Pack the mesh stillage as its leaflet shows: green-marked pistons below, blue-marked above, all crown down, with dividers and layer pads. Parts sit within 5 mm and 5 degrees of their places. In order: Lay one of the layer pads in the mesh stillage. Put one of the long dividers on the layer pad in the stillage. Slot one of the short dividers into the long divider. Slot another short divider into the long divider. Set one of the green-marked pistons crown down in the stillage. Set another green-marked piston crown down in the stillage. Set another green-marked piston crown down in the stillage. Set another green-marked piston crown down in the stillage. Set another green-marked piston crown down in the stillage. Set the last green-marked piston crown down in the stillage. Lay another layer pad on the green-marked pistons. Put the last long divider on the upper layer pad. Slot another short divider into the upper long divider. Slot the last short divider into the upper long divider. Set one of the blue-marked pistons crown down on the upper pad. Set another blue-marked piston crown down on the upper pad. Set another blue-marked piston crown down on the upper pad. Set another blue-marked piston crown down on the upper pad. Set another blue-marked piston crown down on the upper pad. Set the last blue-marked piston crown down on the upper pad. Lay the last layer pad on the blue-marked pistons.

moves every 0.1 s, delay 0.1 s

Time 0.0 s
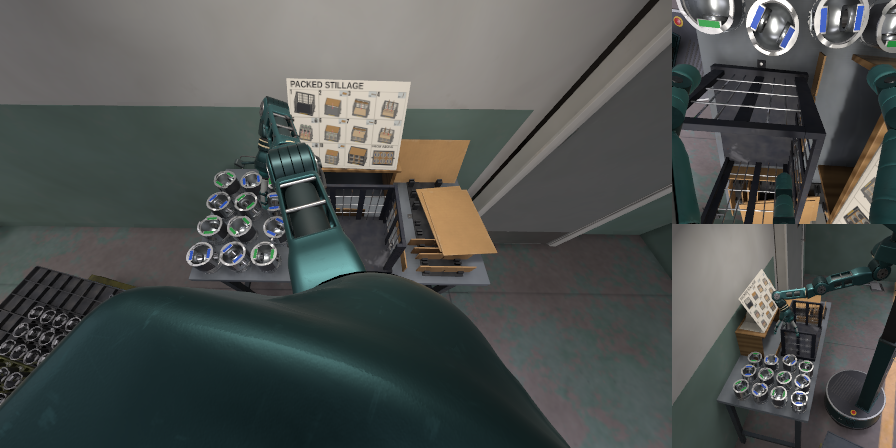C561 R449649369500600500544500590148t500416653i573542653m427542653e477579323 E526561

hold
E490496
E465485
E435472
E414463
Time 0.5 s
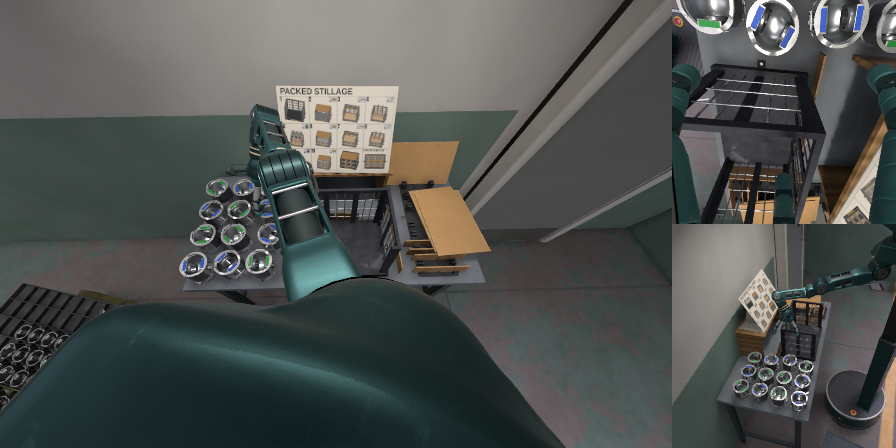C558 R434650361500600500533500594148t500416653i573542653m427542653e466580319 E519558

E413463
E434472
hold
hold
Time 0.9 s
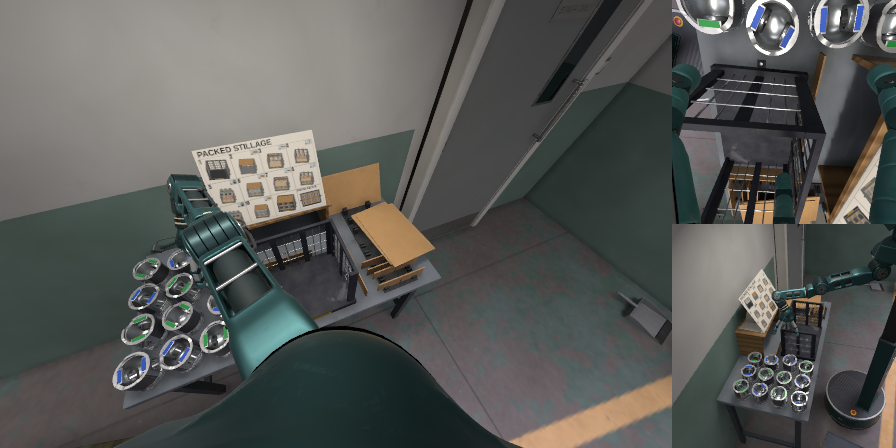C550 R397653334500600500502500600148t500416653i573542653m427542653e441583303 E501550

hold
hold
hold
hold
R499500501501500501500
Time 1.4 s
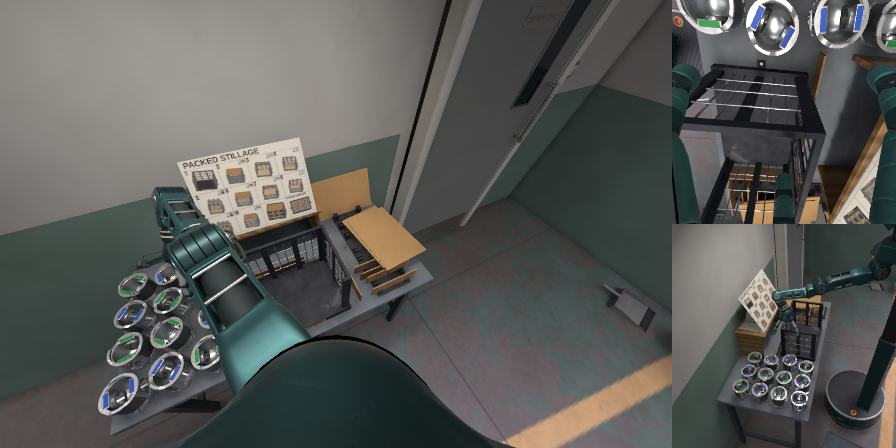C550 R395653332500600500500500600148t500416653i573542653m427542653e440583302 E500550

R494501507504501503500t500506500i495497500m505497500
R488503513507502507500t500512500i490494500m510494500
R484502516509502509500t500511500i490494500m510494500
R485502516510501510500t500509500i491495500m509495500
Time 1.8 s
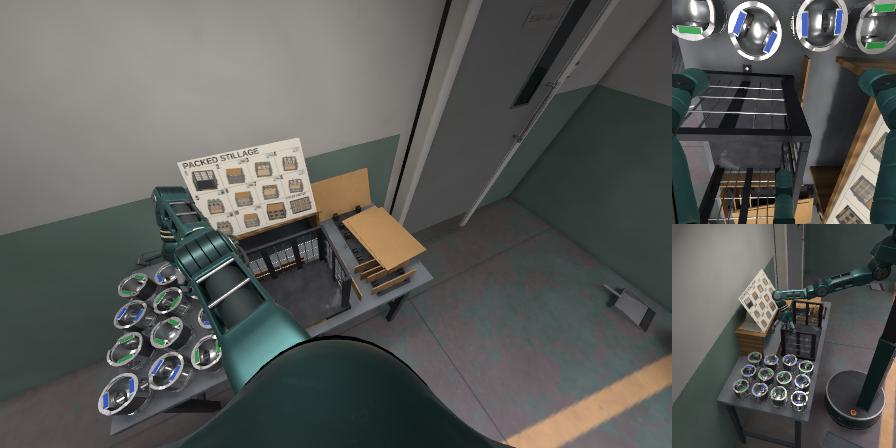C550 R390654337492599509503491600130t500427653i563537653m437537653e441588301 E500550

R489500514509496509500t500506500i491495500m509495500
R494501512507491508500t500505500i491495500m509495500
R496500513507488509500t500505500i491495500m509495500
R497500514508487509500t500507500i491495500m509495500
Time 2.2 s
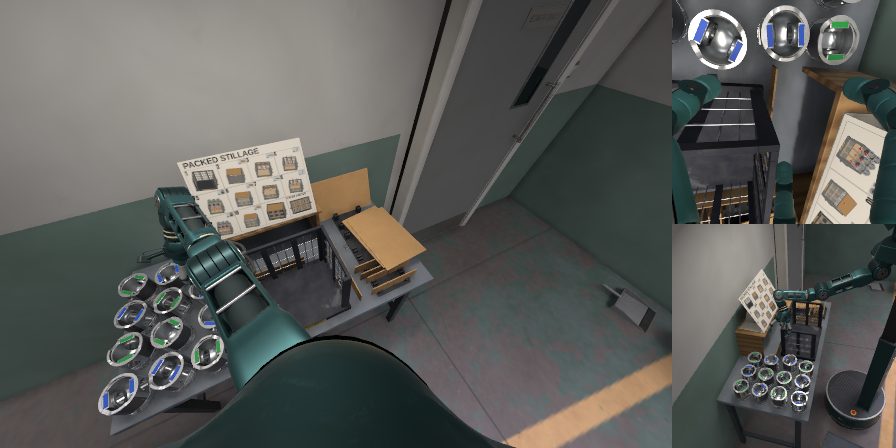C550 R386654343477595519494479598109t500434653i553531653m447531653e443595301 E500550

R498499513508486509500t500508500i490494500m510494500
R499498513508486509500t500508500i490494500m510494500
R501498513508485509500t500508500i490494500m510494500
R501496512508485509500t500508500i490494500m510494500
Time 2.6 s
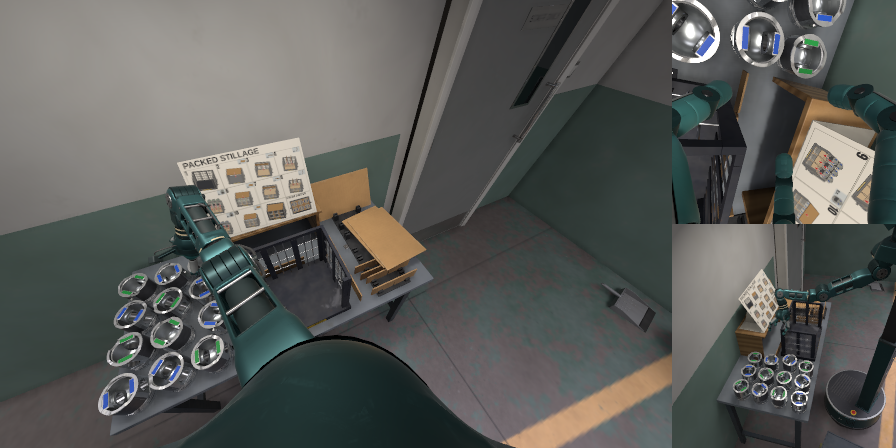C550 R385653349460589523477466591085t500444653i541524653m459524653e447599301 E500550

R503495512507486509500t500508500i489494500m511494500
R504494511507486509500t500509500i489494500m511494500
R505494510507485509500t500512500i489494500m511494500
R505493510508485508500t500512500i495497500m505497500
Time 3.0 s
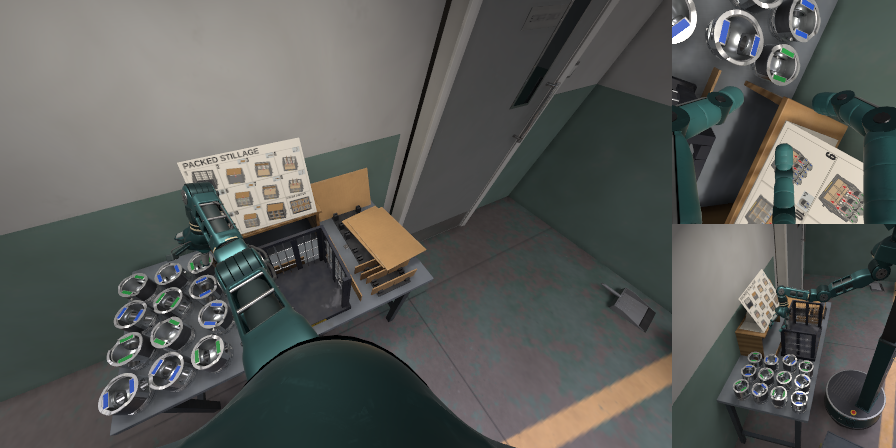C550 R386650353443580521464453580057t500456653i529517653m471517653e452603302 E500550

R506491510508485508500t500513499i496498499m504498499
R507490508507485509500t500506499i498499499m502499499
R508490508507485509500t500506498i489494496m511494496
R509489507507485508500t500502500i499499500m501499500
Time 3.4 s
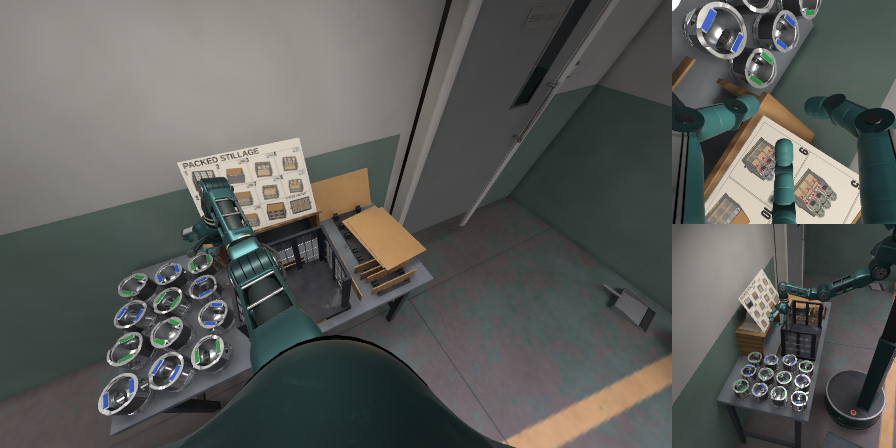C550 R389646357429569515454439565041t500467652i523513652m477513652e457605305 E500550

R509489507507485508500t500503501
R508490506507485508500t500503501
R507491506507486509500t500503499i496498499m504498499
R507491506508486509500t500502500i501501500m499501500
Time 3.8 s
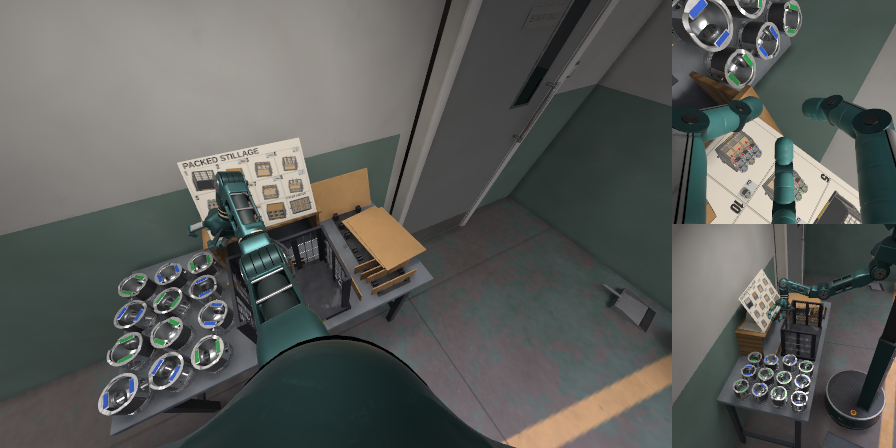C550 R392641359419559505450427547038t500471652i523513652m477513652e461604307 E500550

R506492506508485508500
R505494505507485508500
R505495505507487507500
R504496504506490506500
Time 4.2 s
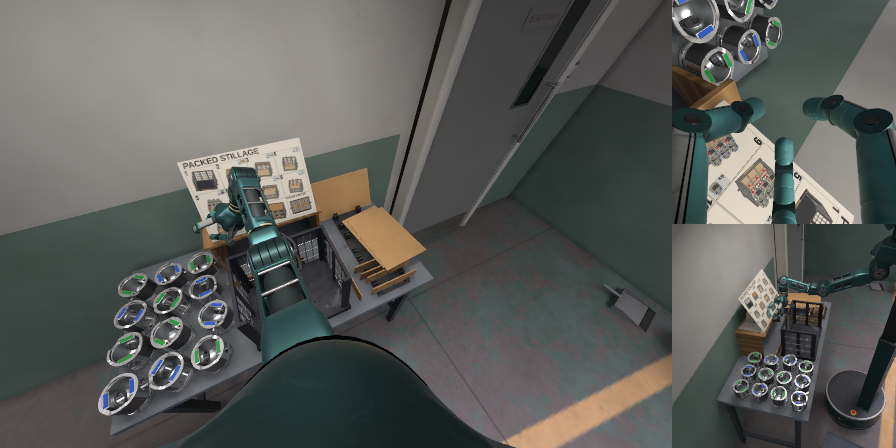C550 R394638361413549493451417527040t500472652i524514652m476514652e464601311 E500550

R502498502503495504500
hold
R500500499500500500500
hold
R500500500 B500500499
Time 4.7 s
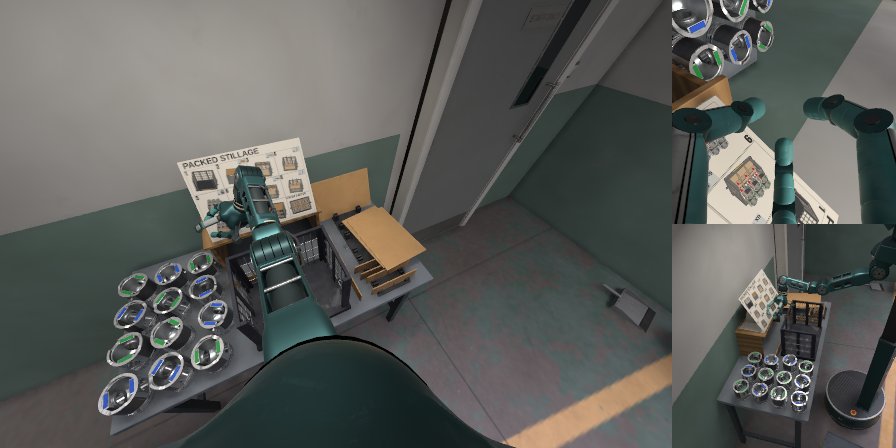C550 R395637362412546490453415523040t500472652i524514652m476514652e465601312 E500550

B501500493
B503500480
R501500501 B504500465
R502500502 B506500452
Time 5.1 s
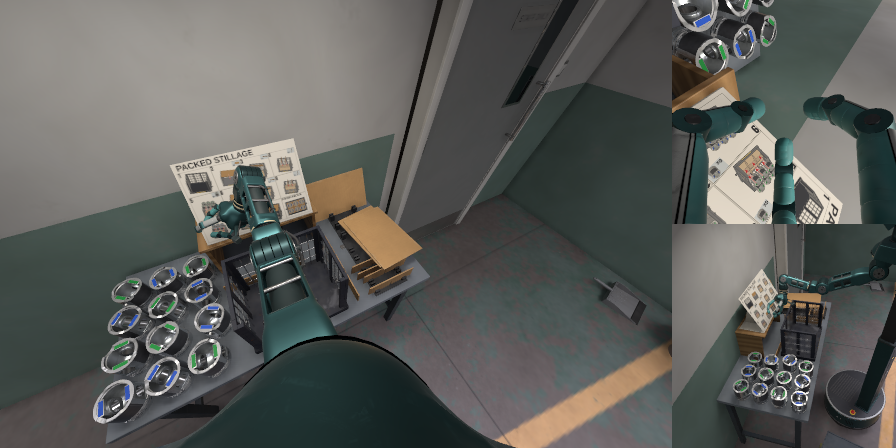C550 R395638362412546490453415523040t500472652i524514652m476514652e464601311 E500550

R503500502 B507500441
B508499433
B509499427
R501499500 B510499426
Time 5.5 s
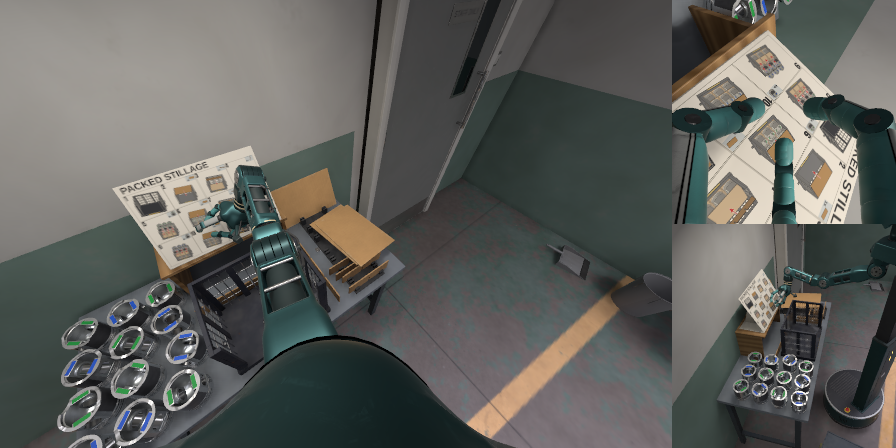C550 R395638362412546490453415523040t500472652i524514652m476514652e465600312 E500550

B509499427
B508499430
B508499437
B507500446
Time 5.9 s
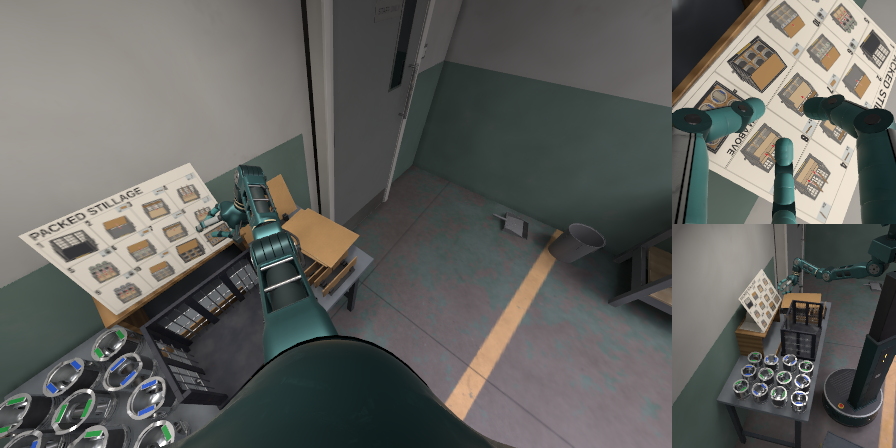C550 R395638362412546490453415523040t500472652i524514652m476514652e465600312 E500550

R499500499 B505500458
B504500470
R498500498 B502500485
R497500498 B504500495
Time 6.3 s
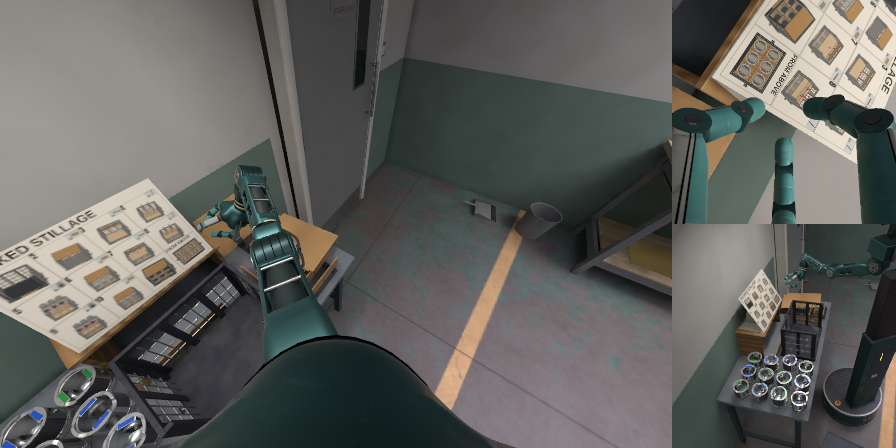C550 R395637362412546490453415523040t500472652i524514652m476514652e464600311 E500550

R498500498 B511500499
B522500498
B533500496
B543500495
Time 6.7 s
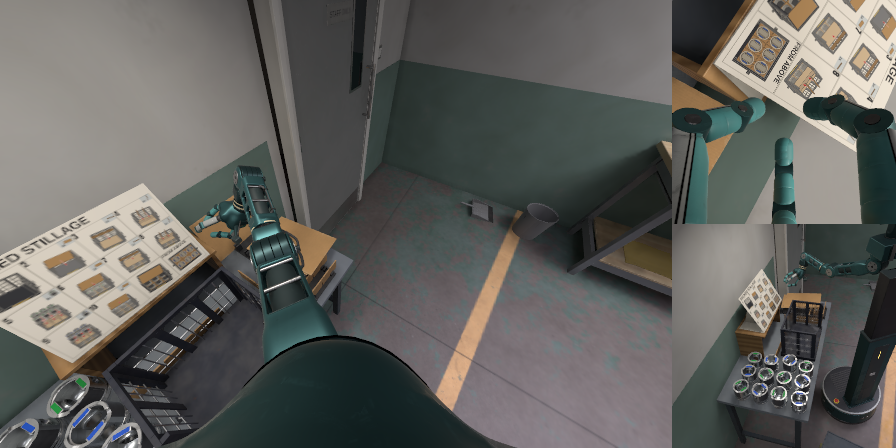C550 R395637363412546490453415522040t500472652i524514652m476514652e465601312 E500550

B552500493
B559499492
B563499491
B566499492
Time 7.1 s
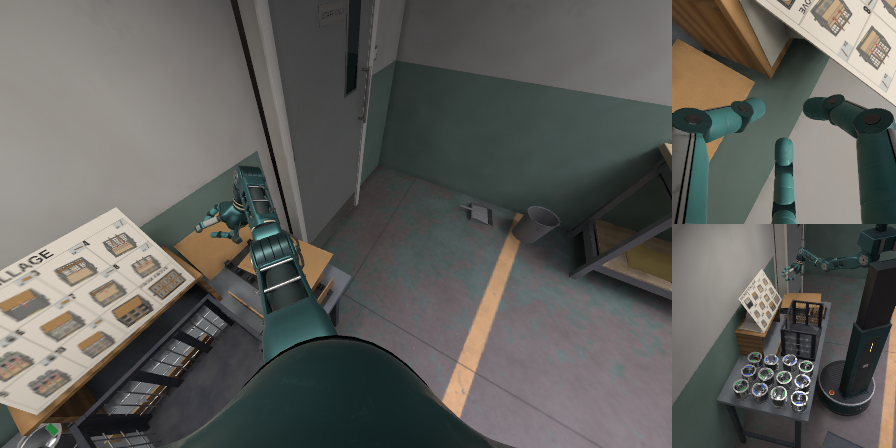C550 R395638362412546490453415523040t500472652i524514652m476514652e465601308 E500550

B567499492
B566499491
B562500492
B557500493
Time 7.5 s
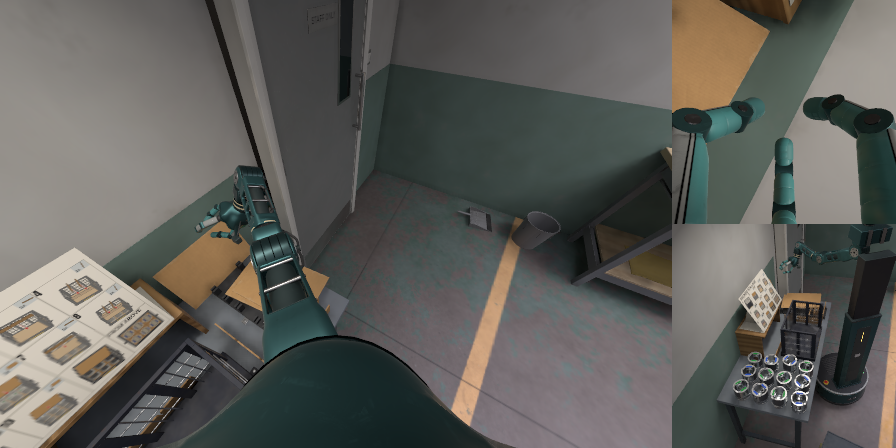C550 R395638361412546490453415523040t500472652i524514652m476514652e465600311 E500550

B550500493
B542500493
B532500495
B521500497
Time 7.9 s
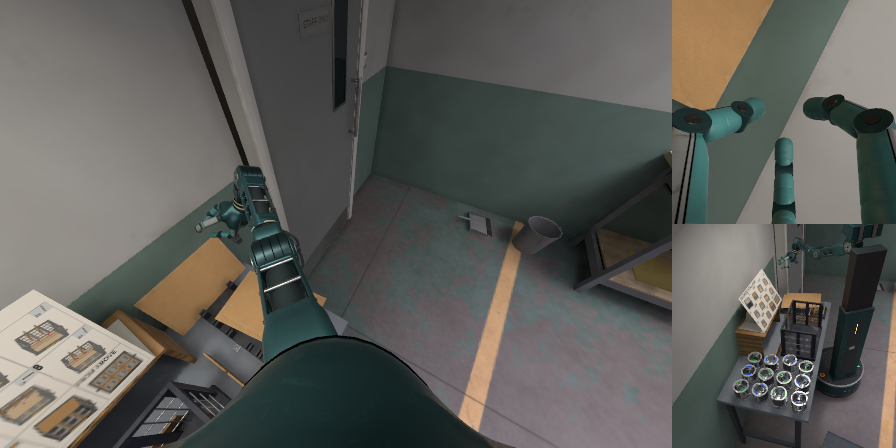C550 R395638361412546490453415523040t500472652i524514652m476514652e465600310 E500550

R500498497 B509500499
hold
hold
hold
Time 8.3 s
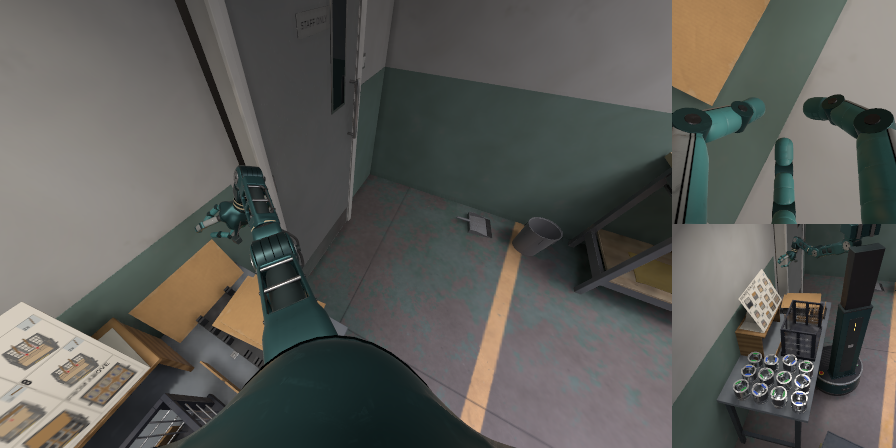C550 R395637362412546490453415523040t500472652i524514652m476514652e465600312 E500550

hold
hold
hold
hold
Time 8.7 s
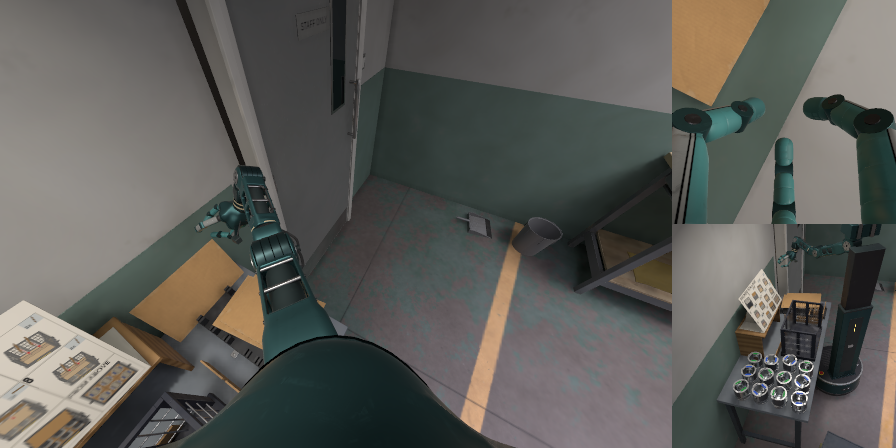C550 R395638362412546490453415523040t500472652i524514652m476514652e465601311 E500550

hold
hold
hold
R500503501
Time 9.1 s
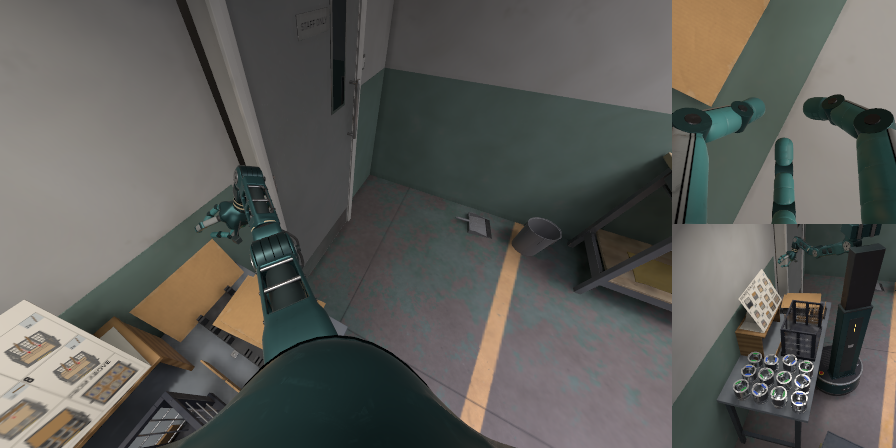C550 R395637362412546490453415523040t500472652i524514652m476514652e465601312 E500550

R500509501e500509500
R500516500e500517500
R500522499e500522500
R500526500e500521500
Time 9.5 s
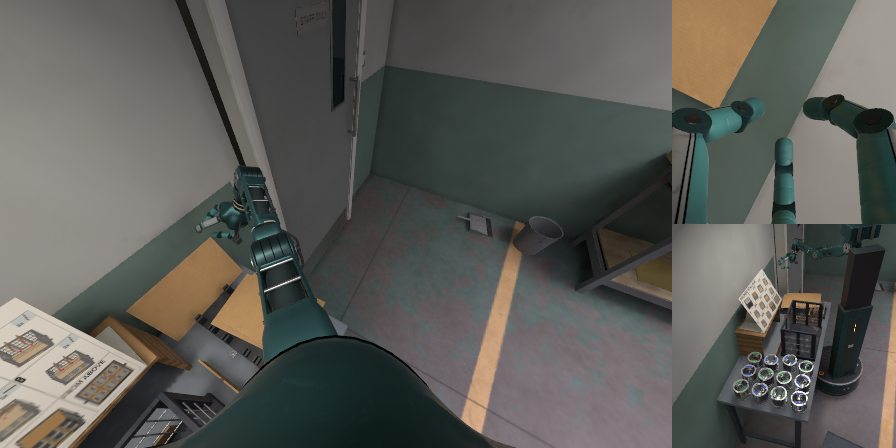C550 R395638362412546490453415523040t500472652i524514652m476514652e465601312 E500550

R500525500e500521500
R500520500e500520500
R500519500e500520500
R500520500e500520500
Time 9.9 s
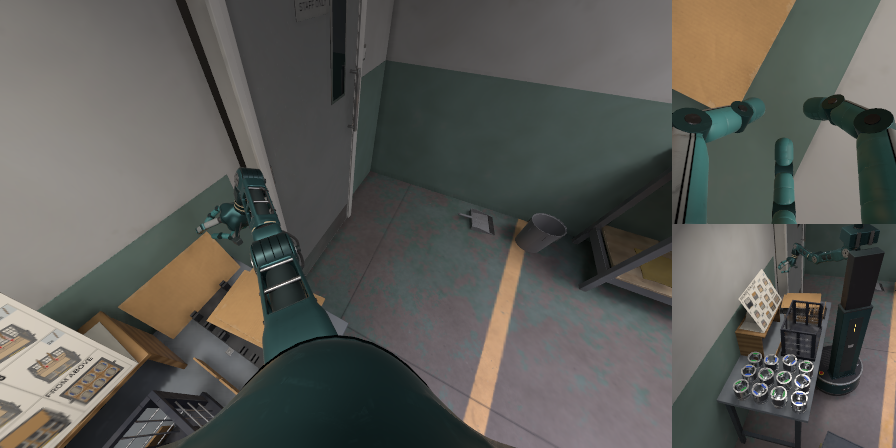C550 R395639362412546490453415523040t500472652i524514652m476514652e465601311 E500550

R500520500e500521500
R500521500e500522500
R501521500e500522500
R501520500e500521500
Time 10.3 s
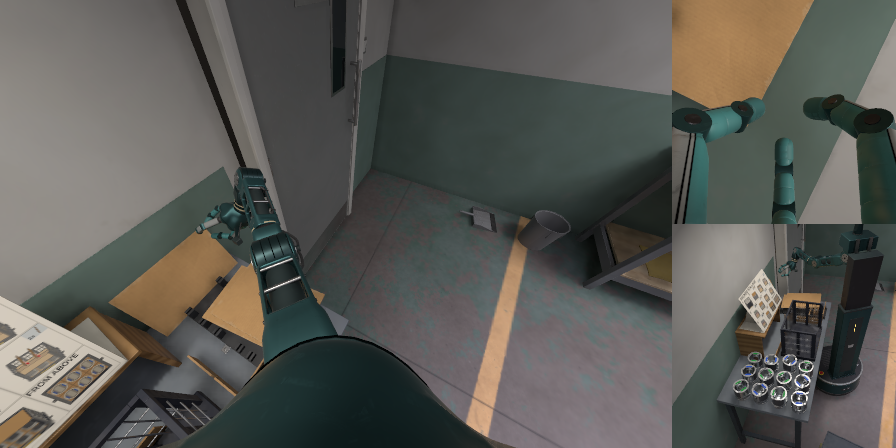C550 R395639362412546490453415523040t500472652i524514652m476514652e465601311 E500550

R500520500e500520500
R500517500e500520500
R500510500e500516500
hold
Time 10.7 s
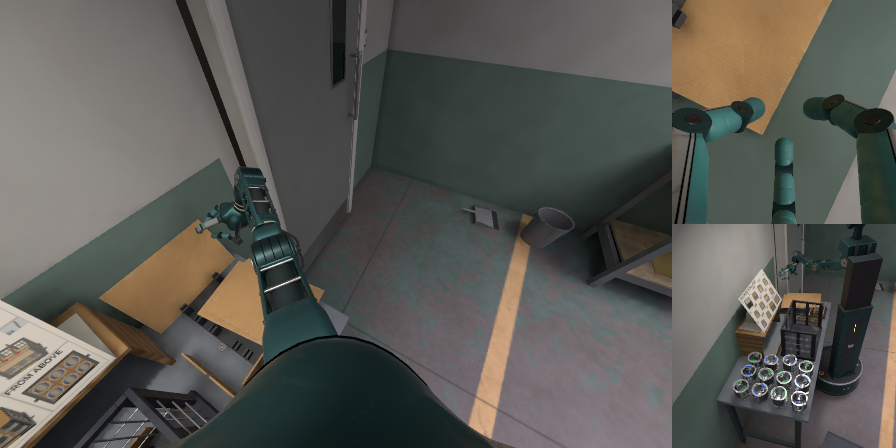C550 R395638362412546490453415523040t500472652i524514652m476514652e465601311 E500550

hold
hold
hold
hold
R513509499503496500500
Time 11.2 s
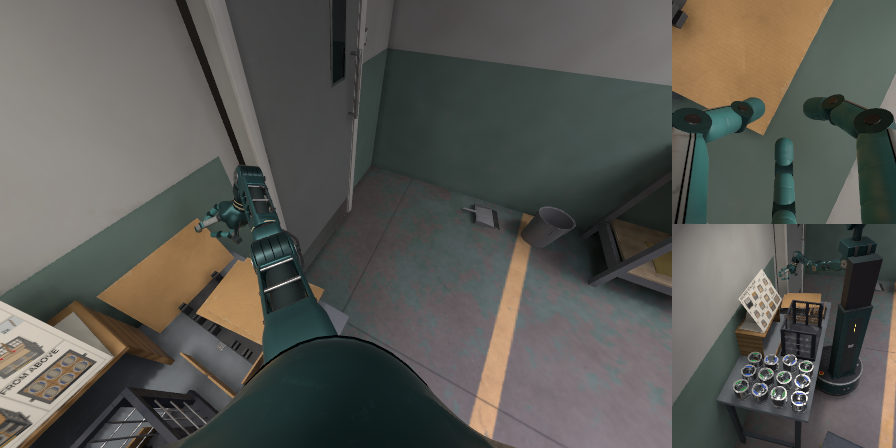C550 R395637362412546490453415523040t500472652i524514652m476514652e465601312 E500550

R528518498506491501500
R538523498508489502500
R542524497509487502500
R544526496510487502500
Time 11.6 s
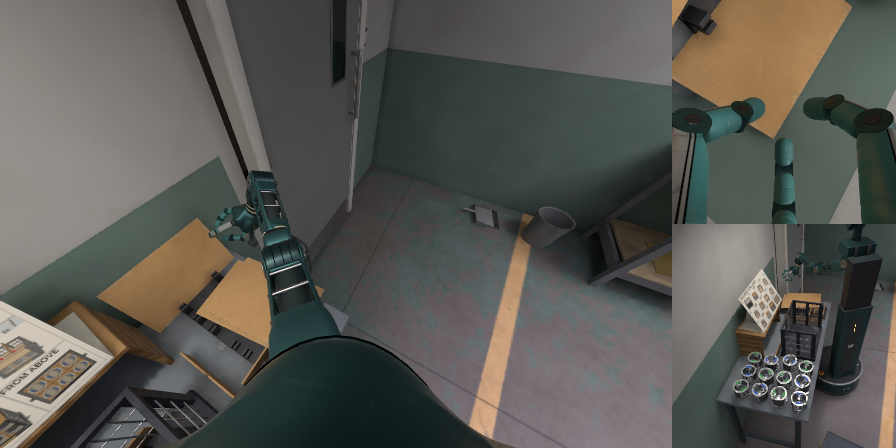C550 R407645361413546483453412508040t500472652i524514652m476514652e473609310 E500550

R544526495510487502500
R544526494510487503500
R544526495511487503500
R544526495511487502500
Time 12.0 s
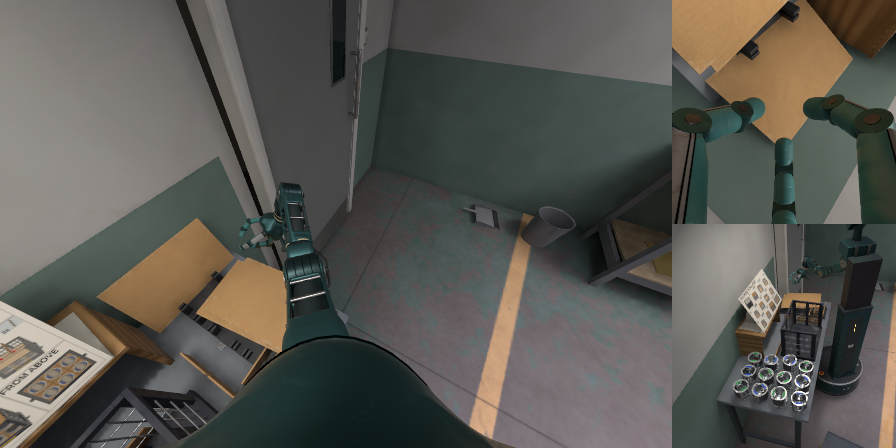C550 R426656358415546473457411486040t500472652i524514652m476514652e483617307 E500550

R543526494510486502500
R541527494510486502500
R538529492509486501500
R525528489508488501500
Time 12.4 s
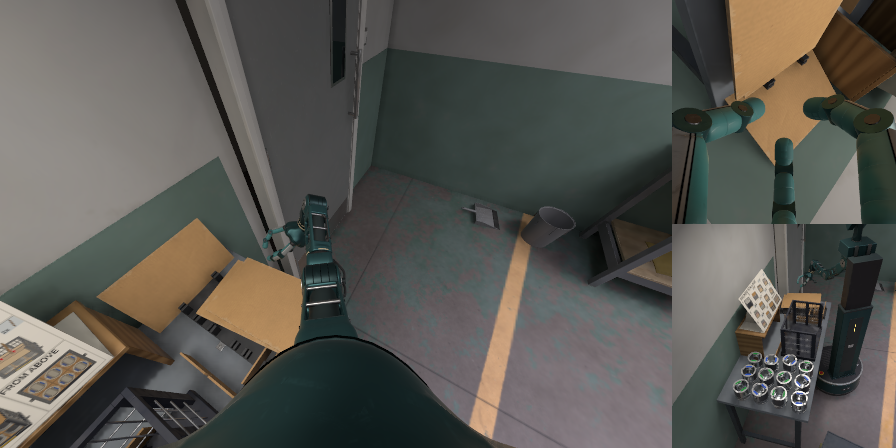C550 R445668355420548463465414464040t500472652i524514652m476514652e491620305 E500550

R511525487506490501500
R503516491503494501500
hold
R500500500
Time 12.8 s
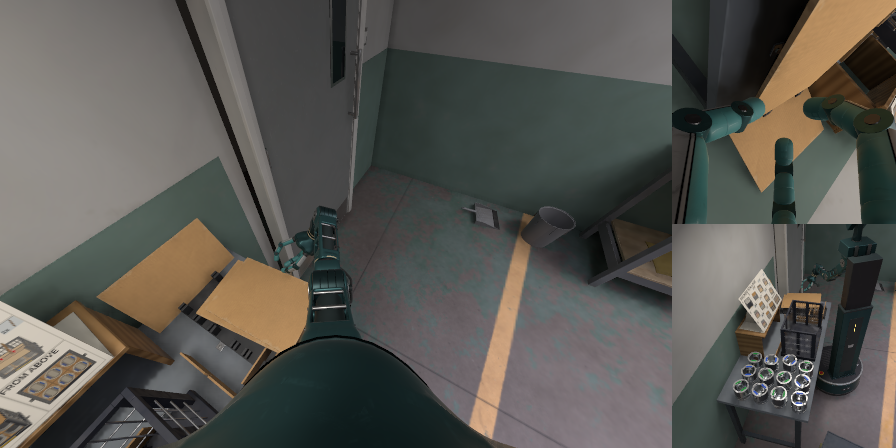C550 R450676351425549457471416454040t500472652i524514652m476514652e493622303 E500550

hold
R500501499
R499505497
R498509495
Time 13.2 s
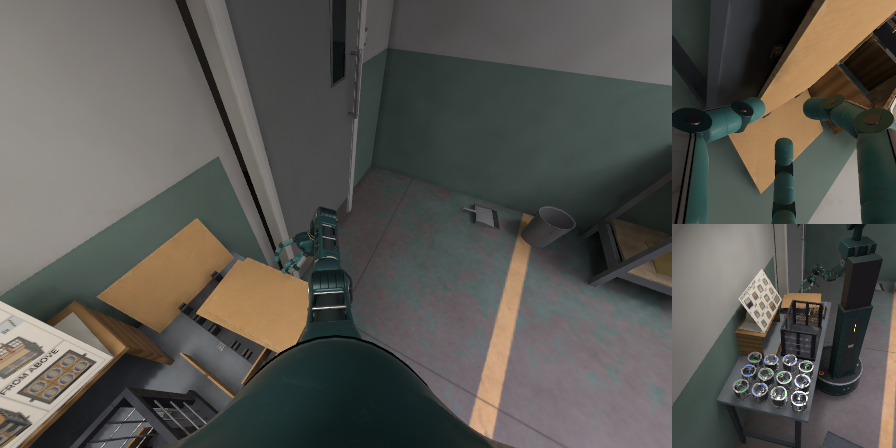C550 R450677351425549457471416454040t500472652i524514652m476514652e493623303 E500550

R498511494
R498510495
R497510494
R497511492
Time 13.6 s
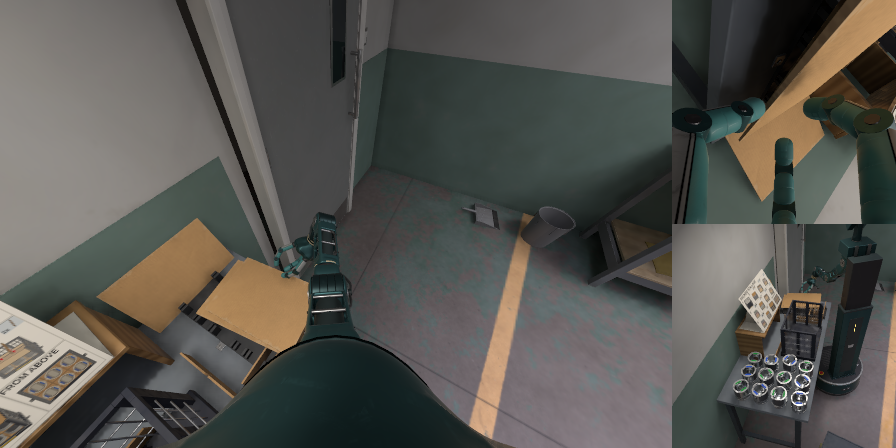C550 R449682348425549457471416454040t500472652i524514652m476514652e492625300 E500550

R496508491
R496503491
R497500494
R499498498
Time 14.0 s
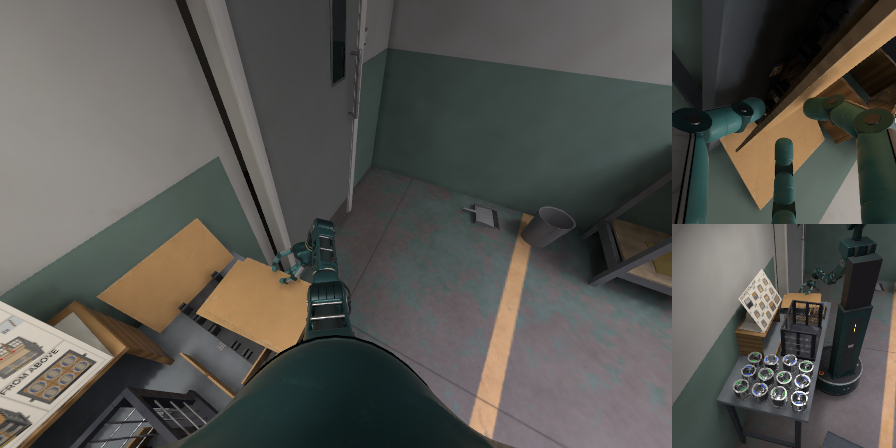C550 R447684345425550457471416454040t500472652i524514652m476514652e492628297 E500550

R500496500
R500495500
R500496500
R500498501
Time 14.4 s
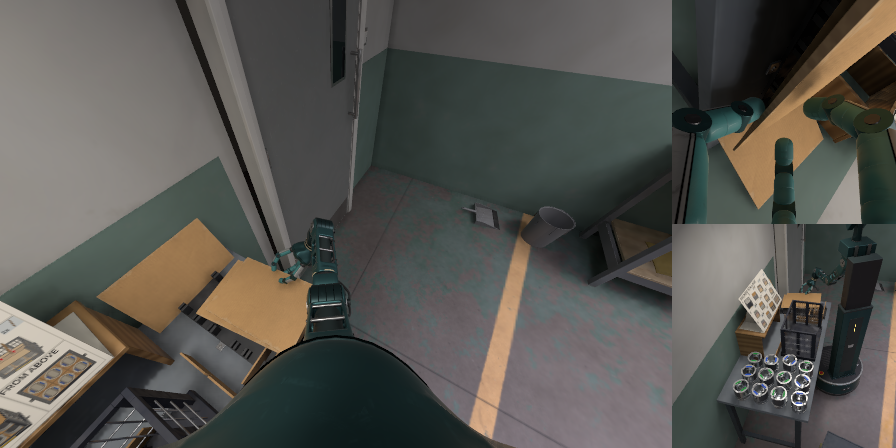C550 R447682345425550457471416454040t500472653i524514652m476514652e492628296 E500550

R501499502
R502500504
R503500506
R503500507
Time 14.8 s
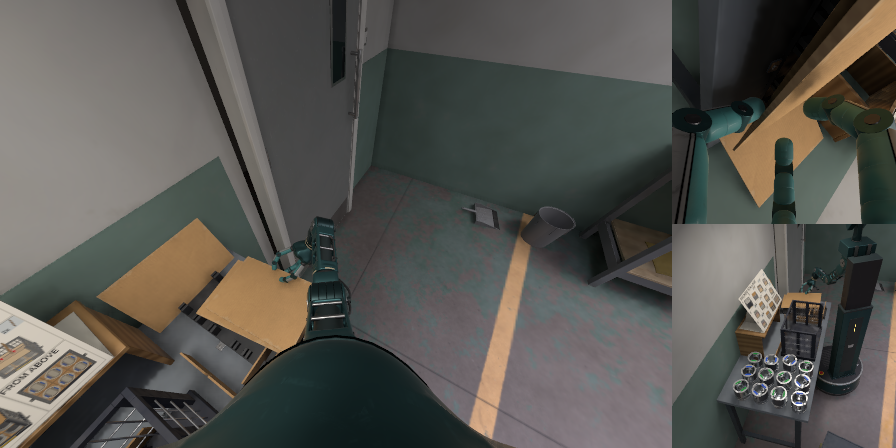C550 R448682346424549457471416454040t500472653i524514652m476514652e492627297 E500550

R503500506
R503500505
R502500503501500499500
R501501501
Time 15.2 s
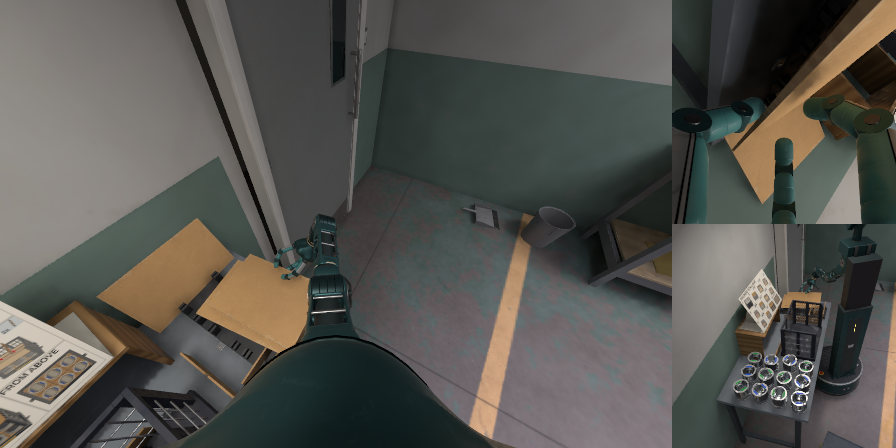C550 R449682348425550457471416454040t500472653i524514652m476514652e492625301 E500550

R500505499
R500507499
R500505499
R499502499
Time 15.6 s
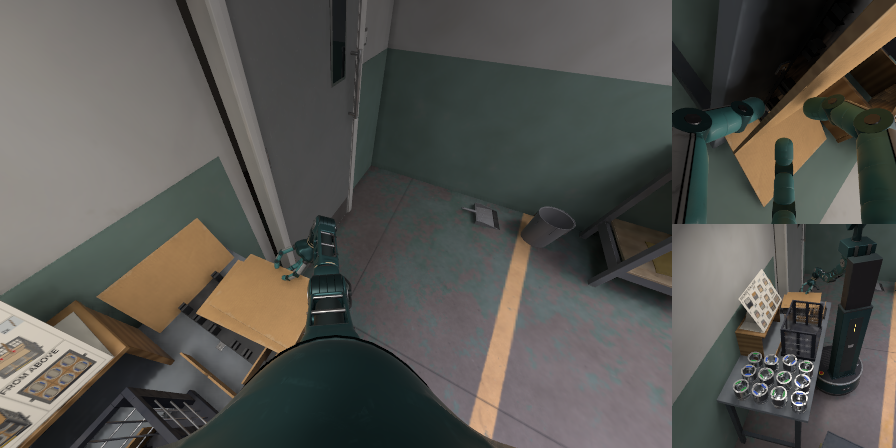C550 R449684348425550457471416454040t500472653i524514652m476514652e492624301 E500550

R498500495
R497499492
R496500492
R497500494
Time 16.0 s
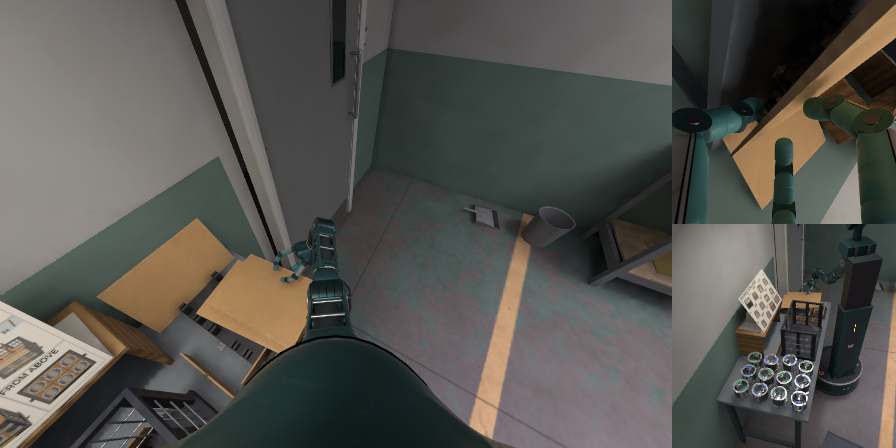C550 R448684346425550457470417454040t500472653i524514652m476514652e492627298 E500550

R498500497
hold
R500500500
hold
hold
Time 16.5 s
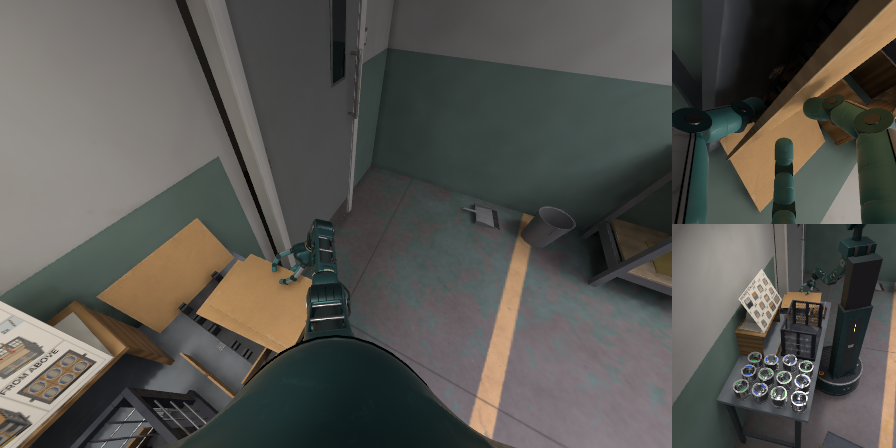C550 R447684345425550457471416454040t500472653i524514652m476514652e492628297 E500550

R501497501499500501500
R501493503499501501500
R501490503498501502500
R501488501496500502500
R501484501494500503500
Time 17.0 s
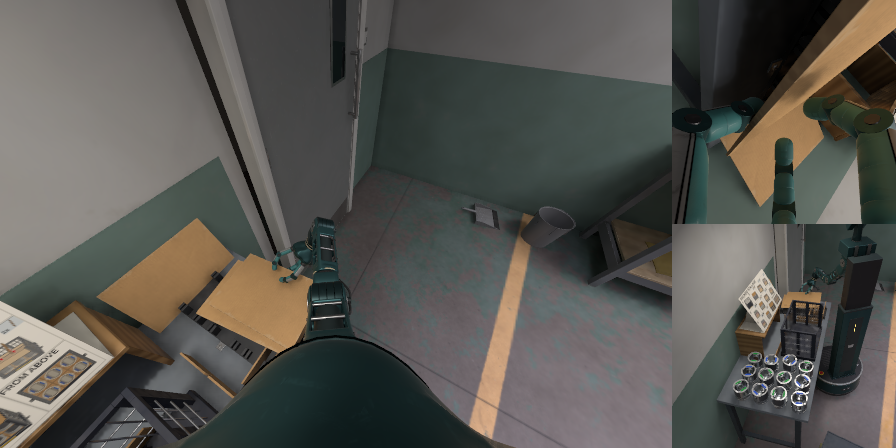C550 R448681345423547456472415456040t500472653i524514652m476514652e492627298 E500550

R501482500492500503500t500503500i499499501m501499501
R500481500492500504500t500505500i497498501m503498501
R500481499492500504500t500505500i496498500m504498500
R499483498493500503500t500506500i495497500m505497500
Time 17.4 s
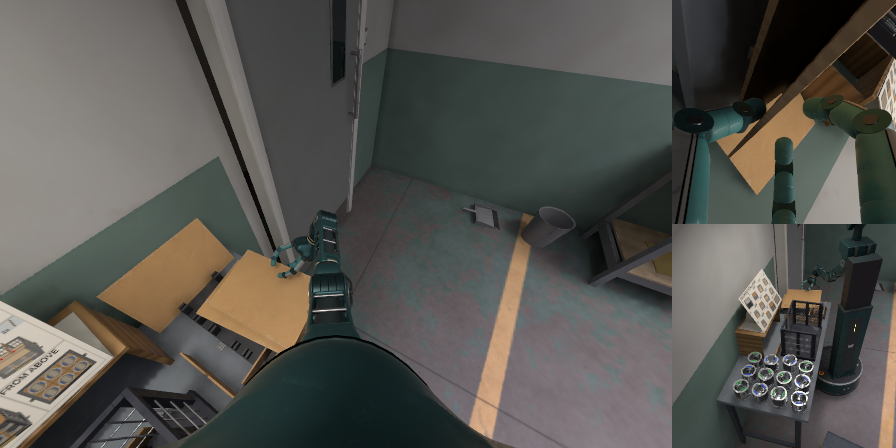C550 R448673345421539452476409466036t500475653i523513653m477513653e493623303 E500550

R499486498494500503500t500506500i495497500m505497500
R499492499t500506500i495497500m505497500
R500497500t500506500i495497500m505497500
Rt500506500i495497500m505497500
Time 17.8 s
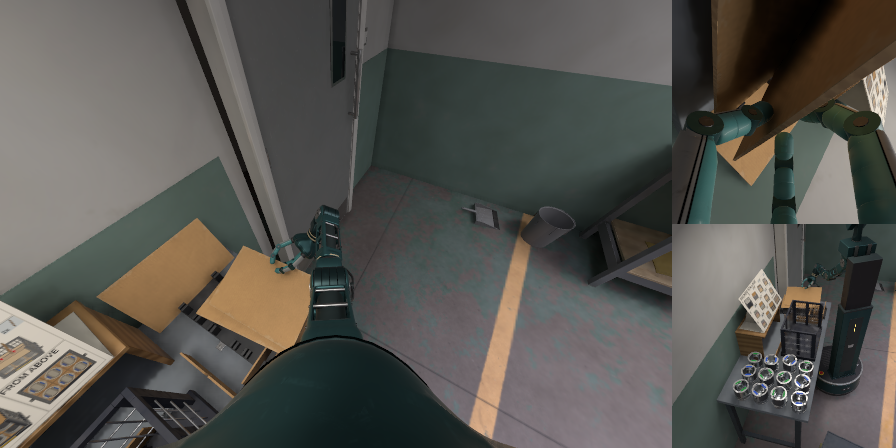C550 R448668345420532450479406472022t500482653i517510653m483510653e493621304 E500550

Rt500506500i495497500m505497500
Rt500506499i495497499m505497499
Rt500507499i495497499m505497499
Rt500501500i495497500m503498500
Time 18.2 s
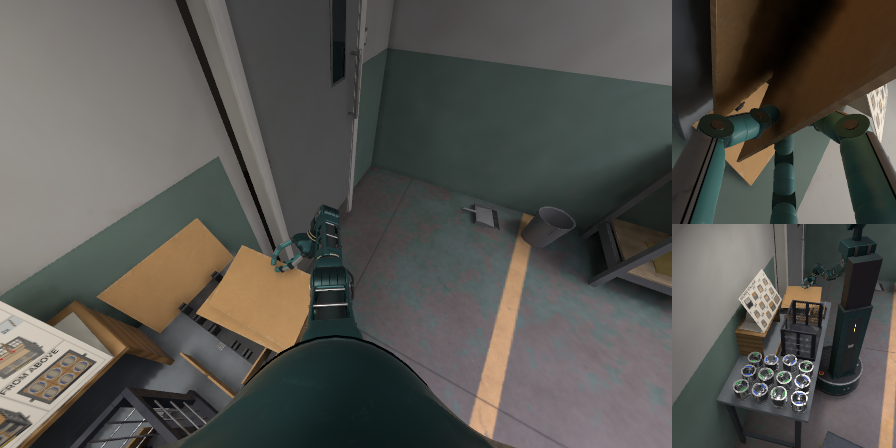C550 R448668345420532450480406472010t500488653i512507653m488507653e493621304 E500550

Rt500500499m501500500
Ri494496499
Rt500503499m502499499
Rt500513495i487493492m513493493
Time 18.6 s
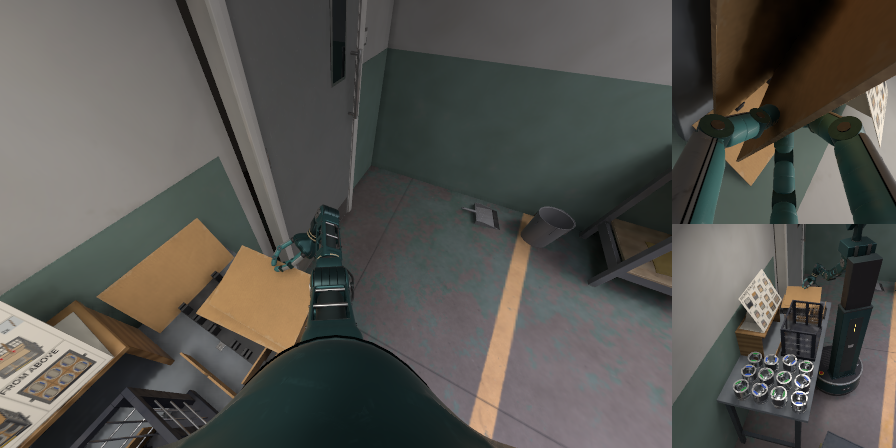C550 R448668345420533449480406472008t500486653i509505654m489506653e493621304 E500550

Rt500522488i477487482m523487484
Rt500527483i470483474m528484477
Ri472484476m525485479
Ri473484477m524486480
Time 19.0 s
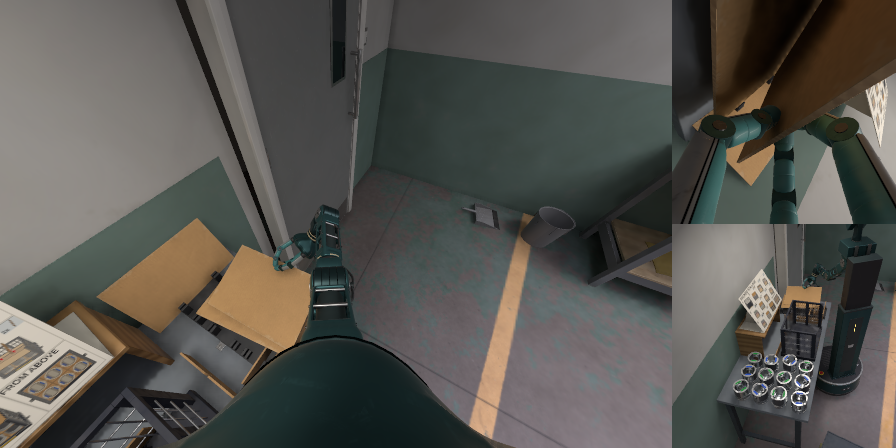C550 R448668345420533450479406472001t500488653i506504652m494504650e493621304 E500550

Ri474484478
R500498501
R502487505
R504475509
R504472510500505501500
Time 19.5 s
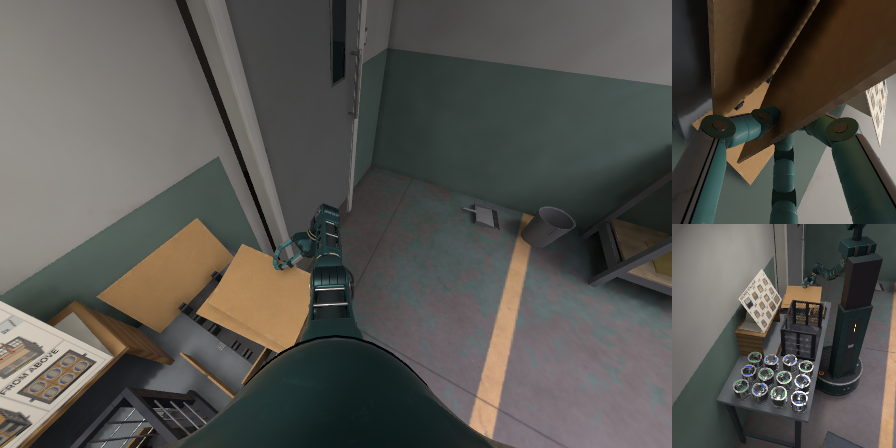C550 R448664346420533450479406472001t500488653i506503652m494504650e494620305 E500550

R502476508501510502500
R498482503502514502500
R492487498503516502500i475484478m524486481
R487491492503518503500i475484478
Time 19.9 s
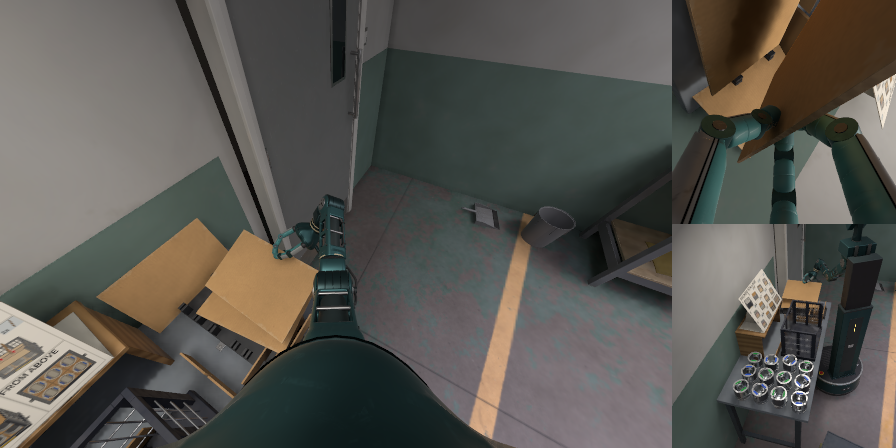C550 R448655349413533464476407473001t500488653i506503652m494504650e495627298 E500550

R484494489503518503500i475484478
R482496485503518503500t500527483i475484478
R482496482504518503500i475483478m523486481
R482496480504518503500i475483478m523486481
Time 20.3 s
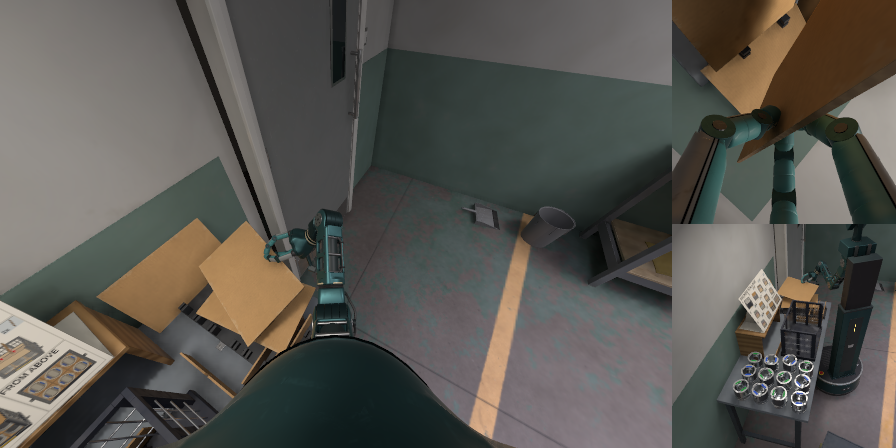C550 R441653345405531491472407475001t500488653i506503652m494504650e494639280 E500550

R481496479503518502500i475483478m523485481
R481495477503518503500i475483478m523485481
R482494476503518503500i476483478m523485481
R483494475503518503500i476483478m523485481
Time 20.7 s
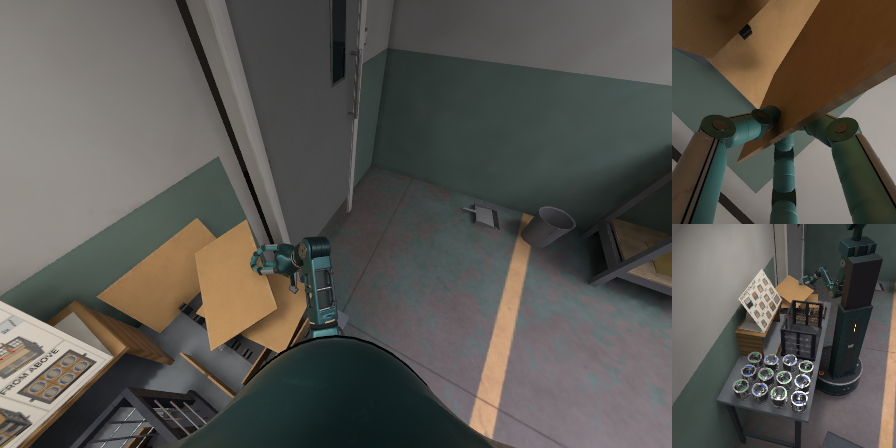C550 R433651336406528519468408478001t500488653i506503652m494504650e493646260 E500550

R485493475503518503500t500527482i476483478m523485481
R488491475503518504500i476483479m523485481
R491490475503518504500i476483479m523485481
R495490475502518505500i476483479m523485481
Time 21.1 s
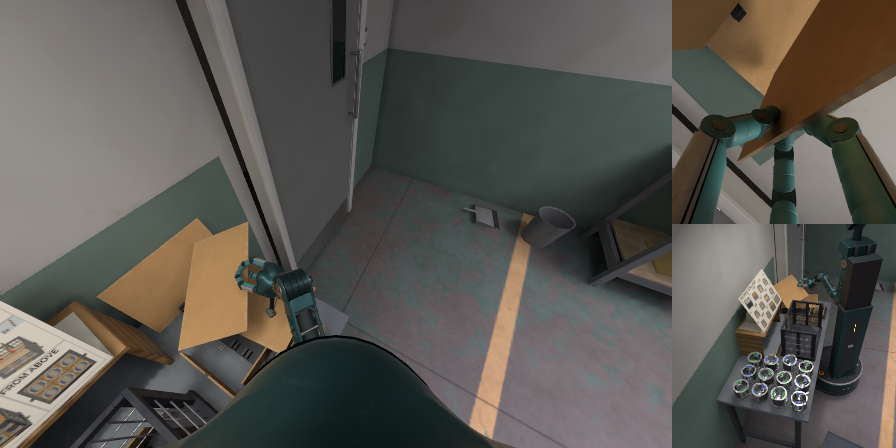C550 R427647326414523545467407483001t500488653i506503651m494504650e496648242 E500550

R498489476502518506500i476483479m523485481
R502488476502518506500i476482479m523485481
R505488477502517507500i476482479m523485481
R508488479502517508500i477482479m523485482
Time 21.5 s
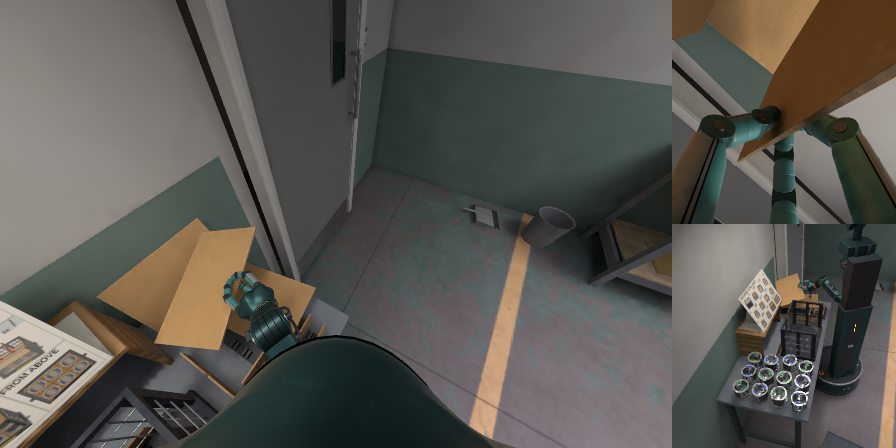C550 R427642316428515567470405489001t500488653i506503651m494504650e506647233 E500550

R511488481502517508500t501527482i477482479m523485482
R514488482502517508500t501527482i477482479m522485482
R516489482503517509500t501527482i477482479m522485481
R517489482503517509500t501527482i477482480m522485482
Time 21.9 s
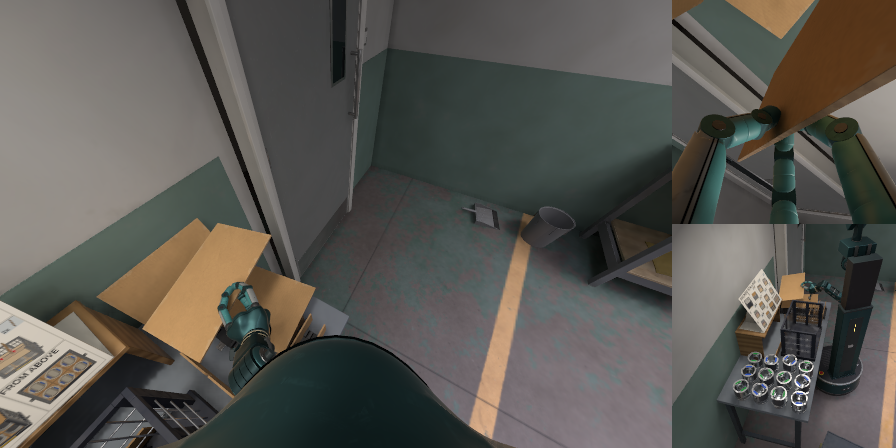C550 R433637308446505584478403492001t500488653i506503651m494504651e515646235 E500550

R517490482503516509500t501527482i477482480m522485482
R516492484503514508500t501528482i477482480m522485482
R513494487503512507500t501528482i477482480m522485482
R508497493t501528482i477482480m522485482
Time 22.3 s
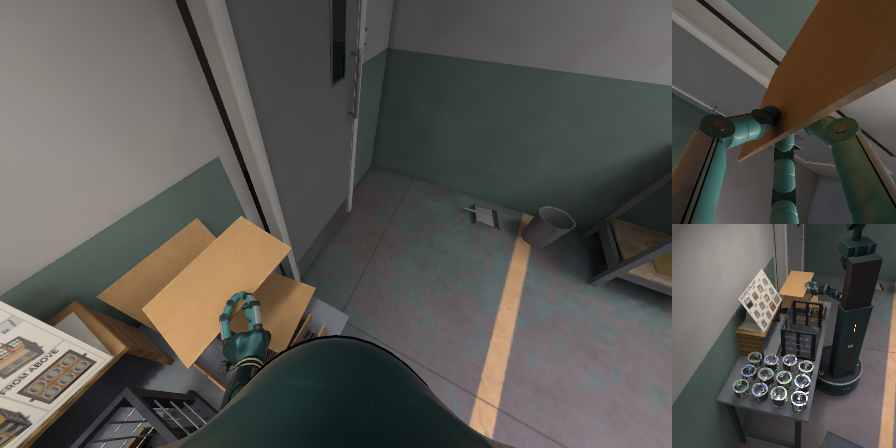C550 R440632301466496594489401491001t500488653i506503652m494504651e517646240 E500550

Rt501528482i477481480m522485482
R501500500500501500500t501528482i477481480m522485482
R500500500i477481479m522485482
Ri477481479m522485482
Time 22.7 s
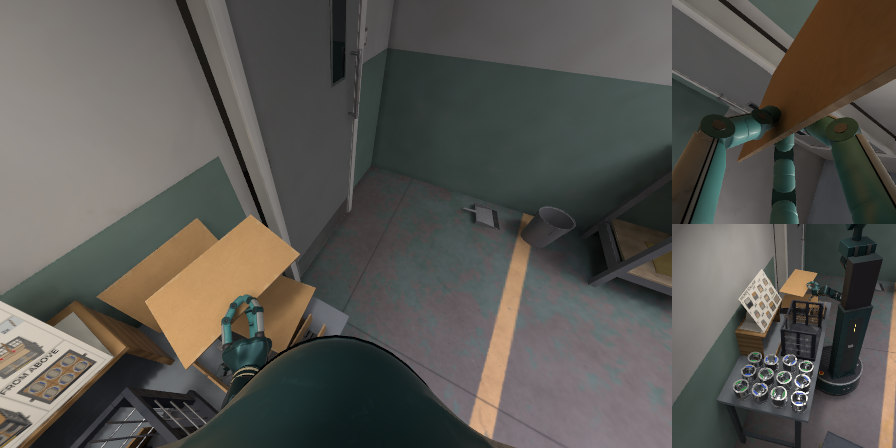C550 R442632300470494595490401491001t500488653i506503652m494504651e517646241 E500550

Rt501528481i478481479m522485482
R500496500t501528481i478481479m521485482e501495500
R500488500t501528482i478481480m521485483e501488500
R500481500t501528482i478481480m521485483e501481500
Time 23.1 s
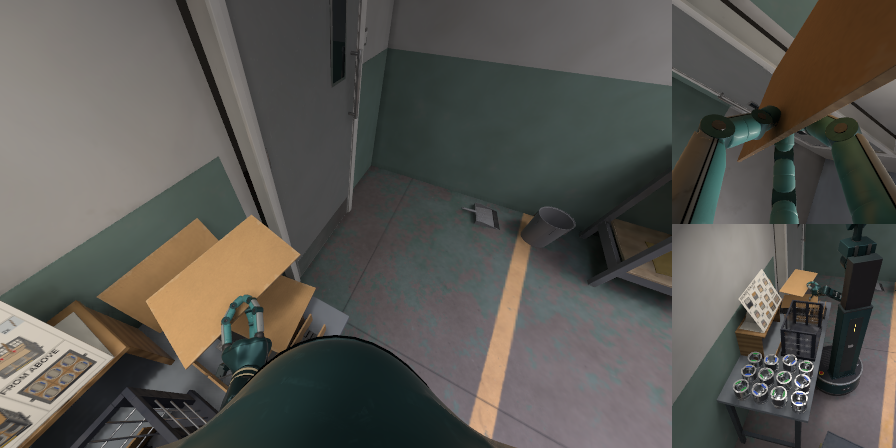C550 R442632300470494595490401491000t500488653i506503652m494504651e517646241 E500550

R500476500i478481480m521485483e499479500
R500473500t501528481i478481480m521485483e498479500
R500475500t501528481i478481480m521485483e498479500
R500478500t501528481i478481480m521485483e500479500
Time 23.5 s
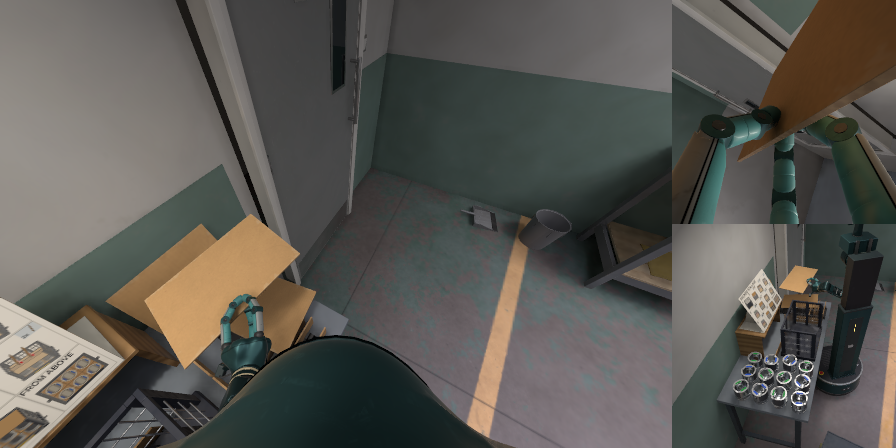C550 R442630300470494595490401491001t500488653i506503652m494504651e516645241 E500550

R500479500t501528481i478481480m521485483e501479500
R500479500t501528481i478481480m521485483e500479500
R500479500t501528481i478481480m521485483e501479500
R500480500t501528481i478481480m521485483e501479500
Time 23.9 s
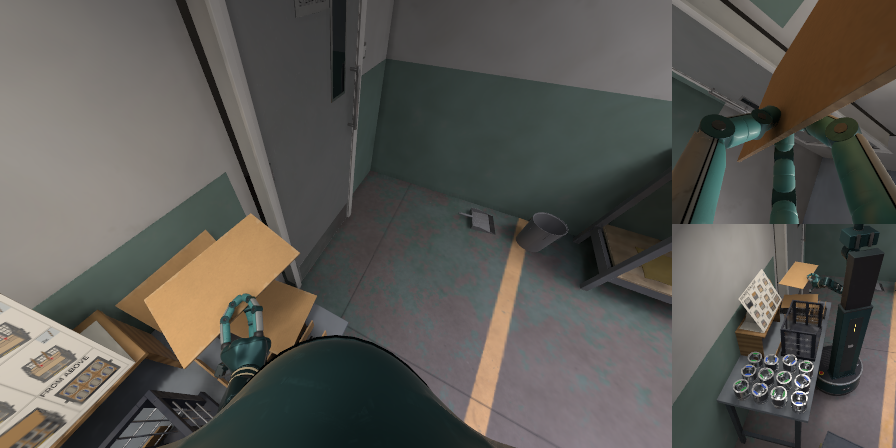C550 R442630300470494595490401491001t500488653i506503652m494504651e516645241 E500550

R500484500t501528481i478481480m520485484e503478500
R500491500t501528481i478481480m520485484e504484500
Rt501528481i478481480m520485484
Rt501528481i478480480m520485484
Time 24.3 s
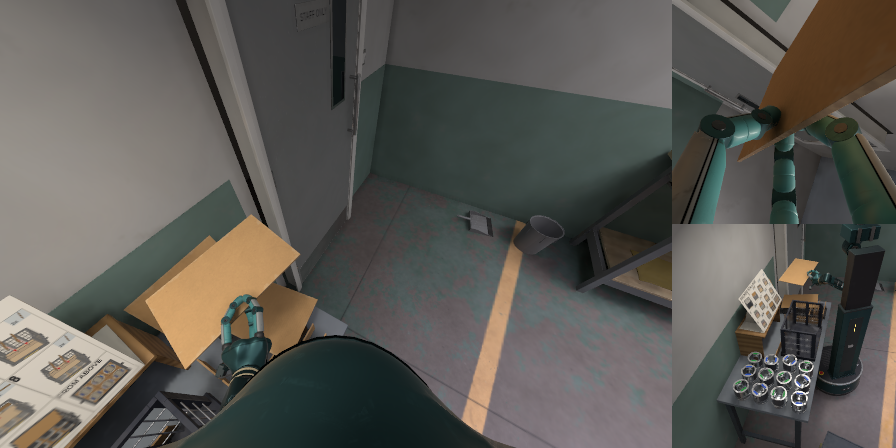C550 R442632300470494595490401491001t500488653i506503652m494504651e517646241 E500550

Rt501528481i479480480m520485484
Rt501529481i479480480m520485484
Rt501529481i479480480m520485484
Rt501529481i479480480m520485484 B497500503
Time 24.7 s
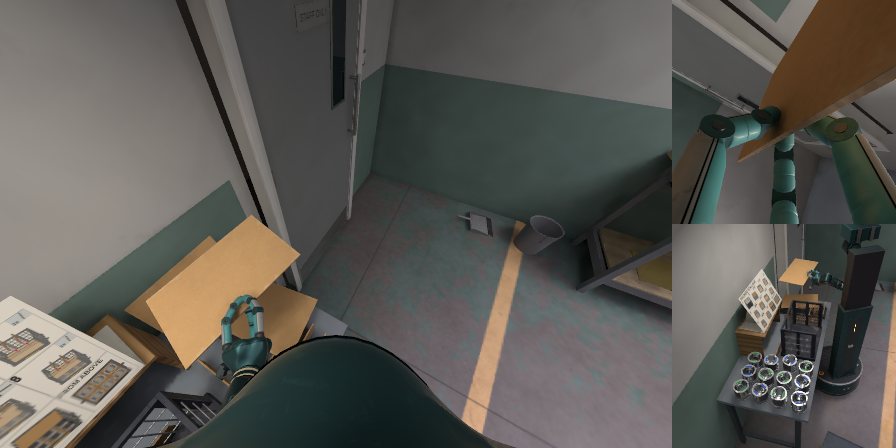C550 R442632300470494595490401491001t500488653i506503652m494504651e517646241 E500550

Rt501529480i479480480m520485484 B487500511
Rt501529480i479480480m520485484 B475499523
R499499495t501529480i479480480m520485484 B463499534
Rt501529480i479480480m519485484 B453498542
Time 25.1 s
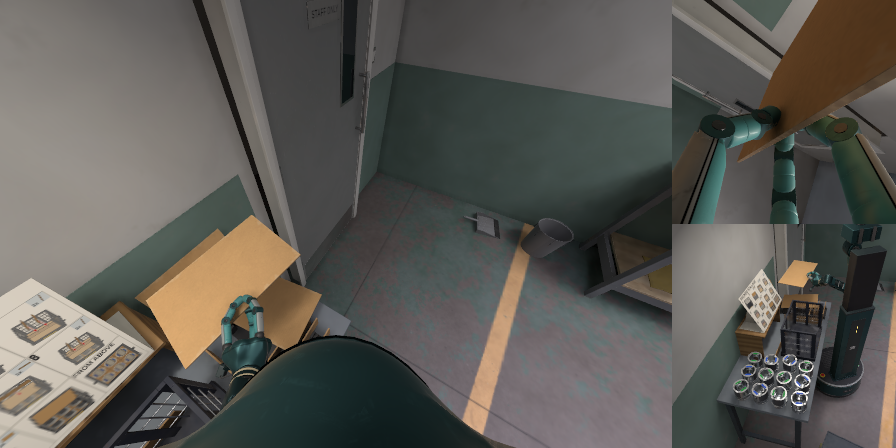C550 R442632299470495595490401491001t500488653i506503652m494504651e517646240 E500550

Rt501529480i479480480m519485484 B444498550
Rt501529480i479480480m519485484 B439497555
R501499499t501529480i479480480m519485484 B436497558
R501499500500499501500t501529480i479480480m519485484 B437497557
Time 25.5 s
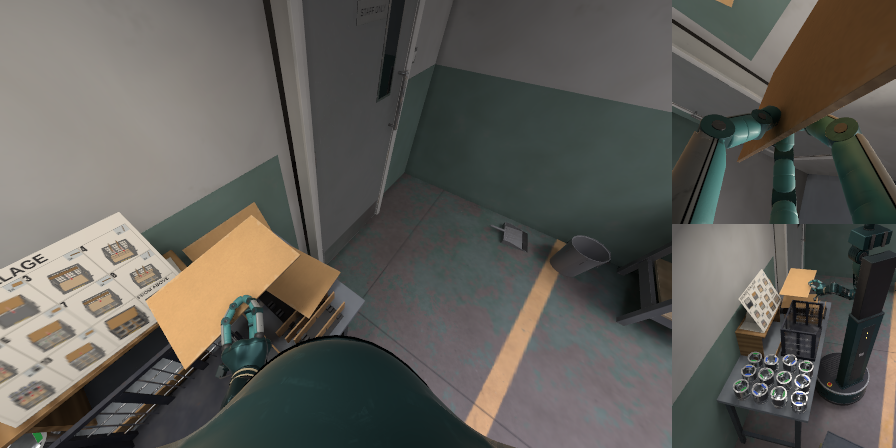C550 R442632299470494595490401491001t500488653i506503652m494504651e517646241 E500550

Rt501529480i479480480m519485485 B439497555
Rt501529480i479480480m519485485 B444497551
Rt501529480i479480481m519485485 B452498543
Rt501529480i479480481m519485485 B461498534
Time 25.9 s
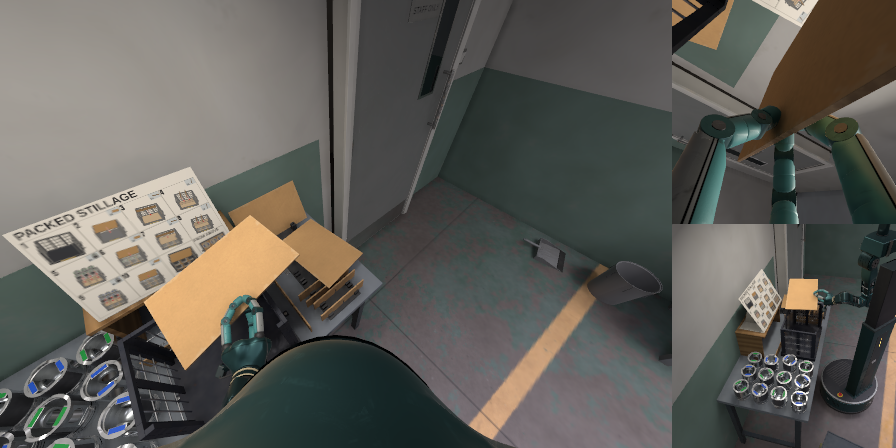C550 R441632300469494595491401491001t500488653i506503652m494504651e518646244 E500550

Rt501529480i480480481m519485485 B472499524
Rt501529480i479480480m519485485 B485499512
R501501504t501529480i480480481m519485485
Rt501529480i480480481m518485485
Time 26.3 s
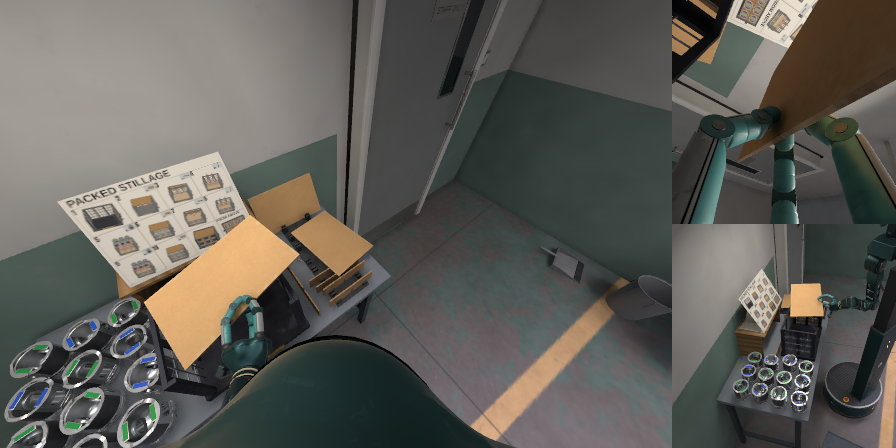C550 R442632300469494595491401491001t500488653i506503652m494504651e517646242 E500550

Rt501529480i480480481m518485485
Rt501529480i480479481m518485486
Rt501529480i480479481m518485486
R500499498t501529480i480479481m518485486
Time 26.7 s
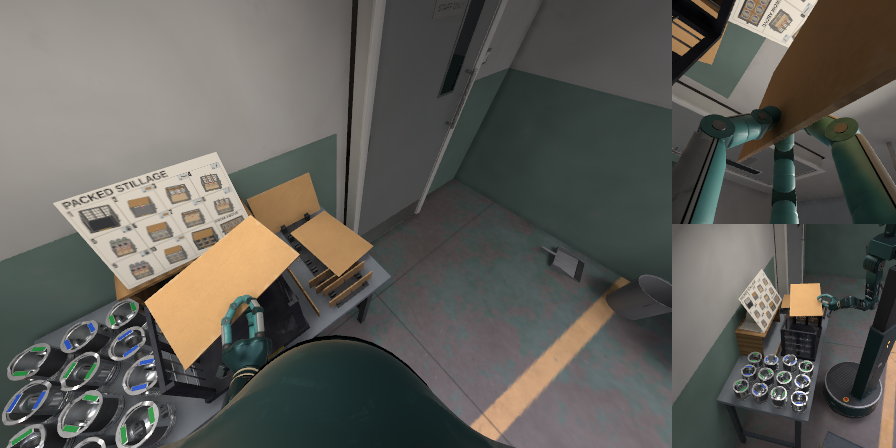C550 R442632299469494595491401491001t500488653i506503652m494504651e518646241 E500550

Rt501529480i480479481m518485486
R500500502500501500500t501529480i480479481m518485486
Rt501529480i480479481m518485486
Rt501529480i480479481m518485486
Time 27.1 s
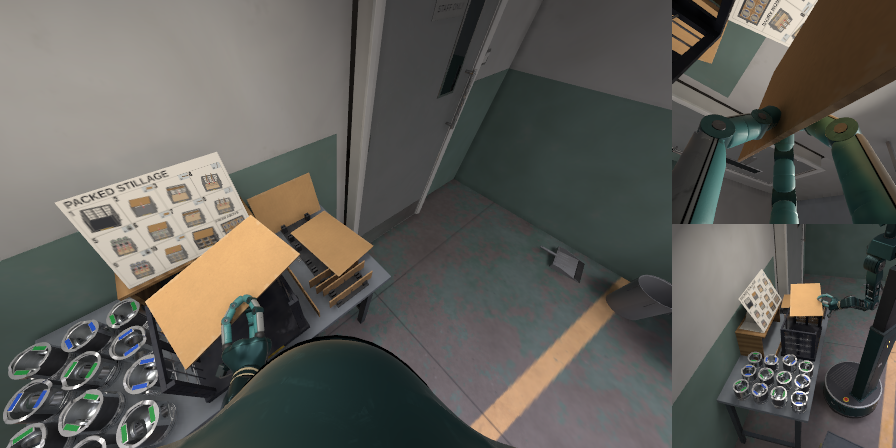C550 R442632300470494595491401491001t500488653i506503652m494504651e517646240 E500550

R496506496500502502500t501529480i480479481m518485486
R489516491499505504500t501529480i480479481m518485486
R479525487498508505500t501529480i480479481m518485486
R471529483497511506500t501529480i480479481m518485486
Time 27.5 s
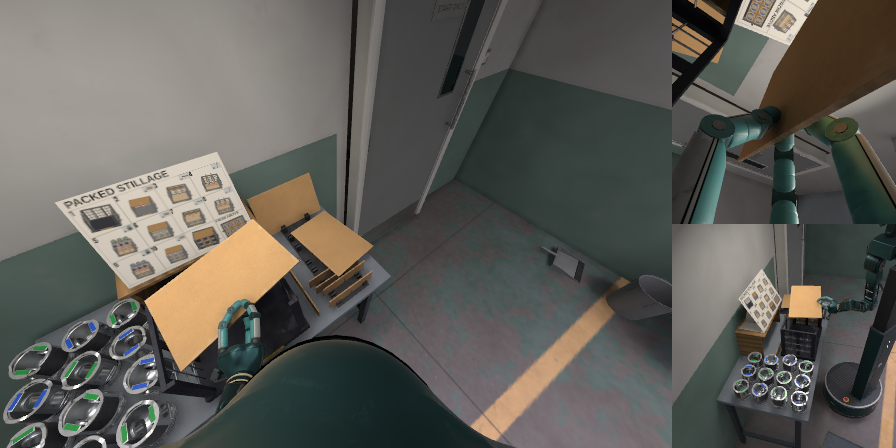C550 R437638297477494597495400493001t500488653i506503652m494504651e511647242 E500550

R470528482497511507500t501529479i480479481m518485486
R476525484497509507500t501530479i480479481m517485486
R487518489498506505500t501530479i480479481m517485486
R496507495t501529479i481479481m517485486
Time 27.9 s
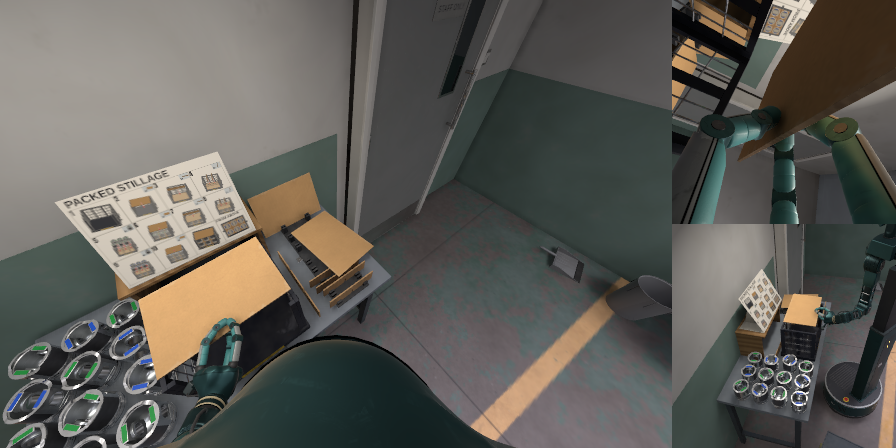C550 R428649290491496600503400496001t500489652i506503652m494504651e498648242 E500550

R500501499t501529479i481479481m517485486
Rt501530479i481479481m517485486
Rt501530479i481479481m517486486
R499502500498500499500t501529479i481479481m517486486
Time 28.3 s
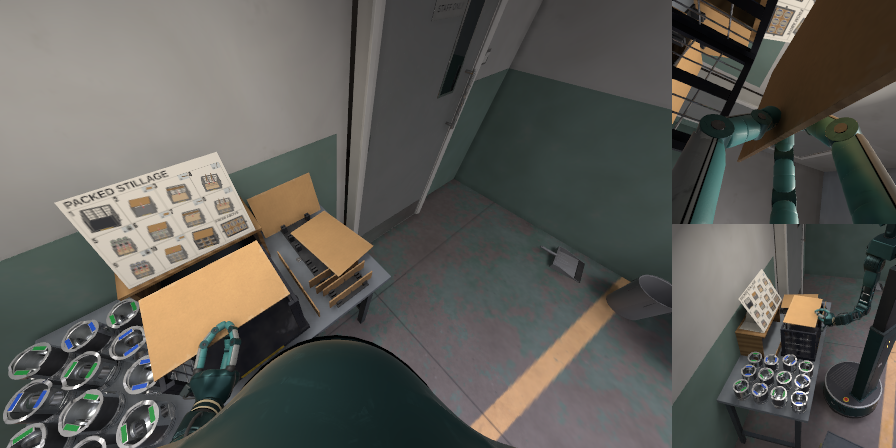C550 R427649290491497600504400497001t500489652i506503652m494504651e496648241 E500550

R499507501496500497500t501530479i481479481m517486486
R500510502494499496500t501530480i481479482m517486487
R500511502494499496500t501530480i481479482m517486487
R500508502496500497500t501530480i481479482m517486487
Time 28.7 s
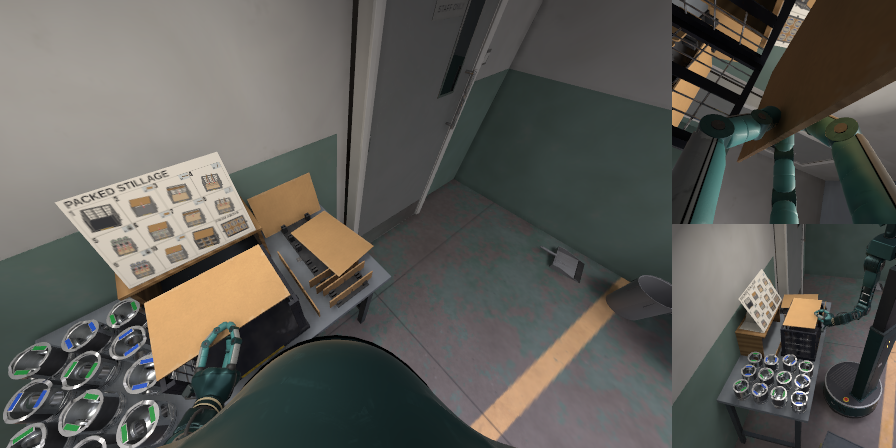C550 R427653290491505599499400504001t500489652i506503652m494504651e496648242 E500550

R499504501498500498500t501530479i481479481m517486486
Rt501530479i481479481m517486486
Rt501530480i481478482m517486487
Rt501530480i481478482m516486487
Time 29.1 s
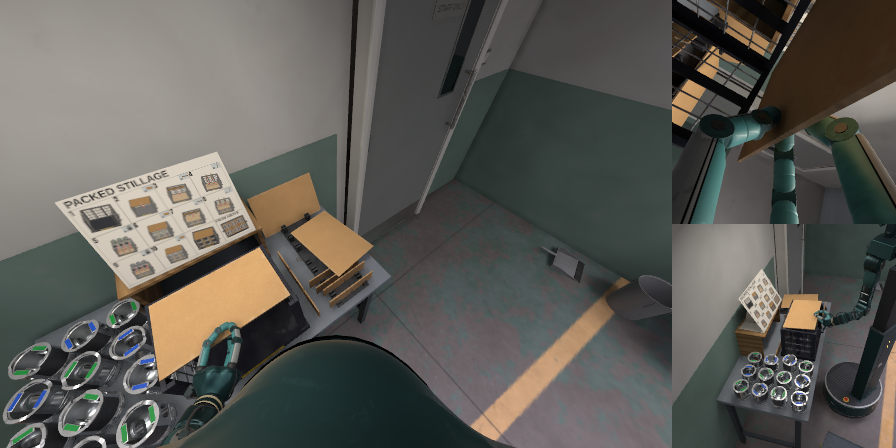C550 R427654291491507599497400506001t500489652i506503652m494504651e496648241 E500550

R501501500t501530480i481478482m516486487
R501505500t501530479i481478481m516486487
R500509500t501530479i481478481m516486487
R500511500t501530479i481478481m516486487
R500514500499500499500t501530479i481478481m516486487
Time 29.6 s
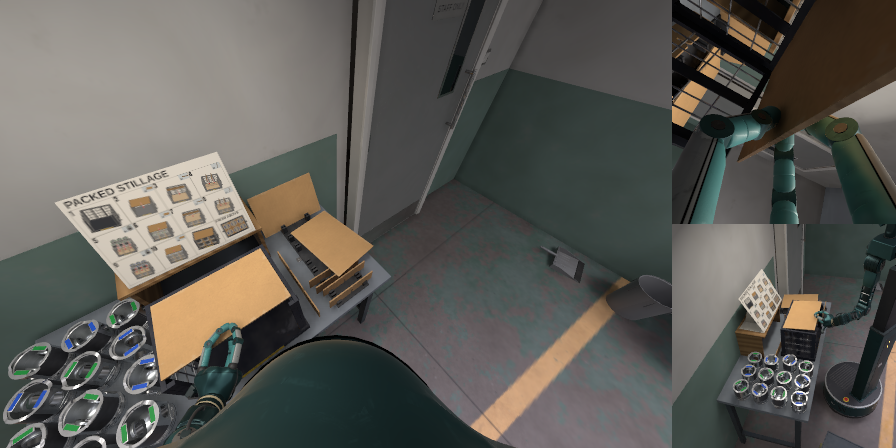C550 R427657291491507599497400506001t500489652i506503652m494504651e496648242 E500550

R499517501498500498500t501530479i481478481m516486487
R499521501t501530479i481478481m516486487
R500525500498500499500t501530479i481478481m516486487
R501527500t502530479i481478481m516486487
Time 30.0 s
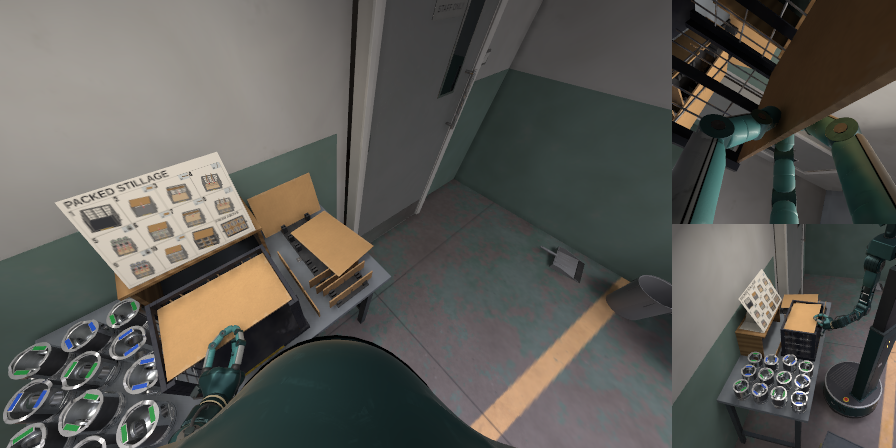C550 R427664291491508599495400508001t500489652i506503652m494504651e496648242 E500550

R500527501499500499500t502530479i481478481m516486487
R500527500t502530479i481478481m516486487
R499526500499500500500t502530479i481478481m516486487
R499526500498500500500t502530479i481478481m516485487
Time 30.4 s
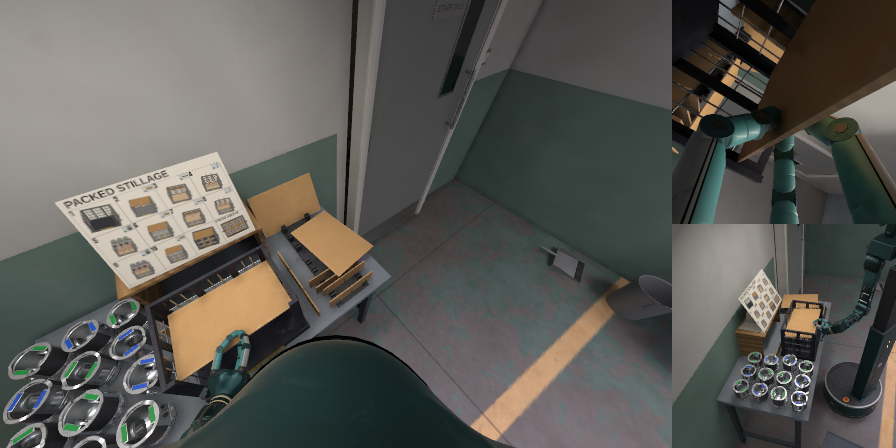C550 R427677291492510599493401509001t500489652i506503652m494504651e496648241 E500550

R500526500498500499500t502530479i481478481m516485487
R500525500t502530479i481478481m516485487
R500524500t502530479i481478481m516485487
R500524500499499499500t502530479i481478481m515485487
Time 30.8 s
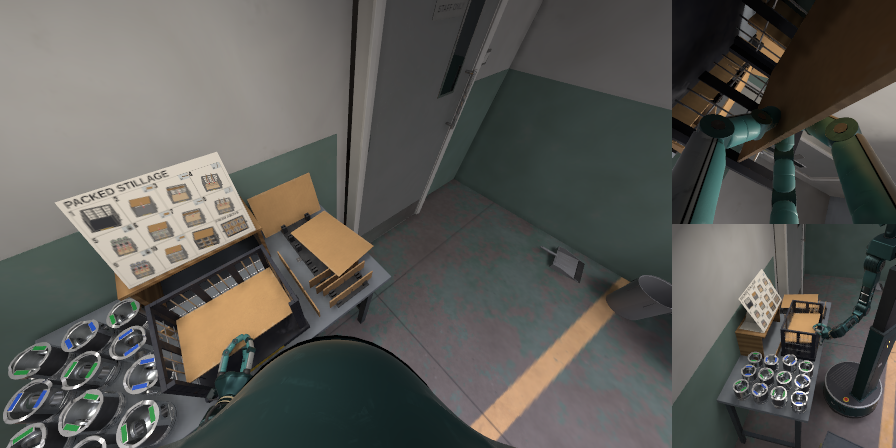C550 R427689291492512599493401511001t500489652i506503652m494504651e493648241 E500550

R500524500498499499500t502530479i481478481m515485487
R500524501t502530479i481478481m515485487
R500523501499500500500t502530479i481478481m515485487
R500522500499500499500t502530479i481478481m515485487
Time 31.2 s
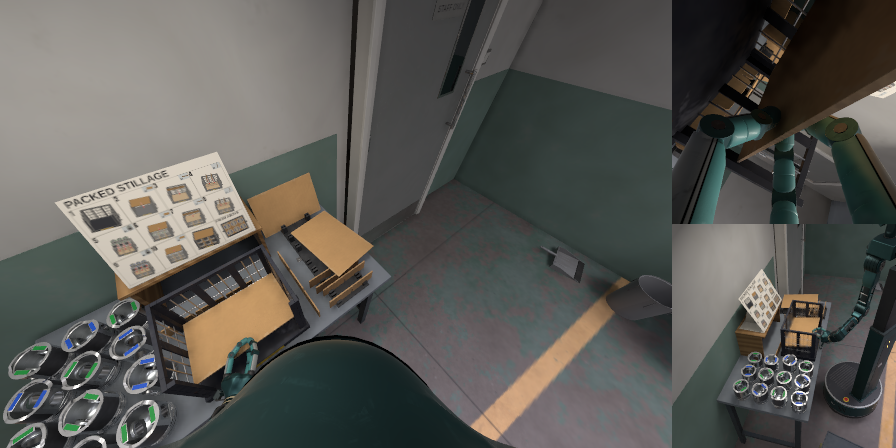C550 R427699291492513599492401512001t500489652i506503652m494504651e490648241 E500550

R500522500t502530479i481478481m515485487
R499520500498500499500t502530479i481478481m515485487
R500518500497500499500t502530479i481478481m515485487
R499513500t502530479i481478481m515485487
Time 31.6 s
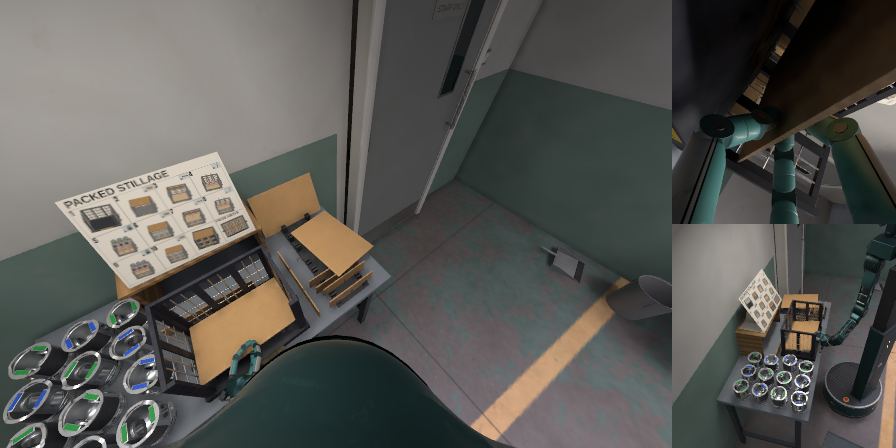C550 R426708291492515599490401514001t500489652i506503652m494504651e485647241 E500550

R500506501t502530479i481478481m515485487
Rt502530479i481478481m515485487
Rt502530479i481478481m515485487
Rt502530479i481478481m515485488
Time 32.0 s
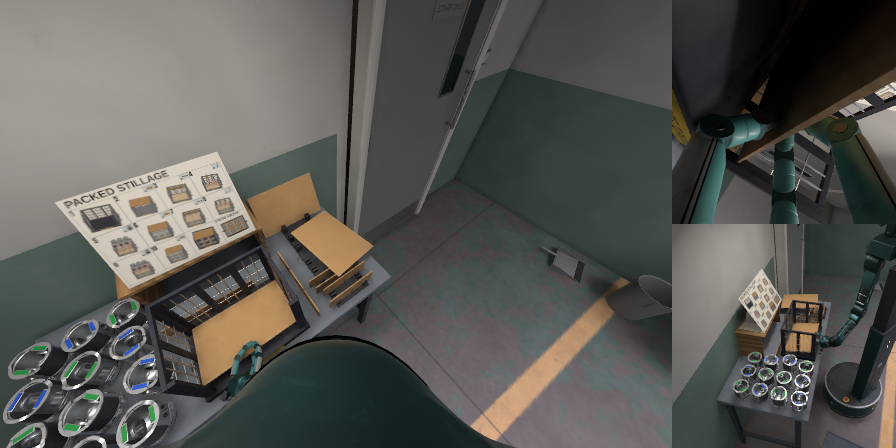C550 R426711292492516598490402515001t500489652i506503652m494504651e484647241 E500550

Rt501516491i489490492m508492495
Rt500501500i499500500m501500500
Rt500499500i501500500m499500500
Rt500499499i501501499m499501499
Rt500499499i502501499m498501499
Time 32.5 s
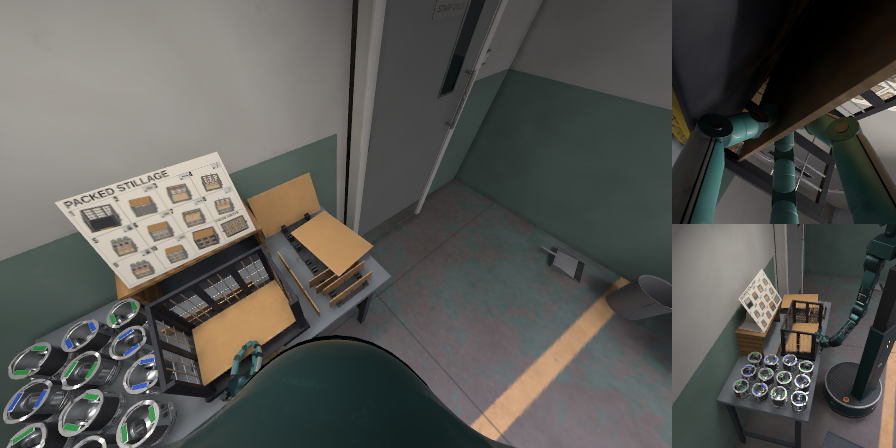C550 R426711292492516598490402515005t500485653i508504652m492504651e484647241 E500550

Rt500499499i502501500m497501500
Rt500498499i503502500m496502500
Rt500498499
Rt500497500
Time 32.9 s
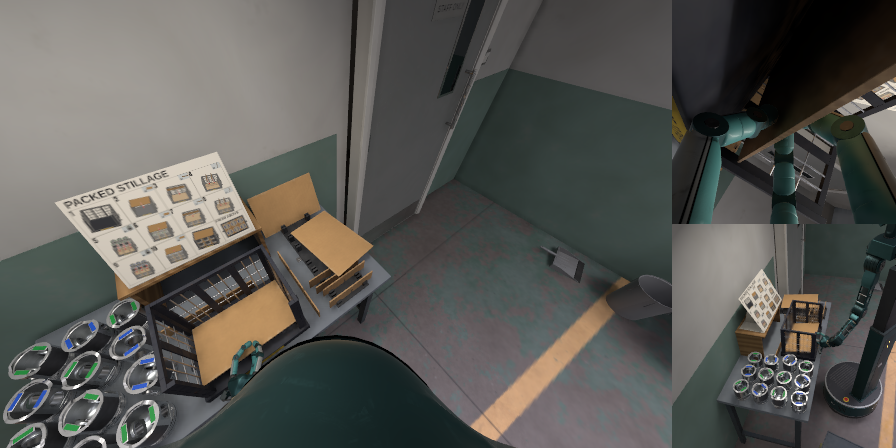C550 R426710292492516598490402516010t500485651i510506652m489506651e484647241 E500550

hold
R500502499498500498500t500490501i507504501m494503501
R500504500494500495500t500486501i509505501m492504502
R500506500491500493500t500485501
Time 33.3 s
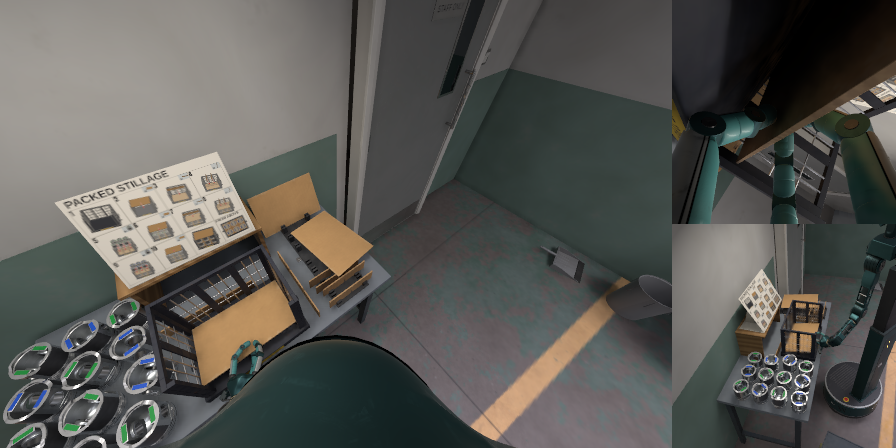C550 R426710292492519598488402518017t500483651i514508652m486508651e484647241 E500550

R501508500490500492500t500486501
R500508502490500491500t500489501i502501500m498501500
R499507504490501491500
R499507503490501492500
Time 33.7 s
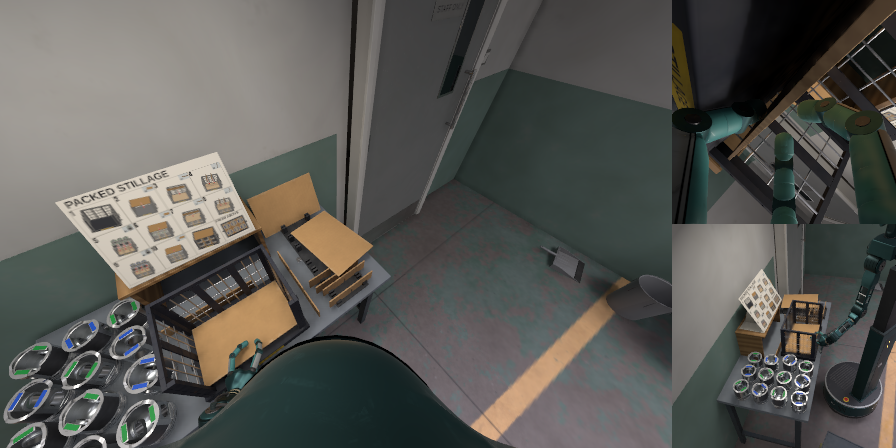C550 R425713292496538593475410536032t500473652i520511653m481511652e483647243 E500550

R500507502491500493500
R502505499494500495500t500496501
R506504495498500497500
R508502491t500497502
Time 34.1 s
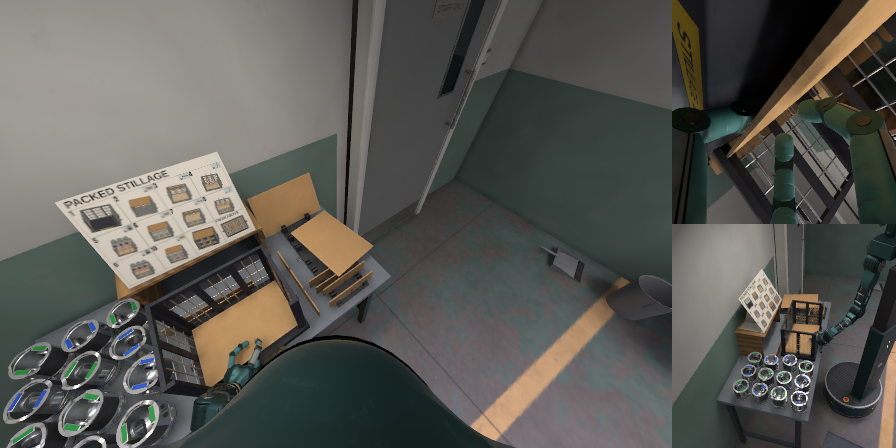C550 R426715292499547588469416545033t500472652i520512653m480511652e482647243 E500550

R510502488t500498502
R511502487
R512501486t500499501
R510501488
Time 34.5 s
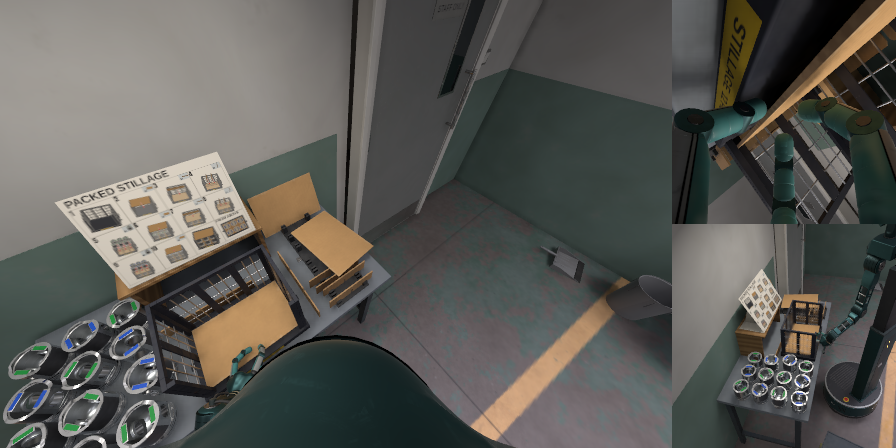C550 R430715286499547588468416544032t500473653i520512653m480511652e486648242 E500550

R506501494t500499501
hold
Rt500499500
hold
R500495504500503502500t500506499i497498500m503498500
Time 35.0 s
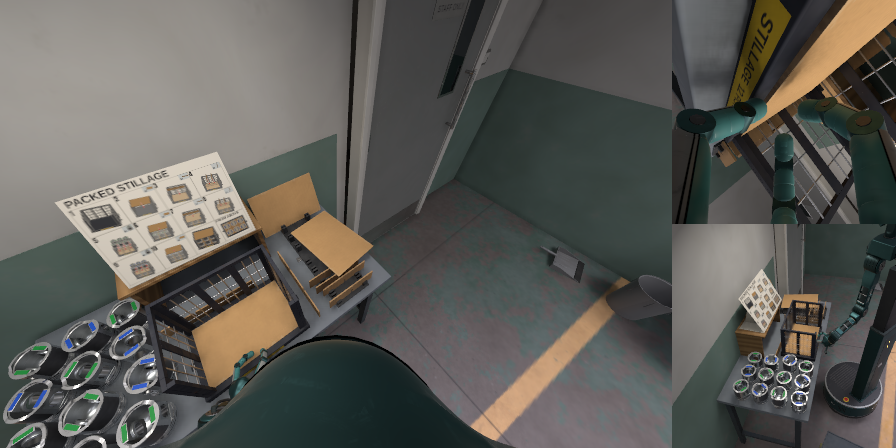C550 R431715285499547588468416544031t500474653i520512653m480511652e487648242 E500550

R499486512499507505500t500508498i492495497m507496497
R499478518499511508500t500516493i482490490m517490491
R499472522499514511500t500522489i474485483m525485484
R500469524498515512500t500497501i503502502m497502502
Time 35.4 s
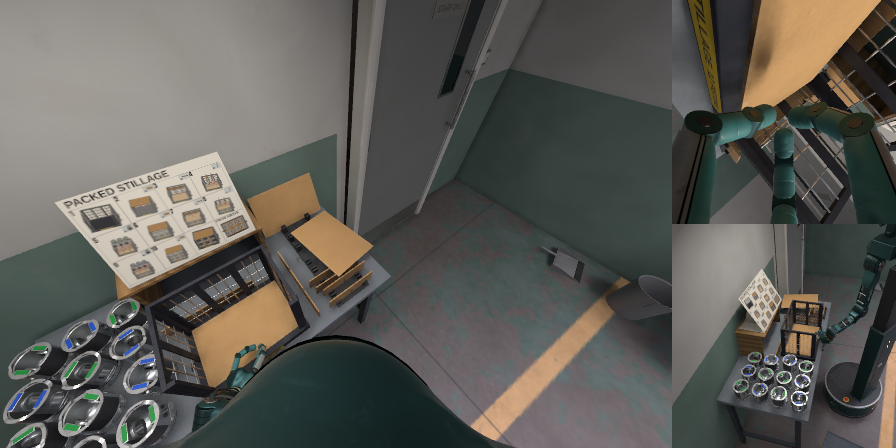C550 R431708290506548587482414548005t500487648i508504647m492505647e488648242 E500550

R500468525498515512500t500498503i500500502m500500502
R501468526499514511500t500491505i511506506m490506506
R501467526499514511500t500495503
R502466526499515512500
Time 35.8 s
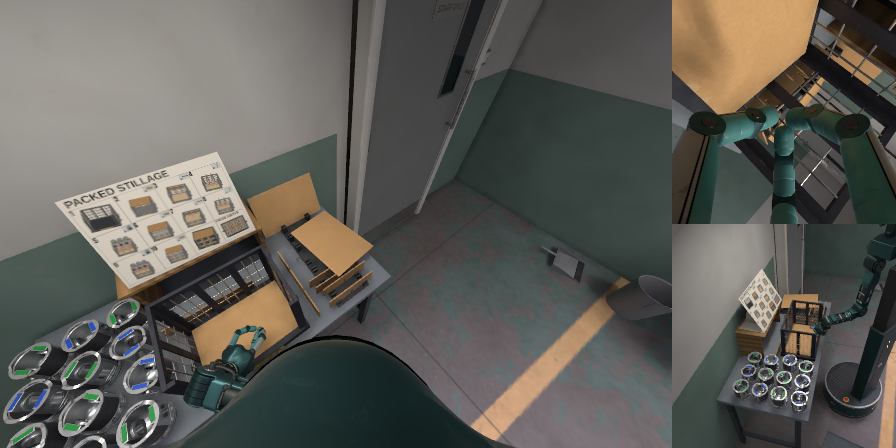C550 R432694301515553584508415552012t500484651i512507650m488507650e488648244 E500550

R502466526499515512500
R503465527498515512500
R504465527498514512500
R503466527499514512500
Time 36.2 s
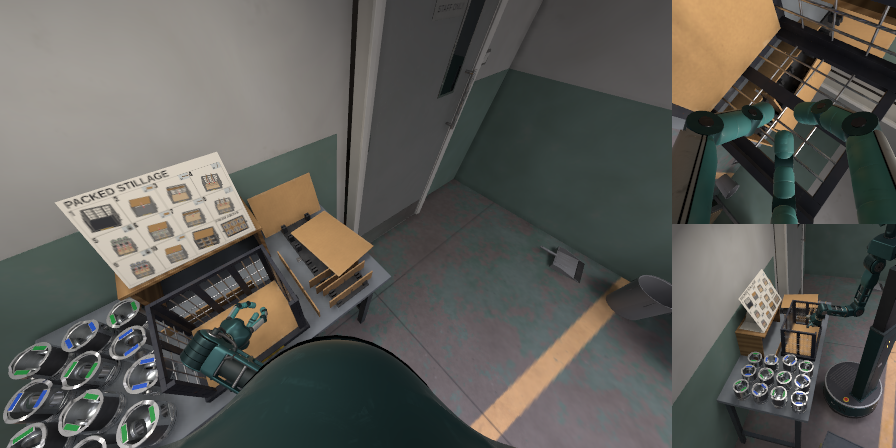C550 R434678314523560577538422550022t500481652i517510652m484509652e483647249 E500550

R504466527499514512500
R505466528499514512500
R506467529498514512500
R507469530498514513500
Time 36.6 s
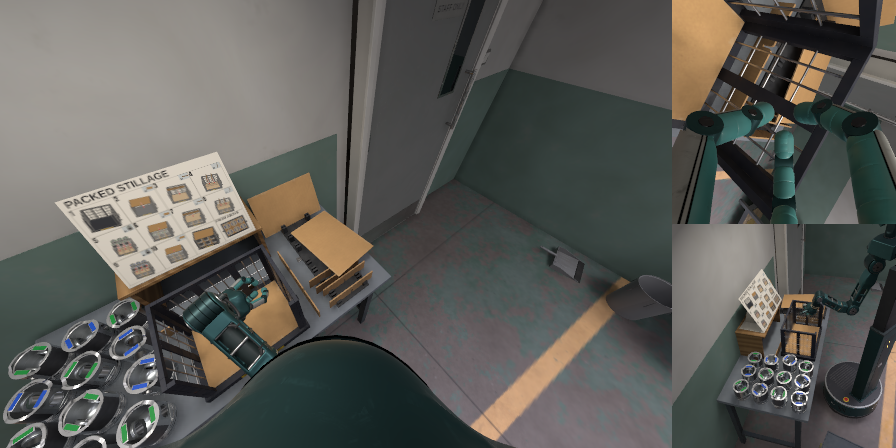C550 R436663325527567570561432541022t500481652i517510652m484510652e477644257 E500550

R509472531498514512500
R512475531497514512500
R515480532496515512500
R518486532495514511500
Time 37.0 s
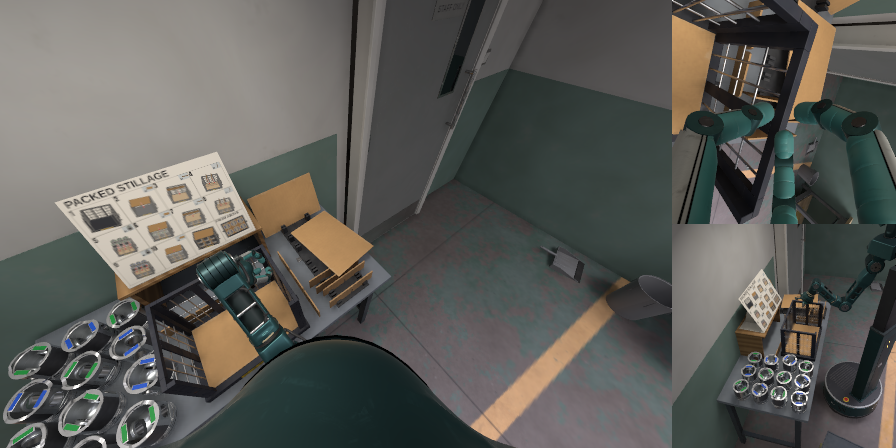C550 R441653339528575560580447528022t500481652i517510652m484510652e473640269 E500550

R521492532494514510500
R523499530493514510500
R524506528493514511500
R523513526492513511500
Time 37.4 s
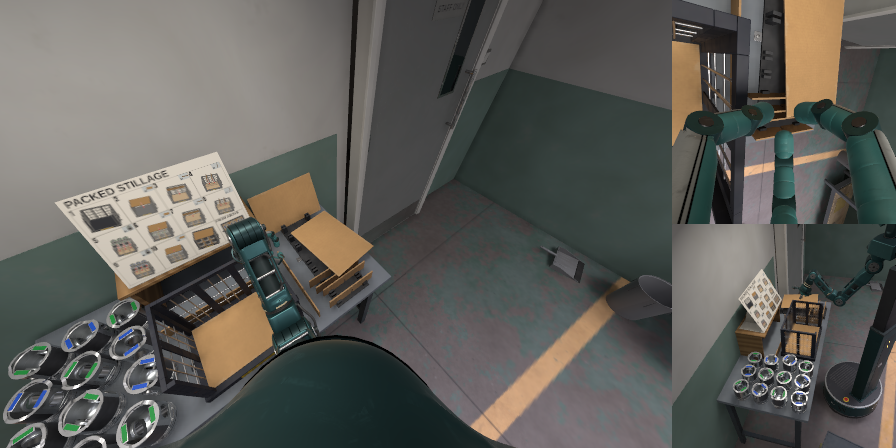C550 R450652351527585546592463515022t500481652i517510652m484510652e476636280 E500550

R522520524492513510500
R520527520491513510500
R517534515491513510500
R512539510491513510500
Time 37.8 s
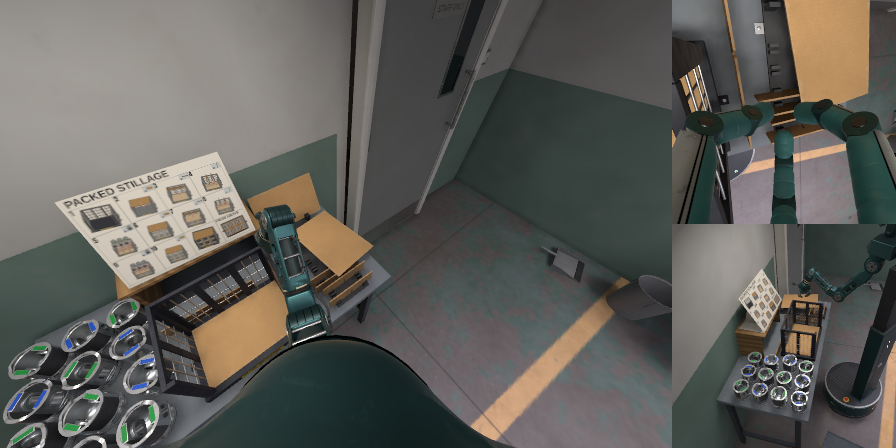C550 R459664360521594529598479500022t500481652i517510652m484510652e482634286 E500550

R507544505491513509500
R502547501491513509500
R496550496492513510500
R492551493492513510500
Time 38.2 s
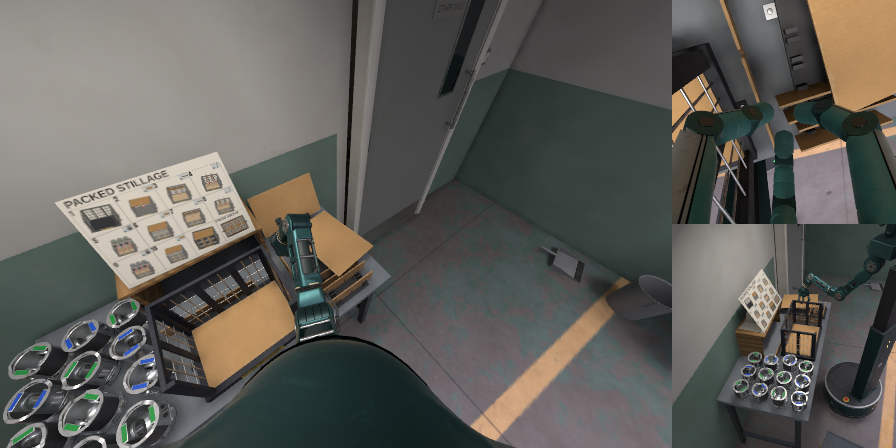C550 R460681360513598514598490484022t500481652i517510652m483510652e485634287 E500550

R489552490492513509500
R489548491494513507500
R491542492496512506500
R495529495498509504500
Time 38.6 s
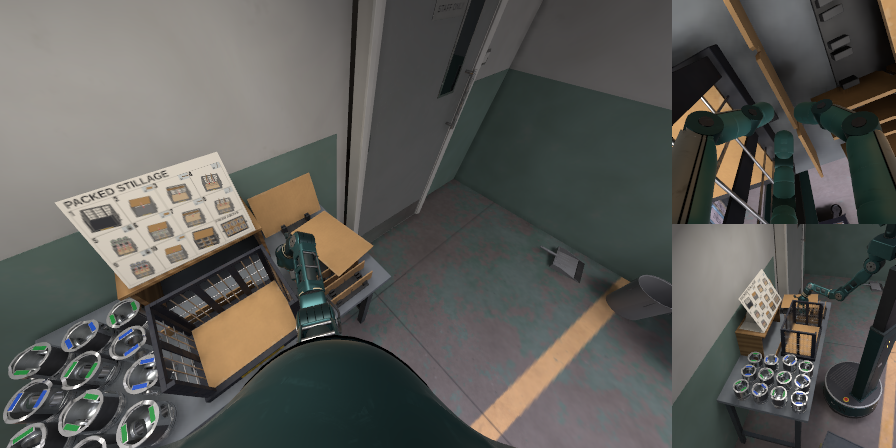C550 R455705356501600500593499463022t500481652i517510652m483510652e486635286 E500550

R498514497
hold
hold
hold
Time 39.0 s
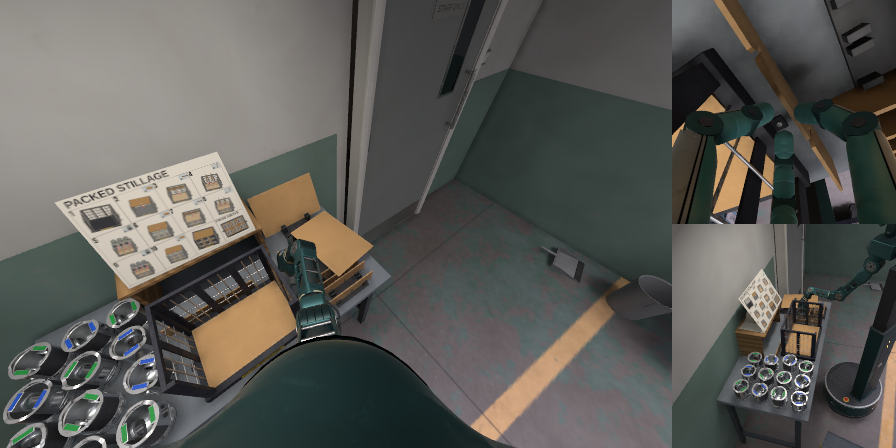C550 R455708355500600500592500460022t500481652i517510652m483510652e486635286 E500550

R499506500
R499513500
R500516500
R500516500
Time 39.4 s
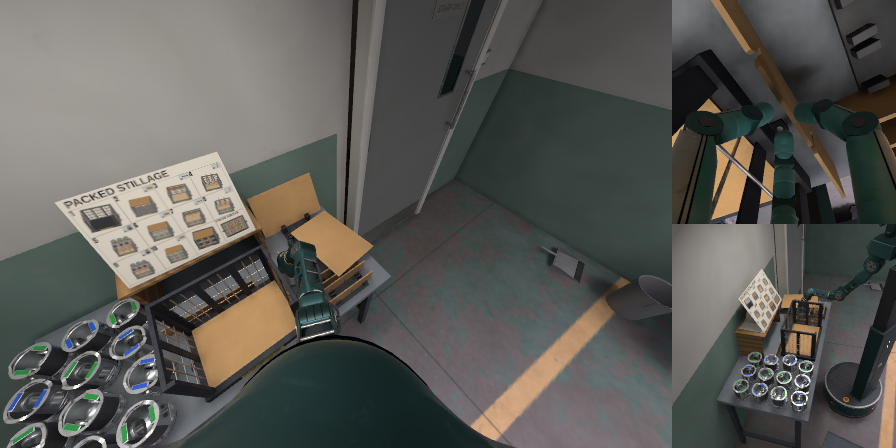C550 R454712355500600500592500460022t500481652i517510652m483510652e486635287 E500550

R500515500
R500513500
R500508500
hold
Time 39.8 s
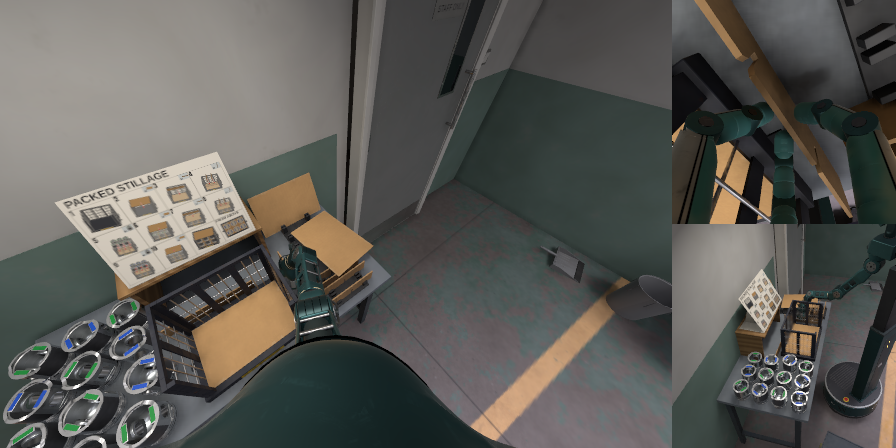C550 R454718355500600500592500460022t500481652i517510652m483510652e485632291 E500550

hold
Rt500503500i498499500m502499500
Rt500505500i496498500m504498500
Rt500505500
Rt500505500i496498500m504497500
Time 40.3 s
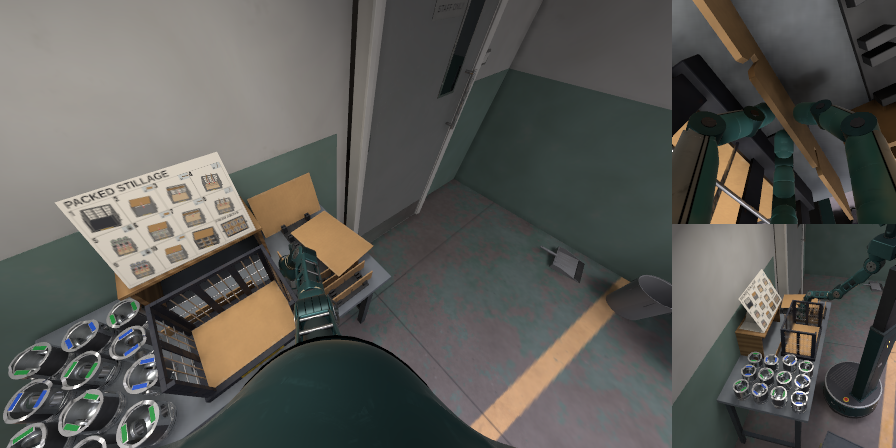C550 R454718355500600500592500460016t500484652i515508652m486508652e485632291 E500550

Rt500505500i496498500m504497500
Rt500505500i496498500m504497500
Rt500503500i500500501m505497500
Rt500499500i501500500m505497500
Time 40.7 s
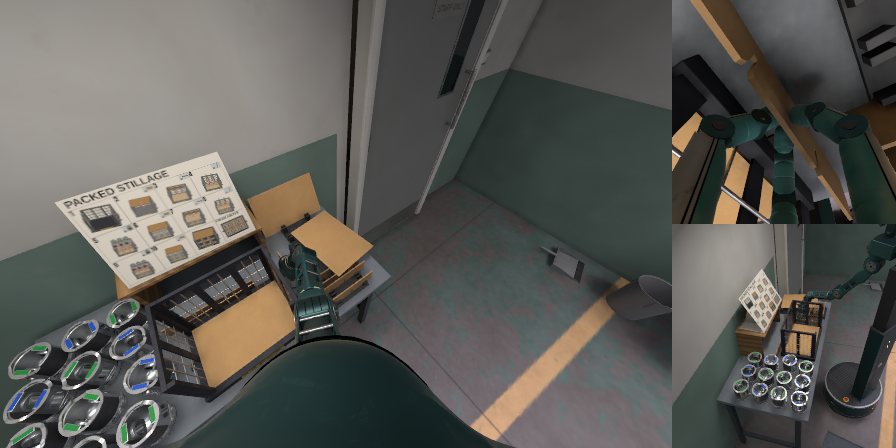C550 R454718355500600500592500460008t500489653i512507653m490506653e485632291 E500550

Rm505497499
Rt500506497i492495496m506496496
Rt500516492i480489488m517490488
Rt500523486i471483479m525485478
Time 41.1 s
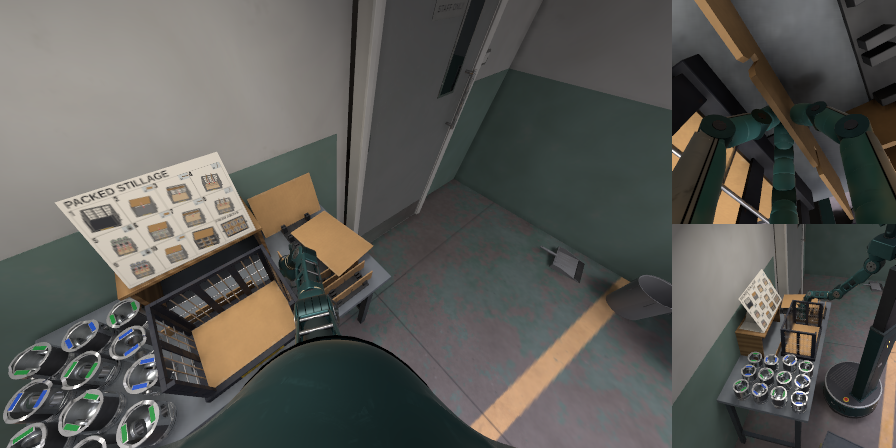C550 R454718355500600500592500460006t500490652i513507653m493504653e485632291 E500550

Rt500523485i470482476m527484476
hold
Rt500521486
hold
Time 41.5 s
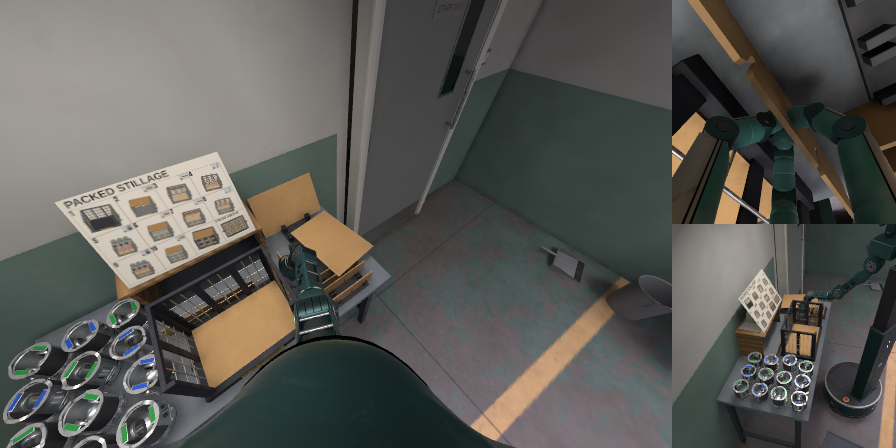C550 R454718355500600500592500460000t500493651i511506652m494503651e485632290 E500550

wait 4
R500490500
R501479500500499500500
R502468499500496501500
R504460499501493503500
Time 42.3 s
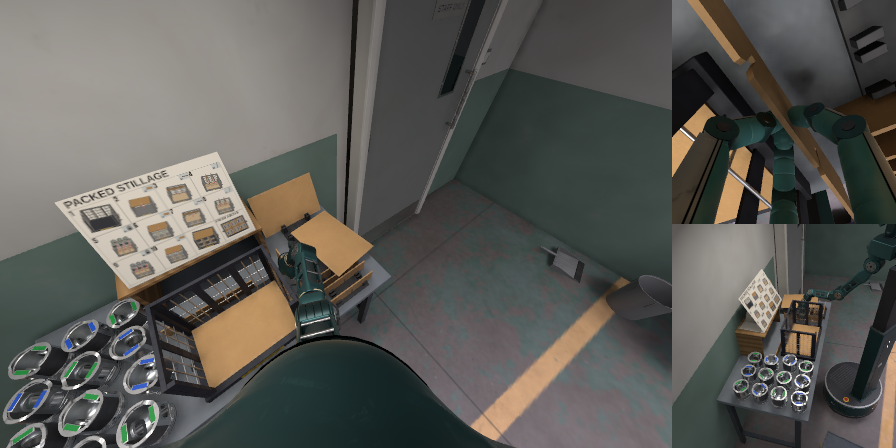C550 R455710355499600500593501463000t500493651i511506652m494503651e486635287 E500550

R507453499504491503500
R509450498506489502500
R509449496507488501500
R509449496508488500500
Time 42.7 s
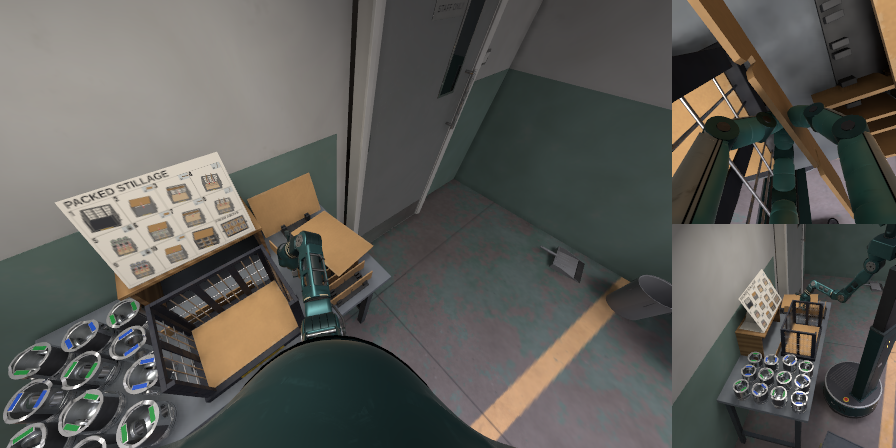C550 R458689355495599509597507478000t500493651i511506652m494503651e490638281 E500550

R507449496510489500500
R505449495510490500500
R502449494510490500500
R500448493511490500500
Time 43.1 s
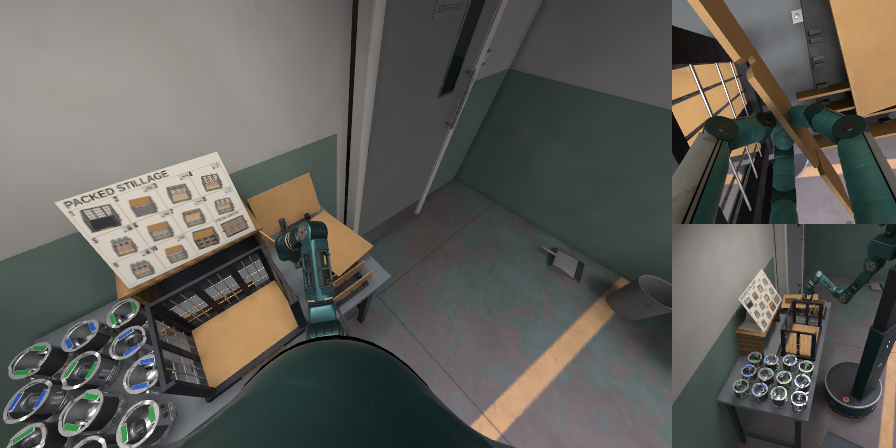C550 R460667353493597523599509494000t500493651i511506652m494503651e491640279 E500550

R498449490512490499500
R497451487511490499500
R495458486509491499500
R495467487508492499500
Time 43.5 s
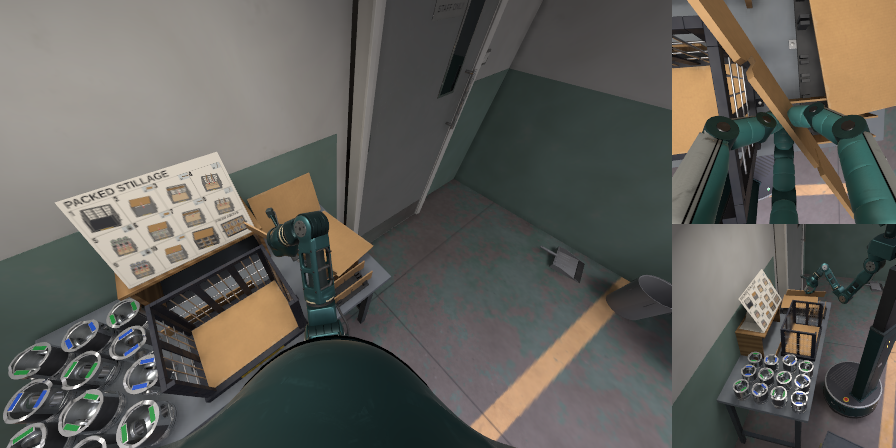C550 R459648349490593537599508508000t500493651i511506652m494503651e491639279 E500550

R497481493
R499494498501498500500
hold
hold
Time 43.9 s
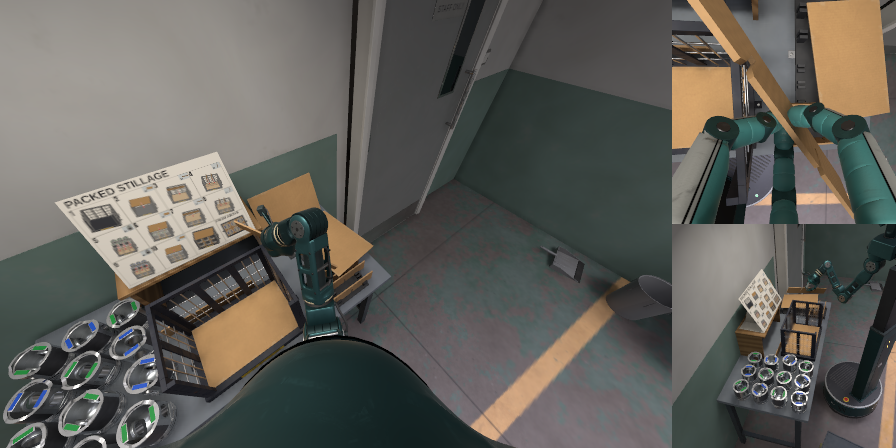C550 R458641346488590541599506514000t500493651i511506652m494503651e490639281 E500550

R500499500
R500494500e500495500
R500487500e500487500
R500479500e500480501
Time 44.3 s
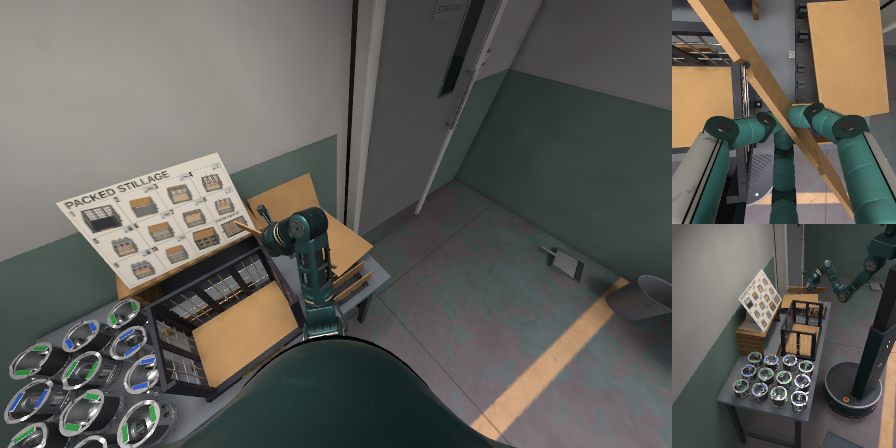C550 R458641346488590541599507514000t500493651i511506652m494503651e490639281 E500550

R500475500e500478502
R500474500e500477503
R500477500e500478501
R500483500e501480497
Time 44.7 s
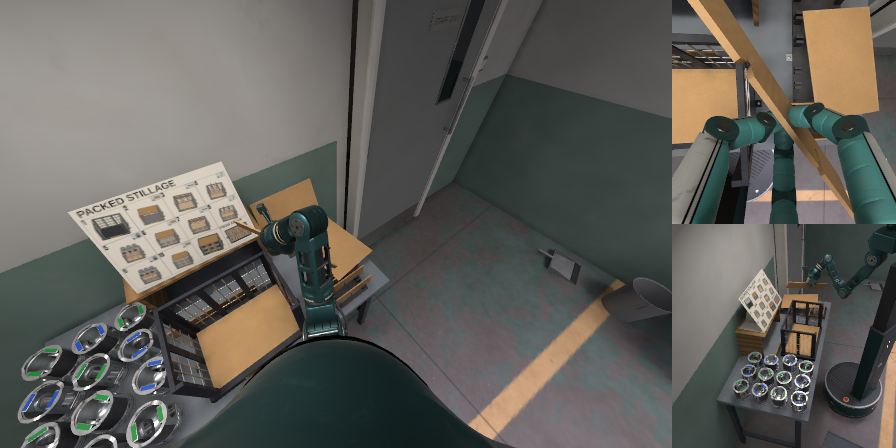C550 R458639346488590541599507514000t500493651i511506652m494503651e490638282 E500550

R500492500e501488495
hold
hold
hold
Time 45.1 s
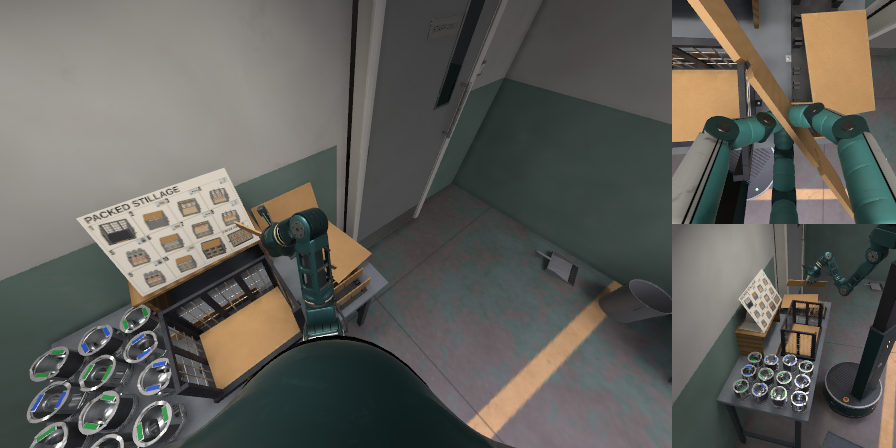C550 R458641346488590541599507514000t500493651i511506652m494503651e490639281 E500550

hold
B501500500
B506500508
B518500525
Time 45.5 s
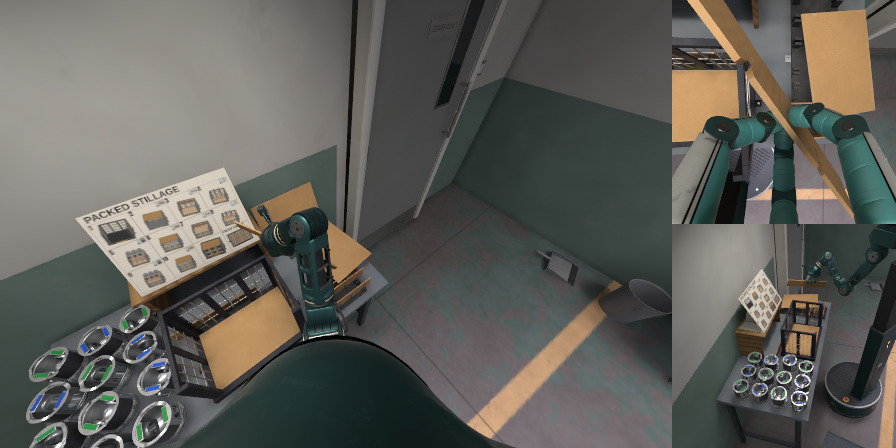C550 R458641346488590541599507514000t500493651i511506652m494503651e490639281 E500550

B532501547
R498502505 B541503565
B542503568
B536503559
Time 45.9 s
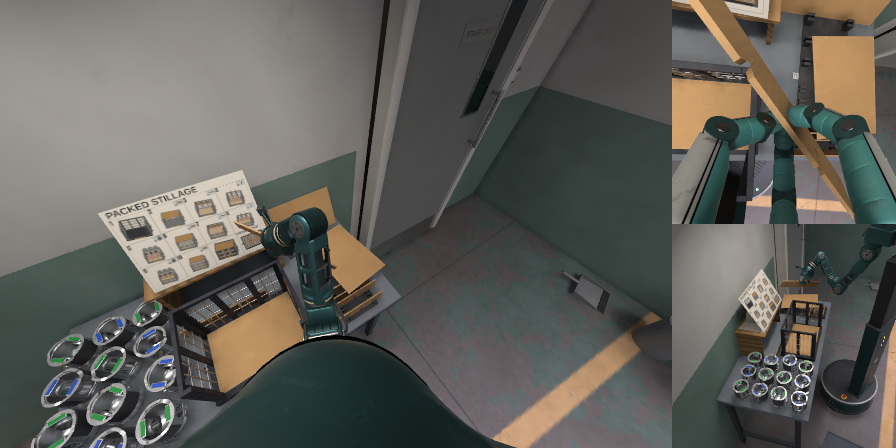C550 R458641346488590541599507514000t500493651i511506652m494503651e489638280 E500550

B524502542
R500497493
hold
R503496494
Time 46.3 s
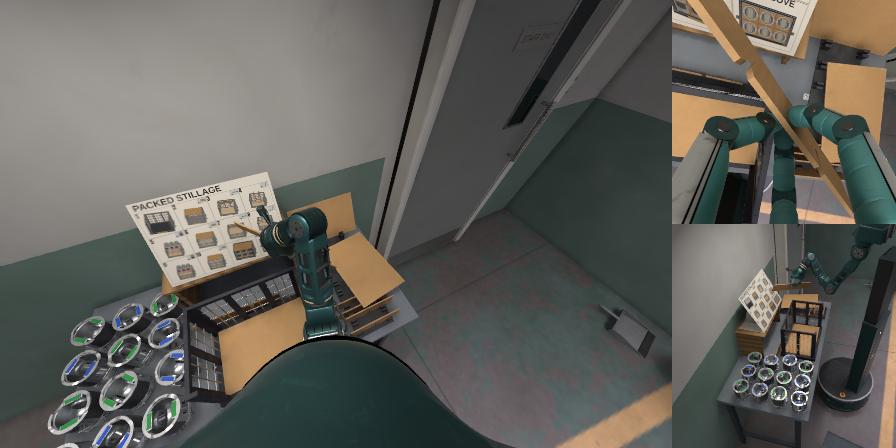C550 R458641346488591541599506514000t500493651i511506652m494503651e491638281 E500550

R503499499
hold
hold
hold
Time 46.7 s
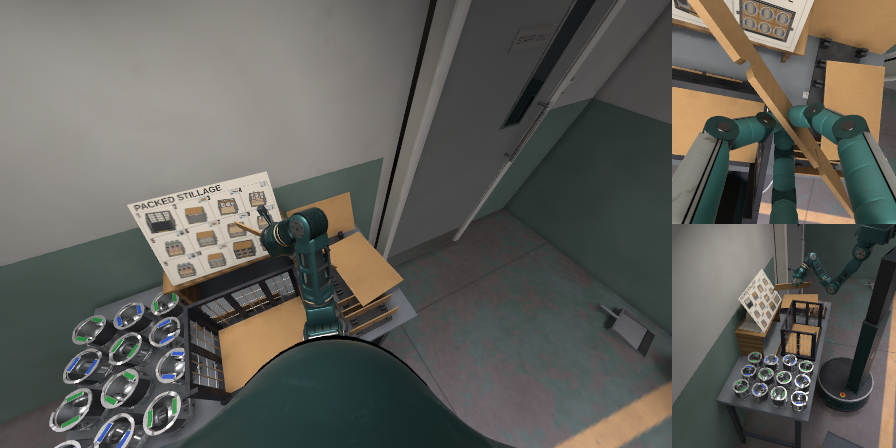C550 R458641346488590541599507514000t500493651i511506652m494503651e490638280 E500550

hold
hold
hold
R494506492502495497500 B500500500
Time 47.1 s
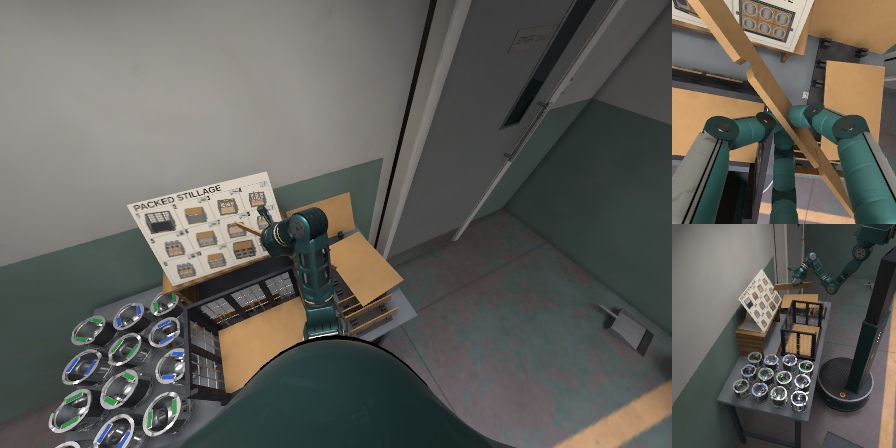C550 R458641346488590541599507514000t500493651i511506652m494503651e490639282 E500550

R487513484505490494500
R483517476506487492500
R481517471507486491500
R481518469507485491500
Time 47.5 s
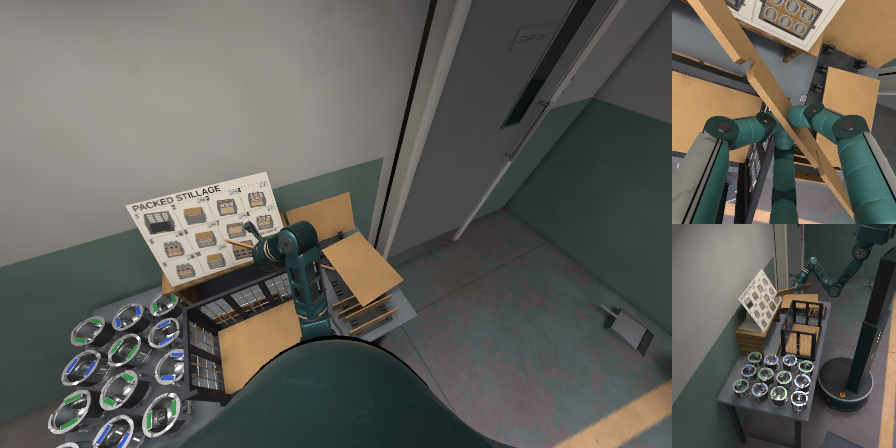C550 R452647337490588547595494531000t500493651i511506652m495503651e488643271 E500550

R483518470506485491500
R484518471506485491500
R484518472506485490500
R485519474505485490500
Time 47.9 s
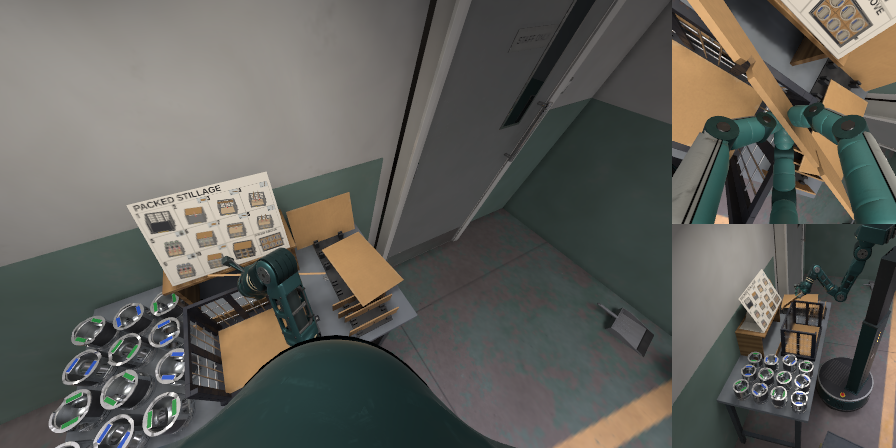C550 R444655324492584553583477550000t500493651i511506652m495503651e487646259 E500550

R485520475504485490500
R486521478504486489500
R487522481503486488500
R486523483503486487500
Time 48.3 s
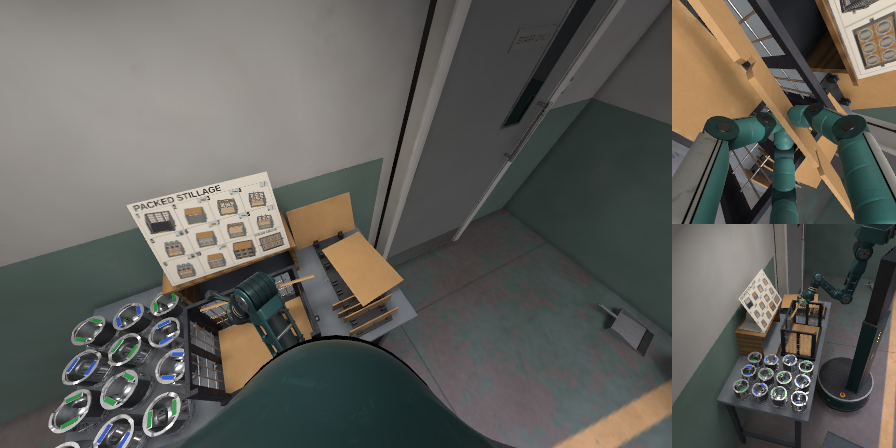C550 R438664315494582557565461565000t500493651i511506652m495503651e488647252 E500550

R486523485503487487500
R486522487502487487500
R486522487502487487500
R486524487501487487500
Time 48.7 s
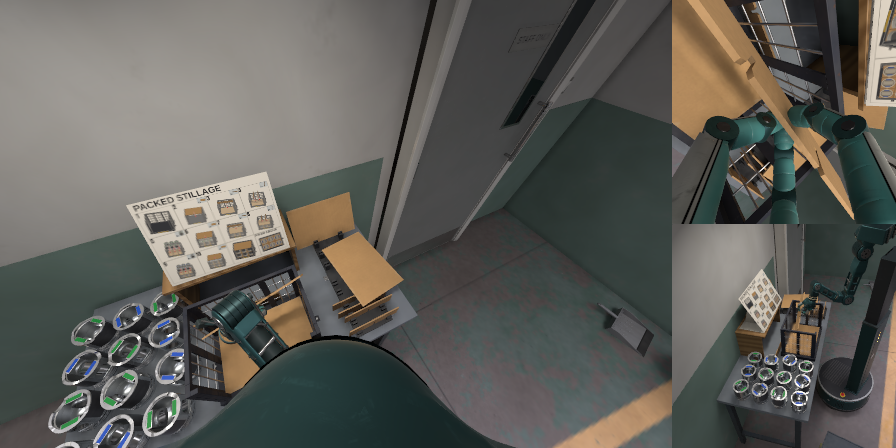C550 R432674309499580559542447573000t500493651i511506652m495503651e487647250 E500550

R487527487499487487500
R490534489493488489500
R493539491488491492500
R497540495484495496500
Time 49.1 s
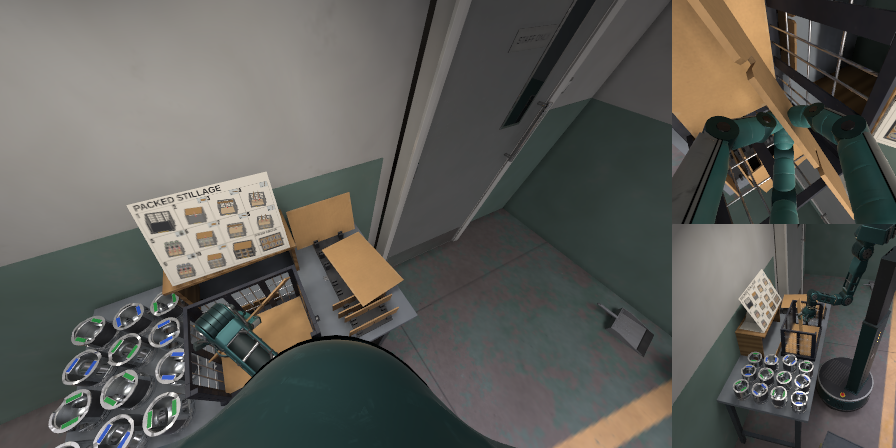C550 R428689304503585552520448583000t500493651i511506652m495503651e482647252 E500550

R502539498482499499500
R505536500481502502500
R506535500481504503500
R506534500482505504500
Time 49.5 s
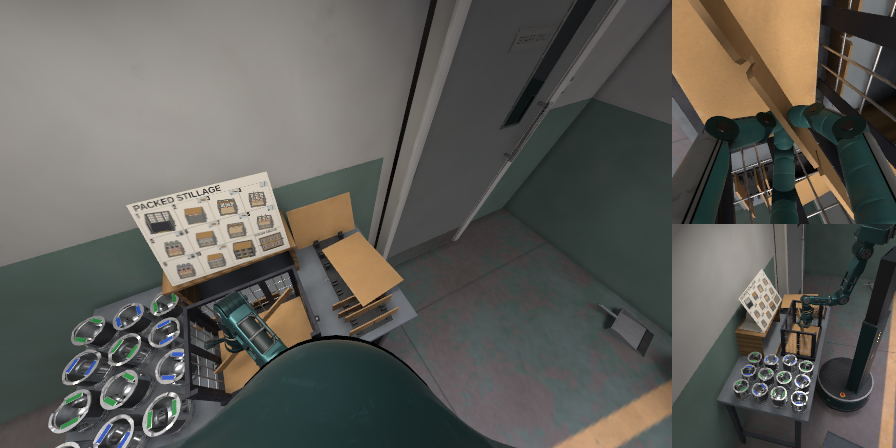C550 R429704302503595531521470593000t500493651i511506652m495503651e480646256 E500550

R505533500483506505500
R505528501485506505500
R504522501488505504500
R502513500
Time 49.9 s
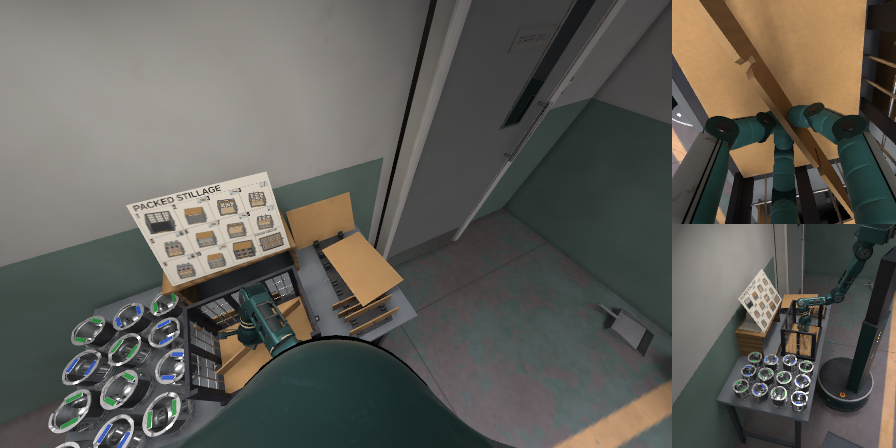C550 R431718302497600505531496595000t500493651i511506652m495503651e478643266 E500550

R501504500498501501500
hold
hold
R500501500501503499500
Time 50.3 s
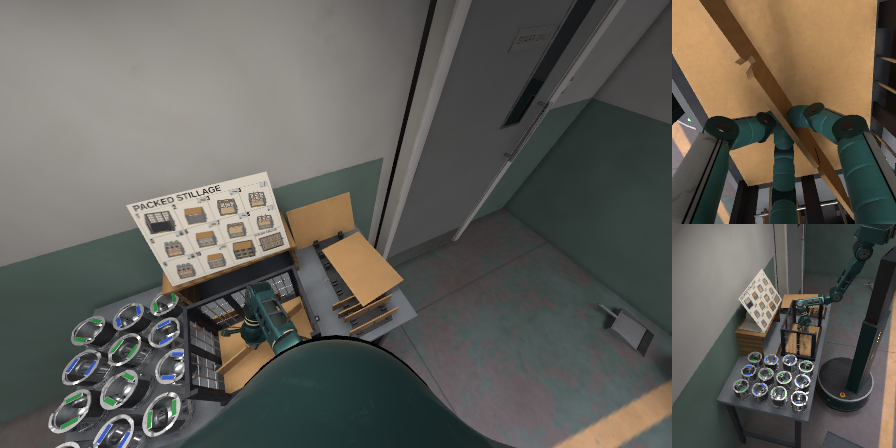C550 R431719302496600503532498595000t500493651i511506652m495503651e478642267 E500550

R499503500501506499500
R499504500500507500500
R500503499500506500500
R500503500500506500500
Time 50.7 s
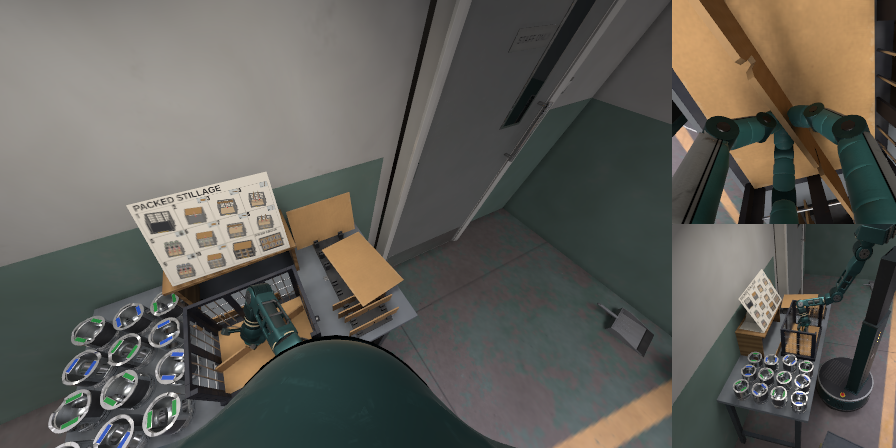C550 R431721302498600504540497592000t500493651i511506652m495503651e478643266 E500550

R499503500500506500500
R500503500500506500500
R500503500500506500500
R500503500500506500500
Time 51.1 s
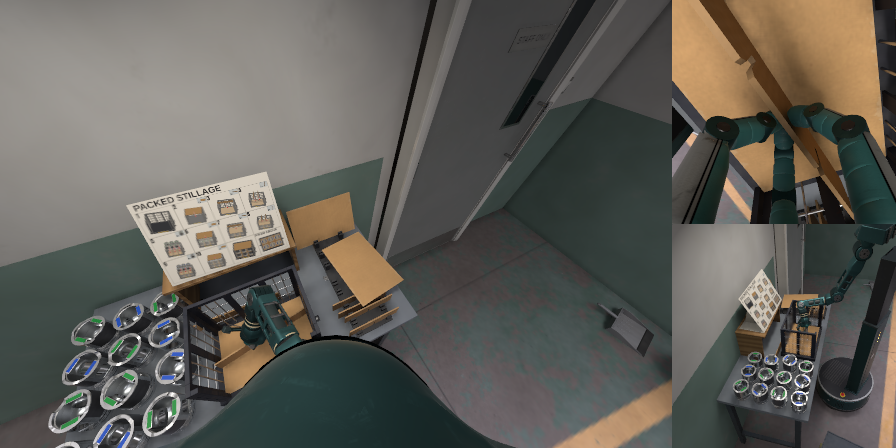C550 R431722302498600504547497588000t500493651i511506652m495503651e479643265 E500550

R500503499500506500500
R500503500500506500500
R499503500501505500500
R499503500501505500500
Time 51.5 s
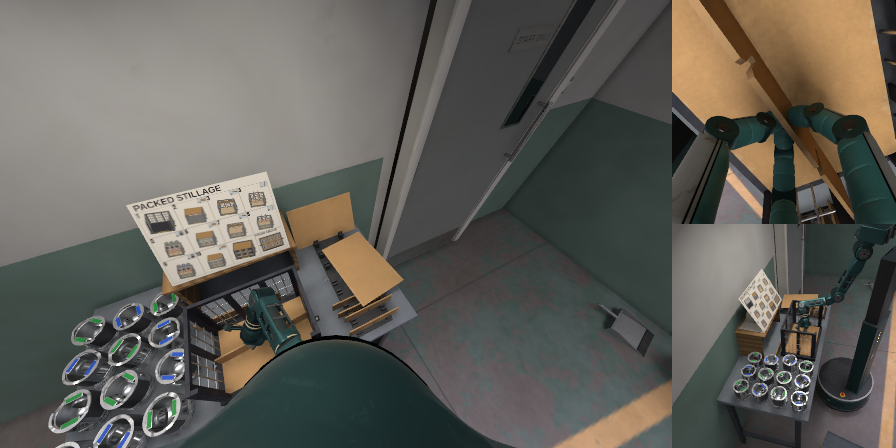C550 R431723302499600505556497583000t500493651i511506652m495503651e479643264 E500550

R500503500500504500500
R500503500500503500500
R500504500
R500505500
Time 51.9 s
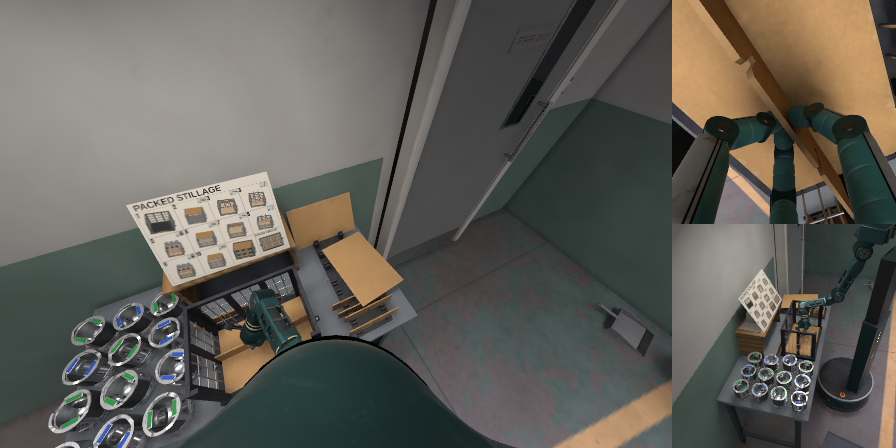C550 R431725302499600505559497580000t500493651i511506652m495503651e480644264 E500550

R500504501
hold
hold
Ri471483478m526485478
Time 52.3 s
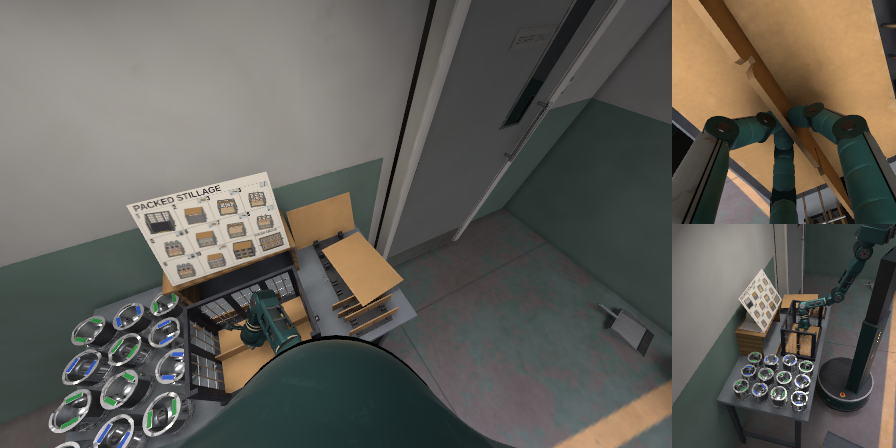C550 R431725302499600505559497580000t500494651i511506652m495503651e479643265 E500550

Rt500514491i477487484m519489485
Rt500501498i491495495m504498496
Rt500492501i502501500m493504501
Rt500491502i503502500m492505501
Rt500491502m491505502
Rt500494501i503502500m493504501
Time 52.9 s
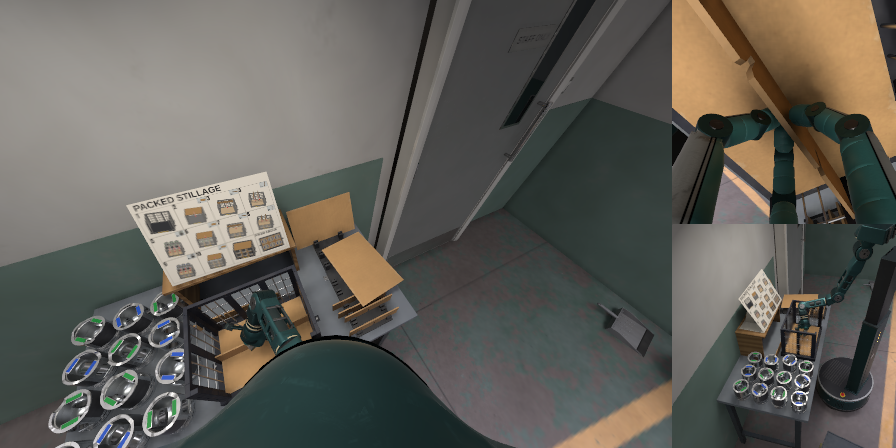C550 R431726302499600505559497580009t500487651i513507652m490506651e479643265 E500550

Rt500496500i504502500
hold
hold
hold
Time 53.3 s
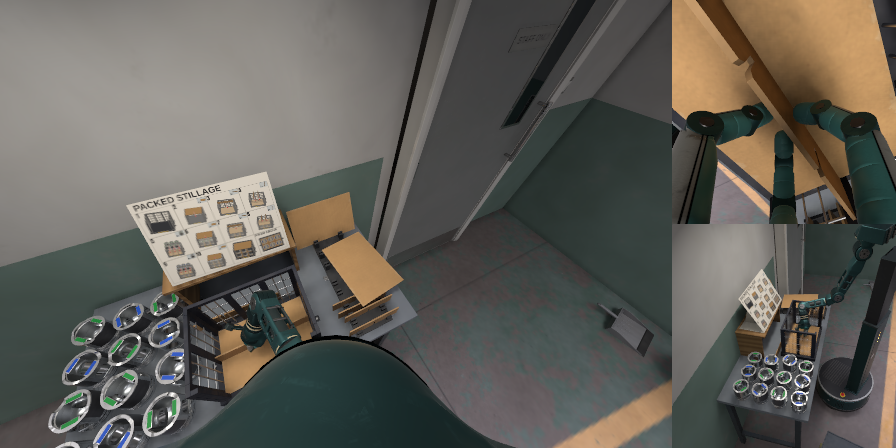C550 R431726302499600505559497580022t500481652i517510652m483510652e479643265 E500550

hold
R500495500
R500489499
R501487499
R501488500
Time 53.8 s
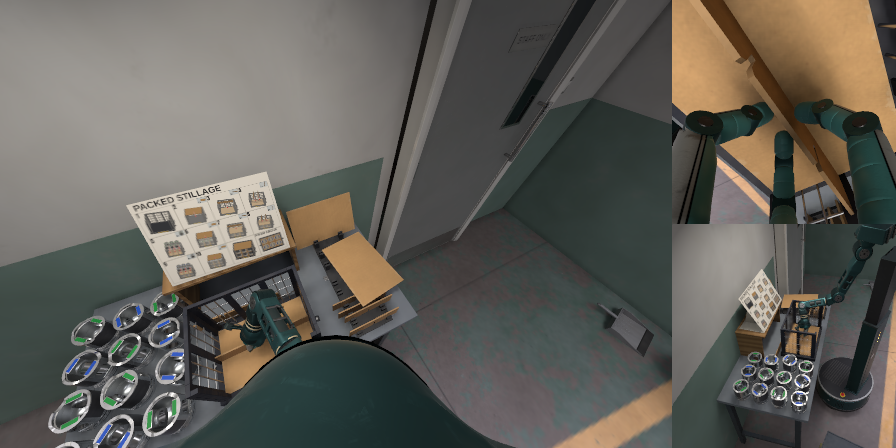C550 R431723302499600505559497580023t500481652i517510652m483510652e480644263 E500550

R501488499500499499500
R502488498500498499500
R506491495500497498500
R510494492500496496500
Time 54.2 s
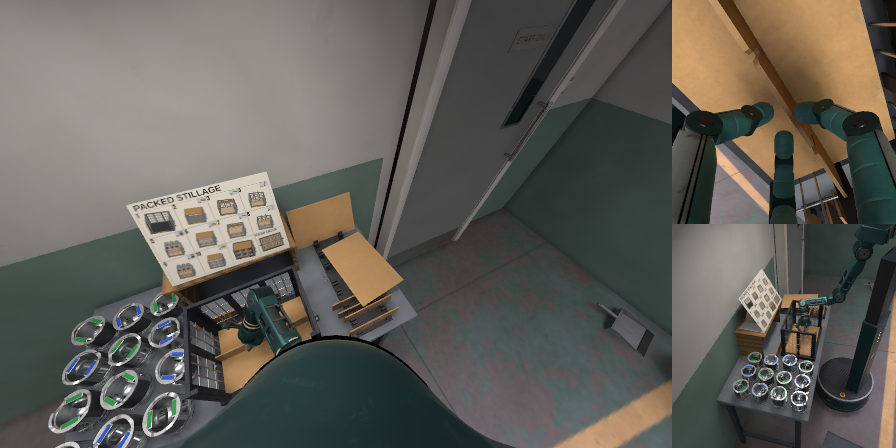C550 R432718301500600505558496582023t500481652i517510652m483510652e482645261 E500550

R513498489500495496500
R516502487501495496500
R523506482501494495500
R530510476501493494500
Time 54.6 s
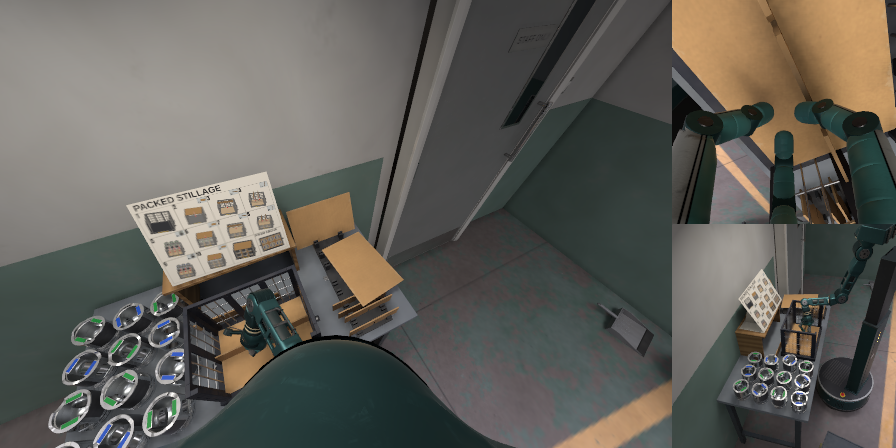C550 R438717296506600506551492586023t500481652i517510652m483510652e485646256 E500550

R535514471500492493500
R538517469501491493500
R540518468501490493500
R541519469501490493500
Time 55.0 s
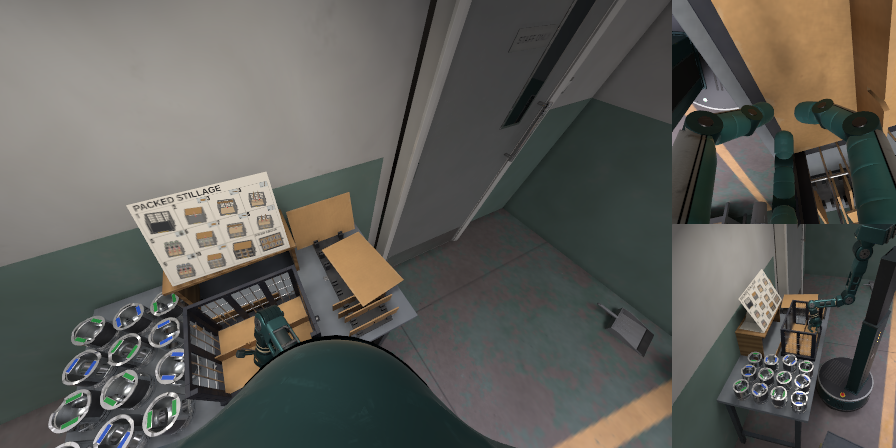C550 R454724283514599509539486591023t500481652i517510652m483510652e495648244 E500550

R541521472501491493500
R541524474501491493500
R541527478501490493500
R541530482501490493500
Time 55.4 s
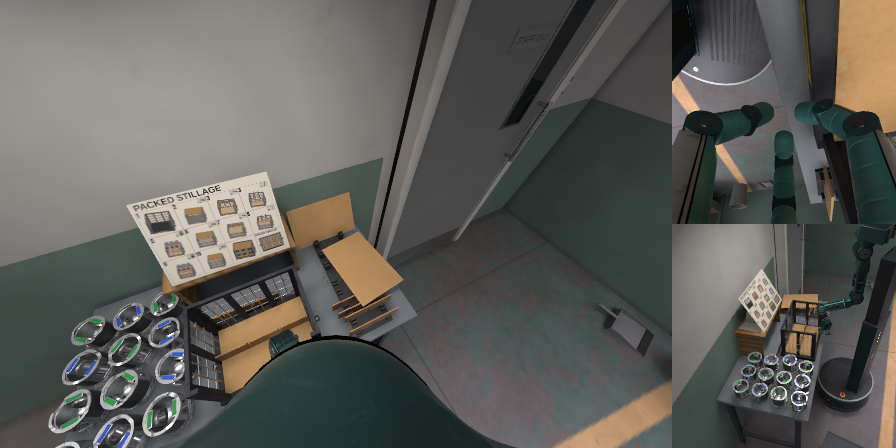C550 R472733272523597513524482595023t500481652i517510652m483510652e503648234 E500550

R541533487501490493500
R541534491500490493500
R542532498500490494500
R543528504501489496500
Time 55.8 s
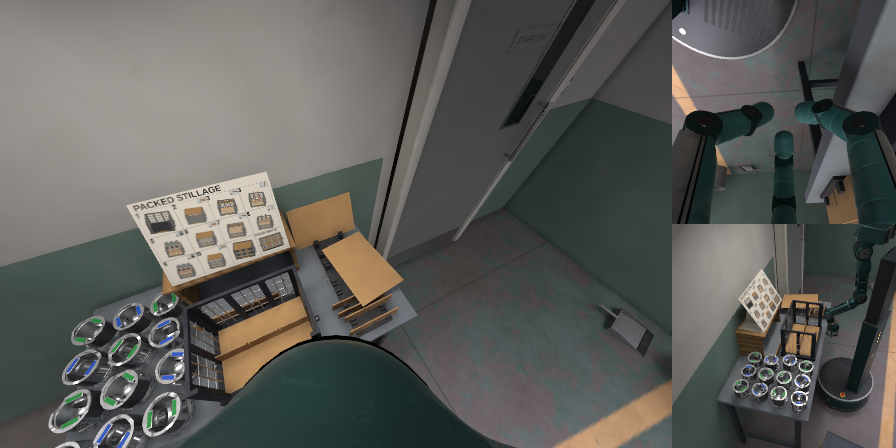C550 R490748267530594517507480598023t500481652i517510652m483510652e502648233 E500550

R542519510501490497500
R540510516501491498500
R539499522500491499500
R538488526499490499500
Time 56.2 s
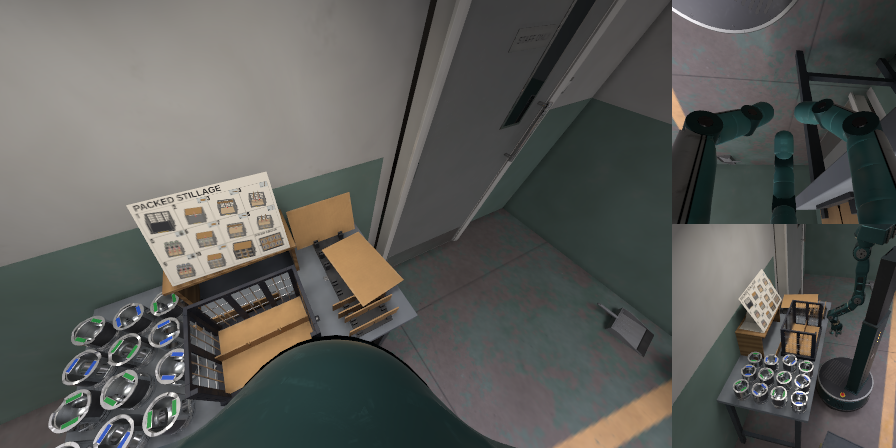C550 R508755272529593522492479597023t500480652i517510652m483510652e498648233 E500550

R534477530498491499500
R529468532496492500500
R523462534495492500500
R518459536495492500500
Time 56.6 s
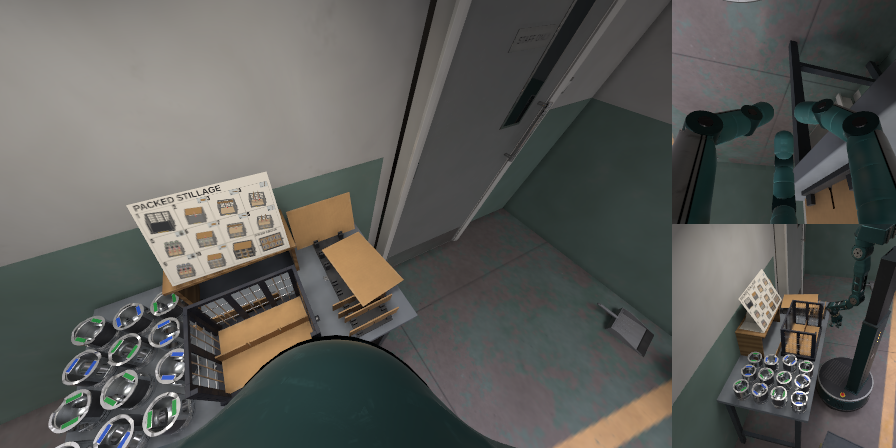C550 R522744284525594522478484596023t500480652i517510652m483510652e496648236 E500550

R512459539495493501500
R507460541495494501500
R504465544494493501500
R501472546493493501500
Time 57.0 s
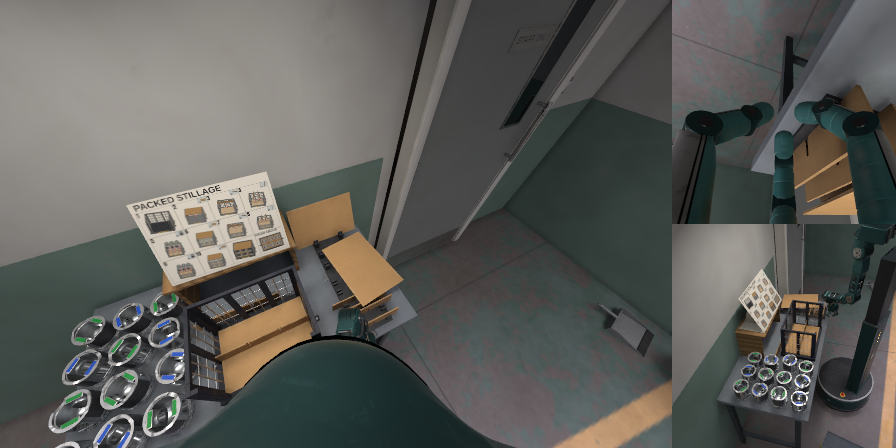C550 R526728300521596517468491594023t500480652i517510652m483510652e498648248 E500550

R499487541493493500500
R498499531494493500500
R499503517
R500501505499499500500
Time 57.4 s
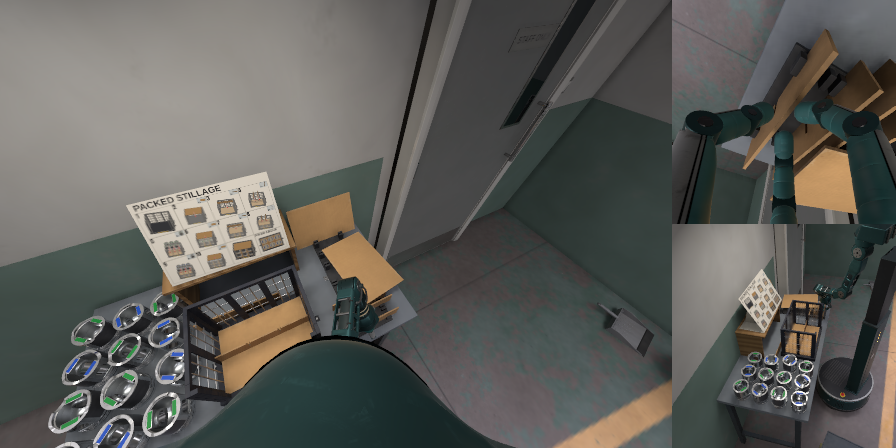C550 R526723315519598509458500591023t500481652i517510652m483510652e500645264 E500550

hold
hold
R499508500
R499516501
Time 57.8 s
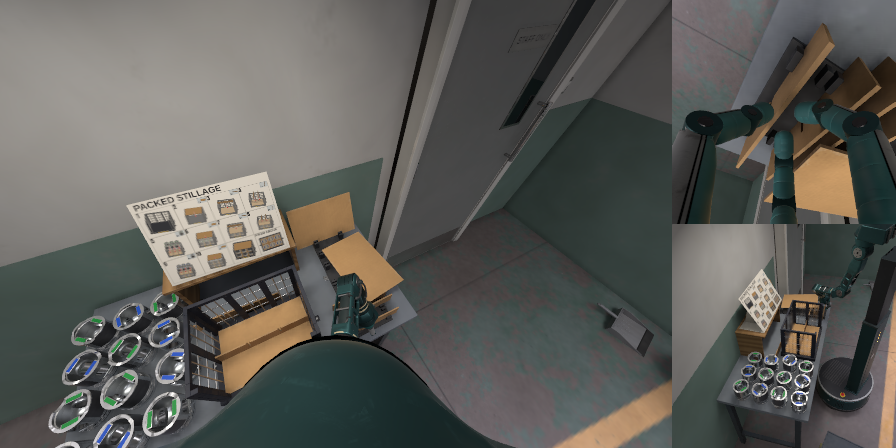C550 R526724315519598509458500591023t500481652i517510652m483510652e500645265 E500550

R499519501
R500518500
R500511499
hold
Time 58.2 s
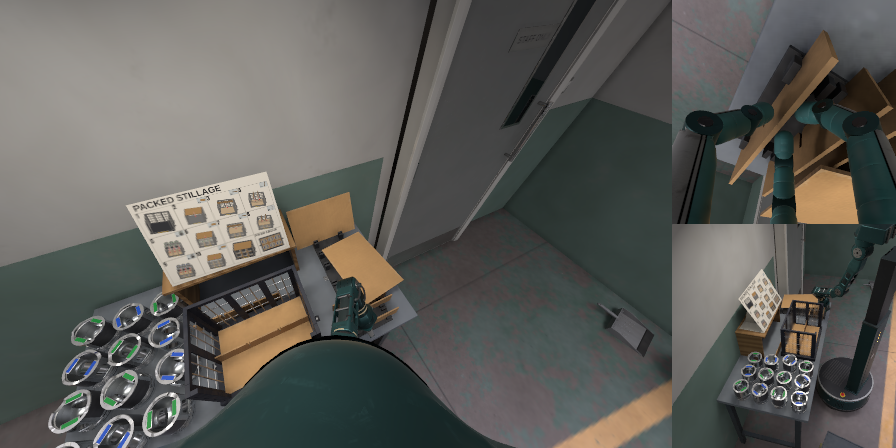C550 R526732315519598509458500591023t500481652i517510652m483510652e500644268 E500550

hold
Rt500503500i498499500m502499500
Rt500505500i496498500m504498500
hold
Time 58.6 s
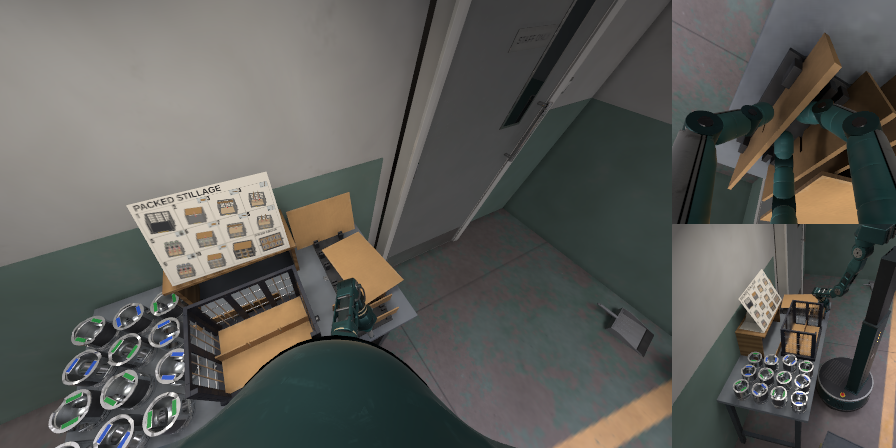C550 R526732315519598509458500591022t500481652i517510652m483510652e500644269 E500550

Rt500505500i496498500m504498500
Rt500505500i496498500m504498500
Rt500505500i496498500m504498500
Rt500499500i496498500m505497500
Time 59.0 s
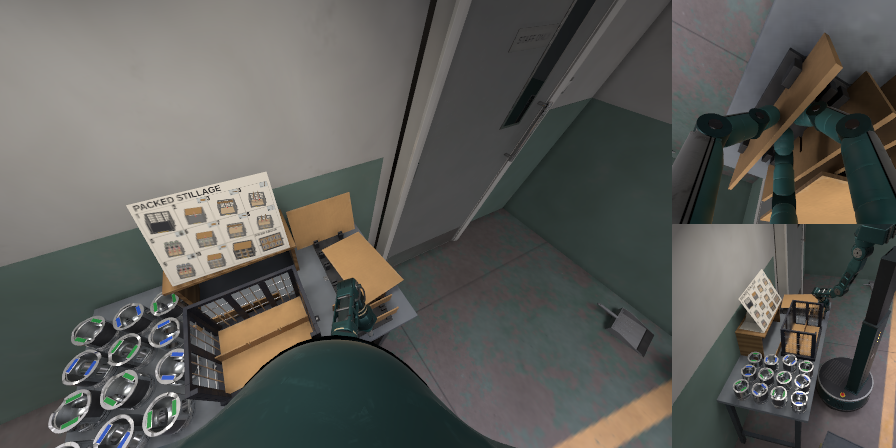C550 R526732315519598509458500591011t500488653i512507653m488507653e500644268 E500550

Ri500500499m505497500
Rt500499499i501500499m506496499
Rt500507497i494496497m506496496
Rt500517492i482490490m516491488
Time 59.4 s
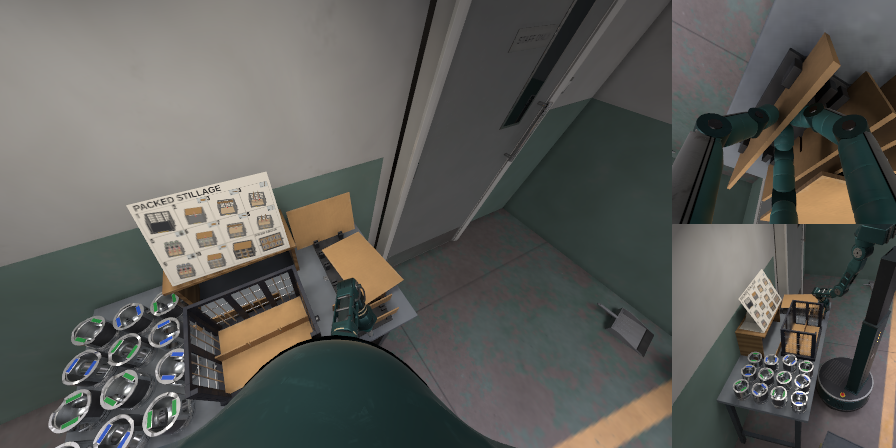C550 R526732315519598509458500591008t500486653i511507652m492505654e500644268 E500550

Rt500524486i473485481m525485479
Rt500526484i475485480m526484477
Ri476486481m525485479
Rt500525485i477486481
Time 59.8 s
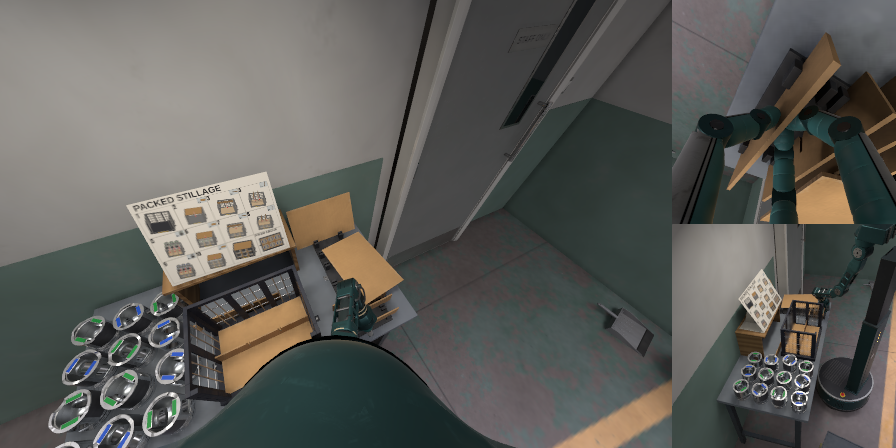C550 R526732315519598509458500591001t500488652i506504650m494503651e500644268 E500550

Rt500524485i477486481m524485480
Ri477486481m524485480
Ri477485481m524484480
Ri477485481m524484480
Ri477485481m523484480
Ri477485481m523484480
Ri477485481m523484480
Ri478484481m523484480
R500498500t500525485i478484481m523483480
R500488501i478484481m522483480
R499477501501498500500i478484481m522483480
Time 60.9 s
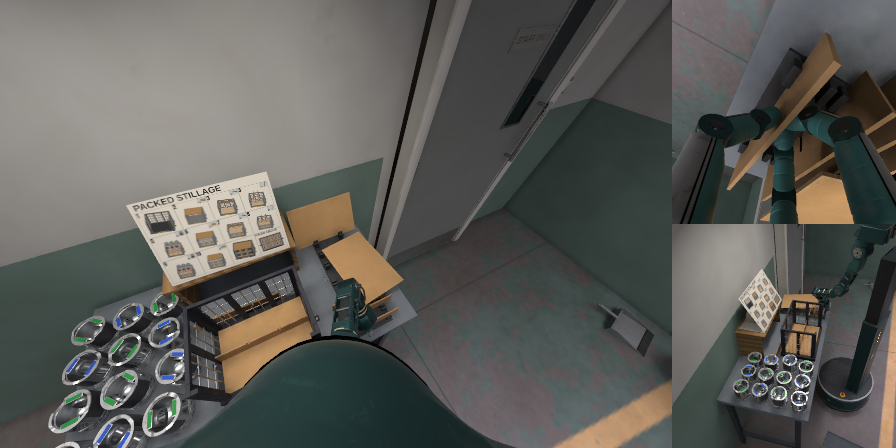C550 R526731315519598509458500591001t500488652i506504650m494503651e500644268 E500550

R497470502503493497500i478484481m522483481
R494467502504488495500i478484481m522483481
R489465504506485494500i478483481m522482481
R486463506507483495500i478483481m521482481
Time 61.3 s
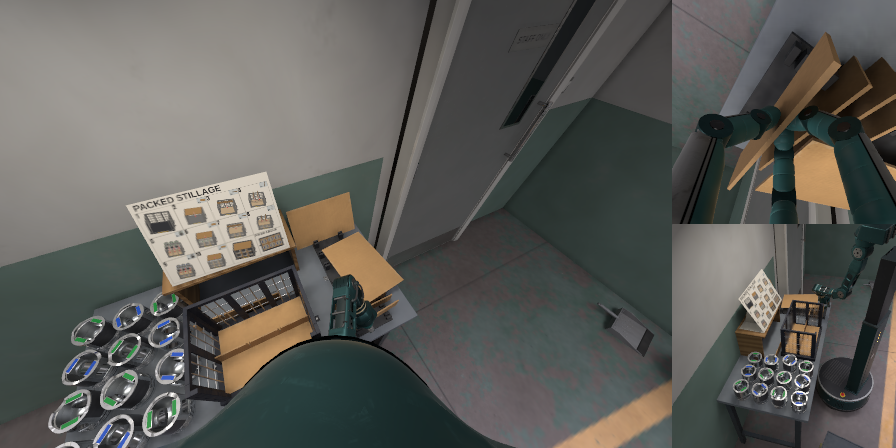C550 R524718316522596516447498585001t500488652i506504650m494503651e497647257 E500550

R483463507507483496500i478483481m521482481
R481464508507483496500i479483481m521482481
R479464508508483496500i479483481m521482481
R478463507508483497500i479483481m521482481
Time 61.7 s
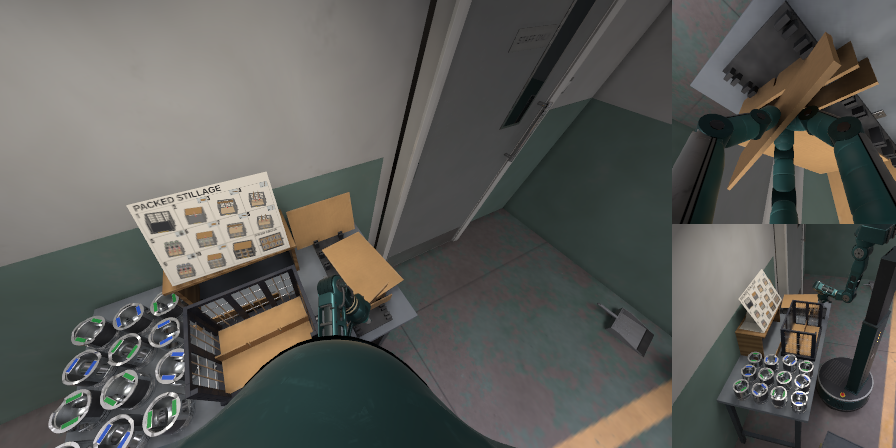C550 R516702320522592532428494569001t500488652i506503650m494503651e496648247 E500550

R477463505507482497500t500525484i479483481m521482481
R476462505507482497500i479483481m520482481
R475461506508483498500i479483481m520482481
R475460506508483498500i479483481m520482481
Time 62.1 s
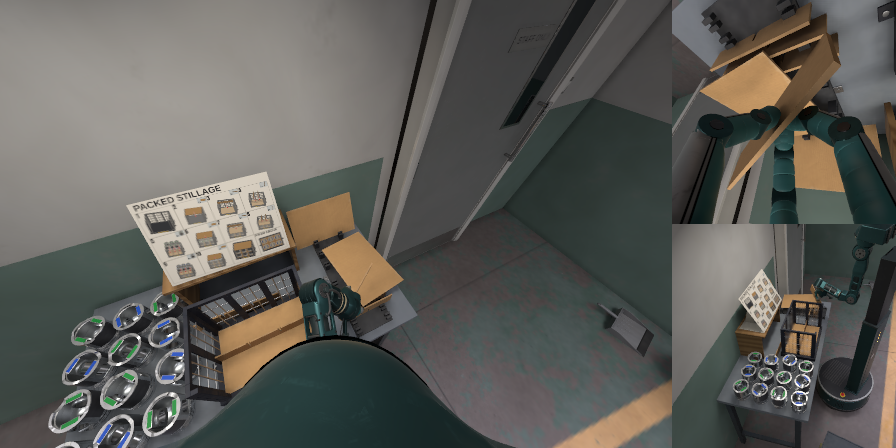C550 R506685323516587546412491547001t500488652i506503650m494503651e497648242 E500550

R474459506508483498500i479482481m520481481
R473458505509483498500i479482481m520481482
R471459503509483498500i480482481m520481482
R469460500508483499500i480482481m519481482
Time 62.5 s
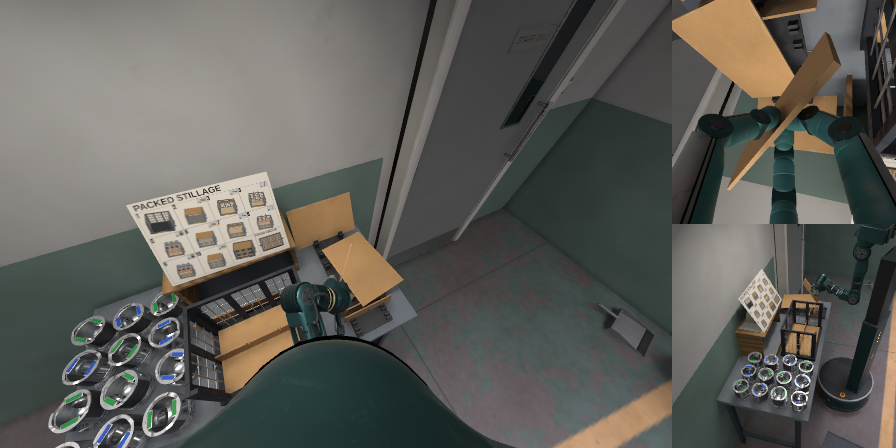C550 R494667325505580559403490522001t500488652i506503650m494503651e497648241 E500550

R467465496507483499500i480482481m519481482
R465473490506482499500i480482482m519481482
R462486482504482499500i480482482m519481482
R462500475501482499500i480482482m519481483
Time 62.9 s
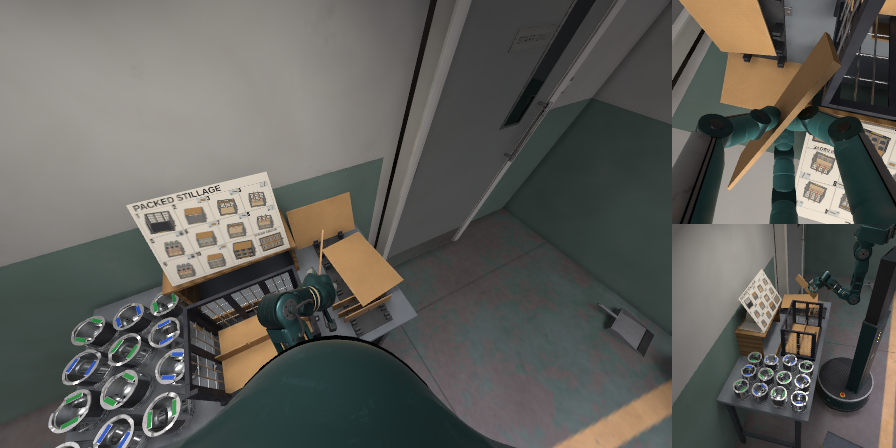C550 R481654323492575566400490499001t500488652i506504650m494503651e497648241 E500550

R466515469497483499500i480482482m519481483
R473526466494485498500i480482482m518481483
R481535466492488497500t500524485i475486479m526485477
R486541468491489496500
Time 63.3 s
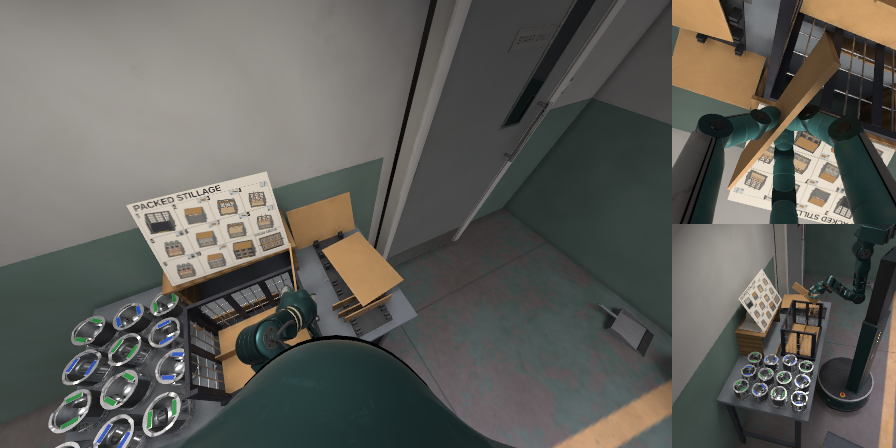C550 R465660309478578559404493473001t500488652i506503650m494503651e507647234 E500550

R488544473489491495500
R487546477488493494500
R483548484488495493500
R479548492488496492500
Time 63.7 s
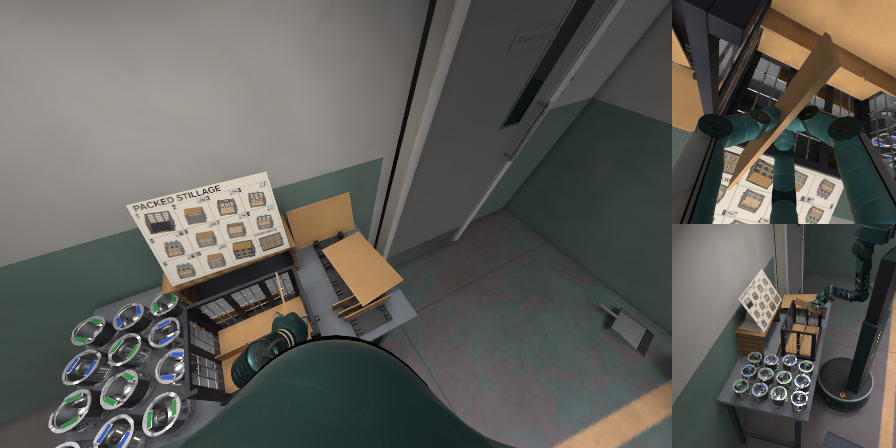C550 R459680297479588543407496462001t500488652i506503650m494503651e509647235 E500550

R477548499488497491500
R476547503488498491500
R482542505489498492500
R489534504491499494500
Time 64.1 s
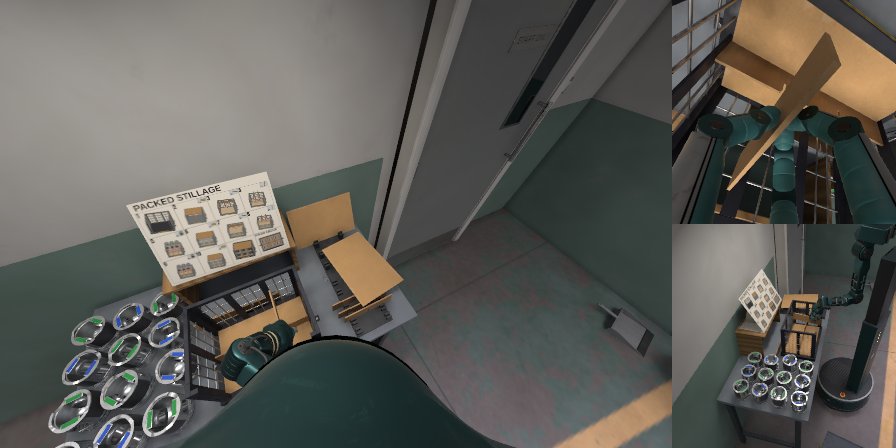C550 R450701297489596526409501459001t500488652i506503650m494503651e496648242 E500550

R496519502495500497500
R499506500
hold
hold
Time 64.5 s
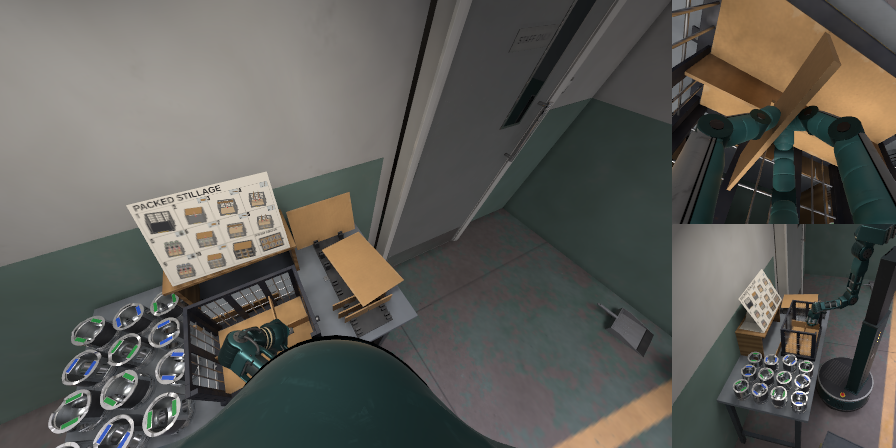C550 R448708297493598520409502459001t500488652i506503650m494503651e492648244 E500550

R498503504
R496507507
R497510505
R500511501
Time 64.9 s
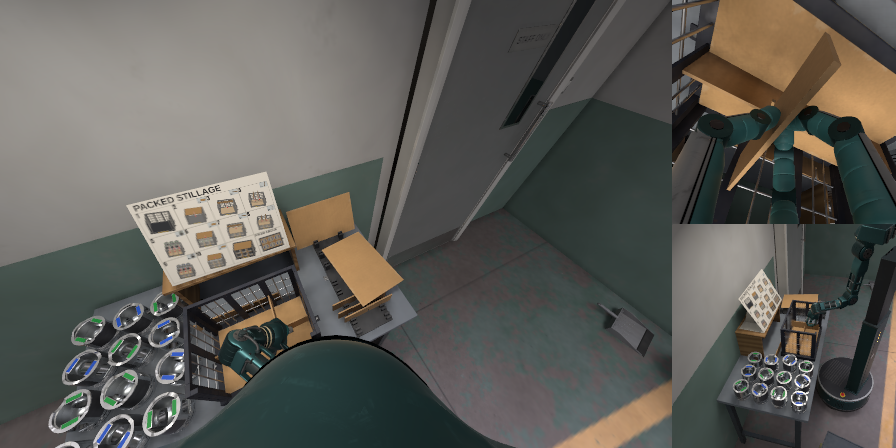C550 R447710299493598520409502459001t500488652i506503650m494503651e491648245 E500550

R500512500
R500514500
R500516500
R500516500
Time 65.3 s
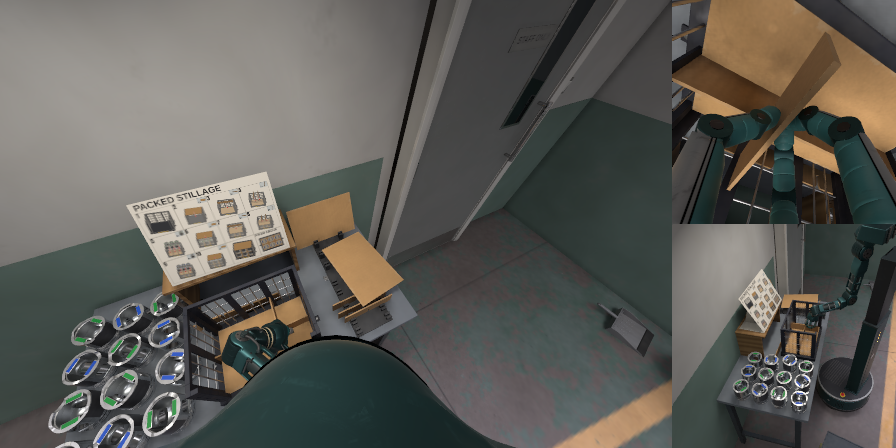C550 R447715299493598520409502459001t500488652i506503650m494503651e490648246 E500550

R500516500
R500516500
R501515500
R500512500
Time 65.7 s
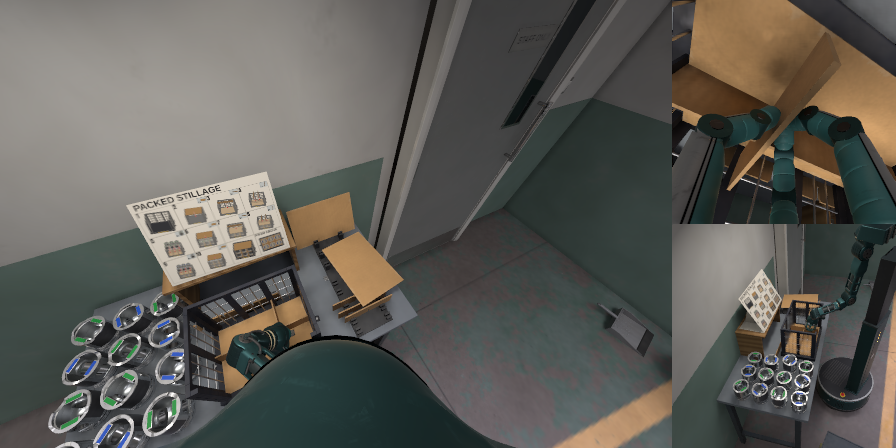C550 R447723299493598520409502459001t500488652i506503650m494503651e489648247 E500550

R500506500
hold
hold
Rt500519490i481489486m520488485
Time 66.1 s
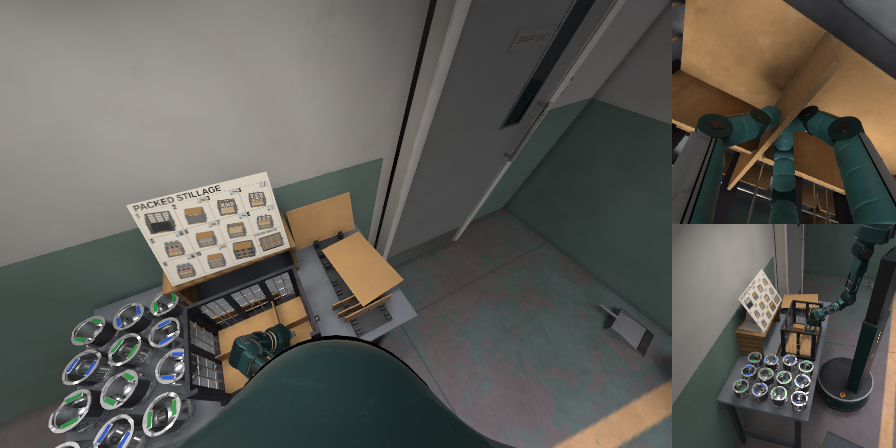C550 R447725299493598520409502459000t500488652i506503650m494503651e488648247 E500550

Rt500507497i493496496m507496496
Rt500499500i501500500m499500500
Rt500499500
R500502500t500499499i501501499m499501499
Rt500499499i502501499m498501499
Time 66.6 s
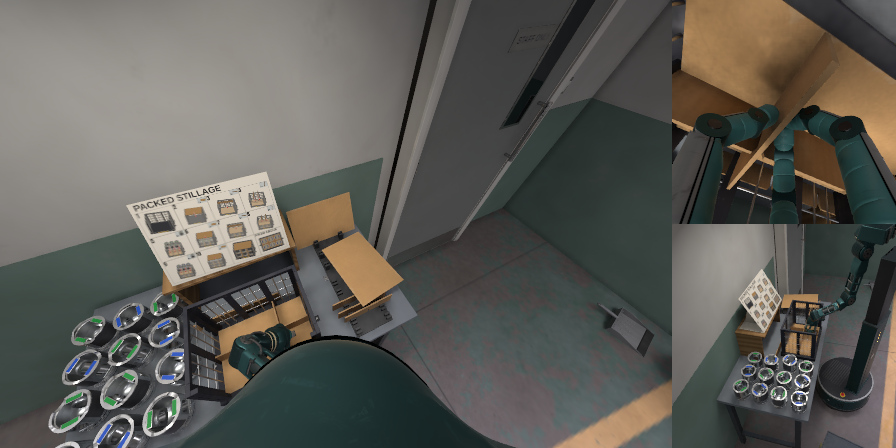C550 R447725299493598520409502459005t500485653i507504650m493504652e488648247 E500550

Rt500499499i502501500
hold
Rt500497500i504502501m497502501
Rt500496500i506503501m493504501
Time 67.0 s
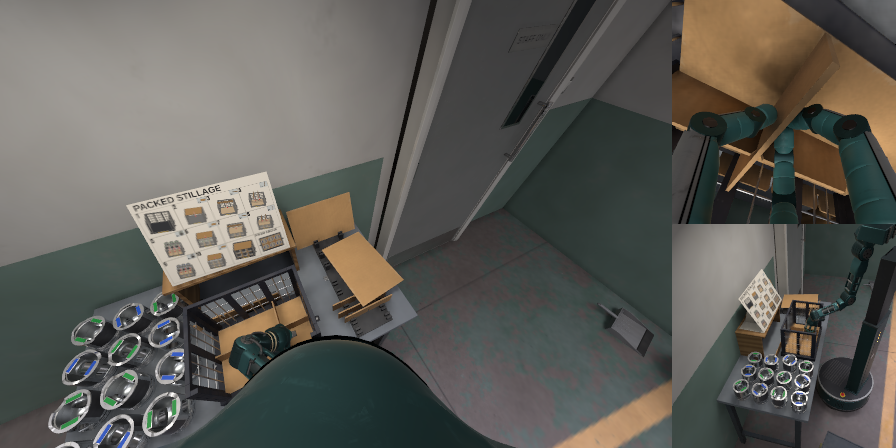C550 R447726299493598520409502459009t500483652i510506650m491505651e488648247 E500550

Ri506503502
Rt500499501i505503502m495503501
hold
hold
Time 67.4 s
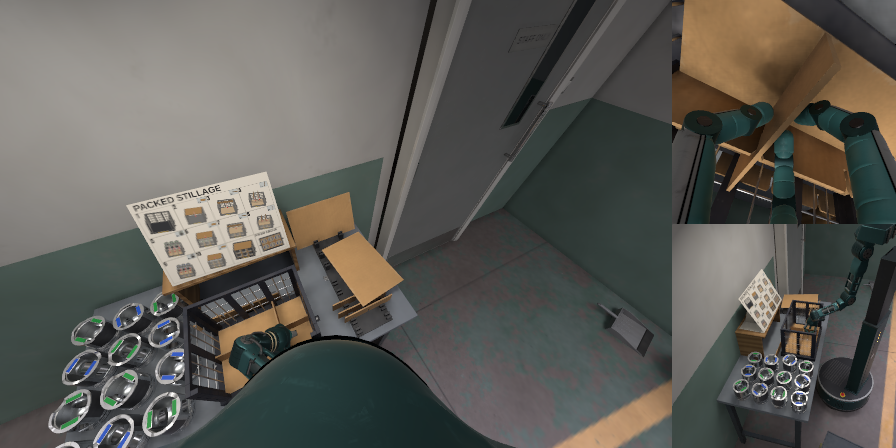C550 R447726299493598520409502459021t500481653i516509652m484509652e488648247 E500550

hold
R500486500
R500472500t500501499
R502461503501499500500t500504498i496498498m504498498
R505455505503499501500t500501500i499500500m501500500
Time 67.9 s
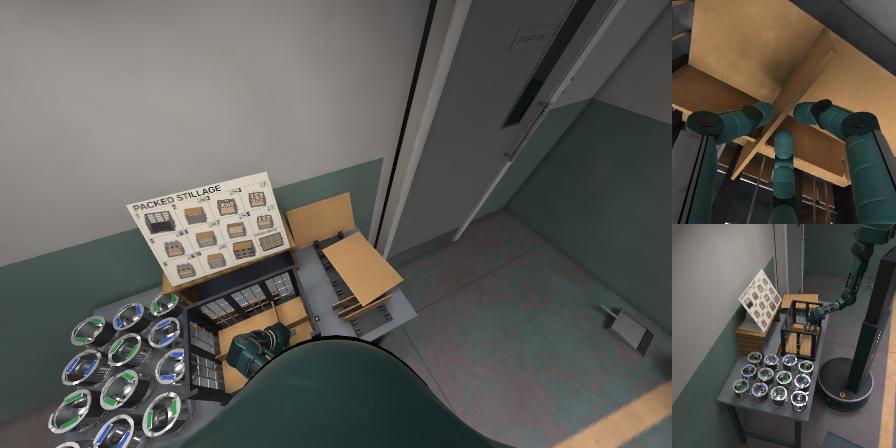C550 R447718299493598521409502458021t500481652i516509652m484509652e490648245 E500550

R509452508505500501500t500503499i497498499m503498499
R511451511505501501500
R512451513505500502500t500499501i501501501m499501501
R514451514506500503500t500498501
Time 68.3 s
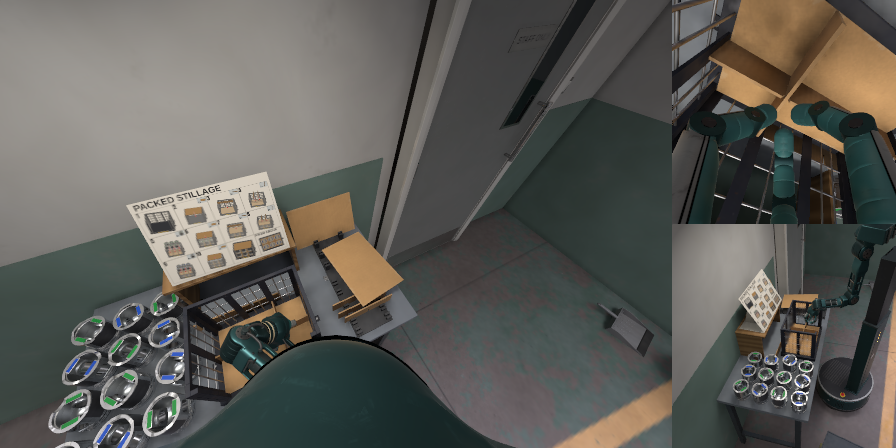C550 R450697303491596527409503459014t500484651i513508651m487508651e494648243 E500550

R517452514506500503500
R520453514506500503500
R527457514505501503500
R534464514504503502500
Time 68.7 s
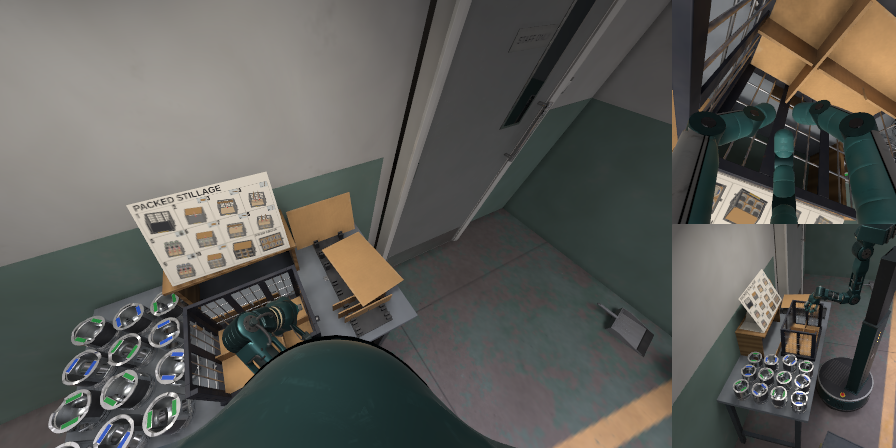C550 R458676309486593535409502458019t500482652i515509652m485509652e497648242 E500550

R541475515503506501500
R546486516502507500500
R547501516500508499500
R546516514499509499500
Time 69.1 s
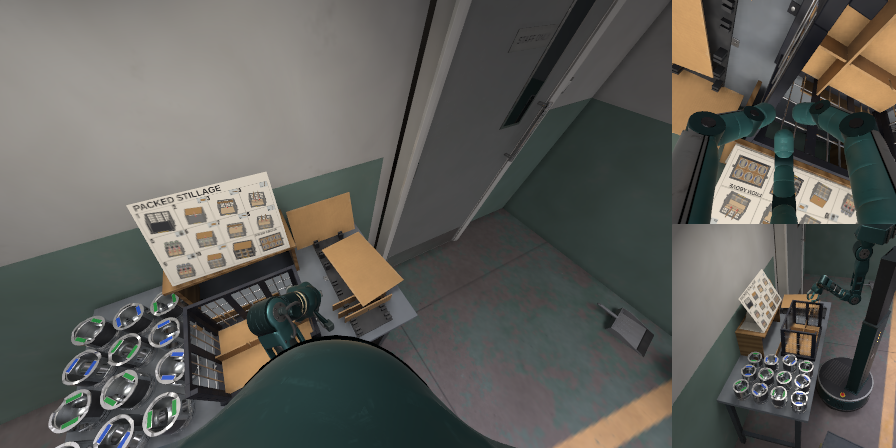C550 R476667316487591539406501466019t500482652i515509652m485509652e498648239 E500550

R541528512498509500500
R537535510498509500500
R534540508497509501500
R532543507497509502500
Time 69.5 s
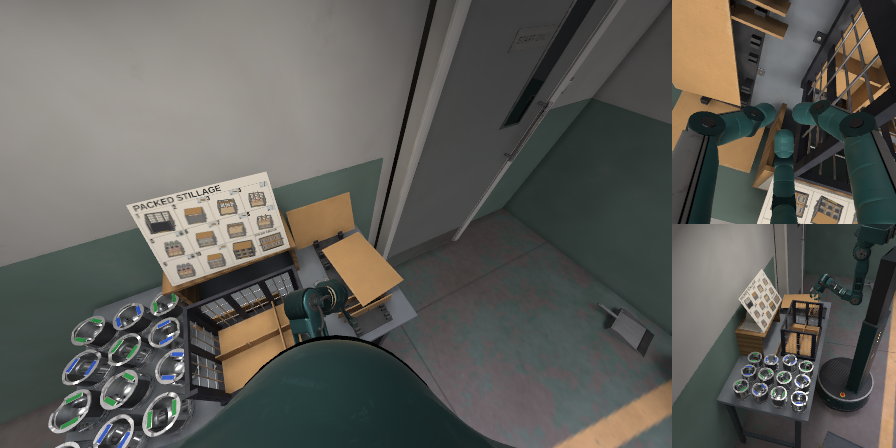C550 R494679321491593537402499478019t500482652i515509652m485509652e498648236 E500550

R531544506498508503500
R531544506498508503500
R531544505498508504500
R531544504498508504500
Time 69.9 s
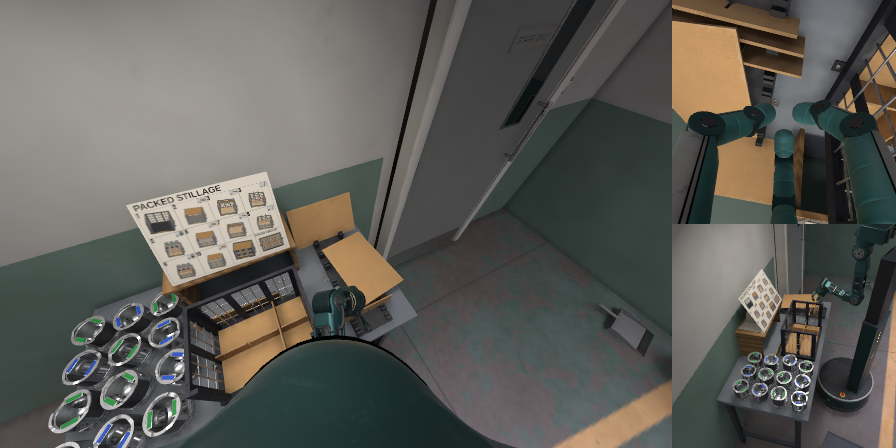C550 R508698323491594534401494490019t500482652i515509652m485509652e497648237 E500550

R529545503499508504500
R527545503500507505500
R520541502500506506500
R513535501500505506500
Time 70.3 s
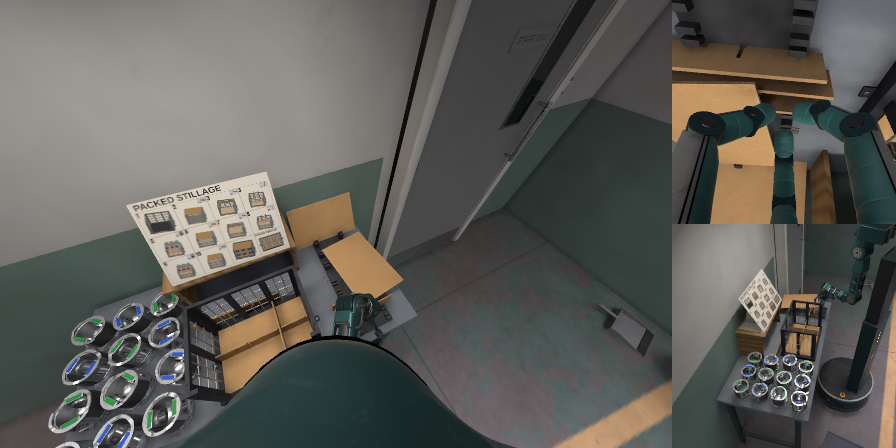C550 R520717325486593533401485501019t500482652i515509652m485509652e497648243 E500550

R506521501
hold
hold
R499500499
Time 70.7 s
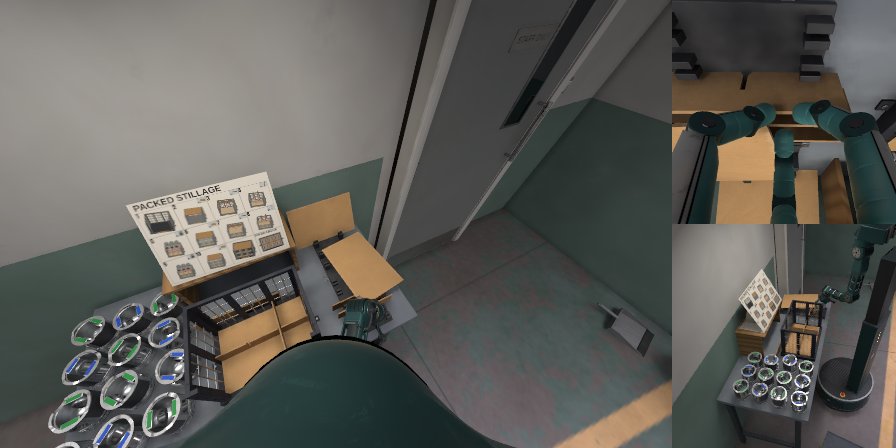C550 R522724325484593534402481504019t500482652i515509652m485509652e497648245 E500550

hold
hold
R500508500
R499516501500501500500
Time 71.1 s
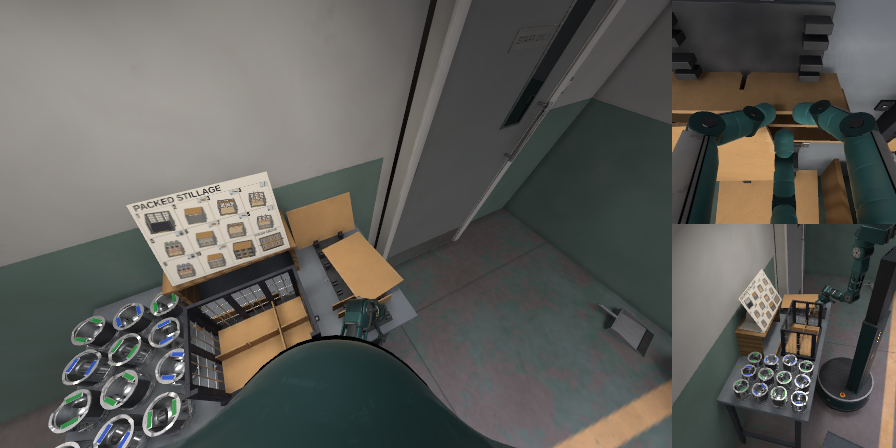C550 R522724325484593534402482504019t500482652i515509652m485509652e498648245 E500550

R499520502
R499518503
R499511502
hold
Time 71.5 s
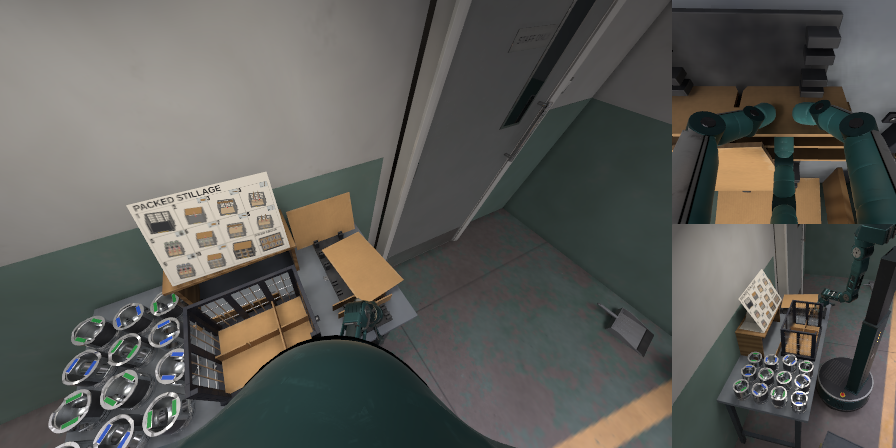C550 R521732326484593534402481505019t500482652i515509652m485509652e498648249 E500550

R500501500
Rt500503500i498499500m501499501
Rt500505500i496498500m503498500
Ri496497500m504498500
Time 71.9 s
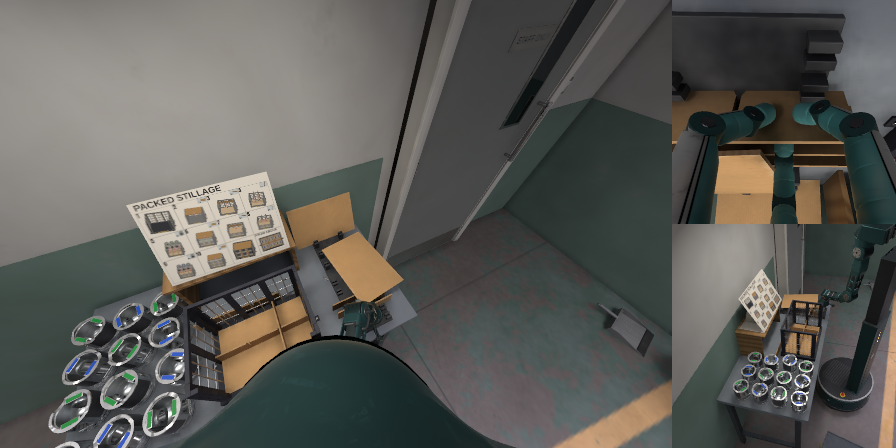C550 R521733326484593534402481505016t500484652i515509653m486508652e498648249 E500550

Rt500505500i495497500m504497500
Rt500505500i495497500m501500500
Rt500505500i495497500
Rt500506500i494497499m500500499
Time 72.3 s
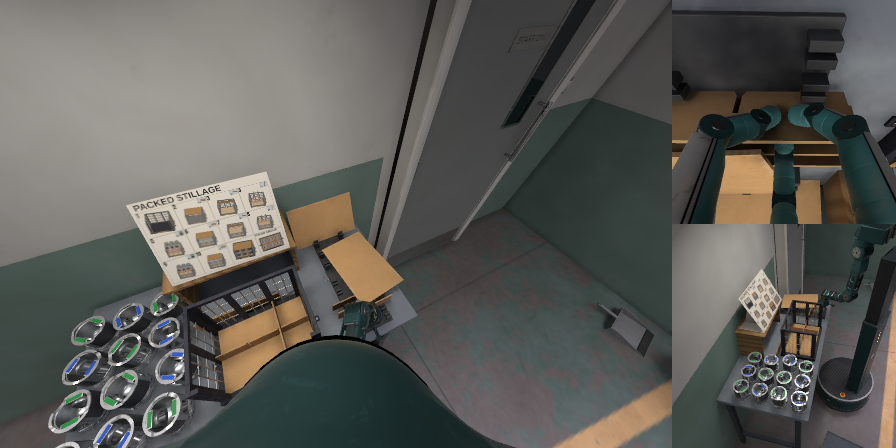C550 R521732326484593534402481505009t500489653i510506653m487507653e498648249 E500550

Rt500506499i494497499
Rt500509495i488493492m513492493
Rt500516489i479488484m523486485
Rt500516489i479488483m524486485
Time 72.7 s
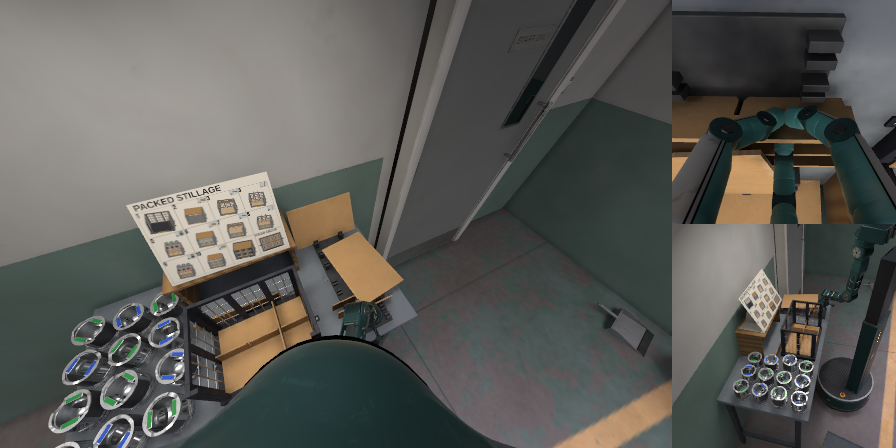C550 R521733326484593534402481505002t500493653i506504653m488507652e498648249 E500550

hold
Rm523487485
Rt500516490i479488483m523487484
Ri478487483m524486484
Rt500516489i478487482m524486483
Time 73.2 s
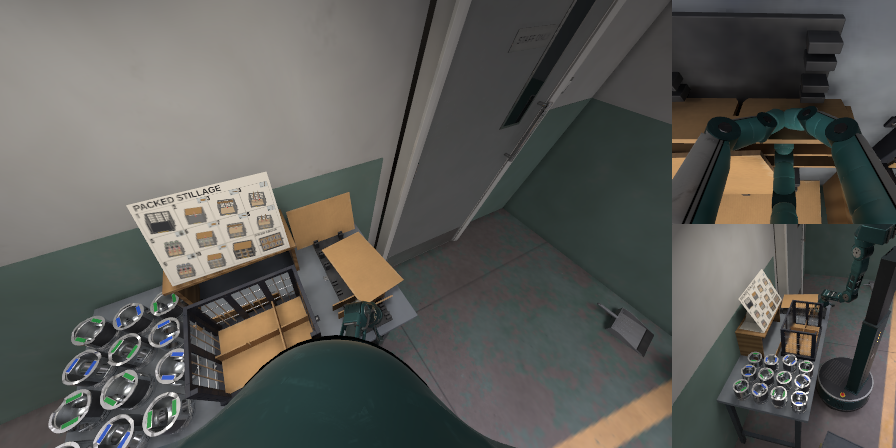C550 R521733326484593534402482505001t500494651i506503652m489507652e498648249 E500550

Rt500517489i477487482
Ri477487481m525485482
Rt500518489i476486481
Rt500518488i476486480m526485481
Ri475486480
R500498499t500519488i475485479m527484480
R503489493t500519487i474485478m528484479
R507478485500499500500t500521486i473484476m529483477
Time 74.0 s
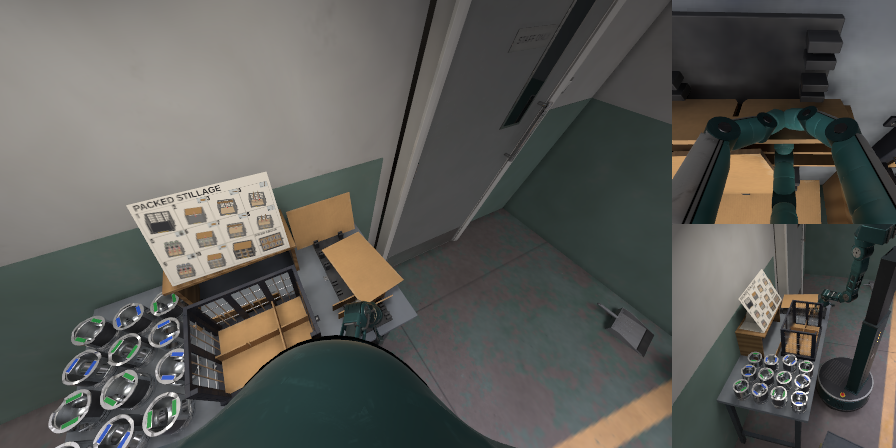C550 R522730325484593534402482505000t500494651i506503652m489506652e498648247 E500550

R505468480497495496500
R501460482494491492500
R494453487493488491500
R487450493493486491500
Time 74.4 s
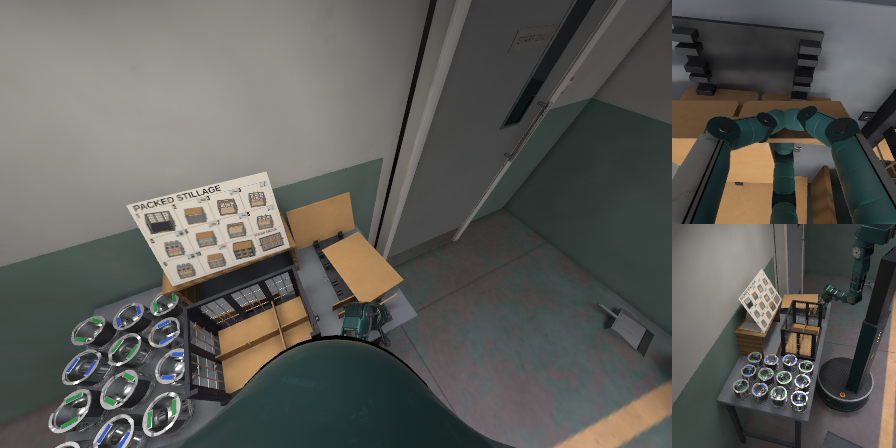C550 R522714318489596527401491494000t500494651i506503651m489506652e496648238 E500550

R482448498494485492500
R479448500496485493500
R477449501497485493500
R476450501497485494500
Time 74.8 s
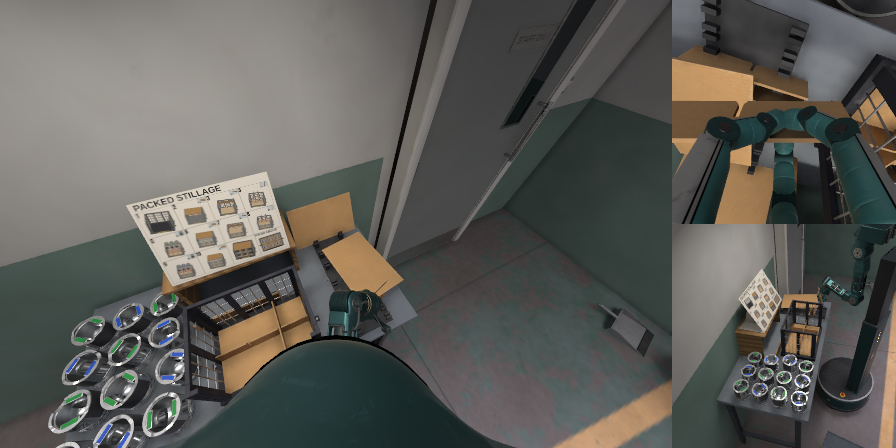C550 R514691316496598519404502473000t500494651i506503651m489506652e496648236 E500550

R474450501498485494500
R473451501499485494500
R471452500499485494500
R468455497499484495500
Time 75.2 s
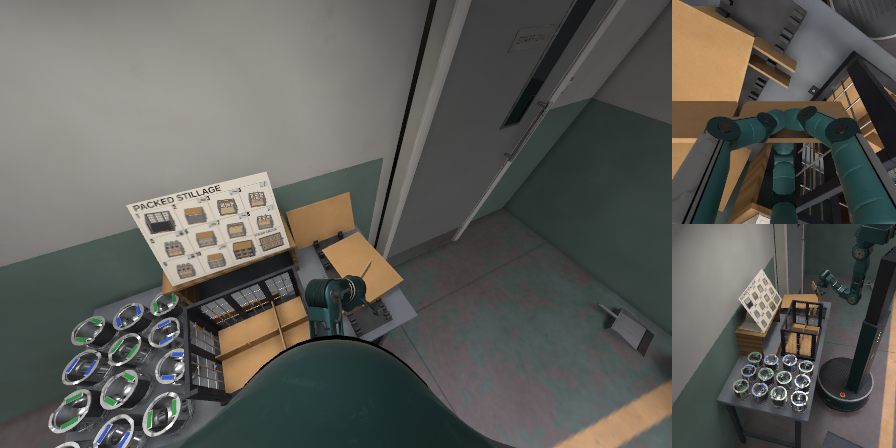C550 R503670317502598517412510453000t500494651i506503651m489506652e496648242 E500550

R462461493500483496500
R457469489500483497500
R452483484500483498500
R449496481499483500500
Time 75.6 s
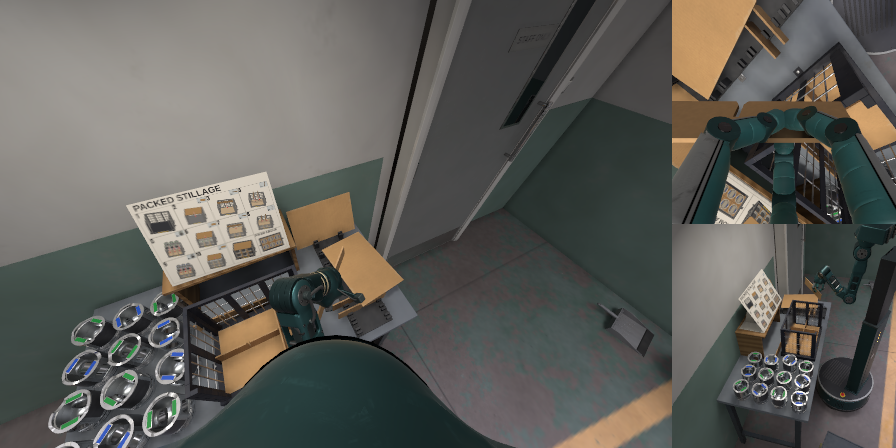C550 R485657312503598519427515433000t500494651i506503651m489506652e494648247 E500550

R450508478498484501500
R452517477498485501500
R455523476497485500500
R457527476496486500500
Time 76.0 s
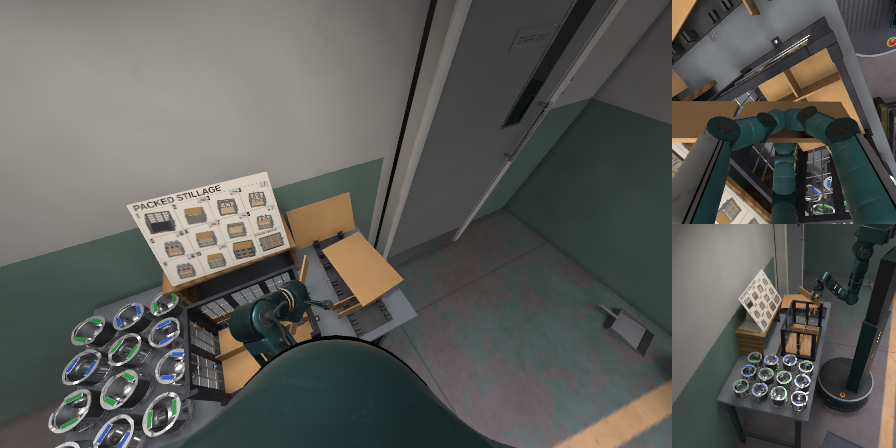C550 R465663302499599516445513418000t500494651i506503651m489506652e494648244 E500550

R459531476495487500500
R460534477495488500500
R461536479495488499500
R461538481495489499500
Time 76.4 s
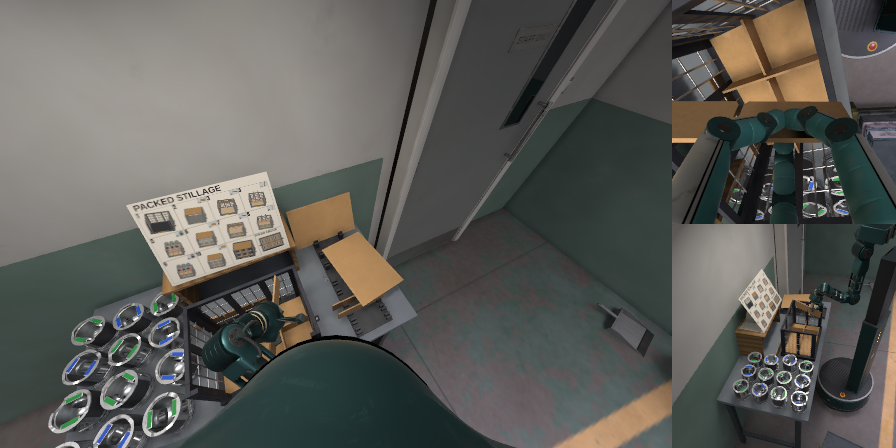C550 R450675294498599510459509409000t500494651i506503651m489506652e495648243 E500550

R462540484495489499500
R462541487496488499500
R463542490496487500500
R466543492496488500500
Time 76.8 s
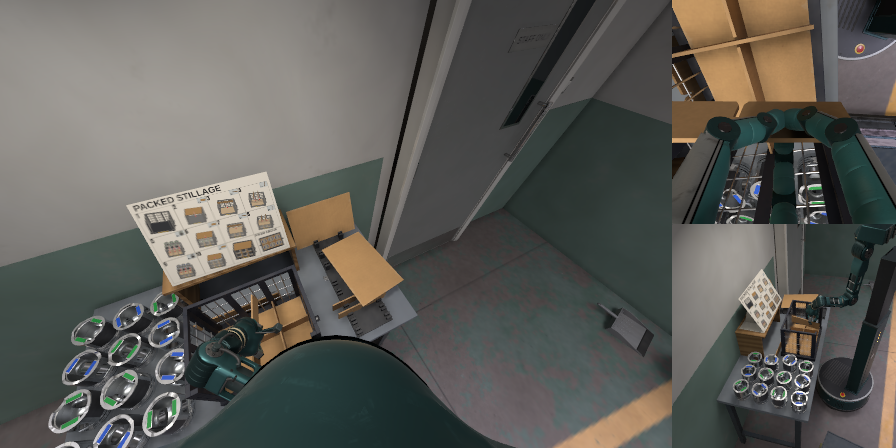C550 R432694287500600503478503403000t500494651i506503651m489506652e489648245 E500550

R474541495497489500500
R483536497498490500500
R492522498
R498508499500498501500
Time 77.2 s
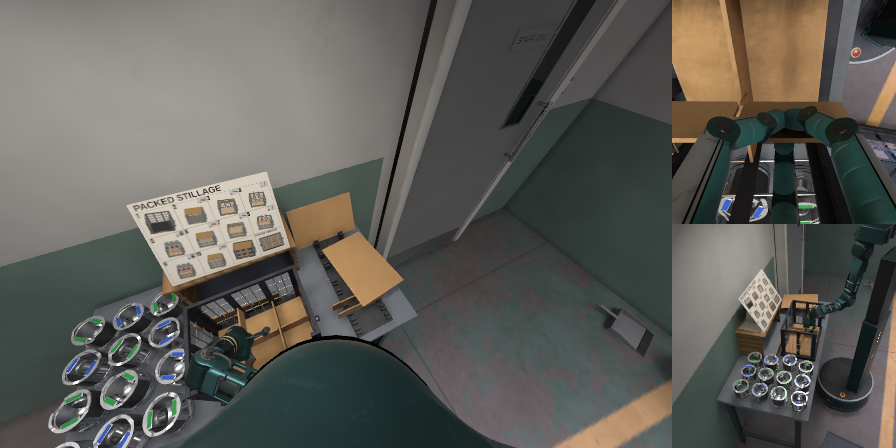C550 R424708285501600499490499400000t500494651i506503651m489506652e484647246 E500550

hold
hold
R499502503499500502500
R498505506499500504500
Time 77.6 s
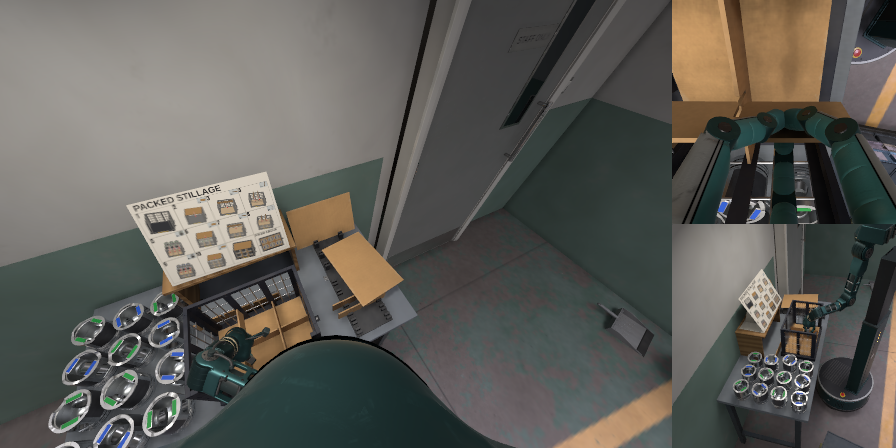C550 R424709285499600499491499400000t500494651i506503651m489506652e485647246 E500550

R499508505499500504500
R500510503
R500512501
R500514500
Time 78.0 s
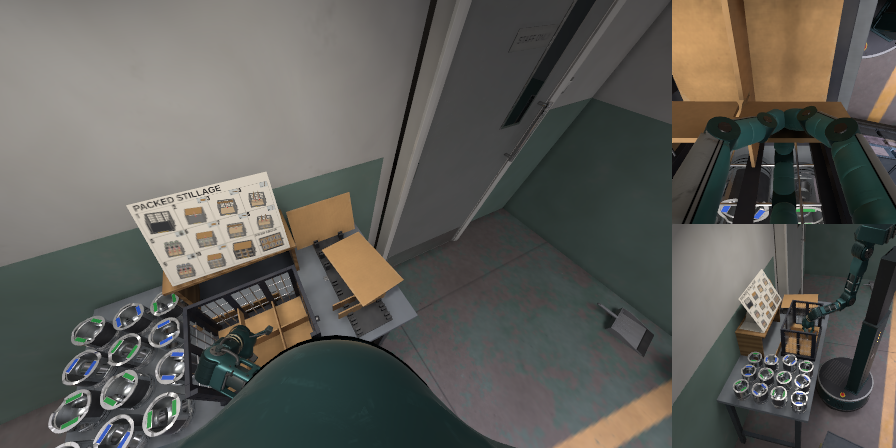C550 R423713287495600498491498400000t500494651i506503651m489506652e485647246 E500550

R500516500
R500517500
R500518500
R500518500
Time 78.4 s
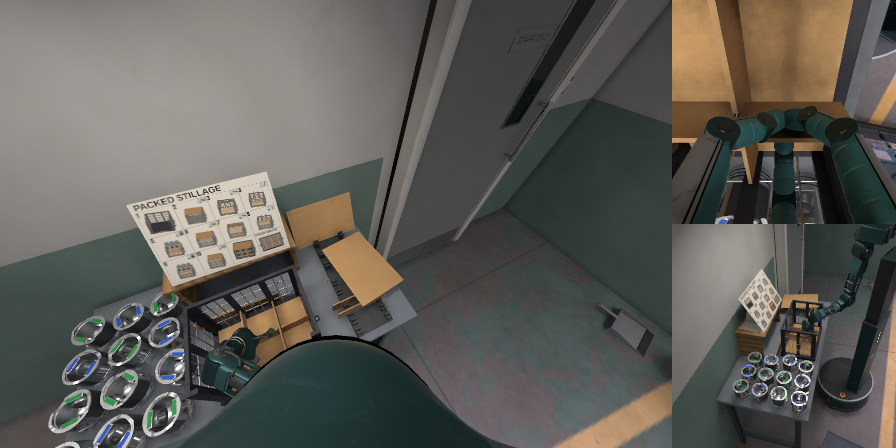C550 R423721287496600498491498400000t500494651i506503651m489506652e484647247 E500550

R500516500
R500514499
R500508499
hold
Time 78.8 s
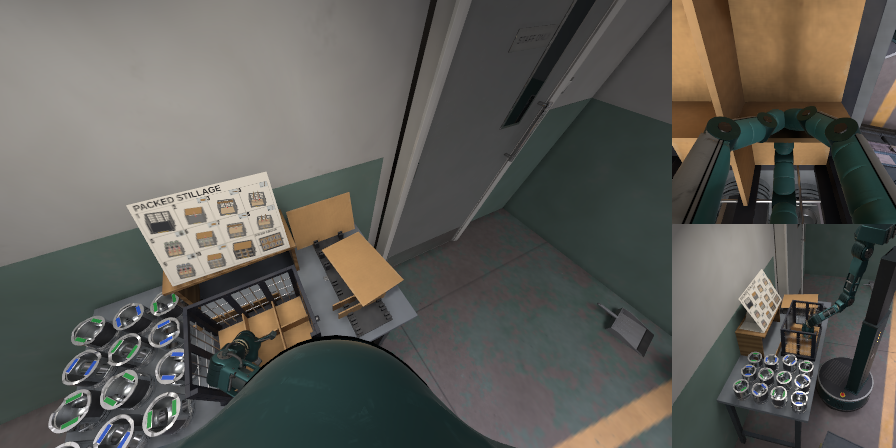C550 R423726287495600498491498400000t500494651i506503651m489506651e482647247 E500550

hold
R501502500499500500500t500520486i474485477m528484478
Rt500514491i481489485m522487486
Rt500501497i496497495m508495495
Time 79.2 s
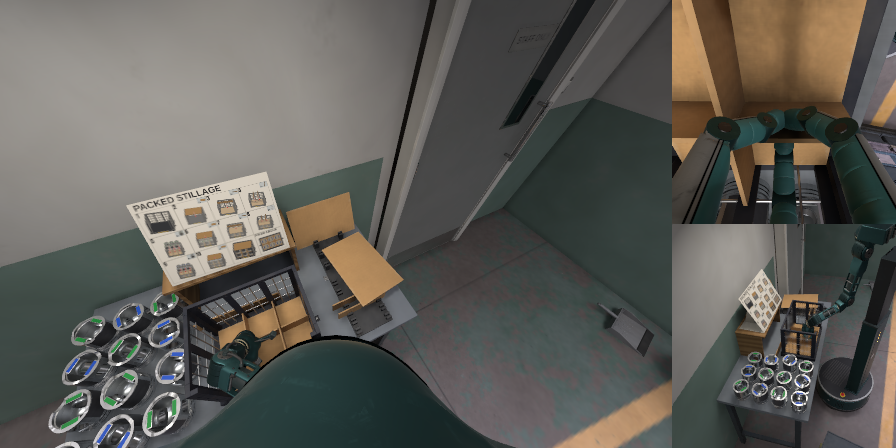C550 R423726287495600498491497400000t500494651i506503651m489506651e482647247 E500550

Rt500492501i507504501m498501501
Rt500490502i508505502m497502501
R500501500t500490502i509505502
R500500500t500494501i507504501m497502500
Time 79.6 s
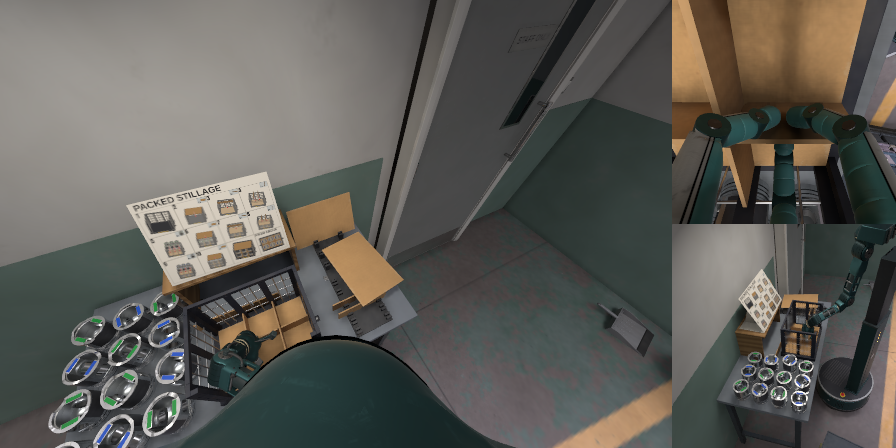C550 R423726287495600497491497400014t500484652i513507652m487508652e483647247 E500550

Rt500496500m496502500
Rt500498500
hold
hold
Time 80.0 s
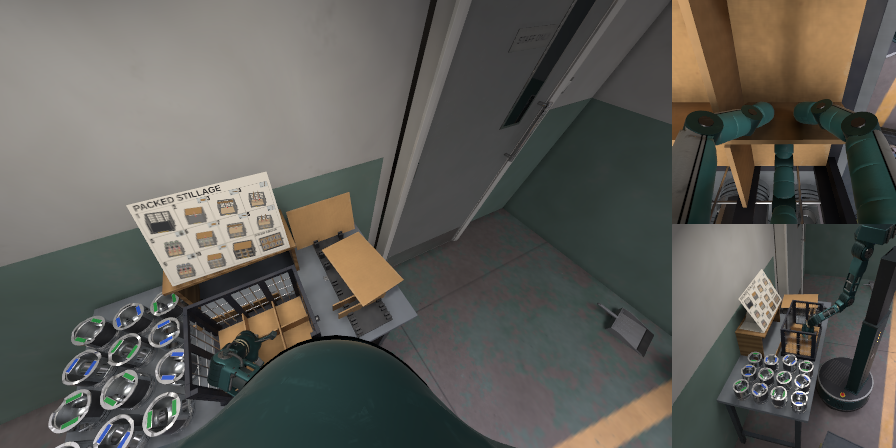C550 R423726287495600497491497400023t500480652i517510652m483510652e483647247 E500550

hold
R500489500
R500478501t500497500i503502500m498501500
R502472502500502500500t500492500i507504500m493504500
R507472504500505499500t500487500i512507500m488507500
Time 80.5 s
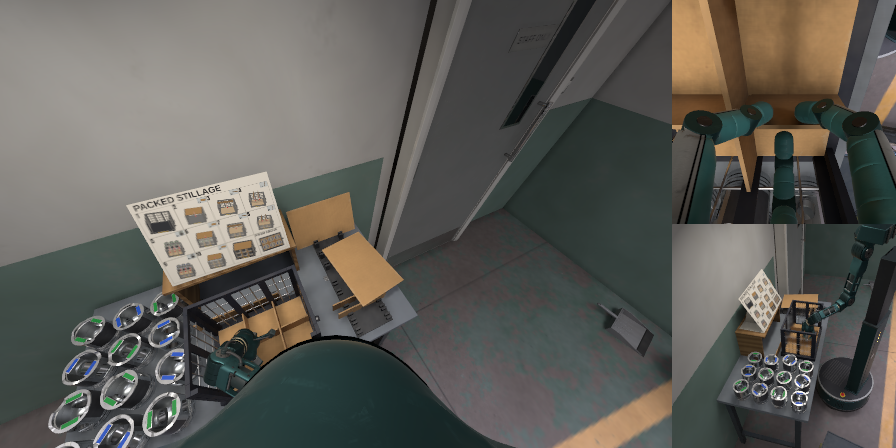C550 R423720287495600498491497400026t500479652i518511652m482510652e484647247 E500550

R520479512500509500500t500484500i515508500m485509500
R532488520500512501500t500482500i516509500m484509500
R537494521500512501500t500482500i516509500m484509500
R534495518500511500500t500482500i516509500m484509500
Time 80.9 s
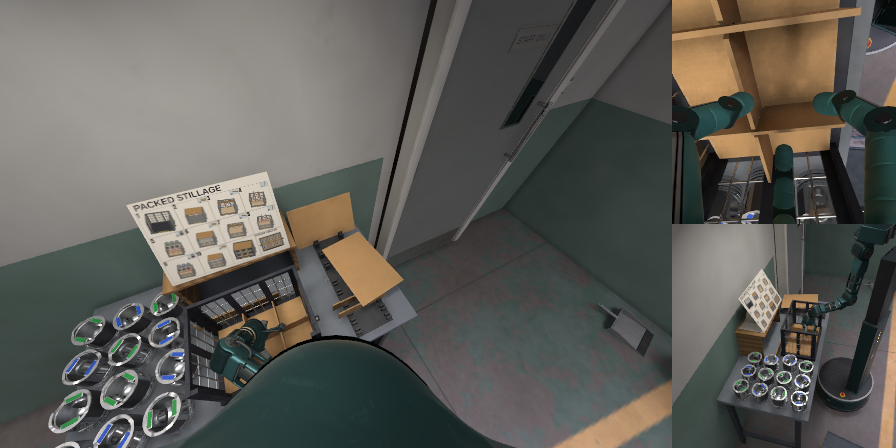C550 R435712294494600498475497403070t500456653i537521653m463521653e491648245 E500550

R521497510500507500500t500483500i516509500m484509500
Rt500487500i512507500m488507500
hold
hold
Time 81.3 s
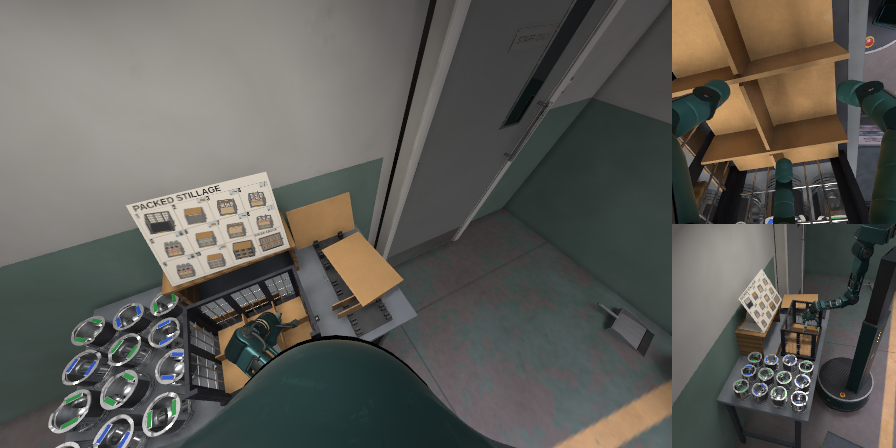C550 R440711297493600499469497405106t500438653i553530653m447531653e493648244 E500550

hold
hold
B497500502
B489500507
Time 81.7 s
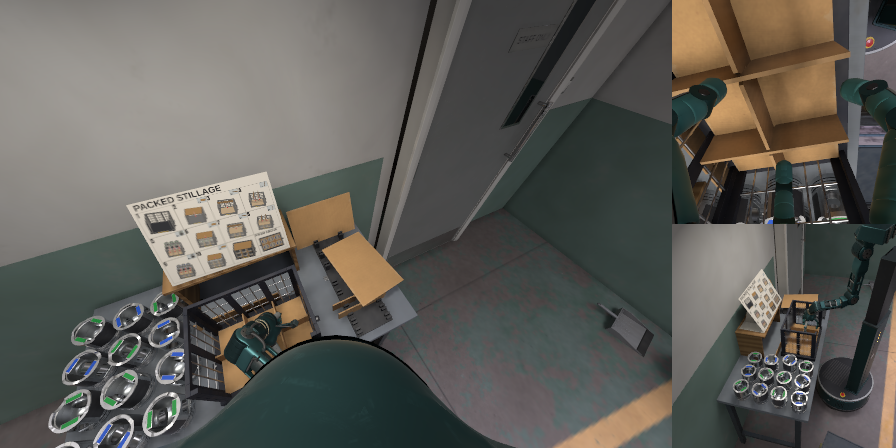C550 R440711296494600499469497405108t500437653i554531653m446531653e493648243 E500550

R500500500 B478500515
B466499523
B456499530
R499498495 B447498535
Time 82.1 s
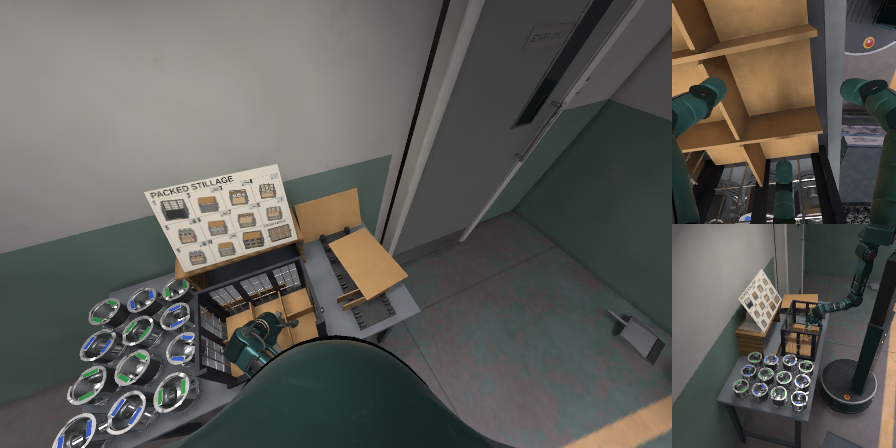C550 R441711296494600498469496405108t500437653i554531653m446531653e493648243 E500550

B440498539
B437498541
B435497543
B435497544
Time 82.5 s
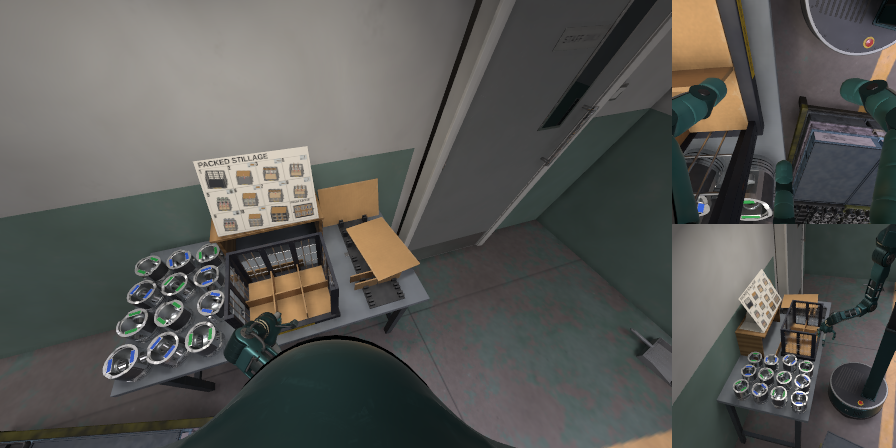C550 R440711297494600499469497405108t500437653i554531653m446531653e494648248 E500550

B438498540
B443498536
B450498533
B459499527
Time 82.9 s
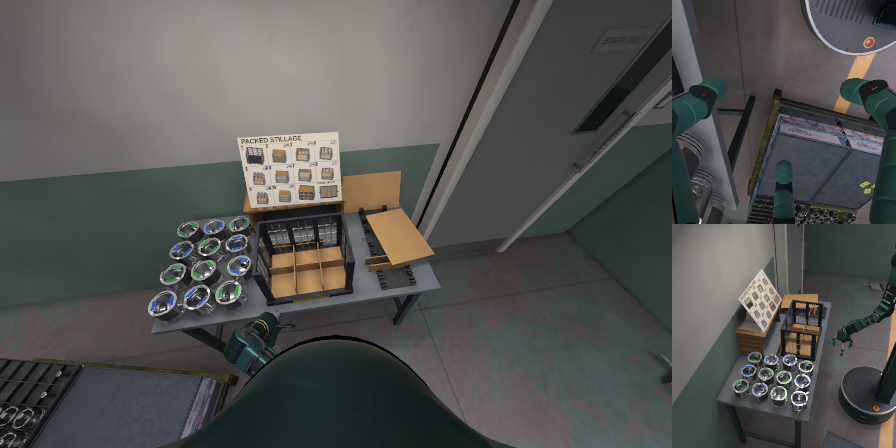C550 R440711297494600499469497405108t500437653i554531653m446531653e493648245 E500550

R501501503 B470499519
B482499512
B493500505
B502500505
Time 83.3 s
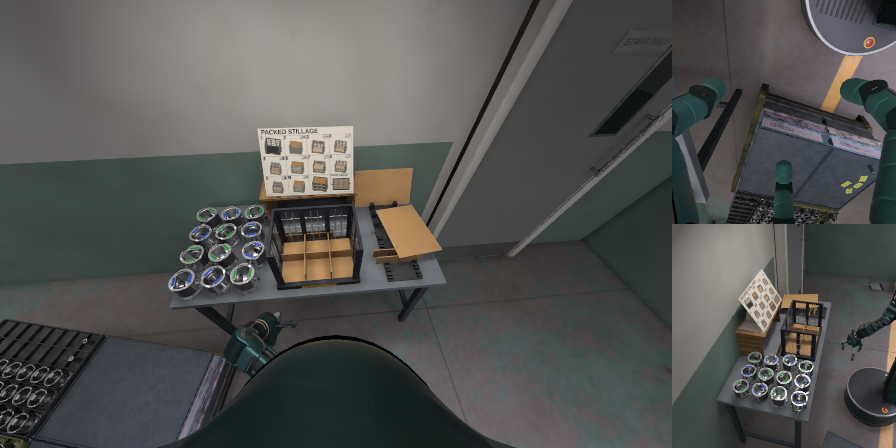C550 R440711297494600499469497405108t500437653i554531653m446531653e493648245 E500550

B509500514
B515500525
B520500535
B525501544
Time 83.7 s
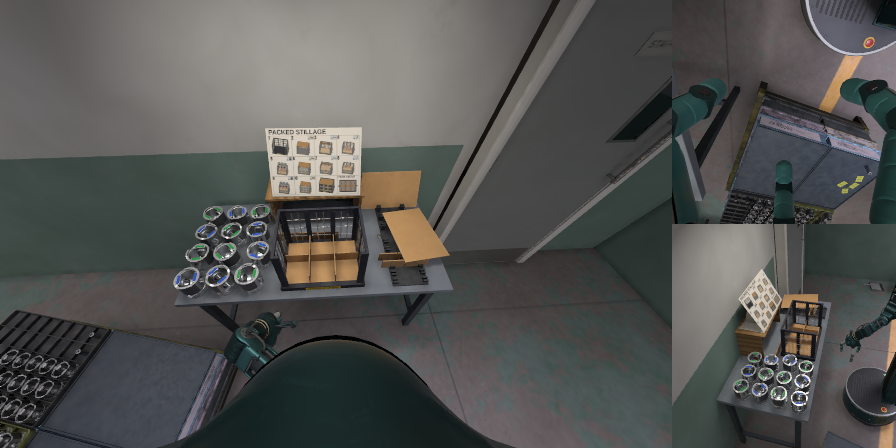C550 R440711297494600499469497405108t500437653i554531653m446531653e493648244 E500550

B530501552
B534502558
B538502565
B541502570
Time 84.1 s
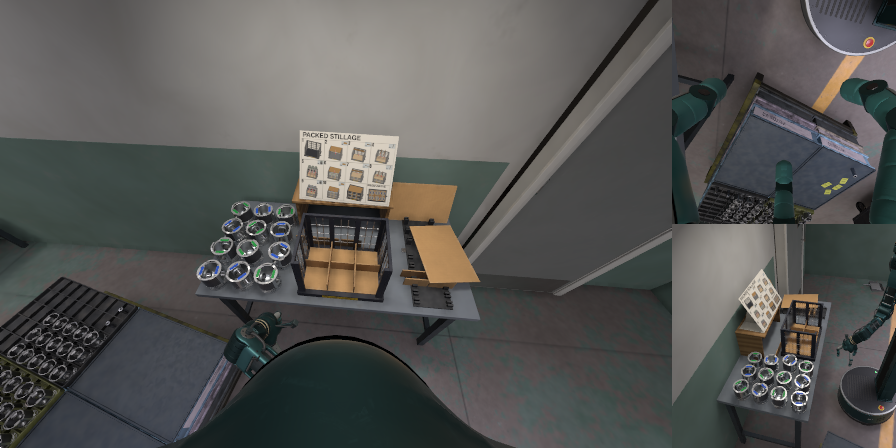C550 R440711297494600499469497405108t500437653i554531653m446531653e494648242 E500550

R499500500 B544503575
B546503580
B548504581
B549504583
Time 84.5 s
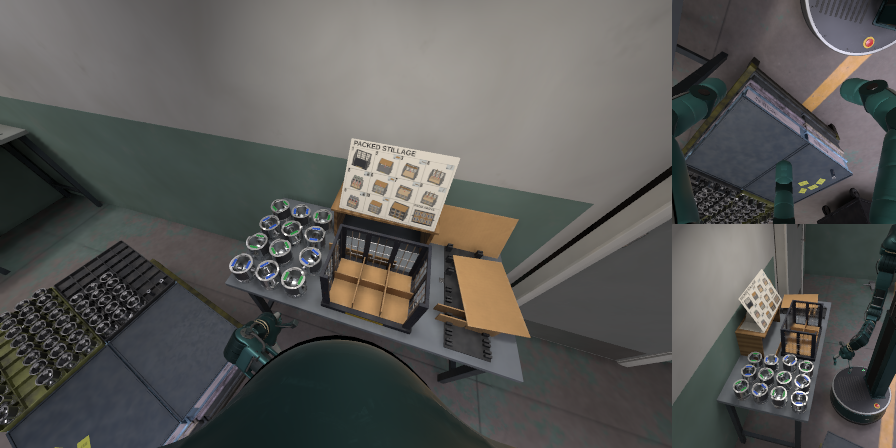C550 R440711297494600499469497405108t500437653i554531653m446531653e493648244 E500550

B549504583
B548504581
B547504579
R499500499 B546504576
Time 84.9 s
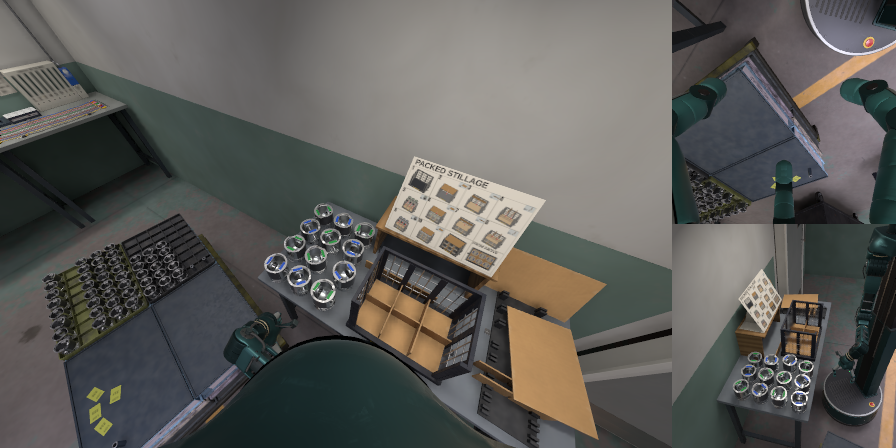C550 R440711296494600499469497405108t500437653i554531653m446531653e493648244 E500550

B544503571
B540503566
R500500500 B536503561
B533502553
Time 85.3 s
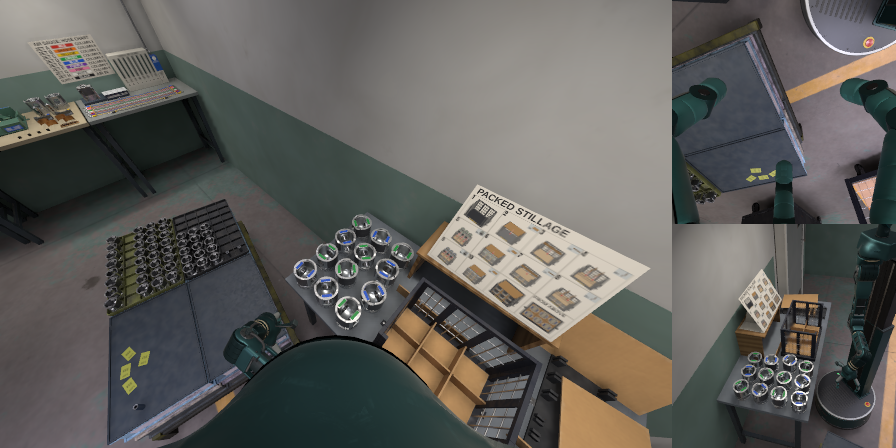C550 R440711296494600499469497405108t500437653i554531653m446531653e493648243 E500550

B528502544
B523502538
B518501530
B513501519
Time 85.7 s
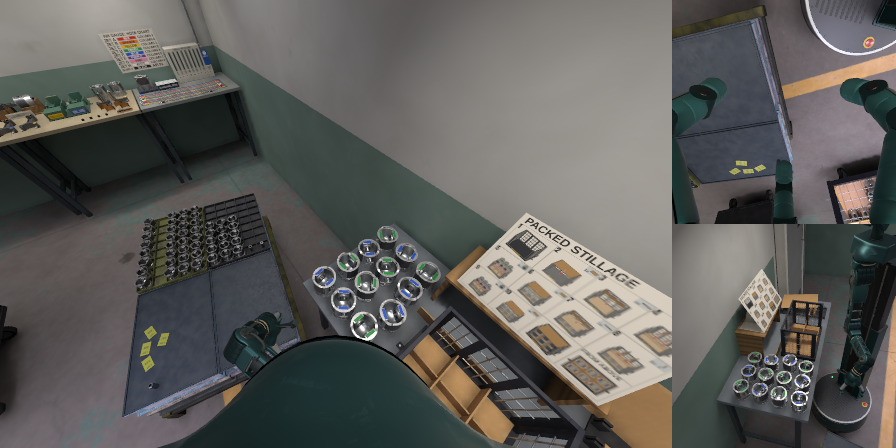C550 R440711296494600499469497405108t500437653i554531653m446531653e493648243 E500550

R501500499 B507501511
hold
R501499499
hold
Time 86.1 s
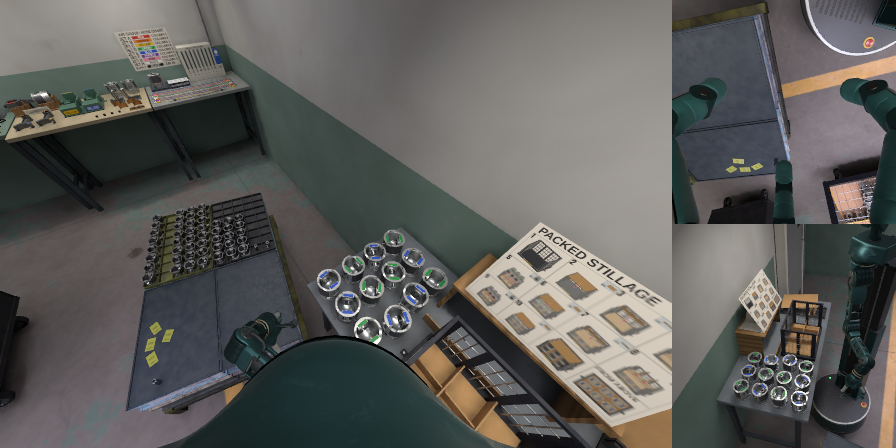C550 R440711296494600499469497405108t500437653i554531653m446531653e493648244 E500550

hold
hold
hold
R515500510500505500500 B500500500
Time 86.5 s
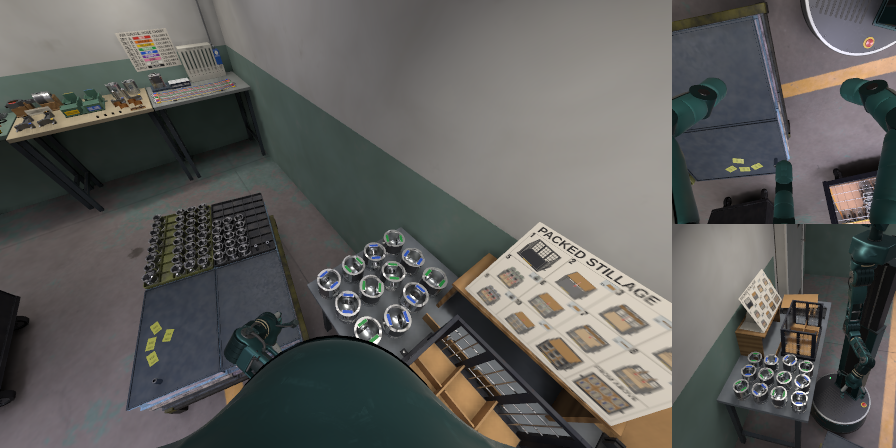C550 R440711297494600499469497405108t500437653i554531653m446531653e493648244 E500550

R530499519500511500500
R540499524501514499500
R544499527501516499500
R547499528501516499500
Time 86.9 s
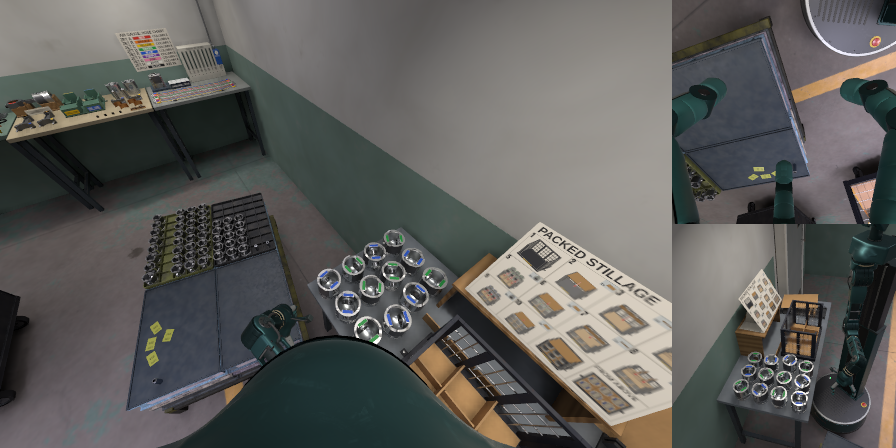C550 R456711306494600500451497413108t500437653i554531653m446531653e496648243 E500550

R547499528502516499500
R547499528502516498500
R547498528501516498500
R547498528502516499500
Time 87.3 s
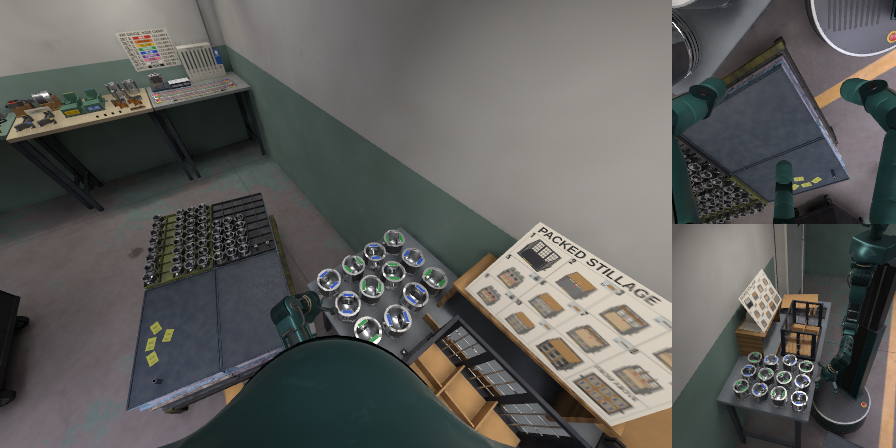C550 R477710318495600503432499427108t500437653i554531653m446531653e495648244 E500550

R547498528502516499500
R547498528501516499500
R547497529501516499500
R547497529501516499500
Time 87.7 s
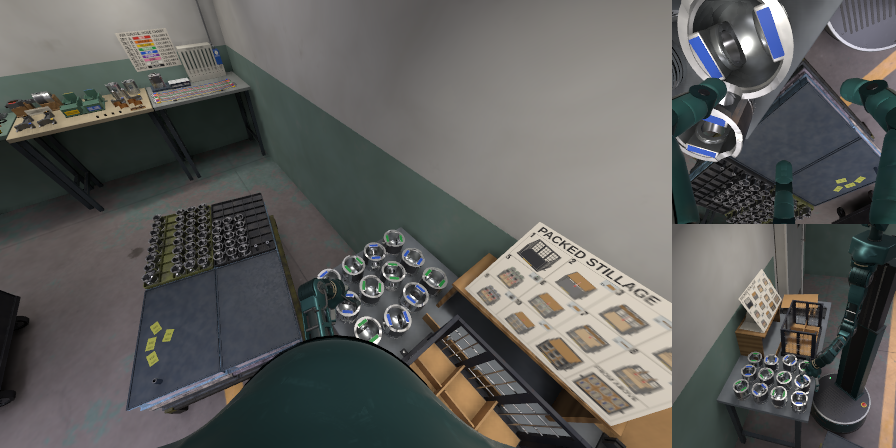C550 R497710330496600505416500445108t500437653i554531653m446531653e495648253 E500550

R548497528500515500500
R548496528500515500500
R548496527501516501500
R549497525501516501500
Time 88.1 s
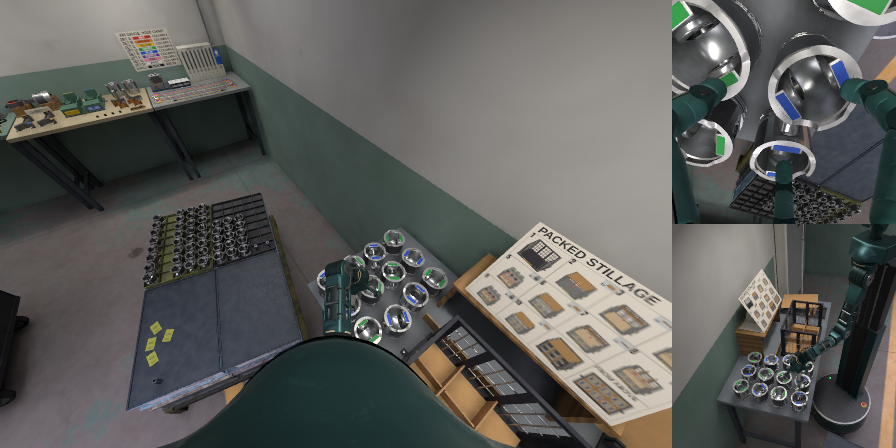C550 R518708342496600506406498466108t500437653i554531653m446531653e499644267 E500550

R547500523501516502500
R538507517502514502500
R526514510503512502500
R513511504502507501500
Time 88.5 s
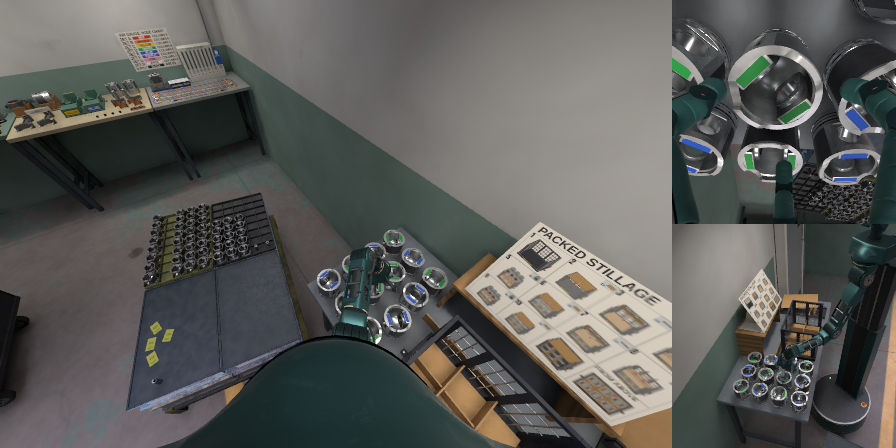C550 R534711349493599510401495487108t500437653i554531653m446531653e505639278 E500550

hold
hold
hold
R498507499
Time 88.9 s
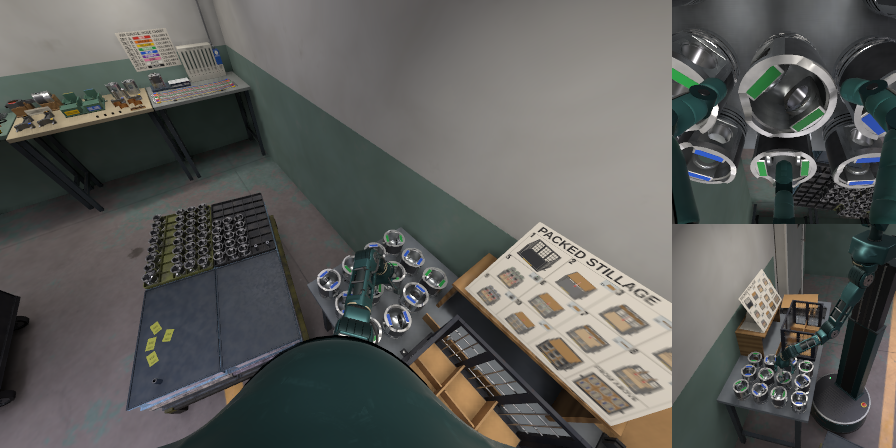C550 R536712350494599510401495489108t500437653i554531653m446531653e506639279 E500550

R497515499
R498518499
R499518500501500500500
R500518500
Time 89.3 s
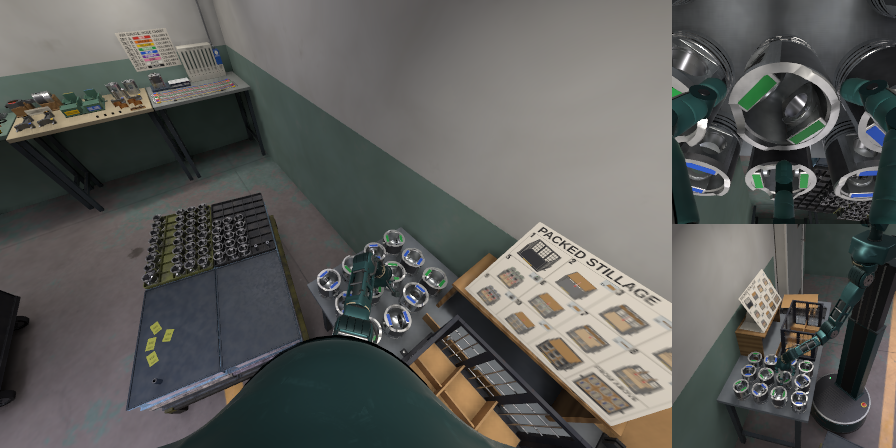C550 R534719349493599511401495489108t500437653i554531653m446531653e506638281 E500550

R500516500
R500510500
Rm499501500
hold
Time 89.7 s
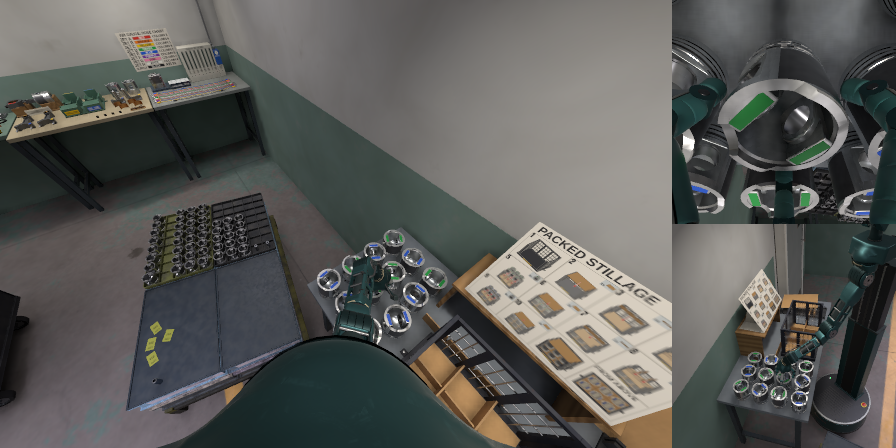C550 R535724349493599511401495488107t500437653i554531653m447530653e507637283 E500550

Rt500505500i498499500m502499500
Rt500511500i493496500m507496500
Rt500512500i490494500m510494500
Ri491495500
Rt500499500i494496500m506497500
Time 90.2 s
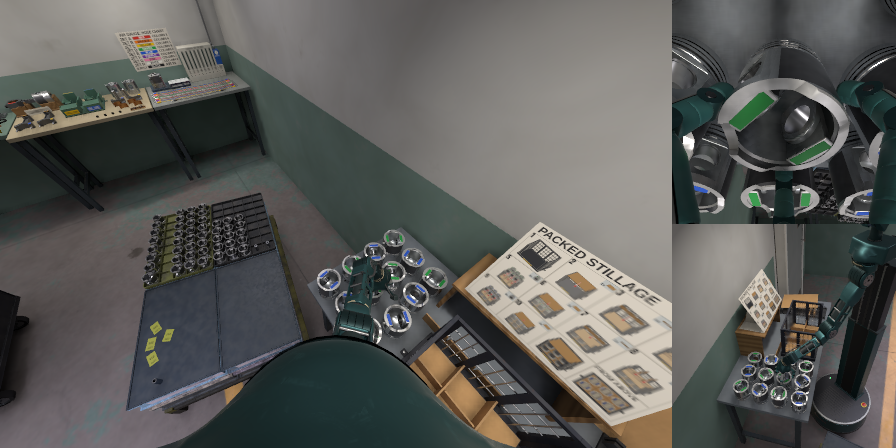C550 R535724349494599511401495488097t500444653i550529653m451528653e507637283 E500550

Rt500510499i480489498m519489498
Rt500522497i468482493m532482493
Rt500525496i465480492m535480491
hold
Rt500523496
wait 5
R501499501
hold
hold
R501490501
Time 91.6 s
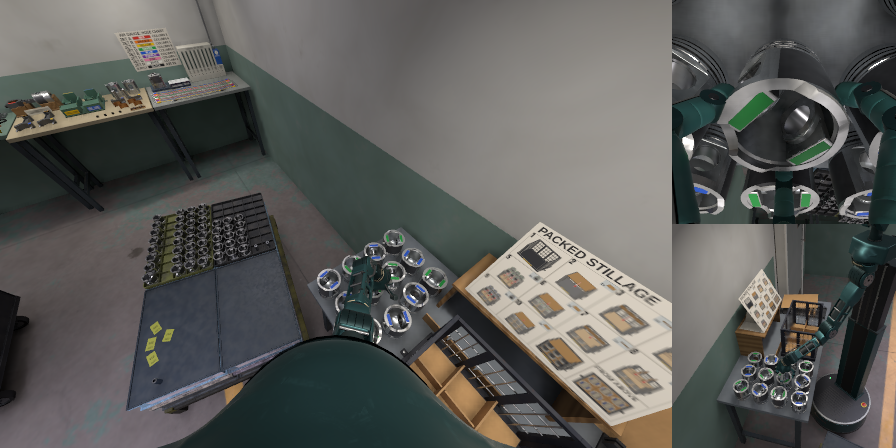C550 R535724349494599511401495489094t500446652i549528652m452528653e507637283 E500550

R502479500500501500500
R504464498499503499500
R506450493497506499500
R509443489497508500500
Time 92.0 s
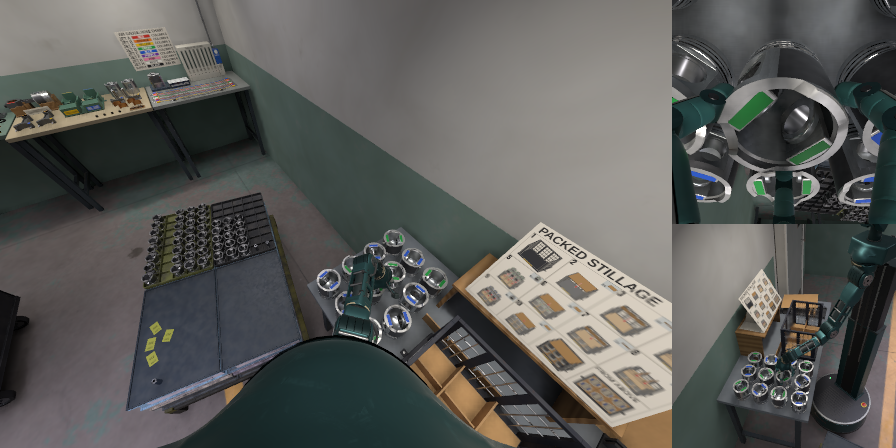C550 R535714347495599509400495492094t500446652i549528653m452528653e505639278 E500550

R512441489498510502500
R517442492500511502500
R522444495501511501500
R529448494503511500500
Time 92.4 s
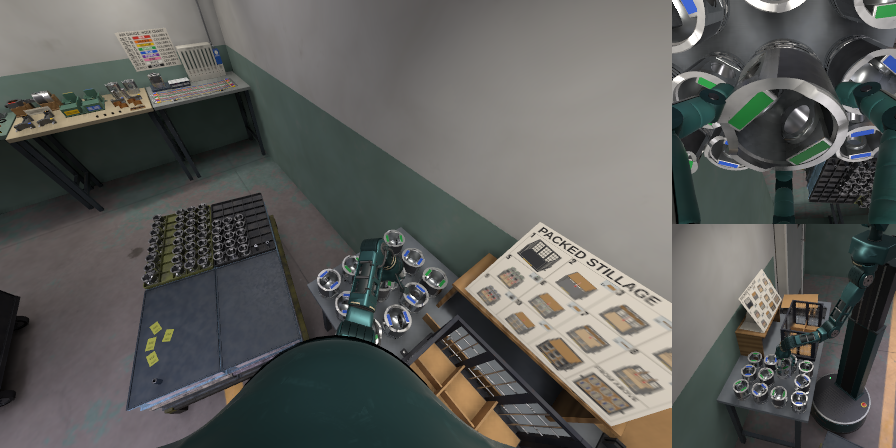C550 R540694344494599508400493505094t500446652i549528653m452528653e507640277 E500550

R533452491504510499500
R535453490504510498500
R535452490504510498500
R536452490505510498500
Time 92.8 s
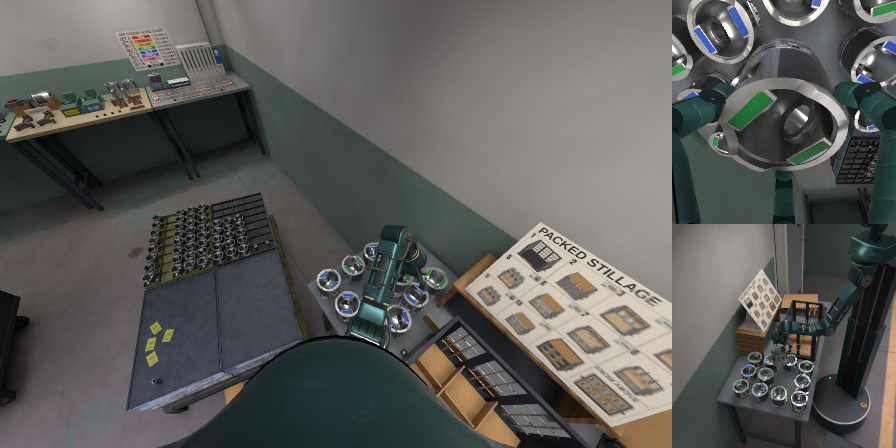C550 R554675341496599514402494520094t500446652i549528653m452528653e513638279 E500550

R535454489505510498500
R533455489505510498500
R530456489505509498500
R524463490505507498500
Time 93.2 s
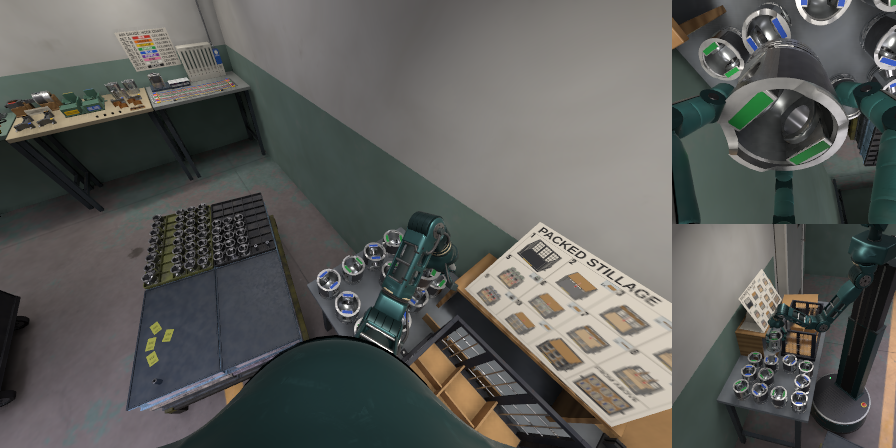C550 R570654337502598522407494536094t500446652i549528653m452528653e524632283 E500550

R517472492504504498500
R508483495502502498500
hold
hold
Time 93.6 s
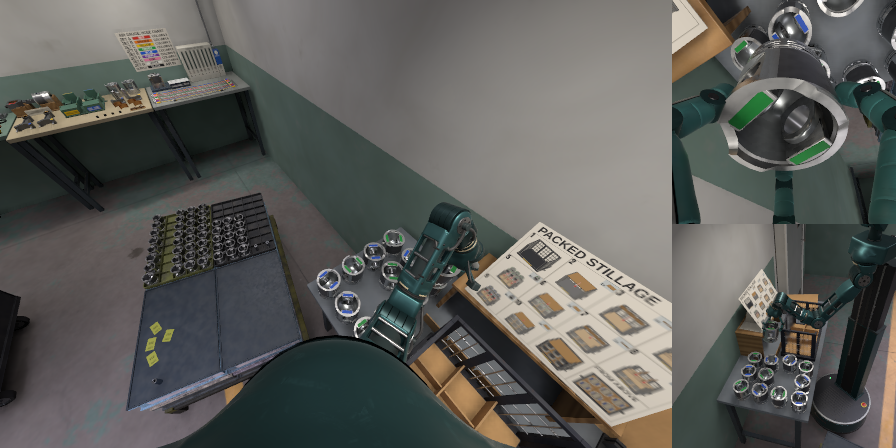C550 R577645335506596526409494541094t500446652i549528653m452528653e527630285 E500550

hold
R499496499
hold
B496500495
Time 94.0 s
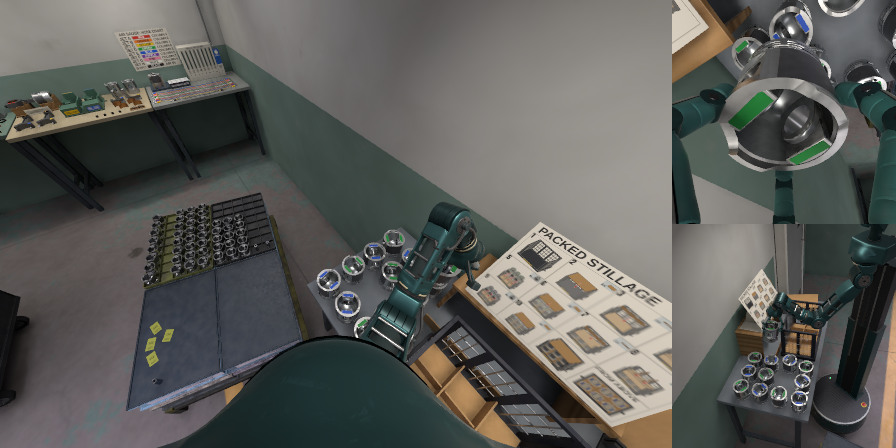C550 R577646335506596526409495541094t500446652i549528653m452528653e527630284 E500550

B483500483
B468501467
R501493491 B457502456
B454502454
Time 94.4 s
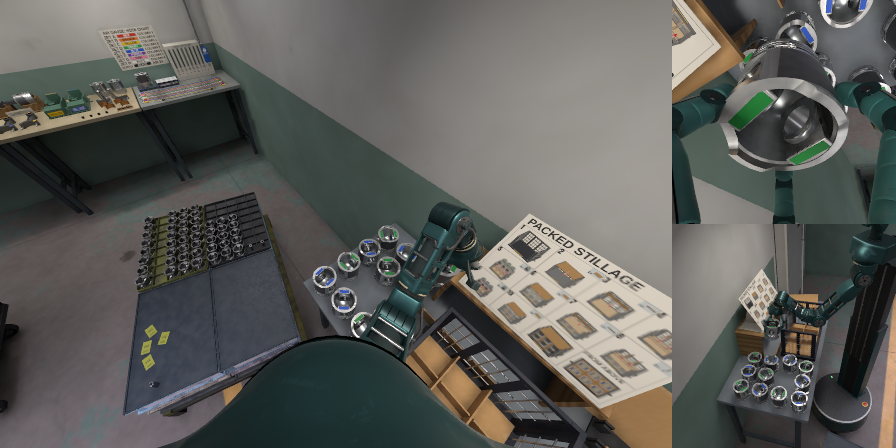C551 R577646334506597525409495541094t500446652i549528653m452528653e529629278 E500550

R501493490 B460501462
B474501476
hold
R494499513
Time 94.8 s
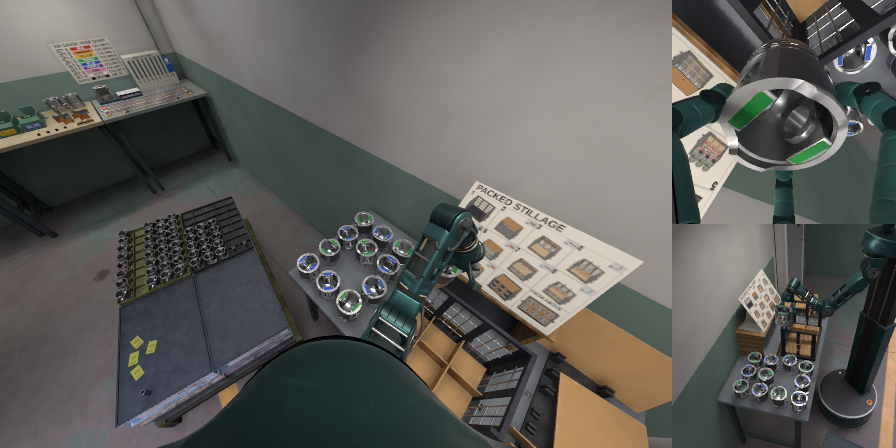C549 R577645336506596527409494541094t500446652i549528653m452528653e526630289 E500550

hold
hold
hold
hold
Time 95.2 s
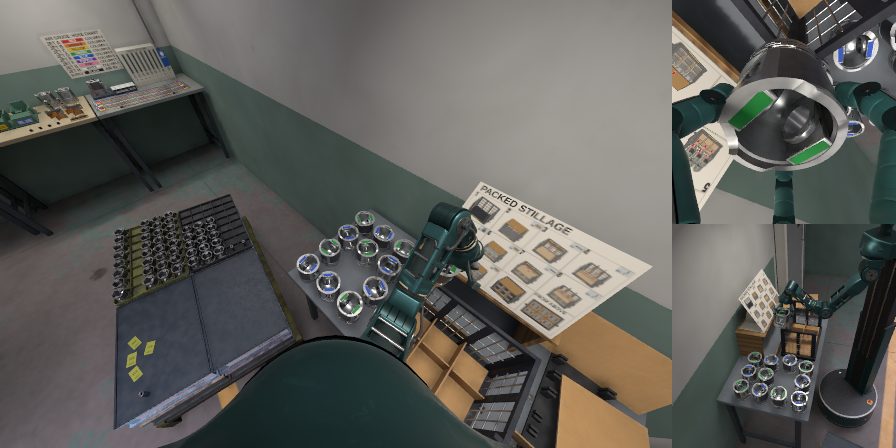C551 R577646334506597525409495541094t500446652i549528653m452528653e528629281 E500550

hold
hold
hold
R498497502
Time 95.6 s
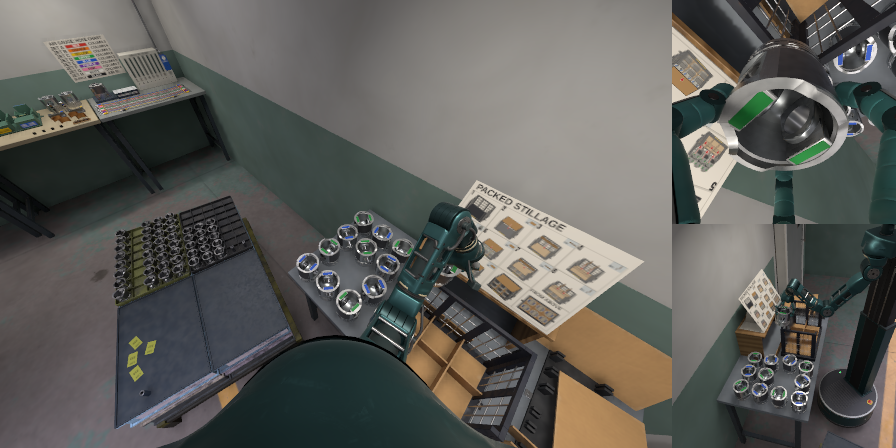C550 R577646335506596526409495541094t500446652i549528653m452528653e527630285 E500550

R499496493500500499500
R497497480498500498500
R493501468495500497500
R488507460494500496500
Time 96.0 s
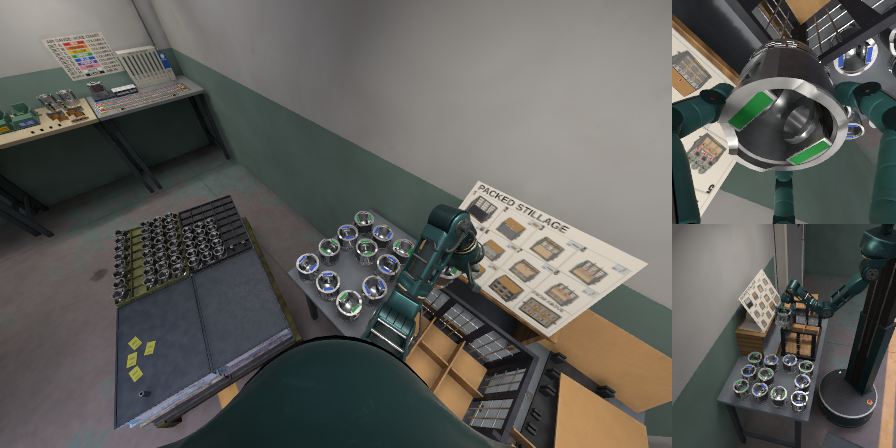C550 R576647330507597523409497541094t500446652i549528653m452528653e525633281 E500550

R485513460494501497500
R487521468495502499500
R493530479496503500500
R500540492499504502500
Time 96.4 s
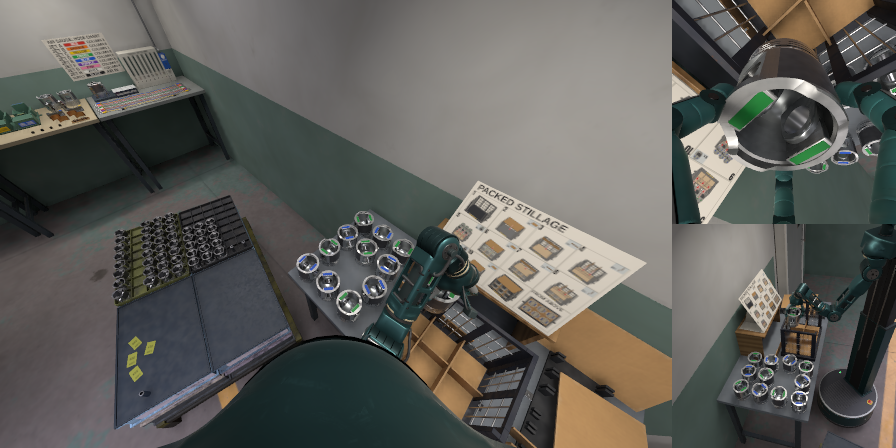C550 R572655315511598515410503543094t500446652i549528653m452528653e518640271 E500550

R504547501501504503500
R505550506502504504500
R503550507503503504500
R501547507505503504500
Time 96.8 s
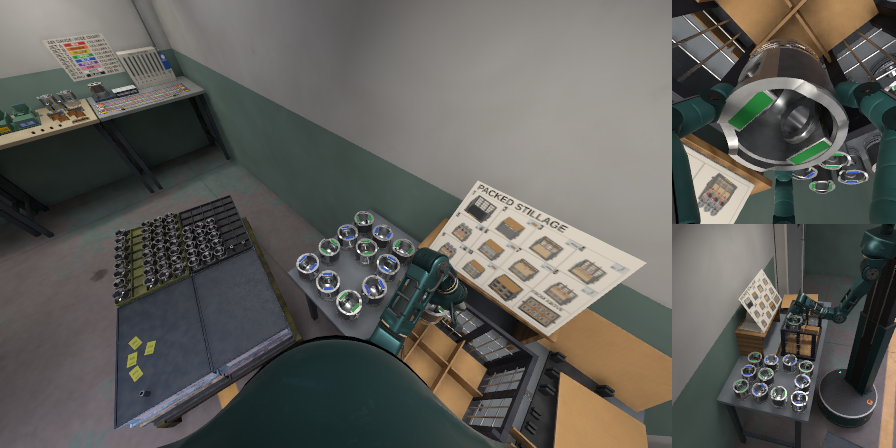C550 R573678316506599515412498548094t500446652i549528653m452528653e515642266 E500550

R499542506505503503500
R499531504504502502500
R499520501
R500506500
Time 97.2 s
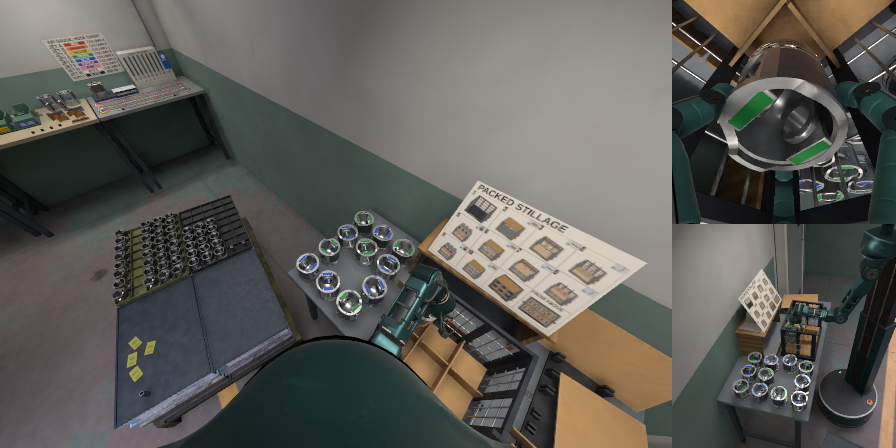C550 R573696319502598521414491550094t500446652i549528653m452528653e515643264 E500550

hold
R499494500501500500500
R499495499
hold
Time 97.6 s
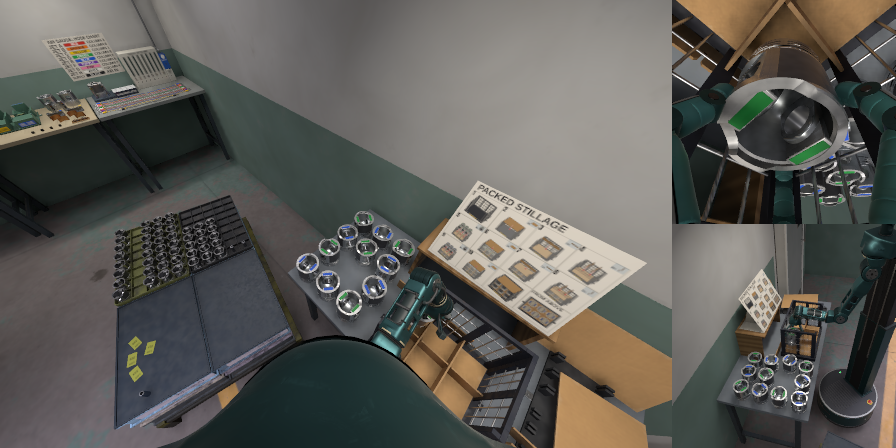C550 R573698319502598521414491550094t500446652i549528653m452528653e515643264 E500550

R500498498
R500502498499500500500
R500508498498500500500
R500512500498500500500
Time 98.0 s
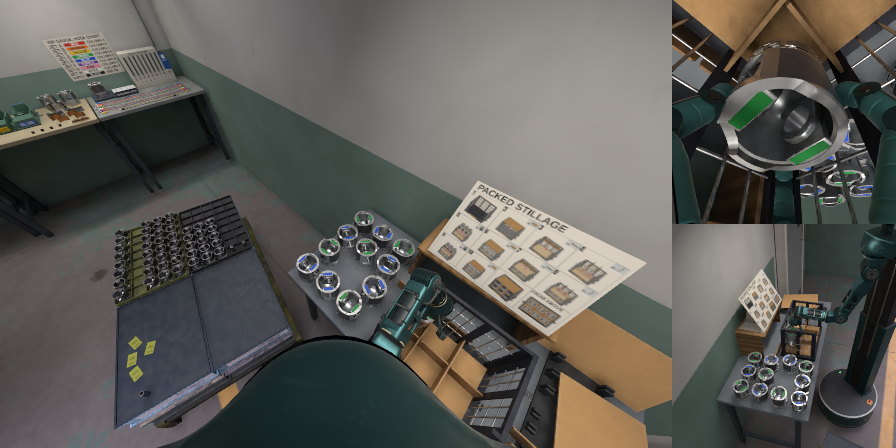C550 R573700319501598520414491550094t500446652i549528653m452528653e515643265 E500550

R500514501498500500500
R500516502498500500500
R499517502497500500500
R498516501497500500500
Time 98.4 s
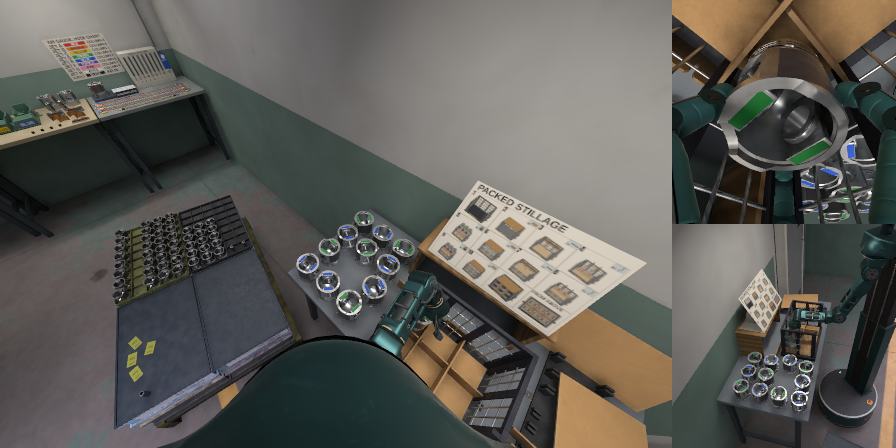C550 R574708319501599516414492551094t500446652i549528653m452528653e517641268 E500550

R499511501498500499500
R499508500
R499503499
R499499499500500500500
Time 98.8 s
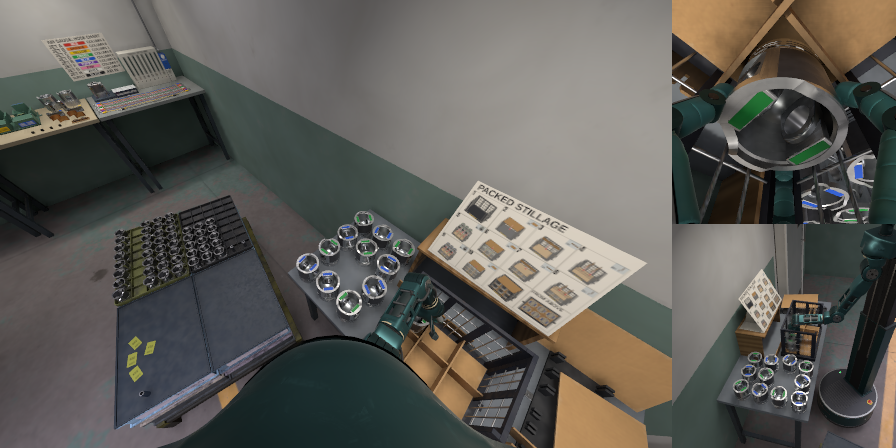C550 R573715320501599514414494551094t500446652i549528653m452528653e518640270 E500550

hold
hold
R500501500t500514499i479488497m521487497
Rt500502500i496498500m504498500
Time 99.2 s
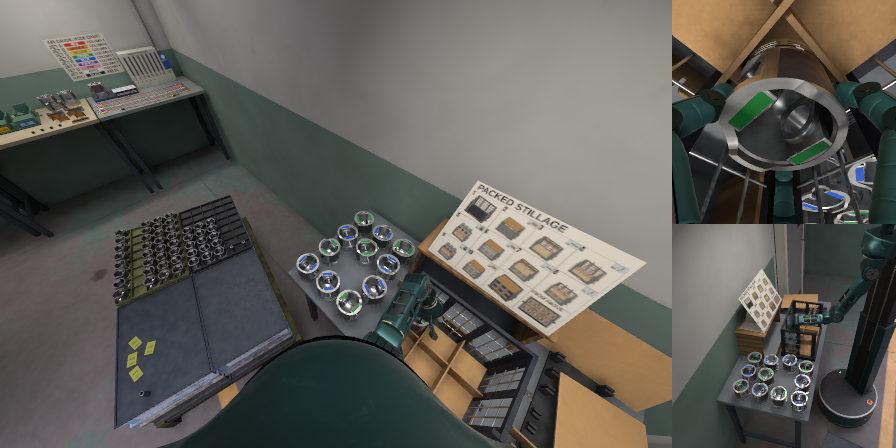C550 R573715320501599513414494551094t500446652i549528653m452528653e519640271 E500550

R499499499500500500500t500499500i501500500m499500500
Rt500499500i501501500m499501500
Rt500498500i501501500m499501500
Rt500498500i501501500m498501500
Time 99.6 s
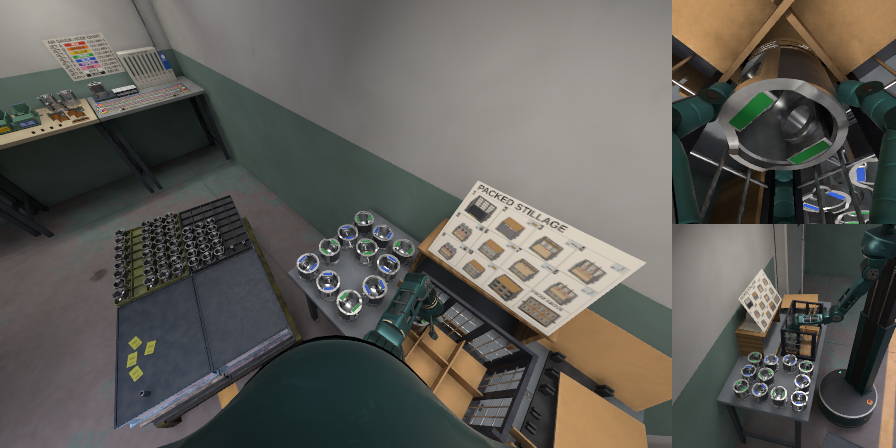C550 R574715320502599513414495551098t500444652i551529653m450529653e519640271 E500550

Rt500496500i503502500m496502500
Rt500497500
R499500500i501500500m496502499
hold
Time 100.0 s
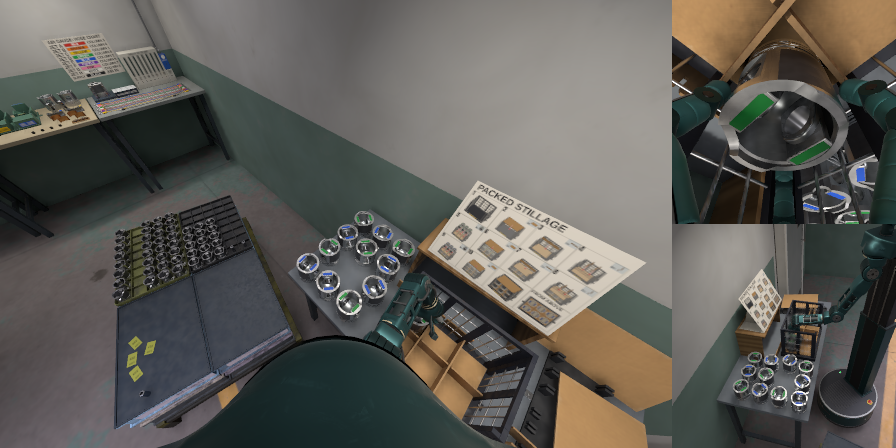C550 R574715320501599513414494552104t500440653i554531653m448530654e519640271 E500550

Ri499499500m496502499
hold
hold
R500500500m496502499
hold
Rm496502499
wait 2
R499485500
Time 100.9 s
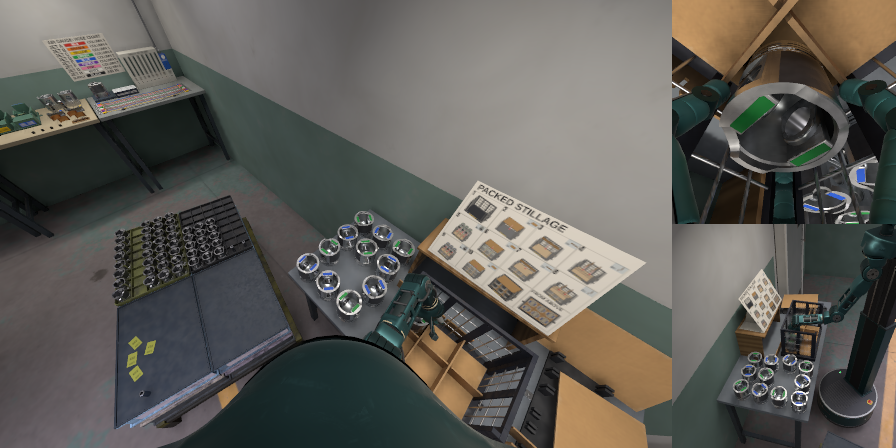C550 R574715320501599513414494551105t500440653i553530653m447531653e519640271 E500550

R499470500t500497500i501501500m495503499
R499462500499500499500m495503499
R500459499498501499500m495503499
R501453496497501498500m495503499
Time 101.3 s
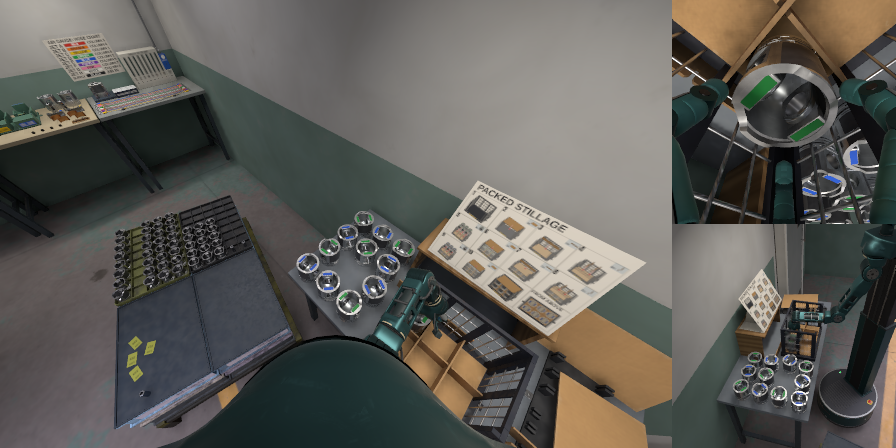C550 R574705320502599513415495552108t500438653i553531653m445532652e517641269 E500550

R502447493497501497500
R497445493497501497500m498501500
R490446496496499497500m502499501
R478453506497496497500m504498501
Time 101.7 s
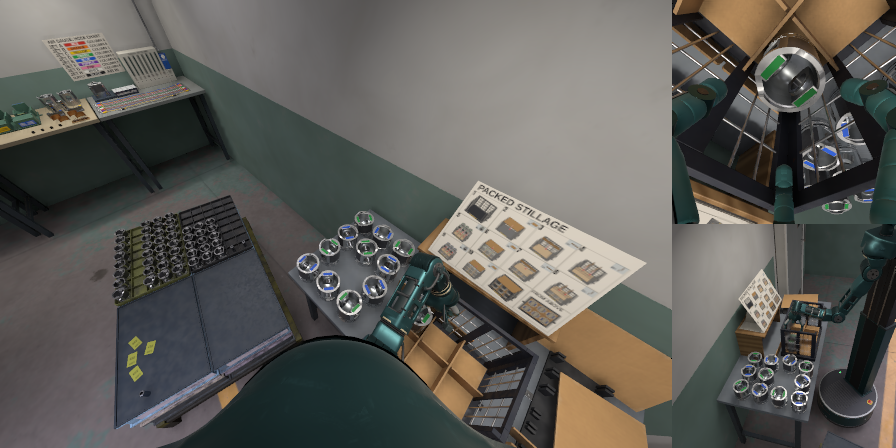C550 R573680317507599509415501553112t500437653i554531653m441534652e517641270 E500550

R467462516498493497500m504497501
R458475524499492496500
R453488528500491496500
R452501527500492497500
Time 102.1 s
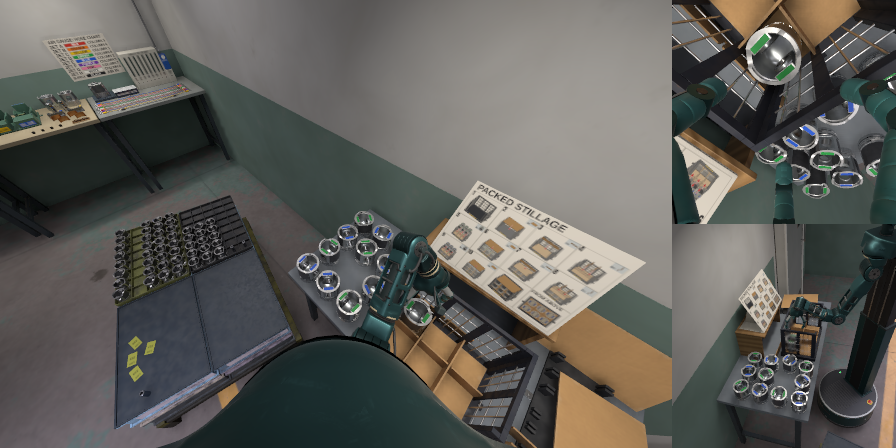C550 R559666325512599508411508544109t500437653i554531653m445532653e510640275 E500550

R452509525501493498500
R453519521501494500500
R455526517500497502500
R459534510499500504500
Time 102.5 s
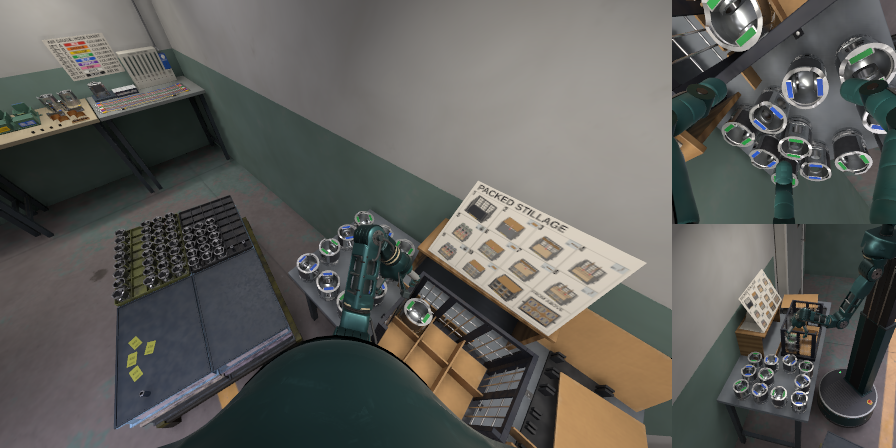C550 R538672335514599510407510535109t500437653i554531653m445532653e502641275 E500550

R463540505499502506500
R467544499499504507500
R469545495499506508500
R471546492498507508500
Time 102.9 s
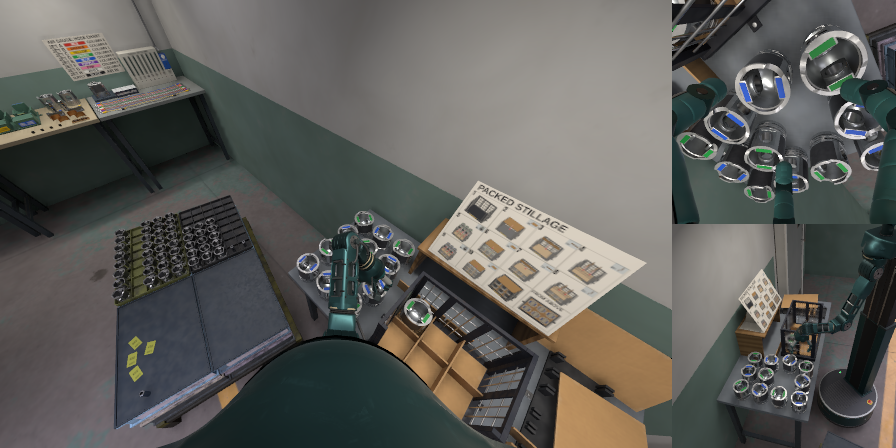C550 R523690336507600507408503539109t500437653i554531653m445532653e498642273 E500550

R472545492498508508500
R478541495499507507500
R486535496500506506500
R493521498500504504500
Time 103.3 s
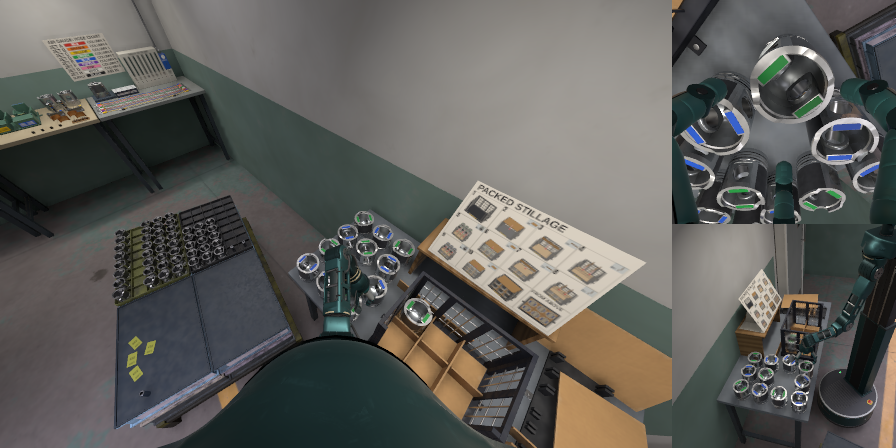C550 R512708333497600505413495549109t500437653i554531653m445532653e497642274 E500550

hold
hold
hold
hold
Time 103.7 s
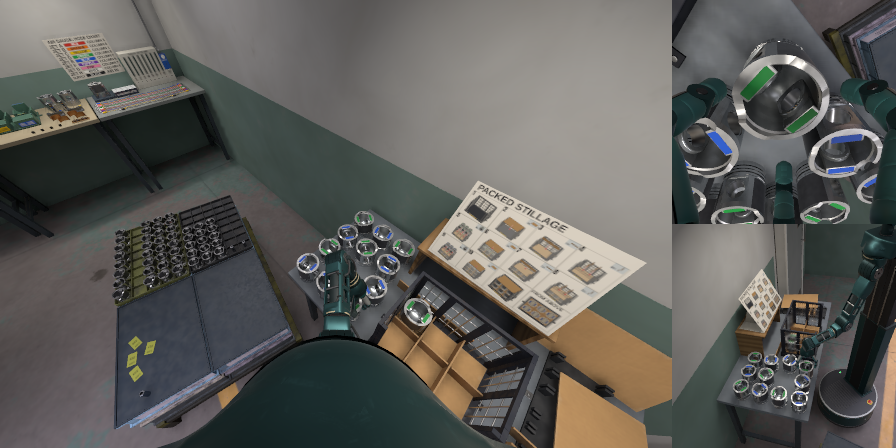C550 R510712333494600505415493551109t500437653i554531653m445532653e497642274 E500550

hold
R500507500
R501514500501500500500
R501517500
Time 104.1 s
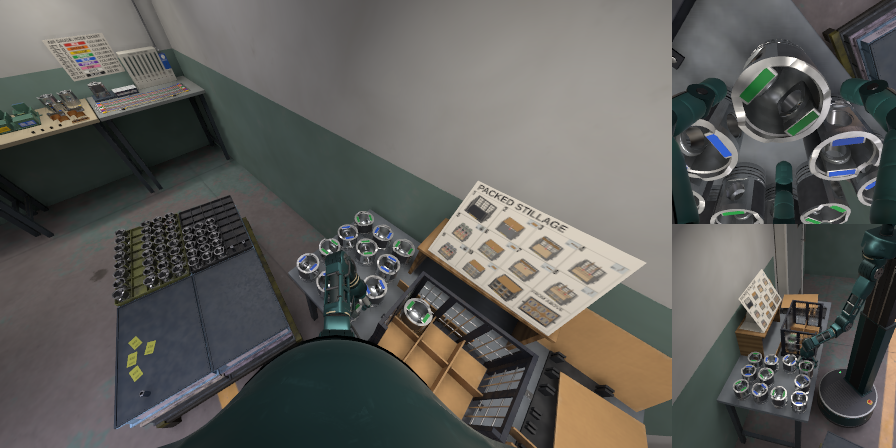C550 R510715333494600505415493551109t500437653i554531653m445532653e497642275 E500550

R500517500
R500518500
R500517500
R500511500
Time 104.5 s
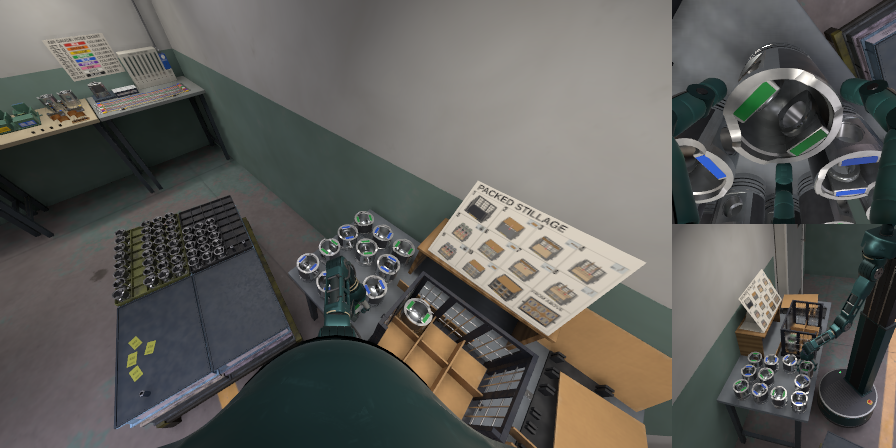C550 R511722333494600506415492551109t500437653i554531653m445532653e497641277 E500550

hold
hold
Rt500502500i498499500m502499500
Rt500507500i493496500m507496500
Rt500511500i490494500m510494500
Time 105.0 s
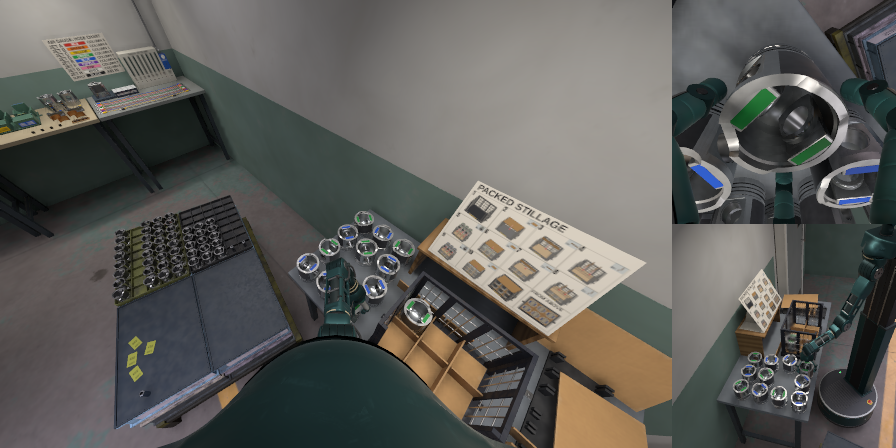C550 R511723333495600506415492551107t500438653i553530653m446531653e497641277 E500550

Rt500510500i491495500m510494500
Ri501501500m499501500
Rt500503500i488493499m512493499
Rt500514499i474485496m525485496
Rt500523496i463479491m536479491
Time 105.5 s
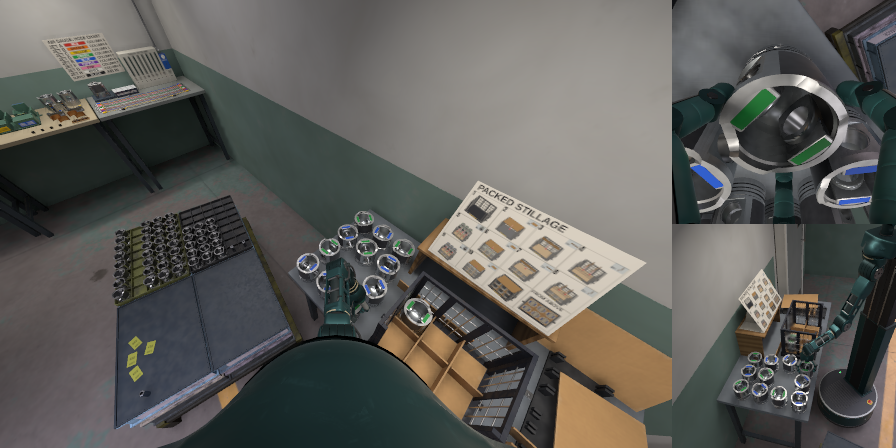C550 R510723333494600506415492551096t500445653i549528652m450529653e497641277 E500550

hold
Ri465480491
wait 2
R500489500
R500478499500500500500
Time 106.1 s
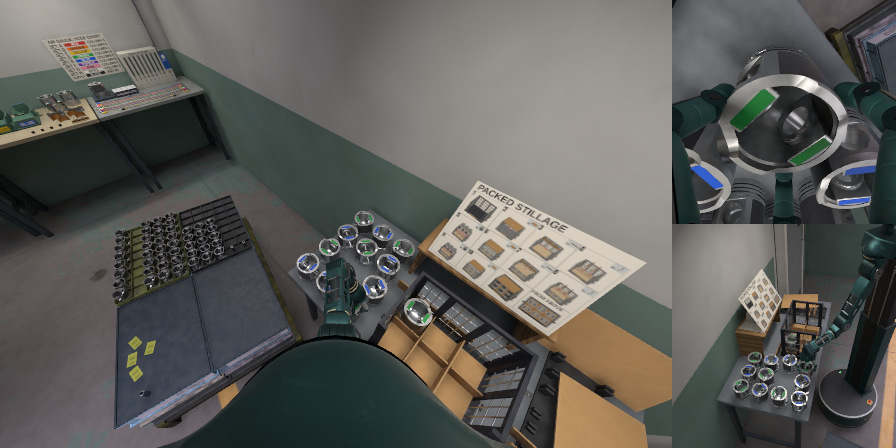C550 R510723332494600505415493552094t500447652i548528653m451528653e497641276 E500550

R497473493500501501500
R494471482500503503500
R490480466499504505500
R489490456498504506500i468482491
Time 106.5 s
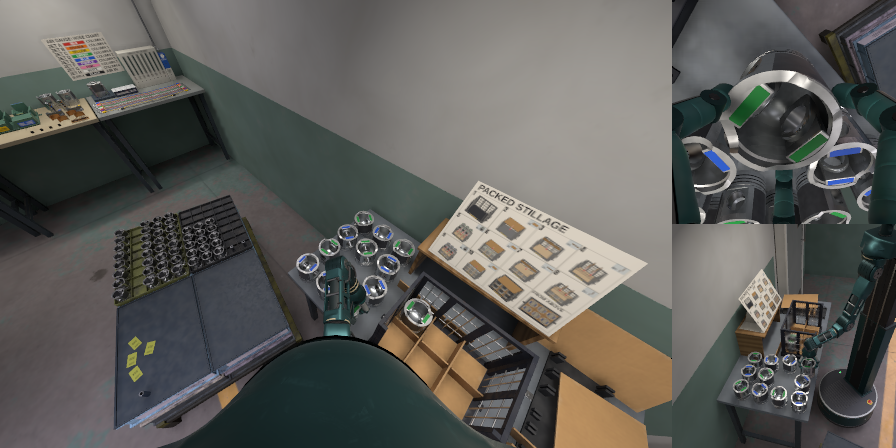C550 R508713325491599505417489555093t500446652i546526653m451528653e497645266 E500550

R492498448497502506500
R498498448498501506500t500524496i470484492
R505497448497500506500
R511495448496499506500
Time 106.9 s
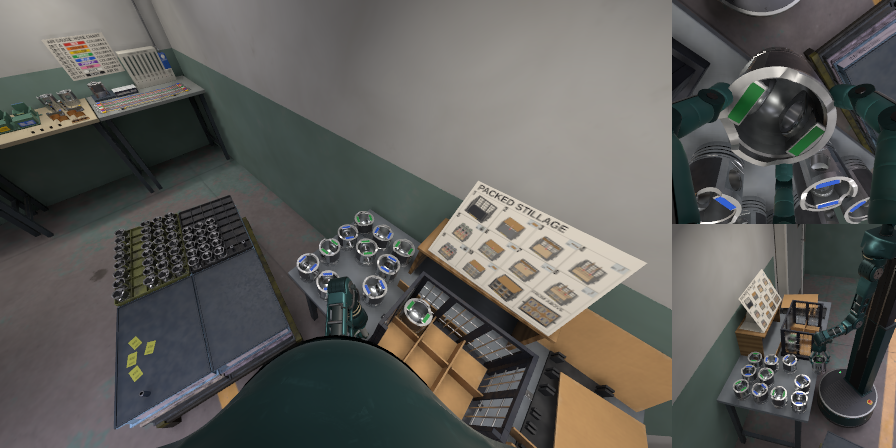C550 R506714303482598501419484557092t500445652i545526653m451528653e497648246 E500550

R518492450494499505500
R522490452493499504500
R526486456493499504500i471484492m534479491
R529483458493499504500m534478491
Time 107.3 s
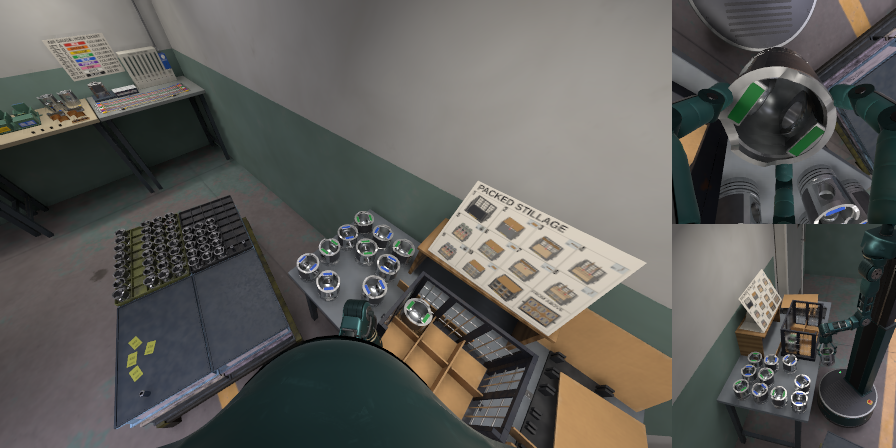C550 R515710282475596492420483557092t500445652i545526653m451528653e494648234 E500550

R533478464495500501500m534478491
R535473470m533478491
R537469484502499496500m533478491
R538469498505498493500m533477491
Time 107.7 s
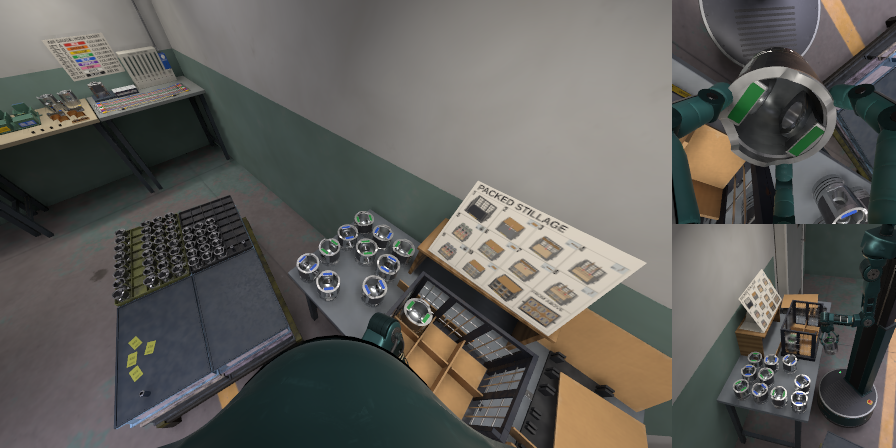C550 R529701269475596490420485557092t500445652i545526653m451528653e490648232 E500550

R539472515506497493500m533477491
R538476527507497494500m533477491
R536482537507497494500m533477491
R532488541507497495500m532476491
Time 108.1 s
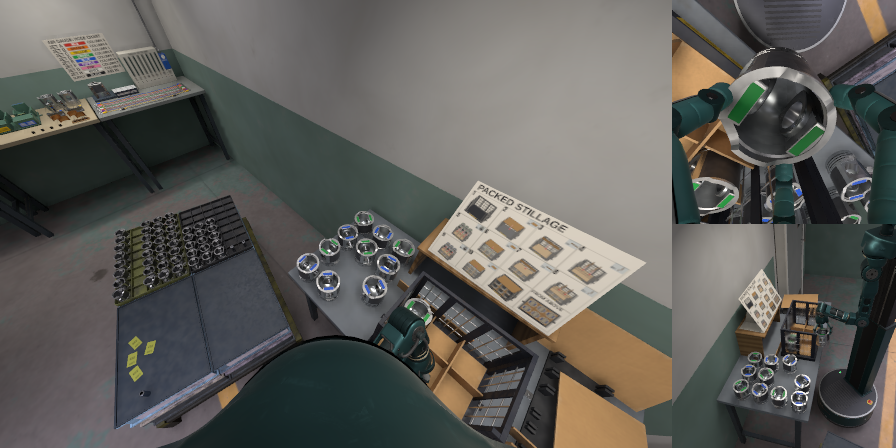C550 R545692279484599499416487553092t500445652i545526653m451528653e496648241 E500550

R525496544507498495500m532476491
R518502542507500496500m532476491
R509509531506501497500m532476491
R503511520505501498500m532475491
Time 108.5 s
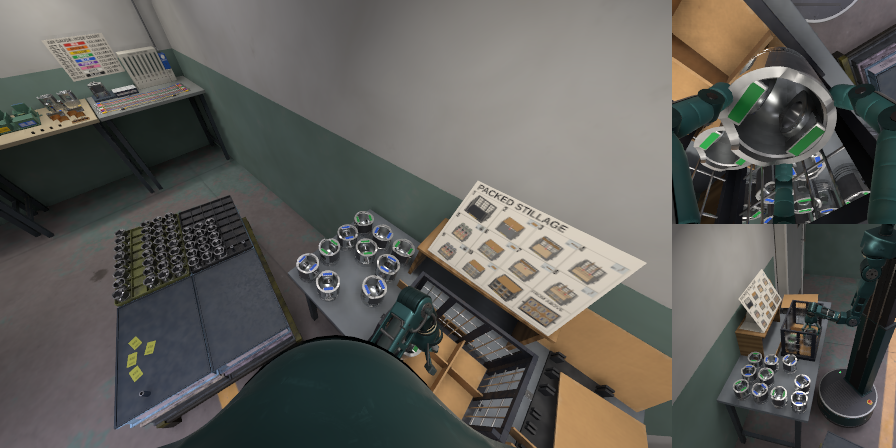C550 R554694296490599508415487550092t500445652i545526653m451528653e503647250 E500550

R499507508m532475491
R500499502m532475491
R500496499i472483492m532475491
Ri472483493m532475491
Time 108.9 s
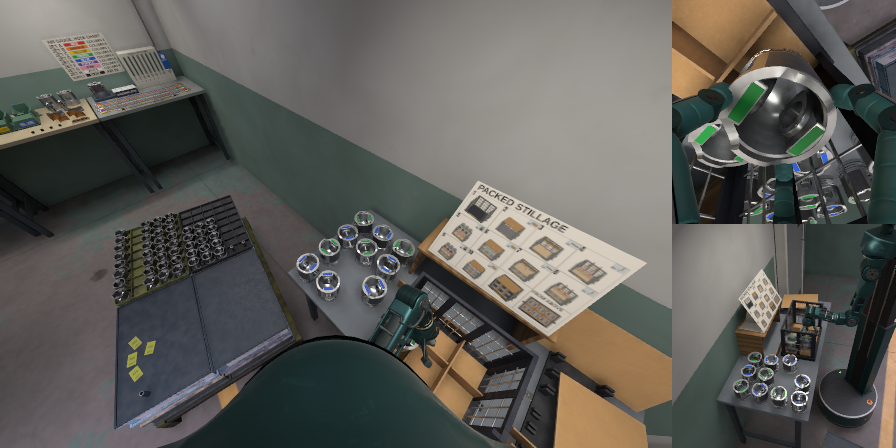C550 R554697299490599510415486551092t500445652i545526653m451528653e504647251 E500550

Ri473483493m532474491
Rt499525496i473483493m532474491
R499496499i473483493m532474491
Ri473483493m532474491
R499495498i473483493m532474491
Ri473483493m532473490
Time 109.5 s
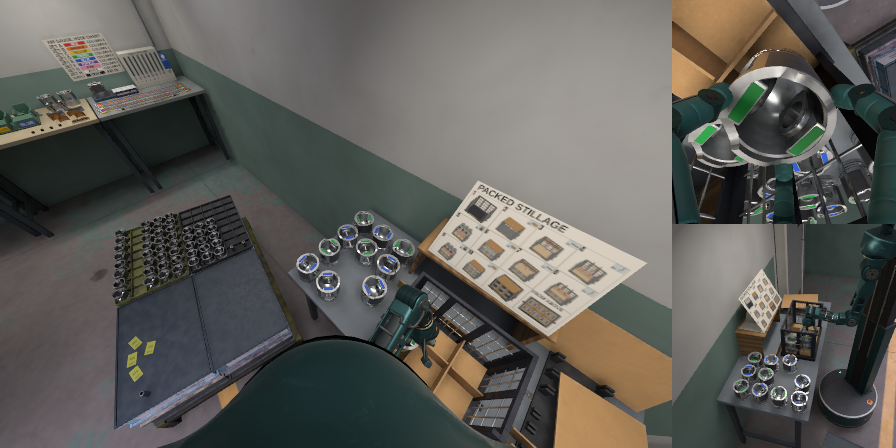C550 R554697299490599510415486551092t500445652i545526653m451528653e504647250 E500550

Ri474484493m532473490
Rt499526496i474484493m531473490
R499496500500501500500i474484493m531473490
R498494500499503499500i474484493m531473490
R498493500498505499500i475484493m531473490
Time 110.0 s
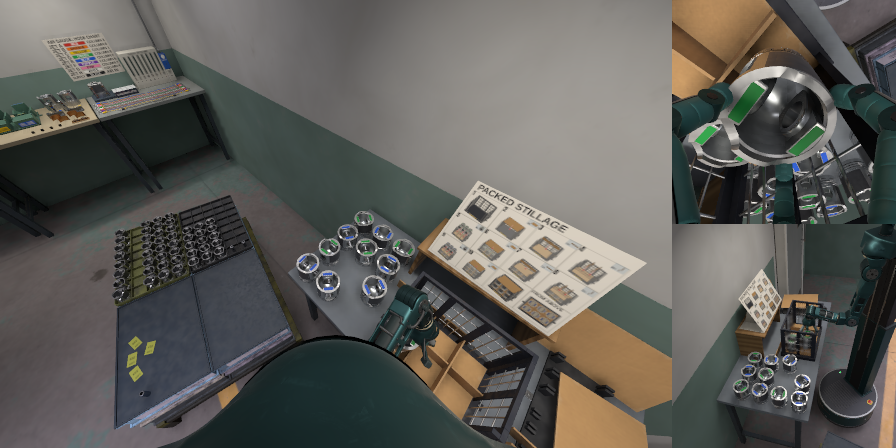C550 R553697299490599510415487552092t500445652i545526653m451528653e504647251 E500550

R499492500497505499500i475484494m531473490
R499493500497505499500t499526496i475484494m531472490
R498493501498504499500t499526496i475484494m531472490
R498497500498503499500t499526496i475484494m531472490
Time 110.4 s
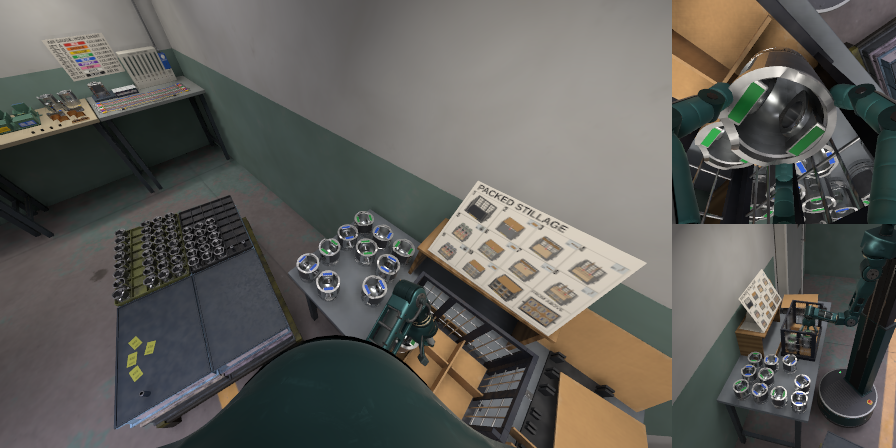C550 R553696299493600506419490558092t500445652i545526653m451528653e505647253 E500550

R498502500498502499500t499526496i475484494m531472490
R498510500499501499500t499526496i476484494m531472490
R498516501499500498500t499526496i476484494m531472490
R498520501498500498500t499526496i476484494m531471490
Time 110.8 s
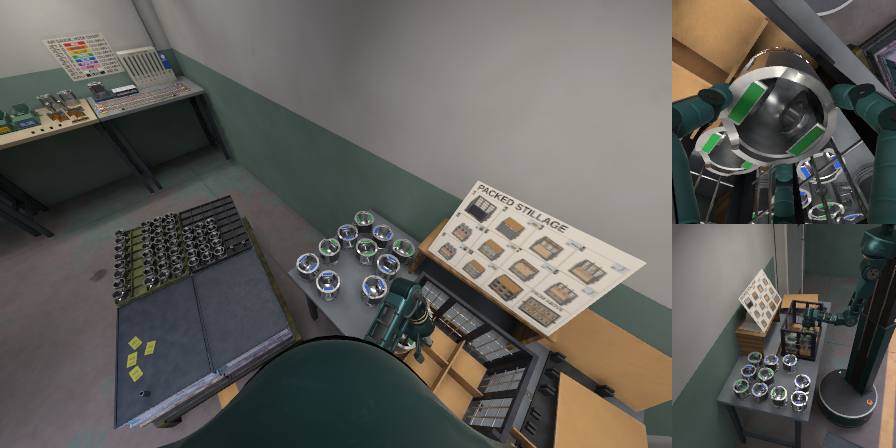C550 R552700299494600504421493561092t500445652i545526653m451528653e505647253 E500550

R498521501498500498500t499526496i476484494m531471490
R498519501499500498500t499526496i476484494m531471490
R498514501i477484494m531471490
R499507500500500499500t499527496i477484495m531471490
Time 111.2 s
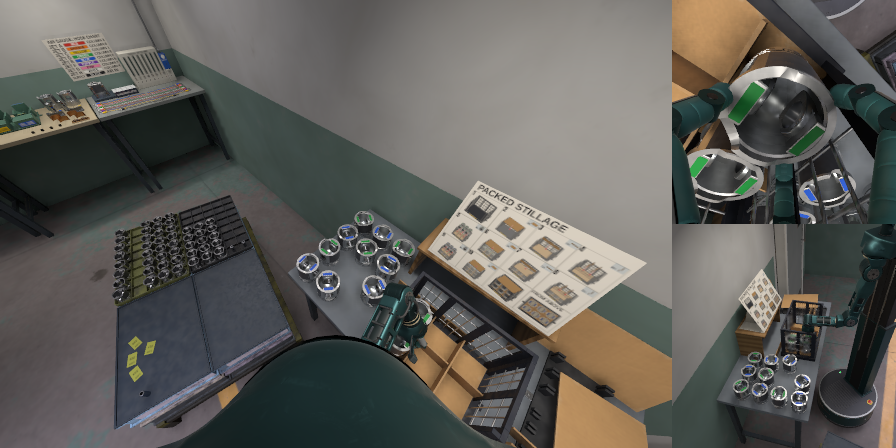C550 R552710300497600501421497561092t500445652i545526653m451528653e504647254 E500550

Rt499527496i477485495m531471490
Rt499527496i477485495m529472491
Rt499526496i477485495m529471491
Rt499526496i477485495m530471490
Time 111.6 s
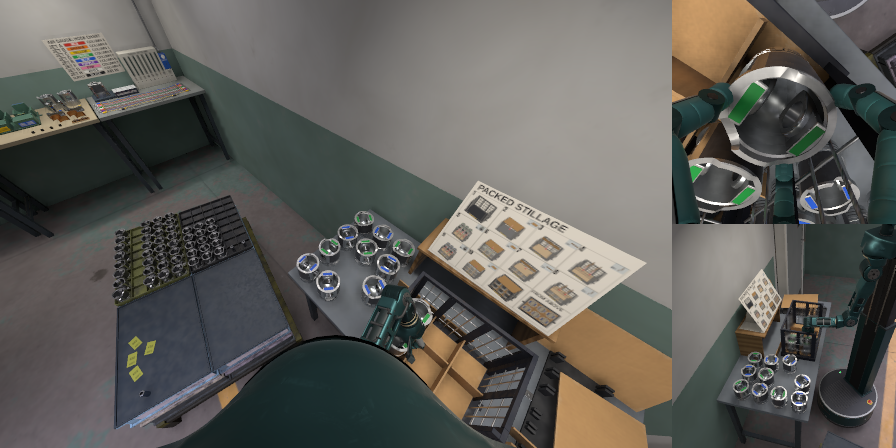C550 R552711300497600501421497561092t500445652i545526653m451528653e505647254 E500550

R500501499t500513499i488492499m517486498
Rt500501500i500500501m500500501
R500500499t500499500i501500500m499500500
Rt500498500i501501500m499500500
Rt500498500i501501500m499500500
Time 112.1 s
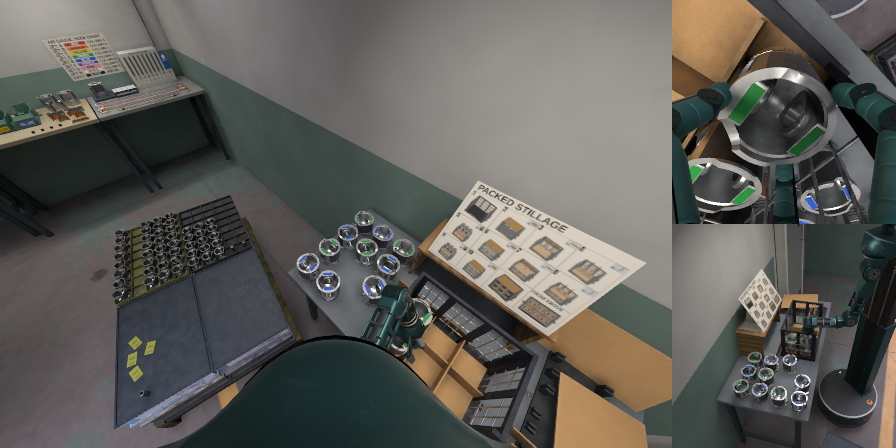C550 R552712300497600501421497561097t500443652i547527653m449529653e505647255 E500550

Rt500497500i502501500m499501500
Rt500496500i506503499m497502499
Rm496502499
Rm496502499
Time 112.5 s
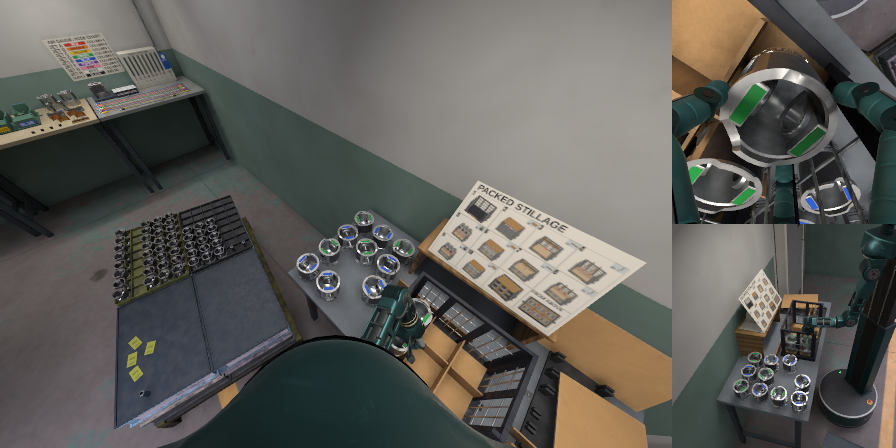C550 R552712300497600501421497561103t500440652i550529653m447530653e505647255 E500550

Ri501501500
hold
Rm497502500
R501499501
R503500500
R504500500
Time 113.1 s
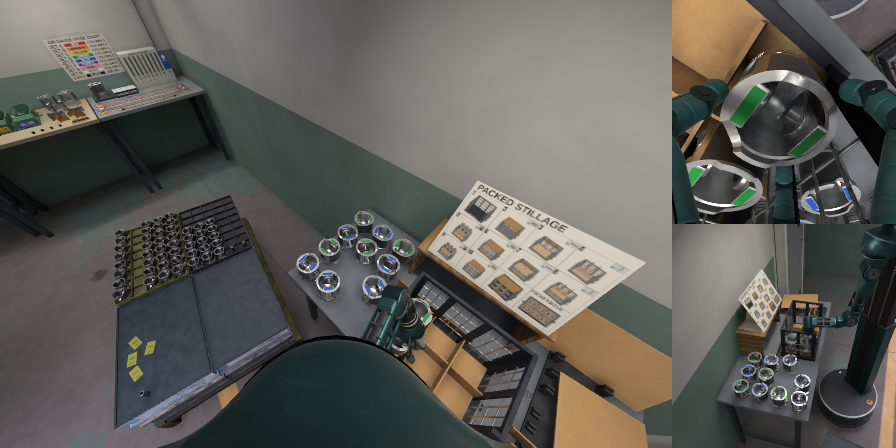C550 R552712300497600501421497561107t500439652i553530652m445532653e505647255 E500550

R502500500m501500500
Rm503498500
hold
Rm503498500
R500493500
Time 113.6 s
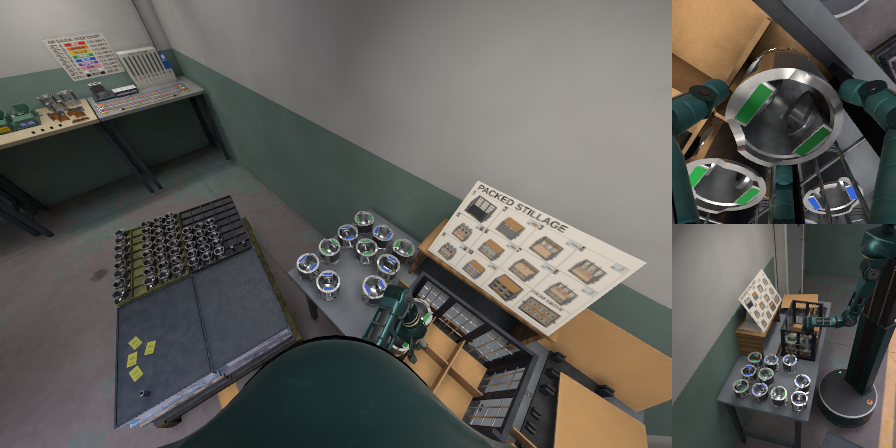C550 R553712300497600501421497561106t500439652i553530652m446531652e505647255 E500550

R500480500
R500470500t500498500i502501500m499501500
R500466500501500499500
R502461500504500497500
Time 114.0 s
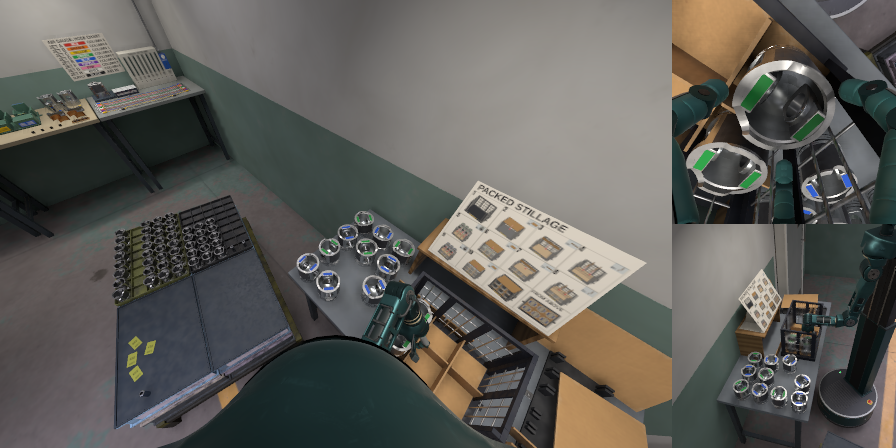C550 R553702300498600501421497561107t500438652i553531652m447531652e505647254 E500550

R505455499508499495500
R507451499512498493500
R506450500514498492500
R502450503514497492500
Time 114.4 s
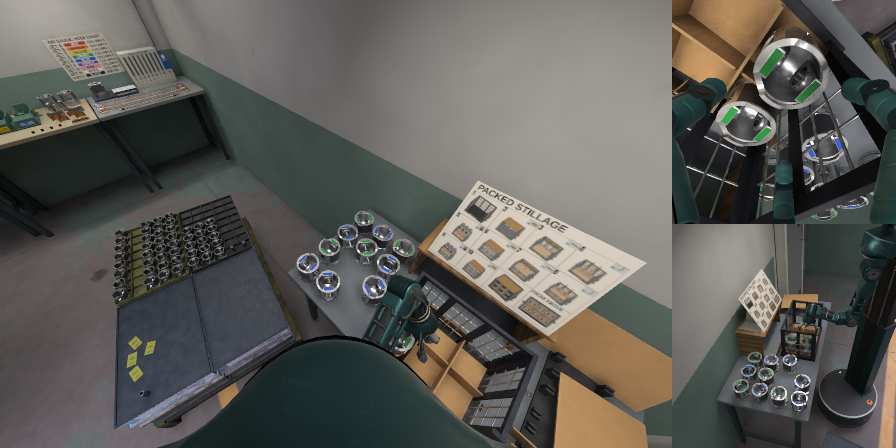C550 R556682300506599515419496559109t500437652i554531652m446531652e503648250 E500550

R496451508514496492500
R492455511514496492500
R491462510512497494500
R493474507508497496500
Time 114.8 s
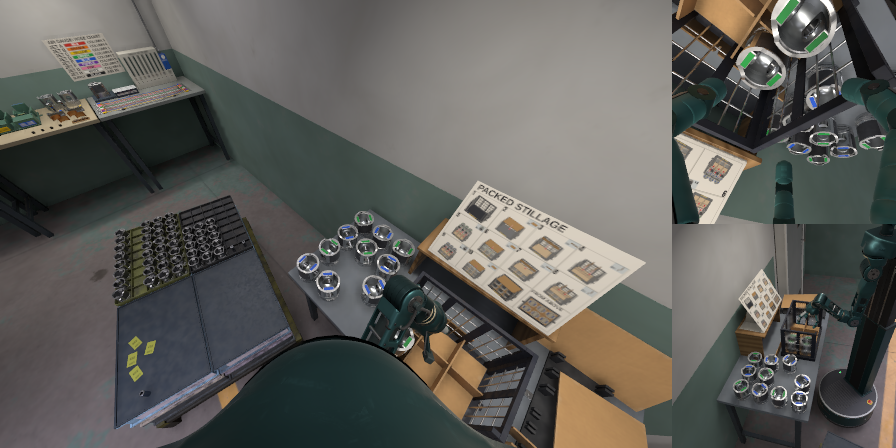C550 R554662304517592536416494554109t500437652i554531652m446531652e501648249 E500550

R497488504504498498500
hold
hold
hold
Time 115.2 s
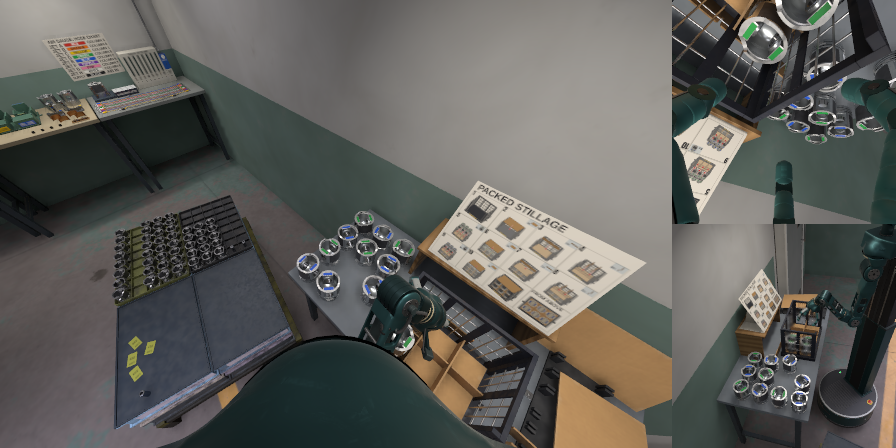C550 R553657306518589541415494552109t500437652i554531652m446531652e501648249 E500550

hold
hold
R501500500
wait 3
B503500498
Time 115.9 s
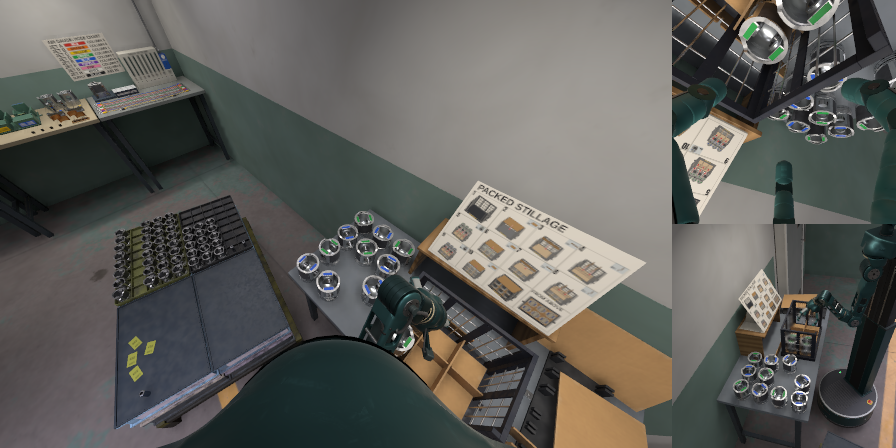C550 R553657306518590541415494552109t500437652i554531652m446531652e501648249 E500550

B511500493
B523500484
B536499472
B547498461
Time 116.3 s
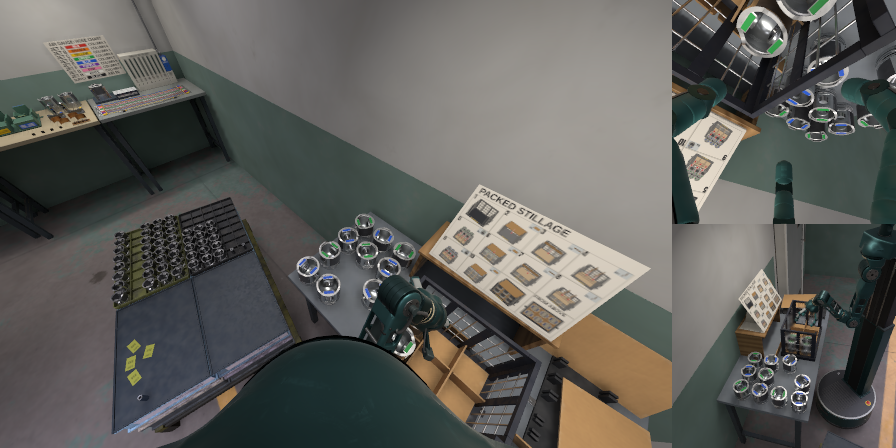C550 R553657307518589541415493552109t500437652i554531652m446531652e502648251 E500550

B555497456
R501502503 B561496454
R501501500500501500500 B564495454
R501500499 B565495455
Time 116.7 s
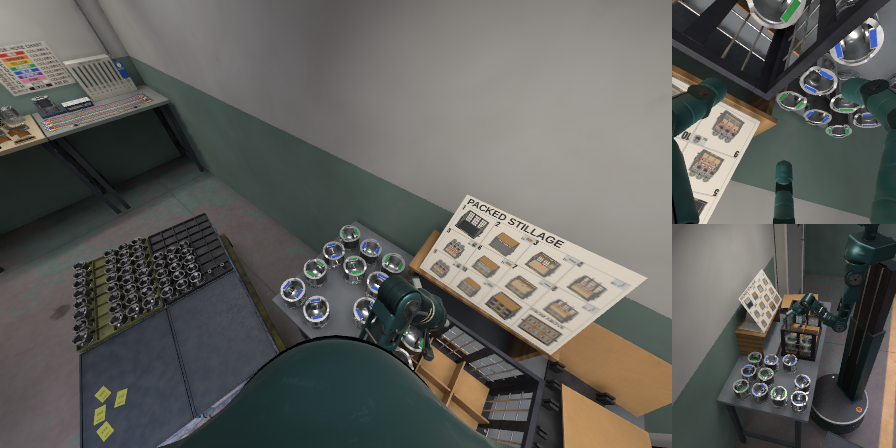C550 R553657306518589541415494552109t500437652i554531652m446531652e501648249 E500550

B563495459
B558495464
B551496470
B541496479
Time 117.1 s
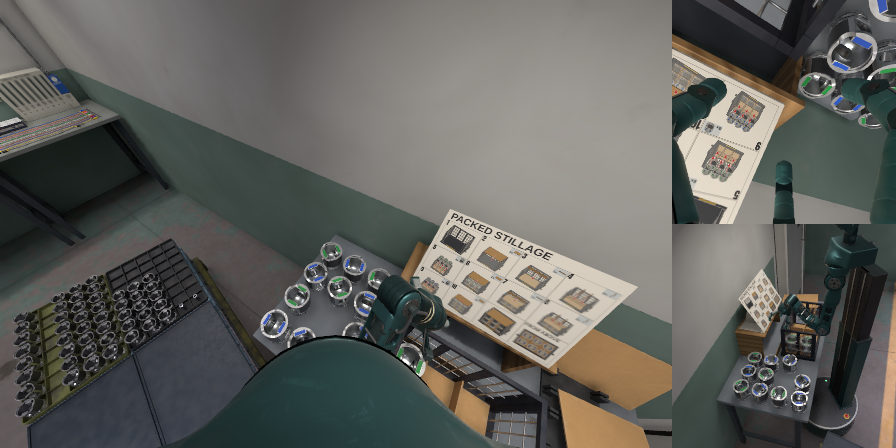C550 R553657305519590540415494552109t500437652i554531652m446531652e501648248 E500550

B530497486
B517497494
R499498496
hold
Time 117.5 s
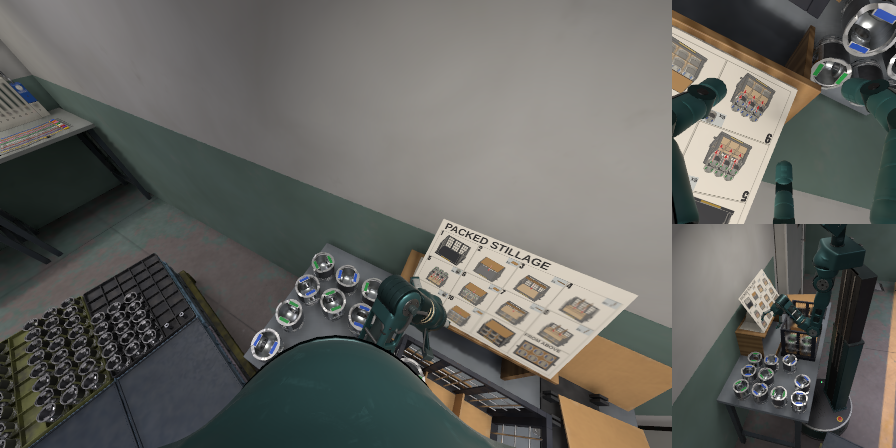C550 R553658305518590540415494552109t500437652i554531652m446531652e501648247 E500550

R499499497
hold
R500501502500499500500
hold
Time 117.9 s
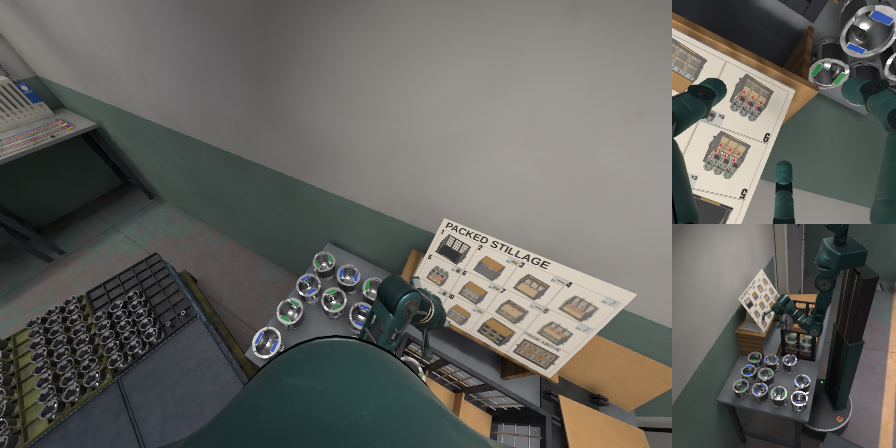C550 R553657306518589541415494552109t500437652i554531652m446531652e501648249 E500550

hold
hold
hold
hold
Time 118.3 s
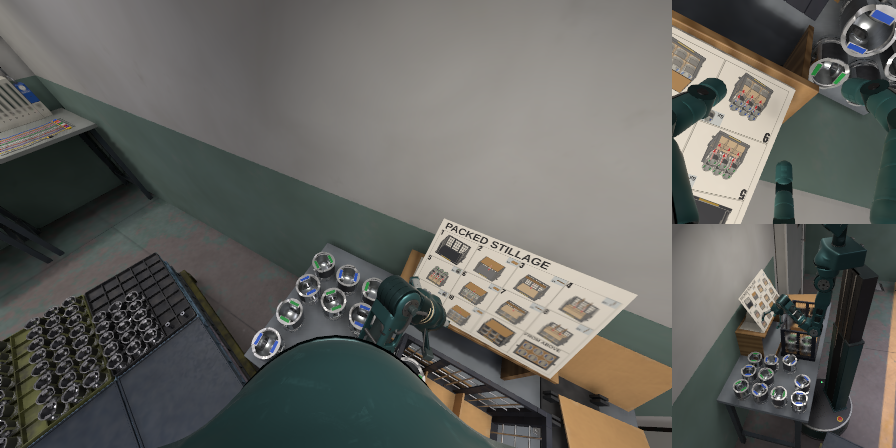C550 R553657306518589541415494552109t500437652i554531652m446531652e501648249 E500550

R487508505499498502500 B500500500
R473517510497496503500
R464523513496495504500
R459525514497494505500
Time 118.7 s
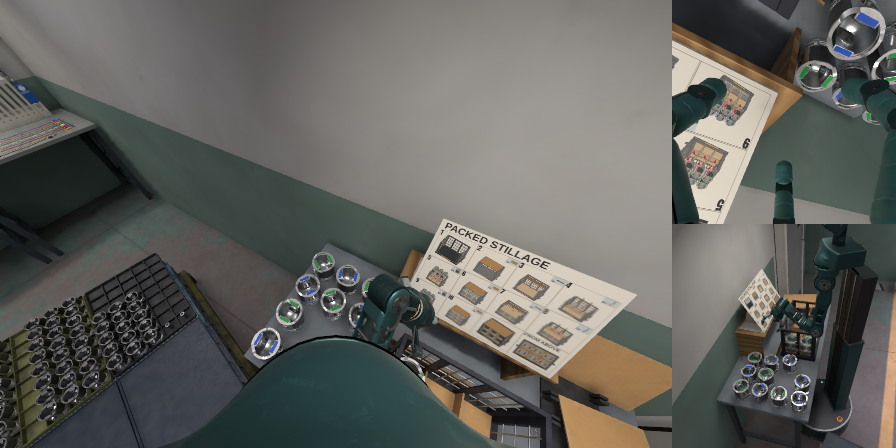C550 R543663309513591539412492548109t500437652i554531652m446531652e499648246 E500550

R457525513497493505500
R458525513497493505500
R458525514497493505500
R457525514497493504500
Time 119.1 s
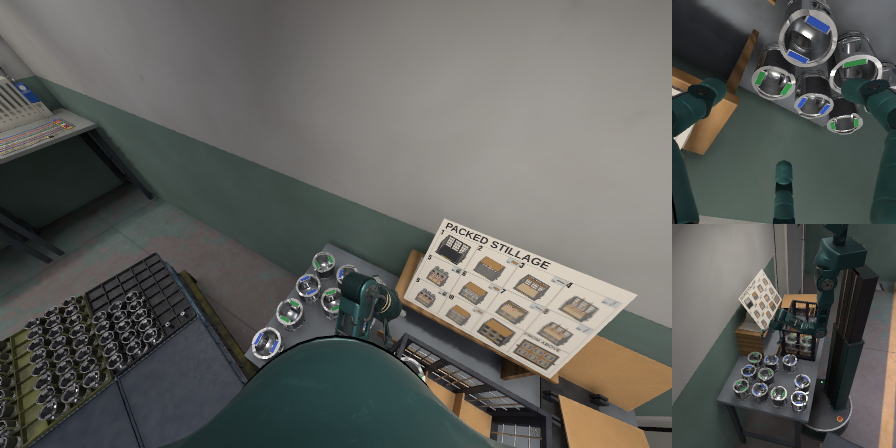C550 R524675315503594535409489539109t500437652i554531652m446531652e497648244 E500550

R456524513498493504500
R455524511498493504500
R455523510498493504500
R455522509498494504500
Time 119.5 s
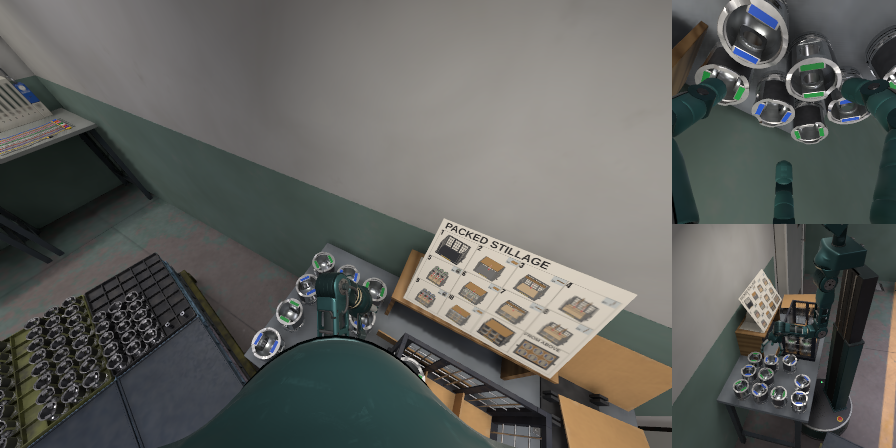C550 R505685320496595531406486531109t500437652i554531652m446531652e496648245 E500550

R454521508497494504500
R454521508497494504500
R453520508497494503500
R453520507497495502500
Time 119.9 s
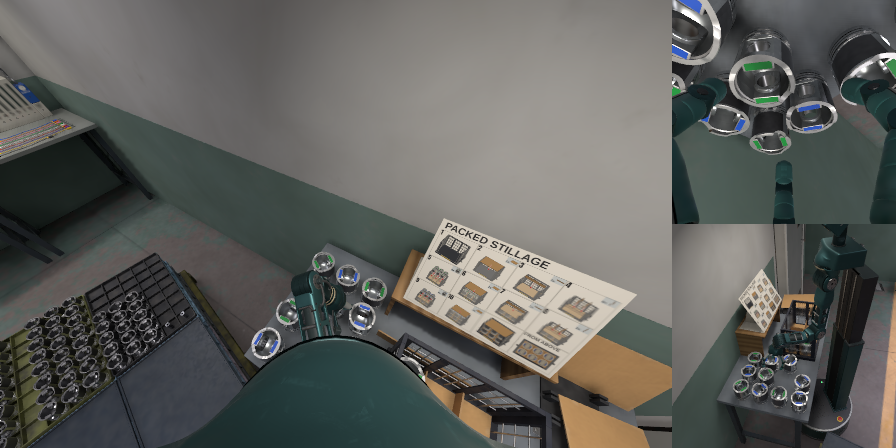C550 R485694323489596527404483523109t500437652i554531652m446531652e494648250 E500550

R452519505496495502500
R452518504496496502500
R452517502496497501500
R453517499495498500500
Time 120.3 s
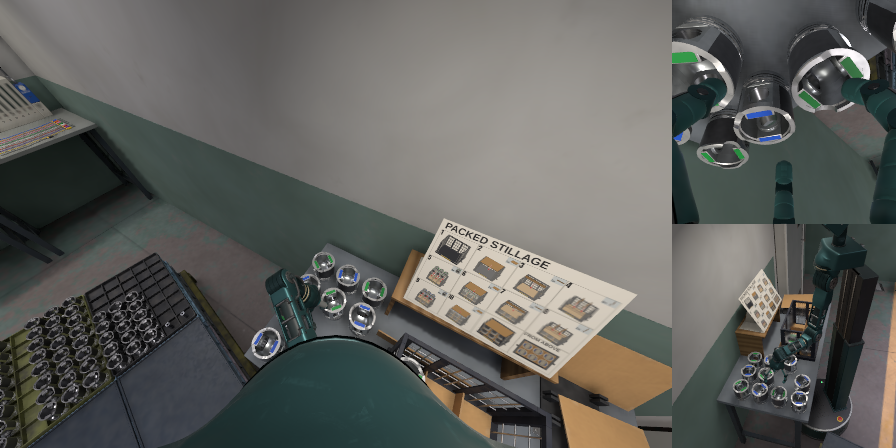C550 R464703325487597520403483519109t500437652i554531652m446531652e487646259 E500550

R462520498495499499500
R475521498496500499500
R488514498
R497504499
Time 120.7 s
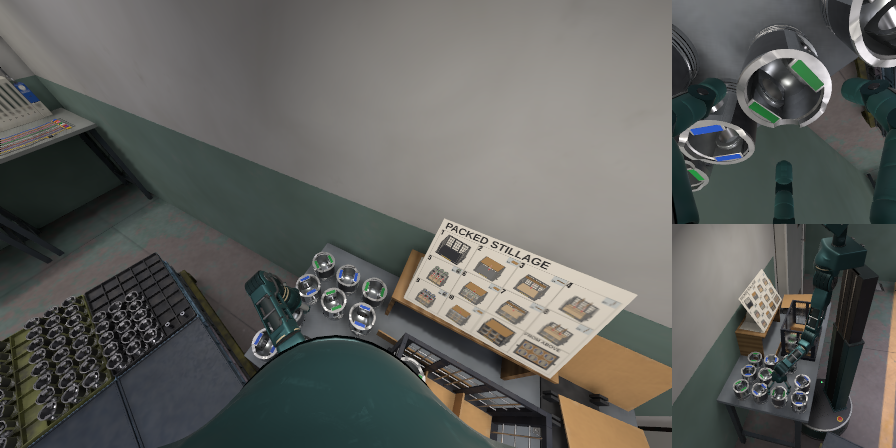C550 R452711324488598515403486519109t500437652i554531652m446531652e480643265 E500550

hold
hold
R501508500
R500516500500499500500
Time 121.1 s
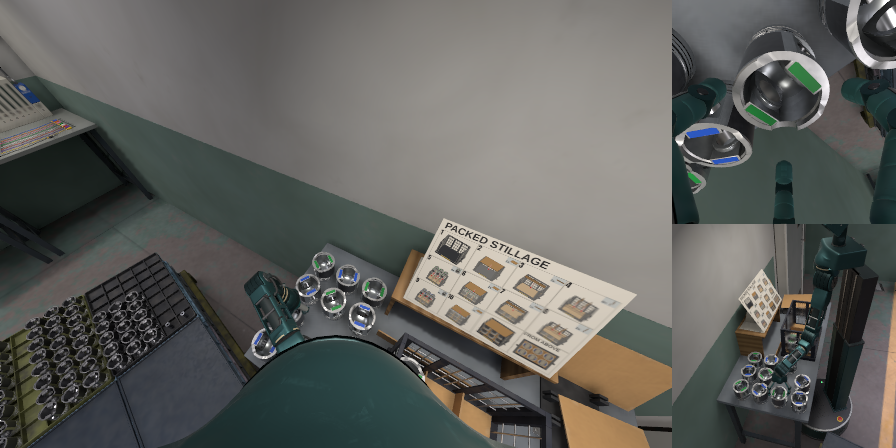C550 R452711324488598515403485519109t500437652i554531652m446531652e479643266 E500550

R500519500
R500520500
R501521500
R500520500
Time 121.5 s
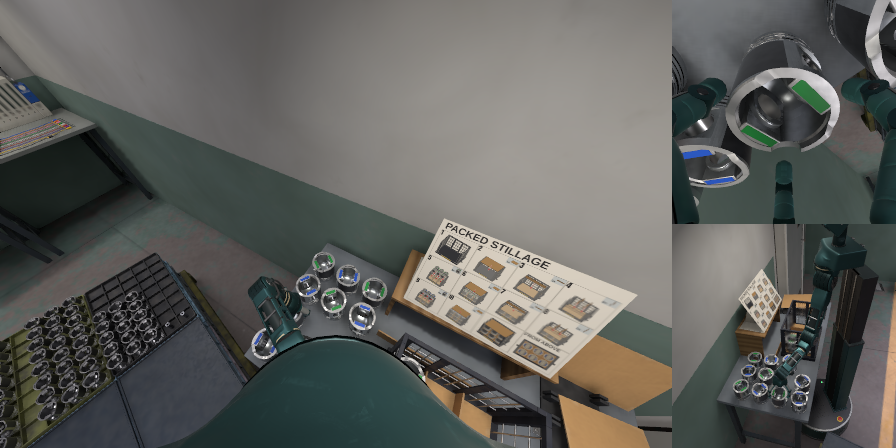C550 R452720324488598515403485518109t500437652i554531652m446531652e479643266 E500550

R500512500
R500504500
hold
Rt500504500i498499500m502499500
Rt500510500i493496500m507496500
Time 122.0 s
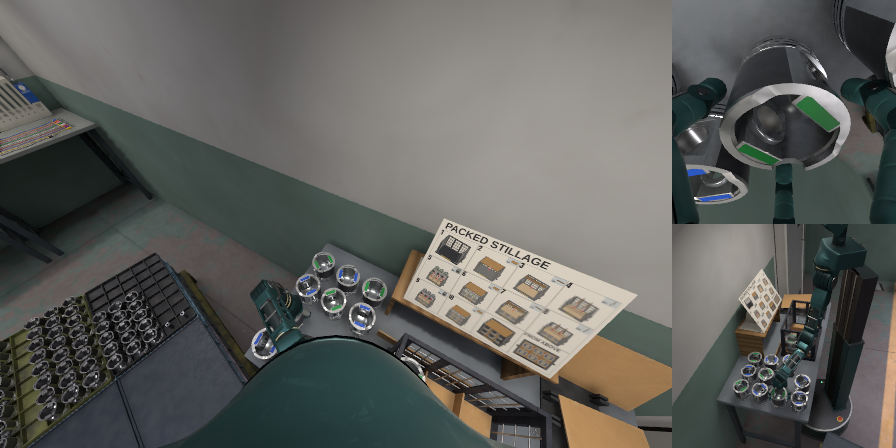C550 R452724324488598515403485518108t500437652i554531652m446531652e478642268 E500550

Rt500513500i490494500m510494500
Rt500500501i495497500m505497500
Rt500507500i490494500m513493500
Rt500518499i478487497m526485497
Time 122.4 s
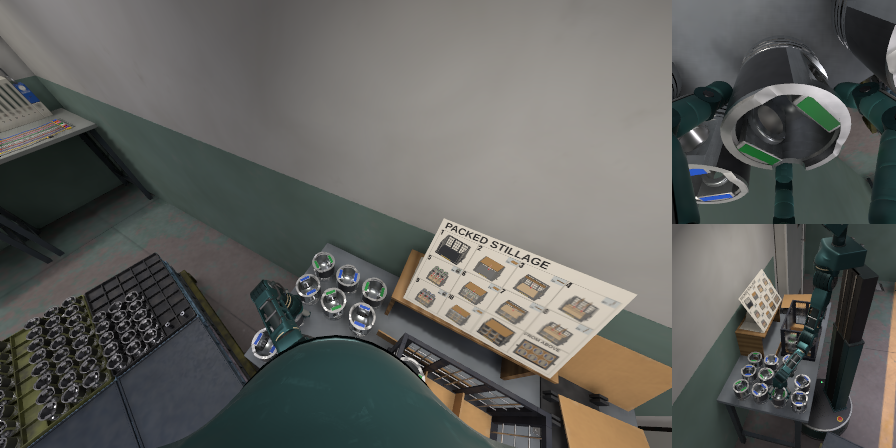C550 R452724324488598515403485518098t500442653i548528652m449529652e478642268 E500550

Rt500527496i469482493m535480492
hold
Rm534480492
Rm534480492
Rm534480492
R500498500m534480492
R500488500
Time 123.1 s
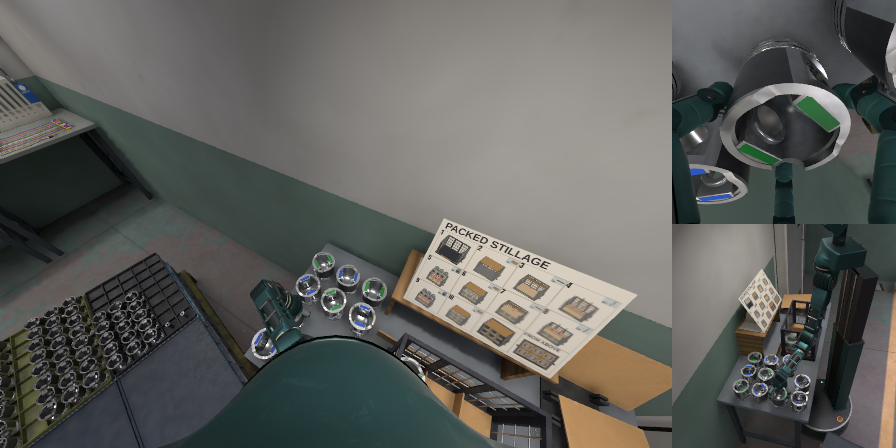C550 R452724324488598514403485518095t500444653i546527653m450529653e478642268 E500550

R501476499500500501500
R505465499500498504500
R513455496499495508500
R525452492499493509500
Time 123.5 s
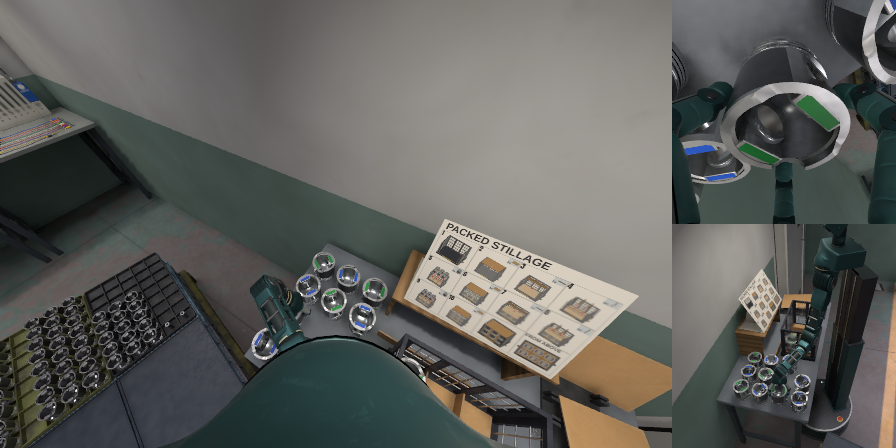C550 R455712322482598512403480515095t500444653i546527653m451529653e484644262 E500550

R534453491501493509500
R540458494502493507500m534479492
R542460498504494506500m533479492
R544462501506495504500m533479492
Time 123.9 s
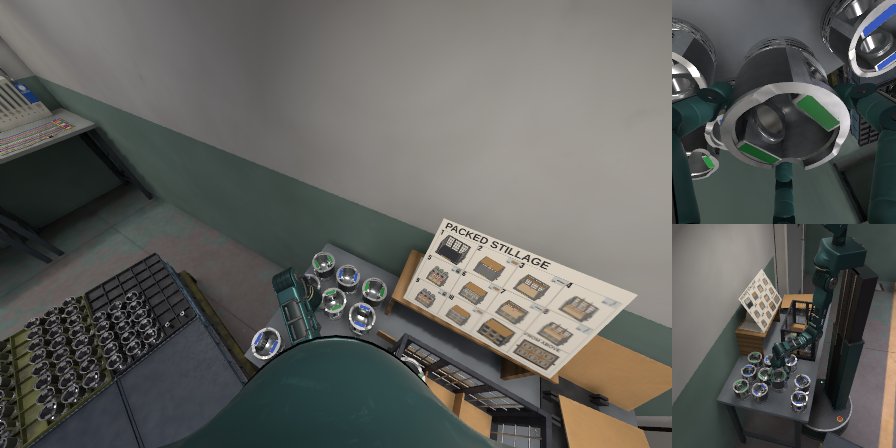C550 R470694320470595512405469505095t500443653i546527653m451528653e492647253 E500550

R545464501507496502500m533479492
R546466500507498501500m533479492
R547466498507499501500m533479492
R547466495508500502500m533479492
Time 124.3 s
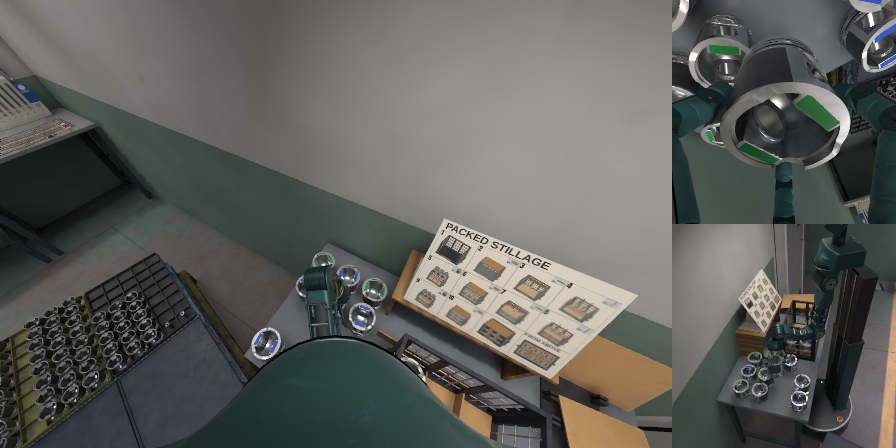C550 R490681320467592519406467498095t500443653i546527653m451528653e496648248 E500550

R546465493509501502500m533479492
R546466490509503502500m533478492
R546466490510504502500m533478492
R547468488510505502500m533478492
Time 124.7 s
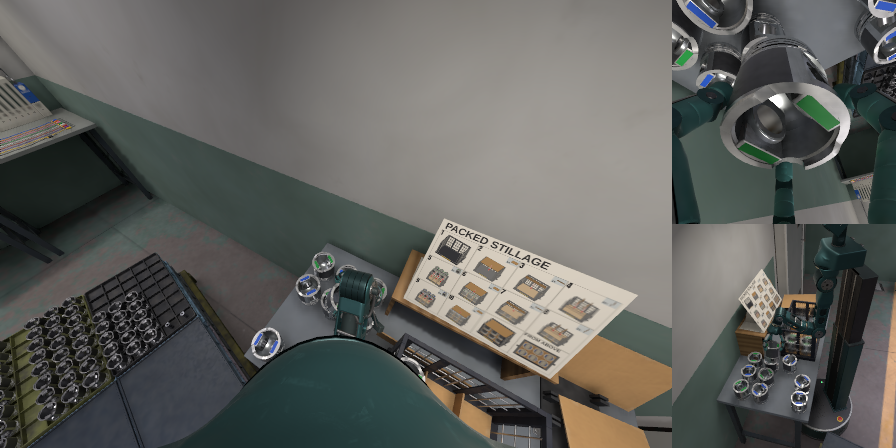C550 R507669317465589530407464496095t500443653i546527653m451528653e497648245 E500550

R548470487510505501500i470482492m533478492
R548473484509506500500i470482492m532478492
R548475482508506499500m532478492
R548477478507507498500i470482492m532478492
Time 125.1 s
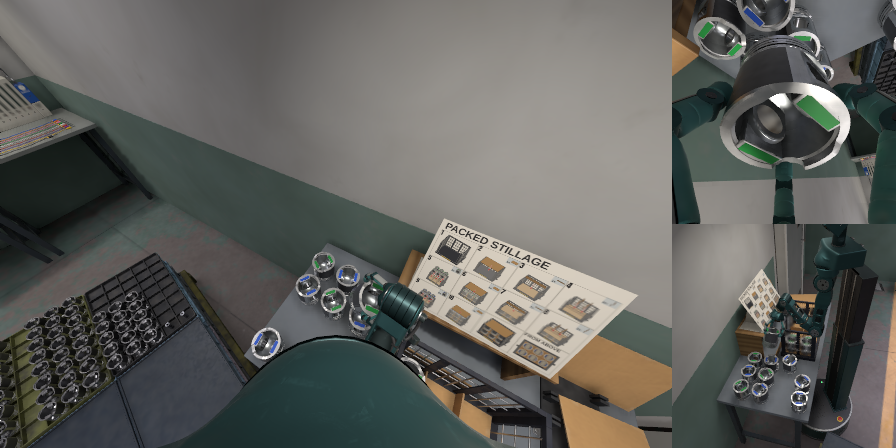C550 R530657310468583545407464499095t500443653i546527653m451528653e501648247 E500550

R547479475507508497500i470482492m532478492
R545481471506508497500i470482492m532478492
R543483468504508496500i470482492m532478492
R540485464503509495500i470482492m532478492
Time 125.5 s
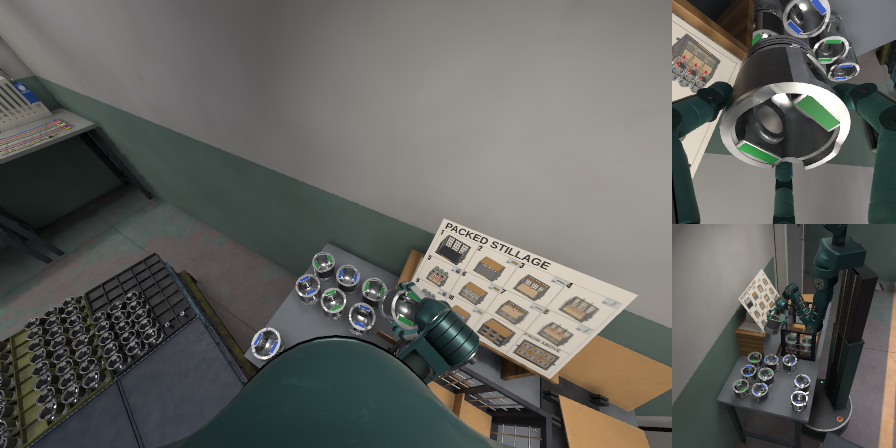C550 R550650298477581554405468507095t500443653i546527653m451528653e508647247 E500550

R538487461502511495500i470482492m532478492
R535489458500512496500i470482492m532478492
R532492455499513496500i470482492m532477492
R529495453498515497500i470482493m532477492
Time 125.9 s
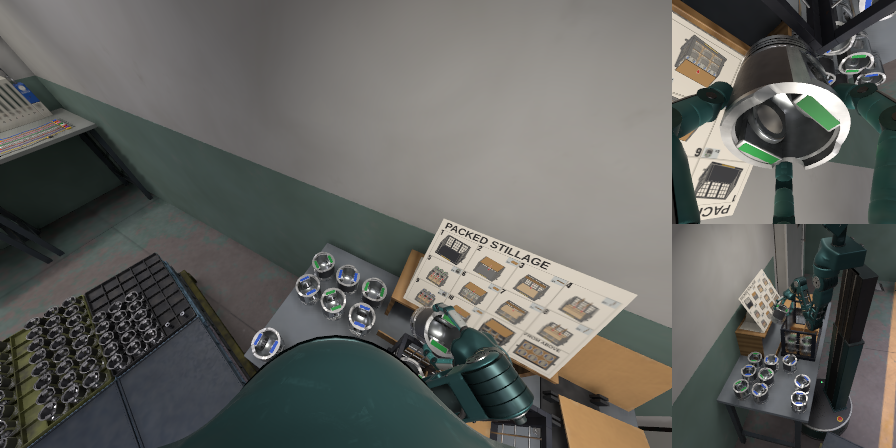C550 R566646281492582557406475523095t500443653i546527653m451528653e513646244 E500550

R526498452496517498500i471482493m532477492
R522501454495518499500i470482492m532477492
R518504457495518501500i470482492m532477492
R515506460495519502500i471481492m532477492
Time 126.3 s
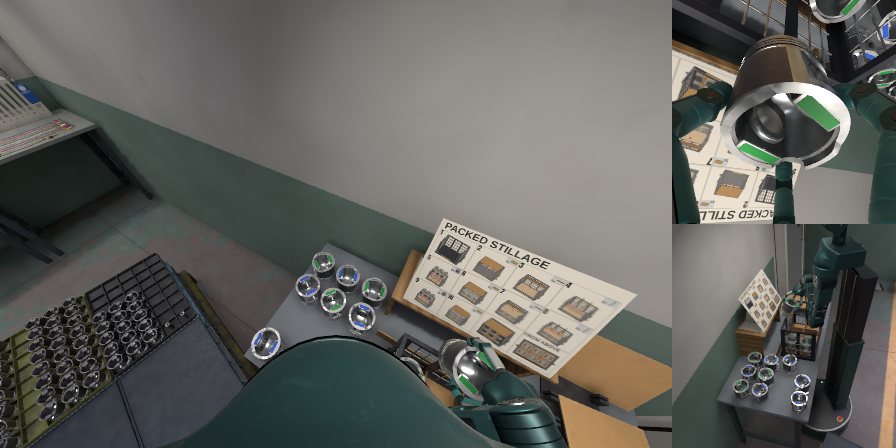C550 R577648261507586551415478548095t500443653i546527653m451528653e516646241 E500550

R512508463496519502500i471481492m532477492
R511509467496519503500i471481492m532477492
R510511471497519504500i471481492m532477492
R510513475497519504500i471481492m532477492
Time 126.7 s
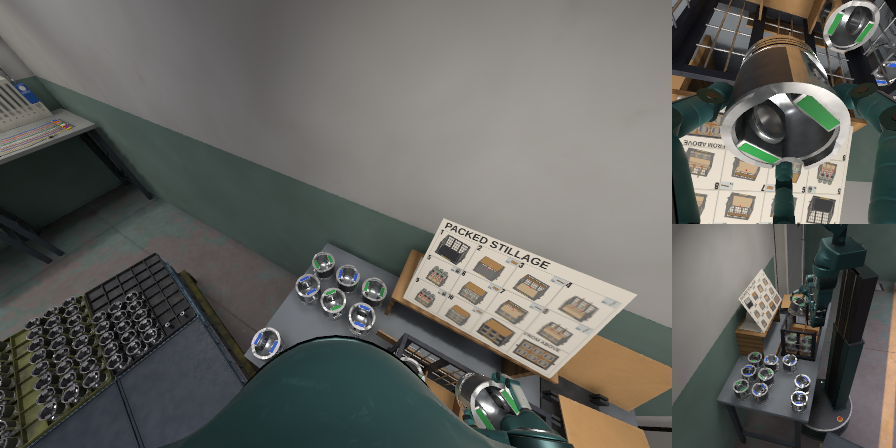C550 R582654246516589543433478571095t500443653i546527653m451528653e516646239 E500550

R510515477498519504500i471481492m532477492
R510517481499519504500i471481492m531477492
R512519485500519504500i471481492m531476492
R513522490501518504500i471481492m531476492
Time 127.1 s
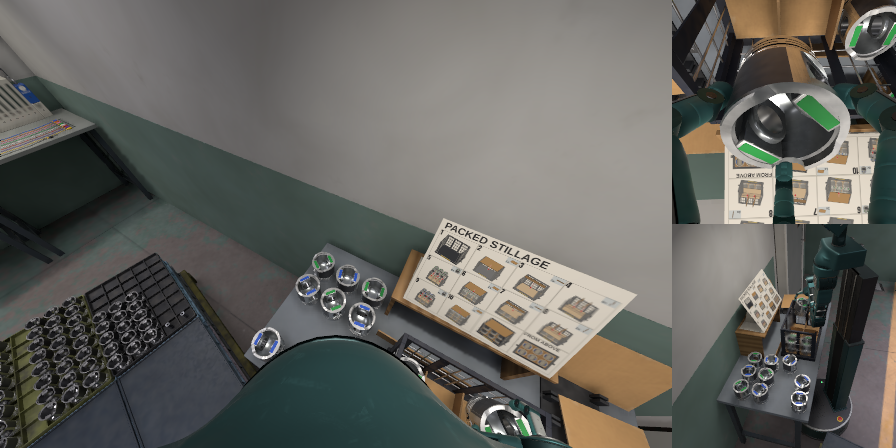C550 R587663238520591536458475587095t500443653i546527653m451528653e516646239 E500550

R514524493502518503500i471481493m531476492
R514526496503519503500i471481492m531476492
R515528498503519502500i471481492m531476492
R514530500503519502500i471481492m531476492
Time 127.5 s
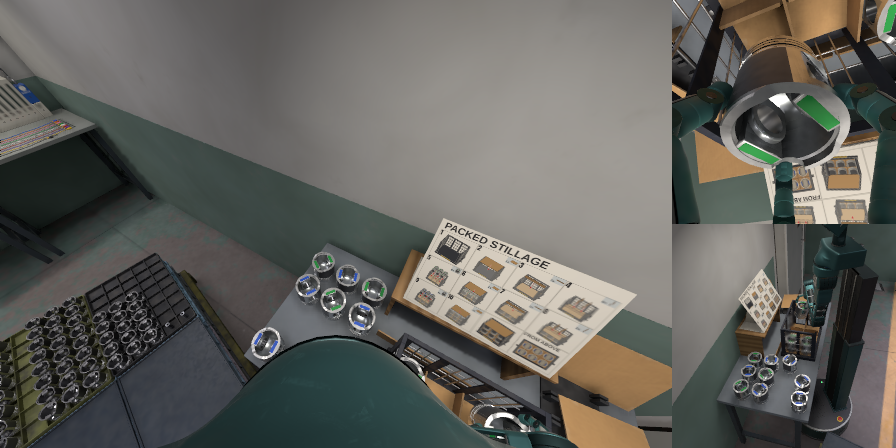C550 R593674236524591533481471594095t500443653i546527653m451528653e517646239 E500550

R512531501503519502500i471481493m531476492
R509531502503518501500i471481493m531476492
R506529502503517501500i471481493m531476492
R503522501502514501500i471481493m531476492
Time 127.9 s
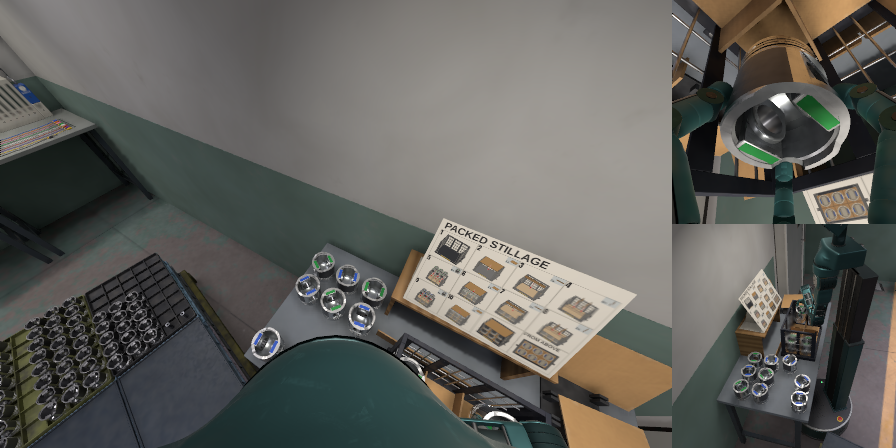C550 R599691236530591529511466593095t500443653i546527653m451528653e518645240 E500550

R502514500501510500500i471481493m531476492
R500505500501506499500i471481493m531476492
Ri471481493m531476492
Ri471481493m531476492
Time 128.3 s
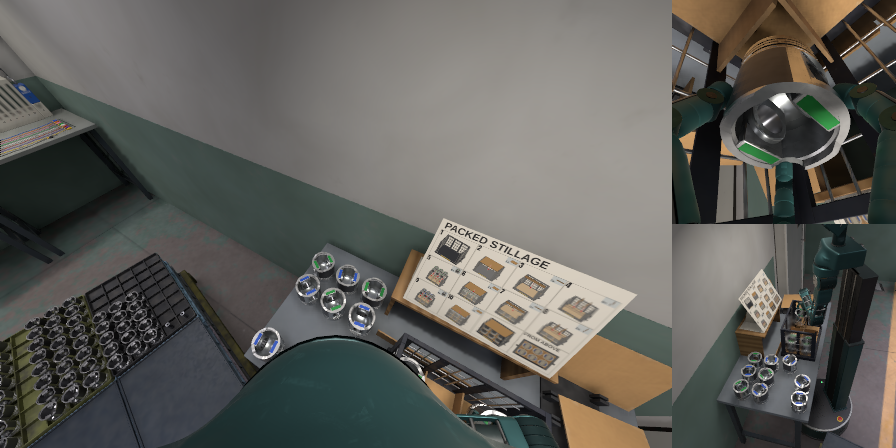C550 R600696237533591527521465591095t500443653i546527653m451528653e519645240 E500550

Ri472481493m531476492
Rt500526496i472481493m531475492
R499496499i472481493m531475492
R500498499500500501500i472481493m531475492
R501502500499499502500i472481493m531475492
R502506502498499503500i472481493m531475492
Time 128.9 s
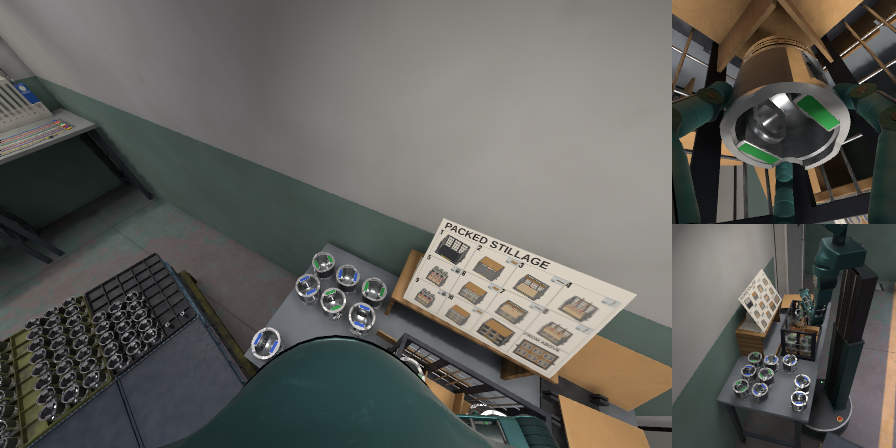C550 R600697236531591526521466592095t500443653i546527653m451528653e520645240 E500550

R503510503497500504500i472481493m531475492
R504512504496500504500i472481493m531475492
R504512504496500504500i472481493m531475492
R503512505496500504500i472481493m531475492
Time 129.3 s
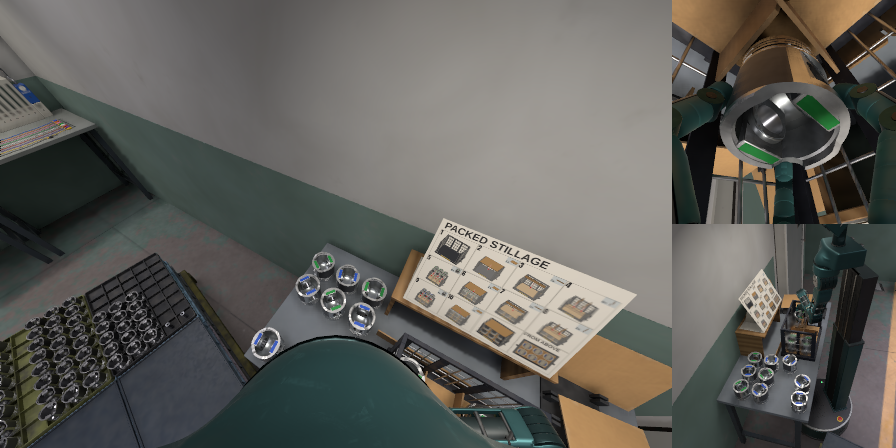C550 R602703238525594521523473593095t500443653i546527653m451528653e526643242 E500550

R503512503496500504500i472481493m531475492
R502512503496500504500i472481493m531475492
R502511502496500503500i472481493m531475492
R502508502497500503500i472481493m531475492
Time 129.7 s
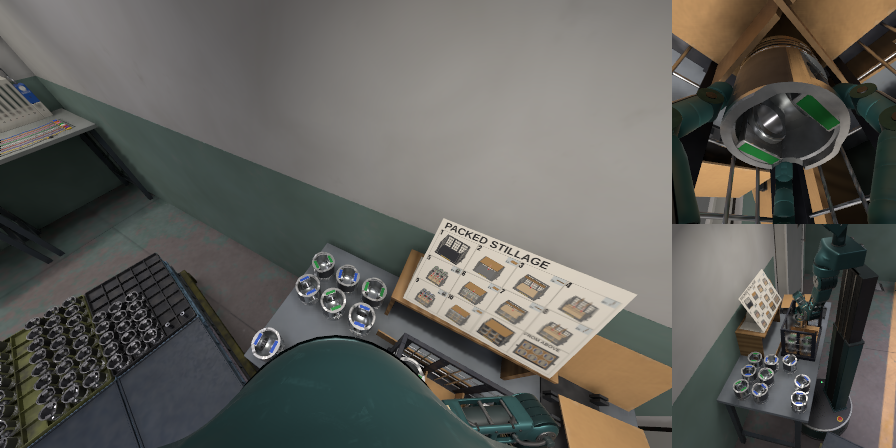C550 R604710239519597515524480595095t500444653i546527653m451528653e532640244 E500550

R501505501497500503500i472481493m531475492
R500503501i472481493m531475492
R500502501499500501500i473481493m531475492
R500500500i473481493m531475492
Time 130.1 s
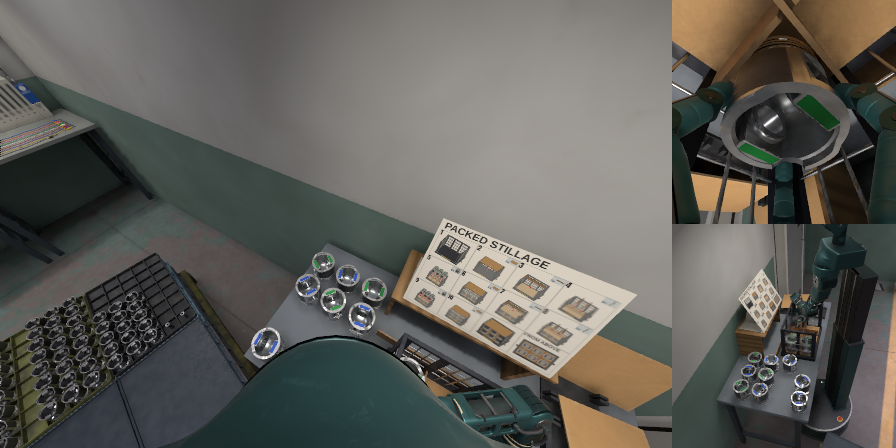C550 R604715240516598512525484596095t500444653i546527653m451528653e536638245 E500550

Ri473481493m531475492
Ri473481493m531475492
Ri473481493m531475492
R499497499500500500500t500527496i473481493m531475492
R499500500t500514499i486490498m516487498
Rt500499500i500500501m500500501
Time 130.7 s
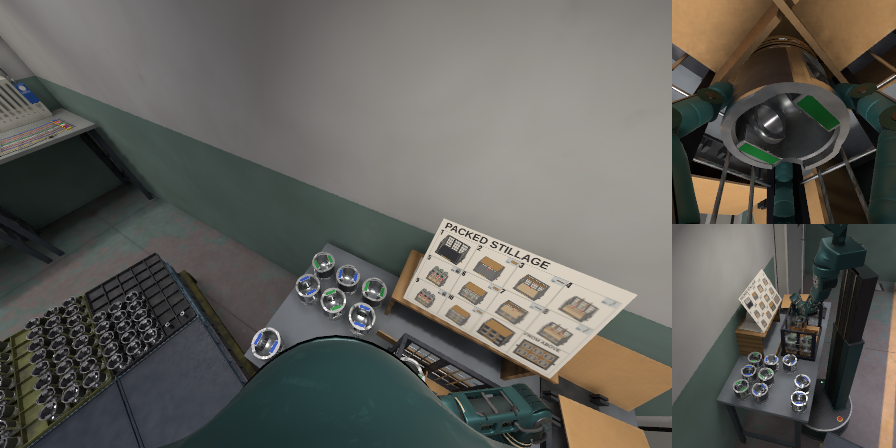C550 R604715240515598511525485596095t500444653i546527653m451528653e537638245 E500550

Ri501500500m499500500
Rt500499500i501501500m499501500
Rt500499500i501501500m499501500
Rt500498500i502501500m498501500
Rt500497500i502501500m497501500
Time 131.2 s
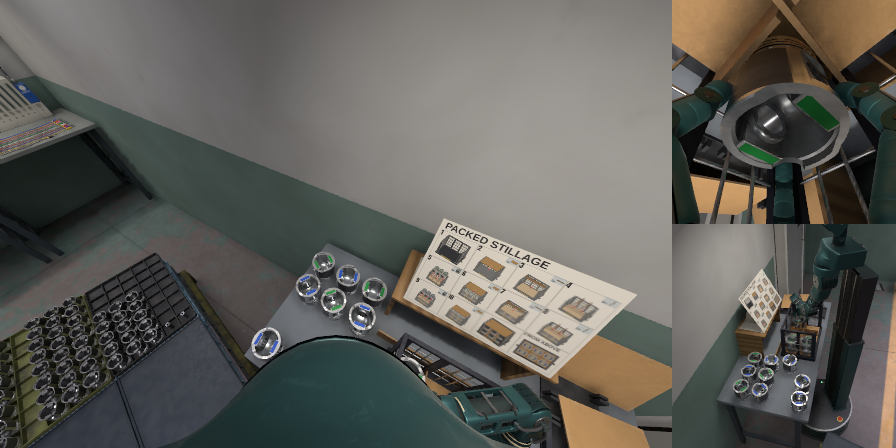C550 R605715240515598511525485596101t500440653i549528653m448530653e537638245 E500550

Rt500498500
hold
Rm497501499
hold
R500500500
hold
R500500501
hold
R500500500
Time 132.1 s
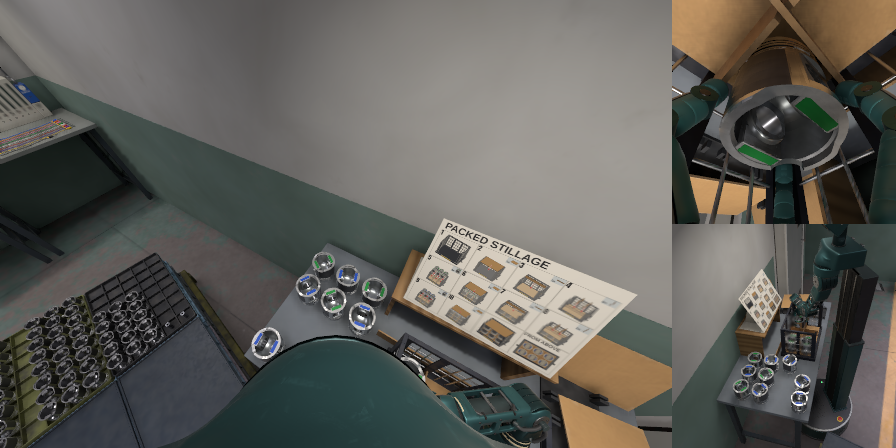C550 R604715240515598511525485596104t500439653i550529653m447531653e537638245 E500550

Rm498501500
R500493500
R500479500
R500468499500499500500t500498500i504502500m496502500
R498464499500497500500m496502499
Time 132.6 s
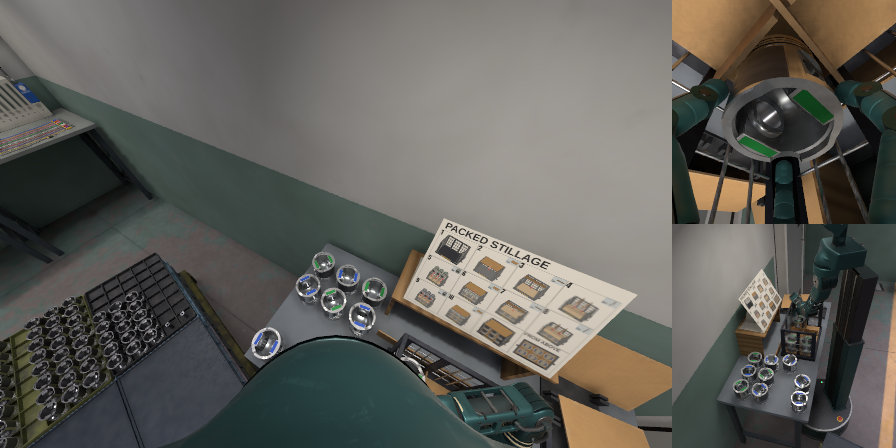C550 R604709240515598511524485596105t500439653i550529653m446531653e534639245 E500550

R494461499500493499500t500499500m496502499
R486458498500488498500i502501499
R477456499500484497500m501500500
R470457502499483497500m503498501
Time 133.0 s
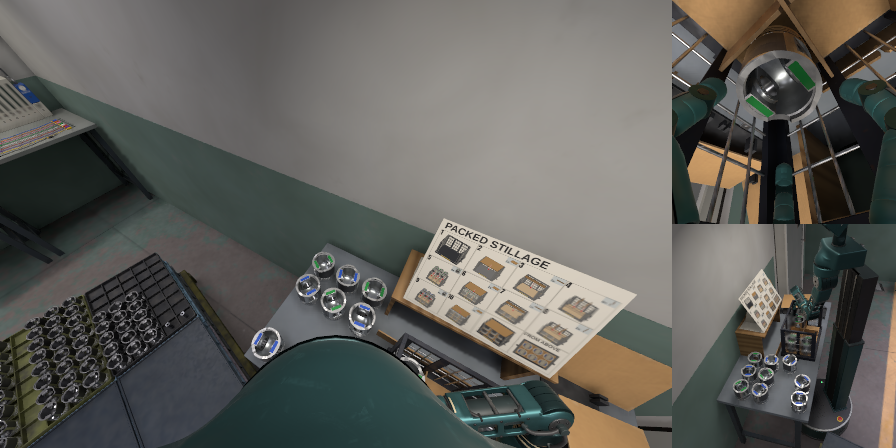C550 R602694240516598513514485598111t500437653i554531653m442533652e529642244 E500550

R466461510499482497500m503498500
R465467519500481497500
R466474526500481497500
R469480532500481497500
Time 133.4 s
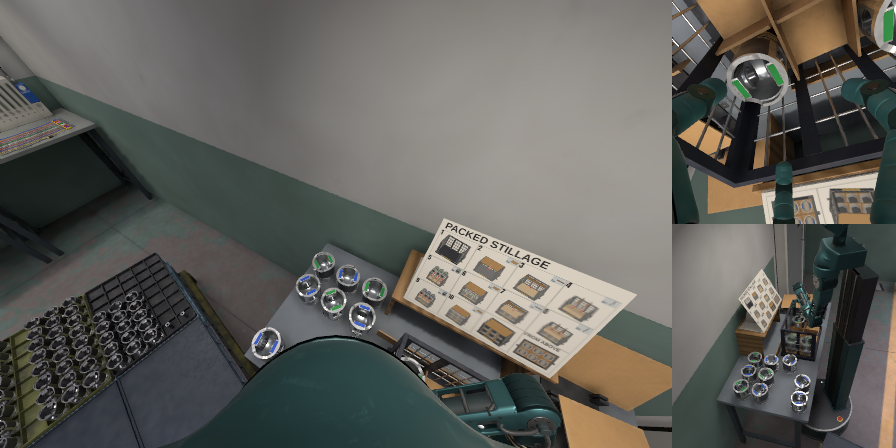C550 R587676246518597517484486598109t500437653i554531652m445532652e513647245 E500550

R471484538500481497500
R473487541501481497500
R475490542501481497500
R475492543501481498500
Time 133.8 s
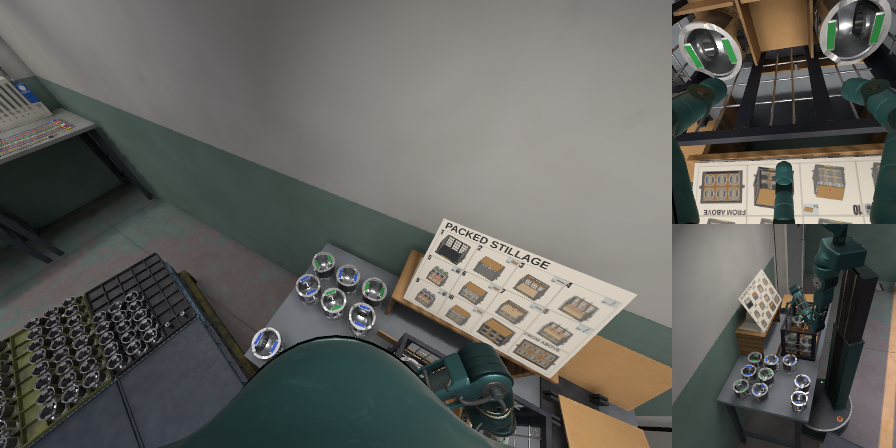C550 R575669262518596521457488589109t500437653i554531652m445532652e505648245 E500550

R475493544501482498500
R476494545501482498500
R476494545501481498500
R475494545501481498500
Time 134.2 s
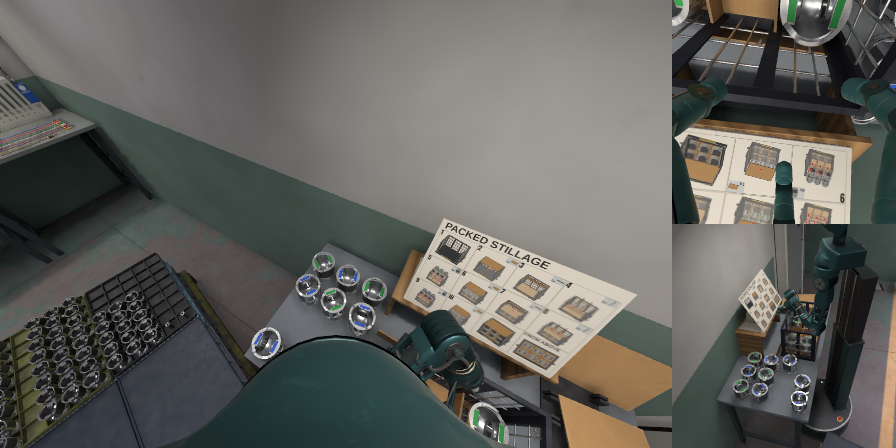C550 R564666281515595526434491575109t500437653i554531652m445532652e502648246 E500550

R474495546501481498500
R473495547501481498500
R473495547501481498500
R472495547500482498500
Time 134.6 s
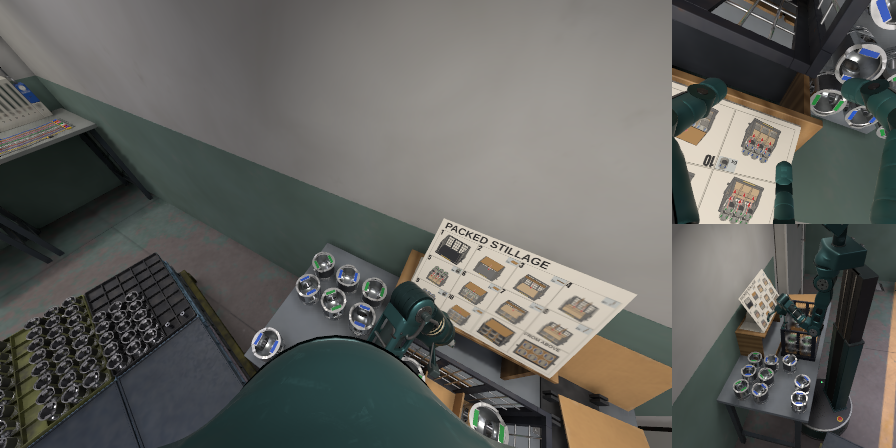C550 R554664298512595529418493556109t500437653i554531652m445532652e502648249 E500550

R472495547499483499500
R472494547499483500500
R474493547498484500500
R477492548497485500500
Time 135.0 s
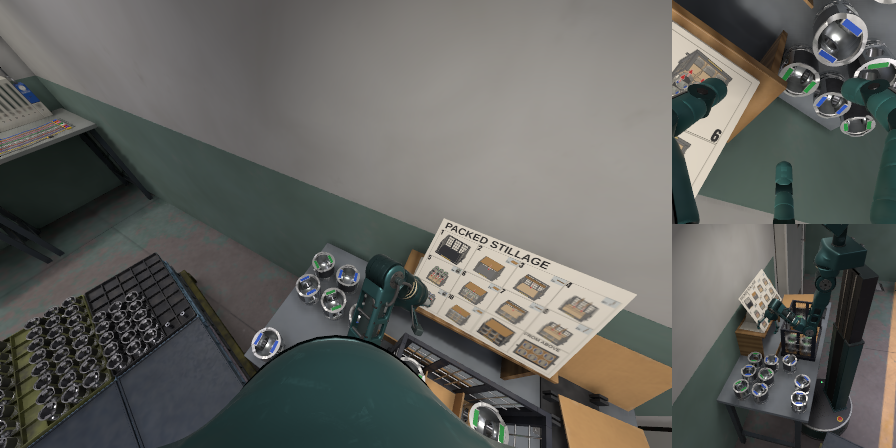C550 R541661321506595530405496531109t500437653i554531652m445532652e503646262 E500550

R481490550497485501500
R486489552496486501500
R492488549496488501500
R497489542497489502500
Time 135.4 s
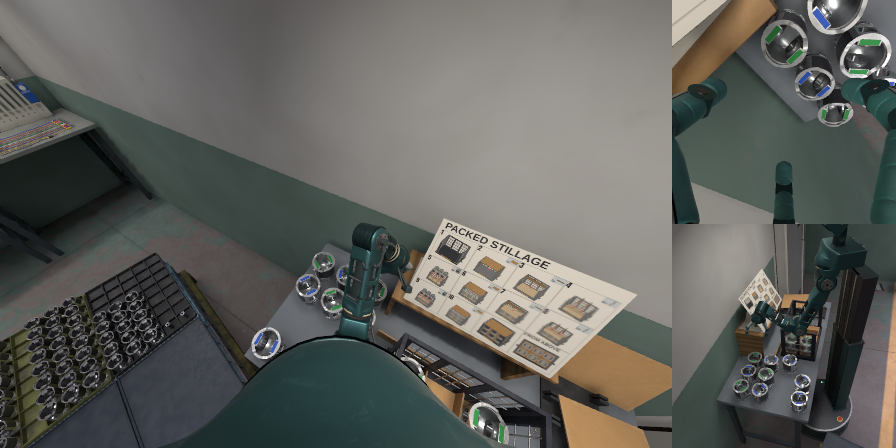C550 R533657343499597524401497510109t500437653i554531652m445532652e505638281 E500550

R499492529498492501500
R500496512
hold
hold
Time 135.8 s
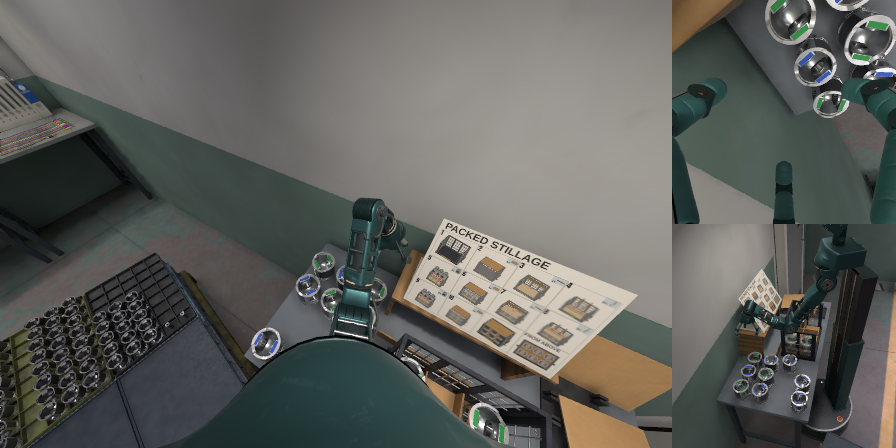C550 R533654352496598520400496501109t500437653i554531652m445532652e506634287 E500550

hold
R500501500
R500504501e501504500
R500511500e501510501
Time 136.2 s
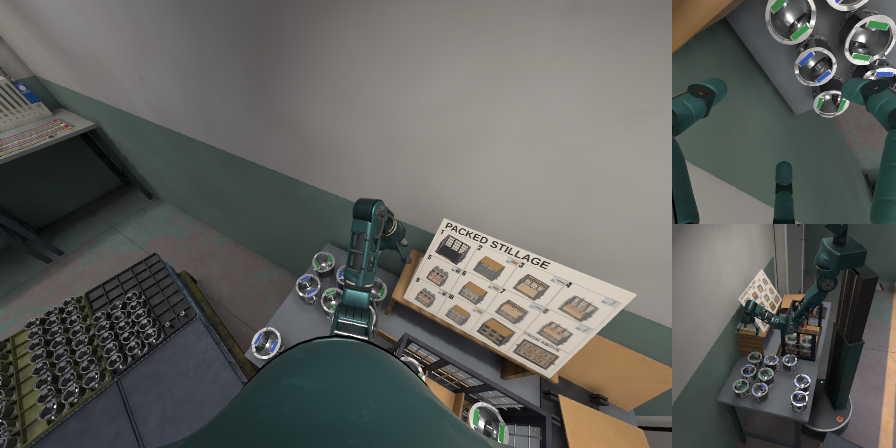C550 R533654352496598521400496501109t500437653i554531652m445532652e506635287 E500550

R500517500e501517501
R500523500e500521499
R500526500e500522498
R500525500e500522498
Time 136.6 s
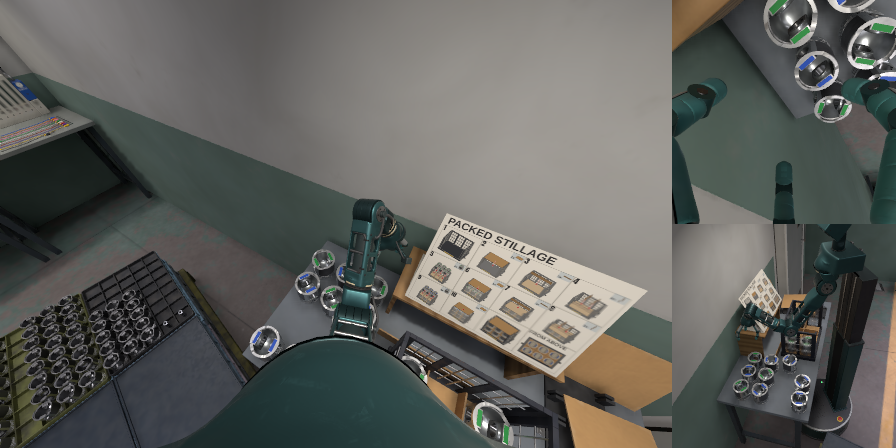C550 R533655352496598521400496501109t500437653i554531652m445532652e506635287 E500550

R500522500e500521500
R500520500e501521501
R500520499e501521501
R500521500e501521500
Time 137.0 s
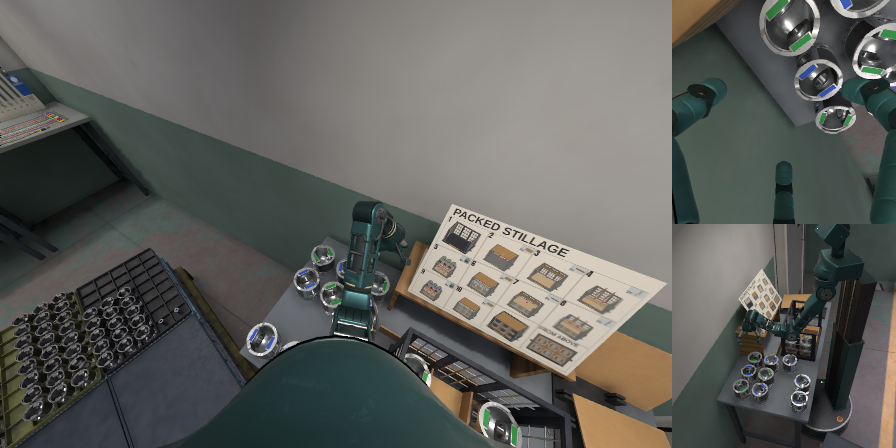C550 R533656352496598521400496501109t500437653i554531652m445532652e506636286 E500550

R500521500e501520500
R500519500e501520501
R500519500e501520501
R500517500e501519502
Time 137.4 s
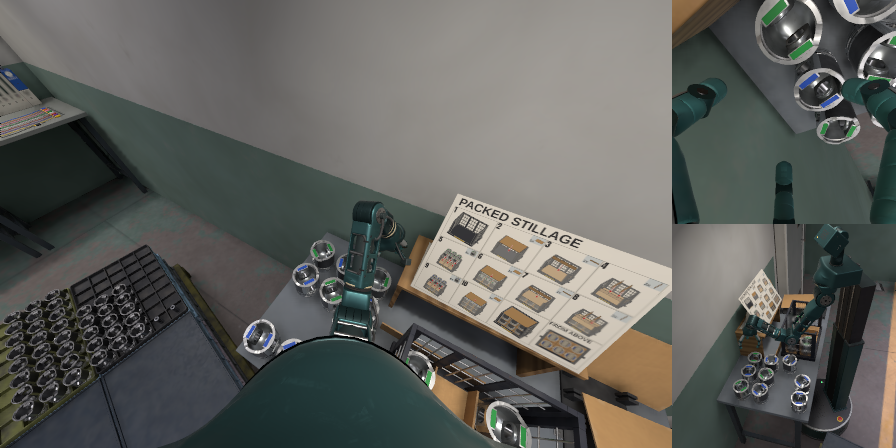C550 R533656352496598521400496501109t500437653i554531652m445532652e506636286 E500550

R500511500e501515503
hold
hold
hold
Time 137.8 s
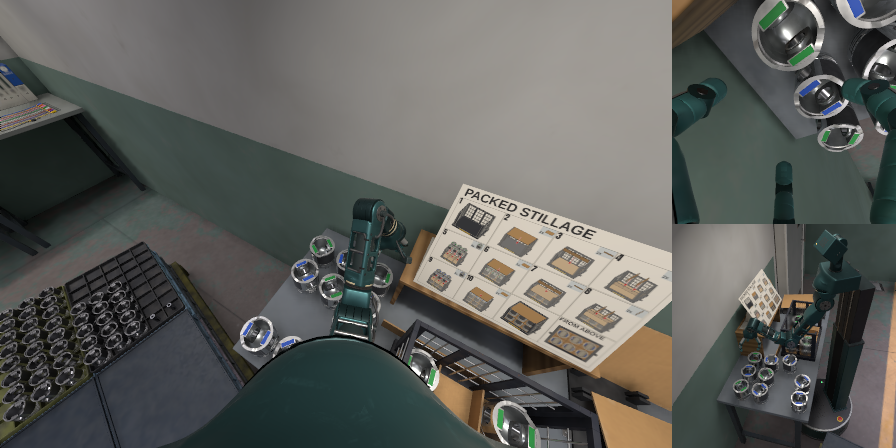C550 R533654352496598521400496501109t500437653i554531652m445532652e506634287 E500550

hold
hold
R489506507499494500500
R477511515499488499500
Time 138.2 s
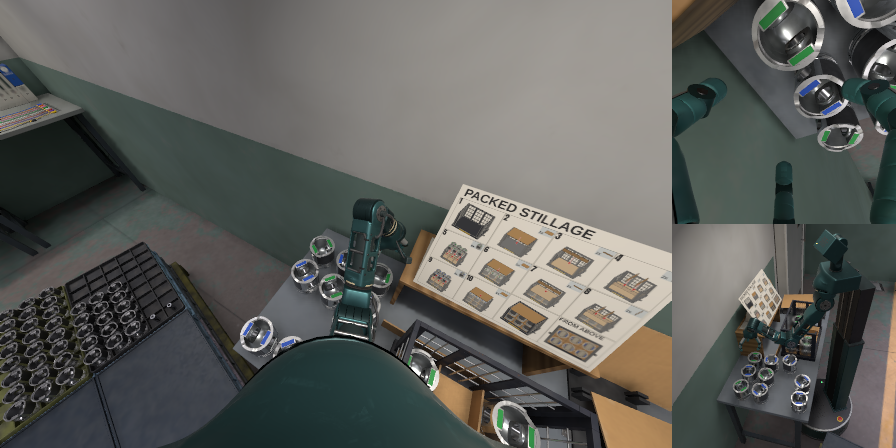C550 R532654353496598521400496501109t500437653i554531652m445532652e506635287 E500550

R469514520499484499500
R465515522499483499500
R463515522498482498500
R462514522498482497500
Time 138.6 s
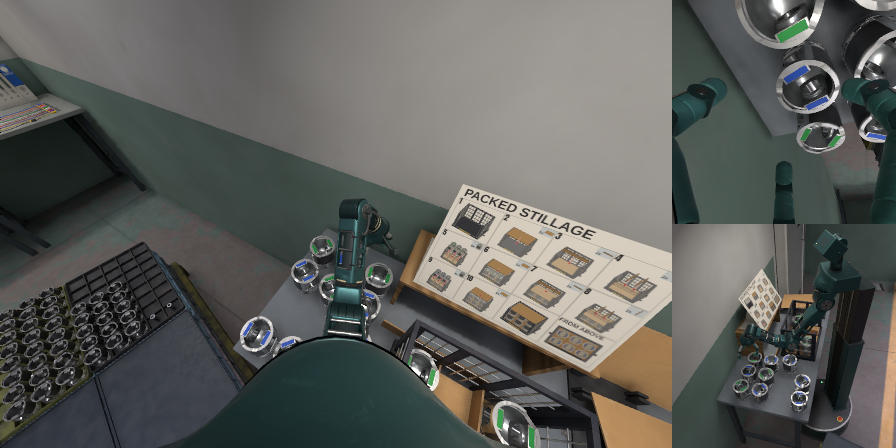C550 R519661361493598517403497477109t500437653i554531652m445532652e500634289 E500550

R461513523498482497500
R459513522499482497500
R459513521499482497500
R460515520499482497500
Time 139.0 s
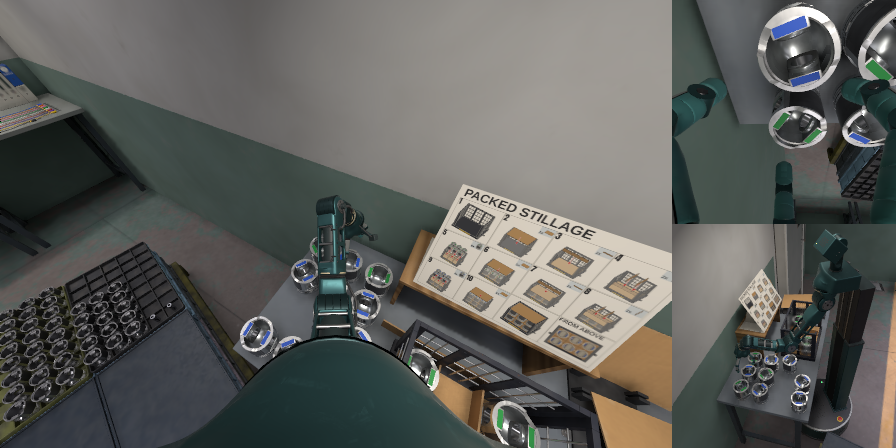C550 R501667371494599512413501451109t500437653i554531652m445532652e492631294 E500550

R462517519499482498500
R466520516500482498500
R475524511500484498500
R485526506500488498500
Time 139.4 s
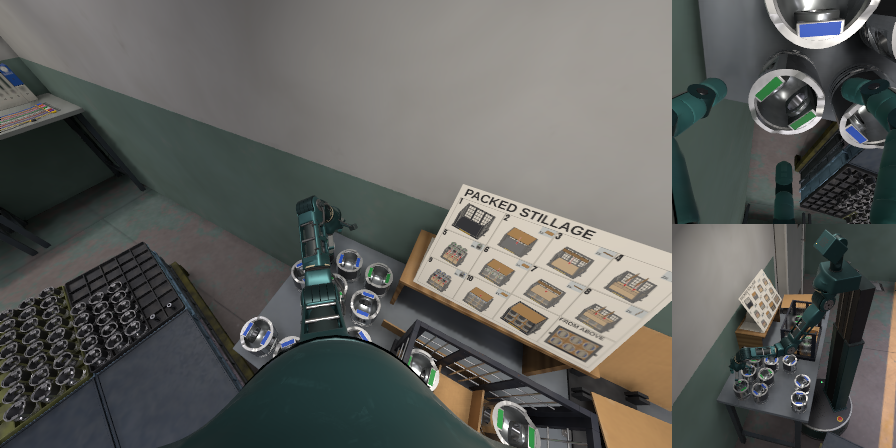C550 R486675378496600508429503430109t500437653i554531652m445532652e487627297 E500550

R494517503501493499500
hold
R500500499
R500500499
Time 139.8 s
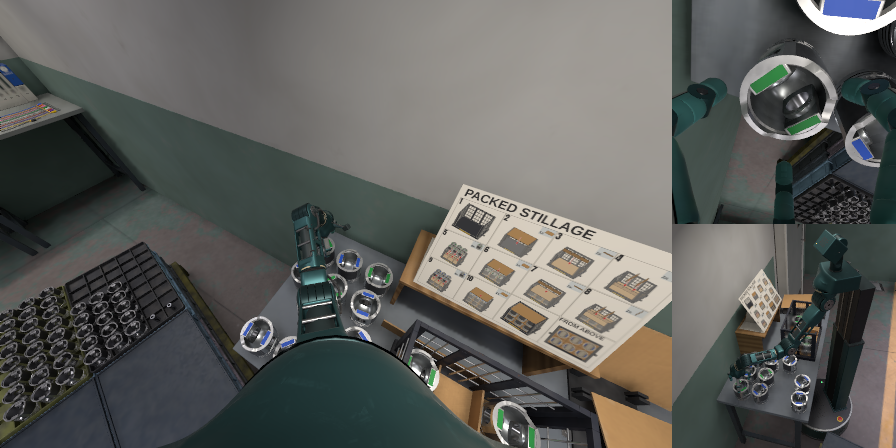C550 R483680379496600508436504424109t500437653i554531652m445532652e486628296 E500550

hold
hold
R500508500
R500516500500501501500
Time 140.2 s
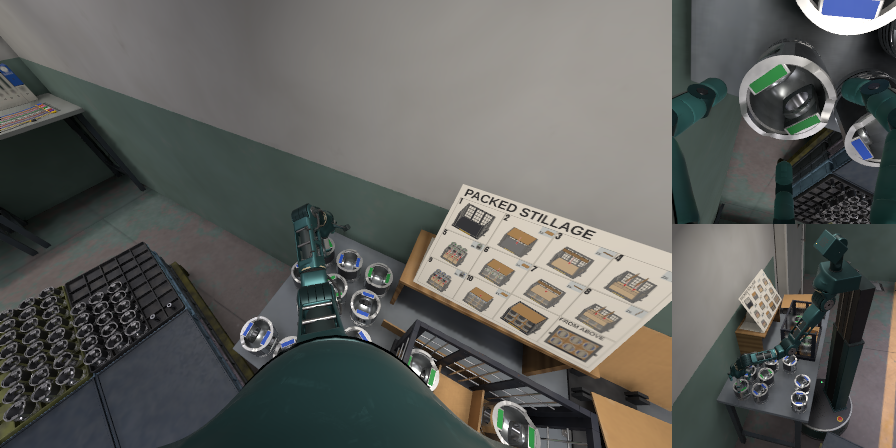C550 R483681379496600509435504424109t500437653i554531652m445532652e486628296 E500550

R500520500
R501521500
R501522500
R500521500
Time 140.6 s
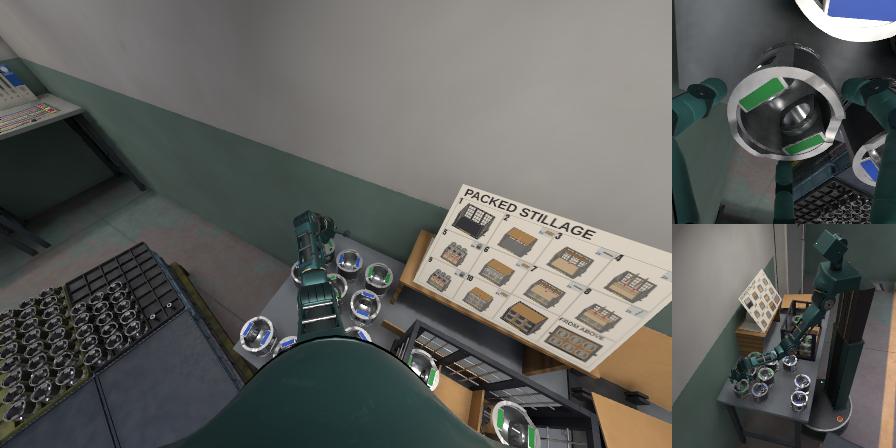C550 R483691379495600508435503424109t500437653i554531652m445532652e486628297 E500550

R499513500
hold
R500500500
Rt500502500i497498500m503498500
Rt500507500i492496500m508495500
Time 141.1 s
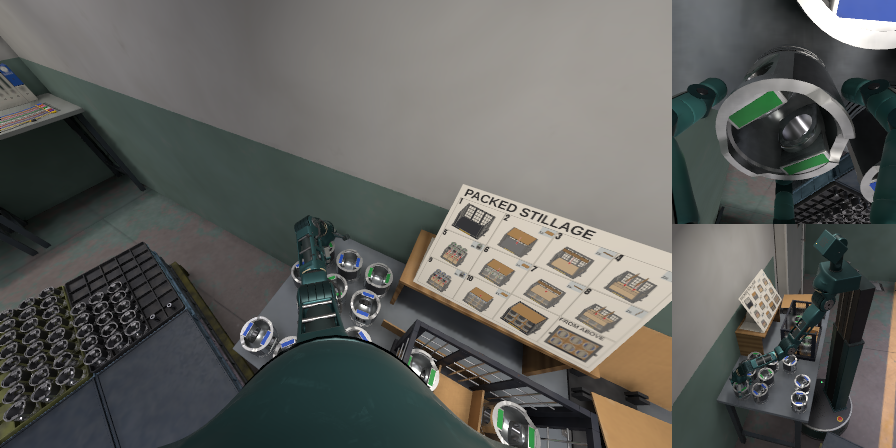C550 R483694379495600509435503424109t500437653i554531652m445532652e486627297 E500550

Rt500511499i489494500m511494500
Rt500509499i499500500m509495500
Rt500501500i493496500
Rt500511500i479488498m520489498
Rt500521498i466481494m532482494
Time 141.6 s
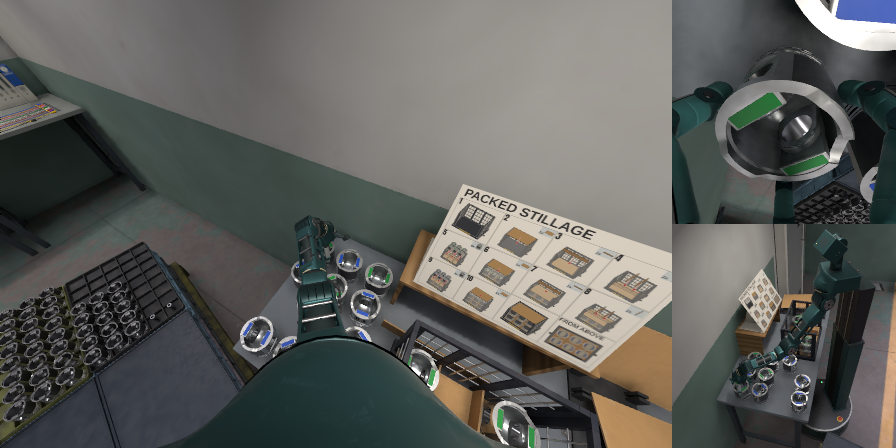C550 R483694379495600508435503424099t500442652i551529652m451529652e486627297 E500550

Rt500525497i464479492m535480492
Rm535480491
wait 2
R500493501
R500487501
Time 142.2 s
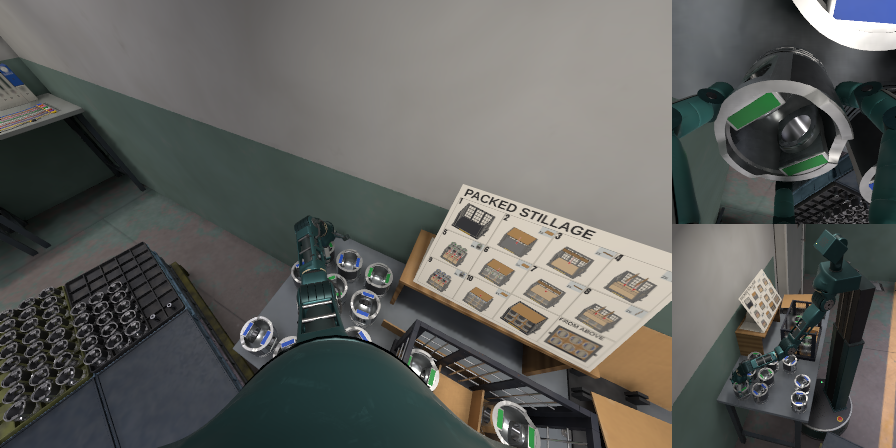C550 R483694379496600508434503425096t500444653i549528652m451528652e486627297 E500550

R500482502
R500480501
R500481498
hold
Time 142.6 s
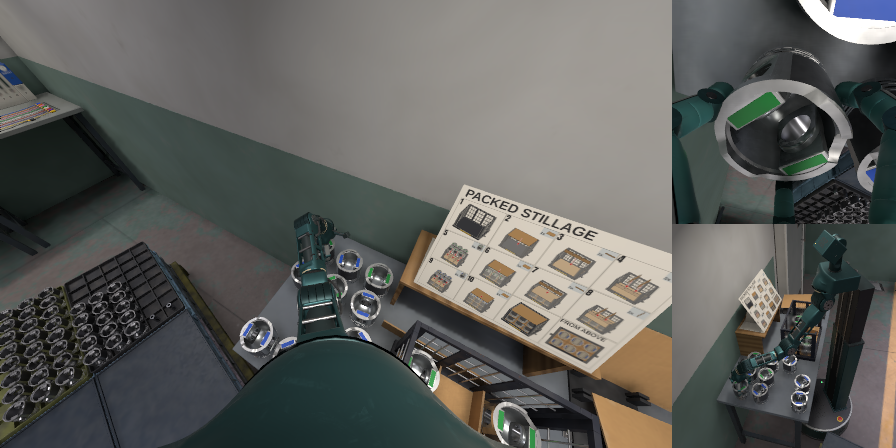C550 R483690379496600508435503424096t500444653i549528652m451528652e487628295 E500550

hold
hold
hold
R500491500e500495501
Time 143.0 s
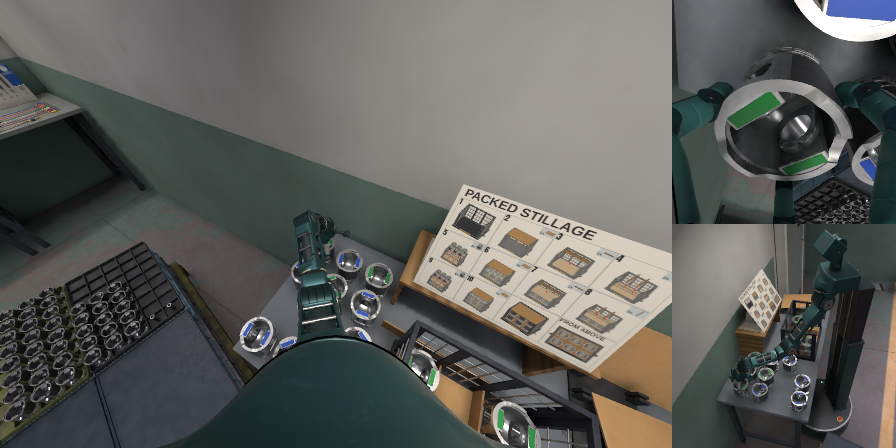C550 R483688379495600508435503424096t500444653i549528652m451528652e487628295 E500550

R500484499e500489501
R500477499e500482500
R501472498e500479500
R501468499e500478500
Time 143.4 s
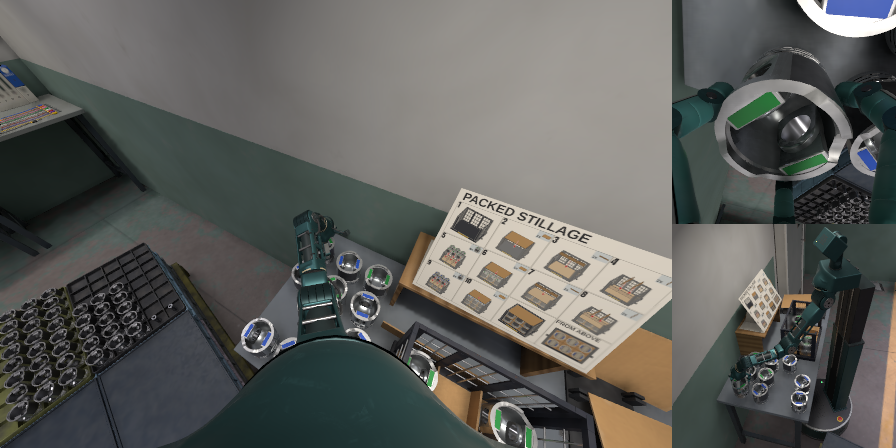C550 R483688379495600508435503424096t500444653i549528652m451528652e487627295 E500550

R500469499e500479500
R500473499e500479500
R500476498e500479500
R500475499e500479500
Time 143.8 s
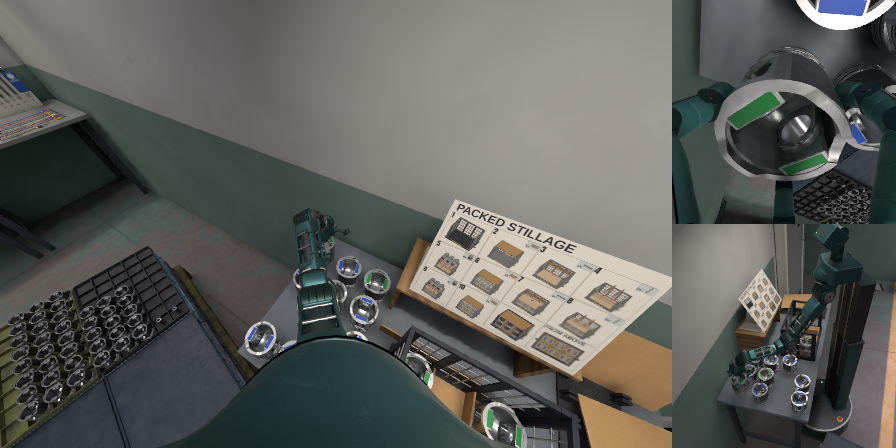C550 R483686379495600508435503424096t500444653i549528652m451528652e487627295 E500550

R500475499e500479501
R500475499e500479500
R500475498e500479500
R500475499i465481491m536480491e500479500
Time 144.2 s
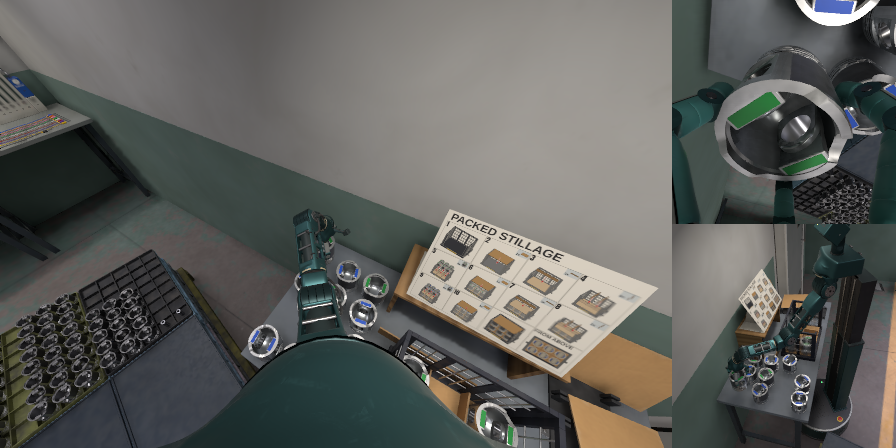C550 R483687379495600508435503424096t500444653i549528652m451528652e487627295 E500550

R500478499i465481491m536480491e500479501
R501484499i465481491m536480491e500483501
Ri465481491m536480491
Ri465481491m536480491
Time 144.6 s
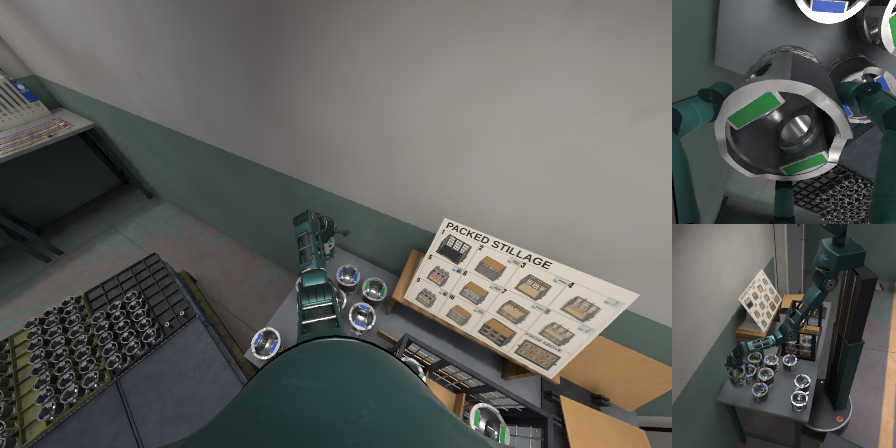C550 R483688379496600508435503424096t500444653i549528652m451528652e487628296 E500550

Ri465481491m536480491
Ri465481491m536480491
Ri465481491m536480491
R503493496i465481491m536480491
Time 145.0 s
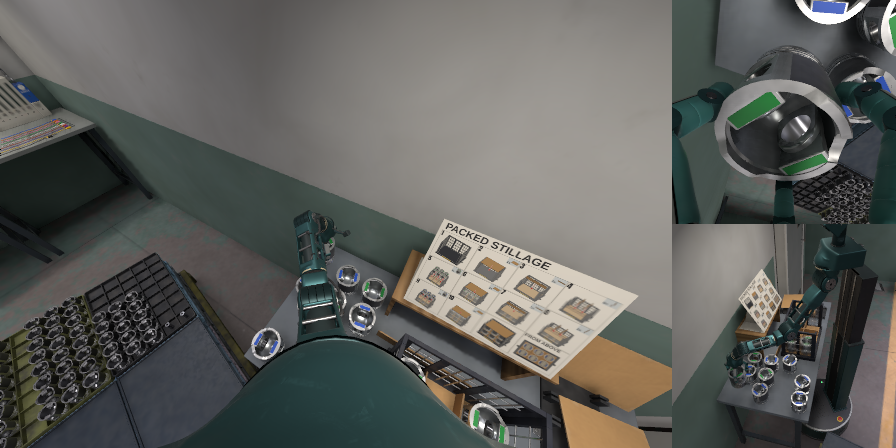C550 R483688379495600508435503424096t500444653i549528652m451528652e487628295 E500550

R511489490499502501500i465481491m536480491
R522485482498505502500i465482491m536480491
R531480474498506503500i465482491m536480491
R537476468498507504500i465482491m536480491
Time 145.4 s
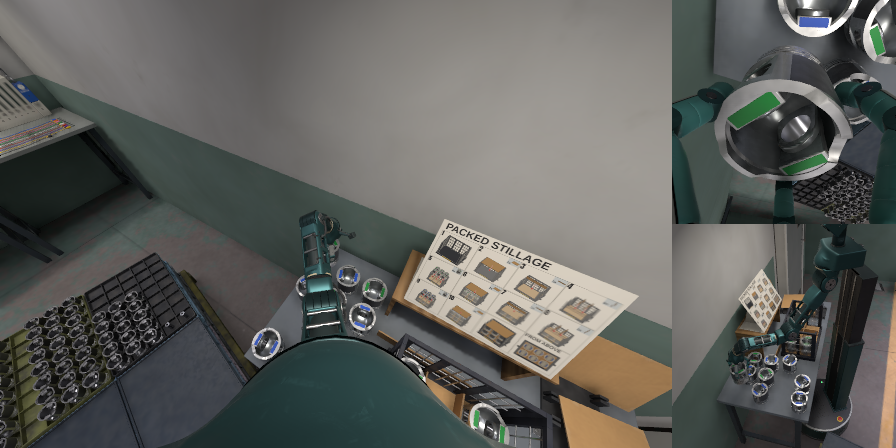C550 R492684372493600506430500428096t500444653i549528652m451528652e491633290 E500550

R538473465498507505500i465482491m536480491
R537472464499507505500i464482491m536480491
R536473463500507505500i464482491m536480491
R535473463501507505500i464482491m536480491
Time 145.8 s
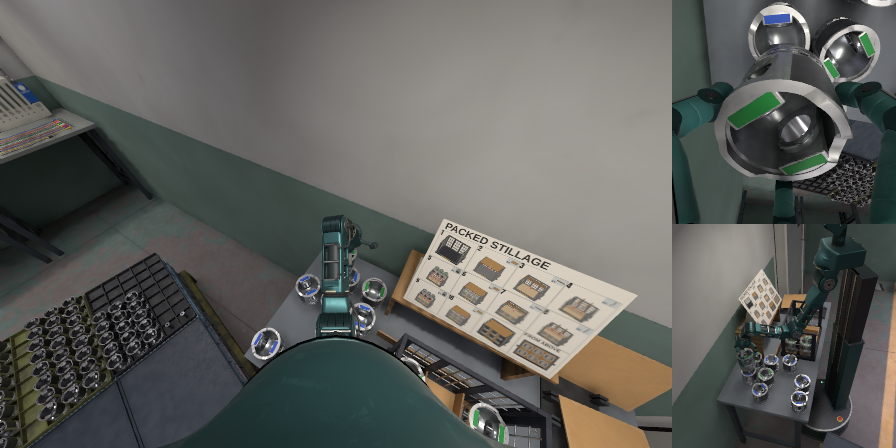C550 R507675357487599506423494436096t500444653i549528652m451528652e498639280 E500550

R534473462501507504500i464482491m536480491
R533473461502507504500i464482491m536480491
R532473460502507503500i464482491m535480491
R532474459502507503500i464482491
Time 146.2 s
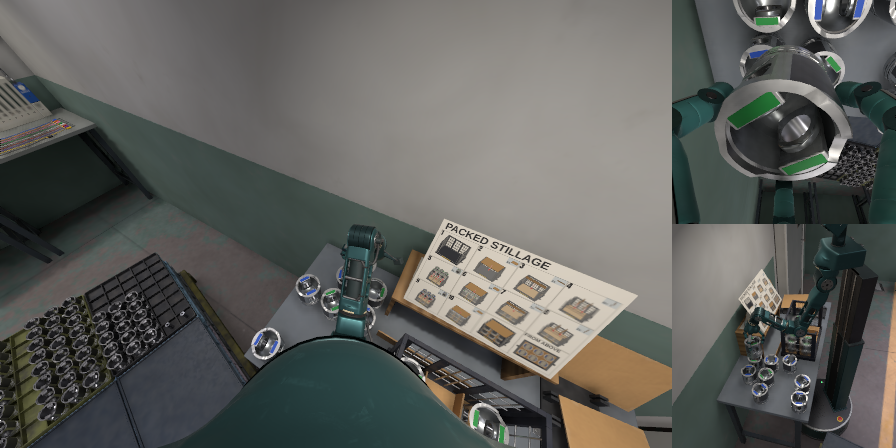C550 R521665341482598511417491444096t500444653i549528652m451528652e504643271 E500550

R532475459503507502500i464482491
R532476459503508501500i464482491
R532477459503508500500i464482491
R532479458502508500500i464482491
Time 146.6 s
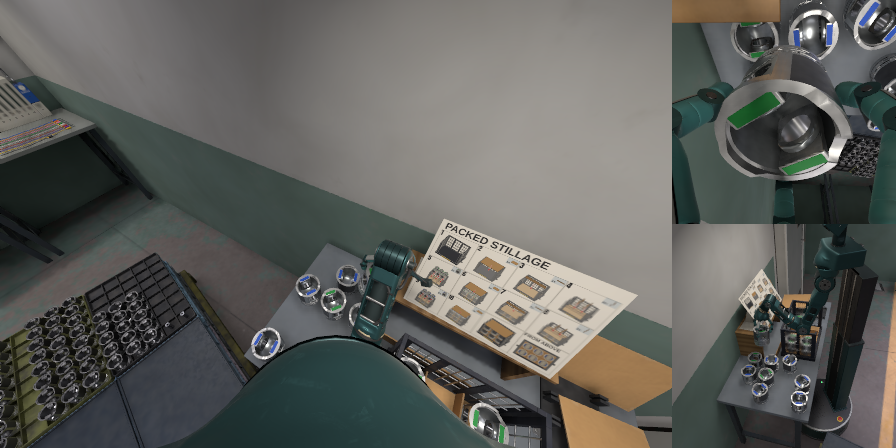C550 R533657326482597517412492452096t500444653i549528652m451528652e507644265 E500550

R532481457502508499500i464482491
R533483457502509499500i464482491
R533485457502509499500i464482491
R532488456501509498500i464482491
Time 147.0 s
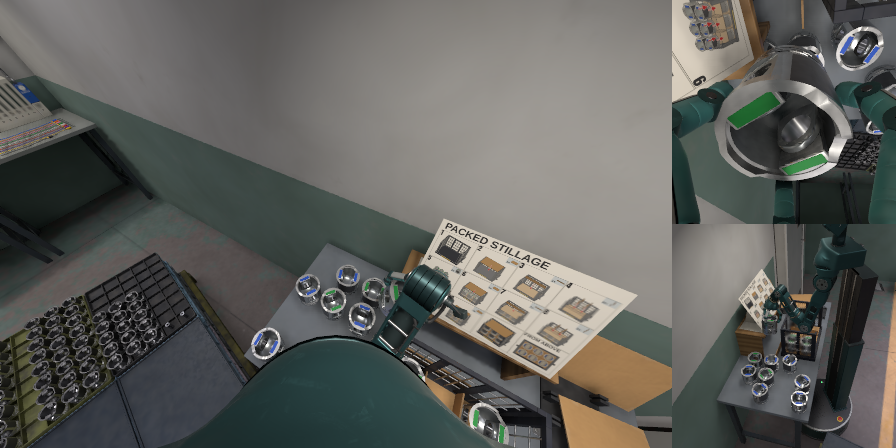C550 R549650306486596523406494465096t500444653i549528652m451528652e512645257 E500550

R532491455500509498500i464482491
R531493454500509499500i464482491m535481491
R529494453500510499500i464482491m536481491
R525496451499510499500i464482491m536481491
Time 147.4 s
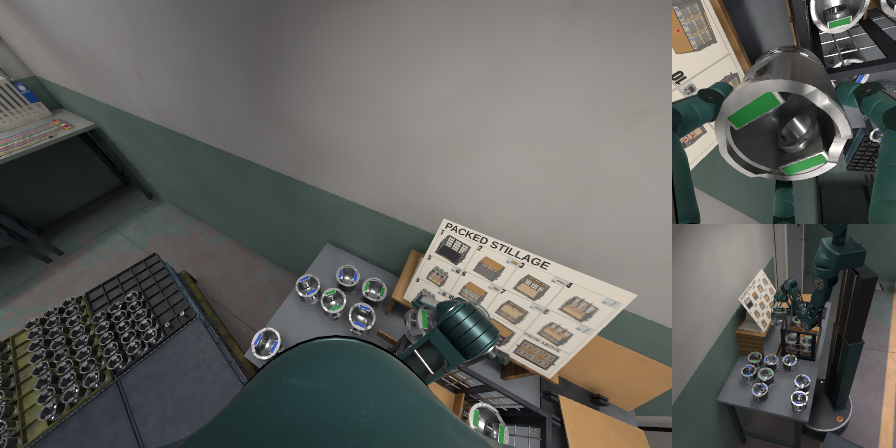C550 R562648287491596525402496478096t500444653i549528652m451528652e516645251 E500550

R520499449498510499500i464482491m536481491
R516502448497510499500i464482491m535481491
R511505448496511500500i464482491m536481491
R508512452496511501500i464482491m536481491
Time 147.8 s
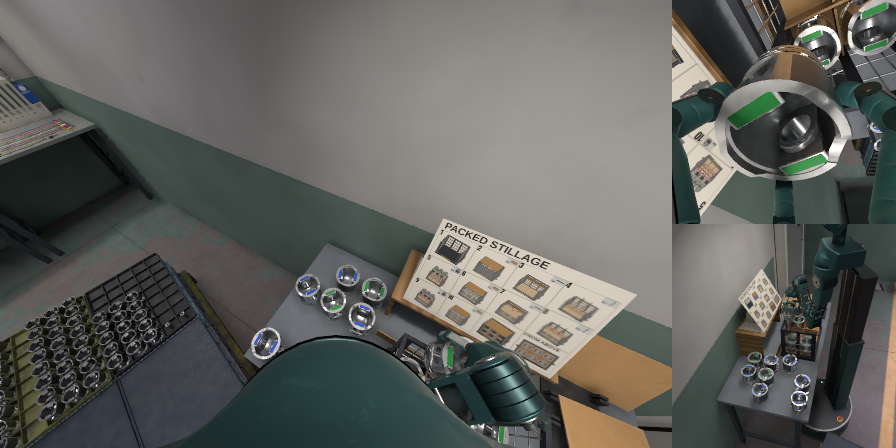C550 R570650264495597522400497494096t500444653i549528652m451528652e515646244 E500550

R507521461497511500500i464482491m536481491
R509531473497509499500i464482491m536481491
R511541487497507498500i464483491m536481491
R512547497498505497500i464483491m536481491
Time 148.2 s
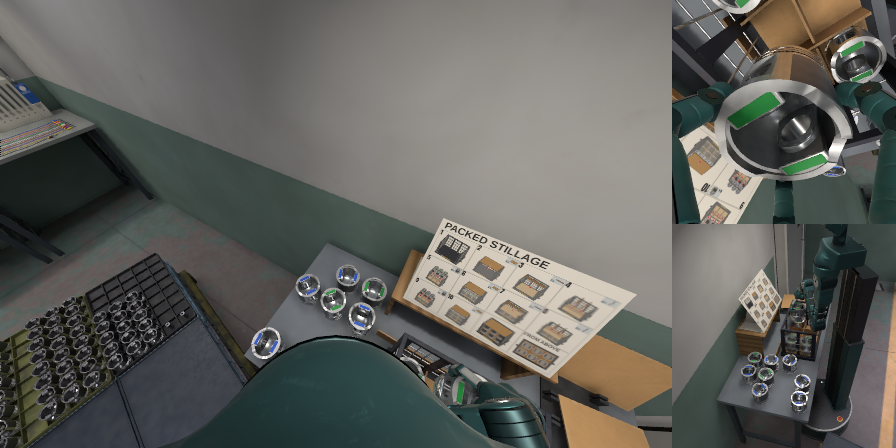C550 R574665252498598518400497508096t500444653i549528652m451528652e505648242 E500550

R510550502498503497500i464483491m536481491
R507550504498501496500i464483491m536481491
R504549505498500495500i464483491m536481491
R502543505498500495500i464483491m536481491
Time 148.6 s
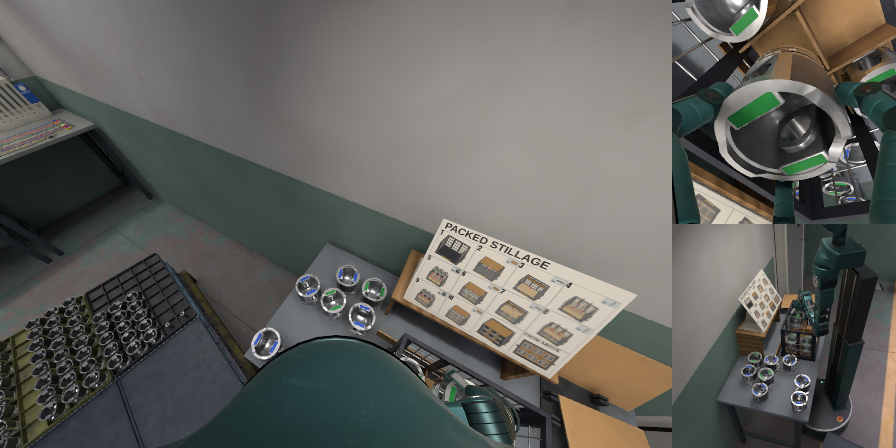C550 R578688253503599515401502510096t500444653i549528652m451528652e494648241 E500550

R501533503499500496500i464483491m536481491
R500521502499500497500i464483491m536481491
R500508501i464483491m536481491
Ri464483491m536481491
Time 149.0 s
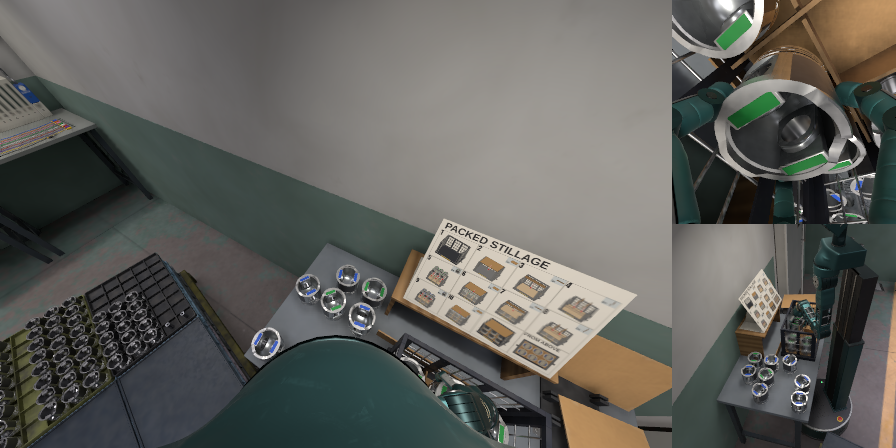C550 R578699254507599513401505510096t500444653i549528652m451528652e491648241 E500550

Ri464483491m536481491
Ri464483491m536481491
Ri464483491m536481491
R499496500i464483491m536481491
Ri464483491m536481491
R499495500i464483491m536481491
Ri464483491m536481491
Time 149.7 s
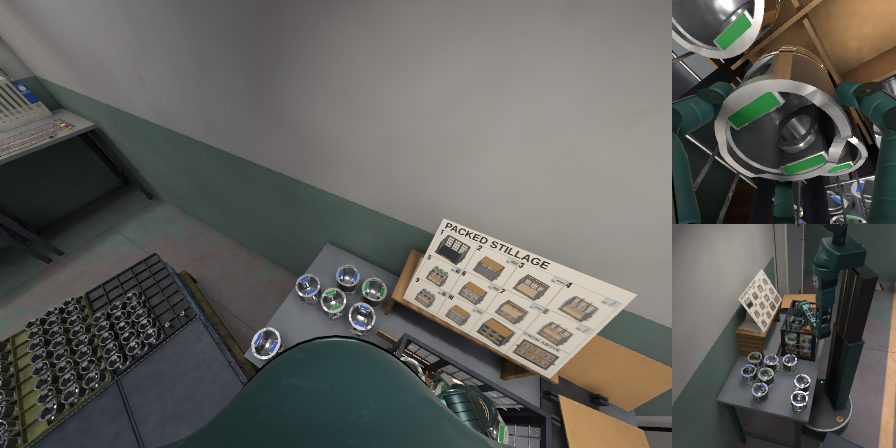C550 R578699254507599513401506510096t500444653i549528652m451528652e491648241 E500550

Ri464483491m536481491
Ri464483491m536481491
Ri464483491m536481491
R500500501i464483491m536481491
R500506502i464483491m536481491
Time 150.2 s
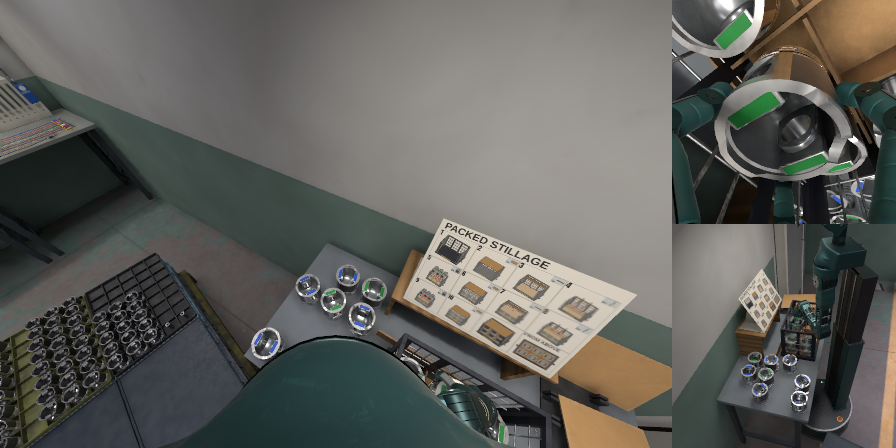C550 R578700254507599513401506510096t500444653i549528652m451528652e491648241 E500550

R500510502500500500500i464483491m536481491
R500512501499500501500i464483491m536481491
R500515501498500501500i464483491m536481491
R500517501i464483491m536481491
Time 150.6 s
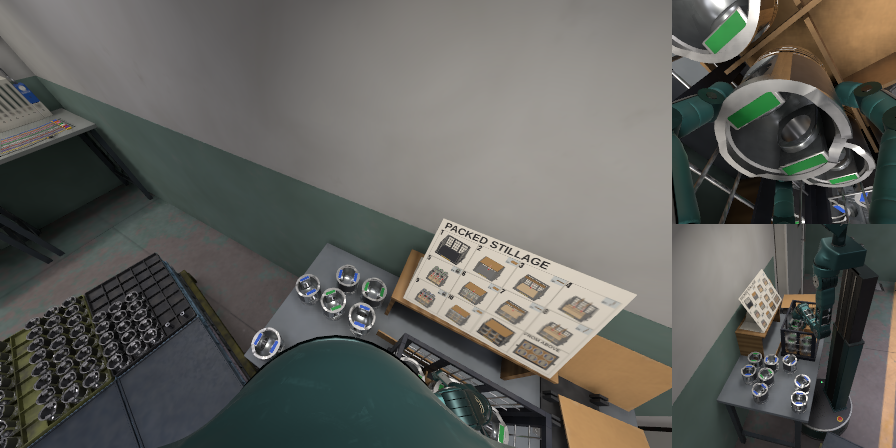C550 R579706255506599512401504510096t500444653i549528652m451528652e492648241 E500550

R500517501499500501500i464484491m536481491
R500516501498500501500i463484491m536481491
R500512500i463484491m536481491
R500508500i463484491m536481491
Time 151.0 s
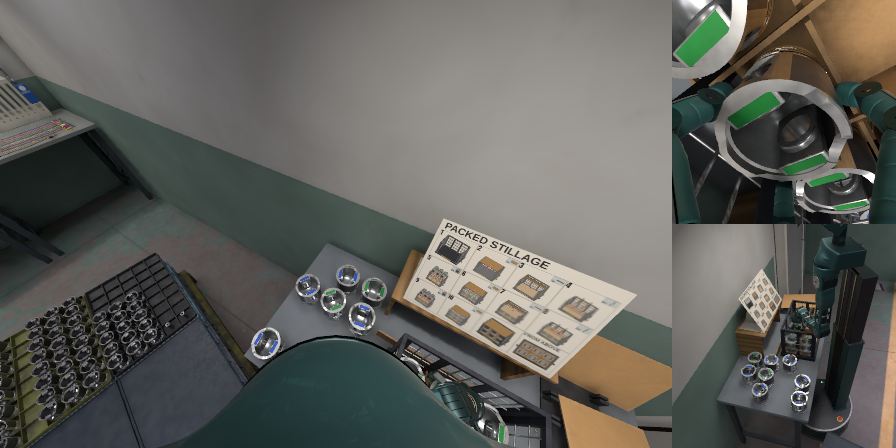C550 R579715255504599509401503510096t500444653i549528652m451528652e494648241 E500550

R500502499i463484491m536481491
R499498499i463484491m536481491
Ri463484491m536481491
Ri463484491m536481491
R499501500t500520498i469486494m531484494
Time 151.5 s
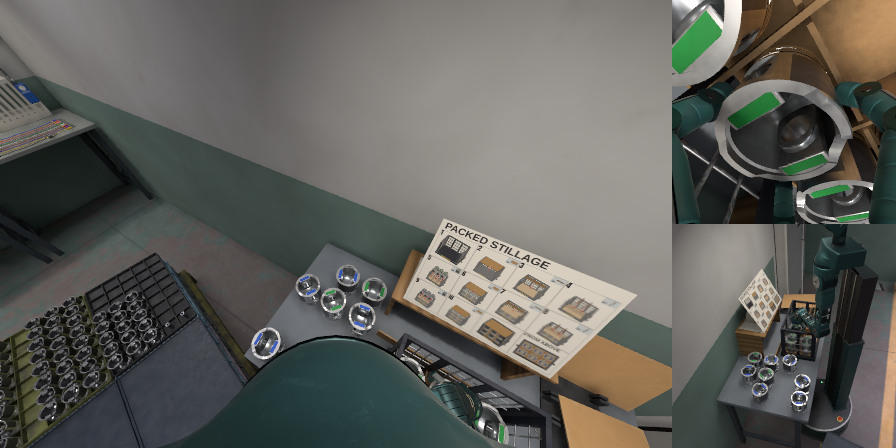C550 R579717255504599509401503510096t500444653i549528652m451528652e495648241 E500550

Rt500509500i486494499m513493499
Rt500499500i500500501m500500501
R499500499t500499500i501501500m499500500
R499500499500500501500t500498500i501501500m499501500
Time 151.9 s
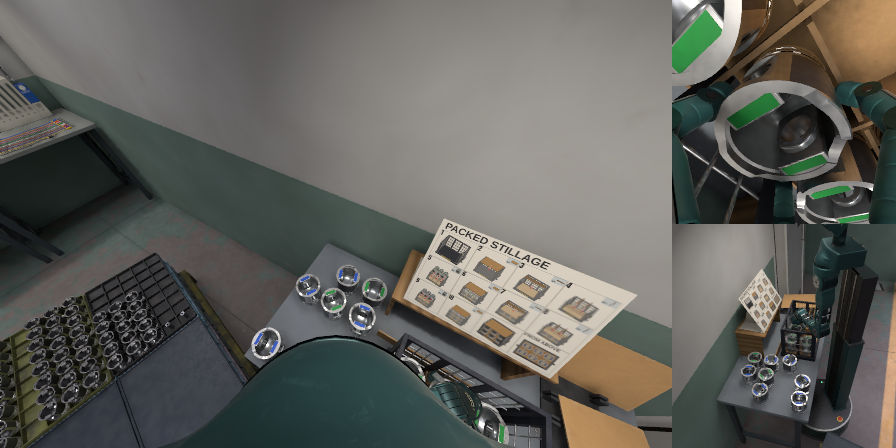C550 R580717255505599509401504510099t500443653i550529653m449529653e495648241 E500550

Rt500498500i502501500m499501500
Rt500497500i502501500m499501500
Rt500498500
hold
hold
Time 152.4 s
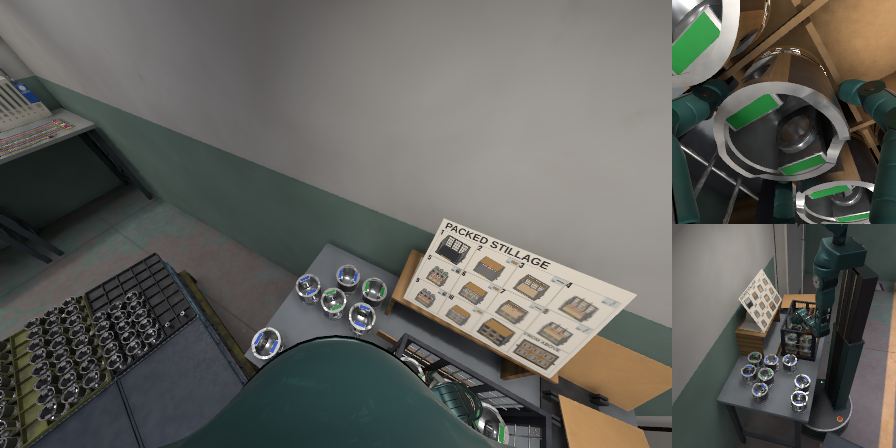C550 R579717255504600509401503510105t500439653i552530653m447530653e495648241 E500550

hold
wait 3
R500486500
R500472500t500498500i502501500m498501500
R499464501499500500500
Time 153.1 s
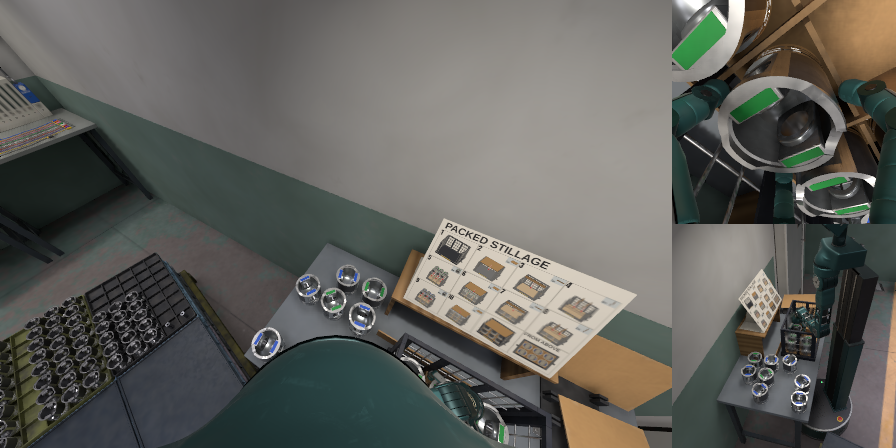C550 R579711255504600509401503510105t500439653i553530653m447531653e494648241 E500550

R496462501498499500500
R489458503496498501500
R481454506495498502500
R476454510495497502500
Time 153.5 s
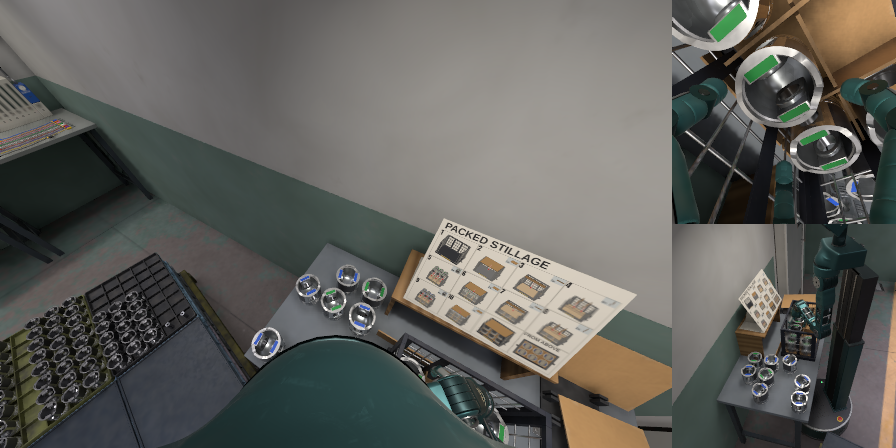C550 R575693256503600504400503508108t500438653i554531653m446531653e492648241 E500550

R472456513496496502500
R471458518497495503500
R472461523498494503500
R472467530500493503500
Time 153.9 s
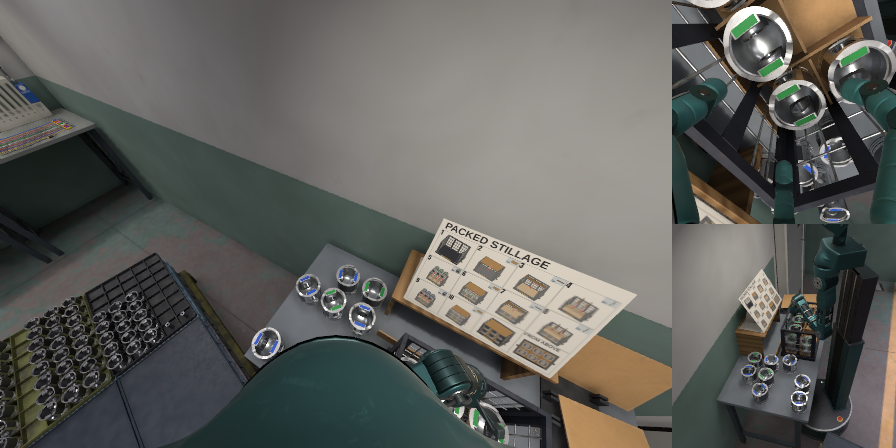C550 R564677262502600499400502502108t500438653i554531653m446531653e491648239 E500550

R471474536501493504500
R469484541501492505500
R469492544502491505500
R469501545502491504500
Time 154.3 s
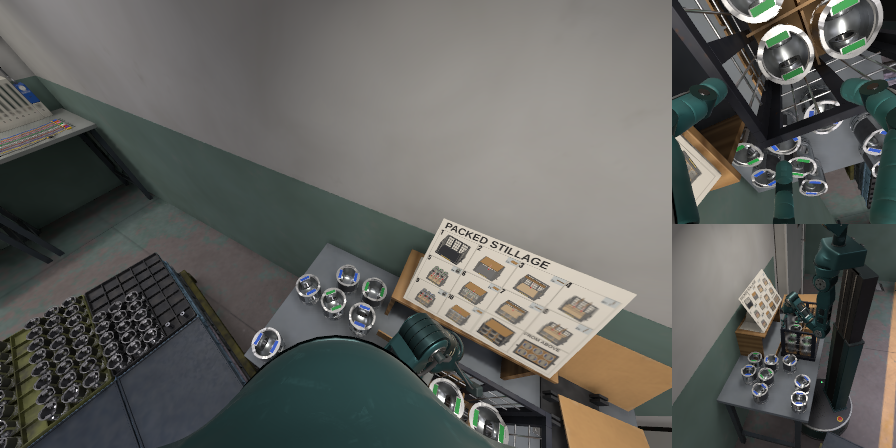C550 R549667280496600500401497489108t500438653i554531653m446531653e496648241 E500550

R469507545501491504500
R468514543501491504500
R468519541501491503500
R468523538501492502500
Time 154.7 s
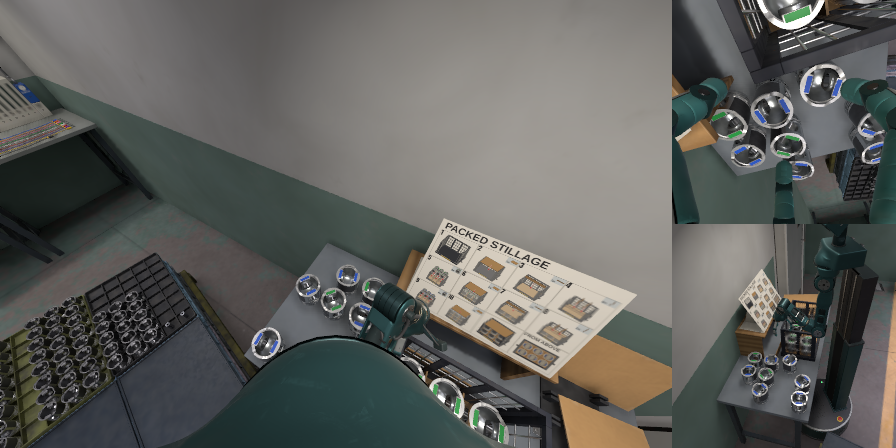C550 R536672298492600500403492476108t500438653i554531653m446531653e498648244 E500550

R467526537501492502500
R466529535502491501500
R466530533502491501500
R466530532502492500500
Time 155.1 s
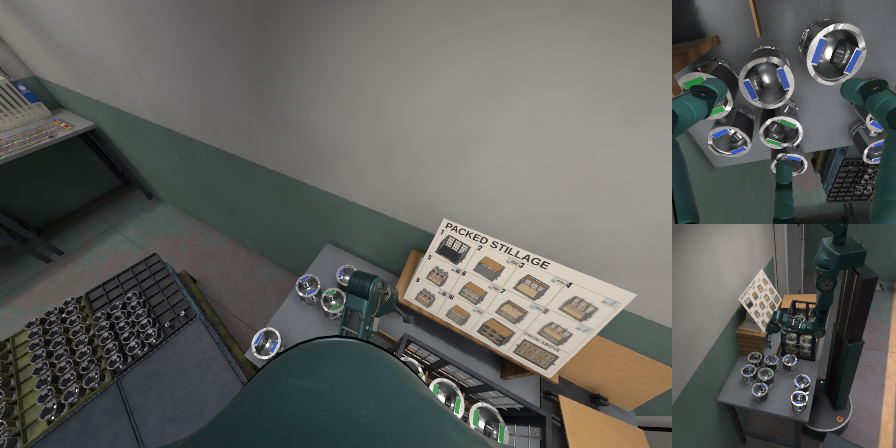C550 R522684313491600500407492464108t500438653i554531653m446531653e498648246 E500550

R466530532503492499500
R465531531503491499500
R464531530503491499500
R464532528504492499500
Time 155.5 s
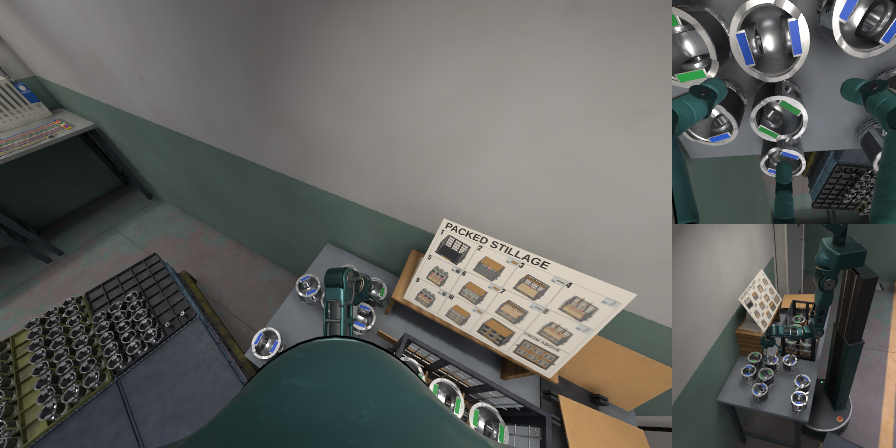C550 R507696326493600501412495453108t500438653i554531653m446531653e496648252 E500550

R466533526505492498500
R472533520505492497500
R480530513504493497500
R490519506
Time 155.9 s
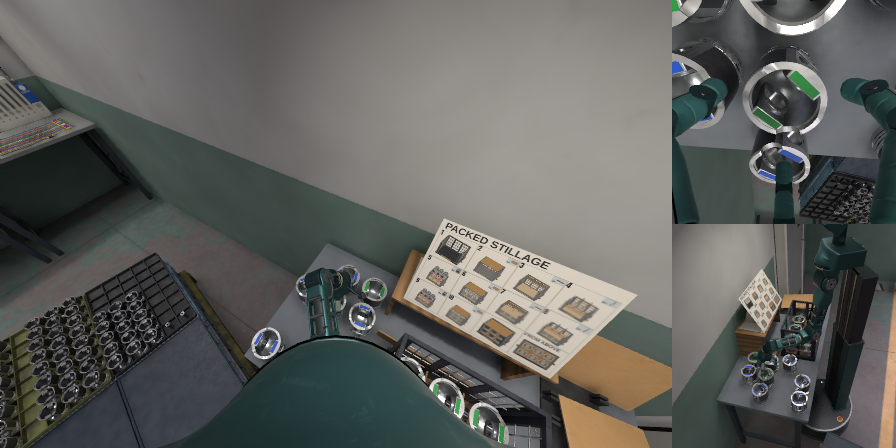C550 R495710335497600506418501443108t500438653i554531653m446531653e494647256 E500550

R497507502
R500501501501499500500
R500500500
R500501500
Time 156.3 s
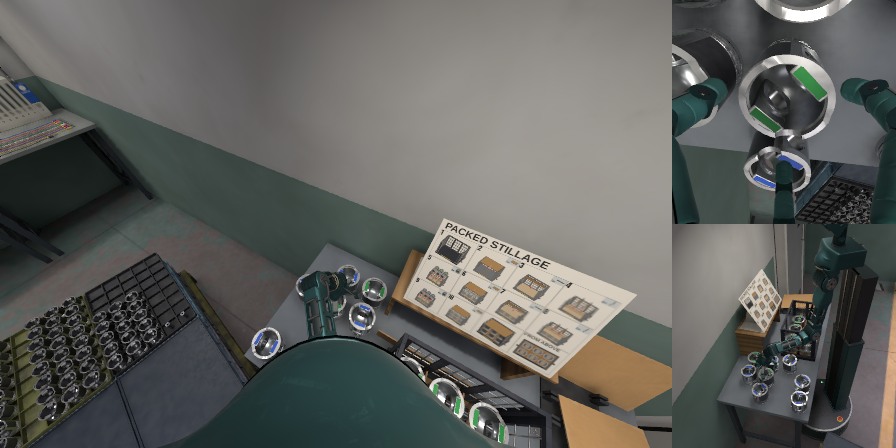C550 R494712335498600507419502442108t500438653i554531653m446531653e494647256 E500550

R500507500
R500513500
R500517500
R500518500
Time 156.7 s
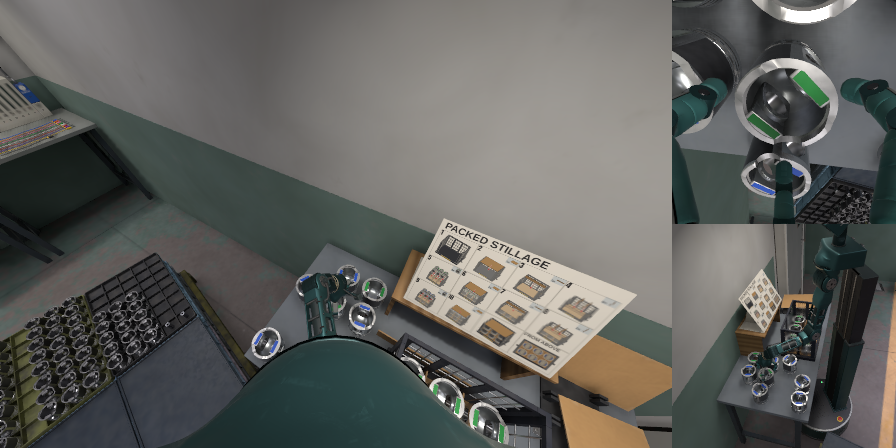C550 R495716335498600507419502442108t500438653i554531653m446531653e494647257 E500550

R500519500
R500518500
R500511500
R500504500
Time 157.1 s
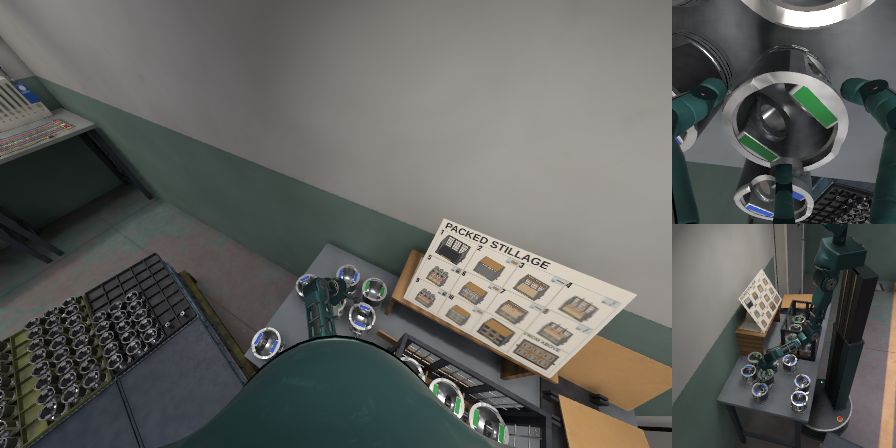C550 R495723335497600507419502442108t500438653i554531653m446531653e493646259 E500550

R500500500
Rt500504500i498499500m502499500
Rt500510500i493496500m507496500
Rt500512500i490494500m510494500
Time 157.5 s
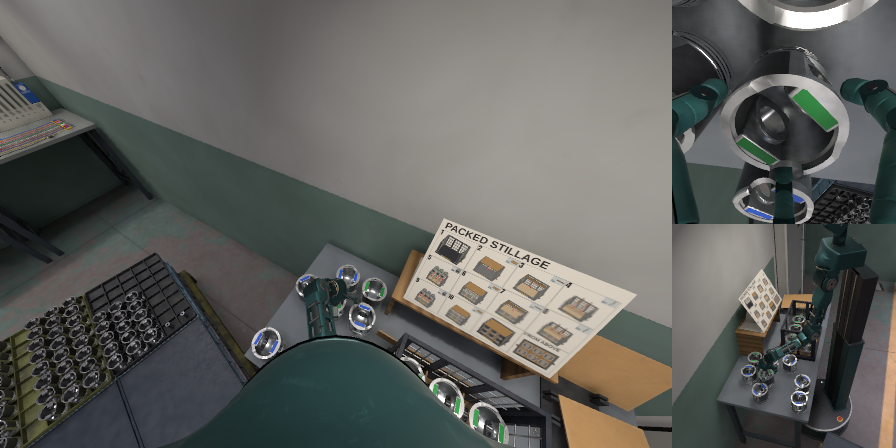C550 R495723335497600507419502442102t500442653i552530653m448530653e493647259 E500550

Rt500504500i491495500m510494500
Rt500506500i491495500m511494500
Rt500517498i479488497m524486497
Rt500526496i468482492m534480492
Rt500526496
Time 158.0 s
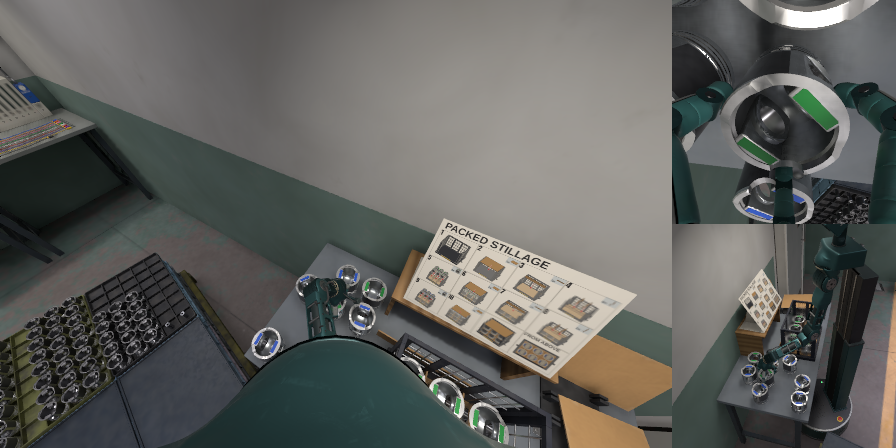C550 R495724335498600507419502442094t500444653i546527653m451528653e493646259 E500550

hold
hold
R500489500i470482493m533480492
R499477499m533480492
R499463500500502502500
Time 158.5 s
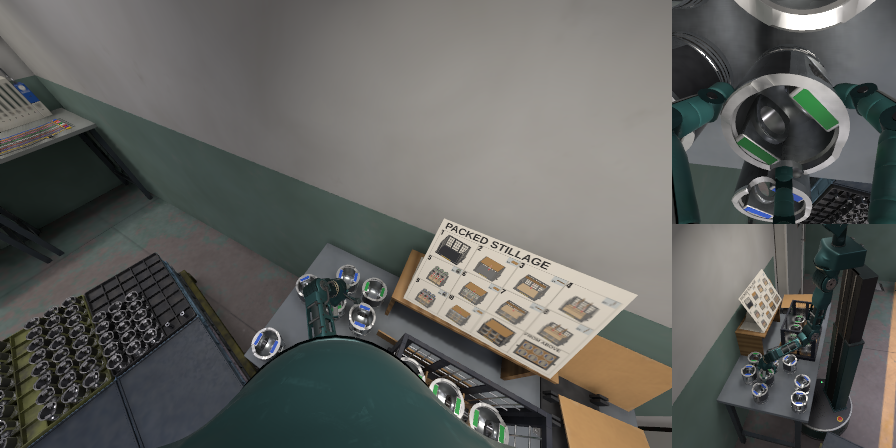C550 R495722334498600507419502442094t500444653i546527653m451528653e494647258 E500550

R499449497498504503500
R501443495498505504500
R504443496500505505500m533480492
R511446499503506504500m533479492
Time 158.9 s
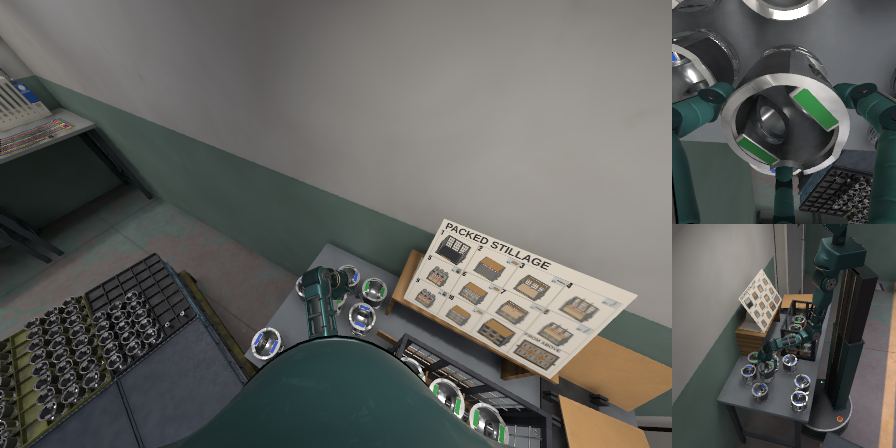C550 R495699333492600505415496447094t500444653i546527653m451528653e495647255 E500550

R518448501505506502500m532479492
R524451500505507501500m532479492
R529454497505507499500m532479492
R531455494505508498500m532479492
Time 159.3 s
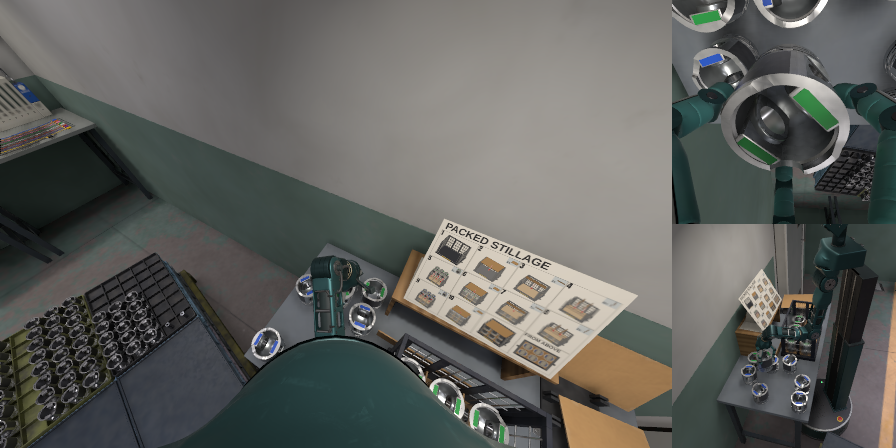C550 R503682333491599512411498455094t500444653i546527653m451528653e496647255 E500550

R531455493505508498500i470482492m532479492
R531455494505507498500i470482492m532479492
R531455494505507498500i470482492m532479492
R530455494506507498500i470482492m532479492
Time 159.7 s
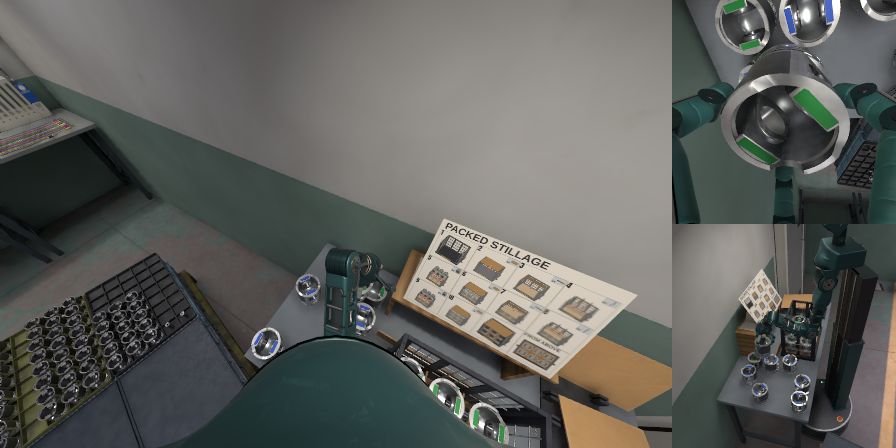C550 R518662330496598521406504466094t500444653i546527653m451528653e498646260 E500550

R529455495506507498500i470482492m532479492
R527455495507506498500i470482492m532478492
R524457495508505498500i470482492m532478492
R519465495507503498500i470482492m532478492
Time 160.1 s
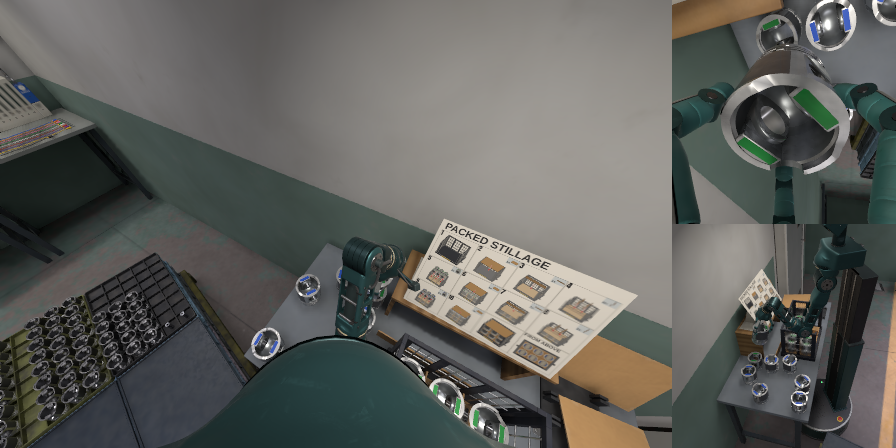C550 R530645328501595531404509475094t500444653i546527653m451528653e503644267 E500550

R514474496506502498500i470482492m532478492
R507485498i470482492m531478492
R501492499i470482492m531478492
Ri470482492m531478492
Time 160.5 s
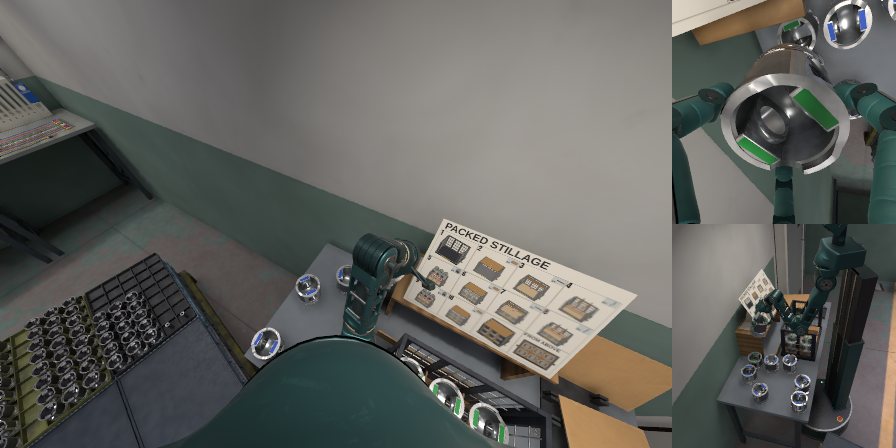C550 R534639328503594535403511477094t500444653i546527653m451528653e505643270 E500550

Ri470481492m531478492
Ri470481492m531478492
R500496498i470481492m531478492 B495500494
Ri470481492m531477492 B487500483
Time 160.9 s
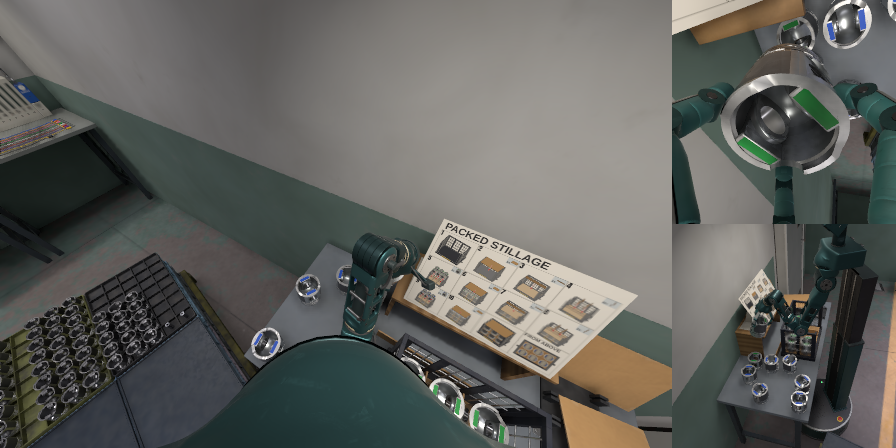C550 R533639328503594535403512477094t500444653i546527653m451528653e505643270 E500550

Ri470481492m531477492 B477501469
R501494493501501500500i471481492m531477492 B468501457
R502494492i471481492m531477492 B459502448
Ri471481492m531477492 B453503439
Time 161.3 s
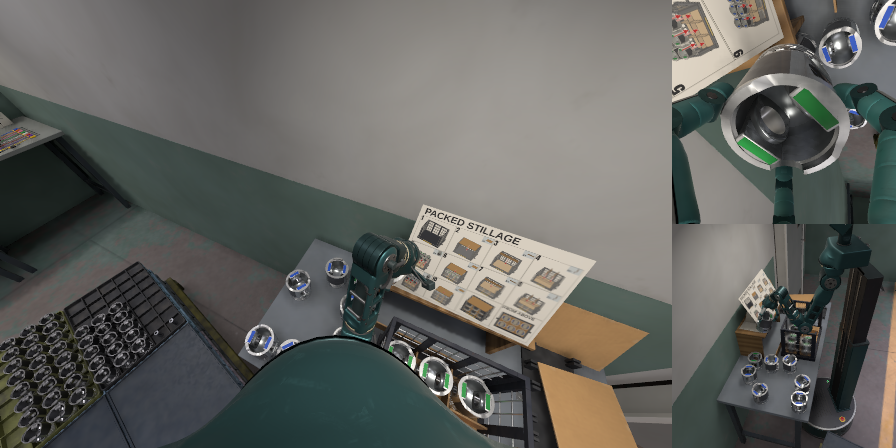C550 R534639328503594534403511478094t500444653i546527653m451528653e505643269 E500550

R500495495i471481492m531477492 B448503431
Ri471481492m531477492 B444504427
Ri471481492m531477492 B442504424
R499495497502500500500i471481492m531477492 B441504423
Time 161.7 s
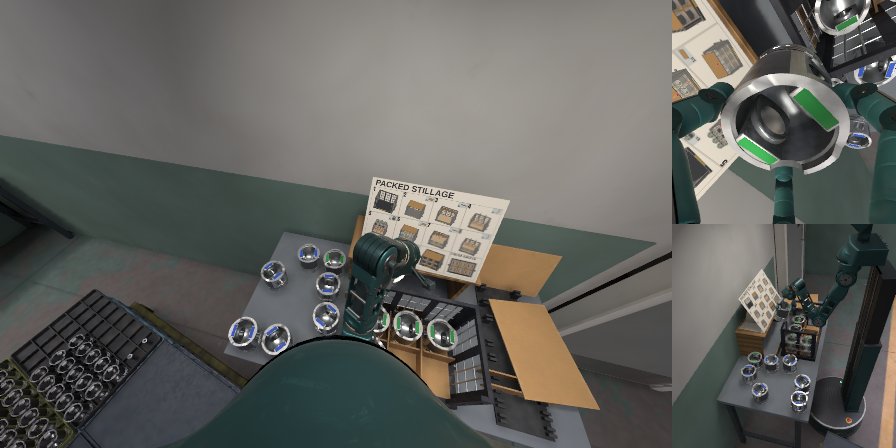C550 R534639328503594535403511478094t500444653i546527653m451528653e505643270 E500550

R499495497i471481492m531477492 B442504425
Ri471481492m530476492 B445504428
Ri471481492m530476491 B449503434
Ri471481492m530476491 B455503443
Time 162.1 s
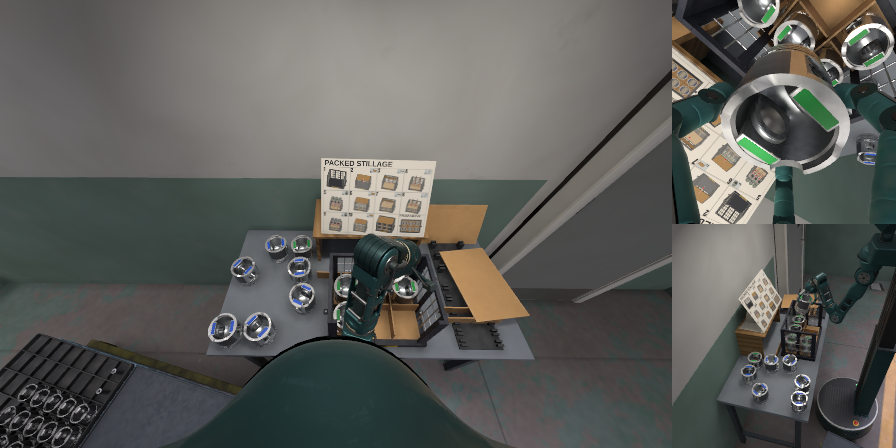C550 R534639328503593536403511478094t500444653i546527653m451528653e503643274 E500550

Ri471481492m530476491 B462502451
R497497501i471481492m530476492 B471502462
Ri471481492m530476492 B480501474
R498497502i471481493m530476492 B489501487
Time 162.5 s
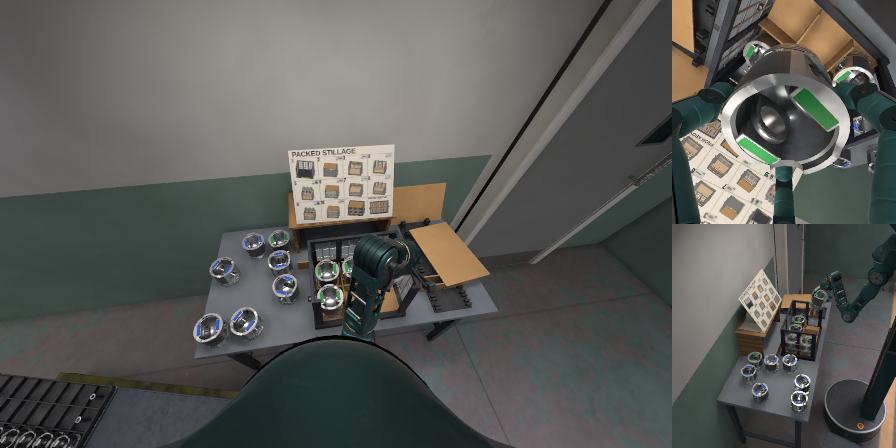C550 R534639328503593536403511478094t500444653i546527653m451528653e505643271 E500550

Ri471481493m530476492 B499501500
R498497502i471481493m530476492 B511501513
Ri471481493m530476492 B523501526
R498497503i471481493m530476492 B534502538
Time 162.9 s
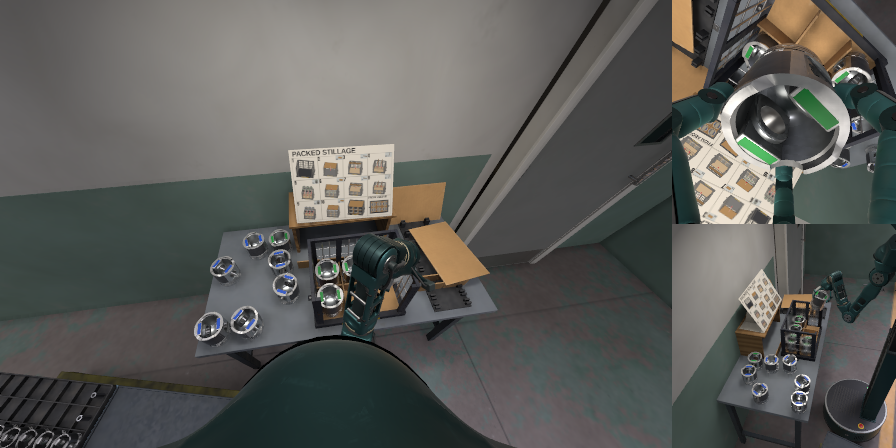C550 R533639329503593536403511478094t500444653i546527653m451528653e505643272 E500550

Ri471481493m530476492 B543502549
R498497503i471481493m530476492 B550503558
Ri471481493m530476492 B555503566
R497496500i472481493m530476492 B558504570
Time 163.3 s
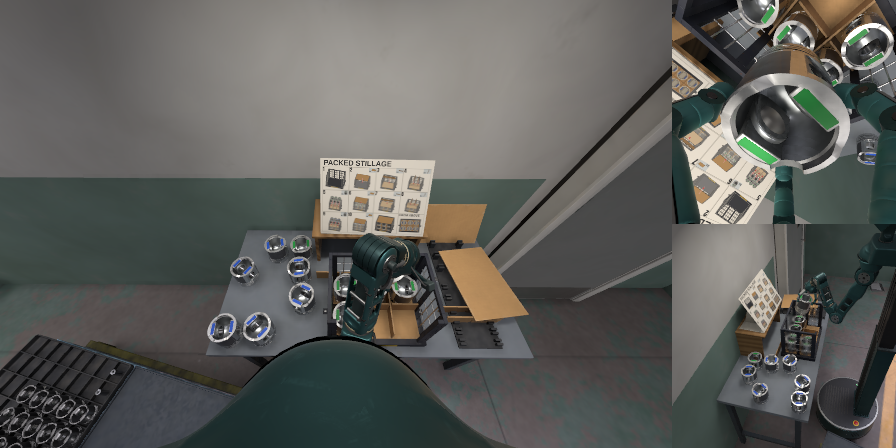C550 R533639328503593536403511478094t500444653i546527653m451528653e504643270 E500550

Ri472481493m530476492 B558504571
R497496498i472481493m530476492 B555504568
Ri472481493m530475492 B549503561
Ri472481493m530475492 B542502552
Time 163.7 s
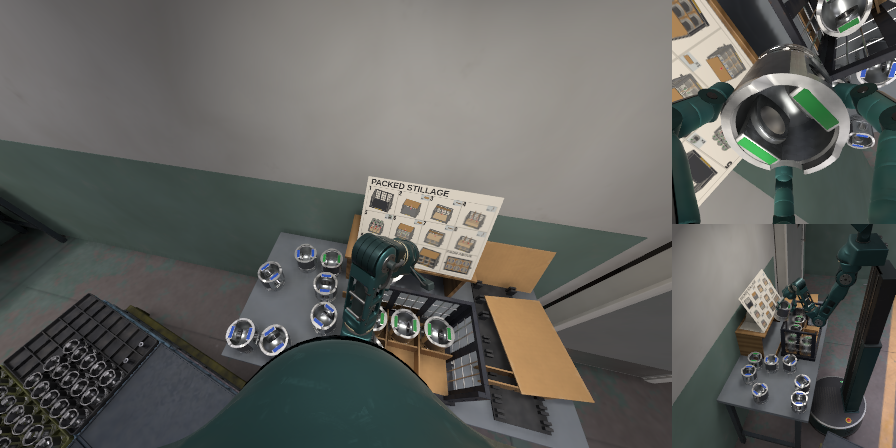C550 R533639328503594535403511478094t500444653i546527653m451528653e504643269 E500550

R500494494t500526496i472481493m530475492 B533502541
Ri472481493m530475492 B523501529
R501494494i472481493m530475492 B511501513
R502494494i472481493m530475492
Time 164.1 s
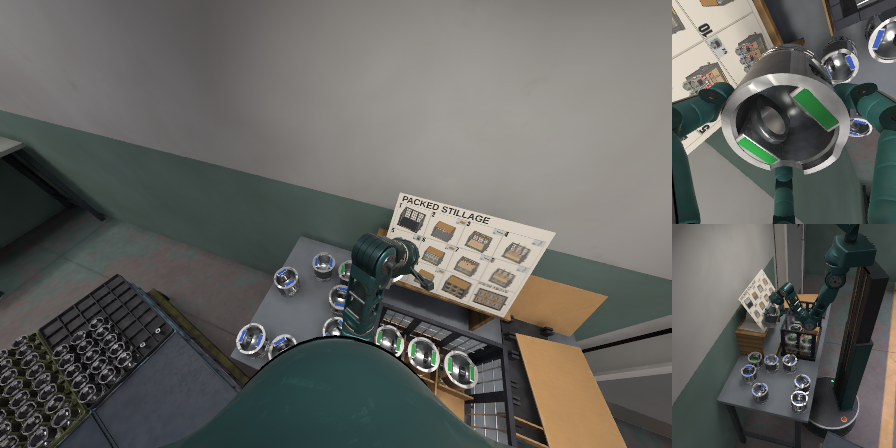C550 R533639328503594535403511478094t500445653i546527653m451528653e505643268 E500550

Ri472481493m530475492
Ri472481493m530475492
R499496498i472481493m530475492
Ri472481493m530475492
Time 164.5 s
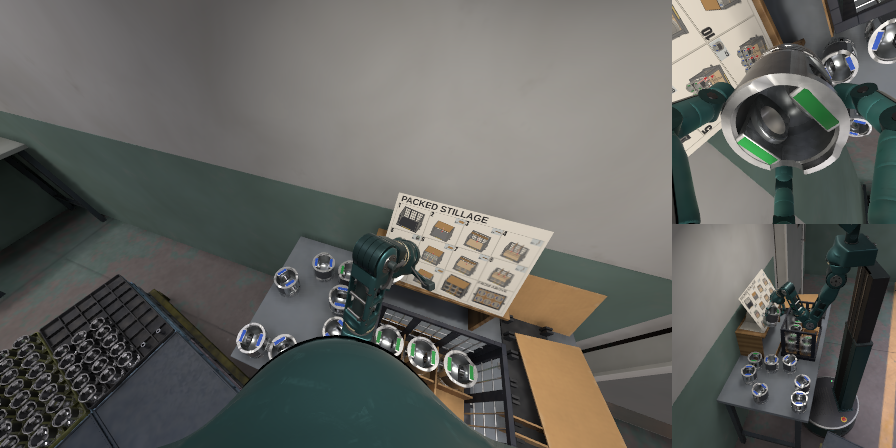C550 R533639328503593536403511478094t500445653i547527653m451528653e504643271 E500550

Ri472481493m530475492
Ri473481493m530475492
Ri473481493m530475491
Ri473481493m530475491
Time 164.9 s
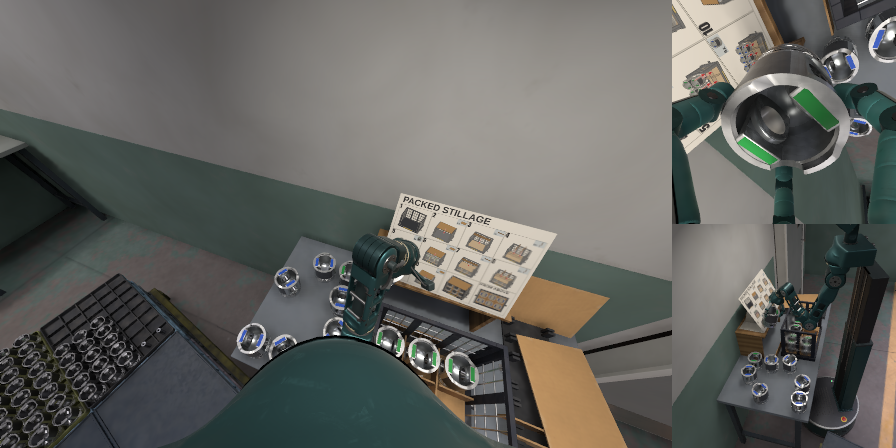C550 R533639328503593535403511478094t500445653i547527653m451528653e505643270 E500550

Ri473481493m530475491 B500500500
R504498493500503500500i473481493m530475491
R512502487499507500500i473481493m530475491
R521506477497511500500i473481493m530475491
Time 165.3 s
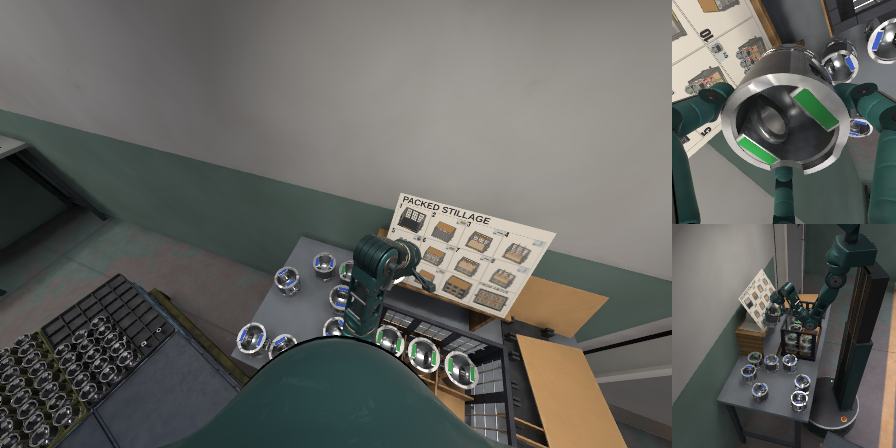C550 R535639327504594535402511481094t500445653i547527653m451528653e505643269 E500550

R527507469497515500500i473481493m530475491
R530507464497517500500i473481493m530475491
R530507462498518500500i473481493m530474491
R529505461499518500500i473481493m530474491
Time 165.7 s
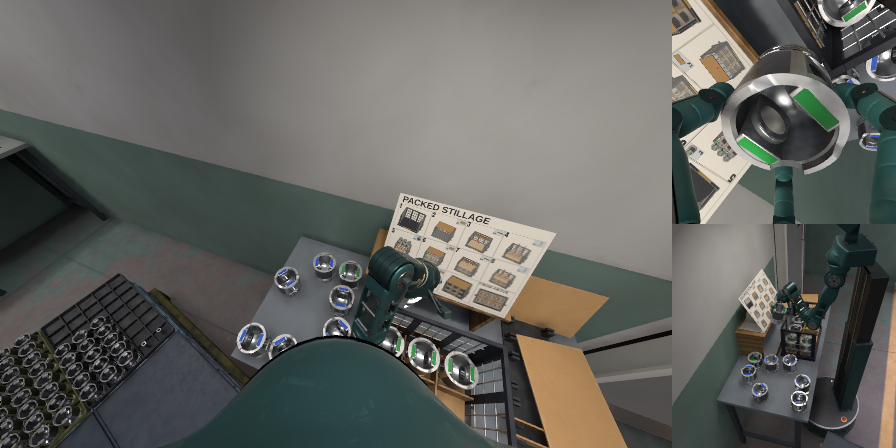C550 R548645312511595528401510506094t500444653i546527653m451528653e507645262 E500550

R527504461499518500500i473482493m530474491
R525503461499519500500i473482493m530474491
R523502460500519500500i473482493m530474491
R520502460501518500500i473482493m530474491
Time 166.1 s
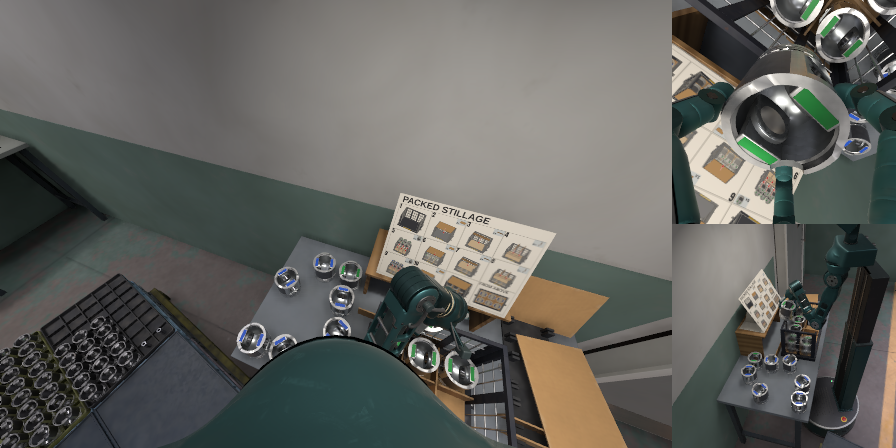C550 R559648297517596523405509530094t500444653i546527653m451528653e508646257 E500550

R517504461502518501500i474482493m530474491
R515505464502518501500i474482493m530474491
R513507466502519502500i474482493m530474491
R511510468502518502500i473481493m530474491
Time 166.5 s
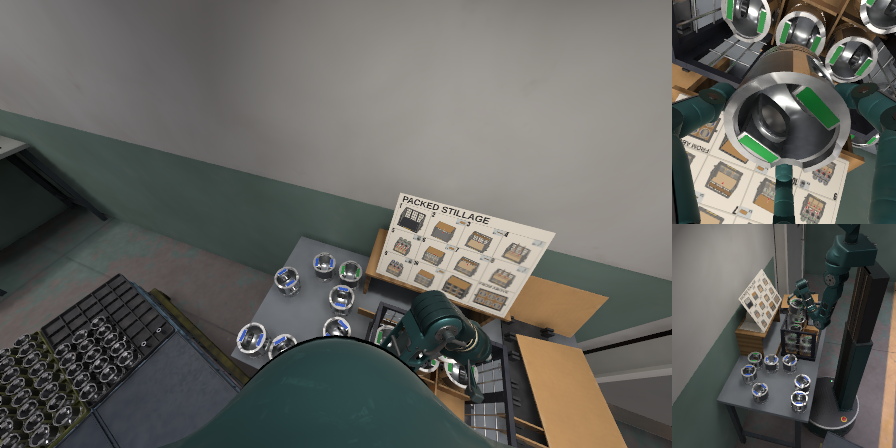C550 R568652279521596521418505558093t500446653i548528652m452528653e507647250 E500550

R510514470501518503500t500522496i467481492m532482492
R510516472501518503500
R509519474502518503500
R508521475502518503500
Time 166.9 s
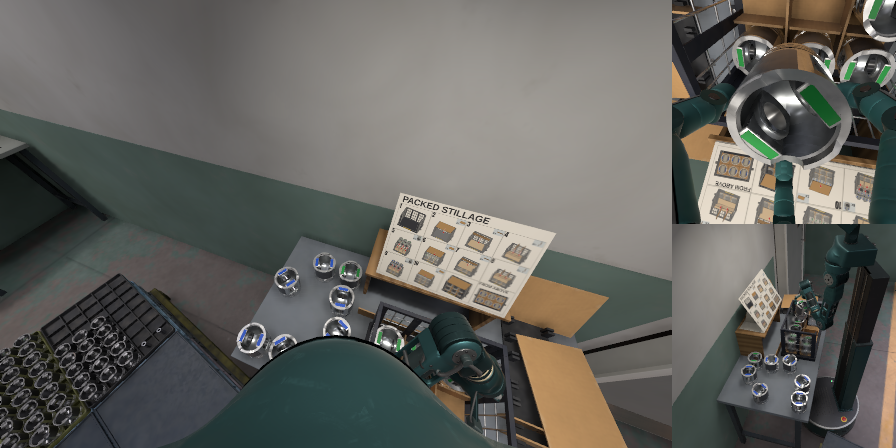C550 R572661267521596517437500577093t500446653i548528652m452528653e505648246 E500550

R507521475502518504500
R507521475503518503500
R507522475503518503500
R507523476503518503500
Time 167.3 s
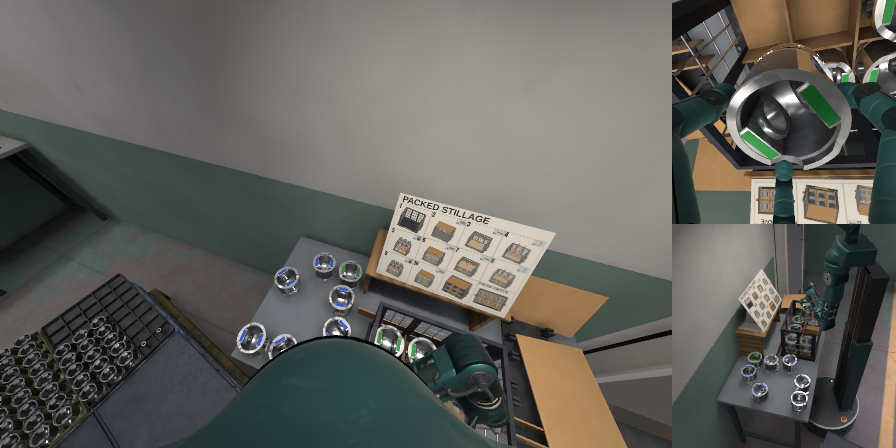C550 R576672257519597516460493591093t500446653i548528652m452528653e503648244 E500550

R507523476503518502500
R508523477503518501500
R509523478503517501500
R509522481504517501500
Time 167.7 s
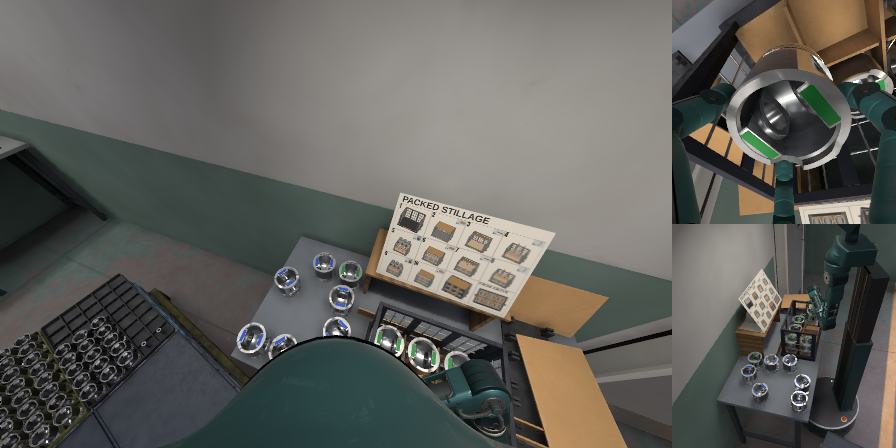C550 R580684247520597515486488598093t500446653i548528652m452527653e504648243 E500550

R509522484505517501500
R507519490505514500500m532483492
R504515494504510500500m532483492
R501507497502506500500m532483492
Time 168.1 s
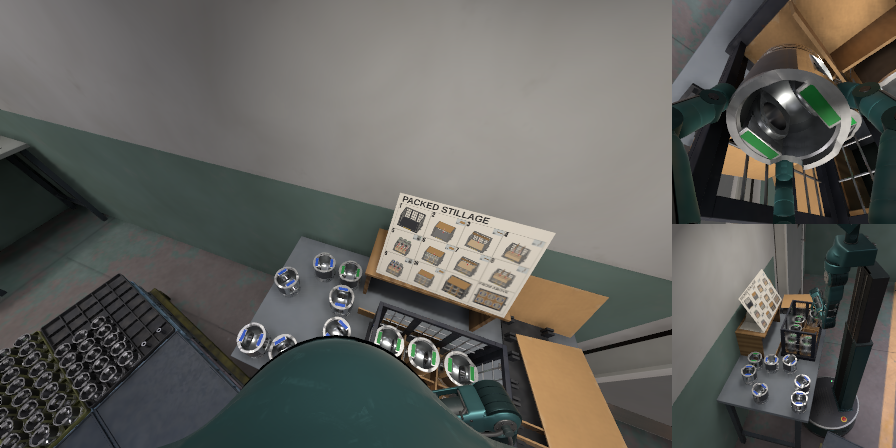C550 R583694242522596517507481598093t500446652i548528653m452527653e506648243 E500550

Rm532483492
Rm532483492
Rm533483492
R499496500m533483492
R500496500501498500500m533483492
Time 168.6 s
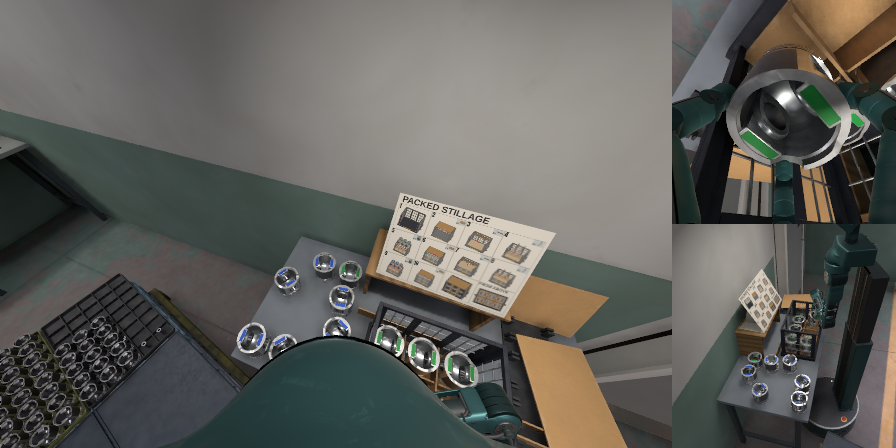C550 R583695242523596516509481598093t500446652i548528653m452527653e507648243 E500550

R501496500500496500500m533483492
R502497500499496500500i467480492m533483492
R502500501498496500500m533484492
R502505503497498502500m533484492
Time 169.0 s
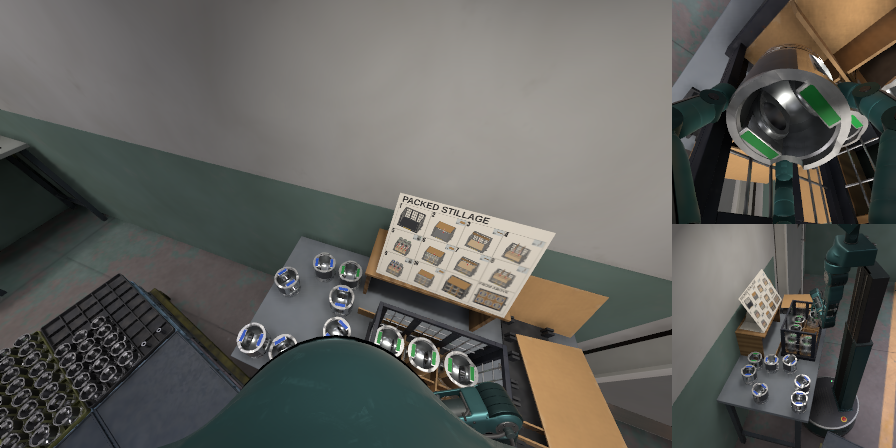C550 R584696242521596516504483598093t500446652i548528653m452527653e508647243 E500550

R502510505496499503500m533484492
R503514506495500504500m533484492
R504516506495500504500i467480492m533484492
R504515506495500504500i467480492m533484492
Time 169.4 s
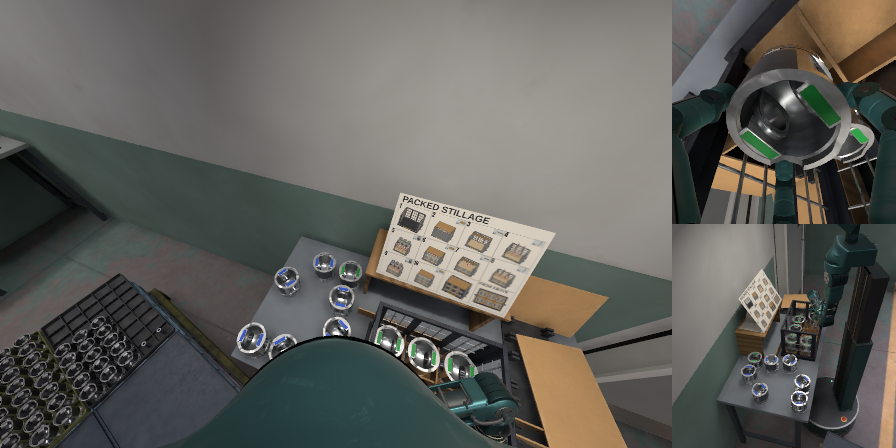C550 R586703244515598509504490599093t500446652i548528653m452527653e513647245 E500550

R504515506494500504500i467480492m533484492
R503513504495500503500i467480492m533484492
R502510504496500503500i467480492m533484492
R500507502497500502500i467480492m533484492
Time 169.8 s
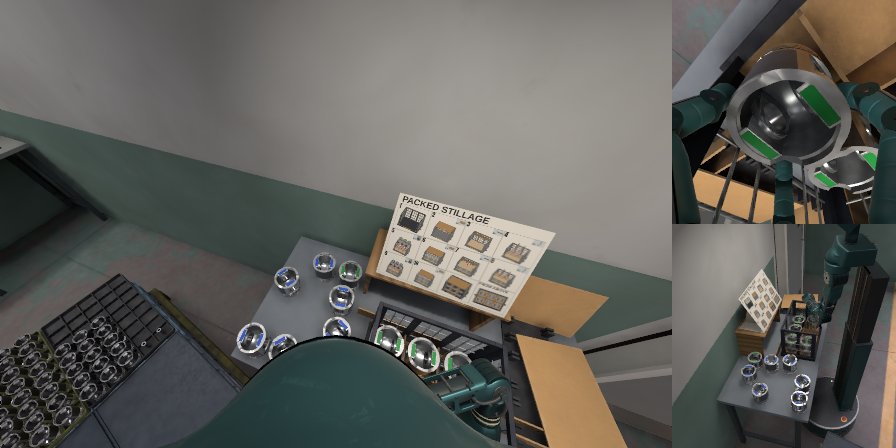C550 R587711246510600501504498600093t500446652i548528653m452528653e519645247 E500550

R500504502498500501500m533484492
R499501500499500501500m533484492
R499498500i467480492m533484492
Ri467480492m533484492
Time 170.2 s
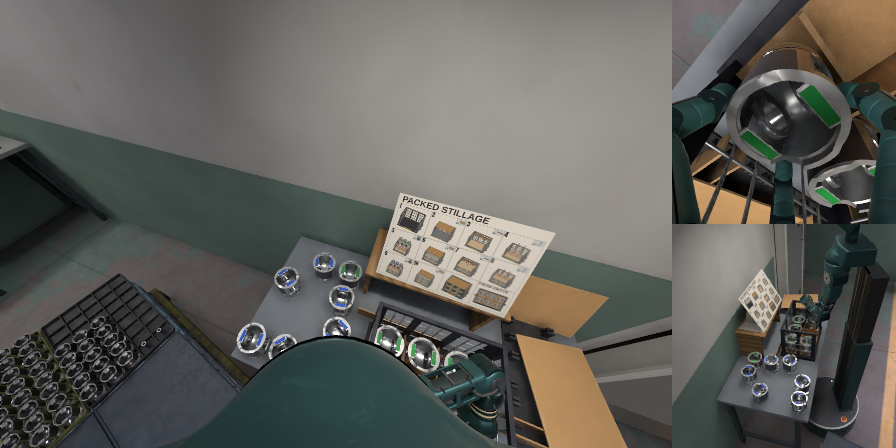C550 R588713247507600498504502600093t500446652i548528653m452528653e521644248 E500550

Ri467480492m534484492
R499501500500500500500t500520497i470482493m530486493
Rt500509499i486492499m514493499
Rt500499500i500500501m499500500
Rt500499500i501501500
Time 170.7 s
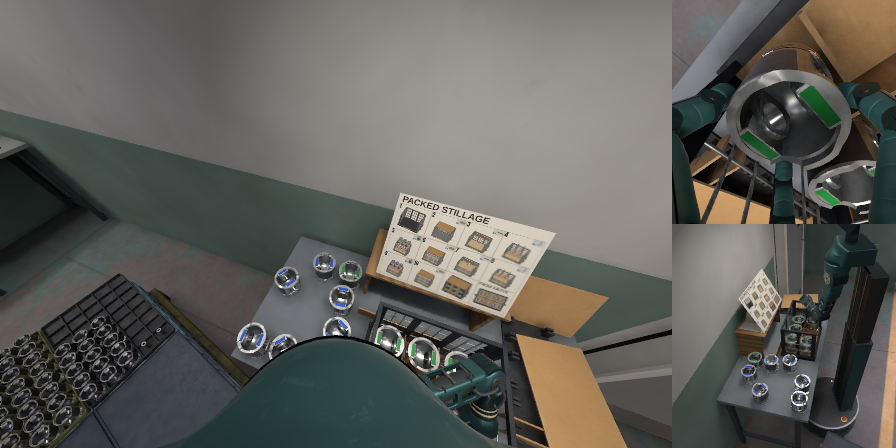C550 R588713247507600498504502600094t500445652i548528653m452528653e522644248 E500550

Rt500499500i501501500m499501500
Rt500498500i502501500m499501500
Rt500496500i503502500m498501500
Rt500495500m497502500
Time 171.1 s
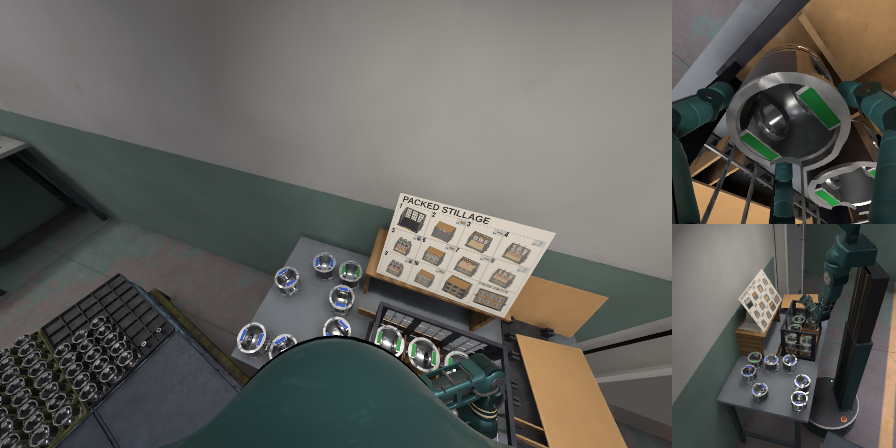C550 R588714247507600498504502600099t500443652i550529653m449529653e522644248 E500550

Rm497502499
Rt500499500m497502499
Rm497502499
hold
Rm497502499
R500499501
R498499502
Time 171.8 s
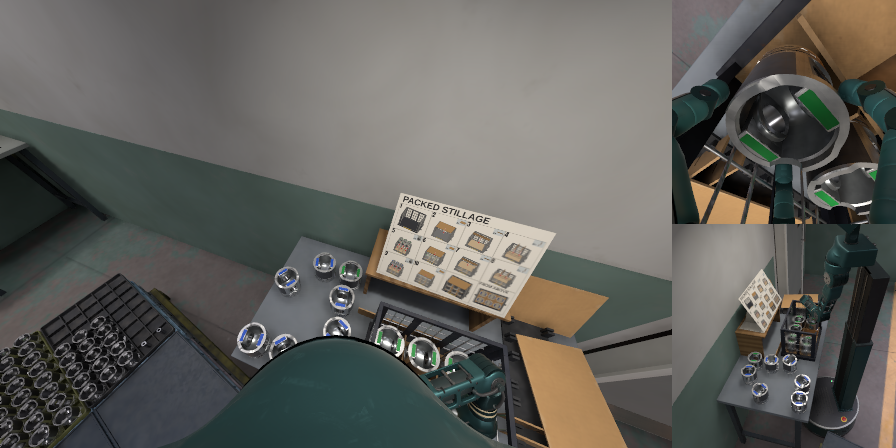C550 R588714247507600498504502600105t500439652i552530653m447530653e522644248 E500550

Rm497502500
Rm499500500
Rm502499500
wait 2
R500490500
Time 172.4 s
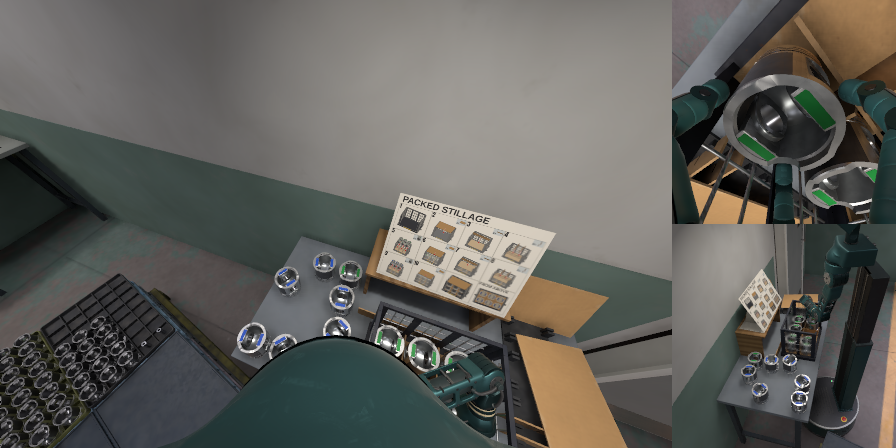C550 R587713247507600498504502600106t500439652i552530653m446531652e521644248 E500550

R500476500t500498500i502501500m500500501
R499470501501501499500m499500501
R498471501504503498500
R496478503508507497500
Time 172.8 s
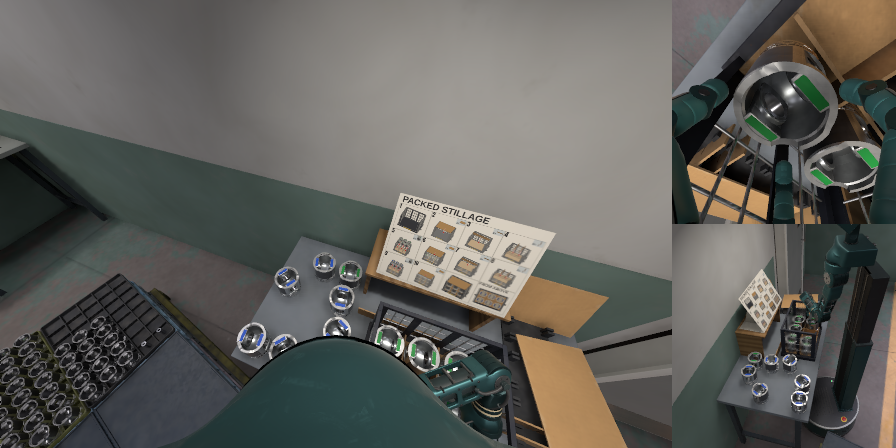C550 R587704248509600499505500600108t500438652i554531653m446531653e519645248 E500550

R493484506511510495500
R489490510513511494500
R486493514514511493500
R484494518515511494500
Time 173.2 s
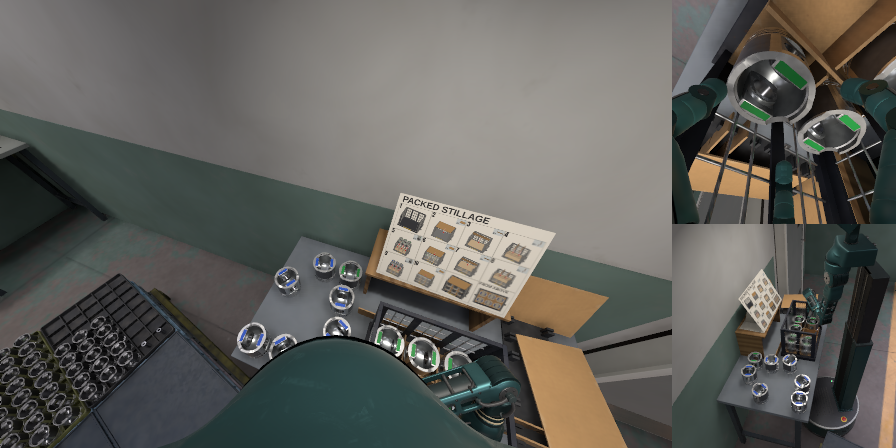C550 R584697251516598512517485597108t500438652i554531653m446531653e514646246 E500550

R481494520515511494500
R480494522515511495500
R479494523515511495500
R479492524515512496500
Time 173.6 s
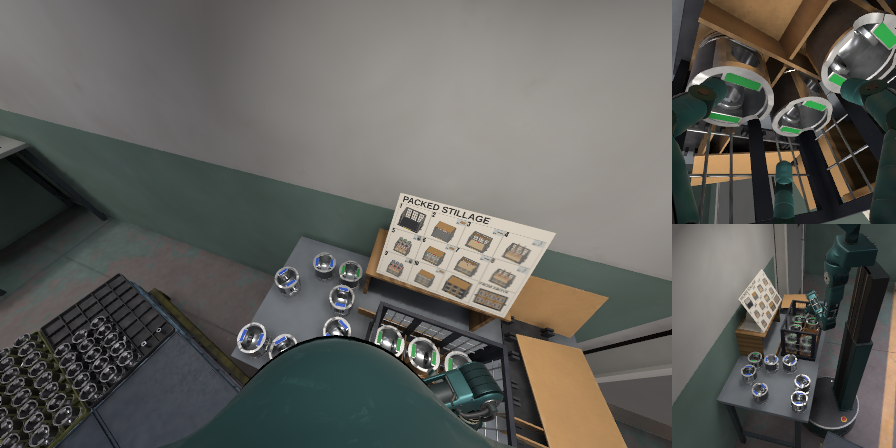C550 R576694261530590531532460586108t500438652i554531653m446531653e500648242 E500550

R478490525515512497500
R478487525515512498500
R479485525515512498500
R481483525514512499500
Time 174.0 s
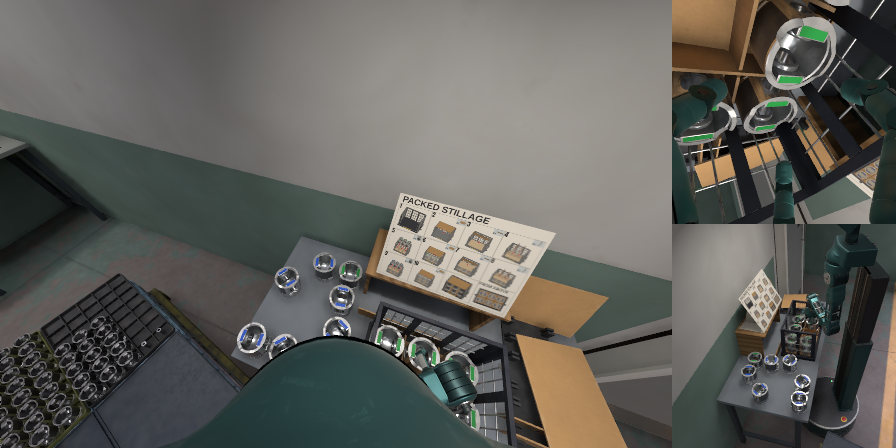C550 R567689272541581543544441568108t500438652i554531653m446531653e489648239 E500550

R482480525514513499500
R483478526515513500500
R484476527515512502500
R486474528515512503500
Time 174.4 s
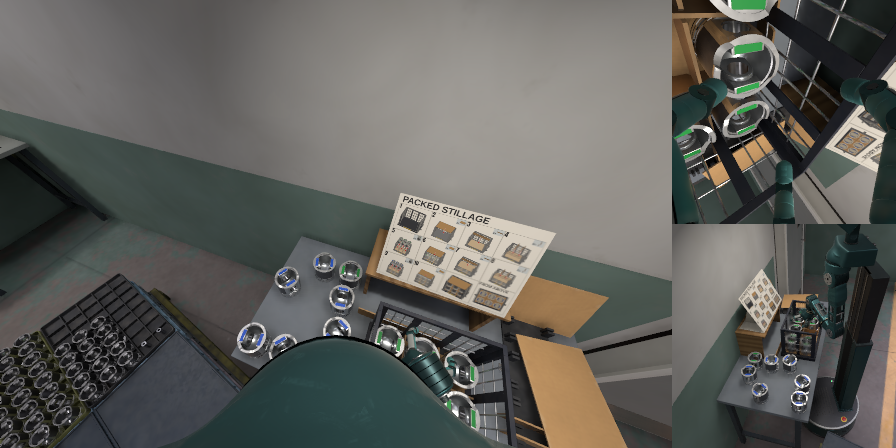C550 R560680283551570549554429545108t500438652i554531653m446531653e483647235 E500550

R486473528515512504500
R486474529514512505500
R485474530514512506500
R485475531513512508500
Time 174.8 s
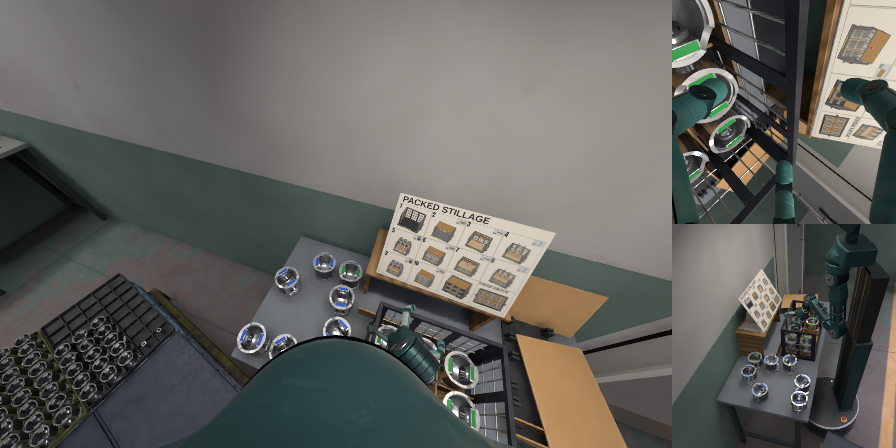C550 R553668296557563553565426518108t500438652i554531653m446531653e485647232 E500550

R484476532512511510500
R482478534511511511500
R480479534510511512500
R478480534509511514500
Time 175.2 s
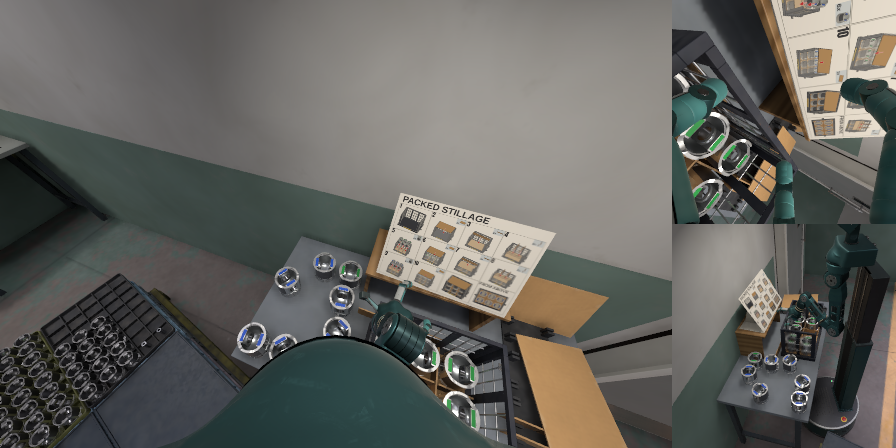C550 R546658310557562553576436494108t500438652i554531653m446531653e493648237 E500550

R476481534508510515500
R473482534507509515500
R472483534505509516500
R470482533504510517500
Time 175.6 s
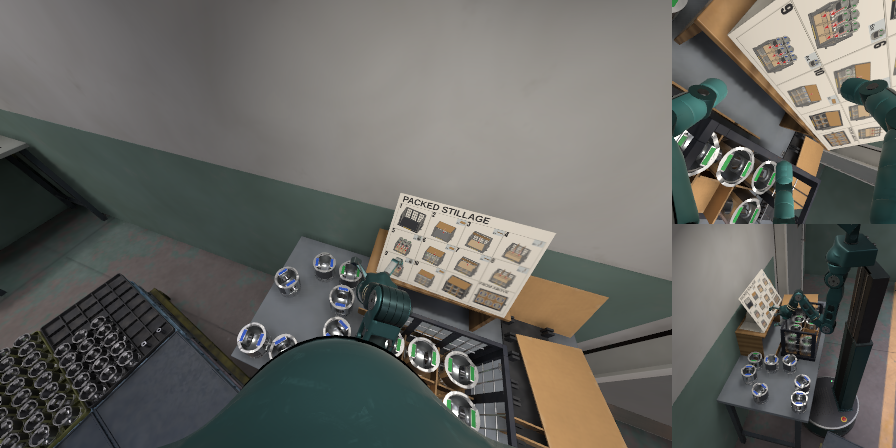C550 R535650325551568552586455475108t500438652i554531653m446531653e500648250 E500550

R469481532503510517500
R468480530503509517500
R468479529502509517500
R467477528501510517500
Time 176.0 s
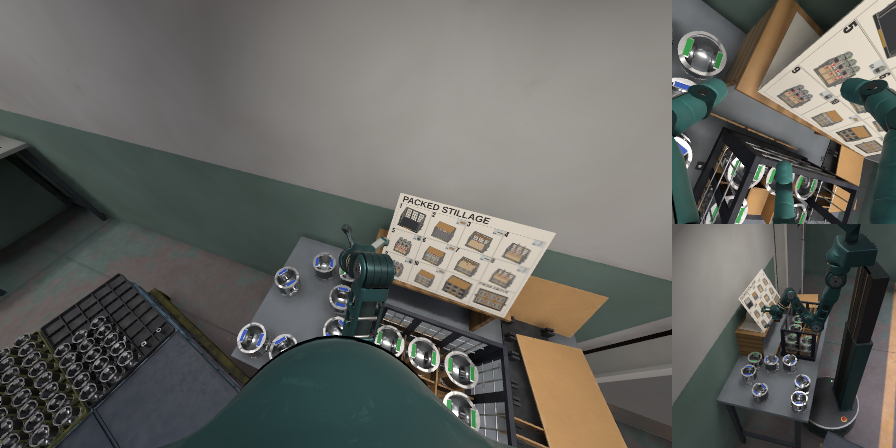C550 R521642338540578548589478460108t500438652i554531653m446531653e503644266 E500550

R466476527501510517500
R467476526501509517500
R467475526501509517500
R470476523501508515500
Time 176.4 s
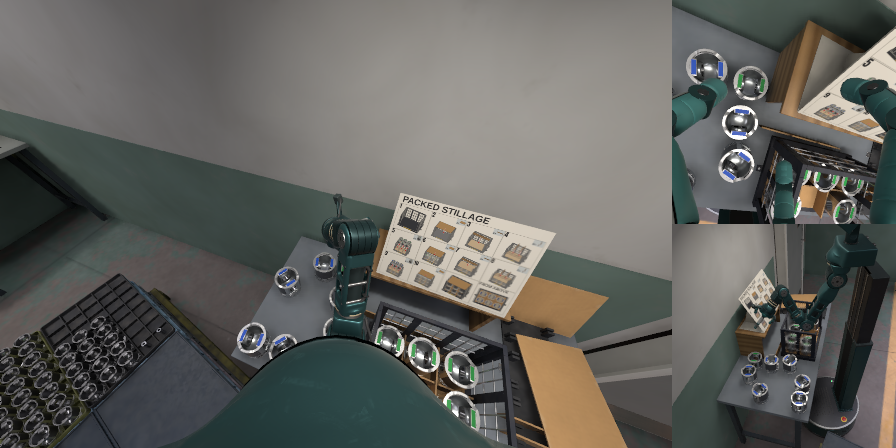C550 R506632350527586544585501447108t500438652i554531653m446531653e501638283 E500550

R475479519500507513500
R484487511500505509500
R493494504
hold
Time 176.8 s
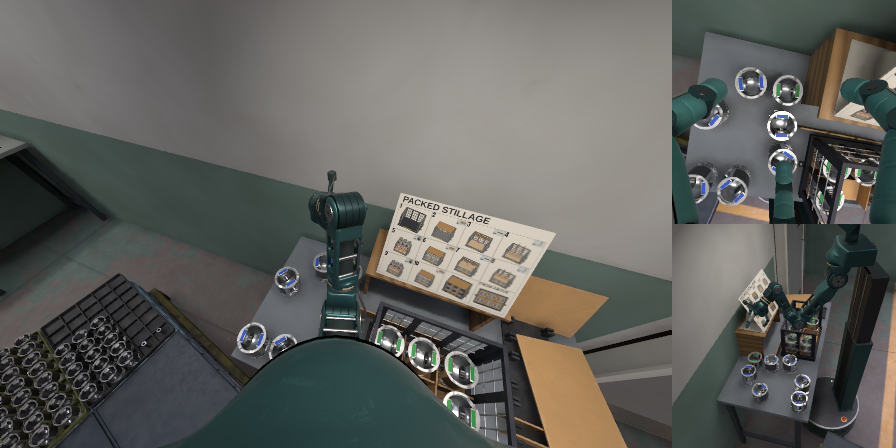C550 R497625357517589542579514440108t500438652i554531653m446531653e499633290 E500550

hold
R501501500
hold
hold
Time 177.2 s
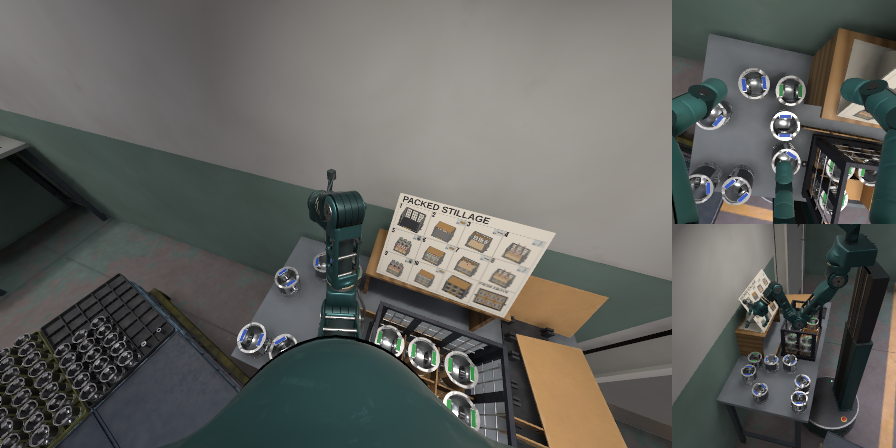C550 R496624357516589542579514440108t500438652i554531653m446531653e499633290 E500550

R500505500e500505500
R500512500e500512500
R500518499e500519500
R500523500e500523498
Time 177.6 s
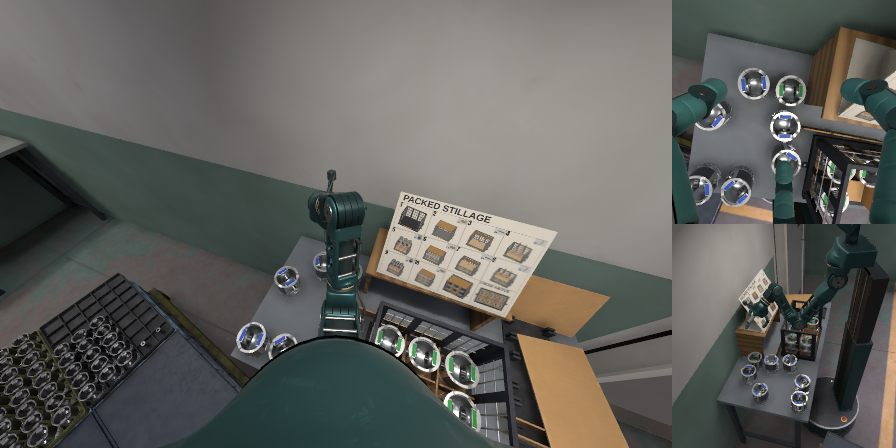C550 R497625357516589542579514440108t500438652i554531653m446531653e499635290 E500550

R500527500e500524495
R500524500e500522497
R500521500e500521500
R500519500e500521501
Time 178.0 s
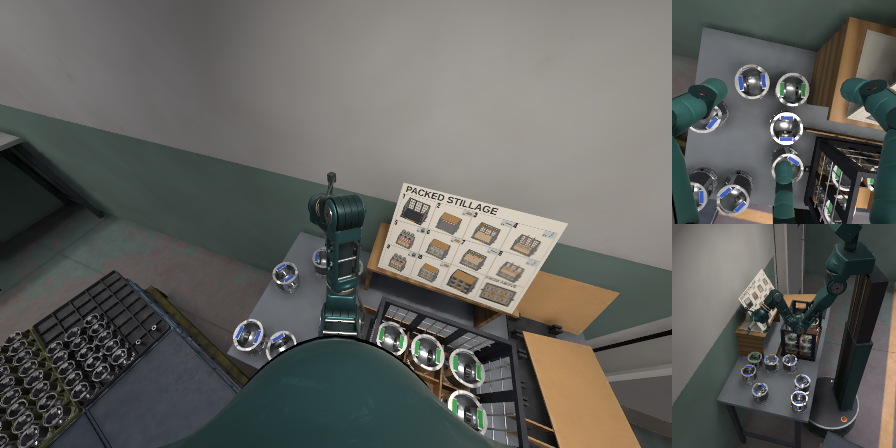C550 R497626357516589542579514440108t500438652i554531653m446531653e499636288 E500550

R500519500e500520501
R500520500e500520500
R500521500e500521500
R500520500e500521501
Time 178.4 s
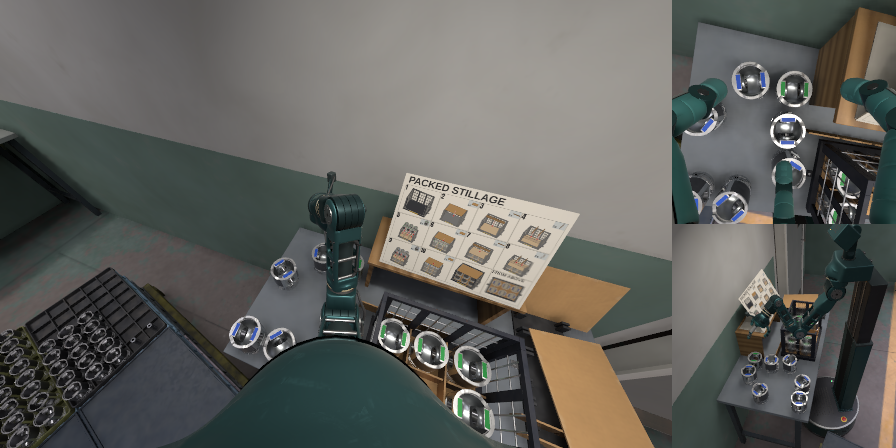C550 R497626357516589542579514440108t500438652i554531653m446531653e499635289 E500550

R500520500e500521501
R500517500e500519503
R500511500e501514505
hold
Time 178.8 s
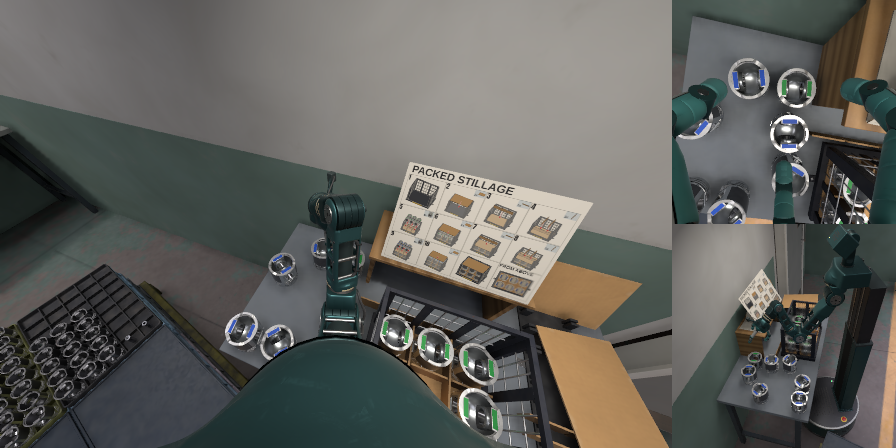C550 R497626357516589542579514440108t500438652i554531653m446531653e499634289 E500550

hold
hold
hold
hold
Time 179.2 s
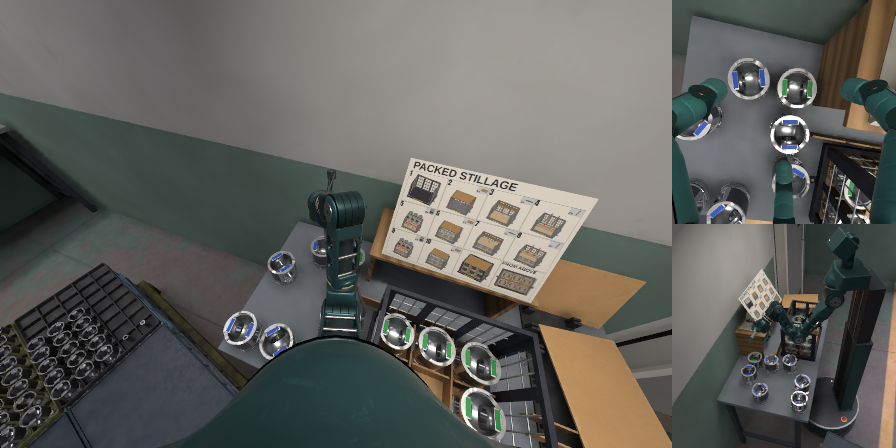C550 R497624357516589542579514440108t500438652i554531653m446531653e499633290 E500550

R504515506496500500500
R509530511491499501500
R513540514488499502500
R514543515487499502500
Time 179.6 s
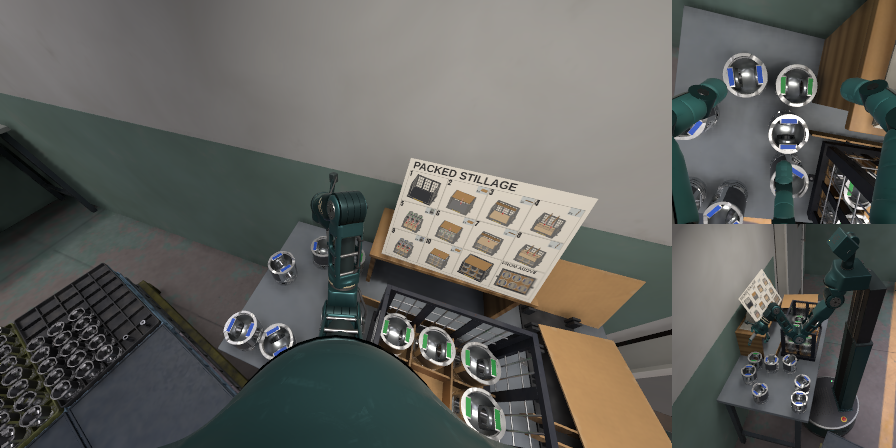C550 R499633360515593534579510439108t500438652i554531653m446531653e501634290 E500550

R516545515487500501500
R516545514487500501500
R516546512487500501500
R515547510488500501500
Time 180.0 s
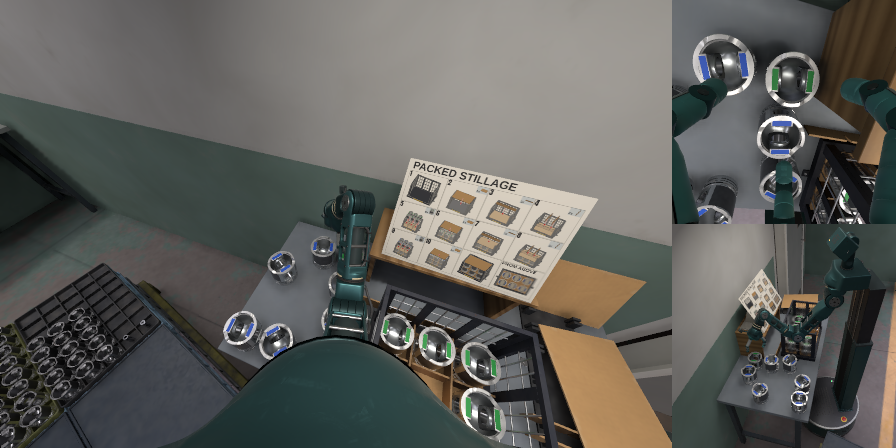C550 R506653365513598514579499439108t500438652i554531653m446531653e504631292 E500550

R516547507488500502500
R515546505489500502500
R511541503491501501500
R507533501494501501500
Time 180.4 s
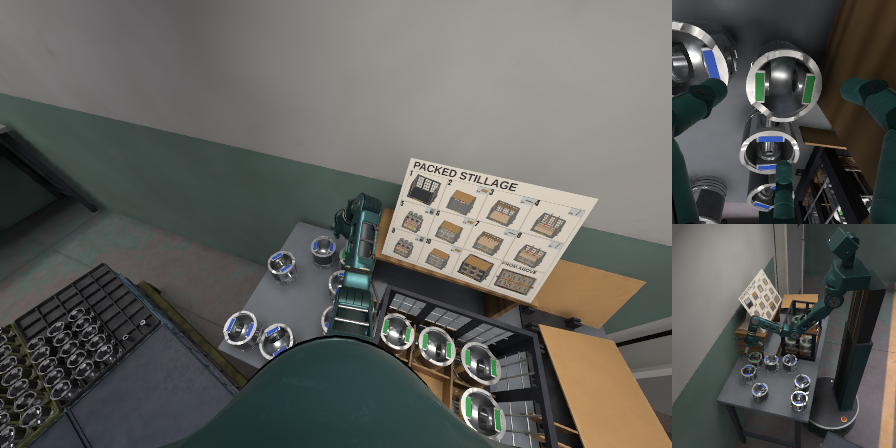C550 R512673367510599496579489439108t500438652i554531653m446531653e508628296 E500550

R503518500
hold
hold
R500500499
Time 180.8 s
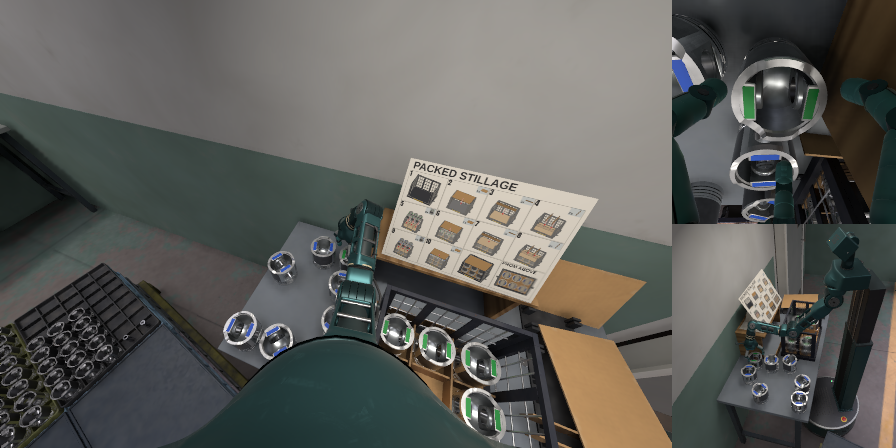C550 R513680367510599492578488439108t500438652i554531653m446531653e508627297 E500550

R500502500
R500507500
R500513500
R499518499
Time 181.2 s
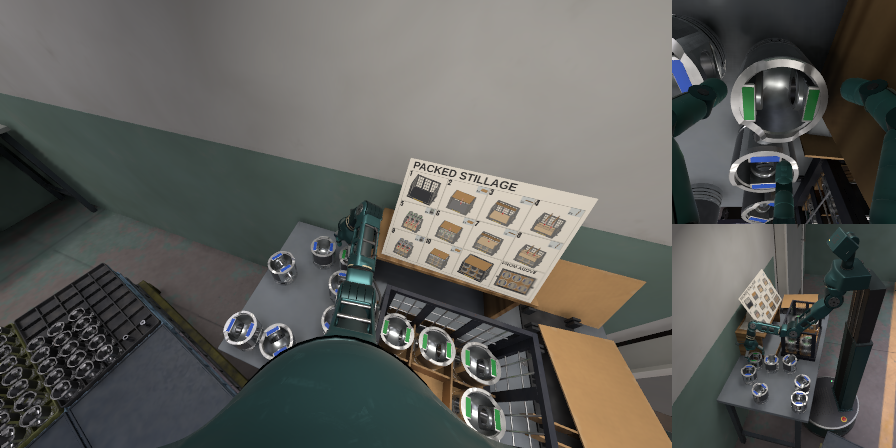C550 R513682367510599493579488439108t500438652i554531653m446531653e508627296 E500550

R500519500
R500520500
R500519500
R500512500
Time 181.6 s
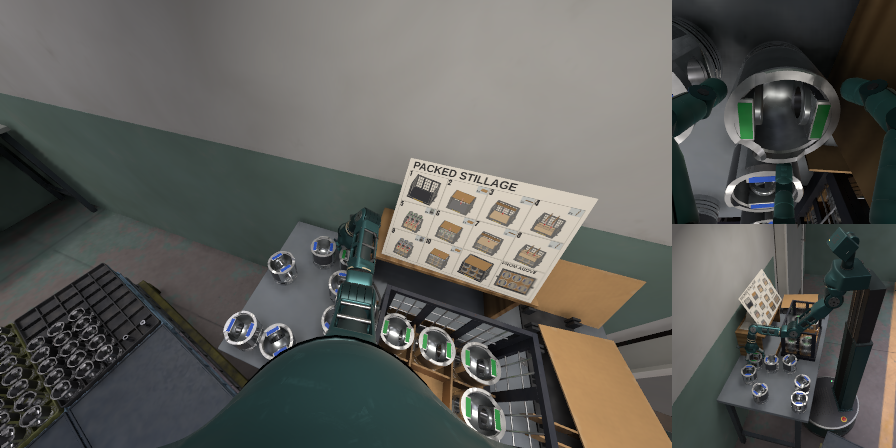C550 R513690367510599492578488439108t500438652i554531653m446531653e508628296 E500550

hold
hold
Rt500504500i498499500m502499500
Rt500509500i494496500m506496500
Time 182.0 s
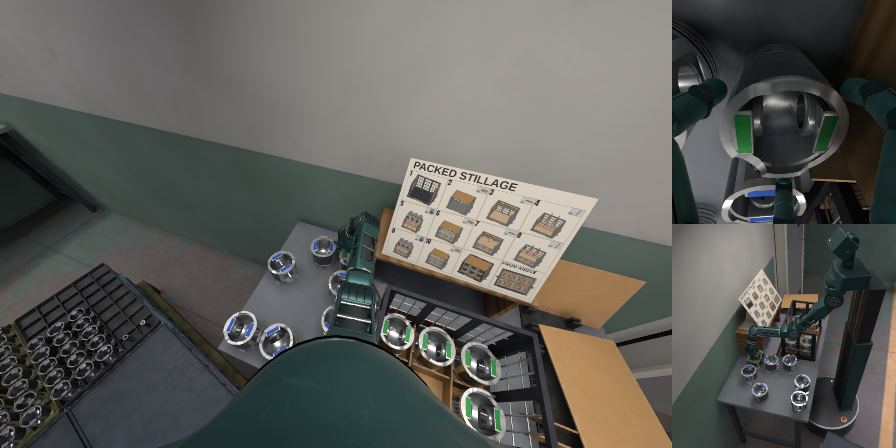C550 R513692367510599493578488439108t500438652i554531653m446531653e508628296 E500550

Rt500512500i490494500m510494500
Rt500497500i490494500m510494500
Rt500502500i494496500m505497500
Rt500514499i481489498m518489498
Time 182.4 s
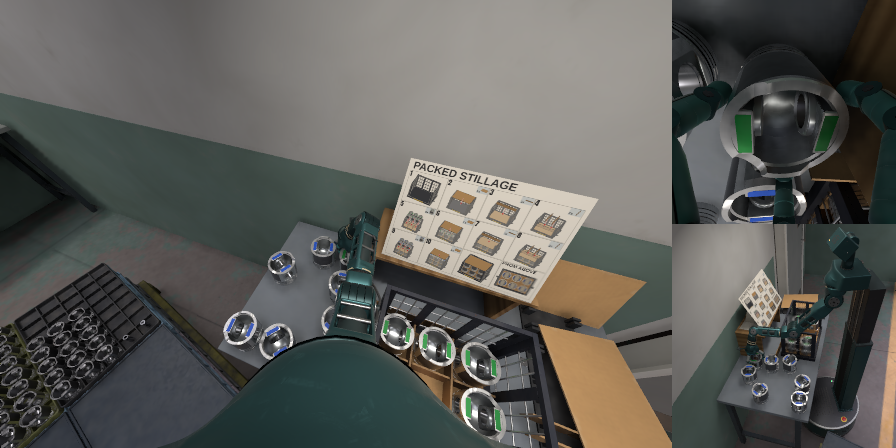C550 R513692367510599493578488439100t500441653i550529653m450529653e508628296 E500550

Rt500526497i469482494m530482494
Rt500527496i466480492m533481492
Rt500525496i466480492
Ri466480492
Ri466480492
Ri466480492m532481493
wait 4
R501500501
hold
hold
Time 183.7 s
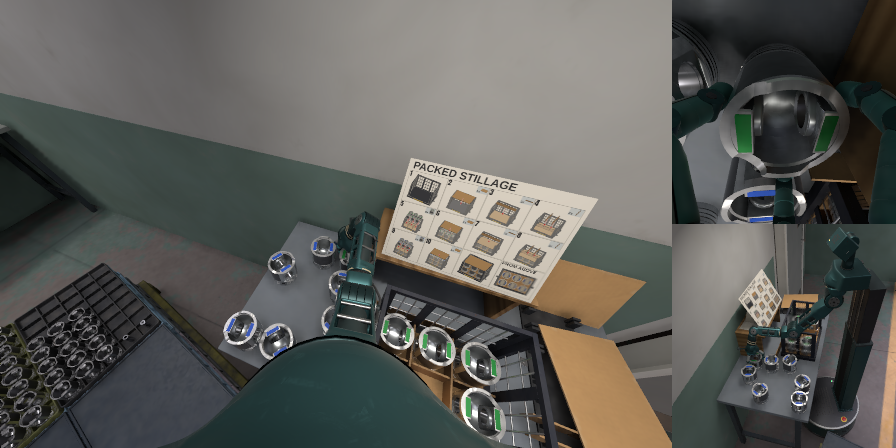C550 R513692367509599493579488439096t500444652i549528653m451528653e508627297 E500550

R501489501
R501477502
R502464508503498498500i466479492
R502454512506495497500i466479492
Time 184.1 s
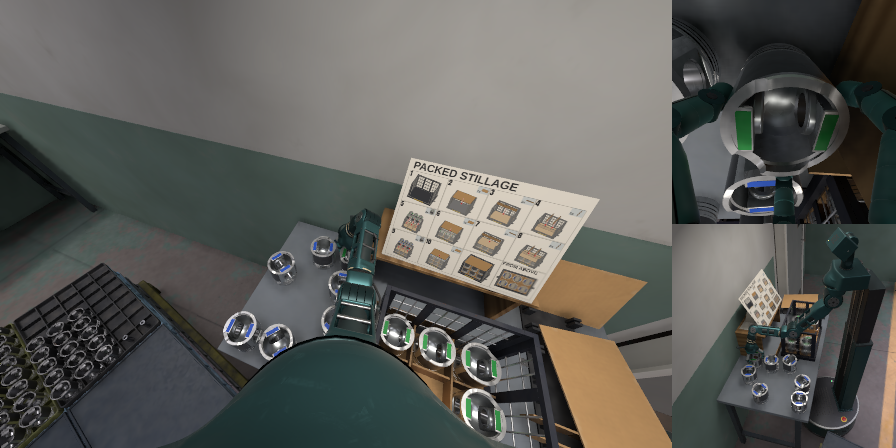C550 R514686367510599494579488440095t500445652i550529653m452528653e508627295 E500550

R502445514508495496500i466479492
R502443515508497496500i466478492
R500444513507499497500i466478492
R498445508505501498500i466478492
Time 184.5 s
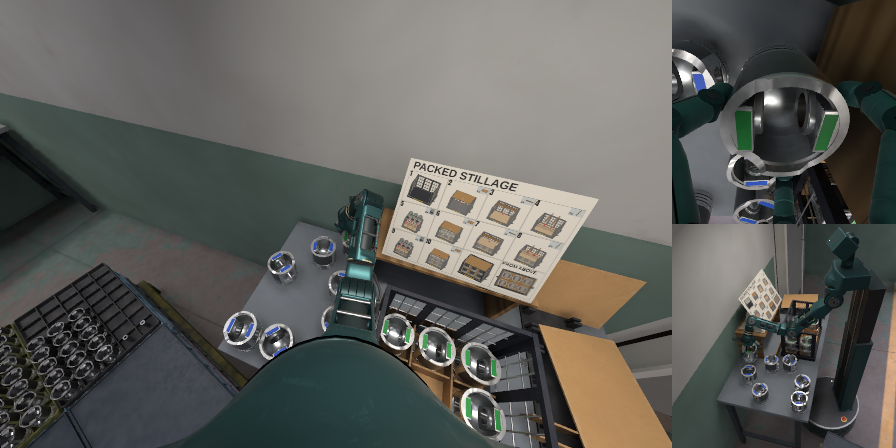C550 R515664374516599505582490443095t500445652i550529653m452528653e508624299 E500550

R495444506504502500500i466478492
R494444505503502501500i466478492
R493444506502502501500i466478492
R493444506502503501500i466478492
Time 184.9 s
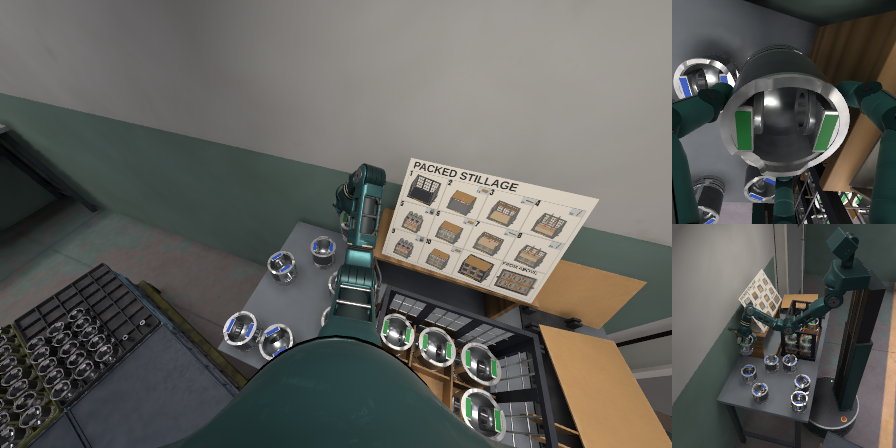C550 R513642378515598509580493440095t500445652i550529653m452528653e508617306 E500550

R493445506502503501500i466478492
R494445505502502501500i466478492
R494447504504502501500i466478492
R494449504506502500500i466478492
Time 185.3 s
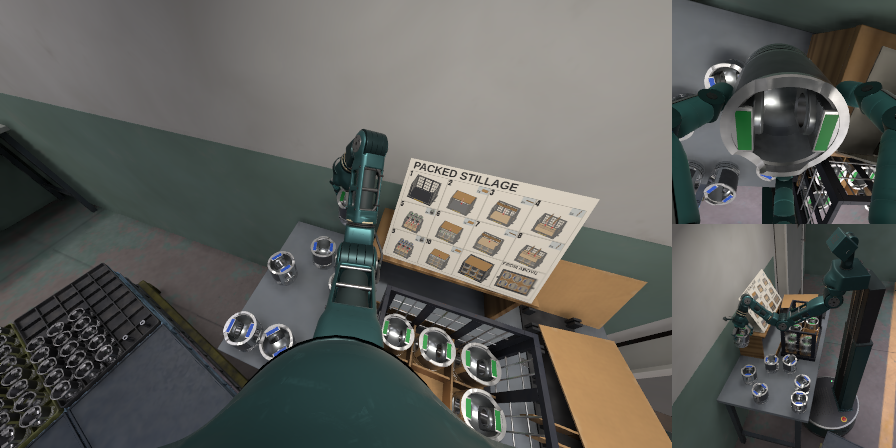C550 R510620380514598511578497437095t500445652i550529653m452528653e508606314 E500550

R495458502506501500500i466478492m532482493
R496468501505501500500i466478492m532482493
R498483500i466478492m532482493
Ri466478492m532482493
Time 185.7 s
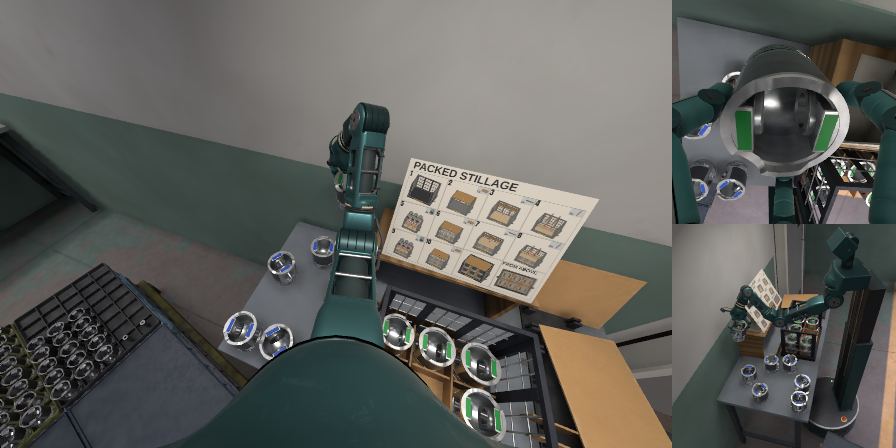C550 R508608382514598517577500436095t500445652i550529653m452528653e508601317 E500550

R500496498i466477492m532483493
Ri466477492
Ri467477492m532483493
R500495498501500499500i467477492m532483493
R500495498i467477492m532483493 B498500500
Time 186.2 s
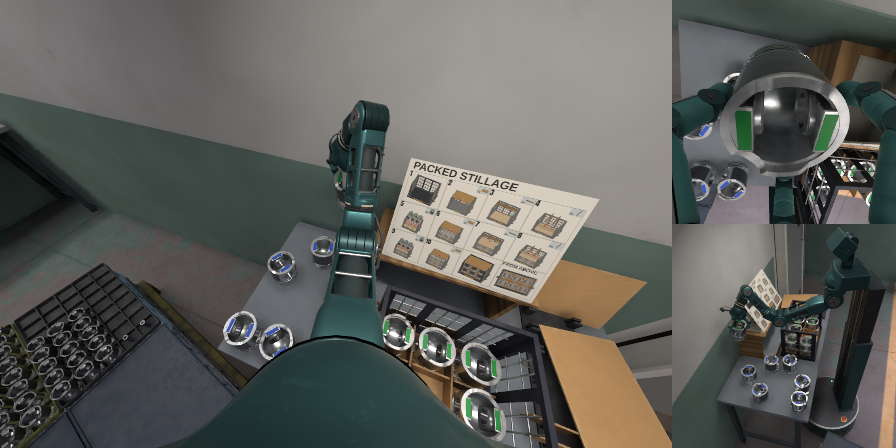C550 R509608382514598517577500436095t500445652i550529653m452528653e508601317 E500550

Ri467477492m532483493 B491500500
Ri467477492m532483493 B481500500
Ri467477492m532483493 B471500499
R499491492502500500500i467477492m532483493 B462500499
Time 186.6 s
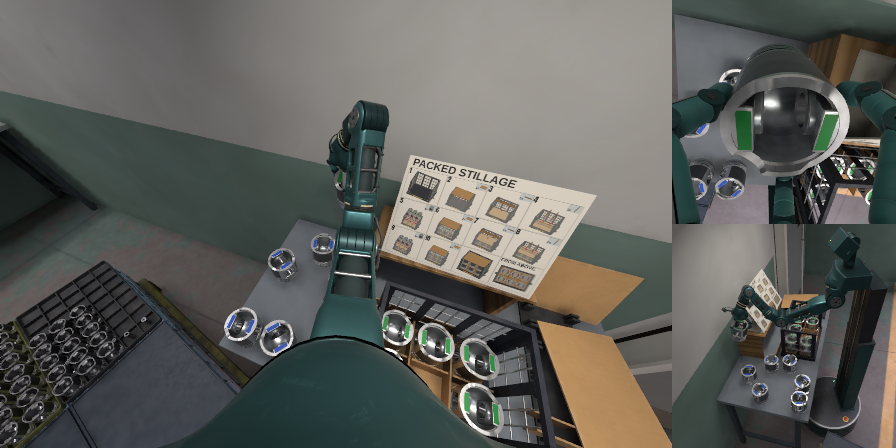C550 R509609382514598516577499436095t500445652i550529653m452528653e507601317 E500550

Ri467477492m532483493 B454500499
Ri467477492m532483493 B447500499
R500495497i467477492m532483493 B441500498
Ri467477492m532483493 B436500498
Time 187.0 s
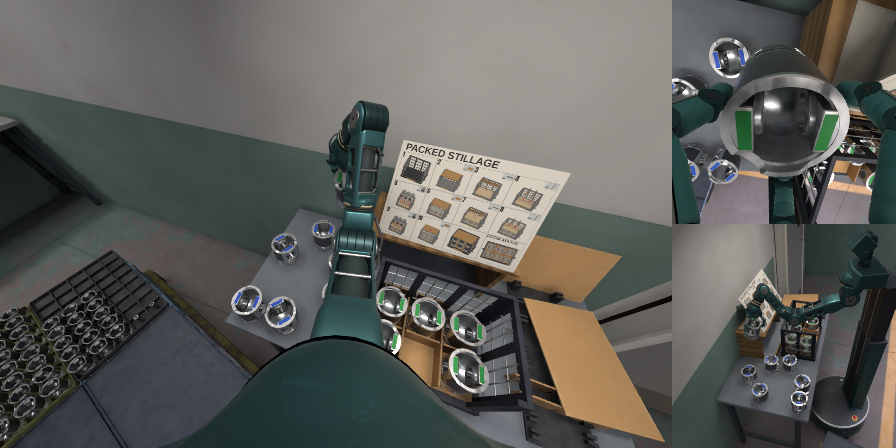C550 R508608382514597517577500436095t500445652i550529653m452528653e508601316 E500550

Ri467477492m532483493 B433500498
Ri467476492m532483493 B432500498
Ri467476492m532483493 B431500498
Ri467476491m532483493 B432500498
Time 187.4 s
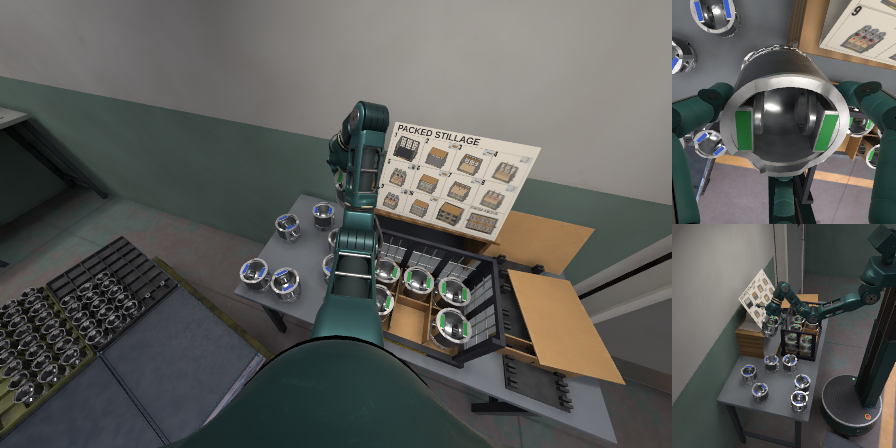C550 R509608382514597517577500436095t500445652i550529653m452528653e508601317 E500550

Ri467476491m532483493 B435500499
Ri467476491m532484493 B440500499
Ri467476491m532484493 B446500499
Ri467476491m532484493 B453500498
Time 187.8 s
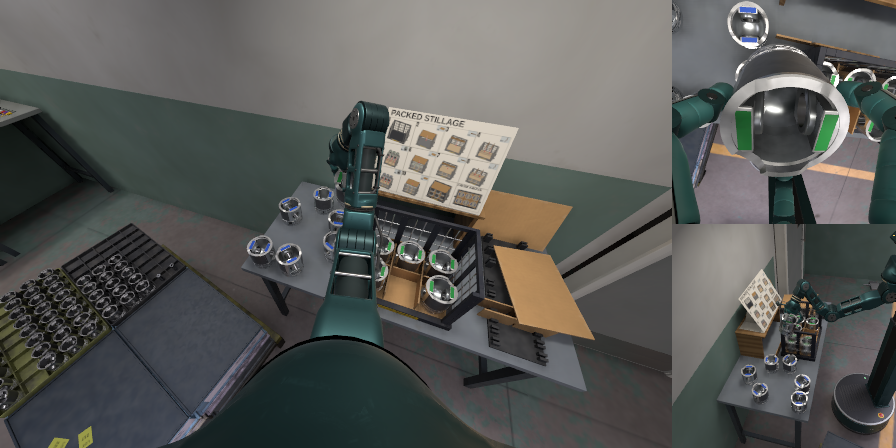C550 R509608383514597518577500436095t500445652i550529653m452528653e508601318 E500550

Ri467476491m532484493 B460500499
Ri467476491m532484493 B469500499
Ri467476491m532484493 B479500500
Ri467476491m532484493 B489500500
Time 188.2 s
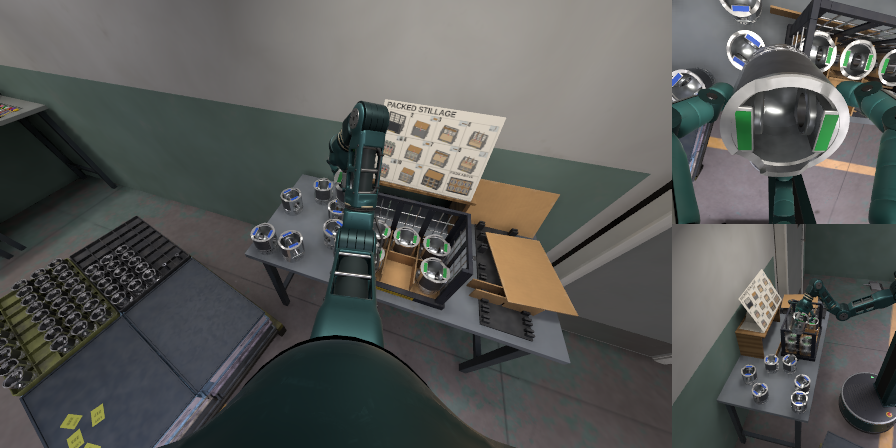C550 R509608383514597518577500436095t500445652i550529653m452528653e508601318 E500550

Ri466476491m532484493
Ri466476491m532484493
Ri466476491m532484493
Ri466476491m531484493
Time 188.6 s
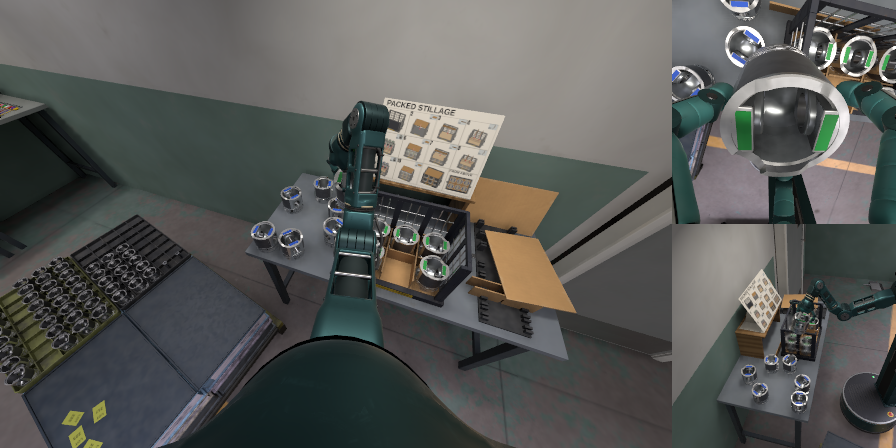C550 R509608382514597517577500436095t500445652i550529653m452528653e508601316 E500550

Ri466476491m531484493
Ri466476491m531484494
Ri466476491m531484494
Ri466476491m531485494
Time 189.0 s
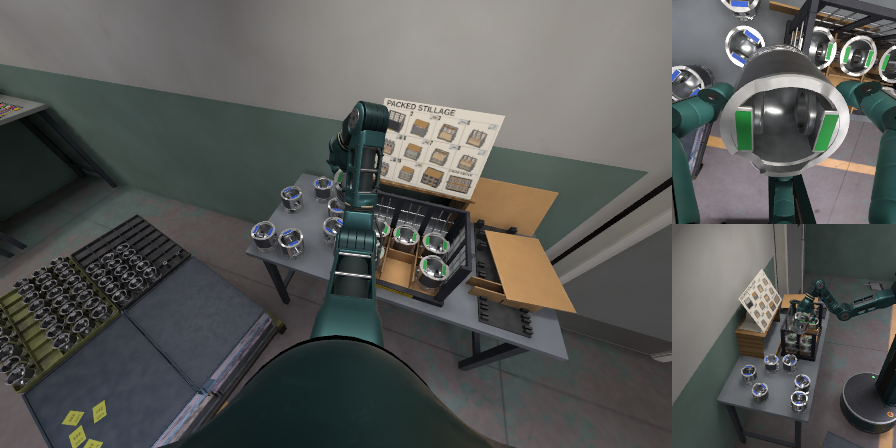C550 R509608382514597518577500436095t500445652i550529653m452528653e508601317 E500550

Ri466475491m531485494
Ri466475491m531485494
R505497495500501500500i466475491m531485494
R515500493498502500500i466475491m531485494
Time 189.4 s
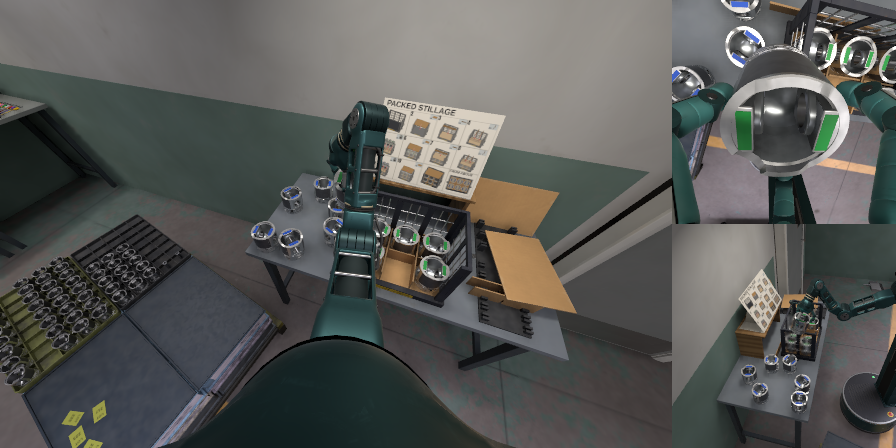C550 R509608382514597517577500436096t500445652i550529653m452528653e508601317 E500550

R527505491497503501500i466475491m531485494
R537508490497504501500i467475491m531485494
R543511487497505501500t501524497i467475491m531485494
R545512484497505501500t501524497i467475491m531485494
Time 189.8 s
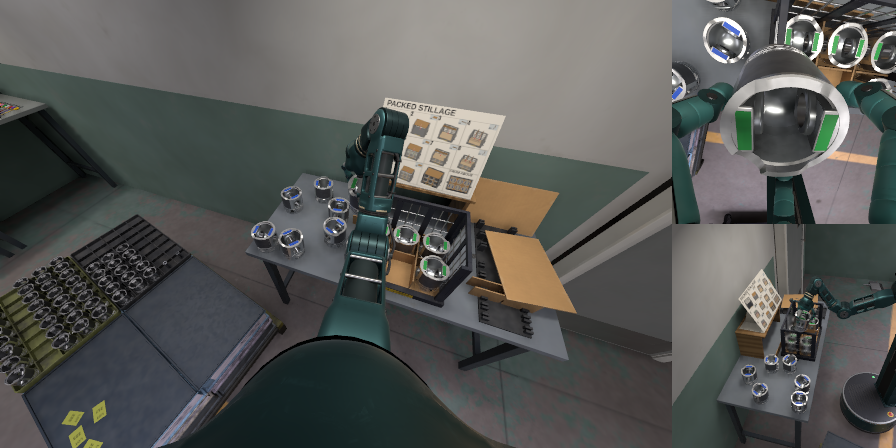C550 R524614378513599511573498431095t500445652i550529653m452528653e516603314 E500550

R542517481497504500500i467475491m531485494
R537523480498502500500i467476491m531485494
R531528481497501500500t501524496i467476491m531485493
R528532482497501500500i467475491m531485494
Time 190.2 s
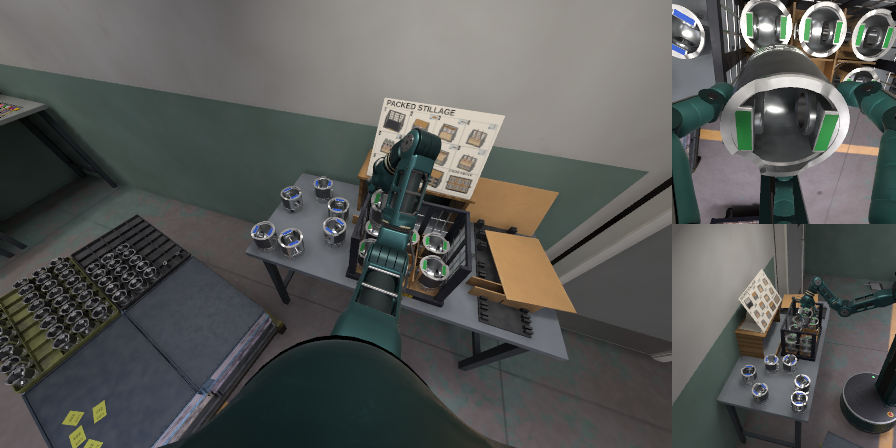C550 R540625371513599505570495429095t500445652i550529653m452528653e525609307 E500550

R526535482496500501500t501524496i467475491m531485494
R525536482496500501500t501524496i467475491m531485494
R523536482495499500500t501524496i467475491m531486494
R521537483495499500500t501524496i467476491m530486493
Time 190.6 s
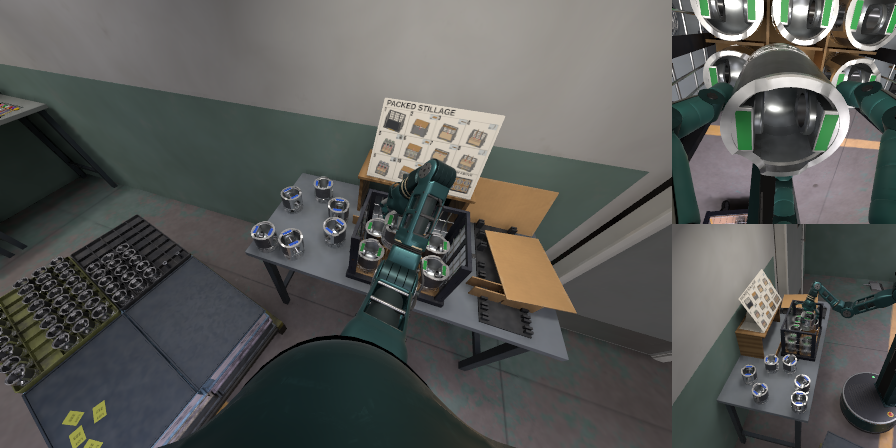C550 R552643363511599498570491429095t500445652i550529653m452528653e529615300 E500550

R518538485496500501500t501524496i467475491m530486494
R514538488496500501500t501524496i467475491m530486494
R509534492497500501500t501524496i467475491m530486494
R504525495t501524496i467475491m530486494
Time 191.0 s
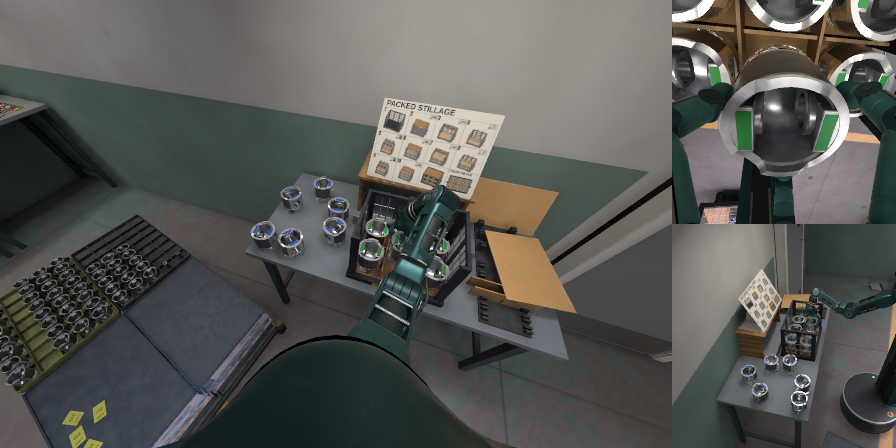C550 R558662358509599492571488430095t500445652i550529653m452528653e531618296 E500550

R500514497t501524496i467475491m530486494
R499503498t501524496i467475491m530486494
Rt501524496i467475491m530486494
Rt501524496i467475491m530486494
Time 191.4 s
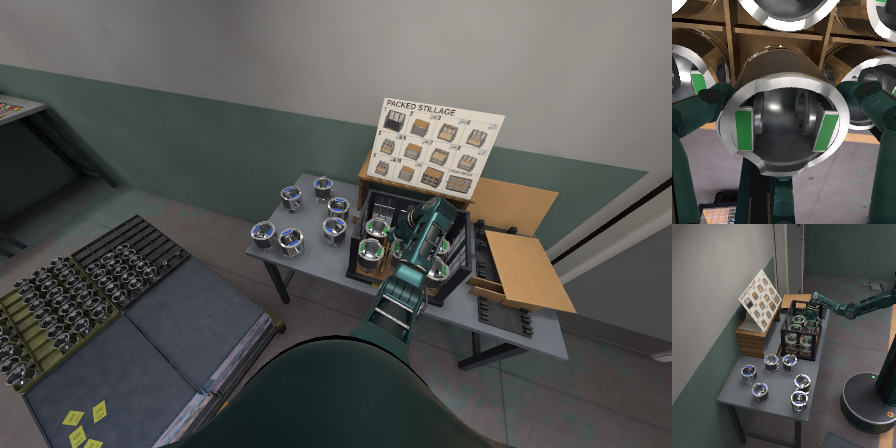C550 R559667358509599492570488430095t500445652i550529653m452528653e531620295 E500550

Rt501524496i467475491m530486494
Rt501524496i467475491m530486494
Rt501524496i467475491m530486494
R498494499t501524496i467475491m530487494
R498494498t501524496i467475491m530487494
Rt501524496i467475491m530487494
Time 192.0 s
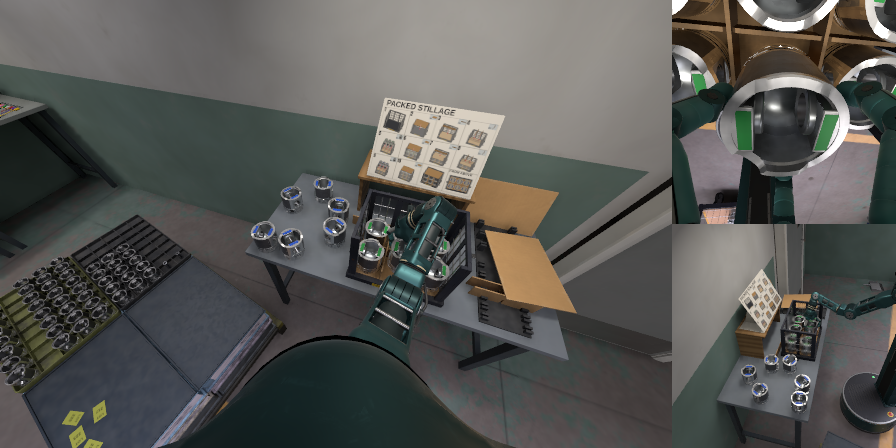C550 R558666358509599492570488430095t500445652i550529653m452528653e530620295 E500550

R499495499500500501500t501524496i467475491m530487494
Rt501524496i467475491m530487494
Rt501524496i467475491m530487494
R500498499501499500500t501524496i467475491m530487494
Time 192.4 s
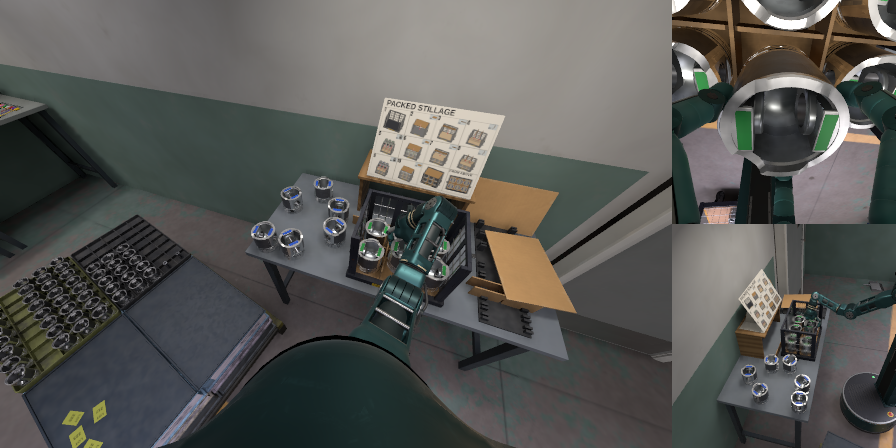C550 R558666357508599492571489430095t500445652i550529653m452528653e531620295 E500550

R500501500501499502500t501524496i467475491m530487494
R500506500501499502500t501524496i468475491m529487494
R500509500t501524496i467475491m529487494
R499514499t501524496i467475491m529487494
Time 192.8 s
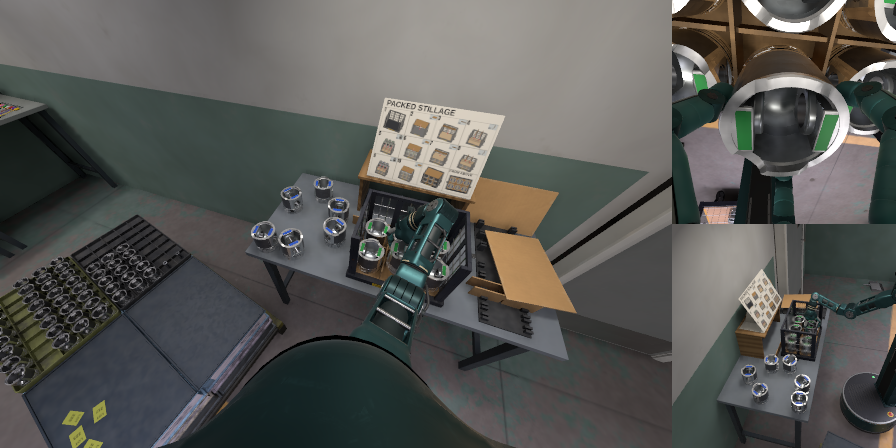C550 R558669358506600493572491431095t500445652i550529653m452528653e531620294 E500550

R499516499t501524496i467475491m529487494
R499517499t501524496i468475491m529487494
R499516499t501524496i468475491m529487494
R500512499t501524496i467475491m529488494
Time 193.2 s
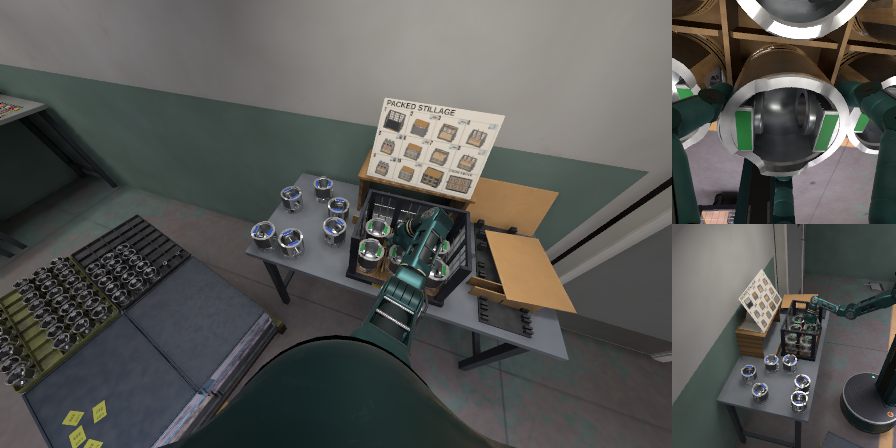C550 R558679358506600493572491431095t500445652i550529653m452528653e531620294 E500550

R500508499t501524496i467475491m529488494
R500502499i467475491m529488495
Rt501524496i468475491m529488495
Ri467475491m529488495
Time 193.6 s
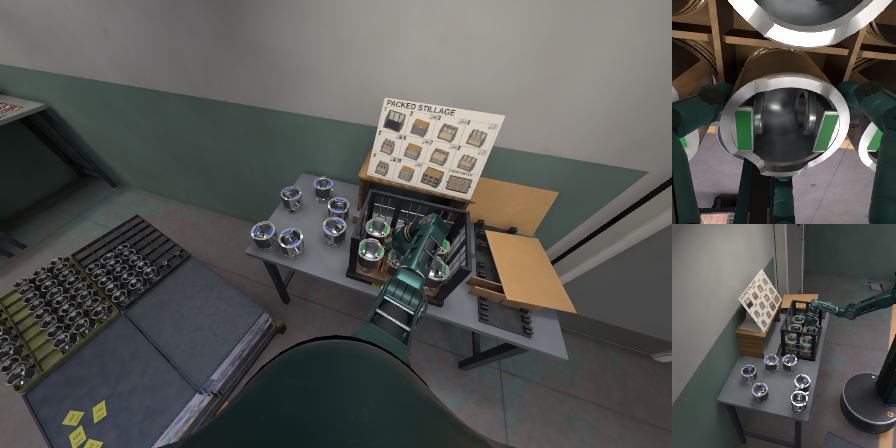C550 R558683358506600493572491431095t500445652i550529653m452528653e531620294 E500550

Ri467475491m529488495
Rt501524496i467475491m529488495
Rt501524496i467475491m529488495
Rt501524496i467474491m529488495
Rt501524496i467474491m529488495
Rt501524496i468475491m529488495
Rt501524496i468475491m529488495
Rt501524496i467474491m529488495
Rt501524496i467474491m529488495
R500500499t501514499i481485498m516494499
Rt500501500i498499500m502499500
Rt500499500i501500500m499500500
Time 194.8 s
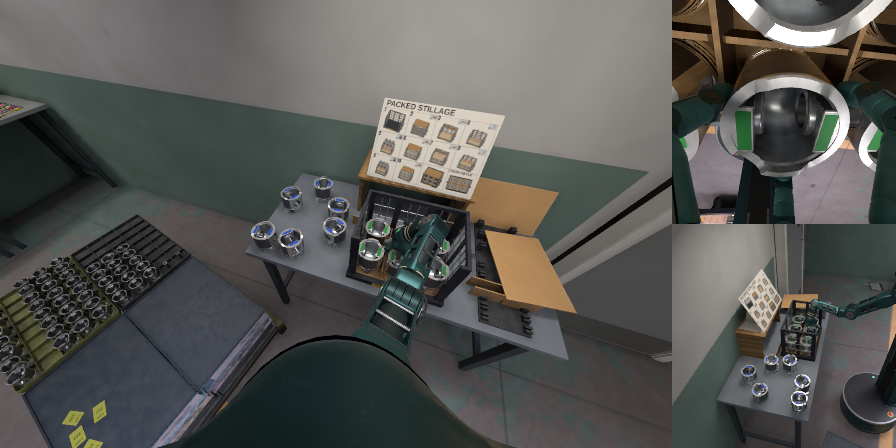C550 R559683358507600494572491431096t500444652i550529653m452528653e531620294 E500550

Rt500499500i501501500m499501500
Rt500499500i501501500m498501500
Rt500498500i502501500m498501500
Rt500497500i502501500m498501500
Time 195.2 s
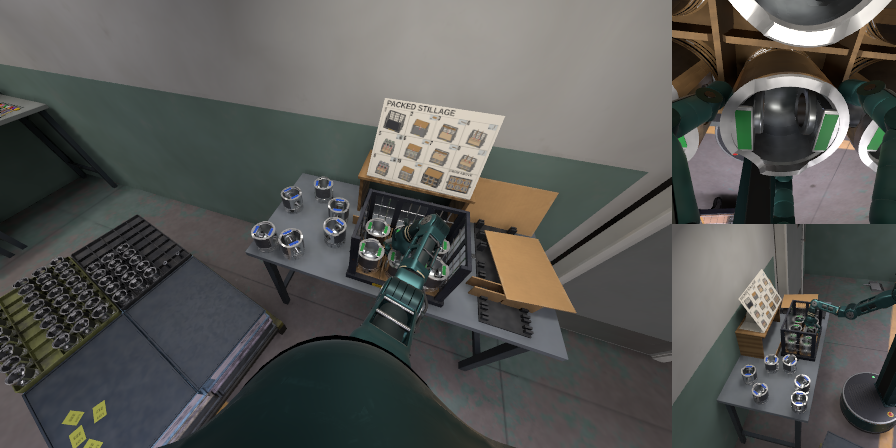C550 R559683358506600494572491431102t500442653i552530653m449529653e531620294 E500550

hold
Rt500498500i499500500
hold
hold
R500500501
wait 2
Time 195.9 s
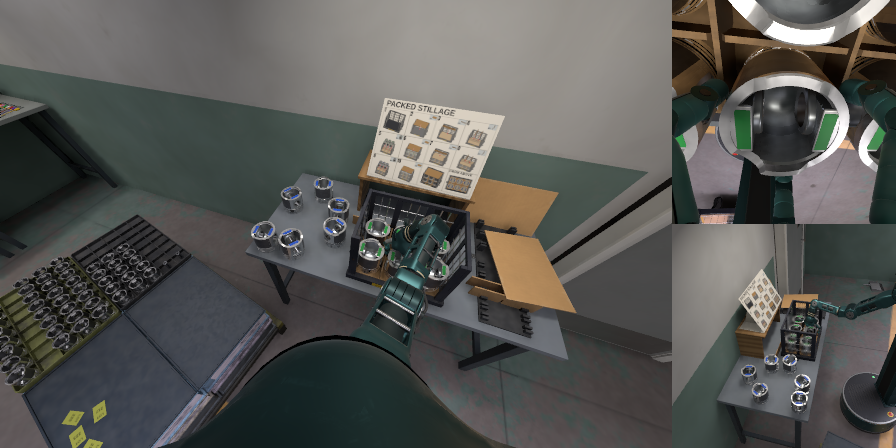C550 R559683358506600494572491431105t500439653i553530653m448530653e532620295 E500550

hold
hold
hold
R500500501
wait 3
R500486500
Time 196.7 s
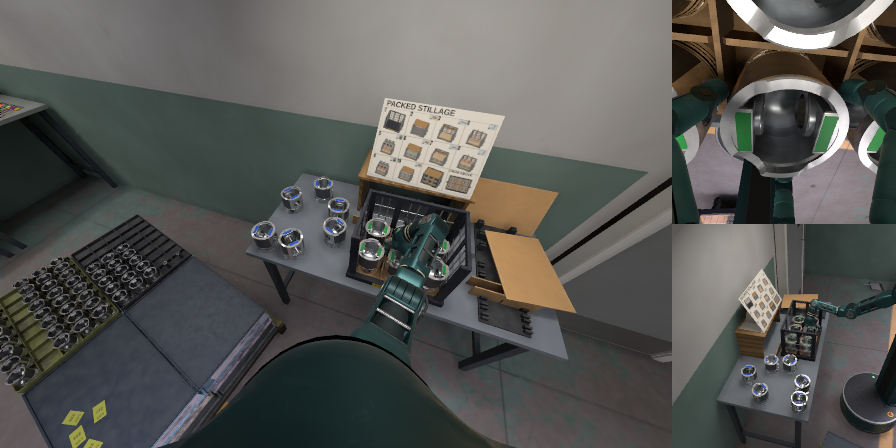C550 R559683359506600494572491431105t500439653i553530653m448530653e532620295 E500550

R500472500t500504500i498499500m502499500
R500469500501498499500t500509500i493496500m506496500
R499474499502495498500t500512500i490494500m509495500
R498482499505490497500t500509500i490494500m510494500
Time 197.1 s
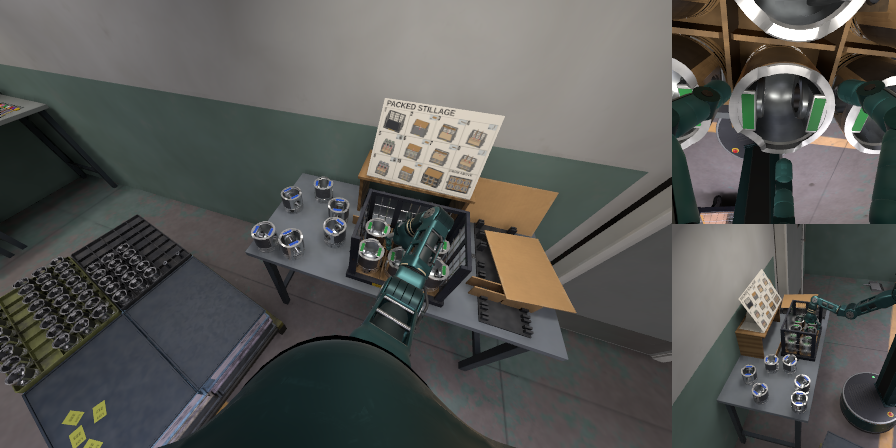C550 R559673359508600495573491432095t500445653i549528653m452528653e531621294 E500550

R498488498507486495500t500505500i490494500m510494500
R497492496508485494500t500507500i490494500m510494500
R496493496509485494500t500511500i489494500m511494500
R495495496509485494500t500512500i489494500m511494500
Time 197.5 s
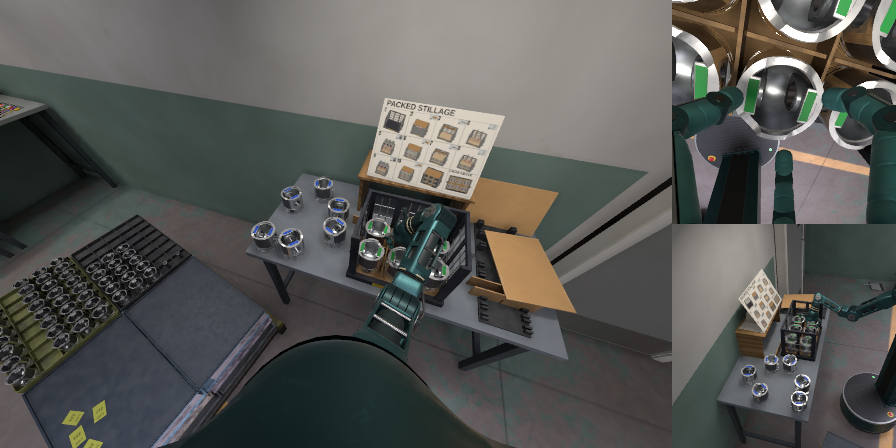C550 R558668358514599506583492445073t500453653i538522653m462522653e529625291 E500550

R494497495508485494500t500512500i495497500m505497500
R493498494508484494500t500505500i495497500m505497500
R492499493508484494500t500505500
R491500492509485494500t500504499i493496498m507496498
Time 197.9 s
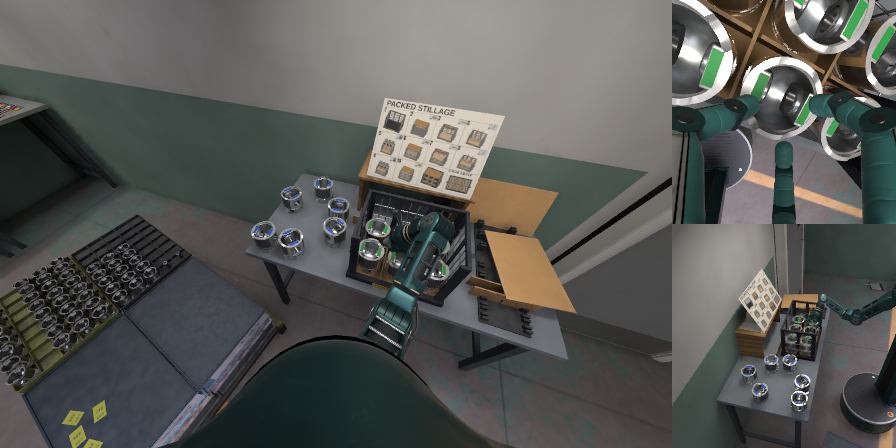C550 R556666357520595523593489465050t500467653i529517653m471517653e526631285 E500550

R491500493509485494500t500502500i499499500m501499500
R490501493509485493500
R489502492508485493500
R489503492508485494500
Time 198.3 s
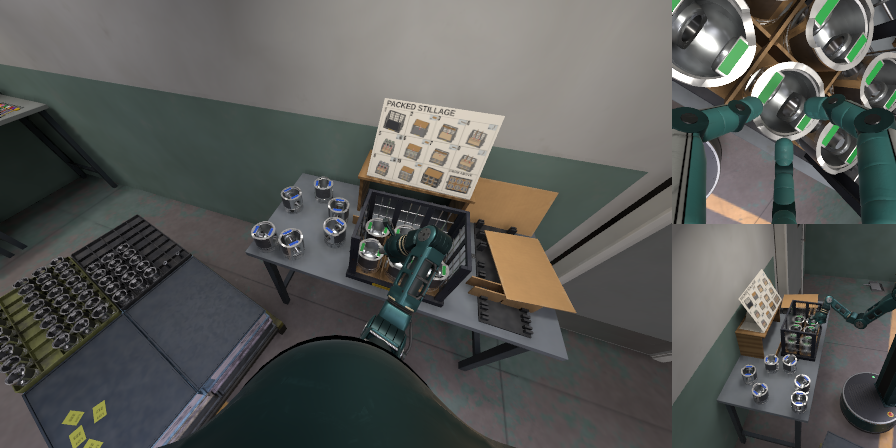C550 R551666353522588543598482487044t500469653i526515653m474515653e520638275 E500550

R489503492509485494500
R489503492509485494500
R488503492509485494500
R487503492509485493500
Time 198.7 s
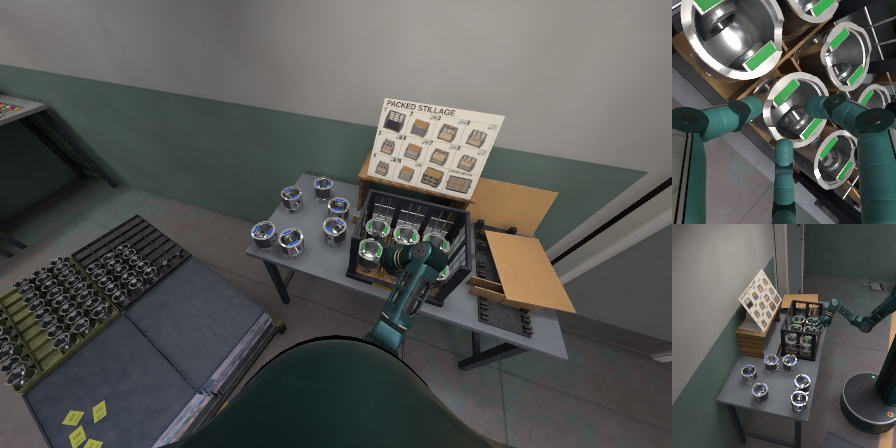C550 R546667350518579559596473507044t500469653i526515653m474515653e516642268 E500550

R487503492509485493500
R487503493508484493500
R488503493508484494500
R488503493508485494500
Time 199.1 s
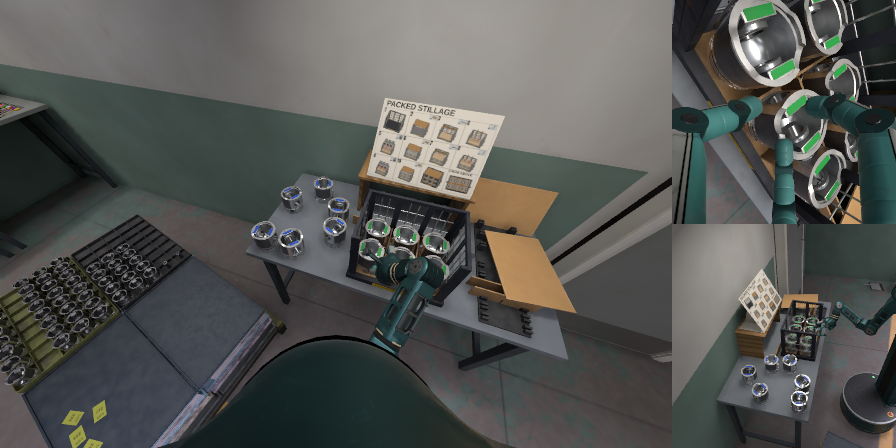C550 R540668348510569572589461525044t500469653i526515653m474515653e512645261 E500550

R487503493509485494500
R487503494509484493500
R487503494508484493500
R487503494508485494500
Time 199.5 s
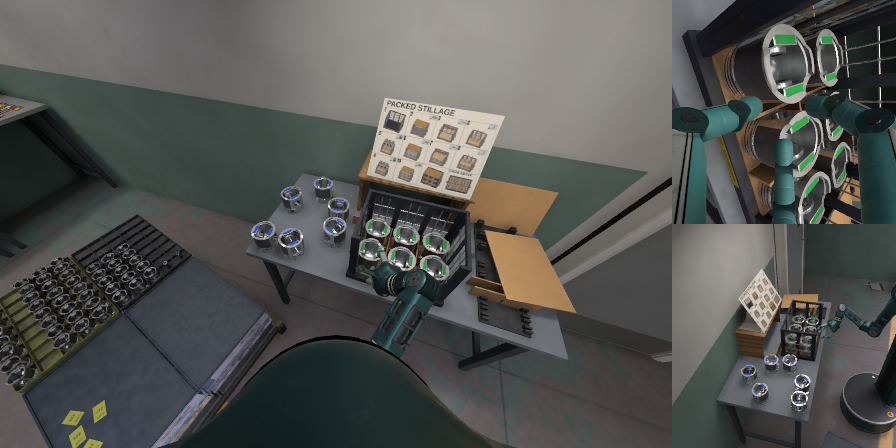C550 R534669345498558581577449538044t500469653i526515653m474515653e509646256 E500550

R488504494508485494500
R488504495508484494500
R488504495508484494500
R488503495508484494500
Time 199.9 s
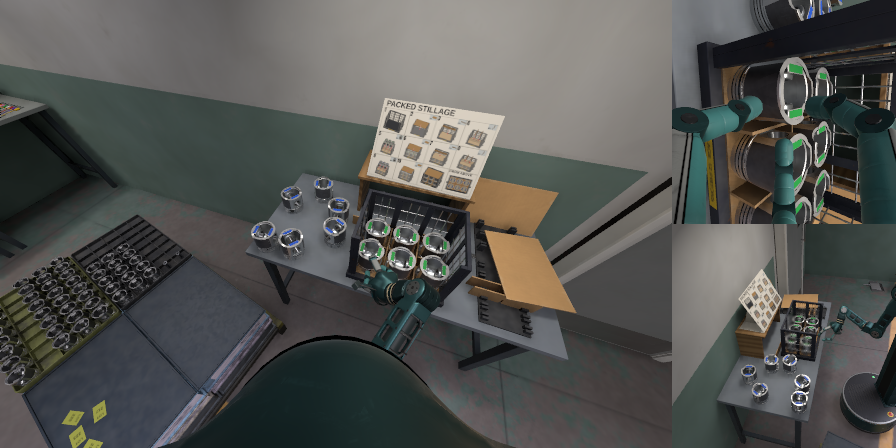C550 R528670343484549586562437548044t500469653i526515653m474515653e507647253 E500550

R488503495508484494500
R488503495508484494500
R489502495508484494500
R489502495508484494500
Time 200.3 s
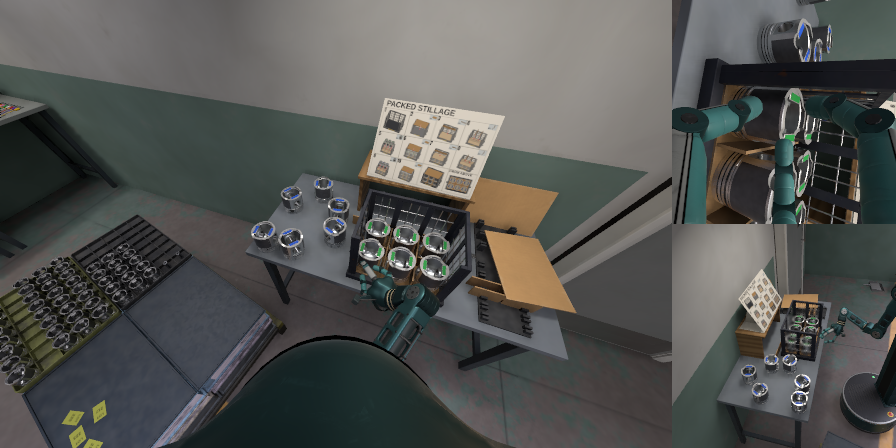C550 R523671341467540585544426552044t500469653i526515653m474515653e506647252 E500550

R489502496508484494500
R490502496508484494500
R490501496508484494500
R491501496507484494500
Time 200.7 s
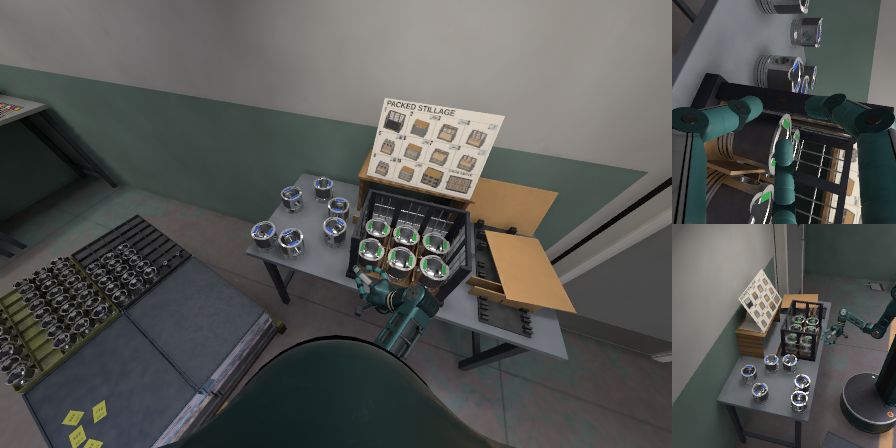C550 R518672339452535581526418551044t500469653i526515653m474515653e507647253 E500550

R491501496507484494500
R491501496508484494500
R492501496508484494500
R492500496507484494500
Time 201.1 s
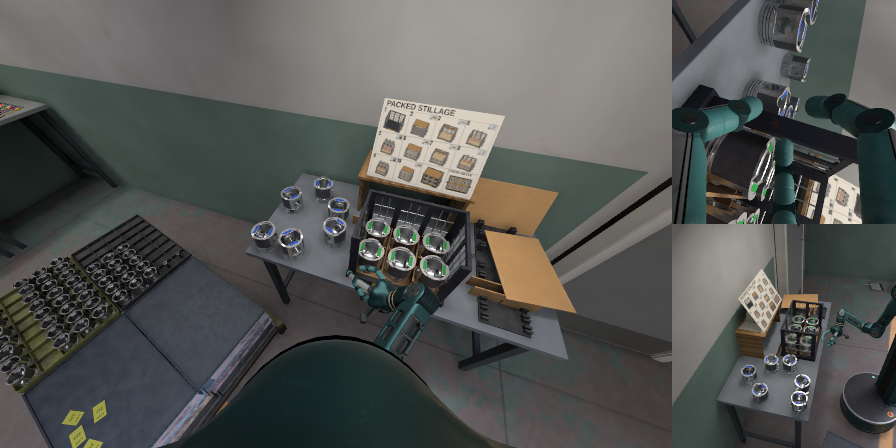C550 R514672337437531571507411545044t500469653i526515653m474515653e508647254 E500550

R493500496507484494500
R493500496508483494500
R494500496507483495500
R494500496507484495500
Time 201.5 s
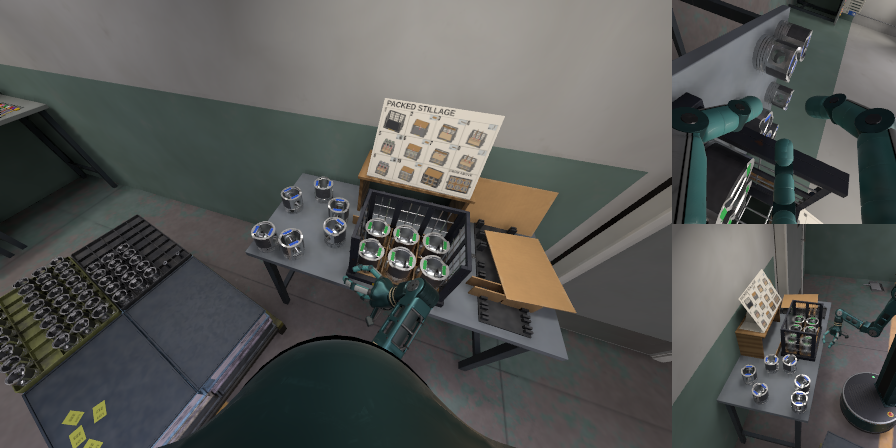C550 R510672334422530555487406532044t500469653i526515653m474515653e511645258 E500550

R494500496507484494500
R495499497508484494500
R496499497508484495500
R495500497507483495500
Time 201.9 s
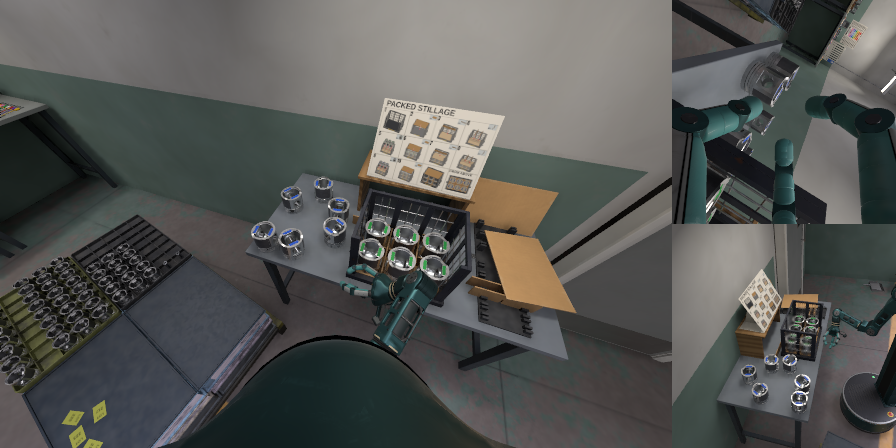C550 R507672332413531538473405516044t500469653i526515653m474515653e512644262 E500550

R496500497507483494500
R497499497507484494500
R497499497507484495500
R497499498507483495500
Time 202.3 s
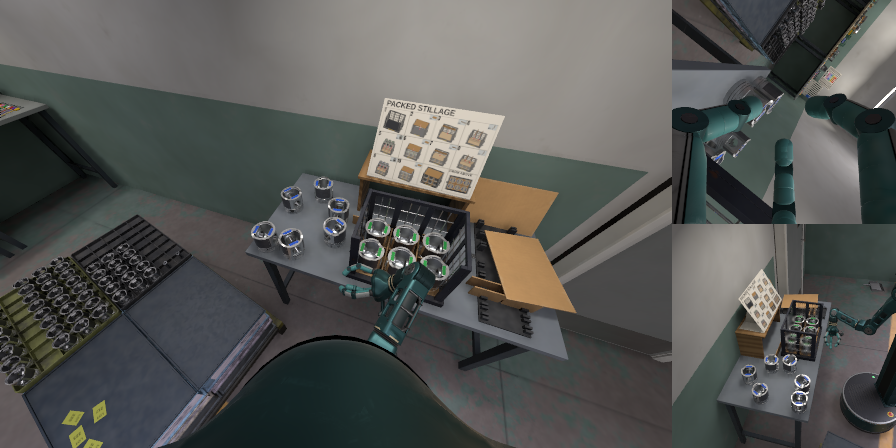C550 R506672330409536519463407498044t500469653i526515653m474515653e514643266 E500550

R497500498507485495500
R498500499504491497500
R500500500501497499500
R500500500
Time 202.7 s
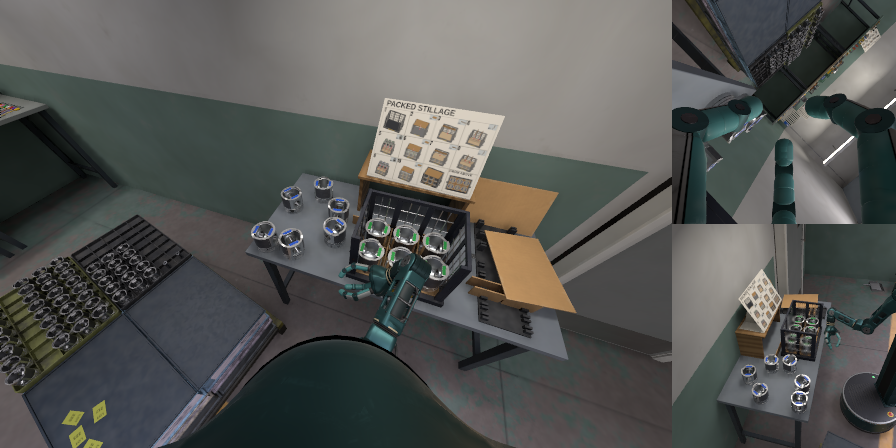C550 R505672329408540506460410484044t500469653i526515653m474515653e514642268 E500550

hold
R500500499501499500500
R499500499503493498500
R498500499505487496500
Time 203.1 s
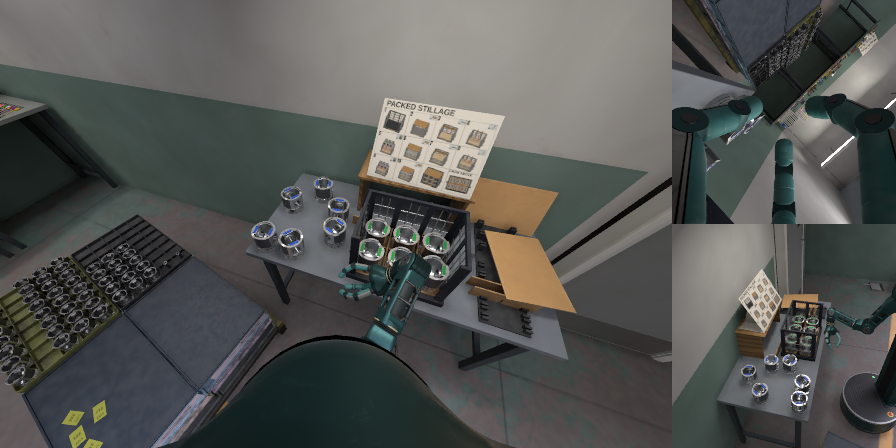C550 R505672329409541502460411481044t500469653i526515653m474515653e514642269 E500550

R498500499507484495500
R499500499507483495500
R499500498507483495500
R498500498507483495500
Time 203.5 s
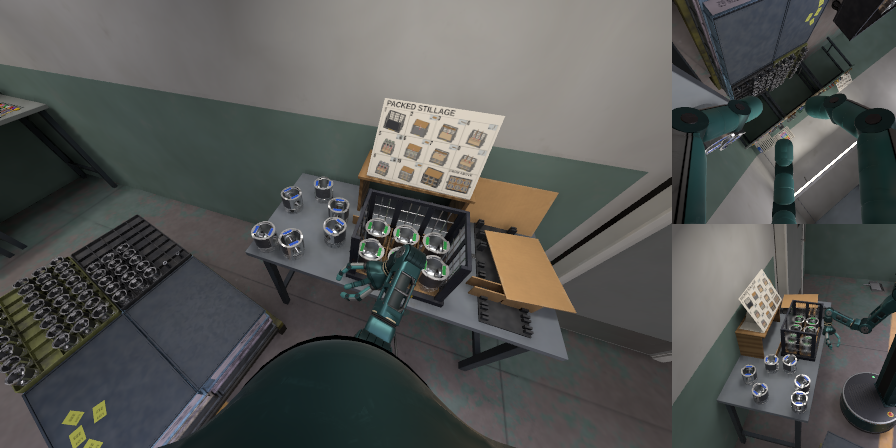C550 R504672328413547487460416464044t500469653i526515653m474515653e515641272 E500550

R499500499506485496500
R499500500505488497500
R500500500503494498500
R500500500501498499500
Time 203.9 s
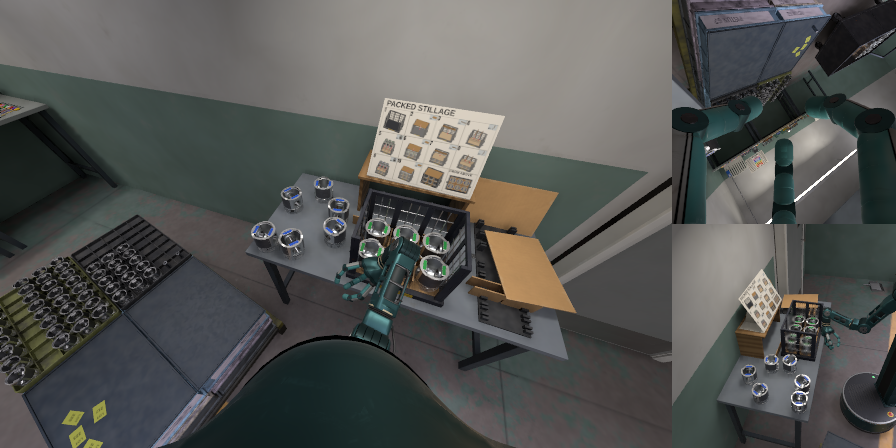C550 R504673327420553474464421450044t500469653i526515653m474515653e514639275 E500550

hold
hold
hold
B501500495
B502500485
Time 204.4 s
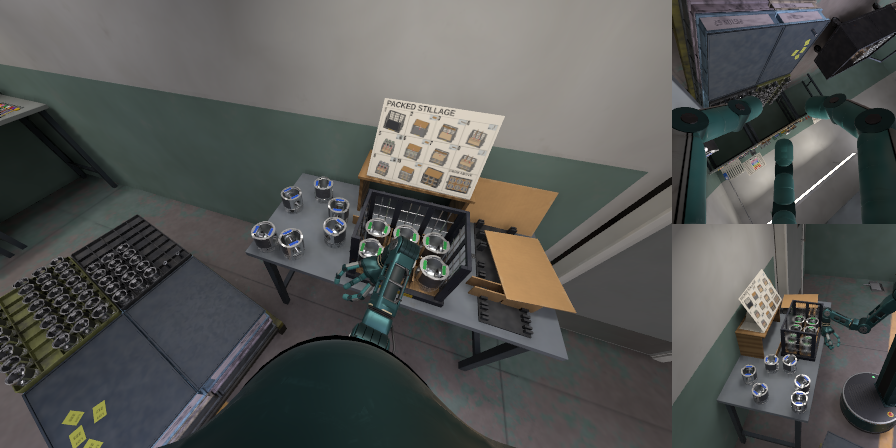C550 R504673327420554473464422449044t500469653i526515653m474515653e514639276 E500550

B502500473
R501500500 B503500462
B505500453
B506500445
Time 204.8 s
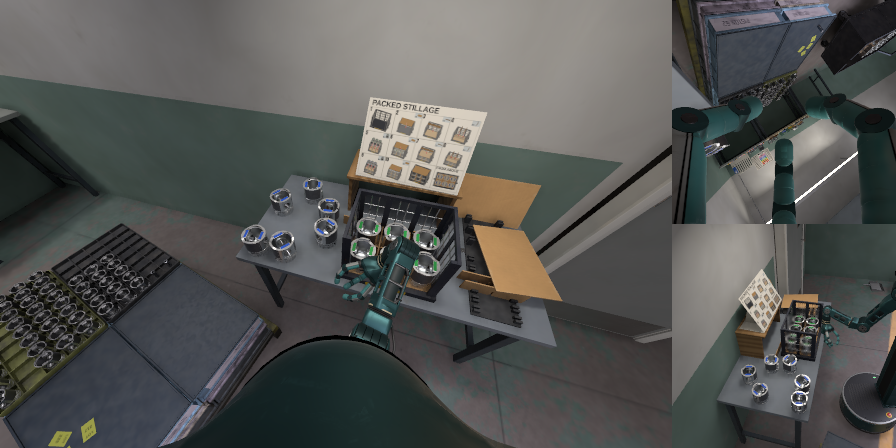C550 R504673327420554473464422449044t500469653i526515653m474515653e515639275 E500550

B506500437
R501500500 B507500431
B508499426
B508499422
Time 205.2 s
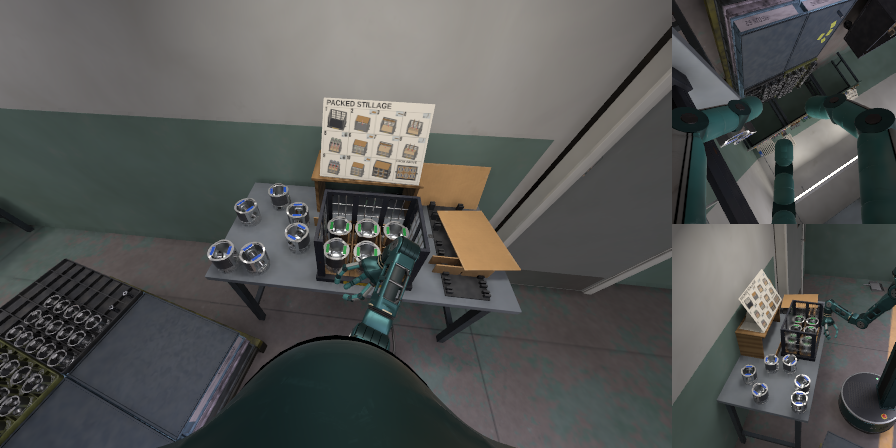C550 R504673327420554473464422449044t500469653i526515653m474515653e516639275 E500550

B508499420
B508499420
R500500500 B508499421
B507499424
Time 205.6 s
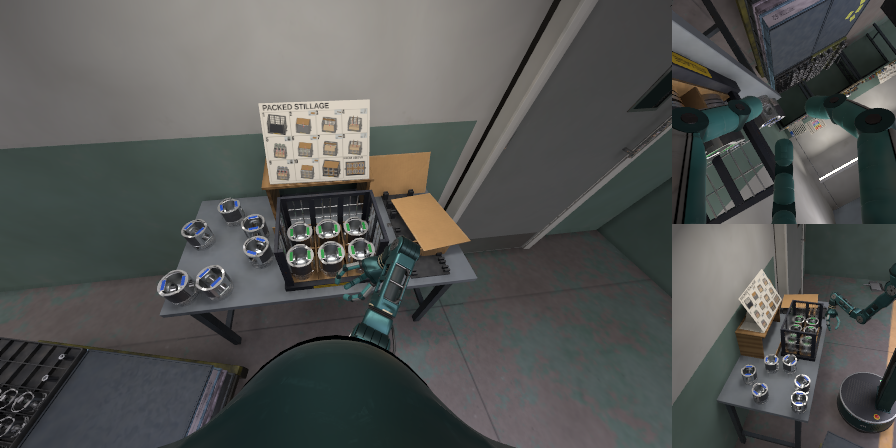C550 R504673327420554473464422449044t500469653i526515653m474515653e514639275 E500550

B507499428
B507499434
B506499440
R499500500 B505499448
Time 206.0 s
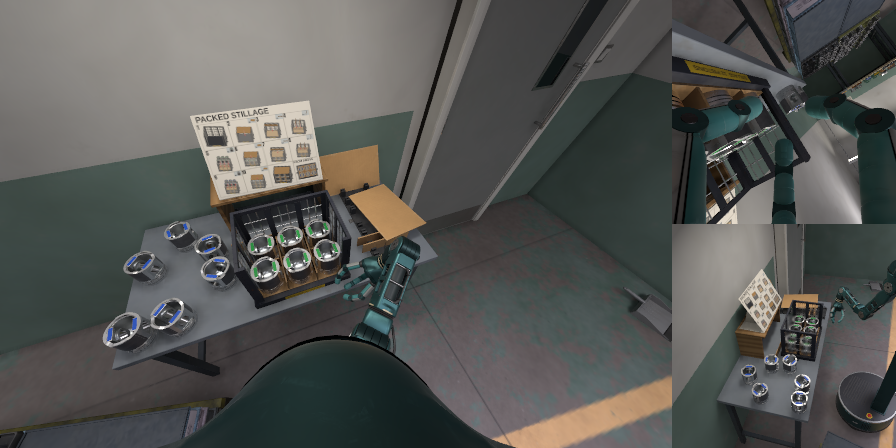C550 R504673327420554473464422449044t500469653i526515653m474515653e515639275 E500550

B504499458
B503500468
R499500500 B502500478
B501500488
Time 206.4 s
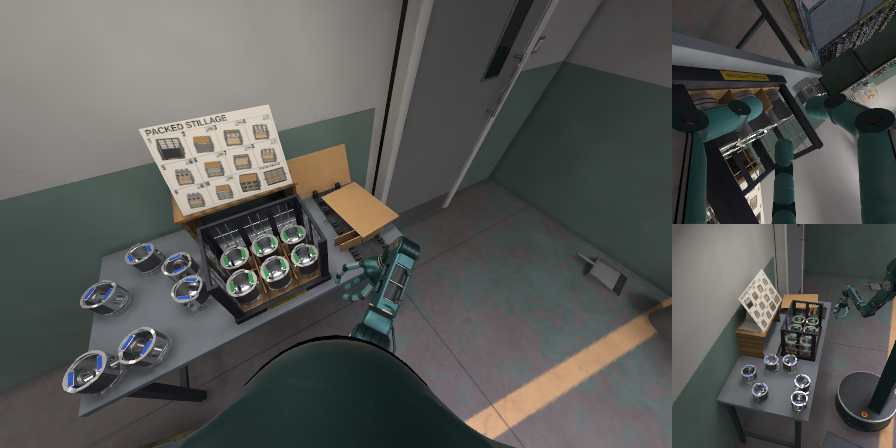C550 R504673327420554473464422449044t500469653i526515653m474515653e514639275 E500550

R499500500 B503500496
B509500496
B518500492
B528499488
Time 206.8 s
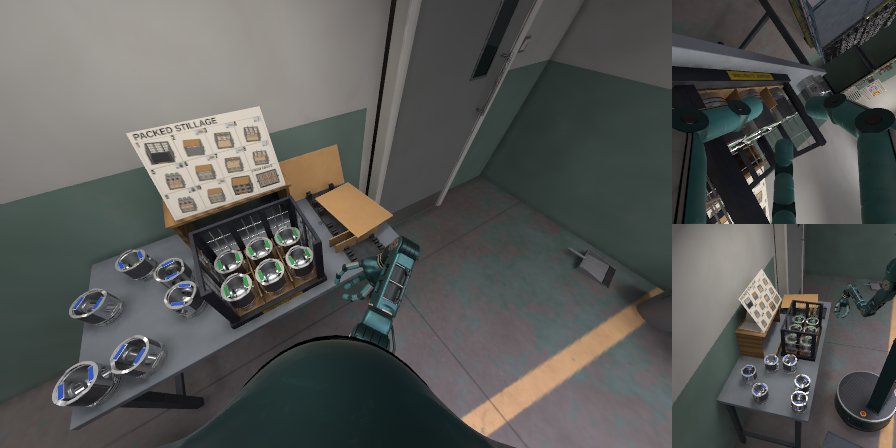C550 R504673327420554474464422449044t500469653i526515653m474515653e514640278 E500550

B537499485
B544499483
B551499480
B557499476
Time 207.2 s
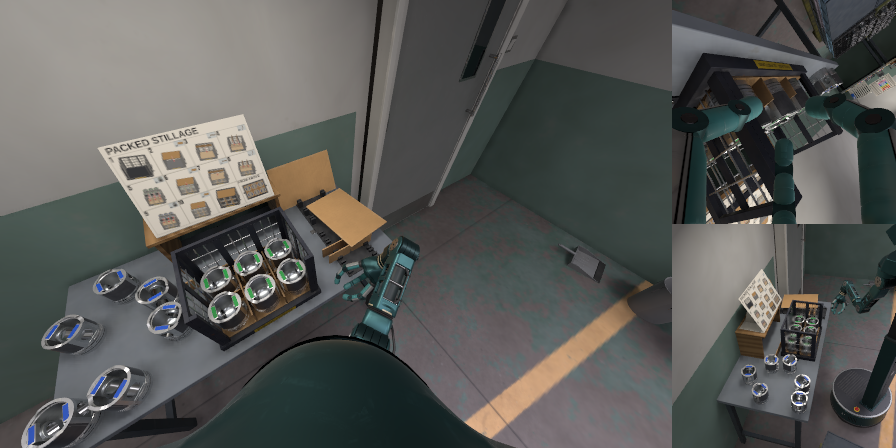C550 R504673327420554474464422449044t500469653i526515653m474515653e515639278 E500550

B562498472
B566498470
B568498470
B569498470
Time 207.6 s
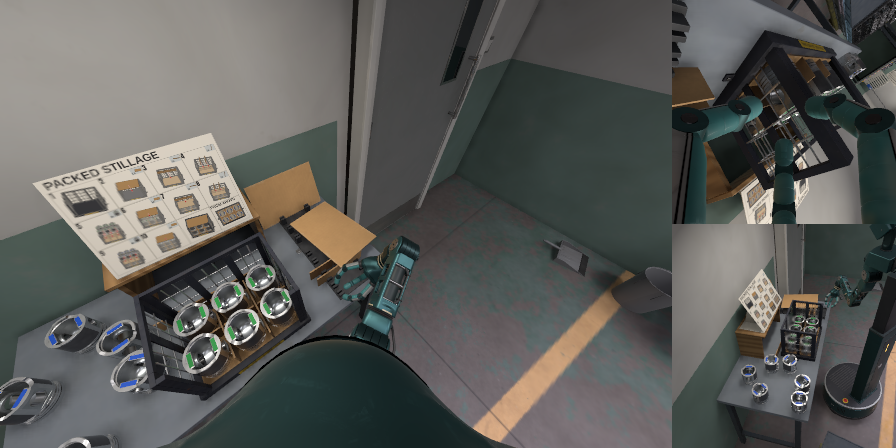C550 R504673327420554474464422449044t500469653i526515653m474515653e515639279 E500550

B569498468
B569498469
B566498470
B562498472
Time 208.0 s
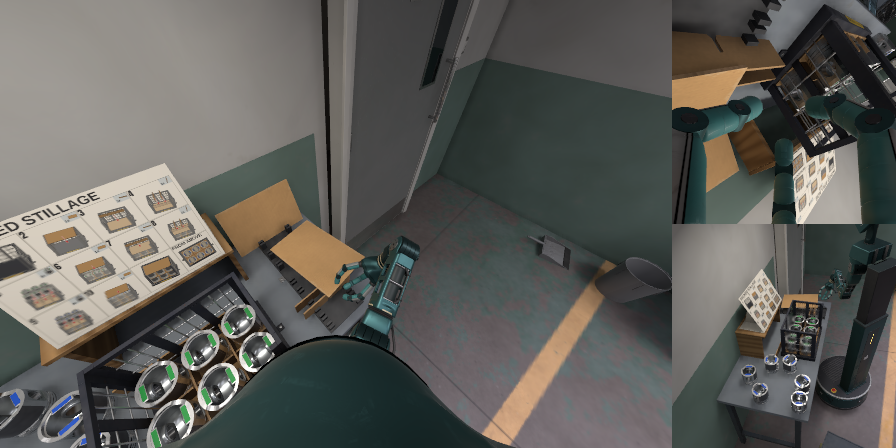C550 R504673327420554473464422449044t500469653i526515653m474515653e515639279 E500550

B556498475
B550499478
B543499482
B536499484
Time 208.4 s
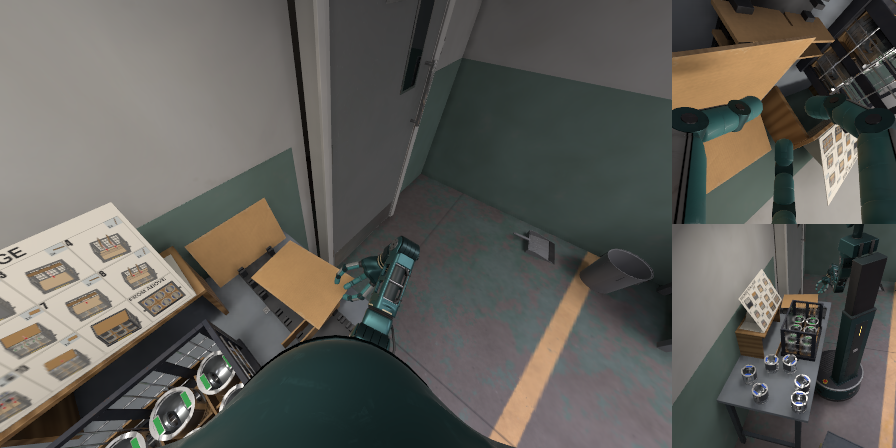C550 R504673326420554473464421449044t500469653i526515653m474515653e514639275 E500550

B527499488
B518500493
B509500497
hold
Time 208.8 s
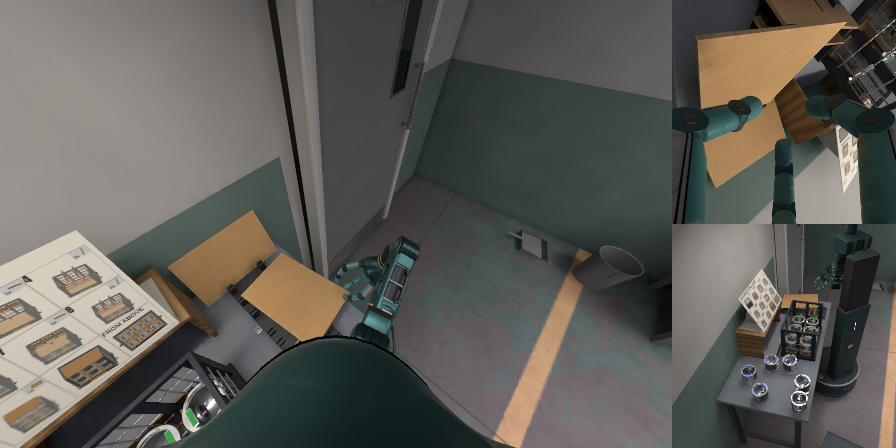C550 R504673326420554473464421449044t500469653i526515653m474515653e514639275 E500550

hold
hold
hold
hold
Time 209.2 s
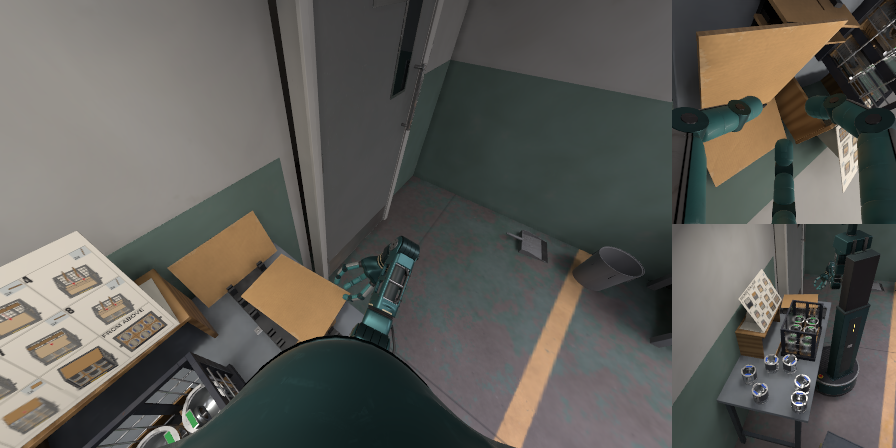C550 R504673327420554473464422449044t500469653i526515653m474515653e514639276 E500550

hold
hold
hold
R494507512500501501500
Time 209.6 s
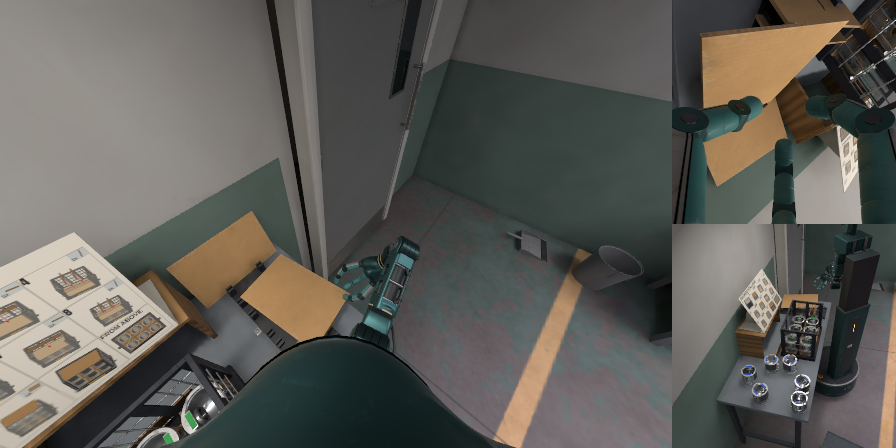C550 R504673327420554473464422449044t500469653i526515653m474515653e514639275 E500550

R487514525499502503500
R483516535498502502500
R481516539497501500500
R478514541497500498500
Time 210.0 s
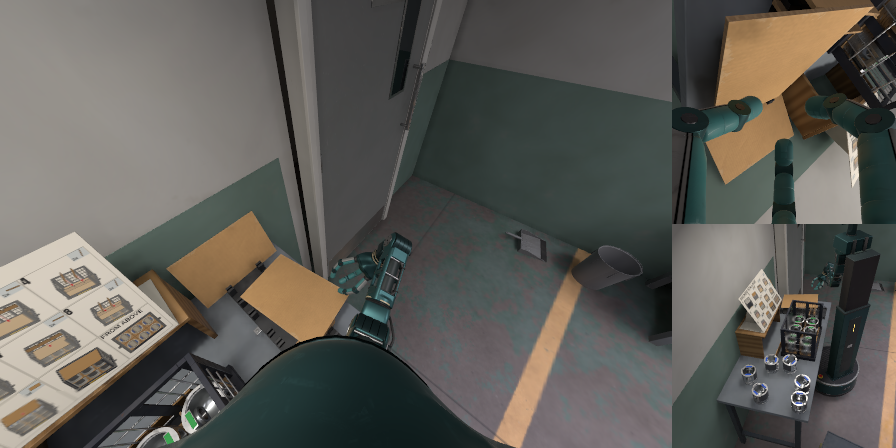C550 R499677336418551474466420451044t500469653i526515653m474515653e514636282 E500550

R477513537497500496500
R480517521497499496500
R484520504497499498500
R491514497
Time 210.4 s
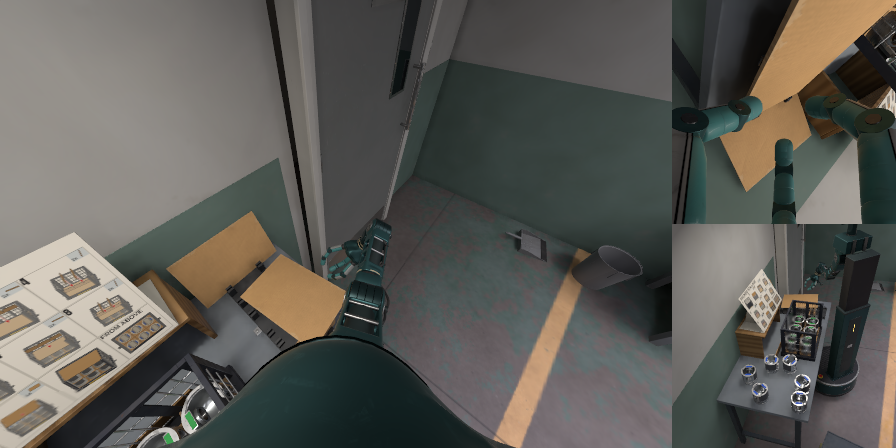C550 R489685350420552469464418456044t500469653i526515653m474515653e512625298 E500550

hold
hold
hold
R498505497
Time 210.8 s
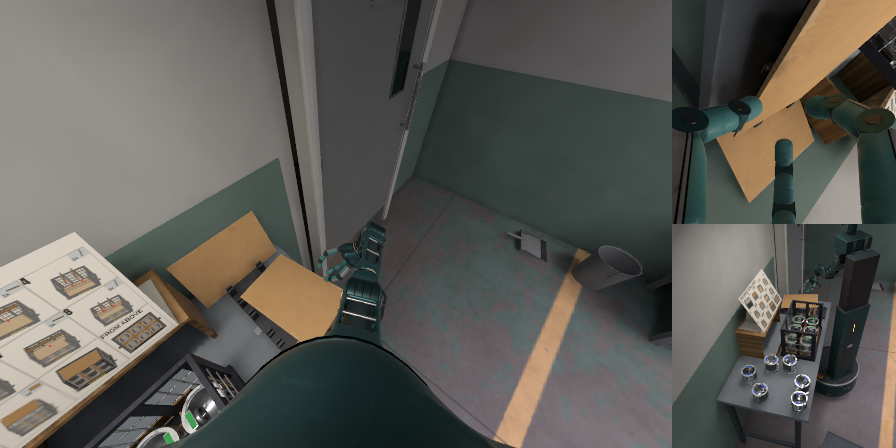C550 R488688349420552469464418456044t500469653i526515653m474515653e511626298 E500550

R496510495
R496512494
R497511494
R497511493
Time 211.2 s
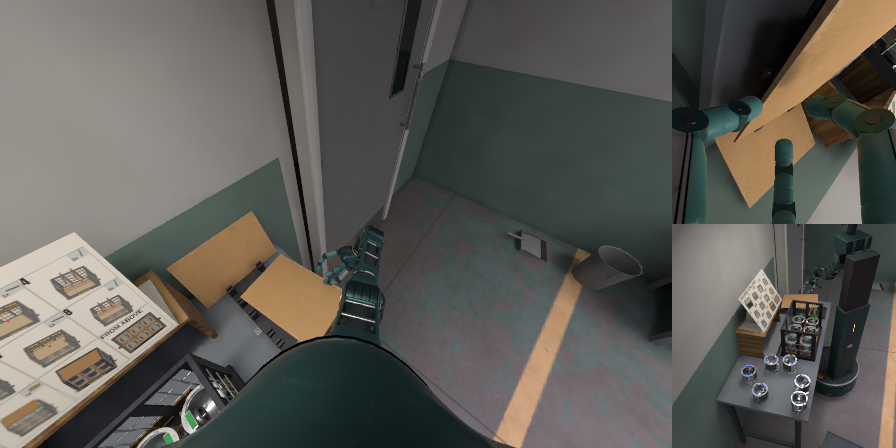C550 R487692347420552469464418456044t500469653i526515653m474515653e511627296 E500550

R496511492
R494508491
R493504490
R493500489
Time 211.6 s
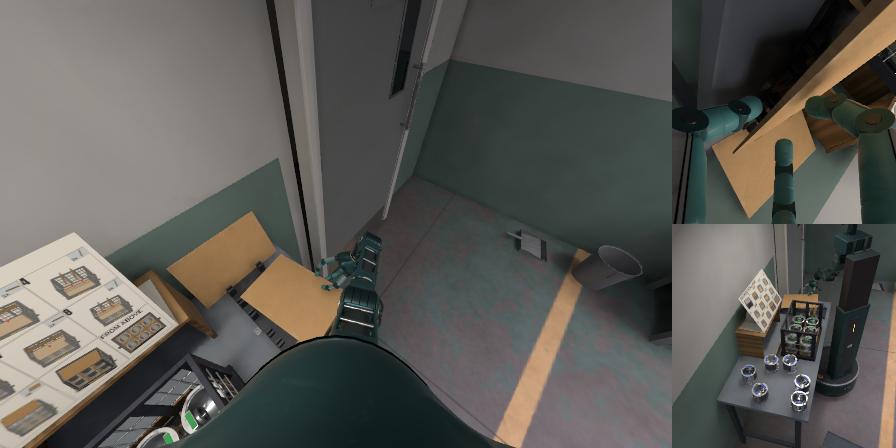C550 R485695344420552469464418456044t500469653i526515653m474515653e509629294 E500550

R493499489
R496497492
R498494497499500501500
R500490500498500502500
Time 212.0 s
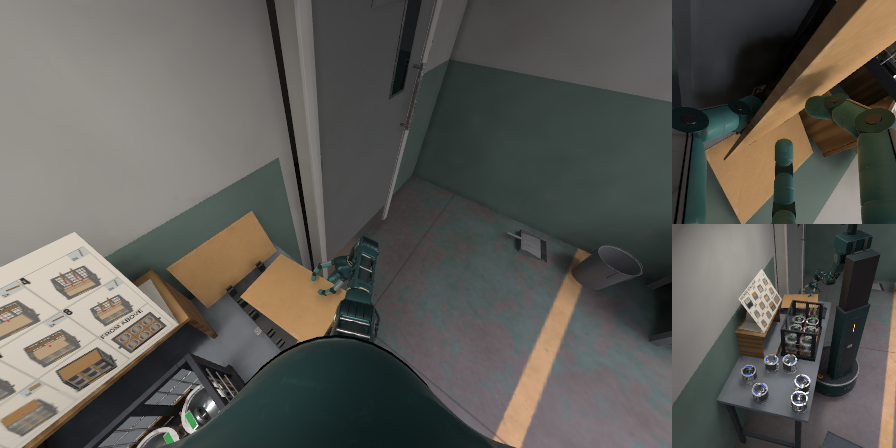C550 R482695340420552469463418456044t500469653i526515653m474515653e507634288 E500550

R500487501496500503500t500503500i497498500m503498500
R500483500494500504500t500505500i495497500m505497500
R500480499493499504500t500505500m505497500
R499479498493499504500t500506500i495497500m505497500
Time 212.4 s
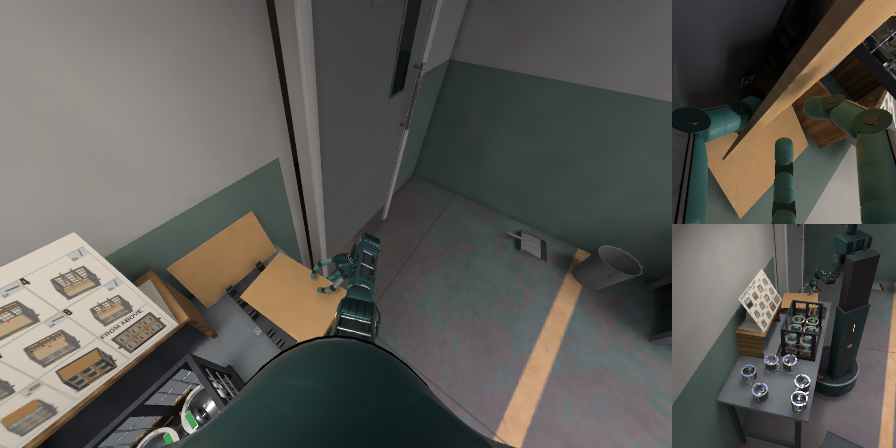C550 R482688340418546466467413462037t500473653i523513653m477513653e509632290 E500550

R499479498493500505500t500506500i495497500m505497500
R499482498493500505500t500506500i495497500m505497500
R499485498494500504500t500506500i495497500m505497500
R499491498t500506500i495497500m505497500
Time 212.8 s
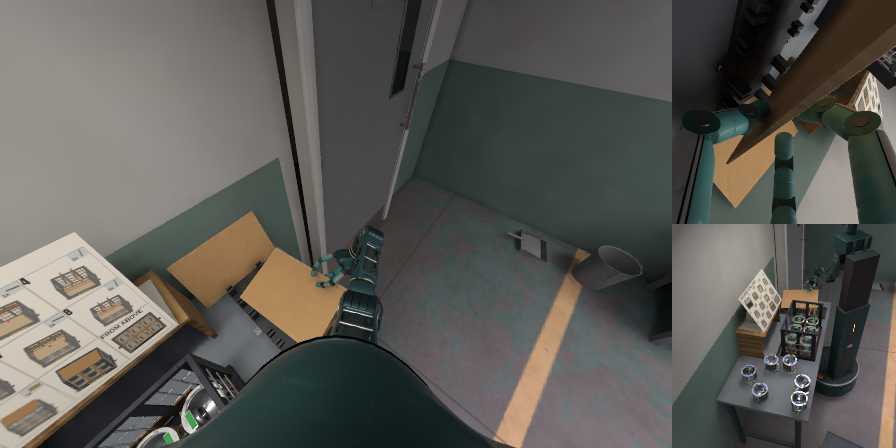C550 R481680339415537461473408471024t500479653i518510653m483510653e510630293 E500550

Rt500506499i495497499m506497499
Rt500506499i495497499m506497499
Rt500506500i495497500m505497500
Rt500505500m504498500
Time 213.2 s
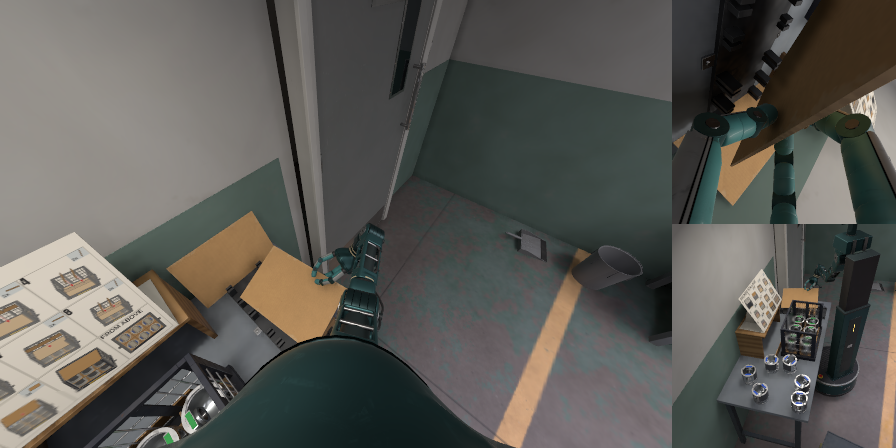C550 R481678338415535461474407472010t500486652i512507652m489506652e510630293 E500550

Rt500499500i496497500m500500499
Rt500499499i494497499m500500499
Ri494496499
Rt500508497i493496496m506496497
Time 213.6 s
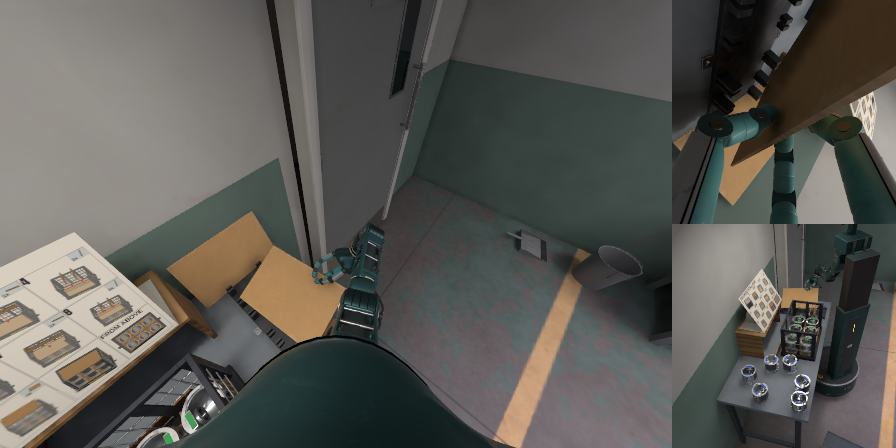C550 R481678338415535461474407472008t500485653i508505653m490506652e510630293 E500550

Rt500517492i483490488m518490489
Rt500525486i475485478m526485480
Rt500526484i473484475m526485478
Ri473484476m525486479
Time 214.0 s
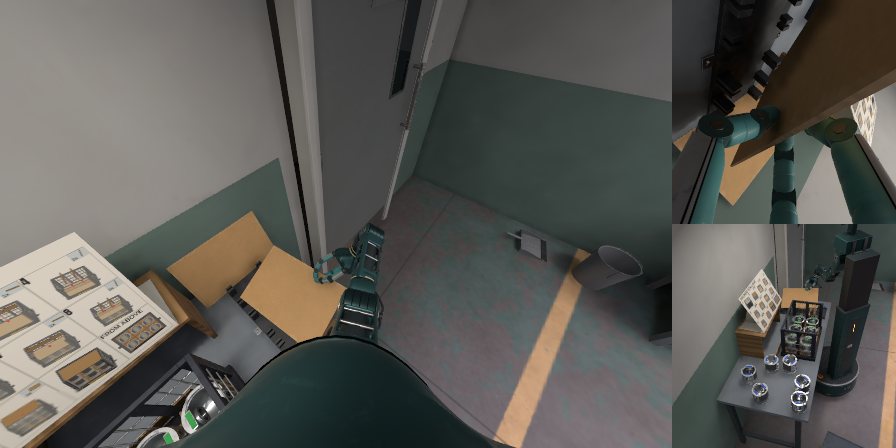C550 R481678338415535461474407472000t500488652i505503651m494503650e510630293 E500550

Ri474485477
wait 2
R503487505
R506475509500501501500
R507471511501504501500
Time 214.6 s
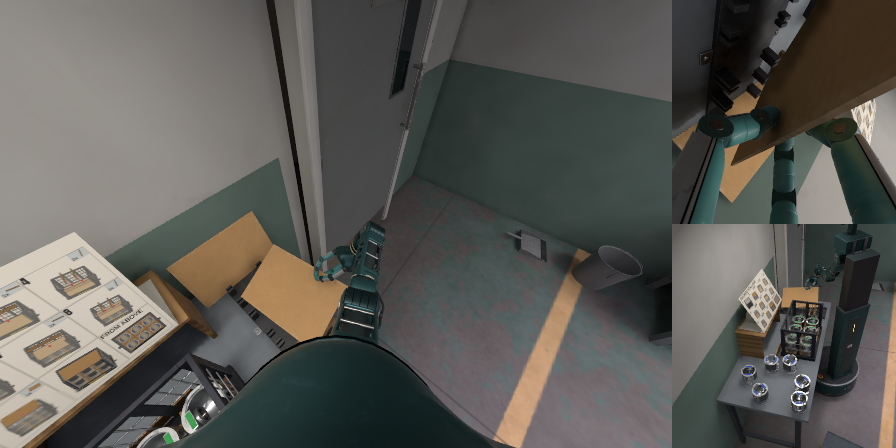C550 R483673340415535461474407472000t500488652i505503651m494503650e511629294 E500550

R506473510502508502500
R504476510503513504500
R502478511504516505500
R501479511504517504500
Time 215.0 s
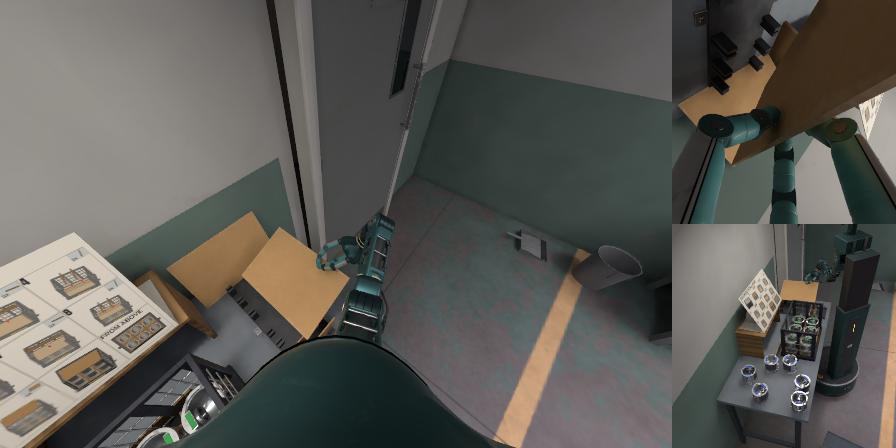C550 R484662346408533479473408473000t500488652i505503651m494503650e512631290 E500550

R500480511504517504500
R498481510505517504500
R498481509505517504500i474485478m525486479
R497481509505517504500
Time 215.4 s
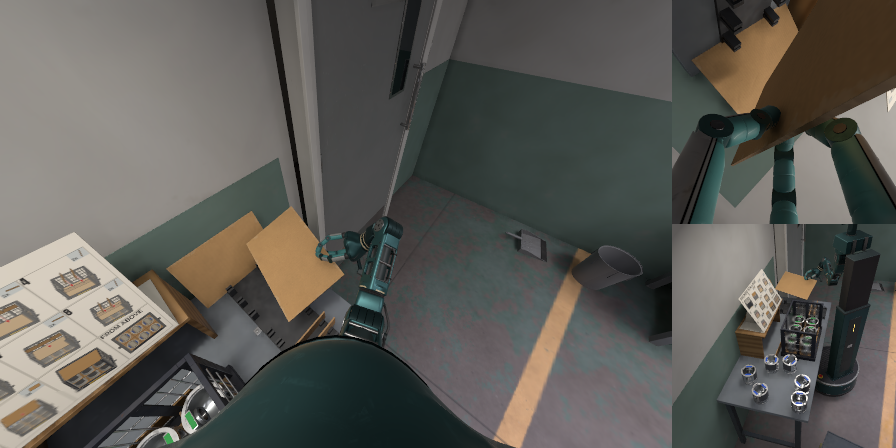C550 R484654351405529505470408474000t500488652i505503651m494503650e512636283 E500550

R496482509505517504500
R496481508505517504500
R496481507505517504500
R496481507505517504500
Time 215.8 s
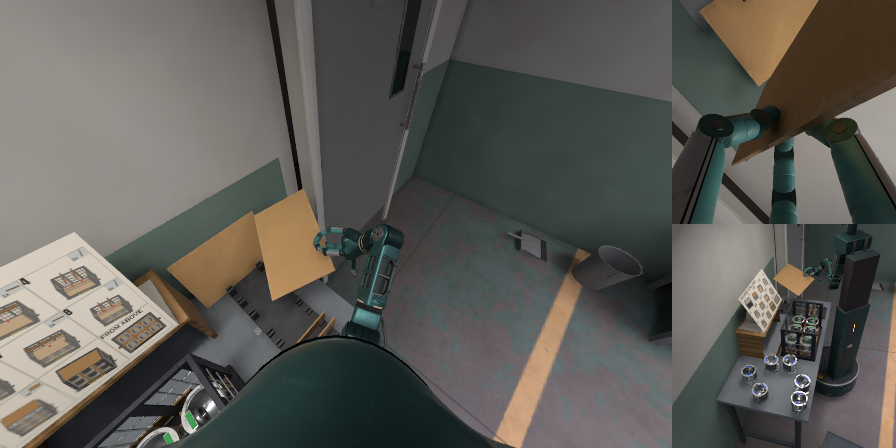C550 R482646355407524529468409475000t500488652i505503651m494503650e510640277 E500550

R496481506505517504500
R496481506505517504500i475486479m526486479
R497481505505518504500
R497480504505517504500
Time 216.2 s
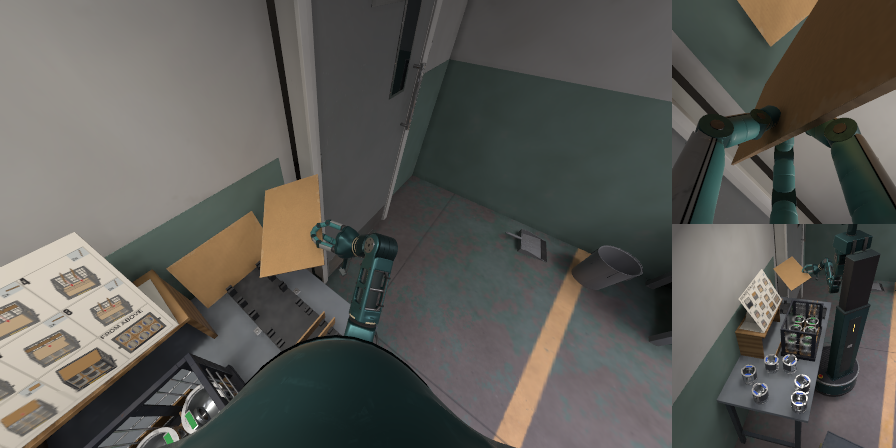C550 R481637359419516556466409477000t500488652i505503651m494503650e505644267 E500550

R498479503506517504500
R498479503506517504500
R499479502505517504500
R501479502505517504500m526486478
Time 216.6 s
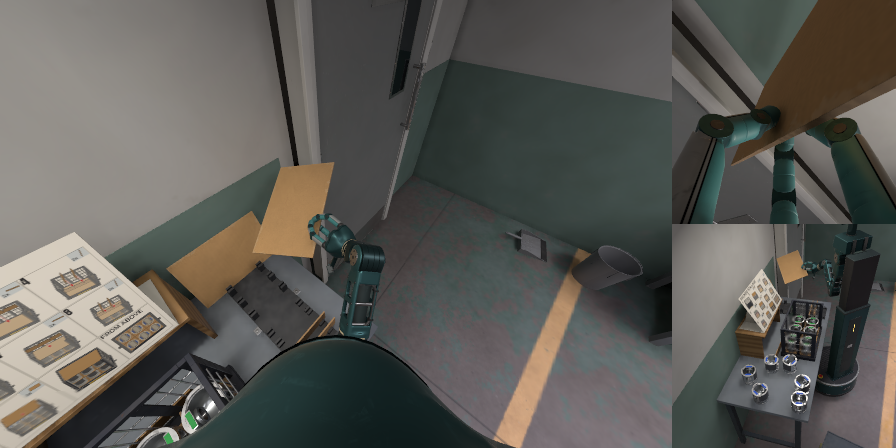C550 R481627361435507576465409479000t500488652i505503651m494503650e501646261 E500550

R502478502506517504500
R503478501506517504500
R504478500506517504500
R505477499506517504500
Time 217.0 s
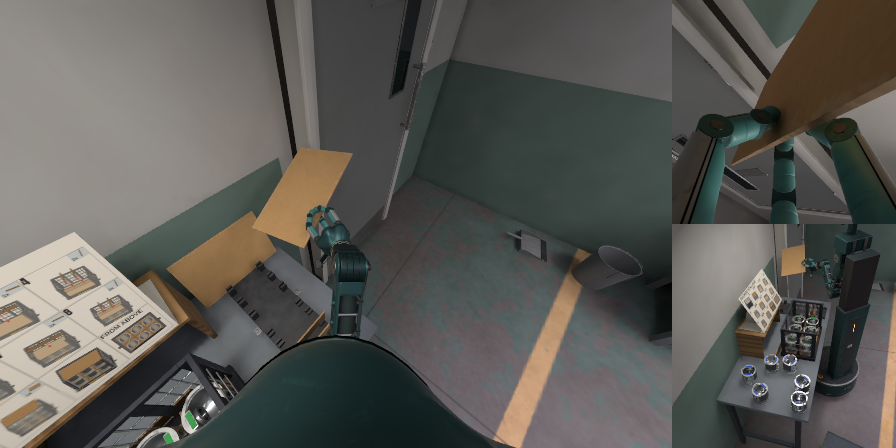C550 R483619361454498589465409480000t500488652i505503651m494503650e498647257 E500550

R506477499506517504500
R507478499506517505500
R507479499506517505500i475486480m525486480
R507480499506515504500
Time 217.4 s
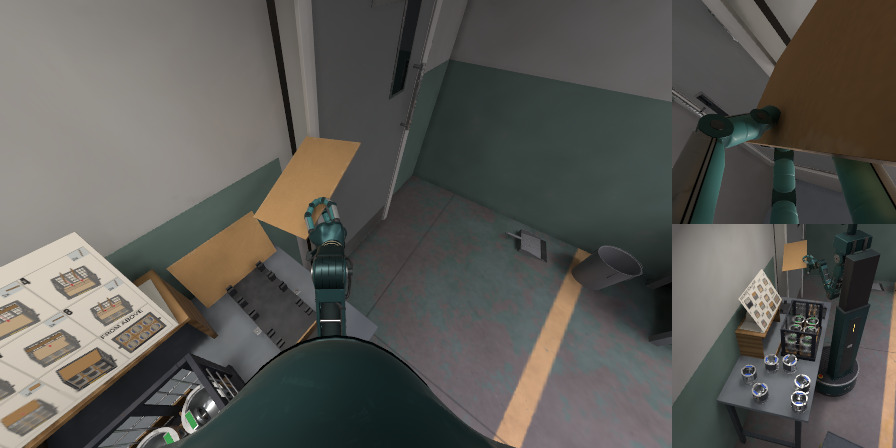C550 R486608361481487597466408481000t500488652i505503651m494503650e495647256 E500550

R506484499505512503500i474485477
R504490499503507502500
hold
hold
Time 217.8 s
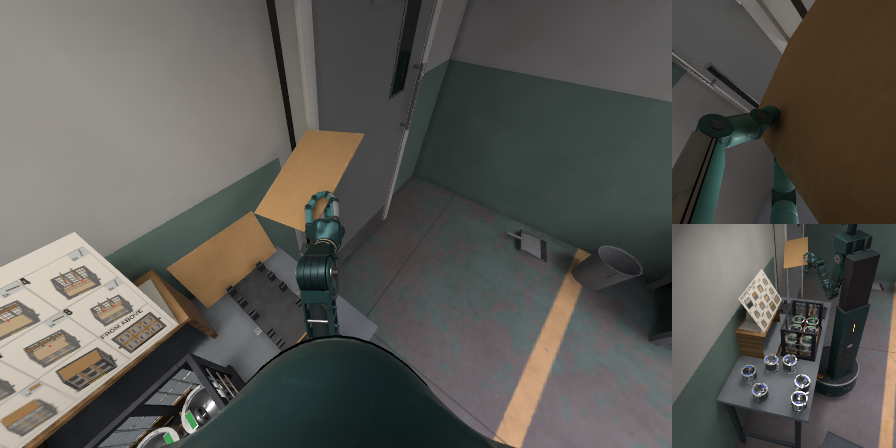C550 R488603360492482598466408481000t500488652i505503651m494503650e494647258 E500550

R500501500501501500500
hold
hold
B500500501
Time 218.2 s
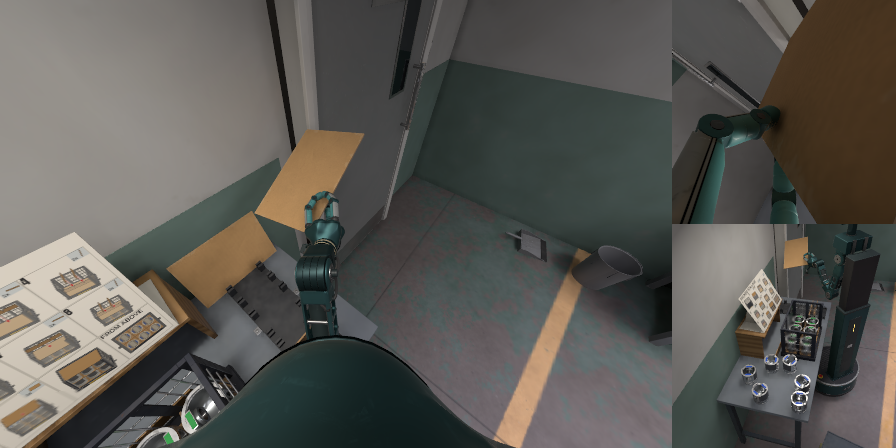C550 R488603360492482598466408480000t500488652i505503651m494503650e494647257 E500550

B496500505
B488500513
B478500522
B470499532
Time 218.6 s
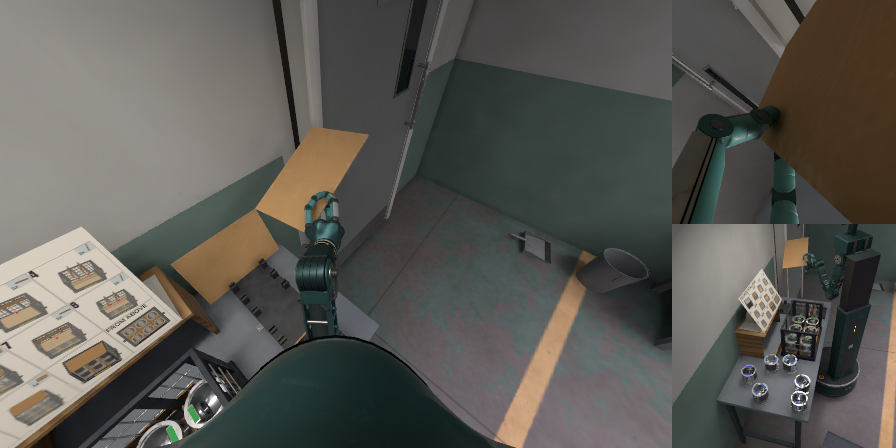C550 R488604360493482598466408481000t500488652i505503651m494503650e494647255 E500550

R499497495 B462499541
R498498497 B454498547
B448497554
B443497561
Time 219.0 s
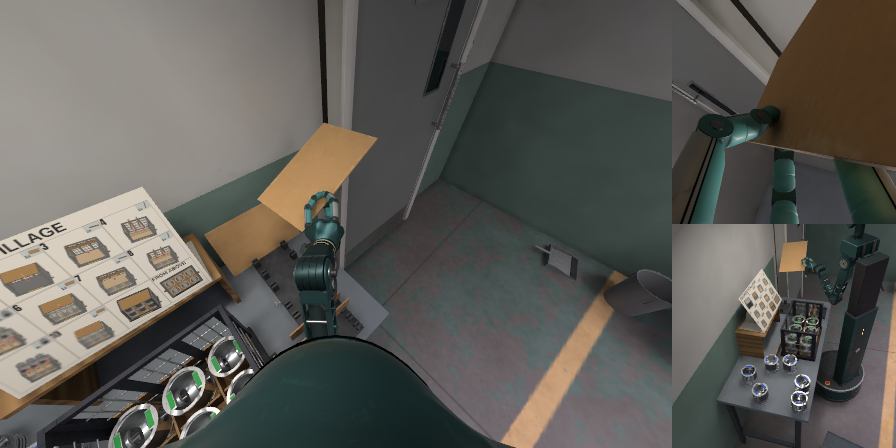C550 R488603360493482598466408480000t500488652i505503651m494503650e494647257 E500550

B438496564
R500499498500499500500 B433496569
B431495571
B430495572
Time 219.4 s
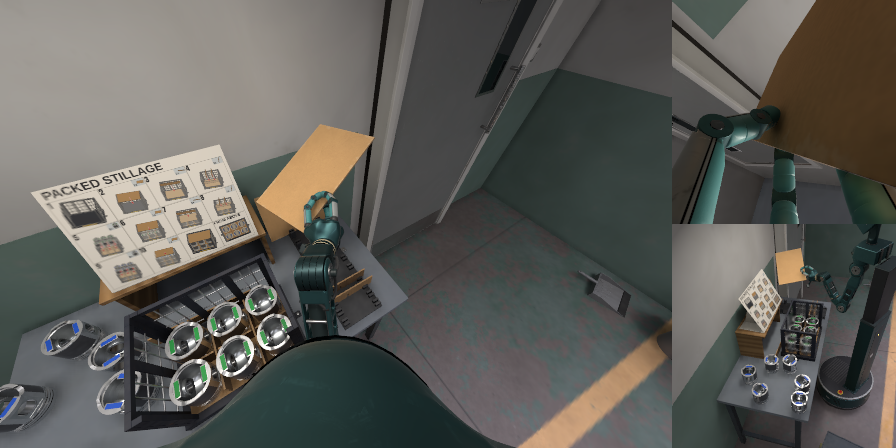C550 R488603360492482598466408480000t500488652i505503651m494503650e495647261 E500550

B429495573
B431495571
B433495570
B436496566
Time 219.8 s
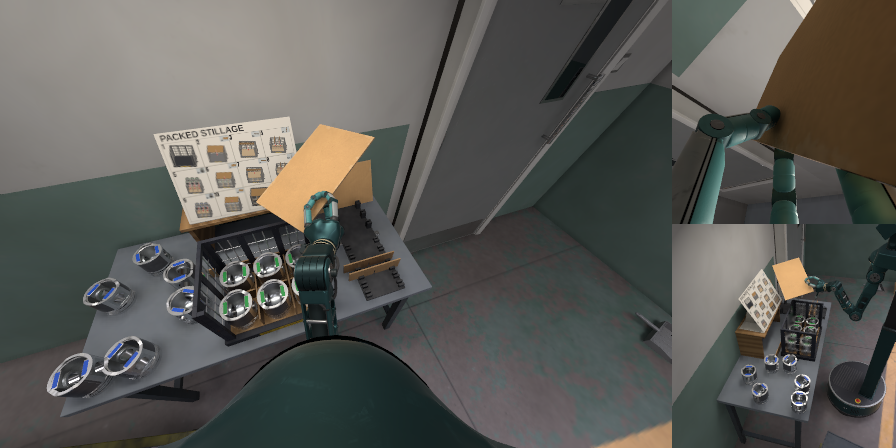C550 R488603361492482598466408480000t500488652i505503651m494503650e494647258 E500550

B440496561
B445497556
B451497550
R502501502 B458498543
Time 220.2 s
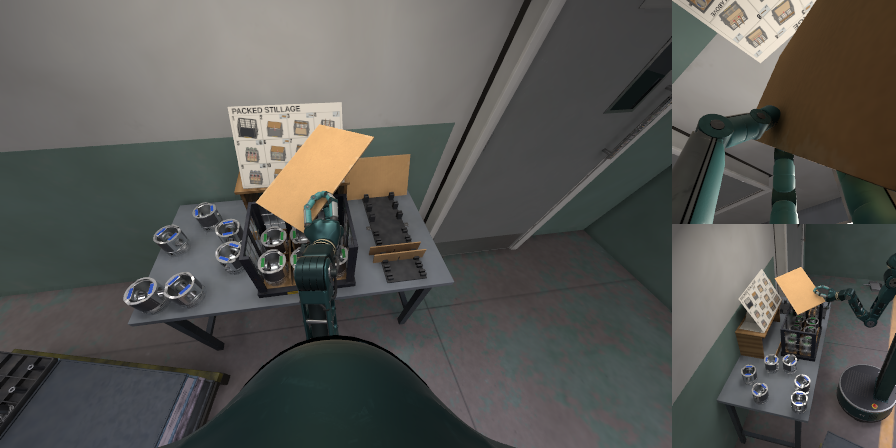C550 R488603361492482598466408480000t500488652i505503651m494503650e494647258 E500550

B466498535
B474499526
B483499516
R502501503 B492499508
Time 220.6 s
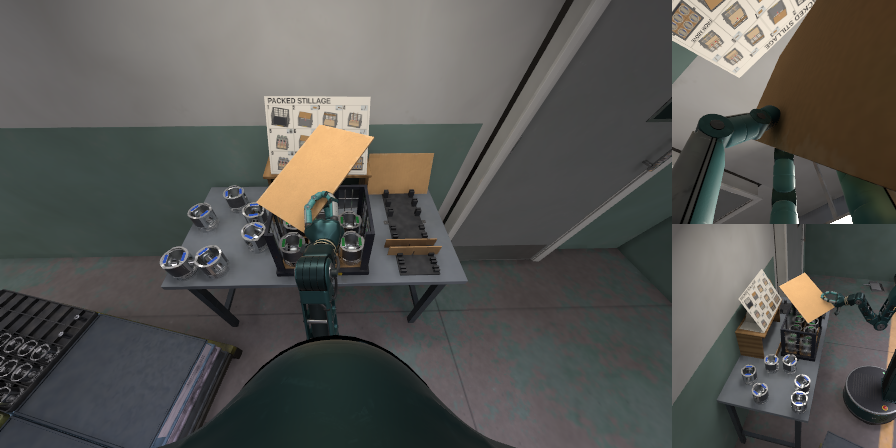C550 R488603361492482598466408480000t500488652i505503651m494503650e494647258 E500550

hold
hold
hold
R500499499
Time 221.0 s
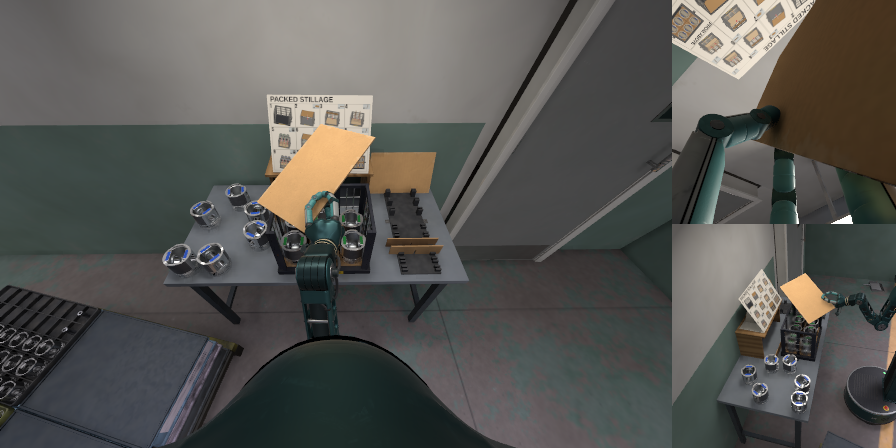C550 R488604360492482598466408480000t500488652i505503651m494503650e494647257 E500550

hold
hold
hold
hold
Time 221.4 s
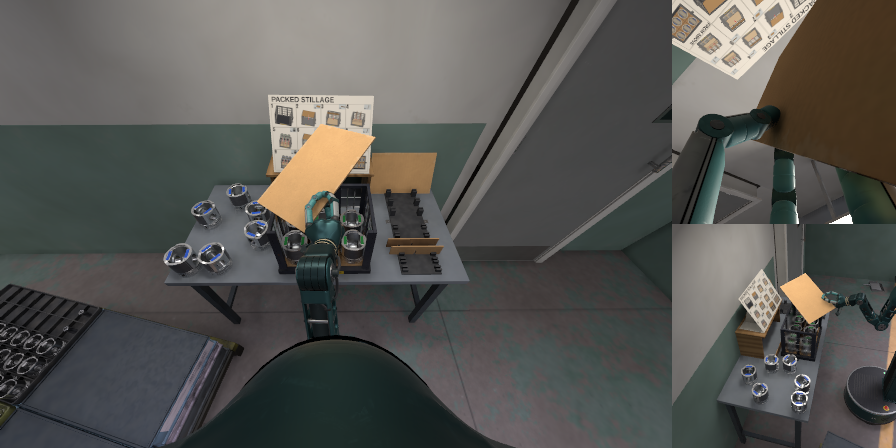C550 R488603361492482598466408480000t500488652i505503651m494503650e494647258 E500550

R497506503500505503500 B500500500
R494513506500509505500
R491517507499512507500
R490519508499515508500
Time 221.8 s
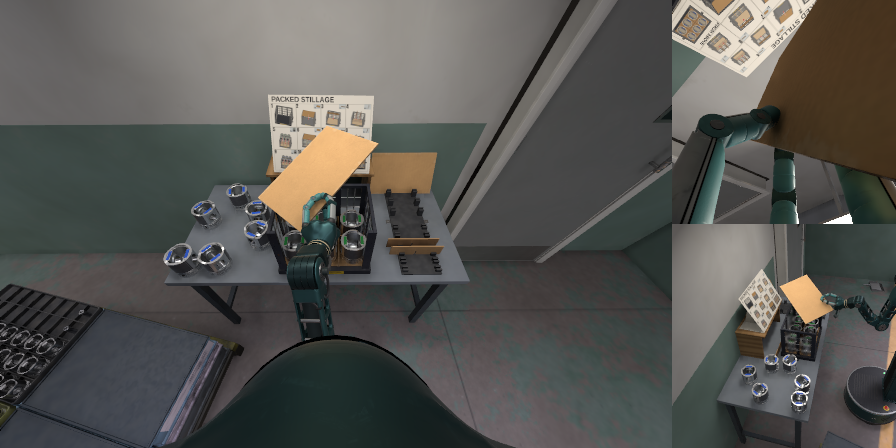C550 R487608363504483598470406485000t500488652i505503651m494503650e492647257 E500550

R489520508500516508500
R489521508500515508500
R488519507500515508500
R488519506500515508500
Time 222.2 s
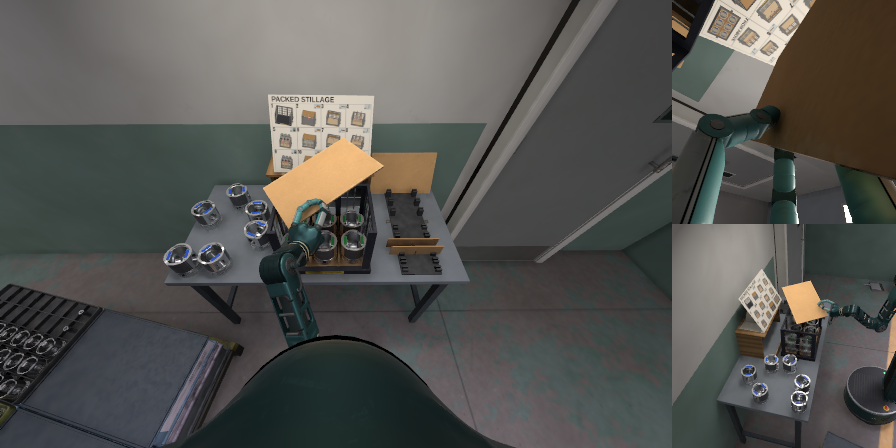C550 R482617366529485594479403491000t500488652i505503651m494503650e487645261 E500550

R486518507500515508500
R485517508499515508500
R484515507500515508500
R484515506500515507500
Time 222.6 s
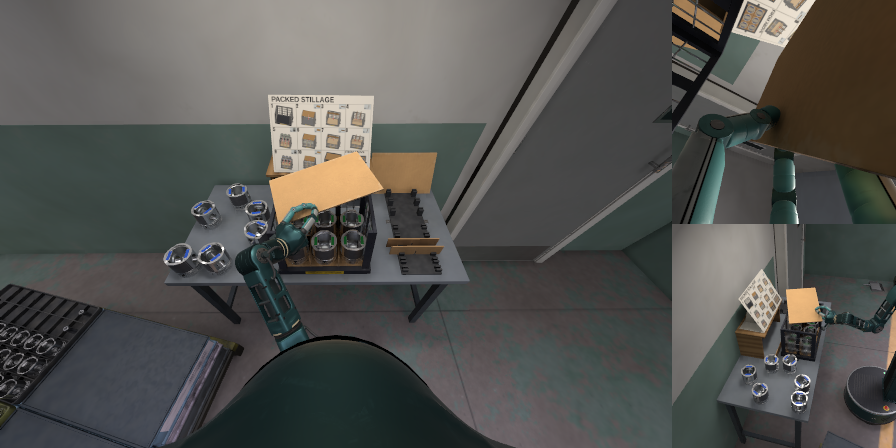C550 R477624369551489585489401494000t500488652i505503651m494503650e478642269 E500550

R485516505500515508500
R486516504500515508500
R487514502501513507500
R490511501501510505500
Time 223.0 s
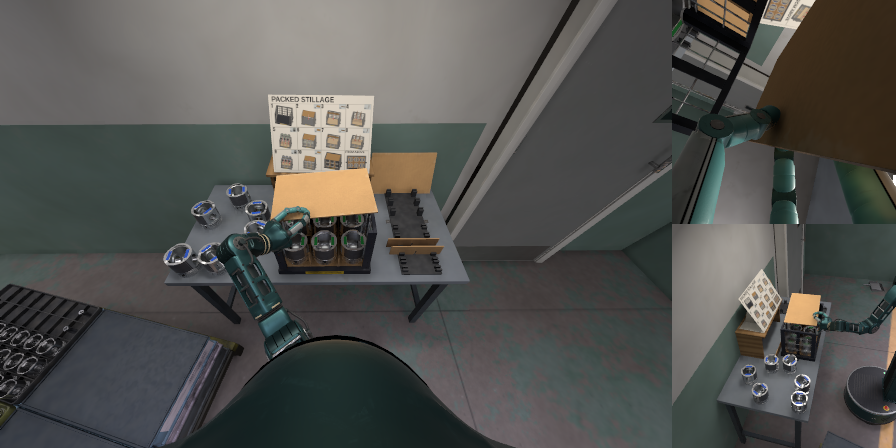C550 R471631370570495572498400495000t500488652i505503651m494503650e469635278 E500550

R495506500500505503500
R499502500
hold
hold
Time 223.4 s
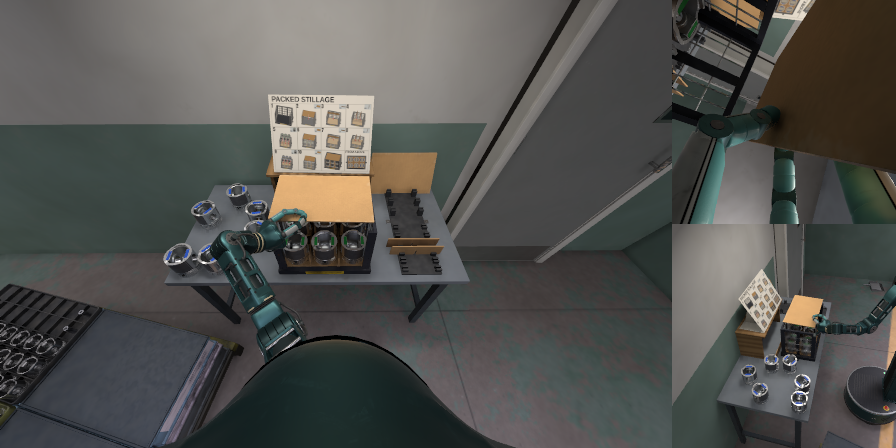C550 R470633370573497568500400495000t500488652i505503651m494503650e467634279 E500550

hold
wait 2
R501501500
hold
R500500500
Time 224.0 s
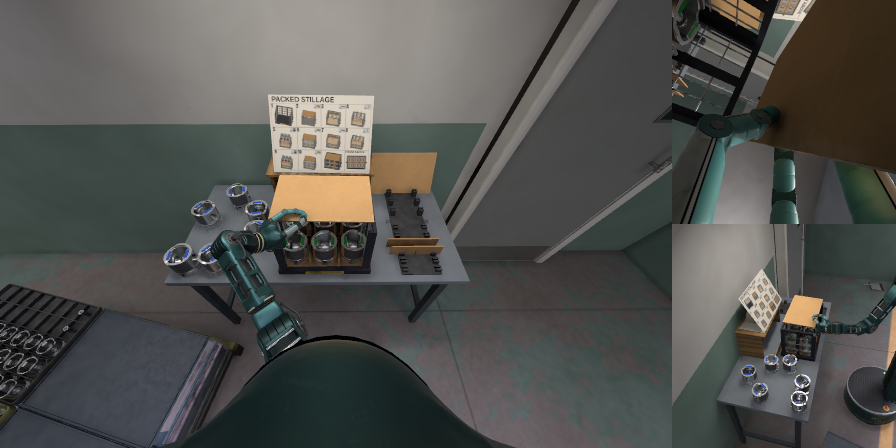C550 R470633370573497568501400495000t500488652i505503651m494503650e467634279 E500550

hold
hold
R500504501497500500500
R500509502494499500500
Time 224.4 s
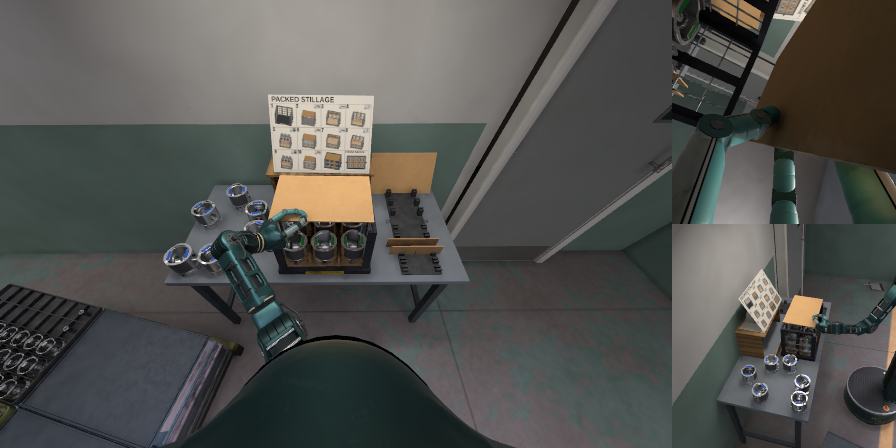C550 R470633370573497568501400496000t500488652i505503651m494503650e467633280 E500550

R500510502493498500500
R500509502493498500500
R500506501
hold
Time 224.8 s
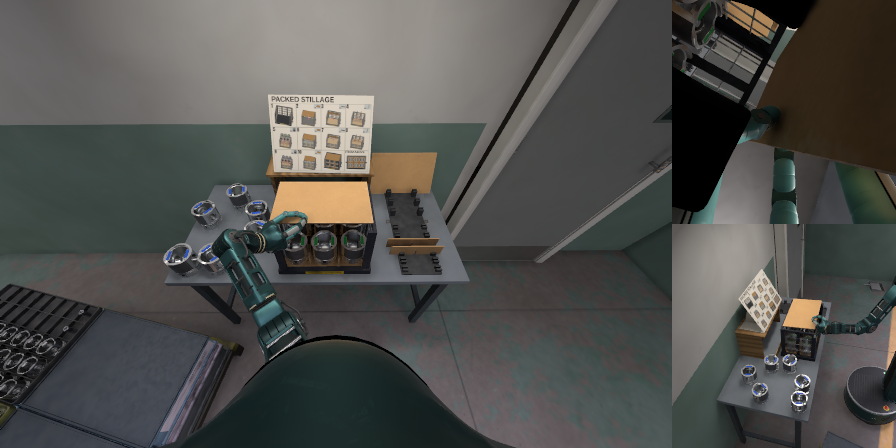C550 R470637371571504570501400505000t500488652i505503651m494503650e467633280 E500550

hold
hold
hold
R500495500498500500500
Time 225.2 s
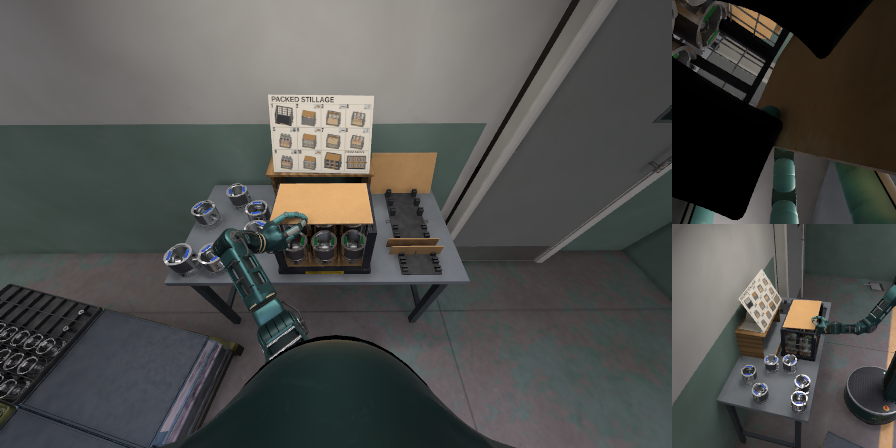C550 R470638371571505570501400506000t500488652i505503651m494503650e467633281 E500550

R499490500497500500500
R499489501496500500500
R500490501495500500500
R501491502494500499500
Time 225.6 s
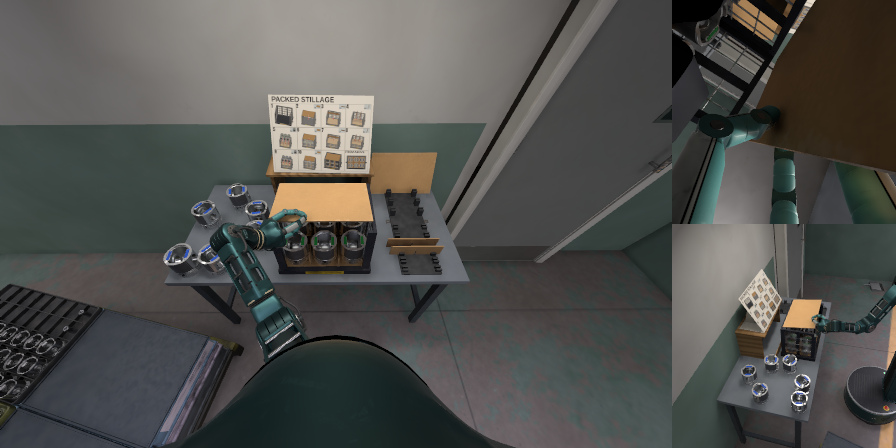C550 R470634371571509570501401512000t500488652i505503651m494503650e466631283 E500550

R501491502493500499500
R501490502493501500500
R501491502494501500500
R501494501496500500500
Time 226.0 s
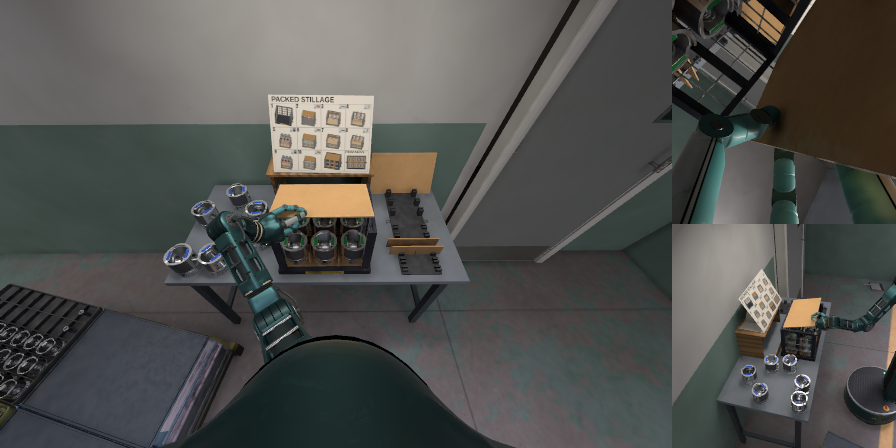C550 R470631372572515568500402521000t500488652i505503651m494503650e465629286 E500550

hold
R500499500
hold
hold
hold
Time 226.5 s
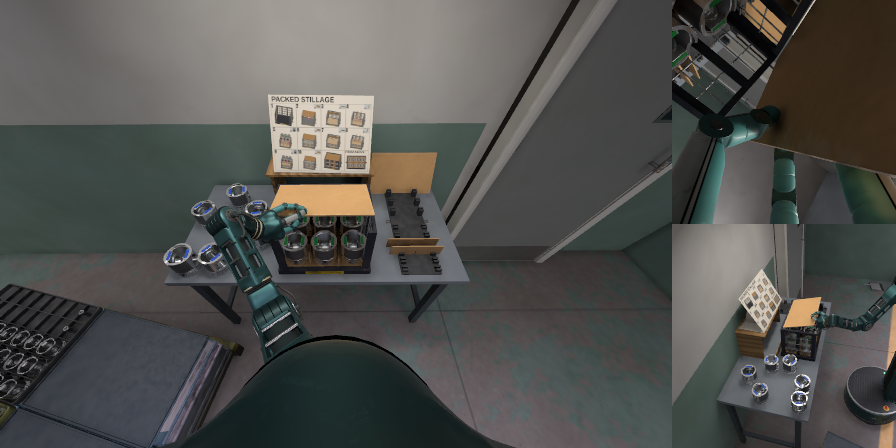C550 R470630372571517568500403524000t500488652i505503651m494503650e464628287 E500550

R500502501
R500505501499500499500
R500506501498501499500
R500505501498500500500
R501503501499497502500
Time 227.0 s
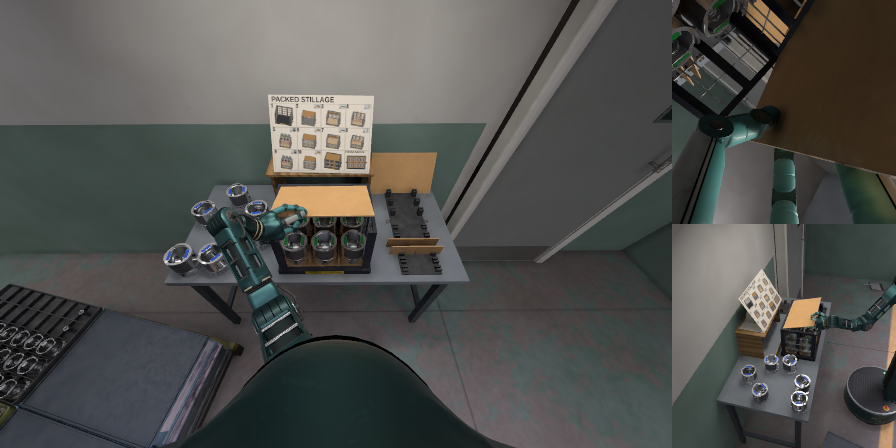C550 R470632373572518567500403526000t500488652i505503651m494503650e464627288 E500550

R501501500500493502500
R502499499500491502500
R502499498500490503500
R501500498500490503500
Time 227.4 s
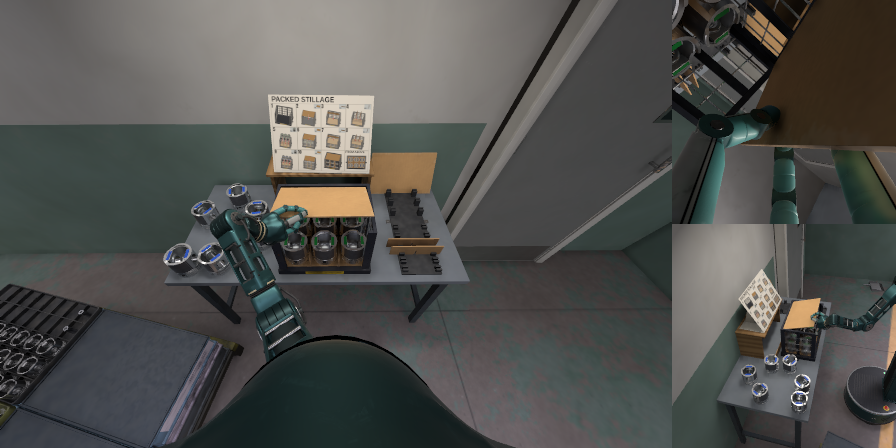C550 R470633373564521574500404527000t500488652i505503651m495503650e468631284 E500550

R501501499500489503500
R501502499501488503500
R501501499501487503500
R501501499500488503500
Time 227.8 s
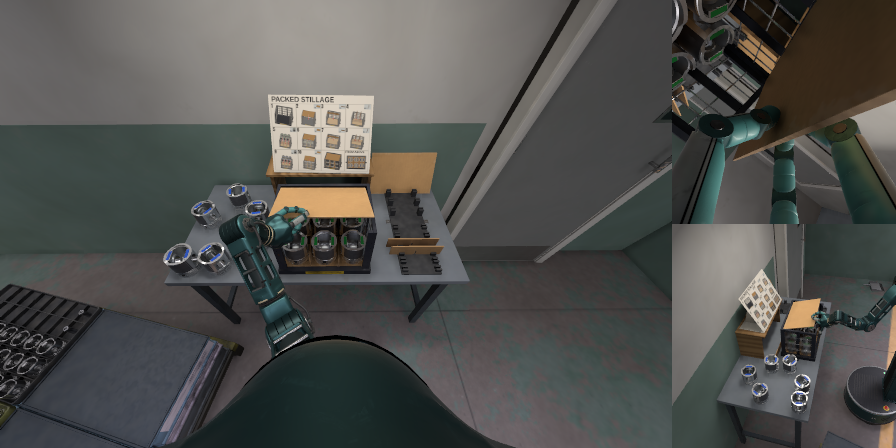C550 R470633373552523582501404526000t500488652i505503651m495503650e472634281 E500550

R501501500500488504500
R501502500500489504500
R501501499500490503500
hold
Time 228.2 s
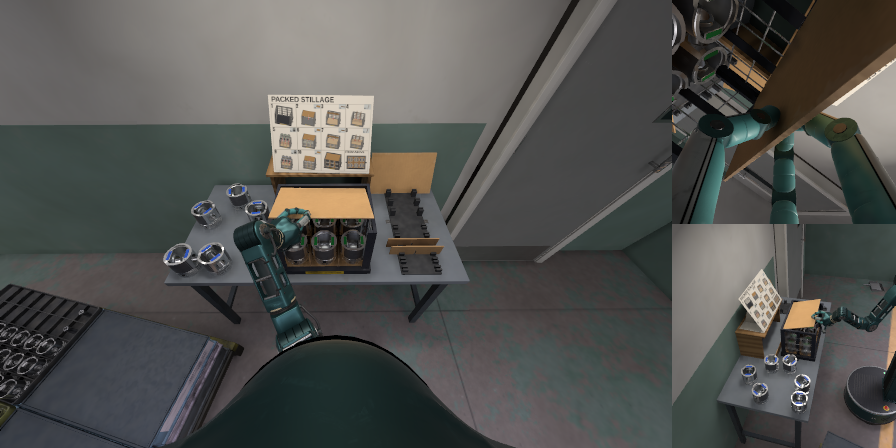C550 R471634373534526590502404527000t500488652i505503651m495503650e478639277 E500550

R500500500501497500500
hold
hold
R499505499501500500500
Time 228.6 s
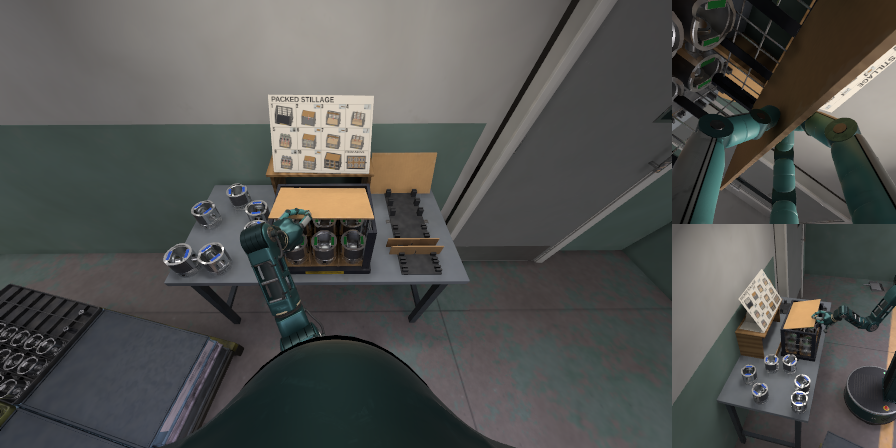C550 R471634373531525592501404526000t500488652i505503651m495503650e479639276 E500550

R499511499502500499500
R499515498504500498500
R499516498504500498500
R499517498505500499500
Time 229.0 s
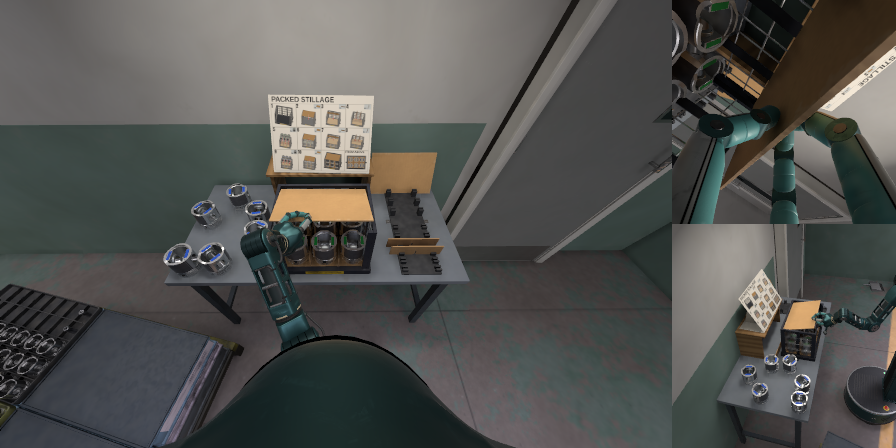C550 R471639372532521592499403523000t500488652i505503651m495503650e480641272 E500550

R500519499505499500500
R500522499505499500500
R500523498505499500500
R500525498505499500500
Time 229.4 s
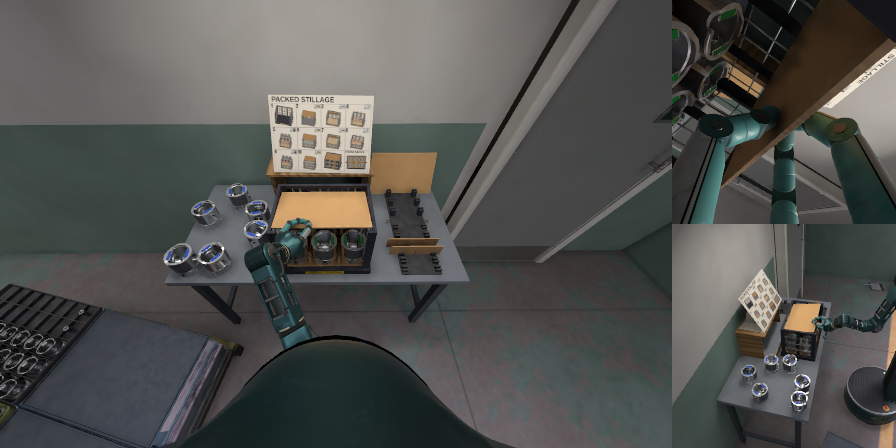C550 R470647372533514593499401515000t500488652i505503651m495503650e483644266 E500550

R500527499504499500500
R500527499504499500500
R500526499503499501500
R500525499502499501500
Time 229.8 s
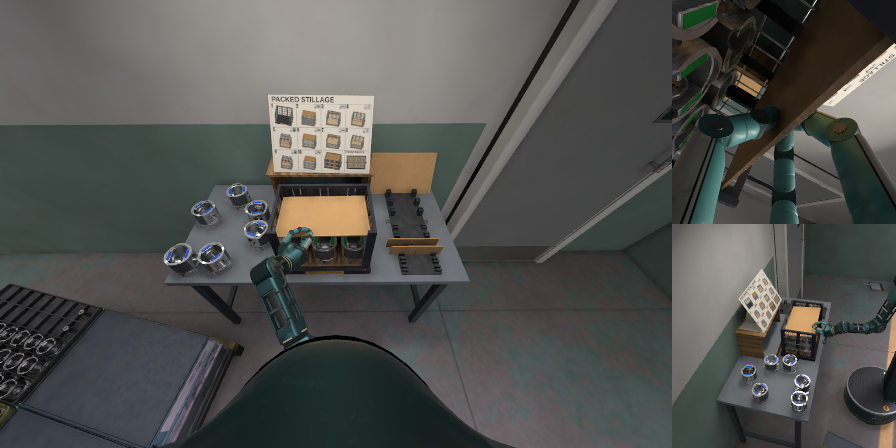C550 R470658371533508594499400509000t500488652i505503651m495503650e485645262 E500550

R500524500502499500500
R500523500502499500500
R500523499502499500500
R500521499503499500500
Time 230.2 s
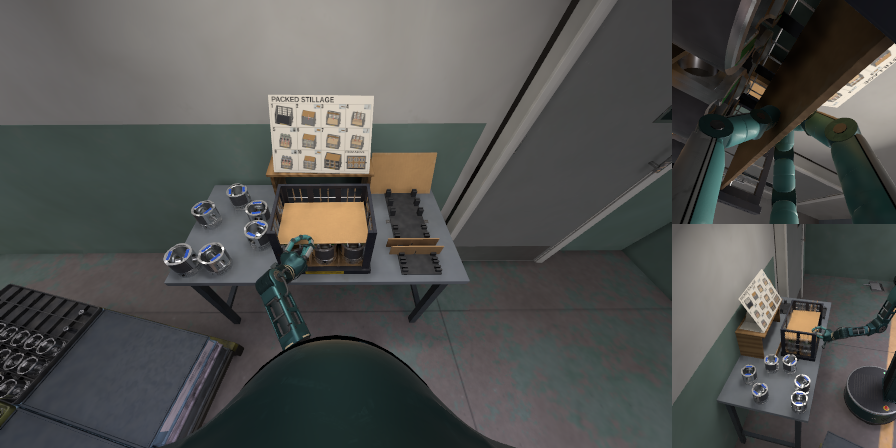C550 R470668371532505595499400506000t500488652i505503651m495503650e485645261 E500550

R500519500503499500500
R500515500503499500500
R500511500
R500506500
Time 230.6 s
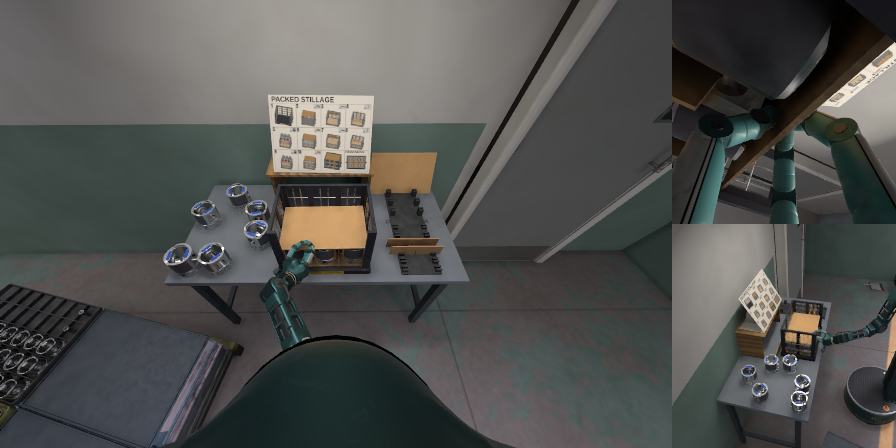C550 R471676371532500595499400501000t500488652i505503651m495503650e485645261 E500550

hold
hold
R500500500501500500500
hold
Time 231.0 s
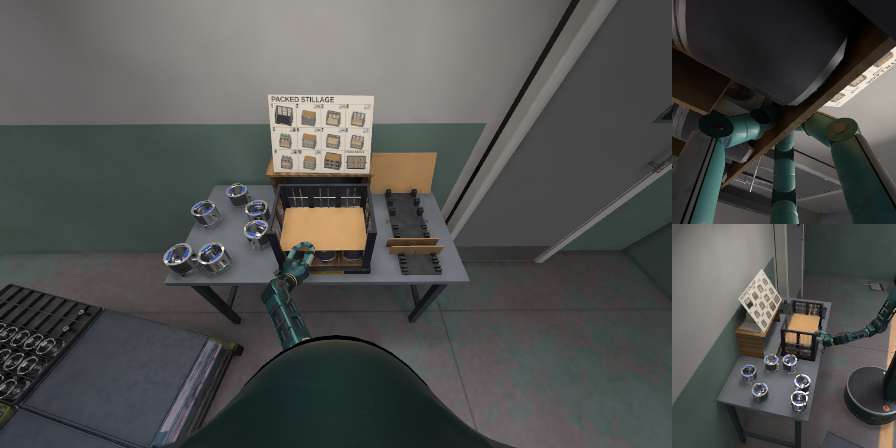C550 R471677371532501595499400501000t500488652i505503651m495503650e485645261 E500550

Rt500513493i486492490m513492491
R500500500500500500500t500499500i499500500m501500500
Ri501500500m499500500
Rt500499500i501501500m499501500
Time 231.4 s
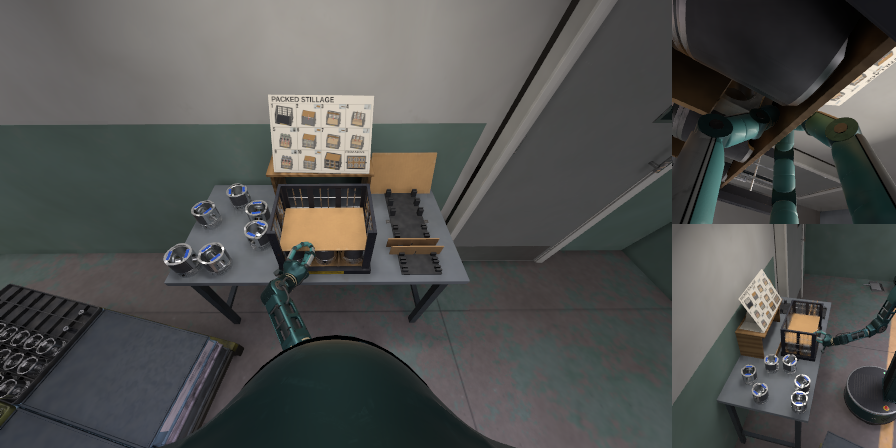C550 R471677370533500594499400500003t500485653i506504652m494504650e485645261 E500550

R500500498t500499499i501501499m499501499
R500500493t500499499i502501499m498501499
R500500488t500494499i508504500m493504501
R500500486i508505501m493504502
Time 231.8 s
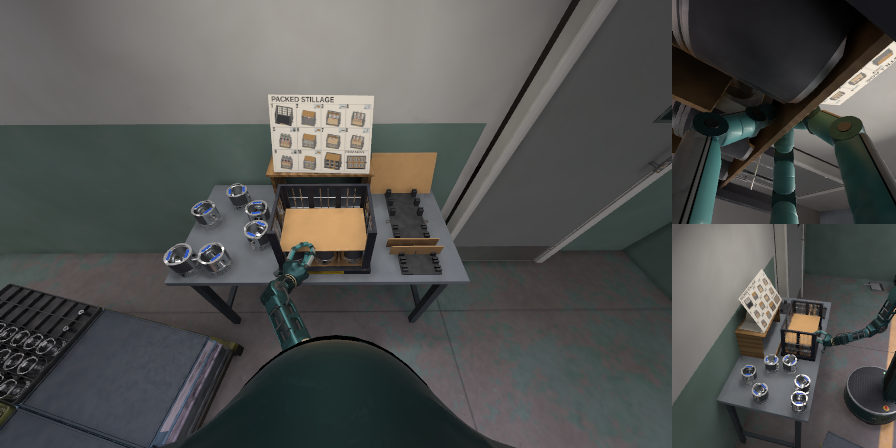C550 R471677368533500595499400500008t500483652i509505651m492505650e486646258 E500550

R500500484t500497500m493504502
R501500482t500501500
R501500485
hold
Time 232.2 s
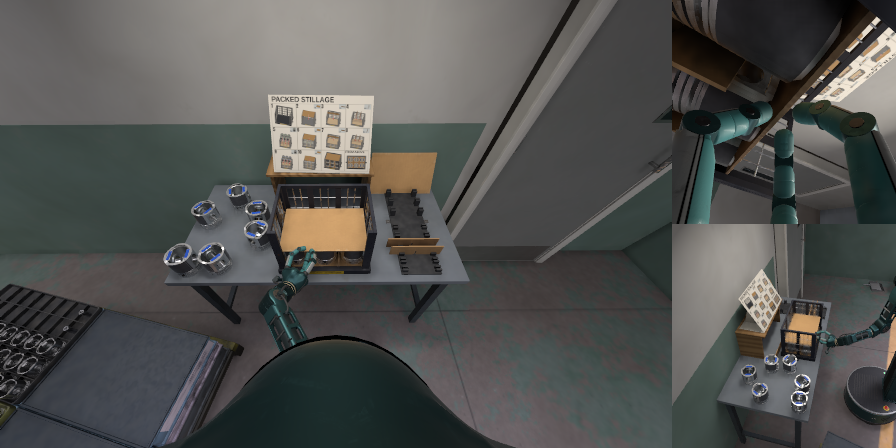C550 R471677362532500595499400501021t500480652i516509652m484509652e489647253 E500550

R500500499
hold
hold
R500500494497497496500
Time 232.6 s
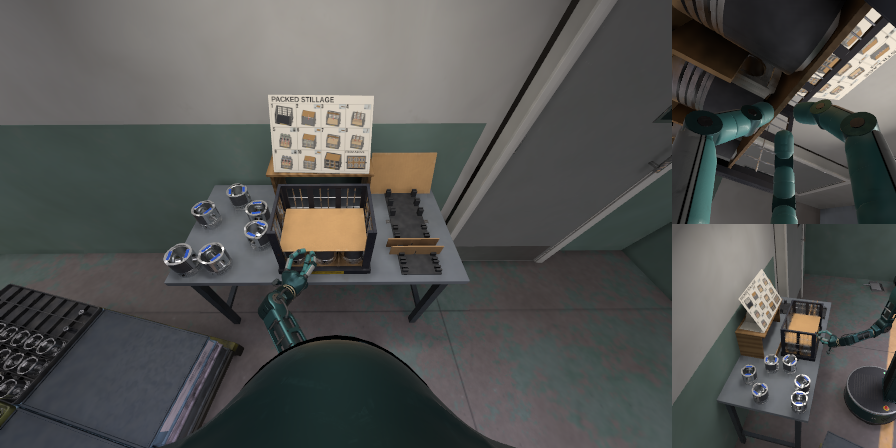C550 R471677361533500595499400500021t500480652i516509652m484509652e489647253 E500550

R501500489493494492500
R503500487491492489500
R505500487491490488500
R506501488490490487500
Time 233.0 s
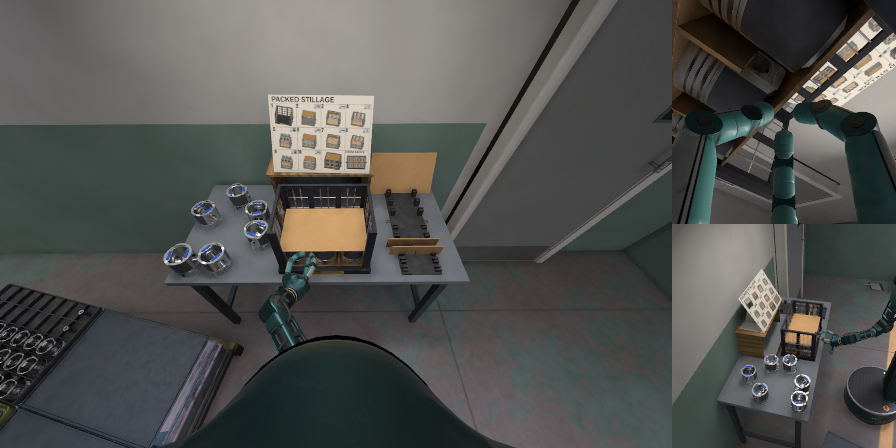C550 R471677357525505597489401508021t500480652i516509652m484509652e492648249 E500550

R506501490490490487500
R506500491490490488500
R507500492490491488500
R508500493489491487500
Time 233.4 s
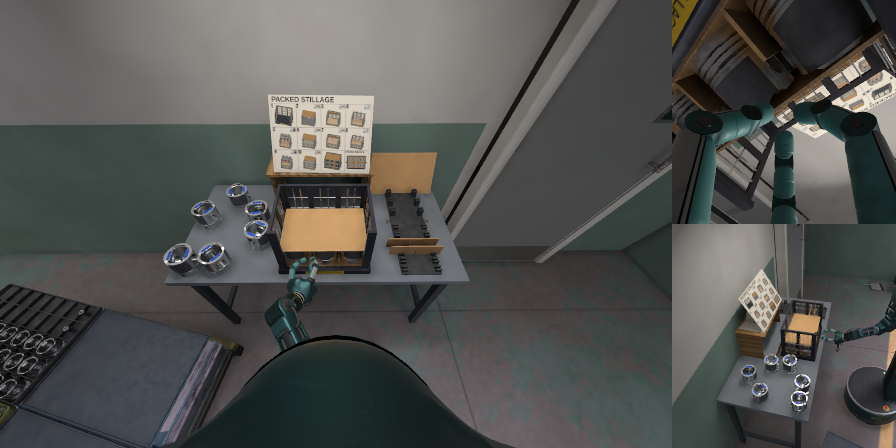C550 R473678352512517598468407520021t500480652i516509652m484509652e496648243 E500550

R508500494489490487500
R509500494490490488500
R510500494490490488500
R511500494490490488500
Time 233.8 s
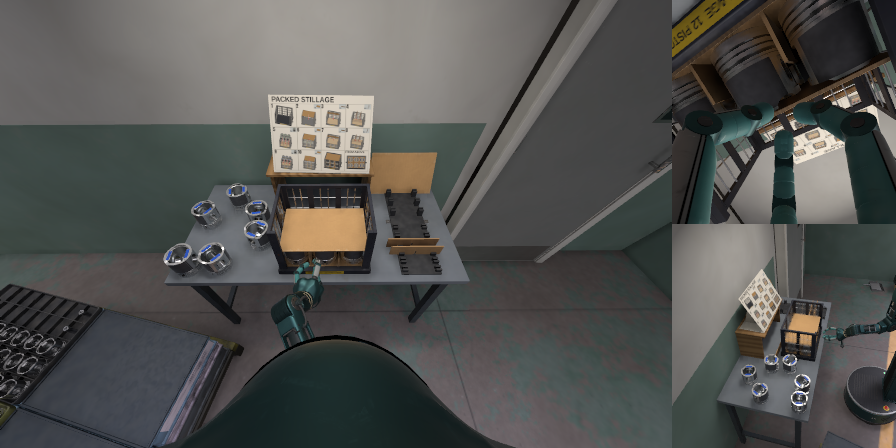C550 R477678349501533595446421528021t500480652i516509652m484509652e497648240 E500550

R511499494489490488500
R512499494489490487500
R512499495490490488500
R512499495490490488500
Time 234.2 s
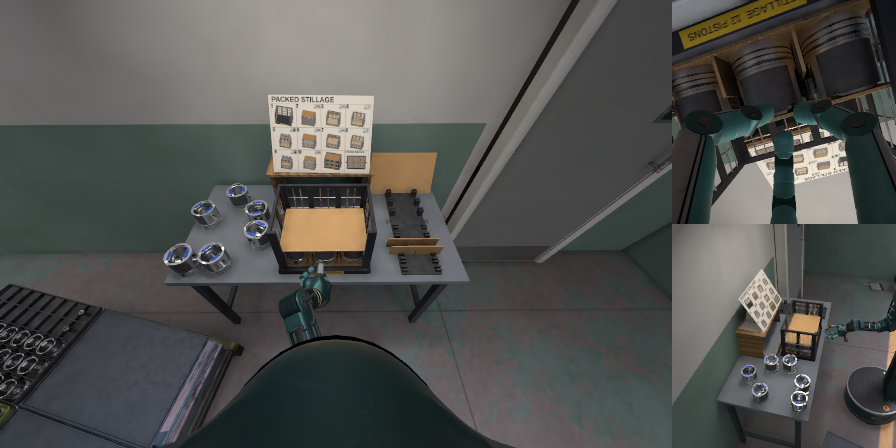C550 R482678346494548588428437530021t500480652i516509652m484509652e497648240 E500550

R513499494489491488500
R513498494489490488500
R513498494490490488500
R514498494490490488500
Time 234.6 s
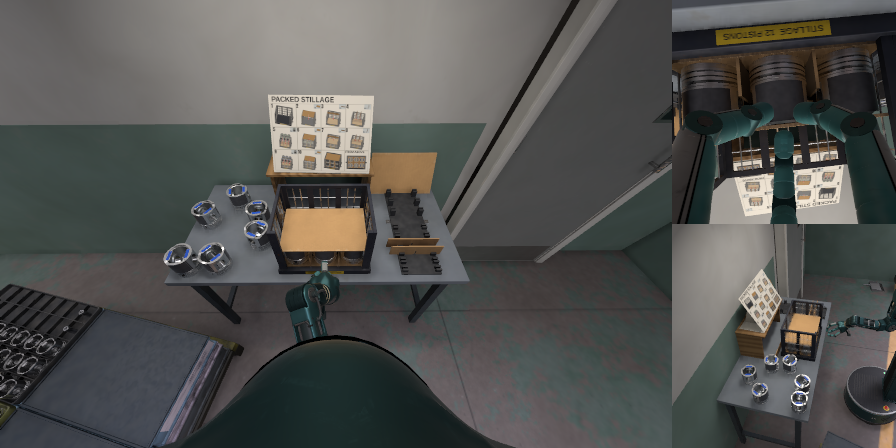C550 R486678343491561579416453527021t500480652i516509652m484509652e497648241 E500550

R515499494489490488500
R515498494489490488500
R514497493489490488500
R515497493489490488500
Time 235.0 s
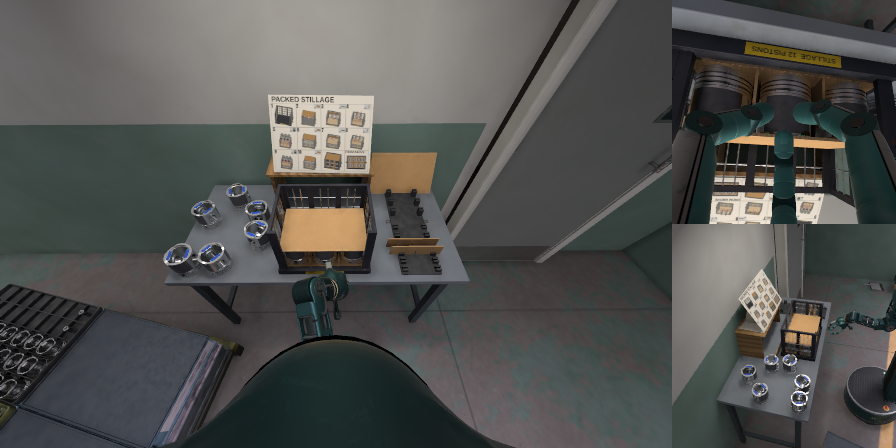C550 R493678340492576565405475518021t500480652i516509652m484509652e496648244 E500550

R515497493489490488500
R516497493489490488500
R515497493488490489500
R516496493488490489500
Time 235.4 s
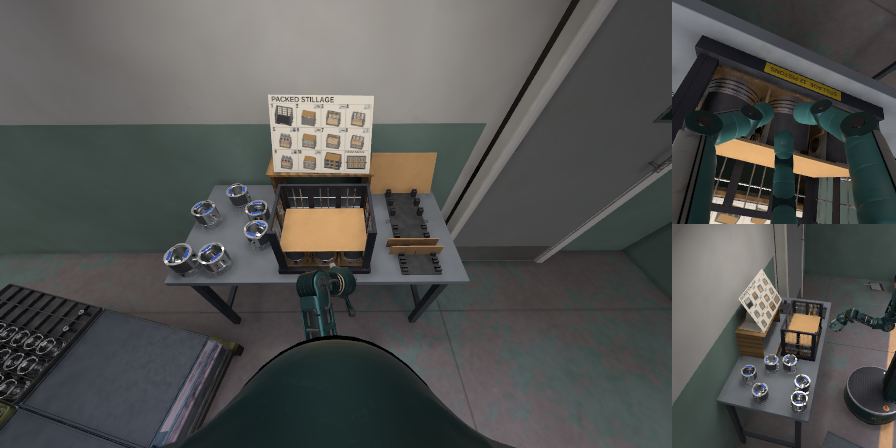C550 R500677336498586550400494505021t500480652i516509652m484509652e496648248 E500550

R516496493489490489500
R516496492489489489500
R515495492489489489500
R516495492489490489500
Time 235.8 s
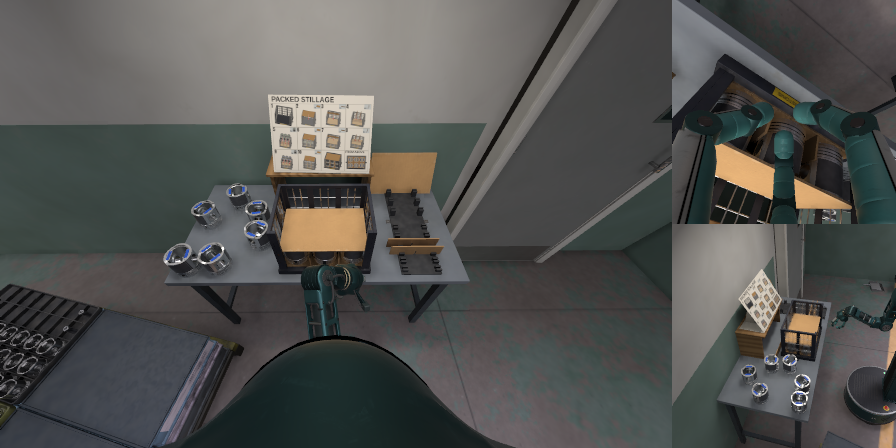C550 R507675332505594535401510489021t500480652i516509652m484509652e495648250 E500550

R516495493488490489500
R516495493488489489500
R516494492489489489500
R516493492489489489500
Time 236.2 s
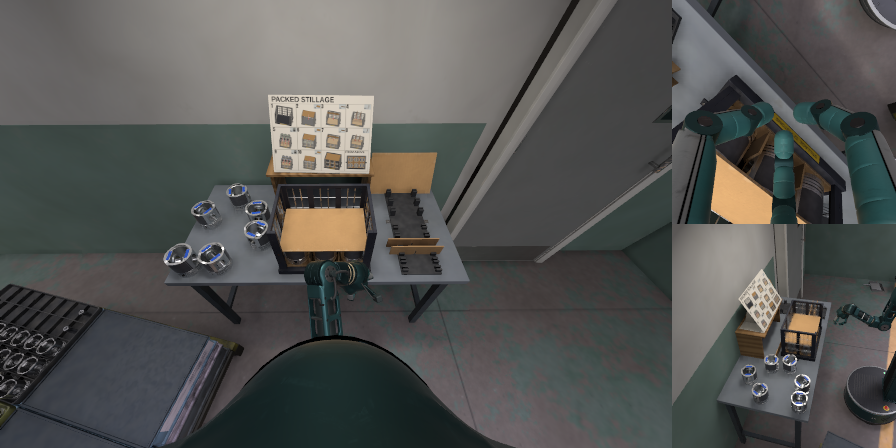C550 R514673329515597521406521473021t500480652i516509652m484509652e495648252 E500550

R516493492489489489500
R517494493489489489500
R517494492489489489500
R516493492489489489500
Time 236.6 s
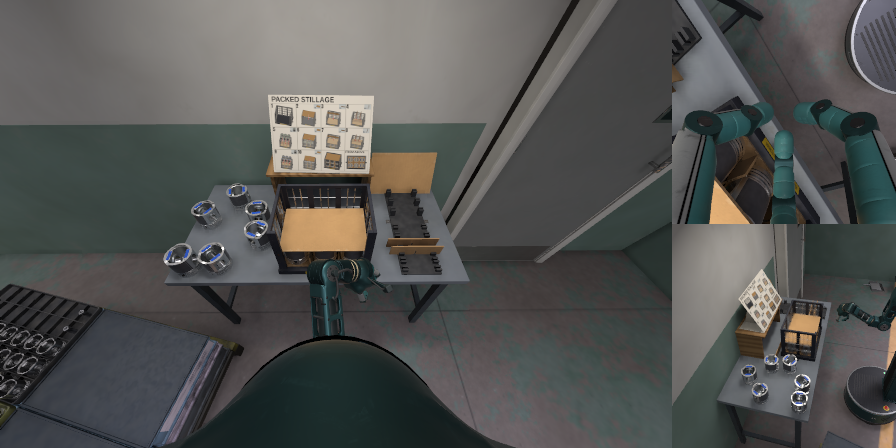C550 R522670325530595507418530452021t500480652i516509652m484509652e496648252 E500550

R516492492489489489500
R516492493489489489500
R516493493489489489500
R516493493489489489500
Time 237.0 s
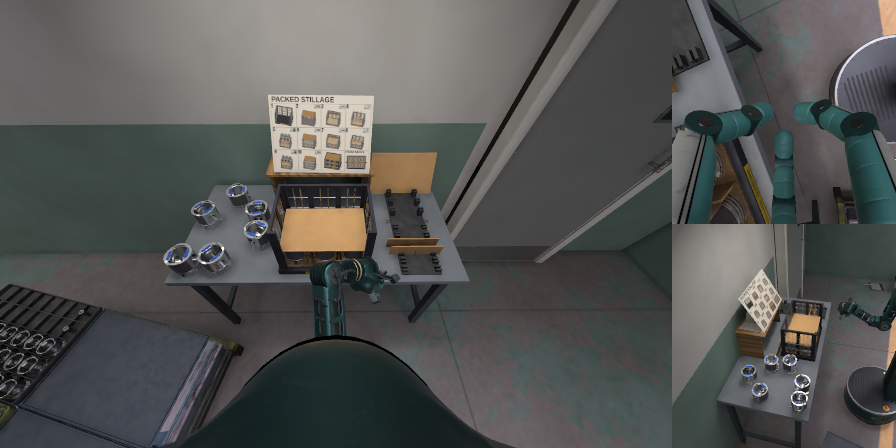C550 R530666322545589498433532434021t500480652i516509652m484509652e496648251 E500550

R516493493490489489500
R514493494491490490500
R511494495493492492500
R506497497496496496500
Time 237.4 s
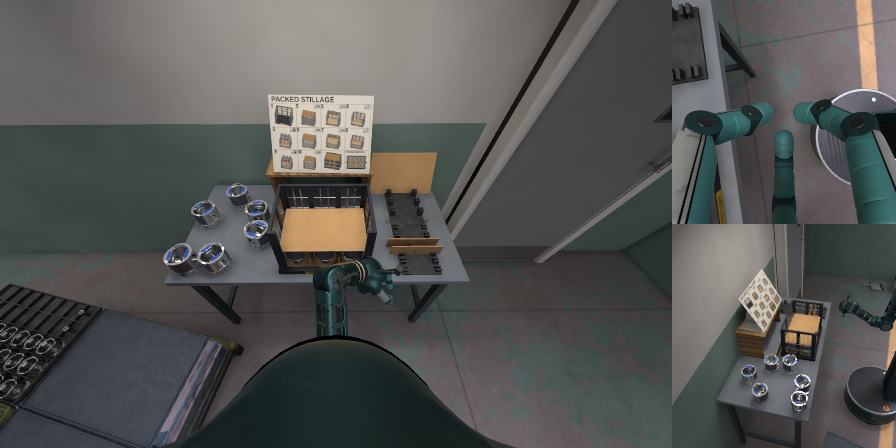C550 R536664319557582494447531421021t500480652i516509652m484509652e496648248 E500550

hold
R500500500
hold
R500499500
R500496500e500496500
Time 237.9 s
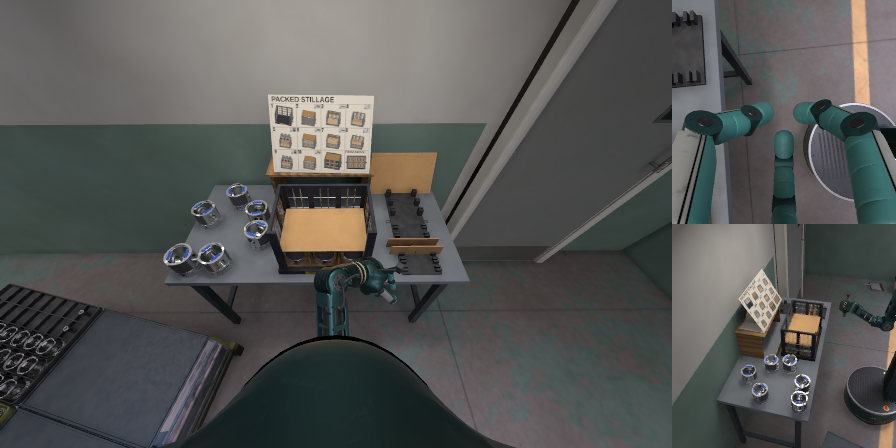C550 R538663318560579493451530418021t500480652i516509652m484509652e496648247 E500550

R500490500e500490500
R500483500e500483500
R500477500e500479501
R500474500e500478502
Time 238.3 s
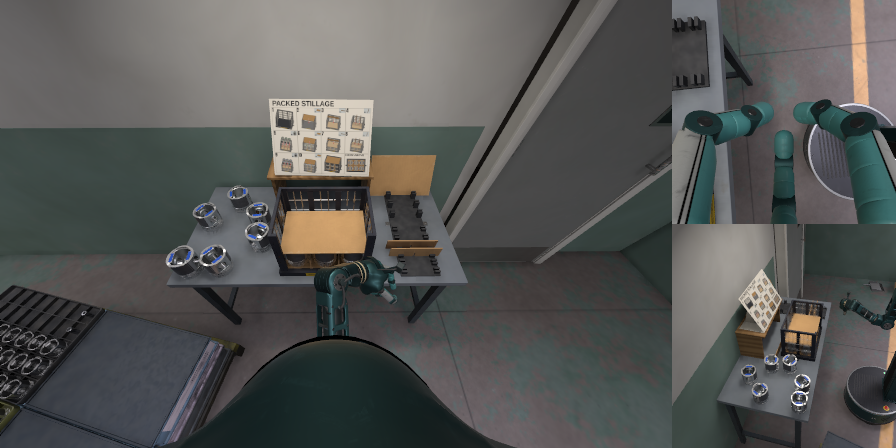C550 R538662318560580493451530418021t500480652i516509652m484509652e496648247 E500550

R500475500e500479502
R500478500e500480501
R500480500e500480500
R500480500e500480500
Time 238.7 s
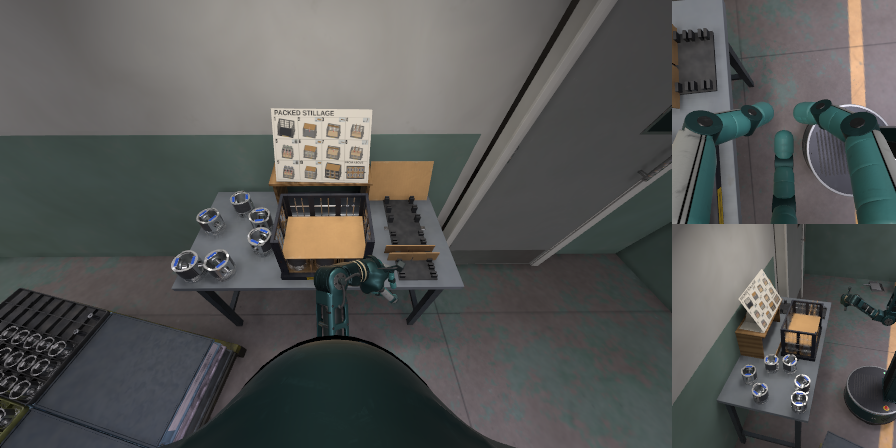C550 R538661318560580493451530418021t500480652i516509652m484509652e496648248 E500550

R500481500e500480500
R500482500e500480499
R500481500e500480499
R500479500e500479500
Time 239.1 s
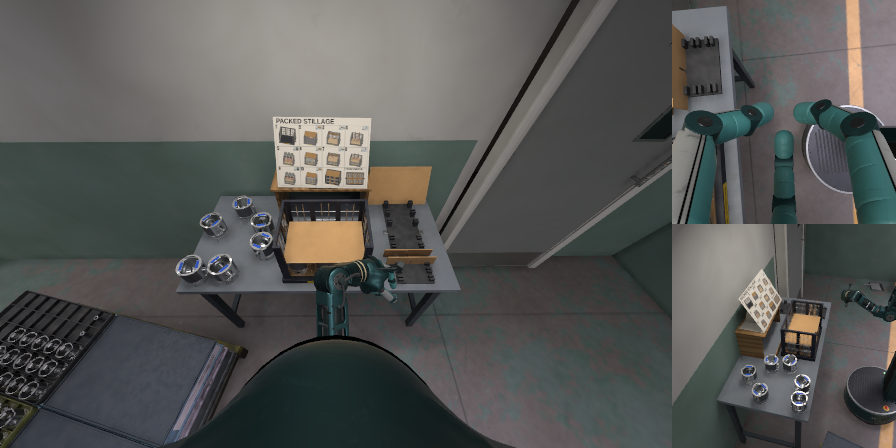C550 R538661318560580493451530418021t500480652i516509652m484509652e496648248 E500550

R500481500e500479499
R500486500e500480497
Re500488498
hold
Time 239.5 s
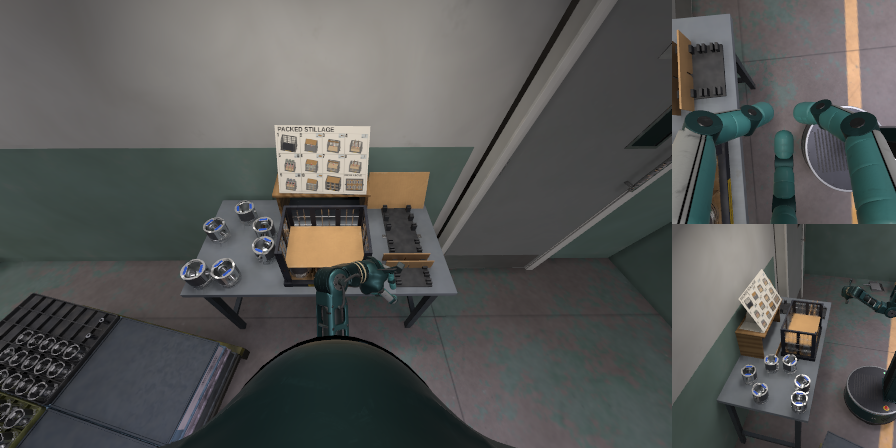C550 R538663318560580493451530418021t500480652i516509652m484509652e496648247 E500550

hold
hold
hold
hold
B503500503
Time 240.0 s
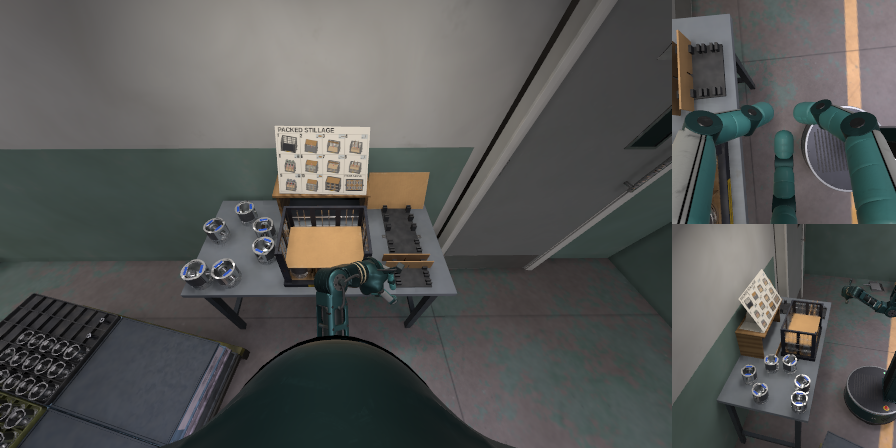C550 R538663318560580493451530418021t500480652i516509652m484509652e496648247 E500550

B511500511
B520500520
R499501504 B529501530
B537501539
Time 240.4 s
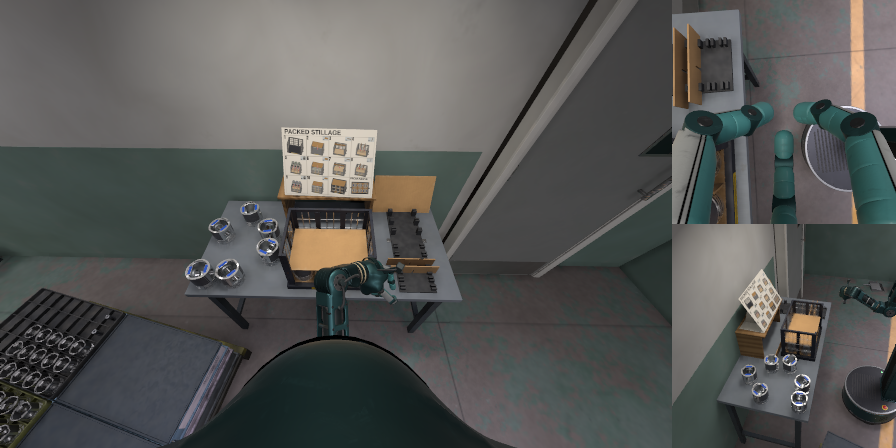C550 R537663319560580493451530418022t500480652i516509652m484509652e496648248 E500550

B545502545
B552502552
B557503558
B562504563
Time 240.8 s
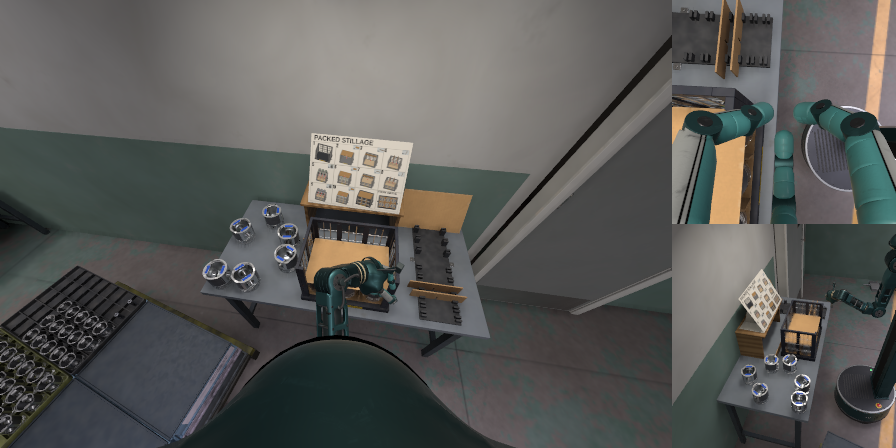C550 R537663318560580493451530418022t500480652i516509652m484509652e496648248 E500550

R498500501 B565504566
B569504568
B570505570
R499500501 B570505571
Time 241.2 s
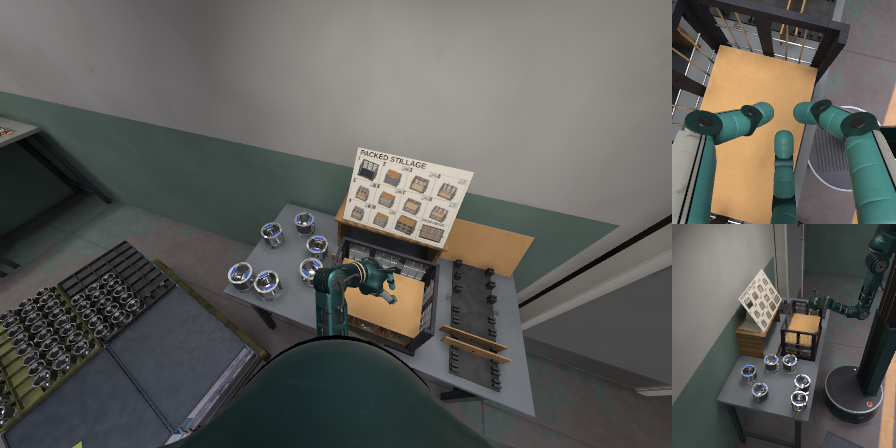C550 R537663318560580493451530418022t500480652i516509652m484509652e496648247 E500550

B569505568
B567504566
B564504563
B559504559
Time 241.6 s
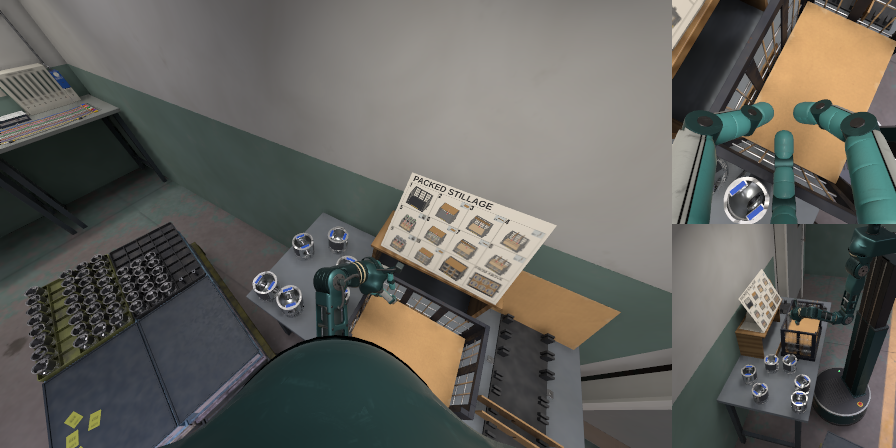C550 R537663318560580493451530418022t500480652i516509652m484509652e497648243 E500550

B554503554
B548503546
B540502539
B532502531
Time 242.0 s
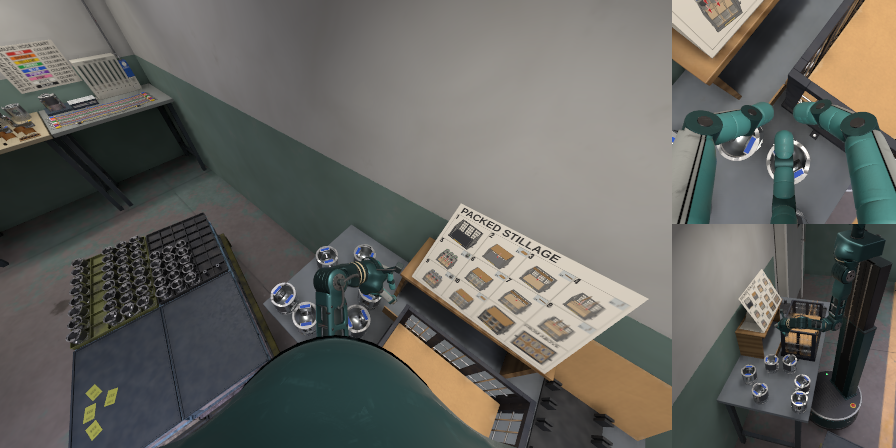C550 R537663318560580493451529418022t500480652i516509652m484509652e497648244 E500550

B523501523
R501499497 B514501513
B506501506
R501499497500500500500
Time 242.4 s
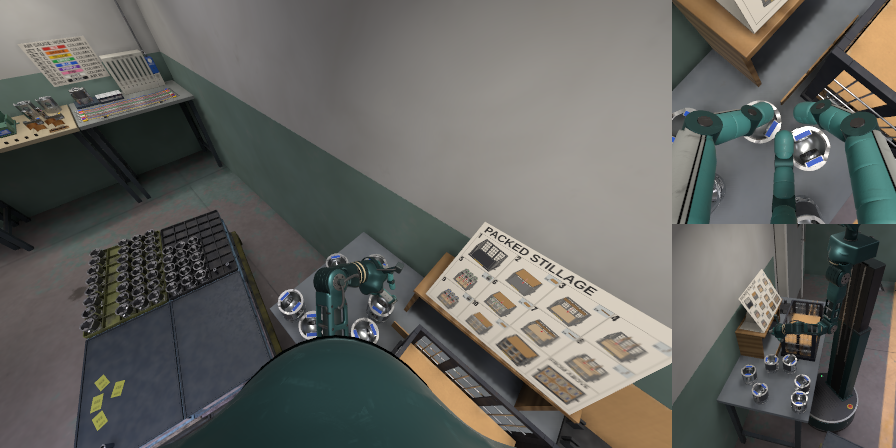C550 R537663318560579493451529418022t500480652i516509652m484509652e497648246 E500550

hold
hold
hold
hold
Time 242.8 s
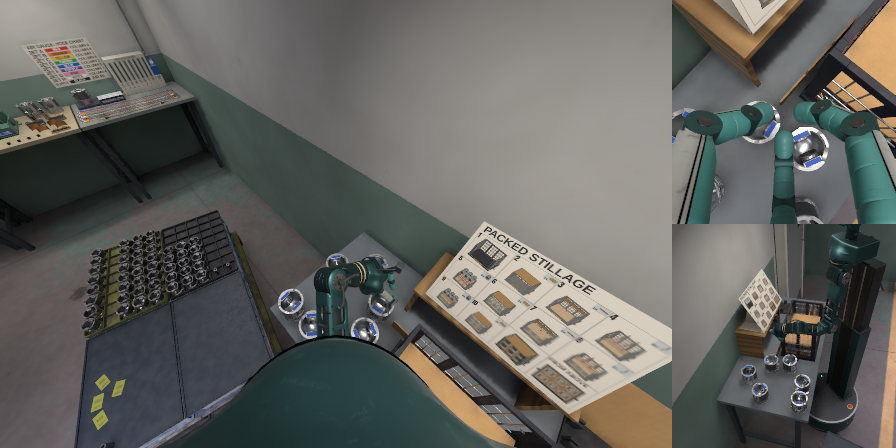C550 R537663318560579493451530418022t500480652i516509652m484509652e496648248 E500550

hold
hold
hold
R504516495498503505500
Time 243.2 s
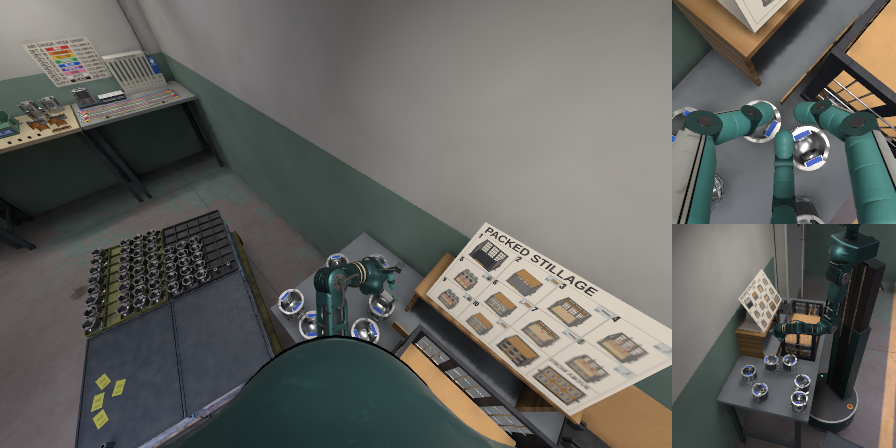C550 R537663318560579493451529418022t500480652i516509652m484509652e496648247 E500550

R508533492496507510500
R511543489494509513500
R511547488494509514500
R512550487493509515500
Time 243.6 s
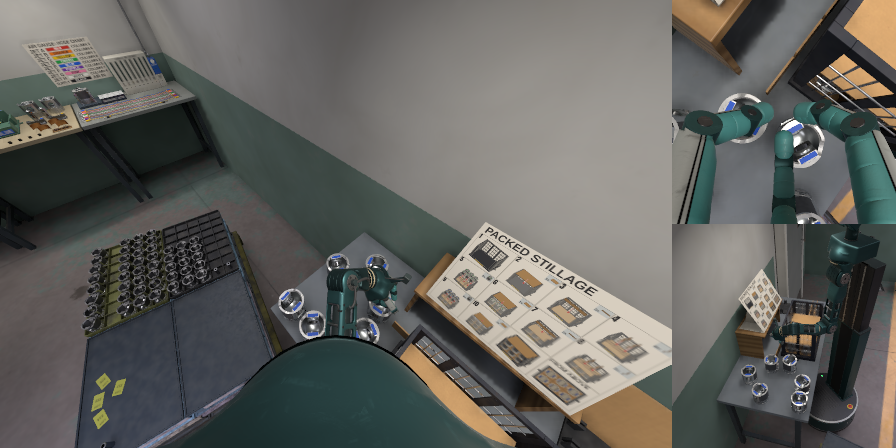C550 R541680313544588480438513423022t500480652i516509652m484509652e497648247 E500550

R513550487493510515500
R513548488493509514500
R512546489494508514500
R510540492494507512500
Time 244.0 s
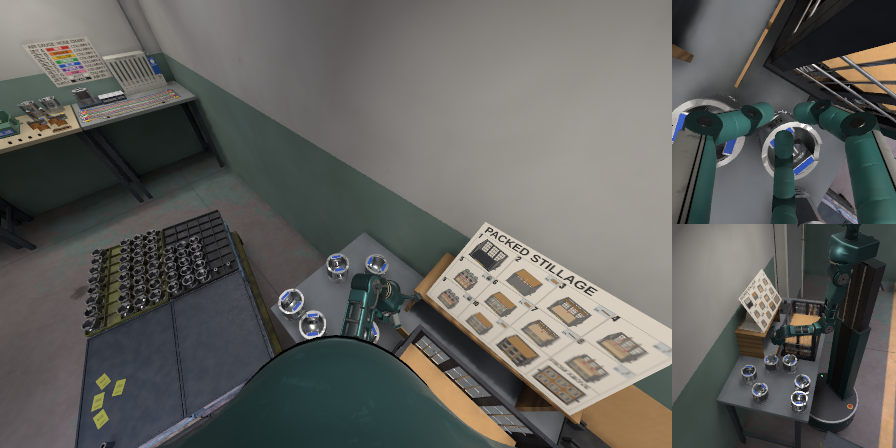C550 R546702307520592465427490432022t500480652i516509652m484509652e500648253 E500550

R508533494494505510500
R505526496494503509500
R503522497495503508500
R502518499495502507500
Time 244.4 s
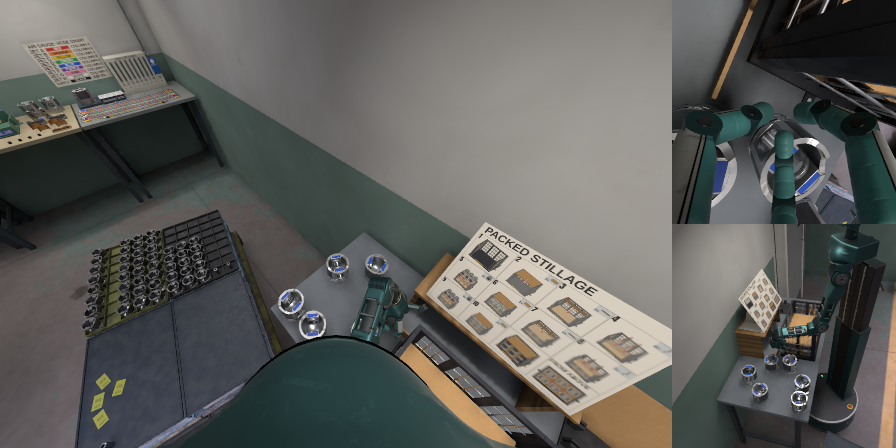C550 R548714305504590456425473439022t500480652i516509652m484509652e505646260 E500550

R502516500495500506500
R502513502495499505500
R503511502495499505500
R504508503495498504500
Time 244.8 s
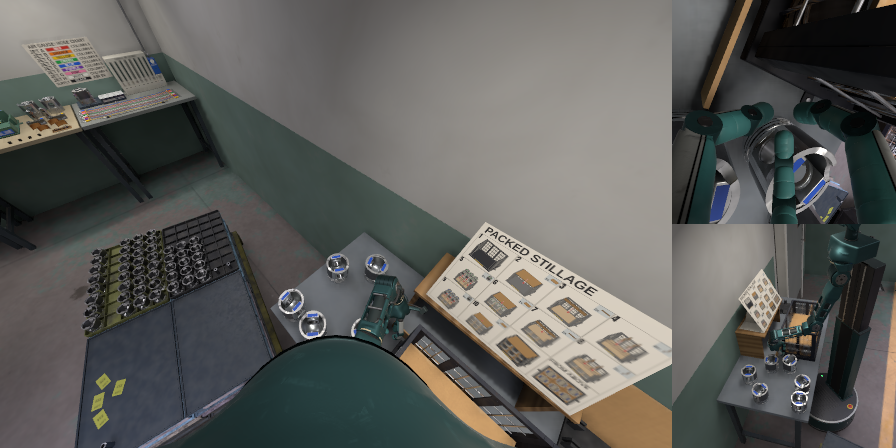C550 R548719305497586450428463441022t500480652i516509652m484509652e509644266 E500550

R505506504496497503500
R508504505496495502500
R511502506496494501500
R512500506498494499500
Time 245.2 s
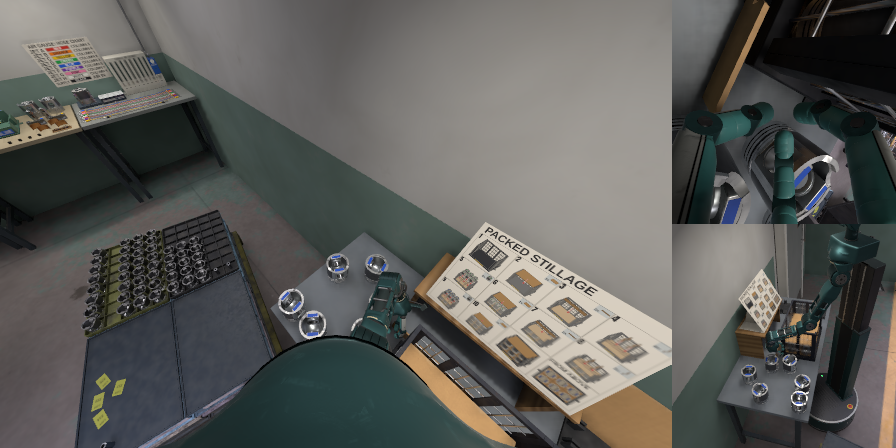C550 R552722307497582443434455440022t500480652i516509652m484509652e514639276 E500550

R513500506499494498500
R513501504500494497500
R513501502502495496500
R511503499503497495500
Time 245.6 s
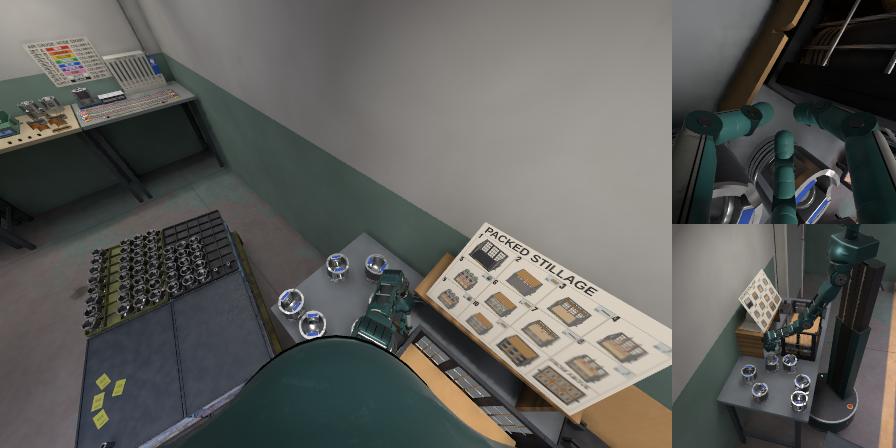C550 R558722309505582443437458434022t500480652i516509652m484509652e516638278 E500550

R510504498504499495500
R509505497505500495500
R508505496505501496500
R507505495505501496500
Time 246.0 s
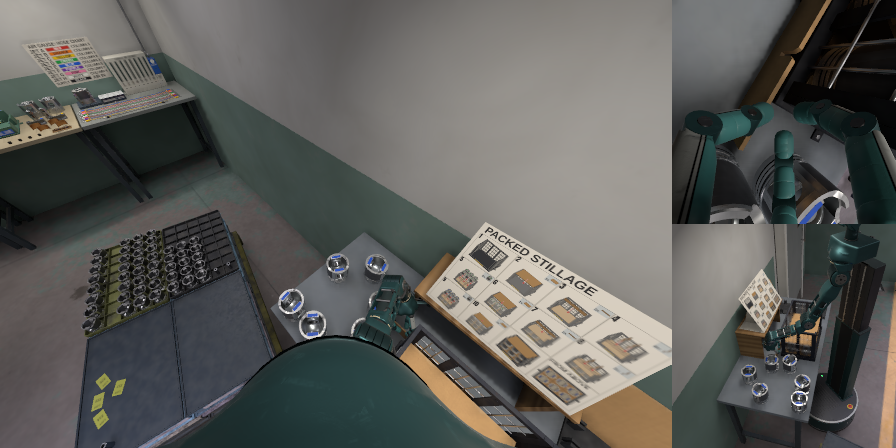C550 R562724308511584448435466432022t500480652i516509652m484509652e515639275 E500550

R507505495505502496500
R506505494504504498500
R507503495504505498500
R507503494503505499500
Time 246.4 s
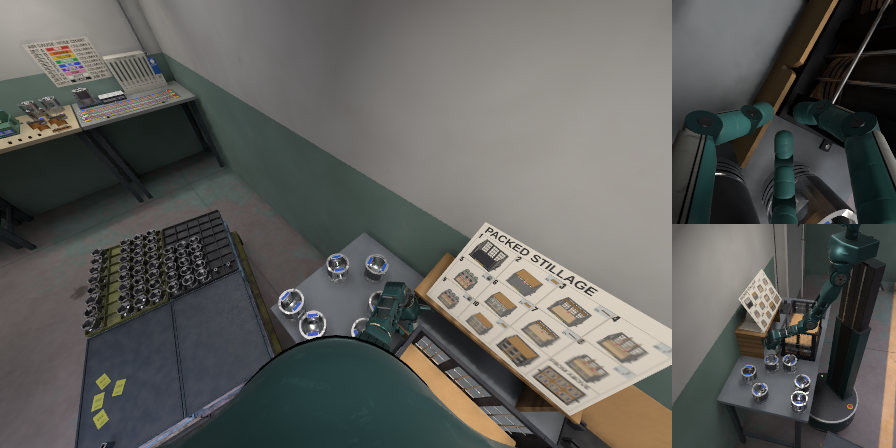C550 R565726306512588453430474433022t500480652i516509652m484509652e515641271 E500550

R506502495502505500500
R503501497
hold
hold
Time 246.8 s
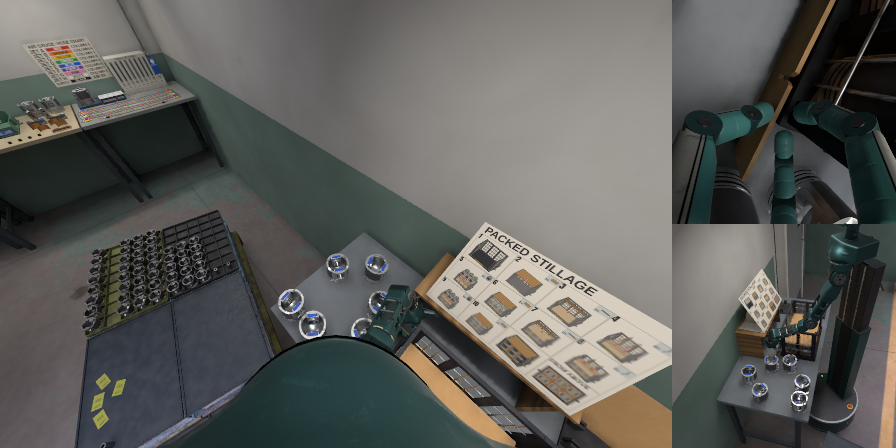C550 R567727304510588454427475436022t500480652i516509652m484509652e515641270 E500550

hold
hold
R501504499502500500500
R502508497503500501500
R503510496502500502500
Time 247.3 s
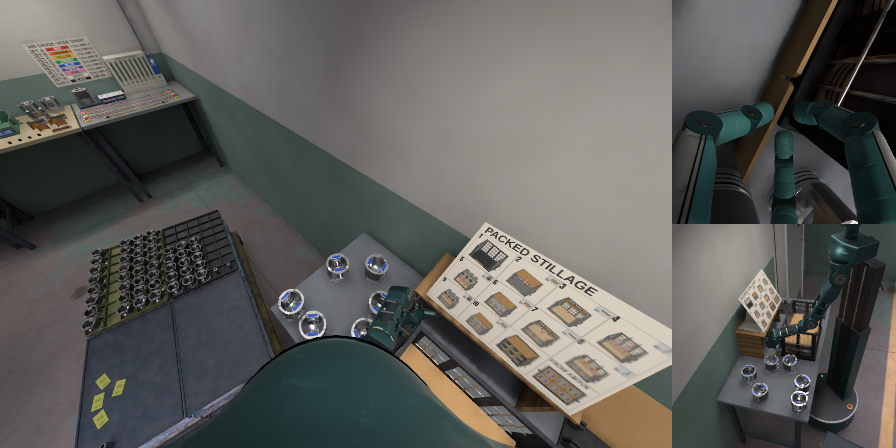C550 R567728304510589456427476436022t500480652i516509652m484509652e515641270 E500550

R504510497502500502500
R503510497502500502500
R502510497502500502500
R501506498502500501500
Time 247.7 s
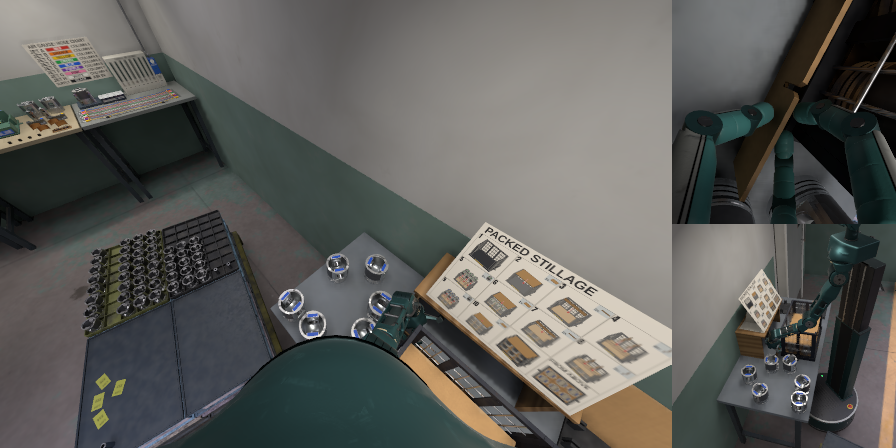C550 R568733302507591459428476435022t500480652i516509652m484509652e518640270 E500550

hold
hold
Rt500502500i498499500m502499500
Rt500504500i496498500m503498500
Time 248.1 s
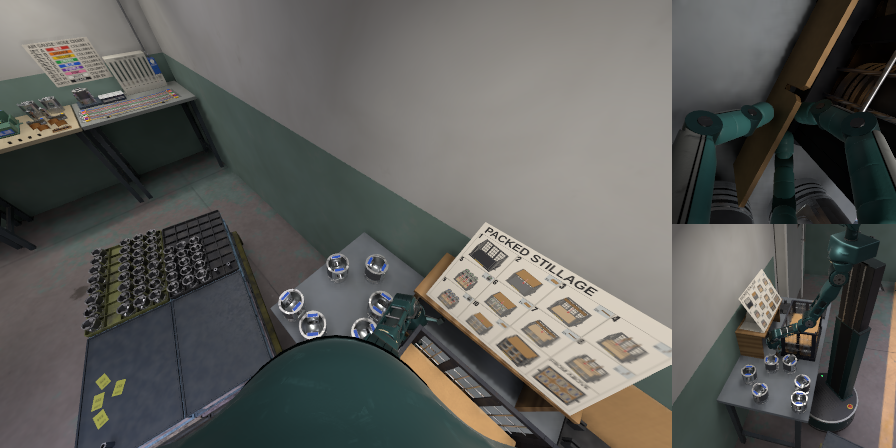C550 R568734302507591460428476435021t500481652i516509652m484509652e518641270 E500550

Rt500504500i496498500
Rt500504500i495497500m504498500
Rt500504500i495497500m504498500
R500500500t500504500i495497500m504498500
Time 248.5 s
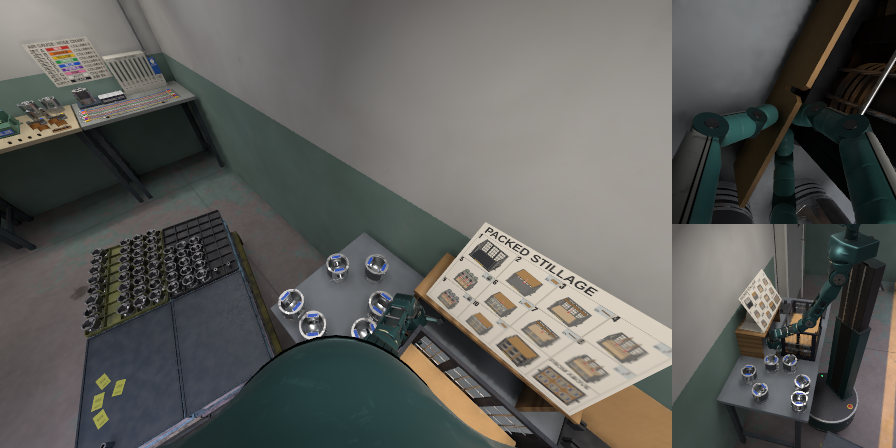C550 R568734302507591460428476435011t500486652i511507653m488507652e518641270 E500550

Rt500499500i495497499m504498500
Ri494496499m504498500
Ri494496499m504498500
Rm504498500
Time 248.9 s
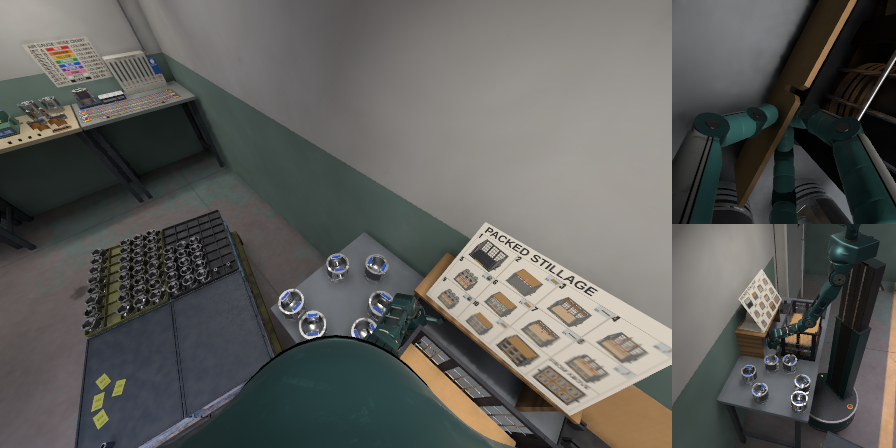C550 R568734302507591460428476435006t500484653i507504654m492505653e518641270 E500550

Rt500502499i497498498m501499499
Rt500511495i486492490m512493492
Rt500519490i476486481m522487483
Rt500524486i470483474m528484476
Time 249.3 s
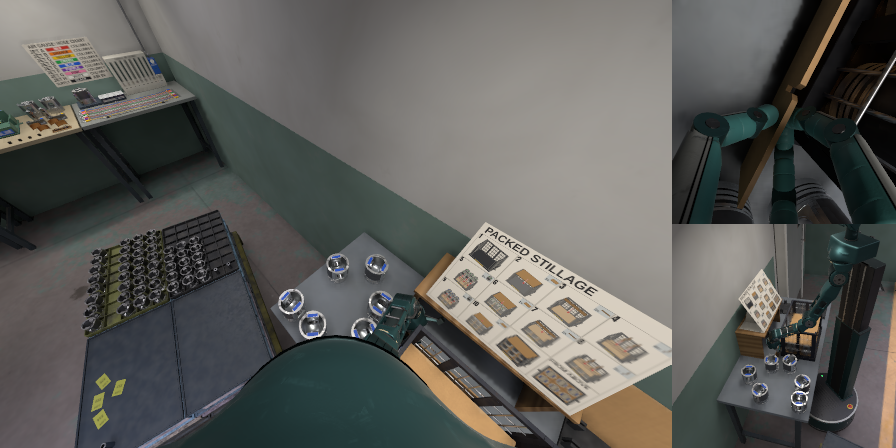C550 R568734302507591460428476435001t500487652i506503652m494504652e518641270 E500550

hold
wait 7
R501498502502501498500
R502496504504502496500
R501495505505503495500
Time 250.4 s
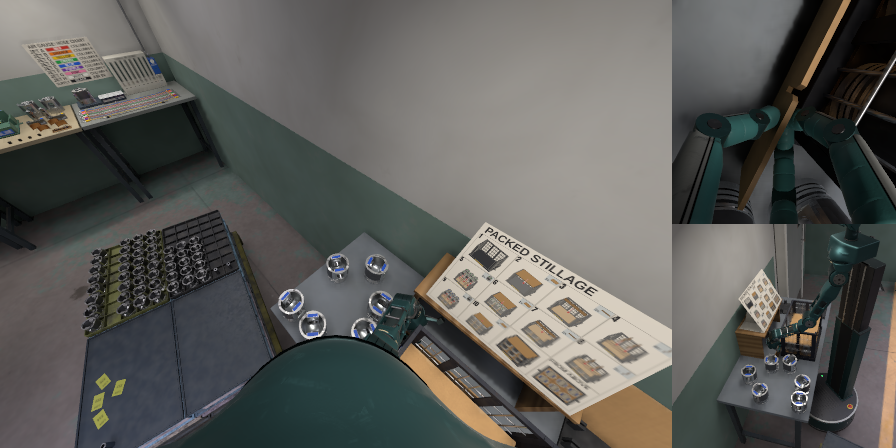C550 R569733303508592461427479435000t500487651i505503652m494503651e517641268 E500550

R501495505505503494500
R501496505505502494500
R501497505505502494500
R501497505505503493500
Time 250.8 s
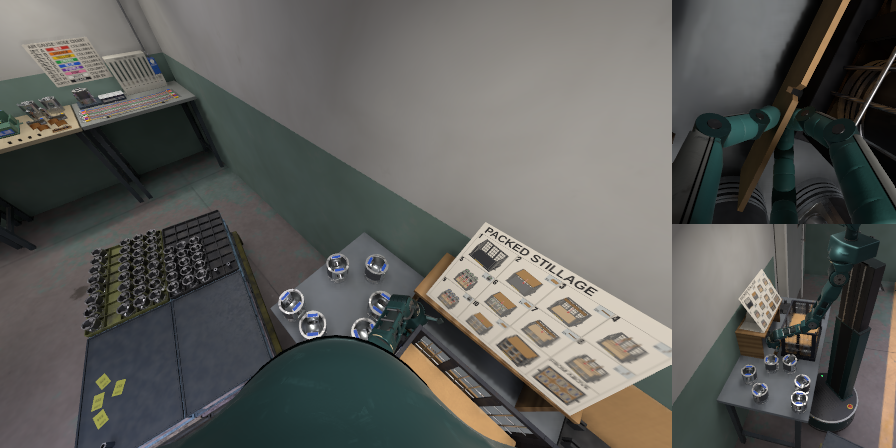C550 R569731305515594468423490437000t500487651i505503652m494503651e514643265 E500550

R501497505505503493500
R501497505505503493500
R500497505505503493500
R500497504504503493500
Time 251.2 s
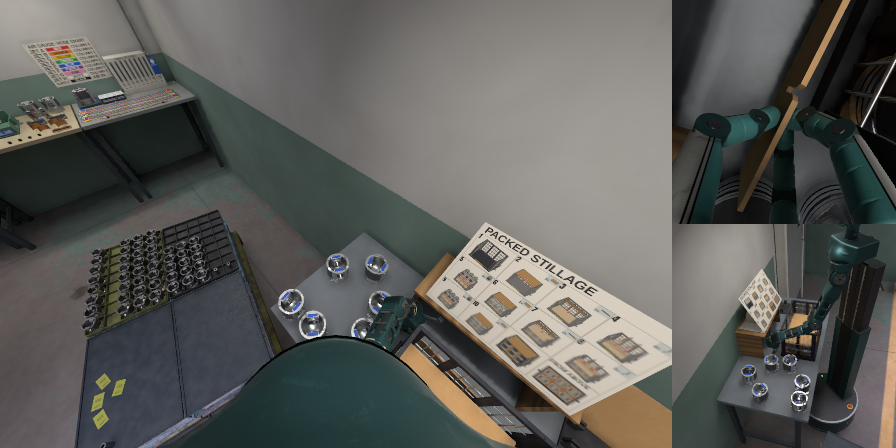C550 R570730307523594474420503440000t500487651i505503652m494503651e511644263 E500550

R500497504504503494500
R500497504504502494500
R501497504504502493500
R501495505504502493500
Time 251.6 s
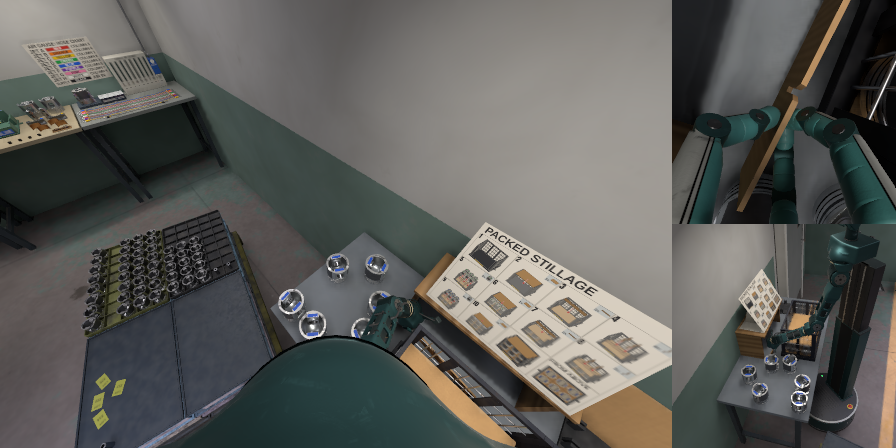C550 R570729309531593479419515444000t500487651i505503652m494503651e509645262 E500550

R500494505503502493500
R500493505503502493500
R500492505503502493500
R500490505503501492500
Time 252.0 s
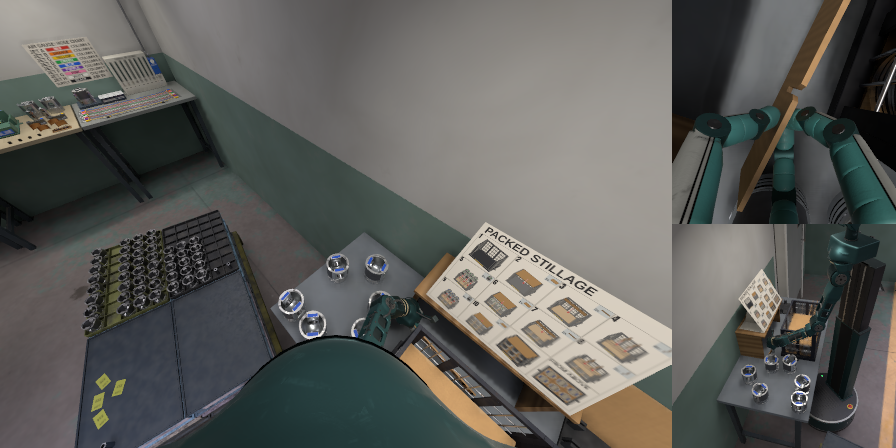C550 R571726312540590483419526447000t500487651i505503652m494503651e507645262 E500550

R500489505503501491500
R498487505503501491500
R496484506503500491500
R494482505502499491500
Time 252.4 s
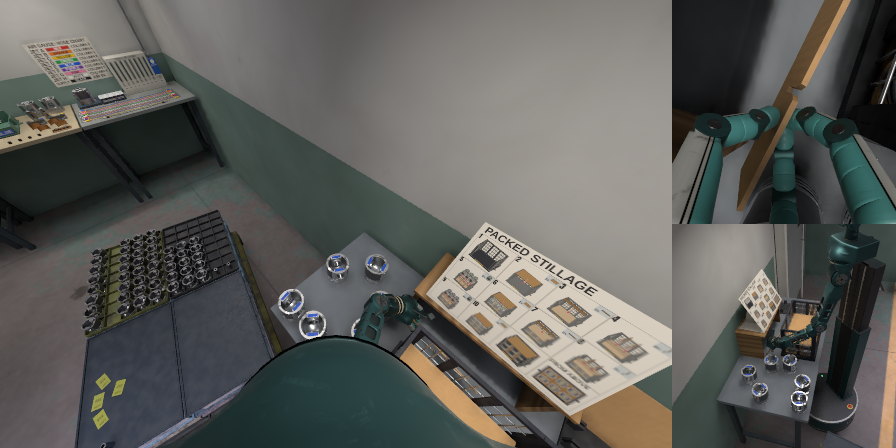C550 R571720314551585486423539450000t500487651i505503652m494503651e504646260 E500550

R491480504502498491500
R487478503502498491500
R485476502502497492500
R484474501502496493500
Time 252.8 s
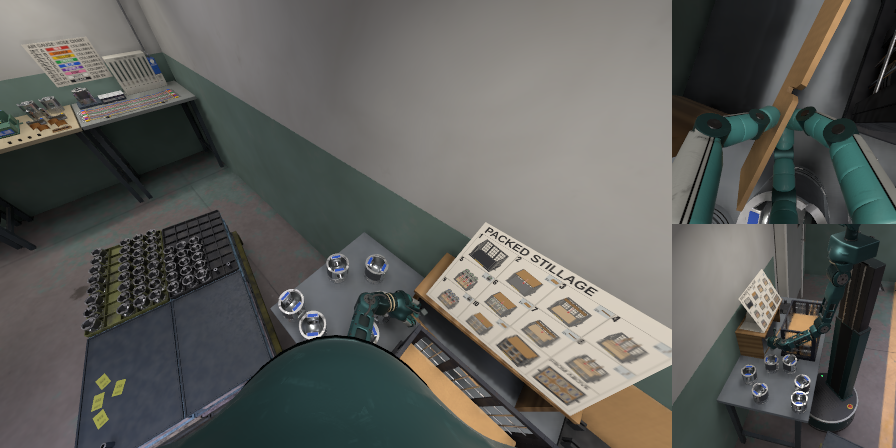C550 R567711316562578491430550449000t500487651i505503652m494503651e500647254 E500550

R485472499501495495500
R486467498501494497500
R488464496500493499500
R490462495500493501500
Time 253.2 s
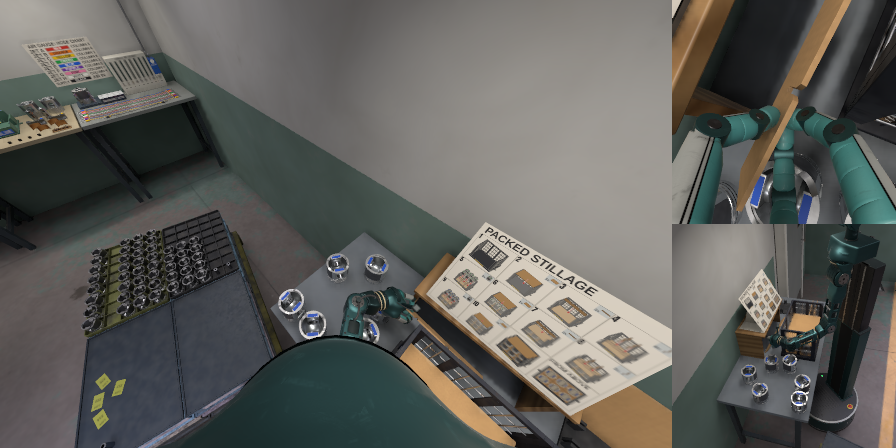C550 R560697316568574498438556445000t500487651i505503652m494503651e497648243 E500550

R492461494500494502500
R492458494499495503500
R491455493498496504500
R489451492498496504500
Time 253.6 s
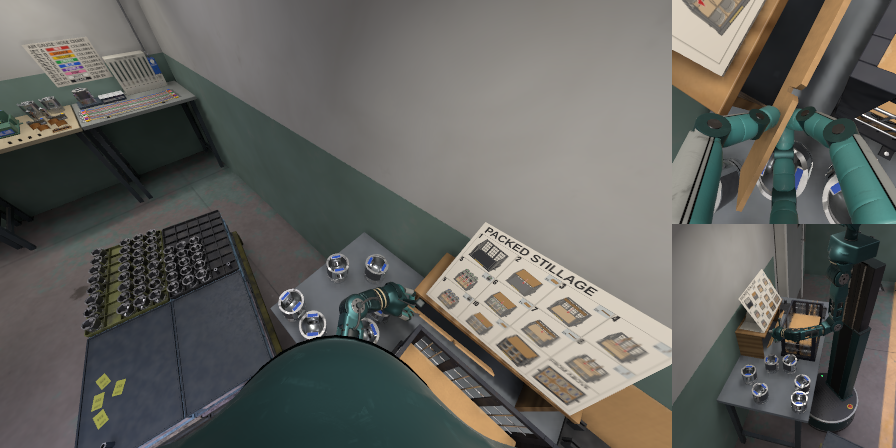C550 R556680313565576503441553439000t500487651i505503652m494503651e495648236 E500550

R487448491498497504500
R483449491498496504500
R477455492497494503500
R464472495495489503500
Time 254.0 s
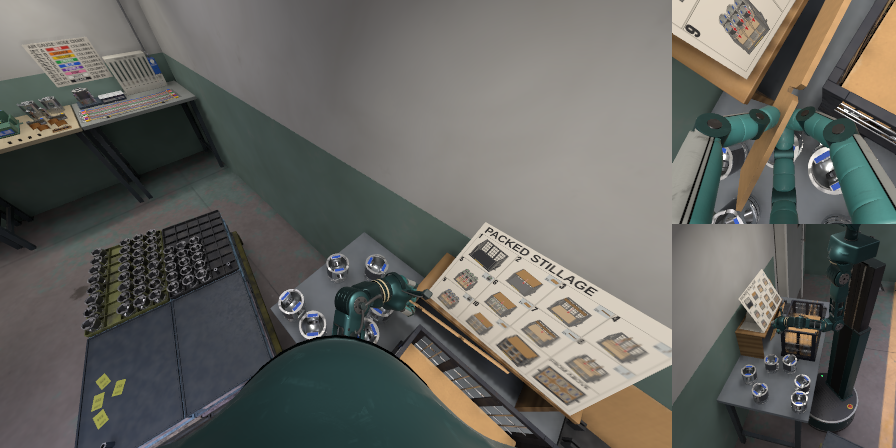C550 R549658310560580505442548434000t500487651i505503652m494503651e496648236 E500550

R451491499494486505500
R445502501494485506500
R446505503494485506500
R452505503494486506500
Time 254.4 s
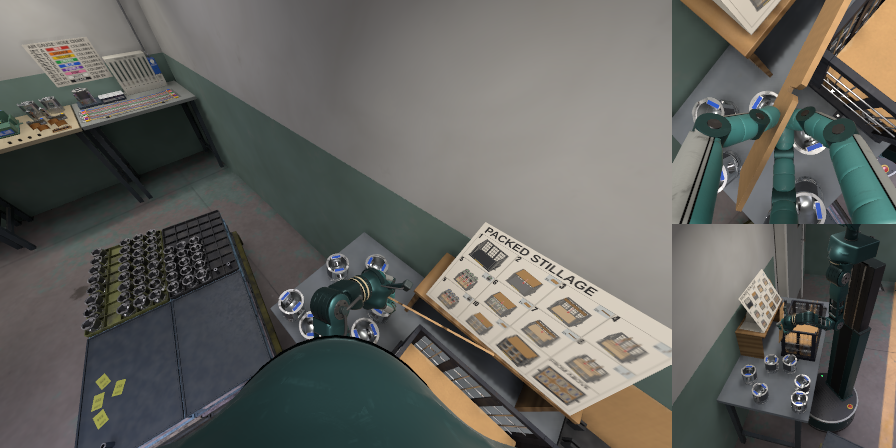C550 R528654309553584511455538420000t500487651i505503652m494503651e498648234 E500550

R461504503495489505500
R478503502497494503500
R493502501499498502500
R499501500
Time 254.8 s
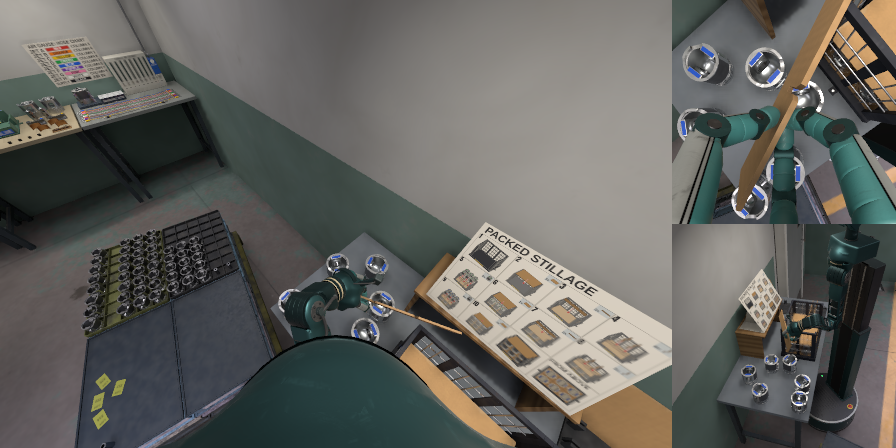C550 R515656310547588513465531412000t500487651i505503652m494503651e499648236 E500550

hold
B499500500
B495500497
B486500493
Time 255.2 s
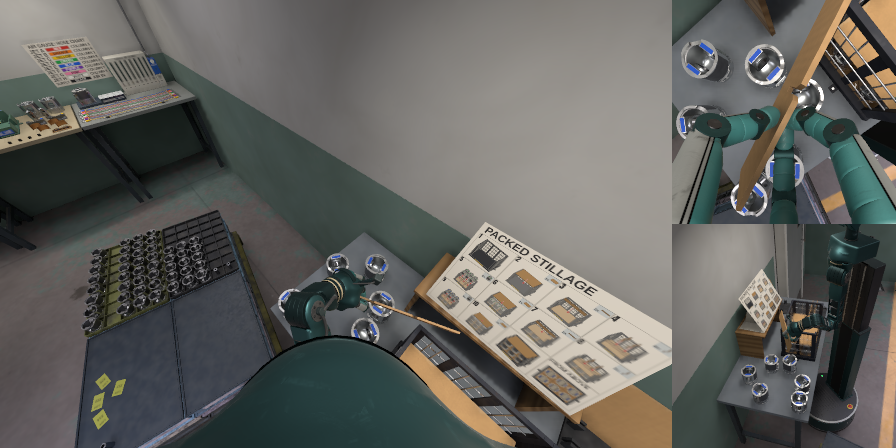C550 R515656310546588513464531412000t500487651i505503652m494503651e499648235 E500550

B476500491
B466500493
B458500491
B450499487
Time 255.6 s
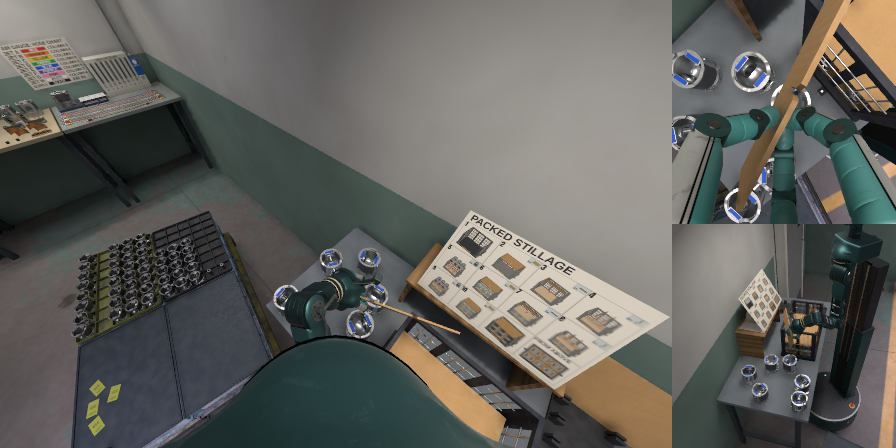C550 R515656310546588512464531412000t500487651i505503652m494503651e498648234 E500550

B444499482
B438499476
B434500472
R501499498 B432500469
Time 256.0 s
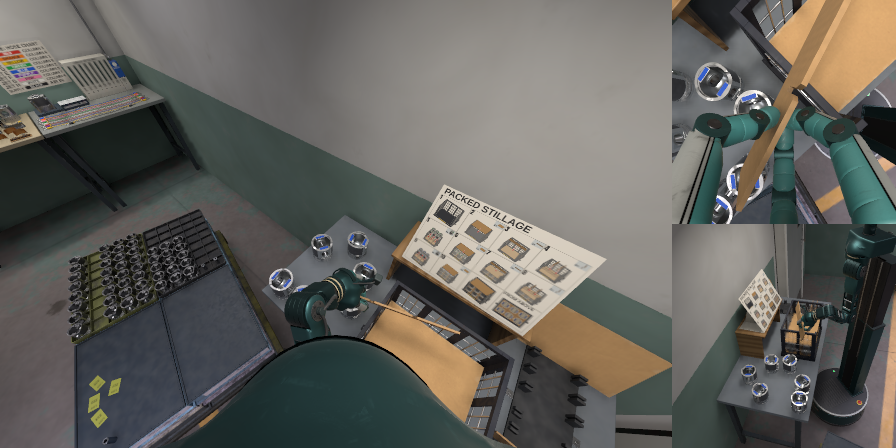C550 R515656310546588512464531412000t500487651i505503652m494503651e499648231 E500550

B432500468
B432500467
B434500466
B438500466
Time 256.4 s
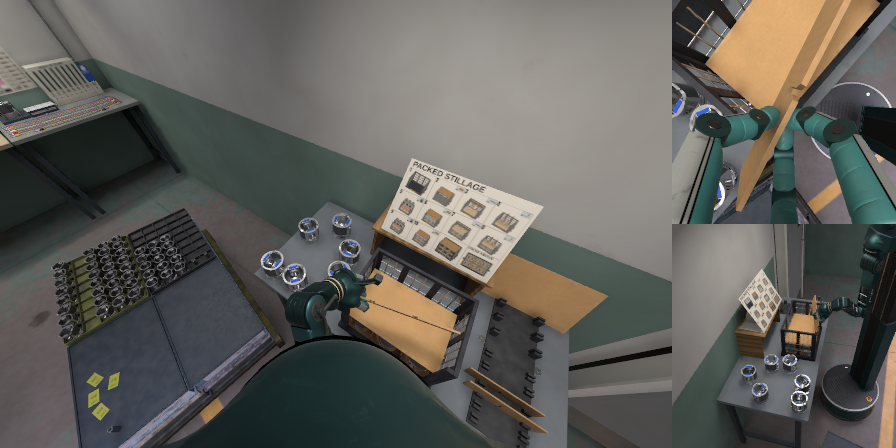C550 R515656310546588513464531412000t500487651i505503652m494503651e498648236 E500550

B443500468
B449500471
B456500475
B465500479
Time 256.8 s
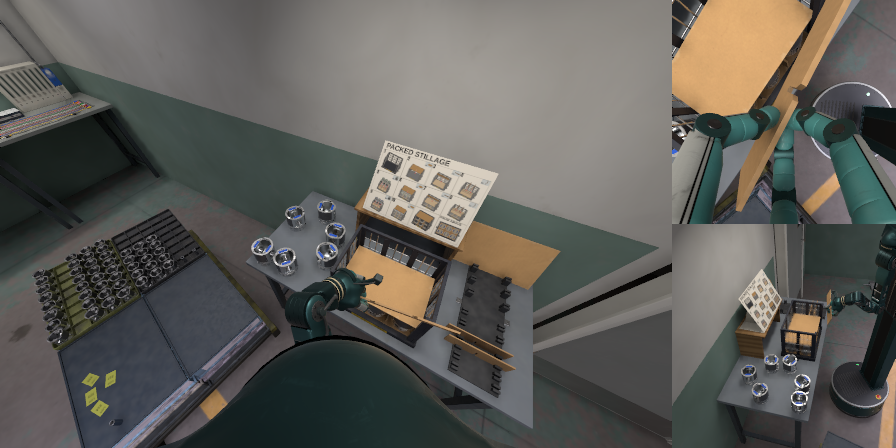C550 R515655310546588513464531412000t500487651i505503652m494503651e498648234 E500550

B474500485
R499501504 B484499491
B494499495
B505499491
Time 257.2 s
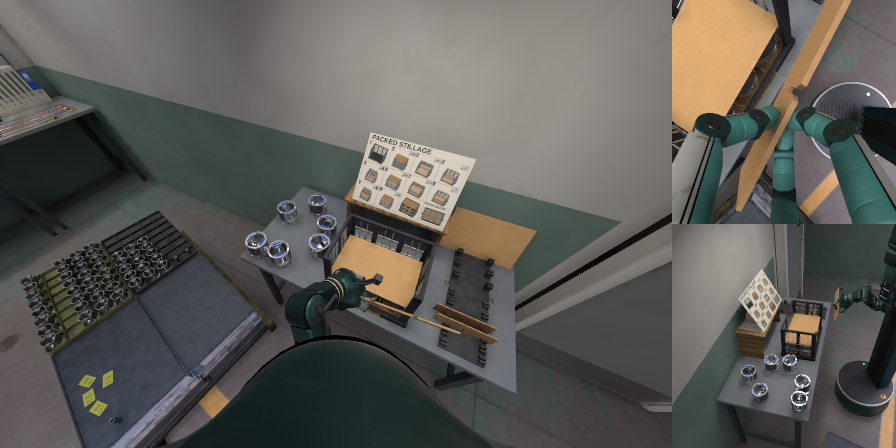C550 R515655311546588513464532412000t500487651i505503652m494503651e499648237 E500550

B517499480
B529498466
B539498455
B548497445
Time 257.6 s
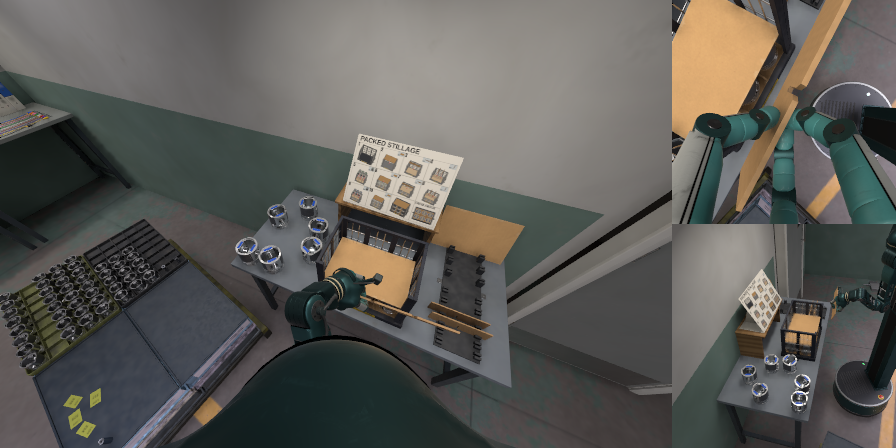C550 R515655311546588513464532412000t500487651i505503652m494503651e499648240 E500550

R501501503 B554497436
B558496431
R502500500 B559496428
B557496430
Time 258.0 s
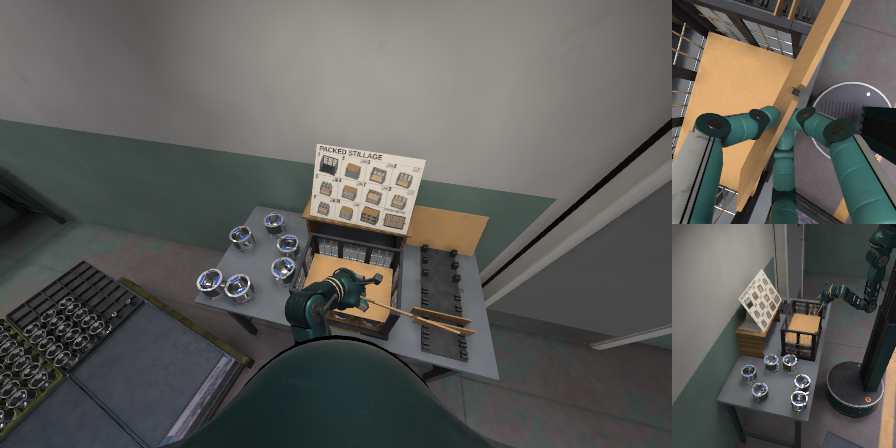C550 R515656310546588513464531412000t500487651i505503652m494503651e499648236 E500550

B553496435
B547497443
B538498454
B527499467
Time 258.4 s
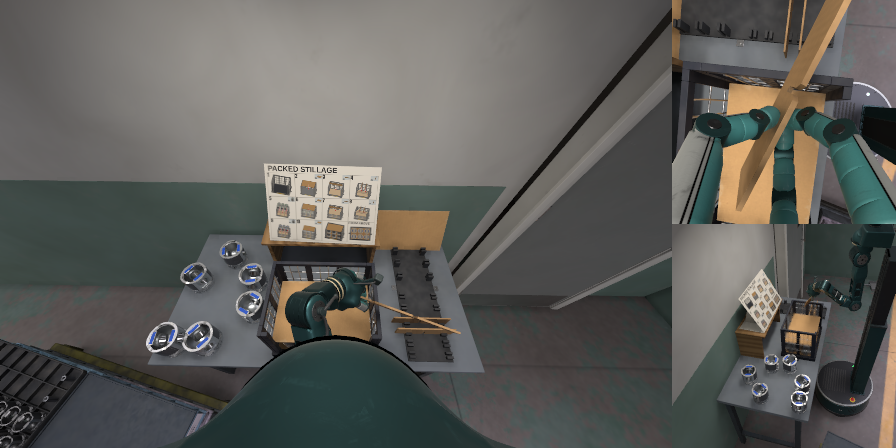C550 R515656310546588512464531412000t500487651i505503652m494503651e499648236 E500550

R499499497 B516499481
hold
hold
hold
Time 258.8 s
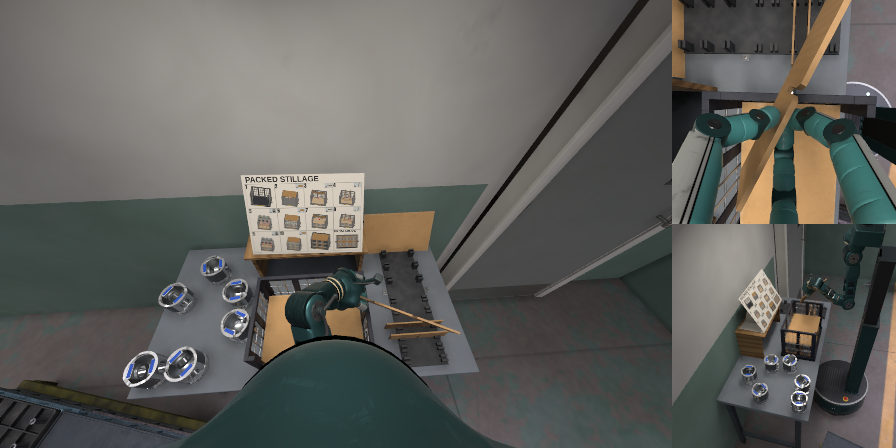C550 R515656310546588512464531412000t500487651i505503652m494503651e498648235 E500550

hold
hold
hold
hold
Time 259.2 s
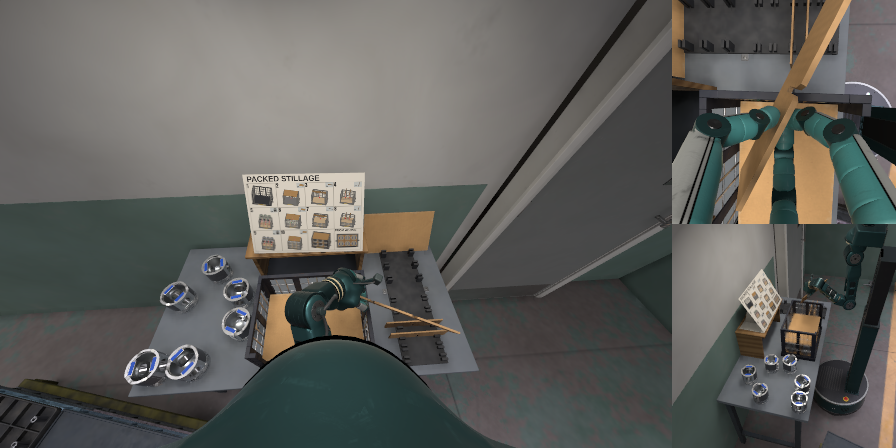C550 R515656310546588513464531412000t500487651i505503652m494503651e498648236 E500550

hold
hold
R488502499498495499500
R475506500496490498500
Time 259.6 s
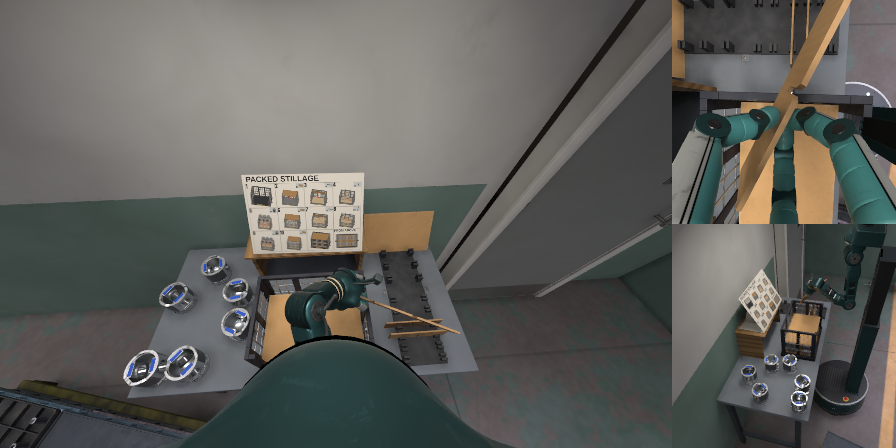C550 R515656310546588513464531412000t500487651i505503652m494503651e499648236 E500550

R466508500495486497500
R462509500495485497500
R459509498494484497500
R458509497494484497500
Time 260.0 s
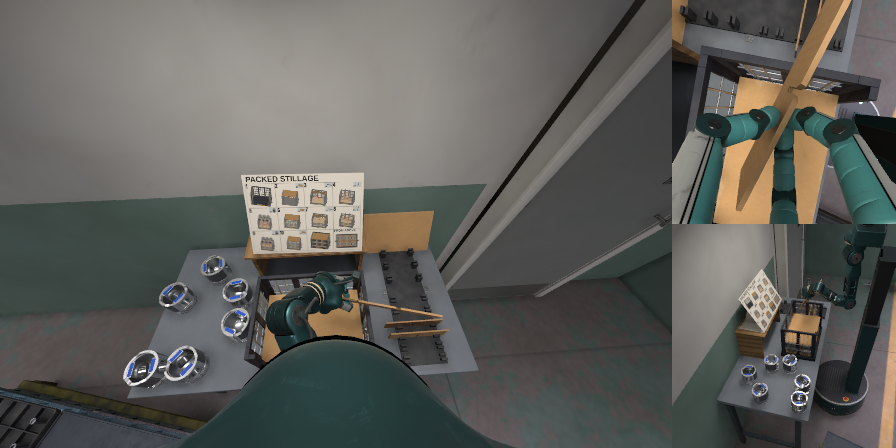C550 R499659310547587516485526404000t500487651i505503652m494503651e500648237 E500550

R458510496495483498500
R457510495495483498500
R456510494495484498500
R455509494495484498500
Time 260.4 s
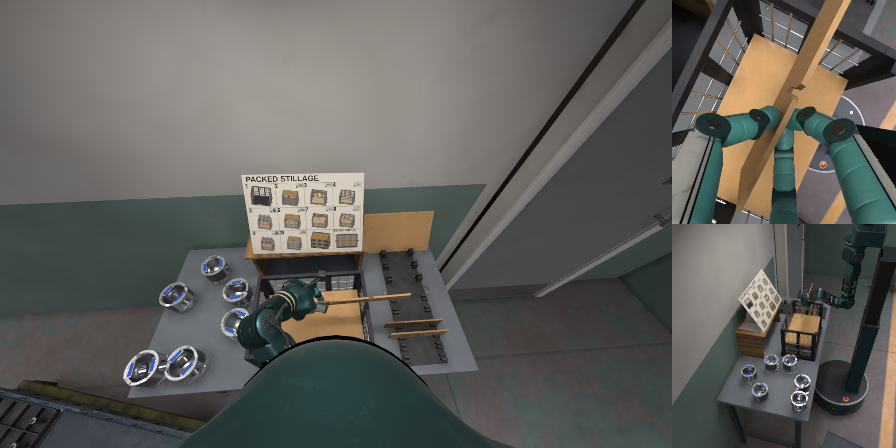C550 R483663309547586521508519402000t500487651i505503652m494503651e499648239 E500550

R455509493495483498500
R457511492495483498500
R464518490495484499500
R473526490493486500500
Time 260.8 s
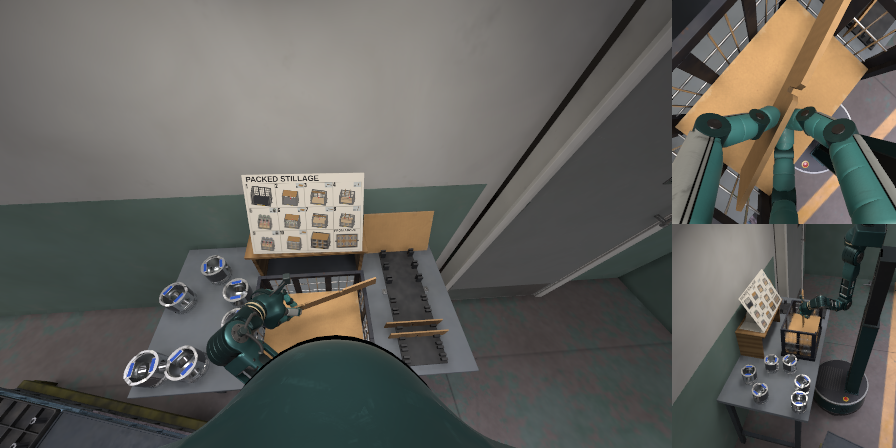C550 R462668305545586527535511407000t500487651i505503652m494503651e494648243 E500550

R487537491491494503500
R497543494490502507500
R501540497490506508500
R501532499492507506500
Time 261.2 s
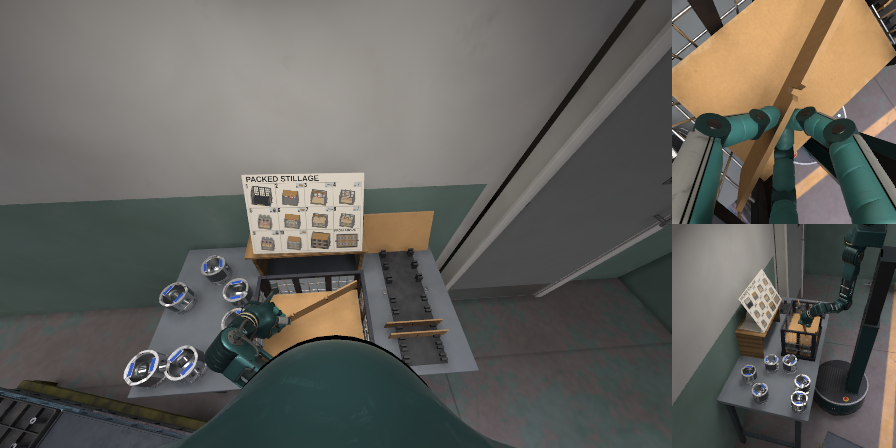C550 R457684302538591518540501408000t500487651i505503652m494503651e496648242 E500550

R501518499496505504500
hold
R500500499
hold
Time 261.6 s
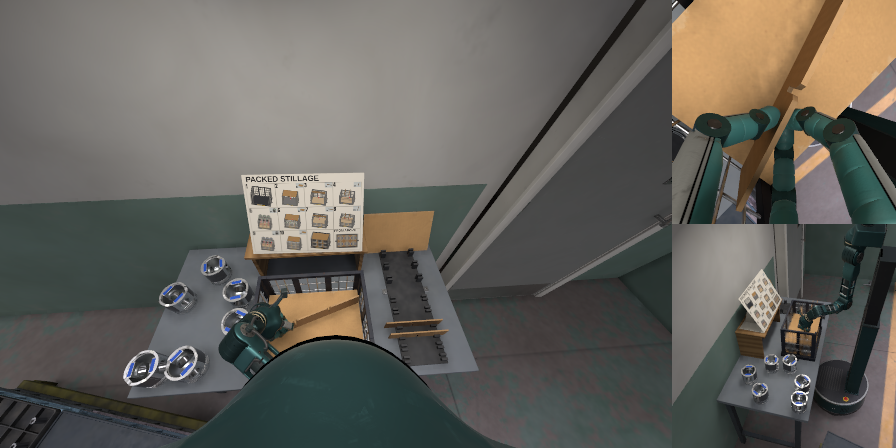C550 R457691301535593510535497406000t500487651i505503652m494503651e497648242 E500550

hold
hold
R499501503500503500500
R499503505500505500500
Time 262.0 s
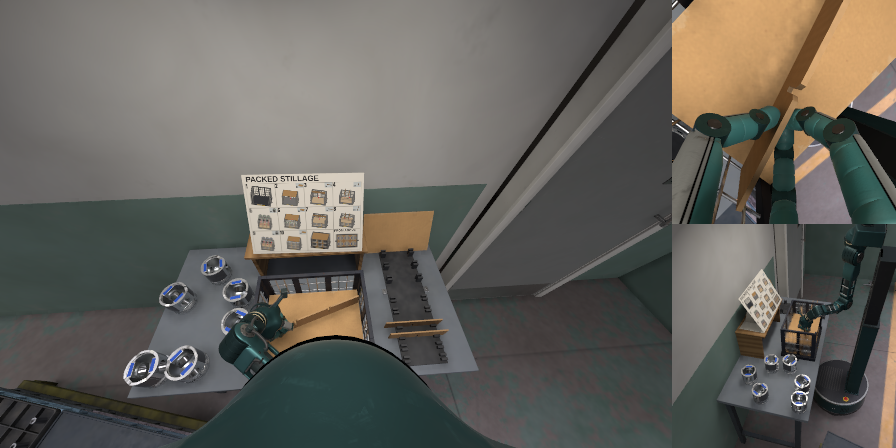C550 R456691301535593510534498406000t500487651i505503652m494503651e496648242 E500550

R499504506500506500500
R498503506500507500500
R498503506501507499500
R499503505501506499500
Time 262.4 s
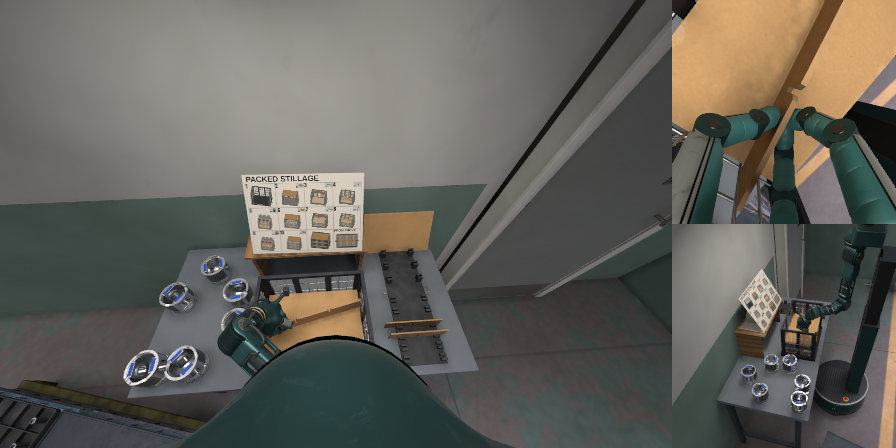C550 R456693304536593507524498403000t500487651i505503652m494503651e492648245 E500550

R499503505500506500500
R499503505500506500500
R499503504500506500500
R499503504500505500500
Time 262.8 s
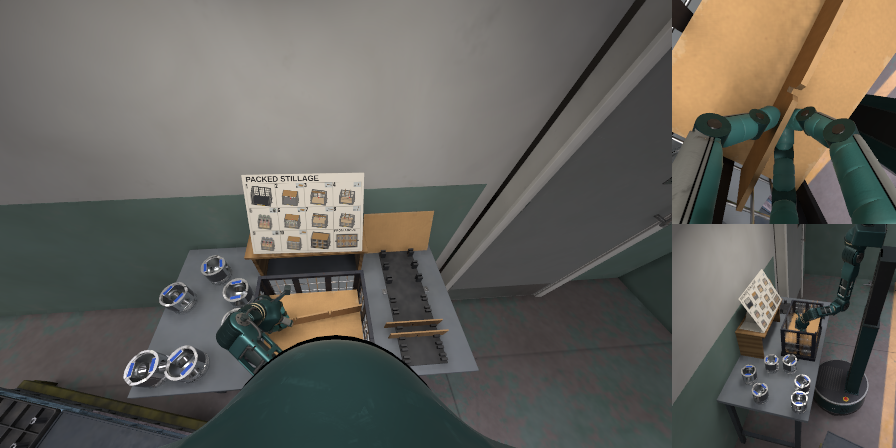C550 R456694306537593504515498401000t500487651i505503652m494503651e490648247 E500550

R499503504500505500500
R499503505501505500500
R499503505501506500500
R499503504500505500500
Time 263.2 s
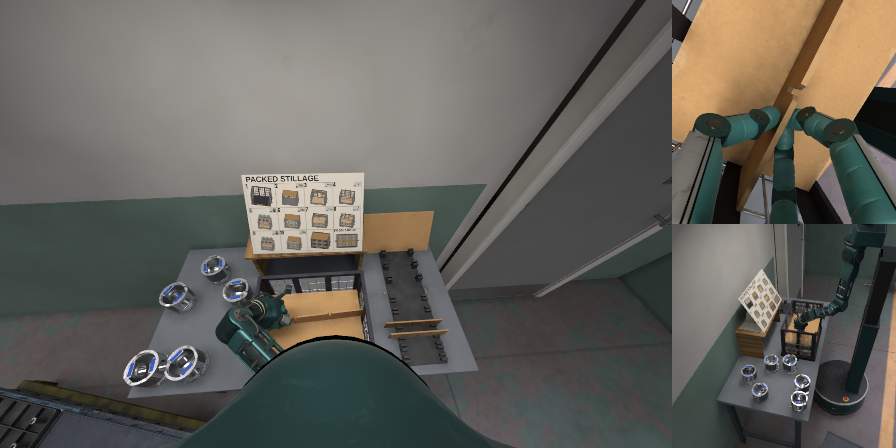C550 R455695308537593501507498400000t500487651i505503652m494503651e487647249 E500550

R499503502
R499504500
R500505500
R500504500
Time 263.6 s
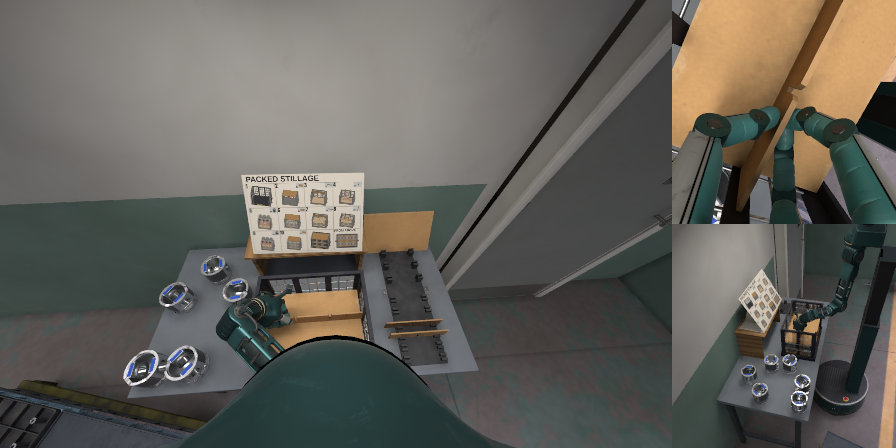C550 R455697308537593500505498400000t500487651i505503652m494503651e486647250 E500550

hold
hold
R500501500t500511494i484491489m515492490
Rt500501500i499500500m501500500
Rt500499500i501500500m499500500
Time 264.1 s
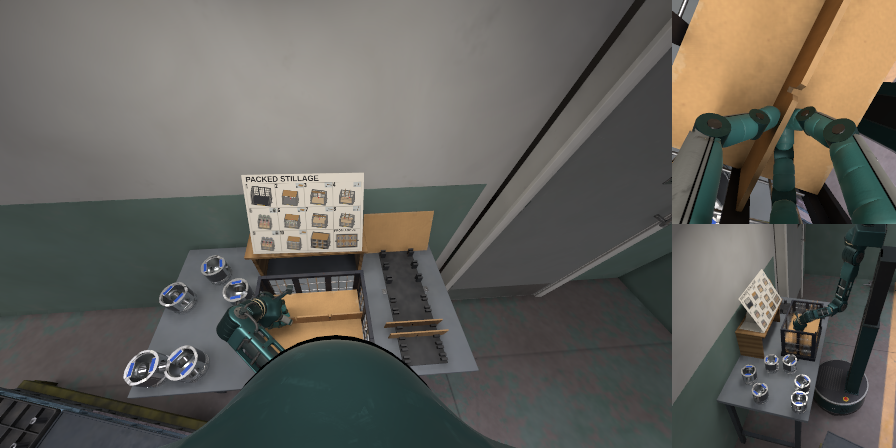C550 R455697308537593500505498400001t500487652i505503652m494503651e486647250 E500550

Rt500499500i501501500m499501500
Rt500499499i501501499m499501499
Rt500498499i502501499m498501499
hold
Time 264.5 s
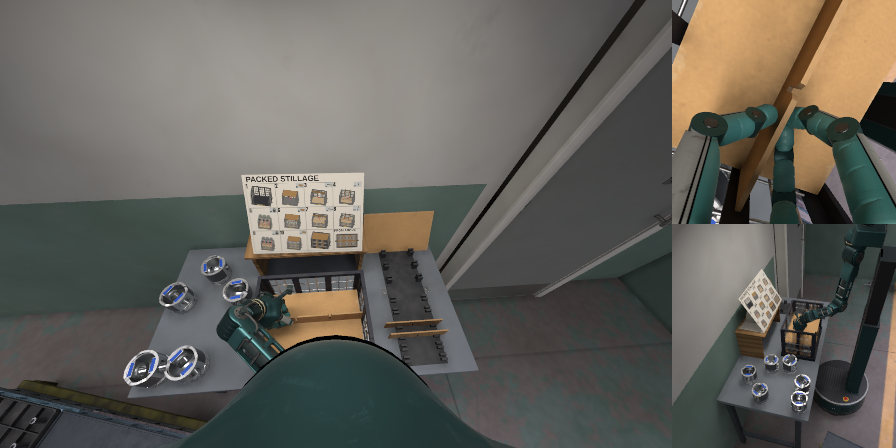C550 R455698308537593500505498400006t500484651i508505652m492505651e486647250 E500550

hold
Rt500496501i507504501m493504501
Ri508505500
R500500500t500498501i507504500m494504501
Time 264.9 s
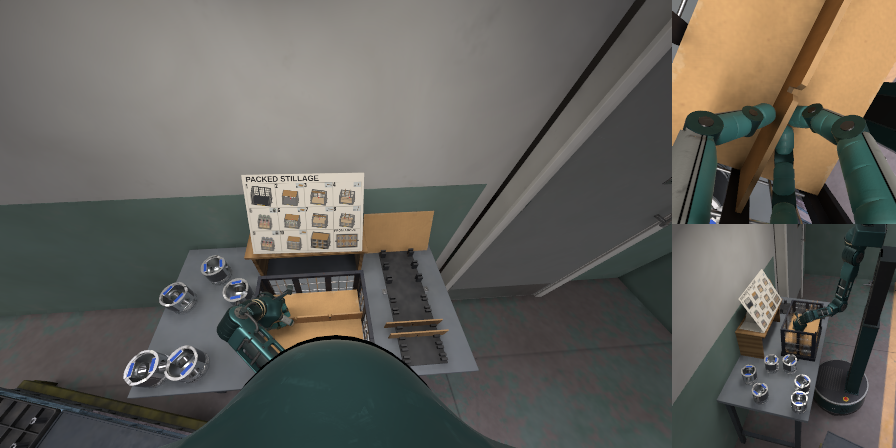C550 R455698308537593500505498400017t500480652i513508652m487508651e486647250 E500550

Rt500501500
hold
hold
R500489500
R501479500500501500500
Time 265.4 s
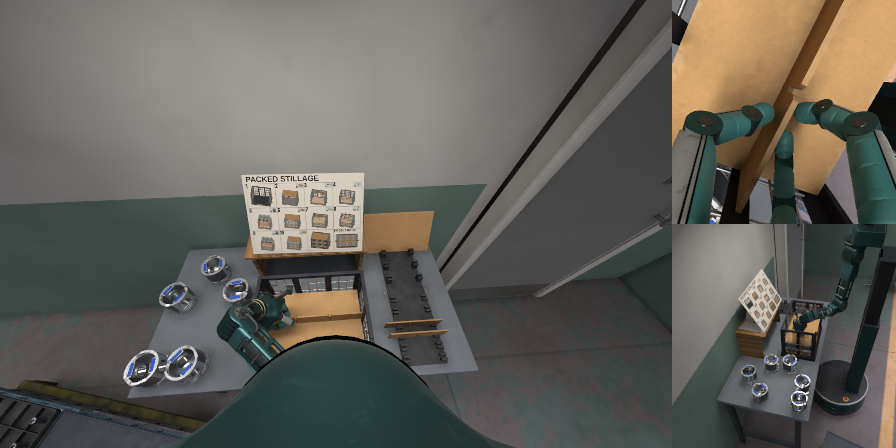C550 R455698308537593500505498400021t500481652i517510652m484509652e486647250 E500550

R503476501500504500500t500499500
R506478502501508501500
R513479503502511501500
R521480505502514501500
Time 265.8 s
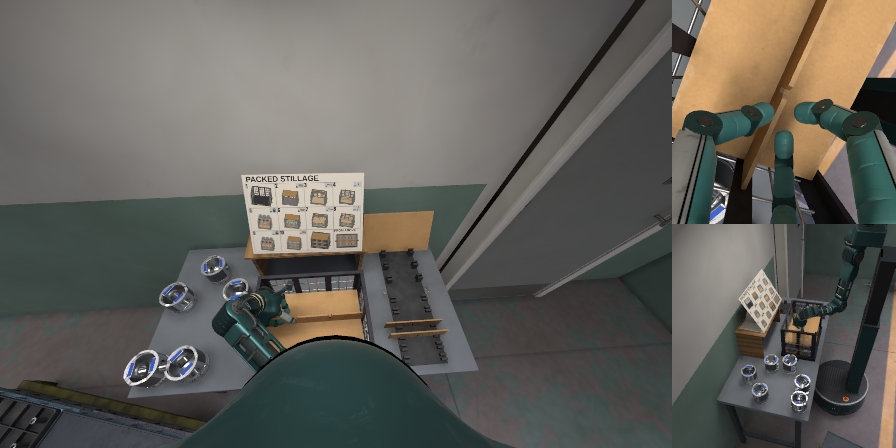C550 R457687309535594499497499400022t500480652i517510652m484509652e486647251 E500550

R530481507502516500500
R538482508502518500500
R543483508502518500500
R545484508503518500500
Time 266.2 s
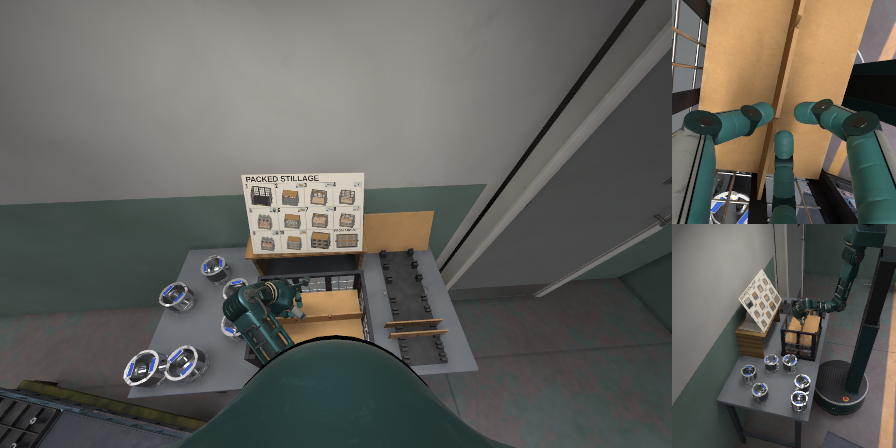C550 R471679312533594493473502404022t500480652i517510652m484509652e488647252 E500550

R545484508503519499500
R545485507503519499500
R544486507504518499500
R545486508504518499500
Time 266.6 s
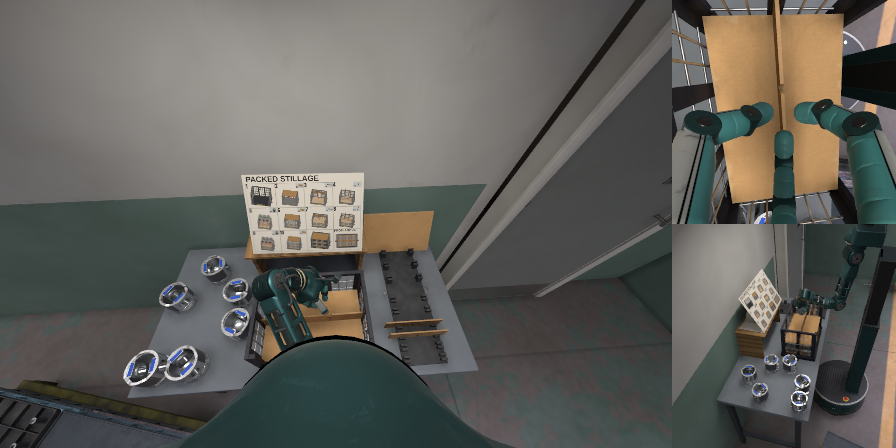C550 R490673314530595488447506415022t500480652i517510652m484509652e491647253 E500550

R546486508504518500500
R546487508504518500500
R546490507503518499500
R545493507503519499500
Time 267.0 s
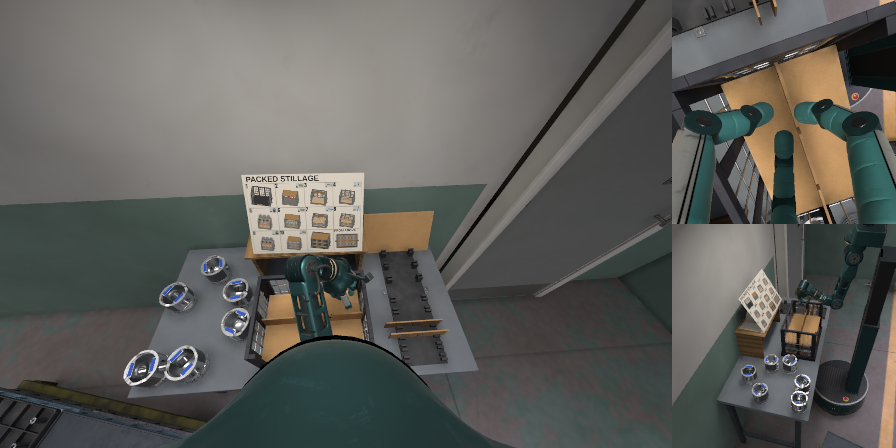C550 R510667318525596486426510433022t500480652i517510652m484509652e494647259 E500550

R544500505504518500500
R543507505504518500500
R541515504504518500500
R538522503504518500500
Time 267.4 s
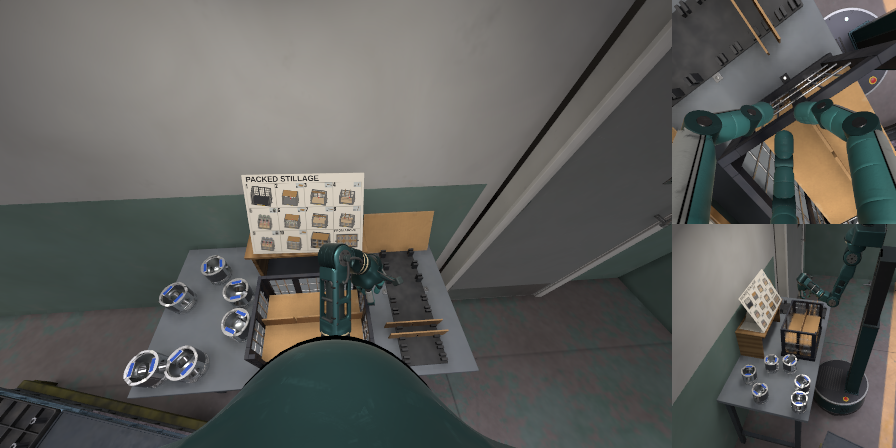C550 R529668319520597484410512457022t500480652i517510652m484509652e499646263 E500550

R535528502504518501500
R533533501504518501500
R530538500504518501500
R527540499504518502500
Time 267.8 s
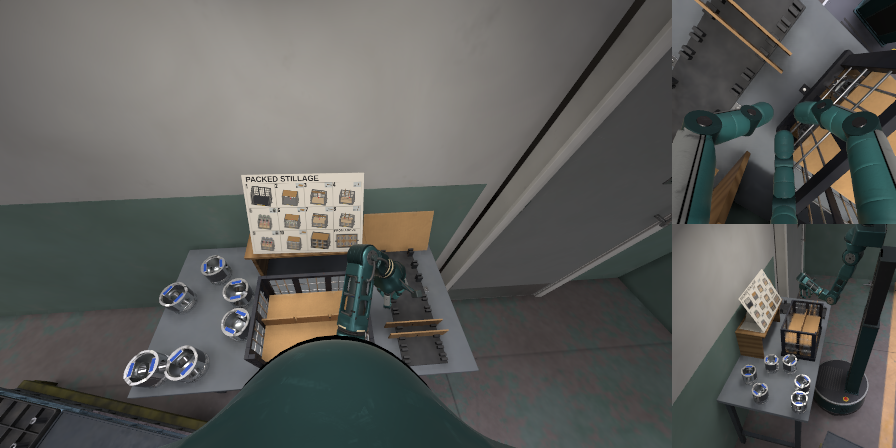C550 R544681320514598485402511484022t500480652i517510652m484509652e503645265 E500550

R525542497505518502500
R524543495505518502500
R523543494505518502500
R521543494505518501500
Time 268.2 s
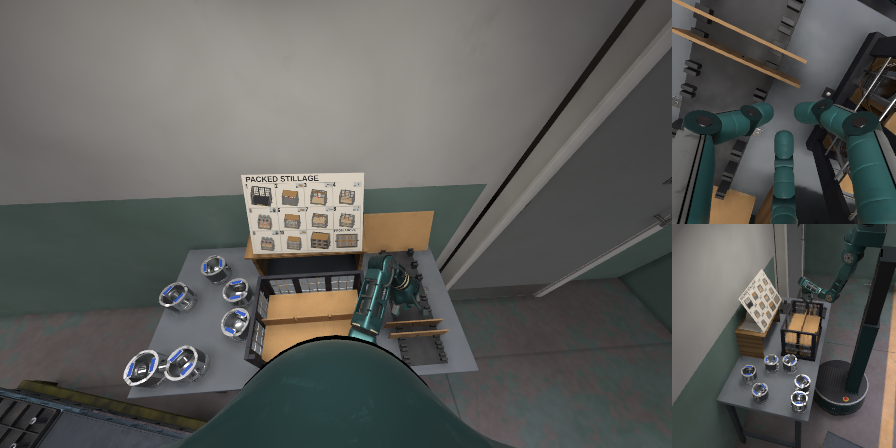C550 R555699318506599488401508512022t500480652i517510652m484509652e508644267 E500550

R518543493506517501500
R516541493507516502500
R511537494506515502500
R506529497505512501500
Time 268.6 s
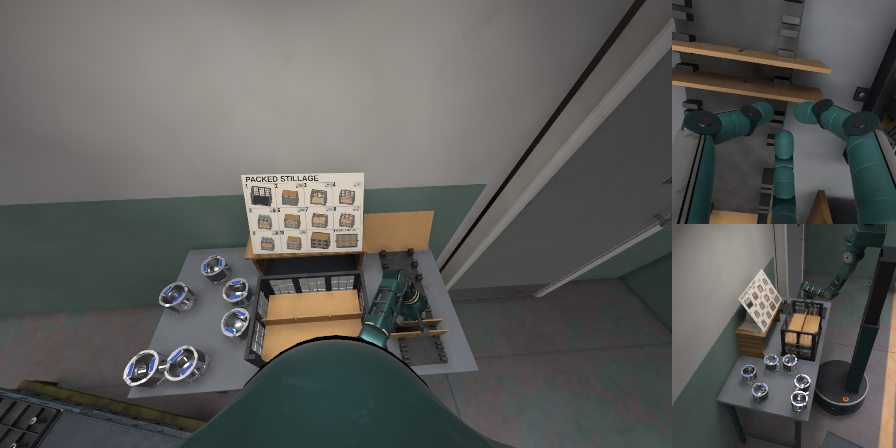C550 R562718315501600496407502537022t500480652i517510652m484509652e514641270 E500550

R502516499503507500500
hold
hold
hold
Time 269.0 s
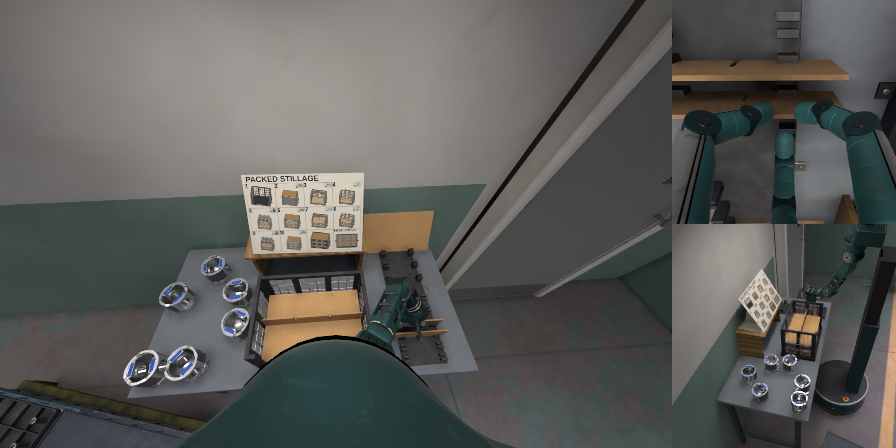C550 R563724315500600499411500545022t500480652i517510652m484509652e515641271 E500550

hold
hold
R500506500
R500512500
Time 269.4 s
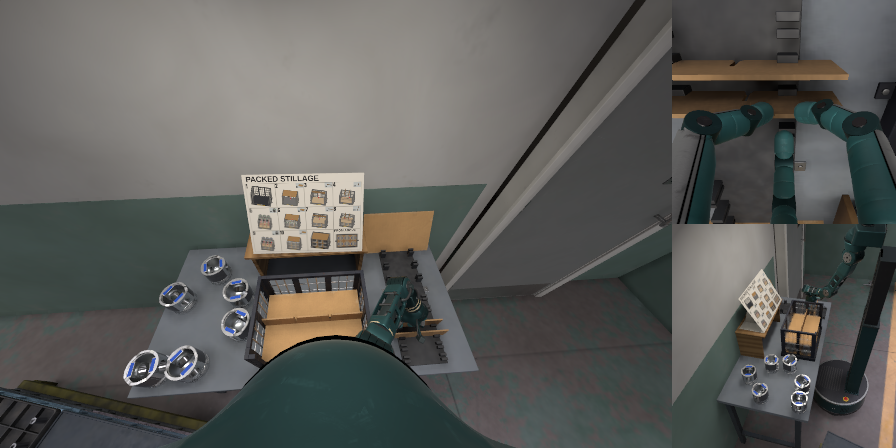C550 R563725315500600499411500545022t500480652i517510652m484509652e515641272 E500550

R500513500
R500512500
R500512500
R500511500501500500500
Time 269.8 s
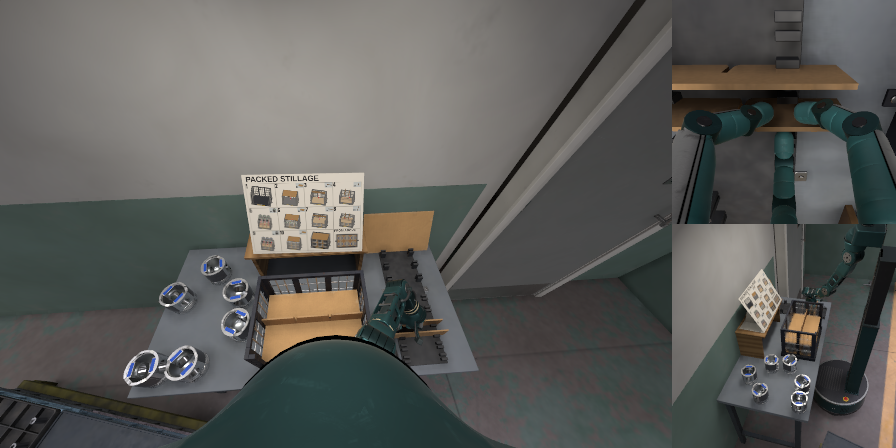C550 R563730315500600499411501545022t500480652i517510652m484509652e517639275 E500550

R500507500
R500502500
hold
Rt500502500i498499500m502499500
Rt500504500i496498500m503498500
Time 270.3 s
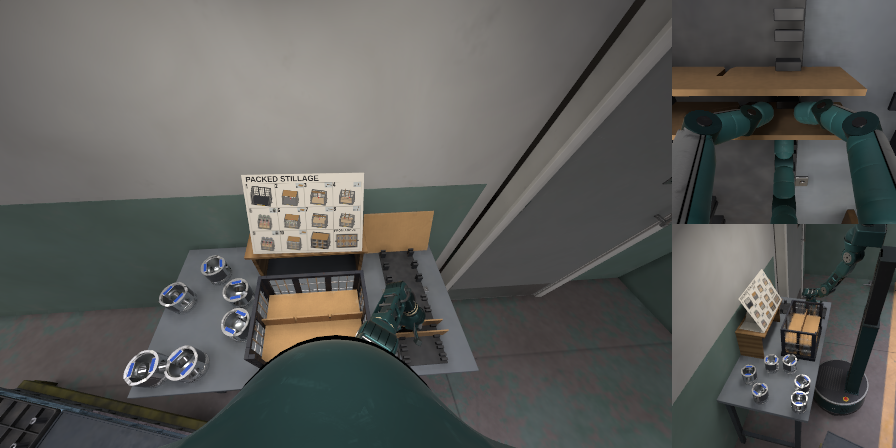C550 R563732315500600500411500545022t500480652i517510652m484509652e518638276 E500550

hold
Rt500504500i496498500m504498500
Rt500504500i496498500m504498500
Ri496498500m504498500
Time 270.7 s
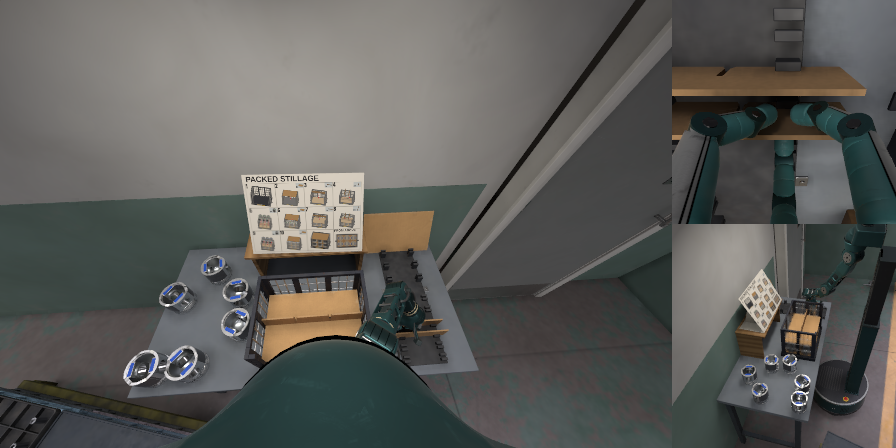C550 R563732315500600500411500545013t500485652i513507652m487507652e518638276 E500550

Rt500504500i496498500m504498500
Rt500504500i499500500m499500500
Rt500504501
Rt500504498i493496496m508496496
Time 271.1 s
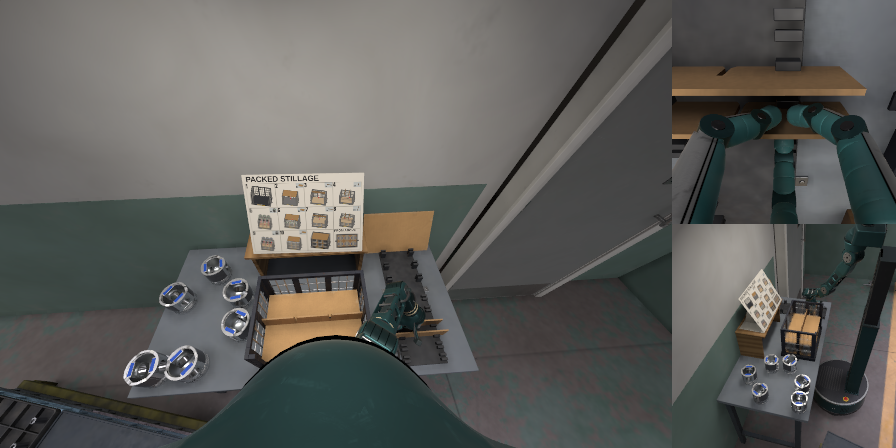C550 R563732315500600500411500545008t500489653i511506653m488507653e518638276 E500550

Rt500511493i482490489m520488488
Rt500519487i474485480m530483478
Rt500520486i474485478m531482475
Rt500519488i475486480
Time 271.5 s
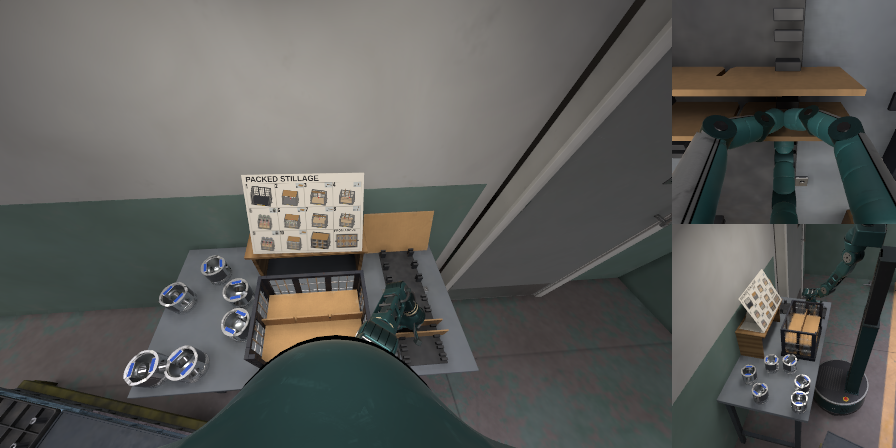C550 R563732315500600500411500545001t500493650i506504650m490506652e518638276 E500550

Rt500518488
Rt500517489i475487481m530483477
Ri475487481
hold
Ri475487481
Ri475487481
Ri475488480
Rt499517489i475488480m530483476
Rt499517489i475488480
R500498500t499517489i475488480
R500491500t499517489i475488480
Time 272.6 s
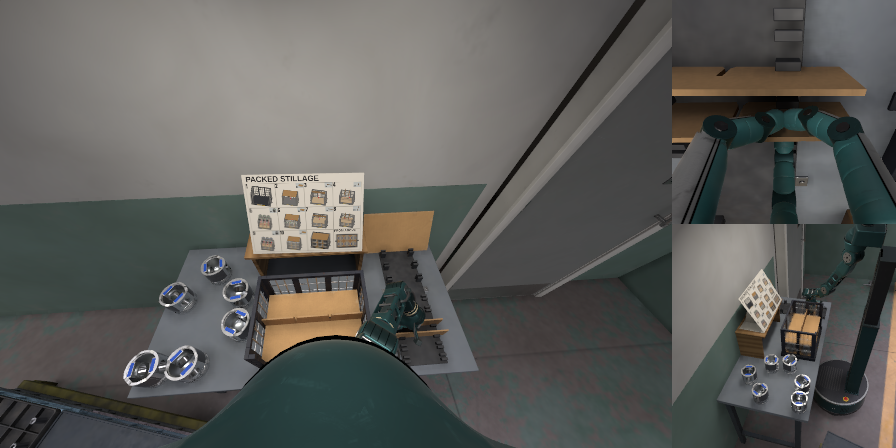C550 R563732315500600500411500545001t500493650i506503650m490506652e518638276 E500550

R500482500499499500500t500518488i475486479m530483477
R498472500497496499500
R496463501495492499500
R492455501494488498500
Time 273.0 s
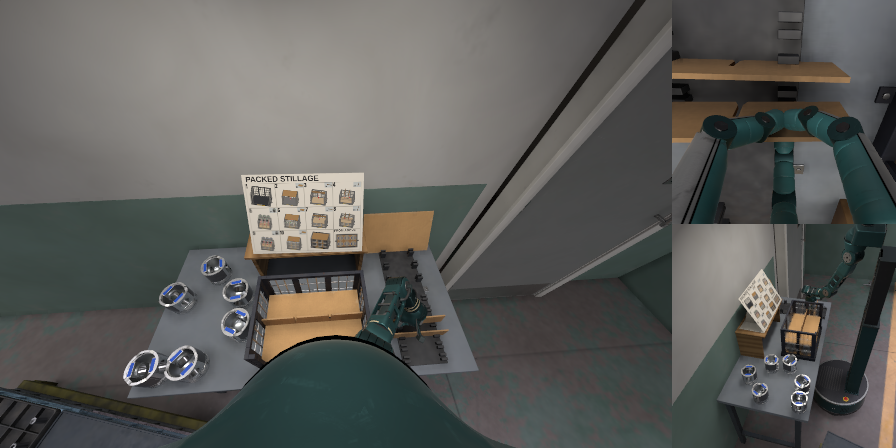C550 R562722315501600497409502541001t500493650i506503650m490506652e515641272 E500550

R489451501493485497500
R486449500493484497500
R484449499494484498500
R483450498495485498500
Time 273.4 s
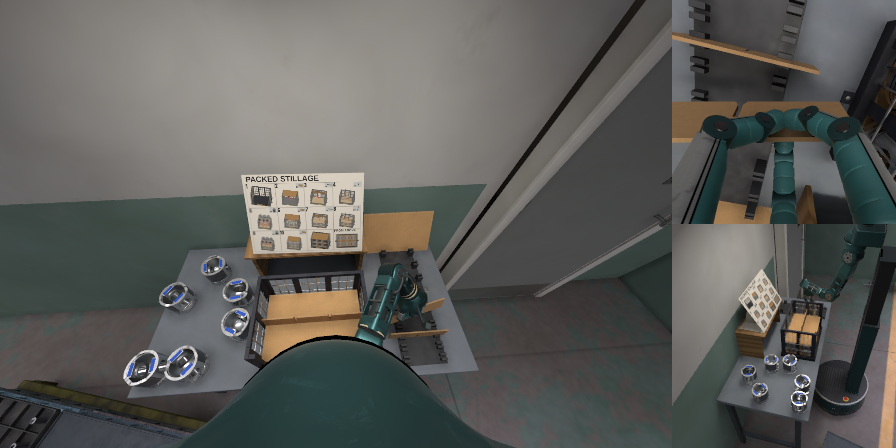C550 R557698315507599488402509517001t500493650i506503650m490506652e508644265 E500550

R482450497495485498500
R481450496495484498500
R480451494496484498500
R476454492497484498500
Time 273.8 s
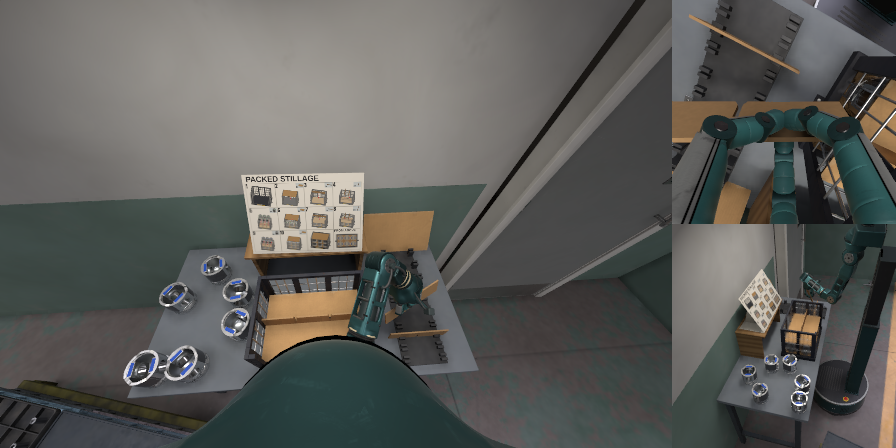C550 R549677313514598485401513494001t500493650i506503650m490506652e503646262 E500550

R472457491497484498500
R466461489499483498500
R461467487501483499500
R456477485502483500500
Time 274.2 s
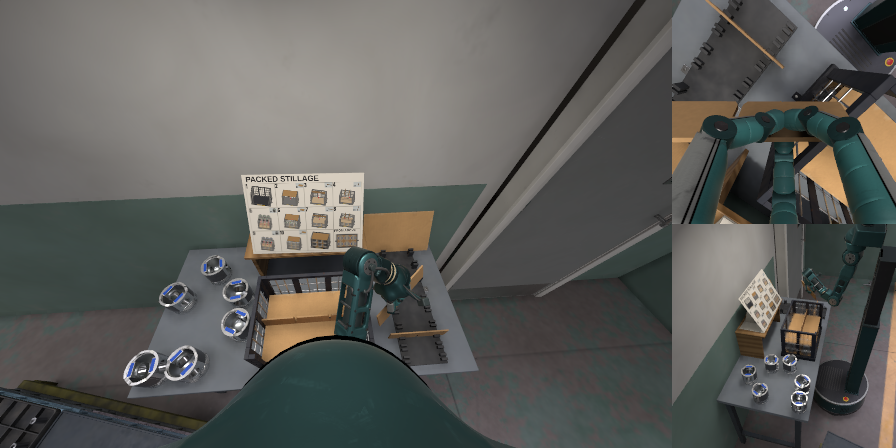C550 R535660308521597489406517470001t500493650i506503650m490506652e499647257 E500550

R452488485502483501500
R450499485502484502500
R450508485502484503500
R451515485501484504500
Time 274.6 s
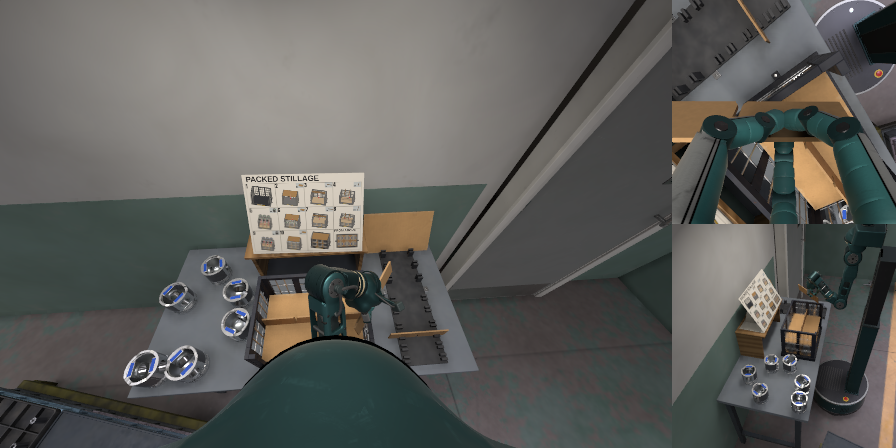C550 R514658302521598498416517448001t500493650i506503650m490506652e496648245 E500550

R453519485500484505500
R453521485500485507500
R452520487499485508500
R451519490498485508500
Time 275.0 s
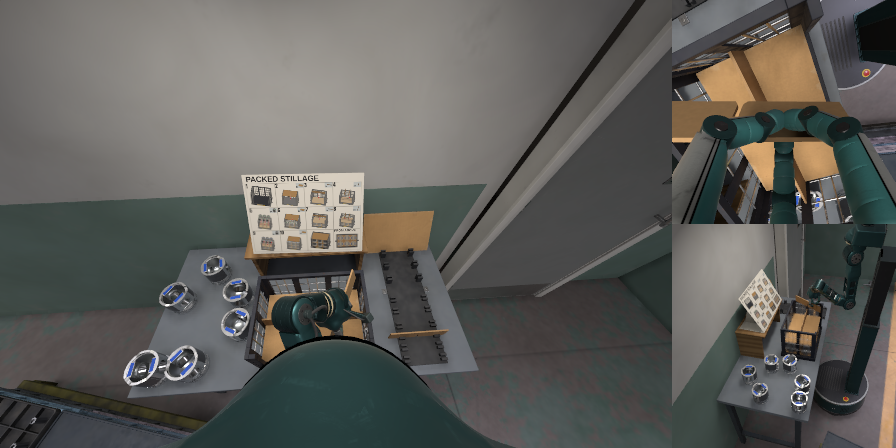C550 R496666297515599502427512432001t500493650i506503650m490506652e499648237 E500550

R451519494497485509500
R450519499497485509500
R451518504498485508500
R459520505498486507500
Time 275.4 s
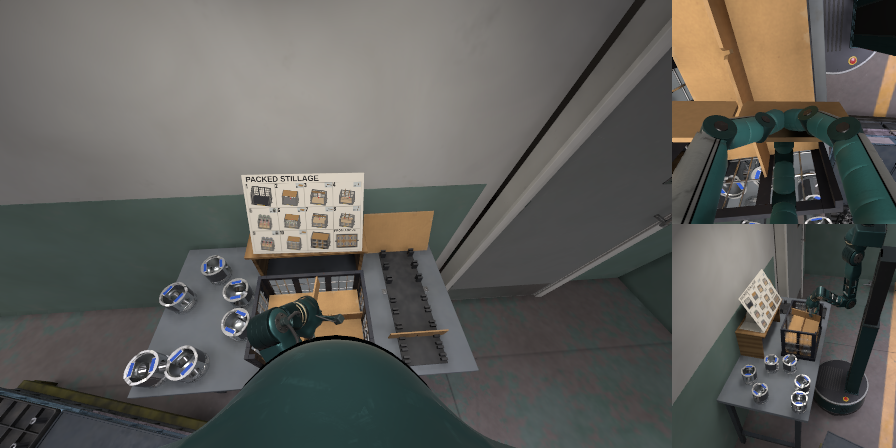C550 R473674295503600500446501416001t500493650i506503650m490506652e501648237 E500550

R471522505498489505500
R485515503499494503500
R495506501500497502500
hold
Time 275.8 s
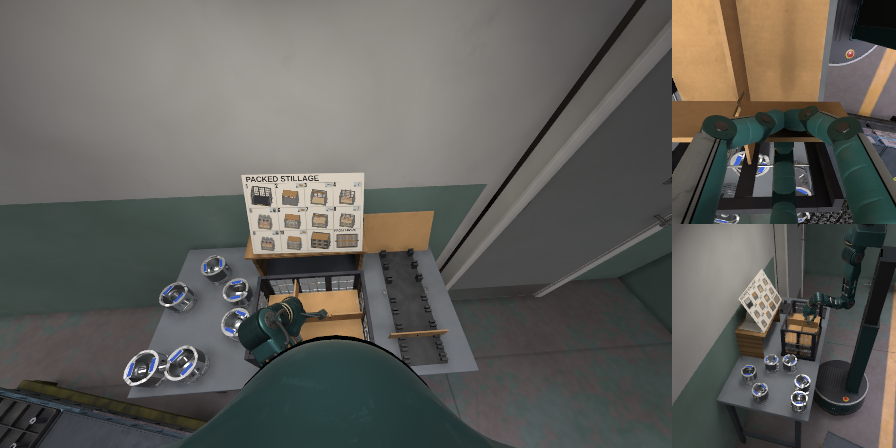C550 R465680296498600498455498411001t500493650i506503650m490506652e500648238 E500550

R500500500
hold
R499503504500499502500
R500506507
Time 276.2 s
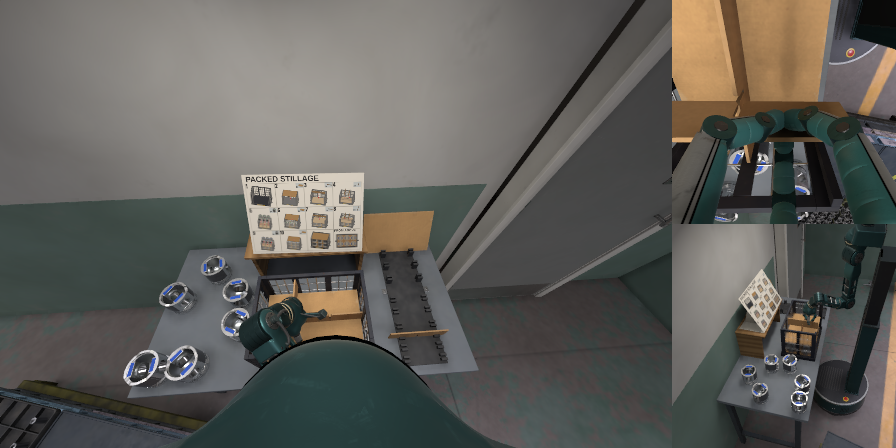C550 R464681297497600498456497410001t500493650i506503650m490506652e500648238 E500550

R500509506499499502500
R500511502
R500513500
R500515500
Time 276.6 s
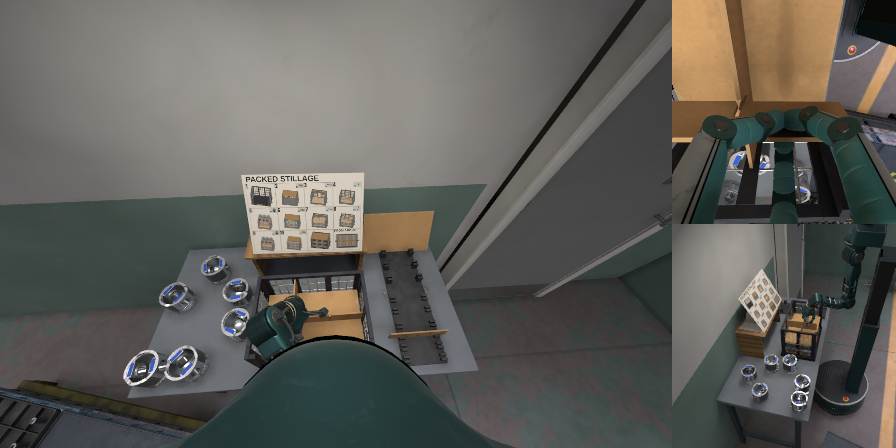C550 R464685298495600497457495410001t500493650i506503650m490506652e501648237 E500550

R500516500
R500516500
R500516500
R500517500
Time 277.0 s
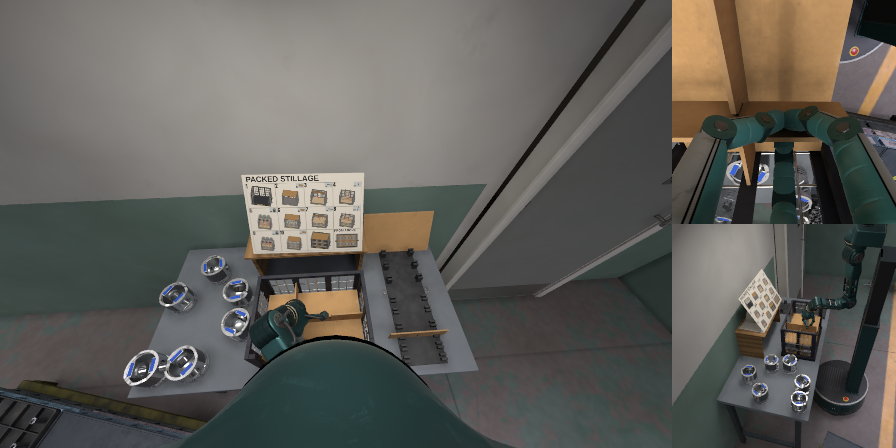C550 R464692298495600497457495410001t500493650i506503650m490506652e502648236 E500550

R500515499
R500512499
R500506500
hold
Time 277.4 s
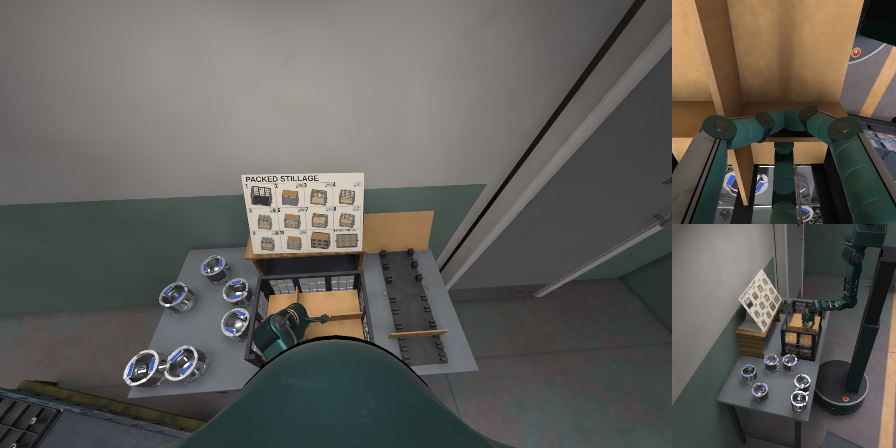C550 R464697298495600497457495410001t500493650i506503650m489506652e503648235 E500550

hold
R500501500i476486480
R500501500500500499500t500512492i482490486m523487484
Rt500500499i496498497m509495495
Rt500492502i507504502m498501500
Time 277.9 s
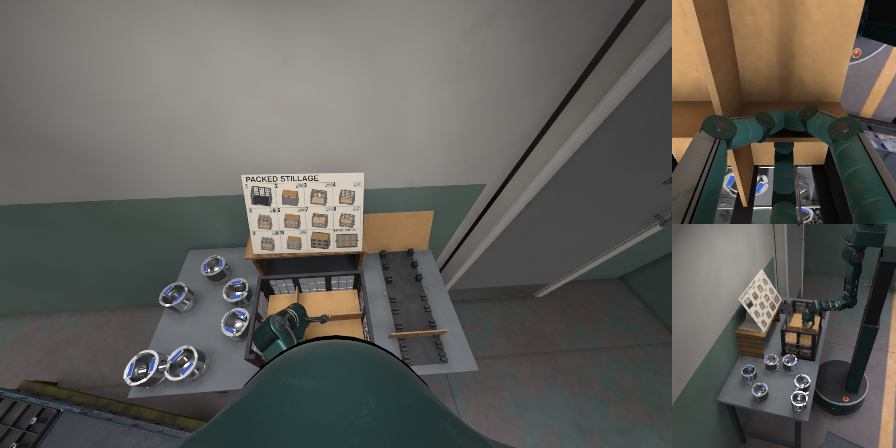C550 R464697298496600497457496410002t500492650i506504650m489506652e503648235 E500550

Rt500491502i508505502m497502500
Rt500491503i509505503
Rt500494502i507504502m496502501
Rt500496500i504503500m496502500
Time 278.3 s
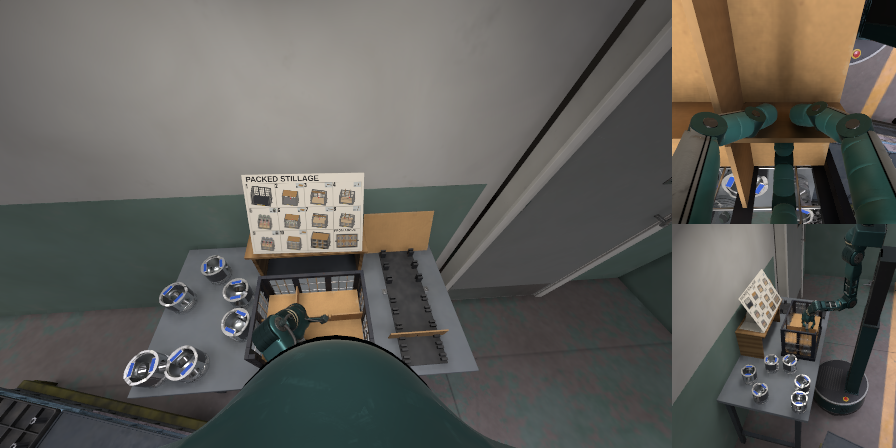C550 R464698298496600497457496410016t500483653i514508653m486508652e503648235 E500550

Rt500498500
hold
hold
hold
R500489500
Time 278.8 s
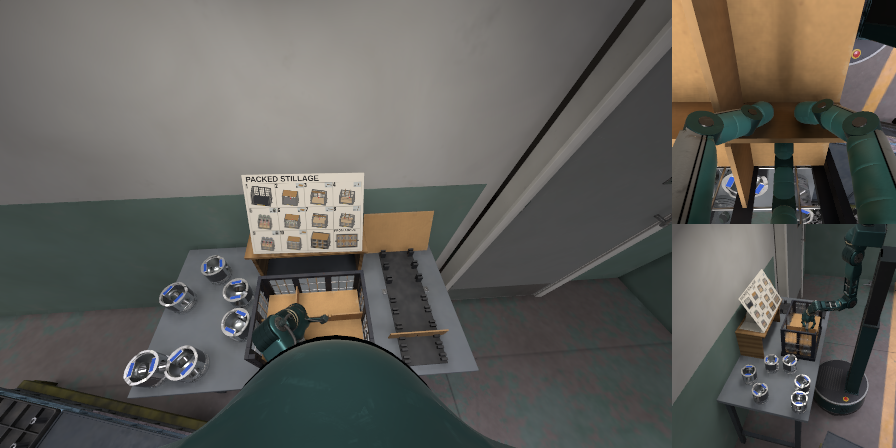C550 R464698298496600497457496410023t500480653i517510652m483510652e503648235 E500550

R501479500
R504475501500503501500
R510475503500507501500i499500500
R521475505500511500500
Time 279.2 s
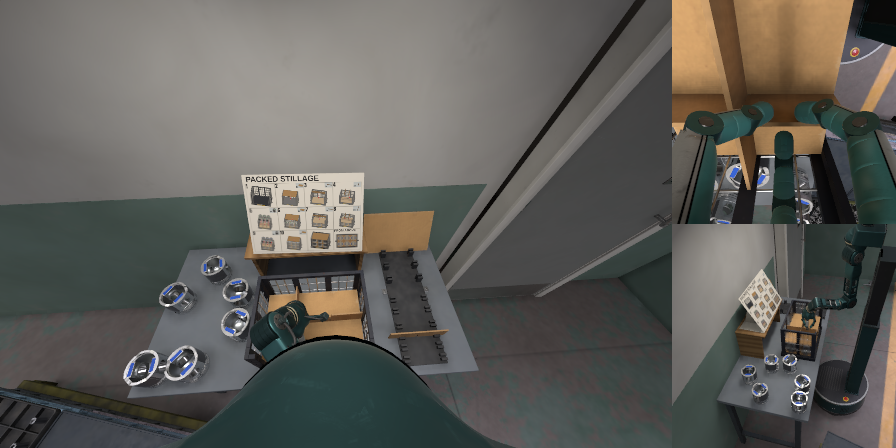C550 R466689298495600498454496411023t500480653i517510652m483510652e502648236 E500550

R533476506500515499500
R542479507500517498500
R548481507500517497500
R550482506501517496500
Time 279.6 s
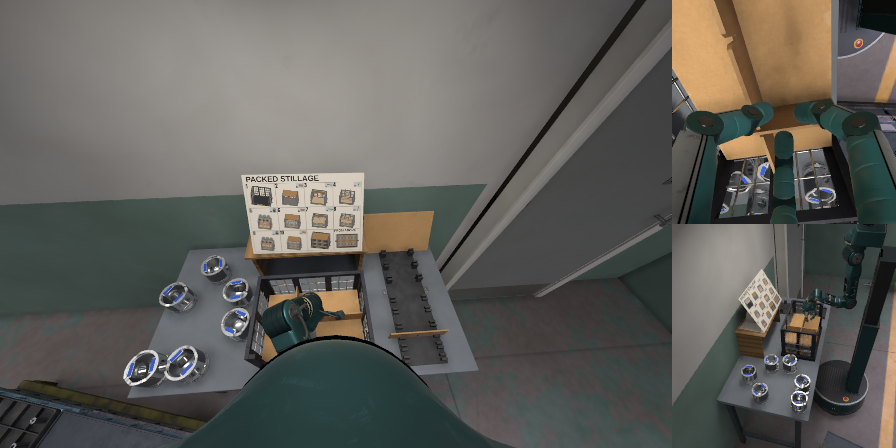C550 R481679301495600499435496424023t500480653i517510652m483510652e500648235 E500550

R551483506501518496500
R551483507501518496500
R551484508501518496500
R552485508501518496500
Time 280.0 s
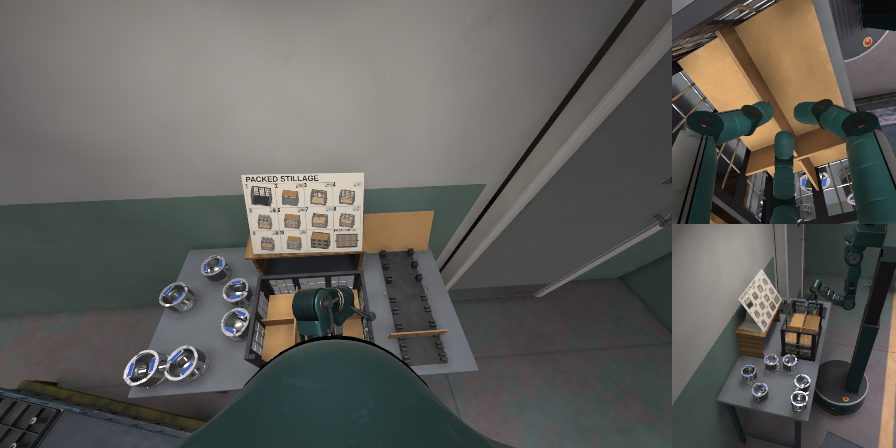C550 R503672304500600501418500443023t500480653i517510652m483510652e497648238 E500550

R553488508500518496500
R553496507500518496500
R551506507499518497500
R548518506499518498500
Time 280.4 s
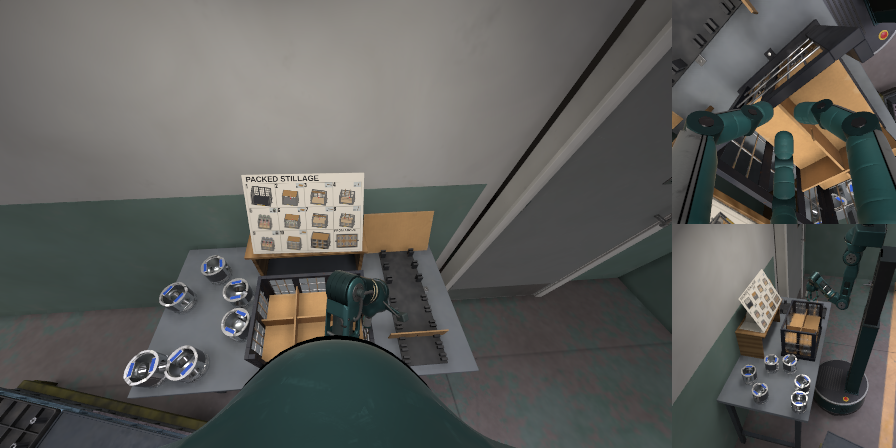C550 R525668306504600501406504467023t500480653i517510652m483510652e498648247 E500550

R544528505499518498500
R539537503499518499500
R535542502499517500500
R532544501500516500500
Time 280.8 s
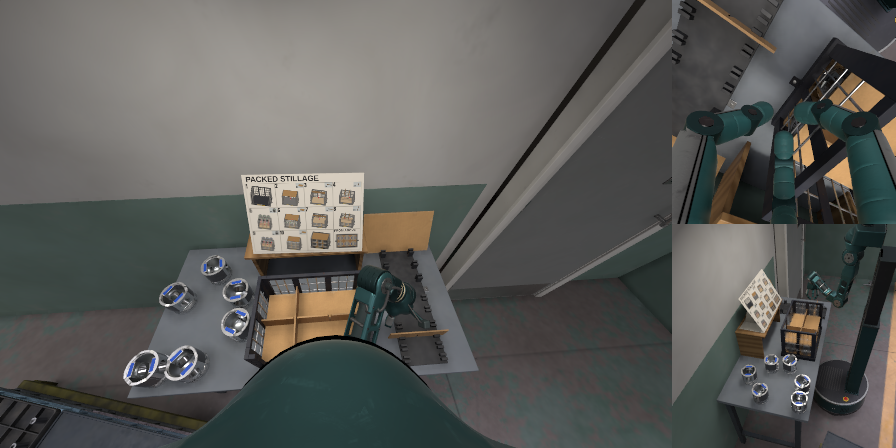C550 R543681308503600498400503494023t500480653i517510652m483510652e501648252 E500550

R531546500500516500500
R529547498500517500500
R528547497501517499500
R526549495502517499500
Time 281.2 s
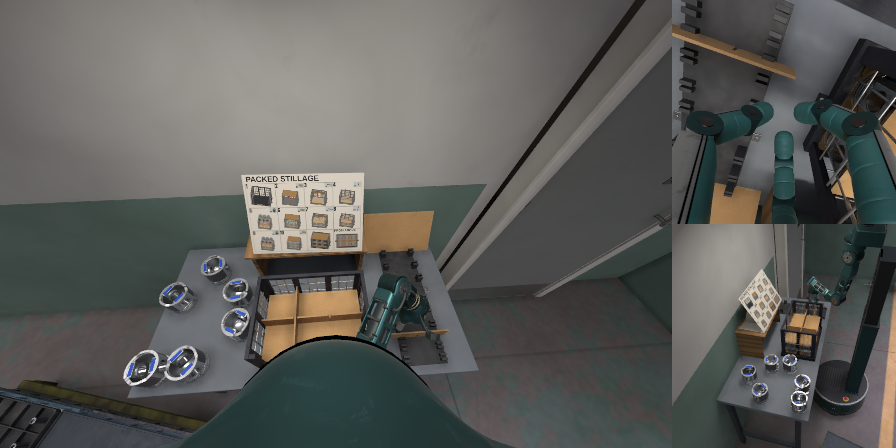C550 R555698307501600496401502515023t500480653i517510652m483510652e504647255 E500550

R522549495502517500500
R516544496502515500500
R510536497502512500500
R504520498502507500500
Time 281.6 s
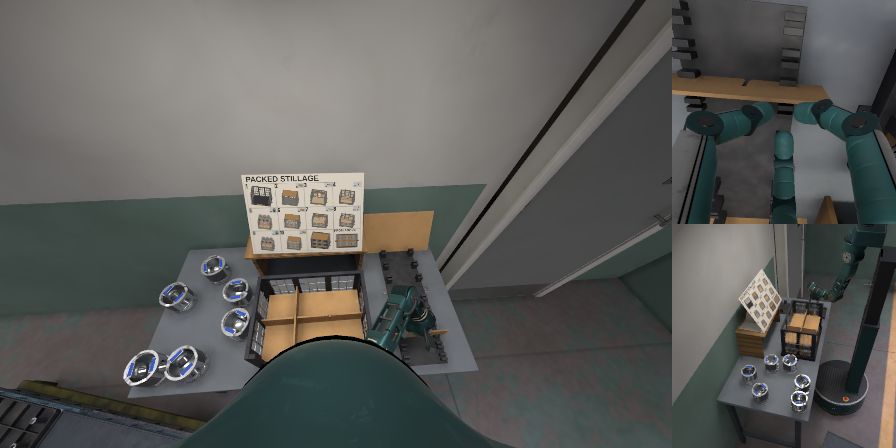C550 R565720305500600499409501541023t500480653i517510652m483510652e512644262 E500550

hold
R499501500
hold
hold
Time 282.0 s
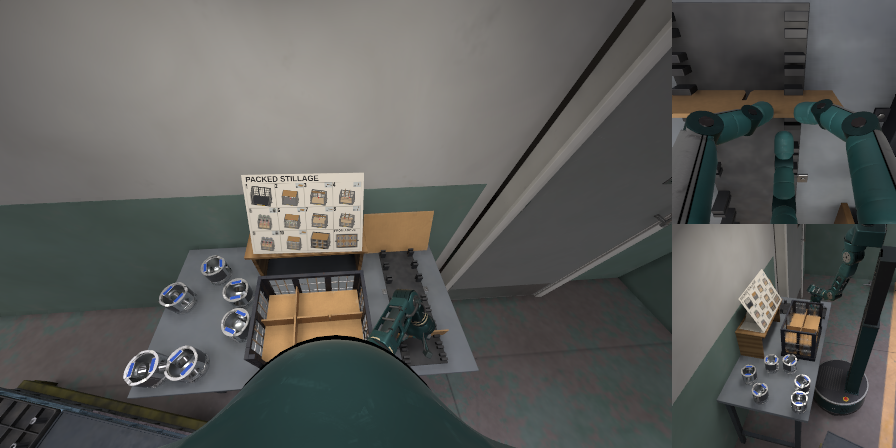C550 R566724305500600500411500545023t500480653i517510652m483510652e513644263 E500550

R500505501
R500510500
R500513500
R500513500
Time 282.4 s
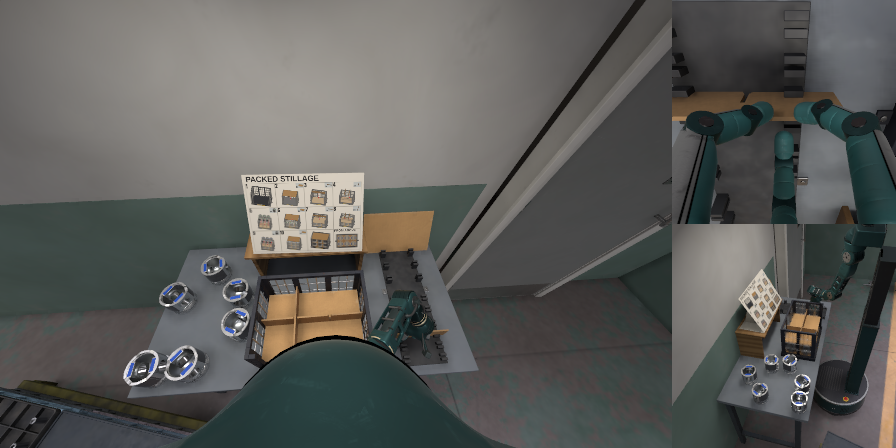C550 R565726305500600500410500544023t500480653i517510652m483510652e513644264 E500550

R500512500
R500511500
R500508500
hold
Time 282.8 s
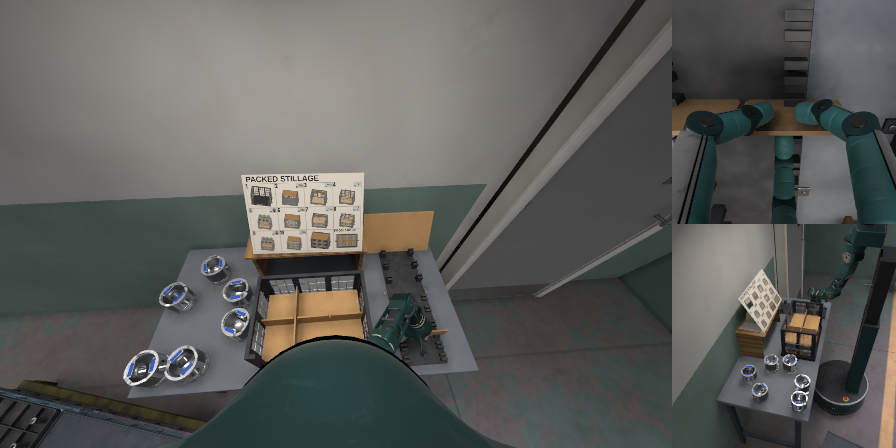C550 R565731305500600500410500545023t500480653i517510652m483510652e515643266 E500550

hold
Rt500504499i498499500m502499500
Rt500506499i496498500m504498500
hold
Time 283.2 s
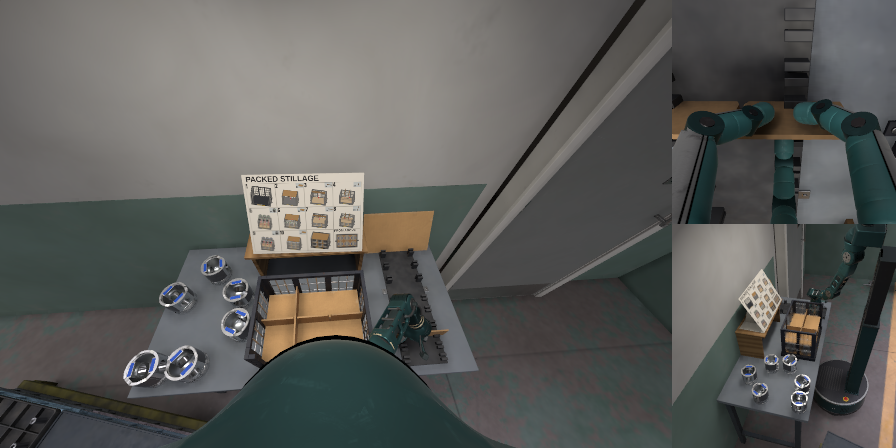C550 R566732305500600500410500545018t500484652i515509652m484509652e515643266 E500550

Rt500504500i496498500m504498500
Rt500504500i496498500m504498500
Rt500504500i496498500m504498500
Rt500504500i496498500m504498500
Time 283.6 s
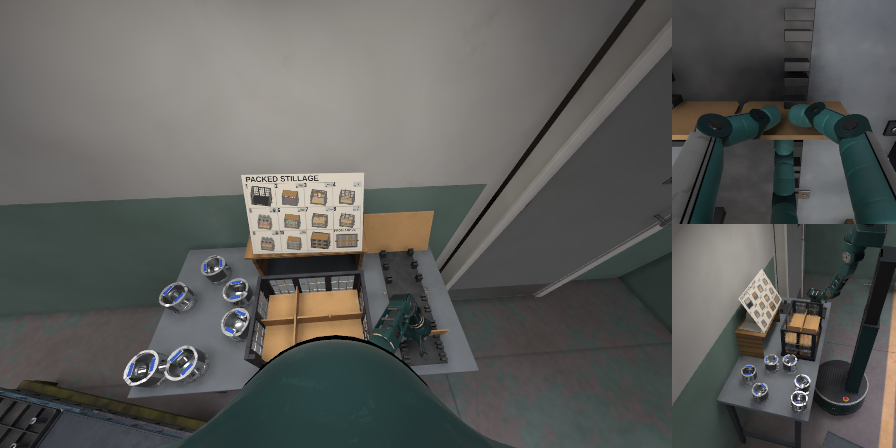C550 R566732305500600500410500545009t500488652i511506652m488507653e515643266 E500550

Rt500499500i496497500m500500499
Ri495497500
Ri495497500
Rt500505498i494496496m507496497
Rt500514493i483490487m519489489
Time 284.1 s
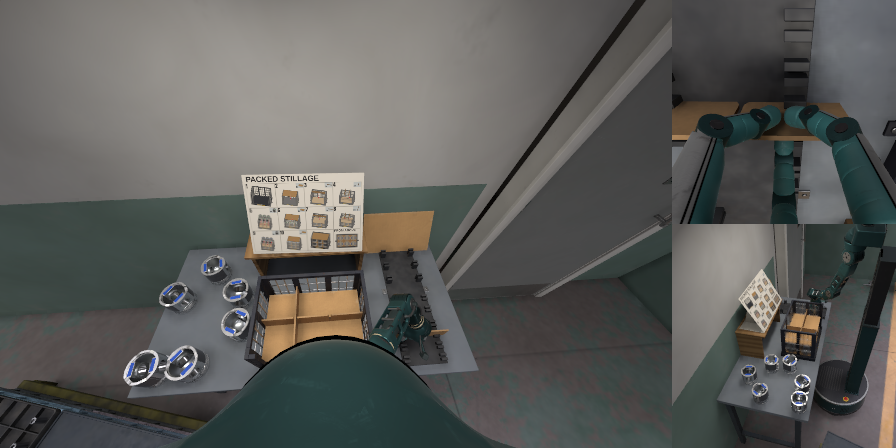C550 R565732305500600500410500545007t500488652i507504654m487508652e515643266 E500550

Rt500522487i475485478m528484480
Rt500521487i473484476m530483477
hold
hold
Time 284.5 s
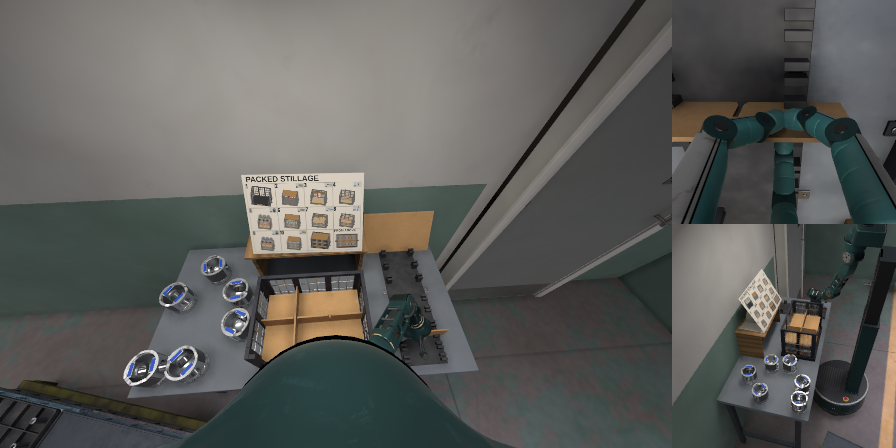C550 R566732305500600500410500544000t500493650i505503651m489506652e515643266 E500550

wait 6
R500488500
R500475501499499500500
R497463504499493500500
R493455507498486501500
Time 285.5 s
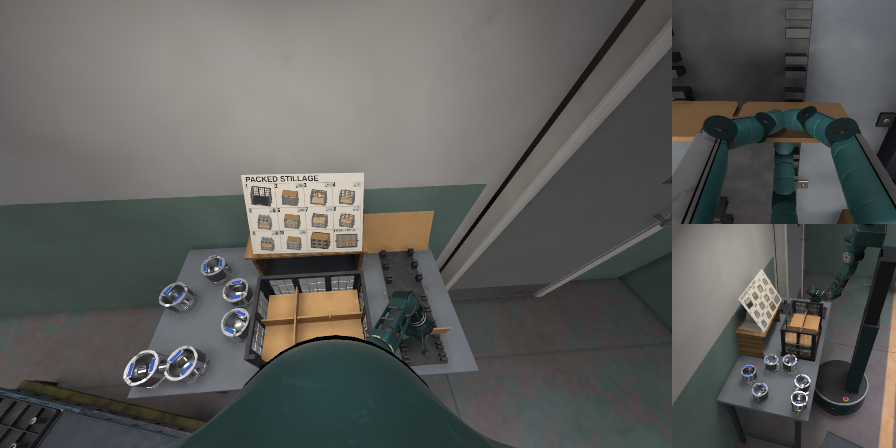C550 R565722306500600500409500541000t500493650i505503651m489506652e512644263 E500550

R488452510498483501500
R485452513500482501500
R482451513501481501500
R481451512501480501500
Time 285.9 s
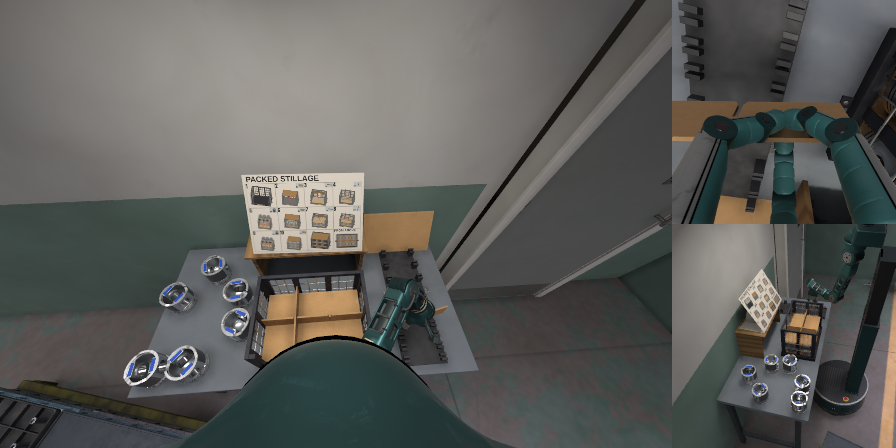C550 R560704310500600499402500519000t500493650i505503651m489506652e508646259 E500550

R481451510501480501500
R480451509502481501500
R480450508502481500500
R479451507502481500500
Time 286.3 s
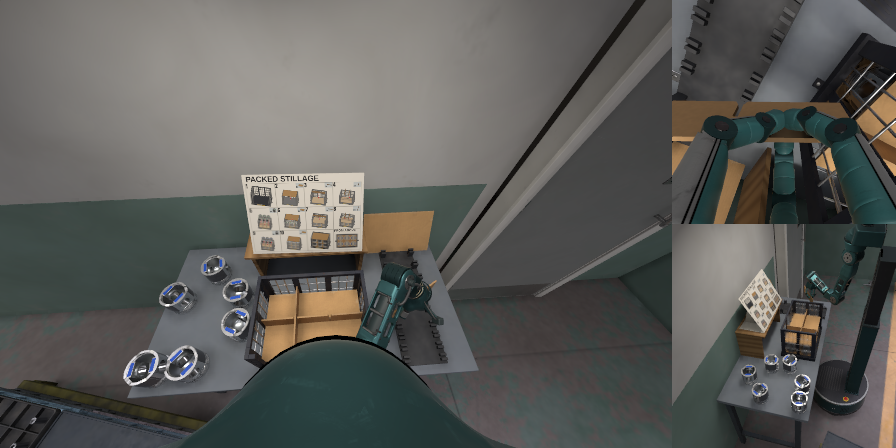C550 R551680315500600502401500487000t500493650i505503651m489506652e505646257 E500550

R479451505503481501500
R480452504504482501500
R482457503503484500500
R485465502502487500500
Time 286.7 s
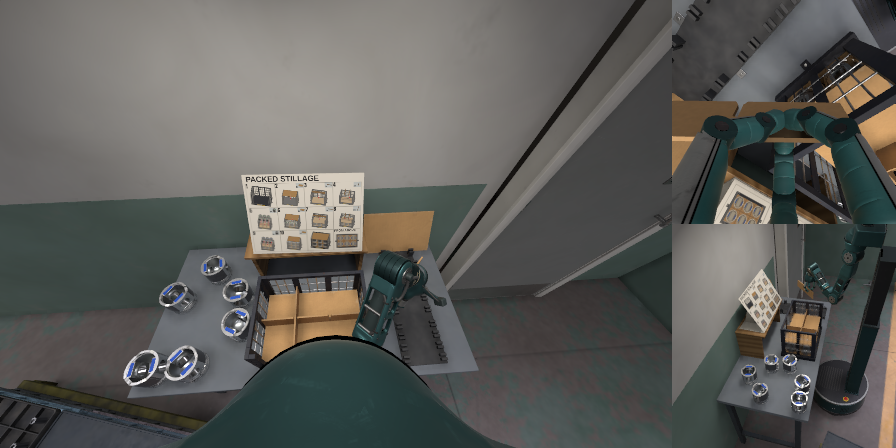C550 R542660317499600506408502461000t500493650i505503651m489506652e505646261 E500550

R492480502501492500500
R497494501
hold
R500500500500500501500
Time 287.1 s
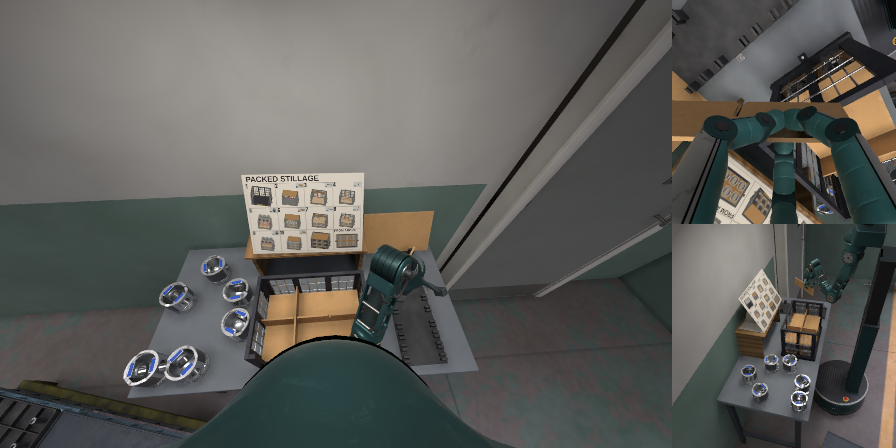C550 R540654317499600507411503455000t500493650i505503651m489506652e506645263 E500550

hold
hold
B500500501
B499500509
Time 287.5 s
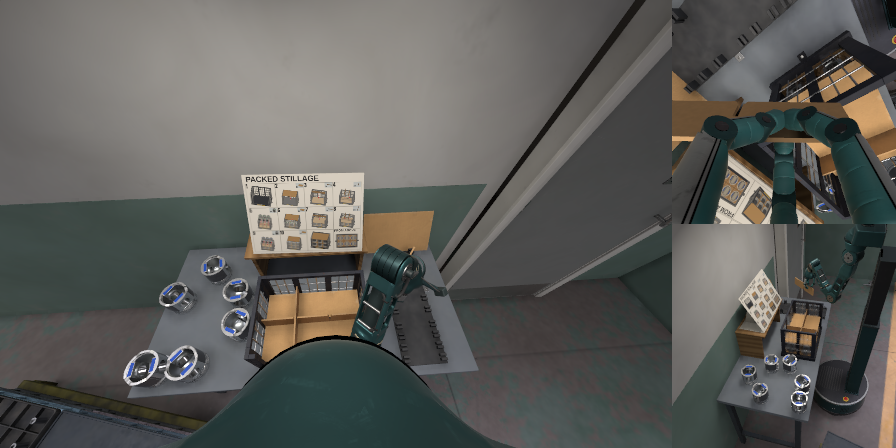C550 R540654317498600507411502455000t500493650i505503651m489506652e506645263 E500550

B496500523
B493500539
R499499500 B490500550
B489499560
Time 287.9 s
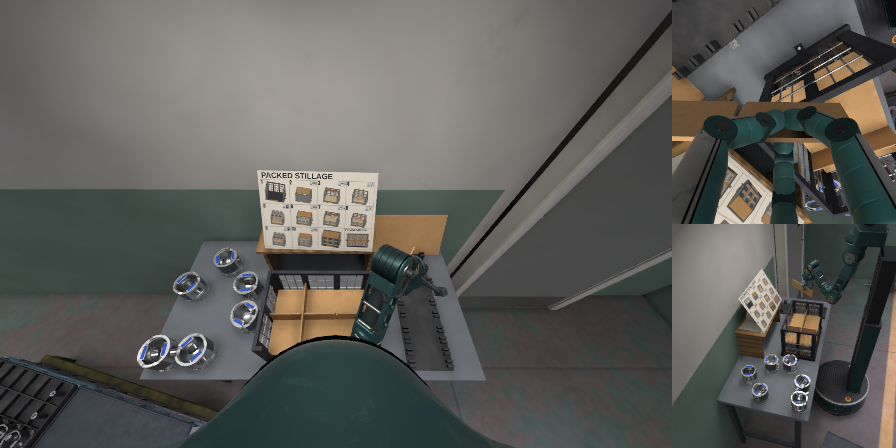C550 R540654317498600507411502455000t500493650i505503651m489506652e506645263 E500550

R499500499 B488499565
B488499567
R500500500 B488499564
B490499559
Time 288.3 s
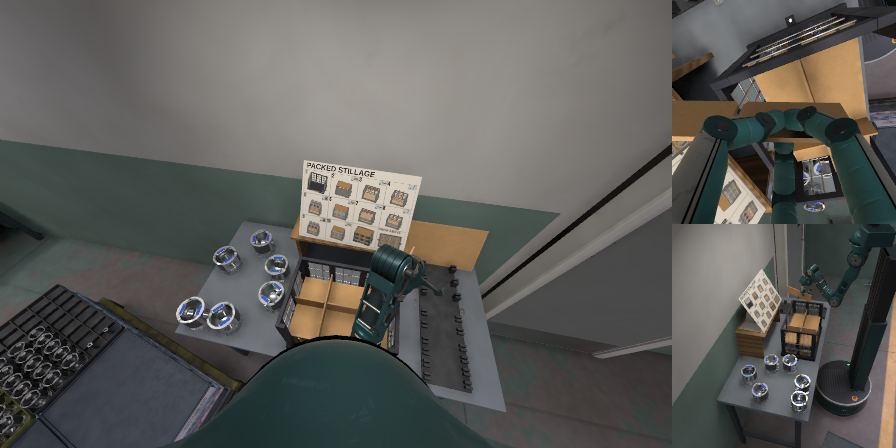C550 R539654317498600507411502455000t500493650i505503651m489506652e506645263 E500550

B492500549
B494500537
B497500522
hold
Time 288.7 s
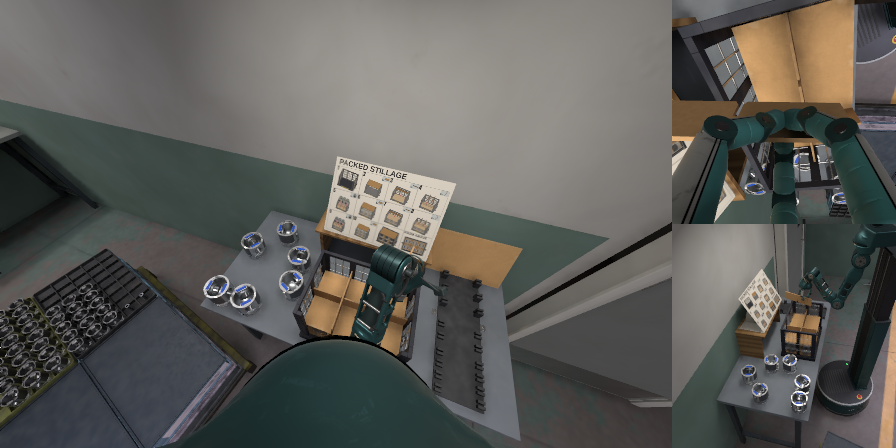C550 R539654317499600507411502455000t500493650i505503651m489506652e507645264 E500550

R502501501
hold
hold
R500499499
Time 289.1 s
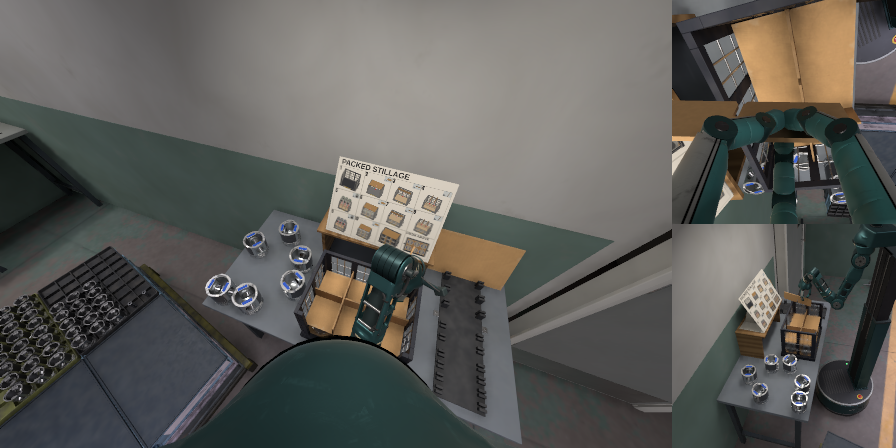C550 R540655317498600507411502455000t500493650i505503651m489506652e506645263 E500550

hold
hold
hold
R494507489500498499500
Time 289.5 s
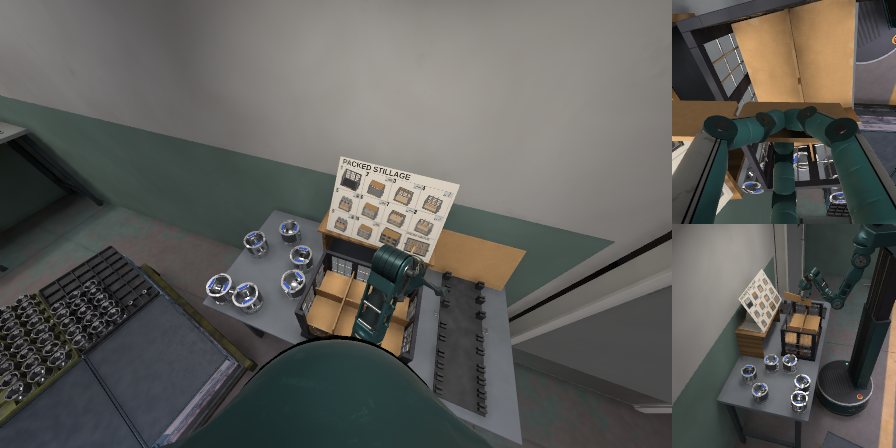C550 R540654317498600507411502455000t500493650i505503651m489506652e506645264 E500550

R487515478501495498500
R482519471502493498500
R481519469502492498500
R482520473500493499500
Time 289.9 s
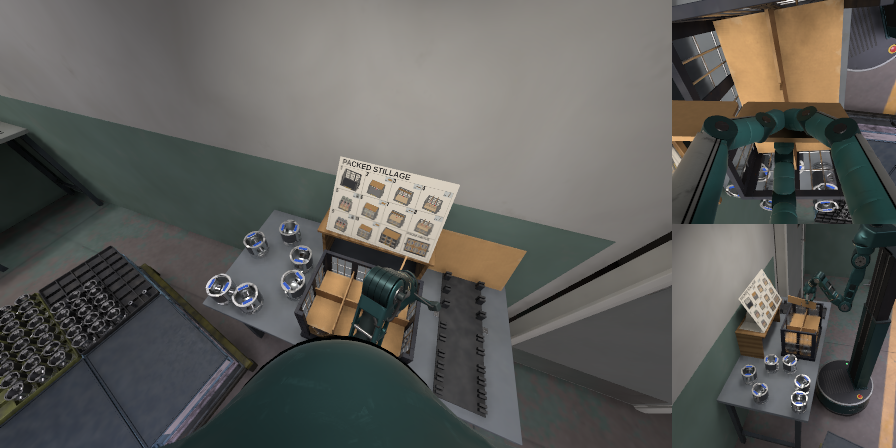C550 R533662306501600509416505447000t500493650i505503651m489506652e498648246 E500550

R484522481498493500500
R490527494496494501500
R495531503495495502500
R499530506496496502500
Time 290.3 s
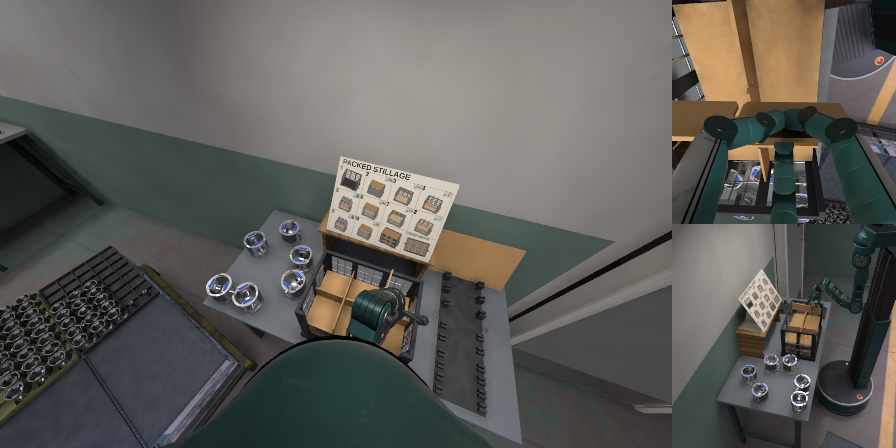C550 R528673302499600504421502439000t500493650i505503651m489506652e494648235 E500550

R500527504497497501500
R500516501498498500500
R499505499
hold
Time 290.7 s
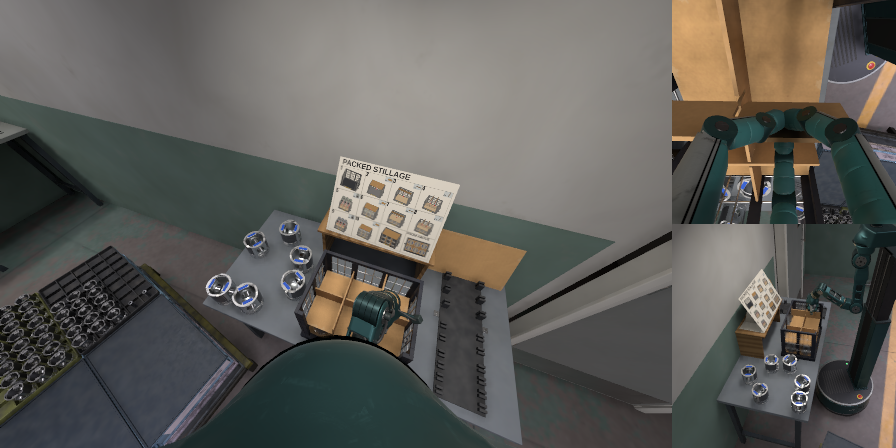C550 R528680303498600500423499437000t500493650i505503651m489506652e494648235 E500550

R500500500
R501501501
R502503504501500501500
R503506507501499502500
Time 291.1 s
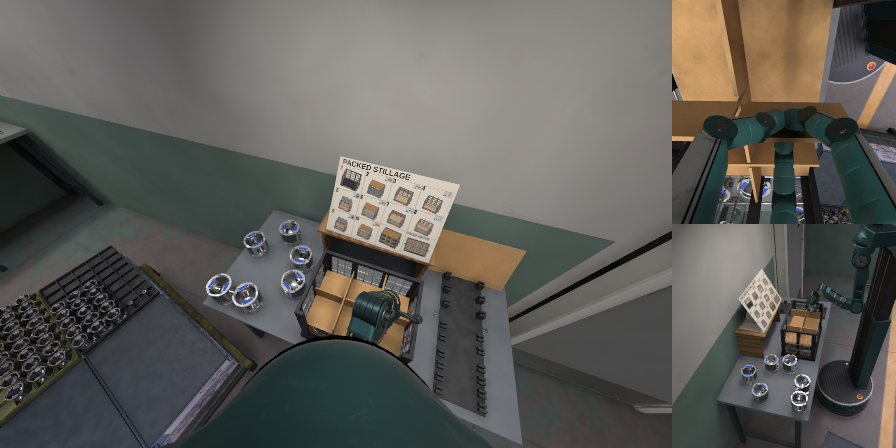C550 R528681303497600501423499437000t500493650i505503651m489506652e494648235 E500550

R502509505501499501500
R500511502
R499513499
R500514499
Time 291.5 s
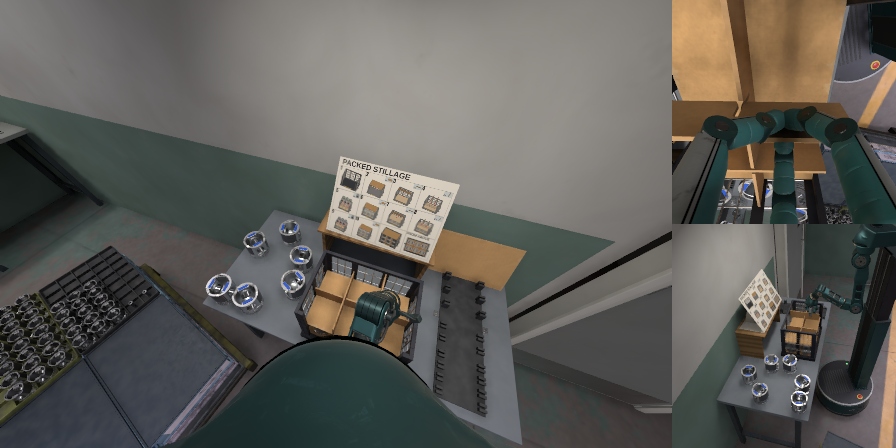C550 R529686305496600502423499436000t500493650i505503651m489506652e493648234 E500550

R500516500
R500517500
R500517500
R500516500
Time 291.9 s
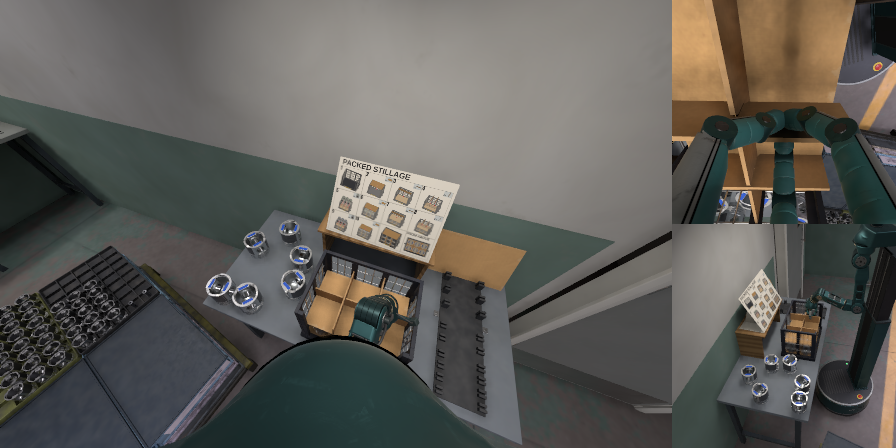C550 R529693305497600502423499436000t500493650i505503651m489506652e493648232 E500550

R500514500
R500511499
R500507499
hold
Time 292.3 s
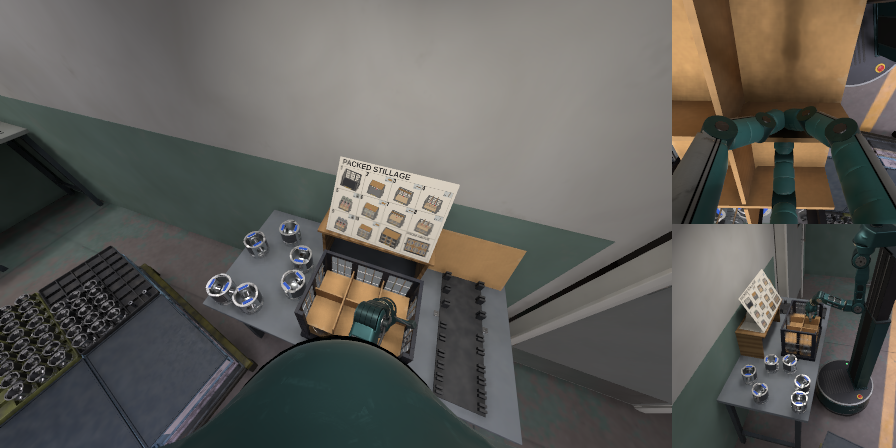C550 R529698305497600502423499436000t500493650i505503651m489506652e492648231 E500550

hold
Rt500518488i474485478m528484479
Rt500512492i481489485m522487485
Rt500500498i496498495m508495495
Rt500492502i507504500m498501500
Rt500491503i508505502m497502501
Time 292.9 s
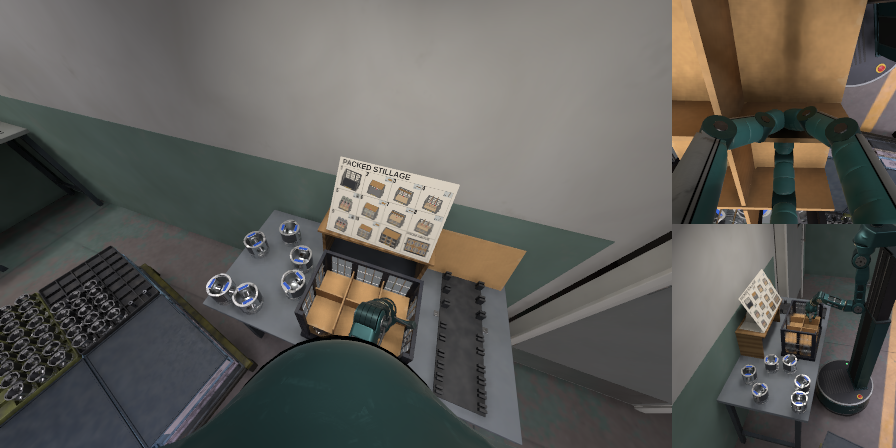C550 R529698305497600502423499436003t500492650i506504651m489507652e492648231 E500550

Rt500491503i509505502
Rt500494501i508505502m496502501
Rt500496500i505503500
Rt500498500i502501500
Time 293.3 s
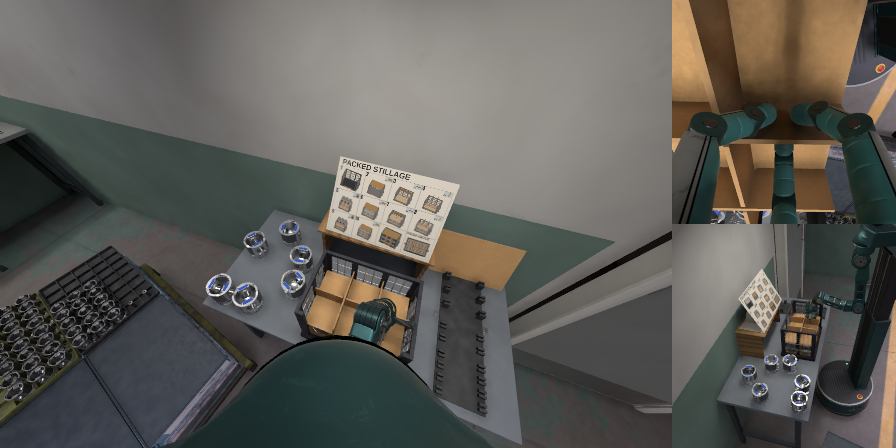C550 R529698304497600502423499436018t500482653i515509652m486508653e492648231 E500550

hold
hold
hold
R500489501
R499478501t500498500i502501500m497501500
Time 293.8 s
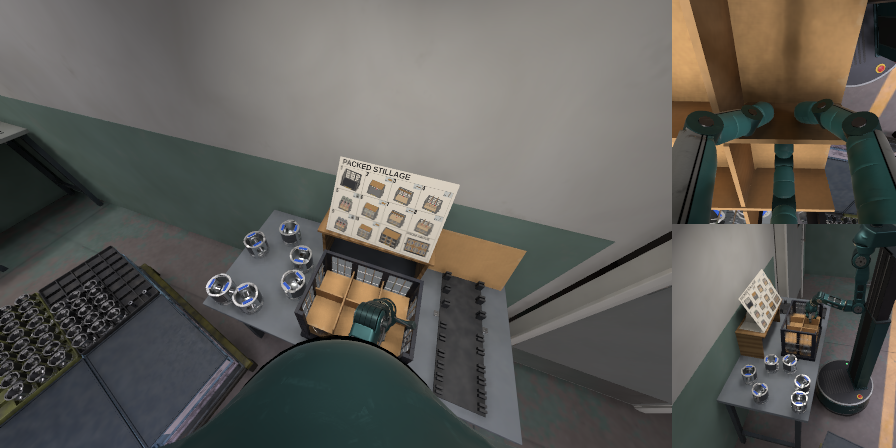C550 R529696305497600502423499436022t500481653i517510652m484509653e492648232 E500550

R495473503499498500500t500492500i507504500m493504500
R490472507499495500500t500487500i511507500m488507500
R480472516499493500500t500484500i514508500m485508500
R470474523499491501500t500483500i516509500m484509500
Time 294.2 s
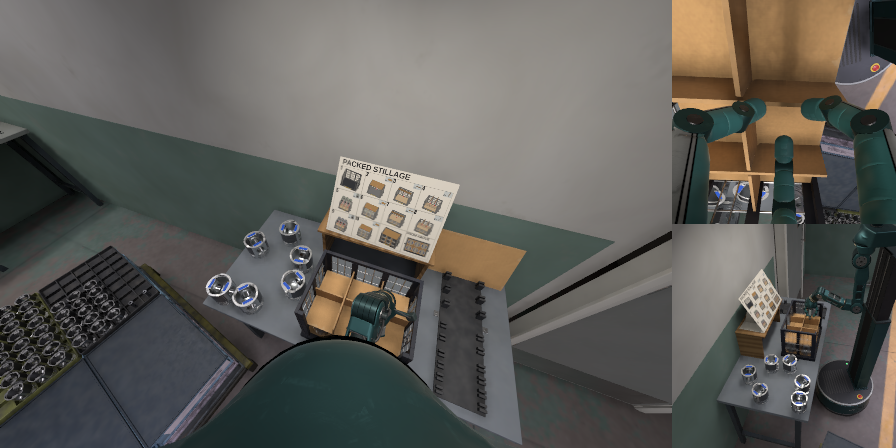C550 R526686307497600502426499432041t500470653i525514652m475514653e494648234 E500550

R462476528499490502500t500482500i516509500m484509500
R459478530500490503500t500482500i516509500m484509500
R458480531500490503500t500482500i516509500m484509500
R457482530499490502500t500487500i513508500m487508500
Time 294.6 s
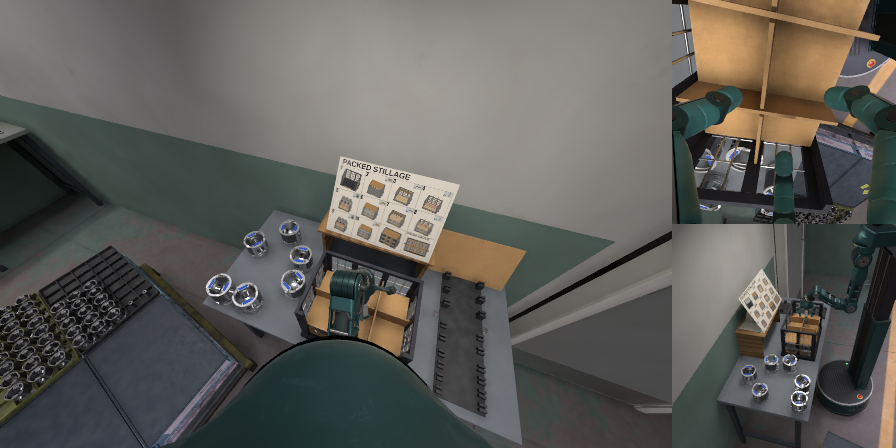C550 R507674321494600500438497421091t500445653i546527653m454527653e497648249 E500550

R455484530499490501500
R454487530499491501500m496502499
R454490530499491500500
R453493529500490499500
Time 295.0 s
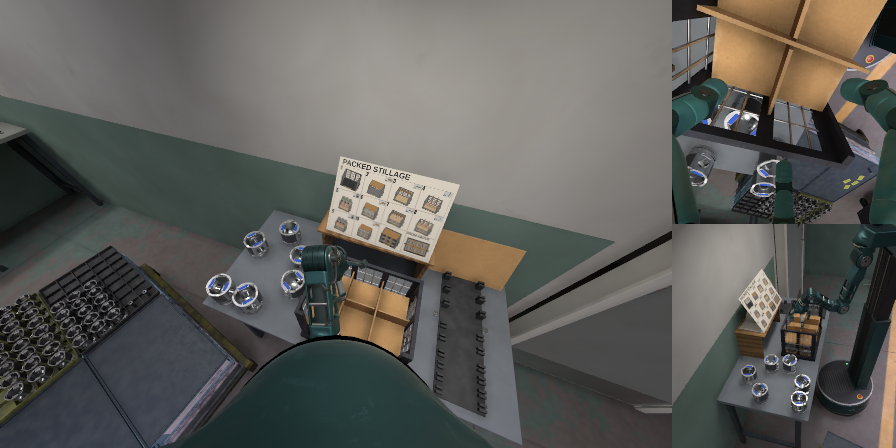C550 R490669332494600498449495414108t500438653i554531653m446531653e494646261 E500550

R452495528500490499500
R451497527501491499500
R452503527502491498500
R454511526502490498500
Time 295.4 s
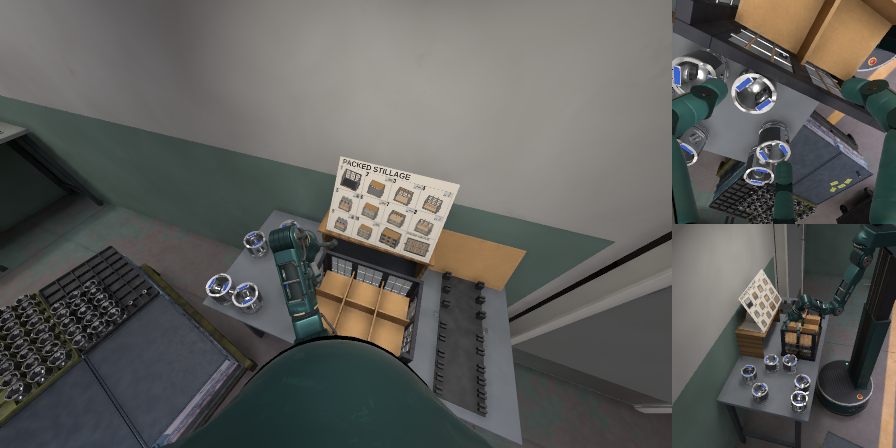C550 R467668346498600498463497407109t500438653i554531653m446531652e483640276 E500550

R462525522503489498500
R471539518505489499500
R482549513505489500500
R490554509505490500500
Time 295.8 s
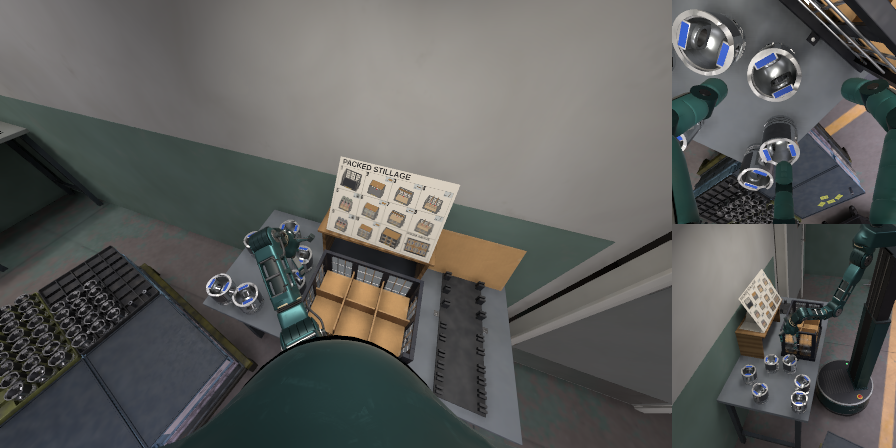C550 R454683354501600502479502402109t500438653i554531653m446531652e479638278 E500550

R494556505506490500500
R497555503507490501500
R499550502506491501500
R500541501505492501500
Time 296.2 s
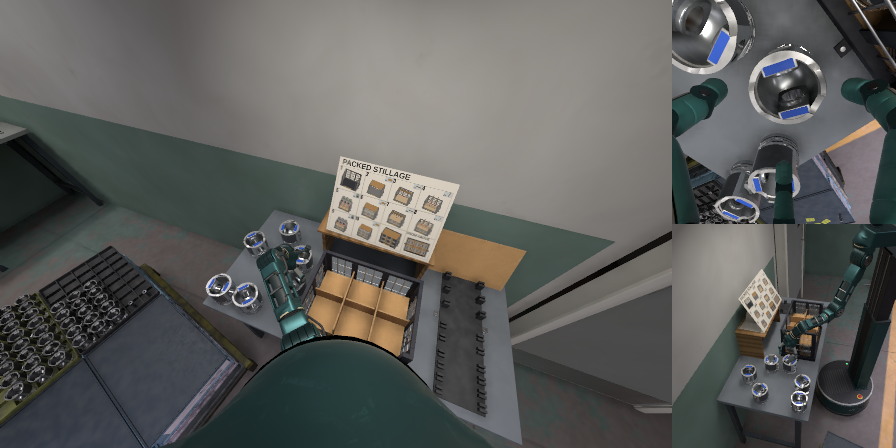C550 R451706356501600509493509401109t500438653i554531653m446531652e479639275 E500550

R501523500
R502508499
R502501499501500501500
hold
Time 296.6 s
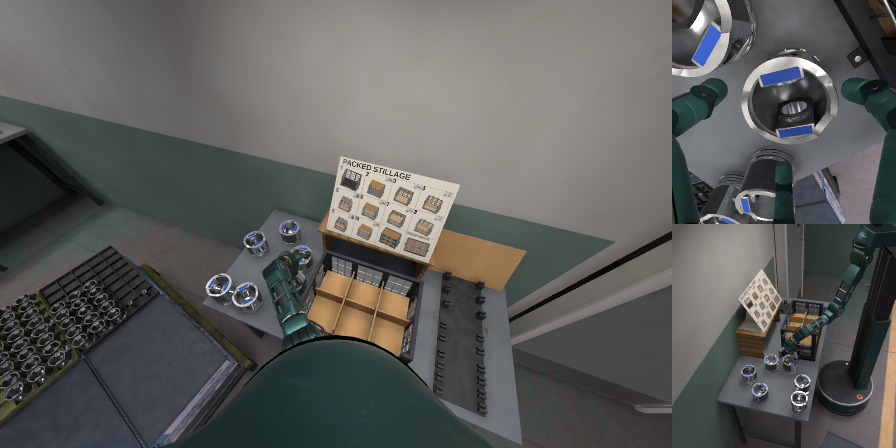C550 R451712356500599512497512401109t500438653i554531653m446531652e480640275 E500550

hold
R500508501
R500516500
R501519500
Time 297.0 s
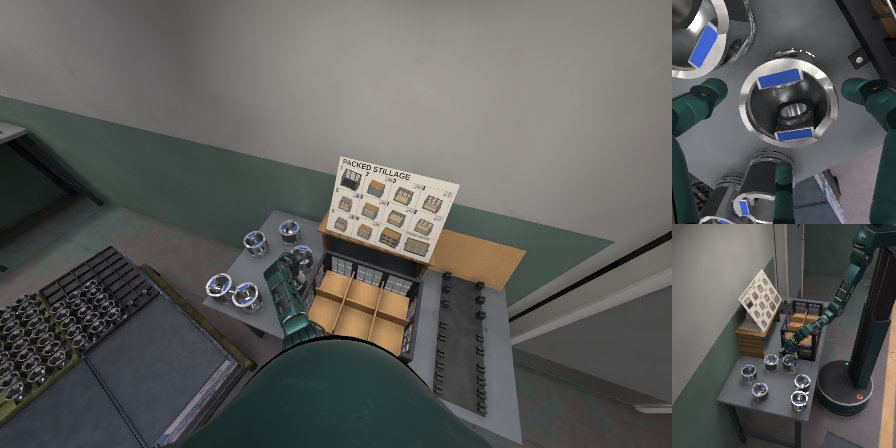C550 R451715356499599512497512401109t500438653i554531653m446531652e479639276 E500550

R500518500
R500518500
R500516499
R500509500
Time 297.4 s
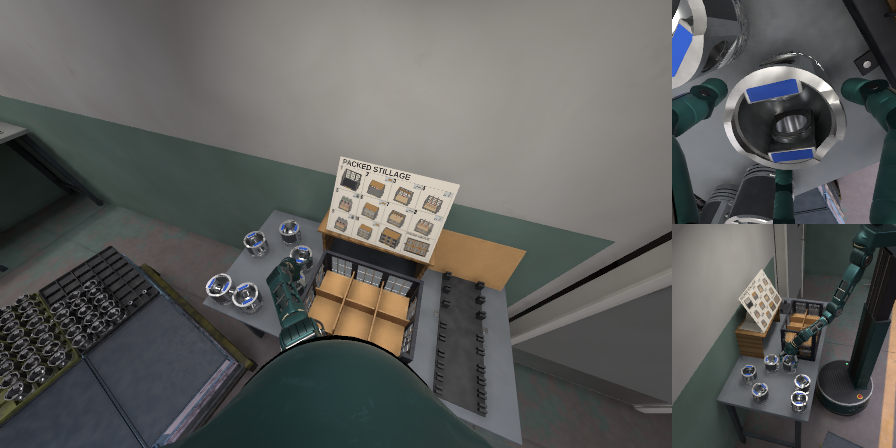C550 R451723356499599512497512401109t500438653i554531653m446531652e478637279 E500550

hold
hold
Rt500505500i498499500m503498500
Rt500511500i493496500m508496500
Rt500512500i490494500m511494500
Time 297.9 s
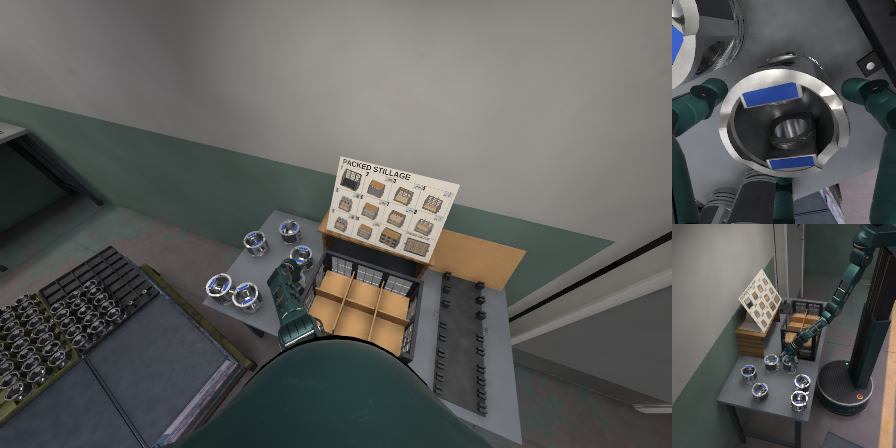C550 R451724356499599512497512401105t500440653i553531653m447531652e477637280 E500550

Rt500497500i490494500m509495500
Rt500506500i489494500m510495500
Rt500518498i476486497m522488497
Rt500529495i467481492m531482492
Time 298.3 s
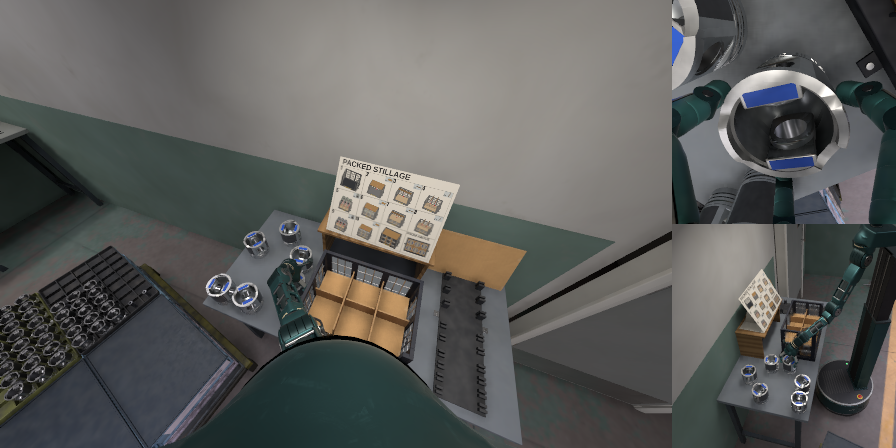C550 R451724356499599512497512401096t500441653i549529653m453527652e477637280 E500550

Ri467480492
Rt500527496m530482492
Rt500526496
Ri468480492m530482492
R500499500
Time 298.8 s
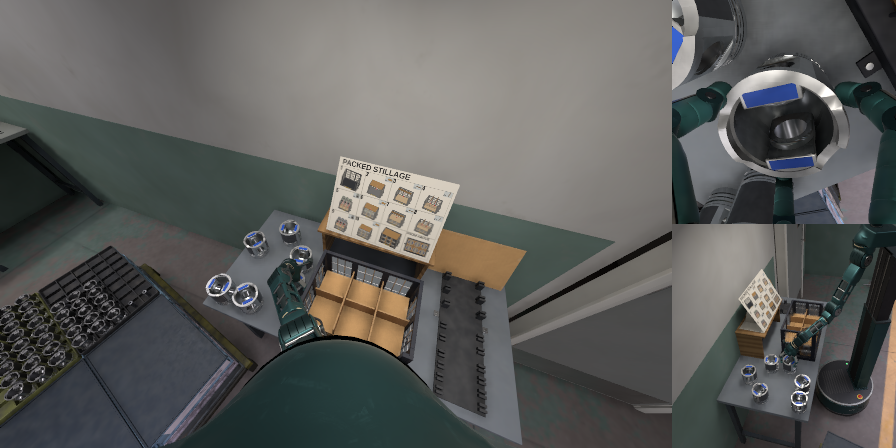C550 R451724356499599512497512401094t500443652i549528653m454526652e477637280 E500550

R500492500i468480492m530482492
R500482501501501500500i468480492m530482492
R499467503501503500500i468480492m530481492
R499455503501506500500i468480492m530481492
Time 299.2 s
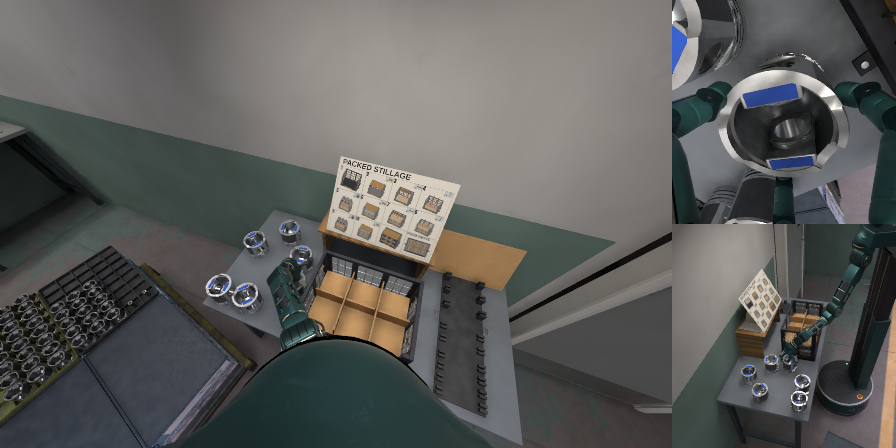C550 R452718355500599511495511401094t500443652i549528653m454526652e479639276 E500550

R502443501500509500500i468479492m530481492
R505438501500511500500i468479492m530481492
R505438503501511501500i468479492m530481492
R506441502500511501500i469479492m529481492
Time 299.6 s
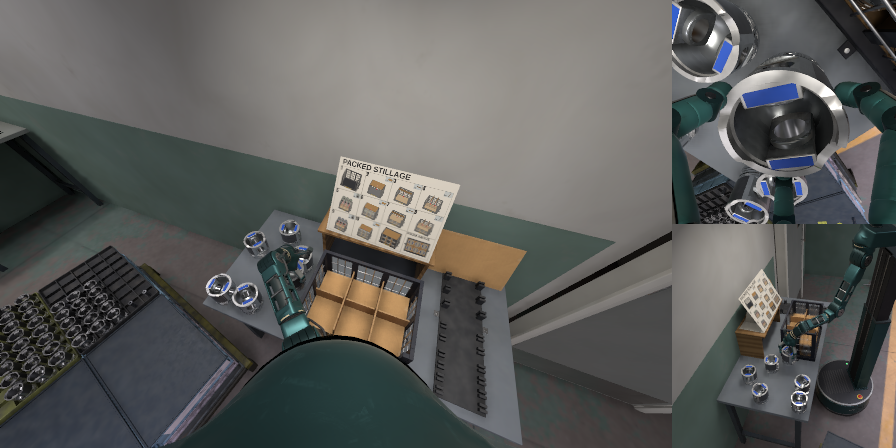C550 R453695356501599512480512403094t500443652i549528653m454526652e480640274 E500550

R506440502501511502500i469479492m529481492
R508440501502510502500i469479492m529481492
R510441499502510502500i469479492m529481492
R512441497502510502500i469478492m529481492
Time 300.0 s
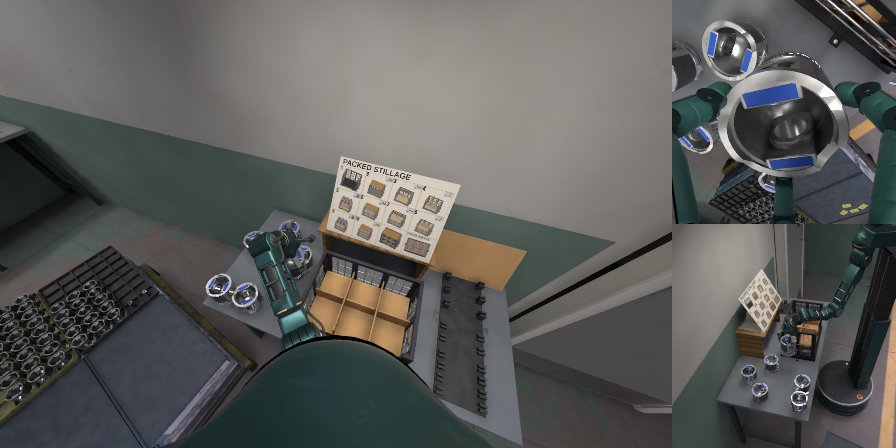C550 R456675356500599513467512406094t500443652i549528653m454526652e479639275 E500550

R517443494502510502500i469478492m529480492
R522446492502510502500i469478492m529480492
R531453488501511501500i469478492m529480492
R539462485501512501500i469478492m529480492
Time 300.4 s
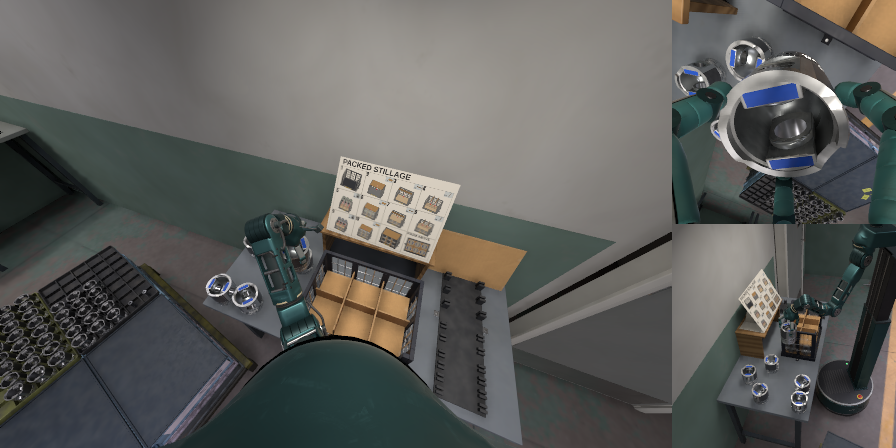C550 R465651353499599516452513413094t500443652i549528653m454526652e479637280 E500550

R546475482500512500500i469478492m529480492
R550488480499511499500i469478492m529480492
R551498479499511498500i469477492m529480492
R550504479498511498500i470477492m529480492
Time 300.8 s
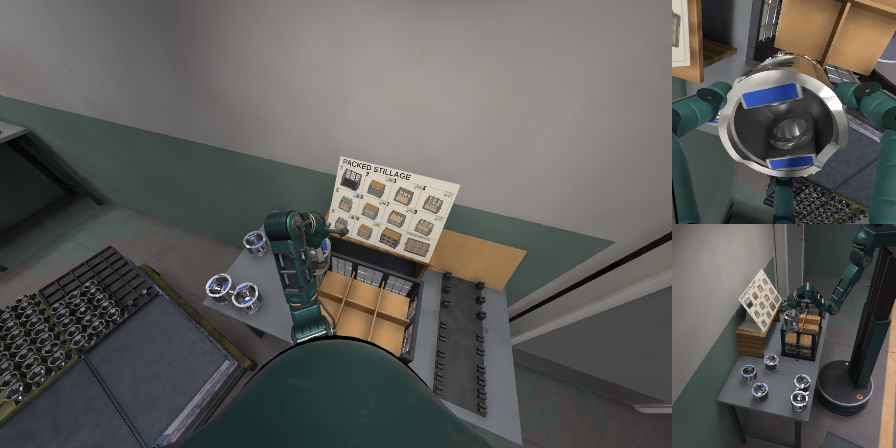C550 R485647345502599515438513423094t500443652i549528653m454526652e486639278 E500550

R550507479498510497500i470477492m529480492
R549509478498510497500i470477492m529480492
R549509478499510497500i470477492m529479492
R549508480499511497500i470477492m529479492
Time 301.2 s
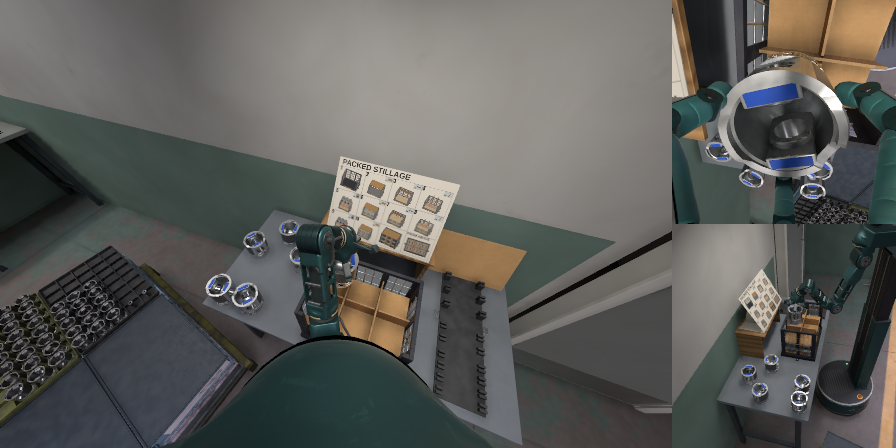C550 R507652336507599511427513433094t500443652i549528653m454526652e494643270 E500550

R549508481500511497500i470477492m528479492
R549509482500511497500i470476492m528479492
R550510484500510496500i470476492m528479492
R549510485501510496500i470476492m528479492
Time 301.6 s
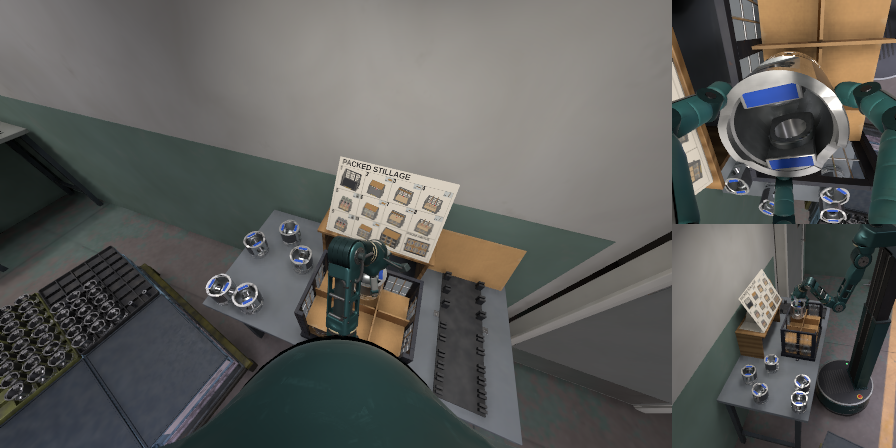C550 R528658329512599509418515445094t500443652i549528653m454526652e500645263 E500550

R547512487501510496500i470476492m528479492
R543515489501510496500i470476492m528479492
R531516492502508497500i470476492m528479492
R519515495502506499500t500527496i470476492m528479492
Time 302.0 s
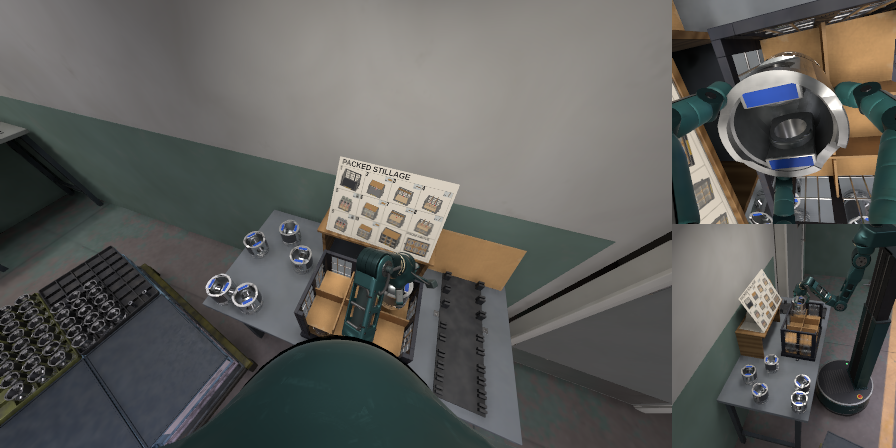C550 R546666324517598508412519457094t500443652i549528653m454526652e502646258 E500550

R507507498i470476492m528479492
R501499499501501499500i470476492m528479492
Ri471476492m528479492
Ri471476492m528479492
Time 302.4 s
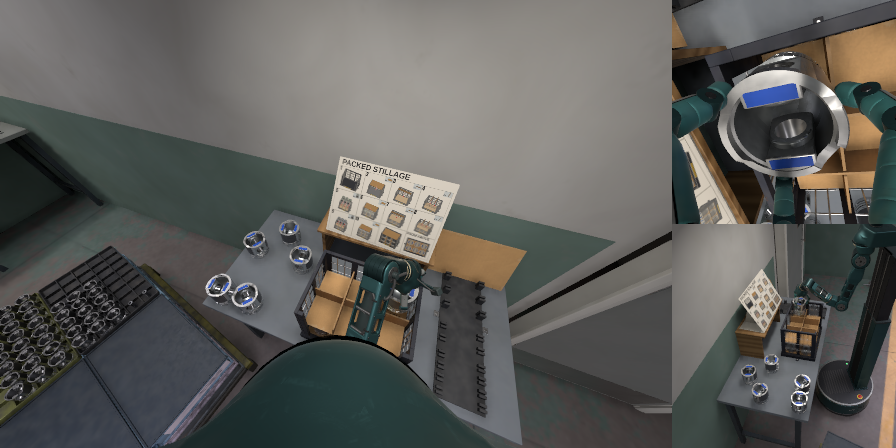C550 R549669324518598509410520460094t500443652i549528653m454526652e502647257 E500550

Ri471476492m527479492
Ri471476492m527479492
R499495498i471476492m527479492
R499494498i471476492m527479492
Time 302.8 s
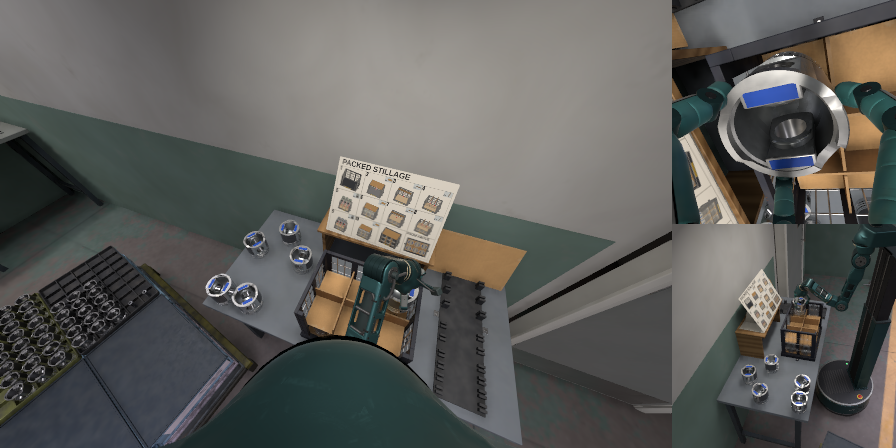C550 R549669324518598509411520460094t500443652i549528653m454526652e502647257 E500550

Ri471476492m527479492
Ri471476492m527479492
Ri471476492m527479492
Ri471475492m527479492
R500498499i471475492m527479492
R500503499500500501500i471475492m527479492
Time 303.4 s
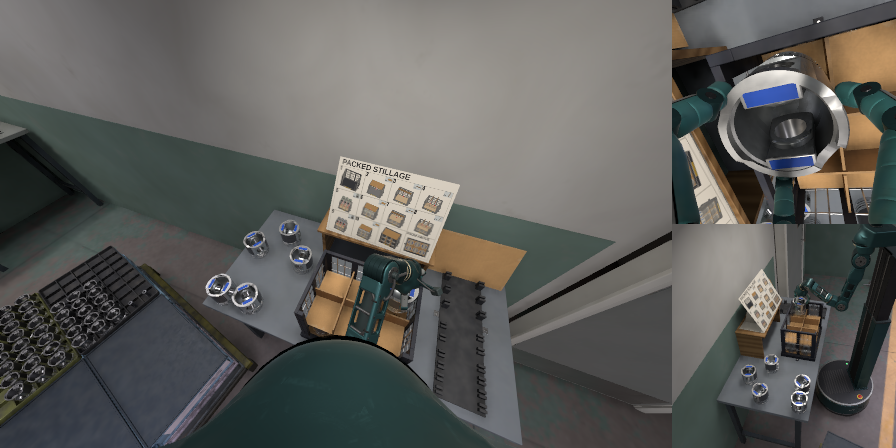C550 R549668323518598509411520460094t500443652i549528653m454526652e502647256 E500550

R501509500499499502500i471475492m527479492
R502512500499499502500i471475492m526479492
R502514500499500503500i471475492m526479493
R501516500i471475492m526479493
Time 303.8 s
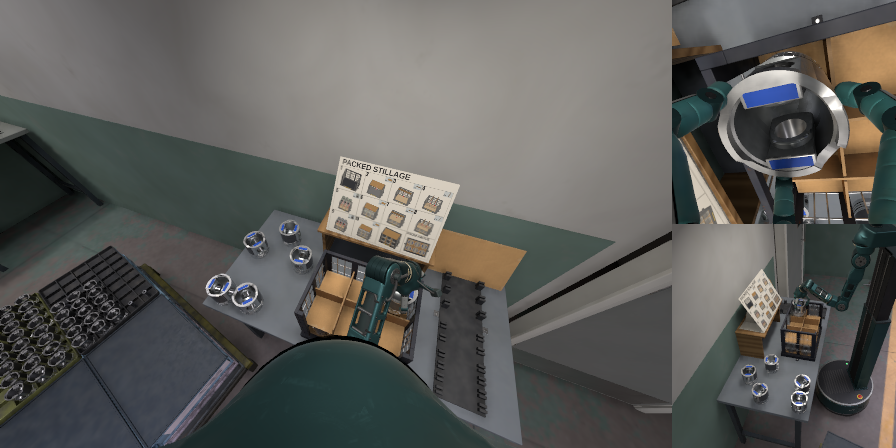C550 R550674324515599508410516459094t500443652i549528653m454526652e503647256 E500550

R501517500499500502500i472475492m526479493
R501517499499500503500i472475492m526479493
R501514499i472475492m526479493
R501510499500500501500i472475492m526479493
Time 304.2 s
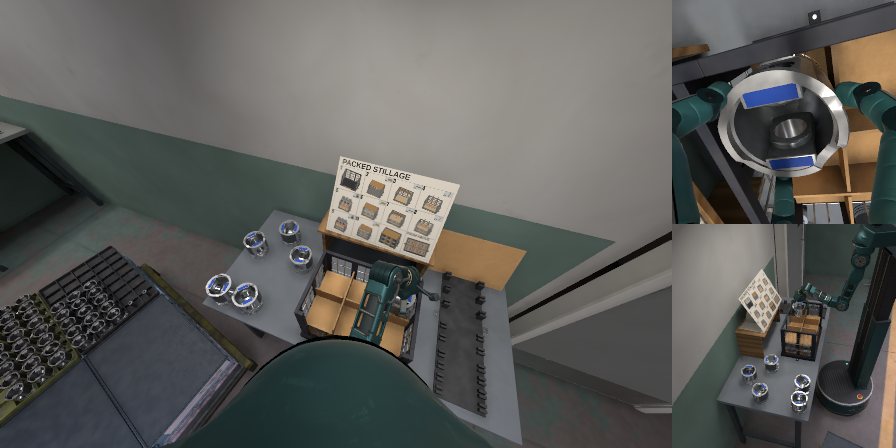C550 R550683324511599506410512459094t500443652i549528653m454526652e503647255 E500550

R500504499500500501500i472475492m526479493
Ri472475492m526479493
Ri472475492m526479493
Ri472475492m525479493
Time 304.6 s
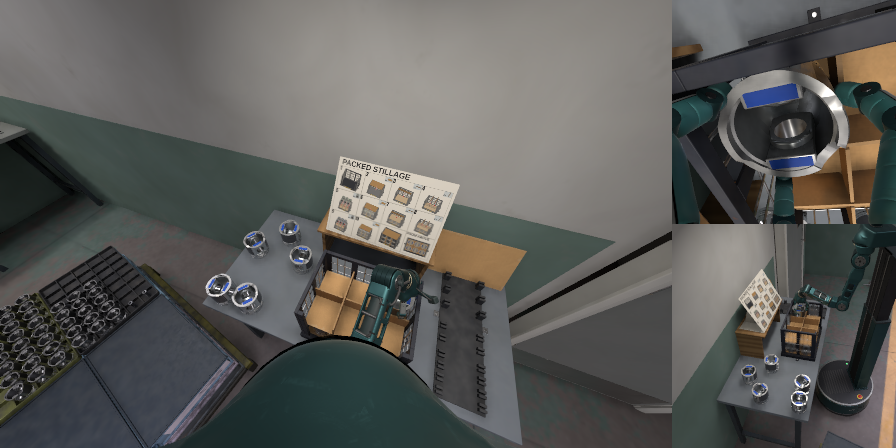C550 R551687324509599506410511459094t500443652i549528653m454526652e503647255 E500550

Ri472475492m525479493
R499500500t500514499i485487498m513489498
Rt500499500i500500501m500500501
R499499499i501500500m499500500
Rt500499500i501501500m499501500
Rt500499500i501501500m499501500
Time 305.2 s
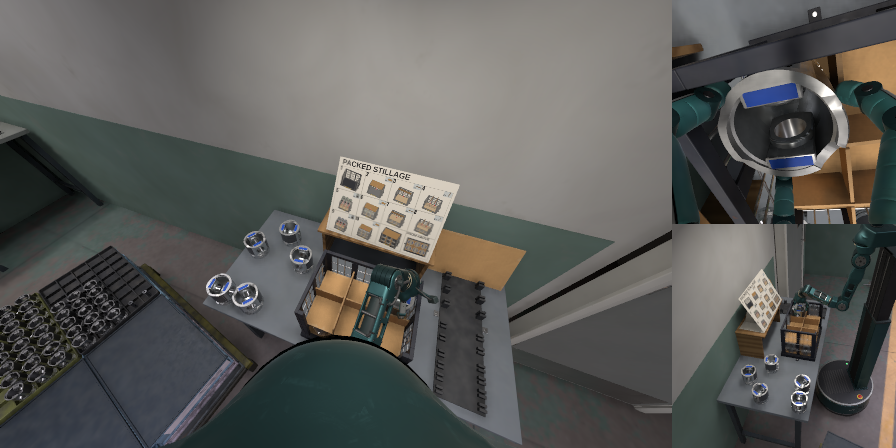C550 R551686325509599506410511459099t500441652i551529653m452527653e503647256 E500550

Rt500498500i502501500m498501500
Rt500497500i502501500m497502500
Rt500498500m498501500
Rt500501500m497502500
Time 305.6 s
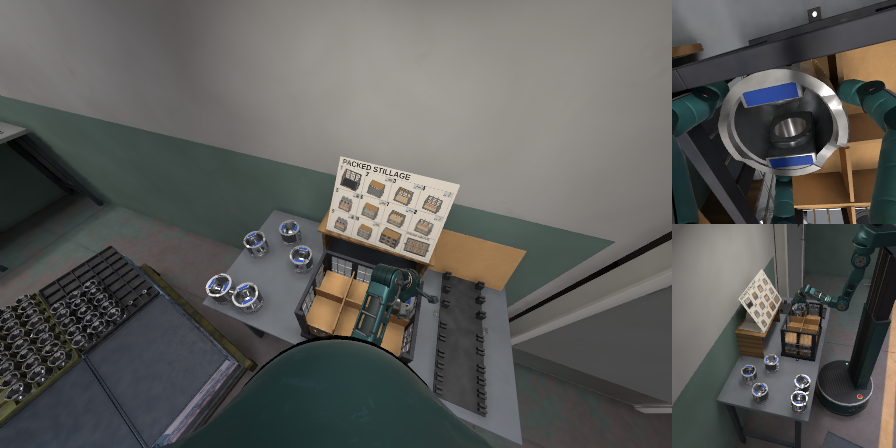C550 R551686324509599506410511459103t500438652i552530653m450529653e503647255 E500550

Rt500501500
hold
hold
hold
R500500500
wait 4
R500500501
hold
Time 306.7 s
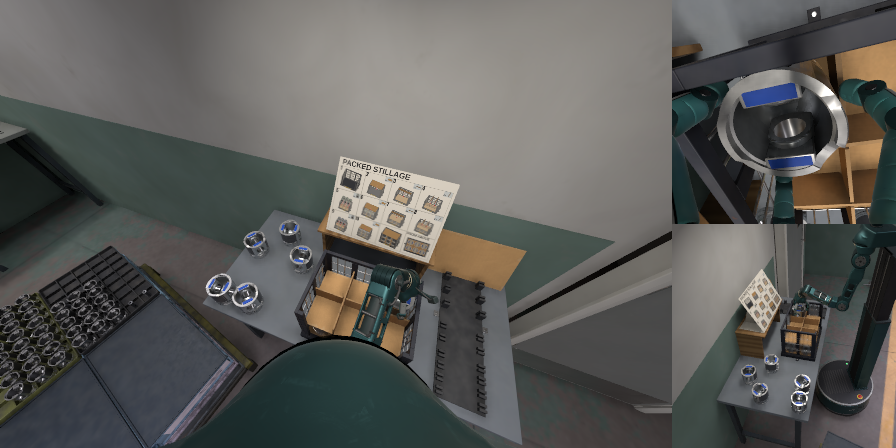C550 R551687324509599506410511459105t500439652i553530653m448530653e503647256 E500550

hold
hold
R500487500
R500473500t500498500i502501500m498501500
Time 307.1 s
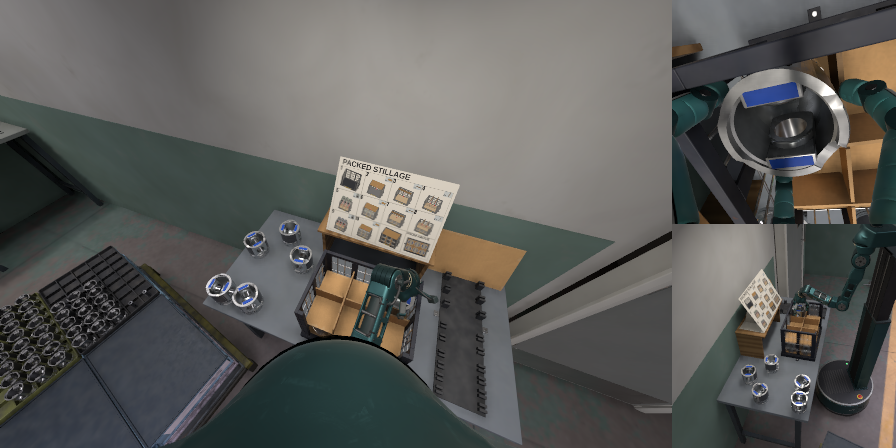C550 R551686324509599506410511459105t500439652i553530653m448530653e503647256 E500550

R500465500500501501500
R501464499500503502500
R506462497502507504500
R511463495502510508500
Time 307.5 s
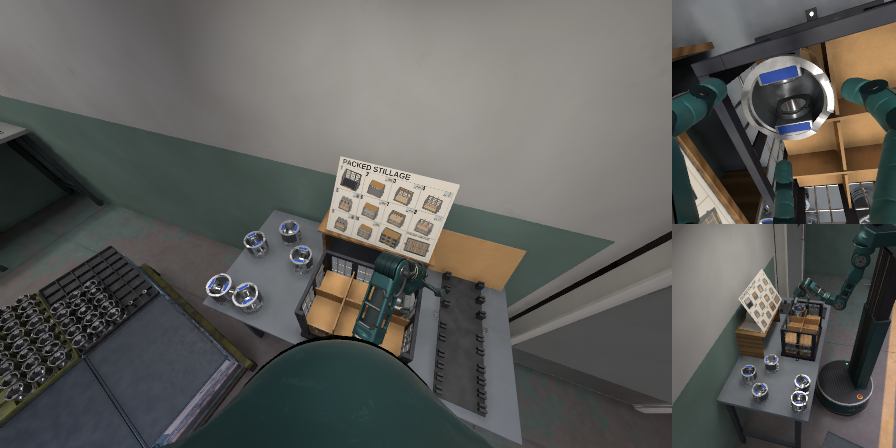C550 R552669324507600507407509464108t500437652i554531653m446531653e506645262 E500550

R513467496501511509500
R512474498500509508500
R507486500500505505500
R503495500499502502500
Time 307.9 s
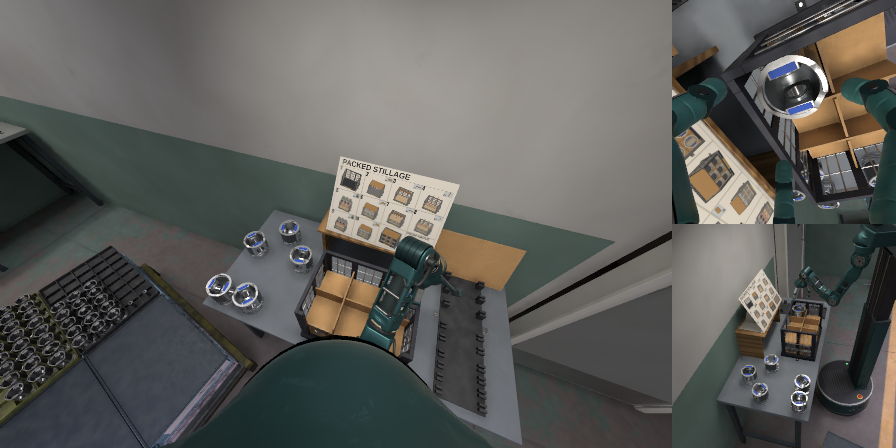C550 R556658323497600509403499475109t500437652i554531653m446531653e513642269 E500550

hold
hold
B499500501
B492500507
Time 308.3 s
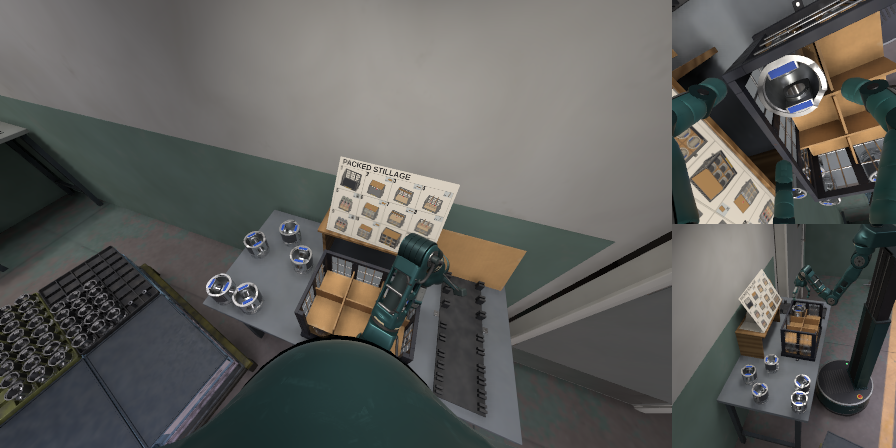C550 R556658323496600508403498476109t500437652i554531653m446531653e514641270 E500550

B480500520
R499499498 B466499535
B454498548
R498497494 B445497556
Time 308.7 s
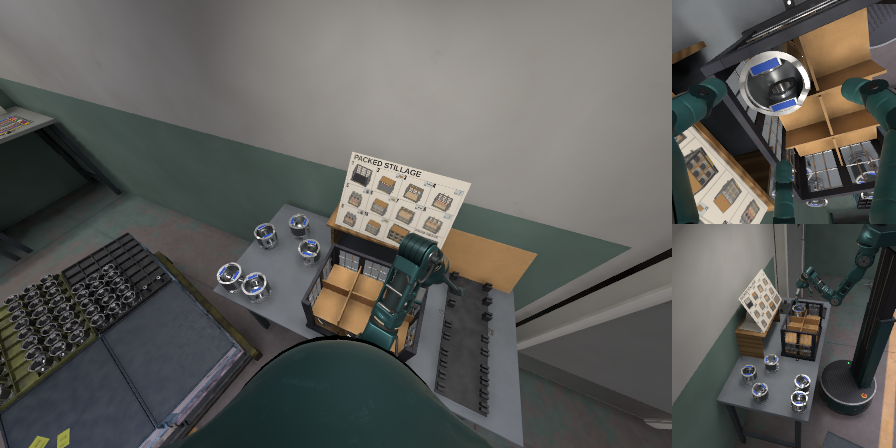C550 R556658322496600507403498476109t500437652i554531653m446531653e514641269 E500550

B440497559
B439497559
R502501501 B444497556
B452498549
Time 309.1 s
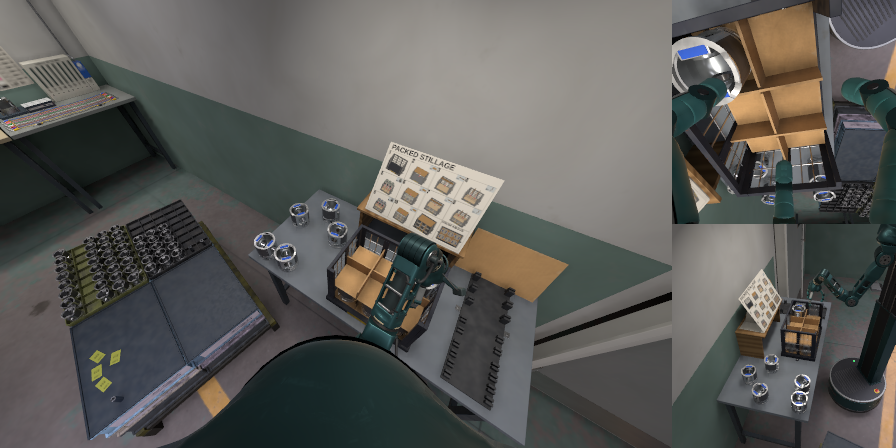C550 R556658323497600508403499476109t500437652i554531653m446531653e514642272 E500550

B462498537
B475499524
B490499510
R501502503 B503500503
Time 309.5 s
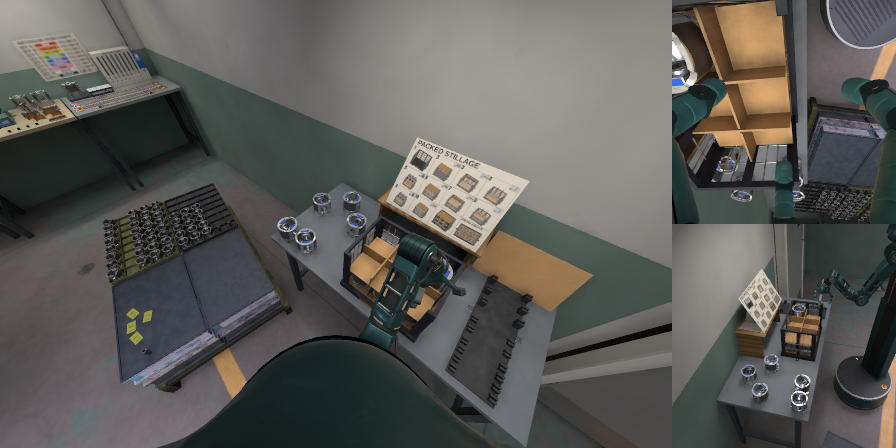C550 R556658324497600508403499476109t500437652i554531653m446531653e514642272 E500550

R502502504 B514500508
B524500516
B533500524
B541501531
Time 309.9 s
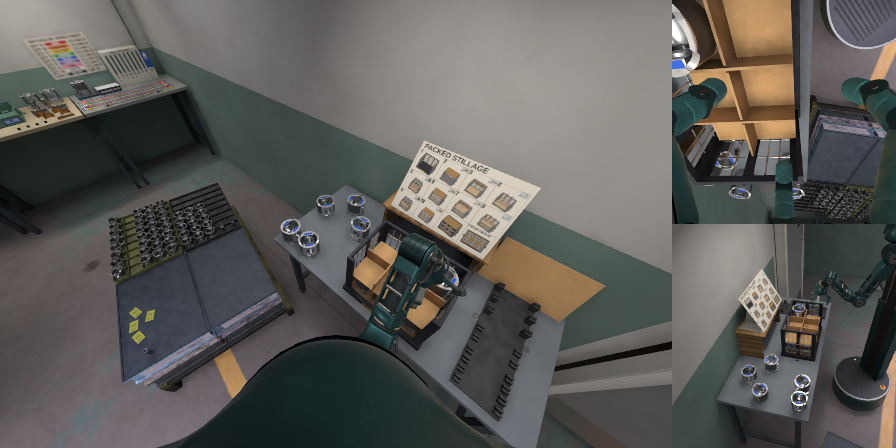C550 R556658323496600508403498476109t500437652i554531653m446531653e514642269 E500550

R498500503 B549501537
B555502540
B560502544
B565503547
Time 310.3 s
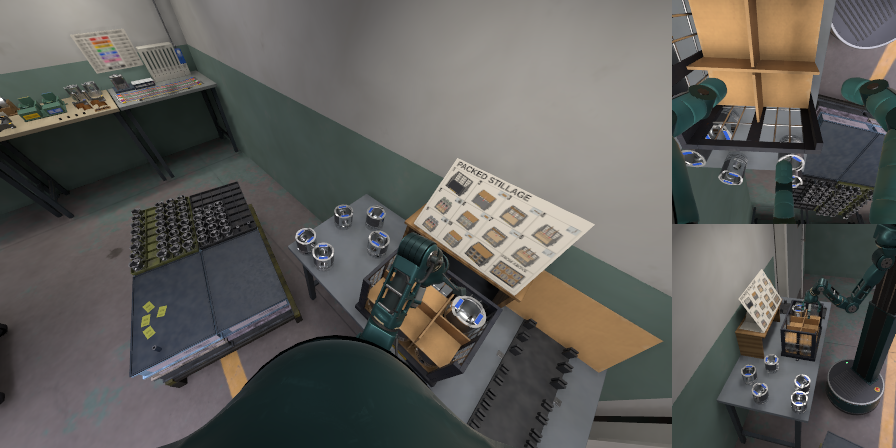C550 R556658323496600508403498476109t500437652i554531653m446531653e514641271 E500550

B568503548
B569503549
B569503549
B568503549
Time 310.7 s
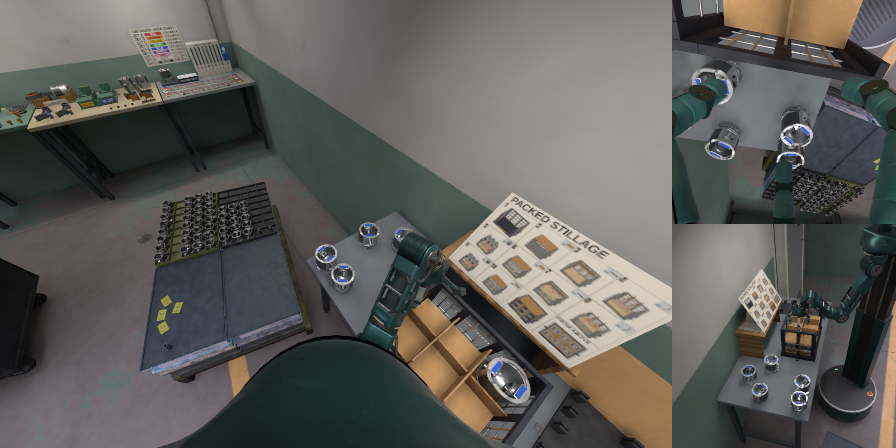C550 R556658323496600507403498476109t500437652i554531653m446531653e514641270 E500550

R499500499 B565503546
B561503543
B556502539
B550502534
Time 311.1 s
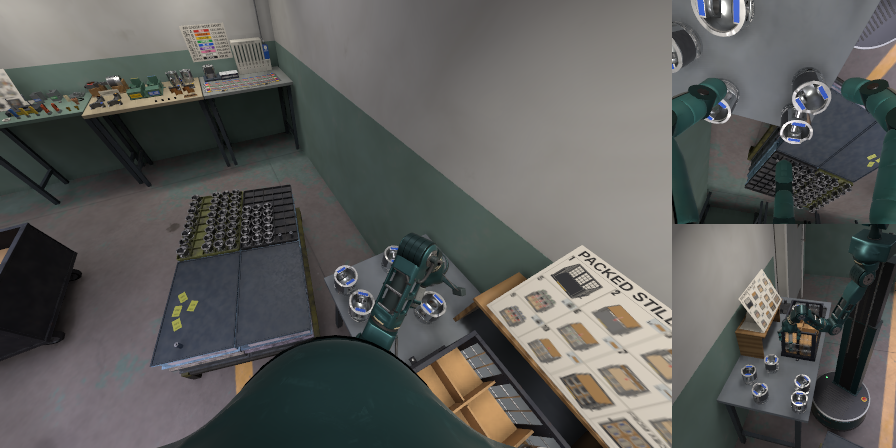C550 R556658323496600507403498476109t500437652i554531653m446531653e514641270 E500550

B542501530
B533501523
B524501517
R501498496 B515501511
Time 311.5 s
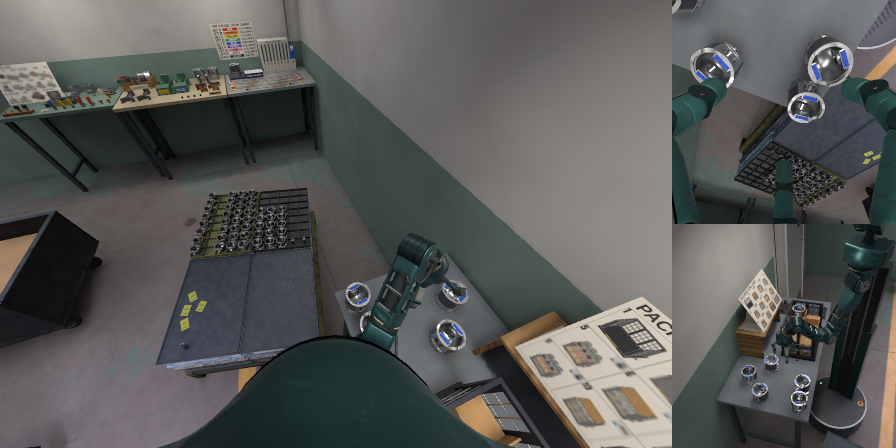C550 R556658323496600507403498476109t500437652i554531653m446531653e514641269 E500550

hold
hold
hold
hold
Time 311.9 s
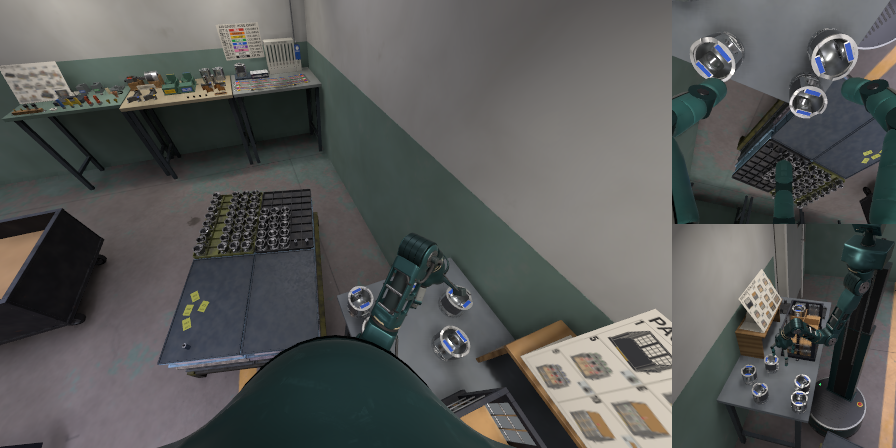C550 R556658323496600508403498476109t500437652i554531653m446531653e514641271 E500550

hold
hold
hold
hold
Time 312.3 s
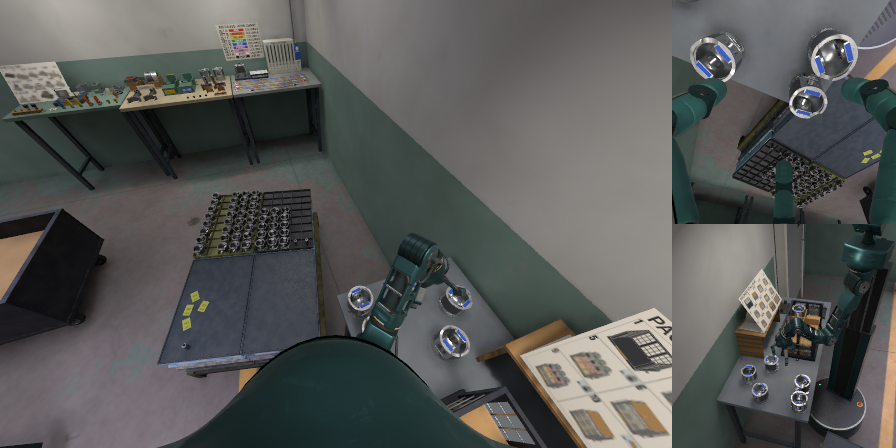C550 R556658323496600508403498476109t500437652i554531653m446531653e514641270 E500550

R500500499
hold
R498502501500501500500 B500500500
R493511506500507501500
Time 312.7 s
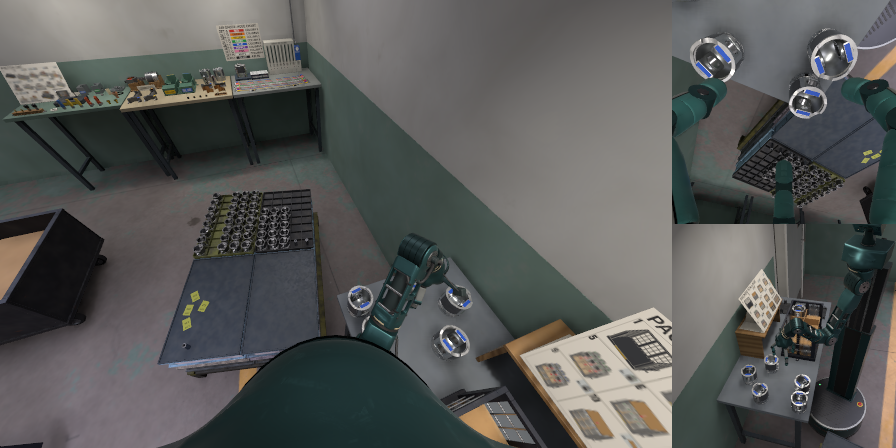C550 R556658323496600508403498477109t500437652i554531653m446531653e514642271 E500550

R488521511499512501500
R484528514499516501500
R481530514499519501500
R479531514499520501500
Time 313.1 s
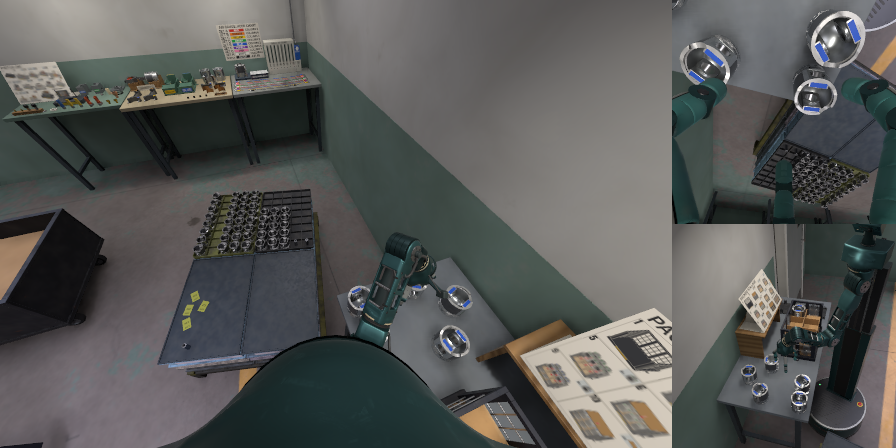C550 R549669328496600507400496500109t500437652i554531653m446531653e510642271 E500550

R479530514500519501500
R478530514500519500500
R477530513500519500500
R475530511500519500500
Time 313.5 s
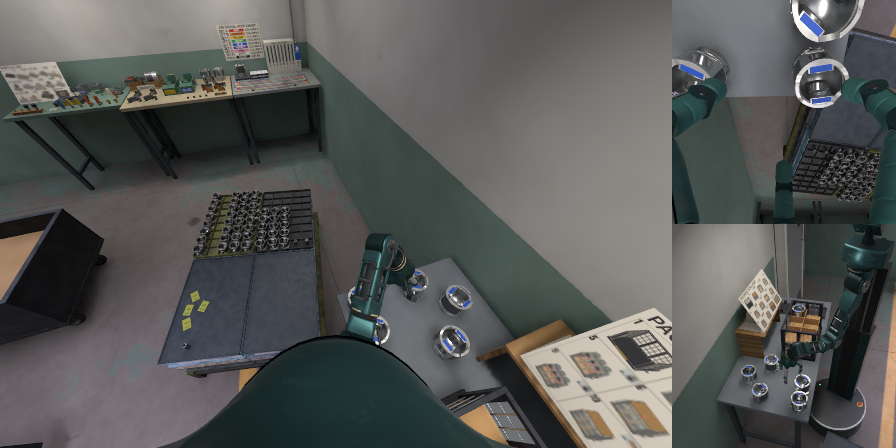C550 R540683334498600507404496528109t500437652i554531653m446531653e506641274 E500550

R474530508501519499500
R473532506501519499500
R474533504501519500500
R476534503502520500500
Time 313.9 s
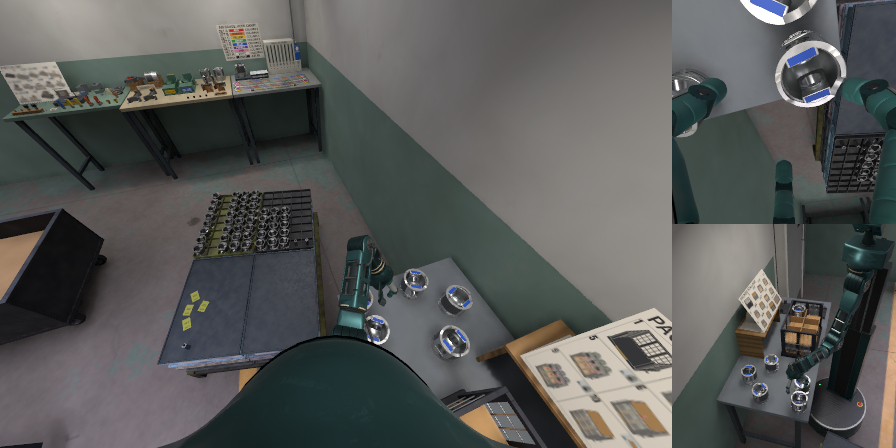C550 R529696337502600508416497554109t500437652i554531653m446531653e502641277 E500550

R479535501502519499500
R485533500502516499500
R492528499503513500500
R497516499
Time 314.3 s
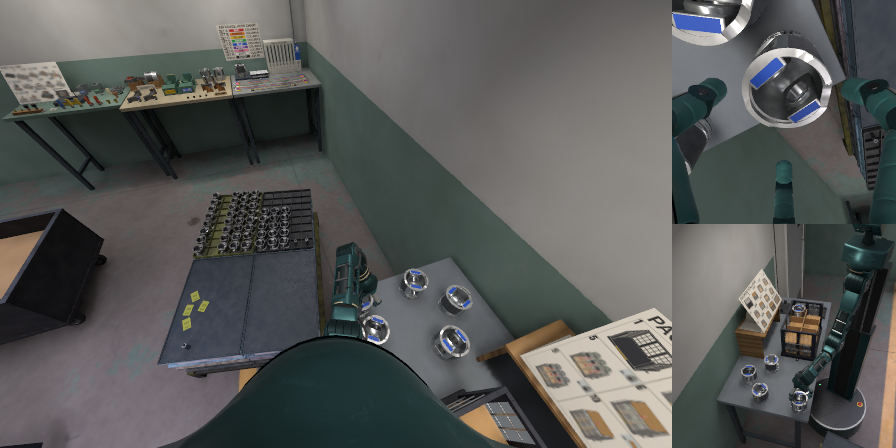C550 R522711337505599511432496573109t500437652i554531653m446531653e501639279 E500550

R499505500501502500500
R500500500
hold
R500501500
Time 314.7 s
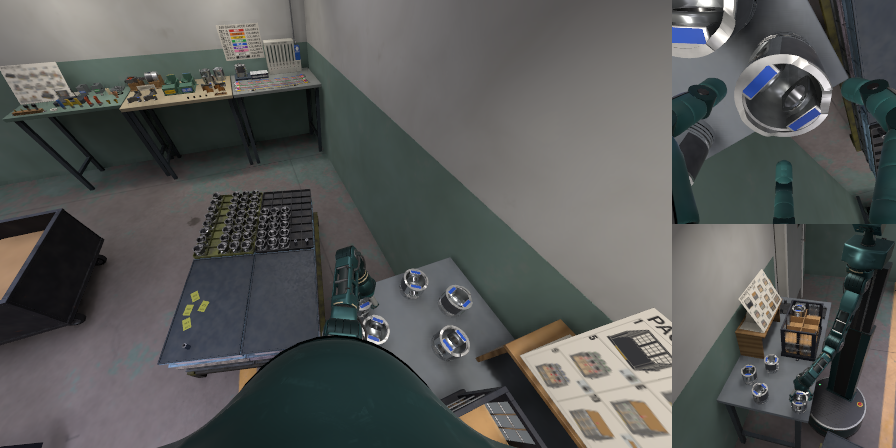C550 R522712337506599511433495574109t500437652i554531653m446531653e500639280 E500550

R501508500500500501500
R501515500
R501518501
R500518501
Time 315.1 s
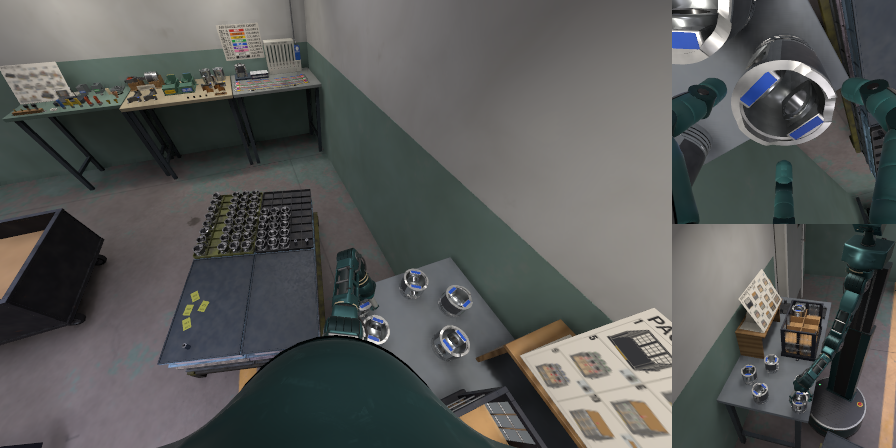C550 R522717337505599511433495574109t500437652i554531653m446531653e501638282 E500550

R500518500
R500516500
R500509500
R500502500
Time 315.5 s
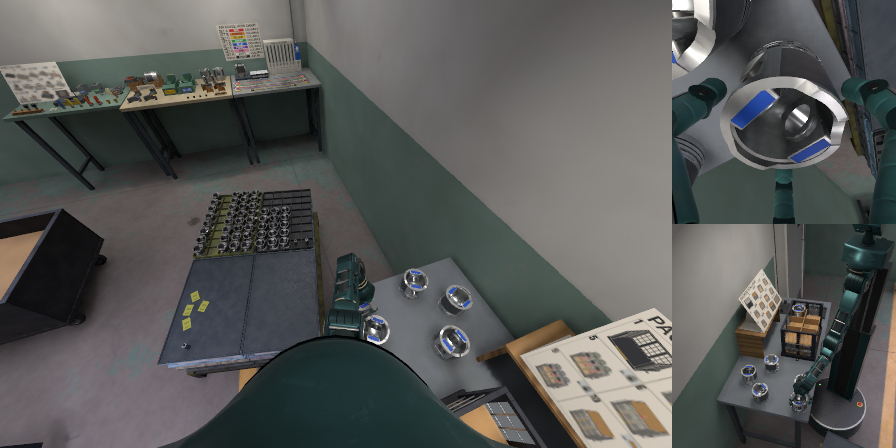C550 R522724337505599511433495574109t500437652i554531653m446531653e501636285 E500550

hold
Rt500505500i498499500m502499500
Rt500511500i493496500m507496500
Rt500512500i491495500m509495500
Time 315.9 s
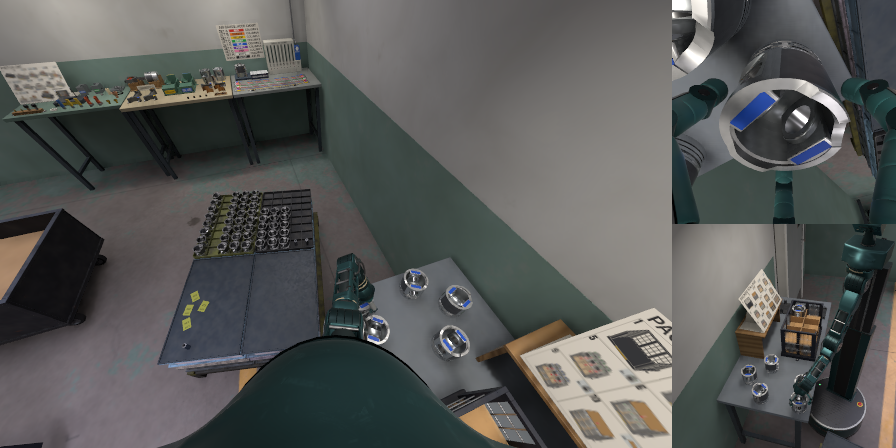C550 R522724337505599511433495574102t500442653i552530653m448530653e501637285 E500550

Ri490494500m509495500
Rt500499500i494496500m506496500
Rt500509499i481489498m519489498
Rt500521497i468482493m532482493
Rt500524496i466480492m535480491
hold
R500500500
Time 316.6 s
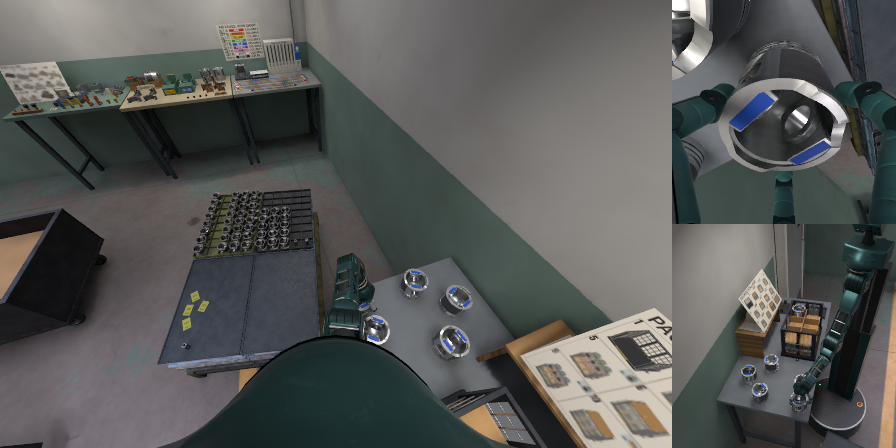C550 R522724337505599511433495574094t500447652i549528652m451528653e501636285 E500550

R500500500500500500500
Rt500522497
hold
R500498500
R500491500
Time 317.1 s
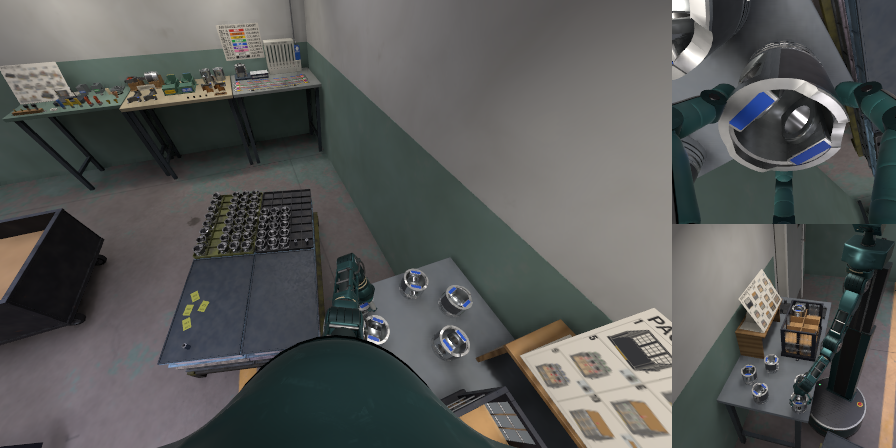C550 R522724337505599511433495574094t500447652i549528653m451528653e501636285 E500550

R501481500500499500500
R503468503499498499500
R507459505499496499500
R514450507499494499500
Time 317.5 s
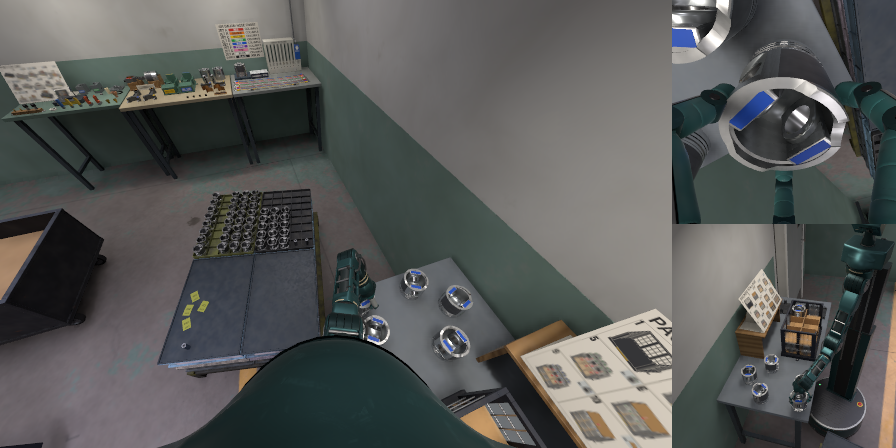C550 R523715337505599509432497573094t500447653i549528653m451528653e501638282 E500550

R521448510500493499500
R525451513501492499500
R527454513501492499500
R528454512502492499500
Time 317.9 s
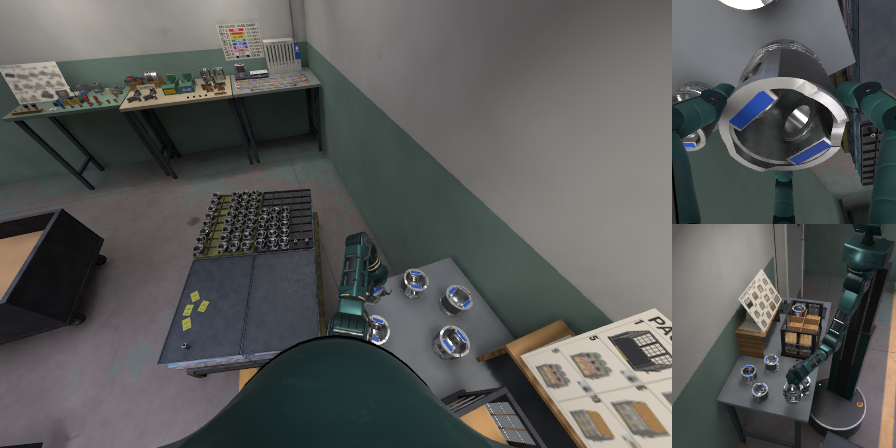C550 R533693343505599510423497564094t500447653i549528653m451528653e504637283 E500550

R527455511503492499500
R527455511503492500500
R527455511502492501500
R528454512502492501500
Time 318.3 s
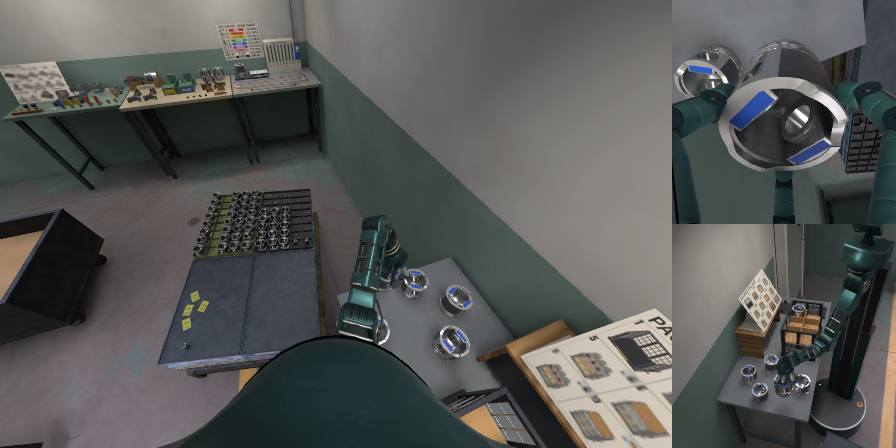C550 R545676348502599514416494554094t500447653i549528653m451528653e511633288 E500550

R528454511502492501500
R528454511502492501500
R527454509503492501500
R526455508503492500500
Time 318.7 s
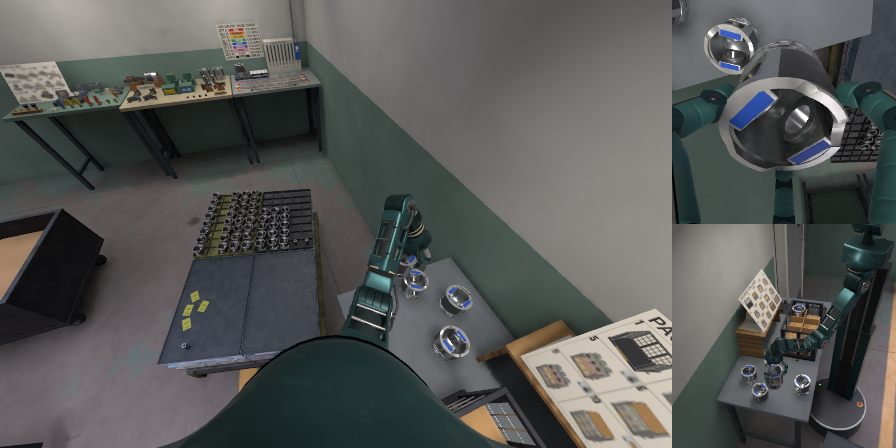C550 R557658353498599516410491543094t500447653i549528653m451528653e519625294 E500550

R524458507503492500500
R519466505503494500500
R513475503502496500500
R505485501
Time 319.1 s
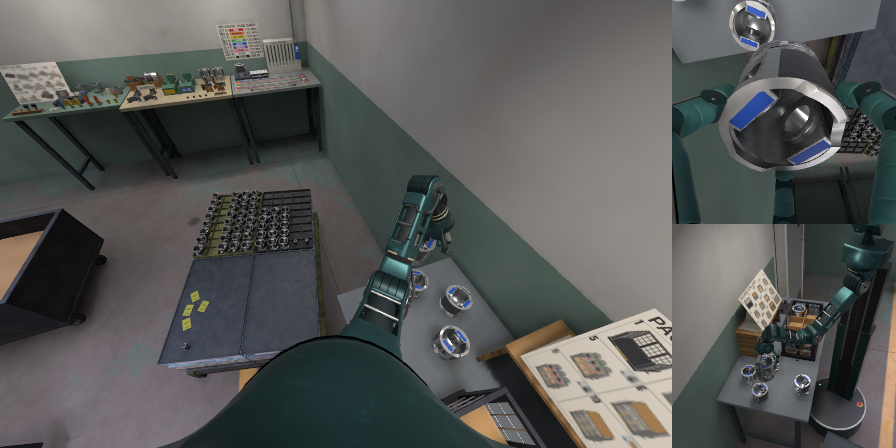C550 R566645356496598519406490533094t500447653i549528653m451528653e525619299 E500550

R501492499
R499496498501500499500
R499495498
hold
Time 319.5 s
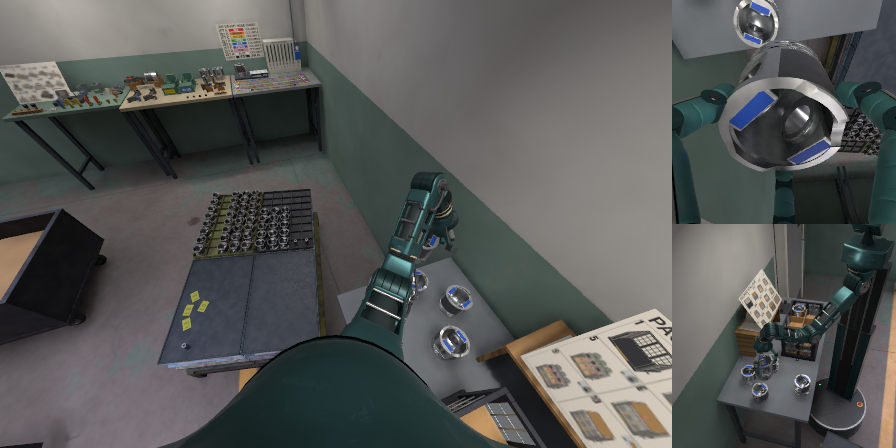C550 R566644356497598520406490533094t500447653i549528653m451528653e526618299 E500550

B499500499
B496500492
B491500480
R501495496 B484500467
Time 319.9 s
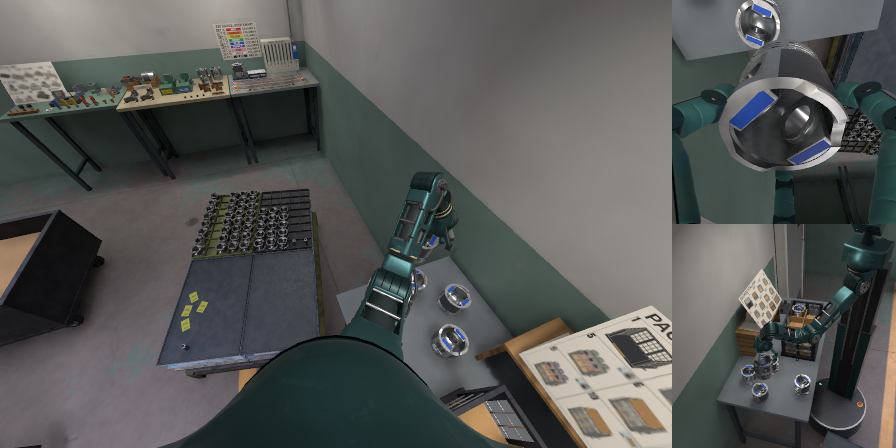C550 R566644356497598520406490533094t500447653i549528653m451528653e526618298 E500550

B477501455
B472501444
R501493493 B468502436
R500494495 B465502430
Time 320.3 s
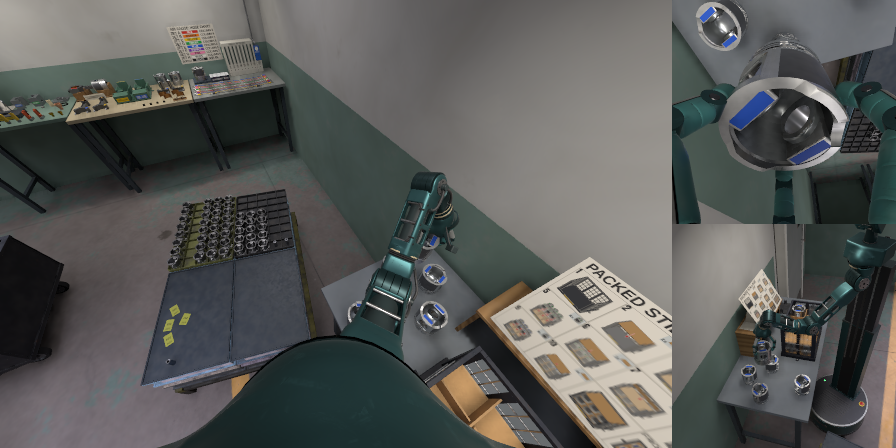C550 R566644356497598520406490533094t500447653i549528653m451528653e525618299 E500550

B463503426
B463503425
B463503426
B465502431
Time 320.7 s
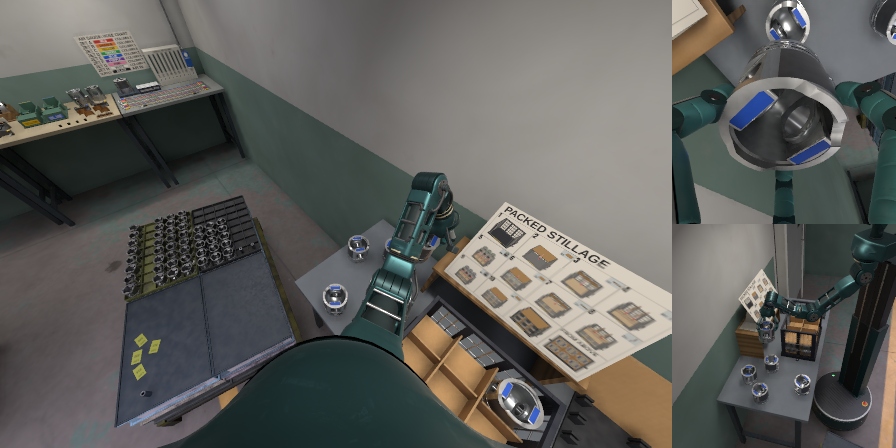C550 R567644356497598520406490533094t500447653i549528653m451528653e523619301 E500550

B468502437
B472502444
B477501453
R497496501t500522496m533479492 B483501466
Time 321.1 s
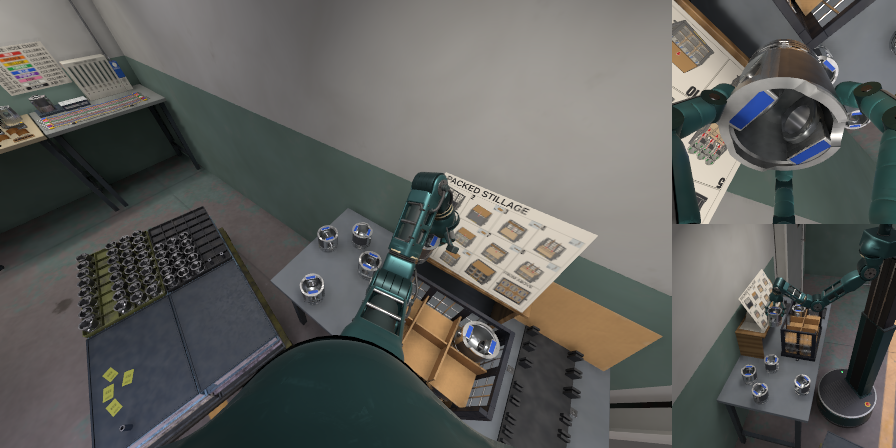C550 R567644356497598520406490533094t500447653i549528653m451528653e525619300 E500550

B489501479
R497496502 B495500491
hold
Rm533479492
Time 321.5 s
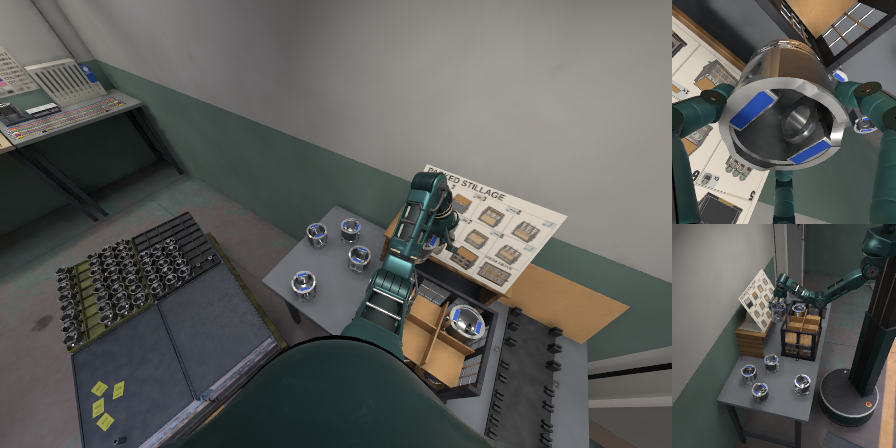C550 R566644356497598520406490533094t500447652i549528653m451528653e526619300 E500550

Rm533479492
Rm533479492
Rm533479492
R499494497m533479492
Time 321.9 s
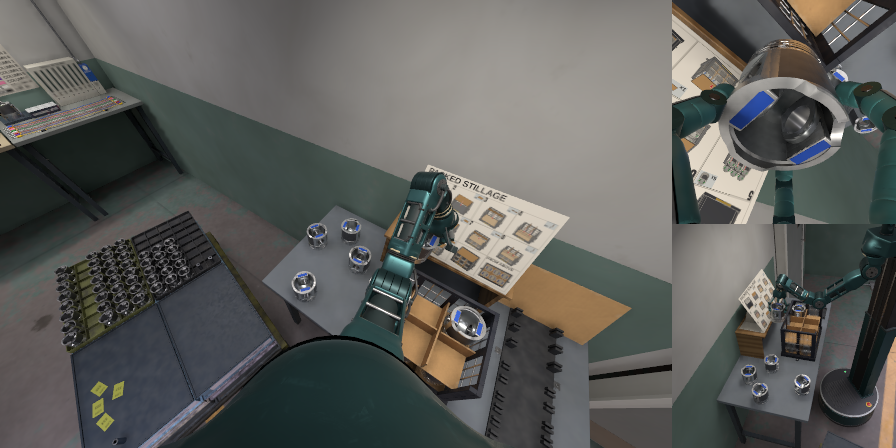C550 R566644356497598520406490533094t500447652i549528653m451528653e526618299 E500550

Rm533479492
Rm533479492
Rm533479492
R498496497m533479492
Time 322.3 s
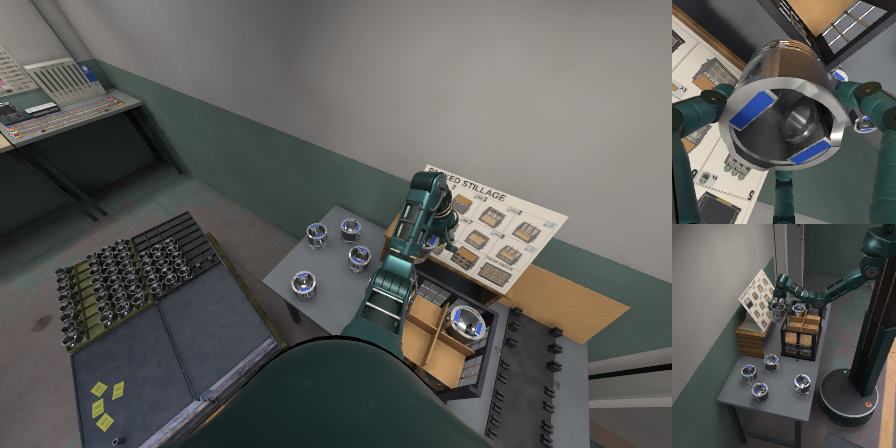C550 R566644356497598520406490533094t500447652i549528653m451528653e526618299 E500550

R495498488500499498500i467480492m533479492
R490501478499498497500m533479492
R484505468499497495500i467480492m533479492
R480507463500496493500m533479492
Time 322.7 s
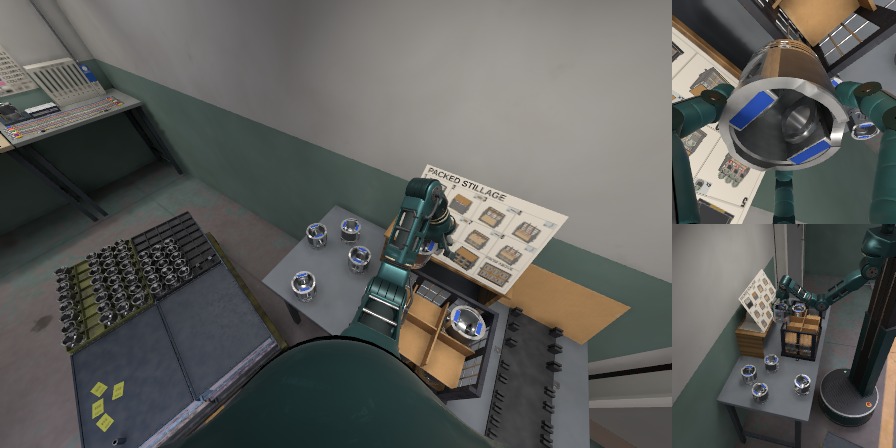C550 R563646348501598519405495531094t500447652i549528653m451528653e521626293 E500550

R479508462500497493500i467480492m533479492
R482506466500498495500m533479492
R486508473m533479492
R489511482m533479492
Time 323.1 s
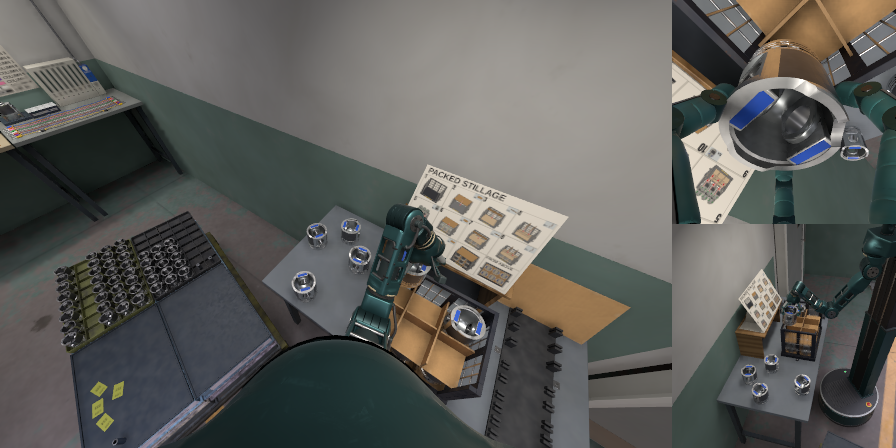C550 R556652335507598519404502527094t500447652i549528653m451528653e514636281 E500550

R492515491501501503500m533479492
R495518498501503506500i467480492m533479492
R498519501501504506500i467480492m533479492
R500519503501503505500i467480492m533479492
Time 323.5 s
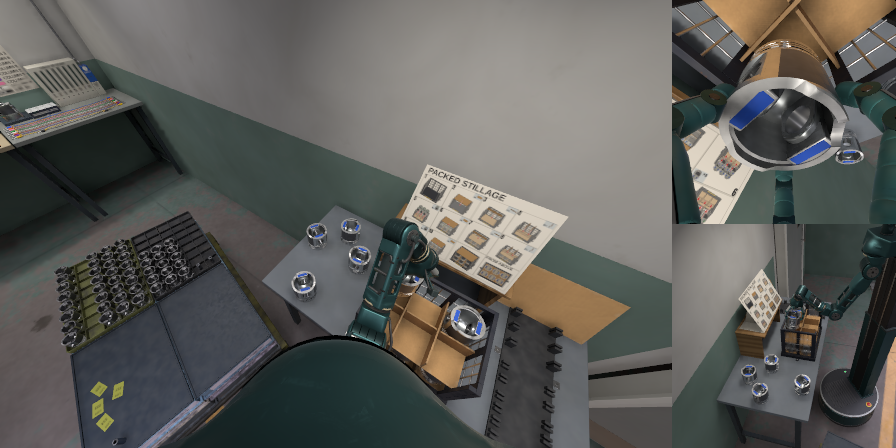C550 R553660333502598519405496530094t500447652i549528653m451528653e512639277 E500550

R501518503501502504500i467480492m533479492
R501515501501502504500i467480492m533479492
R500507499i467480492m533479492
Ri467480492m533479492
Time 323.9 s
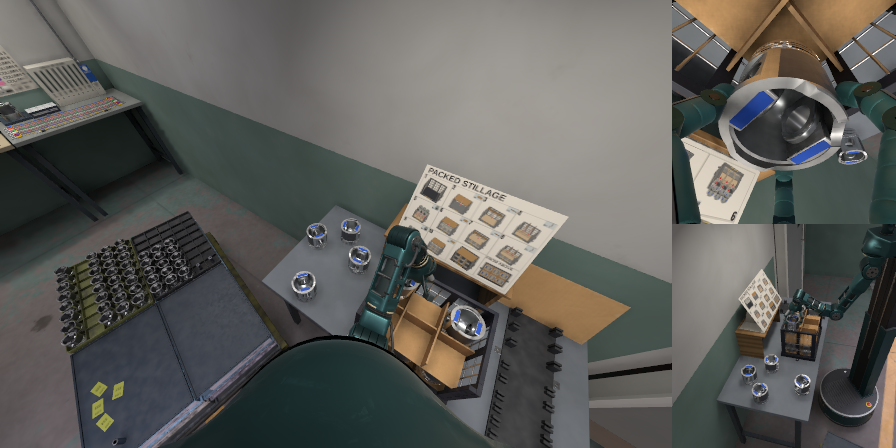C550 R553669334496598520406490533094t500447652i549528653m451528653e513640275 E500550

Ri467480492m533479492
Ri467480492m533479492
Ri467480492m533479492
Ri467480492m533479492
R499495498i467480492m533479492
Ri467480492m533479492
R499495498i467480492m533479492
Ri467480492m533479492
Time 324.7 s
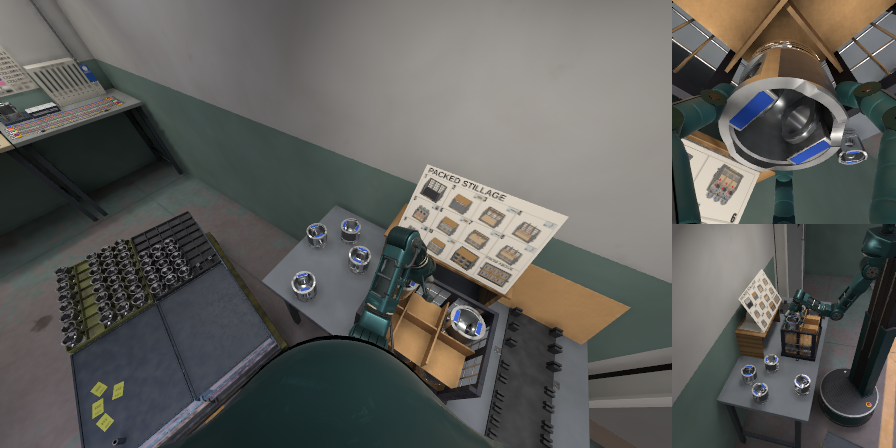C550 R553669334497598520406490533094t500447652i549528653m451528653e513640275 E500550

Ri467480492m533479492
Ri467480492m533479492
R500498499i467480492m533479492
R500503499499501499500i467480492m533479492
R499509499498501499500i467480492m533479492
R499512501498500499500i467480492m533478492
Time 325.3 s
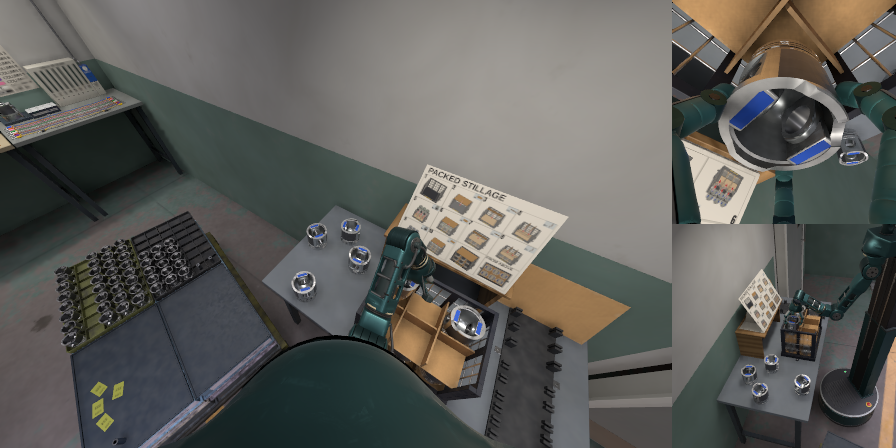C550 R553670334497598519406491534094t500447652i549528653m451528653e512640275 E500550

R499514501498500499500i467480492m533478492
R499516501498500499500i467480492m533478492
R499517501497500500500i467480492m533478492
R499515501498500500500i467480492m533478492
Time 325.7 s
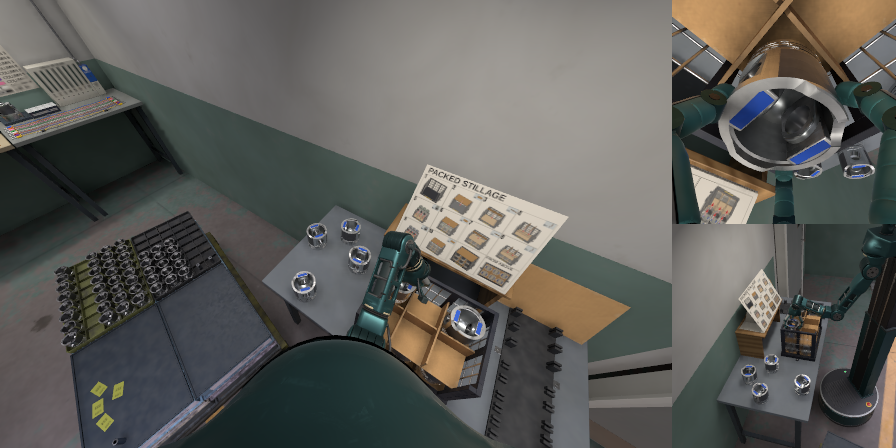C550 R553678335498599516406493534094t500447652i549528653m451528653e511640274 E500550

R499512501498500499500i467480492m533478492
R499509499i467480492m533478492
R499503499i467480492m533478492
R499499499500500500500i467480492m533478492
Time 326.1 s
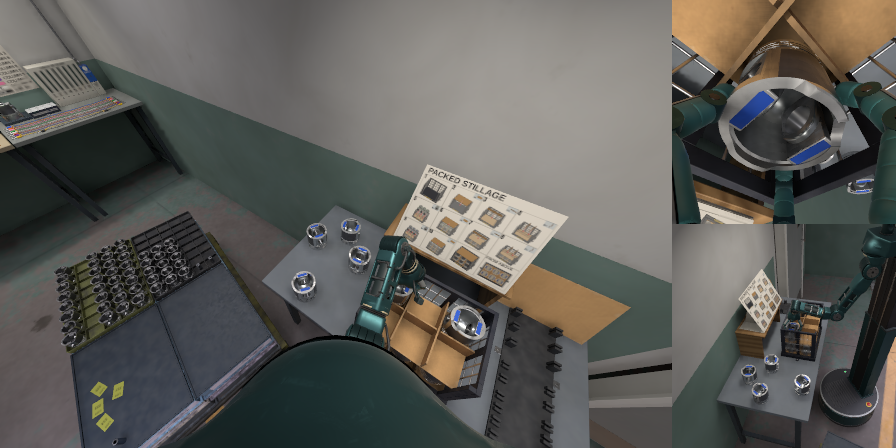C550 R553686336499599512406495534094t500447652i549528653m451528653e511640275 E500550

R500496499i467480492m533478491
Ri467480492m533478491
Ri467480492m533478492
Ri467480492m533478492
R499499499t500517498i475484496m525483496
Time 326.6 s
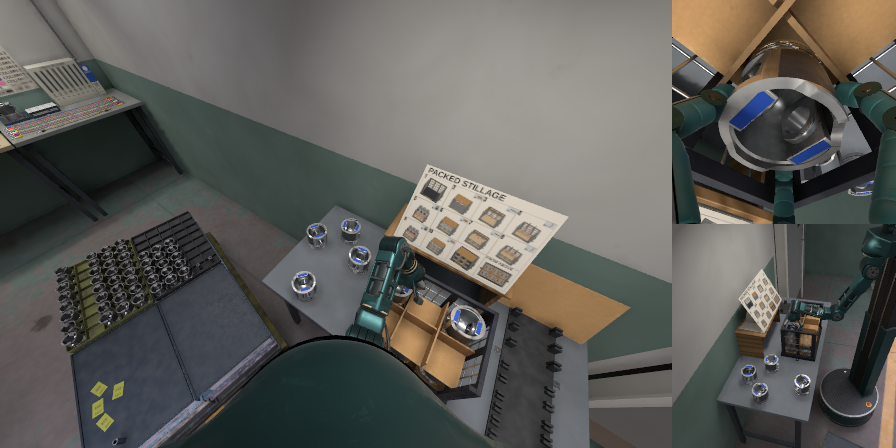C550 R553686336499599512406495534094t500447652i549528653m451528653e511640275 E500550

Rt500506500i491495500m509494500
Rt500499500i501500500m499500500
R500499499t500499500
Rt500498500i501501500m499501500
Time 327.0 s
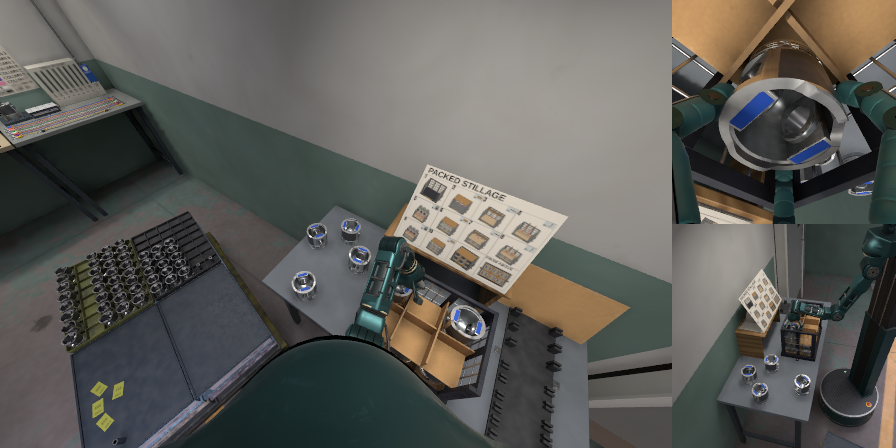C550 R553686336499599512406495534099t500445653i551529653m449529653e511640275 E500550

Rt500498500i502501500m499501500
Rt500494500i503502500m497502500
Rt500495500i503502500m497502500
Ri501501500m496502500
Ri499500500m497502499
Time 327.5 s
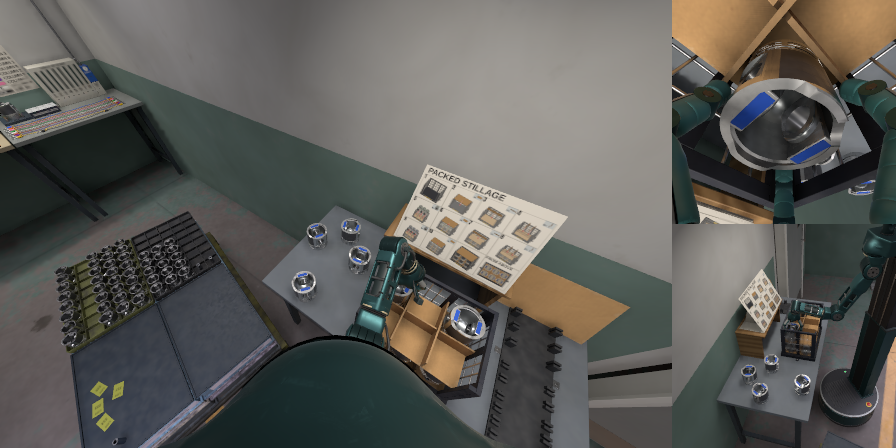C550 R553686336499599512406495534105t500440653i553531653m448530653e511640275 E500550

Rm497502499
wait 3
R500486501m497502499
R500471500t500498500i501501500m495503499
R499463500502501500500
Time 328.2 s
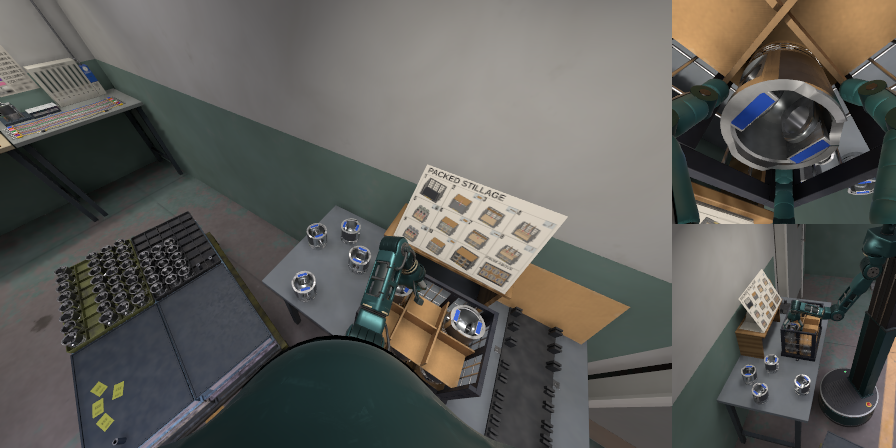C550 R553684336499599512406495535106t500439653i553531653m446531653e511640276 E500550

R498462499504502501500m499500500
R495465495510503502500m503498501
R492471490515505503500
R488481483517506503500
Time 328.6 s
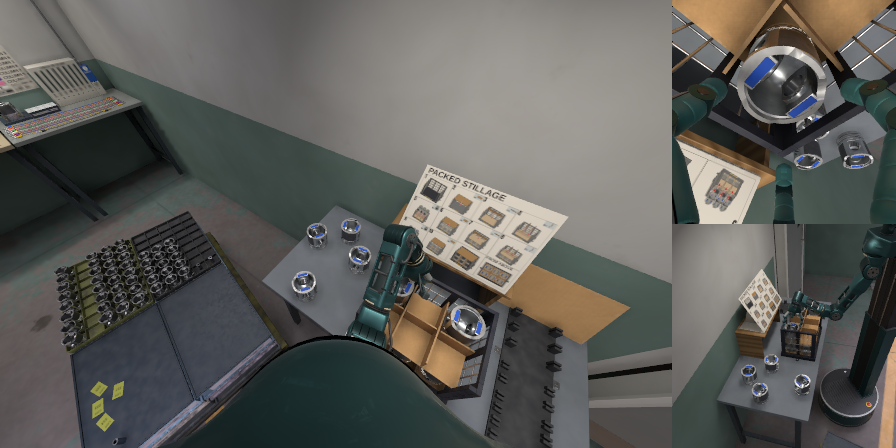C550 R551667335498597523408489537110t500437653i554531653m444532652e512641273 E500550

R485489479518506503500
R483492477518505503500
R484490477517505502500
R486488481515505502500
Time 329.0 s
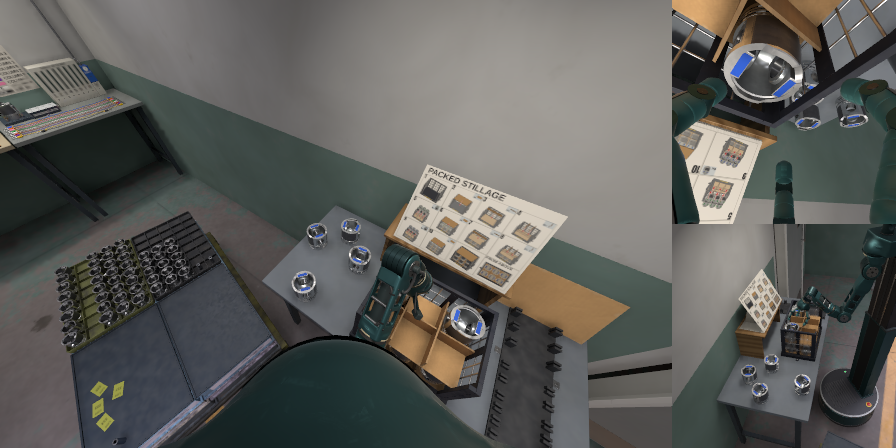C550 R545661327498587549412475540109t500437653i554531653m445531653e505647257 E500550

R490487486512504503500
R495492493507502502500
R498497498
R500500500
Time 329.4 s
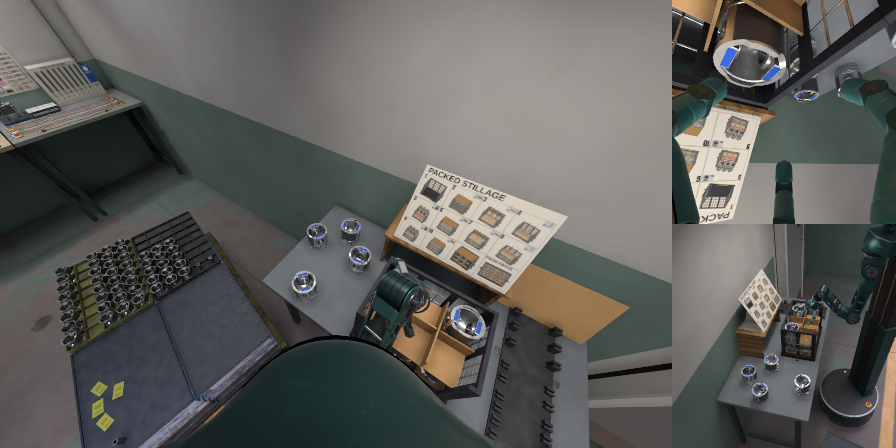C550 R541657322498579561414467540109t500437653i554531653m446531653e502648250 E500550

hold
hold
hold
R500501500
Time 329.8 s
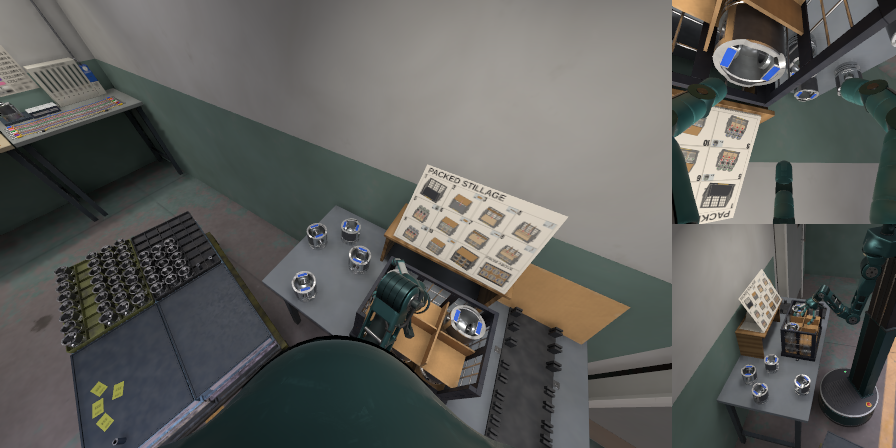C550 R541657322498579561414467540109t500437653i554531653m446531653e502648250 E500550

R501502501
hold
R500500501
hold
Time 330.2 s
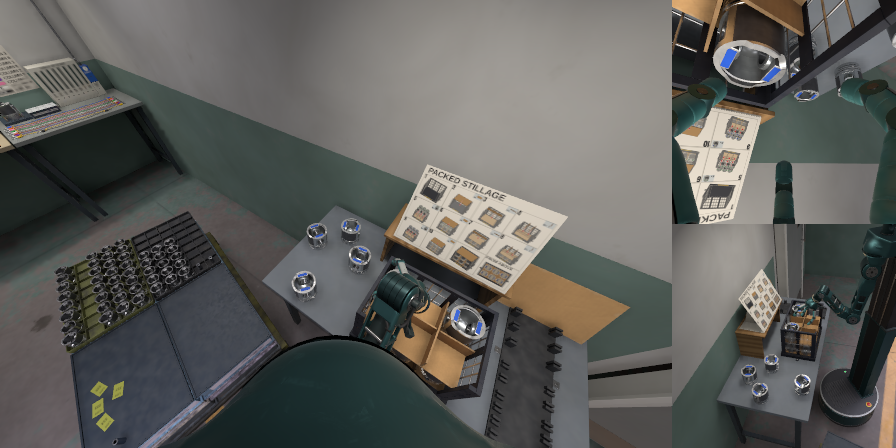C550 R542657322498579561414467540109t500437653i554531653m446531653e502648250 E500550

hold
B503500497
B513500487
B526499472
R501502504 B539499458
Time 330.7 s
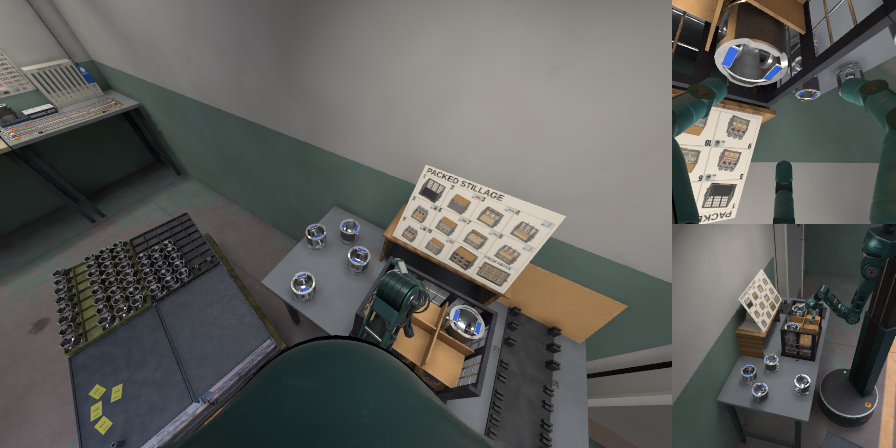C550 R542657323498579561414467540109t500437653i554531653m446531653e502648254 E500550

B550498448
R501502505 B558497439
B561496434
R502500500 B561496435
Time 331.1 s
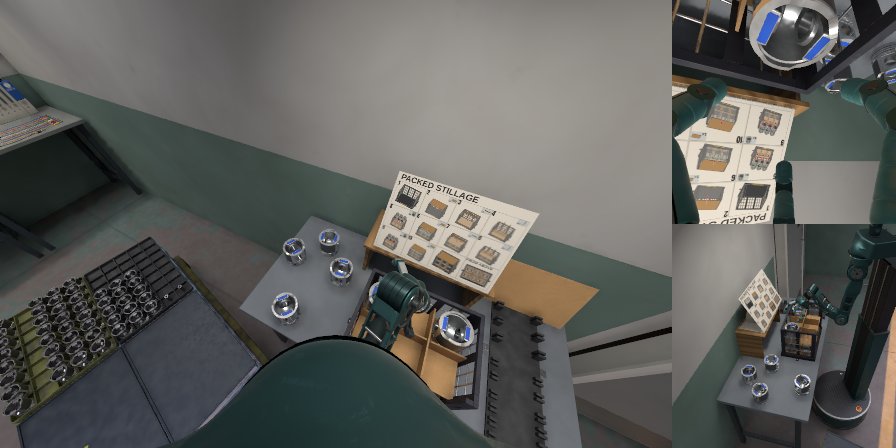C550 R542657322498579561414467540109t500437653i554531653m446531653e503648253 E500550

B558497440
B552497447
B542498456
B530499469
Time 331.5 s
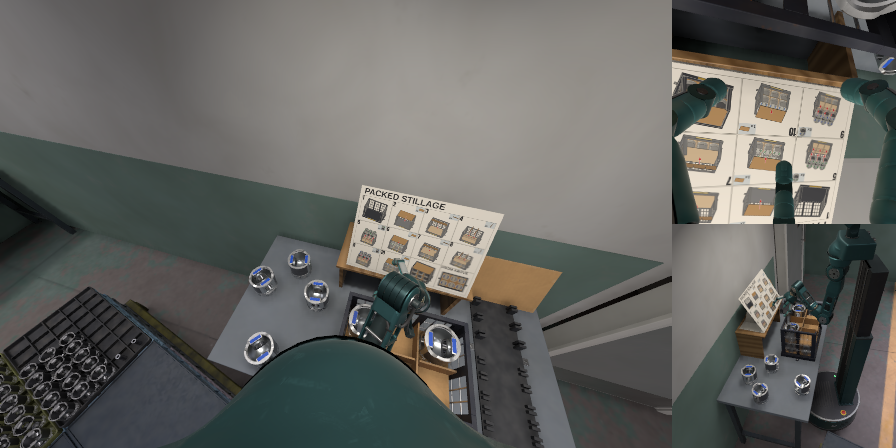C550 R542657322498579561414467540109t500437653i554531653m446531653e502648251 E500550

R499499497 B516499484
hold
R499498495501500500500
R499498496
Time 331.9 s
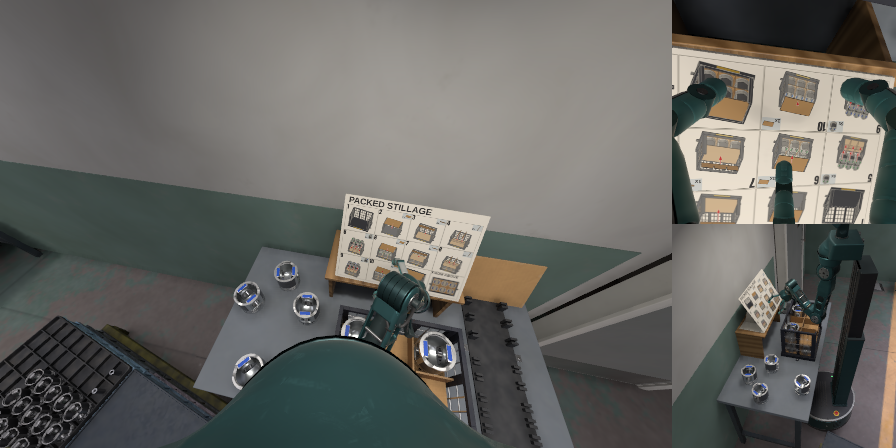C550 R542657322498580561414467540109t500437653i554531653m446531653e502648249 E500550

hold
hold
hold
hold
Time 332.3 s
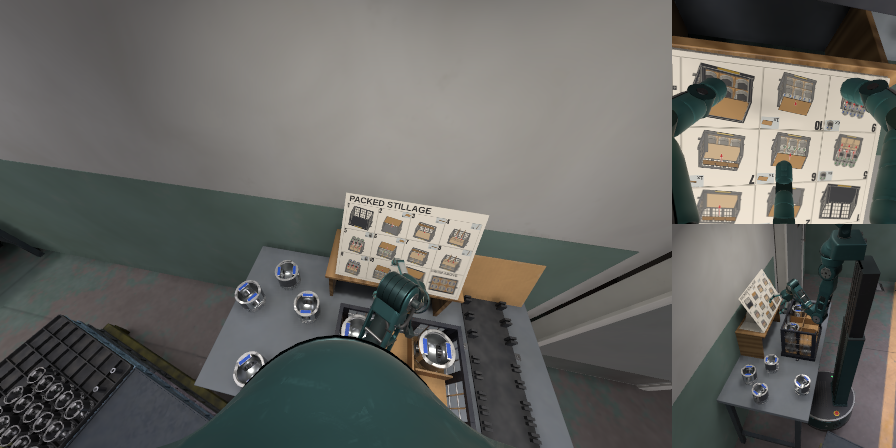C550 R542657322498579561414467540109t500437653i554531653m446531653e502648250 E500550

hold
hold
hold
R488502507503504504500 B500500500
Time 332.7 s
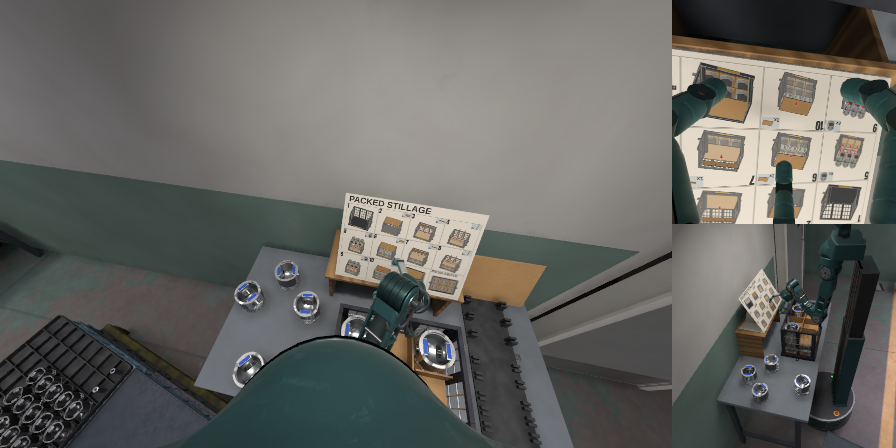C550 R542657322498579561414467540109t500437653i554531653m446531653e502648251 E500550

R476505513505507508500
R467506515507509510500
R464506516508511511500
R462505517508512512500
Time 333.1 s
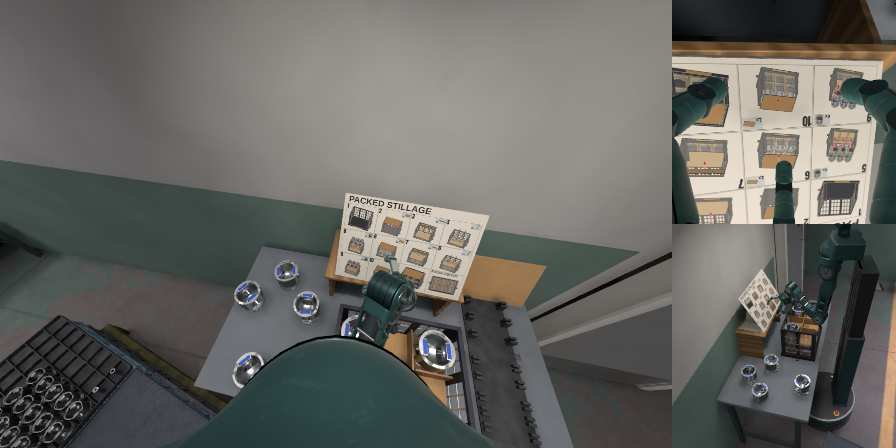C550 R531659327497573568424454546109t500437653i554531653m446531653e499648247 E500550

R462504517508511513500
R462503518508511513500
R462503518507511513500
R461504515506512513500
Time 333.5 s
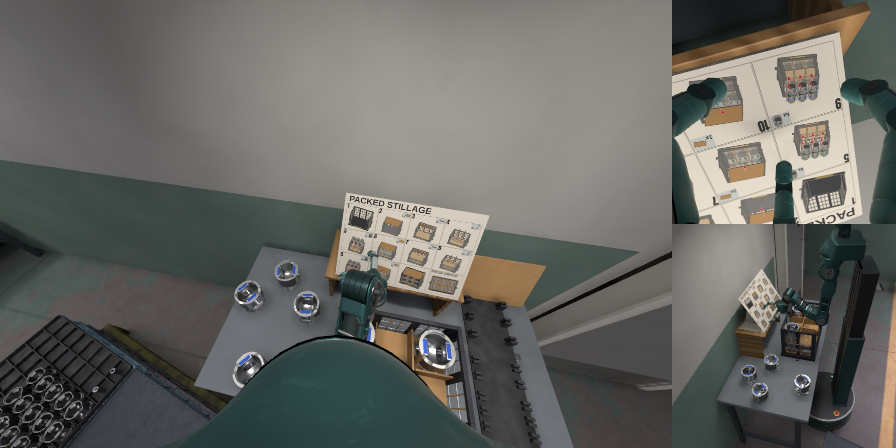C550 R516660335497565576440438551109t500437653i554531653m446531653e497648246 E500550

R461505511506512513500
R462509506504512514500
R464513502502513514500
R467517497499513513500
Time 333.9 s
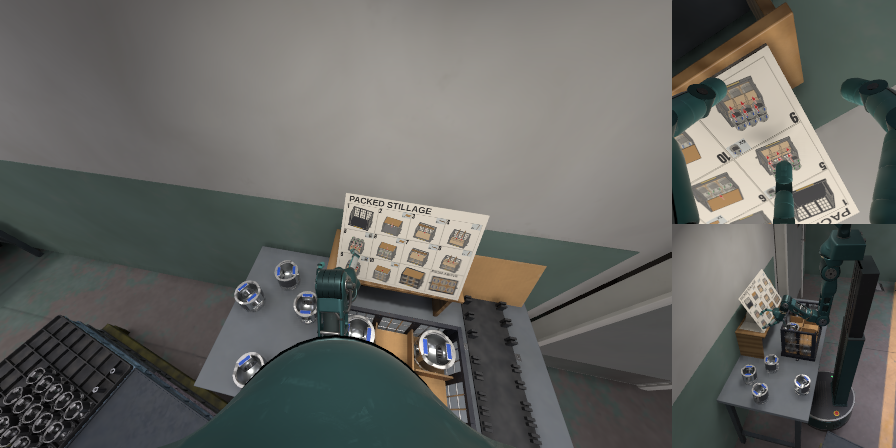C550 R498663340500558581466424555109t500437653i554531653m446531653e496648245 E500550

R469520493497513512500
R473524488495513511500
R477527485493513511500
R481528485491513510500
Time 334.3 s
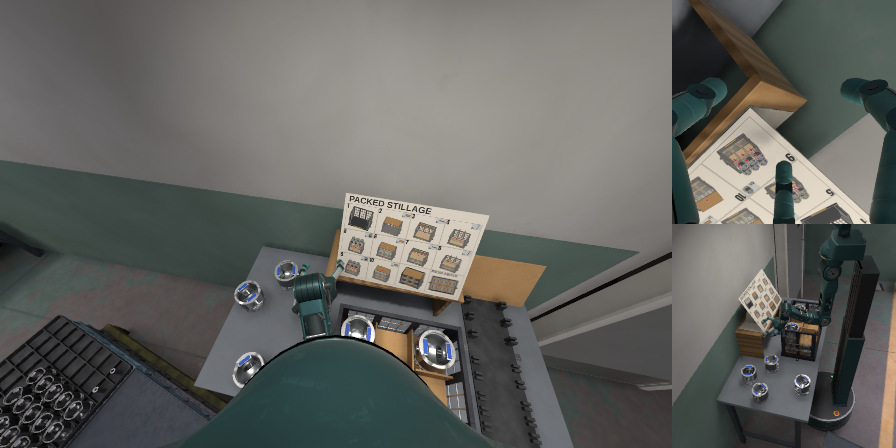C550 R485673336506563577492423563109t500437653i554531653m446531653e496648243 E500550

R483529486490513509500
R484530489489512508500
R485530492488511508500
R486529496487511508500
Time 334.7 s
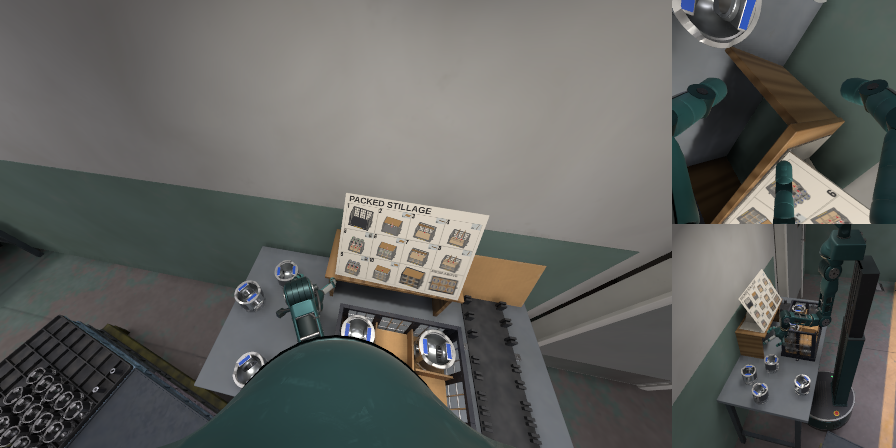C550 R478686330511575565514434573109t500437653i554531653m446531653e495648246 E500550

R487527500486511508500
R488524504486511507500
R489522506486510507500
R490520507486509507500
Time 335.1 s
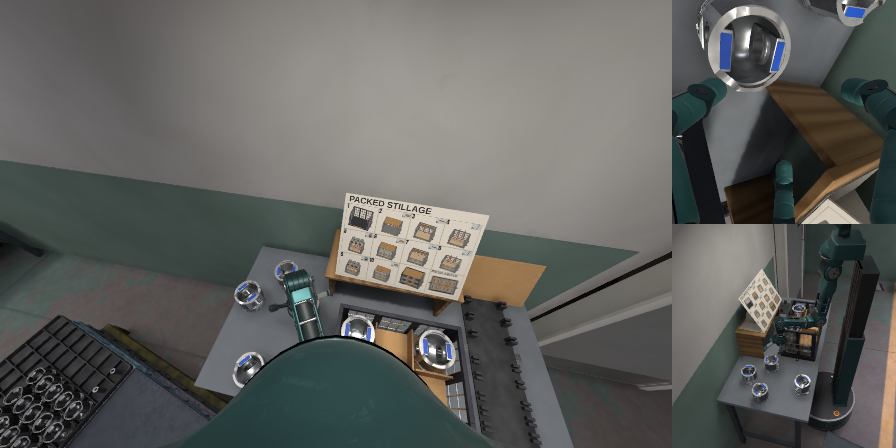C550 R472698330512588547534452581109t500437653i554531653m446531653e492647257 E500550

R492517507485509506500
R493515506485509506500
R495514504485509507500
R496513503485509507500
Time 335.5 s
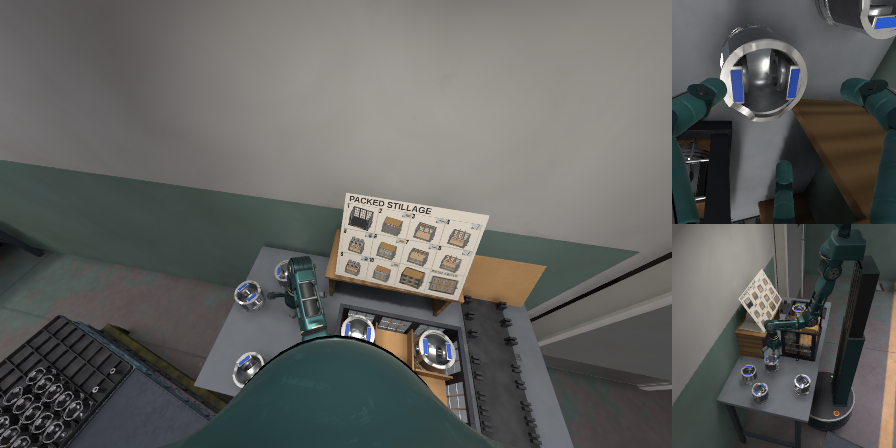C550 R468706332509596525549474583109t500437653i554531653m446531653e489643270 E500550

R498513502485508506500
R499512501487507506500
R500511500490506505500
R501507500494503503500
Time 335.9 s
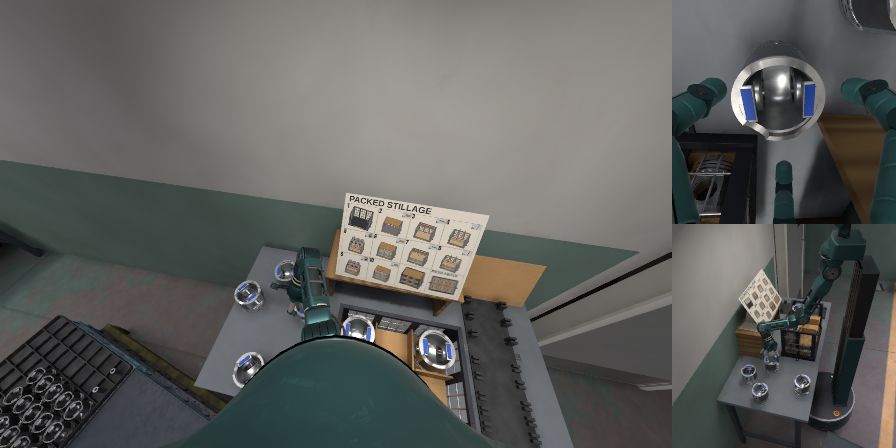C550 R467711332502600506559494581109t500437653i554531653m446531653e489639279 E500550

hold
R500500499500500500500
hold
R500501500
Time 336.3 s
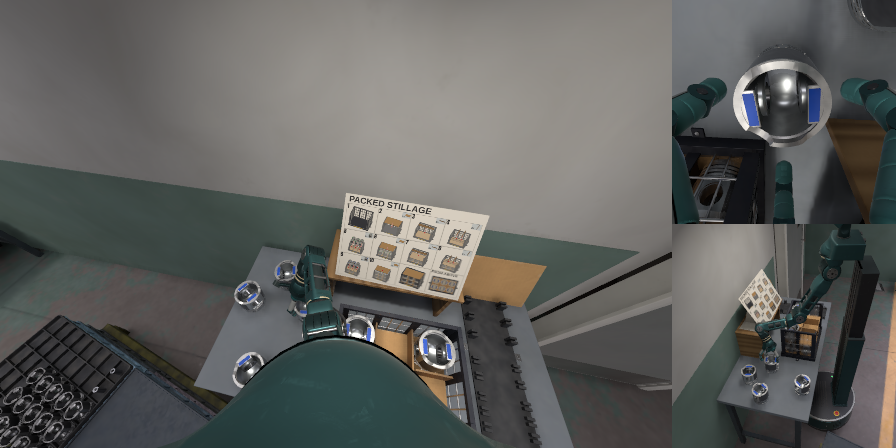C550 R467713332500600500562500579109t500437653i554531653m446531653e489637283 E500550

R500507500
R500513499
R500515499
R500515500
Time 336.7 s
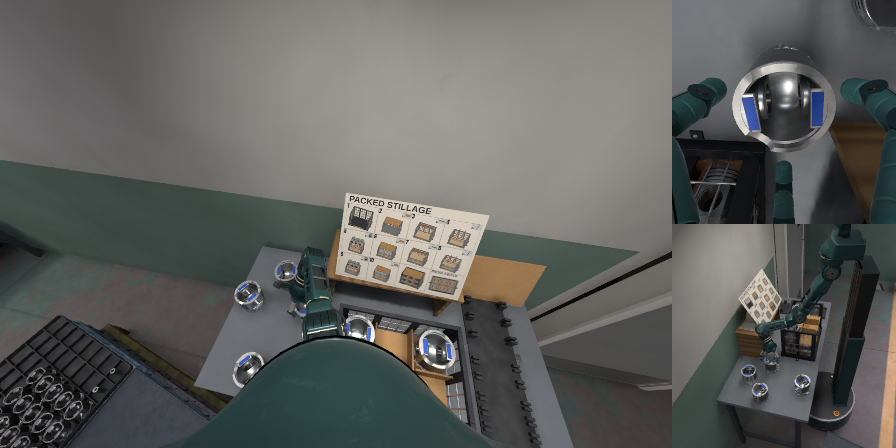C550 R467716331500600500561500579109t500437653i554531653m446531653e489637284 E500550

R500514501
R500514500
R500513500
R500511500
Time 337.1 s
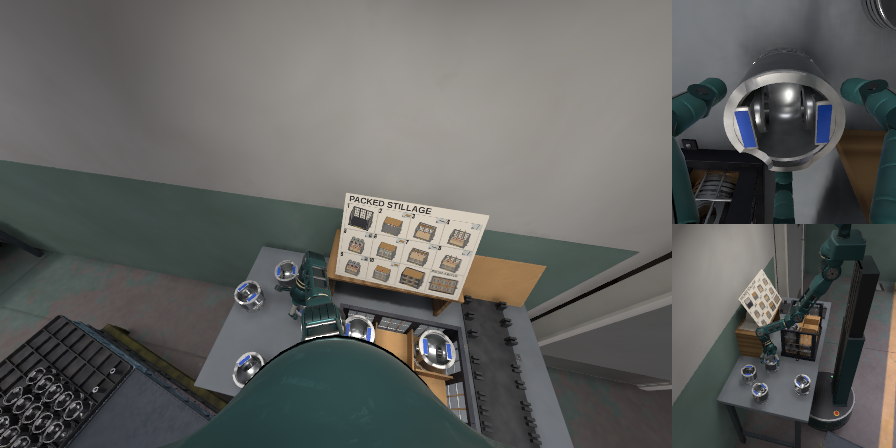C550 R468723331500600500561500579109t500437653i554531653m446531653e488634288 E500550

R500507500
hold
hold
Rt500502500i498499500m502499500
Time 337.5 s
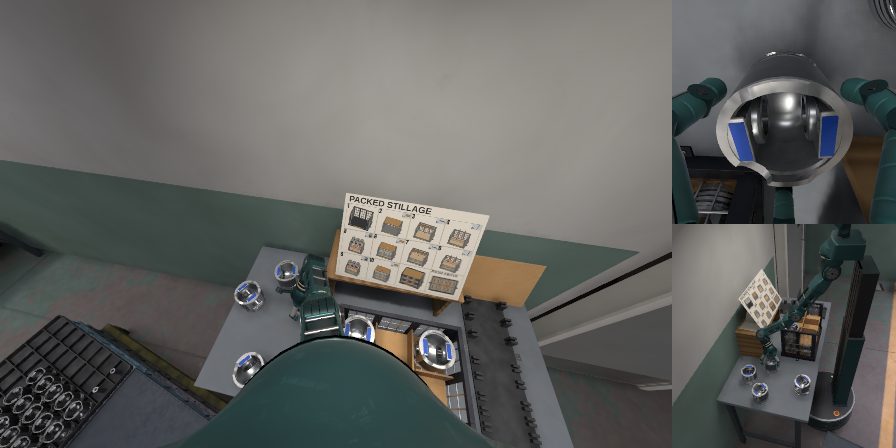C550 R467725331500600500561500579109t500437653i554531653m446531653e488633290 E500550

Rt500508500i493496500m506496500
Rt500511500i490494500m510495500
Rt500510500i490494500m510494500
Rt500499500i495497500m505497500
Rt500511499i481489498m518489498
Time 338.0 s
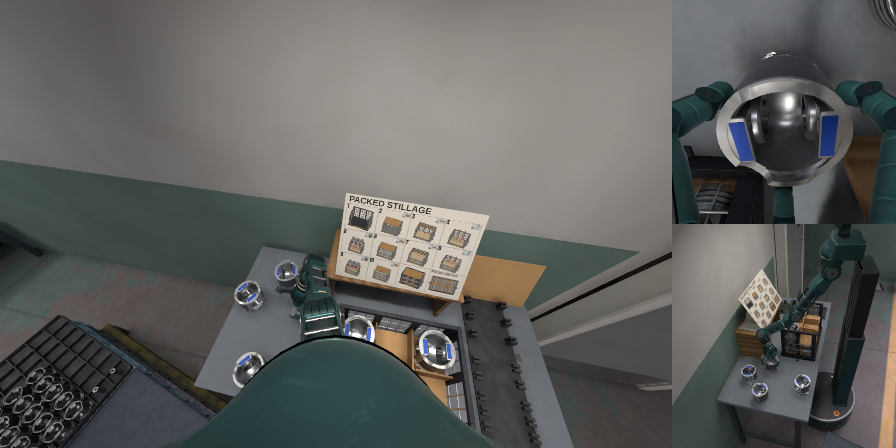C550 R468725331500600500562500579097t500444653i549528653m451528653e488633290 E500550

Rt500522497i469482494m531482494
Rt500525496i465480492m535480492
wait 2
R500492500500500500500m533481492
R500484500
R499472504500502500500
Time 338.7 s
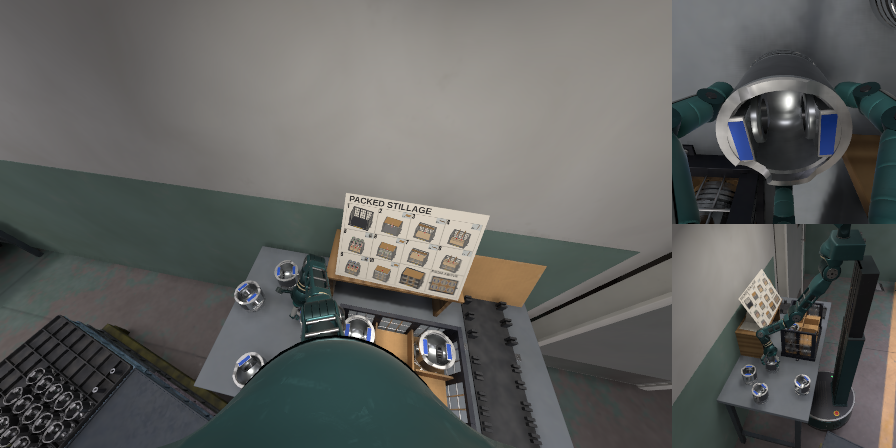C550 R468723330500600500562500579096t500444652i548528653m451528653e489635286 E500550

R498462508500505500500
R496449515501509500500
R494445523503512500500
R493446530506513501500
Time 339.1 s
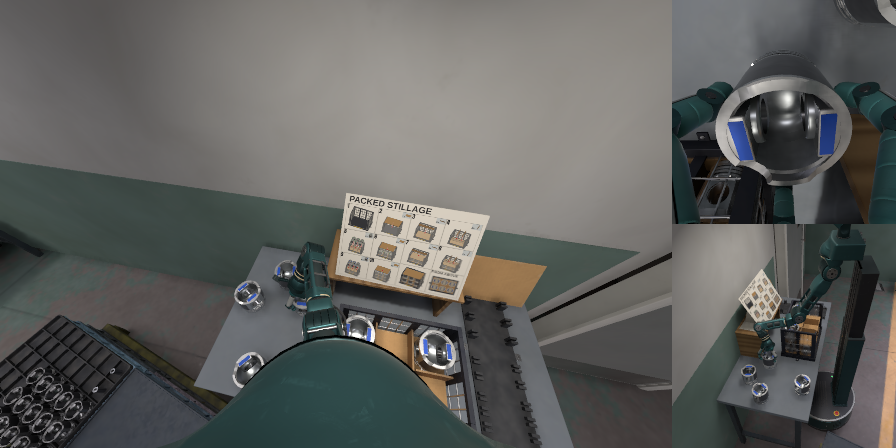C550 R466708335500600500569499572096t500444652i548528653m451528653e489637284 E500550

R494448531507514501500
R499449531507514500500
R504451531507514500500
R510453532507514501500
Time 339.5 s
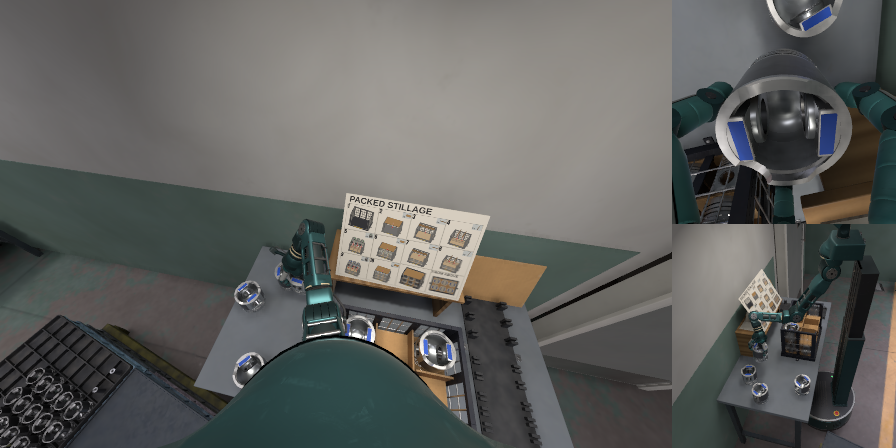C550 R466685351501599511584493554096t500444652i548528653m451528653e490633288 E500550

R513453533507514501500
R513452533507513500500t500525497i468480492m532480492
R512452531508511500500i468480492m532480492
R509452528511508499500i468480492m532480492
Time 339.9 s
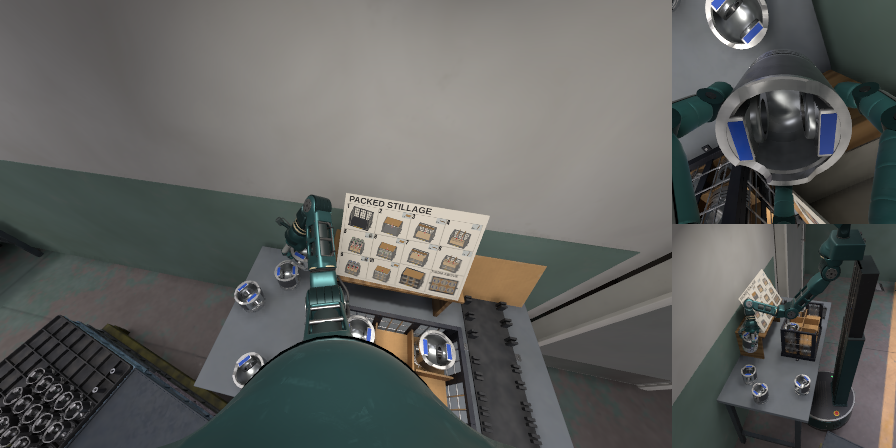C550 R471666365504598520593489536096t500443652i548528653m451528653e491627297 E500550

R507453525513506499500i468480492m532480492
R504461519513503499500i468480492m532479492
R504472512511501499500i468480492m532479492
R502484505507500499500i468480492m532479492
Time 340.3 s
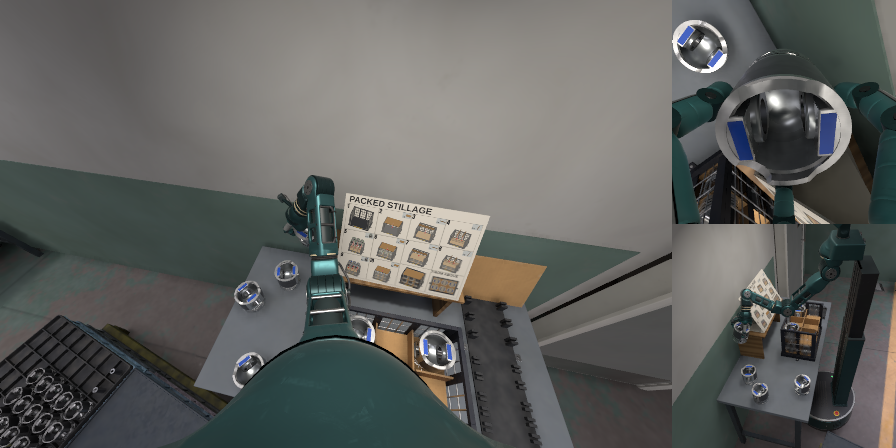C550 R473652374507594534594483528096t500443653i548528653m451528653e492624300 E500550

Ri469480492m532479492
Ri469480492m532479492
Ri469480492m532479492
Ri469480492m531479492
R500495498i469480492m531479492
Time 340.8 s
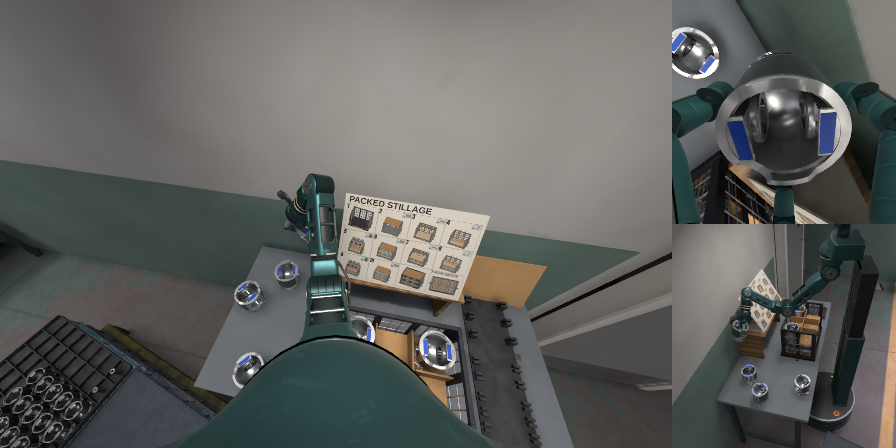C550 R474650376507592538594482528096t500443653i548528653m451528653e492624300 E500550

Ri469479492m531479492 B497500500
Ri469479492m531479492 B489500500
Ri469479492m531478492 B478500500
Ri469479492m531478492 B467500499
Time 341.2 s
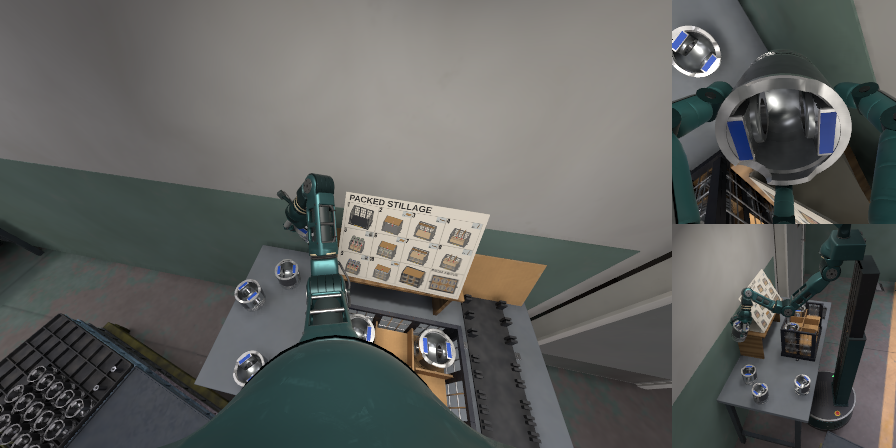C550 R474651375507593537594482528096t500443653i548528653m451528653e491624298 E500550

Ri469479492m531478492 B456500498
Ri469479492m531478492 B447500498
Ri470479492m531478492 B440500498
Ri470479492m531478492 B436500498
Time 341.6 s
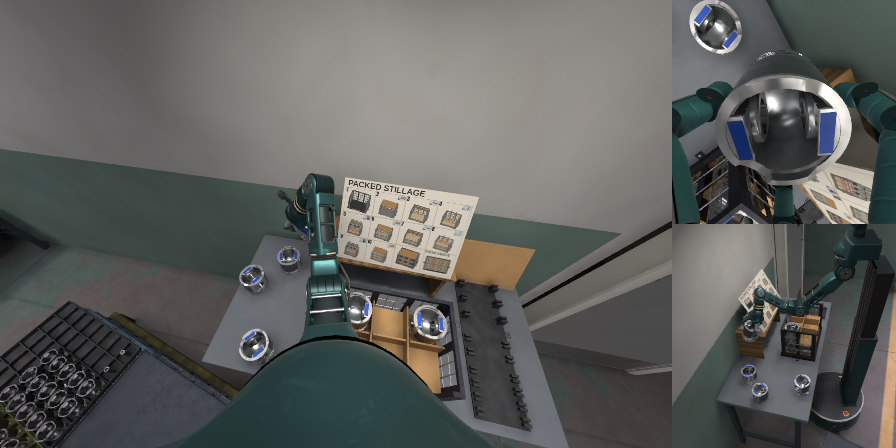C550 R474650376507592538594482528096t500443653i548528653m451528653e491624300 E500550

Ri470479492m531478492 B434500498
Ri470478492m531477492 B435500498
Ri470478492m530477492 B436500498
Ri470478491m530477492 B440500499
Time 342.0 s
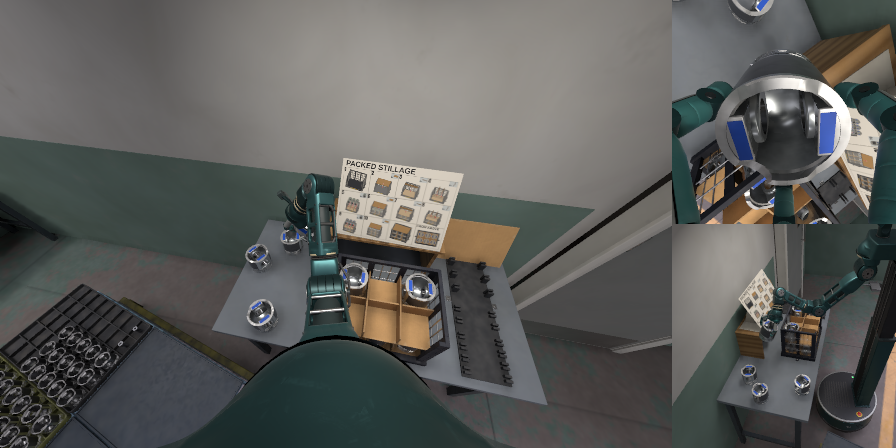C550 R474650376507592538594482528096t500443653i548528653m451528653e492624300 E500550

Ri470478491m530477492 B447500499
Ri470478492m530477492 B455500499
Ri470478492m530477492 B465500499
Ri470478492m530477492 B476500500
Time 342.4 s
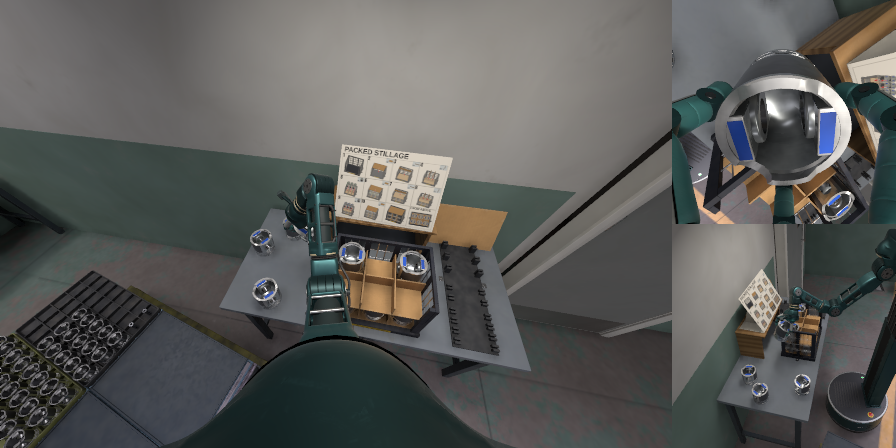C550 R474650376507592538594481528096t500443653i548527653m451528653e491624304 E500550

Ri470478492m530476492 B488500500
Rt500526496i471478492m530476492
Ri471478492m530476492
Ri471478492m530476492
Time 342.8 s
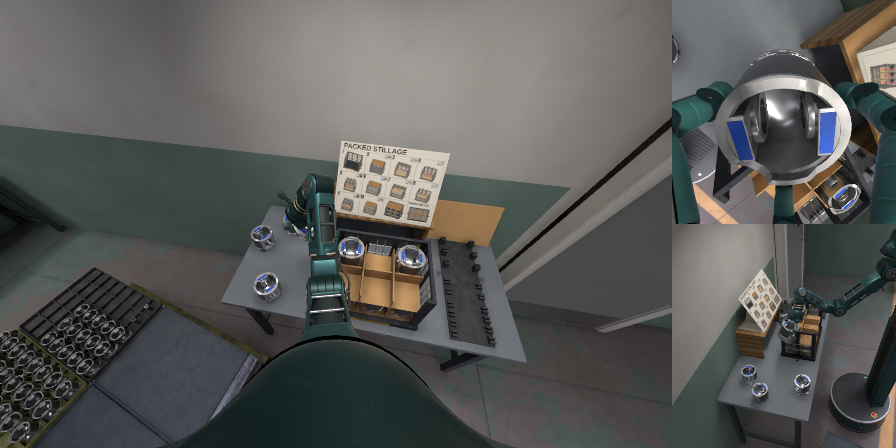C550 R474650376507592538594482528096t500443652i548528653m451528653e492624300 E500550

Ri471478492m530476492
Ri471478492m529476492
Ri471478492m529476492
Ri471478492m529476492
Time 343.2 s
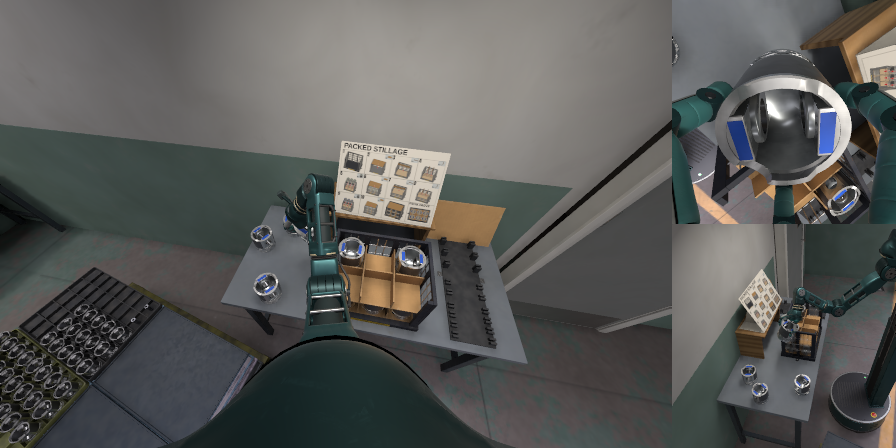C550 R474650376507592538594482528096t500443652i548528653m451528653e492624301 E500550

Rt500527496i471478492m529476492
Ri471478492m529476492
Ri471478492m529476492
R504495497499502501500i471478492m529476492
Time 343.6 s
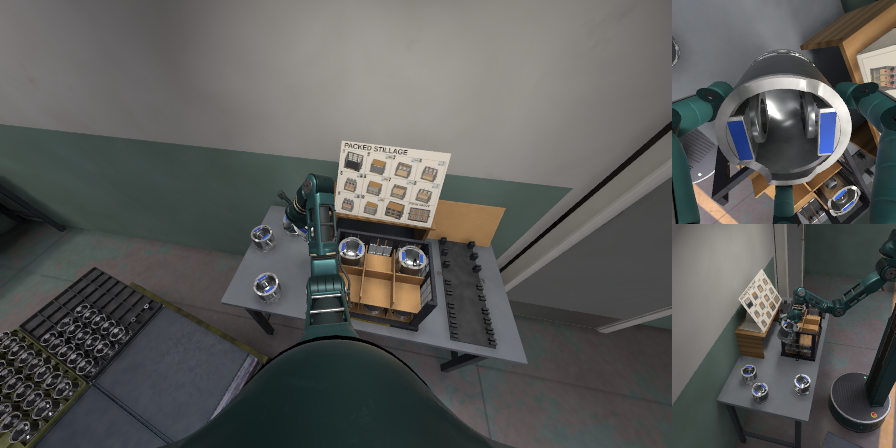C550 R474651376507592538594482528096t500443653i548528653m451528653e492624300 E500550

R510494497497504502500i472478492m529476492
R518492498495507503500i472478492m529476492
R526491500493511504500i472477492m529476492
R533492500492514505500i472477492m529476492
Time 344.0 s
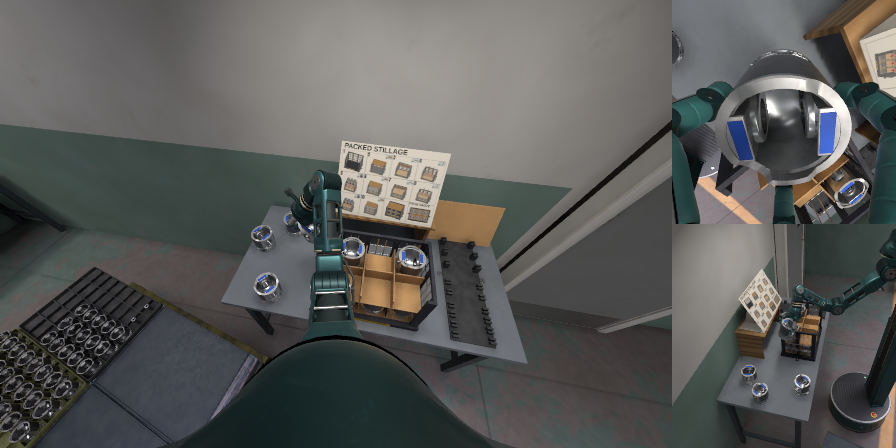C550 R479650376506595531597487521096t500443653i548528653m451528653e494623302 E500550

R538491498493515505500i472477492m529476492
R542492495495516505500i472477492m529476492
R544493491497517504500i472477492m528476492
R546496488498517503500i472477492m528476492
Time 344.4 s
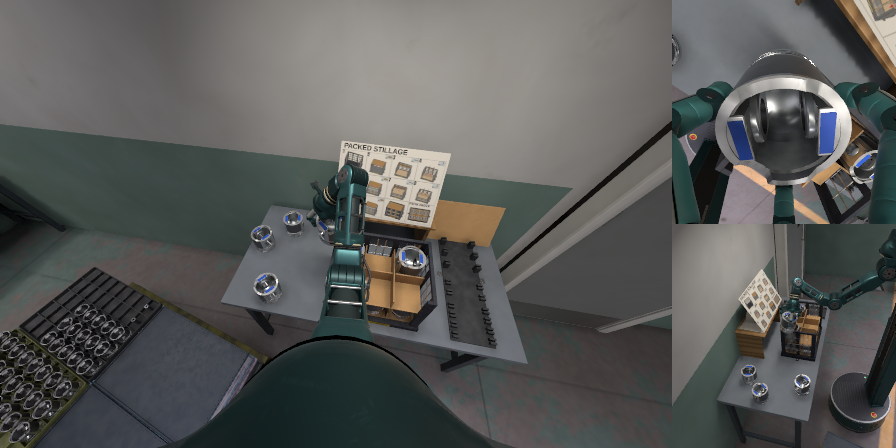C550 R498648374505598519600496495096t500443653i548528653m451528653e505620303 E500550

R546499487498518503500i472477493m528476493
R546502487498518503500i472477493m528475493
R545502487498517502500t500528496i472477493m528475493
R545503488498517502500i473477493m528475493
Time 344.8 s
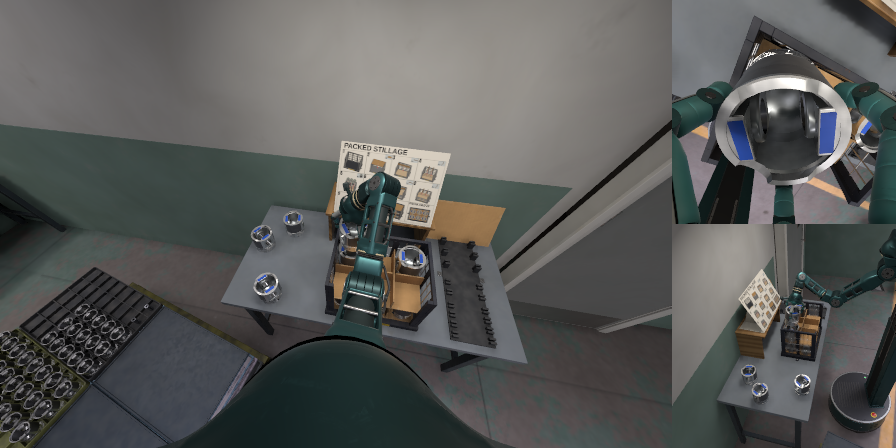C550 R518651369504599514595500470096t500443653i548528653m452528653e515623299 E500550

R544504488498518502500t500527496i473477493m528475493
R542508489498518501500i473477492m528475492
R538512490498517501500i473477493m528475493
R528519495499516502500i473477493m528475493
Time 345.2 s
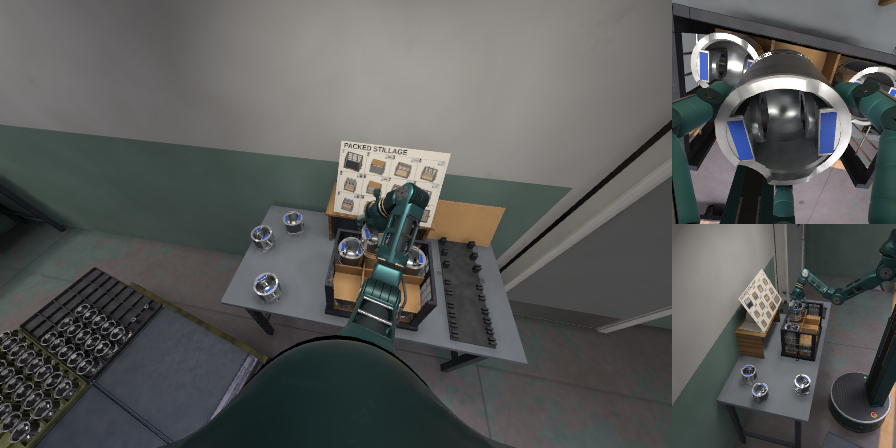C550 R536656365504600509584501445096t500443653i548528653m452528653e522624295 E500550

R517525500499516502500t500528496i473477493m528475493
R507527502499513502500i473477493m528475493
R501523502500510502500t500527496i473477493m528475493
R499514501501506501500i473477493m528475493
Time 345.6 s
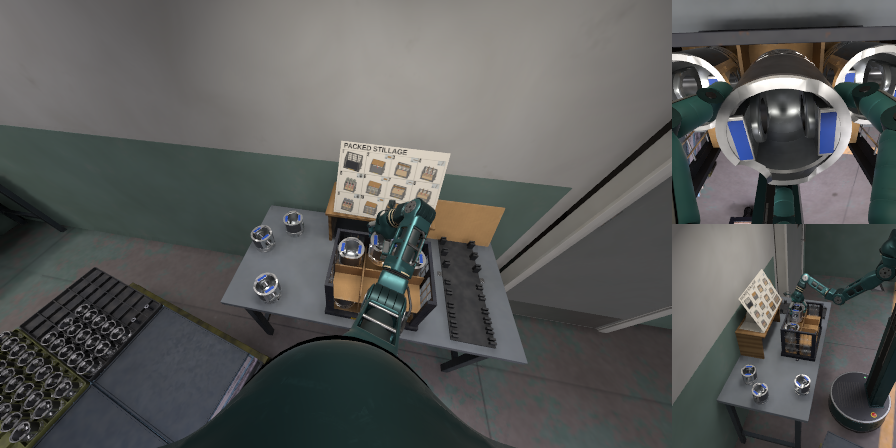C550 R541669366502600506571503430095t500443653i548528653m452528653e523626292 E500550

R499503500i473477493m527475493
Ri473477493m527475493
Ri473477493m527475493
Ri474477493m527475493
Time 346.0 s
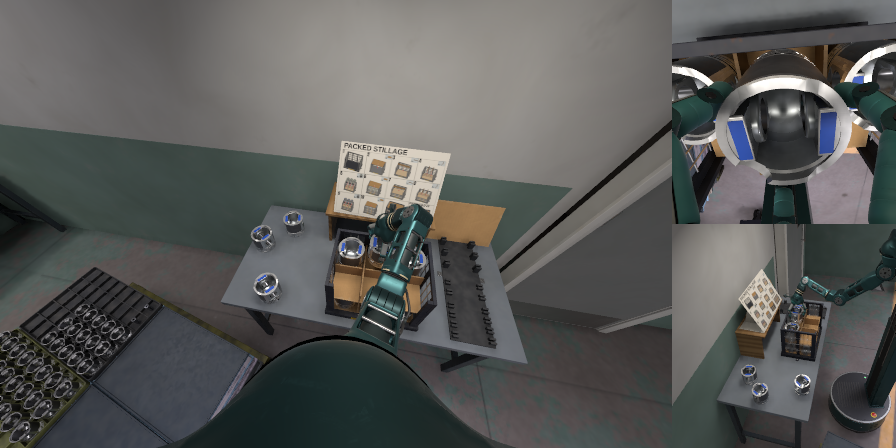C550 R541671366502600507570503428096t500443653i548528653m452528653e523626292 E500550

R499495498500500500500i474477493m527475493
R499496498i474477493m527475493
R499499498500501500500i474477493m527475493
R499504499500502500500i474477493m527475493
R500509499499501500500i474477493m527475493
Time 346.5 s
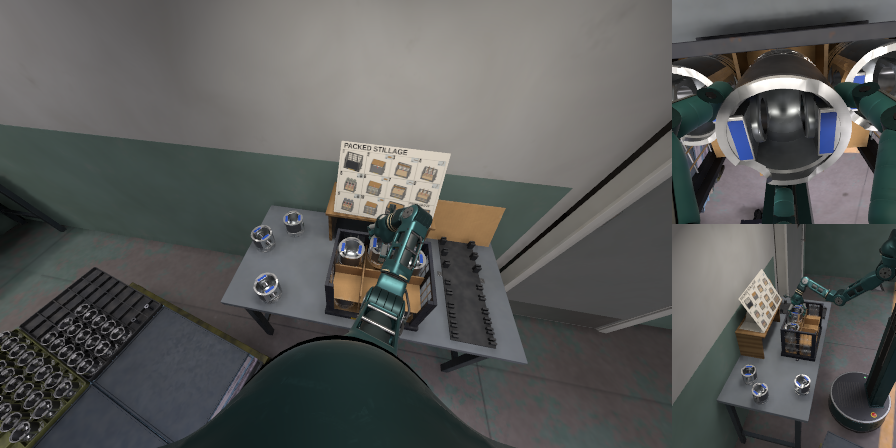C550 R541673366502600506569503427096t500443653i548528653m452528653e522627291 E500550

R500512500499500500500i474477493m527475493
R500514501498500500500i474477493m527475493
R500516501498500500500i474477493m527475493
R500516500498500500500i474477493m527475493
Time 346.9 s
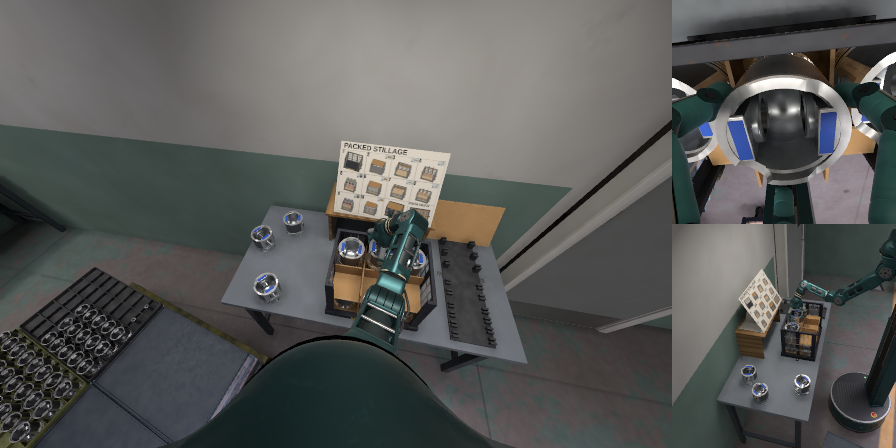C550 R541681366502600502569501427096t500443653i548528653m452528653e523626293 E500550

R500514499i474477493m526475493
R500510499500500500500i474477493m526474493
R500505499500500500500i475477493m526474493
R500500499i475476493m526474493
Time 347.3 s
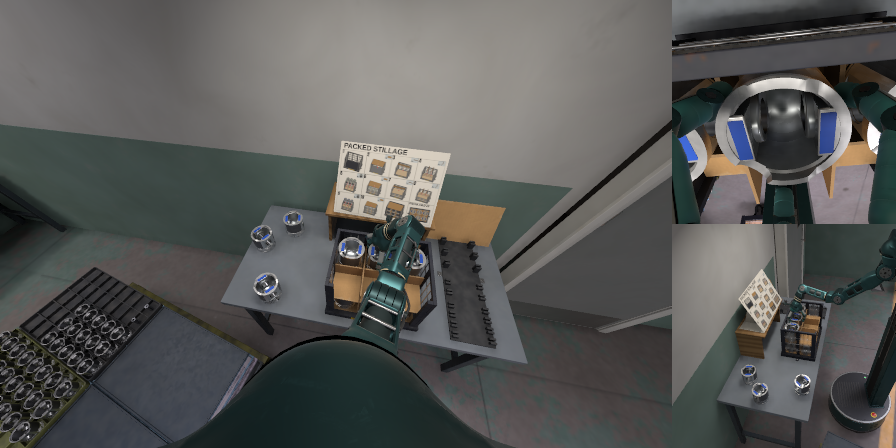C550 R541688367501600501568500427096t500443653i548528653m452528653e523624294 E500550

R499496499500500500500i475476493m526474493
R499496499i475476493m526474493
Ri475476493m526474493
Rt500528496i475476493m526474493
Ri475476493m526474493
Rt500527496i475476493m526474493
R500495499i475476493m526474493
Ri475476493m526474493
Ri475476493m526474493
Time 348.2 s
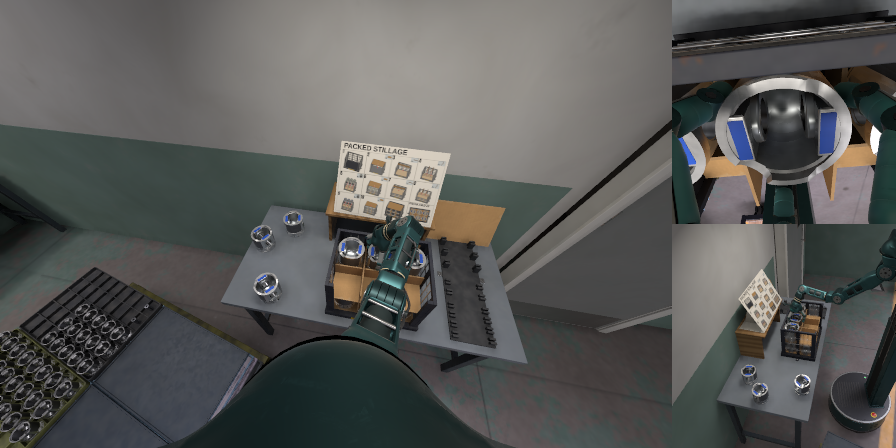C550 R541688367501600500568499427096t500443653i548528653m452528653e523624294 E500550

Ri476476493m525474493
Ri476476493m525474493
Rt500526497i475479494m526476494
R499499499t500513500i488489499m512489499
Rt500499500i500500501m500500501
Ri501500500m499500500
R500499499t500499500i501501500m499501500
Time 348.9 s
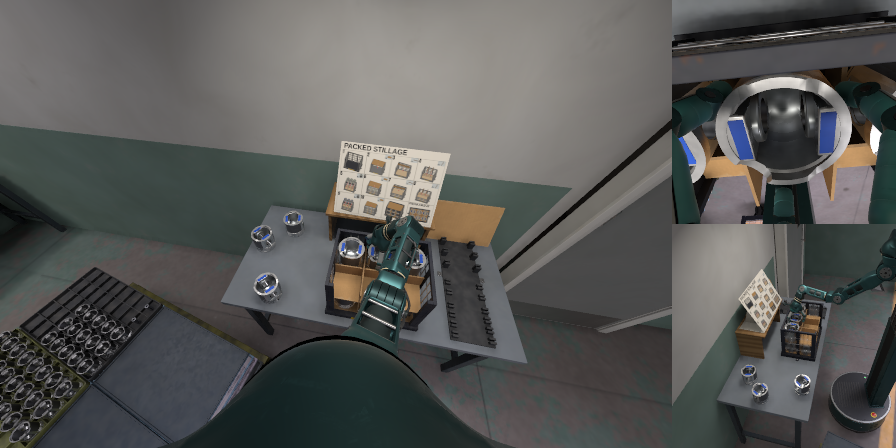C550 R541688367502600501568500427100t500441653i550529653m450529653e523624295 E500550

Rt500499500i501501500m499501500
Rt500498500i502501500m498501500
Rt500498500
hold
hold
R500500500
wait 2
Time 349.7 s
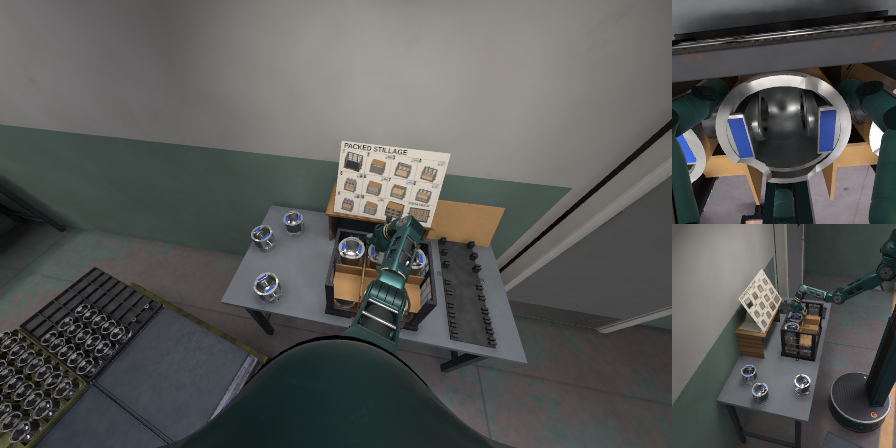C550 R542688367501600501569500427104t500439653i552530653m448530653e523624295 E500550

R500498500
R500488500
R500476500t500498500i503502500m498501500
R499469500
R497468498500499500500i502501499
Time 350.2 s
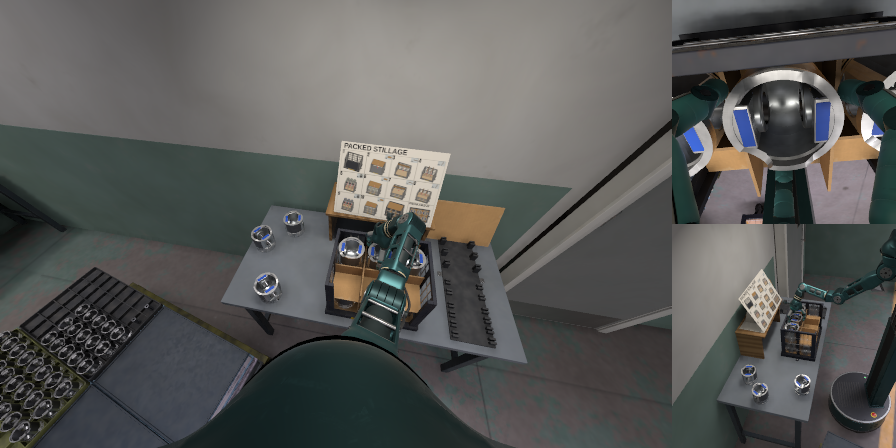C550 R542681367502600501569500427107t500438653i553531653m447530653e523624295 E500550

R486469493499495501500m499501499
R474473488499492502500
R465481483500491501500
R459488479501491500500
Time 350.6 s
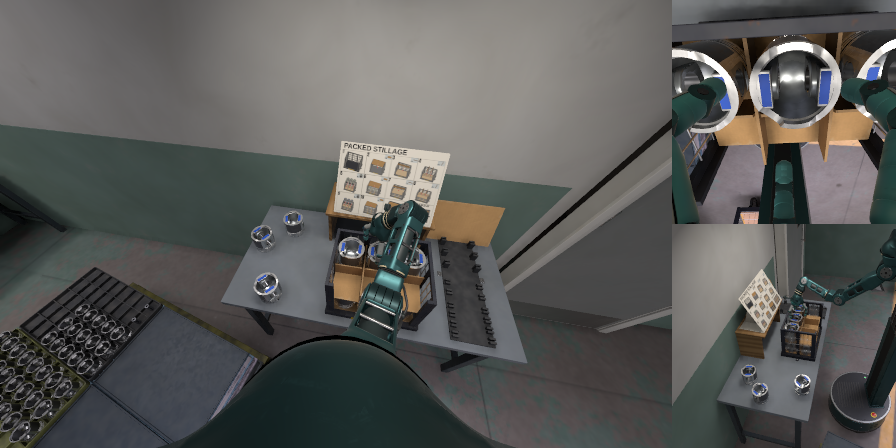C550 R534668364500600501574501433109t500437653i554531652m446531652e519628292 E500550

R457492476501490500500
R457492475501491501500
R458490476501491501500
R460488477501490501500
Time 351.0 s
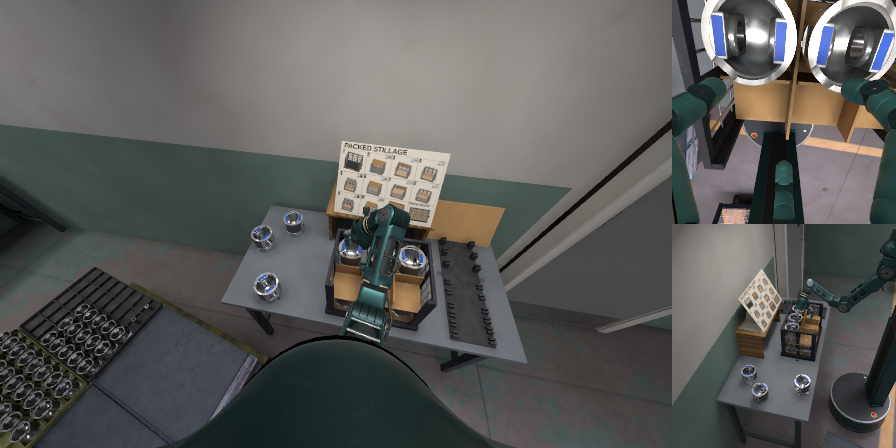C550 R516664354500600504583502444109t500437653i554531652m446531652e510636284 E500550

R466488480500491501500
R473489485500494502500
R485494492499497502500
R495498497499499501500
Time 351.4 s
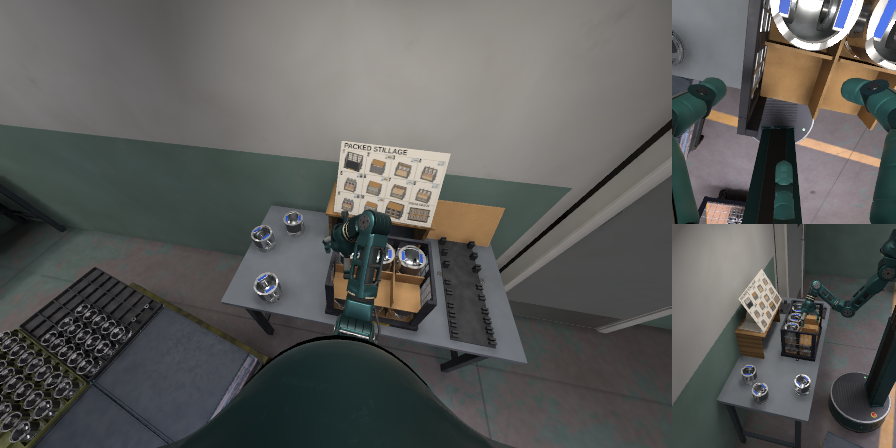C550 R503659346498600505588504453109t500437653i554531652m446531652e506638281 E500550

hold
hold
hold
hold
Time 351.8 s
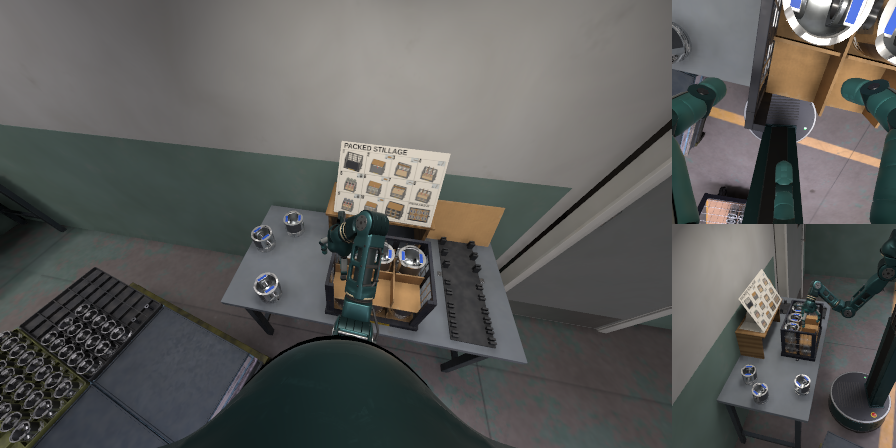C550 R502659345498600504589504454109t500437653i554531652m446531652e506638281 E500550

hold
R500500501
hold
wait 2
B502500501
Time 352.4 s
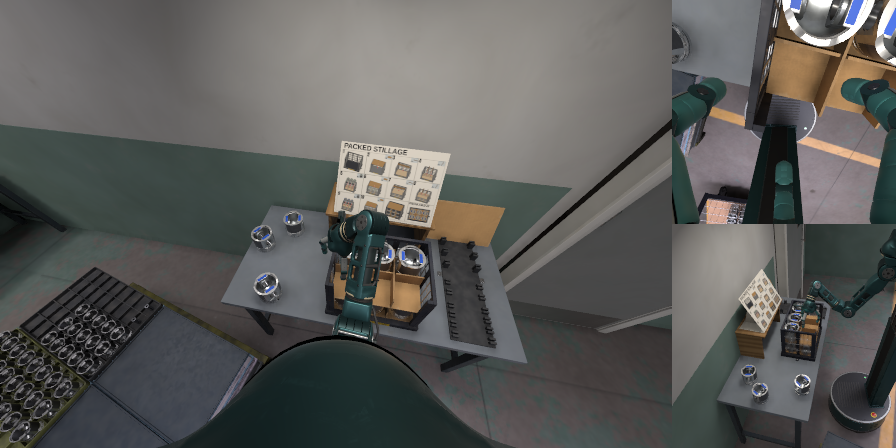C550 R502659346498600504588504454109t500437653i554531652m446531652e506638281 E500550

B510500503
B520500507
B531500511
B541501514
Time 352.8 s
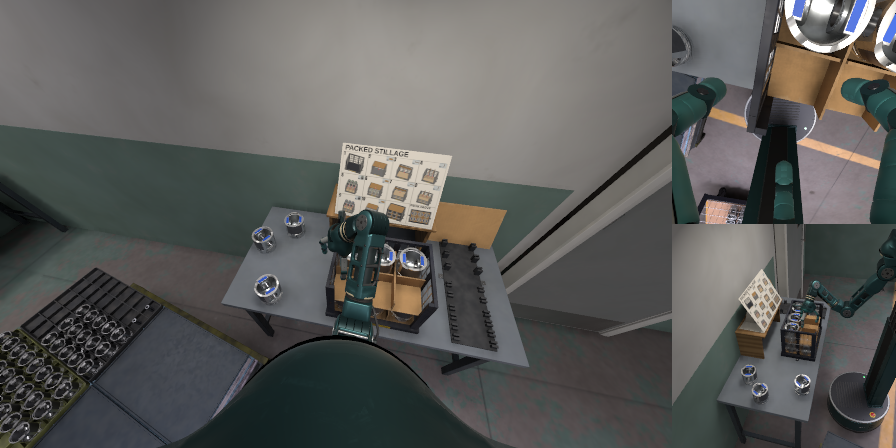C550 R502659347498600505588504454109t500437653i554531652m446531652e506638285 E500550

B549501517
B556501519
B562501520
R499500500 B566501522
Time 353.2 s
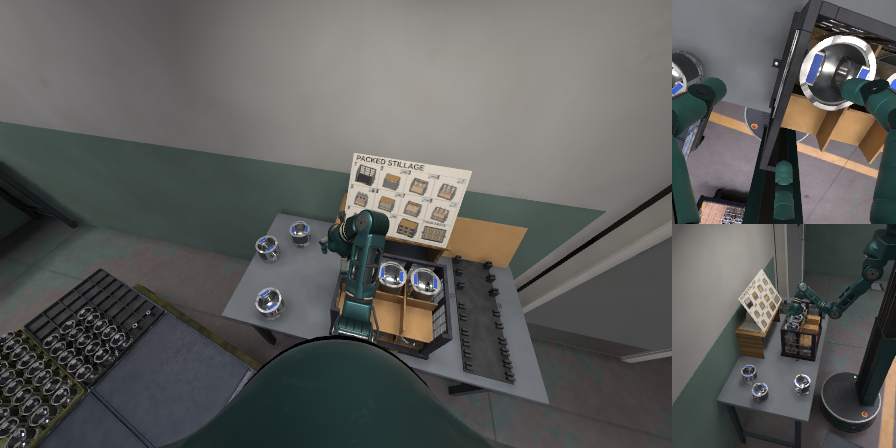C550 R502659346498600504588504454109t500437653i554531652m446531652e506638281 E500550

B568501523
B567502524
B566502523
B563501520
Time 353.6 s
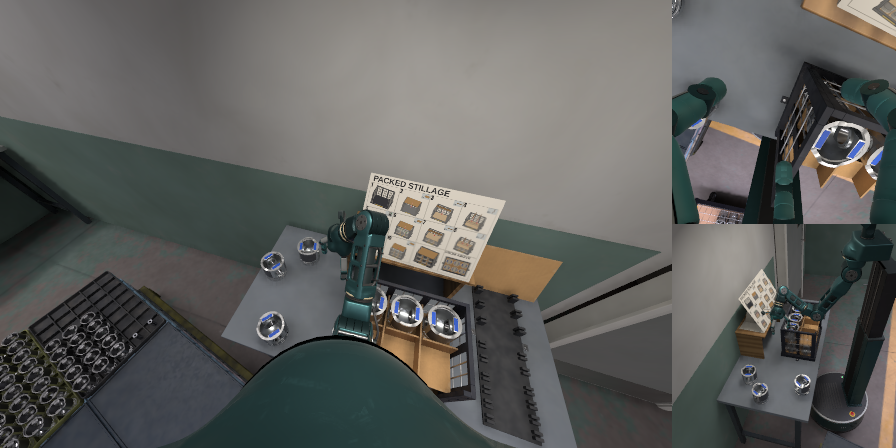C550 R502659346498600504588504454109t500437653i554531652m446531652e506638281 E500550

B558501517
R501499498 B551501518
B543501515
R500499498 B534501511
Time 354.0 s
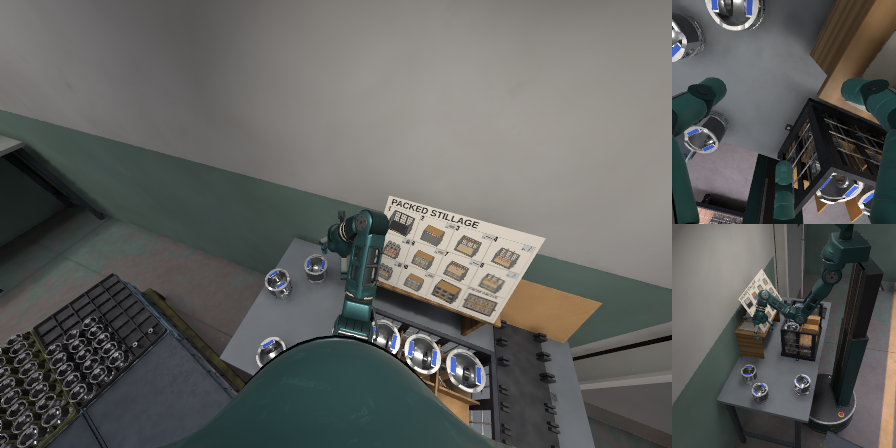C550 R502659345498600504588504454109t500437653i554531652m446531652e506638280 E500550

B524500507
B513500503
hold
hold
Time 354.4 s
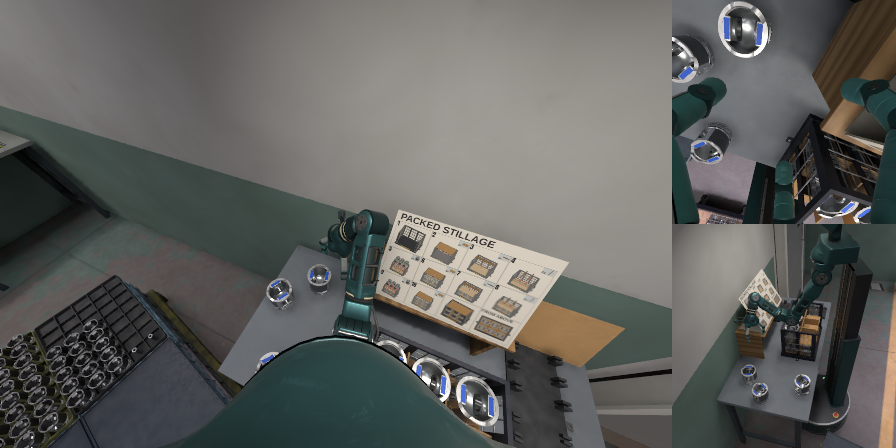C550 R502660345498600504588504454109t500437653i554531652m446531652e506638280 E500550

hold
hold
hold
hold
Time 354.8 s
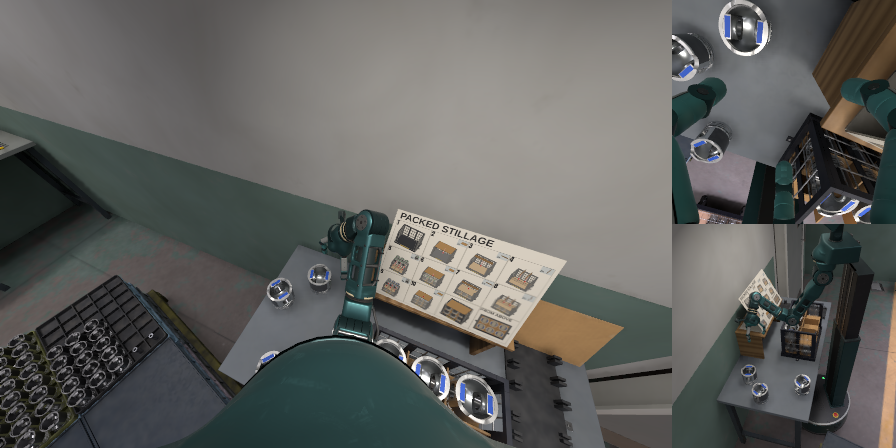C550 R502659346498600505588504454109t500437653i554531652m446531652e506638282 E500550

hold
hold
hold
R487509501499498501500
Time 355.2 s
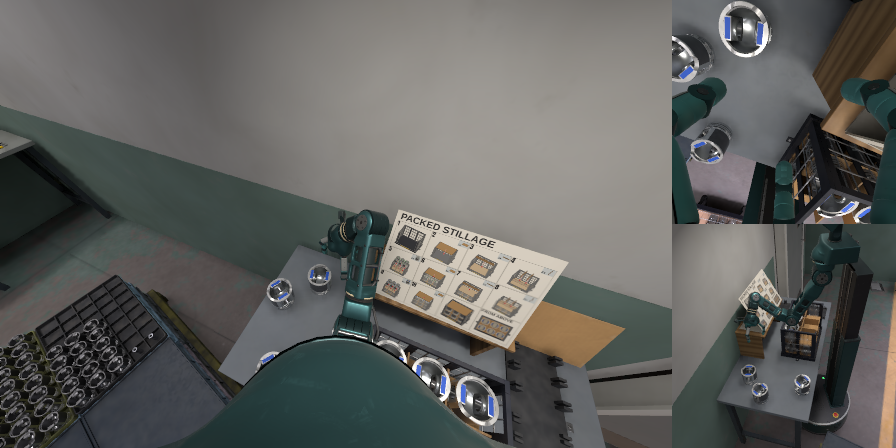C550 R502659346498600504588504454109t500437653i554531652m446531652e506638281 E500550

R474520504498496502500
R465528505497494502500
R460530504497494502500
R458531502497494501500
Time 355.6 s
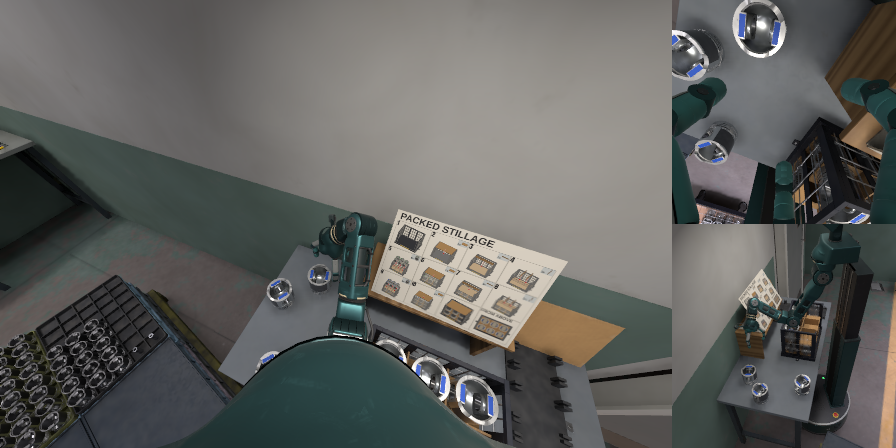C550 R490668347495600500591505459109t500437653i554531652m446531652e501639280 E500550

R458531501498493501500
R458530501499493501500
R458530501500494500500
R458529500501494500500
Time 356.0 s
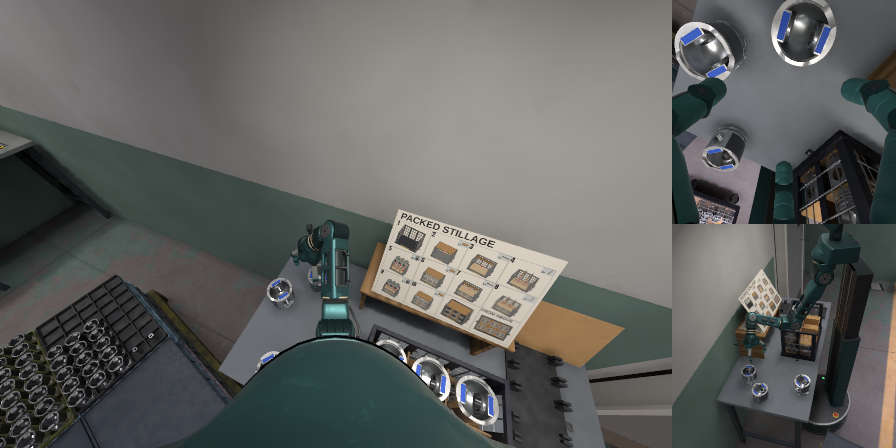C550 R472682348495600496595504468109t500437653i554531652m446531652e494639280 E500550

R457529499501494500500
R457529498502494500500
R458530498503494501500
R460531496505494501500
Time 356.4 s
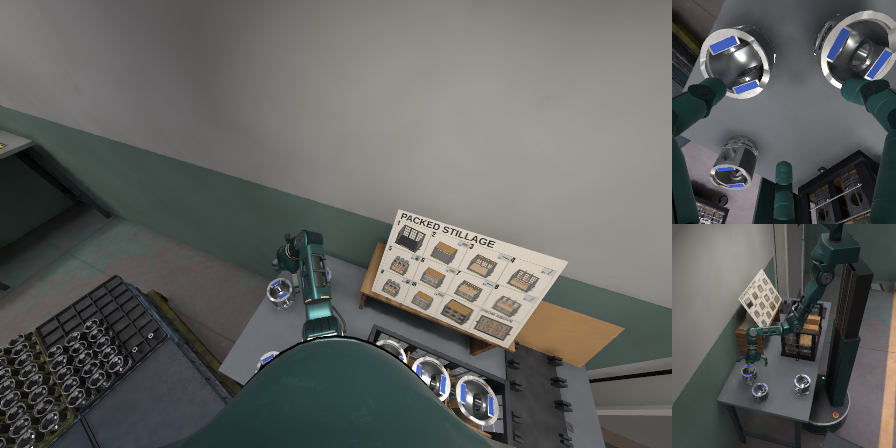C550 R454695347496600497597503477109t500437653i554531652m446531652e487638281 E500550

R462532496506495501500
R472532496506497501500
R483529497505498501500
R493517498503499500500
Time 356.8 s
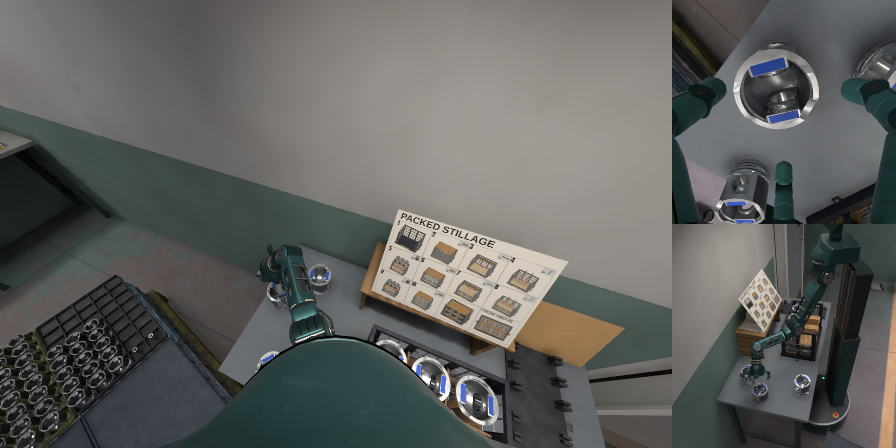C550 R440709346496600504599505484109t500437653i554531652m446531652e482638280 E500550

R498505500
hold
hold
R501506501501500501500
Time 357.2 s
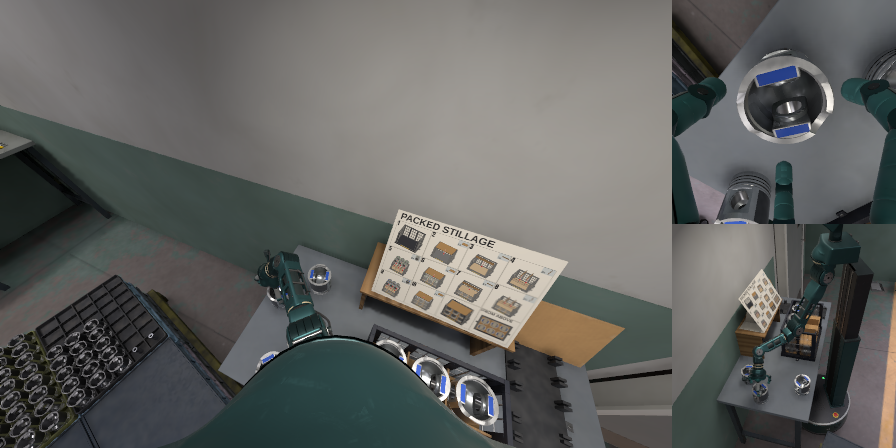C550 R438711346496600506599505484109t500437653i554531652m446531652e481638280 E500550

R501512501
R500515501
R499514501
R500514501
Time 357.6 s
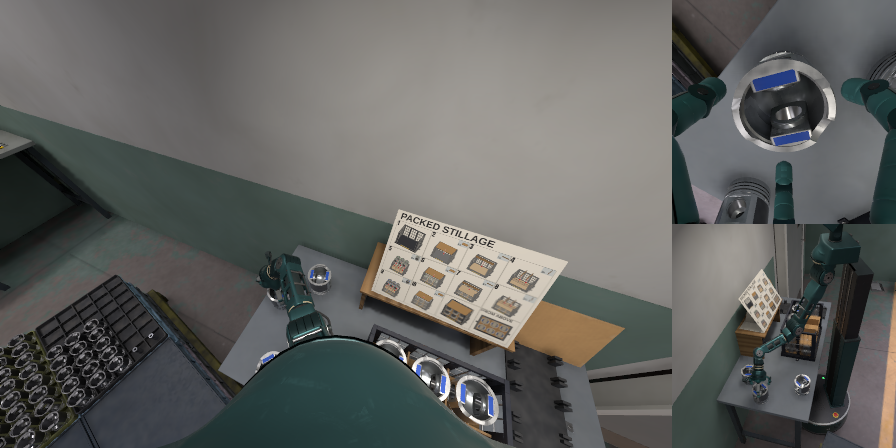C550 R438717346495600507599506484109t500437653i554531652m446531652e481636283 E500550

R500513500
R500513500
R500511500
hold
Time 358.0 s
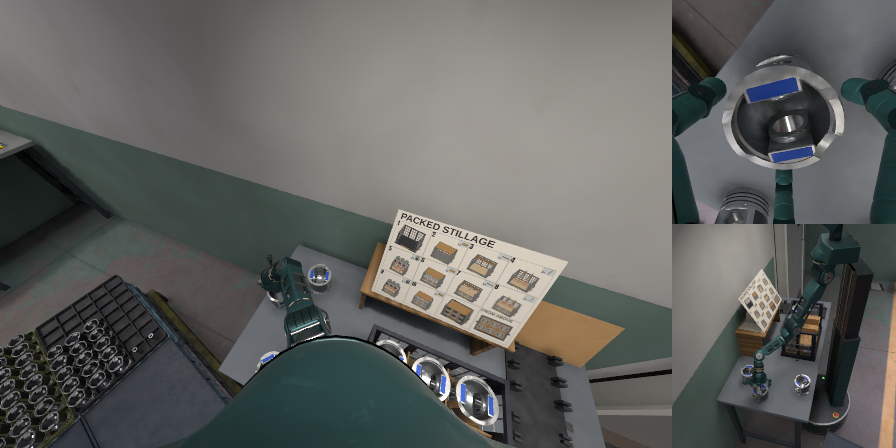C550 R438722346495600507599506484109t500437653i554531652m446531652e479634286 E500550

R500502500
hold
Rt500504499i497498500m503498500
Rt500509499i492496500m508495500
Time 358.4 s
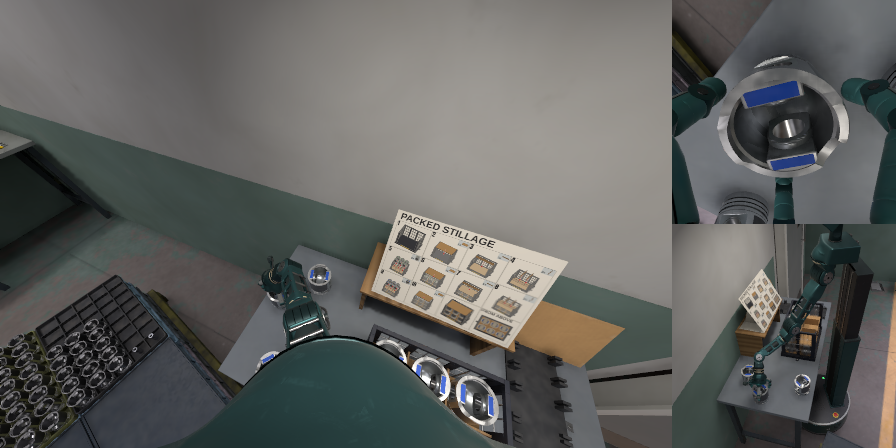C550 R438723346495600507599506484109t500437653i554531652m446531652e479633287 E500550

Rt500512500i489494500m511494500
Rt500505500i495497500m505497500
Rt500506501i488493500m510494500
Rt500517499i475485497m522487497
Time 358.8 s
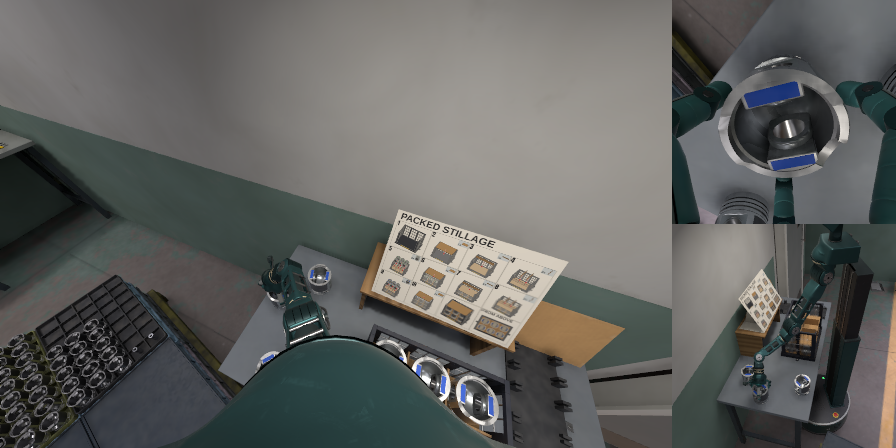C550 R438723346495600507599506484097t500442652i550529652m453527652e479634286 E500550

Rt500526496i465480491m532481492
Rt500526496i466480492
hold
hold
R500493499
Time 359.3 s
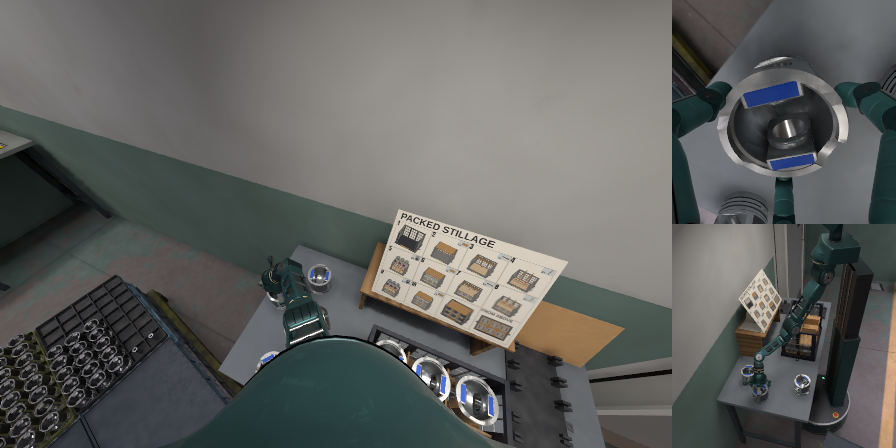C550 R438723346495600507599506485094t500443652i548528652m454526652e479633286 E500550

R501484499
R502472502499503502500
R506462503499507503500
R517453499497512504500
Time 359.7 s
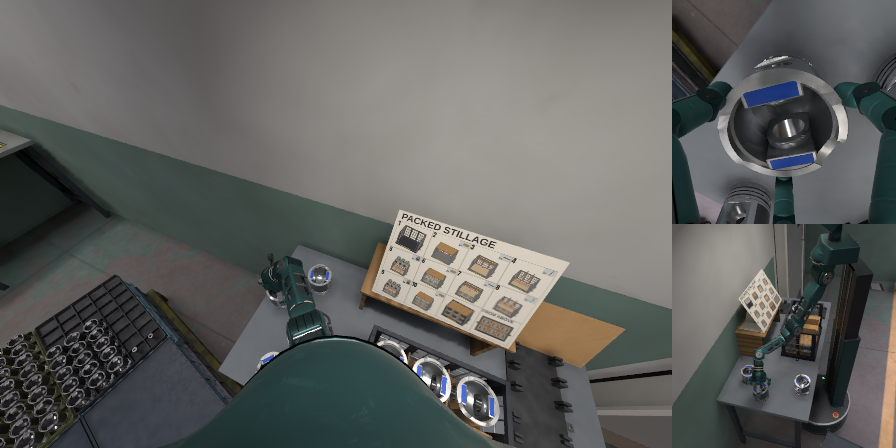C550 R440715345494600505598507480094t500443652i548528652m454526652e483638279 E500550

R528450495496516505500i467479491m530482492
R536452494496517505500i467479491m530482492
R540457491497517504500i467479492m530482492
R541458490497516503500i467479492m530482492
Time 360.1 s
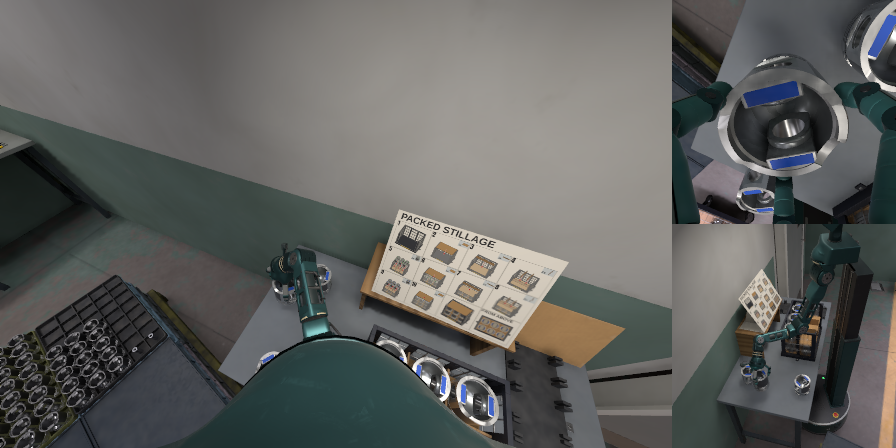C550 R454697343488599502589512456094t500443652i548528652m454526652e491643269 E500550

R542459488498516503500i467479491m530482492
R542459487498516503500i467479491m530482492
R542460485499516502500i468479492m530482492
R541460485499515502500i468479492m530481492
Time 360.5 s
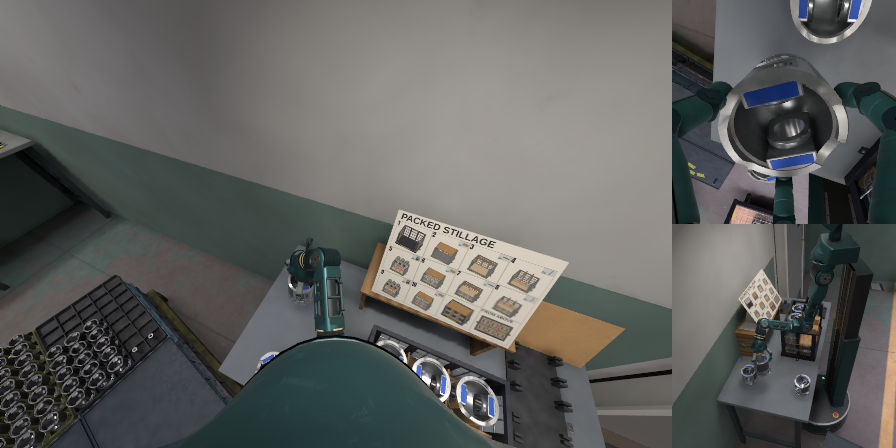C550 R472681337484599502576514436094t500443652i548528652m454526652e496646261 E500550

R541462484499515502500i468479492m530481492
R542463483500516501500i468478491m530481492
R543464481500517501500i468478491m530481492
R544465480500517501500i468478492m530481492
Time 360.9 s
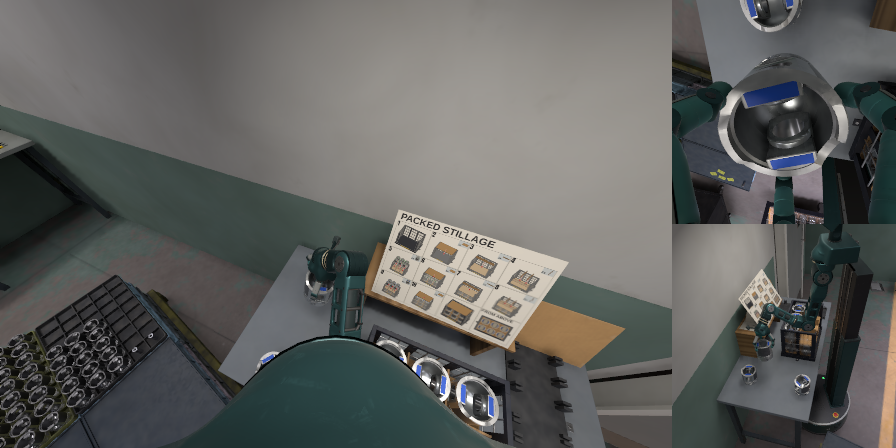C550 R489667329483598506558515420094t500443652i548528652m454526652e500647256 E500550

R545467480501517501500i468478492m530481492
R547469481501517501500i468478491m530481492
R547472480501517500500i468478491m530481492
R549475480501517499500i468478491m530481492
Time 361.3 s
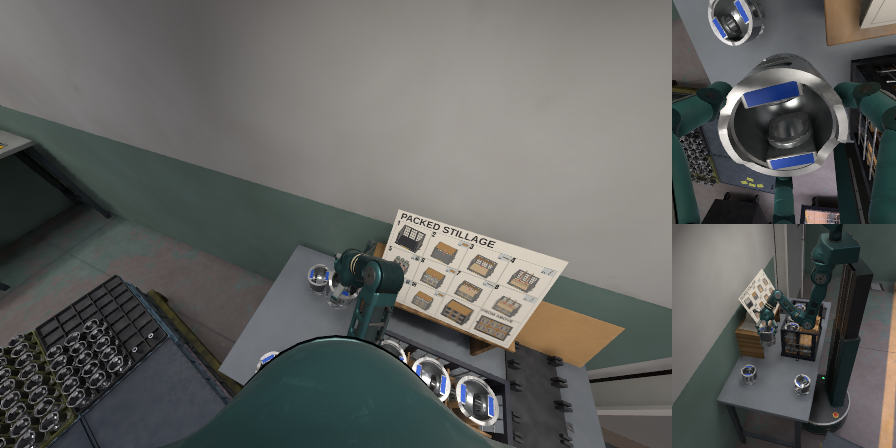C550 R509655321483598511535517408094t500443652i548528652m454526652e503647255 E500550

R549478478501517499500i468478492m530481492
R549480477501518499500i468477492m530481492
R549483474500518499500i468477491m529481492
R549486472500518499500i468477491m529481492
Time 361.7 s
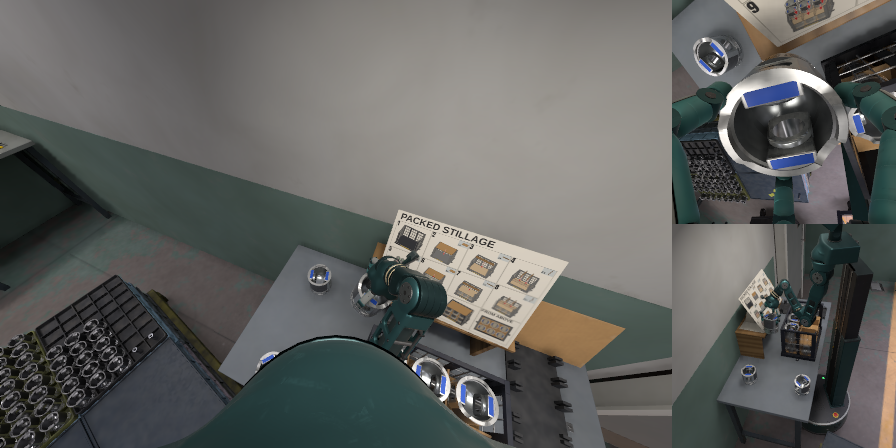C550 R527649312487598516513517402094t500443652i548528652m454526652e508646255 E500550

R548489470501518498500i468477491m529481492
R546492467501518497500i469477492m529481492
R544494464500518497500i469477491m529481492
R541495461500518497500i469477491m529481492
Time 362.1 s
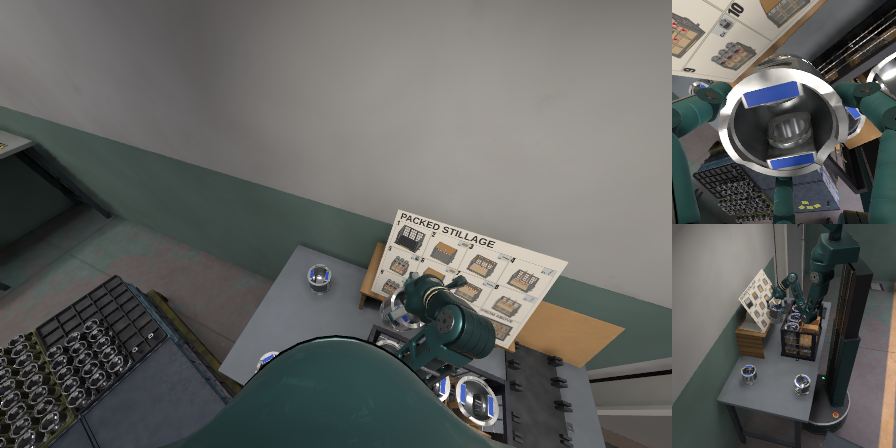C550 R549646297495598519484518403094t500443652i548528652m454526652e514646251 E500550

R539496459500518497500i469477491m529481492
R535497456499518497500i469477491m529481492
R532498453498518497500i469476491m529480492
R528499450497518497500i469476491m529480492
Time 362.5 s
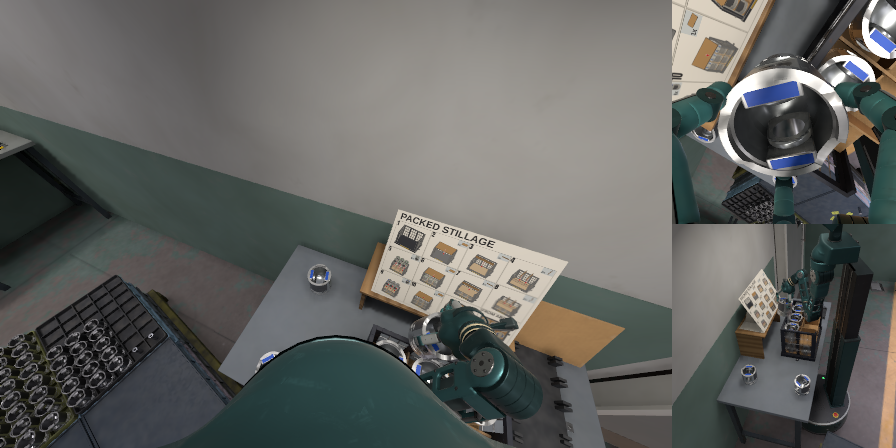C550 R564647278503598518459517411094t500443652i548528652m454526652e516646245 E500550

R524499449496518496500i469476491m529480492
R519499447496518496500i469476491m529480492
R515500446495518497500i469476491m529480492
R510503446494518498500i469476491m529480492
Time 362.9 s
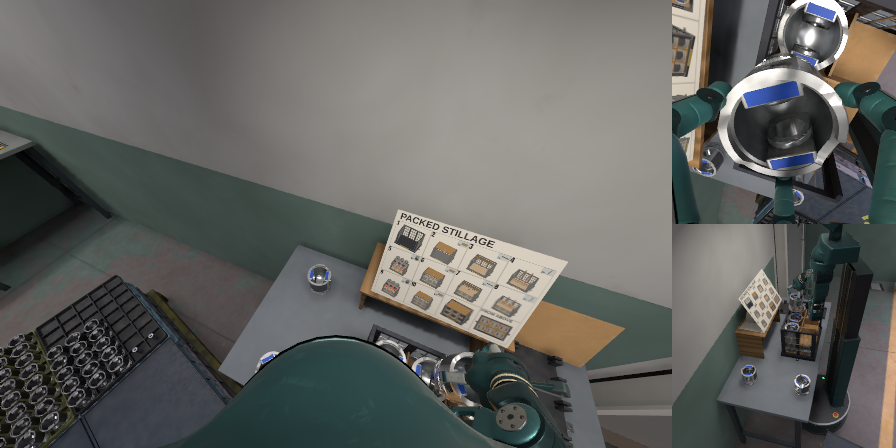C550 R573648256511599510437514424094t500443652i548528652m454526652e515646240 E500550

R507505447494519498500i469476491m529480492
R503509451494519498500i469476491m529480492
R502514456494518498500t500526496i469476491m529480492
R501523465496518498500i469476491m529480492
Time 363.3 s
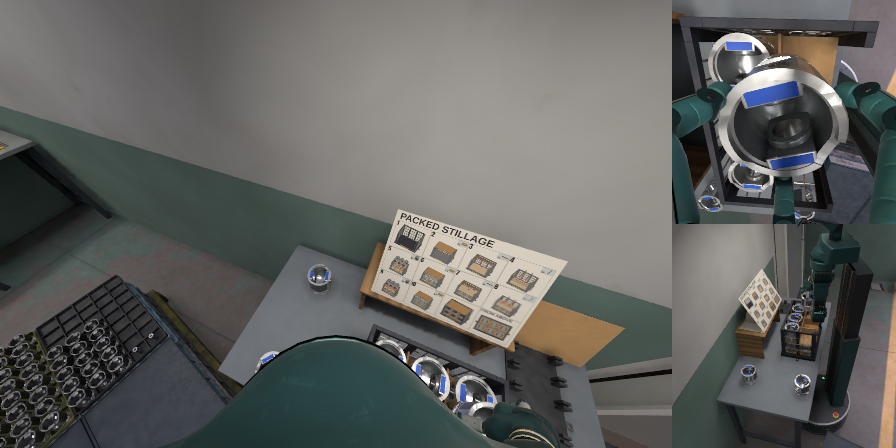C550 R574654235513599499418510443094t500443652i548528652m454526652e509647238 E500550

R502529475497517498500i469476491m529480492
R501529487498513499500i469476491m529480492
R502524496499509499500i469475491m529480492
R502512500i469475491m528480492
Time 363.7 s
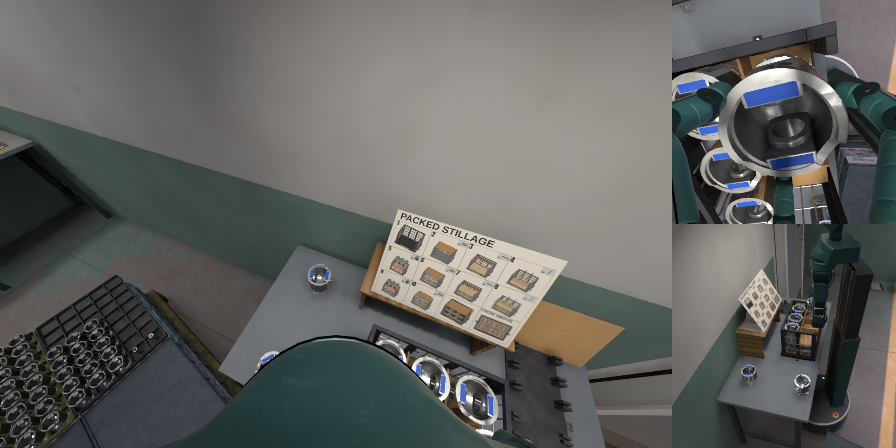C550 R575667228513599494408509461094t500443652i548528652m454526652e499648241 E500550

R501501500i470475492m528480493
Ri470475492m528480493
R500496500500500499500i470475492m528480493
Ri470475492m528480493
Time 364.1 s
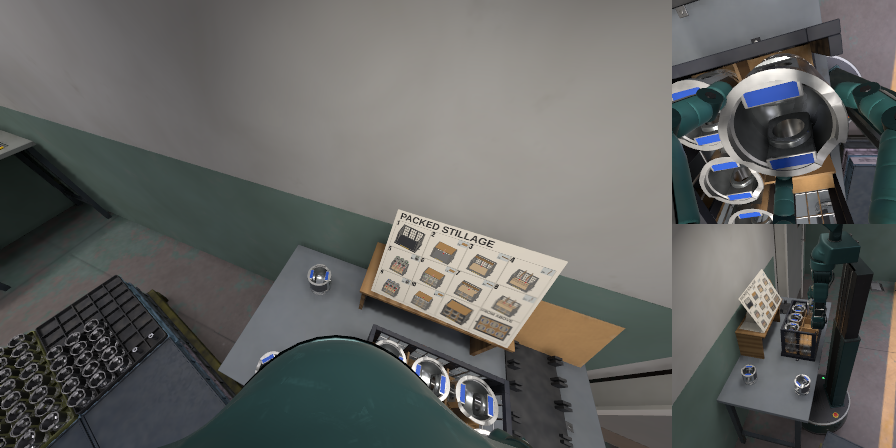C550 R575669228513599494408510462094t500443652i548528652m454526653e498648241 E500550

R499496500i470475492m528480493
R499497500i470475492m528480493
R499501500500500501500i470475492m528480493
R499505500501500502500i470475492m528480493
R500509500501500502500i470475492m528480493
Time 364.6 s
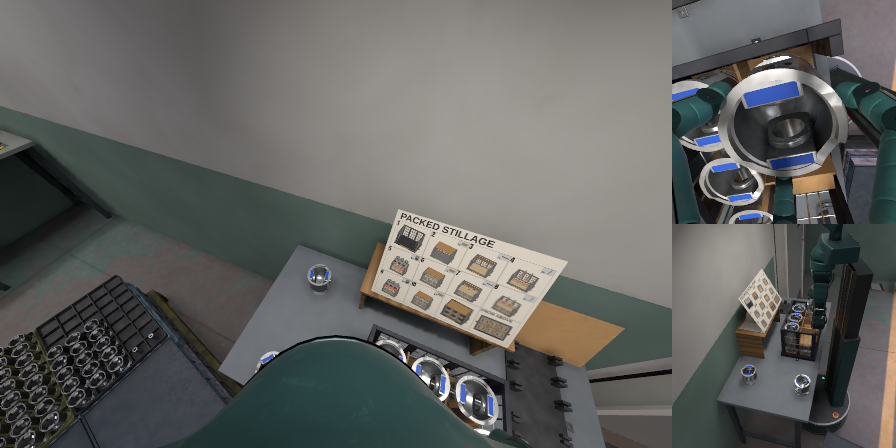C550 R575670228512599494408509462094t500443652i548528652m454526653e498648241 E500550

R501513500501500501500t500527496i470475492m528480493
R501516500501500501500i470475492m528480493
R501517499501500502500i470475492m528480493
R500517499i470475492m528480493
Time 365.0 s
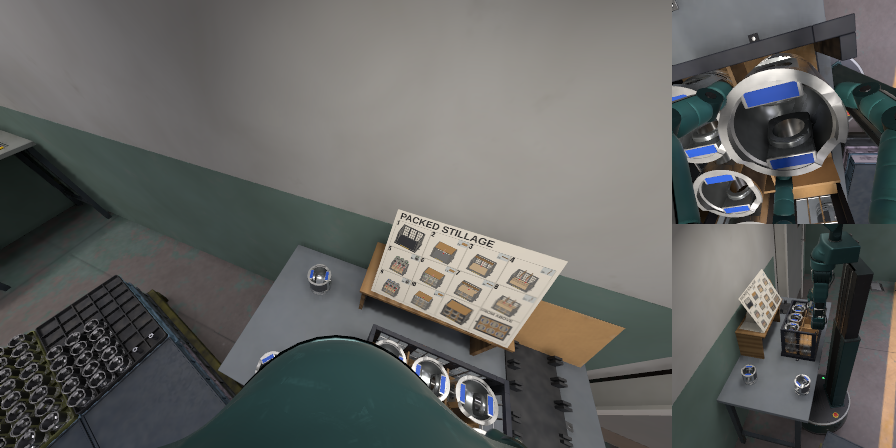C550 R576677228510599496408508462094t500443652i548528652m454526653e497648241 E500550

R500516499501500501500i470475492m528480493
R500512499501500501500i470475492m527480493
R500507499i470475492m527480493
R500501500i470475492m527480493
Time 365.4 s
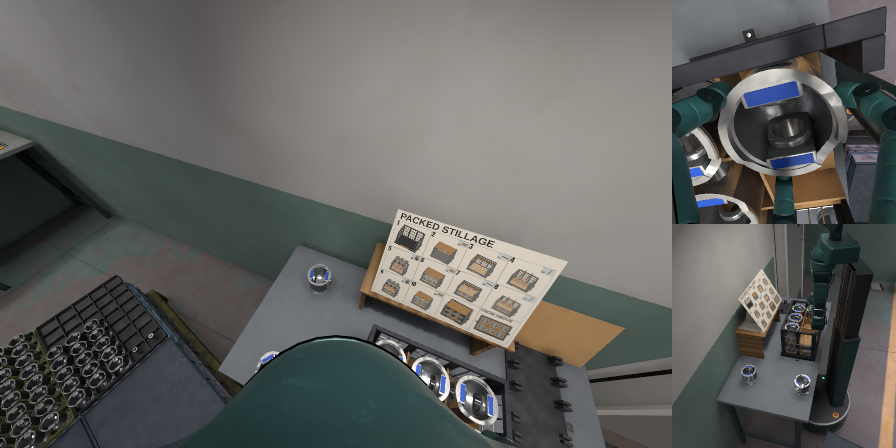C550 R577686228507600497408506462094t500443652i548528652m454526653e496648242 E500550

R499498501500500500500i470474492m527480493
Ri470474492m527480493
Ri470474492m527480493
R499501500t500521498i476482496m521485496
Rt500507500i492493500m507495500
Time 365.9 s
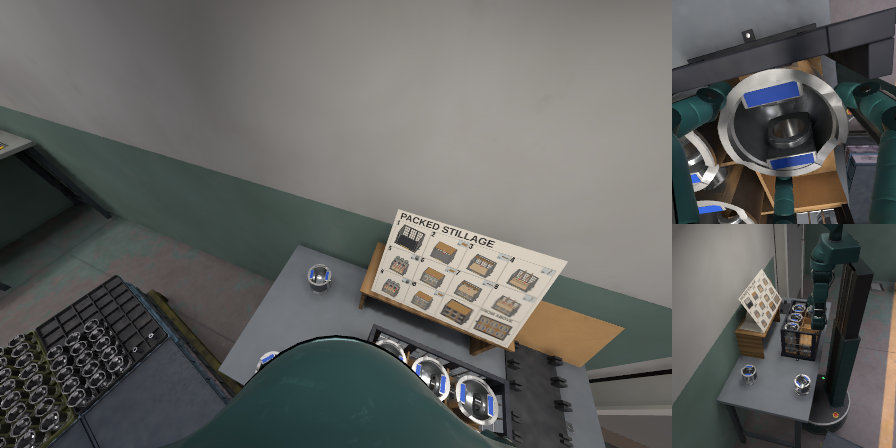C550 R577686228507600497408506462094t500443652i548528652m454526653e496648242 E500550

R499500500t500499500i501500500m499500500
Rt500499500
Rt500499500i501501500m499501500
Rt500498500i501501500m498501500
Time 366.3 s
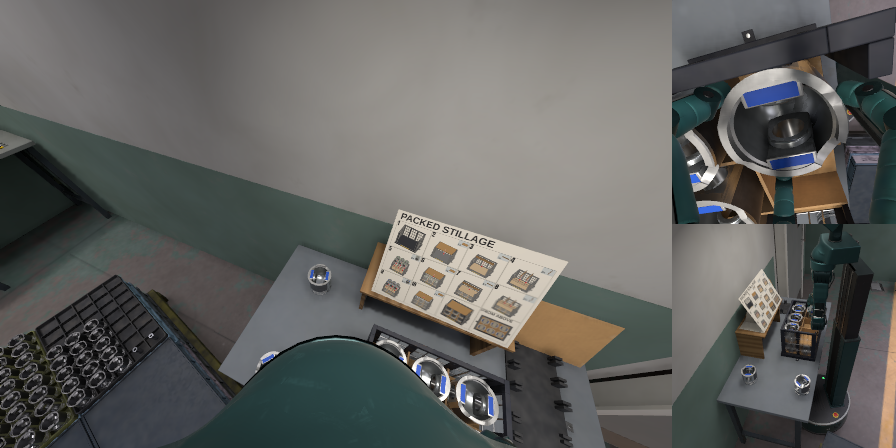C550 R577686228507600497408506462098t500441653i550529653m452528653e496648242 E500550

Rt500497500i503502500m497502500
Rt500497500
Rt500499500i501501500m496502500
Rt500501500
hold
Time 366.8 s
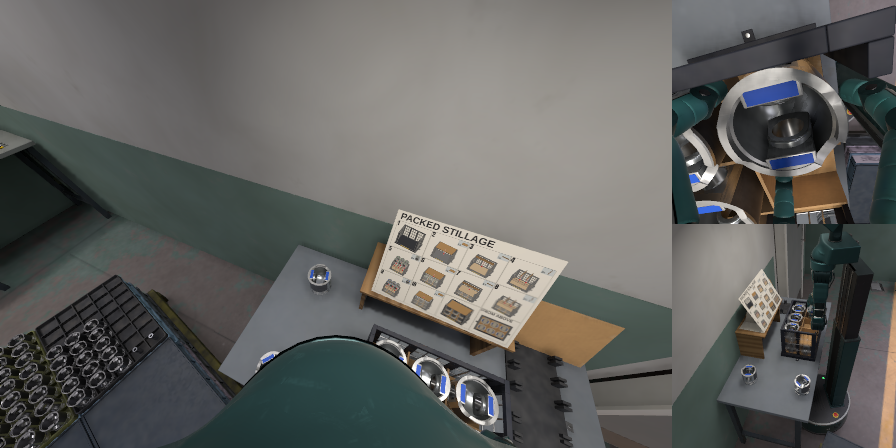C550 R577686228507600497408506462105t500439653i553530653m447530653e496648242 E500550

hold
hold
hold
R499500501
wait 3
R500486500
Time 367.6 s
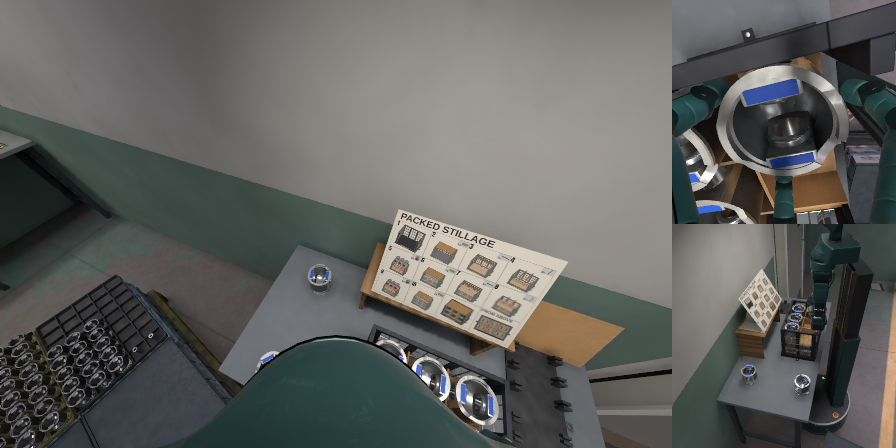C550 R577686228507600497408506462105t500439653i553530653m447530653e496648242 E500550

R500472500t500498500i502501500m498501500
R500466502499498501500
R497468507498495501500
R491473521498489502500
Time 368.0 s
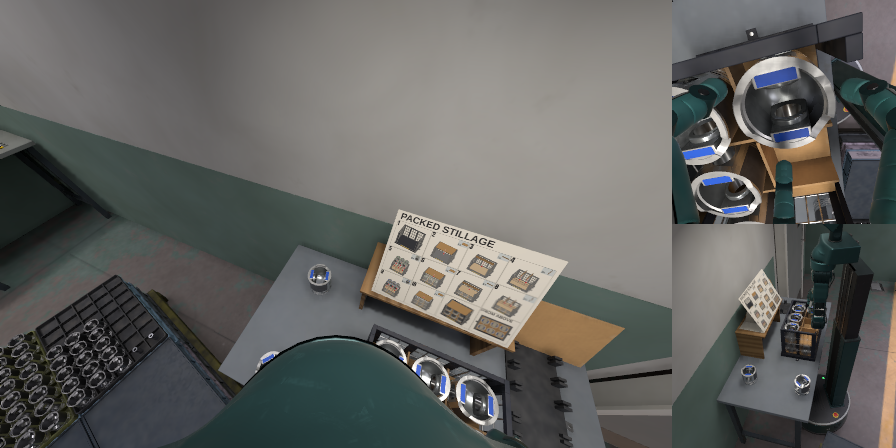C550 R576673229507600496409505459109t500437653i554531653m446531653e500648241 E500550

R484480535499484503500
R480487544499483503500
R477492548500483503500
R475495548501483504500
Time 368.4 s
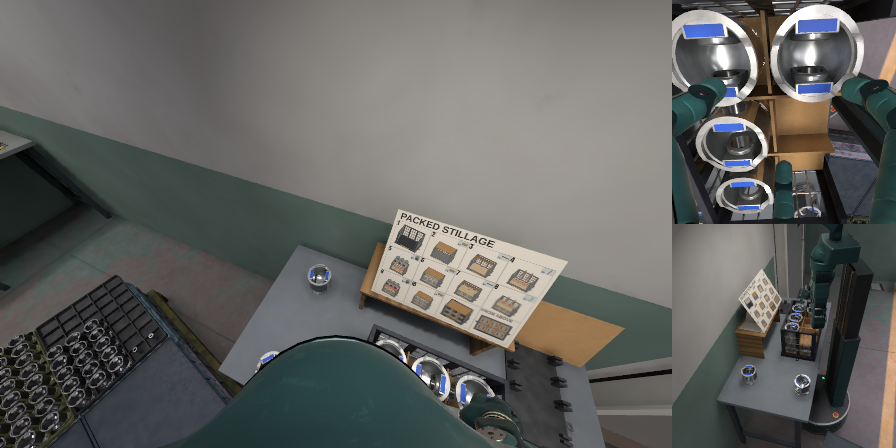C550 R568667246505600495421501438109t500437653i554531653m446531653e498648241 E500550

R474496548502483504500
R473498547502483504500
R472498547503483504500
R471498546503483504500
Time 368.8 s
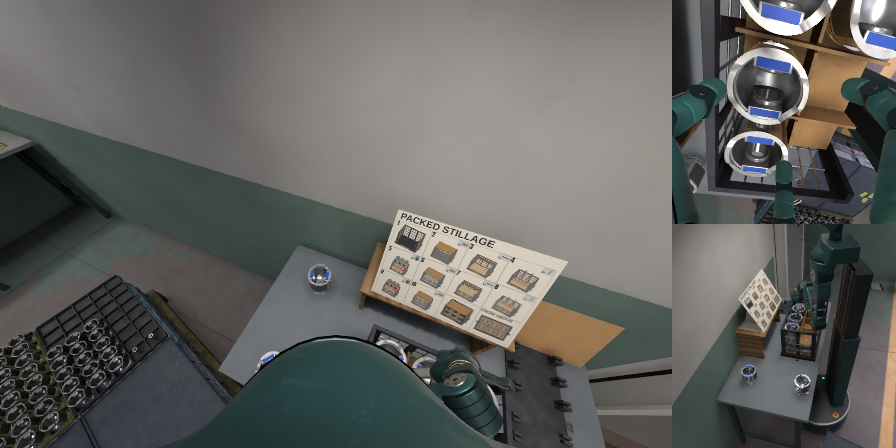C550 R557666267500600497440498420109t500437653i554531653m446531653e496648241 E500550

R471497546503483504500
R470496545503483504500
R468495544503482503500
R466494543503481503500
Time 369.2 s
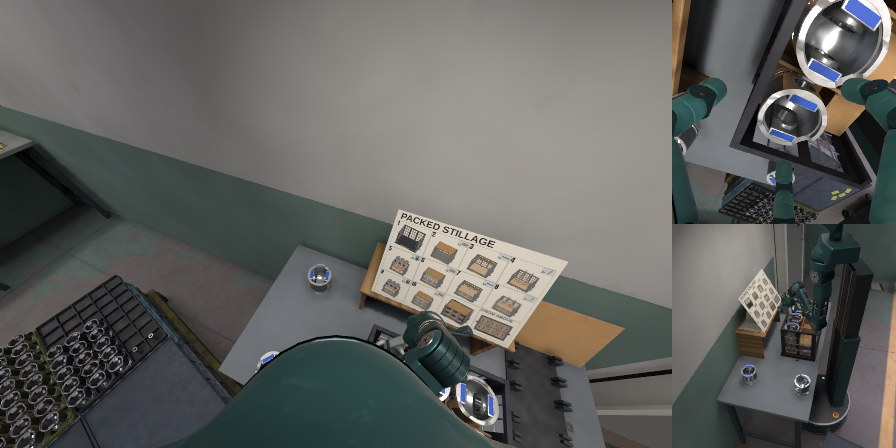C550 R544664286496600500462498407109t500437653i554531653m446531653e497648242 E500550

R465493542503481502500
R464491541503482502500
R464489540502482502500
R464488539502482501500
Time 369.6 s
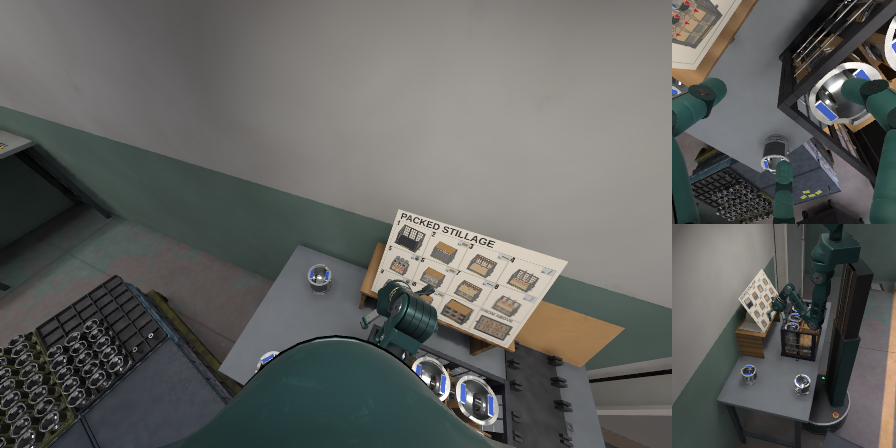C550 R528660303494600501489500401109t500437653i554531653m446531653e501648248 E500550

R463488539502482501500
R463488539503483501500
R463487538503484501500
R463486538503484500500
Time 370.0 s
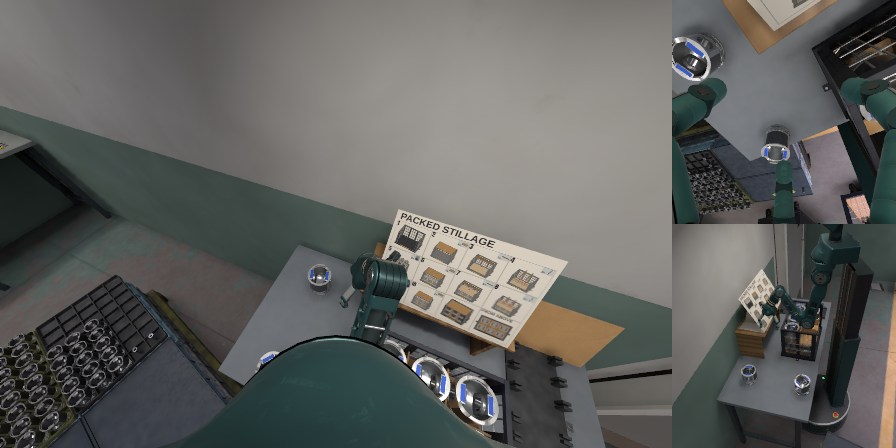C550 R513654320494600502514503401109t500437653i554531653m446531653e503646260 E500550

R463486537503484500500
R467487533502487500500
R473489526502490500500
R485494515502494500500
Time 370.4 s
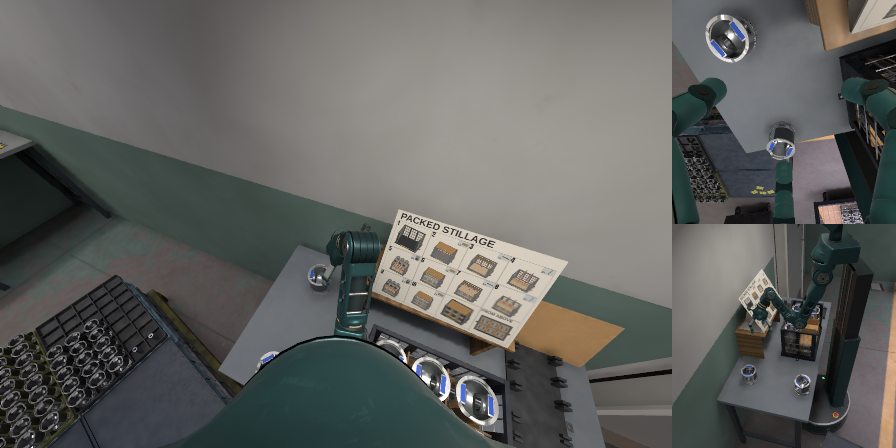C550 R499649333495600503533505406109t500437653i554531653m446531653e501642272 E500550

R495498505
hold
hold
hold
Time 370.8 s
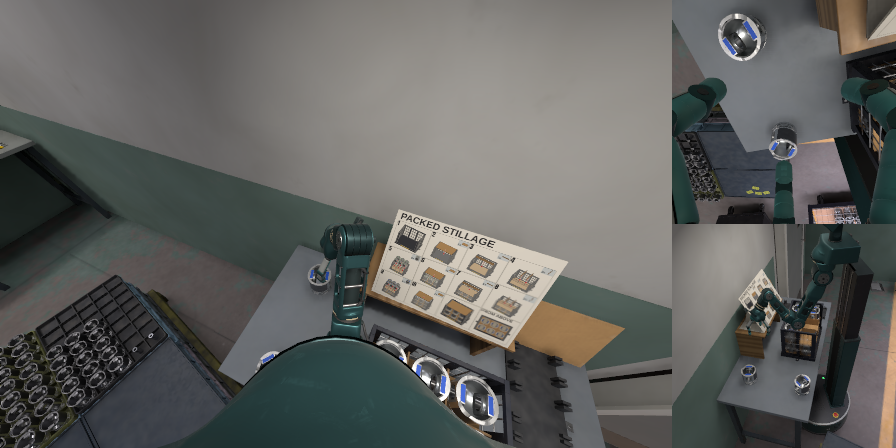C550 R497648335495600504535506407109t500437653i554531653m446531653e501642274 E500550

hold
hold
R501501500
hold
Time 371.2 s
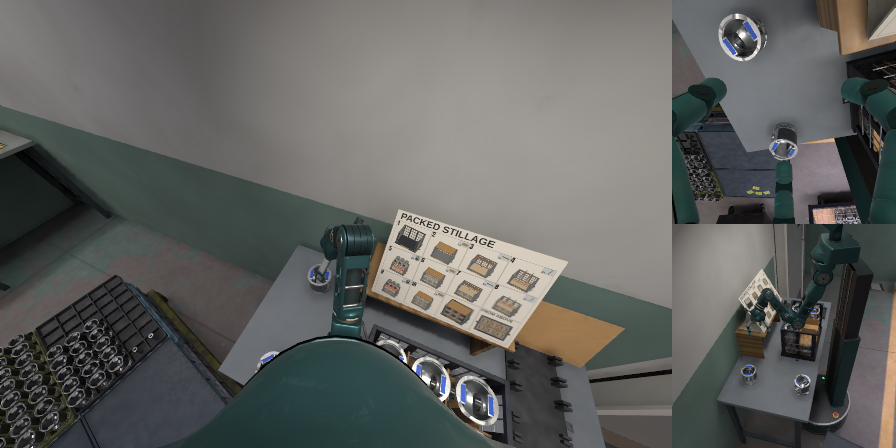C550 R498649335495600504535506407109t500437653i554531653m446531653e501642273 E500550

hold
hold
hold
R499502500
R499508500e500509500
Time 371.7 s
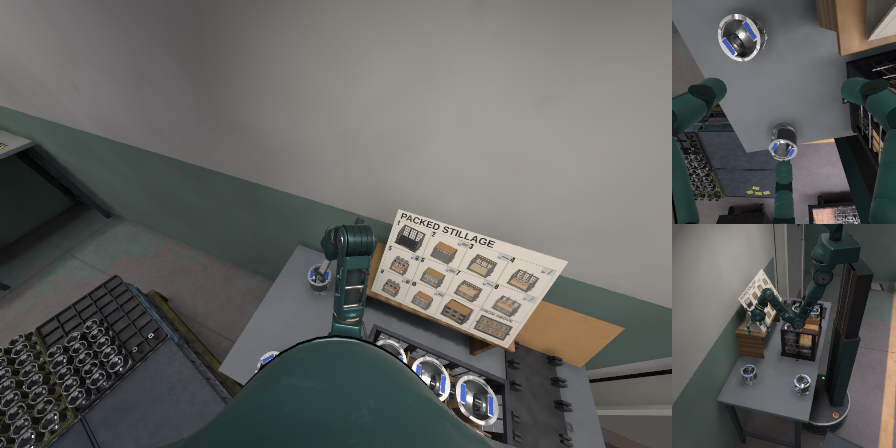C550 R498649335495600504535506407109t500437653i554531653m446531653e501642273 E500550

R500517500e500517501
R500523500e500522499
R500525501e500522497
R500524500e500522497
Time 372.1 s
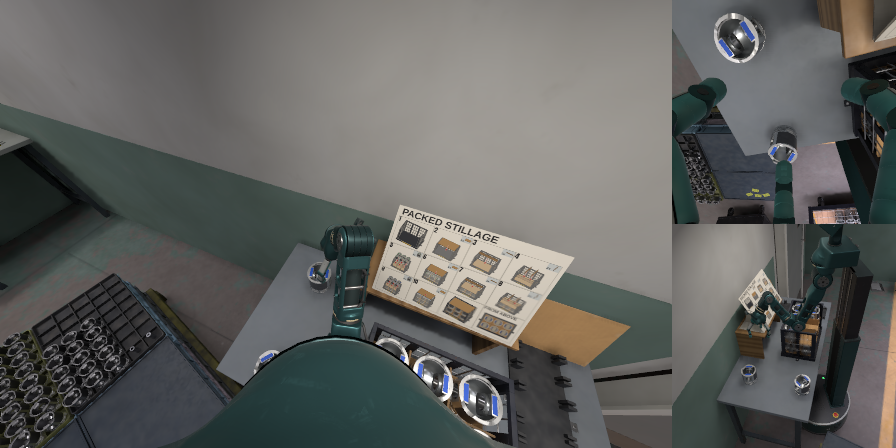C550 R497650335495600504535506407109t500437653i554531653m446531653e501644272 E500550

R500520500e500521500
R500513500e501518505
hold
hold
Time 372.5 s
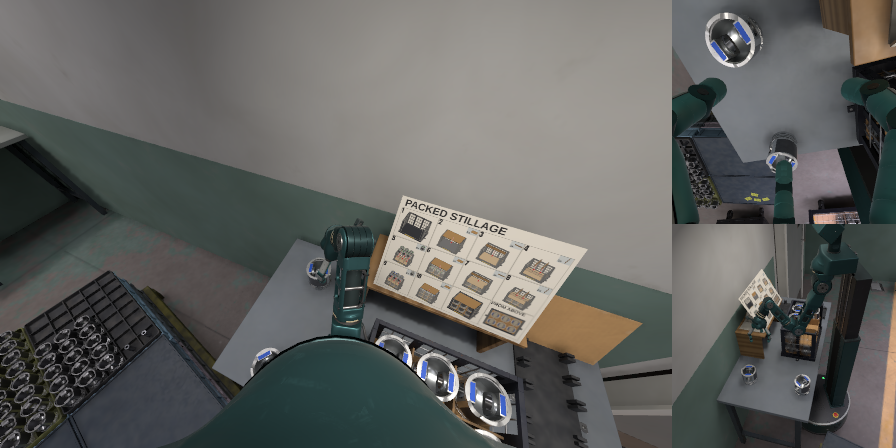C550 R497649335495600504535506407109t500437653i554531653m446531653e501642273 E500550

hold
hold
hold
R495512509499498501500
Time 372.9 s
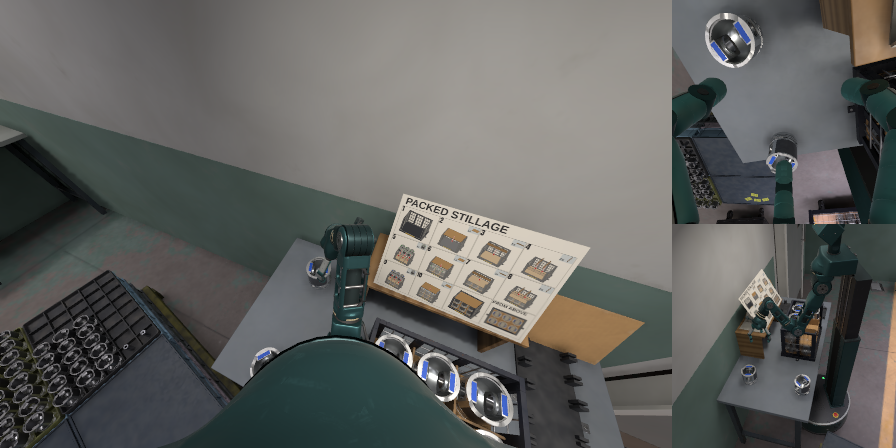C550 R497649335495600504535506407109t500437653i554531653m446531653e501642273 E500550

R490525518498495501500
R486533524498493501500
R484537527499492501500
R483539528499492501500
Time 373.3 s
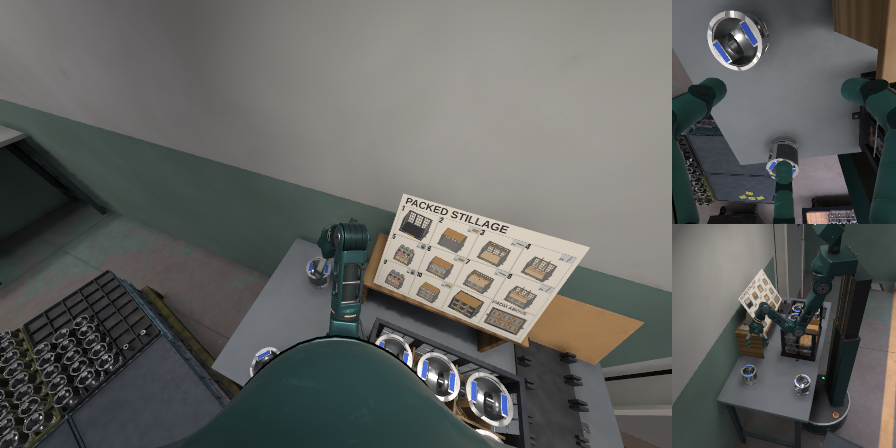C550 R493659343493600501542504409109t500437653i554531653m446531653e499642274 E500550

R483539527500492501500
R482539527501492501500
R482540526502493501500
R482541524503493501500
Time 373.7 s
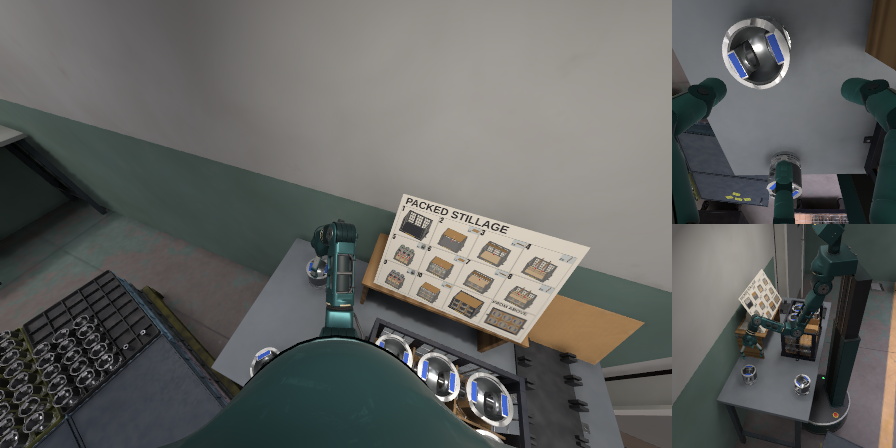C550 R486674353492600498552503414109t500437653i554531653m446531653e498641277 E500550

R484541522503493500500
R489538515503494500500
R493531508503496500500
R497518503
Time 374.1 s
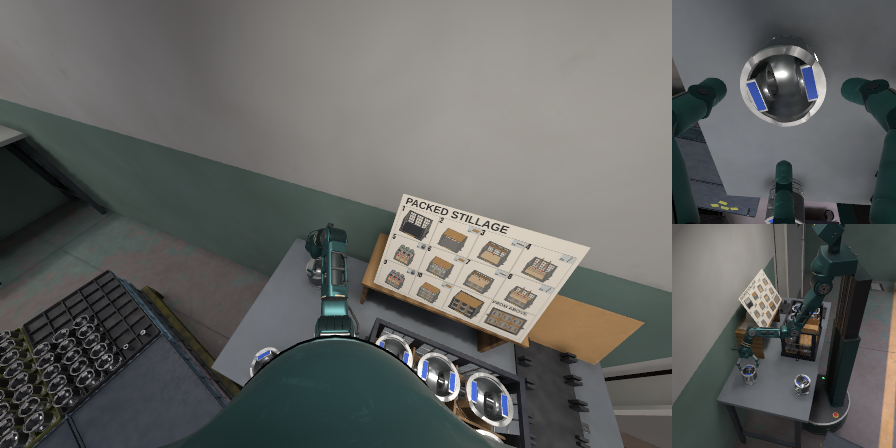C550 R480693362492600500560505420109t500437653i554531653m446531653e496638282 E500550

R500506501
hold
R500500500
hold
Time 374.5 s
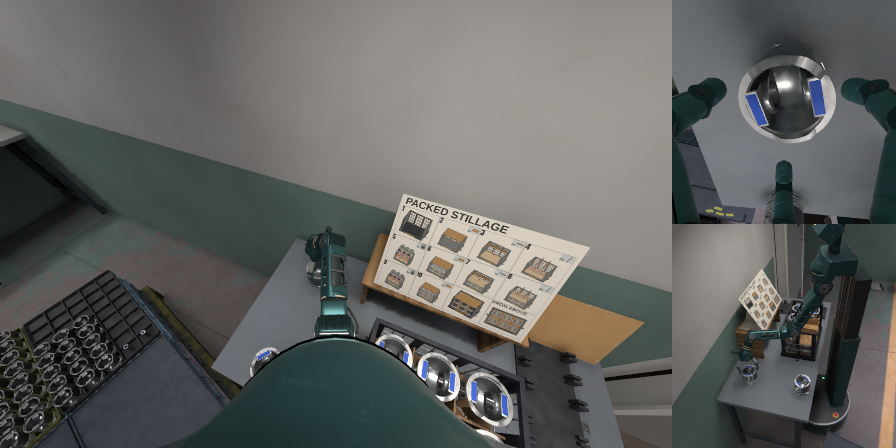C550 R479696363492600502561506421109t500437653i554531653m446531653e496638282 E500550

hold
R500506501500499499500
R500513501
R500517501
R500517501
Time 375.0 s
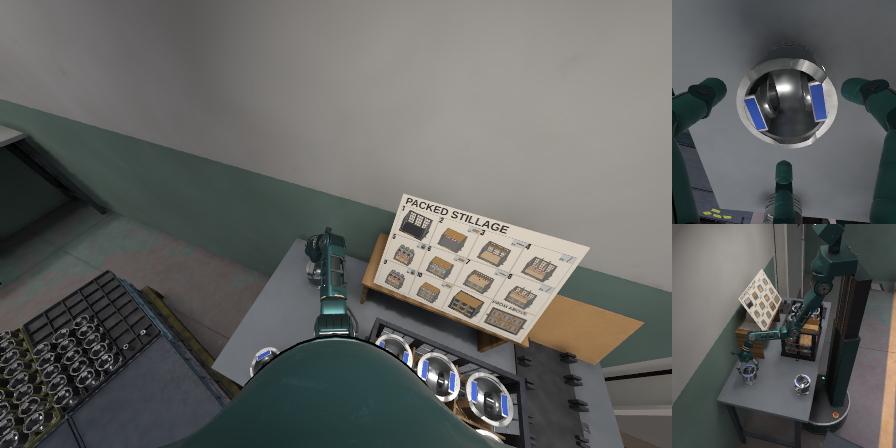C550 R479699363493600501562506421109t500437653i554531653m446531653e496638282 E500550

R500518500
R500518499
R500512499
hold
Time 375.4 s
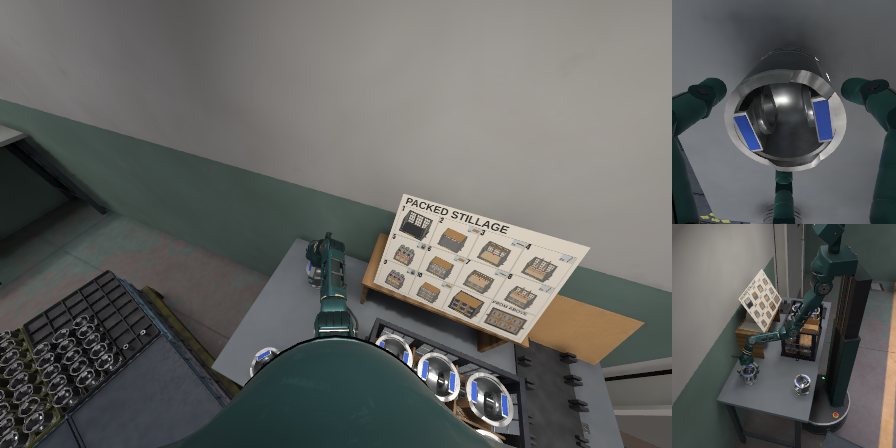C550 R479708363493600501562505421109t500437653i554531653m446531653e496637284 E500550

hold
Rt500504500i498499500m501499500
Rt500510500i493496500m506496500
Rt500513500i490494500m509495500
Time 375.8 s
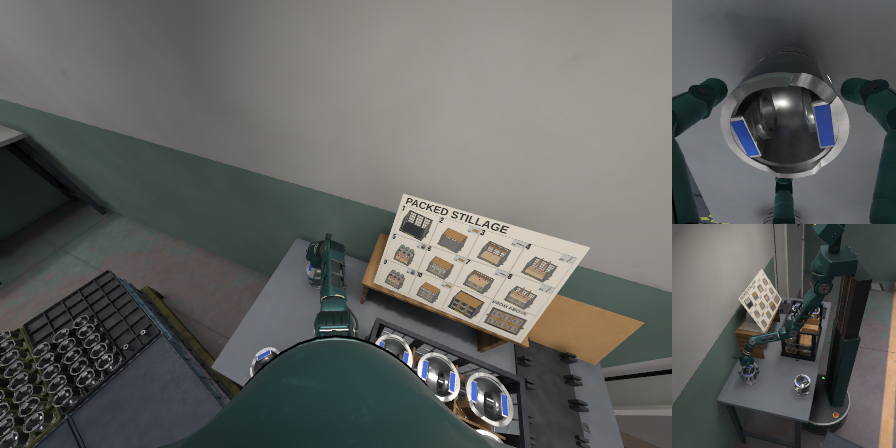C550 R479708363493600501562506421103t500441653i552530653m447530653e496637284 E500550

Rt500504500i490494500m510494500
Rt500501500i496498500m505497500
Rt500512499i484490498m518489498
Rt500523497i471483494m530482494
Rt500526496i468482492m534480492
Rm533480492
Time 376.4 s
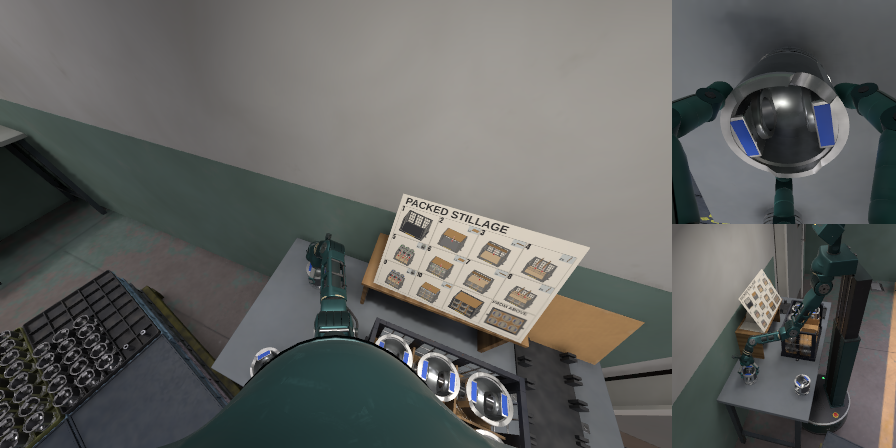C550 R479708363493600501561506421094t500444652i546527652m451528653e496637284 E500550

hold
Rm532480492
Rm532480492
hold
R500498500i470482492m532480492
R500488500i470482492m532480492
R500476501i470482492m532480492
R499460503500499502500i470481492m532479492
R499445502500498503500i470481492m532479492
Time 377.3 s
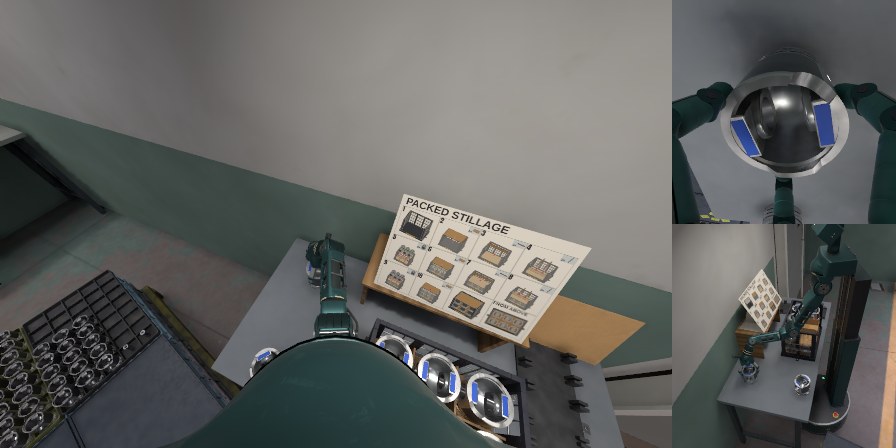C550 R479703362493600501562505421094t500444652i546527653m452528653e496638281 E500550

R498440499500497503500i470481492m531480492
R497440498500497503500t500526496i471481492m530480492
R496442497500497503500i471481492m529480492
R496442497501497503500i470480492m528480493
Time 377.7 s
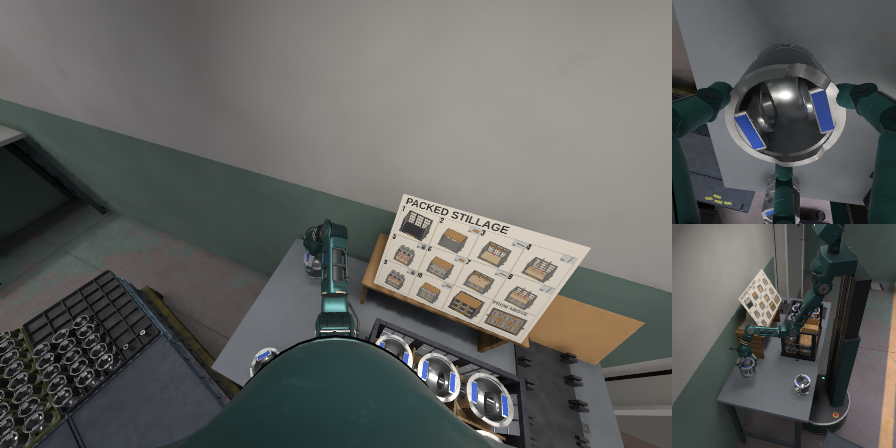C550 R478680362488599500565508424093t500443652i546527653m454527653e497637284 E500550

R496441496501497503500i470480492m528480493
R496441496501497502500i470480492m528480493
R496441496500496502500i470480492m528480493
R497441497499496501500i470479492m528480493
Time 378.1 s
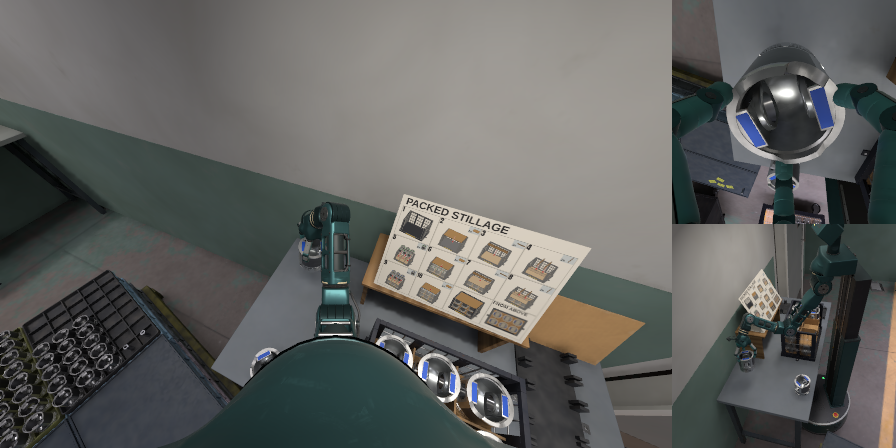C550 R476657360485599501568511427092t500444652i546527653m454527653e497633290 E500550

R497443497499496501500i471479492m528480493
R497447497500497501500i471479492m528480493
R498457496500498501500i471479492m527479493
R498467496501498501500i471479492m527479493
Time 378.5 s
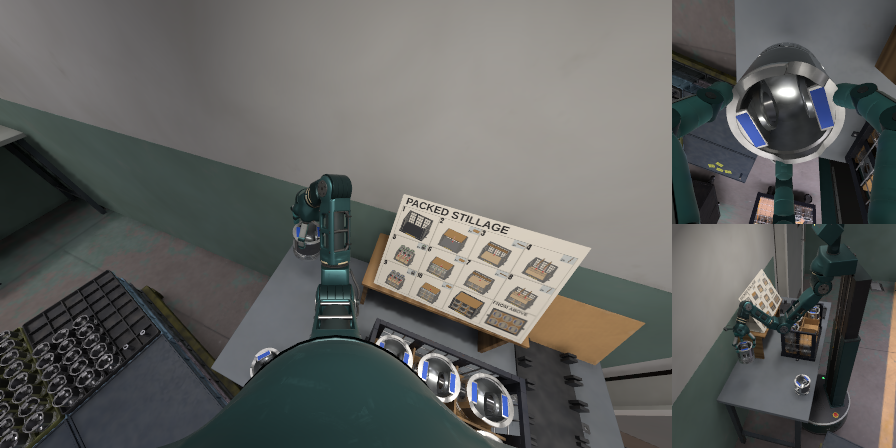C550 R475636359485599499571510431092t500444652i546527653m454527653e497625300 E500550

R499480497i471478492m527479493
Ri471478492m527479493
Ri471478492m527479493
Ri471478492m527479493
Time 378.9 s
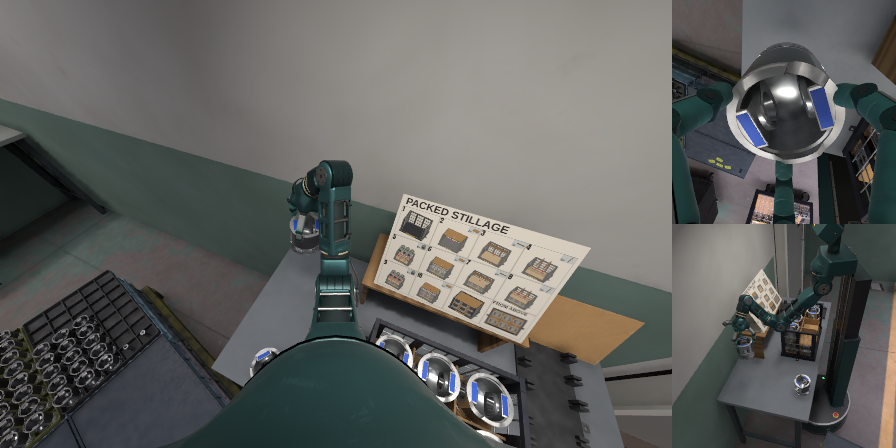C550 R474630358484599499572511432092t500444652i546527653m454527653e497623302 E500550

R501496499500500501500i471477492m527479493
Ri472477492m527479493
R501495498i472477492m527479493 B498500498
Rt500526496i472477492m527479493 B490500490
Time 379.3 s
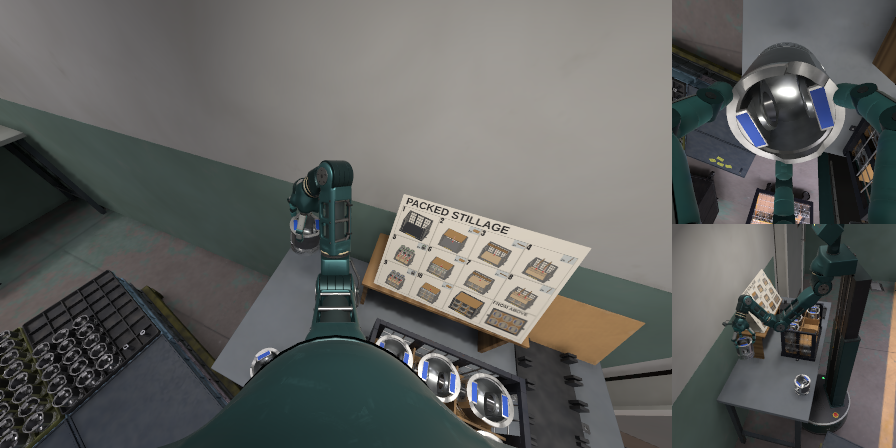C550 R474630359484599499572511432093t500444652i546527653m454527653e497623301 E500550

Ri472477492m526479493 B480500479
Ri472477492m526479493 B469501467
Rt500527496i472477492m526479493 B459502457
R503493493i472477492m526479493 B450502450
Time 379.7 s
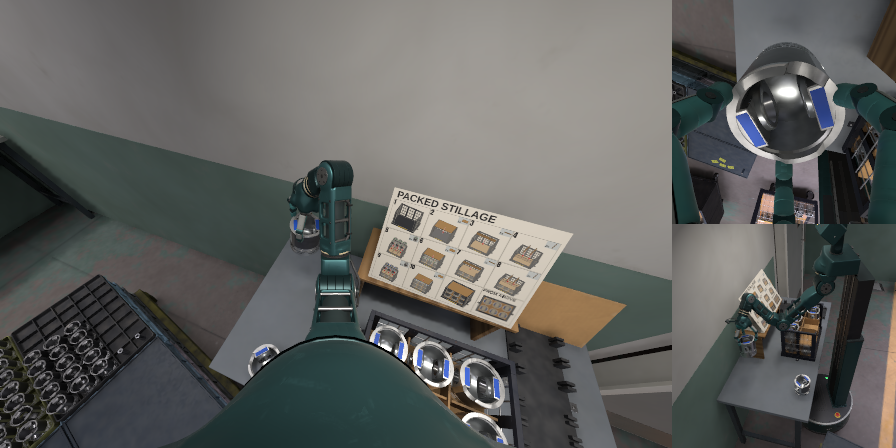C550 R474631358484599498572511432093t500444652i546527653m454527653e499623297 E500550

Ri473477492m526479493 B444503444
R500494497i473477492m526479493 B439503438
R500495499i473476492m526479493 B435504434
Ri473476492m526479493 B432504432
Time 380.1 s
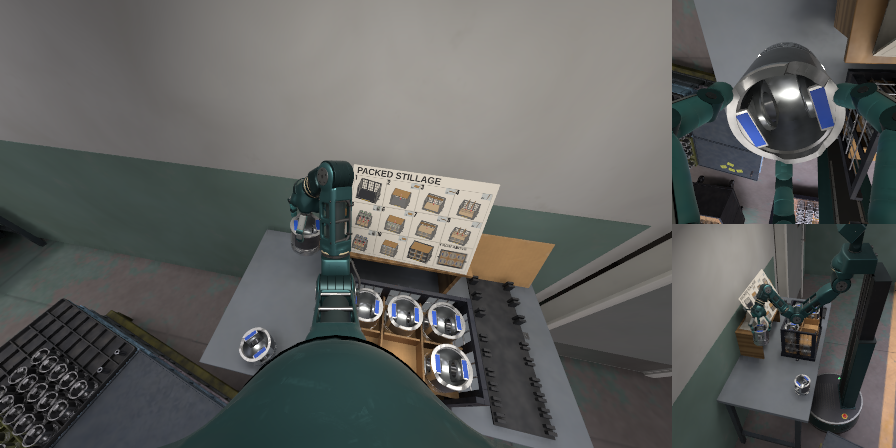C550 R474630358483599499572511432092t500444652i546527653m454527653e499623297 E500550

R501495497i473476492m526479493 B432504432
Ri473476492m525479493 B434504435
Ri473476492m525479493 B437504437
Rt500528496i473476492m525479494 B443503443
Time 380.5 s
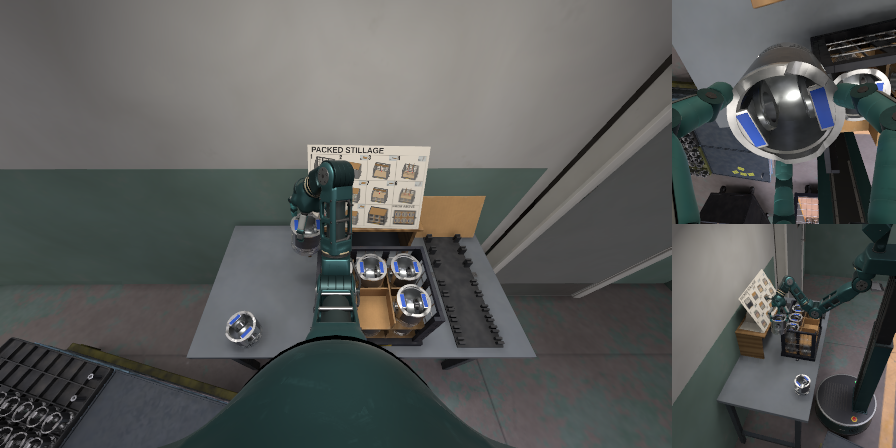C550 R475630359483599499572511432092t500444652i546527653m454527653e498623299 E500550

Ri473476492m525479494 B449503450
R497497501t500527496i473476492m525478494 B457502457
Ri473476492m525478493 B467502467
Ri473476492m525478494 B477501478
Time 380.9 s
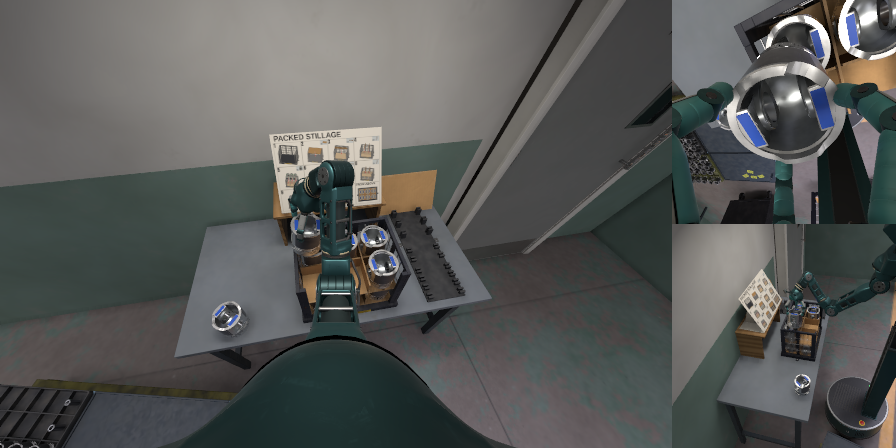C550 R475630359484599499572511432092t500444652i546527653m453527653e498624301 E500550

Ri474476492m525478494 B488501489
R498497502i474475492m525478494
Ri474475492m524478494
Ri474475492m524478494
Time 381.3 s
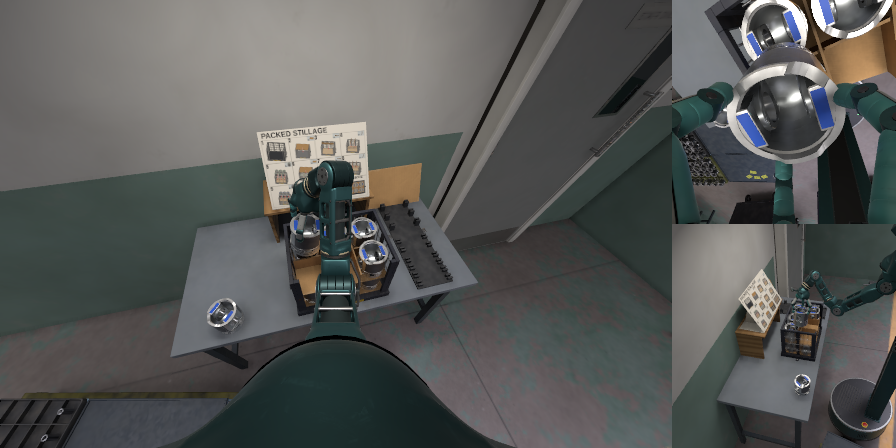C550 R474630359483599499572511432092t500444652i546527653m453527653e496623302 E500550

Ri474475492m524478494
Ri474475492m524478494
Ri474475492m524478494
Ri474475492m524478494
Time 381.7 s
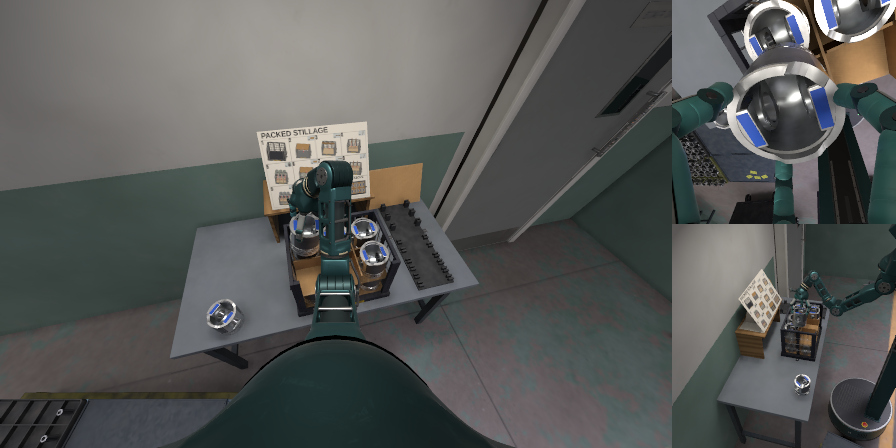C550 R474630359484599499572511432092t500444652i546527653m453527653e497623302 E500550

Ri474475492m524478494
Ri474475492m523478494
Ri474475492m523478494
R502499493501499500500i475475492m523478494 B500500500
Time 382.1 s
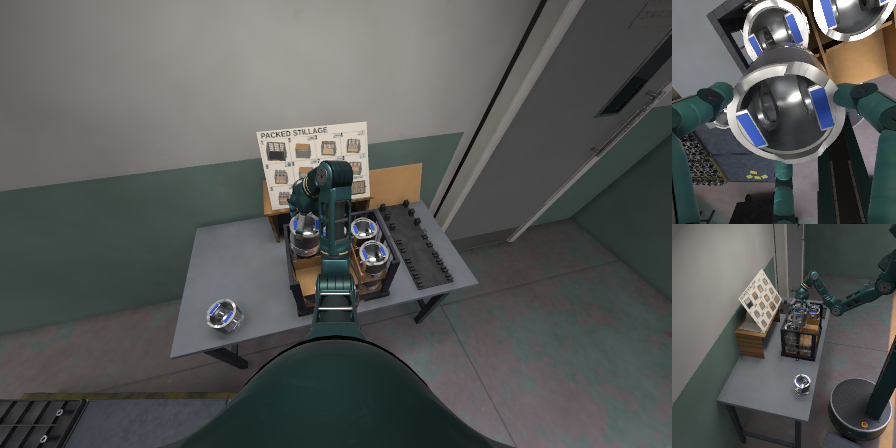C550 R474631358484599499572511432092t500444652i546527653m453527653e497623301 E500550

R504505484501497500500i475475492m523478494
R505513475502494500500i475474492m523478494
R506520469503492500500i475474492m523478494
R504526470503492500500i475474492m523478494
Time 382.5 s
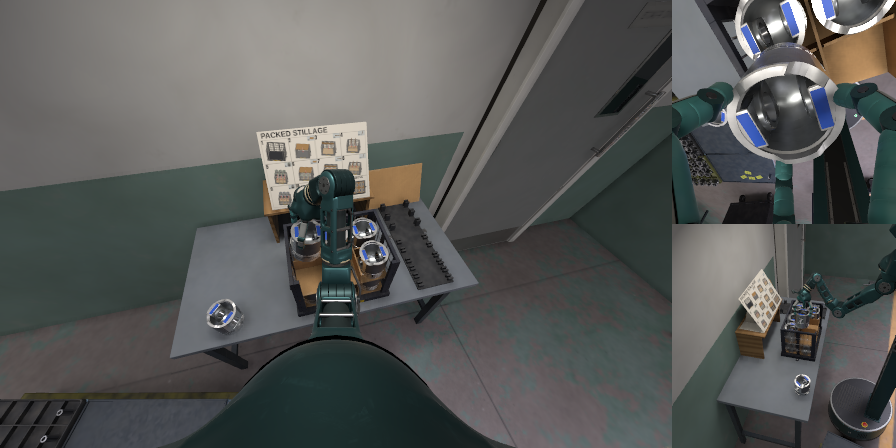C550 R475636352484599500576513437093t500444652i546527653m453527653e498631293 E500550

R500529478500492499500i475474492m523478494
R497528489498493499500t500528495i475474492m523478494
R497533496496495499500t500526496i475474493m523478494
R497529502495497499500t500524497i476475494m525477494
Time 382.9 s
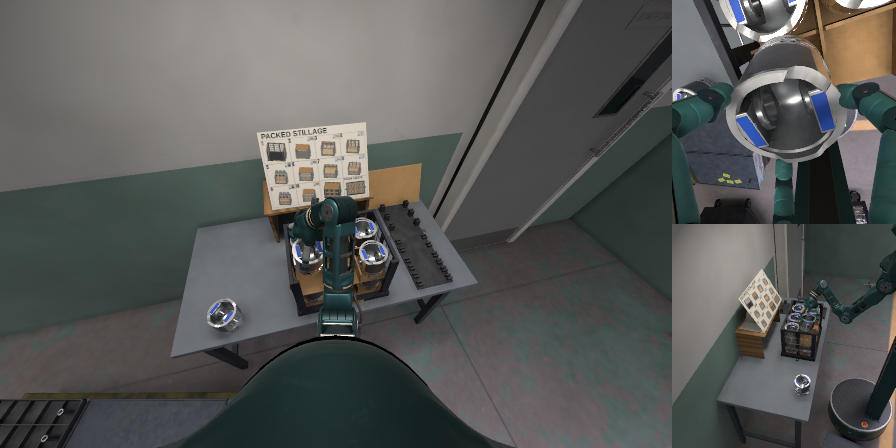C550 R475646346485599502583514446093t500445652i546527651m451528653e497637286 E500550

Ri469482493m535480491
R498512506
R502506506t500525497i486492497m537478491
Rt500520498i499499502m531480494
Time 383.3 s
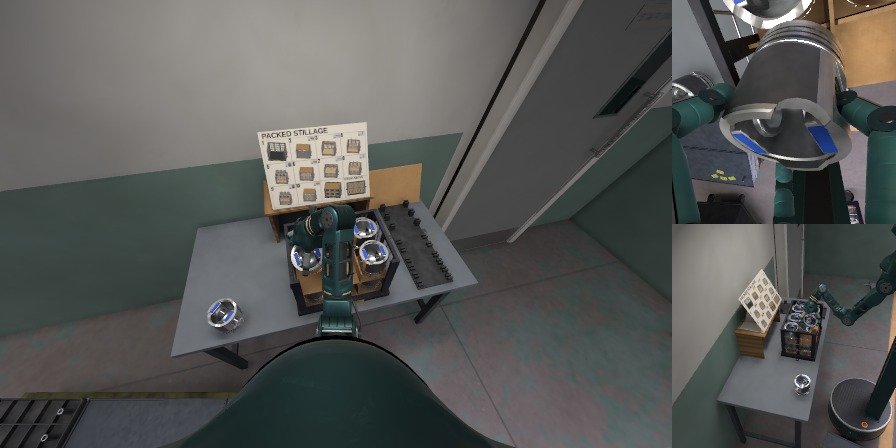C550 R475651344484599500584513448081t500445652i529517649m450529653e498638284 E500550

Rt500518498i502501502m527481495
R503504504497502498500t500515499i503501501m523482496
R502504504496502498500t500514499m521482496
R501503504495503498500m520482497
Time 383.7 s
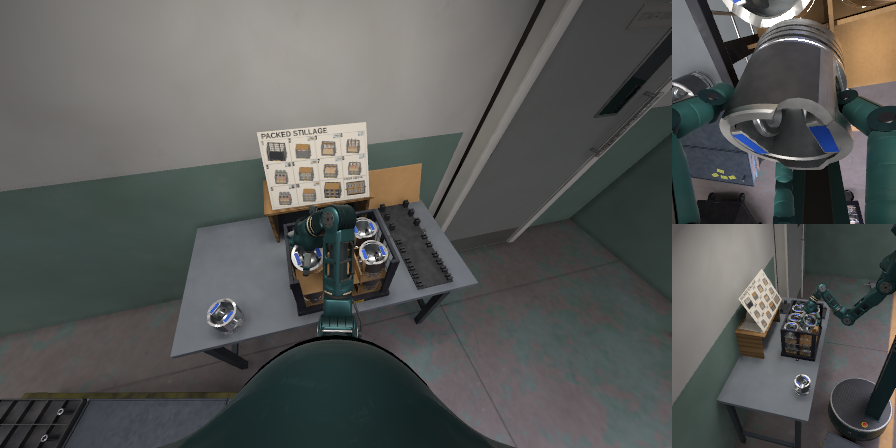C550 R475652344484599499584513448084t500446652i534520651m450529653e498638284 E500550

R501502504495503499500t499514499i498498500m518482497
R502503503494503499500t499514499i498498500m518481497
R502503503494503499500t499514499i499498500m518480497
R502503503493503499500t499514499i499498500m518480497
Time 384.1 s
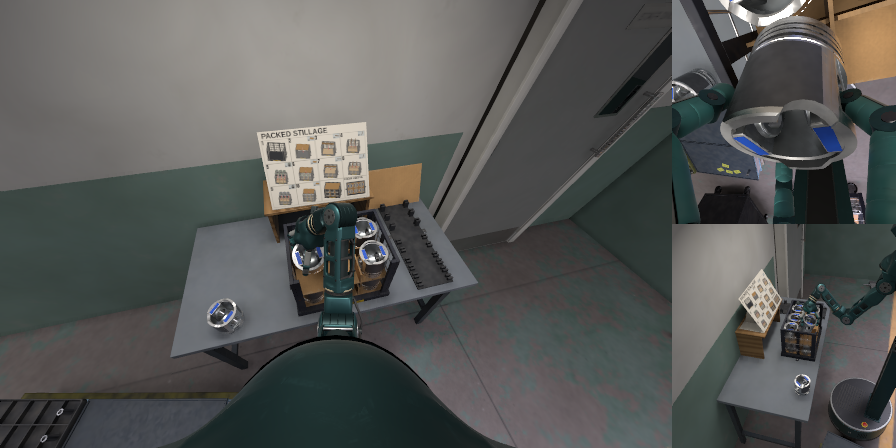C550 R475652344483598494583512445085t500445652i535520652m451528653e498637286 E500550

R501503502493503499500t499515499i499498500m518479497
R501504502492503499500t499515499i499498500m518479496
R501505502492503499500t499515499i498497500m518478496
R501505503491503500500t499515499i498497499m518478496
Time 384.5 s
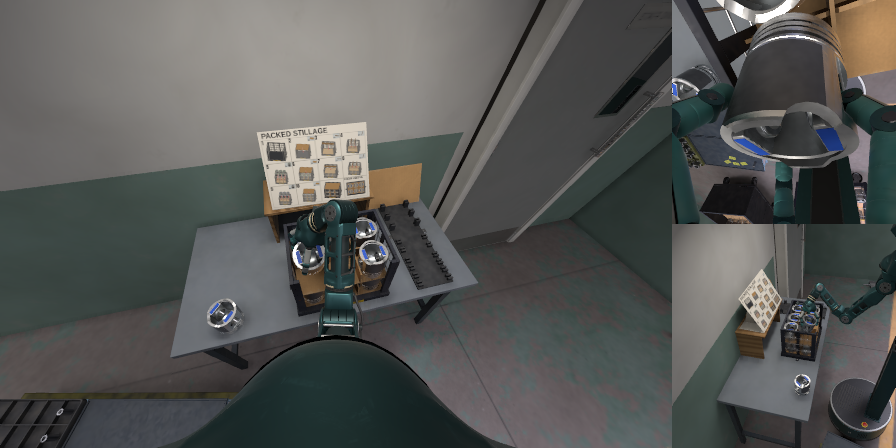C550 R475652344481597488581509443085t500445652i536521652m451528653e498635287 E500550

R501505503491503500500t499515499i498497499m518478496
R501505504492503499500t499517499i497496500m517478496
R502506504492504499500t499518499i498496500m517478496
R502506504492504499500t499517499i498496500m517478496
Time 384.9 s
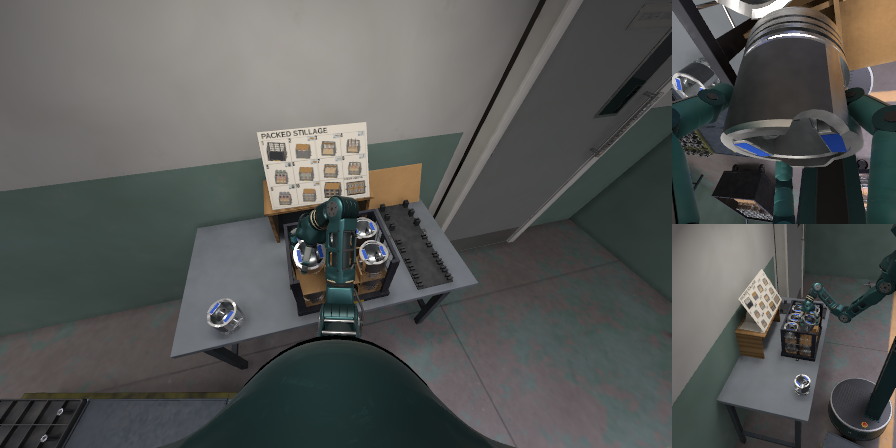C550 R474653344479596481580506440085t500446652i538522652m452528653e499634290 E500550

R502504505493503499500t499513498i495494499m515481496
R499505503494502500500t500495501i502501500m492505502
R499506499495502500500t500490502i507504501m485508503
R499503498496502500500
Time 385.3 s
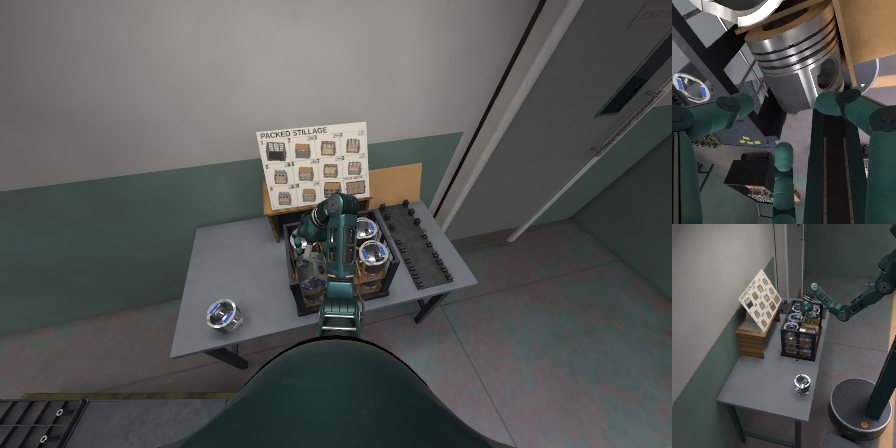C550 R475655344477594473577500436065t500458652i537521652m467519651e499633290 E500550

hold
hold
hold
hold
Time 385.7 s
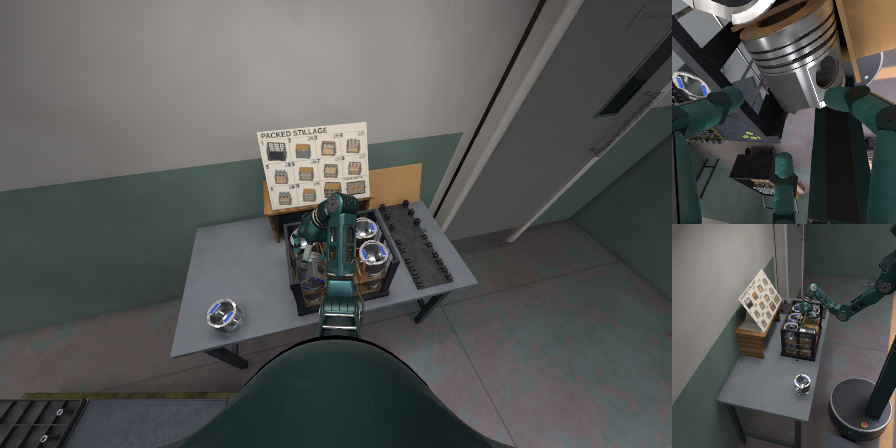C550 R475655344477593471576499435080t500452653i542524652m458524652e499632291 E500550

hold
hold
R500489499503499501500t500504500i497498500m503498501
R501478499506498501500t500510500i492495500m508495501
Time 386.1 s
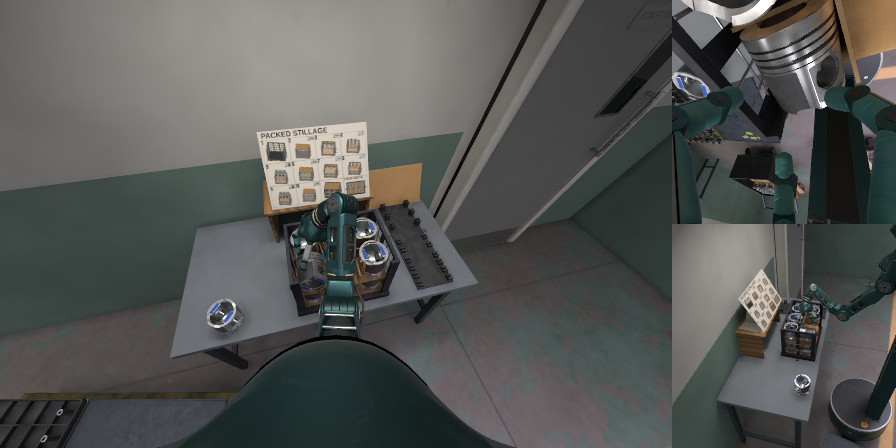C550 R475655344477593471576499435080t500452653i542524652m458524652e499632291 E500550

R503479498511496502500t500512500i490494500m510494500
R505486497515494503500t500513500i490494500m511494500
R508495495516493504500t500513500i489494500m511494500
R509501493517493504500t500513500i489494500m511494500
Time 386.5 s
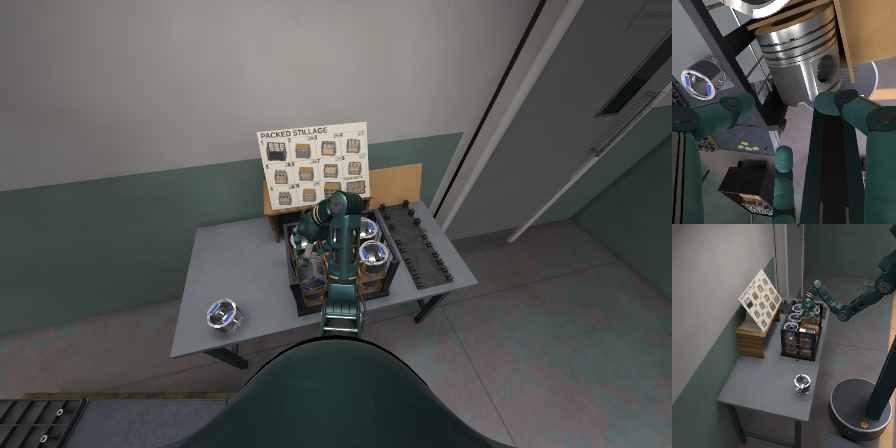C550 R476647344475596487580513442054t500466653i531518653m469518653e501635287 E500550

R509506492517494503500t500506500i491495500m509495500
R509509491517494503500t500504500i495497500
R509511490517493503500t500504499i497498499m503498499
R509512489517493503500t500501500i498499500m502499500
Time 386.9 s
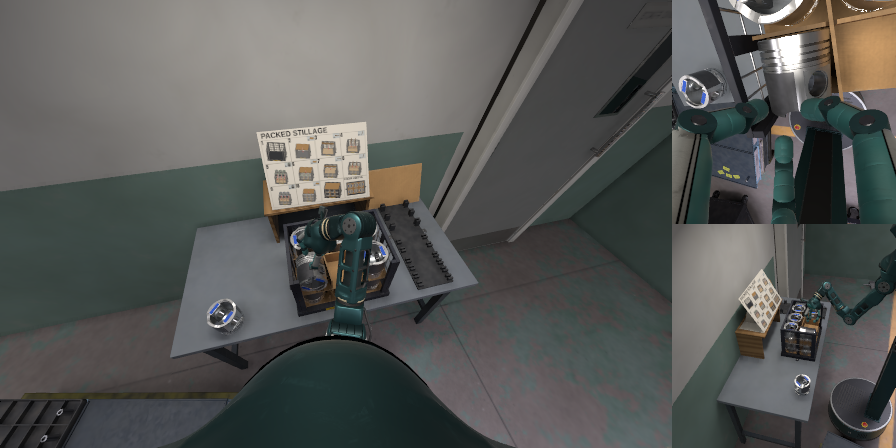C550 R480650341471595510584531456033t500476653i521512653m479512653e503642274 E500550

R508512488517494503500
R508512487518495503500t500499500
R507512487518494503500
R506512486517494502500
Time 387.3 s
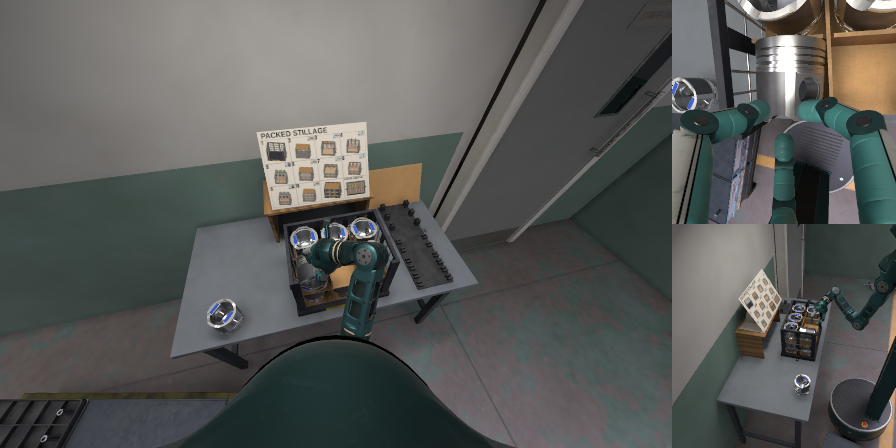C550 R483655336465588532586544474030t500477653i520512653m480512653e502647257 E500550

R505511486517494502500
R504511486518494502500
R503511486518495502500
R502511486518495502500
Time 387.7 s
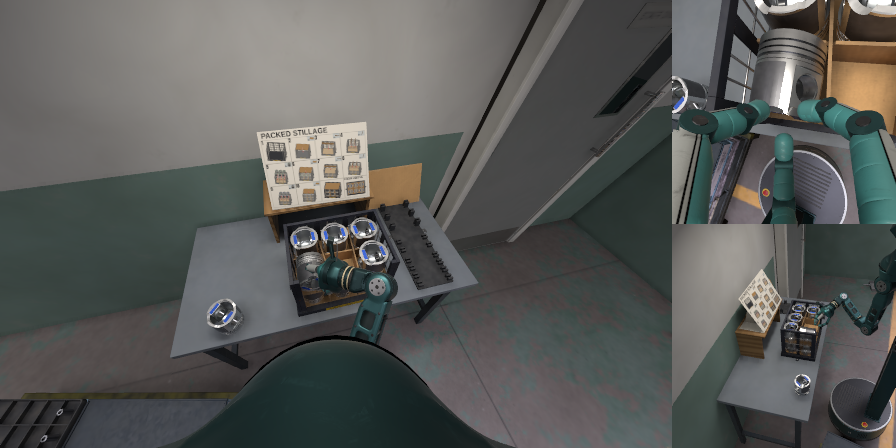C550 R485659331459578548586551491030t500477653i520511653m480512653e499648246 E500550

R500510487518495502500
R500510487518495502500
R499509488517495502500
R498509489517494502500
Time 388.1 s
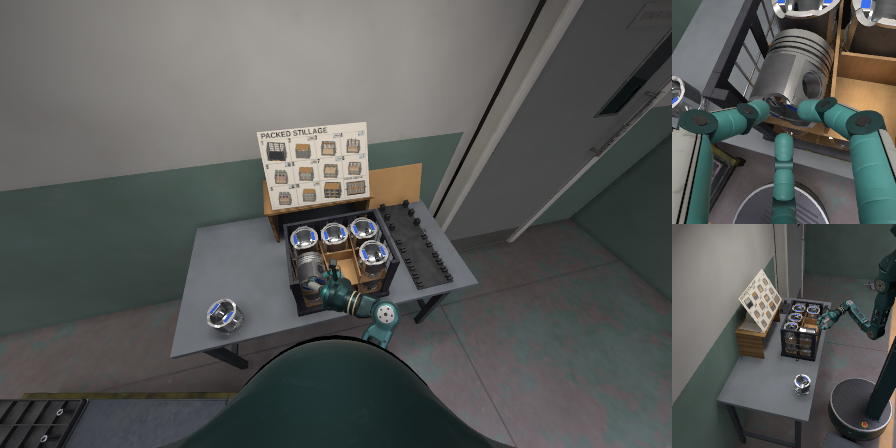C550 R485663325452558566584553514030t500477653i520511653m480512653e492648234 E500550

R497509491518494502500
R495508492518495503500
R493508496518496503500
R491507500518496502500
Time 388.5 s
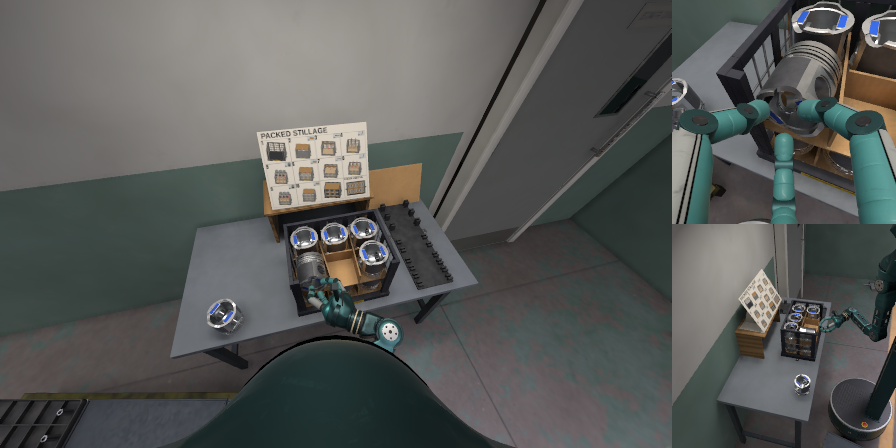C550 R483666321445537575580550535030t500477653i520511653m480512653e489647232 E500550

R490506505516496501500
R491505509513497501500
R495503507507498500500
R498501502
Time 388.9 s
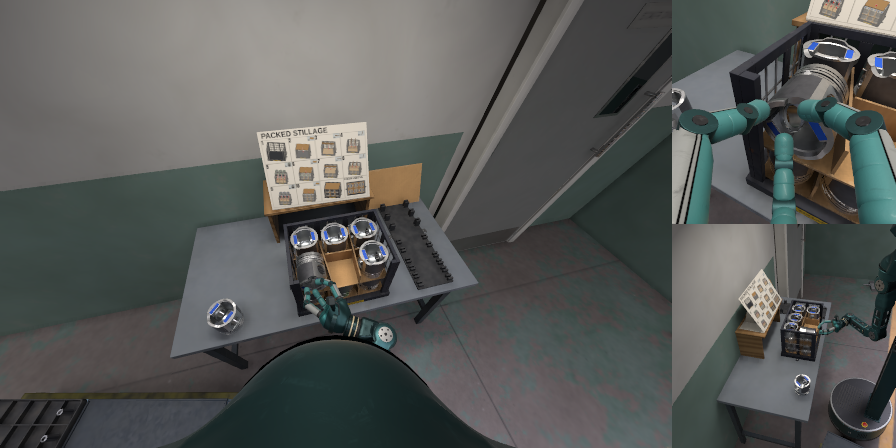C550 R479668324440519578577542548030t500477653i520511653m480512653e492648234 E500550

hold
hold
hold
R499501503501500502500
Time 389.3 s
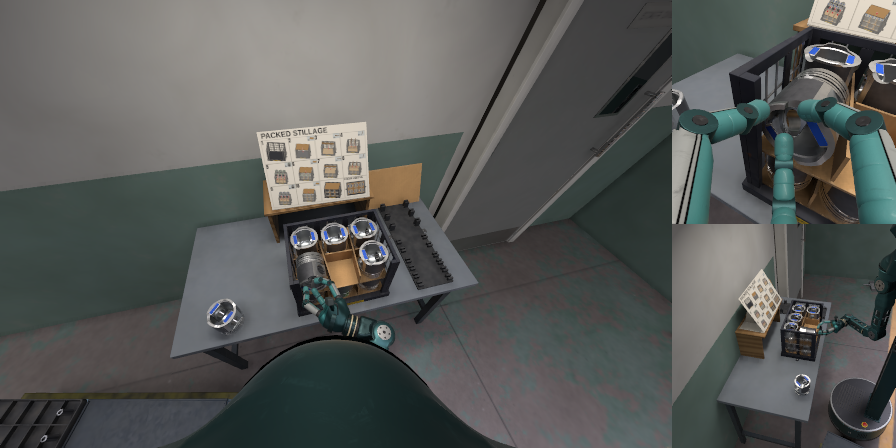C550 R479668324440519578577541549030t500477653i520511653m480512653e492648235 E500550

R498502505502501504500
R497501505502501504500
R497501504502501504500
R498501505503501504500
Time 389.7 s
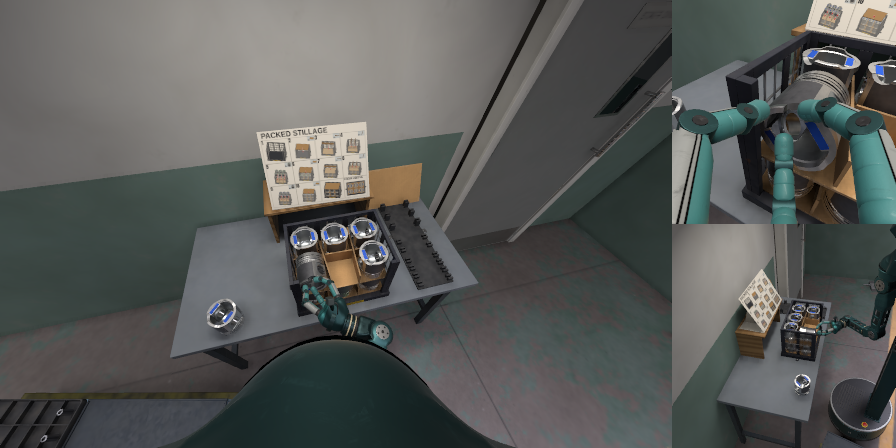C550 R478668326440514579575544549030t500477653i520511653m480512653e493648236 E500550

R498502505502501504500
R497501504502501504500
R497501504502500503500
R498501506502500502500
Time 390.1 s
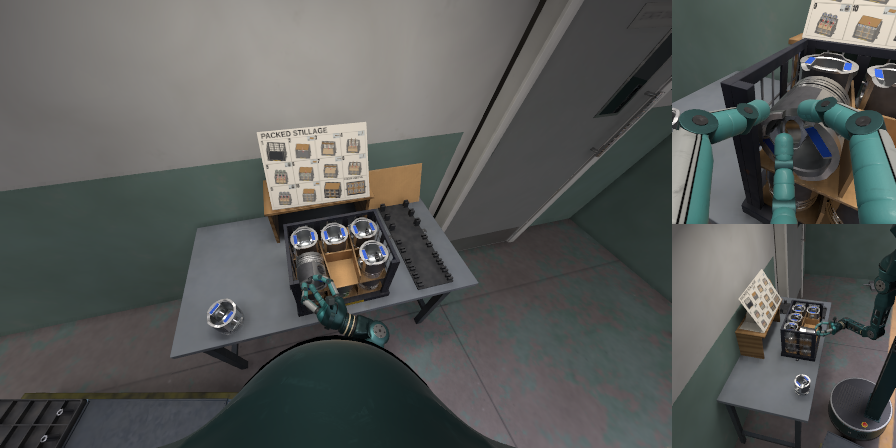C550 R477669328441508580573546550030t500477653i520511653m480512653e494648237 E500550

R498500508
R498500510500500501500
R498500512
R497500513
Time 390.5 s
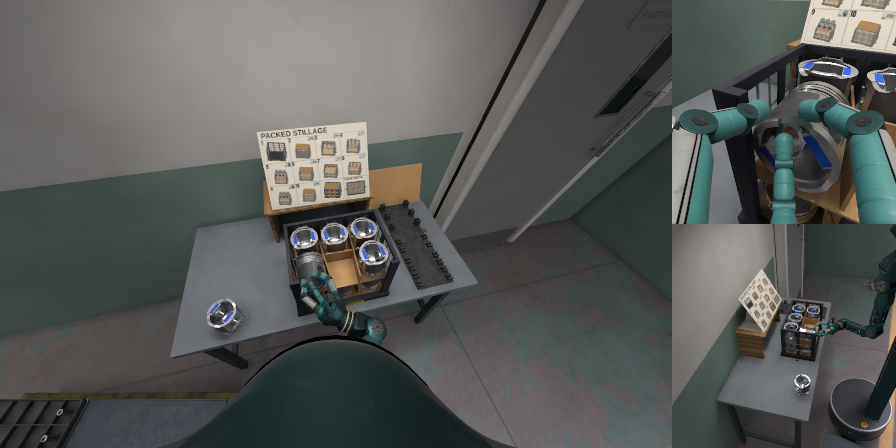C550 R476669332440505580572547551030t500477653i520511653m480512653e496648241 E500550

R497500514
R497500513
R498500513
R498500512
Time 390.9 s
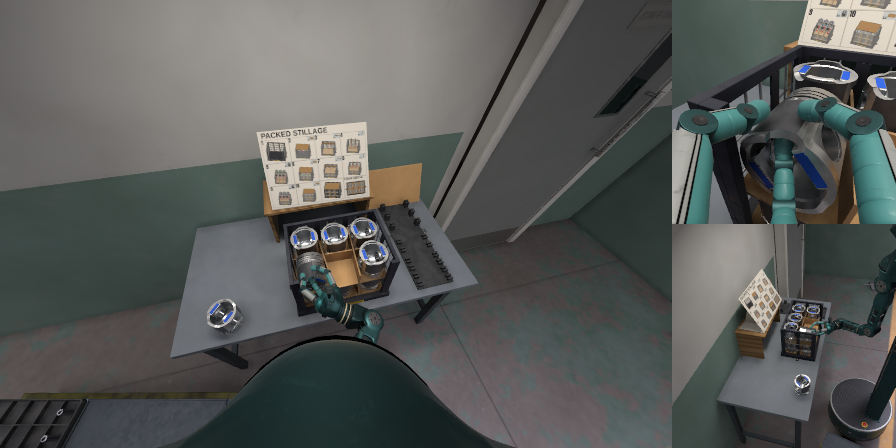C550 R475669337440505580572547551030t500477653i520511653m480512653e498648245 E500550

R498500510
R499500506
hold
hold
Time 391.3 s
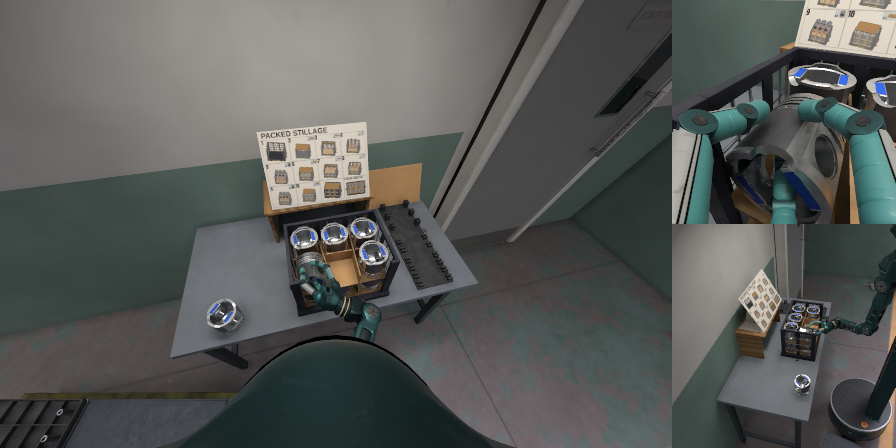C550 R474669341440505580572547551030t500477653i520511653m480512653e499648247 E500550

Rt500503500i497498500m503498500
Rt500505500i495497500m505497500
Rt500505500m505497500
Rt500505500i495497500m505497500
Rt500505500i495497500m505497500
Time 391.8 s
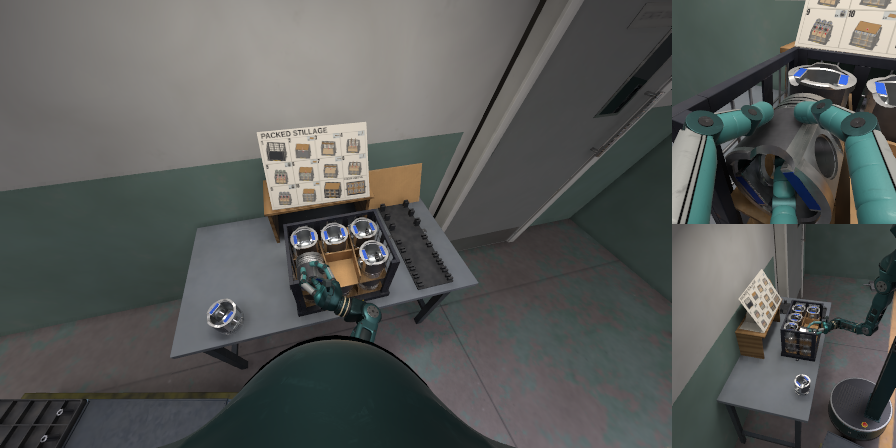C550 R474669341440505580572547551020t500482653i516509653m484509653e499648247 E500550

Rt500505500i499500499m501499499
Rt500505500i500500499
Rt500505500
Rt500504498i492495497m509495496
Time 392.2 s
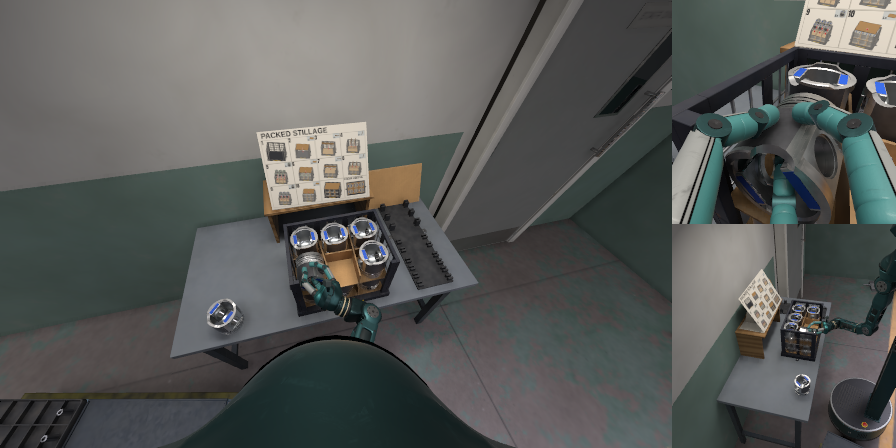C550 R474669341440505580572547551016t500488653i515509653m484509653e499648247 E500550

Rt500512493i481489489m520489489
Rt500516490i477487486m525486485
Ri480489487
Rt500515491i478488486m527484482
Rt500516489i477487483m530483478
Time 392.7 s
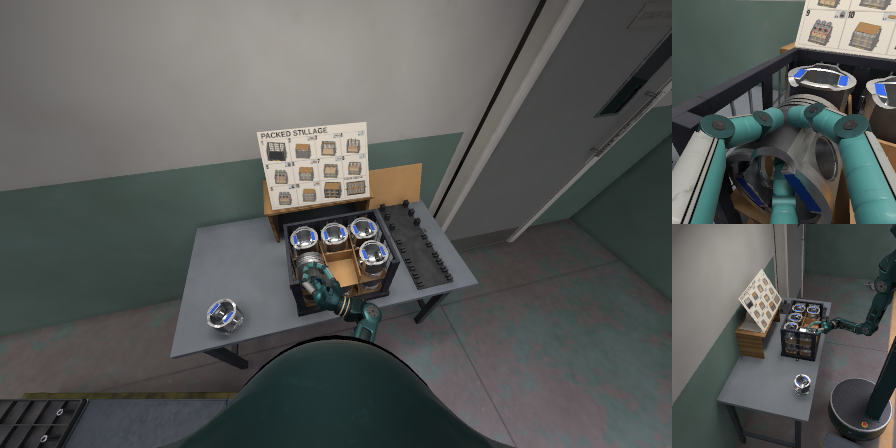C550 R474669341440505580572547551008t500492650i510506651m485508653e499648248 E500550

Rt500518488i474486481m533481475
Ri474487481m532482476
R501500499498499500500i475487481m532482477
R502500499496497500500i475487481
R503499499496496499500i475488482
R503498499495496499500t499516490i475488481
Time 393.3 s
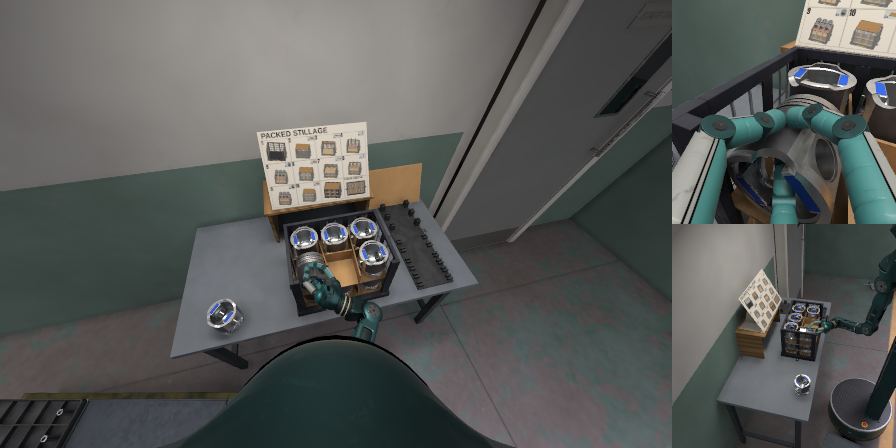C550 R475668341438508578571548551007t500493649i509505651m485509653e500648248 E500550

R503497499495496500500i475489482m533481476
R503496499495496500500t499514491i475489482
R503495499495495500500t499513491i475490482m534481475
R503494499494495500500t499513492i475490482
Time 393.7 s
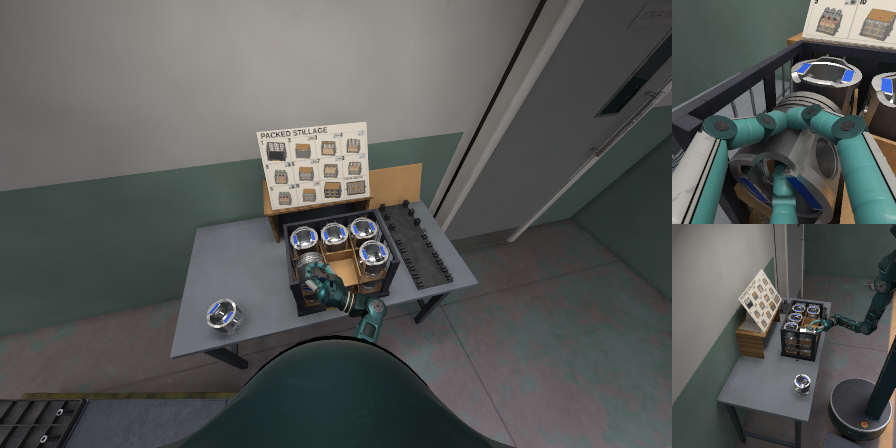C550 R476668341434514574569552551006t500495649i508505650m484509654e501648250 E500550

R503493500494496500500t499512492i475491482
R502493501493497500500t499511493i475491483m535481474
R501493501493497500500t499511493i475492483
R500493501493497499500t499511493i475493483m535481473
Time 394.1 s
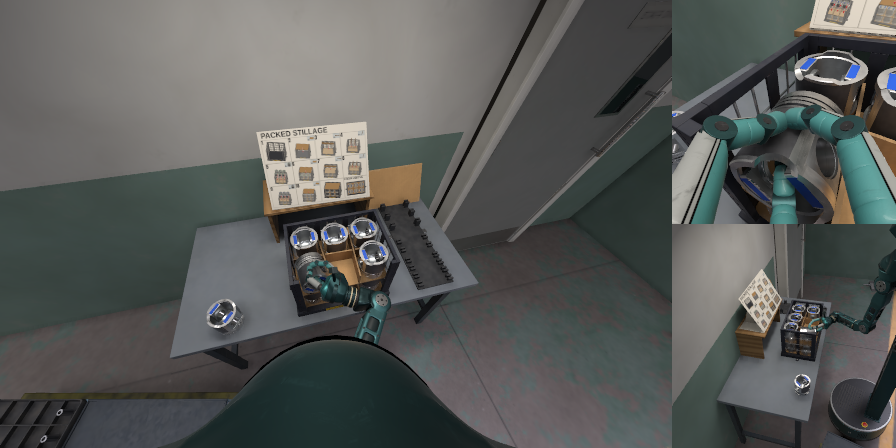C550 R476666341430521568566557550005t500495648i508505650m484509654e502647252 E500550

R501492501493498499500t498511493i475493483m535481473
R501493501493499500500t498511493i475493483m535480473
R501494501493499501500t498510493i475494483
R501494501493499501500t498510493i475494483m536480472
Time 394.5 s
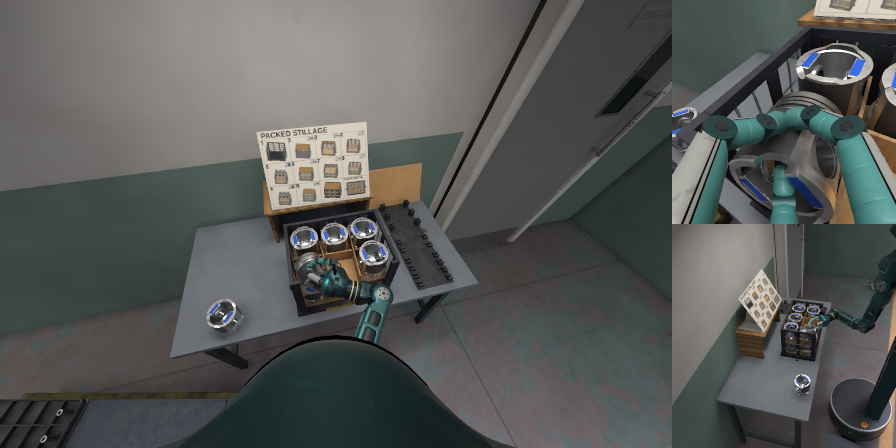C550 R476665342428529563565561545005t500495648i508504650m484509654e502647254 E500550

R502494501493499500500t498510494i475495484m536480472
R502493501494499500500t498510494i475495484m536480472
R502492502495499501500t498510495i476495484m536480472
R502491502495499502500t498509494i476496484m536480471
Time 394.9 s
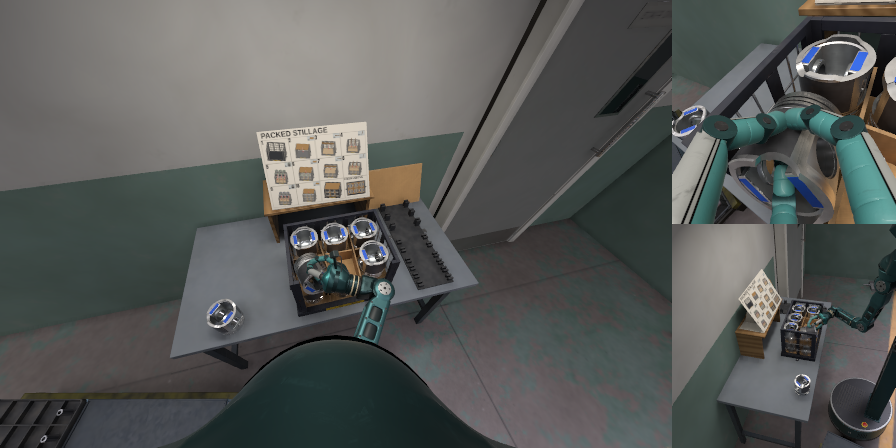C550 R477663342427535559564566540005t500495649i507504650m484509654e503647256 E500550

R502490501496499502500t497510494i477487481m536481472
R501491501497499501500t497510493m537481471
R501494500498500500500t497510494m537482471
Rt497509494m537482471
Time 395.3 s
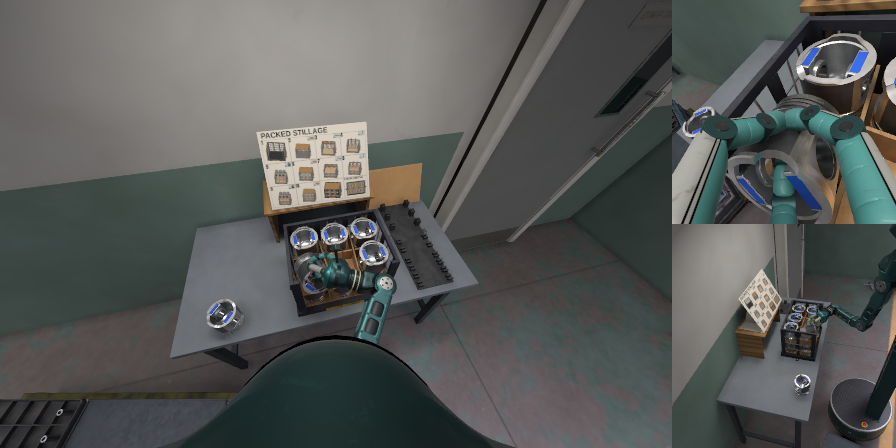C550 R477661343426538555562569536005t500495649i507504650m484509654e504646257 E500550

R501497498t500515489m536481472
R501497498501500501500m536481472
Rt500515490m536481472
Rm536481472
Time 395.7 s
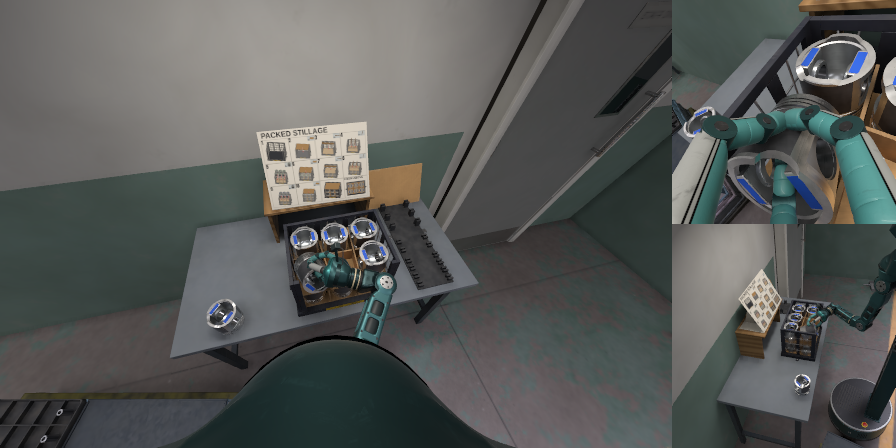C550 R477661343426538556563569536005t500495648i507504650m484509654e504646257 E500550

Rm536481472
Rm536481472
R501496498m536481472
R501496497m536481472
Rm536481472
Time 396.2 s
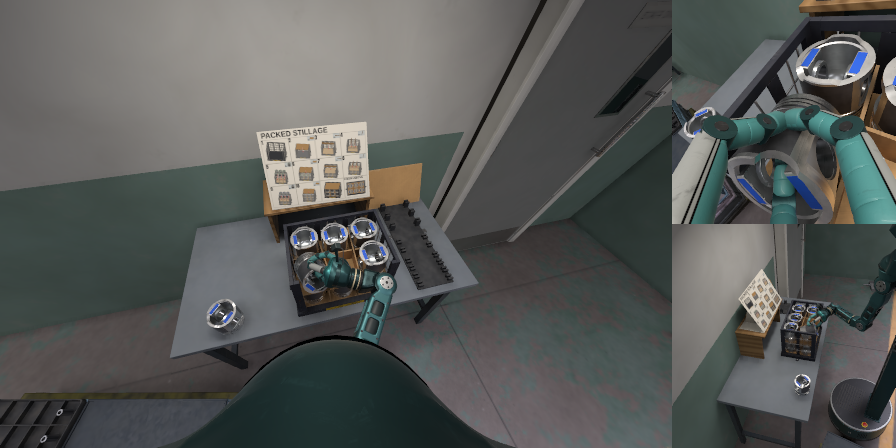C550 R477661343426538556562569536005t500495648i507504650m484509654e504646257 E500550

Rt500514490m536481472
Rm536481472
Rm536481472
R501492499m536481472
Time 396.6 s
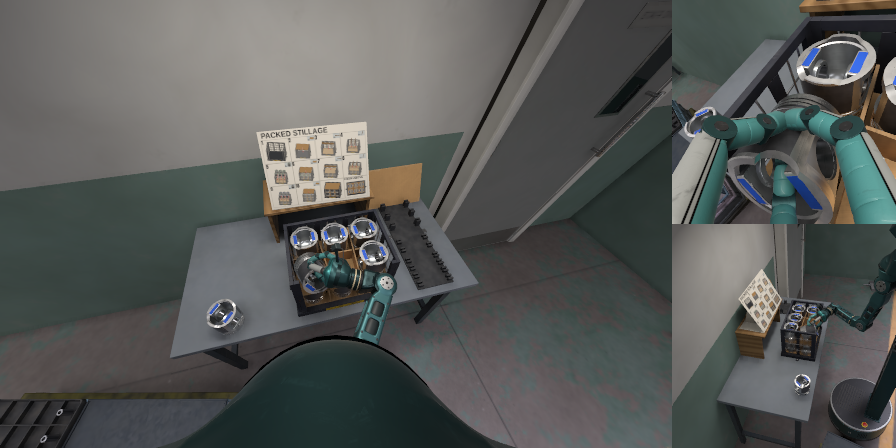C550 R477661343426538556562569536005t500495648i507504650m484509654e504646257 E500550

R503485498m536481472
R505479498500501500500m536481472
R505478498500502501500m536481472
R505477498501503501500m536481472
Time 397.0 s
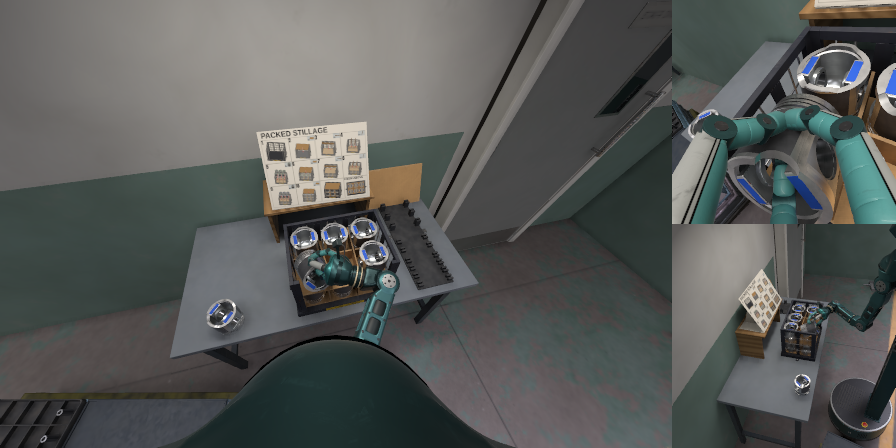C550 R479654343427538557563569535005t500495648i507504650m484509654e504647256 E500550

R505477499501503501500m536481472
R505473499500505501500m536481472
R505468500500508500500m536481472
R504467500501511500500m536481472
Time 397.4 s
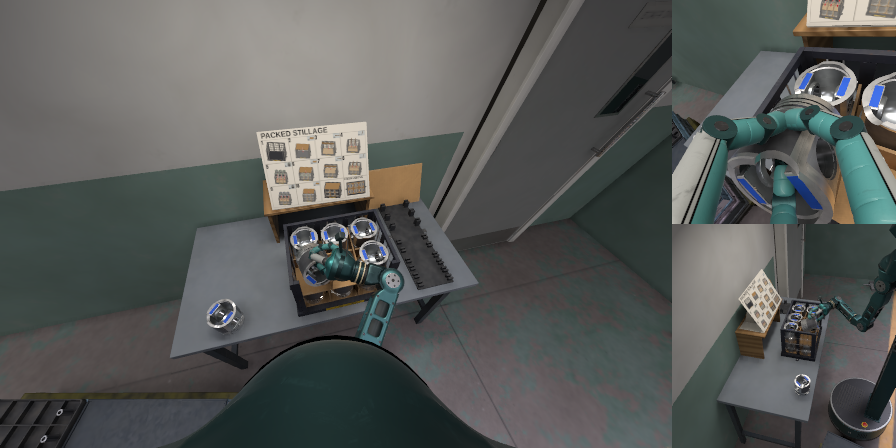C550 R481644343432538562566569529005t500495648i507504650m484509654e503647254 E500550

R502469501501512501500m536481472
R500471500501512501500m536481472
R499473501501512500500m536481472
R498476501501512500500m536481472
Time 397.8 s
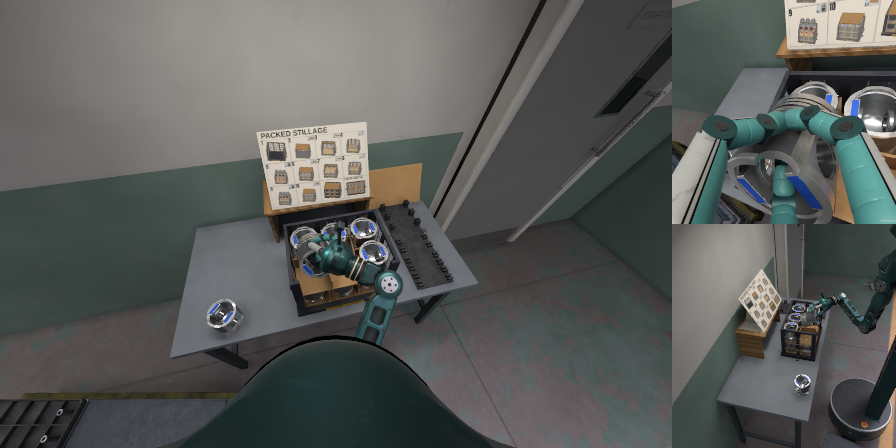C550 R481632345444539573570569517005t500495648i507504650m484509654e501648250 E500550

R498477501501512501500m536481472
R497479501501511501500m536481472
R497481501501509501500m536481472
R498486500501507500500m536481472
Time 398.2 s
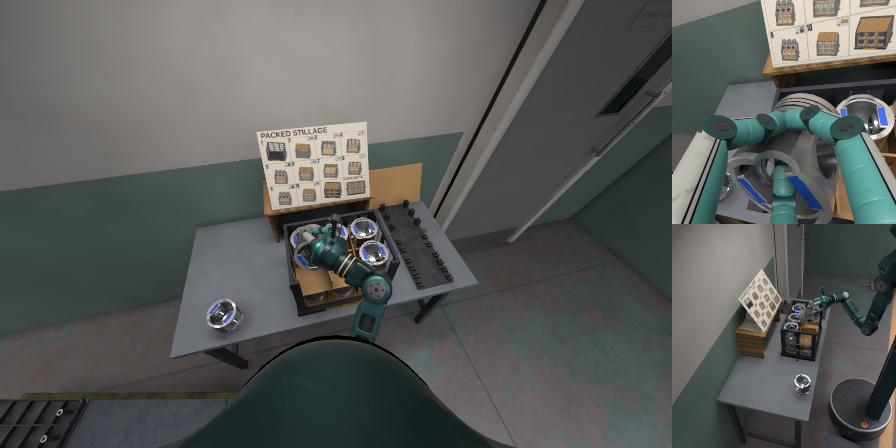C550 R480625346455538581572569507005t500495648i507504650m484509654e499648247 E500550

R500492499m536481472
Rm536481472
Rm536481472
Rm536481472
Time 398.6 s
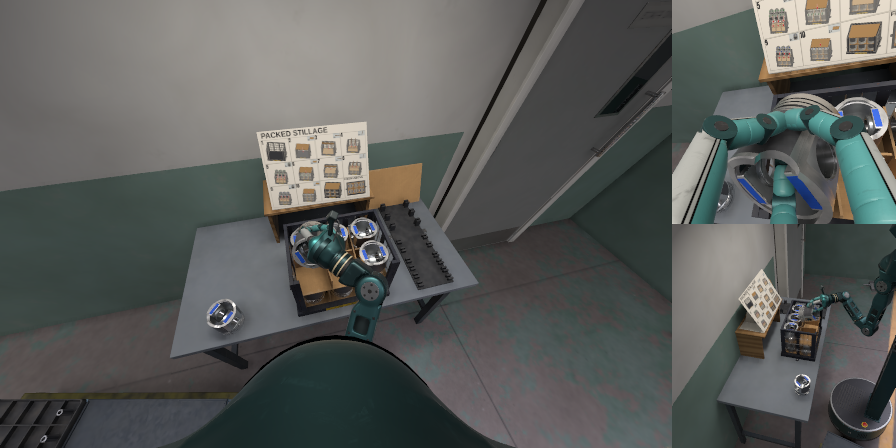C550 R480624347459538583572569504005t500495648i507504650m484509654e498648246 E500550

Rm536481472 B501500503
Rm536481472 B505500511
Rm536481472 B510500523
Rm536481472 B515500535
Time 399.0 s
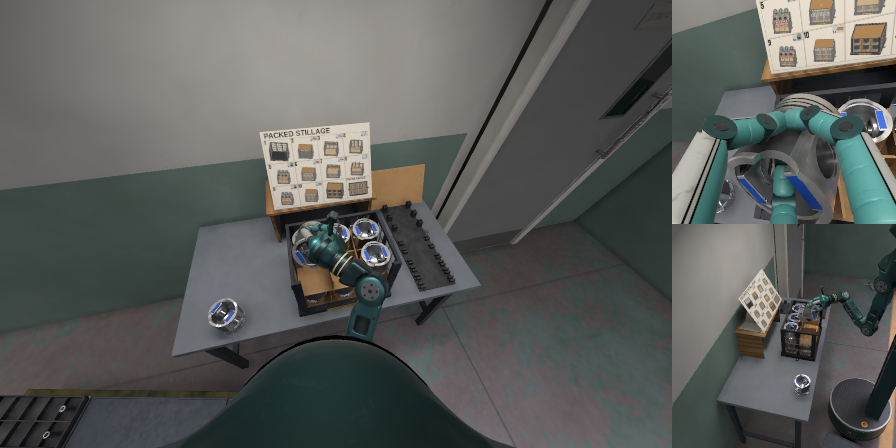C550 R480623347459538583572569504005t500495648i507504650m484509654e498648246 E500550

R499498500m536481472 B519501546
R498498500m536481472 B524501556
Rm536481472 B527502564
Rm536481472 B530502570
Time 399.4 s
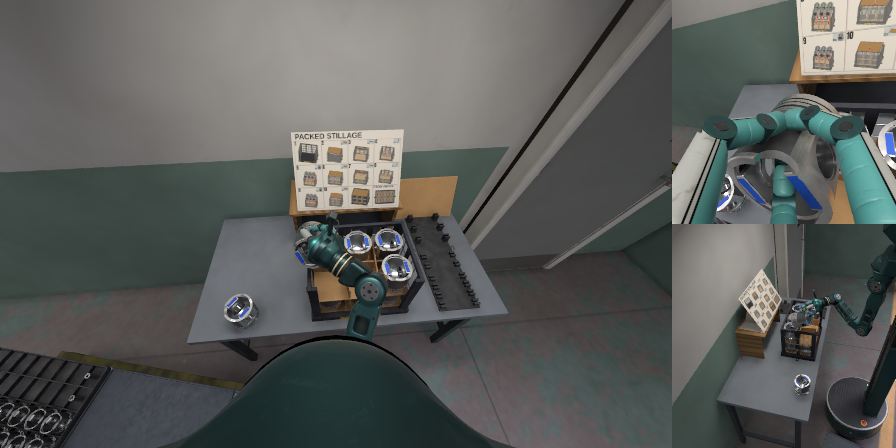C550 R480623347459538583572569504005t500495648i507504650m484509654e498648246 E500550

Rm536481472 B532502574
Rm536481472 B533502576
Rm536481472 B533502578
Rm536481472 B532503577
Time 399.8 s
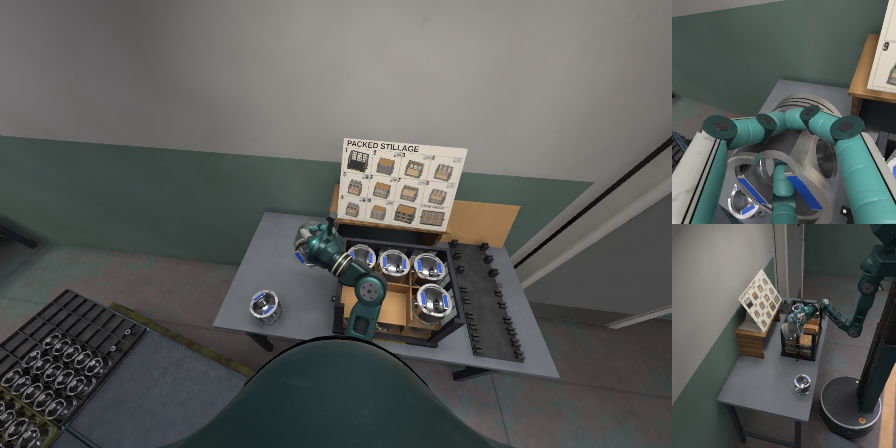C550 R480624347459538583572569504005t500495648i507504650m484509654e498648246 E500550

Rm536481472 B531502573
Rm536481472 B529502566
Rm536481472 B526502560
Rm536481472 B522502553
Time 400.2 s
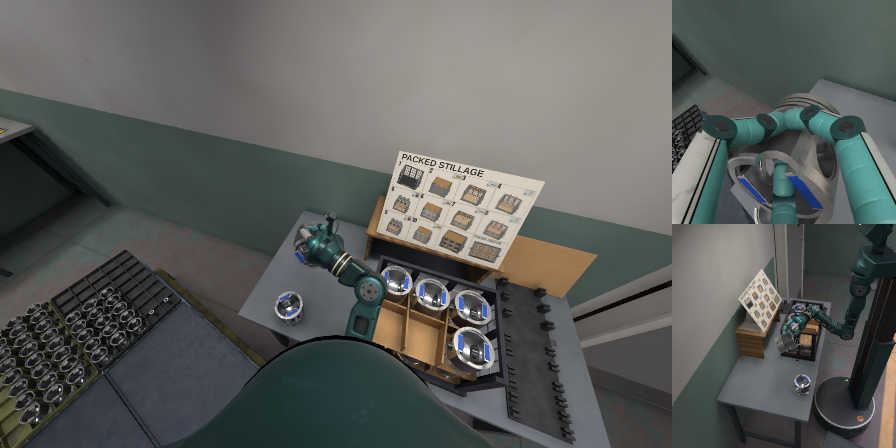C550 R480624347459538583572569504005t500495648i507504650m484509654e498648245 E500550

Rm536481472 B518501541
Rm536481472 B514501530
R502496496m536481472 B509501519
Rm536481472 B503501509
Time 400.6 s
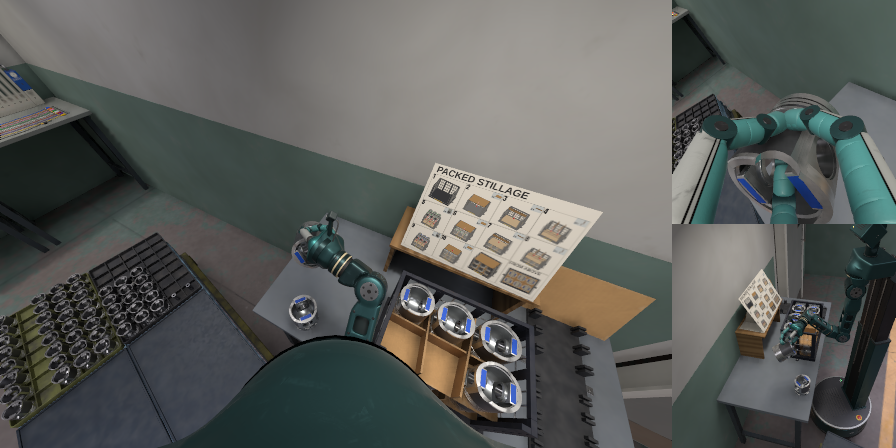C550 R480624346459538583572569504004t500495648i507504650m484509654e499648245 E500550

R502496497m536481472
R502496496m536481472
Rm536481472
Rm536481472
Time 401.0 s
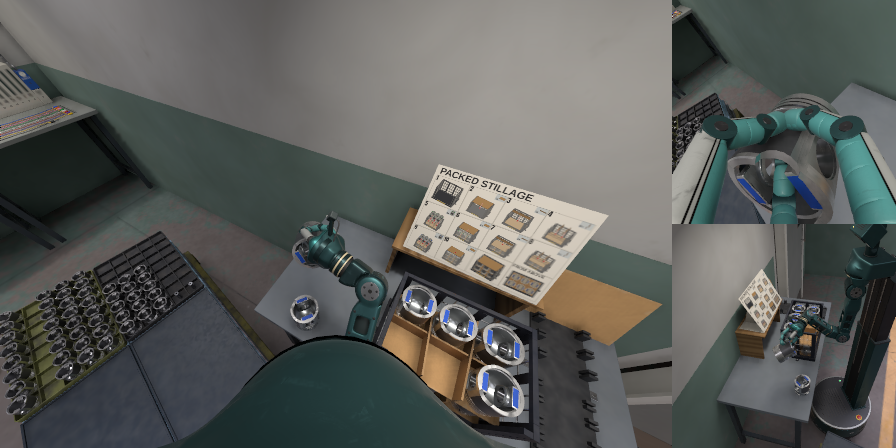C550 R480623347459538583572569504005t500495648i507504650m484509654e498648246 E500550

Rm536481472
Rm536481472
Rm536481472
Rm536481472
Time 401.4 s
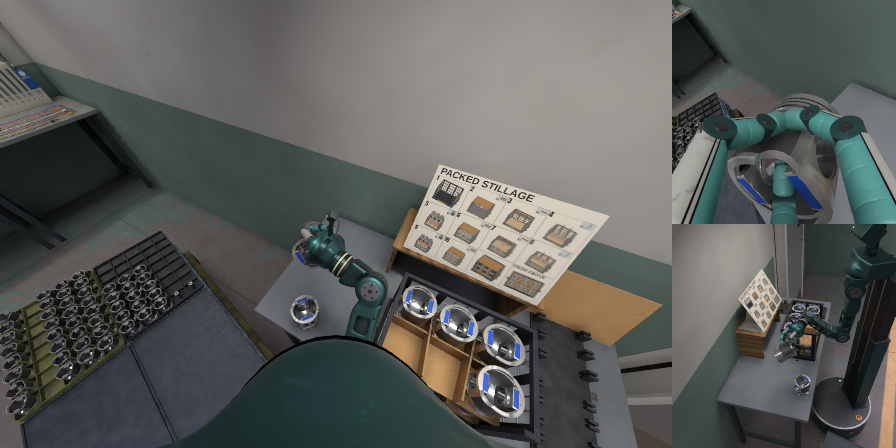C550 R480624347459538583572569504005t500495648i507504650m484509654e498648246 E500550

Rm536481472
Rm536481472 B500500500
R500502498m536481472e500504501
R500509498m536481472e500512501
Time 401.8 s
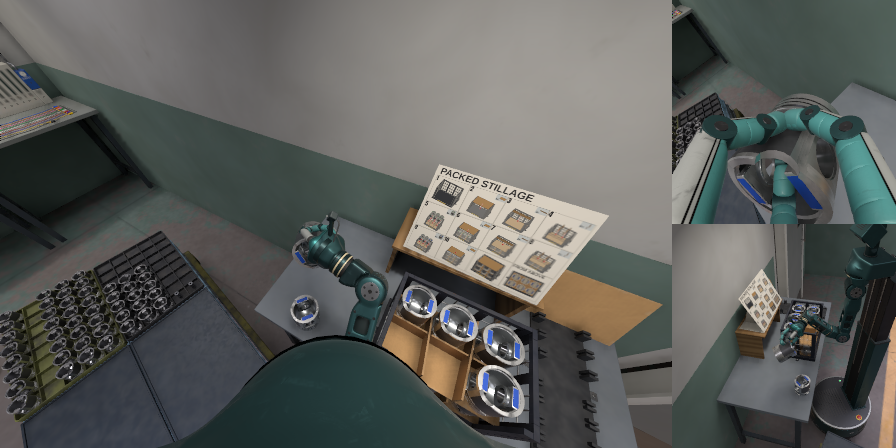C550 R480623347459538583572569504005t500495648i507504650m484509654e498648246 E500550

R501517498m536481472e500519500
R501522498m536481472e500521499
R501523498m536481472e499521498
R500520498m536481472e500521500
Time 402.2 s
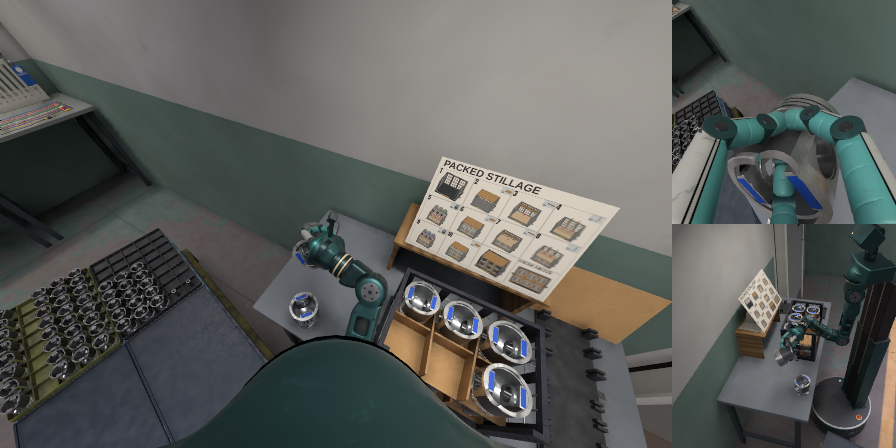C550 R480625347459538583572569504005t500495648i507504650m484509654e498648245 E500550

R500518498m536481472e500521501
R500518498m536481472e500521501
R501516498m536481472e501521502
R501510498m536481472e502520505
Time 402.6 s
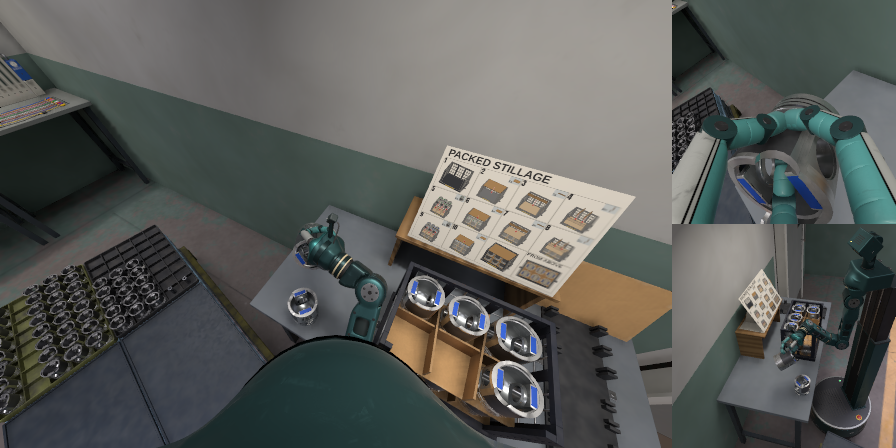C550 R480625347459538583572569504005t500495648i507504650m484509654e498648245 E500550

Rm536481472
Rm536481472
R500497498m536481472
Rm536481472
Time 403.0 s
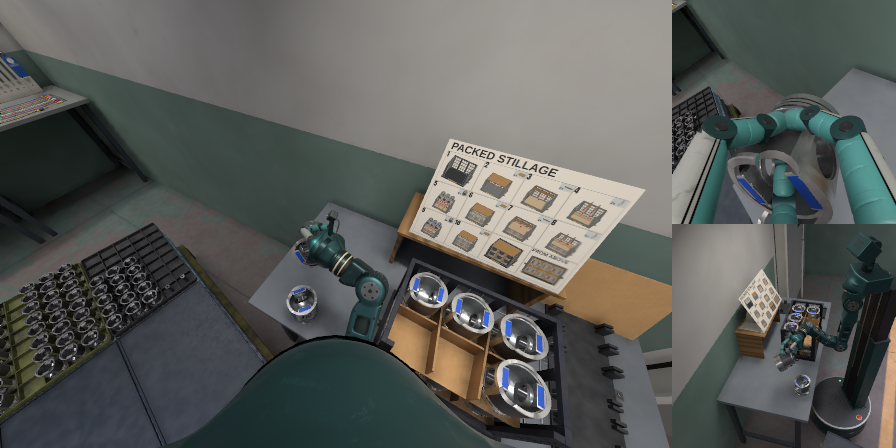C550 R480623347459538583572569504005t500495648i507504650m484509654e498648246 E500550

Rm536481472
R502498500m536481472
R508502506500503500500m536481472
R514507512500506500500m536481472
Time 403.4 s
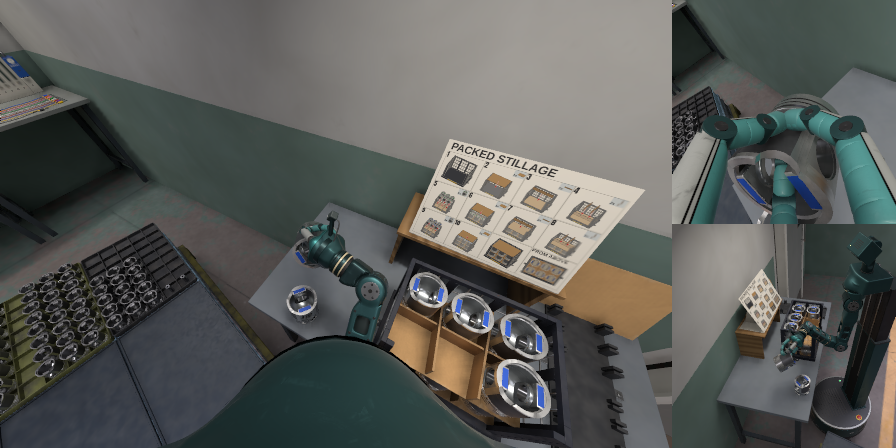C550 R481624348460538583572569503004t500495648i507504650m484509654e499648247 E500550

R517515515500509500500m536481472
R516521514499510500500m536481472
R513527511498510501500m536481472
R509529507498509501500m536481472
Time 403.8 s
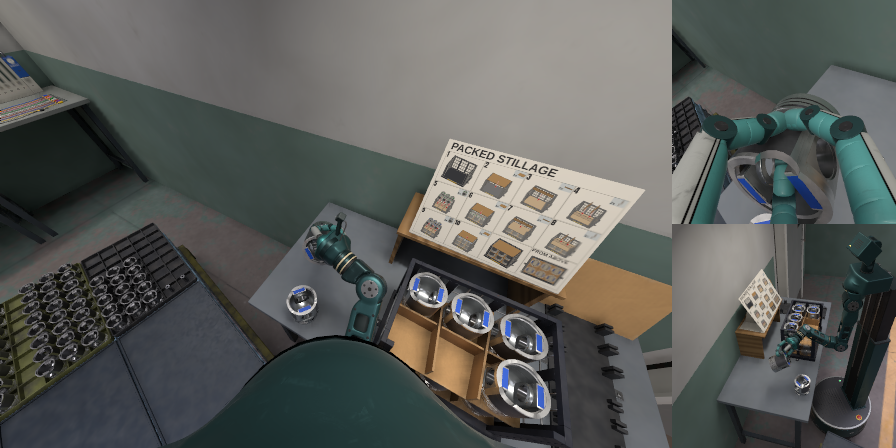C550 R487632354470540587572569493005t500495648i507504650m484509654e498648246 E500550

R506531504498509500500m536481472
R505531502498508500500m536481472
R504532500498507501500m536481472
R502532499497506501500m536481472
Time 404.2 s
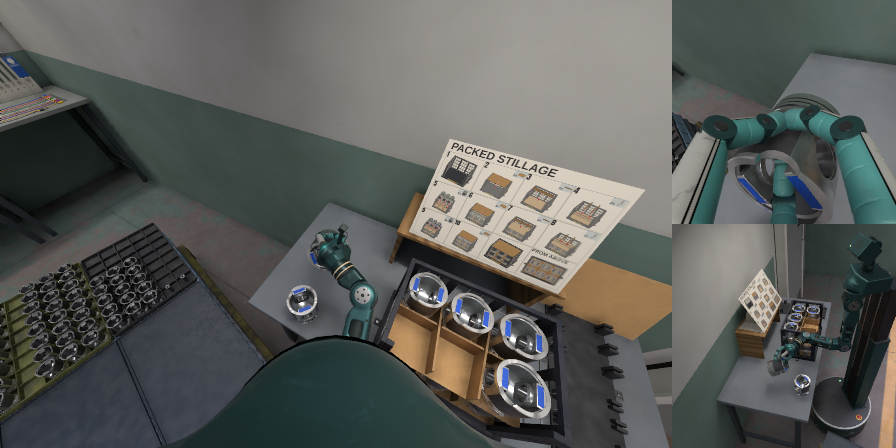C550 R491649357482543589569569480005t500495648i507504650m484509654e496648240 E500550

R501532499497505501500m536481472
R501532499497504501500m536481472
R502532499497503501500m536481472
R501530500498502501500m536481472
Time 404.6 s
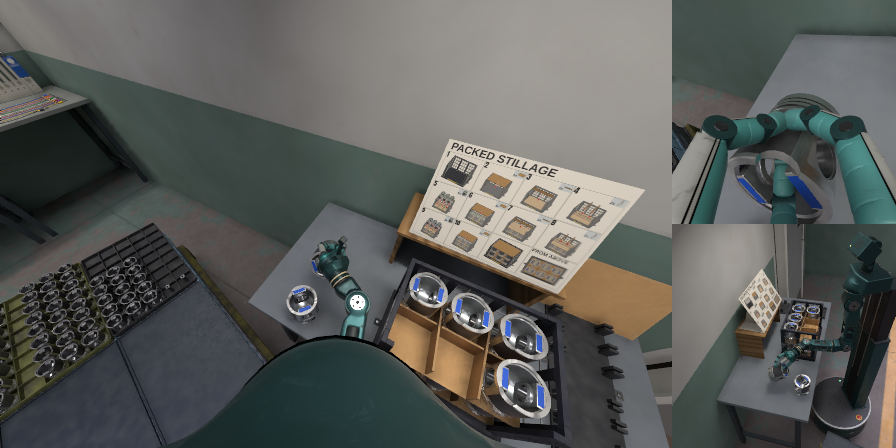C550 R492665357487547587567569472005t500495648i507504650m484509654e496648238 E500550

R501526500498501501500m536481472
R500520500m536481472
R500509499m536481472
R500500498m536481472
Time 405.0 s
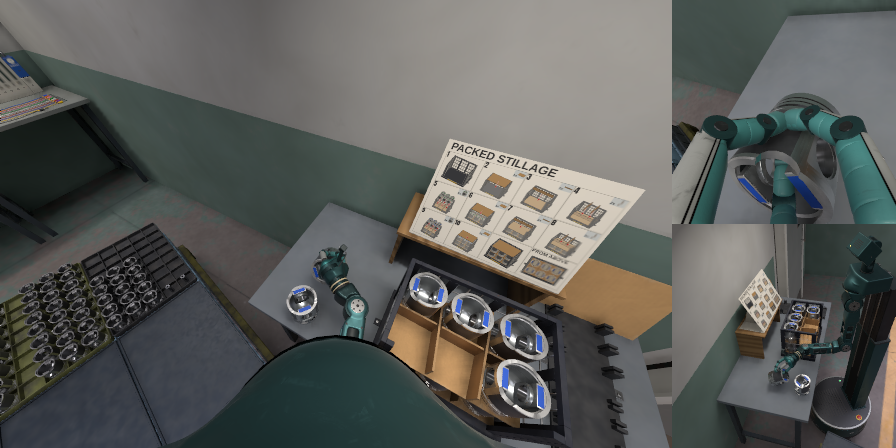C550 R492675358488549586566569470005t500495648i507504650m484509654e496648239 E500550

Rm536481472
Rm536481472
R500497499499500501500m536481472
R501499502497500502500m536481472
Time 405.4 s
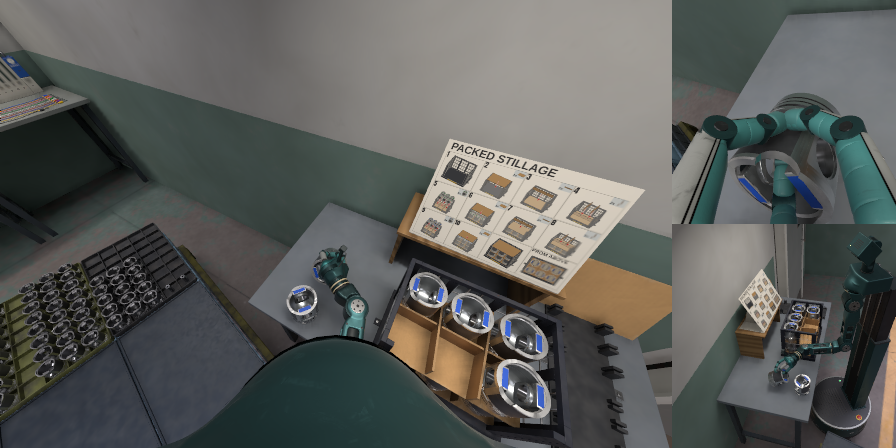C550 R492675358488549586566569470004t500495648i507504650m484509654e496648239 E500550

R502500505495500502500m536481472
R503500507493500502500m536481472
R504500508492500503500m536481472
R504500508491500503500m536481472
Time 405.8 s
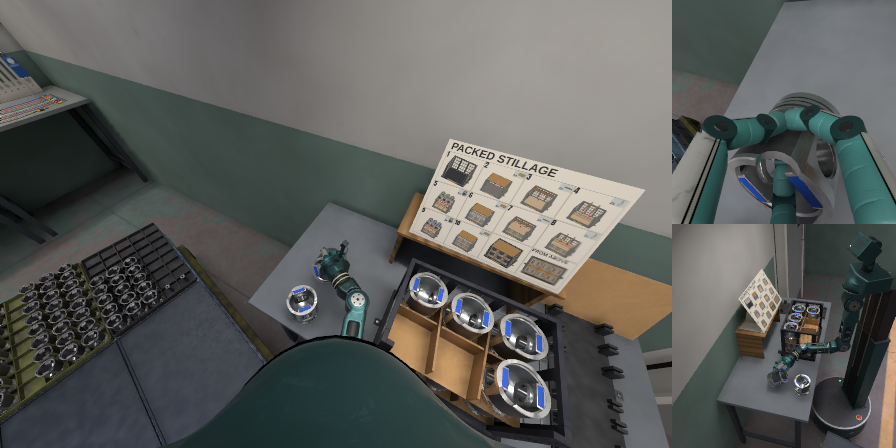C550 R493677362486557581564568463005t500495648i507504650m484509654e497648244 E500550

R504500508491500503500m536481472
R504500509491500503500m536481472
R505500509491501503500m536481472
R506499512490501504500m536481472
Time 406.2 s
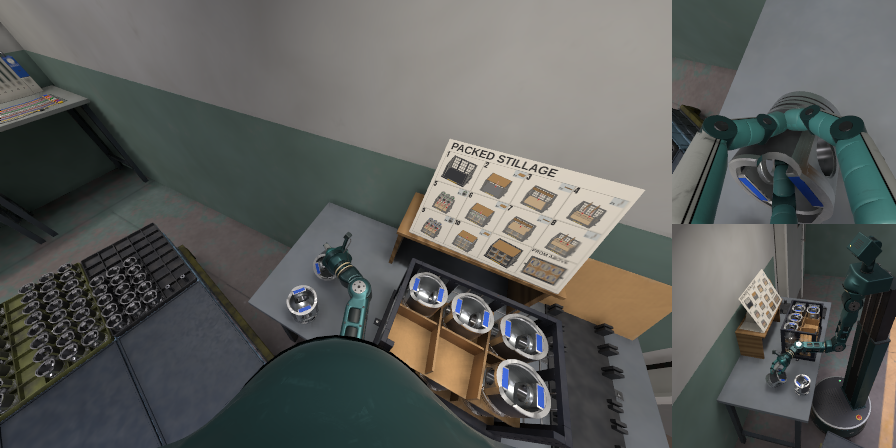C550 R494678366483567572561565454004t500495648i507504650m484510654e499648252 E500550

R506501514489500504500m536481472
R506502515488500504500m536481472
R506504515488500504500m536481472
R506506515488500504500m536481472
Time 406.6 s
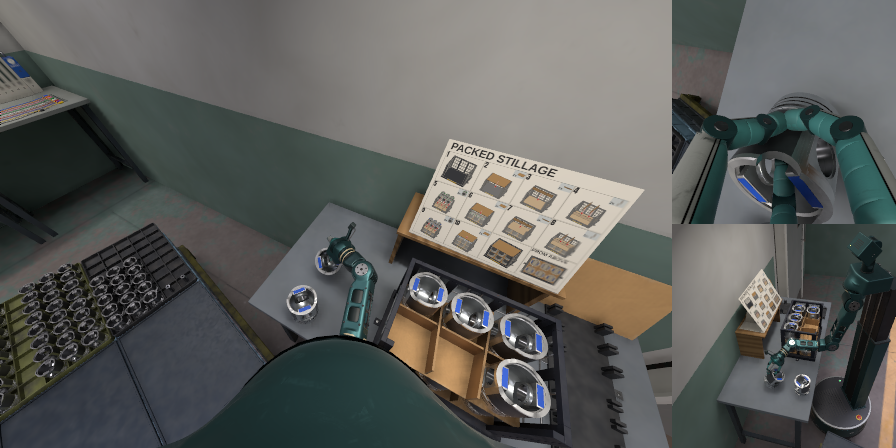C550 R497680373479577560557559443004t500495648i507504650m484509654e503645264 E500550

R505507515488500504500t500513492m537481472
R504508514488500504500m537481472
R504511513489501504500m536482471
R504512512489501504500t500514491m536482472
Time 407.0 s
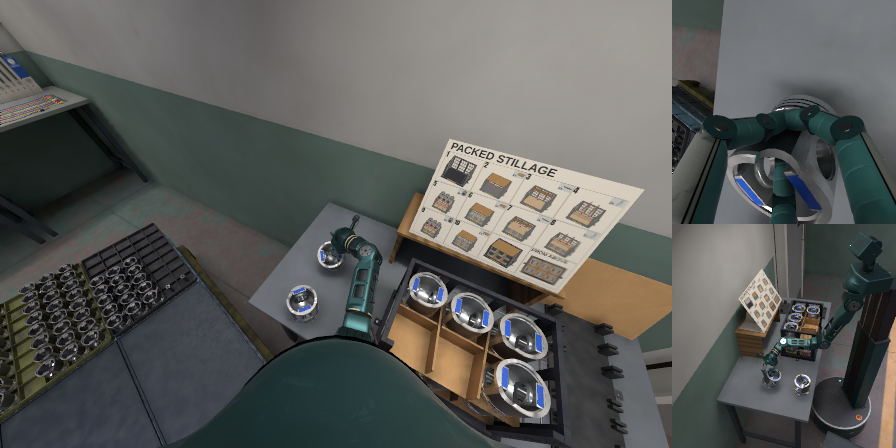C550 R499684379473585545553552433005t500495649i507504650m484509653e506640278 E500550

R504511510489500503500m536482472
R503510507491500502500m536482473
R502509505493500502500m536482473
R501508503495500501500m536482473
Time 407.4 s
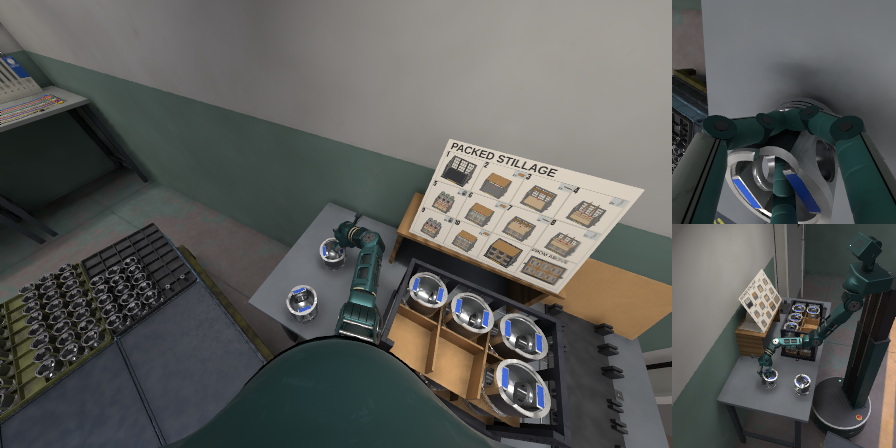C550 R500689383469589533551545426005t500494649i507504650m484509653e510633288 E500550

R501506502496499501500t500515490m536482473
R500505501496499501500i478487482m536482473
R500505500497500500500m536482473
R500504500498500500500m536482473
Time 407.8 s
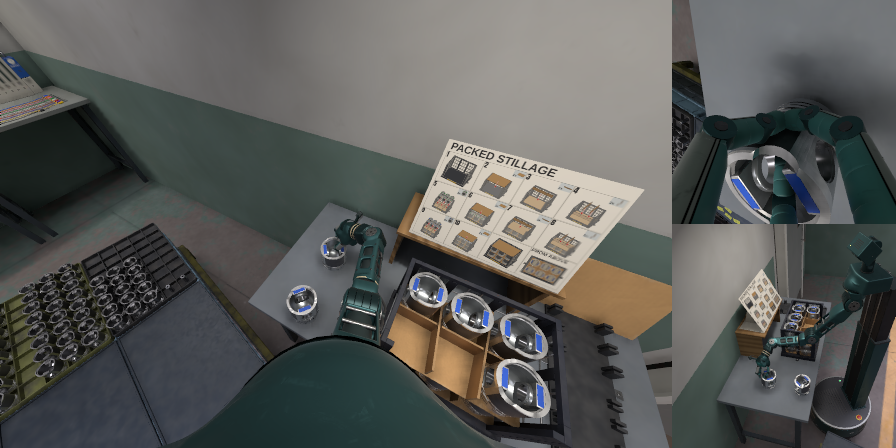C550 R501691385467591527550541423005t500494649i507504650m484509653e511629294 E500550

R500503500m536482473
Rm536482474
R500501498m536482473
Rm535482474
Rm535482474
R499503498500499499500t500511493i484491488m527486483
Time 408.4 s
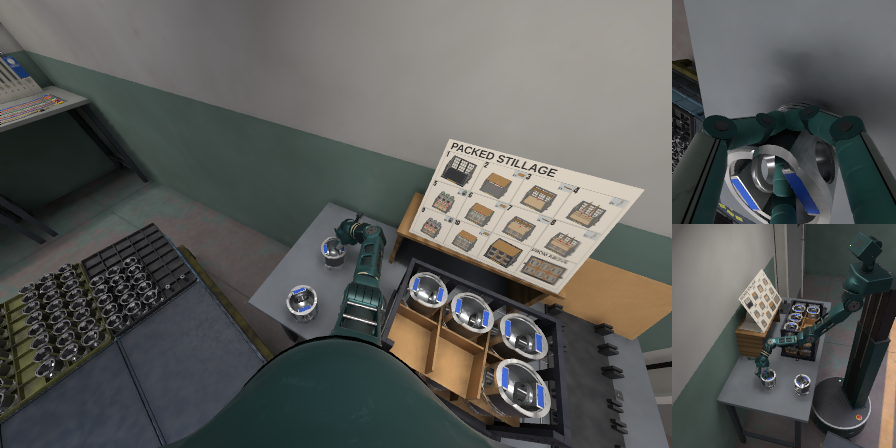C550 R501691385467591526550540423005t500494649i507504650m484509653e512627295 E500550

Rt500503498i495497497m509496496
Rt500499500i501500500m500500501
R500501498501500500500t500499500i501501500m499500500
Rt500498500i501501500m499500500
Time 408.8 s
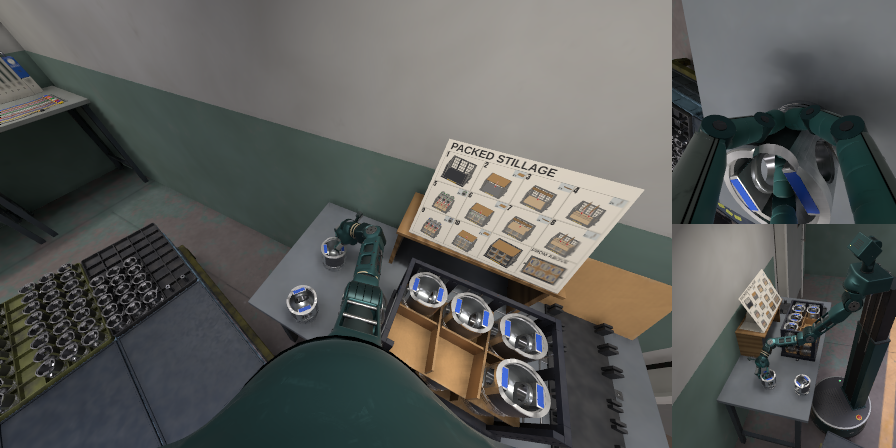C550 R501692385467591525550540423009t500492650i508505650m482511654e512627296 E500550

Rt500498499i501501499m499501499
Rt500492500i507504500m496502499
R499500499t500487502i510506501m496502498
Rt500486503i510506502m498501499
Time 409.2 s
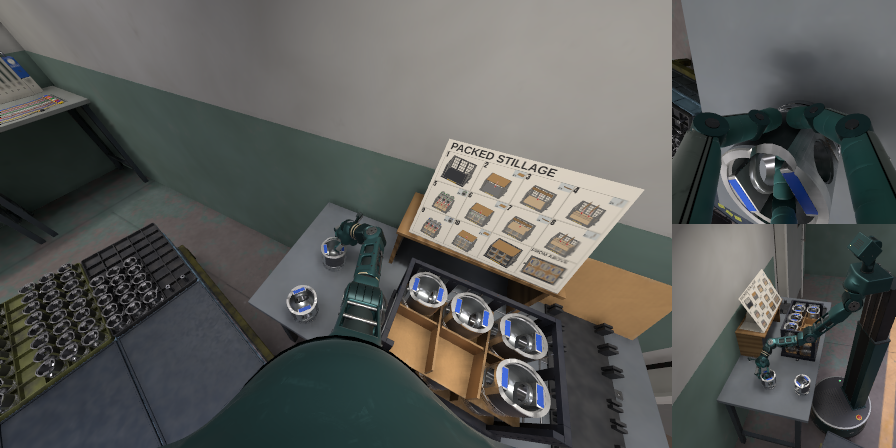C550 R501692385467591526550540423017t500487649i512507650m479512653e512627296 E500550

Rt500493502i505503502m501499500
Rm502499500
Rt500501501m502499500
hold
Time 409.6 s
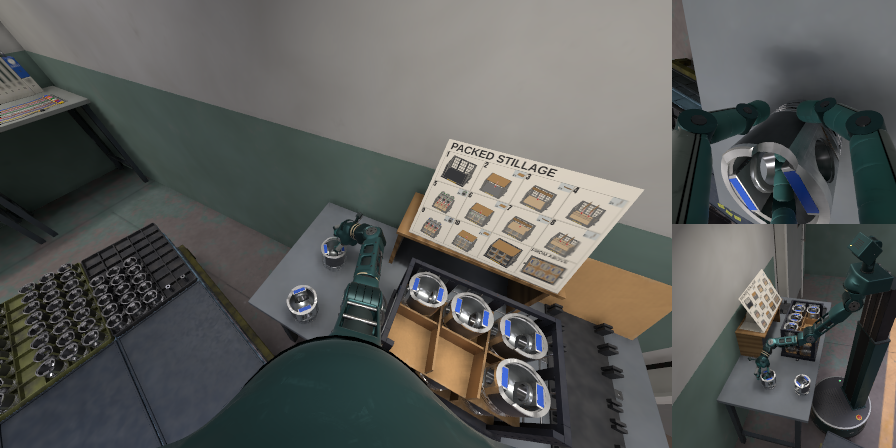C550 R501692385467591526550540423029t500477652i519511652m480512653e512627296 E500550

hold
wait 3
R500501501
hold
hold
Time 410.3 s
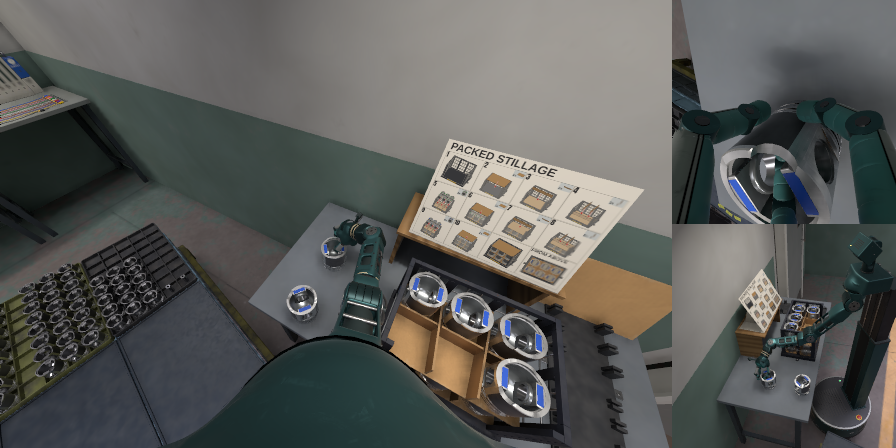C550 R501692385467591526550540423028t500478653i519511652m480511652e512627296 E500550

hold
R497487501
R494474502t500502500i499499500m502499500
R493468502t500504499i497498499m504498499
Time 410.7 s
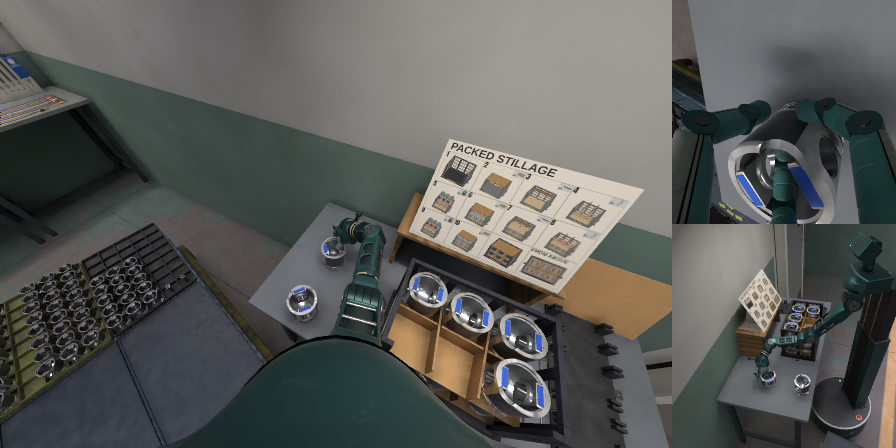C550 R500687386467591526550540423028t500478653i519511652m481511652e511628295 E500550

R494466501499500500500t500501500i499499500m502499500
R502461499497502500500
R512457497495505499500t500499500
R524457494493507498500
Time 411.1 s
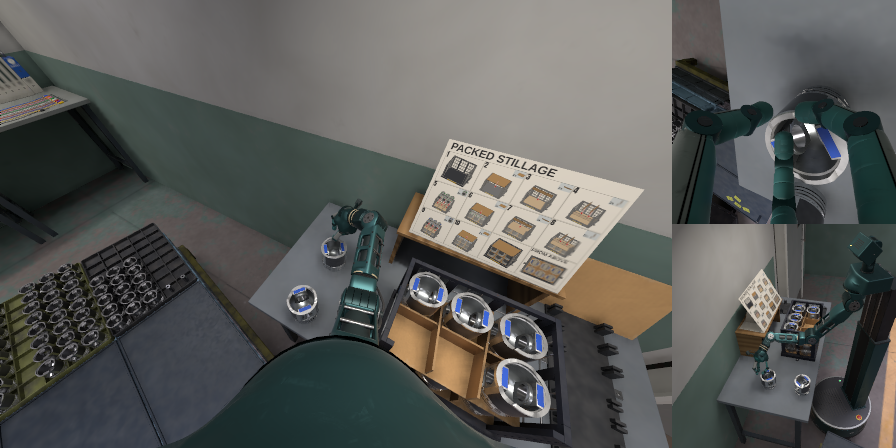C550 R501670385469592524548537420024t500480653i518510652m482510652e511629294 E500550

R532458491492508497500
R536460489492509496500
R536462488492510496500
R537463486493510496500
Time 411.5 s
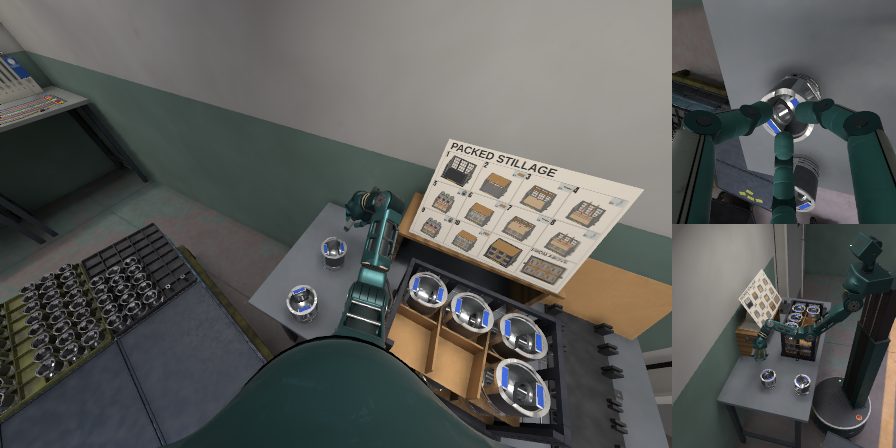C550 R515653381476596517538525411024t500479652i518510652m482510652e516625297 E500550

R537464484494511496500
R537465483495511496500
R536465481496511496500
R536466479497512495500
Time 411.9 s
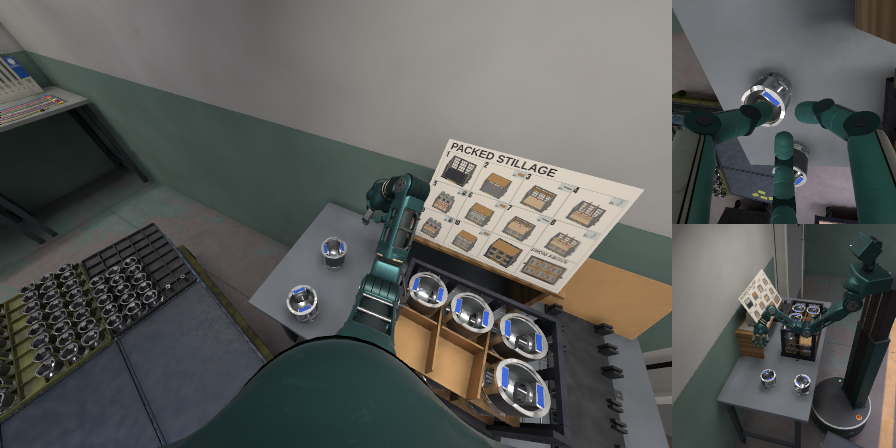C550 R531637373484598514523517404024t500479652i518510652m482510652e522621298 E500550

R536468479497512494500
R534474482497511495500
R528480486498509496500
R516490492498505498500
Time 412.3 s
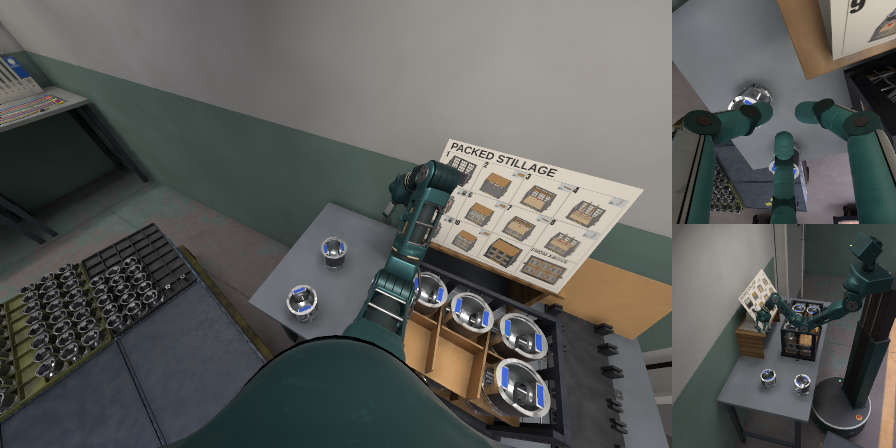C550 R546626365493599512508513401024t500479652i518510652m482510652e529618299 E500550

R506496498
hold
hold
hold
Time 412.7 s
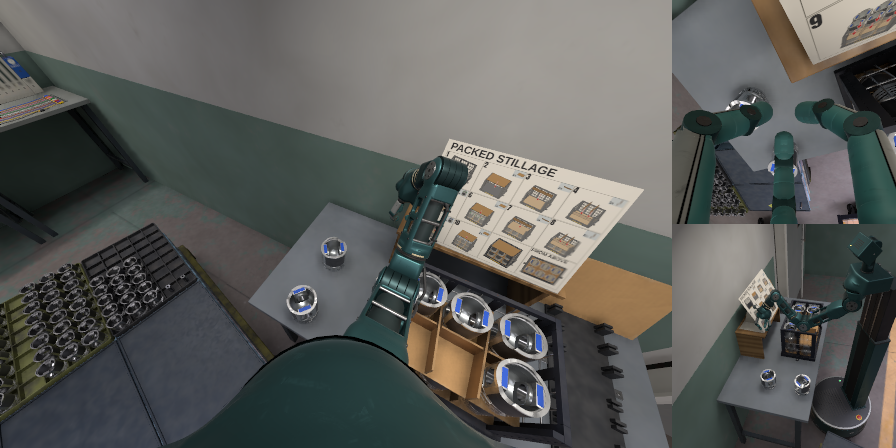C550 R547625364494599511507512401024t500479652i518510652m482510652e530617299 E500550

hold
R500499500
R500494500e499495500
R499487500e499487499
R499481500e499481499
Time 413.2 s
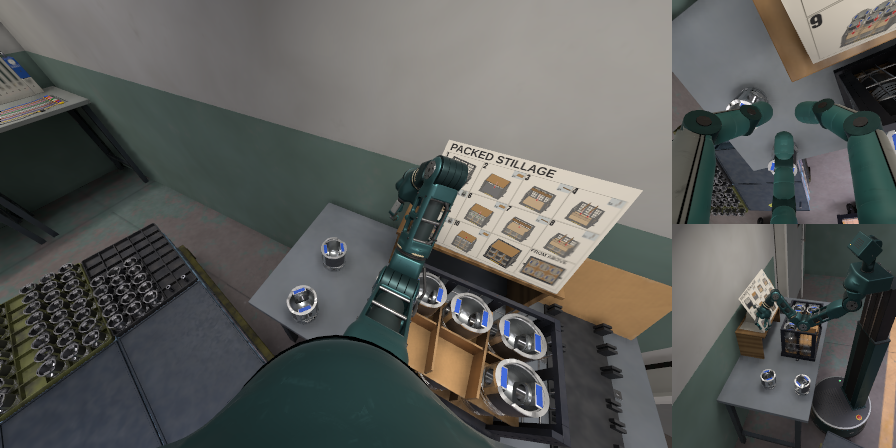C550 R547625364494599511507512401024t500479652i518510652m482510652e529616300 E500550

R500477500e500478500
R500473500e501476502
R500476500e501478501
R500479500e500480500
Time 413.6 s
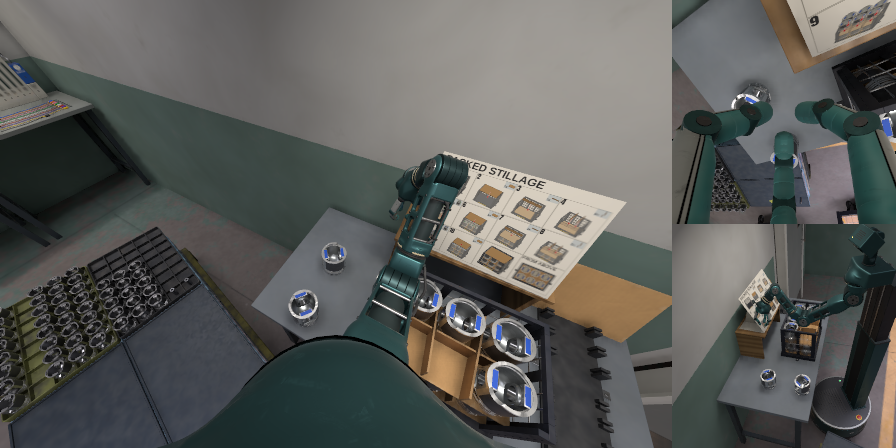C550 R547623364494599512507512401024t500479652i518510652m482510652e530616300 E500550

R500480500e500480500
R500479500e500480500
R500479500e500480500
R500480500e500480500
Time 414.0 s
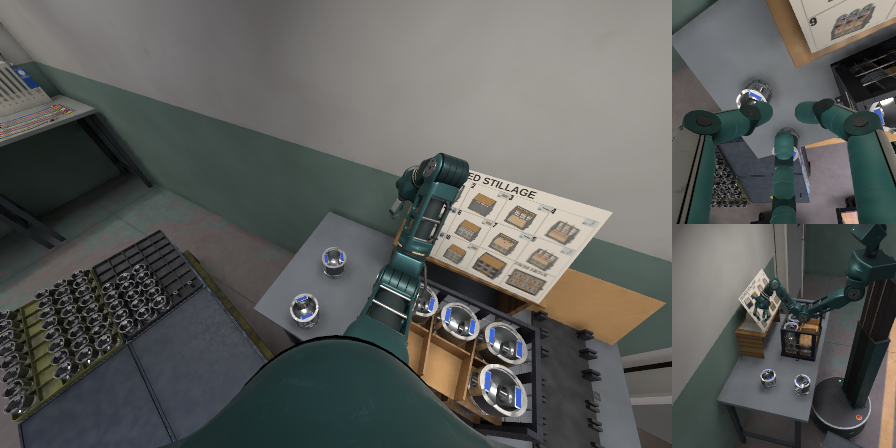C550 R547623364494599511507512401024t500479652i518510652m482510652e530616300 E500550

R500481500e499481499
R500481500e499481499
R500480500e500480499
R500480500e500480499
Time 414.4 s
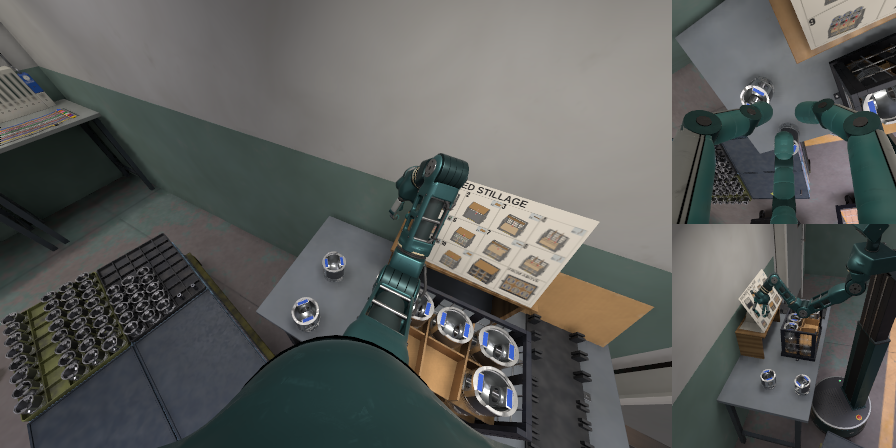C550 R547624364494599511507512401024t500479652i518510652m482510652e530616300 E500550

R500482500e499481498
R500488500e498486497
R500494500
hold
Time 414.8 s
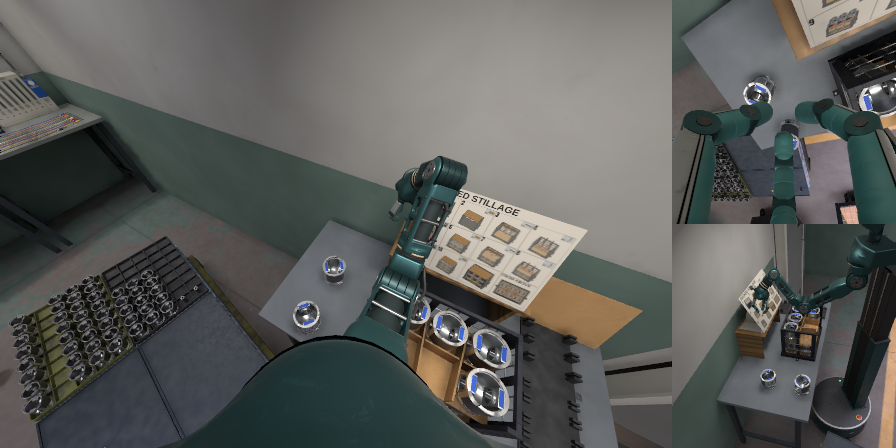C550 R547625364494599511507512401024t500479652i518510652m482510652e529617300 E500550

hold
hold
hold
R502509487499502500500
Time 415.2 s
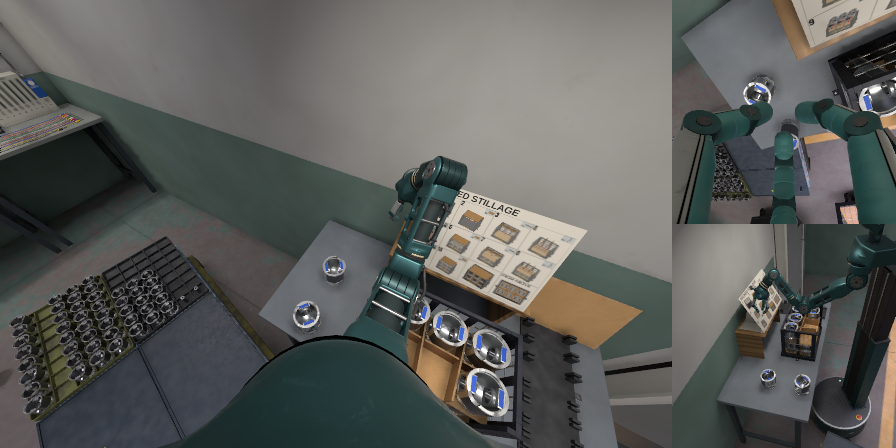C550 R547625364494599511507512401024t500479652i518510652m482510652e529617299 E500550

R505519474498504500500
R507526465498506500500
R507528461498507499500
R507530458497507499500
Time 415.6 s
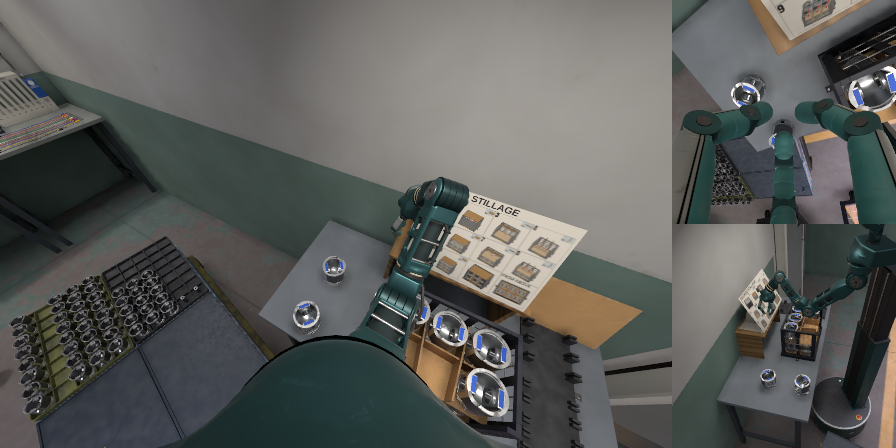C550 R550635351495599509499509400024t500479652i518510652m482510652e527627289 E500550

R506529459497507500500
R507529459497507499500
R507529459498507499500
R506529459498507499500
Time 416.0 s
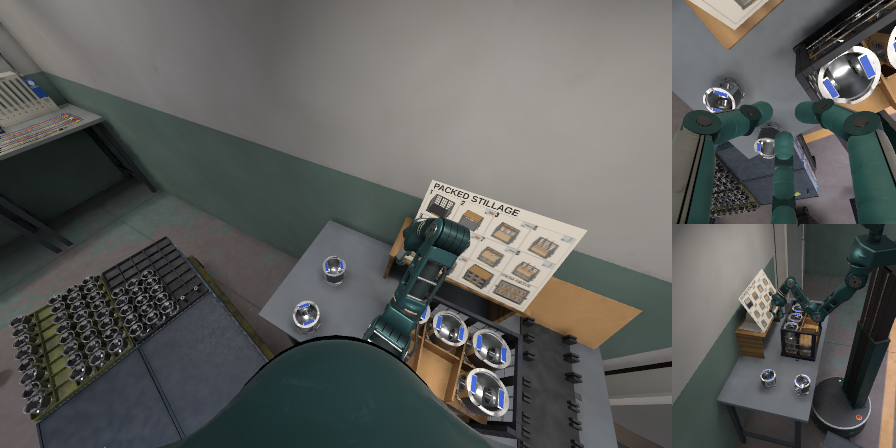C550 R553648332497600507488506401024t500479652i518510652m482510652e523637274 E500550

R505529458498507499500
R505529458498507498500
R505529459498507498500
R505531460497507499500
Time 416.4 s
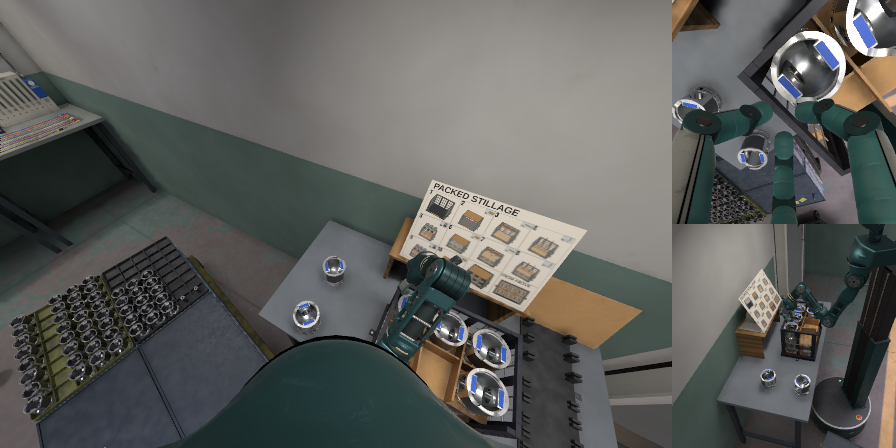C550 R555661315500600505478505403024t500479652i518510652m482510652e514645259 E500550

R505532463497507499500
R504532473497506500500
R503529483497505500500
R501518492
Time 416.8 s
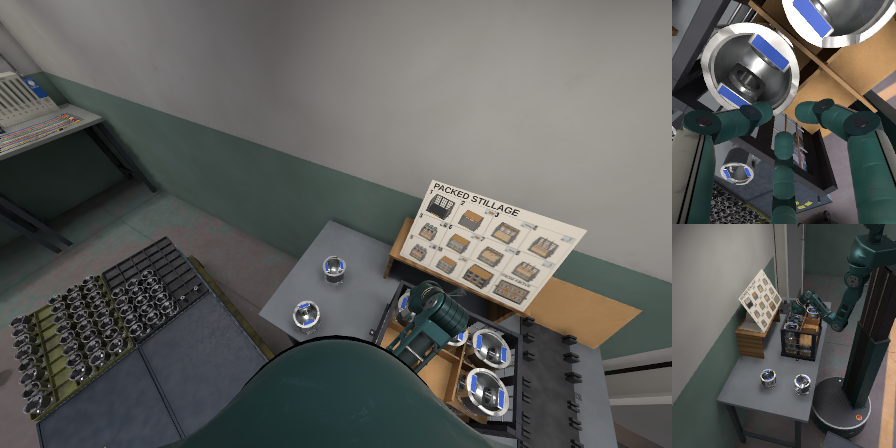C550 R557674302500600501469501405024t500479652i518510652m482510652e506648249 E500550

hold
hold
hold
hold
R501508500
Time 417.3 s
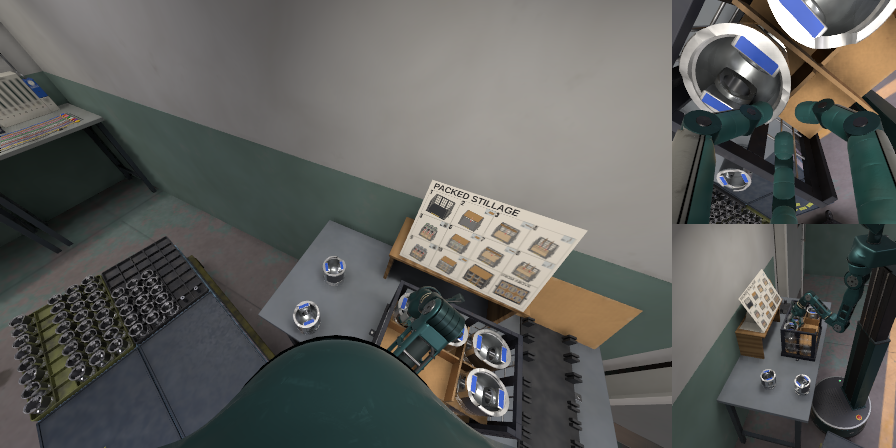C550 R557676301500600500469500405024t500479652i518510652m482510652e505648248 E500550

R501516501
R500521501
R500520500500499500500
R500513500
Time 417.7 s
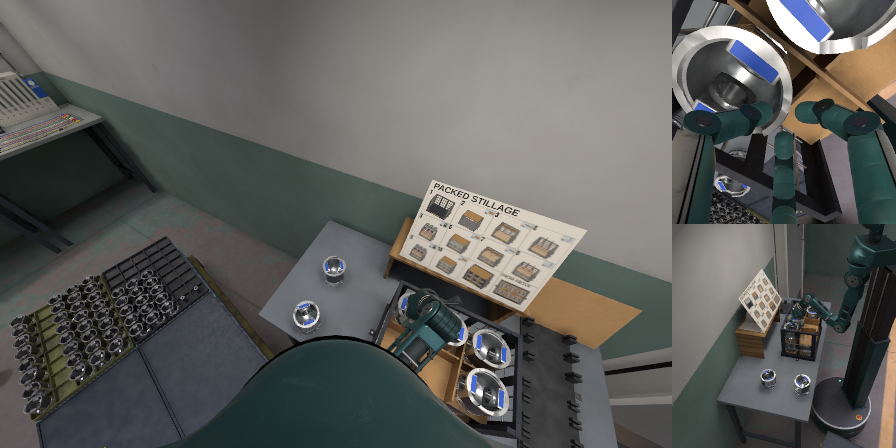C550 R557681302500600500469500405024t500479652i518510652m482510652e503648247 E500550

hold
R500500500
Rt500502500i498499500m502499500
Rt500505500i496498500m504498500
Rm504498500
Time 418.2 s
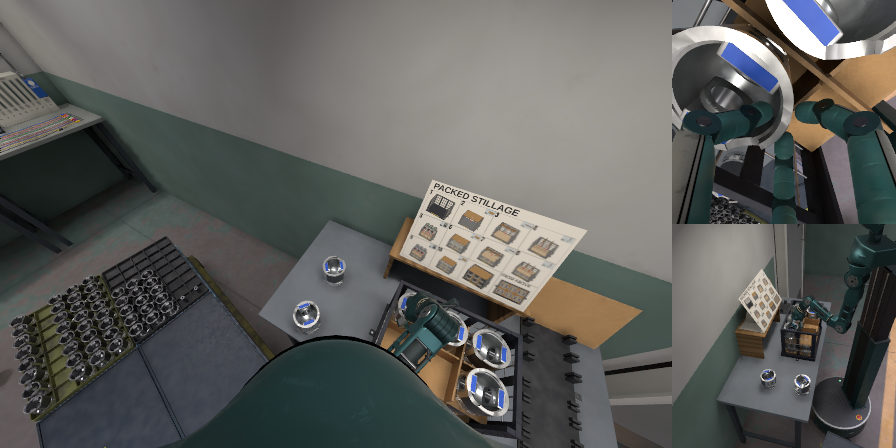C550 R557685302500600500469500405022t500480652i517510652m483510652e503648246 E500550

Rt500505500i496498500m504497500
Rt500505500i496498500m504497500
Rt500499500i496498500m505497500
Rt500499500i496498500m505497500
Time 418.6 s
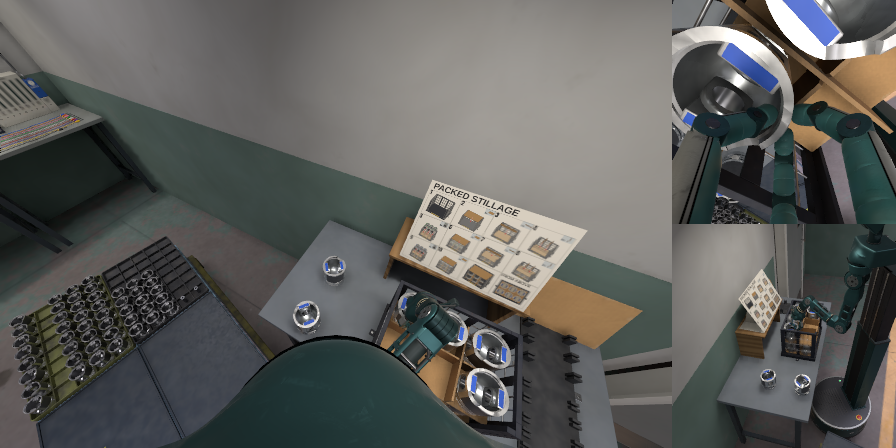C550 R557685302500600500469500405012t500485653i513507652m488507653e503648246 E500550

Rt500506497i495497497m506497496
Rt500517492i485491490m516491489
Rt500525486i476486481m524486480
Rt500526484i475485479m526485479
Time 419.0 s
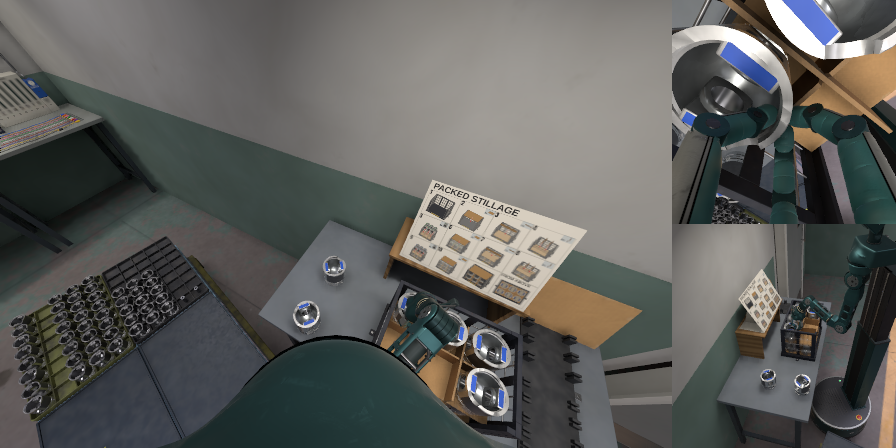C550 R557685302500600500469500405007t500486652i509505651m491505651e503648246 E500550

Ri476486481m524485480
Rt500525485i478486482m523486481
Ri478486483m523486482
Ri479486483m522485482
Ri479486483m522485482
R498499499i479485483m522485482
R496499497i479485483m522485482
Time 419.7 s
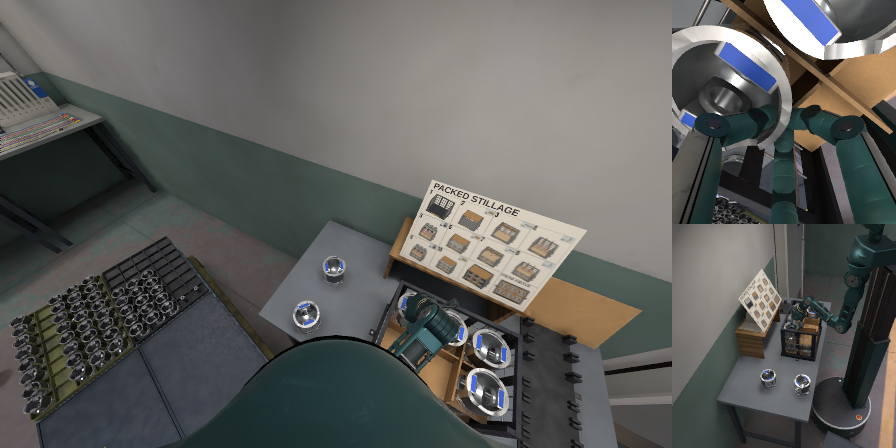C550 R557685302500600500469500405004t500486652i507504650m493504650e502648246 E500550

R496499497i479485483m521485482
R497499497i480485483m521485483
Rt500526484i480485483m520485483
Ri480485483m520484483
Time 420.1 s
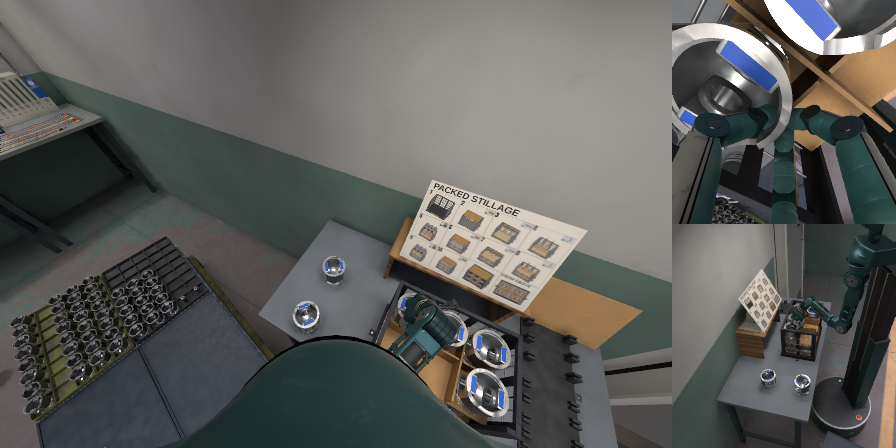C550 R556685301500600500469500405004t500485652i507504650m493504650e501648245 E500550

Ri481484483m520484483
R497499497i481484483m520484483
R496499496i481484483m519484483
Ri481483483m519484483
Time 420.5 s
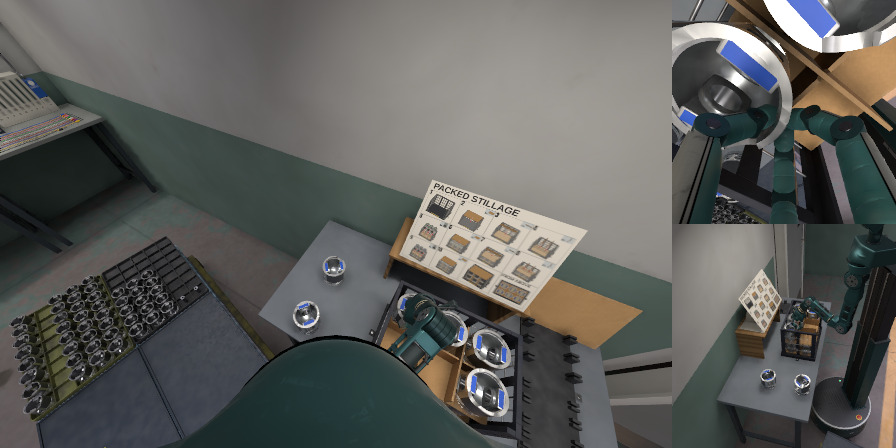C550 R556685300500600500469500405004t500485652i507504650m493504650e501648245 E500550

Ri481483483m519484484
Rt500527484i482483484m518483484
Ri482483484m518483484
Rt500521488i485488488m515488488
Rt500507497i495495497m505495497
Rt500499500i501500500m499500500
Rt500499500i501501500
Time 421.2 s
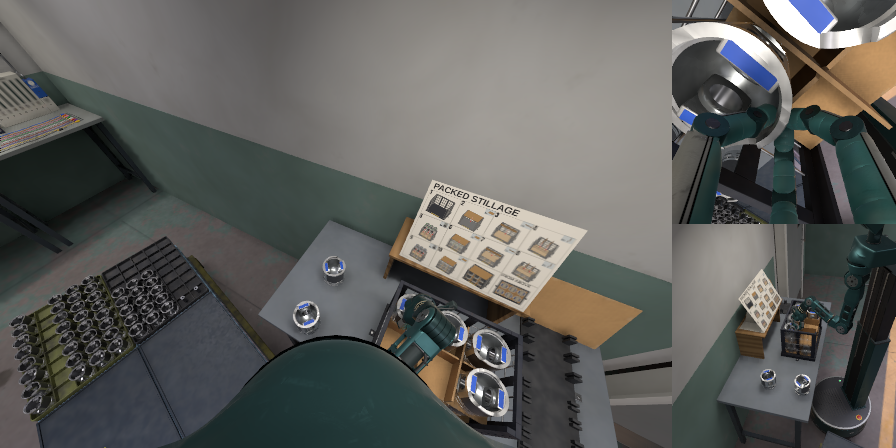C550 R556685300500600500469500405006t500483653i508504651m493504651e500648245 E500550

Rt500499500i502501500m498501500
Rt500499499i502501500m498501500
Rt500498499i503502500m497502500
Rt500498499
Rm498501500
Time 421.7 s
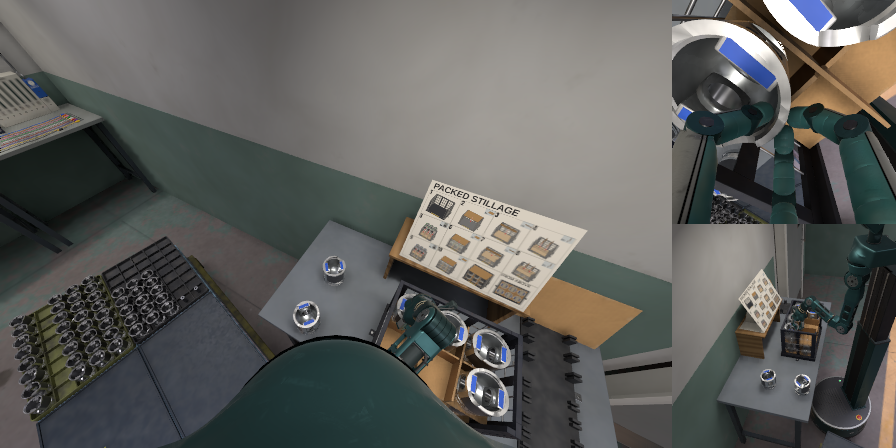C550 R555685300500600500469500405014t500479652i511506650m489506651e501648245 E500550

Ri502501500m498501500
Rt500501500i503502501m496502501
Ri504502501m496503501
R500500500i503502501m496502501
Rt500501500i502501501
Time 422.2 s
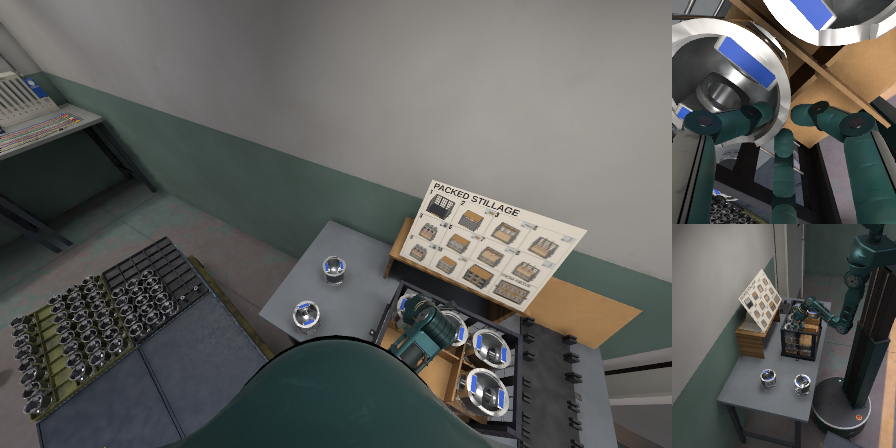C550 R555685300500600500469500405019t500480652i514508651m486508651e501648245 E500550

hold
R500498500
R500487500
R500475499
R502472493501496500500
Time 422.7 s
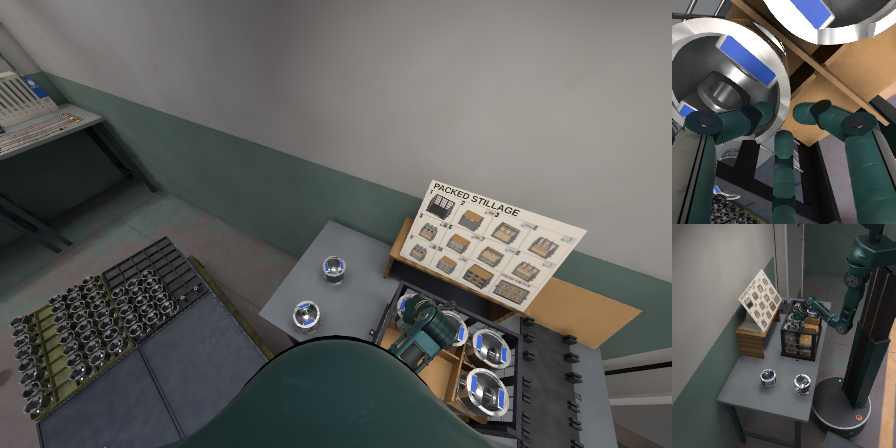C550 R555681300500600500469500405021t500480653i516509652m484509652e502648246 E500550

R503476485501491500500i501500500
R505493475500486500500m499500501
R506510466499483500500
R504520461499483500500
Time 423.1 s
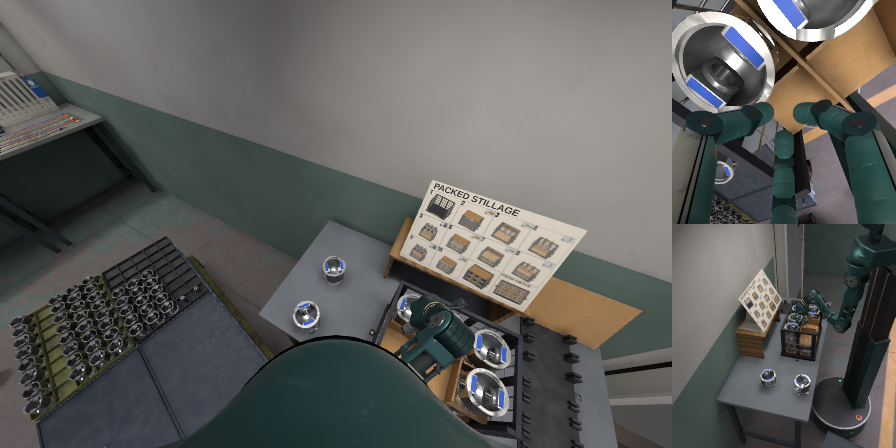C550 R557674294501600501481501402021t500481652i516509652m484509652e503648246 E500550

R503523463499483500500
R502527474499486501500
R501527486499490501500
R500518495
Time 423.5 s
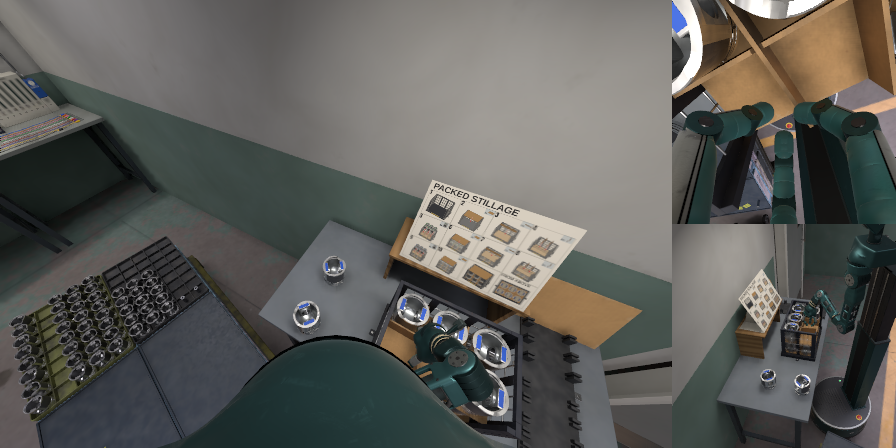C550 R558685279500600501507501400022t500481652i516509652m483510653e500648243 E500550

hold
R500501500
hold
R500501500
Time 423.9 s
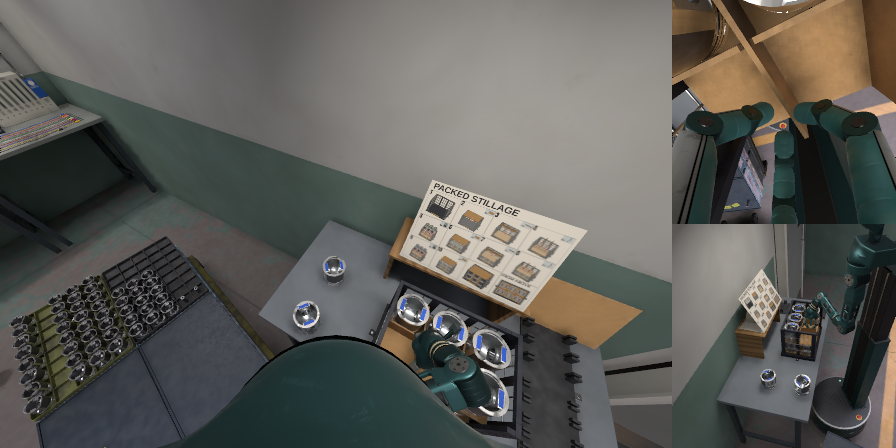C550 R558688278500600500509500400022t500481652i516509652m483510653e499648242 E500550

R500507500
R500514500500499500500
R500519500
R500519500
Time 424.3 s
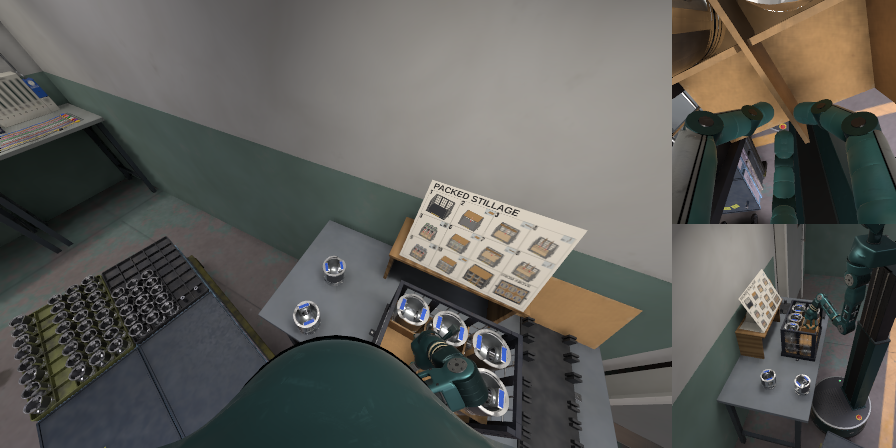C550 R558692278500600500510500401022t500481652i516509652m483510653e498648242 E500550

R500512500
hold
hold
Rt500503500i498499500m503498500
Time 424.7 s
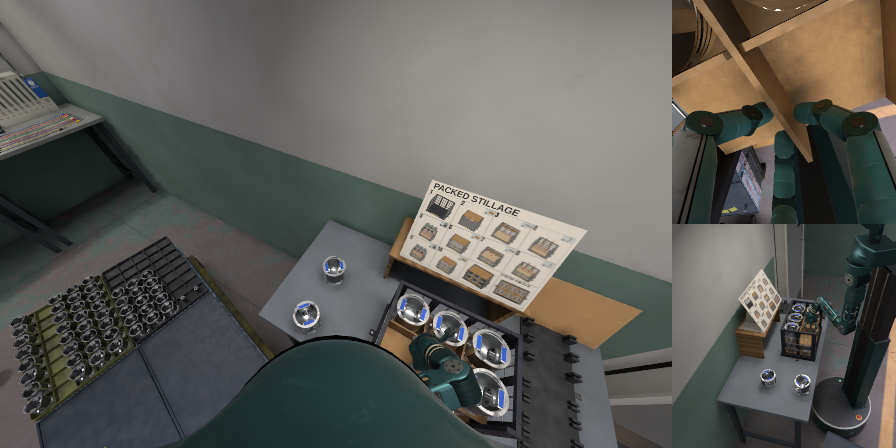C550 R558697278500600500510500401022t500481652i516509652m483510653e498648242 E500550

Rt500505500i496498500m505497500
Rt500505500
Rt500505500i496498500m505497499
Rt500505500i496498500m505497499
Rt500505500i496498500m505497500
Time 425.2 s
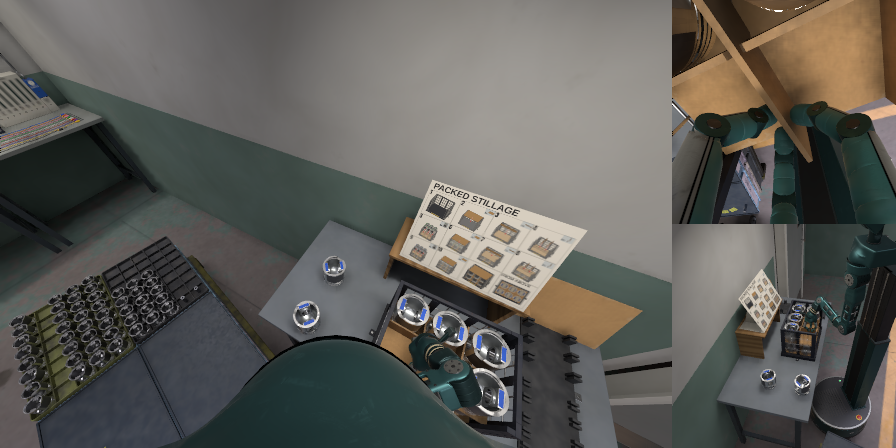C550 R558697278500600500510500401010t500487653i512507652m489506652e497648242 E500550

Rt500505500i501500500
Rt500500499m505497500
Rt500502499i497498499m503499499
Rt500510494i485491492m513493491
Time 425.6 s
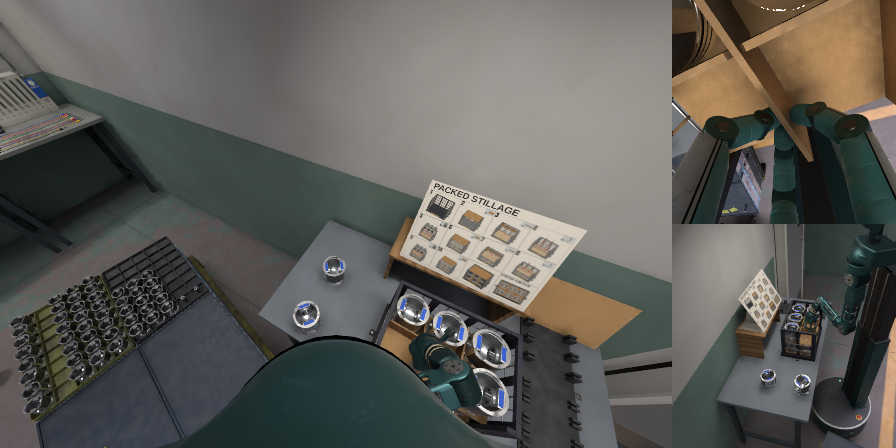C550 R558696278500600500510500401006t500490652i513508653m492504653e498648242 E500550

Rt500519489i475485483m522487482
hold
Rt500515491i478487485m520489485
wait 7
R499500500500501500500
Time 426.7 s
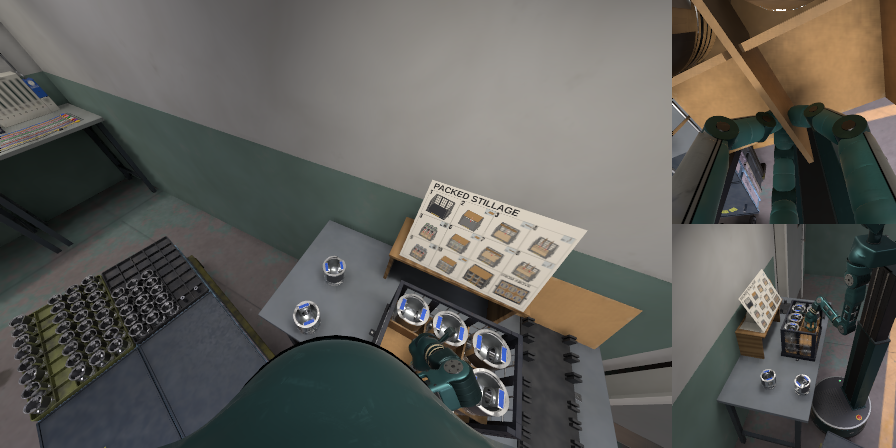C550 R558697278500600500510500401001t500493651i511506652m494503652e497648242 E500550

R498500500500503500500
R498500501500503500500
R497500501500503500500
R497500501500503500500
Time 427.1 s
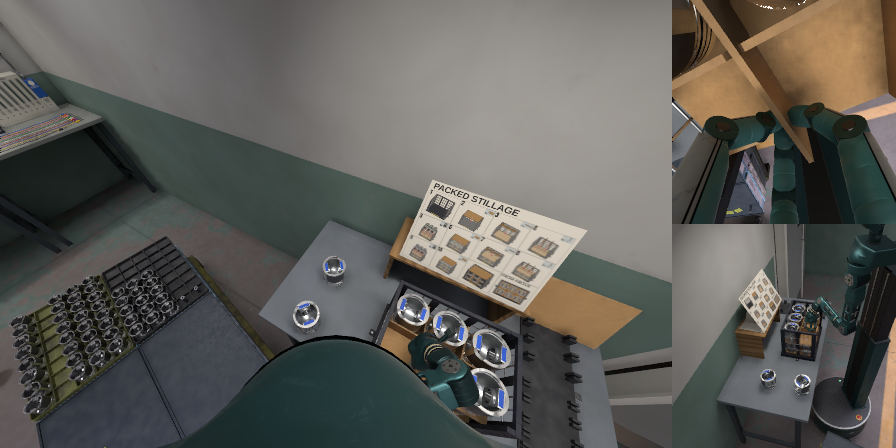C550 R557697278500600500506500400001t500493651i511506652m494503652e496648241 E500550

R498500501500503500500
R498500500500503500500
R498500500500503500500
hold
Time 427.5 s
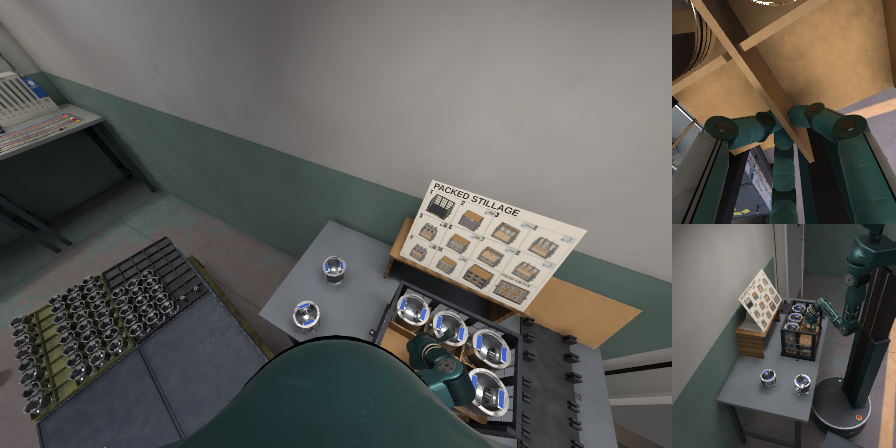C550 R556697278500600500501500400001t500493651i511506652m494503651e494648241 E500550

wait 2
Rt500513492i480488487m517490487
Rt500504497i489493493m508496494
Rt500495501i499499499m496502500
Rt500492501i503502500m492504501
Rt500491501m492505501
Rt500493501i502501500m493504501
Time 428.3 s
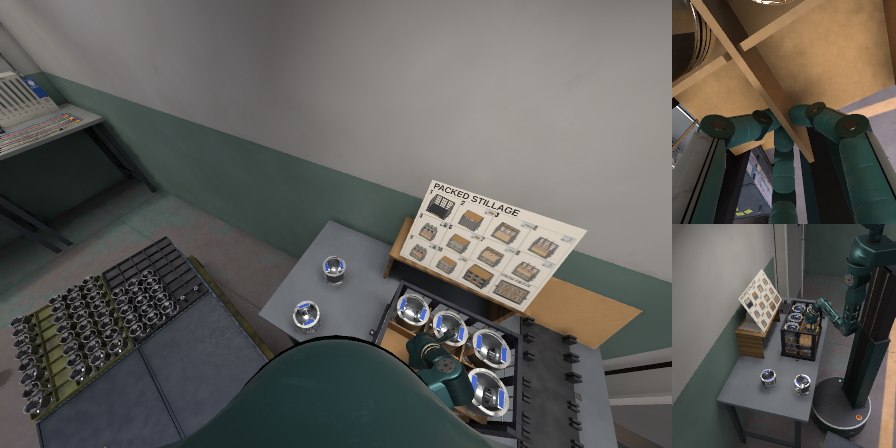C550 R556697278500600500501500400010t500487652i513507652m489506652e494648241 E500550

Rt500498501m497501501
hold
Rt500498500i503502500m498501500
hold
Ri502501500
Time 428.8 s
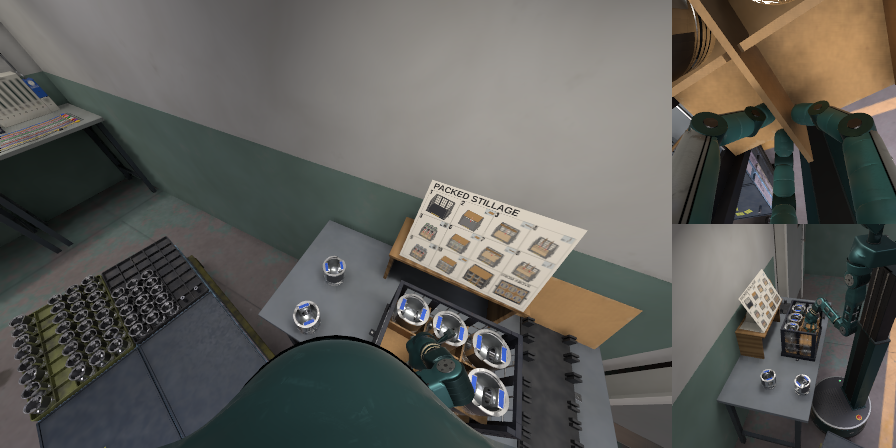C550 R556697278500600500501500400019t500482653i515509652m484509653e494648241 E500550

hold
hold
hold
R500489499
R502478498
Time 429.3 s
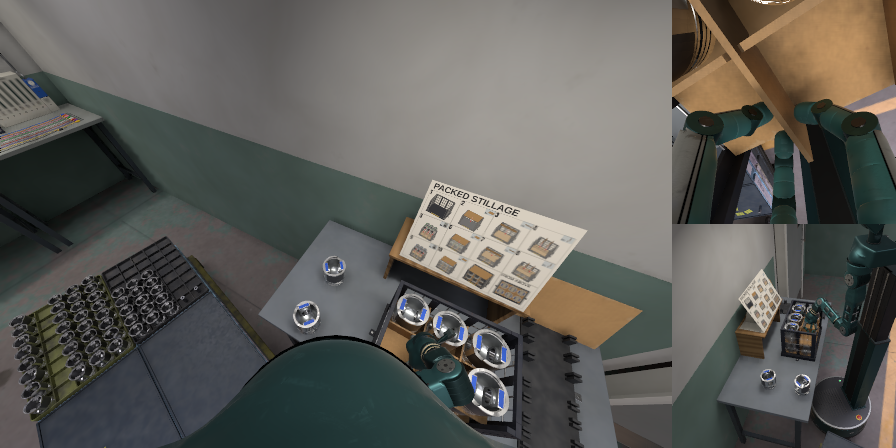C550 R556695278500600500501500400022t500481652i517510652m483510652e495648241 E500550

R505479495501502498500
R508487491502504497500
R509494489502506495500
R509498487502507493500
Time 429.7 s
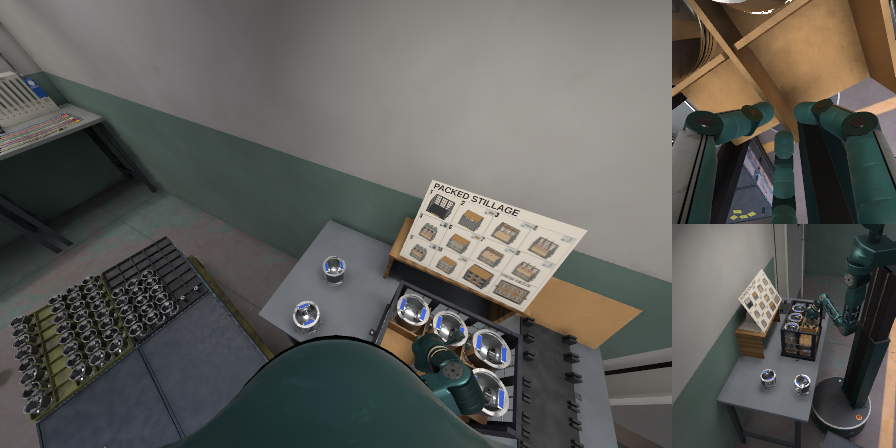C550 R559688275504600502496503400022t500481652i517510652m483510652e494648241 E500550

R510502485503508492500
R513504483504509491500
R514507482503509492500
R514509483503508493500
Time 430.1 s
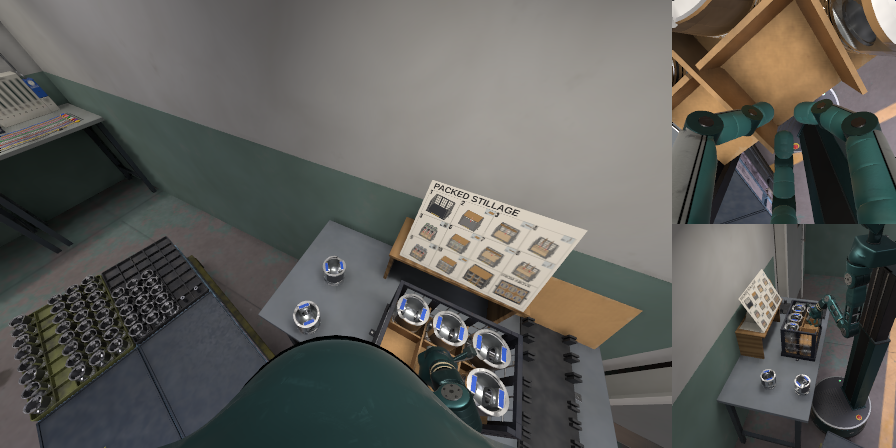C550 R565690268517598506484509402022t500481652i517510652m483510652e488648241 E500550

R513510486502506494500
R511511489501504496500
R509510493500502498500
R507507496
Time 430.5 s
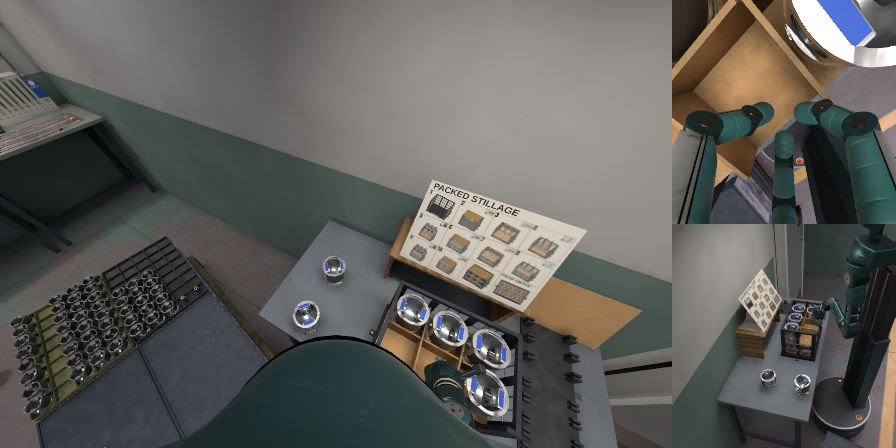C550 R570694263523597507478512403022t500481652i517510652m483510652e487648242 E500550

R507504496
R507501496
hold
hold
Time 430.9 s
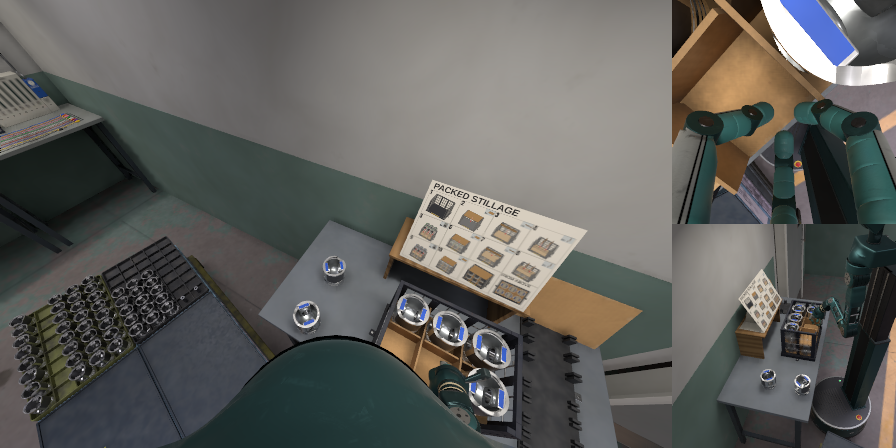C550 R573695262523597507478512403022t500481652i517510652m483510652e489648242 E500550

hold
hold
R494489503t500497500i503501500m498501500
R489478507500499500500t500492500i507504500m493504500
R483471514500494501500t500487500i512507500m488507500
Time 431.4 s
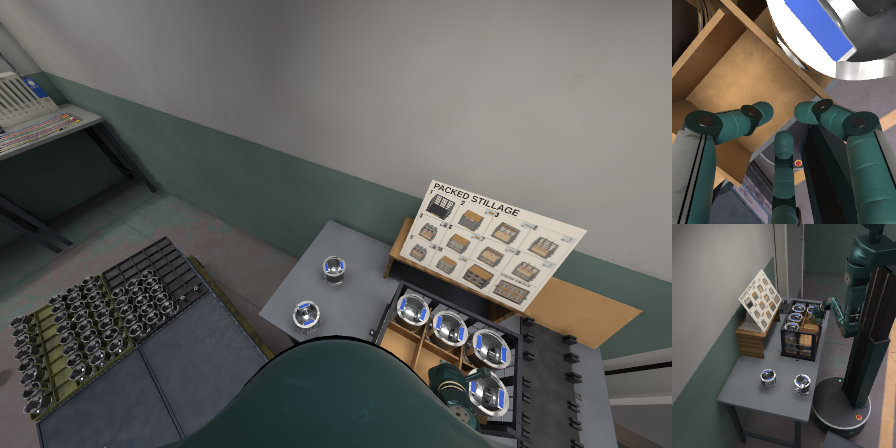C550 R570691263523597507478512403028t500477652i519511652m481511652e488648242 E500550

R481469521499490502500t500484500i515509500m485509500
R480472529499488503500t500482500i516509500m484509500
R480475534500487503500t500482500i516509500m484509500
R480477537500486504500t500482500i516509500m484509500
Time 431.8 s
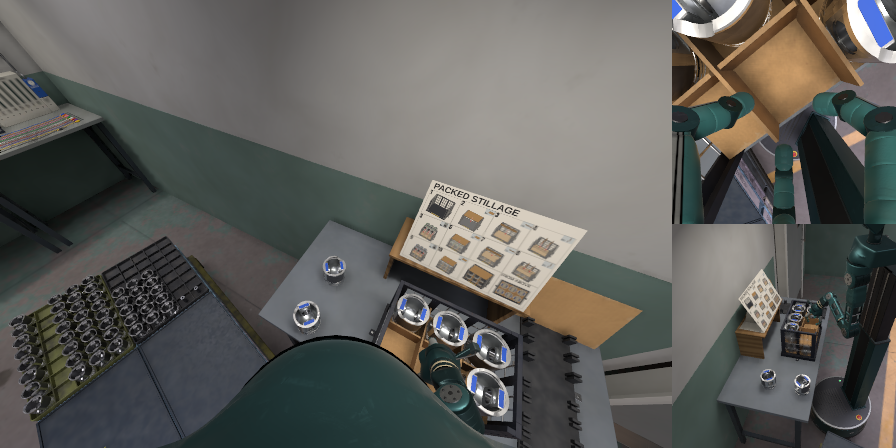C550 R562678275519598509495510401070t500456653i537521652m463521653e489648240 E500550

R480477539500485504500t500483500i516509500m484509500
R482476540501485504500t500487500i513507500m487507500
R484476540501486504500
R485476540500487505500
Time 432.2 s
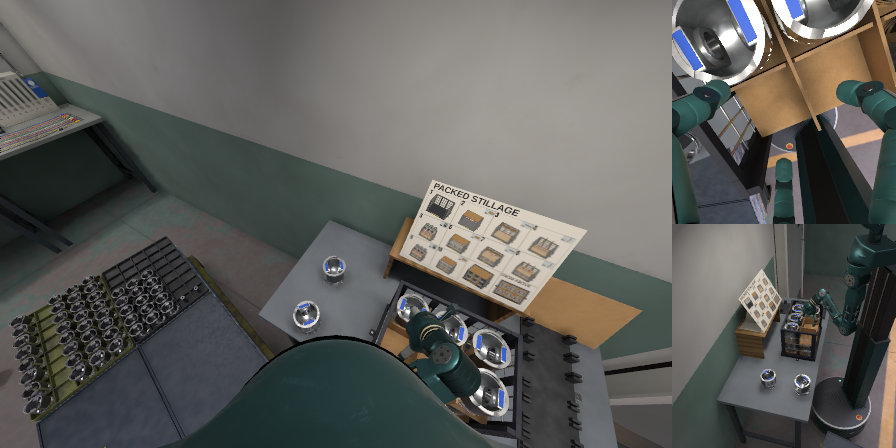C550 R553668291512599512515510402106t500438653i553531653m447531653e499648243 E500550

R484477539499487505500
R485480534500488504500
R487485527500490503500
R492491515
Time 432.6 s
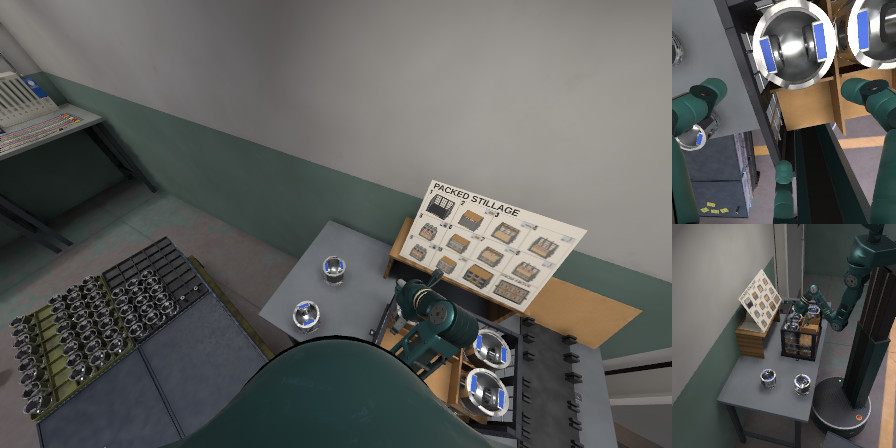C550 R547660306504599512531510406109t500437653i554531653m446531653e509647251 E500550

hold
hold
hold
hold
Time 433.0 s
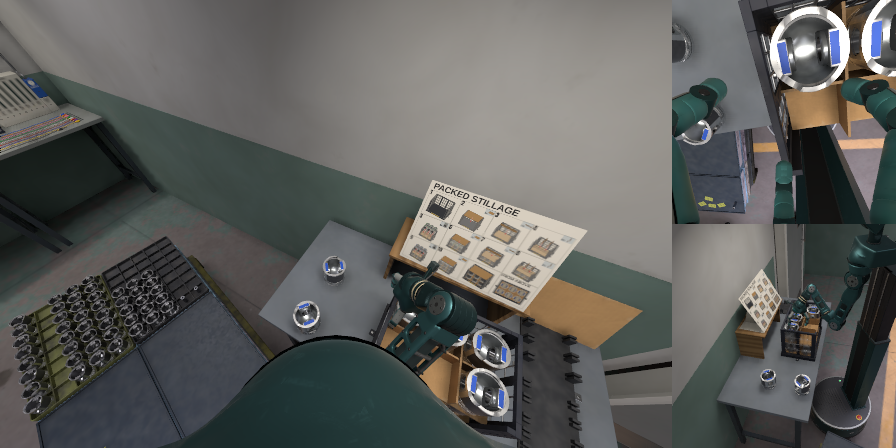C550 R546659307504599512532511406109t500437653i554531653m446531653e510647252 E500550

hold
B504500500
B517500500
B533500500
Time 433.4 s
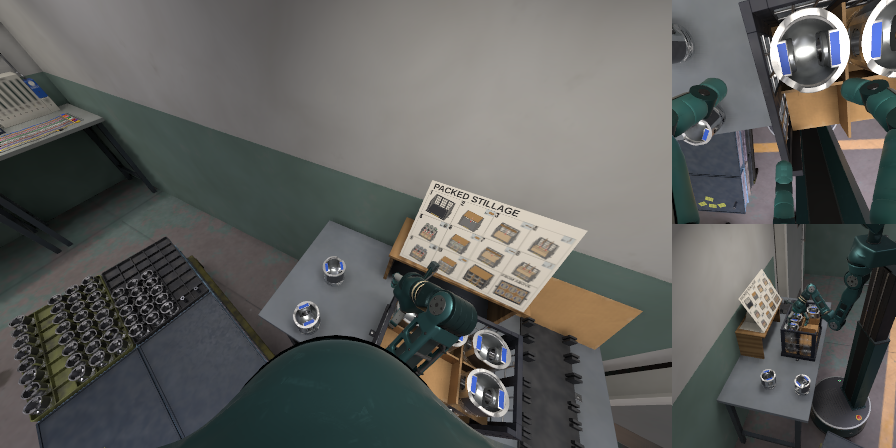C550 R546659308504599513532511406109t500437653i554531653m446531653e510647254 E500550

B543500500
B545500500
B538500500
B523500500
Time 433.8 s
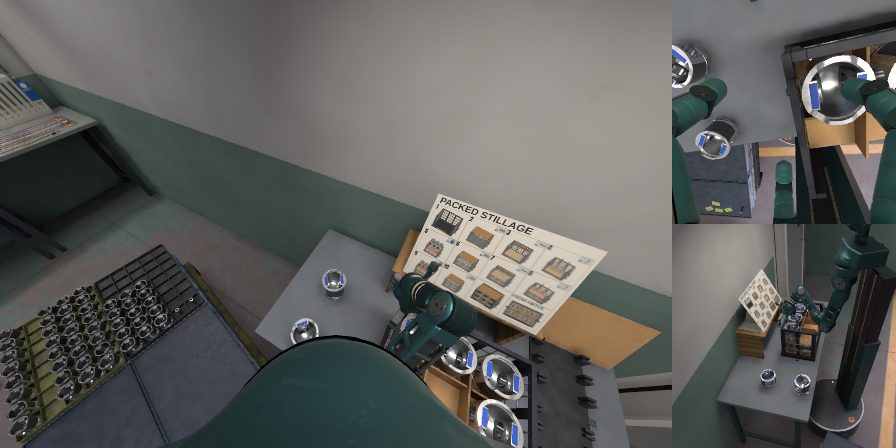C550 R546660306504599512532510406109t500437653i554531653m446531653e510646249 E500550

hold
hold
hold
R500500500
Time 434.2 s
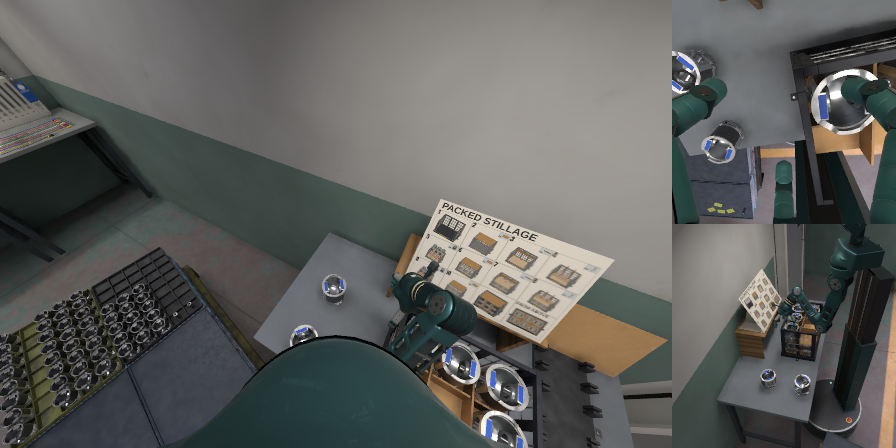C550 R546659308504599513532511406109t500437653i554531653m446531653e510647255 E500550

hold
hold
hold
hold
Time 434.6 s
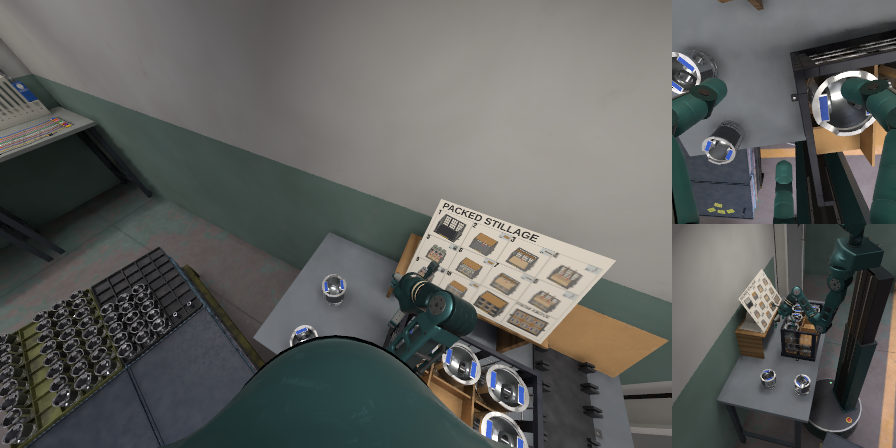C550 R546659306504599512532510406109t500437653i554531653m446531653e510646251 E500550

hold
hold
R490509512499496501500
R480519524499493503500
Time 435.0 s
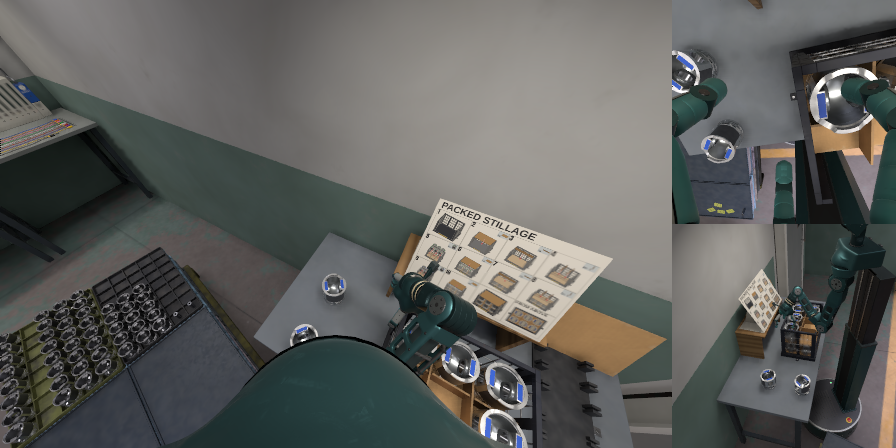C550 R545661309503599512534511407109t500437653i554531653m446531653e510647253 E500550

R473525530499491504500
R470528530499490504500
R469530529498489504500
R469532529498489504500
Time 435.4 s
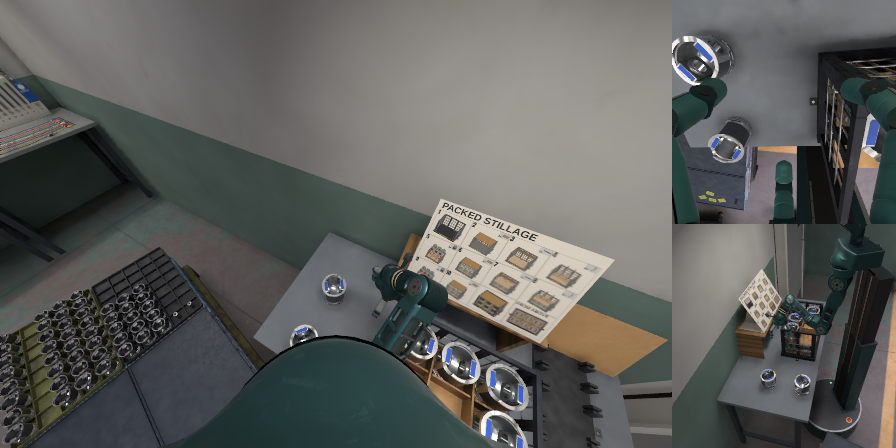C550 R532672321495600509547510412109t500437653i554531653m446531653e507647255 E500550

R468532529499489503500
R467532529499489503500
R467531529498490503500
R466530529498490502500
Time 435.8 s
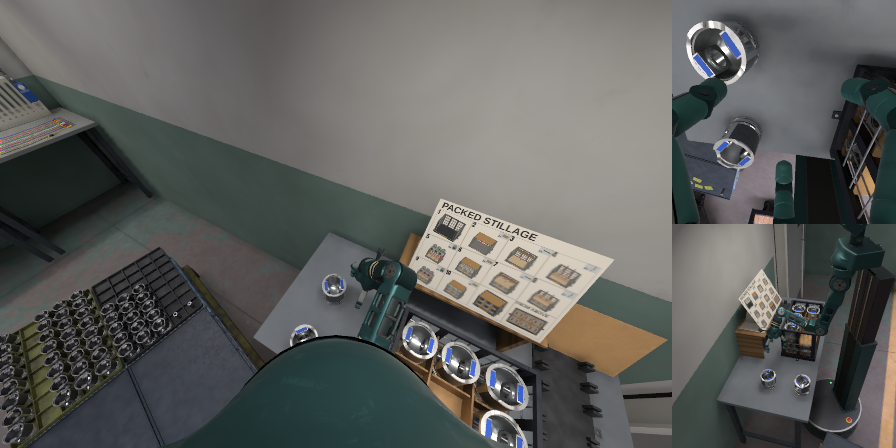C550 R518686334490599504560509420109t500437653i554531653m446531653e506646260 E500550

R466530529498490501500
R465530528499489501500
R465530527500489500500
R466531524501490499500
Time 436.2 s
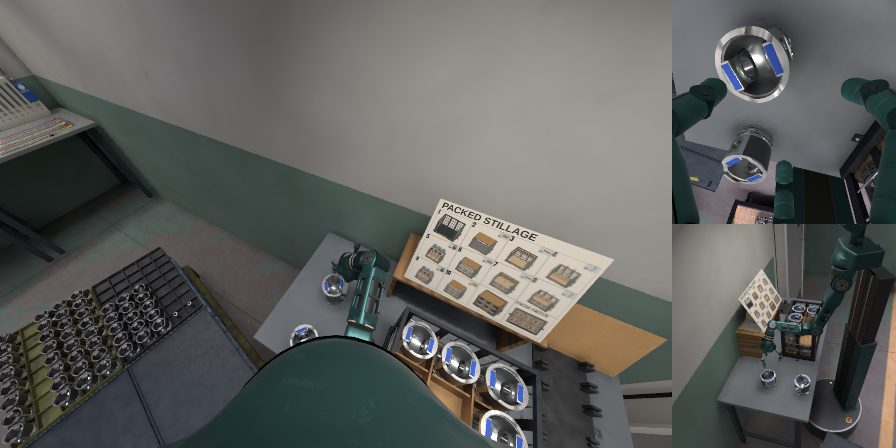C550 R503700345489599499572507431109t500437653i554531653m446531653e505643270 E500550

R473532517501492498500
R483530510502494498500
R492518504502497499500
hold
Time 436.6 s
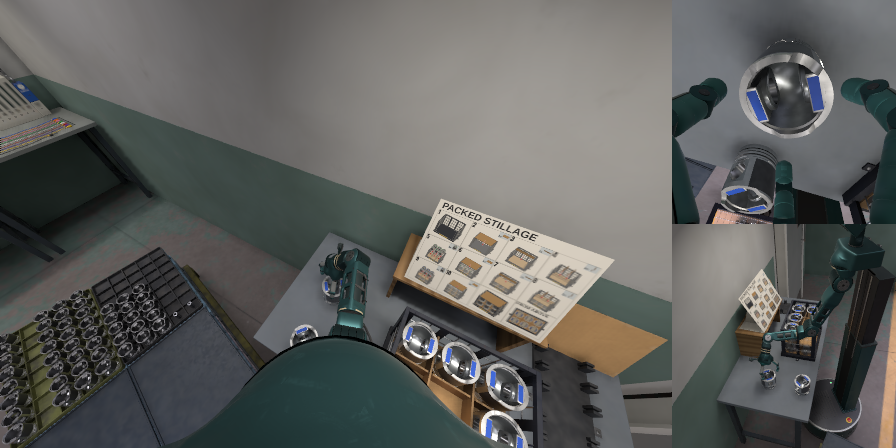C550 R495711350492600499578505438109t500437653i554531653m446531653e503641276 E500550

R500500500
hold
R500501500
R501507501
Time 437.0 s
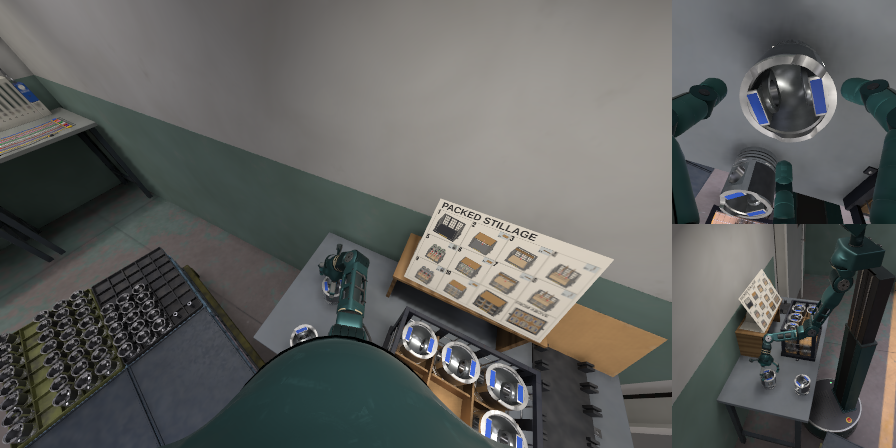C550 R495712350492600499578506438109t500437653i554531653m446531653e503641276 E500550

R501514502500499499500
R501517502
R501518501500500500500
R500519499
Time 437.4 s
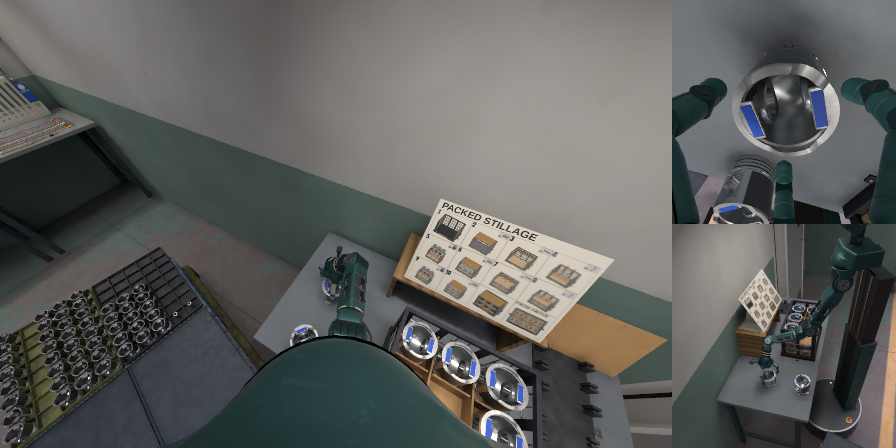C550 R495719351492600499578505438109t500437653i554531653m446531653e503639279 E500550

R500516500
R500510500
hold
hold
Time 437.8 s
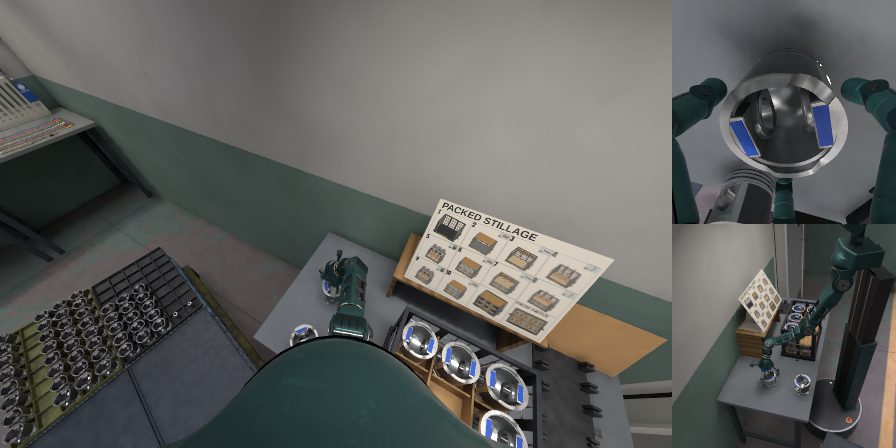C550 R495723351492600499578506438109t500437653i554531653m446531653e504638282 E500550

Rt500505500i498499500m502499500
Rt500511500i493496500m507496500
Rt500513500i490494500m510494500
Rt500497500i490494500m510494500
Rt500506500i491495500m511494500
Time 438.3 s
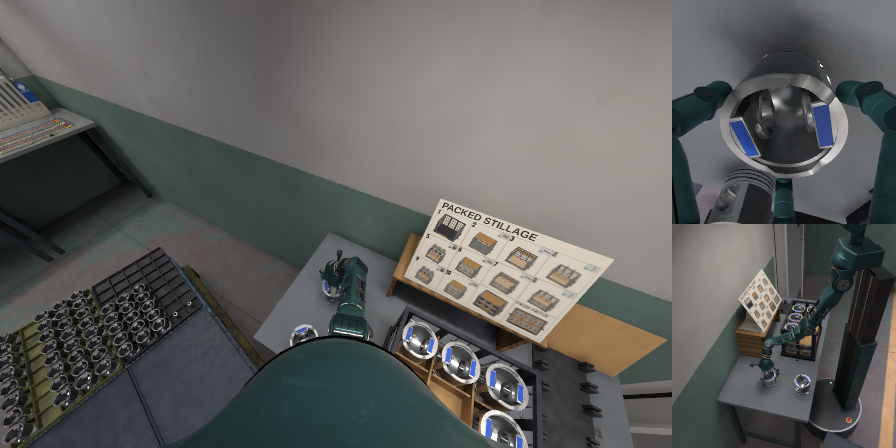C550 R495723351492600499578506438097t500443653i548527653m450529653e504638282 E500550

Rt500518498i480488497m524486497
Rt500529496i470483493m533480493
Rt500527496m533480492
hold
Rm532480492
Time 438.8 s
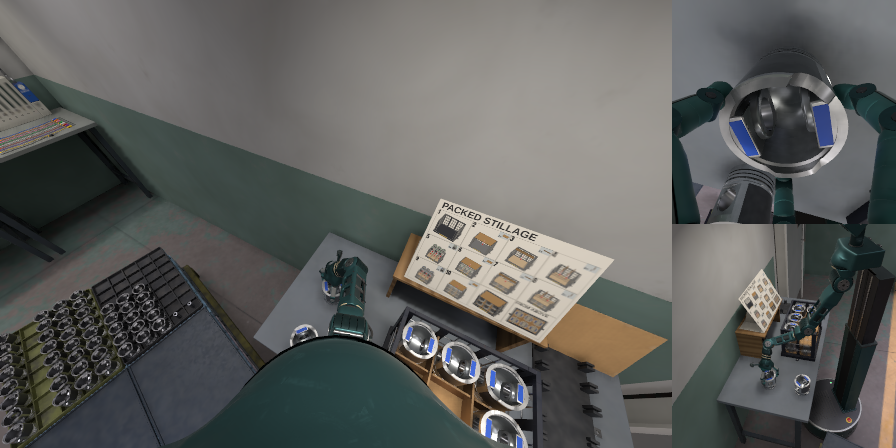C550 R495723351492600499578505438094t500443653i545526653m451528653e504638282 E500550

Rm532480492
R500499500i472483493m532480492
R500494501i472483493m532480492
R500488501i472483493m532480492
R500482501i472482493m531480492
R500480500i472482493m531480492
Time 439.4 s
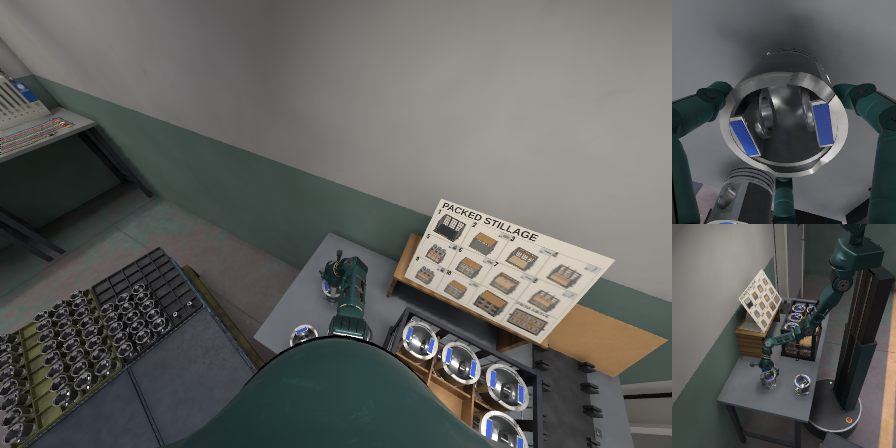C550 R495721350492600499578505438094t500443653i545526653m452528653e503639279 E500550

R500482499i472482493m531479492
Ri472482493m531479492
Ri472482493m531479492
Ri472482493m531479492
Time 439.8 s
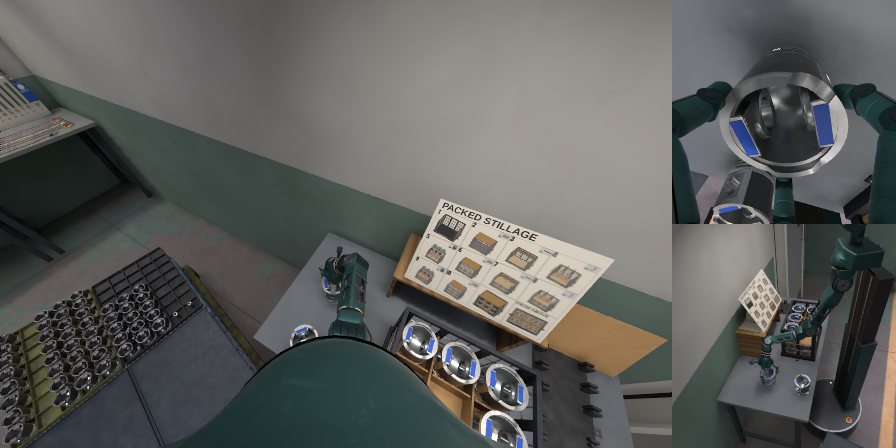C550 R495717350492600499578505438094t500443653i545526653m451528653e503640278 E500550

Ri472482493m531479492
Ri472482493m531479492
Ri472482493m531478492 B497500498
Ri472481493m531478492 B486500491
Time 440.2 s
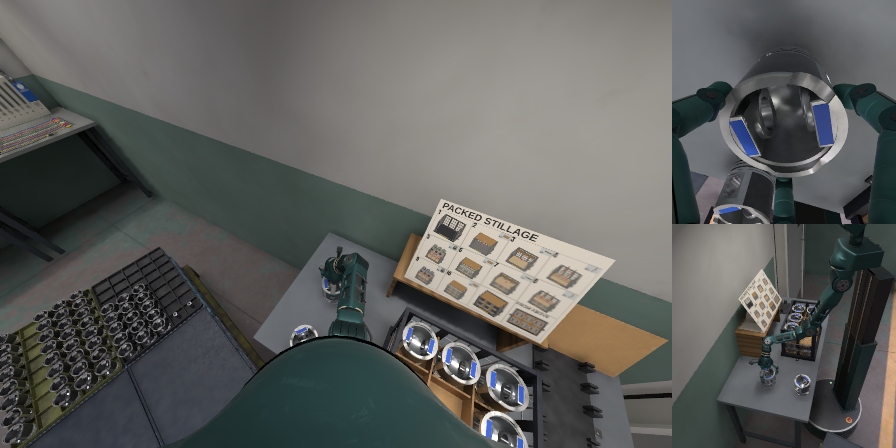C550 R495717350492600499578505438094t500443653i545526653m452528653e503640277 E500550

Ri472481493m531478492 B471500481
Ri472481493m530478492 B457501472
R502492493i473481493m530478492 B448502465
Ri473481493m530478492 B442502462
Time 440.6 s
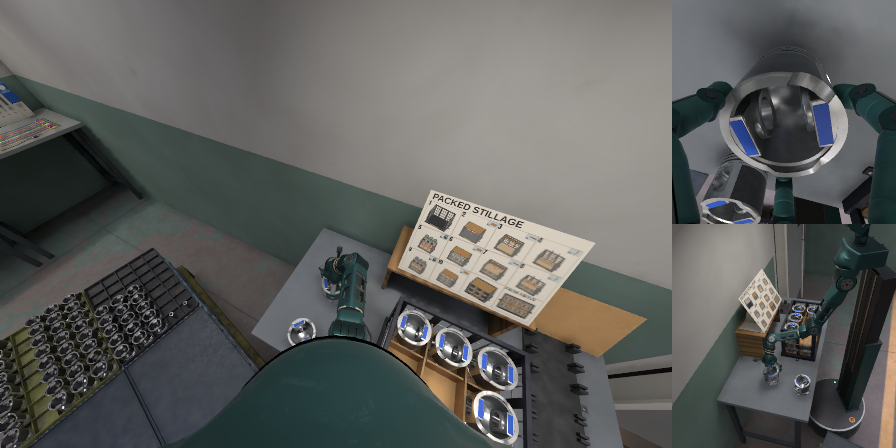C550 R495717349492600499578505438094t500443653i545526653m452528653e504639273 E500550

Ri473481493m530477492 B442502463
Ri473481493m530477492 B446502466
Ri473481493m530477492 B455501471
Ri473481493m530477492 B467501480
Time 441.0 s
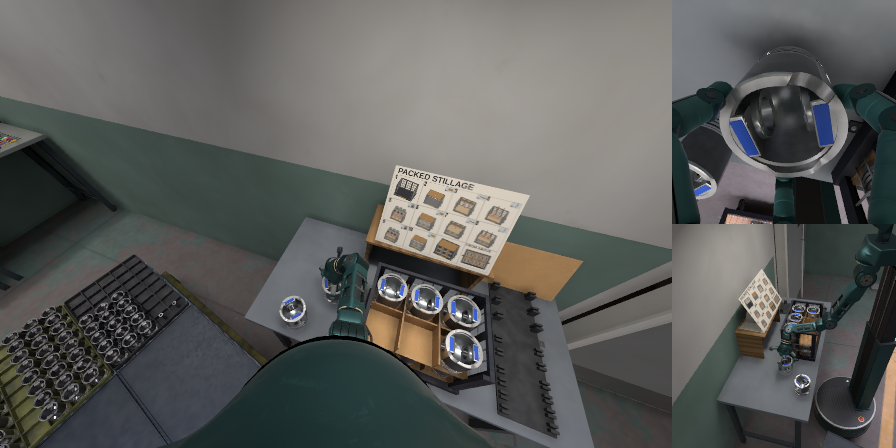C550 R495717351492600499578506438094t500443653i545526653m451528653e503640277 E500550

Ri473480493m530477492 B481500488
R500498503i473480493m530477492
Ri473480493m530476492
Ri473480493m530476492
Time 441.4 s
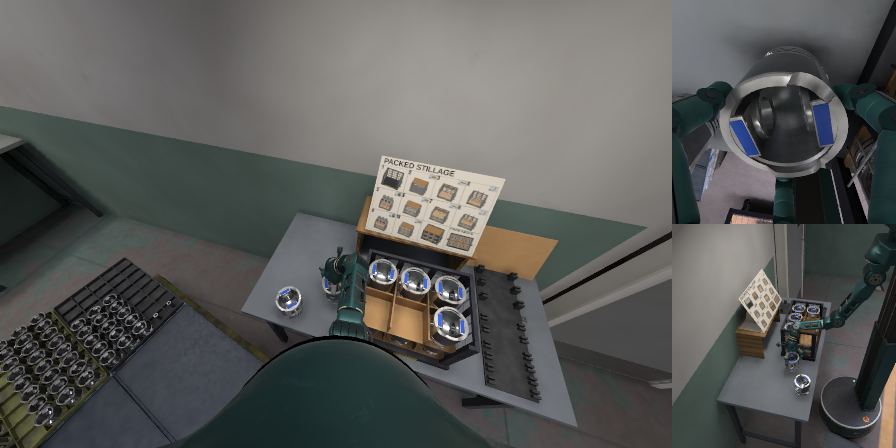C550 R495717351492600499578506438094t500443653i545526653m451528653e503640279 E500550

Ri473480493m529476492
Ri473480493m529476492
R500494496t500527496i473480493m529476492
Ri474480493m529476492
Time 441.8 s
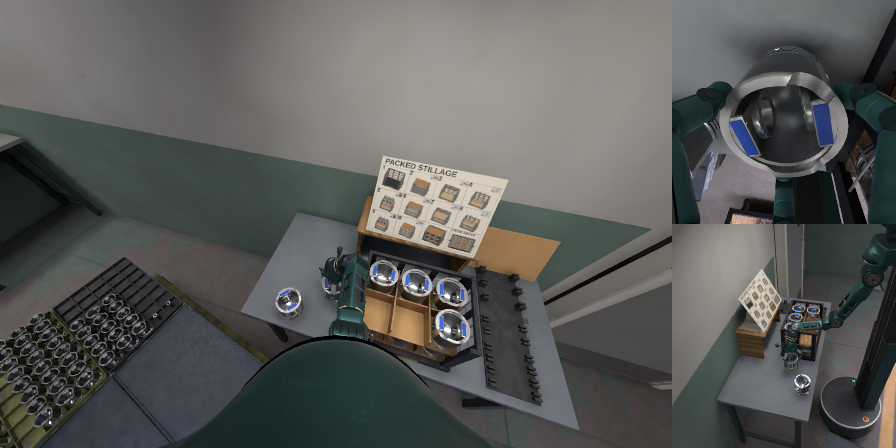C550 R496717350492600499578505438094t500443653i545526653m451528653e503640277 E500550

Ri474480493m529476492
Ri474480493m529476492
Ri474480493m529476492
R501489499500500501500i474480493m529476492
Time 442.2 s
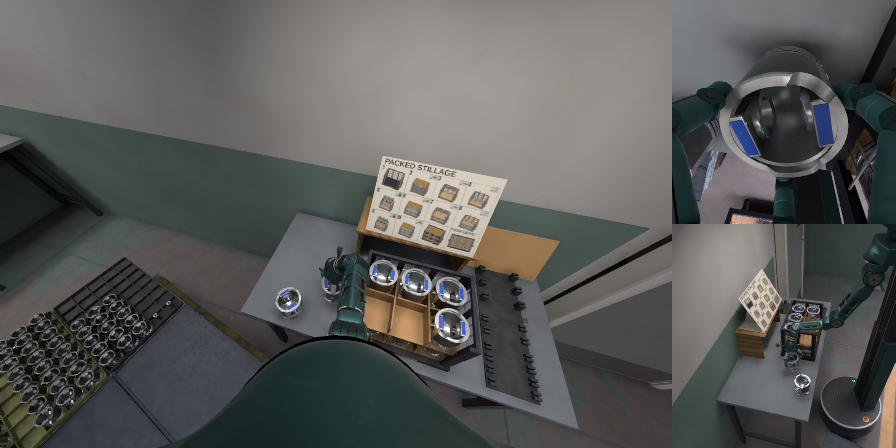C550 R495717350492600499578505438094t500443653i545526653m451528653e503640277 E500550

R502476498501501502500i474480493m529476492
R504462498501502504500i474480493m529476492
R505452497501503505500i474480493m529476492
R506445498502504505500i474480493m529475492
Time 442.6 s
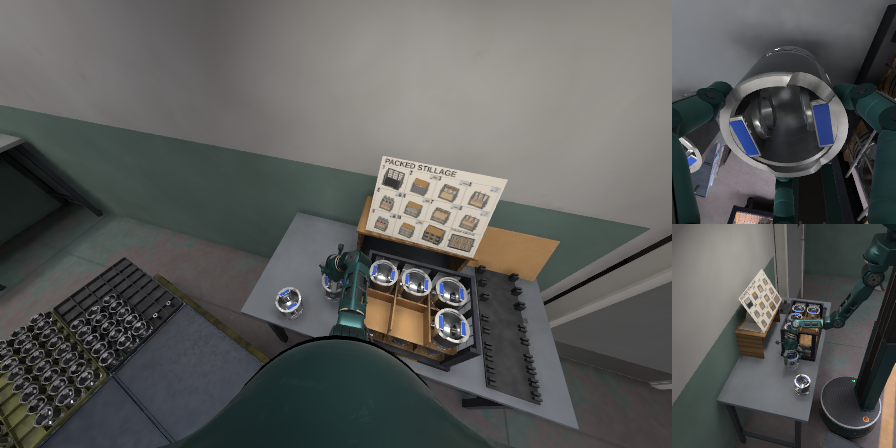C550 R496709350489599500577508437094t500443653i545526653m451528653e503641275 E500550

R506441496502505505500i475480493m529475492
R508440495502505504500t500528495i475480493m529475492
R509441492501505504500i475480493m529475492
R511441491502505504500i475480493m529475492
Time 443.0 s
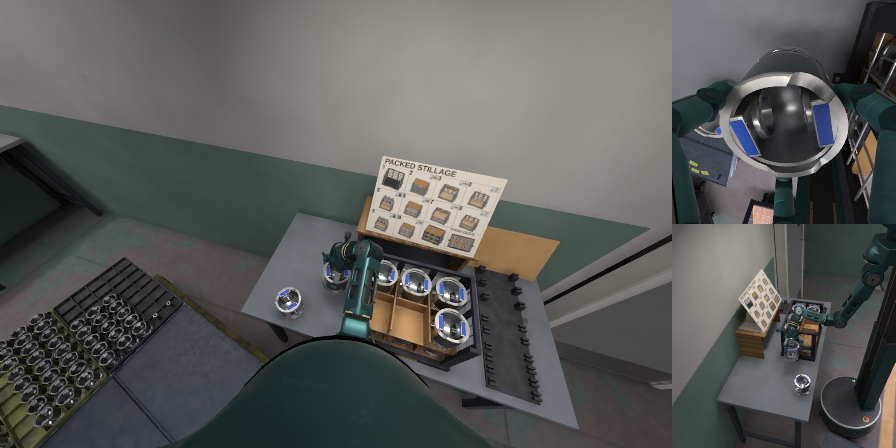C550 R499684348482598504571516432094t500443653i546526653m451528653e505642271 E500550

R512441490503506504500t500527496i475480493m529475492
R512443487503507503500i475480493m529475492
R513445484503507502500i475480493m528475492
R516450479503508501500i475480493m528475492
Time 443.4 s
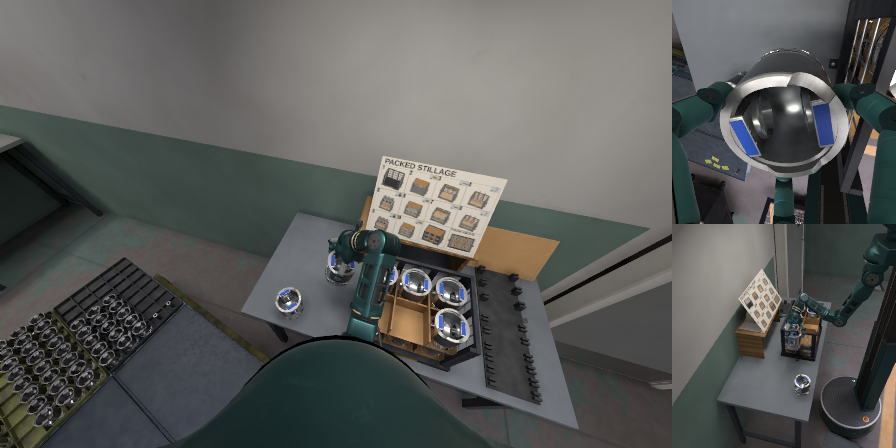C550 R504660344478597510564522426094t500443653i546526653m451528653e508642271 E500550

R521457473504509500500i475480493m528475492
R528470467503509499500i475480493m528475492
R536483463502509496500i475480493m528475492
R539495463501509495500i476480493m528475492
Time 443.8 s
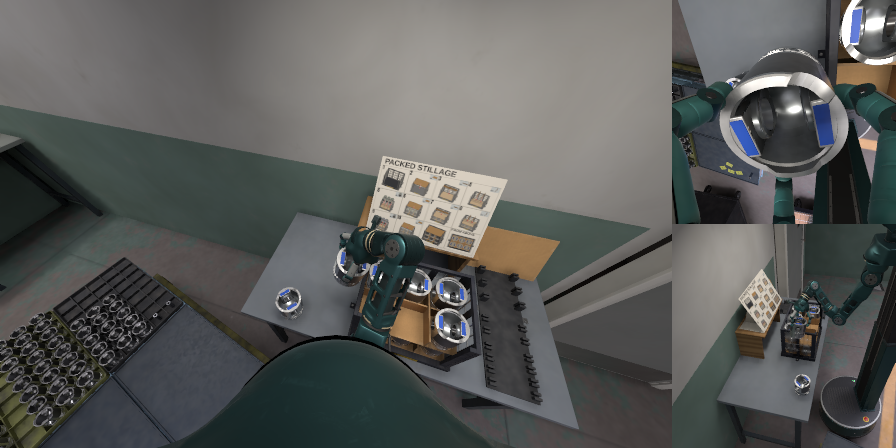C550 R512647334480597516555525420094t500443653i546526653m451528653e512642269 E500550

R539503467499508495500i476480493m528475492
R534509474497506496500i476480493m528475492
R526512482497504497500i476480493m528474492
R517516488496503498500i476480494m528474492
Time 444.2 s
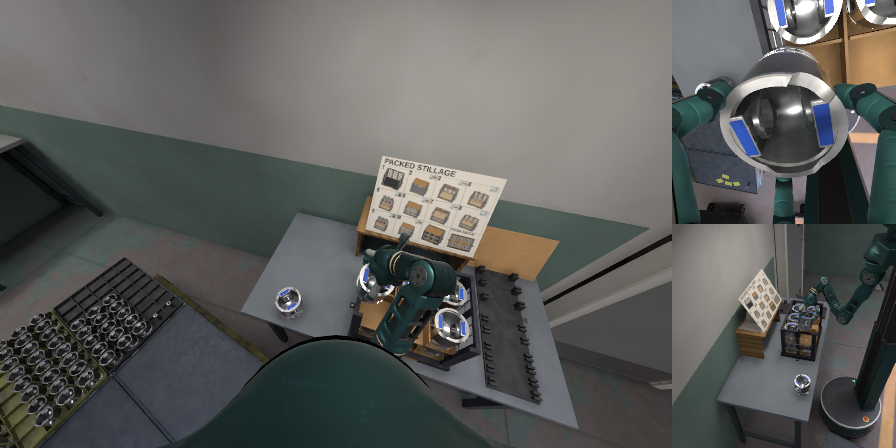C550 R529650319489598516547519414094t500443653i546526653m451528653e513644260 E500550

R511519493495502500500i476480494m528474492
R505522496495500501500i476480494m528474492
R501523498495500502500i476480494m528474492
R499522500496500502500i476480494m528474492
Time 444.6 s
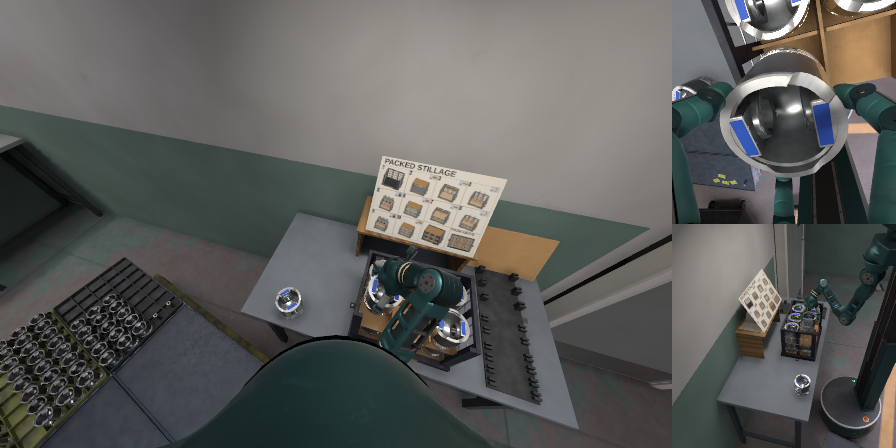C550 R533660316489599509545513412094t500443653i546526653m451528653e511645257 E500550

R499520501497500501500i476480494m528474492
R500514501498500500500i477480494m528474492
Ri477480494m528474492
Ri477480494m527474492
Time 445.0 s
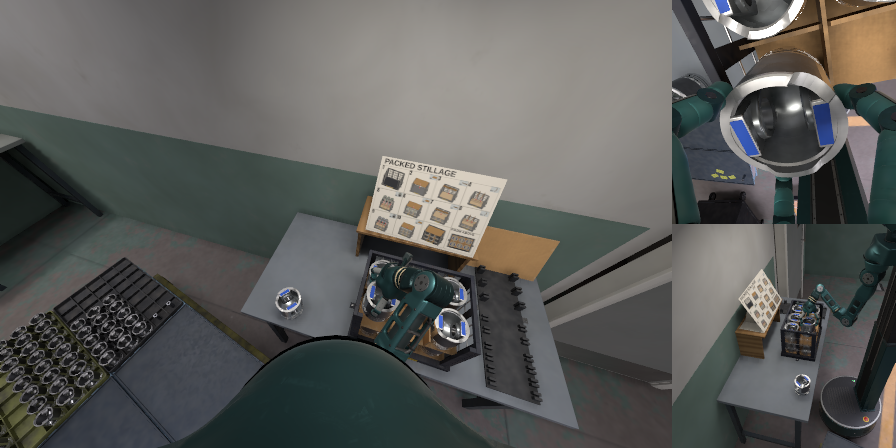C550 R533669317488599504545509411094t500443653i546526653m452528653e510646256 E500550

Ri477480494m527474492
Ri477480494m527474492
Ri477480494m527474492
Ri477480494m527474492
R499495498i477480494m527474492
Ri477480494m527474492
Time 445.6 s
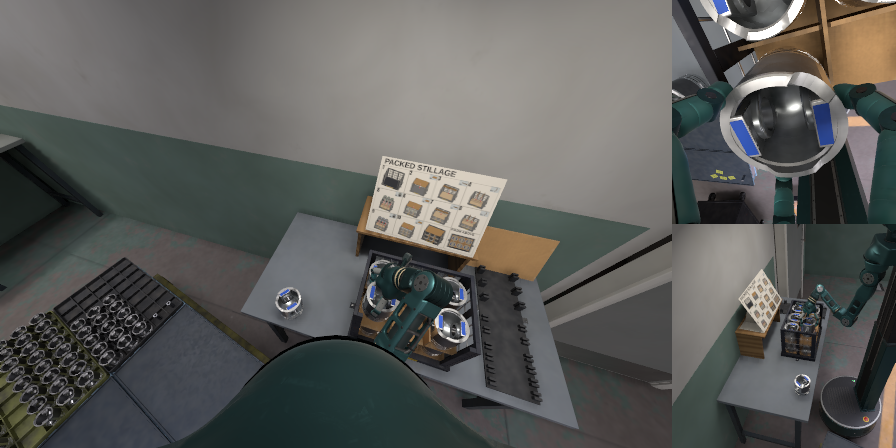C550 R533669317488599504545510411094t500443653i546526653m451528653e510646256 E500550

Ri477480494m527474492
Ri478480494m527474492
Ri478480494m527473492
R500497500i478480494m527473492
R499503500i478480494m527473492
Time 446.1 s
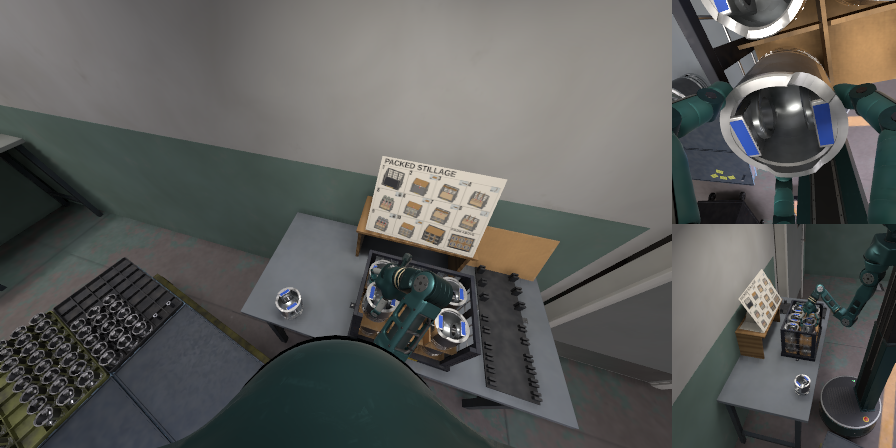C550 R533669317488599504545510411094t500443653i546526653m451528653e510646256 E500550

R498509501500500499500i478480494m527473492
R498515500499500499500i478480494m527473492
R498518500499500498500i478480494m527473492
R498521500500500497500i478480494m527473492
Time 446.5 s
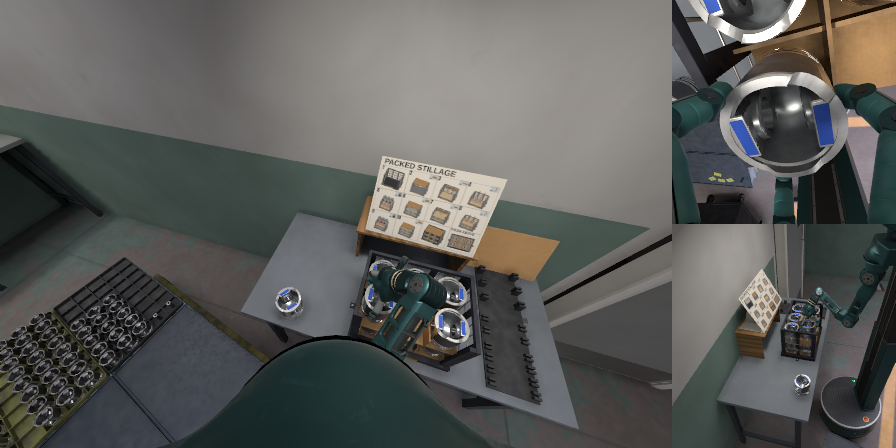C550 R532677317489599503545507411094t500443653i546526653m451528653e507647254 E500550

R497521500500500498500i478480494m527473492
R498516499500500498500i478480494m527473492
R499511499i479480494m526473492
R500503499500500499500i479480494m526473492
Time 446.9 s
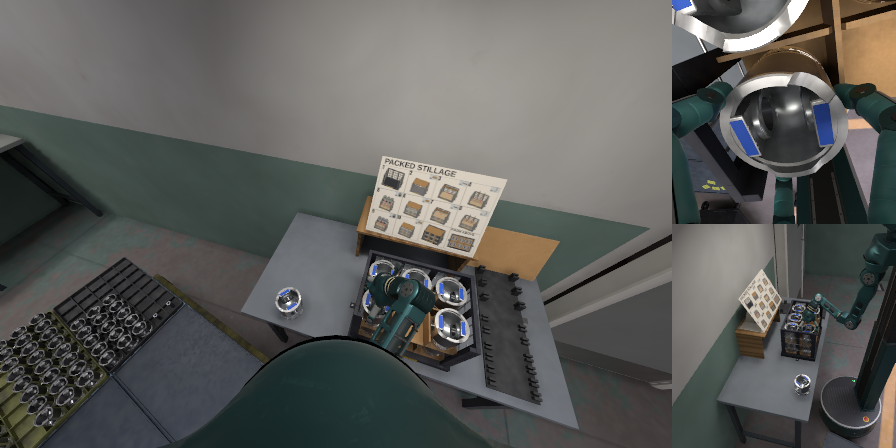C550 R532686317492600503545506411094t500443653i546526653m451528653e504647251 E500550

R500498499i479480494m526473492
Ri479480494m526473492
Ri479480494m526473492
Ri479480494m526473492
Ri479480494m526473492
R500496500i479480494m526473492
Ri479480494m526472492
R500497500i479480494m526472492
Ri480480494m526472492
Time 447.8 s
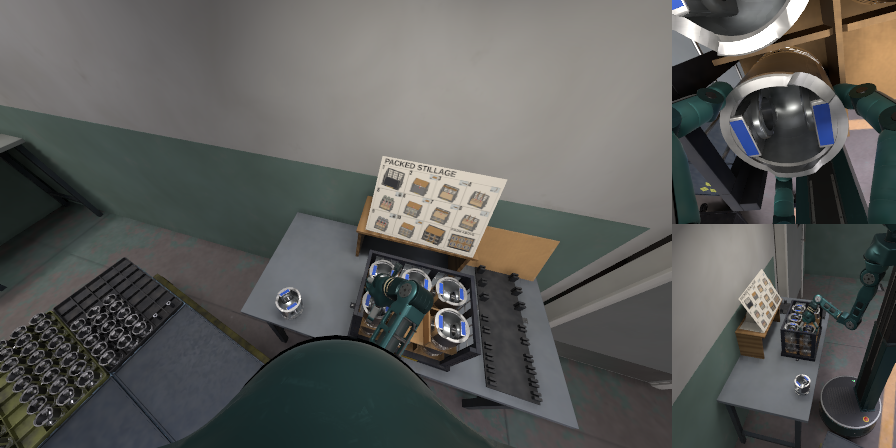C550 R532686318493600502545505411094t500443653i546526653m451528653e504647251 E500550

Ri480480494m526472492
Ri480480494m526472492
R500500500t500514499i489490498m515488498
Rt500499500i500500501m500500501
Ri501500500m499500500
Rt500499500i501501500m499501500
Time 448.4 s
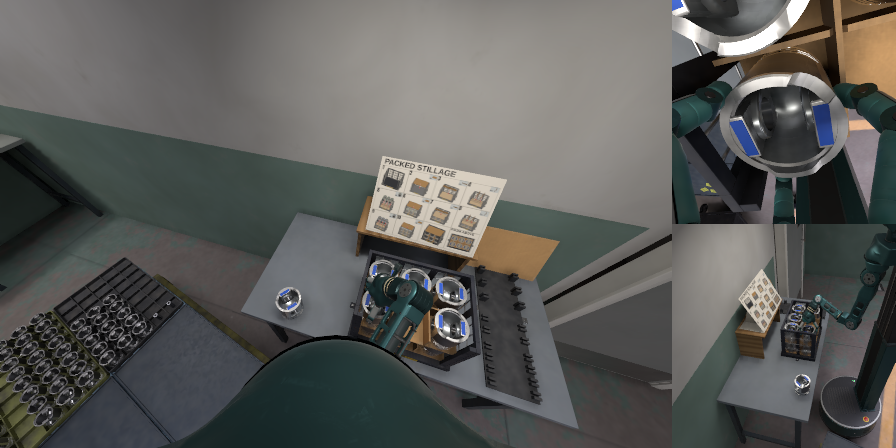C550 R532686318493600503545506411098t500441653i547527653m450529653e504647252 E500550

Rt500499500i501501500m499501500
Rt500498500i502501500m498501500
Rt500497500i503502500m498501500
Rt500498500i502501500
Ri503502500m500500499
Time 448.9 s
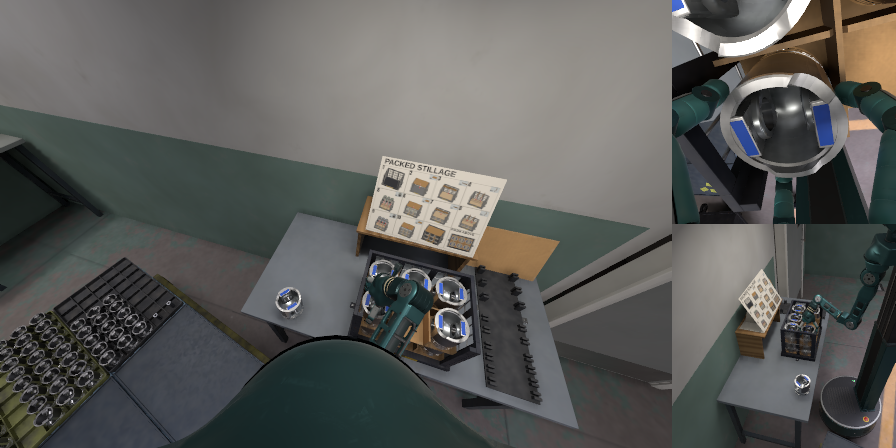C550 R532686318493600502545506411104t500439653i551529653m448530653e504647251 E500550

Rt500501500
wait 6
R500491500
R500482500t500498500i502501500m498501501
R500480500
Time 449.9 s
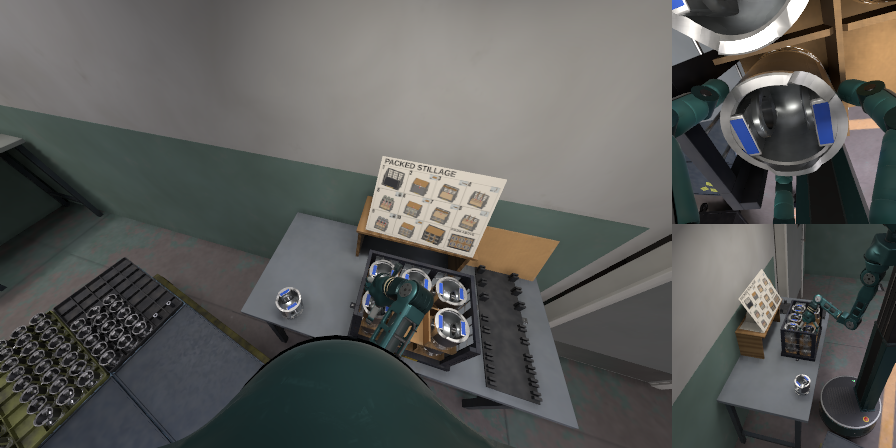C550 R532684318493600502545506411104t500439653i552530653m448530652e505647252 E500550

R500482500i502501500m498501500
R500482500
R499482501500499500500
R493481503500498499500
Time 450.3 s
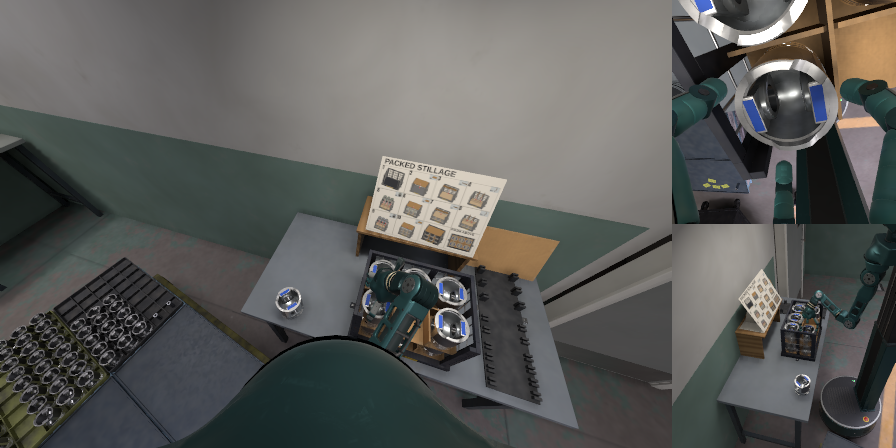C550 R532676318493600503545506411108t500437653i554531653m446531652e507647254 E500550

R486482505499496498500
R475485508499495497500
R466489511499494498500
R456492514500492498500
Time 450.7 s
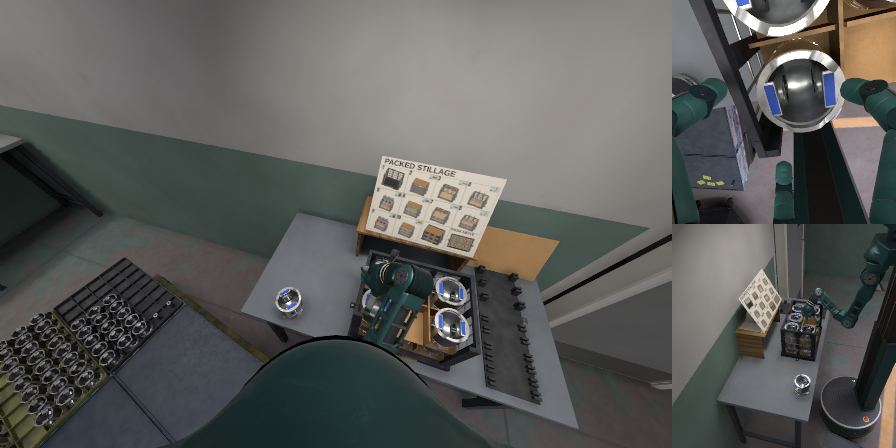C550 R524669321496600501551503414109t500437653i554531653m446531652e505646257 E500550

R451495516500491499500
R448501516500490499500
R449508515499491500500
R451517514498491500500
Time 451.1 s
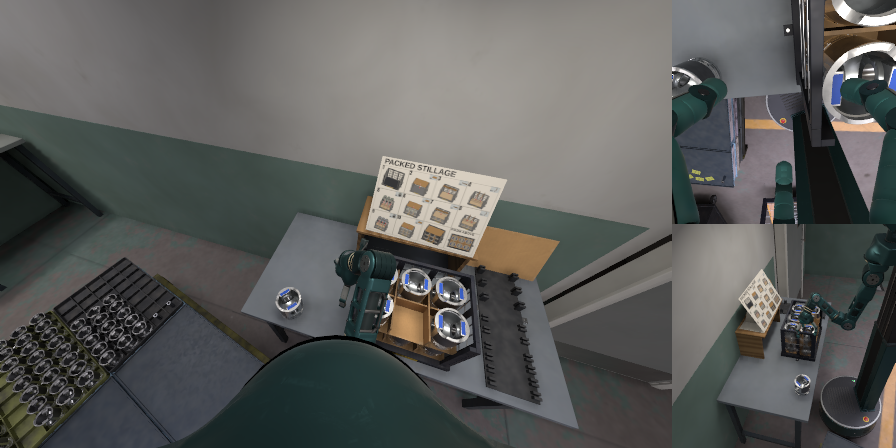C550 R506667327498600500561501421109t500437653i554531653m446531652e502646260 E500550

R453524512498491500500
R454529511497492501500
R456532509497493501500
R458534508499493501500
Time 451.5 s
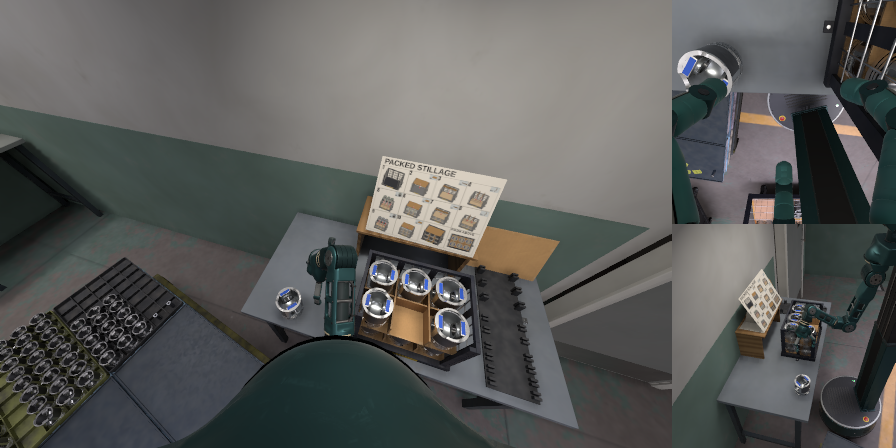C550 R483678332499600495572497430109t500437653i554531653m445531652e496646262 E500550

R458535507500492501500
R459535506501492501500
R459536504502493501500
R460538503503493501500
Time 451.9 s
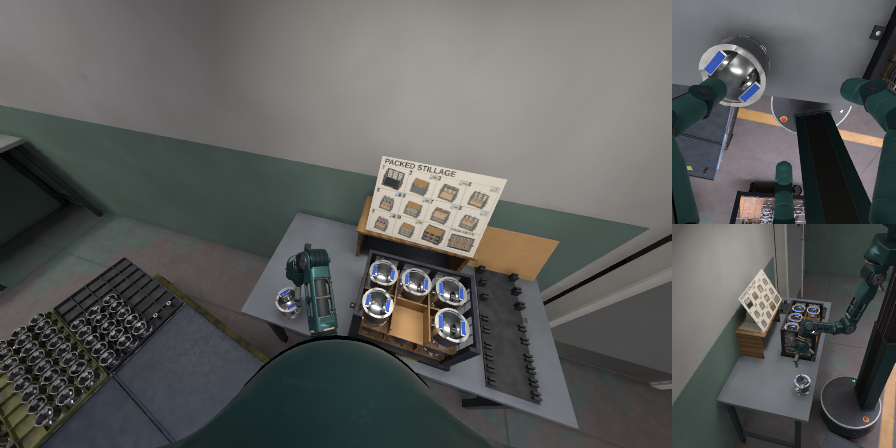C550 R464693335500600494579497439109t500437653i554531653m445531652e491645264 E500550

R463538502504493501500
R472536501504494501500
R482533500504496501500
R492520500
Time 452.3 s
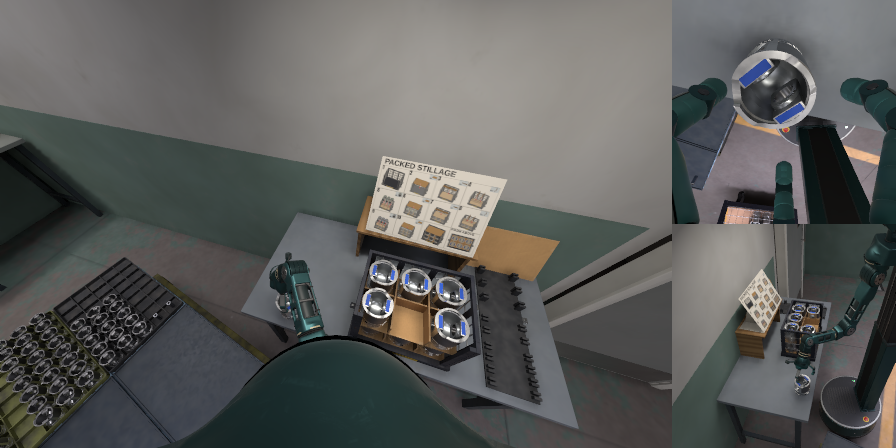C550 R450709336500600498585499447109t500437653i554531653m445531652e488644266 E500550

R499507500
hold
R501500500500500500500
R500501500
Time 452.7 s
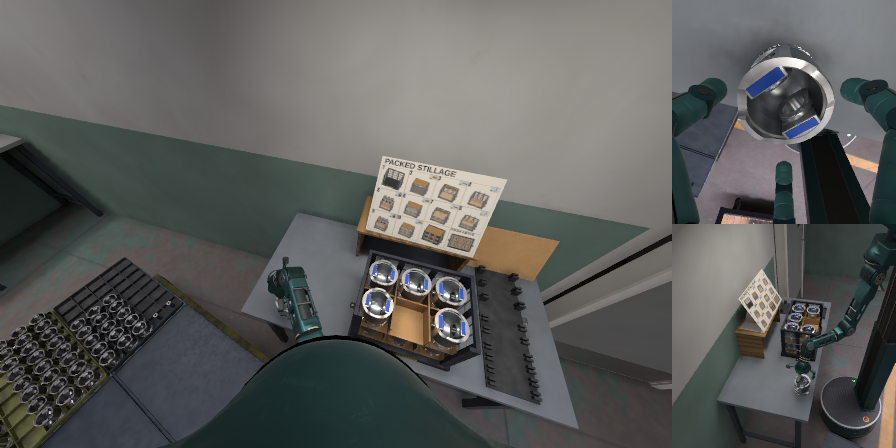C550 R449713336499600500585501447109t500437653i554531653m445531652e487644266 E500550

R500508500
R501514500
R501518501
R500519501
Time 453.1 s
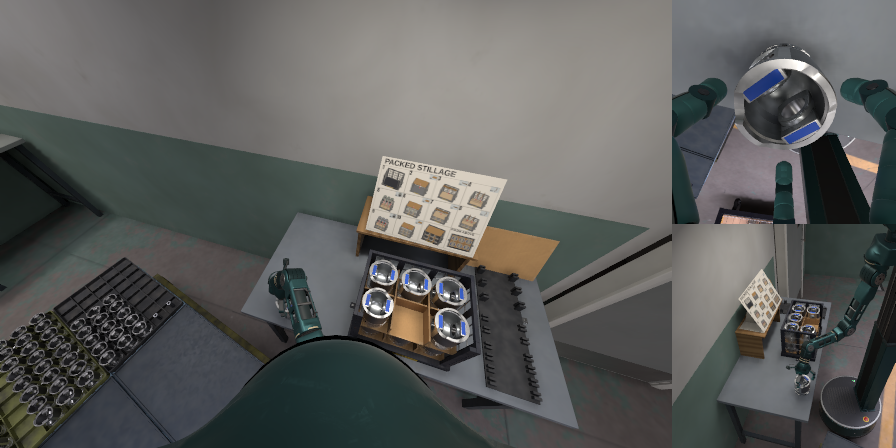C550 R449717336500600500585500447109t500437653i554531653m445531652e487644267 E500550

R500520500
R500519500
R500512500
hold
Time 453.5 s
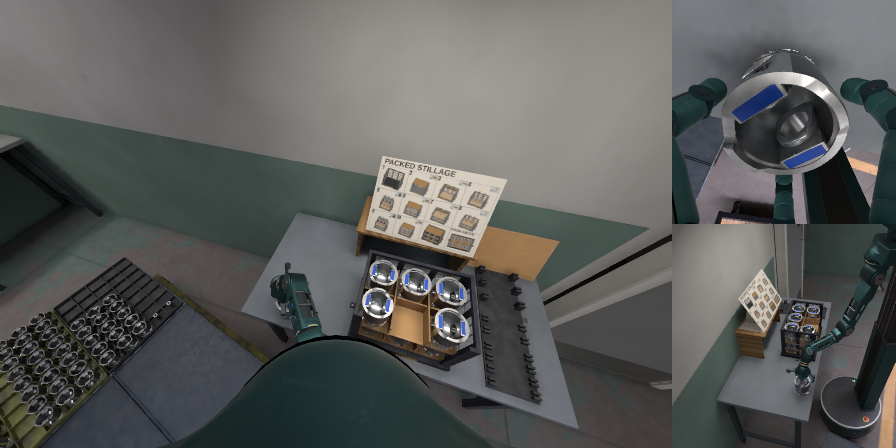C550 R449725336500600500585500447109t500437653i554531653m445531652e486643270 E500550

hold
Rt500504500i499499500m503498500
Rt500510500i494496500m508496500
Rt500512500i491495500m511494500
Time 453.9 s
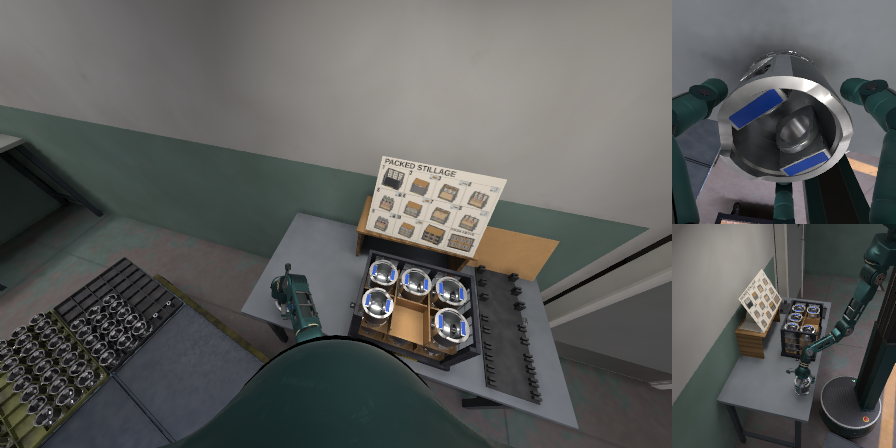C550 R449725336499600500585500447106t500440653i553531653m447531652e486643270 E500550

Rt500504500i490494500m509495500
Rt500502500i495497500
Rt500512499i482490498m521488498
Rt500524497i470482494m533481493
Rt500526496i467481492m535480492
hold
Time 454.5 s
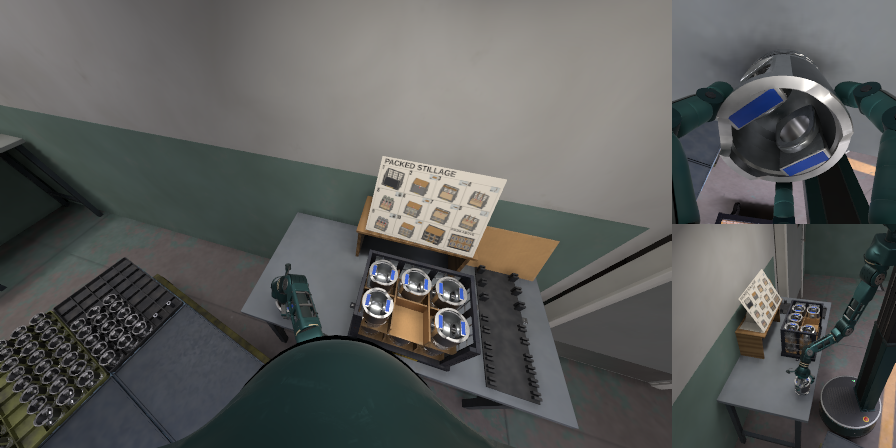C550 R449725336499600500585501447096t500444652i548528653m451528652e486643269 E500550

hold
R500488500m535479492
R500478500500498500500
R499474503501493499500
R500474504501487498500
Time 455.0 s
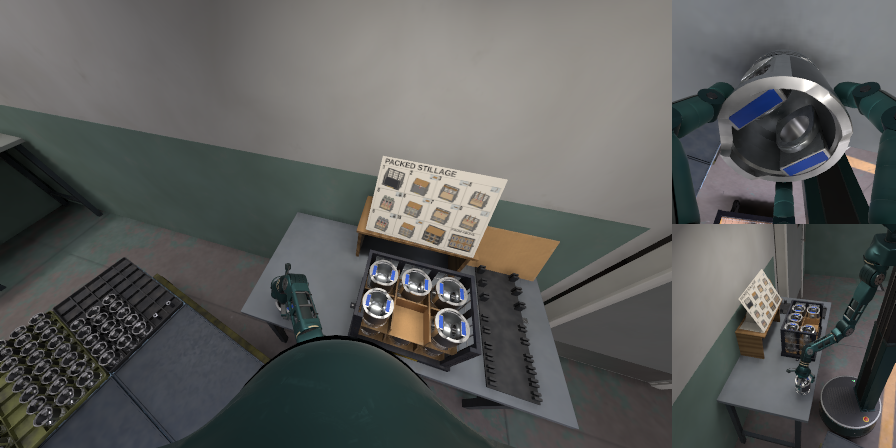C550 R450722335500600499586500448096t500444652i548528653m451528652e487644267 E500550

R501478505501483497500
R502482508501482497500
R503485509500482497500
R504485509500481497500
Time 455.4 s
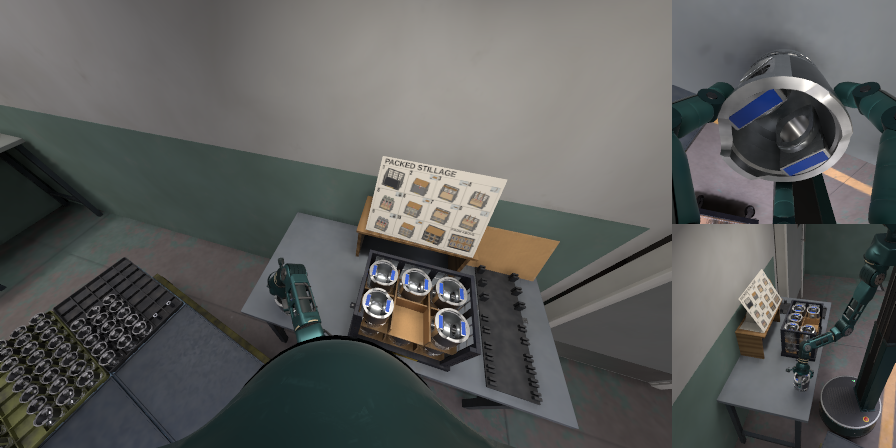C550 R450714338505600501596496472096t500444652i548528653m451528653e486642272 E500550

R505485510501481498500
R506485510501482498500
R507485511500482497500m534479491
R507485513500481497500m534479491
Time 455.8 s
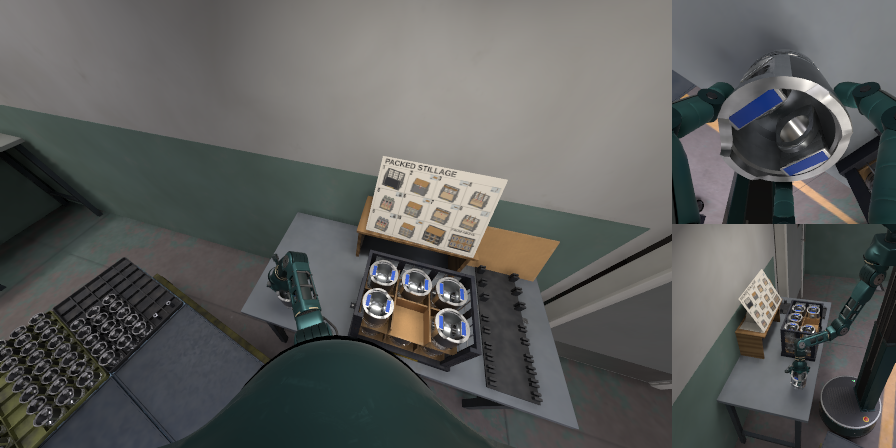C550 R453710342508600504600492500096t500444652i548528653m451528653e485639279 E500550

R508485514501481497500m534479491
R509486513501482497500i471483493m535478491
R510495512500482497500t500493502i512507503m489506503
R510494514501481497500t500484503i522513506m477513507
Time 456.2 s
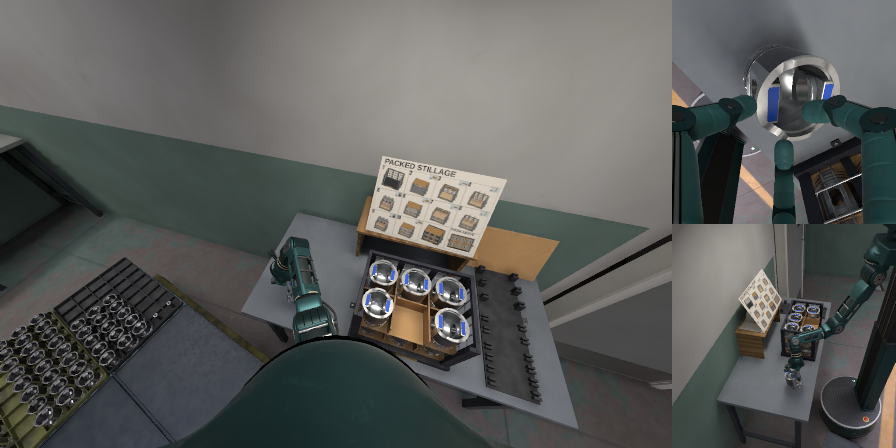C550 R456704349510599508595488528034t500467649i520511646m482510645e484634288 E500550

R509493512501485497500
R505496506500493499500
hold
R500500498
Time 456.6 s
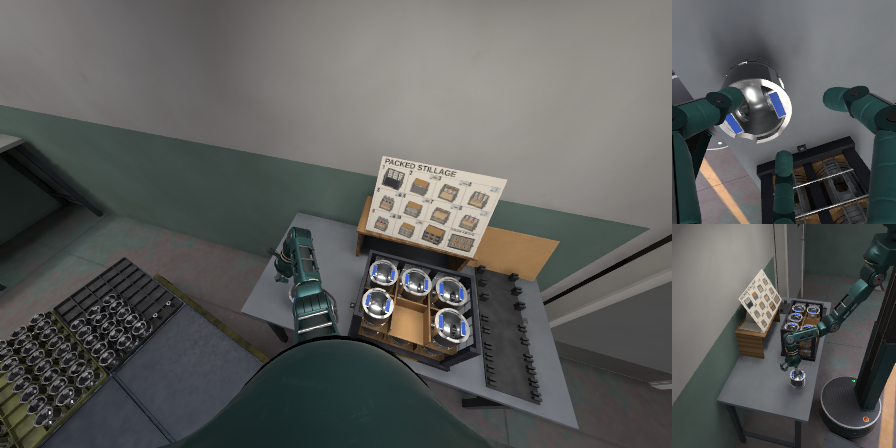C550 R459702353511599511589486544080t500451652i542524652m459524652e484631291 E500550

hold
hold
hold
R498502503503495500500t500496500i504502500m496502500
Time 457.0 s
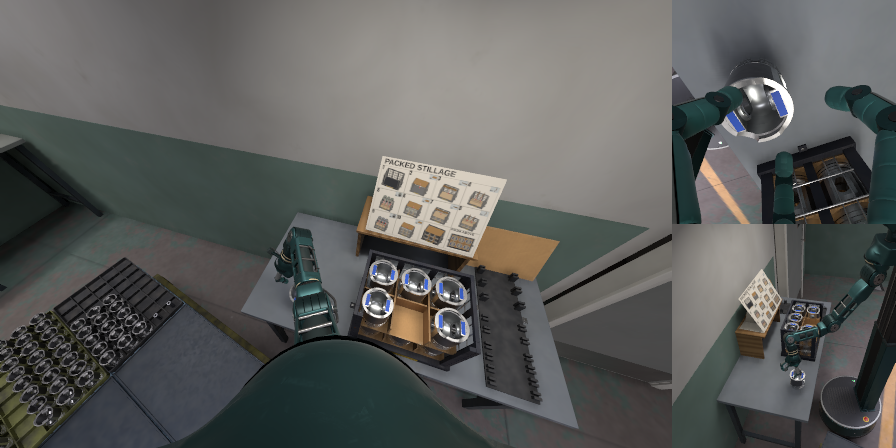C550 R459702353511599511589486543080t500451652i542524652m458524652e484631292 E500550

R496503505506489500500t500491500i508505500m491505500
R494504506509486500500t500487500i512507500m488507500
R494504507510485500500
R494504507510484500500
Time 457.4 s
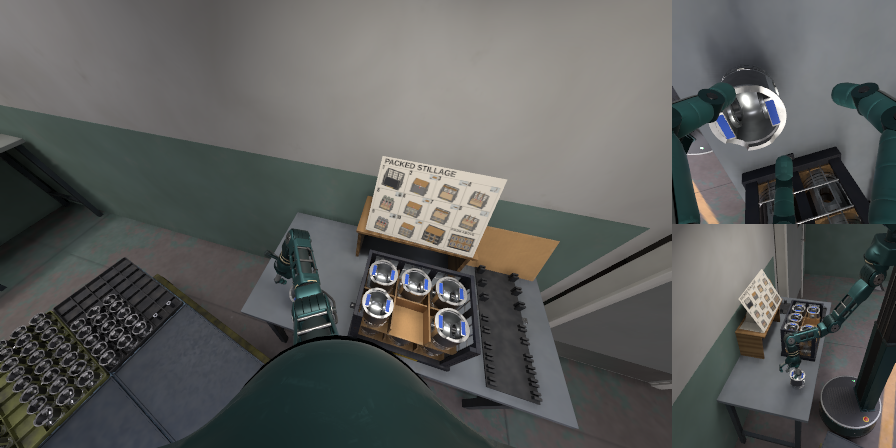C550 R457703356508597522581481555102t500440652i551530653m449529653e483632290 E500550

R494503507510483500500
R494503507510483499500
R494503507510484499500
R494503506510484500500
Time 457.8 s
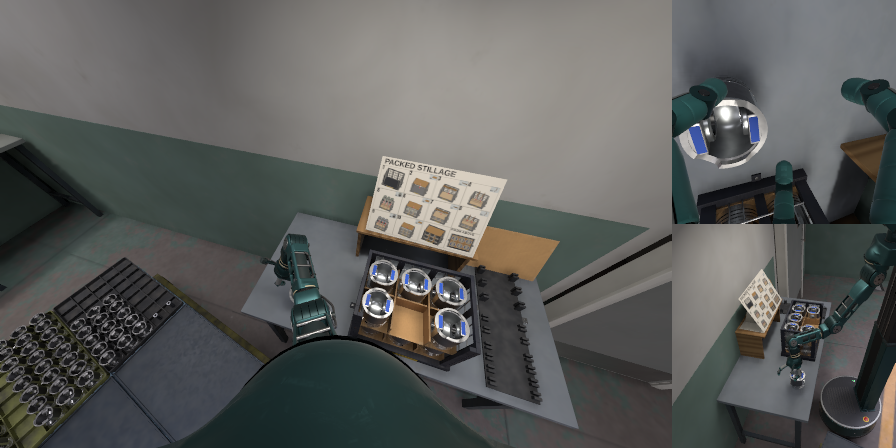C550 R454705359502593538565470570109t500438652i554531652m446531652e483634287 E500550

R493502505509484500500
R493502505509484499500
R494502505509483499500
R494501504509483499500
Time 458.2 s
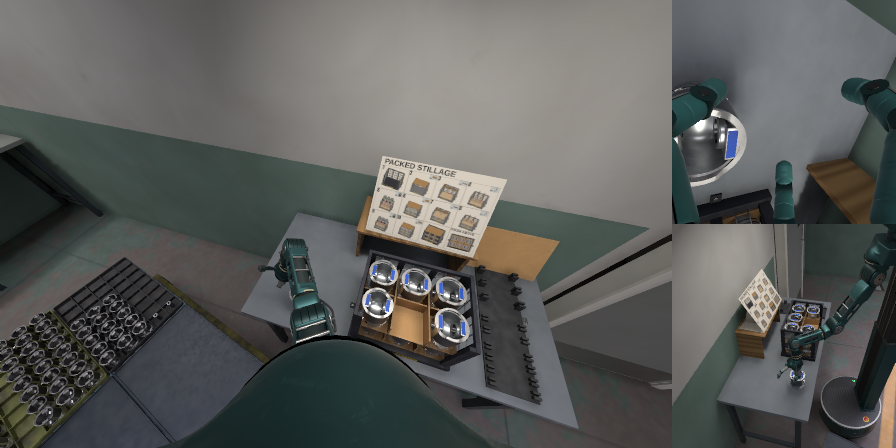C550 R451706362492587549546459579109t500438652i554531652m446531652e483635286 E500550

R493500503510484499500
R493500503510484499500
R493499502509483499500
R493499502509483499500
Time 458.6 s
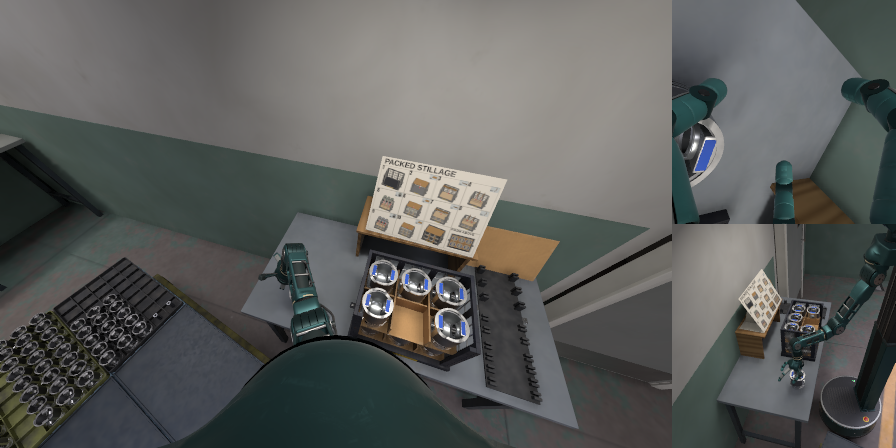C550 R448706363481580557528449581109t500438652i554531652m446531652e483636283 E500550

R493499501509484498500
R493498501509484498500
R493498500509483498500
R494498499509483497500
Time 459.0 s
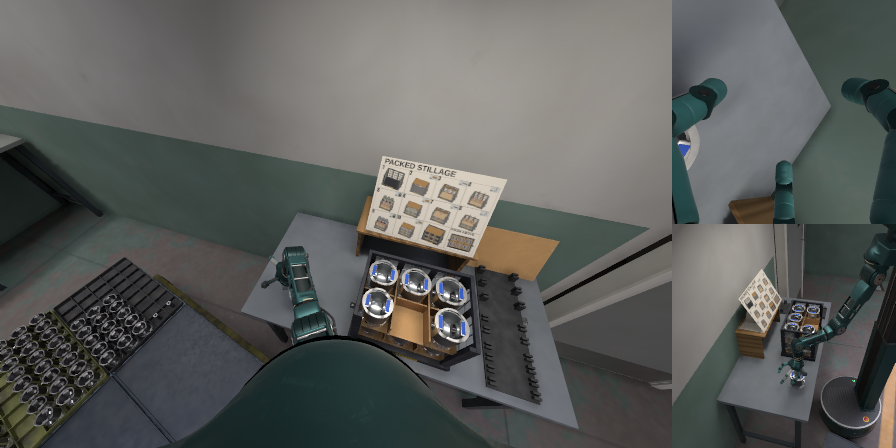C550 R444705364466572561503436577109t500438652i554531652m446531652e484638281 E500550

R494498499509484497500
R493498499508484497500
R494498498508483497500
R495498498508483497500
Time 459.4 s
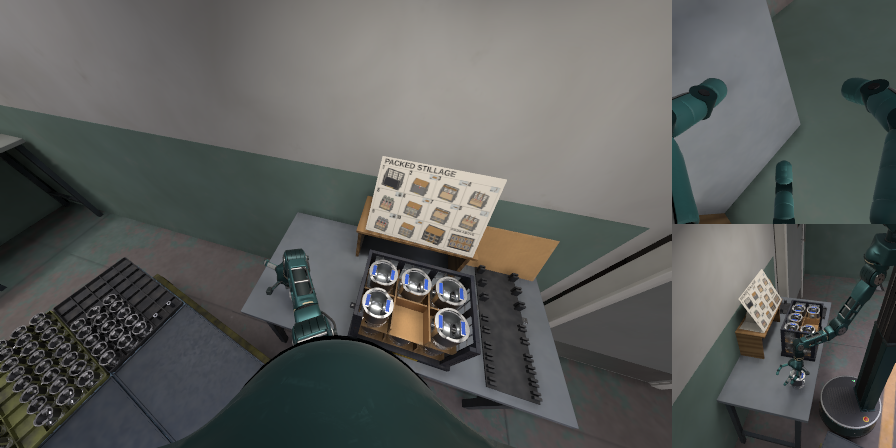C550 R441704364455566560484428568109t500438652i554531652m446531652e484638280 E500550

R495498497508484497500
R495498497508484496500
R496498496509483496500
R496498495508483496500
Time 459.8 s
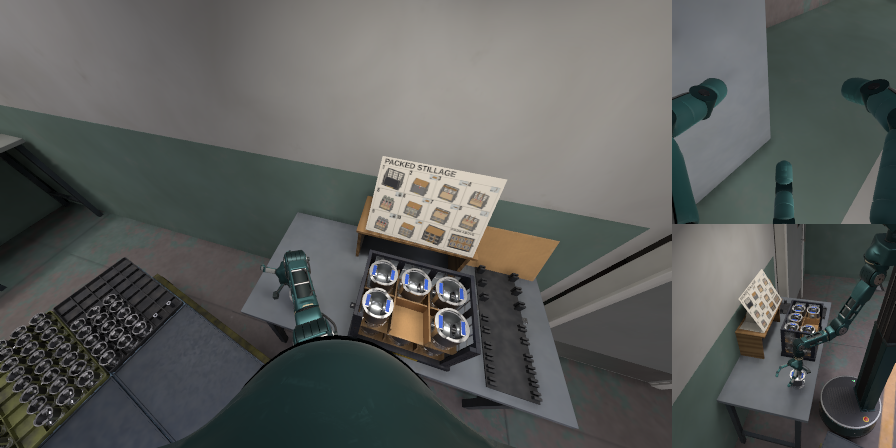C550 R438703362443561554463422550109t500438652i554531652m446531652e485639278 E500550

R497499495508483496500
R497499496508484495500
R498499495508484495500
R498499494508483495500
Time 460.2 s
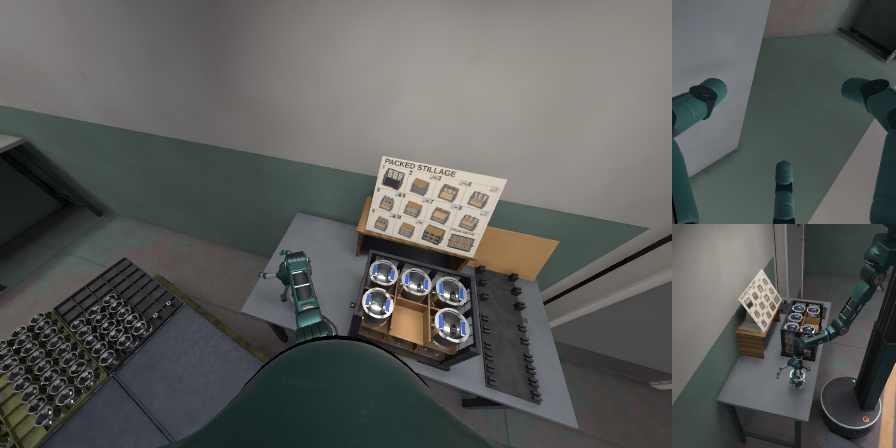C550 R437702360434560546447420529109t500438652i554531652m446531652e485640277 E500550

R500501494507483494500
R501501494507484494500
R501500494507484494500
R501501493507484494500
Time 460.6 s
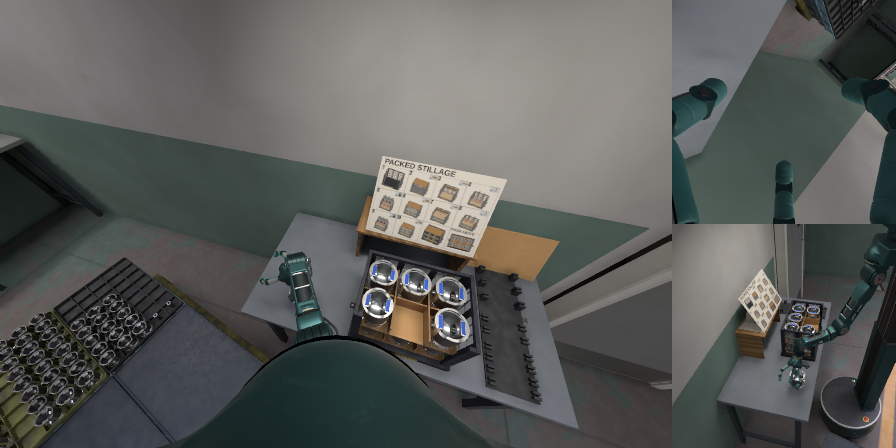C550 R437702357429561535436423505109t500438652i554531652m446531652e486640276 E500550

R502501494507484493500
R503502493507484493500
R504502493506484493500
R505502493506484493500
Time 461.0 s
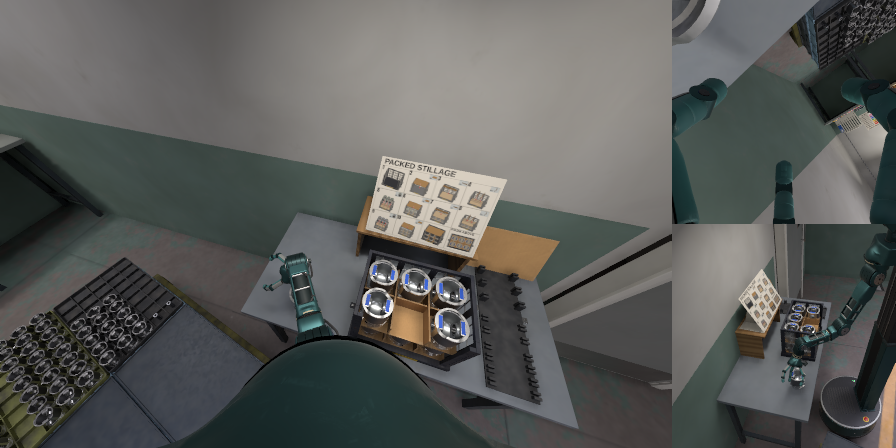C550 R438703354428565524431431481109t500438652i554531652m446531652e486641275 E500550

R505502494506484492500
R506503494506484492500
R506503494506484492500
R507503494506484492500
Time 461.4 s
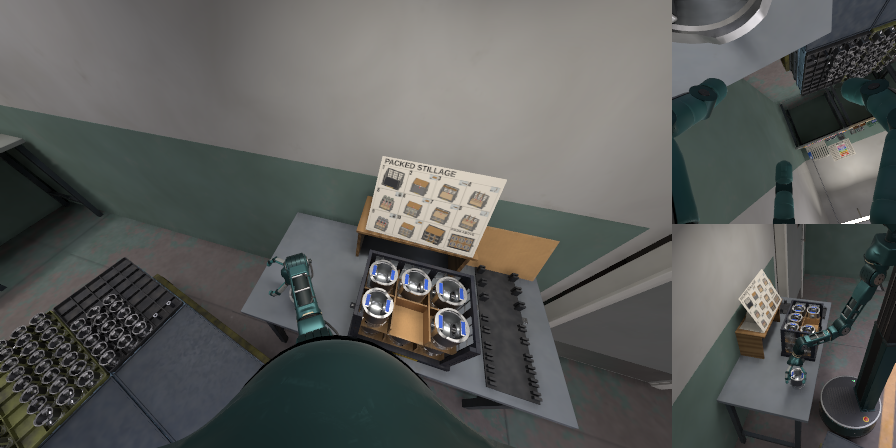C550 R440704351432572513431442458109t500438652i554531652m446531652e487641274 E500550

R508502494506484491500
R509502495505484491500
R509503495505484491500
R510503495505484491500
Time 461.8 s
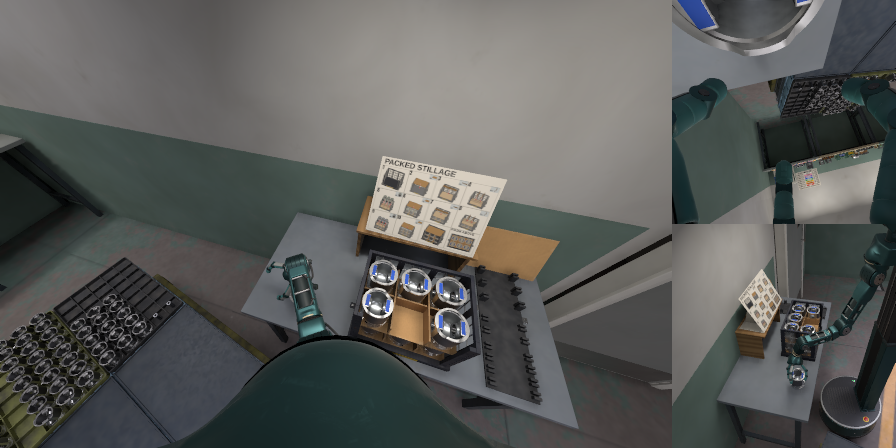C550 R444706348440580503437455437109t500438652i554531652m446531652e487642273 E500550

R510503495505484491500
R511502496505485491500
R511502496505485490500
R511502497505485490500
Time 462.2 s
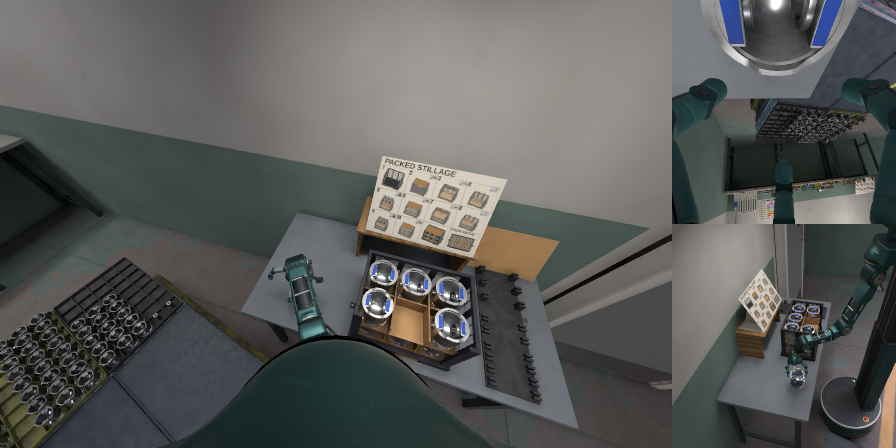C550 R449707346452588497448468421109t500438652i554531652m446531652e487643271 E500550

R511502497505484490500
R512502498504484490500
R511502498504486490500
R507501499503492494500
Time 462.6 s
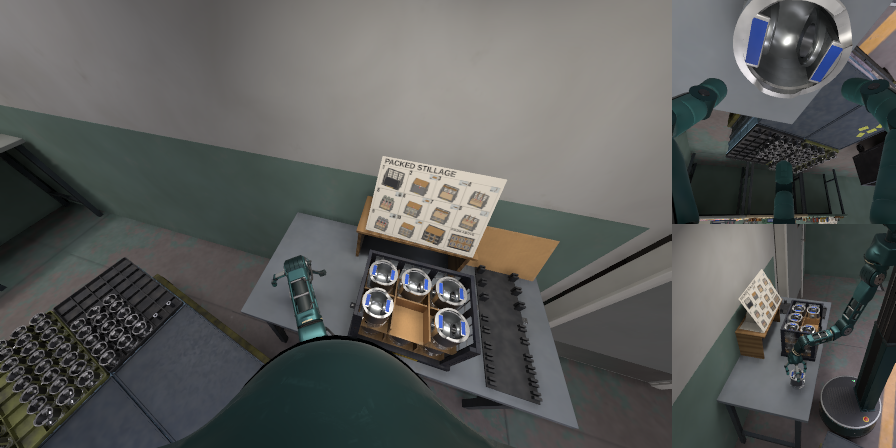C550 R454708345467594493465481408109t500438652i554531652m446531652e487643270 E500550

R502501499501497498500
R500500500
hold
R501500500500499500500
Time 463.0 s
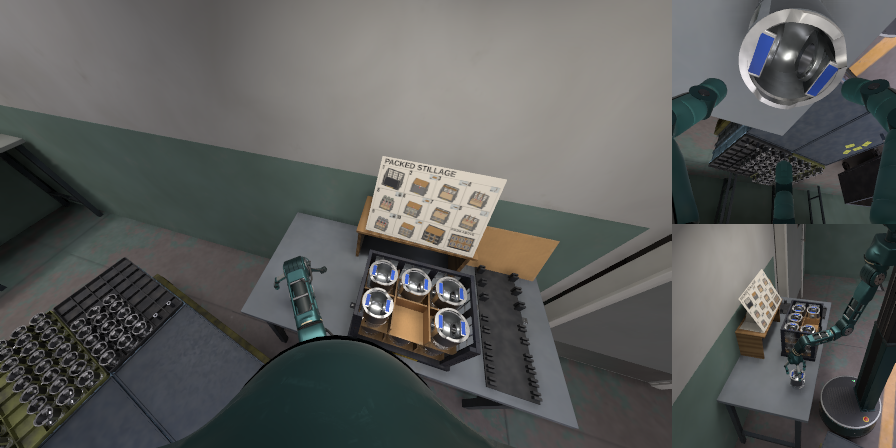C550 R455708344471595493469484406109t500438652i554531652m446531652e487643269 E500550

R505501500502494496500
R509502499504488492500
R509503498504485490500
R508504498504485490500
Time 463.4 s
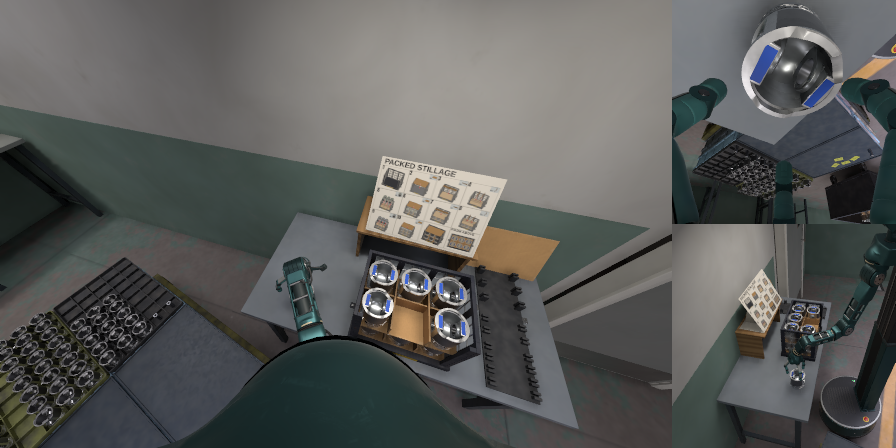C550 R459709344481598494482490402109t500438652i554531652m446531652e487644268 E500550

R507505498505485490500
R506506498505485490500
R504507498504486492500
R502506498504489494500
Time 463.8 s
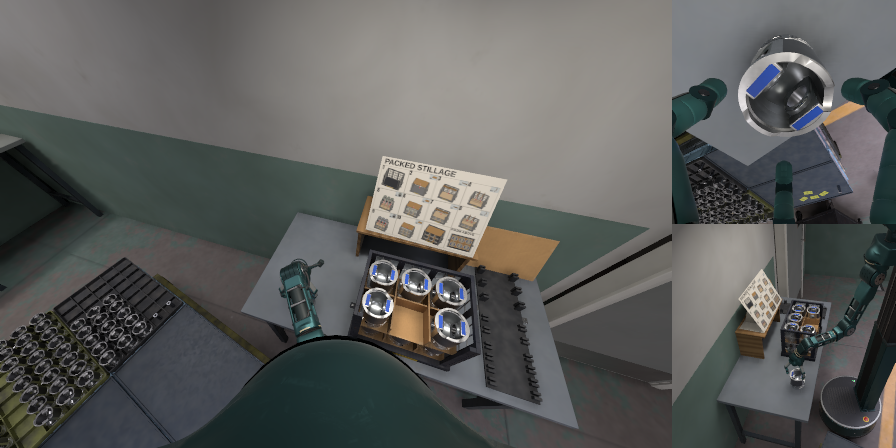C550 R462712343496600498503498400109t500438652i554531652m446531652e488644266 E500550

R500503499502494496500
R500501500
hold
hold
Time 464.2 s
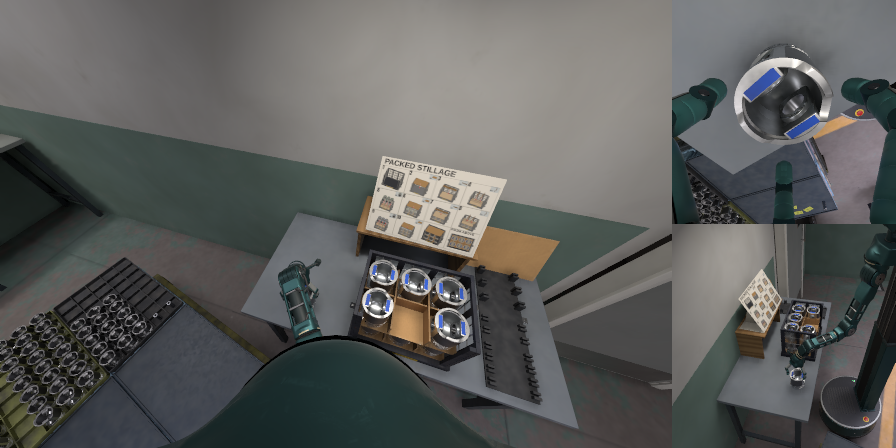C550 R462713343500600499509499400109t500438652i554531652m446531652e487644265 E500550

R500507500
R500514500501500501500
R500518500
R500519500
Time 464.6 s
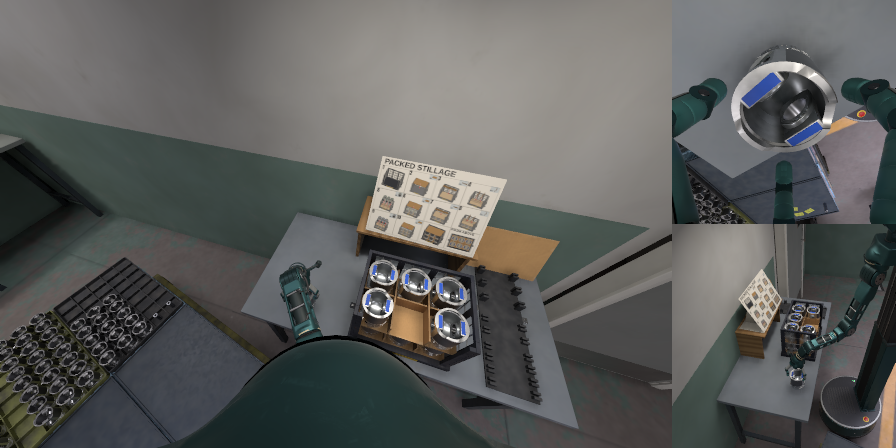C550 R462718343499600500509500400109t500437652i554531652m446531652e487644266 E500550

R499519500500500500500
R500519499
R500512499
hold
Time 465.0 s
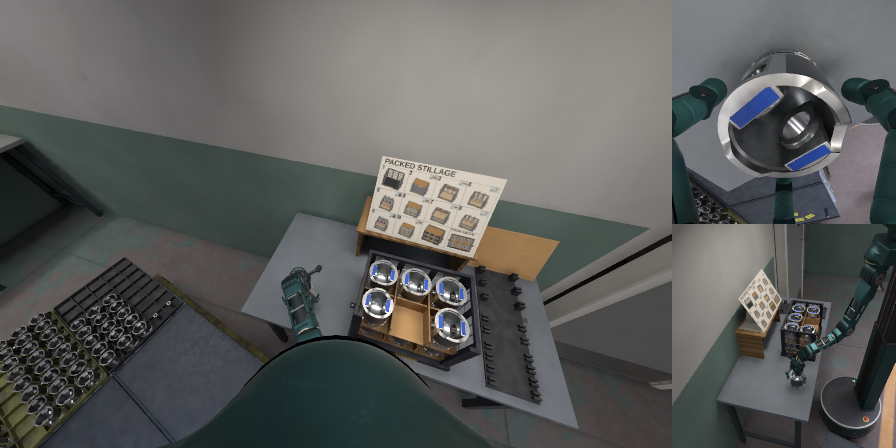C550 R462725343500600500509500400109t500437652i554531652m446531652e486644268 E500550

hold
Rt500506500i497498500m503499500
Rt500512500i493496500m507496500
Rt500512500i489494500m511494500
Rt500499500i497499500m503499500
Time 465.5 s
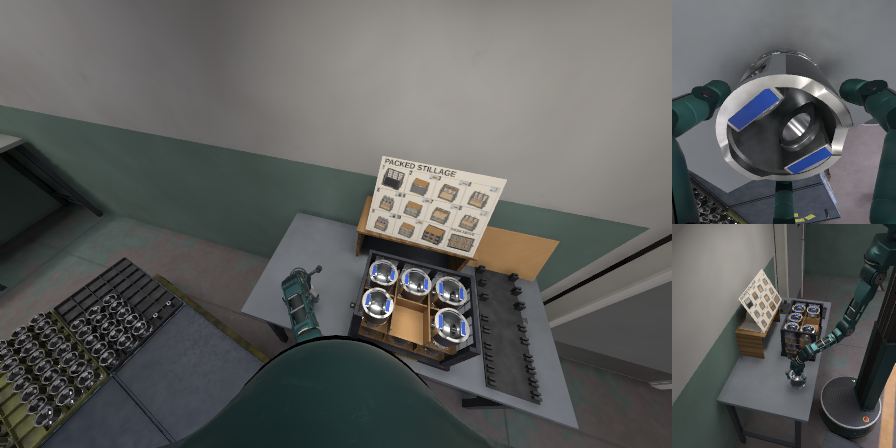C550 R462725343499600500509500400098t500444652i551529652m450529652e486643268 E500550

Rt500508500i486492500m514492500
R500500500t500519498i473484496m527485496
Rt500526496i466480493m534480493
hold
Ri468481493
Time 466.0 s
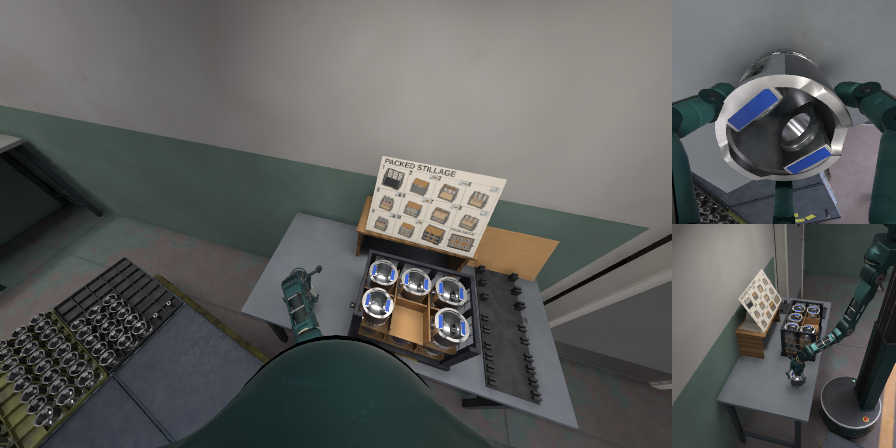C550 R462725343500600500508500400094t500446652i548528653m451528653e486643268 E500550

Rm533481492
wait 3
R500500501
R500501502
hold
hold
R500497501
R500493501
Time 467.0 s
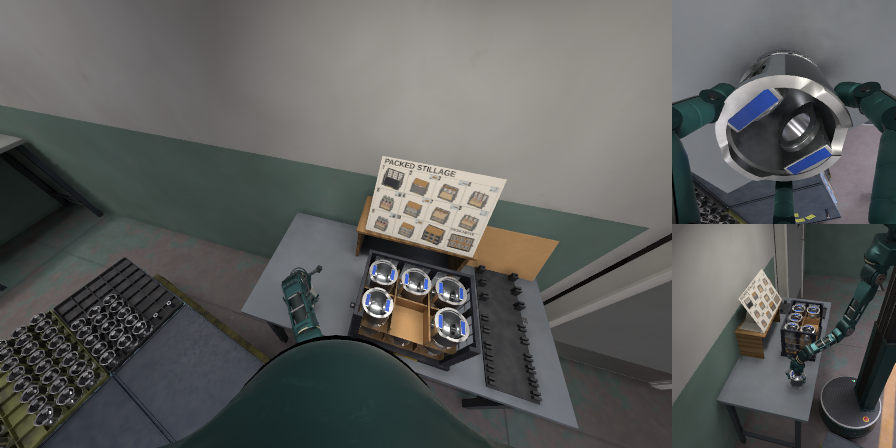C550 R462725343500600500508500400094t500446652i548528653m451528653e486643268 E500550

R499490502
R499487502
hold
R500489499i468481492m532480492
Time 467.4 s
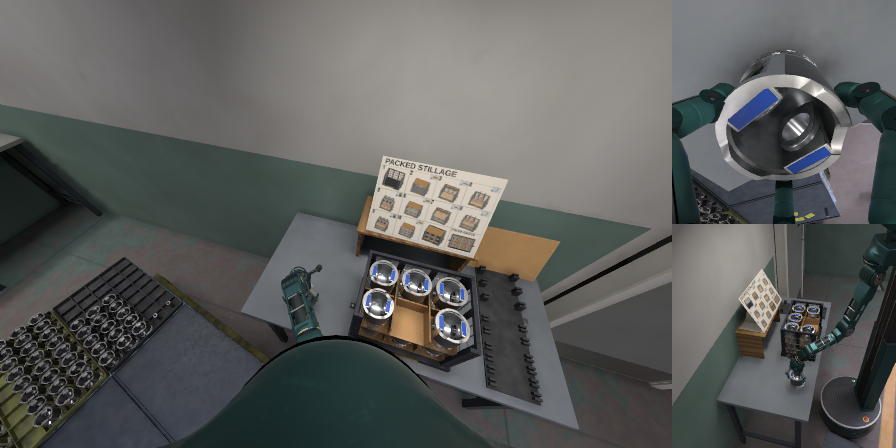C550 R462723343500600500509500400094t500446652i548528653m451528653e487644266 E500550

Rm532480492
Rm532480492
R501495500m532480492
R501487501500501500500i468481492m532479492
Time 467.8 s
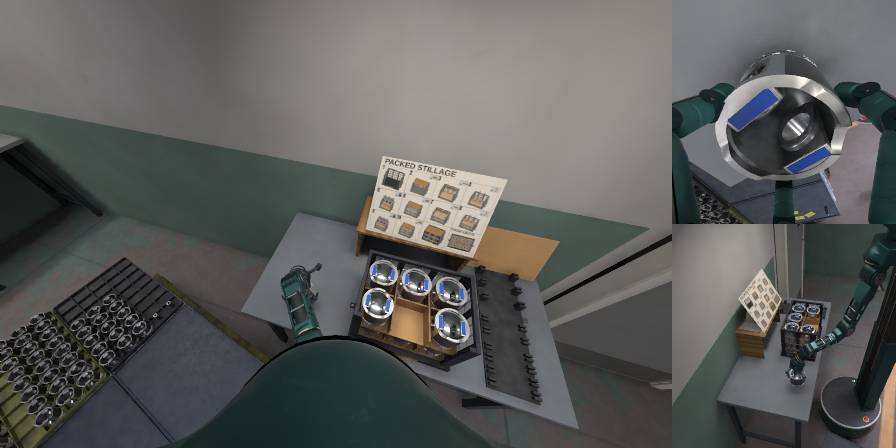C550 R462721343500600500509500400094t500446652i548528653m451528653e487644266 E500550

R502477501500502500500i468481492m532479492
R503465501501504500500i468481492m532479492
R505457501501505500500i468481492m532479492
R507452501501507500500i468481492m532479492
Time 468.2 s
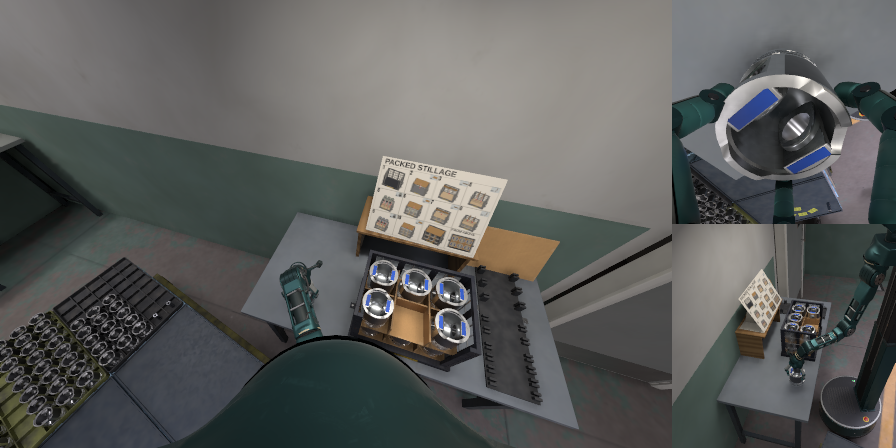C550 R463712343500600500504500400094t500446652i548528653m451528653e488645264 E500550

R509449500501508500500i468481492m532479492
R512449497501509500500i468481492m532479492
R513450496501510501500i468481492m532479492
R516451494501510501500i469481492m532479492
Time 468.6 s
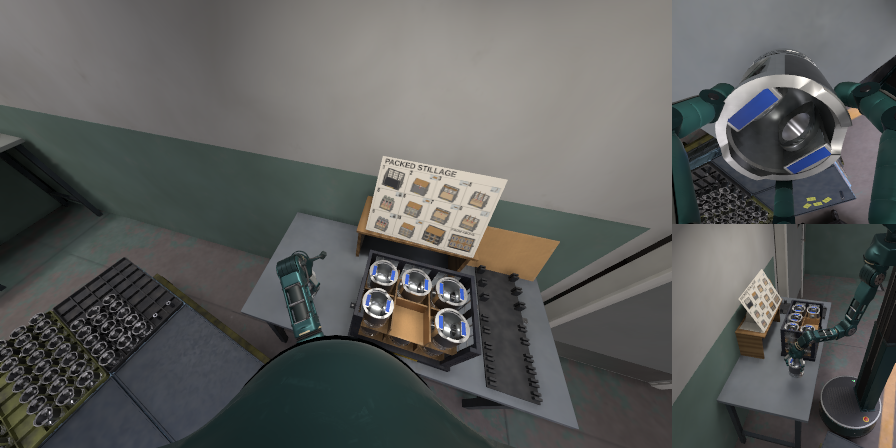C550 R467692343499600502492502400094t500446652i548528653m451528653e489645263 E500550

R518451494501511500500i468481492m532479492
R520453493502512500500i468480492m532479492
R522454492502513501500i468480492m532479492
R526457490502514501500i469480492m532479492
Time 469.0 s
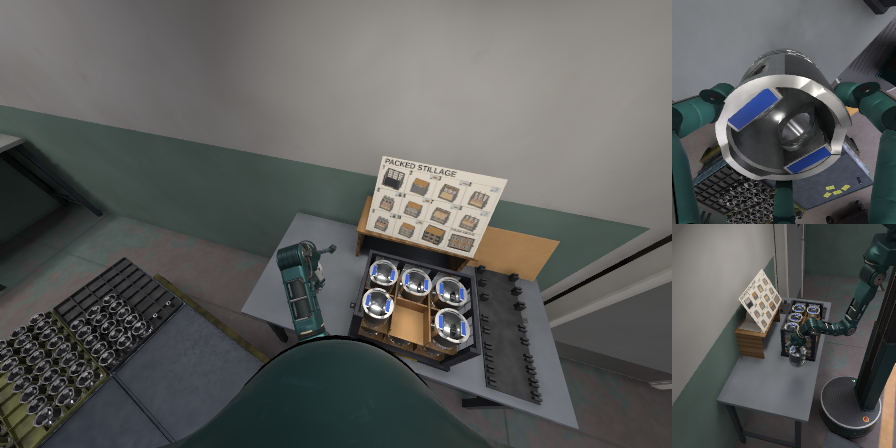C550 R474675341499600504478504403094t500446652i548528653m451528653e489645264 E500550

R528459489503515501500i469480492m532479492
R531464487503516500500i469480492m532478492
R533468487502516500500i469480492m532478492
R535473486502517500500i469480492m532478492
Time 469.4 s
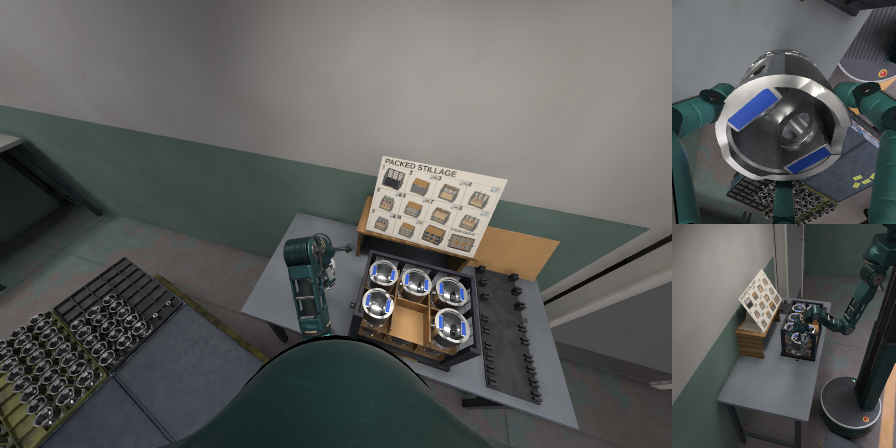C550 R487658336499600509454507411094t500446652i548528653m451528653e491644266 E500550

R537477487502517500500i469480492m532478492
R539483486502516500500i469480492m532478492
R540486486502516500500i469480492m532478492
R540489485501516500500i469480492m532478492
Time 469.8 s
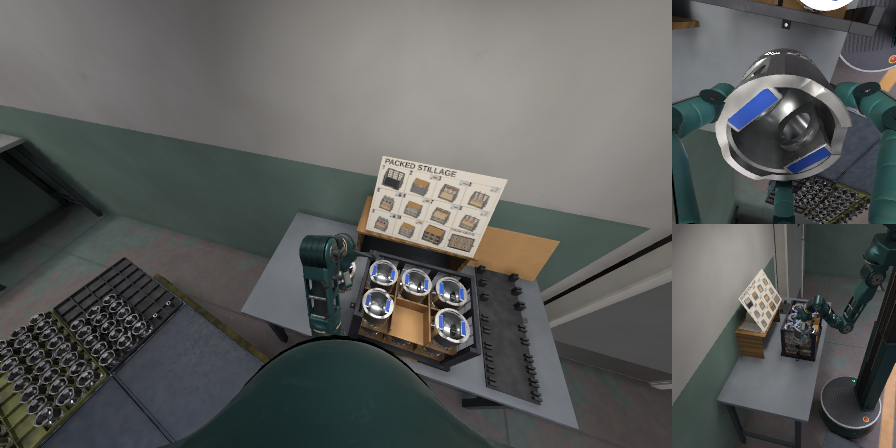C550 R503651330500599512434509425094t500446652i548528653m451528653e495644266 E500550

R541491485500517500500i469480492m531478492
R541494484500517500500i469480492m531478492
R540494485500516499500i469480492m531478492
R539496484499516499500i469480492m531478492
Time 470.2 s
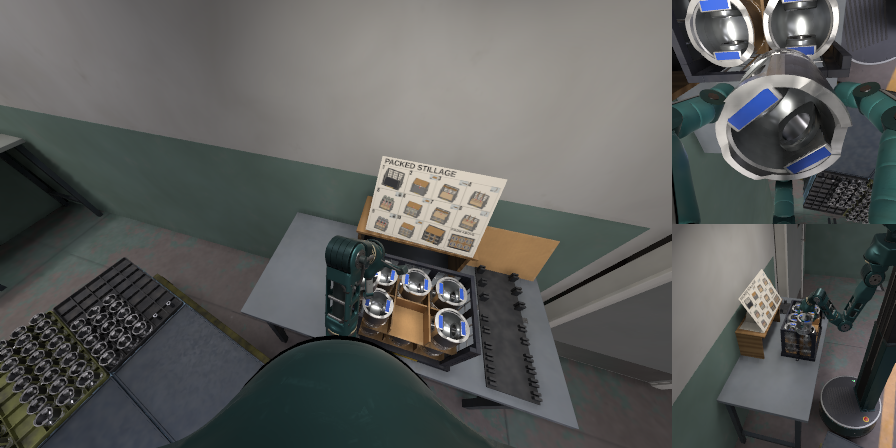C550 R521649324502599512418508444094t500446652i548528653m451528653e500645266 E500550

R540496484499516500500i469480492m531478492
R540497484499516500500i469480492m531478492
R539498485499516500500i469480492m531478492
R537502485498516501500i469480492m531478492
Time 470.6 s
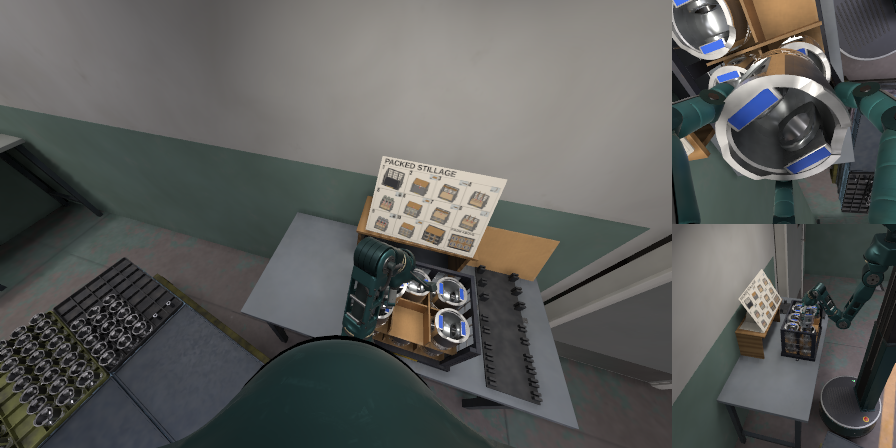C550 R538649318504600509407507465094t500446652i548528653m451528653e506644266 E500550

R536506485498516501500i469480492m531478492
R534514485497515502500i469480492m531477492
R531521486497513502500i469480492m531477492
R522528490497510502500i469480492m531477492
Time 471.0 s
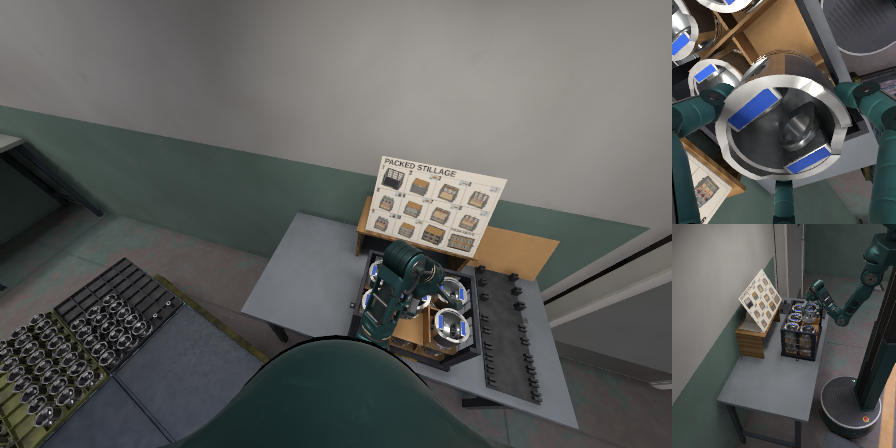C550 R554656311502600504401502487094t500446652i548528653m451528653e511644265 E500550

R514531494497507501500i469480492m531477492
R506527497498503501500i469480492m531477492
R501518498i469480492m531477492
R498508499500500500500i469480492m531477492
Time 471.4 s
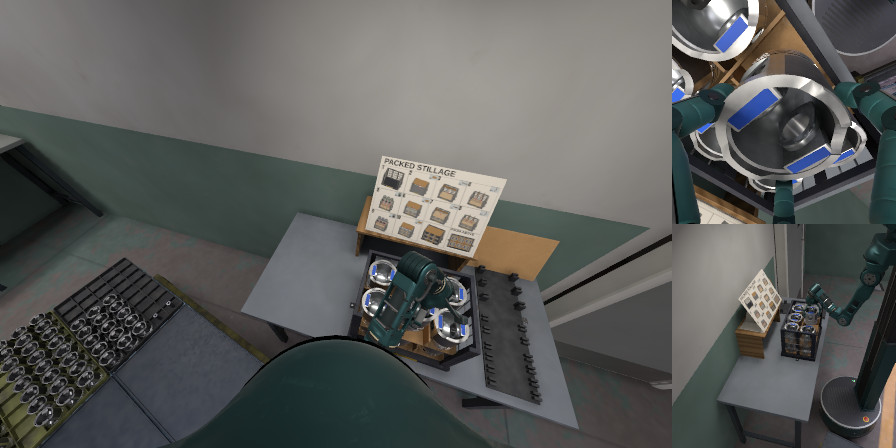C550 R559669309499600500400499496094t500446652i548528653m451528653e509645260 E500550

Ri469480492m531477492
Ri469480492m531477492
Ri469480492m531477492
Ri469480492m531477492
Ri469480492m531477492
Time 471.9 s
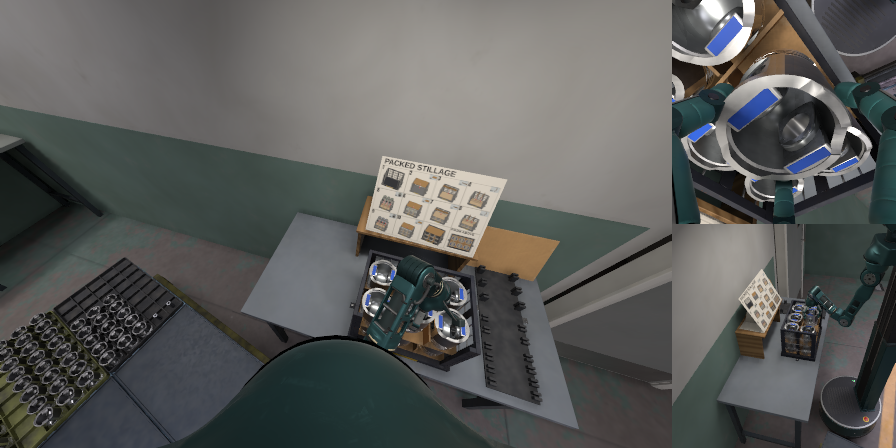C550 R559671309499600500400499496094t500446652i548528653m451528653e509645260 E500550

R499495499i469480492m531477492
R499494498i469480492m531477492
Ri469480492m531477492
Ri469480492m531476492
R500496499i469480492m531476492
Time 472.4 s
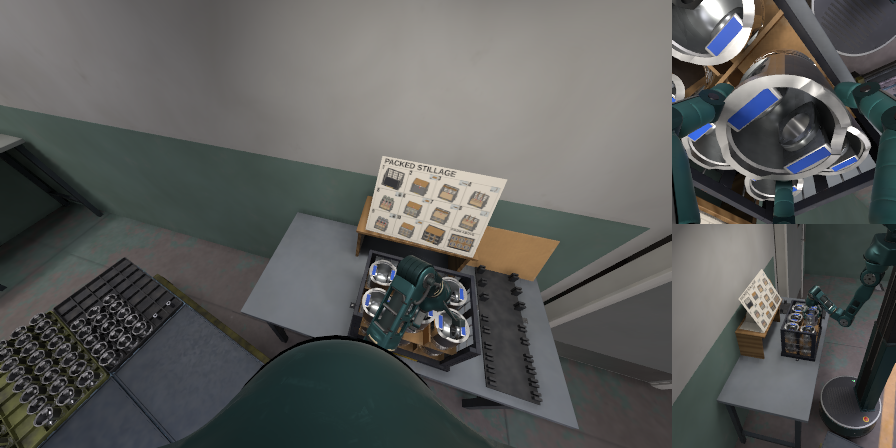C550 R559671309499600500400499496094t500446652i548528653m451528653e509645260 E500550

Ri469480492m531476492
R500500499i469480492m530476492
R500506499i469480492m530476492
R499512498i469480492m530476492
R499517498i469480492m530476492
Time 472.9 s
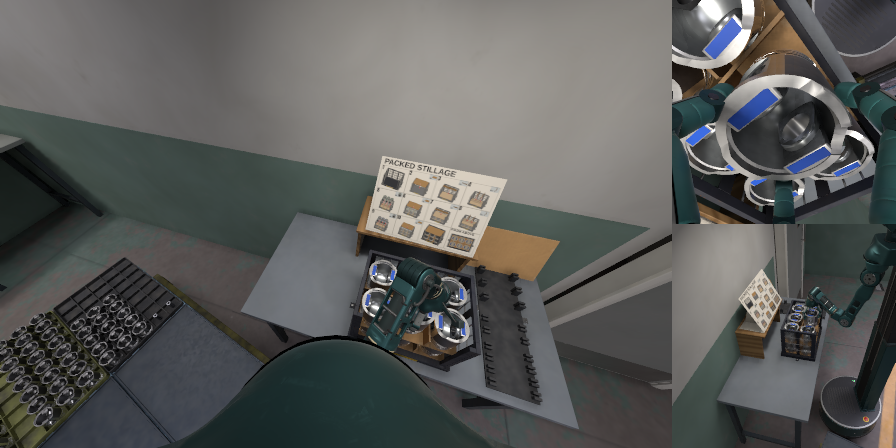C550 R559675309499600500400499496094t500446652i548528653m451528653e508646258 E500550

R499520499i469480492m530476492
R499521500i469480492m530476492
R499518499i470480492m530476492
R499513499i470480492m530476492
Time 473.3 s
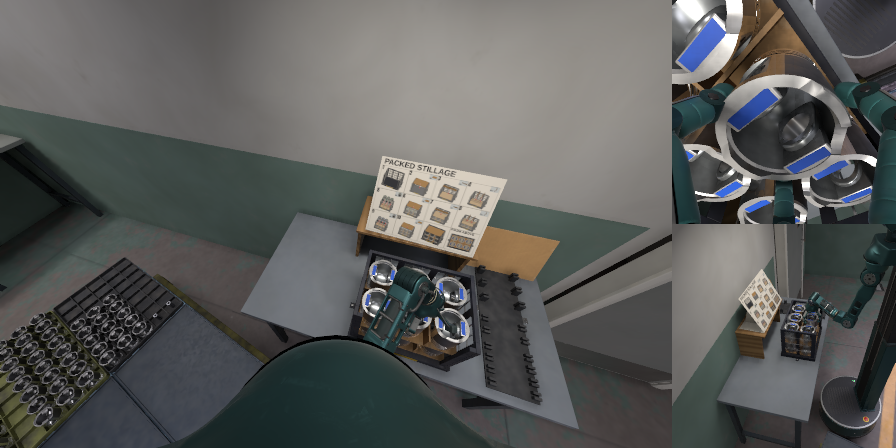C550 R559685308499600500400499496094t500446652i548528653m451528653e506647255 E500550

R500507499i470480492m530476492
Ri470480493m530476492
Ri470480493m530476492
Ri470480493m530476492
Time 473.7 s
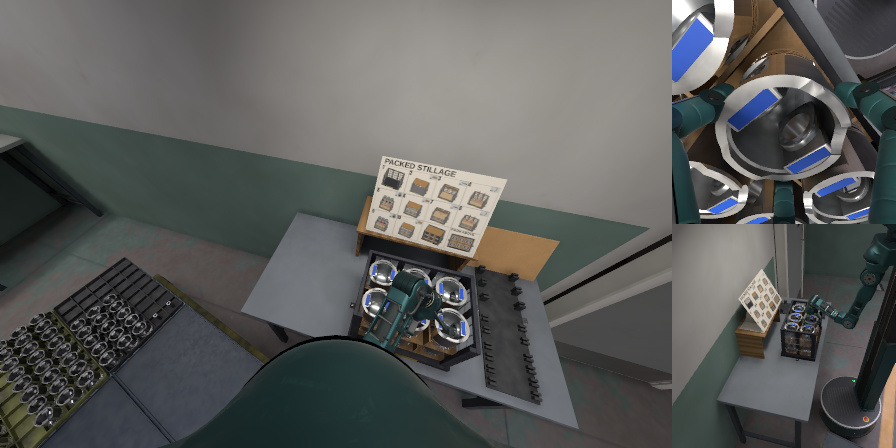C550 R559688309500600500400500496094t500446652i548528653m451528653e506647255 E500550

Ri470480493m530476492
Ri470480493m530476492
R499500499t500519498i477484496m524482496
Rt500506500i492495500m508494500
Rt500499500i501500500m499500500
R500500500t500499500i501501500
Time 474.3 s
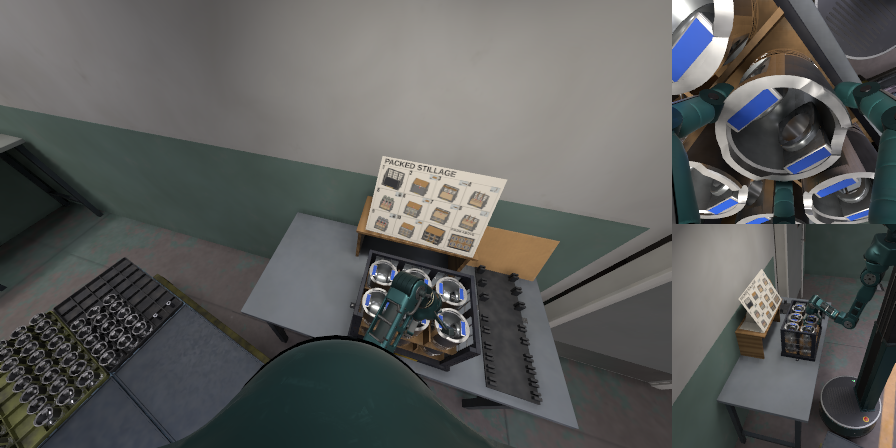C550 R559688309500600501400500496096t500445653i549528653m450529653e506647255 E500550

Rt500499500i501501500m499501500
Rt500498500i502501500m499501500
Rt500496500i503502500m497502500
hold
Rt500497500i501500500m499501500
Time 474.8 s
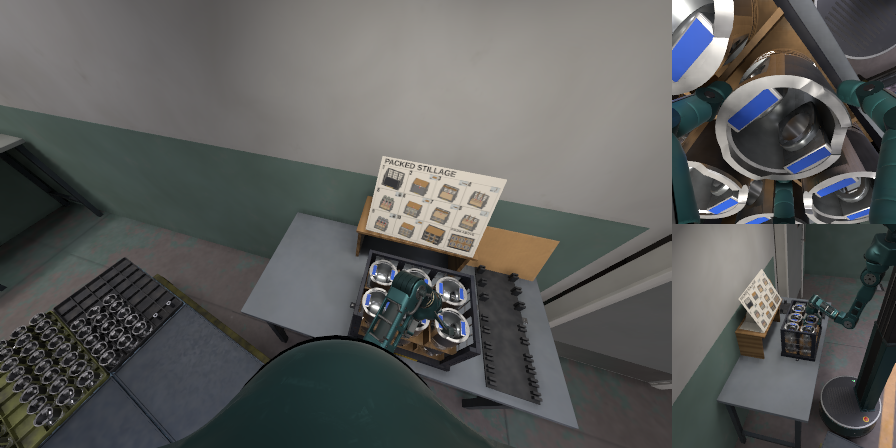C550 R559688309500600500400500496104t500441652i552530653m447530653e506647255 E500550

hold
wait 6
R501500501
hold
hold
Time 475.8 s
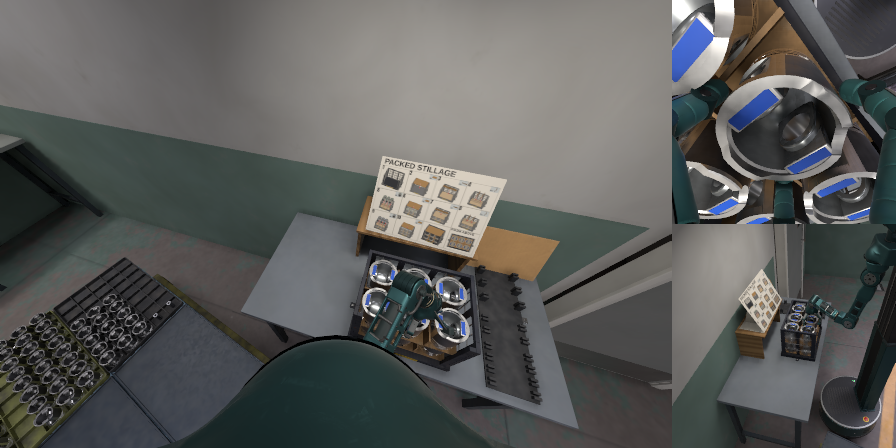C550 R560688309499600500400499496106t500439653i553530653m447531653e506647255 E500550

R500500500
hold
R500498500
R500487500
R500474500t500504500i498499500m502499500
R499467500t500506500i496498500m504498500
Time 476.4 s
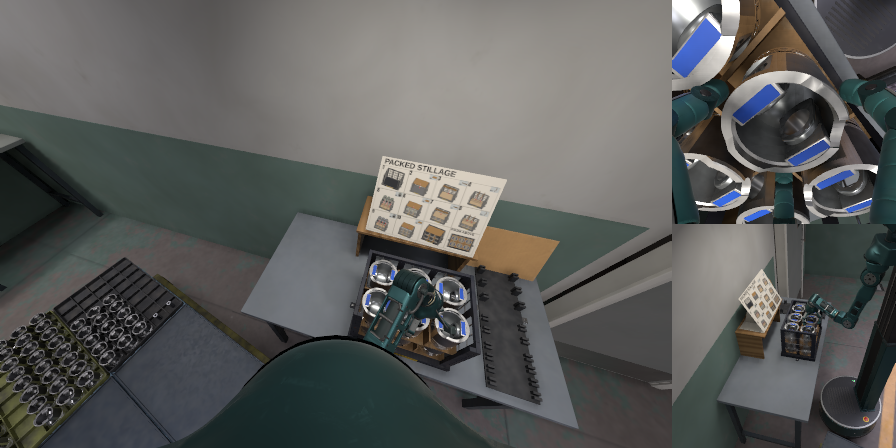C550 R560684309500600501400500496106t500439653i553530653m447531653e506647256 E500550

R495466499500500499500
R480472494501500497500i496498500m504498500
R464481489502500496500i496498500m504498500
R453490486503500496500i496498500m504498500
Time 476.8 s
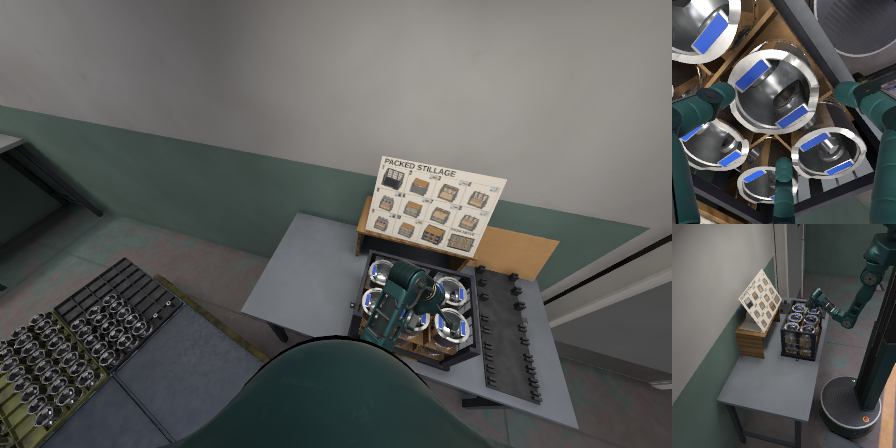C550 R551671307504600503400504496095t500445652i548528653m451528653e504647254 E500550

R451496484504500497500t500501500i496498500m504498500
R456498486t500503500i496498500m504498500
R465498489501500502500t500505500i496498500m504498500
R481499495t500505500i496498500m504498500
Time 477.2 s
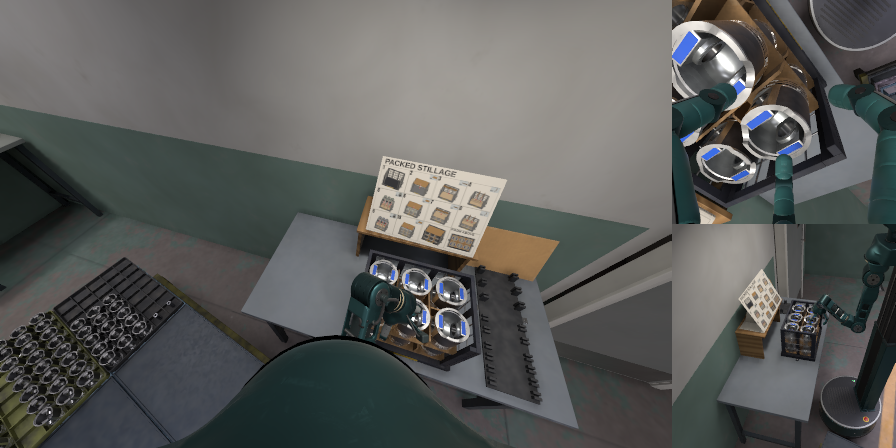C550 R533669302506600507400507496086t500448652i544525653m456525653e498648244 E500550

Rt500505500i496497500m504498500
Rt500505500i496497500m504497500
R500501500t500505500i496497500m504497500
Rt500505500i495497500m504497500
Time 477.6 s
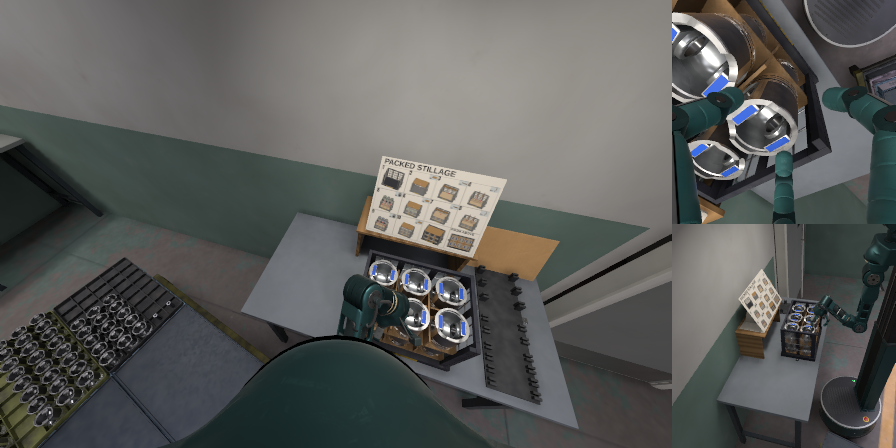C550 R532669301505600507400505496075t500454653i539522653m460523653e497648243 E500550

Rt500505500i495497500m505497500
Rt500505500i495497500m505497500 B500500499
Rt500505500i495497500m505497500 B500500494
Rt500505500i495497500m505497500 B500500486
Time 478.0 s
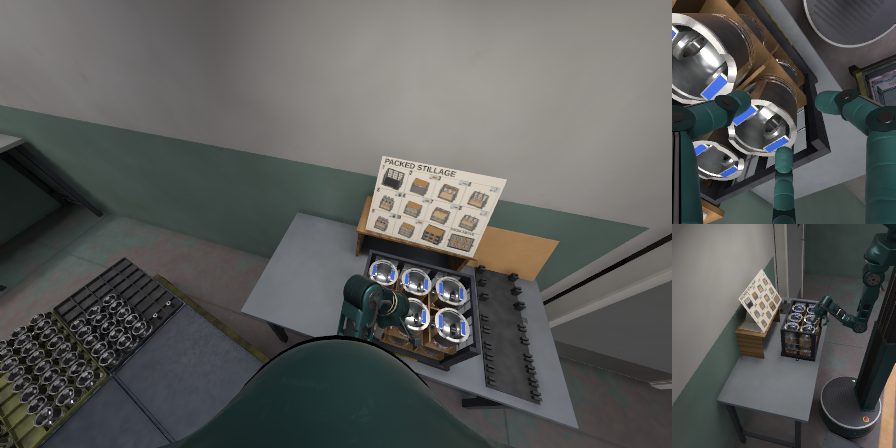C550 R532669301505600507400505496062t500460653i533519653m466520653e497648243 E500550

Rt500505500i495497500m505497500 B500500478
Rt500505500i495497500m505497500 B500500471
Rt500505500i495497500m505497500 B500500464
Rt500505500i495497500m505497500 B500500457
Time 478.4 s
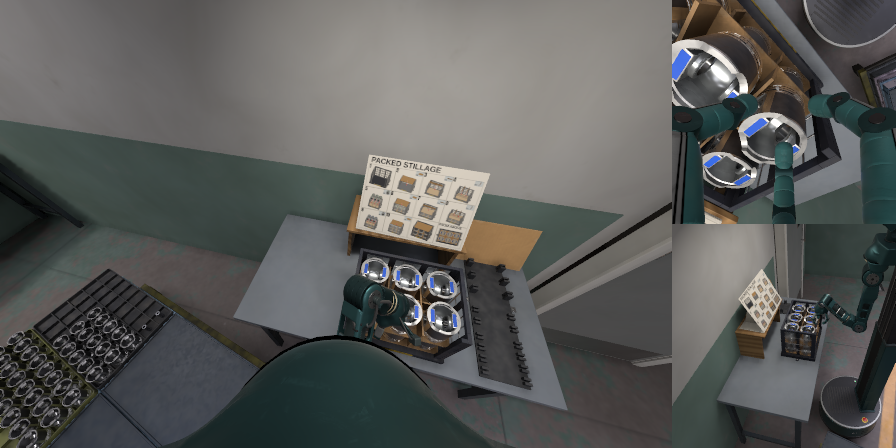C550 R532669301505600507400505496048t500466653i527516653m472516653e497648243 E500550

Rt500505500i495497500m505497500 B500500451
R501500500t500505500i495497500m505497500 B500500444
Rt500505500i495497500m505497500 B500500439
Rt500505500i495497500m505497500 B500500434
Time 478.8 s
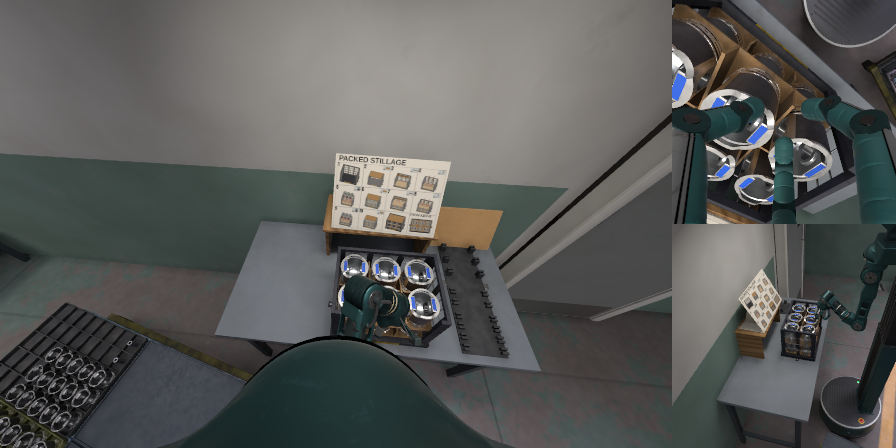C550 R532669301505600507400505496037t500472652i522513653m477513653e497648243 E500550

Rt500505500i495497500m505497500 B499500430
Rt500505500i495497500m505497500 B499500426
Rt500505500i495497500m505497500 B500500422
Rt500505500i495497500m505497500 B500500419
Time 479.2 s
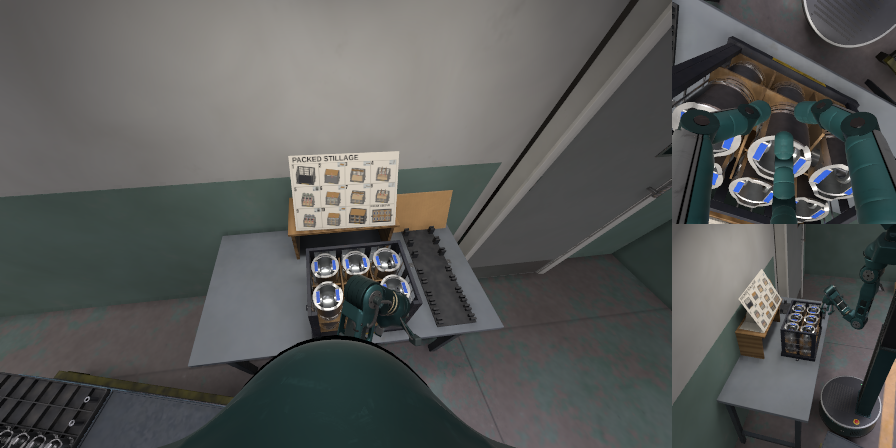C550 R532669301505600507400505496022t500479652i516509653m483510653e497648243 E500550

R500500500t500505500i494497499m505497499 B500500417
Rt500505500i494497499m505497499 B500500416
Rt500505500i495497500m505497500 B500500416
Rt500505500i496498500 B499500416
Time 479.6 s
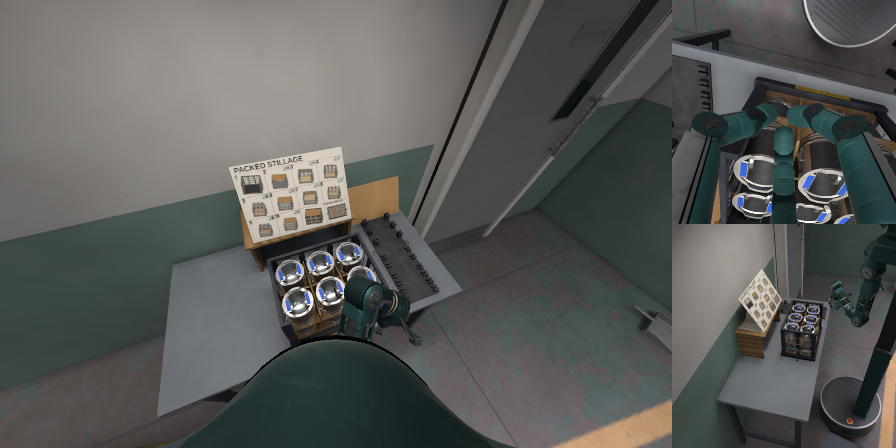C550 R532669301505600507400505496009t500485653i509505653m489506652e497648243 E500550

Rt500505500i496497500m504498500 B499500416
Rt500505500i496497500m505497500 B500500417
Rt500505500m505497500 B500500420
Rt500505500 B500500423
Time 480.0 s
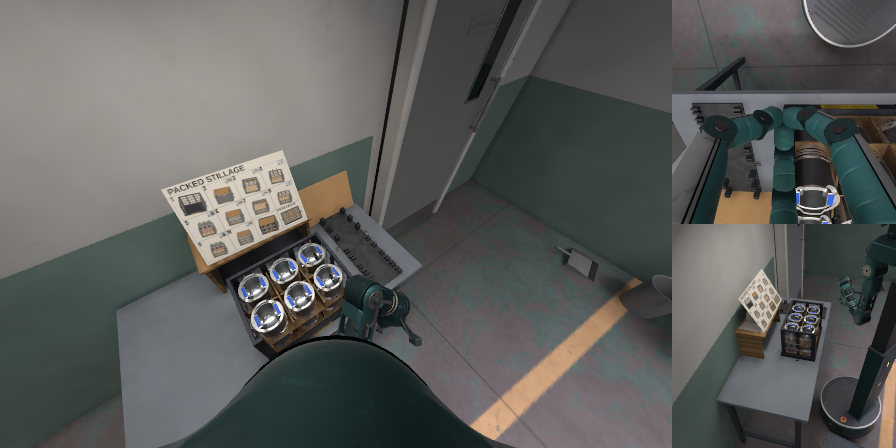C550 R532669301505600507400505496001t500491653i507504654m492504654e497648243 E500550

Rt500505498i493496496m507496496 B499500426
Rt500505497m508496495 B499500430
Rm507496496 B500500435
Ri493496496m507496496 B500500440
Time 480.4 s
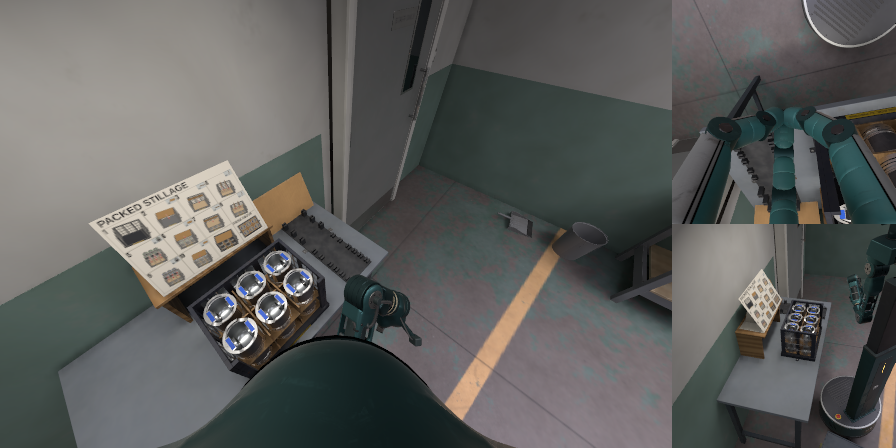C550 R532669301505600507400505496000t500492653i506504654m493504654e497648243 E500550

Rt500505498 B500500446
B500500452
B500500459
B500500466
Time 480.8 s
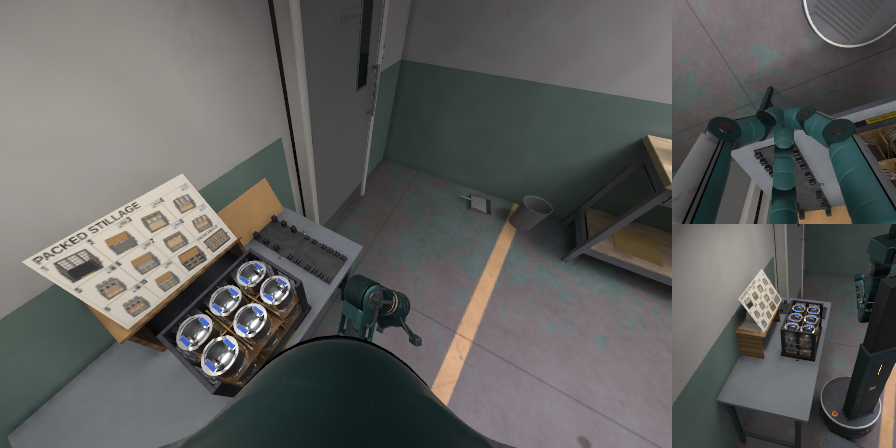C550 R532669301505600507400505496000t500492653i506504654m493504654e497648243 E500550

Ri494496496 B500500473
R499500500 B499500480
Rm506496496 B499499488
B501499495
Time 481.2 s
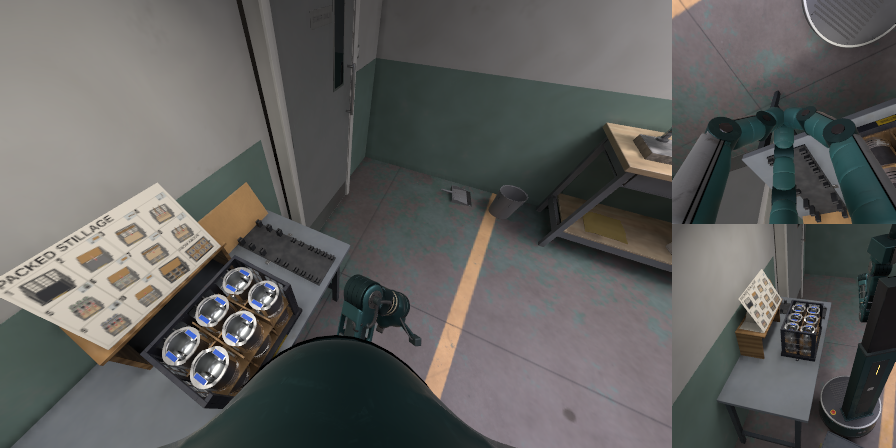C550 R532669301505600507400505496000t500492653i506504653m493504654e497648243 E500550

B506499499
B515500501
B525500502
Rt500504498 B536500503
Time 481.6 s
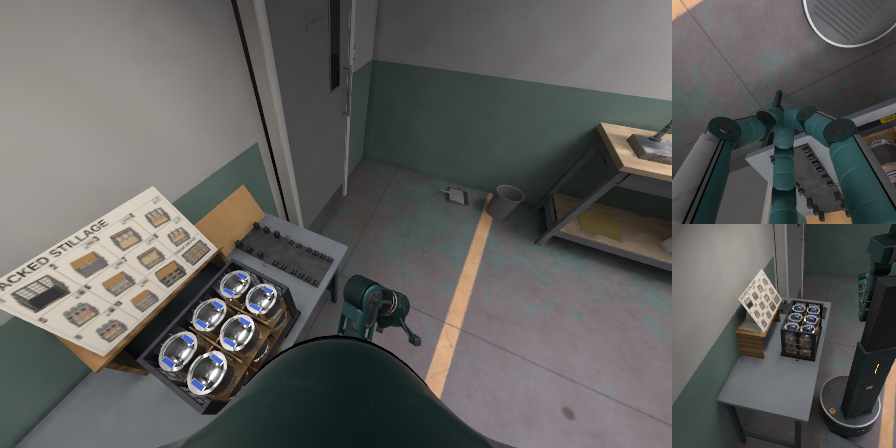C550 R532669302505600507400505496000t500492653i506504653m493504653e497648245 E500550

R500501505i494497497 B545500503
B553500503
B559500502
Rm506497497 B564500501
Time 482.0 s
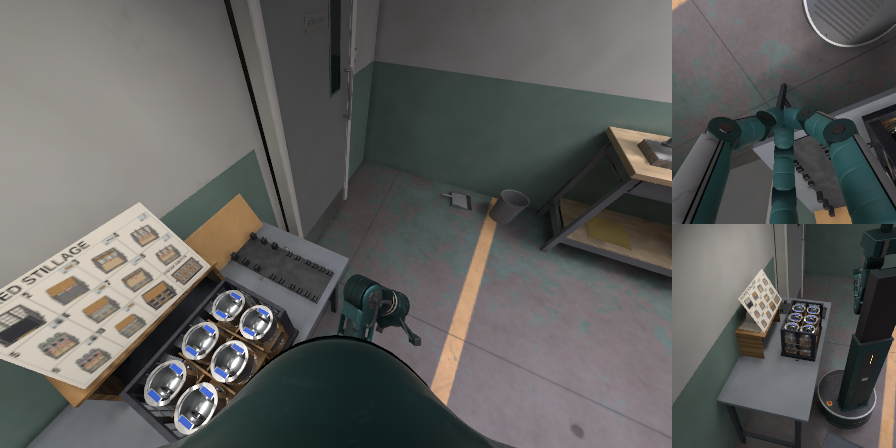C550 R532669301505600507400505496000t500492653i506504653m493504653e497648243 E500550

B566500501
B567500500
B567500500
Ri495497496 B565500500
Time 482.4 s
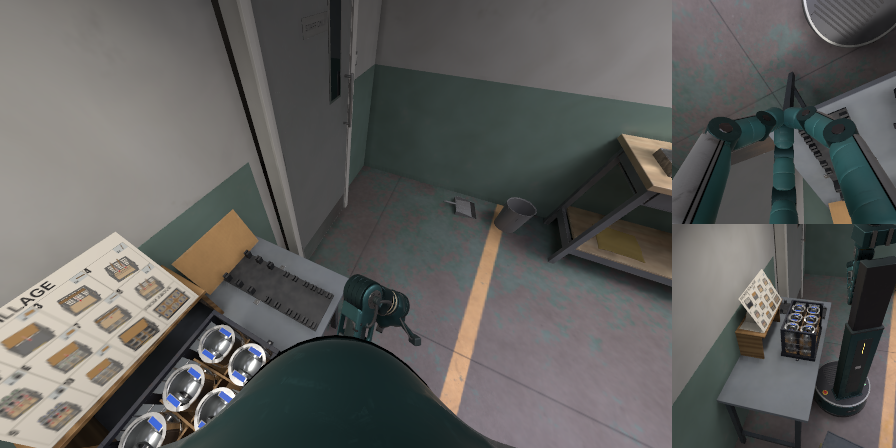C550 R532669301505600507400505496000t500492653i506504653m493504653e497648243 E500550

B560500501
B555500500
B547500500
B539500500
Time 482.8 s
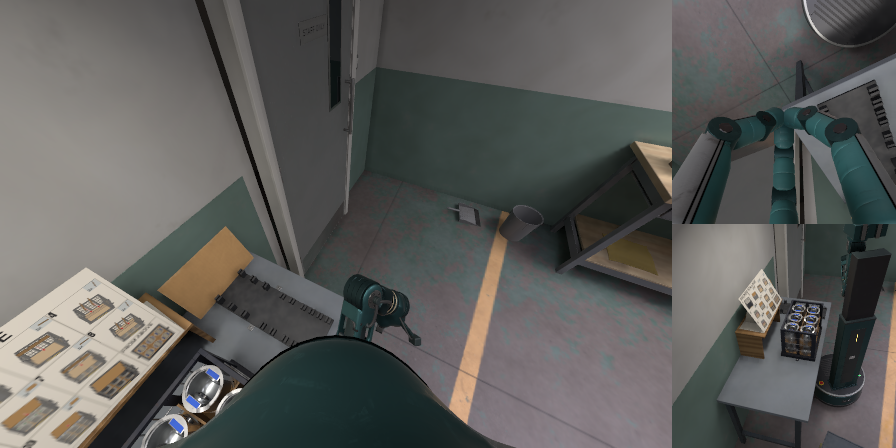C550 R532669301505600506400505496000t500492653i507504653m493504653e497648242 E500550

B529500500
B519500500
hold
hold
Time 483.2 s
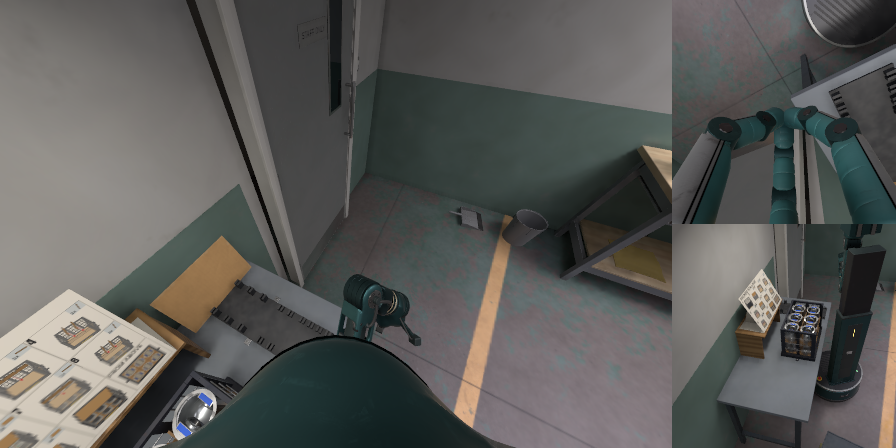C550 R532669300505600506400505496000t500492653i507504653m493504653e497648241 E500550

hold
hold
hold
hold
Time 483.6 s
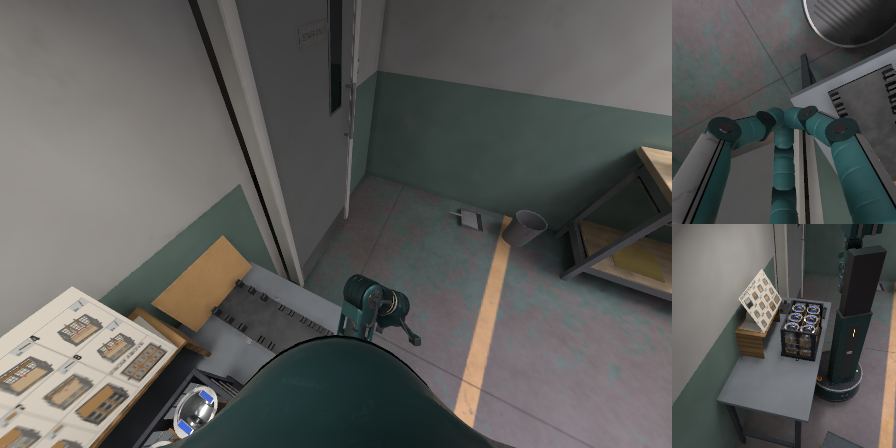C550 R532669301505600507400505496000t500492653i507504653m493504653e497648244 E500550

hold
hold
Ri495497497
hold
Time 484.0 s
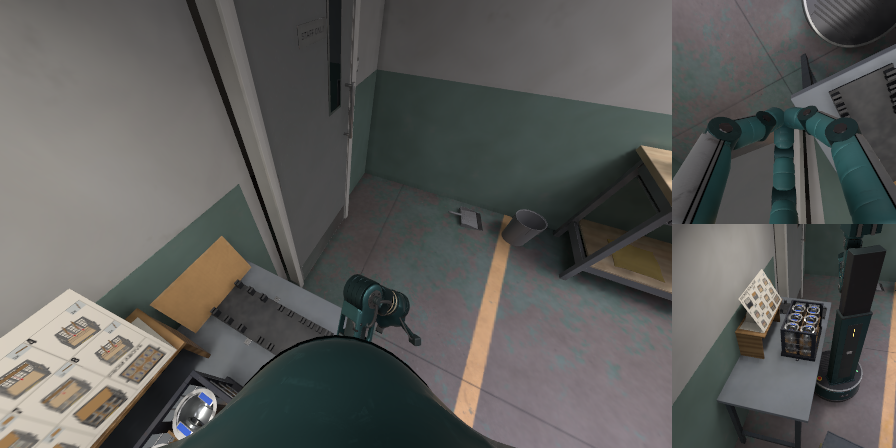C550 R532669301505600507400505496000t500492653i507504653m493504653e497648243 E500550

hold
R500502501
R500506501e500506500
R500511500e500512501
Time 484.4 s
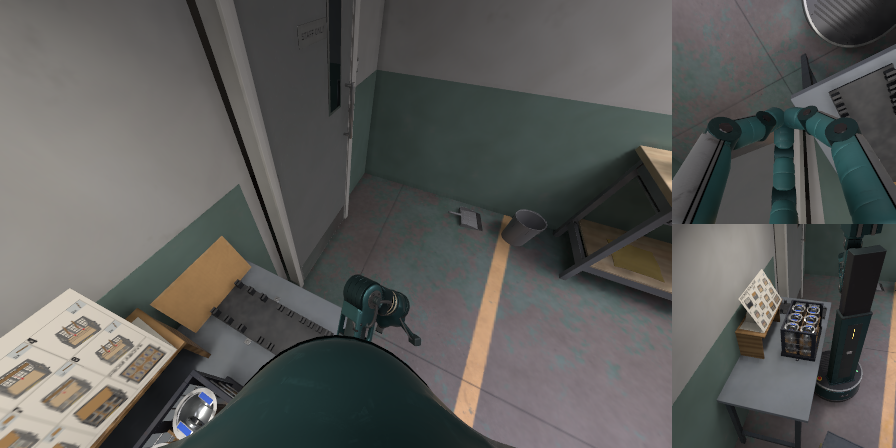C550 R532669301505600507400505496000t500492653i507504653m493504653e497648243 E500550

R500515499e500517501
R500518500e500519500
R500523500e500520498
R500527500m505497496e499521496
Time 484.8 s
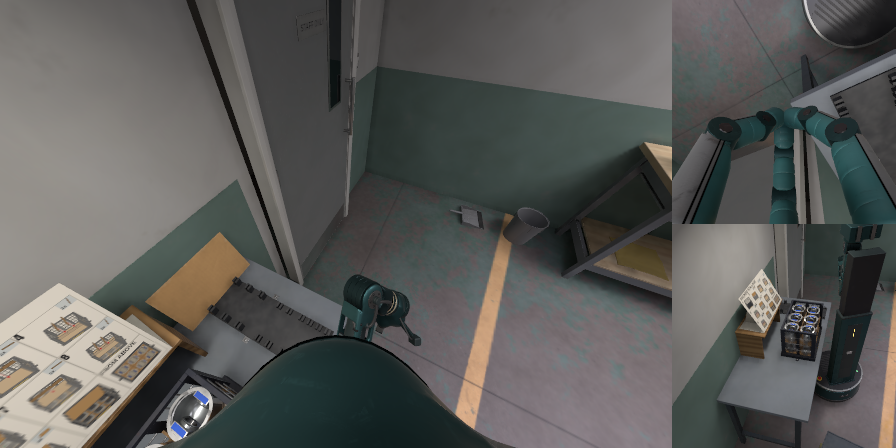C550 R532670301505600507400505496000t500492653i507504653m493504653e497648243 E500550

R500524500e499521498
R500522500t500503498m505497497e500521499
R500521500e500521500
R500521500e500521500
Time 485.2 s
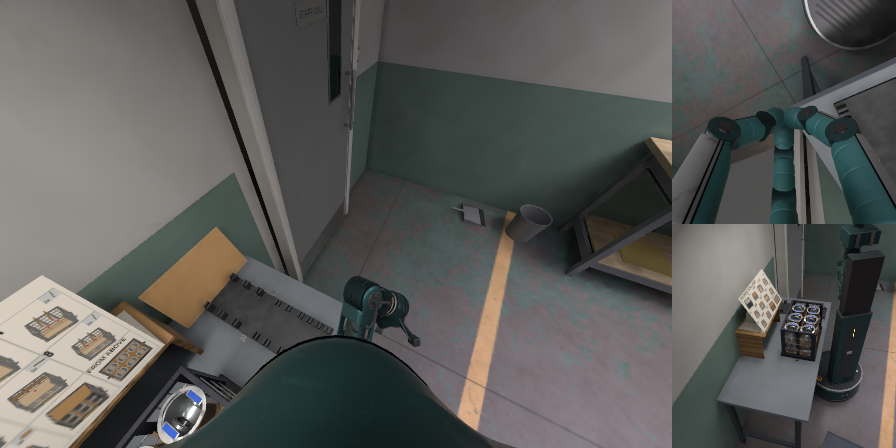C550 R532671301505600507400505496000t500492653i507504653m493504653e497647242 E500550

R500519500e500521501
R500520500e500521500
R500520500e500521500
R500521500e500521500
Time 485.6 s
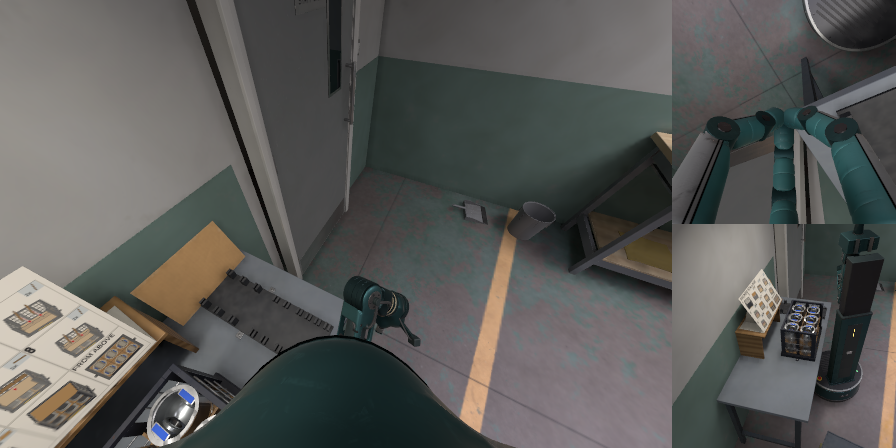C550 R532671301505600507400505496000t500492653i507504653m493504653e497648242 E500550

R500522500e500521500
R500521500e500521500
R500520500e500521500
R500520500e500521500
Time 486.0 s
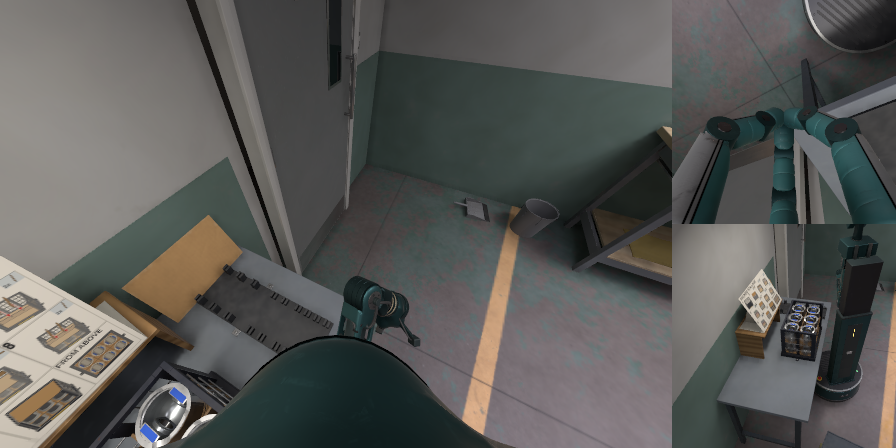C550 R532671301505600507400505496000t500492653i507504653m493504653e497648242 E500550

R500520500e500521500
R500521500e500521500
R500521500e500521500
R499520500m505497497e500521500
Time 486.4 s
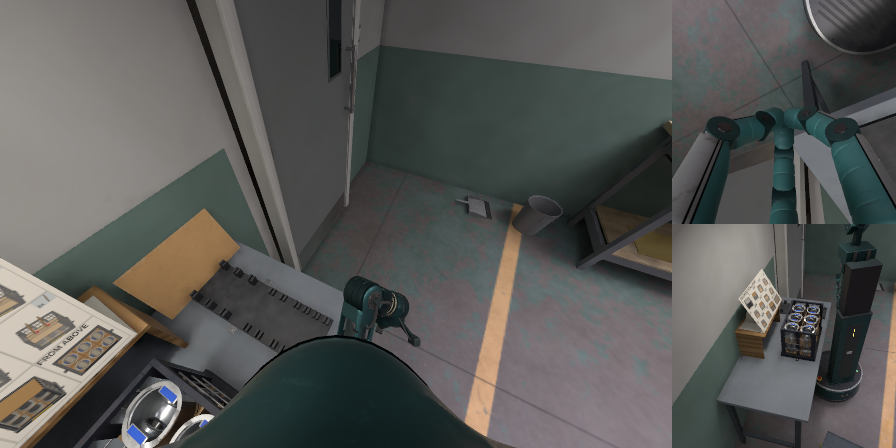C550 R532671301505600507400505496000t500492653i507504653m493504653e497648242 E500550

R499520500e500521500
R500521500e500521500
R501521500e500521500
R500520500e500521500
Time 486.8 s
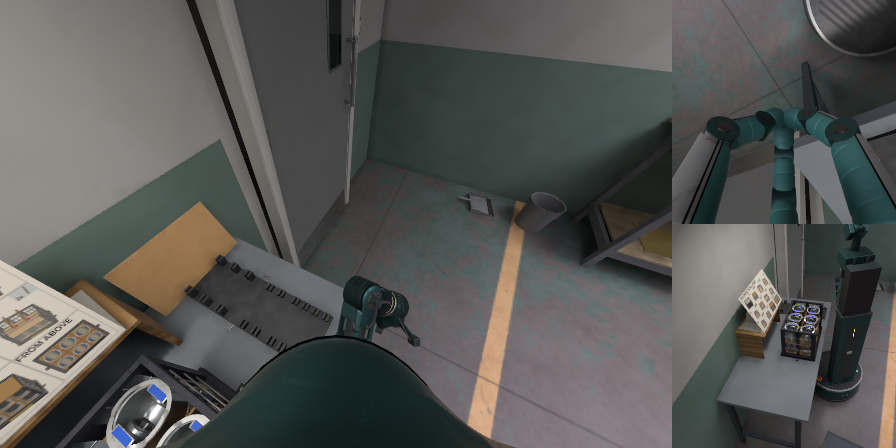C550 R532671301505600507400505496000t500492653i507504653m493504653e497648242 E500550

R500520500e500521501
R500518500e500521502
R500514500e501520504
R500509500e501514503
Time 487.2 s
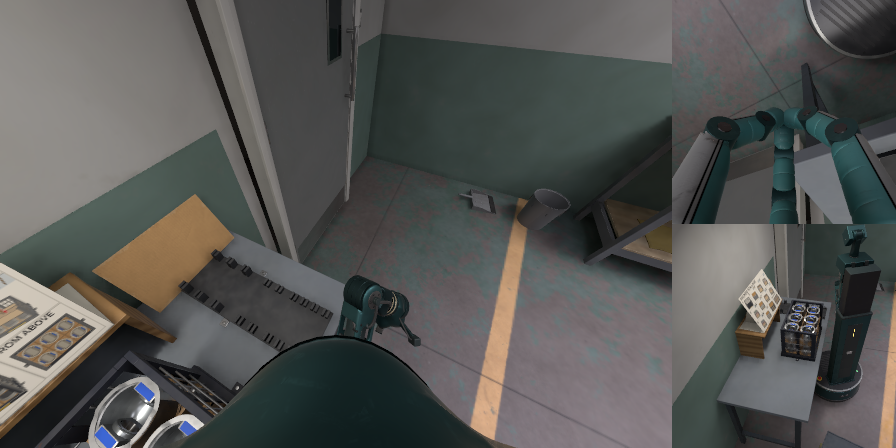C550 R532669301505600507400505496000t500492653i507504653m493504653e497648243 E500550

R500505500e500506501
hold
hold
hold
R497500500500499500500
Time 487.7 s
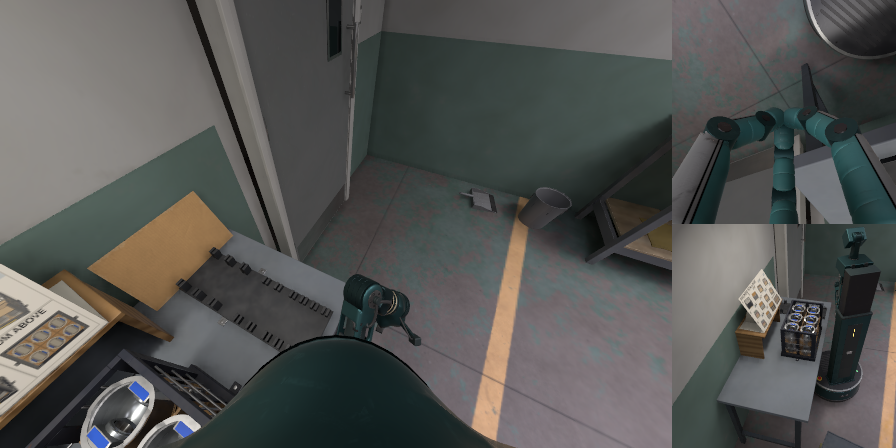C550 R532669301505600507400505496000t500492653i507504653m493504653e497648243 E500550

R484499502502496501500
R468498504503492501500
R456498505504489502500
R450497506505487502500
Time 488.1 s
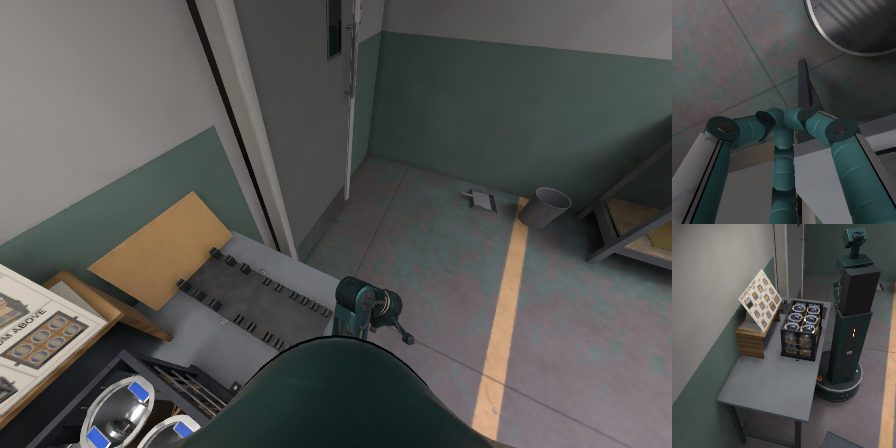C550 R522668302504599510401505488000t500492653i507504653m493504653e496648239 E500550

R448496505506486503500
R448496505506485504500
R448496504506485505500
R447496503506485505500
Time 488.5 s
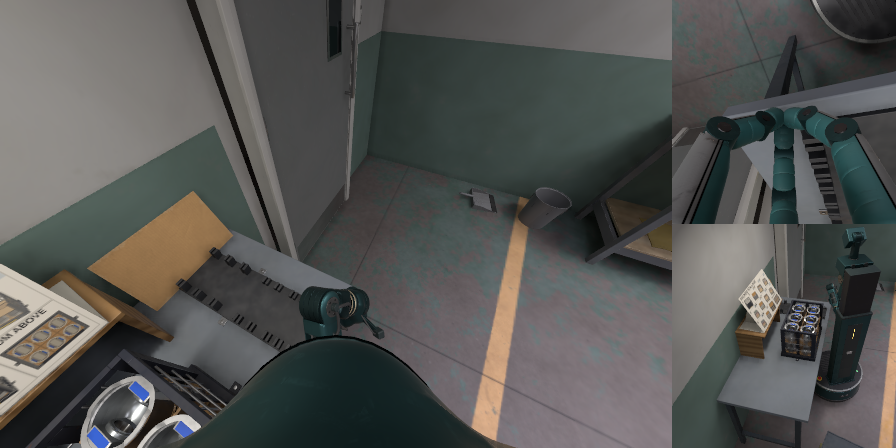C550 R500666305497598518405503468000t500492653i507504653m493504653e498648236 E500550

R447496502506484505500
R447496502506484505500
R447496502506484506500
R447496501506484506500
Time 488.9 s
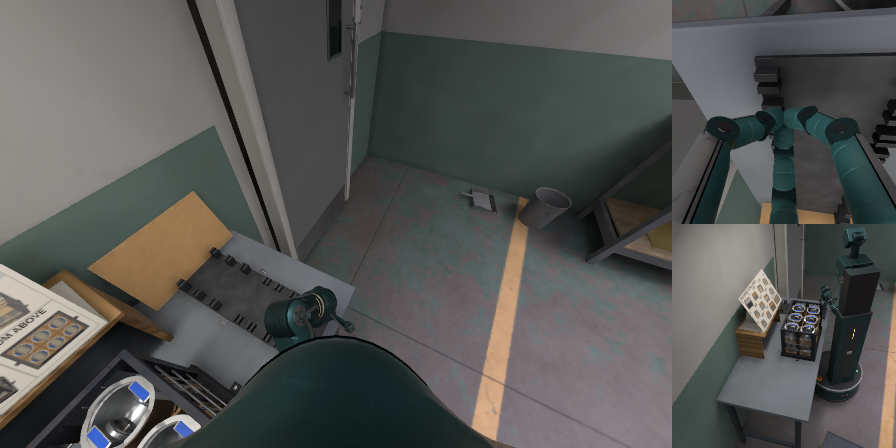C550 R477665306487596525415502447000t500492653i507504653m493504653e499648238 E500550

R447495500506483506500
R447495499506483506500
R447496498506484506500
R448496498506484506500
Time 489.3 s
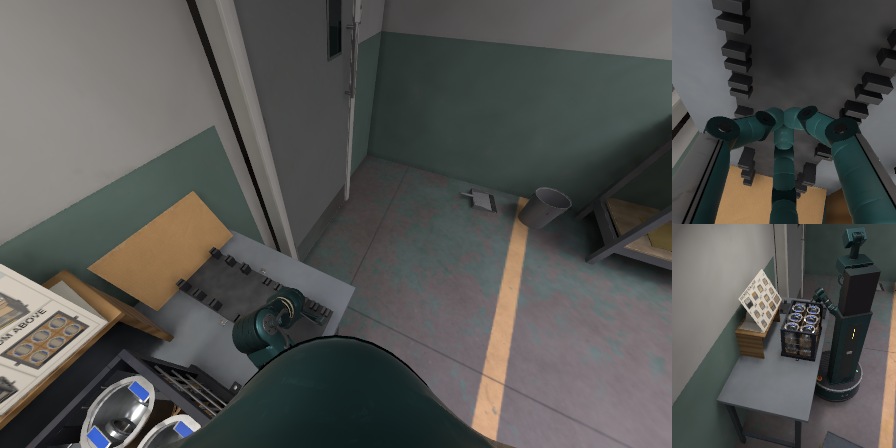C550 R454663306473592529430502429000t500492653i507504653m493504653e497648241 E500550

R448496500506483507500i496498497
R448497500506483507500
R448497501505483507500
R449497502505483507500
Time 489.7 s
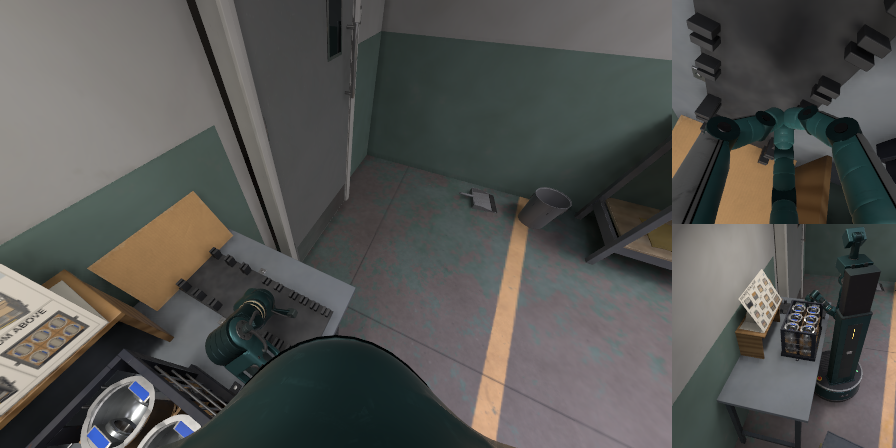C550 R431661305459587528449504414000t500492652i507504652m493504653e492648245 E500550

R449497503505483507500
R449499504505483507500
R450501505504482507500
R451503507504482506500
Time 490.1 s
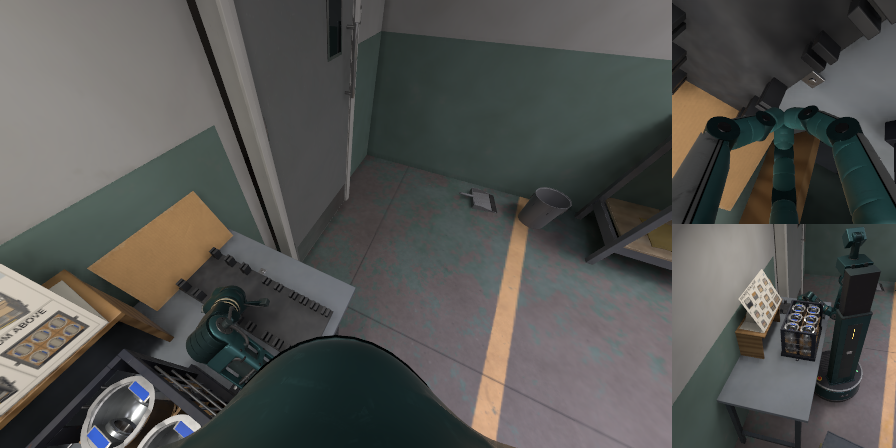C550 R409660306445581522472506404000t500492652i507504652m493504653e485647249 E500550

R451504508505483506500
R452506508505483506500i495497498
R453508509505483506500
R453509509505483506500
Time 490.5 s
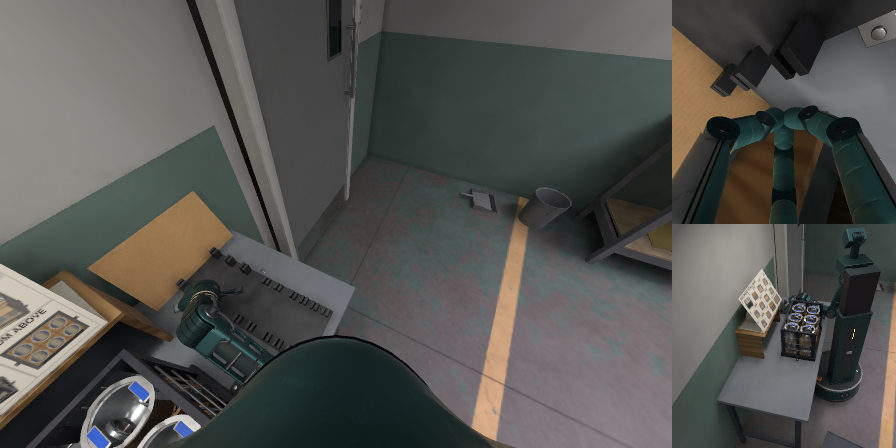C550 R388663309435575511497511401000t500492652i507504652m493504653e477645254 E500550

R454510509505483506500
R456511509505484506500
R461510507505486506500
R469508505505489506500
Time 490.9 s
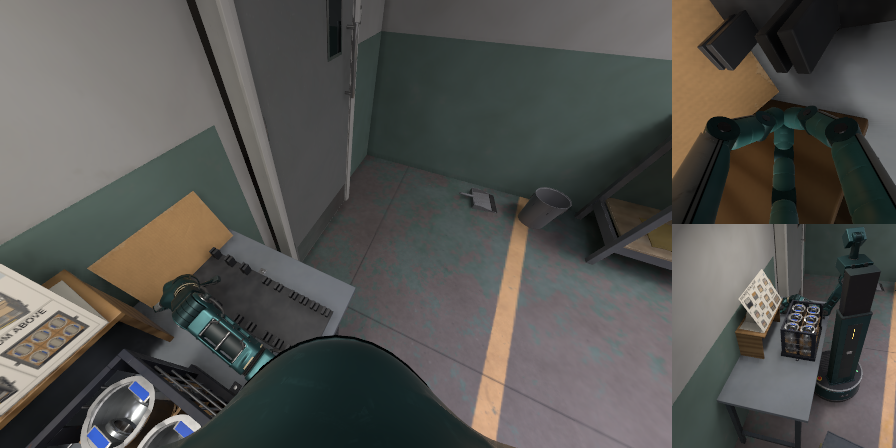C550 R368667311428569498520519404000t500492652i507504653m493504653e467641261 E500550

R483504503503494504500
hold
R500499502
hold
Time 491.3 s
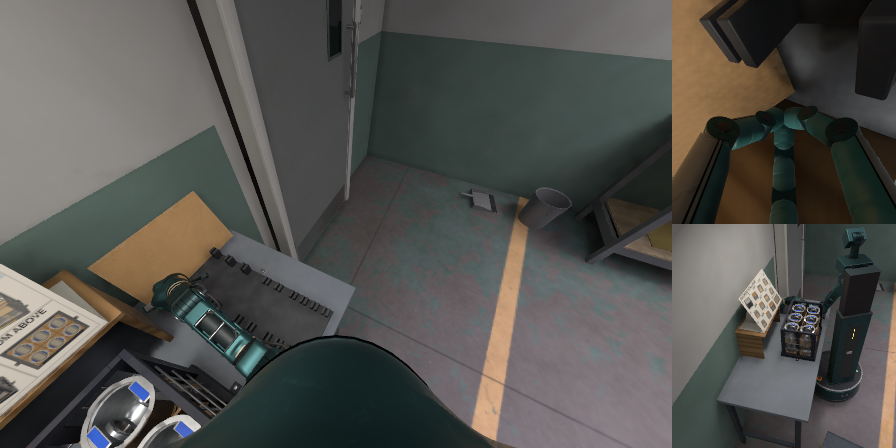C550 R362669312425566495527523406000t500492652i507504653m493504653e465639262 E500550

R500501501
R497506501
R495511502
R493510502t500504498
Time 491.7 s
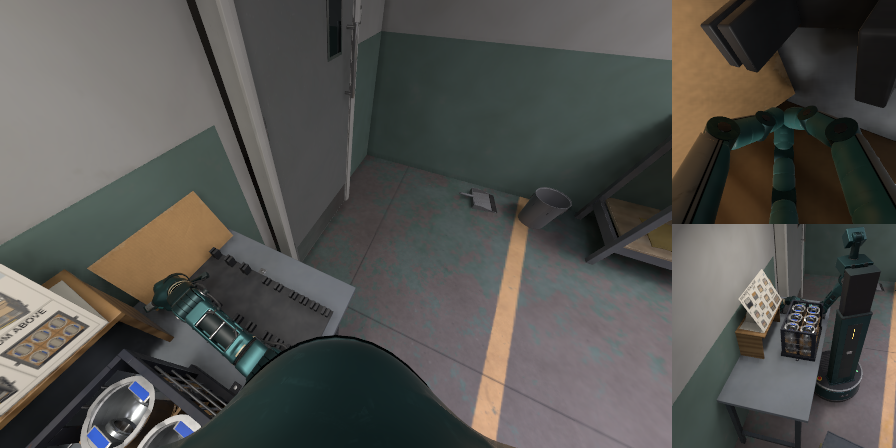C550 R361670313425566495526523406000t500492652i507504653m493504653e464639263 E500550

R493508502
R493506502
R493504503
R493502503
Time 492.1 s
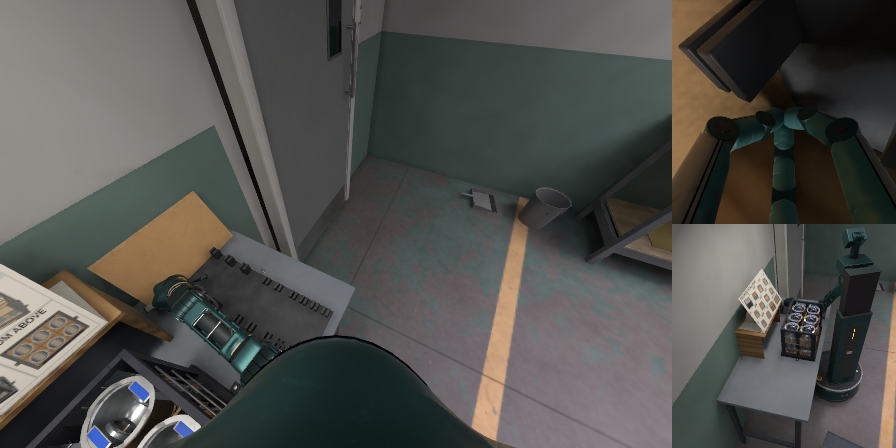C550 R358674314425566495526523406000t500492652i507504653m493504653e461637265 E500550

R492500504
R491499505501500500500
R491500505
R491500505
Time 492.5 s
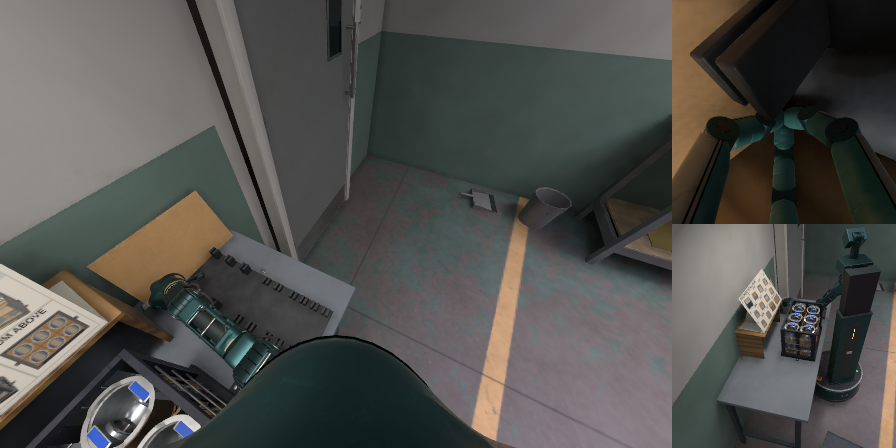C550 R354674315425566496526524407000t500492652i507504653m493504653e457634267 E500550

R491500505
R490500505
R489500505
R489499506
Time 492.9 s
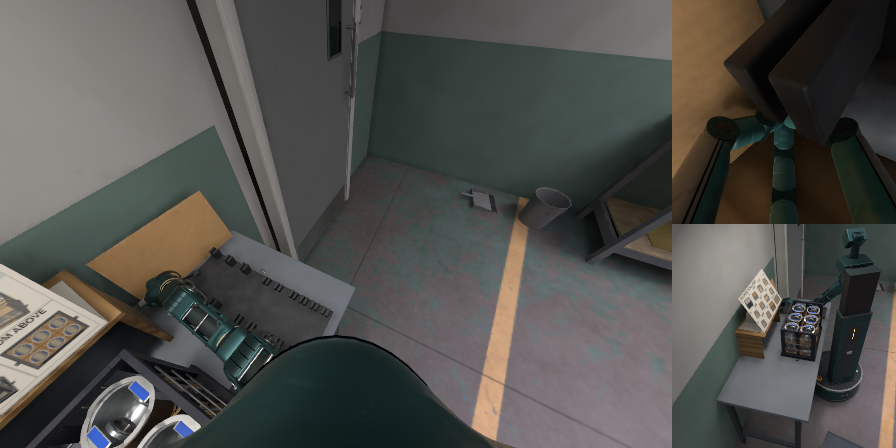C550 R350674318425566496526524407000t500492652i507504653m493504653e452631269 E500550

R490500506
R490500506
R491500505
R494499503
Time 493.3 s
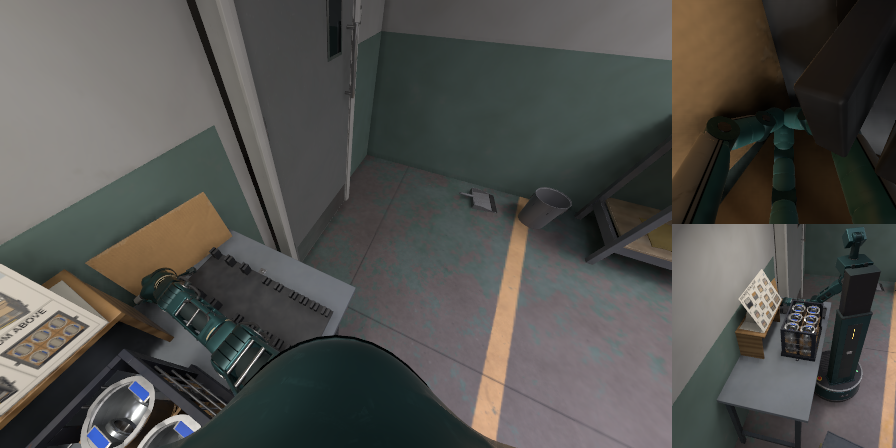C550 R346674320425566496526524407000t500492652i507504653m493504653e449627272 E500550

hold
hold
hold
R507496498
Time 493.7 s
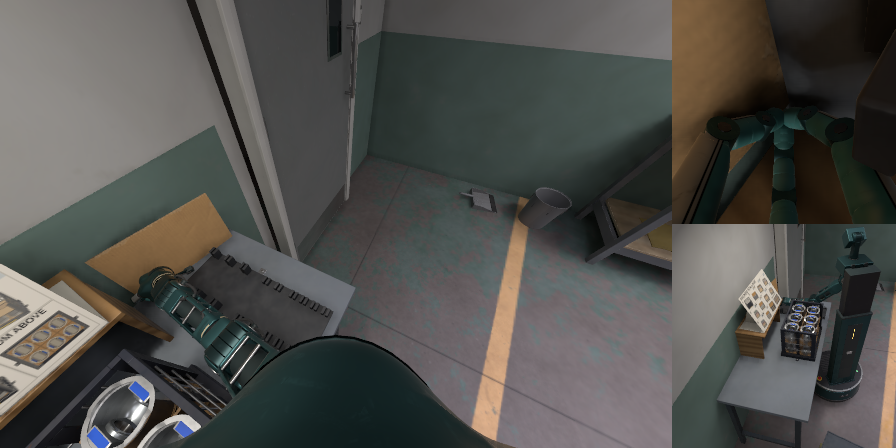C550 R344674321425566496526524407000t500492652i507504653m493504653e447625273 E500550

R514490497t500503498i496498497m504498497
R517480499499501498500t500499499i500500498m500500498
R519471503499503497500t500491500i509505500m492505500
R525469513499507494500t500486500i514508500m487508500
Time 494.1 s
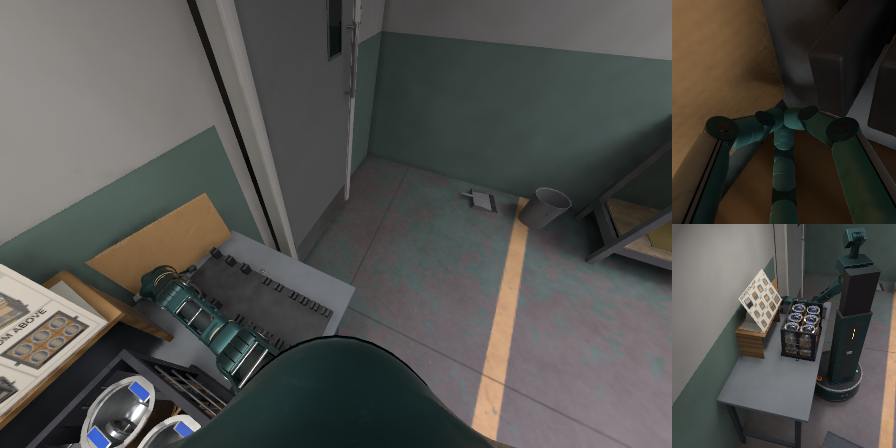C550 R350667320426567496525523406001t500491652i507504652m492504652e453631270 E500550

R533470523499510492500
R538473529499512491500
R540477530499512490500i502501500
R541479531499511490500m499500500
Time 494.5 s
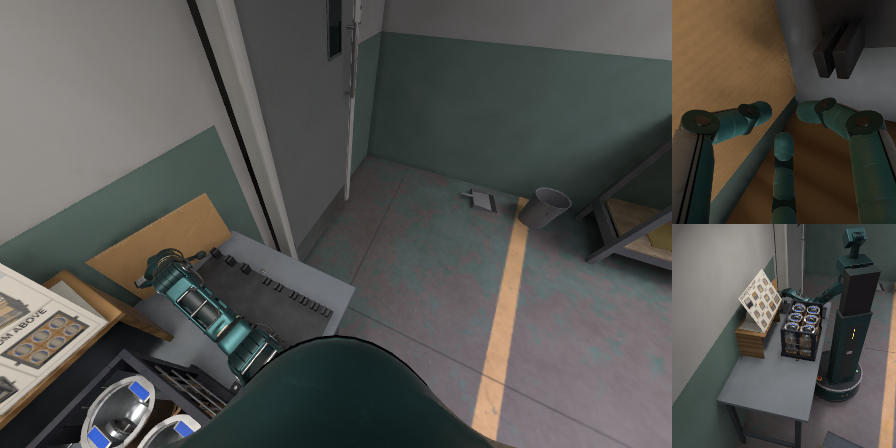C550 R365656330435575506513519403029t500478652i520512652m480511652e457632272 E500550

R542479531499511490500
R542480532498511490500t500501500m501499500
R542480532497511490500
R543479532497511490500i499499500
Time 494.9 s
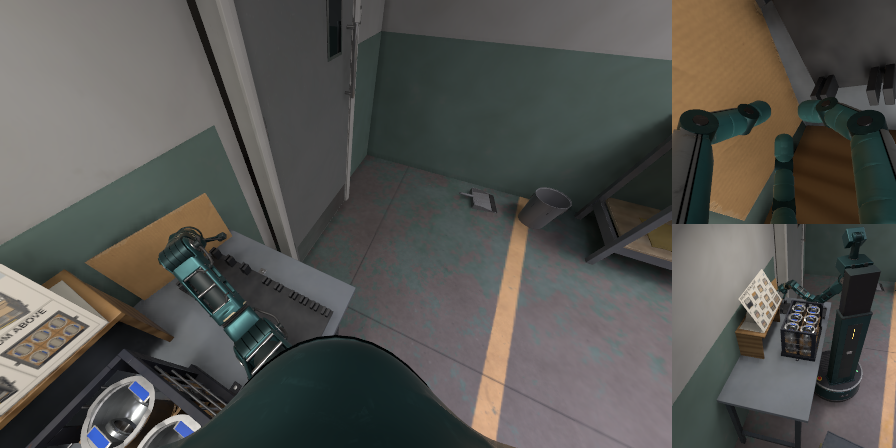C550 R383647343447584514500516401029t500478652i520511652m480511652e458629279 E500550

R543480531497510491500
R543480529497510491500
R543480527498511491500
R538482524499510492500
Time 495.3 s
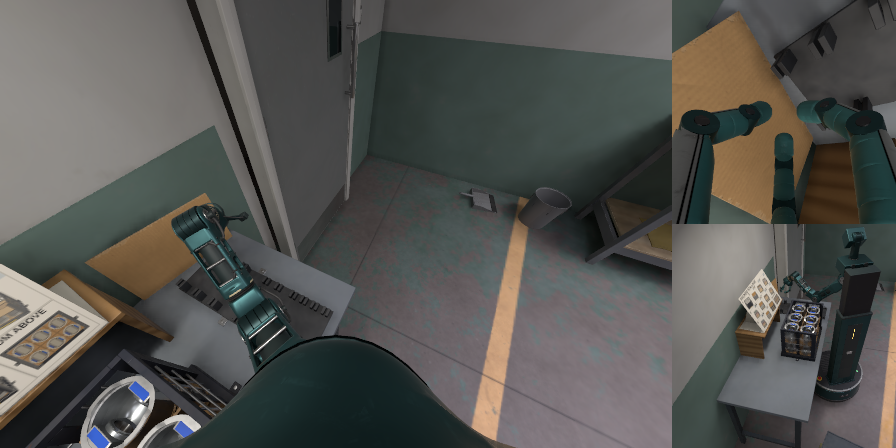C550 R403639356461591517486512402027t500479652i519511652m481511652e458624288 E500550

R531487518499508494500
R518492510499505496500
R506497504
hold
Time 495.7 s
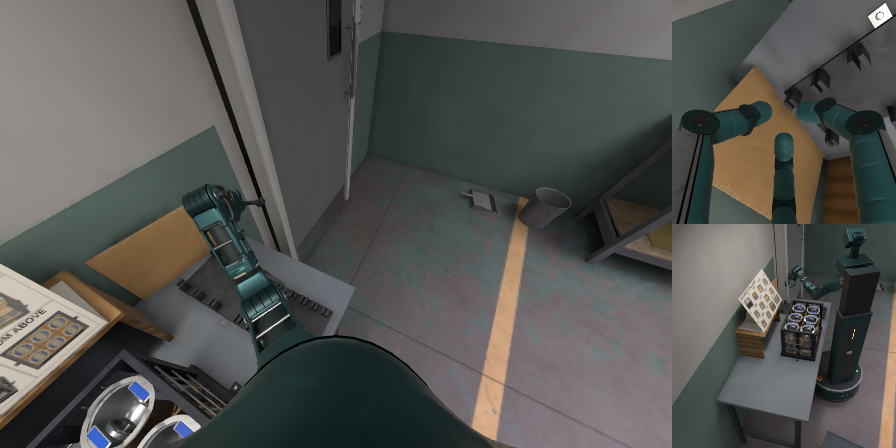C550 R414634363470593519477512403027t500479652i519511652m481511652e459621292 E500550

hold
B500500501
B502500509
B504500523
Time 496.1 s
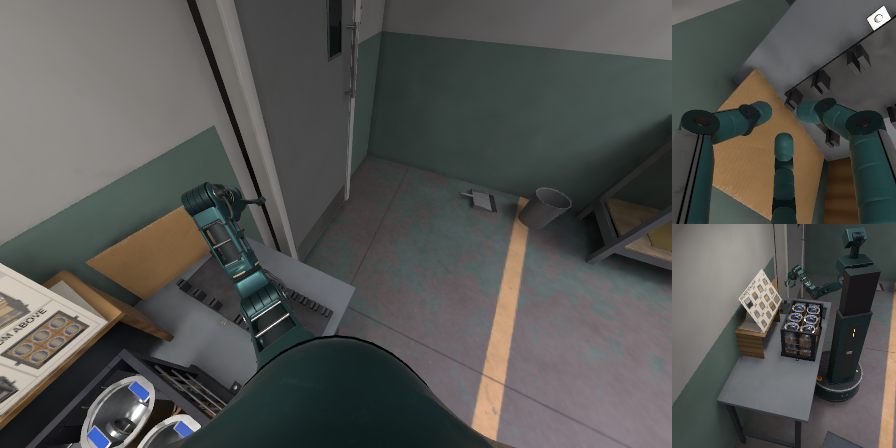C550 R414634363470593519477512403027t500479652i519511652m481511652e459621292 E500550

R499500499 B507500540
R498501499 B510500553
B512501563
B513501569
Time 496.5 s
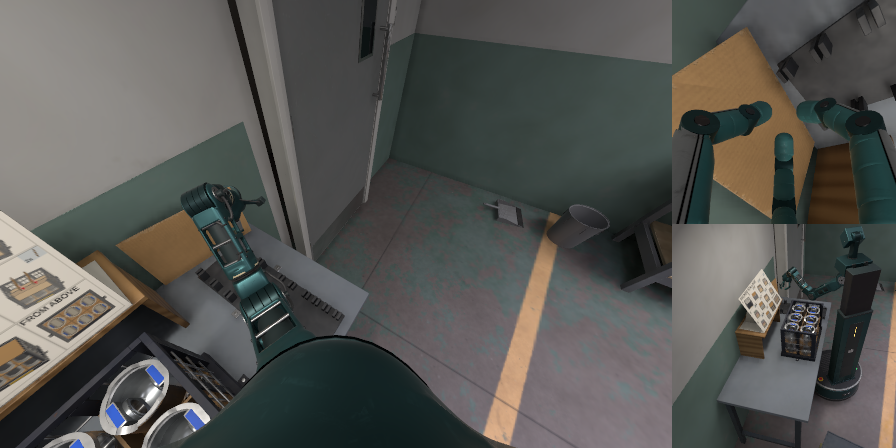C550 R413634362470593519478512403027t500479652i519511652m481511652e459621292 E500550

R499500500 B513501570
B512501566
B511501559
B509500548
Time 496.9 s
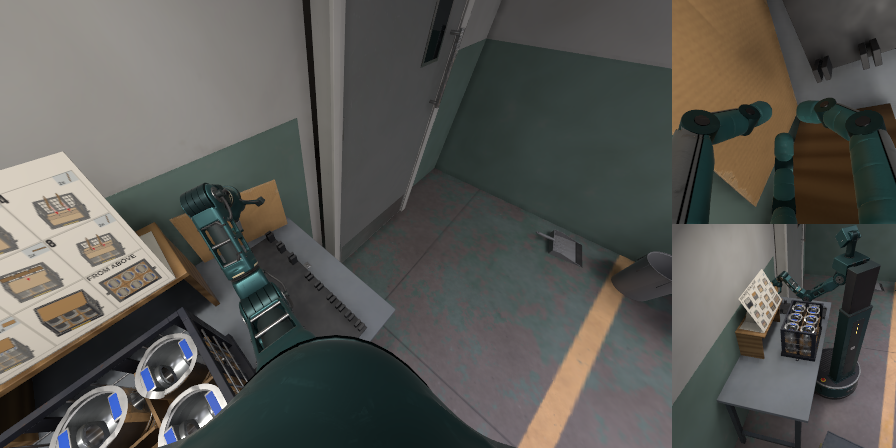C550 R413634362470594519478512403027t500479652i519511652m481511652e459621292 E500550

R501499500 B507500534
R502499500 B503500518
hold
R502500500
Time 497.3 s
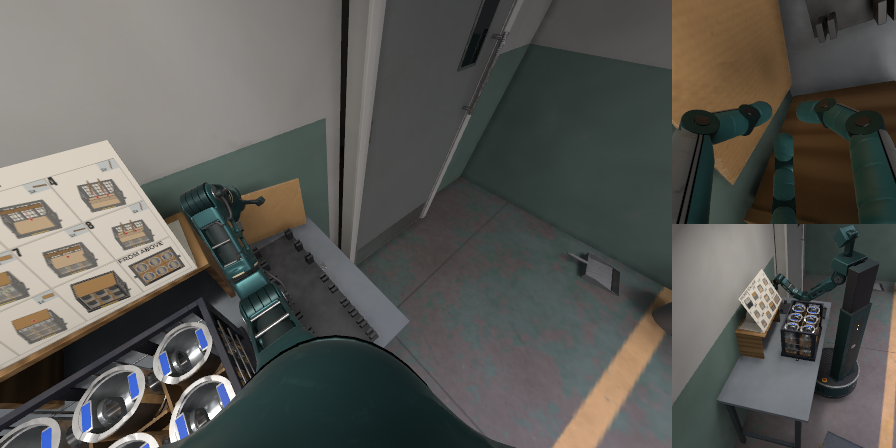C550 R414634362470594519477512403027t500479652i519511652m481511652e459621292 E500550

hold
hold
hold
hold
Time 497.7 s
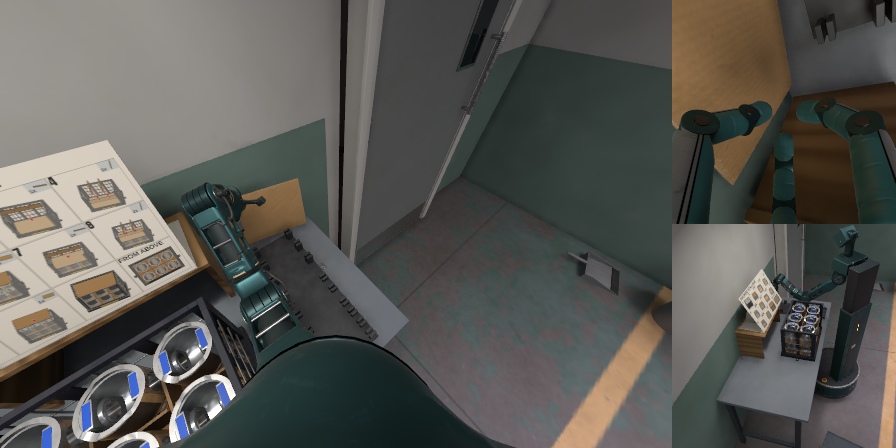C550 R414634363470594519478512403027t500479652i519511652m481511652e459621292 E500550

hold
R509491510498503498500
R518481521495507495500
R524473530494509494500
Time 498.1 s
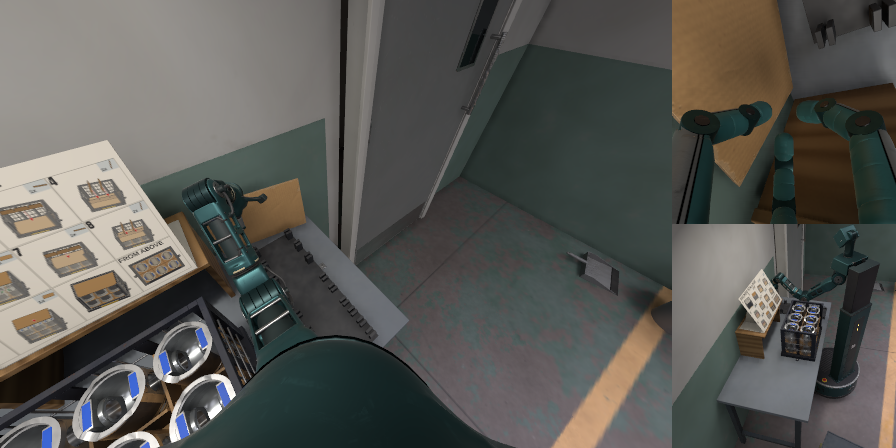C550 R418630367474595517473510404027t500479652i519511652m481511652e458616297 E500550

R525471533494510494500
R525471536495511494500
R525474538496511495500
R525480540499511496500
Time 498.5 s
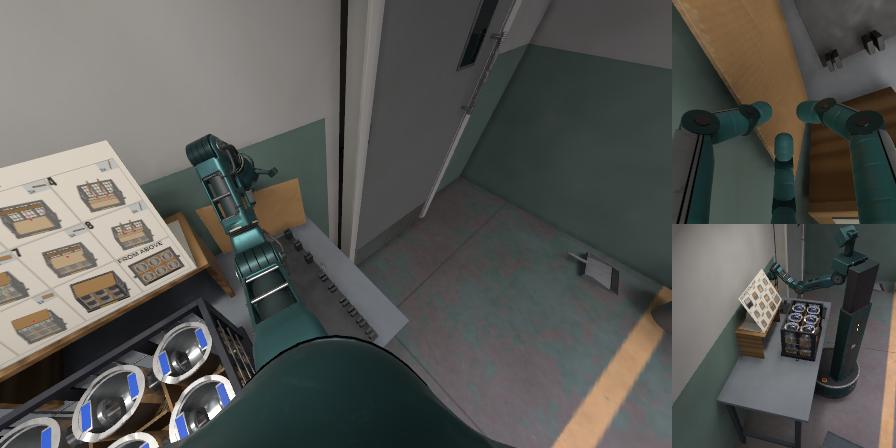C550 R427620380484598513461505408027t500479652i519511652m481511652e458602307 E500550

R525488540501511496500
R520503531502510497500
R513514520502508498500
R505514509502505498500
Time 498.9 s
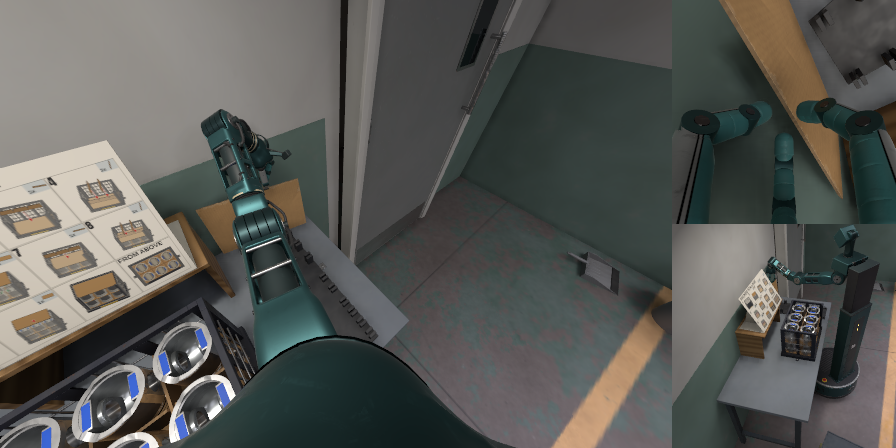C550 R437618394490599514448507415027t500479652i519511652m481511652e460586316 E500550

hold
hold
hold
R500506501
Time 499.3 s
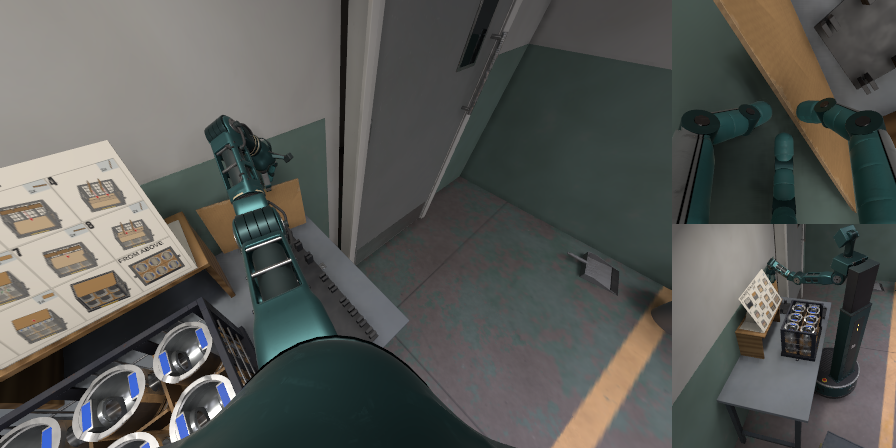C550 R438620396492598516445509417027t500479652i519511652m481511652e460585316 E500550

R500513502
R499517501
R499517500499500501500
R500516500
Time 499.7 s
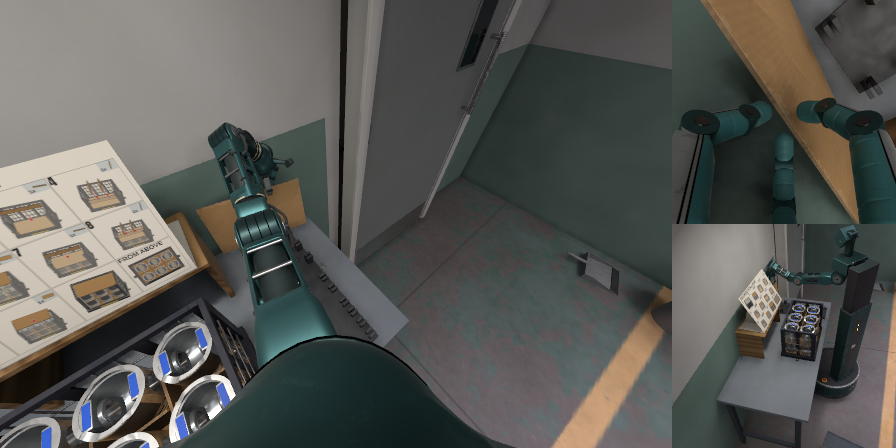C550 R438626396492598515445508417027t500479652i519511652m481511652e461587315 E500550

R501516500500500500500
R501511500
hold
hold
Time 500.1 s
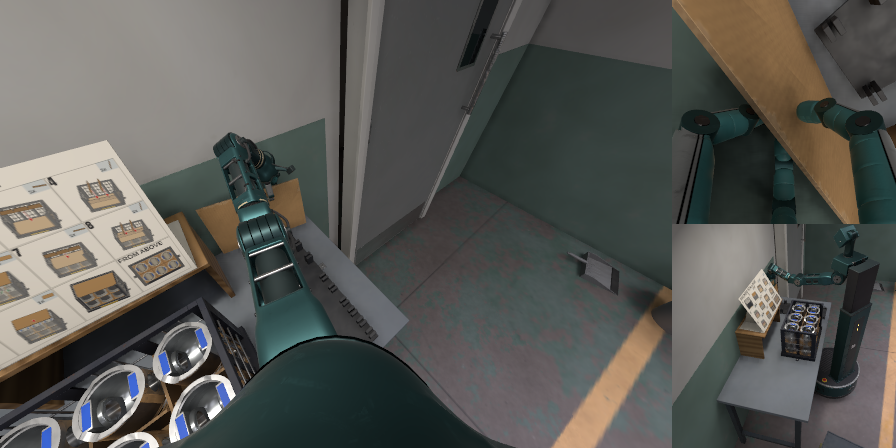C550 R438631397492598515445508417027t500479652i519511652m481511652e461589315 E500550

Rt500502500i499499500m502499500
Rt500504500i497498500m504498500
hold
Rt500504500i497498500m504498500
Rt500504500i497498500m504498500
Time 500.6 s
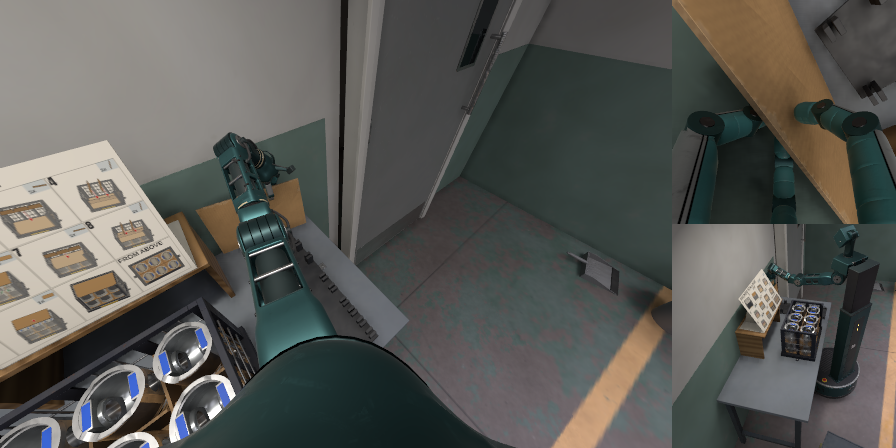C550 R438631396492598515445508417019t500483652i516509652m485509652e461589315 E500550

Rt500504500i497498500m504498500
Rt500504500i497498500m504498500
Rt500504500i496498500m504498500
Rt500504500i496498500m504498500
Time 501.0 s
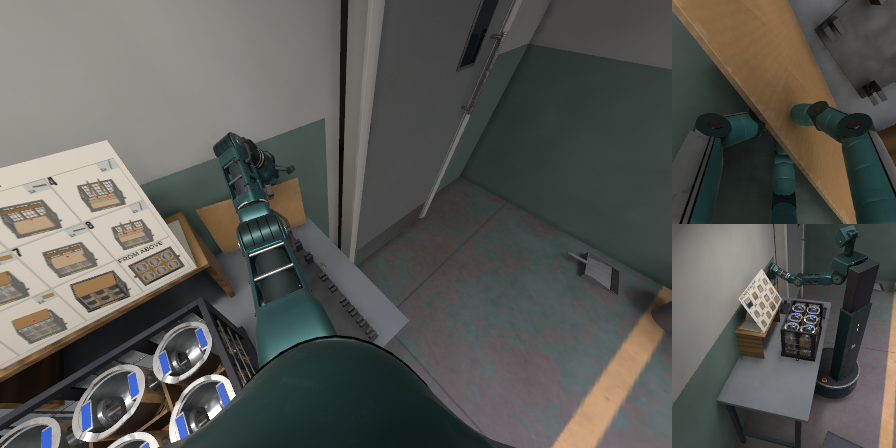C550 R438631396492598515445508417010t500488652i513508652m489506652e461589315 E500550

Rt500504500i501500500m504498500
Rt500505500m505497500
Rt500505500m505497500
Ri499499499m503498499
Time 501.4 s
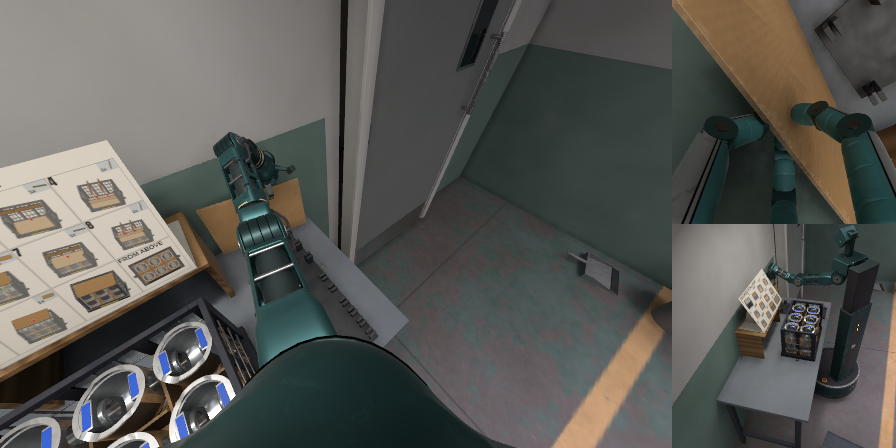C550 R438631397492598515445508417006t500491653i514508653m493504653e461589315 E500550

Rt500509495i487493494m511493492
Rt500517488i477486485m522487482
Rt500523483i470483477m528484474
Rt500522485i472484478m527484476
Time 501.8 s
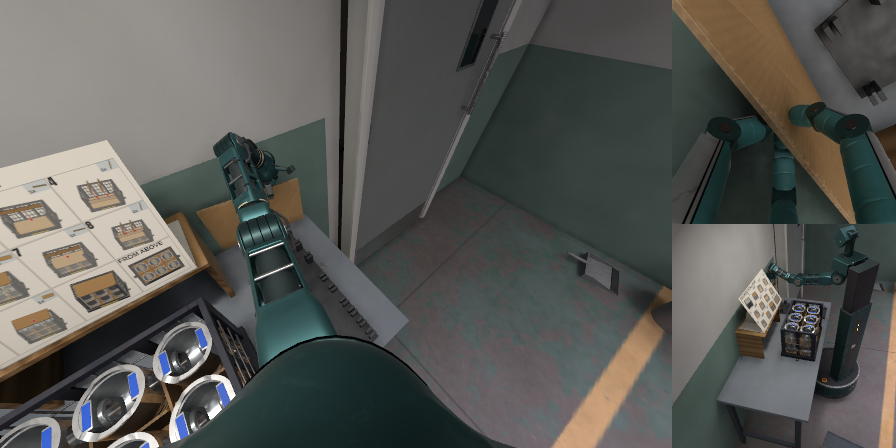C550 R438631396492599515445508417000t500494651i511506651m495503651e461589315 E500550

hold
hold
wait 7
R506500488497500498500
R512498477494500497500
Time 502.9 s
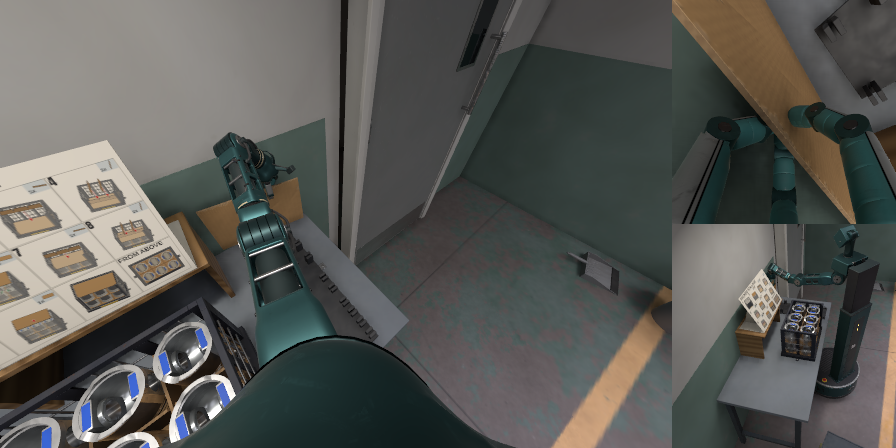C550 R439631395493599514446508416000t500494651i511506651m495503651e461591314 E500550

R511487480495499498500
R509474489499499499500t500521486
R515462494504499502500
R524457496507498504500
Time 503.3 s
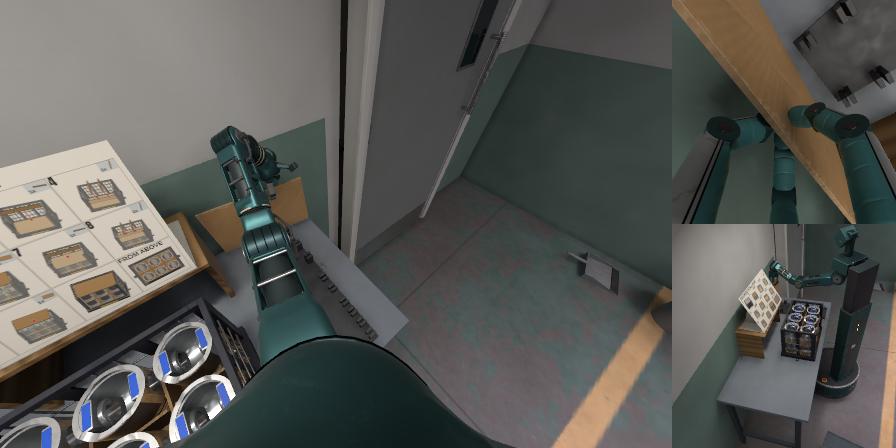C550 R444621389493599513447507416000t500494651i511506651m495503651e463595313 E500550

R532456496510498505500
R537458494511499506500
R539461492512500506500
R540463491512500506500
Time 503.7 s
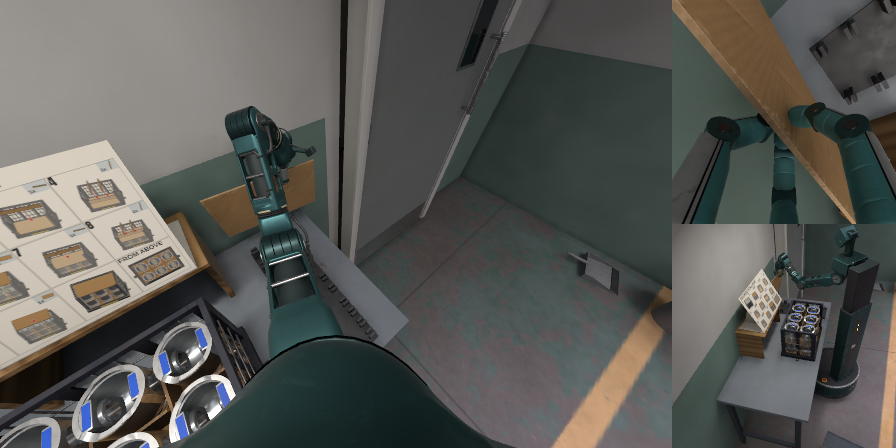C550 R458602387485595529447517417000t500494651i511506651m495503651e472601314 E500550

R540464489513500507500
R540465487513501507500
R541466485514501506500
R541466483514501506500
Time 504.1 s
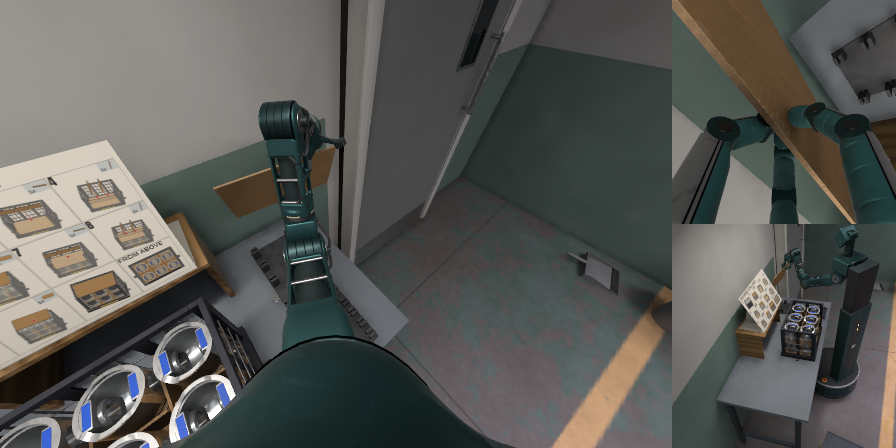C550 R476587381477585548444529422000t500494651i511506651m495503651e484604315 E500550

R539467481514500506500
R539467480514500505500
R538468479515501505500
R537468479515502505500
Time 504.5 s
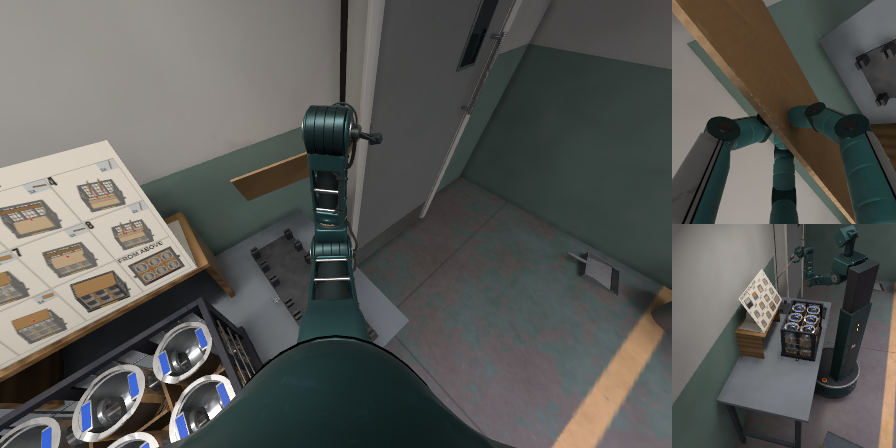C550 R493572373471570566441541431000t500494651i511506651m495503651e498605316 E500550

R532472480513502504500
R526477483510501503500
R514487490506500501500
hold
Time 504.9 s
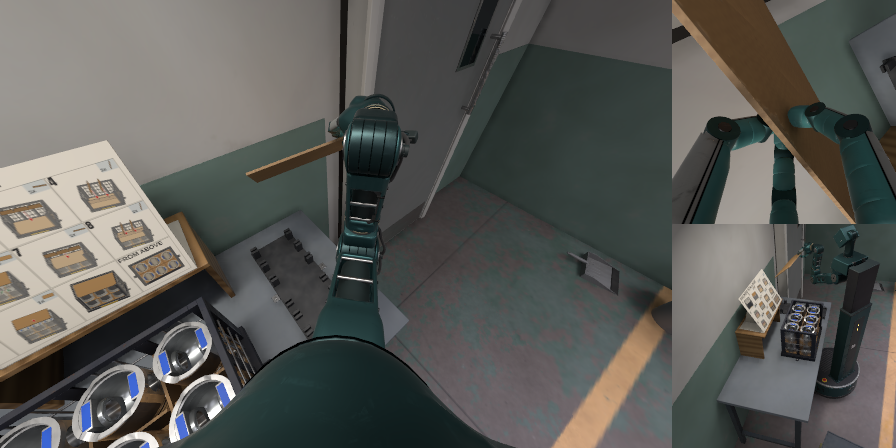C550 R503562366470557576438549439000t500494651i511506651m495503651e510603316 E500550

hold
hold
R500500500
hold
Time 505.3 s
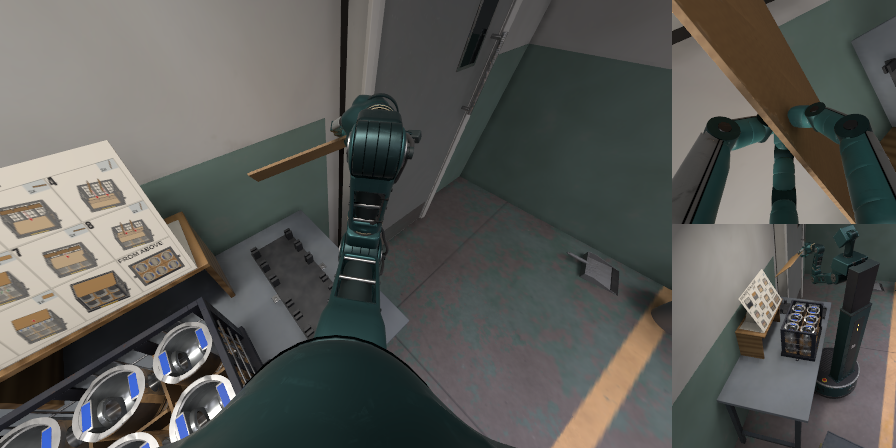C550 R503562366470558576438549439000t500494651i511506651m495503651e510603316 E500550

R501499500
R501499500
hold
hold
B498500501
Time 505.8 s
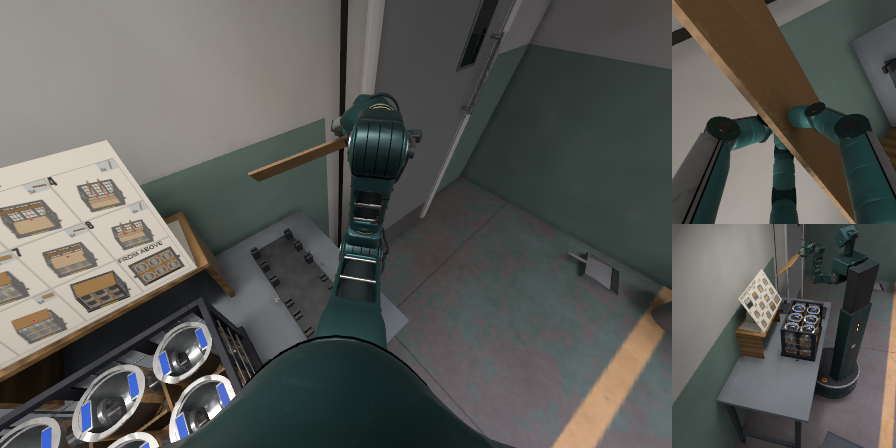C550 R504562366470558576438549439000t500494651i511506651m495503651e511603316 E500550

B491500505
B481500511
B472500517
B463499523
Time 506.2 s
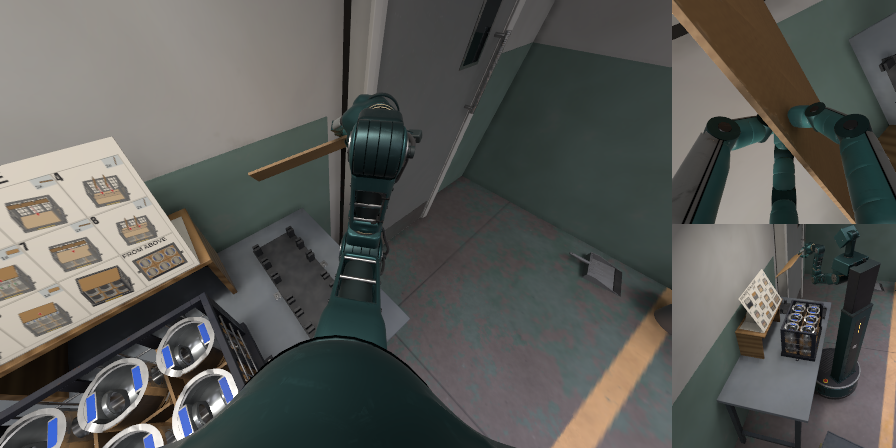C550 R504562366470558576438548438000t500494651i511506651m495503651e510603313 E500550

R499498496 B454499528
R499499498 B447499531
B441498534
B436498538
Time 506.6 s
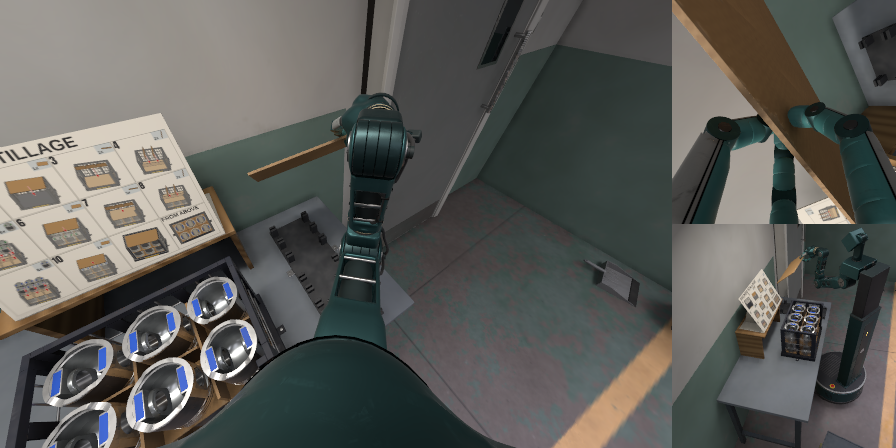C550 R503562366470558576438549439000t500494651i511506651m495503651e509603312 E500550

B433498539
B432497541
B431497542
R500500500500500501500 B432497539
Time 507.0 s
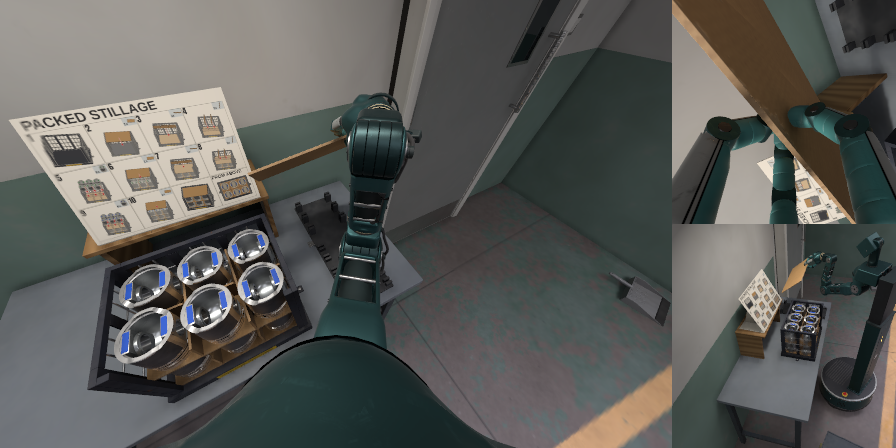C550 R503562366470558576438549439000t500494651i511506651m495503651e509603312 E500550

B435498537
B439498535
B444498533
B450498530
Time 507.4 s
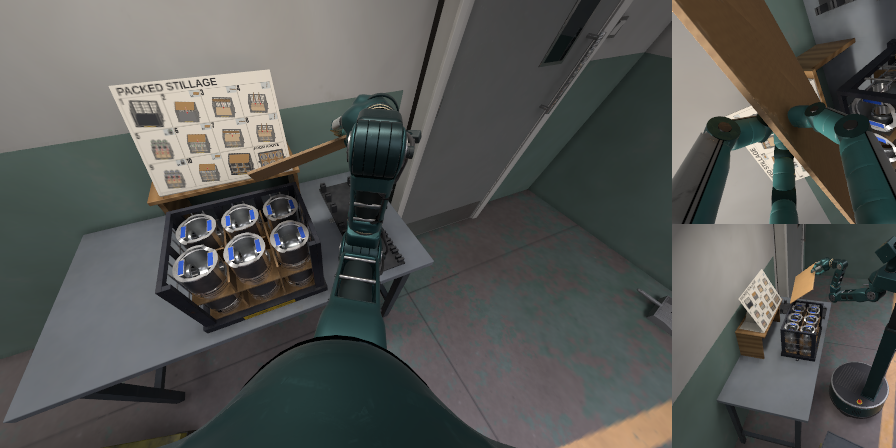C550 R503562367470557576437548439000t500494651i511506651m495503651e509603313 E500550

B459499524
R501501502 B467499518
R502501503 B476499513
B486500508
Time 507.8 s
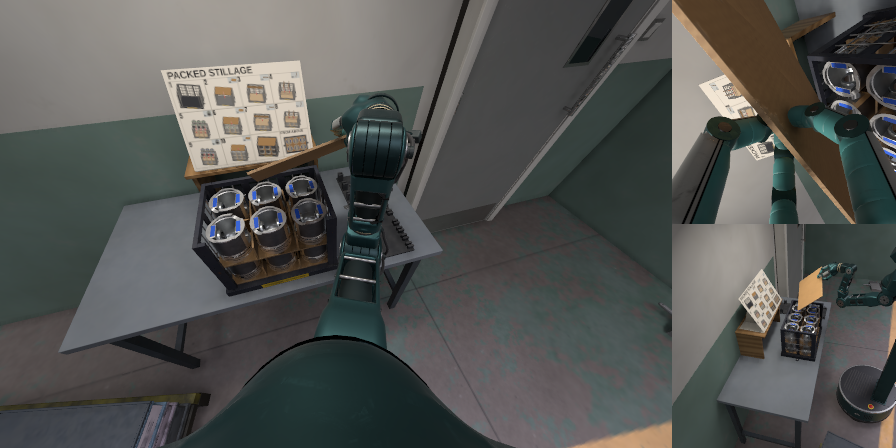C550 R503562367470557576438549439000t500494651i511506651m495503651e510603315 E500550

hold
hold
hold
R500500500
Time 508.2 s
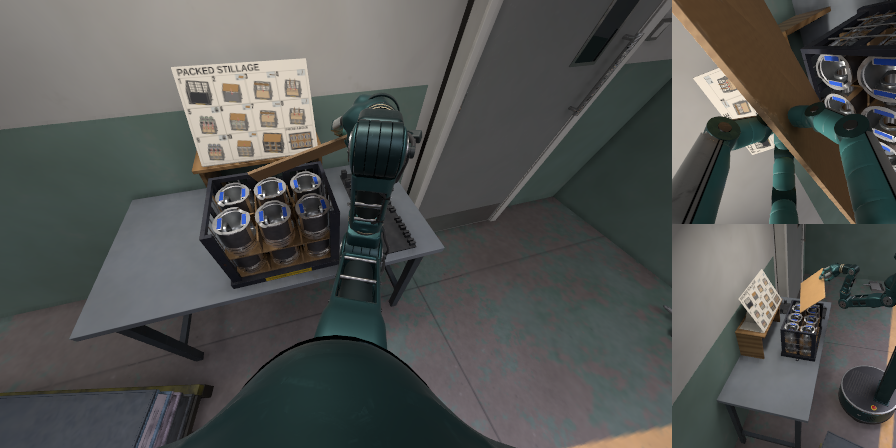C550 R504562366470557576437548439000t500494651i511506651m495503651e511603315 E500550

hold
hold
hold
hold
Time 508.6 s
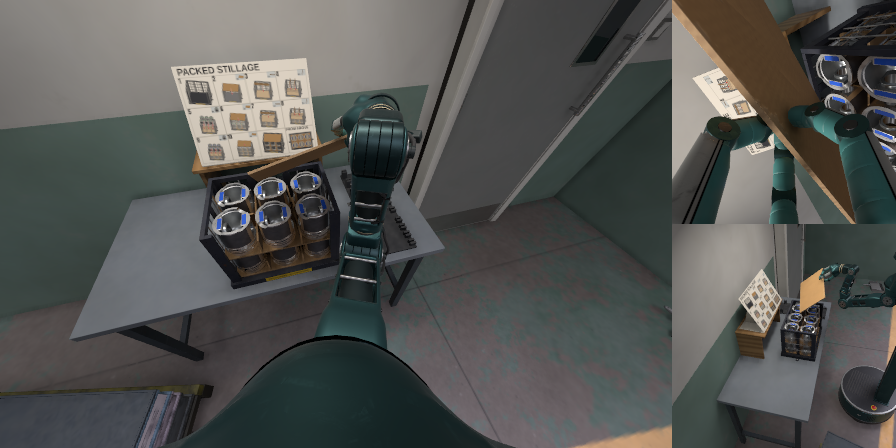C550 R504562366470557576438548439000t500494651i511506651m495503651e511603316 E500550

R490512503505502503500
R479524504510504506500
R471530503512506508500
R469531501514507509500
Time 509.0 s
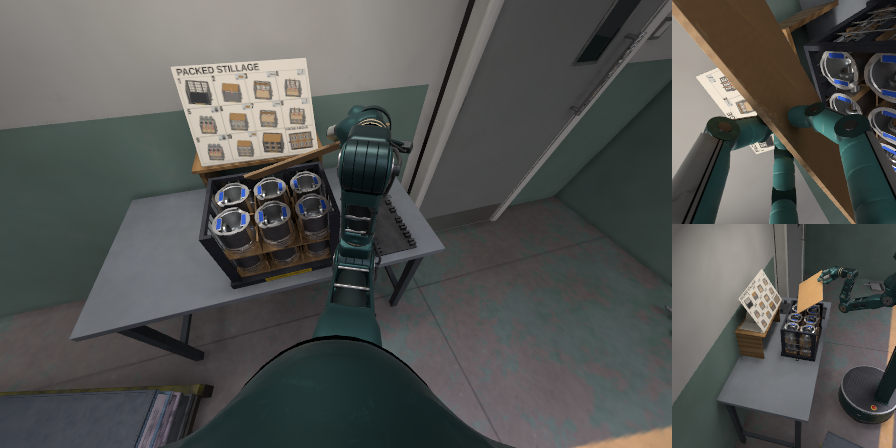C550 R498568368470548582432550446000t500494651i511506651m495503651e501618307 E500550

R471531498515507510500i473484479
R473530495515506510500
R473530491515506509500
R473531487516505509500
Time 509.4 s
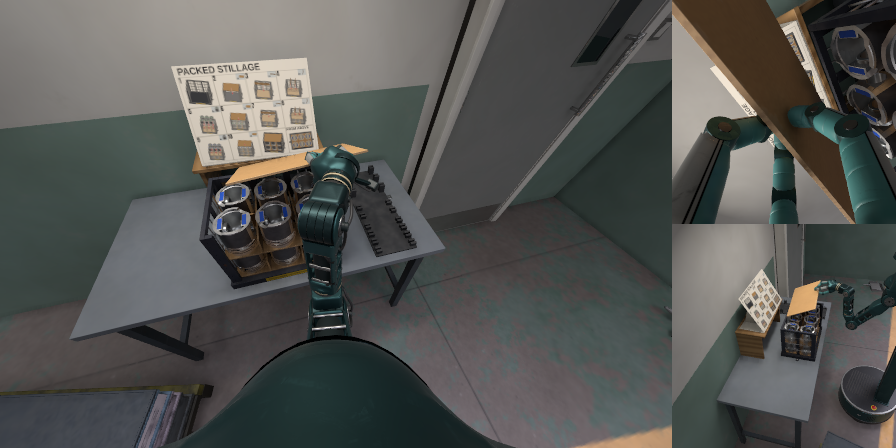C550 R486581367473525593421549464000t500494651i511506651m495503651e490639280 E500550

R474529484516503508500
R476528483515501506500
R478525484514500505500
R480523485513499504500
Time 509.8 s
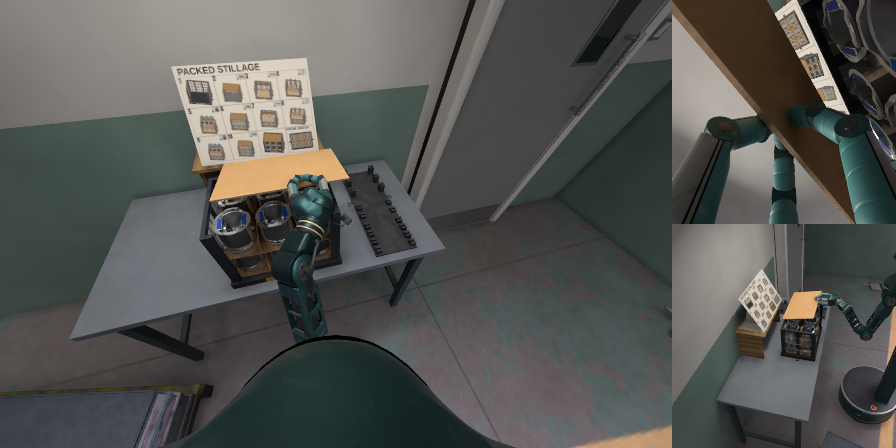C550 R475593360476502597415547478000t500494651i511506651m495503651e491647255 E500550

R483518487512498503500
R486513490510498503500
R492507494
R498502498502499501500
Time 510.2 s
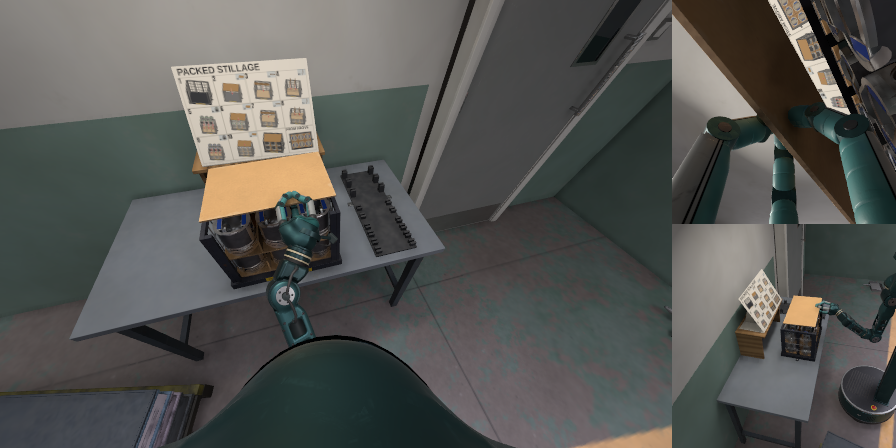C550 R467600355474486595413547483000t500494651i511506651m495503651e495648246 E500550

hold
hold
R501504501497501500500
R500508502495501499500
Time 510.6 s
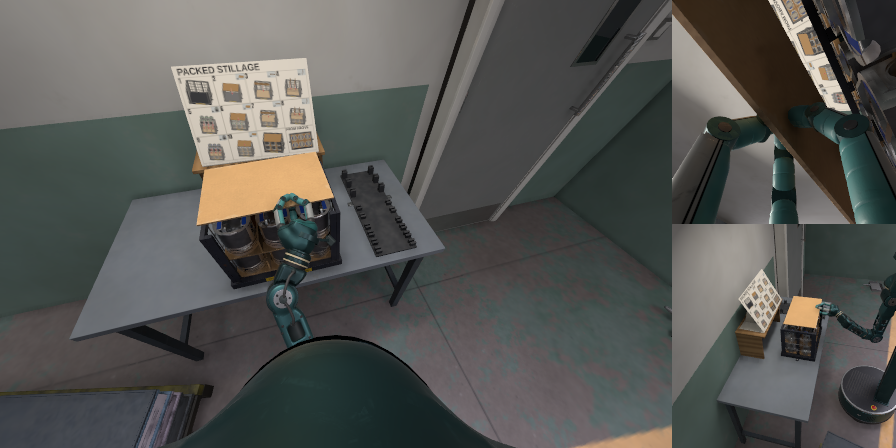C550 R467600355473486595413547483000t500494651i511506651m495503651e495648246 E500550

R499510502494501499500
R500509502495501500500
R500506501497501500500
hold
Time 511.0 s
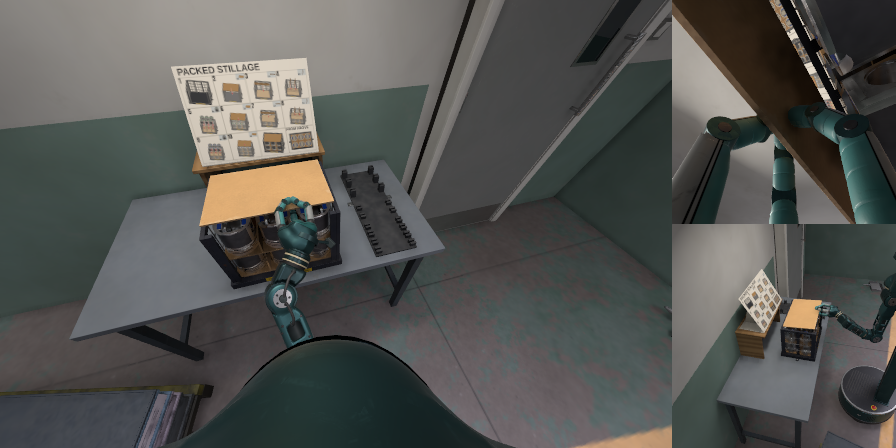C550 R468605356475494597413546480000t500494651i511506651m495503651e494648246 E500550

R500500500
hold
hold
R500502500
R500506500
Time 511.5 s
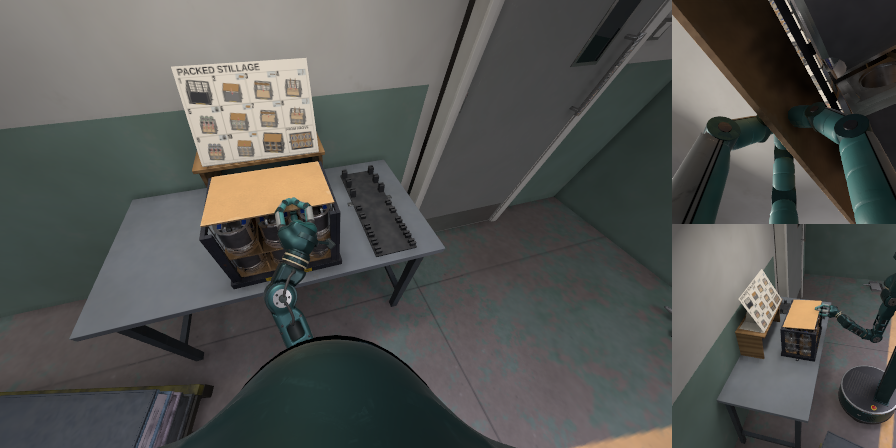C550 R467605356475494597414546480000t500494651i511506651m495503651e494648246 E500550

R500508500501499500500
R500507500
R500507499502500501500
R500508499
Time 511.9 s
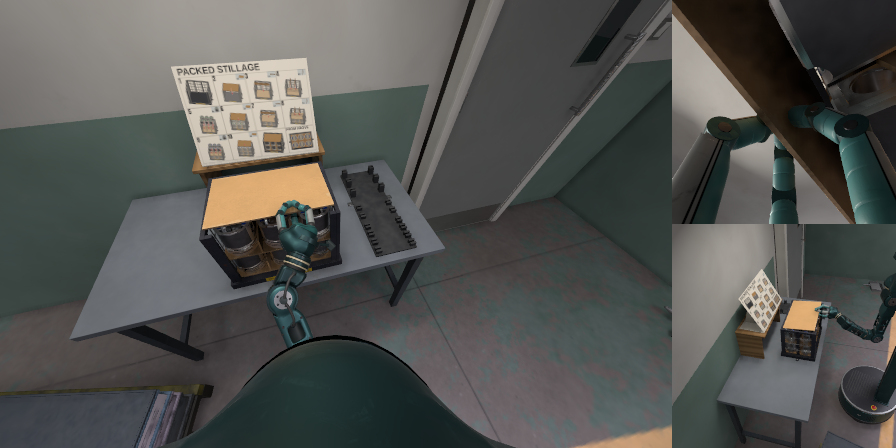C550 R467608356474493596414547480000t500494651i511506651m495503651e495648244 E500550

R500509500502500501500
R500509500
R500509500502500500500
R500509500503500501500
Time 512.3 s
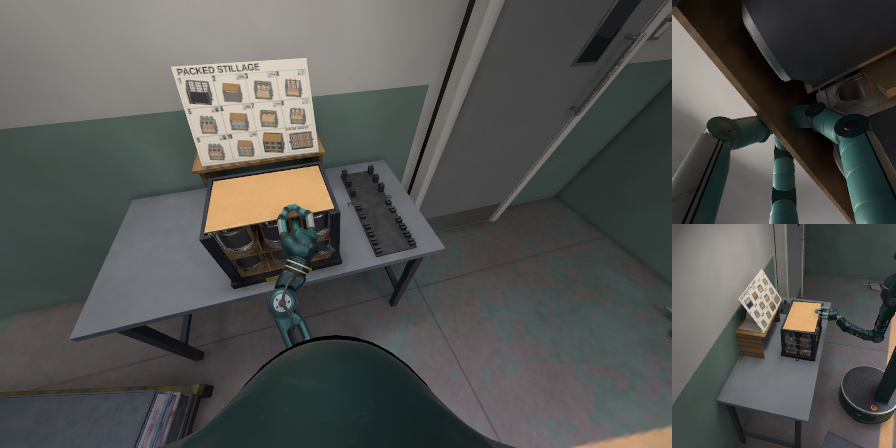C550 R467612356474490596413546482000t500494651i511506651m495503651e496648242 E500550

R501508500503500501500
R501506500
R500503500501500500500
hold
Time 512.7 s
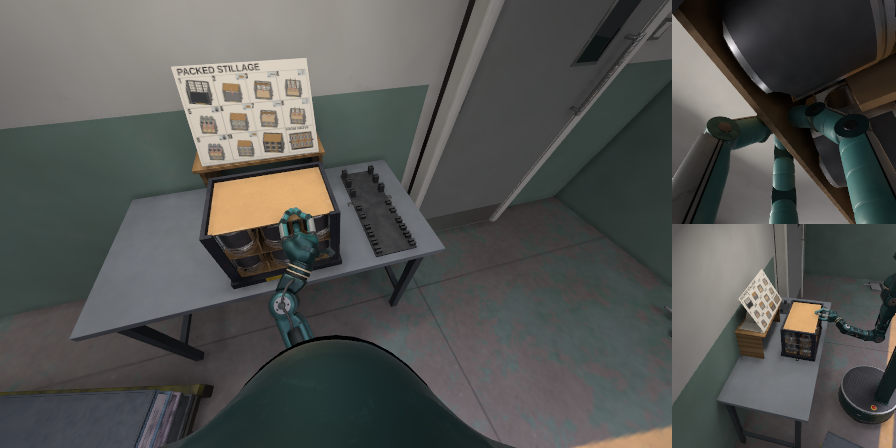C550 R468615356475487596413546483000t500494651i511506651m495503651e497648241 E500550

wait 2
R500500500t500518488i475486482m524486480
Rt500506494i486492491m511494491
Rt500492500i500500499m494503499
Rt500488501i505503501m488507501
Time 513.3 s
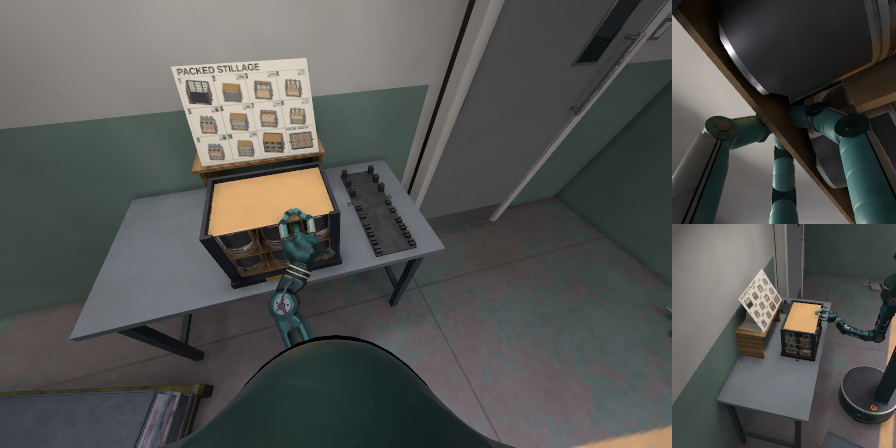C550 R467615356475487596413546483003t500492650i512507651m494503650e497648241 E500550

R500500500t500488502i506503501m487507502
Rt500492502i506503502m490506503
Rt500498501m497502501
Ri501500500
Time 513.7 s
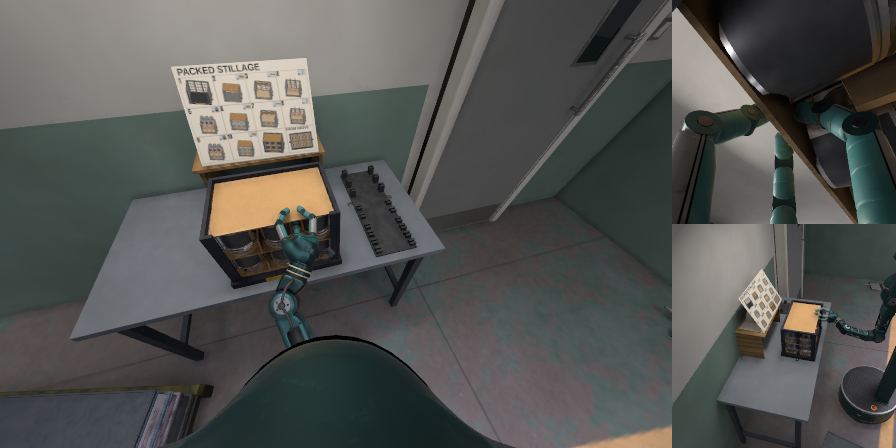C550 R467615356475487596413546483024t500480653i518510653m482510653e497648241 E500550

Ri499499500m501499500
hold
R501500497
R502500492
R503500488
R504500485
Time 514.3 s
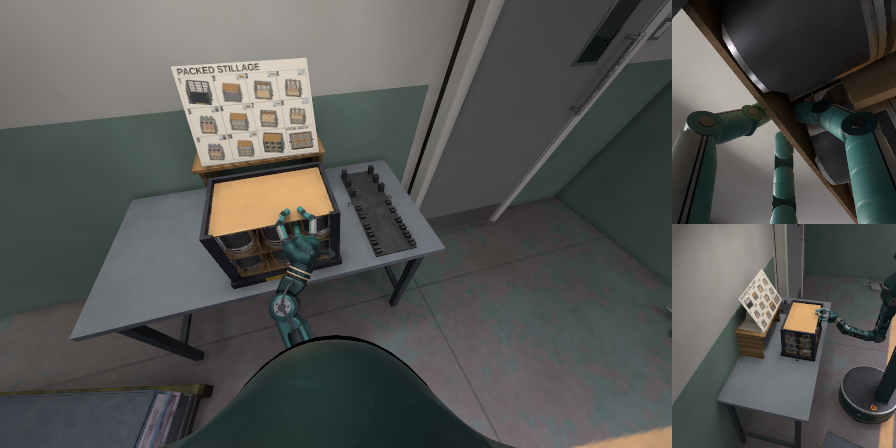C550 R468615354475487596413546483023t500480653i517510653m483510653e498648239 E500550

R505500482
R505499479
R503497476501500501500t500495500i504503500m496502500
R501496473503500501500t500490500i509505500m491505500
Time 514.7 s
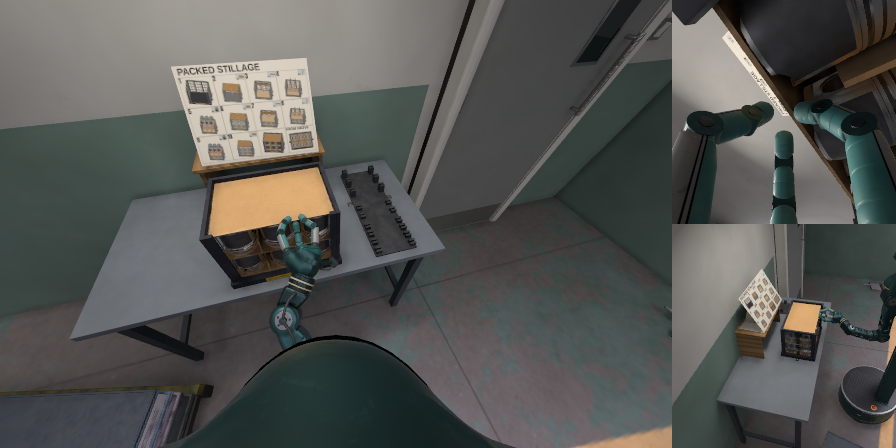C550 R470615345475487596413546483023t500480653i517510653m483510653e503647231 E500550

R500495469504500501500t500485500i513508500m487508500
R498493465504500501500t500486500i513507500m487507500
R494489464505500501500
R489486465508500502500
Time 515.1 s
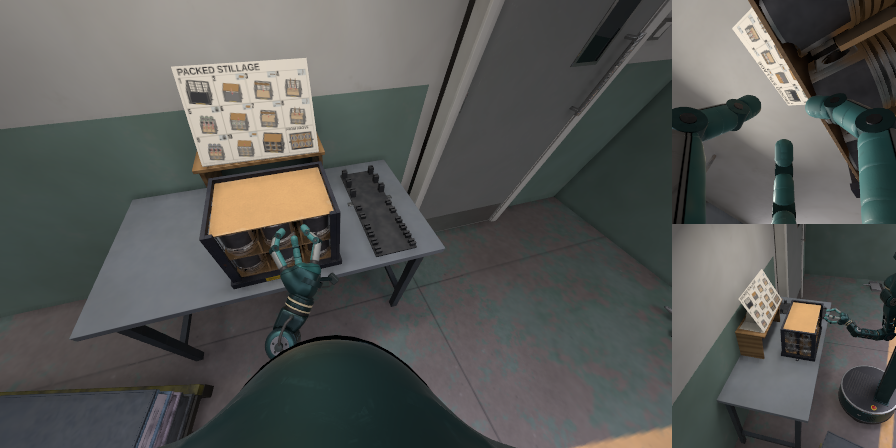C550 R470613333475482595412546486050t500466653i529516653m471517653e510646226 E500550

R484485466509499503500
R482484466510499503500
R483484468509500502500
R485485470508500502500
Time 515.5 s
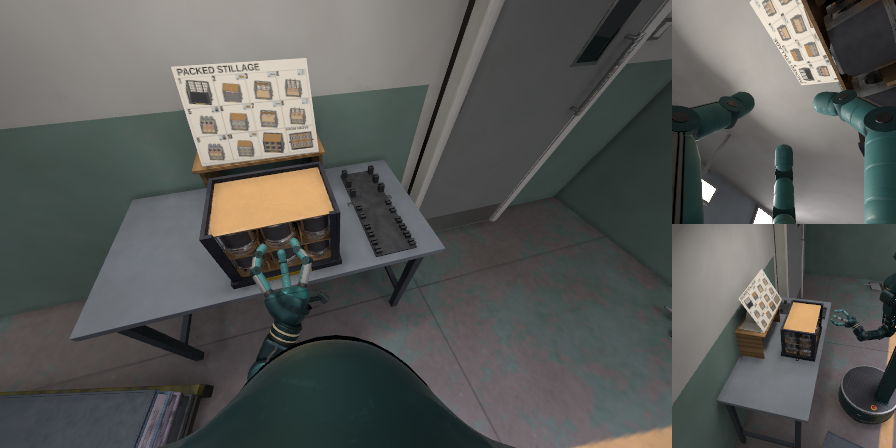C550 R463605316476468592411544492060t500462653i533519653m467519653e518645231 E500550

R489489478506500502500
R495495490
hold
hold
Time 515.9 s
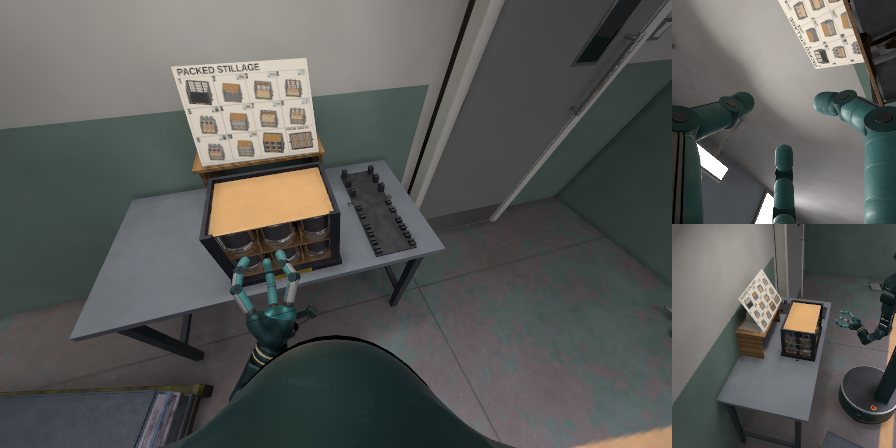C550 R460601309477462590410543495060t500462653i533519653m467519653e518645234 E500550

hold
R499500500
hold
hold
hold
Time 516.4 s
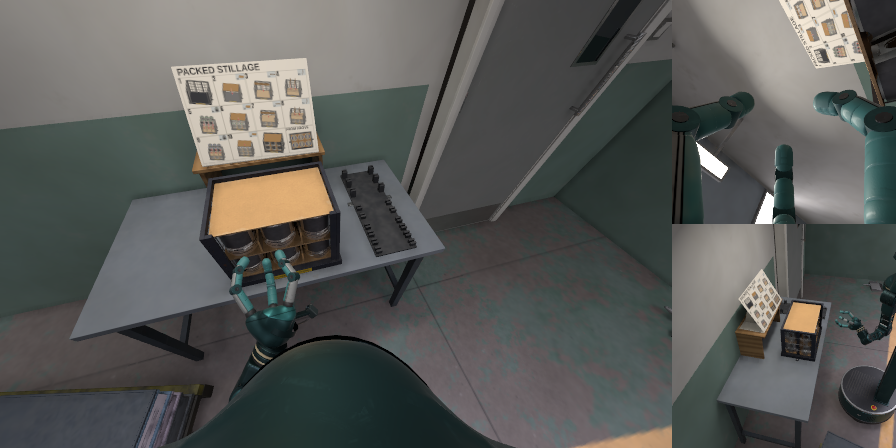C550 R459601309477462589410543495060t500462653i533519653m467519653e517645234 E500550

hold
hold
hold
hold
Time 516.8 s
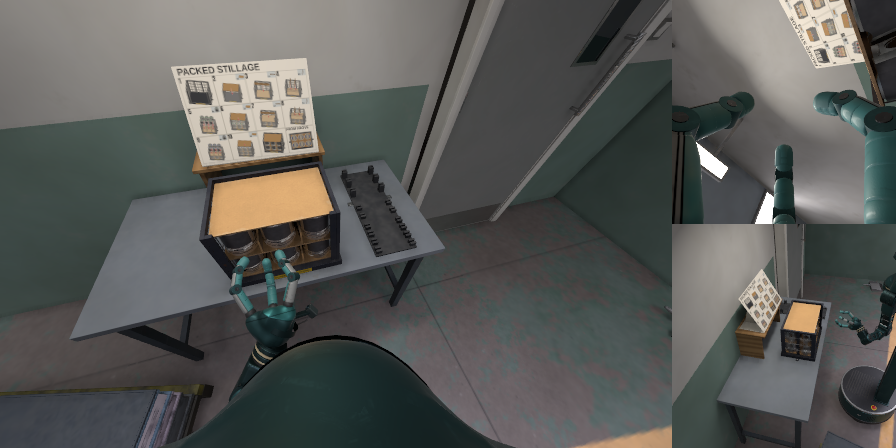C550 R459601309477462589410543495060t500462653i533519653m467519653e517645234 E500550

hold
hold
hold
hold
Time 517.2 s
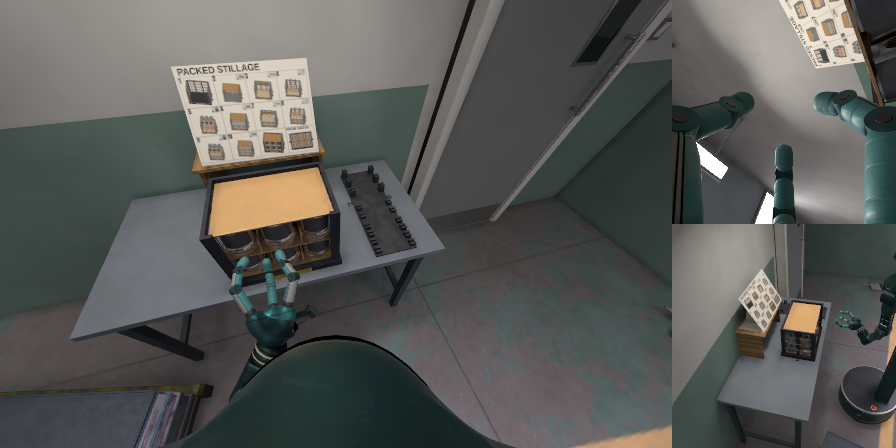C550 R459601309477462589410543495060t500462653i533519653m467519653e517645234 E500550

done
